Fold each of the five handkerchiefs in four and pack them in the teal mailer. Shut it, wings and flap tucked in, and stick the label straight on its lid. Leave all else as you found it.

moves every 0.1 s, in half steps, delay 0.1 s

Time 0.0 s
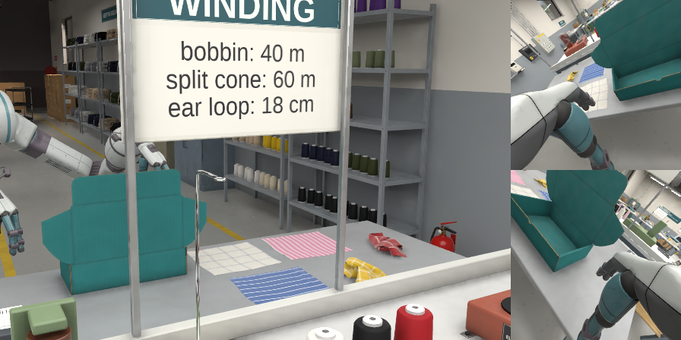C510 R316626641499600501578501437119t521486652i530630654m506630655e210591581 L408608740499600500423499563119t521513652i530370654m506370654e333616833

hold
R494496491 L495498493
R485488476 L486498482
R474478458 L476496470
R462472442 L463494458
R455468433e420460477 L458494451
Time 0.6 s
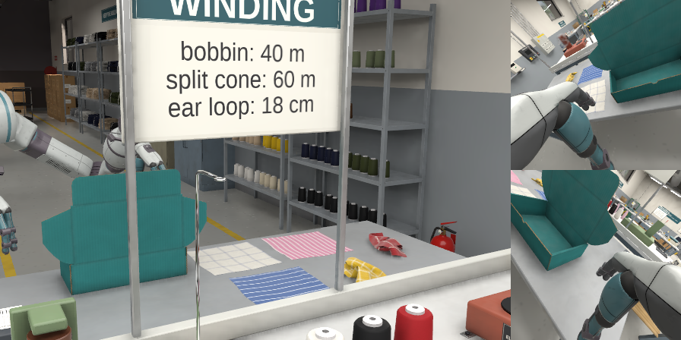C510 R311622633499600500578501437119t521486652i530630654m506630655e201588578 L403607734499600500423499563119t521513652i530370654m506370654e334616830

R454466431e417456479 L458494449
R456464431e416460486 L460494449
R457464433e417462489 L460494449
R457466433e417462493 L460496449500500500500
R456466431e418462497 L460496451
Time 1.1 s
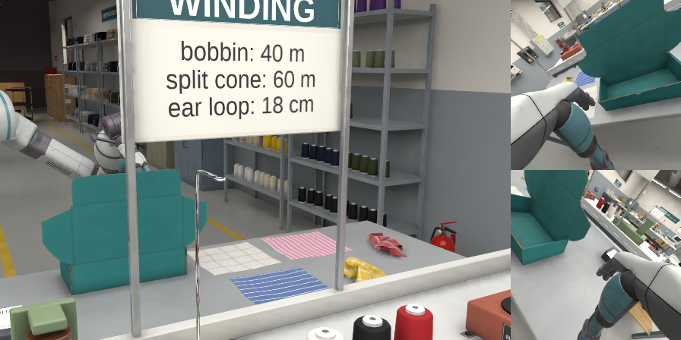C510 R299613614499600501578501437119t521486652i530630654m506630655e178577574 L392605720500600500422499563119t521513652i530370654m506370654e338618822

R456466429e421460501 L460492451
R454466431e419462503 L458496451500500500500
R460470442500500498500e430468507 L463496456
R471478457e451476507 L473496466
R483486473 L484498479
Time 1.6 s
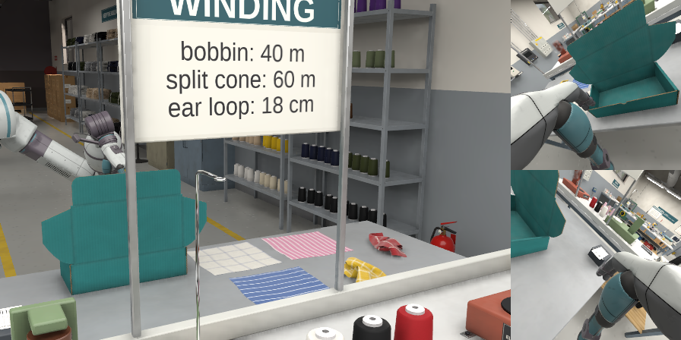C510 R288605598500600500578500437119t521486652i530630654m506630655e159567575 L382604708500600500422500563119t521513652i530370654m506370654e342620812

hold
hold
hold
hold
hold
B500501500
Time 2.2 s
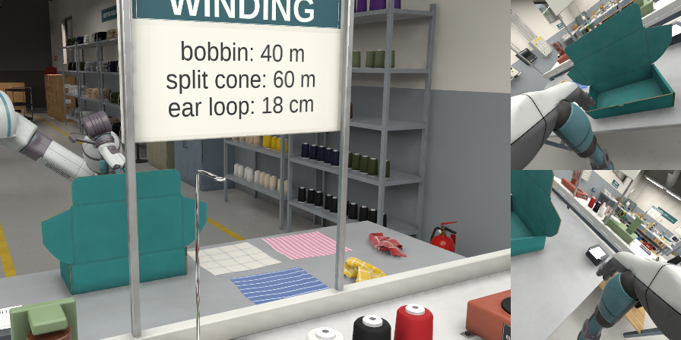C510 R287604597500600500578500437119t521486652i530630654m506630655e157567576 L381604707500600500422500563119t521513652i530370654m506370654e342620811

B500502499
B501504499
B501505499
B502507499
B502509498
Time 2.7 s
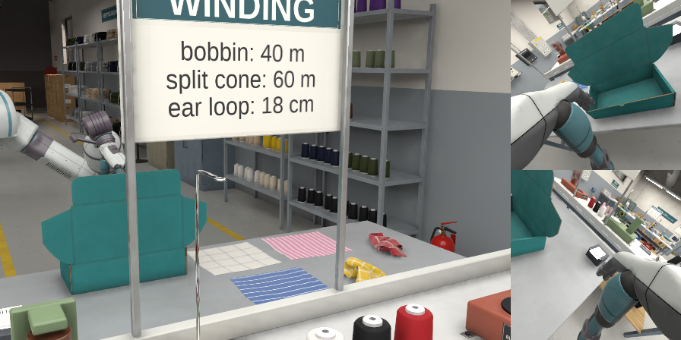C510 R288604598500600500578500437119t521486652i530630654m506630655e159567577 L382604708500600500423500563119t521513652i530370654m506370654e344620812

B502510497
B502511497
B502513497
B503514497
B503515497
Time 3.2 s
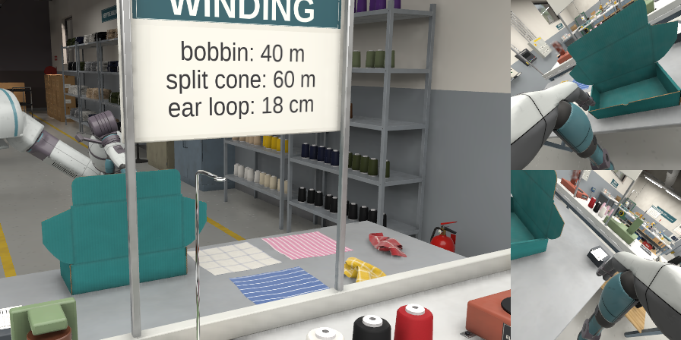C510 R291604601500600500577500436119t521486652i530630654m506630655e162567582 L387604710500600500423500564119t521513652i530370654m506370654e350620815

B504517496
B504519495
B504520495
B504521496
B505522495
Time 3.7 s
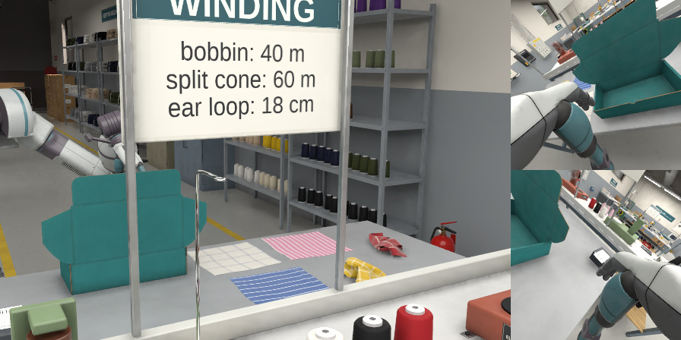C510 R297604606500600500576500435119t521486652i530630654m506630655e168567589 L394604713500600500424500565119t521513652i530370654m506370654e359620819

B505523494
B505525494
B505526494
B506527494
B506528493
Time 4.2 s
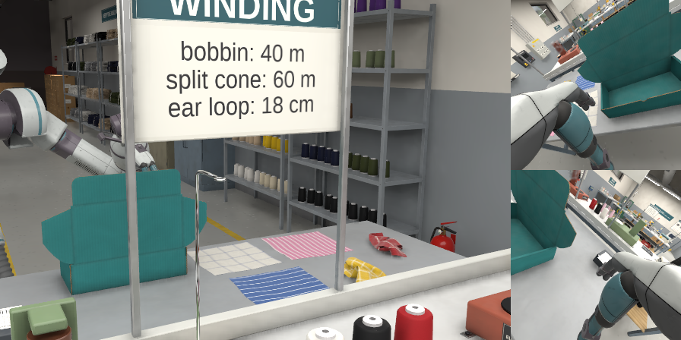C510 R305604612500600500574500433119t521486652i530630654m506630655e175567599 L404604718500600500426500567119t521513652i530370654m506370654e372620824

B506529493
B506531493
R500500500 B506532493
B507532492
B507533492
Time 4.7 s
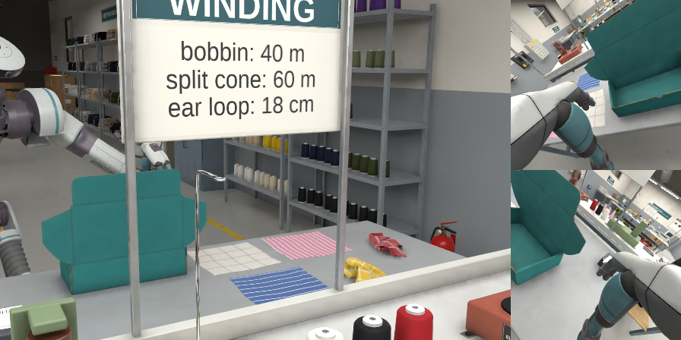C510 R314604620500600500573500431119t521486652i530630654m506630655e184567611 L416604723500600500428500569119t521513652i530370654m506370654e387620830

B507534492
B507535492
B508536492
B508537492
B508537491
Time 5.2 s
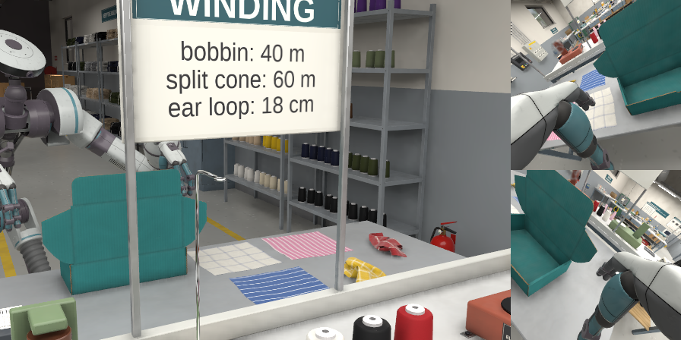C510 R326604629500600500570500429119t521486652i530630654m506630655e196567624 L431604729500600500430500571119t521513652i530370654m506370654e406620837

B508538491
B508538491
B508539491
B508539491
B508540490
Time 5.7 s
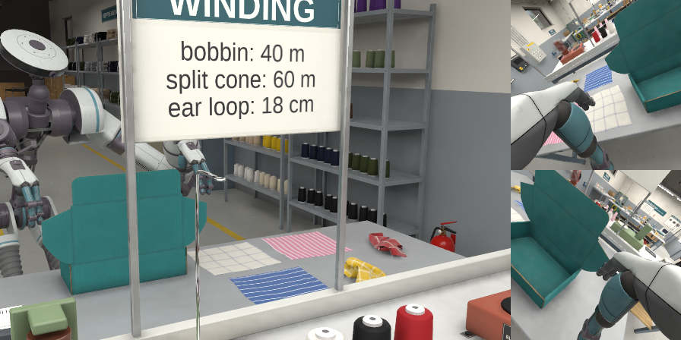C510 R338604638500600500568500427119t521486652i530630654m506630655e208567637 L447604734500600500432500573119t521513652i530370654m506370654e425620843

B508540490
B509541490
B509541491
B509541491
B509541491
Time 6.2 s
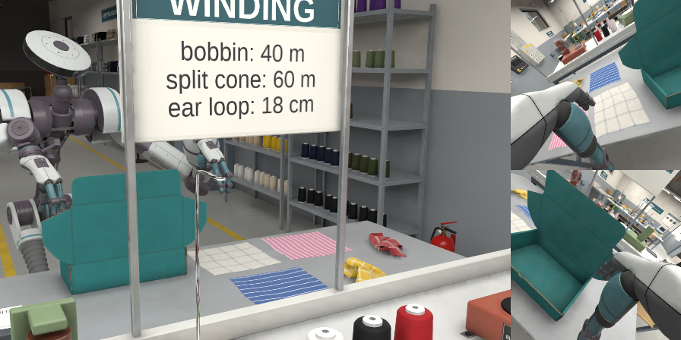C510 R352604647500600500565500424119t521486652i530630654m506630655e222567652 L464604739500600500435500576119t521513652i530370654m506370654e447620849

B508541490
B508541490
B509541490
B509541490
B509541490
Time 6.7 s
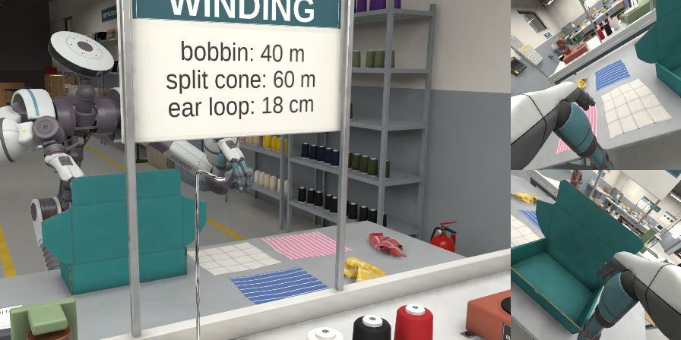C510 R366604656500600500562500422119t521486652i530630654m506630655e237567665 L482604744500600500438500578119t521513652i530370654m506370654e468620854

B508541491
B508541491
B508540491
B509540490
B509540490
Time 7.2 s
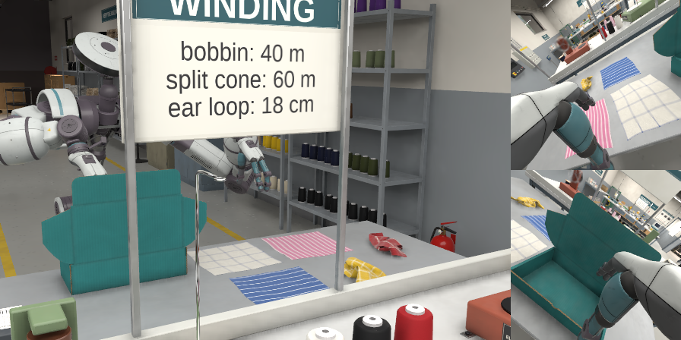C510 R381604665500600500560500420119t521486652i530630654m506630655e252567678 L499604748500600500441500580119t521513652i530370654m506370654e490620859

B508539491
B508538491
B508538491
B508538491
B508537492
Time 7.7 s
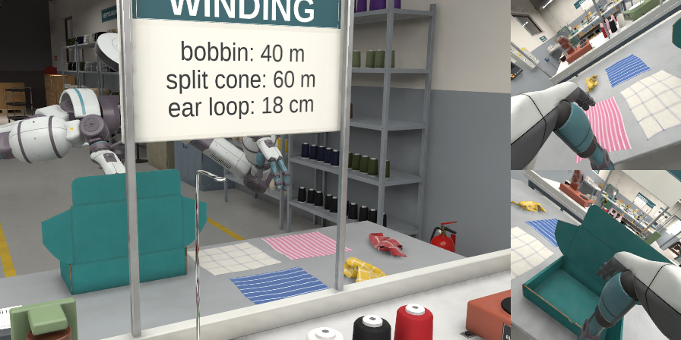C510 R395604672500600500557500418119t521486652i530630654m506630655e266567690 L516604751500600500443500582119t521513652i530370654m506370654e511620862

B507536492
B507535492
B507534492
B507533492
B507533492
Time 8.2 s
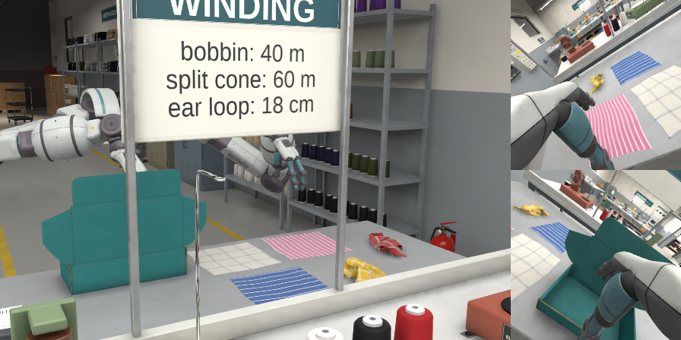C510 R409604679500600500554500416119t521486652i530630654m506630655e280567700 L533604754500600500446500584119t521513652i530370654m506370654e529620865

B507532492
B507531493
B506530493
B506528493
B505527493
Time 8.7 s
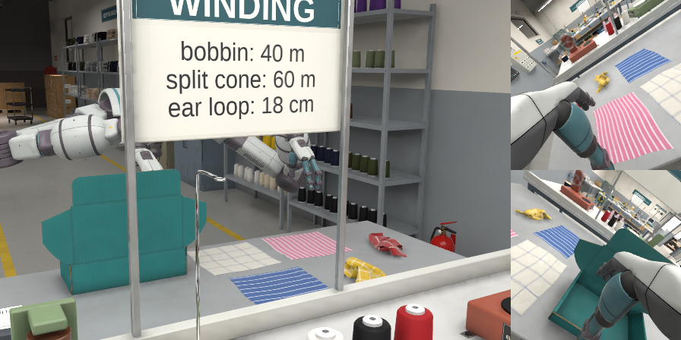C510 R420604684500600500552500414119t521486652i530630654m506630655e292567709 L546604756500600500448500586119t521513652i530370654m506370654e546620867

B505526494
B505525494
B505524495
B505523495
B505522495
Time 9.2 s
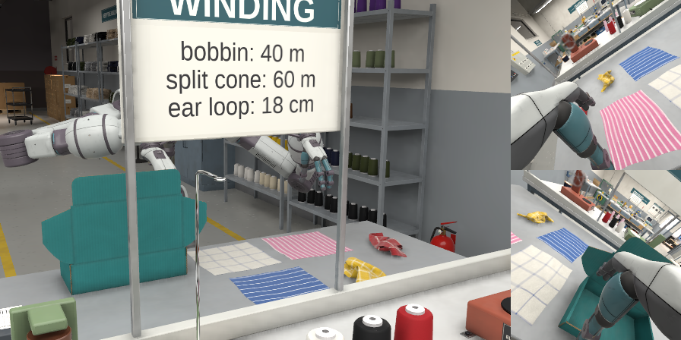C510 R429604688500600500550500413119t521486652i530630654m506630655e302567716 L557604757500600500450500587119t521513652i530370654m506370654e559620868

B504520495
B504519496
B503517496
B503516496
B503515496
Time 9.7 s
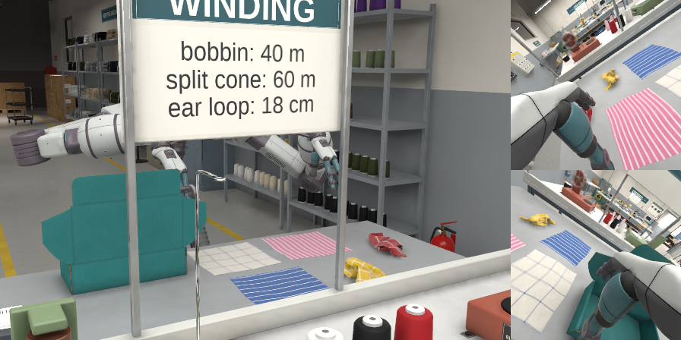C510 R437604691500600500548500412119t521486652i530630654m506630655e309567721 L566604758500600500452500588119t521513652i530370654m506370654e569620869

B503513497
B503512498
B502510498
B502509498
B501507498
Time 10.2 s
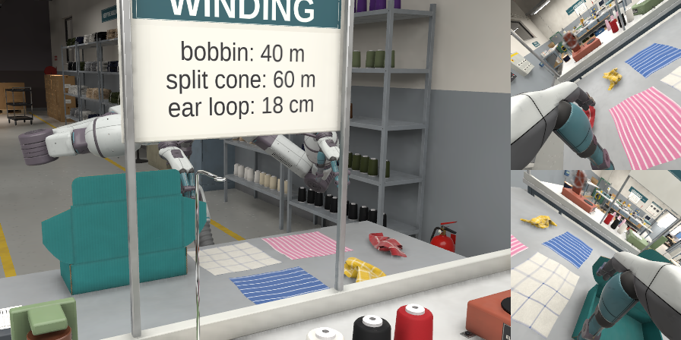C510 R442604692500600500547500412119t521486652i530630654m506630655e314567723 L571604758500600500453500588119t521513652i530370654m506370654e575620869

B501506498
B501504499
B501503500
hold
hold
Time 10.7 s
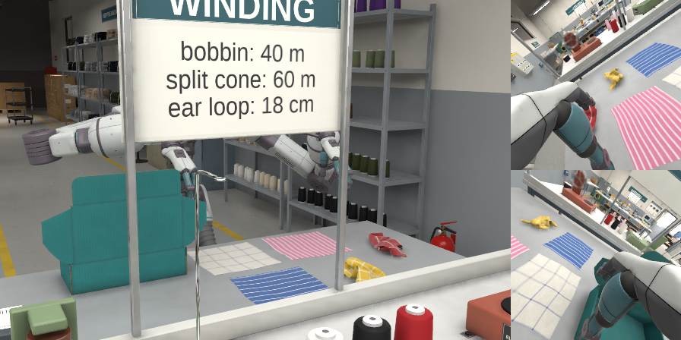C510 R443604693500600500547500412119t521486652i530630654m506630655e316567724 L573604758500600500453500588119t521513652i530370654m506370654e577620869

hold
R513502506500494500500t500502501i500498501m500497500 L501500496500506500500t500498501i500502501m500503500
R531504514500486500500t500506501i500494501m500494500 L504504491500514500500t500494501i500506501m500506500
R551508521500478500500t500509501i500491501m500491500 L507508484500522500500t500491501i500509501m500509500
R564510524500474500500t500510501i500490500m500490500 L508510480500528500500t500490501i500510500m500510500
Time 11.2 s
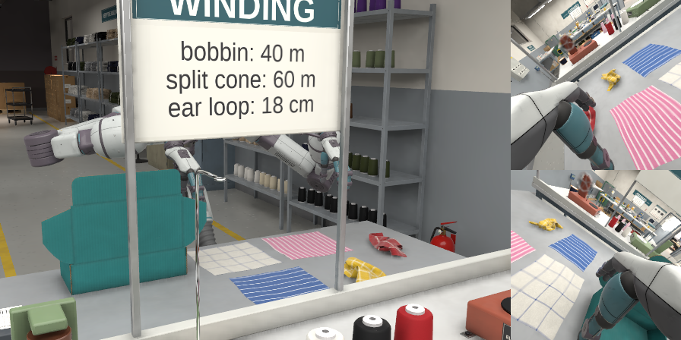C510 R449605696500600500555500417111t522492653i530623655m506624654e320569722 L573605756500600501462500592111t522508653i530377655m506376654e578619869

R566512526500472500500t500510500i500490500m500489500 L508510478500530500500t500490500i500510500m500511500
R566512526500470500500t500511500i500490500m500489500e548516475 L508512478498530500500t500489500i500510500m500511500
R565512522500470500500t500511500i500490500m500489500e548514475 L506512478498530500500t500489500i500510500m500511500
R567514520500470500500t500511500i500490500m500489500e548516476 L506514480498530500500t500489500i500510500m500511500
R567516520500470498500t500511500i500489500m500489500e549518480 L506516478498530502500t500489500i500511500m500511500
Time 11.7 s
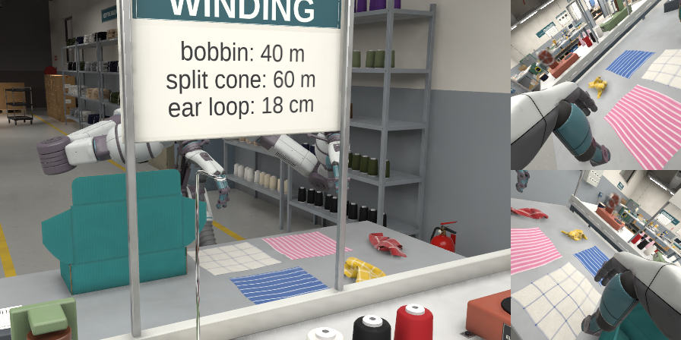C510 R467608702499600500576501435078t522509653i530607655m506607654e334574714 L575608750501600500490500599077t522491653i530393655m506393654e579619868

R565516518500470498500t500510500i500489500m500489500e548518483 L506516478500530502500t500490500i500511500m500511500
R562520517500472500500t500510500i500489500m500489500e550520482 L506518478500532500500t500491500i500511500m500511500
R561520513500472500500t500509500i500495500m500495500e550516482 L506518478498532500500t500491500i500505500m500505500
R561520513502470498500t500502500i500495500m500495500 L506520477498530500500t500498500i500505500m500505500
R560518513500470498500t500502500m500497500 L506520477500530500500t500498500
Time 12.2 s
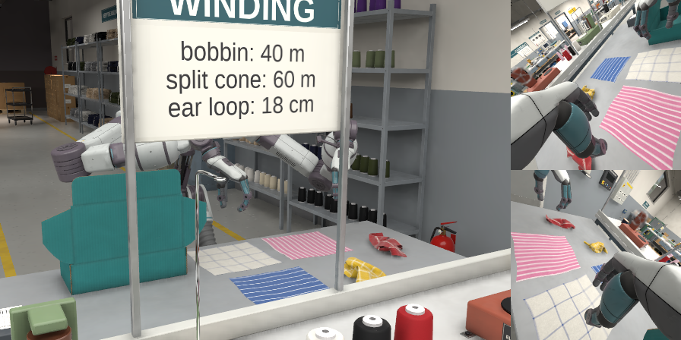C510 R485613706499600500591501459051t522522653i530594655m506594654e348578709 L577613744500600500519500598051t522478653i530406655m506406654e579618864

R557522511500472498500m500499500 L504520479500530500500t500501500i500501500m500501500
R559522509500472500500t501513498i500491498m500496499 L504520479500530500500t500491499i500506499m500502499
R558524507500472500500t500502500i500499500m500499500 L504524477500530500500t500499500i500501500m500501500
R560526505500474498500i500502500 L506526477500530500500t500497500i500502500
R558528503502474498500 L506528477500530500500t500502500i500497500
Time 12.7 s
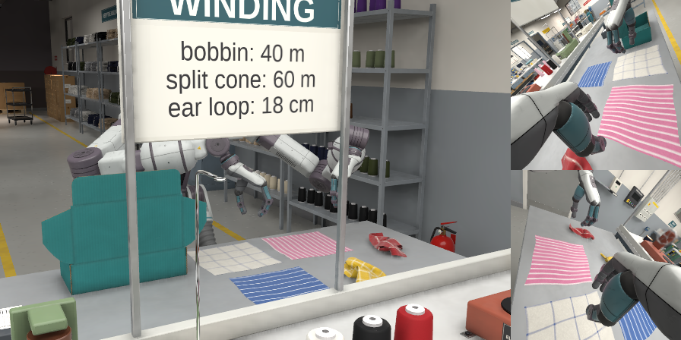C510 R501619709500600500599500484043t522527653i530589654m506591654e363583706 L578619738500600500547500588045t522475653i530410655m506409654e579617856

R557528501500474500500i500502500m500501500e555510491 L504528477500530500500i500498500
R558530497500474500500e558508493 L503530475500530500500
R558532495500474500500e558512497 L504532477500530500500
R558534495500474498500e559514499 L503532475500530500500
R558536493500474498500 L501536475500530500500
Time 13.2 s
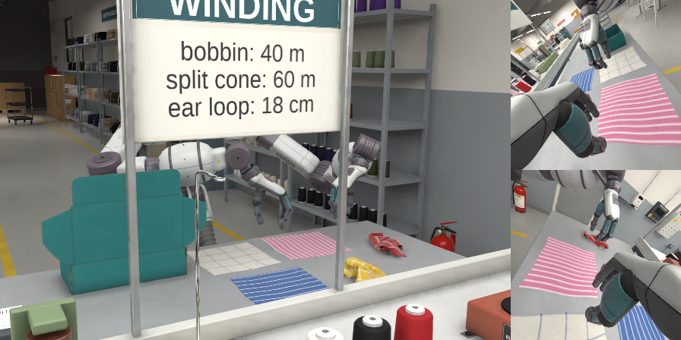C510 R517628708500600500600500510046t521525653i530591654m506592654e379586705 L579628732500600500570500571046t522476653i530409655m506409654e578616847

R557536491500472500500 L501536475500530500500
R557538489500472500500 L501536475500530500500
R557540487500474498500 L502538477500530500500
R553540488500476498500 L501538475500530500500
R543532490498480500500 L500532480500524498500
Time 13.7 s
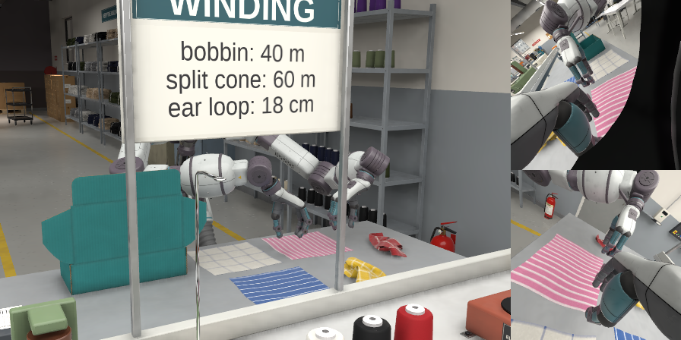C510 R532638705500600501594500535046t521525653i530591654m506592654e398591707 L579638725499600500588501548046t522476653i530409655m506409654e575615835

R531522490498486500500 L499522486500516498500
R515510495500492500500 L499512494
L500502498500502500500
hold
hold
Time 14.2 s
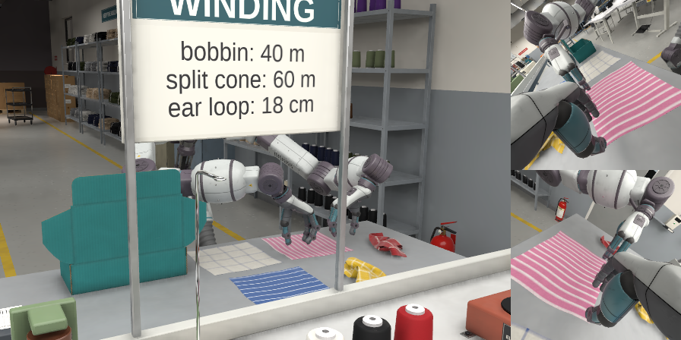C510 R536641704500600501591500541046t521525653i530591654m506592654e404592708 L579641723500600500591500541046t522476653i530409655m506409654e574615832

hold
Le516482509
Le534460518
Le539450523
L500500502500500500500e537450521
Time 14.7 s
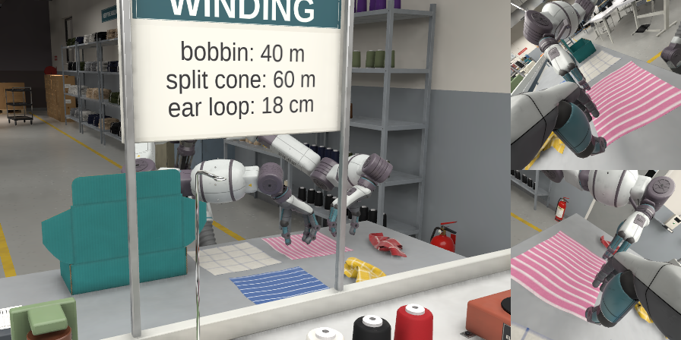C510 R536641704500600501591500541046t521525653i530591654m506592654e404592708 L579641723500600500591500541046t522476653i530409655m506409654e580608835

Le534450518
Le532450516
L500500500e529448515
Le529448513
Le526448509
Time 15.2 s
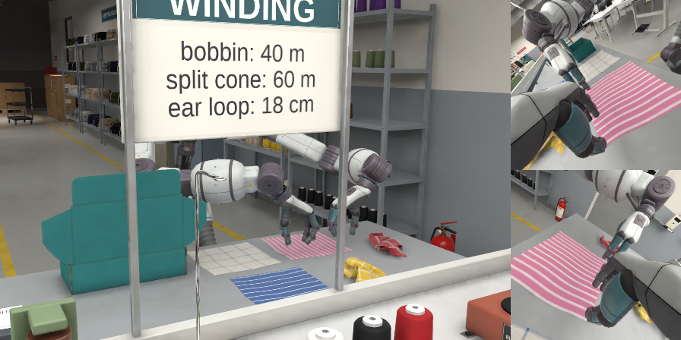C510 R536641704500600501591500541046t521525653i530591654m506592654e404592708 L579641723501600500591499541046t522476653i530409655m506409654e588594839

Le522448508
Le520448506
Le519448503
R500502500 Le516450501
Le514452499
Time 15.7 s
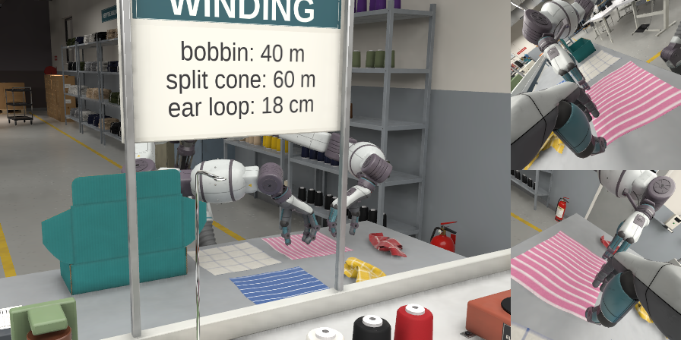C510 R536641704500600501591500541046t521525653i530591654m506592654e404592708 L579641723501600500591499541046t522476653i530409655m506409654e593580840

L500500500e512452498
Le508466498
hold
hold
hold
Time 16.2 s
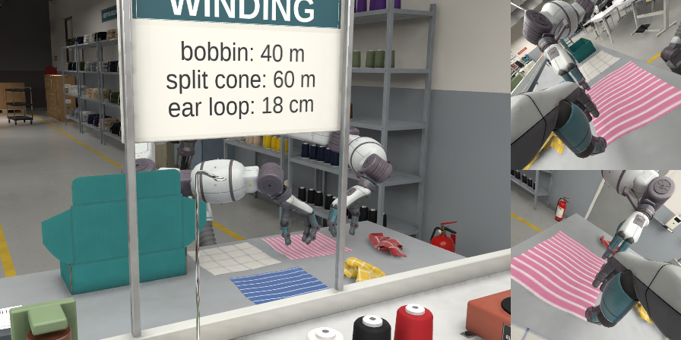C510 R536641704500600501591500541046t521525653i530591654m506592654e404592708 L579641723500600500591500541046t522476653i530409655m506409654e595573840

R502508500 L498508498
R506518497 L495518493
R507530497 L492528489
R509532496 L491532487
R509530496 L492532489
R506526497 L495526493
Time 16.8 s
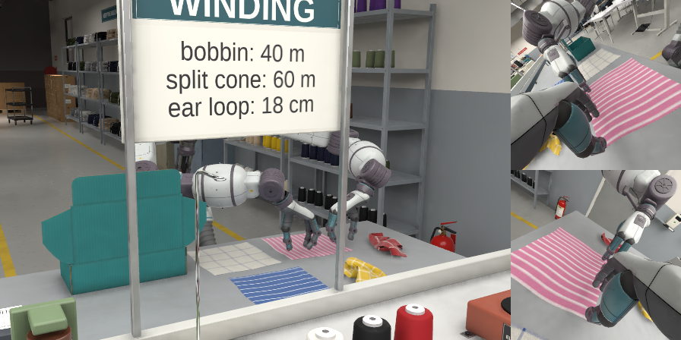C510 R538648703500600501591500541046t521525653i530591654m506592654e406595709 L578648721500600500591500541046t522476653i530409655m506409654e594577837

R502520500e500502502 L495518497e497502494
R500516500 L498514500
R500510500 L500510500
R500512502 L500512500
hold
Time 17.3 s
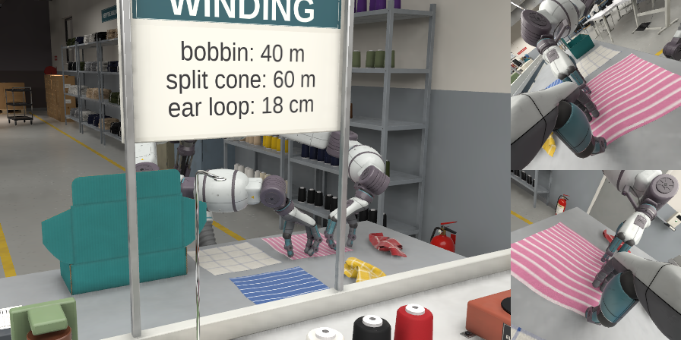C510 R539652703500600501591500541046t522524653i530591654m506591654e407596710 L577652720500600500591500541046t522476653i530409655m506409654e593578836

L500504500
hold
hold
hold
L500504500
Rt500501500m500500501 L498506498
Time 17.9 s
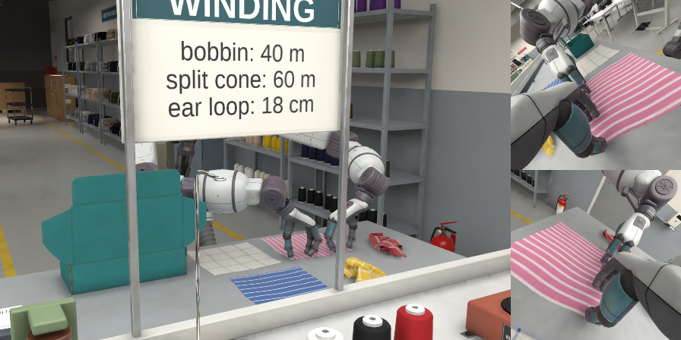C510 R539652703500600501591500541046t522524653i530591654m506591654e407596710 L577653720500600500591500541046t522476653i530409655m506409654e593578836

hold
Ri500501501
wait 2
R500506500t500502500i500498500m500498500 Lt500498500i500501500m500502500
R502506500498500500500t500508499i500494499m500497499 L498502498t500494500i500503500
R504506501t501519496i500487497m500493498 L495504497t501481497i500512498m500506499
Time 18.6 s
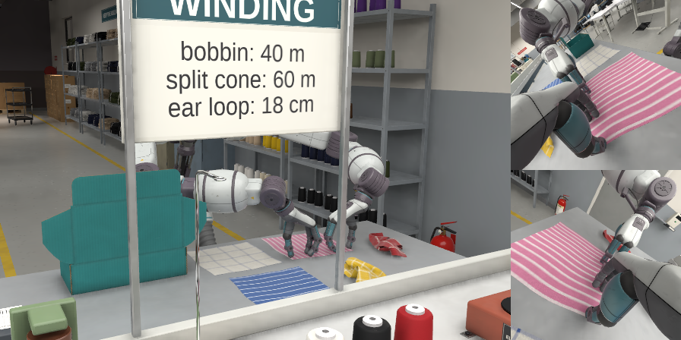C510 R539652703501600500591499541042t522527653i530590655m506589655e407596710 L576653720500600500591500542043t522474653i530410654m506410654e593578836

R504506501t502530492i500479495m500490497 L495504497t502470492i500520495m500510497
R504504499t503530490i500479494m500489497 L497502496t503468490i500522494m500512497
R502502500t502521492i500483495m500490497 L498500498t502478492i500516495m500511497
R504500501t501510497m500493499 L496498499t501489497i500509498m500508499
R505498503t501510497i499490497m500495500 L496500499t498521508i500489505m500495503
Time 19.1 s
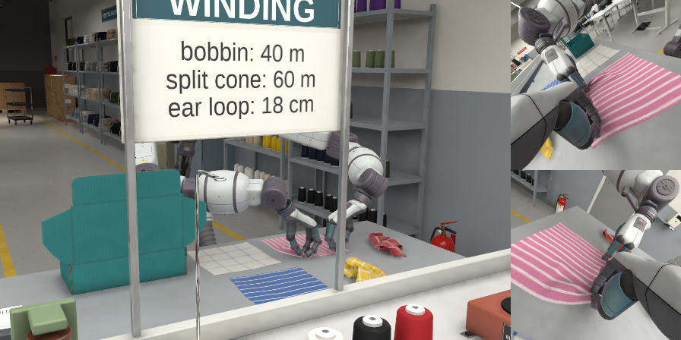C510 R540653703500600500591500541000t523554647i530572651m506576651e408596710 L575653719500600500591500541000t523444646i530430650m506424651e593578835

R505498503t501509498i499490498 L495500497t498520507m500493503
R505500503t501508498m500497501 Lt498516506i500492503m500497503
R504502501t501506499i500490498 L496502499t499502501m500499501
R504502501t500504500i500491498 L496504499t501491498i500503499m500502499
R504502501t500503500i500492498 L495504497t502480494i500511497m500505498
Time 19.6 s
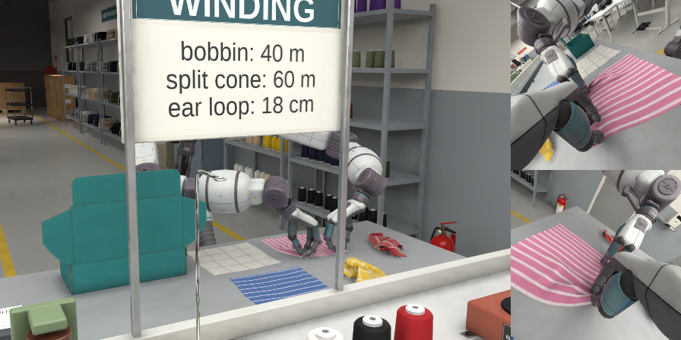C510 R541653704500600500591500541000t523554649i530571653m506571652e409596711 L574653719500600500591500541020t521461653i530422654m506420654e592579835

R505502503t500505499i500492498m500498501 L495504497t503472490i499517494m500509497
R504502501t501509497i500490497m500497500 Lt503473489i499517494m500509497
R504502501t502513495i500487496m500496499 L498500498t502484493i500511496
R504504501t503522490i499482492m500493497 L495498497t503483492i500514495m500504499
R504504501t503523490i499482492 L495500497t503483492i500515494m500503499
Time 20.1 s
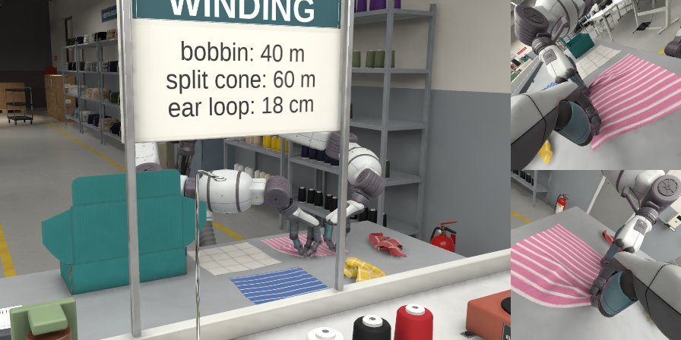C510 R543653705500600500591500541000t522553650i530569653m506567652e410596711 L573653718500600500591500542000t522442648i530430652m506430651e592579834

R504504501i499481492m501494498 L495500497t503482492i499516494m500503499
R504504501t504524489 Li499517494
Rt504524489i499480492m501494498 L498500498t504482492m500503500
Rm500493497 Lt504481491i500518493m500504499
Rt503525488i499480491 L500502500
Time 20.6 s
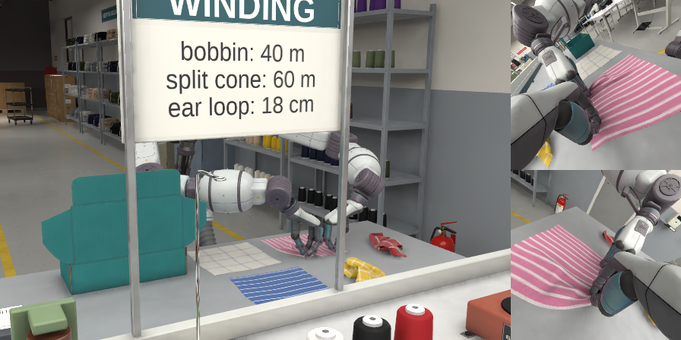C510 R543652705500600500591500541000t522553650i530568654m506566652e411596711 L572653718500600500591500542000t521441648i529430653m506432651e592579834

Rt504526488i499480491m500493497 Lt504480491i500519493
Ri498480491
Lt504480490i498519492m501504499
Lt504479490
Ri498480491
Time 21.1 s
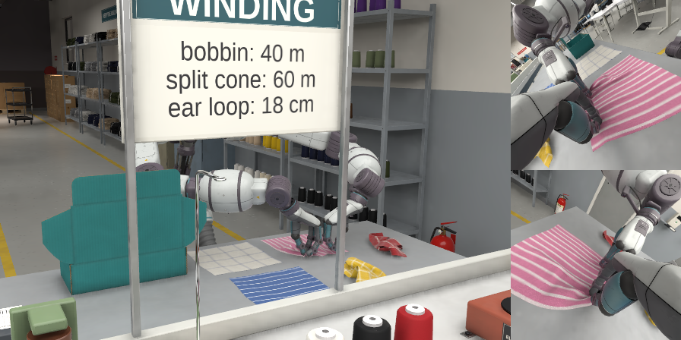C510 R543652705500600500591500541000t521554650i530567654m506566652e411596711 L572653718500600500591500541000t521441649i529430654m506433651e592579834

Lt505478489i501520491m500504498
Rt505525489m501493497
hold
hold
Rm501491496 Li496519492
hold
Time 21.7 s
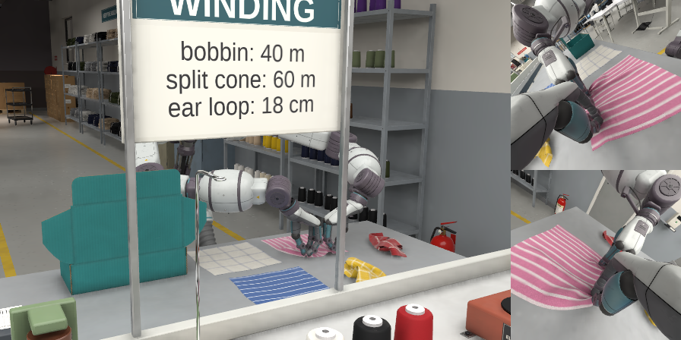C510 R543652705500600500591500541000t519554650i526568654m506567653e411596711 L572653718500600500591500541000t522440649i533432653m506434651e592579834

Ri503479490
Rt506526488m500491496
Rt505526488 L502502498i499520491
Ri493483492 L500496498
Ri492486494 L500490500
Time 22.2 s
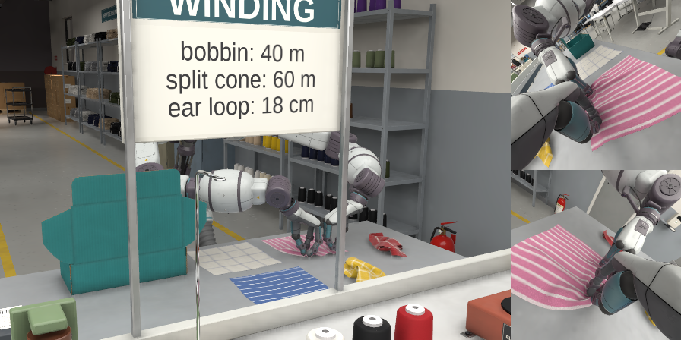C510 R543653705500600500591500541000t520555650i537562652m506567653e411596711 L572653718500600500591500541000t521440649i530431654m506434651e592579834

Ri494485493m501490496 L502486500498500502500
Ri498482491 L502488500497500507500t504480491i498519492
Ri497482492 L497494496497500507500t503494497i499508496m500496501
Ri496485493 L495498495499500506500t501519504i500490500m500489502
Ri496488494 L495500495t501532504i500485500m500482502e499496496
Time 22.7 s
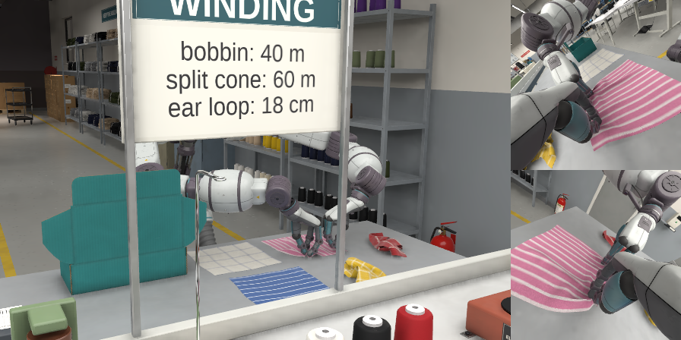C510 R543652705500600500591500541000t519558649i532559651m505568654e411596711 L571650718496600498591504541000t521441649i530430654m506432651e592579834

Rt506523489i497487493m501488494 Lt501529504i500482501m500482502
Lt500520501i500485501m500485502
Ri502485493 Lt500509500m500487502
L498500498m500488501
Li500499500m500489501
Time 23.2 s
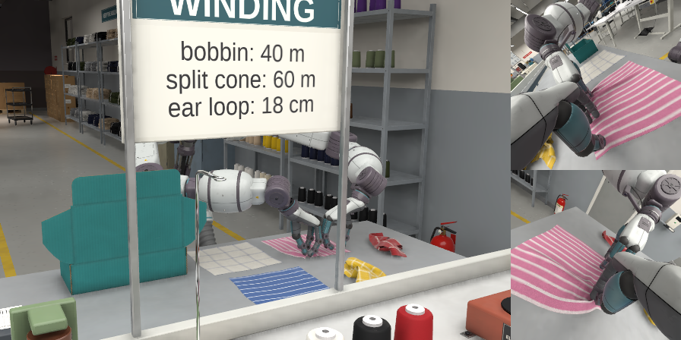C510 R543652705501600500591499541000t514558649i527559651m504570655e410597711 L572651718495600498591505542043t521474653i530409655m506413654e592579834

hold
Lm500492500
L493498497500502498500m500492500
hold
Rt511524489
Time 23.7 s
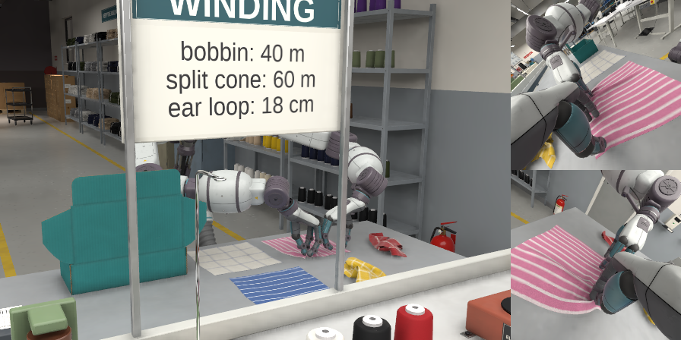C510 R543652705502600500591498541000t514557649i528559651m504569655e409597711 L572650718495600498591505542046t521476653i530409655m506409654e592579835

L495500495
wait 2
L495502497
L500504498m500494500
L502508498
L504512497m500496500
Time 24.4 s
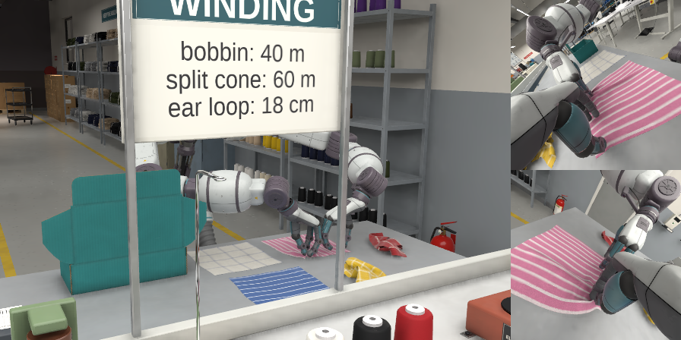C510 R543652705502600500591499541000t514557649i528559651m504569655e409597711 L572651718495600498591506542048t521476653i530409655m506405654e592579835

L504514497m500498500
L502514498m500500501
Lm500501500
L498508498m500502500
Lm500502500
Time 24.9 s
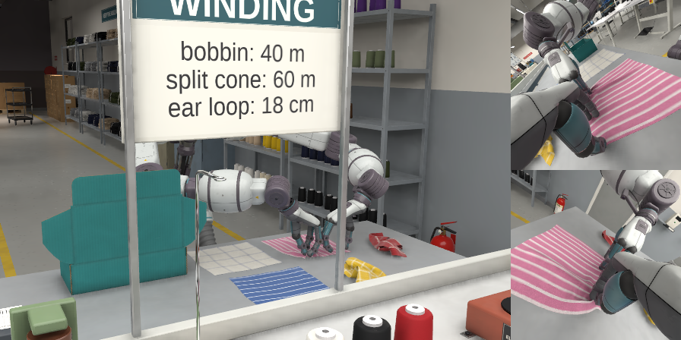C510 R543652705501600500591500541000t514557649i528559651m504569655e410596711 L573653718495600498591505541048t522476653i530409655m506406655e592580834

hold
Lm500501500
hold
Lm499501500
Lm500501500
Lt500496500i500503500m500502500
Lt500492499i500505499m500503499
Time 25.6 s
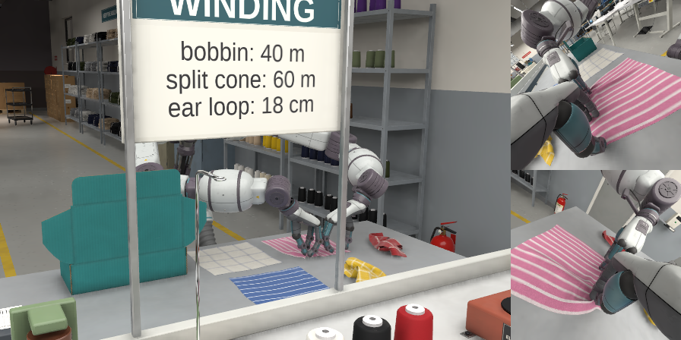C510 R543652705501600499591500541000t514558649i528559651m504570655e410596711 L573653718496600498591504541046t522475653i530409655m506409655e592580834

Lt501488498i500508499m500504499
Lt501488498i500507499m500504499
Lt500504501i500498501m500500501
Lt499506502i500497501m500499501
Li500498501m500500501
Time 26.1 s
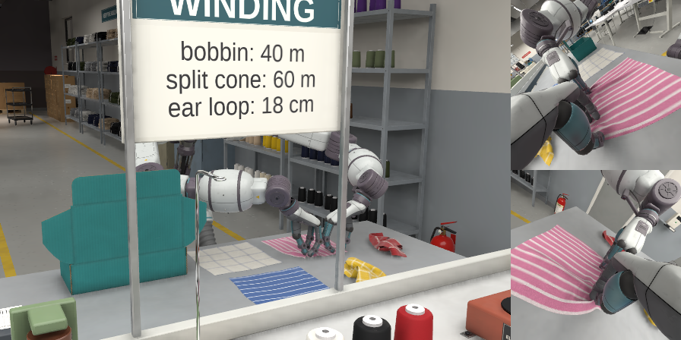C510 R543652705500600499591500541000t514558649i528559651m504570655e410596711 L573653717496600498591504541035t522468653i530413655m506412655e592580834

L502506500t499504501i500499500
Lt500498500i500503500m500502500
Lt500494499i500506499m500504499
Lt500491498i500508498m500504498
Li500506499m500504499
Lt501493498i500504499m500503499
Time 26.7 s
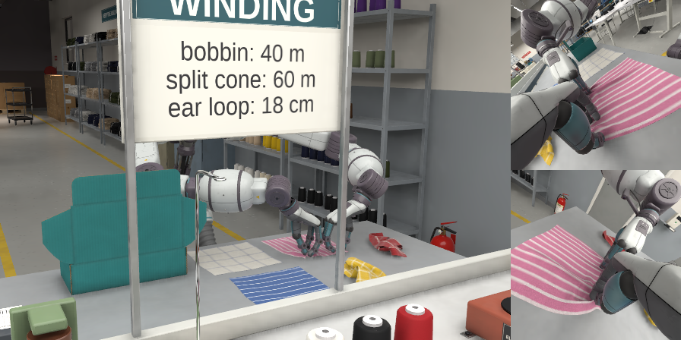C510 R543652705500600499591500541000t514558649i528559651m504570655e410596711 L573653718496600498591504541023t522462652i530420653m506416653e592580834

hold
Lt500496500i500502500m500502500
hold
Lt500498500i500502500m500502500
Lt500497500i500503500m500503500
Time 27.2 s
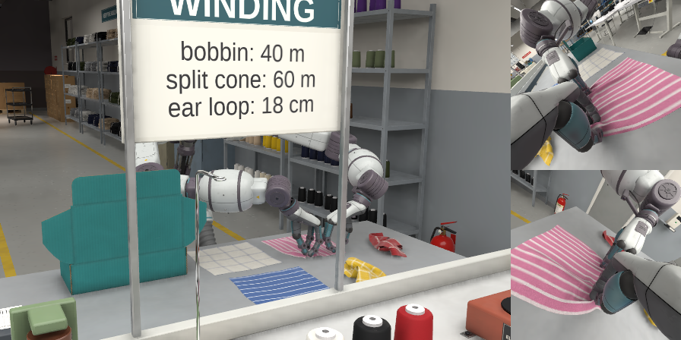C510 R543652705500600499591500541000t514558649i528559651m504570655e410596711 L573653718496600498591504541014t522456651i530424653m506420653e592580834

hold
Lt500497500i500502500m500502500
Lt500497500i500503500m500502500
Lm500502500
Lm500502500
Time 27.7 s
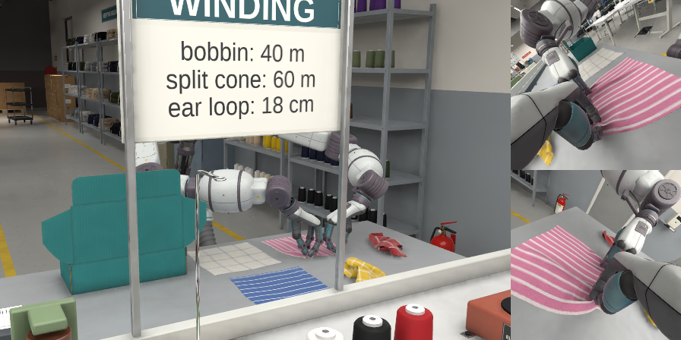C510 R543652705500600499591500541000t514558649i528559651m504570655e410596711 L573653718496600498591504541007t522453651i530427653m506423653e592580834

Lt500501501
Lt499503501i500499500
Lt499504502i500498501m500500501
Lt499500500i500501500m500501500
Lt500499500m500502500
Lt500495498i500505498m500504499
Li500504499
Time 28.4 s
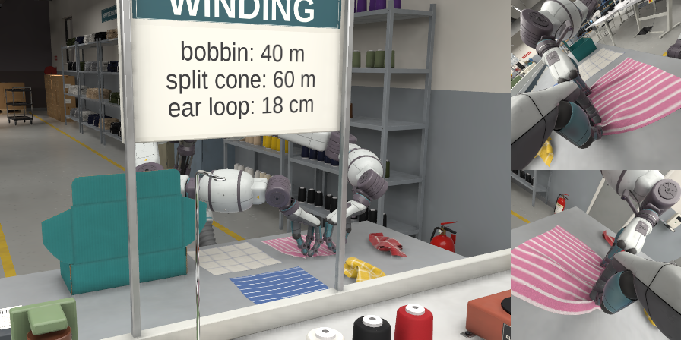C510 R543652705500600499591500541000t514558649i528559651m504570655e410596711 L573653718496600498591504541004t522452651i530429653m506426653e592580834

hold
hold
Li500503499
Lt500497499
hold
hold
Lm500501500
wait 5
L502502498
hold
hold
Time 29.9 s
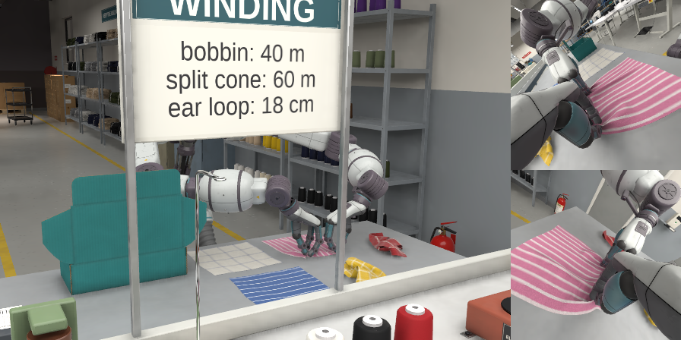C510 R543652705500600499591500541000t514558649i528559651m504570655e410596711 L573654717496600498591505541000t522450650i530431653m506429653e592580834

R498500500 L500496502
R496494503 L499490504
R495484505 L498482509502500498500
R493476505 L496476511501500496500
R493472505i501486493 L496472511501500496500
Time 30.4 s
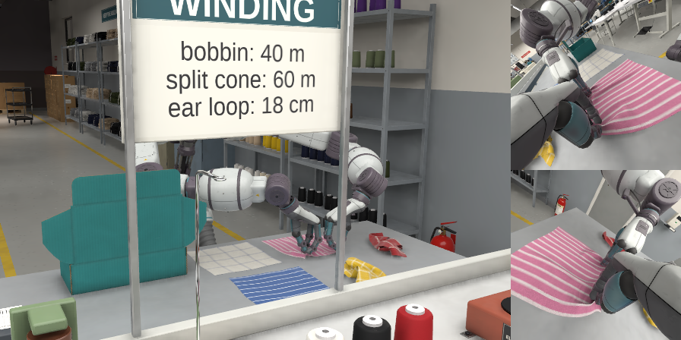C510 R542649706500600500591500541000t514559649i528559652m505567654e409595710 L573650719497600499591503541000t522450650i530431653m506429653e593578836

R493474505 L494474511501500496500
R495480505 L496480509502500498500e507482507
R496486503m502488494 L497486507502500500500
L500492502502500500500
hold
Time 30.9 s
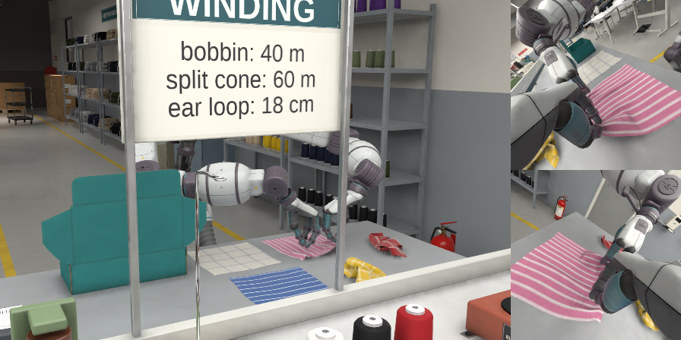C510 R541644707500600500591500541000t515559649i529559652m505568655e408594709 L572645721500600500591500541000t522450650i530431653m506429653e594575838

R500500502
hold
R500500500t510519491i500488494m501488494
R502502498t508507496i501498498m500497497
R501502496t506484502i502515503m500510499
R503504495502498500500t503469504i502530505m499524503
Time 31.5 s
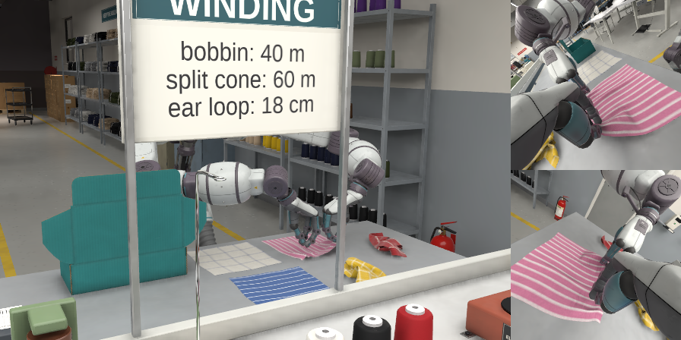C510 R541644707500600500591500541000t516558648i530561652m505571654e408594709 L572645721500600500591500541000t522450650i530431653m506429653e594575837

R503504493t502468505i503525504m499519502e504496499
R503506493500498500500t501478502i501518501m500512500
R503504493500498498500
R503506495t502497500i499504499
R503506493500498500500i499501500m501500500
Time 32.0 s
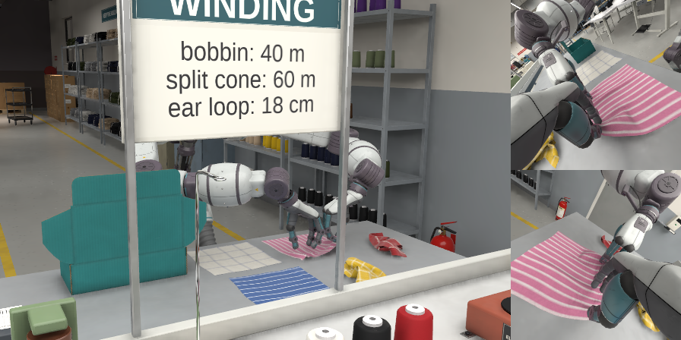C510 R542646705501600501590499543043t519526652i532589655m505590655e409594709 L572645721500600500591500541000t522450650i530431653m506429653e594575837

R503506493500496500500t501501501i499500500
R503506493m500499500
R503506493t501501500i499499499m500499499
R501506496500498498500t501501500
R501506496
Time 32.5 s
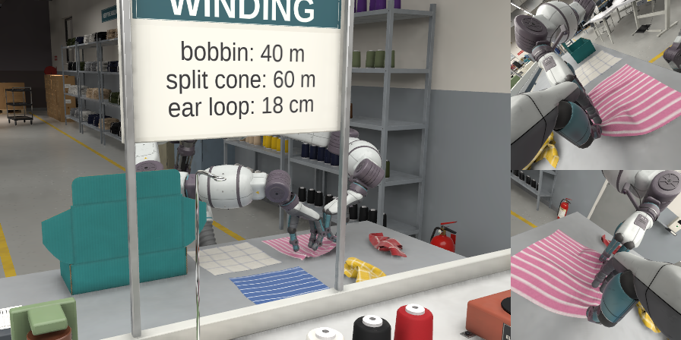C510 R543647704501600501589499545042t520527653i530589655m505589655e410594710 L572645721500600500591500541000t522450650i530431653m506429653e594575837

R501506496
R503506495
R503508495
R501508496
R502508498
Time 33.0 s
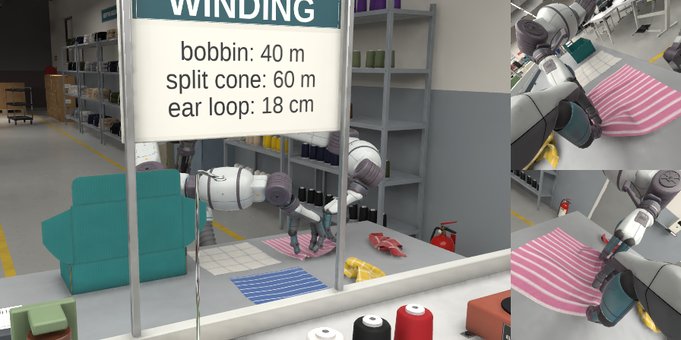C510 R543649702502600501589498545041t521527653i530589654m506589654e411595710 L572645721500600500591500541000t522450650i530431653m506429653e594575837

R502508498
R502508498
R502506498
R502504498
hold
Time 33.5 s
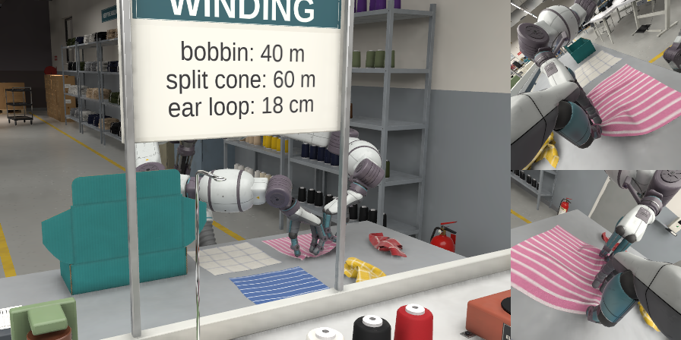C510 R544651702502600501589498545041t521527653i530589654m506589654e412596711 L572645721500600500591500541000t522450650i530431653m506429653e594575837

hold
hold
R500504500
R500508500
R500510500
R500510500
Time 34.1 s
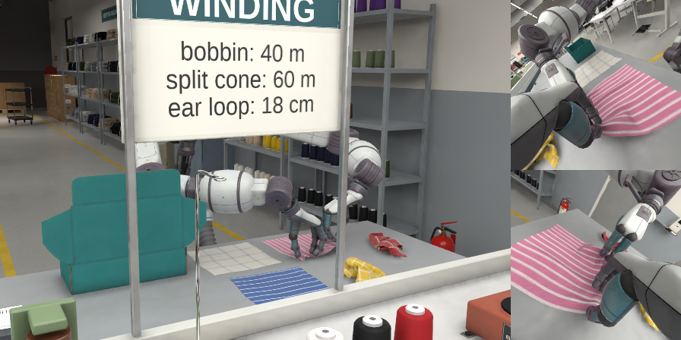C510 R544652701502600501589498545041t521527653i530589654m506589654e412596711 L572645721500600500591500541000t522450650i530431653m506429653e594575837

hold
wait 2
Rm500499500
hold
Rt501505500i500497500m500498500
Rt501510498i500494499m500497499
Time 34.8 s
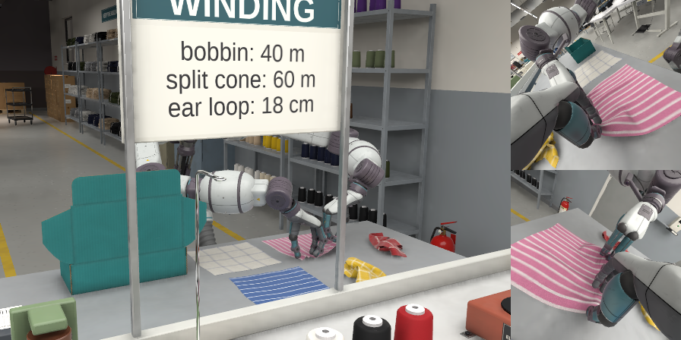C510 R544652702502600500589498545041t521527653i530589654m506588654e412596711 L572645721500600500591500541000t522450650i530431653m506429653e594575837

Rt501512498i500493499m500497499
Rt501511498i500494499m500497499
Rm500497500
Rt501504500i500497500m500497500
R500504500t500503500i500497500m500497500
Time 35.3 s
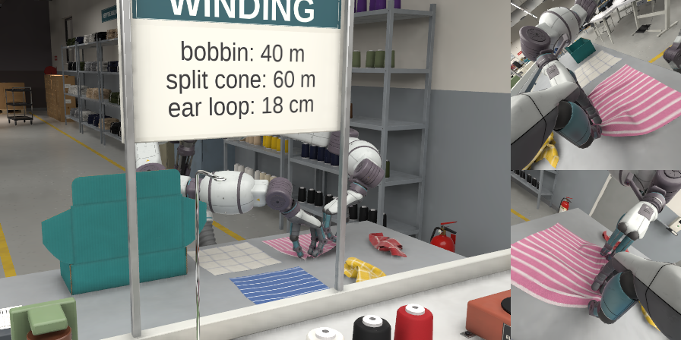C510 R544653702502600500589498545022t522540651i530581653m506584653e412597711 L572645721500600500591500541000t522450650i530431653m506429653e594575837

Rt500503500i500497500m500497500
Rt500504500i500497500m500497500
Ri500497500m500497500
Rt500504500i500497500m500497500
Rt500504499i500496499m500497500
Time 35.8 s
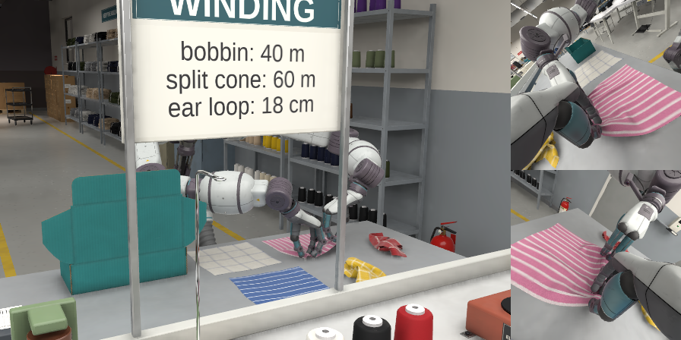C510 R544653702502600500589498545013t522544651i530576653m506579653e412597711 L572645721500600500591500541000t522450650i530431653m506429653e594575837

Rt500504499m500497500
Rt500504499i500497499m500497500
hold
Ri500498500
Rt500502500i500498500m500499500
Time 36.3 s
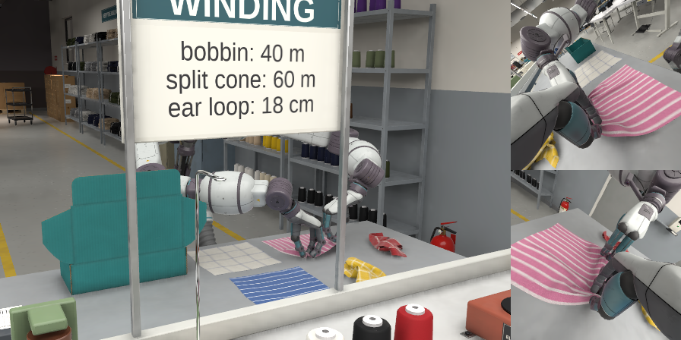C510 R544653702502600501589498545005t522549650i530573653m506575653e412597711 L572645721500600500591500541000t522450650i530431653m506429653e594575837

Ri500497500m500498500
Rt500502500
Rt500502500i500497500m500498500
Rm500498500
Rt500502500i500497500m500498500
Ri500496499
Rt500503500m500498500
Rt500503499i499496499m500498500
Rt500504499m500497499
Ri500495499
hold
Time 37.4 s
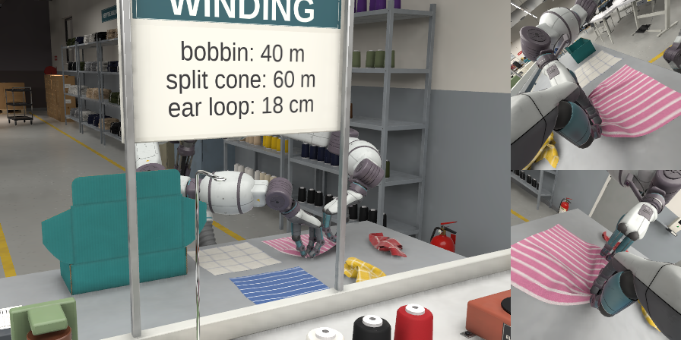C510 R544652702502600501589498545000t522551651i530570654m506570653e412597711 L572645721500600500591500541000t522450650i530431653m506428653e594575837

hold
Rt500505499
R498506498m500498500
hold
Ri499494498
Rt500505498m500497499
hold
hold
Rt501506498
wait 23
R498496500496500499500 L500500502495498497500
R495482507491498498500 L501496504491496496500
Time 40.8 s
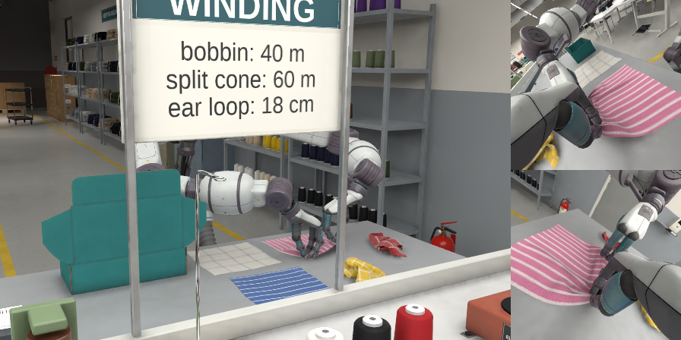C510 R544652702503600500589498545000t522551651i529570654m505568653e412597711 L572645721501600499591500542000t522450650i530431653m506428653e595575838

R492464514485496495500e473478487 L501490506484492493500
R490454520480496494500 L498486511482490491500
R484452525478498492500 L497480517480492490500
R485454529478498490500 L494476522478496490500
R484456532479498488500 L491468528477498488500
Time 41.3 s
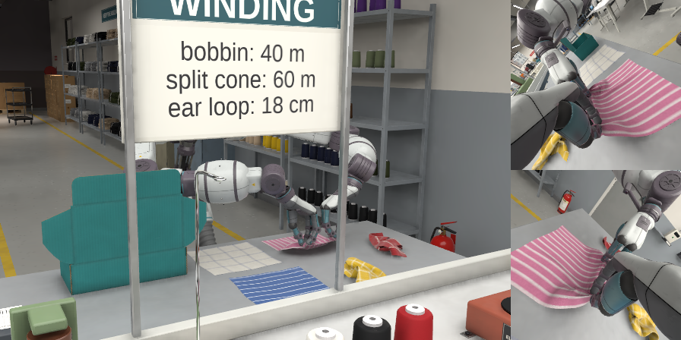C510 R541640708511597480588500548000t522551651i529570654m506567653e403591708 L571640724511598481588500548000t522450650i530431653m506428653e598572852

R480460536479500488500 L488466535477500488500
R479468539480500490500 L484470542478500490500
R477474541479500488500 L480476547478500490500
R476486545477500488500e461504499 L478486547477500488500
R474494548477500488500e464510501 L476494547475500486500
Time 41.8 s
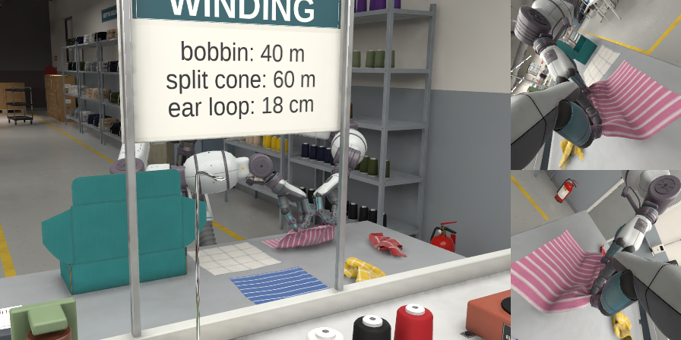C510 R535632718521589460588500548000t522551651i529570654m505568653e392591707 L567633735522589461588499548000t522450650i530431653m506428654e599568873

R473498550477500488500 L475500552475500488500e497480580
R471500552475498486500 L474500554475502488500
R473502550475498486500 L473502552477502488500
R473510548477500488500 L473512550477500488500
R474520546480500490500 L476520545477500488500
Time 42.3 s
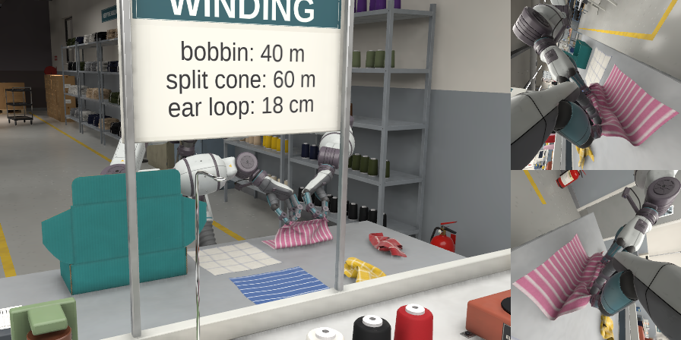C510 R529632729531577444588500548000t522551651i529570654m505568653e383599710 L561633746531577444588500548000t522450650i530431653m506428654e598564893

R476526543480500490500 L478528543479500488500
R482526536482500491500 L480526534484500491500
R486520525486500492500e487528519 L484520525489502494500
R494512511 L494512513493500497500
hold
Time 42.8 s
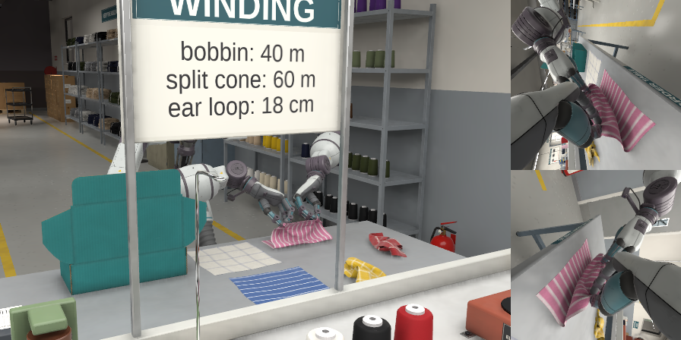C510 R525637737536566434588500548000t522551651i529570654m506567653e379609715 L557638754536566434588500548000t522450650i530431653m506428653e595563902

R500502500
L500500498
hold
hold
hold
R498504502496500499500 L499506504496500499500
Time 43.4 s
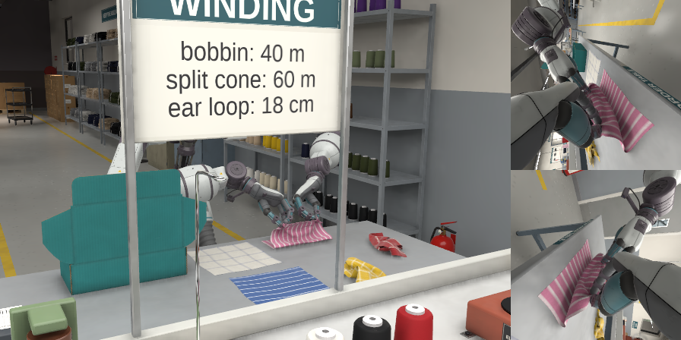C510 R525637737536566434588500548000t522551651i529570654m506567653e379609715 L556638754536566434588500548000t522450650i530431653m506428653e595563902

R495508507491500496500 L498510509493500495500
R492514514489500494500 L494512513488500492500
R490516514486500492500 L492514514486500492500
R492516514486500492500 L492516514486500492500
R492516514486500492500 L494516513486500492500e491514518
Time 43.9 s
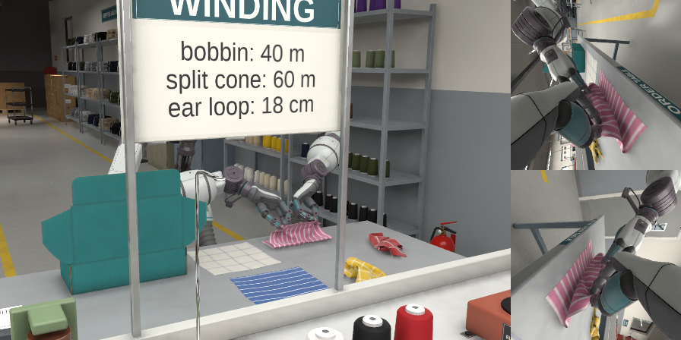C510 R523640740540557428588500548000t522551651i529570654m506567653e376615720 L555641757540557428588500548000t522450650i530431653m506428653e593567906

R494516511486500492500 L496516511486500492500e491516516
R494516509486500492500 L496516509486500492500e489524518
R494518509486500492500 L494518509486500492500e488530521
R494518509486500492500 L496516509486500492500e488528521
R496518509486500492500 L496518509486500492500e485532519
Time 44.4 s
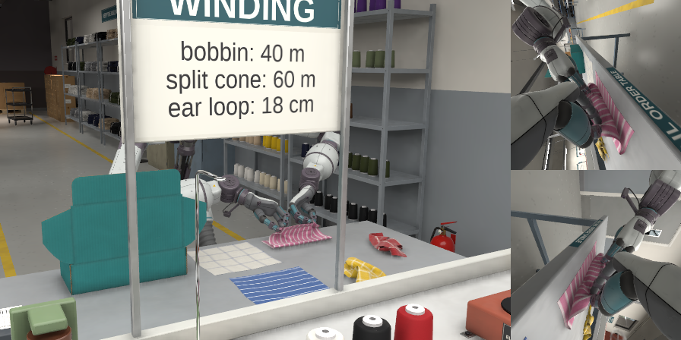C510 R522644742543545422588500548000t522551651i529570654m506567653e372623726 L554645759543545422588500548000t522450650i530431653m506428653e590573911

R494522511484500493500 L496522509484500491500e482540522
R494522511484500493500 L496522509484500491500
R496520509486500492500 L495518507486500492500
R497514505491500494500 L497514505491500494500
R498508502 L498510502
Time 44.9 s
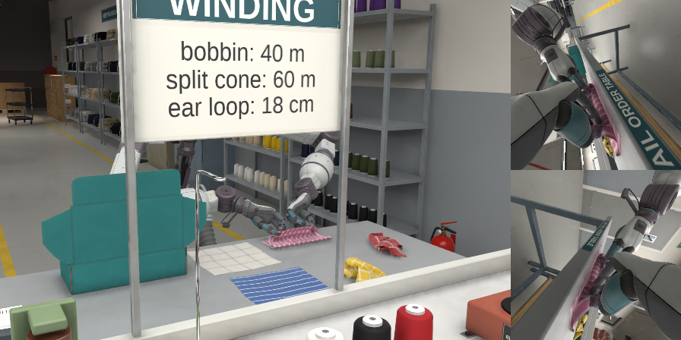C510 R521649744546532417588500548000t522551651i529570654m506567653e368630732 L553650762545532417588500548000t522450650i530431653m506429653e585583917

L500502500
hold
hold
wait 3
L500498502
hold
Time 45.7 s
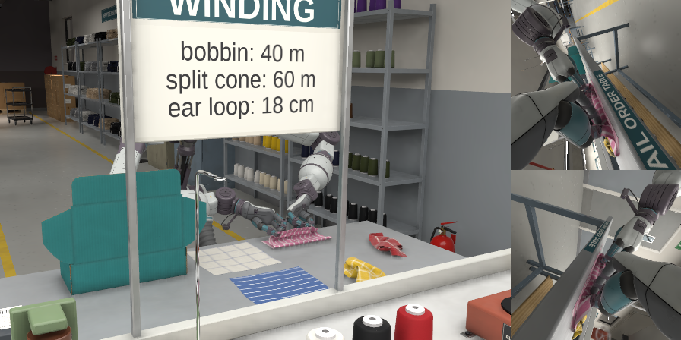C510 R521649744546532417588500548000t522551651i529570654m506567653e368630733 L553650762546532417588500548000t522450650i530431653m506429653e585584917

L498500500
hold
hold
R498500498 L504500501
R493500497t501502499i500496499m500502501 L507500503t500499500i500501500m500499500
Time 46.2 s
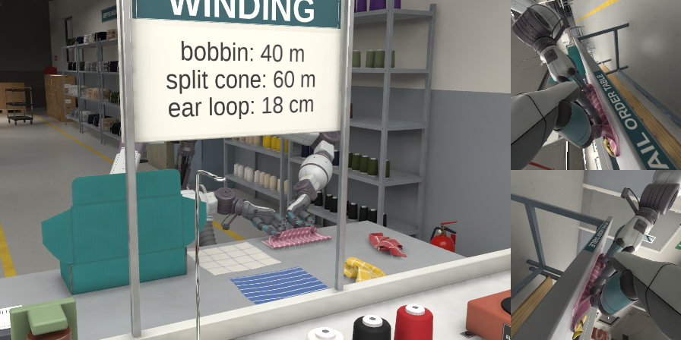C510 R521649744546532417588500548000t522551651i529570654m506567653e368630733 L553650762545532417588500548000t522450650i530431653m506429653e585584917

R493500497t500493501i500503500m500508501 L507500503t500507502i500494501m500495501
R493500495t500485502i500509501m500513502 L507500503t499514503i500489502m500491501
R493500495t499484502i500512501m500512501 L507500503t499515503i500489502m500491501
R493500497 L505500505i500493501
R495500497 L507500505
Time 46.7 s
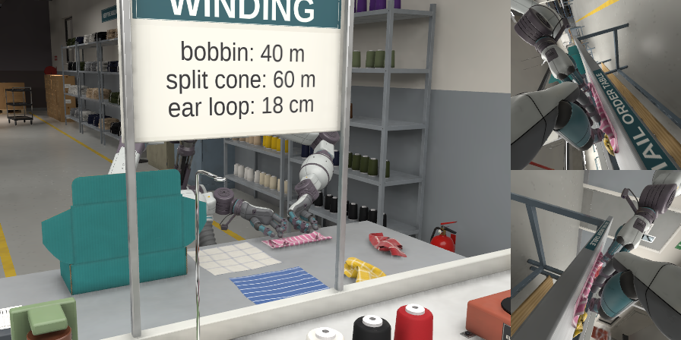C510 R519649743546532417588500548022t521537653i529580655m506580654e366629732 L554650762545532417588500548022t521463653i530420655m506419654e584583918

R495500497 L507500503
hold
hold
hold
R495500507t500497500i500503500m500503500 L498498509t500502500i500498500m500498500
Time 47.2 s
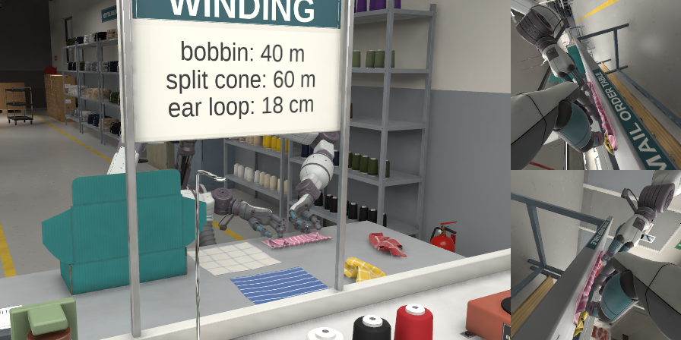C510 R518649743546532417588500548026t521535653i529582655m506581654e365629732 L555650763545532417588500548026t521465654i530419655m506418655e584583919

R489498514500500502500t500493500i500506500m500507500e496496499 L493498518502500502500t500506500i500494500m500495500
R482496522502500502500t500490500i500509500m500510500e494496499 L490496524504500501500t500509500i500491500m500492500
R480494522505500503500 L491492528505500503500t501508500i500492500m500492500
R481494520507500505500 L493492528507500503500m500495500
R485488515509502504500 L496488523509500504500
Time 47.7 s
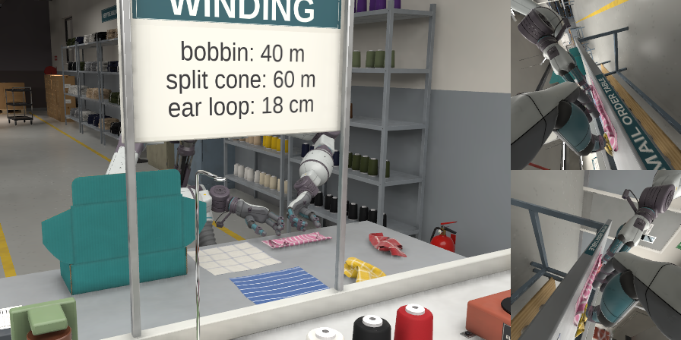C510 R514648748545536418587500549046t521525653i529591655m505591654e363628732 L553648770545536418588500548045t521474654i530409655m506409655e586573920

R487484507516502507500 L501484516516500509500
R490478502523500512500 L504480511521500512500
R492478500521500512500 L505476507520500510500
R494482501516500509500 L505482507518500509500
R496484501514500508500 L505482507514500508500
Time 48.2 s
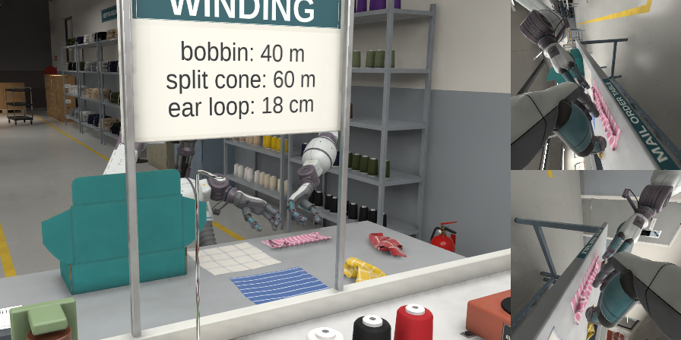C510 R511644749541552425588500548046t521525653i529591655m505592654e364622727 L554644773541552425588500548046t522475654i530409655m506409655e590557918

R496482501514500508500 L505484505512500508500
R498484498514500508500 L505486503511500506500
R497488496511500506500 L504488501511500506500
R497490496509502504500e507480484 L504490501509500506500
R498490498509502504500e507480484 L505490503509500506500
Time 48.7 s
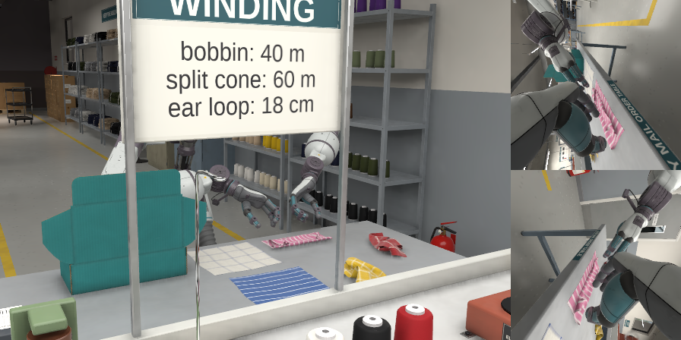C510 R510640749538562431588500548046t521525653i529591655m505592654e366617722 L555640774538562431588500548046t522475654i530409655m506409655e591551917

R498490498509500506500e506482487 L503488504509500506500
R499490496511500506500e506480487 L504488501511500506500e502490498
R499488494511500506500e505478485 L506490497511500506500e502496498
R499488494514500508500 L507488497511500506500e501498496
R501488494514500508500 L504490499514500508500e500498498
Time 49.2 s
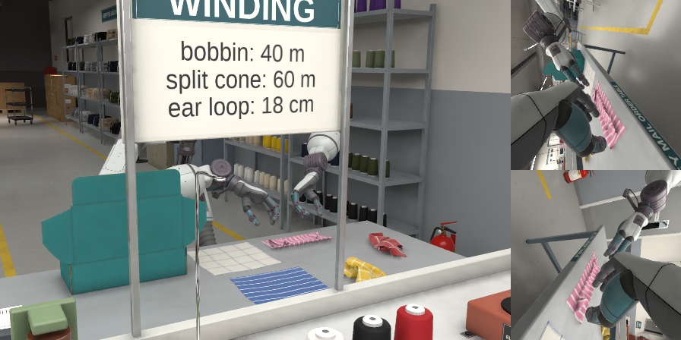C510 R509638749534570438588500548046t521525653i529591655m505592654e368611718 L556638774535570438588500548046t522475654i530409655m506408655e591548916

R502486489516500509500 L509486494516500509500
R503484481521500512500 L514484489521500512500
R505480475525500514500 L517478484525500514500e487618507
R508480470525500514500 L521478480525500514500e484644491
R510480466525500514500 L524480475525498514500e485644466
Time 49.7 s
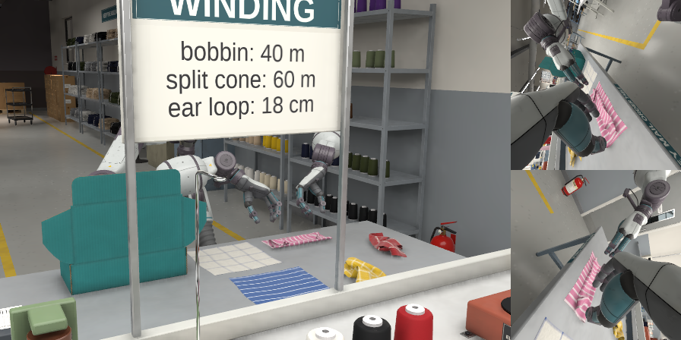C510 R510634744526584452588500548046t521525653i529591655m505592654e370601712 L560633772526584452588500548046t522475654i530409655m506408655e589569917

R511480461527500513500 L525482469527498515500e491632441
R511482463525500514500 L522484467525498514500e494604428
R510488469518502511500 L519488472520498508500
R508492478511502506500 L513492481513498506500
R502496491507500503500
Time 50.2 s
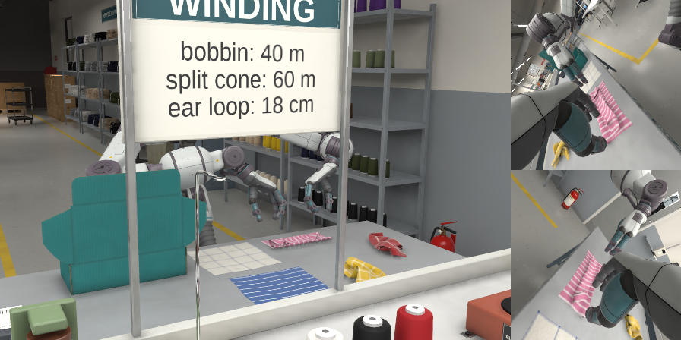C510 R512630737516594469588500548046t521525653i529591655m505592654e373593708 L565630766516594469588500548046t522475654i530409655m506408655e588592902

hold
hold
hold
R503502495502506500500t500504500i500496500m500497500 L503500495502494502500t500495500i500504500m500503500
R506500491504512499500t500506500i500495500m500495500 L504500489503488504500i500506500m500505500
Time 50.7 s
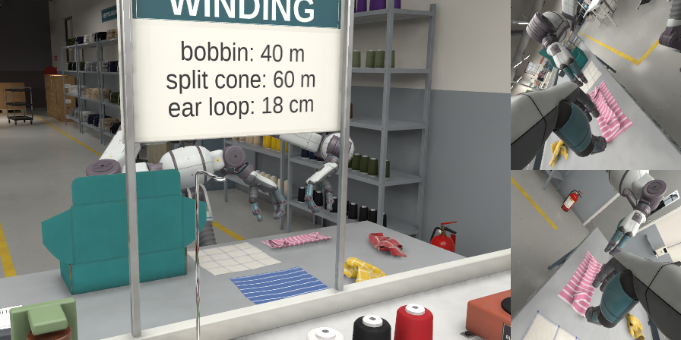C510 R512630736516594470589500546045t521525653i529590655m506591654e374593708 L565630765517594471587500550044t522474654i530409655m506409655e588592901

R508500486508520500500i500495500 L507500484503480507500m500505500
R509500484510526500500t500501500i500499500m501500500 L509500482505474507500t500496499i500502499m500501499
R511502484510528500500t500504499i500496499m500499499 L509500482506472509500t500493498i500504499m500501499
R513502483508528500500t500499500i500499500m500499500 L506502480504472509500t499500500i500501500m500501500
R511502484508528500500t500504500i500497500m500498500 L506502480503472507500
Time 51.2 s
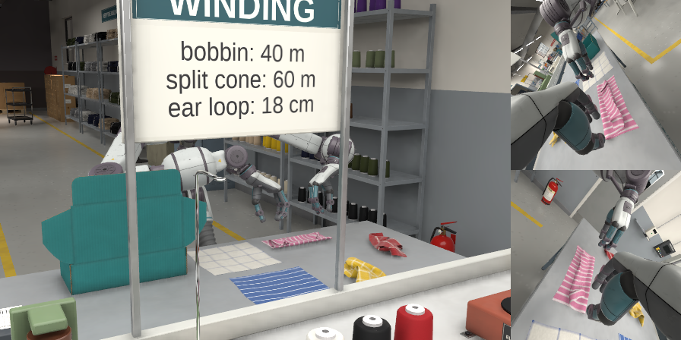C510 R514631732509597476597497525034t521531653i529584654m506587654e376596709 L567630761515597479573503568031t522466652i530416654m506413654e588595898

R511502486510528498500t501507499i500495499m500497500 L507502482505472507500
R511502486510528498500t500499500i500501500m500499500 L505504483506472509500t500501500i500499500
R511504486510528500500t500497500e513510504 L503504481504472509500
R511506486510528500500e515510503 L505504483503472507500
R511506486508528500500e513514504 L505504483505472507500
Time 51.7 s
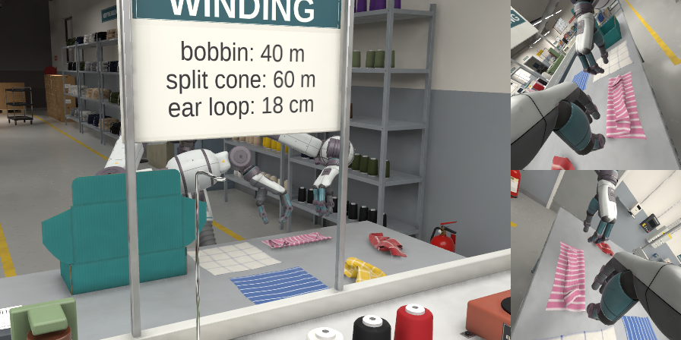C510 R518632728503599485600496495034t521531653i529585654m506585654e380600711 L568632756511599489550504587034t521469653i530415655m506414654e587599893

R510506488508528500500e516516507 L503506483506474509500
R510504488510528498500e516514507 L503506483506474509500
R510506488510528498500 L505508485505472507500
R510510488510526500500 L503508485503472507500
R510508488508526500500 L503506485503472507500
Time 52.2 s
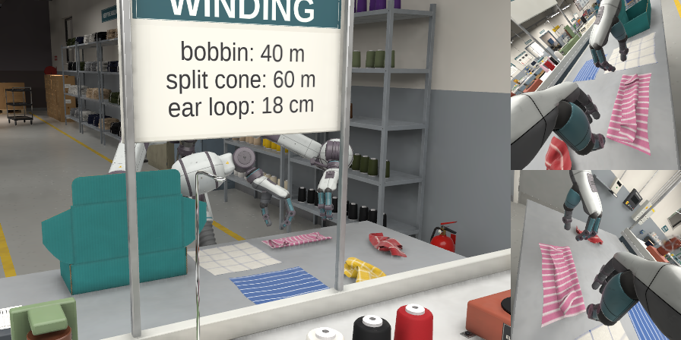C510 R520633726501600494596497472034t521531653i529585654m506585654e384604712 L569633752505600496528503596034t521469653i530415655m506414654e586603889

R510508490508528500500 L503508485506472509500
R510508490508528500500 L501510485503472507500
R509510492506528499500 L499510486503472504500
R509514492502530500500 L497514486500472502500
R509518494500530500500 L498518488498470500500
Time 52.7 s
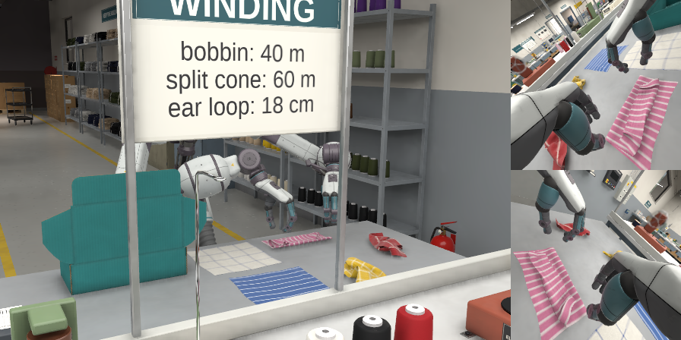C510 R522636723500600501585500447034t521531653i529585654m506585654e389609715 L569636748500600500501500600034t521469653i530415655m506414654e584609884

R511522496498530500500e525516512 L498524488498470498500
R511526496498530500500e525516512 L495526487498470498500
R511528496498530500500 L493530487498470498500
R509530496498528500500 L494530489498472498500
R508522498498522500500 L494524491500478498500
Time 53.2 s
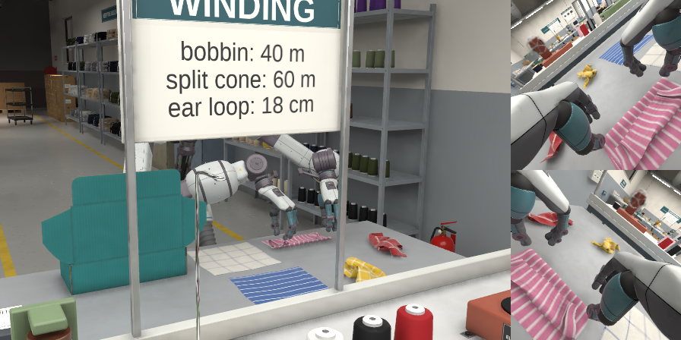C510 R525643722500600500566500425034t521531653i529585654m506585654e396615719 L568644745500600498473502596034t521469653i530415655m506414654e578617882

R506516501498516500500 L495518493500484498500
R502510500498510500500 L497510496500490500500
hold
R500500500500500500500
hold
L500502500
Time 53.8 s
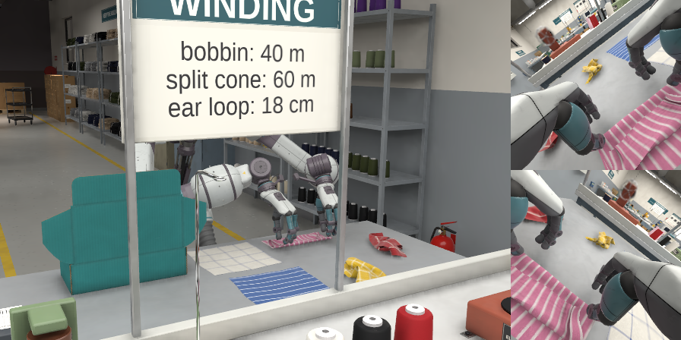C510 R526646722500600500560500420034t521531653i529585654m506585654e399617721 L567646744500600498465502594034t521469653i530415655m506414654e576620880

R500506502 L500508500
R498516502 L498516502
R497524505 L498522502
R495526505 L498526502
R496522503 L498522502
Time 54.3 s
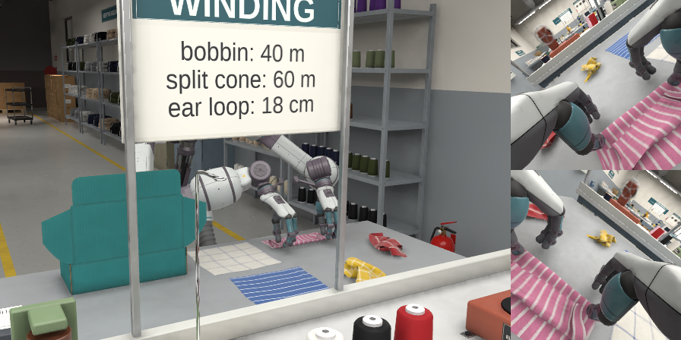C510 R525650723500600500560500420034t521531653i529585654m506585654e397619722 L567651745500600498465502594034t521469653i530415655m506414654e575622881

R498516500 L498516502
R500510500 L500510500
R500508502 L500508500
Re499496496 L500504500
R500504500
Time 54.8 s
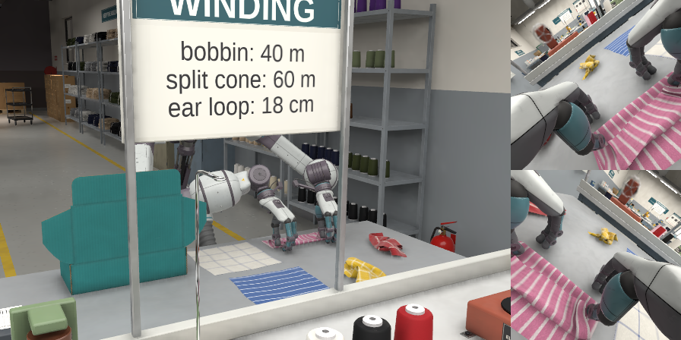C510 R525652723500600500560500420034t521531653i529585654m506585654e397620723 L567653745500600498465502594034t521469653i530415655m506414654e574623882

Rt500499501 L502504500
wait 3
Rt500501500i500499500m500499500 Lt500499500i500501500m500501500
Rt500502500m500500501 Lm500501500
Rt501506499i500497499m500499500 Lt500495499i500503499
Rt501510498i500494499m500497499 Lt501491498i500506499m500503499
Rt501512498i500493499m500496499 Lt501489498i500507499m500503499
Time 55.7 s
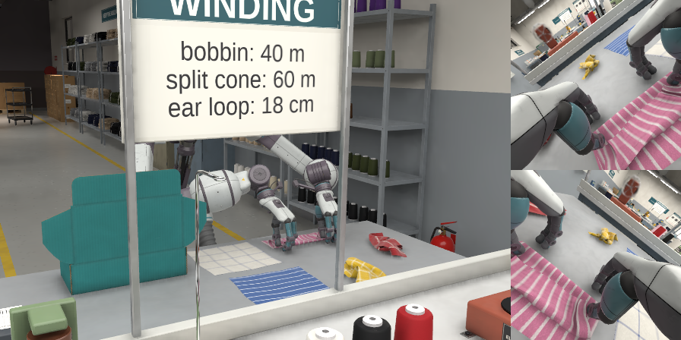C510 R525653723500600500560500420027t522536652i529582654m506584654e397620722 L567653745500600499465501594028t522465652i530418654m506416654e574623882

Rt501509498m500497499 Li500505499m500503499
Rt500503500m500498500 Lt500497500i500502500
Rt500503499i500497499m500497499 Lt499506502i500498501m500501501
R500502500t500503500m500497500 Lt499506502i500497501m500498501
Ri500497500 L500502500t500500501i500501500m500501500
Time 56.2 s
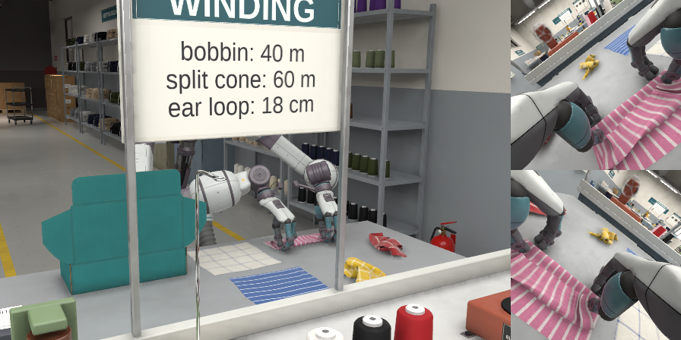C510 R525653723500600500560500420012t522545651i529575653m506579653e397620723 L567653745500600498465502594021t522461652i530421654m506418654e574623882

Rt500502500 Lt500496499i500504499
Rt500503499i500497500m500498500 Lt501493498i500506499m500504499
Rm500497500 Lt501492498i500505499
Rt500502500
Li500502500m500502500
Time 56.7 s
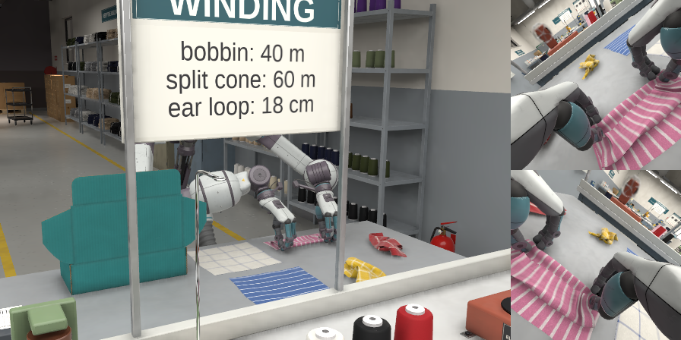C510 R525653723500600500560500420005t522549650i529572653m506576653e397620723 L567654745500600498465502594009t523453651i530427653m506421653e574623882

Rt500502500i500498500m500499500 Lt500498500i500502500m500502500
Rt500503500i500497500m500498500 Li500502500m500502500
Lt500498500i500503500m500502500
Rt500503500i500498500m500498500 Lt500497500m500502500
R500502500t500503499i500497499m500497499 Li500503499m500502500
Lt500497499m500502500
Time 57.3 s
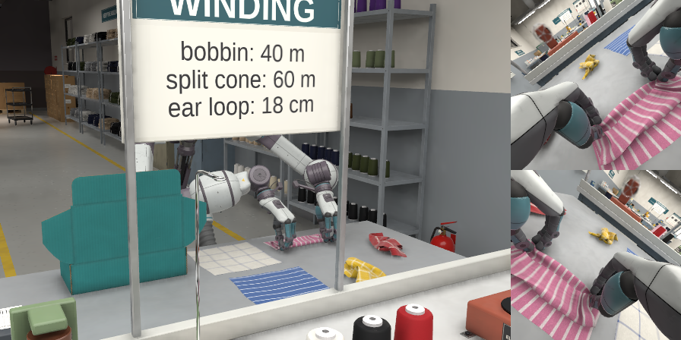C510 R525653723500600500560500420001t522551651i529570653m506574653e397620723 L567654745500600498465502594003t523450651i530430653m506424653e574623882

Rt500504499i500497499m500498500 Lt499497499i500503499m500503500
Lm500502500
hold
Ri500496500m500499500 Lm500501500
hold
Rt500504499i500496499m500498500 Lt500497500
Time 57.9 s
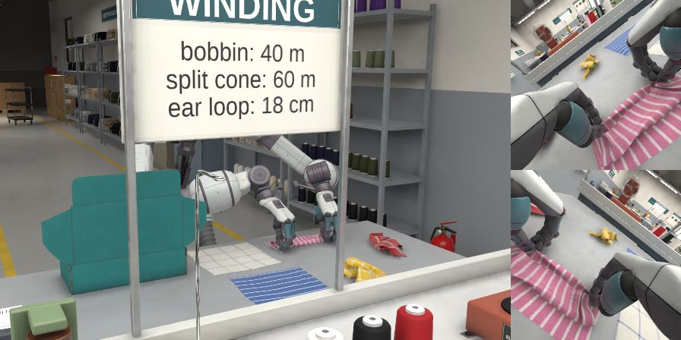C510 R525653723500600500560500420000t522551651i529569653m506571653e397620723 L567654745500600498465502594000t522449650i530431653m506428653e574623882

Rt500505499i500496499
Lt500497499i500503499
Rm500498499 Lt500496499i500504499m500501500
Rt501506498i500495498
Rm500498499
Li499504499m500501500
Li499505499
Lm500501500
L502502498t501495499m500501500
L502504498
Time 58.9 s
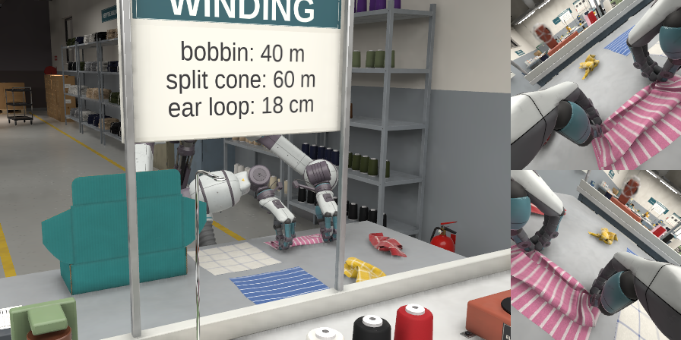C510 R525653723500600500560500420000t522552651i530569654m506569653e397620722 L567653745500600498465502594000t522449651i529432654m506429653e574623882

Lt501494498i500505498m500502499
Lt501494498i500506498
hold
Lm500501500
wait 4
R500496500 L500496500
R500488500 L500488500
R500476500 L500476502502500500500
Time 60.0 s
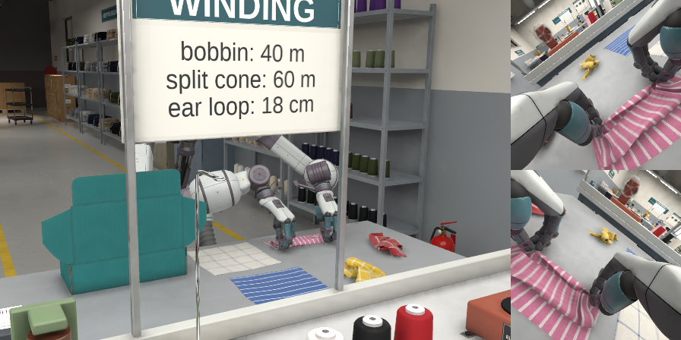C510 R525652723500600500560500420000t522552651i530569654m506568653e397619722 L567652745500600498465502594000t522449652i530432654m506431653e575622882

R500466502 L499466504
R499458504 L497458505
R497454505 L495456507502500502500
R497450507e510478486 L496452509
R496448511e511476484 L494448511
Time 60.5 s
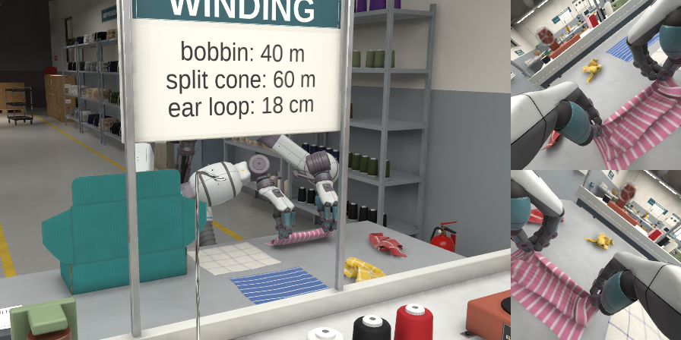C510 R525640724500600500560500420000t522552651i530569654m506568653e399616720 L566641746500600500466500594000t522449652i530432654m506431653e578619880

R492444514e512478488 L490444514
R489440518e512480490 L489440518
R488434523e516478489 L490434522
R488436525e518478488 L486436523
R490444520 L489444518
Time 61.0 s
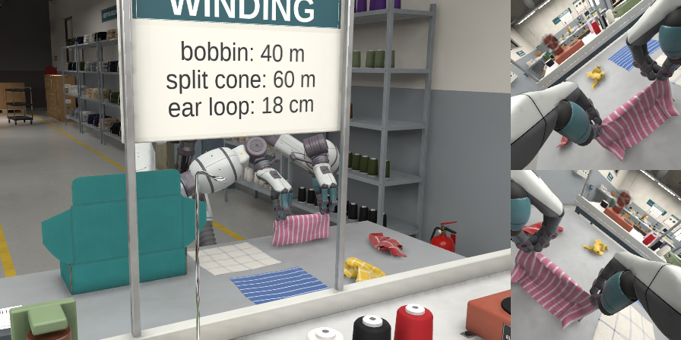C510 R522624729500600500561499420000t522553651i530569654m506568653e402610717 L563624752500600500465501594000t522449652i530432654m506431653e582613880

R492458514 L492460514
R495478507 L496480509
L498492502
hold
hold
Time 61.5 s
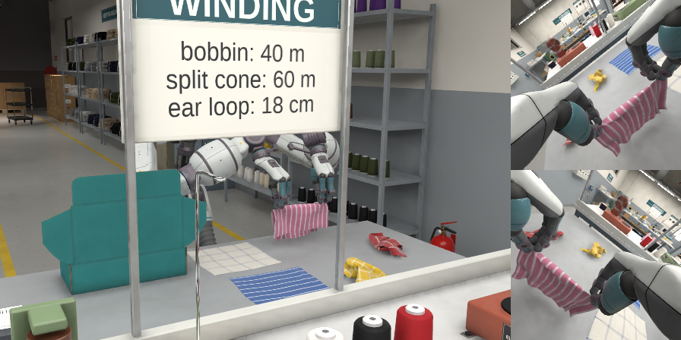C510 R521618731500600500560500420000t522553651i530569654m506568653e404608716 L562619754500600500466500594000t522449652i530432654m506431653e583611879

hold
hold
Ri500496499
Rt500493503i500503502m500502502
Rt500496503i500499502m500499502
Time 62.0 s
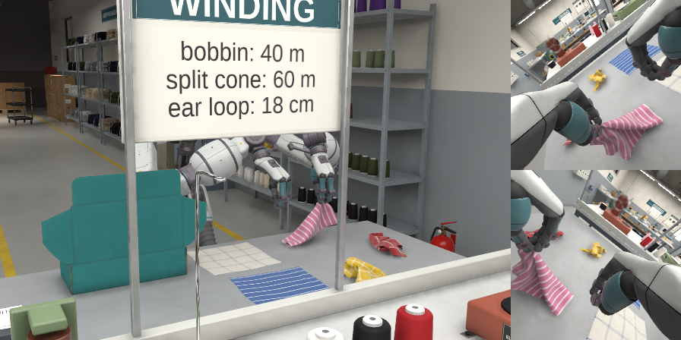C510 R521618731500600500560500420000t521553651i530568654m506569653e404608716 L562619754500600500466500594000t522449652i530432654m506431653e583611879

Rt500499502i500497501m500498501
Ri500495499m500495500
Rt500504499i500495499m500498500
Rt501509497i500493498m500498499
Rt500505499i500496499
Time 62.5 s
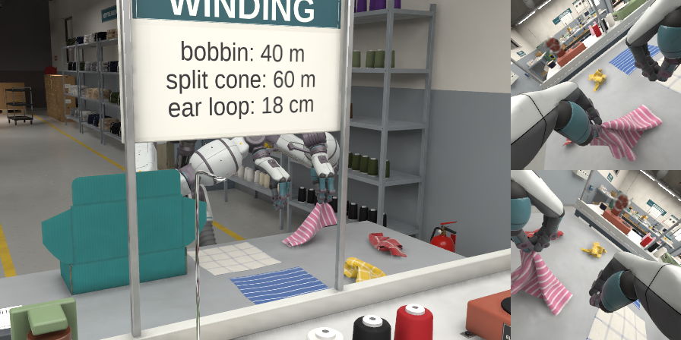C510 R521618731500600500560500420000t521552653i530566655m506565654e404608716 L562619754500600500466500594000t521449651i530432654m506431653e583611879

Rt500503499
hold
Rm500500501
Rt501504499 Lt501494498
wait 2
Rt501503499
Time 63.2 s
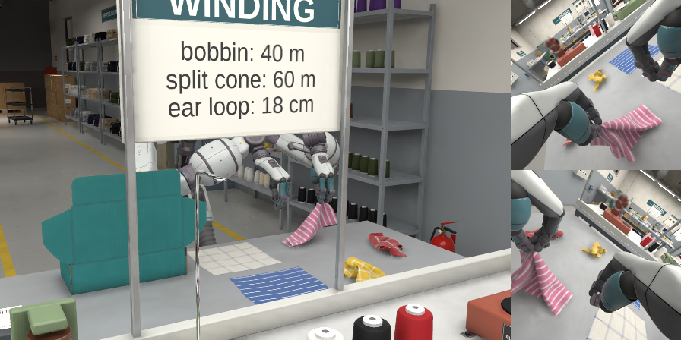C510 R521618731500600500560500420000t521551653i530566655m506565654e404608716 L562619754500600500466500594000t521449651i530432654m506431653e583611879

hold
Rt500502499i500498499
Rt500503499i500497499
hold
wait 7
L507508503
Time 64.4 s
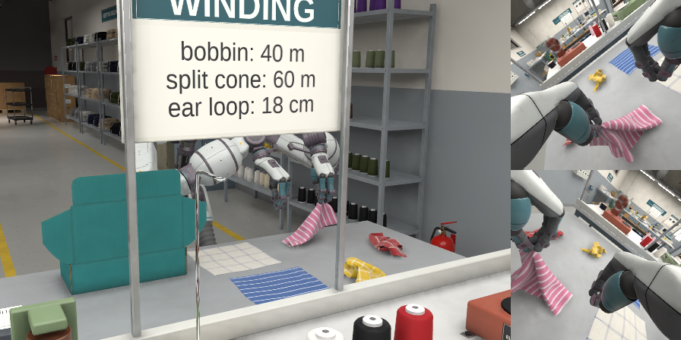C510 R521618731500600500560500420000t521551653i530565655m506565654e404608716 L562619754500600500466500594000t521449651i530432654m506431653e583611879

L514518508
L512518510
R500500502
hold
hold
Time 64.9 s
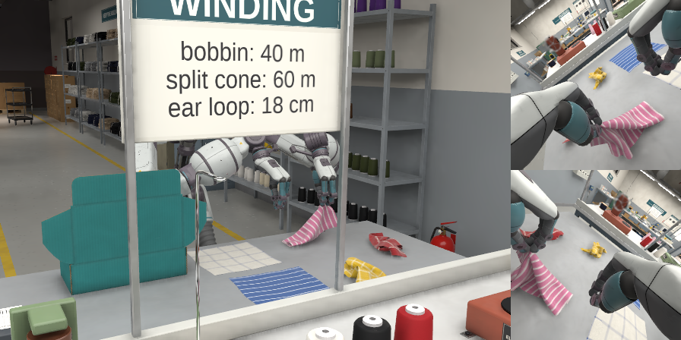C510 R521618731500600500560500420000t521551653i530565655m506565654e404608716 L564622755500600500466500594000t521449651i530432654m506431653e583610883

hold
hold
hold
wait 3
R493500497i500498499m500501500 L498510498
R484502493t500495500i500505500m500508500 L495520495
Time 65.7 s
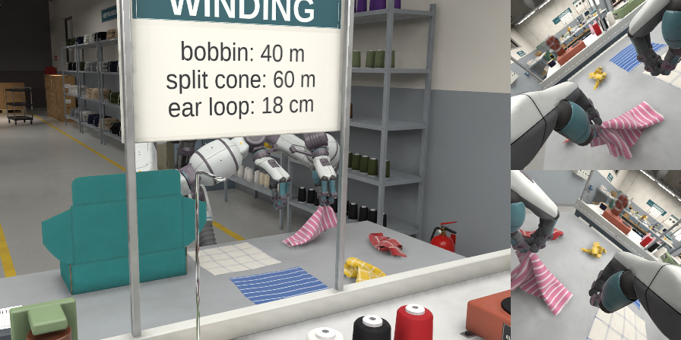C510 R520618731500600500560500420000t521551653i530565655m506565654e404608716 L564622755500600500465500594000t521449651i530432654m506431653e583611883

R475502488t500481501i500517501m500519501 L490530490
R470502483t501479501i500520501m500523501 L485536487
R470504483t501479500i499519499m500518500 L485538485
R471504485i499512499m500510499 L482536483
R473504487 L482536481
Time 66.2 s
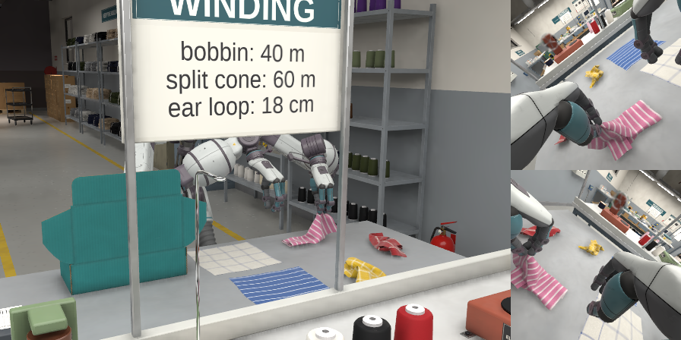C510 R513619727500600500560500420039t522529654i530587655m506589655e395609715 L561631752500600500465500594000t521449651i530432654m506431653e579616881

R473504485 L480534479
R473506485 L478534480
R475504486500498500500e467494496 L477530478
R477504486500490500500e460490493 L475530478
R477504488500482500500e452490495 L475528478
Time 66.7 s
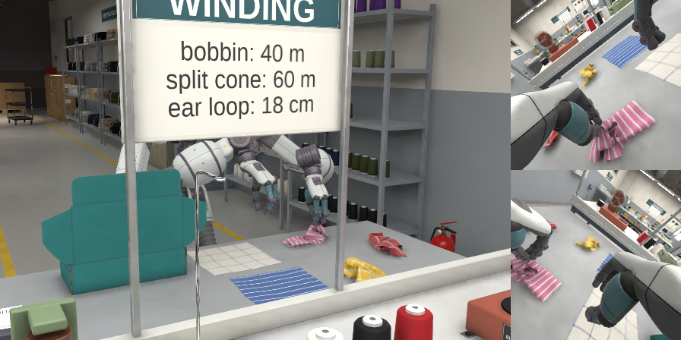C510 R506620724500600500562500421046t522525653i530591655m506592654e386608714 L555640746500600500466500594000t521449651i530432653m506431653e575623875

R477506488500476500500 L475528478
R479504488500474500500 L477524478
R484504491502478500500 L480520481
R489504494502484500500 L485514487
R493502497 L493508493
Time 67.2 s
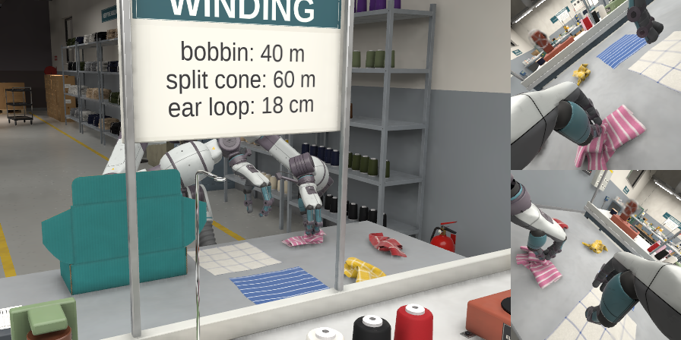C510 R501621721500600500577500436046t522525653i530591655m506592654e374606714 L549646741500600500466500594000t521449651i530432653m506431653e571628870

R498500498500498500500
R500500500500498500500
hold
hold
hold
hold
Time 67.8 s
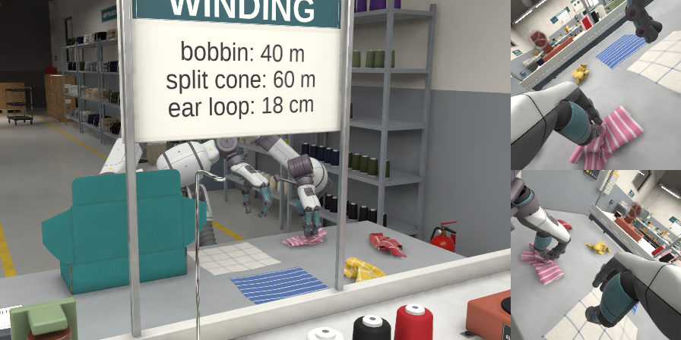C510 R501621721500600500578500438046t522525653i530591655m506592654e373605714 L548647740500600500466500594000t521449651i530432653m506431653e571628870

hold
hold
hold
hold
hold
Lt502499499i500501499m500498500
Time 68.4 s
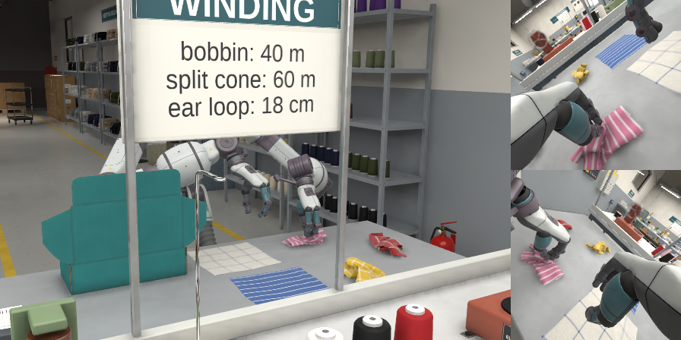C510 R501621721500600500578500438046t522525653i530591655m506592654e373605714 L548647740500600500466500594000t521449651i530432653m506431653e571628870

Lt501508501i500494501m500493501
Lt501515502i500488501m500489501
Lt500515502i500488501m500491501
hold
hold
Lt500501500
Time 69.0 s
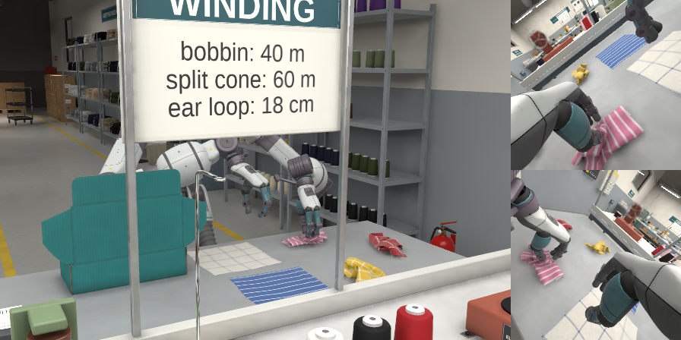C510 R501621721500600500578500438046t522525653i530591655m506592654e373605714 L548647740500600500466500594023t521464653i530420654m506420654e571628870

hold
hold
L500488500t500502500i500499500m500498500
L502476502t500505500i500495500m500494500
L507464503t500507500i500493500m500493500
L511460502500502500500
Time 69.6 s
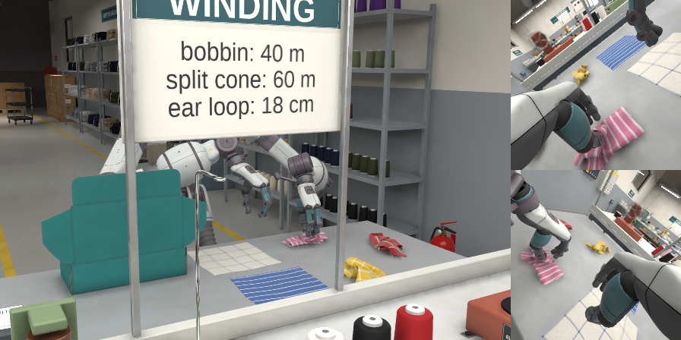C510 R501621721500600500578500438046t522525653i530591655m506592654e373605714 L549644740500600500466500594030t521467653i530417654m506416654e572627869

L517464503500506500500
L522476506500512500500
L530484508500520500500
L543486512500526500500
L556488518500530500500
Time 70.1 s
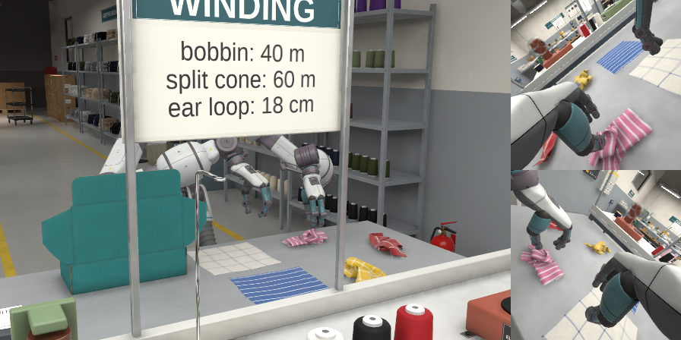C510 R501621721500600500578500438046t522525653i530591655m506592654e373606714 L555636742501600500477500597038t521471653i530412654m506413654e578619873

L568490524500530502500
L579492528500530502500
L585496529500530502500
L574498525500524500500
L556498518500516500500
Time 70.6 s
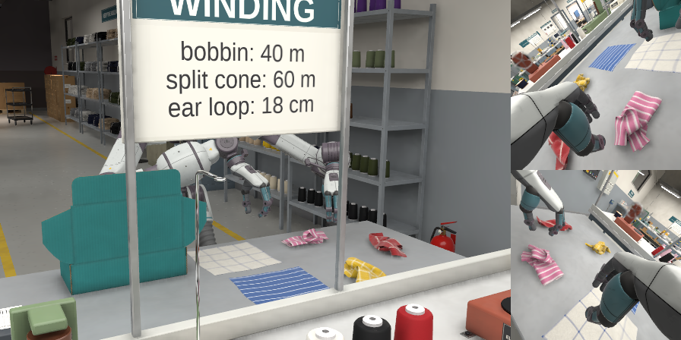C510 R501621721500600500578500438046t522525653i530591655m506592654e373605714 L576634749500600500506500600038t521471653i530412654m506413654e585607884

L530500508
L509500502500502500500
hold
L500498500500500500500
hold
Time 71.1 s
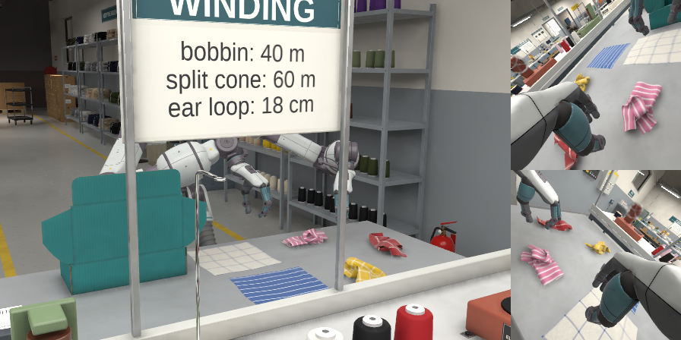C510 R501621721500600500578500438046t522525653i530591655m506592654e373605714 L580634750500600500510500599038t521471653i530412654m506413654e585605886

L500500500t500502500i500499500m500498500
L496502501500494500500
L492504502500486500500t500501500m500499500
L488506502500476500500
L486506501500470500500
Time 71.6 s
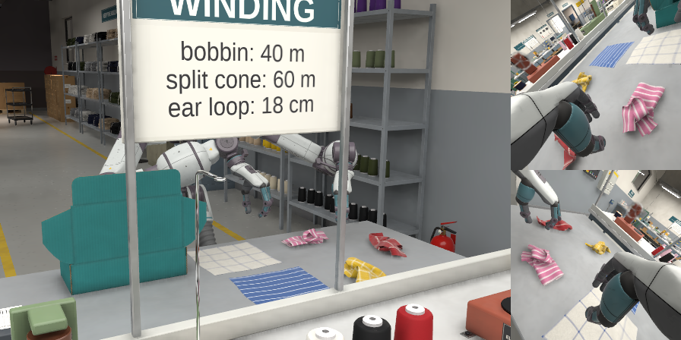C510 R501621721500600500578500438046t522525653i530591655m506592654e373605714 L578634751500600500500500600041t521473653i530411654m506411654e585606887

L484508501500470500500
L484506501500470500500
L484506501500468500500
L484508501500468498500
L482508503500468498500
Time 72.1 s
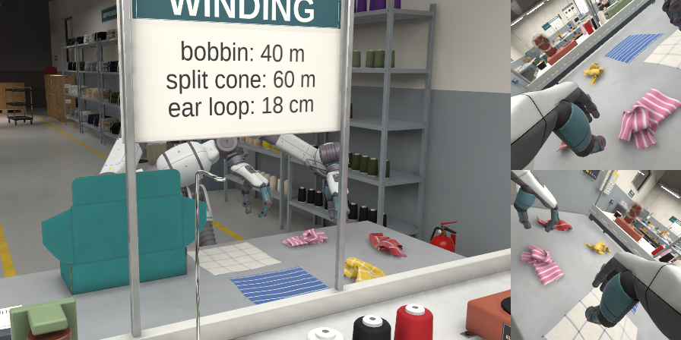C510 R501621721500600500578500438046t522525653i530591655m506592654e373605714 L574636751500600500470500596041t521473653i530411654m506411654e582611886

L482508503500468500500
L484506501500470500500
L484508501500470500500
L484508501502468500500
L482508501502468500500
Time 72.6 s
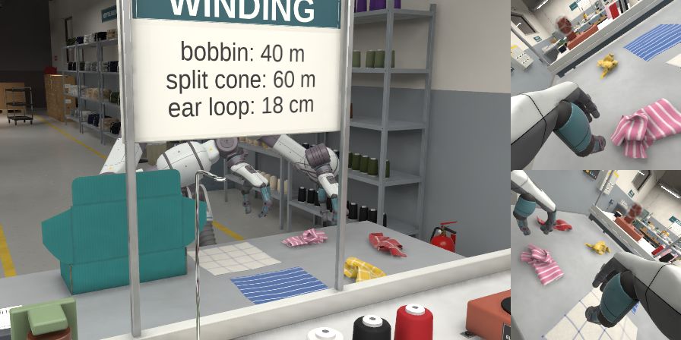C510 R501621721500600500578500438046t522525653i530591655m506592654e373605714 L570638752499600500443500582041t521473653i530411654m506411654e577619881

L482506501502470498500
L484508501502470498500
L484508499500468500500
L484508501500470500500
L486506501502476500500
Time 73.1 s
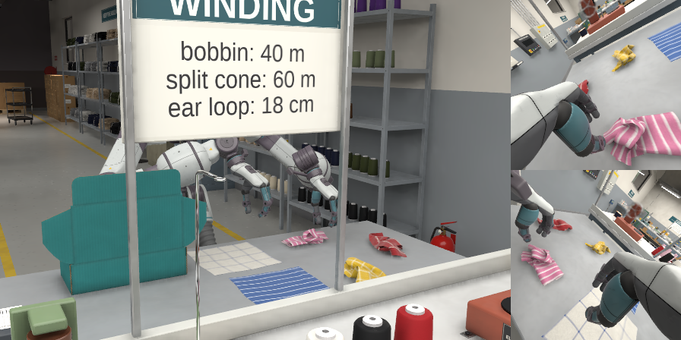C510 R501621721500600500578500438046t522525653i530591655m506592654e373605714 L566640752499600499422500562041t521473653i530411654m506411654e571628874

L490504500502482500500e491510475
hold
hold
L498500500502500500500
L498500500
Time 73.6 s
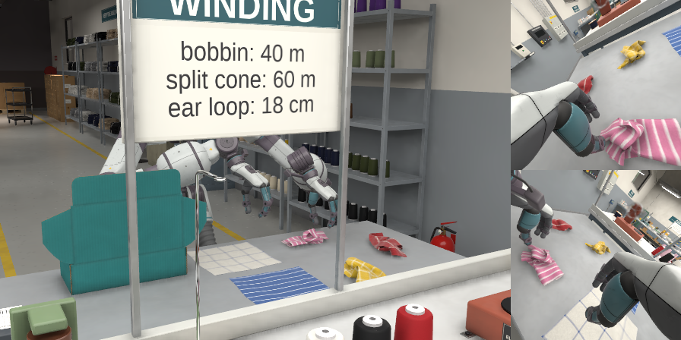C510 R501621721500600500578500438046t522525653i530591655m506592654e373605714 L564641752500600500417500556041t521473653i530411654m506411654e570629871

hold
L500502500
L500510500500504500500
L500522500500508500500
L500532500500512500500
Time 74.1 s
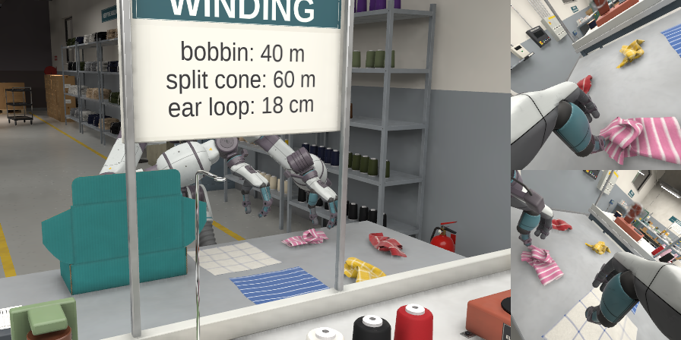C510 R501621721500600500578500438046t522525653i530591655m506592654e373605714 L564643752500600500418500558041t521473653i530411654m506411654e570629872

L498536502500516500500
L498532502500516500500
L500526500498514500500
L500520500
L500516500
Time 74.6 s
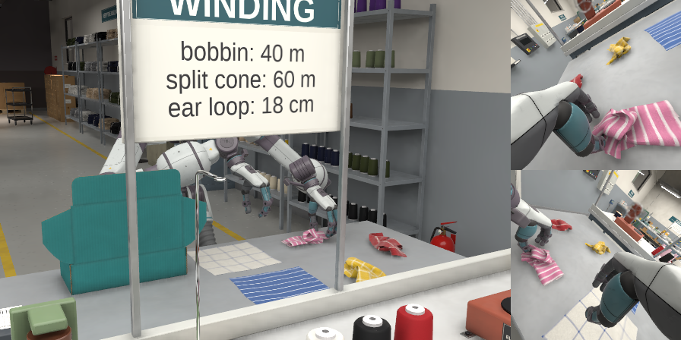C510 R501621721500600500578500438046t522525653i530591655m506592654e373605714 L564651752500600500426500567041t521473653i530411654m506411654e570629878

L500510500500500500500
L500506500
hold
hold
hold
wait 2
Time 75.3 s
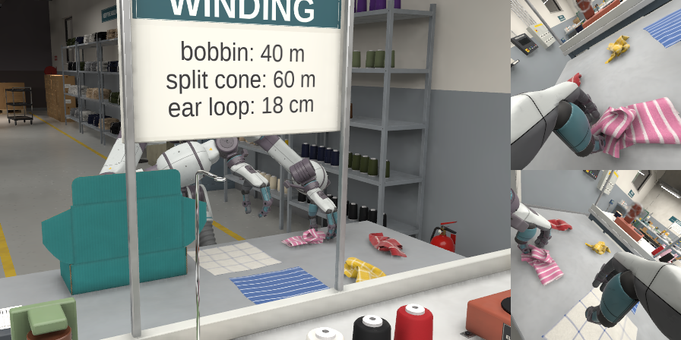C510 R501621721500600500578500438046t522525653i530591655m506592654e373605714 L564652752500600500426500567041t521473653i530411654m506411654e569629879

L500498500
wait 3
Lt500498500i500503500m500503500
Lt501497500i500501500m500501500
Lt500499500
Lt500499500i500501500m499500500
Lt500496500i500503500m500502500
Lt500498500i500502500m500503500
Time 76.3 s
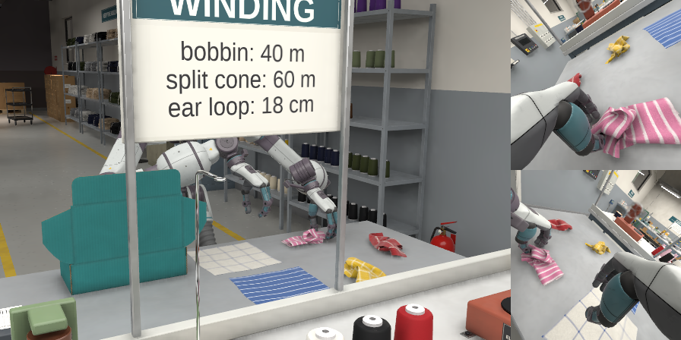C510 R501621721500600500578500438046t522525653i530591655m506592654e373605714 L564652752500600500426500567037t521471653i530413654m505413654e569629879

Lm500501500
Lt500495499i500503499m500502499
Lt500501500i500499500m500499500
Lt500497500i500502500m500501500
Lt501494499i500504500m500502500
Lt501490498i500507499m500504499
Lt500500501i500500501m500501501
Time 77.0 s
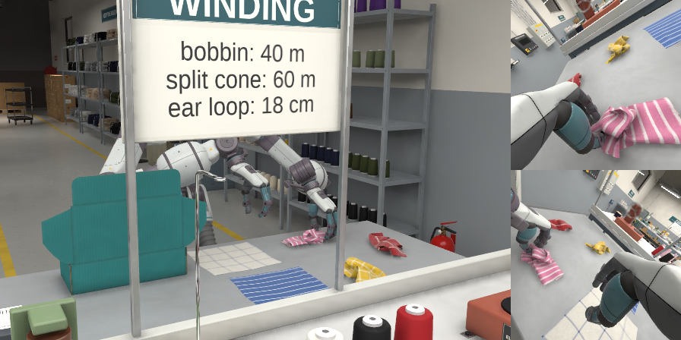C510 R501621721500600500578500438046t522525653i530591655m506592654e373605714 L564652752500600500426500567025t522463652i530418654m506416654e569629879

Lt499504501i500498501m500499501
Lt499500500i500501500m500501500
Lt500492498i500507498m500504499
Lt501489498i500508498
Lm500503499
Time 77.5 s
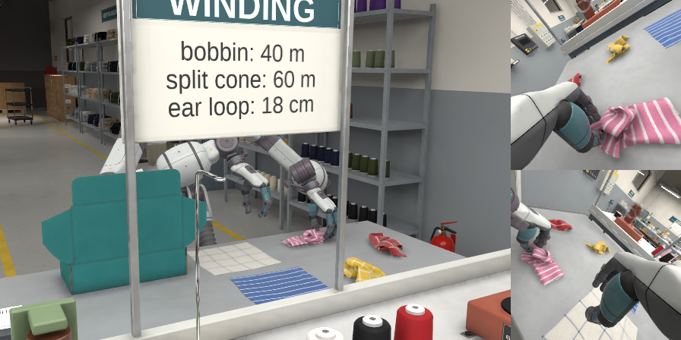C510 R501621721500600500578500438046t522525653i530591655m506592654e373605714 L564652752500600500426500567017t522459652i530423653m506419654e569629879

Li500503500m500502500
Lt500497500i500502500m500503500
Li500502500
Lt500497499i500503499m500503499
Lt500497499i500503499m500503499
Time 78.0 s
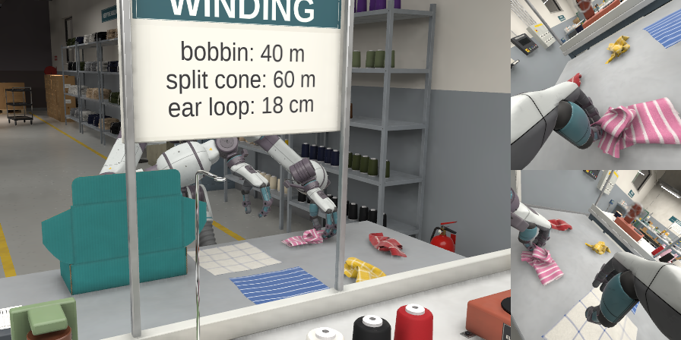C510 R501621721500600500578500438046t522525653i530591655m506592654e373605714 L564652752500600500426500567006t523452651i530428653m506423653e569629879

Lt500497499
Li500502500m500501500
hold
Lm500501501
Lt500498500i500502500
Lt500497500
Li500503499m500502499
Lt500496499i500504499
Lt500496499m500502500
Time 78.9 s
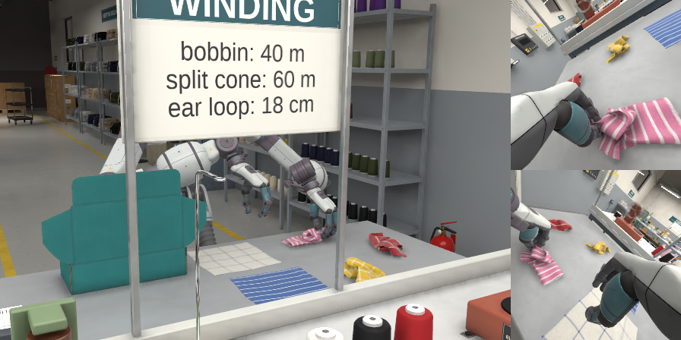C510 R501621721500600500578500438046t522525653i530591655m506592654e373605714 L564652752500600500426500567000t522450651i530430653m506428653e569629879

hold
Lt500495499
Li500505499m500501500
Lm500502500
Lt500494498
R502500502 L500496498500502500500i499506498m500502499
R505500507500502500500 L503488495500506500500
R512502512500504500500 L509480492500512500500
R518504517500504500500 L514472489500516500500
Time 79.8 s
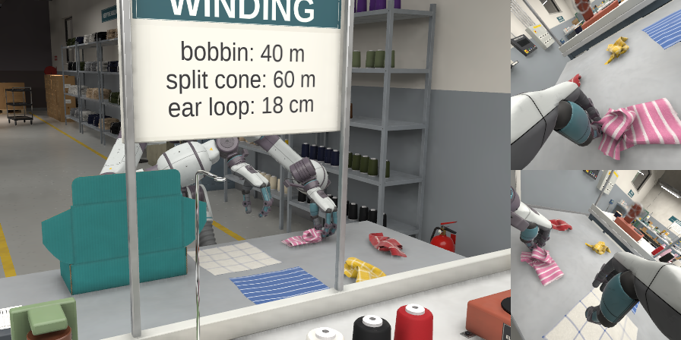C510 R501621722500600500578500437046t522525653i530591655m506592654e375606714 L564650751500600500428500570000t522450652i529430654m506430653e571627878

R520506521500506500500 L518468486500518500500
R521506523500506500500 L517470484500520500500
R523506522500506500500 L519474484500522500500
R524506520500506500500 L521474484498526500500e525466505
R526508521500506500500 L521476484498528500500
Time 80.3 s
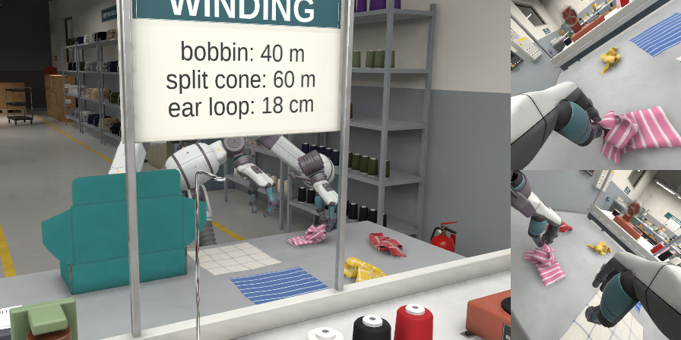C510 R507623727500600500574500433046t522525653i530591655m506592654e384609715 L569643747501600501443500582000t522450652i529430654m506430653e577620878

R528508521500506500500 L523478481498530502500
R529508523500506500500e537506503 L525480481500530502500
R528508521498506500500 L527480481500530500500
R528510521498506500500 L526482479498530500500
R529510523500506500500 L524486479498530502500
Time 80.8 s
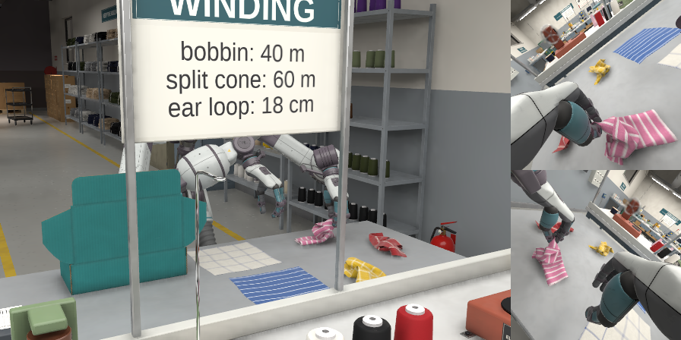C510 R515625733500600500570500429046t522525653i530591655m506592654e395612717 L575637742501600501468500595000t522450652i529430654m506430653e582613876

R529510523500508500500 L524490479498528502500
R529510523500510500500 L526492479498528500500
R529510523500510500500 L526494479500530500500
R531508525500512500500e543506512 L528492478500530500500
R531508525500512498500e545504512 L526494479500530500500
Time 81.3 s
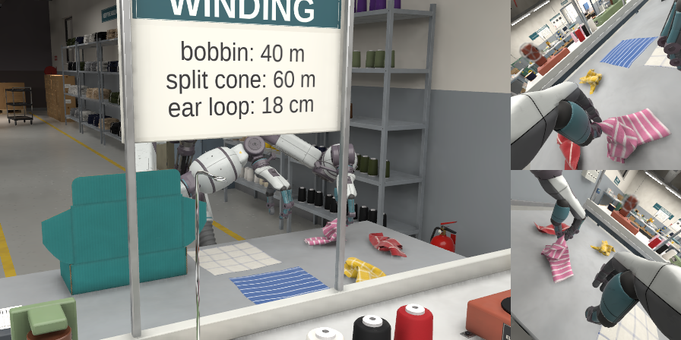C510 R523628739500600500564500423046t522525653i530591655m506592654e406615720 L582635736500600500496500600000t522450652i529430654m506430653e585609871

R531510525498510500500 L526496479500528500500
R527512523500508500500 L523498481500526500500
R521504516500508500500 L519496484498520500500
R512504510 L512498490498512500500
hold
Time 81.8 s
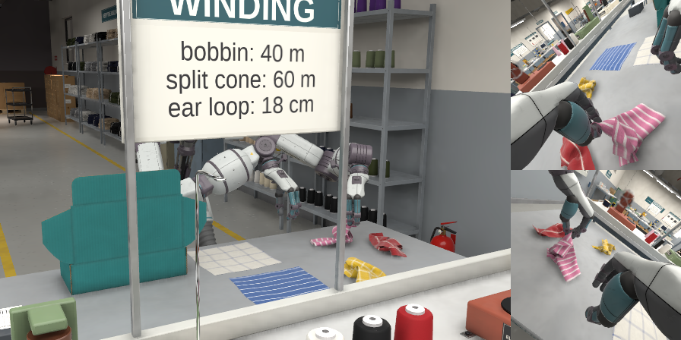C510 R530630745499600500557500418046t522525653i530591655m506592654e416616724 L589634731500600500520500598000t522450652i529430654m506430653e586607865

R500500502
R500500500
hold
R500498500498500498500 L500494500
R496492499495498495500 L498478500
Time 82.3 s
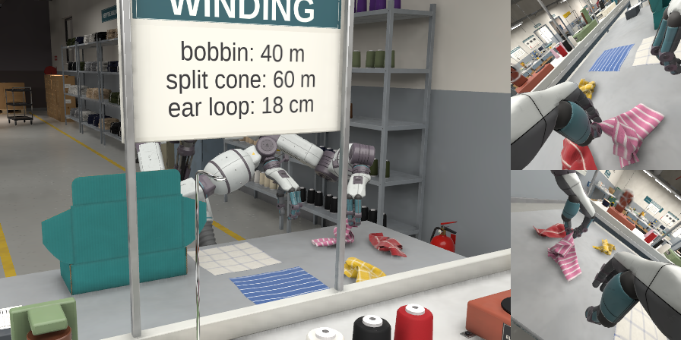C510 R530630745500600500557500418046t522525653i530591655m506592654e416616724 L589633731500600499520500598000t522450652i529430654m506430653e586607864

R491486498493496493500 L494458501
R487480496488494492500 L490440502
R485478499486492489500 L488432502502500500500
R485478499486492489500 L488428500
R485480497486494489500 L486430501
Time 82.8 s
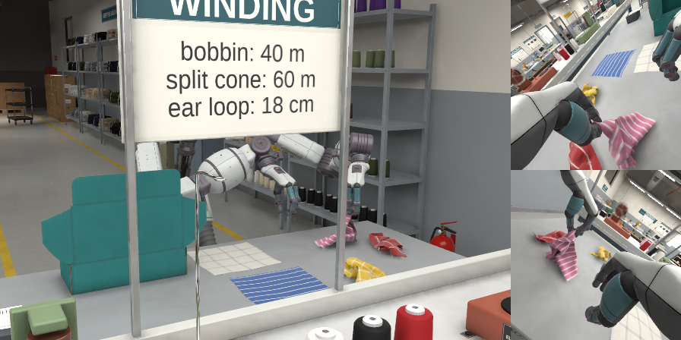C510 R528625744508599490560487421046t522525653i530591655m506592654e410615721 L587620731501600500520500598000t522450652i529430654m506430653e588602861

R487478496486492489500e471486485 L488428500
R487480494486492489500e469486486 L490428502
R487480494488494488500e469490490 L488428500
R487482496488496488500 L486430501
R487482496488496488500 L488430500
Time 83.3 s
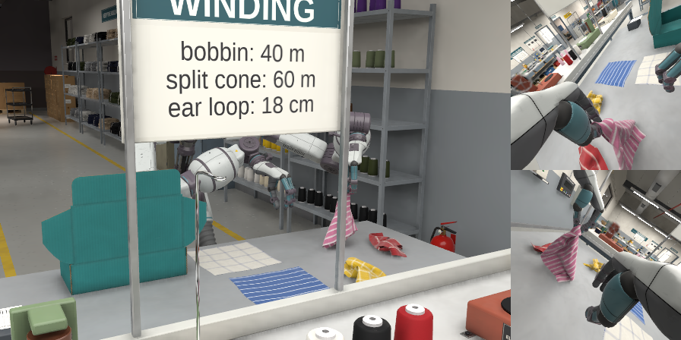C510 R525619742520595478563470428046t522525653i530591655m506592654e402612718 L583600732501600500520500598000t522450652i529430654m506430653e591596856

R487482494488496490500 L488430500
R489482494488494490500 L488430500
R489482494488494488500 L488430500
R486484492488496488500 L488430500
R487484494488496488500 L488428500
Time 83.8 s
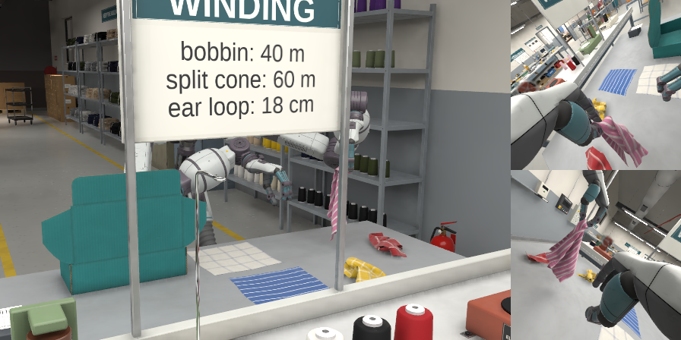C510 R522614740531589468562455435046t522525653i530591655m506592654e393611717 L580581732500600500520500598000t522450652i529430654m506430653e593588849

R488484492488494488500e464492495 L488428500
R491486494490494490500e466492494 L490436500
R491490496492496491500e475496497 L492452500
R496496499495498495500e485500499 L494472501
R500498498 L498488500
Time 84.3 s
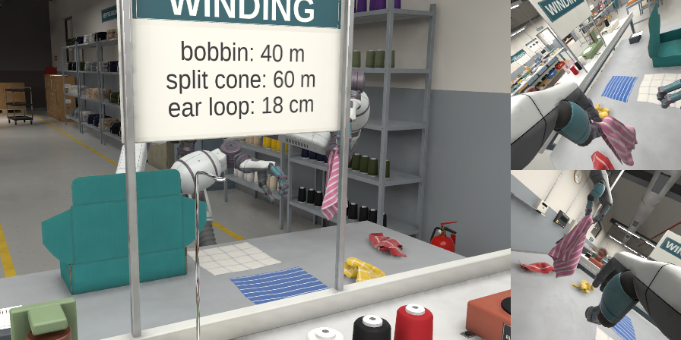C510 R519610738540583461559444442046t522525653i530591655m506592654e386610716 L577565732500600500520500598000t522450652i529430654m506430653e594582842

hold
R500500500
hold
hold
hold
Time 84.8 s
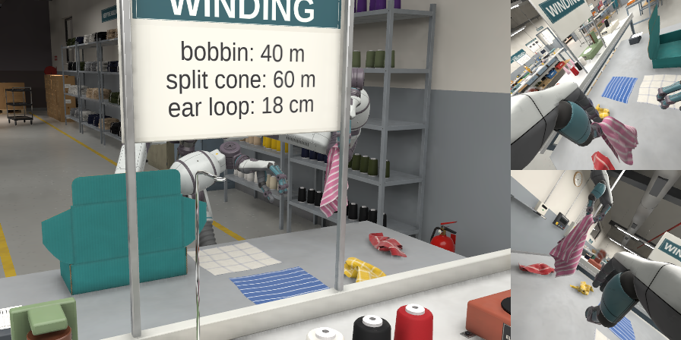C510 R519610738540583460559444443046t522525653i530591655m506592654e386610716 L577564732500600500520500598000t522450652i529430654m506430653e594581842

hold
hold
hold
hold
hold
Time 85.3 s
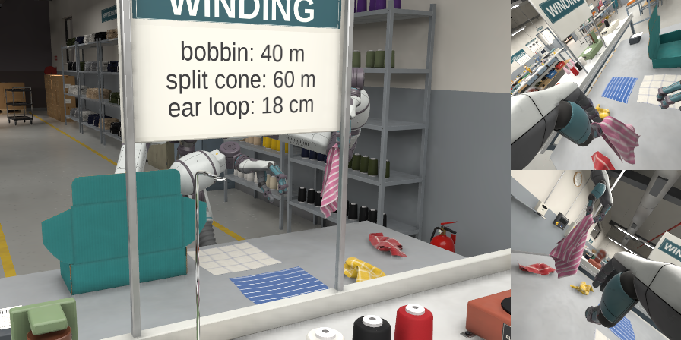C510 R519610738540583460559444443046t522525653i530591655m506592654e386610716 L577564732500600500520500598000t522450652i529430654m506430653e594581842

hold
hold
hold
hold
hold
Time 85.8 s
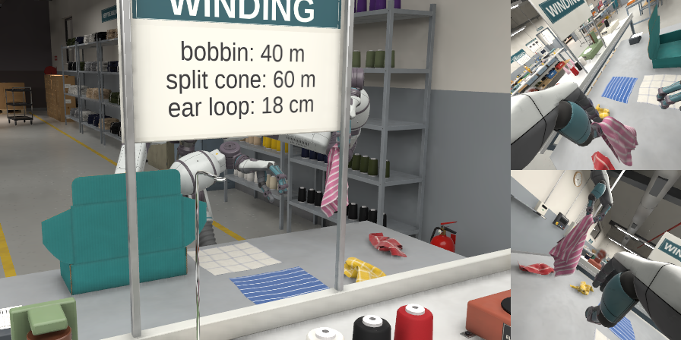C510 R519610738540583460559444443046t522525653i530591655m506592654e386610716 L577564732500600500520500598000t522450652i529430654m506430653e594581842

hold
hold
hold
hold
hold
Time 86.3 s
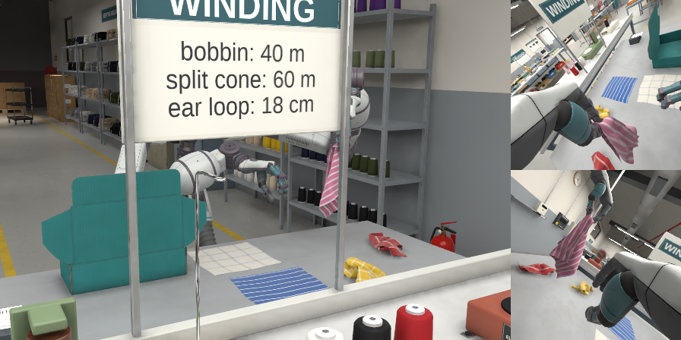C510 R519610738540583460559444443046t522525653i530591655m506592654e386610716 L577564732500600500520500598000t522450652i529430654m506430653e594581842

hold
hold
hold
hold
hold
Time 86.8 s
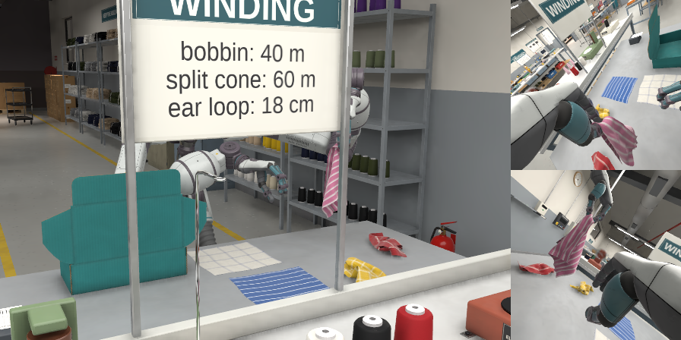C510 R519610738540583460559444443046t522525653i530591655m506592654e386610716 L577564732500600500520500598000t522450652i529430654m506430653e594581842

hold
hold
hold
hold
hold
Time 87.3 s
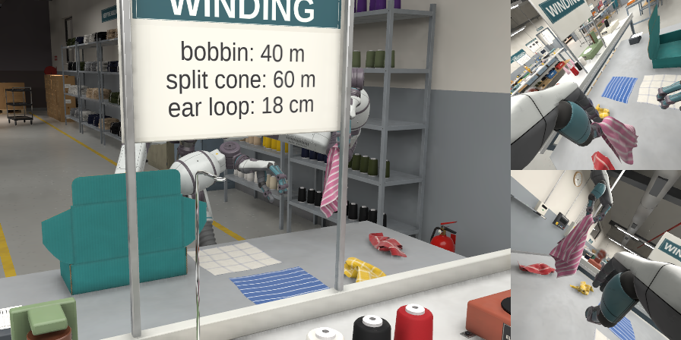C510 R519610738540583460559444443046t522525653i530591655m506592654e386610716 L577564732500600500520500598000t522450652i529430654m506430653e594581842

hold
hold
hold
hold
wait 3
R502494500506502497500t500504500i500497500m500498500
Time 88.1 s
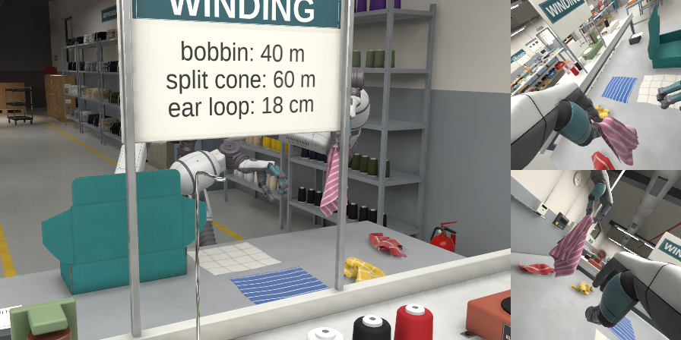C510 R519610738540583460559444443046t522525653i530591655m506592654e386610716 L577564732500600500520500598000t522450652i529430654m506430653e594581842

R504488497513502493500t500507500i500495500m500495500
R506484497519502490500i500495500
R509480496522504488500i500495500m500495500
R514480497526504487500t500501500i500498500m500499500e505508505
R516480497526504487500t500505499i500496499m500499500e505508505
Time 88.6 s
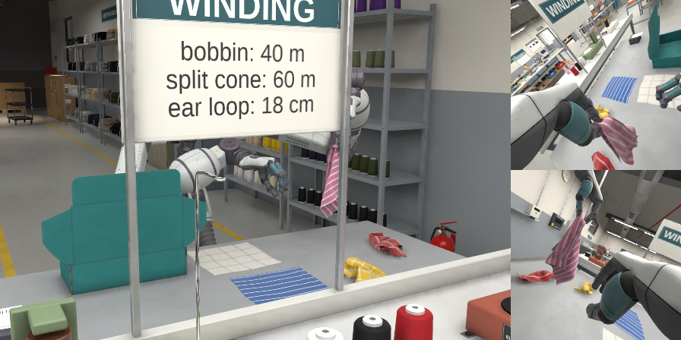C510 R522606738547584474553450431033t522532653i529585655m506586654e387612717 L577564732500600500520500598000t522450652i529430654m506430653e594581842

R516482497526504485500t500499500i500499500e506512509
R518484497526504485500t500503499i500497499m500498499
R520488496526504487500t499498500i500501500m500498500
R522488496524504487500
R524490495524506487500
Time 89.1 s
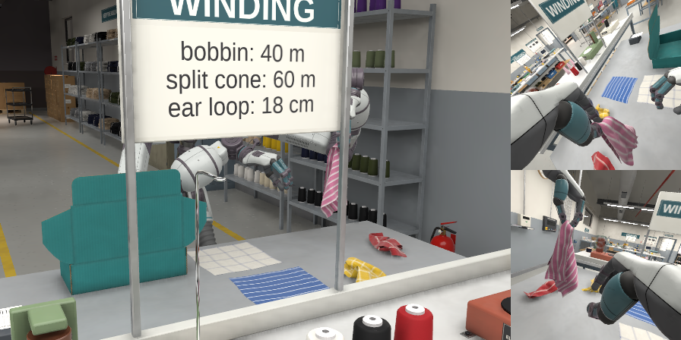C510 R527601738557582493544462419030t521533653i529583654m506584654e389617720 L577564732500600500520500598000t522450652i529430654m506430653e594581842

R524492495526506485500
R526494497526504485500e511520516
R526496495524504485500
R528498495524504485500
R528500497526504487500
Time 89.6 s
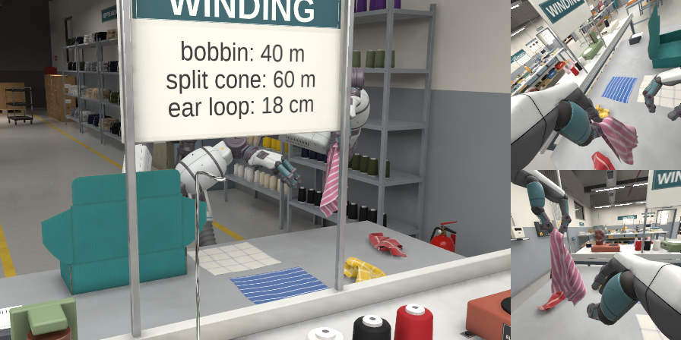C510 R535599738567574509536478409031t521532653i529584654m506584654e393623725 L577564732500600500520500598000t522450652i529430654m506430653e594581842

R528502499524506485500
R530502496521508482500
R534506498519510480500e517538535
R536506497518512478500e519538537
R541510500518510478500
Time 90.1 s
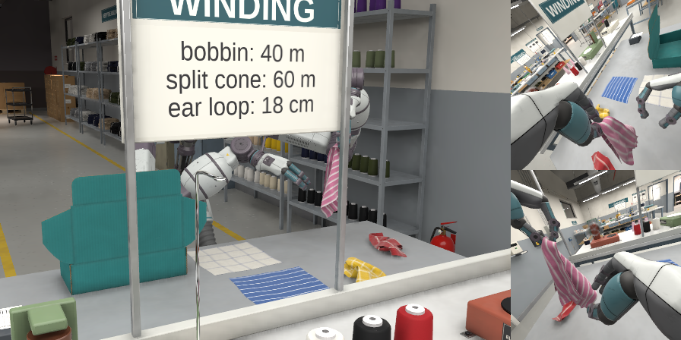C510 R544600737579559517527492404031t521532653i529584654m506584654e398632733 L577564732500600500520500598000t522450652i529430654m506430653e594581842

R541512500516510479500
R534510498513510483500
R526508499510506488500
R514504499505504493500
hold
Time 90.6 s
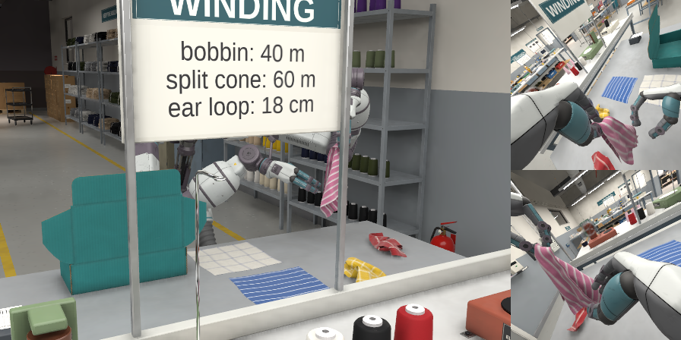C510 R553601737587546518520500402031t521532653i529584654m506584654e403639742 L577564732500600500520500598000t522450652i529430654m506430653e594581842

hold
hold
R506504497
R511508496
R519512494
R526516495e513498502
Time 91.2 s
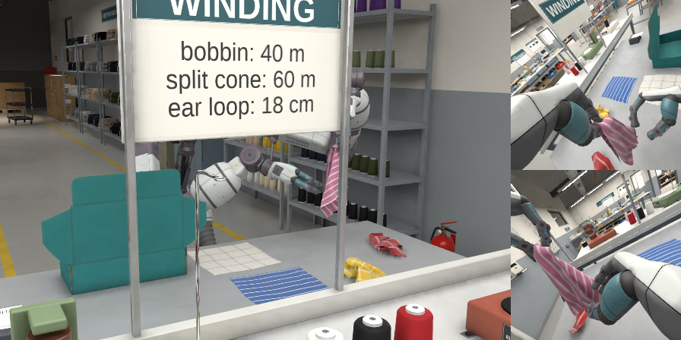C510 R554602736587546517520500402031t521532653i529584654m506584654e405640743 L577564732500600500520500598000t522450652i529430654m506430653e594581842

R528514499e516498501
R527514501
R527514505
R525512505
R522508508
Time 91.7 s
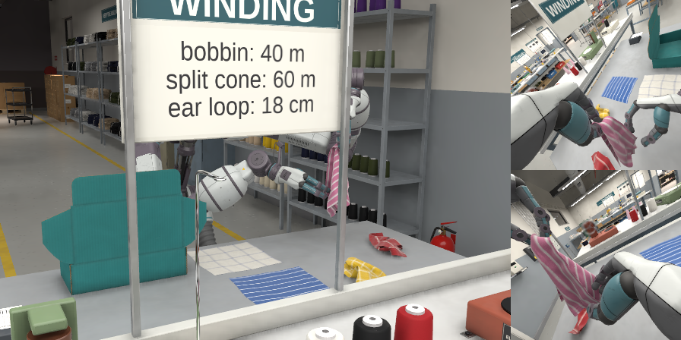C510 R562607736587546517520500402031t521532653i529584654m506584654e410640745 L577564732500600500520500598000t522450652i529430654m506430653e594581842

R516506507
R509502504
hold
R500500500
hold
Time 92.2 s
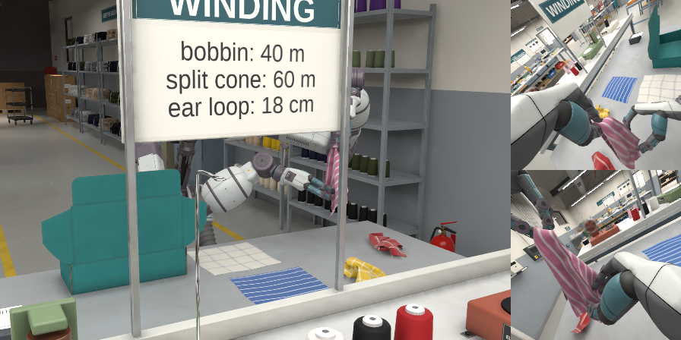C510 R565607737587546517520500402031t521532653i529584654m506584654e412641746 L577564732500600500520500598000t522450652i529430654m506430653e594581842

hold
hold
hold
hold
hold
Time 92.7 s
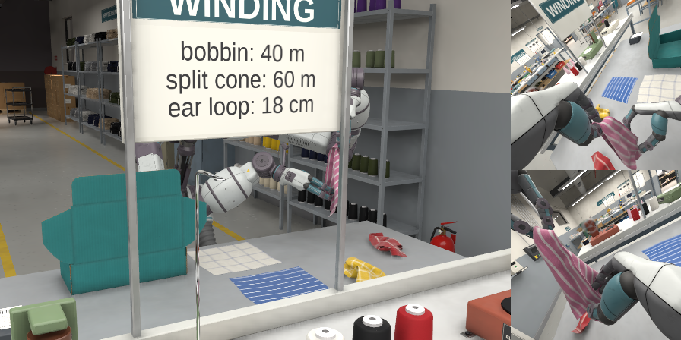C510 R565608737587546517520500402031t521532653i529584654m506584654e412641746 L577564732500600500520500598000t522450652i529430654m506430653e594581842

hold
hold
hold
hold
hold
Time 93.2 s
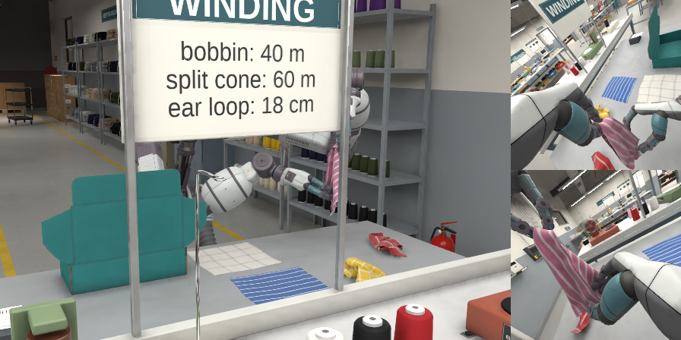C510 R565608737587546517520500402031t521532653i529584654m506584654e412641746 L577564732500600500520500598000t522450652i529430654m506430653e594581842

hold
hold
hold
hold
hold
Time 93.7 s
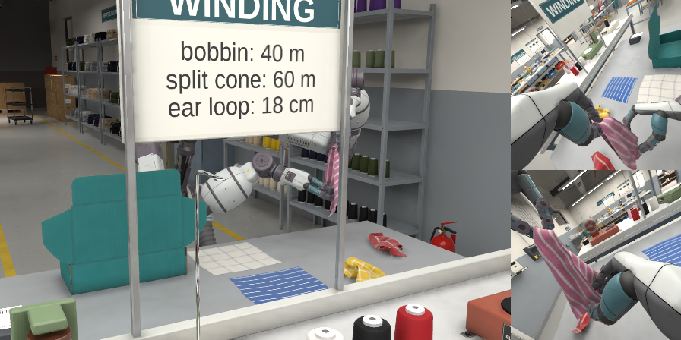C510 R565608737587546517520500402031t521532653i529584654m506584654e412641746 L577564732500600500520500598000t522450652i529430654m506430653e594581842

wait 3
Rt500502500i500498500m500497500
Rt500504500i500497500m500496500
Ri500496500m500495500
Rt500503500i500496500m500495500
Rt500503500i500496500m500495500
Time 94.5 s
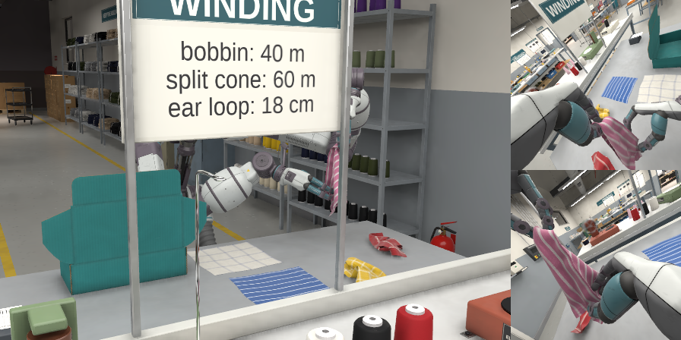C510 R565608737587546517520500402024t521536653i529580654m506579654e412641746 L577564732500600500520500598000t522450652i529430654m506430653e594581842

Ri500496500m500495500
Rt500503500i500496500m500495500
Rt500503500i500496500m500495500
Rt500503500i500496500m500495500
Rt500503500i500496500m500495500
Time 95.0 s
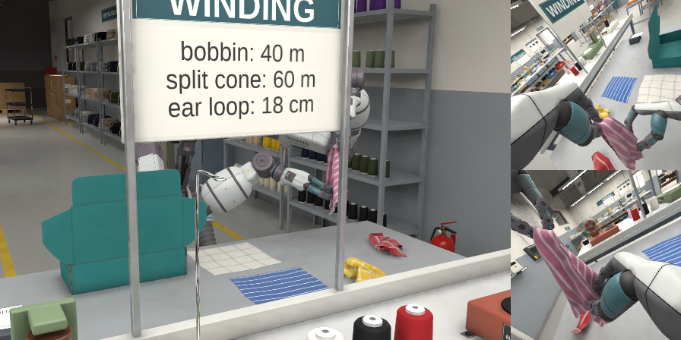C510 R565608737587546517520500402013t522540653i529574654m506572654e412641746 L577564732500600500520500598000t522450652i529430654m506430653e594581842

Rt500503500i500496500m500495500
Rt500504500i500496500m500495500
Ri500496500m500495500
Rt500504500i500496500m500495500
Rt500504500i500495500m500496500
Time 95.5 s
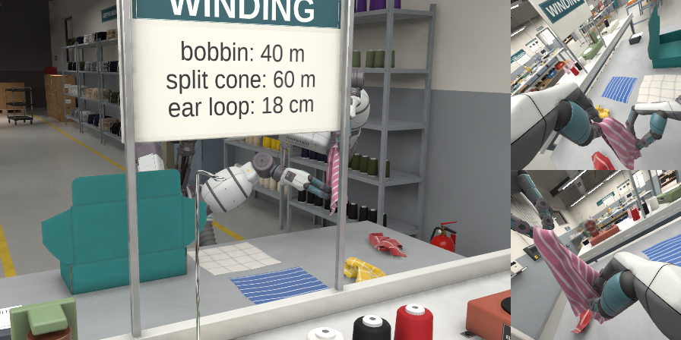C510 R565608737587546517520500402001t522544653i529568654m506564655e412641746 L577564732500600500520500598000t522450652i529430654m506430653e594581842

Ri500495500m500497500
Rt500504500i500495500
Rt500505500i500495499
Rt500506500
Rt500504498i500495498m500499499
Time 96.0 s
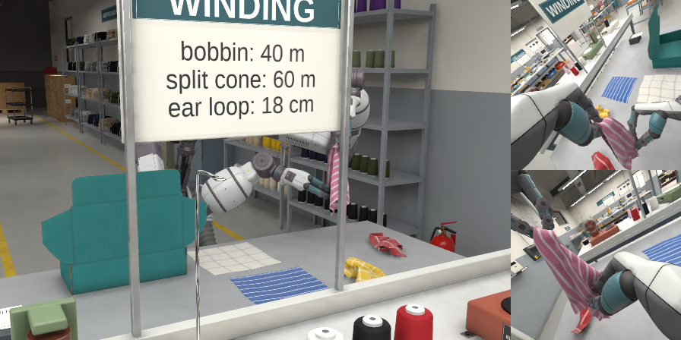C510 R565608737587546517520500402000t522546654i530565656m506561655e412641746 L577564732500600500520500598000t522450652i529430654m506430653e594581842

Rt500509497i500491497m500497498
Rt501513496i500488496m500496498
Rt501515495i499488496
Rm501496498
hold
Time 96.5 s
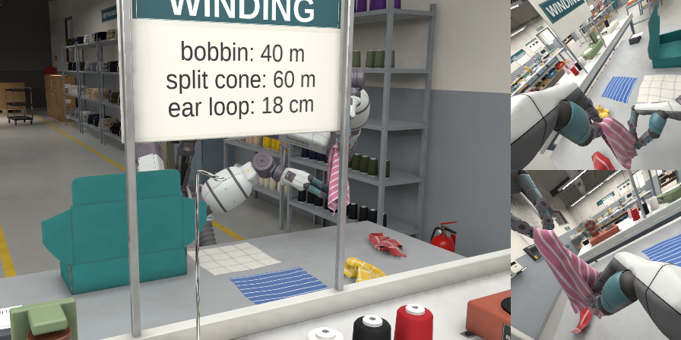C510 R565608737587546517520500402000t521547654i530564655m505560654e412641746 L577564732500600500520500598000t522450652i529430654m506430653e594581842

hold
hold
hold
hold
R489498498497498505500e489490484 L499502506498498500500
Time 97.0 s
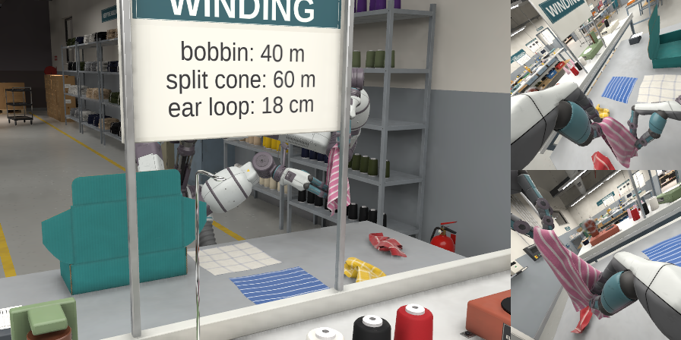C510 R565608737587546517520500402000t521546654i530563655m506560654e412641746 L577564732500600500520500598000t522450652i529430654m506430653e594581842

R475496497494496509500e480480471 L498504513496496501500
R460494495489494514500e472474461 L497506519494492501500
R452492495485492519500e469468455 L497508525494490501500
R450488493484492521500e468460449 L497510527494490499500
R450486493482490524500 L495512527494488499500
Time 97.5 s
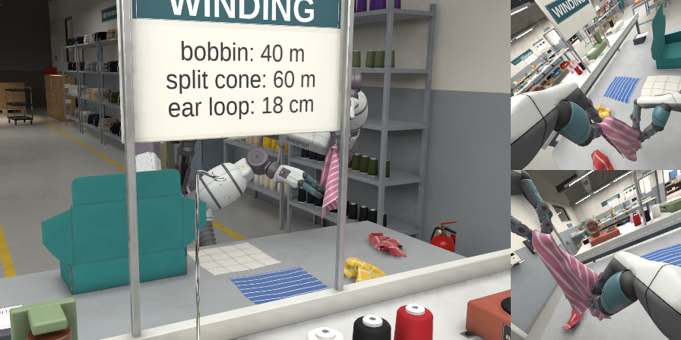C510 R556606736580557516525493403000t521546654i530563655m506560654e405633736 L577565736500600496514504599000t522450652i529430654m506430653e594584851

R450484493482490524500 L493518528494488501500
R452480493484490523500 L493520528492490502500
R452480493484490523500 L491522528492490502500
R454476493482490524500e481444453 L489524529492488502500e501506559
R454474495482490524500e487440454 L487526527494488499500
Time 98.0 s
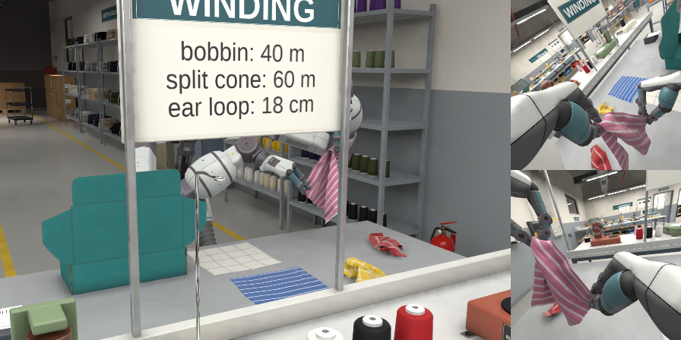C510 R541603734565575512535483408000t521546654i530563655m506560654e398621724 L575570743501599489503511599000t522449652i529430654m506430653e595587865

R456472496483492526500e490442459 L487526527494488499500
R461472497483492526500e495444462 L484530525492488502500
R462470495482490524500e497442464 L483532526492488502500
R465470497482490524500e500444465 L481536526494488499500
R465466499482490524500e506442468 L478532525494490499500
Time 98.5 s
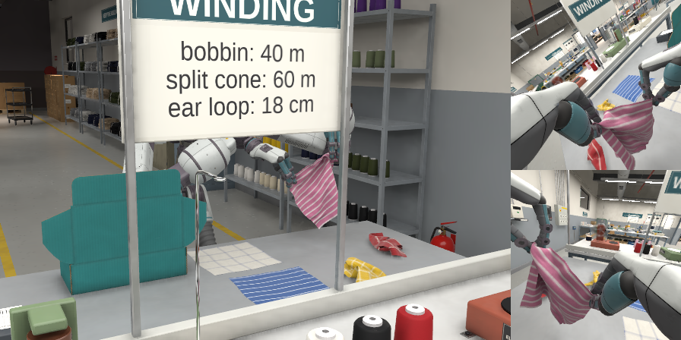C510 R529596733547588502547477415000t521546654i530563655m506560654e396606714 L570578750502598482491518598000t522449652i529430654m506430653e593589881

R468466502483490526500e511440471 L474534523492490502500
R472470501484492523500e514442475 L474536521492488502500
R480474502487494519500 L477528517494490499500
R486482501490496514500 L482522512496494499500
R492488500496498509500 L491512504
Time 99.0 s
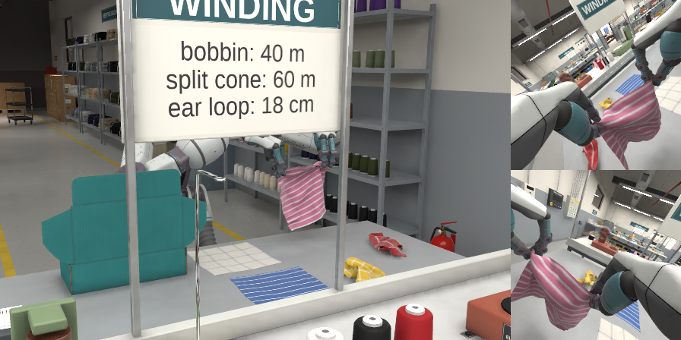C510 R521588733529595491558475423000t521546654i530563655m506560654e398593708 L564586756505597476482524595000t522449652i529430654m506430653e591592891

hold
hold
hold
hold
hold
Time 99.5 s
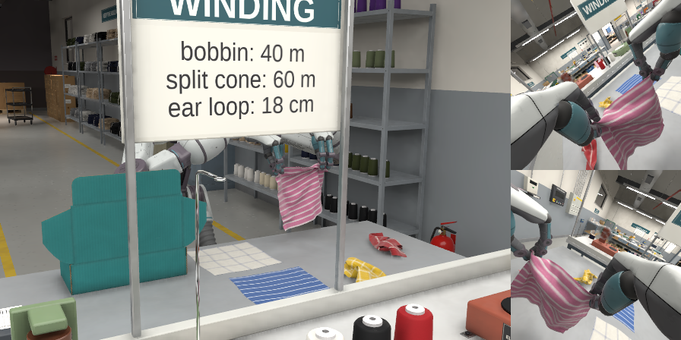C510 R520587733527596490559476423000t521546654i530563655m506560654e399592707 L563588756505597476481525595000t522449652i529430654m506430653e590592891

hold
hold
hold
hold
hold
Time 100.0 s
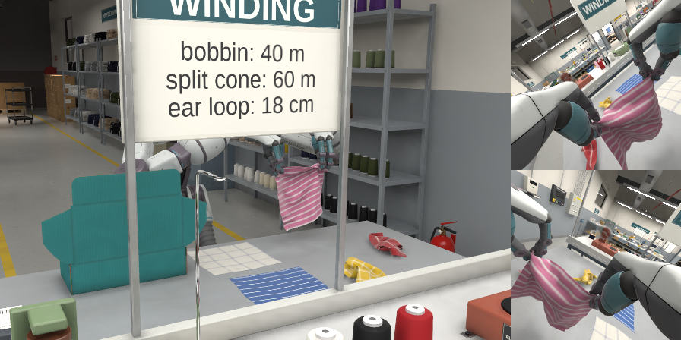C510 R520587733527596490559476423000t520546654i530563655m506560654e399592707 L563588756505597476481525595000t522449652i529430654m506430653e590592891

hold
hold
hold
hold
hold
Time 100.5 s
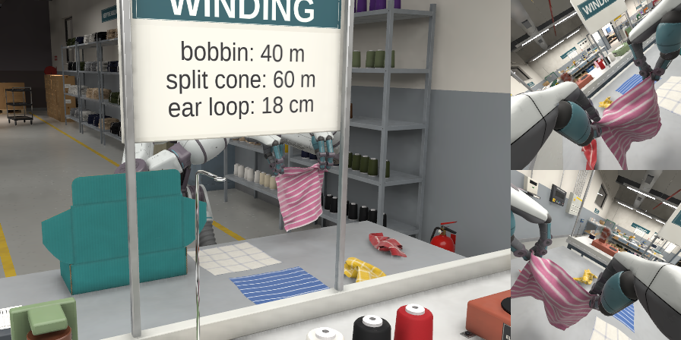C510 R520587733527596490559476423000t520546654i530563655m506560654e399592707 L563588756505597476481525595000t522449652i529430654m506430653e590592891

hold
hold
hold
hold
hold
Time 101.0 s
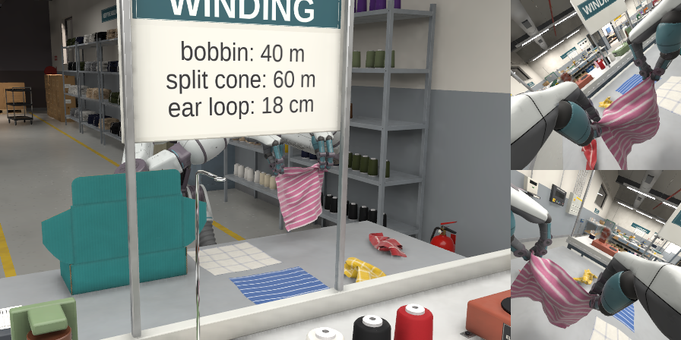C510 R520587733527596490559476423000t520546654i530563655m506560654e399592707 L563588756505597476481525595000t522449652i529430654m506430653e590592891

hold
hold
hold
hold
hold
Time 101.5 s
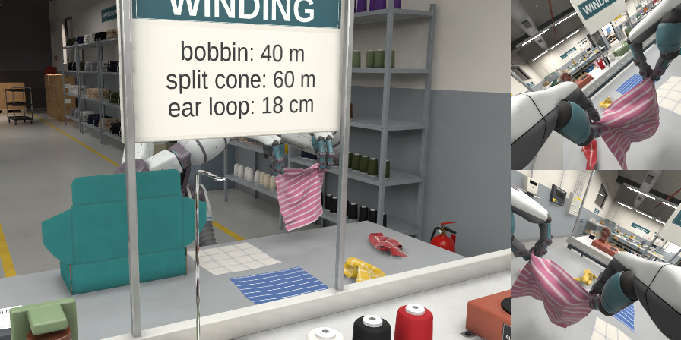C510 R520587733527596490559476423000t520546654i530563655m506560654e399592707 L563588756505597476481525595000t522449652i529430654m506430653e590592891

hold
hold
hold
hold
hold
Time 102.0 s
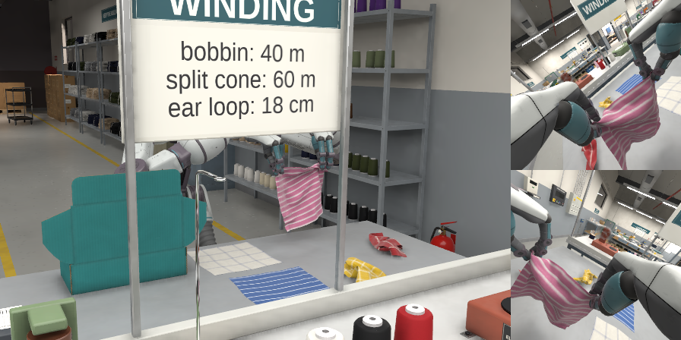C510 R520587733527596490559476423000t520546654i530563655m506560654e399592707 L563588756505597476481525595000t522449652i529430654m506430653e590592891

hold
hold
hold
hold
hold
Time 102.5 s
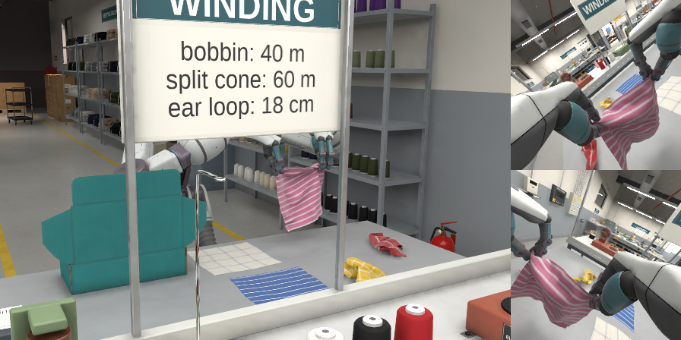C510 R520587733527596490559476423000t520546654i530563655m506560654e399592707 L563588756505597476481525595000t522449652i529430654m506430653e590592891

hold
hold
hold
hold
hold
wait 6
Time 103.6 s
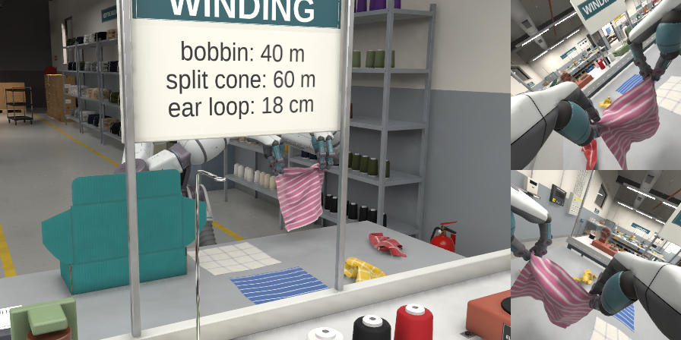C510 R520587733527596490559476423000t520546654i530563655m506560654e399592707 L563588756505597476481525595000t522449652i529430654m506430653e590592891

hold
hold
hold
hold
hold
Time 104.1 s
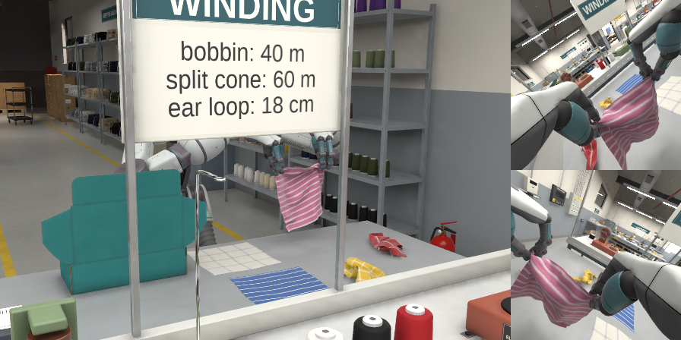C510 R520587733527596490559476423000t520546654i530563655m506560654e399592707 L563588756505597476481525595000t522449652i529430654m506430653e590592891

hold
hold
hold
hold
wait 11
R497506507 L497512507502498502500
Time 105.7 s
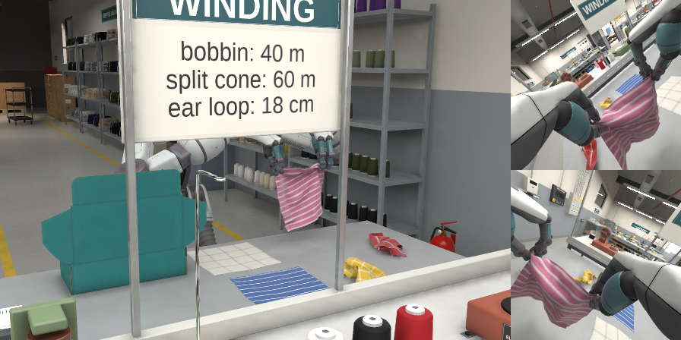C510 R520587733527596490559476423000t520546654i530563655m506560654e399592707 L563588756505597476481525595000t522449652i529430654m506430653e590592891

R492514514500500502500 L494526513502496502500
R489522518501502506500 L491542518504494501500
R489526518503502507500 L490552520506494501500
R492530514503502507500 L493554516506494501500
R494532509503502507500 L496552511507492503500
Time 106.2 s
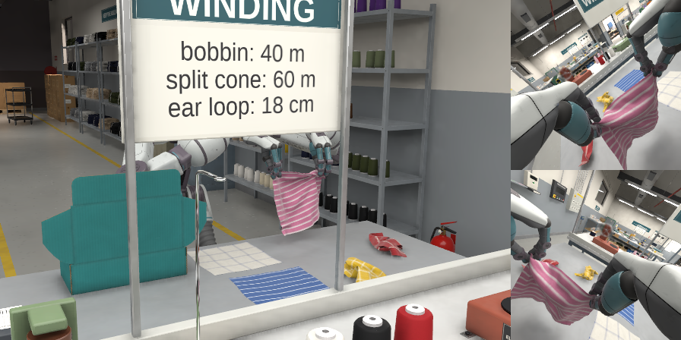C510 R518593737523597492559479422000t520546654i530563655m506560654e399595709 L561597760505598480477521595000t521449652i529430654m506430653e588594897

R497534505503504507500e501508504 L497552507509492502500
R498536502503504507500e501508504 L498550502508494500500
R502538498503502507500e497512505 L500548498506496501500
R505540493505500505500e495516505 L503548493507498503500
R509540482505500505500e491514504 L509544484509498502500
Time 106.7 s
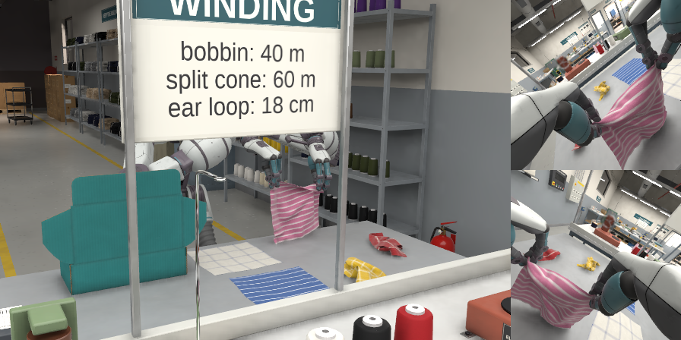C510 R517602737516599495559486420000t520546654i530563655m506560654e399598710 L561611761504599486471514595000t521449652i529430654m506430653e586599897

R513544473505498505500e489514506 L514542475509498502500
R520546464507498505500e489512506 L516540466506500501500
R521548459507500505500e491514506 L518540464506500501500
R521544459507500503500e493512505 L520536464506500501500
R520540464504500501500 L520534466506500501500
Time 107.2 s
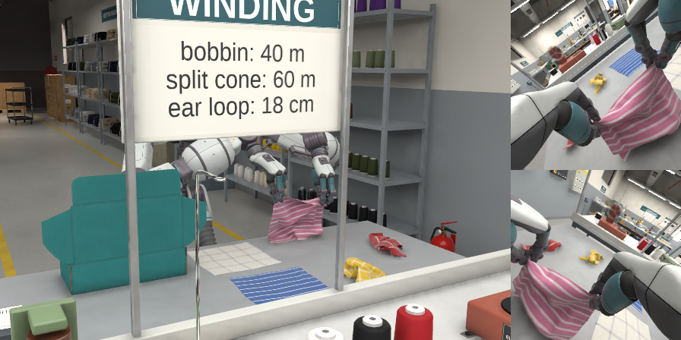C510 R522615729511599501560494420000t520546654i530563655m506560654e397602712 L565623754502600494470507595000t521449652i529430654m506430653e585606887

R520540464502500502500 L519532470504500501500
R520538464502500502500 L517532470502500502500
R519536462 L517530470
R519536462502500500500 L516530468502500500500
R519536462e500504502 L516528468502500500500
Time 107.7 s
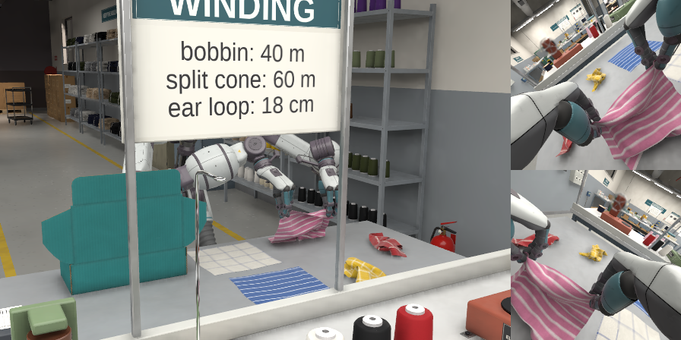C510 R527625719509600504560497420000t520546654i530563655m506560654e397605713 L570631745501600497471503596000t521449652i529430654m506430653e583611879

R521534461502500500500 L518526466502500500500
R521532461 L518526468502500500500
R523534461500498502500 L518526468502500502500
R521534461 L518526468
R521532459500500500500 L518524466
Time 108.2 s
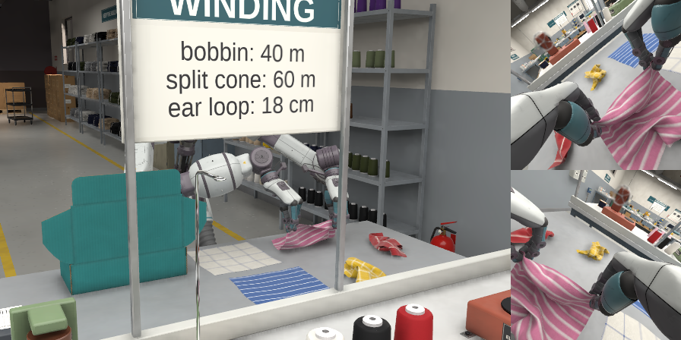C510 R533635709507600505561500421000t520546654i530563655m506560654e400606714 L574639737500600500471500596000t521449652i529430654m506430653e581615871

R521532459e509502502 L516524466
R521532459e511500502 L518524468
R521530459e513502504 L518524468
R523528459e515504503 L518522466
R525526459e517502503 L520520466
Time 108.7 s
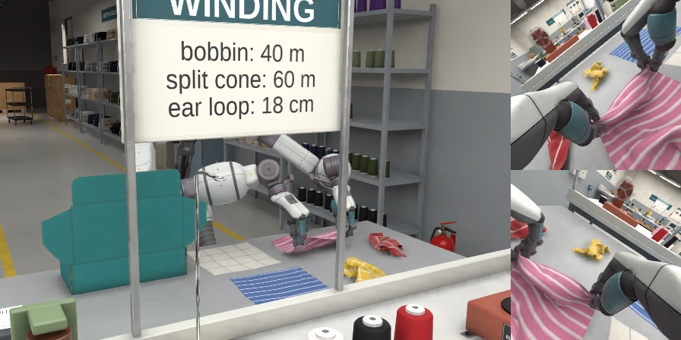C510 R539643698507600506561500420000t520546654i530563655m506560654e404606715 L579645728499600500471500596000t521449652i529430654m506430653e579618863

R522526457e519500503 L520520466
R524522455e521498504 L521518463
R524520457e523496504 L519516462
R520514464 L516512468
R514508475 L512508477
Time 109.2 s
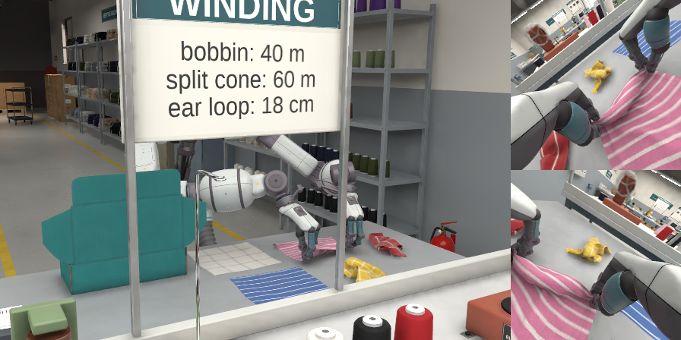C510 R545650686507600506560500420000t520546654i530563655m506560654e410605715 L585651718499600500471500596000t521449652i529430654m506430653e577619854

R508502486 L506502489
L502500498
L500500500
hold
hold
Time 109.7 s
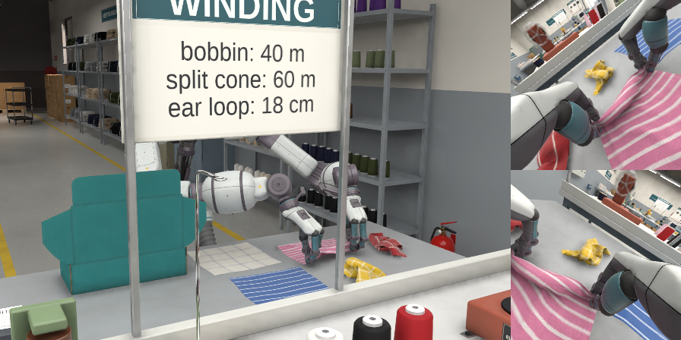C510 R546650683508600506560500420000t520546654i530563655m506560654e411605716 L586651715500600500471500596000t521449652i529430654m506430653e576620852

hold
hold
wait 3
R502500498t503515496i500491497m500498499 L502500498
R503500495t502507498i500499499m500505500 L503500495t501501500i500500499m500497501
R503500493t502495499i500512501m500514500 L503500493t500511501i500492500m500491501
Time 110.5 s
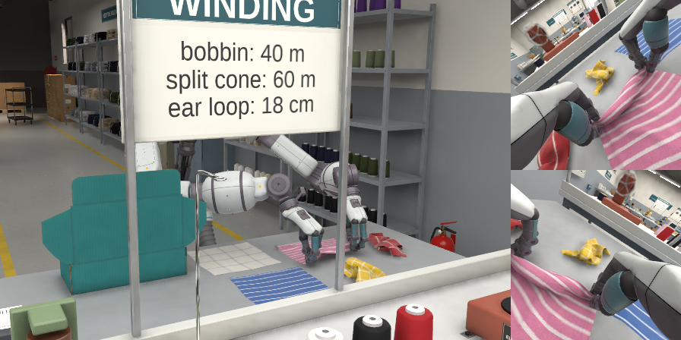C510 R547651683508600506560500420000t520546654i530563655m506562654e411605716 L586651715500600500471500596000t522450652i529430653m506429653e576619852

R503500493t501489499i499513499m500520501 L503500493t500516502i500488501m500489502
R503500493t501487500i500519499m500515500 L503500493m500491501
R505500495t500491500i500513499m500509500 L503500493
R505500495i500507500 L503500493
R503500495 L503500495
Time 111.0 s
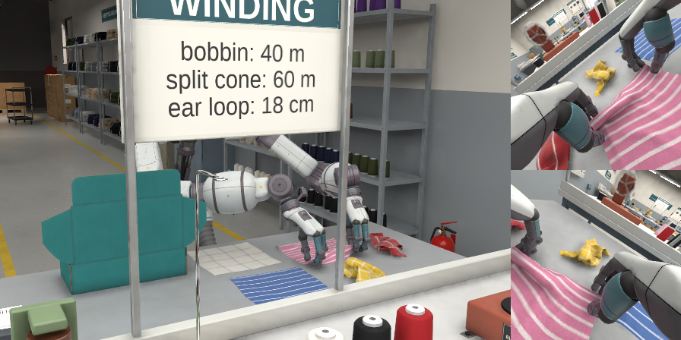C510 R548651681508600506560500420027t521534653i530582654m506581654e413604716 L587651713500600500471500596026t521465653i529419655m506418654e576619850

R501500496
hold
hold
hold
R505498493t500496500i500504500m500505500 L504498491t500503500i500497500m500497500
R509496484t500492500i500508500m500509500 L509494484t500506500i500494500m500494500
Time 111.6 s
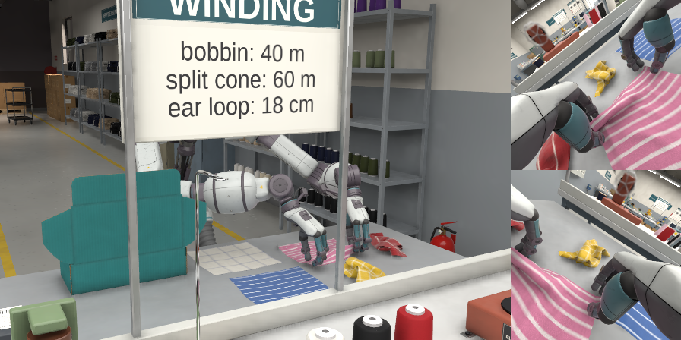C510 R548650680508600506560500420029t521533653i530583654m506582654e413604716 L588651712500600500471500596028t521466654i529418655m506418654e576619849

R512488477t500490500i500510500m500511500 L512484477t500509500i500491500m500491500
R514478475t500492500i500508500m500508500 L514476475t500510500i500490500m500491500
R512462477 L512460475
R508452486e510470488 L507450484
R494450511496504503500 L495450505498500498500
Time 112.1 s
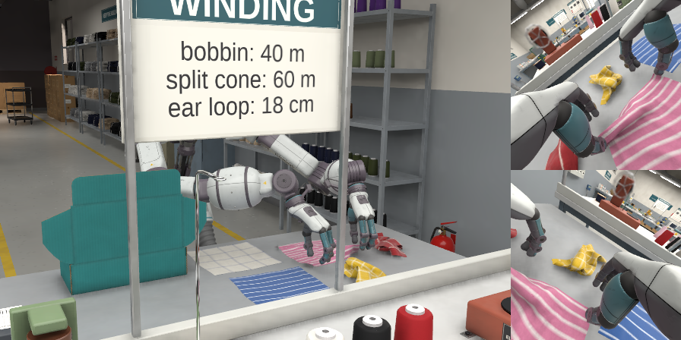C510 R551643675508600506560500420050t521523653i530593654m506593654e417599714 L591643706500600500471500596050t521477654i529406655m506407655e577616842

R481456538491506508500 L481458528496500499500
R468470567490506510500 L470468546496500499500
R462476579492506510500 L468476555495500497500
R460488579495504507500e473508495 L469488553
R461500573e471510497 L472500546
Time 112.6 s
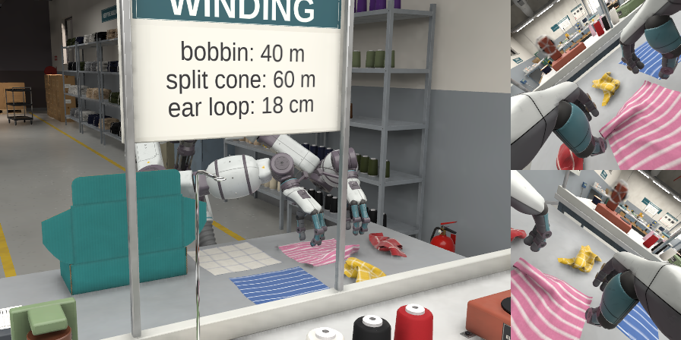C510 R543635691502600498556497417050t521523653i530594654m506594654e412599712 L584635718502600496470505595051t521478654i529406655m506407655e579616854

R462508568e470516502 L473508542500500502500
R464510566e472518505 L475508541
R468512557e478518504 L478512535
R478512543e485514505 L486510525
R490510522e493508503 L492508512
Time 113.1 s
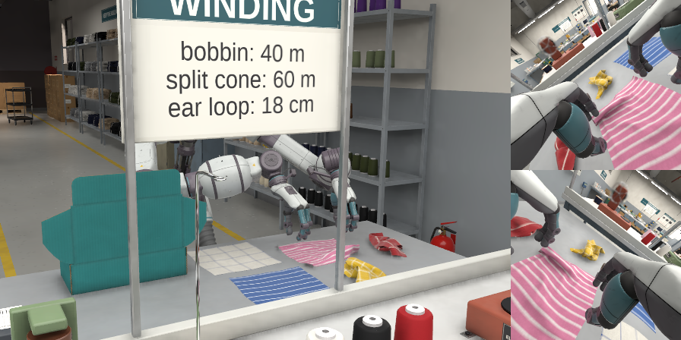C510 R534637706501600498556497417050t521523653i530594654m506594654e405603713 L578637728502600495470505595051t521478654i529406655m506407655e579617864

R497504507e498500500
hold
hold
R502508498 L501510494t500498500i500502500m500502500
R503520495 L502520487
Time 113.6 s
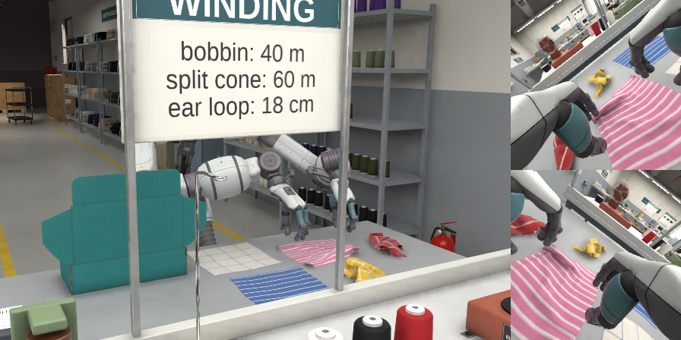C510 R534638707501600498556498417050t521523653i530594654m506594654e405604714 L577638727501600496470505595050t521478654i529406655m506407655e579617864

R502532491 L502532479500502500500m500501500
R504536489 L501538475
R504534491 L502538477500502500500
R503530493 L503532483500502500500
R501528496 L504528489
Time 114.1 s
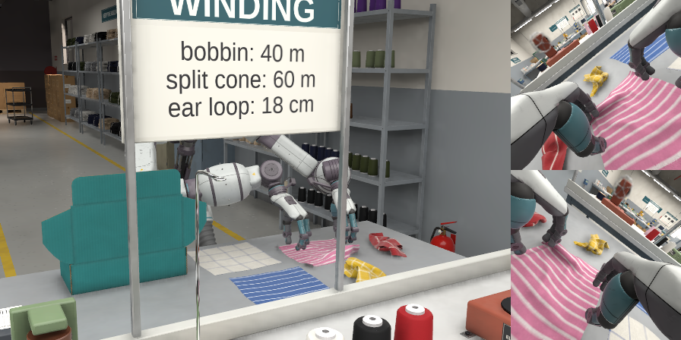C510 R535647705501600498556498417050t521523653i530594654m506594654e405607716 L578647722501600496472504596047t521476654i529408655m506408655e576621860

R501528496e496506503 L503528493
R502522498 L501522496
R502516498 L502518498
R500514500 L502512500
R500510500 L500510500
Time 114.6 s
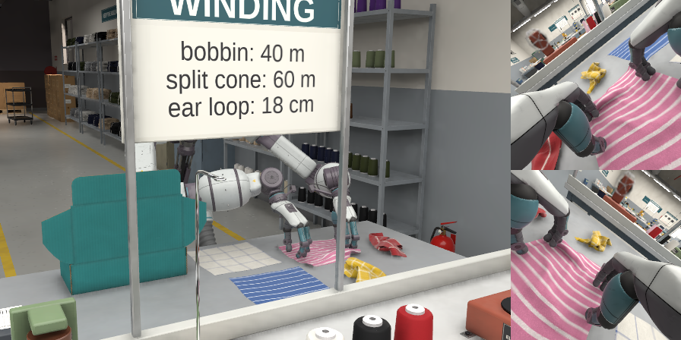C510 R535652704501600498556498417050t521523653i530594654m506594654e404609716 L579653721501600496472504596047t521476654i529408655m506408654e575622860

hold
R500504500 L500508500
Rt500499501
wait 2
Rt500500501
Rt500505500i500498500m500499500 Lt500495499i500503499m500502499
Rt501509499i500494500m500497500 Lt501491498i500506499m500503499
Rt501513497i500492499m500495499 Lt501488498i500508499m500504499
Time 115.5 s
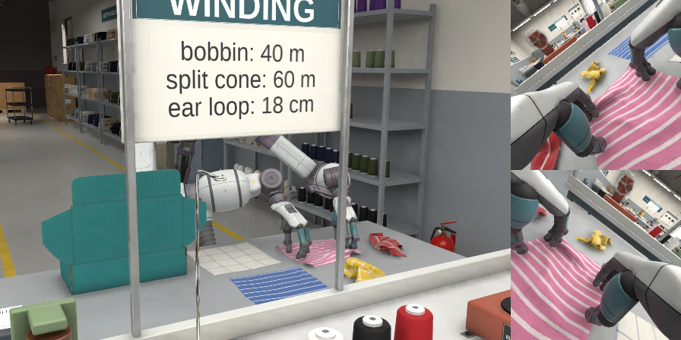C510 R535652704501600499556499417048t521524654i530593654m506593654e404609717 L578653721501600496472504596044t521474653i529409654m506409654e575623860

Rt501510498
Rt500509498i500494499m500496499 Lt500493500i500504500m500503500
Rm500497500 Lt500495500i500503500m500504500
Ri500497500m500497500 Lt500496500i500504500m500504500
Rt500503500i500497500m500497500 Lt500496499i500504499m500504500
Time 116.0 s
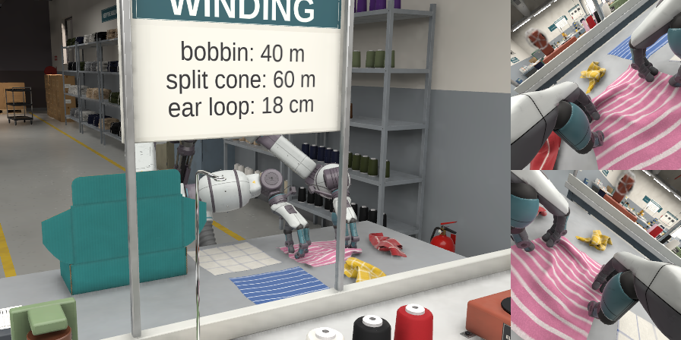C510 R535653704501600498556498417026t522538651i530583653m506587653e404609717 L578653721501600496472504596025t522462652i529418654m506414653e575623860

Rt500503500m500497500 Lt500496499i500504499m500504500
R500502500t500504500i500497500m500497500 Lt500496500i500503500
Rt500504500i500497500m500497500 Lt500497500i500503500m500503500
Ri500497500m500497500 Lt500497500
Rt500503500i500497500m500497500 Lt500496500i500503500m500503500
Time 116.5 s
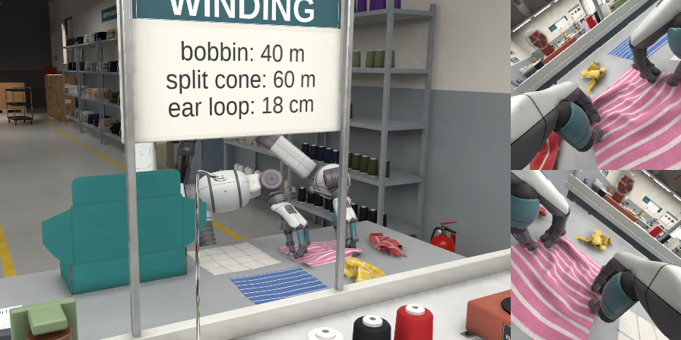C510 R535653704501600498556498417018t522543651i530579653m506582653e404609717 L578653721501600496472504596015t522457651i529423653m506420653e575623860

Rt500503500i500497500m500497500 Li500503500m500503500
Rt500504500i500497500m500497500 Li500503500m500503500
Rt500504499i500497499m500497500 Lt500497499i500504499m500503499
Rt500504499i500497499m500497500 Lt500497499m500503499
Rt500503499i500497499 Lt500497499i500503500m500503500
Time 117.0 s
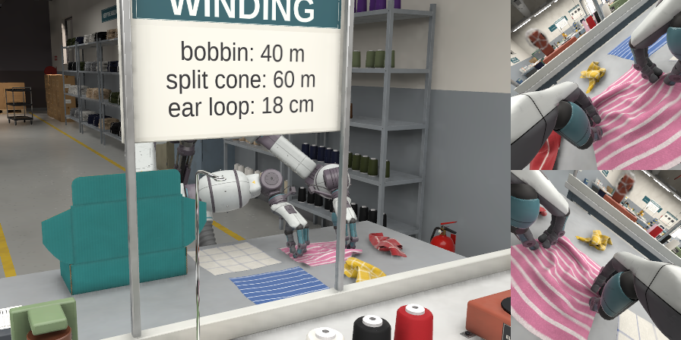C510 R535653704501600498556498417008t522548650i529574653m506577653e404609717 L578654721501600496472504596005t522452650i529428652m506424653e575623860

Ri500498500m500498500 L500502500
Lt500498500
Rt500502500i500499500m500498500 Lt500498500i500502500m500502500
Lt500498500
Rt500502500i500498500 Lt500498500i500502500m500502500
Rt500502500m500499500 Lt500498500i500502500m500502500
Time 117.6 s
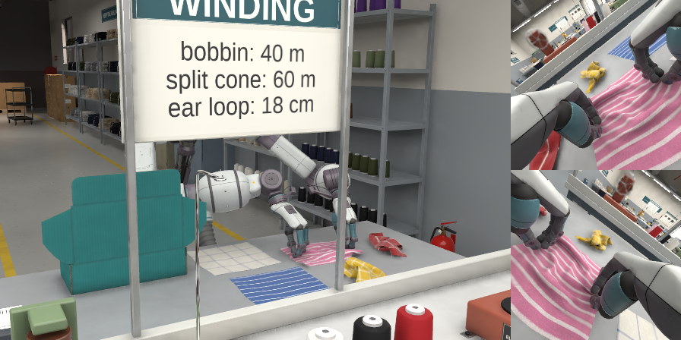C510 R535653704501600498556498417002t523550650i529571653m506574653e404609717 L578654721501600496472504596000t522448650i529431653m506428653e575623861

Ri500498500m500498500 Lt500498500
Rt500502500i500498500 Lt500497500i500503499m500502500
Rm500498500 Lm500502500
Rt500503499i500497499 Lt500497499i500503499
Rm500498499 Lt500496499i500503499m500502499
Li500504499
hold
Rm500499500 Lm500502500
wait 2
Lt500496499i500504499
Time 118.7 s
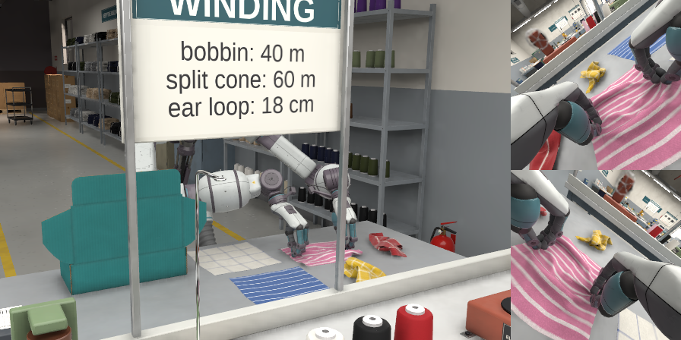C510 R535653704501600498556498417000t523551650i529570653m506571653e404609717 L578654721501600496472504596000t522447651i529433653m506432653e575623860

hold
hold
Lm500501500
L502498498502500500500t501497499i500504499
L501492496504500501500t500502501i500501500m500499501
L503486493t500511502i500494501m500493501
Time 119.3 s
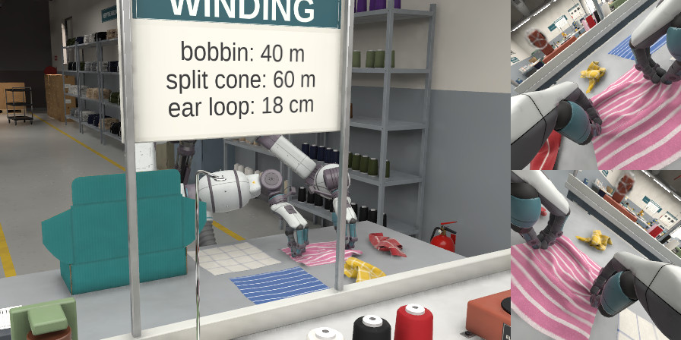C510 R535653704501600498556498417000t523551650i529570653m506570653e404609717 L578653721501600497472503596000t521447651i530432654m506433654e575622859

L505482493t500515502i500489501m500489501
R500502500 L505486493t500517501i500486500m500487500
L503492493t500514500i500487500m500488500
L503496493t500513500i500488500m500488500
L503498495t500512500i500489500m500489500
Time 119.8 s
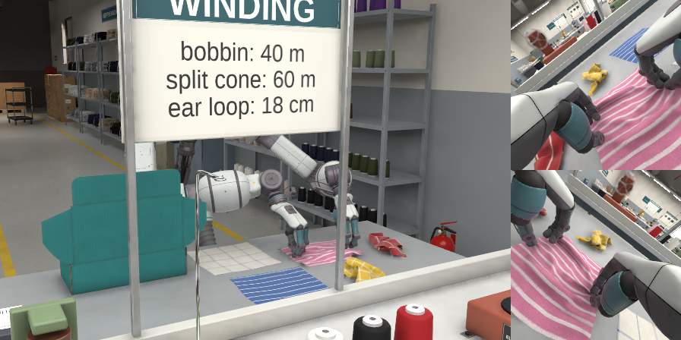C510 R535653704501600498556498417000t523552650i529570653m506570653e404609717 L579650719500600498472502596033t521469653i530415654m506415654e576621857

Lt500509500i500491500m500491500
hold
hold
hold
hold
L502506498
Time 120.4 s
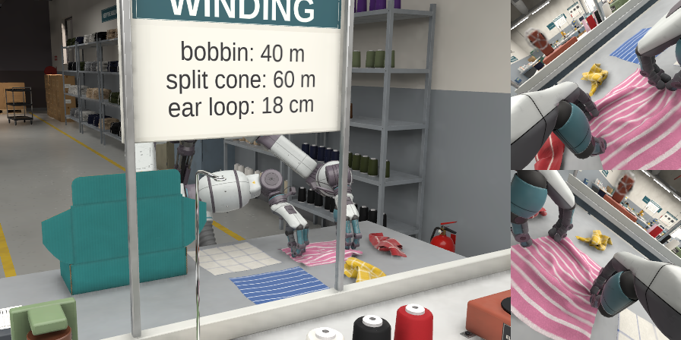C510 R535653704501600498556498417000t523552650i529570653m506570653e404609717 L580650719501600498472502596051t521477653i530406654m506406654e576621857

L503510495
L501514496
L502512498
L500512500
L500510500
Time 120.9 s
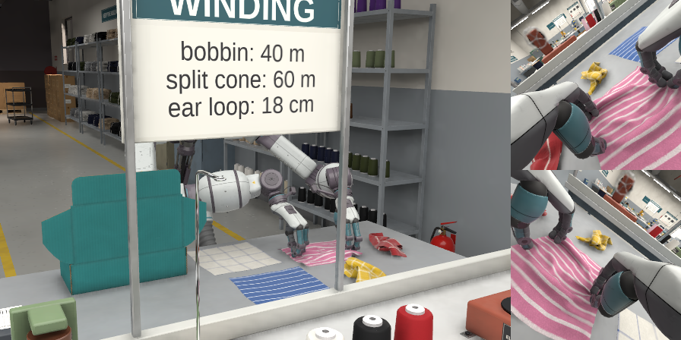C510 R535653704501600498556498417000t523551650i529570653m506570653e404609717 L580653718501600498472502596051t521477653i530406654m506406654e575622856

L500508500
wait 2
Lt500498500i500503500m500503500
Lt500495500i500502500m500501500
Lt501490499i500505500m500502500
Lt501486498i500506499m500503499
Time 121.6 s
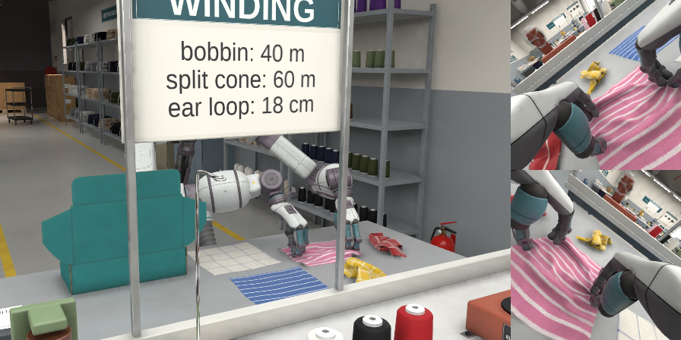C510 R535653704501600498556498417000t523552650i529570653m506570653e404609717 L580653718500600498472502596042t522472653i530410654m506408654e575622856

L502506500i500506499
Lt500492499i500505499m500504499
L500504500t500495500i500504500m500503500
Lt500496500m500503500
Lt500496499i500503500m500503500
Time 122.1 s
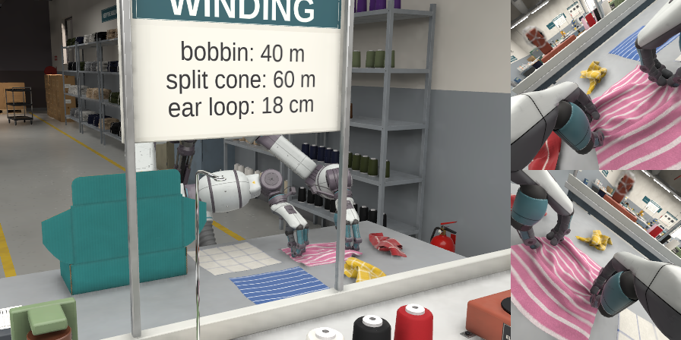C510 R535653704501600498556498417000t523552650i529570653m506570653e404609717 L580653718500600498472502596026t522462651i530417654m506413653e575622856

L500504500498500498500t500495499i500503499m500504500
Li500503499
L502504500t500497500i500503500m500503500
Lt500497500
Li500502500m500502500
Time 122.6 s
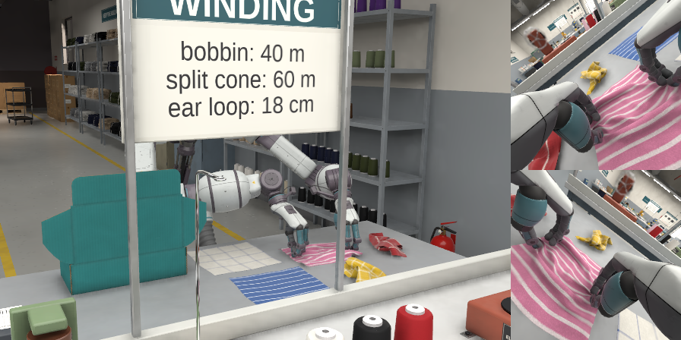C510 R535653704501600498556498417000t523552650i529570653m506570653e404609717 L580654718501600497472503596017t522457651i530421653m506418653e575623857

Lt500497500i500502500m500502500
Lt500497500i500503500m500503500
Lt500497500
Lt500497500i500503500m500502500
L500506500498500500500t500497500m500502500
Lt500497499i500503499m500503500
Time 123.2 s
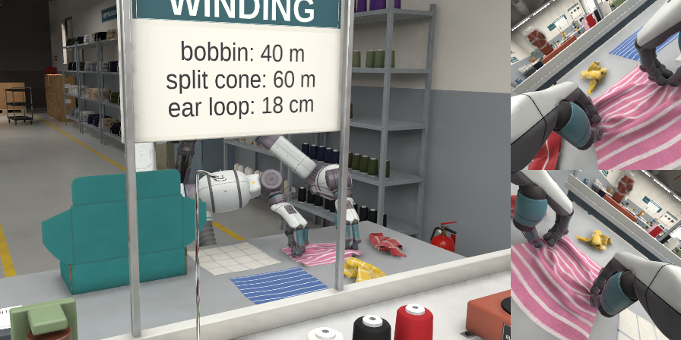C510 R535653704501600498556498417000t523552650i529570653m506570653e404609717 L580654718501600496472504596009t522453651i530426653m506422653e574623857

Lt500497499
Li500502500m500502500
Lt500498500
Li500501500m500501500
Lt500498500i500502500m500501500
Lt500498500m500502500
hold
Lt500498500i500502500m500502500
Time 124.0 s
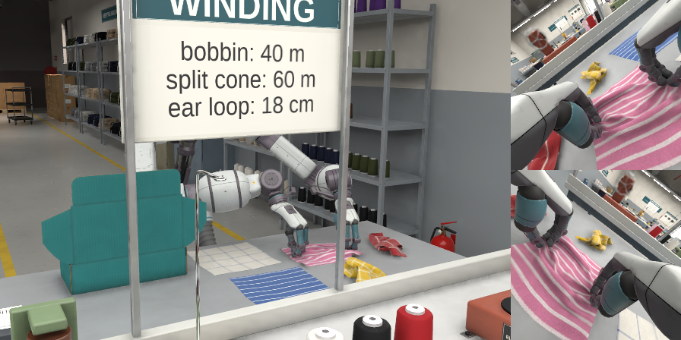C510 R535653704501600498556498417000t523552650i529570653m506570653e404609717 L580654718501600496472504596001t522449650i530429653m506426653e574623857

Lt500498500m500502500
Lt500497500
Li500503499m500502500
Lt500496499
Li500504499m500502500
hold
R502500500 L502504498t500496499
R502496500 L502500500
R500490498 L500494502i500504499m500501500
R500482500 L498484502t500495499e509488502
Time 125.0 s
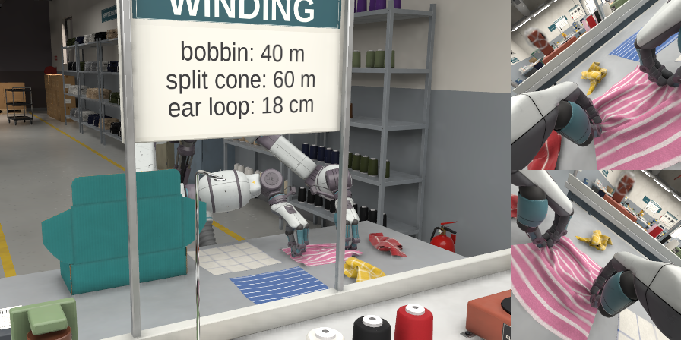C510 R535652704501600498556498417000t522552650i529570653m506570653e404609716 L580653718501600496472504596000t522448651i530430654m506429653e575623857

R500476500 L499472504i500505499m500501500e513486502
R500472500 L497468507m500501499
R500470500 L495468507t500495498i500506498m500502499
R500464500e502480489 L497462507t500494498
R500460500500498500500 L497460507502498500500m500501500
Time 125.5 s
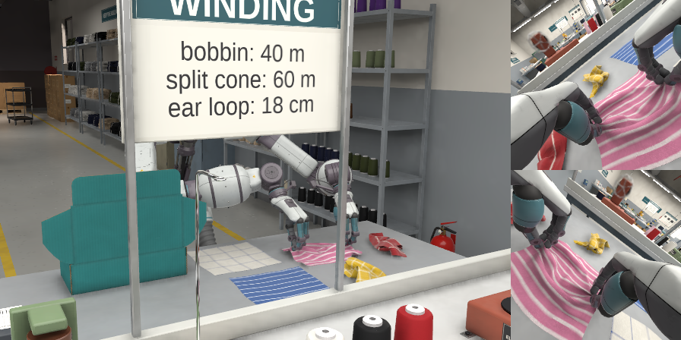C510 R535645704501600498556498417000t522552650i530570653m506570653e405606715 L579646719501600496472504596000t522448651i530430654m506431653e577619858

R500456500 L498456509504496501500
R500452500502496502500 L494452511504496501500
R502448498 L492446514502496502500
R502442498502496502500e508468486 L492444514502494502500
R502438500e508466486 L493440516
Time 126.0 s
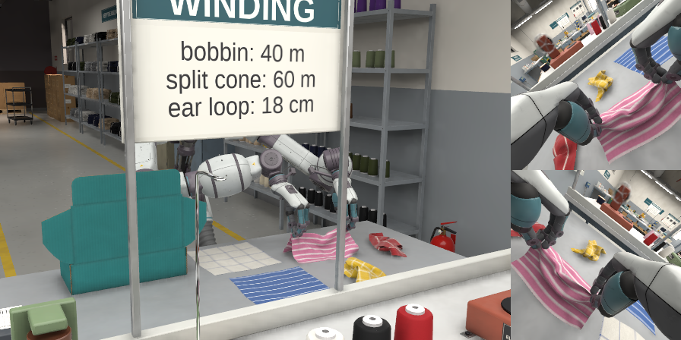C510 R535632704501600499558499419000t522552650i530570653m506570653e406600712 L578633723500600498469502595000t522448651i530430654m506431653e580615856

R500438498500498502500e510468488 L493440516504496501500
R500452500500498502500e508476490 L492450512
R502466500 L495468507502498502500
R502484500 L499484504
hold
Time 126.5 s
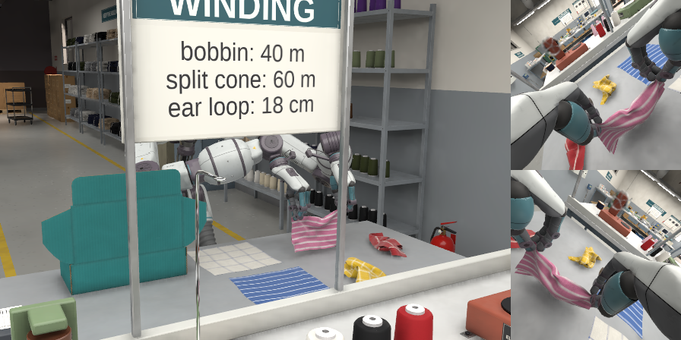C510 R535619704500600500560500420000t522552650i530570653m506570653e408594709 L576620726500600500466500594000t521447651i530430654m506432653e582611854

hold
hold
hold
hold
hold
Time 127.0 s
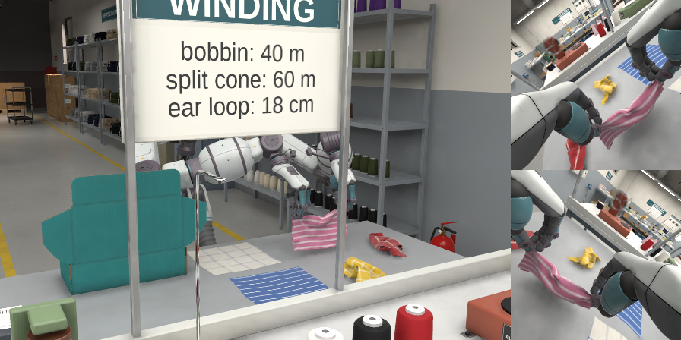C510 R535619704500600500560500420000t522552650i530570653m506570653e408594709 L576620726499600500466500594000t521447651i530430654m506432653e582611854

hold
hold
hold
R500502500 L500502500
R498510500498500498500 L500510500498500498500
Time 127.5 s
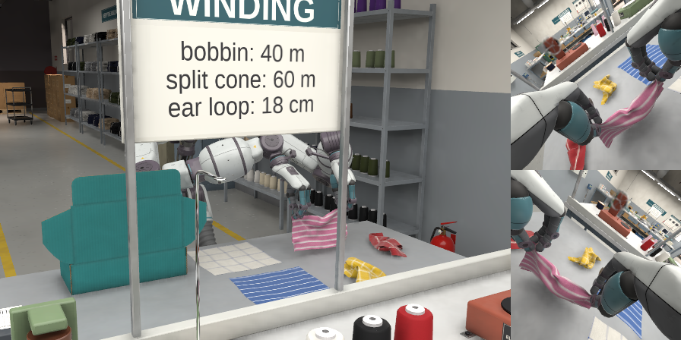C510 R535619704500600500560500420000t522552650i530570653m506570653e408594709 L576620726499600500466500594000t521447651i530430654m506432653e582611854

R496522501495498495500 L500520502493500497500
R492534502493498493500 L502534508491500496500
R491540504490500492500 L502540510487500494500
R491542508488502490500 L498542513485500495500
R490542514486500489500e469528510 L493540516483500495500
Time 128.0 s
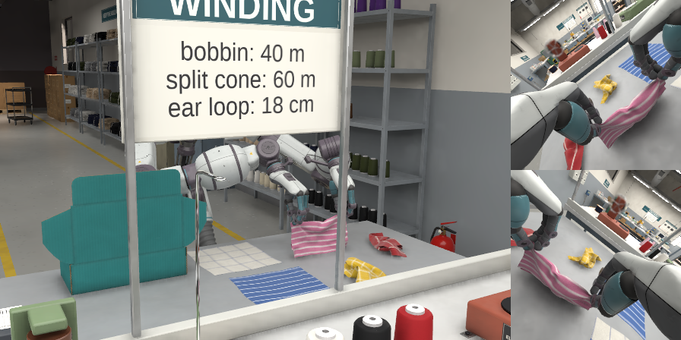C510 R534628704506599492560490421000t522552650i530570653m506570653e402601712 L577629727503600491466510594000t521447651i530430654m506431653e580616864

R486538523483500487500 L488538523480500494500
R482534532483500487500 L484536532480500492500
R480534536483500487500 L480534536480500492500
R480532536481500487500 L481532538478500492500
R479532537481500487500e467532517 L480532536478500492500
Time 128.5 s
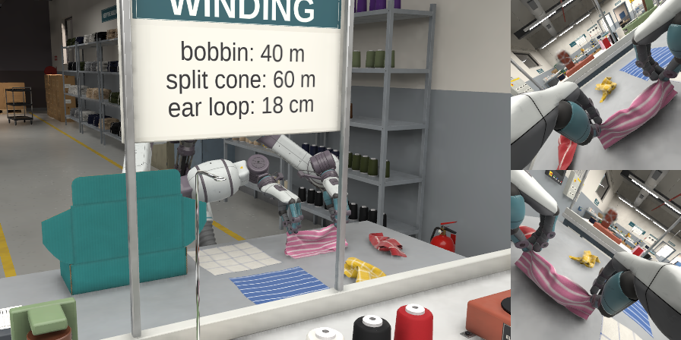C510 R530637711518595476557470424000t522552650i530570653m506570653e393610716 L573638735510596472467530590000t521447651i530430654m506431653e575622884

R480532536481500487500 L480532536478500492500
R480532534481500485500 L480530536478500492500e459522575
R479532537481500485500 L480530536478500492500e453526572
R479528539481500487500 L479528537478500492500e442532568
R479526539483500487500 L479528539478500494500
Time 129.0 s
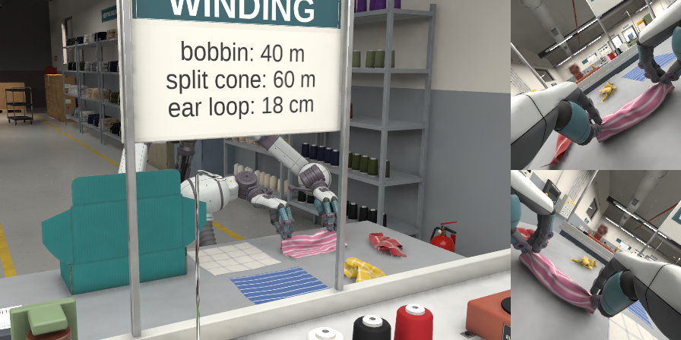C510 R525644720529588461553452430000t522552650i530570653m506570653e385619722 L568645743516588455470548583000t521447651i530430654m506431653e563628904

R479524539483500487500 L481526538480500494500
R477526539484500489500e478530525 L479526539482498493500
R479522539488500492500e481522520 L479520539484498493500
R479516537491500494500e485520517 L479516539489500494500
R484510532493500495500 L484512532493500497500
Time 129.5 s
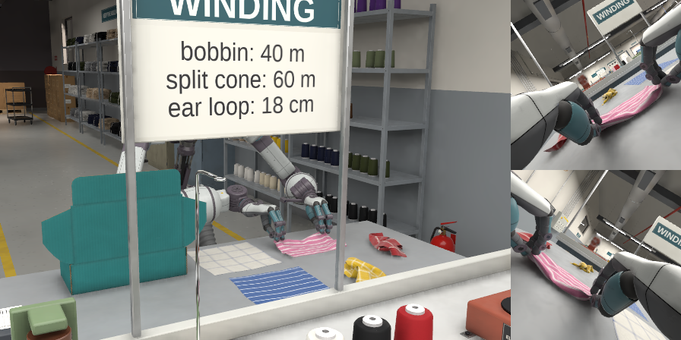C510 R520649730538578450547438438000t522552650i530570653m506570653e379626728 L563650753521578441473562574000t520447651i530430654m506431653e544636920

R488506523 L490508522
R494504511 L494502511
hold
hold
hold
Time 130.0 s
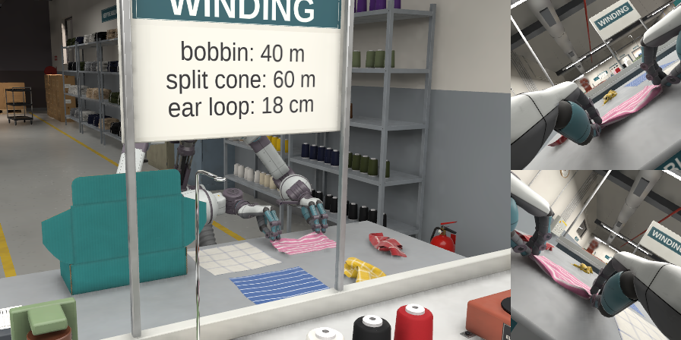C510 R517650734539577449546436439000t522552650i530569653m506570653e378628730 L560651757522577440474564572000t520447651i530430654m506431653e540637923

hold
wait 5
R502498500 L502498498
R504496497t500502500i500498500 L501496496t502498499i499504499
R503496495t500499501i500500501m500502501 L503496493t501506501i499498500m500495501
R503496495t500493502i500504501m500504501 L503496493t501509502i500497501m500496502
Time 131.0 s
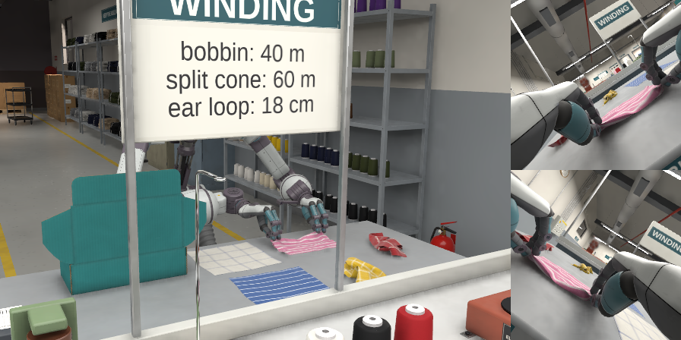C510 R518650733539577449546436439000t522552650i530569653m506571653e378628729 L561650756522577440474564572000t520449651i530431654m506431653e541637922

R503496495t499485503i500510502m500508502 L501496496t501512502i500493501m500493502
R503496495t499485502i500510501m500508501 L501496496t500512502i500491501m500492501
R503496495 L501496496t500509500i500492500m500493500
R504496497 L501496496t500505500
Li500498500
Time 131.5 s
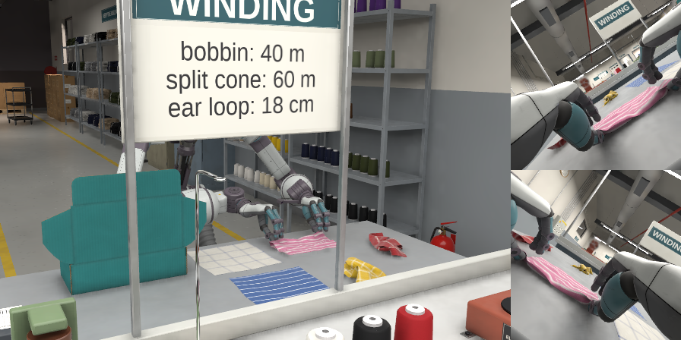C510 R519649732539577449546436439023t521536653i530580654m506580654e379627729 L561649755522577440474564572023t521464653i530420654m506420654e542637921

hold
hold
R495498507 L497498507
R490498514e496498501 L493498516
R486494521e496500501 L488494525
R484490525t500498500i500502500m500502500e494502503 L487490529t500502500i500499500m500498500
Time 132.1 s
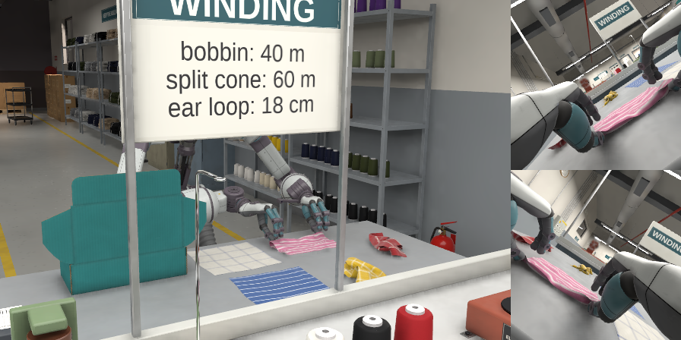C510 R517648735539576449546436439023t521536653i530580654m506580654e378627729 L560649758522577440474564572024t521464653i530419655m506420654e541636924

R486486525503496504500t500495500i500505500m500505500e494498499 L491486526502502502500t500505500i500496500m500495500
R491480518507494507500t500491500i500509500m500509500e496488489 L498480523509504502500t500508500i500492500m500492500
R496470511514488511500t500489500i500510500m500510500e495472476 L506470521517508505500t500509500i500491500m500491500e584424512
R501460506518482517500t500489500i500511500m500511500e496458466 L514462520524512508500e605400504
R505462503518478517500t500490500i500510500m500510500e496450460 L515460515524514508500e611384497
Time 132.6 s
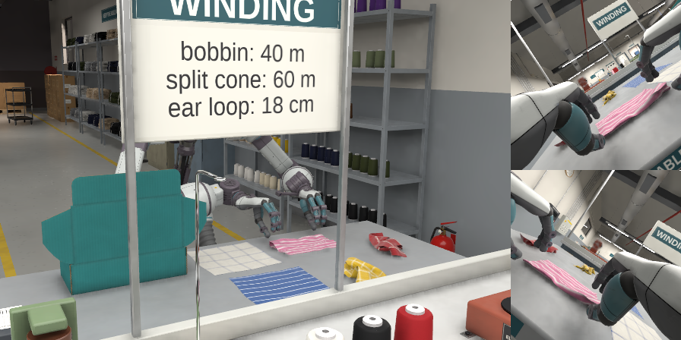C510 R515641740536584459557445439047t521525653i530592654m506592654e377622725 L560642765516584448476555580043t521474653i530410655m506410655e555621929

R507472503516476517500e499448462 L518468511523512506500
R508478500512474518500e497446462 L522474506521512504500
R511480496509472517500e495442464 L522476500519512503500
R515486495509472517500e498442466 L522482498517510503500
R519488492509472515500e504442467 L524484495517510503500
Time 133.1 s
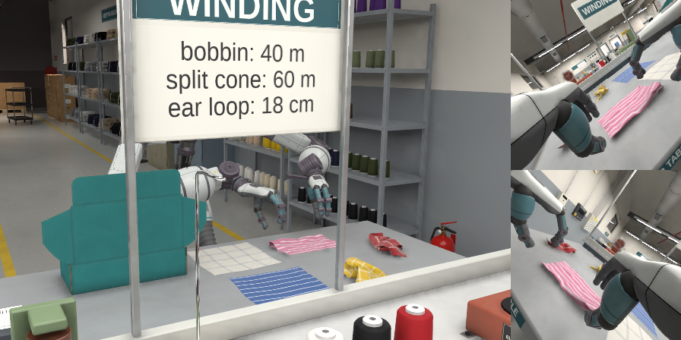C510 R517636741531592474576460449060t521518653i530598654m506598654e377608715 L564636767509592462483539590045t521475653i530409655m506409655e579590924

R523488492509472515500 L525484493517510503500
R525488491509470517500 L527486493517510503500
R524488489509470517500 L529488492517510503500
R526492489509472515500 L529488490517510503500
R528494488509472515500 L529488490517510503500
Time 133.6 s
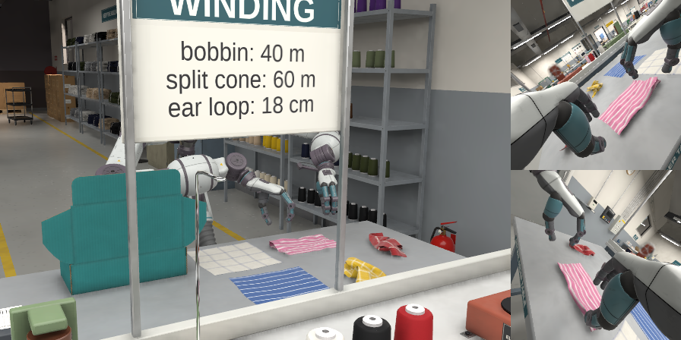C510 R523634739521597488592476469060t521518653i530598654m506598654e381593707 L571632766504597476491524597045t521475653i530409655m506409655e589572915

R528494488509470515500 L529490490517510503500
R528496488509470515500e533438479 L527490491515510503500
R531498490507472515500 L525490491515510501500
R531498490504470511500 L525492493512508500500
R529502492502468508500 L525494493508506500500
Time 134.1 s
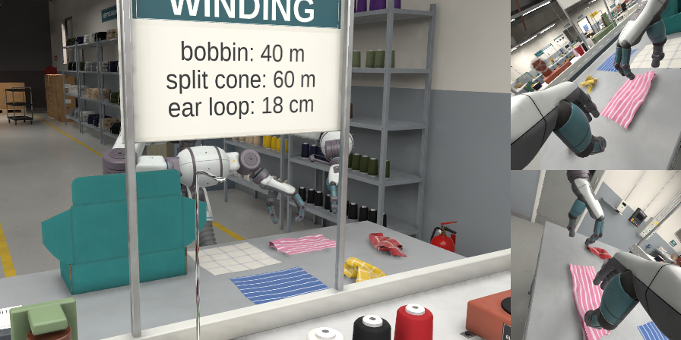C510 R530633738510600498599490495060t521518653i530598654m506598654e391578702 L579630764500600490500510600045t521475653i530409655m506409655e591577908

R529504490501468504500 L526492495506506501500
R531506490501468504500 L524492495506506499500
R533510490499468506500 L526494495506506499500
R535512489499468506500 L526496495506506499500
R535514489499468504500 L526496495506506501500
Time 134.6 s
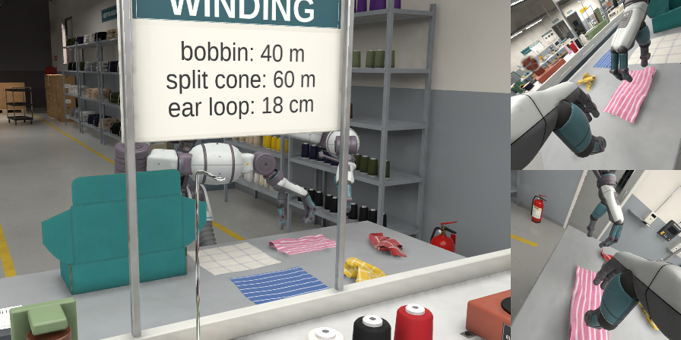C510 R538634736504600500597496525060t521518653i530598654m506598654e402574702 L585628763500600496506504600045t521475653i530409655m506409655e591580903

R533514490499468504500e551500509 L524496495504504501500
R527512491499474504500e544500508 L520496496504504499500
R521508494500482502500e534504508 L514498497
R510506498500490502500 L506500499502502500500
hold
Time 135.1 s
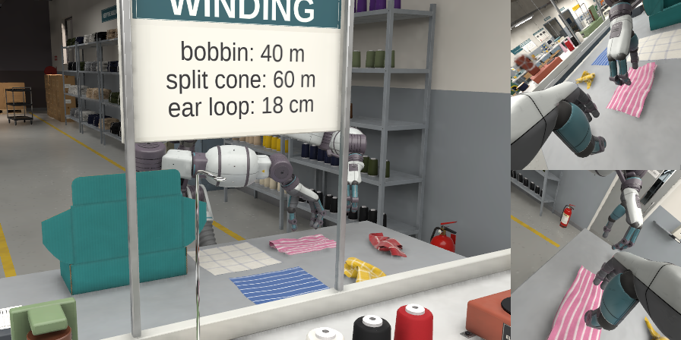C510 R546638733501600501588499547060t521518653i530598654m506598654e412574704 L590628762500600500510500600045t521475653i530409655m506409655e592582900

R500500500
hold
R500502500
R502510498
R502522498
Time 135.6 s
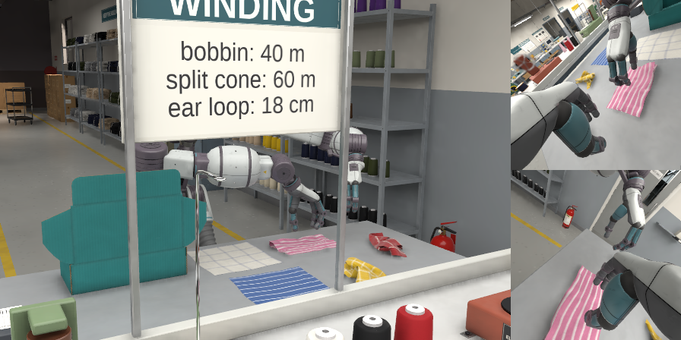C510 R546638733501600500588499548060t521518653i530598654m506598654e412575704 L590627762500600500510500599045t521475653i530409655m506409655e592582900

R504534497
R503540495
R504538497
R502532498
R500526500
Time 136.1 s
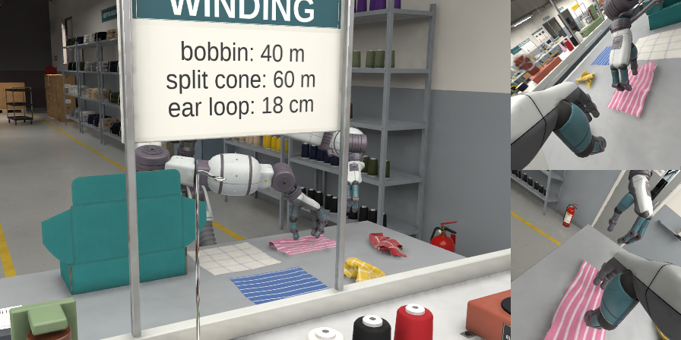C510 R547647732501600501588499548060t521518653i530598654m506598654e413580706 L591627762500600500510500599045t521475653i530409655m506409655e592582900

R500524500e500508502
R500518500e500504500
R500512500e500504500
R500510500e498504502
R500508500
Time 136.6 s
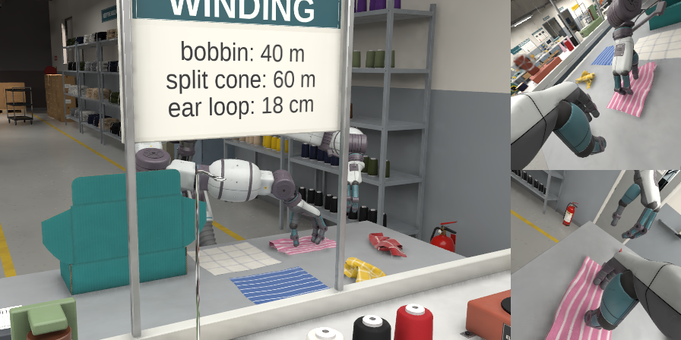C510 R547652732501600500588499548060t521518653i530598654m506598654e414582706 L590627762500600500510500599045t521475653i530409655m506409655e592582900

hold
R500506500t501499500
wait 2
Ri500501500
hold
Rt501502500i500499500m500499500
Rt501504500i500498500
Rt501508500i500495500m500498500
Rt501512499i500493499m500496499
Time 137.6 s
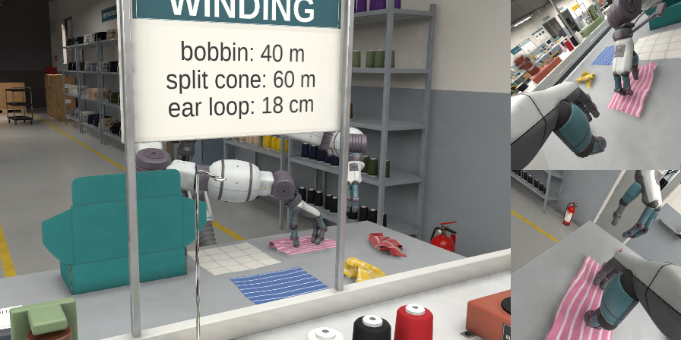C510 R547652732501600500588499548055t521521653i530595654m506597654e414582706 L590627762500600500510500599045t521475653i530409655m506409655e592582900

Rt501512499i500492499m500496499
R500508500502500498500t501510499i500493500m500495500
Rt500507499i500495500m500496500
Rt500506500i500496500m500496500
Rt500506500i500495500m500496500
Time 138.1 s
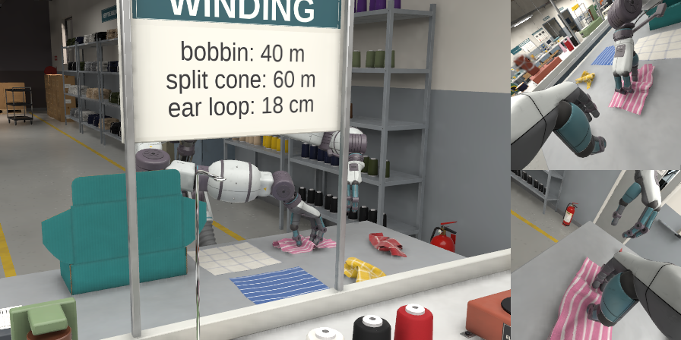C510 R547652733501600501588498548036t522533652i529587654m506591654e413583707 L590627762500600500510500599045t521475653i530409655m506409655e592582900

Rt500505500m500496500
Rt501506499i500495499m500495499
Rt501506499i500495499m500495499
hold
Rt500503500i500497500m500497500
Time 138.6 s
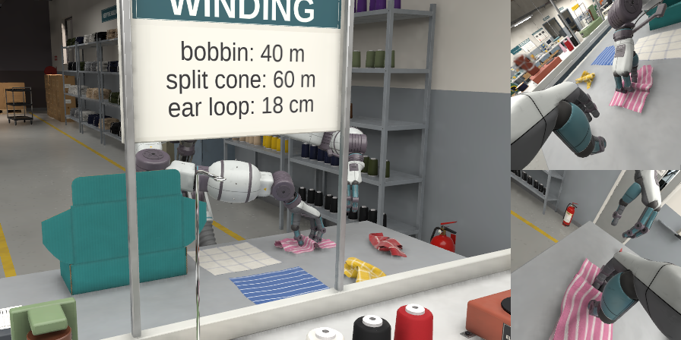C510 R547653733502600501588498548021t522540651i529580653m506584653e413583707 L590627762500600500510500599045t521475653i530409655m506409655e592582900

Rt500503500i500497500
Rm500498501
Rt500503500i500497500m500497501
Rt500503500m500497500
R498506498502500498500t500503500i500497500m500497500
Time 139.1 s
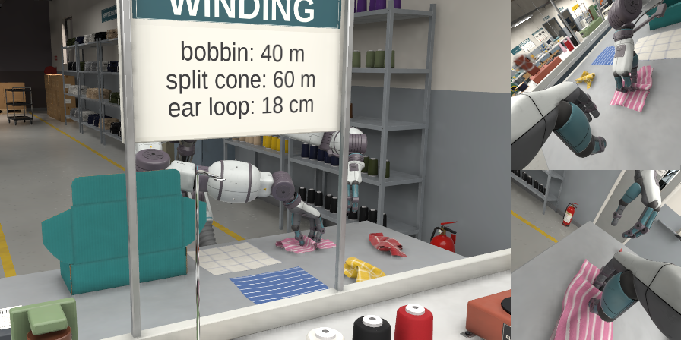C510 R547653733502600501588498548014t522544651i529576653m506580653e413583707 L590627762500600500510500599045t521475653i530409655m506409655e592582900

Rt500503500i500497500m500497500
Rt500503500i500497500
Rt500503499i500497499m500497499
Rt500503499i500497499
Rm500497500
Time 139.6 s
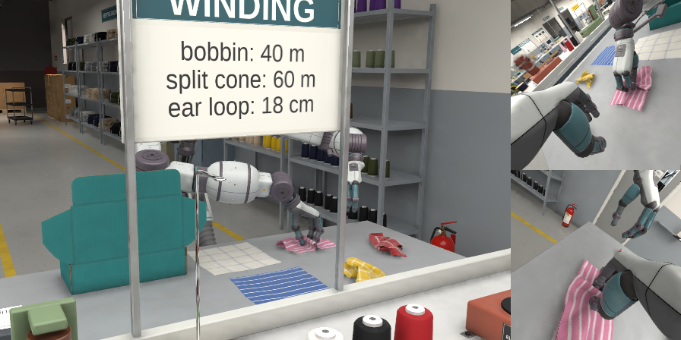C510 R547653732503600501588497548005t522548650i529572652m506576653e412583707 L590627762500600500510500599045t521475653i530409655m506409655e592582900

Rt500502500i500498500
hold
Rt500502500i500498500
Rt500502500i500498500m500499500
Ri500498500
Rt500503500i500498500m500498500
Ri500497499
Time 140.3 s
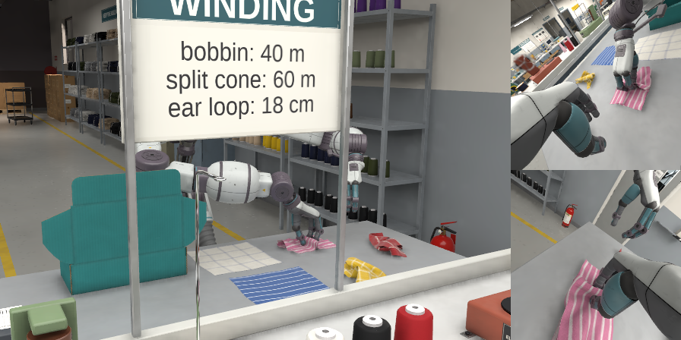C510 R547653732503600501588497548002t522549651i529570653m506573653e412583707 L590627762500600500510500599045t521475653i530409655m506409655e592582900

Rt500504499m500498499
Ri500497499m500498499
hold
hold
R500506500
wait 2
R500502500
R500494500
R500484500
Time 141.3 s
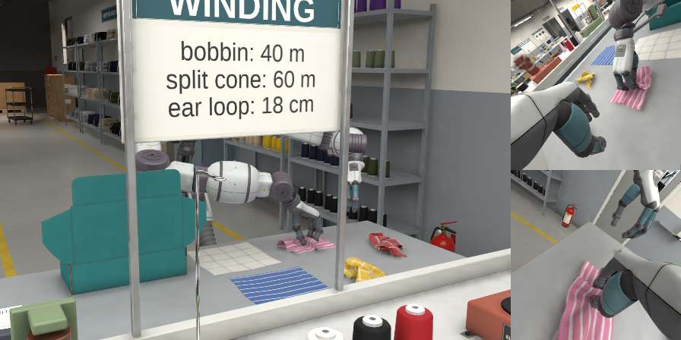C510 R547652733503600501588497548000t522550651i529570653m506572653e412583707 L590627762500600500510500599045t521475653i530409655m506409655e592582900

R500474500498500502500
R500466500
R500462500
R498460500e500472492
R498458500500500502500
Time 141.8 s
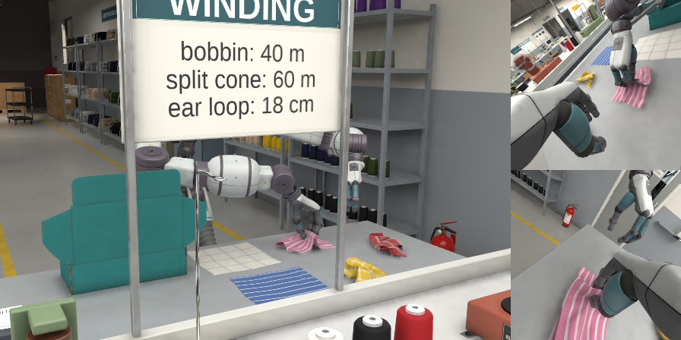C510 R546644733502600501588498548000t522550651i529570653m506571653e412578705 L591627762500600500510500599045t521475653i530409655m506409655e592582900

R498452500
R496450501i500497499
R492444502
R490440502
R488436502e490462490
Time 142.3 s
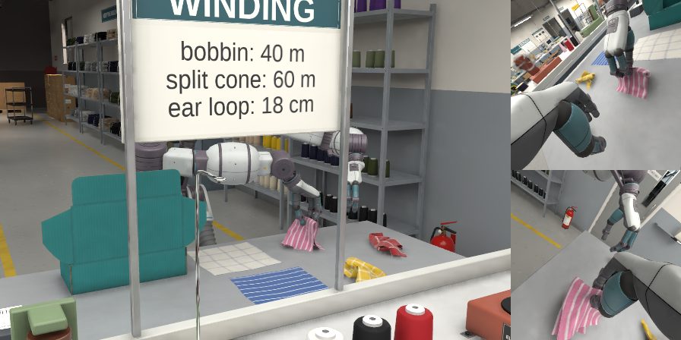C510 R545629733501600501588499548000t522550651i529570653m506571653e411571703 L590627762500600500510500599045t521475653i530409655m506409655e592582900

R488436500e490458490
R490446502
R494458503
R496480501
hold
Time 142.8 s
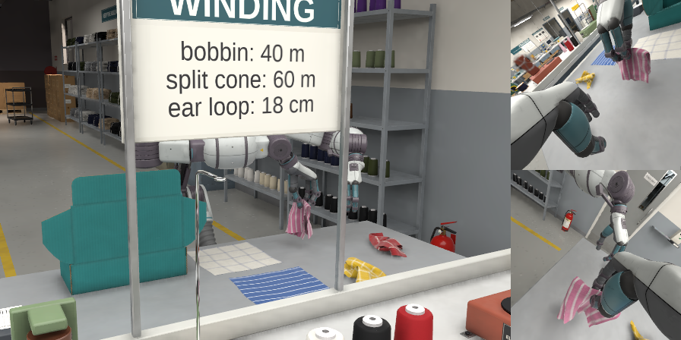C510 R542616733501600500588499548000t522550651i529570653m506571653e409564701 L590627762500600500510500599045t521475653i530409655m506409655e592582900

R500500500
hold
hold
hold
hold
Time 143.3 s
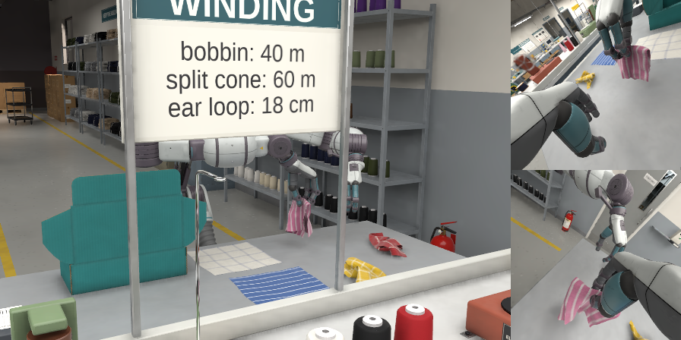C510 R542616733501600501588499548000t522550651i529570653m506571653e409564701 L590627762500600500510500599045t521475653i530409655m506409655e592583900

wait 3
R487494494
R471488487498500498500
R453480476
R439476471498500500500e439484491
R433476468498500500500e433480492
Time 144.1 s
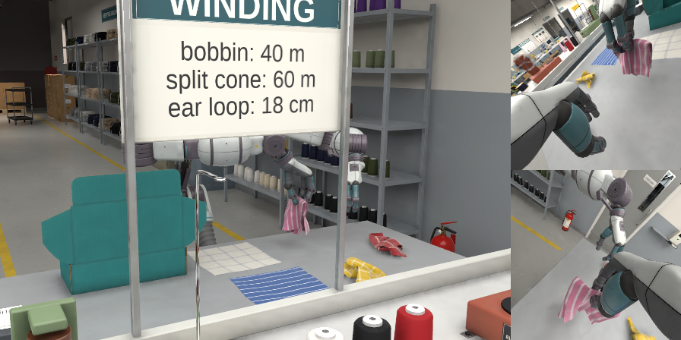C510 R533612729502600499588499548000t522550651i529570653m506571653e399562700 L590627762500600500510500599045t521475653i530409655m506409655e592582900

R431478468498500500500e430484495
R430480466498500500500e428490497
R430480466498500500500e429490499
R428482465498500500500e427490502
R426482463498500500500
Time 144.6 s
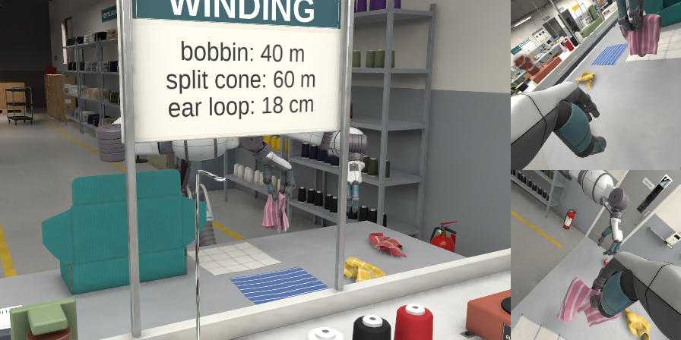C510 R516607721503600497588499548000t522550651i529570653m506571653e379558699 L591627762500600500510500599045t521475653i530409655m506409655e592582900

R424484464498500500500
R423486462
R423486460498500500500e425490512
R419488459e426490516
R415486459498500500500e422490519
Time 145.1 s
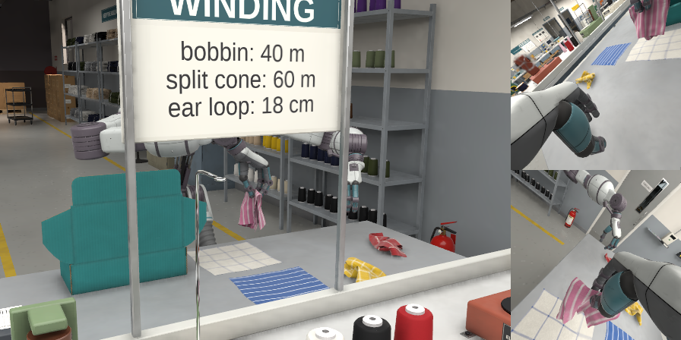C510 R493603709504600494588500548000t522550651i529570653m506571653e358557703 L590627762500600500510500599045t521475653i530409655m506409655e592582900

R414486457e423492523
R414490457e425494524
R414486455498500500500
R412494456
R414492453498500500500
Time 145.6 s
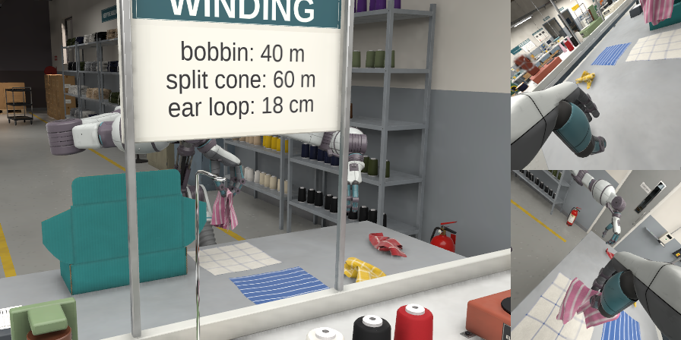C510 R471600698505600492588500548000t522550651i529570653m506571653e337556710 L590627762500600500510500599045t521475653i530409655m506409655e592583900

R414496455e437494532
R414496453498500500500e437490534
R414496453e445492533
R414500453e449500532
R416500453e453498531
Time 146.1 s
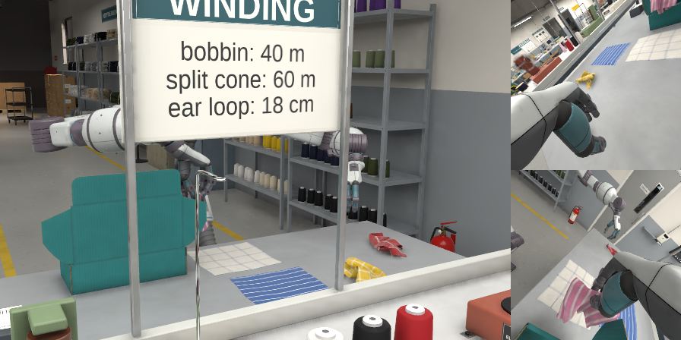C510 R448599686506599491588499548000t522550651i529570653m506571653e320555719 L590627762500600500510500599045t521475653i530409655m506409655e592582900

R414502453e461496528
R414500453e463492528
R416502453
R418500455
R418500455
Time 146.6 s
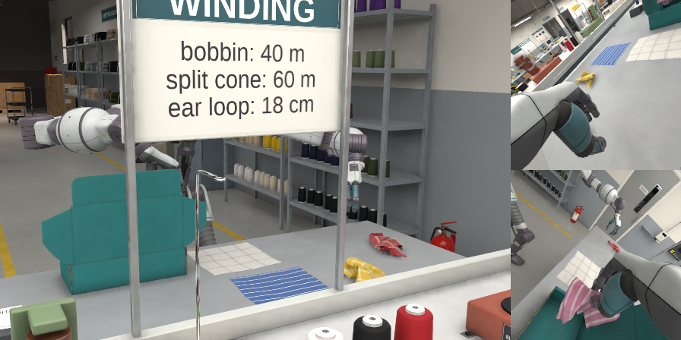C510 R422599672506599491588499548000t522550651i529570653m506571653e310554727 L590627762500600500510500599045t521475653i530409655m506409655e592582900

R420500456
R423504458
R423510458e483490516
R422512456500502502500
R425516457
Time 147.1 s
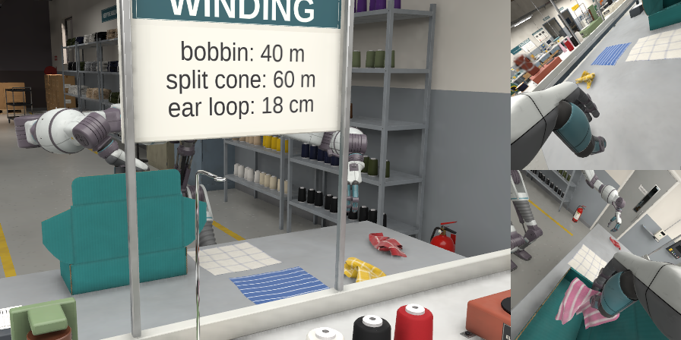C510 R403600661506599491588499548000t522550651i529570653m506571653e305553732 L591627762500600500510500599045t521475653i530409655m506409655e592582900

R429522461
R436524465
R445524470
R455526476
R463528479
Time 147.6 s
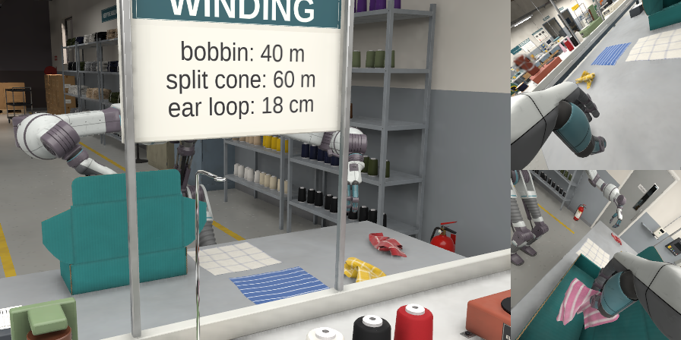C510 R385606652506599492588499548000t522550651i529570653m506571653e303554734 L590627762500600500510500599045t521475653i530409655m506409655e592582900

R470532481
R475534486
R482530491
R489522494
hold
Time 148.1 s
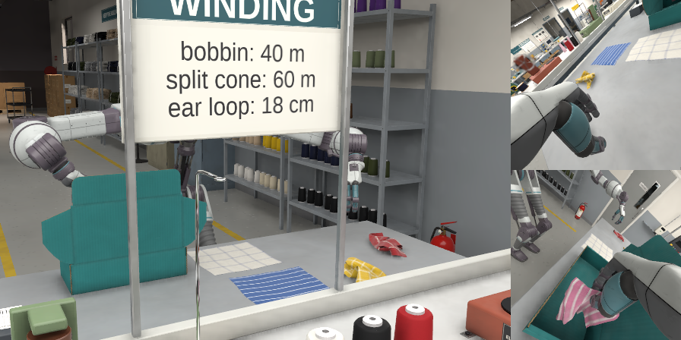C510 R379614648505599491588499548000t522550651i529570653m506571653e303556733 L590627762500600500510500599045t521475653i530409655m506409655e592582900

R500504500
hold
hold
hold
hold
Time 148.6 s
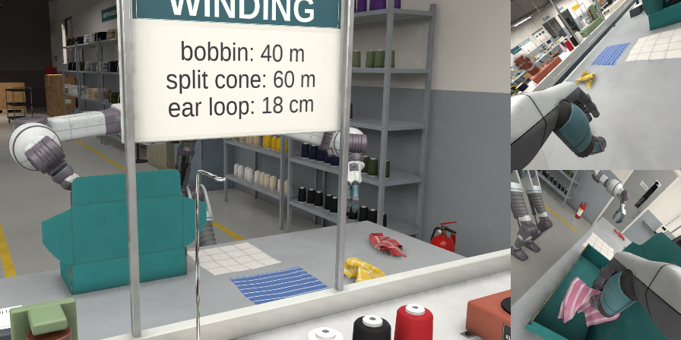C510 R378615648505599491588500547000t522550651i529570653m506571653e303556733 L591627762500600500510500599045t521475653i530409655m506409655e592582900

hold
hold
hold
hold
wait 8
R495510497498500502500
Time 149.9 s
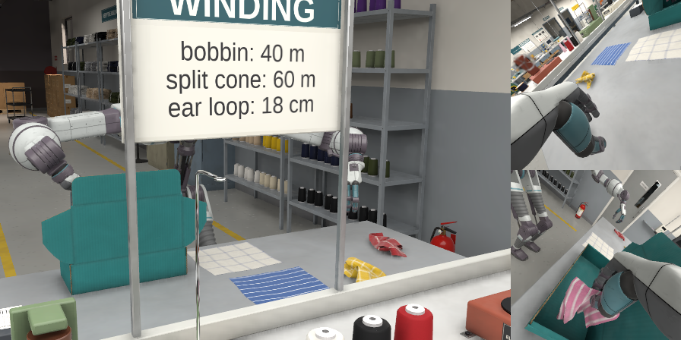C510 R378615648505599491588500547000t522550651i529570653m506571653e303556733 L590627762500600500510500599045t521475653i530409655m506409655e592582900

R491520494
R491532494498500502500e503498495
R493540493499500504500
R495542495497500505500
R498542498497500505500
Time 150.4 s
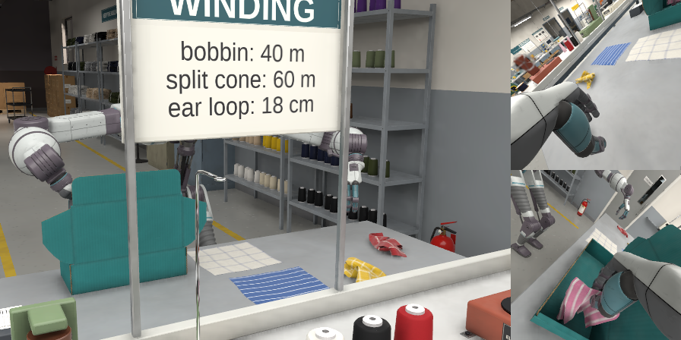C510 R376624646502599490588503547000t522550651i529570653m506571653e304557733 L590627762500600500510500599045t521475653i530409655m506409655e592582900

R505540503495500507500
R513538506494502509500
R522536510494502509500
R527536515494500509500
R530534517494500511500
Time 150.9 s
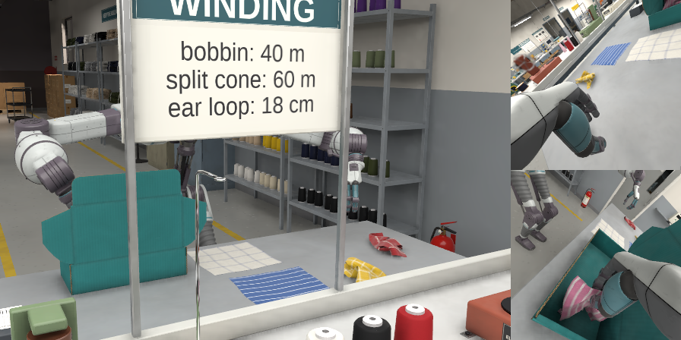C510 R380636648492598484588514546000t522550651i529570653m506571653e305559733 L591627762500600500510500599045t521475653i530409655m506409655e592582900

R532532516492502514500
R532532518490502514500
R534530518490502514500
R534526518493502516500
R536526520493502516500
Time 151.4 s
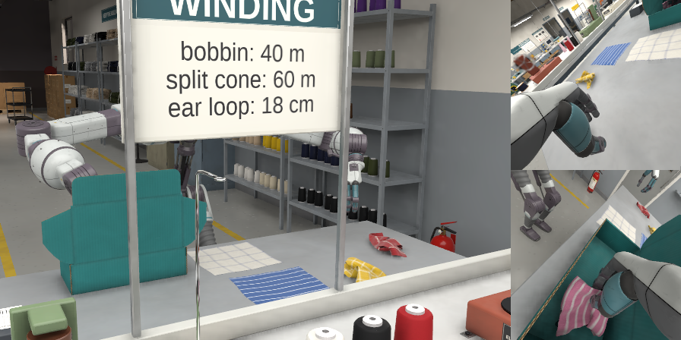C510 R388643652479595478586528543000t522550651i529570653m506571653e307561731 L590627762500600500510500599045t521475653i530409655m506409655e592582900

R536524520490502514500e514500487
R537522521490502514500e517498484
R539518521491502516500
R539518521493500516500
R532512516494500511500
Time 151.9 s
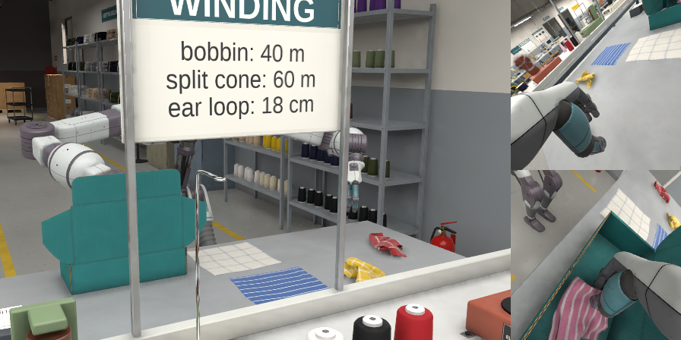C510 R397649658465589471581544539000t522550651i529570653m506571653e312562726 L590627762500600500510500599045t521475653i530409655m506409655e592582900

R523506512495500507500
R514504508
hold
hold
hold
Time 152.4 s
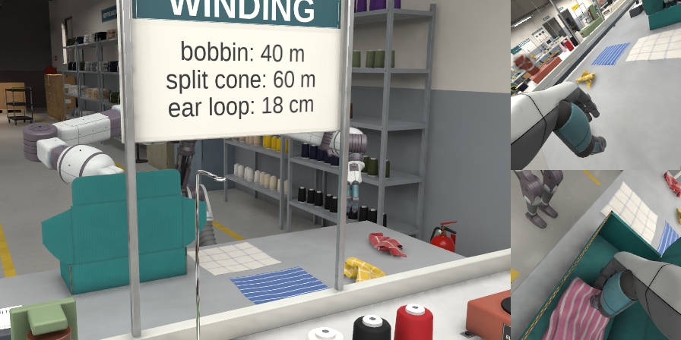C510 R400650659462587469579547538000t522550651i529570653m506571653e314563725 L590627762500600500510500599045t521475653i530409655m506409655e592582900

hold
R498498498
R496498499
R493496497t500501500i500499500m500501501
Rt500494501i500503501m499503501
R495496497t499487503i500509502m499508502
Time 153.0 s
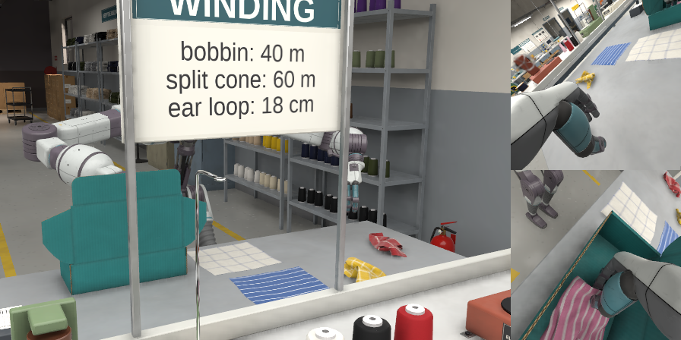C510 R399649659463587469579547538001t522549651i529570653m506572653e313563725 L590627762500600500510500599045t521475653i530409655m506409655e592582900

R495498497t499486502i500511501m500508501
R495496497i500508501
R496498499t500496500
R498498498m500501500
hold
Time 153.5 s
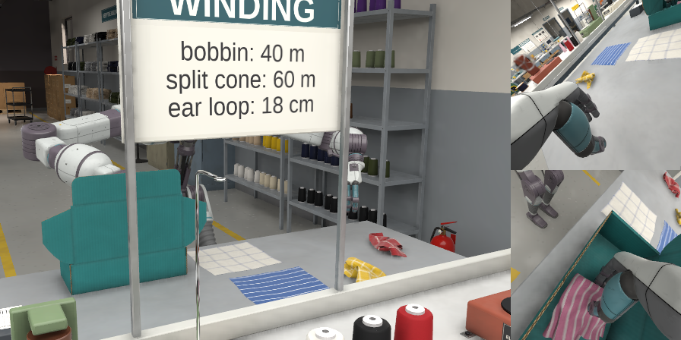C510 R398648658463588469579547538024t521536653i530581655m506581654e313562726 L591627762500600500510500599045t521475653i530409655m506409655e592582900

hold
R500500500
hold
R505500503
R511500506
R520498510
R525498514
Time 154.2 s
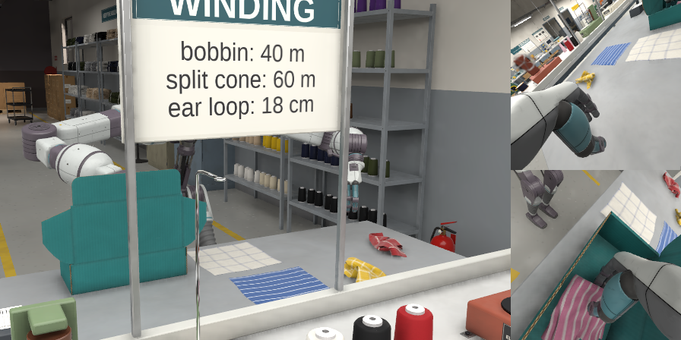C510 R401648660463587469579547538024t521536653i530581655m506581654e314563725 L590627762500600500510500599045t521475653i530409655m506409655e592582900

R525496514
R523494512
R520484510503500495500
R518476511504500491500t500498500i500501500m500502500
R514464511506500487500t500495500i500505500m500505500
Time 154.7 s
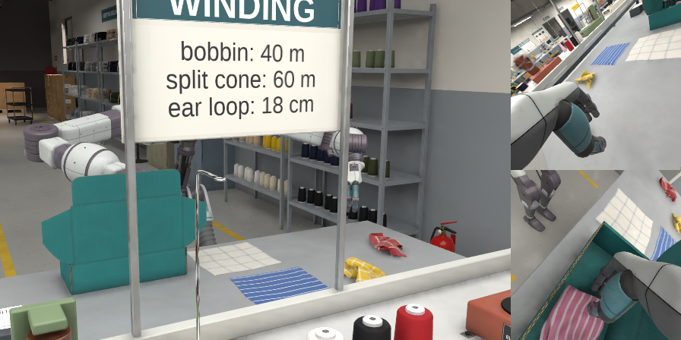C510 R407644663466590471581543539026t521535653i530581655m506582654e315563724 L591627762500600500510500599045t521475653i530409655m506409655e592582900

R510454508508498486500t500492500i500508500m500508500e489484506
R505448505509498484500e485480509
R503446504511498484500
R498442502511498482500
R496442501509498484500
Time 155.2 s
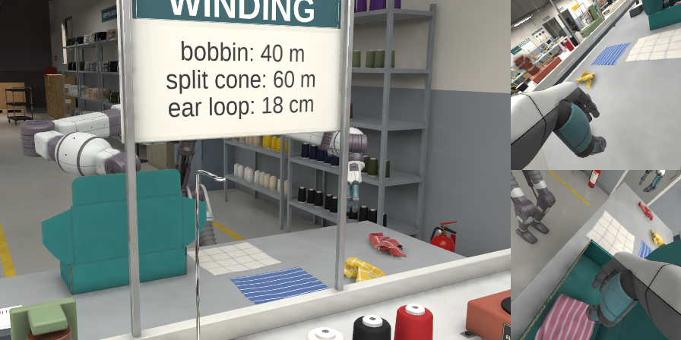C510 R409631665480595478585528543040t521528653i530589655m506589655e311559727 L591627762500600500510500599045t521475653i530409655m506409655e592582900

R498450500508498486500
R498462500506500491500
R498480500503500495500
hold
hold
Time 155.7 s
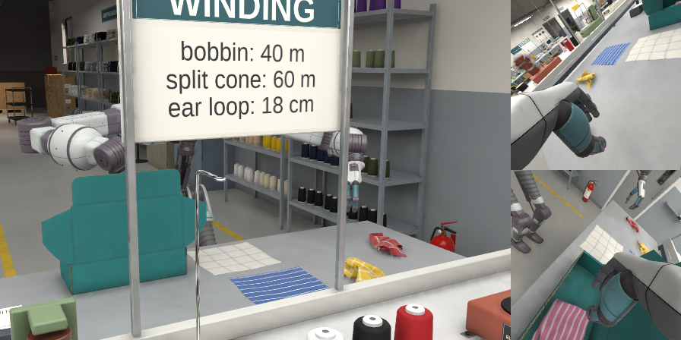C510 R409622665487597481587520545041t521528653i530589655m506589654e308557729 L591627762500600500510500599045t521475653i530409655m506409655e592582900

hold
R507498505502506498500t500498500i500501500m500501500 L486500492500498500500t500501500i500499500m500499500
R516496511505514495500t500495500i500504500m500505500 L470500483500496500500t500505500i500495500m500495500
R526494517507522493500t500492500i500507500m500507500 L452500474500494500500
R533494522506526491500 L441500467500492500500
R535494526506528491500 L434500464500492500500
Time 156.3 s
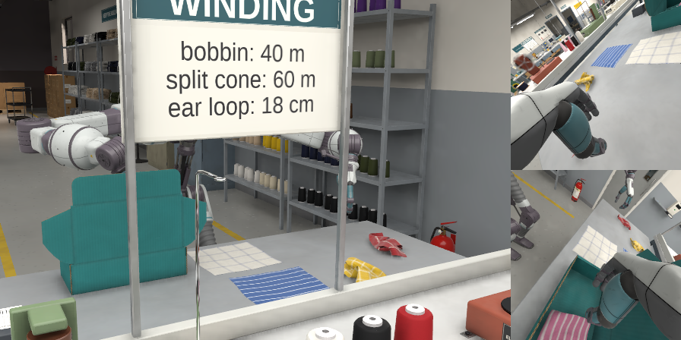C510 R414621669489599487594514532054t521521653i530595655m506595655e308558730 L581627757500600500506500600054t521479653i530404655m506404655e591588895

R535494526506530491500 L434500462500492500500
R537494525508530488500e491494508 L432500462500492500500
R537496525508528488500e489490508 L434500462500492500500
R537496523506528489500e491496508 L434500462500494498500
R537500523506530489500 L432500462500494500500
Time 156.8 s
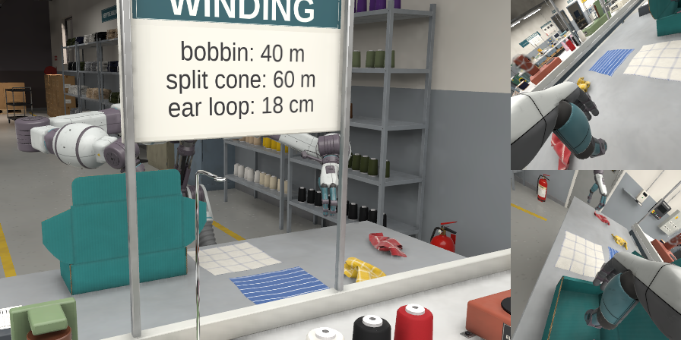C510 R425620676496600496600505506056t521520653i530596655m506596655e306557731 L563628746500600501498499600055t521479653i530404655m506404655e589600880

R539498523506530491500 L432498462500492500500
R541500523505530493500 L432502462500490500500
R543502522501532496500 L434502462498490500500
R546502526500532498500 L432504462500490500500
R548502527498532498500 L431504460500490498500
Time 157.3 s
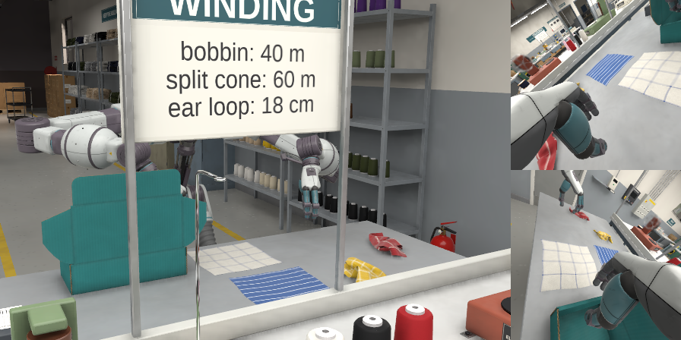C510 R436620683500600501597501476056t521520653i530596655m506596655e307558730 L544628736499600500489500599055t521480653i530404655m506404655e583611862

R548502527498532498500 L431506460500490498500
R548504526500530500500e523506479 L431508460500490500500
R545506524500530500500e528504476 L431508460500490500500
R543508522498532498500 L431510460500490500500
R539508521498532498500 L431510460500490500500
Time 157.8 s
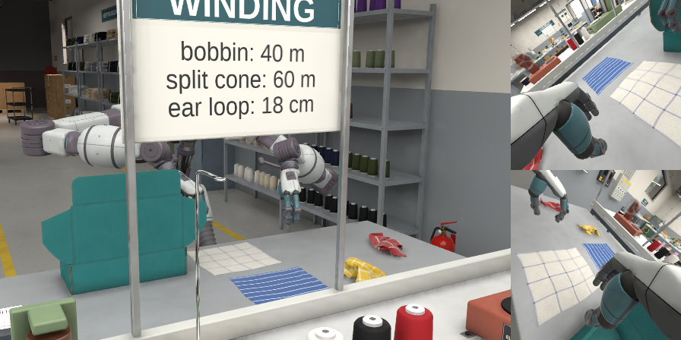C510 R449622689500600500586500448056t521520653i530596655m506596655e313559725 L526630725500600500480499598055t521480653i530404655m506404655e573620842

R534516518500532500500 L431514460498488498500e459524435
R530526508498532500500 L433516460498488498500e457522437
R532548496498530498500 L433524458498488498500e452526442
R532568488498528498500 L433532460498488498500e449528449
R526568485498524498500 L445530468498492498500
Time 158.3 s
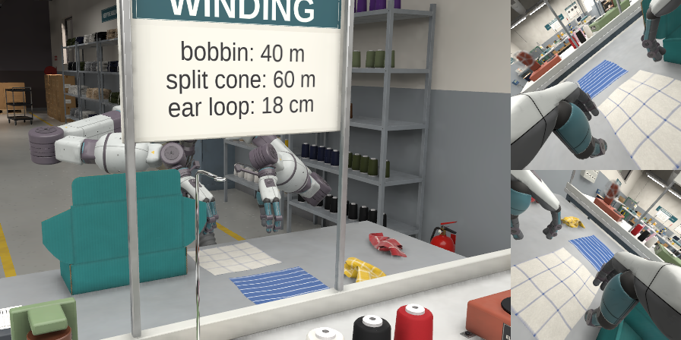C510 R458632690501600500567499426056t521520653i530596655m506596655e324567719 L507636714501600499468501595055t521480653i530404655m506404655e561627826

R518552488498518500500 L461522477498494500500
R509526494498510500500 L482510489
R504508499
L500500500
hold
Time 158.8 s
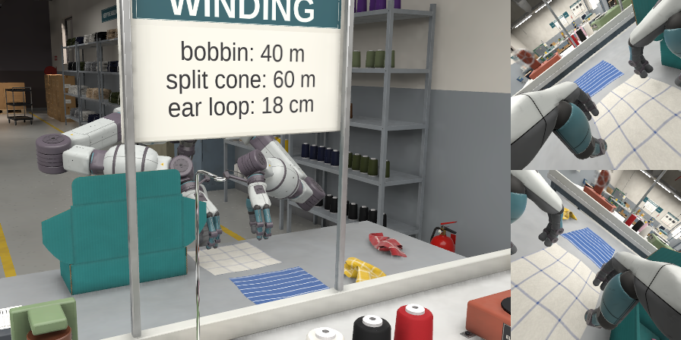C510 R460639688501600499560499420056t521520653i530596655m506596655e328572717 L502638711501600498466502594055t521480653i530404655m506404655e556630822

R498504500 L498504500
R498514498 L500514500
R497524496e500502500 L500528498
R499536496 L500540498
R499542496 L500546498
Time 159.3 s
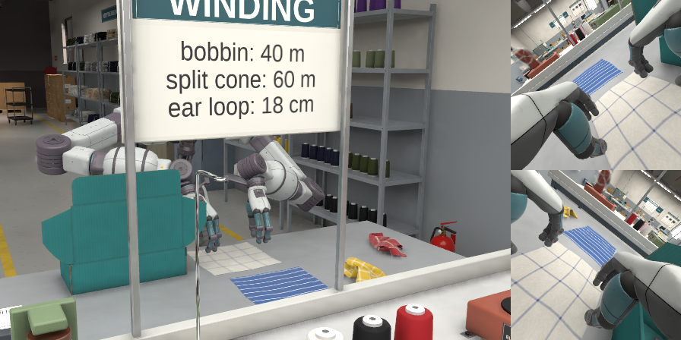C510 R460643688501600499560499420056t521520653i530596655m506596655e328573717 L502644711500600499466501594055t521480653i530404655m506404655e555632824

R498542498 L502540500
R500532498 L500532500
R500522500 L500524500
R500516500 L500518500
R500512500 L500512500
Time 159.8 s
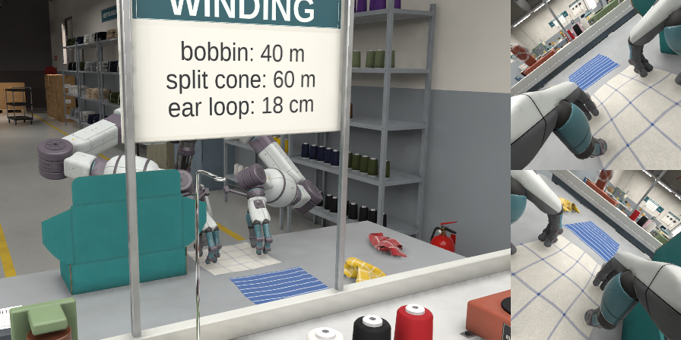C510 R460652688501600499560499420056t521520653i530596655m506596655e329576718 L502653711500600498466502594055t521480653i530404655m506404655e554634828

R500510500 L500510500
R500506500
Rt501500500 L500506502
Lt501501500
L500506500
Rt501500501
hold
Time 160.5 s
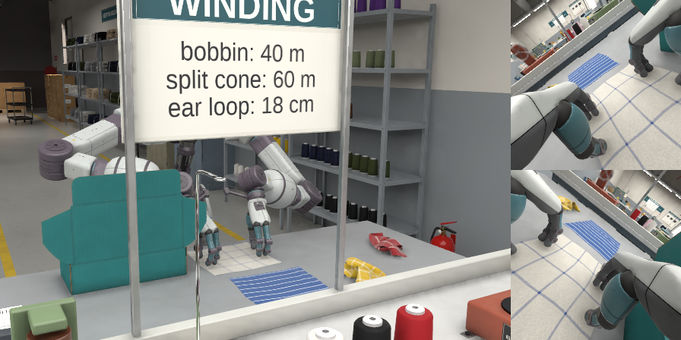C510 R460652688500600499560499420055t521520653i530596655m506596655e329577718 L502653711500600499466501594055t521479653i530404655m506404655e554635828

Rt501501501i500498500m500498500 Lt500499501i500502500m500502500
R500506500t501502500m500499500 Lt500498500m500501500
Rt501506499i500495499m500498499 Lt501494500i500504500m500502500
Rt501511498i500493499m500497499 L500506500498500498500t501489499i500507499m500503499
Rt501509499 Lt501491499i500505499
Rt501510499i500495500m500496500 Lt501490498i500506499m500505499
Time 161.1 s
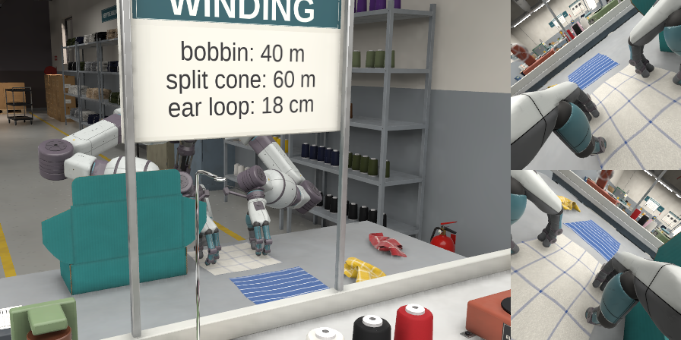C510 R460653688500600499560499420043t521527652i530589654m506592654e329577718 L502653711501600498466502594042t522472653i530411654m506408654e554635828

Rt501509499i500495499m500496500 Lt500495499i500503500
R500506498i500495499m500496500 Lt500494499i500504500m500504500
R500506498498500498500t500507499i500495499m500496500 Lt500498500i500502500
Ri500496500m500496500 L500506500t500495500i500504500m500503500
Rt500505500 Lt500498500i500502500e505496503
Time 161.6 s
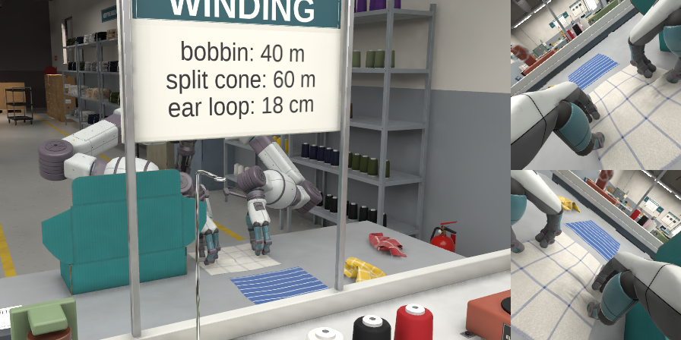C510 R460653688501600498560498420027t522536651i529581653m506586654e329577718 L502653711501600498466502594030t521465652i530417654m506413653e554635828

Rt500505500i500497500m500497500 Lt500495500i500503500m500503500
Ri500497500m500497500 Lt500497500
Rt500505499i500496500m500496500 Lt501495500i500503500m500503500
Rt500505499m500496500 L502506498498500498500t500498500
Rt500505499i500497499 Lt501495499i500504499m500503500
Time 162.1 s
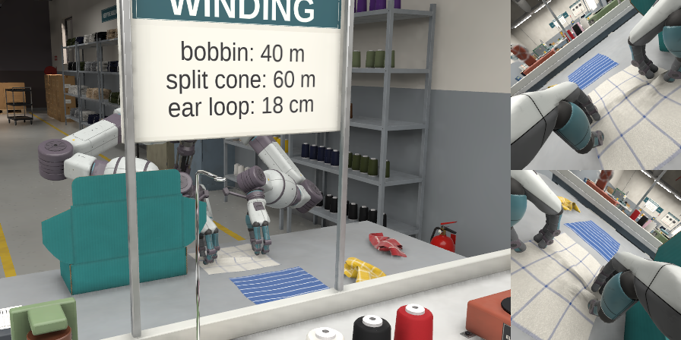C510 R460653688501600498560498420017t522541651i529577653m506581654e329577718 L502653711501600497466503594022t522461652i530420654m506417653e555634828

Rt500504499i500497499m500497499 Lt500498500i500502500
Lt500495500i500503500m500503500
Rt500503500i500498500m500498500 Lt500499500i500501500
R500504500498500498500 Lt500496499i500503499m500503500
Rm500499500 Lt500498500i500502500
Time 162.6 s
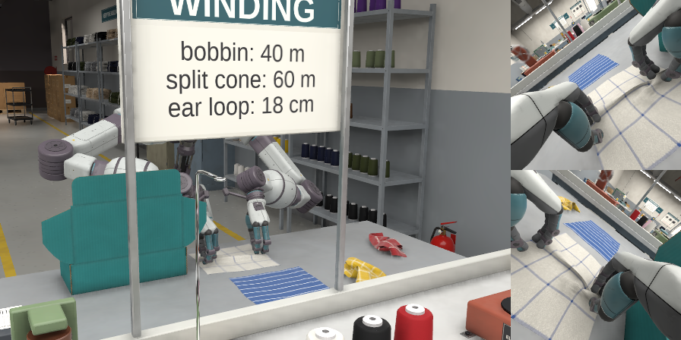C510 R460653688501600498560497420010t522545650i529574653m506578653e329577718 L502653711501600497466503594016t522458651i530424653m506421653e555634828

R500506498t500502500i500498500m500498500 L502506500t500495500i500503500m500502500
Rt500502500m500498500 Lt500496500i500503500m500502500
R502506498t500503500i500498500m500498500 Lt500495499i500503499m500503500
Ri500498500m500498500 Lt500496499i500503499m500503500
Rt500503500i500498500m500498500 Lt500496499
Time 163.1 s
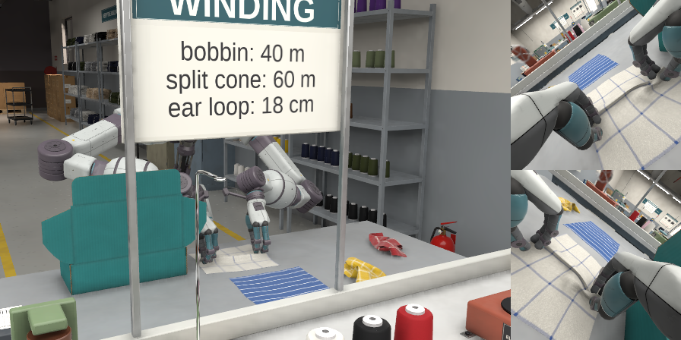C510 R460653688502600497560497420005t522548651i529571653m506575653e329577718 L502654711501600497466503594005t522452650i530428652m506425653e555634829

Ri500497500m500498500 Li500502500m500502500
Rt500503500m500498500 Li500502500
Rt500503499i500497499 Lt500498500m500502500
Rt500504499i500497499m500498500 Li500502500
Rm500498500 Lt500498500
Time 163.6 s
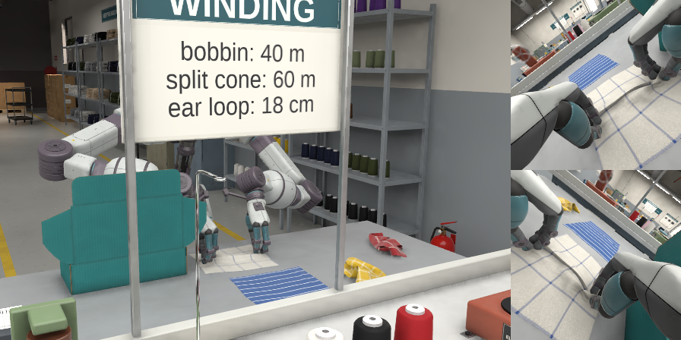C510 R460653688502600497560497420001t522549651i529569652m506573653e329577718 L502654711501600497466504594000t522450650i530431652m506427653e555634829

Ri500498500 Lt500498500i500502500m500502500
Lt500497500
Rt501504499m500499499 Li500502500
Ri500497499 Li500502500m500502500
Rm500499500 Lt500497499i500503499
Lm500502500
Li500503499
R500500498m500499500 L502500498
R500494498 L502494498
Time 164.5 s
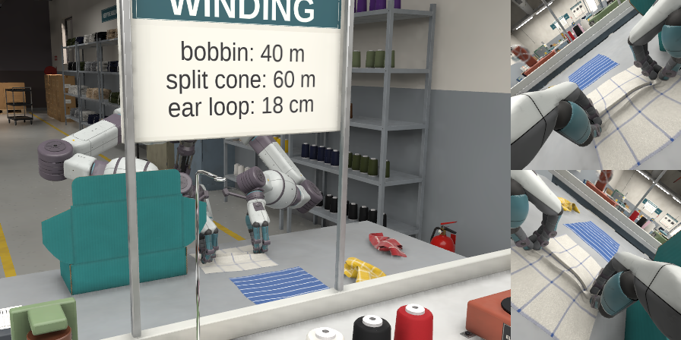C510 R460653688502600497560497420000t522550651i529569653m506571653e329577718 L502654711501600497466503594000t522448650i530433653m506431653e555634829

R500482498502500502500 L502482498502500502500t501497499
R500472498 L502470500
R500466498502500502500t500504499e501478494 L502466502504500501500
R500466500 L500466502t500506503i500498502m500500501
R502460500502500502500i500496499 L502460500t500504503i500500502m500503501
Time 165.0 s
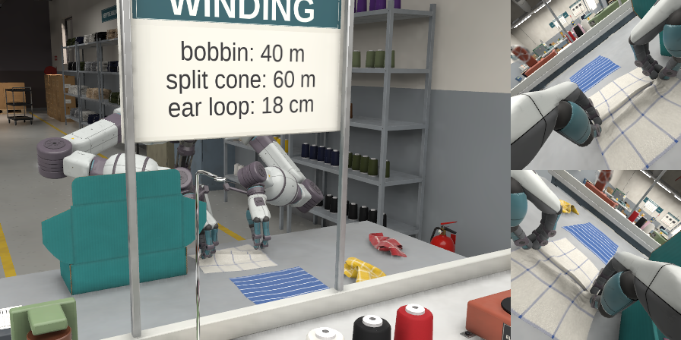C510 R460647687501600499560499420000t522550651i529569653m506570653e328573717 L502647711500600499466501594000t522448650i530433653m506431653e555632825

R505458503t501504499m500499500 L506458501502500502500t500502502i500501501
R515450503 L515450503t500497500i500505500m500504500
R525446505t501505499 L524444508t500497499i500503499m500501500e522474488
R522460506i500496499 L523460506t501493498i500505498m500501499e521478492
R511484504m500499500 Lt501488497i500508497m500503499e507490497
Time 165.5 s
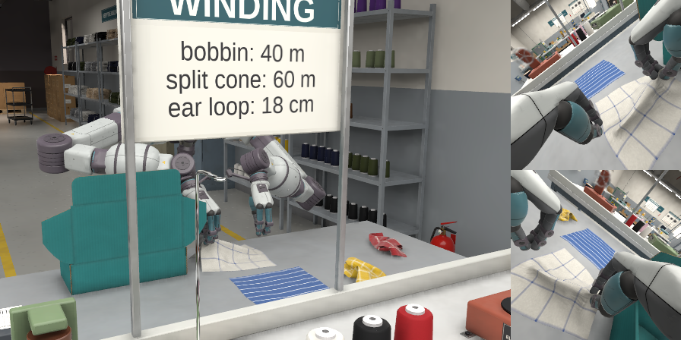C510 R463634688500600500560499420000t522550651i530568653m506570653e331570715 L506634712500600500466500594000t521450653i530434655m506435654e559627822

Ri500495499 L500500500t500496499i500503499m500501500
Rt501506498m500498499 Lt500499500i500502500m500499501
Lt500499499i499503499m500499500
R500500500i500495498
hold
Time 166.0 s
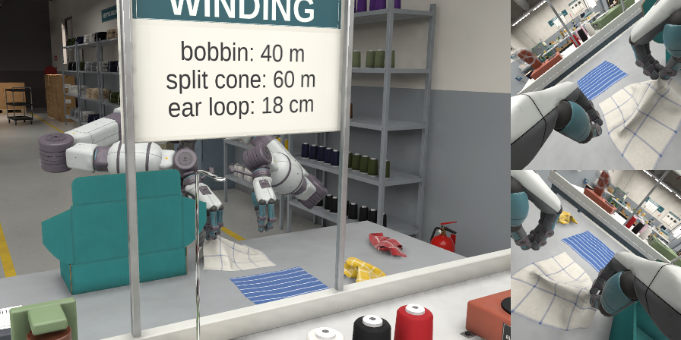C510 R464633688500600500560500420000t522550651i530568654m506568653e331570715 L506634712500600500466500594000t521449653i530434655m506435654e559627822

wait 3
L500500500
hold
Li500502499
R500508500 L500502500t500503500i501496500m500495501
R498518500 L498504500t500517501i501485501m500484501
R498528498 L496506499t501524501i500474501m500479500
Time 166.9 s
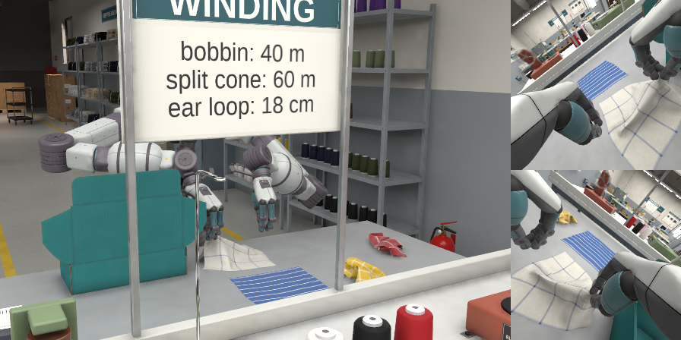C510 R464635688500600500560500420000t521551651i530568654m506568653e331571715 L506634712500600500466500594003t521454653i530430655m506429654e559627822

R495536497 L496508499t501527500i499480500m500476500
R493540497 L496510499498500498500i499483499m500483500
R493538497 L496512499m500490500
R496536499 L498512498t500503500m500496500
R496534499 L497512496
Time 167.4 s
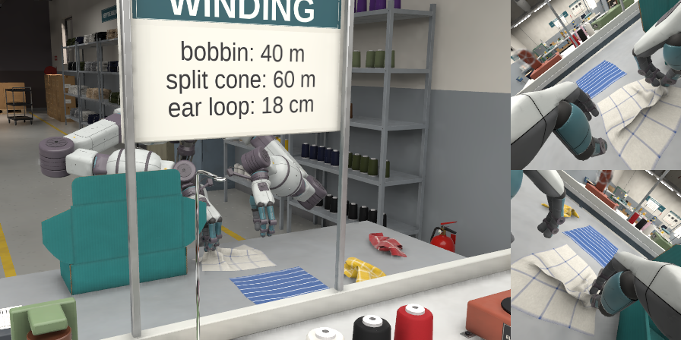C510 R462645688500600500560500420000t521551651i530568653m506568653e331575716 L505637711500600499466501594055t522480653i529404654m506404654e558629823

R494534499e496506503 L495512497
R493530497 L495512497
R493522497 L496512499
R496516501 L496510499500498500500
R498510500
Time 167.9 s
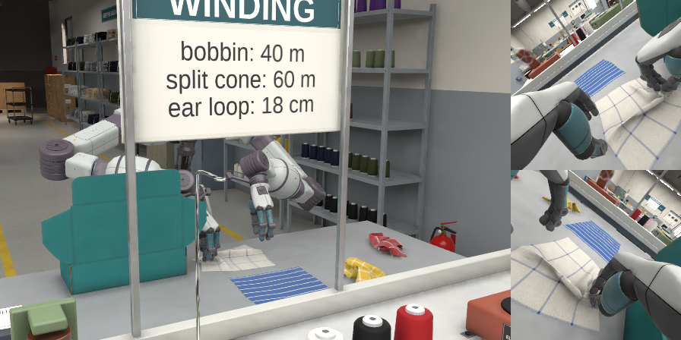C510 R461652688500600500560500420000t521551651i530568653m506568653e330577717 L504640711500600499466501594056t522480653i529404654m506404654e557630823

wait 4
R500502500
Rt501503499i499497499m500501500
R500502500t501496501i499503500m500504501
Rt501491502i500506501m500506502
Rt501491502i500507501m500506502
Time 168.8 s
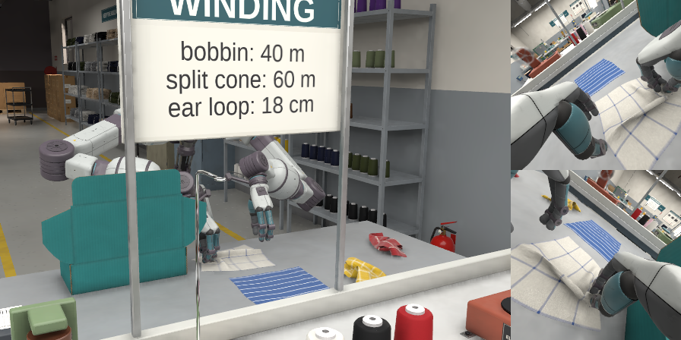C510 R461652688500600500560500420002t521548652i530570654m506571654e330577717 L504640711500600499465501594056t522480653i529404654m506404654e557630823

Rt500491502
Rt500493501
Rt500493501m500501500
Rt500492501i500503500m500503500
Rt500492501
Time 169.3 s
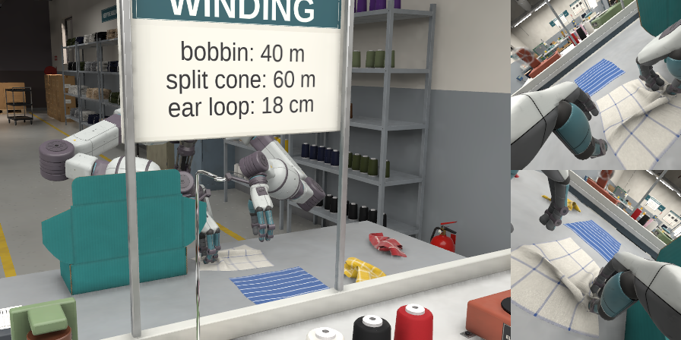C510 R461652687500600500560500420016t521539653i530576654m506576655e330577717 L504640711500600499465501594056t522480653i529404654m506404654e557630823

Ri500502500
Rt501495500i500501500m500502500
Rt501494500i500503500m500503500
hold
hold
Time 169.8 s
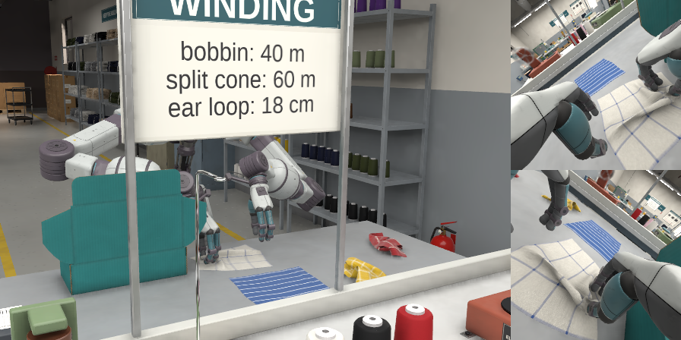C510 R461652687500600500560500420027t521533653i530580654m506580655e330577717 L504640711500600499465501594056t522480653i529404654m506404654e557630823

Rt500495500i500503500m500503500
Rt500495500i500503500m500503500
hold
Rt501494501i500504500m500504500
hold
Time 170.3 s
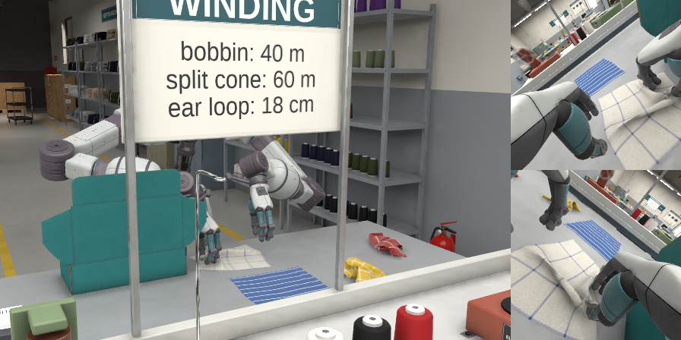C510 R461652687500600500560500420035t521529653i530584654m506584655e330577717 L504640711500600499465501594056t522480653i529404654m506404654e557630823

Rt501493500i500505500m500506500
Ri500504500
Rt500495500
Rt500496500i500502500m500502500
Rt500495500i500503500m500503500
Ri500503500
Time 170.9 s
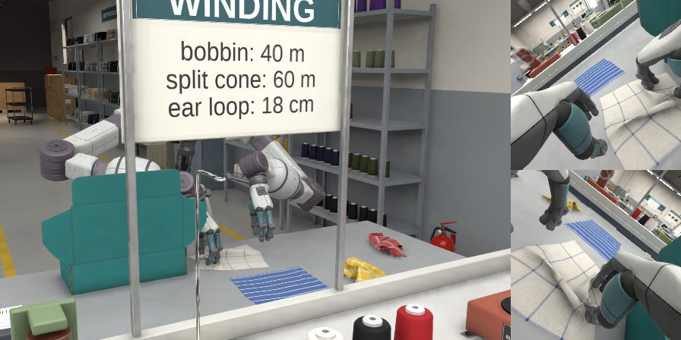C510 R461652688500600500560500420047t522522653i530590654m506590655e330577717 L504640711500600499465501594056t522480653i529404654m506404654e557630823

Rt500494500i500505500m500505500
hold
hold
Rt500497501i500502500
Rm500501500
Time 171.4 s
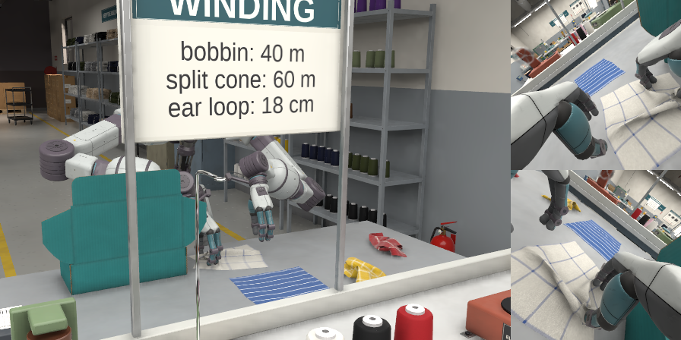C510 R461652688500600500560500420059t521517653i530596655m506596655e330577717 L504640711500600499465501594056t522480653i529404654m506404654e557630823

hold
Rt501499500
R500502500t501500500
R500490500i500499500m500499500
R500476500t500506500i500496500m500497500
R500464500t500511499i500494499m500496499
R500458500t500502500i500501500m500501500 L500500500
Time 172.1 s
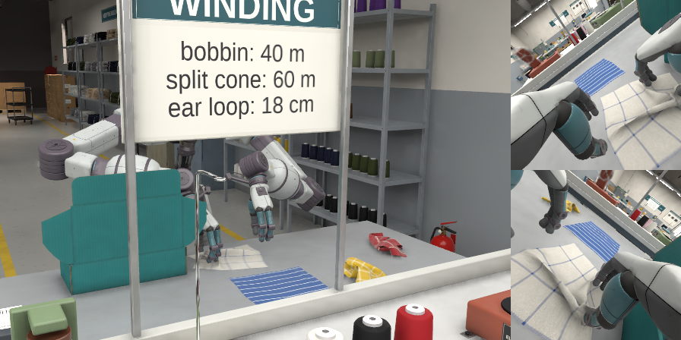C510 R461648688500600500560500420051t522522653i530593654m506594655e330576717 L504640711500600499465501594056t522480653i529404654m506404654e557630823

R500460500t500498500
R500468500
R500484500
hold
hold
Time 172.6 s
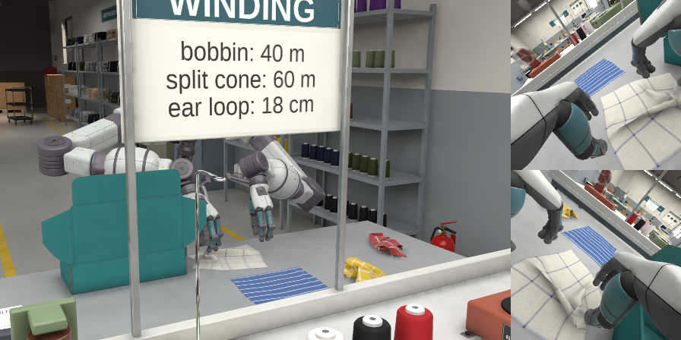C510 R461641688500600500560500420055t521520653i530596654m506596655e329573717 L504640711500600499465501594056t522480653i529404654m506404654e557630823

R497496505500494500500e494488501 L503498495500508500500
R494492509500486500500 L506494489500516500500
R491488516500480500500 L509488482500524500500
R490488520500474500500 L508488478500530500500
R490486520500472500500 L510486476500534500500
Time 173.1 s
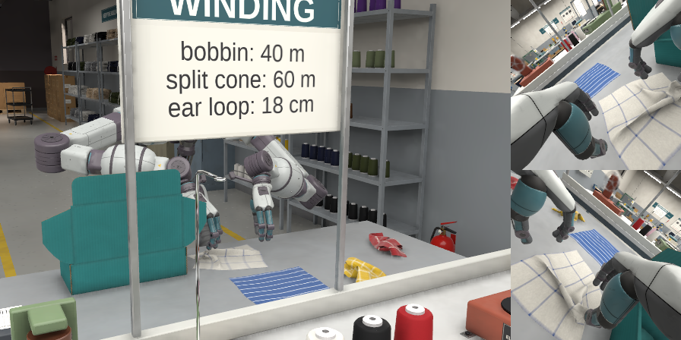C510 R459639691500600499571500430055t521520653i530596654m506596655e325570718 L505638707501600499482501598056t522480653i529404654m506404654e560627822

R492486520502472500500 L507488474500534500500
R492486520502472500500 L505488475500534502500
R492490520502472500500 L503490475500534502500
R494492520502470500500 L504492477500534502500e516474489
R495494517500470500500 L502494477500534500500e514474487
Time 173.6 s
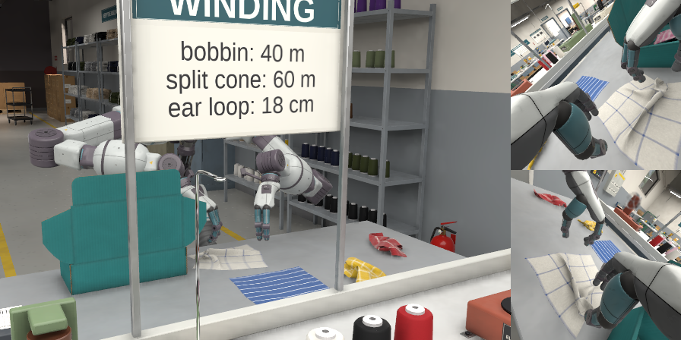C510 R457636696500600500588500452055t521520653i530596654m506596655e320566721 L506636701500600500514500599056t522480653i529404654m506404654e564620819

R495496515500472500500 L500496478500534500500e510478486
R495498515502472500500 L497498476500534502500
R497500515502472500500 L497500476500534502500
R499500516502472502500 L495500474498532500500
R501500518502472502500 L491500473498532500500
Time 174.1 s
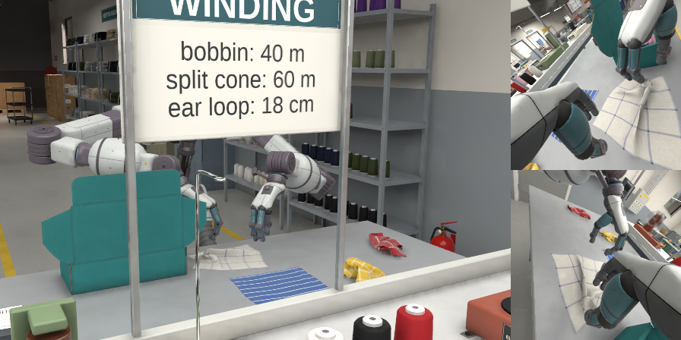C510 R456635701500600500598500480055t521520653i530596654m506596655e318564722 L506635693501600500547500588056t522480653i529404654m506404654e565615814

R503500518500470500500e507492495 L489500474500534502500
R505502517500470500500e511492492 L485500472500534502500
R510500519502472500500 L483500473500534500500
R512502518502472500500 L479500474500534500500
R511500516500472500500 L479500474500532500500
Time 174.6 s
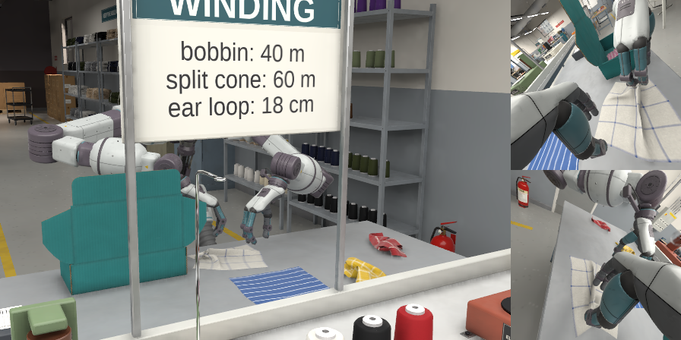C510 R458635706500600500600500507055t521520653i530596654m506596655e321564720 L501635686500600500573500568056t522480653i529404654m506404654e561610804

R513500516500472502500 L473500475500532500500
R517500513502472502500 L469500477500534500500
R523506512502472500500 L461504479500534500500
R527512513500472500500 L455512478500534502500
R532520516500472500500 L445520478500532502500
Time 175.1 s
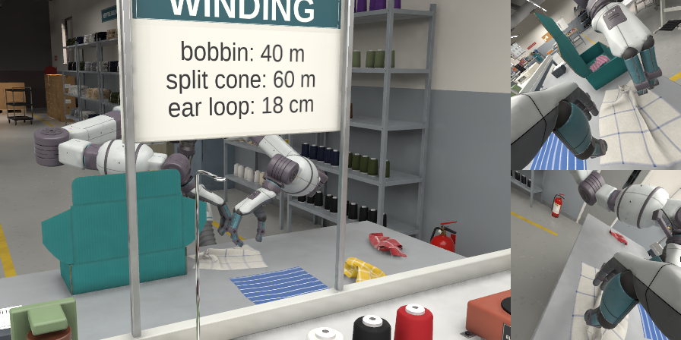C510 R463636710500600500595500531055t521520653i530596654m506596655e329566715 L492636681499600500590501544056t522480653i529404654m506404654e552607792

R536526516502472500500e548516476 L441524479500532500500
R531524512502478500500 L448524483500526500500
R522516508500484500500 L461518489500518500500
R511508506 L479506496498510500500
R505502503 L492500500
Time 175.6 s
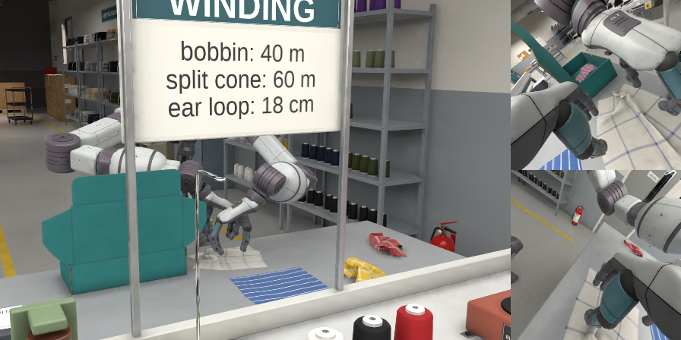C510 R470641713501600501588499548055t521520653i530596654m506596655e338570711 L480641677499600499597502524056t522480653i529404654m506404654e542607783

hold
hold
R502512500 L500514498
R502524500 L497528496
R502534500 L495540497
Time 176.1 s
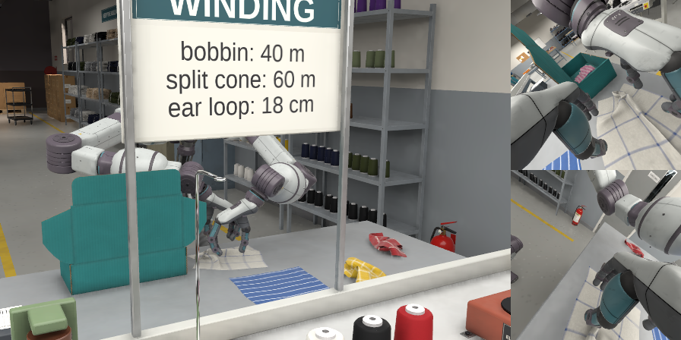C510 R470644713501600501588499547055t521520653i530596654m506596655e339571711 L480644676498600499597502525056t522480653i529404654m506404654e542608783

R500538500 L498540498
R500534502500498500500 L498536500
R500526500 L500526500500500500500e498504502
R500520500 L500518500
R500516500 L500514500
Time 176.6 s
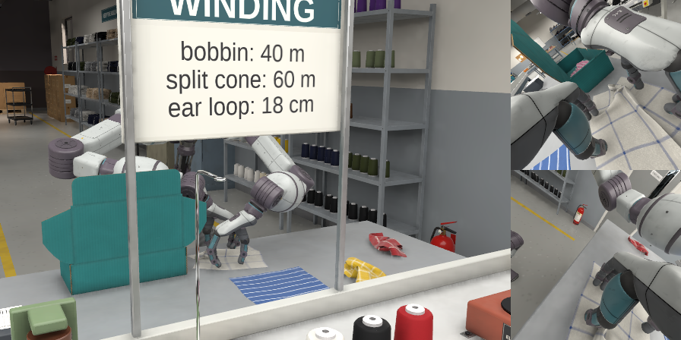C510 R471652713501600501588499548055t521520653i530596654m506596655e340575712 L479653676498600500597502525056t522480653i529404654m506404654e540610784

R500510502 L500512500
R498512502 L500510500
R500512500 L500512500
hold
Ri500501500
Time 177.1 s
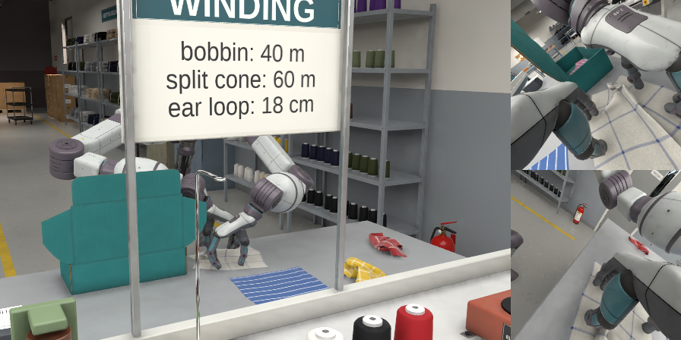C510 R471652713501600500588499548056t521519653i530595654m506596654e340575712 L479653676499600499597501525056t521481653i529404654m506404654e540610784

Rm500501500
hold
Rt501501500 Lt501499501
Rt501502500i500499500m500499500 Lt501497500i500501500m500502500
Rt501504500i500498500 Lt501496500m500501500
Rt501510499i500494499m500497499 L502512498500500502500t501489499i500506500m500503500
R500514498t501517498i500490499m500495499 L500512498t501483498i500509499m500504499
Rt501517498i500490499m500495499 L500512498500500502500t501482498i500510499m500505499
R500512500t501514498i500492499m500495500 L500512500t501486498i500509499m500506499
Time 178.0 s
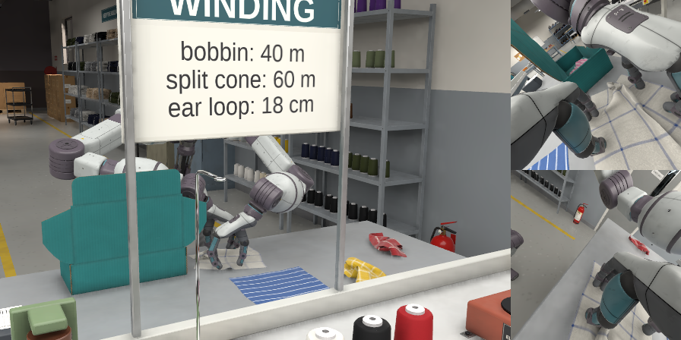C510 R471652713500600500588500548041t521529652i530589653m506592653e341575712 L479653676500600500597501525040t522469652i529410654m506408654e540610784

Rt501510498i500492499m500495499 Lt501491498i500508499m500506499
Rt501507499i500493500m500494500 Lt500493499i500507499m500506500
Rt500505500i500494500 Lt500495499i500507499m500505500
R498510498t500504500i500495500m500496500 Lt500496500m500504500
Rt500505499i500494499m500495499 Lt500496500i500505500m500504500
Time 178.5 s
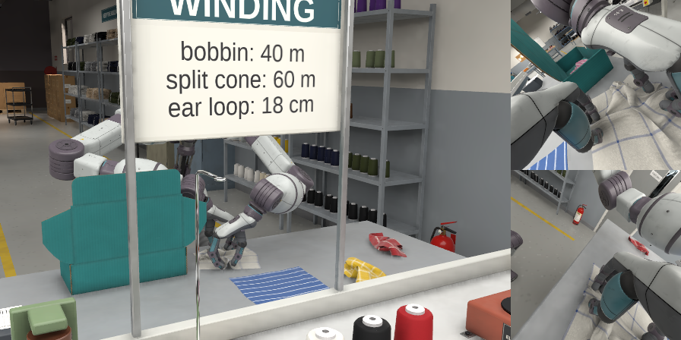C510 R471653713501600501588498548019t523543650i530580653m506584653e340576712 L479654676498600500597502525017t522456650i529421652m506417653e540611784

Rt500505499i500494499m500495500 Lt500496499i500504500m500504500
Rt500505499m500496500 Lt500495499i500504500m500504500
Ri500496500m500497500 Lt500498500m500503500
Rt500501501i500499501 Lt500502502i500499501m500501501
Rt500497501i500501501m500500501 Lt499505502
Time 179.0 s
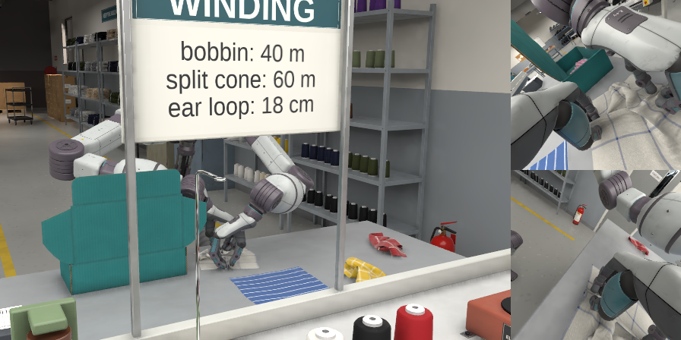C510 R471653713501600501588498548006t523549649i530573652m506578652e340576712 L479654676499600500597502525006t523451650i529426652m506422653e540611784

Rt499495502i500503501 Lt499506502i501497502
Rt499494502i500503502m500500501
Rt499493502i500504502 Lt499506502
Rt499493502i500504502m500501501 Li500497501
hold
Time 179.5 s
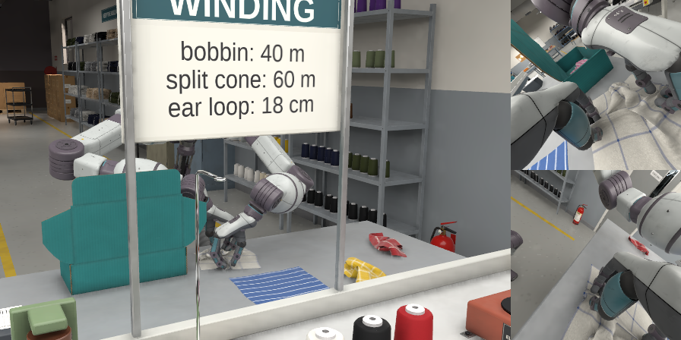C510 R471653713501600501588499548009t522545651i530573653m506577653e340576712 L479653676499600499597501525011t522455651i530426653m506422654e540611784

Lt500505502i500497501
Rt500495502 Li500497501m500500501
R498512498500500500500
R498512498502500498500m500501501 L502512500500500502500t500504502i500498501
Rt499497502i500501502m500497501 Li500501501m500503500
Rt500498501i500501500m499500500 Lt500500501i500501500m500501500
Rt500504499i500497499m500498499 Lt500495499i500505499m500503499
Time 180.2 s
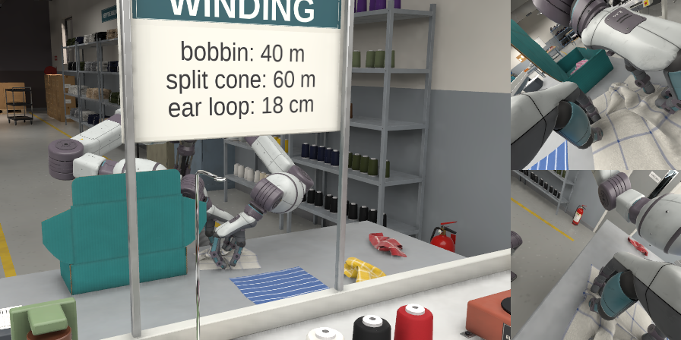C510 R471652713502600501588498548011t522544652i530574654m506577655e340576712 L479653676498600499597502525011t522455653i530424655m506424654e540611784

Rt501508498i500494498m500497499 Lt501491498i500507498m500504499
Lt501491497
L500512498i500504499m500503499
Li500503499m500502499
Rt500504499i500498500m500499500
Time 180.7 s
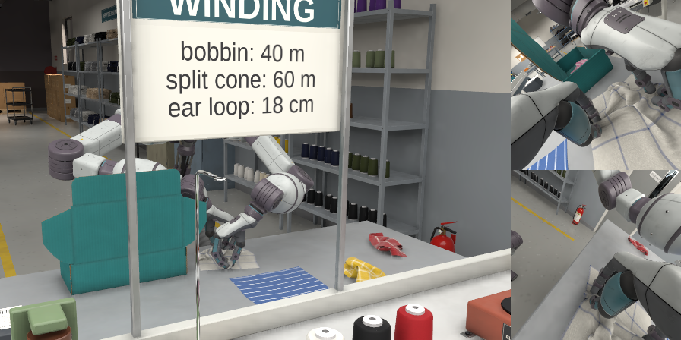C510 R470653713502600501588498548002t522549651i530570653m506574653e340576712 L479654676498600500597502525000t522449651i530430653m506428653e540611784

Lm500501500
Rt500504499m500499500
Rt500505499i500497499m500499500
hold
Rm500499500 Lt500495499
hold
Rm500499499
Lm500501500
Rt500505499m500499500 Li500504499
Re502496498
R500508500500500500500 L500506498500498500500
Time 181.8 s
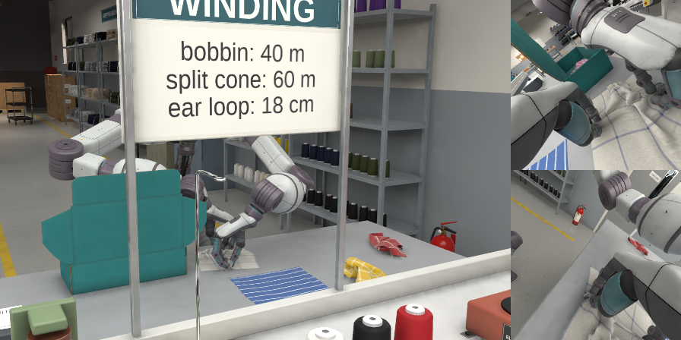C510 R470653713502600501588498548000t522550651i530569653m506571653e340575712 L479653676498600500597502525000t522449651i530430653m506429653e540611784

R500502500t501505498i500496499 L502500498500496500500m500501500
R500492502500500500500t501506498 L504490499500494500500
R500480502500500502500 L506478501500492500500t500495499
R500470502m500499500 L508470500500492498500
R501468504498500502500 L508468500500492498500t500494498m500501499
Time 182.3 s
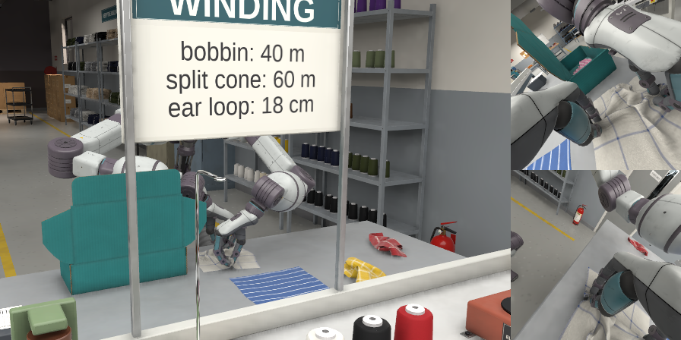C510 R471648714501600501588499548000t522550651i530569653m506571654e340573711 L481649676499600500595501531000t522448652i530430654m506430653e542610785

R501468504 L510470500500490498500i500505498m500502499
R501468504i500495499 L513468502502490500500
R501466506m500499499 L516466501502490500500
R503464507 L522464500500488500500m500501500
R506462511m500498499e501480496 L527462503500488500500
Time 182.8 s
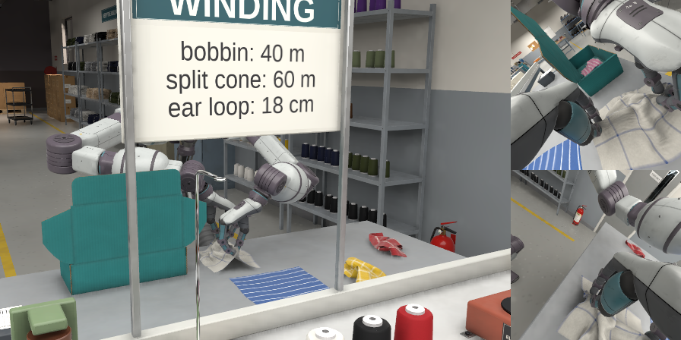C510 R471639715500600500588500548000t522550651i530569654m506570653e339570711 L485640676500600500592500540000t522448651i530429653m506431653e546607786

R507460513m500499500e503478495 L529460503500488500500
R510460512 L531460502500490500500
R512462510 L531462504500490500500
R514462511 L532462506e526480509
R517462513 L534462506
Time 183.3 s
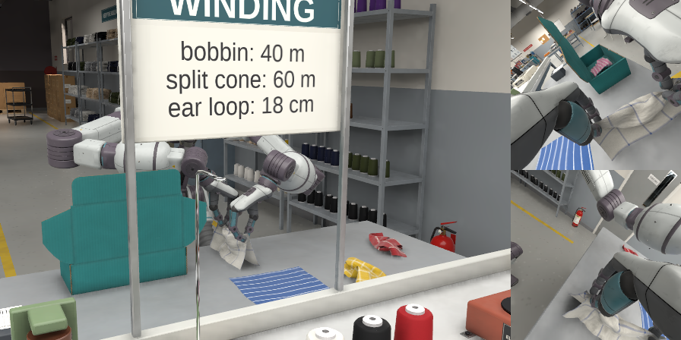C510 R474629718500600500588500548000t522551651i530569654m506570653e341565709 L493629677500600500588500548000t522448651i530430653m506431653e552603789

R519462513 L538462507
R523464514 L536464509
R521470512 L532470508
R516478509 L523480506
R507488505 L513490504
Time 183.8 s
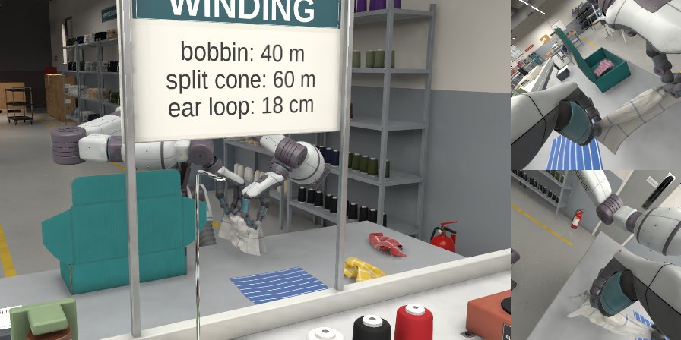C510 R479619721500600500588500548000t522551651i530569654m506570653e345563707 L502620679500600500588500548000t522448651i530430653m506431653e557599790

hold
R500502500
hold
L500500500
hold
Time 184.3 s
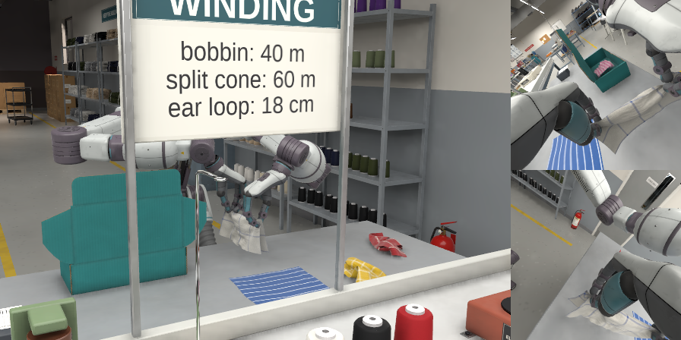C510 R479619721500600500588500548000t522551651i530569654m506570653e346563707 L502620680500600500588500548000t522448651i530430653m506431653e558598790

hold
hold
hold
hold
hold
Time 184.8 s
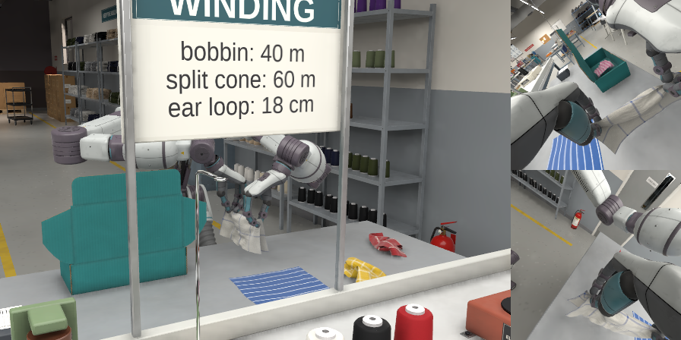C510 R479619721500600500588500548000t522551651i530569654m506570653e346563707 L502620680500600500588500548000t522448651i530430653m506431653e558598790

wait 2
R500510502498500502500e504494497 L500510500498500502500
R502522502497500505500 L502524500497500505500
R507534505495500507500 L509536502496500509500
R511540506496500509500 L513540504494500511500
R514542508494500511500 L518544509492500514500
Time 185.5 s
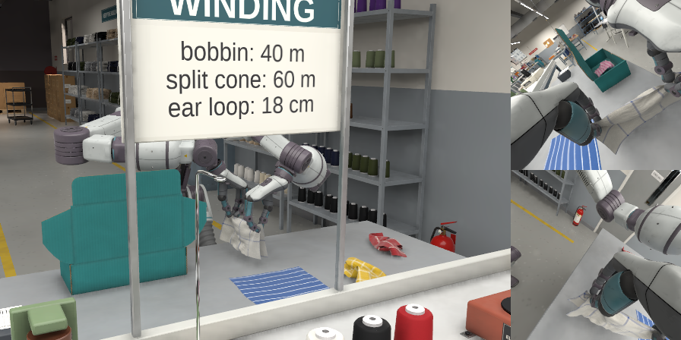C510 R480627722494600497587507548000t522551651i530569654m506570653e349563706 L504628680493600496588508547000t522448651i530430653m506431653e558604794

R518538511492500514500 L520542510491500516500
R525536516491500516500e558496483 L525538514491500516500
R532534518491500516500e566490481 L532536516491500518500
R536532518489500516500e574498484 L536534520489500518500
R536530520489500516500e579502487 L536534520489500518500
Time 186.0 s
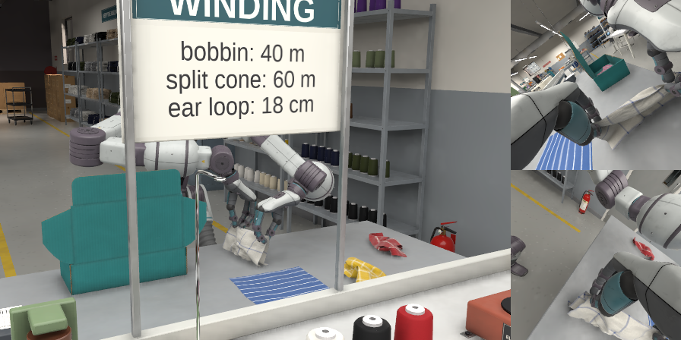C510 R488637726479597489585524547000t522551651i530569654m506570653e366563702 L511638684477596487585526546000t522448651i530430653m506431653e559615806

R537528521491500516500e577502489 L536532520491500518500
R534528520492500514500e574500492 L536530520491500516500
R536528520492500514500 L536528520491500516500
R539524521492500514500 L536526520493500516500
R539522521492500512500 L539526521492500514500
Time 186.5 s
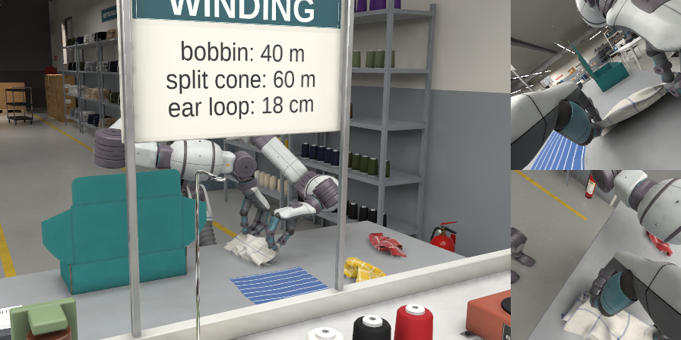C510 R496643731467593482581538545000t522551651i530569654m506570653e386564700 L519644688463591480580542544000t522448651i530430653m506431653e559623816

R539522521492500512500 L539526521492500514500
R537522521494500509500 L539524521494500511500e505512528
R539522521495500507500 L539522521496500509500
R539518521497500505500e558502507 L539518521497500507500
R539512521496500503500 L537514521499500504500
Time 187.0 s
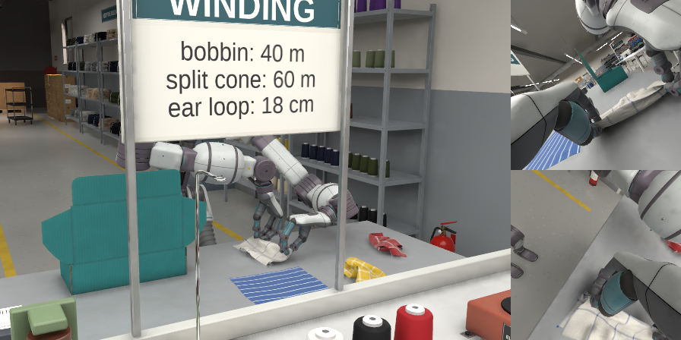C510 R506649737459588478578547543000t522551651i530569654m506570653e404566701 L529650694455586475575552541000t522448651i530430653m506431653e560627824

R532506516 L532508516
R521506514500500500500 L523504512
R511502506 L509502506
L502502502
hold
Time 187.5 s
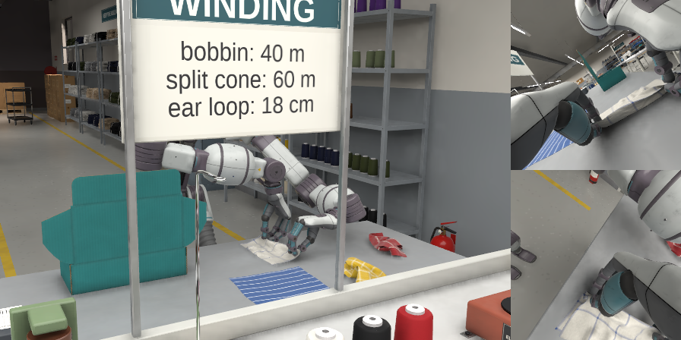C510 R511650739458588477577548542000t522551651i530569654m506570653e411567702 L535651697454585475575552541000t522448651i530430653m506431653e561627826

hold
hold
R498500500 L498498500i499505499
R496498499t500502500i500497499m500501501 L496496499t500498499i499503499m500499500
R493496497t500495501i500503500m500504501 L495496497t500506501i500498500m500495501
R495496497t500492502i500504501 L493496495t500508502i500497501m500496501
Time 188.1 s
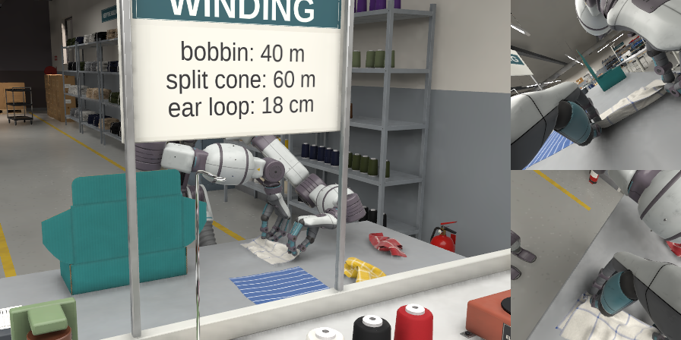C510 R510650739458588477577547542002t522549652i530570654m506572654e410566702 L534651696454585475575552541001t522451652i530429653m506428654e561627826

R495498497t500488502i500508501m500506501 Lt500513502i500493501m500494501
R495498497t500488501i500510500m500508500 L495498497t500512501i500491501m500492501
R495496497i500507500 L495496497
R496496499t500496500m500504500 L493496497
hold
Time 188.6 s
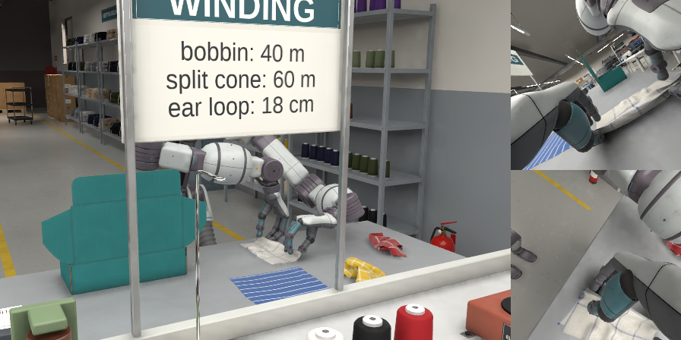C510 R509649738458588477577547542024t522536653i530580654m506580654e408566702 L533650696454585475575552541023t521464653i530420655m506420655e561627825

hold
hold
hold
R507500503 L507498503
R514498508 L512498508
R523496512 L521496512
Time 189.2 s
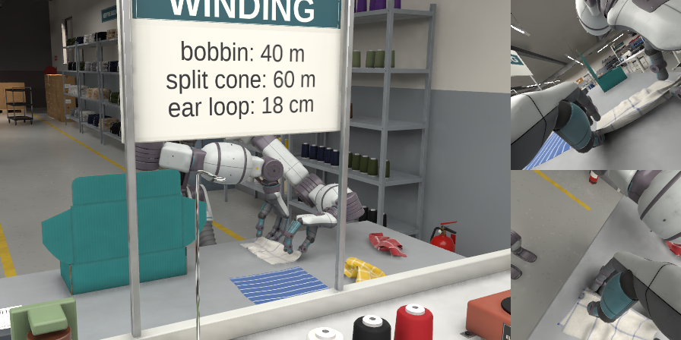C510 R510649739458588477577547542024t522535653i530580655m506581654e410566702 L534650696454585475575552541024t522464653i530419655m506419655e561627825

R527494513t500499500i500502500m500501500 L525492516t500502500i500498500m500498500
R527492513t500495500i500505500m500505500 L529486515t500506500i500495500m500495500
R523486514501500496500t500492500i500508500m500508500e517492503 L527482513502500498500t500509500i500492500m500492500
R521470512508500486500t500489500i500510500m500510500e491492498 L525468514506500491500t500509500i500491500m500491500
R516454509512500477500t500489500i500511500m500511500 L523454514509500482500
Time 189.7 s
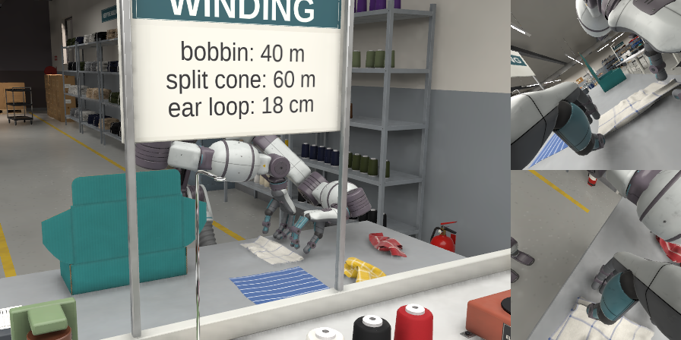C510 R518645743462590479579543543040t521528653i530588655m506588654e414565703 L541645700457587477576549542040t521472653i530412655m506412655e566624828

R507456505512504475500t500489500i500510500m500510500 L523454512510498480500
R502464502510512478500m500507500 L518464511511496482500
R499474496507520482500 L520472510511494486500
R494482491503526485500 L520478510510490488500e527470511
R491486487504530487500 L520482510510490488500
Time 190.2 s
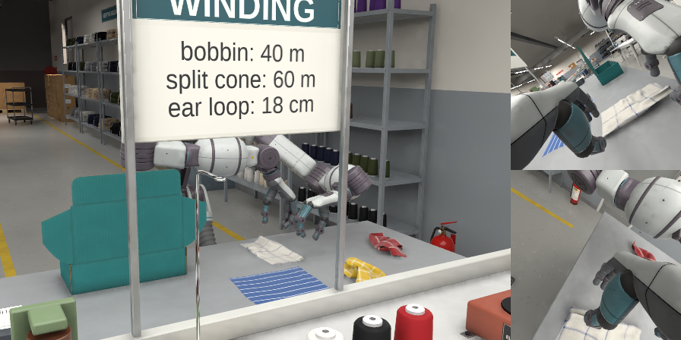C510 R519636743478597490591525533060t521517653i530598655m506599654e401566701 L547636704472595484580532550046t521475653i530409655m506409655e574614830

R489486486502530487500 L518482511510490486500
R486488480502530487500e455500496 L514486511510490486500
R486488478502530487500 L514486510510488488500
R488488478502530487500 L518488509510488488500
R485492476502530487500 L518490509510490488500
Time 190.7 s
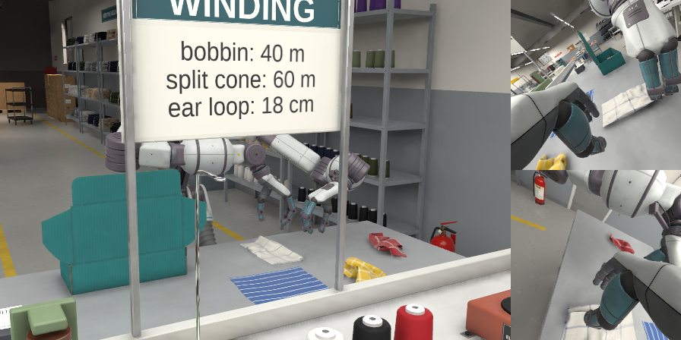C510 R516633738487599497599513506060t521517653i530598655m506599654e389568700 L553632707486599491578517561046t521475653i530409655m506409655e579608832

R485494476500530488500 L516492509508490488500
R485496474500532488500 L516490509508490486500
R487496476502532487500 L516492509510490486500
R490496478502530487500e466514504 L516494509510488488500
R489500476498530492500 L516494511507486493500
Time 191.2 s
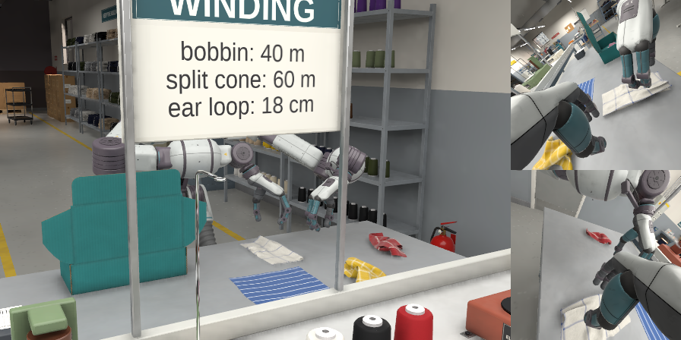C510 R513631731498600501597502476060t521517653i530598655m506599654e378572701 L557630710498600499572502569046t521475653i530409655m506409655e582604833

R492502477499532496500 L519494515504486497500
R494504479500532498500 L521494516502486498500
R495504476498532500500 L519494517500484500500
R497504474498532500500 L518496517498484500500
R497506474498532500500e510508500 L518496521498484500500
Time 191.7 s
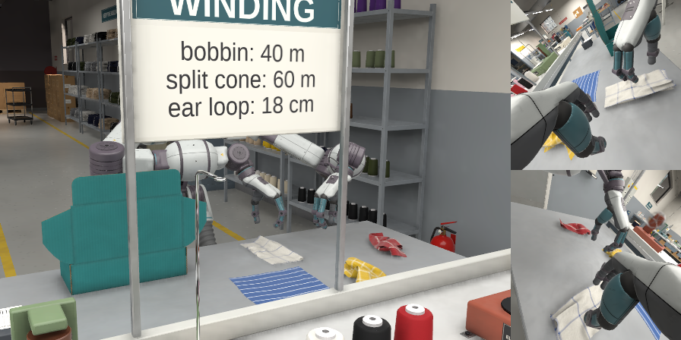C510 R511632725500600500586500448060t521517653i530598655m506599654e377576702 L563629714500600500562500579046t521475653i530409655m506409655e584603840

R497510474498534500500e512508500 L517496523500484500500
R497510472498534500500e515510501 L517496523500484500500
R496512470498532500500e515512503 L514496522500484500500
R498512470498532500500e515512501 L515498524500484500500
R498514470500532500500 L515500526500482500500
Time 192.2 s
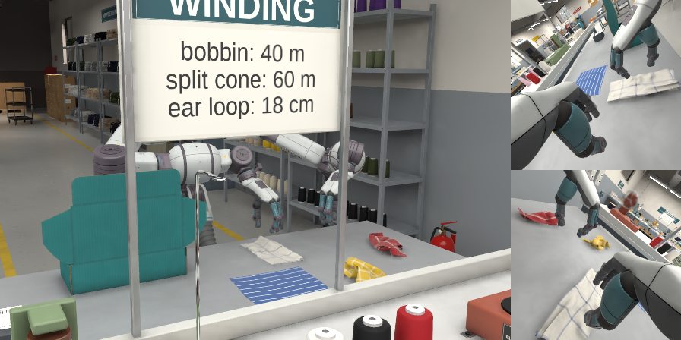C510 R510635717501600500565499424060t521517653i530598655m506599654e381579703 L567628720500600500549500587046t521475653i530409655m506409655e587602850

R498514470500532500500 L515498526500484500500
R499512476498526500500 L512498522500488500500
R499510484498518500500 L509500515500490500500
R500506490498510500500 L505500507
hold
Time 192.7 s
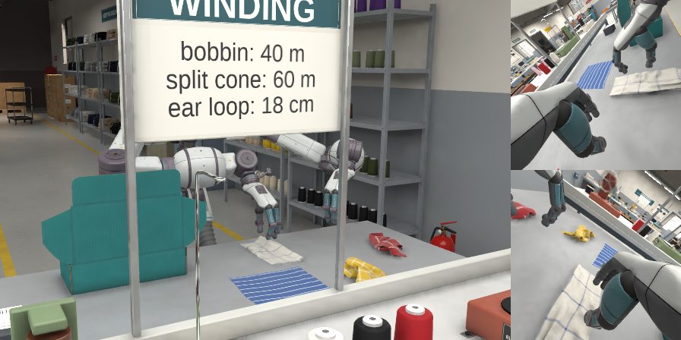C510 R510637711501600500548499412060t521517653i530598655m506599654e384583704 L570628725500600500539500592046t521475653i530409655m506409655e588601856

hold
hold
R505512503500502502500
R508526509e515510503
R512538512500504500500e517516505
R512542510500506500500e518522507
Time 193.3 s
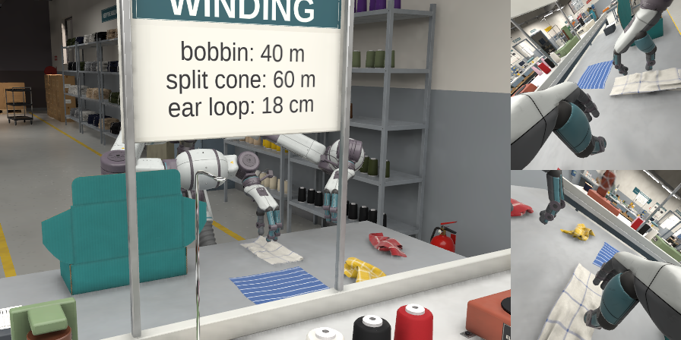C510 R512642712500600499546499411060t521517653i530598655m506599654e387585704 L570628725500600500539500592046t521475653i530409655m506409655e588601856

R507542507500506500500e514524508
R505532503
R500526502
R498520500
R500516500
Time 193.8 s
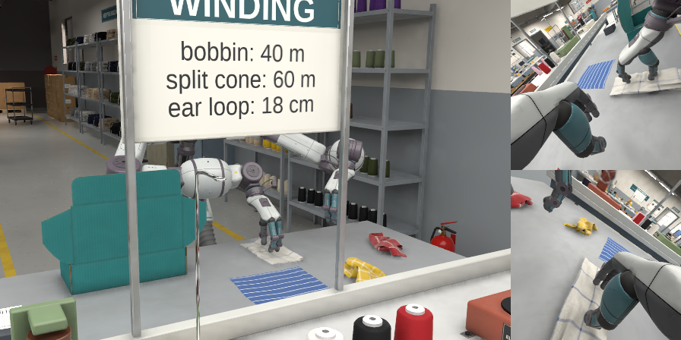C510 R513650714500600500544500410060t521517653i530598655m506599654e389590706 L570628725500600500539500592046t521475653i530409655m506409655e588601856

R500514498
R500512500
R500508500
hold
hold
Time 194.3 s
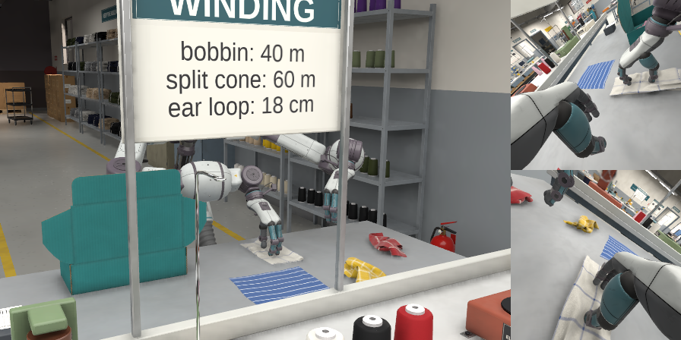C510 R513652713500600500544500410061t521517653i530598655m506599654e389591706 L570628725500600500539500592046t521475653i530409655m506409655e588601856

hold
R498508500t500503500
Rt501508500i500496500m500498500
Rt501514499i499493500m500496500
Rt501519498i499490499m500495499
R500510498t501517497i500490498m500494499
Rt501510498i500493499m500495499
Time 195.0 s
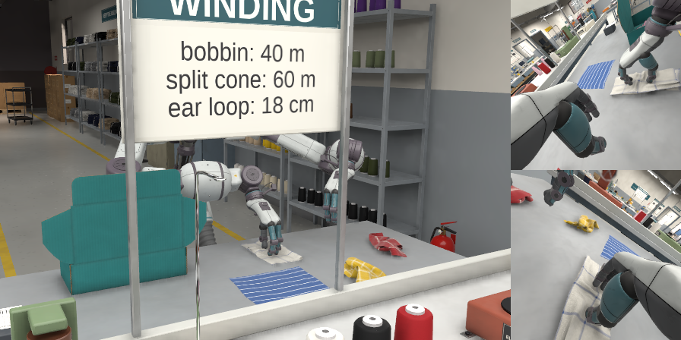C510 R513653713500600500544500410040t522531652i529590654m506594654e389591706 L570628725500600500539500592046t521475653i530409655m506409655e588601856

Rt500502500i500497500m500496500
Rt500497502i500500501
Rt499496502
Ri500501501
Rt499493501i500502500
Rt499490502i500504501m500501501
Rt500488502i500505501m500502501
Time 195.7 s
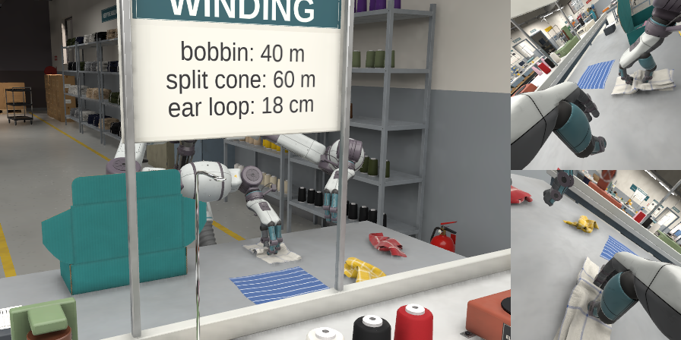C510 R513653713500600499544499410032t522536652i530586654m506590654e389591706 L570628725500600500539500592046t521475653i530409655m506409655e588601856

Rt500489502i500505501
Rt500489501
Rt500490501i500503500
Rt500491501
Rt500497501i500498500m500498500
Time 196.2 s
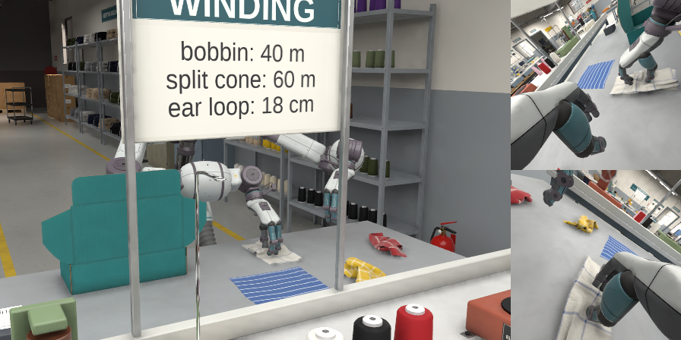C510 R513652713500600500544500410045t521526653i530592655m506591654e389591706 L570628725500600500539500592046t521475653i530409655m506409655e588601856

Rt500503500i500496499m500499500
Rt501510498i500492498m500497499
Rt501516497i500489498m500496499
Rt502516497m500495499
Rt501511498i500493499m500496499
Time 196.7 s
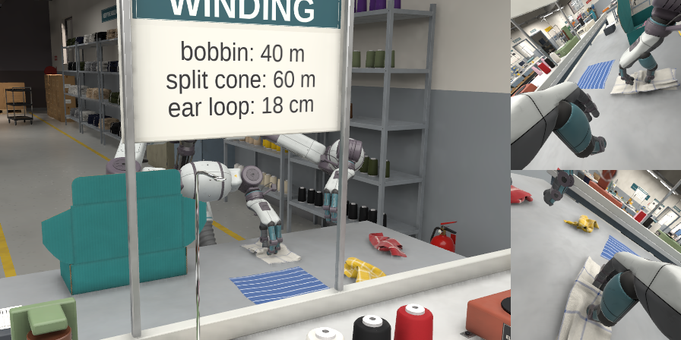C510 R513653713500600500544500410025t522539651i530581653m506587653e389591706 L570628725500600500539500592046t521475653i530409655m506409655e588601856

Rt501507499i500495499m500496499
Rt500500501i500498500m500498500
Rt499497502i500501501m500499501
Rt499495502
Rt499495502i500502501
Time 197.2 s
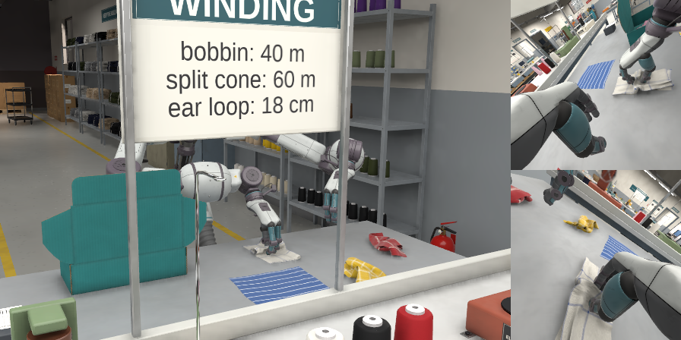C510 R513653713500600499544499410017t523543651i529578653m506583653e389591706 L570627725500600500539500592046t521475653i530409655m506409655e588601856

Rt499493502i500503501
Rt499492502i500503502m500499501
Rt499491502m500498501
Rt499491502i500503501
Rt499492502
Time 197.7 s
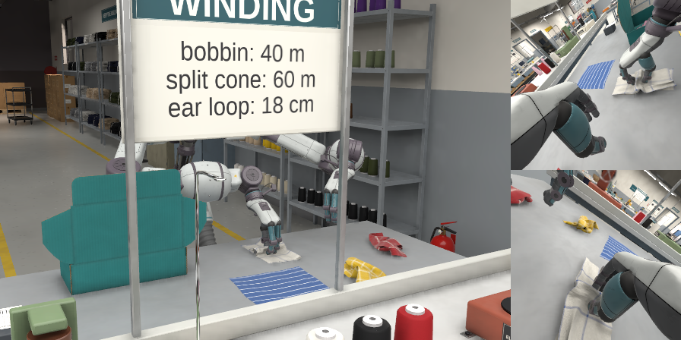C510 R513653713501600499544499410023t521537653i529580655m506582655e389591706 L570627725500600500539500592046t521475653i530409655m506409655e588601856

Rt500492502i501503501
Ri501502501
Rt500492501
Ri500501500
Rt500498501i500498500m500499500
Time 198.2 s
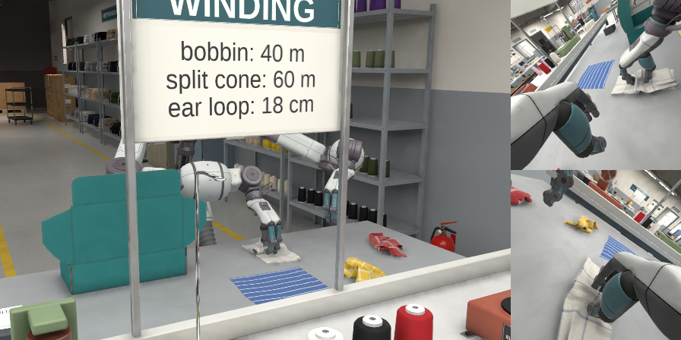C510 R513652713500600499544499410028t521533653i530582655m506581655e389591706 L570628725500600500539500592046t521475653i530409655m506409655e588601856

R498512502498500500500t500502500i500497499
Rt501507498i500494498m500498499
R498512500498500498500t501512497i499492498m500496499
Rt502512497i499492498
hold
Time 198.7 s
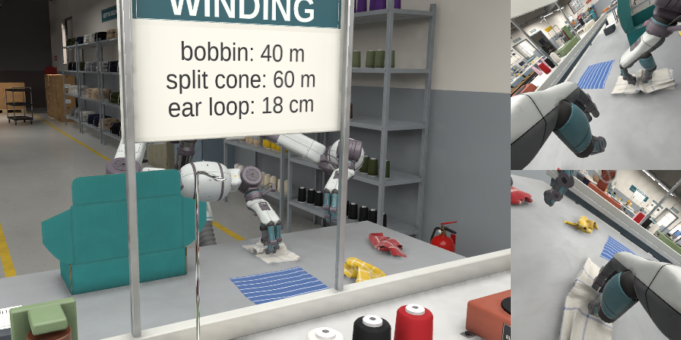C510 R513653713501600499544498410012t522543651i529574653m506577654e388591707 L570628725500600500539500592046t521475653i530409655m506409655e588601856

R500508500
Rt500502500m500499500
Rt500502500i500499500
Rt500502500i500498500m500499500
R500506500t500502500m500499500
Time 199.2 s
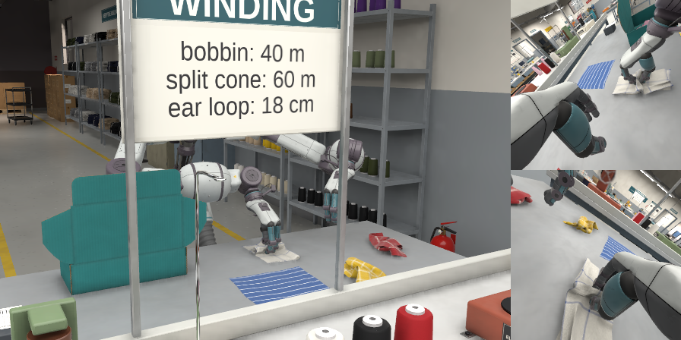C510 R513653713501600498544498410005t522548650i529571652m506576653e388591707 L570627725500600500539500592046t521475653i530409655m506409655e588601856

Rt500502500i500498500m500498500
Rt500502500
Rt500502500i500498500m500498500
Rt500503500
Ri500497499m500498500
Rt500503499
Rt500504499i500496499m500498500
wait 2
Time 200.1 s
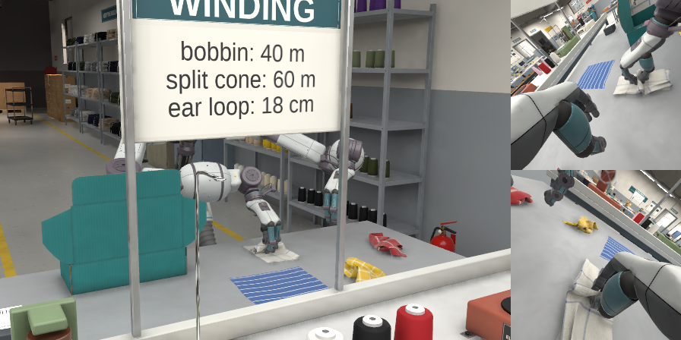C510 R513653713501600498544498410001t522549651i529569653m506572653e388591707 L570627725500600500539500592046t521475653i530409655m506409655e588601856

R500502500
R500494500i500496499m500498500
R500484500500500502500e503486495
R500474500t501505499e503480493
R500468500i500495499e503482493
R500466500502500500500e499484494
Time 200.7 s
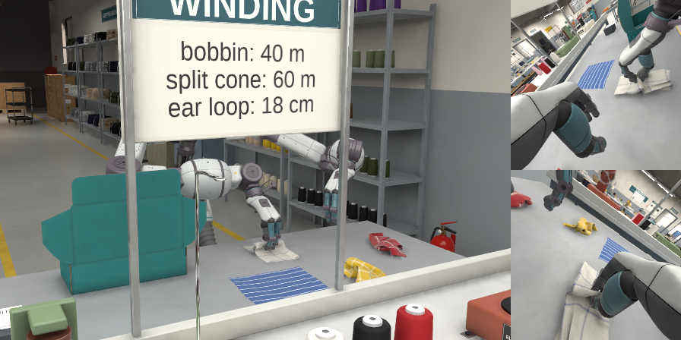C510 R513648713500600498544498410000t522549651i529569654m506571654e389588705 L570628725500600500539500592046t521475653i530409655m506409655e588601856

R500464500502494500500t500506498m500498499e495480493
R500462498500486502500i500494498
R496460499500478502500t500507498
R494458499502474500500
R490456500502472500500
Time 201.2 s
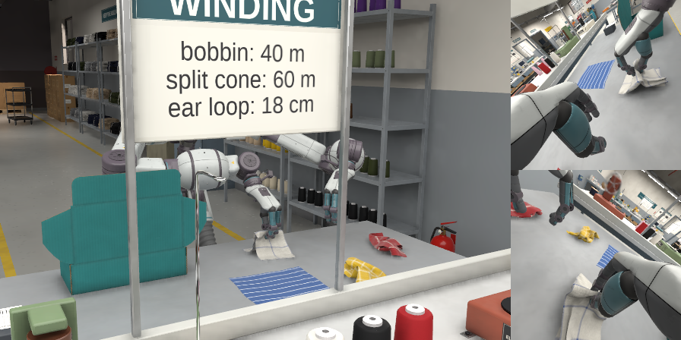C510 R512638713500600499557499418000t522549652i530568654m506570653e385582703 L570628725500600500539500592046t521475653i530409655m506409655e588601856

R487452498502472500500m500498500e464460491
R485450497500472500500
R485448499500472500500
R483446497502472500500m500498499
R483446497502472502500
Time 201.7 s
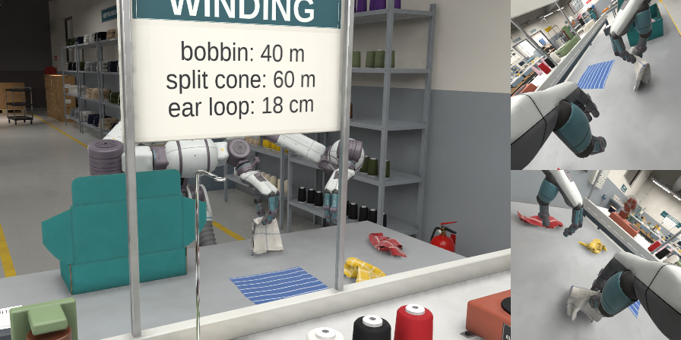C510 R508624713500600499576499435000t522549652i530568654m506570654e375572702 L570628725500600500539500592046t521475653i530409655m506409655e588601856

R483456497502476502500m500498499e469466498
R487466498502484500500e475472499
R494482499502492500500
hold
hold
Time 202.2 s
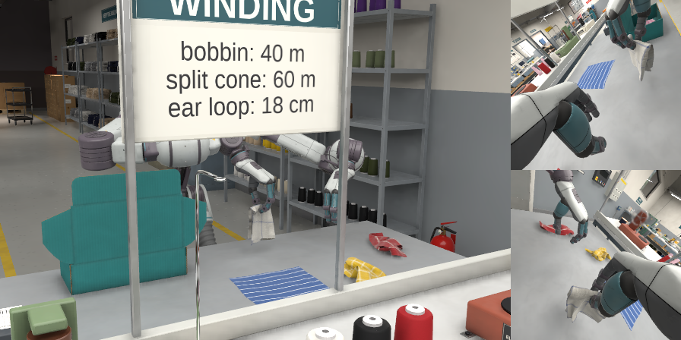C510 R505616713500600500584500446000t522549652i530568654m506569654e370566701 L570628725500600500539500592046t521475653i530409655m506409655e588601856

hold
hold
hold
hold
hold
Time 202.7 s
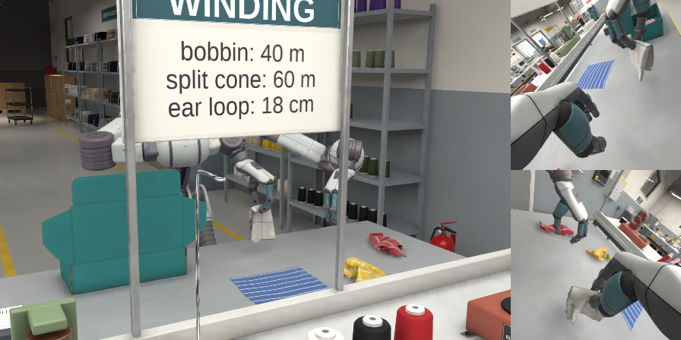C510 R505616713500600500584500446000t522549652i530568654m506569654e370566701 L570628725500600500539500592046t521475653i530409655m506409655e588601856

hold
hold
hold
hold
hold
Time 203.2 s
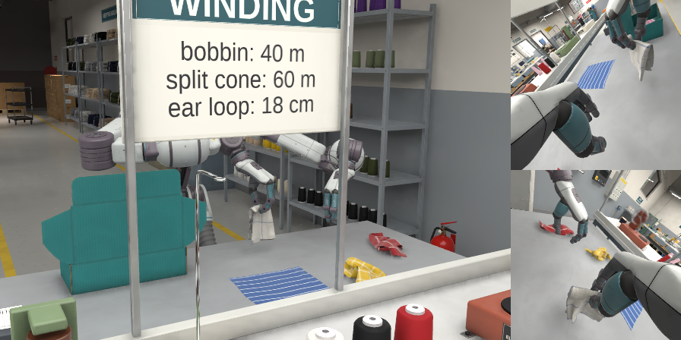C510 R505616713500600500584500446000t522549652i530568654m506569654e370566701 L570628725500600500539500592046t521475653i530409655m506409655e588601856

hold
hold
R491494496500494500500
R482488491500486500500
R471482487500478500500
R462480485500472500500
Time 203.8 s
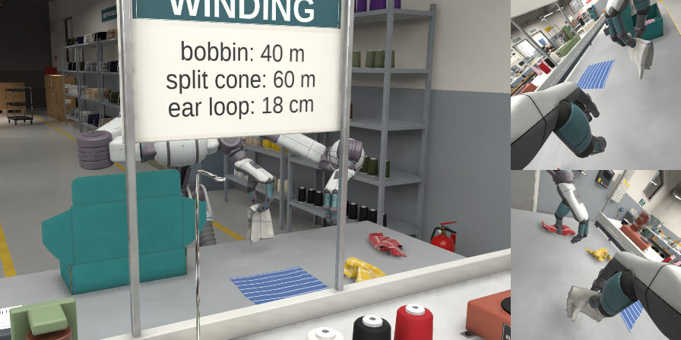C510 R503615711500600500588500452000t522549652i530568654m506569654e365565702 L570628725500600500539500592046t521475653i530409655m506409655e588601856

R457478480500468500500
R455478478502468500500
R453478478502468500500
R453480478500468500500e450480514
R453480476500468500500e452478513
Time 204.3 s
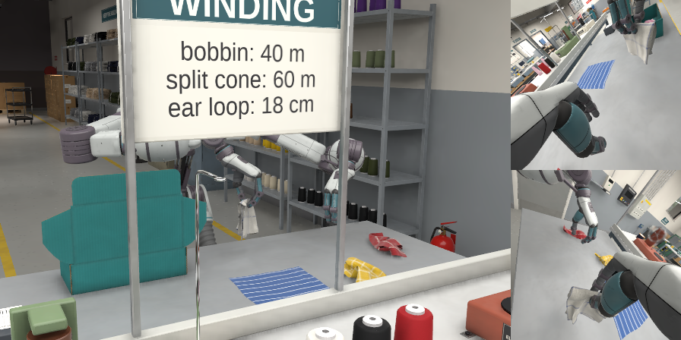C510 R491609706500600499598500480000t522549652i530568654m506569654e350560705 L570628725500600500539500592046t521475653i530409655m506409655e588601857

R450482475502470502500e456488515
R448484475502470502500e458498516
R446484474498468500500e460496516
R442486474496468501500e460496516
R440486473496470501500e459498518
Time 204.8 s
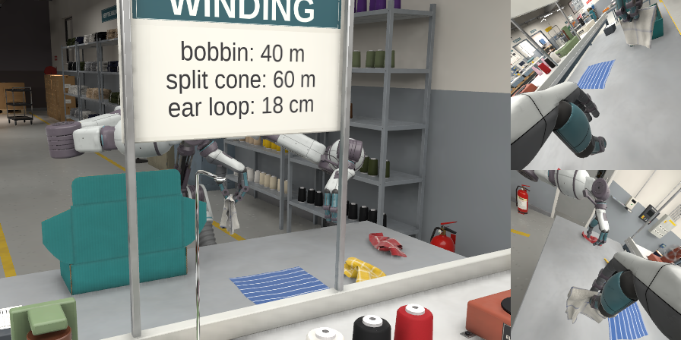C510 R476604699501600497599500512000t522549652i530568654m506569654e338558710 L570628725500600500539500592046t521475653i530409655m506409655e588601856

R439484471496470499500e459496520
R436486472496470499500
R435490470494470501500
R435492468494470501500
R437496467496474501500
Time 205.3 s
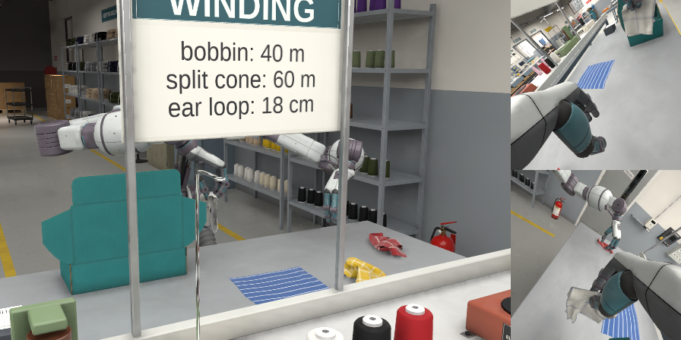C510 R460600692504600493593499537000t522549652i530568654m506569654e328558715 L570628725500600500539500592046t521475653i530409655m506409655e588601857

R437500467498480500500
R434504464498488502500e469494518
R434506464e465492521
R440508465e469496520
R445512468e471500520
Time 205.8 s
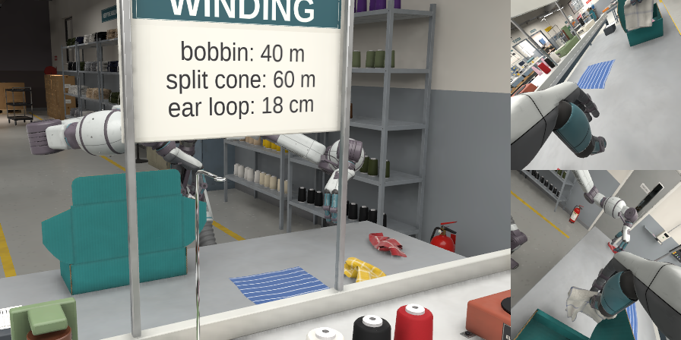C510 R443601682505599491588500548000t522549652i530568654m506569654e319557721 L570628725500600500539500592046t521475653i530409655m506409655e588601856

R454520474502500498500e477500517
R461530479505500493500e475508519
R468538482506500491500
R473546485504498491500
R484546489504498491500
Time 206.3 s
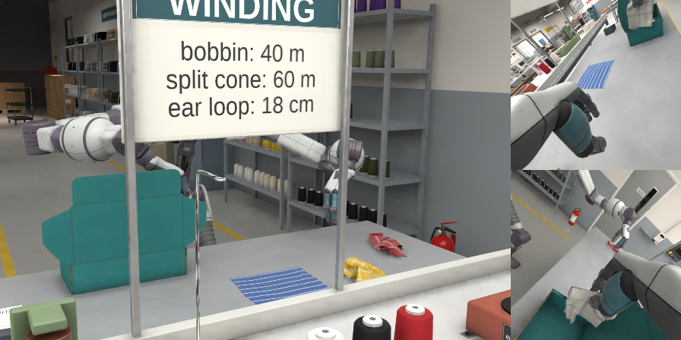C510 R432609676511599495587493548000t522549652i530568654m506569653e313560725 L570628725500600500539500592046t521475653i530409655m506409655e588601856

R495544495505500493500
R500542498505500493500
R502542500504498491500
R500542500504498491500
R500542500505500493500
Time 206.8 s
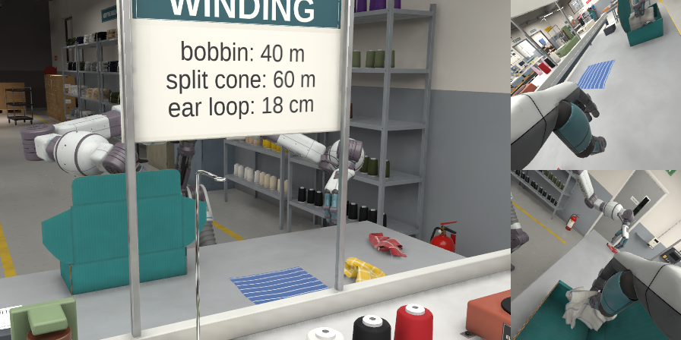C510 R431621675519598500586483549000t522549652i530568654m506569653e312565727 L570628725500600500539500592046t521475653i530409655m506409655e588601856

R495540497505500493500e498508502
R491538496502498491500
R484534491502498491500
R477536488505500493500
R473536485504500491500t501507498
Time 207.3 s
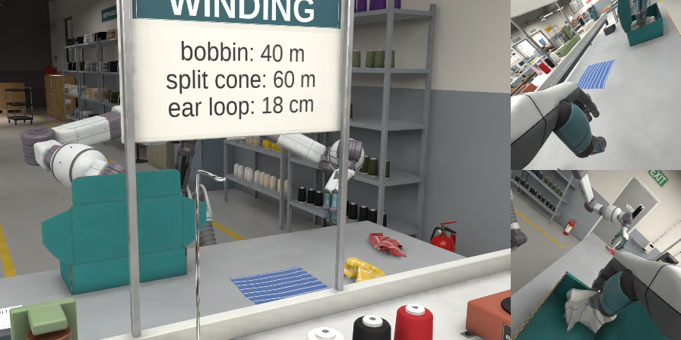C510 R429630674526597503584476549000t522549652i530568654m506569653e312568728 L570628725500600500539500592046t521475653i530409655m506409655e588601856

R468536482504500489500
R464536480506498491500
R462534481506498491500
R463530479504498491500
R461528479505500493500
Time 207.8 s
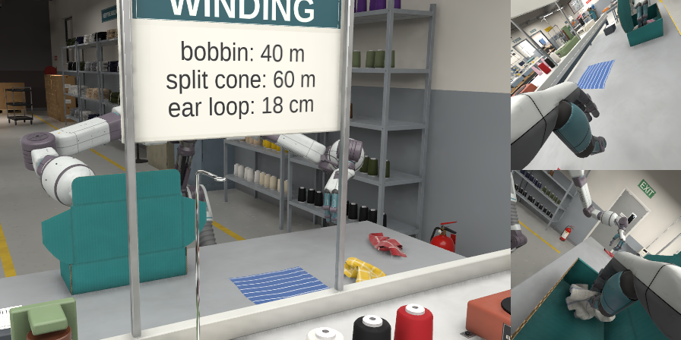C510 R420640669535593508581465548000t522549652i530568654m506569653e311573729 L570628725500600500539500592046t521475653i530409655m506409655e588601856

R459526479505500493500e504508499
R459524479503500493500e502504500
R464520480503498495500
R466518482504498497500
R475512484502500498500
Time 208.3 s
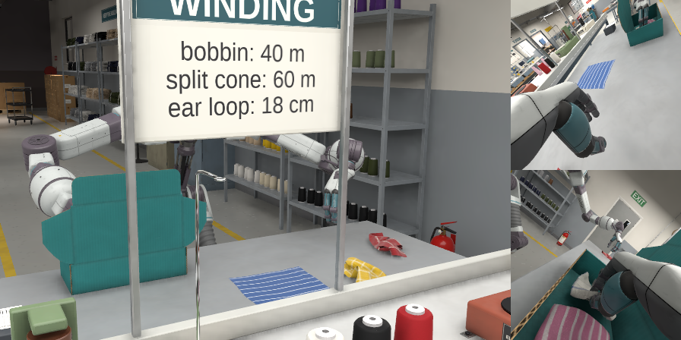C510 R409646663541590512577458547000t522549652i530568654m506569653e312575729 L570628725500600500539500592046t521475653i530409655m506409655e588601856

R482510489502500498500
R491504496
hold
hold
hold
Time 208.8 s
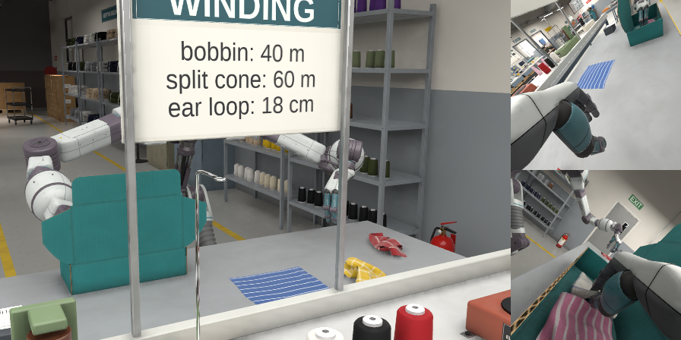C510 R407647662543590513577457547000t522549652i530568654m506569653e313576729 L570628725500600500539500592046t521475653i530409655m506409655e588601856

hold
R502500500
R504498501t500505499i500496499m500499500
R507496503t500498500i500502500m500503500
R507496505t500495501i500503501m500503501
R505496505t500491501i500508501m500507501
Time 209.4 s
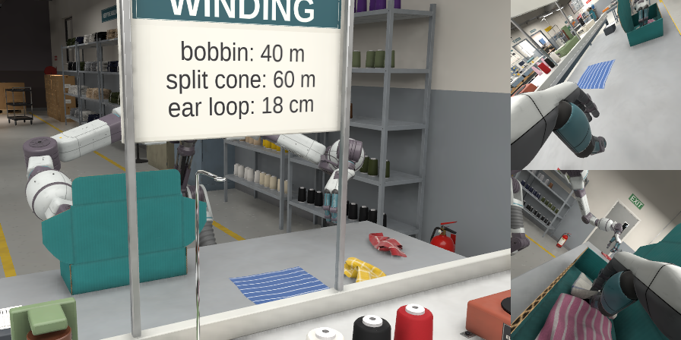C510 R408647662542590513577457547001t522548652i530569654m506571654e313576729 L570628725500600500539500592046t521475653i530409655m506409655e588601856

R505496503t500488501i500510501m500509501
R505496503i500508500
R507498503
hold
R502500502
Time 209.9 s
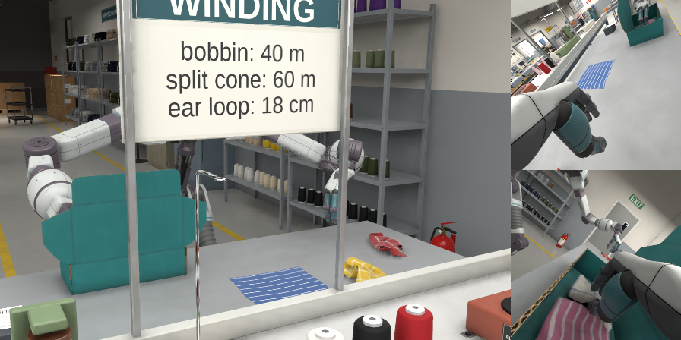C510 R409646663542590513577457547024t522536653i530580655m506580655e313576729 L570628725500600500539500592046t521475653i530409655m506409655e588601856

hold
hold
hold
R495500497
R489498494
R484494491
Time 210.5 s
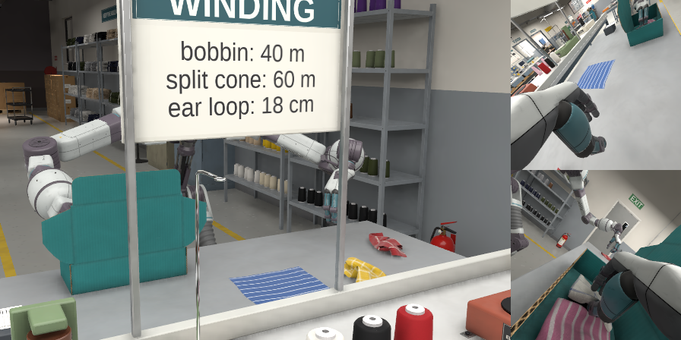C510 R409646663542590513577457547024t522535653i530580655m506580655e312576729 L570628725500600500539500592046t521475653i530409655m506409655e588601856

R482490489
R479486488
R479482488498500502500
R477474488495502507500
R478464490492502514500t500499500i500502500m500502500e485470505
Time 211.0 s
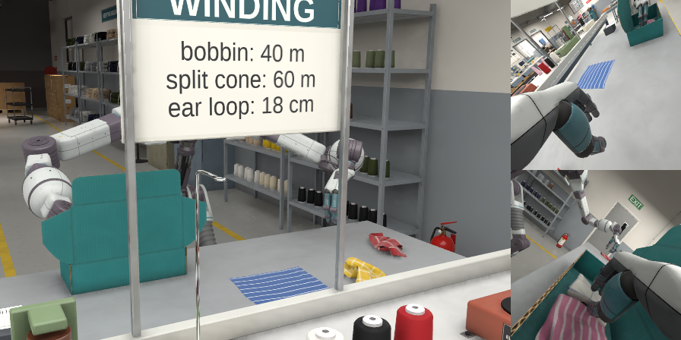C510 R403642660541590512577458547024t522535653i530580655m506580655e311574730 L570628725500600500539500592046t521475653i530409655m506409655e588601856

R485458495491502518500t500495500i500505500m500505500e483462505
R496454499490502520500t500492500i500508500m500508500
R500452502488502523500i500507500
R505446503486504525500
R505444505485504527500
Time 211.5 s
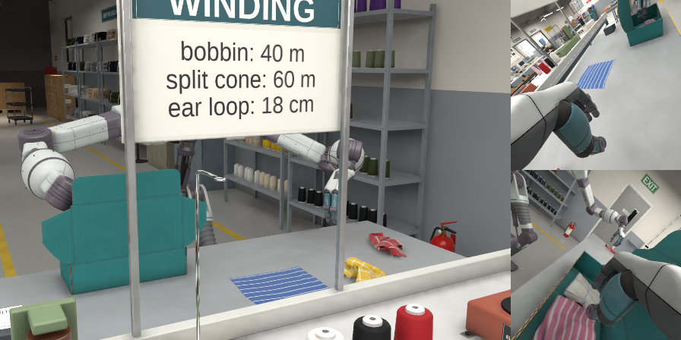C510 R400629659522598501585481549040t522528653i530588655m506588655e306564732 L570628725500600500539500592046t521475653i530409655m506409655e588601856

R505444505484502525500
R505454505490502520500
R503466504493502516500
R502482502
hold
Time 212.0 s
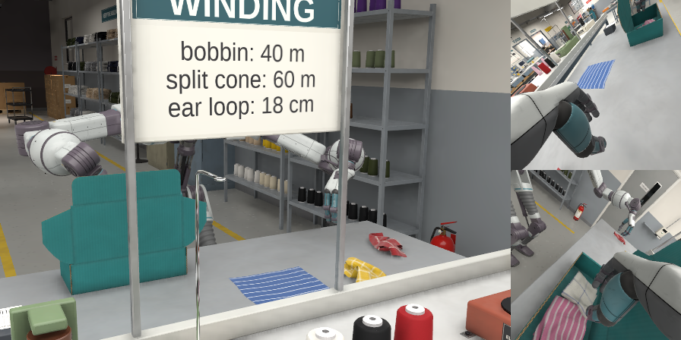C510 R401619659505599491588500548041t522528653i530589655m506589655e305560732 L570628725500600500539500592046t521475653i530409655m506409655e588601856

hold
hold
R507500507500506500500t500497500i500502500m500503500 L492500489500504500500t500503500i500497500m500497499
R517498513502512502500t500493500i500506500m500506500 L484500479500508500500t500507500i500494500m500494499
R528496521504520501500t500493500i500507500m500507500 L475502464500512500500t500510500i500491500m500491500
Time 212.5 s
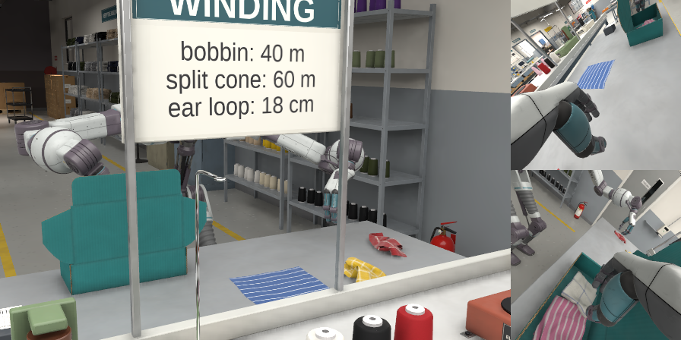C510 R402619660504600491589500545043t522526653i530590655m506590655e305560732 L569628724500600500541500591049t521476653i530407655m506407654e588602853

R535496526506526499500e488488510 L469504455500516500500t500511500i500490500m500489500
R538498527506528501500 L462506450500518500500t500512500i500489500m500489500
R538496527504528501500 L462504450500518500500t500512500i500489500m500489500
R538496529504528499500t500499500 L462506448500518500500t500512500i500489500m500489500
R538496529506528499500 L462506448500518500500t500511500i500489500m500489500e482498436
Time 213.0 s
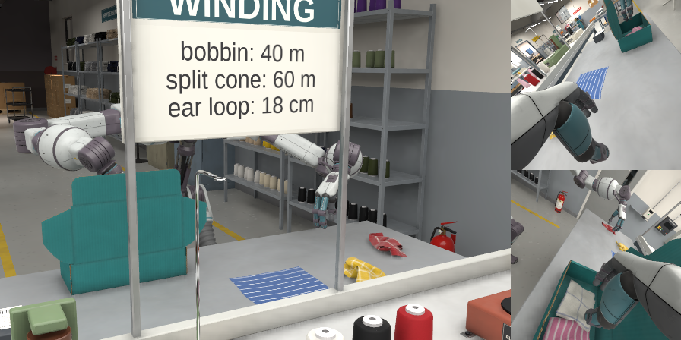C510 R411618668500600496597500522055t521520653i530596655m506596655e303558734 L560629711500600500555500584082t521493653i530391655m506391654e583604837

R538498529506528499500 L460506449500518500500t500511500i500489500m500489500
R538500529504528499500 L459506447500518498500t500511500m500489500
R536502530502528500500 L457508443500518498500t500511499i500490499m500489500
R536500530500526498500 L456508441500518500500i500492499m500491500
R536500530500526498500 L456510439500516500500m500495500
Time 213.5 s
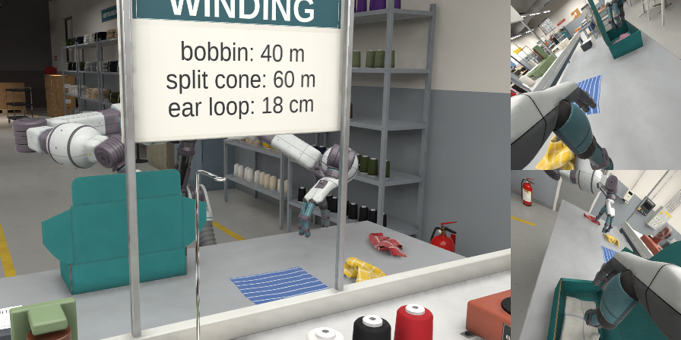C510 R421618676499600500600501495056t521520653i530596655m506596655e302558735 L548631696500600500568500573118t521512653i530374654m506373654e576603818

R539502531500526498500 L454510440500516500500
R539504531500526498500 L452512440498518500500
R536502530500526498500 L454514442498518500500
R536502528500526498500e509496492 L455514444500516498500
R536504528500526500500 L455514447500516498500
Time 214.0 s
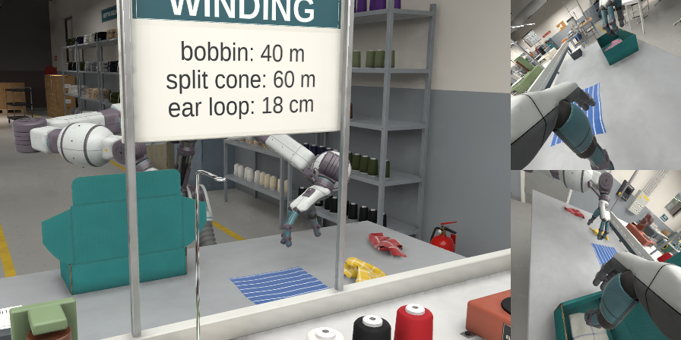C510 R431618684500600500596500471056t521520653i530596655m506596655e303558734 L536634680499600500579500561119t521513652i530370654m506370655e564602799

R538504527498526500500 L458516453498516498500
R536506528498528500500 L462518458498514500500
R538506527500528498500 L462520462500510500500
R537506525500528498500 L465522464500510500500
R535506524500528500500 L465526466498510500500
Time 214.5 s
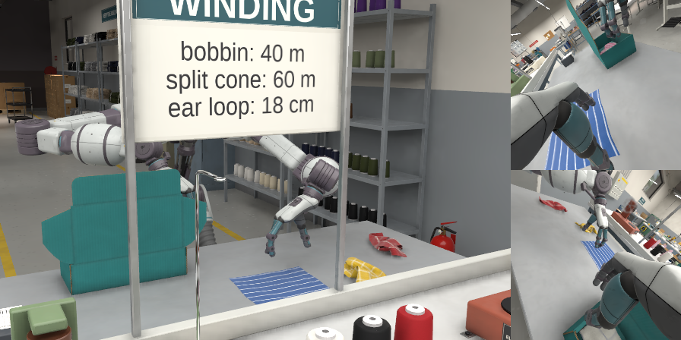C510 R441620691500600500585500447056t521520653i530596655m506596655e308560730 L525639668499600501587500550119t521513652i530371654m506370655e552599786

R535506522500528500500 L468528470498508500500
R530506517498522500500 L475522478498506498500
R521504514498516500500 L483514485498506498500
R512502508 L491506494
R503500504500502500500 L496502499
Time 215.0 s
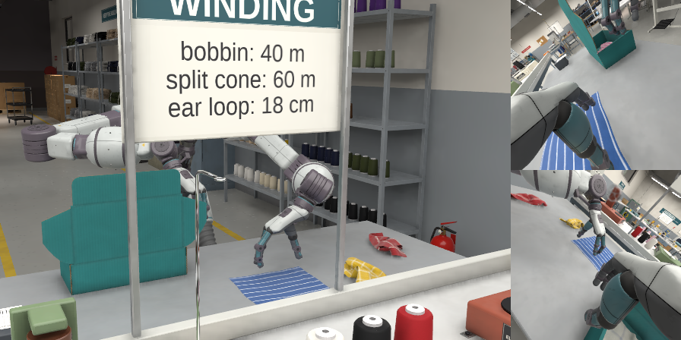C510 R449621696500600500572500430056t521520653i530596655m506596655e314564725 L518645662499600500590501543119t521513652i530371654m506370655e546599780

L500500500500500500500
R500500500
hold
L500502500e504496501
L500512500e502498502
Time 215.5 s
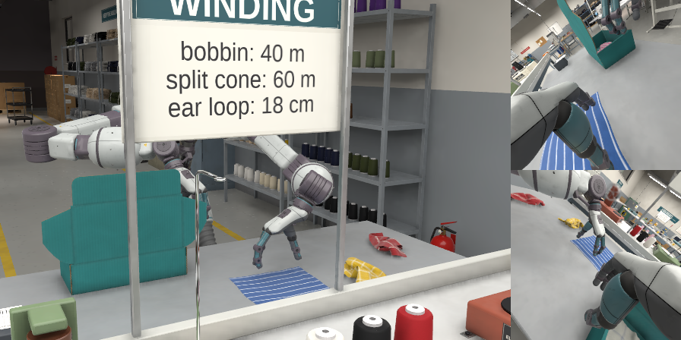C510 R449621696500600500572500430056t521520653i530596655m506596655e315564725 L518645662499600500590501543119t521513652i530371654m506370655e546598780

L500522500
L500528500
L500526500
L500522500
L500518500
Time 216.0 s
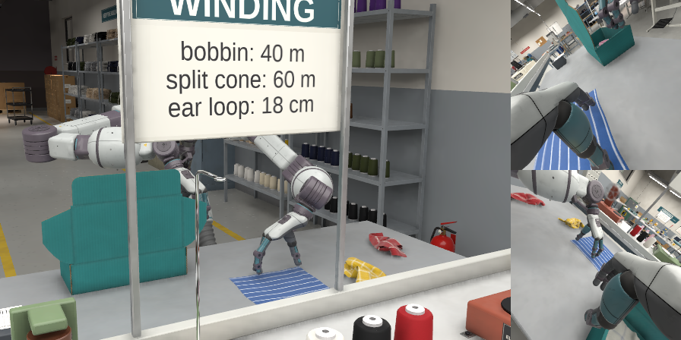C510 R449621696500600500572500430056t521520653i530596655m506596655e315564725 L518651662499600500590501543119t521513652i530371654m506370655e544600780

L500512500
L500510500
L500506500
L500504500
hold
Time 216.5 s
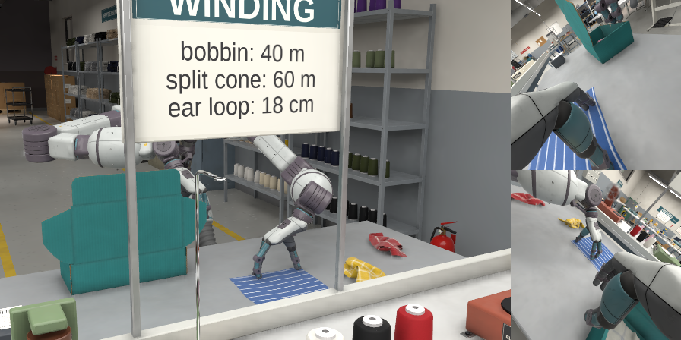C510 R449621696500600500572500431056t521520653i530596655m506596655e315564725 L518654662499600499590501543119t521513652i530371654m506370654e544601780

hold
L498502511
L494502523
L493502538
L491502549
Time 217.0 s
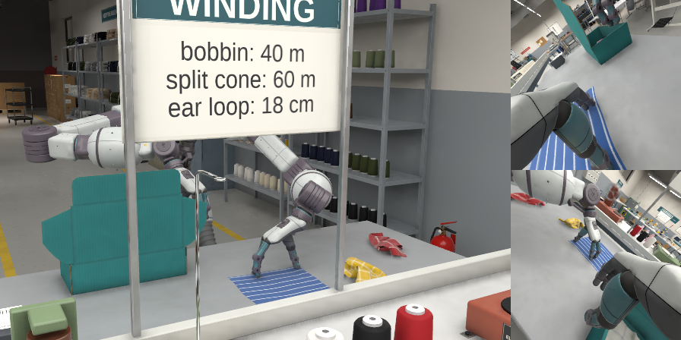C510 R449621696500600500572500431056t521520653i530596655m506596655e314564725 L516654668499600499590501544119t521513652i530371654m505369654e547604785

L490502553m501501500
L490502553
L490502553e531520545
L488502553e529516543
L490502553m500501501e524518542
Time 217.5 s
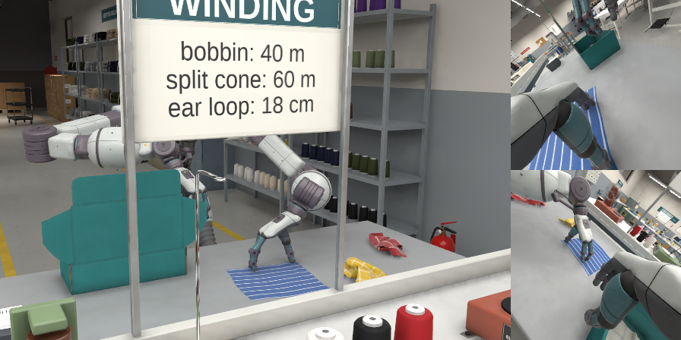C510 R449621696500600500572500431056t521520653i530596655m506596655e314564725 L514654681500600499590501544119t521513652i530371654m506369654e556611798

L490504553e522518543
L489504551
L489504551
L490504553
L488504553t501501500
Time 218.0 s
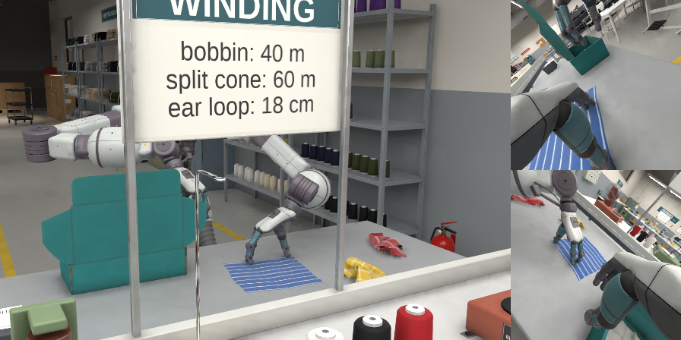C510 R449621696500600500572500431056t521520653i530596655m506596655e314564725 L511654695499600498590501544119t521513652i530371654m506369655e562616810

L490504553
L490504553
L490504553m501502500
L488504553
L490504553
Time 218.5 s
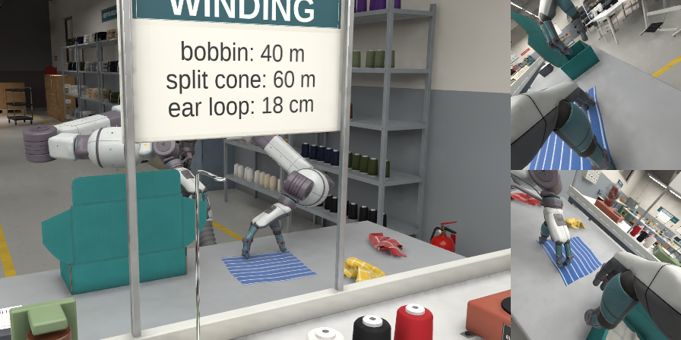C510 R449621696500600500572500431056t521520653i530596655m506596655e314564725 L508653709499600499590502544119t522514652i530371654m506370654e566619822

L489504551
L491504540
L495504527t500499500
L497504515
Lm500501501
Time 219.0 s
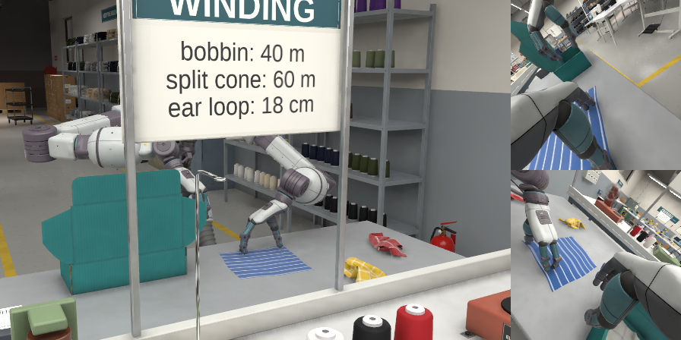C510 R449621696500600500572500431056t521520653i530596655m506596655e314564725 L506653719499600499590502544119t522514652i530371654m506370654e569621830

hold
Lm500500501
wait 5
Lm500500499
L502502498t500492502i500502501m500502500
R504502497 L502496498t500489502i500505501m500505500
R507504497500502500500 L502486498t500486501i500508500m500509500
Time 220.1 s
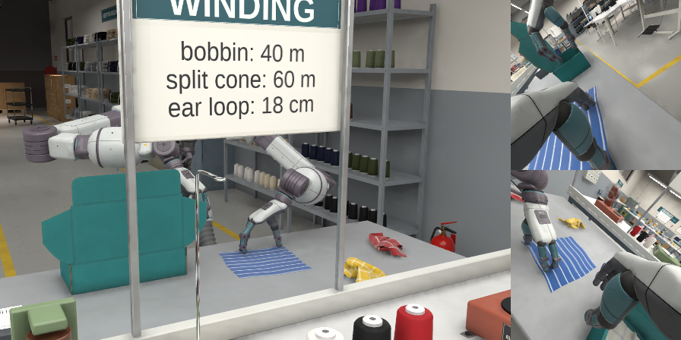C510 R449621696500600500572500431056t521520653i530596655m506596655e315564725 L506653719499600499590501543115t522508653i530373654m506372655e569621830

R513506495 L502474498t500487500i500510500m500511500
R518506497500504500500 L506468499500498500500t500489500i500510500m500511500
R520508496e520502486 L508472498500488500500t500490500i500510500m500511500e513486502
R520508496500506500500 L510476498500478500500t500490500i500510500m500511500
R522508496500506500500 L514476497500474500500t500489500i500511500m500511500
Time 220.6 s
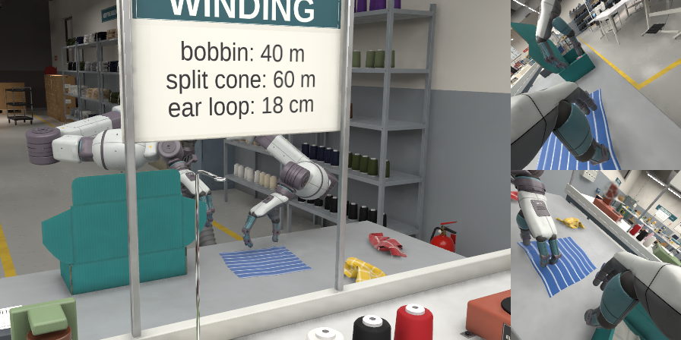C510 R454623694500600500569501428056t521520653i530596655m506596655e320566721 L507646718499600500586501551080t522490653i530390655m506389654e571618830

R522510498500506500500 L516476497500470500500t500491500i500511500m500511500
R522512498498506500500 L520478496500468500500t500497500i500511500m500511500
R522514498498506500500 L524480497500470500500t500499500i500505500m500505500
R524512497500506498500 L526482495500470500500t500498500i500504500m500504500
R524512497500506500500 L525484493500468500500t500498500m500501500
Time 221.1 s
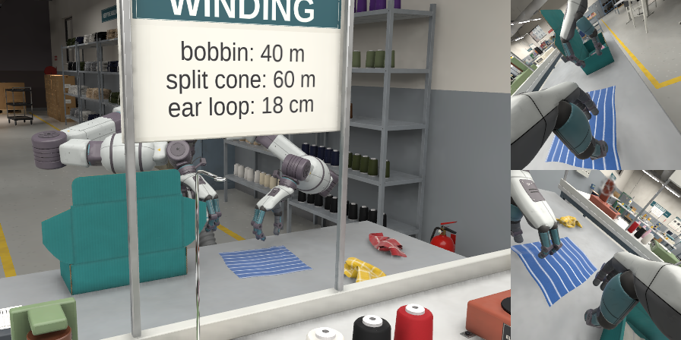C510 R460626694500600500565500424056t521520653i530596655m506596655e326569718 L513640717500600500568500573059t522482653i530402655m506402655e574617834

R524514495500506500500 L523486492500468500500t500493499i500505499m500503499
R524514497500506500500 L522490490500470500500t500499500i500501500m500501500
R524514495500506500500 L520494488500470500500i500499500
R525514493498506500500 L518496488498468498500
R525514491498506500500 L516498487498468498500
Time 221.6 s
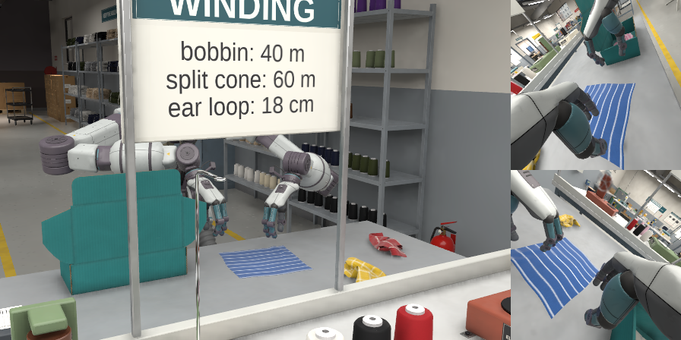C510 R466630692500600500560500420056t521520653i530596655m506596655e334573714 L519638714499600500543500590055t522480653i530404654m506404654e574617836

R525514491500506500500 L515500483500470498500
R524516489500508500500e528508488 L515500481500470500500
R526516489500508500500e530508488 L517502481498470500500
R526516487500506498500e531510490 L516502479498468498500
R526518487498506500500 L516504477500468498500
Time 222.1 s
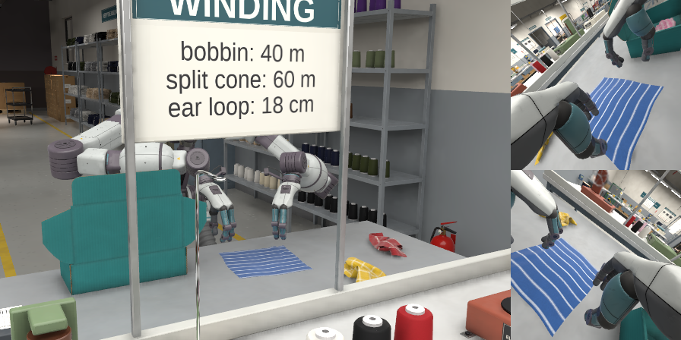C510 R473634689500600501555500417056t521520653i530596655m506596655e342576711 L523638709499600500515500599056t522480653i530404654m506404655e571620834

R528516485498508500500 L517504474500470498500
R527516483500508500500 L517504474498470498500
R527516483500506498500 L517506474498468500500
R528516485498506498500 L515508473500470500500
R522514486498506500500 L512508477500476498500
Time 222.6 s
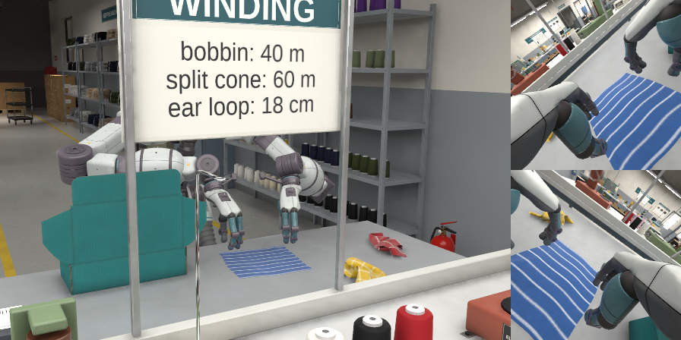C510 R481639685500600500549500413056t521520653i530596655m506596655e351580709 L528640701499600500484500599056t522480653i530404654m506404655e566623828

R516510489 L507506484500484498500
L503504493500492498500
R502500500 L502500498
hold
hold
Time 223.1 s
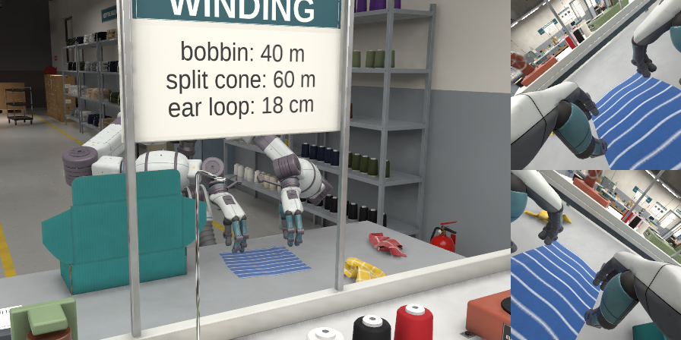C510 R483640684500600500548500412056t521520653i530596655m506596655e354581708 L529640700500600499478501598056t522480653i530404654m506404655e565624826

R502514500 L502516498e503500506
R502528500 L503530495
R502538500e503512504 L505542493
R504540499e505512503 L503544493
R502536500e503514504 L502538498
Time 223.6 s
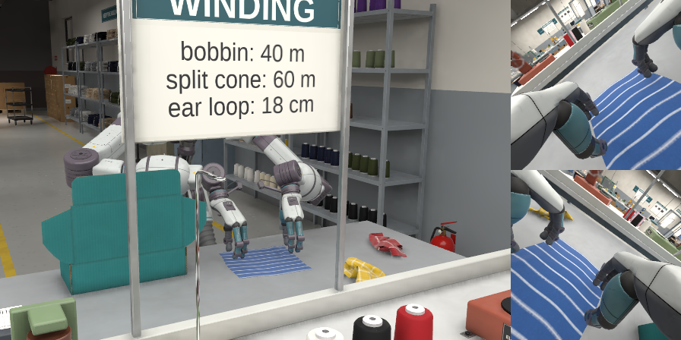C510 R484647683500600500548500412056t521520653i530596655m506596655e355584709 L530648698500600500478501598056t522480653i530404654m506404655e564625828

R500530500e501514504 L500530500
R500520500e500510502 L500520500
R500516500e500506502 L500516500
R500514500 L500512500
R500510500 L500510500
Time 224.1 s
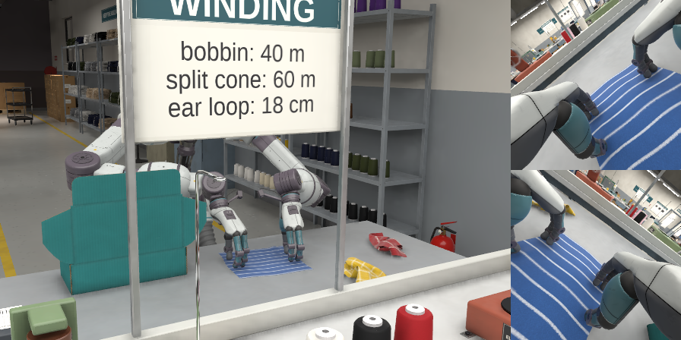C510 R484652683500600500548500412056t521519653i530596655m506596655e355586709 L530653698500600499478501598056t521480653i530404654m506404655e563627829

L500512500
R500512498 Lt500501500
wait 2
Rt501500501m500501500
Rt501501501i500498500m500498500 Lt501500500i500501500m500502500
Rt501504500i500497500 Lt501498500i500502500m500501500
Rt501510499i500493499m500496499 Lt501491499i500506499m500503499
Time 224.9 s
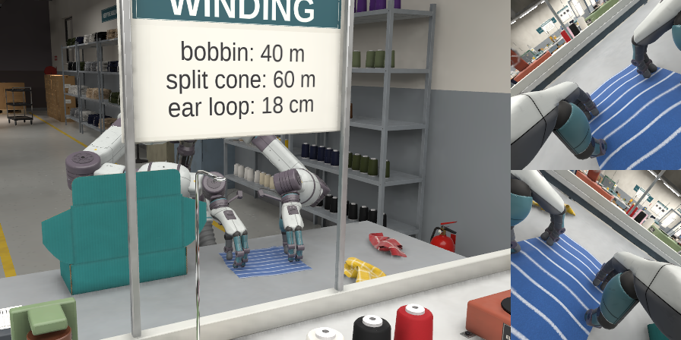C510 R484652684500600500548500412054t521520653i530595655m506595655e355586709 L530653699500600500478500598054t521479653i530404654m506404654e563627829

Rt502517497i500489498m500494498 Lt501485498i500509499m500505499
Rt502517497i500490498 L502512498t501483498i500509499m500505499
Rt501514498i500492499m500495500 Lt501486498i500508499m500505499
Rt500508499i500494499m500495500 Lt501490499i500507500m500505500
Rt500505500i500495500m500495500 L502510500498500500500t501493499i500506499m500506499
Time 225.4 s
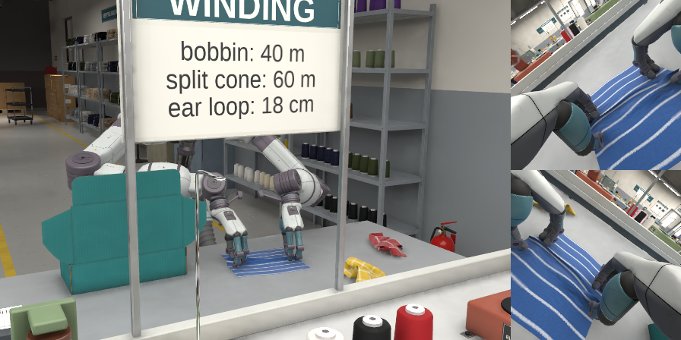C510 R484653683500600500548500412026t522539650i530583653m506588653e355586710 L530654698500600499478501598029t522462651i530415653m506411653e562627829

Rt500505500i500495500m500495500 Lt500495500i500505500m500505500
R498508498t500504500i500495500m500496500 Lt500495499i500506499m500505500
Rt500504500i500495500m500496500 L502508500m500504500
R498508498500500500500t500501500m500496500 Lt500496500i500505500m500504500
Rt500501500 Lm500503500
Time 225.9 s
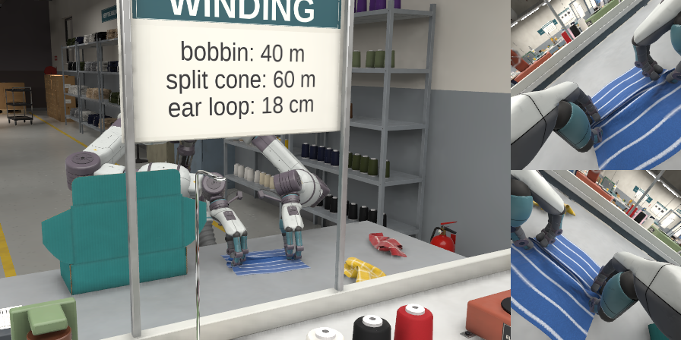C510 R484653684500600499548499412013t522545650i530576653m506581653e355587710 L530654698500600498479502598013t522455649i530423652m506419653e563628830

Rt500499500m500497500 Lt500497500i500503500m500503500
Rt499497502i500501501m500499501 Lt500499500m500503500
Rt499495502i500502501 Lt500502501i499500500m500502501
Rt499494502 Lt499505502i500498501m500500501
Lt499506502
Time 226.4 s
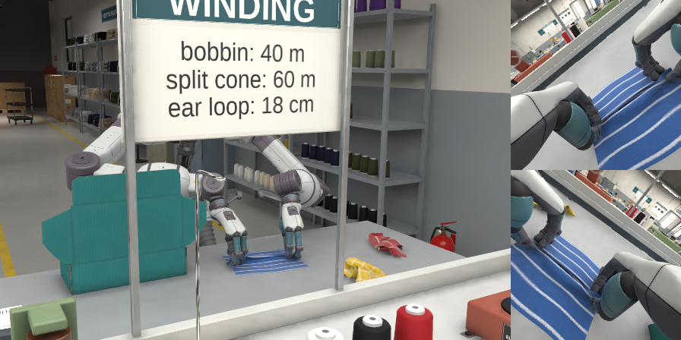C510 R484653684501600499548499413012t522544651i530576653m506578654e355587710 L530654698500600498479502598008t522453650i530425653m506423653e563628830

Lt499506502i500497501
Rt499495502i500502501 Lt499507502m500499501
Ri500501501 Lt499506502i500498501
R500510498498502500500t500500501i500498500m500498500 L502510500500500498500t500502501i500501500m500501500
Rt500504499i500495499m500496499 Lt500497499i500504499m500502499
Rt501506498i499494498 Lt500496499i500505499m500503499
Rt501506499m500497499
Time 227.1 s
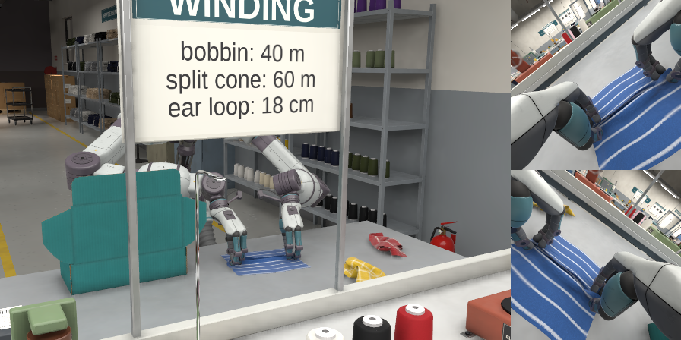C510 R484653684501600499548499412007t522546651i530572653m506575653e355587710 L530654699501600498479502598007t522453650i530427653m506424653e563628830

hold
Ri500499500 Lt500498500
Ri500498500m500499500 Li500501500m500501500
Rt500502499m500498500
Ri500497500 Lt500499500i500501500
Lt500499500i500501500m500501500
R498508498500500500500t500502500m500499500
Rt500503500 Lt500499500i500501500m500501500
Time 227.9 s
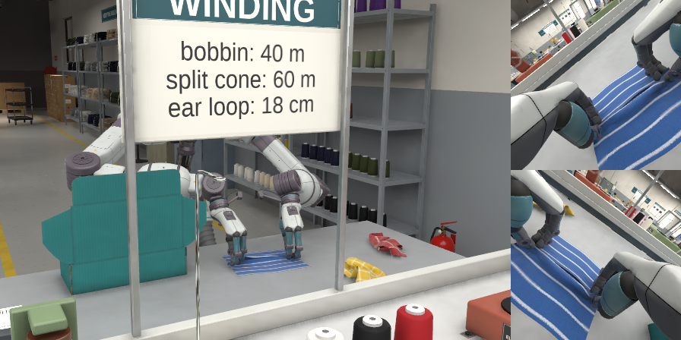C510 R484653683501600498548498412001t522549650i529569653m506572653e355587710 L530654698501600498479502598001t522450650i530430652m506426653e563628830

Ri500498499m500499500
Rt500503499i500497499m500499500 Lt500498500i500501500m500501500
Rt500503499i500496499m500498500
Li500502500m500501500
hold
Rt500504499 Lt500498500
R500506498i500496499 L502506500i500502499m500501500
R500502498 L502502500500500500500t500497499m500502500
R500494498 L502494500i500503499
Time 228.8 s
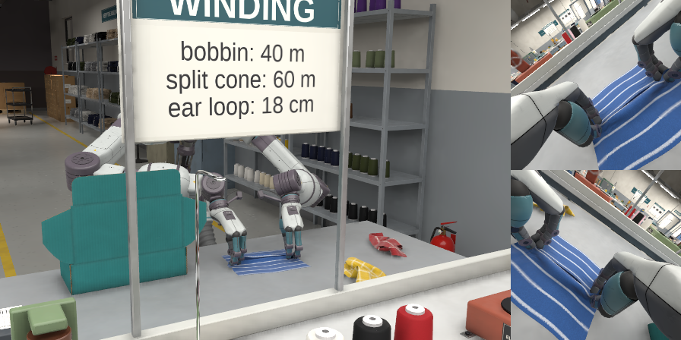C510 R484653684501600498548498412000t522550651i530569653m506570653e354587710 L530654698500600498479502598000t522449651i530430653m506429653e563628830

R500484498m500499500 L500484500
R500472498i500495499 L500472500
R502468500t500505499 L500468502
R502468500 L500468502
R502470498500498500500i500495498m500499500e499480494 L500470502500498500500
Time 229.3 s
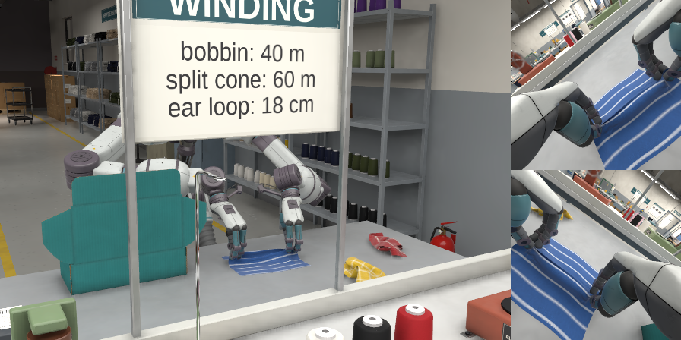C510 R484646683501600498548498412000t522550651i530569654m506569653e354584709 L530647699501600497479503598000t522448650i530431653m506430653e564626829

R503466495500496500500t500506499m500498500 L502468502502496502500
R507462497500494500500i500494498 L505462503502494502500
R514462497502492502500t501506498 L509458506502494500500
R520458496502492502500t501507498i499493498m500498499 L514458510502494500500
R526454497502492500500 L518458511502492500500
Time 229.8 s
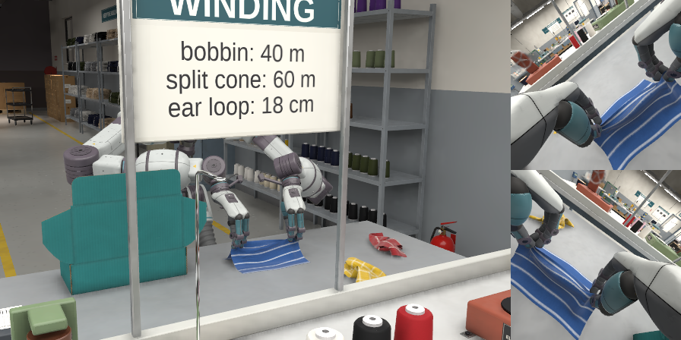C510 R487636682500600499553499415000t522550652i530569654m506568654e356579707 L532636700500600498474502596000t522448650i530431653m506430653e565623826

R528454497500492500500e522476488 L523454512502492500500e518478497
R532450496500492502500e528472485 L525450514502494500500e522474498
R536448497502492502500m500498500e532474486 L527448515502494502500
R534454498502492500500 L527454515502492502500
R526462495500494500500 L523462512
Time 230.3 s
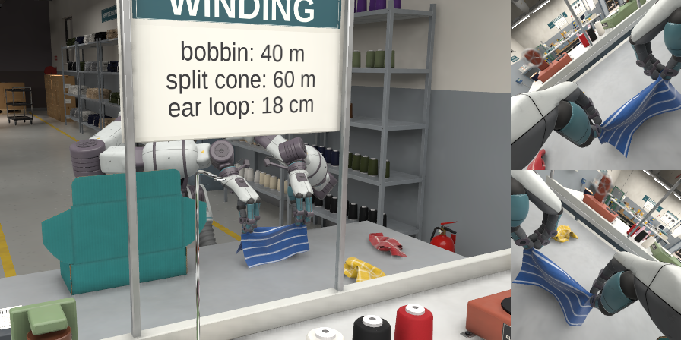C510 R495622681500600500559500419000t521550652i529569654m506568654e363573704 L539623704500600500467500594000t522448650i530431653m506430653e570617826

R516476499i500492498 L511476506500498500500
R508490498t501508498m501498499 L504488501
R502498498
Rt501509497m500497499 L500502500
Ri500492497
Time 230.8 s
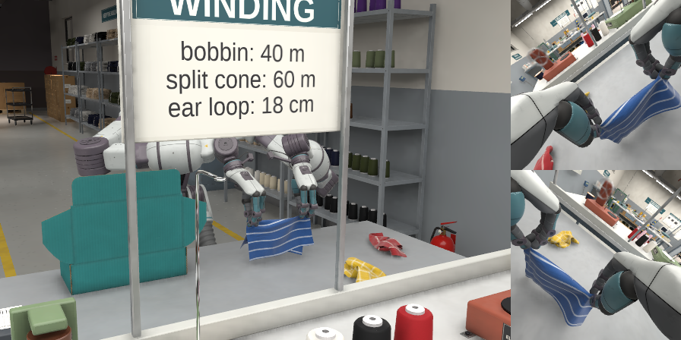C510 R498619681500600500560500420000t521550652i530568655m506567654e365572703 L540620705500600500466500594000t522448650i530431653m506430653e571615826

hold
Rt501509497
hold
hold
hold
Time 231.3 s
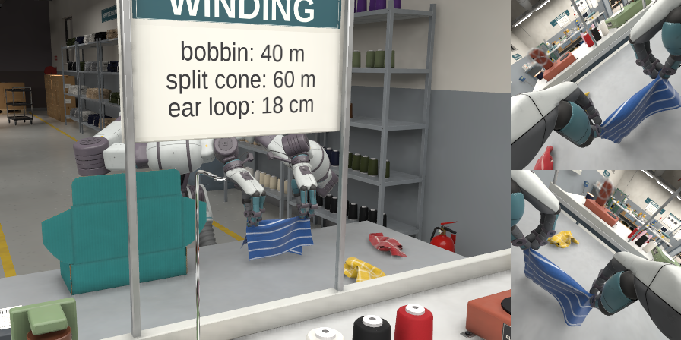C510 R498619681500600500560500420000t521550652i530568655m506566654e365572703 L541620705500600500466500594000t521448650i530431653m506430653e571615826

hold
hold
hold
hold
hold
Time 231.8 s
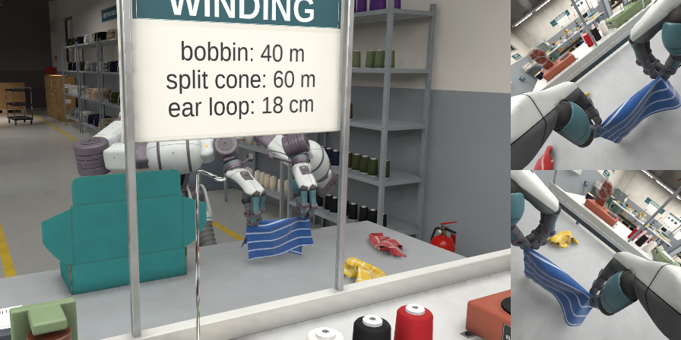C510 R498619681500600500560500420000t521550652i530568655m506566654e365572703 L541620705500600500466500594000t521448650i530431653m506430653e571615826

hold
hold
hold
hold
hold
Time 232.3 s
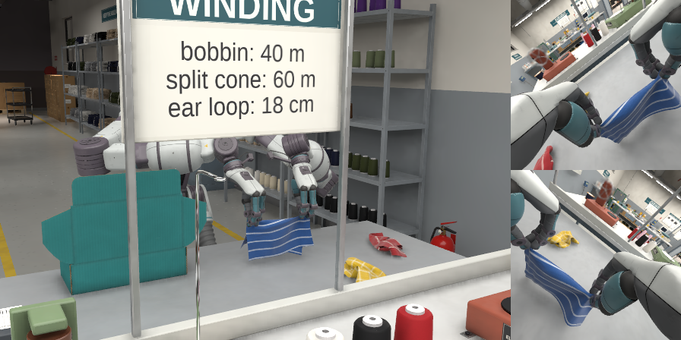C510 R498619681500600500560500420000t521550652i530568655m506566654e365572703 L541620705500600500466500594000t521448650i530431653m506430653e571615826

hold
hold
Lt501498500
hold
hold
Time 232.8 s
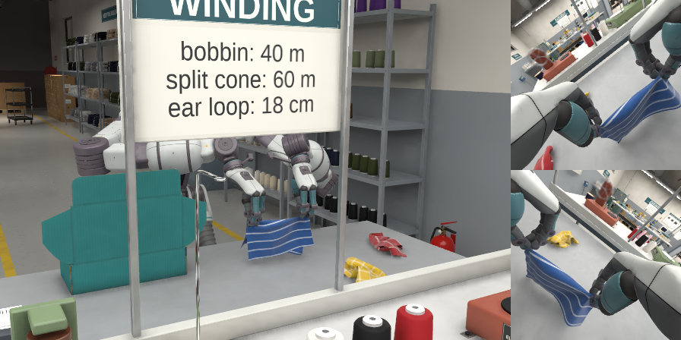C510 R498619681500600500560500420000t521550652i530568655m506566654e365572703 L541620705500600500466500594000t522447650i530432652m506430653e571615826

Lt501498500i500502500m500501501
Lm500501500
Lt500506503i500496502m500499502
Lt500503502i500500501m500502501
Lt500501502i500501501
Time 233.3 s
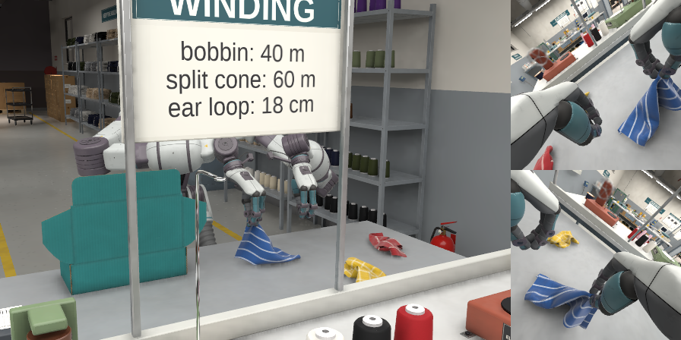C510 R498619681500600500560500420000t521550652i530568655m506566654e365572703 L541620705500600500466500594001t521451653i530430654m506430654e571615826

Lt500497501i500504501m500505500
Li500504500m500504500
Lt500498500i500502500m500501500
Lt501493498i500505498m500502499
Lt501490497i499506498m500503499
Lt501490497i499507498m500503499
Lt500497499i500502499m499500500
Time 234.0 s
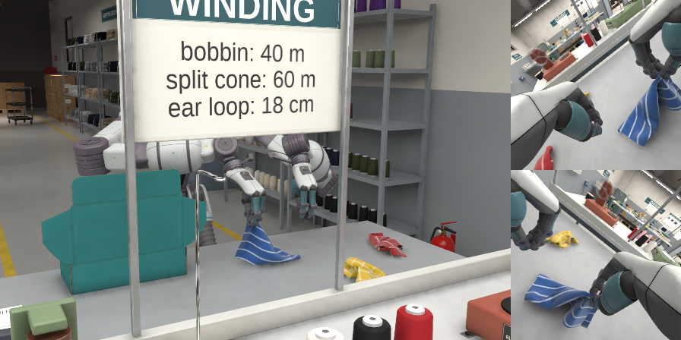C510 R498619681500600500560500420000t521550652i530568655m506566654e365572703 L541620705500600500466500594000t521448653i530433655m506436654e571615826

Lt500499499
hold
Lt501497499i500503499m500501500
R500498500 Lm501500500
R502488502 L503500504499498504500t501502500i500498500m500496501
R504474501 L507498507496496511500t500513501i500489501m500487501
R507458503 L512498510493494516500t500518501i500485501m500486500
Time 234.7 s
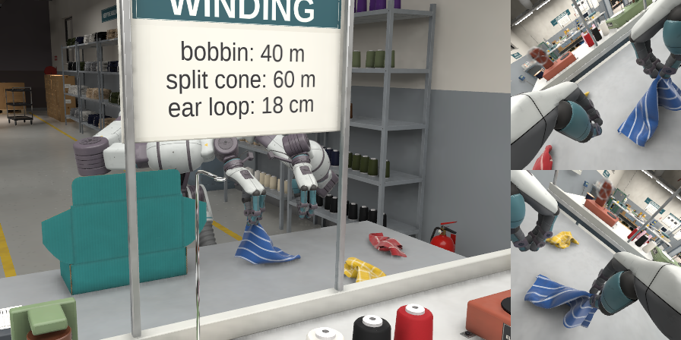C510 R498617681500600500560500420000t521550652i530568655m506566654e366571703 L541620705496600498465500594000t521451653i530430655m506431655e571616827

R507448505e507470493 L514498511492492520500t500517500i499486500m500485500
R507442505 L512498510490492522500
R507440503 L510498508490492522500
R507442503 L507496507490492522500
R504442501 L505498505490492524500
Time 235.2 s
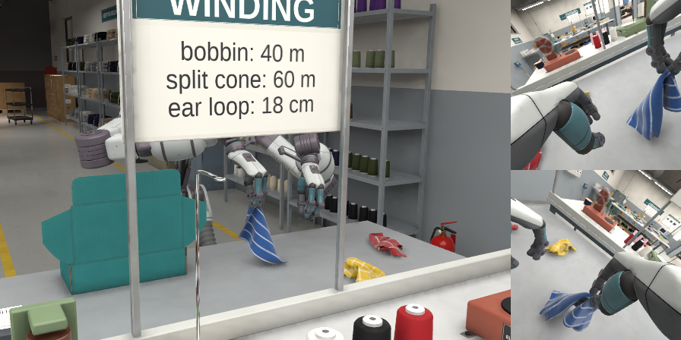C510 R500601682500600500560500420000t521550652i530568655m506566654e368564701 L543619707477597489458501591031t521468653i529417655m506416655e570622835

R502442502 L501498506488492525500
R502442502e509470496 L499496504486492523500
R502442502e509466496 L496496503486492523500
R502442500e507468497 L496496501486492525500
R500444500e507472497 L494498501484492525500
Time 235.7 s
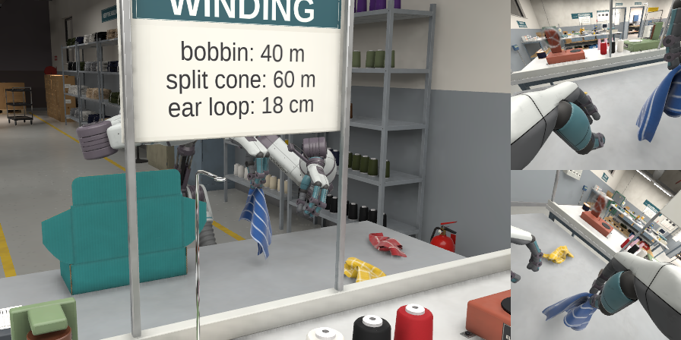C510 R500584682500600500560500420000t521550652i530568655m506566654e371556700 L542617707455585474450501587031t521468653i529417655m506416655e566629843

R502442500e507472497 L492496500484492523500
R502442502e512472498 L487498498486492523500
R500442502e510470498 L485496497486492523500
R500456500 L487496496490494520500
R500470500 L489498496492496514500
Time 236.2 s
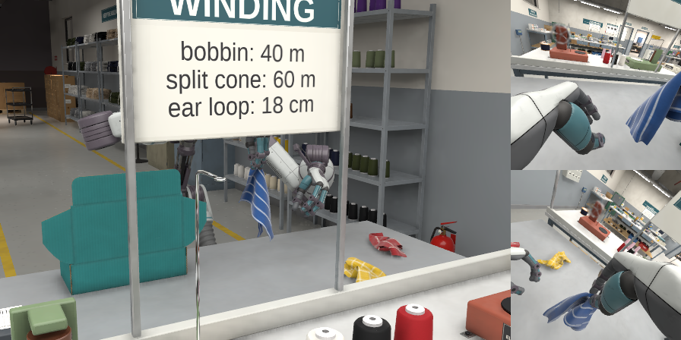C510 R500571683500600500560500420000t521550652i530568655m506566654e373549699 L538616707442572462445500583031t521468653i529417655m506416655e559637848

R500482498 L495498497495496507500
R500494500
R500500500 L500500500
hold
hold
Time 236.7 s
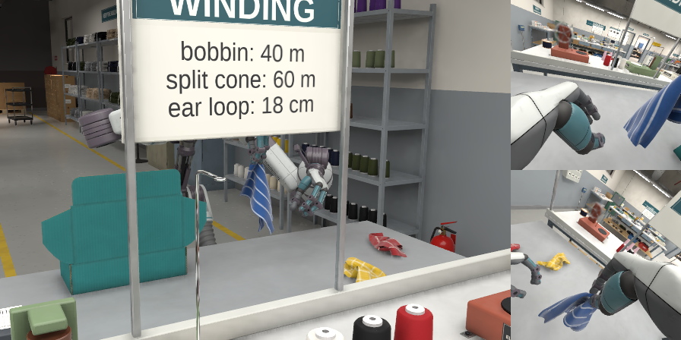C510 R501569682500600500560500420000t521550652i530568655m506566654e373548699 L537615706441570459443500582031t521468653i529417655m506416655e558639848

hold
hold
hold
hold
hold
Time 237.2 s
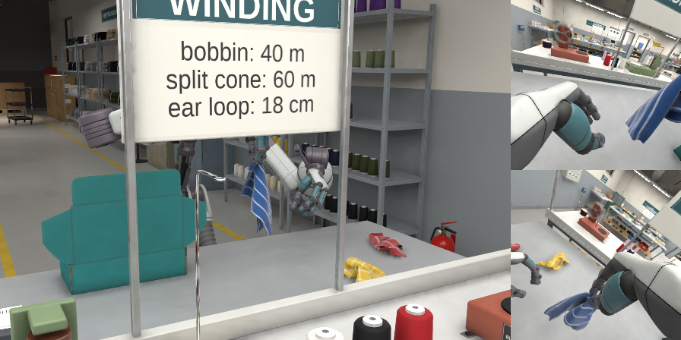C510 R500569682500600500560500420000t521550652i530568655m506566654e373548699 L537615706441570459443500582031t521468653i529417655m506416655e558639848

hold
hold
hold
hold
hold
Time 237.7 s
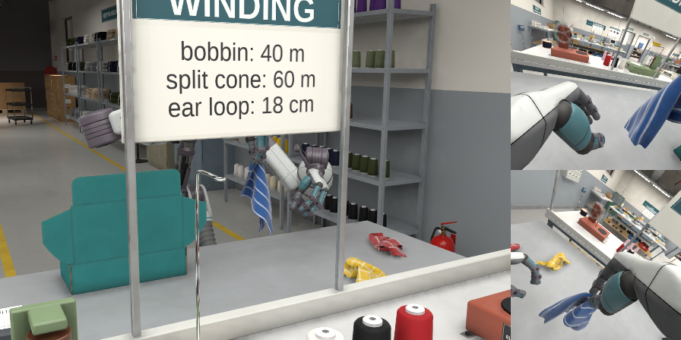C510 R500569682500600500560500420000t521550652i530568655m506566654e373548699 L537615706441570459443500582031t521468653i529417655m506416655e558639848

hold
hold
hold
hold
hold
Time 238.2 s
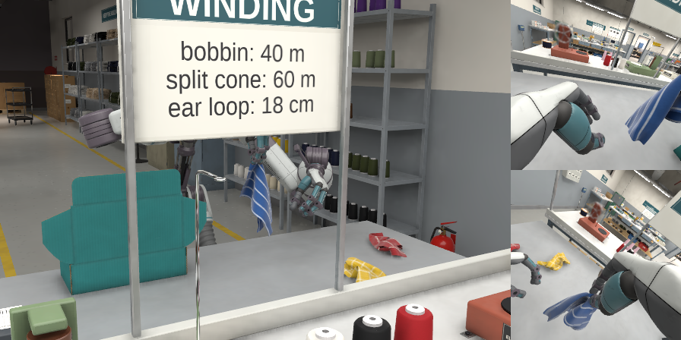C510 R500569682500600500560500420000t521550652i530568655m506566654e373548699 L537615706441570459443500582031t521468653i529417655m506416655e558639848

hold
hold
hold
R496496503 L496500501496500503500t500501500i500499500m500499500
R491490506 L490502502495500507500t500504500i500495500m500496500
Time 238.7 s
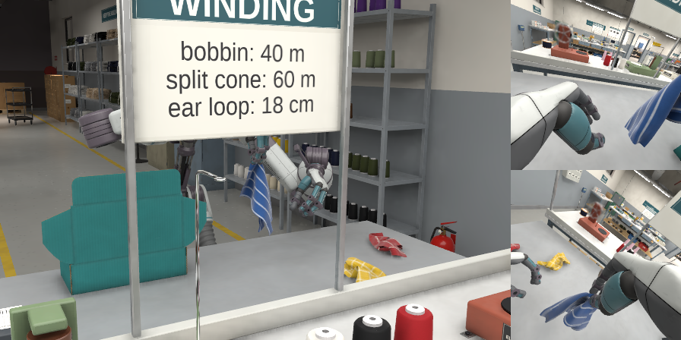C510 R500569683500600500560500420000t521550652i530568655m506566654e373548699 L537615706440569459443500582031t521468653i529416655m506416655e557639849

R485484509 L483504505492500512500t500505500m500495500
R482480512 L479502508489500516500
R480478514 L479502508487500519500
R480478514 L479504506487500517500
R482478514 L479504506489500516500
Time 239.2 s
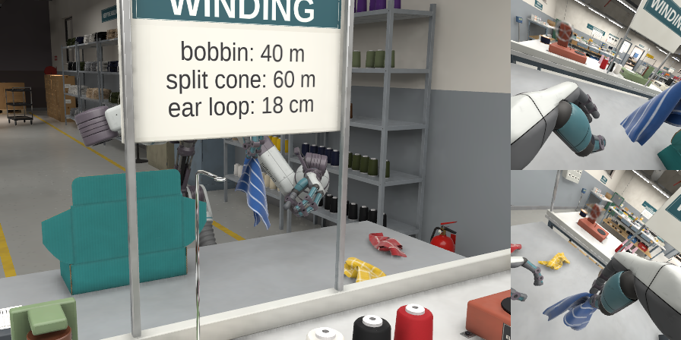C510 R496563686500600500560500420000t521550652i530568655m506566654e370546700 L531616707432556453443500582041t521473653i529412655m506411655e550646854

R480478512 L477504506489500518500
R480480514 L477504506487500519500
R480480514 L477504506487500517500
R482478514e482484503 L479504506487500517500
R482478512 L477506506489502518500
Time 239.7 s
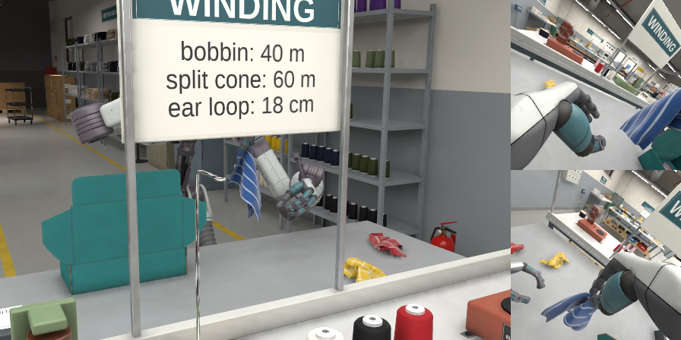C510 R490558689500600500560500420000t521550652i530568655m506566654e366543701 L525616709424538447443500582041t521473653i529412655m506411655e540652859

R480478512 L477506508489500518500
R480480512 L479504506489500516500
R486482511 L482502503490500514500
R489488508 L488502502492500510500
hold
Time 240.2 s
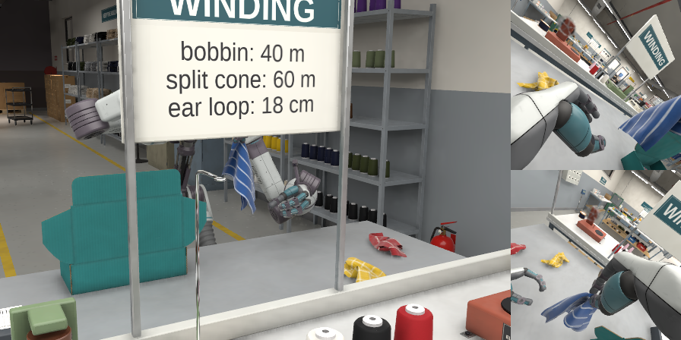C510 R486553692500600500561500420000t521550652i530568655m506566654e362540701 L520616710420523445443500582041t521473653i529412655m506411655e532657863

R498498500
L500500500500500502500
hold
hold
hold
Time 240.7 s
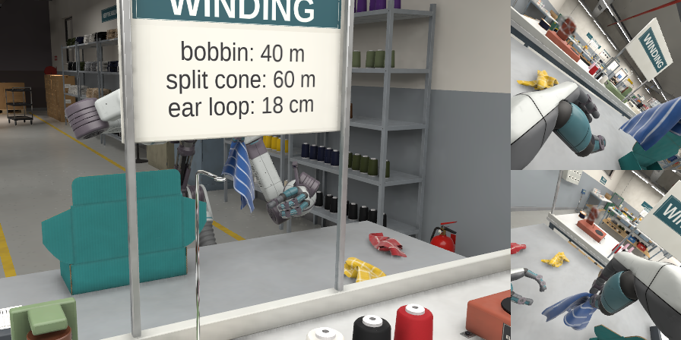C510 R485553692500600500560500420000t521550652i530568655m506566654e362540701 L520616710419522445443500582041t521473653i529412655m506411655e531657863

hold
hold
hold
hold
hold
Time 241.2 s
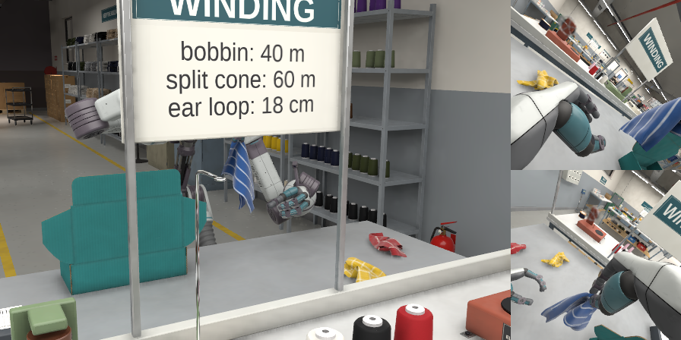C510 R486553692500600500560500420000t521550652i530568655m506566654e362540701 L520616710419522445443500582041t521473653i529412655m506411655e531657863

hold
hold
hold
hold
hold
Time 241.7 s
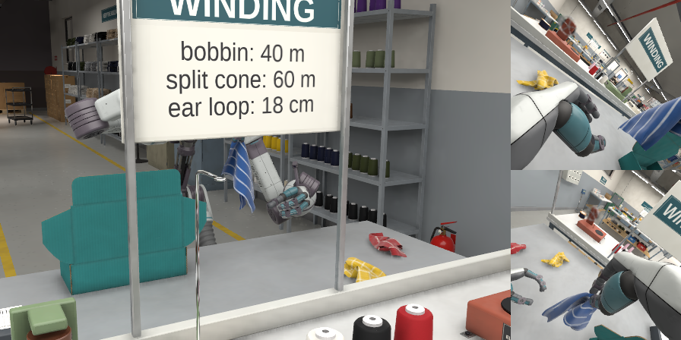C510 R486553692500600500560500420000t521550652i530568655m506566654e362540701 L520616710419522445443500582041t521473653i529412655m506411655e531657863

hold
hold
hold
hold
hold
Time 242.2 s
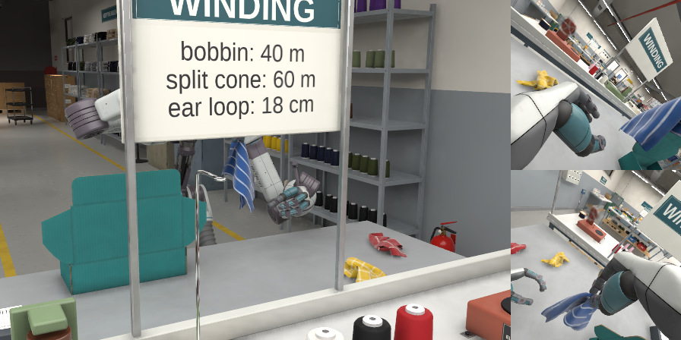C510 R486553692500600500560500420000t521550652i530568655m506566654e362540701 L520616710419522445443500582041t521473653i529412655m506411655e531657863

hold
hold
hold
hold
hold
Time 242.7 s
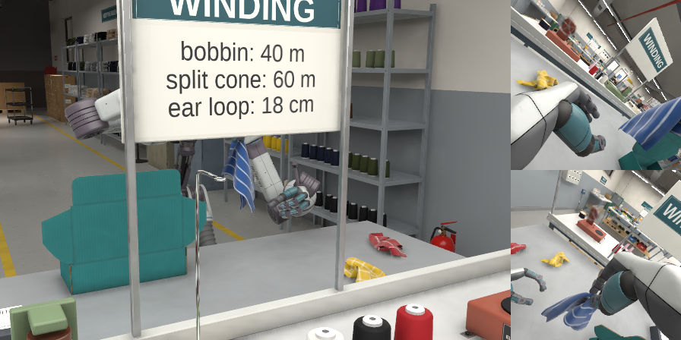C510 R486553692500600500560500420000t521550652i530568655m506566654e362540701 L520616710419522445443500582041t521473653i529412655m506411655e531657863

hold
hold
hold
R500496500 L496496499496498503500t500499500i500501500m500501500
R500490500 L491490496491494508500
R500482500 L484486493488490512500
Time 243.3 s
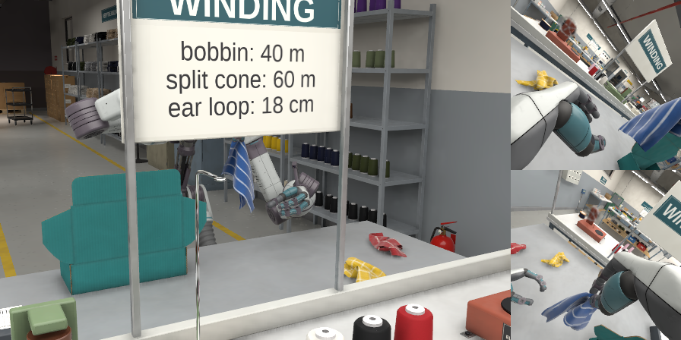C510 R486552692500600500560500420000t521550652i530568655m506566654e363540701 L519615710420518443442501581040t521472653i529412655m506412655e528658863

R500478500 L482484493485486515500
R500476500 L480482492481484516500
R500478502 L480482492481486518500
R500478502 L482482491481486518500e443516501
R500476500 L482482491483484518500e460510506
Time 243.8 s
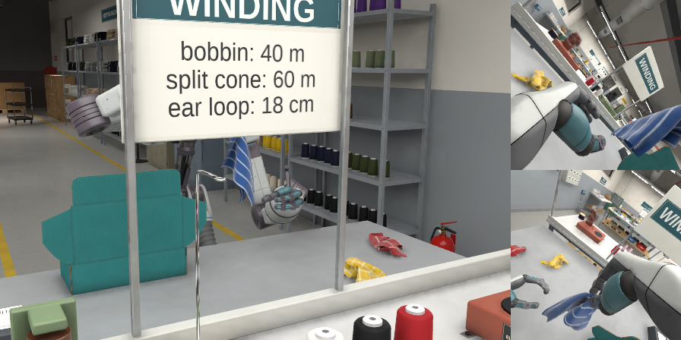C510 R485546693500600500561500420000t521550652i530568655m506566654e364537701 L514609707427496432431504573039t521472653i529413655m506412655e511664863

R502476500 L480482492483484518500e460510504
R500478500 L478482490481486518500e455510498
R500478500 L480484490481486518500e448510494
R500476498 L479482488481486518500e441508489
R500476500 L477480488481486518500e425508482
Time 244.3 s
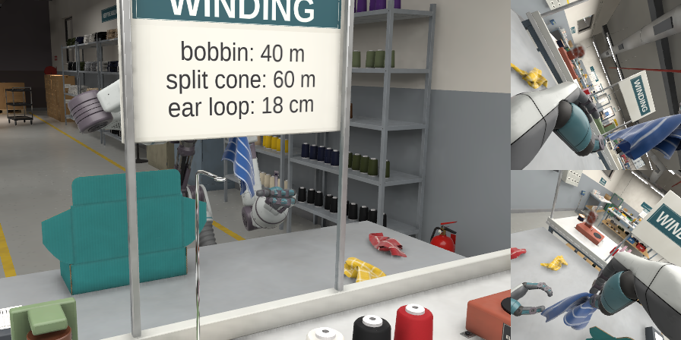C510 R486539692500600500561500420000t521550652i530568655m506566654e366534701 L509603704440473425422503562039t521472653i529413655m506412655e498667862

R500478500 L478482490483486518500e416508477
R498484500 L482486493487488515500e429504481
R500488500 L489490494490492510500
R502492500 L495494495495496505500
L500500498498498502500
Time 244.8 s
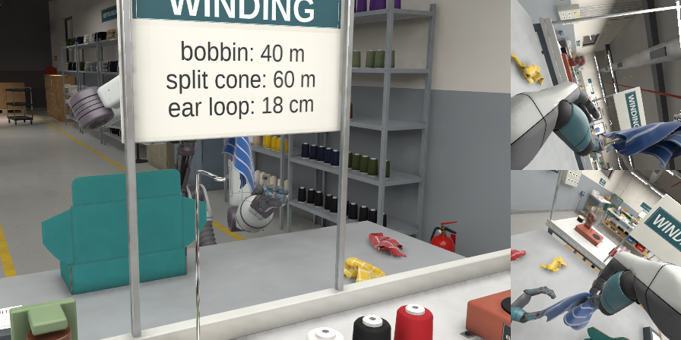C510 R485535692500600500560500420000t521550652i530568655m506566654e367532702 L506599702450459424416500554039t521472653i529413655m506412655e484668858

hold
hold
hold
hold
hold
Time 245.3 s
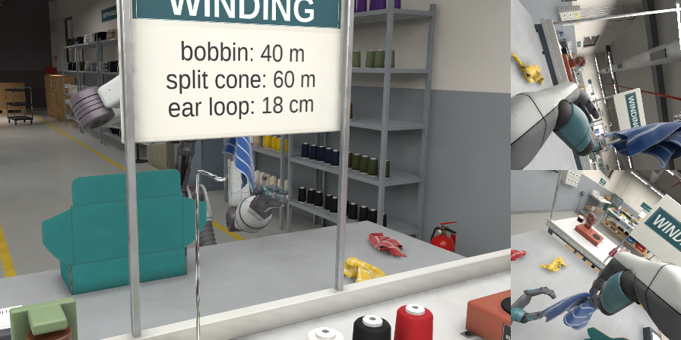C510 R486535692500600500561500420000t521550652i530568655m506566654e367532702 L506599702451458424416500554039t521472653i529413655m506412655e483668858

hold
hold
hold
hold
hold
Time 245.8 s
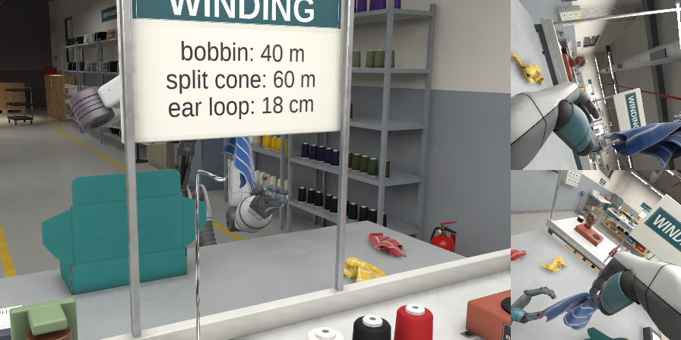C510 R486535692500600500561500420000t521550652i530568655m506566654e367532702 L506599702451458424416500554039t521472653i529413655m506412655e483668858

hold
hold
hold
hold
hold
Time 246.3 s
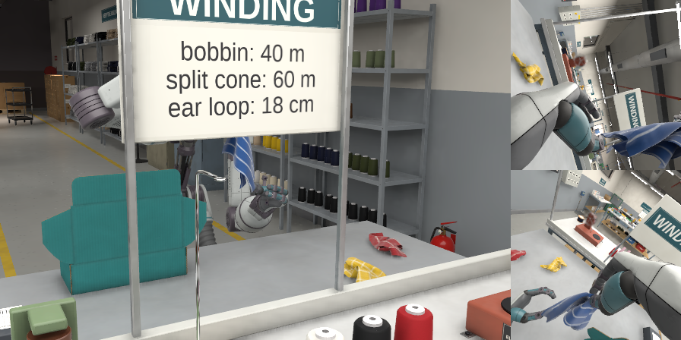C510 R486535692500600500561500420000t521550652i530568655m506566654e367532702 L506599702451458424416500554039t521472653i529413655m506412655e483668858

hold
hold
L497500494t500499500i500502500m500502500
L496498489t500496500i500505500m500505500
L493496483t500495500i500506500m500506500
L492494479i500505500m500505500
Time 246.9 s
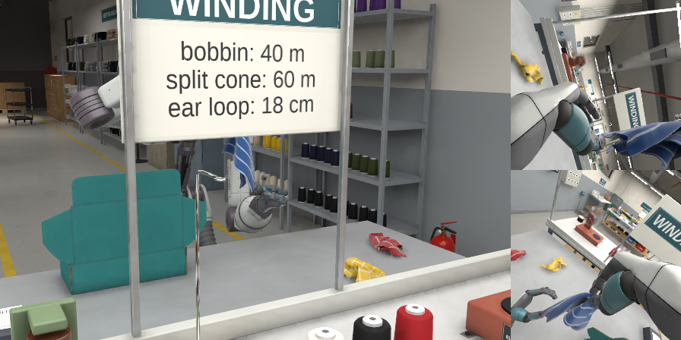C510 R486535692500600500560500420000t521550652i530568655m506566654e367532702 L505598700451458424416500554032t521469653i529417655m506416655e482667855

L490494478t500496500m500503500e495498476
L490492480t500498499i500502499m500501499e496498478
L490490481t500494499i500505499m500503499e492496479
L490488481t500499500i501500500m500501500e490496478
L488488482t500499500i500501500m500501500e488496478
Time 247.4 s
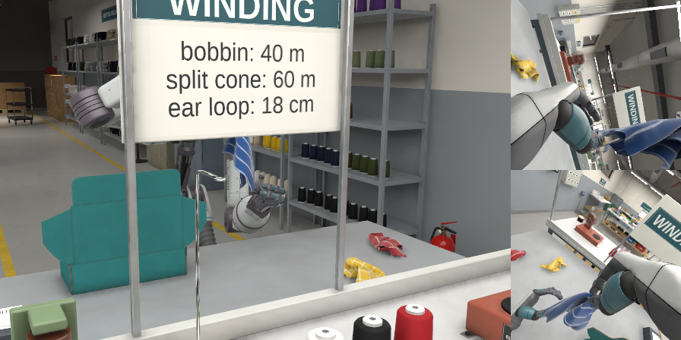C510 R486535692500600500561500420000t521550652i530568655m506566654e367531702 L502596694451458424416500554021t522463652i530422654m506421654e481667849

L489486484t500501501i500498501m500499501e488498480
L491486487m500499500e491498483
L495490493e494498489
L497494496e497498494
Le500500498
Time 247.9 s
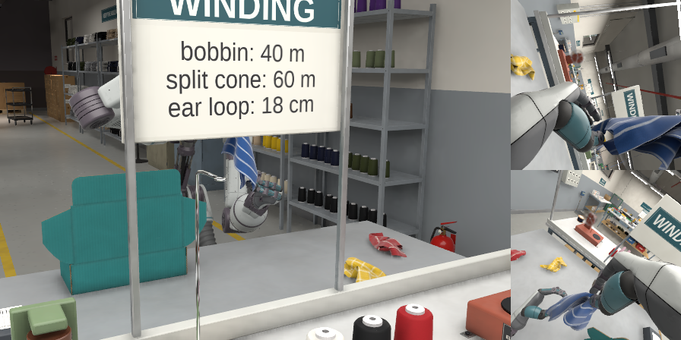C510 R486535692500600500561500420000t521550652i530568655m506566654e367532702 L500593691451459424416500554024t522464653i530420655m506420654e479666846

hold
hold
Lt500498500i500503500m500501500
Lt500499500i500502500
L498500500t500495499i500504499
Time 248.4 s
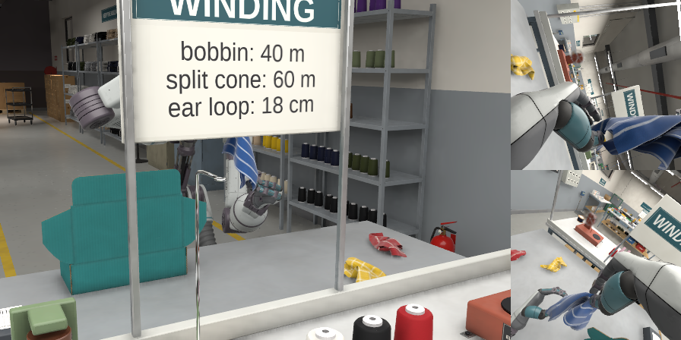C510 R486535692500600500561500420000t521550652i530568655m506566654e367532701 L500593691451458424416500554021t522463653i530422655m506420654e479666845

Lt500498500i500502500m500501500
Lt499500500i500501500
Lt500497499i500503499m500501500
Lt501492498i500507498m500503499
Lt501489497i500508498m500504499
Le507500503
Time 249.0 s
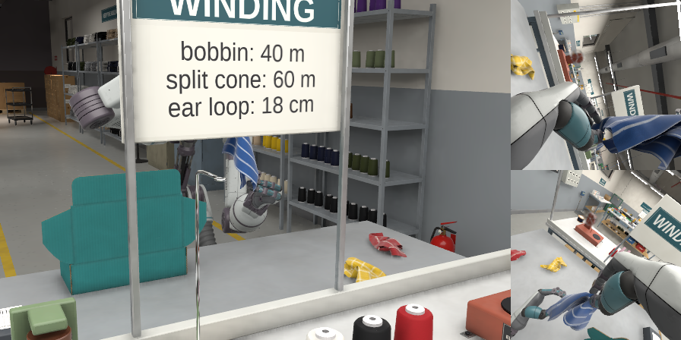C510 R486535692500600500561500420000t521550652i530568655m506566654e367532701 L500593691451458424416500554010t522456652i530428653m506423654e478666846

Lt500495498i500503499
Lt500497500m500502500
Lt500498500i500501500
Li500501500e507500503
L498500502t500498500i500503500m500502500
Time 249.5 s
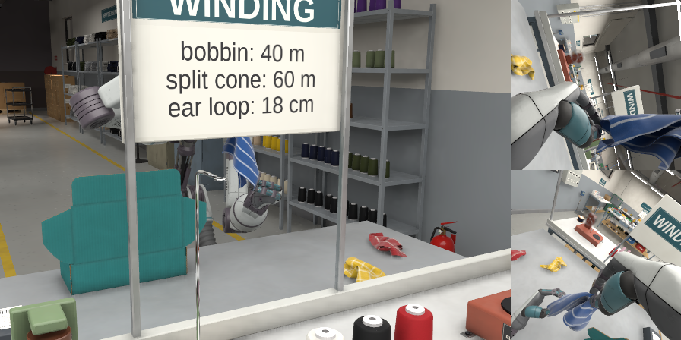C510 R486535692500600500561500420000t521550652i530568655m506566654e367532702 L500593691451458424416500554000t522449650i530432653m506426653e480666846

Lt500497500
Lt500497499
Lt500496499i500504499m500502500
hold
hold
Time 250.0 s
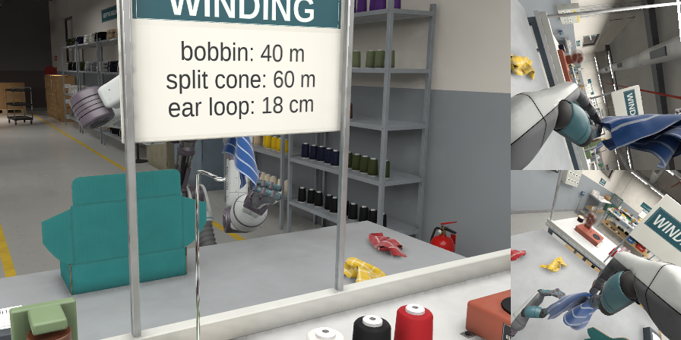C510 R486535692500600500561500420000t521550652i530568655m506566654e367532702 L500593692451458424416500554000t522448651i530434653m506430653e480666846

Lt500496499i500504499m500501500
hold
Lt501495499m500501500
Li500505499
Li500505498m500501499
L500502500t500497499i500503499m501500500e504502501
L500508500498498502500t500505501i500496500m500495501e505502503
L498514498496496503500t499514502i500488501m500489502
L498520498496496503500t499517502i500486501m500489501
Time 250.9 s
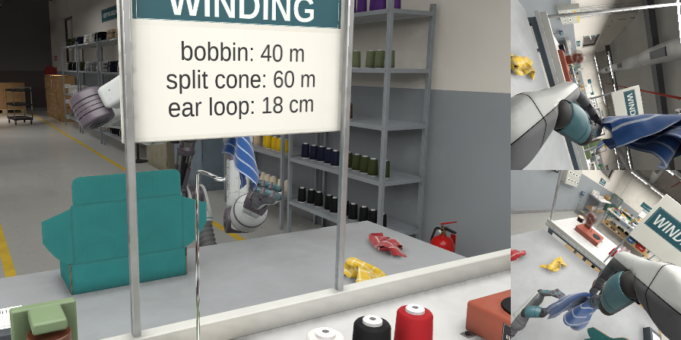C510 R486535692500600500561500420000t521550652i530568655m506566654e367532701 L500594692452457423415500553000t522450652i530432654m506428654e480666847

L498524500494494503500t500506501i500496501m500500501
L498524500494494503500t500502500i500498500m500501500
L498526498494494503500t500503500i500497500m500498500
L500524498493494503500t500508500i500492500m500492500
L500526498491494506500t500511500i500490500m500489500
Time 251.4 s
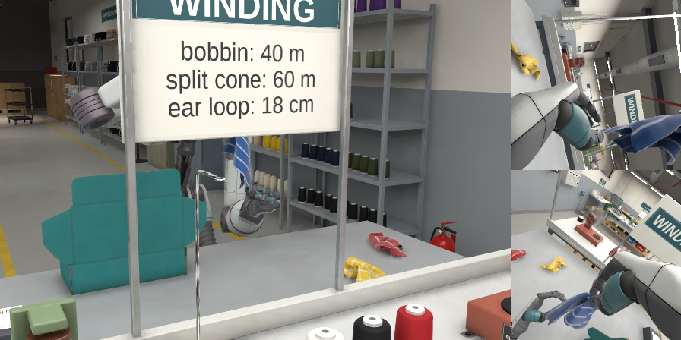C510 R486535692500600500561500420000t521550652i530568655m506566654e367532701 L500600692457452423413500549022t521463653i530421655m506421655e476666849

L498524500491494506500t500510500i500491500m500491500
L498522500493494503500t500506500
L498516500494494503500
L498512498496496503500m500499500
hold
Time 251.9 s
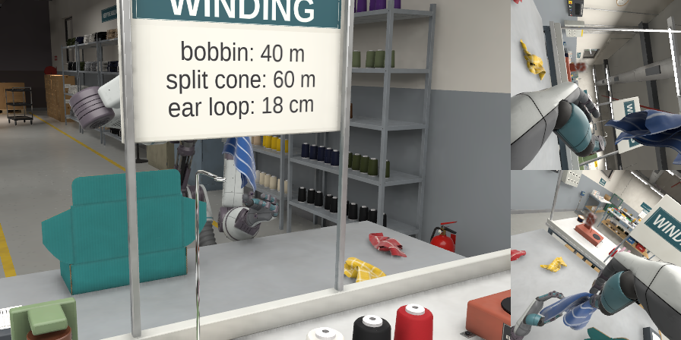C510 R486535692500600500561500420000t521550652i530568655m506566654e367532701 L500606692463446424410500544043t521474653i530410655m506410655e473666849

hold
hold
hold
hold
hold
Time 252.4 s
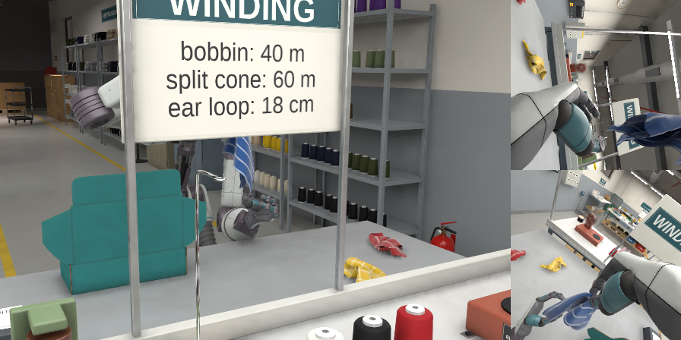C510 R486535692500600500561500420000t521550652i530568655m506566654e367532701 L499606691464445425410500543044t521474653i530410655m506410655e472666849

hold
hold
hold
hold
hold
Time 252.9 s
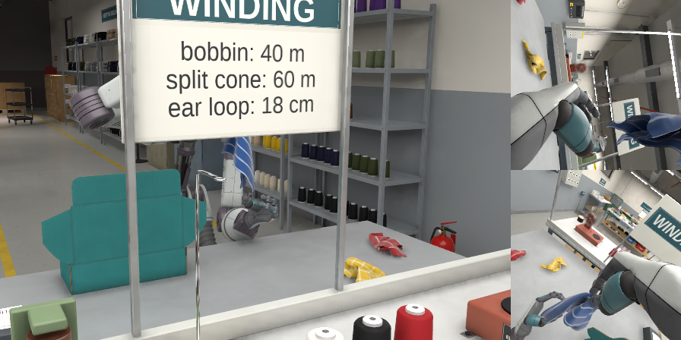C510 R486535692500600500561500420000t521550652i530568655m506566654e367532701 L499606691464445425410500543044t521474653i530410655m506410655e472666849

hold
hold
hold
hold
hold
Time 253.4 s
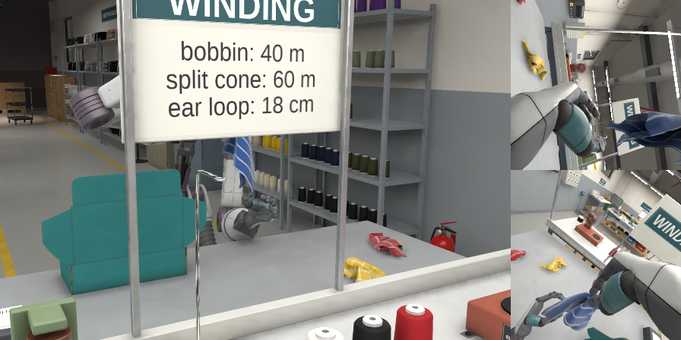C510 R486535692500600500561500420000t521550652i530568655m506566654e367532701 L499606691464445425410500543044t521474653i530410655m506410655e472666849

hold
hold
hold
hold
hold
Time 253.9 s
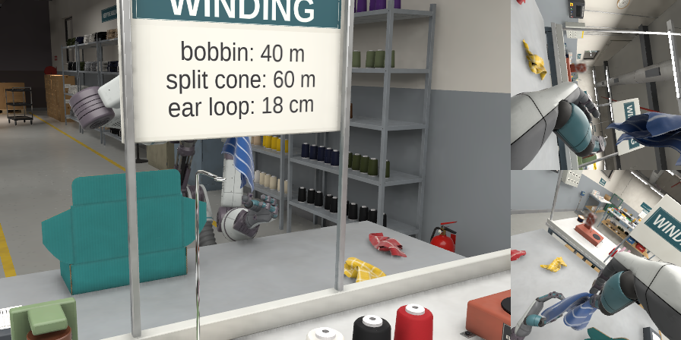C510 R486535692500600500561500420000t521550652i530568655m506566654e367532701 L499606691464445425410500543044t521474653i530410655m506410655e472666849

L500494502t500498500i500502500m500501500
L498488502t501494499i500504499m500502499e506500501
L498482502t500498500i500501500m500501500e504500497
L498478502t500495499i500503499m500502499
L498474500t500501500i500499500m500501500
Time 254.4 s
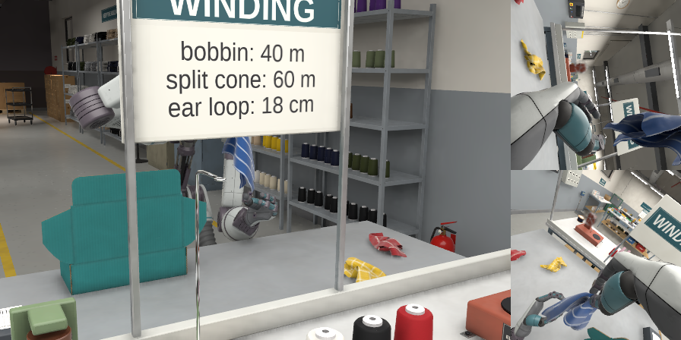C510 R486535692500600500561500420000t521550652i530568655m506566654e367532701 L499603692464445425410500543038t522471653i530412654m506411654e472666848

L498474500
L500474500i500499501
L500476500
L500480500
L500486500
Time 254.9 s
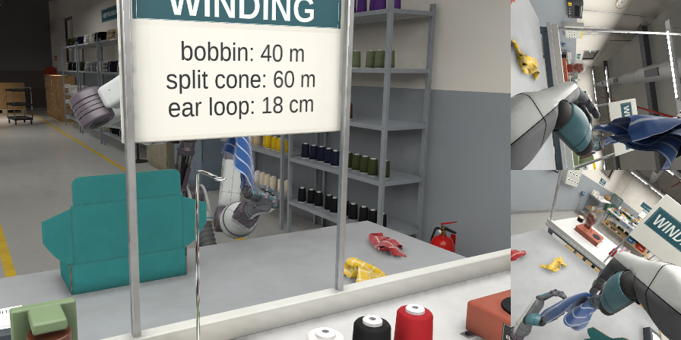C510 R486535692500600500561500420000t521550652i530568655m506566654e367532702 L499596692464445425410500544038t521471653i530412655m506412654e468665846

L500490500
L500496500
hold
Lt500499500i500503499m500501500
Lt500496500i500505499m500504500
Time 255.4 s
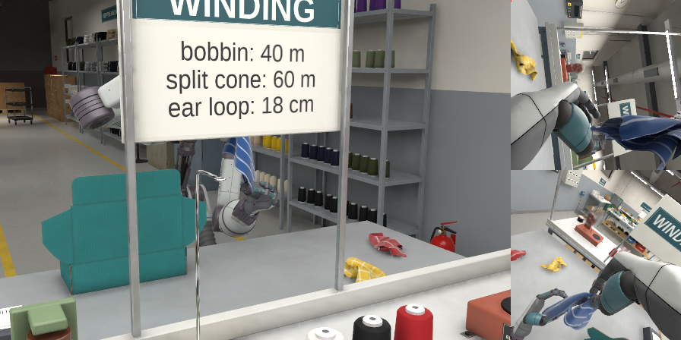C510 R486535692500600500561500420000t521550652i530568655m506566654e367532701 L499595692464445425410500543038t521471653i530412655m506412654e468665845

Li500504500
Lt500501500i500499500m500499500
Lt500498500i500501500m500501500
Lt500501500
Li499500500m499500500
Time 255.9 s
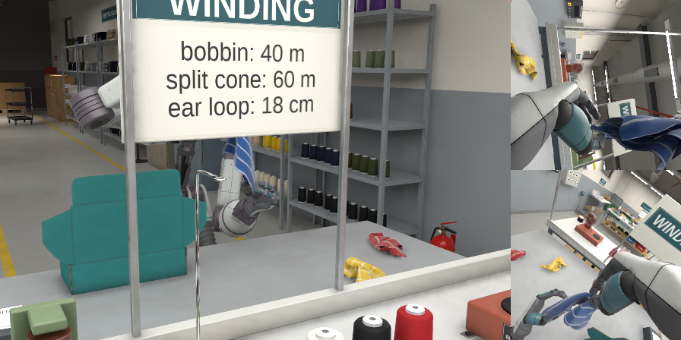C510 R486535692500600500561500420000t521550652i530568655m506566654e367532701 L499595692464445425410500544032t522468653i530416654m506415654e468665845

Lt500495500i500503500m500501500
Lt501490498i500506499m500502499
Lt501489498i500507499m500504499
Lt500502501i500500501m500502501
Lt499502502i500500501m500503501
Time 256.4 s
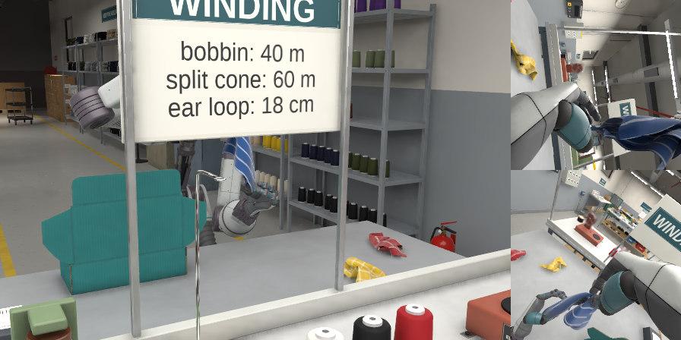C510 R486535692500600500561500420000t521550652i530568655m506566654e367532701 L499595692464445425410500544018t523459651i530423653m506418653e468665845

Lm500503501
Lt500499500i500503500m500501500
Lt500494498i500506499m500502499
Lt500497500i500503500m500503500
Lt500497500i500503500m500505500
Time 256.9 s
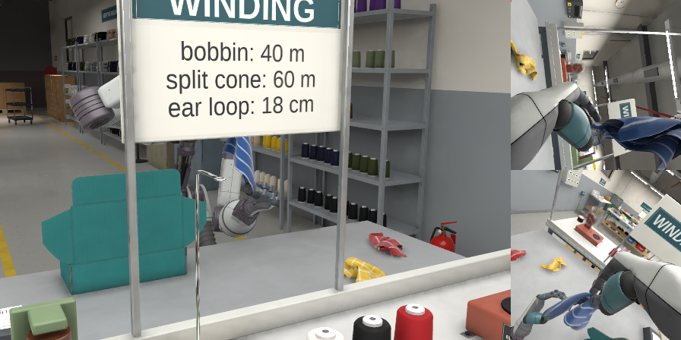C510 R486535692500600500561500420000t521550652i530568655m506566654e367532701 L499595692464445425410500544016t522460652i530425654m506421654e468665845

hold
Lt499500500m500501500
Lt500495499i500504499m500501499
Lt500499500i500501500m500502500
Lt500498500i500501500m500501500
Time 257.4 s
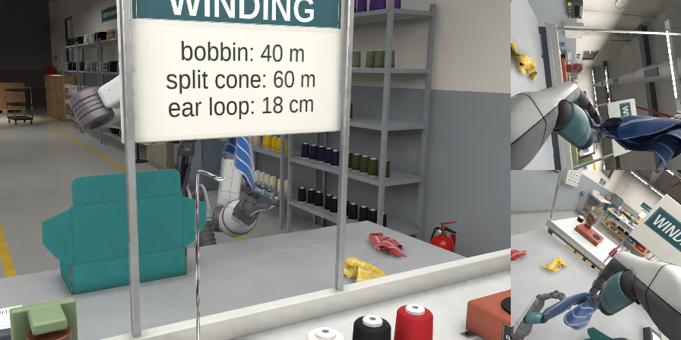C510 R486535692500600500561500420000t521550652i530568655m506566654e367532701 L499595692464445425410500544008t522456652i530429654m506426654e468665845

Lt500502501
Lt500498500i500503500m500503500
Lt500496500i500504500m500504500
Li500504500m500505500
Lt500496500i500504500m500505500
Lt500497500i500504500m500505500
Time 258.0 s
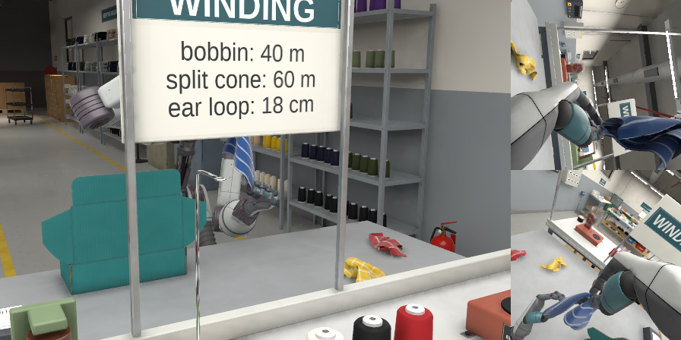C510 R486535692500600500561500420000t521550652i530568655m506566654e367532701 L499595692464445425410500544002t522453653i530432654m506430654e468665845

Lt500497500i500505500m500505500
Lt500496500i500505500m500505500
Lt500495500i500506499m500505500
Lt500494500
Lt500494498i500506498m500502499
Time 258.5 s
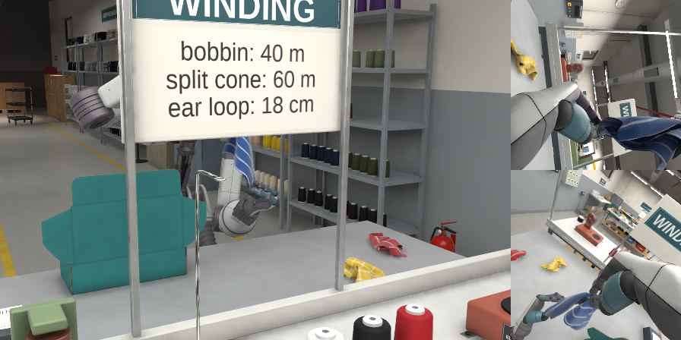C510 R486535692500600500561500420000t521550652i530568655m506566654e367532701 L499595692464445425410500544000t521453654i530435656m506437655e468665845

Lt501489496i499510496m500503498
Lt502484495i499513496m501505498
Lt502483495
hold
hold
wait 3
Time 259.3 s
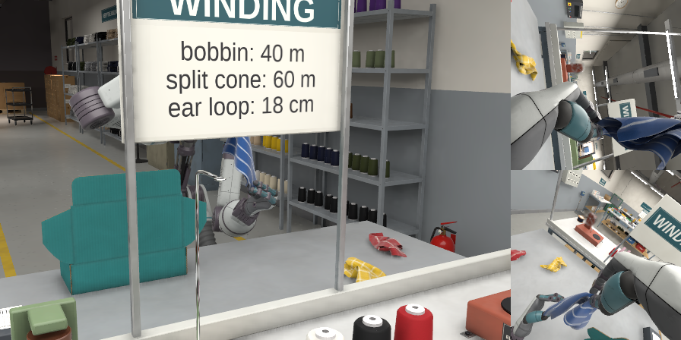C510 R486535692500600500561500420000t521550652i530568655m506566654e367532701 L499595692464445425410500544000t521452654i531435656m506438655e468665845

hold
hold
hold
hold
hold
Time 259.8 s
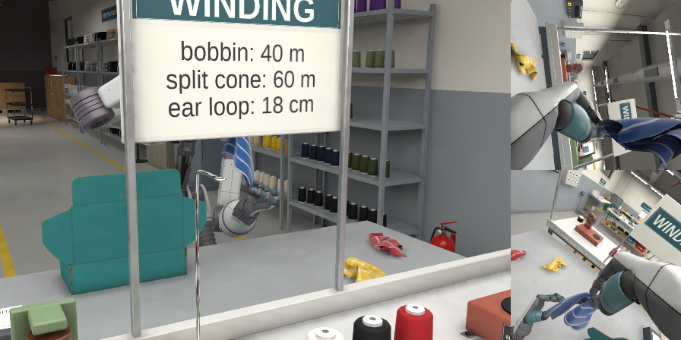C510 R486535692500600500561500420000t521550652i530568655m506566654e367532701 L499595692464445425410500544000t521452654i531435656m506438655e468665845

hold
hold
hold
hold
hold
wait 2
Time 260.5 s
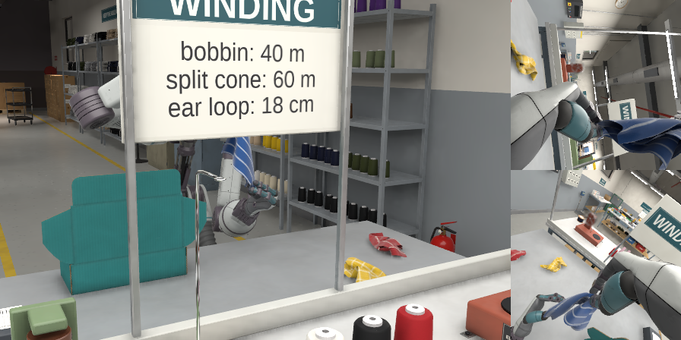C510 R486535692500600500561500420000t521550652i530568655m506566654e367532701 L499595692464445425410500544000t521452654i531435656m506438655e468665845

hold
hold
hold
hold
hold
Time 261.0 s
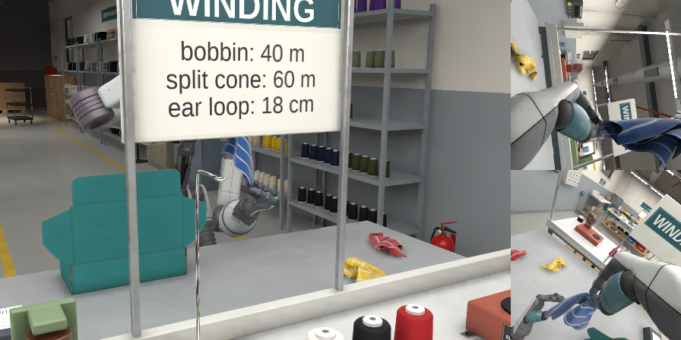C510 R486535692500600500561500420000t521550652i530568655m506566654e367532701 L499595692464445425410500544000t521452654i531435656m506438655e468665845

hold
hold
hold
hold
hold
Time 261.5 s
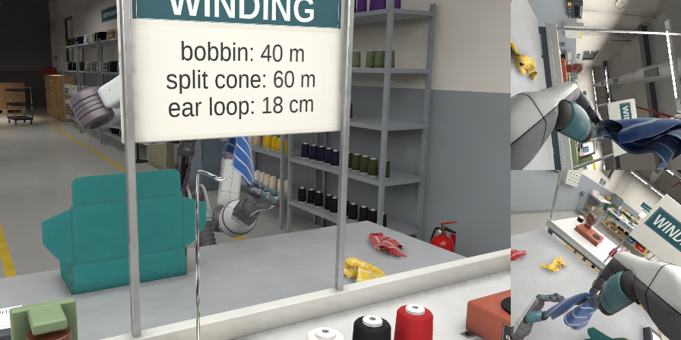C510 R486535692500600500561500420000t521550652i530568655m506566654e367532701 L499595692464445425410500544000t521452654i531435656m506438655e468665845

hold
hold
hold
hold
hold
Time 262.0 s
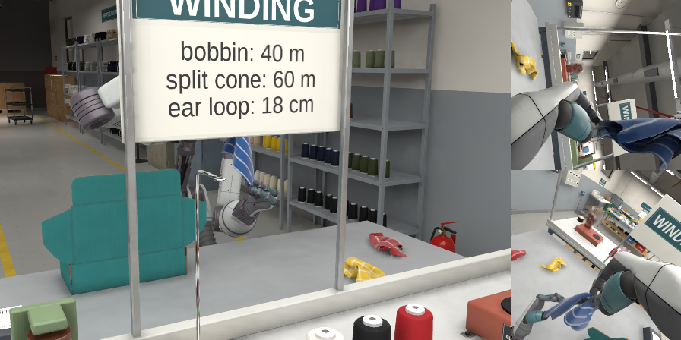C510 R486535692500600500561500420000t521550652i530568655m506566654e367532701 L499595692464445425410500544000t521452654i531435656m506438655e468665845

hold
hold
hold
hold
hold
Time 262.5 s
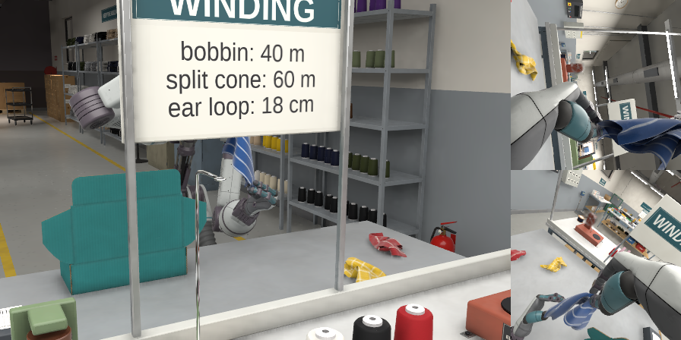C510 R486535692500600500561500420000t521550652i530568655m506566654e367532701 L499595692464445425410500544000t521452654i531435656m506438655e468665845

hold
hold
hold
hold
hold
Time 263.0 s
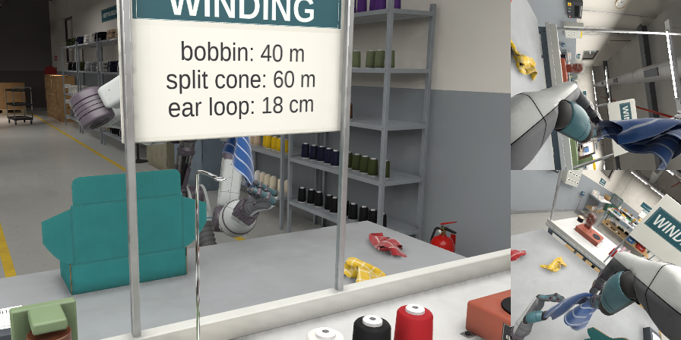C510 R486535692500600500561500420000t521550652i530568655m506566654e367532701 L499595692464445425410500544000t521452654i531435656m506438655e468665845

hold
R498500500 L509498504505502495500
R496504499 L518494509510504488500
R495506497 L527490513515506481500
R497510494 L532486516520508478500
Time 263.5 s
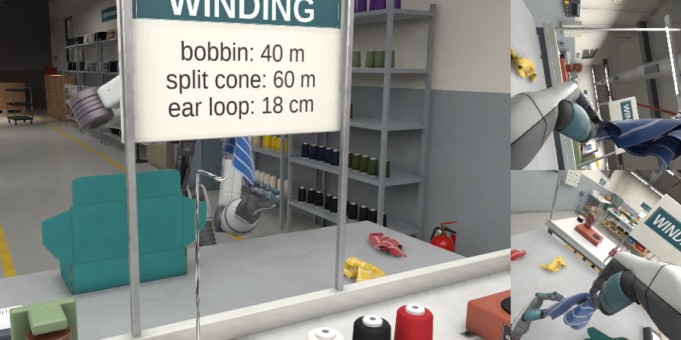C510 R485536692500600500561500420000t521550652i530568655m506566654e366532702 L502594693457454422411504546000t521452654i531435656m506438655e474666847

R497510494 L536484518524508475500
R495512495 L536484518523506473500e588500514
R495512495 L534484516523506473500e600496511
R495514495 L534482516524508475500
R497514494 L534480516524508475500e626480510
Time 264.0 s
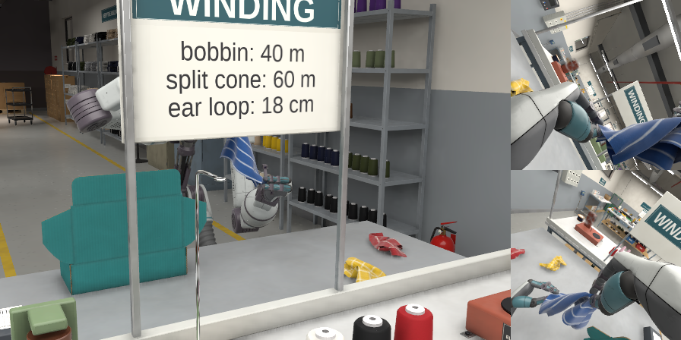C510 R484539691500600500561500420000t521550652i530568655m506566654e364534702 L511591698444483419417514554000t521452654i531435656m506438655e498666850

R499514496 L531478514523508473500e645468511
R500514498 L529480513523508473500e642460507
R500516498 L529480513524508475500e629454502
R499516496 L527478513524510475500e622448497
R501516496e494504501 L525476512523510473500e617440494
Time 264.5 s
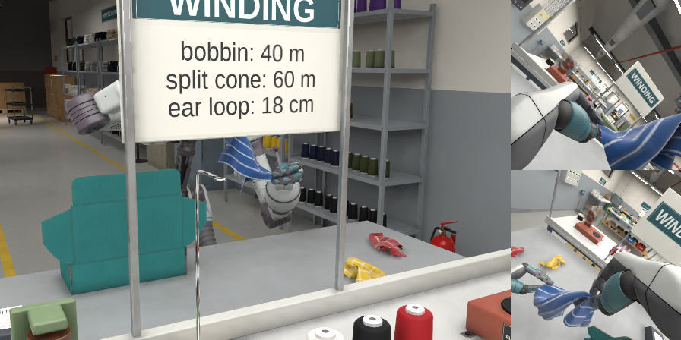C510 R484543690500600500561500420000t521550652i530568655m506566654e363536702 L518587701438511422424519562000t521451654i531435656m506438655e533655851

R501518496e496504501 L525476512523508473500
R502518498e496504501 L525474512523508473500
R502520498 L525476512525508473500
R504518497 L522476510525508473500
R504518497 L520474508524508475500
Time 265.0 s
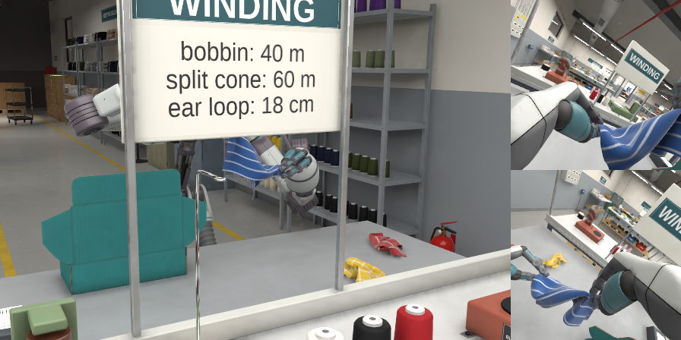C510 R484548689500600500560500420000t521550652i530568655m506566654e362538702 L525582705440546434436522573000t521451654i531435656m506438655e559637848

R504520499 L520476508524510475500m500505497
R506520501 L520474508524510475500
R508520500 L518474507523508473500
R508520500 L518474507523508473500
R508520498 L515476505524508475500
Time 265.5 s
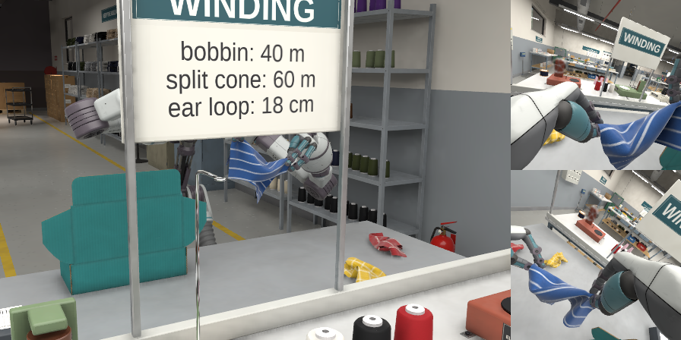C510 R486553689500600500560500420000t521550652i530568655m506566654e363541701 L530577707449569449446520582000t521451654i531435656m506439655e576617840

R510520500 L513476506524508475500
R511522502 L511476506523508473500
R511522502 L513476506525508473500
R513520502 L511476504526508475500
R513520502 L509476502524508475500
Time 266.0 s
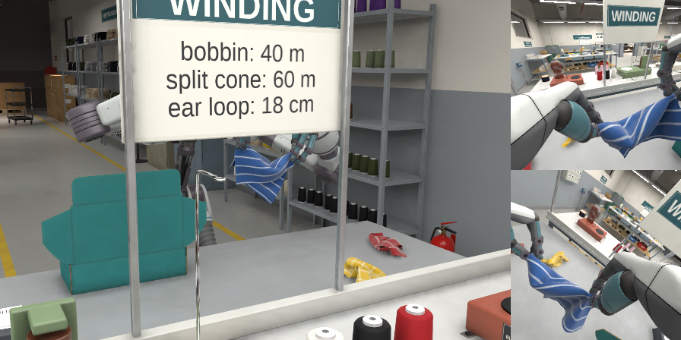C510 R489559689500600500560500420000t521550652i530568655m506566654e364544701 L534572710465589470456513589000t521451654i531435656m506439655e583598828

R513520504 L509476502523508473500
R515520503 L509478502523508473500
R515520503 L507478503522506475500
R513518502 L504482501519506480500
R509512502e502498500 L502486500513504485500
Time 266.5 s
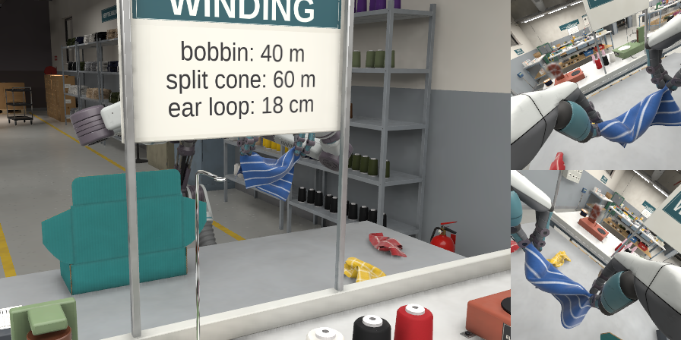C510 R492564690500600500560500420000t521550652i530568655m506566654e367546700 L537566712486599492464503593000t520451654i531435656m506439655e584582817

L500494500509502492500
hold
hold
R502500500
L500500500
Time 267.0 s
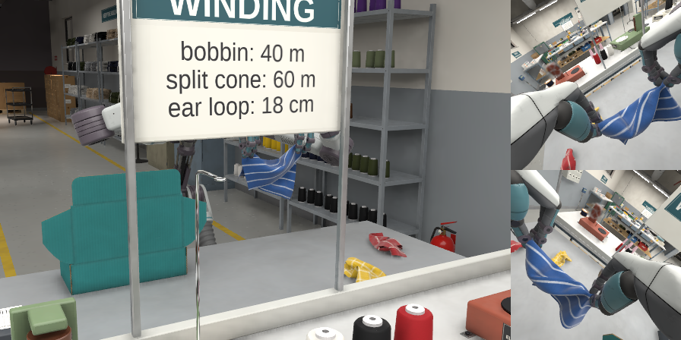C510 R493565690500600500560500420000t521550652i530568655m506566654e367546700 L538565712490599497466500594000t520451654i531435656m506439655e584580815

hold
hold
hold
hold
hold
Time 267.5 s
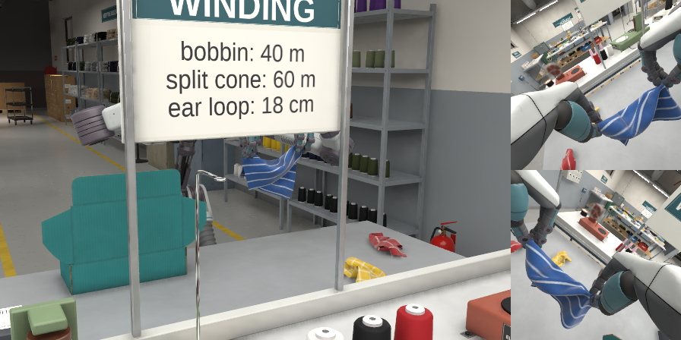C510 R493565690500600500560500420000t521550652i530568655m506566654e367546700 L538565712490599497466500594000t520451654i531435656m506439655e584580815

hold
hold
R502512502503500495500
R505528503506500491500
R507544505511500486500
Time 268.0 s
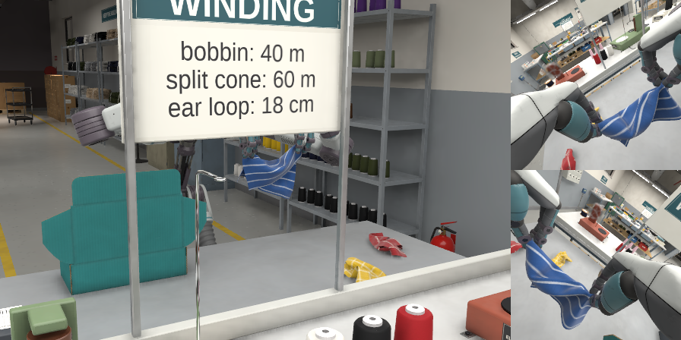C510 R494567691502600501560500420000t521550652i530568655m506566654e366548700 L538565712490599497466500594000t520451654i531435656m506439655e584580815

R509554506513500483500
R512560510515500481500
R516560511514500479500
R516560511516500479500e470550512
R517560513518500476500
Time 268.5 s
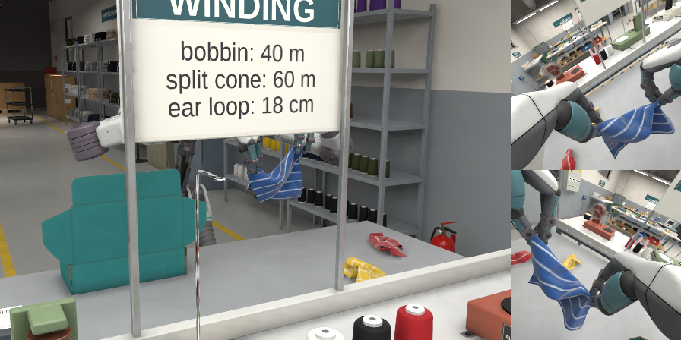C510 R498582693518597514560500420000t521550652i530568655m506566654e360562703 L538565712490599497466500594000t520451654i531435656m506439655e584580815

R517558515518500476500
R517556515516500477500
R516546511513500481500
R514534510510500486500
R507516505t501504498i500496498m500501499
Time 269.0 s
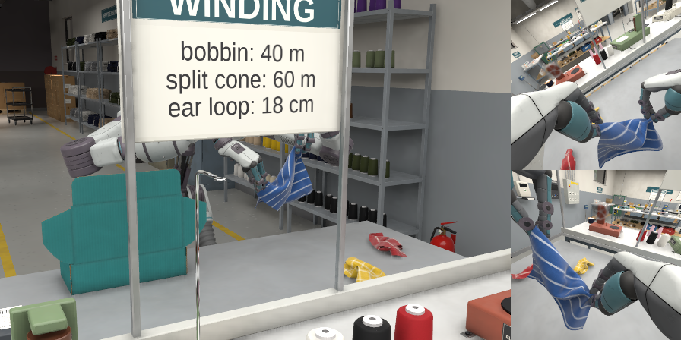C510 R504595697536589527560500420000t521550652i530568655m506566654e355575706 L538565712490599497466500594000t520451654i531435656m506439654e584580815

R502506502504500497500t500495500i500504499m500507500
Rt500489501i500509500m500511501
Rt500488501i500510500m500510501
Ri500507501
Rt500497500
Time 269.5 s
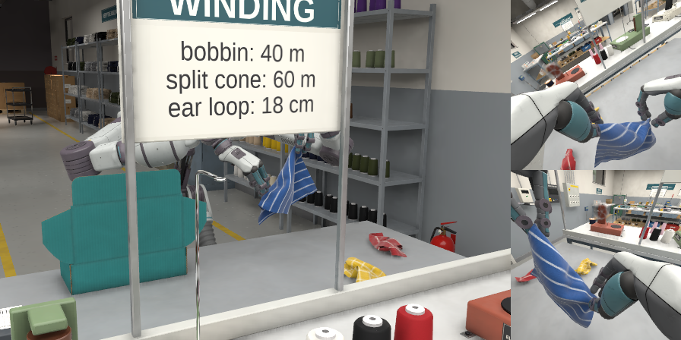C510 R504596698538588529560500420019t521538653i530578654m505578654e354576707 L538565712490599497466500594000t520451654i531435655m506439654e584580815

hold
Rt500498500i500501500m500502500
Rt500495500i500504500m500505500
Rt500493500i500507500m500507500
hold
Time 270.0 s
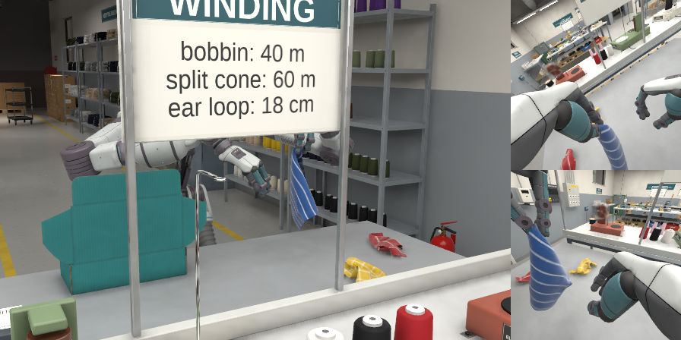C510 R504596698538588529560500420026t521535653i530581655m505581654e354576707 L538565712490599497466500594000t520451654i531435655m506439654e584580815

Ri500503500
hold
Rt500499500i500501500m500501500
Rt500498500
hold
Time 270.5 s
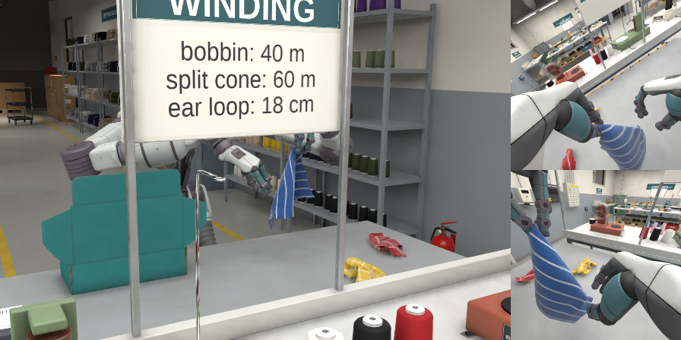C510 R504596698538588529560500420034t521531653i530586655m505586654e354576707 L538565712490599497466500594000t520451654i531436655m506439654e584580815

hold
hold
hold
hold
R484502503495500497500
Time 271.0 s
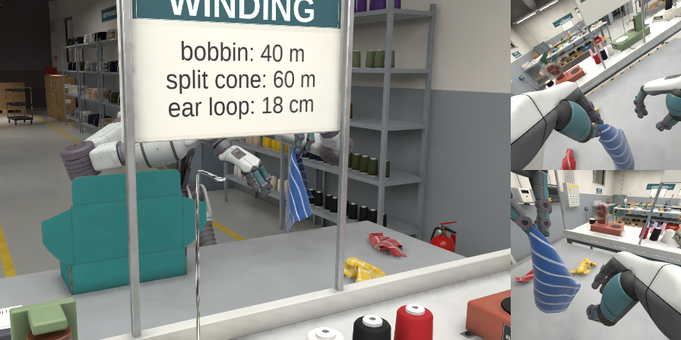C510 R504596698538588529560500420036t521529653i530586655m505586654e354576707 L538565712490599497466500594000t520451654i531436655m506439654e584580815

R465506507493500495500
R449510510491500494500e437502522
R441514513488500490500e422500529 L498498500
R446518518486506489500
R458524524485514487500
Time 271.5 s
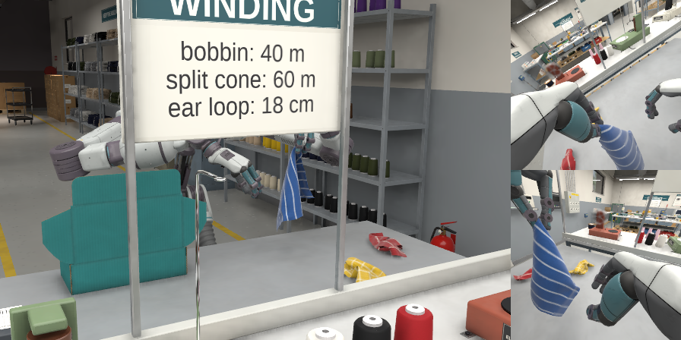C510 R493599700544588521559489420036t521529653i530586655m505586654e338577713 L538565712490599497466500594000t520451654i531436655m506439654e584580815

R466526527483518485500
R470530526483520485500
R472534526483520487500
R476536525483520487500
R485530519486516489500
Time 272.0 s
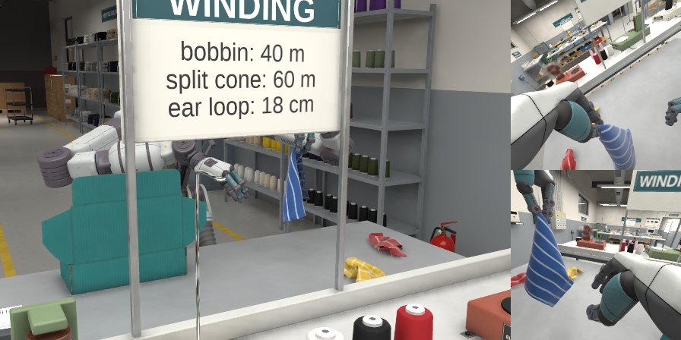C510 R485606706556583499542470415036t521529653i530586655m505586654e327588723 L538565712490599497466500594000t520451654i531436655m506439654e584580815

R492524514488512492500
R497514507
R498506502498502498500
R500500500
hold
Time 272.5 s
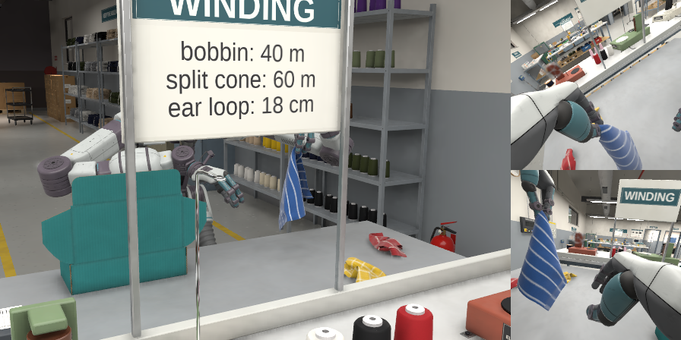C510 R483610708560579488534461414036t521529653i530586655m505586654e326593726 L538565712490599497466500594000t520451654i531436655m506439654e584580815

hold
hold
hold
hold
hold
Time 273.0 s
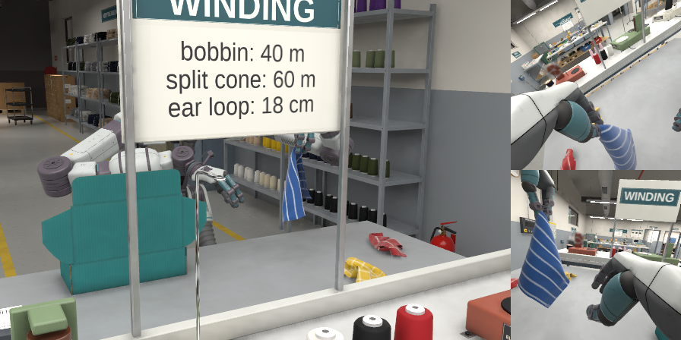C510 R483610708560579488534461414036t521529653i530586655m505586654e327593726 L538565712490599497466500594000t520451654i531436655m506439654e584580815

hold
hold
hold
hold
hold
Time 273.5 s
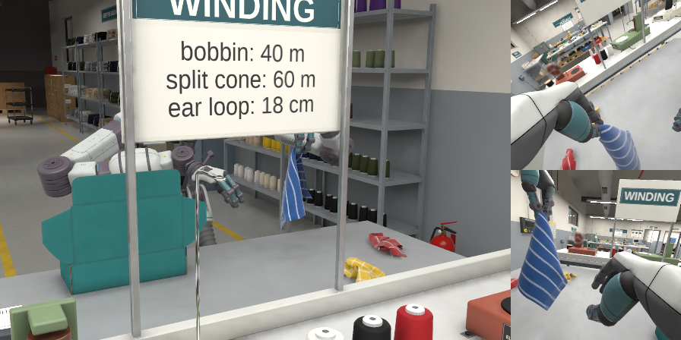C510 R483610708560579488534462414036t521529653i530586655m505586654e327593726 L538565712490599497466500594000t520451654i531436655m506439654e584580815

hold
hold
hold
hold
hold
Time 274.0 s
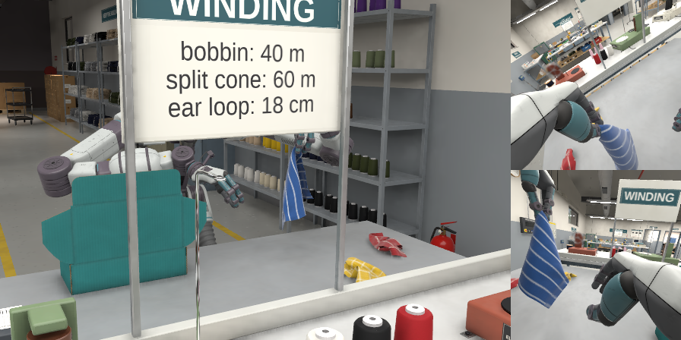C510 R483610708560579488534462414036t521529653i530586655m505586654e327593726 L538565712490599497466500594000t520451654i531436655m506439654e584580815

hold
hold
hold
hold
B500501500
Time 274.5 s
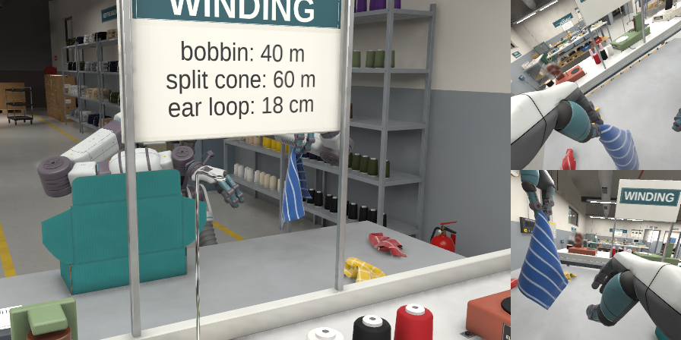C510 R483610708560579488534462414036t521529653i530586655m505586654e327593726 L538565712490599497466500594000t520451654i531436655m506439654e584580815

B500505500
B500511500
B500517501
B500521501
B500526502
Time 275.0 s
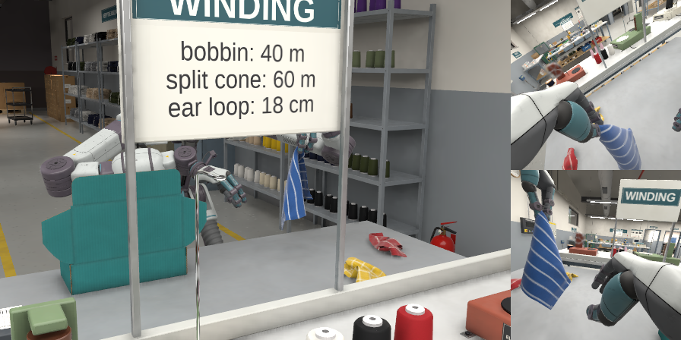C510 R488610710560579489534462414036t521529653i530586655m505586654e333593728 L542565714491600497465500594000t520451654i531436655m506439654e590580818

B500530502
B499532502
R502500502 B499534501
B500536501
B500536502
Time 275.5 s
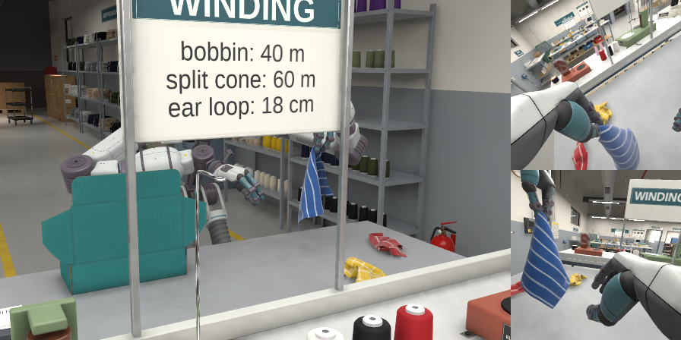C510 R504610719560579489535461414036t521529653i530586655m505586654e349593736 L558565723490599497465500594000t520451654i531436655m506439654e606580828

B500535502
B500533502
B500531501
B499528501
B499524501
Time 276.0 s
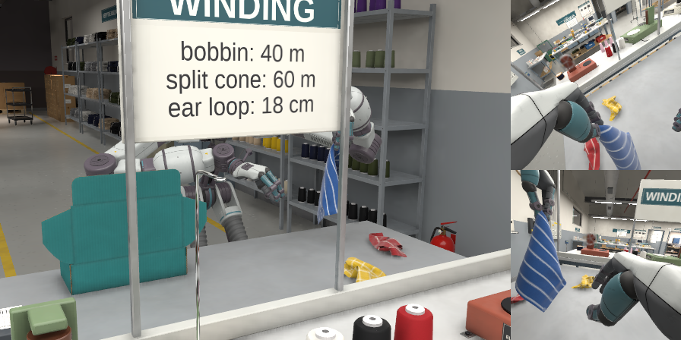C510 R521610728560579489535462415036t521529653i530586655m505586654e365593744 L576565733490599497464500593000t520451654i531436655m506439654e622580837

B500519501
B500514501
B500509501
hold
hold
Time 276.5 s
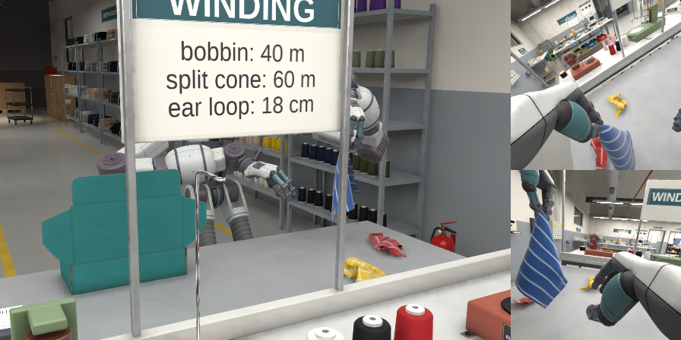C510 R529610732560579489535462415036t521529653i530586655m505586654e372593747 L583565737490599497464500593000t520451654i531436655m506439654e628580841

hold
hold
hold
hold
hold
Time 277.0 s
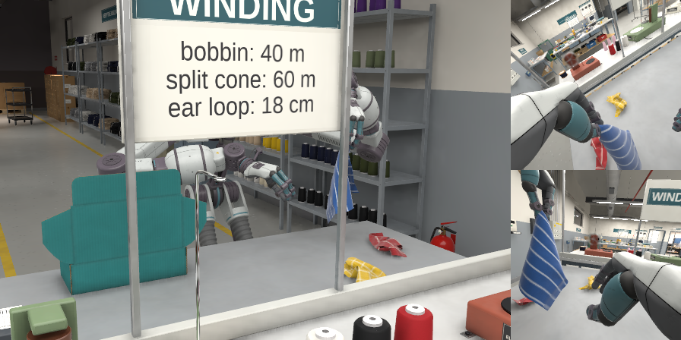C510 R528610732560579489535462415036t521529653i530586655m505586654e372593747 L583565737490599497464500593000t520451654i531436655m506439654e628580841

hold
hold
hold
R500498498502498500500 L498498500499506496500
R497498496504496499500 L496498501499514494500
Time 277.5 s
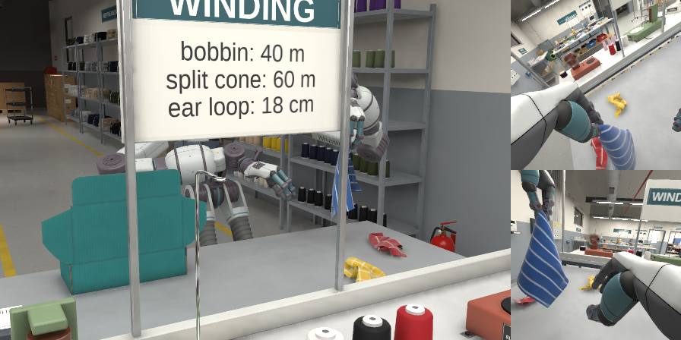C510 R529610732561579490536462415036t521529653i530586655m505586654e371593747 L583565737491600497465500593000t520451654i531436655m506439654e628580841

R497496493506492497500 L494496501498524490500
R496496491507490497500 L494494499497530486500
R498496488507488497500 L492492500495532487500
R498496488507488497500 L492494502495532487500
R498494490510490498500 L494496501497532486500
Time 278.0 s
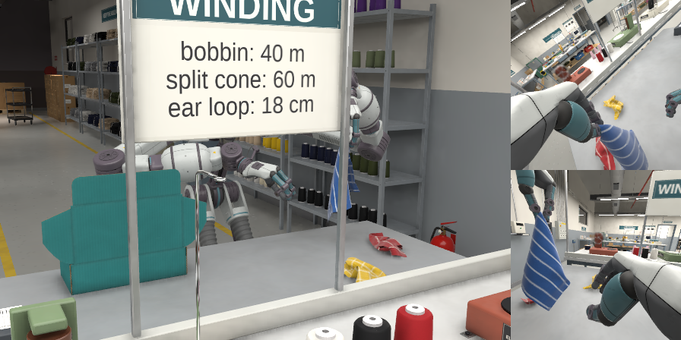C510 R528609730563578500542466416036t521529653i530586655m505586654e367588748 L581564737501600495489505599000t520451654i531436655m506439654e629579843

R500494490510490498500 L494494501497532486500
R500496488509490496500 L492494502497532486500
R500496488507488497500 L492494502497532486500
R500496490507488497500 L492494502497532486500
R502494489509490496500 L493494503495532487500
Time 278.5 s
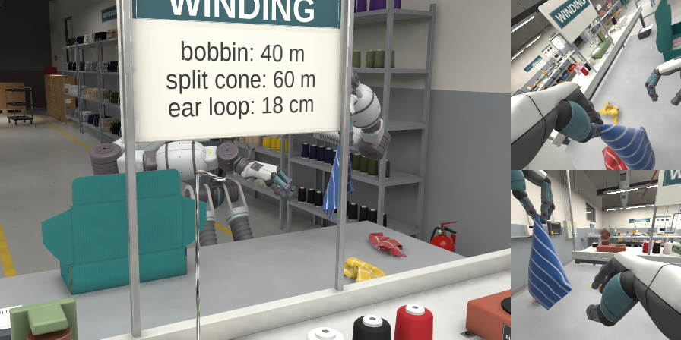C510 R528608728564576512550471418036t521529653i530586655m505586654e364583748 L580562737513599490520507598000t520451654i531436655m506439654e630577844

R502496487509490496500 L494496503495532487500
R504496489507490497500 L494496503497532486500
R504496487507490497500 L494494501497532486500
R504496487510488498500 L492494502497532486500
R504496487510488498500 L493494503497532486500
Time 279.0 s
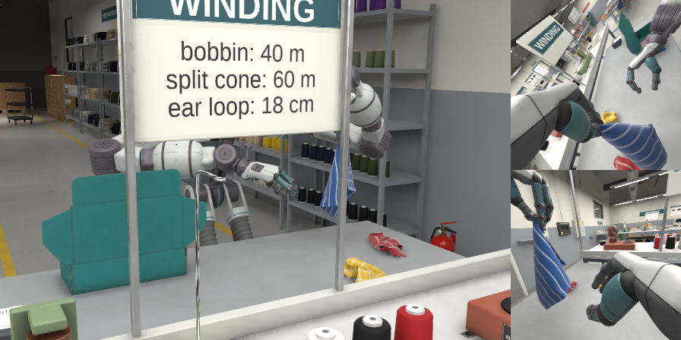C510 R529607726565572524557476421036t521529653i530586655m505586654e364578746 L578560738522596481550506587000t520451654i531436655m506439654e630576844

R504496489509490496500 L494494503497532484500
R504496489507490497500 L496494503495532487500
R506496489507490497500 L494494503494532489500
R508496488510490498500e511476486 L495494505492532491500
R508496486512488500500 L497496505489532494500
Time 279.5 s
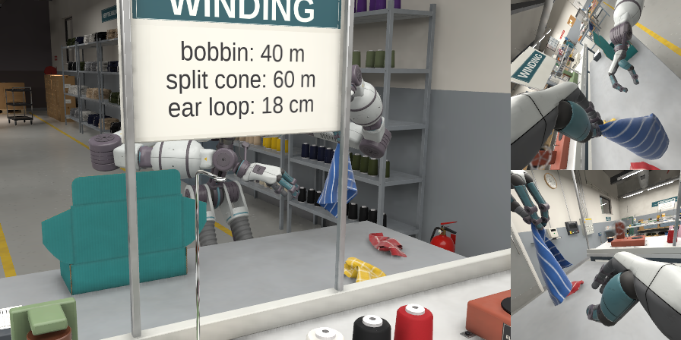C510 R530605723564568537564481426036t521529653i530586655m505586654e366572743 L577559738526591469574502567000t520451654i531436655m506439654e631576845

R509496484512488500500 L499496504487532496500
R512496488510490498500 L497496505487534498500
R512498488510490498500 L497496505487534498500e503514518
R512498488512488500500 L497494505485532499500
R514498489512488500500e524514489 L497496505485532497500
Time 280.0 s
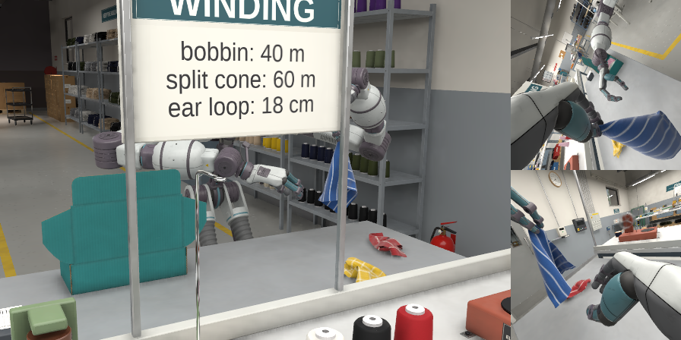C510 R533604720559563550571487431036t521529653i530586655m505586654e372573740 L576557739517585451591506541000t520451654i531436655m506439654e631581850

R516498489510488498500e528514488 L499498504487532496500
R518498486510490498500 L499496504487532496500
R518498486512490500500 L498496502487532498500
R520500488512488500500 L498494502487534498500
R522496488510488498500 L498496502487534496500
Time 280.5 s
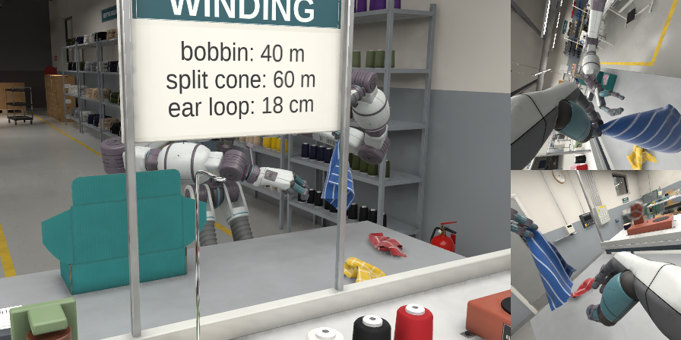C510 R537603717554556563579494438036t521529653i530586655m505586654e381578737 L574555739501578437599507510000t520451654i531436655m506439654e630585850

R522498488510490498500 L498496502487532496500
R520498490512490500500 L497496505487532496500
R520500490512488500500 L499496504487532496500
R522498488510488498500 L498496502487532496500
R520500490508492498500 L498498500489526498500
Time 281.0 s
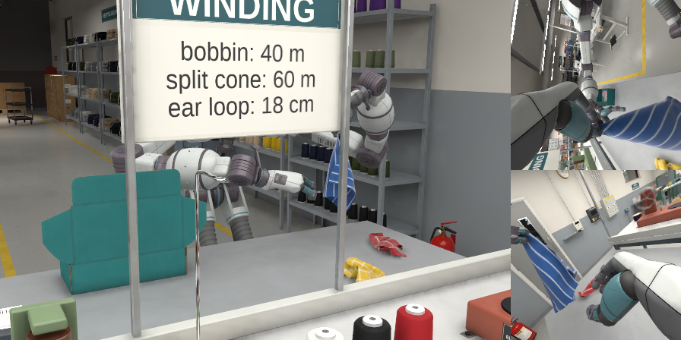C510 R543602715547548574585498447036t521529653i530586655m505586654e392584734 L573553740483569430598503479000t520451654i531436655m506439654e627588847

R515498493506494499500 L500498500493518497500
L500498500
hold
L498500500500500500500
hold
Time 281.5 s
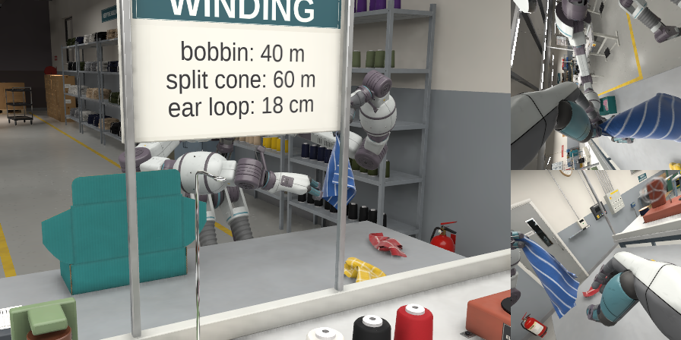C510 R545602714544545577587499451036t521529653i530586655m505586654e395585733 L573553740476566429595500468000t520451654i531436655m506439654e627589846

L500500500
hold
R500500498
R500500498
hold
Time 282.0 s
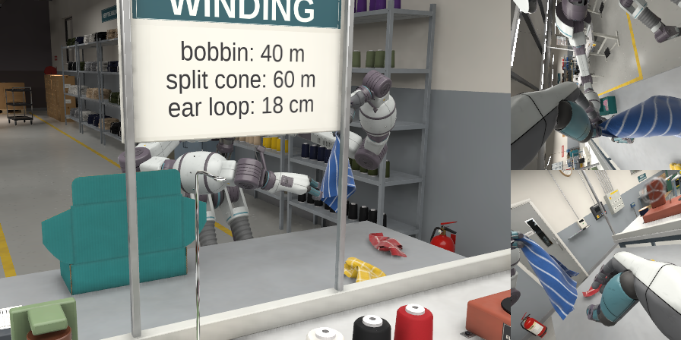C510 R545602714544545577587499450036t521529653i530586655m505586654e395585733 L573553740476566429595500468000t520451654i531436655m506439654e627589846

hold
hold
hold
hold
hold
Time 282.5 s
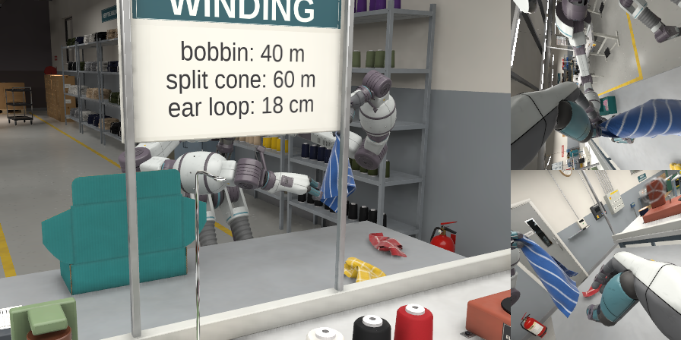C510 R545602714544545577587499450036t521529653i530586655m505586654e395585733 L573553740476566429595500468000t520451654i531436655m506439654e627589846

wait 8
R509498494506498499500t500502500i500497500m500498500
R520496488511498496500t500501500i500499500m501500500
R533494481517496493500t501505500i500497500m500499500e546518493
R541492478520494490500t500502500m500498500e562524492
R545492481522492488500m500499500e568530495
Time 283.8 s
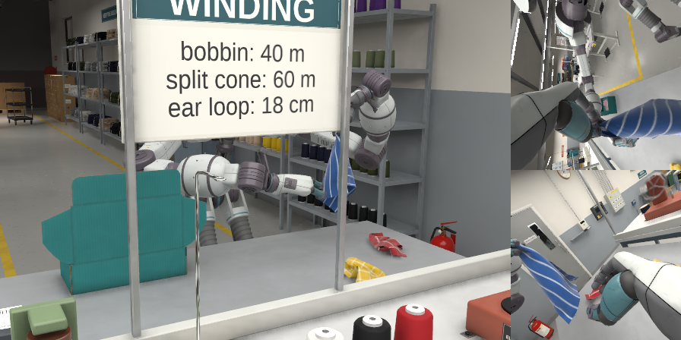C510 R550600711544536582588501453032t521532653i530584655m506585654e405589732 L572553740476566429595500468000t520451654i531436655m506439654e627589846

R545494489522492488500t500505499i500495499m500498500
R542494498522494490500t500499500i500499500m500501500
R540494505522494490500t500503500i500497500m500499500e559542511
R539496511524494489500t500498501i500501501e561554519
R540498517524492489500t500501500i500499500e561558523
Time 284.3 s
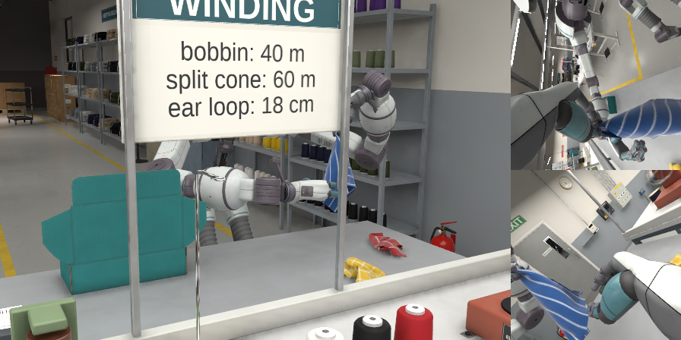C510 R561597710540513591591500459027t521534653i530580655m506584654e422600733 L572553740476566429595500468000t520451654i531436655m506439654e627589846

R543496522524492489500t500505499i500497499m500498500e562556525
R543496524522494490500t500501500i500501499e560552527
R534498520519494492500t500499500i500502500e549536523
R525500516513496495500t500497501
R514500508507498497500
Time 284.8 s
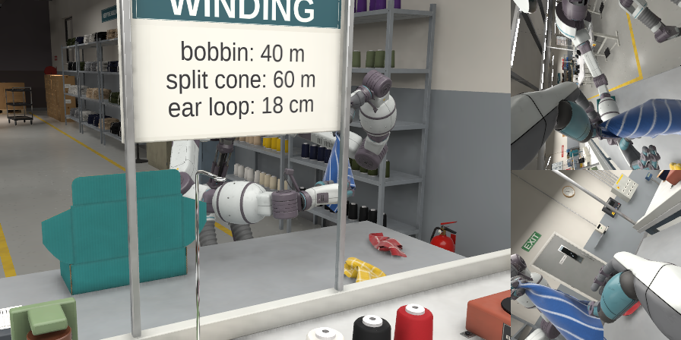C510 R571596715535492593594500465025t521535653i530581654m506582654e436611739 L573553740476566429595500468000t520451654i531436655m506439654e627589845

hold
hold
hold
R501500506t500502500i500499500m500499500
R505498513t500504499
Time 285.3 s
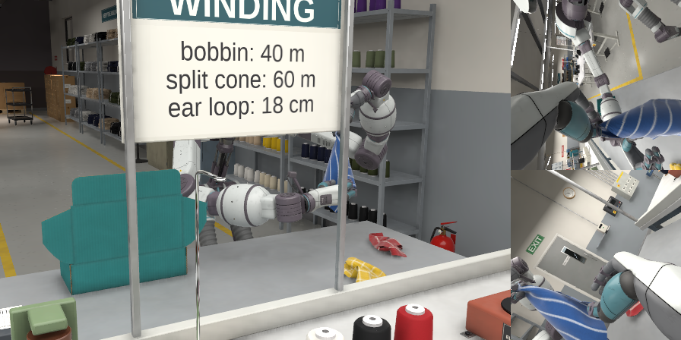C510 R572596716534489593594500466027t521534653i530581654m506581654e437612740 L573553740476566429595500468000t520451654i531436655m506439654e627589845

R508498521t500501500
R509498525
R509498527
R509496527
R509496527
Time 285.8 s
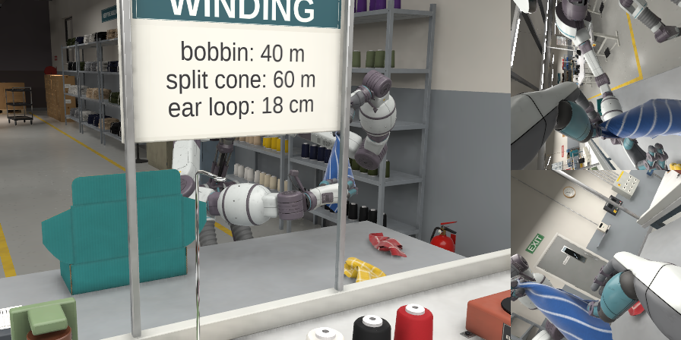C510 R575595722534489593594500466025t521535653i530581654m506581654e436614741 L573553740476566429595500468000t520451654i531436655m506439654e627589845

R509496525
R508498521
R507498515
R503500507
hold
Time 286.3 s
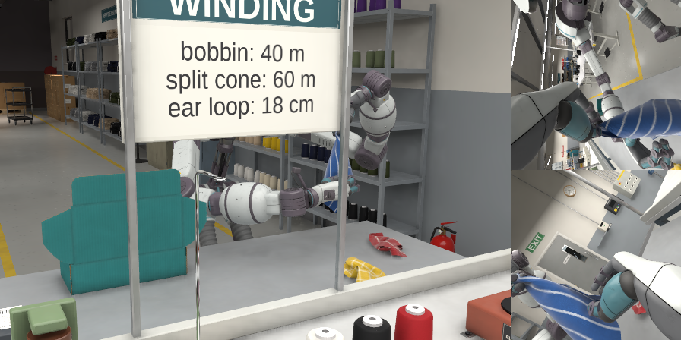C510 R577594727534489593594500466025t521535653i530581654m506581654e436615742 L573553740476566429595500468000t520451654i531436655m506439654e627589845

hold
Rt500502500i500499500m500499500
Rt500504500i500496500m500496500
Rt500504499i500498500m500499500
Rt500501500
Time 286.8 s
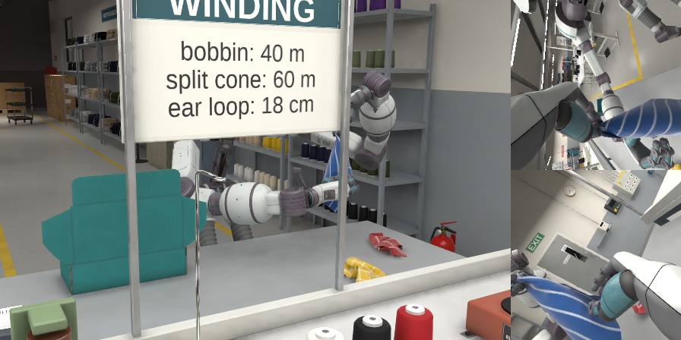C510 R577594727534489593594500466019t521539653i530578654m506578654e436615742 L573553740476566429595500468000t520451654i531436655m506439654e627589845

Rm500501500
Rt500503499i500497499m500498500
Rt500501500i500499500m500499500
Ri500501500m500501500
Rt500504500i500499500m500500499
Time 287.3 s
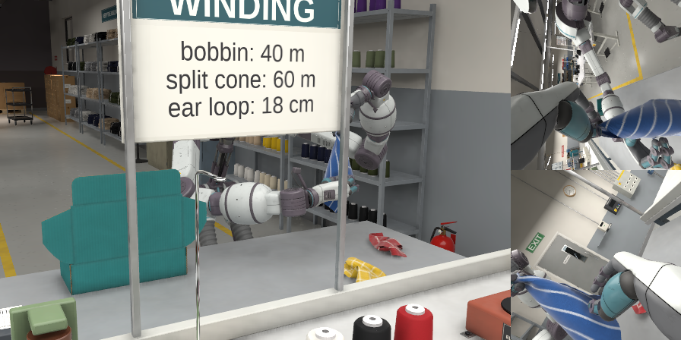C510 R577594727534489593594500466018t521540653i530578654m506579654e436615742 L573553740476566429595500468000t520451654i531436655m506439654e627589845

Rt500500501i500500501m500499500
Rt500501500i500499500m500499500
Rt500505498i500496499m500498500
Rt500502500i500498500m500500501
Rt500501500i500496500m500496500
hold
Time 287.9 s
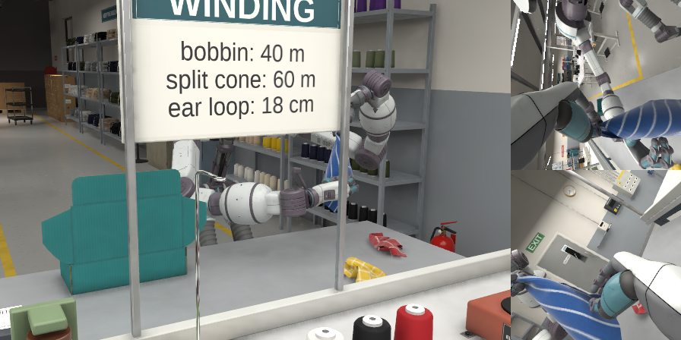C510 R577594727534489593594500466012t521543653i530574654m506577654e436615742 L573553740476566429595500468000t520451654i531436655m506439654e627589845

Rt500501500i500499500m500499500
Rt501506499i500497499m500499500
Rt500500501i500500501m500498500
Rt500501500i500498500m500499500
Rt499498500i500501500
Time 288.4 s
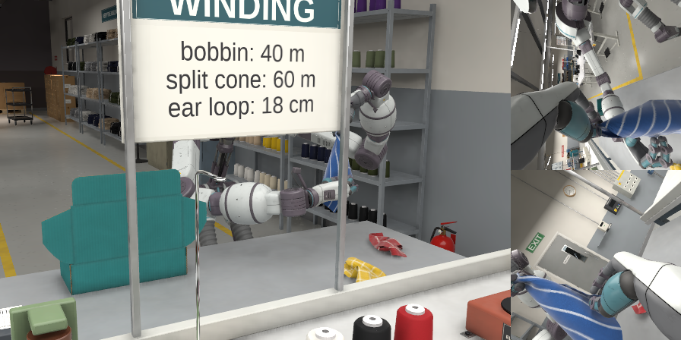C510 R577594727534489593594500466006t522546653i530572655m506573654e436615742 L573553740476566429595500468000t520451654i531436655m506439654e627589845

Rt500503500i500497500m500497500
Rt500504500i500496500m500496500
Rm500496500
Rt500504500i500495500m500496500
Rt500503500i500495500m500496500
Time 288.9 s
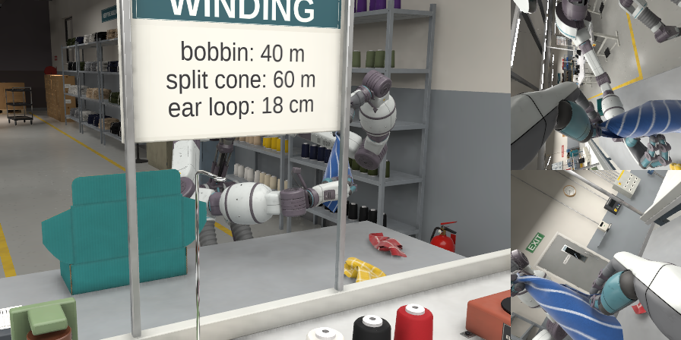C510 R577594727534489593594500466000t522549653i530568655m506569654e436615742 L573553740476566429595500468000t520451654i531436655m506439654e627589845

Rt500504500i500494500m500495500
Rt500506500i500493499m500495500
Rt500507499m500495500
Rt500505498m500499499
Rt501511496i499492497m500498498
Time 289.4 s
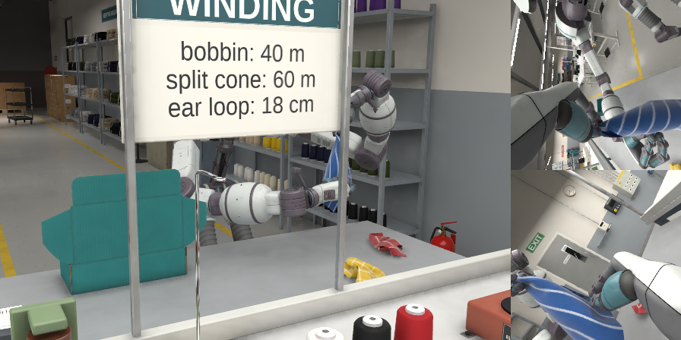C510 R577594727534489593594500466000t521548655i530564655m506563655e436615742 L573553740476566429595500468000t520451654i531436655m506439654e627589845

Rt502516495i499489496m500496498
Rt502518495i499489496
hold
hold
hold
hold
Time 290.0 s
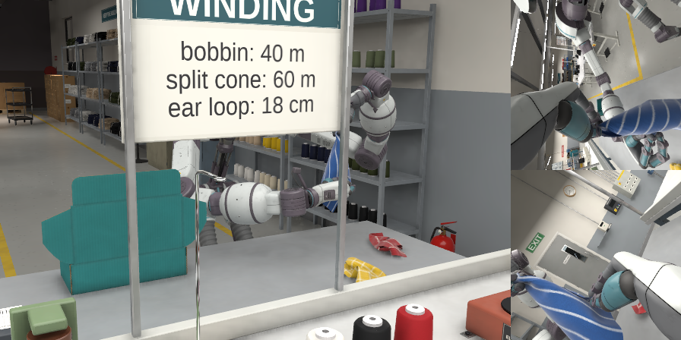C510 R577594727534489593594500466000t519549654i531562655m505563654e436615742 L573553740476566429595500468000t520451654i531436655m506439654e627589845

hold
hold
hold
hold
hold
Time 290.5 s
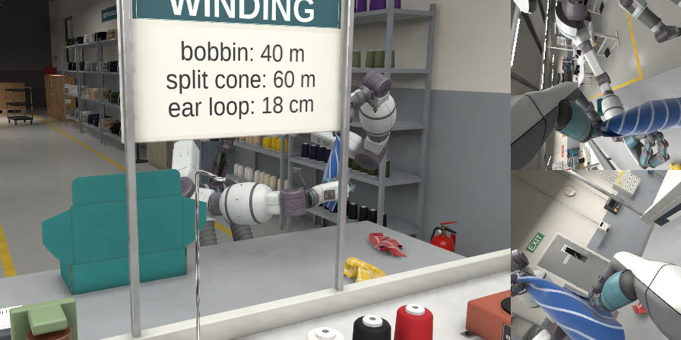C510 R577594727534489593594500466000t519549654i531562655m505563654e436615742 L573553740476566429595500468000t520451654i531436655m506439654e627589845

hold
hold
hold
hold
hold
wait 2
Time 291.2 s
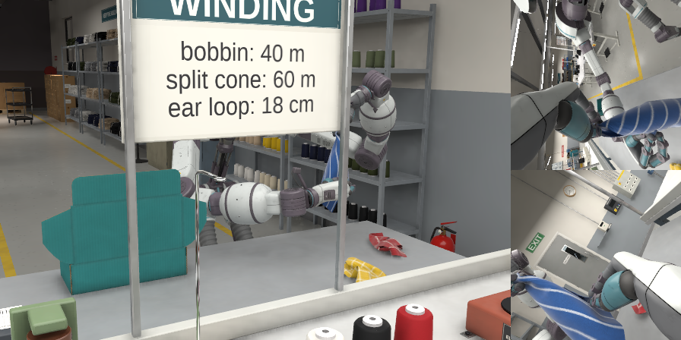C510 R577594727534489593594500466000t519549654i531562655m505563654e436615742 L573553740476566429595500468000t520451654i531436655m506439654e627589845

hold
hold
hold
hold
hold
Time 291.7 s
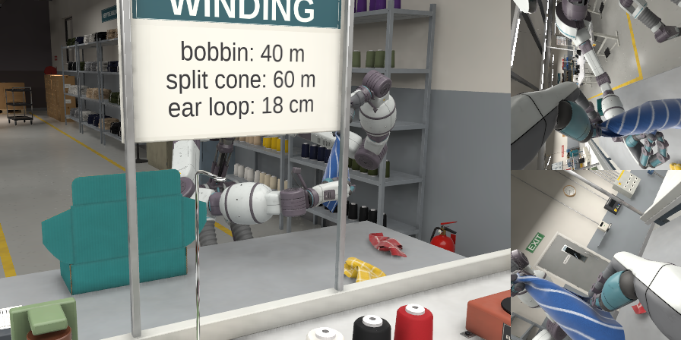C510 R577594727534489593594500466000t519549654i531562655m505563654e436615742 L573553740476566429595500468000t520451654i531436655m506439654e627589845

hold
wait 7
Rm501497498
hold
hold
hold
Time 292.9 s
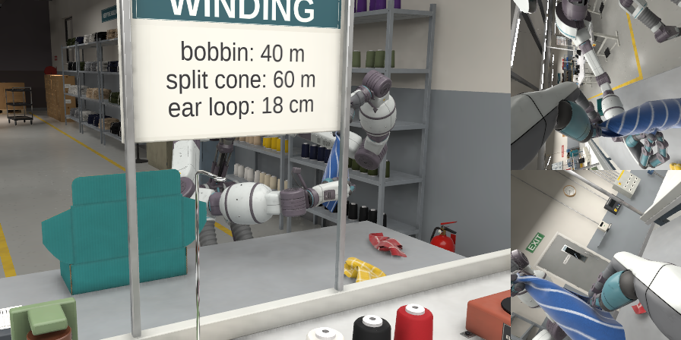C510 R577594727534489593594500466000t520549654i531562655m506563654e436615742 L573553740476566429595500468000t520451654i531436655m506439654e627589845

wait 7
R493498493495502505500 L502500502
R483494487488504510500e468468480 L507502505
R472488481481506516500e451450469 L510504508500498500500
R465486478476508521500e445440466 L512506510500496500500
R463482477474508521500e443434468 L512508508498496500500
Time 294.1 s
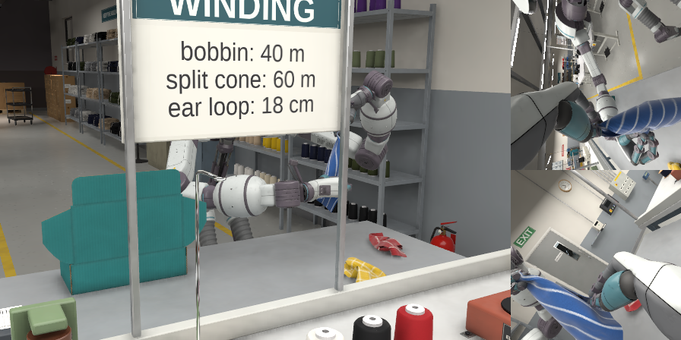C510 R571593723539508592592507461000t520549654i531562655m506563654e427606736 L575554742477566428595500470000t520451654i531436655m506439654e627589848

R465480476474508521500 L514508508498496500500
R465480478472508524500 L513514506500496500500
R466478480472508524500 L513516506500496500500
R466474482474510523500 L511516504
R468472484474510523500 L511516504498498500500
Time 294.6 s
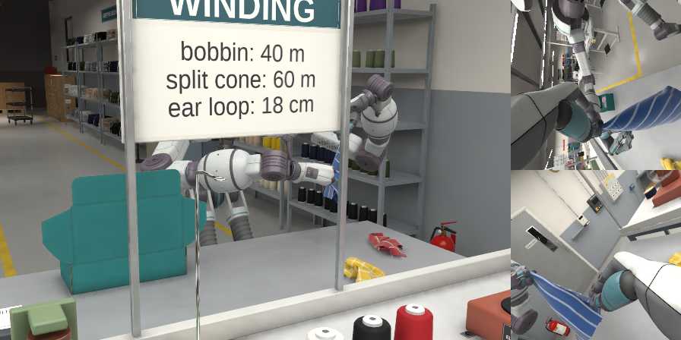C510 R563589718541535584586514452000t520549654i531562655m506563654e413587729 L578557743479565427596500472000t520451654i531436655m506439654e628592853

R469470486472508522500e466420482 L508520500498496500500
R471470487472506524500e471420485 L508522500500496500500
R473468489472508524500e475426488 L506522499500496500500
R475468488474508523500e484426489 L505524495
R476468492474508523500 L503526493500496500500
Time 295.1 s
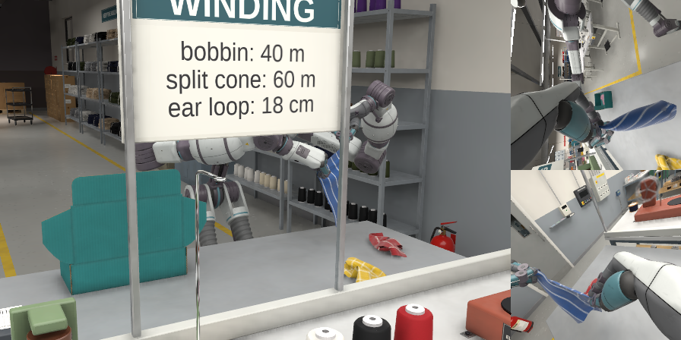C510 R555582714537563569579519441000t520549654i531562655m506563654e406567725 L580563742481564426597500475000t520451654i531436655m506439654e628596856

R478466494472508522500 L503526493
R479466498472508524500 L503526493498496498500
R481464497474508523500 L500528492e498510513
R485464499474508523500 L498528488500496500500
R488466502472508524500 L495526487500496500500
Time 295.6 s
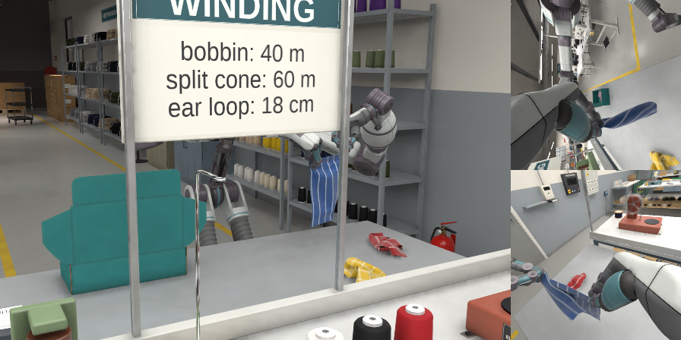C510 R549574712526584548569518430000t520549654i531562655m506563654e405550724 L580571740484564425598500479000t520451654i531436655m506439654e627599859

R489468504472508524500 L493528485498496500500
R491468506474508523500 L493526483498496500500
R493468505474508523500 L491526483
R495468507474508523500e533438500 L488526482500496500500
R498468509472508524500 L486526480498496500500
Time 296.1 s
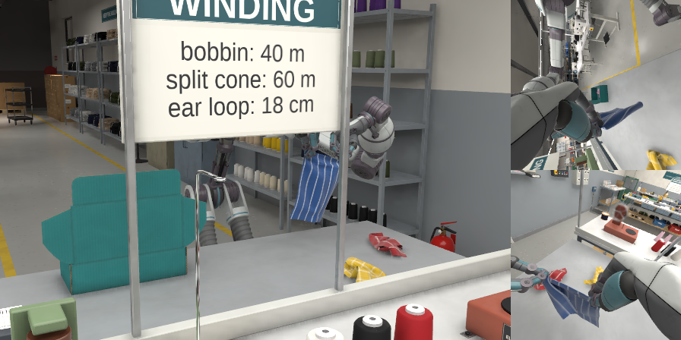C510 R546566712509597524560514421000t520549654i531562655m506563654e411535724 L578578735486563424598500482000t520451654i531436655m506439654e625603858

R498470513472508524500 L486524480498496500500
R500474512474508523500 L484524481500496500500
R502474512474508523500 L481522477500496500500
R505476513474508525500 L479522476498496500500
R505478513474508523500e555444510 L479520476498496500500
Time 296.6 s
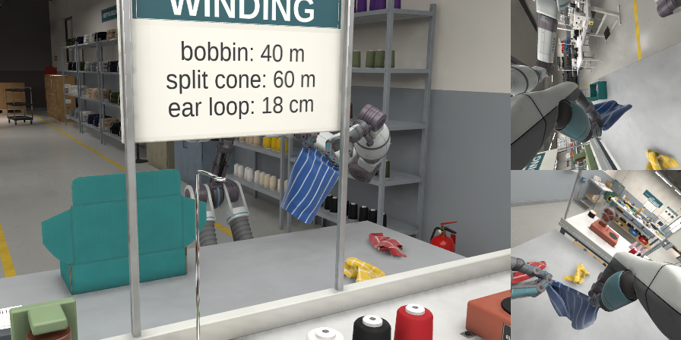C510 R545559714489599499551505414000t520550654i531563655m506563654e423522725 L573584729488562423599500485000t520451654i531436655m506439654e622607855

R506482511477506519500 L484516481
R504486509484504513500 L488510488500498500500
R501494504493502507500 L493508493
hold
R500498498500500502500
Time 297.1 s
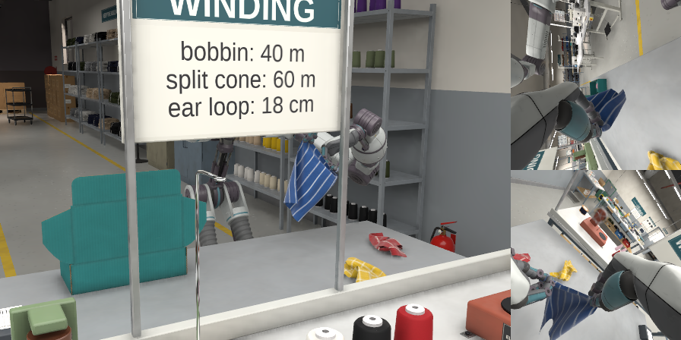C510 R545557716479597488548500412000t520550654i531563655m506563654e430515726 L570587726489562422599500487000t519451654i531436655m506439654e620608853

R500498500
hold
hold
hold
hold
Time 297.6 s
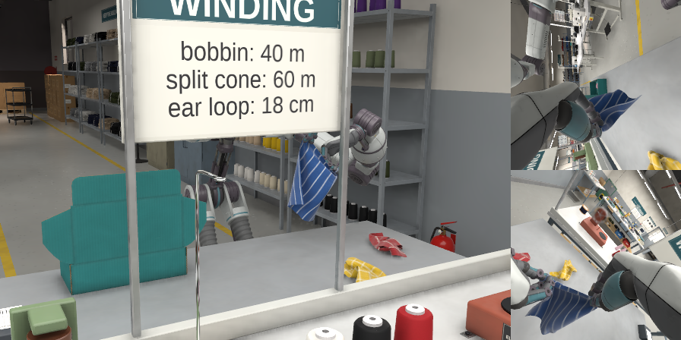C510 R545557716478597488548500412000t520550654i531563655m506563654e430515726 L570587726489562422599500487000t519451654i531436655m506439654e620608853

hold
hold
L497506494
L493512487
L488518480
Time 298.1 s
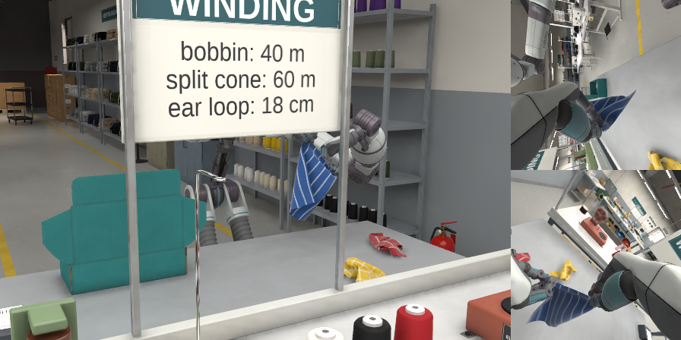C510 R545557716478597488548500412000t520550654i531563655m506563654e430515726 L569588725489562422599500487000t519451654i531436655m506439654e619609852

L483522475
L480524471
L483524473
L486522478
L491516483t503486495m500504498
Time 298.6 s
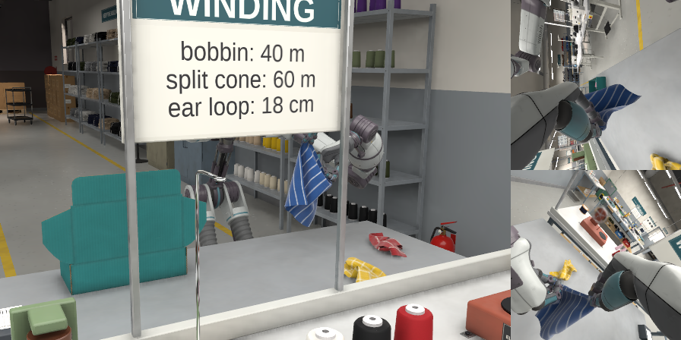C510 R545557716478597488548500412000t520550654i531563655m506563654e430515726 L564593717489562422599500487000t519451654i531436655m506439654e615611847

L496510491t503492497i499505498m500499499
Lt502503499i499492501m500490500
L502504500t502510499i499487499m501486500
Lt501513500i499485500m500484501
Li500491499m500487501
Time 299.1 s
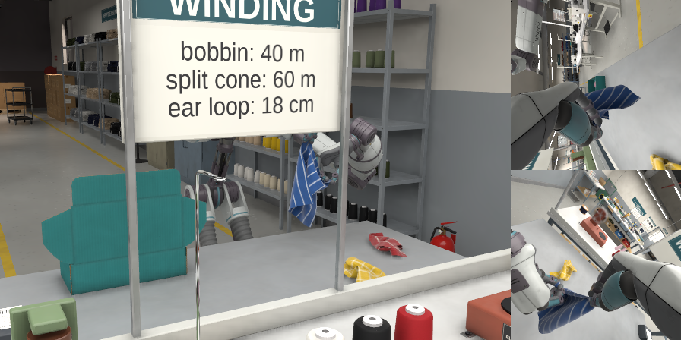C510 R545556716478597488548500412000t520550654i531563655m506563654e430515726 L564594717490562422599500487017t521460653i530422655m506424654e615611846

Lt500504501i500497500m500494501
Lm500499500
Lt500501500i500499500m500501500
Lt500505500i500496500m500497500
Lt500508500i500492500m500493500
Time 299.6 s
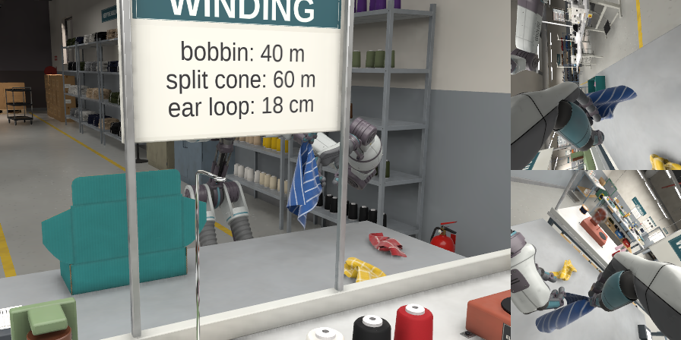C510 R545556716478597488548500412000t520550654i531563655m506563654e430515726 L564594717490562422599500487023t521464653i530420655m506420655e615611846

hold
hold
hold
hold
hold
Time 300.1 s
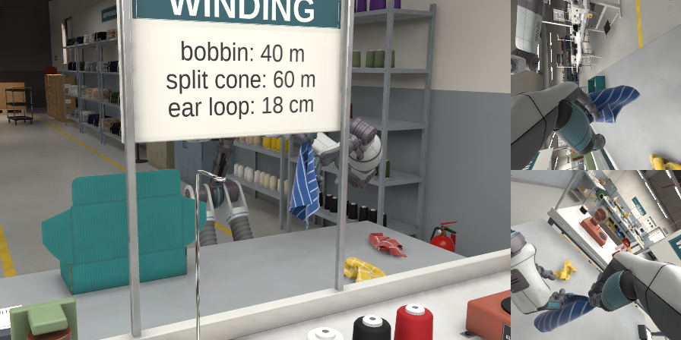C510 R545556716478597488548500412000t520550654i531563655m506563654e430515726 L564594717490562422599500487036t521470654i530413655m506413655e615611846

hold
Lt500503500i500498500m500498500
hold
Lm500498500
hold
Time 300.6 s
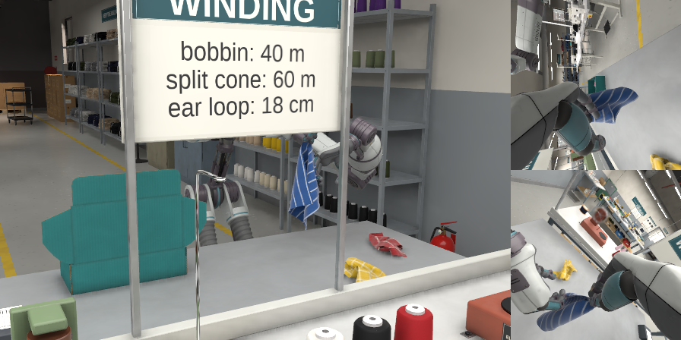C510 R545556716478597488548500412000t520550654i531563655m506563654e430515726 L564594717490562422599500487040t521473653i530412655m506412655e615611846

hold
hold
hold
hold
L505492513
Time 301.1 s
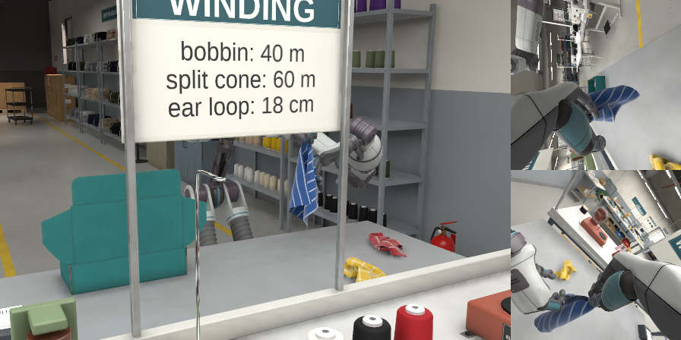C510 R545556716478597488548500412000t520550654i531563655m506563654e430515726 L564594717490562422599500487041t521473653i530411655m506411655e615611846

L510480529
L516470544
L522468549t500498500i500502500m500502500
L522476541507496505500t501495499i500504499
L519488527516490511500t500498500i500502500
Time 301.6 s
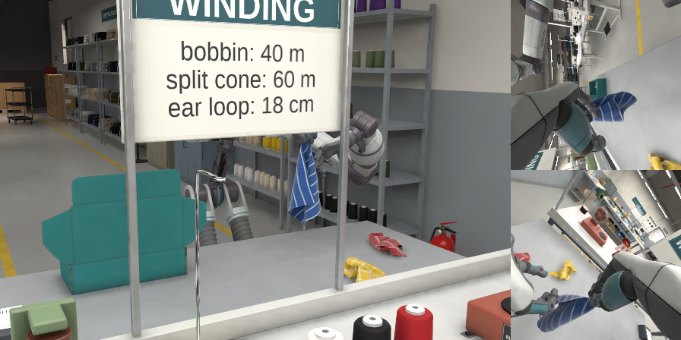C510 R545556716478597488548500412000t520550654i531563655m506563654e430515726 L568587727490563423599502489038t521471653i530413655m506413655e620609854

L518498517523488514500m500501500
L519500513525486516500t500501500
L518500511528484517500e513482504
L519500513528484517500
L519500513528484517500
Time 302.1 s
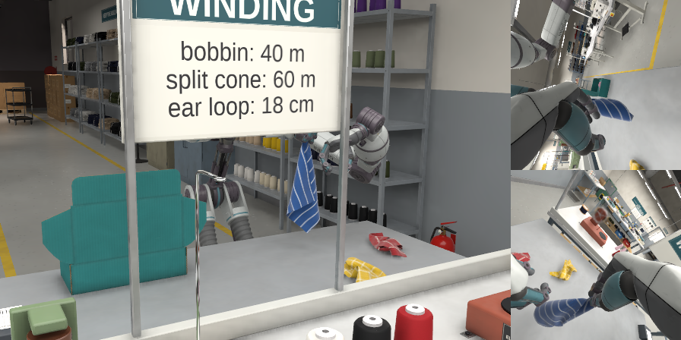C510 R545556716478597488548500412000t520550654i531563655m506563654e430515726 L574588732489580441598519506036t521471653i530414655m506413655e623605855

L518500511528484519500
L518504509526484519500
L518504507526486517500
L516504507528486517500
L515504505528484517500
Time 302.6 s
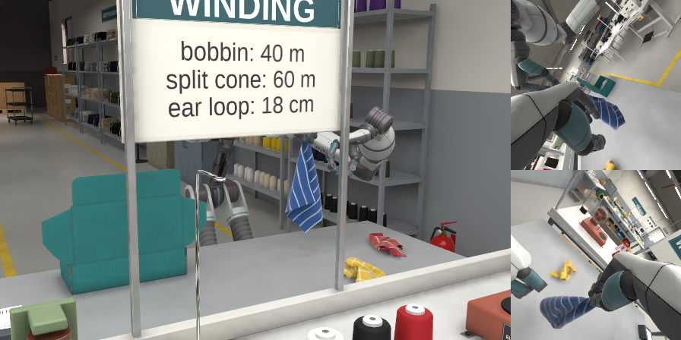C510 R545556716478597488548500412000t520550654i531563655m506563654e430515726 L578589735481590461591531527036t521471653i530414655m506413655e624603855

L515506505528484517500
L515506505526484517500
L513506506526484517500
L513508504528484517500
L511508502528484517500
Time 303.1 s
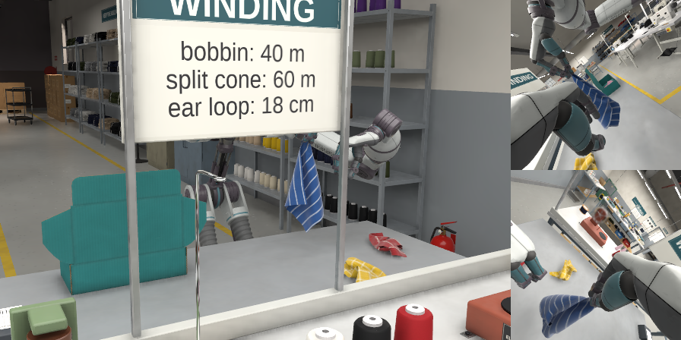C510 R545556716478597488548500412000t520550654i531563655m506563654e430515726 L581591737472594479581535547036t521471653i530414655m506413655e625601855

L509510502528484517500
L509510502526484517500
L508510500526484517500e505494503
L506510501528484517500
L506508499526484517500t500499500i500502500m500502500
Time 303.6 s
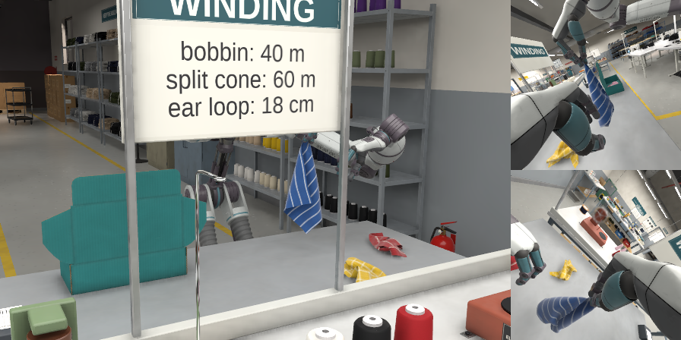C510 R545556716478597488548500412000t520550654i531563655m506563654e430515726 L583593739458591498567532567036t521471653i530414655m506413655e625600855

L504510499522482518500t500498500m500501500
L502512502520480521500t501494499i500505499m500502499
L504512501516478521500t500498500i500501500m500501500
L504514501514478522500t500497500i500503500m500502500
L502514502515478524500t500501500i500499500m500501500
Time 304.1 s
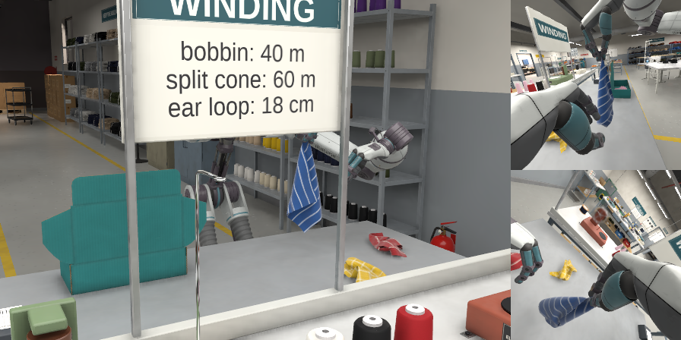C510 R545556716478597488548500412000t520550654i531563655m506563654e430515726 L583596739441581505547530583030t522467653i530417655m506416654e625604860

L500516502515476524500t500501500i500499500
L500516502515476524500
L501516504515478524500
L501518504515478524500
L500518502514476522500
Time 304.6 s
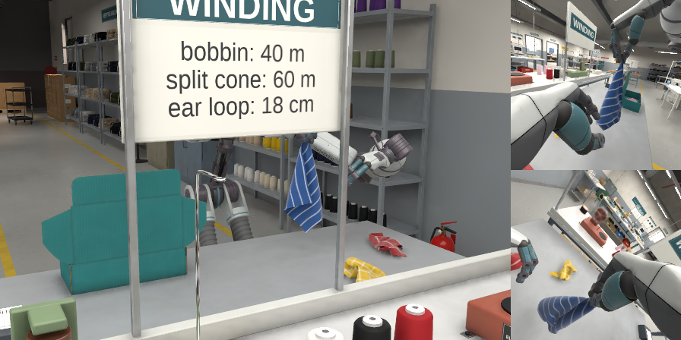C510 R545556716478597488548500412000t520550654i531563655m506563654e430515726 L583599740424565501521524595031t522468653i530416655m506416654e624610869

L498518500514476522500e500514541
L498518500515476524500e500512541
L498522502515476524500
L496520503515478524500
L496520501515476524500
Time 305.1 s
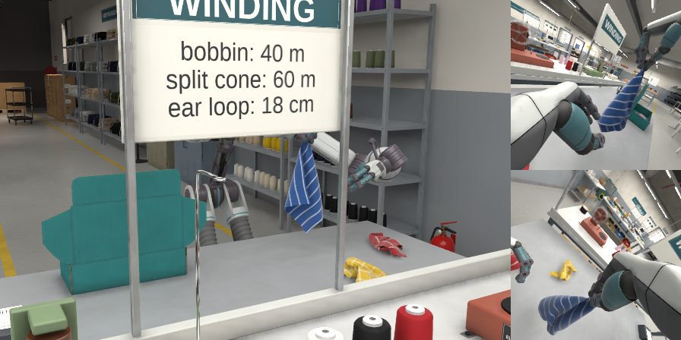C510 R545556716478597488548500412000t520550654i531563655m506563654e430515726 L582604739413548491496511599031t522468653i530416655m506416654e623614879

L496520501514476522500
L496518501512482518500
L496510501509488513500
L498506500
L500502500500498502500
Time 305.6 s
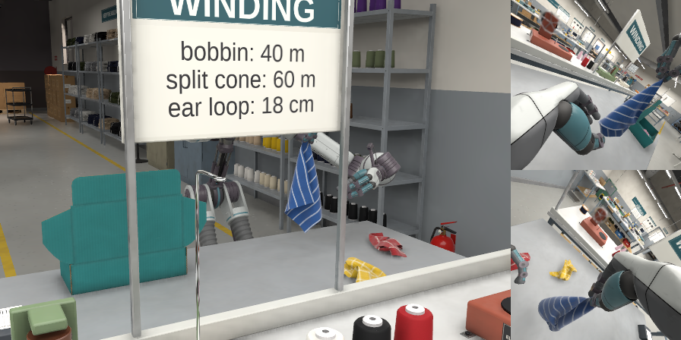C510 R545556716478597488548500412000t520550654i531563655m506563654e430515726 L581607739409537482481500598031t522468653i530416655m506416654e623616886

hold
hold
hold
hold
hold
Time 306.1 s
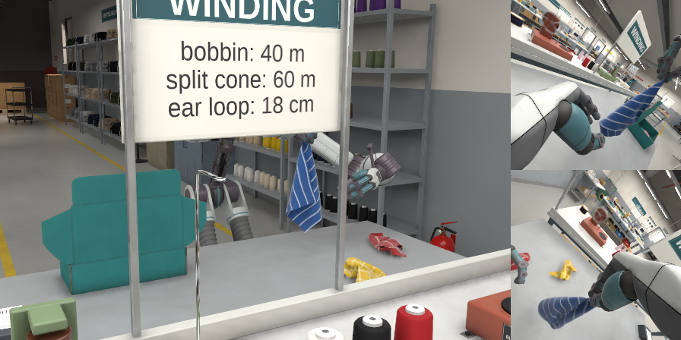C510 R545556716478597488548500412000t520550654i531563655m506563654e430515726 L581607739409536482480500598031t522468653i530416655m506416654e622616886

hold
hold
hold
hold
hold
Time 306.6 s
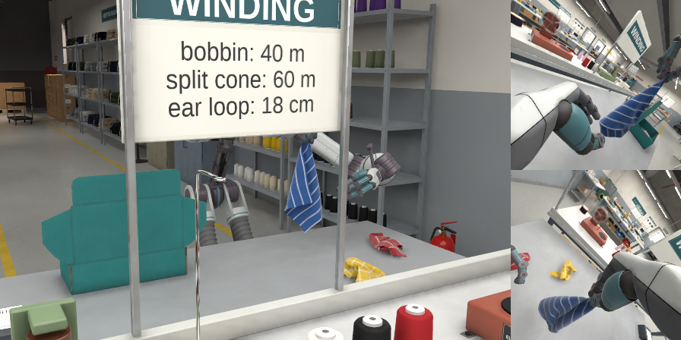C510 R545556716478597488548500412000t520550654i531563655m506563654e430515726 L581607739409536482480500598031t522468653i530416655m506416654e622616886

hold
hold
hold
hold
hold
hold
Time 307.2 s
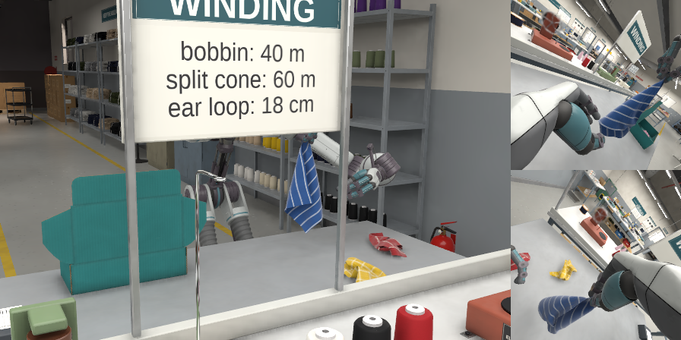C510 R545556716478597488548500412000t520550654i531563655m506563654e430515726 L581607739409536482480500598031t522468653i530416655m506416654e622616886

hold
hold
hold
R501500494486502492500 L495500497500488502500
R501500485475504486500 L491500496498478502500
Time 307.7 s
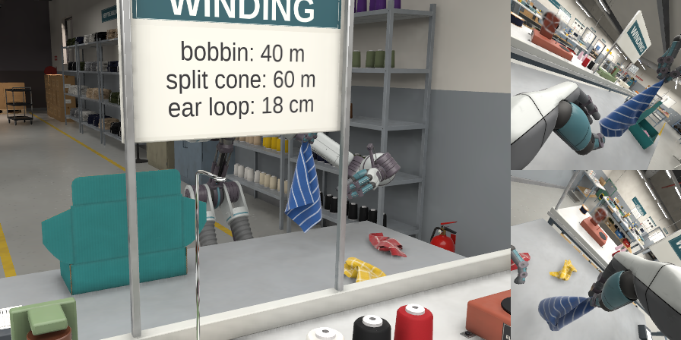C510 R545556715479597487548499412000t520550654i531563655m506563654e430515726 L581607739409536481479500598031t522468653i530416655m506416654e623616887

R501500484470506483500 L489500496496474503500
R501500484470506481500e486500501 L489498496497474505500
R503504481468504484500 L491500496497476505500
R504502481468504484500 L491500496497476505500
R505504483470504483500 L489500496497474505500
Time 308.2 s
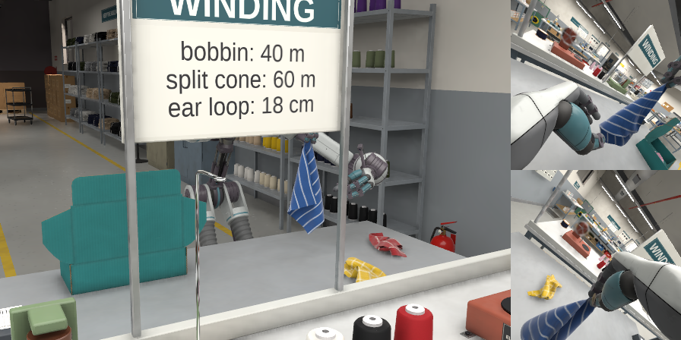C510 R547556709494591459540464416000t520550654i531563655m506563654e426516726 L578607736415532457455501589031t522468653i530416655m506416654e623615895

R503504483470504483500 L489498496496474503500
R503504483470504483500e502510498 L487500494496476503500
R503504481470504483500e504508497 L487498494497476505500e458556502
R503504481468506484500e507514497 L489502494497474505500e440572497
R503506481468506484500e513518495 L489500494497474505500
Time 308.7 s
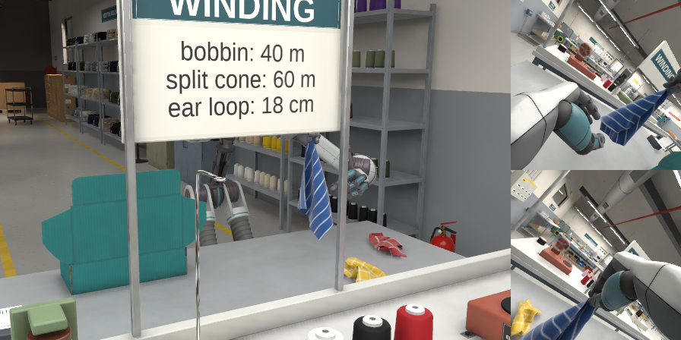C510 R548556703504578438530439426000t520549654i531562655m506563654e427520725 L576606735425528440438502578031t522468653i530416655m506416654e615626897

R504506481470504483500e511516496 L489502494497474505500
R504506481470504483500 L489500494496474503500
R504508481468506484500 L488500492498474502500
R504508479468506484500 L488500492499474504500
R506506478470506483500e526518495 L488502492497474505500
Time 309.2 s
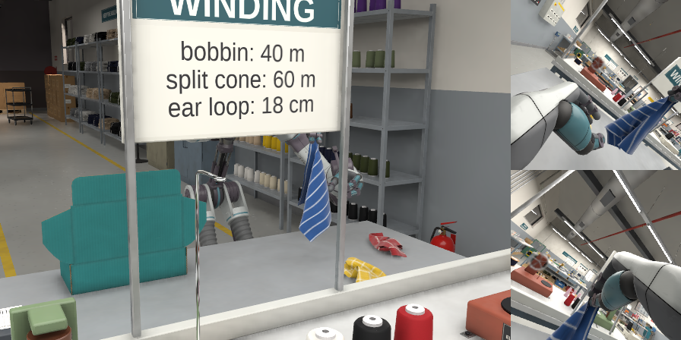C510 R549557698512556418516417446000t520549654i531562655m506563654e431526723 L573606732441524423421501561031t522468653i530416655m506416654e592647892

R504506481473504485500e526516497 L488504492497476505500
R504504489482502489500e516512499 L493502495498484502500e437534479
R501502496
hold
hold
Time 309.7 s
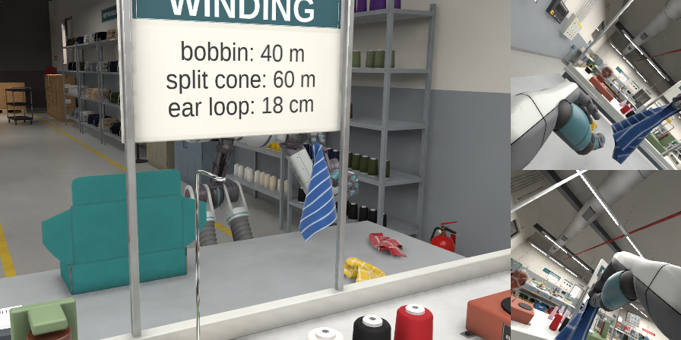C510 R550557694514541410506409460000t520549654i531562655m506563654e434528723 L572605731451521415413500550031t522468653i530416655m506416654e578655888

hold
hold
R498500498
L500500498
hold
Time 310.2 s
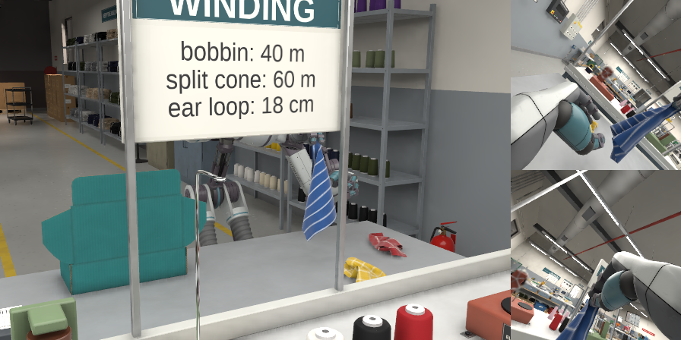C510 R550557694514541410506409459000t520549654i531562655m506563654e434528723 L572606731451522415413500550031t522468653i530416655m506416654e578655888

hold
hold
hold
hold
hold
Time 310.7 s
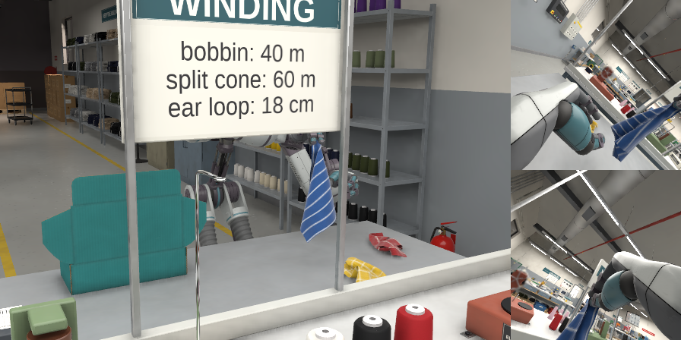C510 R550557694514541410506409459000t520549654i531562655m506563654e434528723 L572606731451522415413500550031t522468653i530416655m506416654e578655888

hold
hold
hold
hold
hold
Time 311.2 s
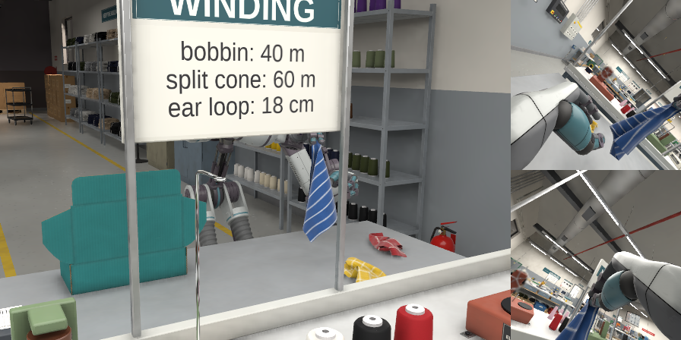C510 R550557694514541410506409459000t520549654i531562655m506563654e434528723 L572606731451522415413500550031t522468653i530416655m506416654e578655888

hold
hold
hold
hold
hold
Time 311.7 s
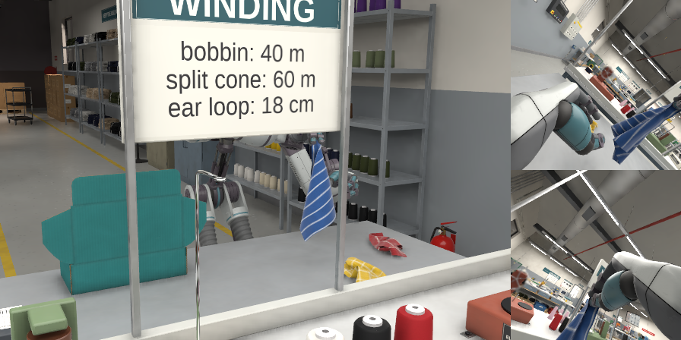C510 R550557694514541410506409459000t520549654i531562655m506563654e434528723 L572606731451522415413500550031t522468653i530416655m506416654e578655888

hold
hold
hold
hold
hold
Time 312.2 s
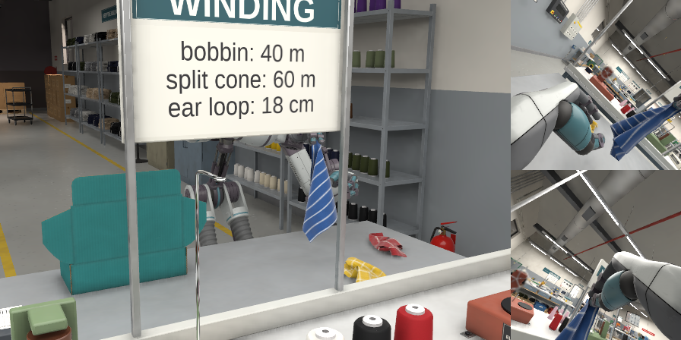C510 R550557694514541410506409459000t520549654i531562655m506563654e434528723 L572606731451522415413500550031t522468653i530416655m506416654e578655888

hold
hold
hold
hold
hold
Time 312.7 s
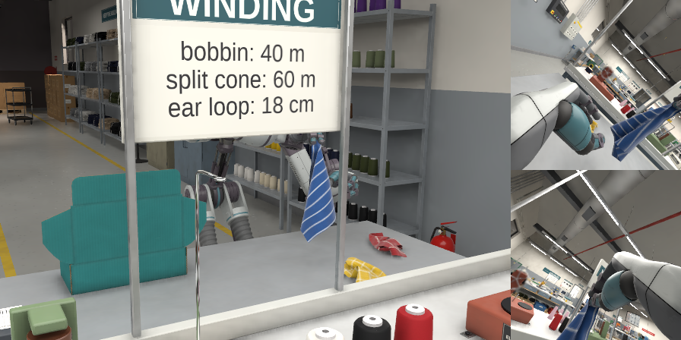C510 R550557694514541410506409459000t520549654i531562655m506563654e434528723 L572606731451522415413500550031t522468653i530416655m506416654e578655888

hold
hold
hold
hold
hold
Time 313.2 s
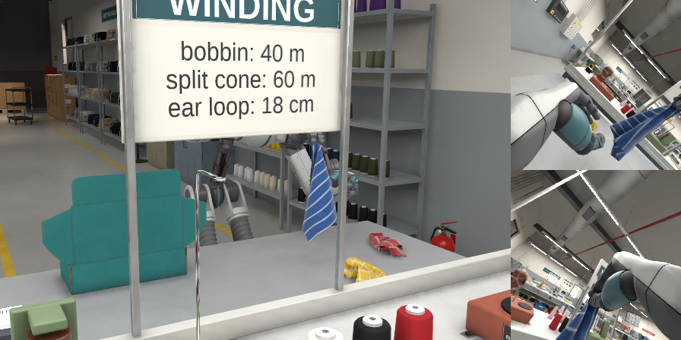C510 R550557694514541410506409459000t520549654i531562655m506563654e434528723 L572606731451522415413500550031t522468653i530416655m506416654e578655888

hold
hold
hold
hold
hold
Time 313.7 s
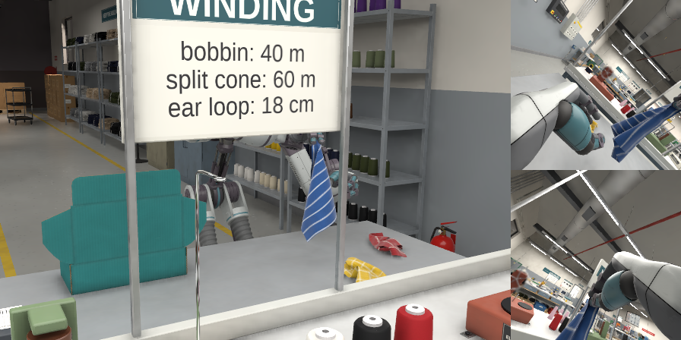C510 R550557694514541410506409459000t520549654i531562655m506563654e434528723 L572606731451522415413500550031t522468653i530416655m506416654e578655888

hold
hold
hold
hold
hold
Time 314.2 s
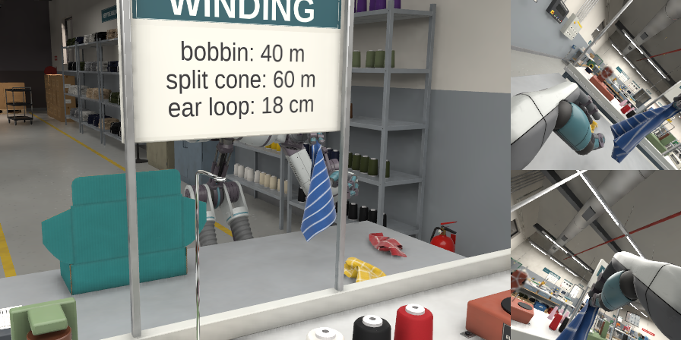C510 R550557694514541410506409459000t520549654i531562655m506563654e434528723 L572606731451522415413500550031t522468653i530416655m506416654e578655888

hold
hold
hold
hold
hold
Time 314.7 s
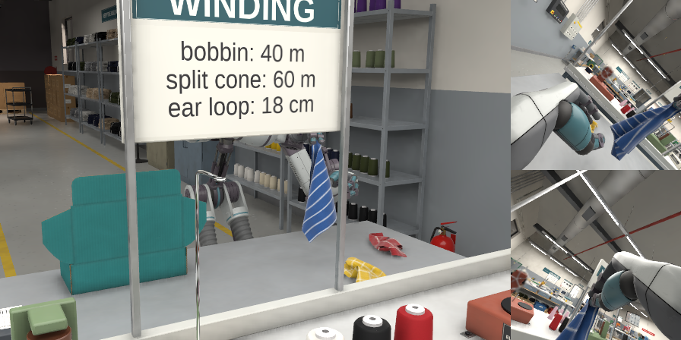C510 R550557694514541410506409459000t520549654i531562655m506563654e434528723 L572606731451522415413500550031t522468653i530416655m506416654e578655888

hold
Re495520497
Re491544494
Re486558492 L498502500
R500500498498500500500e489562494
R500500500e491562496
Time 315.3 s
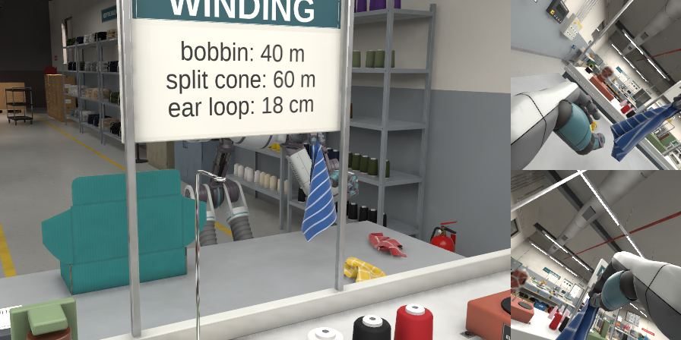C510 R550557694514541410507409459000t520549654i531562655m506563654e432539722 L572606731451522415413500550031t522468653i530416655m506416654e578655888

Re491560498
Re494560499
Re494560501
Re496560503
Re497560505
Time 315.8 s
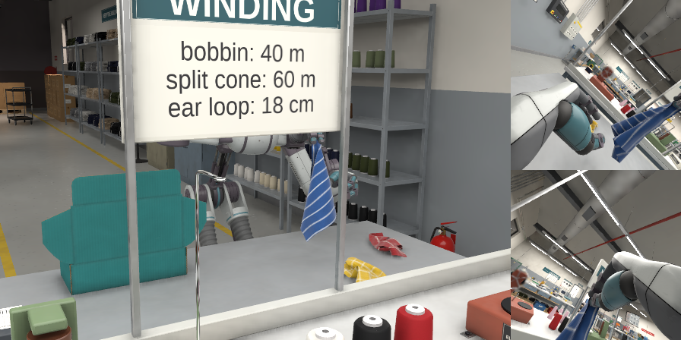C510 R550557694514541410506409459000t520549654i531562655m506563654e430555721 L572606731451522415413500550031t522468653i530416655m506416654e578655888

Re497558505 L502500500
R498498502498494498500 L504496501500502500500
R499494504498486500500 L509494502500506500500
R497486507498474500500 L513488506500510500500
R496484509500466500500 L516486507500512500500
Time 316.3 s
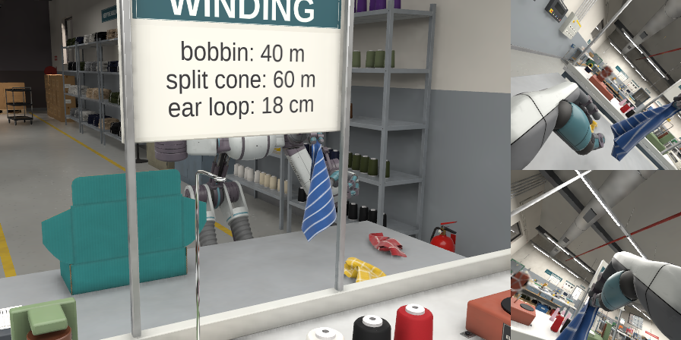C510 R550555694523540411511409461000t520549654i531562655m506563654e423562722 L573605731448522417415500553031t522468653i530416655m506416654e584652889

R496484509500462500500 L516486507500514500500
R496484509500462500500 L518486507500516500500
R498486509502462500500e417482512 L520486506500516500500
R498486509502462500500e421480515 L520488506500514500500
R496486509500460500500e424484519 L520486506500514500500
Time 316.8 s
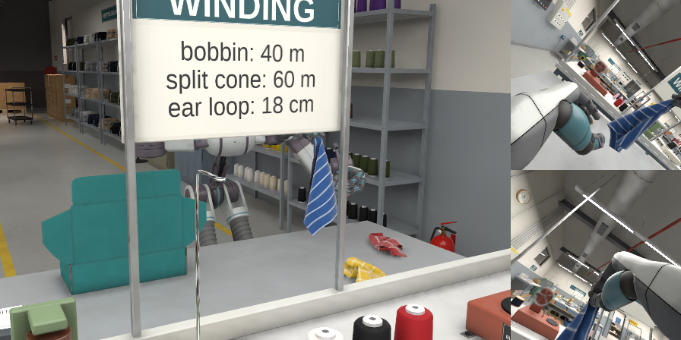C510 R551551698550541424523409466000t519549654i531562655m506563654e403558725 L578601733437521425423500564031t522468653i530416655m506416654e600641894

R495486507500460500500e428488520 L518486507500514500500
R495486507502460500500e435490521 L515488505502516500500
R497486507502462500500e443492519 L517488503500516500500
R497488507500462500500e448496518 L517490503500514500500
R498490509500460500500e459502518 L515490503500514500500
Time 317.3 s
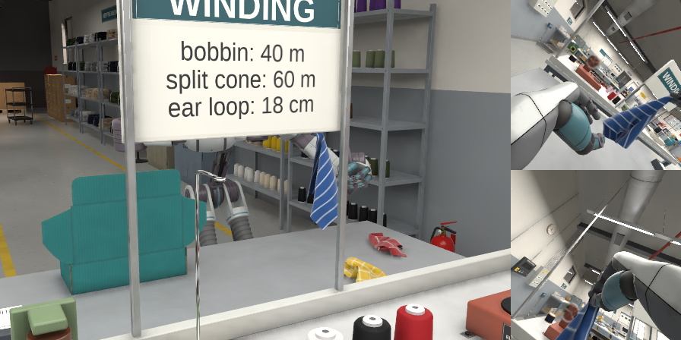C510 R551547700571541443533409475000t519549654i531562655m506563654e387555730 L581598735429522433432500573031t522468653i530416655m506416654e616625898

R498488509502460500500e462506515 L513488502500514500500
R497490507502462500500e476520513 L513488502500514500500
R499494506502462500500e485534509 L513494502502516500500
R501492506502460500500 L515488501500514500500e535444500
R502496508502460500500 L512494500500514500500
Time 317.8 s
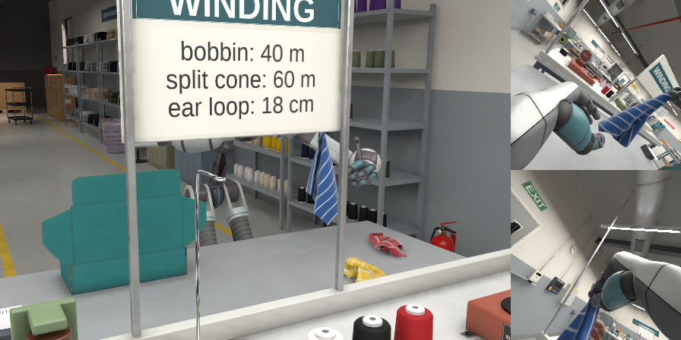C510 R552544704586541471539409488000t519549654i531561655m506563654e381561733 L584595736420522444442500582031t522468653i530416655m506416654e626610899

R502494508500462500500 L510490498500514500500
R501498506500464500500 L510494498502514500500e508490486
R503494506502462500500 L510490498500514500500e503496485
R503494507502462500500 L512492498500514500500
R504494509502462500500e556550495 L511492496500514500500
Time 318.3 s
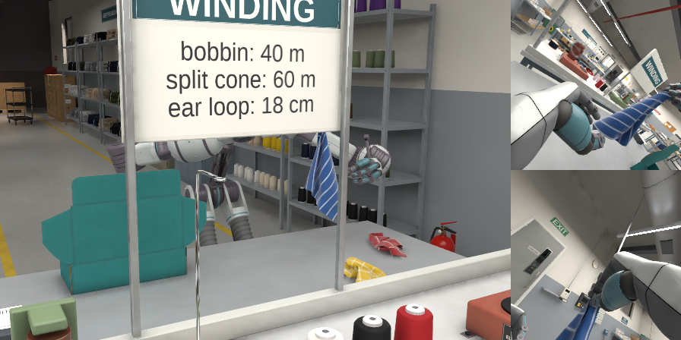C510 R552542708591541502541409502000t519549654i530561655m506563654e390580733 L587593736414522454453500588031t522468653i530416655m506416654e628608895

R504494509502462500500 L511492496500514500500
R504494509502462500500 L509492496500514500500
R504494511500462500500 L509494494500514500500
R504494511500462500500 L509494494500514500500
R507494513502462502500 L511494494500514500500
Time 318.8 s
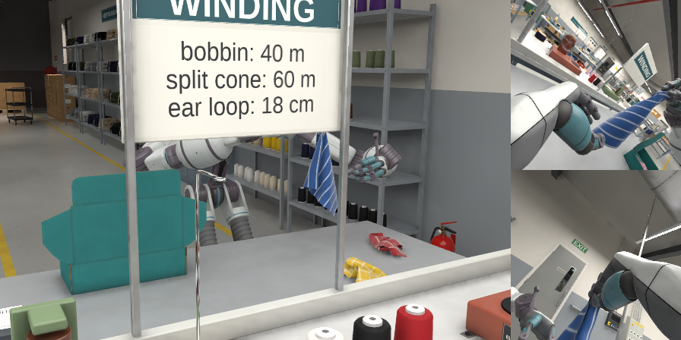C510 R552541712585541533538409516000t519549654i530561654m506563654e406585730 L589591735408522466465500594031t522468653i530416655m506416654e626611888

R507494513502462502500 L511494492500512500500
R507496513500462500500 L509494492500512500500
R507496513500462500500 L507494493500514500500
R507496515500462502500 L506494491500514500500
R507496515500462502500 L508496490500514500500
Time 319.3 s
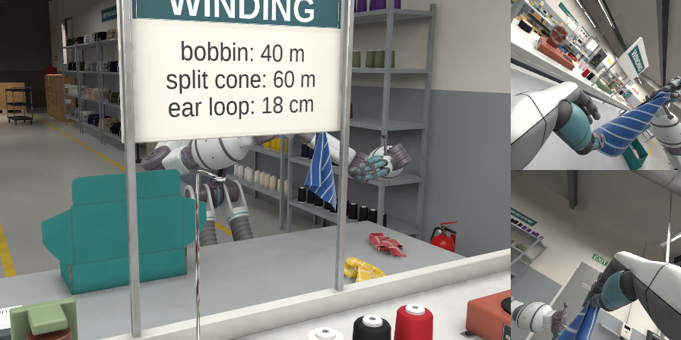C510 R553540716569541560530409527000t519549654i530561654m506563654e424583727 L591589734405521478478500597031t522468653i530416655m506416654e625612879

R507498513500468502500 L507498493500512498500
R506498511500478502500 L503496495500508498500
R503498506500488502500 L500498498
R501498504
hold
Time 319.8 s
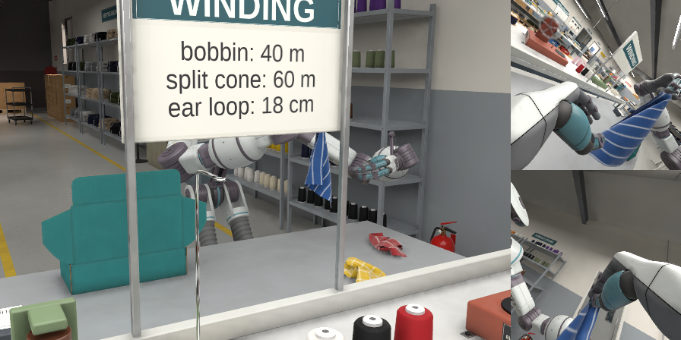C510 R553539719555541573525409533000t518549654i530561654m506563654e434580726 L592589733404522485485500599031t522468653i530416655m506416654e624611874

hold
hold
hold
hold
R502500502
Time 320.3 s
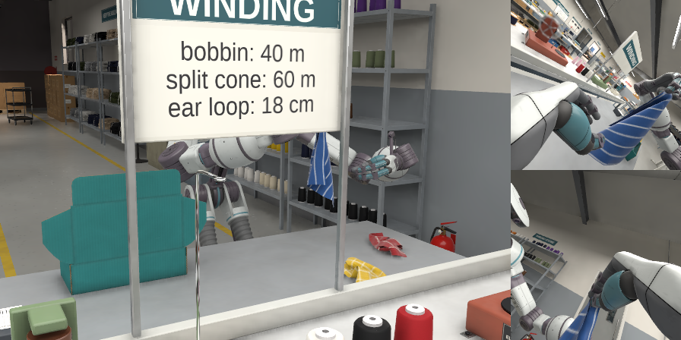C510 R553539720555541573525409533000t518549654i530561654m506563654e434580726 L592589733404522485485500599031t522468653i530416655m506416654e624611874

hold
hold
hold
hold
hold
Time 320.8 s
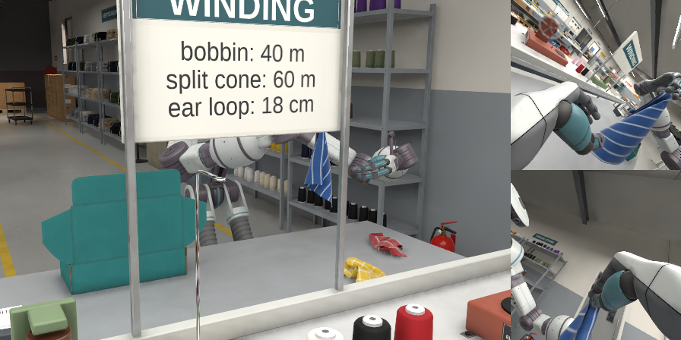C510 R553539720555541573525409533000t518549654i530561654m506563654e434580726 L592589733404522485485500599031t522468653i530416655m506416654e624611874

hold
hold
hold
hold
hold
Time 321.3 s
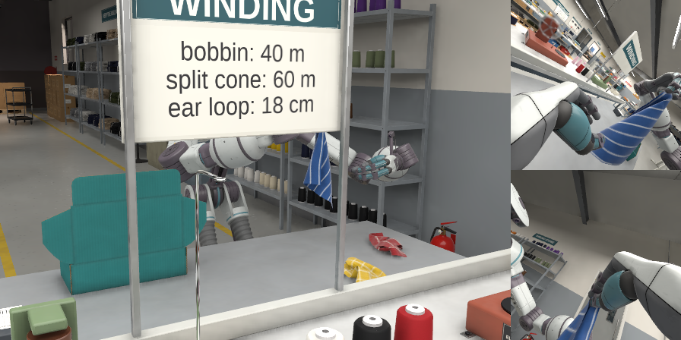C510 R553539720555541573525409533000t518549654i530561654m506563654e434580726 L592589733404522485485500599031t522468653i530416655m506416654e624611874

hold
hold
hold
hold
hold
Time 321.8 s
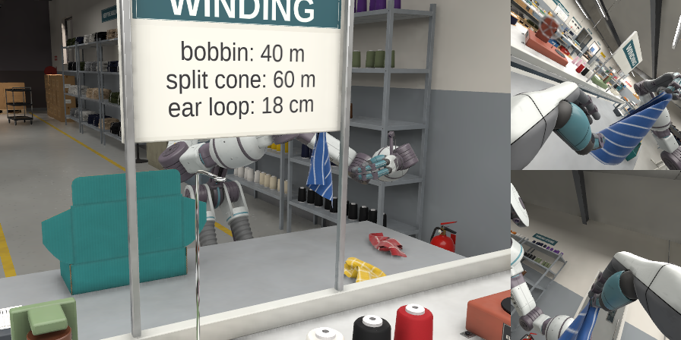C510 R553539720555541573525409533000t518549654i530561654m506563654e434580726 L592589733404522485485500599031t522468653i530416655m506416654e624611874

hold
hold
hold
hold
R500500500500496500500 L498502492501504504500
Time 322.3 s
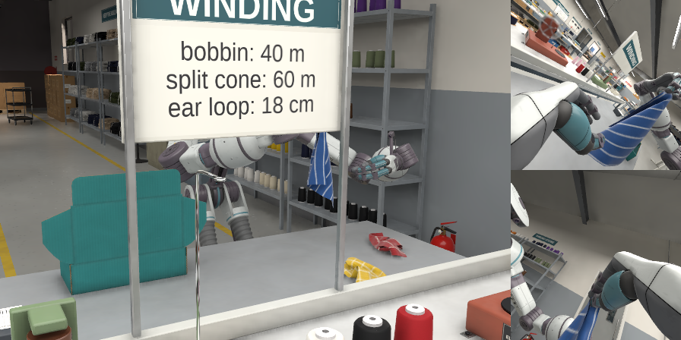C510 R553539720555541573525409533000t518549654i530561654m506563654e434580726 L592588733404522485485500599031t522468653i530416655m506416654e624611874

R500500498500492500500 L495504483501508506500
R504500497500488500500 L490508471500512510500
R504502497500486500500 L489512465500516512500
R504500499500484500500 L487514462500518512500
R502498498500484500500i499492497 L487510462500518512500
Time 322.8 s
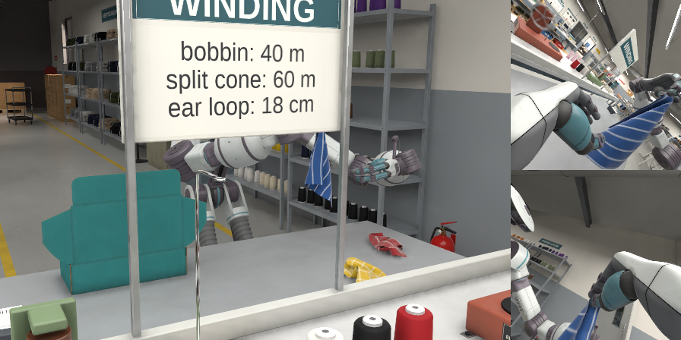C510 R553540720548541578521409535000t518549654i530561654m506563654e441578725 L590590727401514496495499600031t522468653i530416655m506416654e619614861

R502498500500484500500 L485510462501518514500
R502500500500484500500 L487510464500516512500
R504500499500482502500 L487512462500516512500e477492435
R504500499500484502500 L487508464500516512500e475488434
R504500499498488500500 L488508472500514510500e475490444
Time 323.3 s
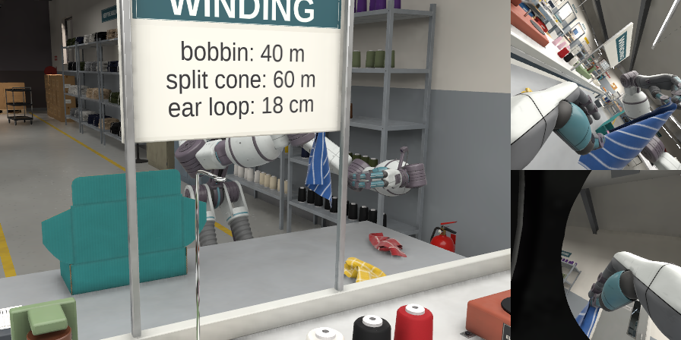C510 R553539720535541584516409537000t518549654i530561654m506563654e452574726 L586593717401501512512500599031t522468653i530416655m506416654e611613842

R500498500498490500500 L490504480499510506500
R500500502 L494502489
hold
L500500502502500500500
hold
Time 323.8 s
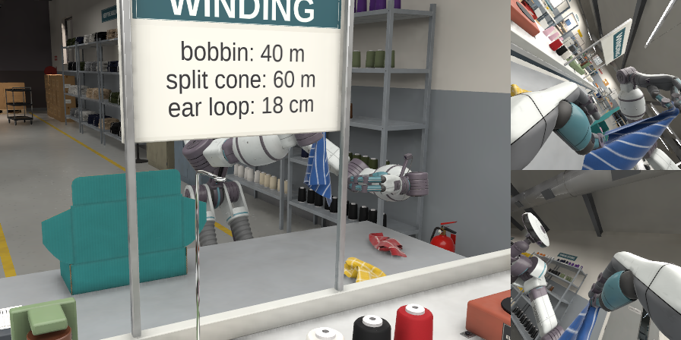C510 R554539720530541586514409539000t518549654i530561654m506563654e455573726 L585593714402497518518500598031t522468653i530416655m506416654e609612836

L500502500500500500500
hold
hold
hold
L500498500
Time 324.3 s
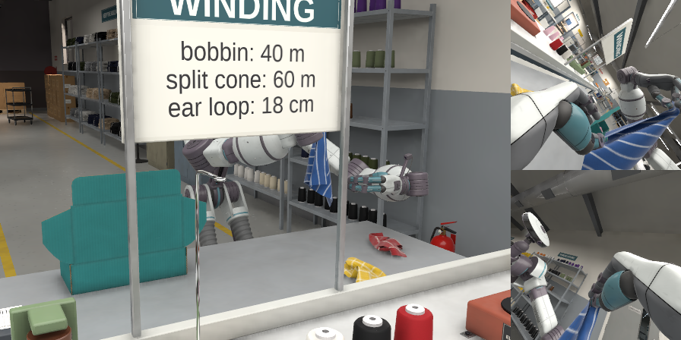C510 R554539720530541586514409539000t518549654i530561654m506563654e455573726 L585593714402497518518500598031t522468653i530416655m506416654e609612836

hold
hold
hold
hold
hold
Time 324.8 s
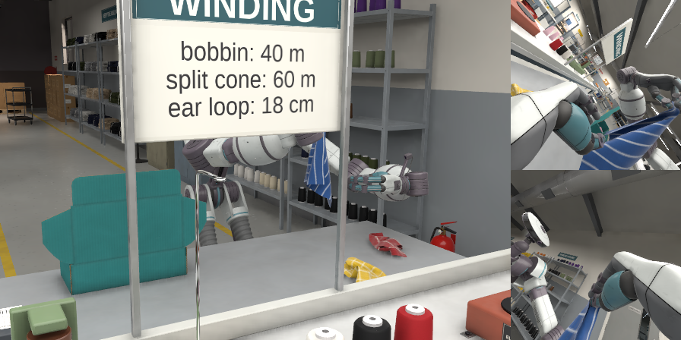C510 R554539720530541586514409539000t518549654i530561654m506563654e455573726 L585593714402497518518500598031t522468653i530416655m506416654e609612836

hold
hold
hold
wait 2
L489508498500504502500t500499500i500502500m500502500
L477518496500506502500m500500501
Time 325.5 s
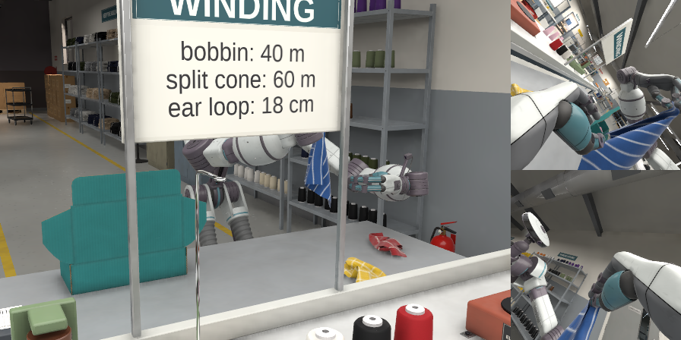C510 R554539720530541586514409539000t518549654i530561654m506563654e455573726 L585593714402497518518500598031t522468653i530416655m506416654e608612836

L464528491501510504500t500495499i500504499m500501500
L459534489501514504500t500499500i500501500m500501500
L455534488501516504500t500498500i500502500
L455526490501516504500t500502501i500499500
L458518492500512502500t500500501i500501500
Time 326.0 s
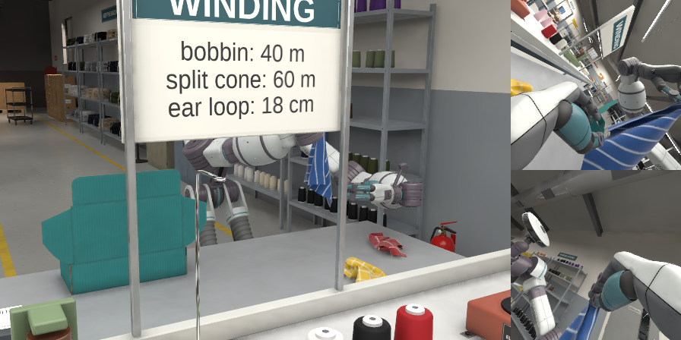C510 R554540720530541586514409539000t518549654i530561654m506563654e455573726 L574601712405493529529500596026t522465653i530419655m506418654e601614828

L460510493500508502500i500499500
L462506495
L463506497e494508503
L465504497e497508507
L465504499
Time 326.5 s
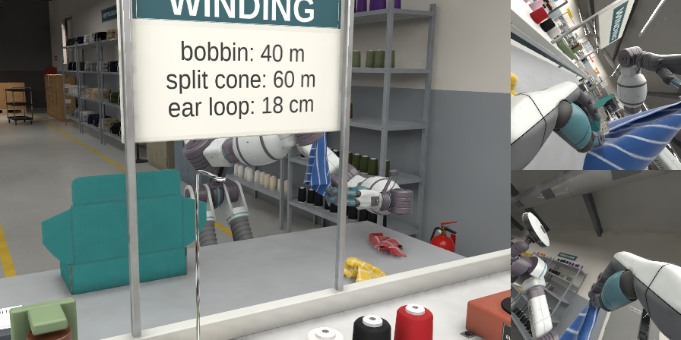C510 R554539720530541586514409539000t518549654i530561654m506563654e455572726 L564603711406492534534500594026t522465653i530419655m506418654e597616826

L467504498
L469502500
L476500501
L484502501
L492500500
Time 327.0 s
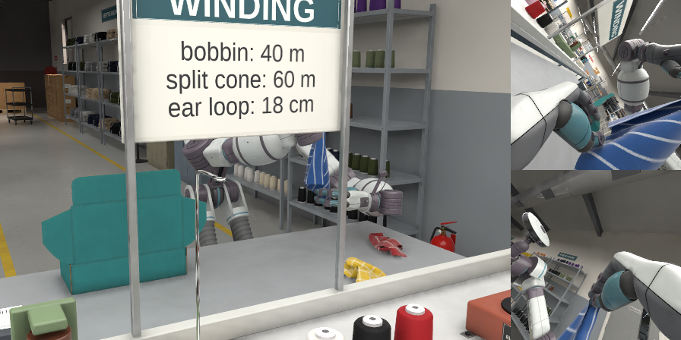C510 R554539720530541586514409539000t518549654i530561654m506563654e455573726 L556604711406492534534501594026t522465654i530419655m506418654e595619827

hold
hold
hold
hold
hold
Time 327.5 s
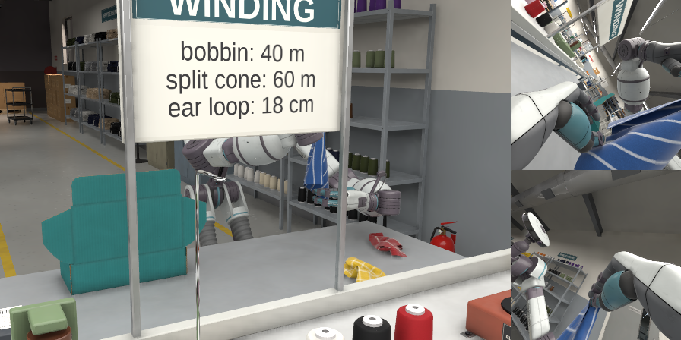C510 R554539720530541586514409539000t518549654i530561654m506563654e455573726 L555604710406492534534500594026t522465654i530419655m506418654e595619827

hold
hold
hold
hold
hold
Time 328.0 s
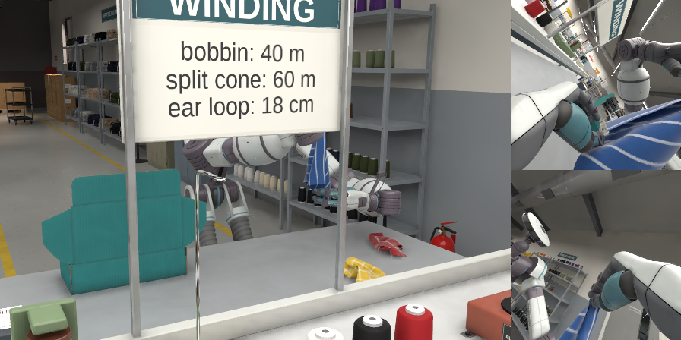C510 R554539720530541586514409539000t518549654i530561654m506563654e455573726 L555604710406492534534500594026t522465654i530419655m506418654e595619827

hold
hold
hold
hold
hold
L501500504500496500500
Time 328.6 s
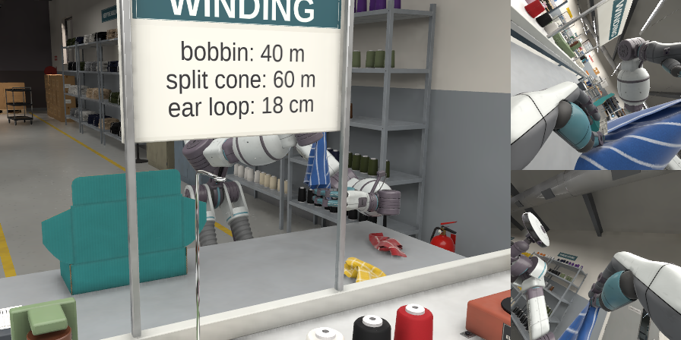C510 R554539720530541586514409539000t518549654i530561654m506563654e455573726 L555604710406492534534500594026t522465654i530419655m506418654e595619827

L501502506500492502500
L500502512501490504500
L501502514501486506500
L501504514502484508500
L501502514502482508500
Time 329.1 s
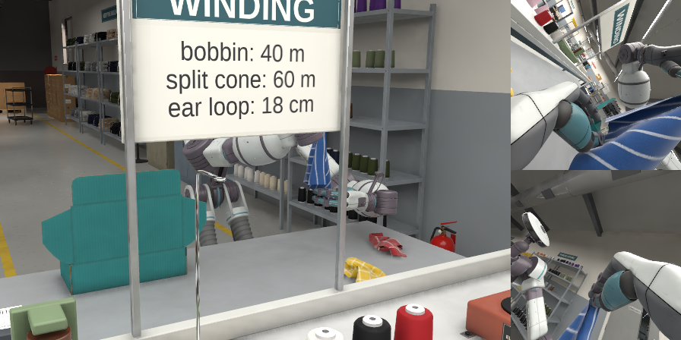C510 R554539720531541586514409539000t518549654i530561654m506563654e455573726 L555604713404488524524501597026t522465654i530419655m506418654e596626837

L499502515502482508500
L501502516502484508500
L500502512501488506500
L500502508501492504500
L501500504501494504500
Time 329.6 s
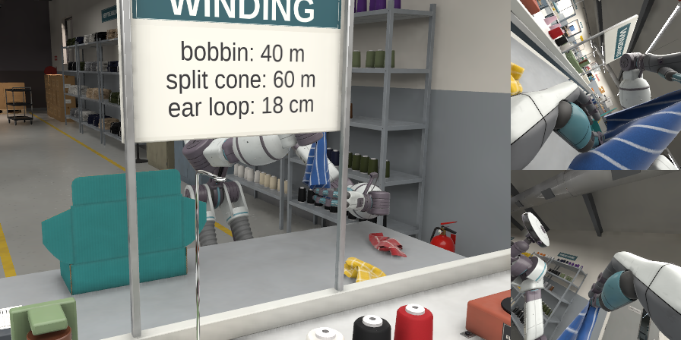C510 R554539720531541586514409539000t518549654i530561654m506563654e455573726 L555604716402483511511501599026t522465654i530419655m506418654e596633847

L500502502
L500500500500500500500
hold
hold
hold
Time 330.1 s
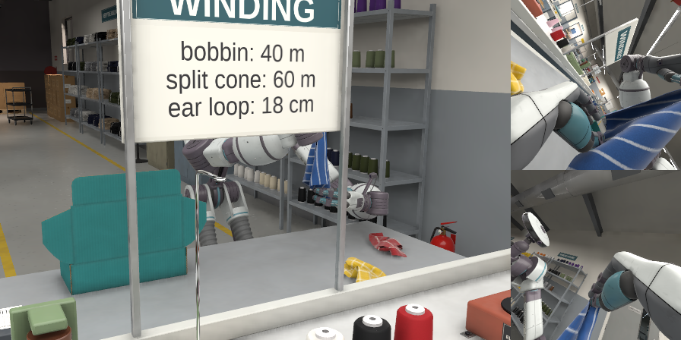C510 R554539720530541586514409539000t518549654i530561654m506563654e455573726 L555605716402482510510500600026t522465654i530419655m506418654e596633848

hold
hold
L500498498t500501500
L499498494t500502500i500499500m500499500
L498498492t500505500i500495500m500495500
L498498492t500501500i500499500m500499500
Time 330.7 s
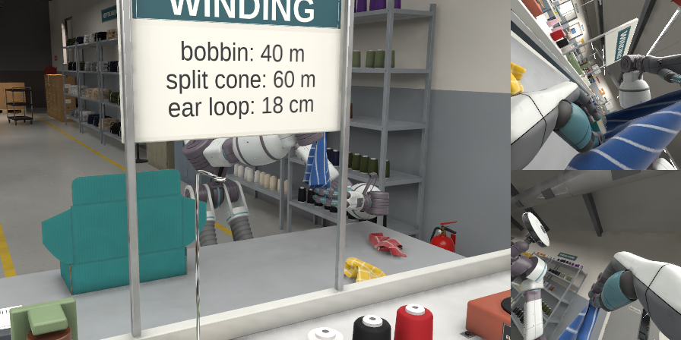C510 R554539720530541586514409539000t518549654i530561654m506563654e455573726 L555604715402482510510500600028t522467654i530418655m506418654e595633847

L499498494t500503500i500496500m500497500
L499498494t500501500i500499500m500499500
L499498494t500505500i500495500m500495500
L498498492t500501500i500499500m500499500
L498498492t500504500i500497500m500497500
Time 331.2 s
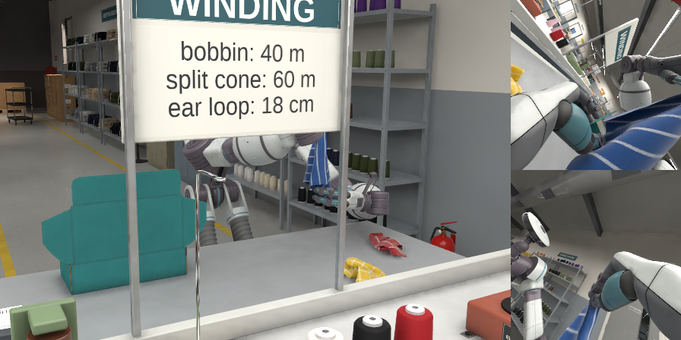C510 R554539720530541586514409539000t518549654i530561654m506563654e455573726 L555604713402482510510500600038t521471654i530412655m506412654e595632845

L499498494t500506500i500495500m500495500e506494497
Lt500508500i500492500m500492500
hold
hold
hold
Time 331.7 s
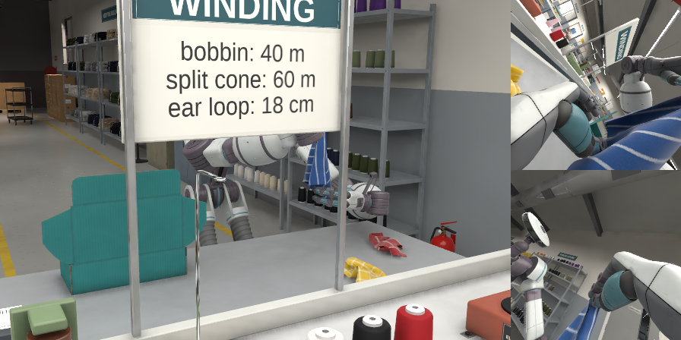C510 R554539720530541586514409539000t518549654i530561654m506563654e455573726 L555603712402482510510500600053t521479653i530405655m506405654e596632844

Lt500501500
hold
hold
hold
hold
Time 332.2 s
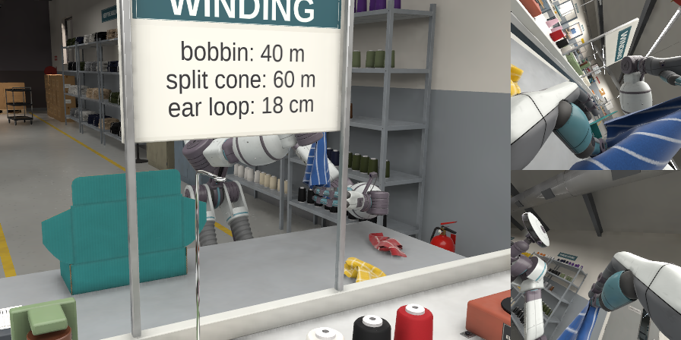C510 R554539720530541586514409539000t518549654i530561654m506563654e455573726 L555603712402482510510500600054t521479653i530405655m506405654e596632844

hold
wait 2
L500494500
L502488500
L504482501
L504480501
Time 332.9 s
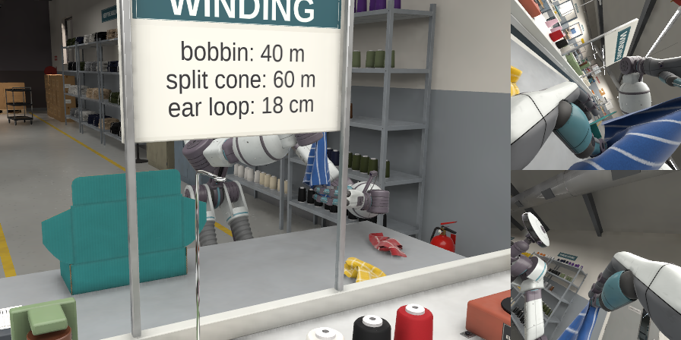C510 R554539720530541586514409539000t518549654i530561654m506563654e455573726 L555601712402482510510500600054t521479653i530405655m506405654e596631844

L504476501
L507476503
L507476503
L504478501
L504482501
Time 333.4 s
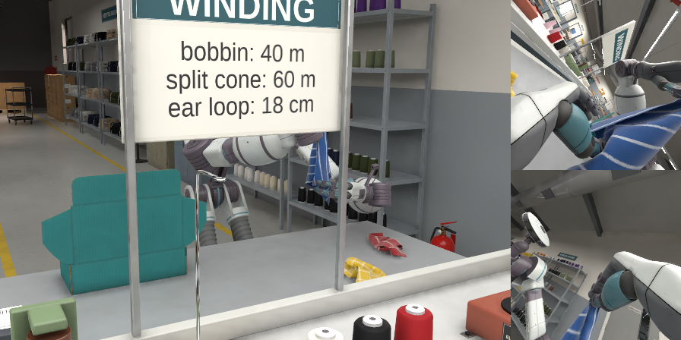C510 R554539720530541586514409539000t518549654i530561654m506563654e455573726 L556595713402482510510500600054t521479653i530405655m506405654e598629844

L504488501
L502492500
hold
L500500500
hold
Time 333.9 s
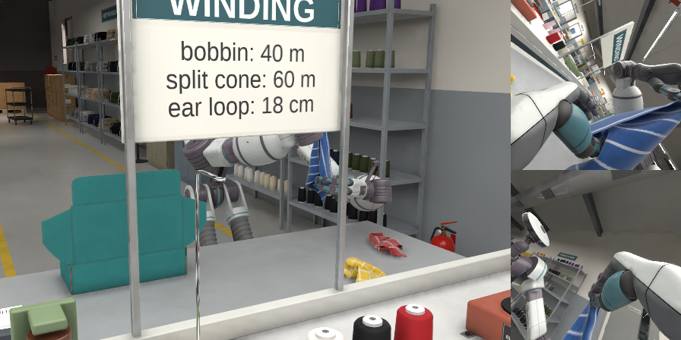C510 R554540720530541586514409539000t518549654i530561654m506563654e455573726 L557593713402482510510500600054t521479653i530405655m506405654e599628844

hold
hold
hold
hold
hold
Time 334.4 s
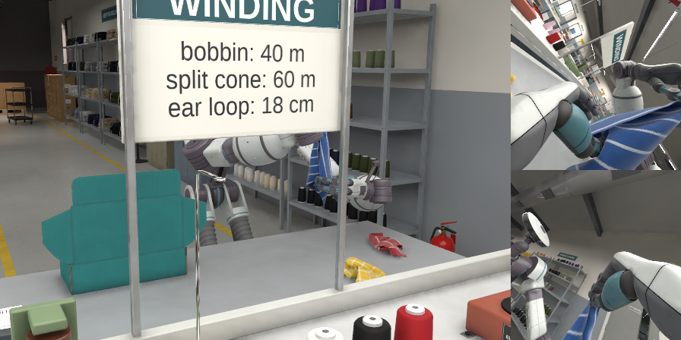C510 R554539720530541586514409539000t518549654i530561654m506563654e455573726 L557593713402482510510500600054t521479653i530405655m506405654e599628844

hold
L500500500500498500500t500499500i500501500m500501500
L500500502t500495500i500504500m500504500
L500500502500496500500t500494500i500505500m500505500
L500500502500496500500i500506500m500506500
L500500502500496500500t500495500i500505500m500505500
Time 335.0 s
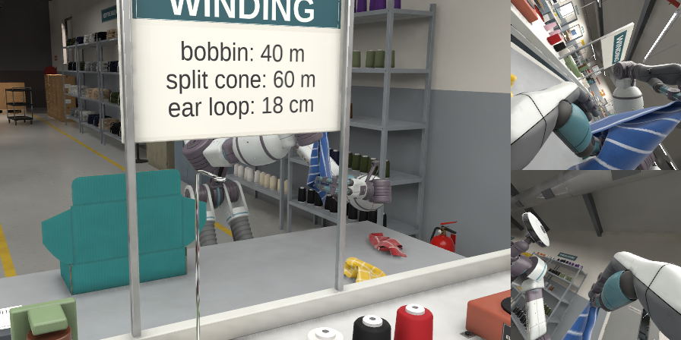C510 R554539720530541586514409539000t518549654i530561654m506563654e455573726 L557593713402482507508500600046t521475654i530409655m506409654e599629846

L500500502500496500500t500494500i500506500m500506500
L500500502500496500500i500505500m500505500
L500500502500496500500t500495500i500506500m500506500
L498500502500496500500t500495500i500505500m500505500
Lt500494500i500506500m500506500
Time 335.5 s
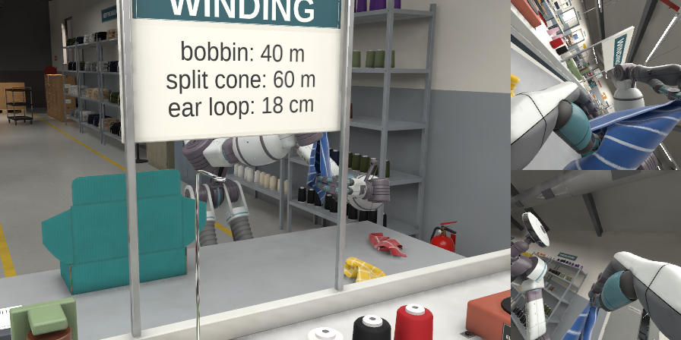C510 R554539720530541586514409539000t518549654i530561654m506563654e455573726 L557593713402483504504500600030t521468654i530417655m506417654e599630848

L500500500500496502500t500492500i500505500m500505500
Lt500495500i500505500m500505500
L500500502500496500500t500495500i500505500m500505500
L500500502t500495500i500505500m500505500
L500502502500498500500t500494500i500505500m500505500
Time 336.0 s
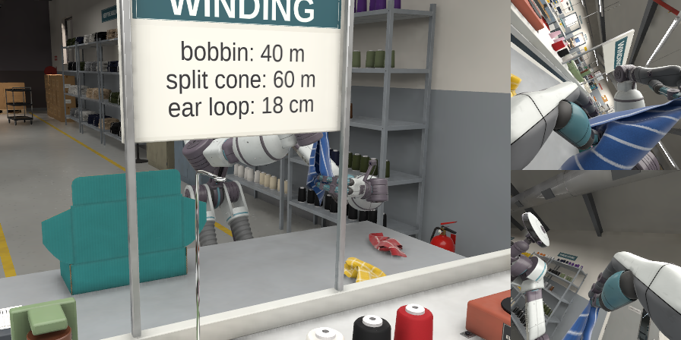C510 R554540720530541586514409539000t518549654i530561654m506563654e455573726 L557593714402482501501500600014t522460654i530425655m506425655e599631850

Lt500494500i500506500m500505500
Lt500494500i500506500m500505500
Lt500494500i500506500m500505500
Lt500494500i500506500m500505500
Lt500494499i500507499m500505500
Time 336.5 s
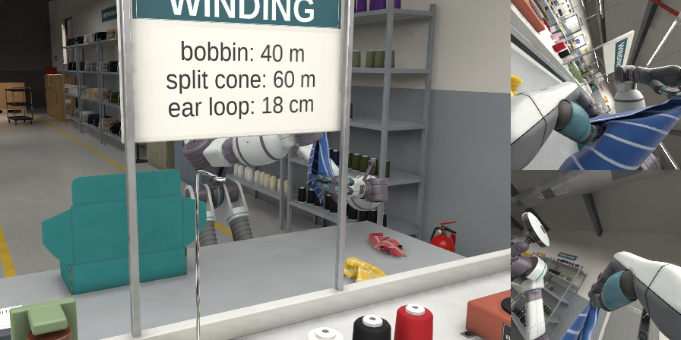C510 R554540720530541586514409539000t518549654i530561654m506563654e455573726 L557593714402482500500500600000t522452654i530433655m506433655e599631850

Lt500493499m500505500
Lt500493498m500501499
Lt501488496i499509497m500502498
Lt501483494i499513495m500504497
Lt501483494
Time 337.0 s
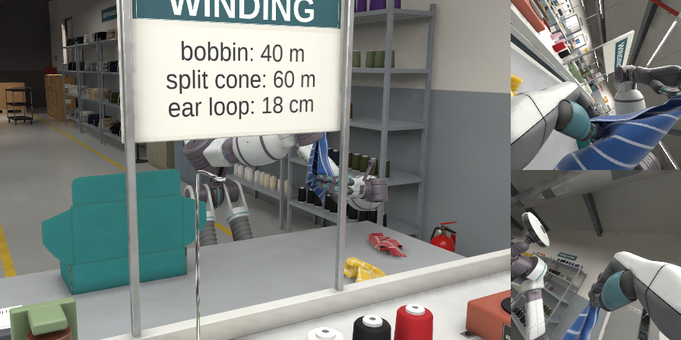C510 R554539720530541586514409539000t518549654i530561654m506563654e455573726 L557593714402482500500500600000t521451654i530434656m506436654e599631850

hold
hold
Lm501503499
hold
hold
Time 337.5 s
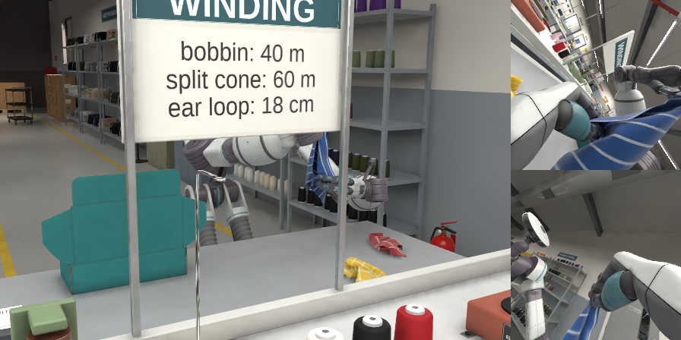C510 R554539720530541586514409539000t518549654i530561654m506563654e455573726 L557593714402482500500500600000t521451654i531434656m506437654e599631850

hold
hold
hold
hold
hold
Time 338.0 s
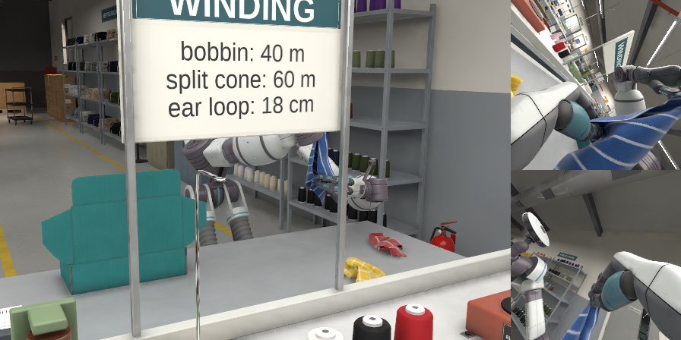C510 R554539720530541586514409539000t518549654i530561654m506563654e455573726 L557593714402482500500500600000t521451654i531434656m506437654e599631850

hold
hold
hold
hold
R495504505496502501500 L501500496497502494500
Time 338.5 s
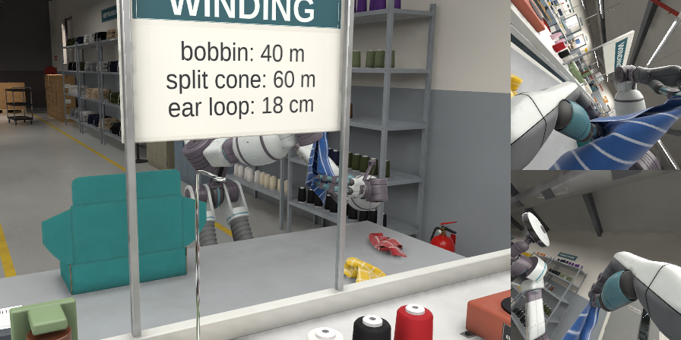C510 R554539720530541586514409539000t518549654i530561654m506563654e455573726 L557593714402482500500500600000t521451654i531434656m506437654e599631850

R490508510491506504500 L502500489493506487500
R483510516487512505500 L501500484488510480500e511468463
R477512519483516505500 L498502480485512474500
R476516521479516508500 L500500480485514472500
R476516521479516508500 L500500480485514472500
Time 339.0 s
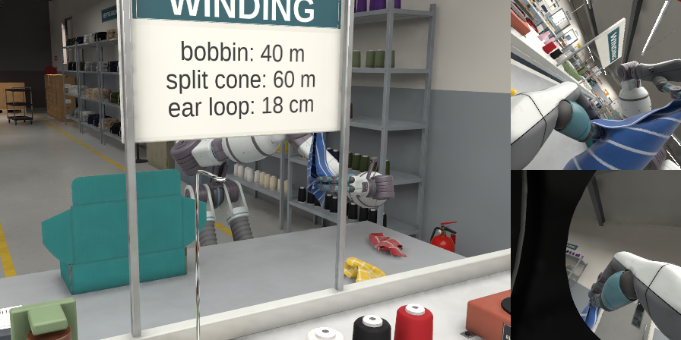C510 R549543724536554576523416549000t518549654i530561654m506563654e441573724 L557594710401501510510510599000t521451654i531434656m506437654e601624840

R478518523481516508500 L502498479484512470500
R478520523481516506500 L500498480484512470500
R477520521479516506500 L498496480484514470500
R477522521479516508500 L499496482485514472500
R479522520479516508500 L499492482483514473500
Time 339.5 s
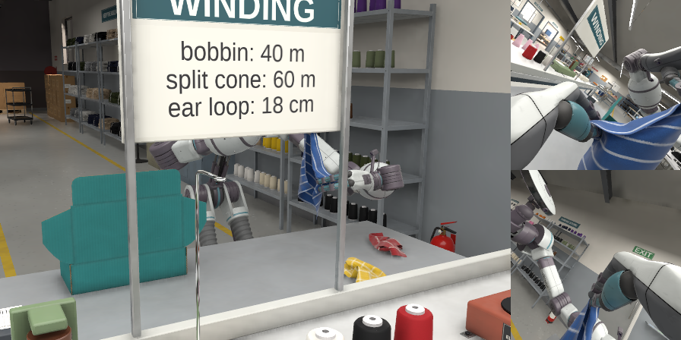C510 R544549729542570558537429560000t518550654i530561654m506564654e423571724 L557595705406529520527520594000t521451654i531434656m506437654e602612827

R479524520479516506500 L497494484482514471500
R479524520479518506500 L497492484484514470500
R479526518479518508500 L497492484484512470500
R481526518481516508500 L495492487484512470500
R483526518481516506500 L493490487485514472500
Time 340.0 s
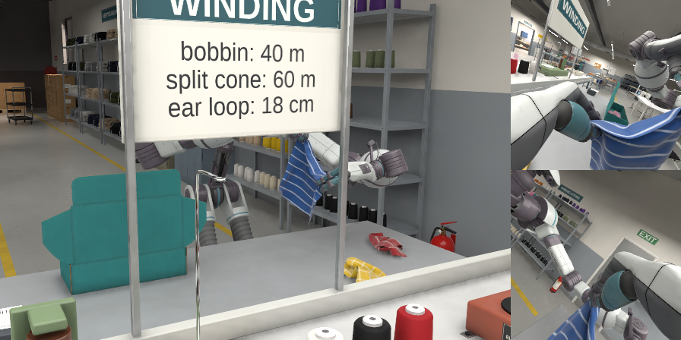C510 R539558734543583534553446565000t518550654i530561655m506564654e407568725 L557594701422558525546525585000t521450654i531434656m506437654e601600817

R483526518479516506500 L495490487485514472500e503452471
R483528518479516508500 L494490489484514470500e504454477
R483528518479516508500 L494490491482514471500e502458479
R485528515479516506500 L492488491483514473500
R485530515479514506500 L492490491485512472500
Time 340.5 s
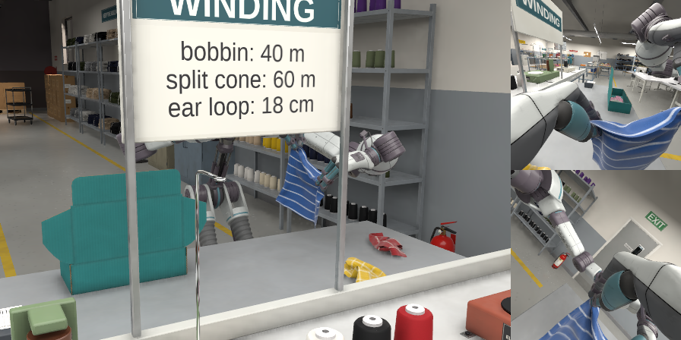C510 R535565737541590513565461566000t518550654i531561655m506564654e394563728 L556593698441577524562524575000t521450654i531434656m506437654e601588810

R484532513481514508500 L490488492485512472500
R486532513481516508500 L489488494484514470500
R486532513479516508500 L489488496482514471500
R488532512479516506500 L489488498483514473500
R488534510479516508500 L490490500485514472500
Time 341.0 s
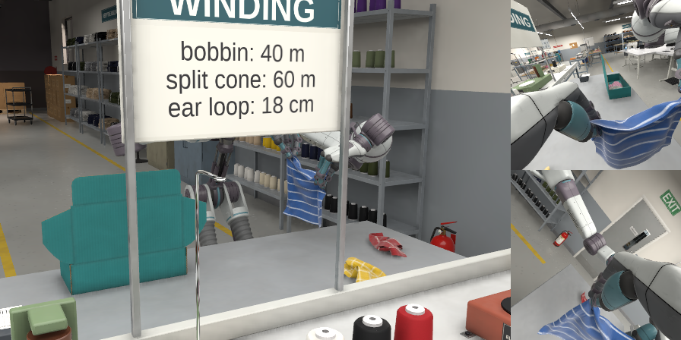C510 R531575740534593490576479561000t518550654i531562655m506564654e386558730 L555591696466593516576517563000t521450654i531434656m506437654e601581807

R490534510479516508500 L487488498485514472500
R489534508479516508500 L487488498483512473500
R489536508479516508500 L488490500483512473500
R491532508481514506500 L488490502485514472500
R493526505485512505500 L488492502488512478500
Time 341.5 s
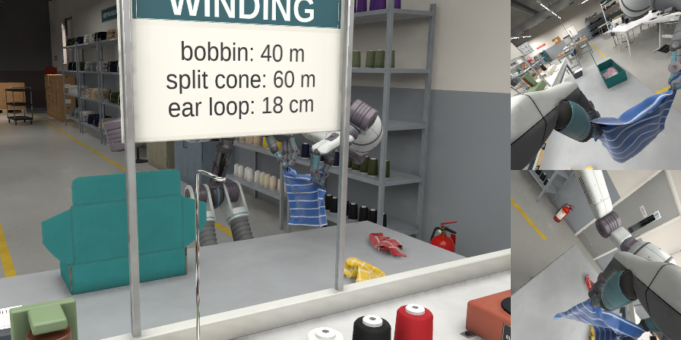C510 R528584741524592468586496551000t518550654i531562655m506564654e384556731 L553588696493600504586504551000t521450654i531434656m506437654e602575805

R494520503489508504500 L490494502491508485500e506484501
R498512502493504503500
L500498500500500498500
hold
hold
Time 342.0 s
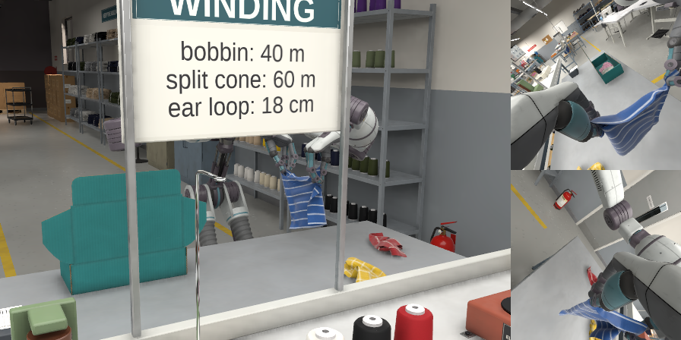C510 R527587741521590462588501548000t518550654i531562655m506564654e384555731 L552587696500600500588500548000t521450654i531434656m506437654e603572805

hold
hold
hold
hold
hold
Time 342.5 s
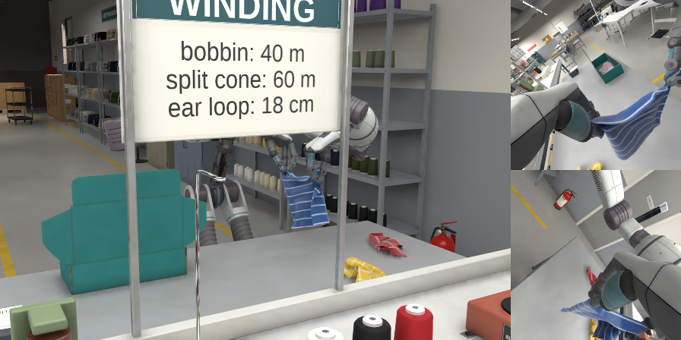C510 R527587741521590462588501548000t518550654i531562655m506564654e384555731 L552587696500600500588500548000t521450654i531434656m506437654e603572805

hold
hold
hold
hold
hold
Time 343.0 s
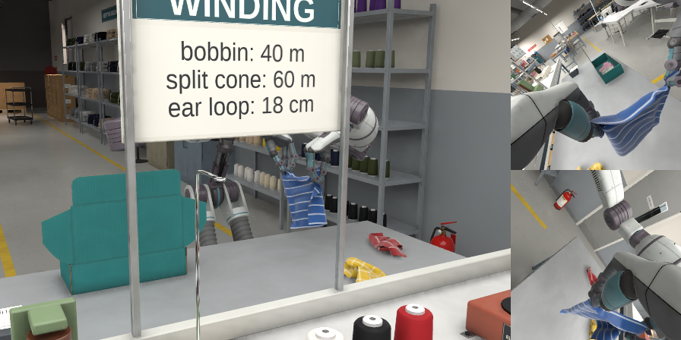C510 R527587741521590462588501548000t518550654i531562655m506564654e384556731 L552587696500600500588500548000t521450654i531434656m506437654e603572805

hold
hold
hold
hold
hold
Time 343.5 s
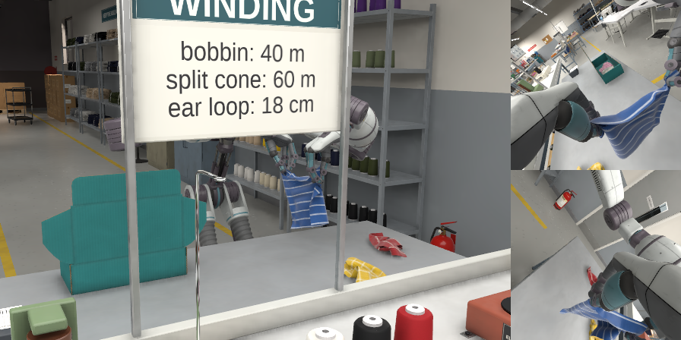C510 R527587741521590462588501548000t518550654i531562655m506564654e384556731 L552587696500600500588500548000t521450654i531434656m506437654e603572805

hold
L500502500
R504502501 L503506504
R509506504 L507512505
R514510508 L515520505t502484495
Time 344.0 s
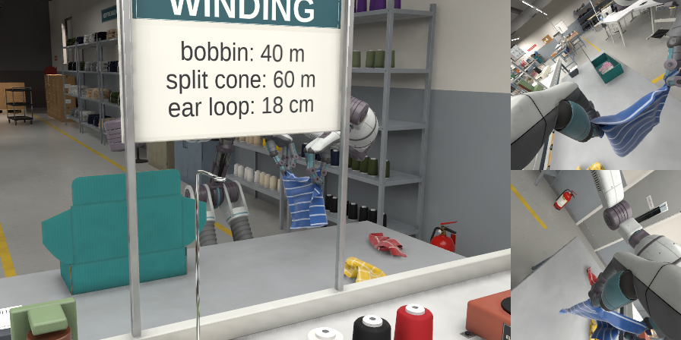C510 R528588742521590462588500548000t518550654i531562655m506564654e385556731 L552589696500600500588500548000t521450654i531434656m506437654e604573806

R516512509e511500494 L520526508
R518512509 L520530510
R518512511 L518528509
R516514511 L516528509
R516512511 L518528509
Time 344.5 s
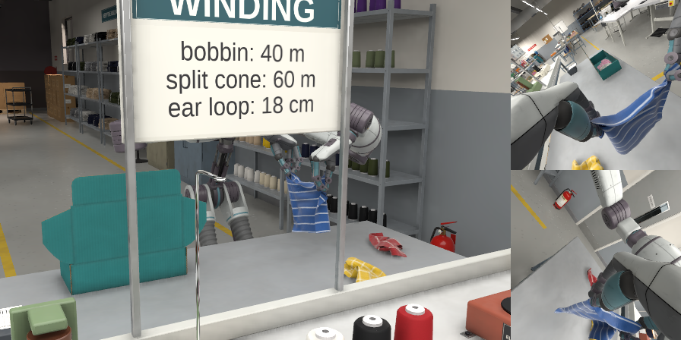C510 R532591744520590462588501548000t518550654i531562655m506564654e390557729 L557596699500600500588500548000t521450654i531434656m506437654e606578810

R518512509500500498500 L518530509
R518512511 L518528509
R514510510 L514524508
R509508506 L511516506
hold
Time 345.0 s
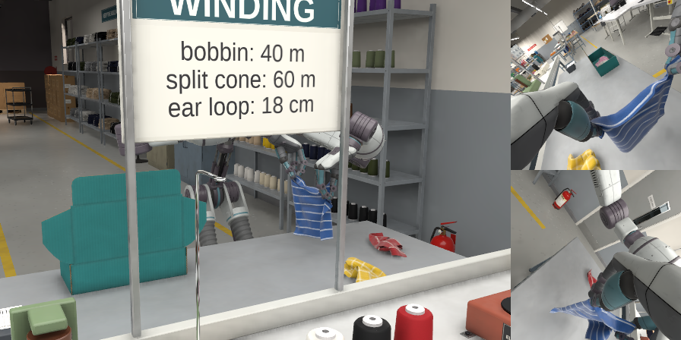C510 R537594747521590462588500548000t518550654i531562655m506564654e394559728 L562603701500600500588500548000t521450654i531434656m506437654e608582814

hold
L500500500
R500500500
hold
hold
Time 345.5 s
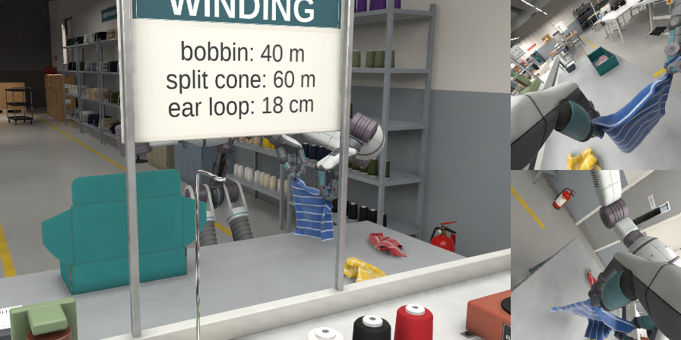C510 R536594747521590462588500548000t518550654i531562655m506564654e394559728 L562603701500600500588500548000t521450654i531434656m506437654e608582814

hold
hold
hold
hold
hold
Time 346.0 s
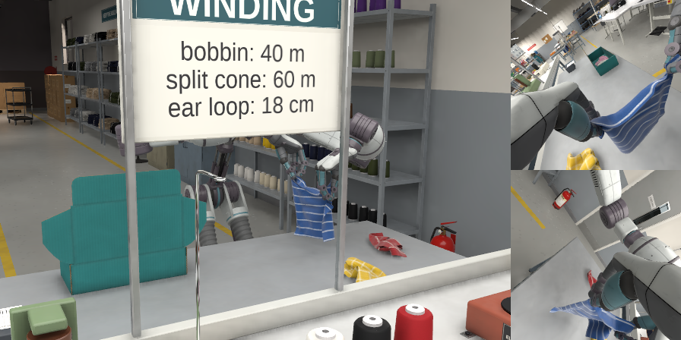C510 R536594747521590462588500548000t518550654i531562655m506564654e394559727 L562603701500600500588500548000t521450654i531434656m506437654e608582814

hold
hold
hold
hold
hold
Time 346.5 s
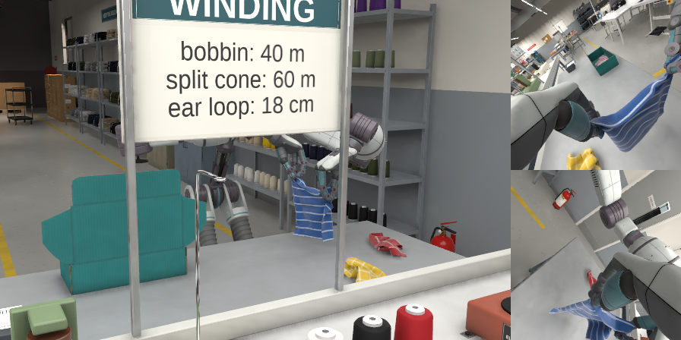C510 R536594747521590462588500548000t518550654i531562655m506564654e394559727 L562603701500600500588500548000t521450654i531434656m506437654e608582814

hold
hold
hold
hold
hold
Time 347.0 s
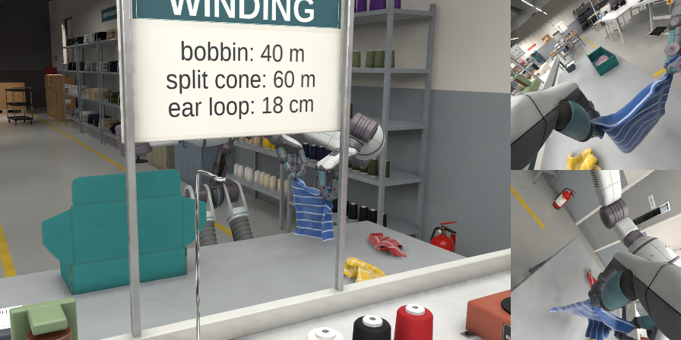C510 R536594747521590462588500548000t518550654i531562655m506564654e394559727 L562603701500600500588500548000t521450654i531434656m506437654e608582814

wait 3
R498508498 L496510499
R493516495 L493522497
R486524492e483504507 L489534494
R484530491e477504508 L484538491
R482532489 L479538488
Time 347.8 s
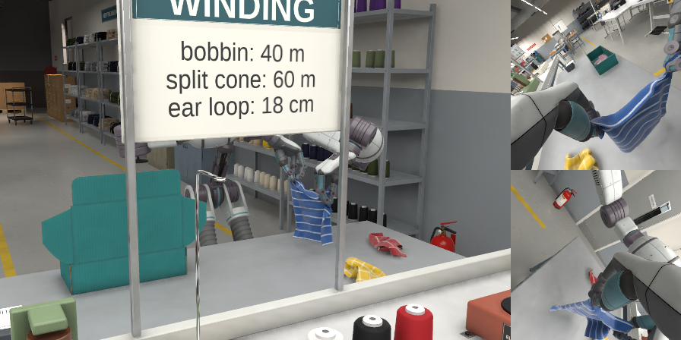C510 R534599745521590461588500548000t518550654i531562655m506564654e391561729 L559610700500600500588500548000t521450654i531434656m506437654e607585814

R478532490 L477538488
R475530486 L475536486
R473530485 L473534487e486510492
R471530485 L471530485e486506489
R468530484 L468528484
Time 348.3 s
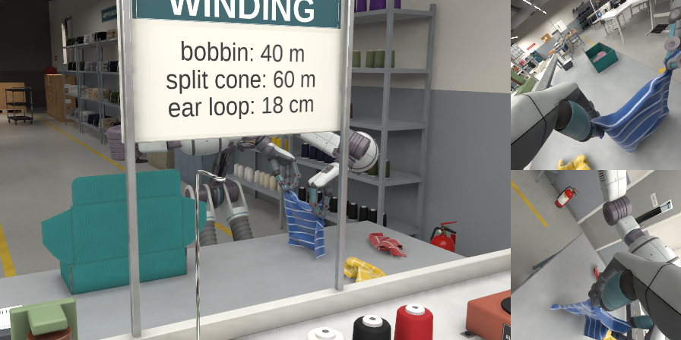C510 R528606742521590462588500548000t518550654i531562655m506564654e383564733 L553618697500600500588500548000t521450654i531434656m506437654e602589811

R466528482 L466528482
R466528480 L466528480
R466528482 L466528480
R466528482500500502500 L466528482
R466528482e469498518 L468526482
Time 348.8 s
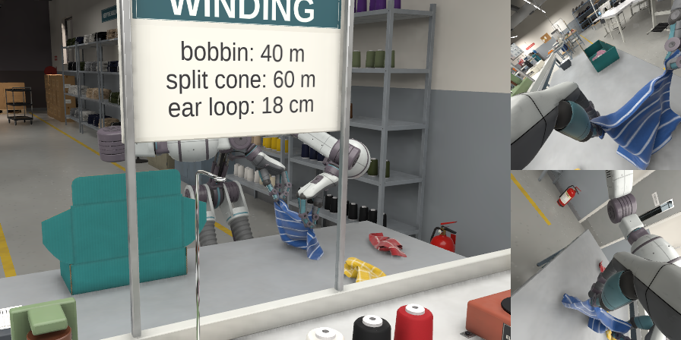C510 R518615737521590462588500548000t518550654i531562655m506564654e373566738 L543627691500600500588500548000t521450654i531434656m506437654e595592806

R468528482e467496519 L468528482
R468526480e467496519 L468526482
R466526482 L466526482
R464526482 L466526482
R466524482 L464524480
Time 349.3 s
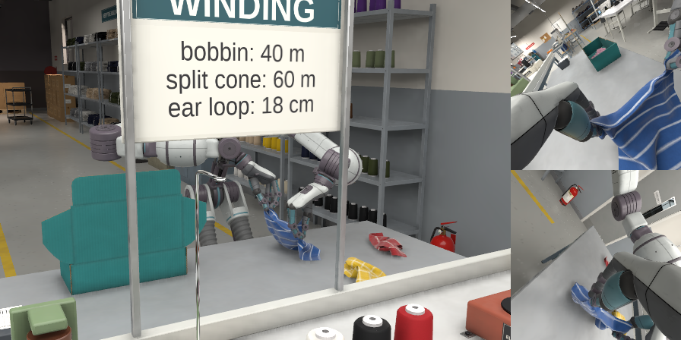C510 R510622732521590462588500548000t518550654i531562655m506564654e364565743 L535633687500600500588500548000t521450654i531434656m506437654e588594802

R466524480 L466524480
R466524480 L464522480
R464522480 L466522482
R464520480 L464522480
R464520480 L464522480e472498481
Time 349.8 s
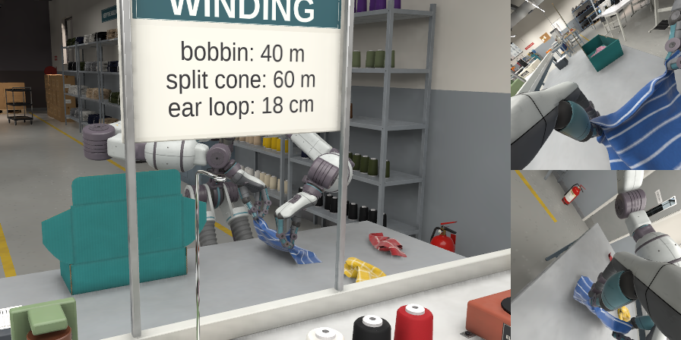C510 R500628727521590462588500548000t518550654i531562655m506564654e356565749 L526640682500600500588500548000t521450654i531434656m506437654e579595797

R464520482 L464520480
R468516484 L472514483
R479510488 L477508488
R489504494 L489504494
R498502498
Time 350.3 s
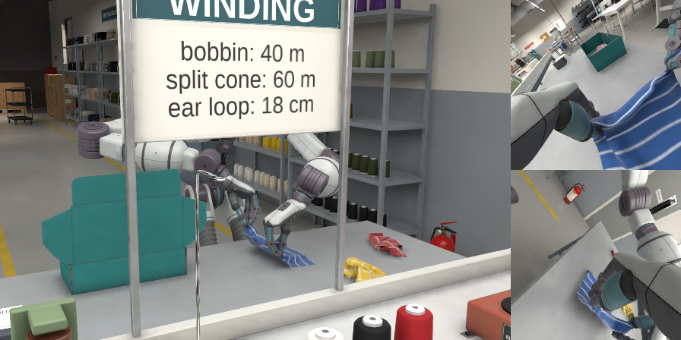C510 R493632723521590462588500548000t518550654i531562655m506564654e352564753 L518644677500600500588500548000t521450654i531434656m506437654e573595793

hold
hold
hold
hold
hold
hold
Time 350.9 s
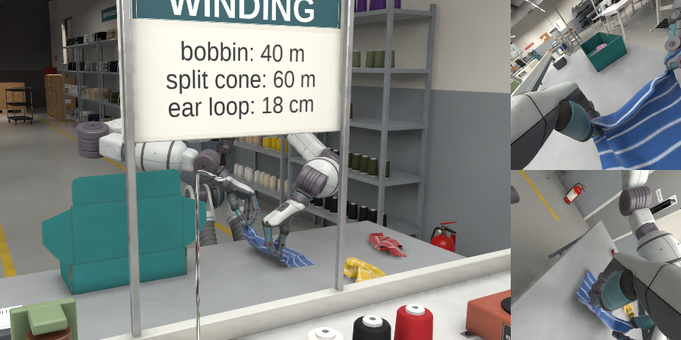C510 R493632723521590462588500548000t518550654i531562655m506564654e352564753 L518644677500600500588500548000t521450654i531434656m506437654e573595793

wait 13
L502500500
R507500503e509492492 L507498503498500502500
R515500505498502502500e516498487 L515496505497500505500
R526498509497504507500 L524496508494500509500
R533500512496504509500 L528496509492500514500
R537500511494504509500 L530498508493500516500
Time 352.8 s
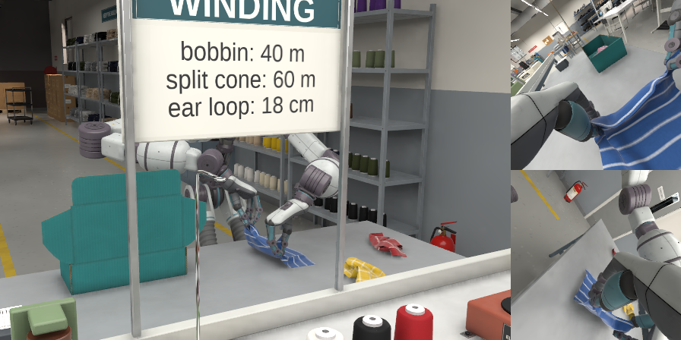C510 R496632724517590460588504546000t518550654i531562655m506564654e357565749 L521643678495600497587506548000t521450654i531434656m506437654e578598798

R534502510495506507500 L528498507492502514500
R534502510496506509500 L524502508492502514500
R534504510494506513500 L522502506492500514500
R534508510494508513500 L523506506493500516500
R535514512494508513500e557512469 L523508504493500516500
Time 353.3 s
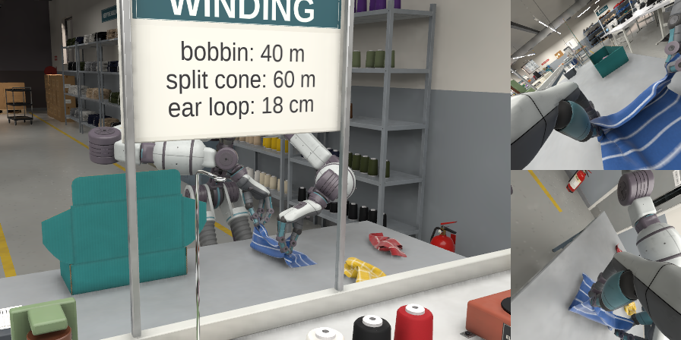C510 R505633727506589455590515541000t518550654i531562655m506564654e369569740 L527643680482598489586521547000t521450654i531434656m506437654e582605804

R532518510495506515500e561510468 L521510504492500514500
R532518508495506515500e563512470 L519508504492500514500
R530520508494506513500e562514474 L519510504492500514500
R530518508494506513500 L519510503492500514500
R530520508496506513500 L517510503492500514500
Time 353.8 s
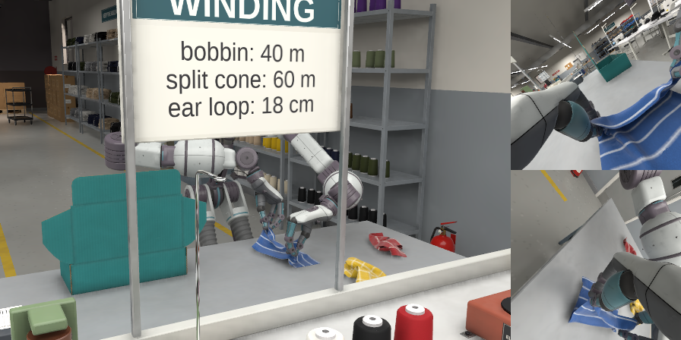C510 R513638729492587451589528535000t518550654i531562655m506564654e386573733 L532645681469593483582536545000t521450654i531434656m506437654e583611809

R528522509496506513500 L515512503492500514500
R526524507497506515500 L515512503494500511500
R525526505497506515500 L515514503494500511500
R523528506498504513500 L513514502494500511500
R519528504500504510500e545508491 L511514502496500509500
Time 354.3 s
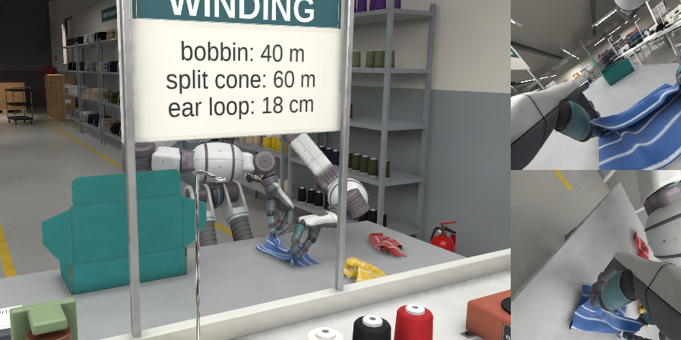C510 R521646731477583450586542529000t518550654i531562655m506564654e402577729 L537648681457587476577549542000t521450654i531434656m506437654e582616812

R515522503500504508500 L509512502497500507500
R511516502 L506510501497500505500
R505510503500500502500
R500502500 L500502500
hold
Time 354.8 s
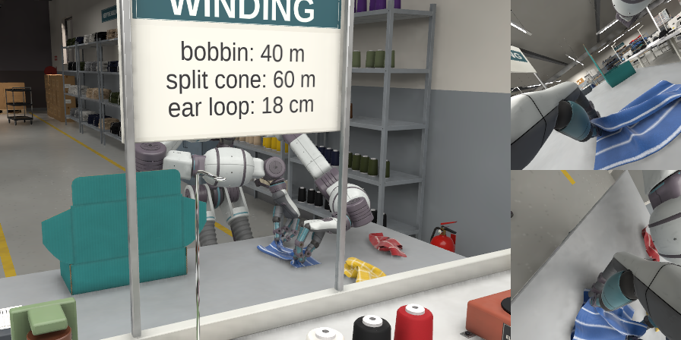C510 R523649731472582450585545528000t518550654i531562655m506564654e407578728 L538650681454585475575553540000t521450654i531434656m506437654e581618813

hold
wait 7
L498498498t502485495i498512496
L495494497t502489497i499509497m500501499
L493492497t501498498i499501498m500496500
L495494497t501498499i499501499m500498500
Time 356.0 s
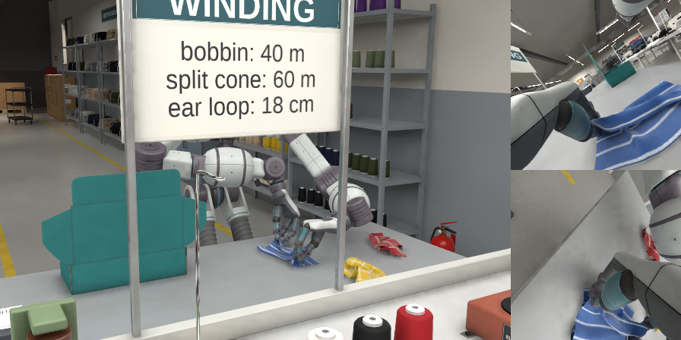C510 R523649731472582450585545528000t518550654i531562655m506564654e407578728 L537650681454585475575552541000t520451654i531434656m506437654e580617812

L495494497t501502499i499498499m500495501
L496492499t502501500i500500499m500498501
L496492503t502504499i500496498m500495500
L501492506t501507500i500492499m500494500e514500508
L504490509t500510500i500489500m500491500
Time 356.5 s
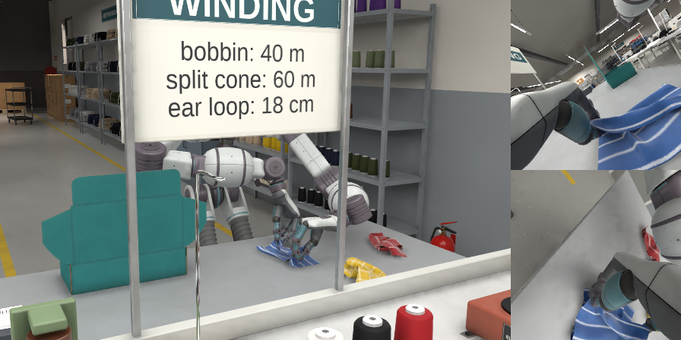C510 R523649731472582450585545528000t518550654i531562655m506564654e407578728 L536648681454585475575552541001t522453653i530431654m506431654e581617813

L505486513t500511500i500489501m500489500
L503482518t500510500i500490501m500489500
L506482519
L506482519i500497500
L503482518
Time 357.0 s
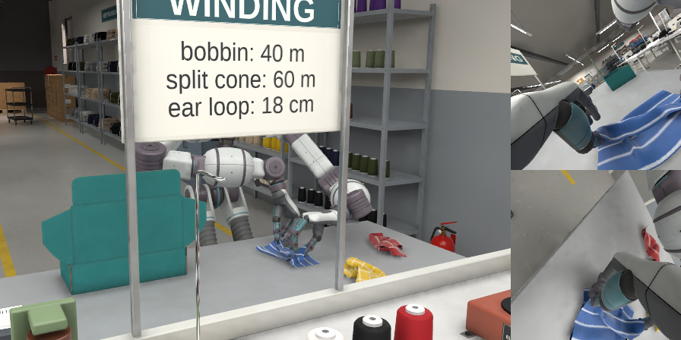C510 R523649731472582450585545528000t518550654i531562655m506564654e407578728 L537643685454585474575552541030t522467653i530416655m506416655e586618817

L505484517
L505486515
L502492508
L500498502
hold
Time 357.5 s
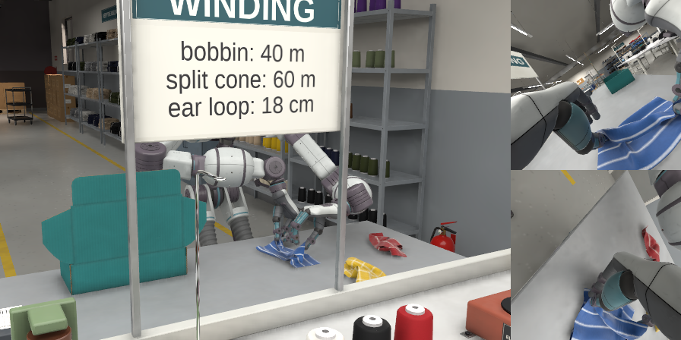C510 R523649731472582450585545528000t518550654i531562655m506564654e407578728 L538640689454585475575552541031t522467653i530416654m506416655e588619820

hold
L499500504
L498500509
L498500513
L498500513
L498502513
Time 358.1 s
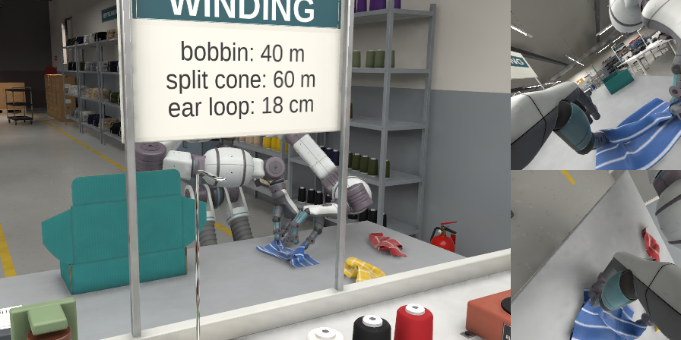C510 R523649731472582450585545528000t518550654i531562655m506564654e407578728 L538640691454585475575552541031t522467653i530416654m506416655e589620822

L498502513
L498500509
L499500504
L498500502
hold
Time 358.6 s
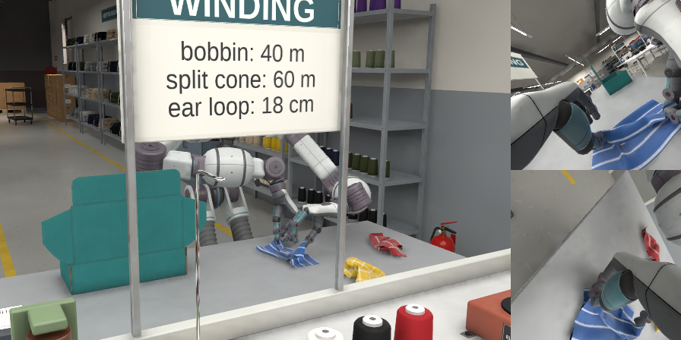C510 R523649731472582450585545528000t518550654i531562655m506564654e407578728 L537640693454585475575552541031t522467653i530416654m506416655e590621824

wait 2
L502504502t500497500i500503500m500503500
L502506502i500501500m500501500
L502506502t500493499i500504499m500502499
L502506502t500498500i500502500m500503500
L502506502t500497500i500504500m500505500
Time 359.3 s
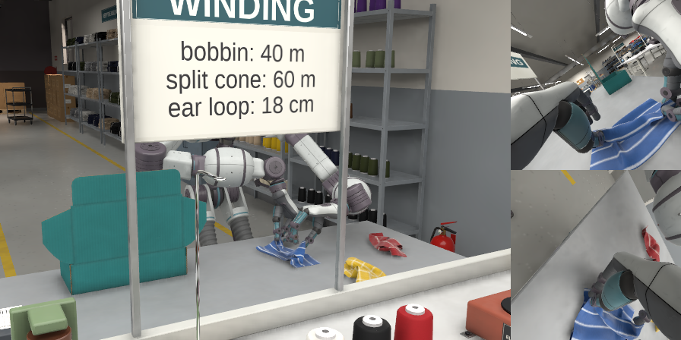C510 R523649731472582450585545528000t518550654i531562655m506564654e407578728 L538641693454585475575553541023t522462653i530419654m506418654e590622824

L502504502t500497501i500504501m500505501
L505502503i500504500m500505500
L505504503t499496500i500505500m500505500
L505504503t499495500i500505500m500506500
L505502503t500495500i500505500m500505500
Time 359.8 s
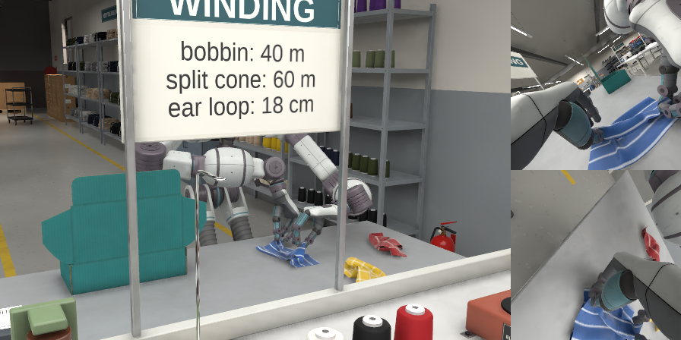C510 R523649731472582450585545528000t518550654i531562655m506564654e407578728 L539642694454585475575553541013t521459653i530425655m506426655e590622825

Lt500495500i500505500m500506500
Lt500495500i500505500m500506500
Lt500495500i500505500m500506500
Lt500495500i500506500m500506500
Lt500495500i500506500m500506500
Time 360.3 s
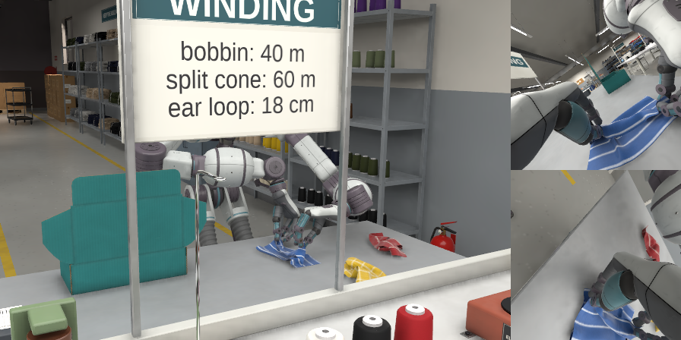C510 R523649731472582450585545528000t518550654i531562655m506564654e407578728 L539643694454585475575552541000t521451654i530432655m506435655e590622825

Lt500493499i500507499
Lt500493498i500505498m500503498
Lt501487496i500508497m500504497
Lt501483495i499511496m500506497
Lt501484495
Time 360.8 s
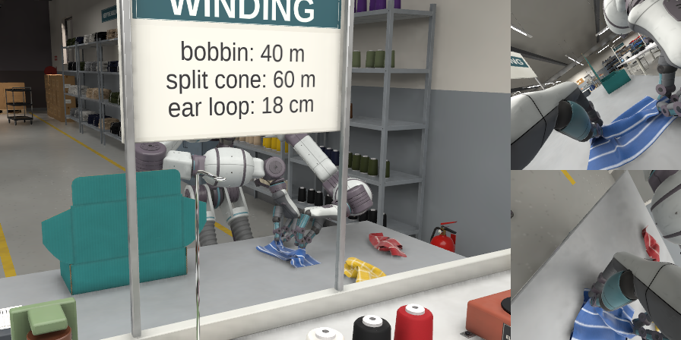C510 R523649731472582450585545528000t518550654i531562655m506564654e407578728 L539643694454585475575552541000t522450654i531434656m506438655e590622825

hold
hold
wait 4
R496494499500498498500 L499498494502500498500
R491488498501498494500 L498494490503500495500
R487482494502498491500 L497488484505500493500
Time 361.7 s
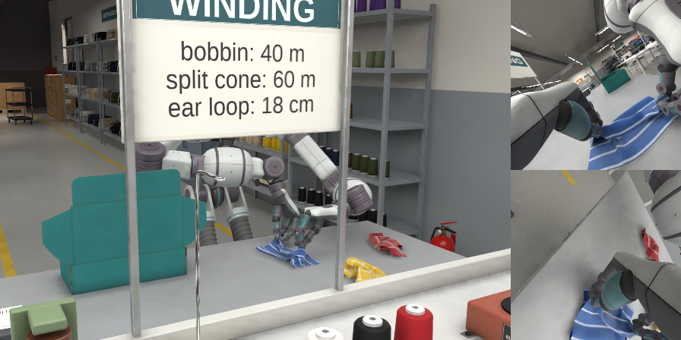C510 R522648731474583450585543528000t518550654i531562655m506564654e405578728 L539642693455586476576551541000t521450654i530434656m505439655e590621824

R482476493504496489500 L496486480504500491500
R480472494504494487500 L496482478504500489500e505466475
R480474494504494487500 L494482479504498489500
R480476494504494489500 L496482478504498491500
R480474492504496489500e453480511 L496484480506500491500
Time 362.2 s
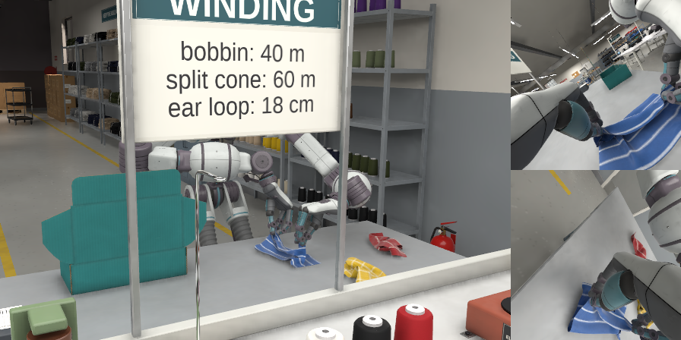C510 R518641729486587452588533534000t518550654i531562655m506564654e392575731 L538638688463591479579542544000t521450654i530434656m505439655e591613817

R480474494504496487500 L496482478506500489500
R482474493504496487500 L496484478506500491500
R480476492504494487500 L494484479504500491500
R480476492502494489500 L496484480504500491500
R485480495502496491500 L497486484504500491500
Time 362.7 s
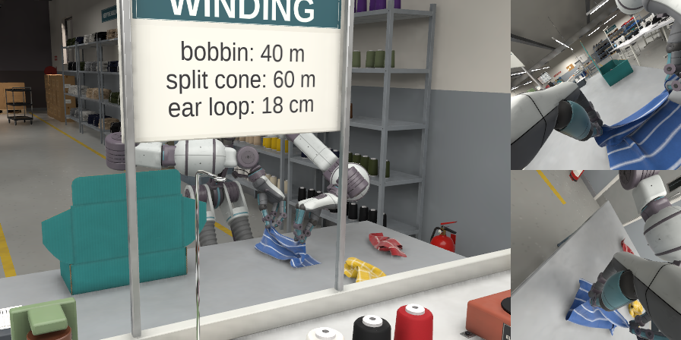C510 R513634727498589454590522539000t518550654i531562655m506564654e380571735 L538634682471594484583533545000t521450654i530435656m505439655e589605809

R491486498503498493500 L498490488503500493500
R495492497 L499496494
hold
hold
hold
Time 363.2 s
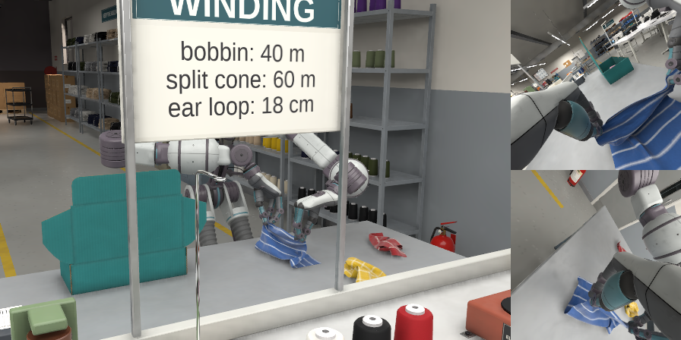C510 R512632727501589455590519540000t518550654i531562655m506564654e377570737 L538633681474595486584530546000t521450654i530435656m505439655e588603807

hold
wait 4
R493496497501498496500 L493494495501500496500
R484492493501498494500 L486488490503500493500
R473488489502496491500 L477480484506500491500
R467488488504496491500 L470480481508500486500
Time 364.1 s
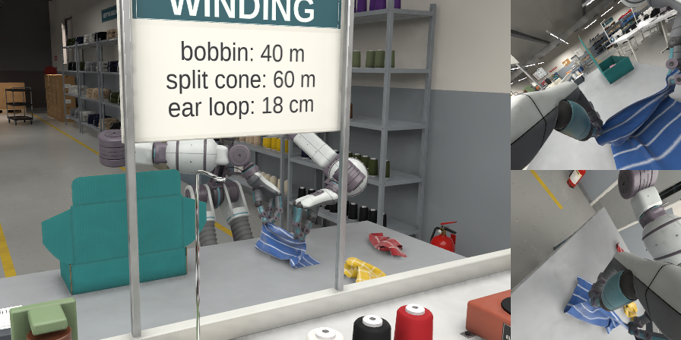C510 R510631726505590456590516541000t518550654i531562655m506564654e372569739 L536631680477596487585526546000t521450654i530435656m505439655e586599803

R464490484504496489500e452482527 L465480478507500484500
R466492484502494489500e452480527 L468484480507500484500
R466494482502494489500 L468488480508500486500
R466498482504494491500 L468494480508500486500
R464502480504496491500 L464498480508500486500
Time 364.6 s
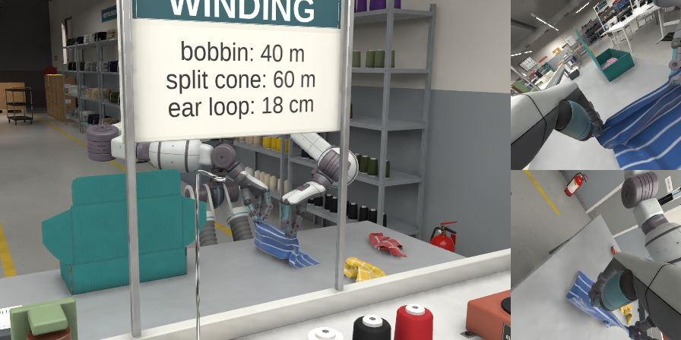C510 R501628722515590459589506546000t518550654i531562655m506564654e359565747 L528627674490599494587512547000t521450654i530435656m505439655e578589794

R464502480504496491500 L463500479508500486500
R464502480505496493500 L463502479508500486500e459462467
R464504480505496493500 L463502479506500487500e463456468
R466506482505496493500 L464504480504500487500e466454472
R468508482505496493500 L466504480504500489500e460456473
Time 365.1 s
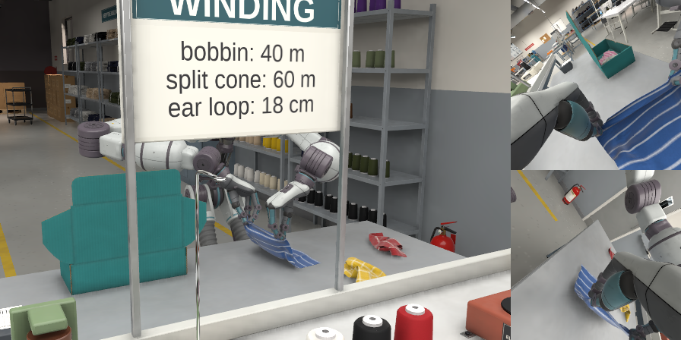C510 R492629717524590463587497549000t518550654i531562655m506564654e351563754 L518628669502600501588497548000t521450654i530435656m505439655e567579785

R468510484505496495500 L466506480505498493500e459460475
R468514484503498495500 L466512482503500495500e461466479
R477510486501498496500 L475510486501500496500e468474484
R484508491502498498500 L484506489501500496500e474484491
R491504496 L491502496e485492495
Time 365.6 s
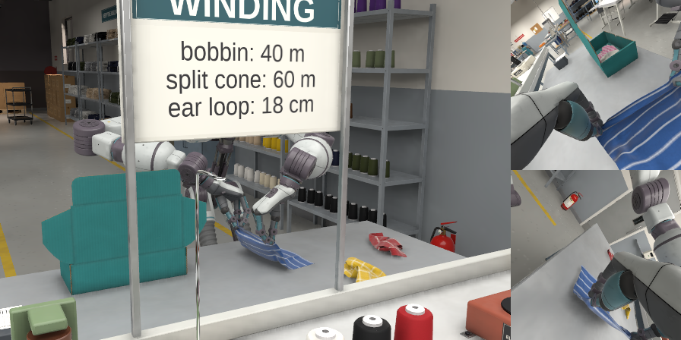C510 R485632713529589466585491551000t518550654i531562655m506564654e346562757 L510630665508600505587490548000t521450654i530435656m505439655e557570779

hold
R502498500
hold
hold
hold
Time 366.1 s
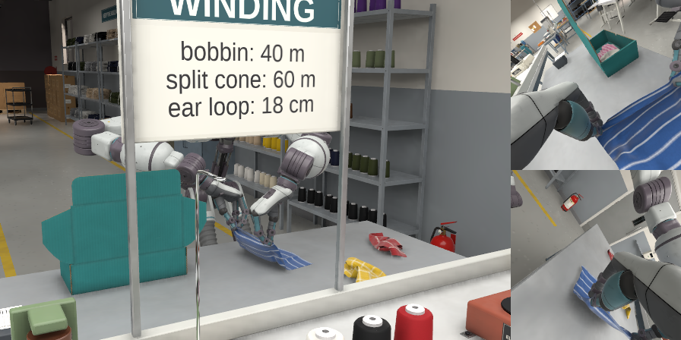C510 R484632712529590467585491551000t518550654i531562655m506564654e346562757 L510630664509599505587490548000t521450654i530435656m505439655e556570779

hold
R500500500
L502500500
R507500503498502502500 L509500504496500503500
R513500506497502505500 L520498510495500507500e546506516
R523498512495504507500 L536498518494500513500e568506526
R527498515494506511500 L543496522493500516500e578516534
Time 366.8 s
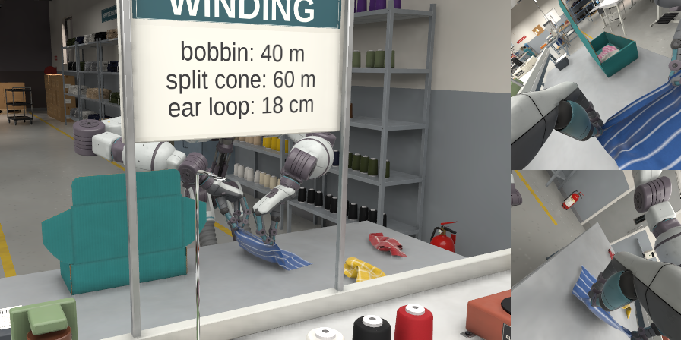C510 R486632713526590464586495550000t518550654i531562655m506564654e348562756 L513629666504600502588495548000t521450654i530435656m505439655e565571782

R532500518494506513500 L546500526491500518500e577532538
R532498516494506511500 L543500524491500518500e569534542
R532498516492508512500 L543500522491500518500
R532500516492508512500 L541502523491500518500
R534504520494508513500 L543506524491500518500
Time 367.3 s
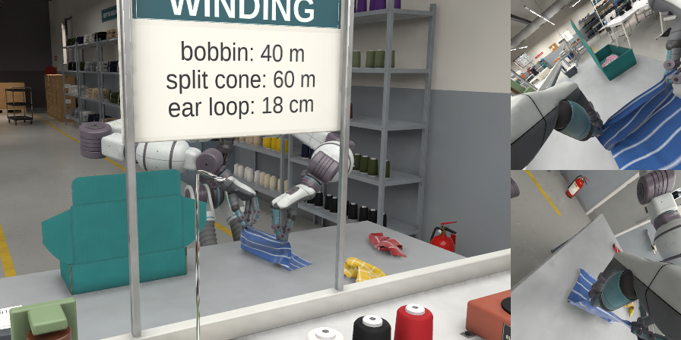C510 R494632718513590457589508544000t518550654i531562655m506564654e356565749 L524629672489599493587513548000t521450654i530435656m505439655e583580793

R536510520495508517500e552508462 L545510524491500518500
R540516519493508518500 L543516522491500518500
R540518519493508518500 L541522521491500518500
R537522521493508518500 L538526519491500518500
R534522520493508518500 L536528520491502518500
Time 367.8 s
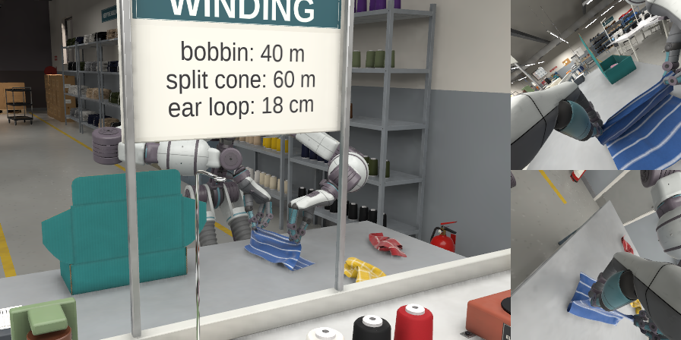C510 R504636723495588452590525537000t518550654i531562655m506564654e372569739 L535633678473595485583531546000t521450654i530435656m505439655e593592805

R534526518495508517500 L534532518491500518500
R532528516495508515500 L530536517491500516500
R529528515497508515500e565514475 L527538515490500514500
R525528514497506515500e563510478 L525540512492500514500
R520528510498504513500 L522542510494500511500
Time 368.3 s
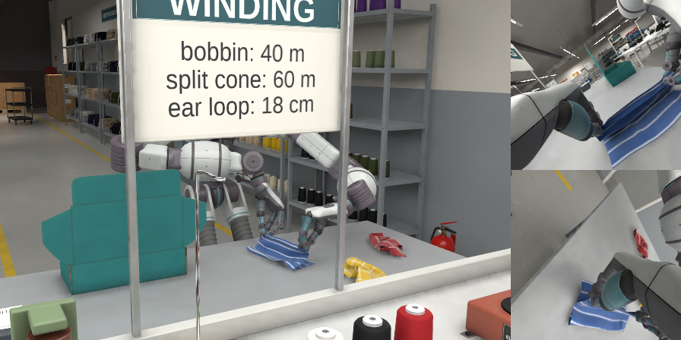C510 R512645727478584450587540529000t518550654i531562655m506564654e390574732 L543644682458588476577548542000t521450654i530435656m505439655e594604813

R516530509500504512500 L518542511496500509500
R511524506500502508500 L512534508497500507500
R509518504499502504500 L507526505499500504500
R502510502500502502500 L502512502
hold
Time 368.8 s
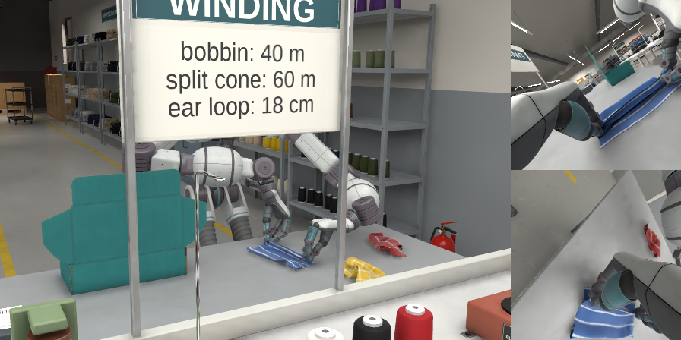C510 R514649728472582450585545527000t518550654i531562655m506564654e397577730 L545650684454585475575552541000t521450654i530435656m505439655e592610815

hold
hold
L502502500
Rt504515495
R498498500t504510497i499495498m500499499 L498498498t501490496i500506497m501500498
R496496499t503506498i499498499 L495496497t500493498i500505498m501499499
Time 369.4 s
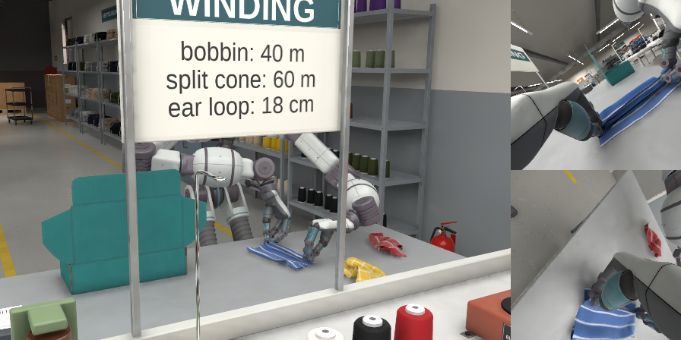C510 R514649728472582451585545527000t518550654i531562655m506564655e397577730 L545650684454585475575552541000t521450654i530435656m505439655e592610815

R494496499t503499499i499505500m500503500 L495496497t500501499i500499499m501494500
R494498499t504502499i500503500m500500501 L495498497t500500499i499501499m500497500
R496498499t505500499i500508499m500503500 L495496497t500503499i499498499m500494500
R495496497t505497499i500511498m500506500 L495496497t500506499i500494499m500493500
R493496497t505492499i500520498m500509499 L496496499t500511499i500489499m500491500
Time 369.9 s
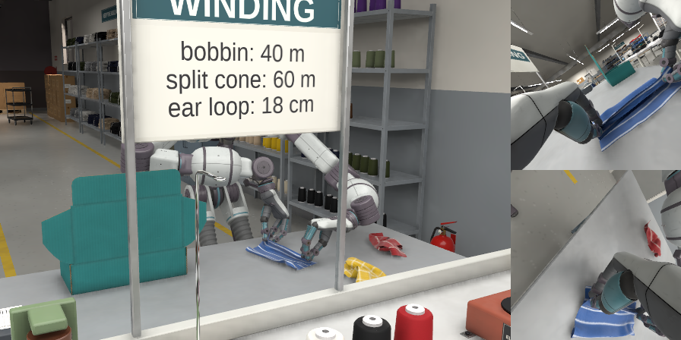C510 R512649728472582451585545527000t520548653i530565655m506567655e396577730 L544649683454585475575552541000t521452653i529433655m506433654e591610814

Rt502487499i500520498m500511500 L496498499t500512500i500488500m500490500
R498498498t499488500i500511501m500511500 Lt500510500i500490500m500490500
Rt498493501i500501502 Lt500506501i500495501
R500500500
hold
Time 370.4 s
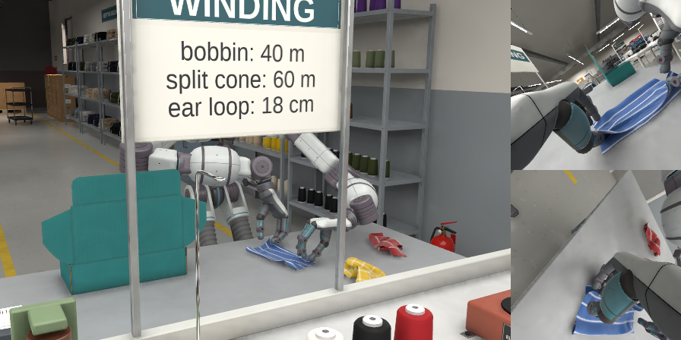C510 R511648728472582451585545527028t522534653i530583654m506581654e395576730 L543649683454585475575552541026t521466653i530419654m506419654e591610814

hold
hold
R502500502 L504498501
R509498504 L509498504
R514494508 L518496509
R518492509t500499500i500501500m500501500e519494492 L523494514
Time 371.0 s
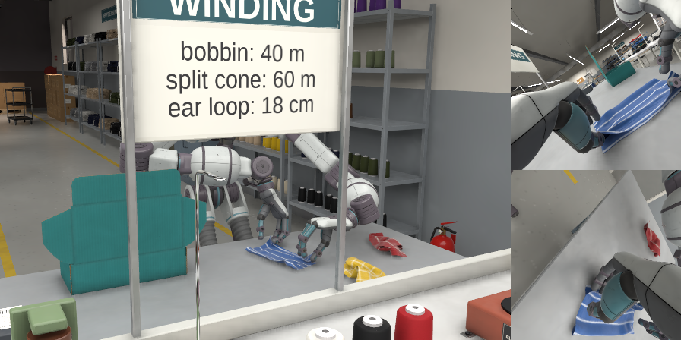C510 R513648728472582451585545527027t521534653i530582655m506582654e396577730 L544649683454585475575552541027t521466653i530419655m506418654e592610815

R520488510t500495500i500505500m500505500 L525490516
R518484511502498498500t500493500i500507500m500507500 L527488515
R516476511505496493500 L534482518
R516468509506494489500 L534474520e528486519
R514462508508494486500 L534466520e532482518
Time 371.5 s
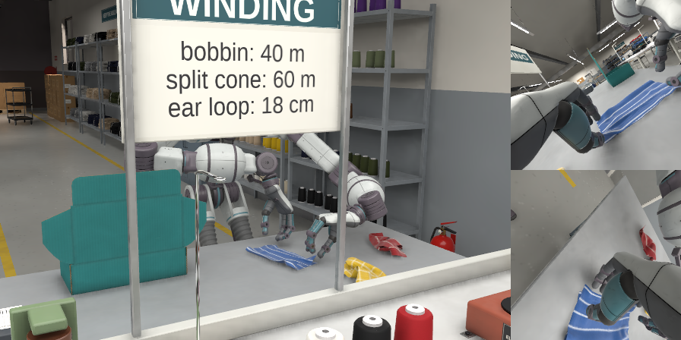C510 R518643731476584452586541530040t521528653i530588655m506589654e398575729 L553645688454585475575552541027t521466653i530419655m506418654e598608820

R509462506509496484500 L536462520
R506464501510506486500t500496500i500503500m500503500 L534466520502502498500
R503468495512516488500t500493500i500507500m500507500 L532468516503500493500
R502472491512522488500t500490500i500509500m500509500 L528470517504500491500
R500474490512524488500t500493500 L526472517507500493500
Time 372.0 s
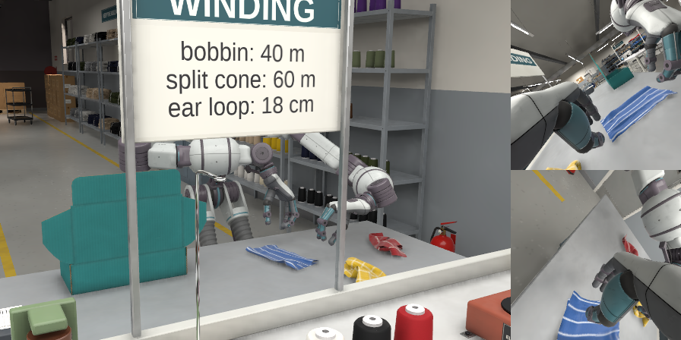C510 R520633732485591462593526526053t521521653i530595655m506595654e393574730 L563635693458588476577548542027t521466653i530419655m506418654e606603825

R502474487510522488500e482520512 L523474514507500493500
R502478487508518488500e488558521 L521478512505500493500
R501482485508518490500e495594529 L519480513503502493500
R498482480508520490500e505612538 L521480512505502493500
R497480476508520490500e514614542 L521476512505500493500
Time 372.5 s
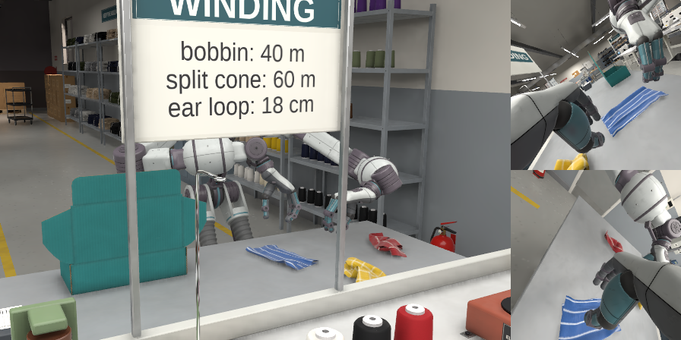C510 R521627729489595472598515511060t521518653i530598655m506599654e390591737 L568630697464591480580542543027t521466653i530419655m506418654e611598827

R497480472510522490500e523614546 L519476515504500491500
R494480469510524490500e532612551 L519478517504500491500
R491482463510524490500e538602550 L519474515504500491500
R489486461508524490500e540588547 L517480513507500493500
R489488465507520493500e536566538 L514484510505500493500
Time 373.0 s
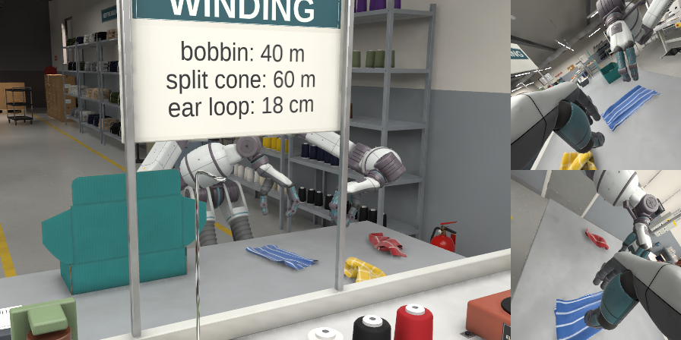C510 R519622721495599485600504492060t521518653i530598655m506599654e398618750 L574623701471594483583533545027t521466653i530419655m506418654e616592829

R491492475505514495500e527542525 L509486506503500495500
R495498487502508498500e514522511
Re507508503 L500500502
hold
hold
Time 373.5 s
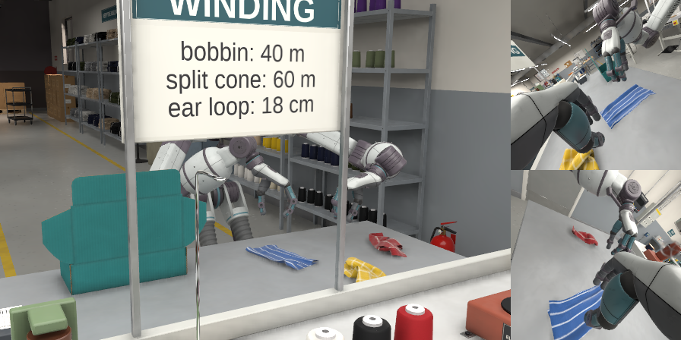C510 R518620716498599489598500483060t521518653i530598655m506599654e402624753 L575621702474595485584530546027t521466653i530419655m506418654e617590829

L506492511502492498500i500499500m500499500
L513484524504484497500t500504500i500495500m500496500
L520474541506476497500t500507500i500492500m500492500e544480561
L524468552507468497500t500509500i500491500m500492500
L529464558509466496500m500494500
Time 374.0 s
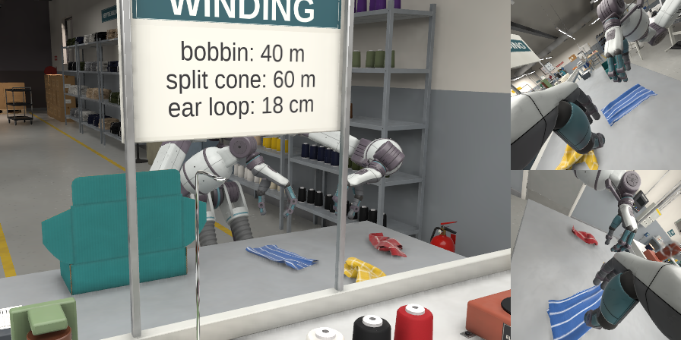C510 R518620716498599488598500483060t521518653i530598655m506599654e402624753 L579617709479597486577526558038t521471654i530413655m506413654e625586841

L529464558509466496500
L527466556509466496500
L527466554509466494500
L529464554507466495500
L529464556507464497500e528458564
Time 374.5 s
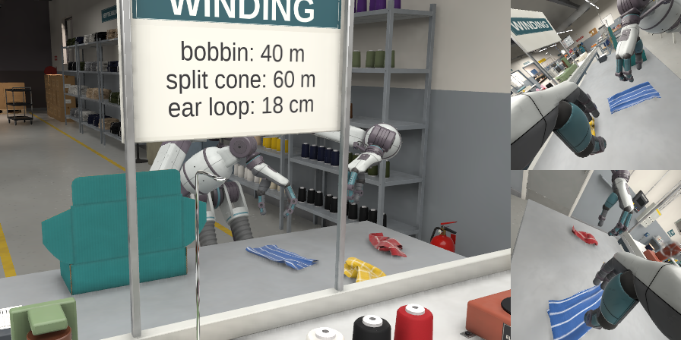C510 R518620716498599488598500483060t521518653i530598655m506599654e402624753 L587608724488599488555516582046t521475653i530408655m506408654e636577860

L527466556509464496500
L527466554509466496500
L529466554509466496500
L529466554509466494500
L529464554509466494500
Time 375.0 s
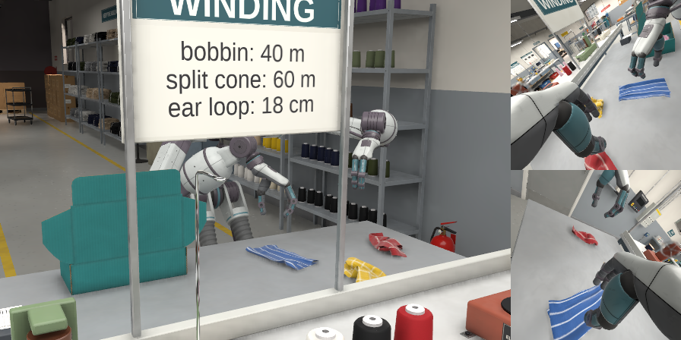C510 R518620716498599488598500483060t521518653i530598655m506599654e402624753 L595599739495600493525508597046t521475653i530408655m506408654e641567875

L527468554509466494500
L522472543509472496500
L516480530507482497500
R500500498 L509492515504492497500
L503498504
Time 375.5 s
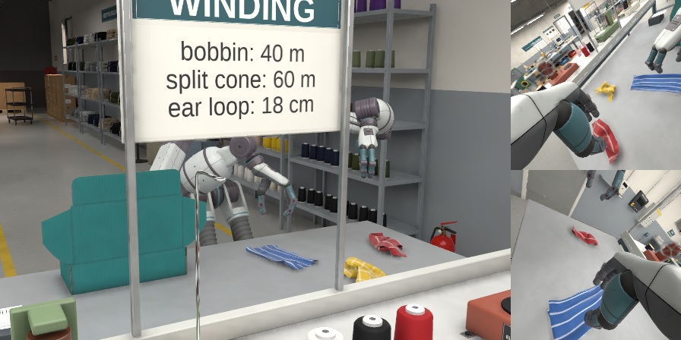C510 R518620716498599488598500483060t521518653i530598655m506599654e402624753 L601591751500600499500501600046t521475653i530408655m506408654e642563882

L500500500502500500500
hold
hold
hold
R500500502
R503500504500498500500
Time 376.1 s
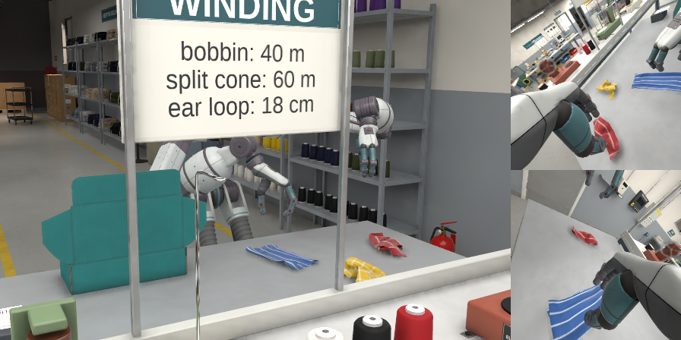C510 R518620716497599488598500483060t521518653i530598655m506599654e402624753 L601591751500600500500500600046t521475653i530408655m506408654e642563881

R505500507502494498500
R508500511503492495500e496496499
R511500514503490493500e492494500
R513498516503486493500e491494498
R516498521504484491500e493494497
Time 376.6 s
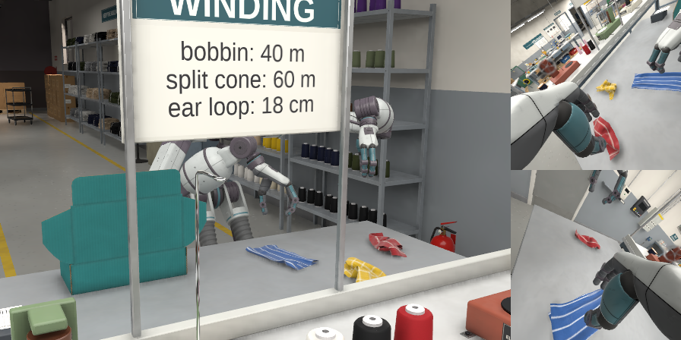C510 R520620720502599490600497491060t521518653i530598655m506599654e401623753 L601591751500600500500500600046t521475653i530408655m506408654e642562881

R519496525506482489500e492494500
R520494529508480486500e490494500
R520492531509480484500e487492498
R521490533509478482500e485492499
R521484535510478480500e485492499
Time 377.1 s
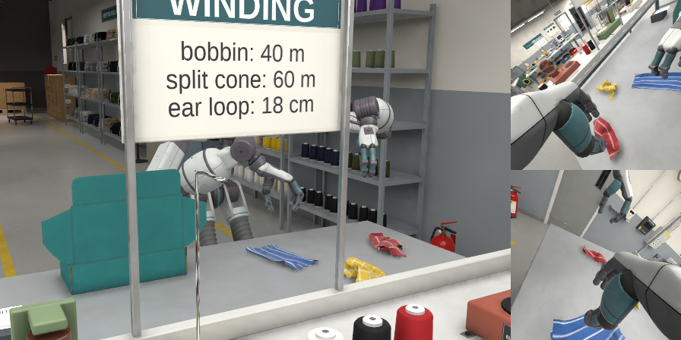C510 R526618727515599497599486507060t521518653i530598655m506599654e398621752 L601591751500600500500500600046t521475653i530408655m506408654e642562881

R522482539512478477500e485492499
R524478538512478475500e484490499
R521472537513480473500e484488499
R519468535515482471500e482490499
R519466533517484470500e482490499
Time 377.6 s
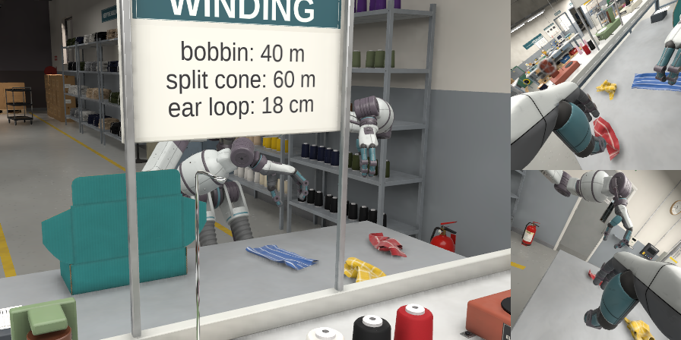C510 R533611738535593511590463523060t521518653i530598655m506599654e393618751 L601591751500600500500500600046t521475653i530408655m506408654e642562881

R519458527518488468500e482488499
R516454521518492466500e480486500
R515452515520494466500e478488500
R513448506520498466500e480488500
R511446496522502467500e480488500
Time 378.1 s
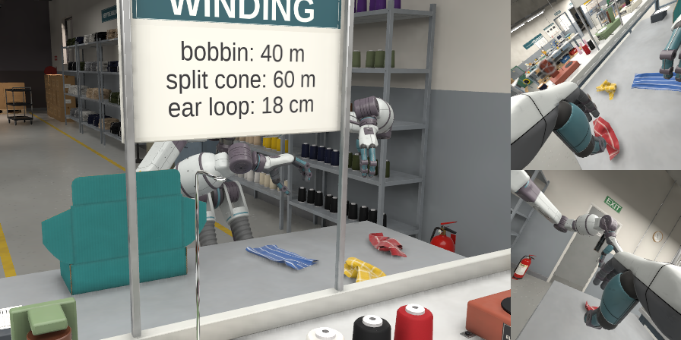C510 R538598744559576529573435522060t521518653i530598655m506599654e388614751 L601591751500600500500500600046t521475653i530408655m506408654e642562881

R510448486524508467500e478488502
R510452476525512469500e478486502
R508456466525516473500e480488502
R505462454524522477500e480488502
R503472442525526481500e478488502
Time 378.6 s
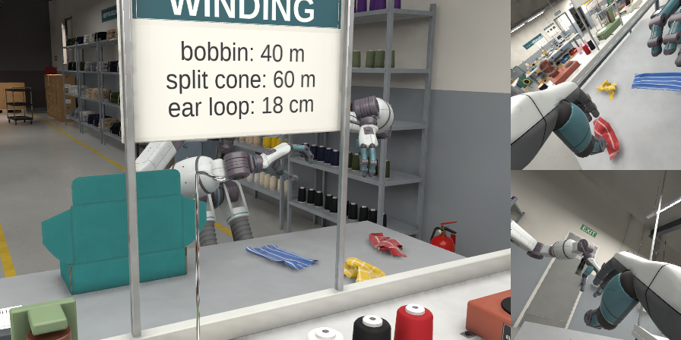C510 R541584738579550535553416499060t521518653i530598655m506599654e382610750 L601591751500600500500500600046t521475653i530408655m506408654e642562881

R502480435527528483500e480488504
R502492426528532488500e482488503
R503504420529534494500e486490501
R505514418530538498500e491490498
R511524417534540506500
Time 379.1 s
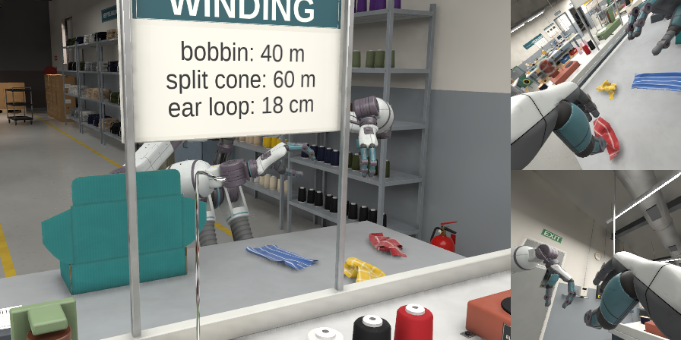C510 R543581718592534521540416464060t521518653i530598655m506599654e378605750 L601591751500600500500500600046t521475653i530408655m506408654e642563881

R516534424535538512500
R520542435536536516500e516496489
R525548448534532518500e524498487
R525552463533528522500e528496485
R524552475531526525500e529496482
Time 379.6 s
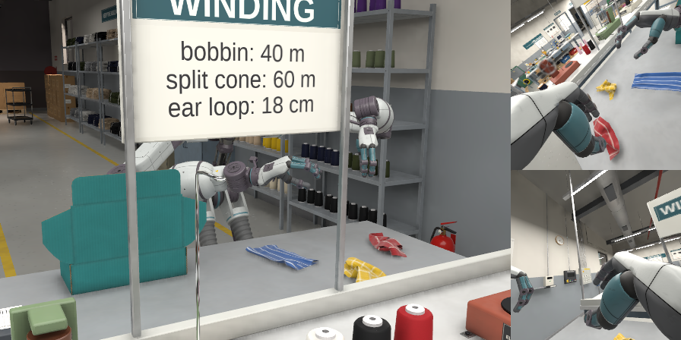C510 R548593699590543504532441425060t521518653i530598655m506599654e383603746 L601591751500600500500500600046t521475653i530408655m506408654e642562881

R520556486528522527500e531492480
R515552493524518530500e531488480
R508550498519516535500e527484481
R498546502513512538500e523478479
R489540504508508539500e518474478
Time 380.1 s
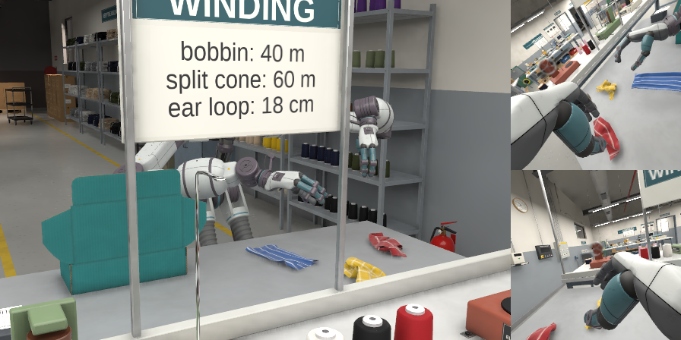C510 R551608697577564502531466411060t521518653i530598655m506599654e390600741 L601591751500600500500500600046t521475653i530408655m506408654e642562881

R479532506502504542500e514468477
R471526506500500543500e510466480
R464520505498496543500e506462480
R460512506496492542500e505462483
R456508506494490542500e503464483
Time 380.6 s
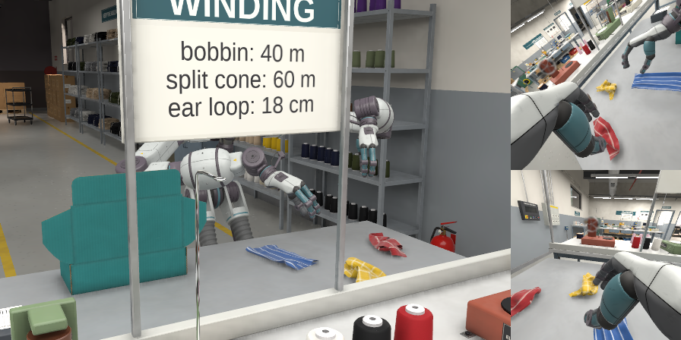C510 R542617699547588503541480411060t521518653i530598655m506599654e392592737 L601591751500600500500500600046t521475653i530408655m506408654e642562881

R456502504493488540500e501464485
R458500504495488536500
R460496504496490531500
R462498503497490527500
R468496502498490523500
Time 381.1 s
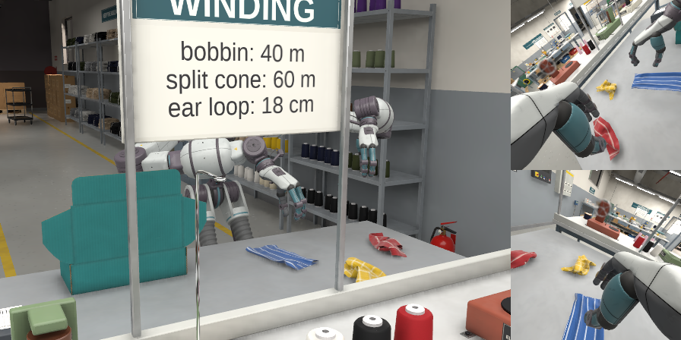C510 R529618700517599501554491417060t521518653i530598655m506599654e391583734 L601591751500600500500500600046t521475653i530408655m506408654e642562881

R472494503498492521500
R478494502499494516500
R482496501500494512500
R488498500500496508500
R492500502499498506500
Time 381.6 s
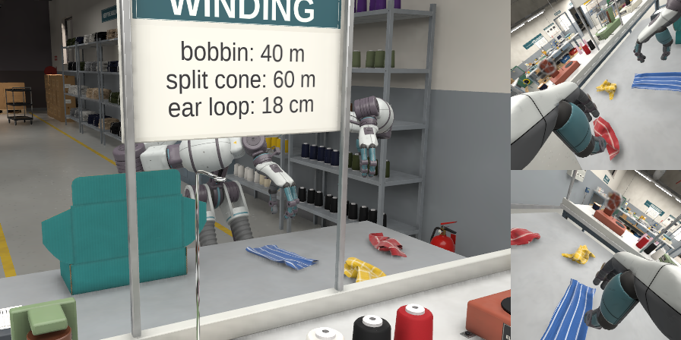C510 R522616701501600500561499421060t521518653i530598655m506599654e391579733 L601591751500600500500500600046t521475653i530408655m506408654e642562881

hold
hold
hold
R500518500
R500542502
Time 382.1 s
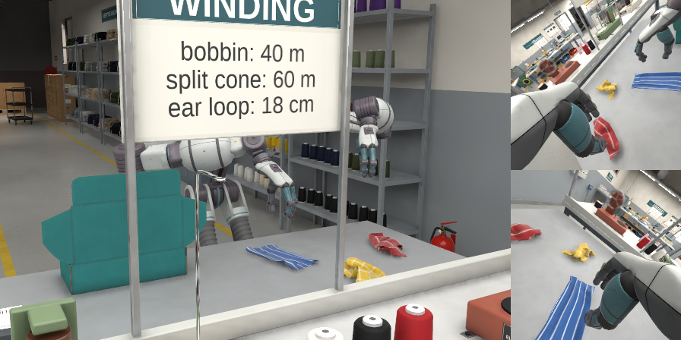C510 R521618701500600500561500421060t521518653i530598655m506599654e391580733 L601591751500600500500500600046t521475653i530408655m506408654e642562881

R500564502500498500500
R500576502500496498500
R501578504500496498500
R499570504500496500500
R498562502
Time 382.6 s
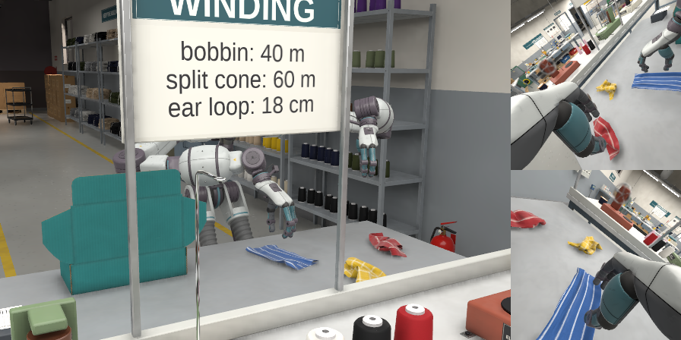C510 R522637702500600500564500423060t521518653i530598655m506599654e389588736 L601591751500600500500500600046t521475653i530408655m506408654e642562881

R500556502500498500500
R500548502500498498500e497512507
R500540502500496498500
R500532500
R500526500
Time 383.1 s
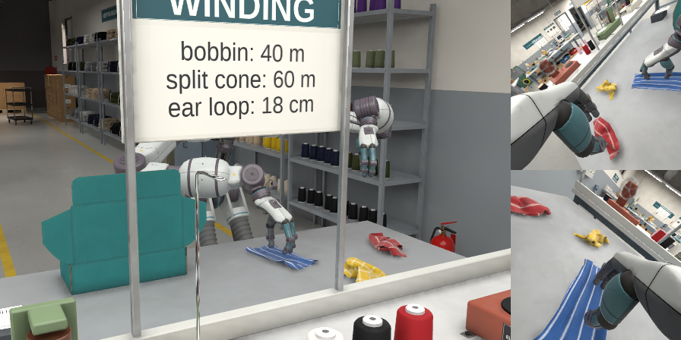C510 R522650702501600500565500424060t521518653i530598655m506599654e389592738 L601591751500600500500500600046t521475653i530408655m506408654e642562881

R500520500
R500516500
R500512500
R500508500
R500508500
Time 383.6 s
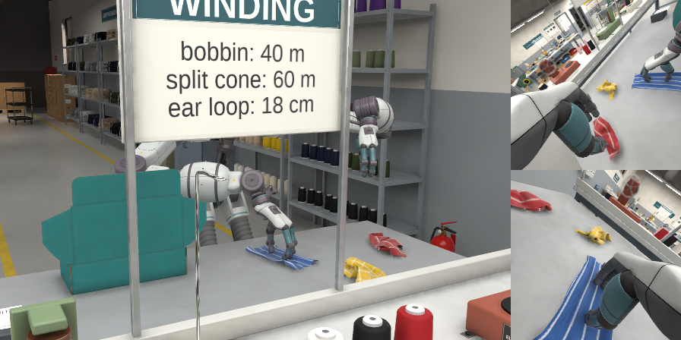C510 R522652702501600500565500424061t521517653i530598655m506599654e389594739 L601591751500600500500500600046t521475653i530408655m506408654e642562881

Rt501500500
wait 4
R500510500t501502500i500498500m500498500
Rt501504500i500497500m500499500
Rt501511499i500493499m500497499
Rt502517498i500489499m500495499
Rt502518498i500489499m500494499
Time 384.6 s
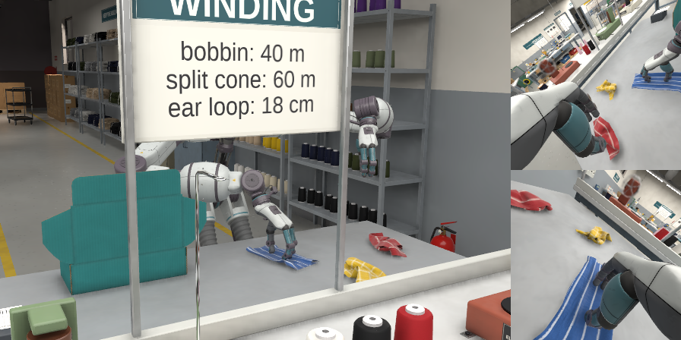C510 R522653702501600500565500424049t521524652i530592654m506595654e389594739 L601591751500600500500500600046t521475653i530408655m506408654e642562881

Rt501514498i500491499m500494500
Rt500510499i500492499m500494500
Rt500507499i500493499m500494500
Rt500506499i500494499m500494499
R498508500t500505499i500494499m500495499
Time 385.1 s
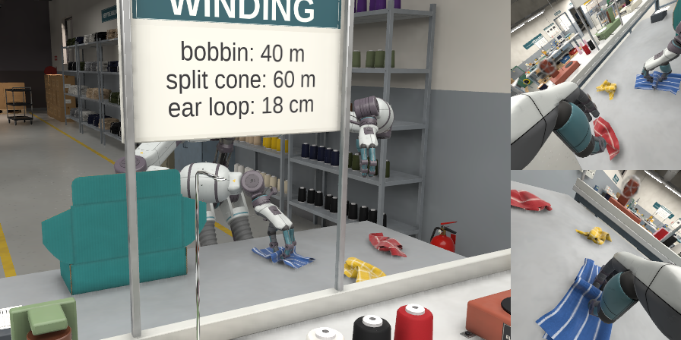C510 R522653702501600499565499424021t523541650i530580653m506586653e389594739 L601591751500600500500500600046t521475653i530408655m506408654e642562881

R498508500500500500500t500504500m500495500
Rt500504500i500496500
Rt500504499i500496500m500496500 L500500498
Rt500504499i500496500m500496500
Rt500502500
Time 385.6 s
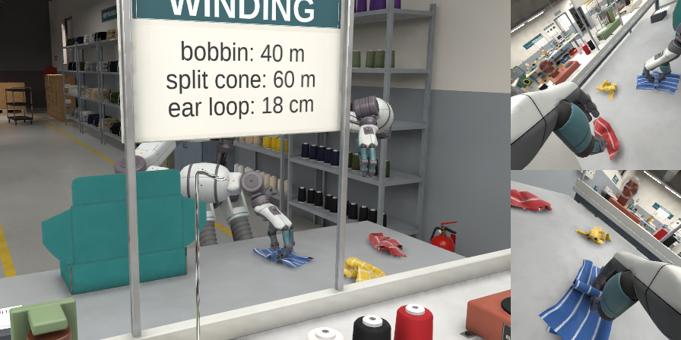C510 R522653702502600499565498424008t523547649i530573652m506579652e389594739 L601591751500600500500500600046t521475653i530408655m506408654e642562881

Rt500498502i500501501m500499501
R498506502t499495502i500503501
Rt499494502i500503502
Rt499494502m500500501
Rt499494502i500503501
Ri500503501
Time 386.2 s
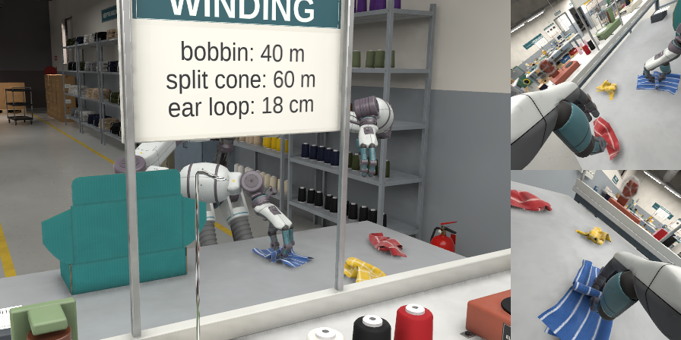C510 R522653702502600499565498424011t522544651i530575653m506578654e389594739 L601591751500600500500500600046t521475653i530408655m506408654e642562881

hold
R498510500498500500500t499495502i500503501
Rt500497502i500500501m500497501
R498510502t500499501i500501500m500499500
Rt500503499i500496499m500498499
Rt501508498i500493498m500497499
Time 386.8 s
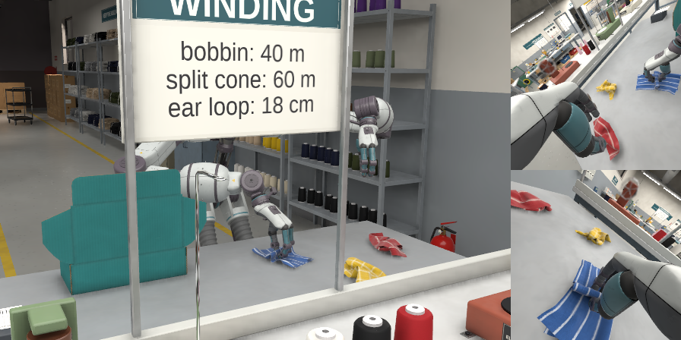C510 R522653702502600498565498424011t522545652i530576654m506576654e389594739 L601591751500600500500500600046t521475653i530408655m506408654e642562881

Rm500497499
hold
Rt500504499
Ri500497500m500498500
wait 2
Rt501505499i500496499m500498500
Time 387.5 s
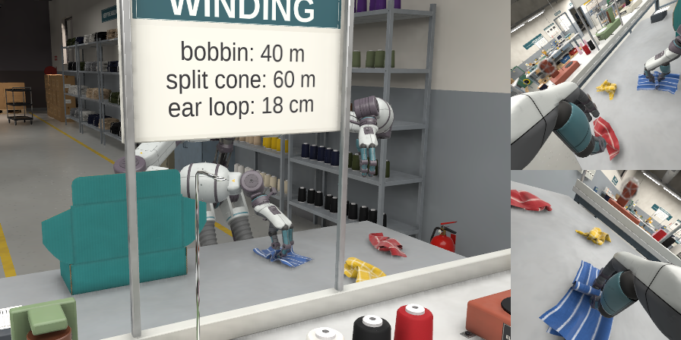C510 R522653702502600498565497424002t522549651i530570653m506573654e388594739 L601591751500600500500500600046t521475653i530408655m506408654e642562881

hold
Rt501505499m500498499
Rt501506499i500496499m500498499
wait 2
Rt501506498i500495498m500497499
Ri500494498
R500504500
R500498500
R500486500502500502500
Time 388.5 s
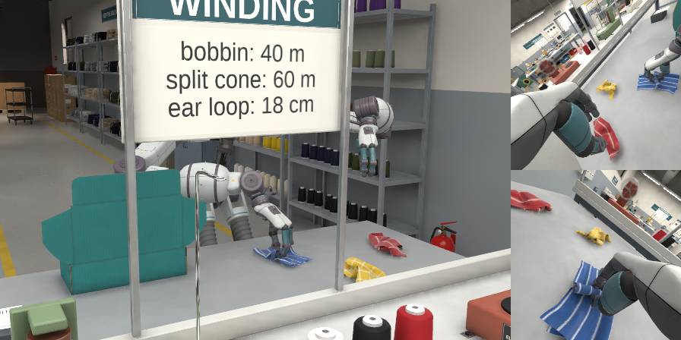C510 R522653702502600498565498424000t522551652i530570654m506571653e388594739 L601591751500600500500500600046t521475653i530408655m506408654e642562881

R500472500
R500464500
R500460500
R500456498502500502500e502478489
R500452500e502474487
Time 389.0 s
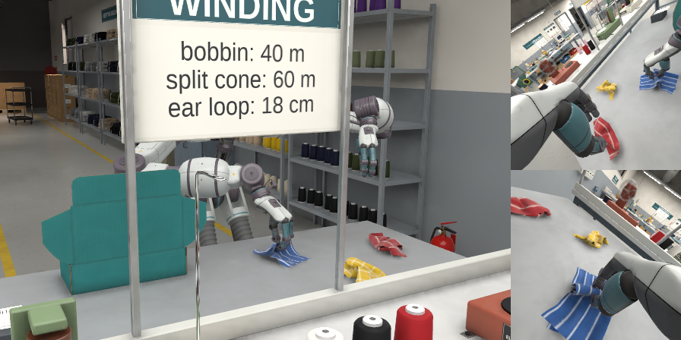C510 R521643702501600500565499424000t522551652i530570654m506571653e389590737 L601591751500600500500500600046t521475653i530408655m506408654e642562881

R500446500e500474490
R498440500e498472490
R498436500
R496438501
R498442500
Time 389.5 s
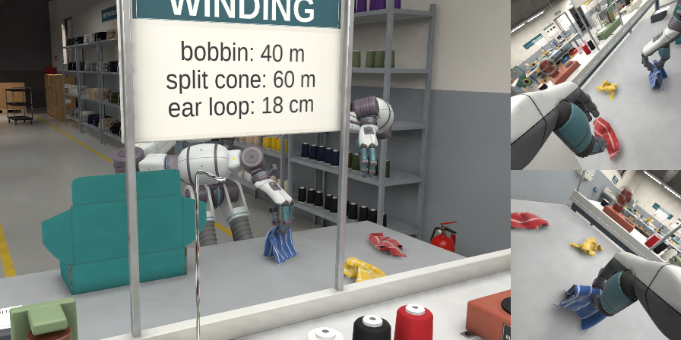C510 R521629702501600500565499424000t522551652i530570654m506571653e388583735 L601591751500600500500500600046t521475653i530408655m506408654e642562881

R496450501500498500500
R494454503498488500500
R491460504498476500500
R485462505498468500500
R477464506498466500500 L500500500
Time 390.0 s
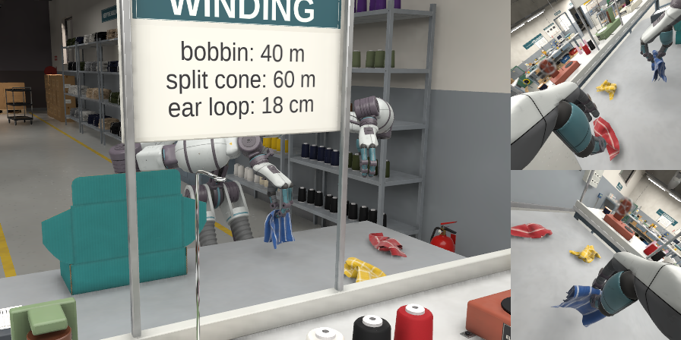C510 R519616703501600498574498433000t522551652i530570654m506571653e385578735 L601591751500600500500500600046t521475653i530408655m506408654e642562881

R473466507498466498500
R469470508498466498500e458474514
R467474506500466500500e458474514
R467476506500466500500e464476513
R468482504500466500500
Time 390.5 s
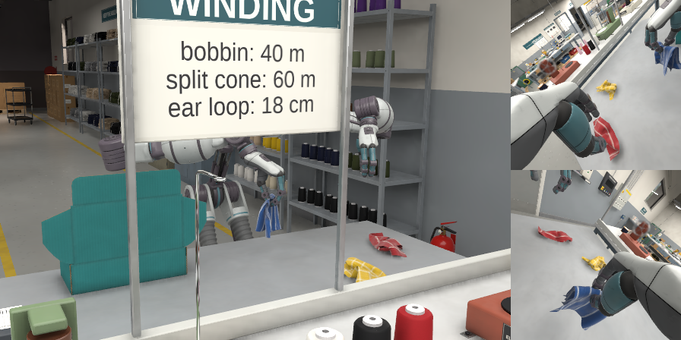C510 R512607705502600496592497460000t522551652i530570654m506571653e374571738 L601591751500600500500500600046t521475653i530408655m506408654e642562881

R468486504498466500500
R468488502498466500500
R468488502498466500500
R465490500498466502500
R465492500498466502500
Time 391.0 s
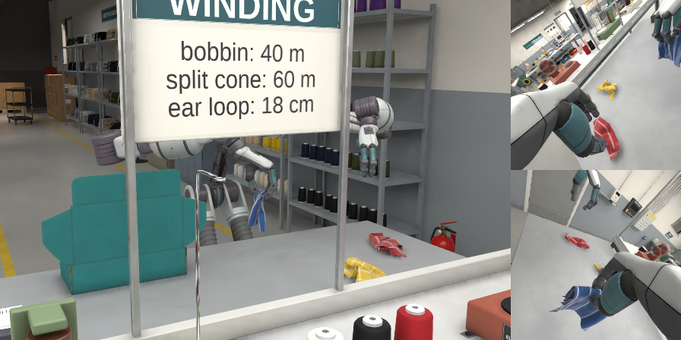C510 R503603706503600493600496491000t522551652i530570654m506571653e368569741 L601591751500600500500500600046t521475653i530408655m506408654e642562881

R465492500498466502500
R463494499498466502500
R461494499498466502500
R461494497498466502500
R461496497499468504500
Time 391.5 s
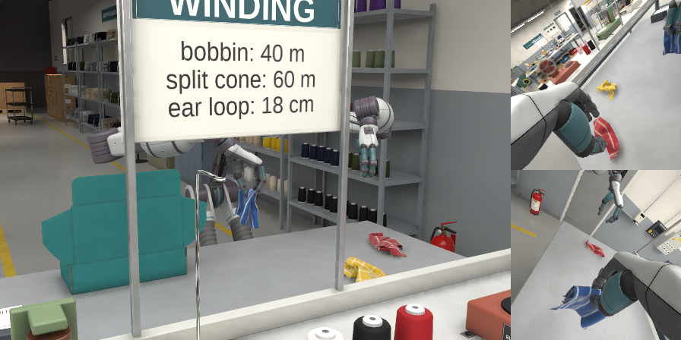C510 R493601706505600492597497523000t522551652i530570654m506571653e364568743 L601591751500600500500500600046t521475653i530408655m506408654e642562881

R459498498499468504500e493492503
R465500497498472502500e494492503
R473500497498478502500
R483502497500486502500
hold
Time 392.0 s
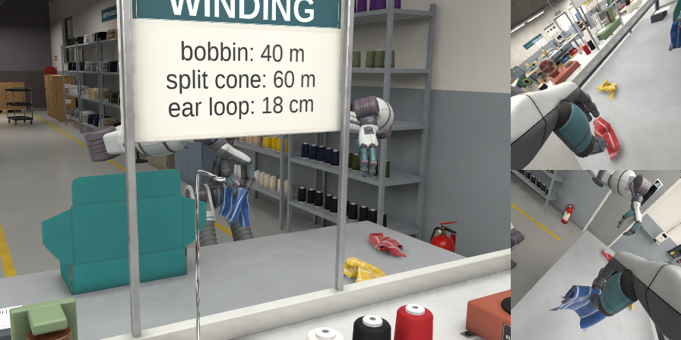C510 R484600705506599491588499547000t522551652i530570654m506570653e363567744 L601591751500600500500500600046t521475653i530408655m506408654e642562881

hold
hold
hold
hold
hold
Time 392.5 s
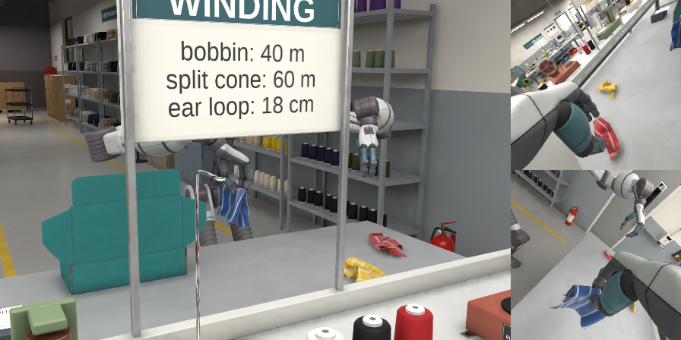C510 R484600705506599491588499548000t522551652i530570654m506570653e363567744 L601591751500600500500500600046t521475653i530408655m506408654e642562881

hold
hold
hold
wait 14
B500498500
B500496500
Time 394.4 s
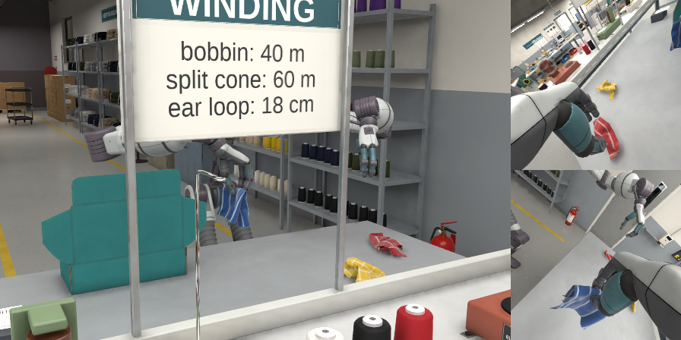C510 R484600705505599491588499548000t522551652i530570654m506570653e363567744 L601591751500600500500500600046t521475653i530408655m506408654e642562881

B500493500
B500490500
B500487500
B500484500
B500481500
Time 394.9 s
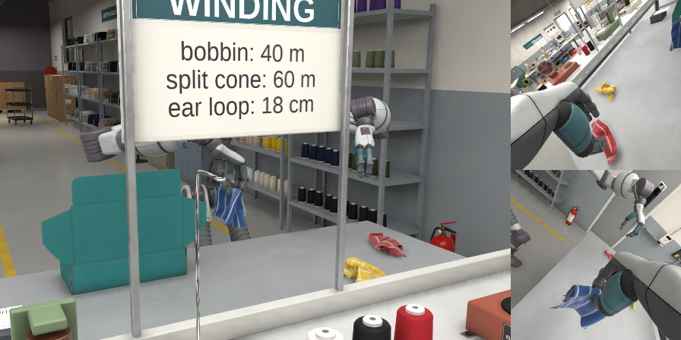C510 R479600702505599491588499548000t522551652i530570654m506570653e358567741 L596591748500600500500500600046t521475653i530408655m506408654e637562878

B500479500
B500477500
B500474500
B500472500
B500470500
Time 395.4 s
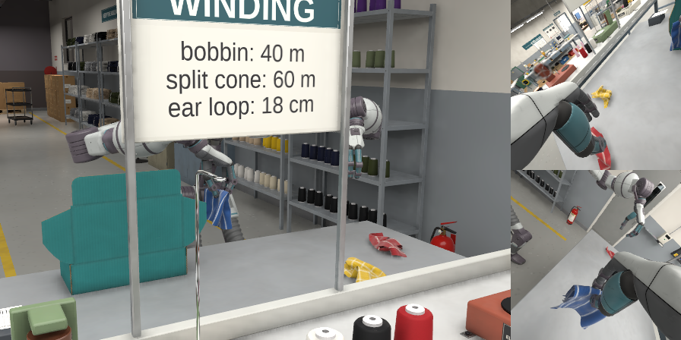C510 R467600696505599491588499548000t522551652i530570654m506570653e346567735 L585591742500600500500500600046t521475653i530408655m506408654e625562872

B500469499
B500467499
B500465500
B500463500
B500463500
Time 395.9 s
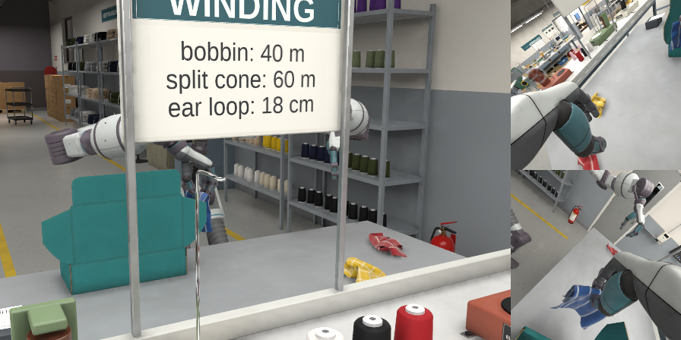C510 R449600686505599491588499548000t522551652i530570654m506570653e330567726 L566591731500600500500500600046t521475653i530408655m506408654e609562863

B500462500
B500461500
B500460500
B500460500
B500461500
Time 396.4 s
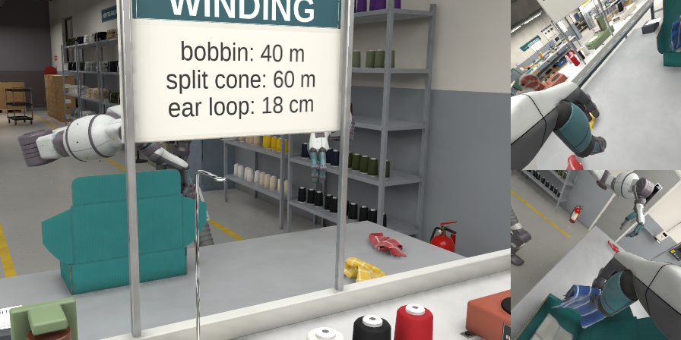C510 R432600677506599491588499548000t522551652i530570654m506570653e311567716 L549591722500600500500500600046t521475653i530408655m506408654e591562852

B500461500
B500461500
B500461500
B500462499
B500463499
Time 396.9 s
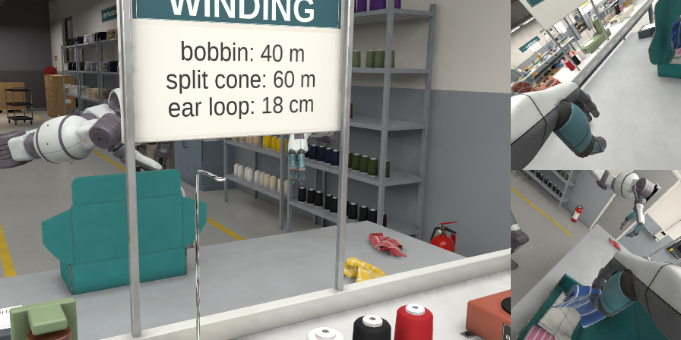C510 R413600666506599491588499548000t522551652i530570654m506570653e292567706 L531591712500600500500500600046t521475653i530408655m506408654e572562842

B500465500
B500467500
B500468500
B500469500
B500471500
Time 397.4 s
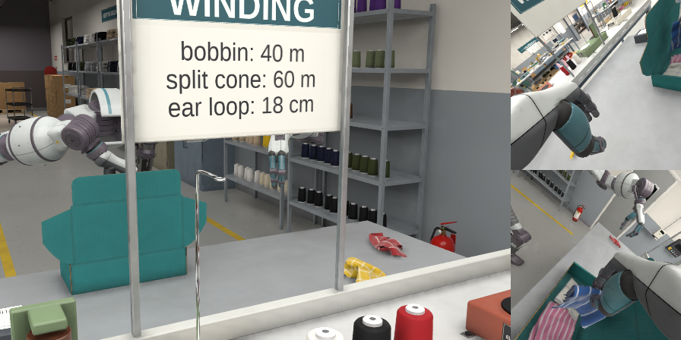C510 R397600658506599491588499548000t522551652i530570654m506570653e277567697 L515591703500600500500500600046t521475653i530408655m506408654e556562833

B500474500
B500476500
B500479500
B500481500
B500484500
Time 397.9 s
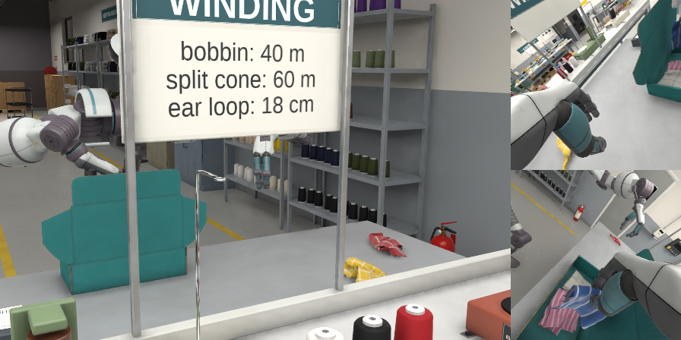C510 R386600652506599491588499548000t522551652i530570654m506570653e265567691 L504591697500600500500500600046t521475653i530408655m506408654e545562827

B500486500
B500489500
B500492500
B500495500
hold
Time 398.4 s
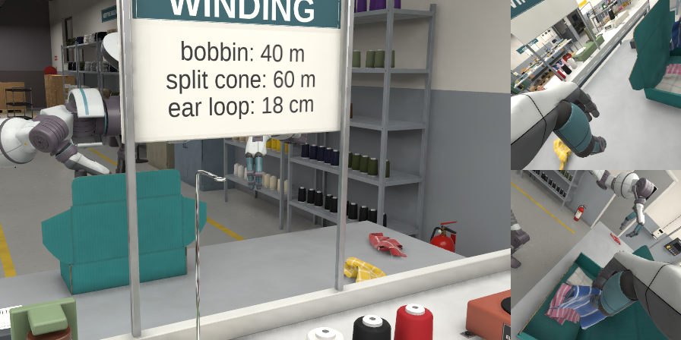C510 R381600649506599491588499548000t522551652i530570654m506570653e261567689 L499591694500600500500500600046t521475653i530408655m506408654e540562825

hold
hold
hold
hold
hold
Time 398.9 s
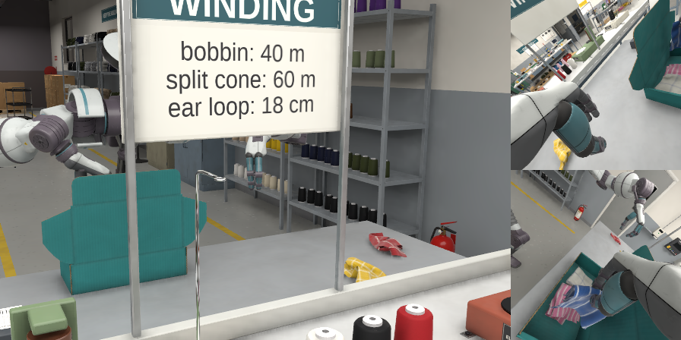C510 R381600649505599491588499548000t522551652i530570654m506570653e261567689 L499591694500600500500500600046t521475653i530408655m506408654e540562825

hold
hold
hold
R493508495
R484518489
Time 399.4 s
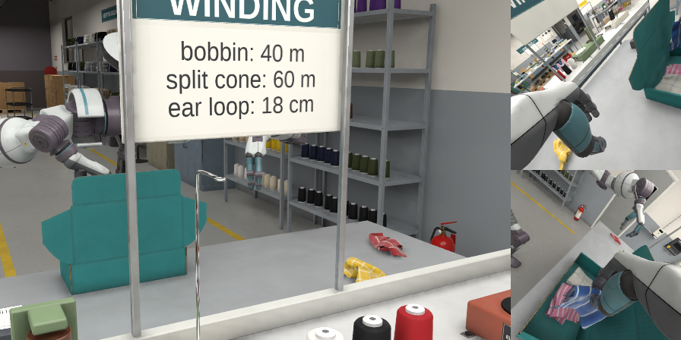C510 R381601649505599491588499548000t522551652i530570654m506570653e260567689 L499591694500600500500500600046t521475653i530408655m506408654e540562825

R474530483
R470538479
R472542479500500502500
R476544482
R481544487498500502500
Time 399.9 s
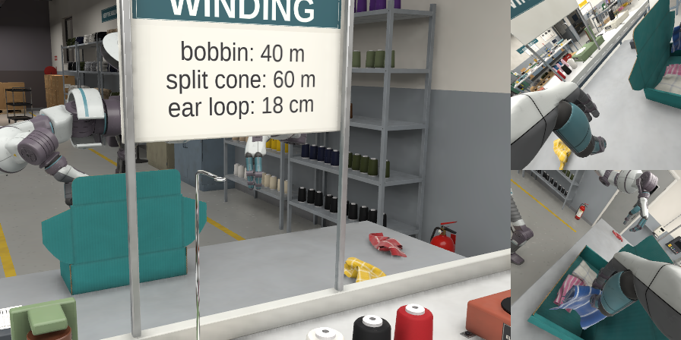C510 R374611644505600492588500548000t522551652i530570654m506570653e257569691 L499591694500600500500500600046t521475653i530408655m506408654e540562825

R486546492497500505500
R489548496497500505500
R491548496497500505500
R493546497e498504502
R498542498497502505500
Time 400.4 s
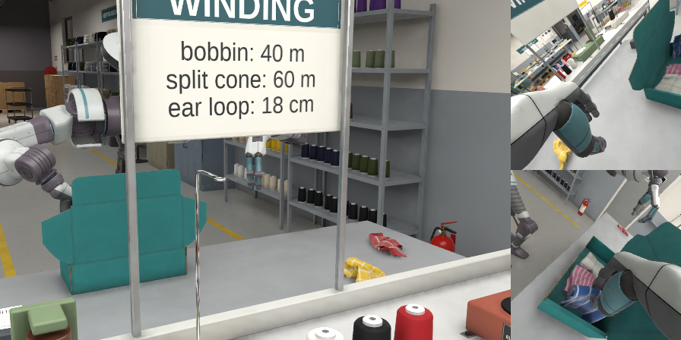C510 R371625642501599490588504548000t522551652i530570654m506570653e256571693 L499591694500600500500500600046t521475653i530408655m506408654e540562825

R504538501495502507500
R514536508496500509500
R523532512494500509500
R527530515494502509500
R527528515494502509500
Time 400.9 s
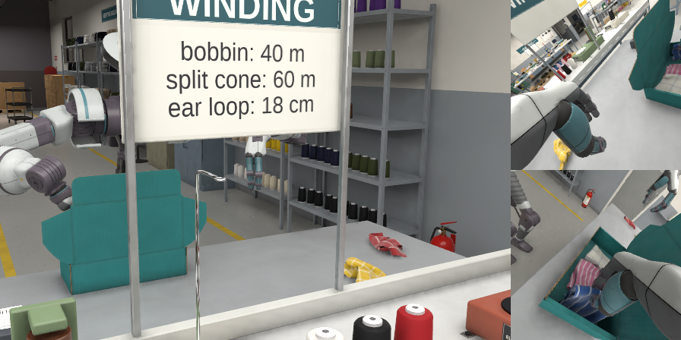C510 R374633644493599485588513546000t522551652i530570654m506570653e260574691 L499591694500600500500500600046t521475653i530408655m506408654e540562825

R527526515494502511500
R530524517492502514500
R532524516492500514500
R530522517492500512500
R530520517492502512500e533504481
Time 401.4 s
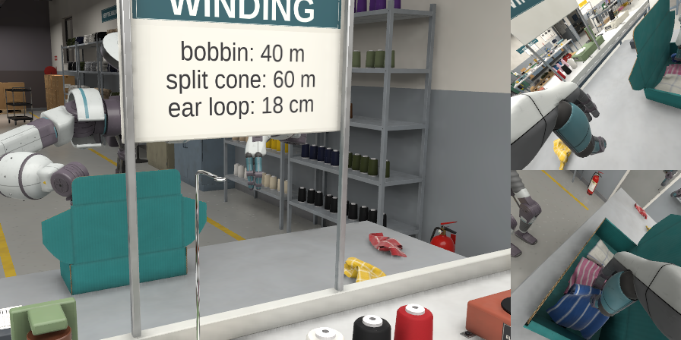C510 R382640648482596479586526544000t522551652i530570654m506570653e268578687 L499591694500600500500500600046t521475653i530408655m506408654e540562825

R532520518492502514500
R532518516493502516500
R532516516491502516500
R530514517490502514500
R527512515492502512500
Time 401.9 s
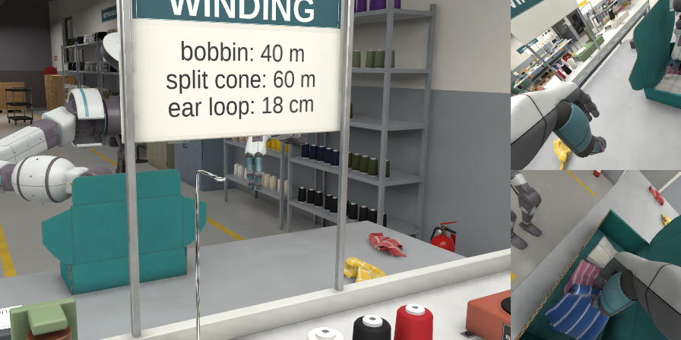C510 R390645653467590472582542539000t522551652i530570654m506570653e279581681 L499591694500600500500500600046t521475653i530408655m506408654e540562825

R525510514494500511500
R520508510496500509500
R514506508497500505500
hold
R500500502
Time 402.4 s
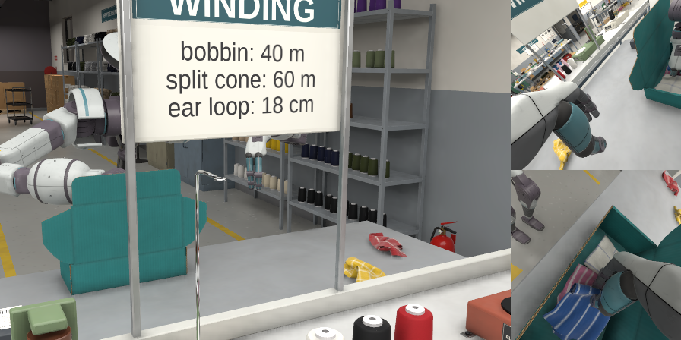C510 R394647654462587469579548538000t522551652i530570654m506570653e286583679 L499591694500600500500500600046t521475653i530408655m506408654e540562825

hold
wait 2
R498500500
R496498499t500503499i499497499m500499500
R495496497t500494501i500503500m500504501
R495496497t500492502i500503501m500503501
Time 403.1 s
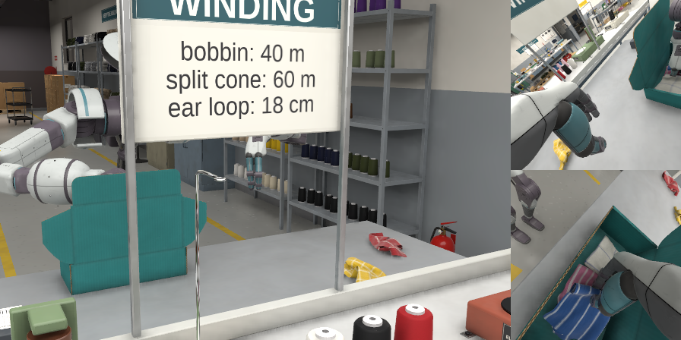C510 R393646654462587469579548538000t522550652i530570654m506571653e285582679 L499591694500600500500500600046t521475653i530408655m506408654e540562825

R495498497t500488502i500507501m500506501
R495498497t500488501i500509501m500508501
R495496497i500508500m500508500
R494496499
hold
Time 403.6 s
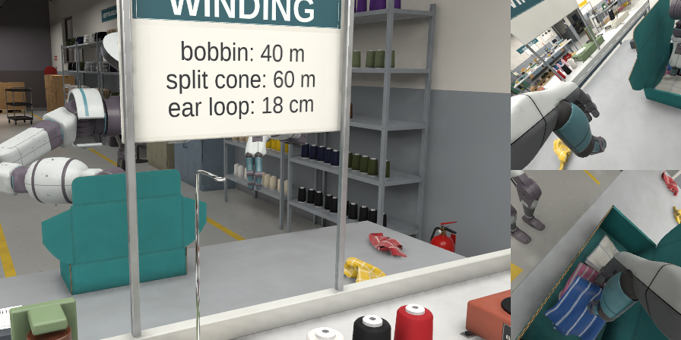C510 R392645653462587469579548538025t522535653i530581655m506581654e284582679 L499591694500600500500500600046t521475653i530408655m506408654e540562825

hold
hold
R504500501
R509498504
R516494507
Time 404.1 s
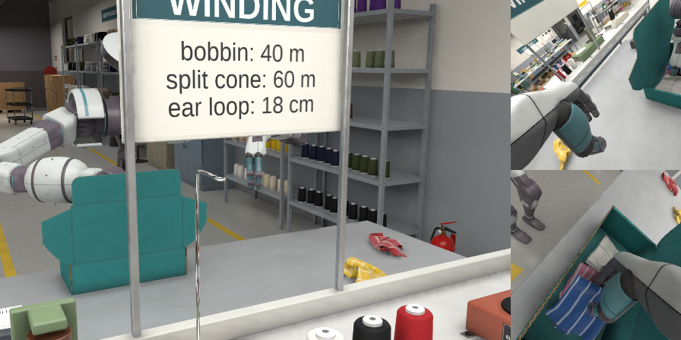C510 R392645654462587469579548538027t522535653i530582654m506582654e284582679 L499591694500600500500500600046t521475653i530408655m506408654e540562825

R518490509
R520486510
R518480511502500498500
R516472509505500493500
R514464508506500491500t500498500i500501500m500501500e497486496
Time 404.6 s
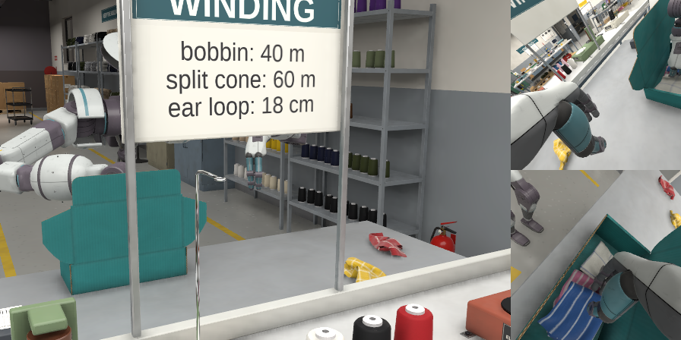C510 R397640657464589471580545539027t522535653i530582654m506582654e287582678 L499591694500600500500500600046t521475653i530408655m506408654e540562825

R516456507506498489500t500497500i500502500m500502500e495482497
R516450509506498487500
R516446511509498484500
R516444511512498479500
R517440513514498477500
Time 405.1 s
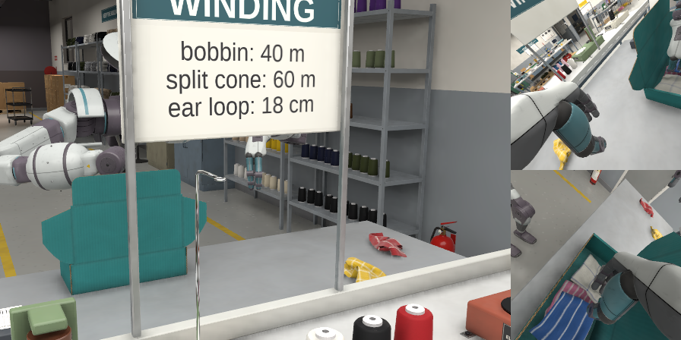C510 R402627660478595477585530543031t521532653i530584655m506584654e285578678 L499591694500600500500500600046t521475653i530408655m506408654e540562825

R517436515512498477500
R518432517512498479500
R518430519512498479500
R516442517511498482500e490490502
R512458512508498486500e494490499
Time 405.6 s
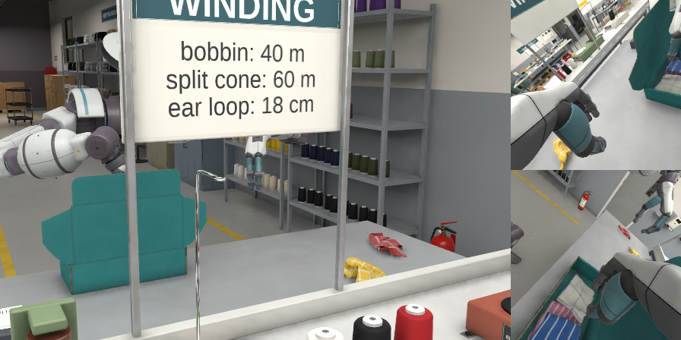C510 R408609665497599487588509547031t521532653i530584655m506584654e281576679 L499591694500600500500500600046t521475653i530408655m506408654e540562825

R505478505
R502492502
R502498500502500500500
hold
hold
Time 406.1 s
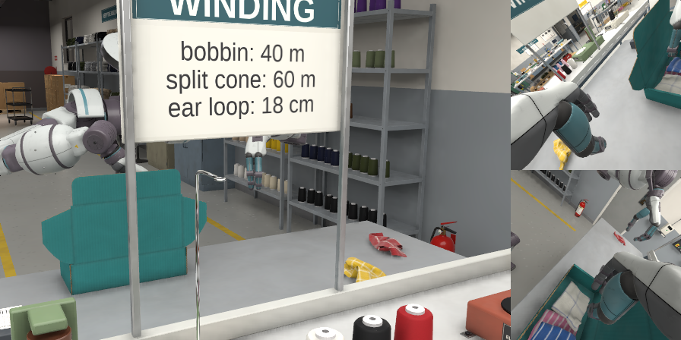C510 R409606666500599489588505547031t521532653i530584655m506584654e281575679 L499591694500600500500500600046t521475653i530408655m506408654e540562825

hold
B500501500
B500503500
B500506500
B500509500
B500511500
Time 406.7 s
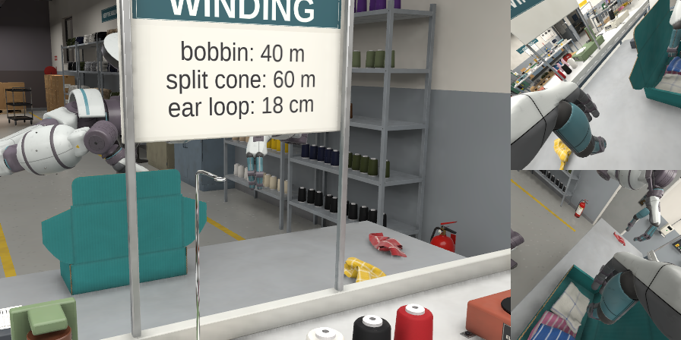C510 R411606667500599489588505547031t521532653i530584655m506584654e283575680 L501591695500600500500500600046t521475653i530408655m506408654e542562826

B500513500
R500500500 B500516499
B500518499
B500520500
B500522500
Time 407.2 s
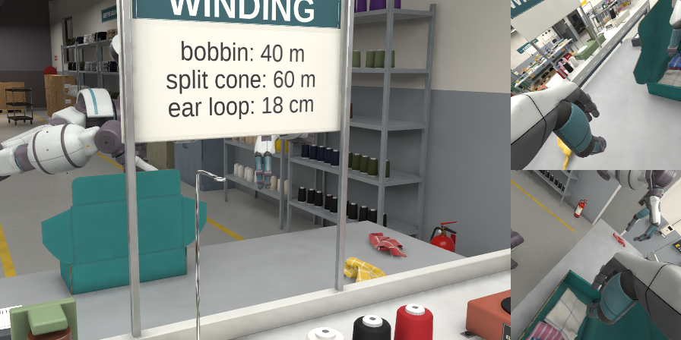C510 R418606671500599489588505547031t521532653i530584655m506584654e291575684 L508591699500600500501500600046t521475653i530408655m506408654e550562830

B500524499
B500526499
B500528500
B500530500
B500532499
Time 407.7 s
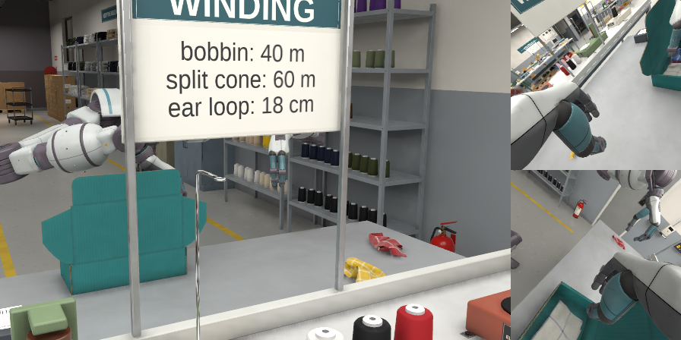C510 R431606678500599489588505547031t521532653i530584655m506584654e303575691 L521591706500600500501500600046t521475653i530408655m506408654e563562836

B500533499
B500534499
B500535500
B500537499
B500538499
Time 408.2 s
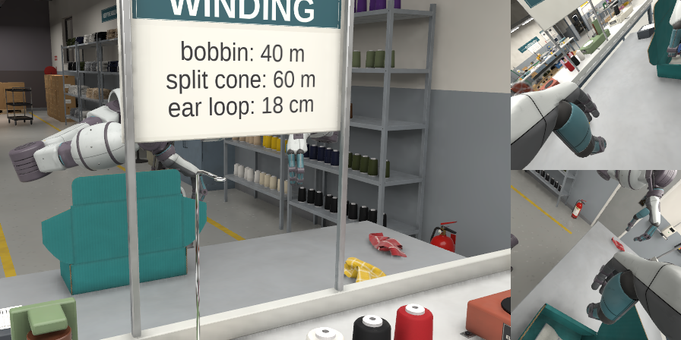C510 R447606687500599489588505547031t521532653i530584655m506584654e319575700 L537591715500600500501500600046t521475653i530408655m506408654e580562845

B500539499
B500539500
B500539499
B500540499
B500540499
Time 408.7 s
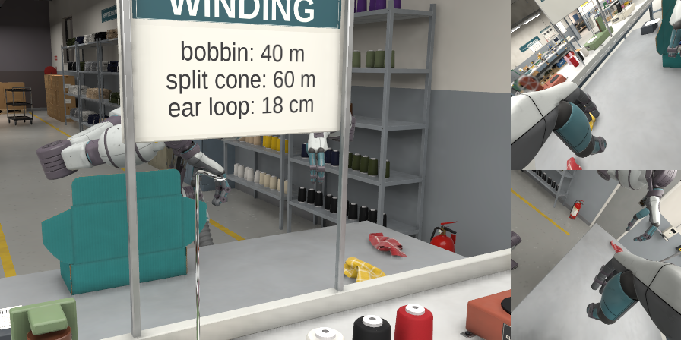C510 R465606697500599489588505547031t521532653i530584655m506584654e338575711 L556591725500600500501500600046t521475653i530408655m506408654e598562854

B500540500
B500540499
B500540499
B500540499
B500539500
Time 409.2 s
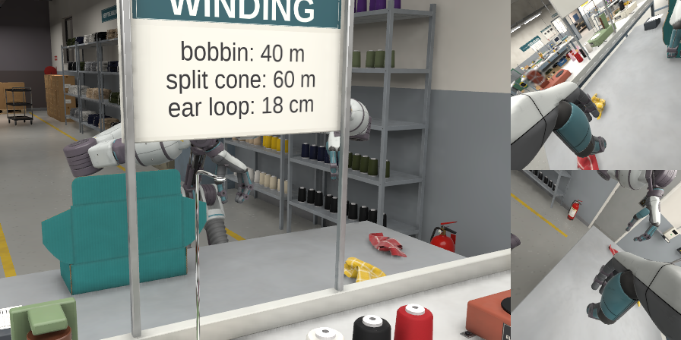C510 R484606707500599489588505546031t521532653i530584655m506584654e357575721 L575591735500600500502500600046t521475653i530408655m506408654e618562864

B500538499
B500537499
B500537499
B500536500
B499534499
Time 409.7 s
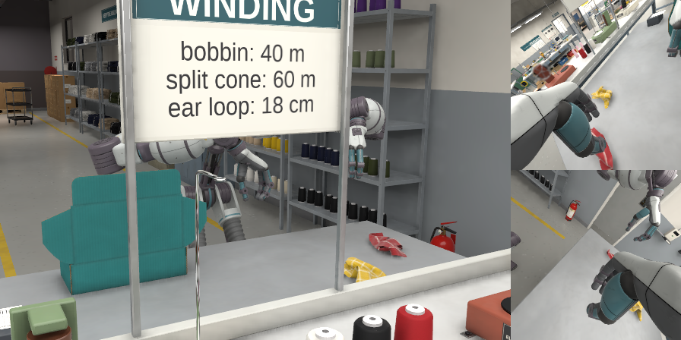C510 R502606716500599489589505546031t521532653i530584655m506584654e374575731 L592591744500600500502500600046t521475653i530408655m506408654e636562873

B499532499
B500531499
B500530500
B500528500
B500526500
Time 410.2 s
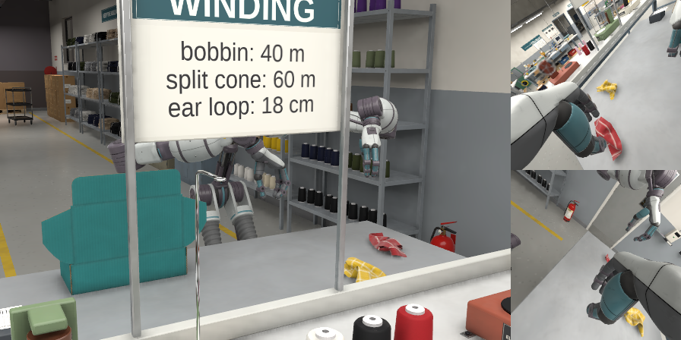C510 R516606724500599489589505546031t521532653i530584655m506584654e389575739 L607591751500600500502500600046t521475653i530408655m506408654e650562881

B500524499
B500521499
B500519500
B500517500
B500515500
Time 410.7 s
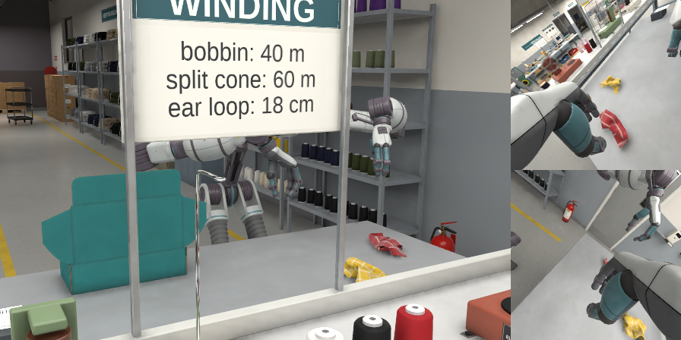C510 R526606729500599489589505546031t521532653i530584655m506584654e398575745 L617591757500600500502500600046t521475653i530408655m506408654e660562886

B500513500
B500511500
B500508499
B500505499
B500503500
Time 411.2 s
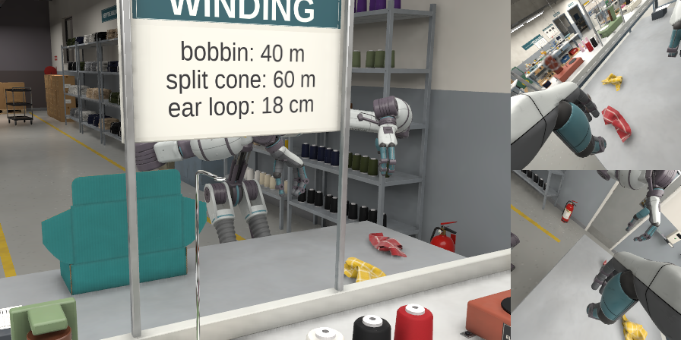C510 R530606732500599489589505546031t521532653i530584655m506584654e403575747 L621591759500600500503500600046t521475653i530408655m506408654e665562888

hold
hold
hold
R512502500500506500500t500497500i500503500m500503500 L502506502
R526504499502514500500t500494500i500506500m500506500 L507512505
R543508500502524498500t500493500i500507500m500507500 L512520508500498500500
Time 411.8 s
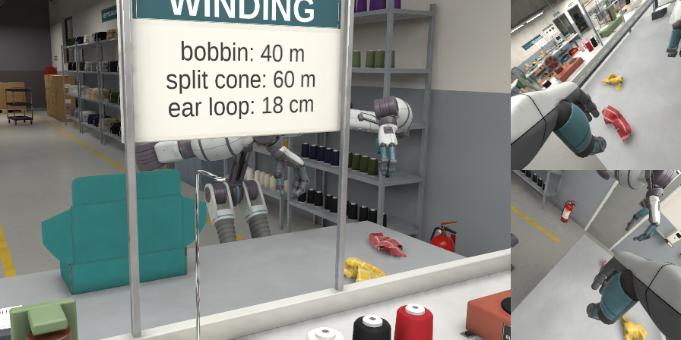C510 R533607732499599490591505541036t521530653i530586655m505587654e405576747 L622592759500600500502500600046t521475653i530408655m506408654e665563889

R553510500502530498500 L514526508
R557510499504532497500 L514528510500498500500
R558508497504534497500 L516528509500496500500
R558510497502534498500 L514526510
R559510499501532496500 L514528510500498500500
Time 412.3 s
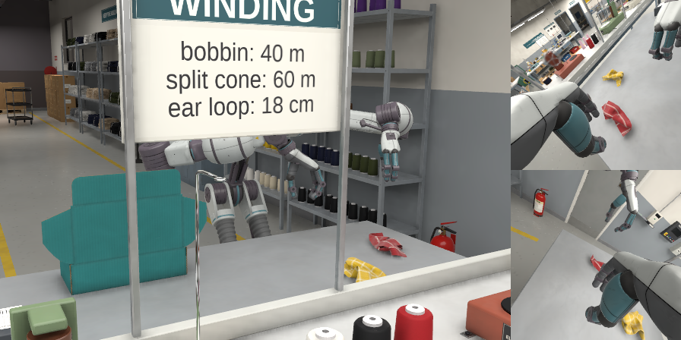C510 R547609731498600493599503515046t521525653i530591655m505591654e415579744 L625599761500600500500500600046t521475653i530408655m506408654e665565894

R557510501501532496500e539506489 L514528510500498500500
R557510499502534498500 L514528510500496500500
R559510499502534498500 L514526510
R558510497501534496500 L514528510500498500500
R558510497501532496500 L514528508500498500500
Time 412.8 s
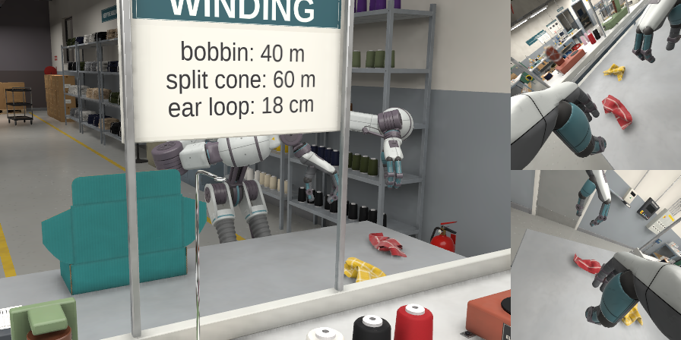C510 R562612731498600497599502484046t521525653i530591655m505591654e428582741 L629606764500600500498500600046t521475653i530408655m506408654e665567898

R557510499502532498500 L514526508500498500500
R557510499502534498500 L514526510500498500500e499500518
R557510499502532498500 L514526510500498500500e501494518
R547508499502526498500 L512520508498498500500e501496514
R533508500500520498500 L509516506500498500500e500504510
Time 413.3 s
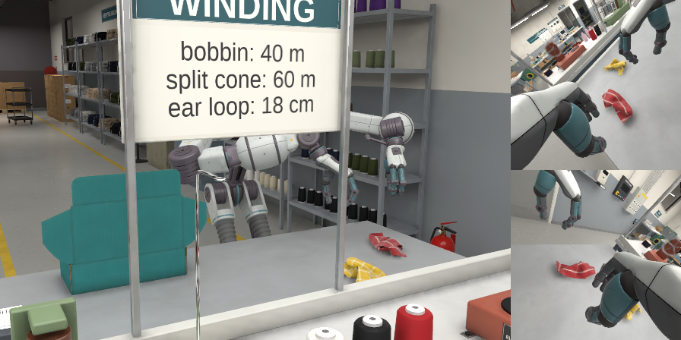C510 R579615731499600501589501454046t521525653i530591655m505591654e443585739 L633614767500600500495500600046t521475653i530408655m506408654e665567902

R516502499 L504506501
L500502500
hold
hold
R507502493499494496500t500503500i500498500m500499500 L494504499496500501500t501496500i500503500m500502500
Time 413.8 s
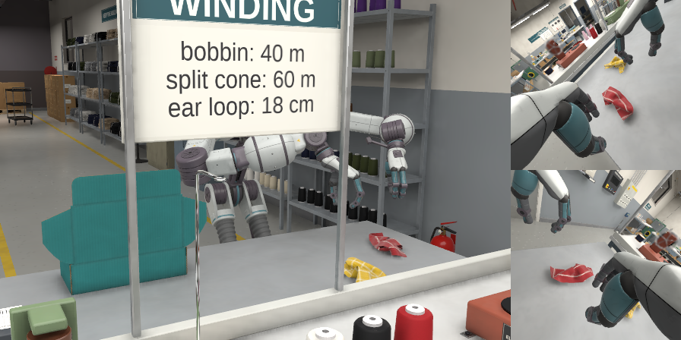C510 R580615731500600500587500450046t521525653i530591655m505591654e445586739 L634615767500600500495500600046t521475653i530408655m506408654e665568903

R513504485498488492500t500507500i500495500m500495500 L489508496494498499500t501492500i500506500m500505500
R520508478498482488500t500506500 L483514495492498500500i500506500
R526512475499476484500t500505500i500495500m500495500 L476518492488498500500t500495500i500506500m500505500
R525516473499472482500t500503500i500496500m500495500 L476522492485498499500t500497500i500505500m500505500
R525516473496472480500i500498500m500499500e491514506 L478524494485498499500m500505500
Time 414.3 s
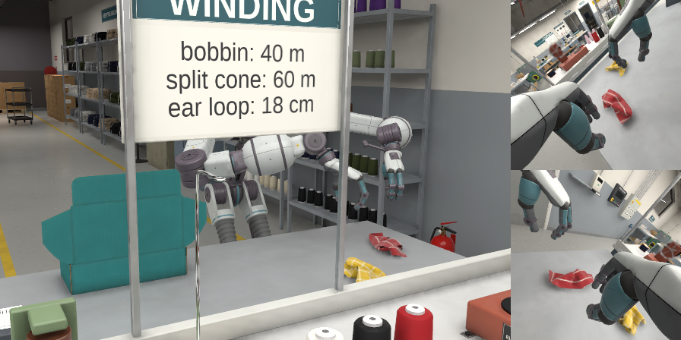C510 R586617726510600499593491465034t522532653i530585655m506586654e444589741 L629618765501600492493508599032t522468653i530416655m506414654e665571905

R525520473496474480500t499500500m500499500 L478526494485498499500t500497499i500503499m500501500
R526522475498474480500t500501500i500499500 L480528494485496499500t500499500i500501500m500501500
R526526475499472482500t500506498i500496499m500497499 L480528494485496499500m500501500
R526526475497472482500t500501500i500499500m501500500 L482528493485498499500
R524528475496474480500m500499500 L483530495485498499500
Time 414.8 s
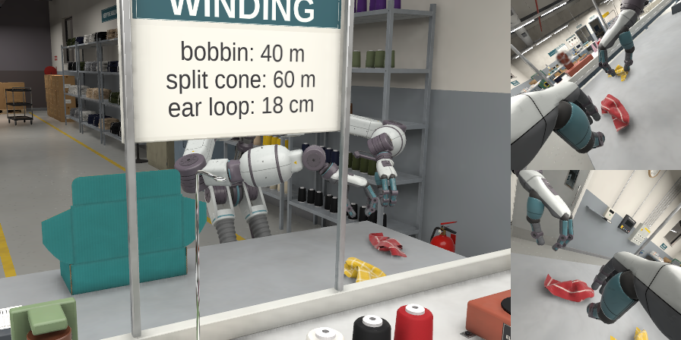C510 R594622719526596501596474490026t521535652i530582654m506583654e445594743 L624625763502598479491521597027t522466653i530419655m506418654e663576907

R522528475498474480500 L483530497485498499500
R522530477499474482500 L485530497485498499500
R522530477497474482500 L487532494485496499500t500499500i500501500m500501500
R522534477499474482500 L487534494485496499500
R520536478503474483500 L487534494487498498500
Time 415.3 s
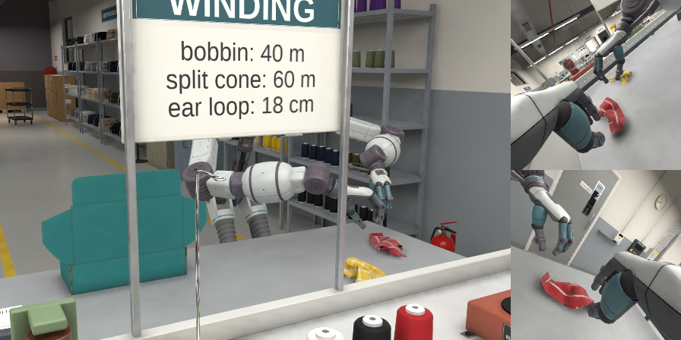C510 R600630713542590508589457514029t521533653i530583654m506583654e454605747 L620633761504594467488533594026t522465653i530419655m506419654e661584910

R520540478505474483500 L489536496487496498500e489530506
R520542478506474480500 L489538498487496498500
R519546480507474482500 L491542498487496498500
R519548482505476483500 L491542498487496498500
R516538487504480487500 L493534497489496498500
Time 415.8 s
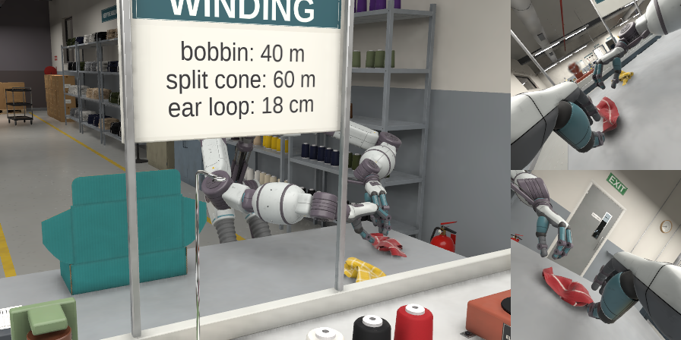C510 R606641708554581524574441532029t521533653i530583654m506583654e476610753 L617644760507590457486544589025t522465653i530420655m506419654e657594912

R511528492502486491500 L496524501494498499500
R505512495501492496500 L498512500
L498504500498500498500
hold
L498500500500500500500
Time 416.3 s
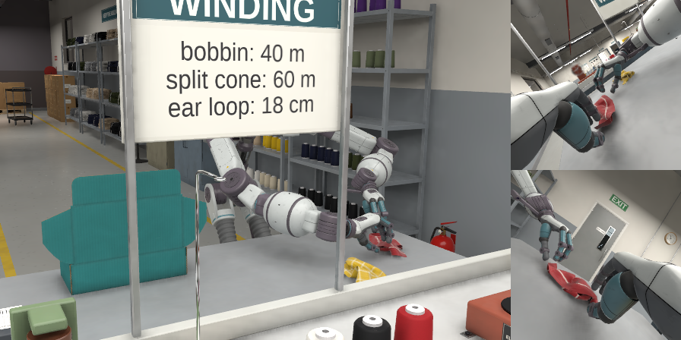C510 R608645706557576531567435537029t521533653i530583654m506583654e485608754 L616648760508588453485548586025t522465653i530420655m506419654e655598913

hold
Rt500498500i500501500m500501500 L502500498t499501500i500498500m500498500
R504502501 L503498493t499504500i500495500m500495500
R509506502i500502500m500502500 L502498487t500501500i500499500m500499500
R515508505t500498500i500502500 L503502481t500504500i500497500m500497500
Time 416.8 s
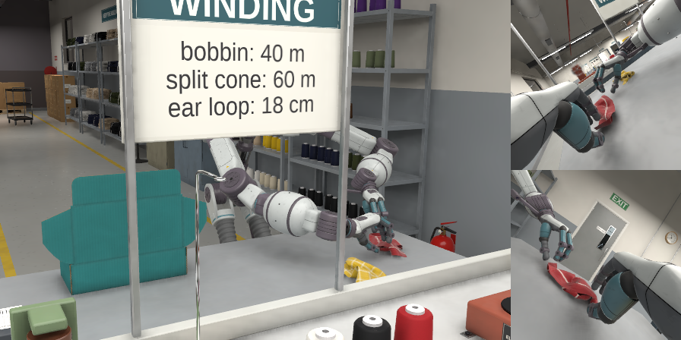C510 R609646707557576531567435537031t521532653i530583655m506584654e486608755 L616648759508588453485548586030t521467653i530417655m506416654e655598911

R518510509 L504506479t500506500i500495500m500495500
R521508512 L506506478
R521506512 L504504479
R523502512 L504502479e500502480
R523502512 L504502479e500500480
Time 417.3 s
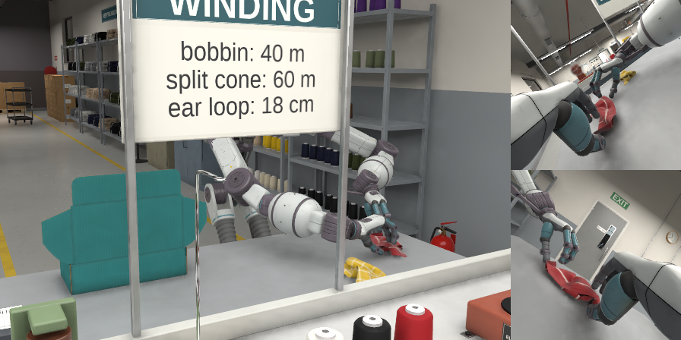C510 R614648709557576531567435537034t521530653i530585655m506585654e491608756 L617649753508588453485548587041t521473653i530412655m506411654e655600906

R518502511 L504502479
R516502509 L504500481
R511500506 L502500487
R507498505t501500500 L501500494
L502500498
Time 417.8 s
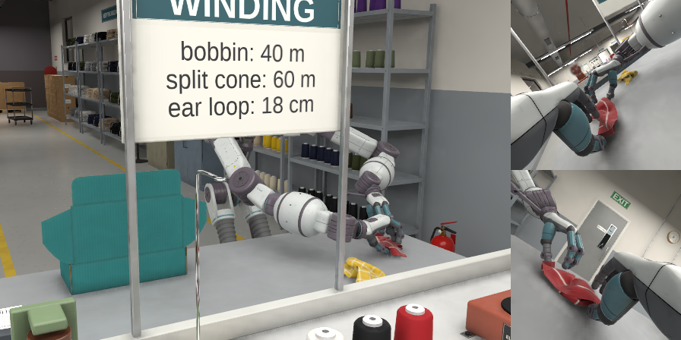C510 R618648711557576531567435537034t521531653i530585655m506585654e493608757 L618649748508588453485548587041t521473653i530412655m506411654e654601903

Rt500502500i500499500m500499500 Lt500496500i500503500m500502500
R500500498t500502500m501500500 L500500502i500502500m500501500
R498500498t500506499i500497499m500499500 L499502504t501493499i500504499m500501500
R498498498t500502500i500498500m500498500 L499504506t500497500i500503500m500502500
R498498498t500504500i500496500m500496500e491496494 L499504506t500495500i500505500m500505500
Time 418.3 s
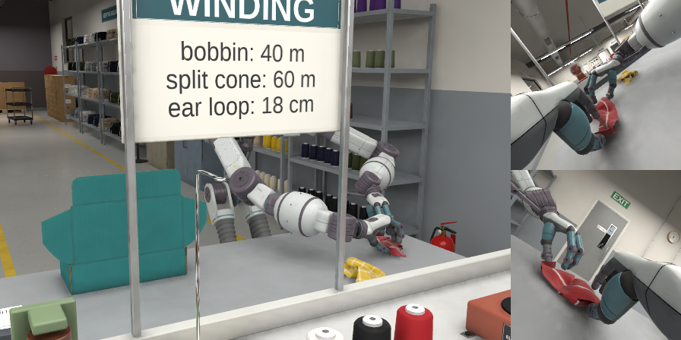C510 R618648712557576531567435537029t521534653i530583654m506584654e493608757 L618649748508588453485548587034t522468653i530415654m506412654e654601903

R497498496m500496500e493496493 L499504506i500504500
R495500497t500503500i500496500m500496500e493500497 L499502506t500496500i500506500m500506500
R496500499t500504500i500496500m500496500e496500501 L499502506t500496500i500505500m500505500
R496498499i500496500m500496500 L497502507t500496500i500505500m500506500
R496498499t500504500i500496500m500496500 L497504507t500496500i500506500m500505500
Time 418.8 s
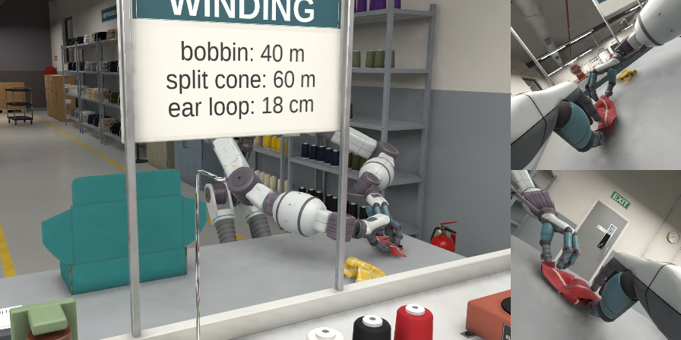C510 R617647711557576531567435537019t522538653i530578654m506578654e492607756 L618650750508588453485548587020t522462653i530422655m506420654e654601905

R496500499t500504500i500496500m500496500 L499504506t500496500i500505500m500505500
R497500496t500504500i500496500m500496500 L499504506t500496500i500505500m500505500
R497500496t500504500i500496500m500496500 L499504506t500495500i500506500m500505500
Rt500504500i500495500m500496500 L499502504t500495500i500506500m500505500
Rt499504500i500495500m500496500 Lt500495500i500506500m500505500
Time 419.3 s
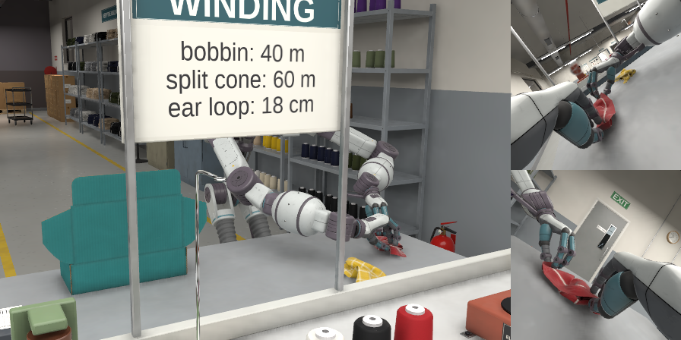C510 R616647710557576531567435537007t522544653i530572655m506572654e491607756 L618651752508588453485548587006t522456653i530430655m506428655e654602906

Rt499504500i500495500m500495500 Lt499495500m500505500
Rt500504500i500495500m500495500 Lt499495500m500505500
Rt500504500i500495500m500495500 Lt500495500i500505499m500505500
Rt500505500i500494500m500495500 Lt500494500i500506499m500505500
Rt500507500i500494499m500494500 Lt500496499i500504499m500501500
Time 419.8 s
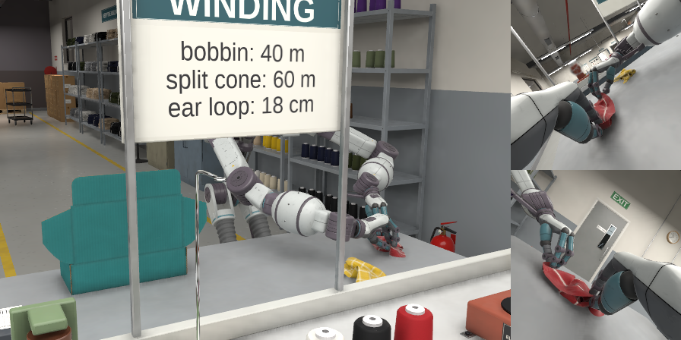C510 R616647710557576531567435537000t521547654i530566656m506566655e491607756 L618651752508588453485548587000t521451654i530434656m506436655e654601906

Rt500506498m500498499 Lt501490497i500508498m500502499
Rt501512496i499491497m500496498 Lt502485495i499511496m500504498
Rt501517494i499487495m501494497 Lt502483495i499512496m500505498
Rt502518494i499487495
hold
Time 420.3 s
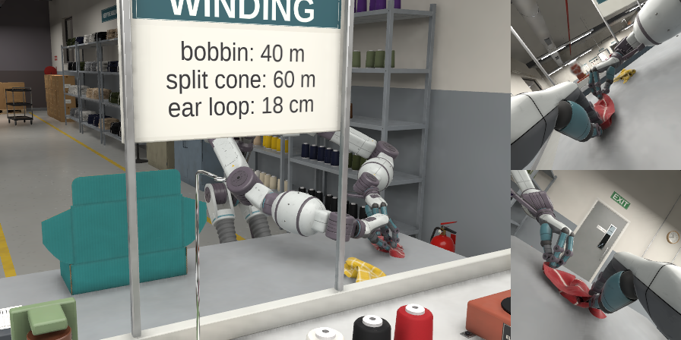C510 R616647710557576531567435537000t521547654i531565656m506563655e491607756 L618651752508588453485548587000t521450654i530435656m506438654e654601906

hold
R500492500 L500494500
R500486500 L500486500
R498478500 L500474500
R498472500 L500468500
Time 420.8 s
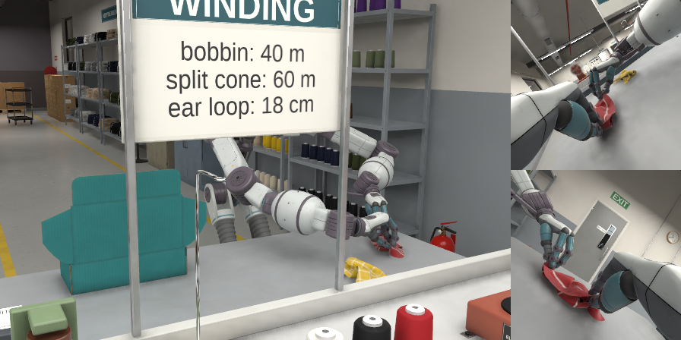C510 R616644710557576531567436537000t521547654i531565656m506563655e490607755 L618648752508588453485548587000t521450654i530435655m506439654e655600906

R498468498 L500464500
R498466498500502500500 L500464500e512476498
R496466499499508504500 L500464502504502501500
R494466499498514509500 L498462500506504501500
R488464500496520513500 L496460501508506500500
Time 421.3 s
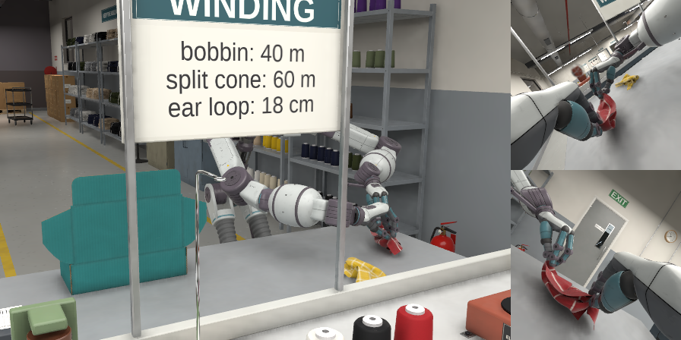C510 R615636710555579527571439534000t521547654i531565656m506563655e483607753 L618638752507589455486546588000t521450654i530435655m506439654e658594905

R482464501497526515500e420494477 L496460501511506502500
R478462500495528515500 L496458503513506502500
R473462499495528515500 L493460503513508502500
R470462502495528515500 L491460504513508502500
R468460502495528515500 L493460503513506502500
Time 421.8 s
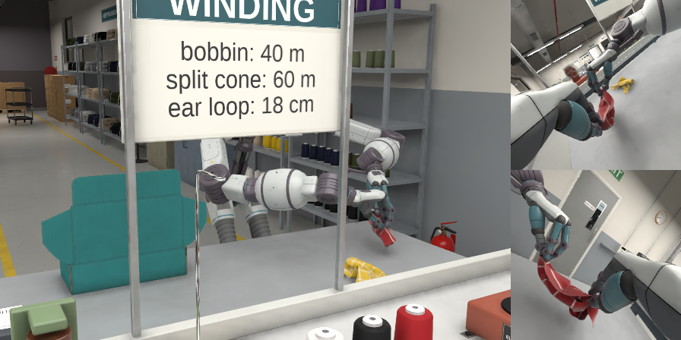C510 R609626709546588510587453516000t521548654i531565656m506563655e462602746 L616628753504593464492537593000t521450654i530435656m506439654e661584902

R468460502497528515500 L491460504513506502500
R468462502499528515500 L491462504513506502500
R464464503501526514500e449446479 L491460504513502504500e506470480
R458462506504524511500 L489462504511496504500e506474478
R451460509506524511500 L486460503511494504500
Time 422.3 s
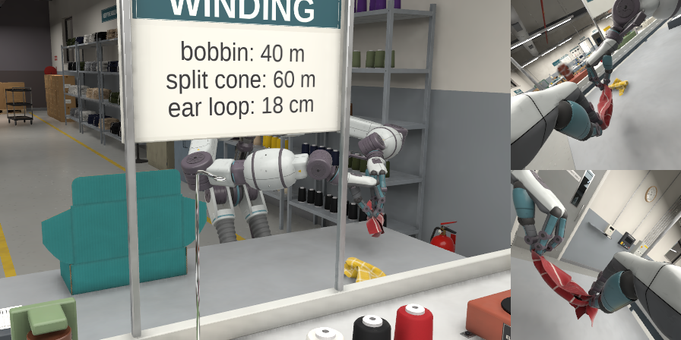C510 R599616710535594499593465493000t521548654i531565656m506563655e447588740 L613617755501596474493526596000t521450654i530435656m506439654e663576897

R447462512507526513500 L484462503511496504500
R443460513507526513500 L482460503511496504500
R442464517506524511500 L483464505511494504500
R443466519506524511500 L483464505511494504500
R443466521507524513500e461466497 L480466504511496504500
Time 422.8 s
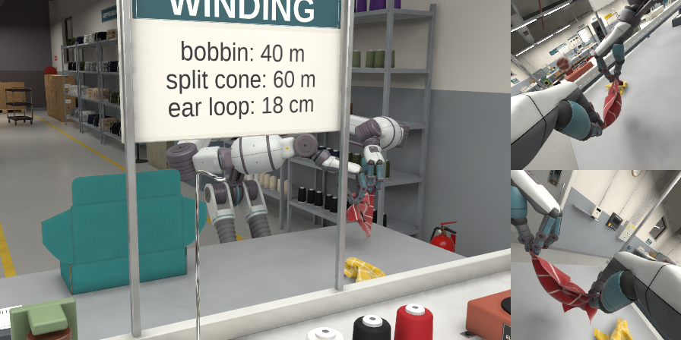C510 R583607714524597498592476469000t521548654i531565656m506562655e434581739 L608607756498599483487516598000t521450654i530435656m506439654e664573891

R445466523507524513500 L480466504511496504500
R447468522507526513500 L482468503509494504500
R450472524508526511500 L482470503507492505500
R450472524509524506500 L482472501507490503500
R452474527509524506500 L482472501507490503500
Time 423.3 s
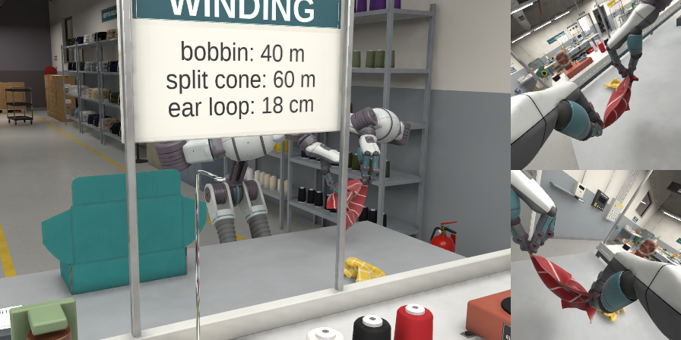C510 R568598720515599500584487447000t521548654i531565656m506562655e425574739 L603599758494599490481509598000t521450654i530435656m506439654e664570884

R450474528509524506500 L480474502505490505500e497484474
R453474529509524506500 L480476502505488505500
R453476529509524506500 L478476502505488505500
R455480531509524506500e480478502 L478478502505490505500
R457480533509524504500e482476501 L478478500505490503500
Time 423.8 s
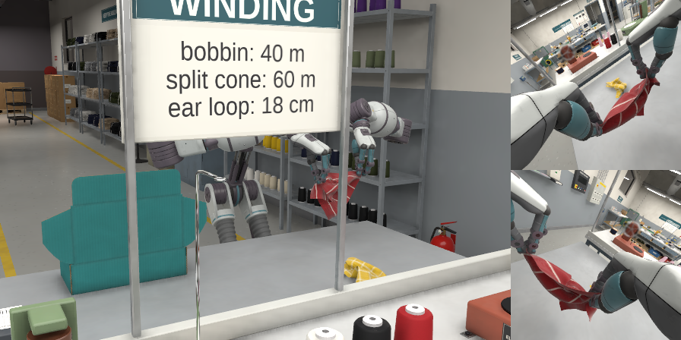C510 R555592729511599505569495428000t521548654i531565656m506562655e418569740 L597592758490599494471503596000t521450654i530435656m506439654e663567877

R464484527507520505500 L482484499505490503500
R474490521505514505500 L488490500
R488494510 L496494499502498502500
R499498504502502502500
R502500500 L500500500
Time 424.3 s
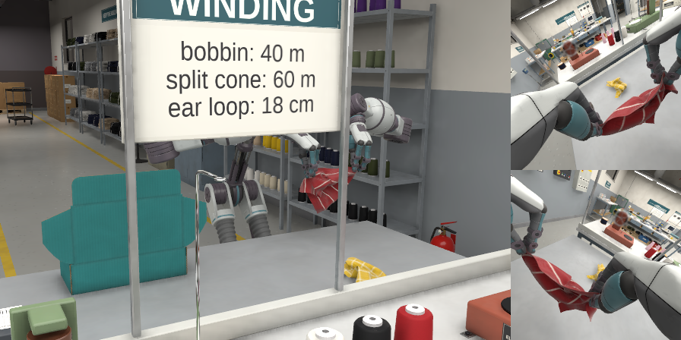C510 R549589733510599507560500420000t521548654i531565656m506562655e415567741 L594589758489599496466500594000t521450654i530435656m506439654e662566873

hold
hold
hold
hold
R500500500
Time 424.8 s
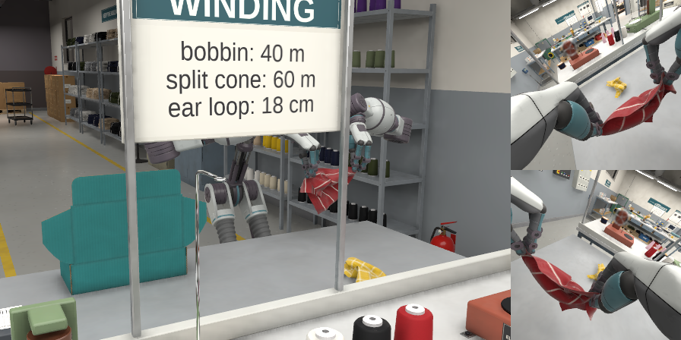C510 R549589733510599507560500420000t521548654i531565656m506562655e416567741 L594589758489599496466500594000t521450654i530435656m506439654e662566873

hold
hold
R505514493496500501500 L504514491498498498500
R511532484494500499500 L509530482496498499500
R516550477491500496500 L514550475493500497500
R517560474489502496500 L517562470491500498500
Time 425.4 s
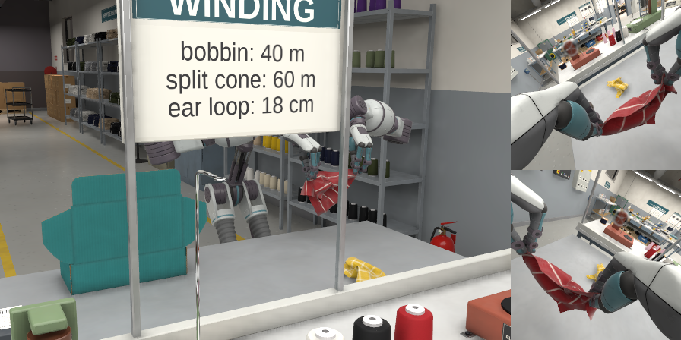C510 R550594731510599504560497420000t521548654i531565656m506562655e416570741 L595593756489599494465502594000t521450654i530435656m506439654e661569873

R516566477487502494500 L513566473491498498500e496530509
R515564481485500495500 L510562478489498496500e496528511
R510562486485500495500 L507560484489498496500e496530513
R506560491487502494500 L506562489489498496500
R503560495484502493500e489532514 L505560493489498496500
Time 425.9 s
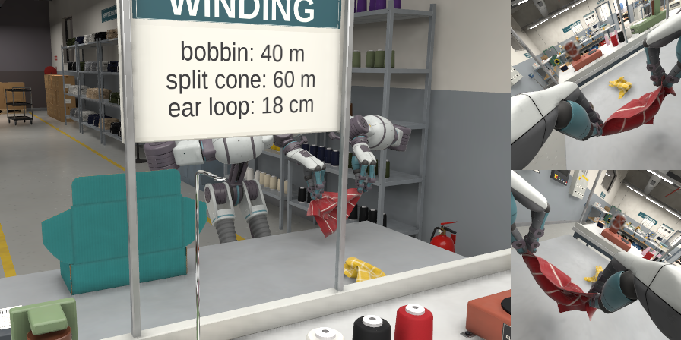C510 R554612725515599491559484421000t521548654i531565656m506562655e415580744 L599612749493599485464512593000t521450654i530435656m506439654e660578876

R502558500484502491500e485532517 L502558498487500496500
R496558509481500487500e476544525 L497556507485498495500
R489560518477500484500e467552531 L491558516480498494500
R484558525474502483500e462554536 L486556523478498492500
R483554530476502480500e463556542 L485554527478496492500
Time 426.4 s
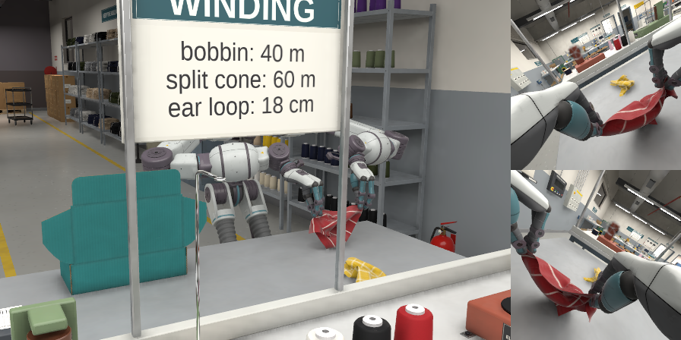C510 R553626726524594475556465424000t521548654i531565656m506562655e408592750 L598626750498596472464525590000t521450654i530435656m506439654e659588884

R483552530476502480500e464556544 L485550529478496492500
R483552530476500482500 L485550529480498494500i499512496
R485546529479500484500 L485544527482498493500
R485540527481502485500 L486538525485498495500
R486536525484502489500 L486534523487498494500
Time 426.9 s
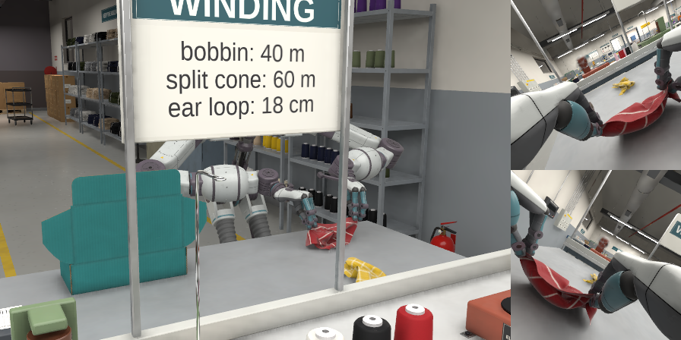C510 R550639733538582457547442433000t521548654i531565656m506562655e400605762 L594639757505589456464543583000t521450654i529436655m506439654e655599895

R488534523486500489500 L488532523487498496500
R490530520486500489500e487526527 L490530520487498496500e490522522
R487526519486502490500 L491526518489498496500
R491522516490502492500 L491520516491498496500
R492520514493500493500 L492520514493500497500
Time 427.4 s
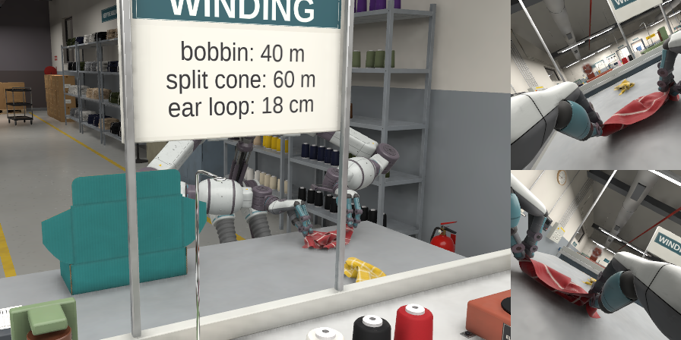C510 R547646738545571446540430441000t521548654i531565656m506562655e397613769 L592646762509584446465553577000t521450654i529436655m506439654e653605901

R496514509 L496512509496500499500
R497508505498500498500 L497508505
R498504502498500498500 L498504502
hold
hold
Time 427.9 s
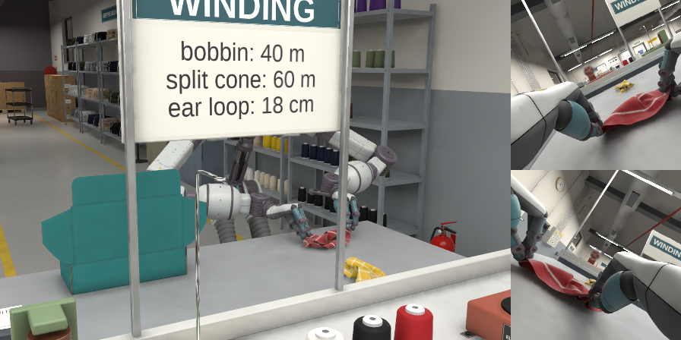C510 R546649740547568444538427444000t521548654i531565656m506562655e396614771 L591648764510582444465556575000t521450654i529436655m506439654e652607902

hold
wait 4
R504496497t502515495i498489496m500497498
R505490493t501511497i499493498m500499499
R506490491t501502499i499501499m500505500
R505492493t501503499i500500499m500503500
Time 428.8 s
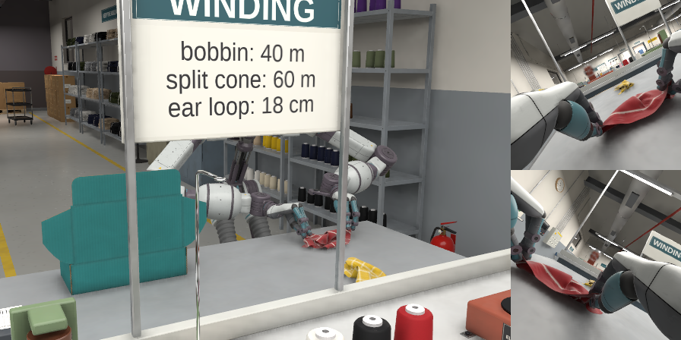C510 R547647738547568444538427444000t520548654i530566656m506564654e396614770 L591648764510582444465556576000t521450654i529436655m506439654e652607902

R503496495t501500499i499504499m500506500
R500500500t501502499i500501499m500503500
R498504502t501498499i500504498m499506500
R497504505t500494500i500506499m500507500
R497504505t500490500i500509500m500509500
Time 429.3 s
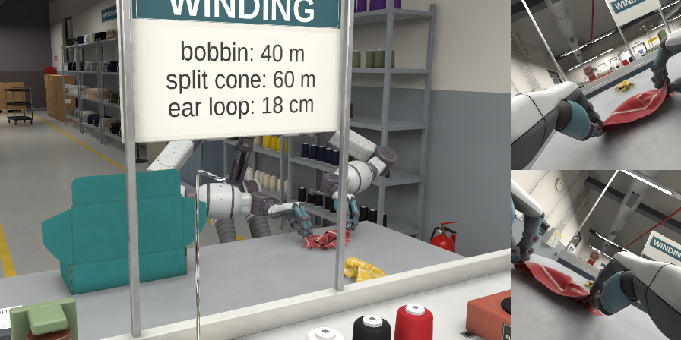C510 R547647739547568444538427444004t521547653i530571653m506571654e397614770 L591648764510582444465556576000t521450654i529436655m506439654e652607902

R497502505t500488500i500510501m500509500
Rt500488500i500510501m500510500
Rt500492500
hold
hold
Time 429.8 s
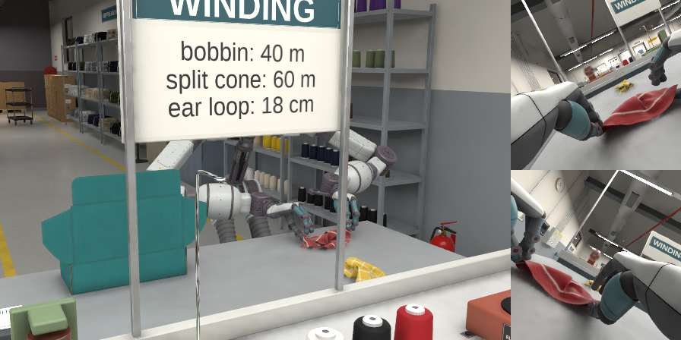C510 R546647739547568444538427444031t521532653i530584655m506584654e396614771 L591648764510582444465556576000t521450654i529436655m506439654e652607902

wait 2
R502500498t500501500i500499500m500499500
R501500496t500504500i500497500
R501498496t500501500i500498500e503494493
Rt500503500i500496500m500496500
R498498502t500504500i500495500m500495500
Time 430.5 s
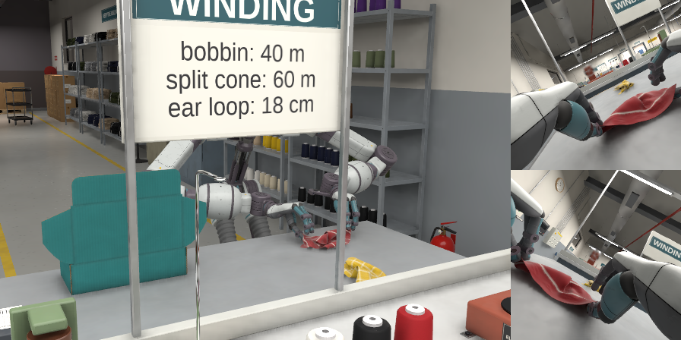C510 R547647738547568444538427444027t521534653i530581655m506583654e397614770 L591648764510582444465556576000t521450654i529436655m506439654e652607902

R497496505t500505500i500495500m500494500
R497496505i500494500m500495500
R497500505t500503500i500494500m500495500
R497502505t500503500i500494500m500495500
R495504505t500504500i500494500m500495500
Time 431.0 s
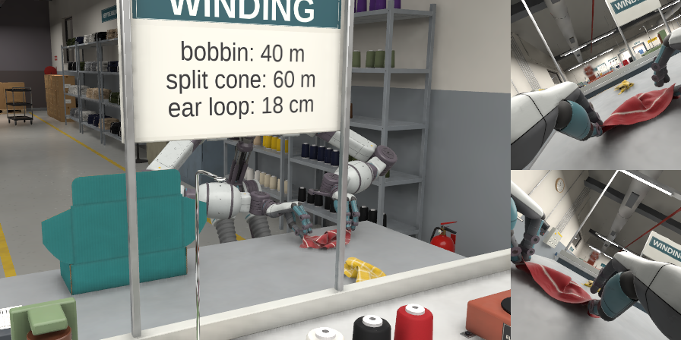C510 R546647740547568444538427444012t521540653i530572655m506574654e396614770 L591648764510582444465556576000t521450654i529436655m506439654e652607902

Rt500504500i500494500m500495500
Rt500504500i500494500m500495500
Rt500504500i500494499m500495500
Rt500504500i500494499m500495500
Rt500504500m500495500
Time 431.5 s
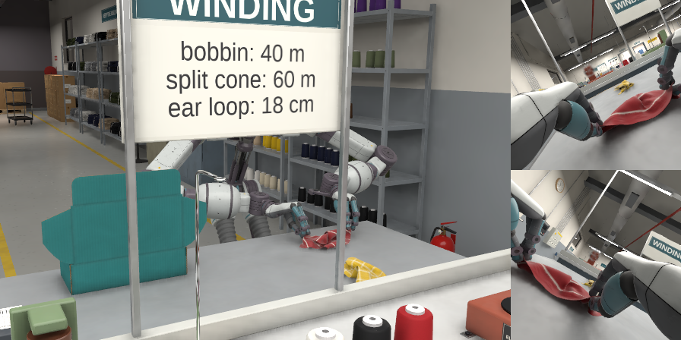C510 R545647740547568444538427444000t522545653i530564655m506566655e395614771 L591648764510582444465556576000t521450654i529436655m506439654e652607902

Rt500505500m500495500
Rt500506500m500496500
Rt500503499m500499500
Rt500508498i499492498m500498499
Rt501513496i499489496m500496498
Rt501516495i499488496
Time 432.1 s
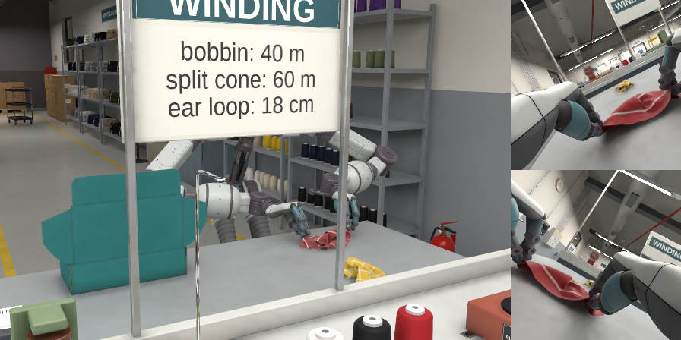C510 R545647740547568444538427444000t521546654i530564655m506561654e395614771 L591648764510582444465556576000t521450654i529436655m506439654e652607902

Rt502516495
hold
hold
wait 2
R500494500502500502500 L500494500
R502486500507500503500 L500486498502500502500
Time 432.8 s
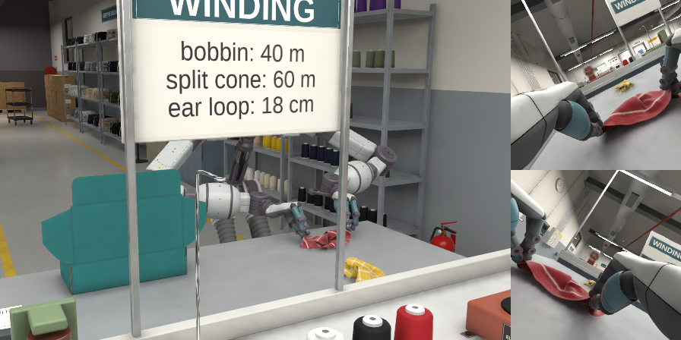C510 R545647740547568444538427444000t520547654i530563655m506558653e395613770 L591648764510582444465556576000t521450654i529436655m506439654e652607902

R502476498509500506500 L502476498507500503500
R501472496512500508500 L502472498509502502500
R503468495514500508500e504470477 L502468498509502502500
R503470495514498508500e503468475 L502468498511502504500
R503468495514498508500e504470477 L501466496511500504500
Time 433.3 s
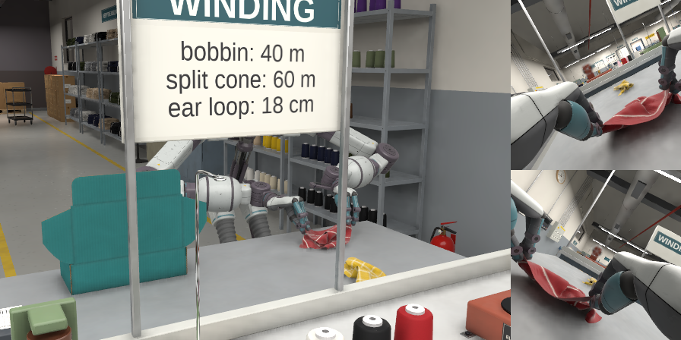C510 R546640740543576451542435437000t520547654i530563655m506558653e396607765 L591642764507586449465550579000t521450654i529436655m506439654e654601900

R501472496514500508500e504474479 L501470496509500502500
R501472496509500506500 L502474498507502503500
R502482498507500505500 L502482500507502503500
hold
R500498500
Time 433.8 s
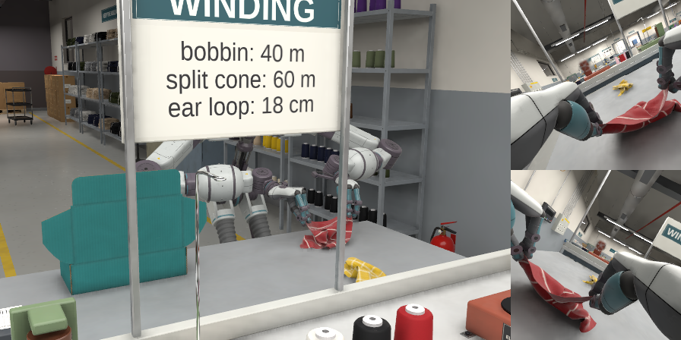C510 R546634739539582459546443432000t520547654i530563655m506558653e397602762 L591635764505589455465543583000t521450654i529435655m506439654e656597897

hold
hold
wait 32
R502486498505498503500 L500486498504500501500
R501472496511498506500 L502472498507500503500e509476484
R500454492518498509500 L501456496511502504500
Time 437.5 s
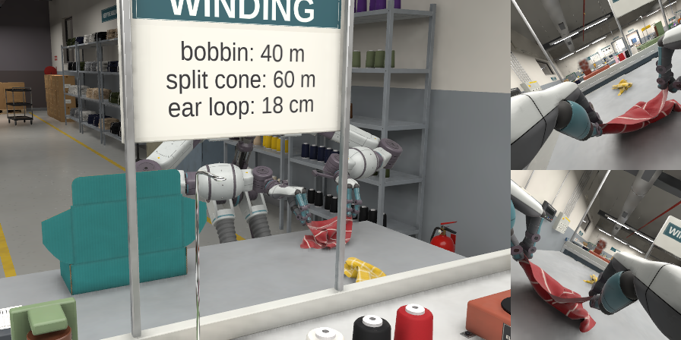C510 R546632739538584461547446431000t520547654i530563655m506558653e398600760 L591633763504590457464541584000t521450654i529435655m506439654e657595896

R500446492521498512500 L504446497517502505500
R501438494523498514500e518442464 L504438497520502506500
R501438494523498514500e520440464 L503438495518502507500
R501438494523498514500e520444468 L503440495518502507500
R501440494523498514500 L504440497520502506500
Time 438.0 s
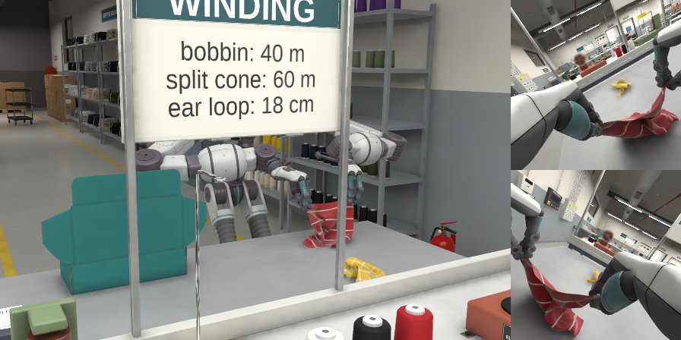C510 R546617738528594481554468422000t520547654i530563655m506558653e402586751 L592617763498596472464525590000t521449654i529435656m506439654e660584888

R501438496521498514500 L502438498518502507500
R502440498519496513500 L502440500515502505500e507458472
R500440498516496511500 L502440500515502505500e507458474
R500438498514498511500 L502440500515502505500e505462473
R500440500514498511500 L500440502515502505500e503466473
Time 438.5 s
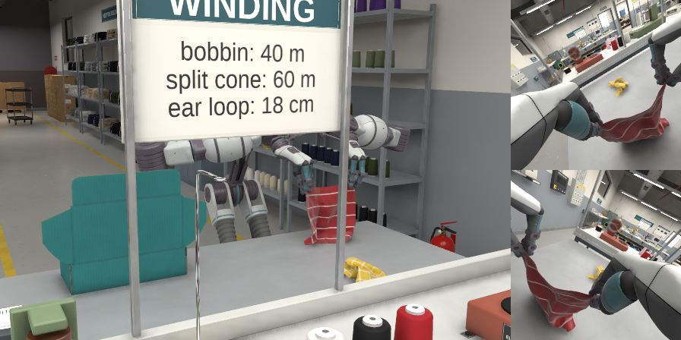C510 R546602738518598496559486420000t520547654i530563655m506558653e408575745 L592602763493599485465511593000t521449654i529435656m506439654e662574881

R500442500514498511500 L498444502513502506500e501468473
R500452500512498510500 L500452500511502504500
R500466498510500508500 L500466502509500502500
R500482500 L500482500
R500494500
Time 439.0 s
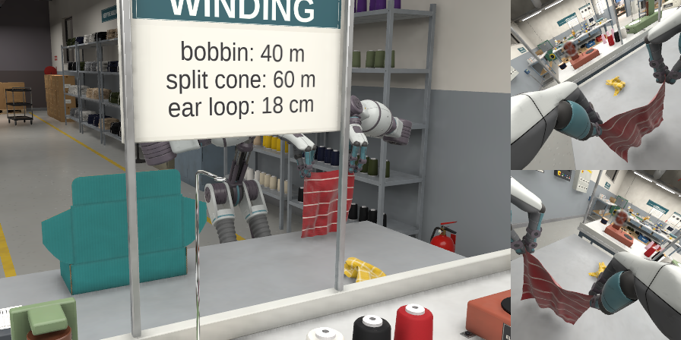C510 R545590738510599507560500420000t520547654i530563655m506558653e413568742 L592590764489599495465501594000t521449654i529435656m506439654e662568876

L500500500
hold
hold
hold
hold
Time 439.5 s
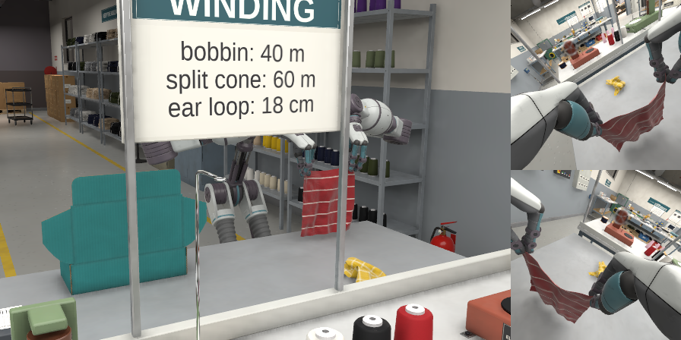C510 R545589739509599507560500420000t520547654i530563655m506558653e413568742 L592590764489599495465501594000t521449654i529435656m506439654e662568876

hold
hold
hold
hold
hold
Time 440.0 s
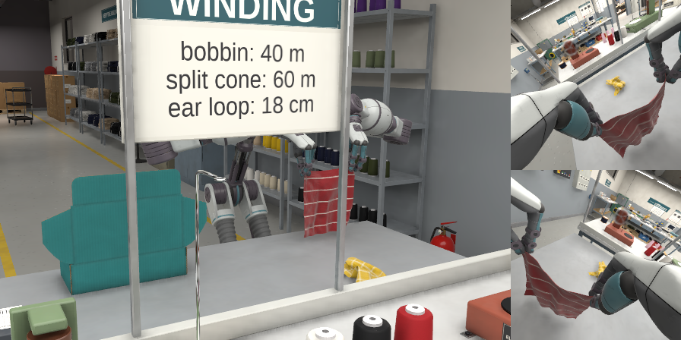C510 R545589739509599507560500420000t519547654i530563655m506558653e413568742 L592590764489599495465501594000t521449654i529435656m506439654e662568876

R501508494 L505508495
R503516485 L510516490
R506526477 L517524482
R507530470 L520530478
R510534469e498510502 L520536476
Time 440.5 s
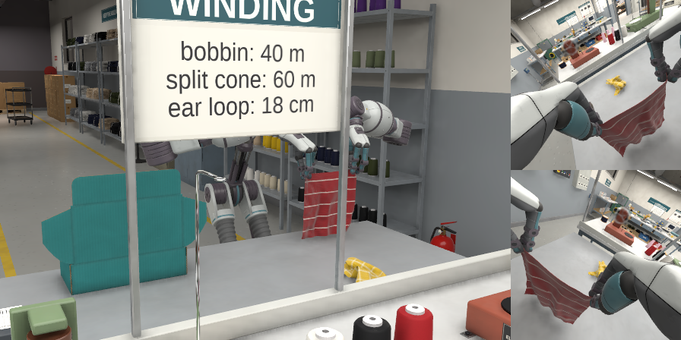C510 R546594734509599507560500420000t519547654i530563655m506558653e413570742 L595595761489599496465500594000t521449654i529435656m506439654e662570876

R513534471 L517534472
R513532471 L517532472500500500500
R513534471 L517534472
R514534469 L519534472
R514534469 L519532472
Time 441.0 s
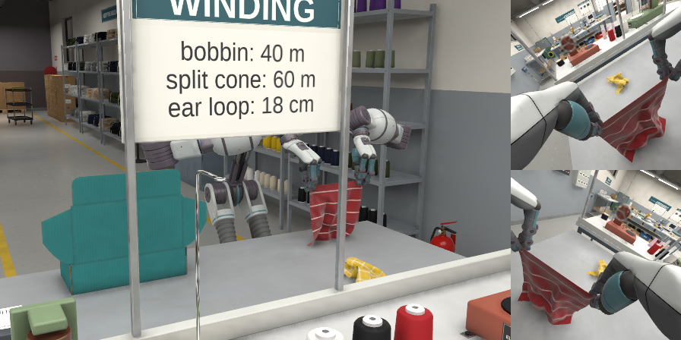C510 R550604726509599508560501420000t519547654i530563655m506558653e415574742 L599604753489599496466500594000t521449654i529435656m506439654e660574874

R514532469 L517532472e497508493
R515530471 L519532470
R514530469 L519530470
R516530466 L519530470
R516530468e512506498 L519530470
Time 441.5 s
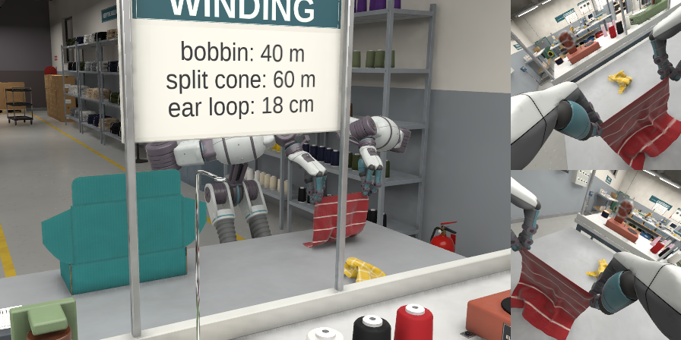C510 R554611719509599508560501420000t519547654i530563655m506558653e419578742 L603612746489599496466500594000t521449654i529435656m506439654e659578871

R516530468 L519530470
R516528466 L518530468
R514530467 L520530468
R516528466 L520528468
R516526466 L518526468
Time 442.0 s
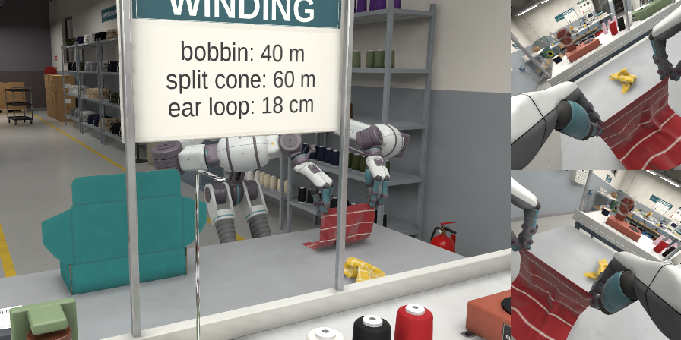C510 R559619710509599508560501420000t519547654i530563655m506558653e424581741 L608620737489599496466500594000t521449654i529435656m506439654e657581867

R518526464 L520526468e493504483
R518526464 L522524467
R518526464 L522522465
R516524464 L520524468
R513518471 L517520472
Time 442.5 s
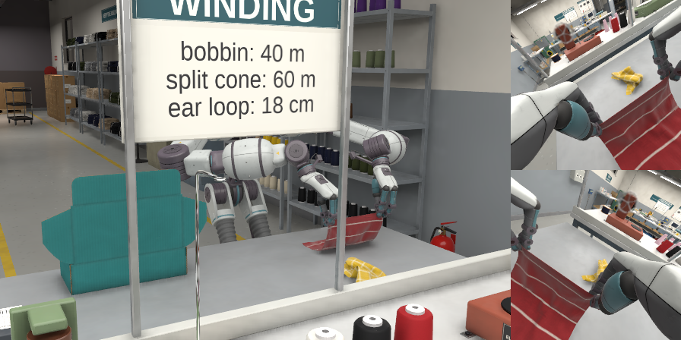C510 R564626701509599508560501420000t519547654i530563655m506558653e430584741 L613627728489599496466500594000t521449654i529435656m506439654e654584861

R508512480 L512512479
R504506489 L506504491
R499502496 L504500499
L502500502500500500500
L502500502
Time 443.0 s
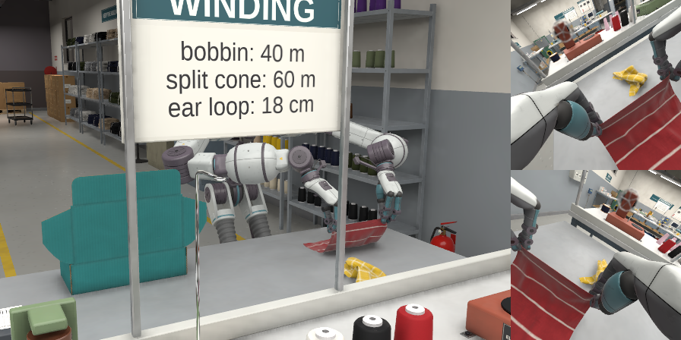C510 R566629697510599508560500420000t519547654i530563655m506559653e432585741 L615629724489599496466500594000t521449654i529435656m506439654e653584860

hold
R498500500
R496498509496500499500e490494500 L498498511498500498500
R492496520493500497500 L492498522495500495500
R486494533489500496500 L486498535491498494500
R482496542487500496500 L480498543488498492500e514504540
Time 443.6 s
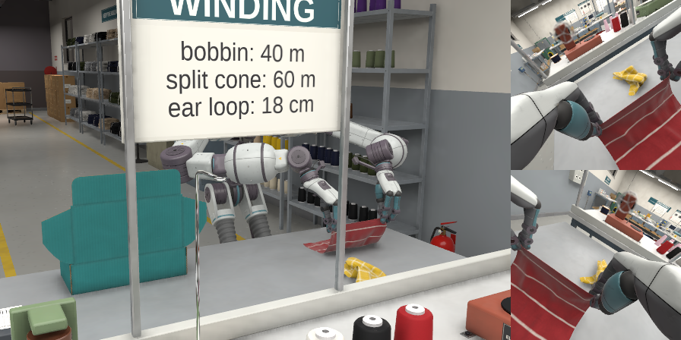C510 R564629701511599503560495420000t519547654i530563655m506558653e428585742 L614629728491599492465505594000t521449654i529435656m506439654e654585864

R480496547487502494500 L478498545488498492500e514502542
R480500545487502494500 L478500543488500492500
R480504543486500492500 L477504541486498492500
R478508543484500489500e455516521 L477508541482498491500
R476512543483502487500e454520523 L478512543480498492500
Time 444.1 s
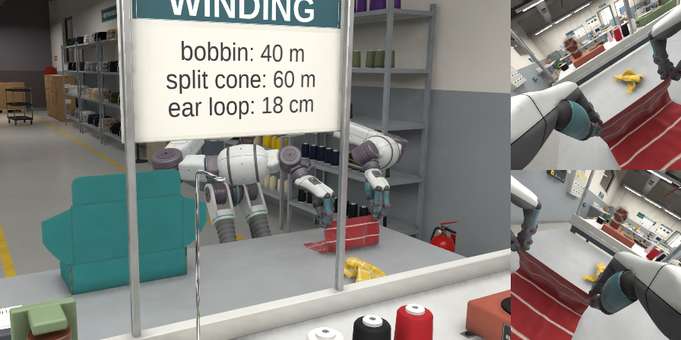C510 R560629711517598490558482421000t519547654i530563655m506558653e417589746 L609629738499598480464518592000t521449654i529435656m506439654e657588876

R476516543481502487500e454528527 L476516543478498492500
R478522543481502485500e457534531 L478522543478498492500
R479524541481502485500 L479524541478498492500
R479528539483500487500 L479526539478500492500
R479530539483500487500 L479528537480500492500
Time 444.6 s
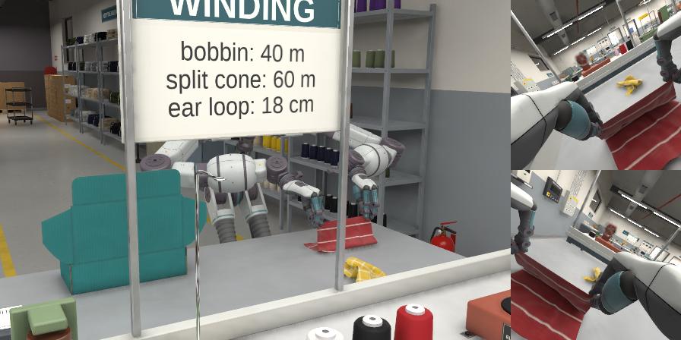C510 R554633722529592473553461425000t519547654i530563655m506558653e406598754 L603634749507592461465539585000t521450654i529435656m506439654e656597890

R480532536483502487500 L480532534480498494500
R482536534484502489500 L482536532480498494500e485532539
R483538530484502489500 L483538530482498493500e487530537
R485540529486502489500 L485540527482498493500e482534534
R487544527488500490500 L486544525485498495500
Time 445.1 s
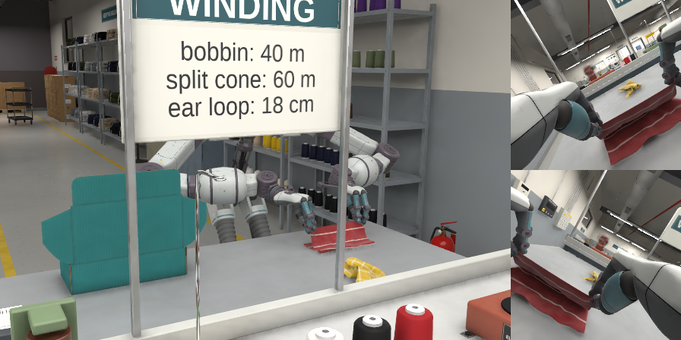C510 R549641730539583459546444431000t519547654i530563655m506558653e399608765 L598642757513583445467556576000t521450654i529435656m506439654e652606901

R488542523488500492500 L488542523487498496500
R491536518491500494500e490524522 L491536516489500496500
R494526511493500495500e495516515 L494528509493500497500
R497514505e498508509 L497516505
Re501504504 L500504502498500498500
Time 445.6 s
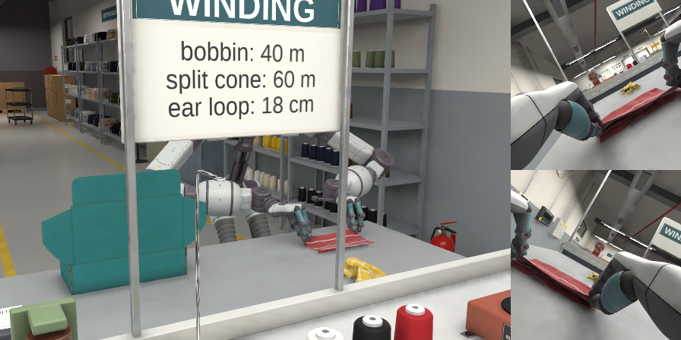C510 R547650735544576452543436436000t519547654i530563655m506559653e396614770 L596650762516577438469564570000t521450654i529435655m506439654e649612906

R500502500 L500502500
L500502500500500500500
hold
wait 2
R502498498t503513495i499490496 L500498498t502485495i500511496
R503496495t503510497i500494498m500501500 L501496496t501489496i500508497m500501499
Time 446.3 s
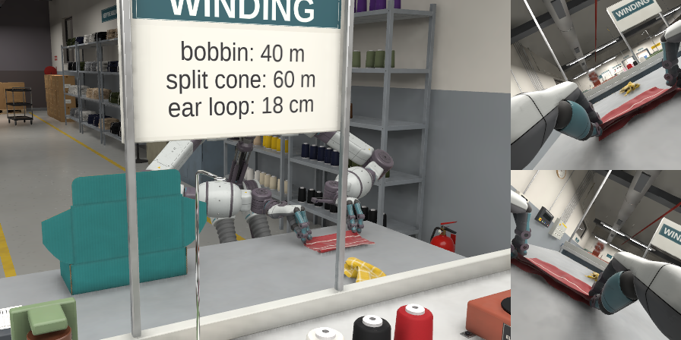C510 R547650735544576452543436436000t519547654i530563655m506559653e396614770 L596651762516576437469564570000t521450654i529435655m506439654e649612906

R503496495t502503499i500504500m500508501 L503494495t501497498i500500499m500496500
R503496495t502503500i500502500m500507501 L503496495t501497499i500502499m500497501
R503496495t502499500i500509500m500509501 L501496496t501501499i500498499m500494501
R503496495t502494500i500509498m500508500 L501496496t501505499i500495498m500491500
R502496498t502489500i500512498m500510500 L503494495t502509499i500489499m500488500
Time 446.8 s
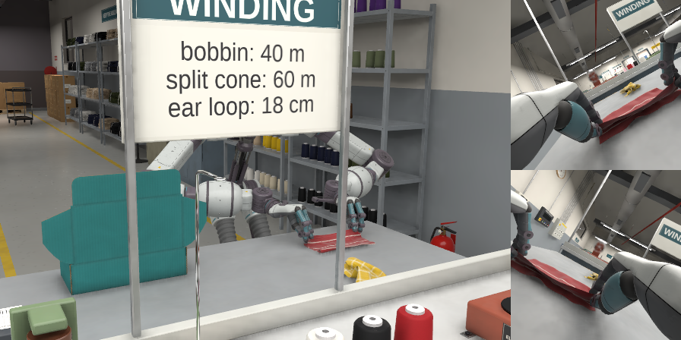C510 R548649733544576452543436436000t521548653i530569655m506568654e397614770 L596650760516576437469564570000t520451654i530433655m506434655e649612905

R502496498t500488500i500510499m500511500 L503496495t501514499i500487499m500489500
R502498498t500490500i500507501m500510500 Lt500512500i500489500m500490500
L500498498i500494500
Rt500498500 Li500497501
Li500499501
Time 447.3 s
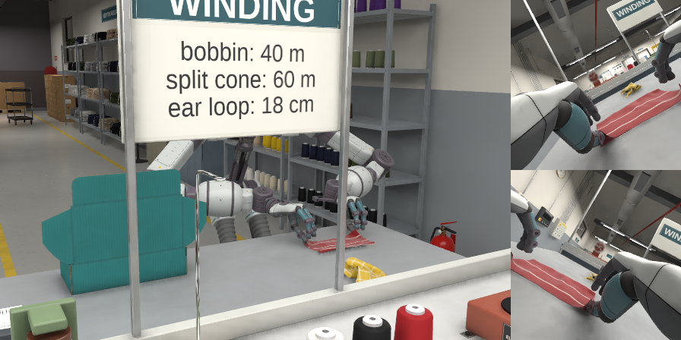C510 R548648733544576452543436436026t522535653i530581655m506581654e397613769 L597649760516576437469564570026t522465653i530419654m506419654e649612905

hold
L500500502
R495498505 L497500507
R490496512 L494498513
R485494519e488492502 L492494520
R486488521502500500500t500498500i500502500m500502500 L491488526
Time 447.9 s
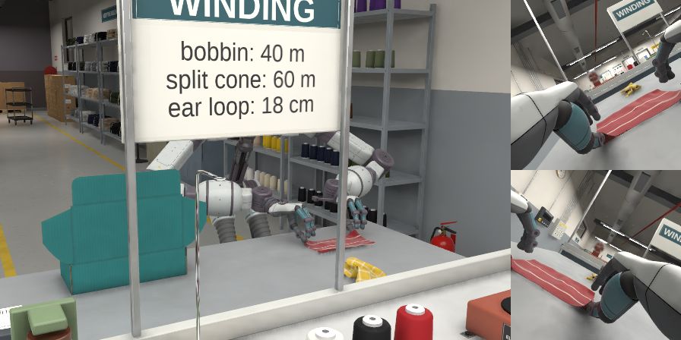C510 R547648735544576452543436436027t521534653i530582655m506582654e395613770 L596648761516576437469564570027t522466653i530418655m506419654e649611906

R489474518507500505500t500495500i500505500m500505500 L495476525507500503500e514474508
R494462511514500511500 L498464523513500506500e522460500
R499450506519500515500 L505452517518502507500
R503446506522496518500 L509446517522502506500t500502500i500498500m500497500
R507452503518486521500t500496500i500504500m500503500 L515446513521504504500
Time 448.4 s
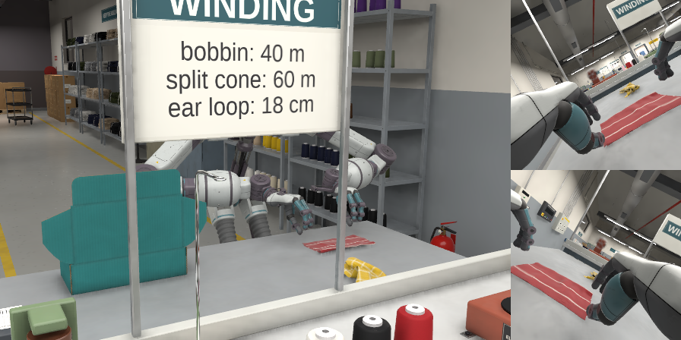C510 R545637739536586464549449429037t521530653i530586655m506587654e396604764 L596638768513584447467554577028t522466653i530418655m506418654e654601907

R512462498514478520500t500493500i500507500m500507500 L518454511521508502500
R515470495512474520500t500493500e509436462 L524460510519508503500
R519472492510472520500i500504500e513436461 L526462509519508503500
R524476489510470520500 L529466511521510502500
R528478488512470518500 L531468512521510502500
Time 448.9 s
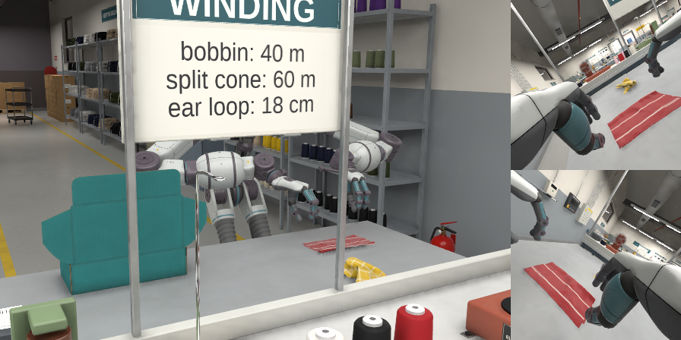C510 R548630739526594478571466438050t521523653i530593655m506594654e400589754 L601629772508591460472540587032t521468653i530416655m506416654e660586909

R530478488512470518500 L533466512518508501500
R530482488510470520500 L531468510518508501500
R531486490510470520500 L529472511519508503500e511452504
R533490492510472519500t500499500i500501500m500501500 L526472509519508503500
R529494492507470513500t500495500i500505500m500505500 L524472508516510501500
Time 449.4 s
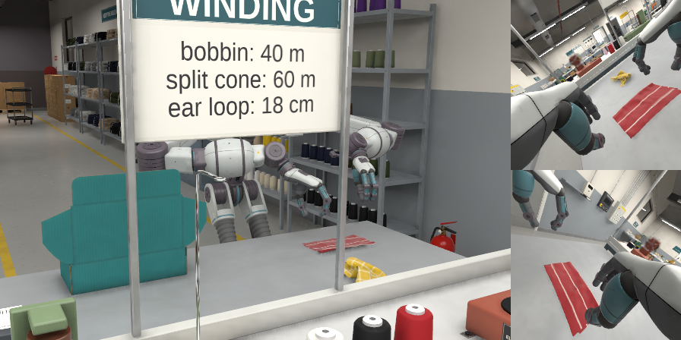C510 R555626737512599493590486459051t521522653i530594655m506594654e411578745 L609621775505597476479524595032t521468653i530416655m506416654e664574911

R528494495503466507500e531472482 L522472506513510502500
R526496497503464506500 L521474504509510502500
R526496495501464504500 L523474502508510500500
R528498497501466504500 L524476499508510500500
R528500497501466504500 L526476495508510500500
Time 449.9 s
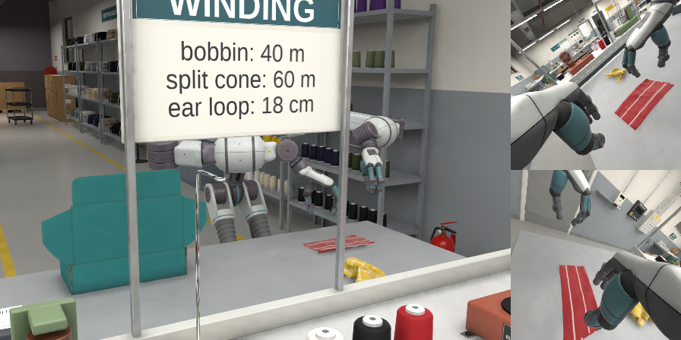C510 R563624736507600498599493490061t521518653i530598655m506599654e420573740 L615613777503599486488514598032t521468653i530416655m506416654e665567913

R530498496501464504500 L526478495508510500500
R530498496501464504500 L523480494508510500500
R530498498499464504500 L523480492509510502500
R529500501499464506500e555496489 L524480489509510502500
R531500500501466506500e557494489 L524480487508510500500
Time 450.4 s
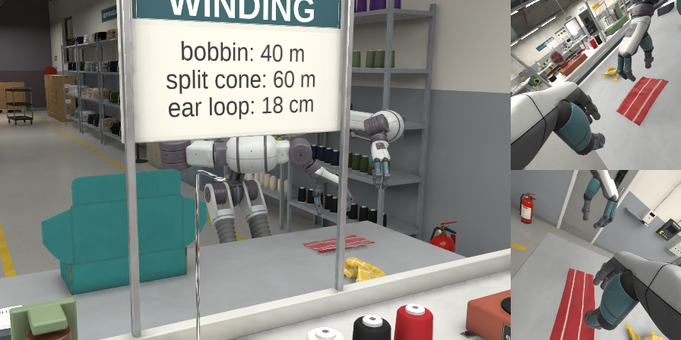C510 R571624736503600500597497524061t521517653i530599655m506599654e434572737 L621608775500600494498506600032t521468653i530416655m506416654e665564910

R531500500501466504500 L522482488508510500500
R524502499501472504500 L516486489506508501500
R518498499498480502500 L513488491504506499500
R510500500
R502500502500498500500
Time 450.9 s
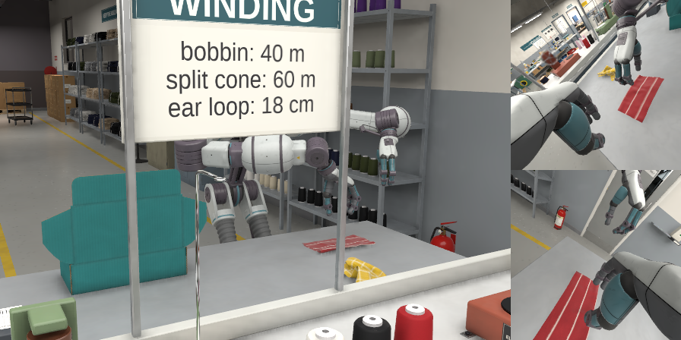C510 R577624736500600500588500548061t521517653i530599655m506599654e445573736 L626604773500600500505500600032t521468653i530416655m506416654e666564906

hold
L500500500
hold
hold
L502500500
L502500500
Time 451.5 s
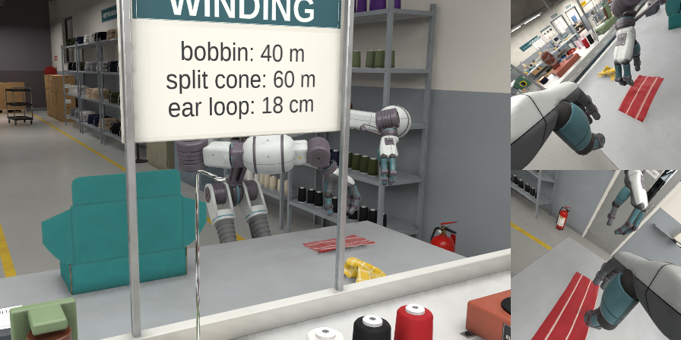C510 R577624736500600500588499548061t521517653i530599655m506599654e445573736 L626604773500600499505500600032t521468653i530416655m506416654e666564906

hold
hold
R502518502
R503540504
R503562506 L500502500
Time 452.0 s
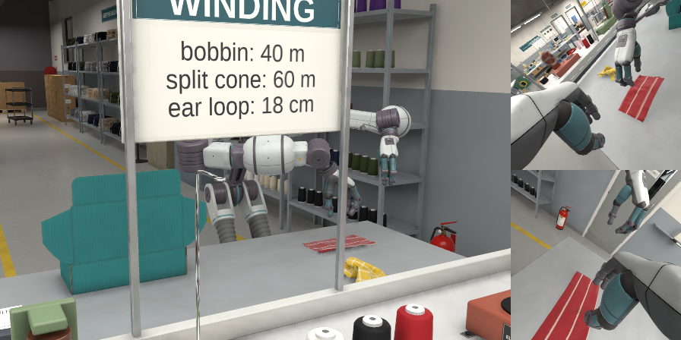C510 R577628737500600500588500548061t521517653i530599655m506599654e445575736 L626604773500600499505501600032t521468653i530416655m506416654e666564907

R505570503500502500500e503528507
R503570504e503526507
R503560504e503524507
R501552506500502500500
R500542502
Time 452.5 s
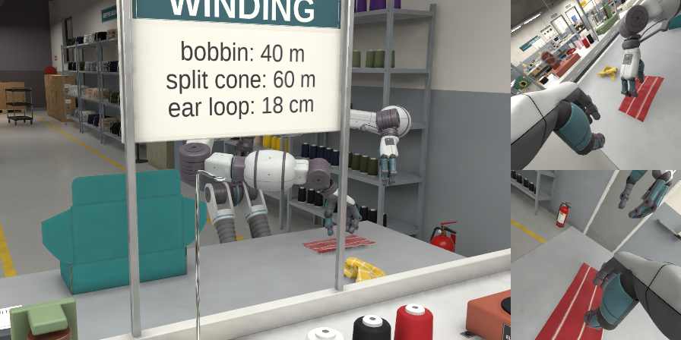C510 R578645738500600501589500546061t521517653i530599655m506599654e446582738 L626604773500600499505501600032t521468653i530416655m506416654e666563907

R500534500
R500528500
R500520500
R500516500
R500512500
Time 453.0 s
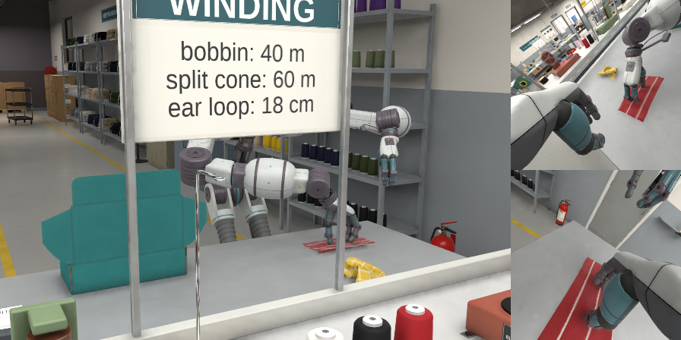C510 R578652738500600501589500546061t521517653i530599655m506599654e447586740 L626604773500600499505501600032t521468653i530416655m506416654e666563907

R500510500
hold
R500510500
Rm500500501
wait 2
Rt501501500 L502500500
Rt501503500i500499500m500498500
Rt501504500i500498500m500499500
R498510498500500500500t501511499i500494499m500497499
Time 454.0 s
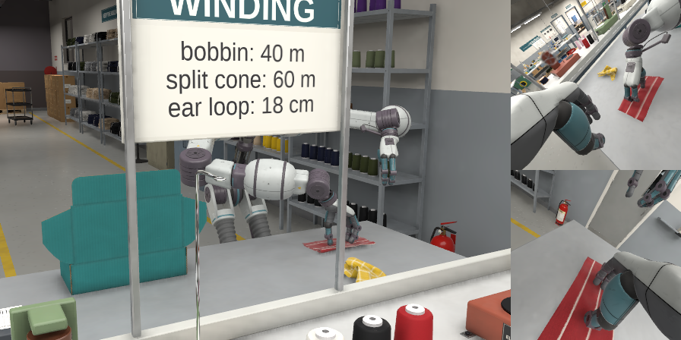C510 R579652738501600500589499546059t521518653i530597655m506597654e447587740 L626604773500600499505501600032t521468653i530416655m506416654e666563907

Rt501517498i500490499m500495499
Rt501517498i500489499m500494499
R500510500t501514498i500491499m500494499
Rt501509499i500492499m500494500
Rt500507499i500493499m500494500
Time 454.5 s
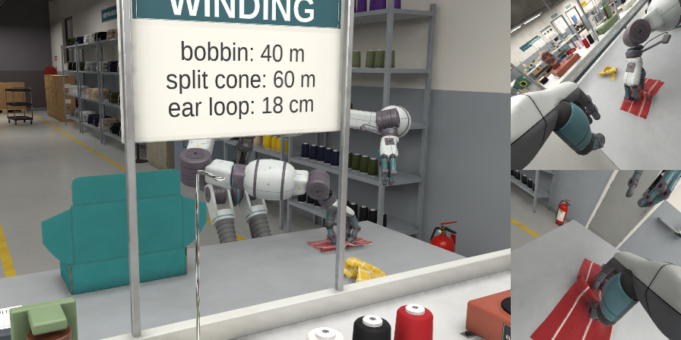C510 R579653738501600500589499546030t522537651i530585653m506589653e446587740 L626604773500600499505501600032t521468653i530416655m506416654e666563907

Rt500506499i500494499m500495500
Rt500506499i500494500m500495500
Rm500496500
Rt500504500i500496500m500496500
R498508500500500500500t500504500i500496500m500496500
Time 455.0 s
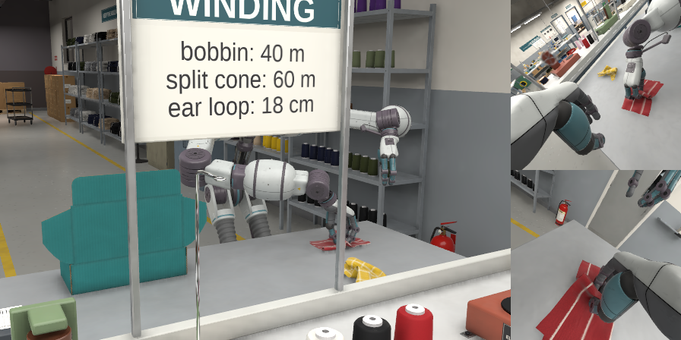C510 R579653738501600501589499546014t523544650i530577652m506581653e446587740 L626604773500600499505501600032t521468653i530416655m506416654e666563907

Rt500504500i500496500m500496500
Rt500504500i500496500m500496500 L500500498502500500500
Rt500500501i500499500
Rt499497501i500500501m500499501
Rt499495502i500501501
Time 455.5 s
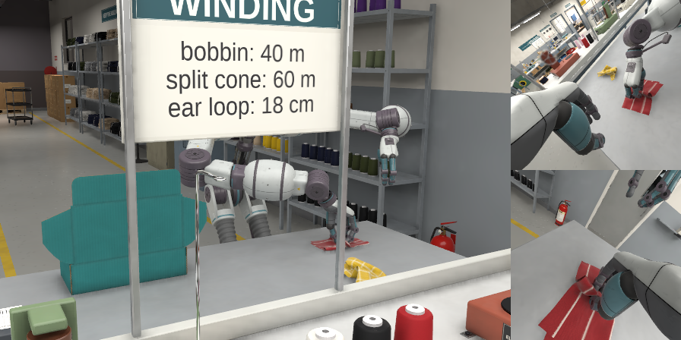C510 R578653738502600501589498546008t522546651i530573653m506576653e446587740 L626604773500600500505500600032t521468653i530416655m506416654e666563906

Rt499494502i500502501
hold
Ri500503501
Rt499495502
R498510498502500500500i500503502m500500501
Rt499494502i500504501m500501501
Rt500499500i500500501m500499500
Rt500505499i500496499m500497499
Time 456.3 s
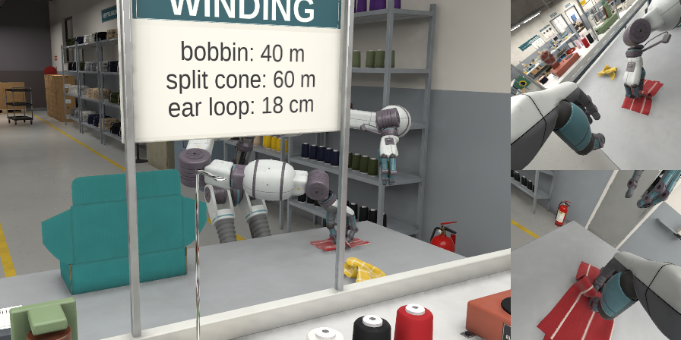C510 R578652738502600501589498546011t522545652i530575654m506577654e446587740 L626604773500600500505500600032t521468653i530416655m506416654e666563906

Rt501507498i500494498
Rm500497499
Ri500497499
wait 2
Rt500503500
hold
Ri500498500m500499500
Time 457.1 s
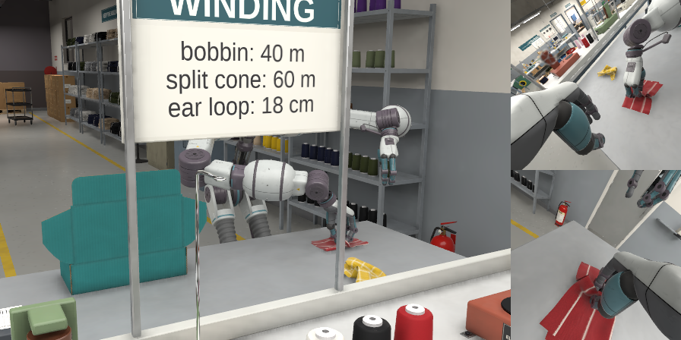C510 R578653738502600501589498546001t522550651i530571653m506572653e446587740 L626604773500600500505500600032t521468653i530416655m506416654e666563906

Rt500503499
Rt500503499i500497499m500498500
Rt500504499i500497499
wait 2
Ri500496499
R500508500
R500502500
R500496500m500498500
R500484500
R500470500498500502500t500505499e500478492
R500464500i500496499e500472490
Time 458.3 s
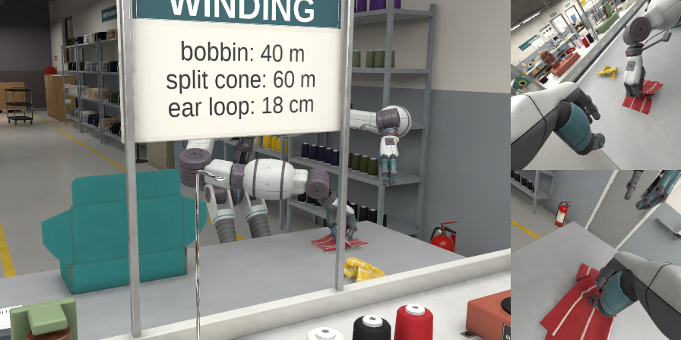C510 R578648738501600500589499546000t522551651i530570653m506571653e446585739 L626604773500600500505500600032t521468653i530416655m506416654e666564906

R500464500
R500462500t501505498i500495499m500498499
R500460500 L500502500
R500458500
R502454500
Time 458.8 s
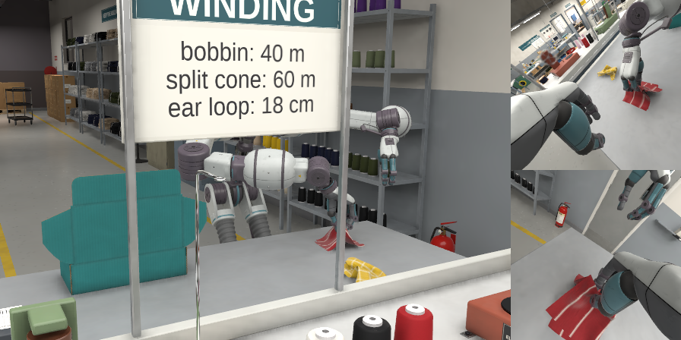C510 R578639738501600500589499546000t522550651i530570654m506570653e445580738 L626604773500600500505500600032t521468653i530416655m506416654e666564906

R500450502
R500448502e499472494
R500446500e500466492
R500446500
R498458502
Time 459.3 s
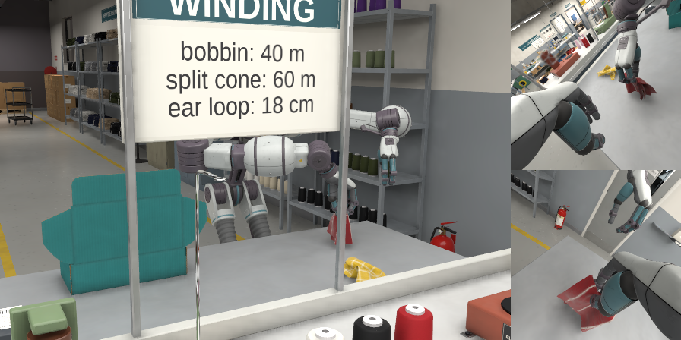C510 R578624738500600500589499546000t522550651i530570654m506570653e445573736 L626604773500600500505500600032t521468653i530416655m506416654e666564906

R500466500
R500484500
hold
hold
hold
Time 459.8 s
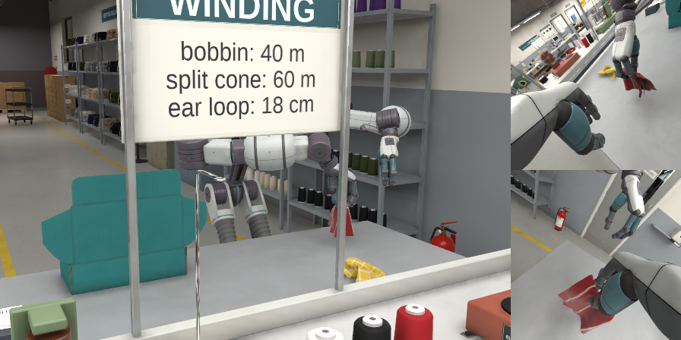C510 R578620738500600501589499546000t522550651i530570654m506570653e445571736 L626604773500600500505500600032t521468653i530416655m506416654e666564906

hold
hold
hold
hold
hold
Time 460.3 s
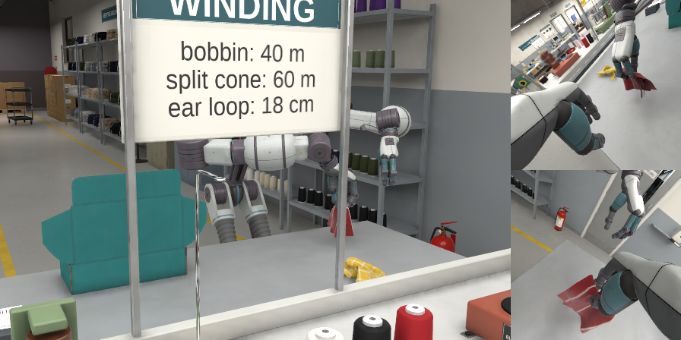C510 R578620738500600501589499546000t522550651i530570654m506570653e445571736 L626604773500600500505500600032t521468653i530416655m506416654e666564906

hold
hold
hold
hold
hold
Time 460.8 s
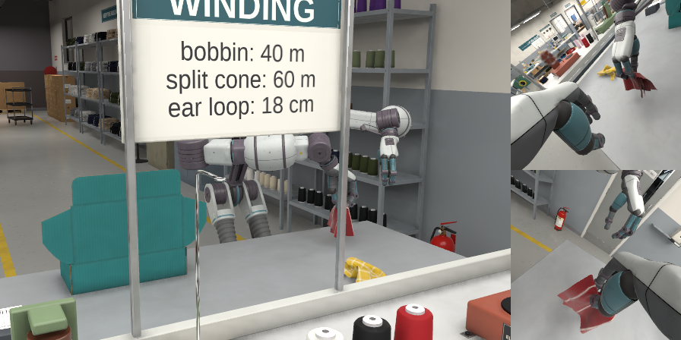C510 R578620738500600501589499546000t522550651i530570654m506570653e445571736 L626604773500600500505500600032t521468653i530416655m506416654e666564906

hold
R490488500498500500500
R480476500
R465462500498500498500
R457456500498498498500
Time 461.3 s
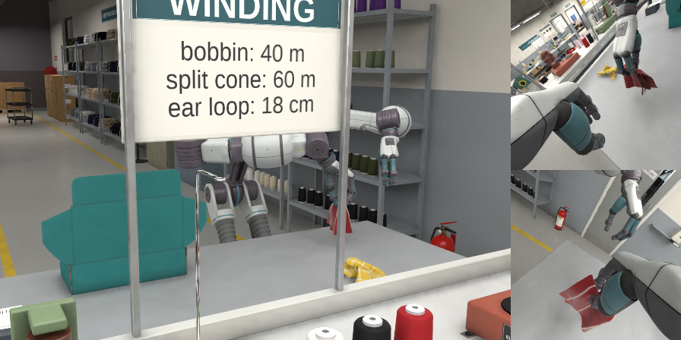C510 R574615738501600499589500546000t522550651i530570654m506570653e441569736 L626604773500600500505500600032t521468653i530416655m506416654e666564906

R451454497498498498500e454474503
R451460497498498498500e452474503
R448466496496498499500
R446474496
R446476492498500500500
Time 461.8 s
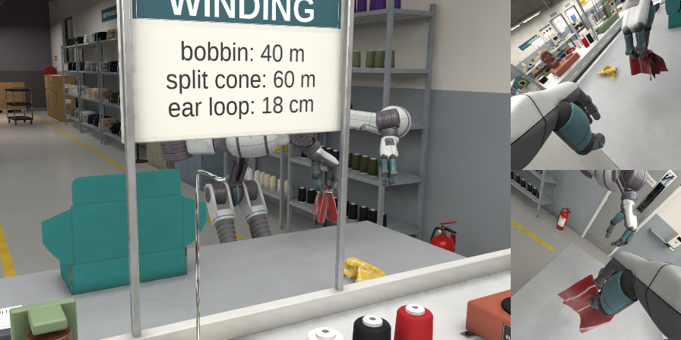C510 R559604737503600495588500548000t522550651i530570654m506570653e427564737 L626604773500600500505500600032t521468653i530416655m506416654e666564906

R444482492498500498500
R440484493
R437486492498500500500e442488517
R437490490498500500500e441486520
R439492487498500498500e441490521
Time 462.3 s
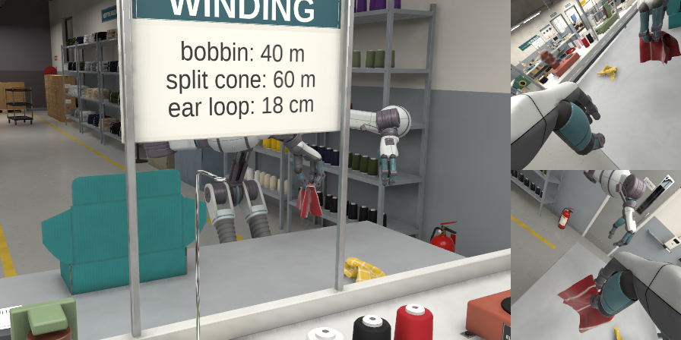C510 R544600735504600493588500548000t522550651i530570654m506570653e411561742 L626604773500600500505500600032t521468653i530416655m506416654e666563906

R447496490
R462498493498500500500
R481498496
hold
R502500500
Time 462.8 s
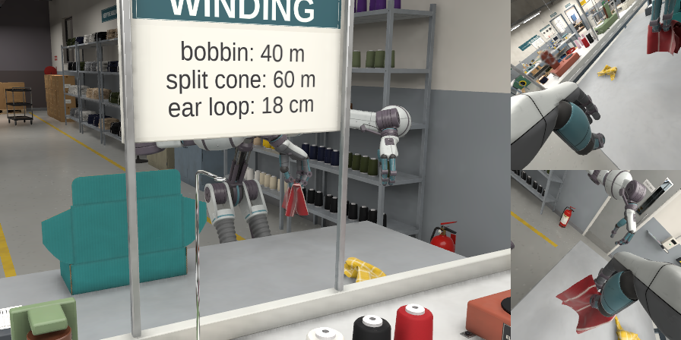C510 R535600733505599491588500547000t522550651i530570654m506570653e403561745 L626604773500600500505500600032t521468653i530416655m506416654e666564906

hold
hold
hold
hold
B500498500
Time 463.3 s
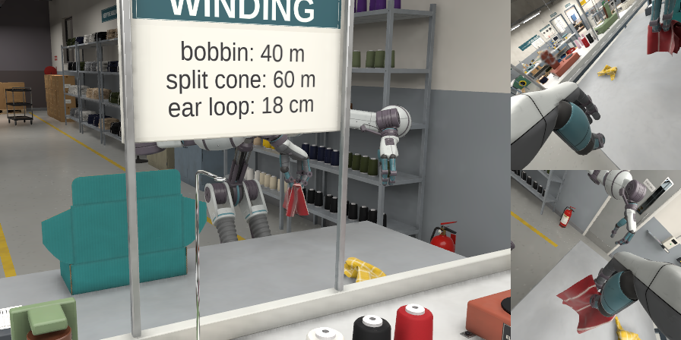C510 R535600733504600491588500547000t522550651i530570654m506570653e403561745 L626604773500600500505500600032t521468653i530416655m506416654e666564906

B500495500
B500492500
B500489500
B500486500
B500484501
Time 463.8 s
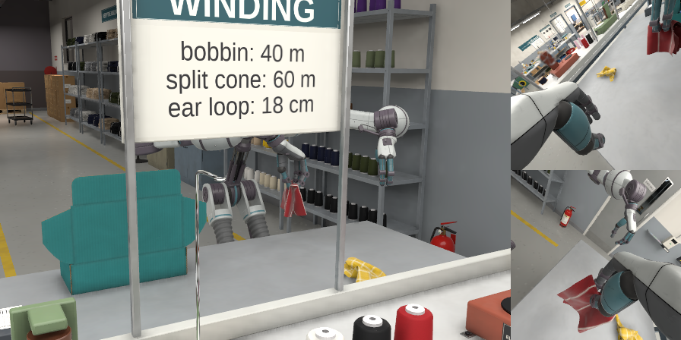C510 R531600731504600491588500547000t522550651i530570654m506570653e399561742 L622604771500600500505500600032t521468653i530416655m506416654e661564904

B500482501
B500479501
B500476500
B500474500
B500473500
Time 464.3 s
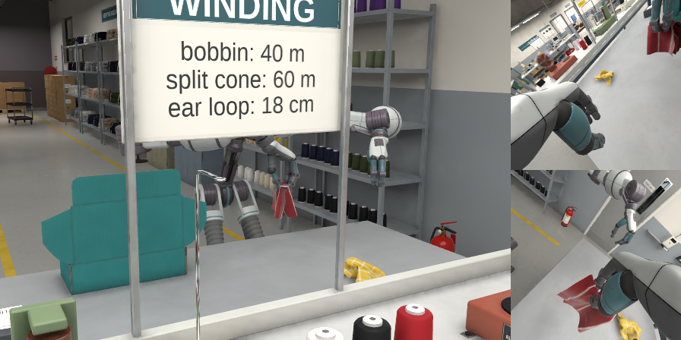C510 R521600725504600491588500548000t522550651i530570654m506570653e389561737 L612604766500600500505500600032t521468653i530416655m506416654e651564899

B500471501
B500468501
B500467501
B500466501
B500464501
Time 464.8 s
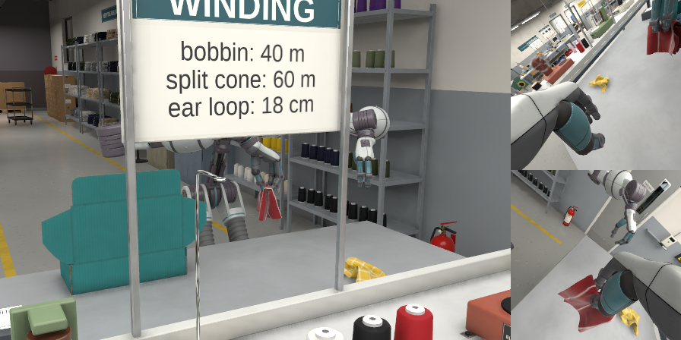C510 R506600717505600491588500548000t522550651i530570654m506570653e374561728 L597604758500600500505500600032t521468653i530416655m506416654e636564891

B500462501
B500462500
B500462500
B500461501
B500460501
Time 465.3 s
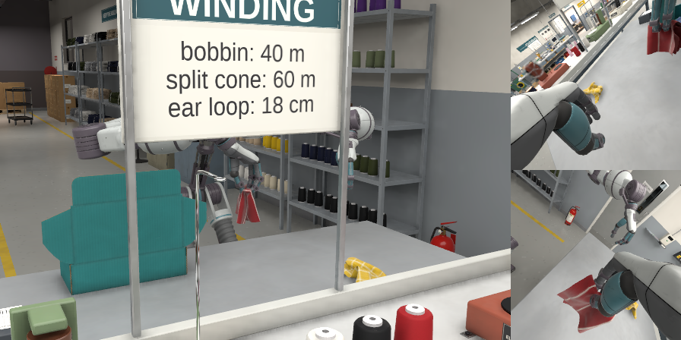C510 R488600708505600491588500548000t522550651i530570654m506570653e356561719 L579604749500600500504500600032t521468653i530416655m506416654e617564882

B500460501
B500460501
B500460501
B500461501
B500462501
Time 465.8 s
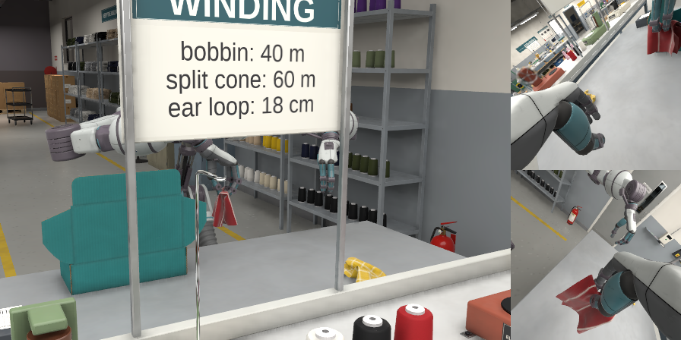C510 R468600697505600491587500549000t522550651i530570654m506570653e337561708 L558604738500600500504500600032t521468653i530416655m506416654e598564872

B500463501
B500463501
B499464500
B499466500
B500468501
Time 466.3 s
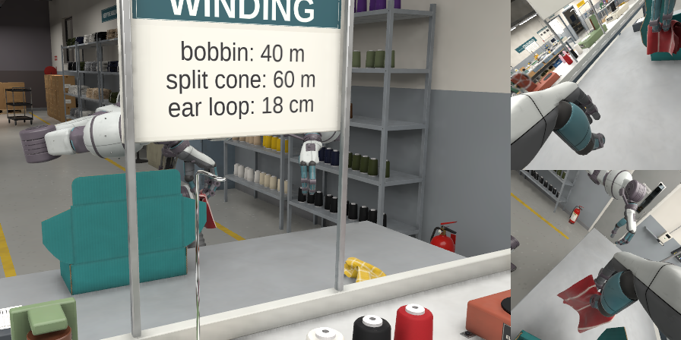C510 R452600688505600491587500549000t522550651i530570654m506570653e320561699 L543604730500600500504500600032t521468653i530416655m506416654e580564864

B500469501
B500471501
B500473500
B500476500
B500478501
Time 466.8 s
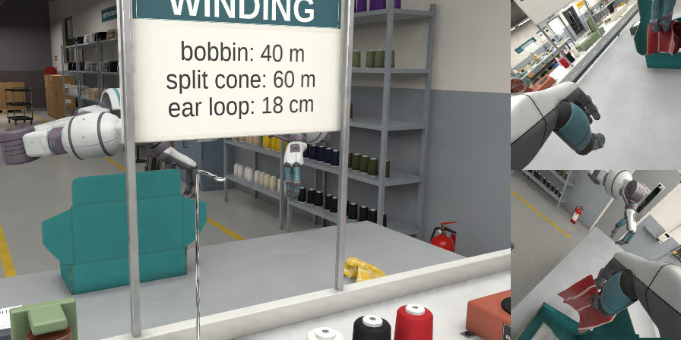C510 R439600681505600491587500549000t522550651i530570654m506570653e307561691 L530604723500600500503500600032t521468653i530416655m506416654e567564857

B500480501
B500482500
B500485500
B500488500
B500491500
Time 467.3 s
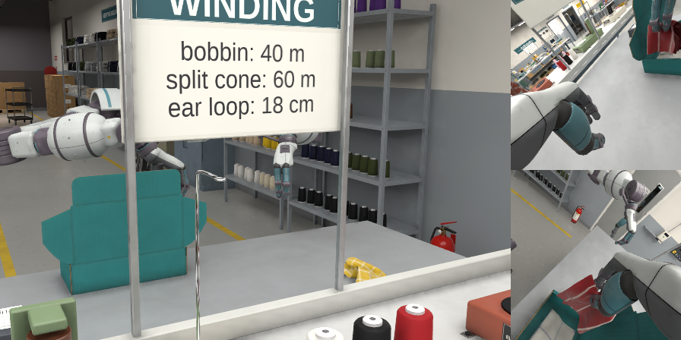C510 R432600677505600491587500549000t522550651i530570654m506570653e299561687 L522604719500600500503500600032t521468653i530416655m506416654e559564853

B500493500
B500496501
hold
hold
hold
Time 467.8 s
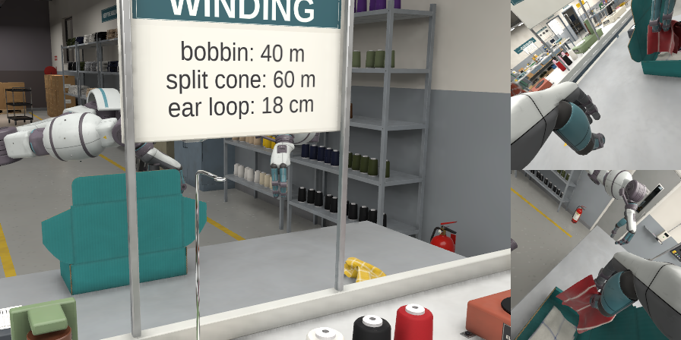C510 R430600676505600491587500549000t522550651i530570654m506570653e298561686 L520604718500600500503500600032t521468653i530416655m506416654e557564852

hold
hold
hold
hold
hold
hold
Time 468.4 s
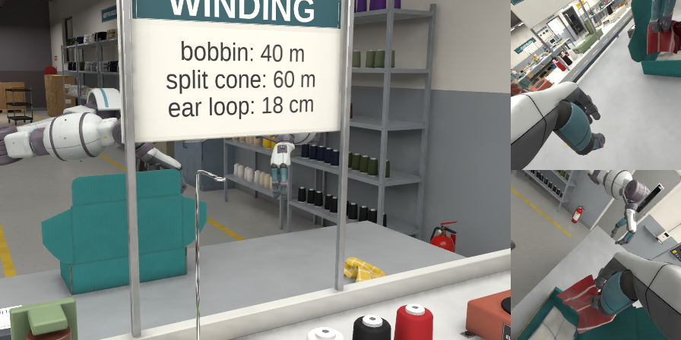C510 R430600676505600491587500549000t522550651i530570654m506570653e298561686 L520604718500600500503500600032t521468653i530416655m506416654e557564852

hold
R493508493
R486518489
R481528483500502500500
R478536480
R482542483
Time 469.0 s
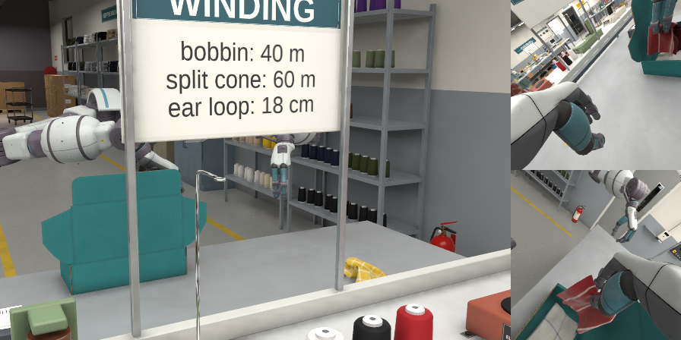C510 R427604673505600491587500548000t522550651i530570654m506570653e295563687 L520604718500600500503500600032t521468653i530416655m506416654e557564852

R490544492
R498546498502502498500
R502548500501502496500e493514505
R504550501501500496500
R504550501501498496500
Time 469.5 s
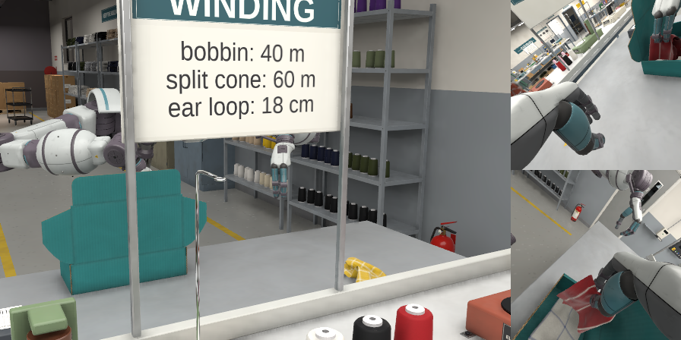C510 R426617672506599492588498548000t522550651i530570654m506570653e293568689 L520604718500600500503500600032t521468653i530416655m506416654e557564852

R502548502503498495500
R498544500503500493500
R491540496506500487500
R482538491509498484500
R477536488509498482500
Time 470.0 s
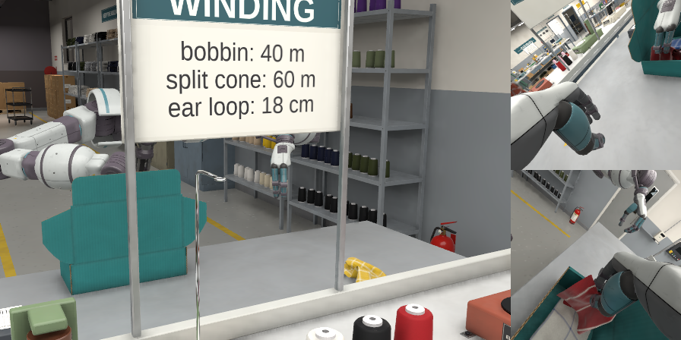C510 R425629672514599497587489548000t522550651i530570654m506570653e290575692 L521604718500600500503500600032t521468653i530416655m506416654e557564852

R477532486509498482500
R473532485509498484500e477516519
R470530483508498486500
R471528485508498486500
R469526486508498486500
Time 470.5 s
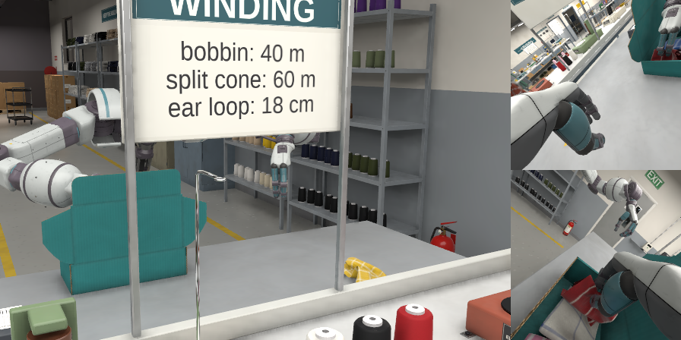C510 R419637668529596505583472548000t522550651i530570654m506570653e283580698 L520604718500600500503500600032t521468653i530416655m506416654e557564852

R468522482508498486500
R468520484506498489500
R470520483506500489500
R472518483506500491500
R473516487505498493500
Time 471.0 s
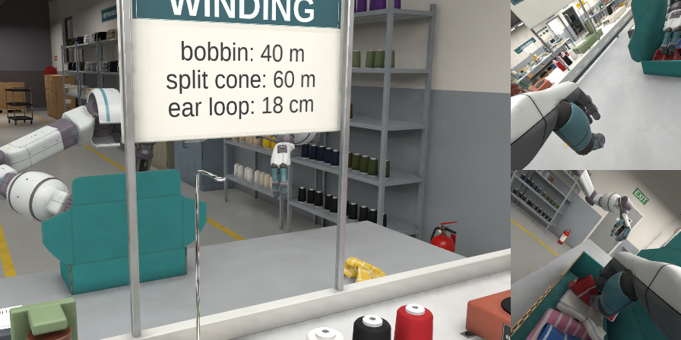C510 R411643664540591511578459547000t522550651i530570654m506570653e279585702 L520604718500600500503500600032t521468653i530416655m506416654e557564852

R477512486503498493500
R482510489503500495500e496500503
R489508494504500497500
R493504497
hold
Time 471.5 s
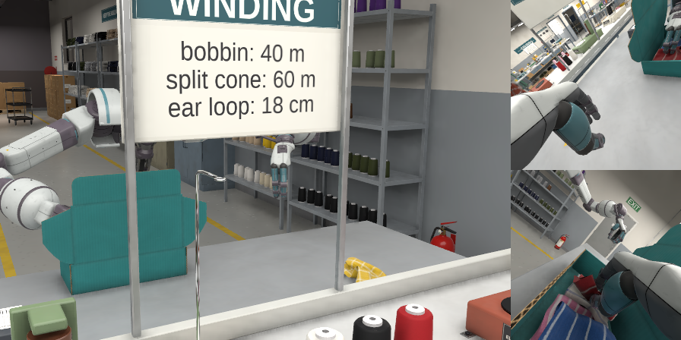C510 R406645661545588514576454546000t522550651i530570654m506570653e278586703 L520604718500600500503500600032t521468653i530416655m506416654e557564852

R500500500
hold
hold
R502498502t500503499i500497499m500500501
R505496503t500496501i500501500m500503501
R507496503t499489502i500507501m500507501
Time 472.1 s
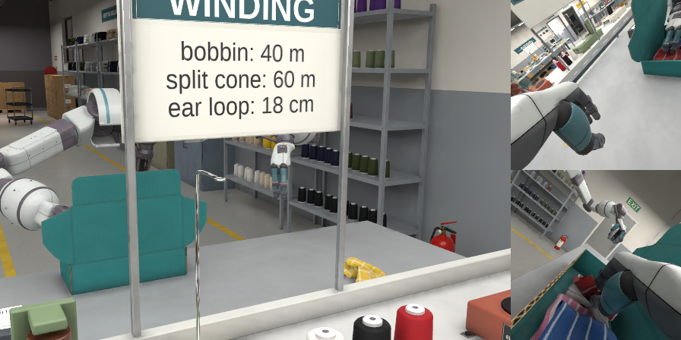C510 R407645662545588514576454546002t522549652i530570654m506571654e278585703 L520604718500600500503500600032t521468653i530416655m506416654e557564852

R507498503t499492502i500504501m500503501
R505498503t500492502i500506501m500505501
R505496503t500492500i500506500m500506500
R507496503i500506500m500507500
R507496505
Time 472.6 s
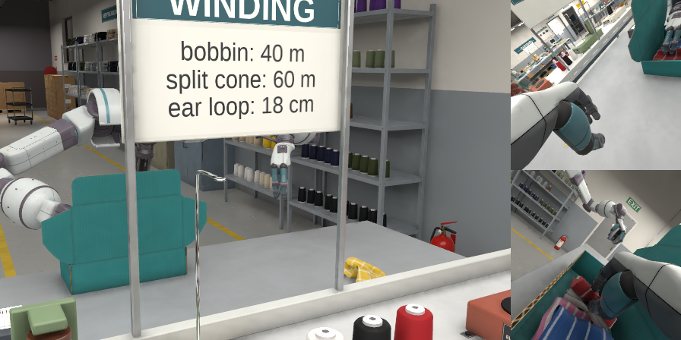C510 R408644662544588514576454546023t521536653i530580655m506580654e279586703 L520604718500600500503500600032t521468653i530416655m506416654e557564852

Rt500498500
hold
hold
R495498497
R491496496
R486490492
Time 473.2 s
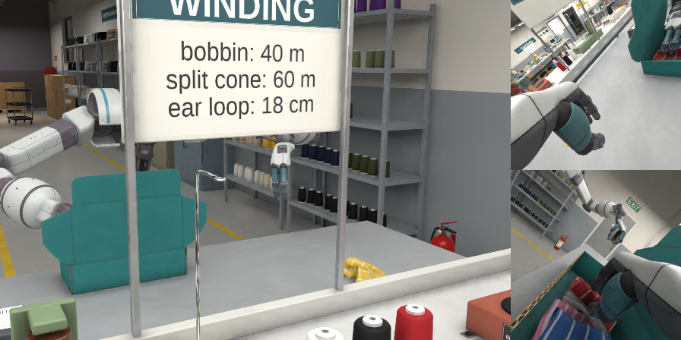C510 R408643662545588514576454546027t521534653i530581655m506582655e278585703 L520604718500600500503500600032t521468653i530416655m506416654e557564852

R484484491
R484478491498500502500
R484472491
R484462491497500505500
R486454492494502509500t500499500i500502500m500501500e487464496
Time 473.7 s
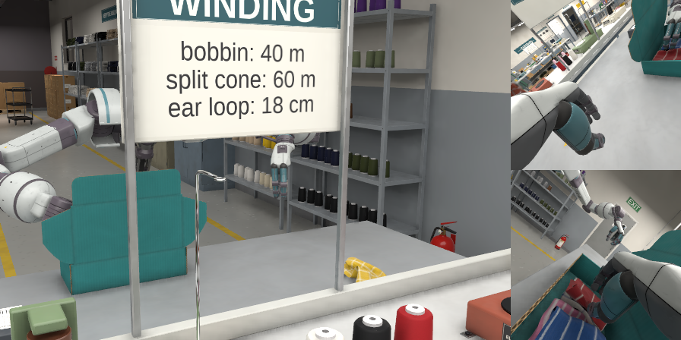C510 R403637660543589513577457547027t521534653i530581655m506582655e275582704 L520604718500600500503500600032t521468653i530416655m506416654e557564852

R491446496492502514500t500498500i500503500m500502500
R496442499491502518500
R501436504488502523500
R503432507486502525500
R504426511486504525500e504454487
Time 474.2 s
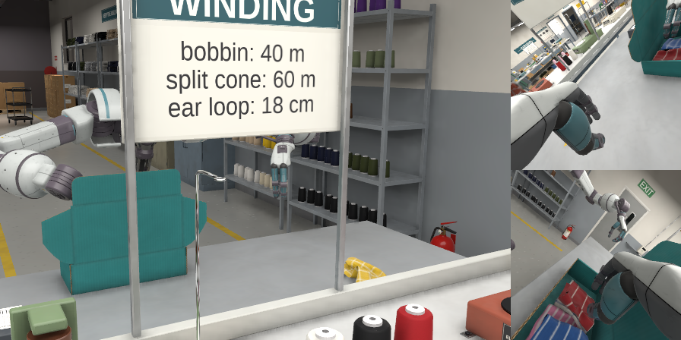C510 R402621659526597503584476549031t521533653i530584655m506584655e274571702 L520604718500600500503500600032t521468653i530416655m506416654e557564852

R505424513486504525500
R505434513488502523500
R506454511493502516500
R503474506498500509500
R500492500498500502500
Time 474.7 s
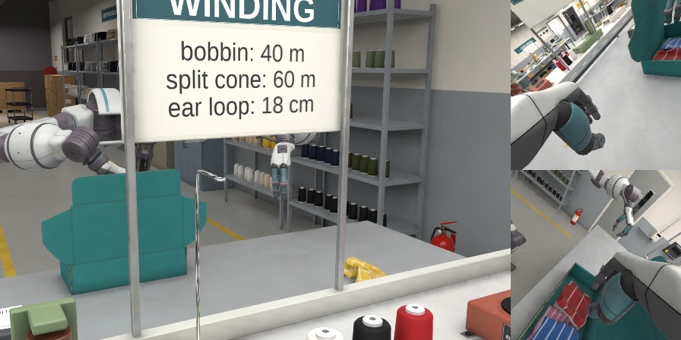C510 R402606662509599494587495548031t521532653i530584655m506584655e277563698 L521604718500600500503500600032t521468653i530416655m506416654e557563852

hold
R500500500
hold
B500502500
B500506500
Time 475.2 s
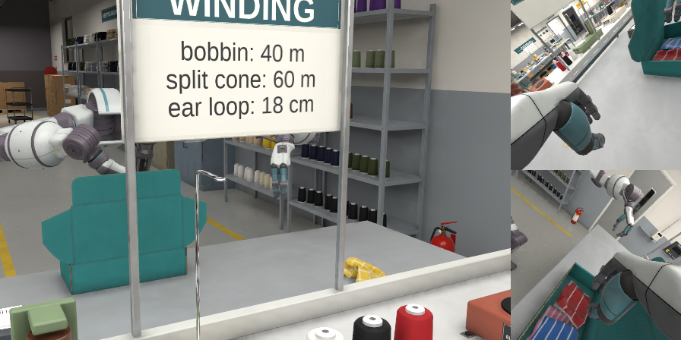C510 R402606662509599493588495548031t521532653i530584655m506584655e277563698 L521604718500600500503500600032t521468653i530416655m506416654e558563852

B500510500
R502500502 B500515500
B500519500
B500522500
B500525500
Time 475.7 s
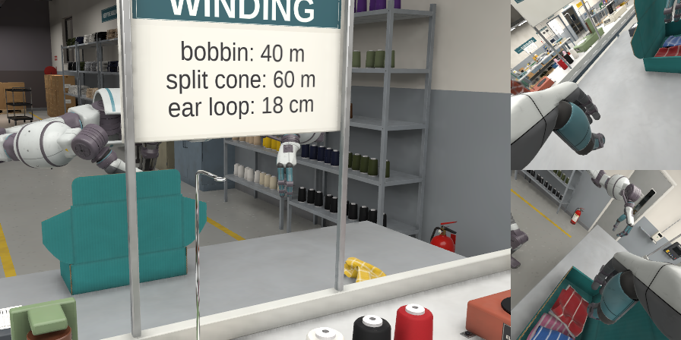C510 R410606666509599493588495548031t521532653i530584655m506584655e284563703 L528604722500600500503500600032t521468653i530416655m506416654e565563856

B500529500
B500531500
B500533500
B500535501
B500537501
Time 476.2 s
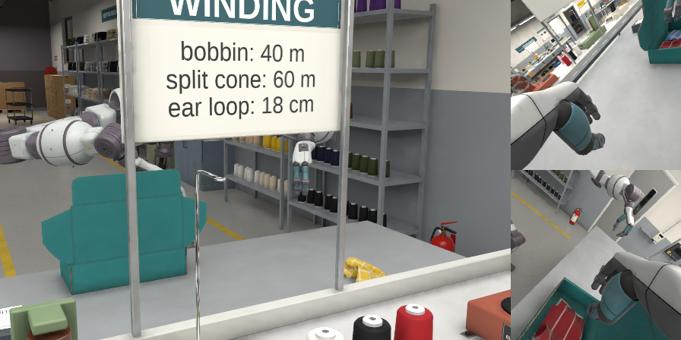C510 R425606674509599493588495548031t521532653i530584655m506584655e299563711 L543604731500600500503500600032t521468653i530416655m506416654e580563865

B500538500
B500538500
B500538500
B500537500
B500536500
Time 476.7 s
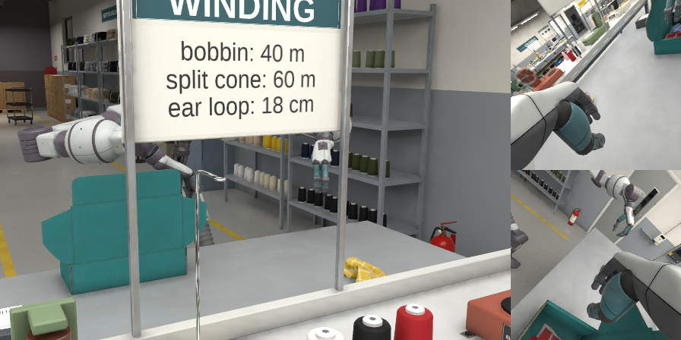C510 R443606684509599493588495548031t521532653i530584655m506584655e317563721 L562604741500600500503500600032t521468653i530416655m506416654e598563875

B500535500
B500533500
B500530500
B500527500
B500524500
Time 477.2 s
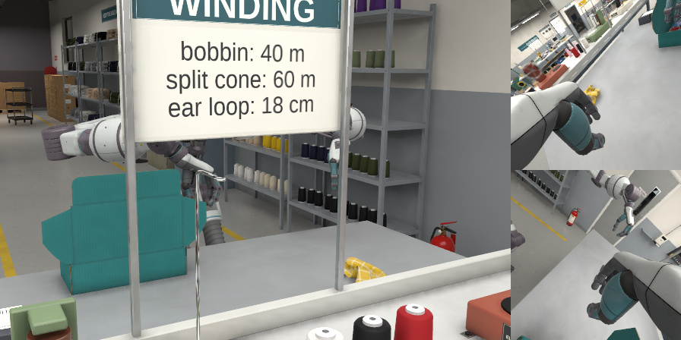C510 R459606693509599493588495548031t521532653i530584655m506584655e333563729 L577604749500600500503500600032t521468653i530416655m506416654e613563883

B500521500
B500517500
B500513500
B500508500
B500504500
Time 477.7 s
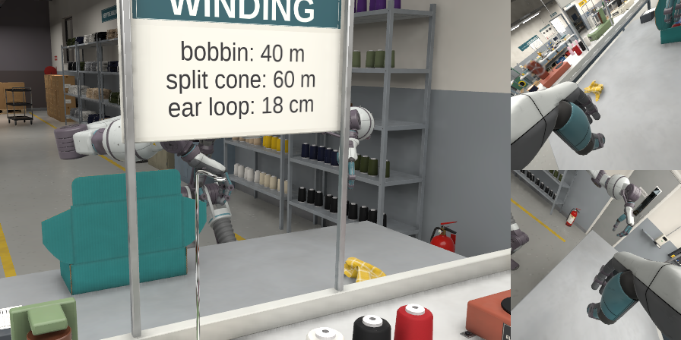C510 R466606697509599493588495548031t521532653i530584655m506584655e340563733 L584604753500600500503500600032t521468653i530416655m506416654e621563887

B502503500
B509508500
B518516500
B525524500
B531529501
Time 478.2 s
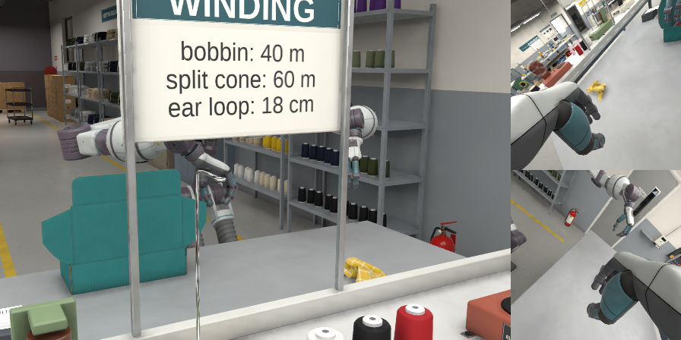C510 R476606693510599493587495548031t521532653i530584655m506584655e349563730 L595604750501600500503500600032t521468653i530416655m506416654e629563884

B533532501
B533531500
B529527500
B523522500
B516515500
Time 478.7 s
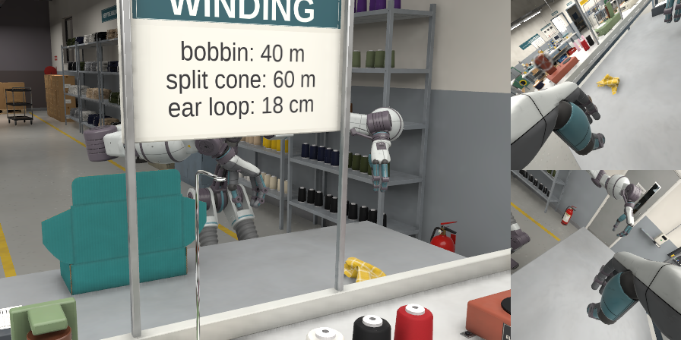C510 R498607686509599493587495548031t521532653i530584655m506584655e371563723 L616604743500600500503500600032t521468653i530416655m506416654e651563878

B508507500
hold
hold
hold
hold
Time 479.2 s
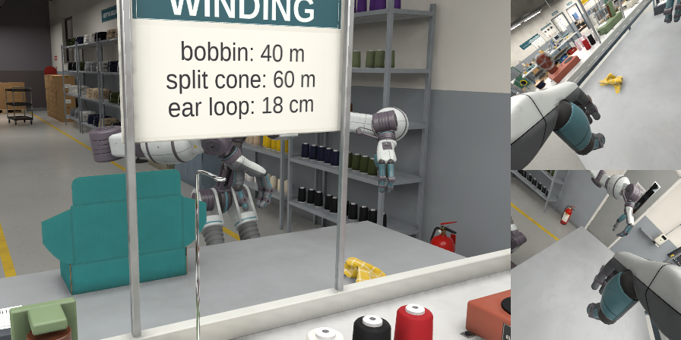C510 R498606686509599493587495548031t521532653i530584655m506584655e373563722 L616604743501600500503500600032t521468653i530416655m506416654e653563877

hold
hold
hold
hold
R509502496500508500500t500497500i500502500m500502500 L496502491500498500500t500503500i500497500m500497500
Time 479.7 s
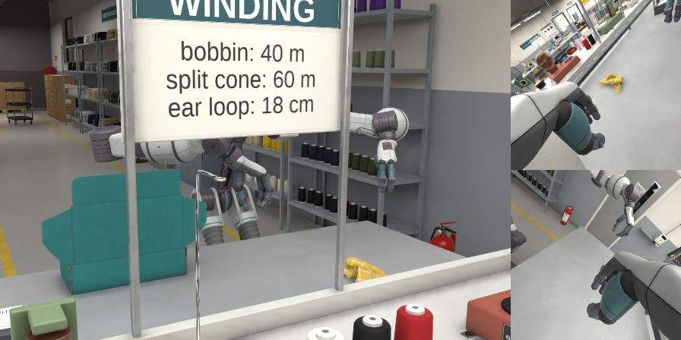C510 R499606686509599493588495548031t521532653i530584655m506584655e373563722 L617604743500600500503500600032t521468653i530416655m506416654e653563877

R522506490502516500500t500494500i500505500m500506500 L495506476500496500500t500507500i500493500m500494500
R537508481502524500500t500491500i500509500m500509500 L493512463500494500500t500510500i500490500m500491500
R544510475502530500500t501489500i500510500m500511500 L489514455500492500500t500511500i500489500m500489500
R548512475502534500500t501490500i500510500m500509500 L487514452500490500500t500509500i500492500m500491500
R548512475502534500500 L486512450500490500500
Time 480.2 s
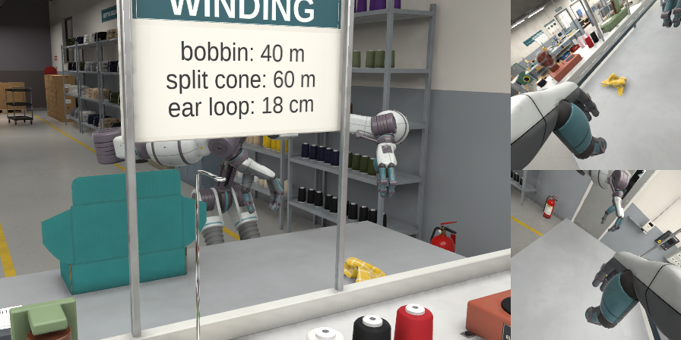C510 R508609681507600494596495526055t521521653i530596655m505596655e378565719 L614607733500600501496499600056t521480653i530403655m505403654e653567866

R548510476502534500500t500497500 L487512452500492498500i500498500
R548510476502534500500e526500485 L487512452498492498500
R550510476502534498500e531496482 L487512452498490500500
R548508475500534498500 L487514452500490500500
R548510476500534500500 L489514451500492498500
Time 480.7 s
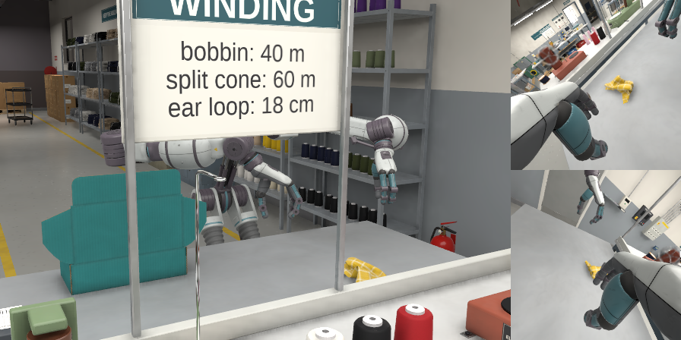C510 R521612675504600495600496495060t522518653i530599655m505598655e387566714 L611610720500600501488499599061t521483653i530402655m505401654e651571851

R548508475500534500500 L487512452498492498500e489506451
R548510475502534500500 L487512452498490498500
R548510475502534498500 L487512452498490500500
R548512476500534500500 L487516452500492500500
R548512476500536500500 L489514451500492498500
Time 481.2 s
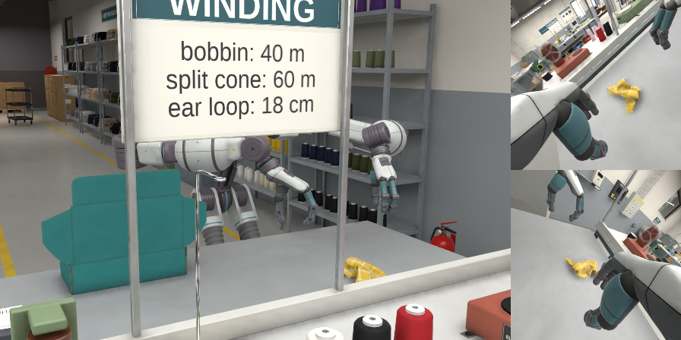C510 R534615668502600497593497463060t521518653i530599655m505598655e399568709 L607614707500600501479499598061t521483653i530402655m505401654e647574838

R550510476500536500500 L487512452498492498500
R548512475500534500500 L487512452498490500500
R548510475500534500500e558504483 L487512452500490500500
R548512475502534500500 L489512451500492498500e481502453
R548510475502534500500 L487512452498492498500e479502455
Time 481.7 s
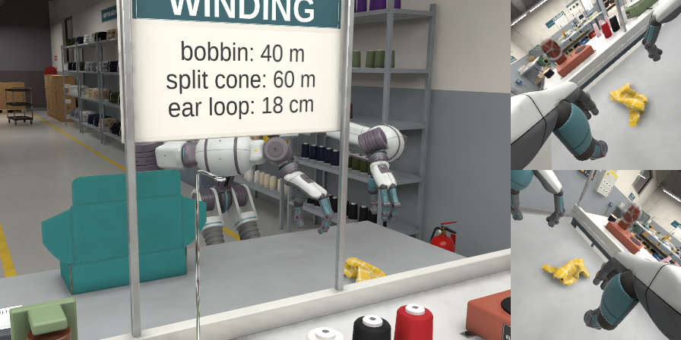C510 R547618661501600499576499435060t521518653i530599655m505598655e414570704 L604618693500600501471499596061t521483653i530402655m505401654e642577824

R548510476500534500500 L487512452498490498500e477504455
R539508482500528500500 L489512461498492500500
R528506487500520500500 L495506472
R515500491498510500500 L497502486
L497500496500498498500
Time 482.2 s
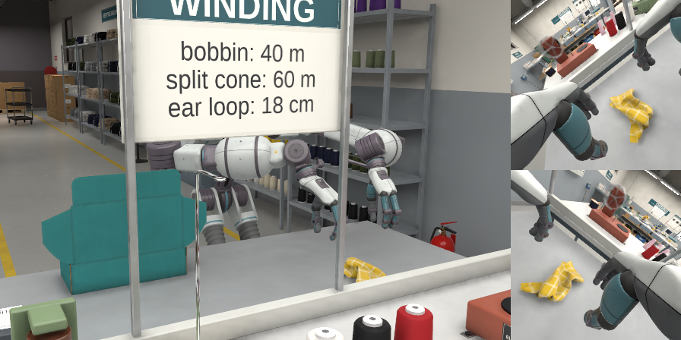C510 R556620656500600500560500420060t521518653i530599655m505598655e426571702 L602620684500600500466500594061t521483653i530402655m505401654e637578816

hold
hold
R500502500
B507504500
B518512500
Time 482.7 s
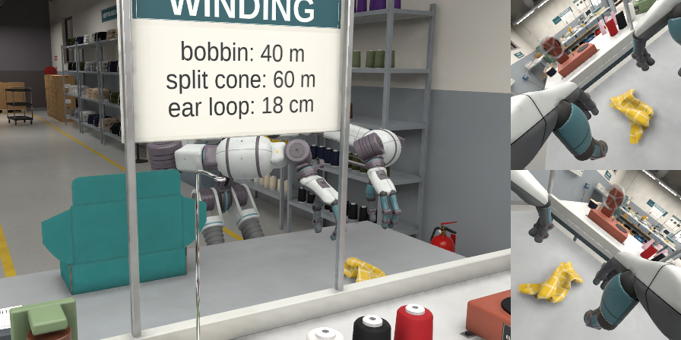C510 R556620656501600500561499420060t521518653i530599655m505598655e427571702 L602619684501600500465500594061t521483653i530402655m505401654e638578815

B530521500
B538527500
B543530500
B544530499
B540527499
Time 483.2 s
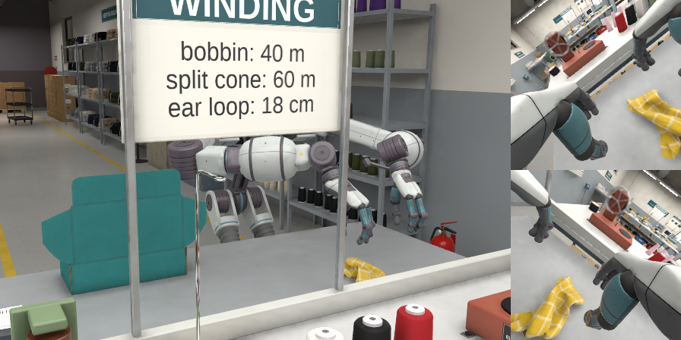C510 R581620643500600500560500420060t521518653i530599655m505598655e449571691 L627620671500600500466500594061t521483653i530402655m505401654e660578804

B531521499
B520513500
B508505500
hold
hold
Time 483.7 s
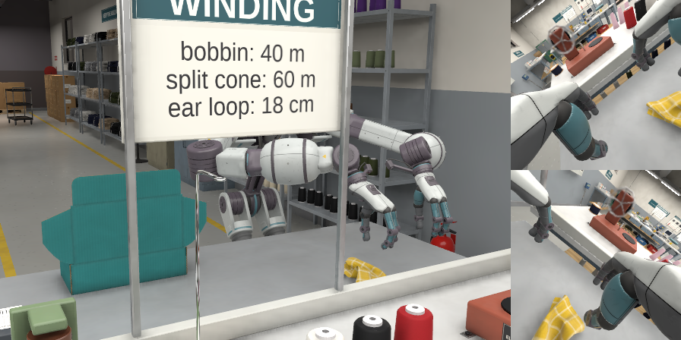C510 R589620639500600500560500420060t521518653i530599655m505598655e459571686 L635620667500600500466500594061t521483653i530402655m505401654e670578798

R492498510500494500500t500505500i500496500m500496500 L494498501498506500500t500496500i500503500m500503500 B501500500
R495504517500488500500t500506500i500495500m500495500 L497506494496514501500t500497500i500502500m500501500
R493506526500480500500i500495500m500495500 L494510491492522500500t500493500i500504500m500502500
R484504534500474500500t500501500i500499500m500499500 L484508491490528500500t500499500i500502500m500502500
R479500539500472500500t500504500i500497500m500498500 L478504494488530500500t500498500i500502500m500501500
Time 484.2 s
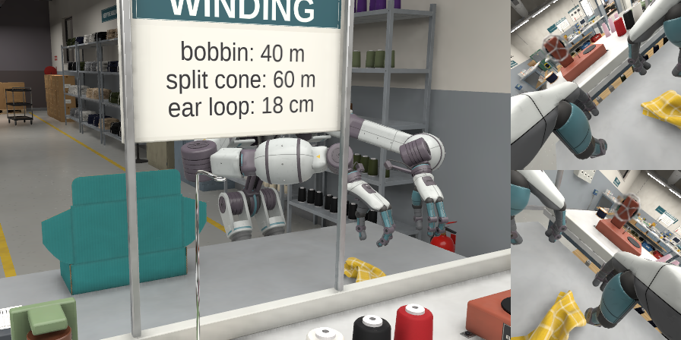C510 R587621644500600499571499430050t522523653i530594655m506593655e454572687 L632621665500600495481505598053t521478653i530405655m506403654e671579800

R479502541502472500500t499500500i500498500 L478506494488530500500t500501500i500500499m500502500
R485508539502472500500t499500500m500499500 L480512490488530500500i500499500
R488512535502472502500t500505499i500496499m500497499 L483514485488530502500i500499500
R490512532502472502500t500501500i500499500m500499500e478496504 L481516485490530502500e501506506
R490508534502472500500e478494504 L477514488490530500500e500504502
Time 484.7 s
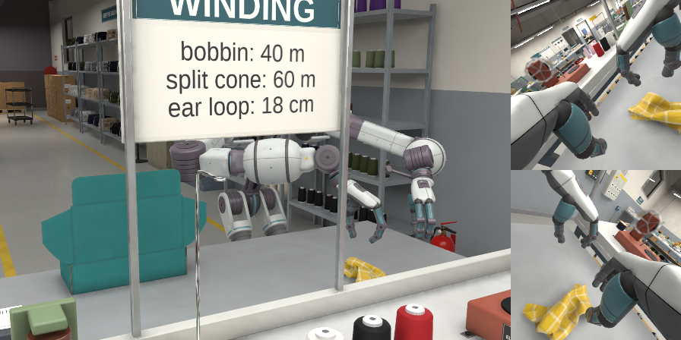C510 R582622655500600499587500451043t521526653i530590654m506590654e446572688 L626624662497599485509515598053t521479653i530405655m506405654e671582803

R488508535500472500500 L475512488488530500500e498508500
R490510534500470500500t500501500i500498500m500498500 L473514487488530502500t500499500i500502500m500501500
R494510532502470500500t500504500i500495500m500495500 L475516484489530504500t500500501i500501500m501500500
R495512529502470500500i500495500m500495500 L476516482489530504500t500496500i500502500m500501500
R496514531502470500500t500504500 L476518482489530506500t500499500
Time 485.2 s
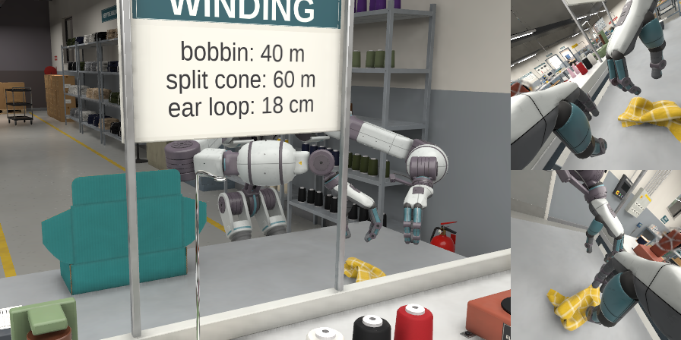C510 R580625664501600499597499477038t521528653i530587655m506587655e442572689 L619627658491597476536526590051t521478653i530406655m506406654e670585801

R498516533502470500500i500498500 L474520483489530508500t500499500
R502518534502468500500t500506499i500496499m500498499 L472520481489528508500t500495500i500504500m500502500
R506520533500468502500t500501500i500499500m500499500 L471522477489528508500t500499500i500501500m500501500
R508522533500468502500i500501500 L469526475489530508500t500498500i500501500
R510524533502468500500m500501500e516510499 L469526475489530508500t500501500m500501500
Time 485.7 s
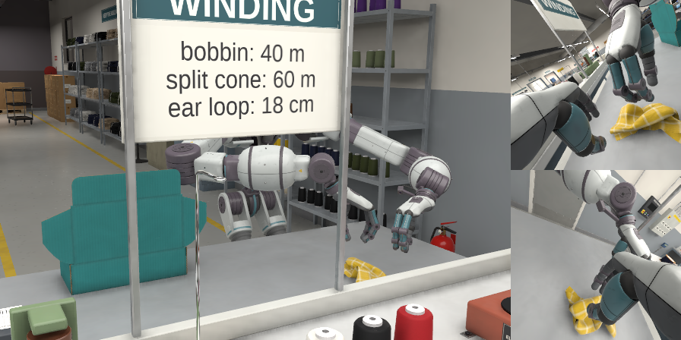C510 R581630673501600499600500506033t521531653i530584654m506585654e444576690 L611633652476593471556538574046t521474653i530408655m506407654e662595795

R510524533502468500500e520510498 L467526476489528508500t500501500
R512524532500470500500 L465526476489528508500
R511522526500476502500 L472524479491524506500
R510514519500482500500 L481516483494516503500
R506506509500490500500 L490506492496508503500
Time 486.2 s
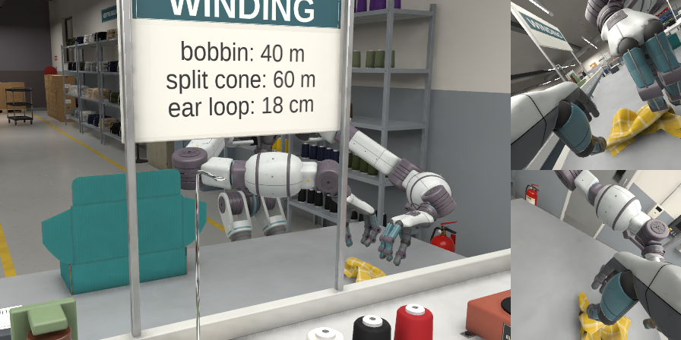C510 R584635681501600499595499531034t521531653i530586655m506586654e449579689 L602638646463588470568547555046t521475653i530408655m506408654e649604785

L496502499
hold
hold
hold
hold
L500510498
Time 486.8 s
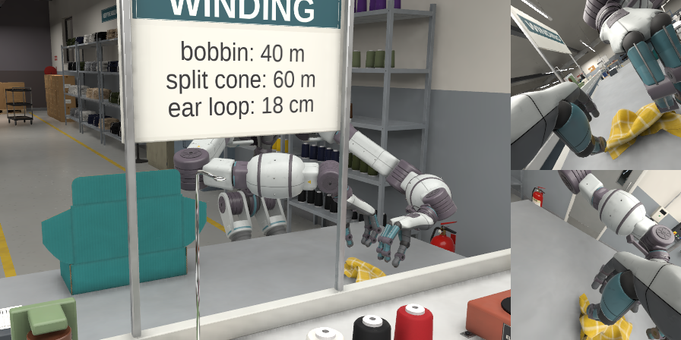C510 R584636681501600499595499532034t521531653i530586655m506586654e449579689 L602639646462588470569548554046t521475653i530408655m506408654e648604784

L497522496
L495530497502500500500e493504495
L495532495
R500500500 L495528495
L493524495
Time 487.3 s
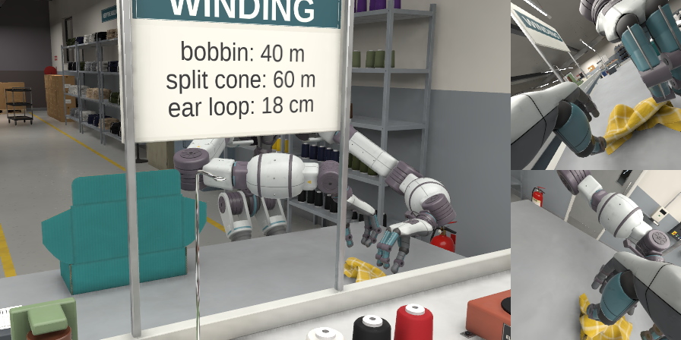C510 R584636681501600499595499532034t521531653i530586655m506586654e449579689 L600646645462588471569548555046t521475653i530408655m506408654e646606783

L497516496500498498500
L497512496
L498510498
L496508499
L498506500
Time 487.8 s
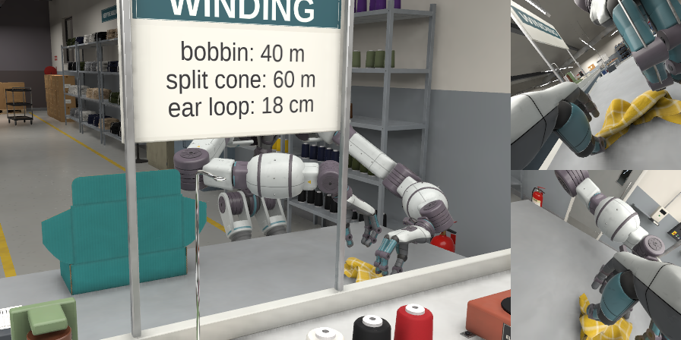C510 R584636681501600499595499532034t521531653i530586655m506586654e449579689 L600649644463588470569547555046t521475653i530408655m506408654e644607783

L498506500
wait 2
L500506500t500502500
hold
L502506500
L504506499t500503501
L506506501
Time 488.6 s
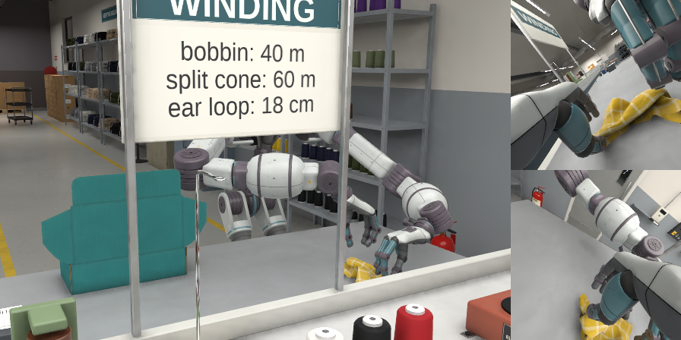C510 R584636681501600499595499532034t521531653i530586655m506586654e449579689 L600650644463588470569547555044t522473653i530408655m506408654e644608782

L511506502t500504501
L517506503t499505501
L521504502t499506500
L525506503t499507500
L527506505
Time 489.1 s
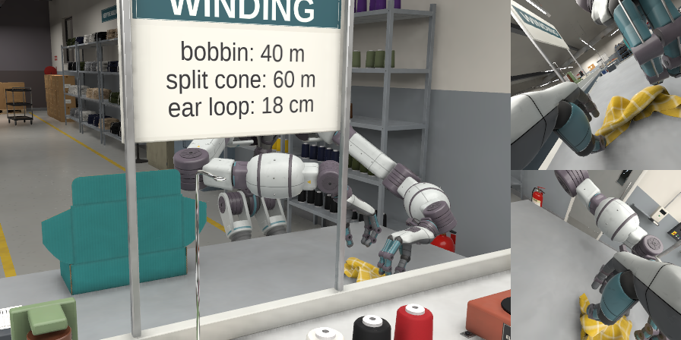C510 R584636681501600499595499532034t521531653i530586655m506586654e449579689 L604650645463588470569547555044t522473653i530408655m506408654e645607783

L529506505t498507501
L531506504t498507501e509492502
L529506505t498508501
L525506503
L515506501
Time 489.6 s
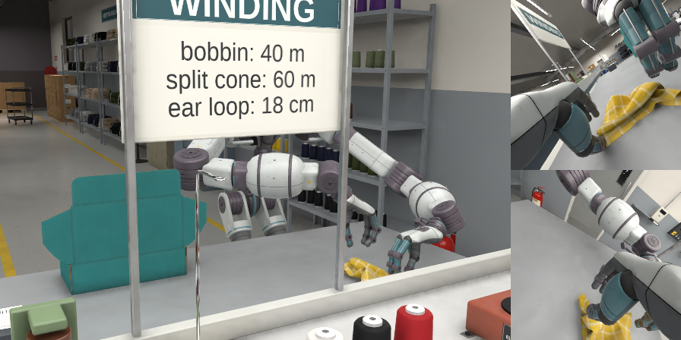C510 R584636681501600499595499532034t521531653i530586655m506586654e449579689 L611650646463588470569547555045t522474653i530408655m506408654e646606784

L508506500t498508501
Lt498508501
hold
Lt498508501
L507508503
L509508506
L514508511t498509500
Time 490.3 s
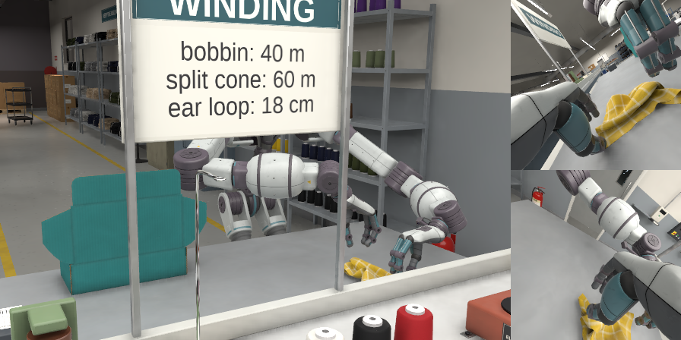C510 R584636681501600499595499532034t521531653i530586655m506586654e449579689 L612649646463588470569547555046t521475654i530408655m506408654e647606784

L517508515
L519508515
L519508513
L519508515t500508501
L517508515
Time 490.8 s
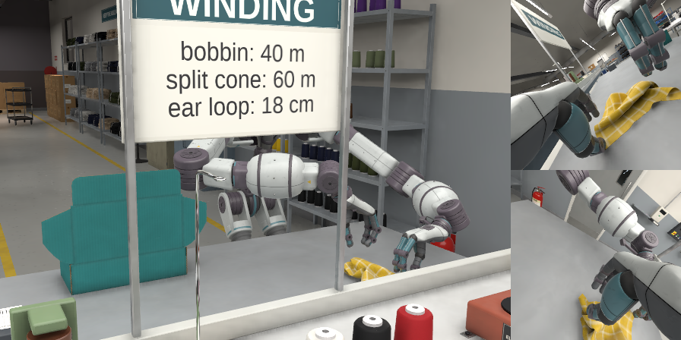C510 R584636681501600499595499532034t521531653i530586655m506586654e449579689 L616649649463588470569547555047t520476653i530408655m506408654e650606788

L517508515t501507501
L515508515
L514510511
L512510508
L507508507t501507500
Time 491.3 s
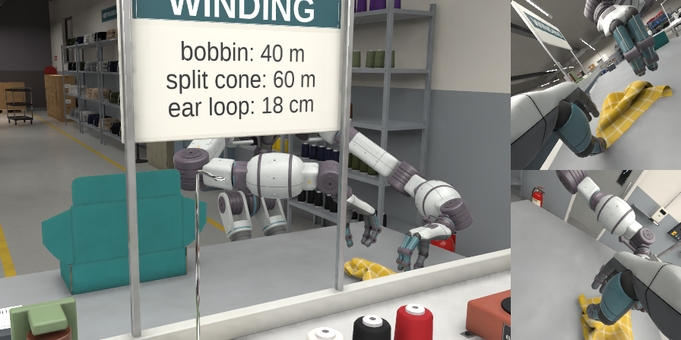C510 R584635681501600499595499532034t521531653i530586655m506586654e449579689 L619649652463588470569547555047t521476653i530408655m506408654e651607791

L505508503
hold
Lt501507501
hold
L506508501
L512508498
L517508495t500507501
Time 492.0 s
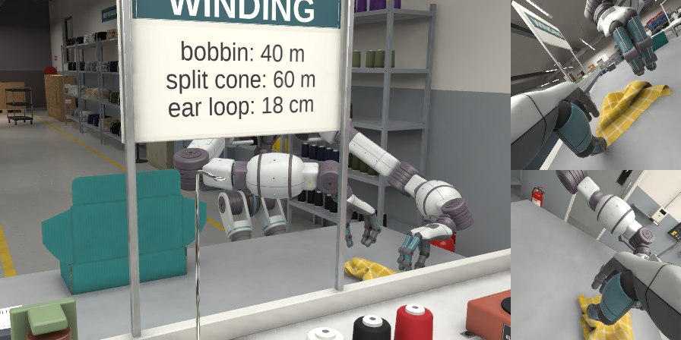C510 R584636681501600499595499532034t521531653i530586655m506586654e449579689 L620649653463588470569547555046t522475653i530408655m506408654e651607790

L521508494
L523508494t497507500
L523508492
L523508492t496506500
L523508492e497488486
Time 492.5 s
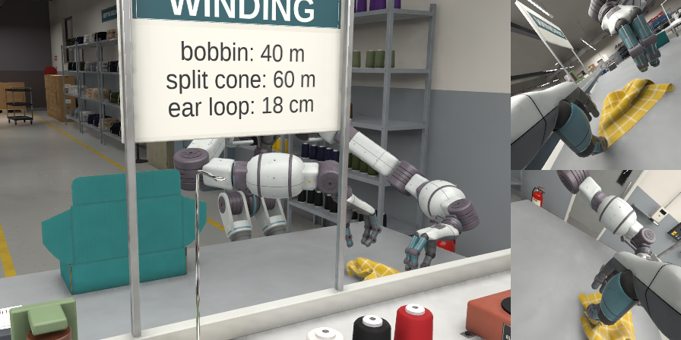C510 R584635681501600499595499532034t521531653i530586655m506586654e449579689 L625649651463588470569547555047t523476653i530408655m506408654e650605787

L523508492e497488486
L521508492t496506500
L517508495
L515508495t496506501
hold
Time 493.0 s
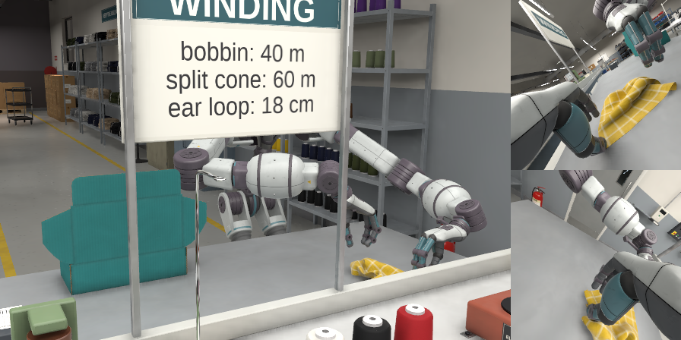C510 R584636681501600499595499532034t521531653i530586655m506586654e449579689 L630649649463588470569547555047t521476653i530408655m506408654e649603784

Lt497506501
hold
hold
L508508498
L511508496t497506500
L515508495
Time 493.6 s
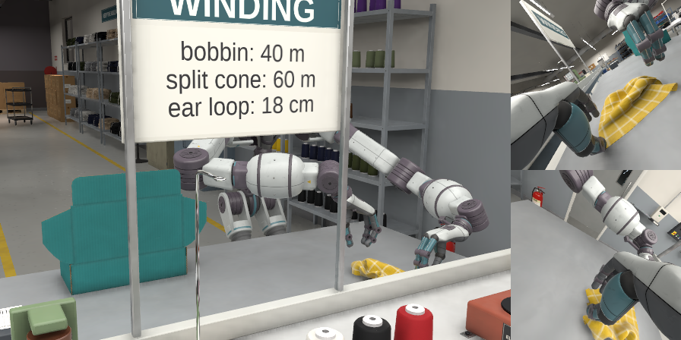C510 R584635681501600499595499532034t521531653i530586655m506586654e449579689 L632649649463588470569547555046t521475653i530408655m506408654e649602784

L519508494
L521508494
L521506494
L521508494
L521508494
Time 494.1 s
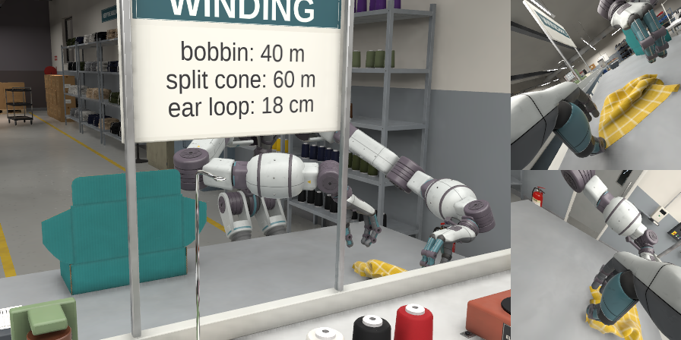C510 R584635681501600499595499532034t521531653i530586655m506586654e449579689 L636649647463588470569547555046t521475653i530408655m506408654e647600780

L517506495t498506500
L513506495
Lt499505500
Lt499505501
hold
Lt500504501
hold
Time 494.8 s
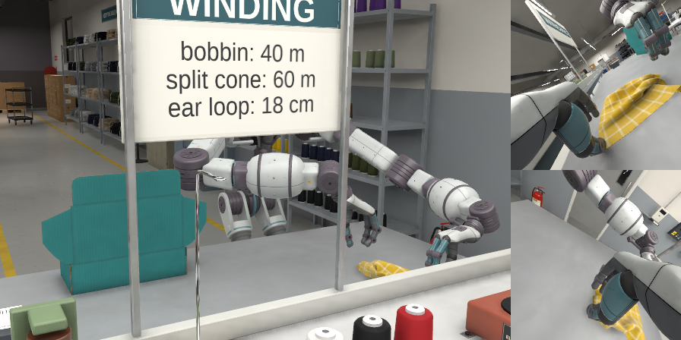C510 R584635681501600499595499532034t521531653i530586655m506586654e449579689 L639649646463588470569547555047t520476653i530408655m506408654e646598778

R500500498502502500500 L504500501
R499498494502506500500 L504492501
R500494490500510502500 L502482502t500503500
R500490488500514502500t500498500i500502500m500502500 L500472502t501498500i500502500m500501500
R499490484500520500500 L502474502502492500500t501493499i500504500m500504500
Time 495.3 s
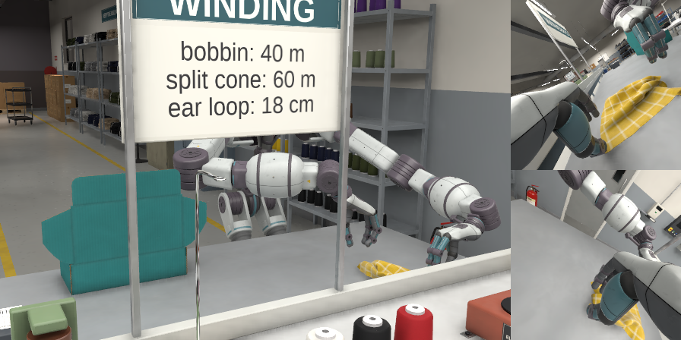C510 R584634679500600501597500523036t521530653i530586655m506587654e449578689 L639645646464588470568547556049t521479654i530409655m506409654e648597779

R496492478500524500500t500498500 L502480502506482497500e534500540
R495492474500528500500 L501484506509474494500t501497499i500501500m500500501
R494492469500530500500e484484499 L502482508509470494500t500495499i500503499m500501500
R491492463500530500500 L500484510507470497500t500499500i500501500
R490494459498532500500 L500486508507468495500t500499500i500502500
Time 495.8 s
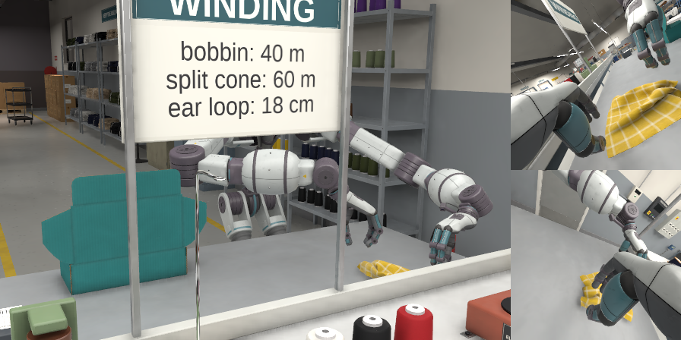C510 R582632671500600501600500499038t521529653i530587655m506588654e445575689 L640641648475592470556539573038t522472652i530414654m506412654e658597791

R489492455498532498500 L498486509509468494500t500495500i500504500m500503500
R491494455500532498500 L498488511509468494500t500501500i500499500m500499500e537462534
R491494455500532500500 L498490511507468495500t500500501m500499500e536456528
R494496456498530500500 L498490509507470495500m500499500
R498498460498530500500 L497496507509470494500
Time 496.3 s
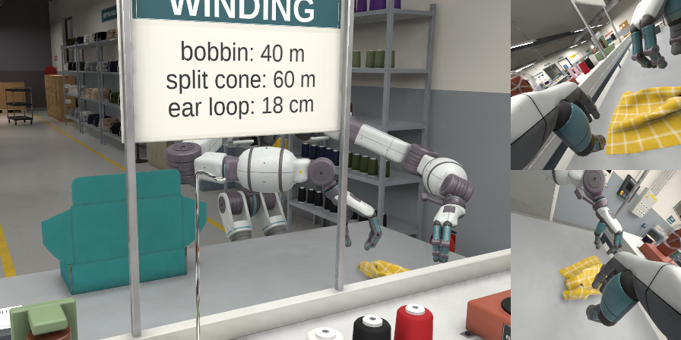C510 R580630658500600501594500467038t521529653i530587655m506588654e443574690 L640638651490596473531528591039t521472654i530413654m506412654e668587800

R501498461498532500500t500498500i500501500m500501500 L497494505509468494500t500498500i500501500m500501500
R503500465498530500500 L495498505510468498500t500497499i500500501m500500501
R507500470498528500500e513496495 L494498503508468500500t500494499i500502500m500501500
R509502474498528500500 L496500503508468500500t500499500i500501500
R509502472498530500500 L498498502508468500500i500502499
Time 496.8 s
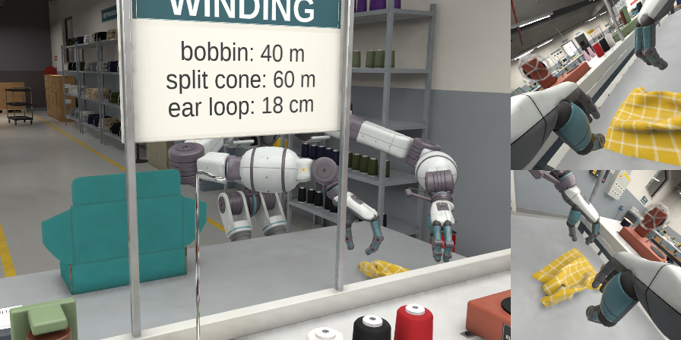C510 R581630650500600501583500444041t521527653i530588655m506588654e447574689 L640638652498598479505521598033t522467653i530414655m506413654e669583800

R507504472500530500500 L496500501509468502500t500497499i500505499m500502499e493500487
R507504472500528500500 L496500501509468502500t500501500i500499500m500499500
R509506474498528500500 L496500503508468500500t500496499i500501500m500501500
R509506474498528500500 L498500502508466500500t500493499i500503500m500502500
R509506474498528500500 L496500503509466502500t501490498i500506499m500504499
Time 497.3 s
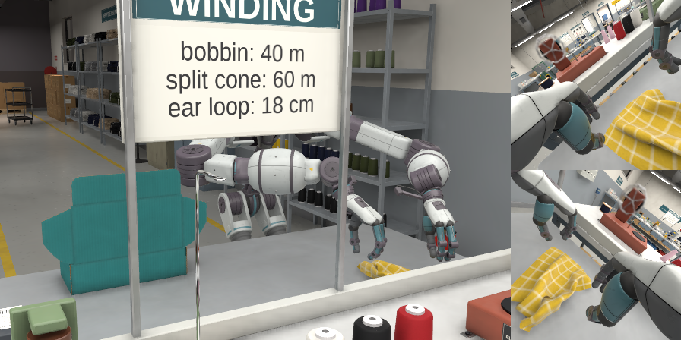C510 R583632642500600501562501422041t521527653i530588655m506588654e453576688 L639637653501599487472513595026t522463652i530418654m506415654e667584796

R509508474498528500500e530502496 L496500501511468502500t500504501i500499500m500501500
R510508476498528500500 L496500501510468500500
R512508475498528500500 L496500501508468500500i500496501m500499501
R510512478500530500500 L498502502511468502500e482496469
R512510477500528500500 L498502502511470502500
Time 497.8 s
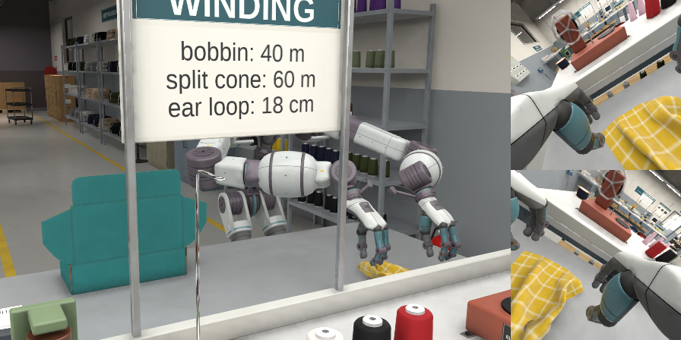C510 R586634636501600501541501409041t521527653i530588655m506588654e461578687 L639638653501600495447505585032t521468653i530415654m506415654e662584789

R509508482498522502500 L498500500508474500500
R508506488498516502500 L498500500506482501500
R503504493498508500500 L498498500504492499500
hold
hold
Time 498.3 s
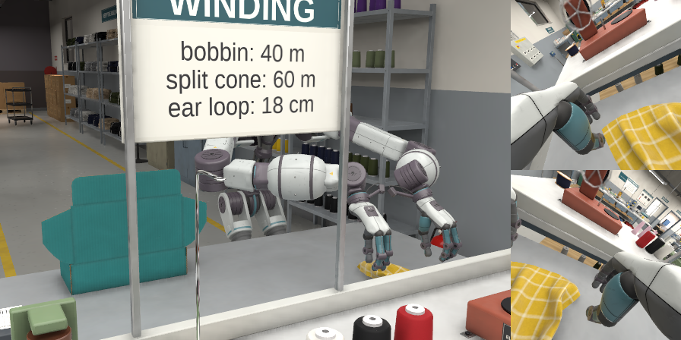C510 R587636632500600501530501404041t521527653i530588655m506588654e466579687 L638638654501600499436501576032t521468653i530415655m506415654e659584784

L500500500500500500500
hold
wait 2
R502500502
hold
hold
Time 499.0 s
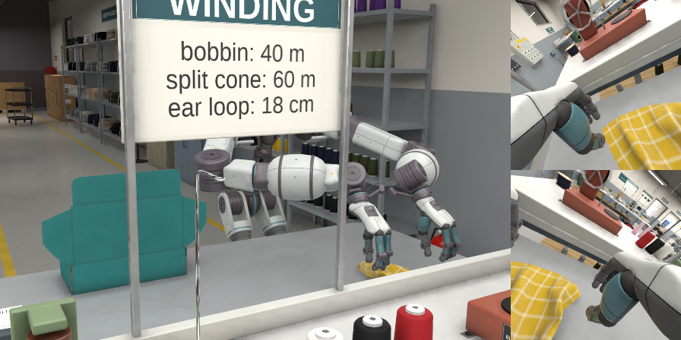C510 R587635633500600500530500405041t521527653i530588655m506588654e466579687 L638637654501600499435501576032t521468653i530415655m506415654e659584784

hold
L500516498
L501532496500498500500
R500500500 L501546494
L498548492500498500500e489514494
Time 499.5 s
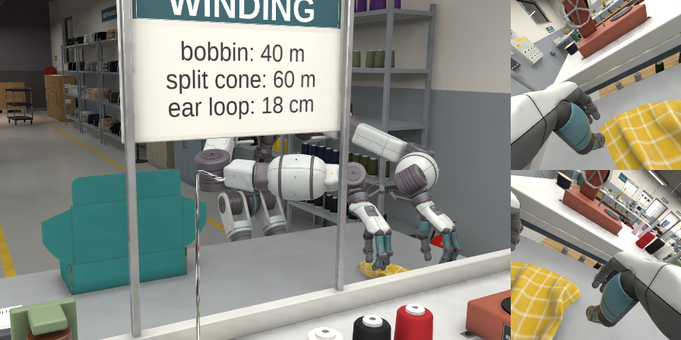C510 R587635633500600500530500405041t521527653i530588655m506588654e466579687 L639643653501600500435501576032t521468653i530415655m506415654e658587784

L499544496
L502530500500498500500
L500524502
L500518500
L500514500
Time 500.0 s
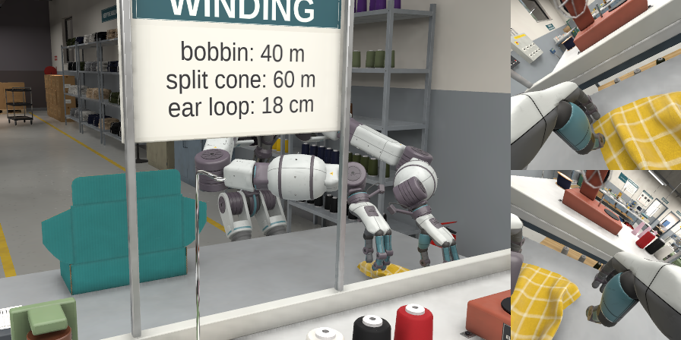C510 R587635633500600500530500405041t521527653i530588655m506588654e466579687 L639652653501600500434501575032t521468653i530415655m506415654e656590783

L500512500
L498510500
L498508500
L500508500
hold
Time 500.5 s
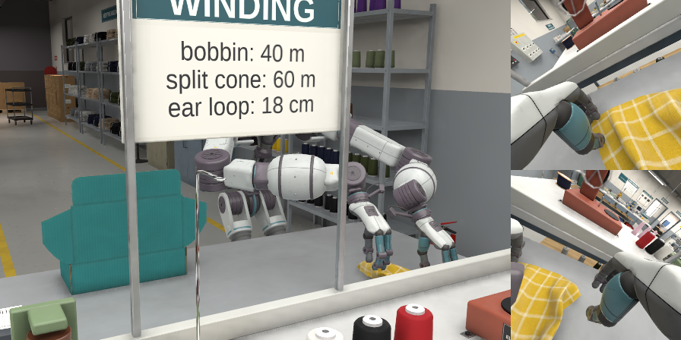C510 R587635633500600500530500405041t521527653i530588655m506588654e466579687 L639653653501600500434500575032t521468653i530415655m506415654e655591783

Lt500501500
hold
hold
Lt501502501
L500508500
L500510500
L500512500t501500500
Lt501501500i500501500m500501500
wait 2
Lt501500501
Lt501496499i500503499m500502499
Lt501490498i500507498m500503499
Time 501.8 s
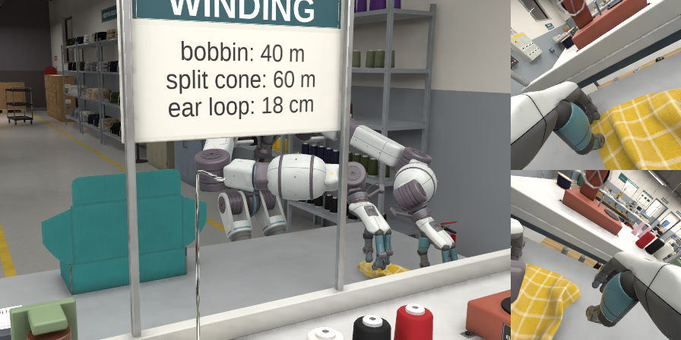C510 R587635633500600500530500405041t521527653i530588655m506588654e466579687 L638653653500600500434500575030t521468653i530417654m506416654e655591783

Lt502485496i500510497m500505498
L502512500t502487497i500508498m500504499
Lt501491498m500503499
Lt500497500i500502500
Lt500502501i500499501m500500501
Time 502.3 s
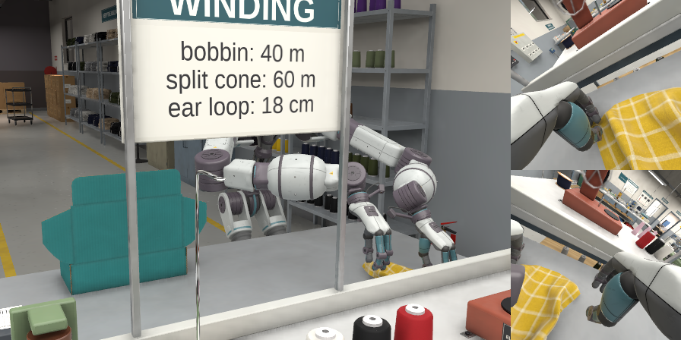C510 R587635633500600500530500405041t521527653i530588655m506588654e466579687 L638654652501600500434501575007t523452649i530427652m506422652e655591783

Lt499505502i500498502
Lt499507502i500496501m500499501
L500508500500500500500t499510503i500493502m500497502
Lt499511503i500492502m500496502
Lt499511503i500493502
Lt499511502i500495501m500497501
Lt500511502i500496501
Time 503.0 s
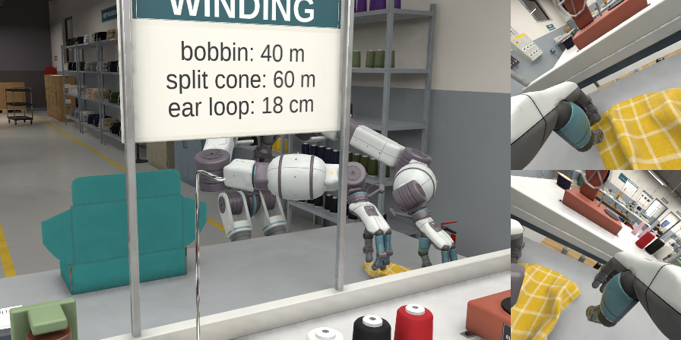C510 R587635633500600500530500405041t521527653i530588655m506588654e466579687 L638653652501600499434501575020t521460652i530419654m506419654e655591783

Lt500511502m500498500
Lt500510502
L500514502500500498500t500500501i500503500m500503500
Lt500498500i500503499m500502500
Lt501493498i500506498m500503499
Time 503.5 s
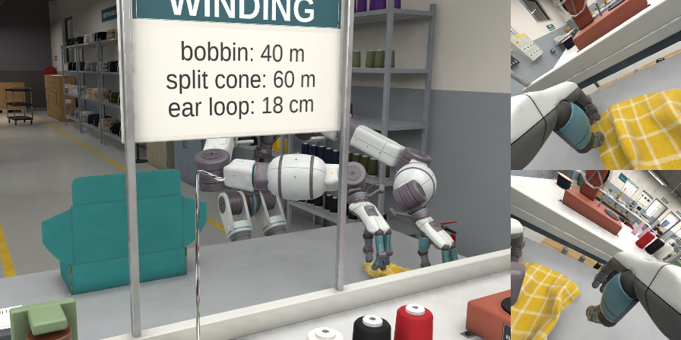C510 R587635633500600500530500405041t521527653i530588655m506588654e466579687 L638653652501600499434501575024t521464653i530419655m506419655e655591783

Lt501489498i500508498m500504499
Lt501490498
L502512500498500498500
Lt501496499i500502499m500502499
Li500502500
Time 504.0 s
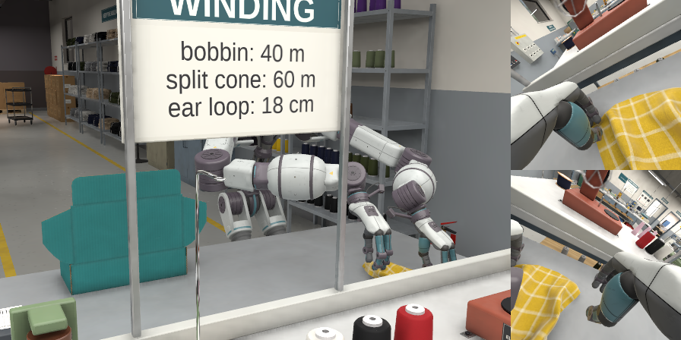C510 R587635633500600500530500405041t521527653i530588655m506588654e466579687 L638654653501600499434502575007t522453650i530427653m506424653e655592784

Lt500498500
hold
Lt500498500i500501500m500501500
Li500502500m500502500
Lt500498500
hold
Lt500498500i500501500m500502500
Li500502500
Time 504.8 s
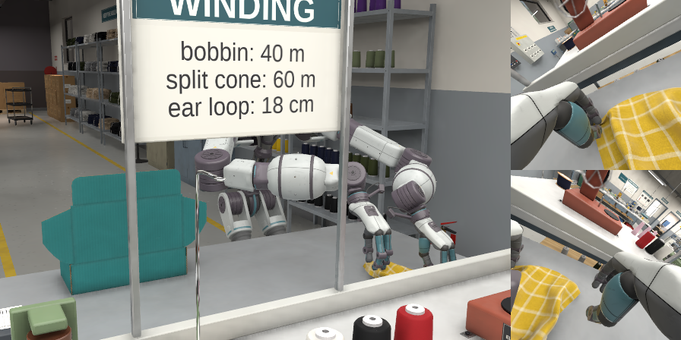C510 R587635633500600500530500405041t521527653i530588655m506588654e466579687 L638654652502600498434503575000t522450651i530431653m506428653e655592784

Lt500498500
Lt500497499m500501500
Rt500501500 L502508500502502500500i500503499m500501500
R500500498t501504500i500498500m500499500 L502504500502506500500
R497500496t500501500i500499500 L502496502500512502500m500501500
R497498496 L504486501501520504500
R498498498t500501500i500499500m500499500 L506478501501524504500e519480515
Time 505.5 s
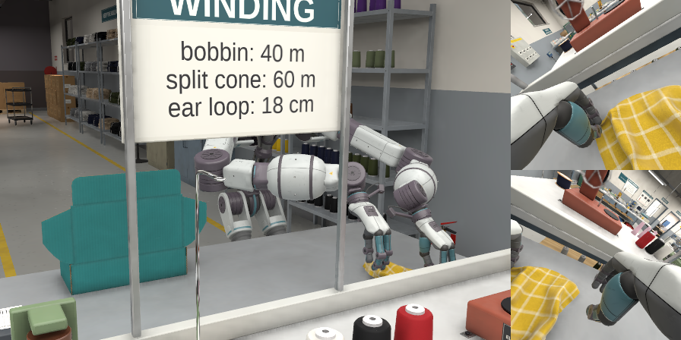C510 R587635632500600500530500405038t521529653i530587655m506588654e466579687 L639653652501600499441501581000t522449650i530431653m506429653e657591786

R498498500500502500500t500502500i500498500 L506480501499526504500e521478514
R500500500500504500500t501506499i500496499m500499500 L504486501499526506500e518488517
R506504499500506500500t500501500i500499500m500500501 L506490501499526506500e516494517
R510504498500508500500t500499500i500501500m500499500 L506490499497528507500
R512506500500510500500 L506494501498528509500
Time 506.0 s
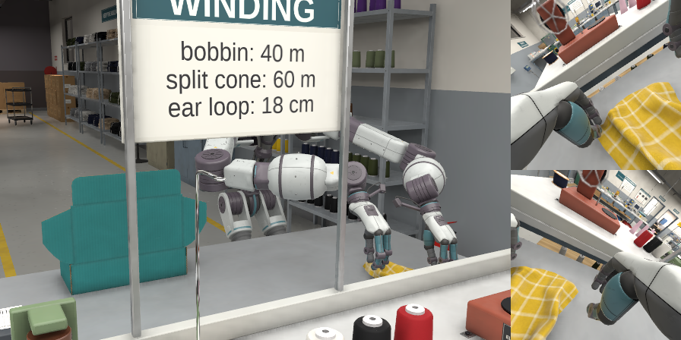C510 R588635632500600501525500403035t522531653i530585654m506587655e468580687 L640648652495600498465500594000t522449650i530431653m506429653e662587790

R516506497500510500500t500499500e524496497 L508494500498526509500
R518508497500512500500i500499500m500499500 L506494501499522506500
R520510498500516500500 L504496501499518504500
R524516497500522500500 L504496501499512504500
R528516497498524500500 L502498502499506504500
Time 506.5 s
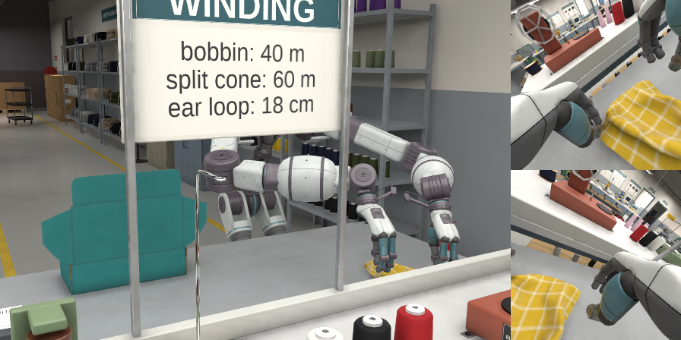C510 R593638631501600501511501401034t521530653i530585654m506585654e477581687 L641647653491600498481500598000t522449650i530431653m506429653e664586792

R526514499498520502500 L502498502499504504500
R520512500498514502500
R510506500498508500500
hold
hold
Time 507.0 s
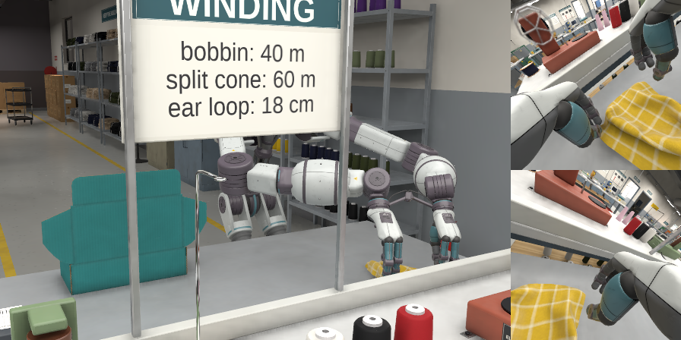C510 R597640631500600500500500400034t521530653i530585654m506585654e484582688 L641647653489599498483500598000t522449650i530431653m506429653e664586793

hold
R513514493500496500500
R524528487500490500500
R526538487500486500500
R520540488500486500500e513510506
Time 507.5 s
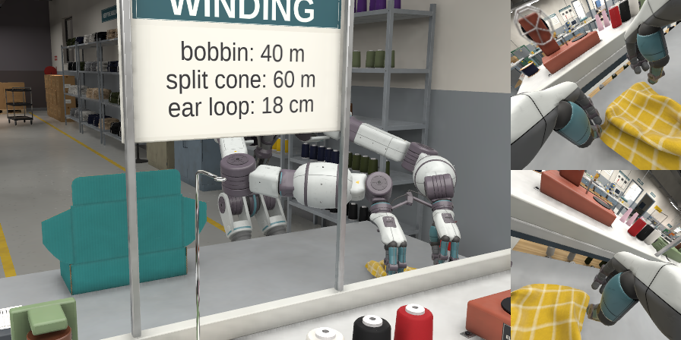C510 R601646629500600500507500400034t521530653i530585654m506585654e488584688 L641647653489599498483500598000t522449650i530431653m506429653e664587793

R511538494e507508505
R504530499
R500524502
R500516500
R500512498
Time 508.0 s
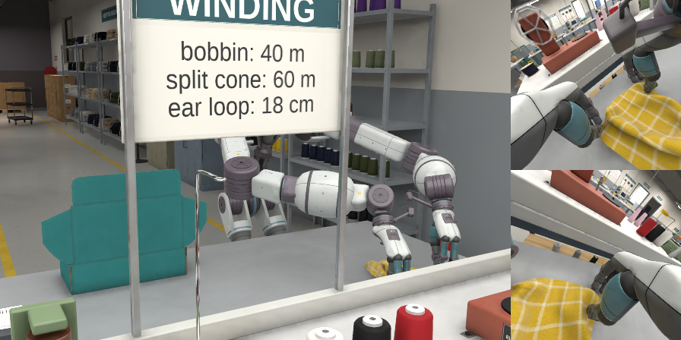C510 R602653629500600500509500400034t521530653i530585654m506585654e489587690 L641647653489599498483500598000t522449650i530431653m506429653e664586793

R500510500
hold
R500510500t500500501
hold
Rt501504500i500497500m500498500
Rt501499500i500501500m501500500
Ri500501500m500501500
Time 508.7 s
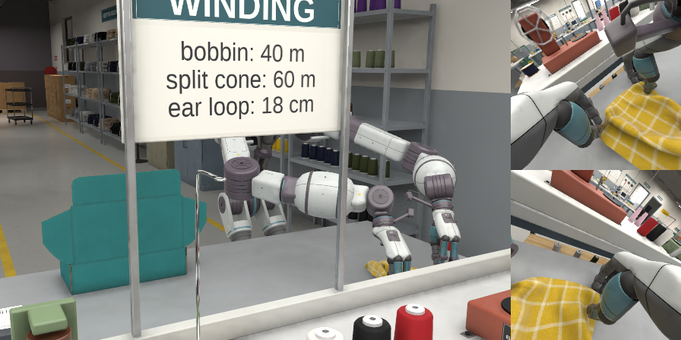C510 R603653629500600501510501400032t521532653i530584654m506585654e489587690 L641647653489599498483500598000t522449650i530431653m506429653e664586793

Rm500501500
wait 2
Rt501504500i500498500m500499500
R498512498t501510498i499494499m500497499
Rt502515497i499490498m500495499
Rt502516497m500495499
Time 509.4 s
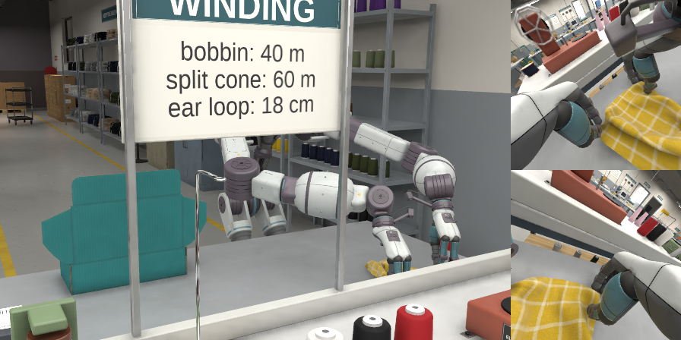C510 R603653629500600501510501400023t521538652i529580653m506583654e489587690 L641647653489599498483500598000t522449650i530431653m506429653e664586793

R500510498t501506499i500497499
Rt500499500m500499500
Rt499495501i500502501m500501500
Rt499491503i500505502m500502501
Rt499489503i500506502m500502501
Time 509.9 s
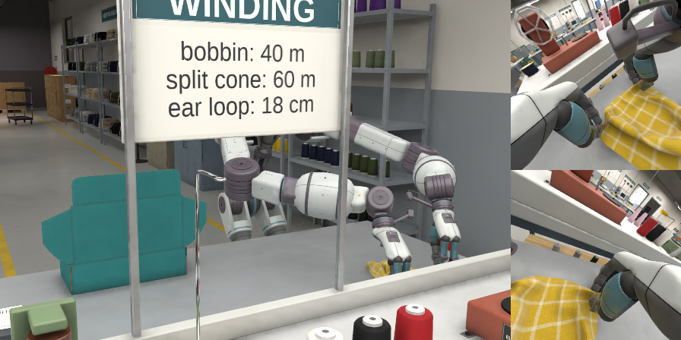C510 R603653628500600500509500400014t522544650i529576653m506580653e489587690 L641647653489599498483500598000t522449650i530431653m506429653e664586793

hold
Rt499490502i501505501
Rt499491502
Rt499491502i501503501
Rt499491502
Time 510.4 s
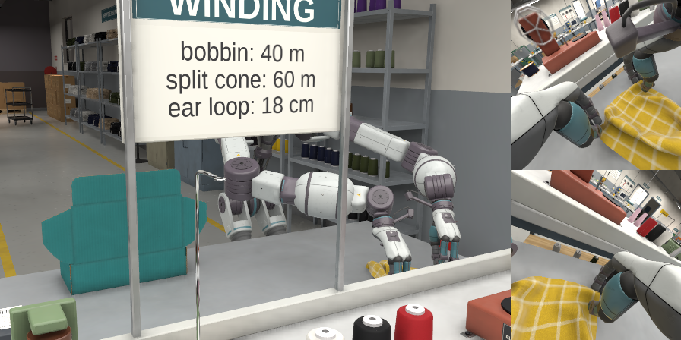C510 R603653628500600500509500400026t522536653i530583655m506582654e489587690 L641647653489599498483500598000t522449650i530431653m506429653e664586793

Rt499491502i500501501
Rt499491502
hold
Rt499492501i499500500
hold
Rt500494501i500498500
R498514502498498500500t500502500i500495499m500497500
Ri500496499m500500501
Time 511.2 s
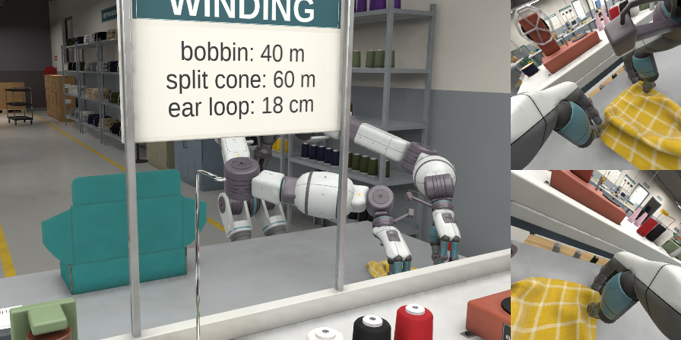C510 R603653628501600500510500401027t521534653i530581655m506581654e489587690 L641647653489599498483500598000t522449650i530431653m506429653e664586793

R498514502498500502500t501508498i500494498m500498499
Rt501512497i500493498m500497499
hold
R497512496
Rt501505499i500498500m500499500
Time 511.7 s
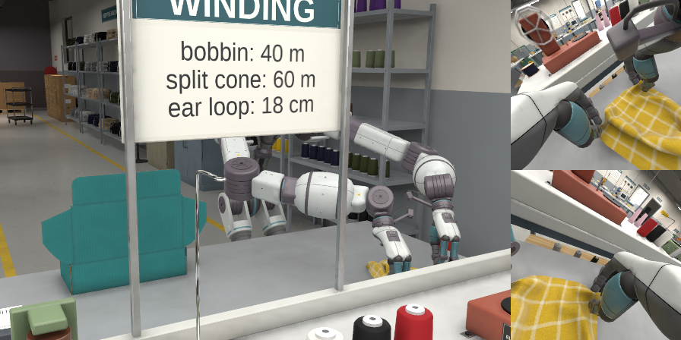C510 R603653629500600500510500401011t522544651i530573653m506578653e489587690 L641647653489599498483500598000t522449650i530431653m506429653e664586793

Rm500499500
Ri500498500
Rt500502500i500498500m500498500
Rt500502500
R498508500500500500500t500502500i500498500m500498500
Rt500503500m500498500
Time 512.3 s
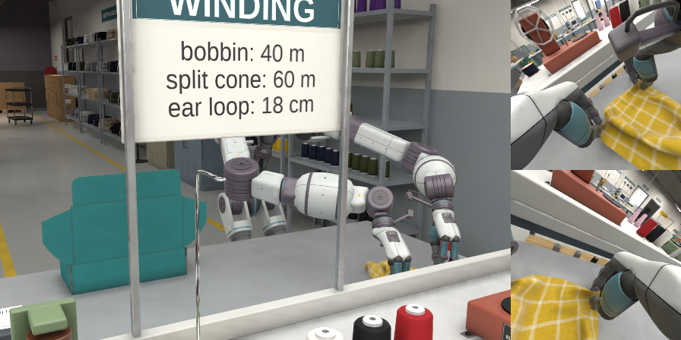C510 R603653628500600499510499401004t522548650i530570653m506575653e489587690 L641647653489599498483500598000t522449650i530431653m506429653e664586793

Ri500497500
Rm500498500
Rt500503499i500497499
Rt500504499i500496499m500498500
R498506502
R498500500502496500500 L500498500
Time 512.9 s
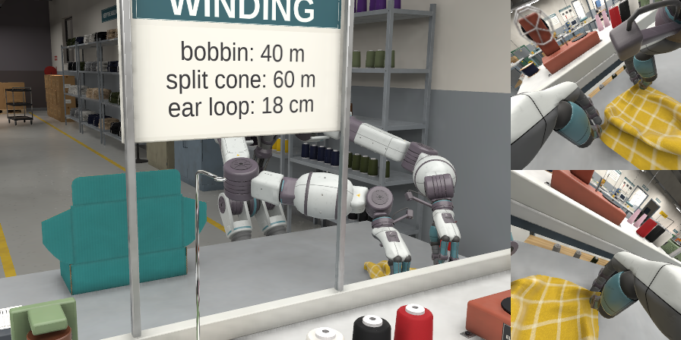C510 R602653628501600499510499401001t522550651i530569653m506572653e489587690 L641647653489599498483500598000t522449650i530431653m506429653e664586793

R496490501502492498500t500504499m500499500 L500494500500498500500
R494478503503488495500i500496499m500499500 L502488502500496500500
R495470505503484493500 L501484504500494500500
R493468505503482493500t500505499i500495499m500499500 L501482506500492500500
R493466507503476493500e462482491 L499482506500490500500
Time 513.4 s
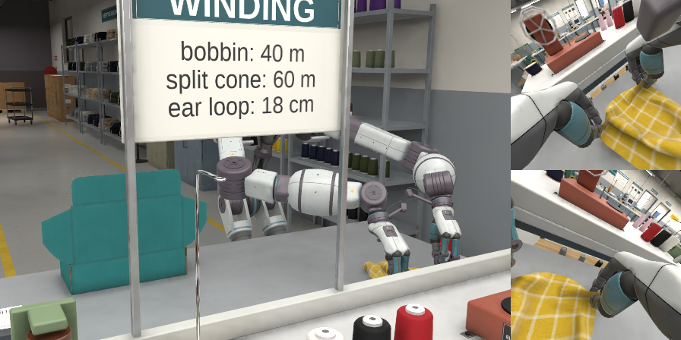C510 R602647629505600501522500402000t522550651i530569654m506571653e482586689 L641643654489599497478500598000t522449650i530431653m506429653e665585794

R491466508503472493500i499495498m500499500e456478492 L500478508500490500500
R490464510505470493500t501506499i499494498m500498500 L498476511500488500500
R487460515505470495500 L498472513500486500500
R487464515503472495500t501506498 L498476513502488500500
R490472512503478495500t501506498i500492498m500499500 L500478508502492500500e509484502
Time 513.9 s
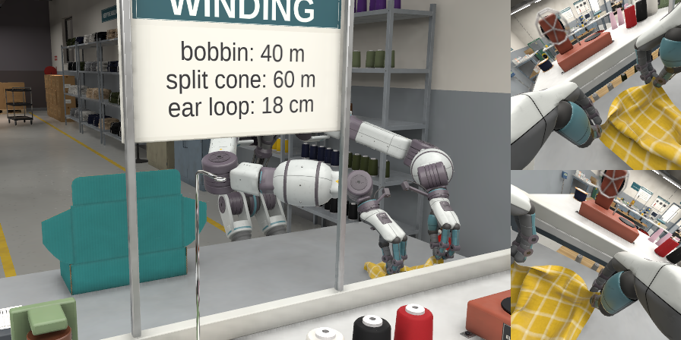C510 R599637633509599505547500412000t521551652i530569654m506569653e470581687 L641637656489599496467500595000t522449650i530431653m506429653e667583796

R495484507503488495500t501507498 L501488506
R498496502502496498500t501507498 L500496502500498500500
Rm500499499
Ri499492497m500498499
R500500500t501508498
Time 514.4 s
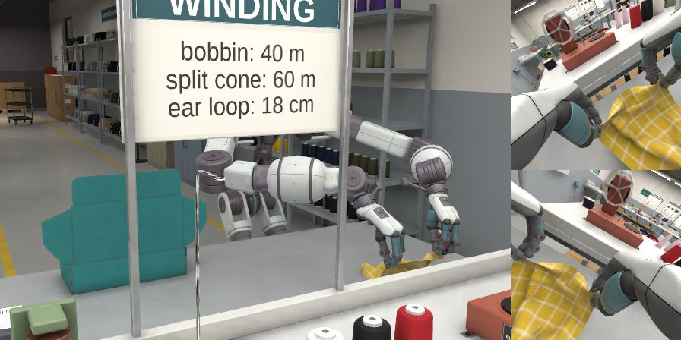C510 R598635634510599506552500415000t521550652i530569655m506568653e468580687 L641635657489599496465500594000t522449650i530431653m506429653e668582796

Rm500499500
Ri500492497
Ri500491497
Rm500499500
hold
Rt502508497
Rm500499500
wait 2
R497492507500498500500 L497490507
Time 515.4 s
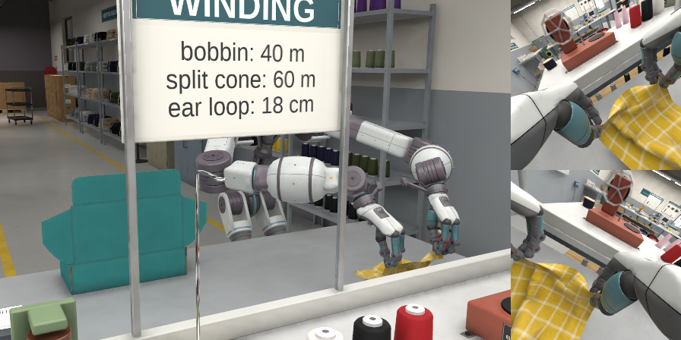C510 R598635634510599507552500415000t521550652i530569655m506567653e468580687 L641635657489599496465500594000t522449650i530431653m506429653e668582796

R495480515500496500500 L495480515
R490466524500496500500 L493468526
R488458531500496500500e479476496 L488460533
R486454533500494502500 L489456537
R484456536502494502500 L489458537
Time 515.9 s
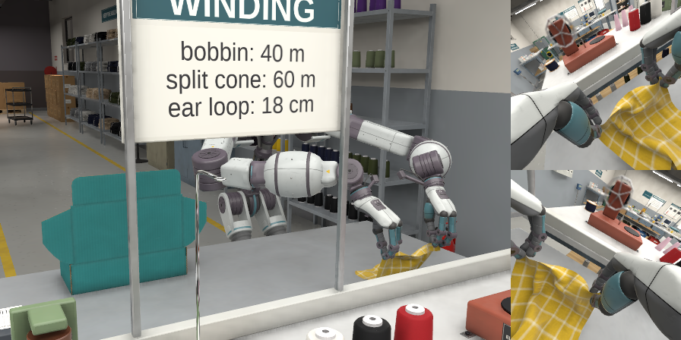C510 R596628639510599506555500416000t521550652i530569655m506566653e463576686 L639627663489599496465500594000t522449650i530431653m506429653e671579801

R487462537502494500500 L489462537
R486460535500494500500 L487462537
R486460535500494500500 L487462539
R487462537502494500500 L487462539e517476525
R485464539 L489464541
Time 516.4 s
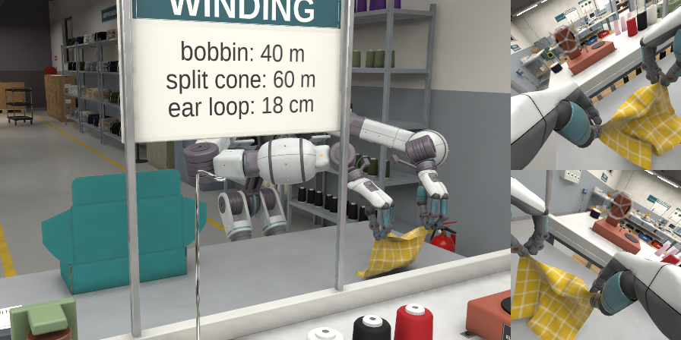C510 R592617649510599507559499420000t521550652i530569655m506566653e456573686 L636617673489599496465500594000t522449650i530431653m506429653e676575808

R486466541 L487466541
R486468541e484480499 L488468543
R486466541 L488466543
R486466543 L488468543
R486470545 L486470545
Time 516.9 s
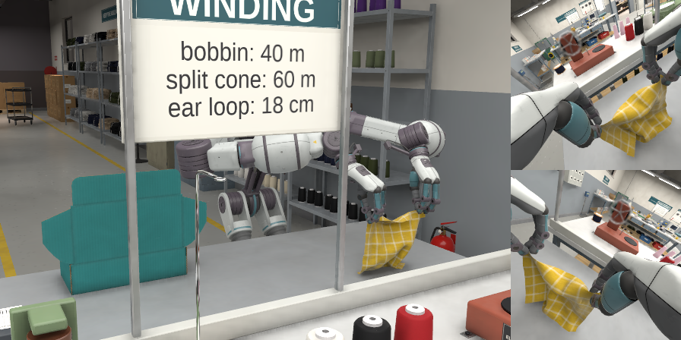C510 R588606662510599507560500420000t521550652i530569655m506566653e451569686 L632607686489599496465501594000t522449650i530431653m506429653e680571816

R486470543 L486470545
R484470544 L484470546
R484470546e488482500 L484472546e511480526
R484472546e490480500 L484472546
R482472546 L484472546
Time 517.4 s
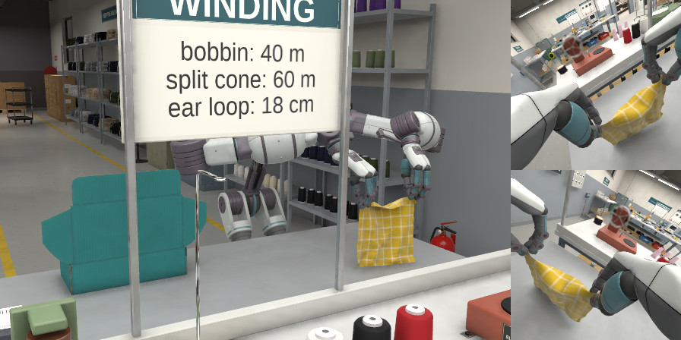C510 R584599673510599507560500420000t521550652i530569655m506566653e447565687 L628599698489599496465501594000t522449650i530431653m506429653e683567824

R480476547 L482474546
R480476547 L480476547
R482476544 L482476544
R486480535 L485480538
R489486527 L489488527
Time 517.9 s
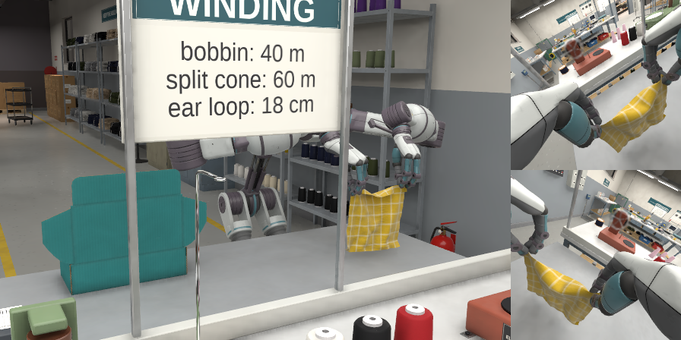C510 R579592685510599507560500420000t521550652i530569655m506566653e444563687 L624592710489599495465501594000t522449650i530431653m506429653e685564831

R494494513 L494496513
hold
hold
hold
hold
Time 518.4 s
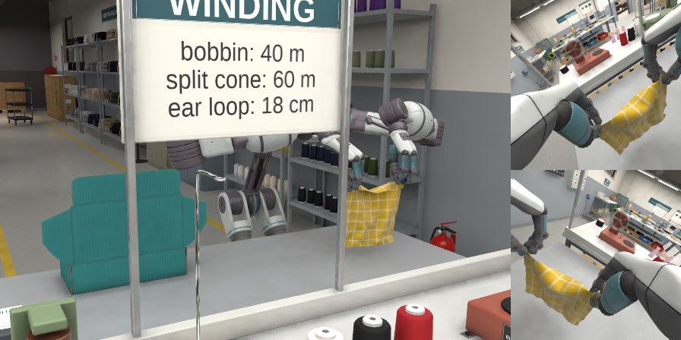C510 R578591688510599508560500420000t521550652i530569655m506566653e444562687 L622591713489599496465500594000t522449650i530431653m506429653e685564832

hold
hold
R500500500
hold
hold
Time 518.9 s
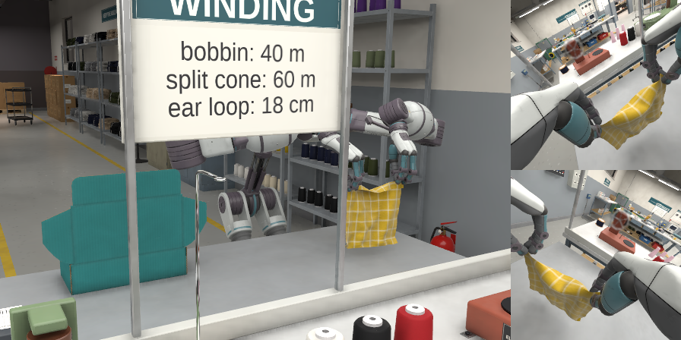C510 R578591688510599508560500420000t521550652i530569655m506566653e444562687 L622591713489599496465500594000t522449650i530431653m506429653e685564832

R500510498 L502508498
R501520494e496502501 L503520495
R504534489 L506534491e498510500
R505540485 L508542486e498512502
R507544482 L509544484e498516500
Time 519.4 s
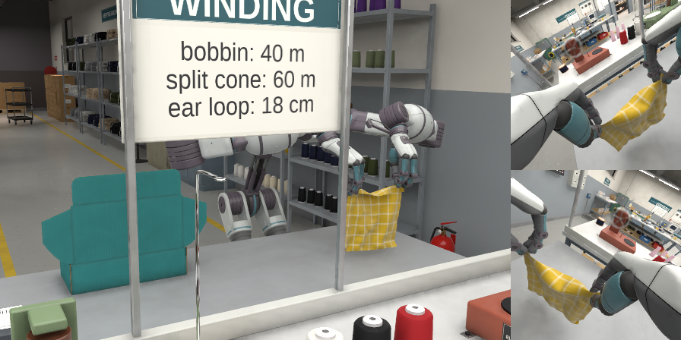C510 R578596686509599508560500420000t521550652i530569655m506566653e443564688 L623597711489599496465500594000t522449650i530431653m506429653e684566832

R507544482 L511542482e498518498
R508540480 L512538479
R512534475 L516536477
R513538473 L517538474
R514536469 L519534472
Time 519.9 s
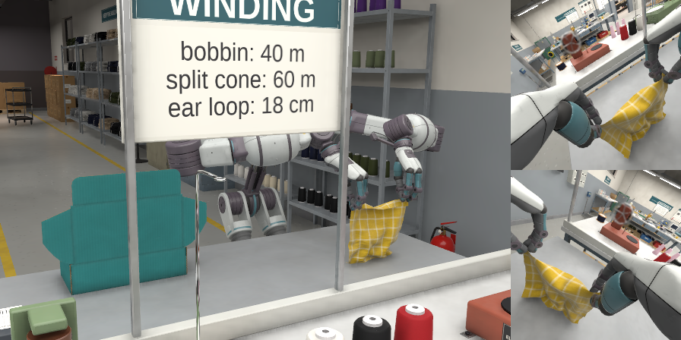C510 R581607680509599508560501420000t521550652i530569655m506566653e445570688 L627608706489599497465499594000t522449650i530431653m506429653e683571830

R516534468 L519532470
R517534470 L517534470
R517534470 L515534471
R515532471 L517534470
R515532471e512508500 L519534470e495508487
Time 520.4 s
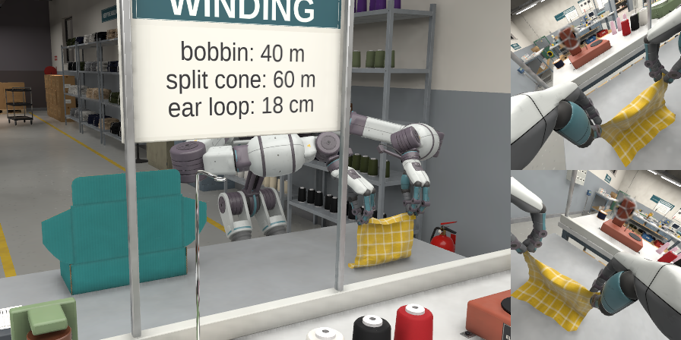C510 R585616672509599508560501420000t521550652i530569655m506566653e448574688 L632617698489599497465499594000t522449650i530431653m506429653e682575826

R517534470 L517532470
R516532468 L517530470
R514534469 L517532470
R516530468 L519532470
R518530468 L518530468
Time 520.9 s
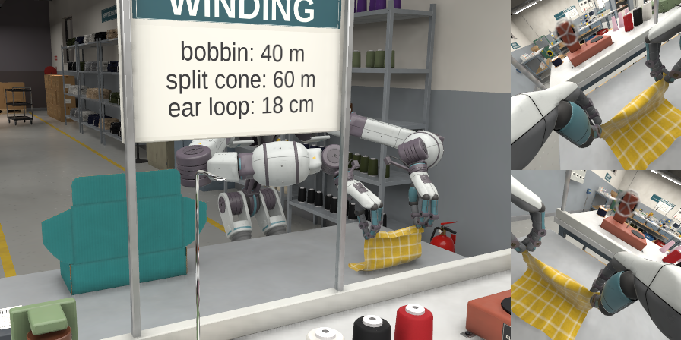C510 R589625664509599508560501420000t521551652i530569655m506566653e453577688 L636626689489599497465499594000t522449650i530431653m506429653e680578822

R516530468 L518530468
R516530468 L518528468
R518528468e522504498 L518528468
R518526466 L520526468
R515518471498500500500 L515522473
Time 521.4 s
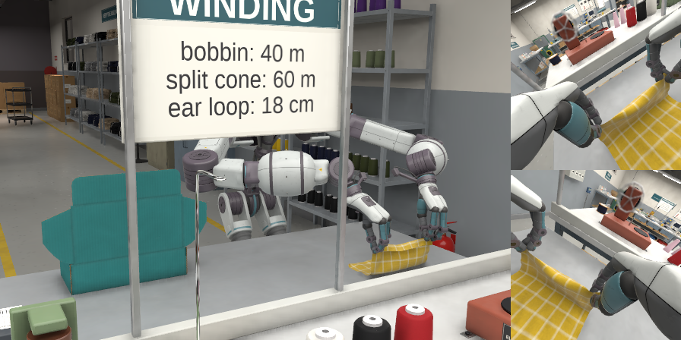C510 R594633655509599508560501420000t521551652i530569655m506566653e459580688 L641634680489599497465499594000t522449650i530431653m506429653e677582816

R511516482 L511516482e495500487
R504506491 L506506491
R500502498
hold
L498500500
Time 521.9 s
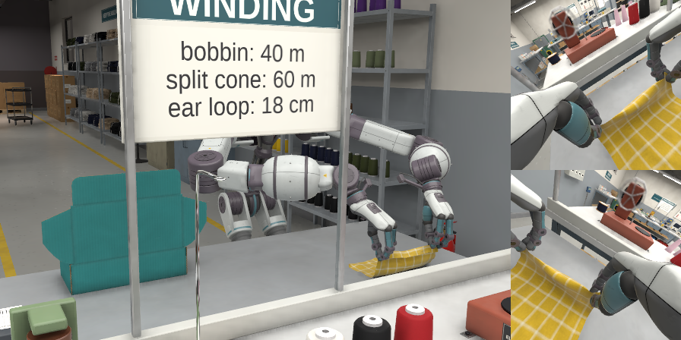C510 R596636651509599507560500420000t521551652i530569655m506566653e461581688 L643636677489599496465500594000t522449650i530431653m506429653e676582814

hold
hold
hold
hold
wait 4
R495496505498500498500 L494496509497500496500
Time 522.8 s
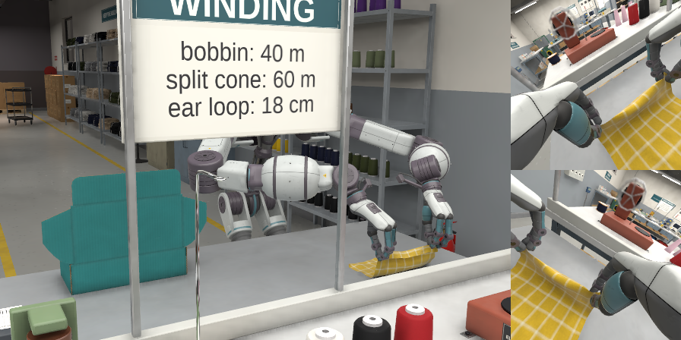C510 R596636651509599507560500420000t521551652i530569655m506566653e460581688 L643636677489599496465500594000t522449650i530431653m506429653e676582814

R490492512493500497500 L485494519493500495500
R486490521489500494500 L477492529489498494500
R483490528484502493500 L473492538486498490500
R479496530482502493500 L473496540484498489500
R480500532482502491500 L475502541484498489500
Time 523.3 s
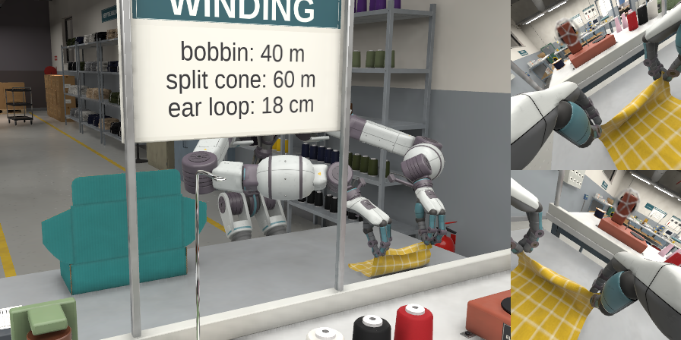C510 R593634656514599498559490420000t521551652i530569655m506566653e453583690 L638635683496599487465511593000t522449650i530431653m506429653e678585823

R479508537481502487500e458520516 L477506541480498490500e505516550
R477514539479502486500 L477512541476498490500
R478518543479502484500 L477518541476498492500
R478522543479502484500 L477524541476498492500
R479526541479502484500 L481526538476498490500
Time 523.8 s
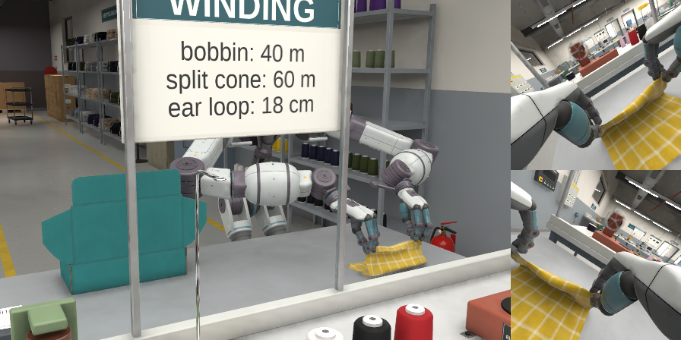C510 R587637666527593477554465423000t521551652i530569655m506566653e441592696 L632638695506593465465535587000t522449650i530431653m506429653e678592837

R481530538479502484500e465544531 L480530536474498491500
R480534536479502484500 L480534534474500491500
R480536534479502484500 L482538534476498490500e485542548
R482540532481500485500 L484538532476498490500
R485542527483500487500 L485540527478498492500
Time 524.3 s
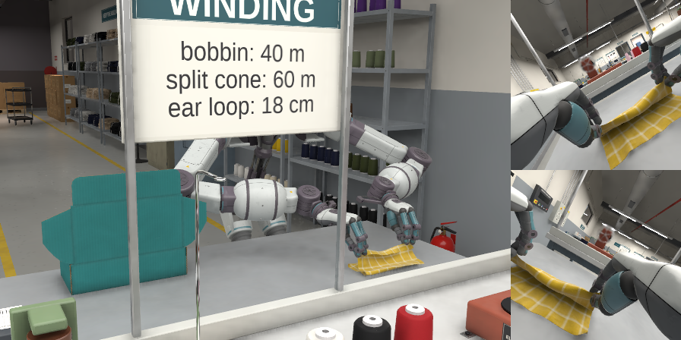C510 R582644674539583460547445431000t521551652i530569655m506567653e432604705 L628645703513583446467555577000t522449650i530431653m506429653e674604851

R488536523486502490500 L488534521485498495500
R493526516491502494500 L492526514489500496500
R497514507495500497500 L497516507
R500508502498500498500
hold
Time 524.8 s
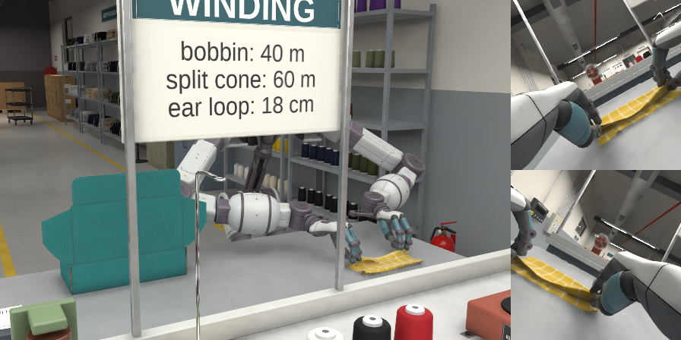C510 R580650678544577453543436436000t521551652i530569655m506567653e430611710 L625651707517576438469564570000t522449650i530431653m506429653e671609856

hold
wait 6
R500498498t502508498 L502498498
R501496496t501504499i500494498m500501500 L501496496
R503496495t501496501i500501499m500505501 L501496496t500501501i499500500m500499501
R503496495t501495501m500504501 L501496496t500506502i500496501m500497501
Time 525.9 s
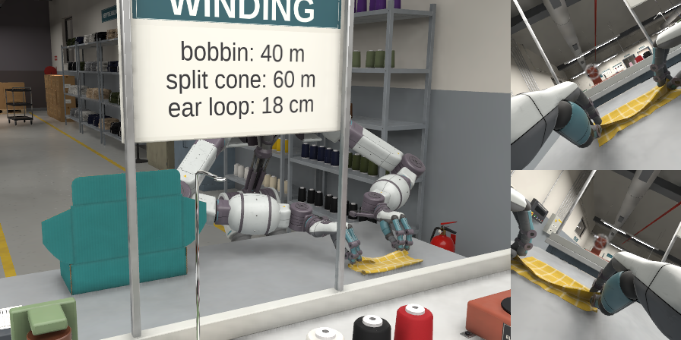C510 R581650678544576453542436436000t521551652i530569655m506567653e431611710 L626650706517576438469564570000t522449650i530431653m506429653e671609855

R503496495t501491501i500505500m500506501 L503496495t499513503i500490502m500492502
R503494495t500490501i500509501m500507501e505492493 L503496495t499515502i501488502m500490501
R503494495t500489500i500511500m500510500 L503496495
R503496495t500492500i500508500m500508500 L501496496t500506500i500496500
hold
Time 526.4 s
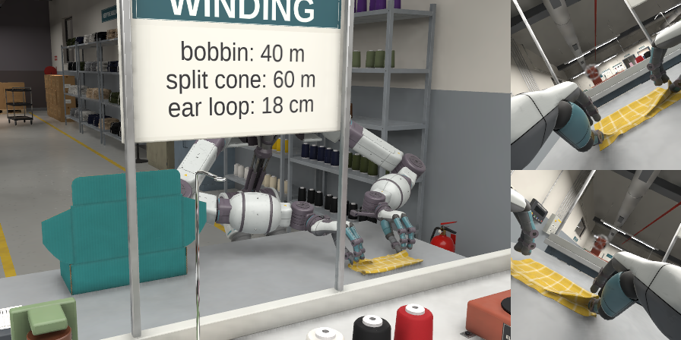C510 R581648676544576453542436436021t521538653i530579654m506579655e431609709 L626649705517576438469564570025t521464653i530419655m506419654e671609854

L500498500
hold
hold
R495498507502500502500 L497500505
R490496512 L494498511502500500500
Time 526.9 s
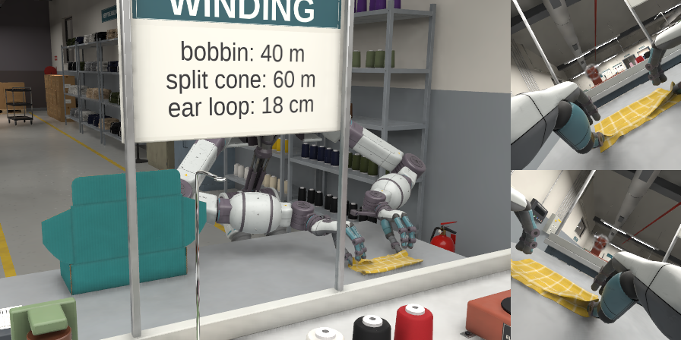C510 R581648676544577453542436436026t521535653i530581655m506582655e431609709 L626649705517576438469564570027t521466653i530418655m506418654e671609854

R489490518505500503500 L492492520504500501500
R488486521507500507500t500498500i500502500m500502500 L492486524507500503500e512480508
R491474516512498510500t500495500i500505500m500505500 L494476523511500504500e517468505
R496464511516498511500 L500466520515500505500e521460502
R502450508519498515500 L503452518518502507500e524450499
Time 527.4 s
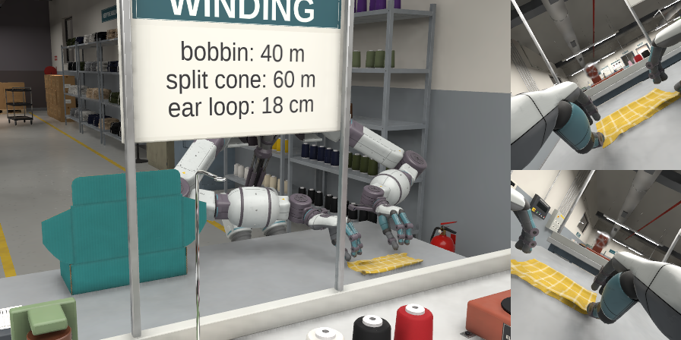C510 R579643681539583460547445431034t521531653i530585655m506586655e430604706 L625644711515582444467557575027t521466653i530418655m506418654e674603856

R503448507519496517500t500499500 L507446517522502508500t500502500i500498500m500498500e528444497
R507452503518488519500t500496500i500504500m500503500 L513446516522504506500e526440499
R510462500514478520500t500493500i500507500m500507500 L517454515519508503500i500498500m500498500e523442506
R512468500510472519500t500493500i500507500 L521460516518508501500e522442510
R514472499510470519500 L526462517518508501500
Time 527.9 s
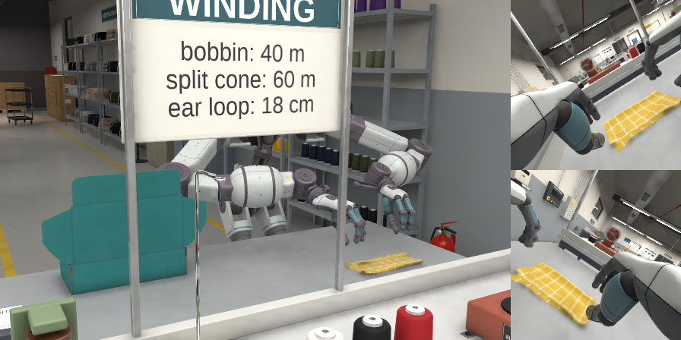C510 R580632683528593477565464433047t521524653i530592655m506592655e432589698 L628632716509591459469542586031t521467653i530416655m506416654e681588857

R518474497510470519500 L528462517516508501500
R520478496509470517500 L530466519516508501500
R522480498509470517500 L530468517518510501500
R522482498510470519500e532446474 L529468515518510501500
R524486497510470519500e536448475 L527470513516508501500
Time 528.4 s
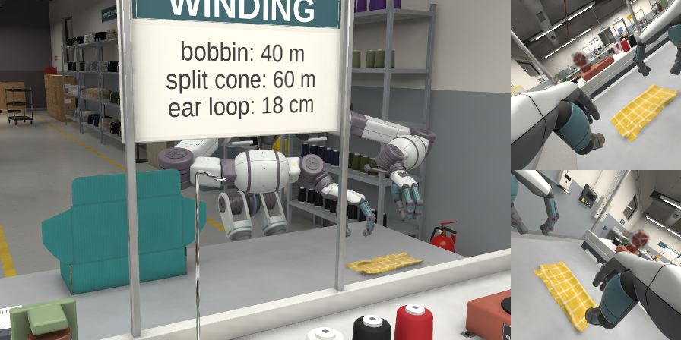C510 R585627684516598491586482452051t521522653i530594655m506593655e438575691 L636622721506596473477527593031t521468653i530416655m506416654e684575861

R524490497509470517500t500499500i500501500m500501500e537456479 L525472512516508501500
R522494498504468511500t500495500i500504500m500505500e532470486 L520472508515510501500
R522496500502466508500i500505500e526478489 L518474507511510502500
R520496500501466504500e527482491 L519476504509510502500
R522498500501466504500e529484490 L519478503508510500500
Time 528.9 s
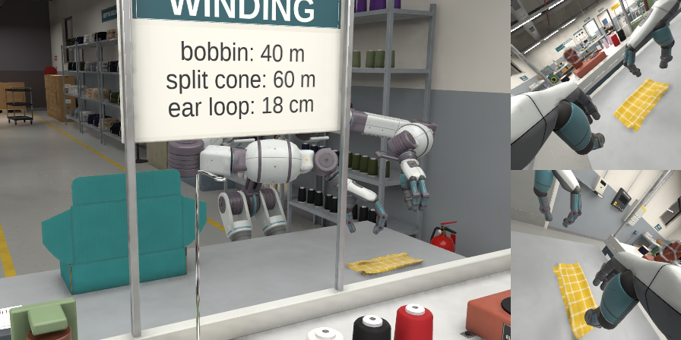C510 R590625684508600497597492477059t521518653i530598655m506598655e447567687 L641616724504599484484517597031t521468653i530416655m506416654e686567863

R524498499501466504500 L518478501508510500500
R524498499501464504500 L520478498508510500500
R526498499501464504500 L520478496508510500500
R526498499501466504500 L520480496508508500500
R527500501501466504500 L519482494509508502500
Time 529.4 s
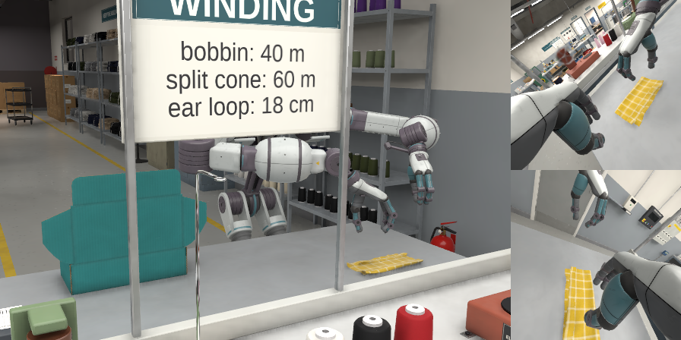C510 R597624684505600500599495511060t521518653i530599655m506598655e457566685 L646610724502600491494509599031t521468653i530416655m506416654e686563862

R526500499501464504500 L519482490509510502500
R528500499499464504500e556500493 L516482489508510500500
R531500500499466504500 L514486489508510500500
R524498499501472504500 L512488490506508501500
R516500501501480504500 L509490492504506499500
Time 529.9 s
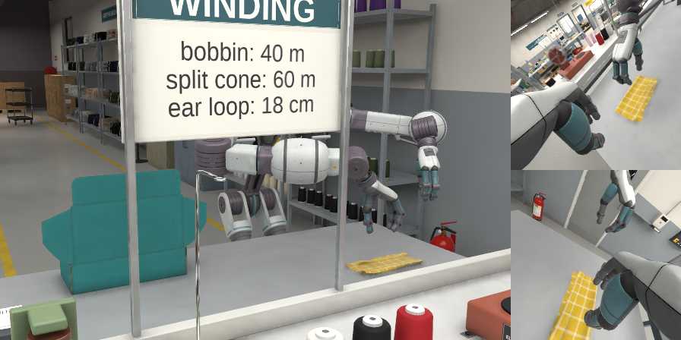C510 R604624684502600500591498542060t521518653i530599655m506598655e471567684 L650606722500600498503502600031t521468653i530416655m506416654e687562857

R508500500 Le500490492
L500498500502500500500
hold
R500500500500500500500
R502502500t500499500m500501500
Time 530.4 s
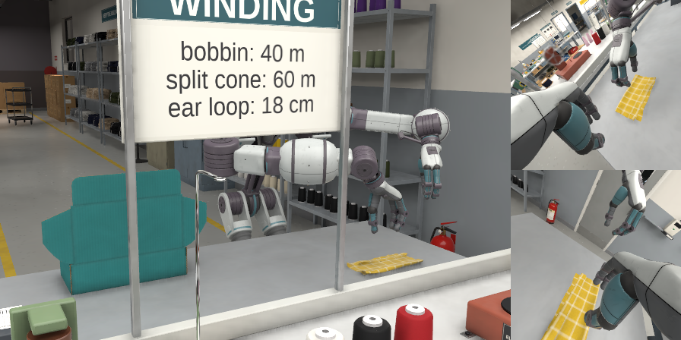C510 R606624684500600501588500548060t521518653i530599655m506598655e473568684 L651605721501600500504500600031t521468653i530416655m506416654e687561856

R504512499t500495500i500504500m500504500 L502500500
R506524499t500492500i500507500m500508500
R510536500t500490500i500510500m500510500
R514544499500500498500t500489500i500511500m500511500
R515546501t501489500i500511500m500511500e513524506
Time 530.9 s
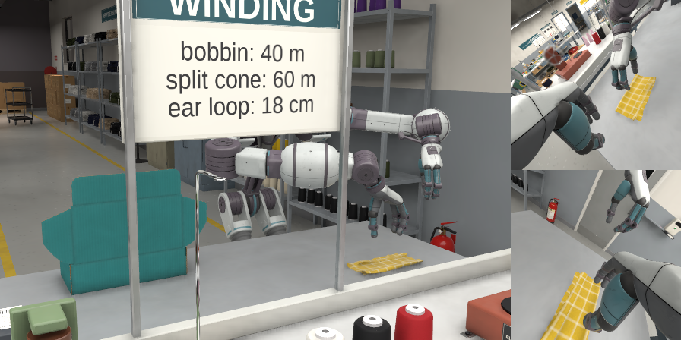C510 R608630684500600501588499548078t521509653i530607655m506607655e476572685 L651605721501600500504500600031t521468653i530416655m506416654e687561856

R513544502t501500500i500499500m500499500e513518504
R510538500500500498500t501500500i500499500m500499500e511516504
R507538503t500498500i500502500m500502500e507518505
R505532503t500492500i500508500m500508500
R505532503t500490500i500510500m500510500
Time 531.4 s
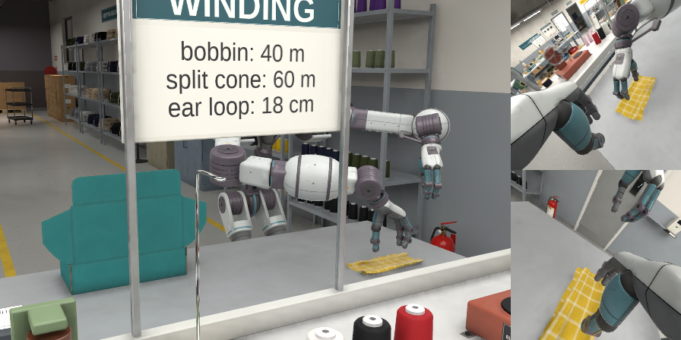C510 R610641685501600501588498548091t522502653i530614655m506614655e478577686 L651605721501600500504500600031t521468653i530416655m506416654e687561856

R505530503t500490500i500510500m500511500
R503528504t500490499m500511500
R500524502t500493499i500507499m500508500
R500518502t500496499
R498516502m500502499
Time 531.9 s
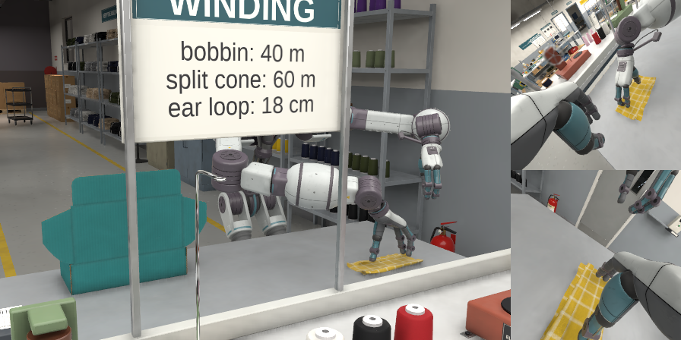C510 R611648685501600501588498548119t521488652i530628654m506629655e479581687 L651605721501600500504500600031t521468653i530416655m506416654e687561856

R499514504
R497510505
R497508505
R497506505
hold
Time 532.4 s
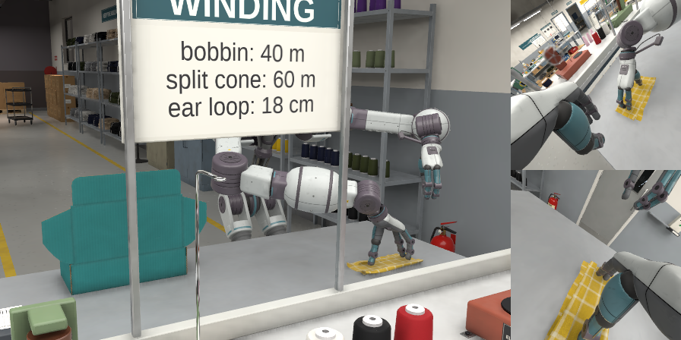C510 R611652687502600501588498548119t521486652i530629654m506630654e479582687 L651605721501600500504500600031t521468653i530416655m506416654e687561856

R498500502
hold
hold
hold
R499500504
R496500509e495494497
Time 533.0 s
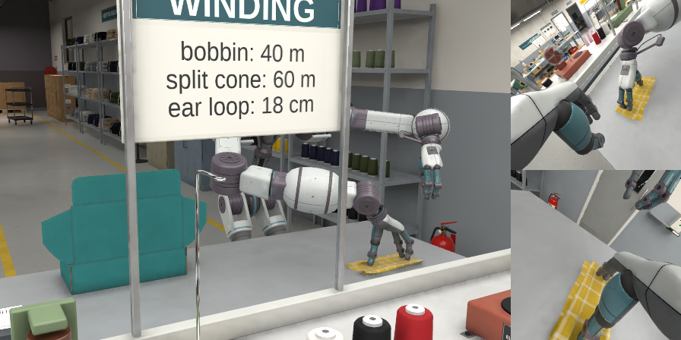C510 R610652687502600501588498548119t521486652i530629654m506630654e478582687 L651605721501600500504500600031t521468653i530416655m506416654e687561856

R490500514e491490496
R489498518
R490500522
R488502523
R488500523
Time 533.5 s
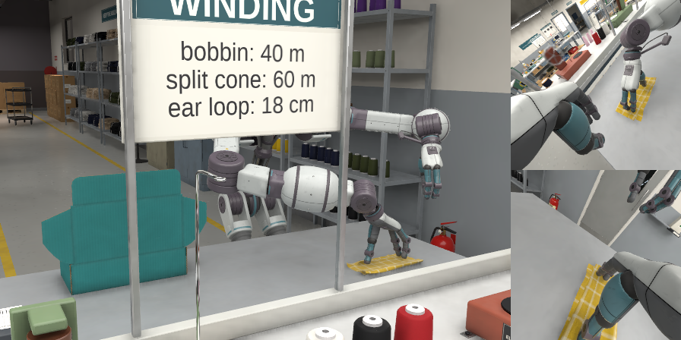C510 R608652692502600501588498548119t521486652i530629654m506630654e475581687 L651605721501600500504500600031t521468653i530416655m506416654e687561856

R488500521
R488500523
R486500525
R486500525
R484500525
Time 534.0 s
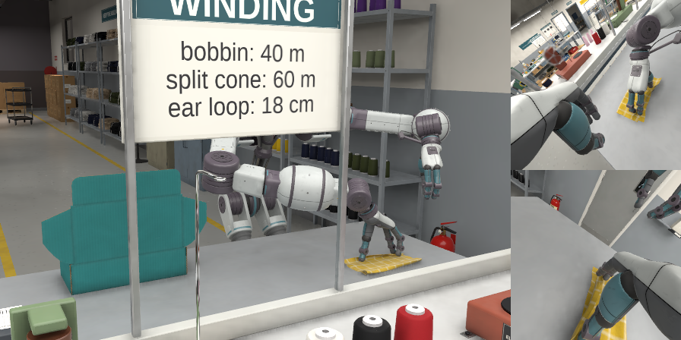C510 R604652698501600501588498548119t521486652i530629654m506630654e471581687 L651605721501600500504500600031t521468653i530416655m506416654e687561856

R486500525
R488498525t500501500i500496501m500497500e487494498
R490496520t500504501m500495500e489492498
R490494514t500506502i499493502e492494500
R492482510t500511503i499492501m500495501e491490498
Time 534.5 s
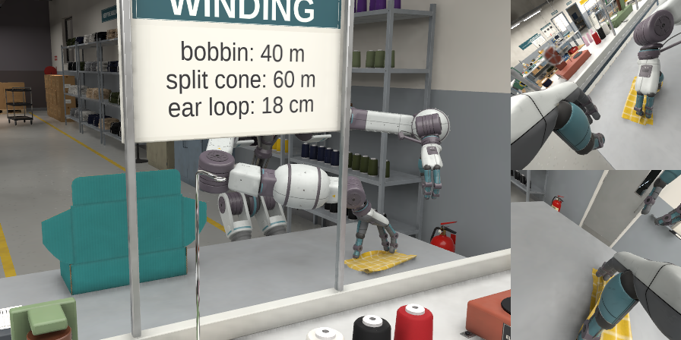C510 R601651704502600501588498548117t522489652i530626655m506627654e467580687 L651605721501600500504500600031t521468653i530416655m506416654e687561856

R493468507t500512503i500491501m500495501e491484496
R498460498t500510502i500493500e495480495
R502458489t500507501i500496500m500497500e501478496
R509460472500500502500t500493498i500504499
R514462459t500494498i500502499m500496500
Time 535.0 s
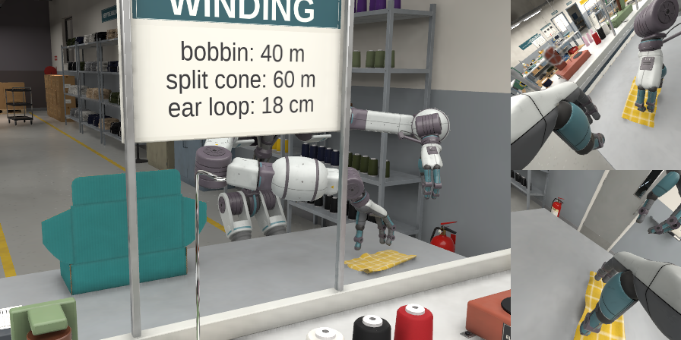C510 R600642704501600501588498548094t522503656i530614656m506621655e467575686 L651605721501600500504500600031t521468653i530416655m506416654e687561856

R516468456500500502500t500499498i500497499m500493500
R514474465t500507499i500492500m500490500
R506486480t500509499i500497499m500496499
Rt500503500i500496500m500496500
R500500500t500503500m500497500
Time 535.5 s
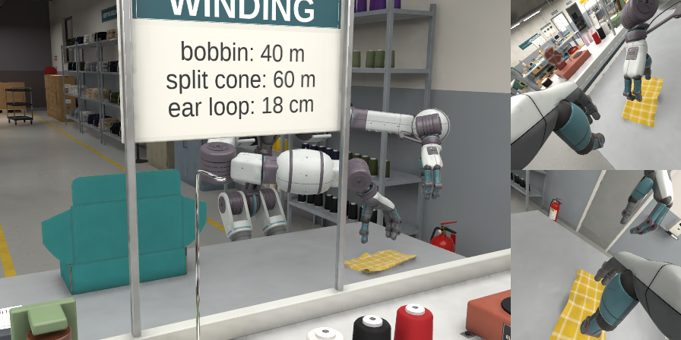C510 R603635695500600501588499548086t522505653i530611654m506612654e470573685 L651605721501600500504500600031t521468653i530416655m506416654e687561856

Rt500502500m500498500
Rt499499500
R502504498500498500500t499502500i500497500m500497500
R503514493500496500500t500505500i500494500m500493500
R506526491500492500500t500509500i500491500m500490500
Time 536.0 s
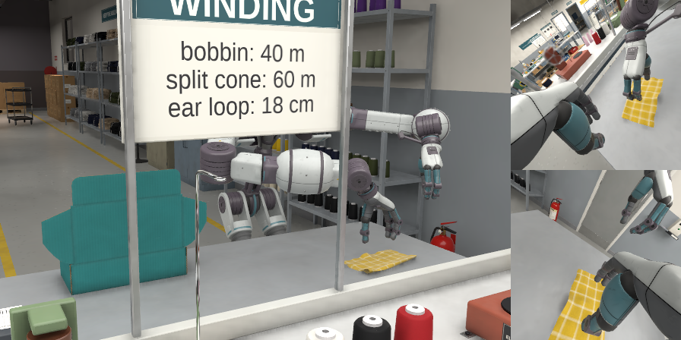C510 R604636695500600501587499549081t521506653i530607655m506608655e471574685 L651605721501600500504500600031t521468653i530416655m506416654e687561856

R510536486500488500500t500510500i500496500m500495500
R510540486500486500500t500503500i500496500m500495500
R506540487498484500500t500503500
R504534491498486500500t500499500m500499500
R503528495500492500500t500505500i500496500m500499500
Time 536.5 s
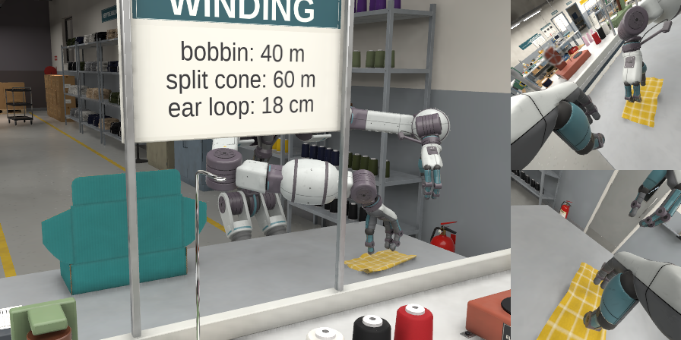C510 R606646691500600500580499560064t521515654i529599655m506599655e476580687 L651605721501600500504500600031t521468653i530416655m506416654e687561856

R500528500500496500500t500501500i500499500e507506503
R500522500t500502500i500498500e504502501
R500516500i500501500
R500516502
R500510500
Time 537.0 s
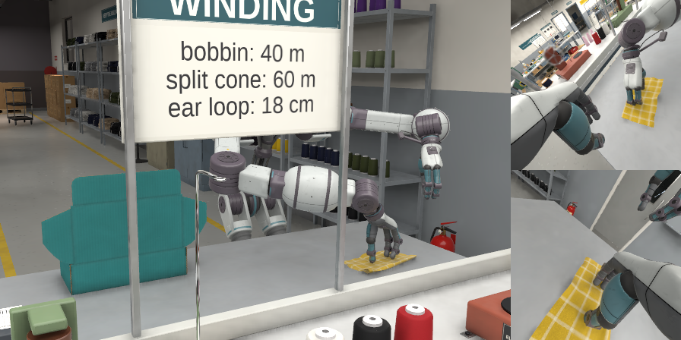C510 R606652691500600501579499561060t521517654i529598655m506599655e477582687 L651605721501600500504500600031t521468653i530416655m506416654e687561856

R500508500
R500510500
hold
R500512500
Ri501501500
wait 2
Rt499501499m500501500
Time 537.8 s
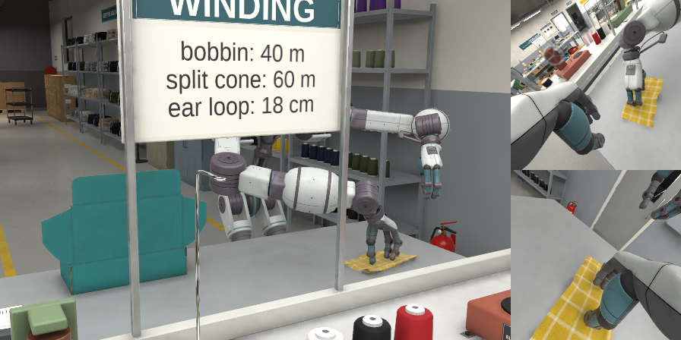C510 R606652691501600500579499561061t521517653i530598655m506598654e478582687 L651605721501600500504500600031t521468653i530416655m506416654e687561856

Rt500502500i500499500m500499500
Rt500504500i500498500
Rt500510500i500494500m500497500
Rt501516498i500490499m500495499
Rt501518498i500488499m500494499
Rt501515497i500489498m500493499
Rt501510499i500491499m500494500
Rt500507499i500492499m500494500
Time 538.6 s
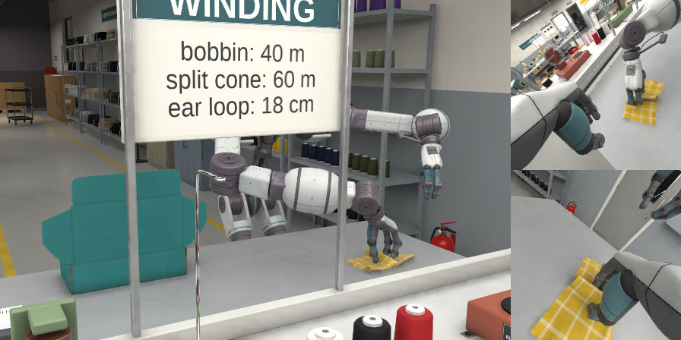C510 R606653691501600501579499561032t522536651i530586653m506590653e478583688 L651605721501600500504500600031t521468653i530416655m506416654e687561856

Rt500506500i500493500m500495500
R498508498500500500500t500506499i500494499m500495499
Rt500505499i500494499m500495500
Rt500505499i500495499m500495500
Ri500496500m500496500
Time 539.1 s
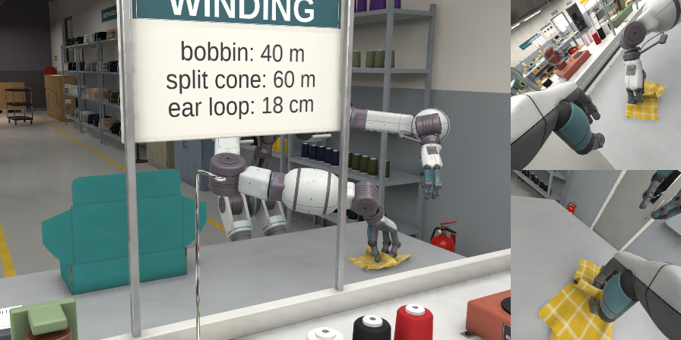C510 R606653691501600501579499561015t522544650i530577652m506582653e477583688 L651605721501600500504500600031t521468653i530416655m506416654e687561856

Rt500504500i500496500m500497500
Rm500497500
Rt500500501i500499501
Rt500496502i500501501m500499501
R498508498t499495502
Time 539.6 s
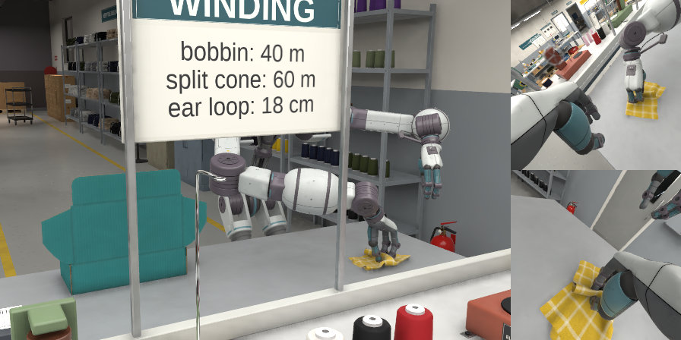C510 R606653691501600501579499561007t522547651i530573653m506577653e477583688 L651605721501600500504500600031t521468653i530416655m506416654e687561856

Rt499495502i500502501
Ri500502501m500500501
Rt499495502i500502501
R498510498502500500500t499494501i500503501
Rt499496502
R498510498t499496501
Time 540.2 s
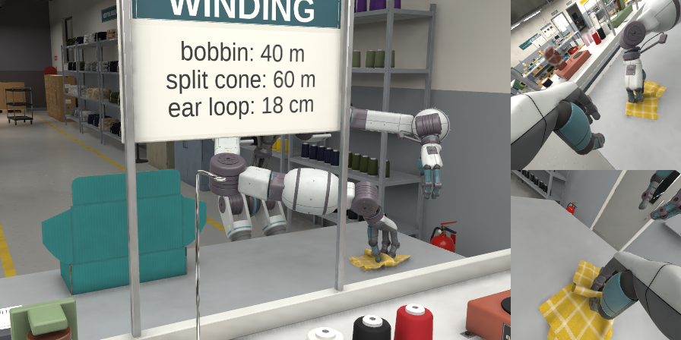C510 R606652691502600501579498561010t522545652i530575654m506577654e477583688 L651605721501600500504500600031t521468653i530416655m506416654e687561856

R498510498500500500500t500501500i500499500m500499500
Rt500505499i500496499m500498499
Rt500507498i500495498m500497499
R500510500i500496499
hold
Ri500498500
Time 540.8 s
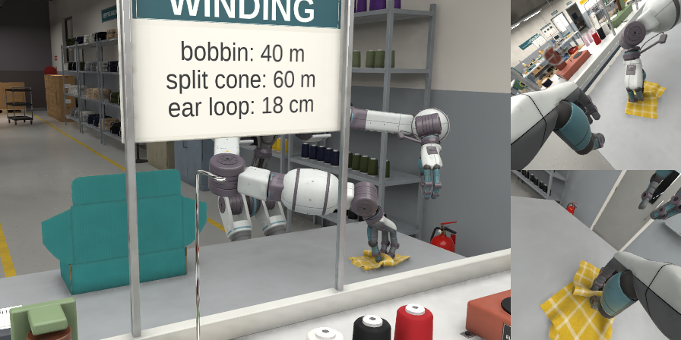C510 R606653691502600501579498561002t522550650i530571652m506574653e477583688 L651605721501600500504500600031t521468653i530416655m506416654e687561856

Rm500499500
hold
Rt501503499
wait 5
R500502500
R500496500
R500484500i500498499m500499500
R500472500498500500500
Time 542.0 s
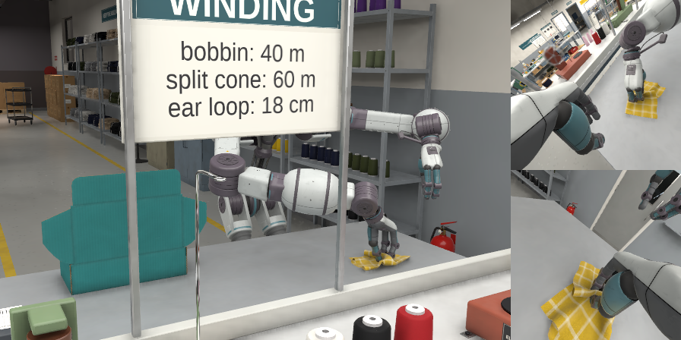C510 R606652691501600502579498561001t522550650i530570653m506573653e477583688 L651605721501600500504500600031t521468653i530416655m506416654e687561856

R500466500498500502500
R500464502
R500460500500502500500e497474493
R500460500500504500500
R500456500500506500500
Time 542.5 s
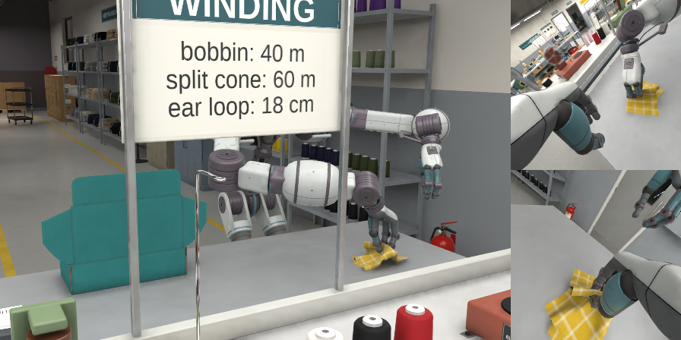C510 R606642691501600500580499560001t522550650i530570652m506573653e476577686 L651605721501600500504500600031t521468653i530416655m506416654e687561856

R498454500500506502500
R498452500500508502500
R500450502500508500500t500503500e491470494
R498446502500506500500e491468494
R498444500500506500500e493470493
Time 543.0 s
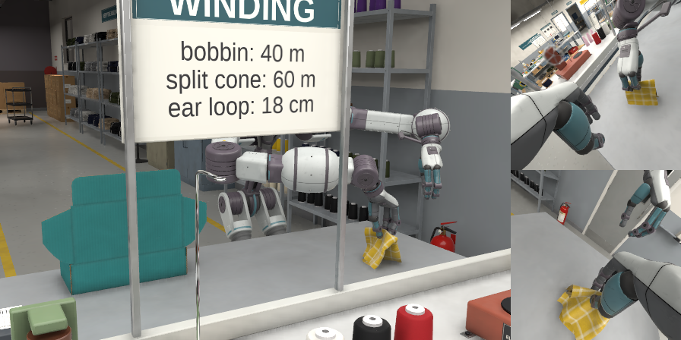C510 R605629691500600500583500555000t522551651i530570653m506573653e474570684 L651605721501600500504500600031t521468653i530416655m506416654e687561856

R498454502500506500500t500504499i500497500m500499500e493476495
R498468500
R500482500
Ri499496499m500498500
Rt501505499
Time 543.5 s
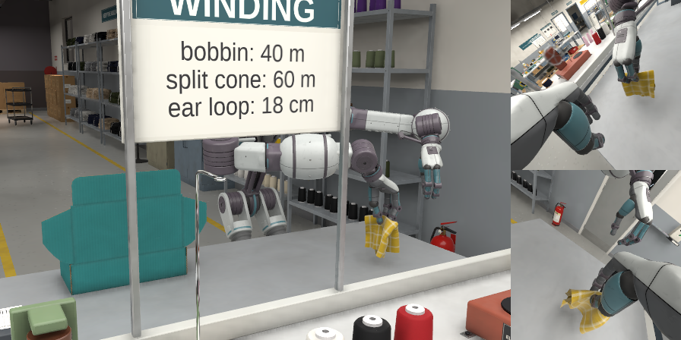C510 R605620692500600500585500553000t522551651i530570653m506572653e473566684 L651605721501600500504500600031t521468653i530416655m506416654e687561856

R500500500
Ri500495499
Rt501506498m500498499
hold
R498500498i500494498
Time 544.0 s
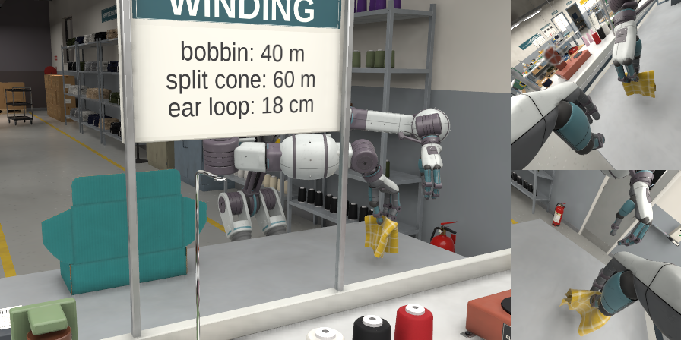C510 R605620692500600500585500553000t522551652i530570654m506570653e473566684 L651605721501600500504500600031t521468653i530416655m506416654e687561856

hold
hold
hold
hold
hold
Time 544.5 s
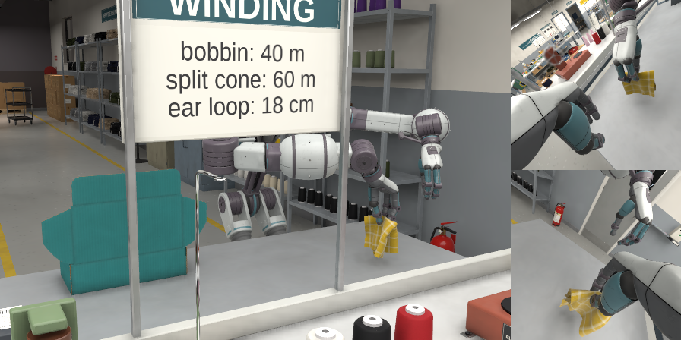C510 R605620691500600500585500553000t522551652i530570654m506570653e473566684 L651605721501600500504500600031t521468653i530416655m506416654e687561856

hold
hold
hold
hold
hold
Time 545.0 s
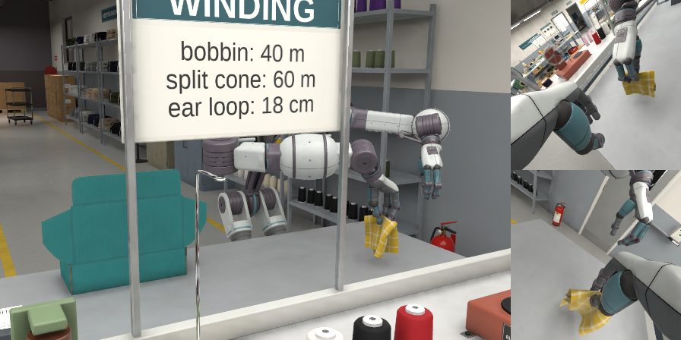C510 R605620691500600500585500553000t522551652i530570654m506570653e473566684 L651605721501600500504500600031t521468653i530416655m506416654e687561856

R498486502500502500500 L508496511500504500500
R497472505498504498500 L517492523500508500500
R492456510498504498500 L526488538500512500500
R489448514498504498500 L532486549500514500500
R485448517495506497500e479470498 L535486554500516500500
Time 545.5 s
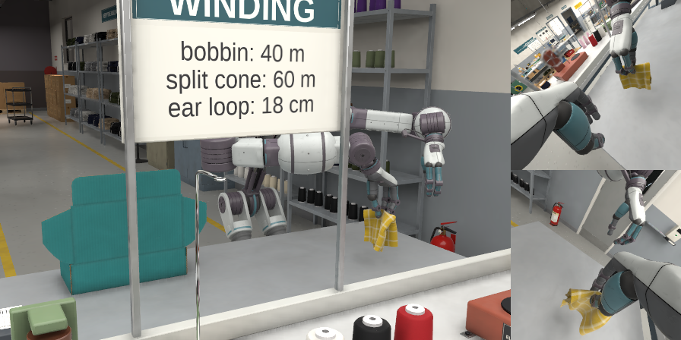C510 R603612693501600498587500550000t522551652i530570654m506570653e470562683 L656602729501600500513500599031t521468653i530416655m506416654e687559864

R483456519e475468499 L535488554500516502500
R481462520497502496500 L534488552502516502500
R480468522495502497500 L533490553502514500500
R476472525495500497500 L529492556502514500500
R475474529496500499500 L527490556500516502500
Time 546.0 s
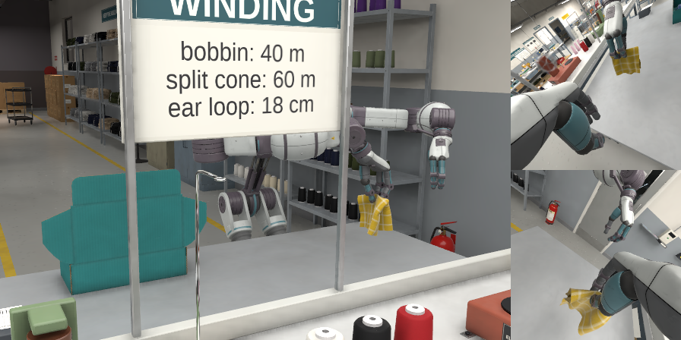C510 R598602699504600494588500548000t522551652i530570654m506570653e462556683 L665599743501600500527499596031t521468653i530416655m506416654e684555880

R476482525496500499500 L521492547500512502500
R483488519 L517496533502508500500
L509500517
R498500500
hold
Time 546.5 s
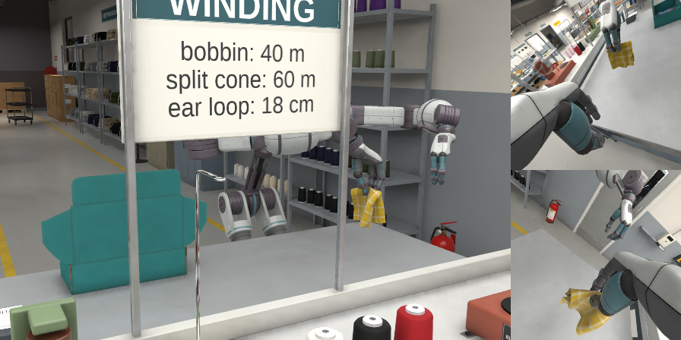C510 R594599703505600491588500548000t522551652i530570654m506570653e459555684 L669598751501600500533499594031t521468653i530416655m506416654e683553887

hold
hold
hold
L498500500
L498498500
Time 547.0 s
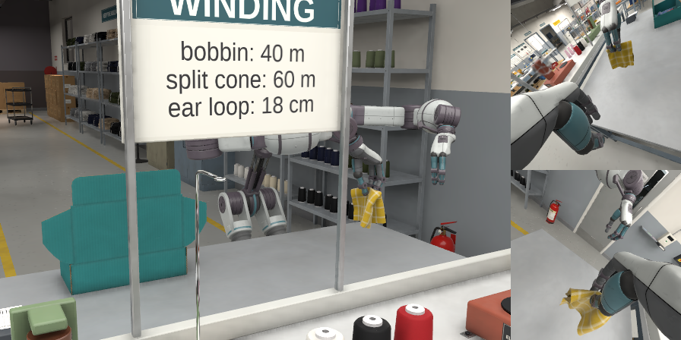C510 R594599703505600492588500548000t522551652i530570654m506570653e459555684 L669598751501600501533499594031t521468653i530416655m506416654e683553887

hold
hold
R500500500
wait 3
B497497500
B492492500
B487486500
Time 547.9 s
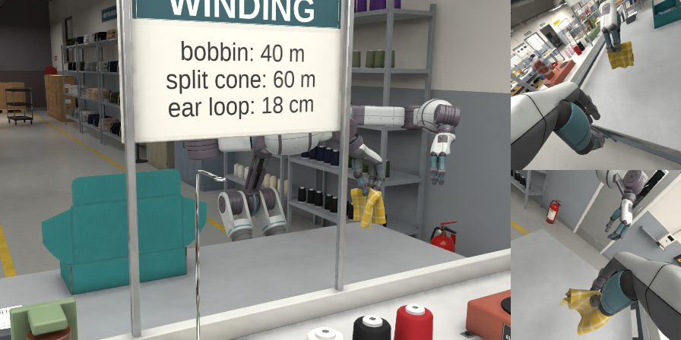C510 R594599703504600492588500548000t522551652i530570654m506570653e457555684 L668598751501600501533499594031t521468653i530416655m506416654e681553887

B483482500
L492496502 B479477500
B476473500
B473470500
B470468500
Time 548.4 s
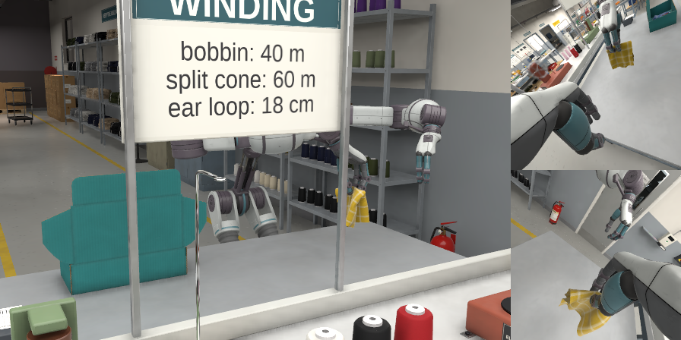C510 R578599707504600492588500548000t522551652i530570654m506570653e440555688 L652598755501600501533499594031t521468653i530416655m506416654e664553891

B467466500
B466464500
B466463501
B466463501
B466464500
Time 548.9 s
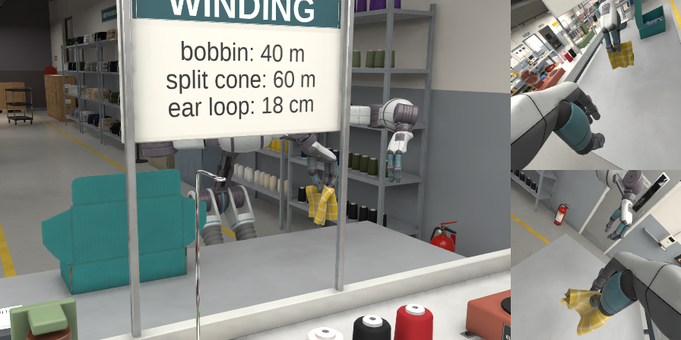C510 R552599714505600492588500548000t522551652i530570654m506570653e414555695 L626598762501600501533499594031t521468653i530416655m506416654e638553898

B468465500
B470467500
B472470500
B475473500
B479477500
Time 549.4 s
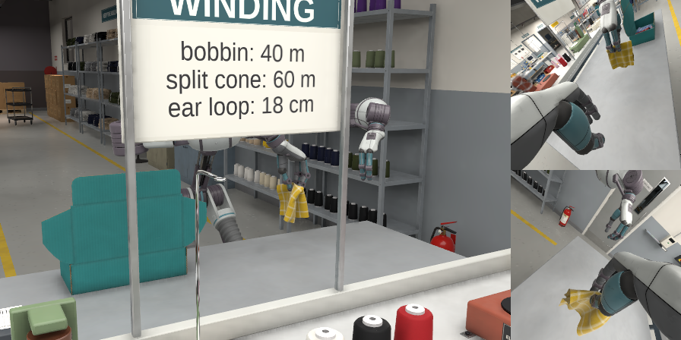C510 R528599720505600492588500548000t522551652i530570654m506570653e391555701 L602598768501600501533499594031t521468653i530416655m506416654e615553904

B482481500
B487486500
B492491500
B496496500
B499498500
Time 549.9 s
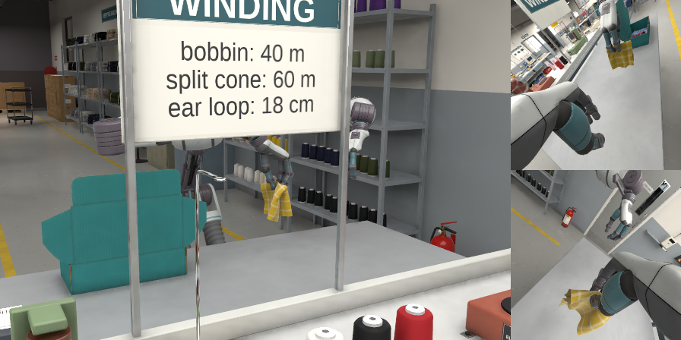C510 R517598722505600492588500548000t522551652i530570654m506570653e382555703 L592598771501600501533499594031t521468653i530416655m506416654e606553906

B500496500
B500492500
B500488500
B500483500
B500480500
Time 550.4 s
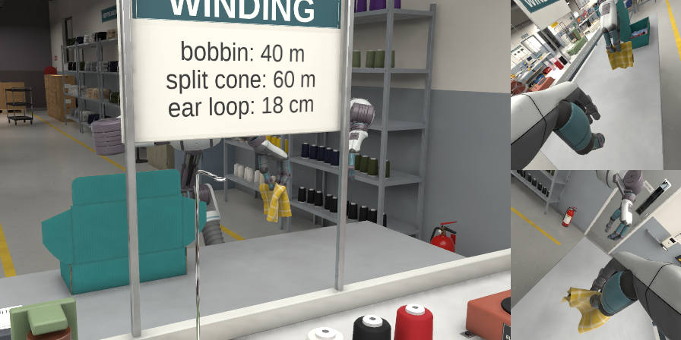C510 R515599721504600492588500548000t522551652i530570654m506570653e378555700 L589598769501600501533499594031t521468653i530416655m506416654e602553904

B500477500
B500474500
B500472500
B500469500
B500467500
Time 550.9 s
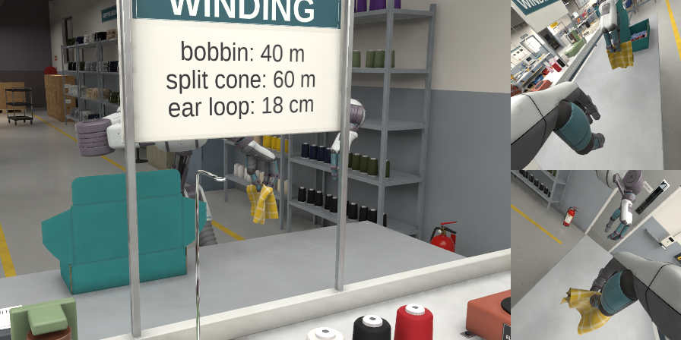C510 R503599714504600492588500548000t522551652i530570654m506570653e365555693 L577598762501600501533499594031t521468653i530416655m506416654e589553897

B500465500
B500464500
B500463500
B500462500
B500461500
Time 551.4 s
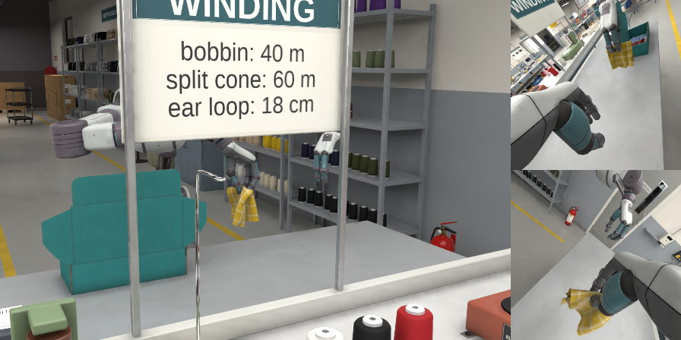C510 R485599704505600492588500548000t522551652i530570654m506570653e348555684 L560598753501600501533499594031t521468653i530416655m506416654e572553887

B500461500
B500462500
B500463500
B500464500
B500465500
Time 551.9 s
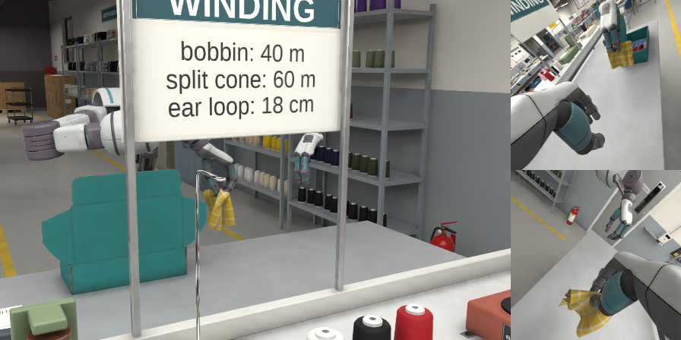C510 R467599694505600492588500548000t522551652i530570654m506570653e330555674 L541598743501600501533499594031t521468653i530416655m506416654e554553877

B500467500
B500470500
B500472500
B500475500
B500478500
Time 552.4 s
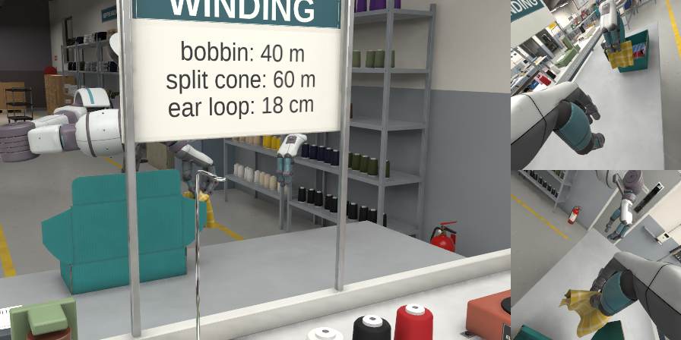C510 R451599686505600492588500548000t522551652i530570654m506570653e316555666 L525598734501600501533499594031t521468653i530416655m506416654e539553869

B500481500
B500484500
B500488500
B500492500
hold
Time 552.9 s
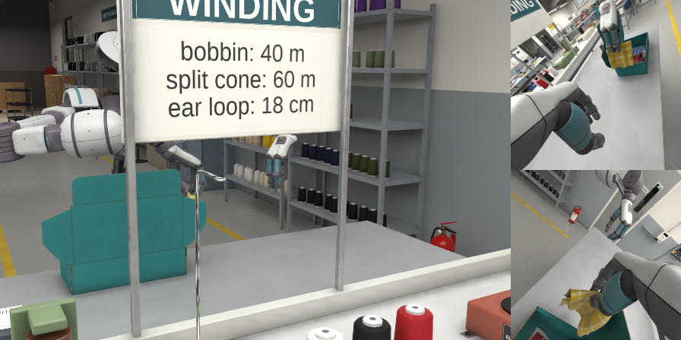C510 R444599682505600492588500548000t522551652i530570654m506570653e309555662 L519598730501600501533499594031t521468653i530416655m506416654e533553866

hold
hold
hold
hold
hold
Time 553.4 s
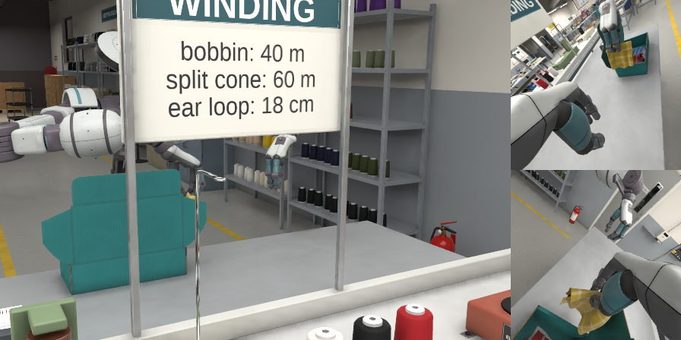C510 R444599682505600492588500548000t522551652i530570654m506570653e309555662 L519598730501600501533499594031t521468653i530416655m506416654e533553866

hold
hold
hold
hold
B500499500
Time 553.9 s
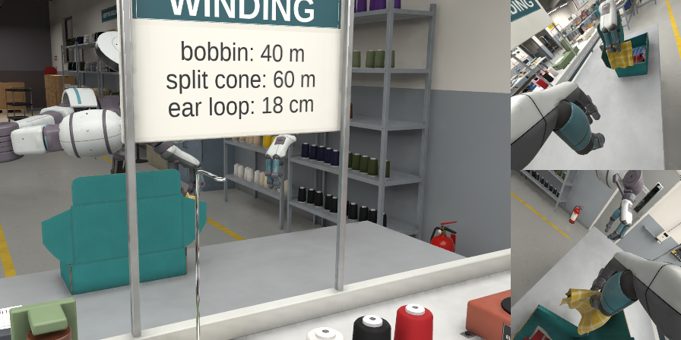C510 R444599682505600492588500548000t522551652i530570654m506570653e309555662 L519598730501600501533499594031t521468653i530416655m506416654e533553866

B500496500
B500490500
B500485500
B500479500
B499475500
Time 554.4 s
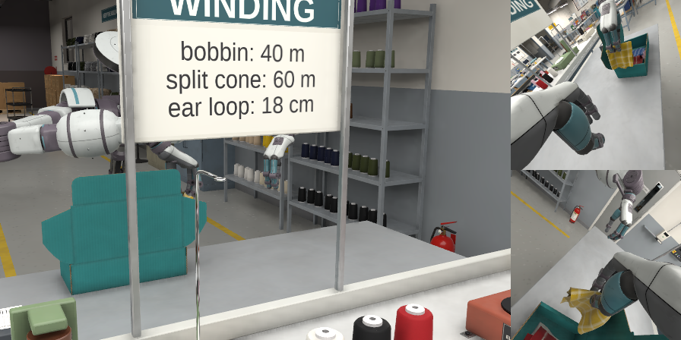C510 R441599680504600492588500548000t522551652i530570654m506570653e303555659 L515598728501600500533499594031t521468653i530416655m506416654e527553863

B499471500
B500468500
B500465500
B499464500
B499465500
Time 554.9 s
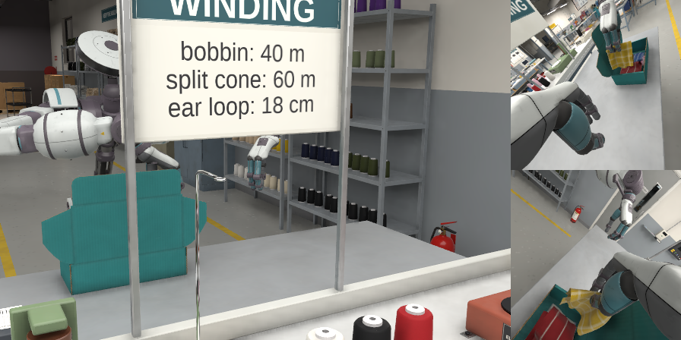C510 R423599671504600492588500548000t522551652i530570654m506570653e288555651 L498598719501600501533499594031t521468653i530416655m506416654e511553855

B500466500
B500467500
B499470500
B499473500
B500478500
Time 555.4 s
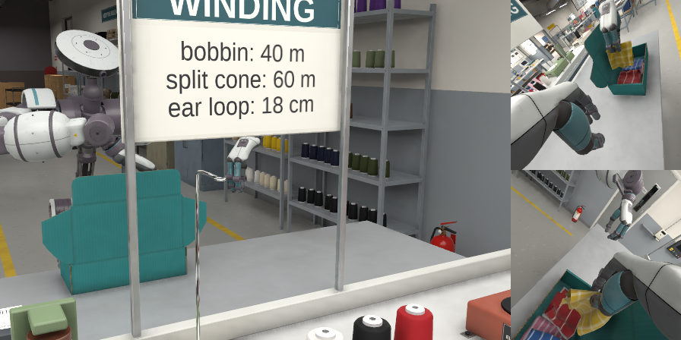C510 R408599662505600492588500548000t522551652i530570654m506570653e272555643 L482598711501600501533499594031t521468653i530416655m506416654e496553846

B500483500
B500488500
hold
hold
hold
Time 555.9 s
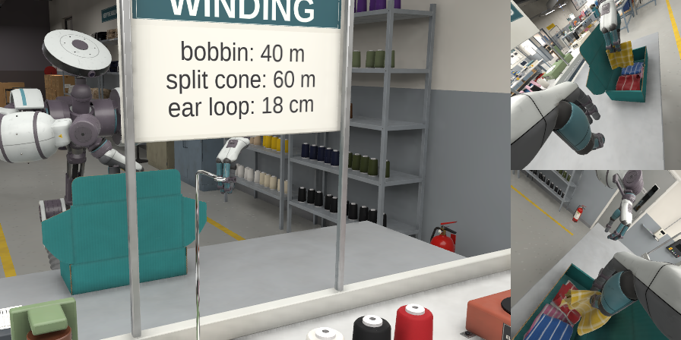C510 R403599660505600492588500548000t522551652i530570654m506570653e268555640 L477598708501600501533499594031t521468653i530416655m506416654e492553844

hold
hold
hold
hold
hold
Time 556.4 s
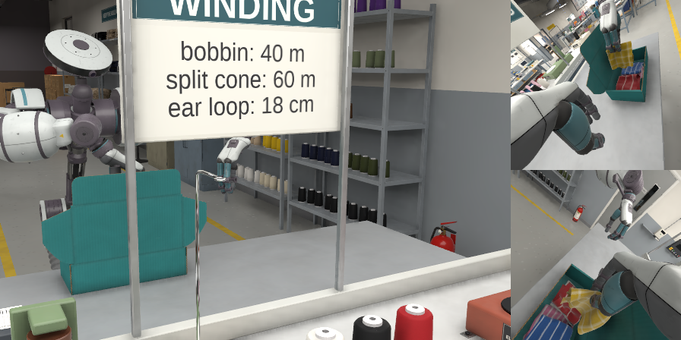C510 R403599660505600492588500548000t522551652i530570654m506570653e268555641 L477598708501600501533499594031t521468653i530416655m506416654e492553844

hold
hold
hold
hold
hold
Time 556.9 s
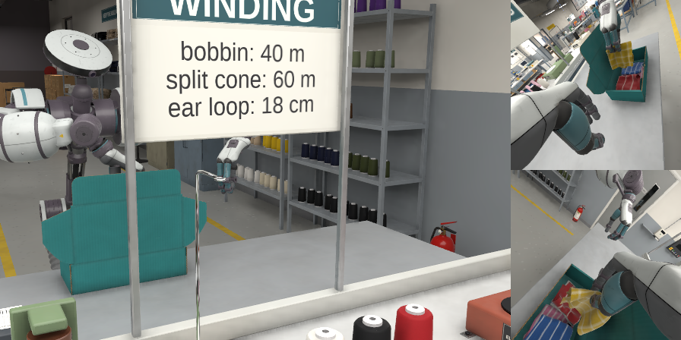C510 R403599660505600492588500548000t522551652i530570654m506570653e268555640 L478598708501600501533499594031t521468653i530416655m506416654e492553844

hold
hold
R484504493
R468508484
R453514476
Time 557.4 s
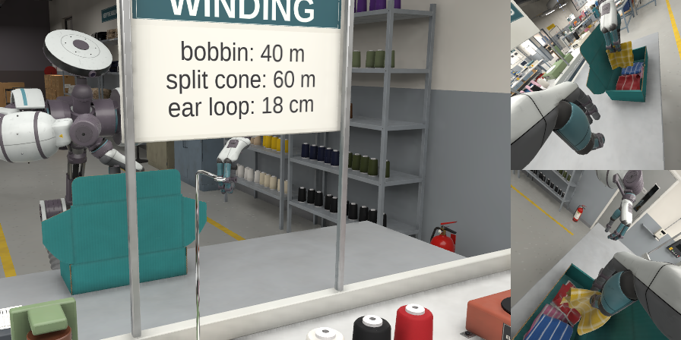C510 R400600658505600492588500548000t522551652i530570654m506570653e265555641 L478598708501600501533499594031t521468653i530416655m506416654e492553844

R444520472
R446524472e443508513
R453528476
R462532481498500502500
R468538484
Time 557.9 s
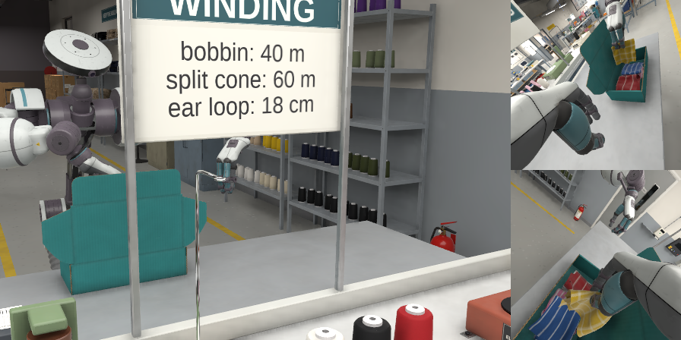C510 R388606652505600492588500548000t522551652i530570654m506570653e251559644 L477598708501600501533499594031t521468653i530416655m506416654e492553844

R477540486498500502500
R482544489499502504500
R491542494497502507500
R498538500495500507500e507500497
R507536503495500507500
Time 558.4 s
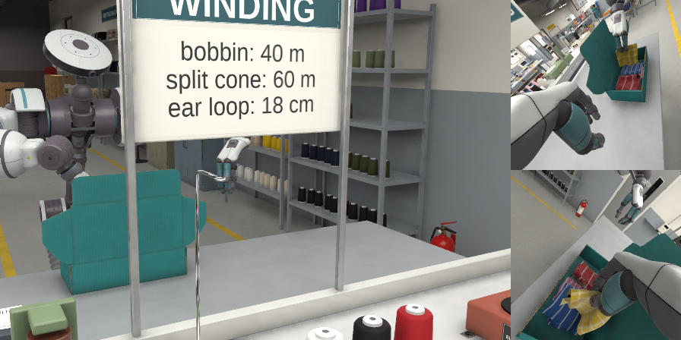C510 R383617649501599490588504547000t522551652i530570654m506570653e249562645 L477598708501600501533499594031t521468653i530416655m506416654e492553844

R509534504496500509500
R513532506494502509500
R518530509492502512500
R525528514492502512500
R530526517492502512500
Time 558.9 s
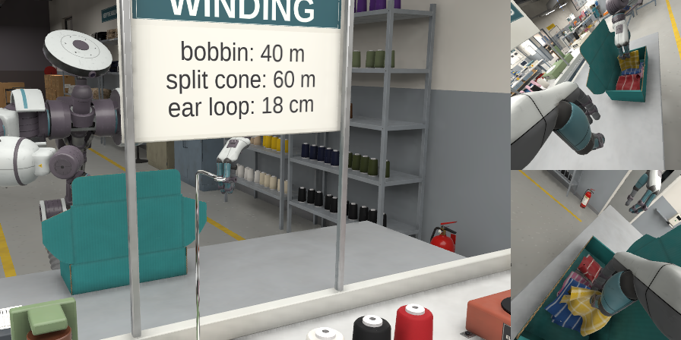C510 R386626651492598484588515546000t522551652i530570654m506570653e258563643 L477598708501600501533499594031t521468653i530416655m506416654e492553844

R532526518492502514500
R532524516492500514500
R532524518494500511500e560494493
R532522518494502511500
R534518518492502512500
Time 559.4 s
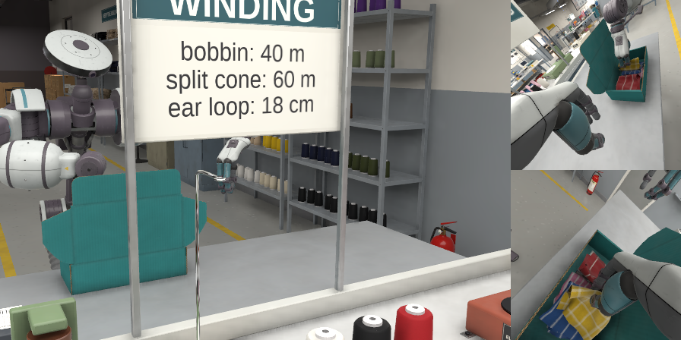C510 R395633656479595478585529543000t522551652i530570654m506570653e274562641 L478598708501600501533499594031t521468653i530416655m506416654e492552844

R534520520492502512500
R534518518492502512500
R532518516494500511500
R530516517494500509500
R527514515494502509500
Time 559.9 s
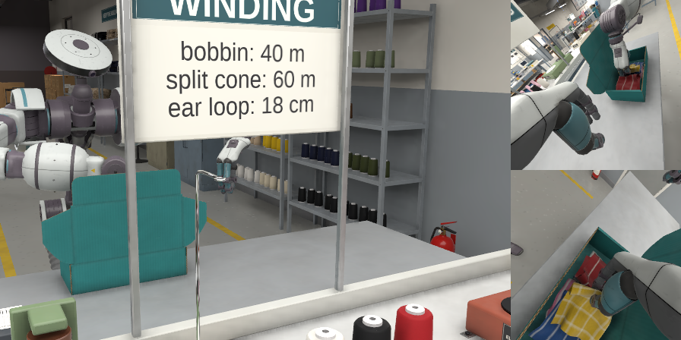C510 R403638660468591472582541540000t522551652i530570654m506570653e291563640 L478598708501600501533499594031t521468653i530416655m506416654e492553844

R527512515496500509500e549492503
R525510514495500507500
R518508511497500505500
R512506508498500502500
hold
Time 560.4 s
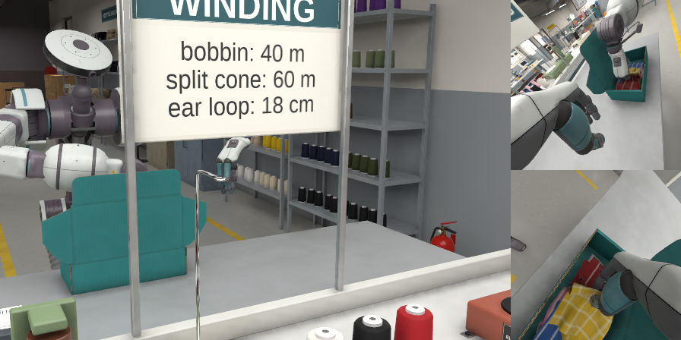C510 R408640663462588470579547538000t522551652i530570654m506570653e301562641 L478598708501600501533499594031t521468653i530416655m506416654e492553844

hold
R500500500
hold
hold
hold
hold
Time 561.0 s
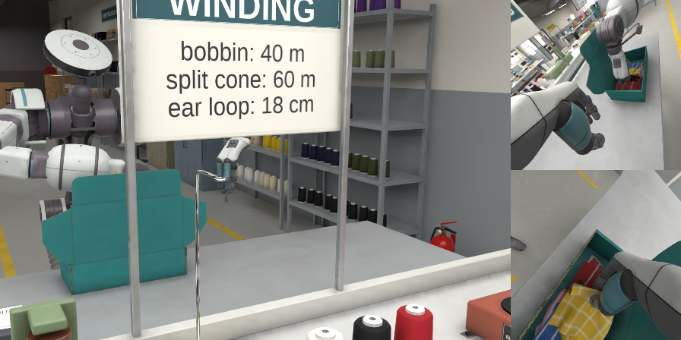C510 R409640663463588469579547538000t522551652i530570654m506570653e302562641 L478598708501600501533499594031t521468653i530416655m506416654e492553844

R500500500
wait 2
R500500498t500505498i500495498m500499500
R498498498t500500499i500499500m500501501
R495496497t500491501i500505500m500506501
R493496497t500492502i500504501m500503501
R493498497t500490502i500507501m500505501
R496498499t500491501i500508501m500506501
R496496499t500492500i500507500m500507500
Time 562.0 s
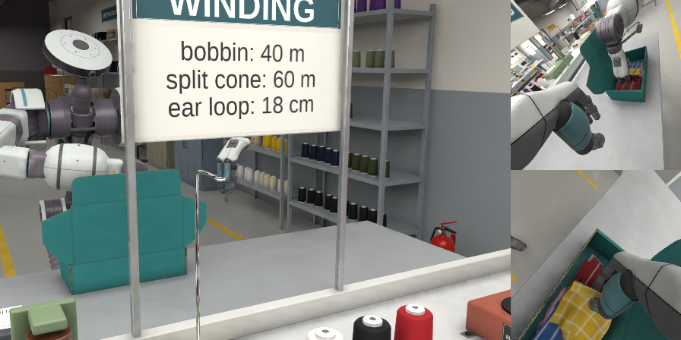C510 R407640663463588469579547538014t522541653i530575655m506575654e300562641 L478598708501600501533499594031t521468653i530416655m506416654e492553844

R495496497i500505500
hold
hold
hold
hold
R505498503
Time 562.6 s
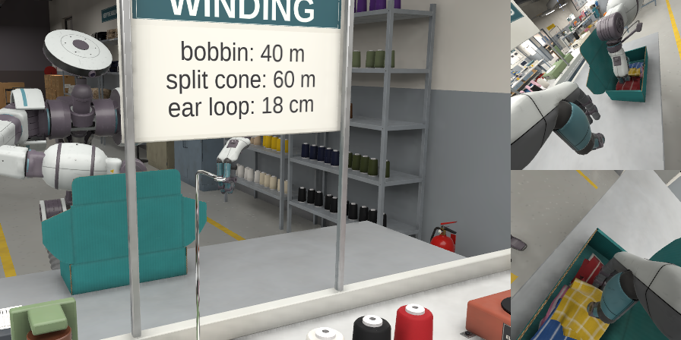C510 R407639662463588469579547538026t522535653i530582655m506581654e299562641 L478598708501600501533499594031t521468653i530416655m506416654e492553844

R509496504
R514490508
R516484509
R516478509500500498500
R514472508501500496500
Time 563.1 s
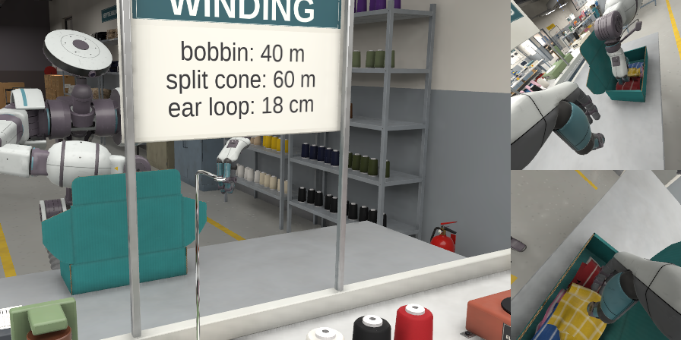C510 R410636664463588469580547538026t522535653i530582655m506581654e303560641 L478598708501600501533499594031t521468653i530416655m506416654e492553844

R514462508504500491500
R511456506508498486500t500498500i500501500m500502500e481486496
R505452503509498484500t500497500i500502500m500503500
R498450500511498482500
R487452498514498479500
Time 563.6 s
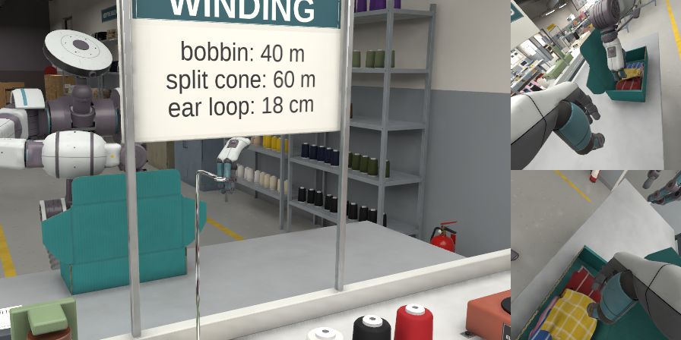C510 R413624666475593475584534542031t521532653i530583655m506584654e296558640 L478598708501600501533499594031t521468653i530416655m506416654e492553844

R478452494514498475500
R466452490515496473500
R459454489516496475500
R462464491512498479500e422506505
R470474493510498486500
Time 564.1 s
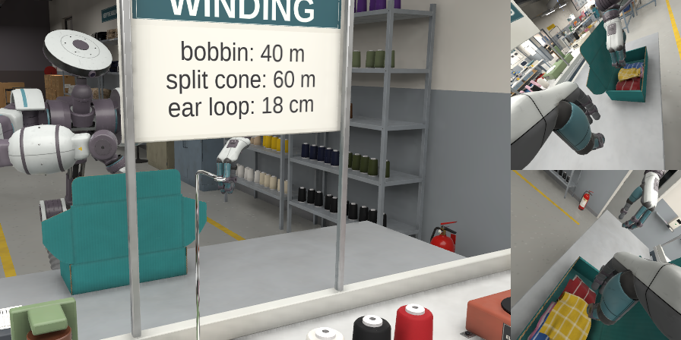C510 R405612664498599487588508547032t521532653i530584655m506584654e274561640 L477598708501600501533499594031t521468653i530416655m506416654e492553844

R485486495
R495498497502500500500
hold
hold
R500490500502508500500t500499500i500502500m500501500
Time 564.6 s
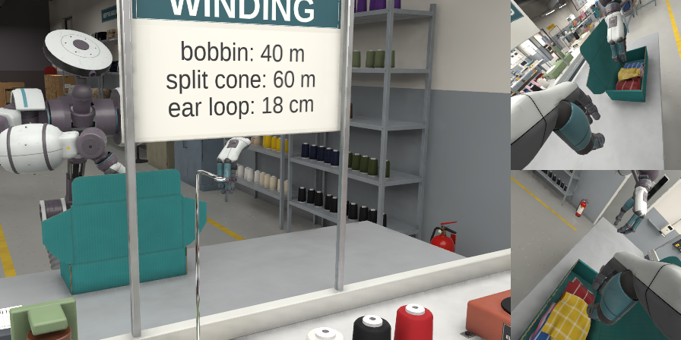C510 R403610664500599489588505547032t521532653i530584655m506584654e270561641 L478598708501600501533499594031t521468653i530416655m506416654e492553844

R498478500504516497500t500495500i500505500m500505500
R498466498504524497500
R497460496504528499500m500503500
R497456494506532499500
R497456494506532499500
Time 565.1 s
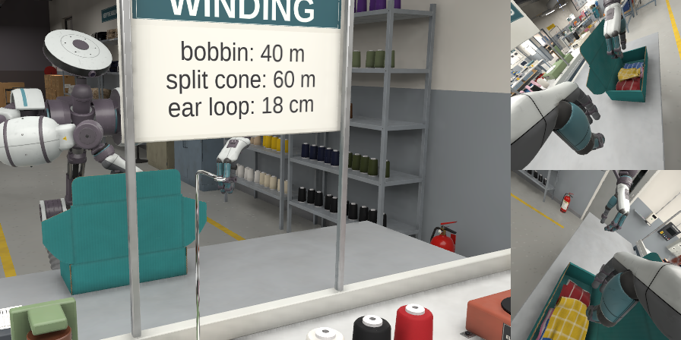C510 R403601663500600493596502527041t521527653i530588655m506589654e267557641 L478598708501600501533499594031t521468653i530416655m506416654e492553844

R497456494506532497500e488472500
R497456494506534497500e488470500
R497456494506534497500e490474500
R497456494506532497500t500499500i500502500m500501500e496476501
R497456494504532497500t500498500i500503500m500503500e496476501
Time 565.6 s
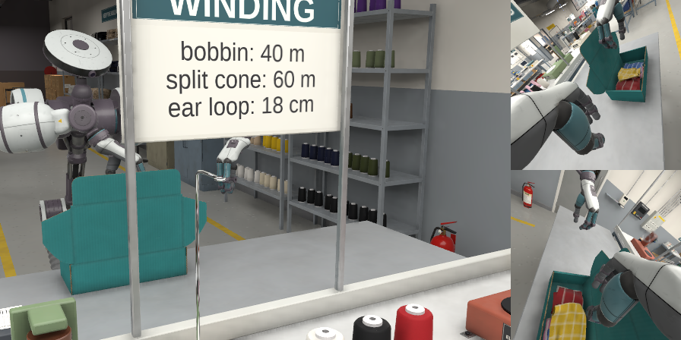C510 R402589662500600499600500495042t521527653i530589655m506589654e264550641 L478598708501600501533499594031t521468653i530416655m506416654e492553844

R497454493502532498500e498474500
R496456491501532496500e496472501
R498452490499532494500
R498448488497532494500
R499450486497532494500
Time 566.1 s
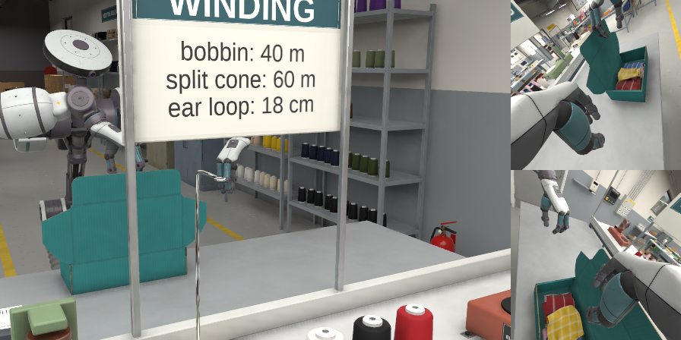C510 R401576659504600499594496465046t521525653i530591655m506592654e264543641 L478598708501600501533499594031t521468653i530416655m506416654e492553844

R499454484497532494500
R501458484497532496500
R503466481497534496500
R504474479497534494500e518472501
R508482476495532495500
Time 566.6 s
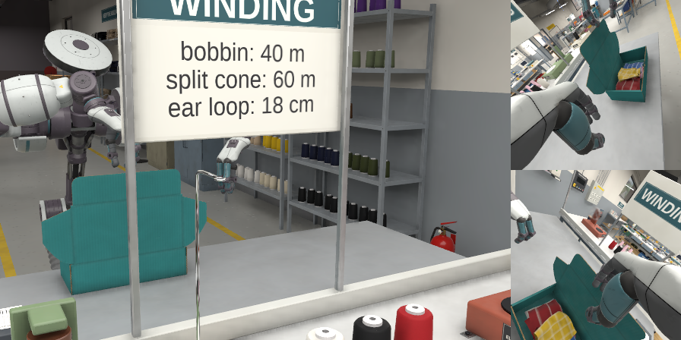C510 R402566654508600495578491438046t521525653i530591655m506592654e267536641 L478598708501600501533499594031t521468653i530416655m506416654e492553844

R511488471493532495500
R515494462493532495500
R520496455491532496500
R522498455491532496500
R520500464491530496500t500502500i500497500m500498500e538488499
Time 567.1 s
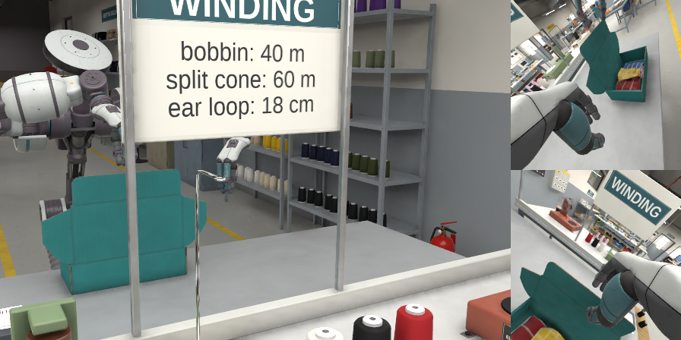C510 R406564643510599486555483418046t521525653i530591655m506592654e276534640 L478598708501600501533499594031t521468653i530416655m506416654e492553844

R514512475493520497500t500501500i500498500m500499500
R508524488t500505500i500496500m500499500
R502538491t500501500i500498500m500499500
R502546491t500503500i500495500m500495500
R503544493t500503500i500495500
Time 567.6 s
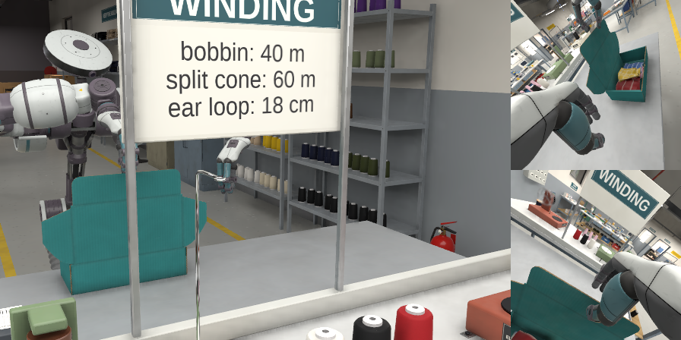C510 R408571639509598483547480414039t521528653i530587655m506589654e279537640 L478598708501600501533499594031t521468653i530416655m506416654e492553844

R503536495m500495500e502514500
R503524495t500503500m500496500e500506500
R502514498i500497500m500499500
R500508500t500506499i500495499m500498500
Rt500501500i500501500m500499500
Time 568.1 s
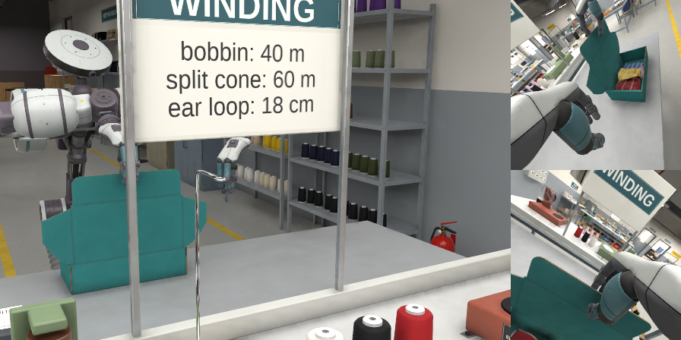C510 R409577638509598483547480414029t522533653i530581655m506584654e279539640 L478598708501600501533499594031t521468653i530416655m506416654e492553844

Ri500502500
hold
Rt500500501i500498500m500498500
Rt500504500i500495500m500495500
R498500500t500505500i500495500
Rt500506500i500495500m500495500
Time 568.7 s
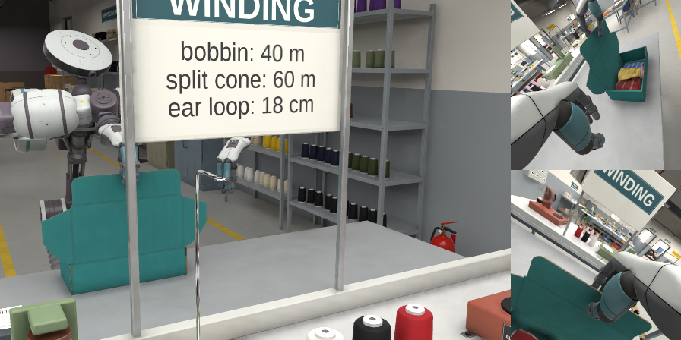C510 R409577638510598483547480414024t522535653i530579655m506580654e279540640 L478598708501600501533499594031t521468653i530416655m506416654e492553844

Ri500494500m500495500
Rt500504500i500494500m500495500
Rt500505500i500494500m500495500
Rt500505500i500494500m500495500
Rt500505500i500494500m500495500
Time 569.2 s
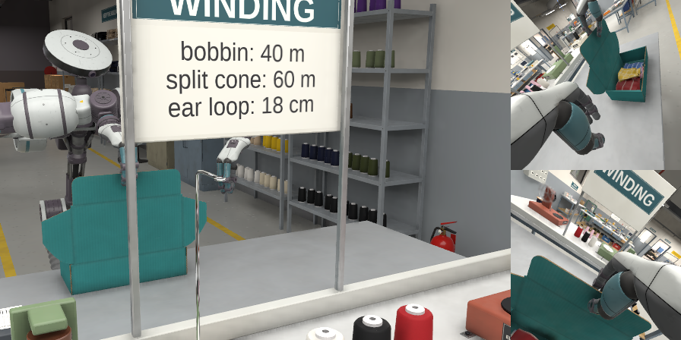C510 R409577638510598483547480414007t522543653i530570655m506571655e279540640 L478598708501600501533499594031t521468653i530416655m506416654e492553844

Rt500505500i500494500m500495500
Rt500505500m500495500
Rt500503499i500497499m500500499
Rt500508497i499494497m500499499
Rt501513495i499491496m500498498
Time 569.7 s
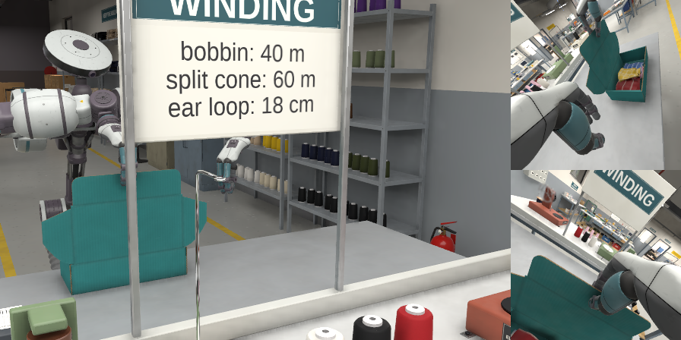C510 R409577638510598483547480414001t522546654i530566655m506567654e279540640 L478598708501600501533499594031t521468653i530416655m506416654e492553844

Rt501514495i499490496m500497498
Ri500489496m500496498
hold
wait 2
R498500502495500497500
R499500506493500495500
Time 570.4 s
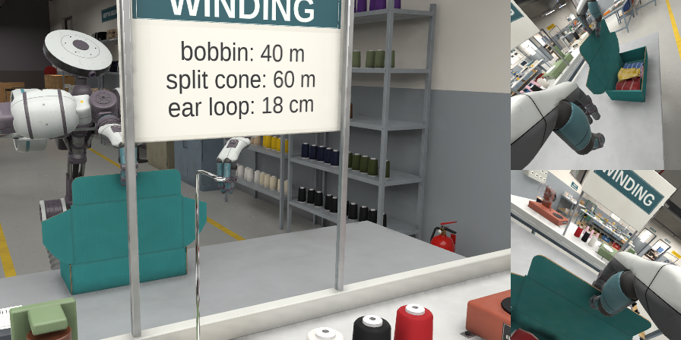C510 R409577638511598481547478415000t522547653i530565655m506567654e279540640 L478598708501600501533499594031t521468653i530416655m506416654e492553844

R496500509489500494500
R494500511484500491500
R494502511484500491500
R494502511484500491500
R494504513482500491500e496502501
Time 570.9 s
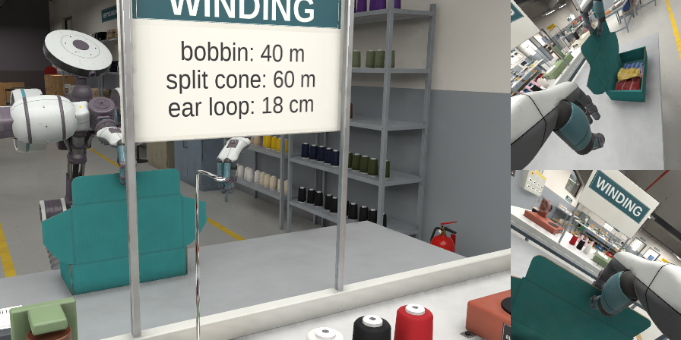C510 R408577640518593469545464418000t522547653i530565655m506567654e277542640 L478598708501600501533499594031t521468653i530416655m506416654e492553844

R493504516482500491500
R493504516484500491500
R492508514484500491500
R492508514482500491500
R492510514482500491500
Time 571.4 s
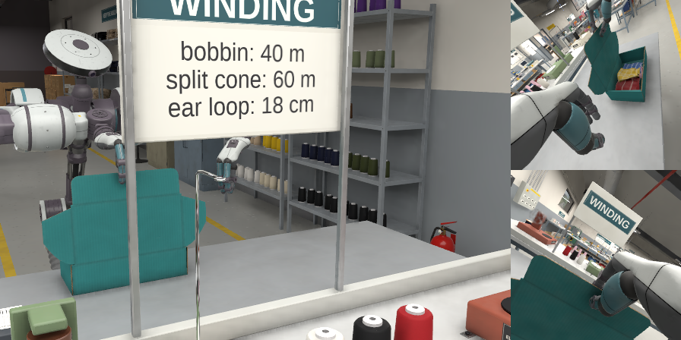C510 R406578644525585454541448425000t522547653i530566655m506567654e276545640 L478598708501600501533499594031t521468653i530416655m506416654e492553844

R492512514482500491500
R492514514482500491500e502514500
R494518511484500491500e502514500
R494520511484500491500e506520501
R494524511482500491500e504526499
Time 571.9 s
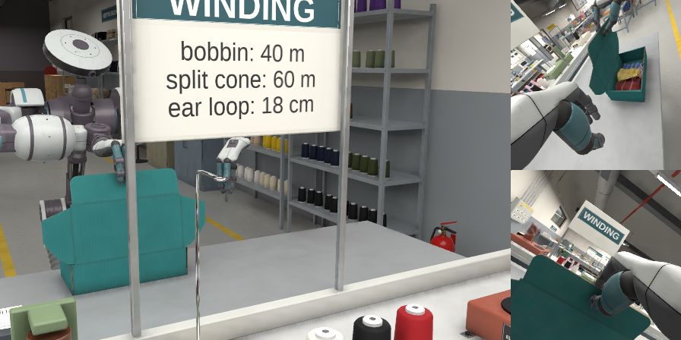C510 R404579647533575442535433434000t521548653i530566655m506568654e276549639 L477598709501600501533499594031t521468653i530416655m506416654e492553844

R496526509482500493500e508526500
R497526505487500494500e506520501
R500526500491500496500
R502522498494500499500
hold
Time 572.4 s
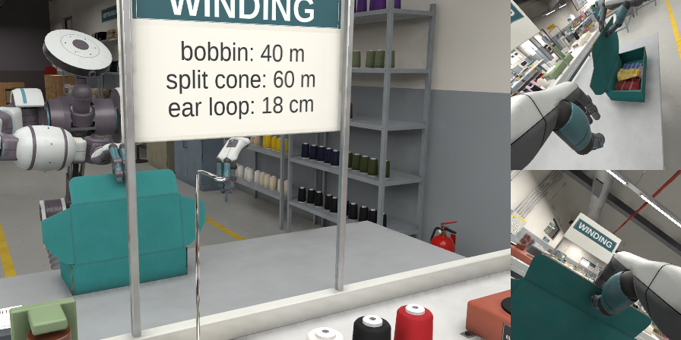C510 R402581650537566434531425442000t521550652i531568655m506569654e277552640 L477598709501600500533499594031t521468653i530416655m506416654e492553844

hold
hold
R503522493498500498500
R502526498493500497500
R500534500487500496500
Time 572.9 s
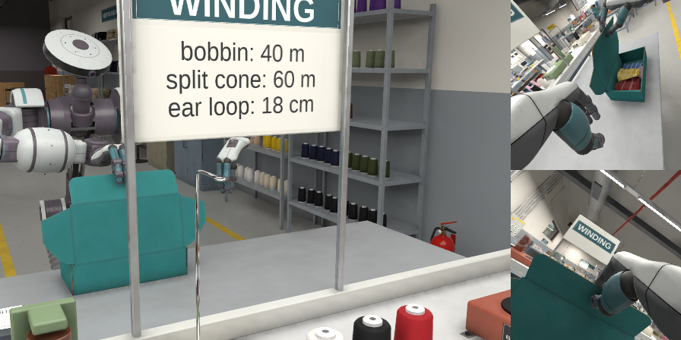C510 R402582650538563432530422444000t521551652i531568656m506569654e277554640 L477598709501600500533499594031t521468653i530416655m506416654e492553844

R500538502484500493500
R500542502484500493500e513528502
R500544500484500493500e515524501
R502540500484500493500
R502538500484502493500
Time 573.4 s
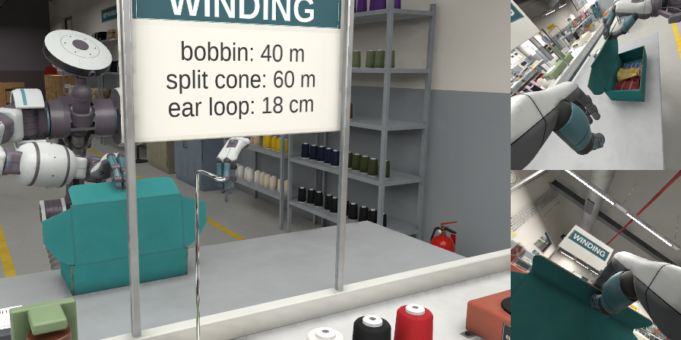C510 R401587652543548424522412457000t521550652i531568656m506569654e280560640 L477598709501600501533499594031t521468653i530416655m506416654e492553844

R502536498485502495500
R502536498487500494500e503540506
R504530497491500496500e495544507
R502526498493500497500t502512496i499487495m500495498e495538507
Re497522505
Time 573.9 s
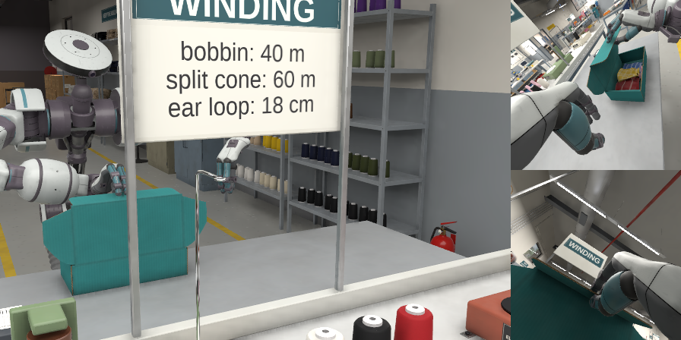C510 R401592652545536418516407468000t521549652i531568656m506569654e280569641 L477598709501600500533499594031t521468653i530416655m506416654e492553844

R503514495
hold
hold
hold
R502512498t501510497i499491497m501496499e496514503
R500514500t500503499i500497499m500499500e493524505
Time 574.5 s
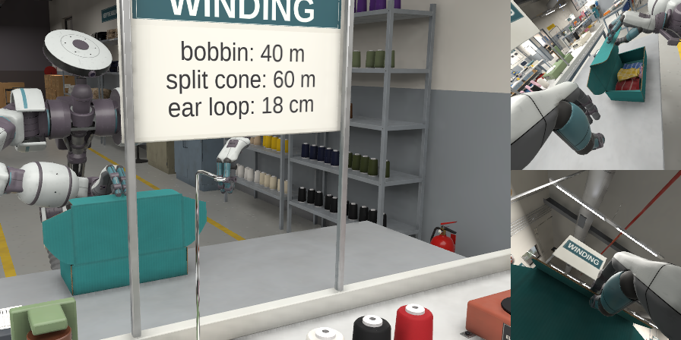C510 R401593652545535418516406469000t521548652i531569656m505569655e280571642 L478598709501600501533499594031t521468653i530416655m506416654e492553844

R500518502t500499500i500501500m500501500e491528506
R500520500505500503500t500500499i500499500m500499500e489530508
R502522498t500499500i500498499m500499499e487530509
R502520498503500504500t500501500i500497499e489528508
R502522498505500503500t500499500i500499499m500499498
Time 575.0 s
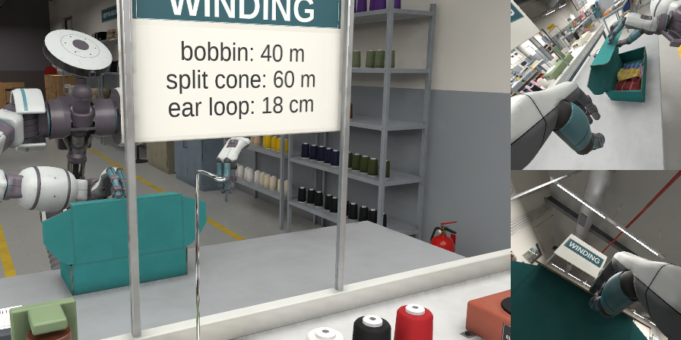C510 R401595653545536418517407468008t521545653i531573657m505574656e277578643 L477598709501600500533499594031t521468653i530416655m506416654e492553844

R502522498505500503500
R502522498505500503500t501496499i500501498m500500498
R502522498505500503500t501498499i499499497m500497498
R502522498505500503500t501495500i499502497m501499498
R500520498505500503500t500494500i499501497
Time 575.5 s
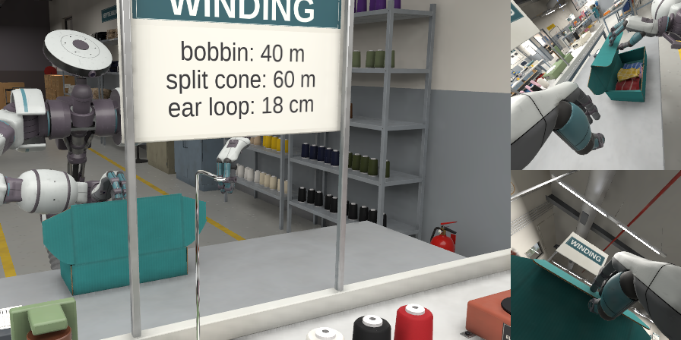C510 R400599654544538419518408466017t522541652i530577654m505580655e277581644 L478598709501600501533499594031t521468653i530416655m506416654e492553844

R500520498507500505500t500491501i499505498m501500498
R502520498507500505500t500494501
R502522498507500505500t500494500i499507500m501500497
R502522498507500505500t500496500i500504502m501499498
R503518495507500503500t500494500i501506502m501501497e500500500
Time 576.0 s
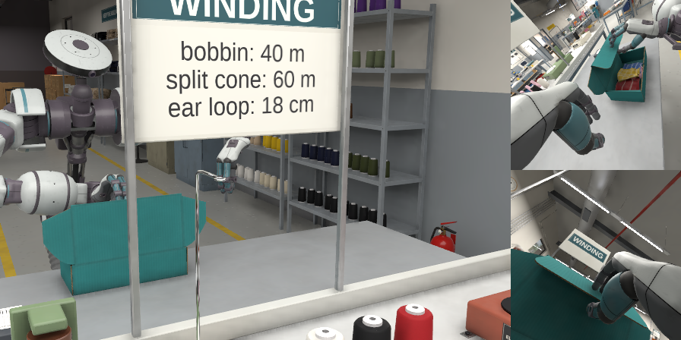C510 R400602654543543421521410462035t521531653i529585653m506589654e276582645 L477598709501600501533499594031t521468653i530416655m506416654e492553844

R503516495t500494500i501507501m501502498e502498500
Rt500496500i501506500
Ri500503500
Rm500497500
hold
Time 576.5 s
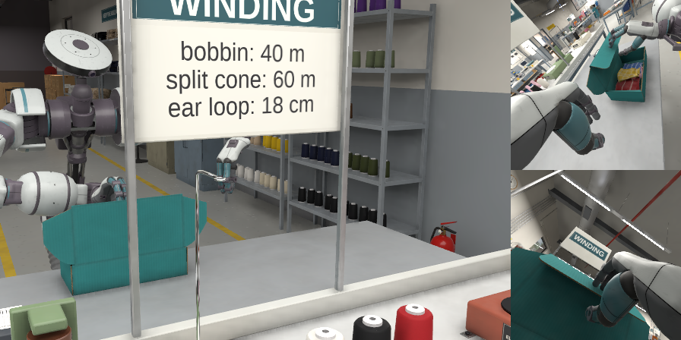C510 R400604654543544421521410461047t521526653i530593655m507594653e276582645 L478598709501600501533499594031t521468653i530416655m506416654e492553844

Ri500499500m499495500
R502506498502500502500i500498500m499494500
R502504498505500503500t500501500i500499500m500500501
R500500498509500506500t500505499i500497499
R498494500516500509500t500498500i500501500m500498500
R496486503523500512500m500496500
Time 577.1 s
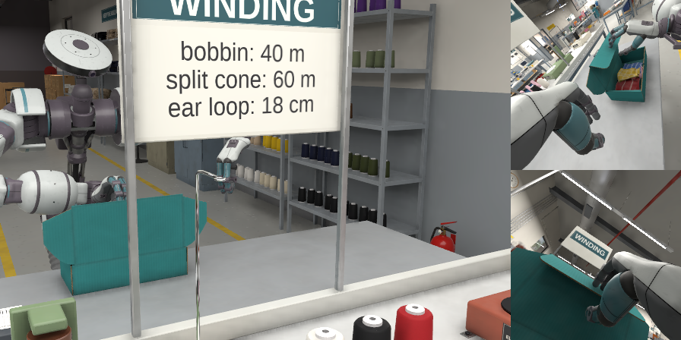C510 R400603655542548423523412458045t521528653i530592654m506595654e276581644 L478598709501600501533499594031t521468653i530416655m506416654e492553844

R497480505525500514500t500494501i500502501m500497500e497474493
R496476503527500515500e498468492
R498472502527500515500t500497500i500502500e498468492
R500468500529500515500e499468494
R500468498530500517500i500500499m499497500e501466494
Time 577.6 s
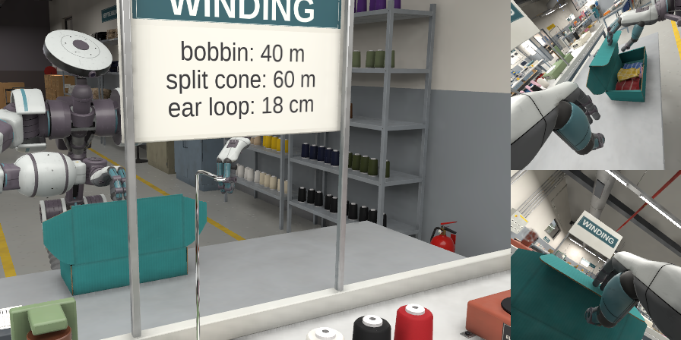C510 R399597656535569437533428439052t521522653i530594655m506595655e275573642 L478598708501600501533499594031t521468653i530416655m506416654e492553844

R501466496527500515500t500498500i500501500m499500500e501466494
R503466493525500514500e501466494
R504468491523500512500i500502500m500502499
R504474491518500509500i500501500
R503484493511500506500
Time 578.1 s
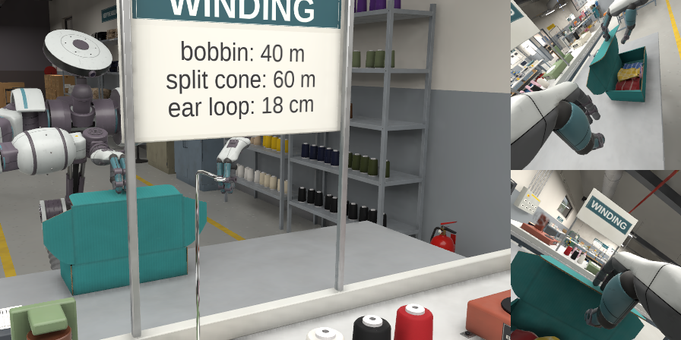C510 R399589656525586455541449425055t521520653i530596655m505595654e275565641 L478598708501600501533499594031t521468653i530416655m506416654e492553844

R502494498m500501500
Rm500501501
hold
R500498500 Lt500502500i500498500m500498500
R498486500502500500500 L502500498500500502500t500503500
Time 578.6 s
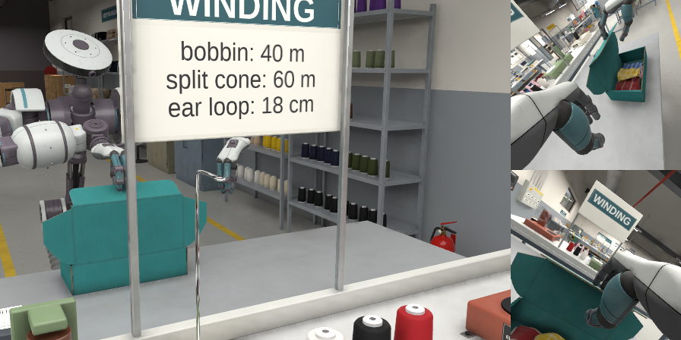C510 R399588656523588458542452423056t521520653i530596655m505596655e276564641 L478598708501600501533499594031t521468653i530416655m506416654e492553844

R494472501506498501500 L503500495501498504500i500498500m500498500
R487456498511496502500e479470498 L504500491502498508500
R480446494513496502500e471462499 L506498489502496510500
R475446488515496503500e461466499 L508498486502496510500
R470456483515494503500e450474503 L509498482502496510500t501502500i500498500m500498500
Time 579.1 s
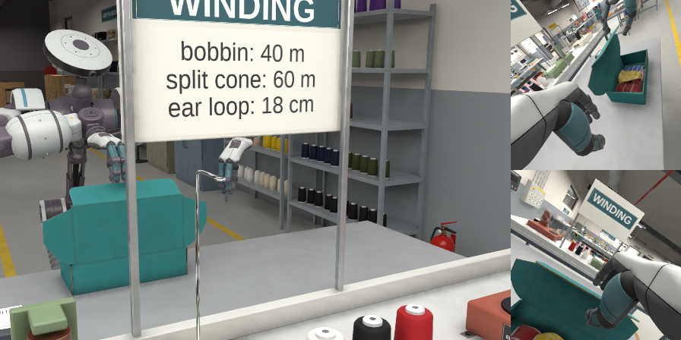C510 R396578655523591466545459420056t521520653i530596655m505596655e270557640 L478598706495600502531500595036t521470653i530414655m506414654e492554841

R465470476516490499500 L510498480502494512500t501505500i500495500m500495500
R457478467518486497500 L510496478503494514500
R445484456519484492500 L512498475501492514500
R434488441519482490500e365502542 L513498473501490514500
R426492431520480490500e361500553 L512498469501490516500
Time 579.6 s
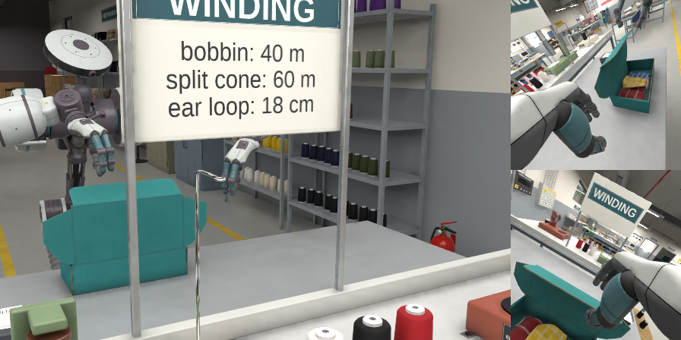C510 R385571647528595484553471421056t521520653i530596655m505596655e243556647 L481597700482598502525502597045t522475653i530409655m506409655e494556835

R424492423520480490500e369500558 L514496467501492516500
R425496417520480490500e387498558 L516498464499492516500
R429498416520480488500 L517502462499490516500t500502500i500499500m500498500
R440504418520482488500 L516502458499490518500t500505500i500495500m500495500
R447510416520484488500 L513504453499490518500
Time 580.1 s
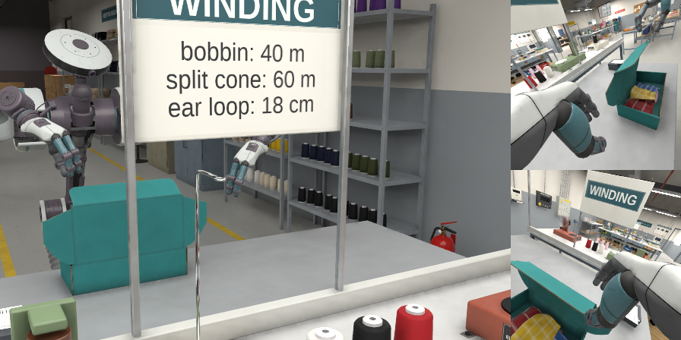C510 R366569628537593507566479427056t521520653i530596655m505596655e217556660 L484596691467594501516505599047t522476653i530408655m506408655e495559826

R456520409520486490500 L511504443499490518500
R461530402519486490500 L510504433498492521500
R469540402519486490500 L505506428498492521500
R476546405520488490500 L501508429498490521500e499520443
R486548417520488490500e535530479 L493508434498490521500e498516445
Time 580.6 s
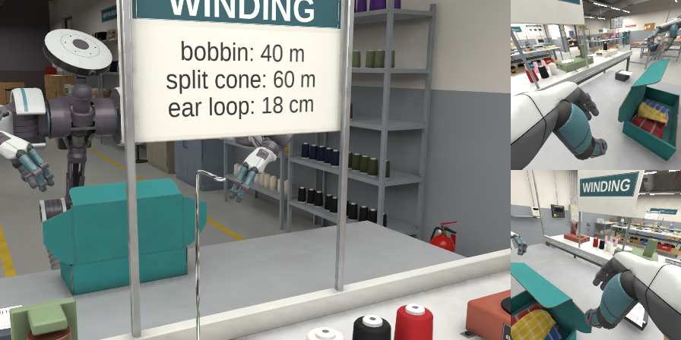C510 R355577601543584531574486435056t521520653i530596655m505596655e218562660 L485597672447585496506508600055t521480653i530404655m506404655e495565810

R495548434519488490500 L490506439496490521500
R509550453514490489500 L484506446496492519500
R520558468513492491500 L479512453497494515500
R526562479511494492500 L473514454497494515500
R530564484511496492500 L469516457497494515500
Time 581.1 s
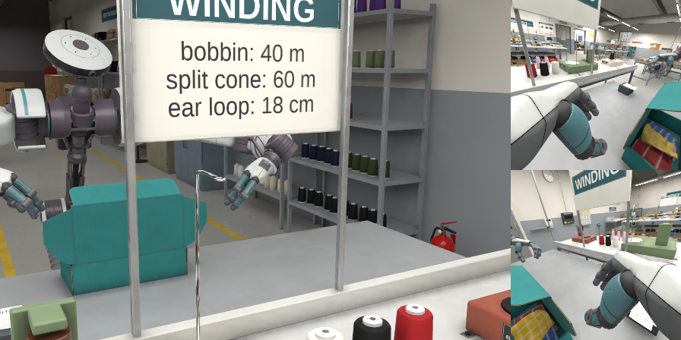C510 R357589590547575546579488440056t521520653i530596655m505596655e230572655 L481599658435576491498510599055t521480653i530404655m506404655e494571798

R527558493511496492500e531532492 L467518464496496513500
R525546501509496494500 L466516474498496511500
R522534510 L468512480e496506491
R524528518 L469510486e498500492
R525522522 L468512490e499504494
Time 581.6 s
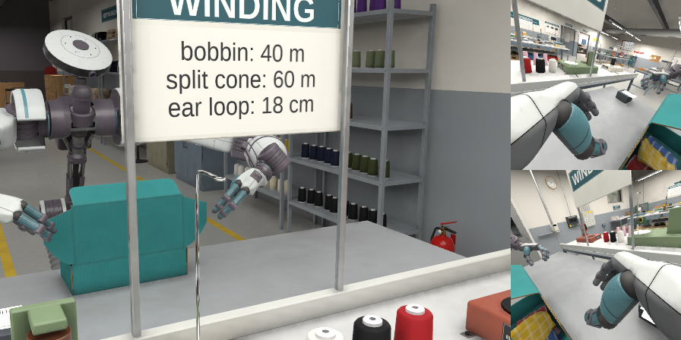C510 R364602590549569553580488442056t521520653i530596655m505596655e236578654 L472603650429569488494512599055t521480653i530404655m506404655e492575793

R525520524 L470514493e498506500
R518510521 L477508498
R512504518 L484506501
R506504511 L490506502
R503500504
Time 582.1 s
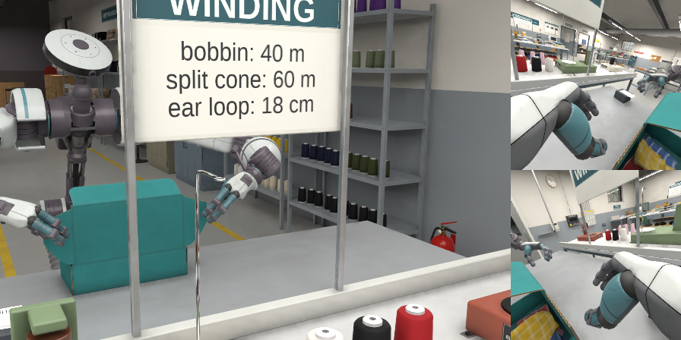C510 R369605596549569553580488442056t521520653i530596655m505596655e235580654 L465605649429569487494512599055t521480653i530404655m506404655e492576794

L500500500
hold
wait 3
L502500500
hold
hold
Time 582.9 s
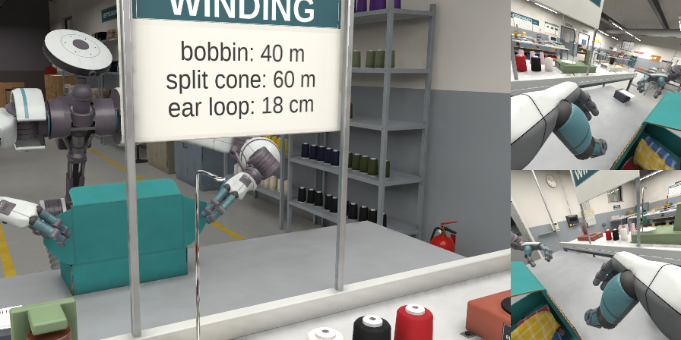C510 R370605596549569553580488442056t521520653i530596655m505596655e235580654 L466605649429569487494512599055t521480653i530404655m506404655e492576794

hold
R499500506 L499500506
R497500515 L496500513
R494500520 L494500520
R492498522 L492500522
R492498522 L490500520
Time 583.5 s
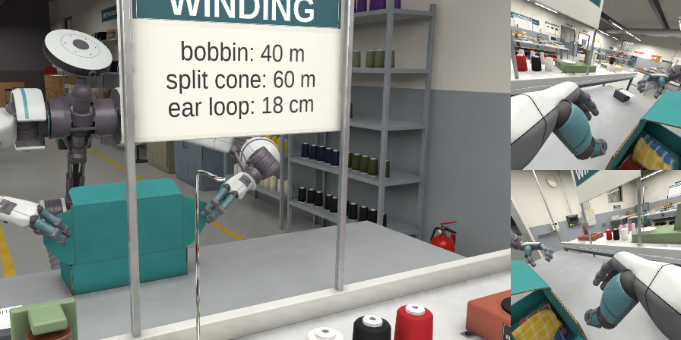C510 R368605600549569553580488442056t521520653i530596655m505596655e232580656 L464605652429570487494512599055t521480653i530404655m506404655e492576798

R491500518 L489500518
R491502518 L489500516
R491502518 L489500516
R494500520 L487500517
R494498520 L487498517t500501501
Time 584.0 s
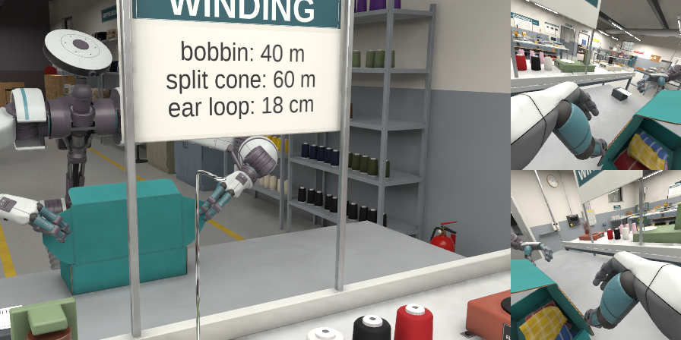C510 R366606604549569553580488441056t521520653i530596655m505596655e228579658 L462605656429570487494512599055t521480653i530404655m506404655e493575803

R496500521 L485498515
R496500521 L484500513
R498500523 L482500512e503494514
R500500520 L484500511e502492512
R502502522 L481500510e502494510
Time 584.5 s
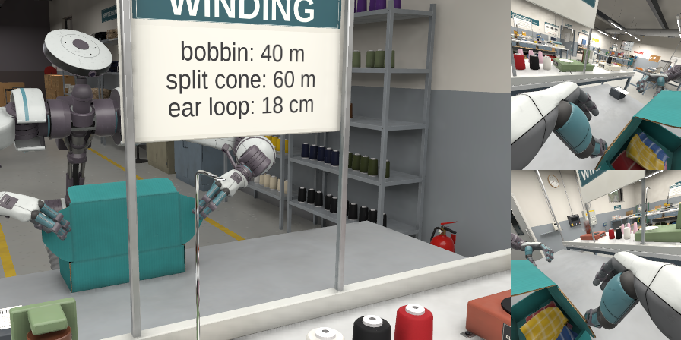C510 R365605610549570553580488442056t521520653i530596655m505596655e224579660 L457605660429569487494512599056t521480654i530404655m506404655e494574807

R504500520 L481500508e502496508
R503502516 L483502505
R502498512500500498500 L491500504t500500499
L494500501
L498500500
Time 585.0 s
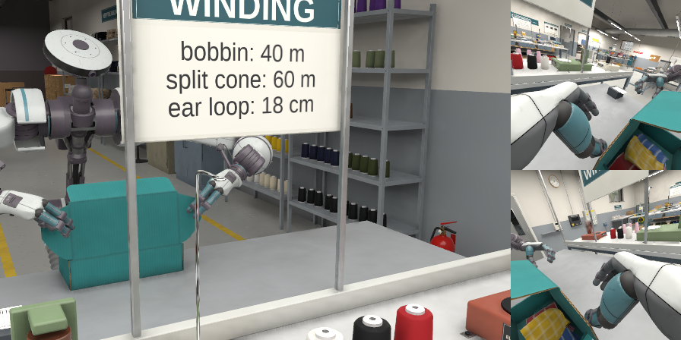C510 R366606614549569553580488441056t521520653i530596655m505596655e222579661 L454605662429569487494512599055t521480653i530404655m506404655e494574808

hold
hold
R503500495t500498500i500501500m500501500 L503500495t500502501i500498500m500498500
R506500491t500497500i500502500m500502500e509496494 L506498491t500503501m500497500
R507500484e513496491 L510498486t500502500i500498500m500498500
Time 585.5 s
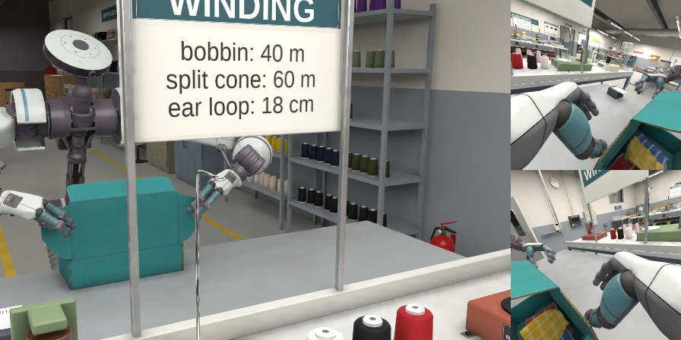C510 R367605613549569553580488442058t521519653i530597655m505597655e223578660 L454605661429569487494512599059t521482653i530403655m506402655e494574807

R504498481t500499500 L511500486
R503500483t500496500i500504500m500504500 L512502488t500504500i500496500m500496500
R499496482i500504500 L515496491i500496500
R488498482 L522496500
R480496481t501499500i500501500 L528496507t500501500i500499500m500499500
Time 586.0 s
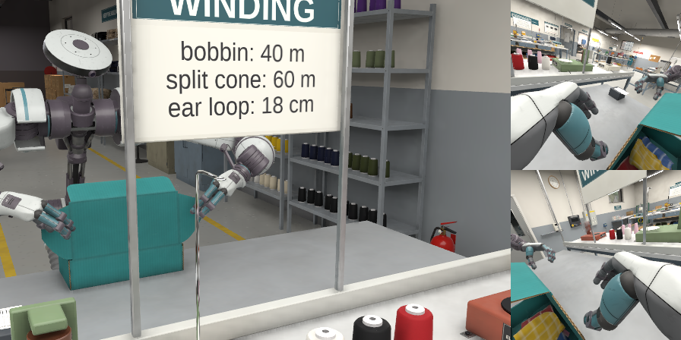C510 R366605608549569553580488442067t521514653i530602655m505602655e226579659 L459605659429569487494512599067t521486654i530398655m506398655e493574804

R476496480t501497500i500503500m500503500 L531498512t500503500i500497500m500497500
R472496481t500496500i500504500m500504500 L531496514t500504500i500496500m500496500
R471498485t500496500 L530496517
R471498489 L524496518
R479498498 L511498516
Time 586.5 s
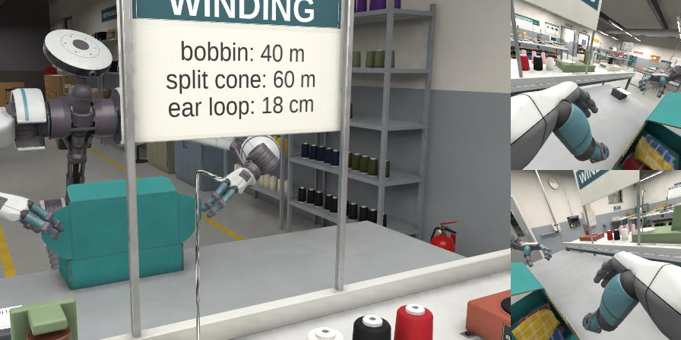C510 R359604604549569553580487441074t521510653i530605655m505605655e223578661 L466604662429569487494512599074t521489654i530395655m506394655e494574808

R489498506 L500500512
R496500511 L494502509e502492510
R498500509 L493502507
R497500507 L497500505
R498500502
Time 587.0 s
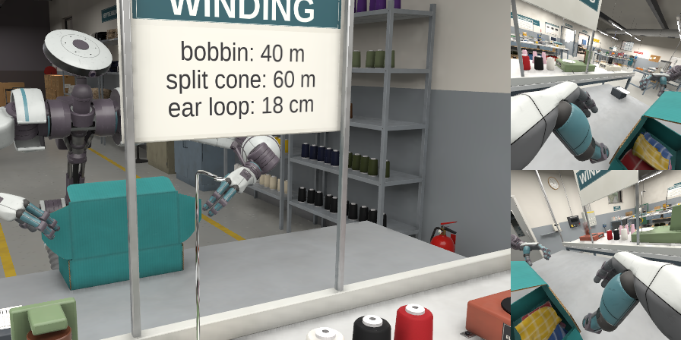C510 R357604606549569553580487441075t521510653i530605655m505605655e221578662 L465604665429569487494512599075t521490654i530395655m506394655e494573810

hold
hold
R501500504 L498500502
R502500508 L497500505
R500500512 L493500505
R501498514 L493500505
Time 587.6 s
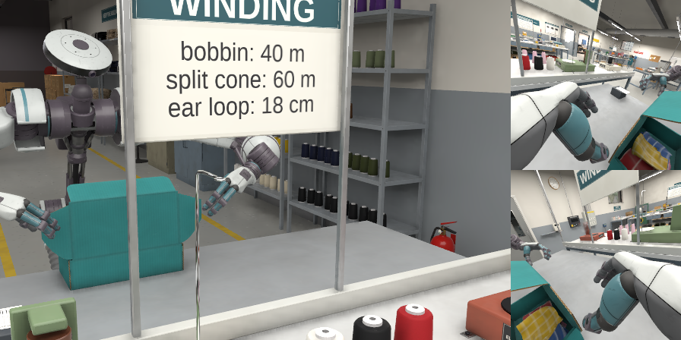C510 R358604607549569553580487442075t521510653i530605655m505605655e220578662 L465604666429569487494512599075t521490654i530395655m506394655e494573811

R502498512e494490501 L493500503
R506500509 L494500501
R507500505 L494500499
R505502503 L494500499
R505500503 L494500499
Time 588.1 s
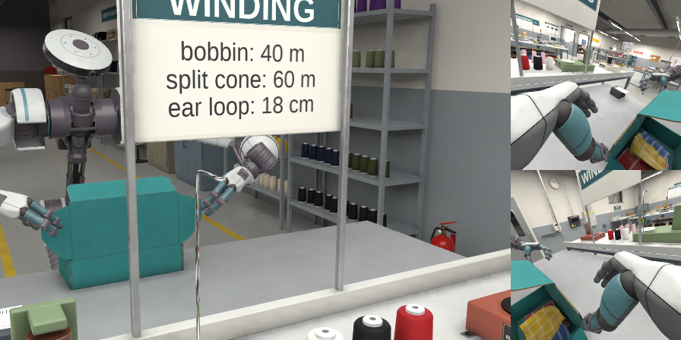C510 R359604610549569553580488441075t521510653i530605655m505605655e219576662 L463604666429569487494512599075t521490654i530395655m506394655e494573812

R503500506 L496500499
R503500506 L496500499
R501500506 L494500501
R502500508 L493500503
R500500510 L491500506t501500500
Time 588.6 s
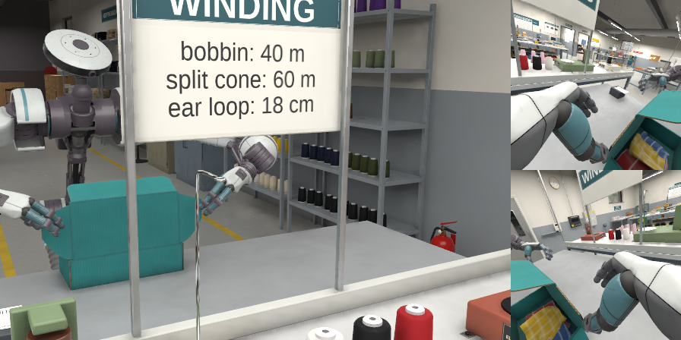C510 R359604611549569553580488442075t521510653i530605655m505605655e219576663 L461604666429569487494512599075t520490653i530395655m506394655e494573812

R500500512 L491500508
R500500512t502501500 L491500508t502499500
R500500512 L489500506
R500502512t503502500 L487500507t503498500
R500502512t504503501 L489502506t504497500
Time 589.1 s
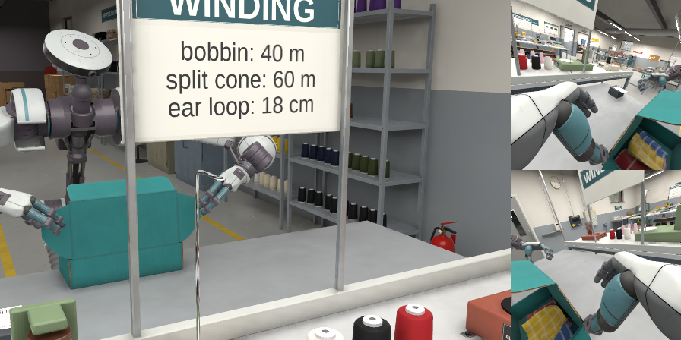C510 R359604614549569553581488442078t519507653i530605655m505605655e217576664 L459604668429570488494512599078t519493653i530395655m506394655e494572814

R500502510t504504501 L491502504t505496500
Rt505505501 L492500502t505495500
Rt505506500 Lt506494500
Rt506506500 Lt506493501
Rt506506500 Lt507493501
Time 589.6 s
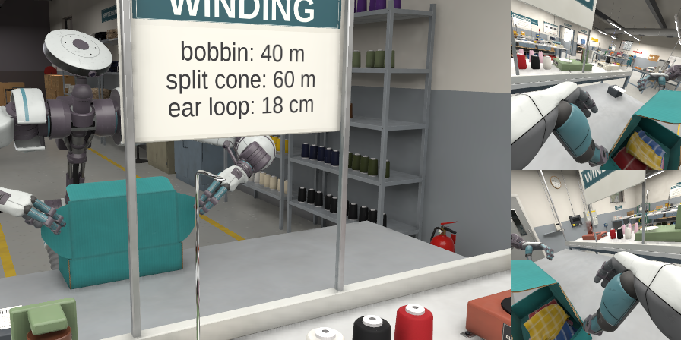C510 R358604615549569553581488442077t519508653i530605655m505605655e217576664 L458604669429570488495512599078t519493652i530395655m506394655e494572815

R505500503t506506500 Lt507493501
Rt507507501 Lt508492501
L494500499
R505502505t507508501 L492500500t508492501
R505502507t507508500 L490500500t508492500
R506500509t508509500 L488500500t509491500
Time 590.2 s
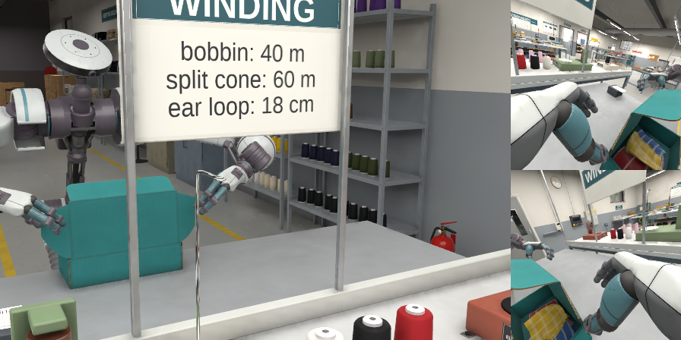C510 R358604615548569553581488443077t520508653i530605655m505605655e217576664 L458604669429570488495512599077t520492653i530395655m506394655e494572815

R506500511 L488500500
R505502513t508509500 L488500502
R503502514 L489500504
R501500514 L489500506
R500500512t502502501 L489500508t502498500
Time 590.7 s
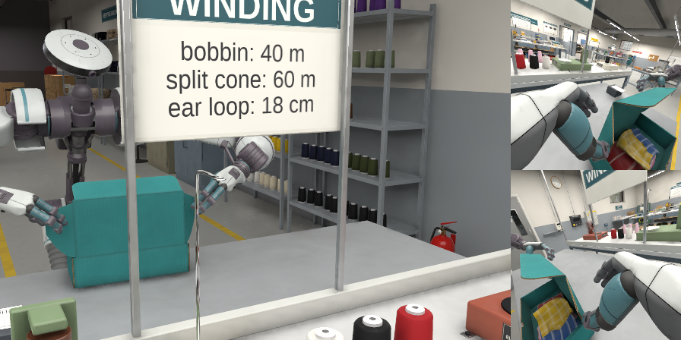C510 R359604618549569553581488442070t525515653i530605655m505605655e215575665 L455604671429569488494512599070t526485653i530395655m506394655e494572816

R499500515t501501501 L487500509t501499500
R501500514t500499501 L487500509t500501500
R501500514t499499500 L487498507t500501500
R501500516t499499500 L487498507t500502500
R501500516t499499499 L485500507t500501500
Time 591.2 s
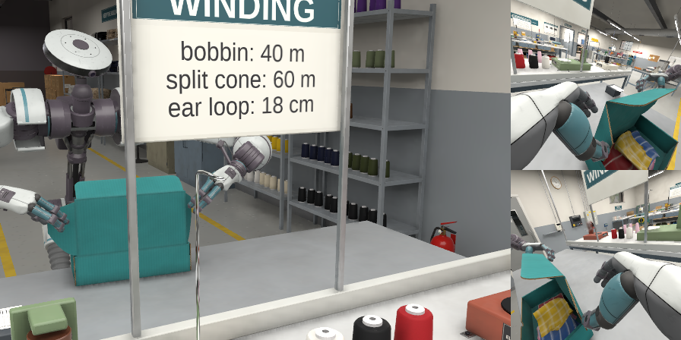C510 R359604622549569553580488442073t523512654i530605655m505605655e213575666 L452604673429570487494512599073t524488653i530395655m506394655e494571819

R503500516t500499499 L483500507t500501500
R503500518t500499499 L485500507t500501501
R503500518 L485500507e501492506
R503500518 L483500507e501492506
R503500514 L487500505t501499500e501496504
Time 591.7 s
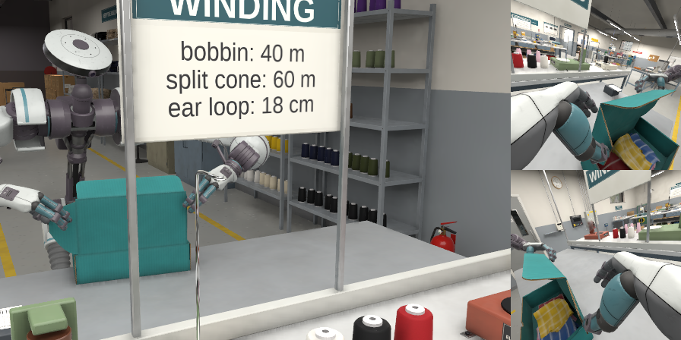C510 R359604626549569553580488442076t521509653i530605655m505605655e212574667 L448604674429569488494512599076t522491654i530395655m506394655e494570821

R502500510 L490500502e500498502
R503500506t502502501 L494500501t500498499
hold
hold
hold
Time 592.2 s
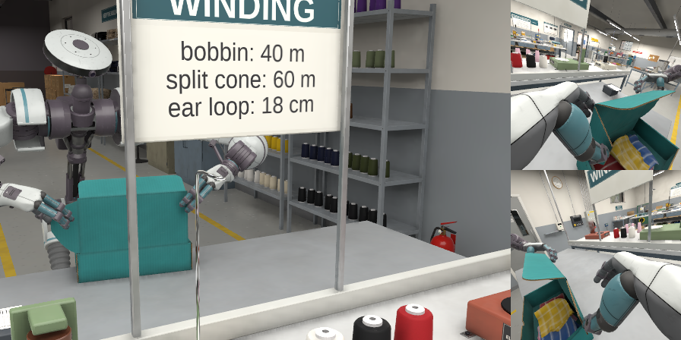C510 R360604628549569553580488442076t521509653i530605655m505605655e211574667 L447604675429569488494512599075t521490653i530395655m506394655e494570821

Rt502503500
Lt502499500
R498500500500504500500 L502500502500492500500
R496500499500508500500 L507500503500480500500t502498501i500501500m500501500
R496498499500512500500 L510500508500472500500
R494498501500514500500t501501500 L510500512500468500500i499500500
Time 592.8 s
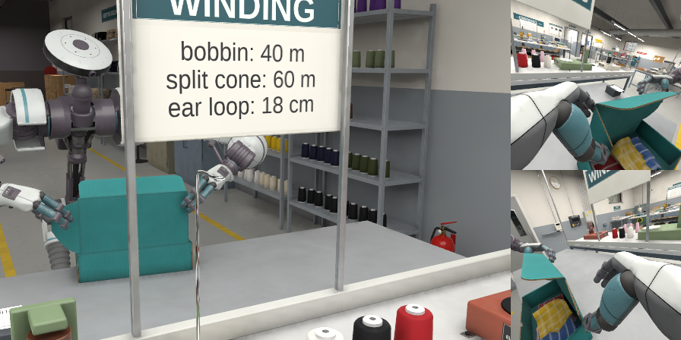C510 R359604627551569551578488439074t522511653i530605655m505605655e210573668 L448604675431569481485511598075t521490653i530395655m506394655e494567826

R494500499500516500500e481478510 L509500513498466500500t501500500i499500500
R493502497500516500500 L507502513498466500500t500497500i500502500m500501500
R496500499500516500500 L505502513500468500500t500493500i500505500m500502500
R494500499500516500500 L503502514500472500500t500489499i500508499m500504499
R494500499500514498500 L502500512500480500500t501492500i500505500
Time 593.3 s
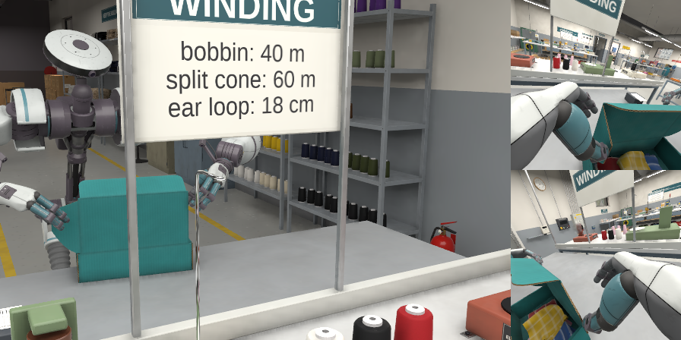C510 R358604627557569544569488428074t521511653i530605655m505605655e205568671 L450604678439569461457512589068t521486654i529398655m506396655e493561836

R494500499500514500500t502501500 L500500510500486500500t501493500i500503500
R494500499500516500500 L499502506t501498500i501500500
R494498499500514500500t501500500 L497502505t501498500i500501500
R494500501500512500500 L495502505t501500500i500499500
R496500499500512500500 L497500505t501499499i500501500
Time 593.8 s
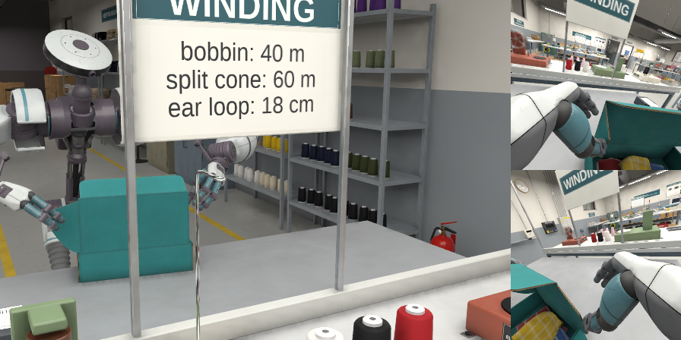C510 R356604626563569536559488420074t521511653i530605655m505605655e201565674 L450604680442569456449512585057t521478653i530403654m506399654e492561838

R496500501500510500500 L497500505500502500500t501494499i500507499m500507500
R498500500500506500500t501500500 L495500505500504500500t501492499i500508499m500508500
L495502505500504500500t501495500i500505500m500506500
R500500500 L496500503500506500500t501496500i500502500
Rt502499501 L498500500500508500500i500501500m500501500
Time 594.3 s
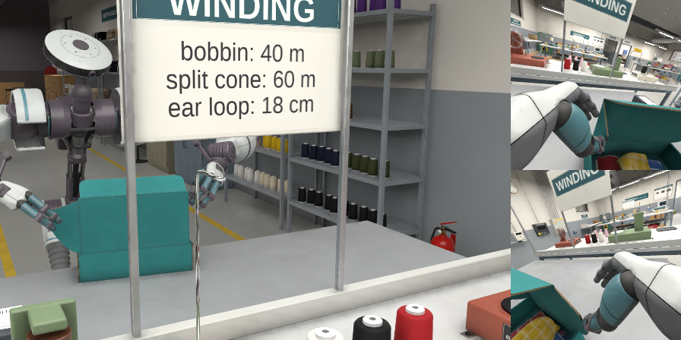C510 R356604626565569532554488417075t521510653i530605655m505605655e200565675 L449604681441569458452512587043t521472652i530409654m506406654e492560839

L498500498500512500500
L498502498500512500500t501493499i500505500m500505500e503496493
Rt501500500 L498502498500512500500i500506500m500506500
L496500499500508500500
Rt502502500
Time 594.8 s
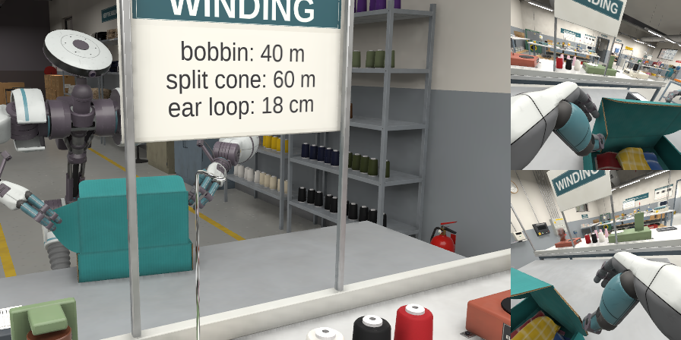C510 R355604626565569532554488417077t521508654i530605655m505605655e200565675 L449604681438569464461512591036t522468652i529412654m506411654e493560837

Rt502503500
hold
Rt503504500
hold
R504502501
R505502503t503504500
R507500505
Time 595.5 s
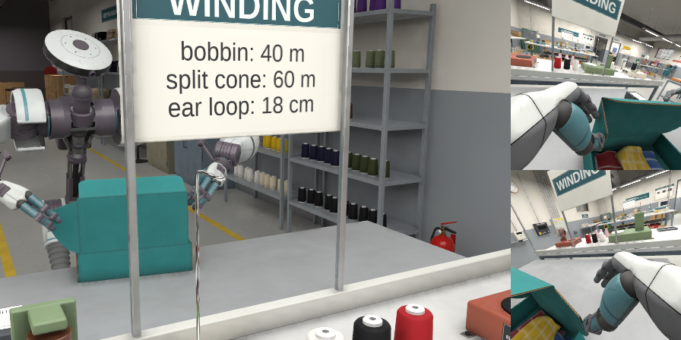C510 R356604626564569532555488417076t520509653i530605655m505605655e200565675 L449604681438569464461512591034t522467652i529413654m506413654e493560837

R507500505
R509502504t505504500
R507502507t505504500 Lt500495500i501505500m500504500
R507502507 L496500499500500500500
R507500507 Lt499507502i501496501m500500501
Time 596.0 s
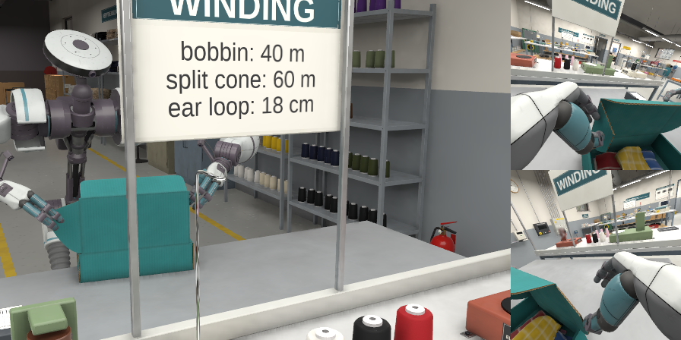C510 R357604627564569532555488417074t520511653i530605655m505605655e201565674 L449604681438569464460512591023t522461652i529419653m506415654e493560837

R506500509t505503500 L494502499500498500500i501493502
R504500509 Li501491502
R503500506t506502500 Li501494501
hold
R500500500500500500500 L500500500500500500500
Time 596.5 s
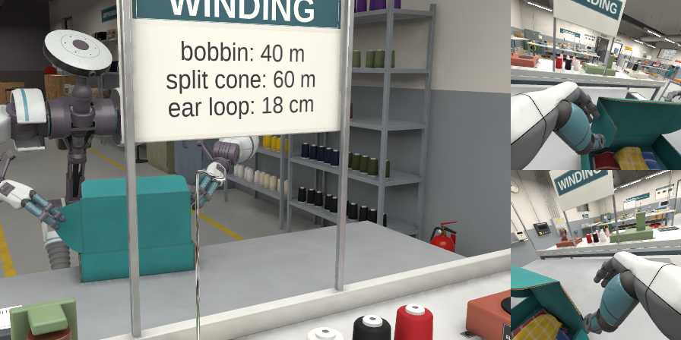C510 R357604629564569532555488417074t521511653i530605655m505605655e201565674 L449604681438569463459512590037t521470653i530411655m506414654e493560838

Li501500500
hold
Rt504501501 Li501501500
Li501502500
Lt500498500m500501500
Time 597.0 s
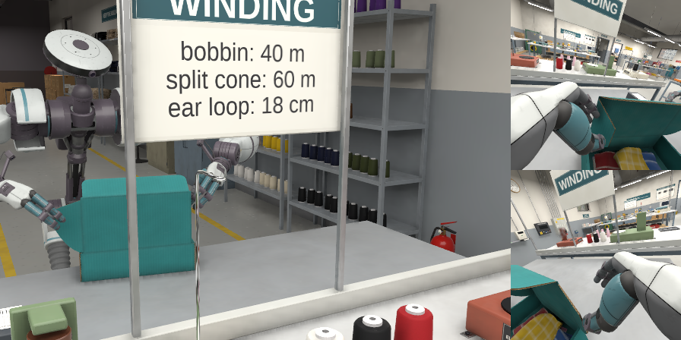C510 R357604629564570532555488417075t522510653i530605655m505605655e201565675 L449604681439570463459512590037t521470653i530411655m506414654e493560838

L497502496t500499500i500502500m500501500
Rt503502500 L499500496500504502500t501495499i500503499
L501500494t501492498i500506498m500503499
Rt503503500 L501500494500504500500t501491498i500506499m500503499
L501500494500504500500t500493498i500505499m500503499
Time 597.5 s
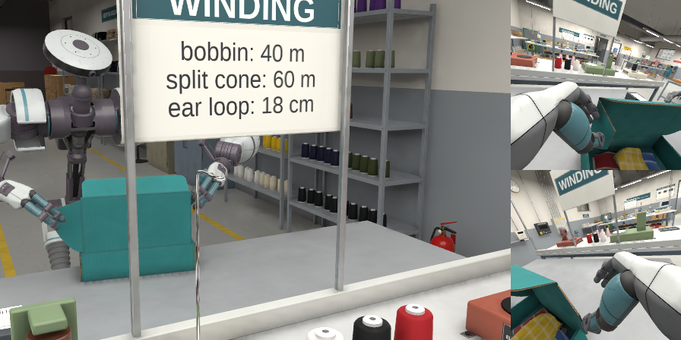C510 R357604629564570532555488417075t522510653i530605655m505605655e201565675 L450604680437569464461512591025t522463652i530417653m506416654e493560837

L501500494500504500500t500494499i500504500m500502500
Rt502502501 Li500503500m500502500
hold
Rt502502500 L502502502500494500500t500498500i500502500m500502500
L503502504500486500500t500497500i500502500m500503500
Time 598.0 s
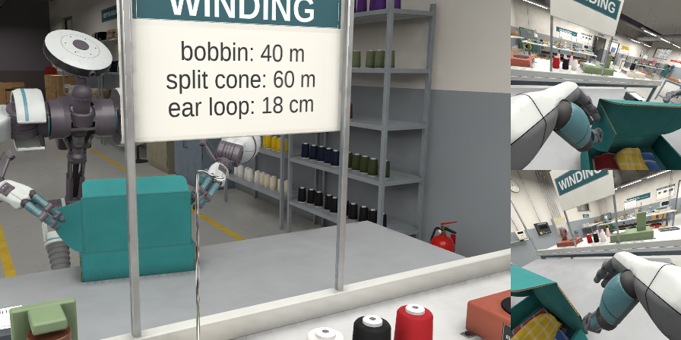C510 R357604629564570532555488417074t522511654i530605655m505605655e201565675 L450604680437569464461512591016t522457651i529422653m506419654e493560836

L503500506500480500500t500499500i500501500m500502500
Rt502501500 L503500504500476500500t499505501i501497501m500499500
L504500501500480500500t499512502i501493501m500495501
L506498499500486500500t499510502i501495501m500498501
Rt502500500 L504500497500492500500t500512502i500495501m500496501
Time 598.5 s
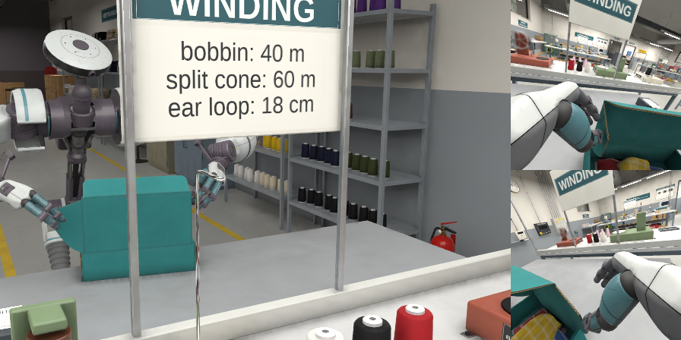C510 R357604629564570532555488417074t522511653i530605655m505605655e201565675 L452604680444569454446512583025t521464652i530418654m506418654e492560839

L503500495i500499500m500499500
Rt501500500 L503500495500500500500t501510501i500496500m500496500
Rt501500500 L503498495500504500500t501505501i500499500m500499500
L501500494500506500500t501506500i500496500m500497500
L499500494500508500500t501508500i500494500m500494500
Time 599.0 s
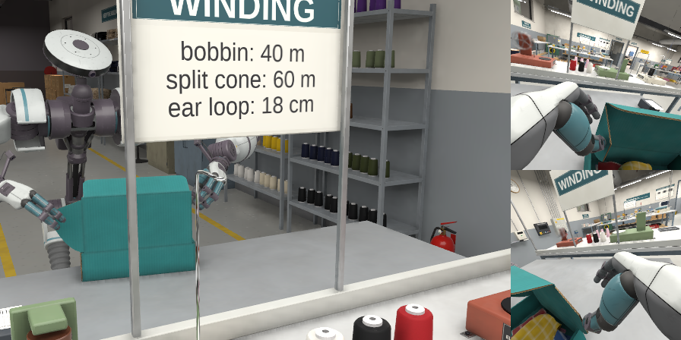C510 R357604629564570532555488417074t522511653i530605655m505605655e201565675 L453604679444569454447512584039t521474654i530415654m506415655e493561838

Rt501500500 L499502496500510500500
Rt501499500 L499500496500512500500
L497500496500512500500t501502499
L498500498500510500500t501500499
L500500498500506500500t501499499
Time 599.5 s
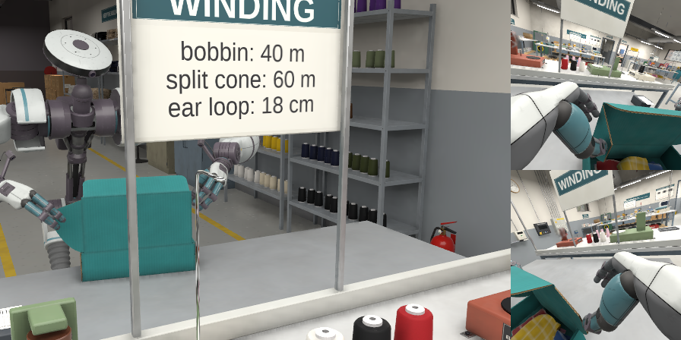C510 R357604629564570532555488417075t522510653i530605655m505605655e201565675 L452604678440569461455512589050t521480653i530409654m506409655e493560835

L500498500t501497500i500501500m500501500
Lt501491500i500504500m500503500
Lt501487499i500507499m500504499
Lt501488499
Rt501501500 Lt500494499m500502499
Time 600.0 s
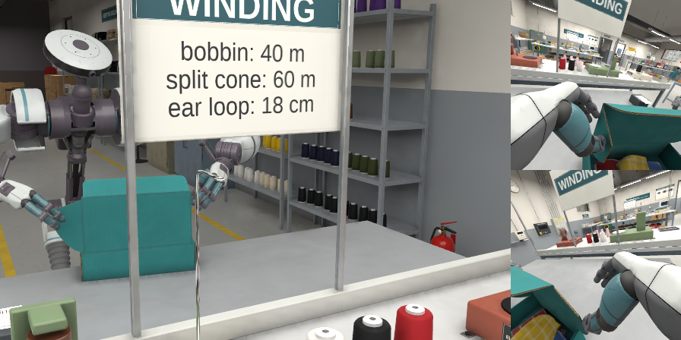C510 R357604629564570532555488417076t522509653i530605655m505605655e201565675 L452604678439569461456512589035t522469652i530414654m506412654e493560835

Lt500501500i499500500
Lt500504500i500499500m500499500
Lt500503501i500498501m500498501
Rt500501500 Lt500503501i500497501m500497501
R502500500 Lt500503501
R505500503 Li500498500
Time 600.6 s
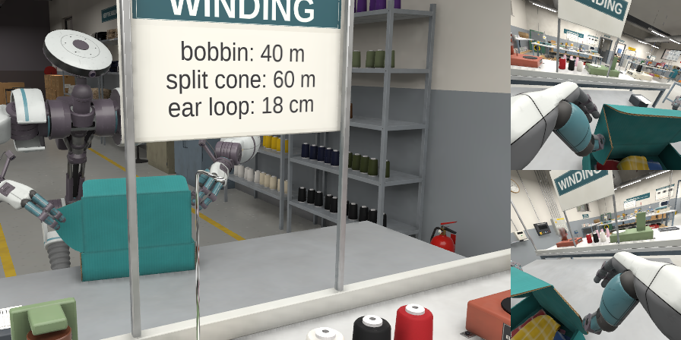C510 R357604629564570532555488417075t521510653i530605655m505605655e201565674 L452604678439569461456512589038t521470652i530412655m506411654e493560835

R507500505 Lt501503501
R507502507 Lm500499500
R508502509t502501501 L500500500500498500500t501501500i500502500m500504500
R506500511
R506500511t503502501 L498500500500498500500
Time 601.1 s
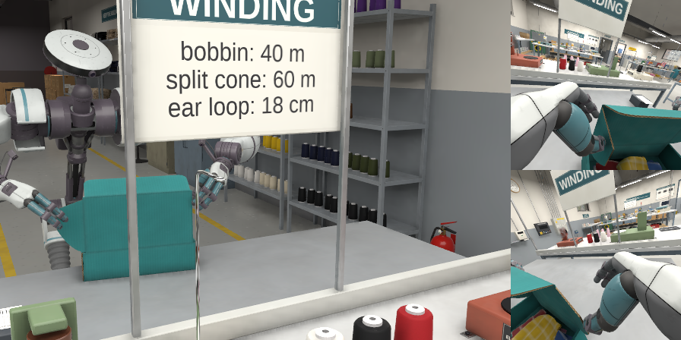C510 R359604630564570533555488417076t520509653i530605655m505605655e201566674 L452603678440569461455512589040t521473653i529411654m506413654e493560836

R505502513 L496500499500498500500m500501500
R505502513t504503500 L496502499500496500500
R505502513502502498500
R507502513t505504500 L496500499500498500500
R506500511500502500500t505505500 L496500499
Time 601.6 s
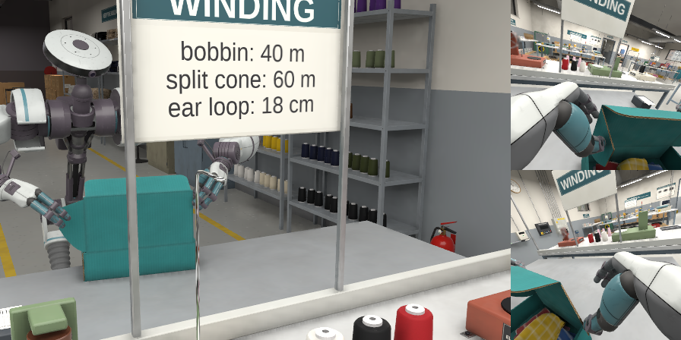C510 R359604634564569533555488417077t519508653i530605655m505605655e201566674 L452603678441569459453512588040t521473653i529411654m506414654e493560836

R505500507t506505500 L496502499500498500500
R503500506t506506500
Rt506505500
Rt507505500
hold
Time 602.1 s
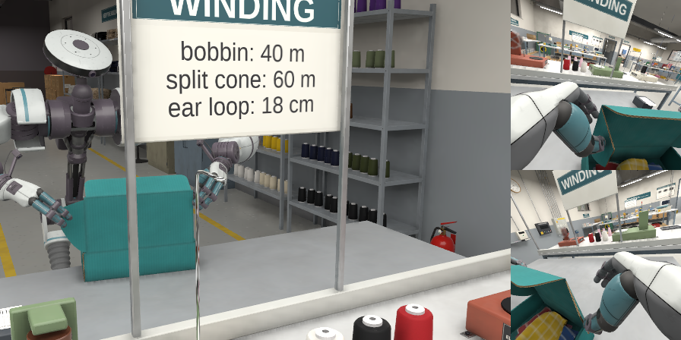C510 R360604635564569533555488417074t520511653i530605655m505605655e201566674 L452603678441569458452512587040t521473653i529411654m506414654e493560836

hold
hold
Rt505502501
L496500501
R502500502
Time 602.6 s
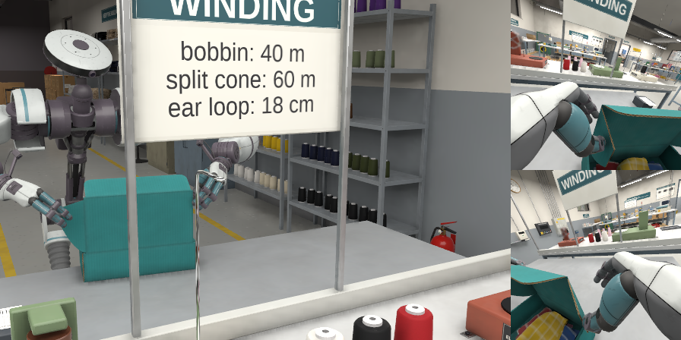C510 R360604635564569533555488417074t523511653i530605655m505605655e201566675 L452603678441569458452512587040t521473653i529412654m506414654e493560836

R505500503t504502500
R507500507 L496502499500498502500
R510500510t503502500
R510500510 L496500501500498500500
R512500510 L496500501500496500500
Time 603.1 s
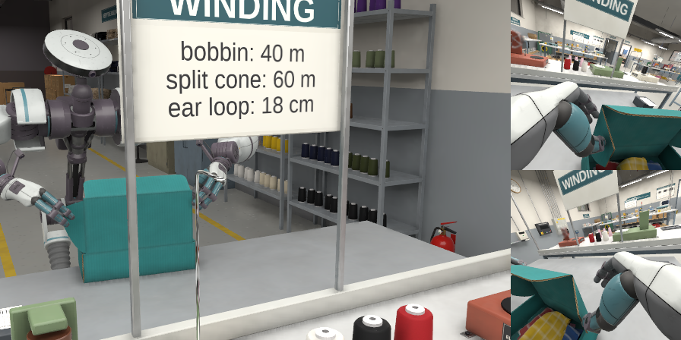C510 R362604636564569533555488417074t523511653i530605655m505605655e202567674 L452603678442569457451511586040t521473653i529412655m506414654e493561836

R512500510t502502500 L496500501500496500500
R514500511
R514500510t502501500 L498502500500496500500
R516500509t501501500
R513500506 L498500500500498500500
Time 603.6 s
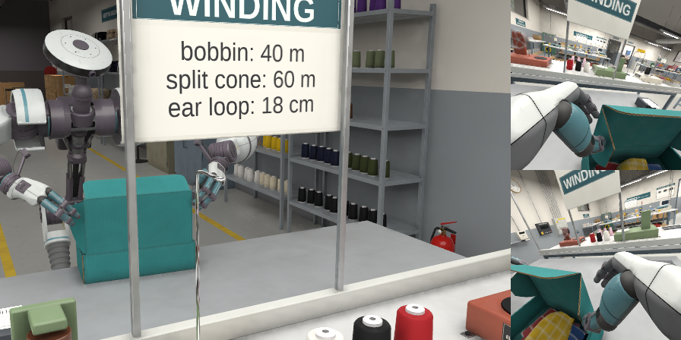C510 R365604639564569533555488417074t523511653i530605655m505605655e204569672 L451604678443569456448511585039t521473653i529412655m506414654e493561837

R511500504t501501500 L498500498500498500500
R509500502
R509500502 L498500500500498500500
R507500503t501501500 L498500500
Rt500501500
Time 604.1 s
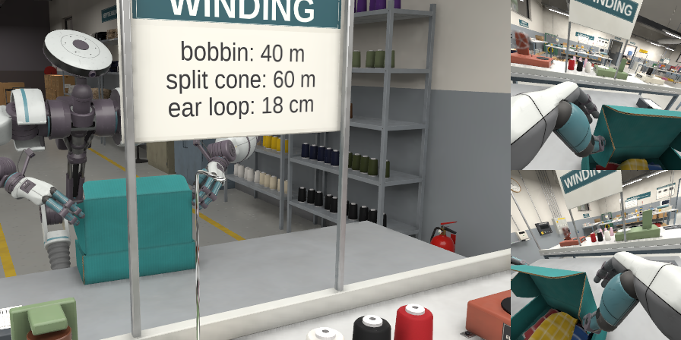C510 R367604640564569533555488417075t522510653i530605655m505605655e206570671 L451603678444569455446511584039t521473653i529412655m506414654e493561837

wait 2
R500500498 L499500496t501500500m500499500
Rt500499501i500501500m500502500 L498500492t501501500i501500500m500498500e502496491
R503500493500498500500t500497501i500503500m500503500 L498500488500502500500t501504500i500496500m500494500
R504500491 L495500487t501501500i500498500m500496500
R504500491500498500500t501498500 L495500487500506500500t501505501i500495500m500494500
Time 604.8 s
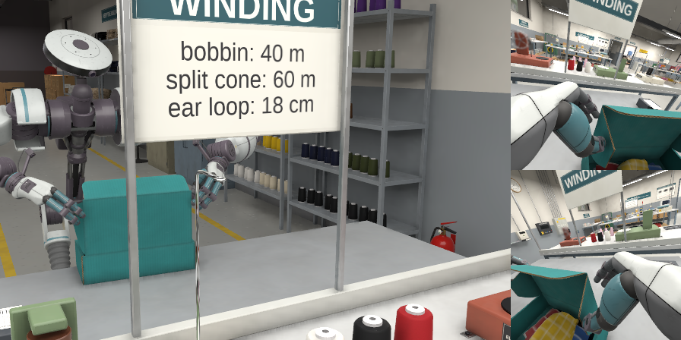C510 R368604639564569533555488418080t521507654i530607655m505608655e206570670 L451603676443569455447511584044t521475653i530410655m506410654e493561835

R503502495500498500500 L495500487500510500500t501508501i500493500m500493500
R501502496500498500500 L493500487500512500500t501510500i500493500m500493500
R501500496500498500500t501502499 L490500490500514500500t501509500
R503500493500498498500 L490500492500514500500t502506500i500498500
R503500495500498498500 L490500490500512500500
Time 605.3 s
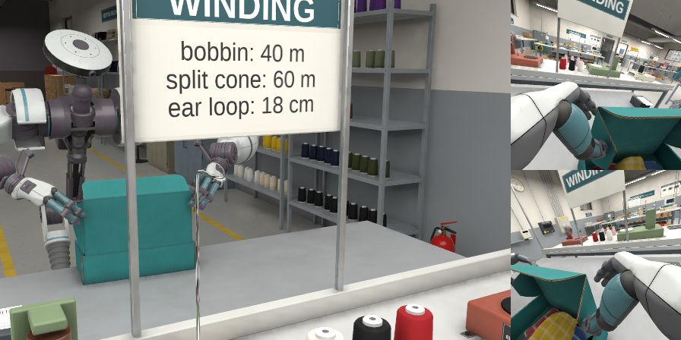C510 R368604637563569535558488419082t521506653i530608655m505608655e207570670 L448603673438569462458511590063t520486653i530402655m506402655e494561830

R503500495500498500500t501502500 L490500490500512500500t502501500
R503500495500498500500 L490500492500512500500t502499500
R503500493500498500500t501502500 L490500492500512500500
R501500494500498500500 L488500492500512500500t502498500
R501500496500498500500t501503501 L488500492500512500500t502498500
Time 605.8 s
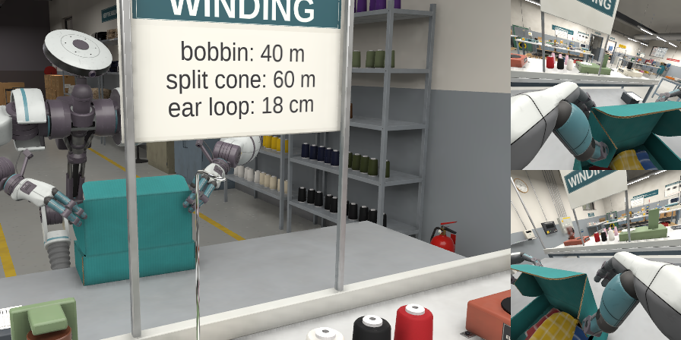C510 R369604636563569536559488420082t521506653i530608655m505608655e208570669 L446603672435569469468512594064t521486653i530402655m506402655e495563825

R503502495500496500500 L490500492500512500500t502497500e503502481
R503502495e505496495 L490500492500512500500
R503500493500498500500 L488500490500512500500t502497500
R503498493 L488500490500512502500
R503502493500498500500 L488502492500512502500
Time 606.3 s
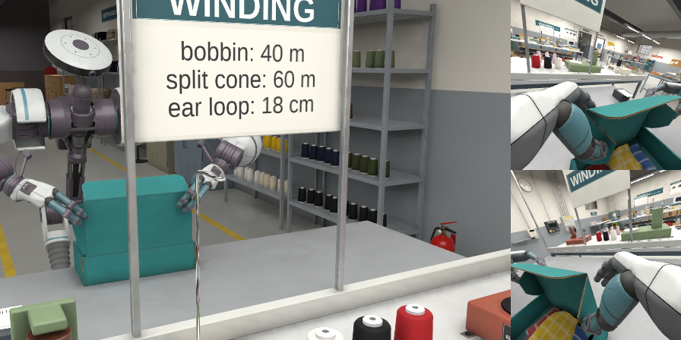C510 R369604635561569538562488422081t521507653i530608655m505608655e210570668 L442603669431569478480511597061t522483653i530402655m506402655e495565819

R503502493 L488500492500512500500t501498501
R503500493500498500500 L490500492500512500500
R501500496500498500500 L491500494500510500500
R501502496 L493500495500508500500
Rt500502500 Lt501499500
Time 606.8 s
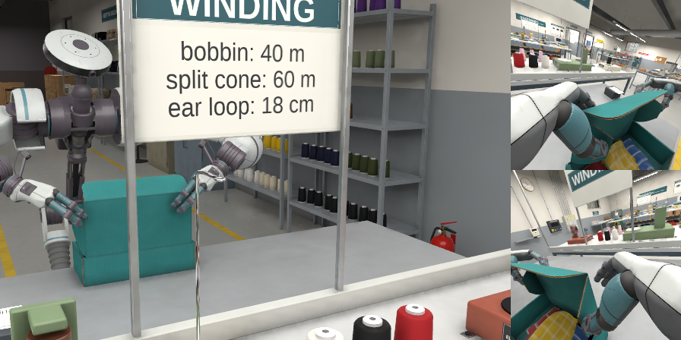C510 R370604634560569540564489424080t522507654i530608655m505608655e211570667 L440603668430569485490512599060t522482654i530402655m506402655e495568815

R502500500
Lt501499499
hold
hold
hold
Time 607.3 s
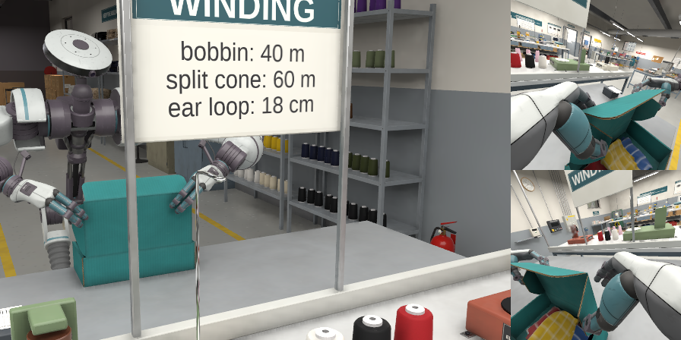C510 R370604634560569540564488424080t521508653i530608655m505608655e211570667 L440603668429569485491512599060t522482653i530402655m506402655e495568814

L498502498
Rt500501499
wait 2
Rt501500500
hold
R502500502 Lt500500501
R503500504
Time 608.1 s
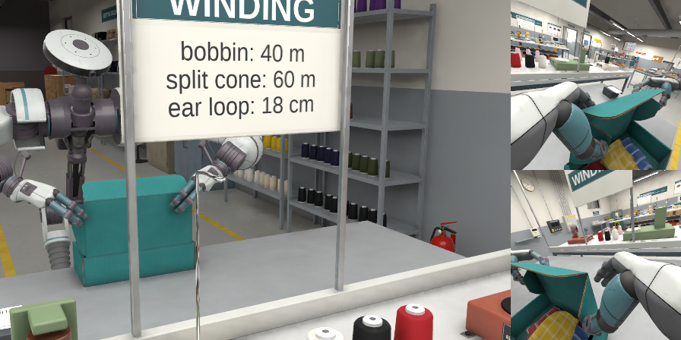C510 R370604634560569540563488424080t521507653i530608655m505608655e211571667 L439603668429569485491512599060t522482653i530402655m506402655e495568814

R508500509t502501501
R510500512
R515500513
R515500513
R514500511t502500500 Lt500499499
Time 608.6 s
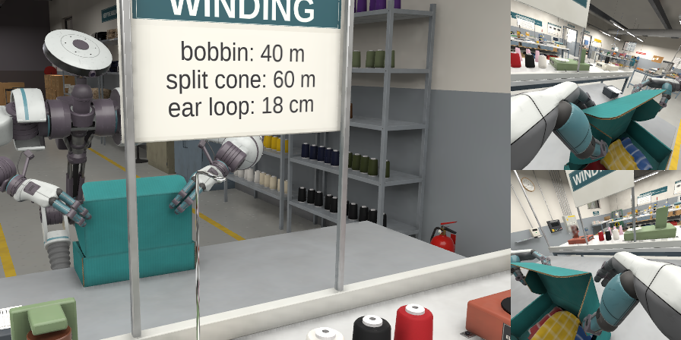C510 R373604636560569540563488424080t521508653i530608655m505608655e212572666 L439603668429569485491511599061t522483654i530402655m506402655e495568814

R516500509
R516500509 L500500500
R516500509t502500500 L502500502t500499500
R516500507500500500500 L505500505
R513500506 L507500507
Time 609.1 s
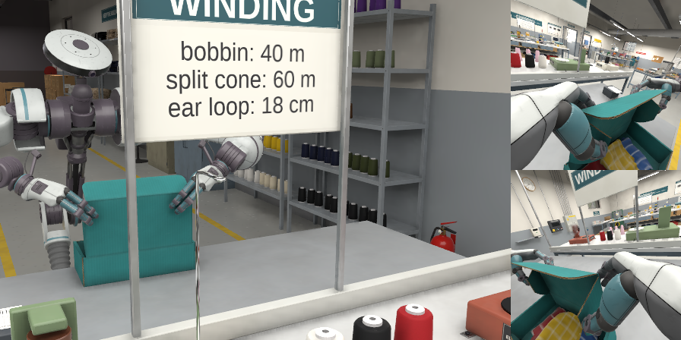C510 R377604639560569540564488424081t521507653i530608655m505608655e215573664 L440603668429569485491512599061t521483653i530402655m506402655e495568815

R511500504 L508500509t501499500
R509500502 L510500508
R506500501 L510500508
L508500509
L507500507
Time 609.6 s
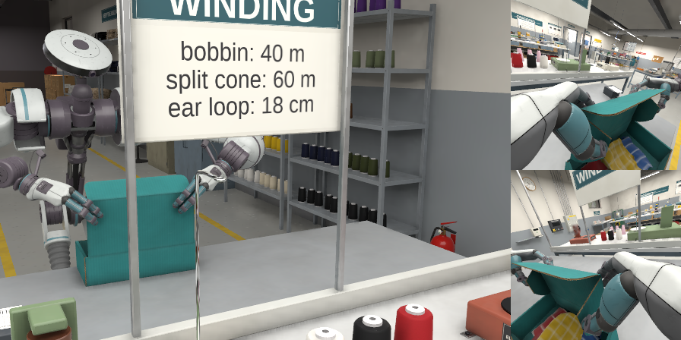C510 R379604639560569540564488424081t522507653i530608655m505608655e217574663 L442603671429569485491512599061t521483653i530401655m506402655e495568817

L505500505
Li500501500
Rt501501501
hold
Rt501501500
Li500502500
R502502502t500501500i500499500m500499500 Lt501498501
R503502506t500502500i500498500m501498500
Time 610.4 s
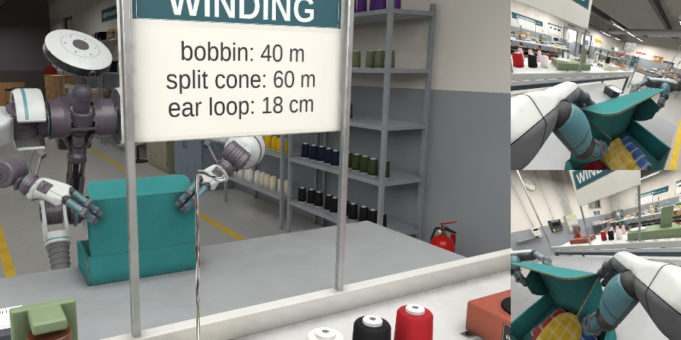C510 R379604640560569540564488424081t522507653i530608655m505608655e217574663 L443603671429569485491512599061t521483653i530401655m506402655e495568818

R504502509t500511500i500492500m501495499 L498502500
R504502511498500498500t501523499i499485500m500492499 L494502503498500498500t501498500
R502504512495500497500t502533496i499478498m500488498 L493504505496500499500
R499504515495500497500t500494500i500505500m500502501 L492504510494500499500
R495506517493500497500t500482500i501512500m500506501 L492506514493500497500t501499499
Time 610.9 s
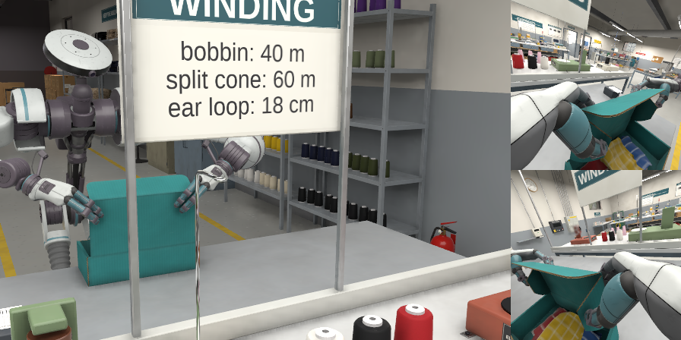C510 R380604642561569538564486424044t522530652i529593654m506598653e216575664 L442604672430569484491514599060t522482654i530402655m506402655e494568820

R493508518493500497500t500474500i501516500e487498509 L491506516493500495500t501500499i500499500
R493510518491500496500t501484499i500506500e485498509 L489508518491500496500
R491512518491500496500t501491499i499500500 L491510518491500496500
R491514518491500496500t501496500i500498500 L490512520491500496500
R492514520491500496500t501500500i500498500 L490514520491500496500t499500500
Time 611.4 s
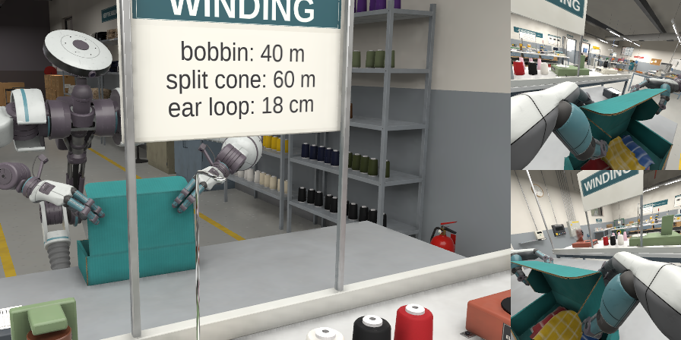C510 R378607646564570533563478426083t521502652i530607655m506605654e212576667 L440606676433571478491522597061t522482653i530400655m506402655e494568826

R492516520491500496500t501502501 L490516520489500496500
R491516518491500494500t501504501 L489516518489500496500i500502500
R493518518489500494500t501505501 L489518518491500496500t500500501i500503500
R493520518489500496500t501506500 L491520518491500496500i500504500
R493518518491500496500t500510501i500494500m500497500 L491520518489500496500e496498521
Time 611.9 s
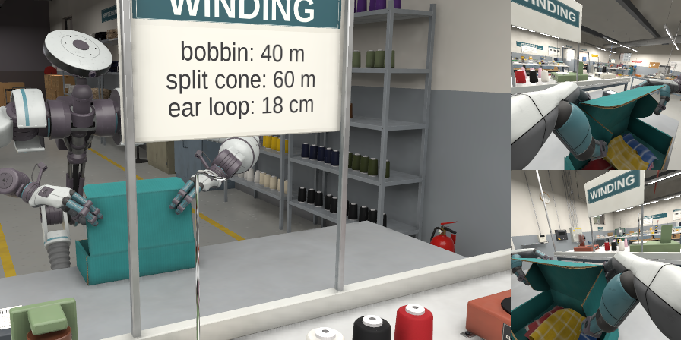C510 R375611651567570526562468428081t522505653i530606655m506605654e209580672 L438610681436571471492531595062t522483653i530399655m506402655e493569833

R495520515491500494500t500521500i500485499m500493499 L491520518489500496500t500499500i500505500
R494522513489500494500t500528498i500479498m500490498 L491520516491500496500
R494524513489500496500t500520499i499483499m500494499 L490524514491502496500i500505500
R496522513491500496500t501513498i500488499m500491500 L492522512491502496500
R496522513491500496500t501503500m500492501 L494522511491500496500
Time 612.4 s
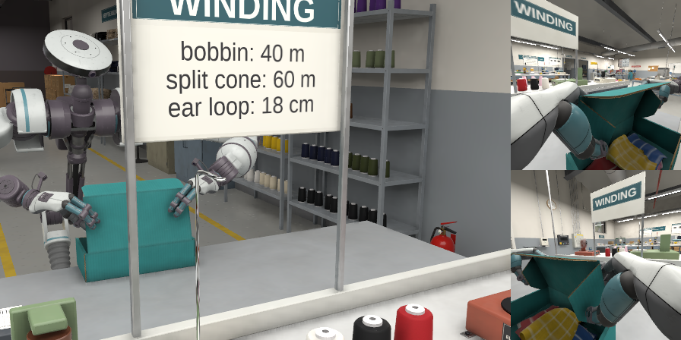C510 R374616655570569519560458432046t522528653i530592654m506596653e206587677 L435615686439571464494541591061t522483654i530402655m506402655e491570838

R496522511491500496500t500499500i500494500 L494520511491500496500i500503499
R496522509493500495500t499496500i500496500 L496520509491500496500
R497520507493500497500t499496500i500497500 L497516505493500497500t499498499
R501518504496500499500t500496500i500498500m500501500 L496512503496500499500
R503512504498500498500t500497500 L498508502496500499500i499500500
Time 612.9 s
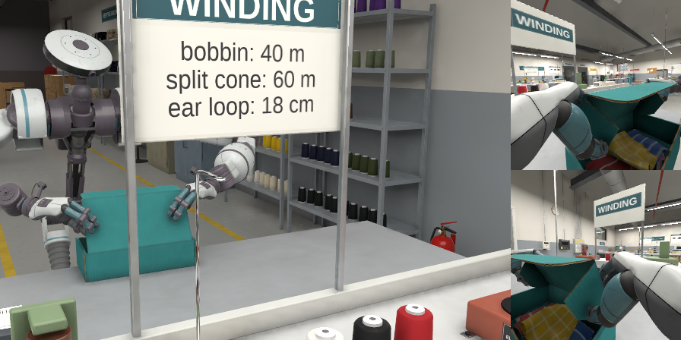C510 R372620657573567514558450435044t521525653i530591654m506589654e204593682 L434619688442570459495548588060t521483653i530404654m506402655e489574841

Rt501497500i499499500
Rt501497501
Rm500501501 Li500500501
Lt500499501
Rt501499500m500501500
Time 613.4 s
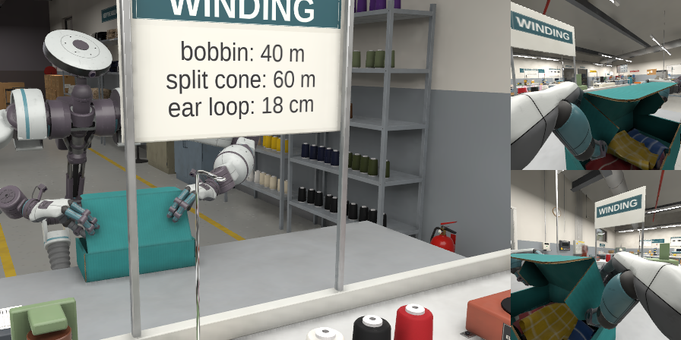C510 R373621657573567513558450436050t521521653i529593655m506591655e204595683 L434620688442570458496549587060t521482653i529402655m506402655e489575842

R500504500i500499500 Lt501499501
R500502498t500501500i500499500m500499500 Li501500500
R499498494t500499500i500501500m500500499
R494496491m500501500 Lt501500500
R488492488i500501500m500502500
R481486487t500499500i500501500m500502500
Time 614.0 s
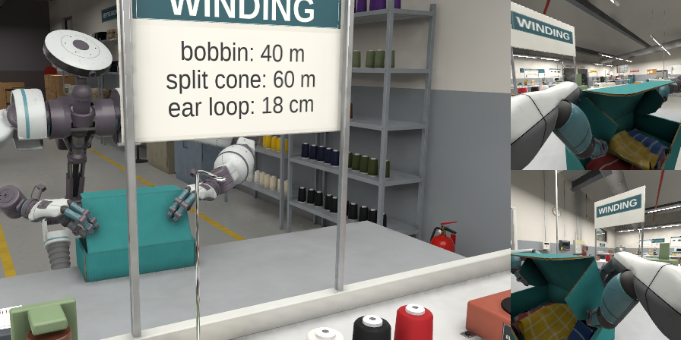C510 R372620656573567514558450436052t521520653i530594655m506591654e203592682 L435620688442570458495549587061t521482654i530400655m506402655e489575842

R473480489502500502500t500495500i500505500m500505500 Lt500500499i500503499
R468476492509500506500t501491500i500508500m500510500 Li500504499
R466472494516500509500t501497500i500501500m500504500
R471466497518500511500t501502500 Li500504500
R476458501520502510500t500505500i500497500 Lt500499500i500505500
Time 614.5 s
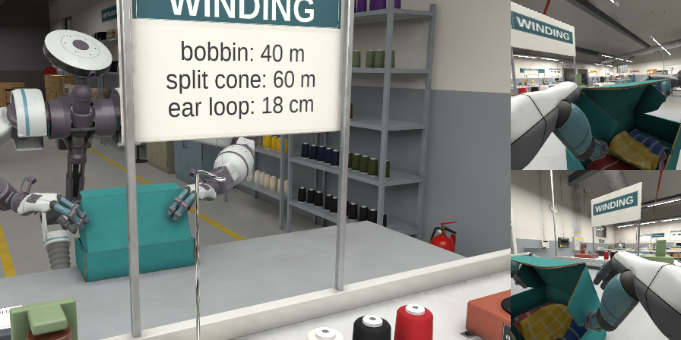C510 R364614654570569519560458432065t521513653i530599655m506599654e198575680 L434620688442570458495549587062t522483653i530400654m506402655e489575842

R480448502523502512500t500504500
R485442505523500512500
R487438507523500512500 Li499506500
R492442512523500514500t500501500
R503446518523500514500 Lt500498501i499506500
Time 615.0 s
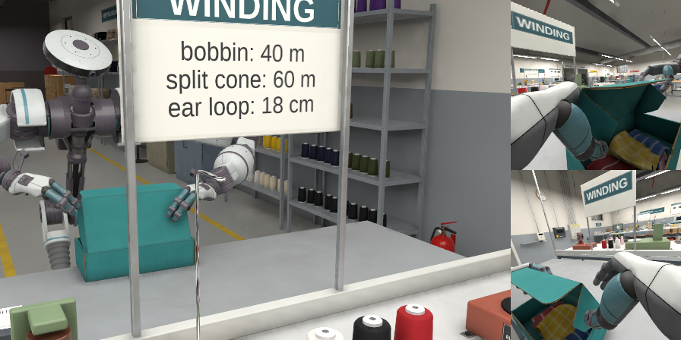C510 R358598656562571534563482424059t521518653i530597655m506597654e196562679 L434620688442570458495549587062t522483653i530400655m506402655e489575842

R519454523523500512500
R536460530523500512500 Li500506500
R545470532520500510500 Lt499498500
R544484530514500508500
R542496527507500505500 Li500507500
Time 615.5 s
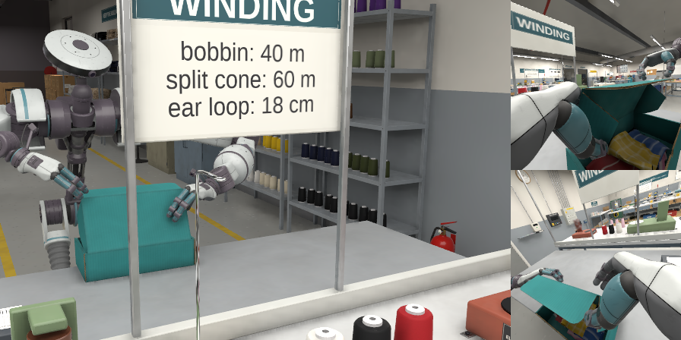C510 R366589664555569547563502423058t521518653i530597655m506597654e206565670 L434620688442570458495549587061t521482654i530401655m506402655e489575842

R539502525
R537510523
R537520523
R528520519
Lt500499499i500506499
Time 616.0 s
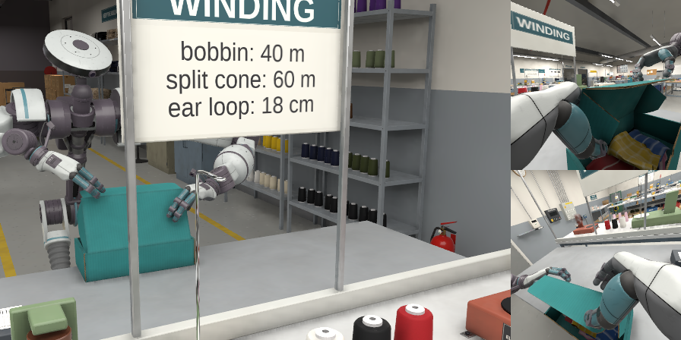C510 R376592670554569549563505423058t522518653i530597655m506597654e216571663 L434620688442570458495549587060t521482654i530402655m506402655e489575842

R502502502
Li499505499
hold
hold
R507502493 Lt501498500
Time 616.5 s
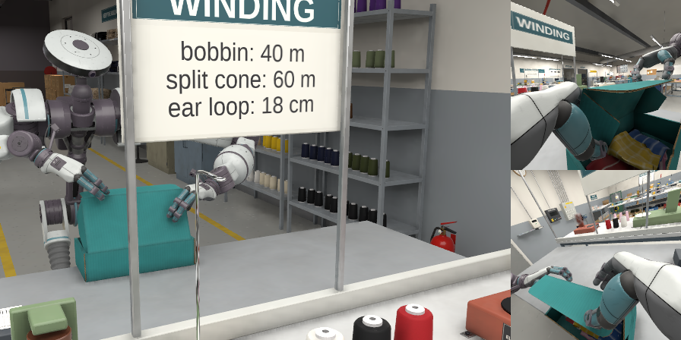C510 R377592671554569548563505423058t522518653i530597655m506597654e216571663 L434620688442570458496549587060t521483653i529403654m506402655e489575842

R512502488 Li500504500
R508506490t499501500 Li500503500
R502510498
R499516504
R499520504
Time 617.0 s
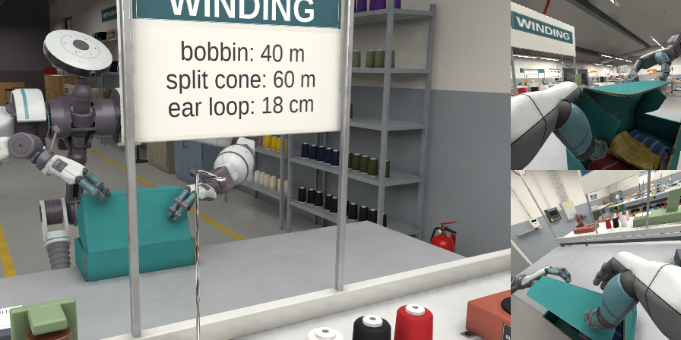C510 R378594669554569548563505423058t522519653i530597655m506597654e217573663 L434620688442570458496549587060t522483653i529403655m506402655e489575842

R499522504 Lt500498501i500502500
R498522502
R498522502498500498500 Li501501500
R500520500
R500520500t498500500 Li501500500
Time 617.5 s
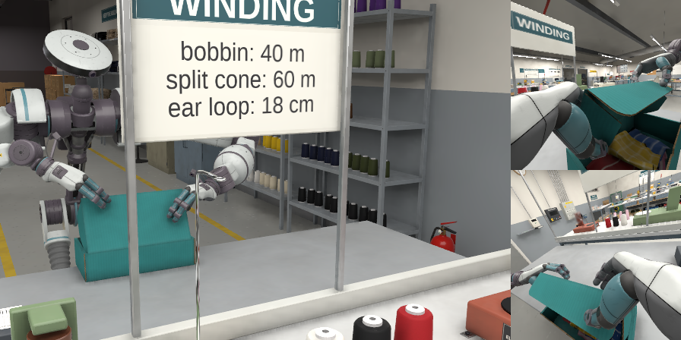C510 R378599670554569548563504423057t522519653i530597655m506597654e216575664 L434620688442570458496549587060t521483654i530404655m506402655e489575842

R500522500
R502522498498500498500t498500500m500500501 Lt500497499i500499500
R502520498e500502502 Li499498500
R502520498t497500500
R501518496498500500500m500498500 Lt501498500
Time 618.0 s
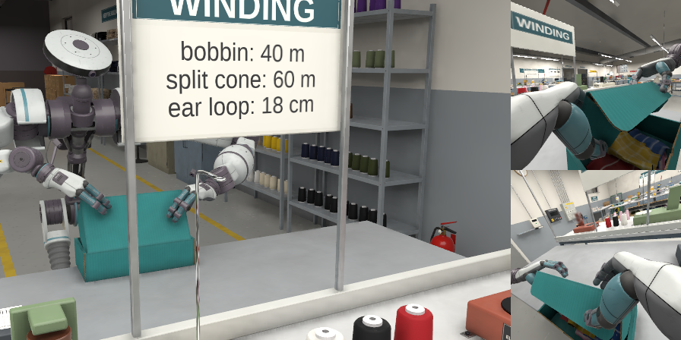C510 R378604670555569547563502423059t522518653i530597655m506598655e216576665 L434620688442570458496549587060t521482653i530402655m506402655e489575842

R503516495t497501500
R503514495
R501512496
R502510498t496502500 Lt502499500
Rt496503499
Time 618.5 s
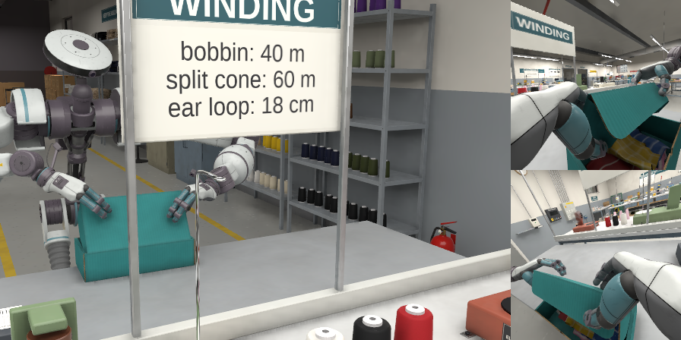C510 R379606669555569547564502423060t523517654i530597655m506597655e216577665 L434620688442570458496549587060t521482653i530402655m506402655e489575842

Rm499499499
R502504498
Rt495504500
hold
R500504500498500498500 L504500499
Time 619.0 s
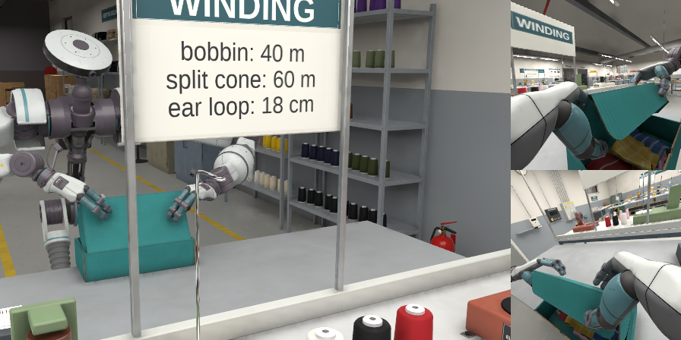C510 R379607669555569547564502423059t522518653i530597655m505597654e216577665 L434620688442570458496549587060t521482653i530402655m506402655e489575842

L508498500
R498506502495500497500t496504499m500498500 L513498504500502500500
R497508507493500497500 L518498507500506500500
R496512509491500496500 L524498510500506500500
R496514509491500496500 L527500511502508500500
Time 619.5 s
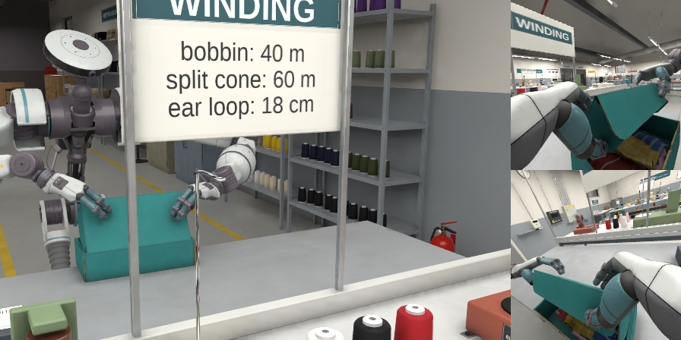C510 R378608670557570543563496423058t521519653i530597655m505598654e215578666 L438619690441570460498549587060t522483653i530402655m506402655e488576844

R494516511489500494500m501497500 L526502509502510500500
R492518514486500492500 L526502507500510500500
R492522514484500493500t496502500 L523506506500510500500t500499500
R492522514484498493500m500497500 L521506504500510502500
R492522514484498491500 L519510503500510502500t499501500
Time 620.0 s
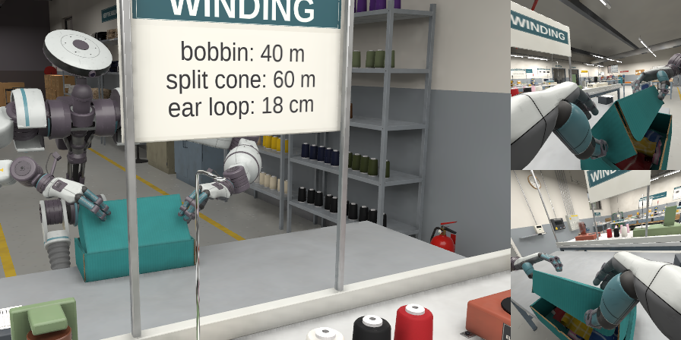C510 R376612673561572534563483424058t521519653i530597655m506598655e211582670 L445620692438570465506549587059t522482653i530402655m506402655e488578844

R494522513484500491500 L515512501500512500500e502508487
R494522513484500493500 L510514500500512500500
R494522511484498493500 L510512498500510500500
R496520511486498492500e489516516 L506514499502508500500
R498518509489500494500 L504512499502508500500
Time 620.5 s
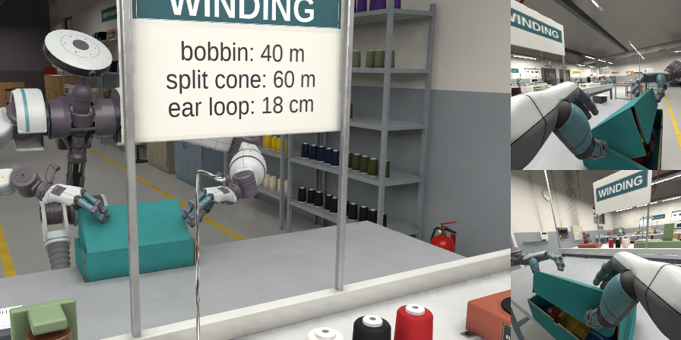C510 R375616676566571524561467428059t521518653i530597655m506598655e208588676 L448623693434570471515549586060t522482653i530402655m506402655e488581840

R497516507491500496500t497503499m500497500 L502510500500506500500
R499512504493500497500 L504508499500504500500
R500508502
hold
R502504498500498500500t498504500m499496499
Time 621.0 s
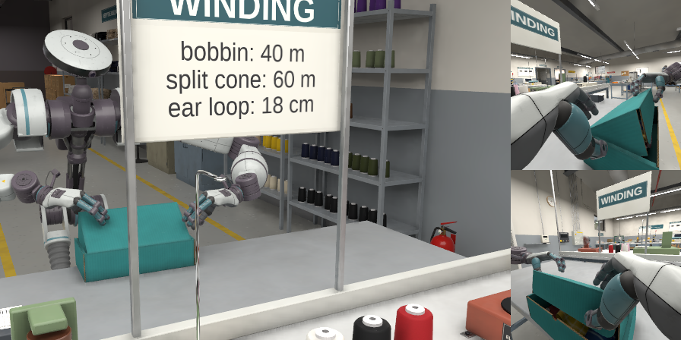C510 R374618677568570519559462429059t521518653i530597655m506598655e207591678 L448625693433570474518549586060t522482653i530402655m506402655e488583839

hold
hold
R500504500500500500500t498505500
R498508500498500498500m500495499
R498512502493500497500t499505499
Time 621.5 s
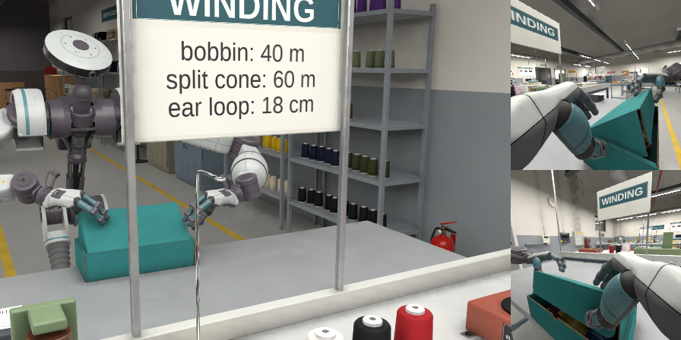C510 R374619678569570519560460430059t520518653i530597655m505598655e206591679 L448625693433570474517549586060t522482653i530402655m506402655e488583839

R499516504491500496500
R497518507489500494500
R497518507489500494500
R499518506491500496500t499505500m500494499
R499518504493500497500t499502500i500502500m500496499
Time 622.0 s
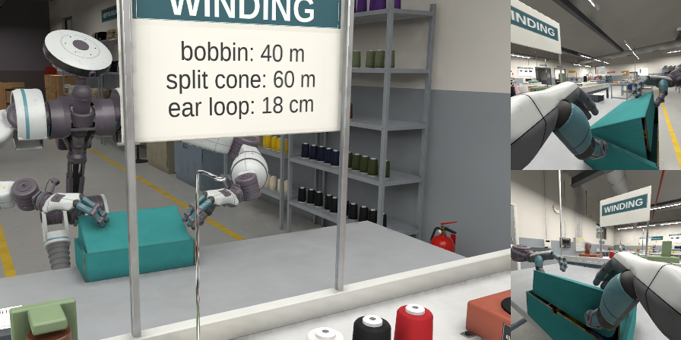C510 R374623679572568512557450435059t521518653i530597655m506599654e204598684 L448625693433570474517549586060t522482653i530402655m506402655e488583839

R497516505
R497514505502500502500
R497512505507500505500t499499500i500504500m500498500
R495510505511500506500t499501500i500502500m500496500
R497508505513500506500t499499500i500504500m500498500
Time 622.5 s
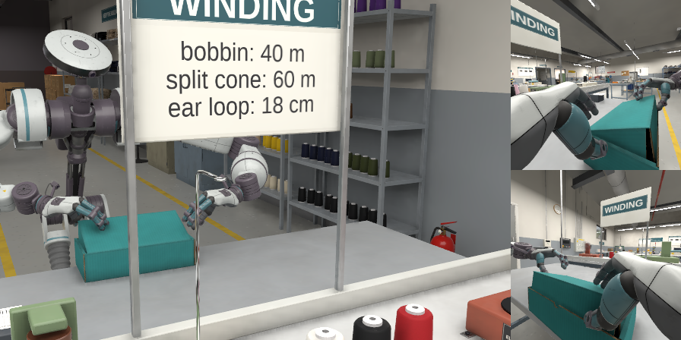C510 R372625680571569513558453433065t521516653i530601655m506602655e204598686 L448625693433570474517549586060t522482653i530402655m506402655e488583839

R497508507513500506500t500497500m500498499
R497508505509498506500t501496500
R498506502507498505500m500498499
hold
hold
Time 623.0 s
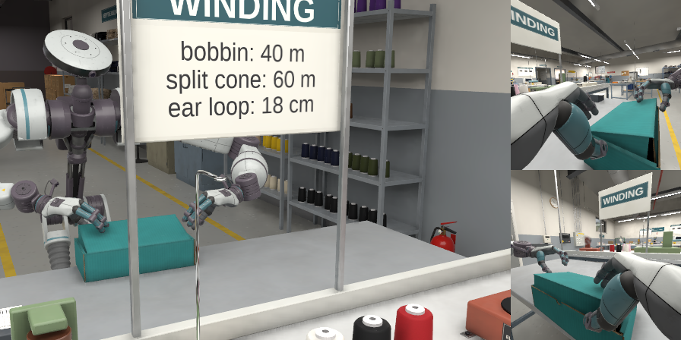C510 R372626682569570519560460431070t521513653i530603655m506604654e204595684 L448625693433570474517549586060t522482653i530402655m506402655e488583839

Rm499497500
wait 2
R500506502500500500500m499496500 L498500500
R498510502498500498500 L496502501
R499514504495500497500 L493506503
R499518504493500497500 L491508506
R499520504491500498500e497518517 L489512506
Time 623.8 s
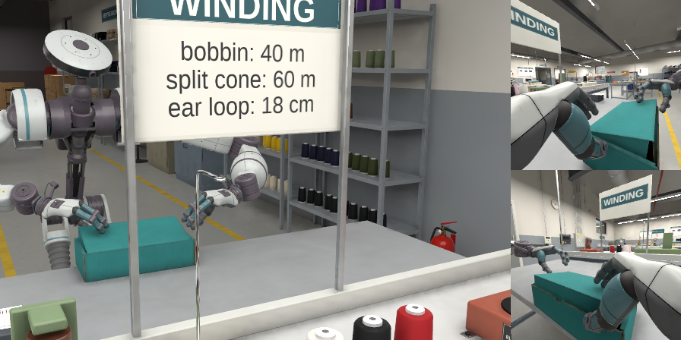C510 R372628682570569516559456432070t521513653i530603655m505604654e203598687 L447626694433570474517549586060t522482653i530402655m506402655e488583839

R499522504491500496500e497520519 L489516506
R498522502493500495500 L489518506
R498522502493500497500 L487518507
R500518502493502497500 L487516507
R500516502493502497500m500496500 L489518506
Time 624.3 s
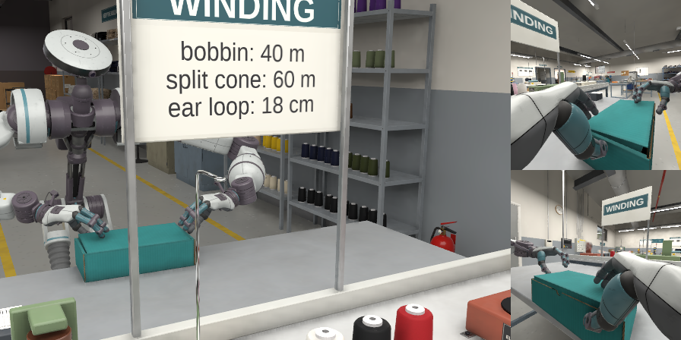C510 R371633682573568511557449436070t521513653i530603655m506604654e202604692 L444630695433570474517549586060t522482653i530402655m506402655e487584841

R498514502495500497500 L491516506
R500514502498500498500 L493514503
R500510500 L494510503
R500506500500500500500 L496506501
R500504500 L498502500
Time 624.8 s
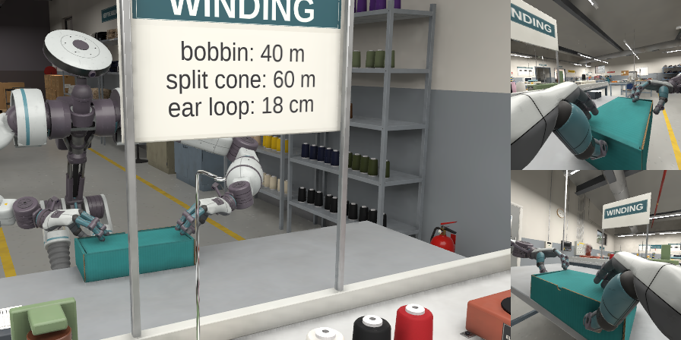C510 R371636683574566508556445438070t521513653i530603655m506604655e202608696 L442633697433570474517549586060t522482653i530402655m506402655e486586841

hold
Rm500496499
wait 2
R499502496 L499502496
R498502492 L498504492
R499500484m499496500 L497504486
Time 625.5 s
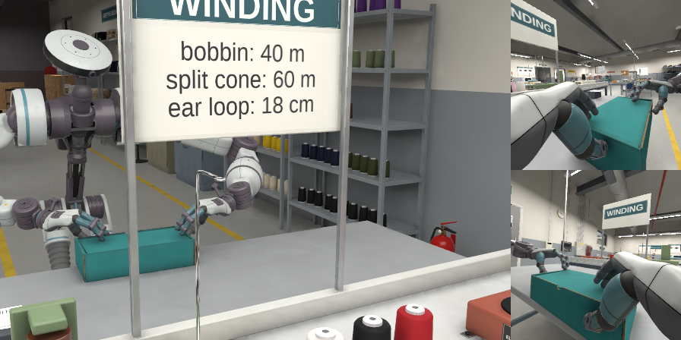C510 R371636682574566508556445438070t521513653i530603655m506603654e202608696 L441634696433570474518549586060t521483653i530402655m506402655e486586840

R497502476 L496502480500498500500
R496502470502498502500m499498500 L495500476
R496502466m499499500 L495500474
R496504466 L494500471t500499500
R496504466500500500500m499499500 L494500471500498500500
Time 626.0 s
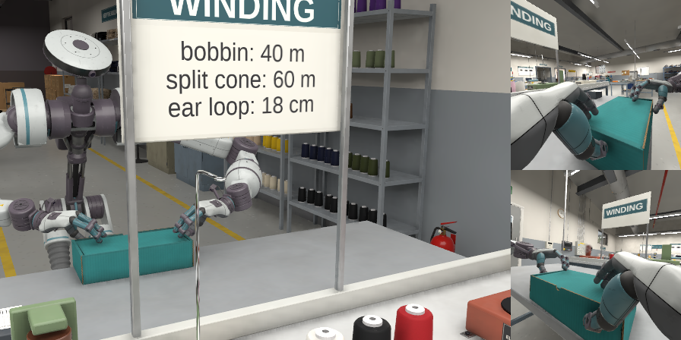C510 R370635676574566509557445438070t521512653i530603655m506602654e201604693 L440634691434570474517549586061t521483653i530402655m506401655e486590835

R495504464500498500500 L497502472e502506479
R495502464 L495500472500498500500e502506479
R495502464m499499501 L495500472500498500500e500510480
R496502466 L495502472e500510480
R496502466502498502500m499500501 L495500472500498500500t501499500e500510478
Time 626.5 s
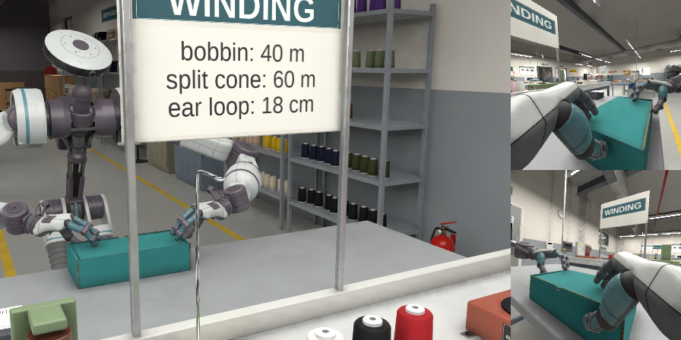C510 R369636667574566509557445439070t521512653i530603655m506603655e201601691 L439634683434570473516548586061t521483653i530402655m506401654e486592829

R496504466m499500500 L495500472e500508478
R496504470 L495502474500498498500e501506482
R497504474 L496500478t501498500e501504484
R496502480 L497500484500498500500e500504488
R497502486500500502500 L500502490e499502494
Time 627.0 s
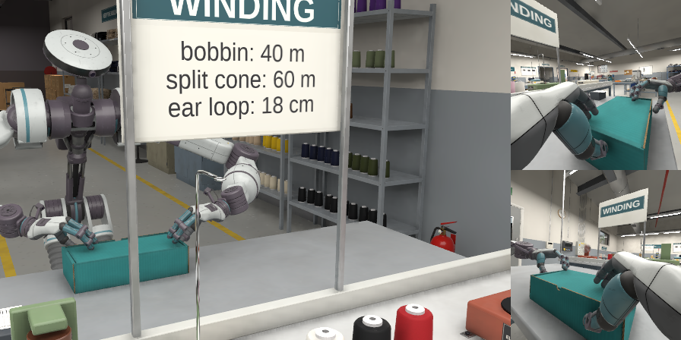C510 R368636660574566511558445440071t521512653i530603655m505604655e201598688 L438634677435570472515548586061t521483653i530402655m506401654e486594824

Rm500498500 L501502496e500502498
L500500498t500499500
hold
R502502498
R502500498
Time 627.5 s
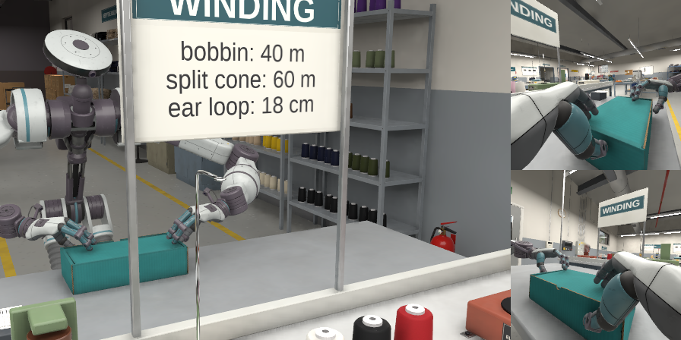C510 R368636659574567511558445440071t521512653i530603655m506604655e201597688 L438634676435570472515548586060t522482653i530402655m506401654e486594823

R498492502 L502492502500500498500
R495480507498502500500m500498499 L504482501499502496500
R493466505496504501500 L507470503501502496500
R491458504496504501500m500501500 L507466505503504493500t500501500
R488460500494506501500 L505464503502506489500
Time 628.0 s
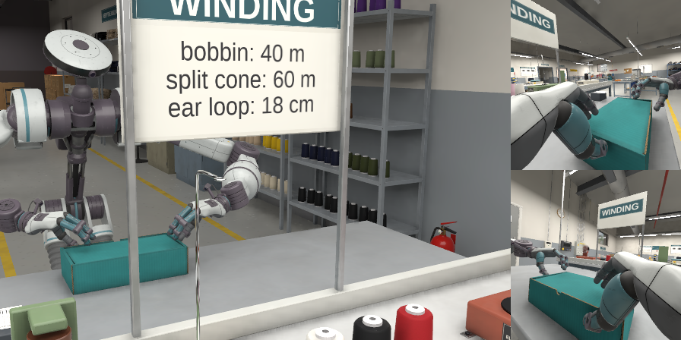C510 R366629660574567508557444440070t521512653i530603655m506602654e199593687 L439629677437573473518547586060t522482653i530402655m506401654e488590824

R487468494492510502500t500502500i500498500m500499501 L502466498502508487500t500498500i500502500m500502500e514466487
R479474477488516502500t500506500i500495500m500494500e487486509 L501468494503510483500t500494500i500505500m500505500
R472476461482522503500t500509500i500492500m500491500 L500468492504512479500t500491500i500509500m500508500
R465476446480522504500t500511500i500490500m500489500 L500468490506512477500t500489500i500510500m500510500
R461482434480522504500t500511500i500489500m500489500 L499470486506512477500t500489500i500511500m500511500
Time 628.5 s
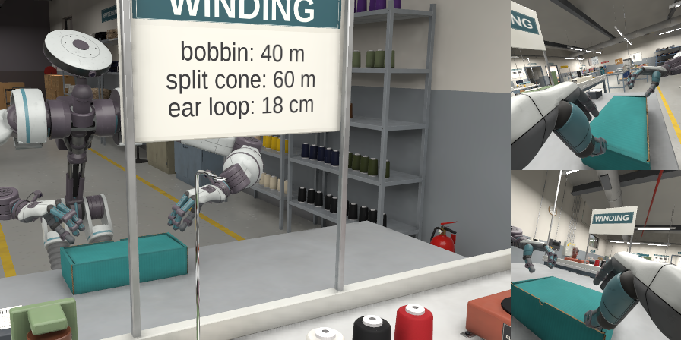C510 R359621649571569485549437439050t521522653i530594655m506592655e195589690 L440619675450584482535539585040t522472653i529412655m506411654e491582818

R459486424480524504500t500510500i500489500m500489500 L499474486504512477500t500490500i500511500m500511500
R461490422480524504500t500509500i500495500m500495500e491494508 L499478486504514477500t500490500i500511500m500511500
R465494425482522503500t500502500i500495500m500496500 L498482488504512479500t500490500i500511500m500511500
R470498430482520503500t500503500 L496486489504510481500t500491500i500506500m500505500
R472504430484520503500t500505499i500494499m500496499 L494490489504510481500t500496500i500504500m500505500
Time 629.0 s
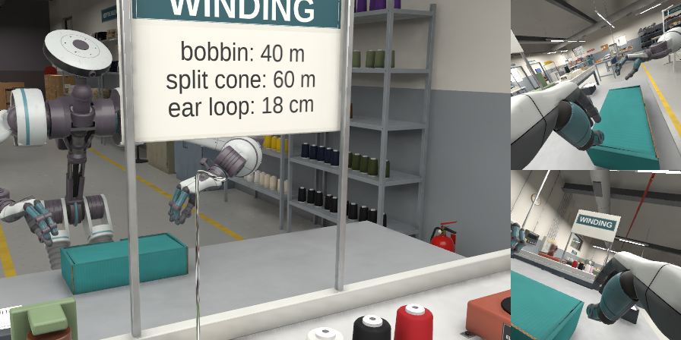C510 R349619630564567462540429441033t521531653i530584655m506584655e193589692 L440615672464593490550529582012t522459654i529426655m506426655e493577808

R474506430484518503500t500501500i500499500m500499500 L491490487503510483500i500502500m500501500
R476512427484518503500t500501500m500501500 L491490487503510483500t500496498i500505498m500503499
R477514425484518503500t500499500e516530499 L492492489503510483500t499499500i500501500m500501500
R482514426486518503500m500501500 L490494490503508485500
R486514429486518503500 L490496490503508485500
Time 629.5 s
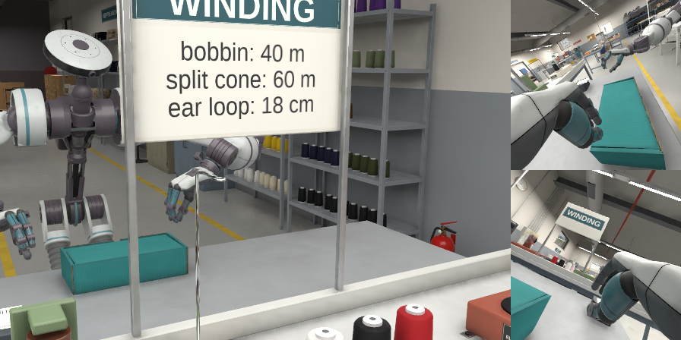C510 R342622609554562444532423446030t521533653i530583655m506584654e197596693 L438613669478597495561518577007t521456653i529429655m506428655e493574800

R491514430484518503500 L490496488503510483500
R495514434486518503500 L490496488503508483500
R500514437490514502500e537540489 L490498490504506487500
R502514438492508502500 L490500492502506489500e499488476
R506514438494506501500 L492500491500506492500
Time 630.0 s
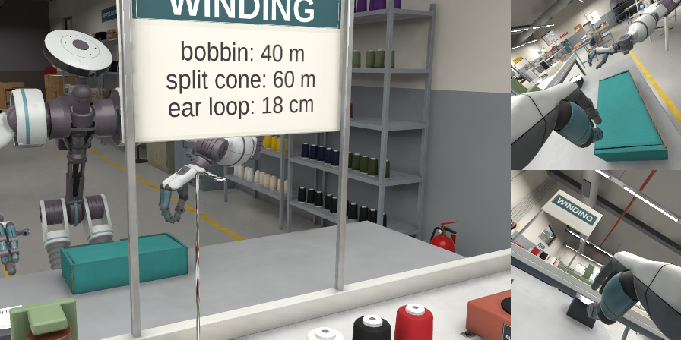C510 R341626590545557431527418450030t521533653i530583655m506584654e206608691 L436613667491600498568507573008t521456653i529428655m506428655e493572791

R508516437496506501500 L492500491500506492500
R511516439496506501500 L492498491502504491500
R511518443496506501500e542528486 L492500491502504491500
R512516455496504501500 L493500495500504492500
R510508469496504501500 L495500497
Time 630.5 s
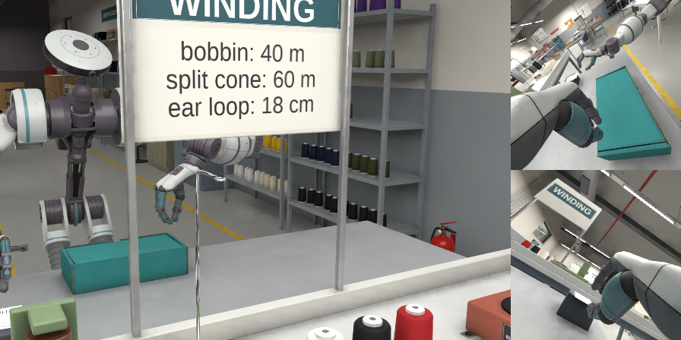C510 R344630574541554427526416452030t521533653i530583655m506584654e217616687 L434613665499600500571501570008t521456653i529428655m506428655e492570786

R506504487 L498500498502502498500
R501500496
hold
hold
R503504495
R506510491500502500500
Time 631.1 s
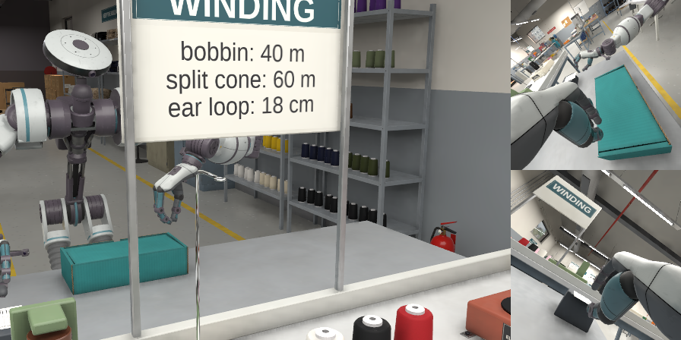C510 R344631572540554426525416452030t521533653i530583655m506584654e219618687 L434613664500600501572500569008t521456654i529428655m506428655e492570785

R509518482 L500500500
R513522471500502500500
R516522464500502500500e534516487
R517520462500502500500
R517514460500504500500
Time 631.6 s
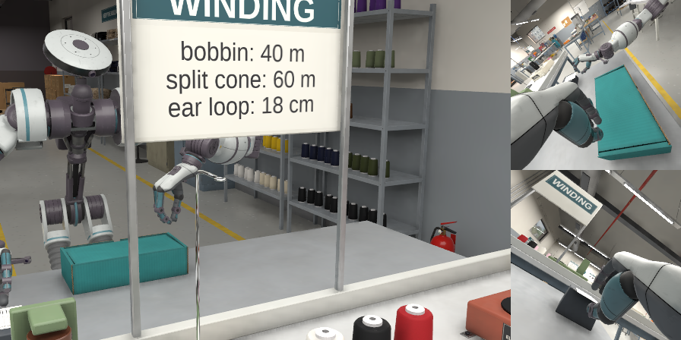C510 R348636564539554425524416452030t521533653i530583655m506584654e227623685 L434613664500600501572500569008t521456653i529428655m506428655e492570785

R517510462
R518504464
R516502468
R514502475e521498484
R508500480e516496487
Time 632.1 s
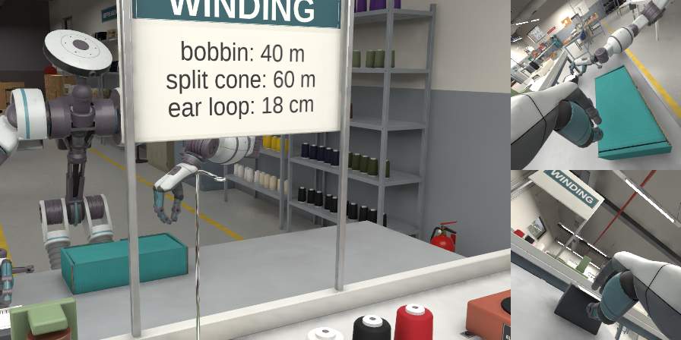C510 R352638556538554425524416451030t521533653i530583655m506584654e236625681 L434613664500600501572500569008t521456653i529428655m506428655e492570785

R504500487
R503498493
hold
hold
Rt500501500i500498500m500498500
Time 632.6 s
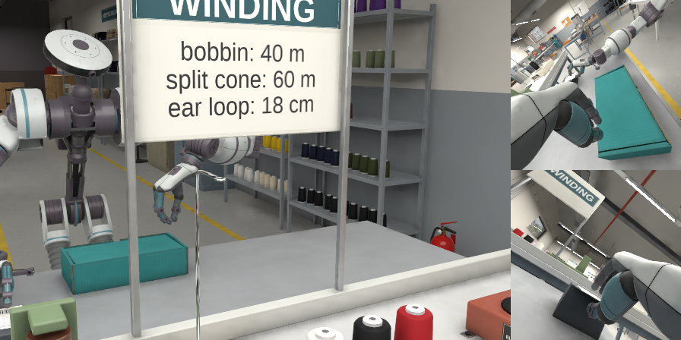C510 R353638553538554425524416451028t522534653i530581655m506582654e238625680 L434613664500600501572500569008t521456653i529428655m506428655e492570785

Rm500499500
Rt500505499i500496499m500498499
Rt500502500i500499500m500498500
Rt500503500i500497500m500499500
Rt500498501i500501501
Rt500499500i500499500
Rt500505499i500496499m500498500
R500498500t500503500i500498499m500497500
Rt500502500i500497500m500499500
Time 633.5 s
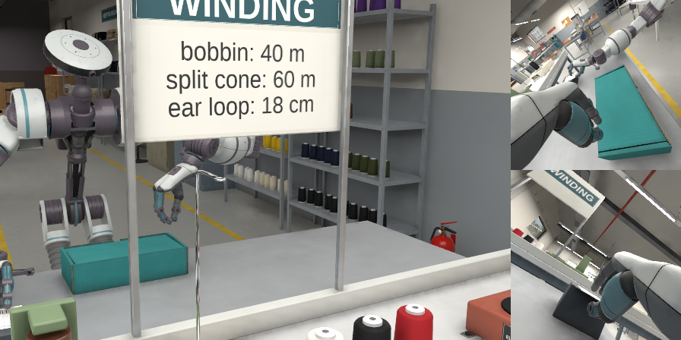C510 R353638553538554425524416451019t522538652i529577654m506579654e238625680 L434613665500600501572500569008t521456653i529428655m506428655e492570785

Rt500506499i500495499m500498499
Rt500498500i500501500m500501500
Rt500503500i500500499m500498500
R498500502t500497501i500501501m500500501
Rt500502501i500498501m500496501
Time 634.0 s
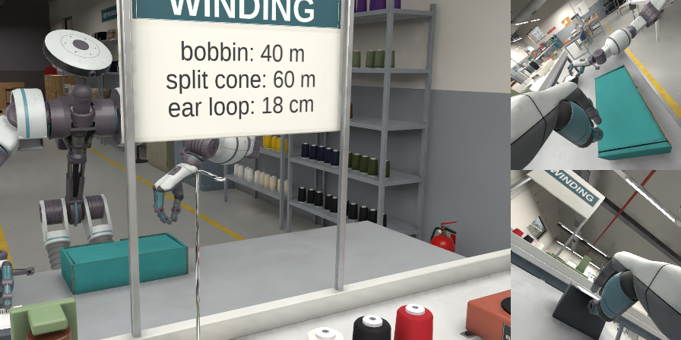C510 R353637553538554425524416451016t522540653i529576654m506578654e238625680 L434613664500600501572500569008t521456653i529428655m506428655e492570785

R498500502t500503501m500496501
R498498502t500504500i500495500m500495500
R499498504t500505500i500495500m500494500
R499498504t500504499i500497499m500498499
Rt500501500i500499500m500498500
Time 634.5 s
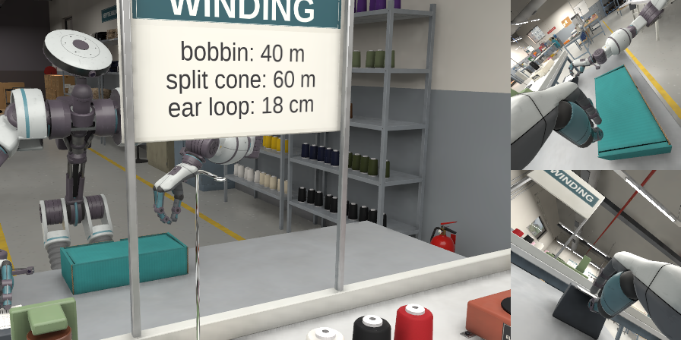C510 R353637554538554425524416451005t522545653i529570655m506571655e237625680 L434613665500600501572500569008t521456653i529428655m506428655e492570785

Rt500501500i500499500m500499500
Rt500504499i500496499m500497499
Rt500501500i500499500m500498500
R498498500t500503500i500497500m500495500
Rt500501500i501500500m501500500
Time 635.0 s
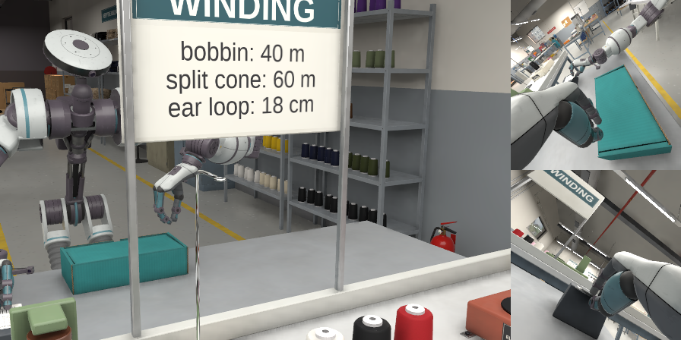C510 R353637554538554425524416451002t522546653i529569654m506569655e237625680 L434613665500600501572500569008t521456654i529428655m506428655e492570785

Rt500506498i500496499m500499499
R500502500t501511496i500494497m500497498
Rt501512496i499492497m500496498
Ri500491496m500494497
Ri500491497
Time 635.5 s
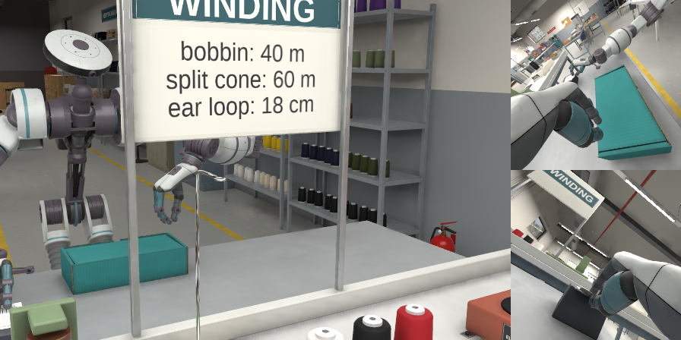C510 R352637554538554425524416452000t522550652i530568654m506569654e237625680 L434613665500600501572500569008t521456653i529428655m506428655e492570785

hold
Rm501495498
hold
hold
R500498500502500502500
R500496500
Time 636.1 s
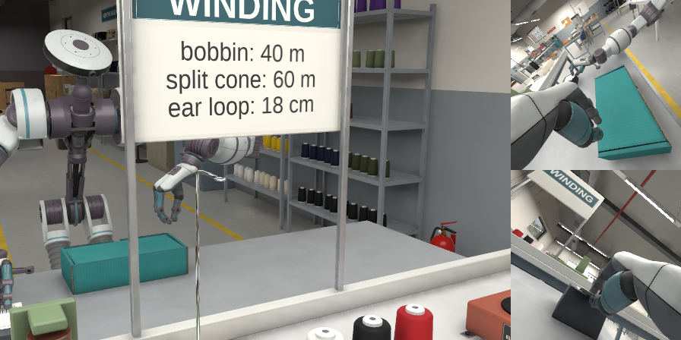C510 R352637554537554425524416451000t522550652i530568654m506568654e237624680 L434613665500600501572500569008t521456654i529428655m506428655e492570785

R502490498502500502500
R503488495505500503500
R503482493507500503500
R502480491507500503500
R502480491507500505500
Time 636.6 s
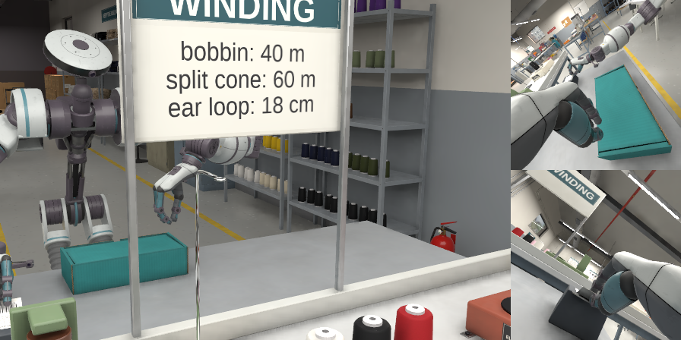C510 R353633553536559427526419447000t522551652i530567654m506567654e235619676 L434613665500600501572500569008t521456653i529428655m506428655e492570785

R502480491507500503500
R503484493507500503500
R503488493
R501492496502500502500
hold
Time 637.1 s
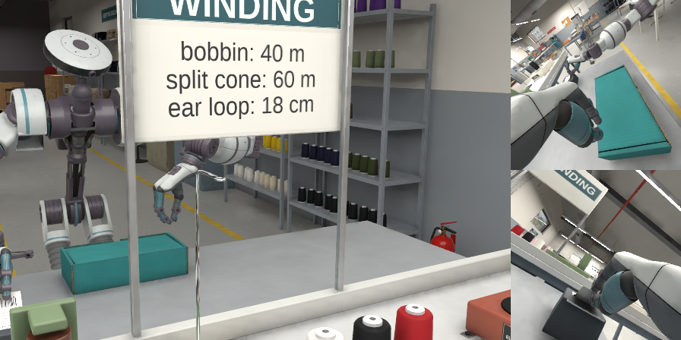C510 R354629551535562430527422444000t522551652i530567654m506567654e234613671 L434613664500600501572500569008t521456653i529428655m506428655e492570785

hold
hold
R502496498
R503490495502500502500
R503482493
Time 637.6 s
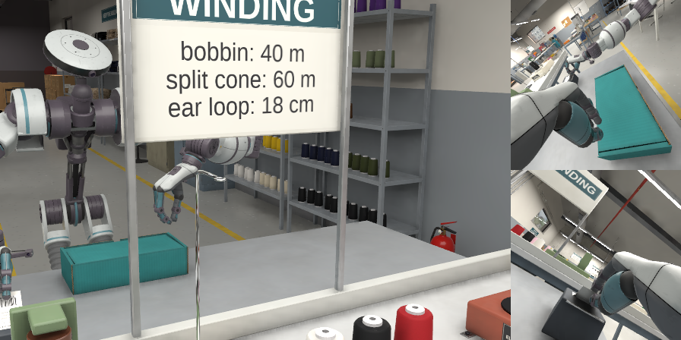C510 R354629551534563430528422444000t522551652i530567654m506567654e234611671 L434613665500600501572500569008t521456654i529428655m506428655e492570785

R502476491502500502500
R502476491e497472482
R504474491502500502500e499472482
R504476491e501480485
R506474491e502484489
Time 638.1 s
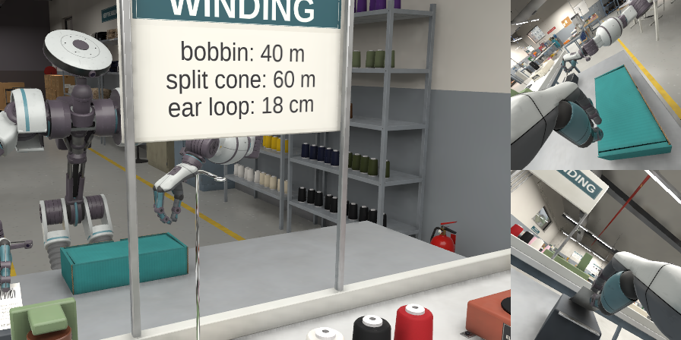C510 R355622549534564431529424442000t522551652i530567654m506567654e234605666 L434613664500600501572500569008t521456654i529428655m506428655e492570785

R504474491e502484489
R503474493
R501476496500500498500
R501472496498500498500
R502472498496500499500
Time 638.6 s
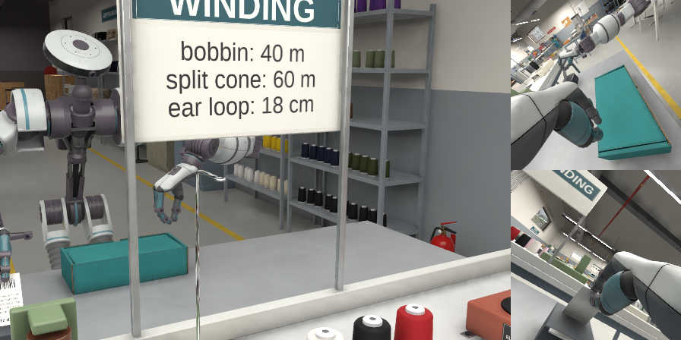C510 R356614547534563431528423443000t522551652i530567654m506567654e235602664 L434613665500600501572500569008t521456654i529428655m506428655e492570785

R500474502496500499500
R499478504
R497480505
hold
R498498502
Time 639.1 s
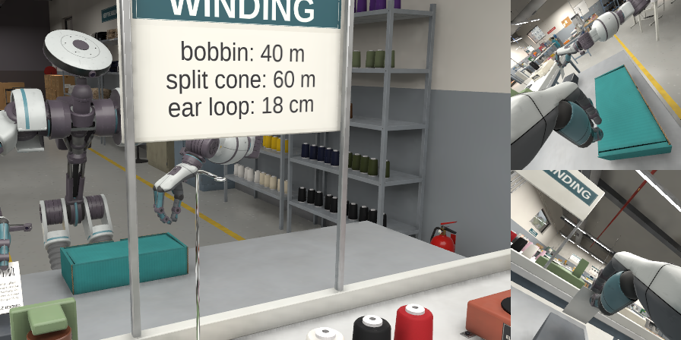C510 R356609548534562430528422444000t522551652i530567654m506567654e233601664 L434613665500600501572500569008t521456653i529428655m506428655e492570785

Ri499492496
hold
R502500502
R504498511498500498500
R509496525e493504507
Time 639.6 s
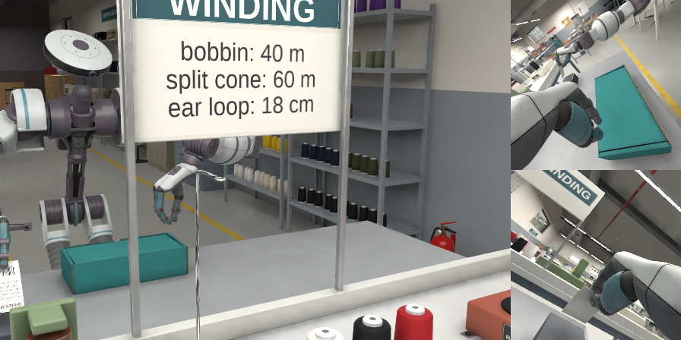C510 R356609549535562429527421445000t522551652i530567653m506567654e233601665 L434613664500600501572500569008t521456653i529428655m506428655e492570785

R514496542495498497500e490508510
R516492554493498497500
R520496561493500497500
R520492561493500497500
R522496563493498497500
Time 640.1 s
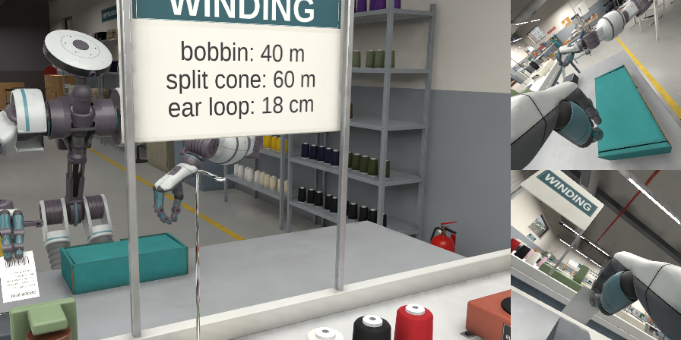C510 R360607563537557427526418449000t522551652i530567653m506567654e231606669 L434613665500600501572500569008t521456653i529428655m506428655e492570785

R522498563493498495500e497520517
R523500567495500495500
R523500569495500497500
R526504572493498497500
R526502574493498497500e503526516
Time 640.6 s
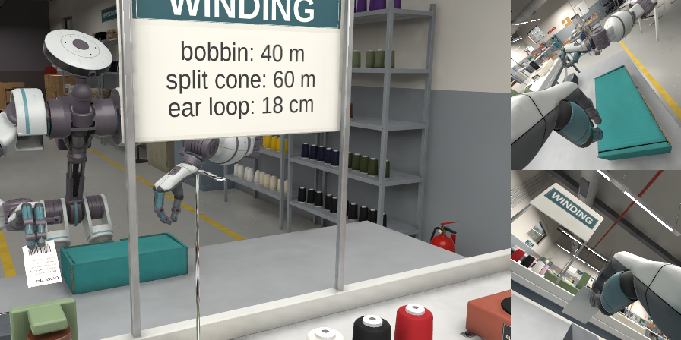C510 R367607581539552424523414454000t522551652i530567653m506567654e230612674 L434613665500600501572500569008t521456653i529428655m506428655e492570785

R527502576495500497500e507524513
R527500578495500497500
R530502580493500497500
R528504582493500497500
R530504582493498497500e516530517
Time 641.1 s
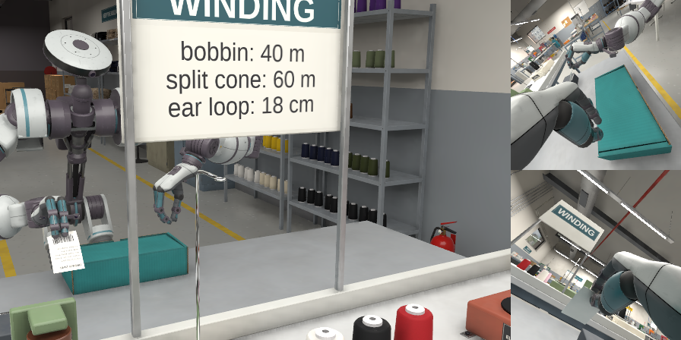C510 R374607603541546421521411459000t522551652i530567653m506567654e233621679 L434613665500600501572500569008t521456653i529428655m506428655e492570785

R530502580
R529502578495500497500
R527504578493500497500
R527502578493498497500e525534522
R527502576495498497500e526530517
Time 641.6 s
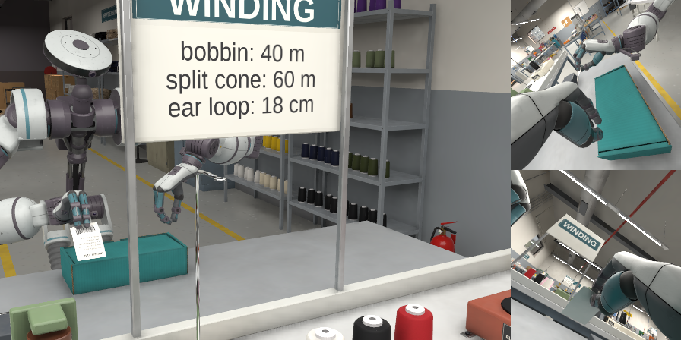C510 R382607625543541420519409464000t522551652i530567653m506567654e239630684 L434613665500600501572500569008t521456654i529428655m506428655e492570785

R528504574e530532521
R529506576498500498500e533536524
R529508576496500499500e534536528
R529512576e534538530
R528508570498500498500e534534528
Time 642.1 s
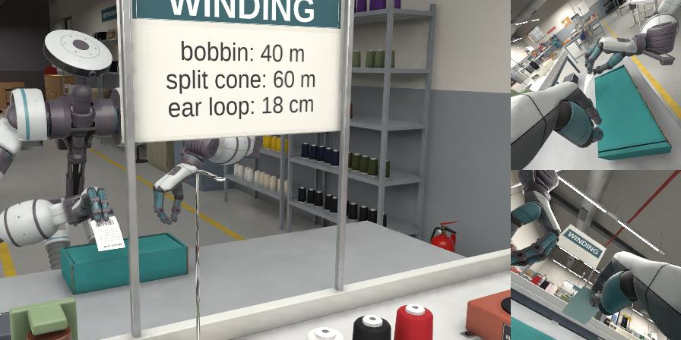C510 R389609645544538419518408466000t522551652i530567653m506567654e248640691 L434613664500600501572500569008t521456653i529428655m506428655e492570785

R525512566498500498500e532532529
R521512557498500498500e525526526
R520512549498498498500
R516512540
R512512532t501507498i500492498m500495498
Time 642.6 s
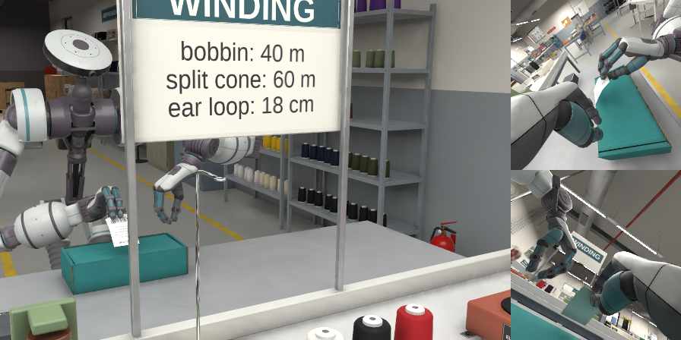C510 R395612660544536418517407468000t522551652i530567653m506567654e255647698 L434613665500600501572500569008t521456653i529428655m506428655e492570785

R508510523
R505508513
hold
R500502500
hold
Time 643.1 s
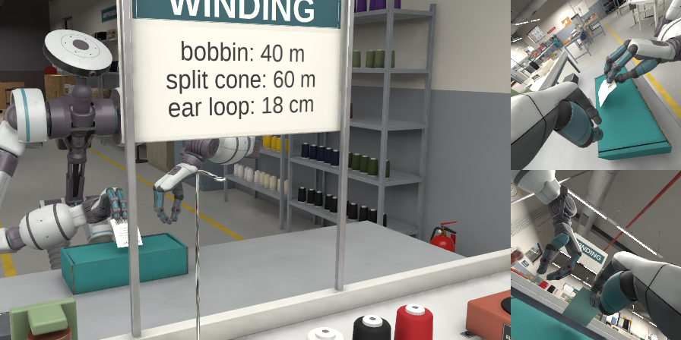C510 R396613664545536418517407468000t522550652i530566654m506566654e256648701 L434613664500600501572500569008t521456654i529428655m506428655e492570785

hold
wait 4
R500504500500502500500
R500506500500504498500
R502510502502504498500
R502510502502504498500
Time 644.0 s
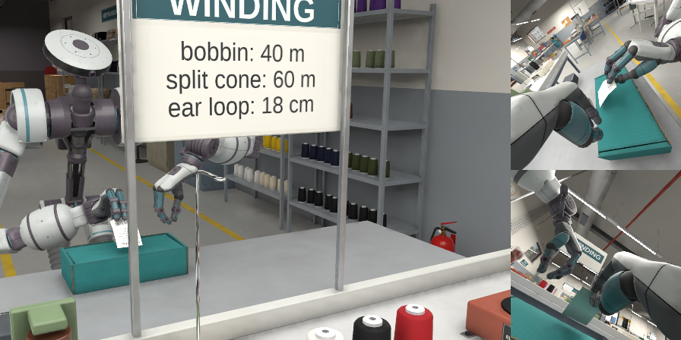C510 R396614663543536417516407468000t522550652i530566654m506566654e257649702 L434613665500600501572500569008t521456654i529428655m506428655e492570785

R502508500502504498500
R502506500502504498500
hold
hold
hold
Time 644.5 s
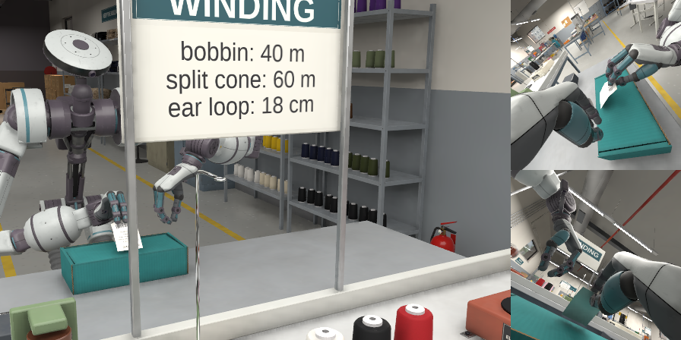C510 R397616664542536417513407466000t522550652i530566654m506566654e259651704 L434613665500600501572500569008t521456654i529428655m506428655e492570785

R500502500 L493502497
R500506500 L487502494
R500508500e497498496 L477506488
R498510500e497498496 L466508484
R498512502e496500501 L455512478
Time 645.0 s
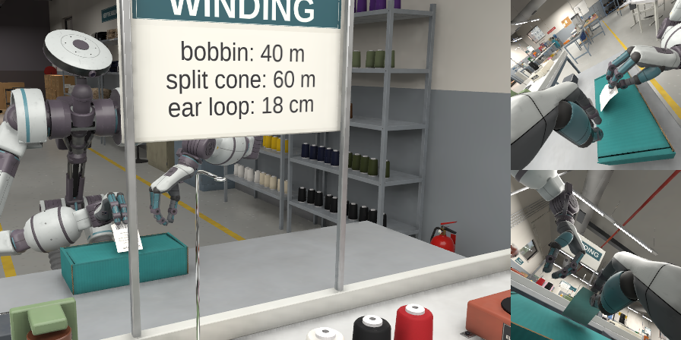C510 R397618664542536417513407466000t522550652i530566654m506566654e258651704 L429614662500600501572500569008t521456654i529428655m506428655e491571782

R497514507 L448514475
R496514509502500502500 L444516474
R494516509505500503500 L442520472
R496516509507500503500 L444522472498500500500e484510458
R495516507509500504500 L446524476e485508462
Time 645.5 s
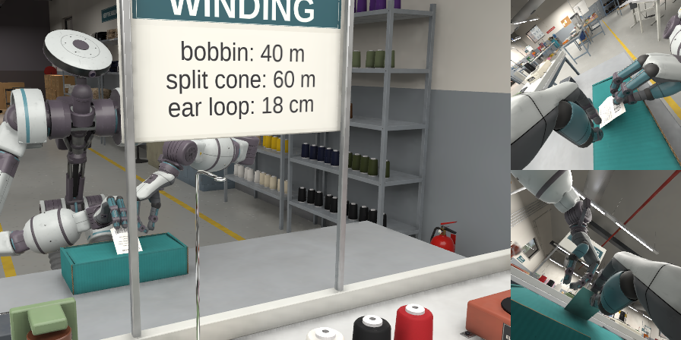C510 R395622666541540418515409463000t522550652i530566654m506566654e257652706 L413620654500600501572500569008t521456653i529428655m506428655e487574770

R497516507509500506500 L453526478
R497516507511500506500 L460528481
R499514504511500506500 L471528485
R498512502511500506500 L480526490
R498510502509500506500 L489524494
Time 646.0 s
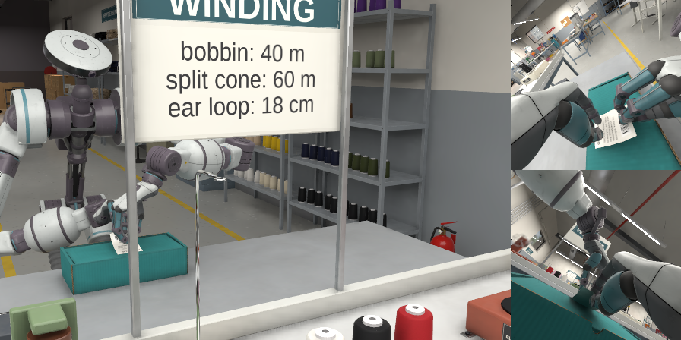C510 R395626667538550422520413455000t522550652i530566654m506566654e257653708 L405626650500600500572500569008t521456653i529428655m506428655e483578763

R498508502507500505500 L494522499
R500504502507500503500 L496518501
R500502500 L498514500
Re501496494 L500510500
L500510500
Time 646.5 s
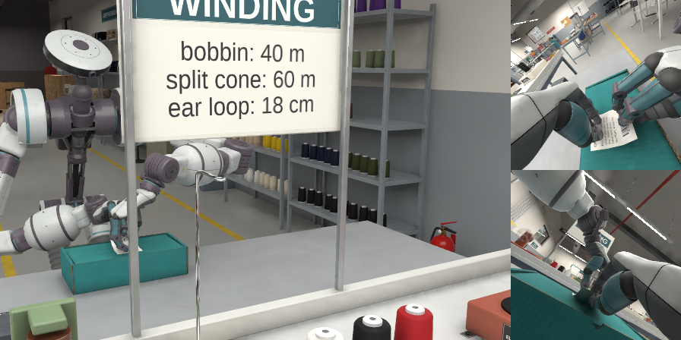C510 R394628668537554424522416451000t522550652i530566654m506566654e257653708 L403630650500600500572500569008t521456654i529428655m506428655e482580763

hold
L500508500t500499500
hold
Ri499492496m500497498 Li501500500
hold
hold
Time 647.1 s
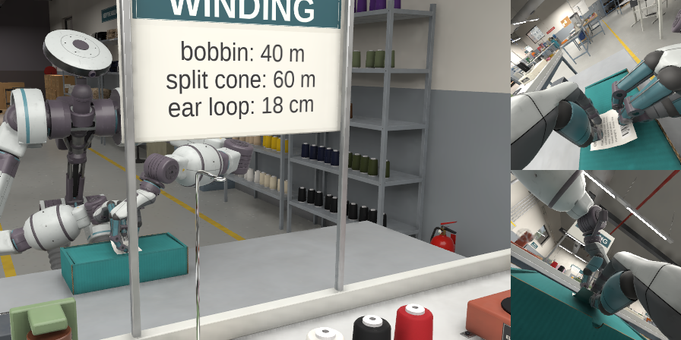C510 R394628668537554424522416451000t522550652i529566654m506566653e257652707 L403631650500600500572500569007t521456654i530429655m506428655e482580763

Rt500504499i500496499m500499500
R502498500t500499500i501500500m500501500 Lt501499499
R500498502i500501500 Li499500500
R499500504i500499500
R494500511i499500500 L502508500
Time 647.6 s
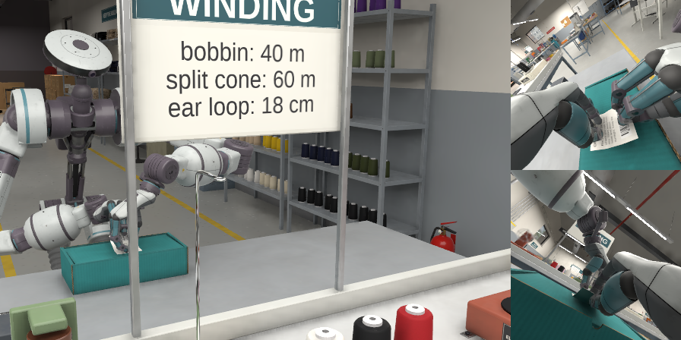C510 R394627668537554424522416451000t522548653i530567654m505567654e257653708 L403631650500600500572500569006t522456653i530429655m506429654e482581763

R489498518502500502500t501500500i500501500m500501500 Li500499500m500499500
R484496532504498501500t501497499i500504500m500504500 Li500498500
R479494541505498503500t500492500i501508501m500508501e484502513 Lt499500500i500497500
R476496545505498505500t499491500e484502513
R476502545507498505500t499492500i500505500e481504520 Lt498501500
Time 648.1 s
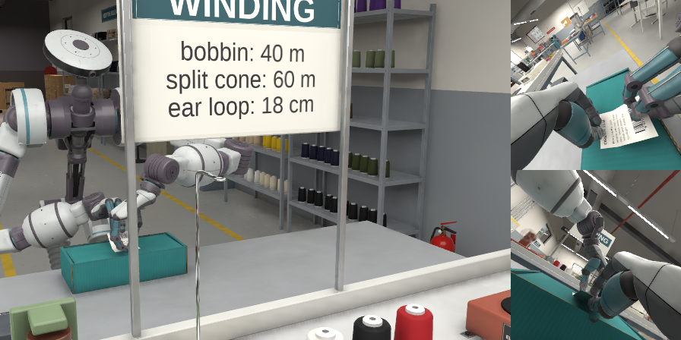C510 R389627678537558427525418448014t522540653i530574655m505575654e254653711 L404631650500600500572500569006t523455653i530428654m506428654e482581763

R477514541507498505500t499494500m500502500e480504522 Lt499497499i500503499m500501500
R482522532507498505500t499496500 Lt500493498i500506498m500502499
R488532523507498505500t499498500 Lt500491497i500507498m500503499
R494542513507496505500t499500500
R497544505t499501500e482496503 Lt500496499
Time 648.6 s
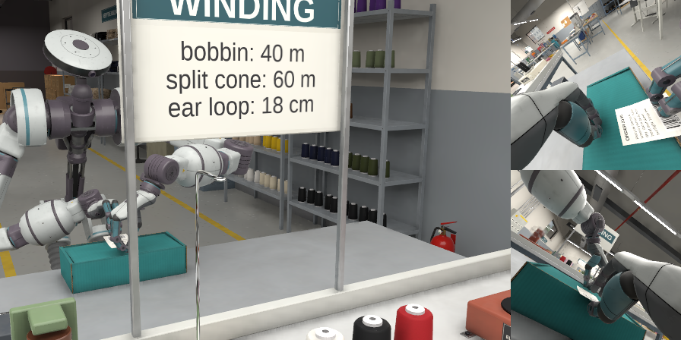C510 R386634684536563432529423444019t521536653i530576654m505576654e248654716 L404631650500600500572500569000t523449651i530433653m506431652e482581763

R500542500505498503500t500501501e485496499
R503542493507498505500t500499501e492496500
R506544487t501505499i500494499m501494499e494498499
R509544482e497498496 Lt499507503i500495502m500497502
R511542482
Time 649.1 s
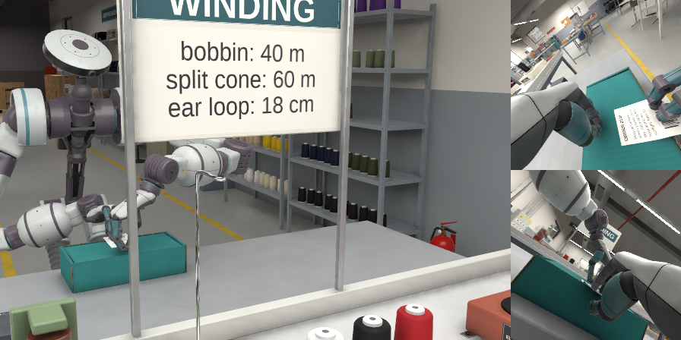C510 R385637685537563431530422445024t521540652i530584656m505586656e246653716 L403631651500600500572500569000t522449651i530433653m506431653e482581763

Lt499508502i500495502
Lt500507501i500496501
Lt500507501m500499500
Lt500506502i500496501
Lt500506502m500499500
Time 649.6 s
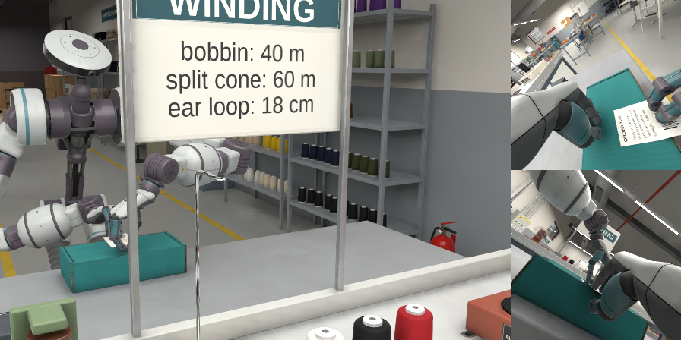C510 R385637685537562431529422445023t521542652i530584656m506586656e246653716 L403631651500600500572500569006t521455653i530428654m506428654e482581763

hold
hold
Lt500506501
hold
Li501499501
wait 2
R509534484 Li500499500
R509526484 Lt499502501
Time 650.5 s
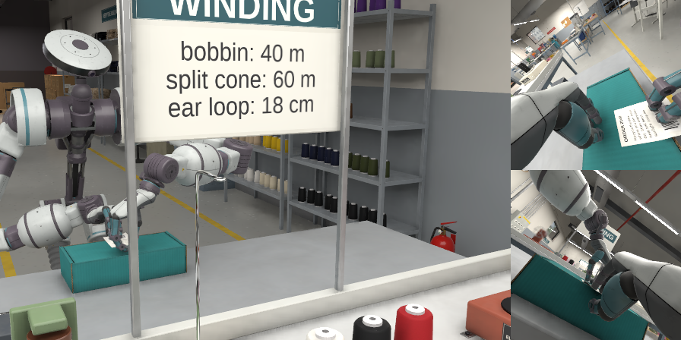C510 R385637685537562431529422445023t521542652i530584656m506587656e246653716 L403630651500600500572500569010t522458653i530427655m506428654e482581763

R510516486509500504500m500489497 Lt499501501
R508506488507500503500
R506500491502500502500 Lt499501500i500501499
R505494495496500499500
R502490500491500496500 Lt497500500
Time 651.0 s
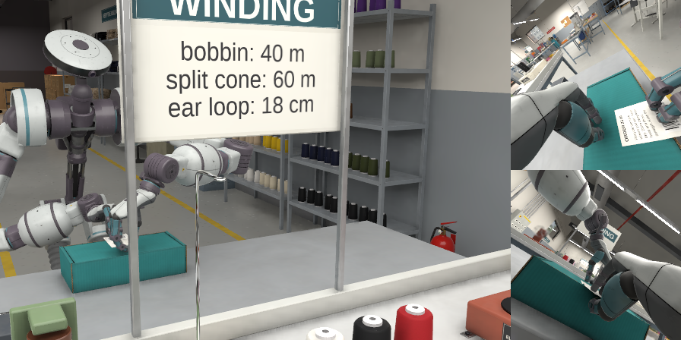C510 R386635684537562431529422445015t522542652i530576654m506578654e248653716 L403630650500600500572500569010t523458654i530427655m506428654e482580763

R500490502491500494500m500498500e493494495
R498494502491500494500t500501500i500499499e493494493 Lt496499500
R498496500491500496500t500502500i500498500m500498500
Rt500498502i500503501m500501501 Lt495499499
R502500500t500500501i500501500m501500500 Lt495498499
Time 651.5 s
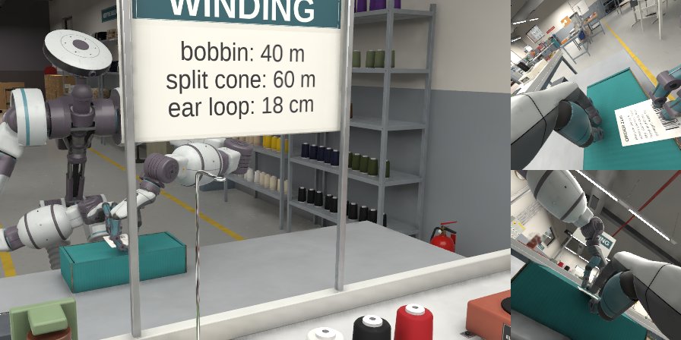C510 R386633684540554426526416452010t522543652i530573654m506574654e246653715 L403630650500600501572500569009t523458654i530428654m506428654e482580763

Rt500497501i500503501m500502501
Rm500501500
Lt496498499
hold
R502504498 Lt496498499
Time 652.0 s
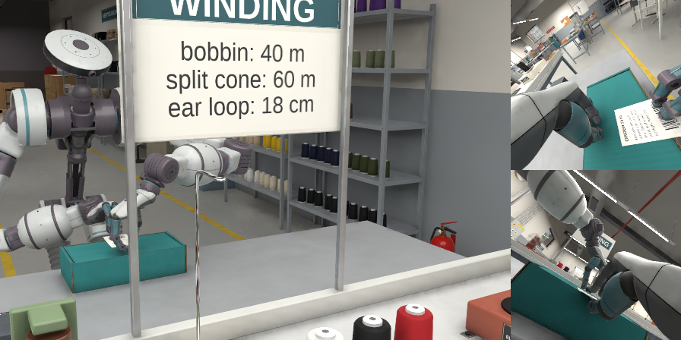C510 R386633685540554426526416452016t521540653i530576655m506576654e246653715 L403630650500600501572500569008t521457653i530428654m506428654e482580763

R501504496
Lt496498499
hold
hold
Rt500501500i500499500
Rt500504499i500496499m500499500 Lt498498500
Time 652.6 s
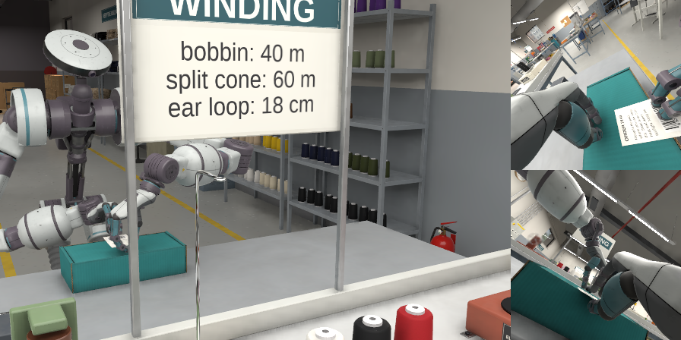C510 R386633684540554426526416452016t521540653i530576655m506576654e246653715 L403631650500600500572500569007t520456653i530428654m506428654e482580763

Rt500502500i500498500
hold
Rt500504499i500497499m500499499
Rt500502500i500497500m500497500 Lt499499500
Rt499500500i500499500m500500501
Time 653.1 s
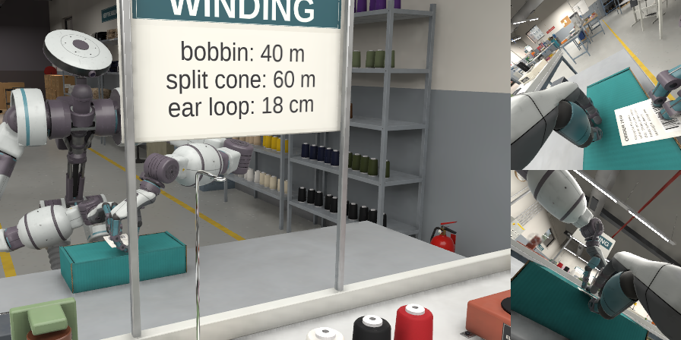C510 R386633684540554426526416452008t522544652i530571654m506574654e246653715 L404631650500600500572500569007t520455653i530428654m506428654e482580763

Rt500502499i500498499m500499500
Rt500501500i500499500m500498500 Lt499500500
Ri500499500m500499500
Rt500503500i500498500m500499500
Rt500500501i500501500m500498500 Lt499500500
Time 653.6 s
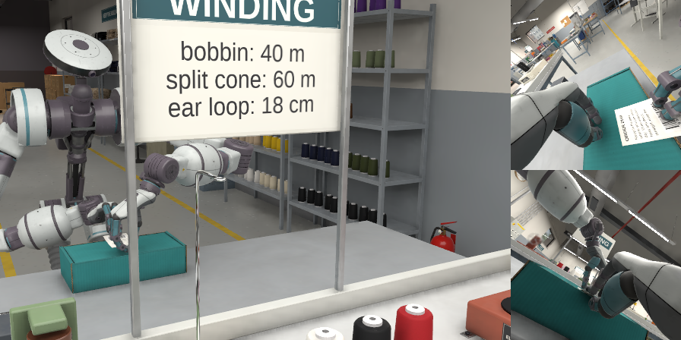C510 R386633684540554426526416452006t521545653i530570654m506573654e246653715 L404631650500600500572500569007t521455653i530428654m506428654e482580763

Rt500503500i500497500m500495500 Lt499500500
R500502500i500497500 Lt500501500
Rt500504500i500496500m500495500 Lt500501500
Rt500504500m500496500
Ri500501500m500500499
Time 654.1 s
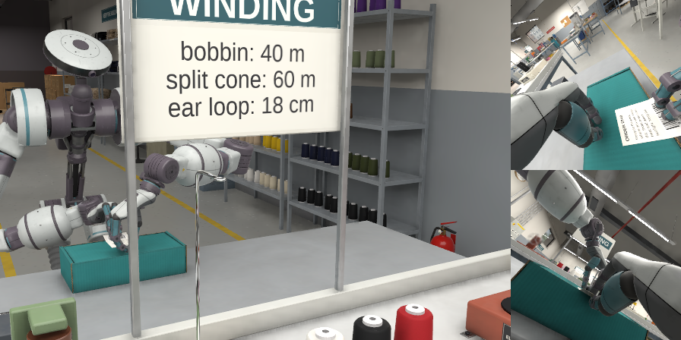C510 R386633685540554426526416452000t521547653i530568655m506568655e246653715 L404631650500600500572500569007t521456653i530428654m506428654e482580763

Rt500502499i500498499m500498499
Rt500505498i500495498m500497498
Rt501507497i500493498m500495498
Rt501508497
hold
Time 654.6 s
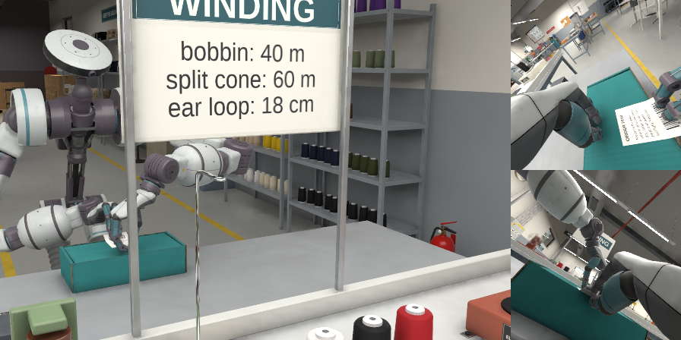C510 R386633684540554426526416452000t522549653i530567654m506567654e246653715 L404631650500600500572500569007t521456653i530428654m506428654e482580763

hold
hold
hold
hold
R502498498
R502496498
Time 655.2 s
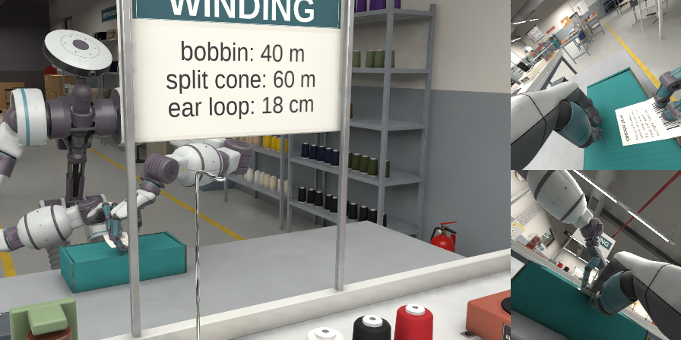C510 R386633684540554426526416452000t522549652i530567654m505567654e246653715 L403631650500600500572500569008t521456653i530428654m506428654e482580763

R501492496
R503488495 Lt499500500
R503484495
R503482495
R503480495
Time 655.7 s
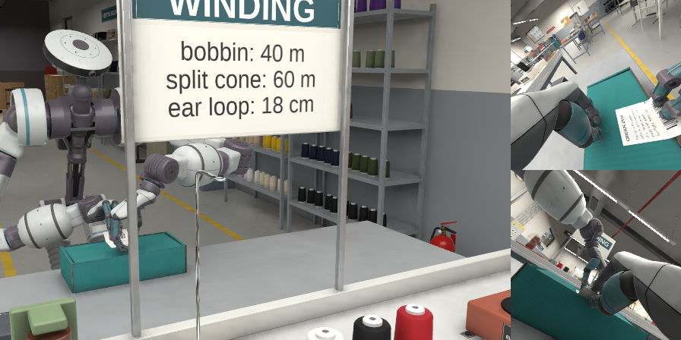C510 R387629683540554426526416452000t522550652i530566654m506566654e248653714 L404631650500600500572500569008t522456653i530428654m506428654e482580763

R503482493
R503484493
R503488495
R502494498
Lt499499500
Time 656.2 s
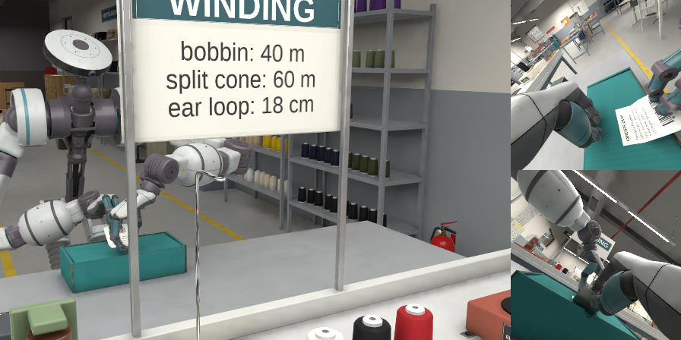C510 R387626682540554426526416452000t522550652i530566654m506566654e249653713 L404631650500600500572500569008t522456653i530428654m506428654e482580763

hold
hold
L500504498
L500500498t498500500
L500494500
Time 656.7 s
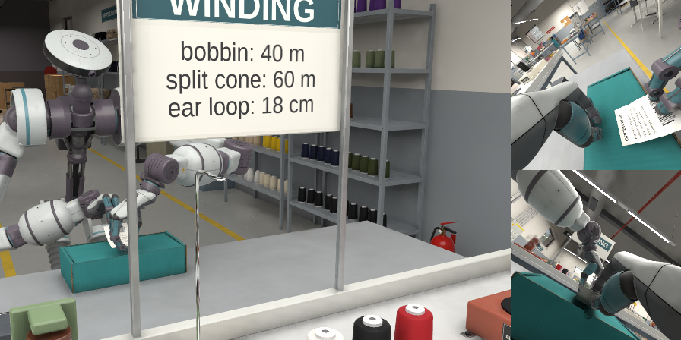C510 R387626682540554426526416452000t522550652i530566654m506566654e249653714 L403631650500600500572500569008t522456653i530428654m506428654e482580763

R500500498 L500488502
R501500496 L500484502t501500500
R504500491e502496487 L498484502
R509500484 L496488503
R512500477 L497492505
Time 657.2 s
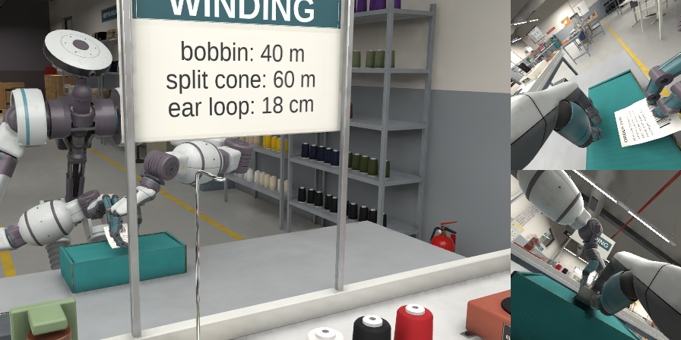C510 R388626681540554426526416452000t522550652i530566654m506566654e250652712 L403627651500600500572500569007t521456653i530428654m506428654e482579763

R513502473 L499494504
R515502471t500506498i499494498 L499496504
R515504471e508494480 L499500504
R513504473 L498502502
R512506475 L498502502
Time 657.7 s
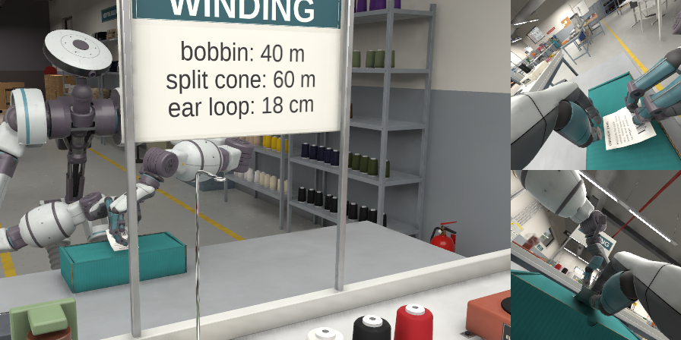C510 R392626673540554426526416452000t521549652i529566654m506566654e253651708 L403626652500600500572500569007t521456653i530428654m506428654e483579764

R510506480 L498504502
R506506487 L500508502e502494502
R503506493 L500510500e500496498
R501504496 L500512500
L500514500
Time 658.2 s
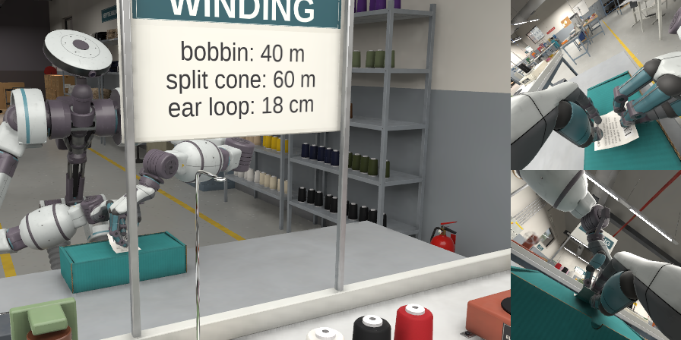C510 R394628669540554426526416452000t521549652i529565654m506566654e253651707 L403628652500600500572500569007t521456653i530428654m506428654e483579764

L500514500
L500512500
L500510500
L500508500
R500502500
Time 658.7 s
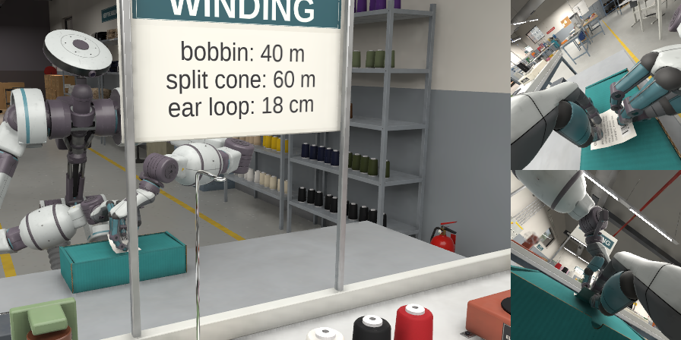C510 R394628669540554426526416452000t521549652i529565654m506566654e253651706 L403631652500600500572500569007t521456653i530428654m506428654e482580764

L500510500
hold
hold
hold
Lt500501500
R500498500
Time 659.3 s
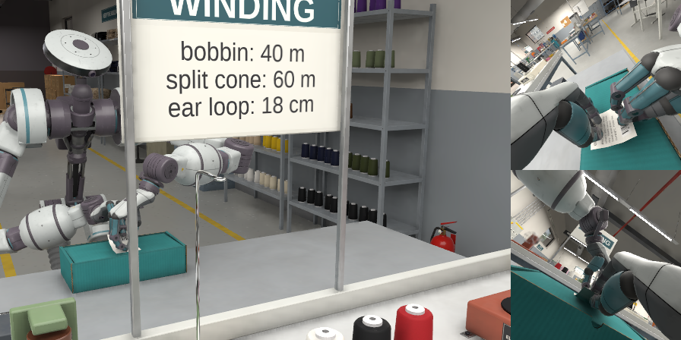C510 R393628669540554426526416452000t521549652i529565654m506566654e253651707 L402631652500600500572500569007t521456653i530428654m506428654e482580764

hold
hold
Lm500500501
hold
Rt500505498i500496498m500499499
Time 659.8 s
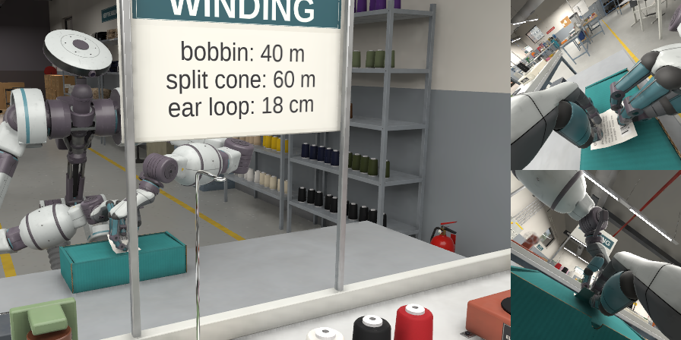C510 R393628669540554426526416452000t521549652i529565654m506566654e253651707 L402631652500600500572500569007t521456653i530428654m506429654e482580764

Rt500502500i500499500m500499500
Rt500499500i500501500m500501500 Lm500499501
hold
Rt500499500i500501500m500501500
Rt500499500i500501500m500502500 Lt501500501m500498501
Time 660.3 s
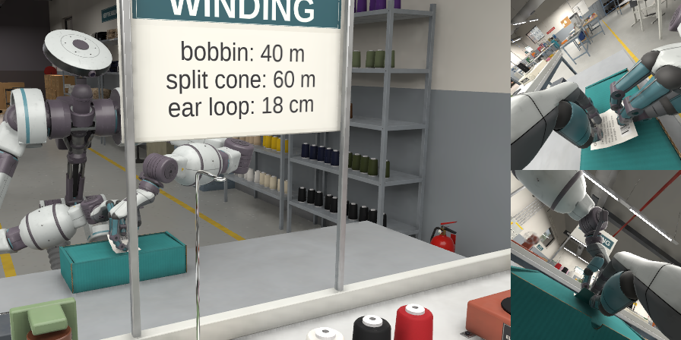C510 R393628669540554426526416452000t521548653i529567654m505567654e253651707 L402631652500600500572500569007t521456653i530428654m506429655e482580764

Rt500497500i500503500m500504500
Rt500491500i500508500m500508500
Rt500490500i500508500m500507500 Lm499498500
Rt501490500
hold
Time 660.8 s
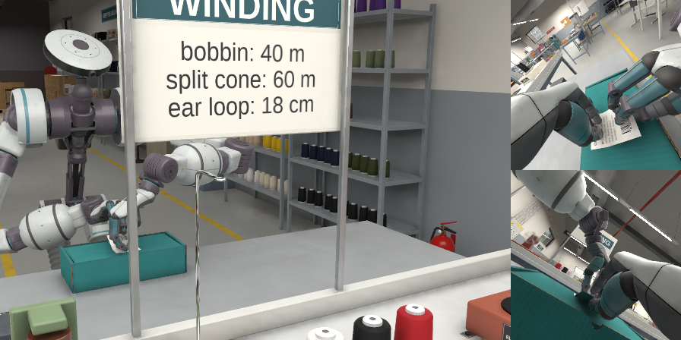C510 R394628669540554426526416452015t521539653i529574654m505575654e253651706 L403631652500600500572500569007t522456654i530428654m506428655e482580764

Rt501496500 Lt500501500
R500500502
Rt500499500
Rt500500501 Lt499501499m501500500
hold
Rt500501501
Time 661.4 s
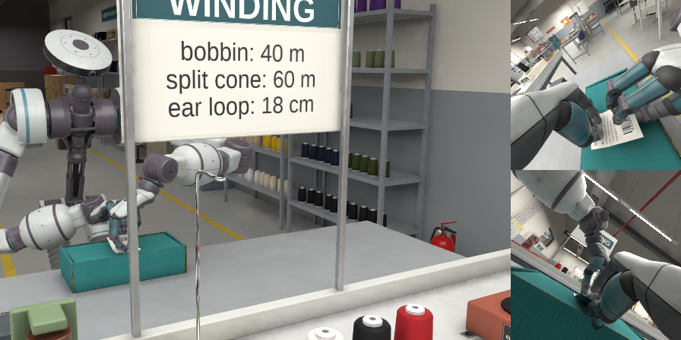C510 R393628669540554426526416452020t521536653i529576654m505576654e253651707 L402631652500600500572500569008t522456653i530428654m506428654e482580764

Lt499499500
R500496500t500502500 Lt500495499i499502499m500501500
R498492502 Lt501490497i499505498m500503499
R497492505t500502500 Lt501489497i500506498
R494494511 Li500504499
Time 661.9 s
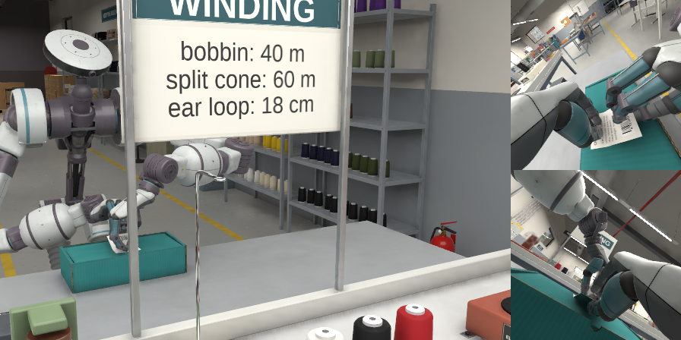C510 R393627670540554426526416452018t521537654i529576654m505576654e254651707 L403631652500600500572500569000t523449651i529432653m506431653e482580764

R491494518t500502500
R490496522e493500503
R488498523
R490498520t500501499 Lt500498500
R491500518 Lt499499500i500501500
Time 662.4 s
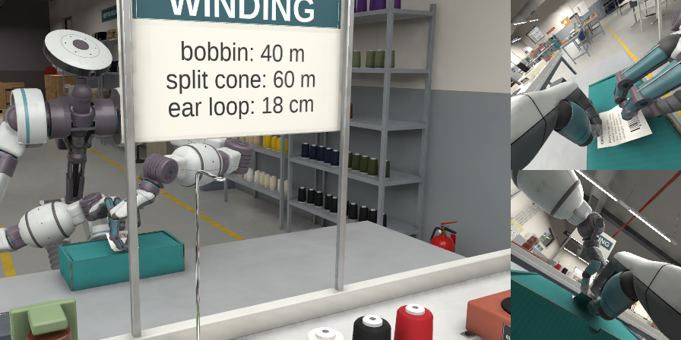C510 R391626674540554426526416452017t521538654i529576654m505576654e252651709 L402631652500600500572500569000t523448651i530432653m506431653e482580764

R494498513 Lt499500500
Lt499501501i500500501
Lt499503501i500499501m500499501
R498500502 Lt499504501i500498501
Lm500498501
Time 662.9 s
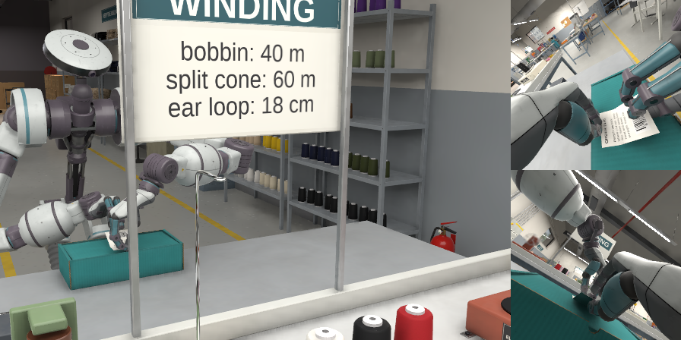C510 R390626676540554426526416452017t522538653i529576654m505576654e251652710 L402631652500600500572500569000t523449651i530433653m506430653e482580764

Lt499505501i500497501
L502504500
Rt500501500 L502498500i500497501
L500490500t499504502i500496501m500498501
L496482503t500504501i500496501
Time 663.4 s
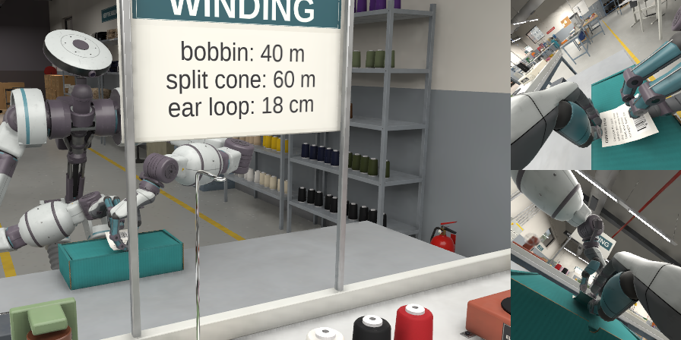C510 R390626676540554426526416452016t522540653i529576654m505576654e251652710 L403630652500600500572500569004t522454653i530430654m506429654e483580764

L494478511t500507500i500493500m500494500
L490480520t500502500i500499500m500499500
L487484527t500504500i500497500m500496500
L485490529
L483494530t500506500i500494500m500494500
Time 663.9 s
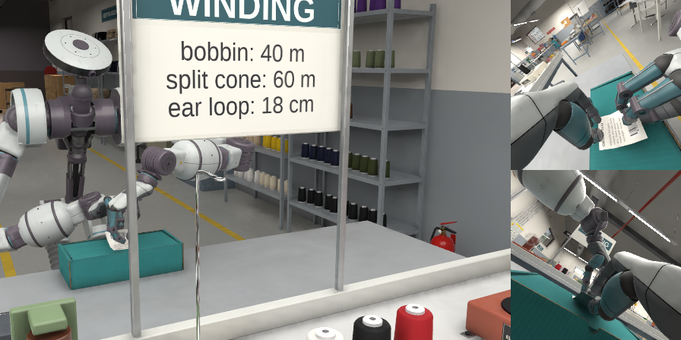C510 R390626676540554426526416452015t522540653i529576654m505576654e251652710 L399625659500600500572500569016t521460653i530424655m506423654e484578767

L483500530t500502500i500498500m500499500
L486506523t500504500i500496500m500497500e506496511
L491512516t500506500i500495500m500495500
L496514509i500494500m500494500
L497516505
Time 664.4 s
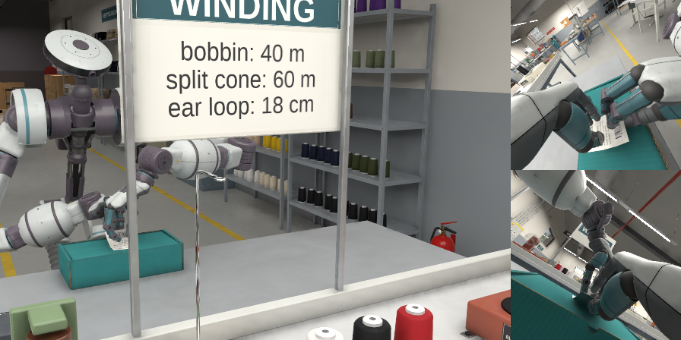C510 R390626676540554426526416452015t522540653i529576654m505576654e251652710 L397627663500600500572500569029t521467653i530417655m506417654e485578769

L498516502
L498514500
L500514500
L500512500
L500512500
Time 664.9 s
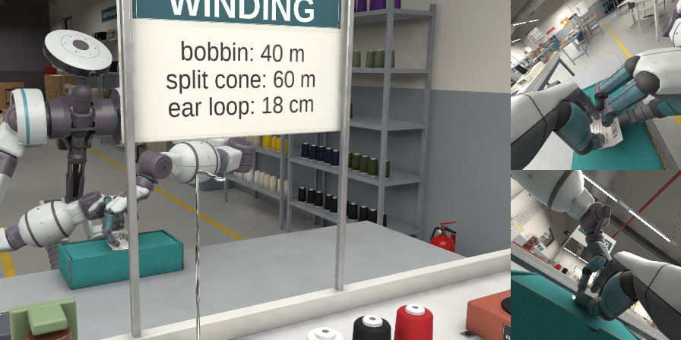C510 R390626676540554426526416452015t522540653i529576654m505576654e251652710 L396631663500600500572500569032t521468653i530416655m506416654e485580770

L500510500
L500512502
L500514502
hold
Lm500499501
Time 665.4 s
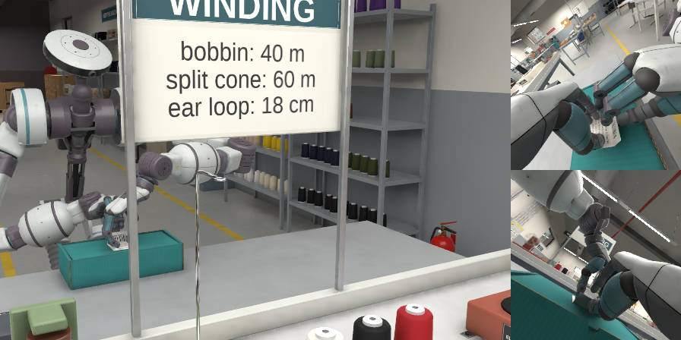C510 R390626676540554426526416452015t522540653i529576654m505576654e251652710 L396631663500600500572500569032t521468653i530416654m506416654e485581770

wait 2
R500500500
R499500504 Lm500498501
R497502507 Lt501501501
R495502507
R495502507
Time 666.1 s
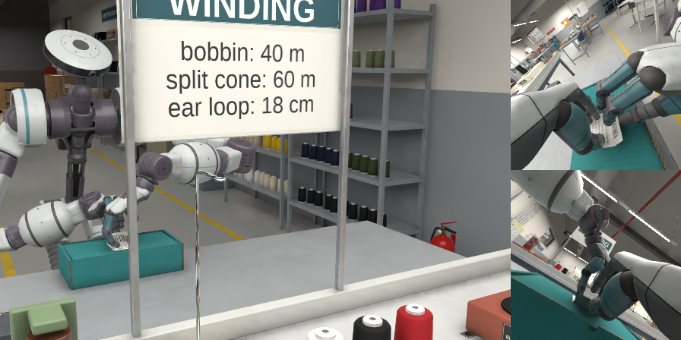C510 R389626678540554426526416452015t522540653i529576654m505576654e251652711 L396631663500600500572500569032t521468653i530416654m506416654e485581770

R495502507
R497500507
R497500505
R498500502
Lm499498501
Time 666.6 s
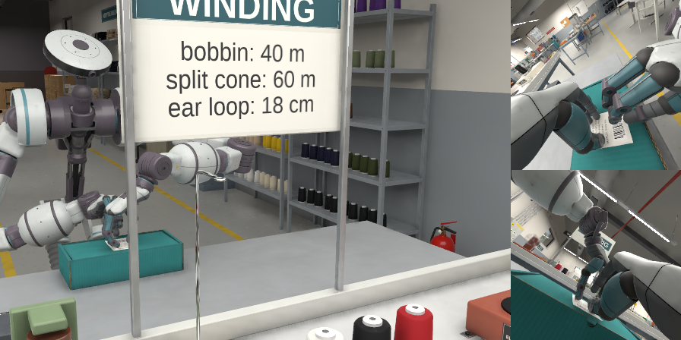C510 R388626680540554426526416452015t522540653i529576654m505576654e250652712 L396631663500600500572500569032t521468653i530416654m506416654e485581770

Li501499501
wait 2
R499500504 L500512500i500499500m500497501
R496498513e498500500
R490498522502500502500e495500505 L500508502t502502500
R483500530505500503500e491504516 Lt501498500i500502500m501500501
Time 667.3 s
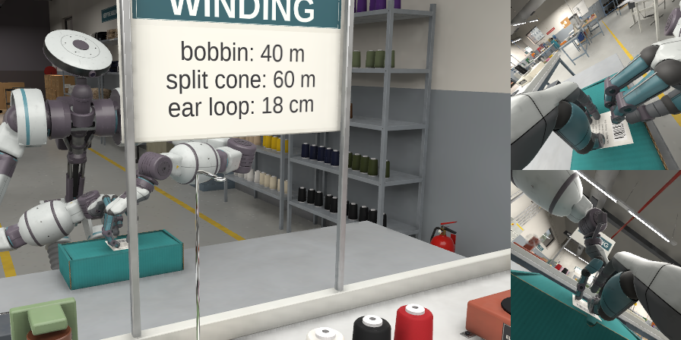C510 R387625682540554426526416452015t522540653i529576654m505576654e249653713 L396631663500600500572500569032t521468653i530416655m505415654e485581770

R479504537507500505500e488506523 Lt500497499m501501500
R479506541507500503500e488506525 Lt500491499i500505499m501502500
R482514536507500503500 L500506500t500487497i499507498m500504499
R485524529507500505500 Li499507498
R489536518507500505500 Lt501492498i500505499m500504499
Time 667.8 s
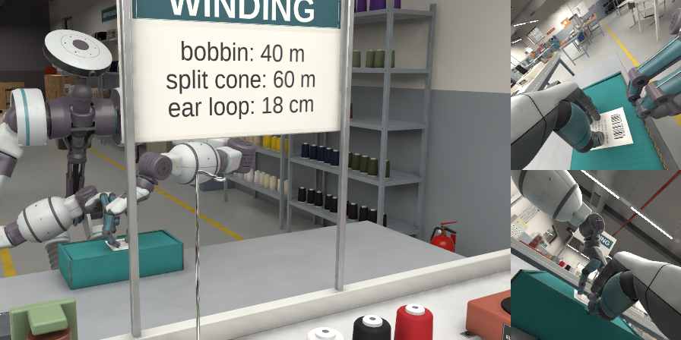C510 R382628692538560430528420447015t522540653i529576654m505576654e246654719 L396631663500600500572500569018t522459652i530422653m506418654e485581770

R494544511507500505500 Lt500499500i500501500m500501500
R497546505507500503500e489498506 Lt500499500i500501500m500502500
R500542500507500503500e492498500 Lt500501500
R503536495e496498501 L502504500t500498500i500502500m500502500
R505526493502500502500e498498500 L502506500t500497500i500503500m500502500
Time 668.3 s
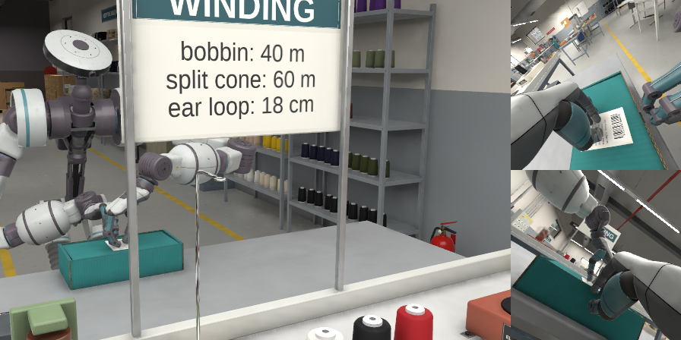C510 R381639694536565433531424443015t522540653i529576654m505576654e242654721 L396631663500600500572500569012t522455651i529425653m506421653e485581770

R504516491
R504508491 Lt500497499i500503499m500502500
R504506491 L500506502t500497499i500503499m500502500
R506504489m500501501
R507502484m501502501 Li500501500m500501501
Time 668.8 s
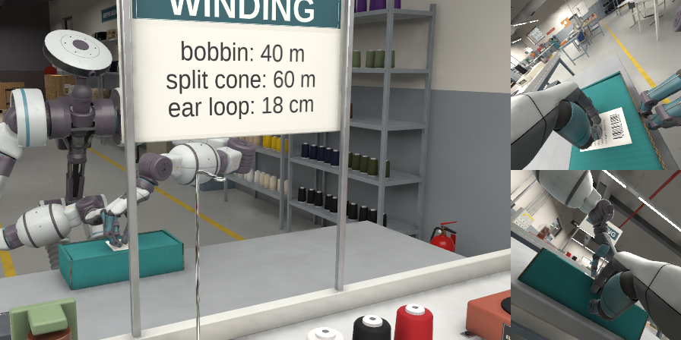C510 R382642692536565433531424442015t522540653i529576654m506575654e243654721 L396632664500600500572500569003t522450650i529429652m506425652e485581770

R509500482 L500504502t500499500
R511500482 L499504504i500501500m500500501
R511500482m500503501 L499504504t500499500m500500501
R510500480 L499504504t500499500
R510500480e509496482 L497504505t500499500i500501500
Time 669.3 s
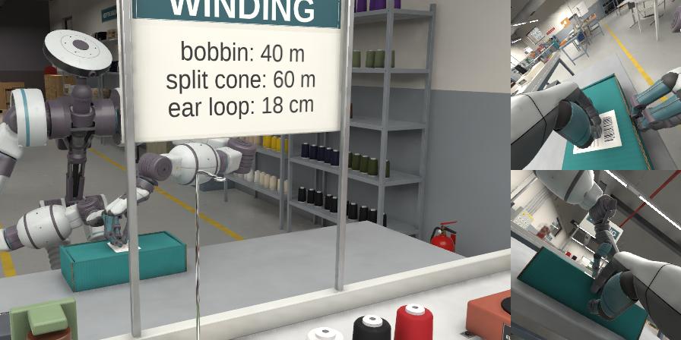C510 R384642688536566434531424442015t522540653i529576654m506575654e245654719 L396632664500600500572500569000t522449650i529431652m506427653e485581771

R510500480m499503501 L497504505t500499500m500500501
R511500482 L497504505i500501500
R509500484m499503501 L499504506t500498500i500501500m500501500
R508500486 L499504506
R506500491 L499504504i500502500
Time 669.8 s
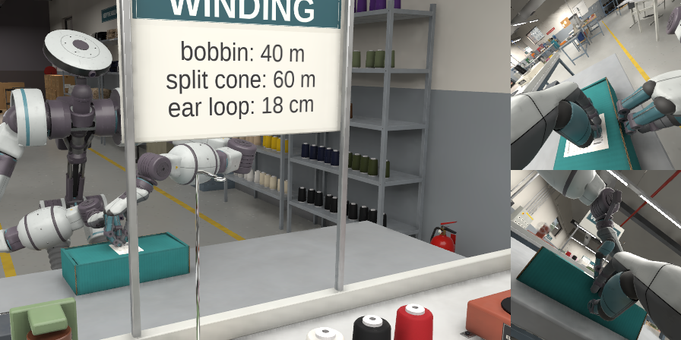C510 R386642683536566434531424442015t522540653i529576654m505576654e247653716 L395632665500600500572500569000t522448650i529431652m506427653e485581771

R505500493m500504501 Lt500498500m500501500
hold
Lm500501500
R500502498 Lt501497499i500503499m500501500
Lm500501500
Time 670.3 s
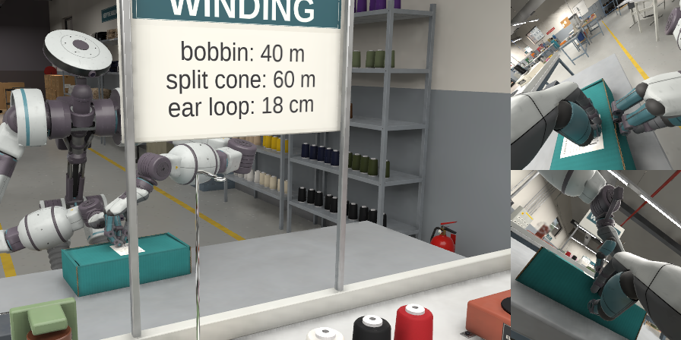C510 R387642682536566434531424442016t522540653i529576654m505578655e247653715 L395632666500600500572500569000t522448651i529432653m506429653e485581771

Rm501501501
L500498500
L502494500
L505488495t500501500i500501500m500499500
Rm500499500 L508484488t499507502i500497501m500497501
L514484479t499513503i500492502m500494502
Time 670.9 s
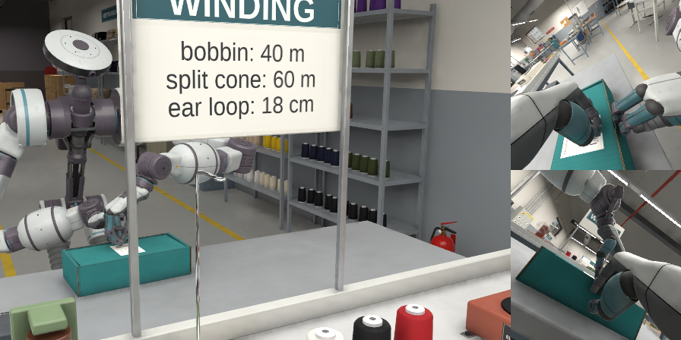C510 R387642682536566434531424442017t522540653i529576654m506578656e247653715 L396630665500600500572500569000t522448651i529432653m506429653e485580771

Rm499498499 L521486470t500509502i500494501m500497501
L523490463t500509501i500493501m500495501e496488480
L527496458t500502500i500498500m500499500
L528500456t500505500i500496500m500496500
L525502459t500502500i500499500m500499500
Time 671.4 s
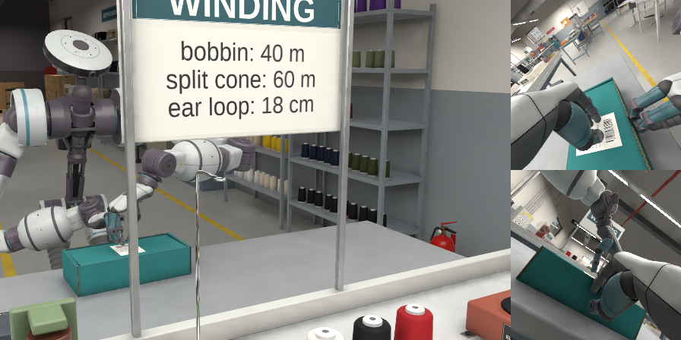C510 R387642682536566434531425442016t522540653i529576654m505576655e247653715 L403628655500600500572500569017t521461653i529423654m506423654e484579766

L520506468t500505500i500496500m500495500
L516510475t500506500i500494500m500494500
L511512484
L507512493
L502512498
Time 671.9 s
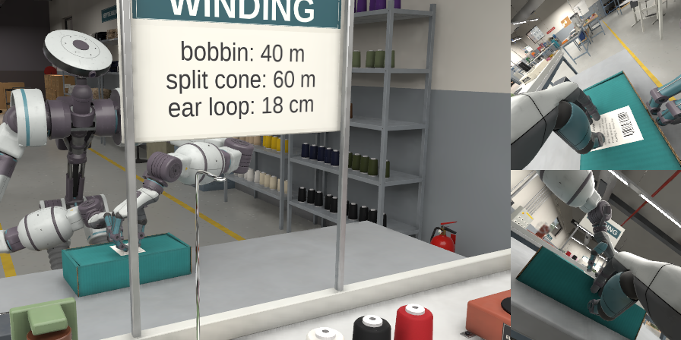C510 R387642682536566434531425442016t522540653i529576654m505576655e247653715 L406630649500600500572500569031t521468653i529416654m506416654e482580763

L500512500
L498508500
L498510502
L495510507m500499501
L492510514m500498501
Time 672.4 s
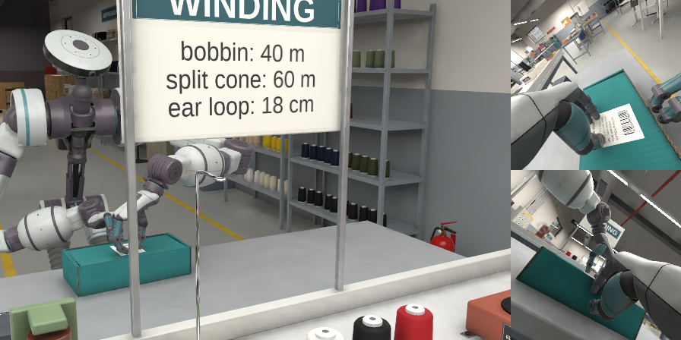C510 R387642682536566434531425442016t522540653i529576654m505576655e247653715 L406631649500600500572500569031t521468653i529416654m506416654e482581763

L488512521t502501501i501499501
L486512525e507498513
L485512527
L485512529m500498501
L483514530t502501500
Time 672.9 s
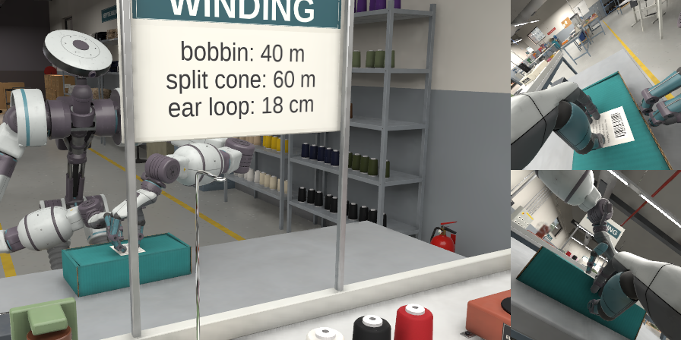C510 R387642682536566434531425442016t522540653i529576654m505576655e247653715 L403631654500600499572501569032t520468653i530415655m506415655e484580766

L485514529
L483514530
L485514529t502501500
L485514529
L486514525
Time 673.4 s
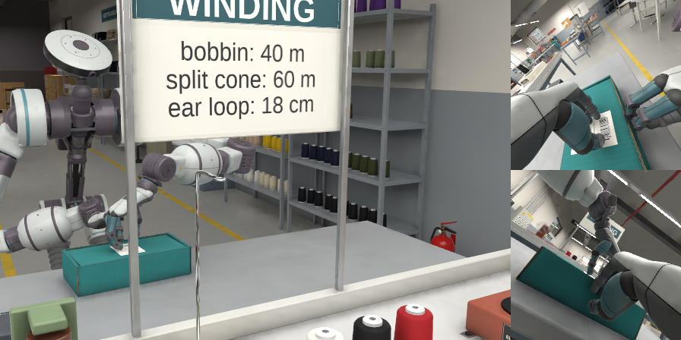C510 R387642682536566434531425442016t522540653i529576654m505576655e247653715 L399631661500600499572501569032t521468653i530415655m506415655e485581770

L490514520i500500499
L492514514m500500501
L496512509
L497512507
Lt502502501
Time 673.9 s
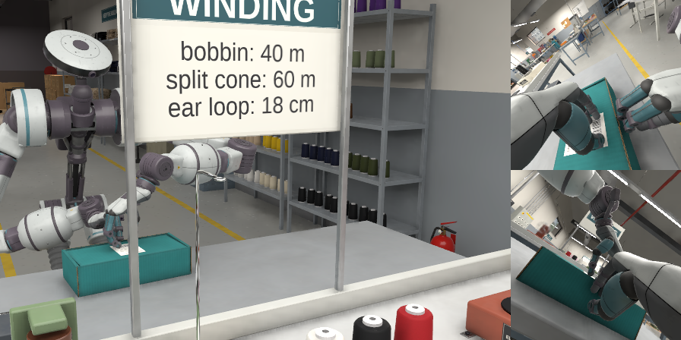C510 R387642682536566434531425442016t522540653i529576654m505576655e247653715 L397631664500600499572501569032t521468653i530416654m505416654e485581771

Li500500501
Lm501499501
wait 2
R500498502 L500508502m500498501
R499496504 L500504502t502503501
R495494507 L500494502
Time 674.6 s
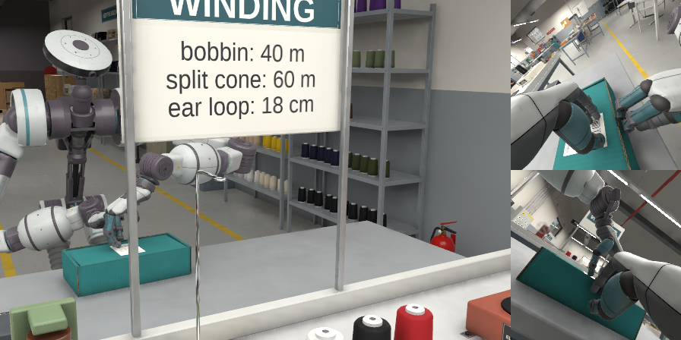C510 R387642682536566434531425442016t522540653i529576654m505576655e247653716 L397631664500600500572500569033t522469654i530415655m506416655e485581771

R493490505t500498500i500503500m500502500 L500484502t501503500i499499499m500497500
R494486503t500494500i500506500m500506500 L500476500t499504500i500496500m500495500e504482497
R496482501502498500500t500491500i500509500m500509500 L500472502500498500500t499506499i500492500m500493499
R495476497502496500500t500489500i500511500m500510500e495488483 L505470503500496502500t499508499i500490500m500491499
R493470493502494498500t500489500i500511500m500511500e489484476 L511466504501496504500t499510500i500489500m500490500
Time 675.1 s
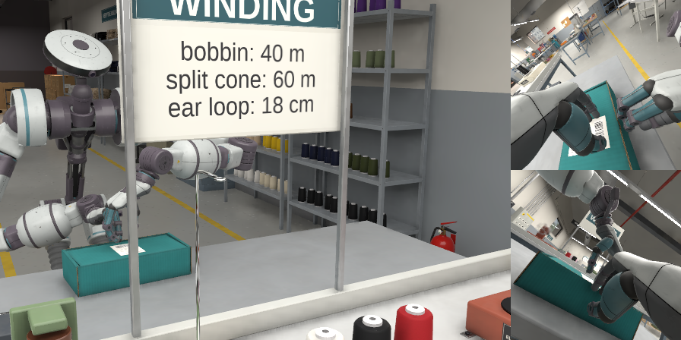C510 R385637683538566435532425442036t522530653i529587654m505587655e246652714 L398624665499600500571501571051t522477653i530406655m506406654e486578772

R490464490502494498500t500489500i500511500m500511500e485482472 L516462507499496504500t500511500i500489500m500489500
R489464486502494498500t500489500i500511500m500511500 L517464513499496504500t500512500i500489500m500489500
R488464482502492498500t500488500i500511500m500511500 L519466513501496504500t500512500i500489500m500489500
R486470480502492498500t500488500i500511500m500511500 L521470512501494504500t500511500i500489500m500489500
R484474479502492498500t500488500i500511500m500511500 L521476512501494504500t500511500i500489500m500489500
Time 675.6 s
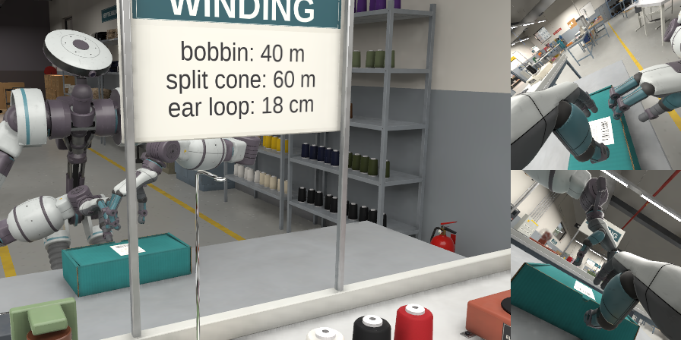C510 R383628679543566439534425443068t521514653i529602654m505602655e241646707 L402615668495600499568504573083t521493653i530390655m506390655e489574777

R481480475504490497500t500489500i500511500m500511500 L521478512499494504500t500511500i500489500m500489500
R478482472503490495500t500489500i500511500m500511500e450456465 L523478514499494504500t500512500i500489500m500489500
R476484468501490496500t500489500i500511500m500511500e447450465 L523480516499494504500t500511499i500491500m500489500
R472486463502490498500t500488500i500510500m501511500e443444468 L525484516501494504500t500509498i500494499m500490500
R470484459504490497500t500489500i500507501m501511500e439440471 L523484516501494506500i500495499
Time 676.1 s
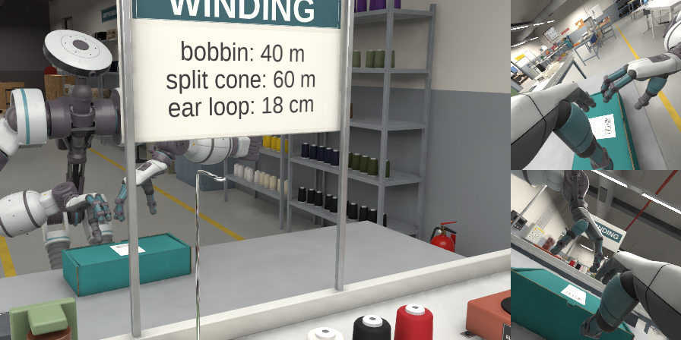C510 R377623671550566444537425445104t521496653i530620655m505620655e228634698 L408610672492600498563507577117t521511653i530373655m506373655e492571786

R467486457503490495500t500490499i500509499m500510500e438436475 L524484518499492506500
R467488457501490496500i500506499e439432477 L526484519499492504500
R467488457502490498500e439430481 L526484519499494504500i500497499
R465490456504490497500i500503499e442428487 L526486517499494504500
R465492456504492497500e445430490 L526488517501494506500
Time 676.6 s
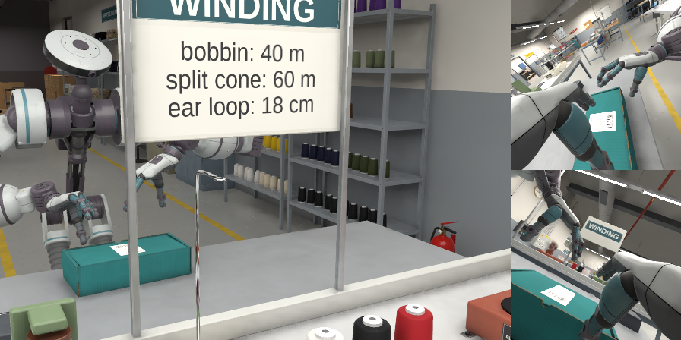C510 R368620660557566451540426446119t521486652i530629654m506630655e211616692 L415605676487599496558511581119t521513652i530371654m506370655e494569796

R467492457501492496500e450432493 L526488517501494506500
R470492459501490496500e454436495 L524488518499494504500
R470492461504490497500 L524490518499494504500
R471492463504492497500 L522490518501494504500
R471492463502492498500 L523488516501494504500
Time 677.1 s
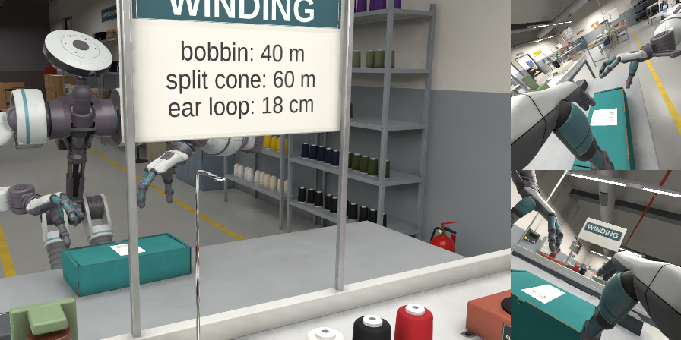C510 R360617649563565458542426448119t521486652i530629654m505630655e199599691 L421602681483598495552513584119t521513652i530371654m506370655e495567806

R471494465502492498500 L521490516499496504500
R471492465502492498500 L521490516499496504500
R473494464502492498500 L521490516501494504500
R473494464502494498500 L521490516501494504500e502482532
R471494465502494498500 L519490515499496504500e500486531
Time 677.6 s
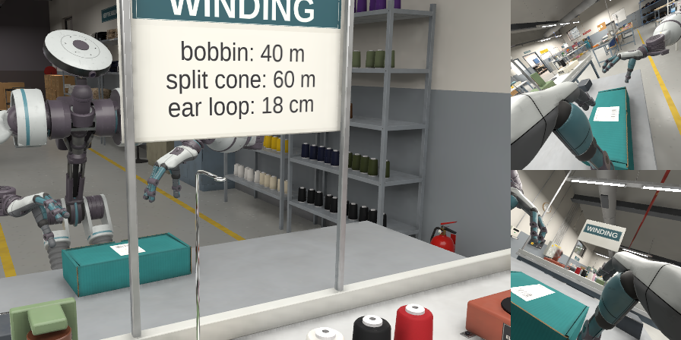C510 R352615639568564464544425450119t521486652i530629654m505630655e192587693 L427599686479598493547516587119t521513652i530371654m506370655e495565814

R471494465502492498500 L521490514498496502500e500490531
R471496465502492498500 L519494517501494504500
R473496466504492497500e486486511 L519494517501494504500
R473494466503494495500e489494514 L521492516499496504500
R473496464502494498500 L521492516499496504500
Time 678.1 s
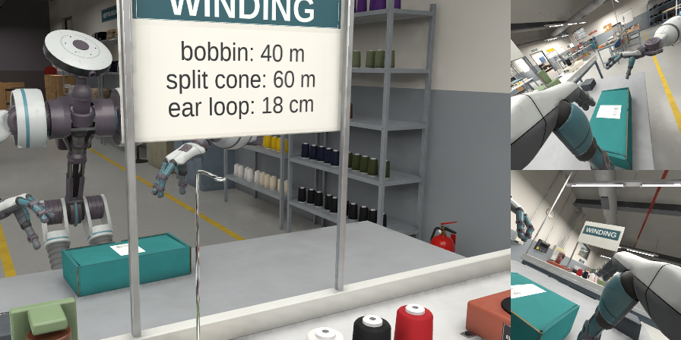C510 R345614631572563470545425452119t521486652i530629654m505630655e188582696 L432597690476597492543518589119t521513652i530371654m506370655e495562823

R473498466502492498500 L519492517501494504500
R474498468502492498500 L517496515500494502500
R477500474502494498500 L514496511500496502500
R484498481 L510498508500498502500
R492500489 L507500505
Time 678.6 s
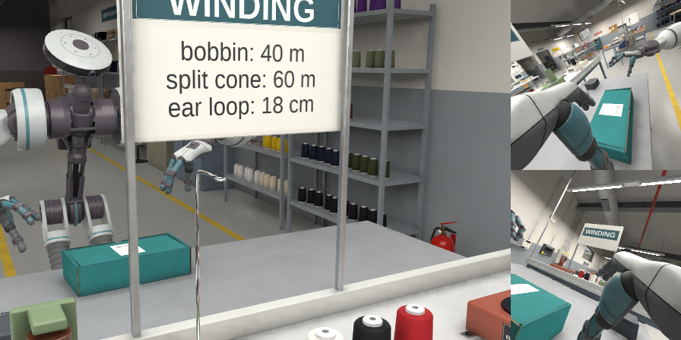C510 R338613623574562475547425454119t521486652i530629654m505630655e187592703 L437595693474596490538519590119t521513652i530371654m506370655e494560829

R497500496500500500500
hold
hold
hold
hold
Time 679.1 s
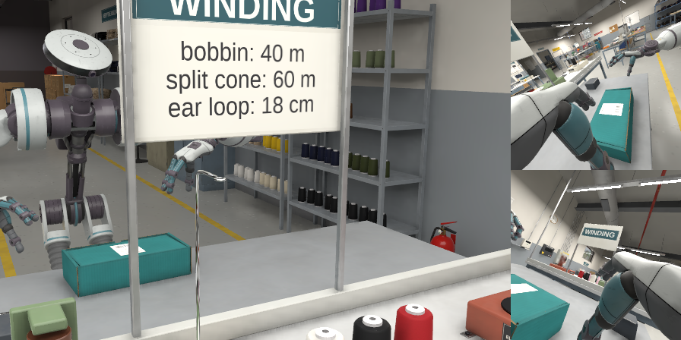C510 R338613623574562475547425454119t521486652i530629654m505630655e187592704 L437595694474596490538519590119t521513652i530371654m506370655e494560829

hold
hold
hold
hold
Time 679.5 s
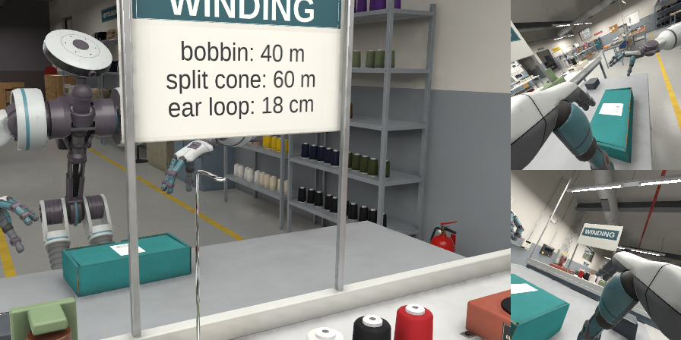C510 R338613623574562475547425454119t521486652i530629654m505630655e187592704 L437595694474596490538519590119t521513652i530371654m506370655e494560829

hold
hold
hold
hold
hold
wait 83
done
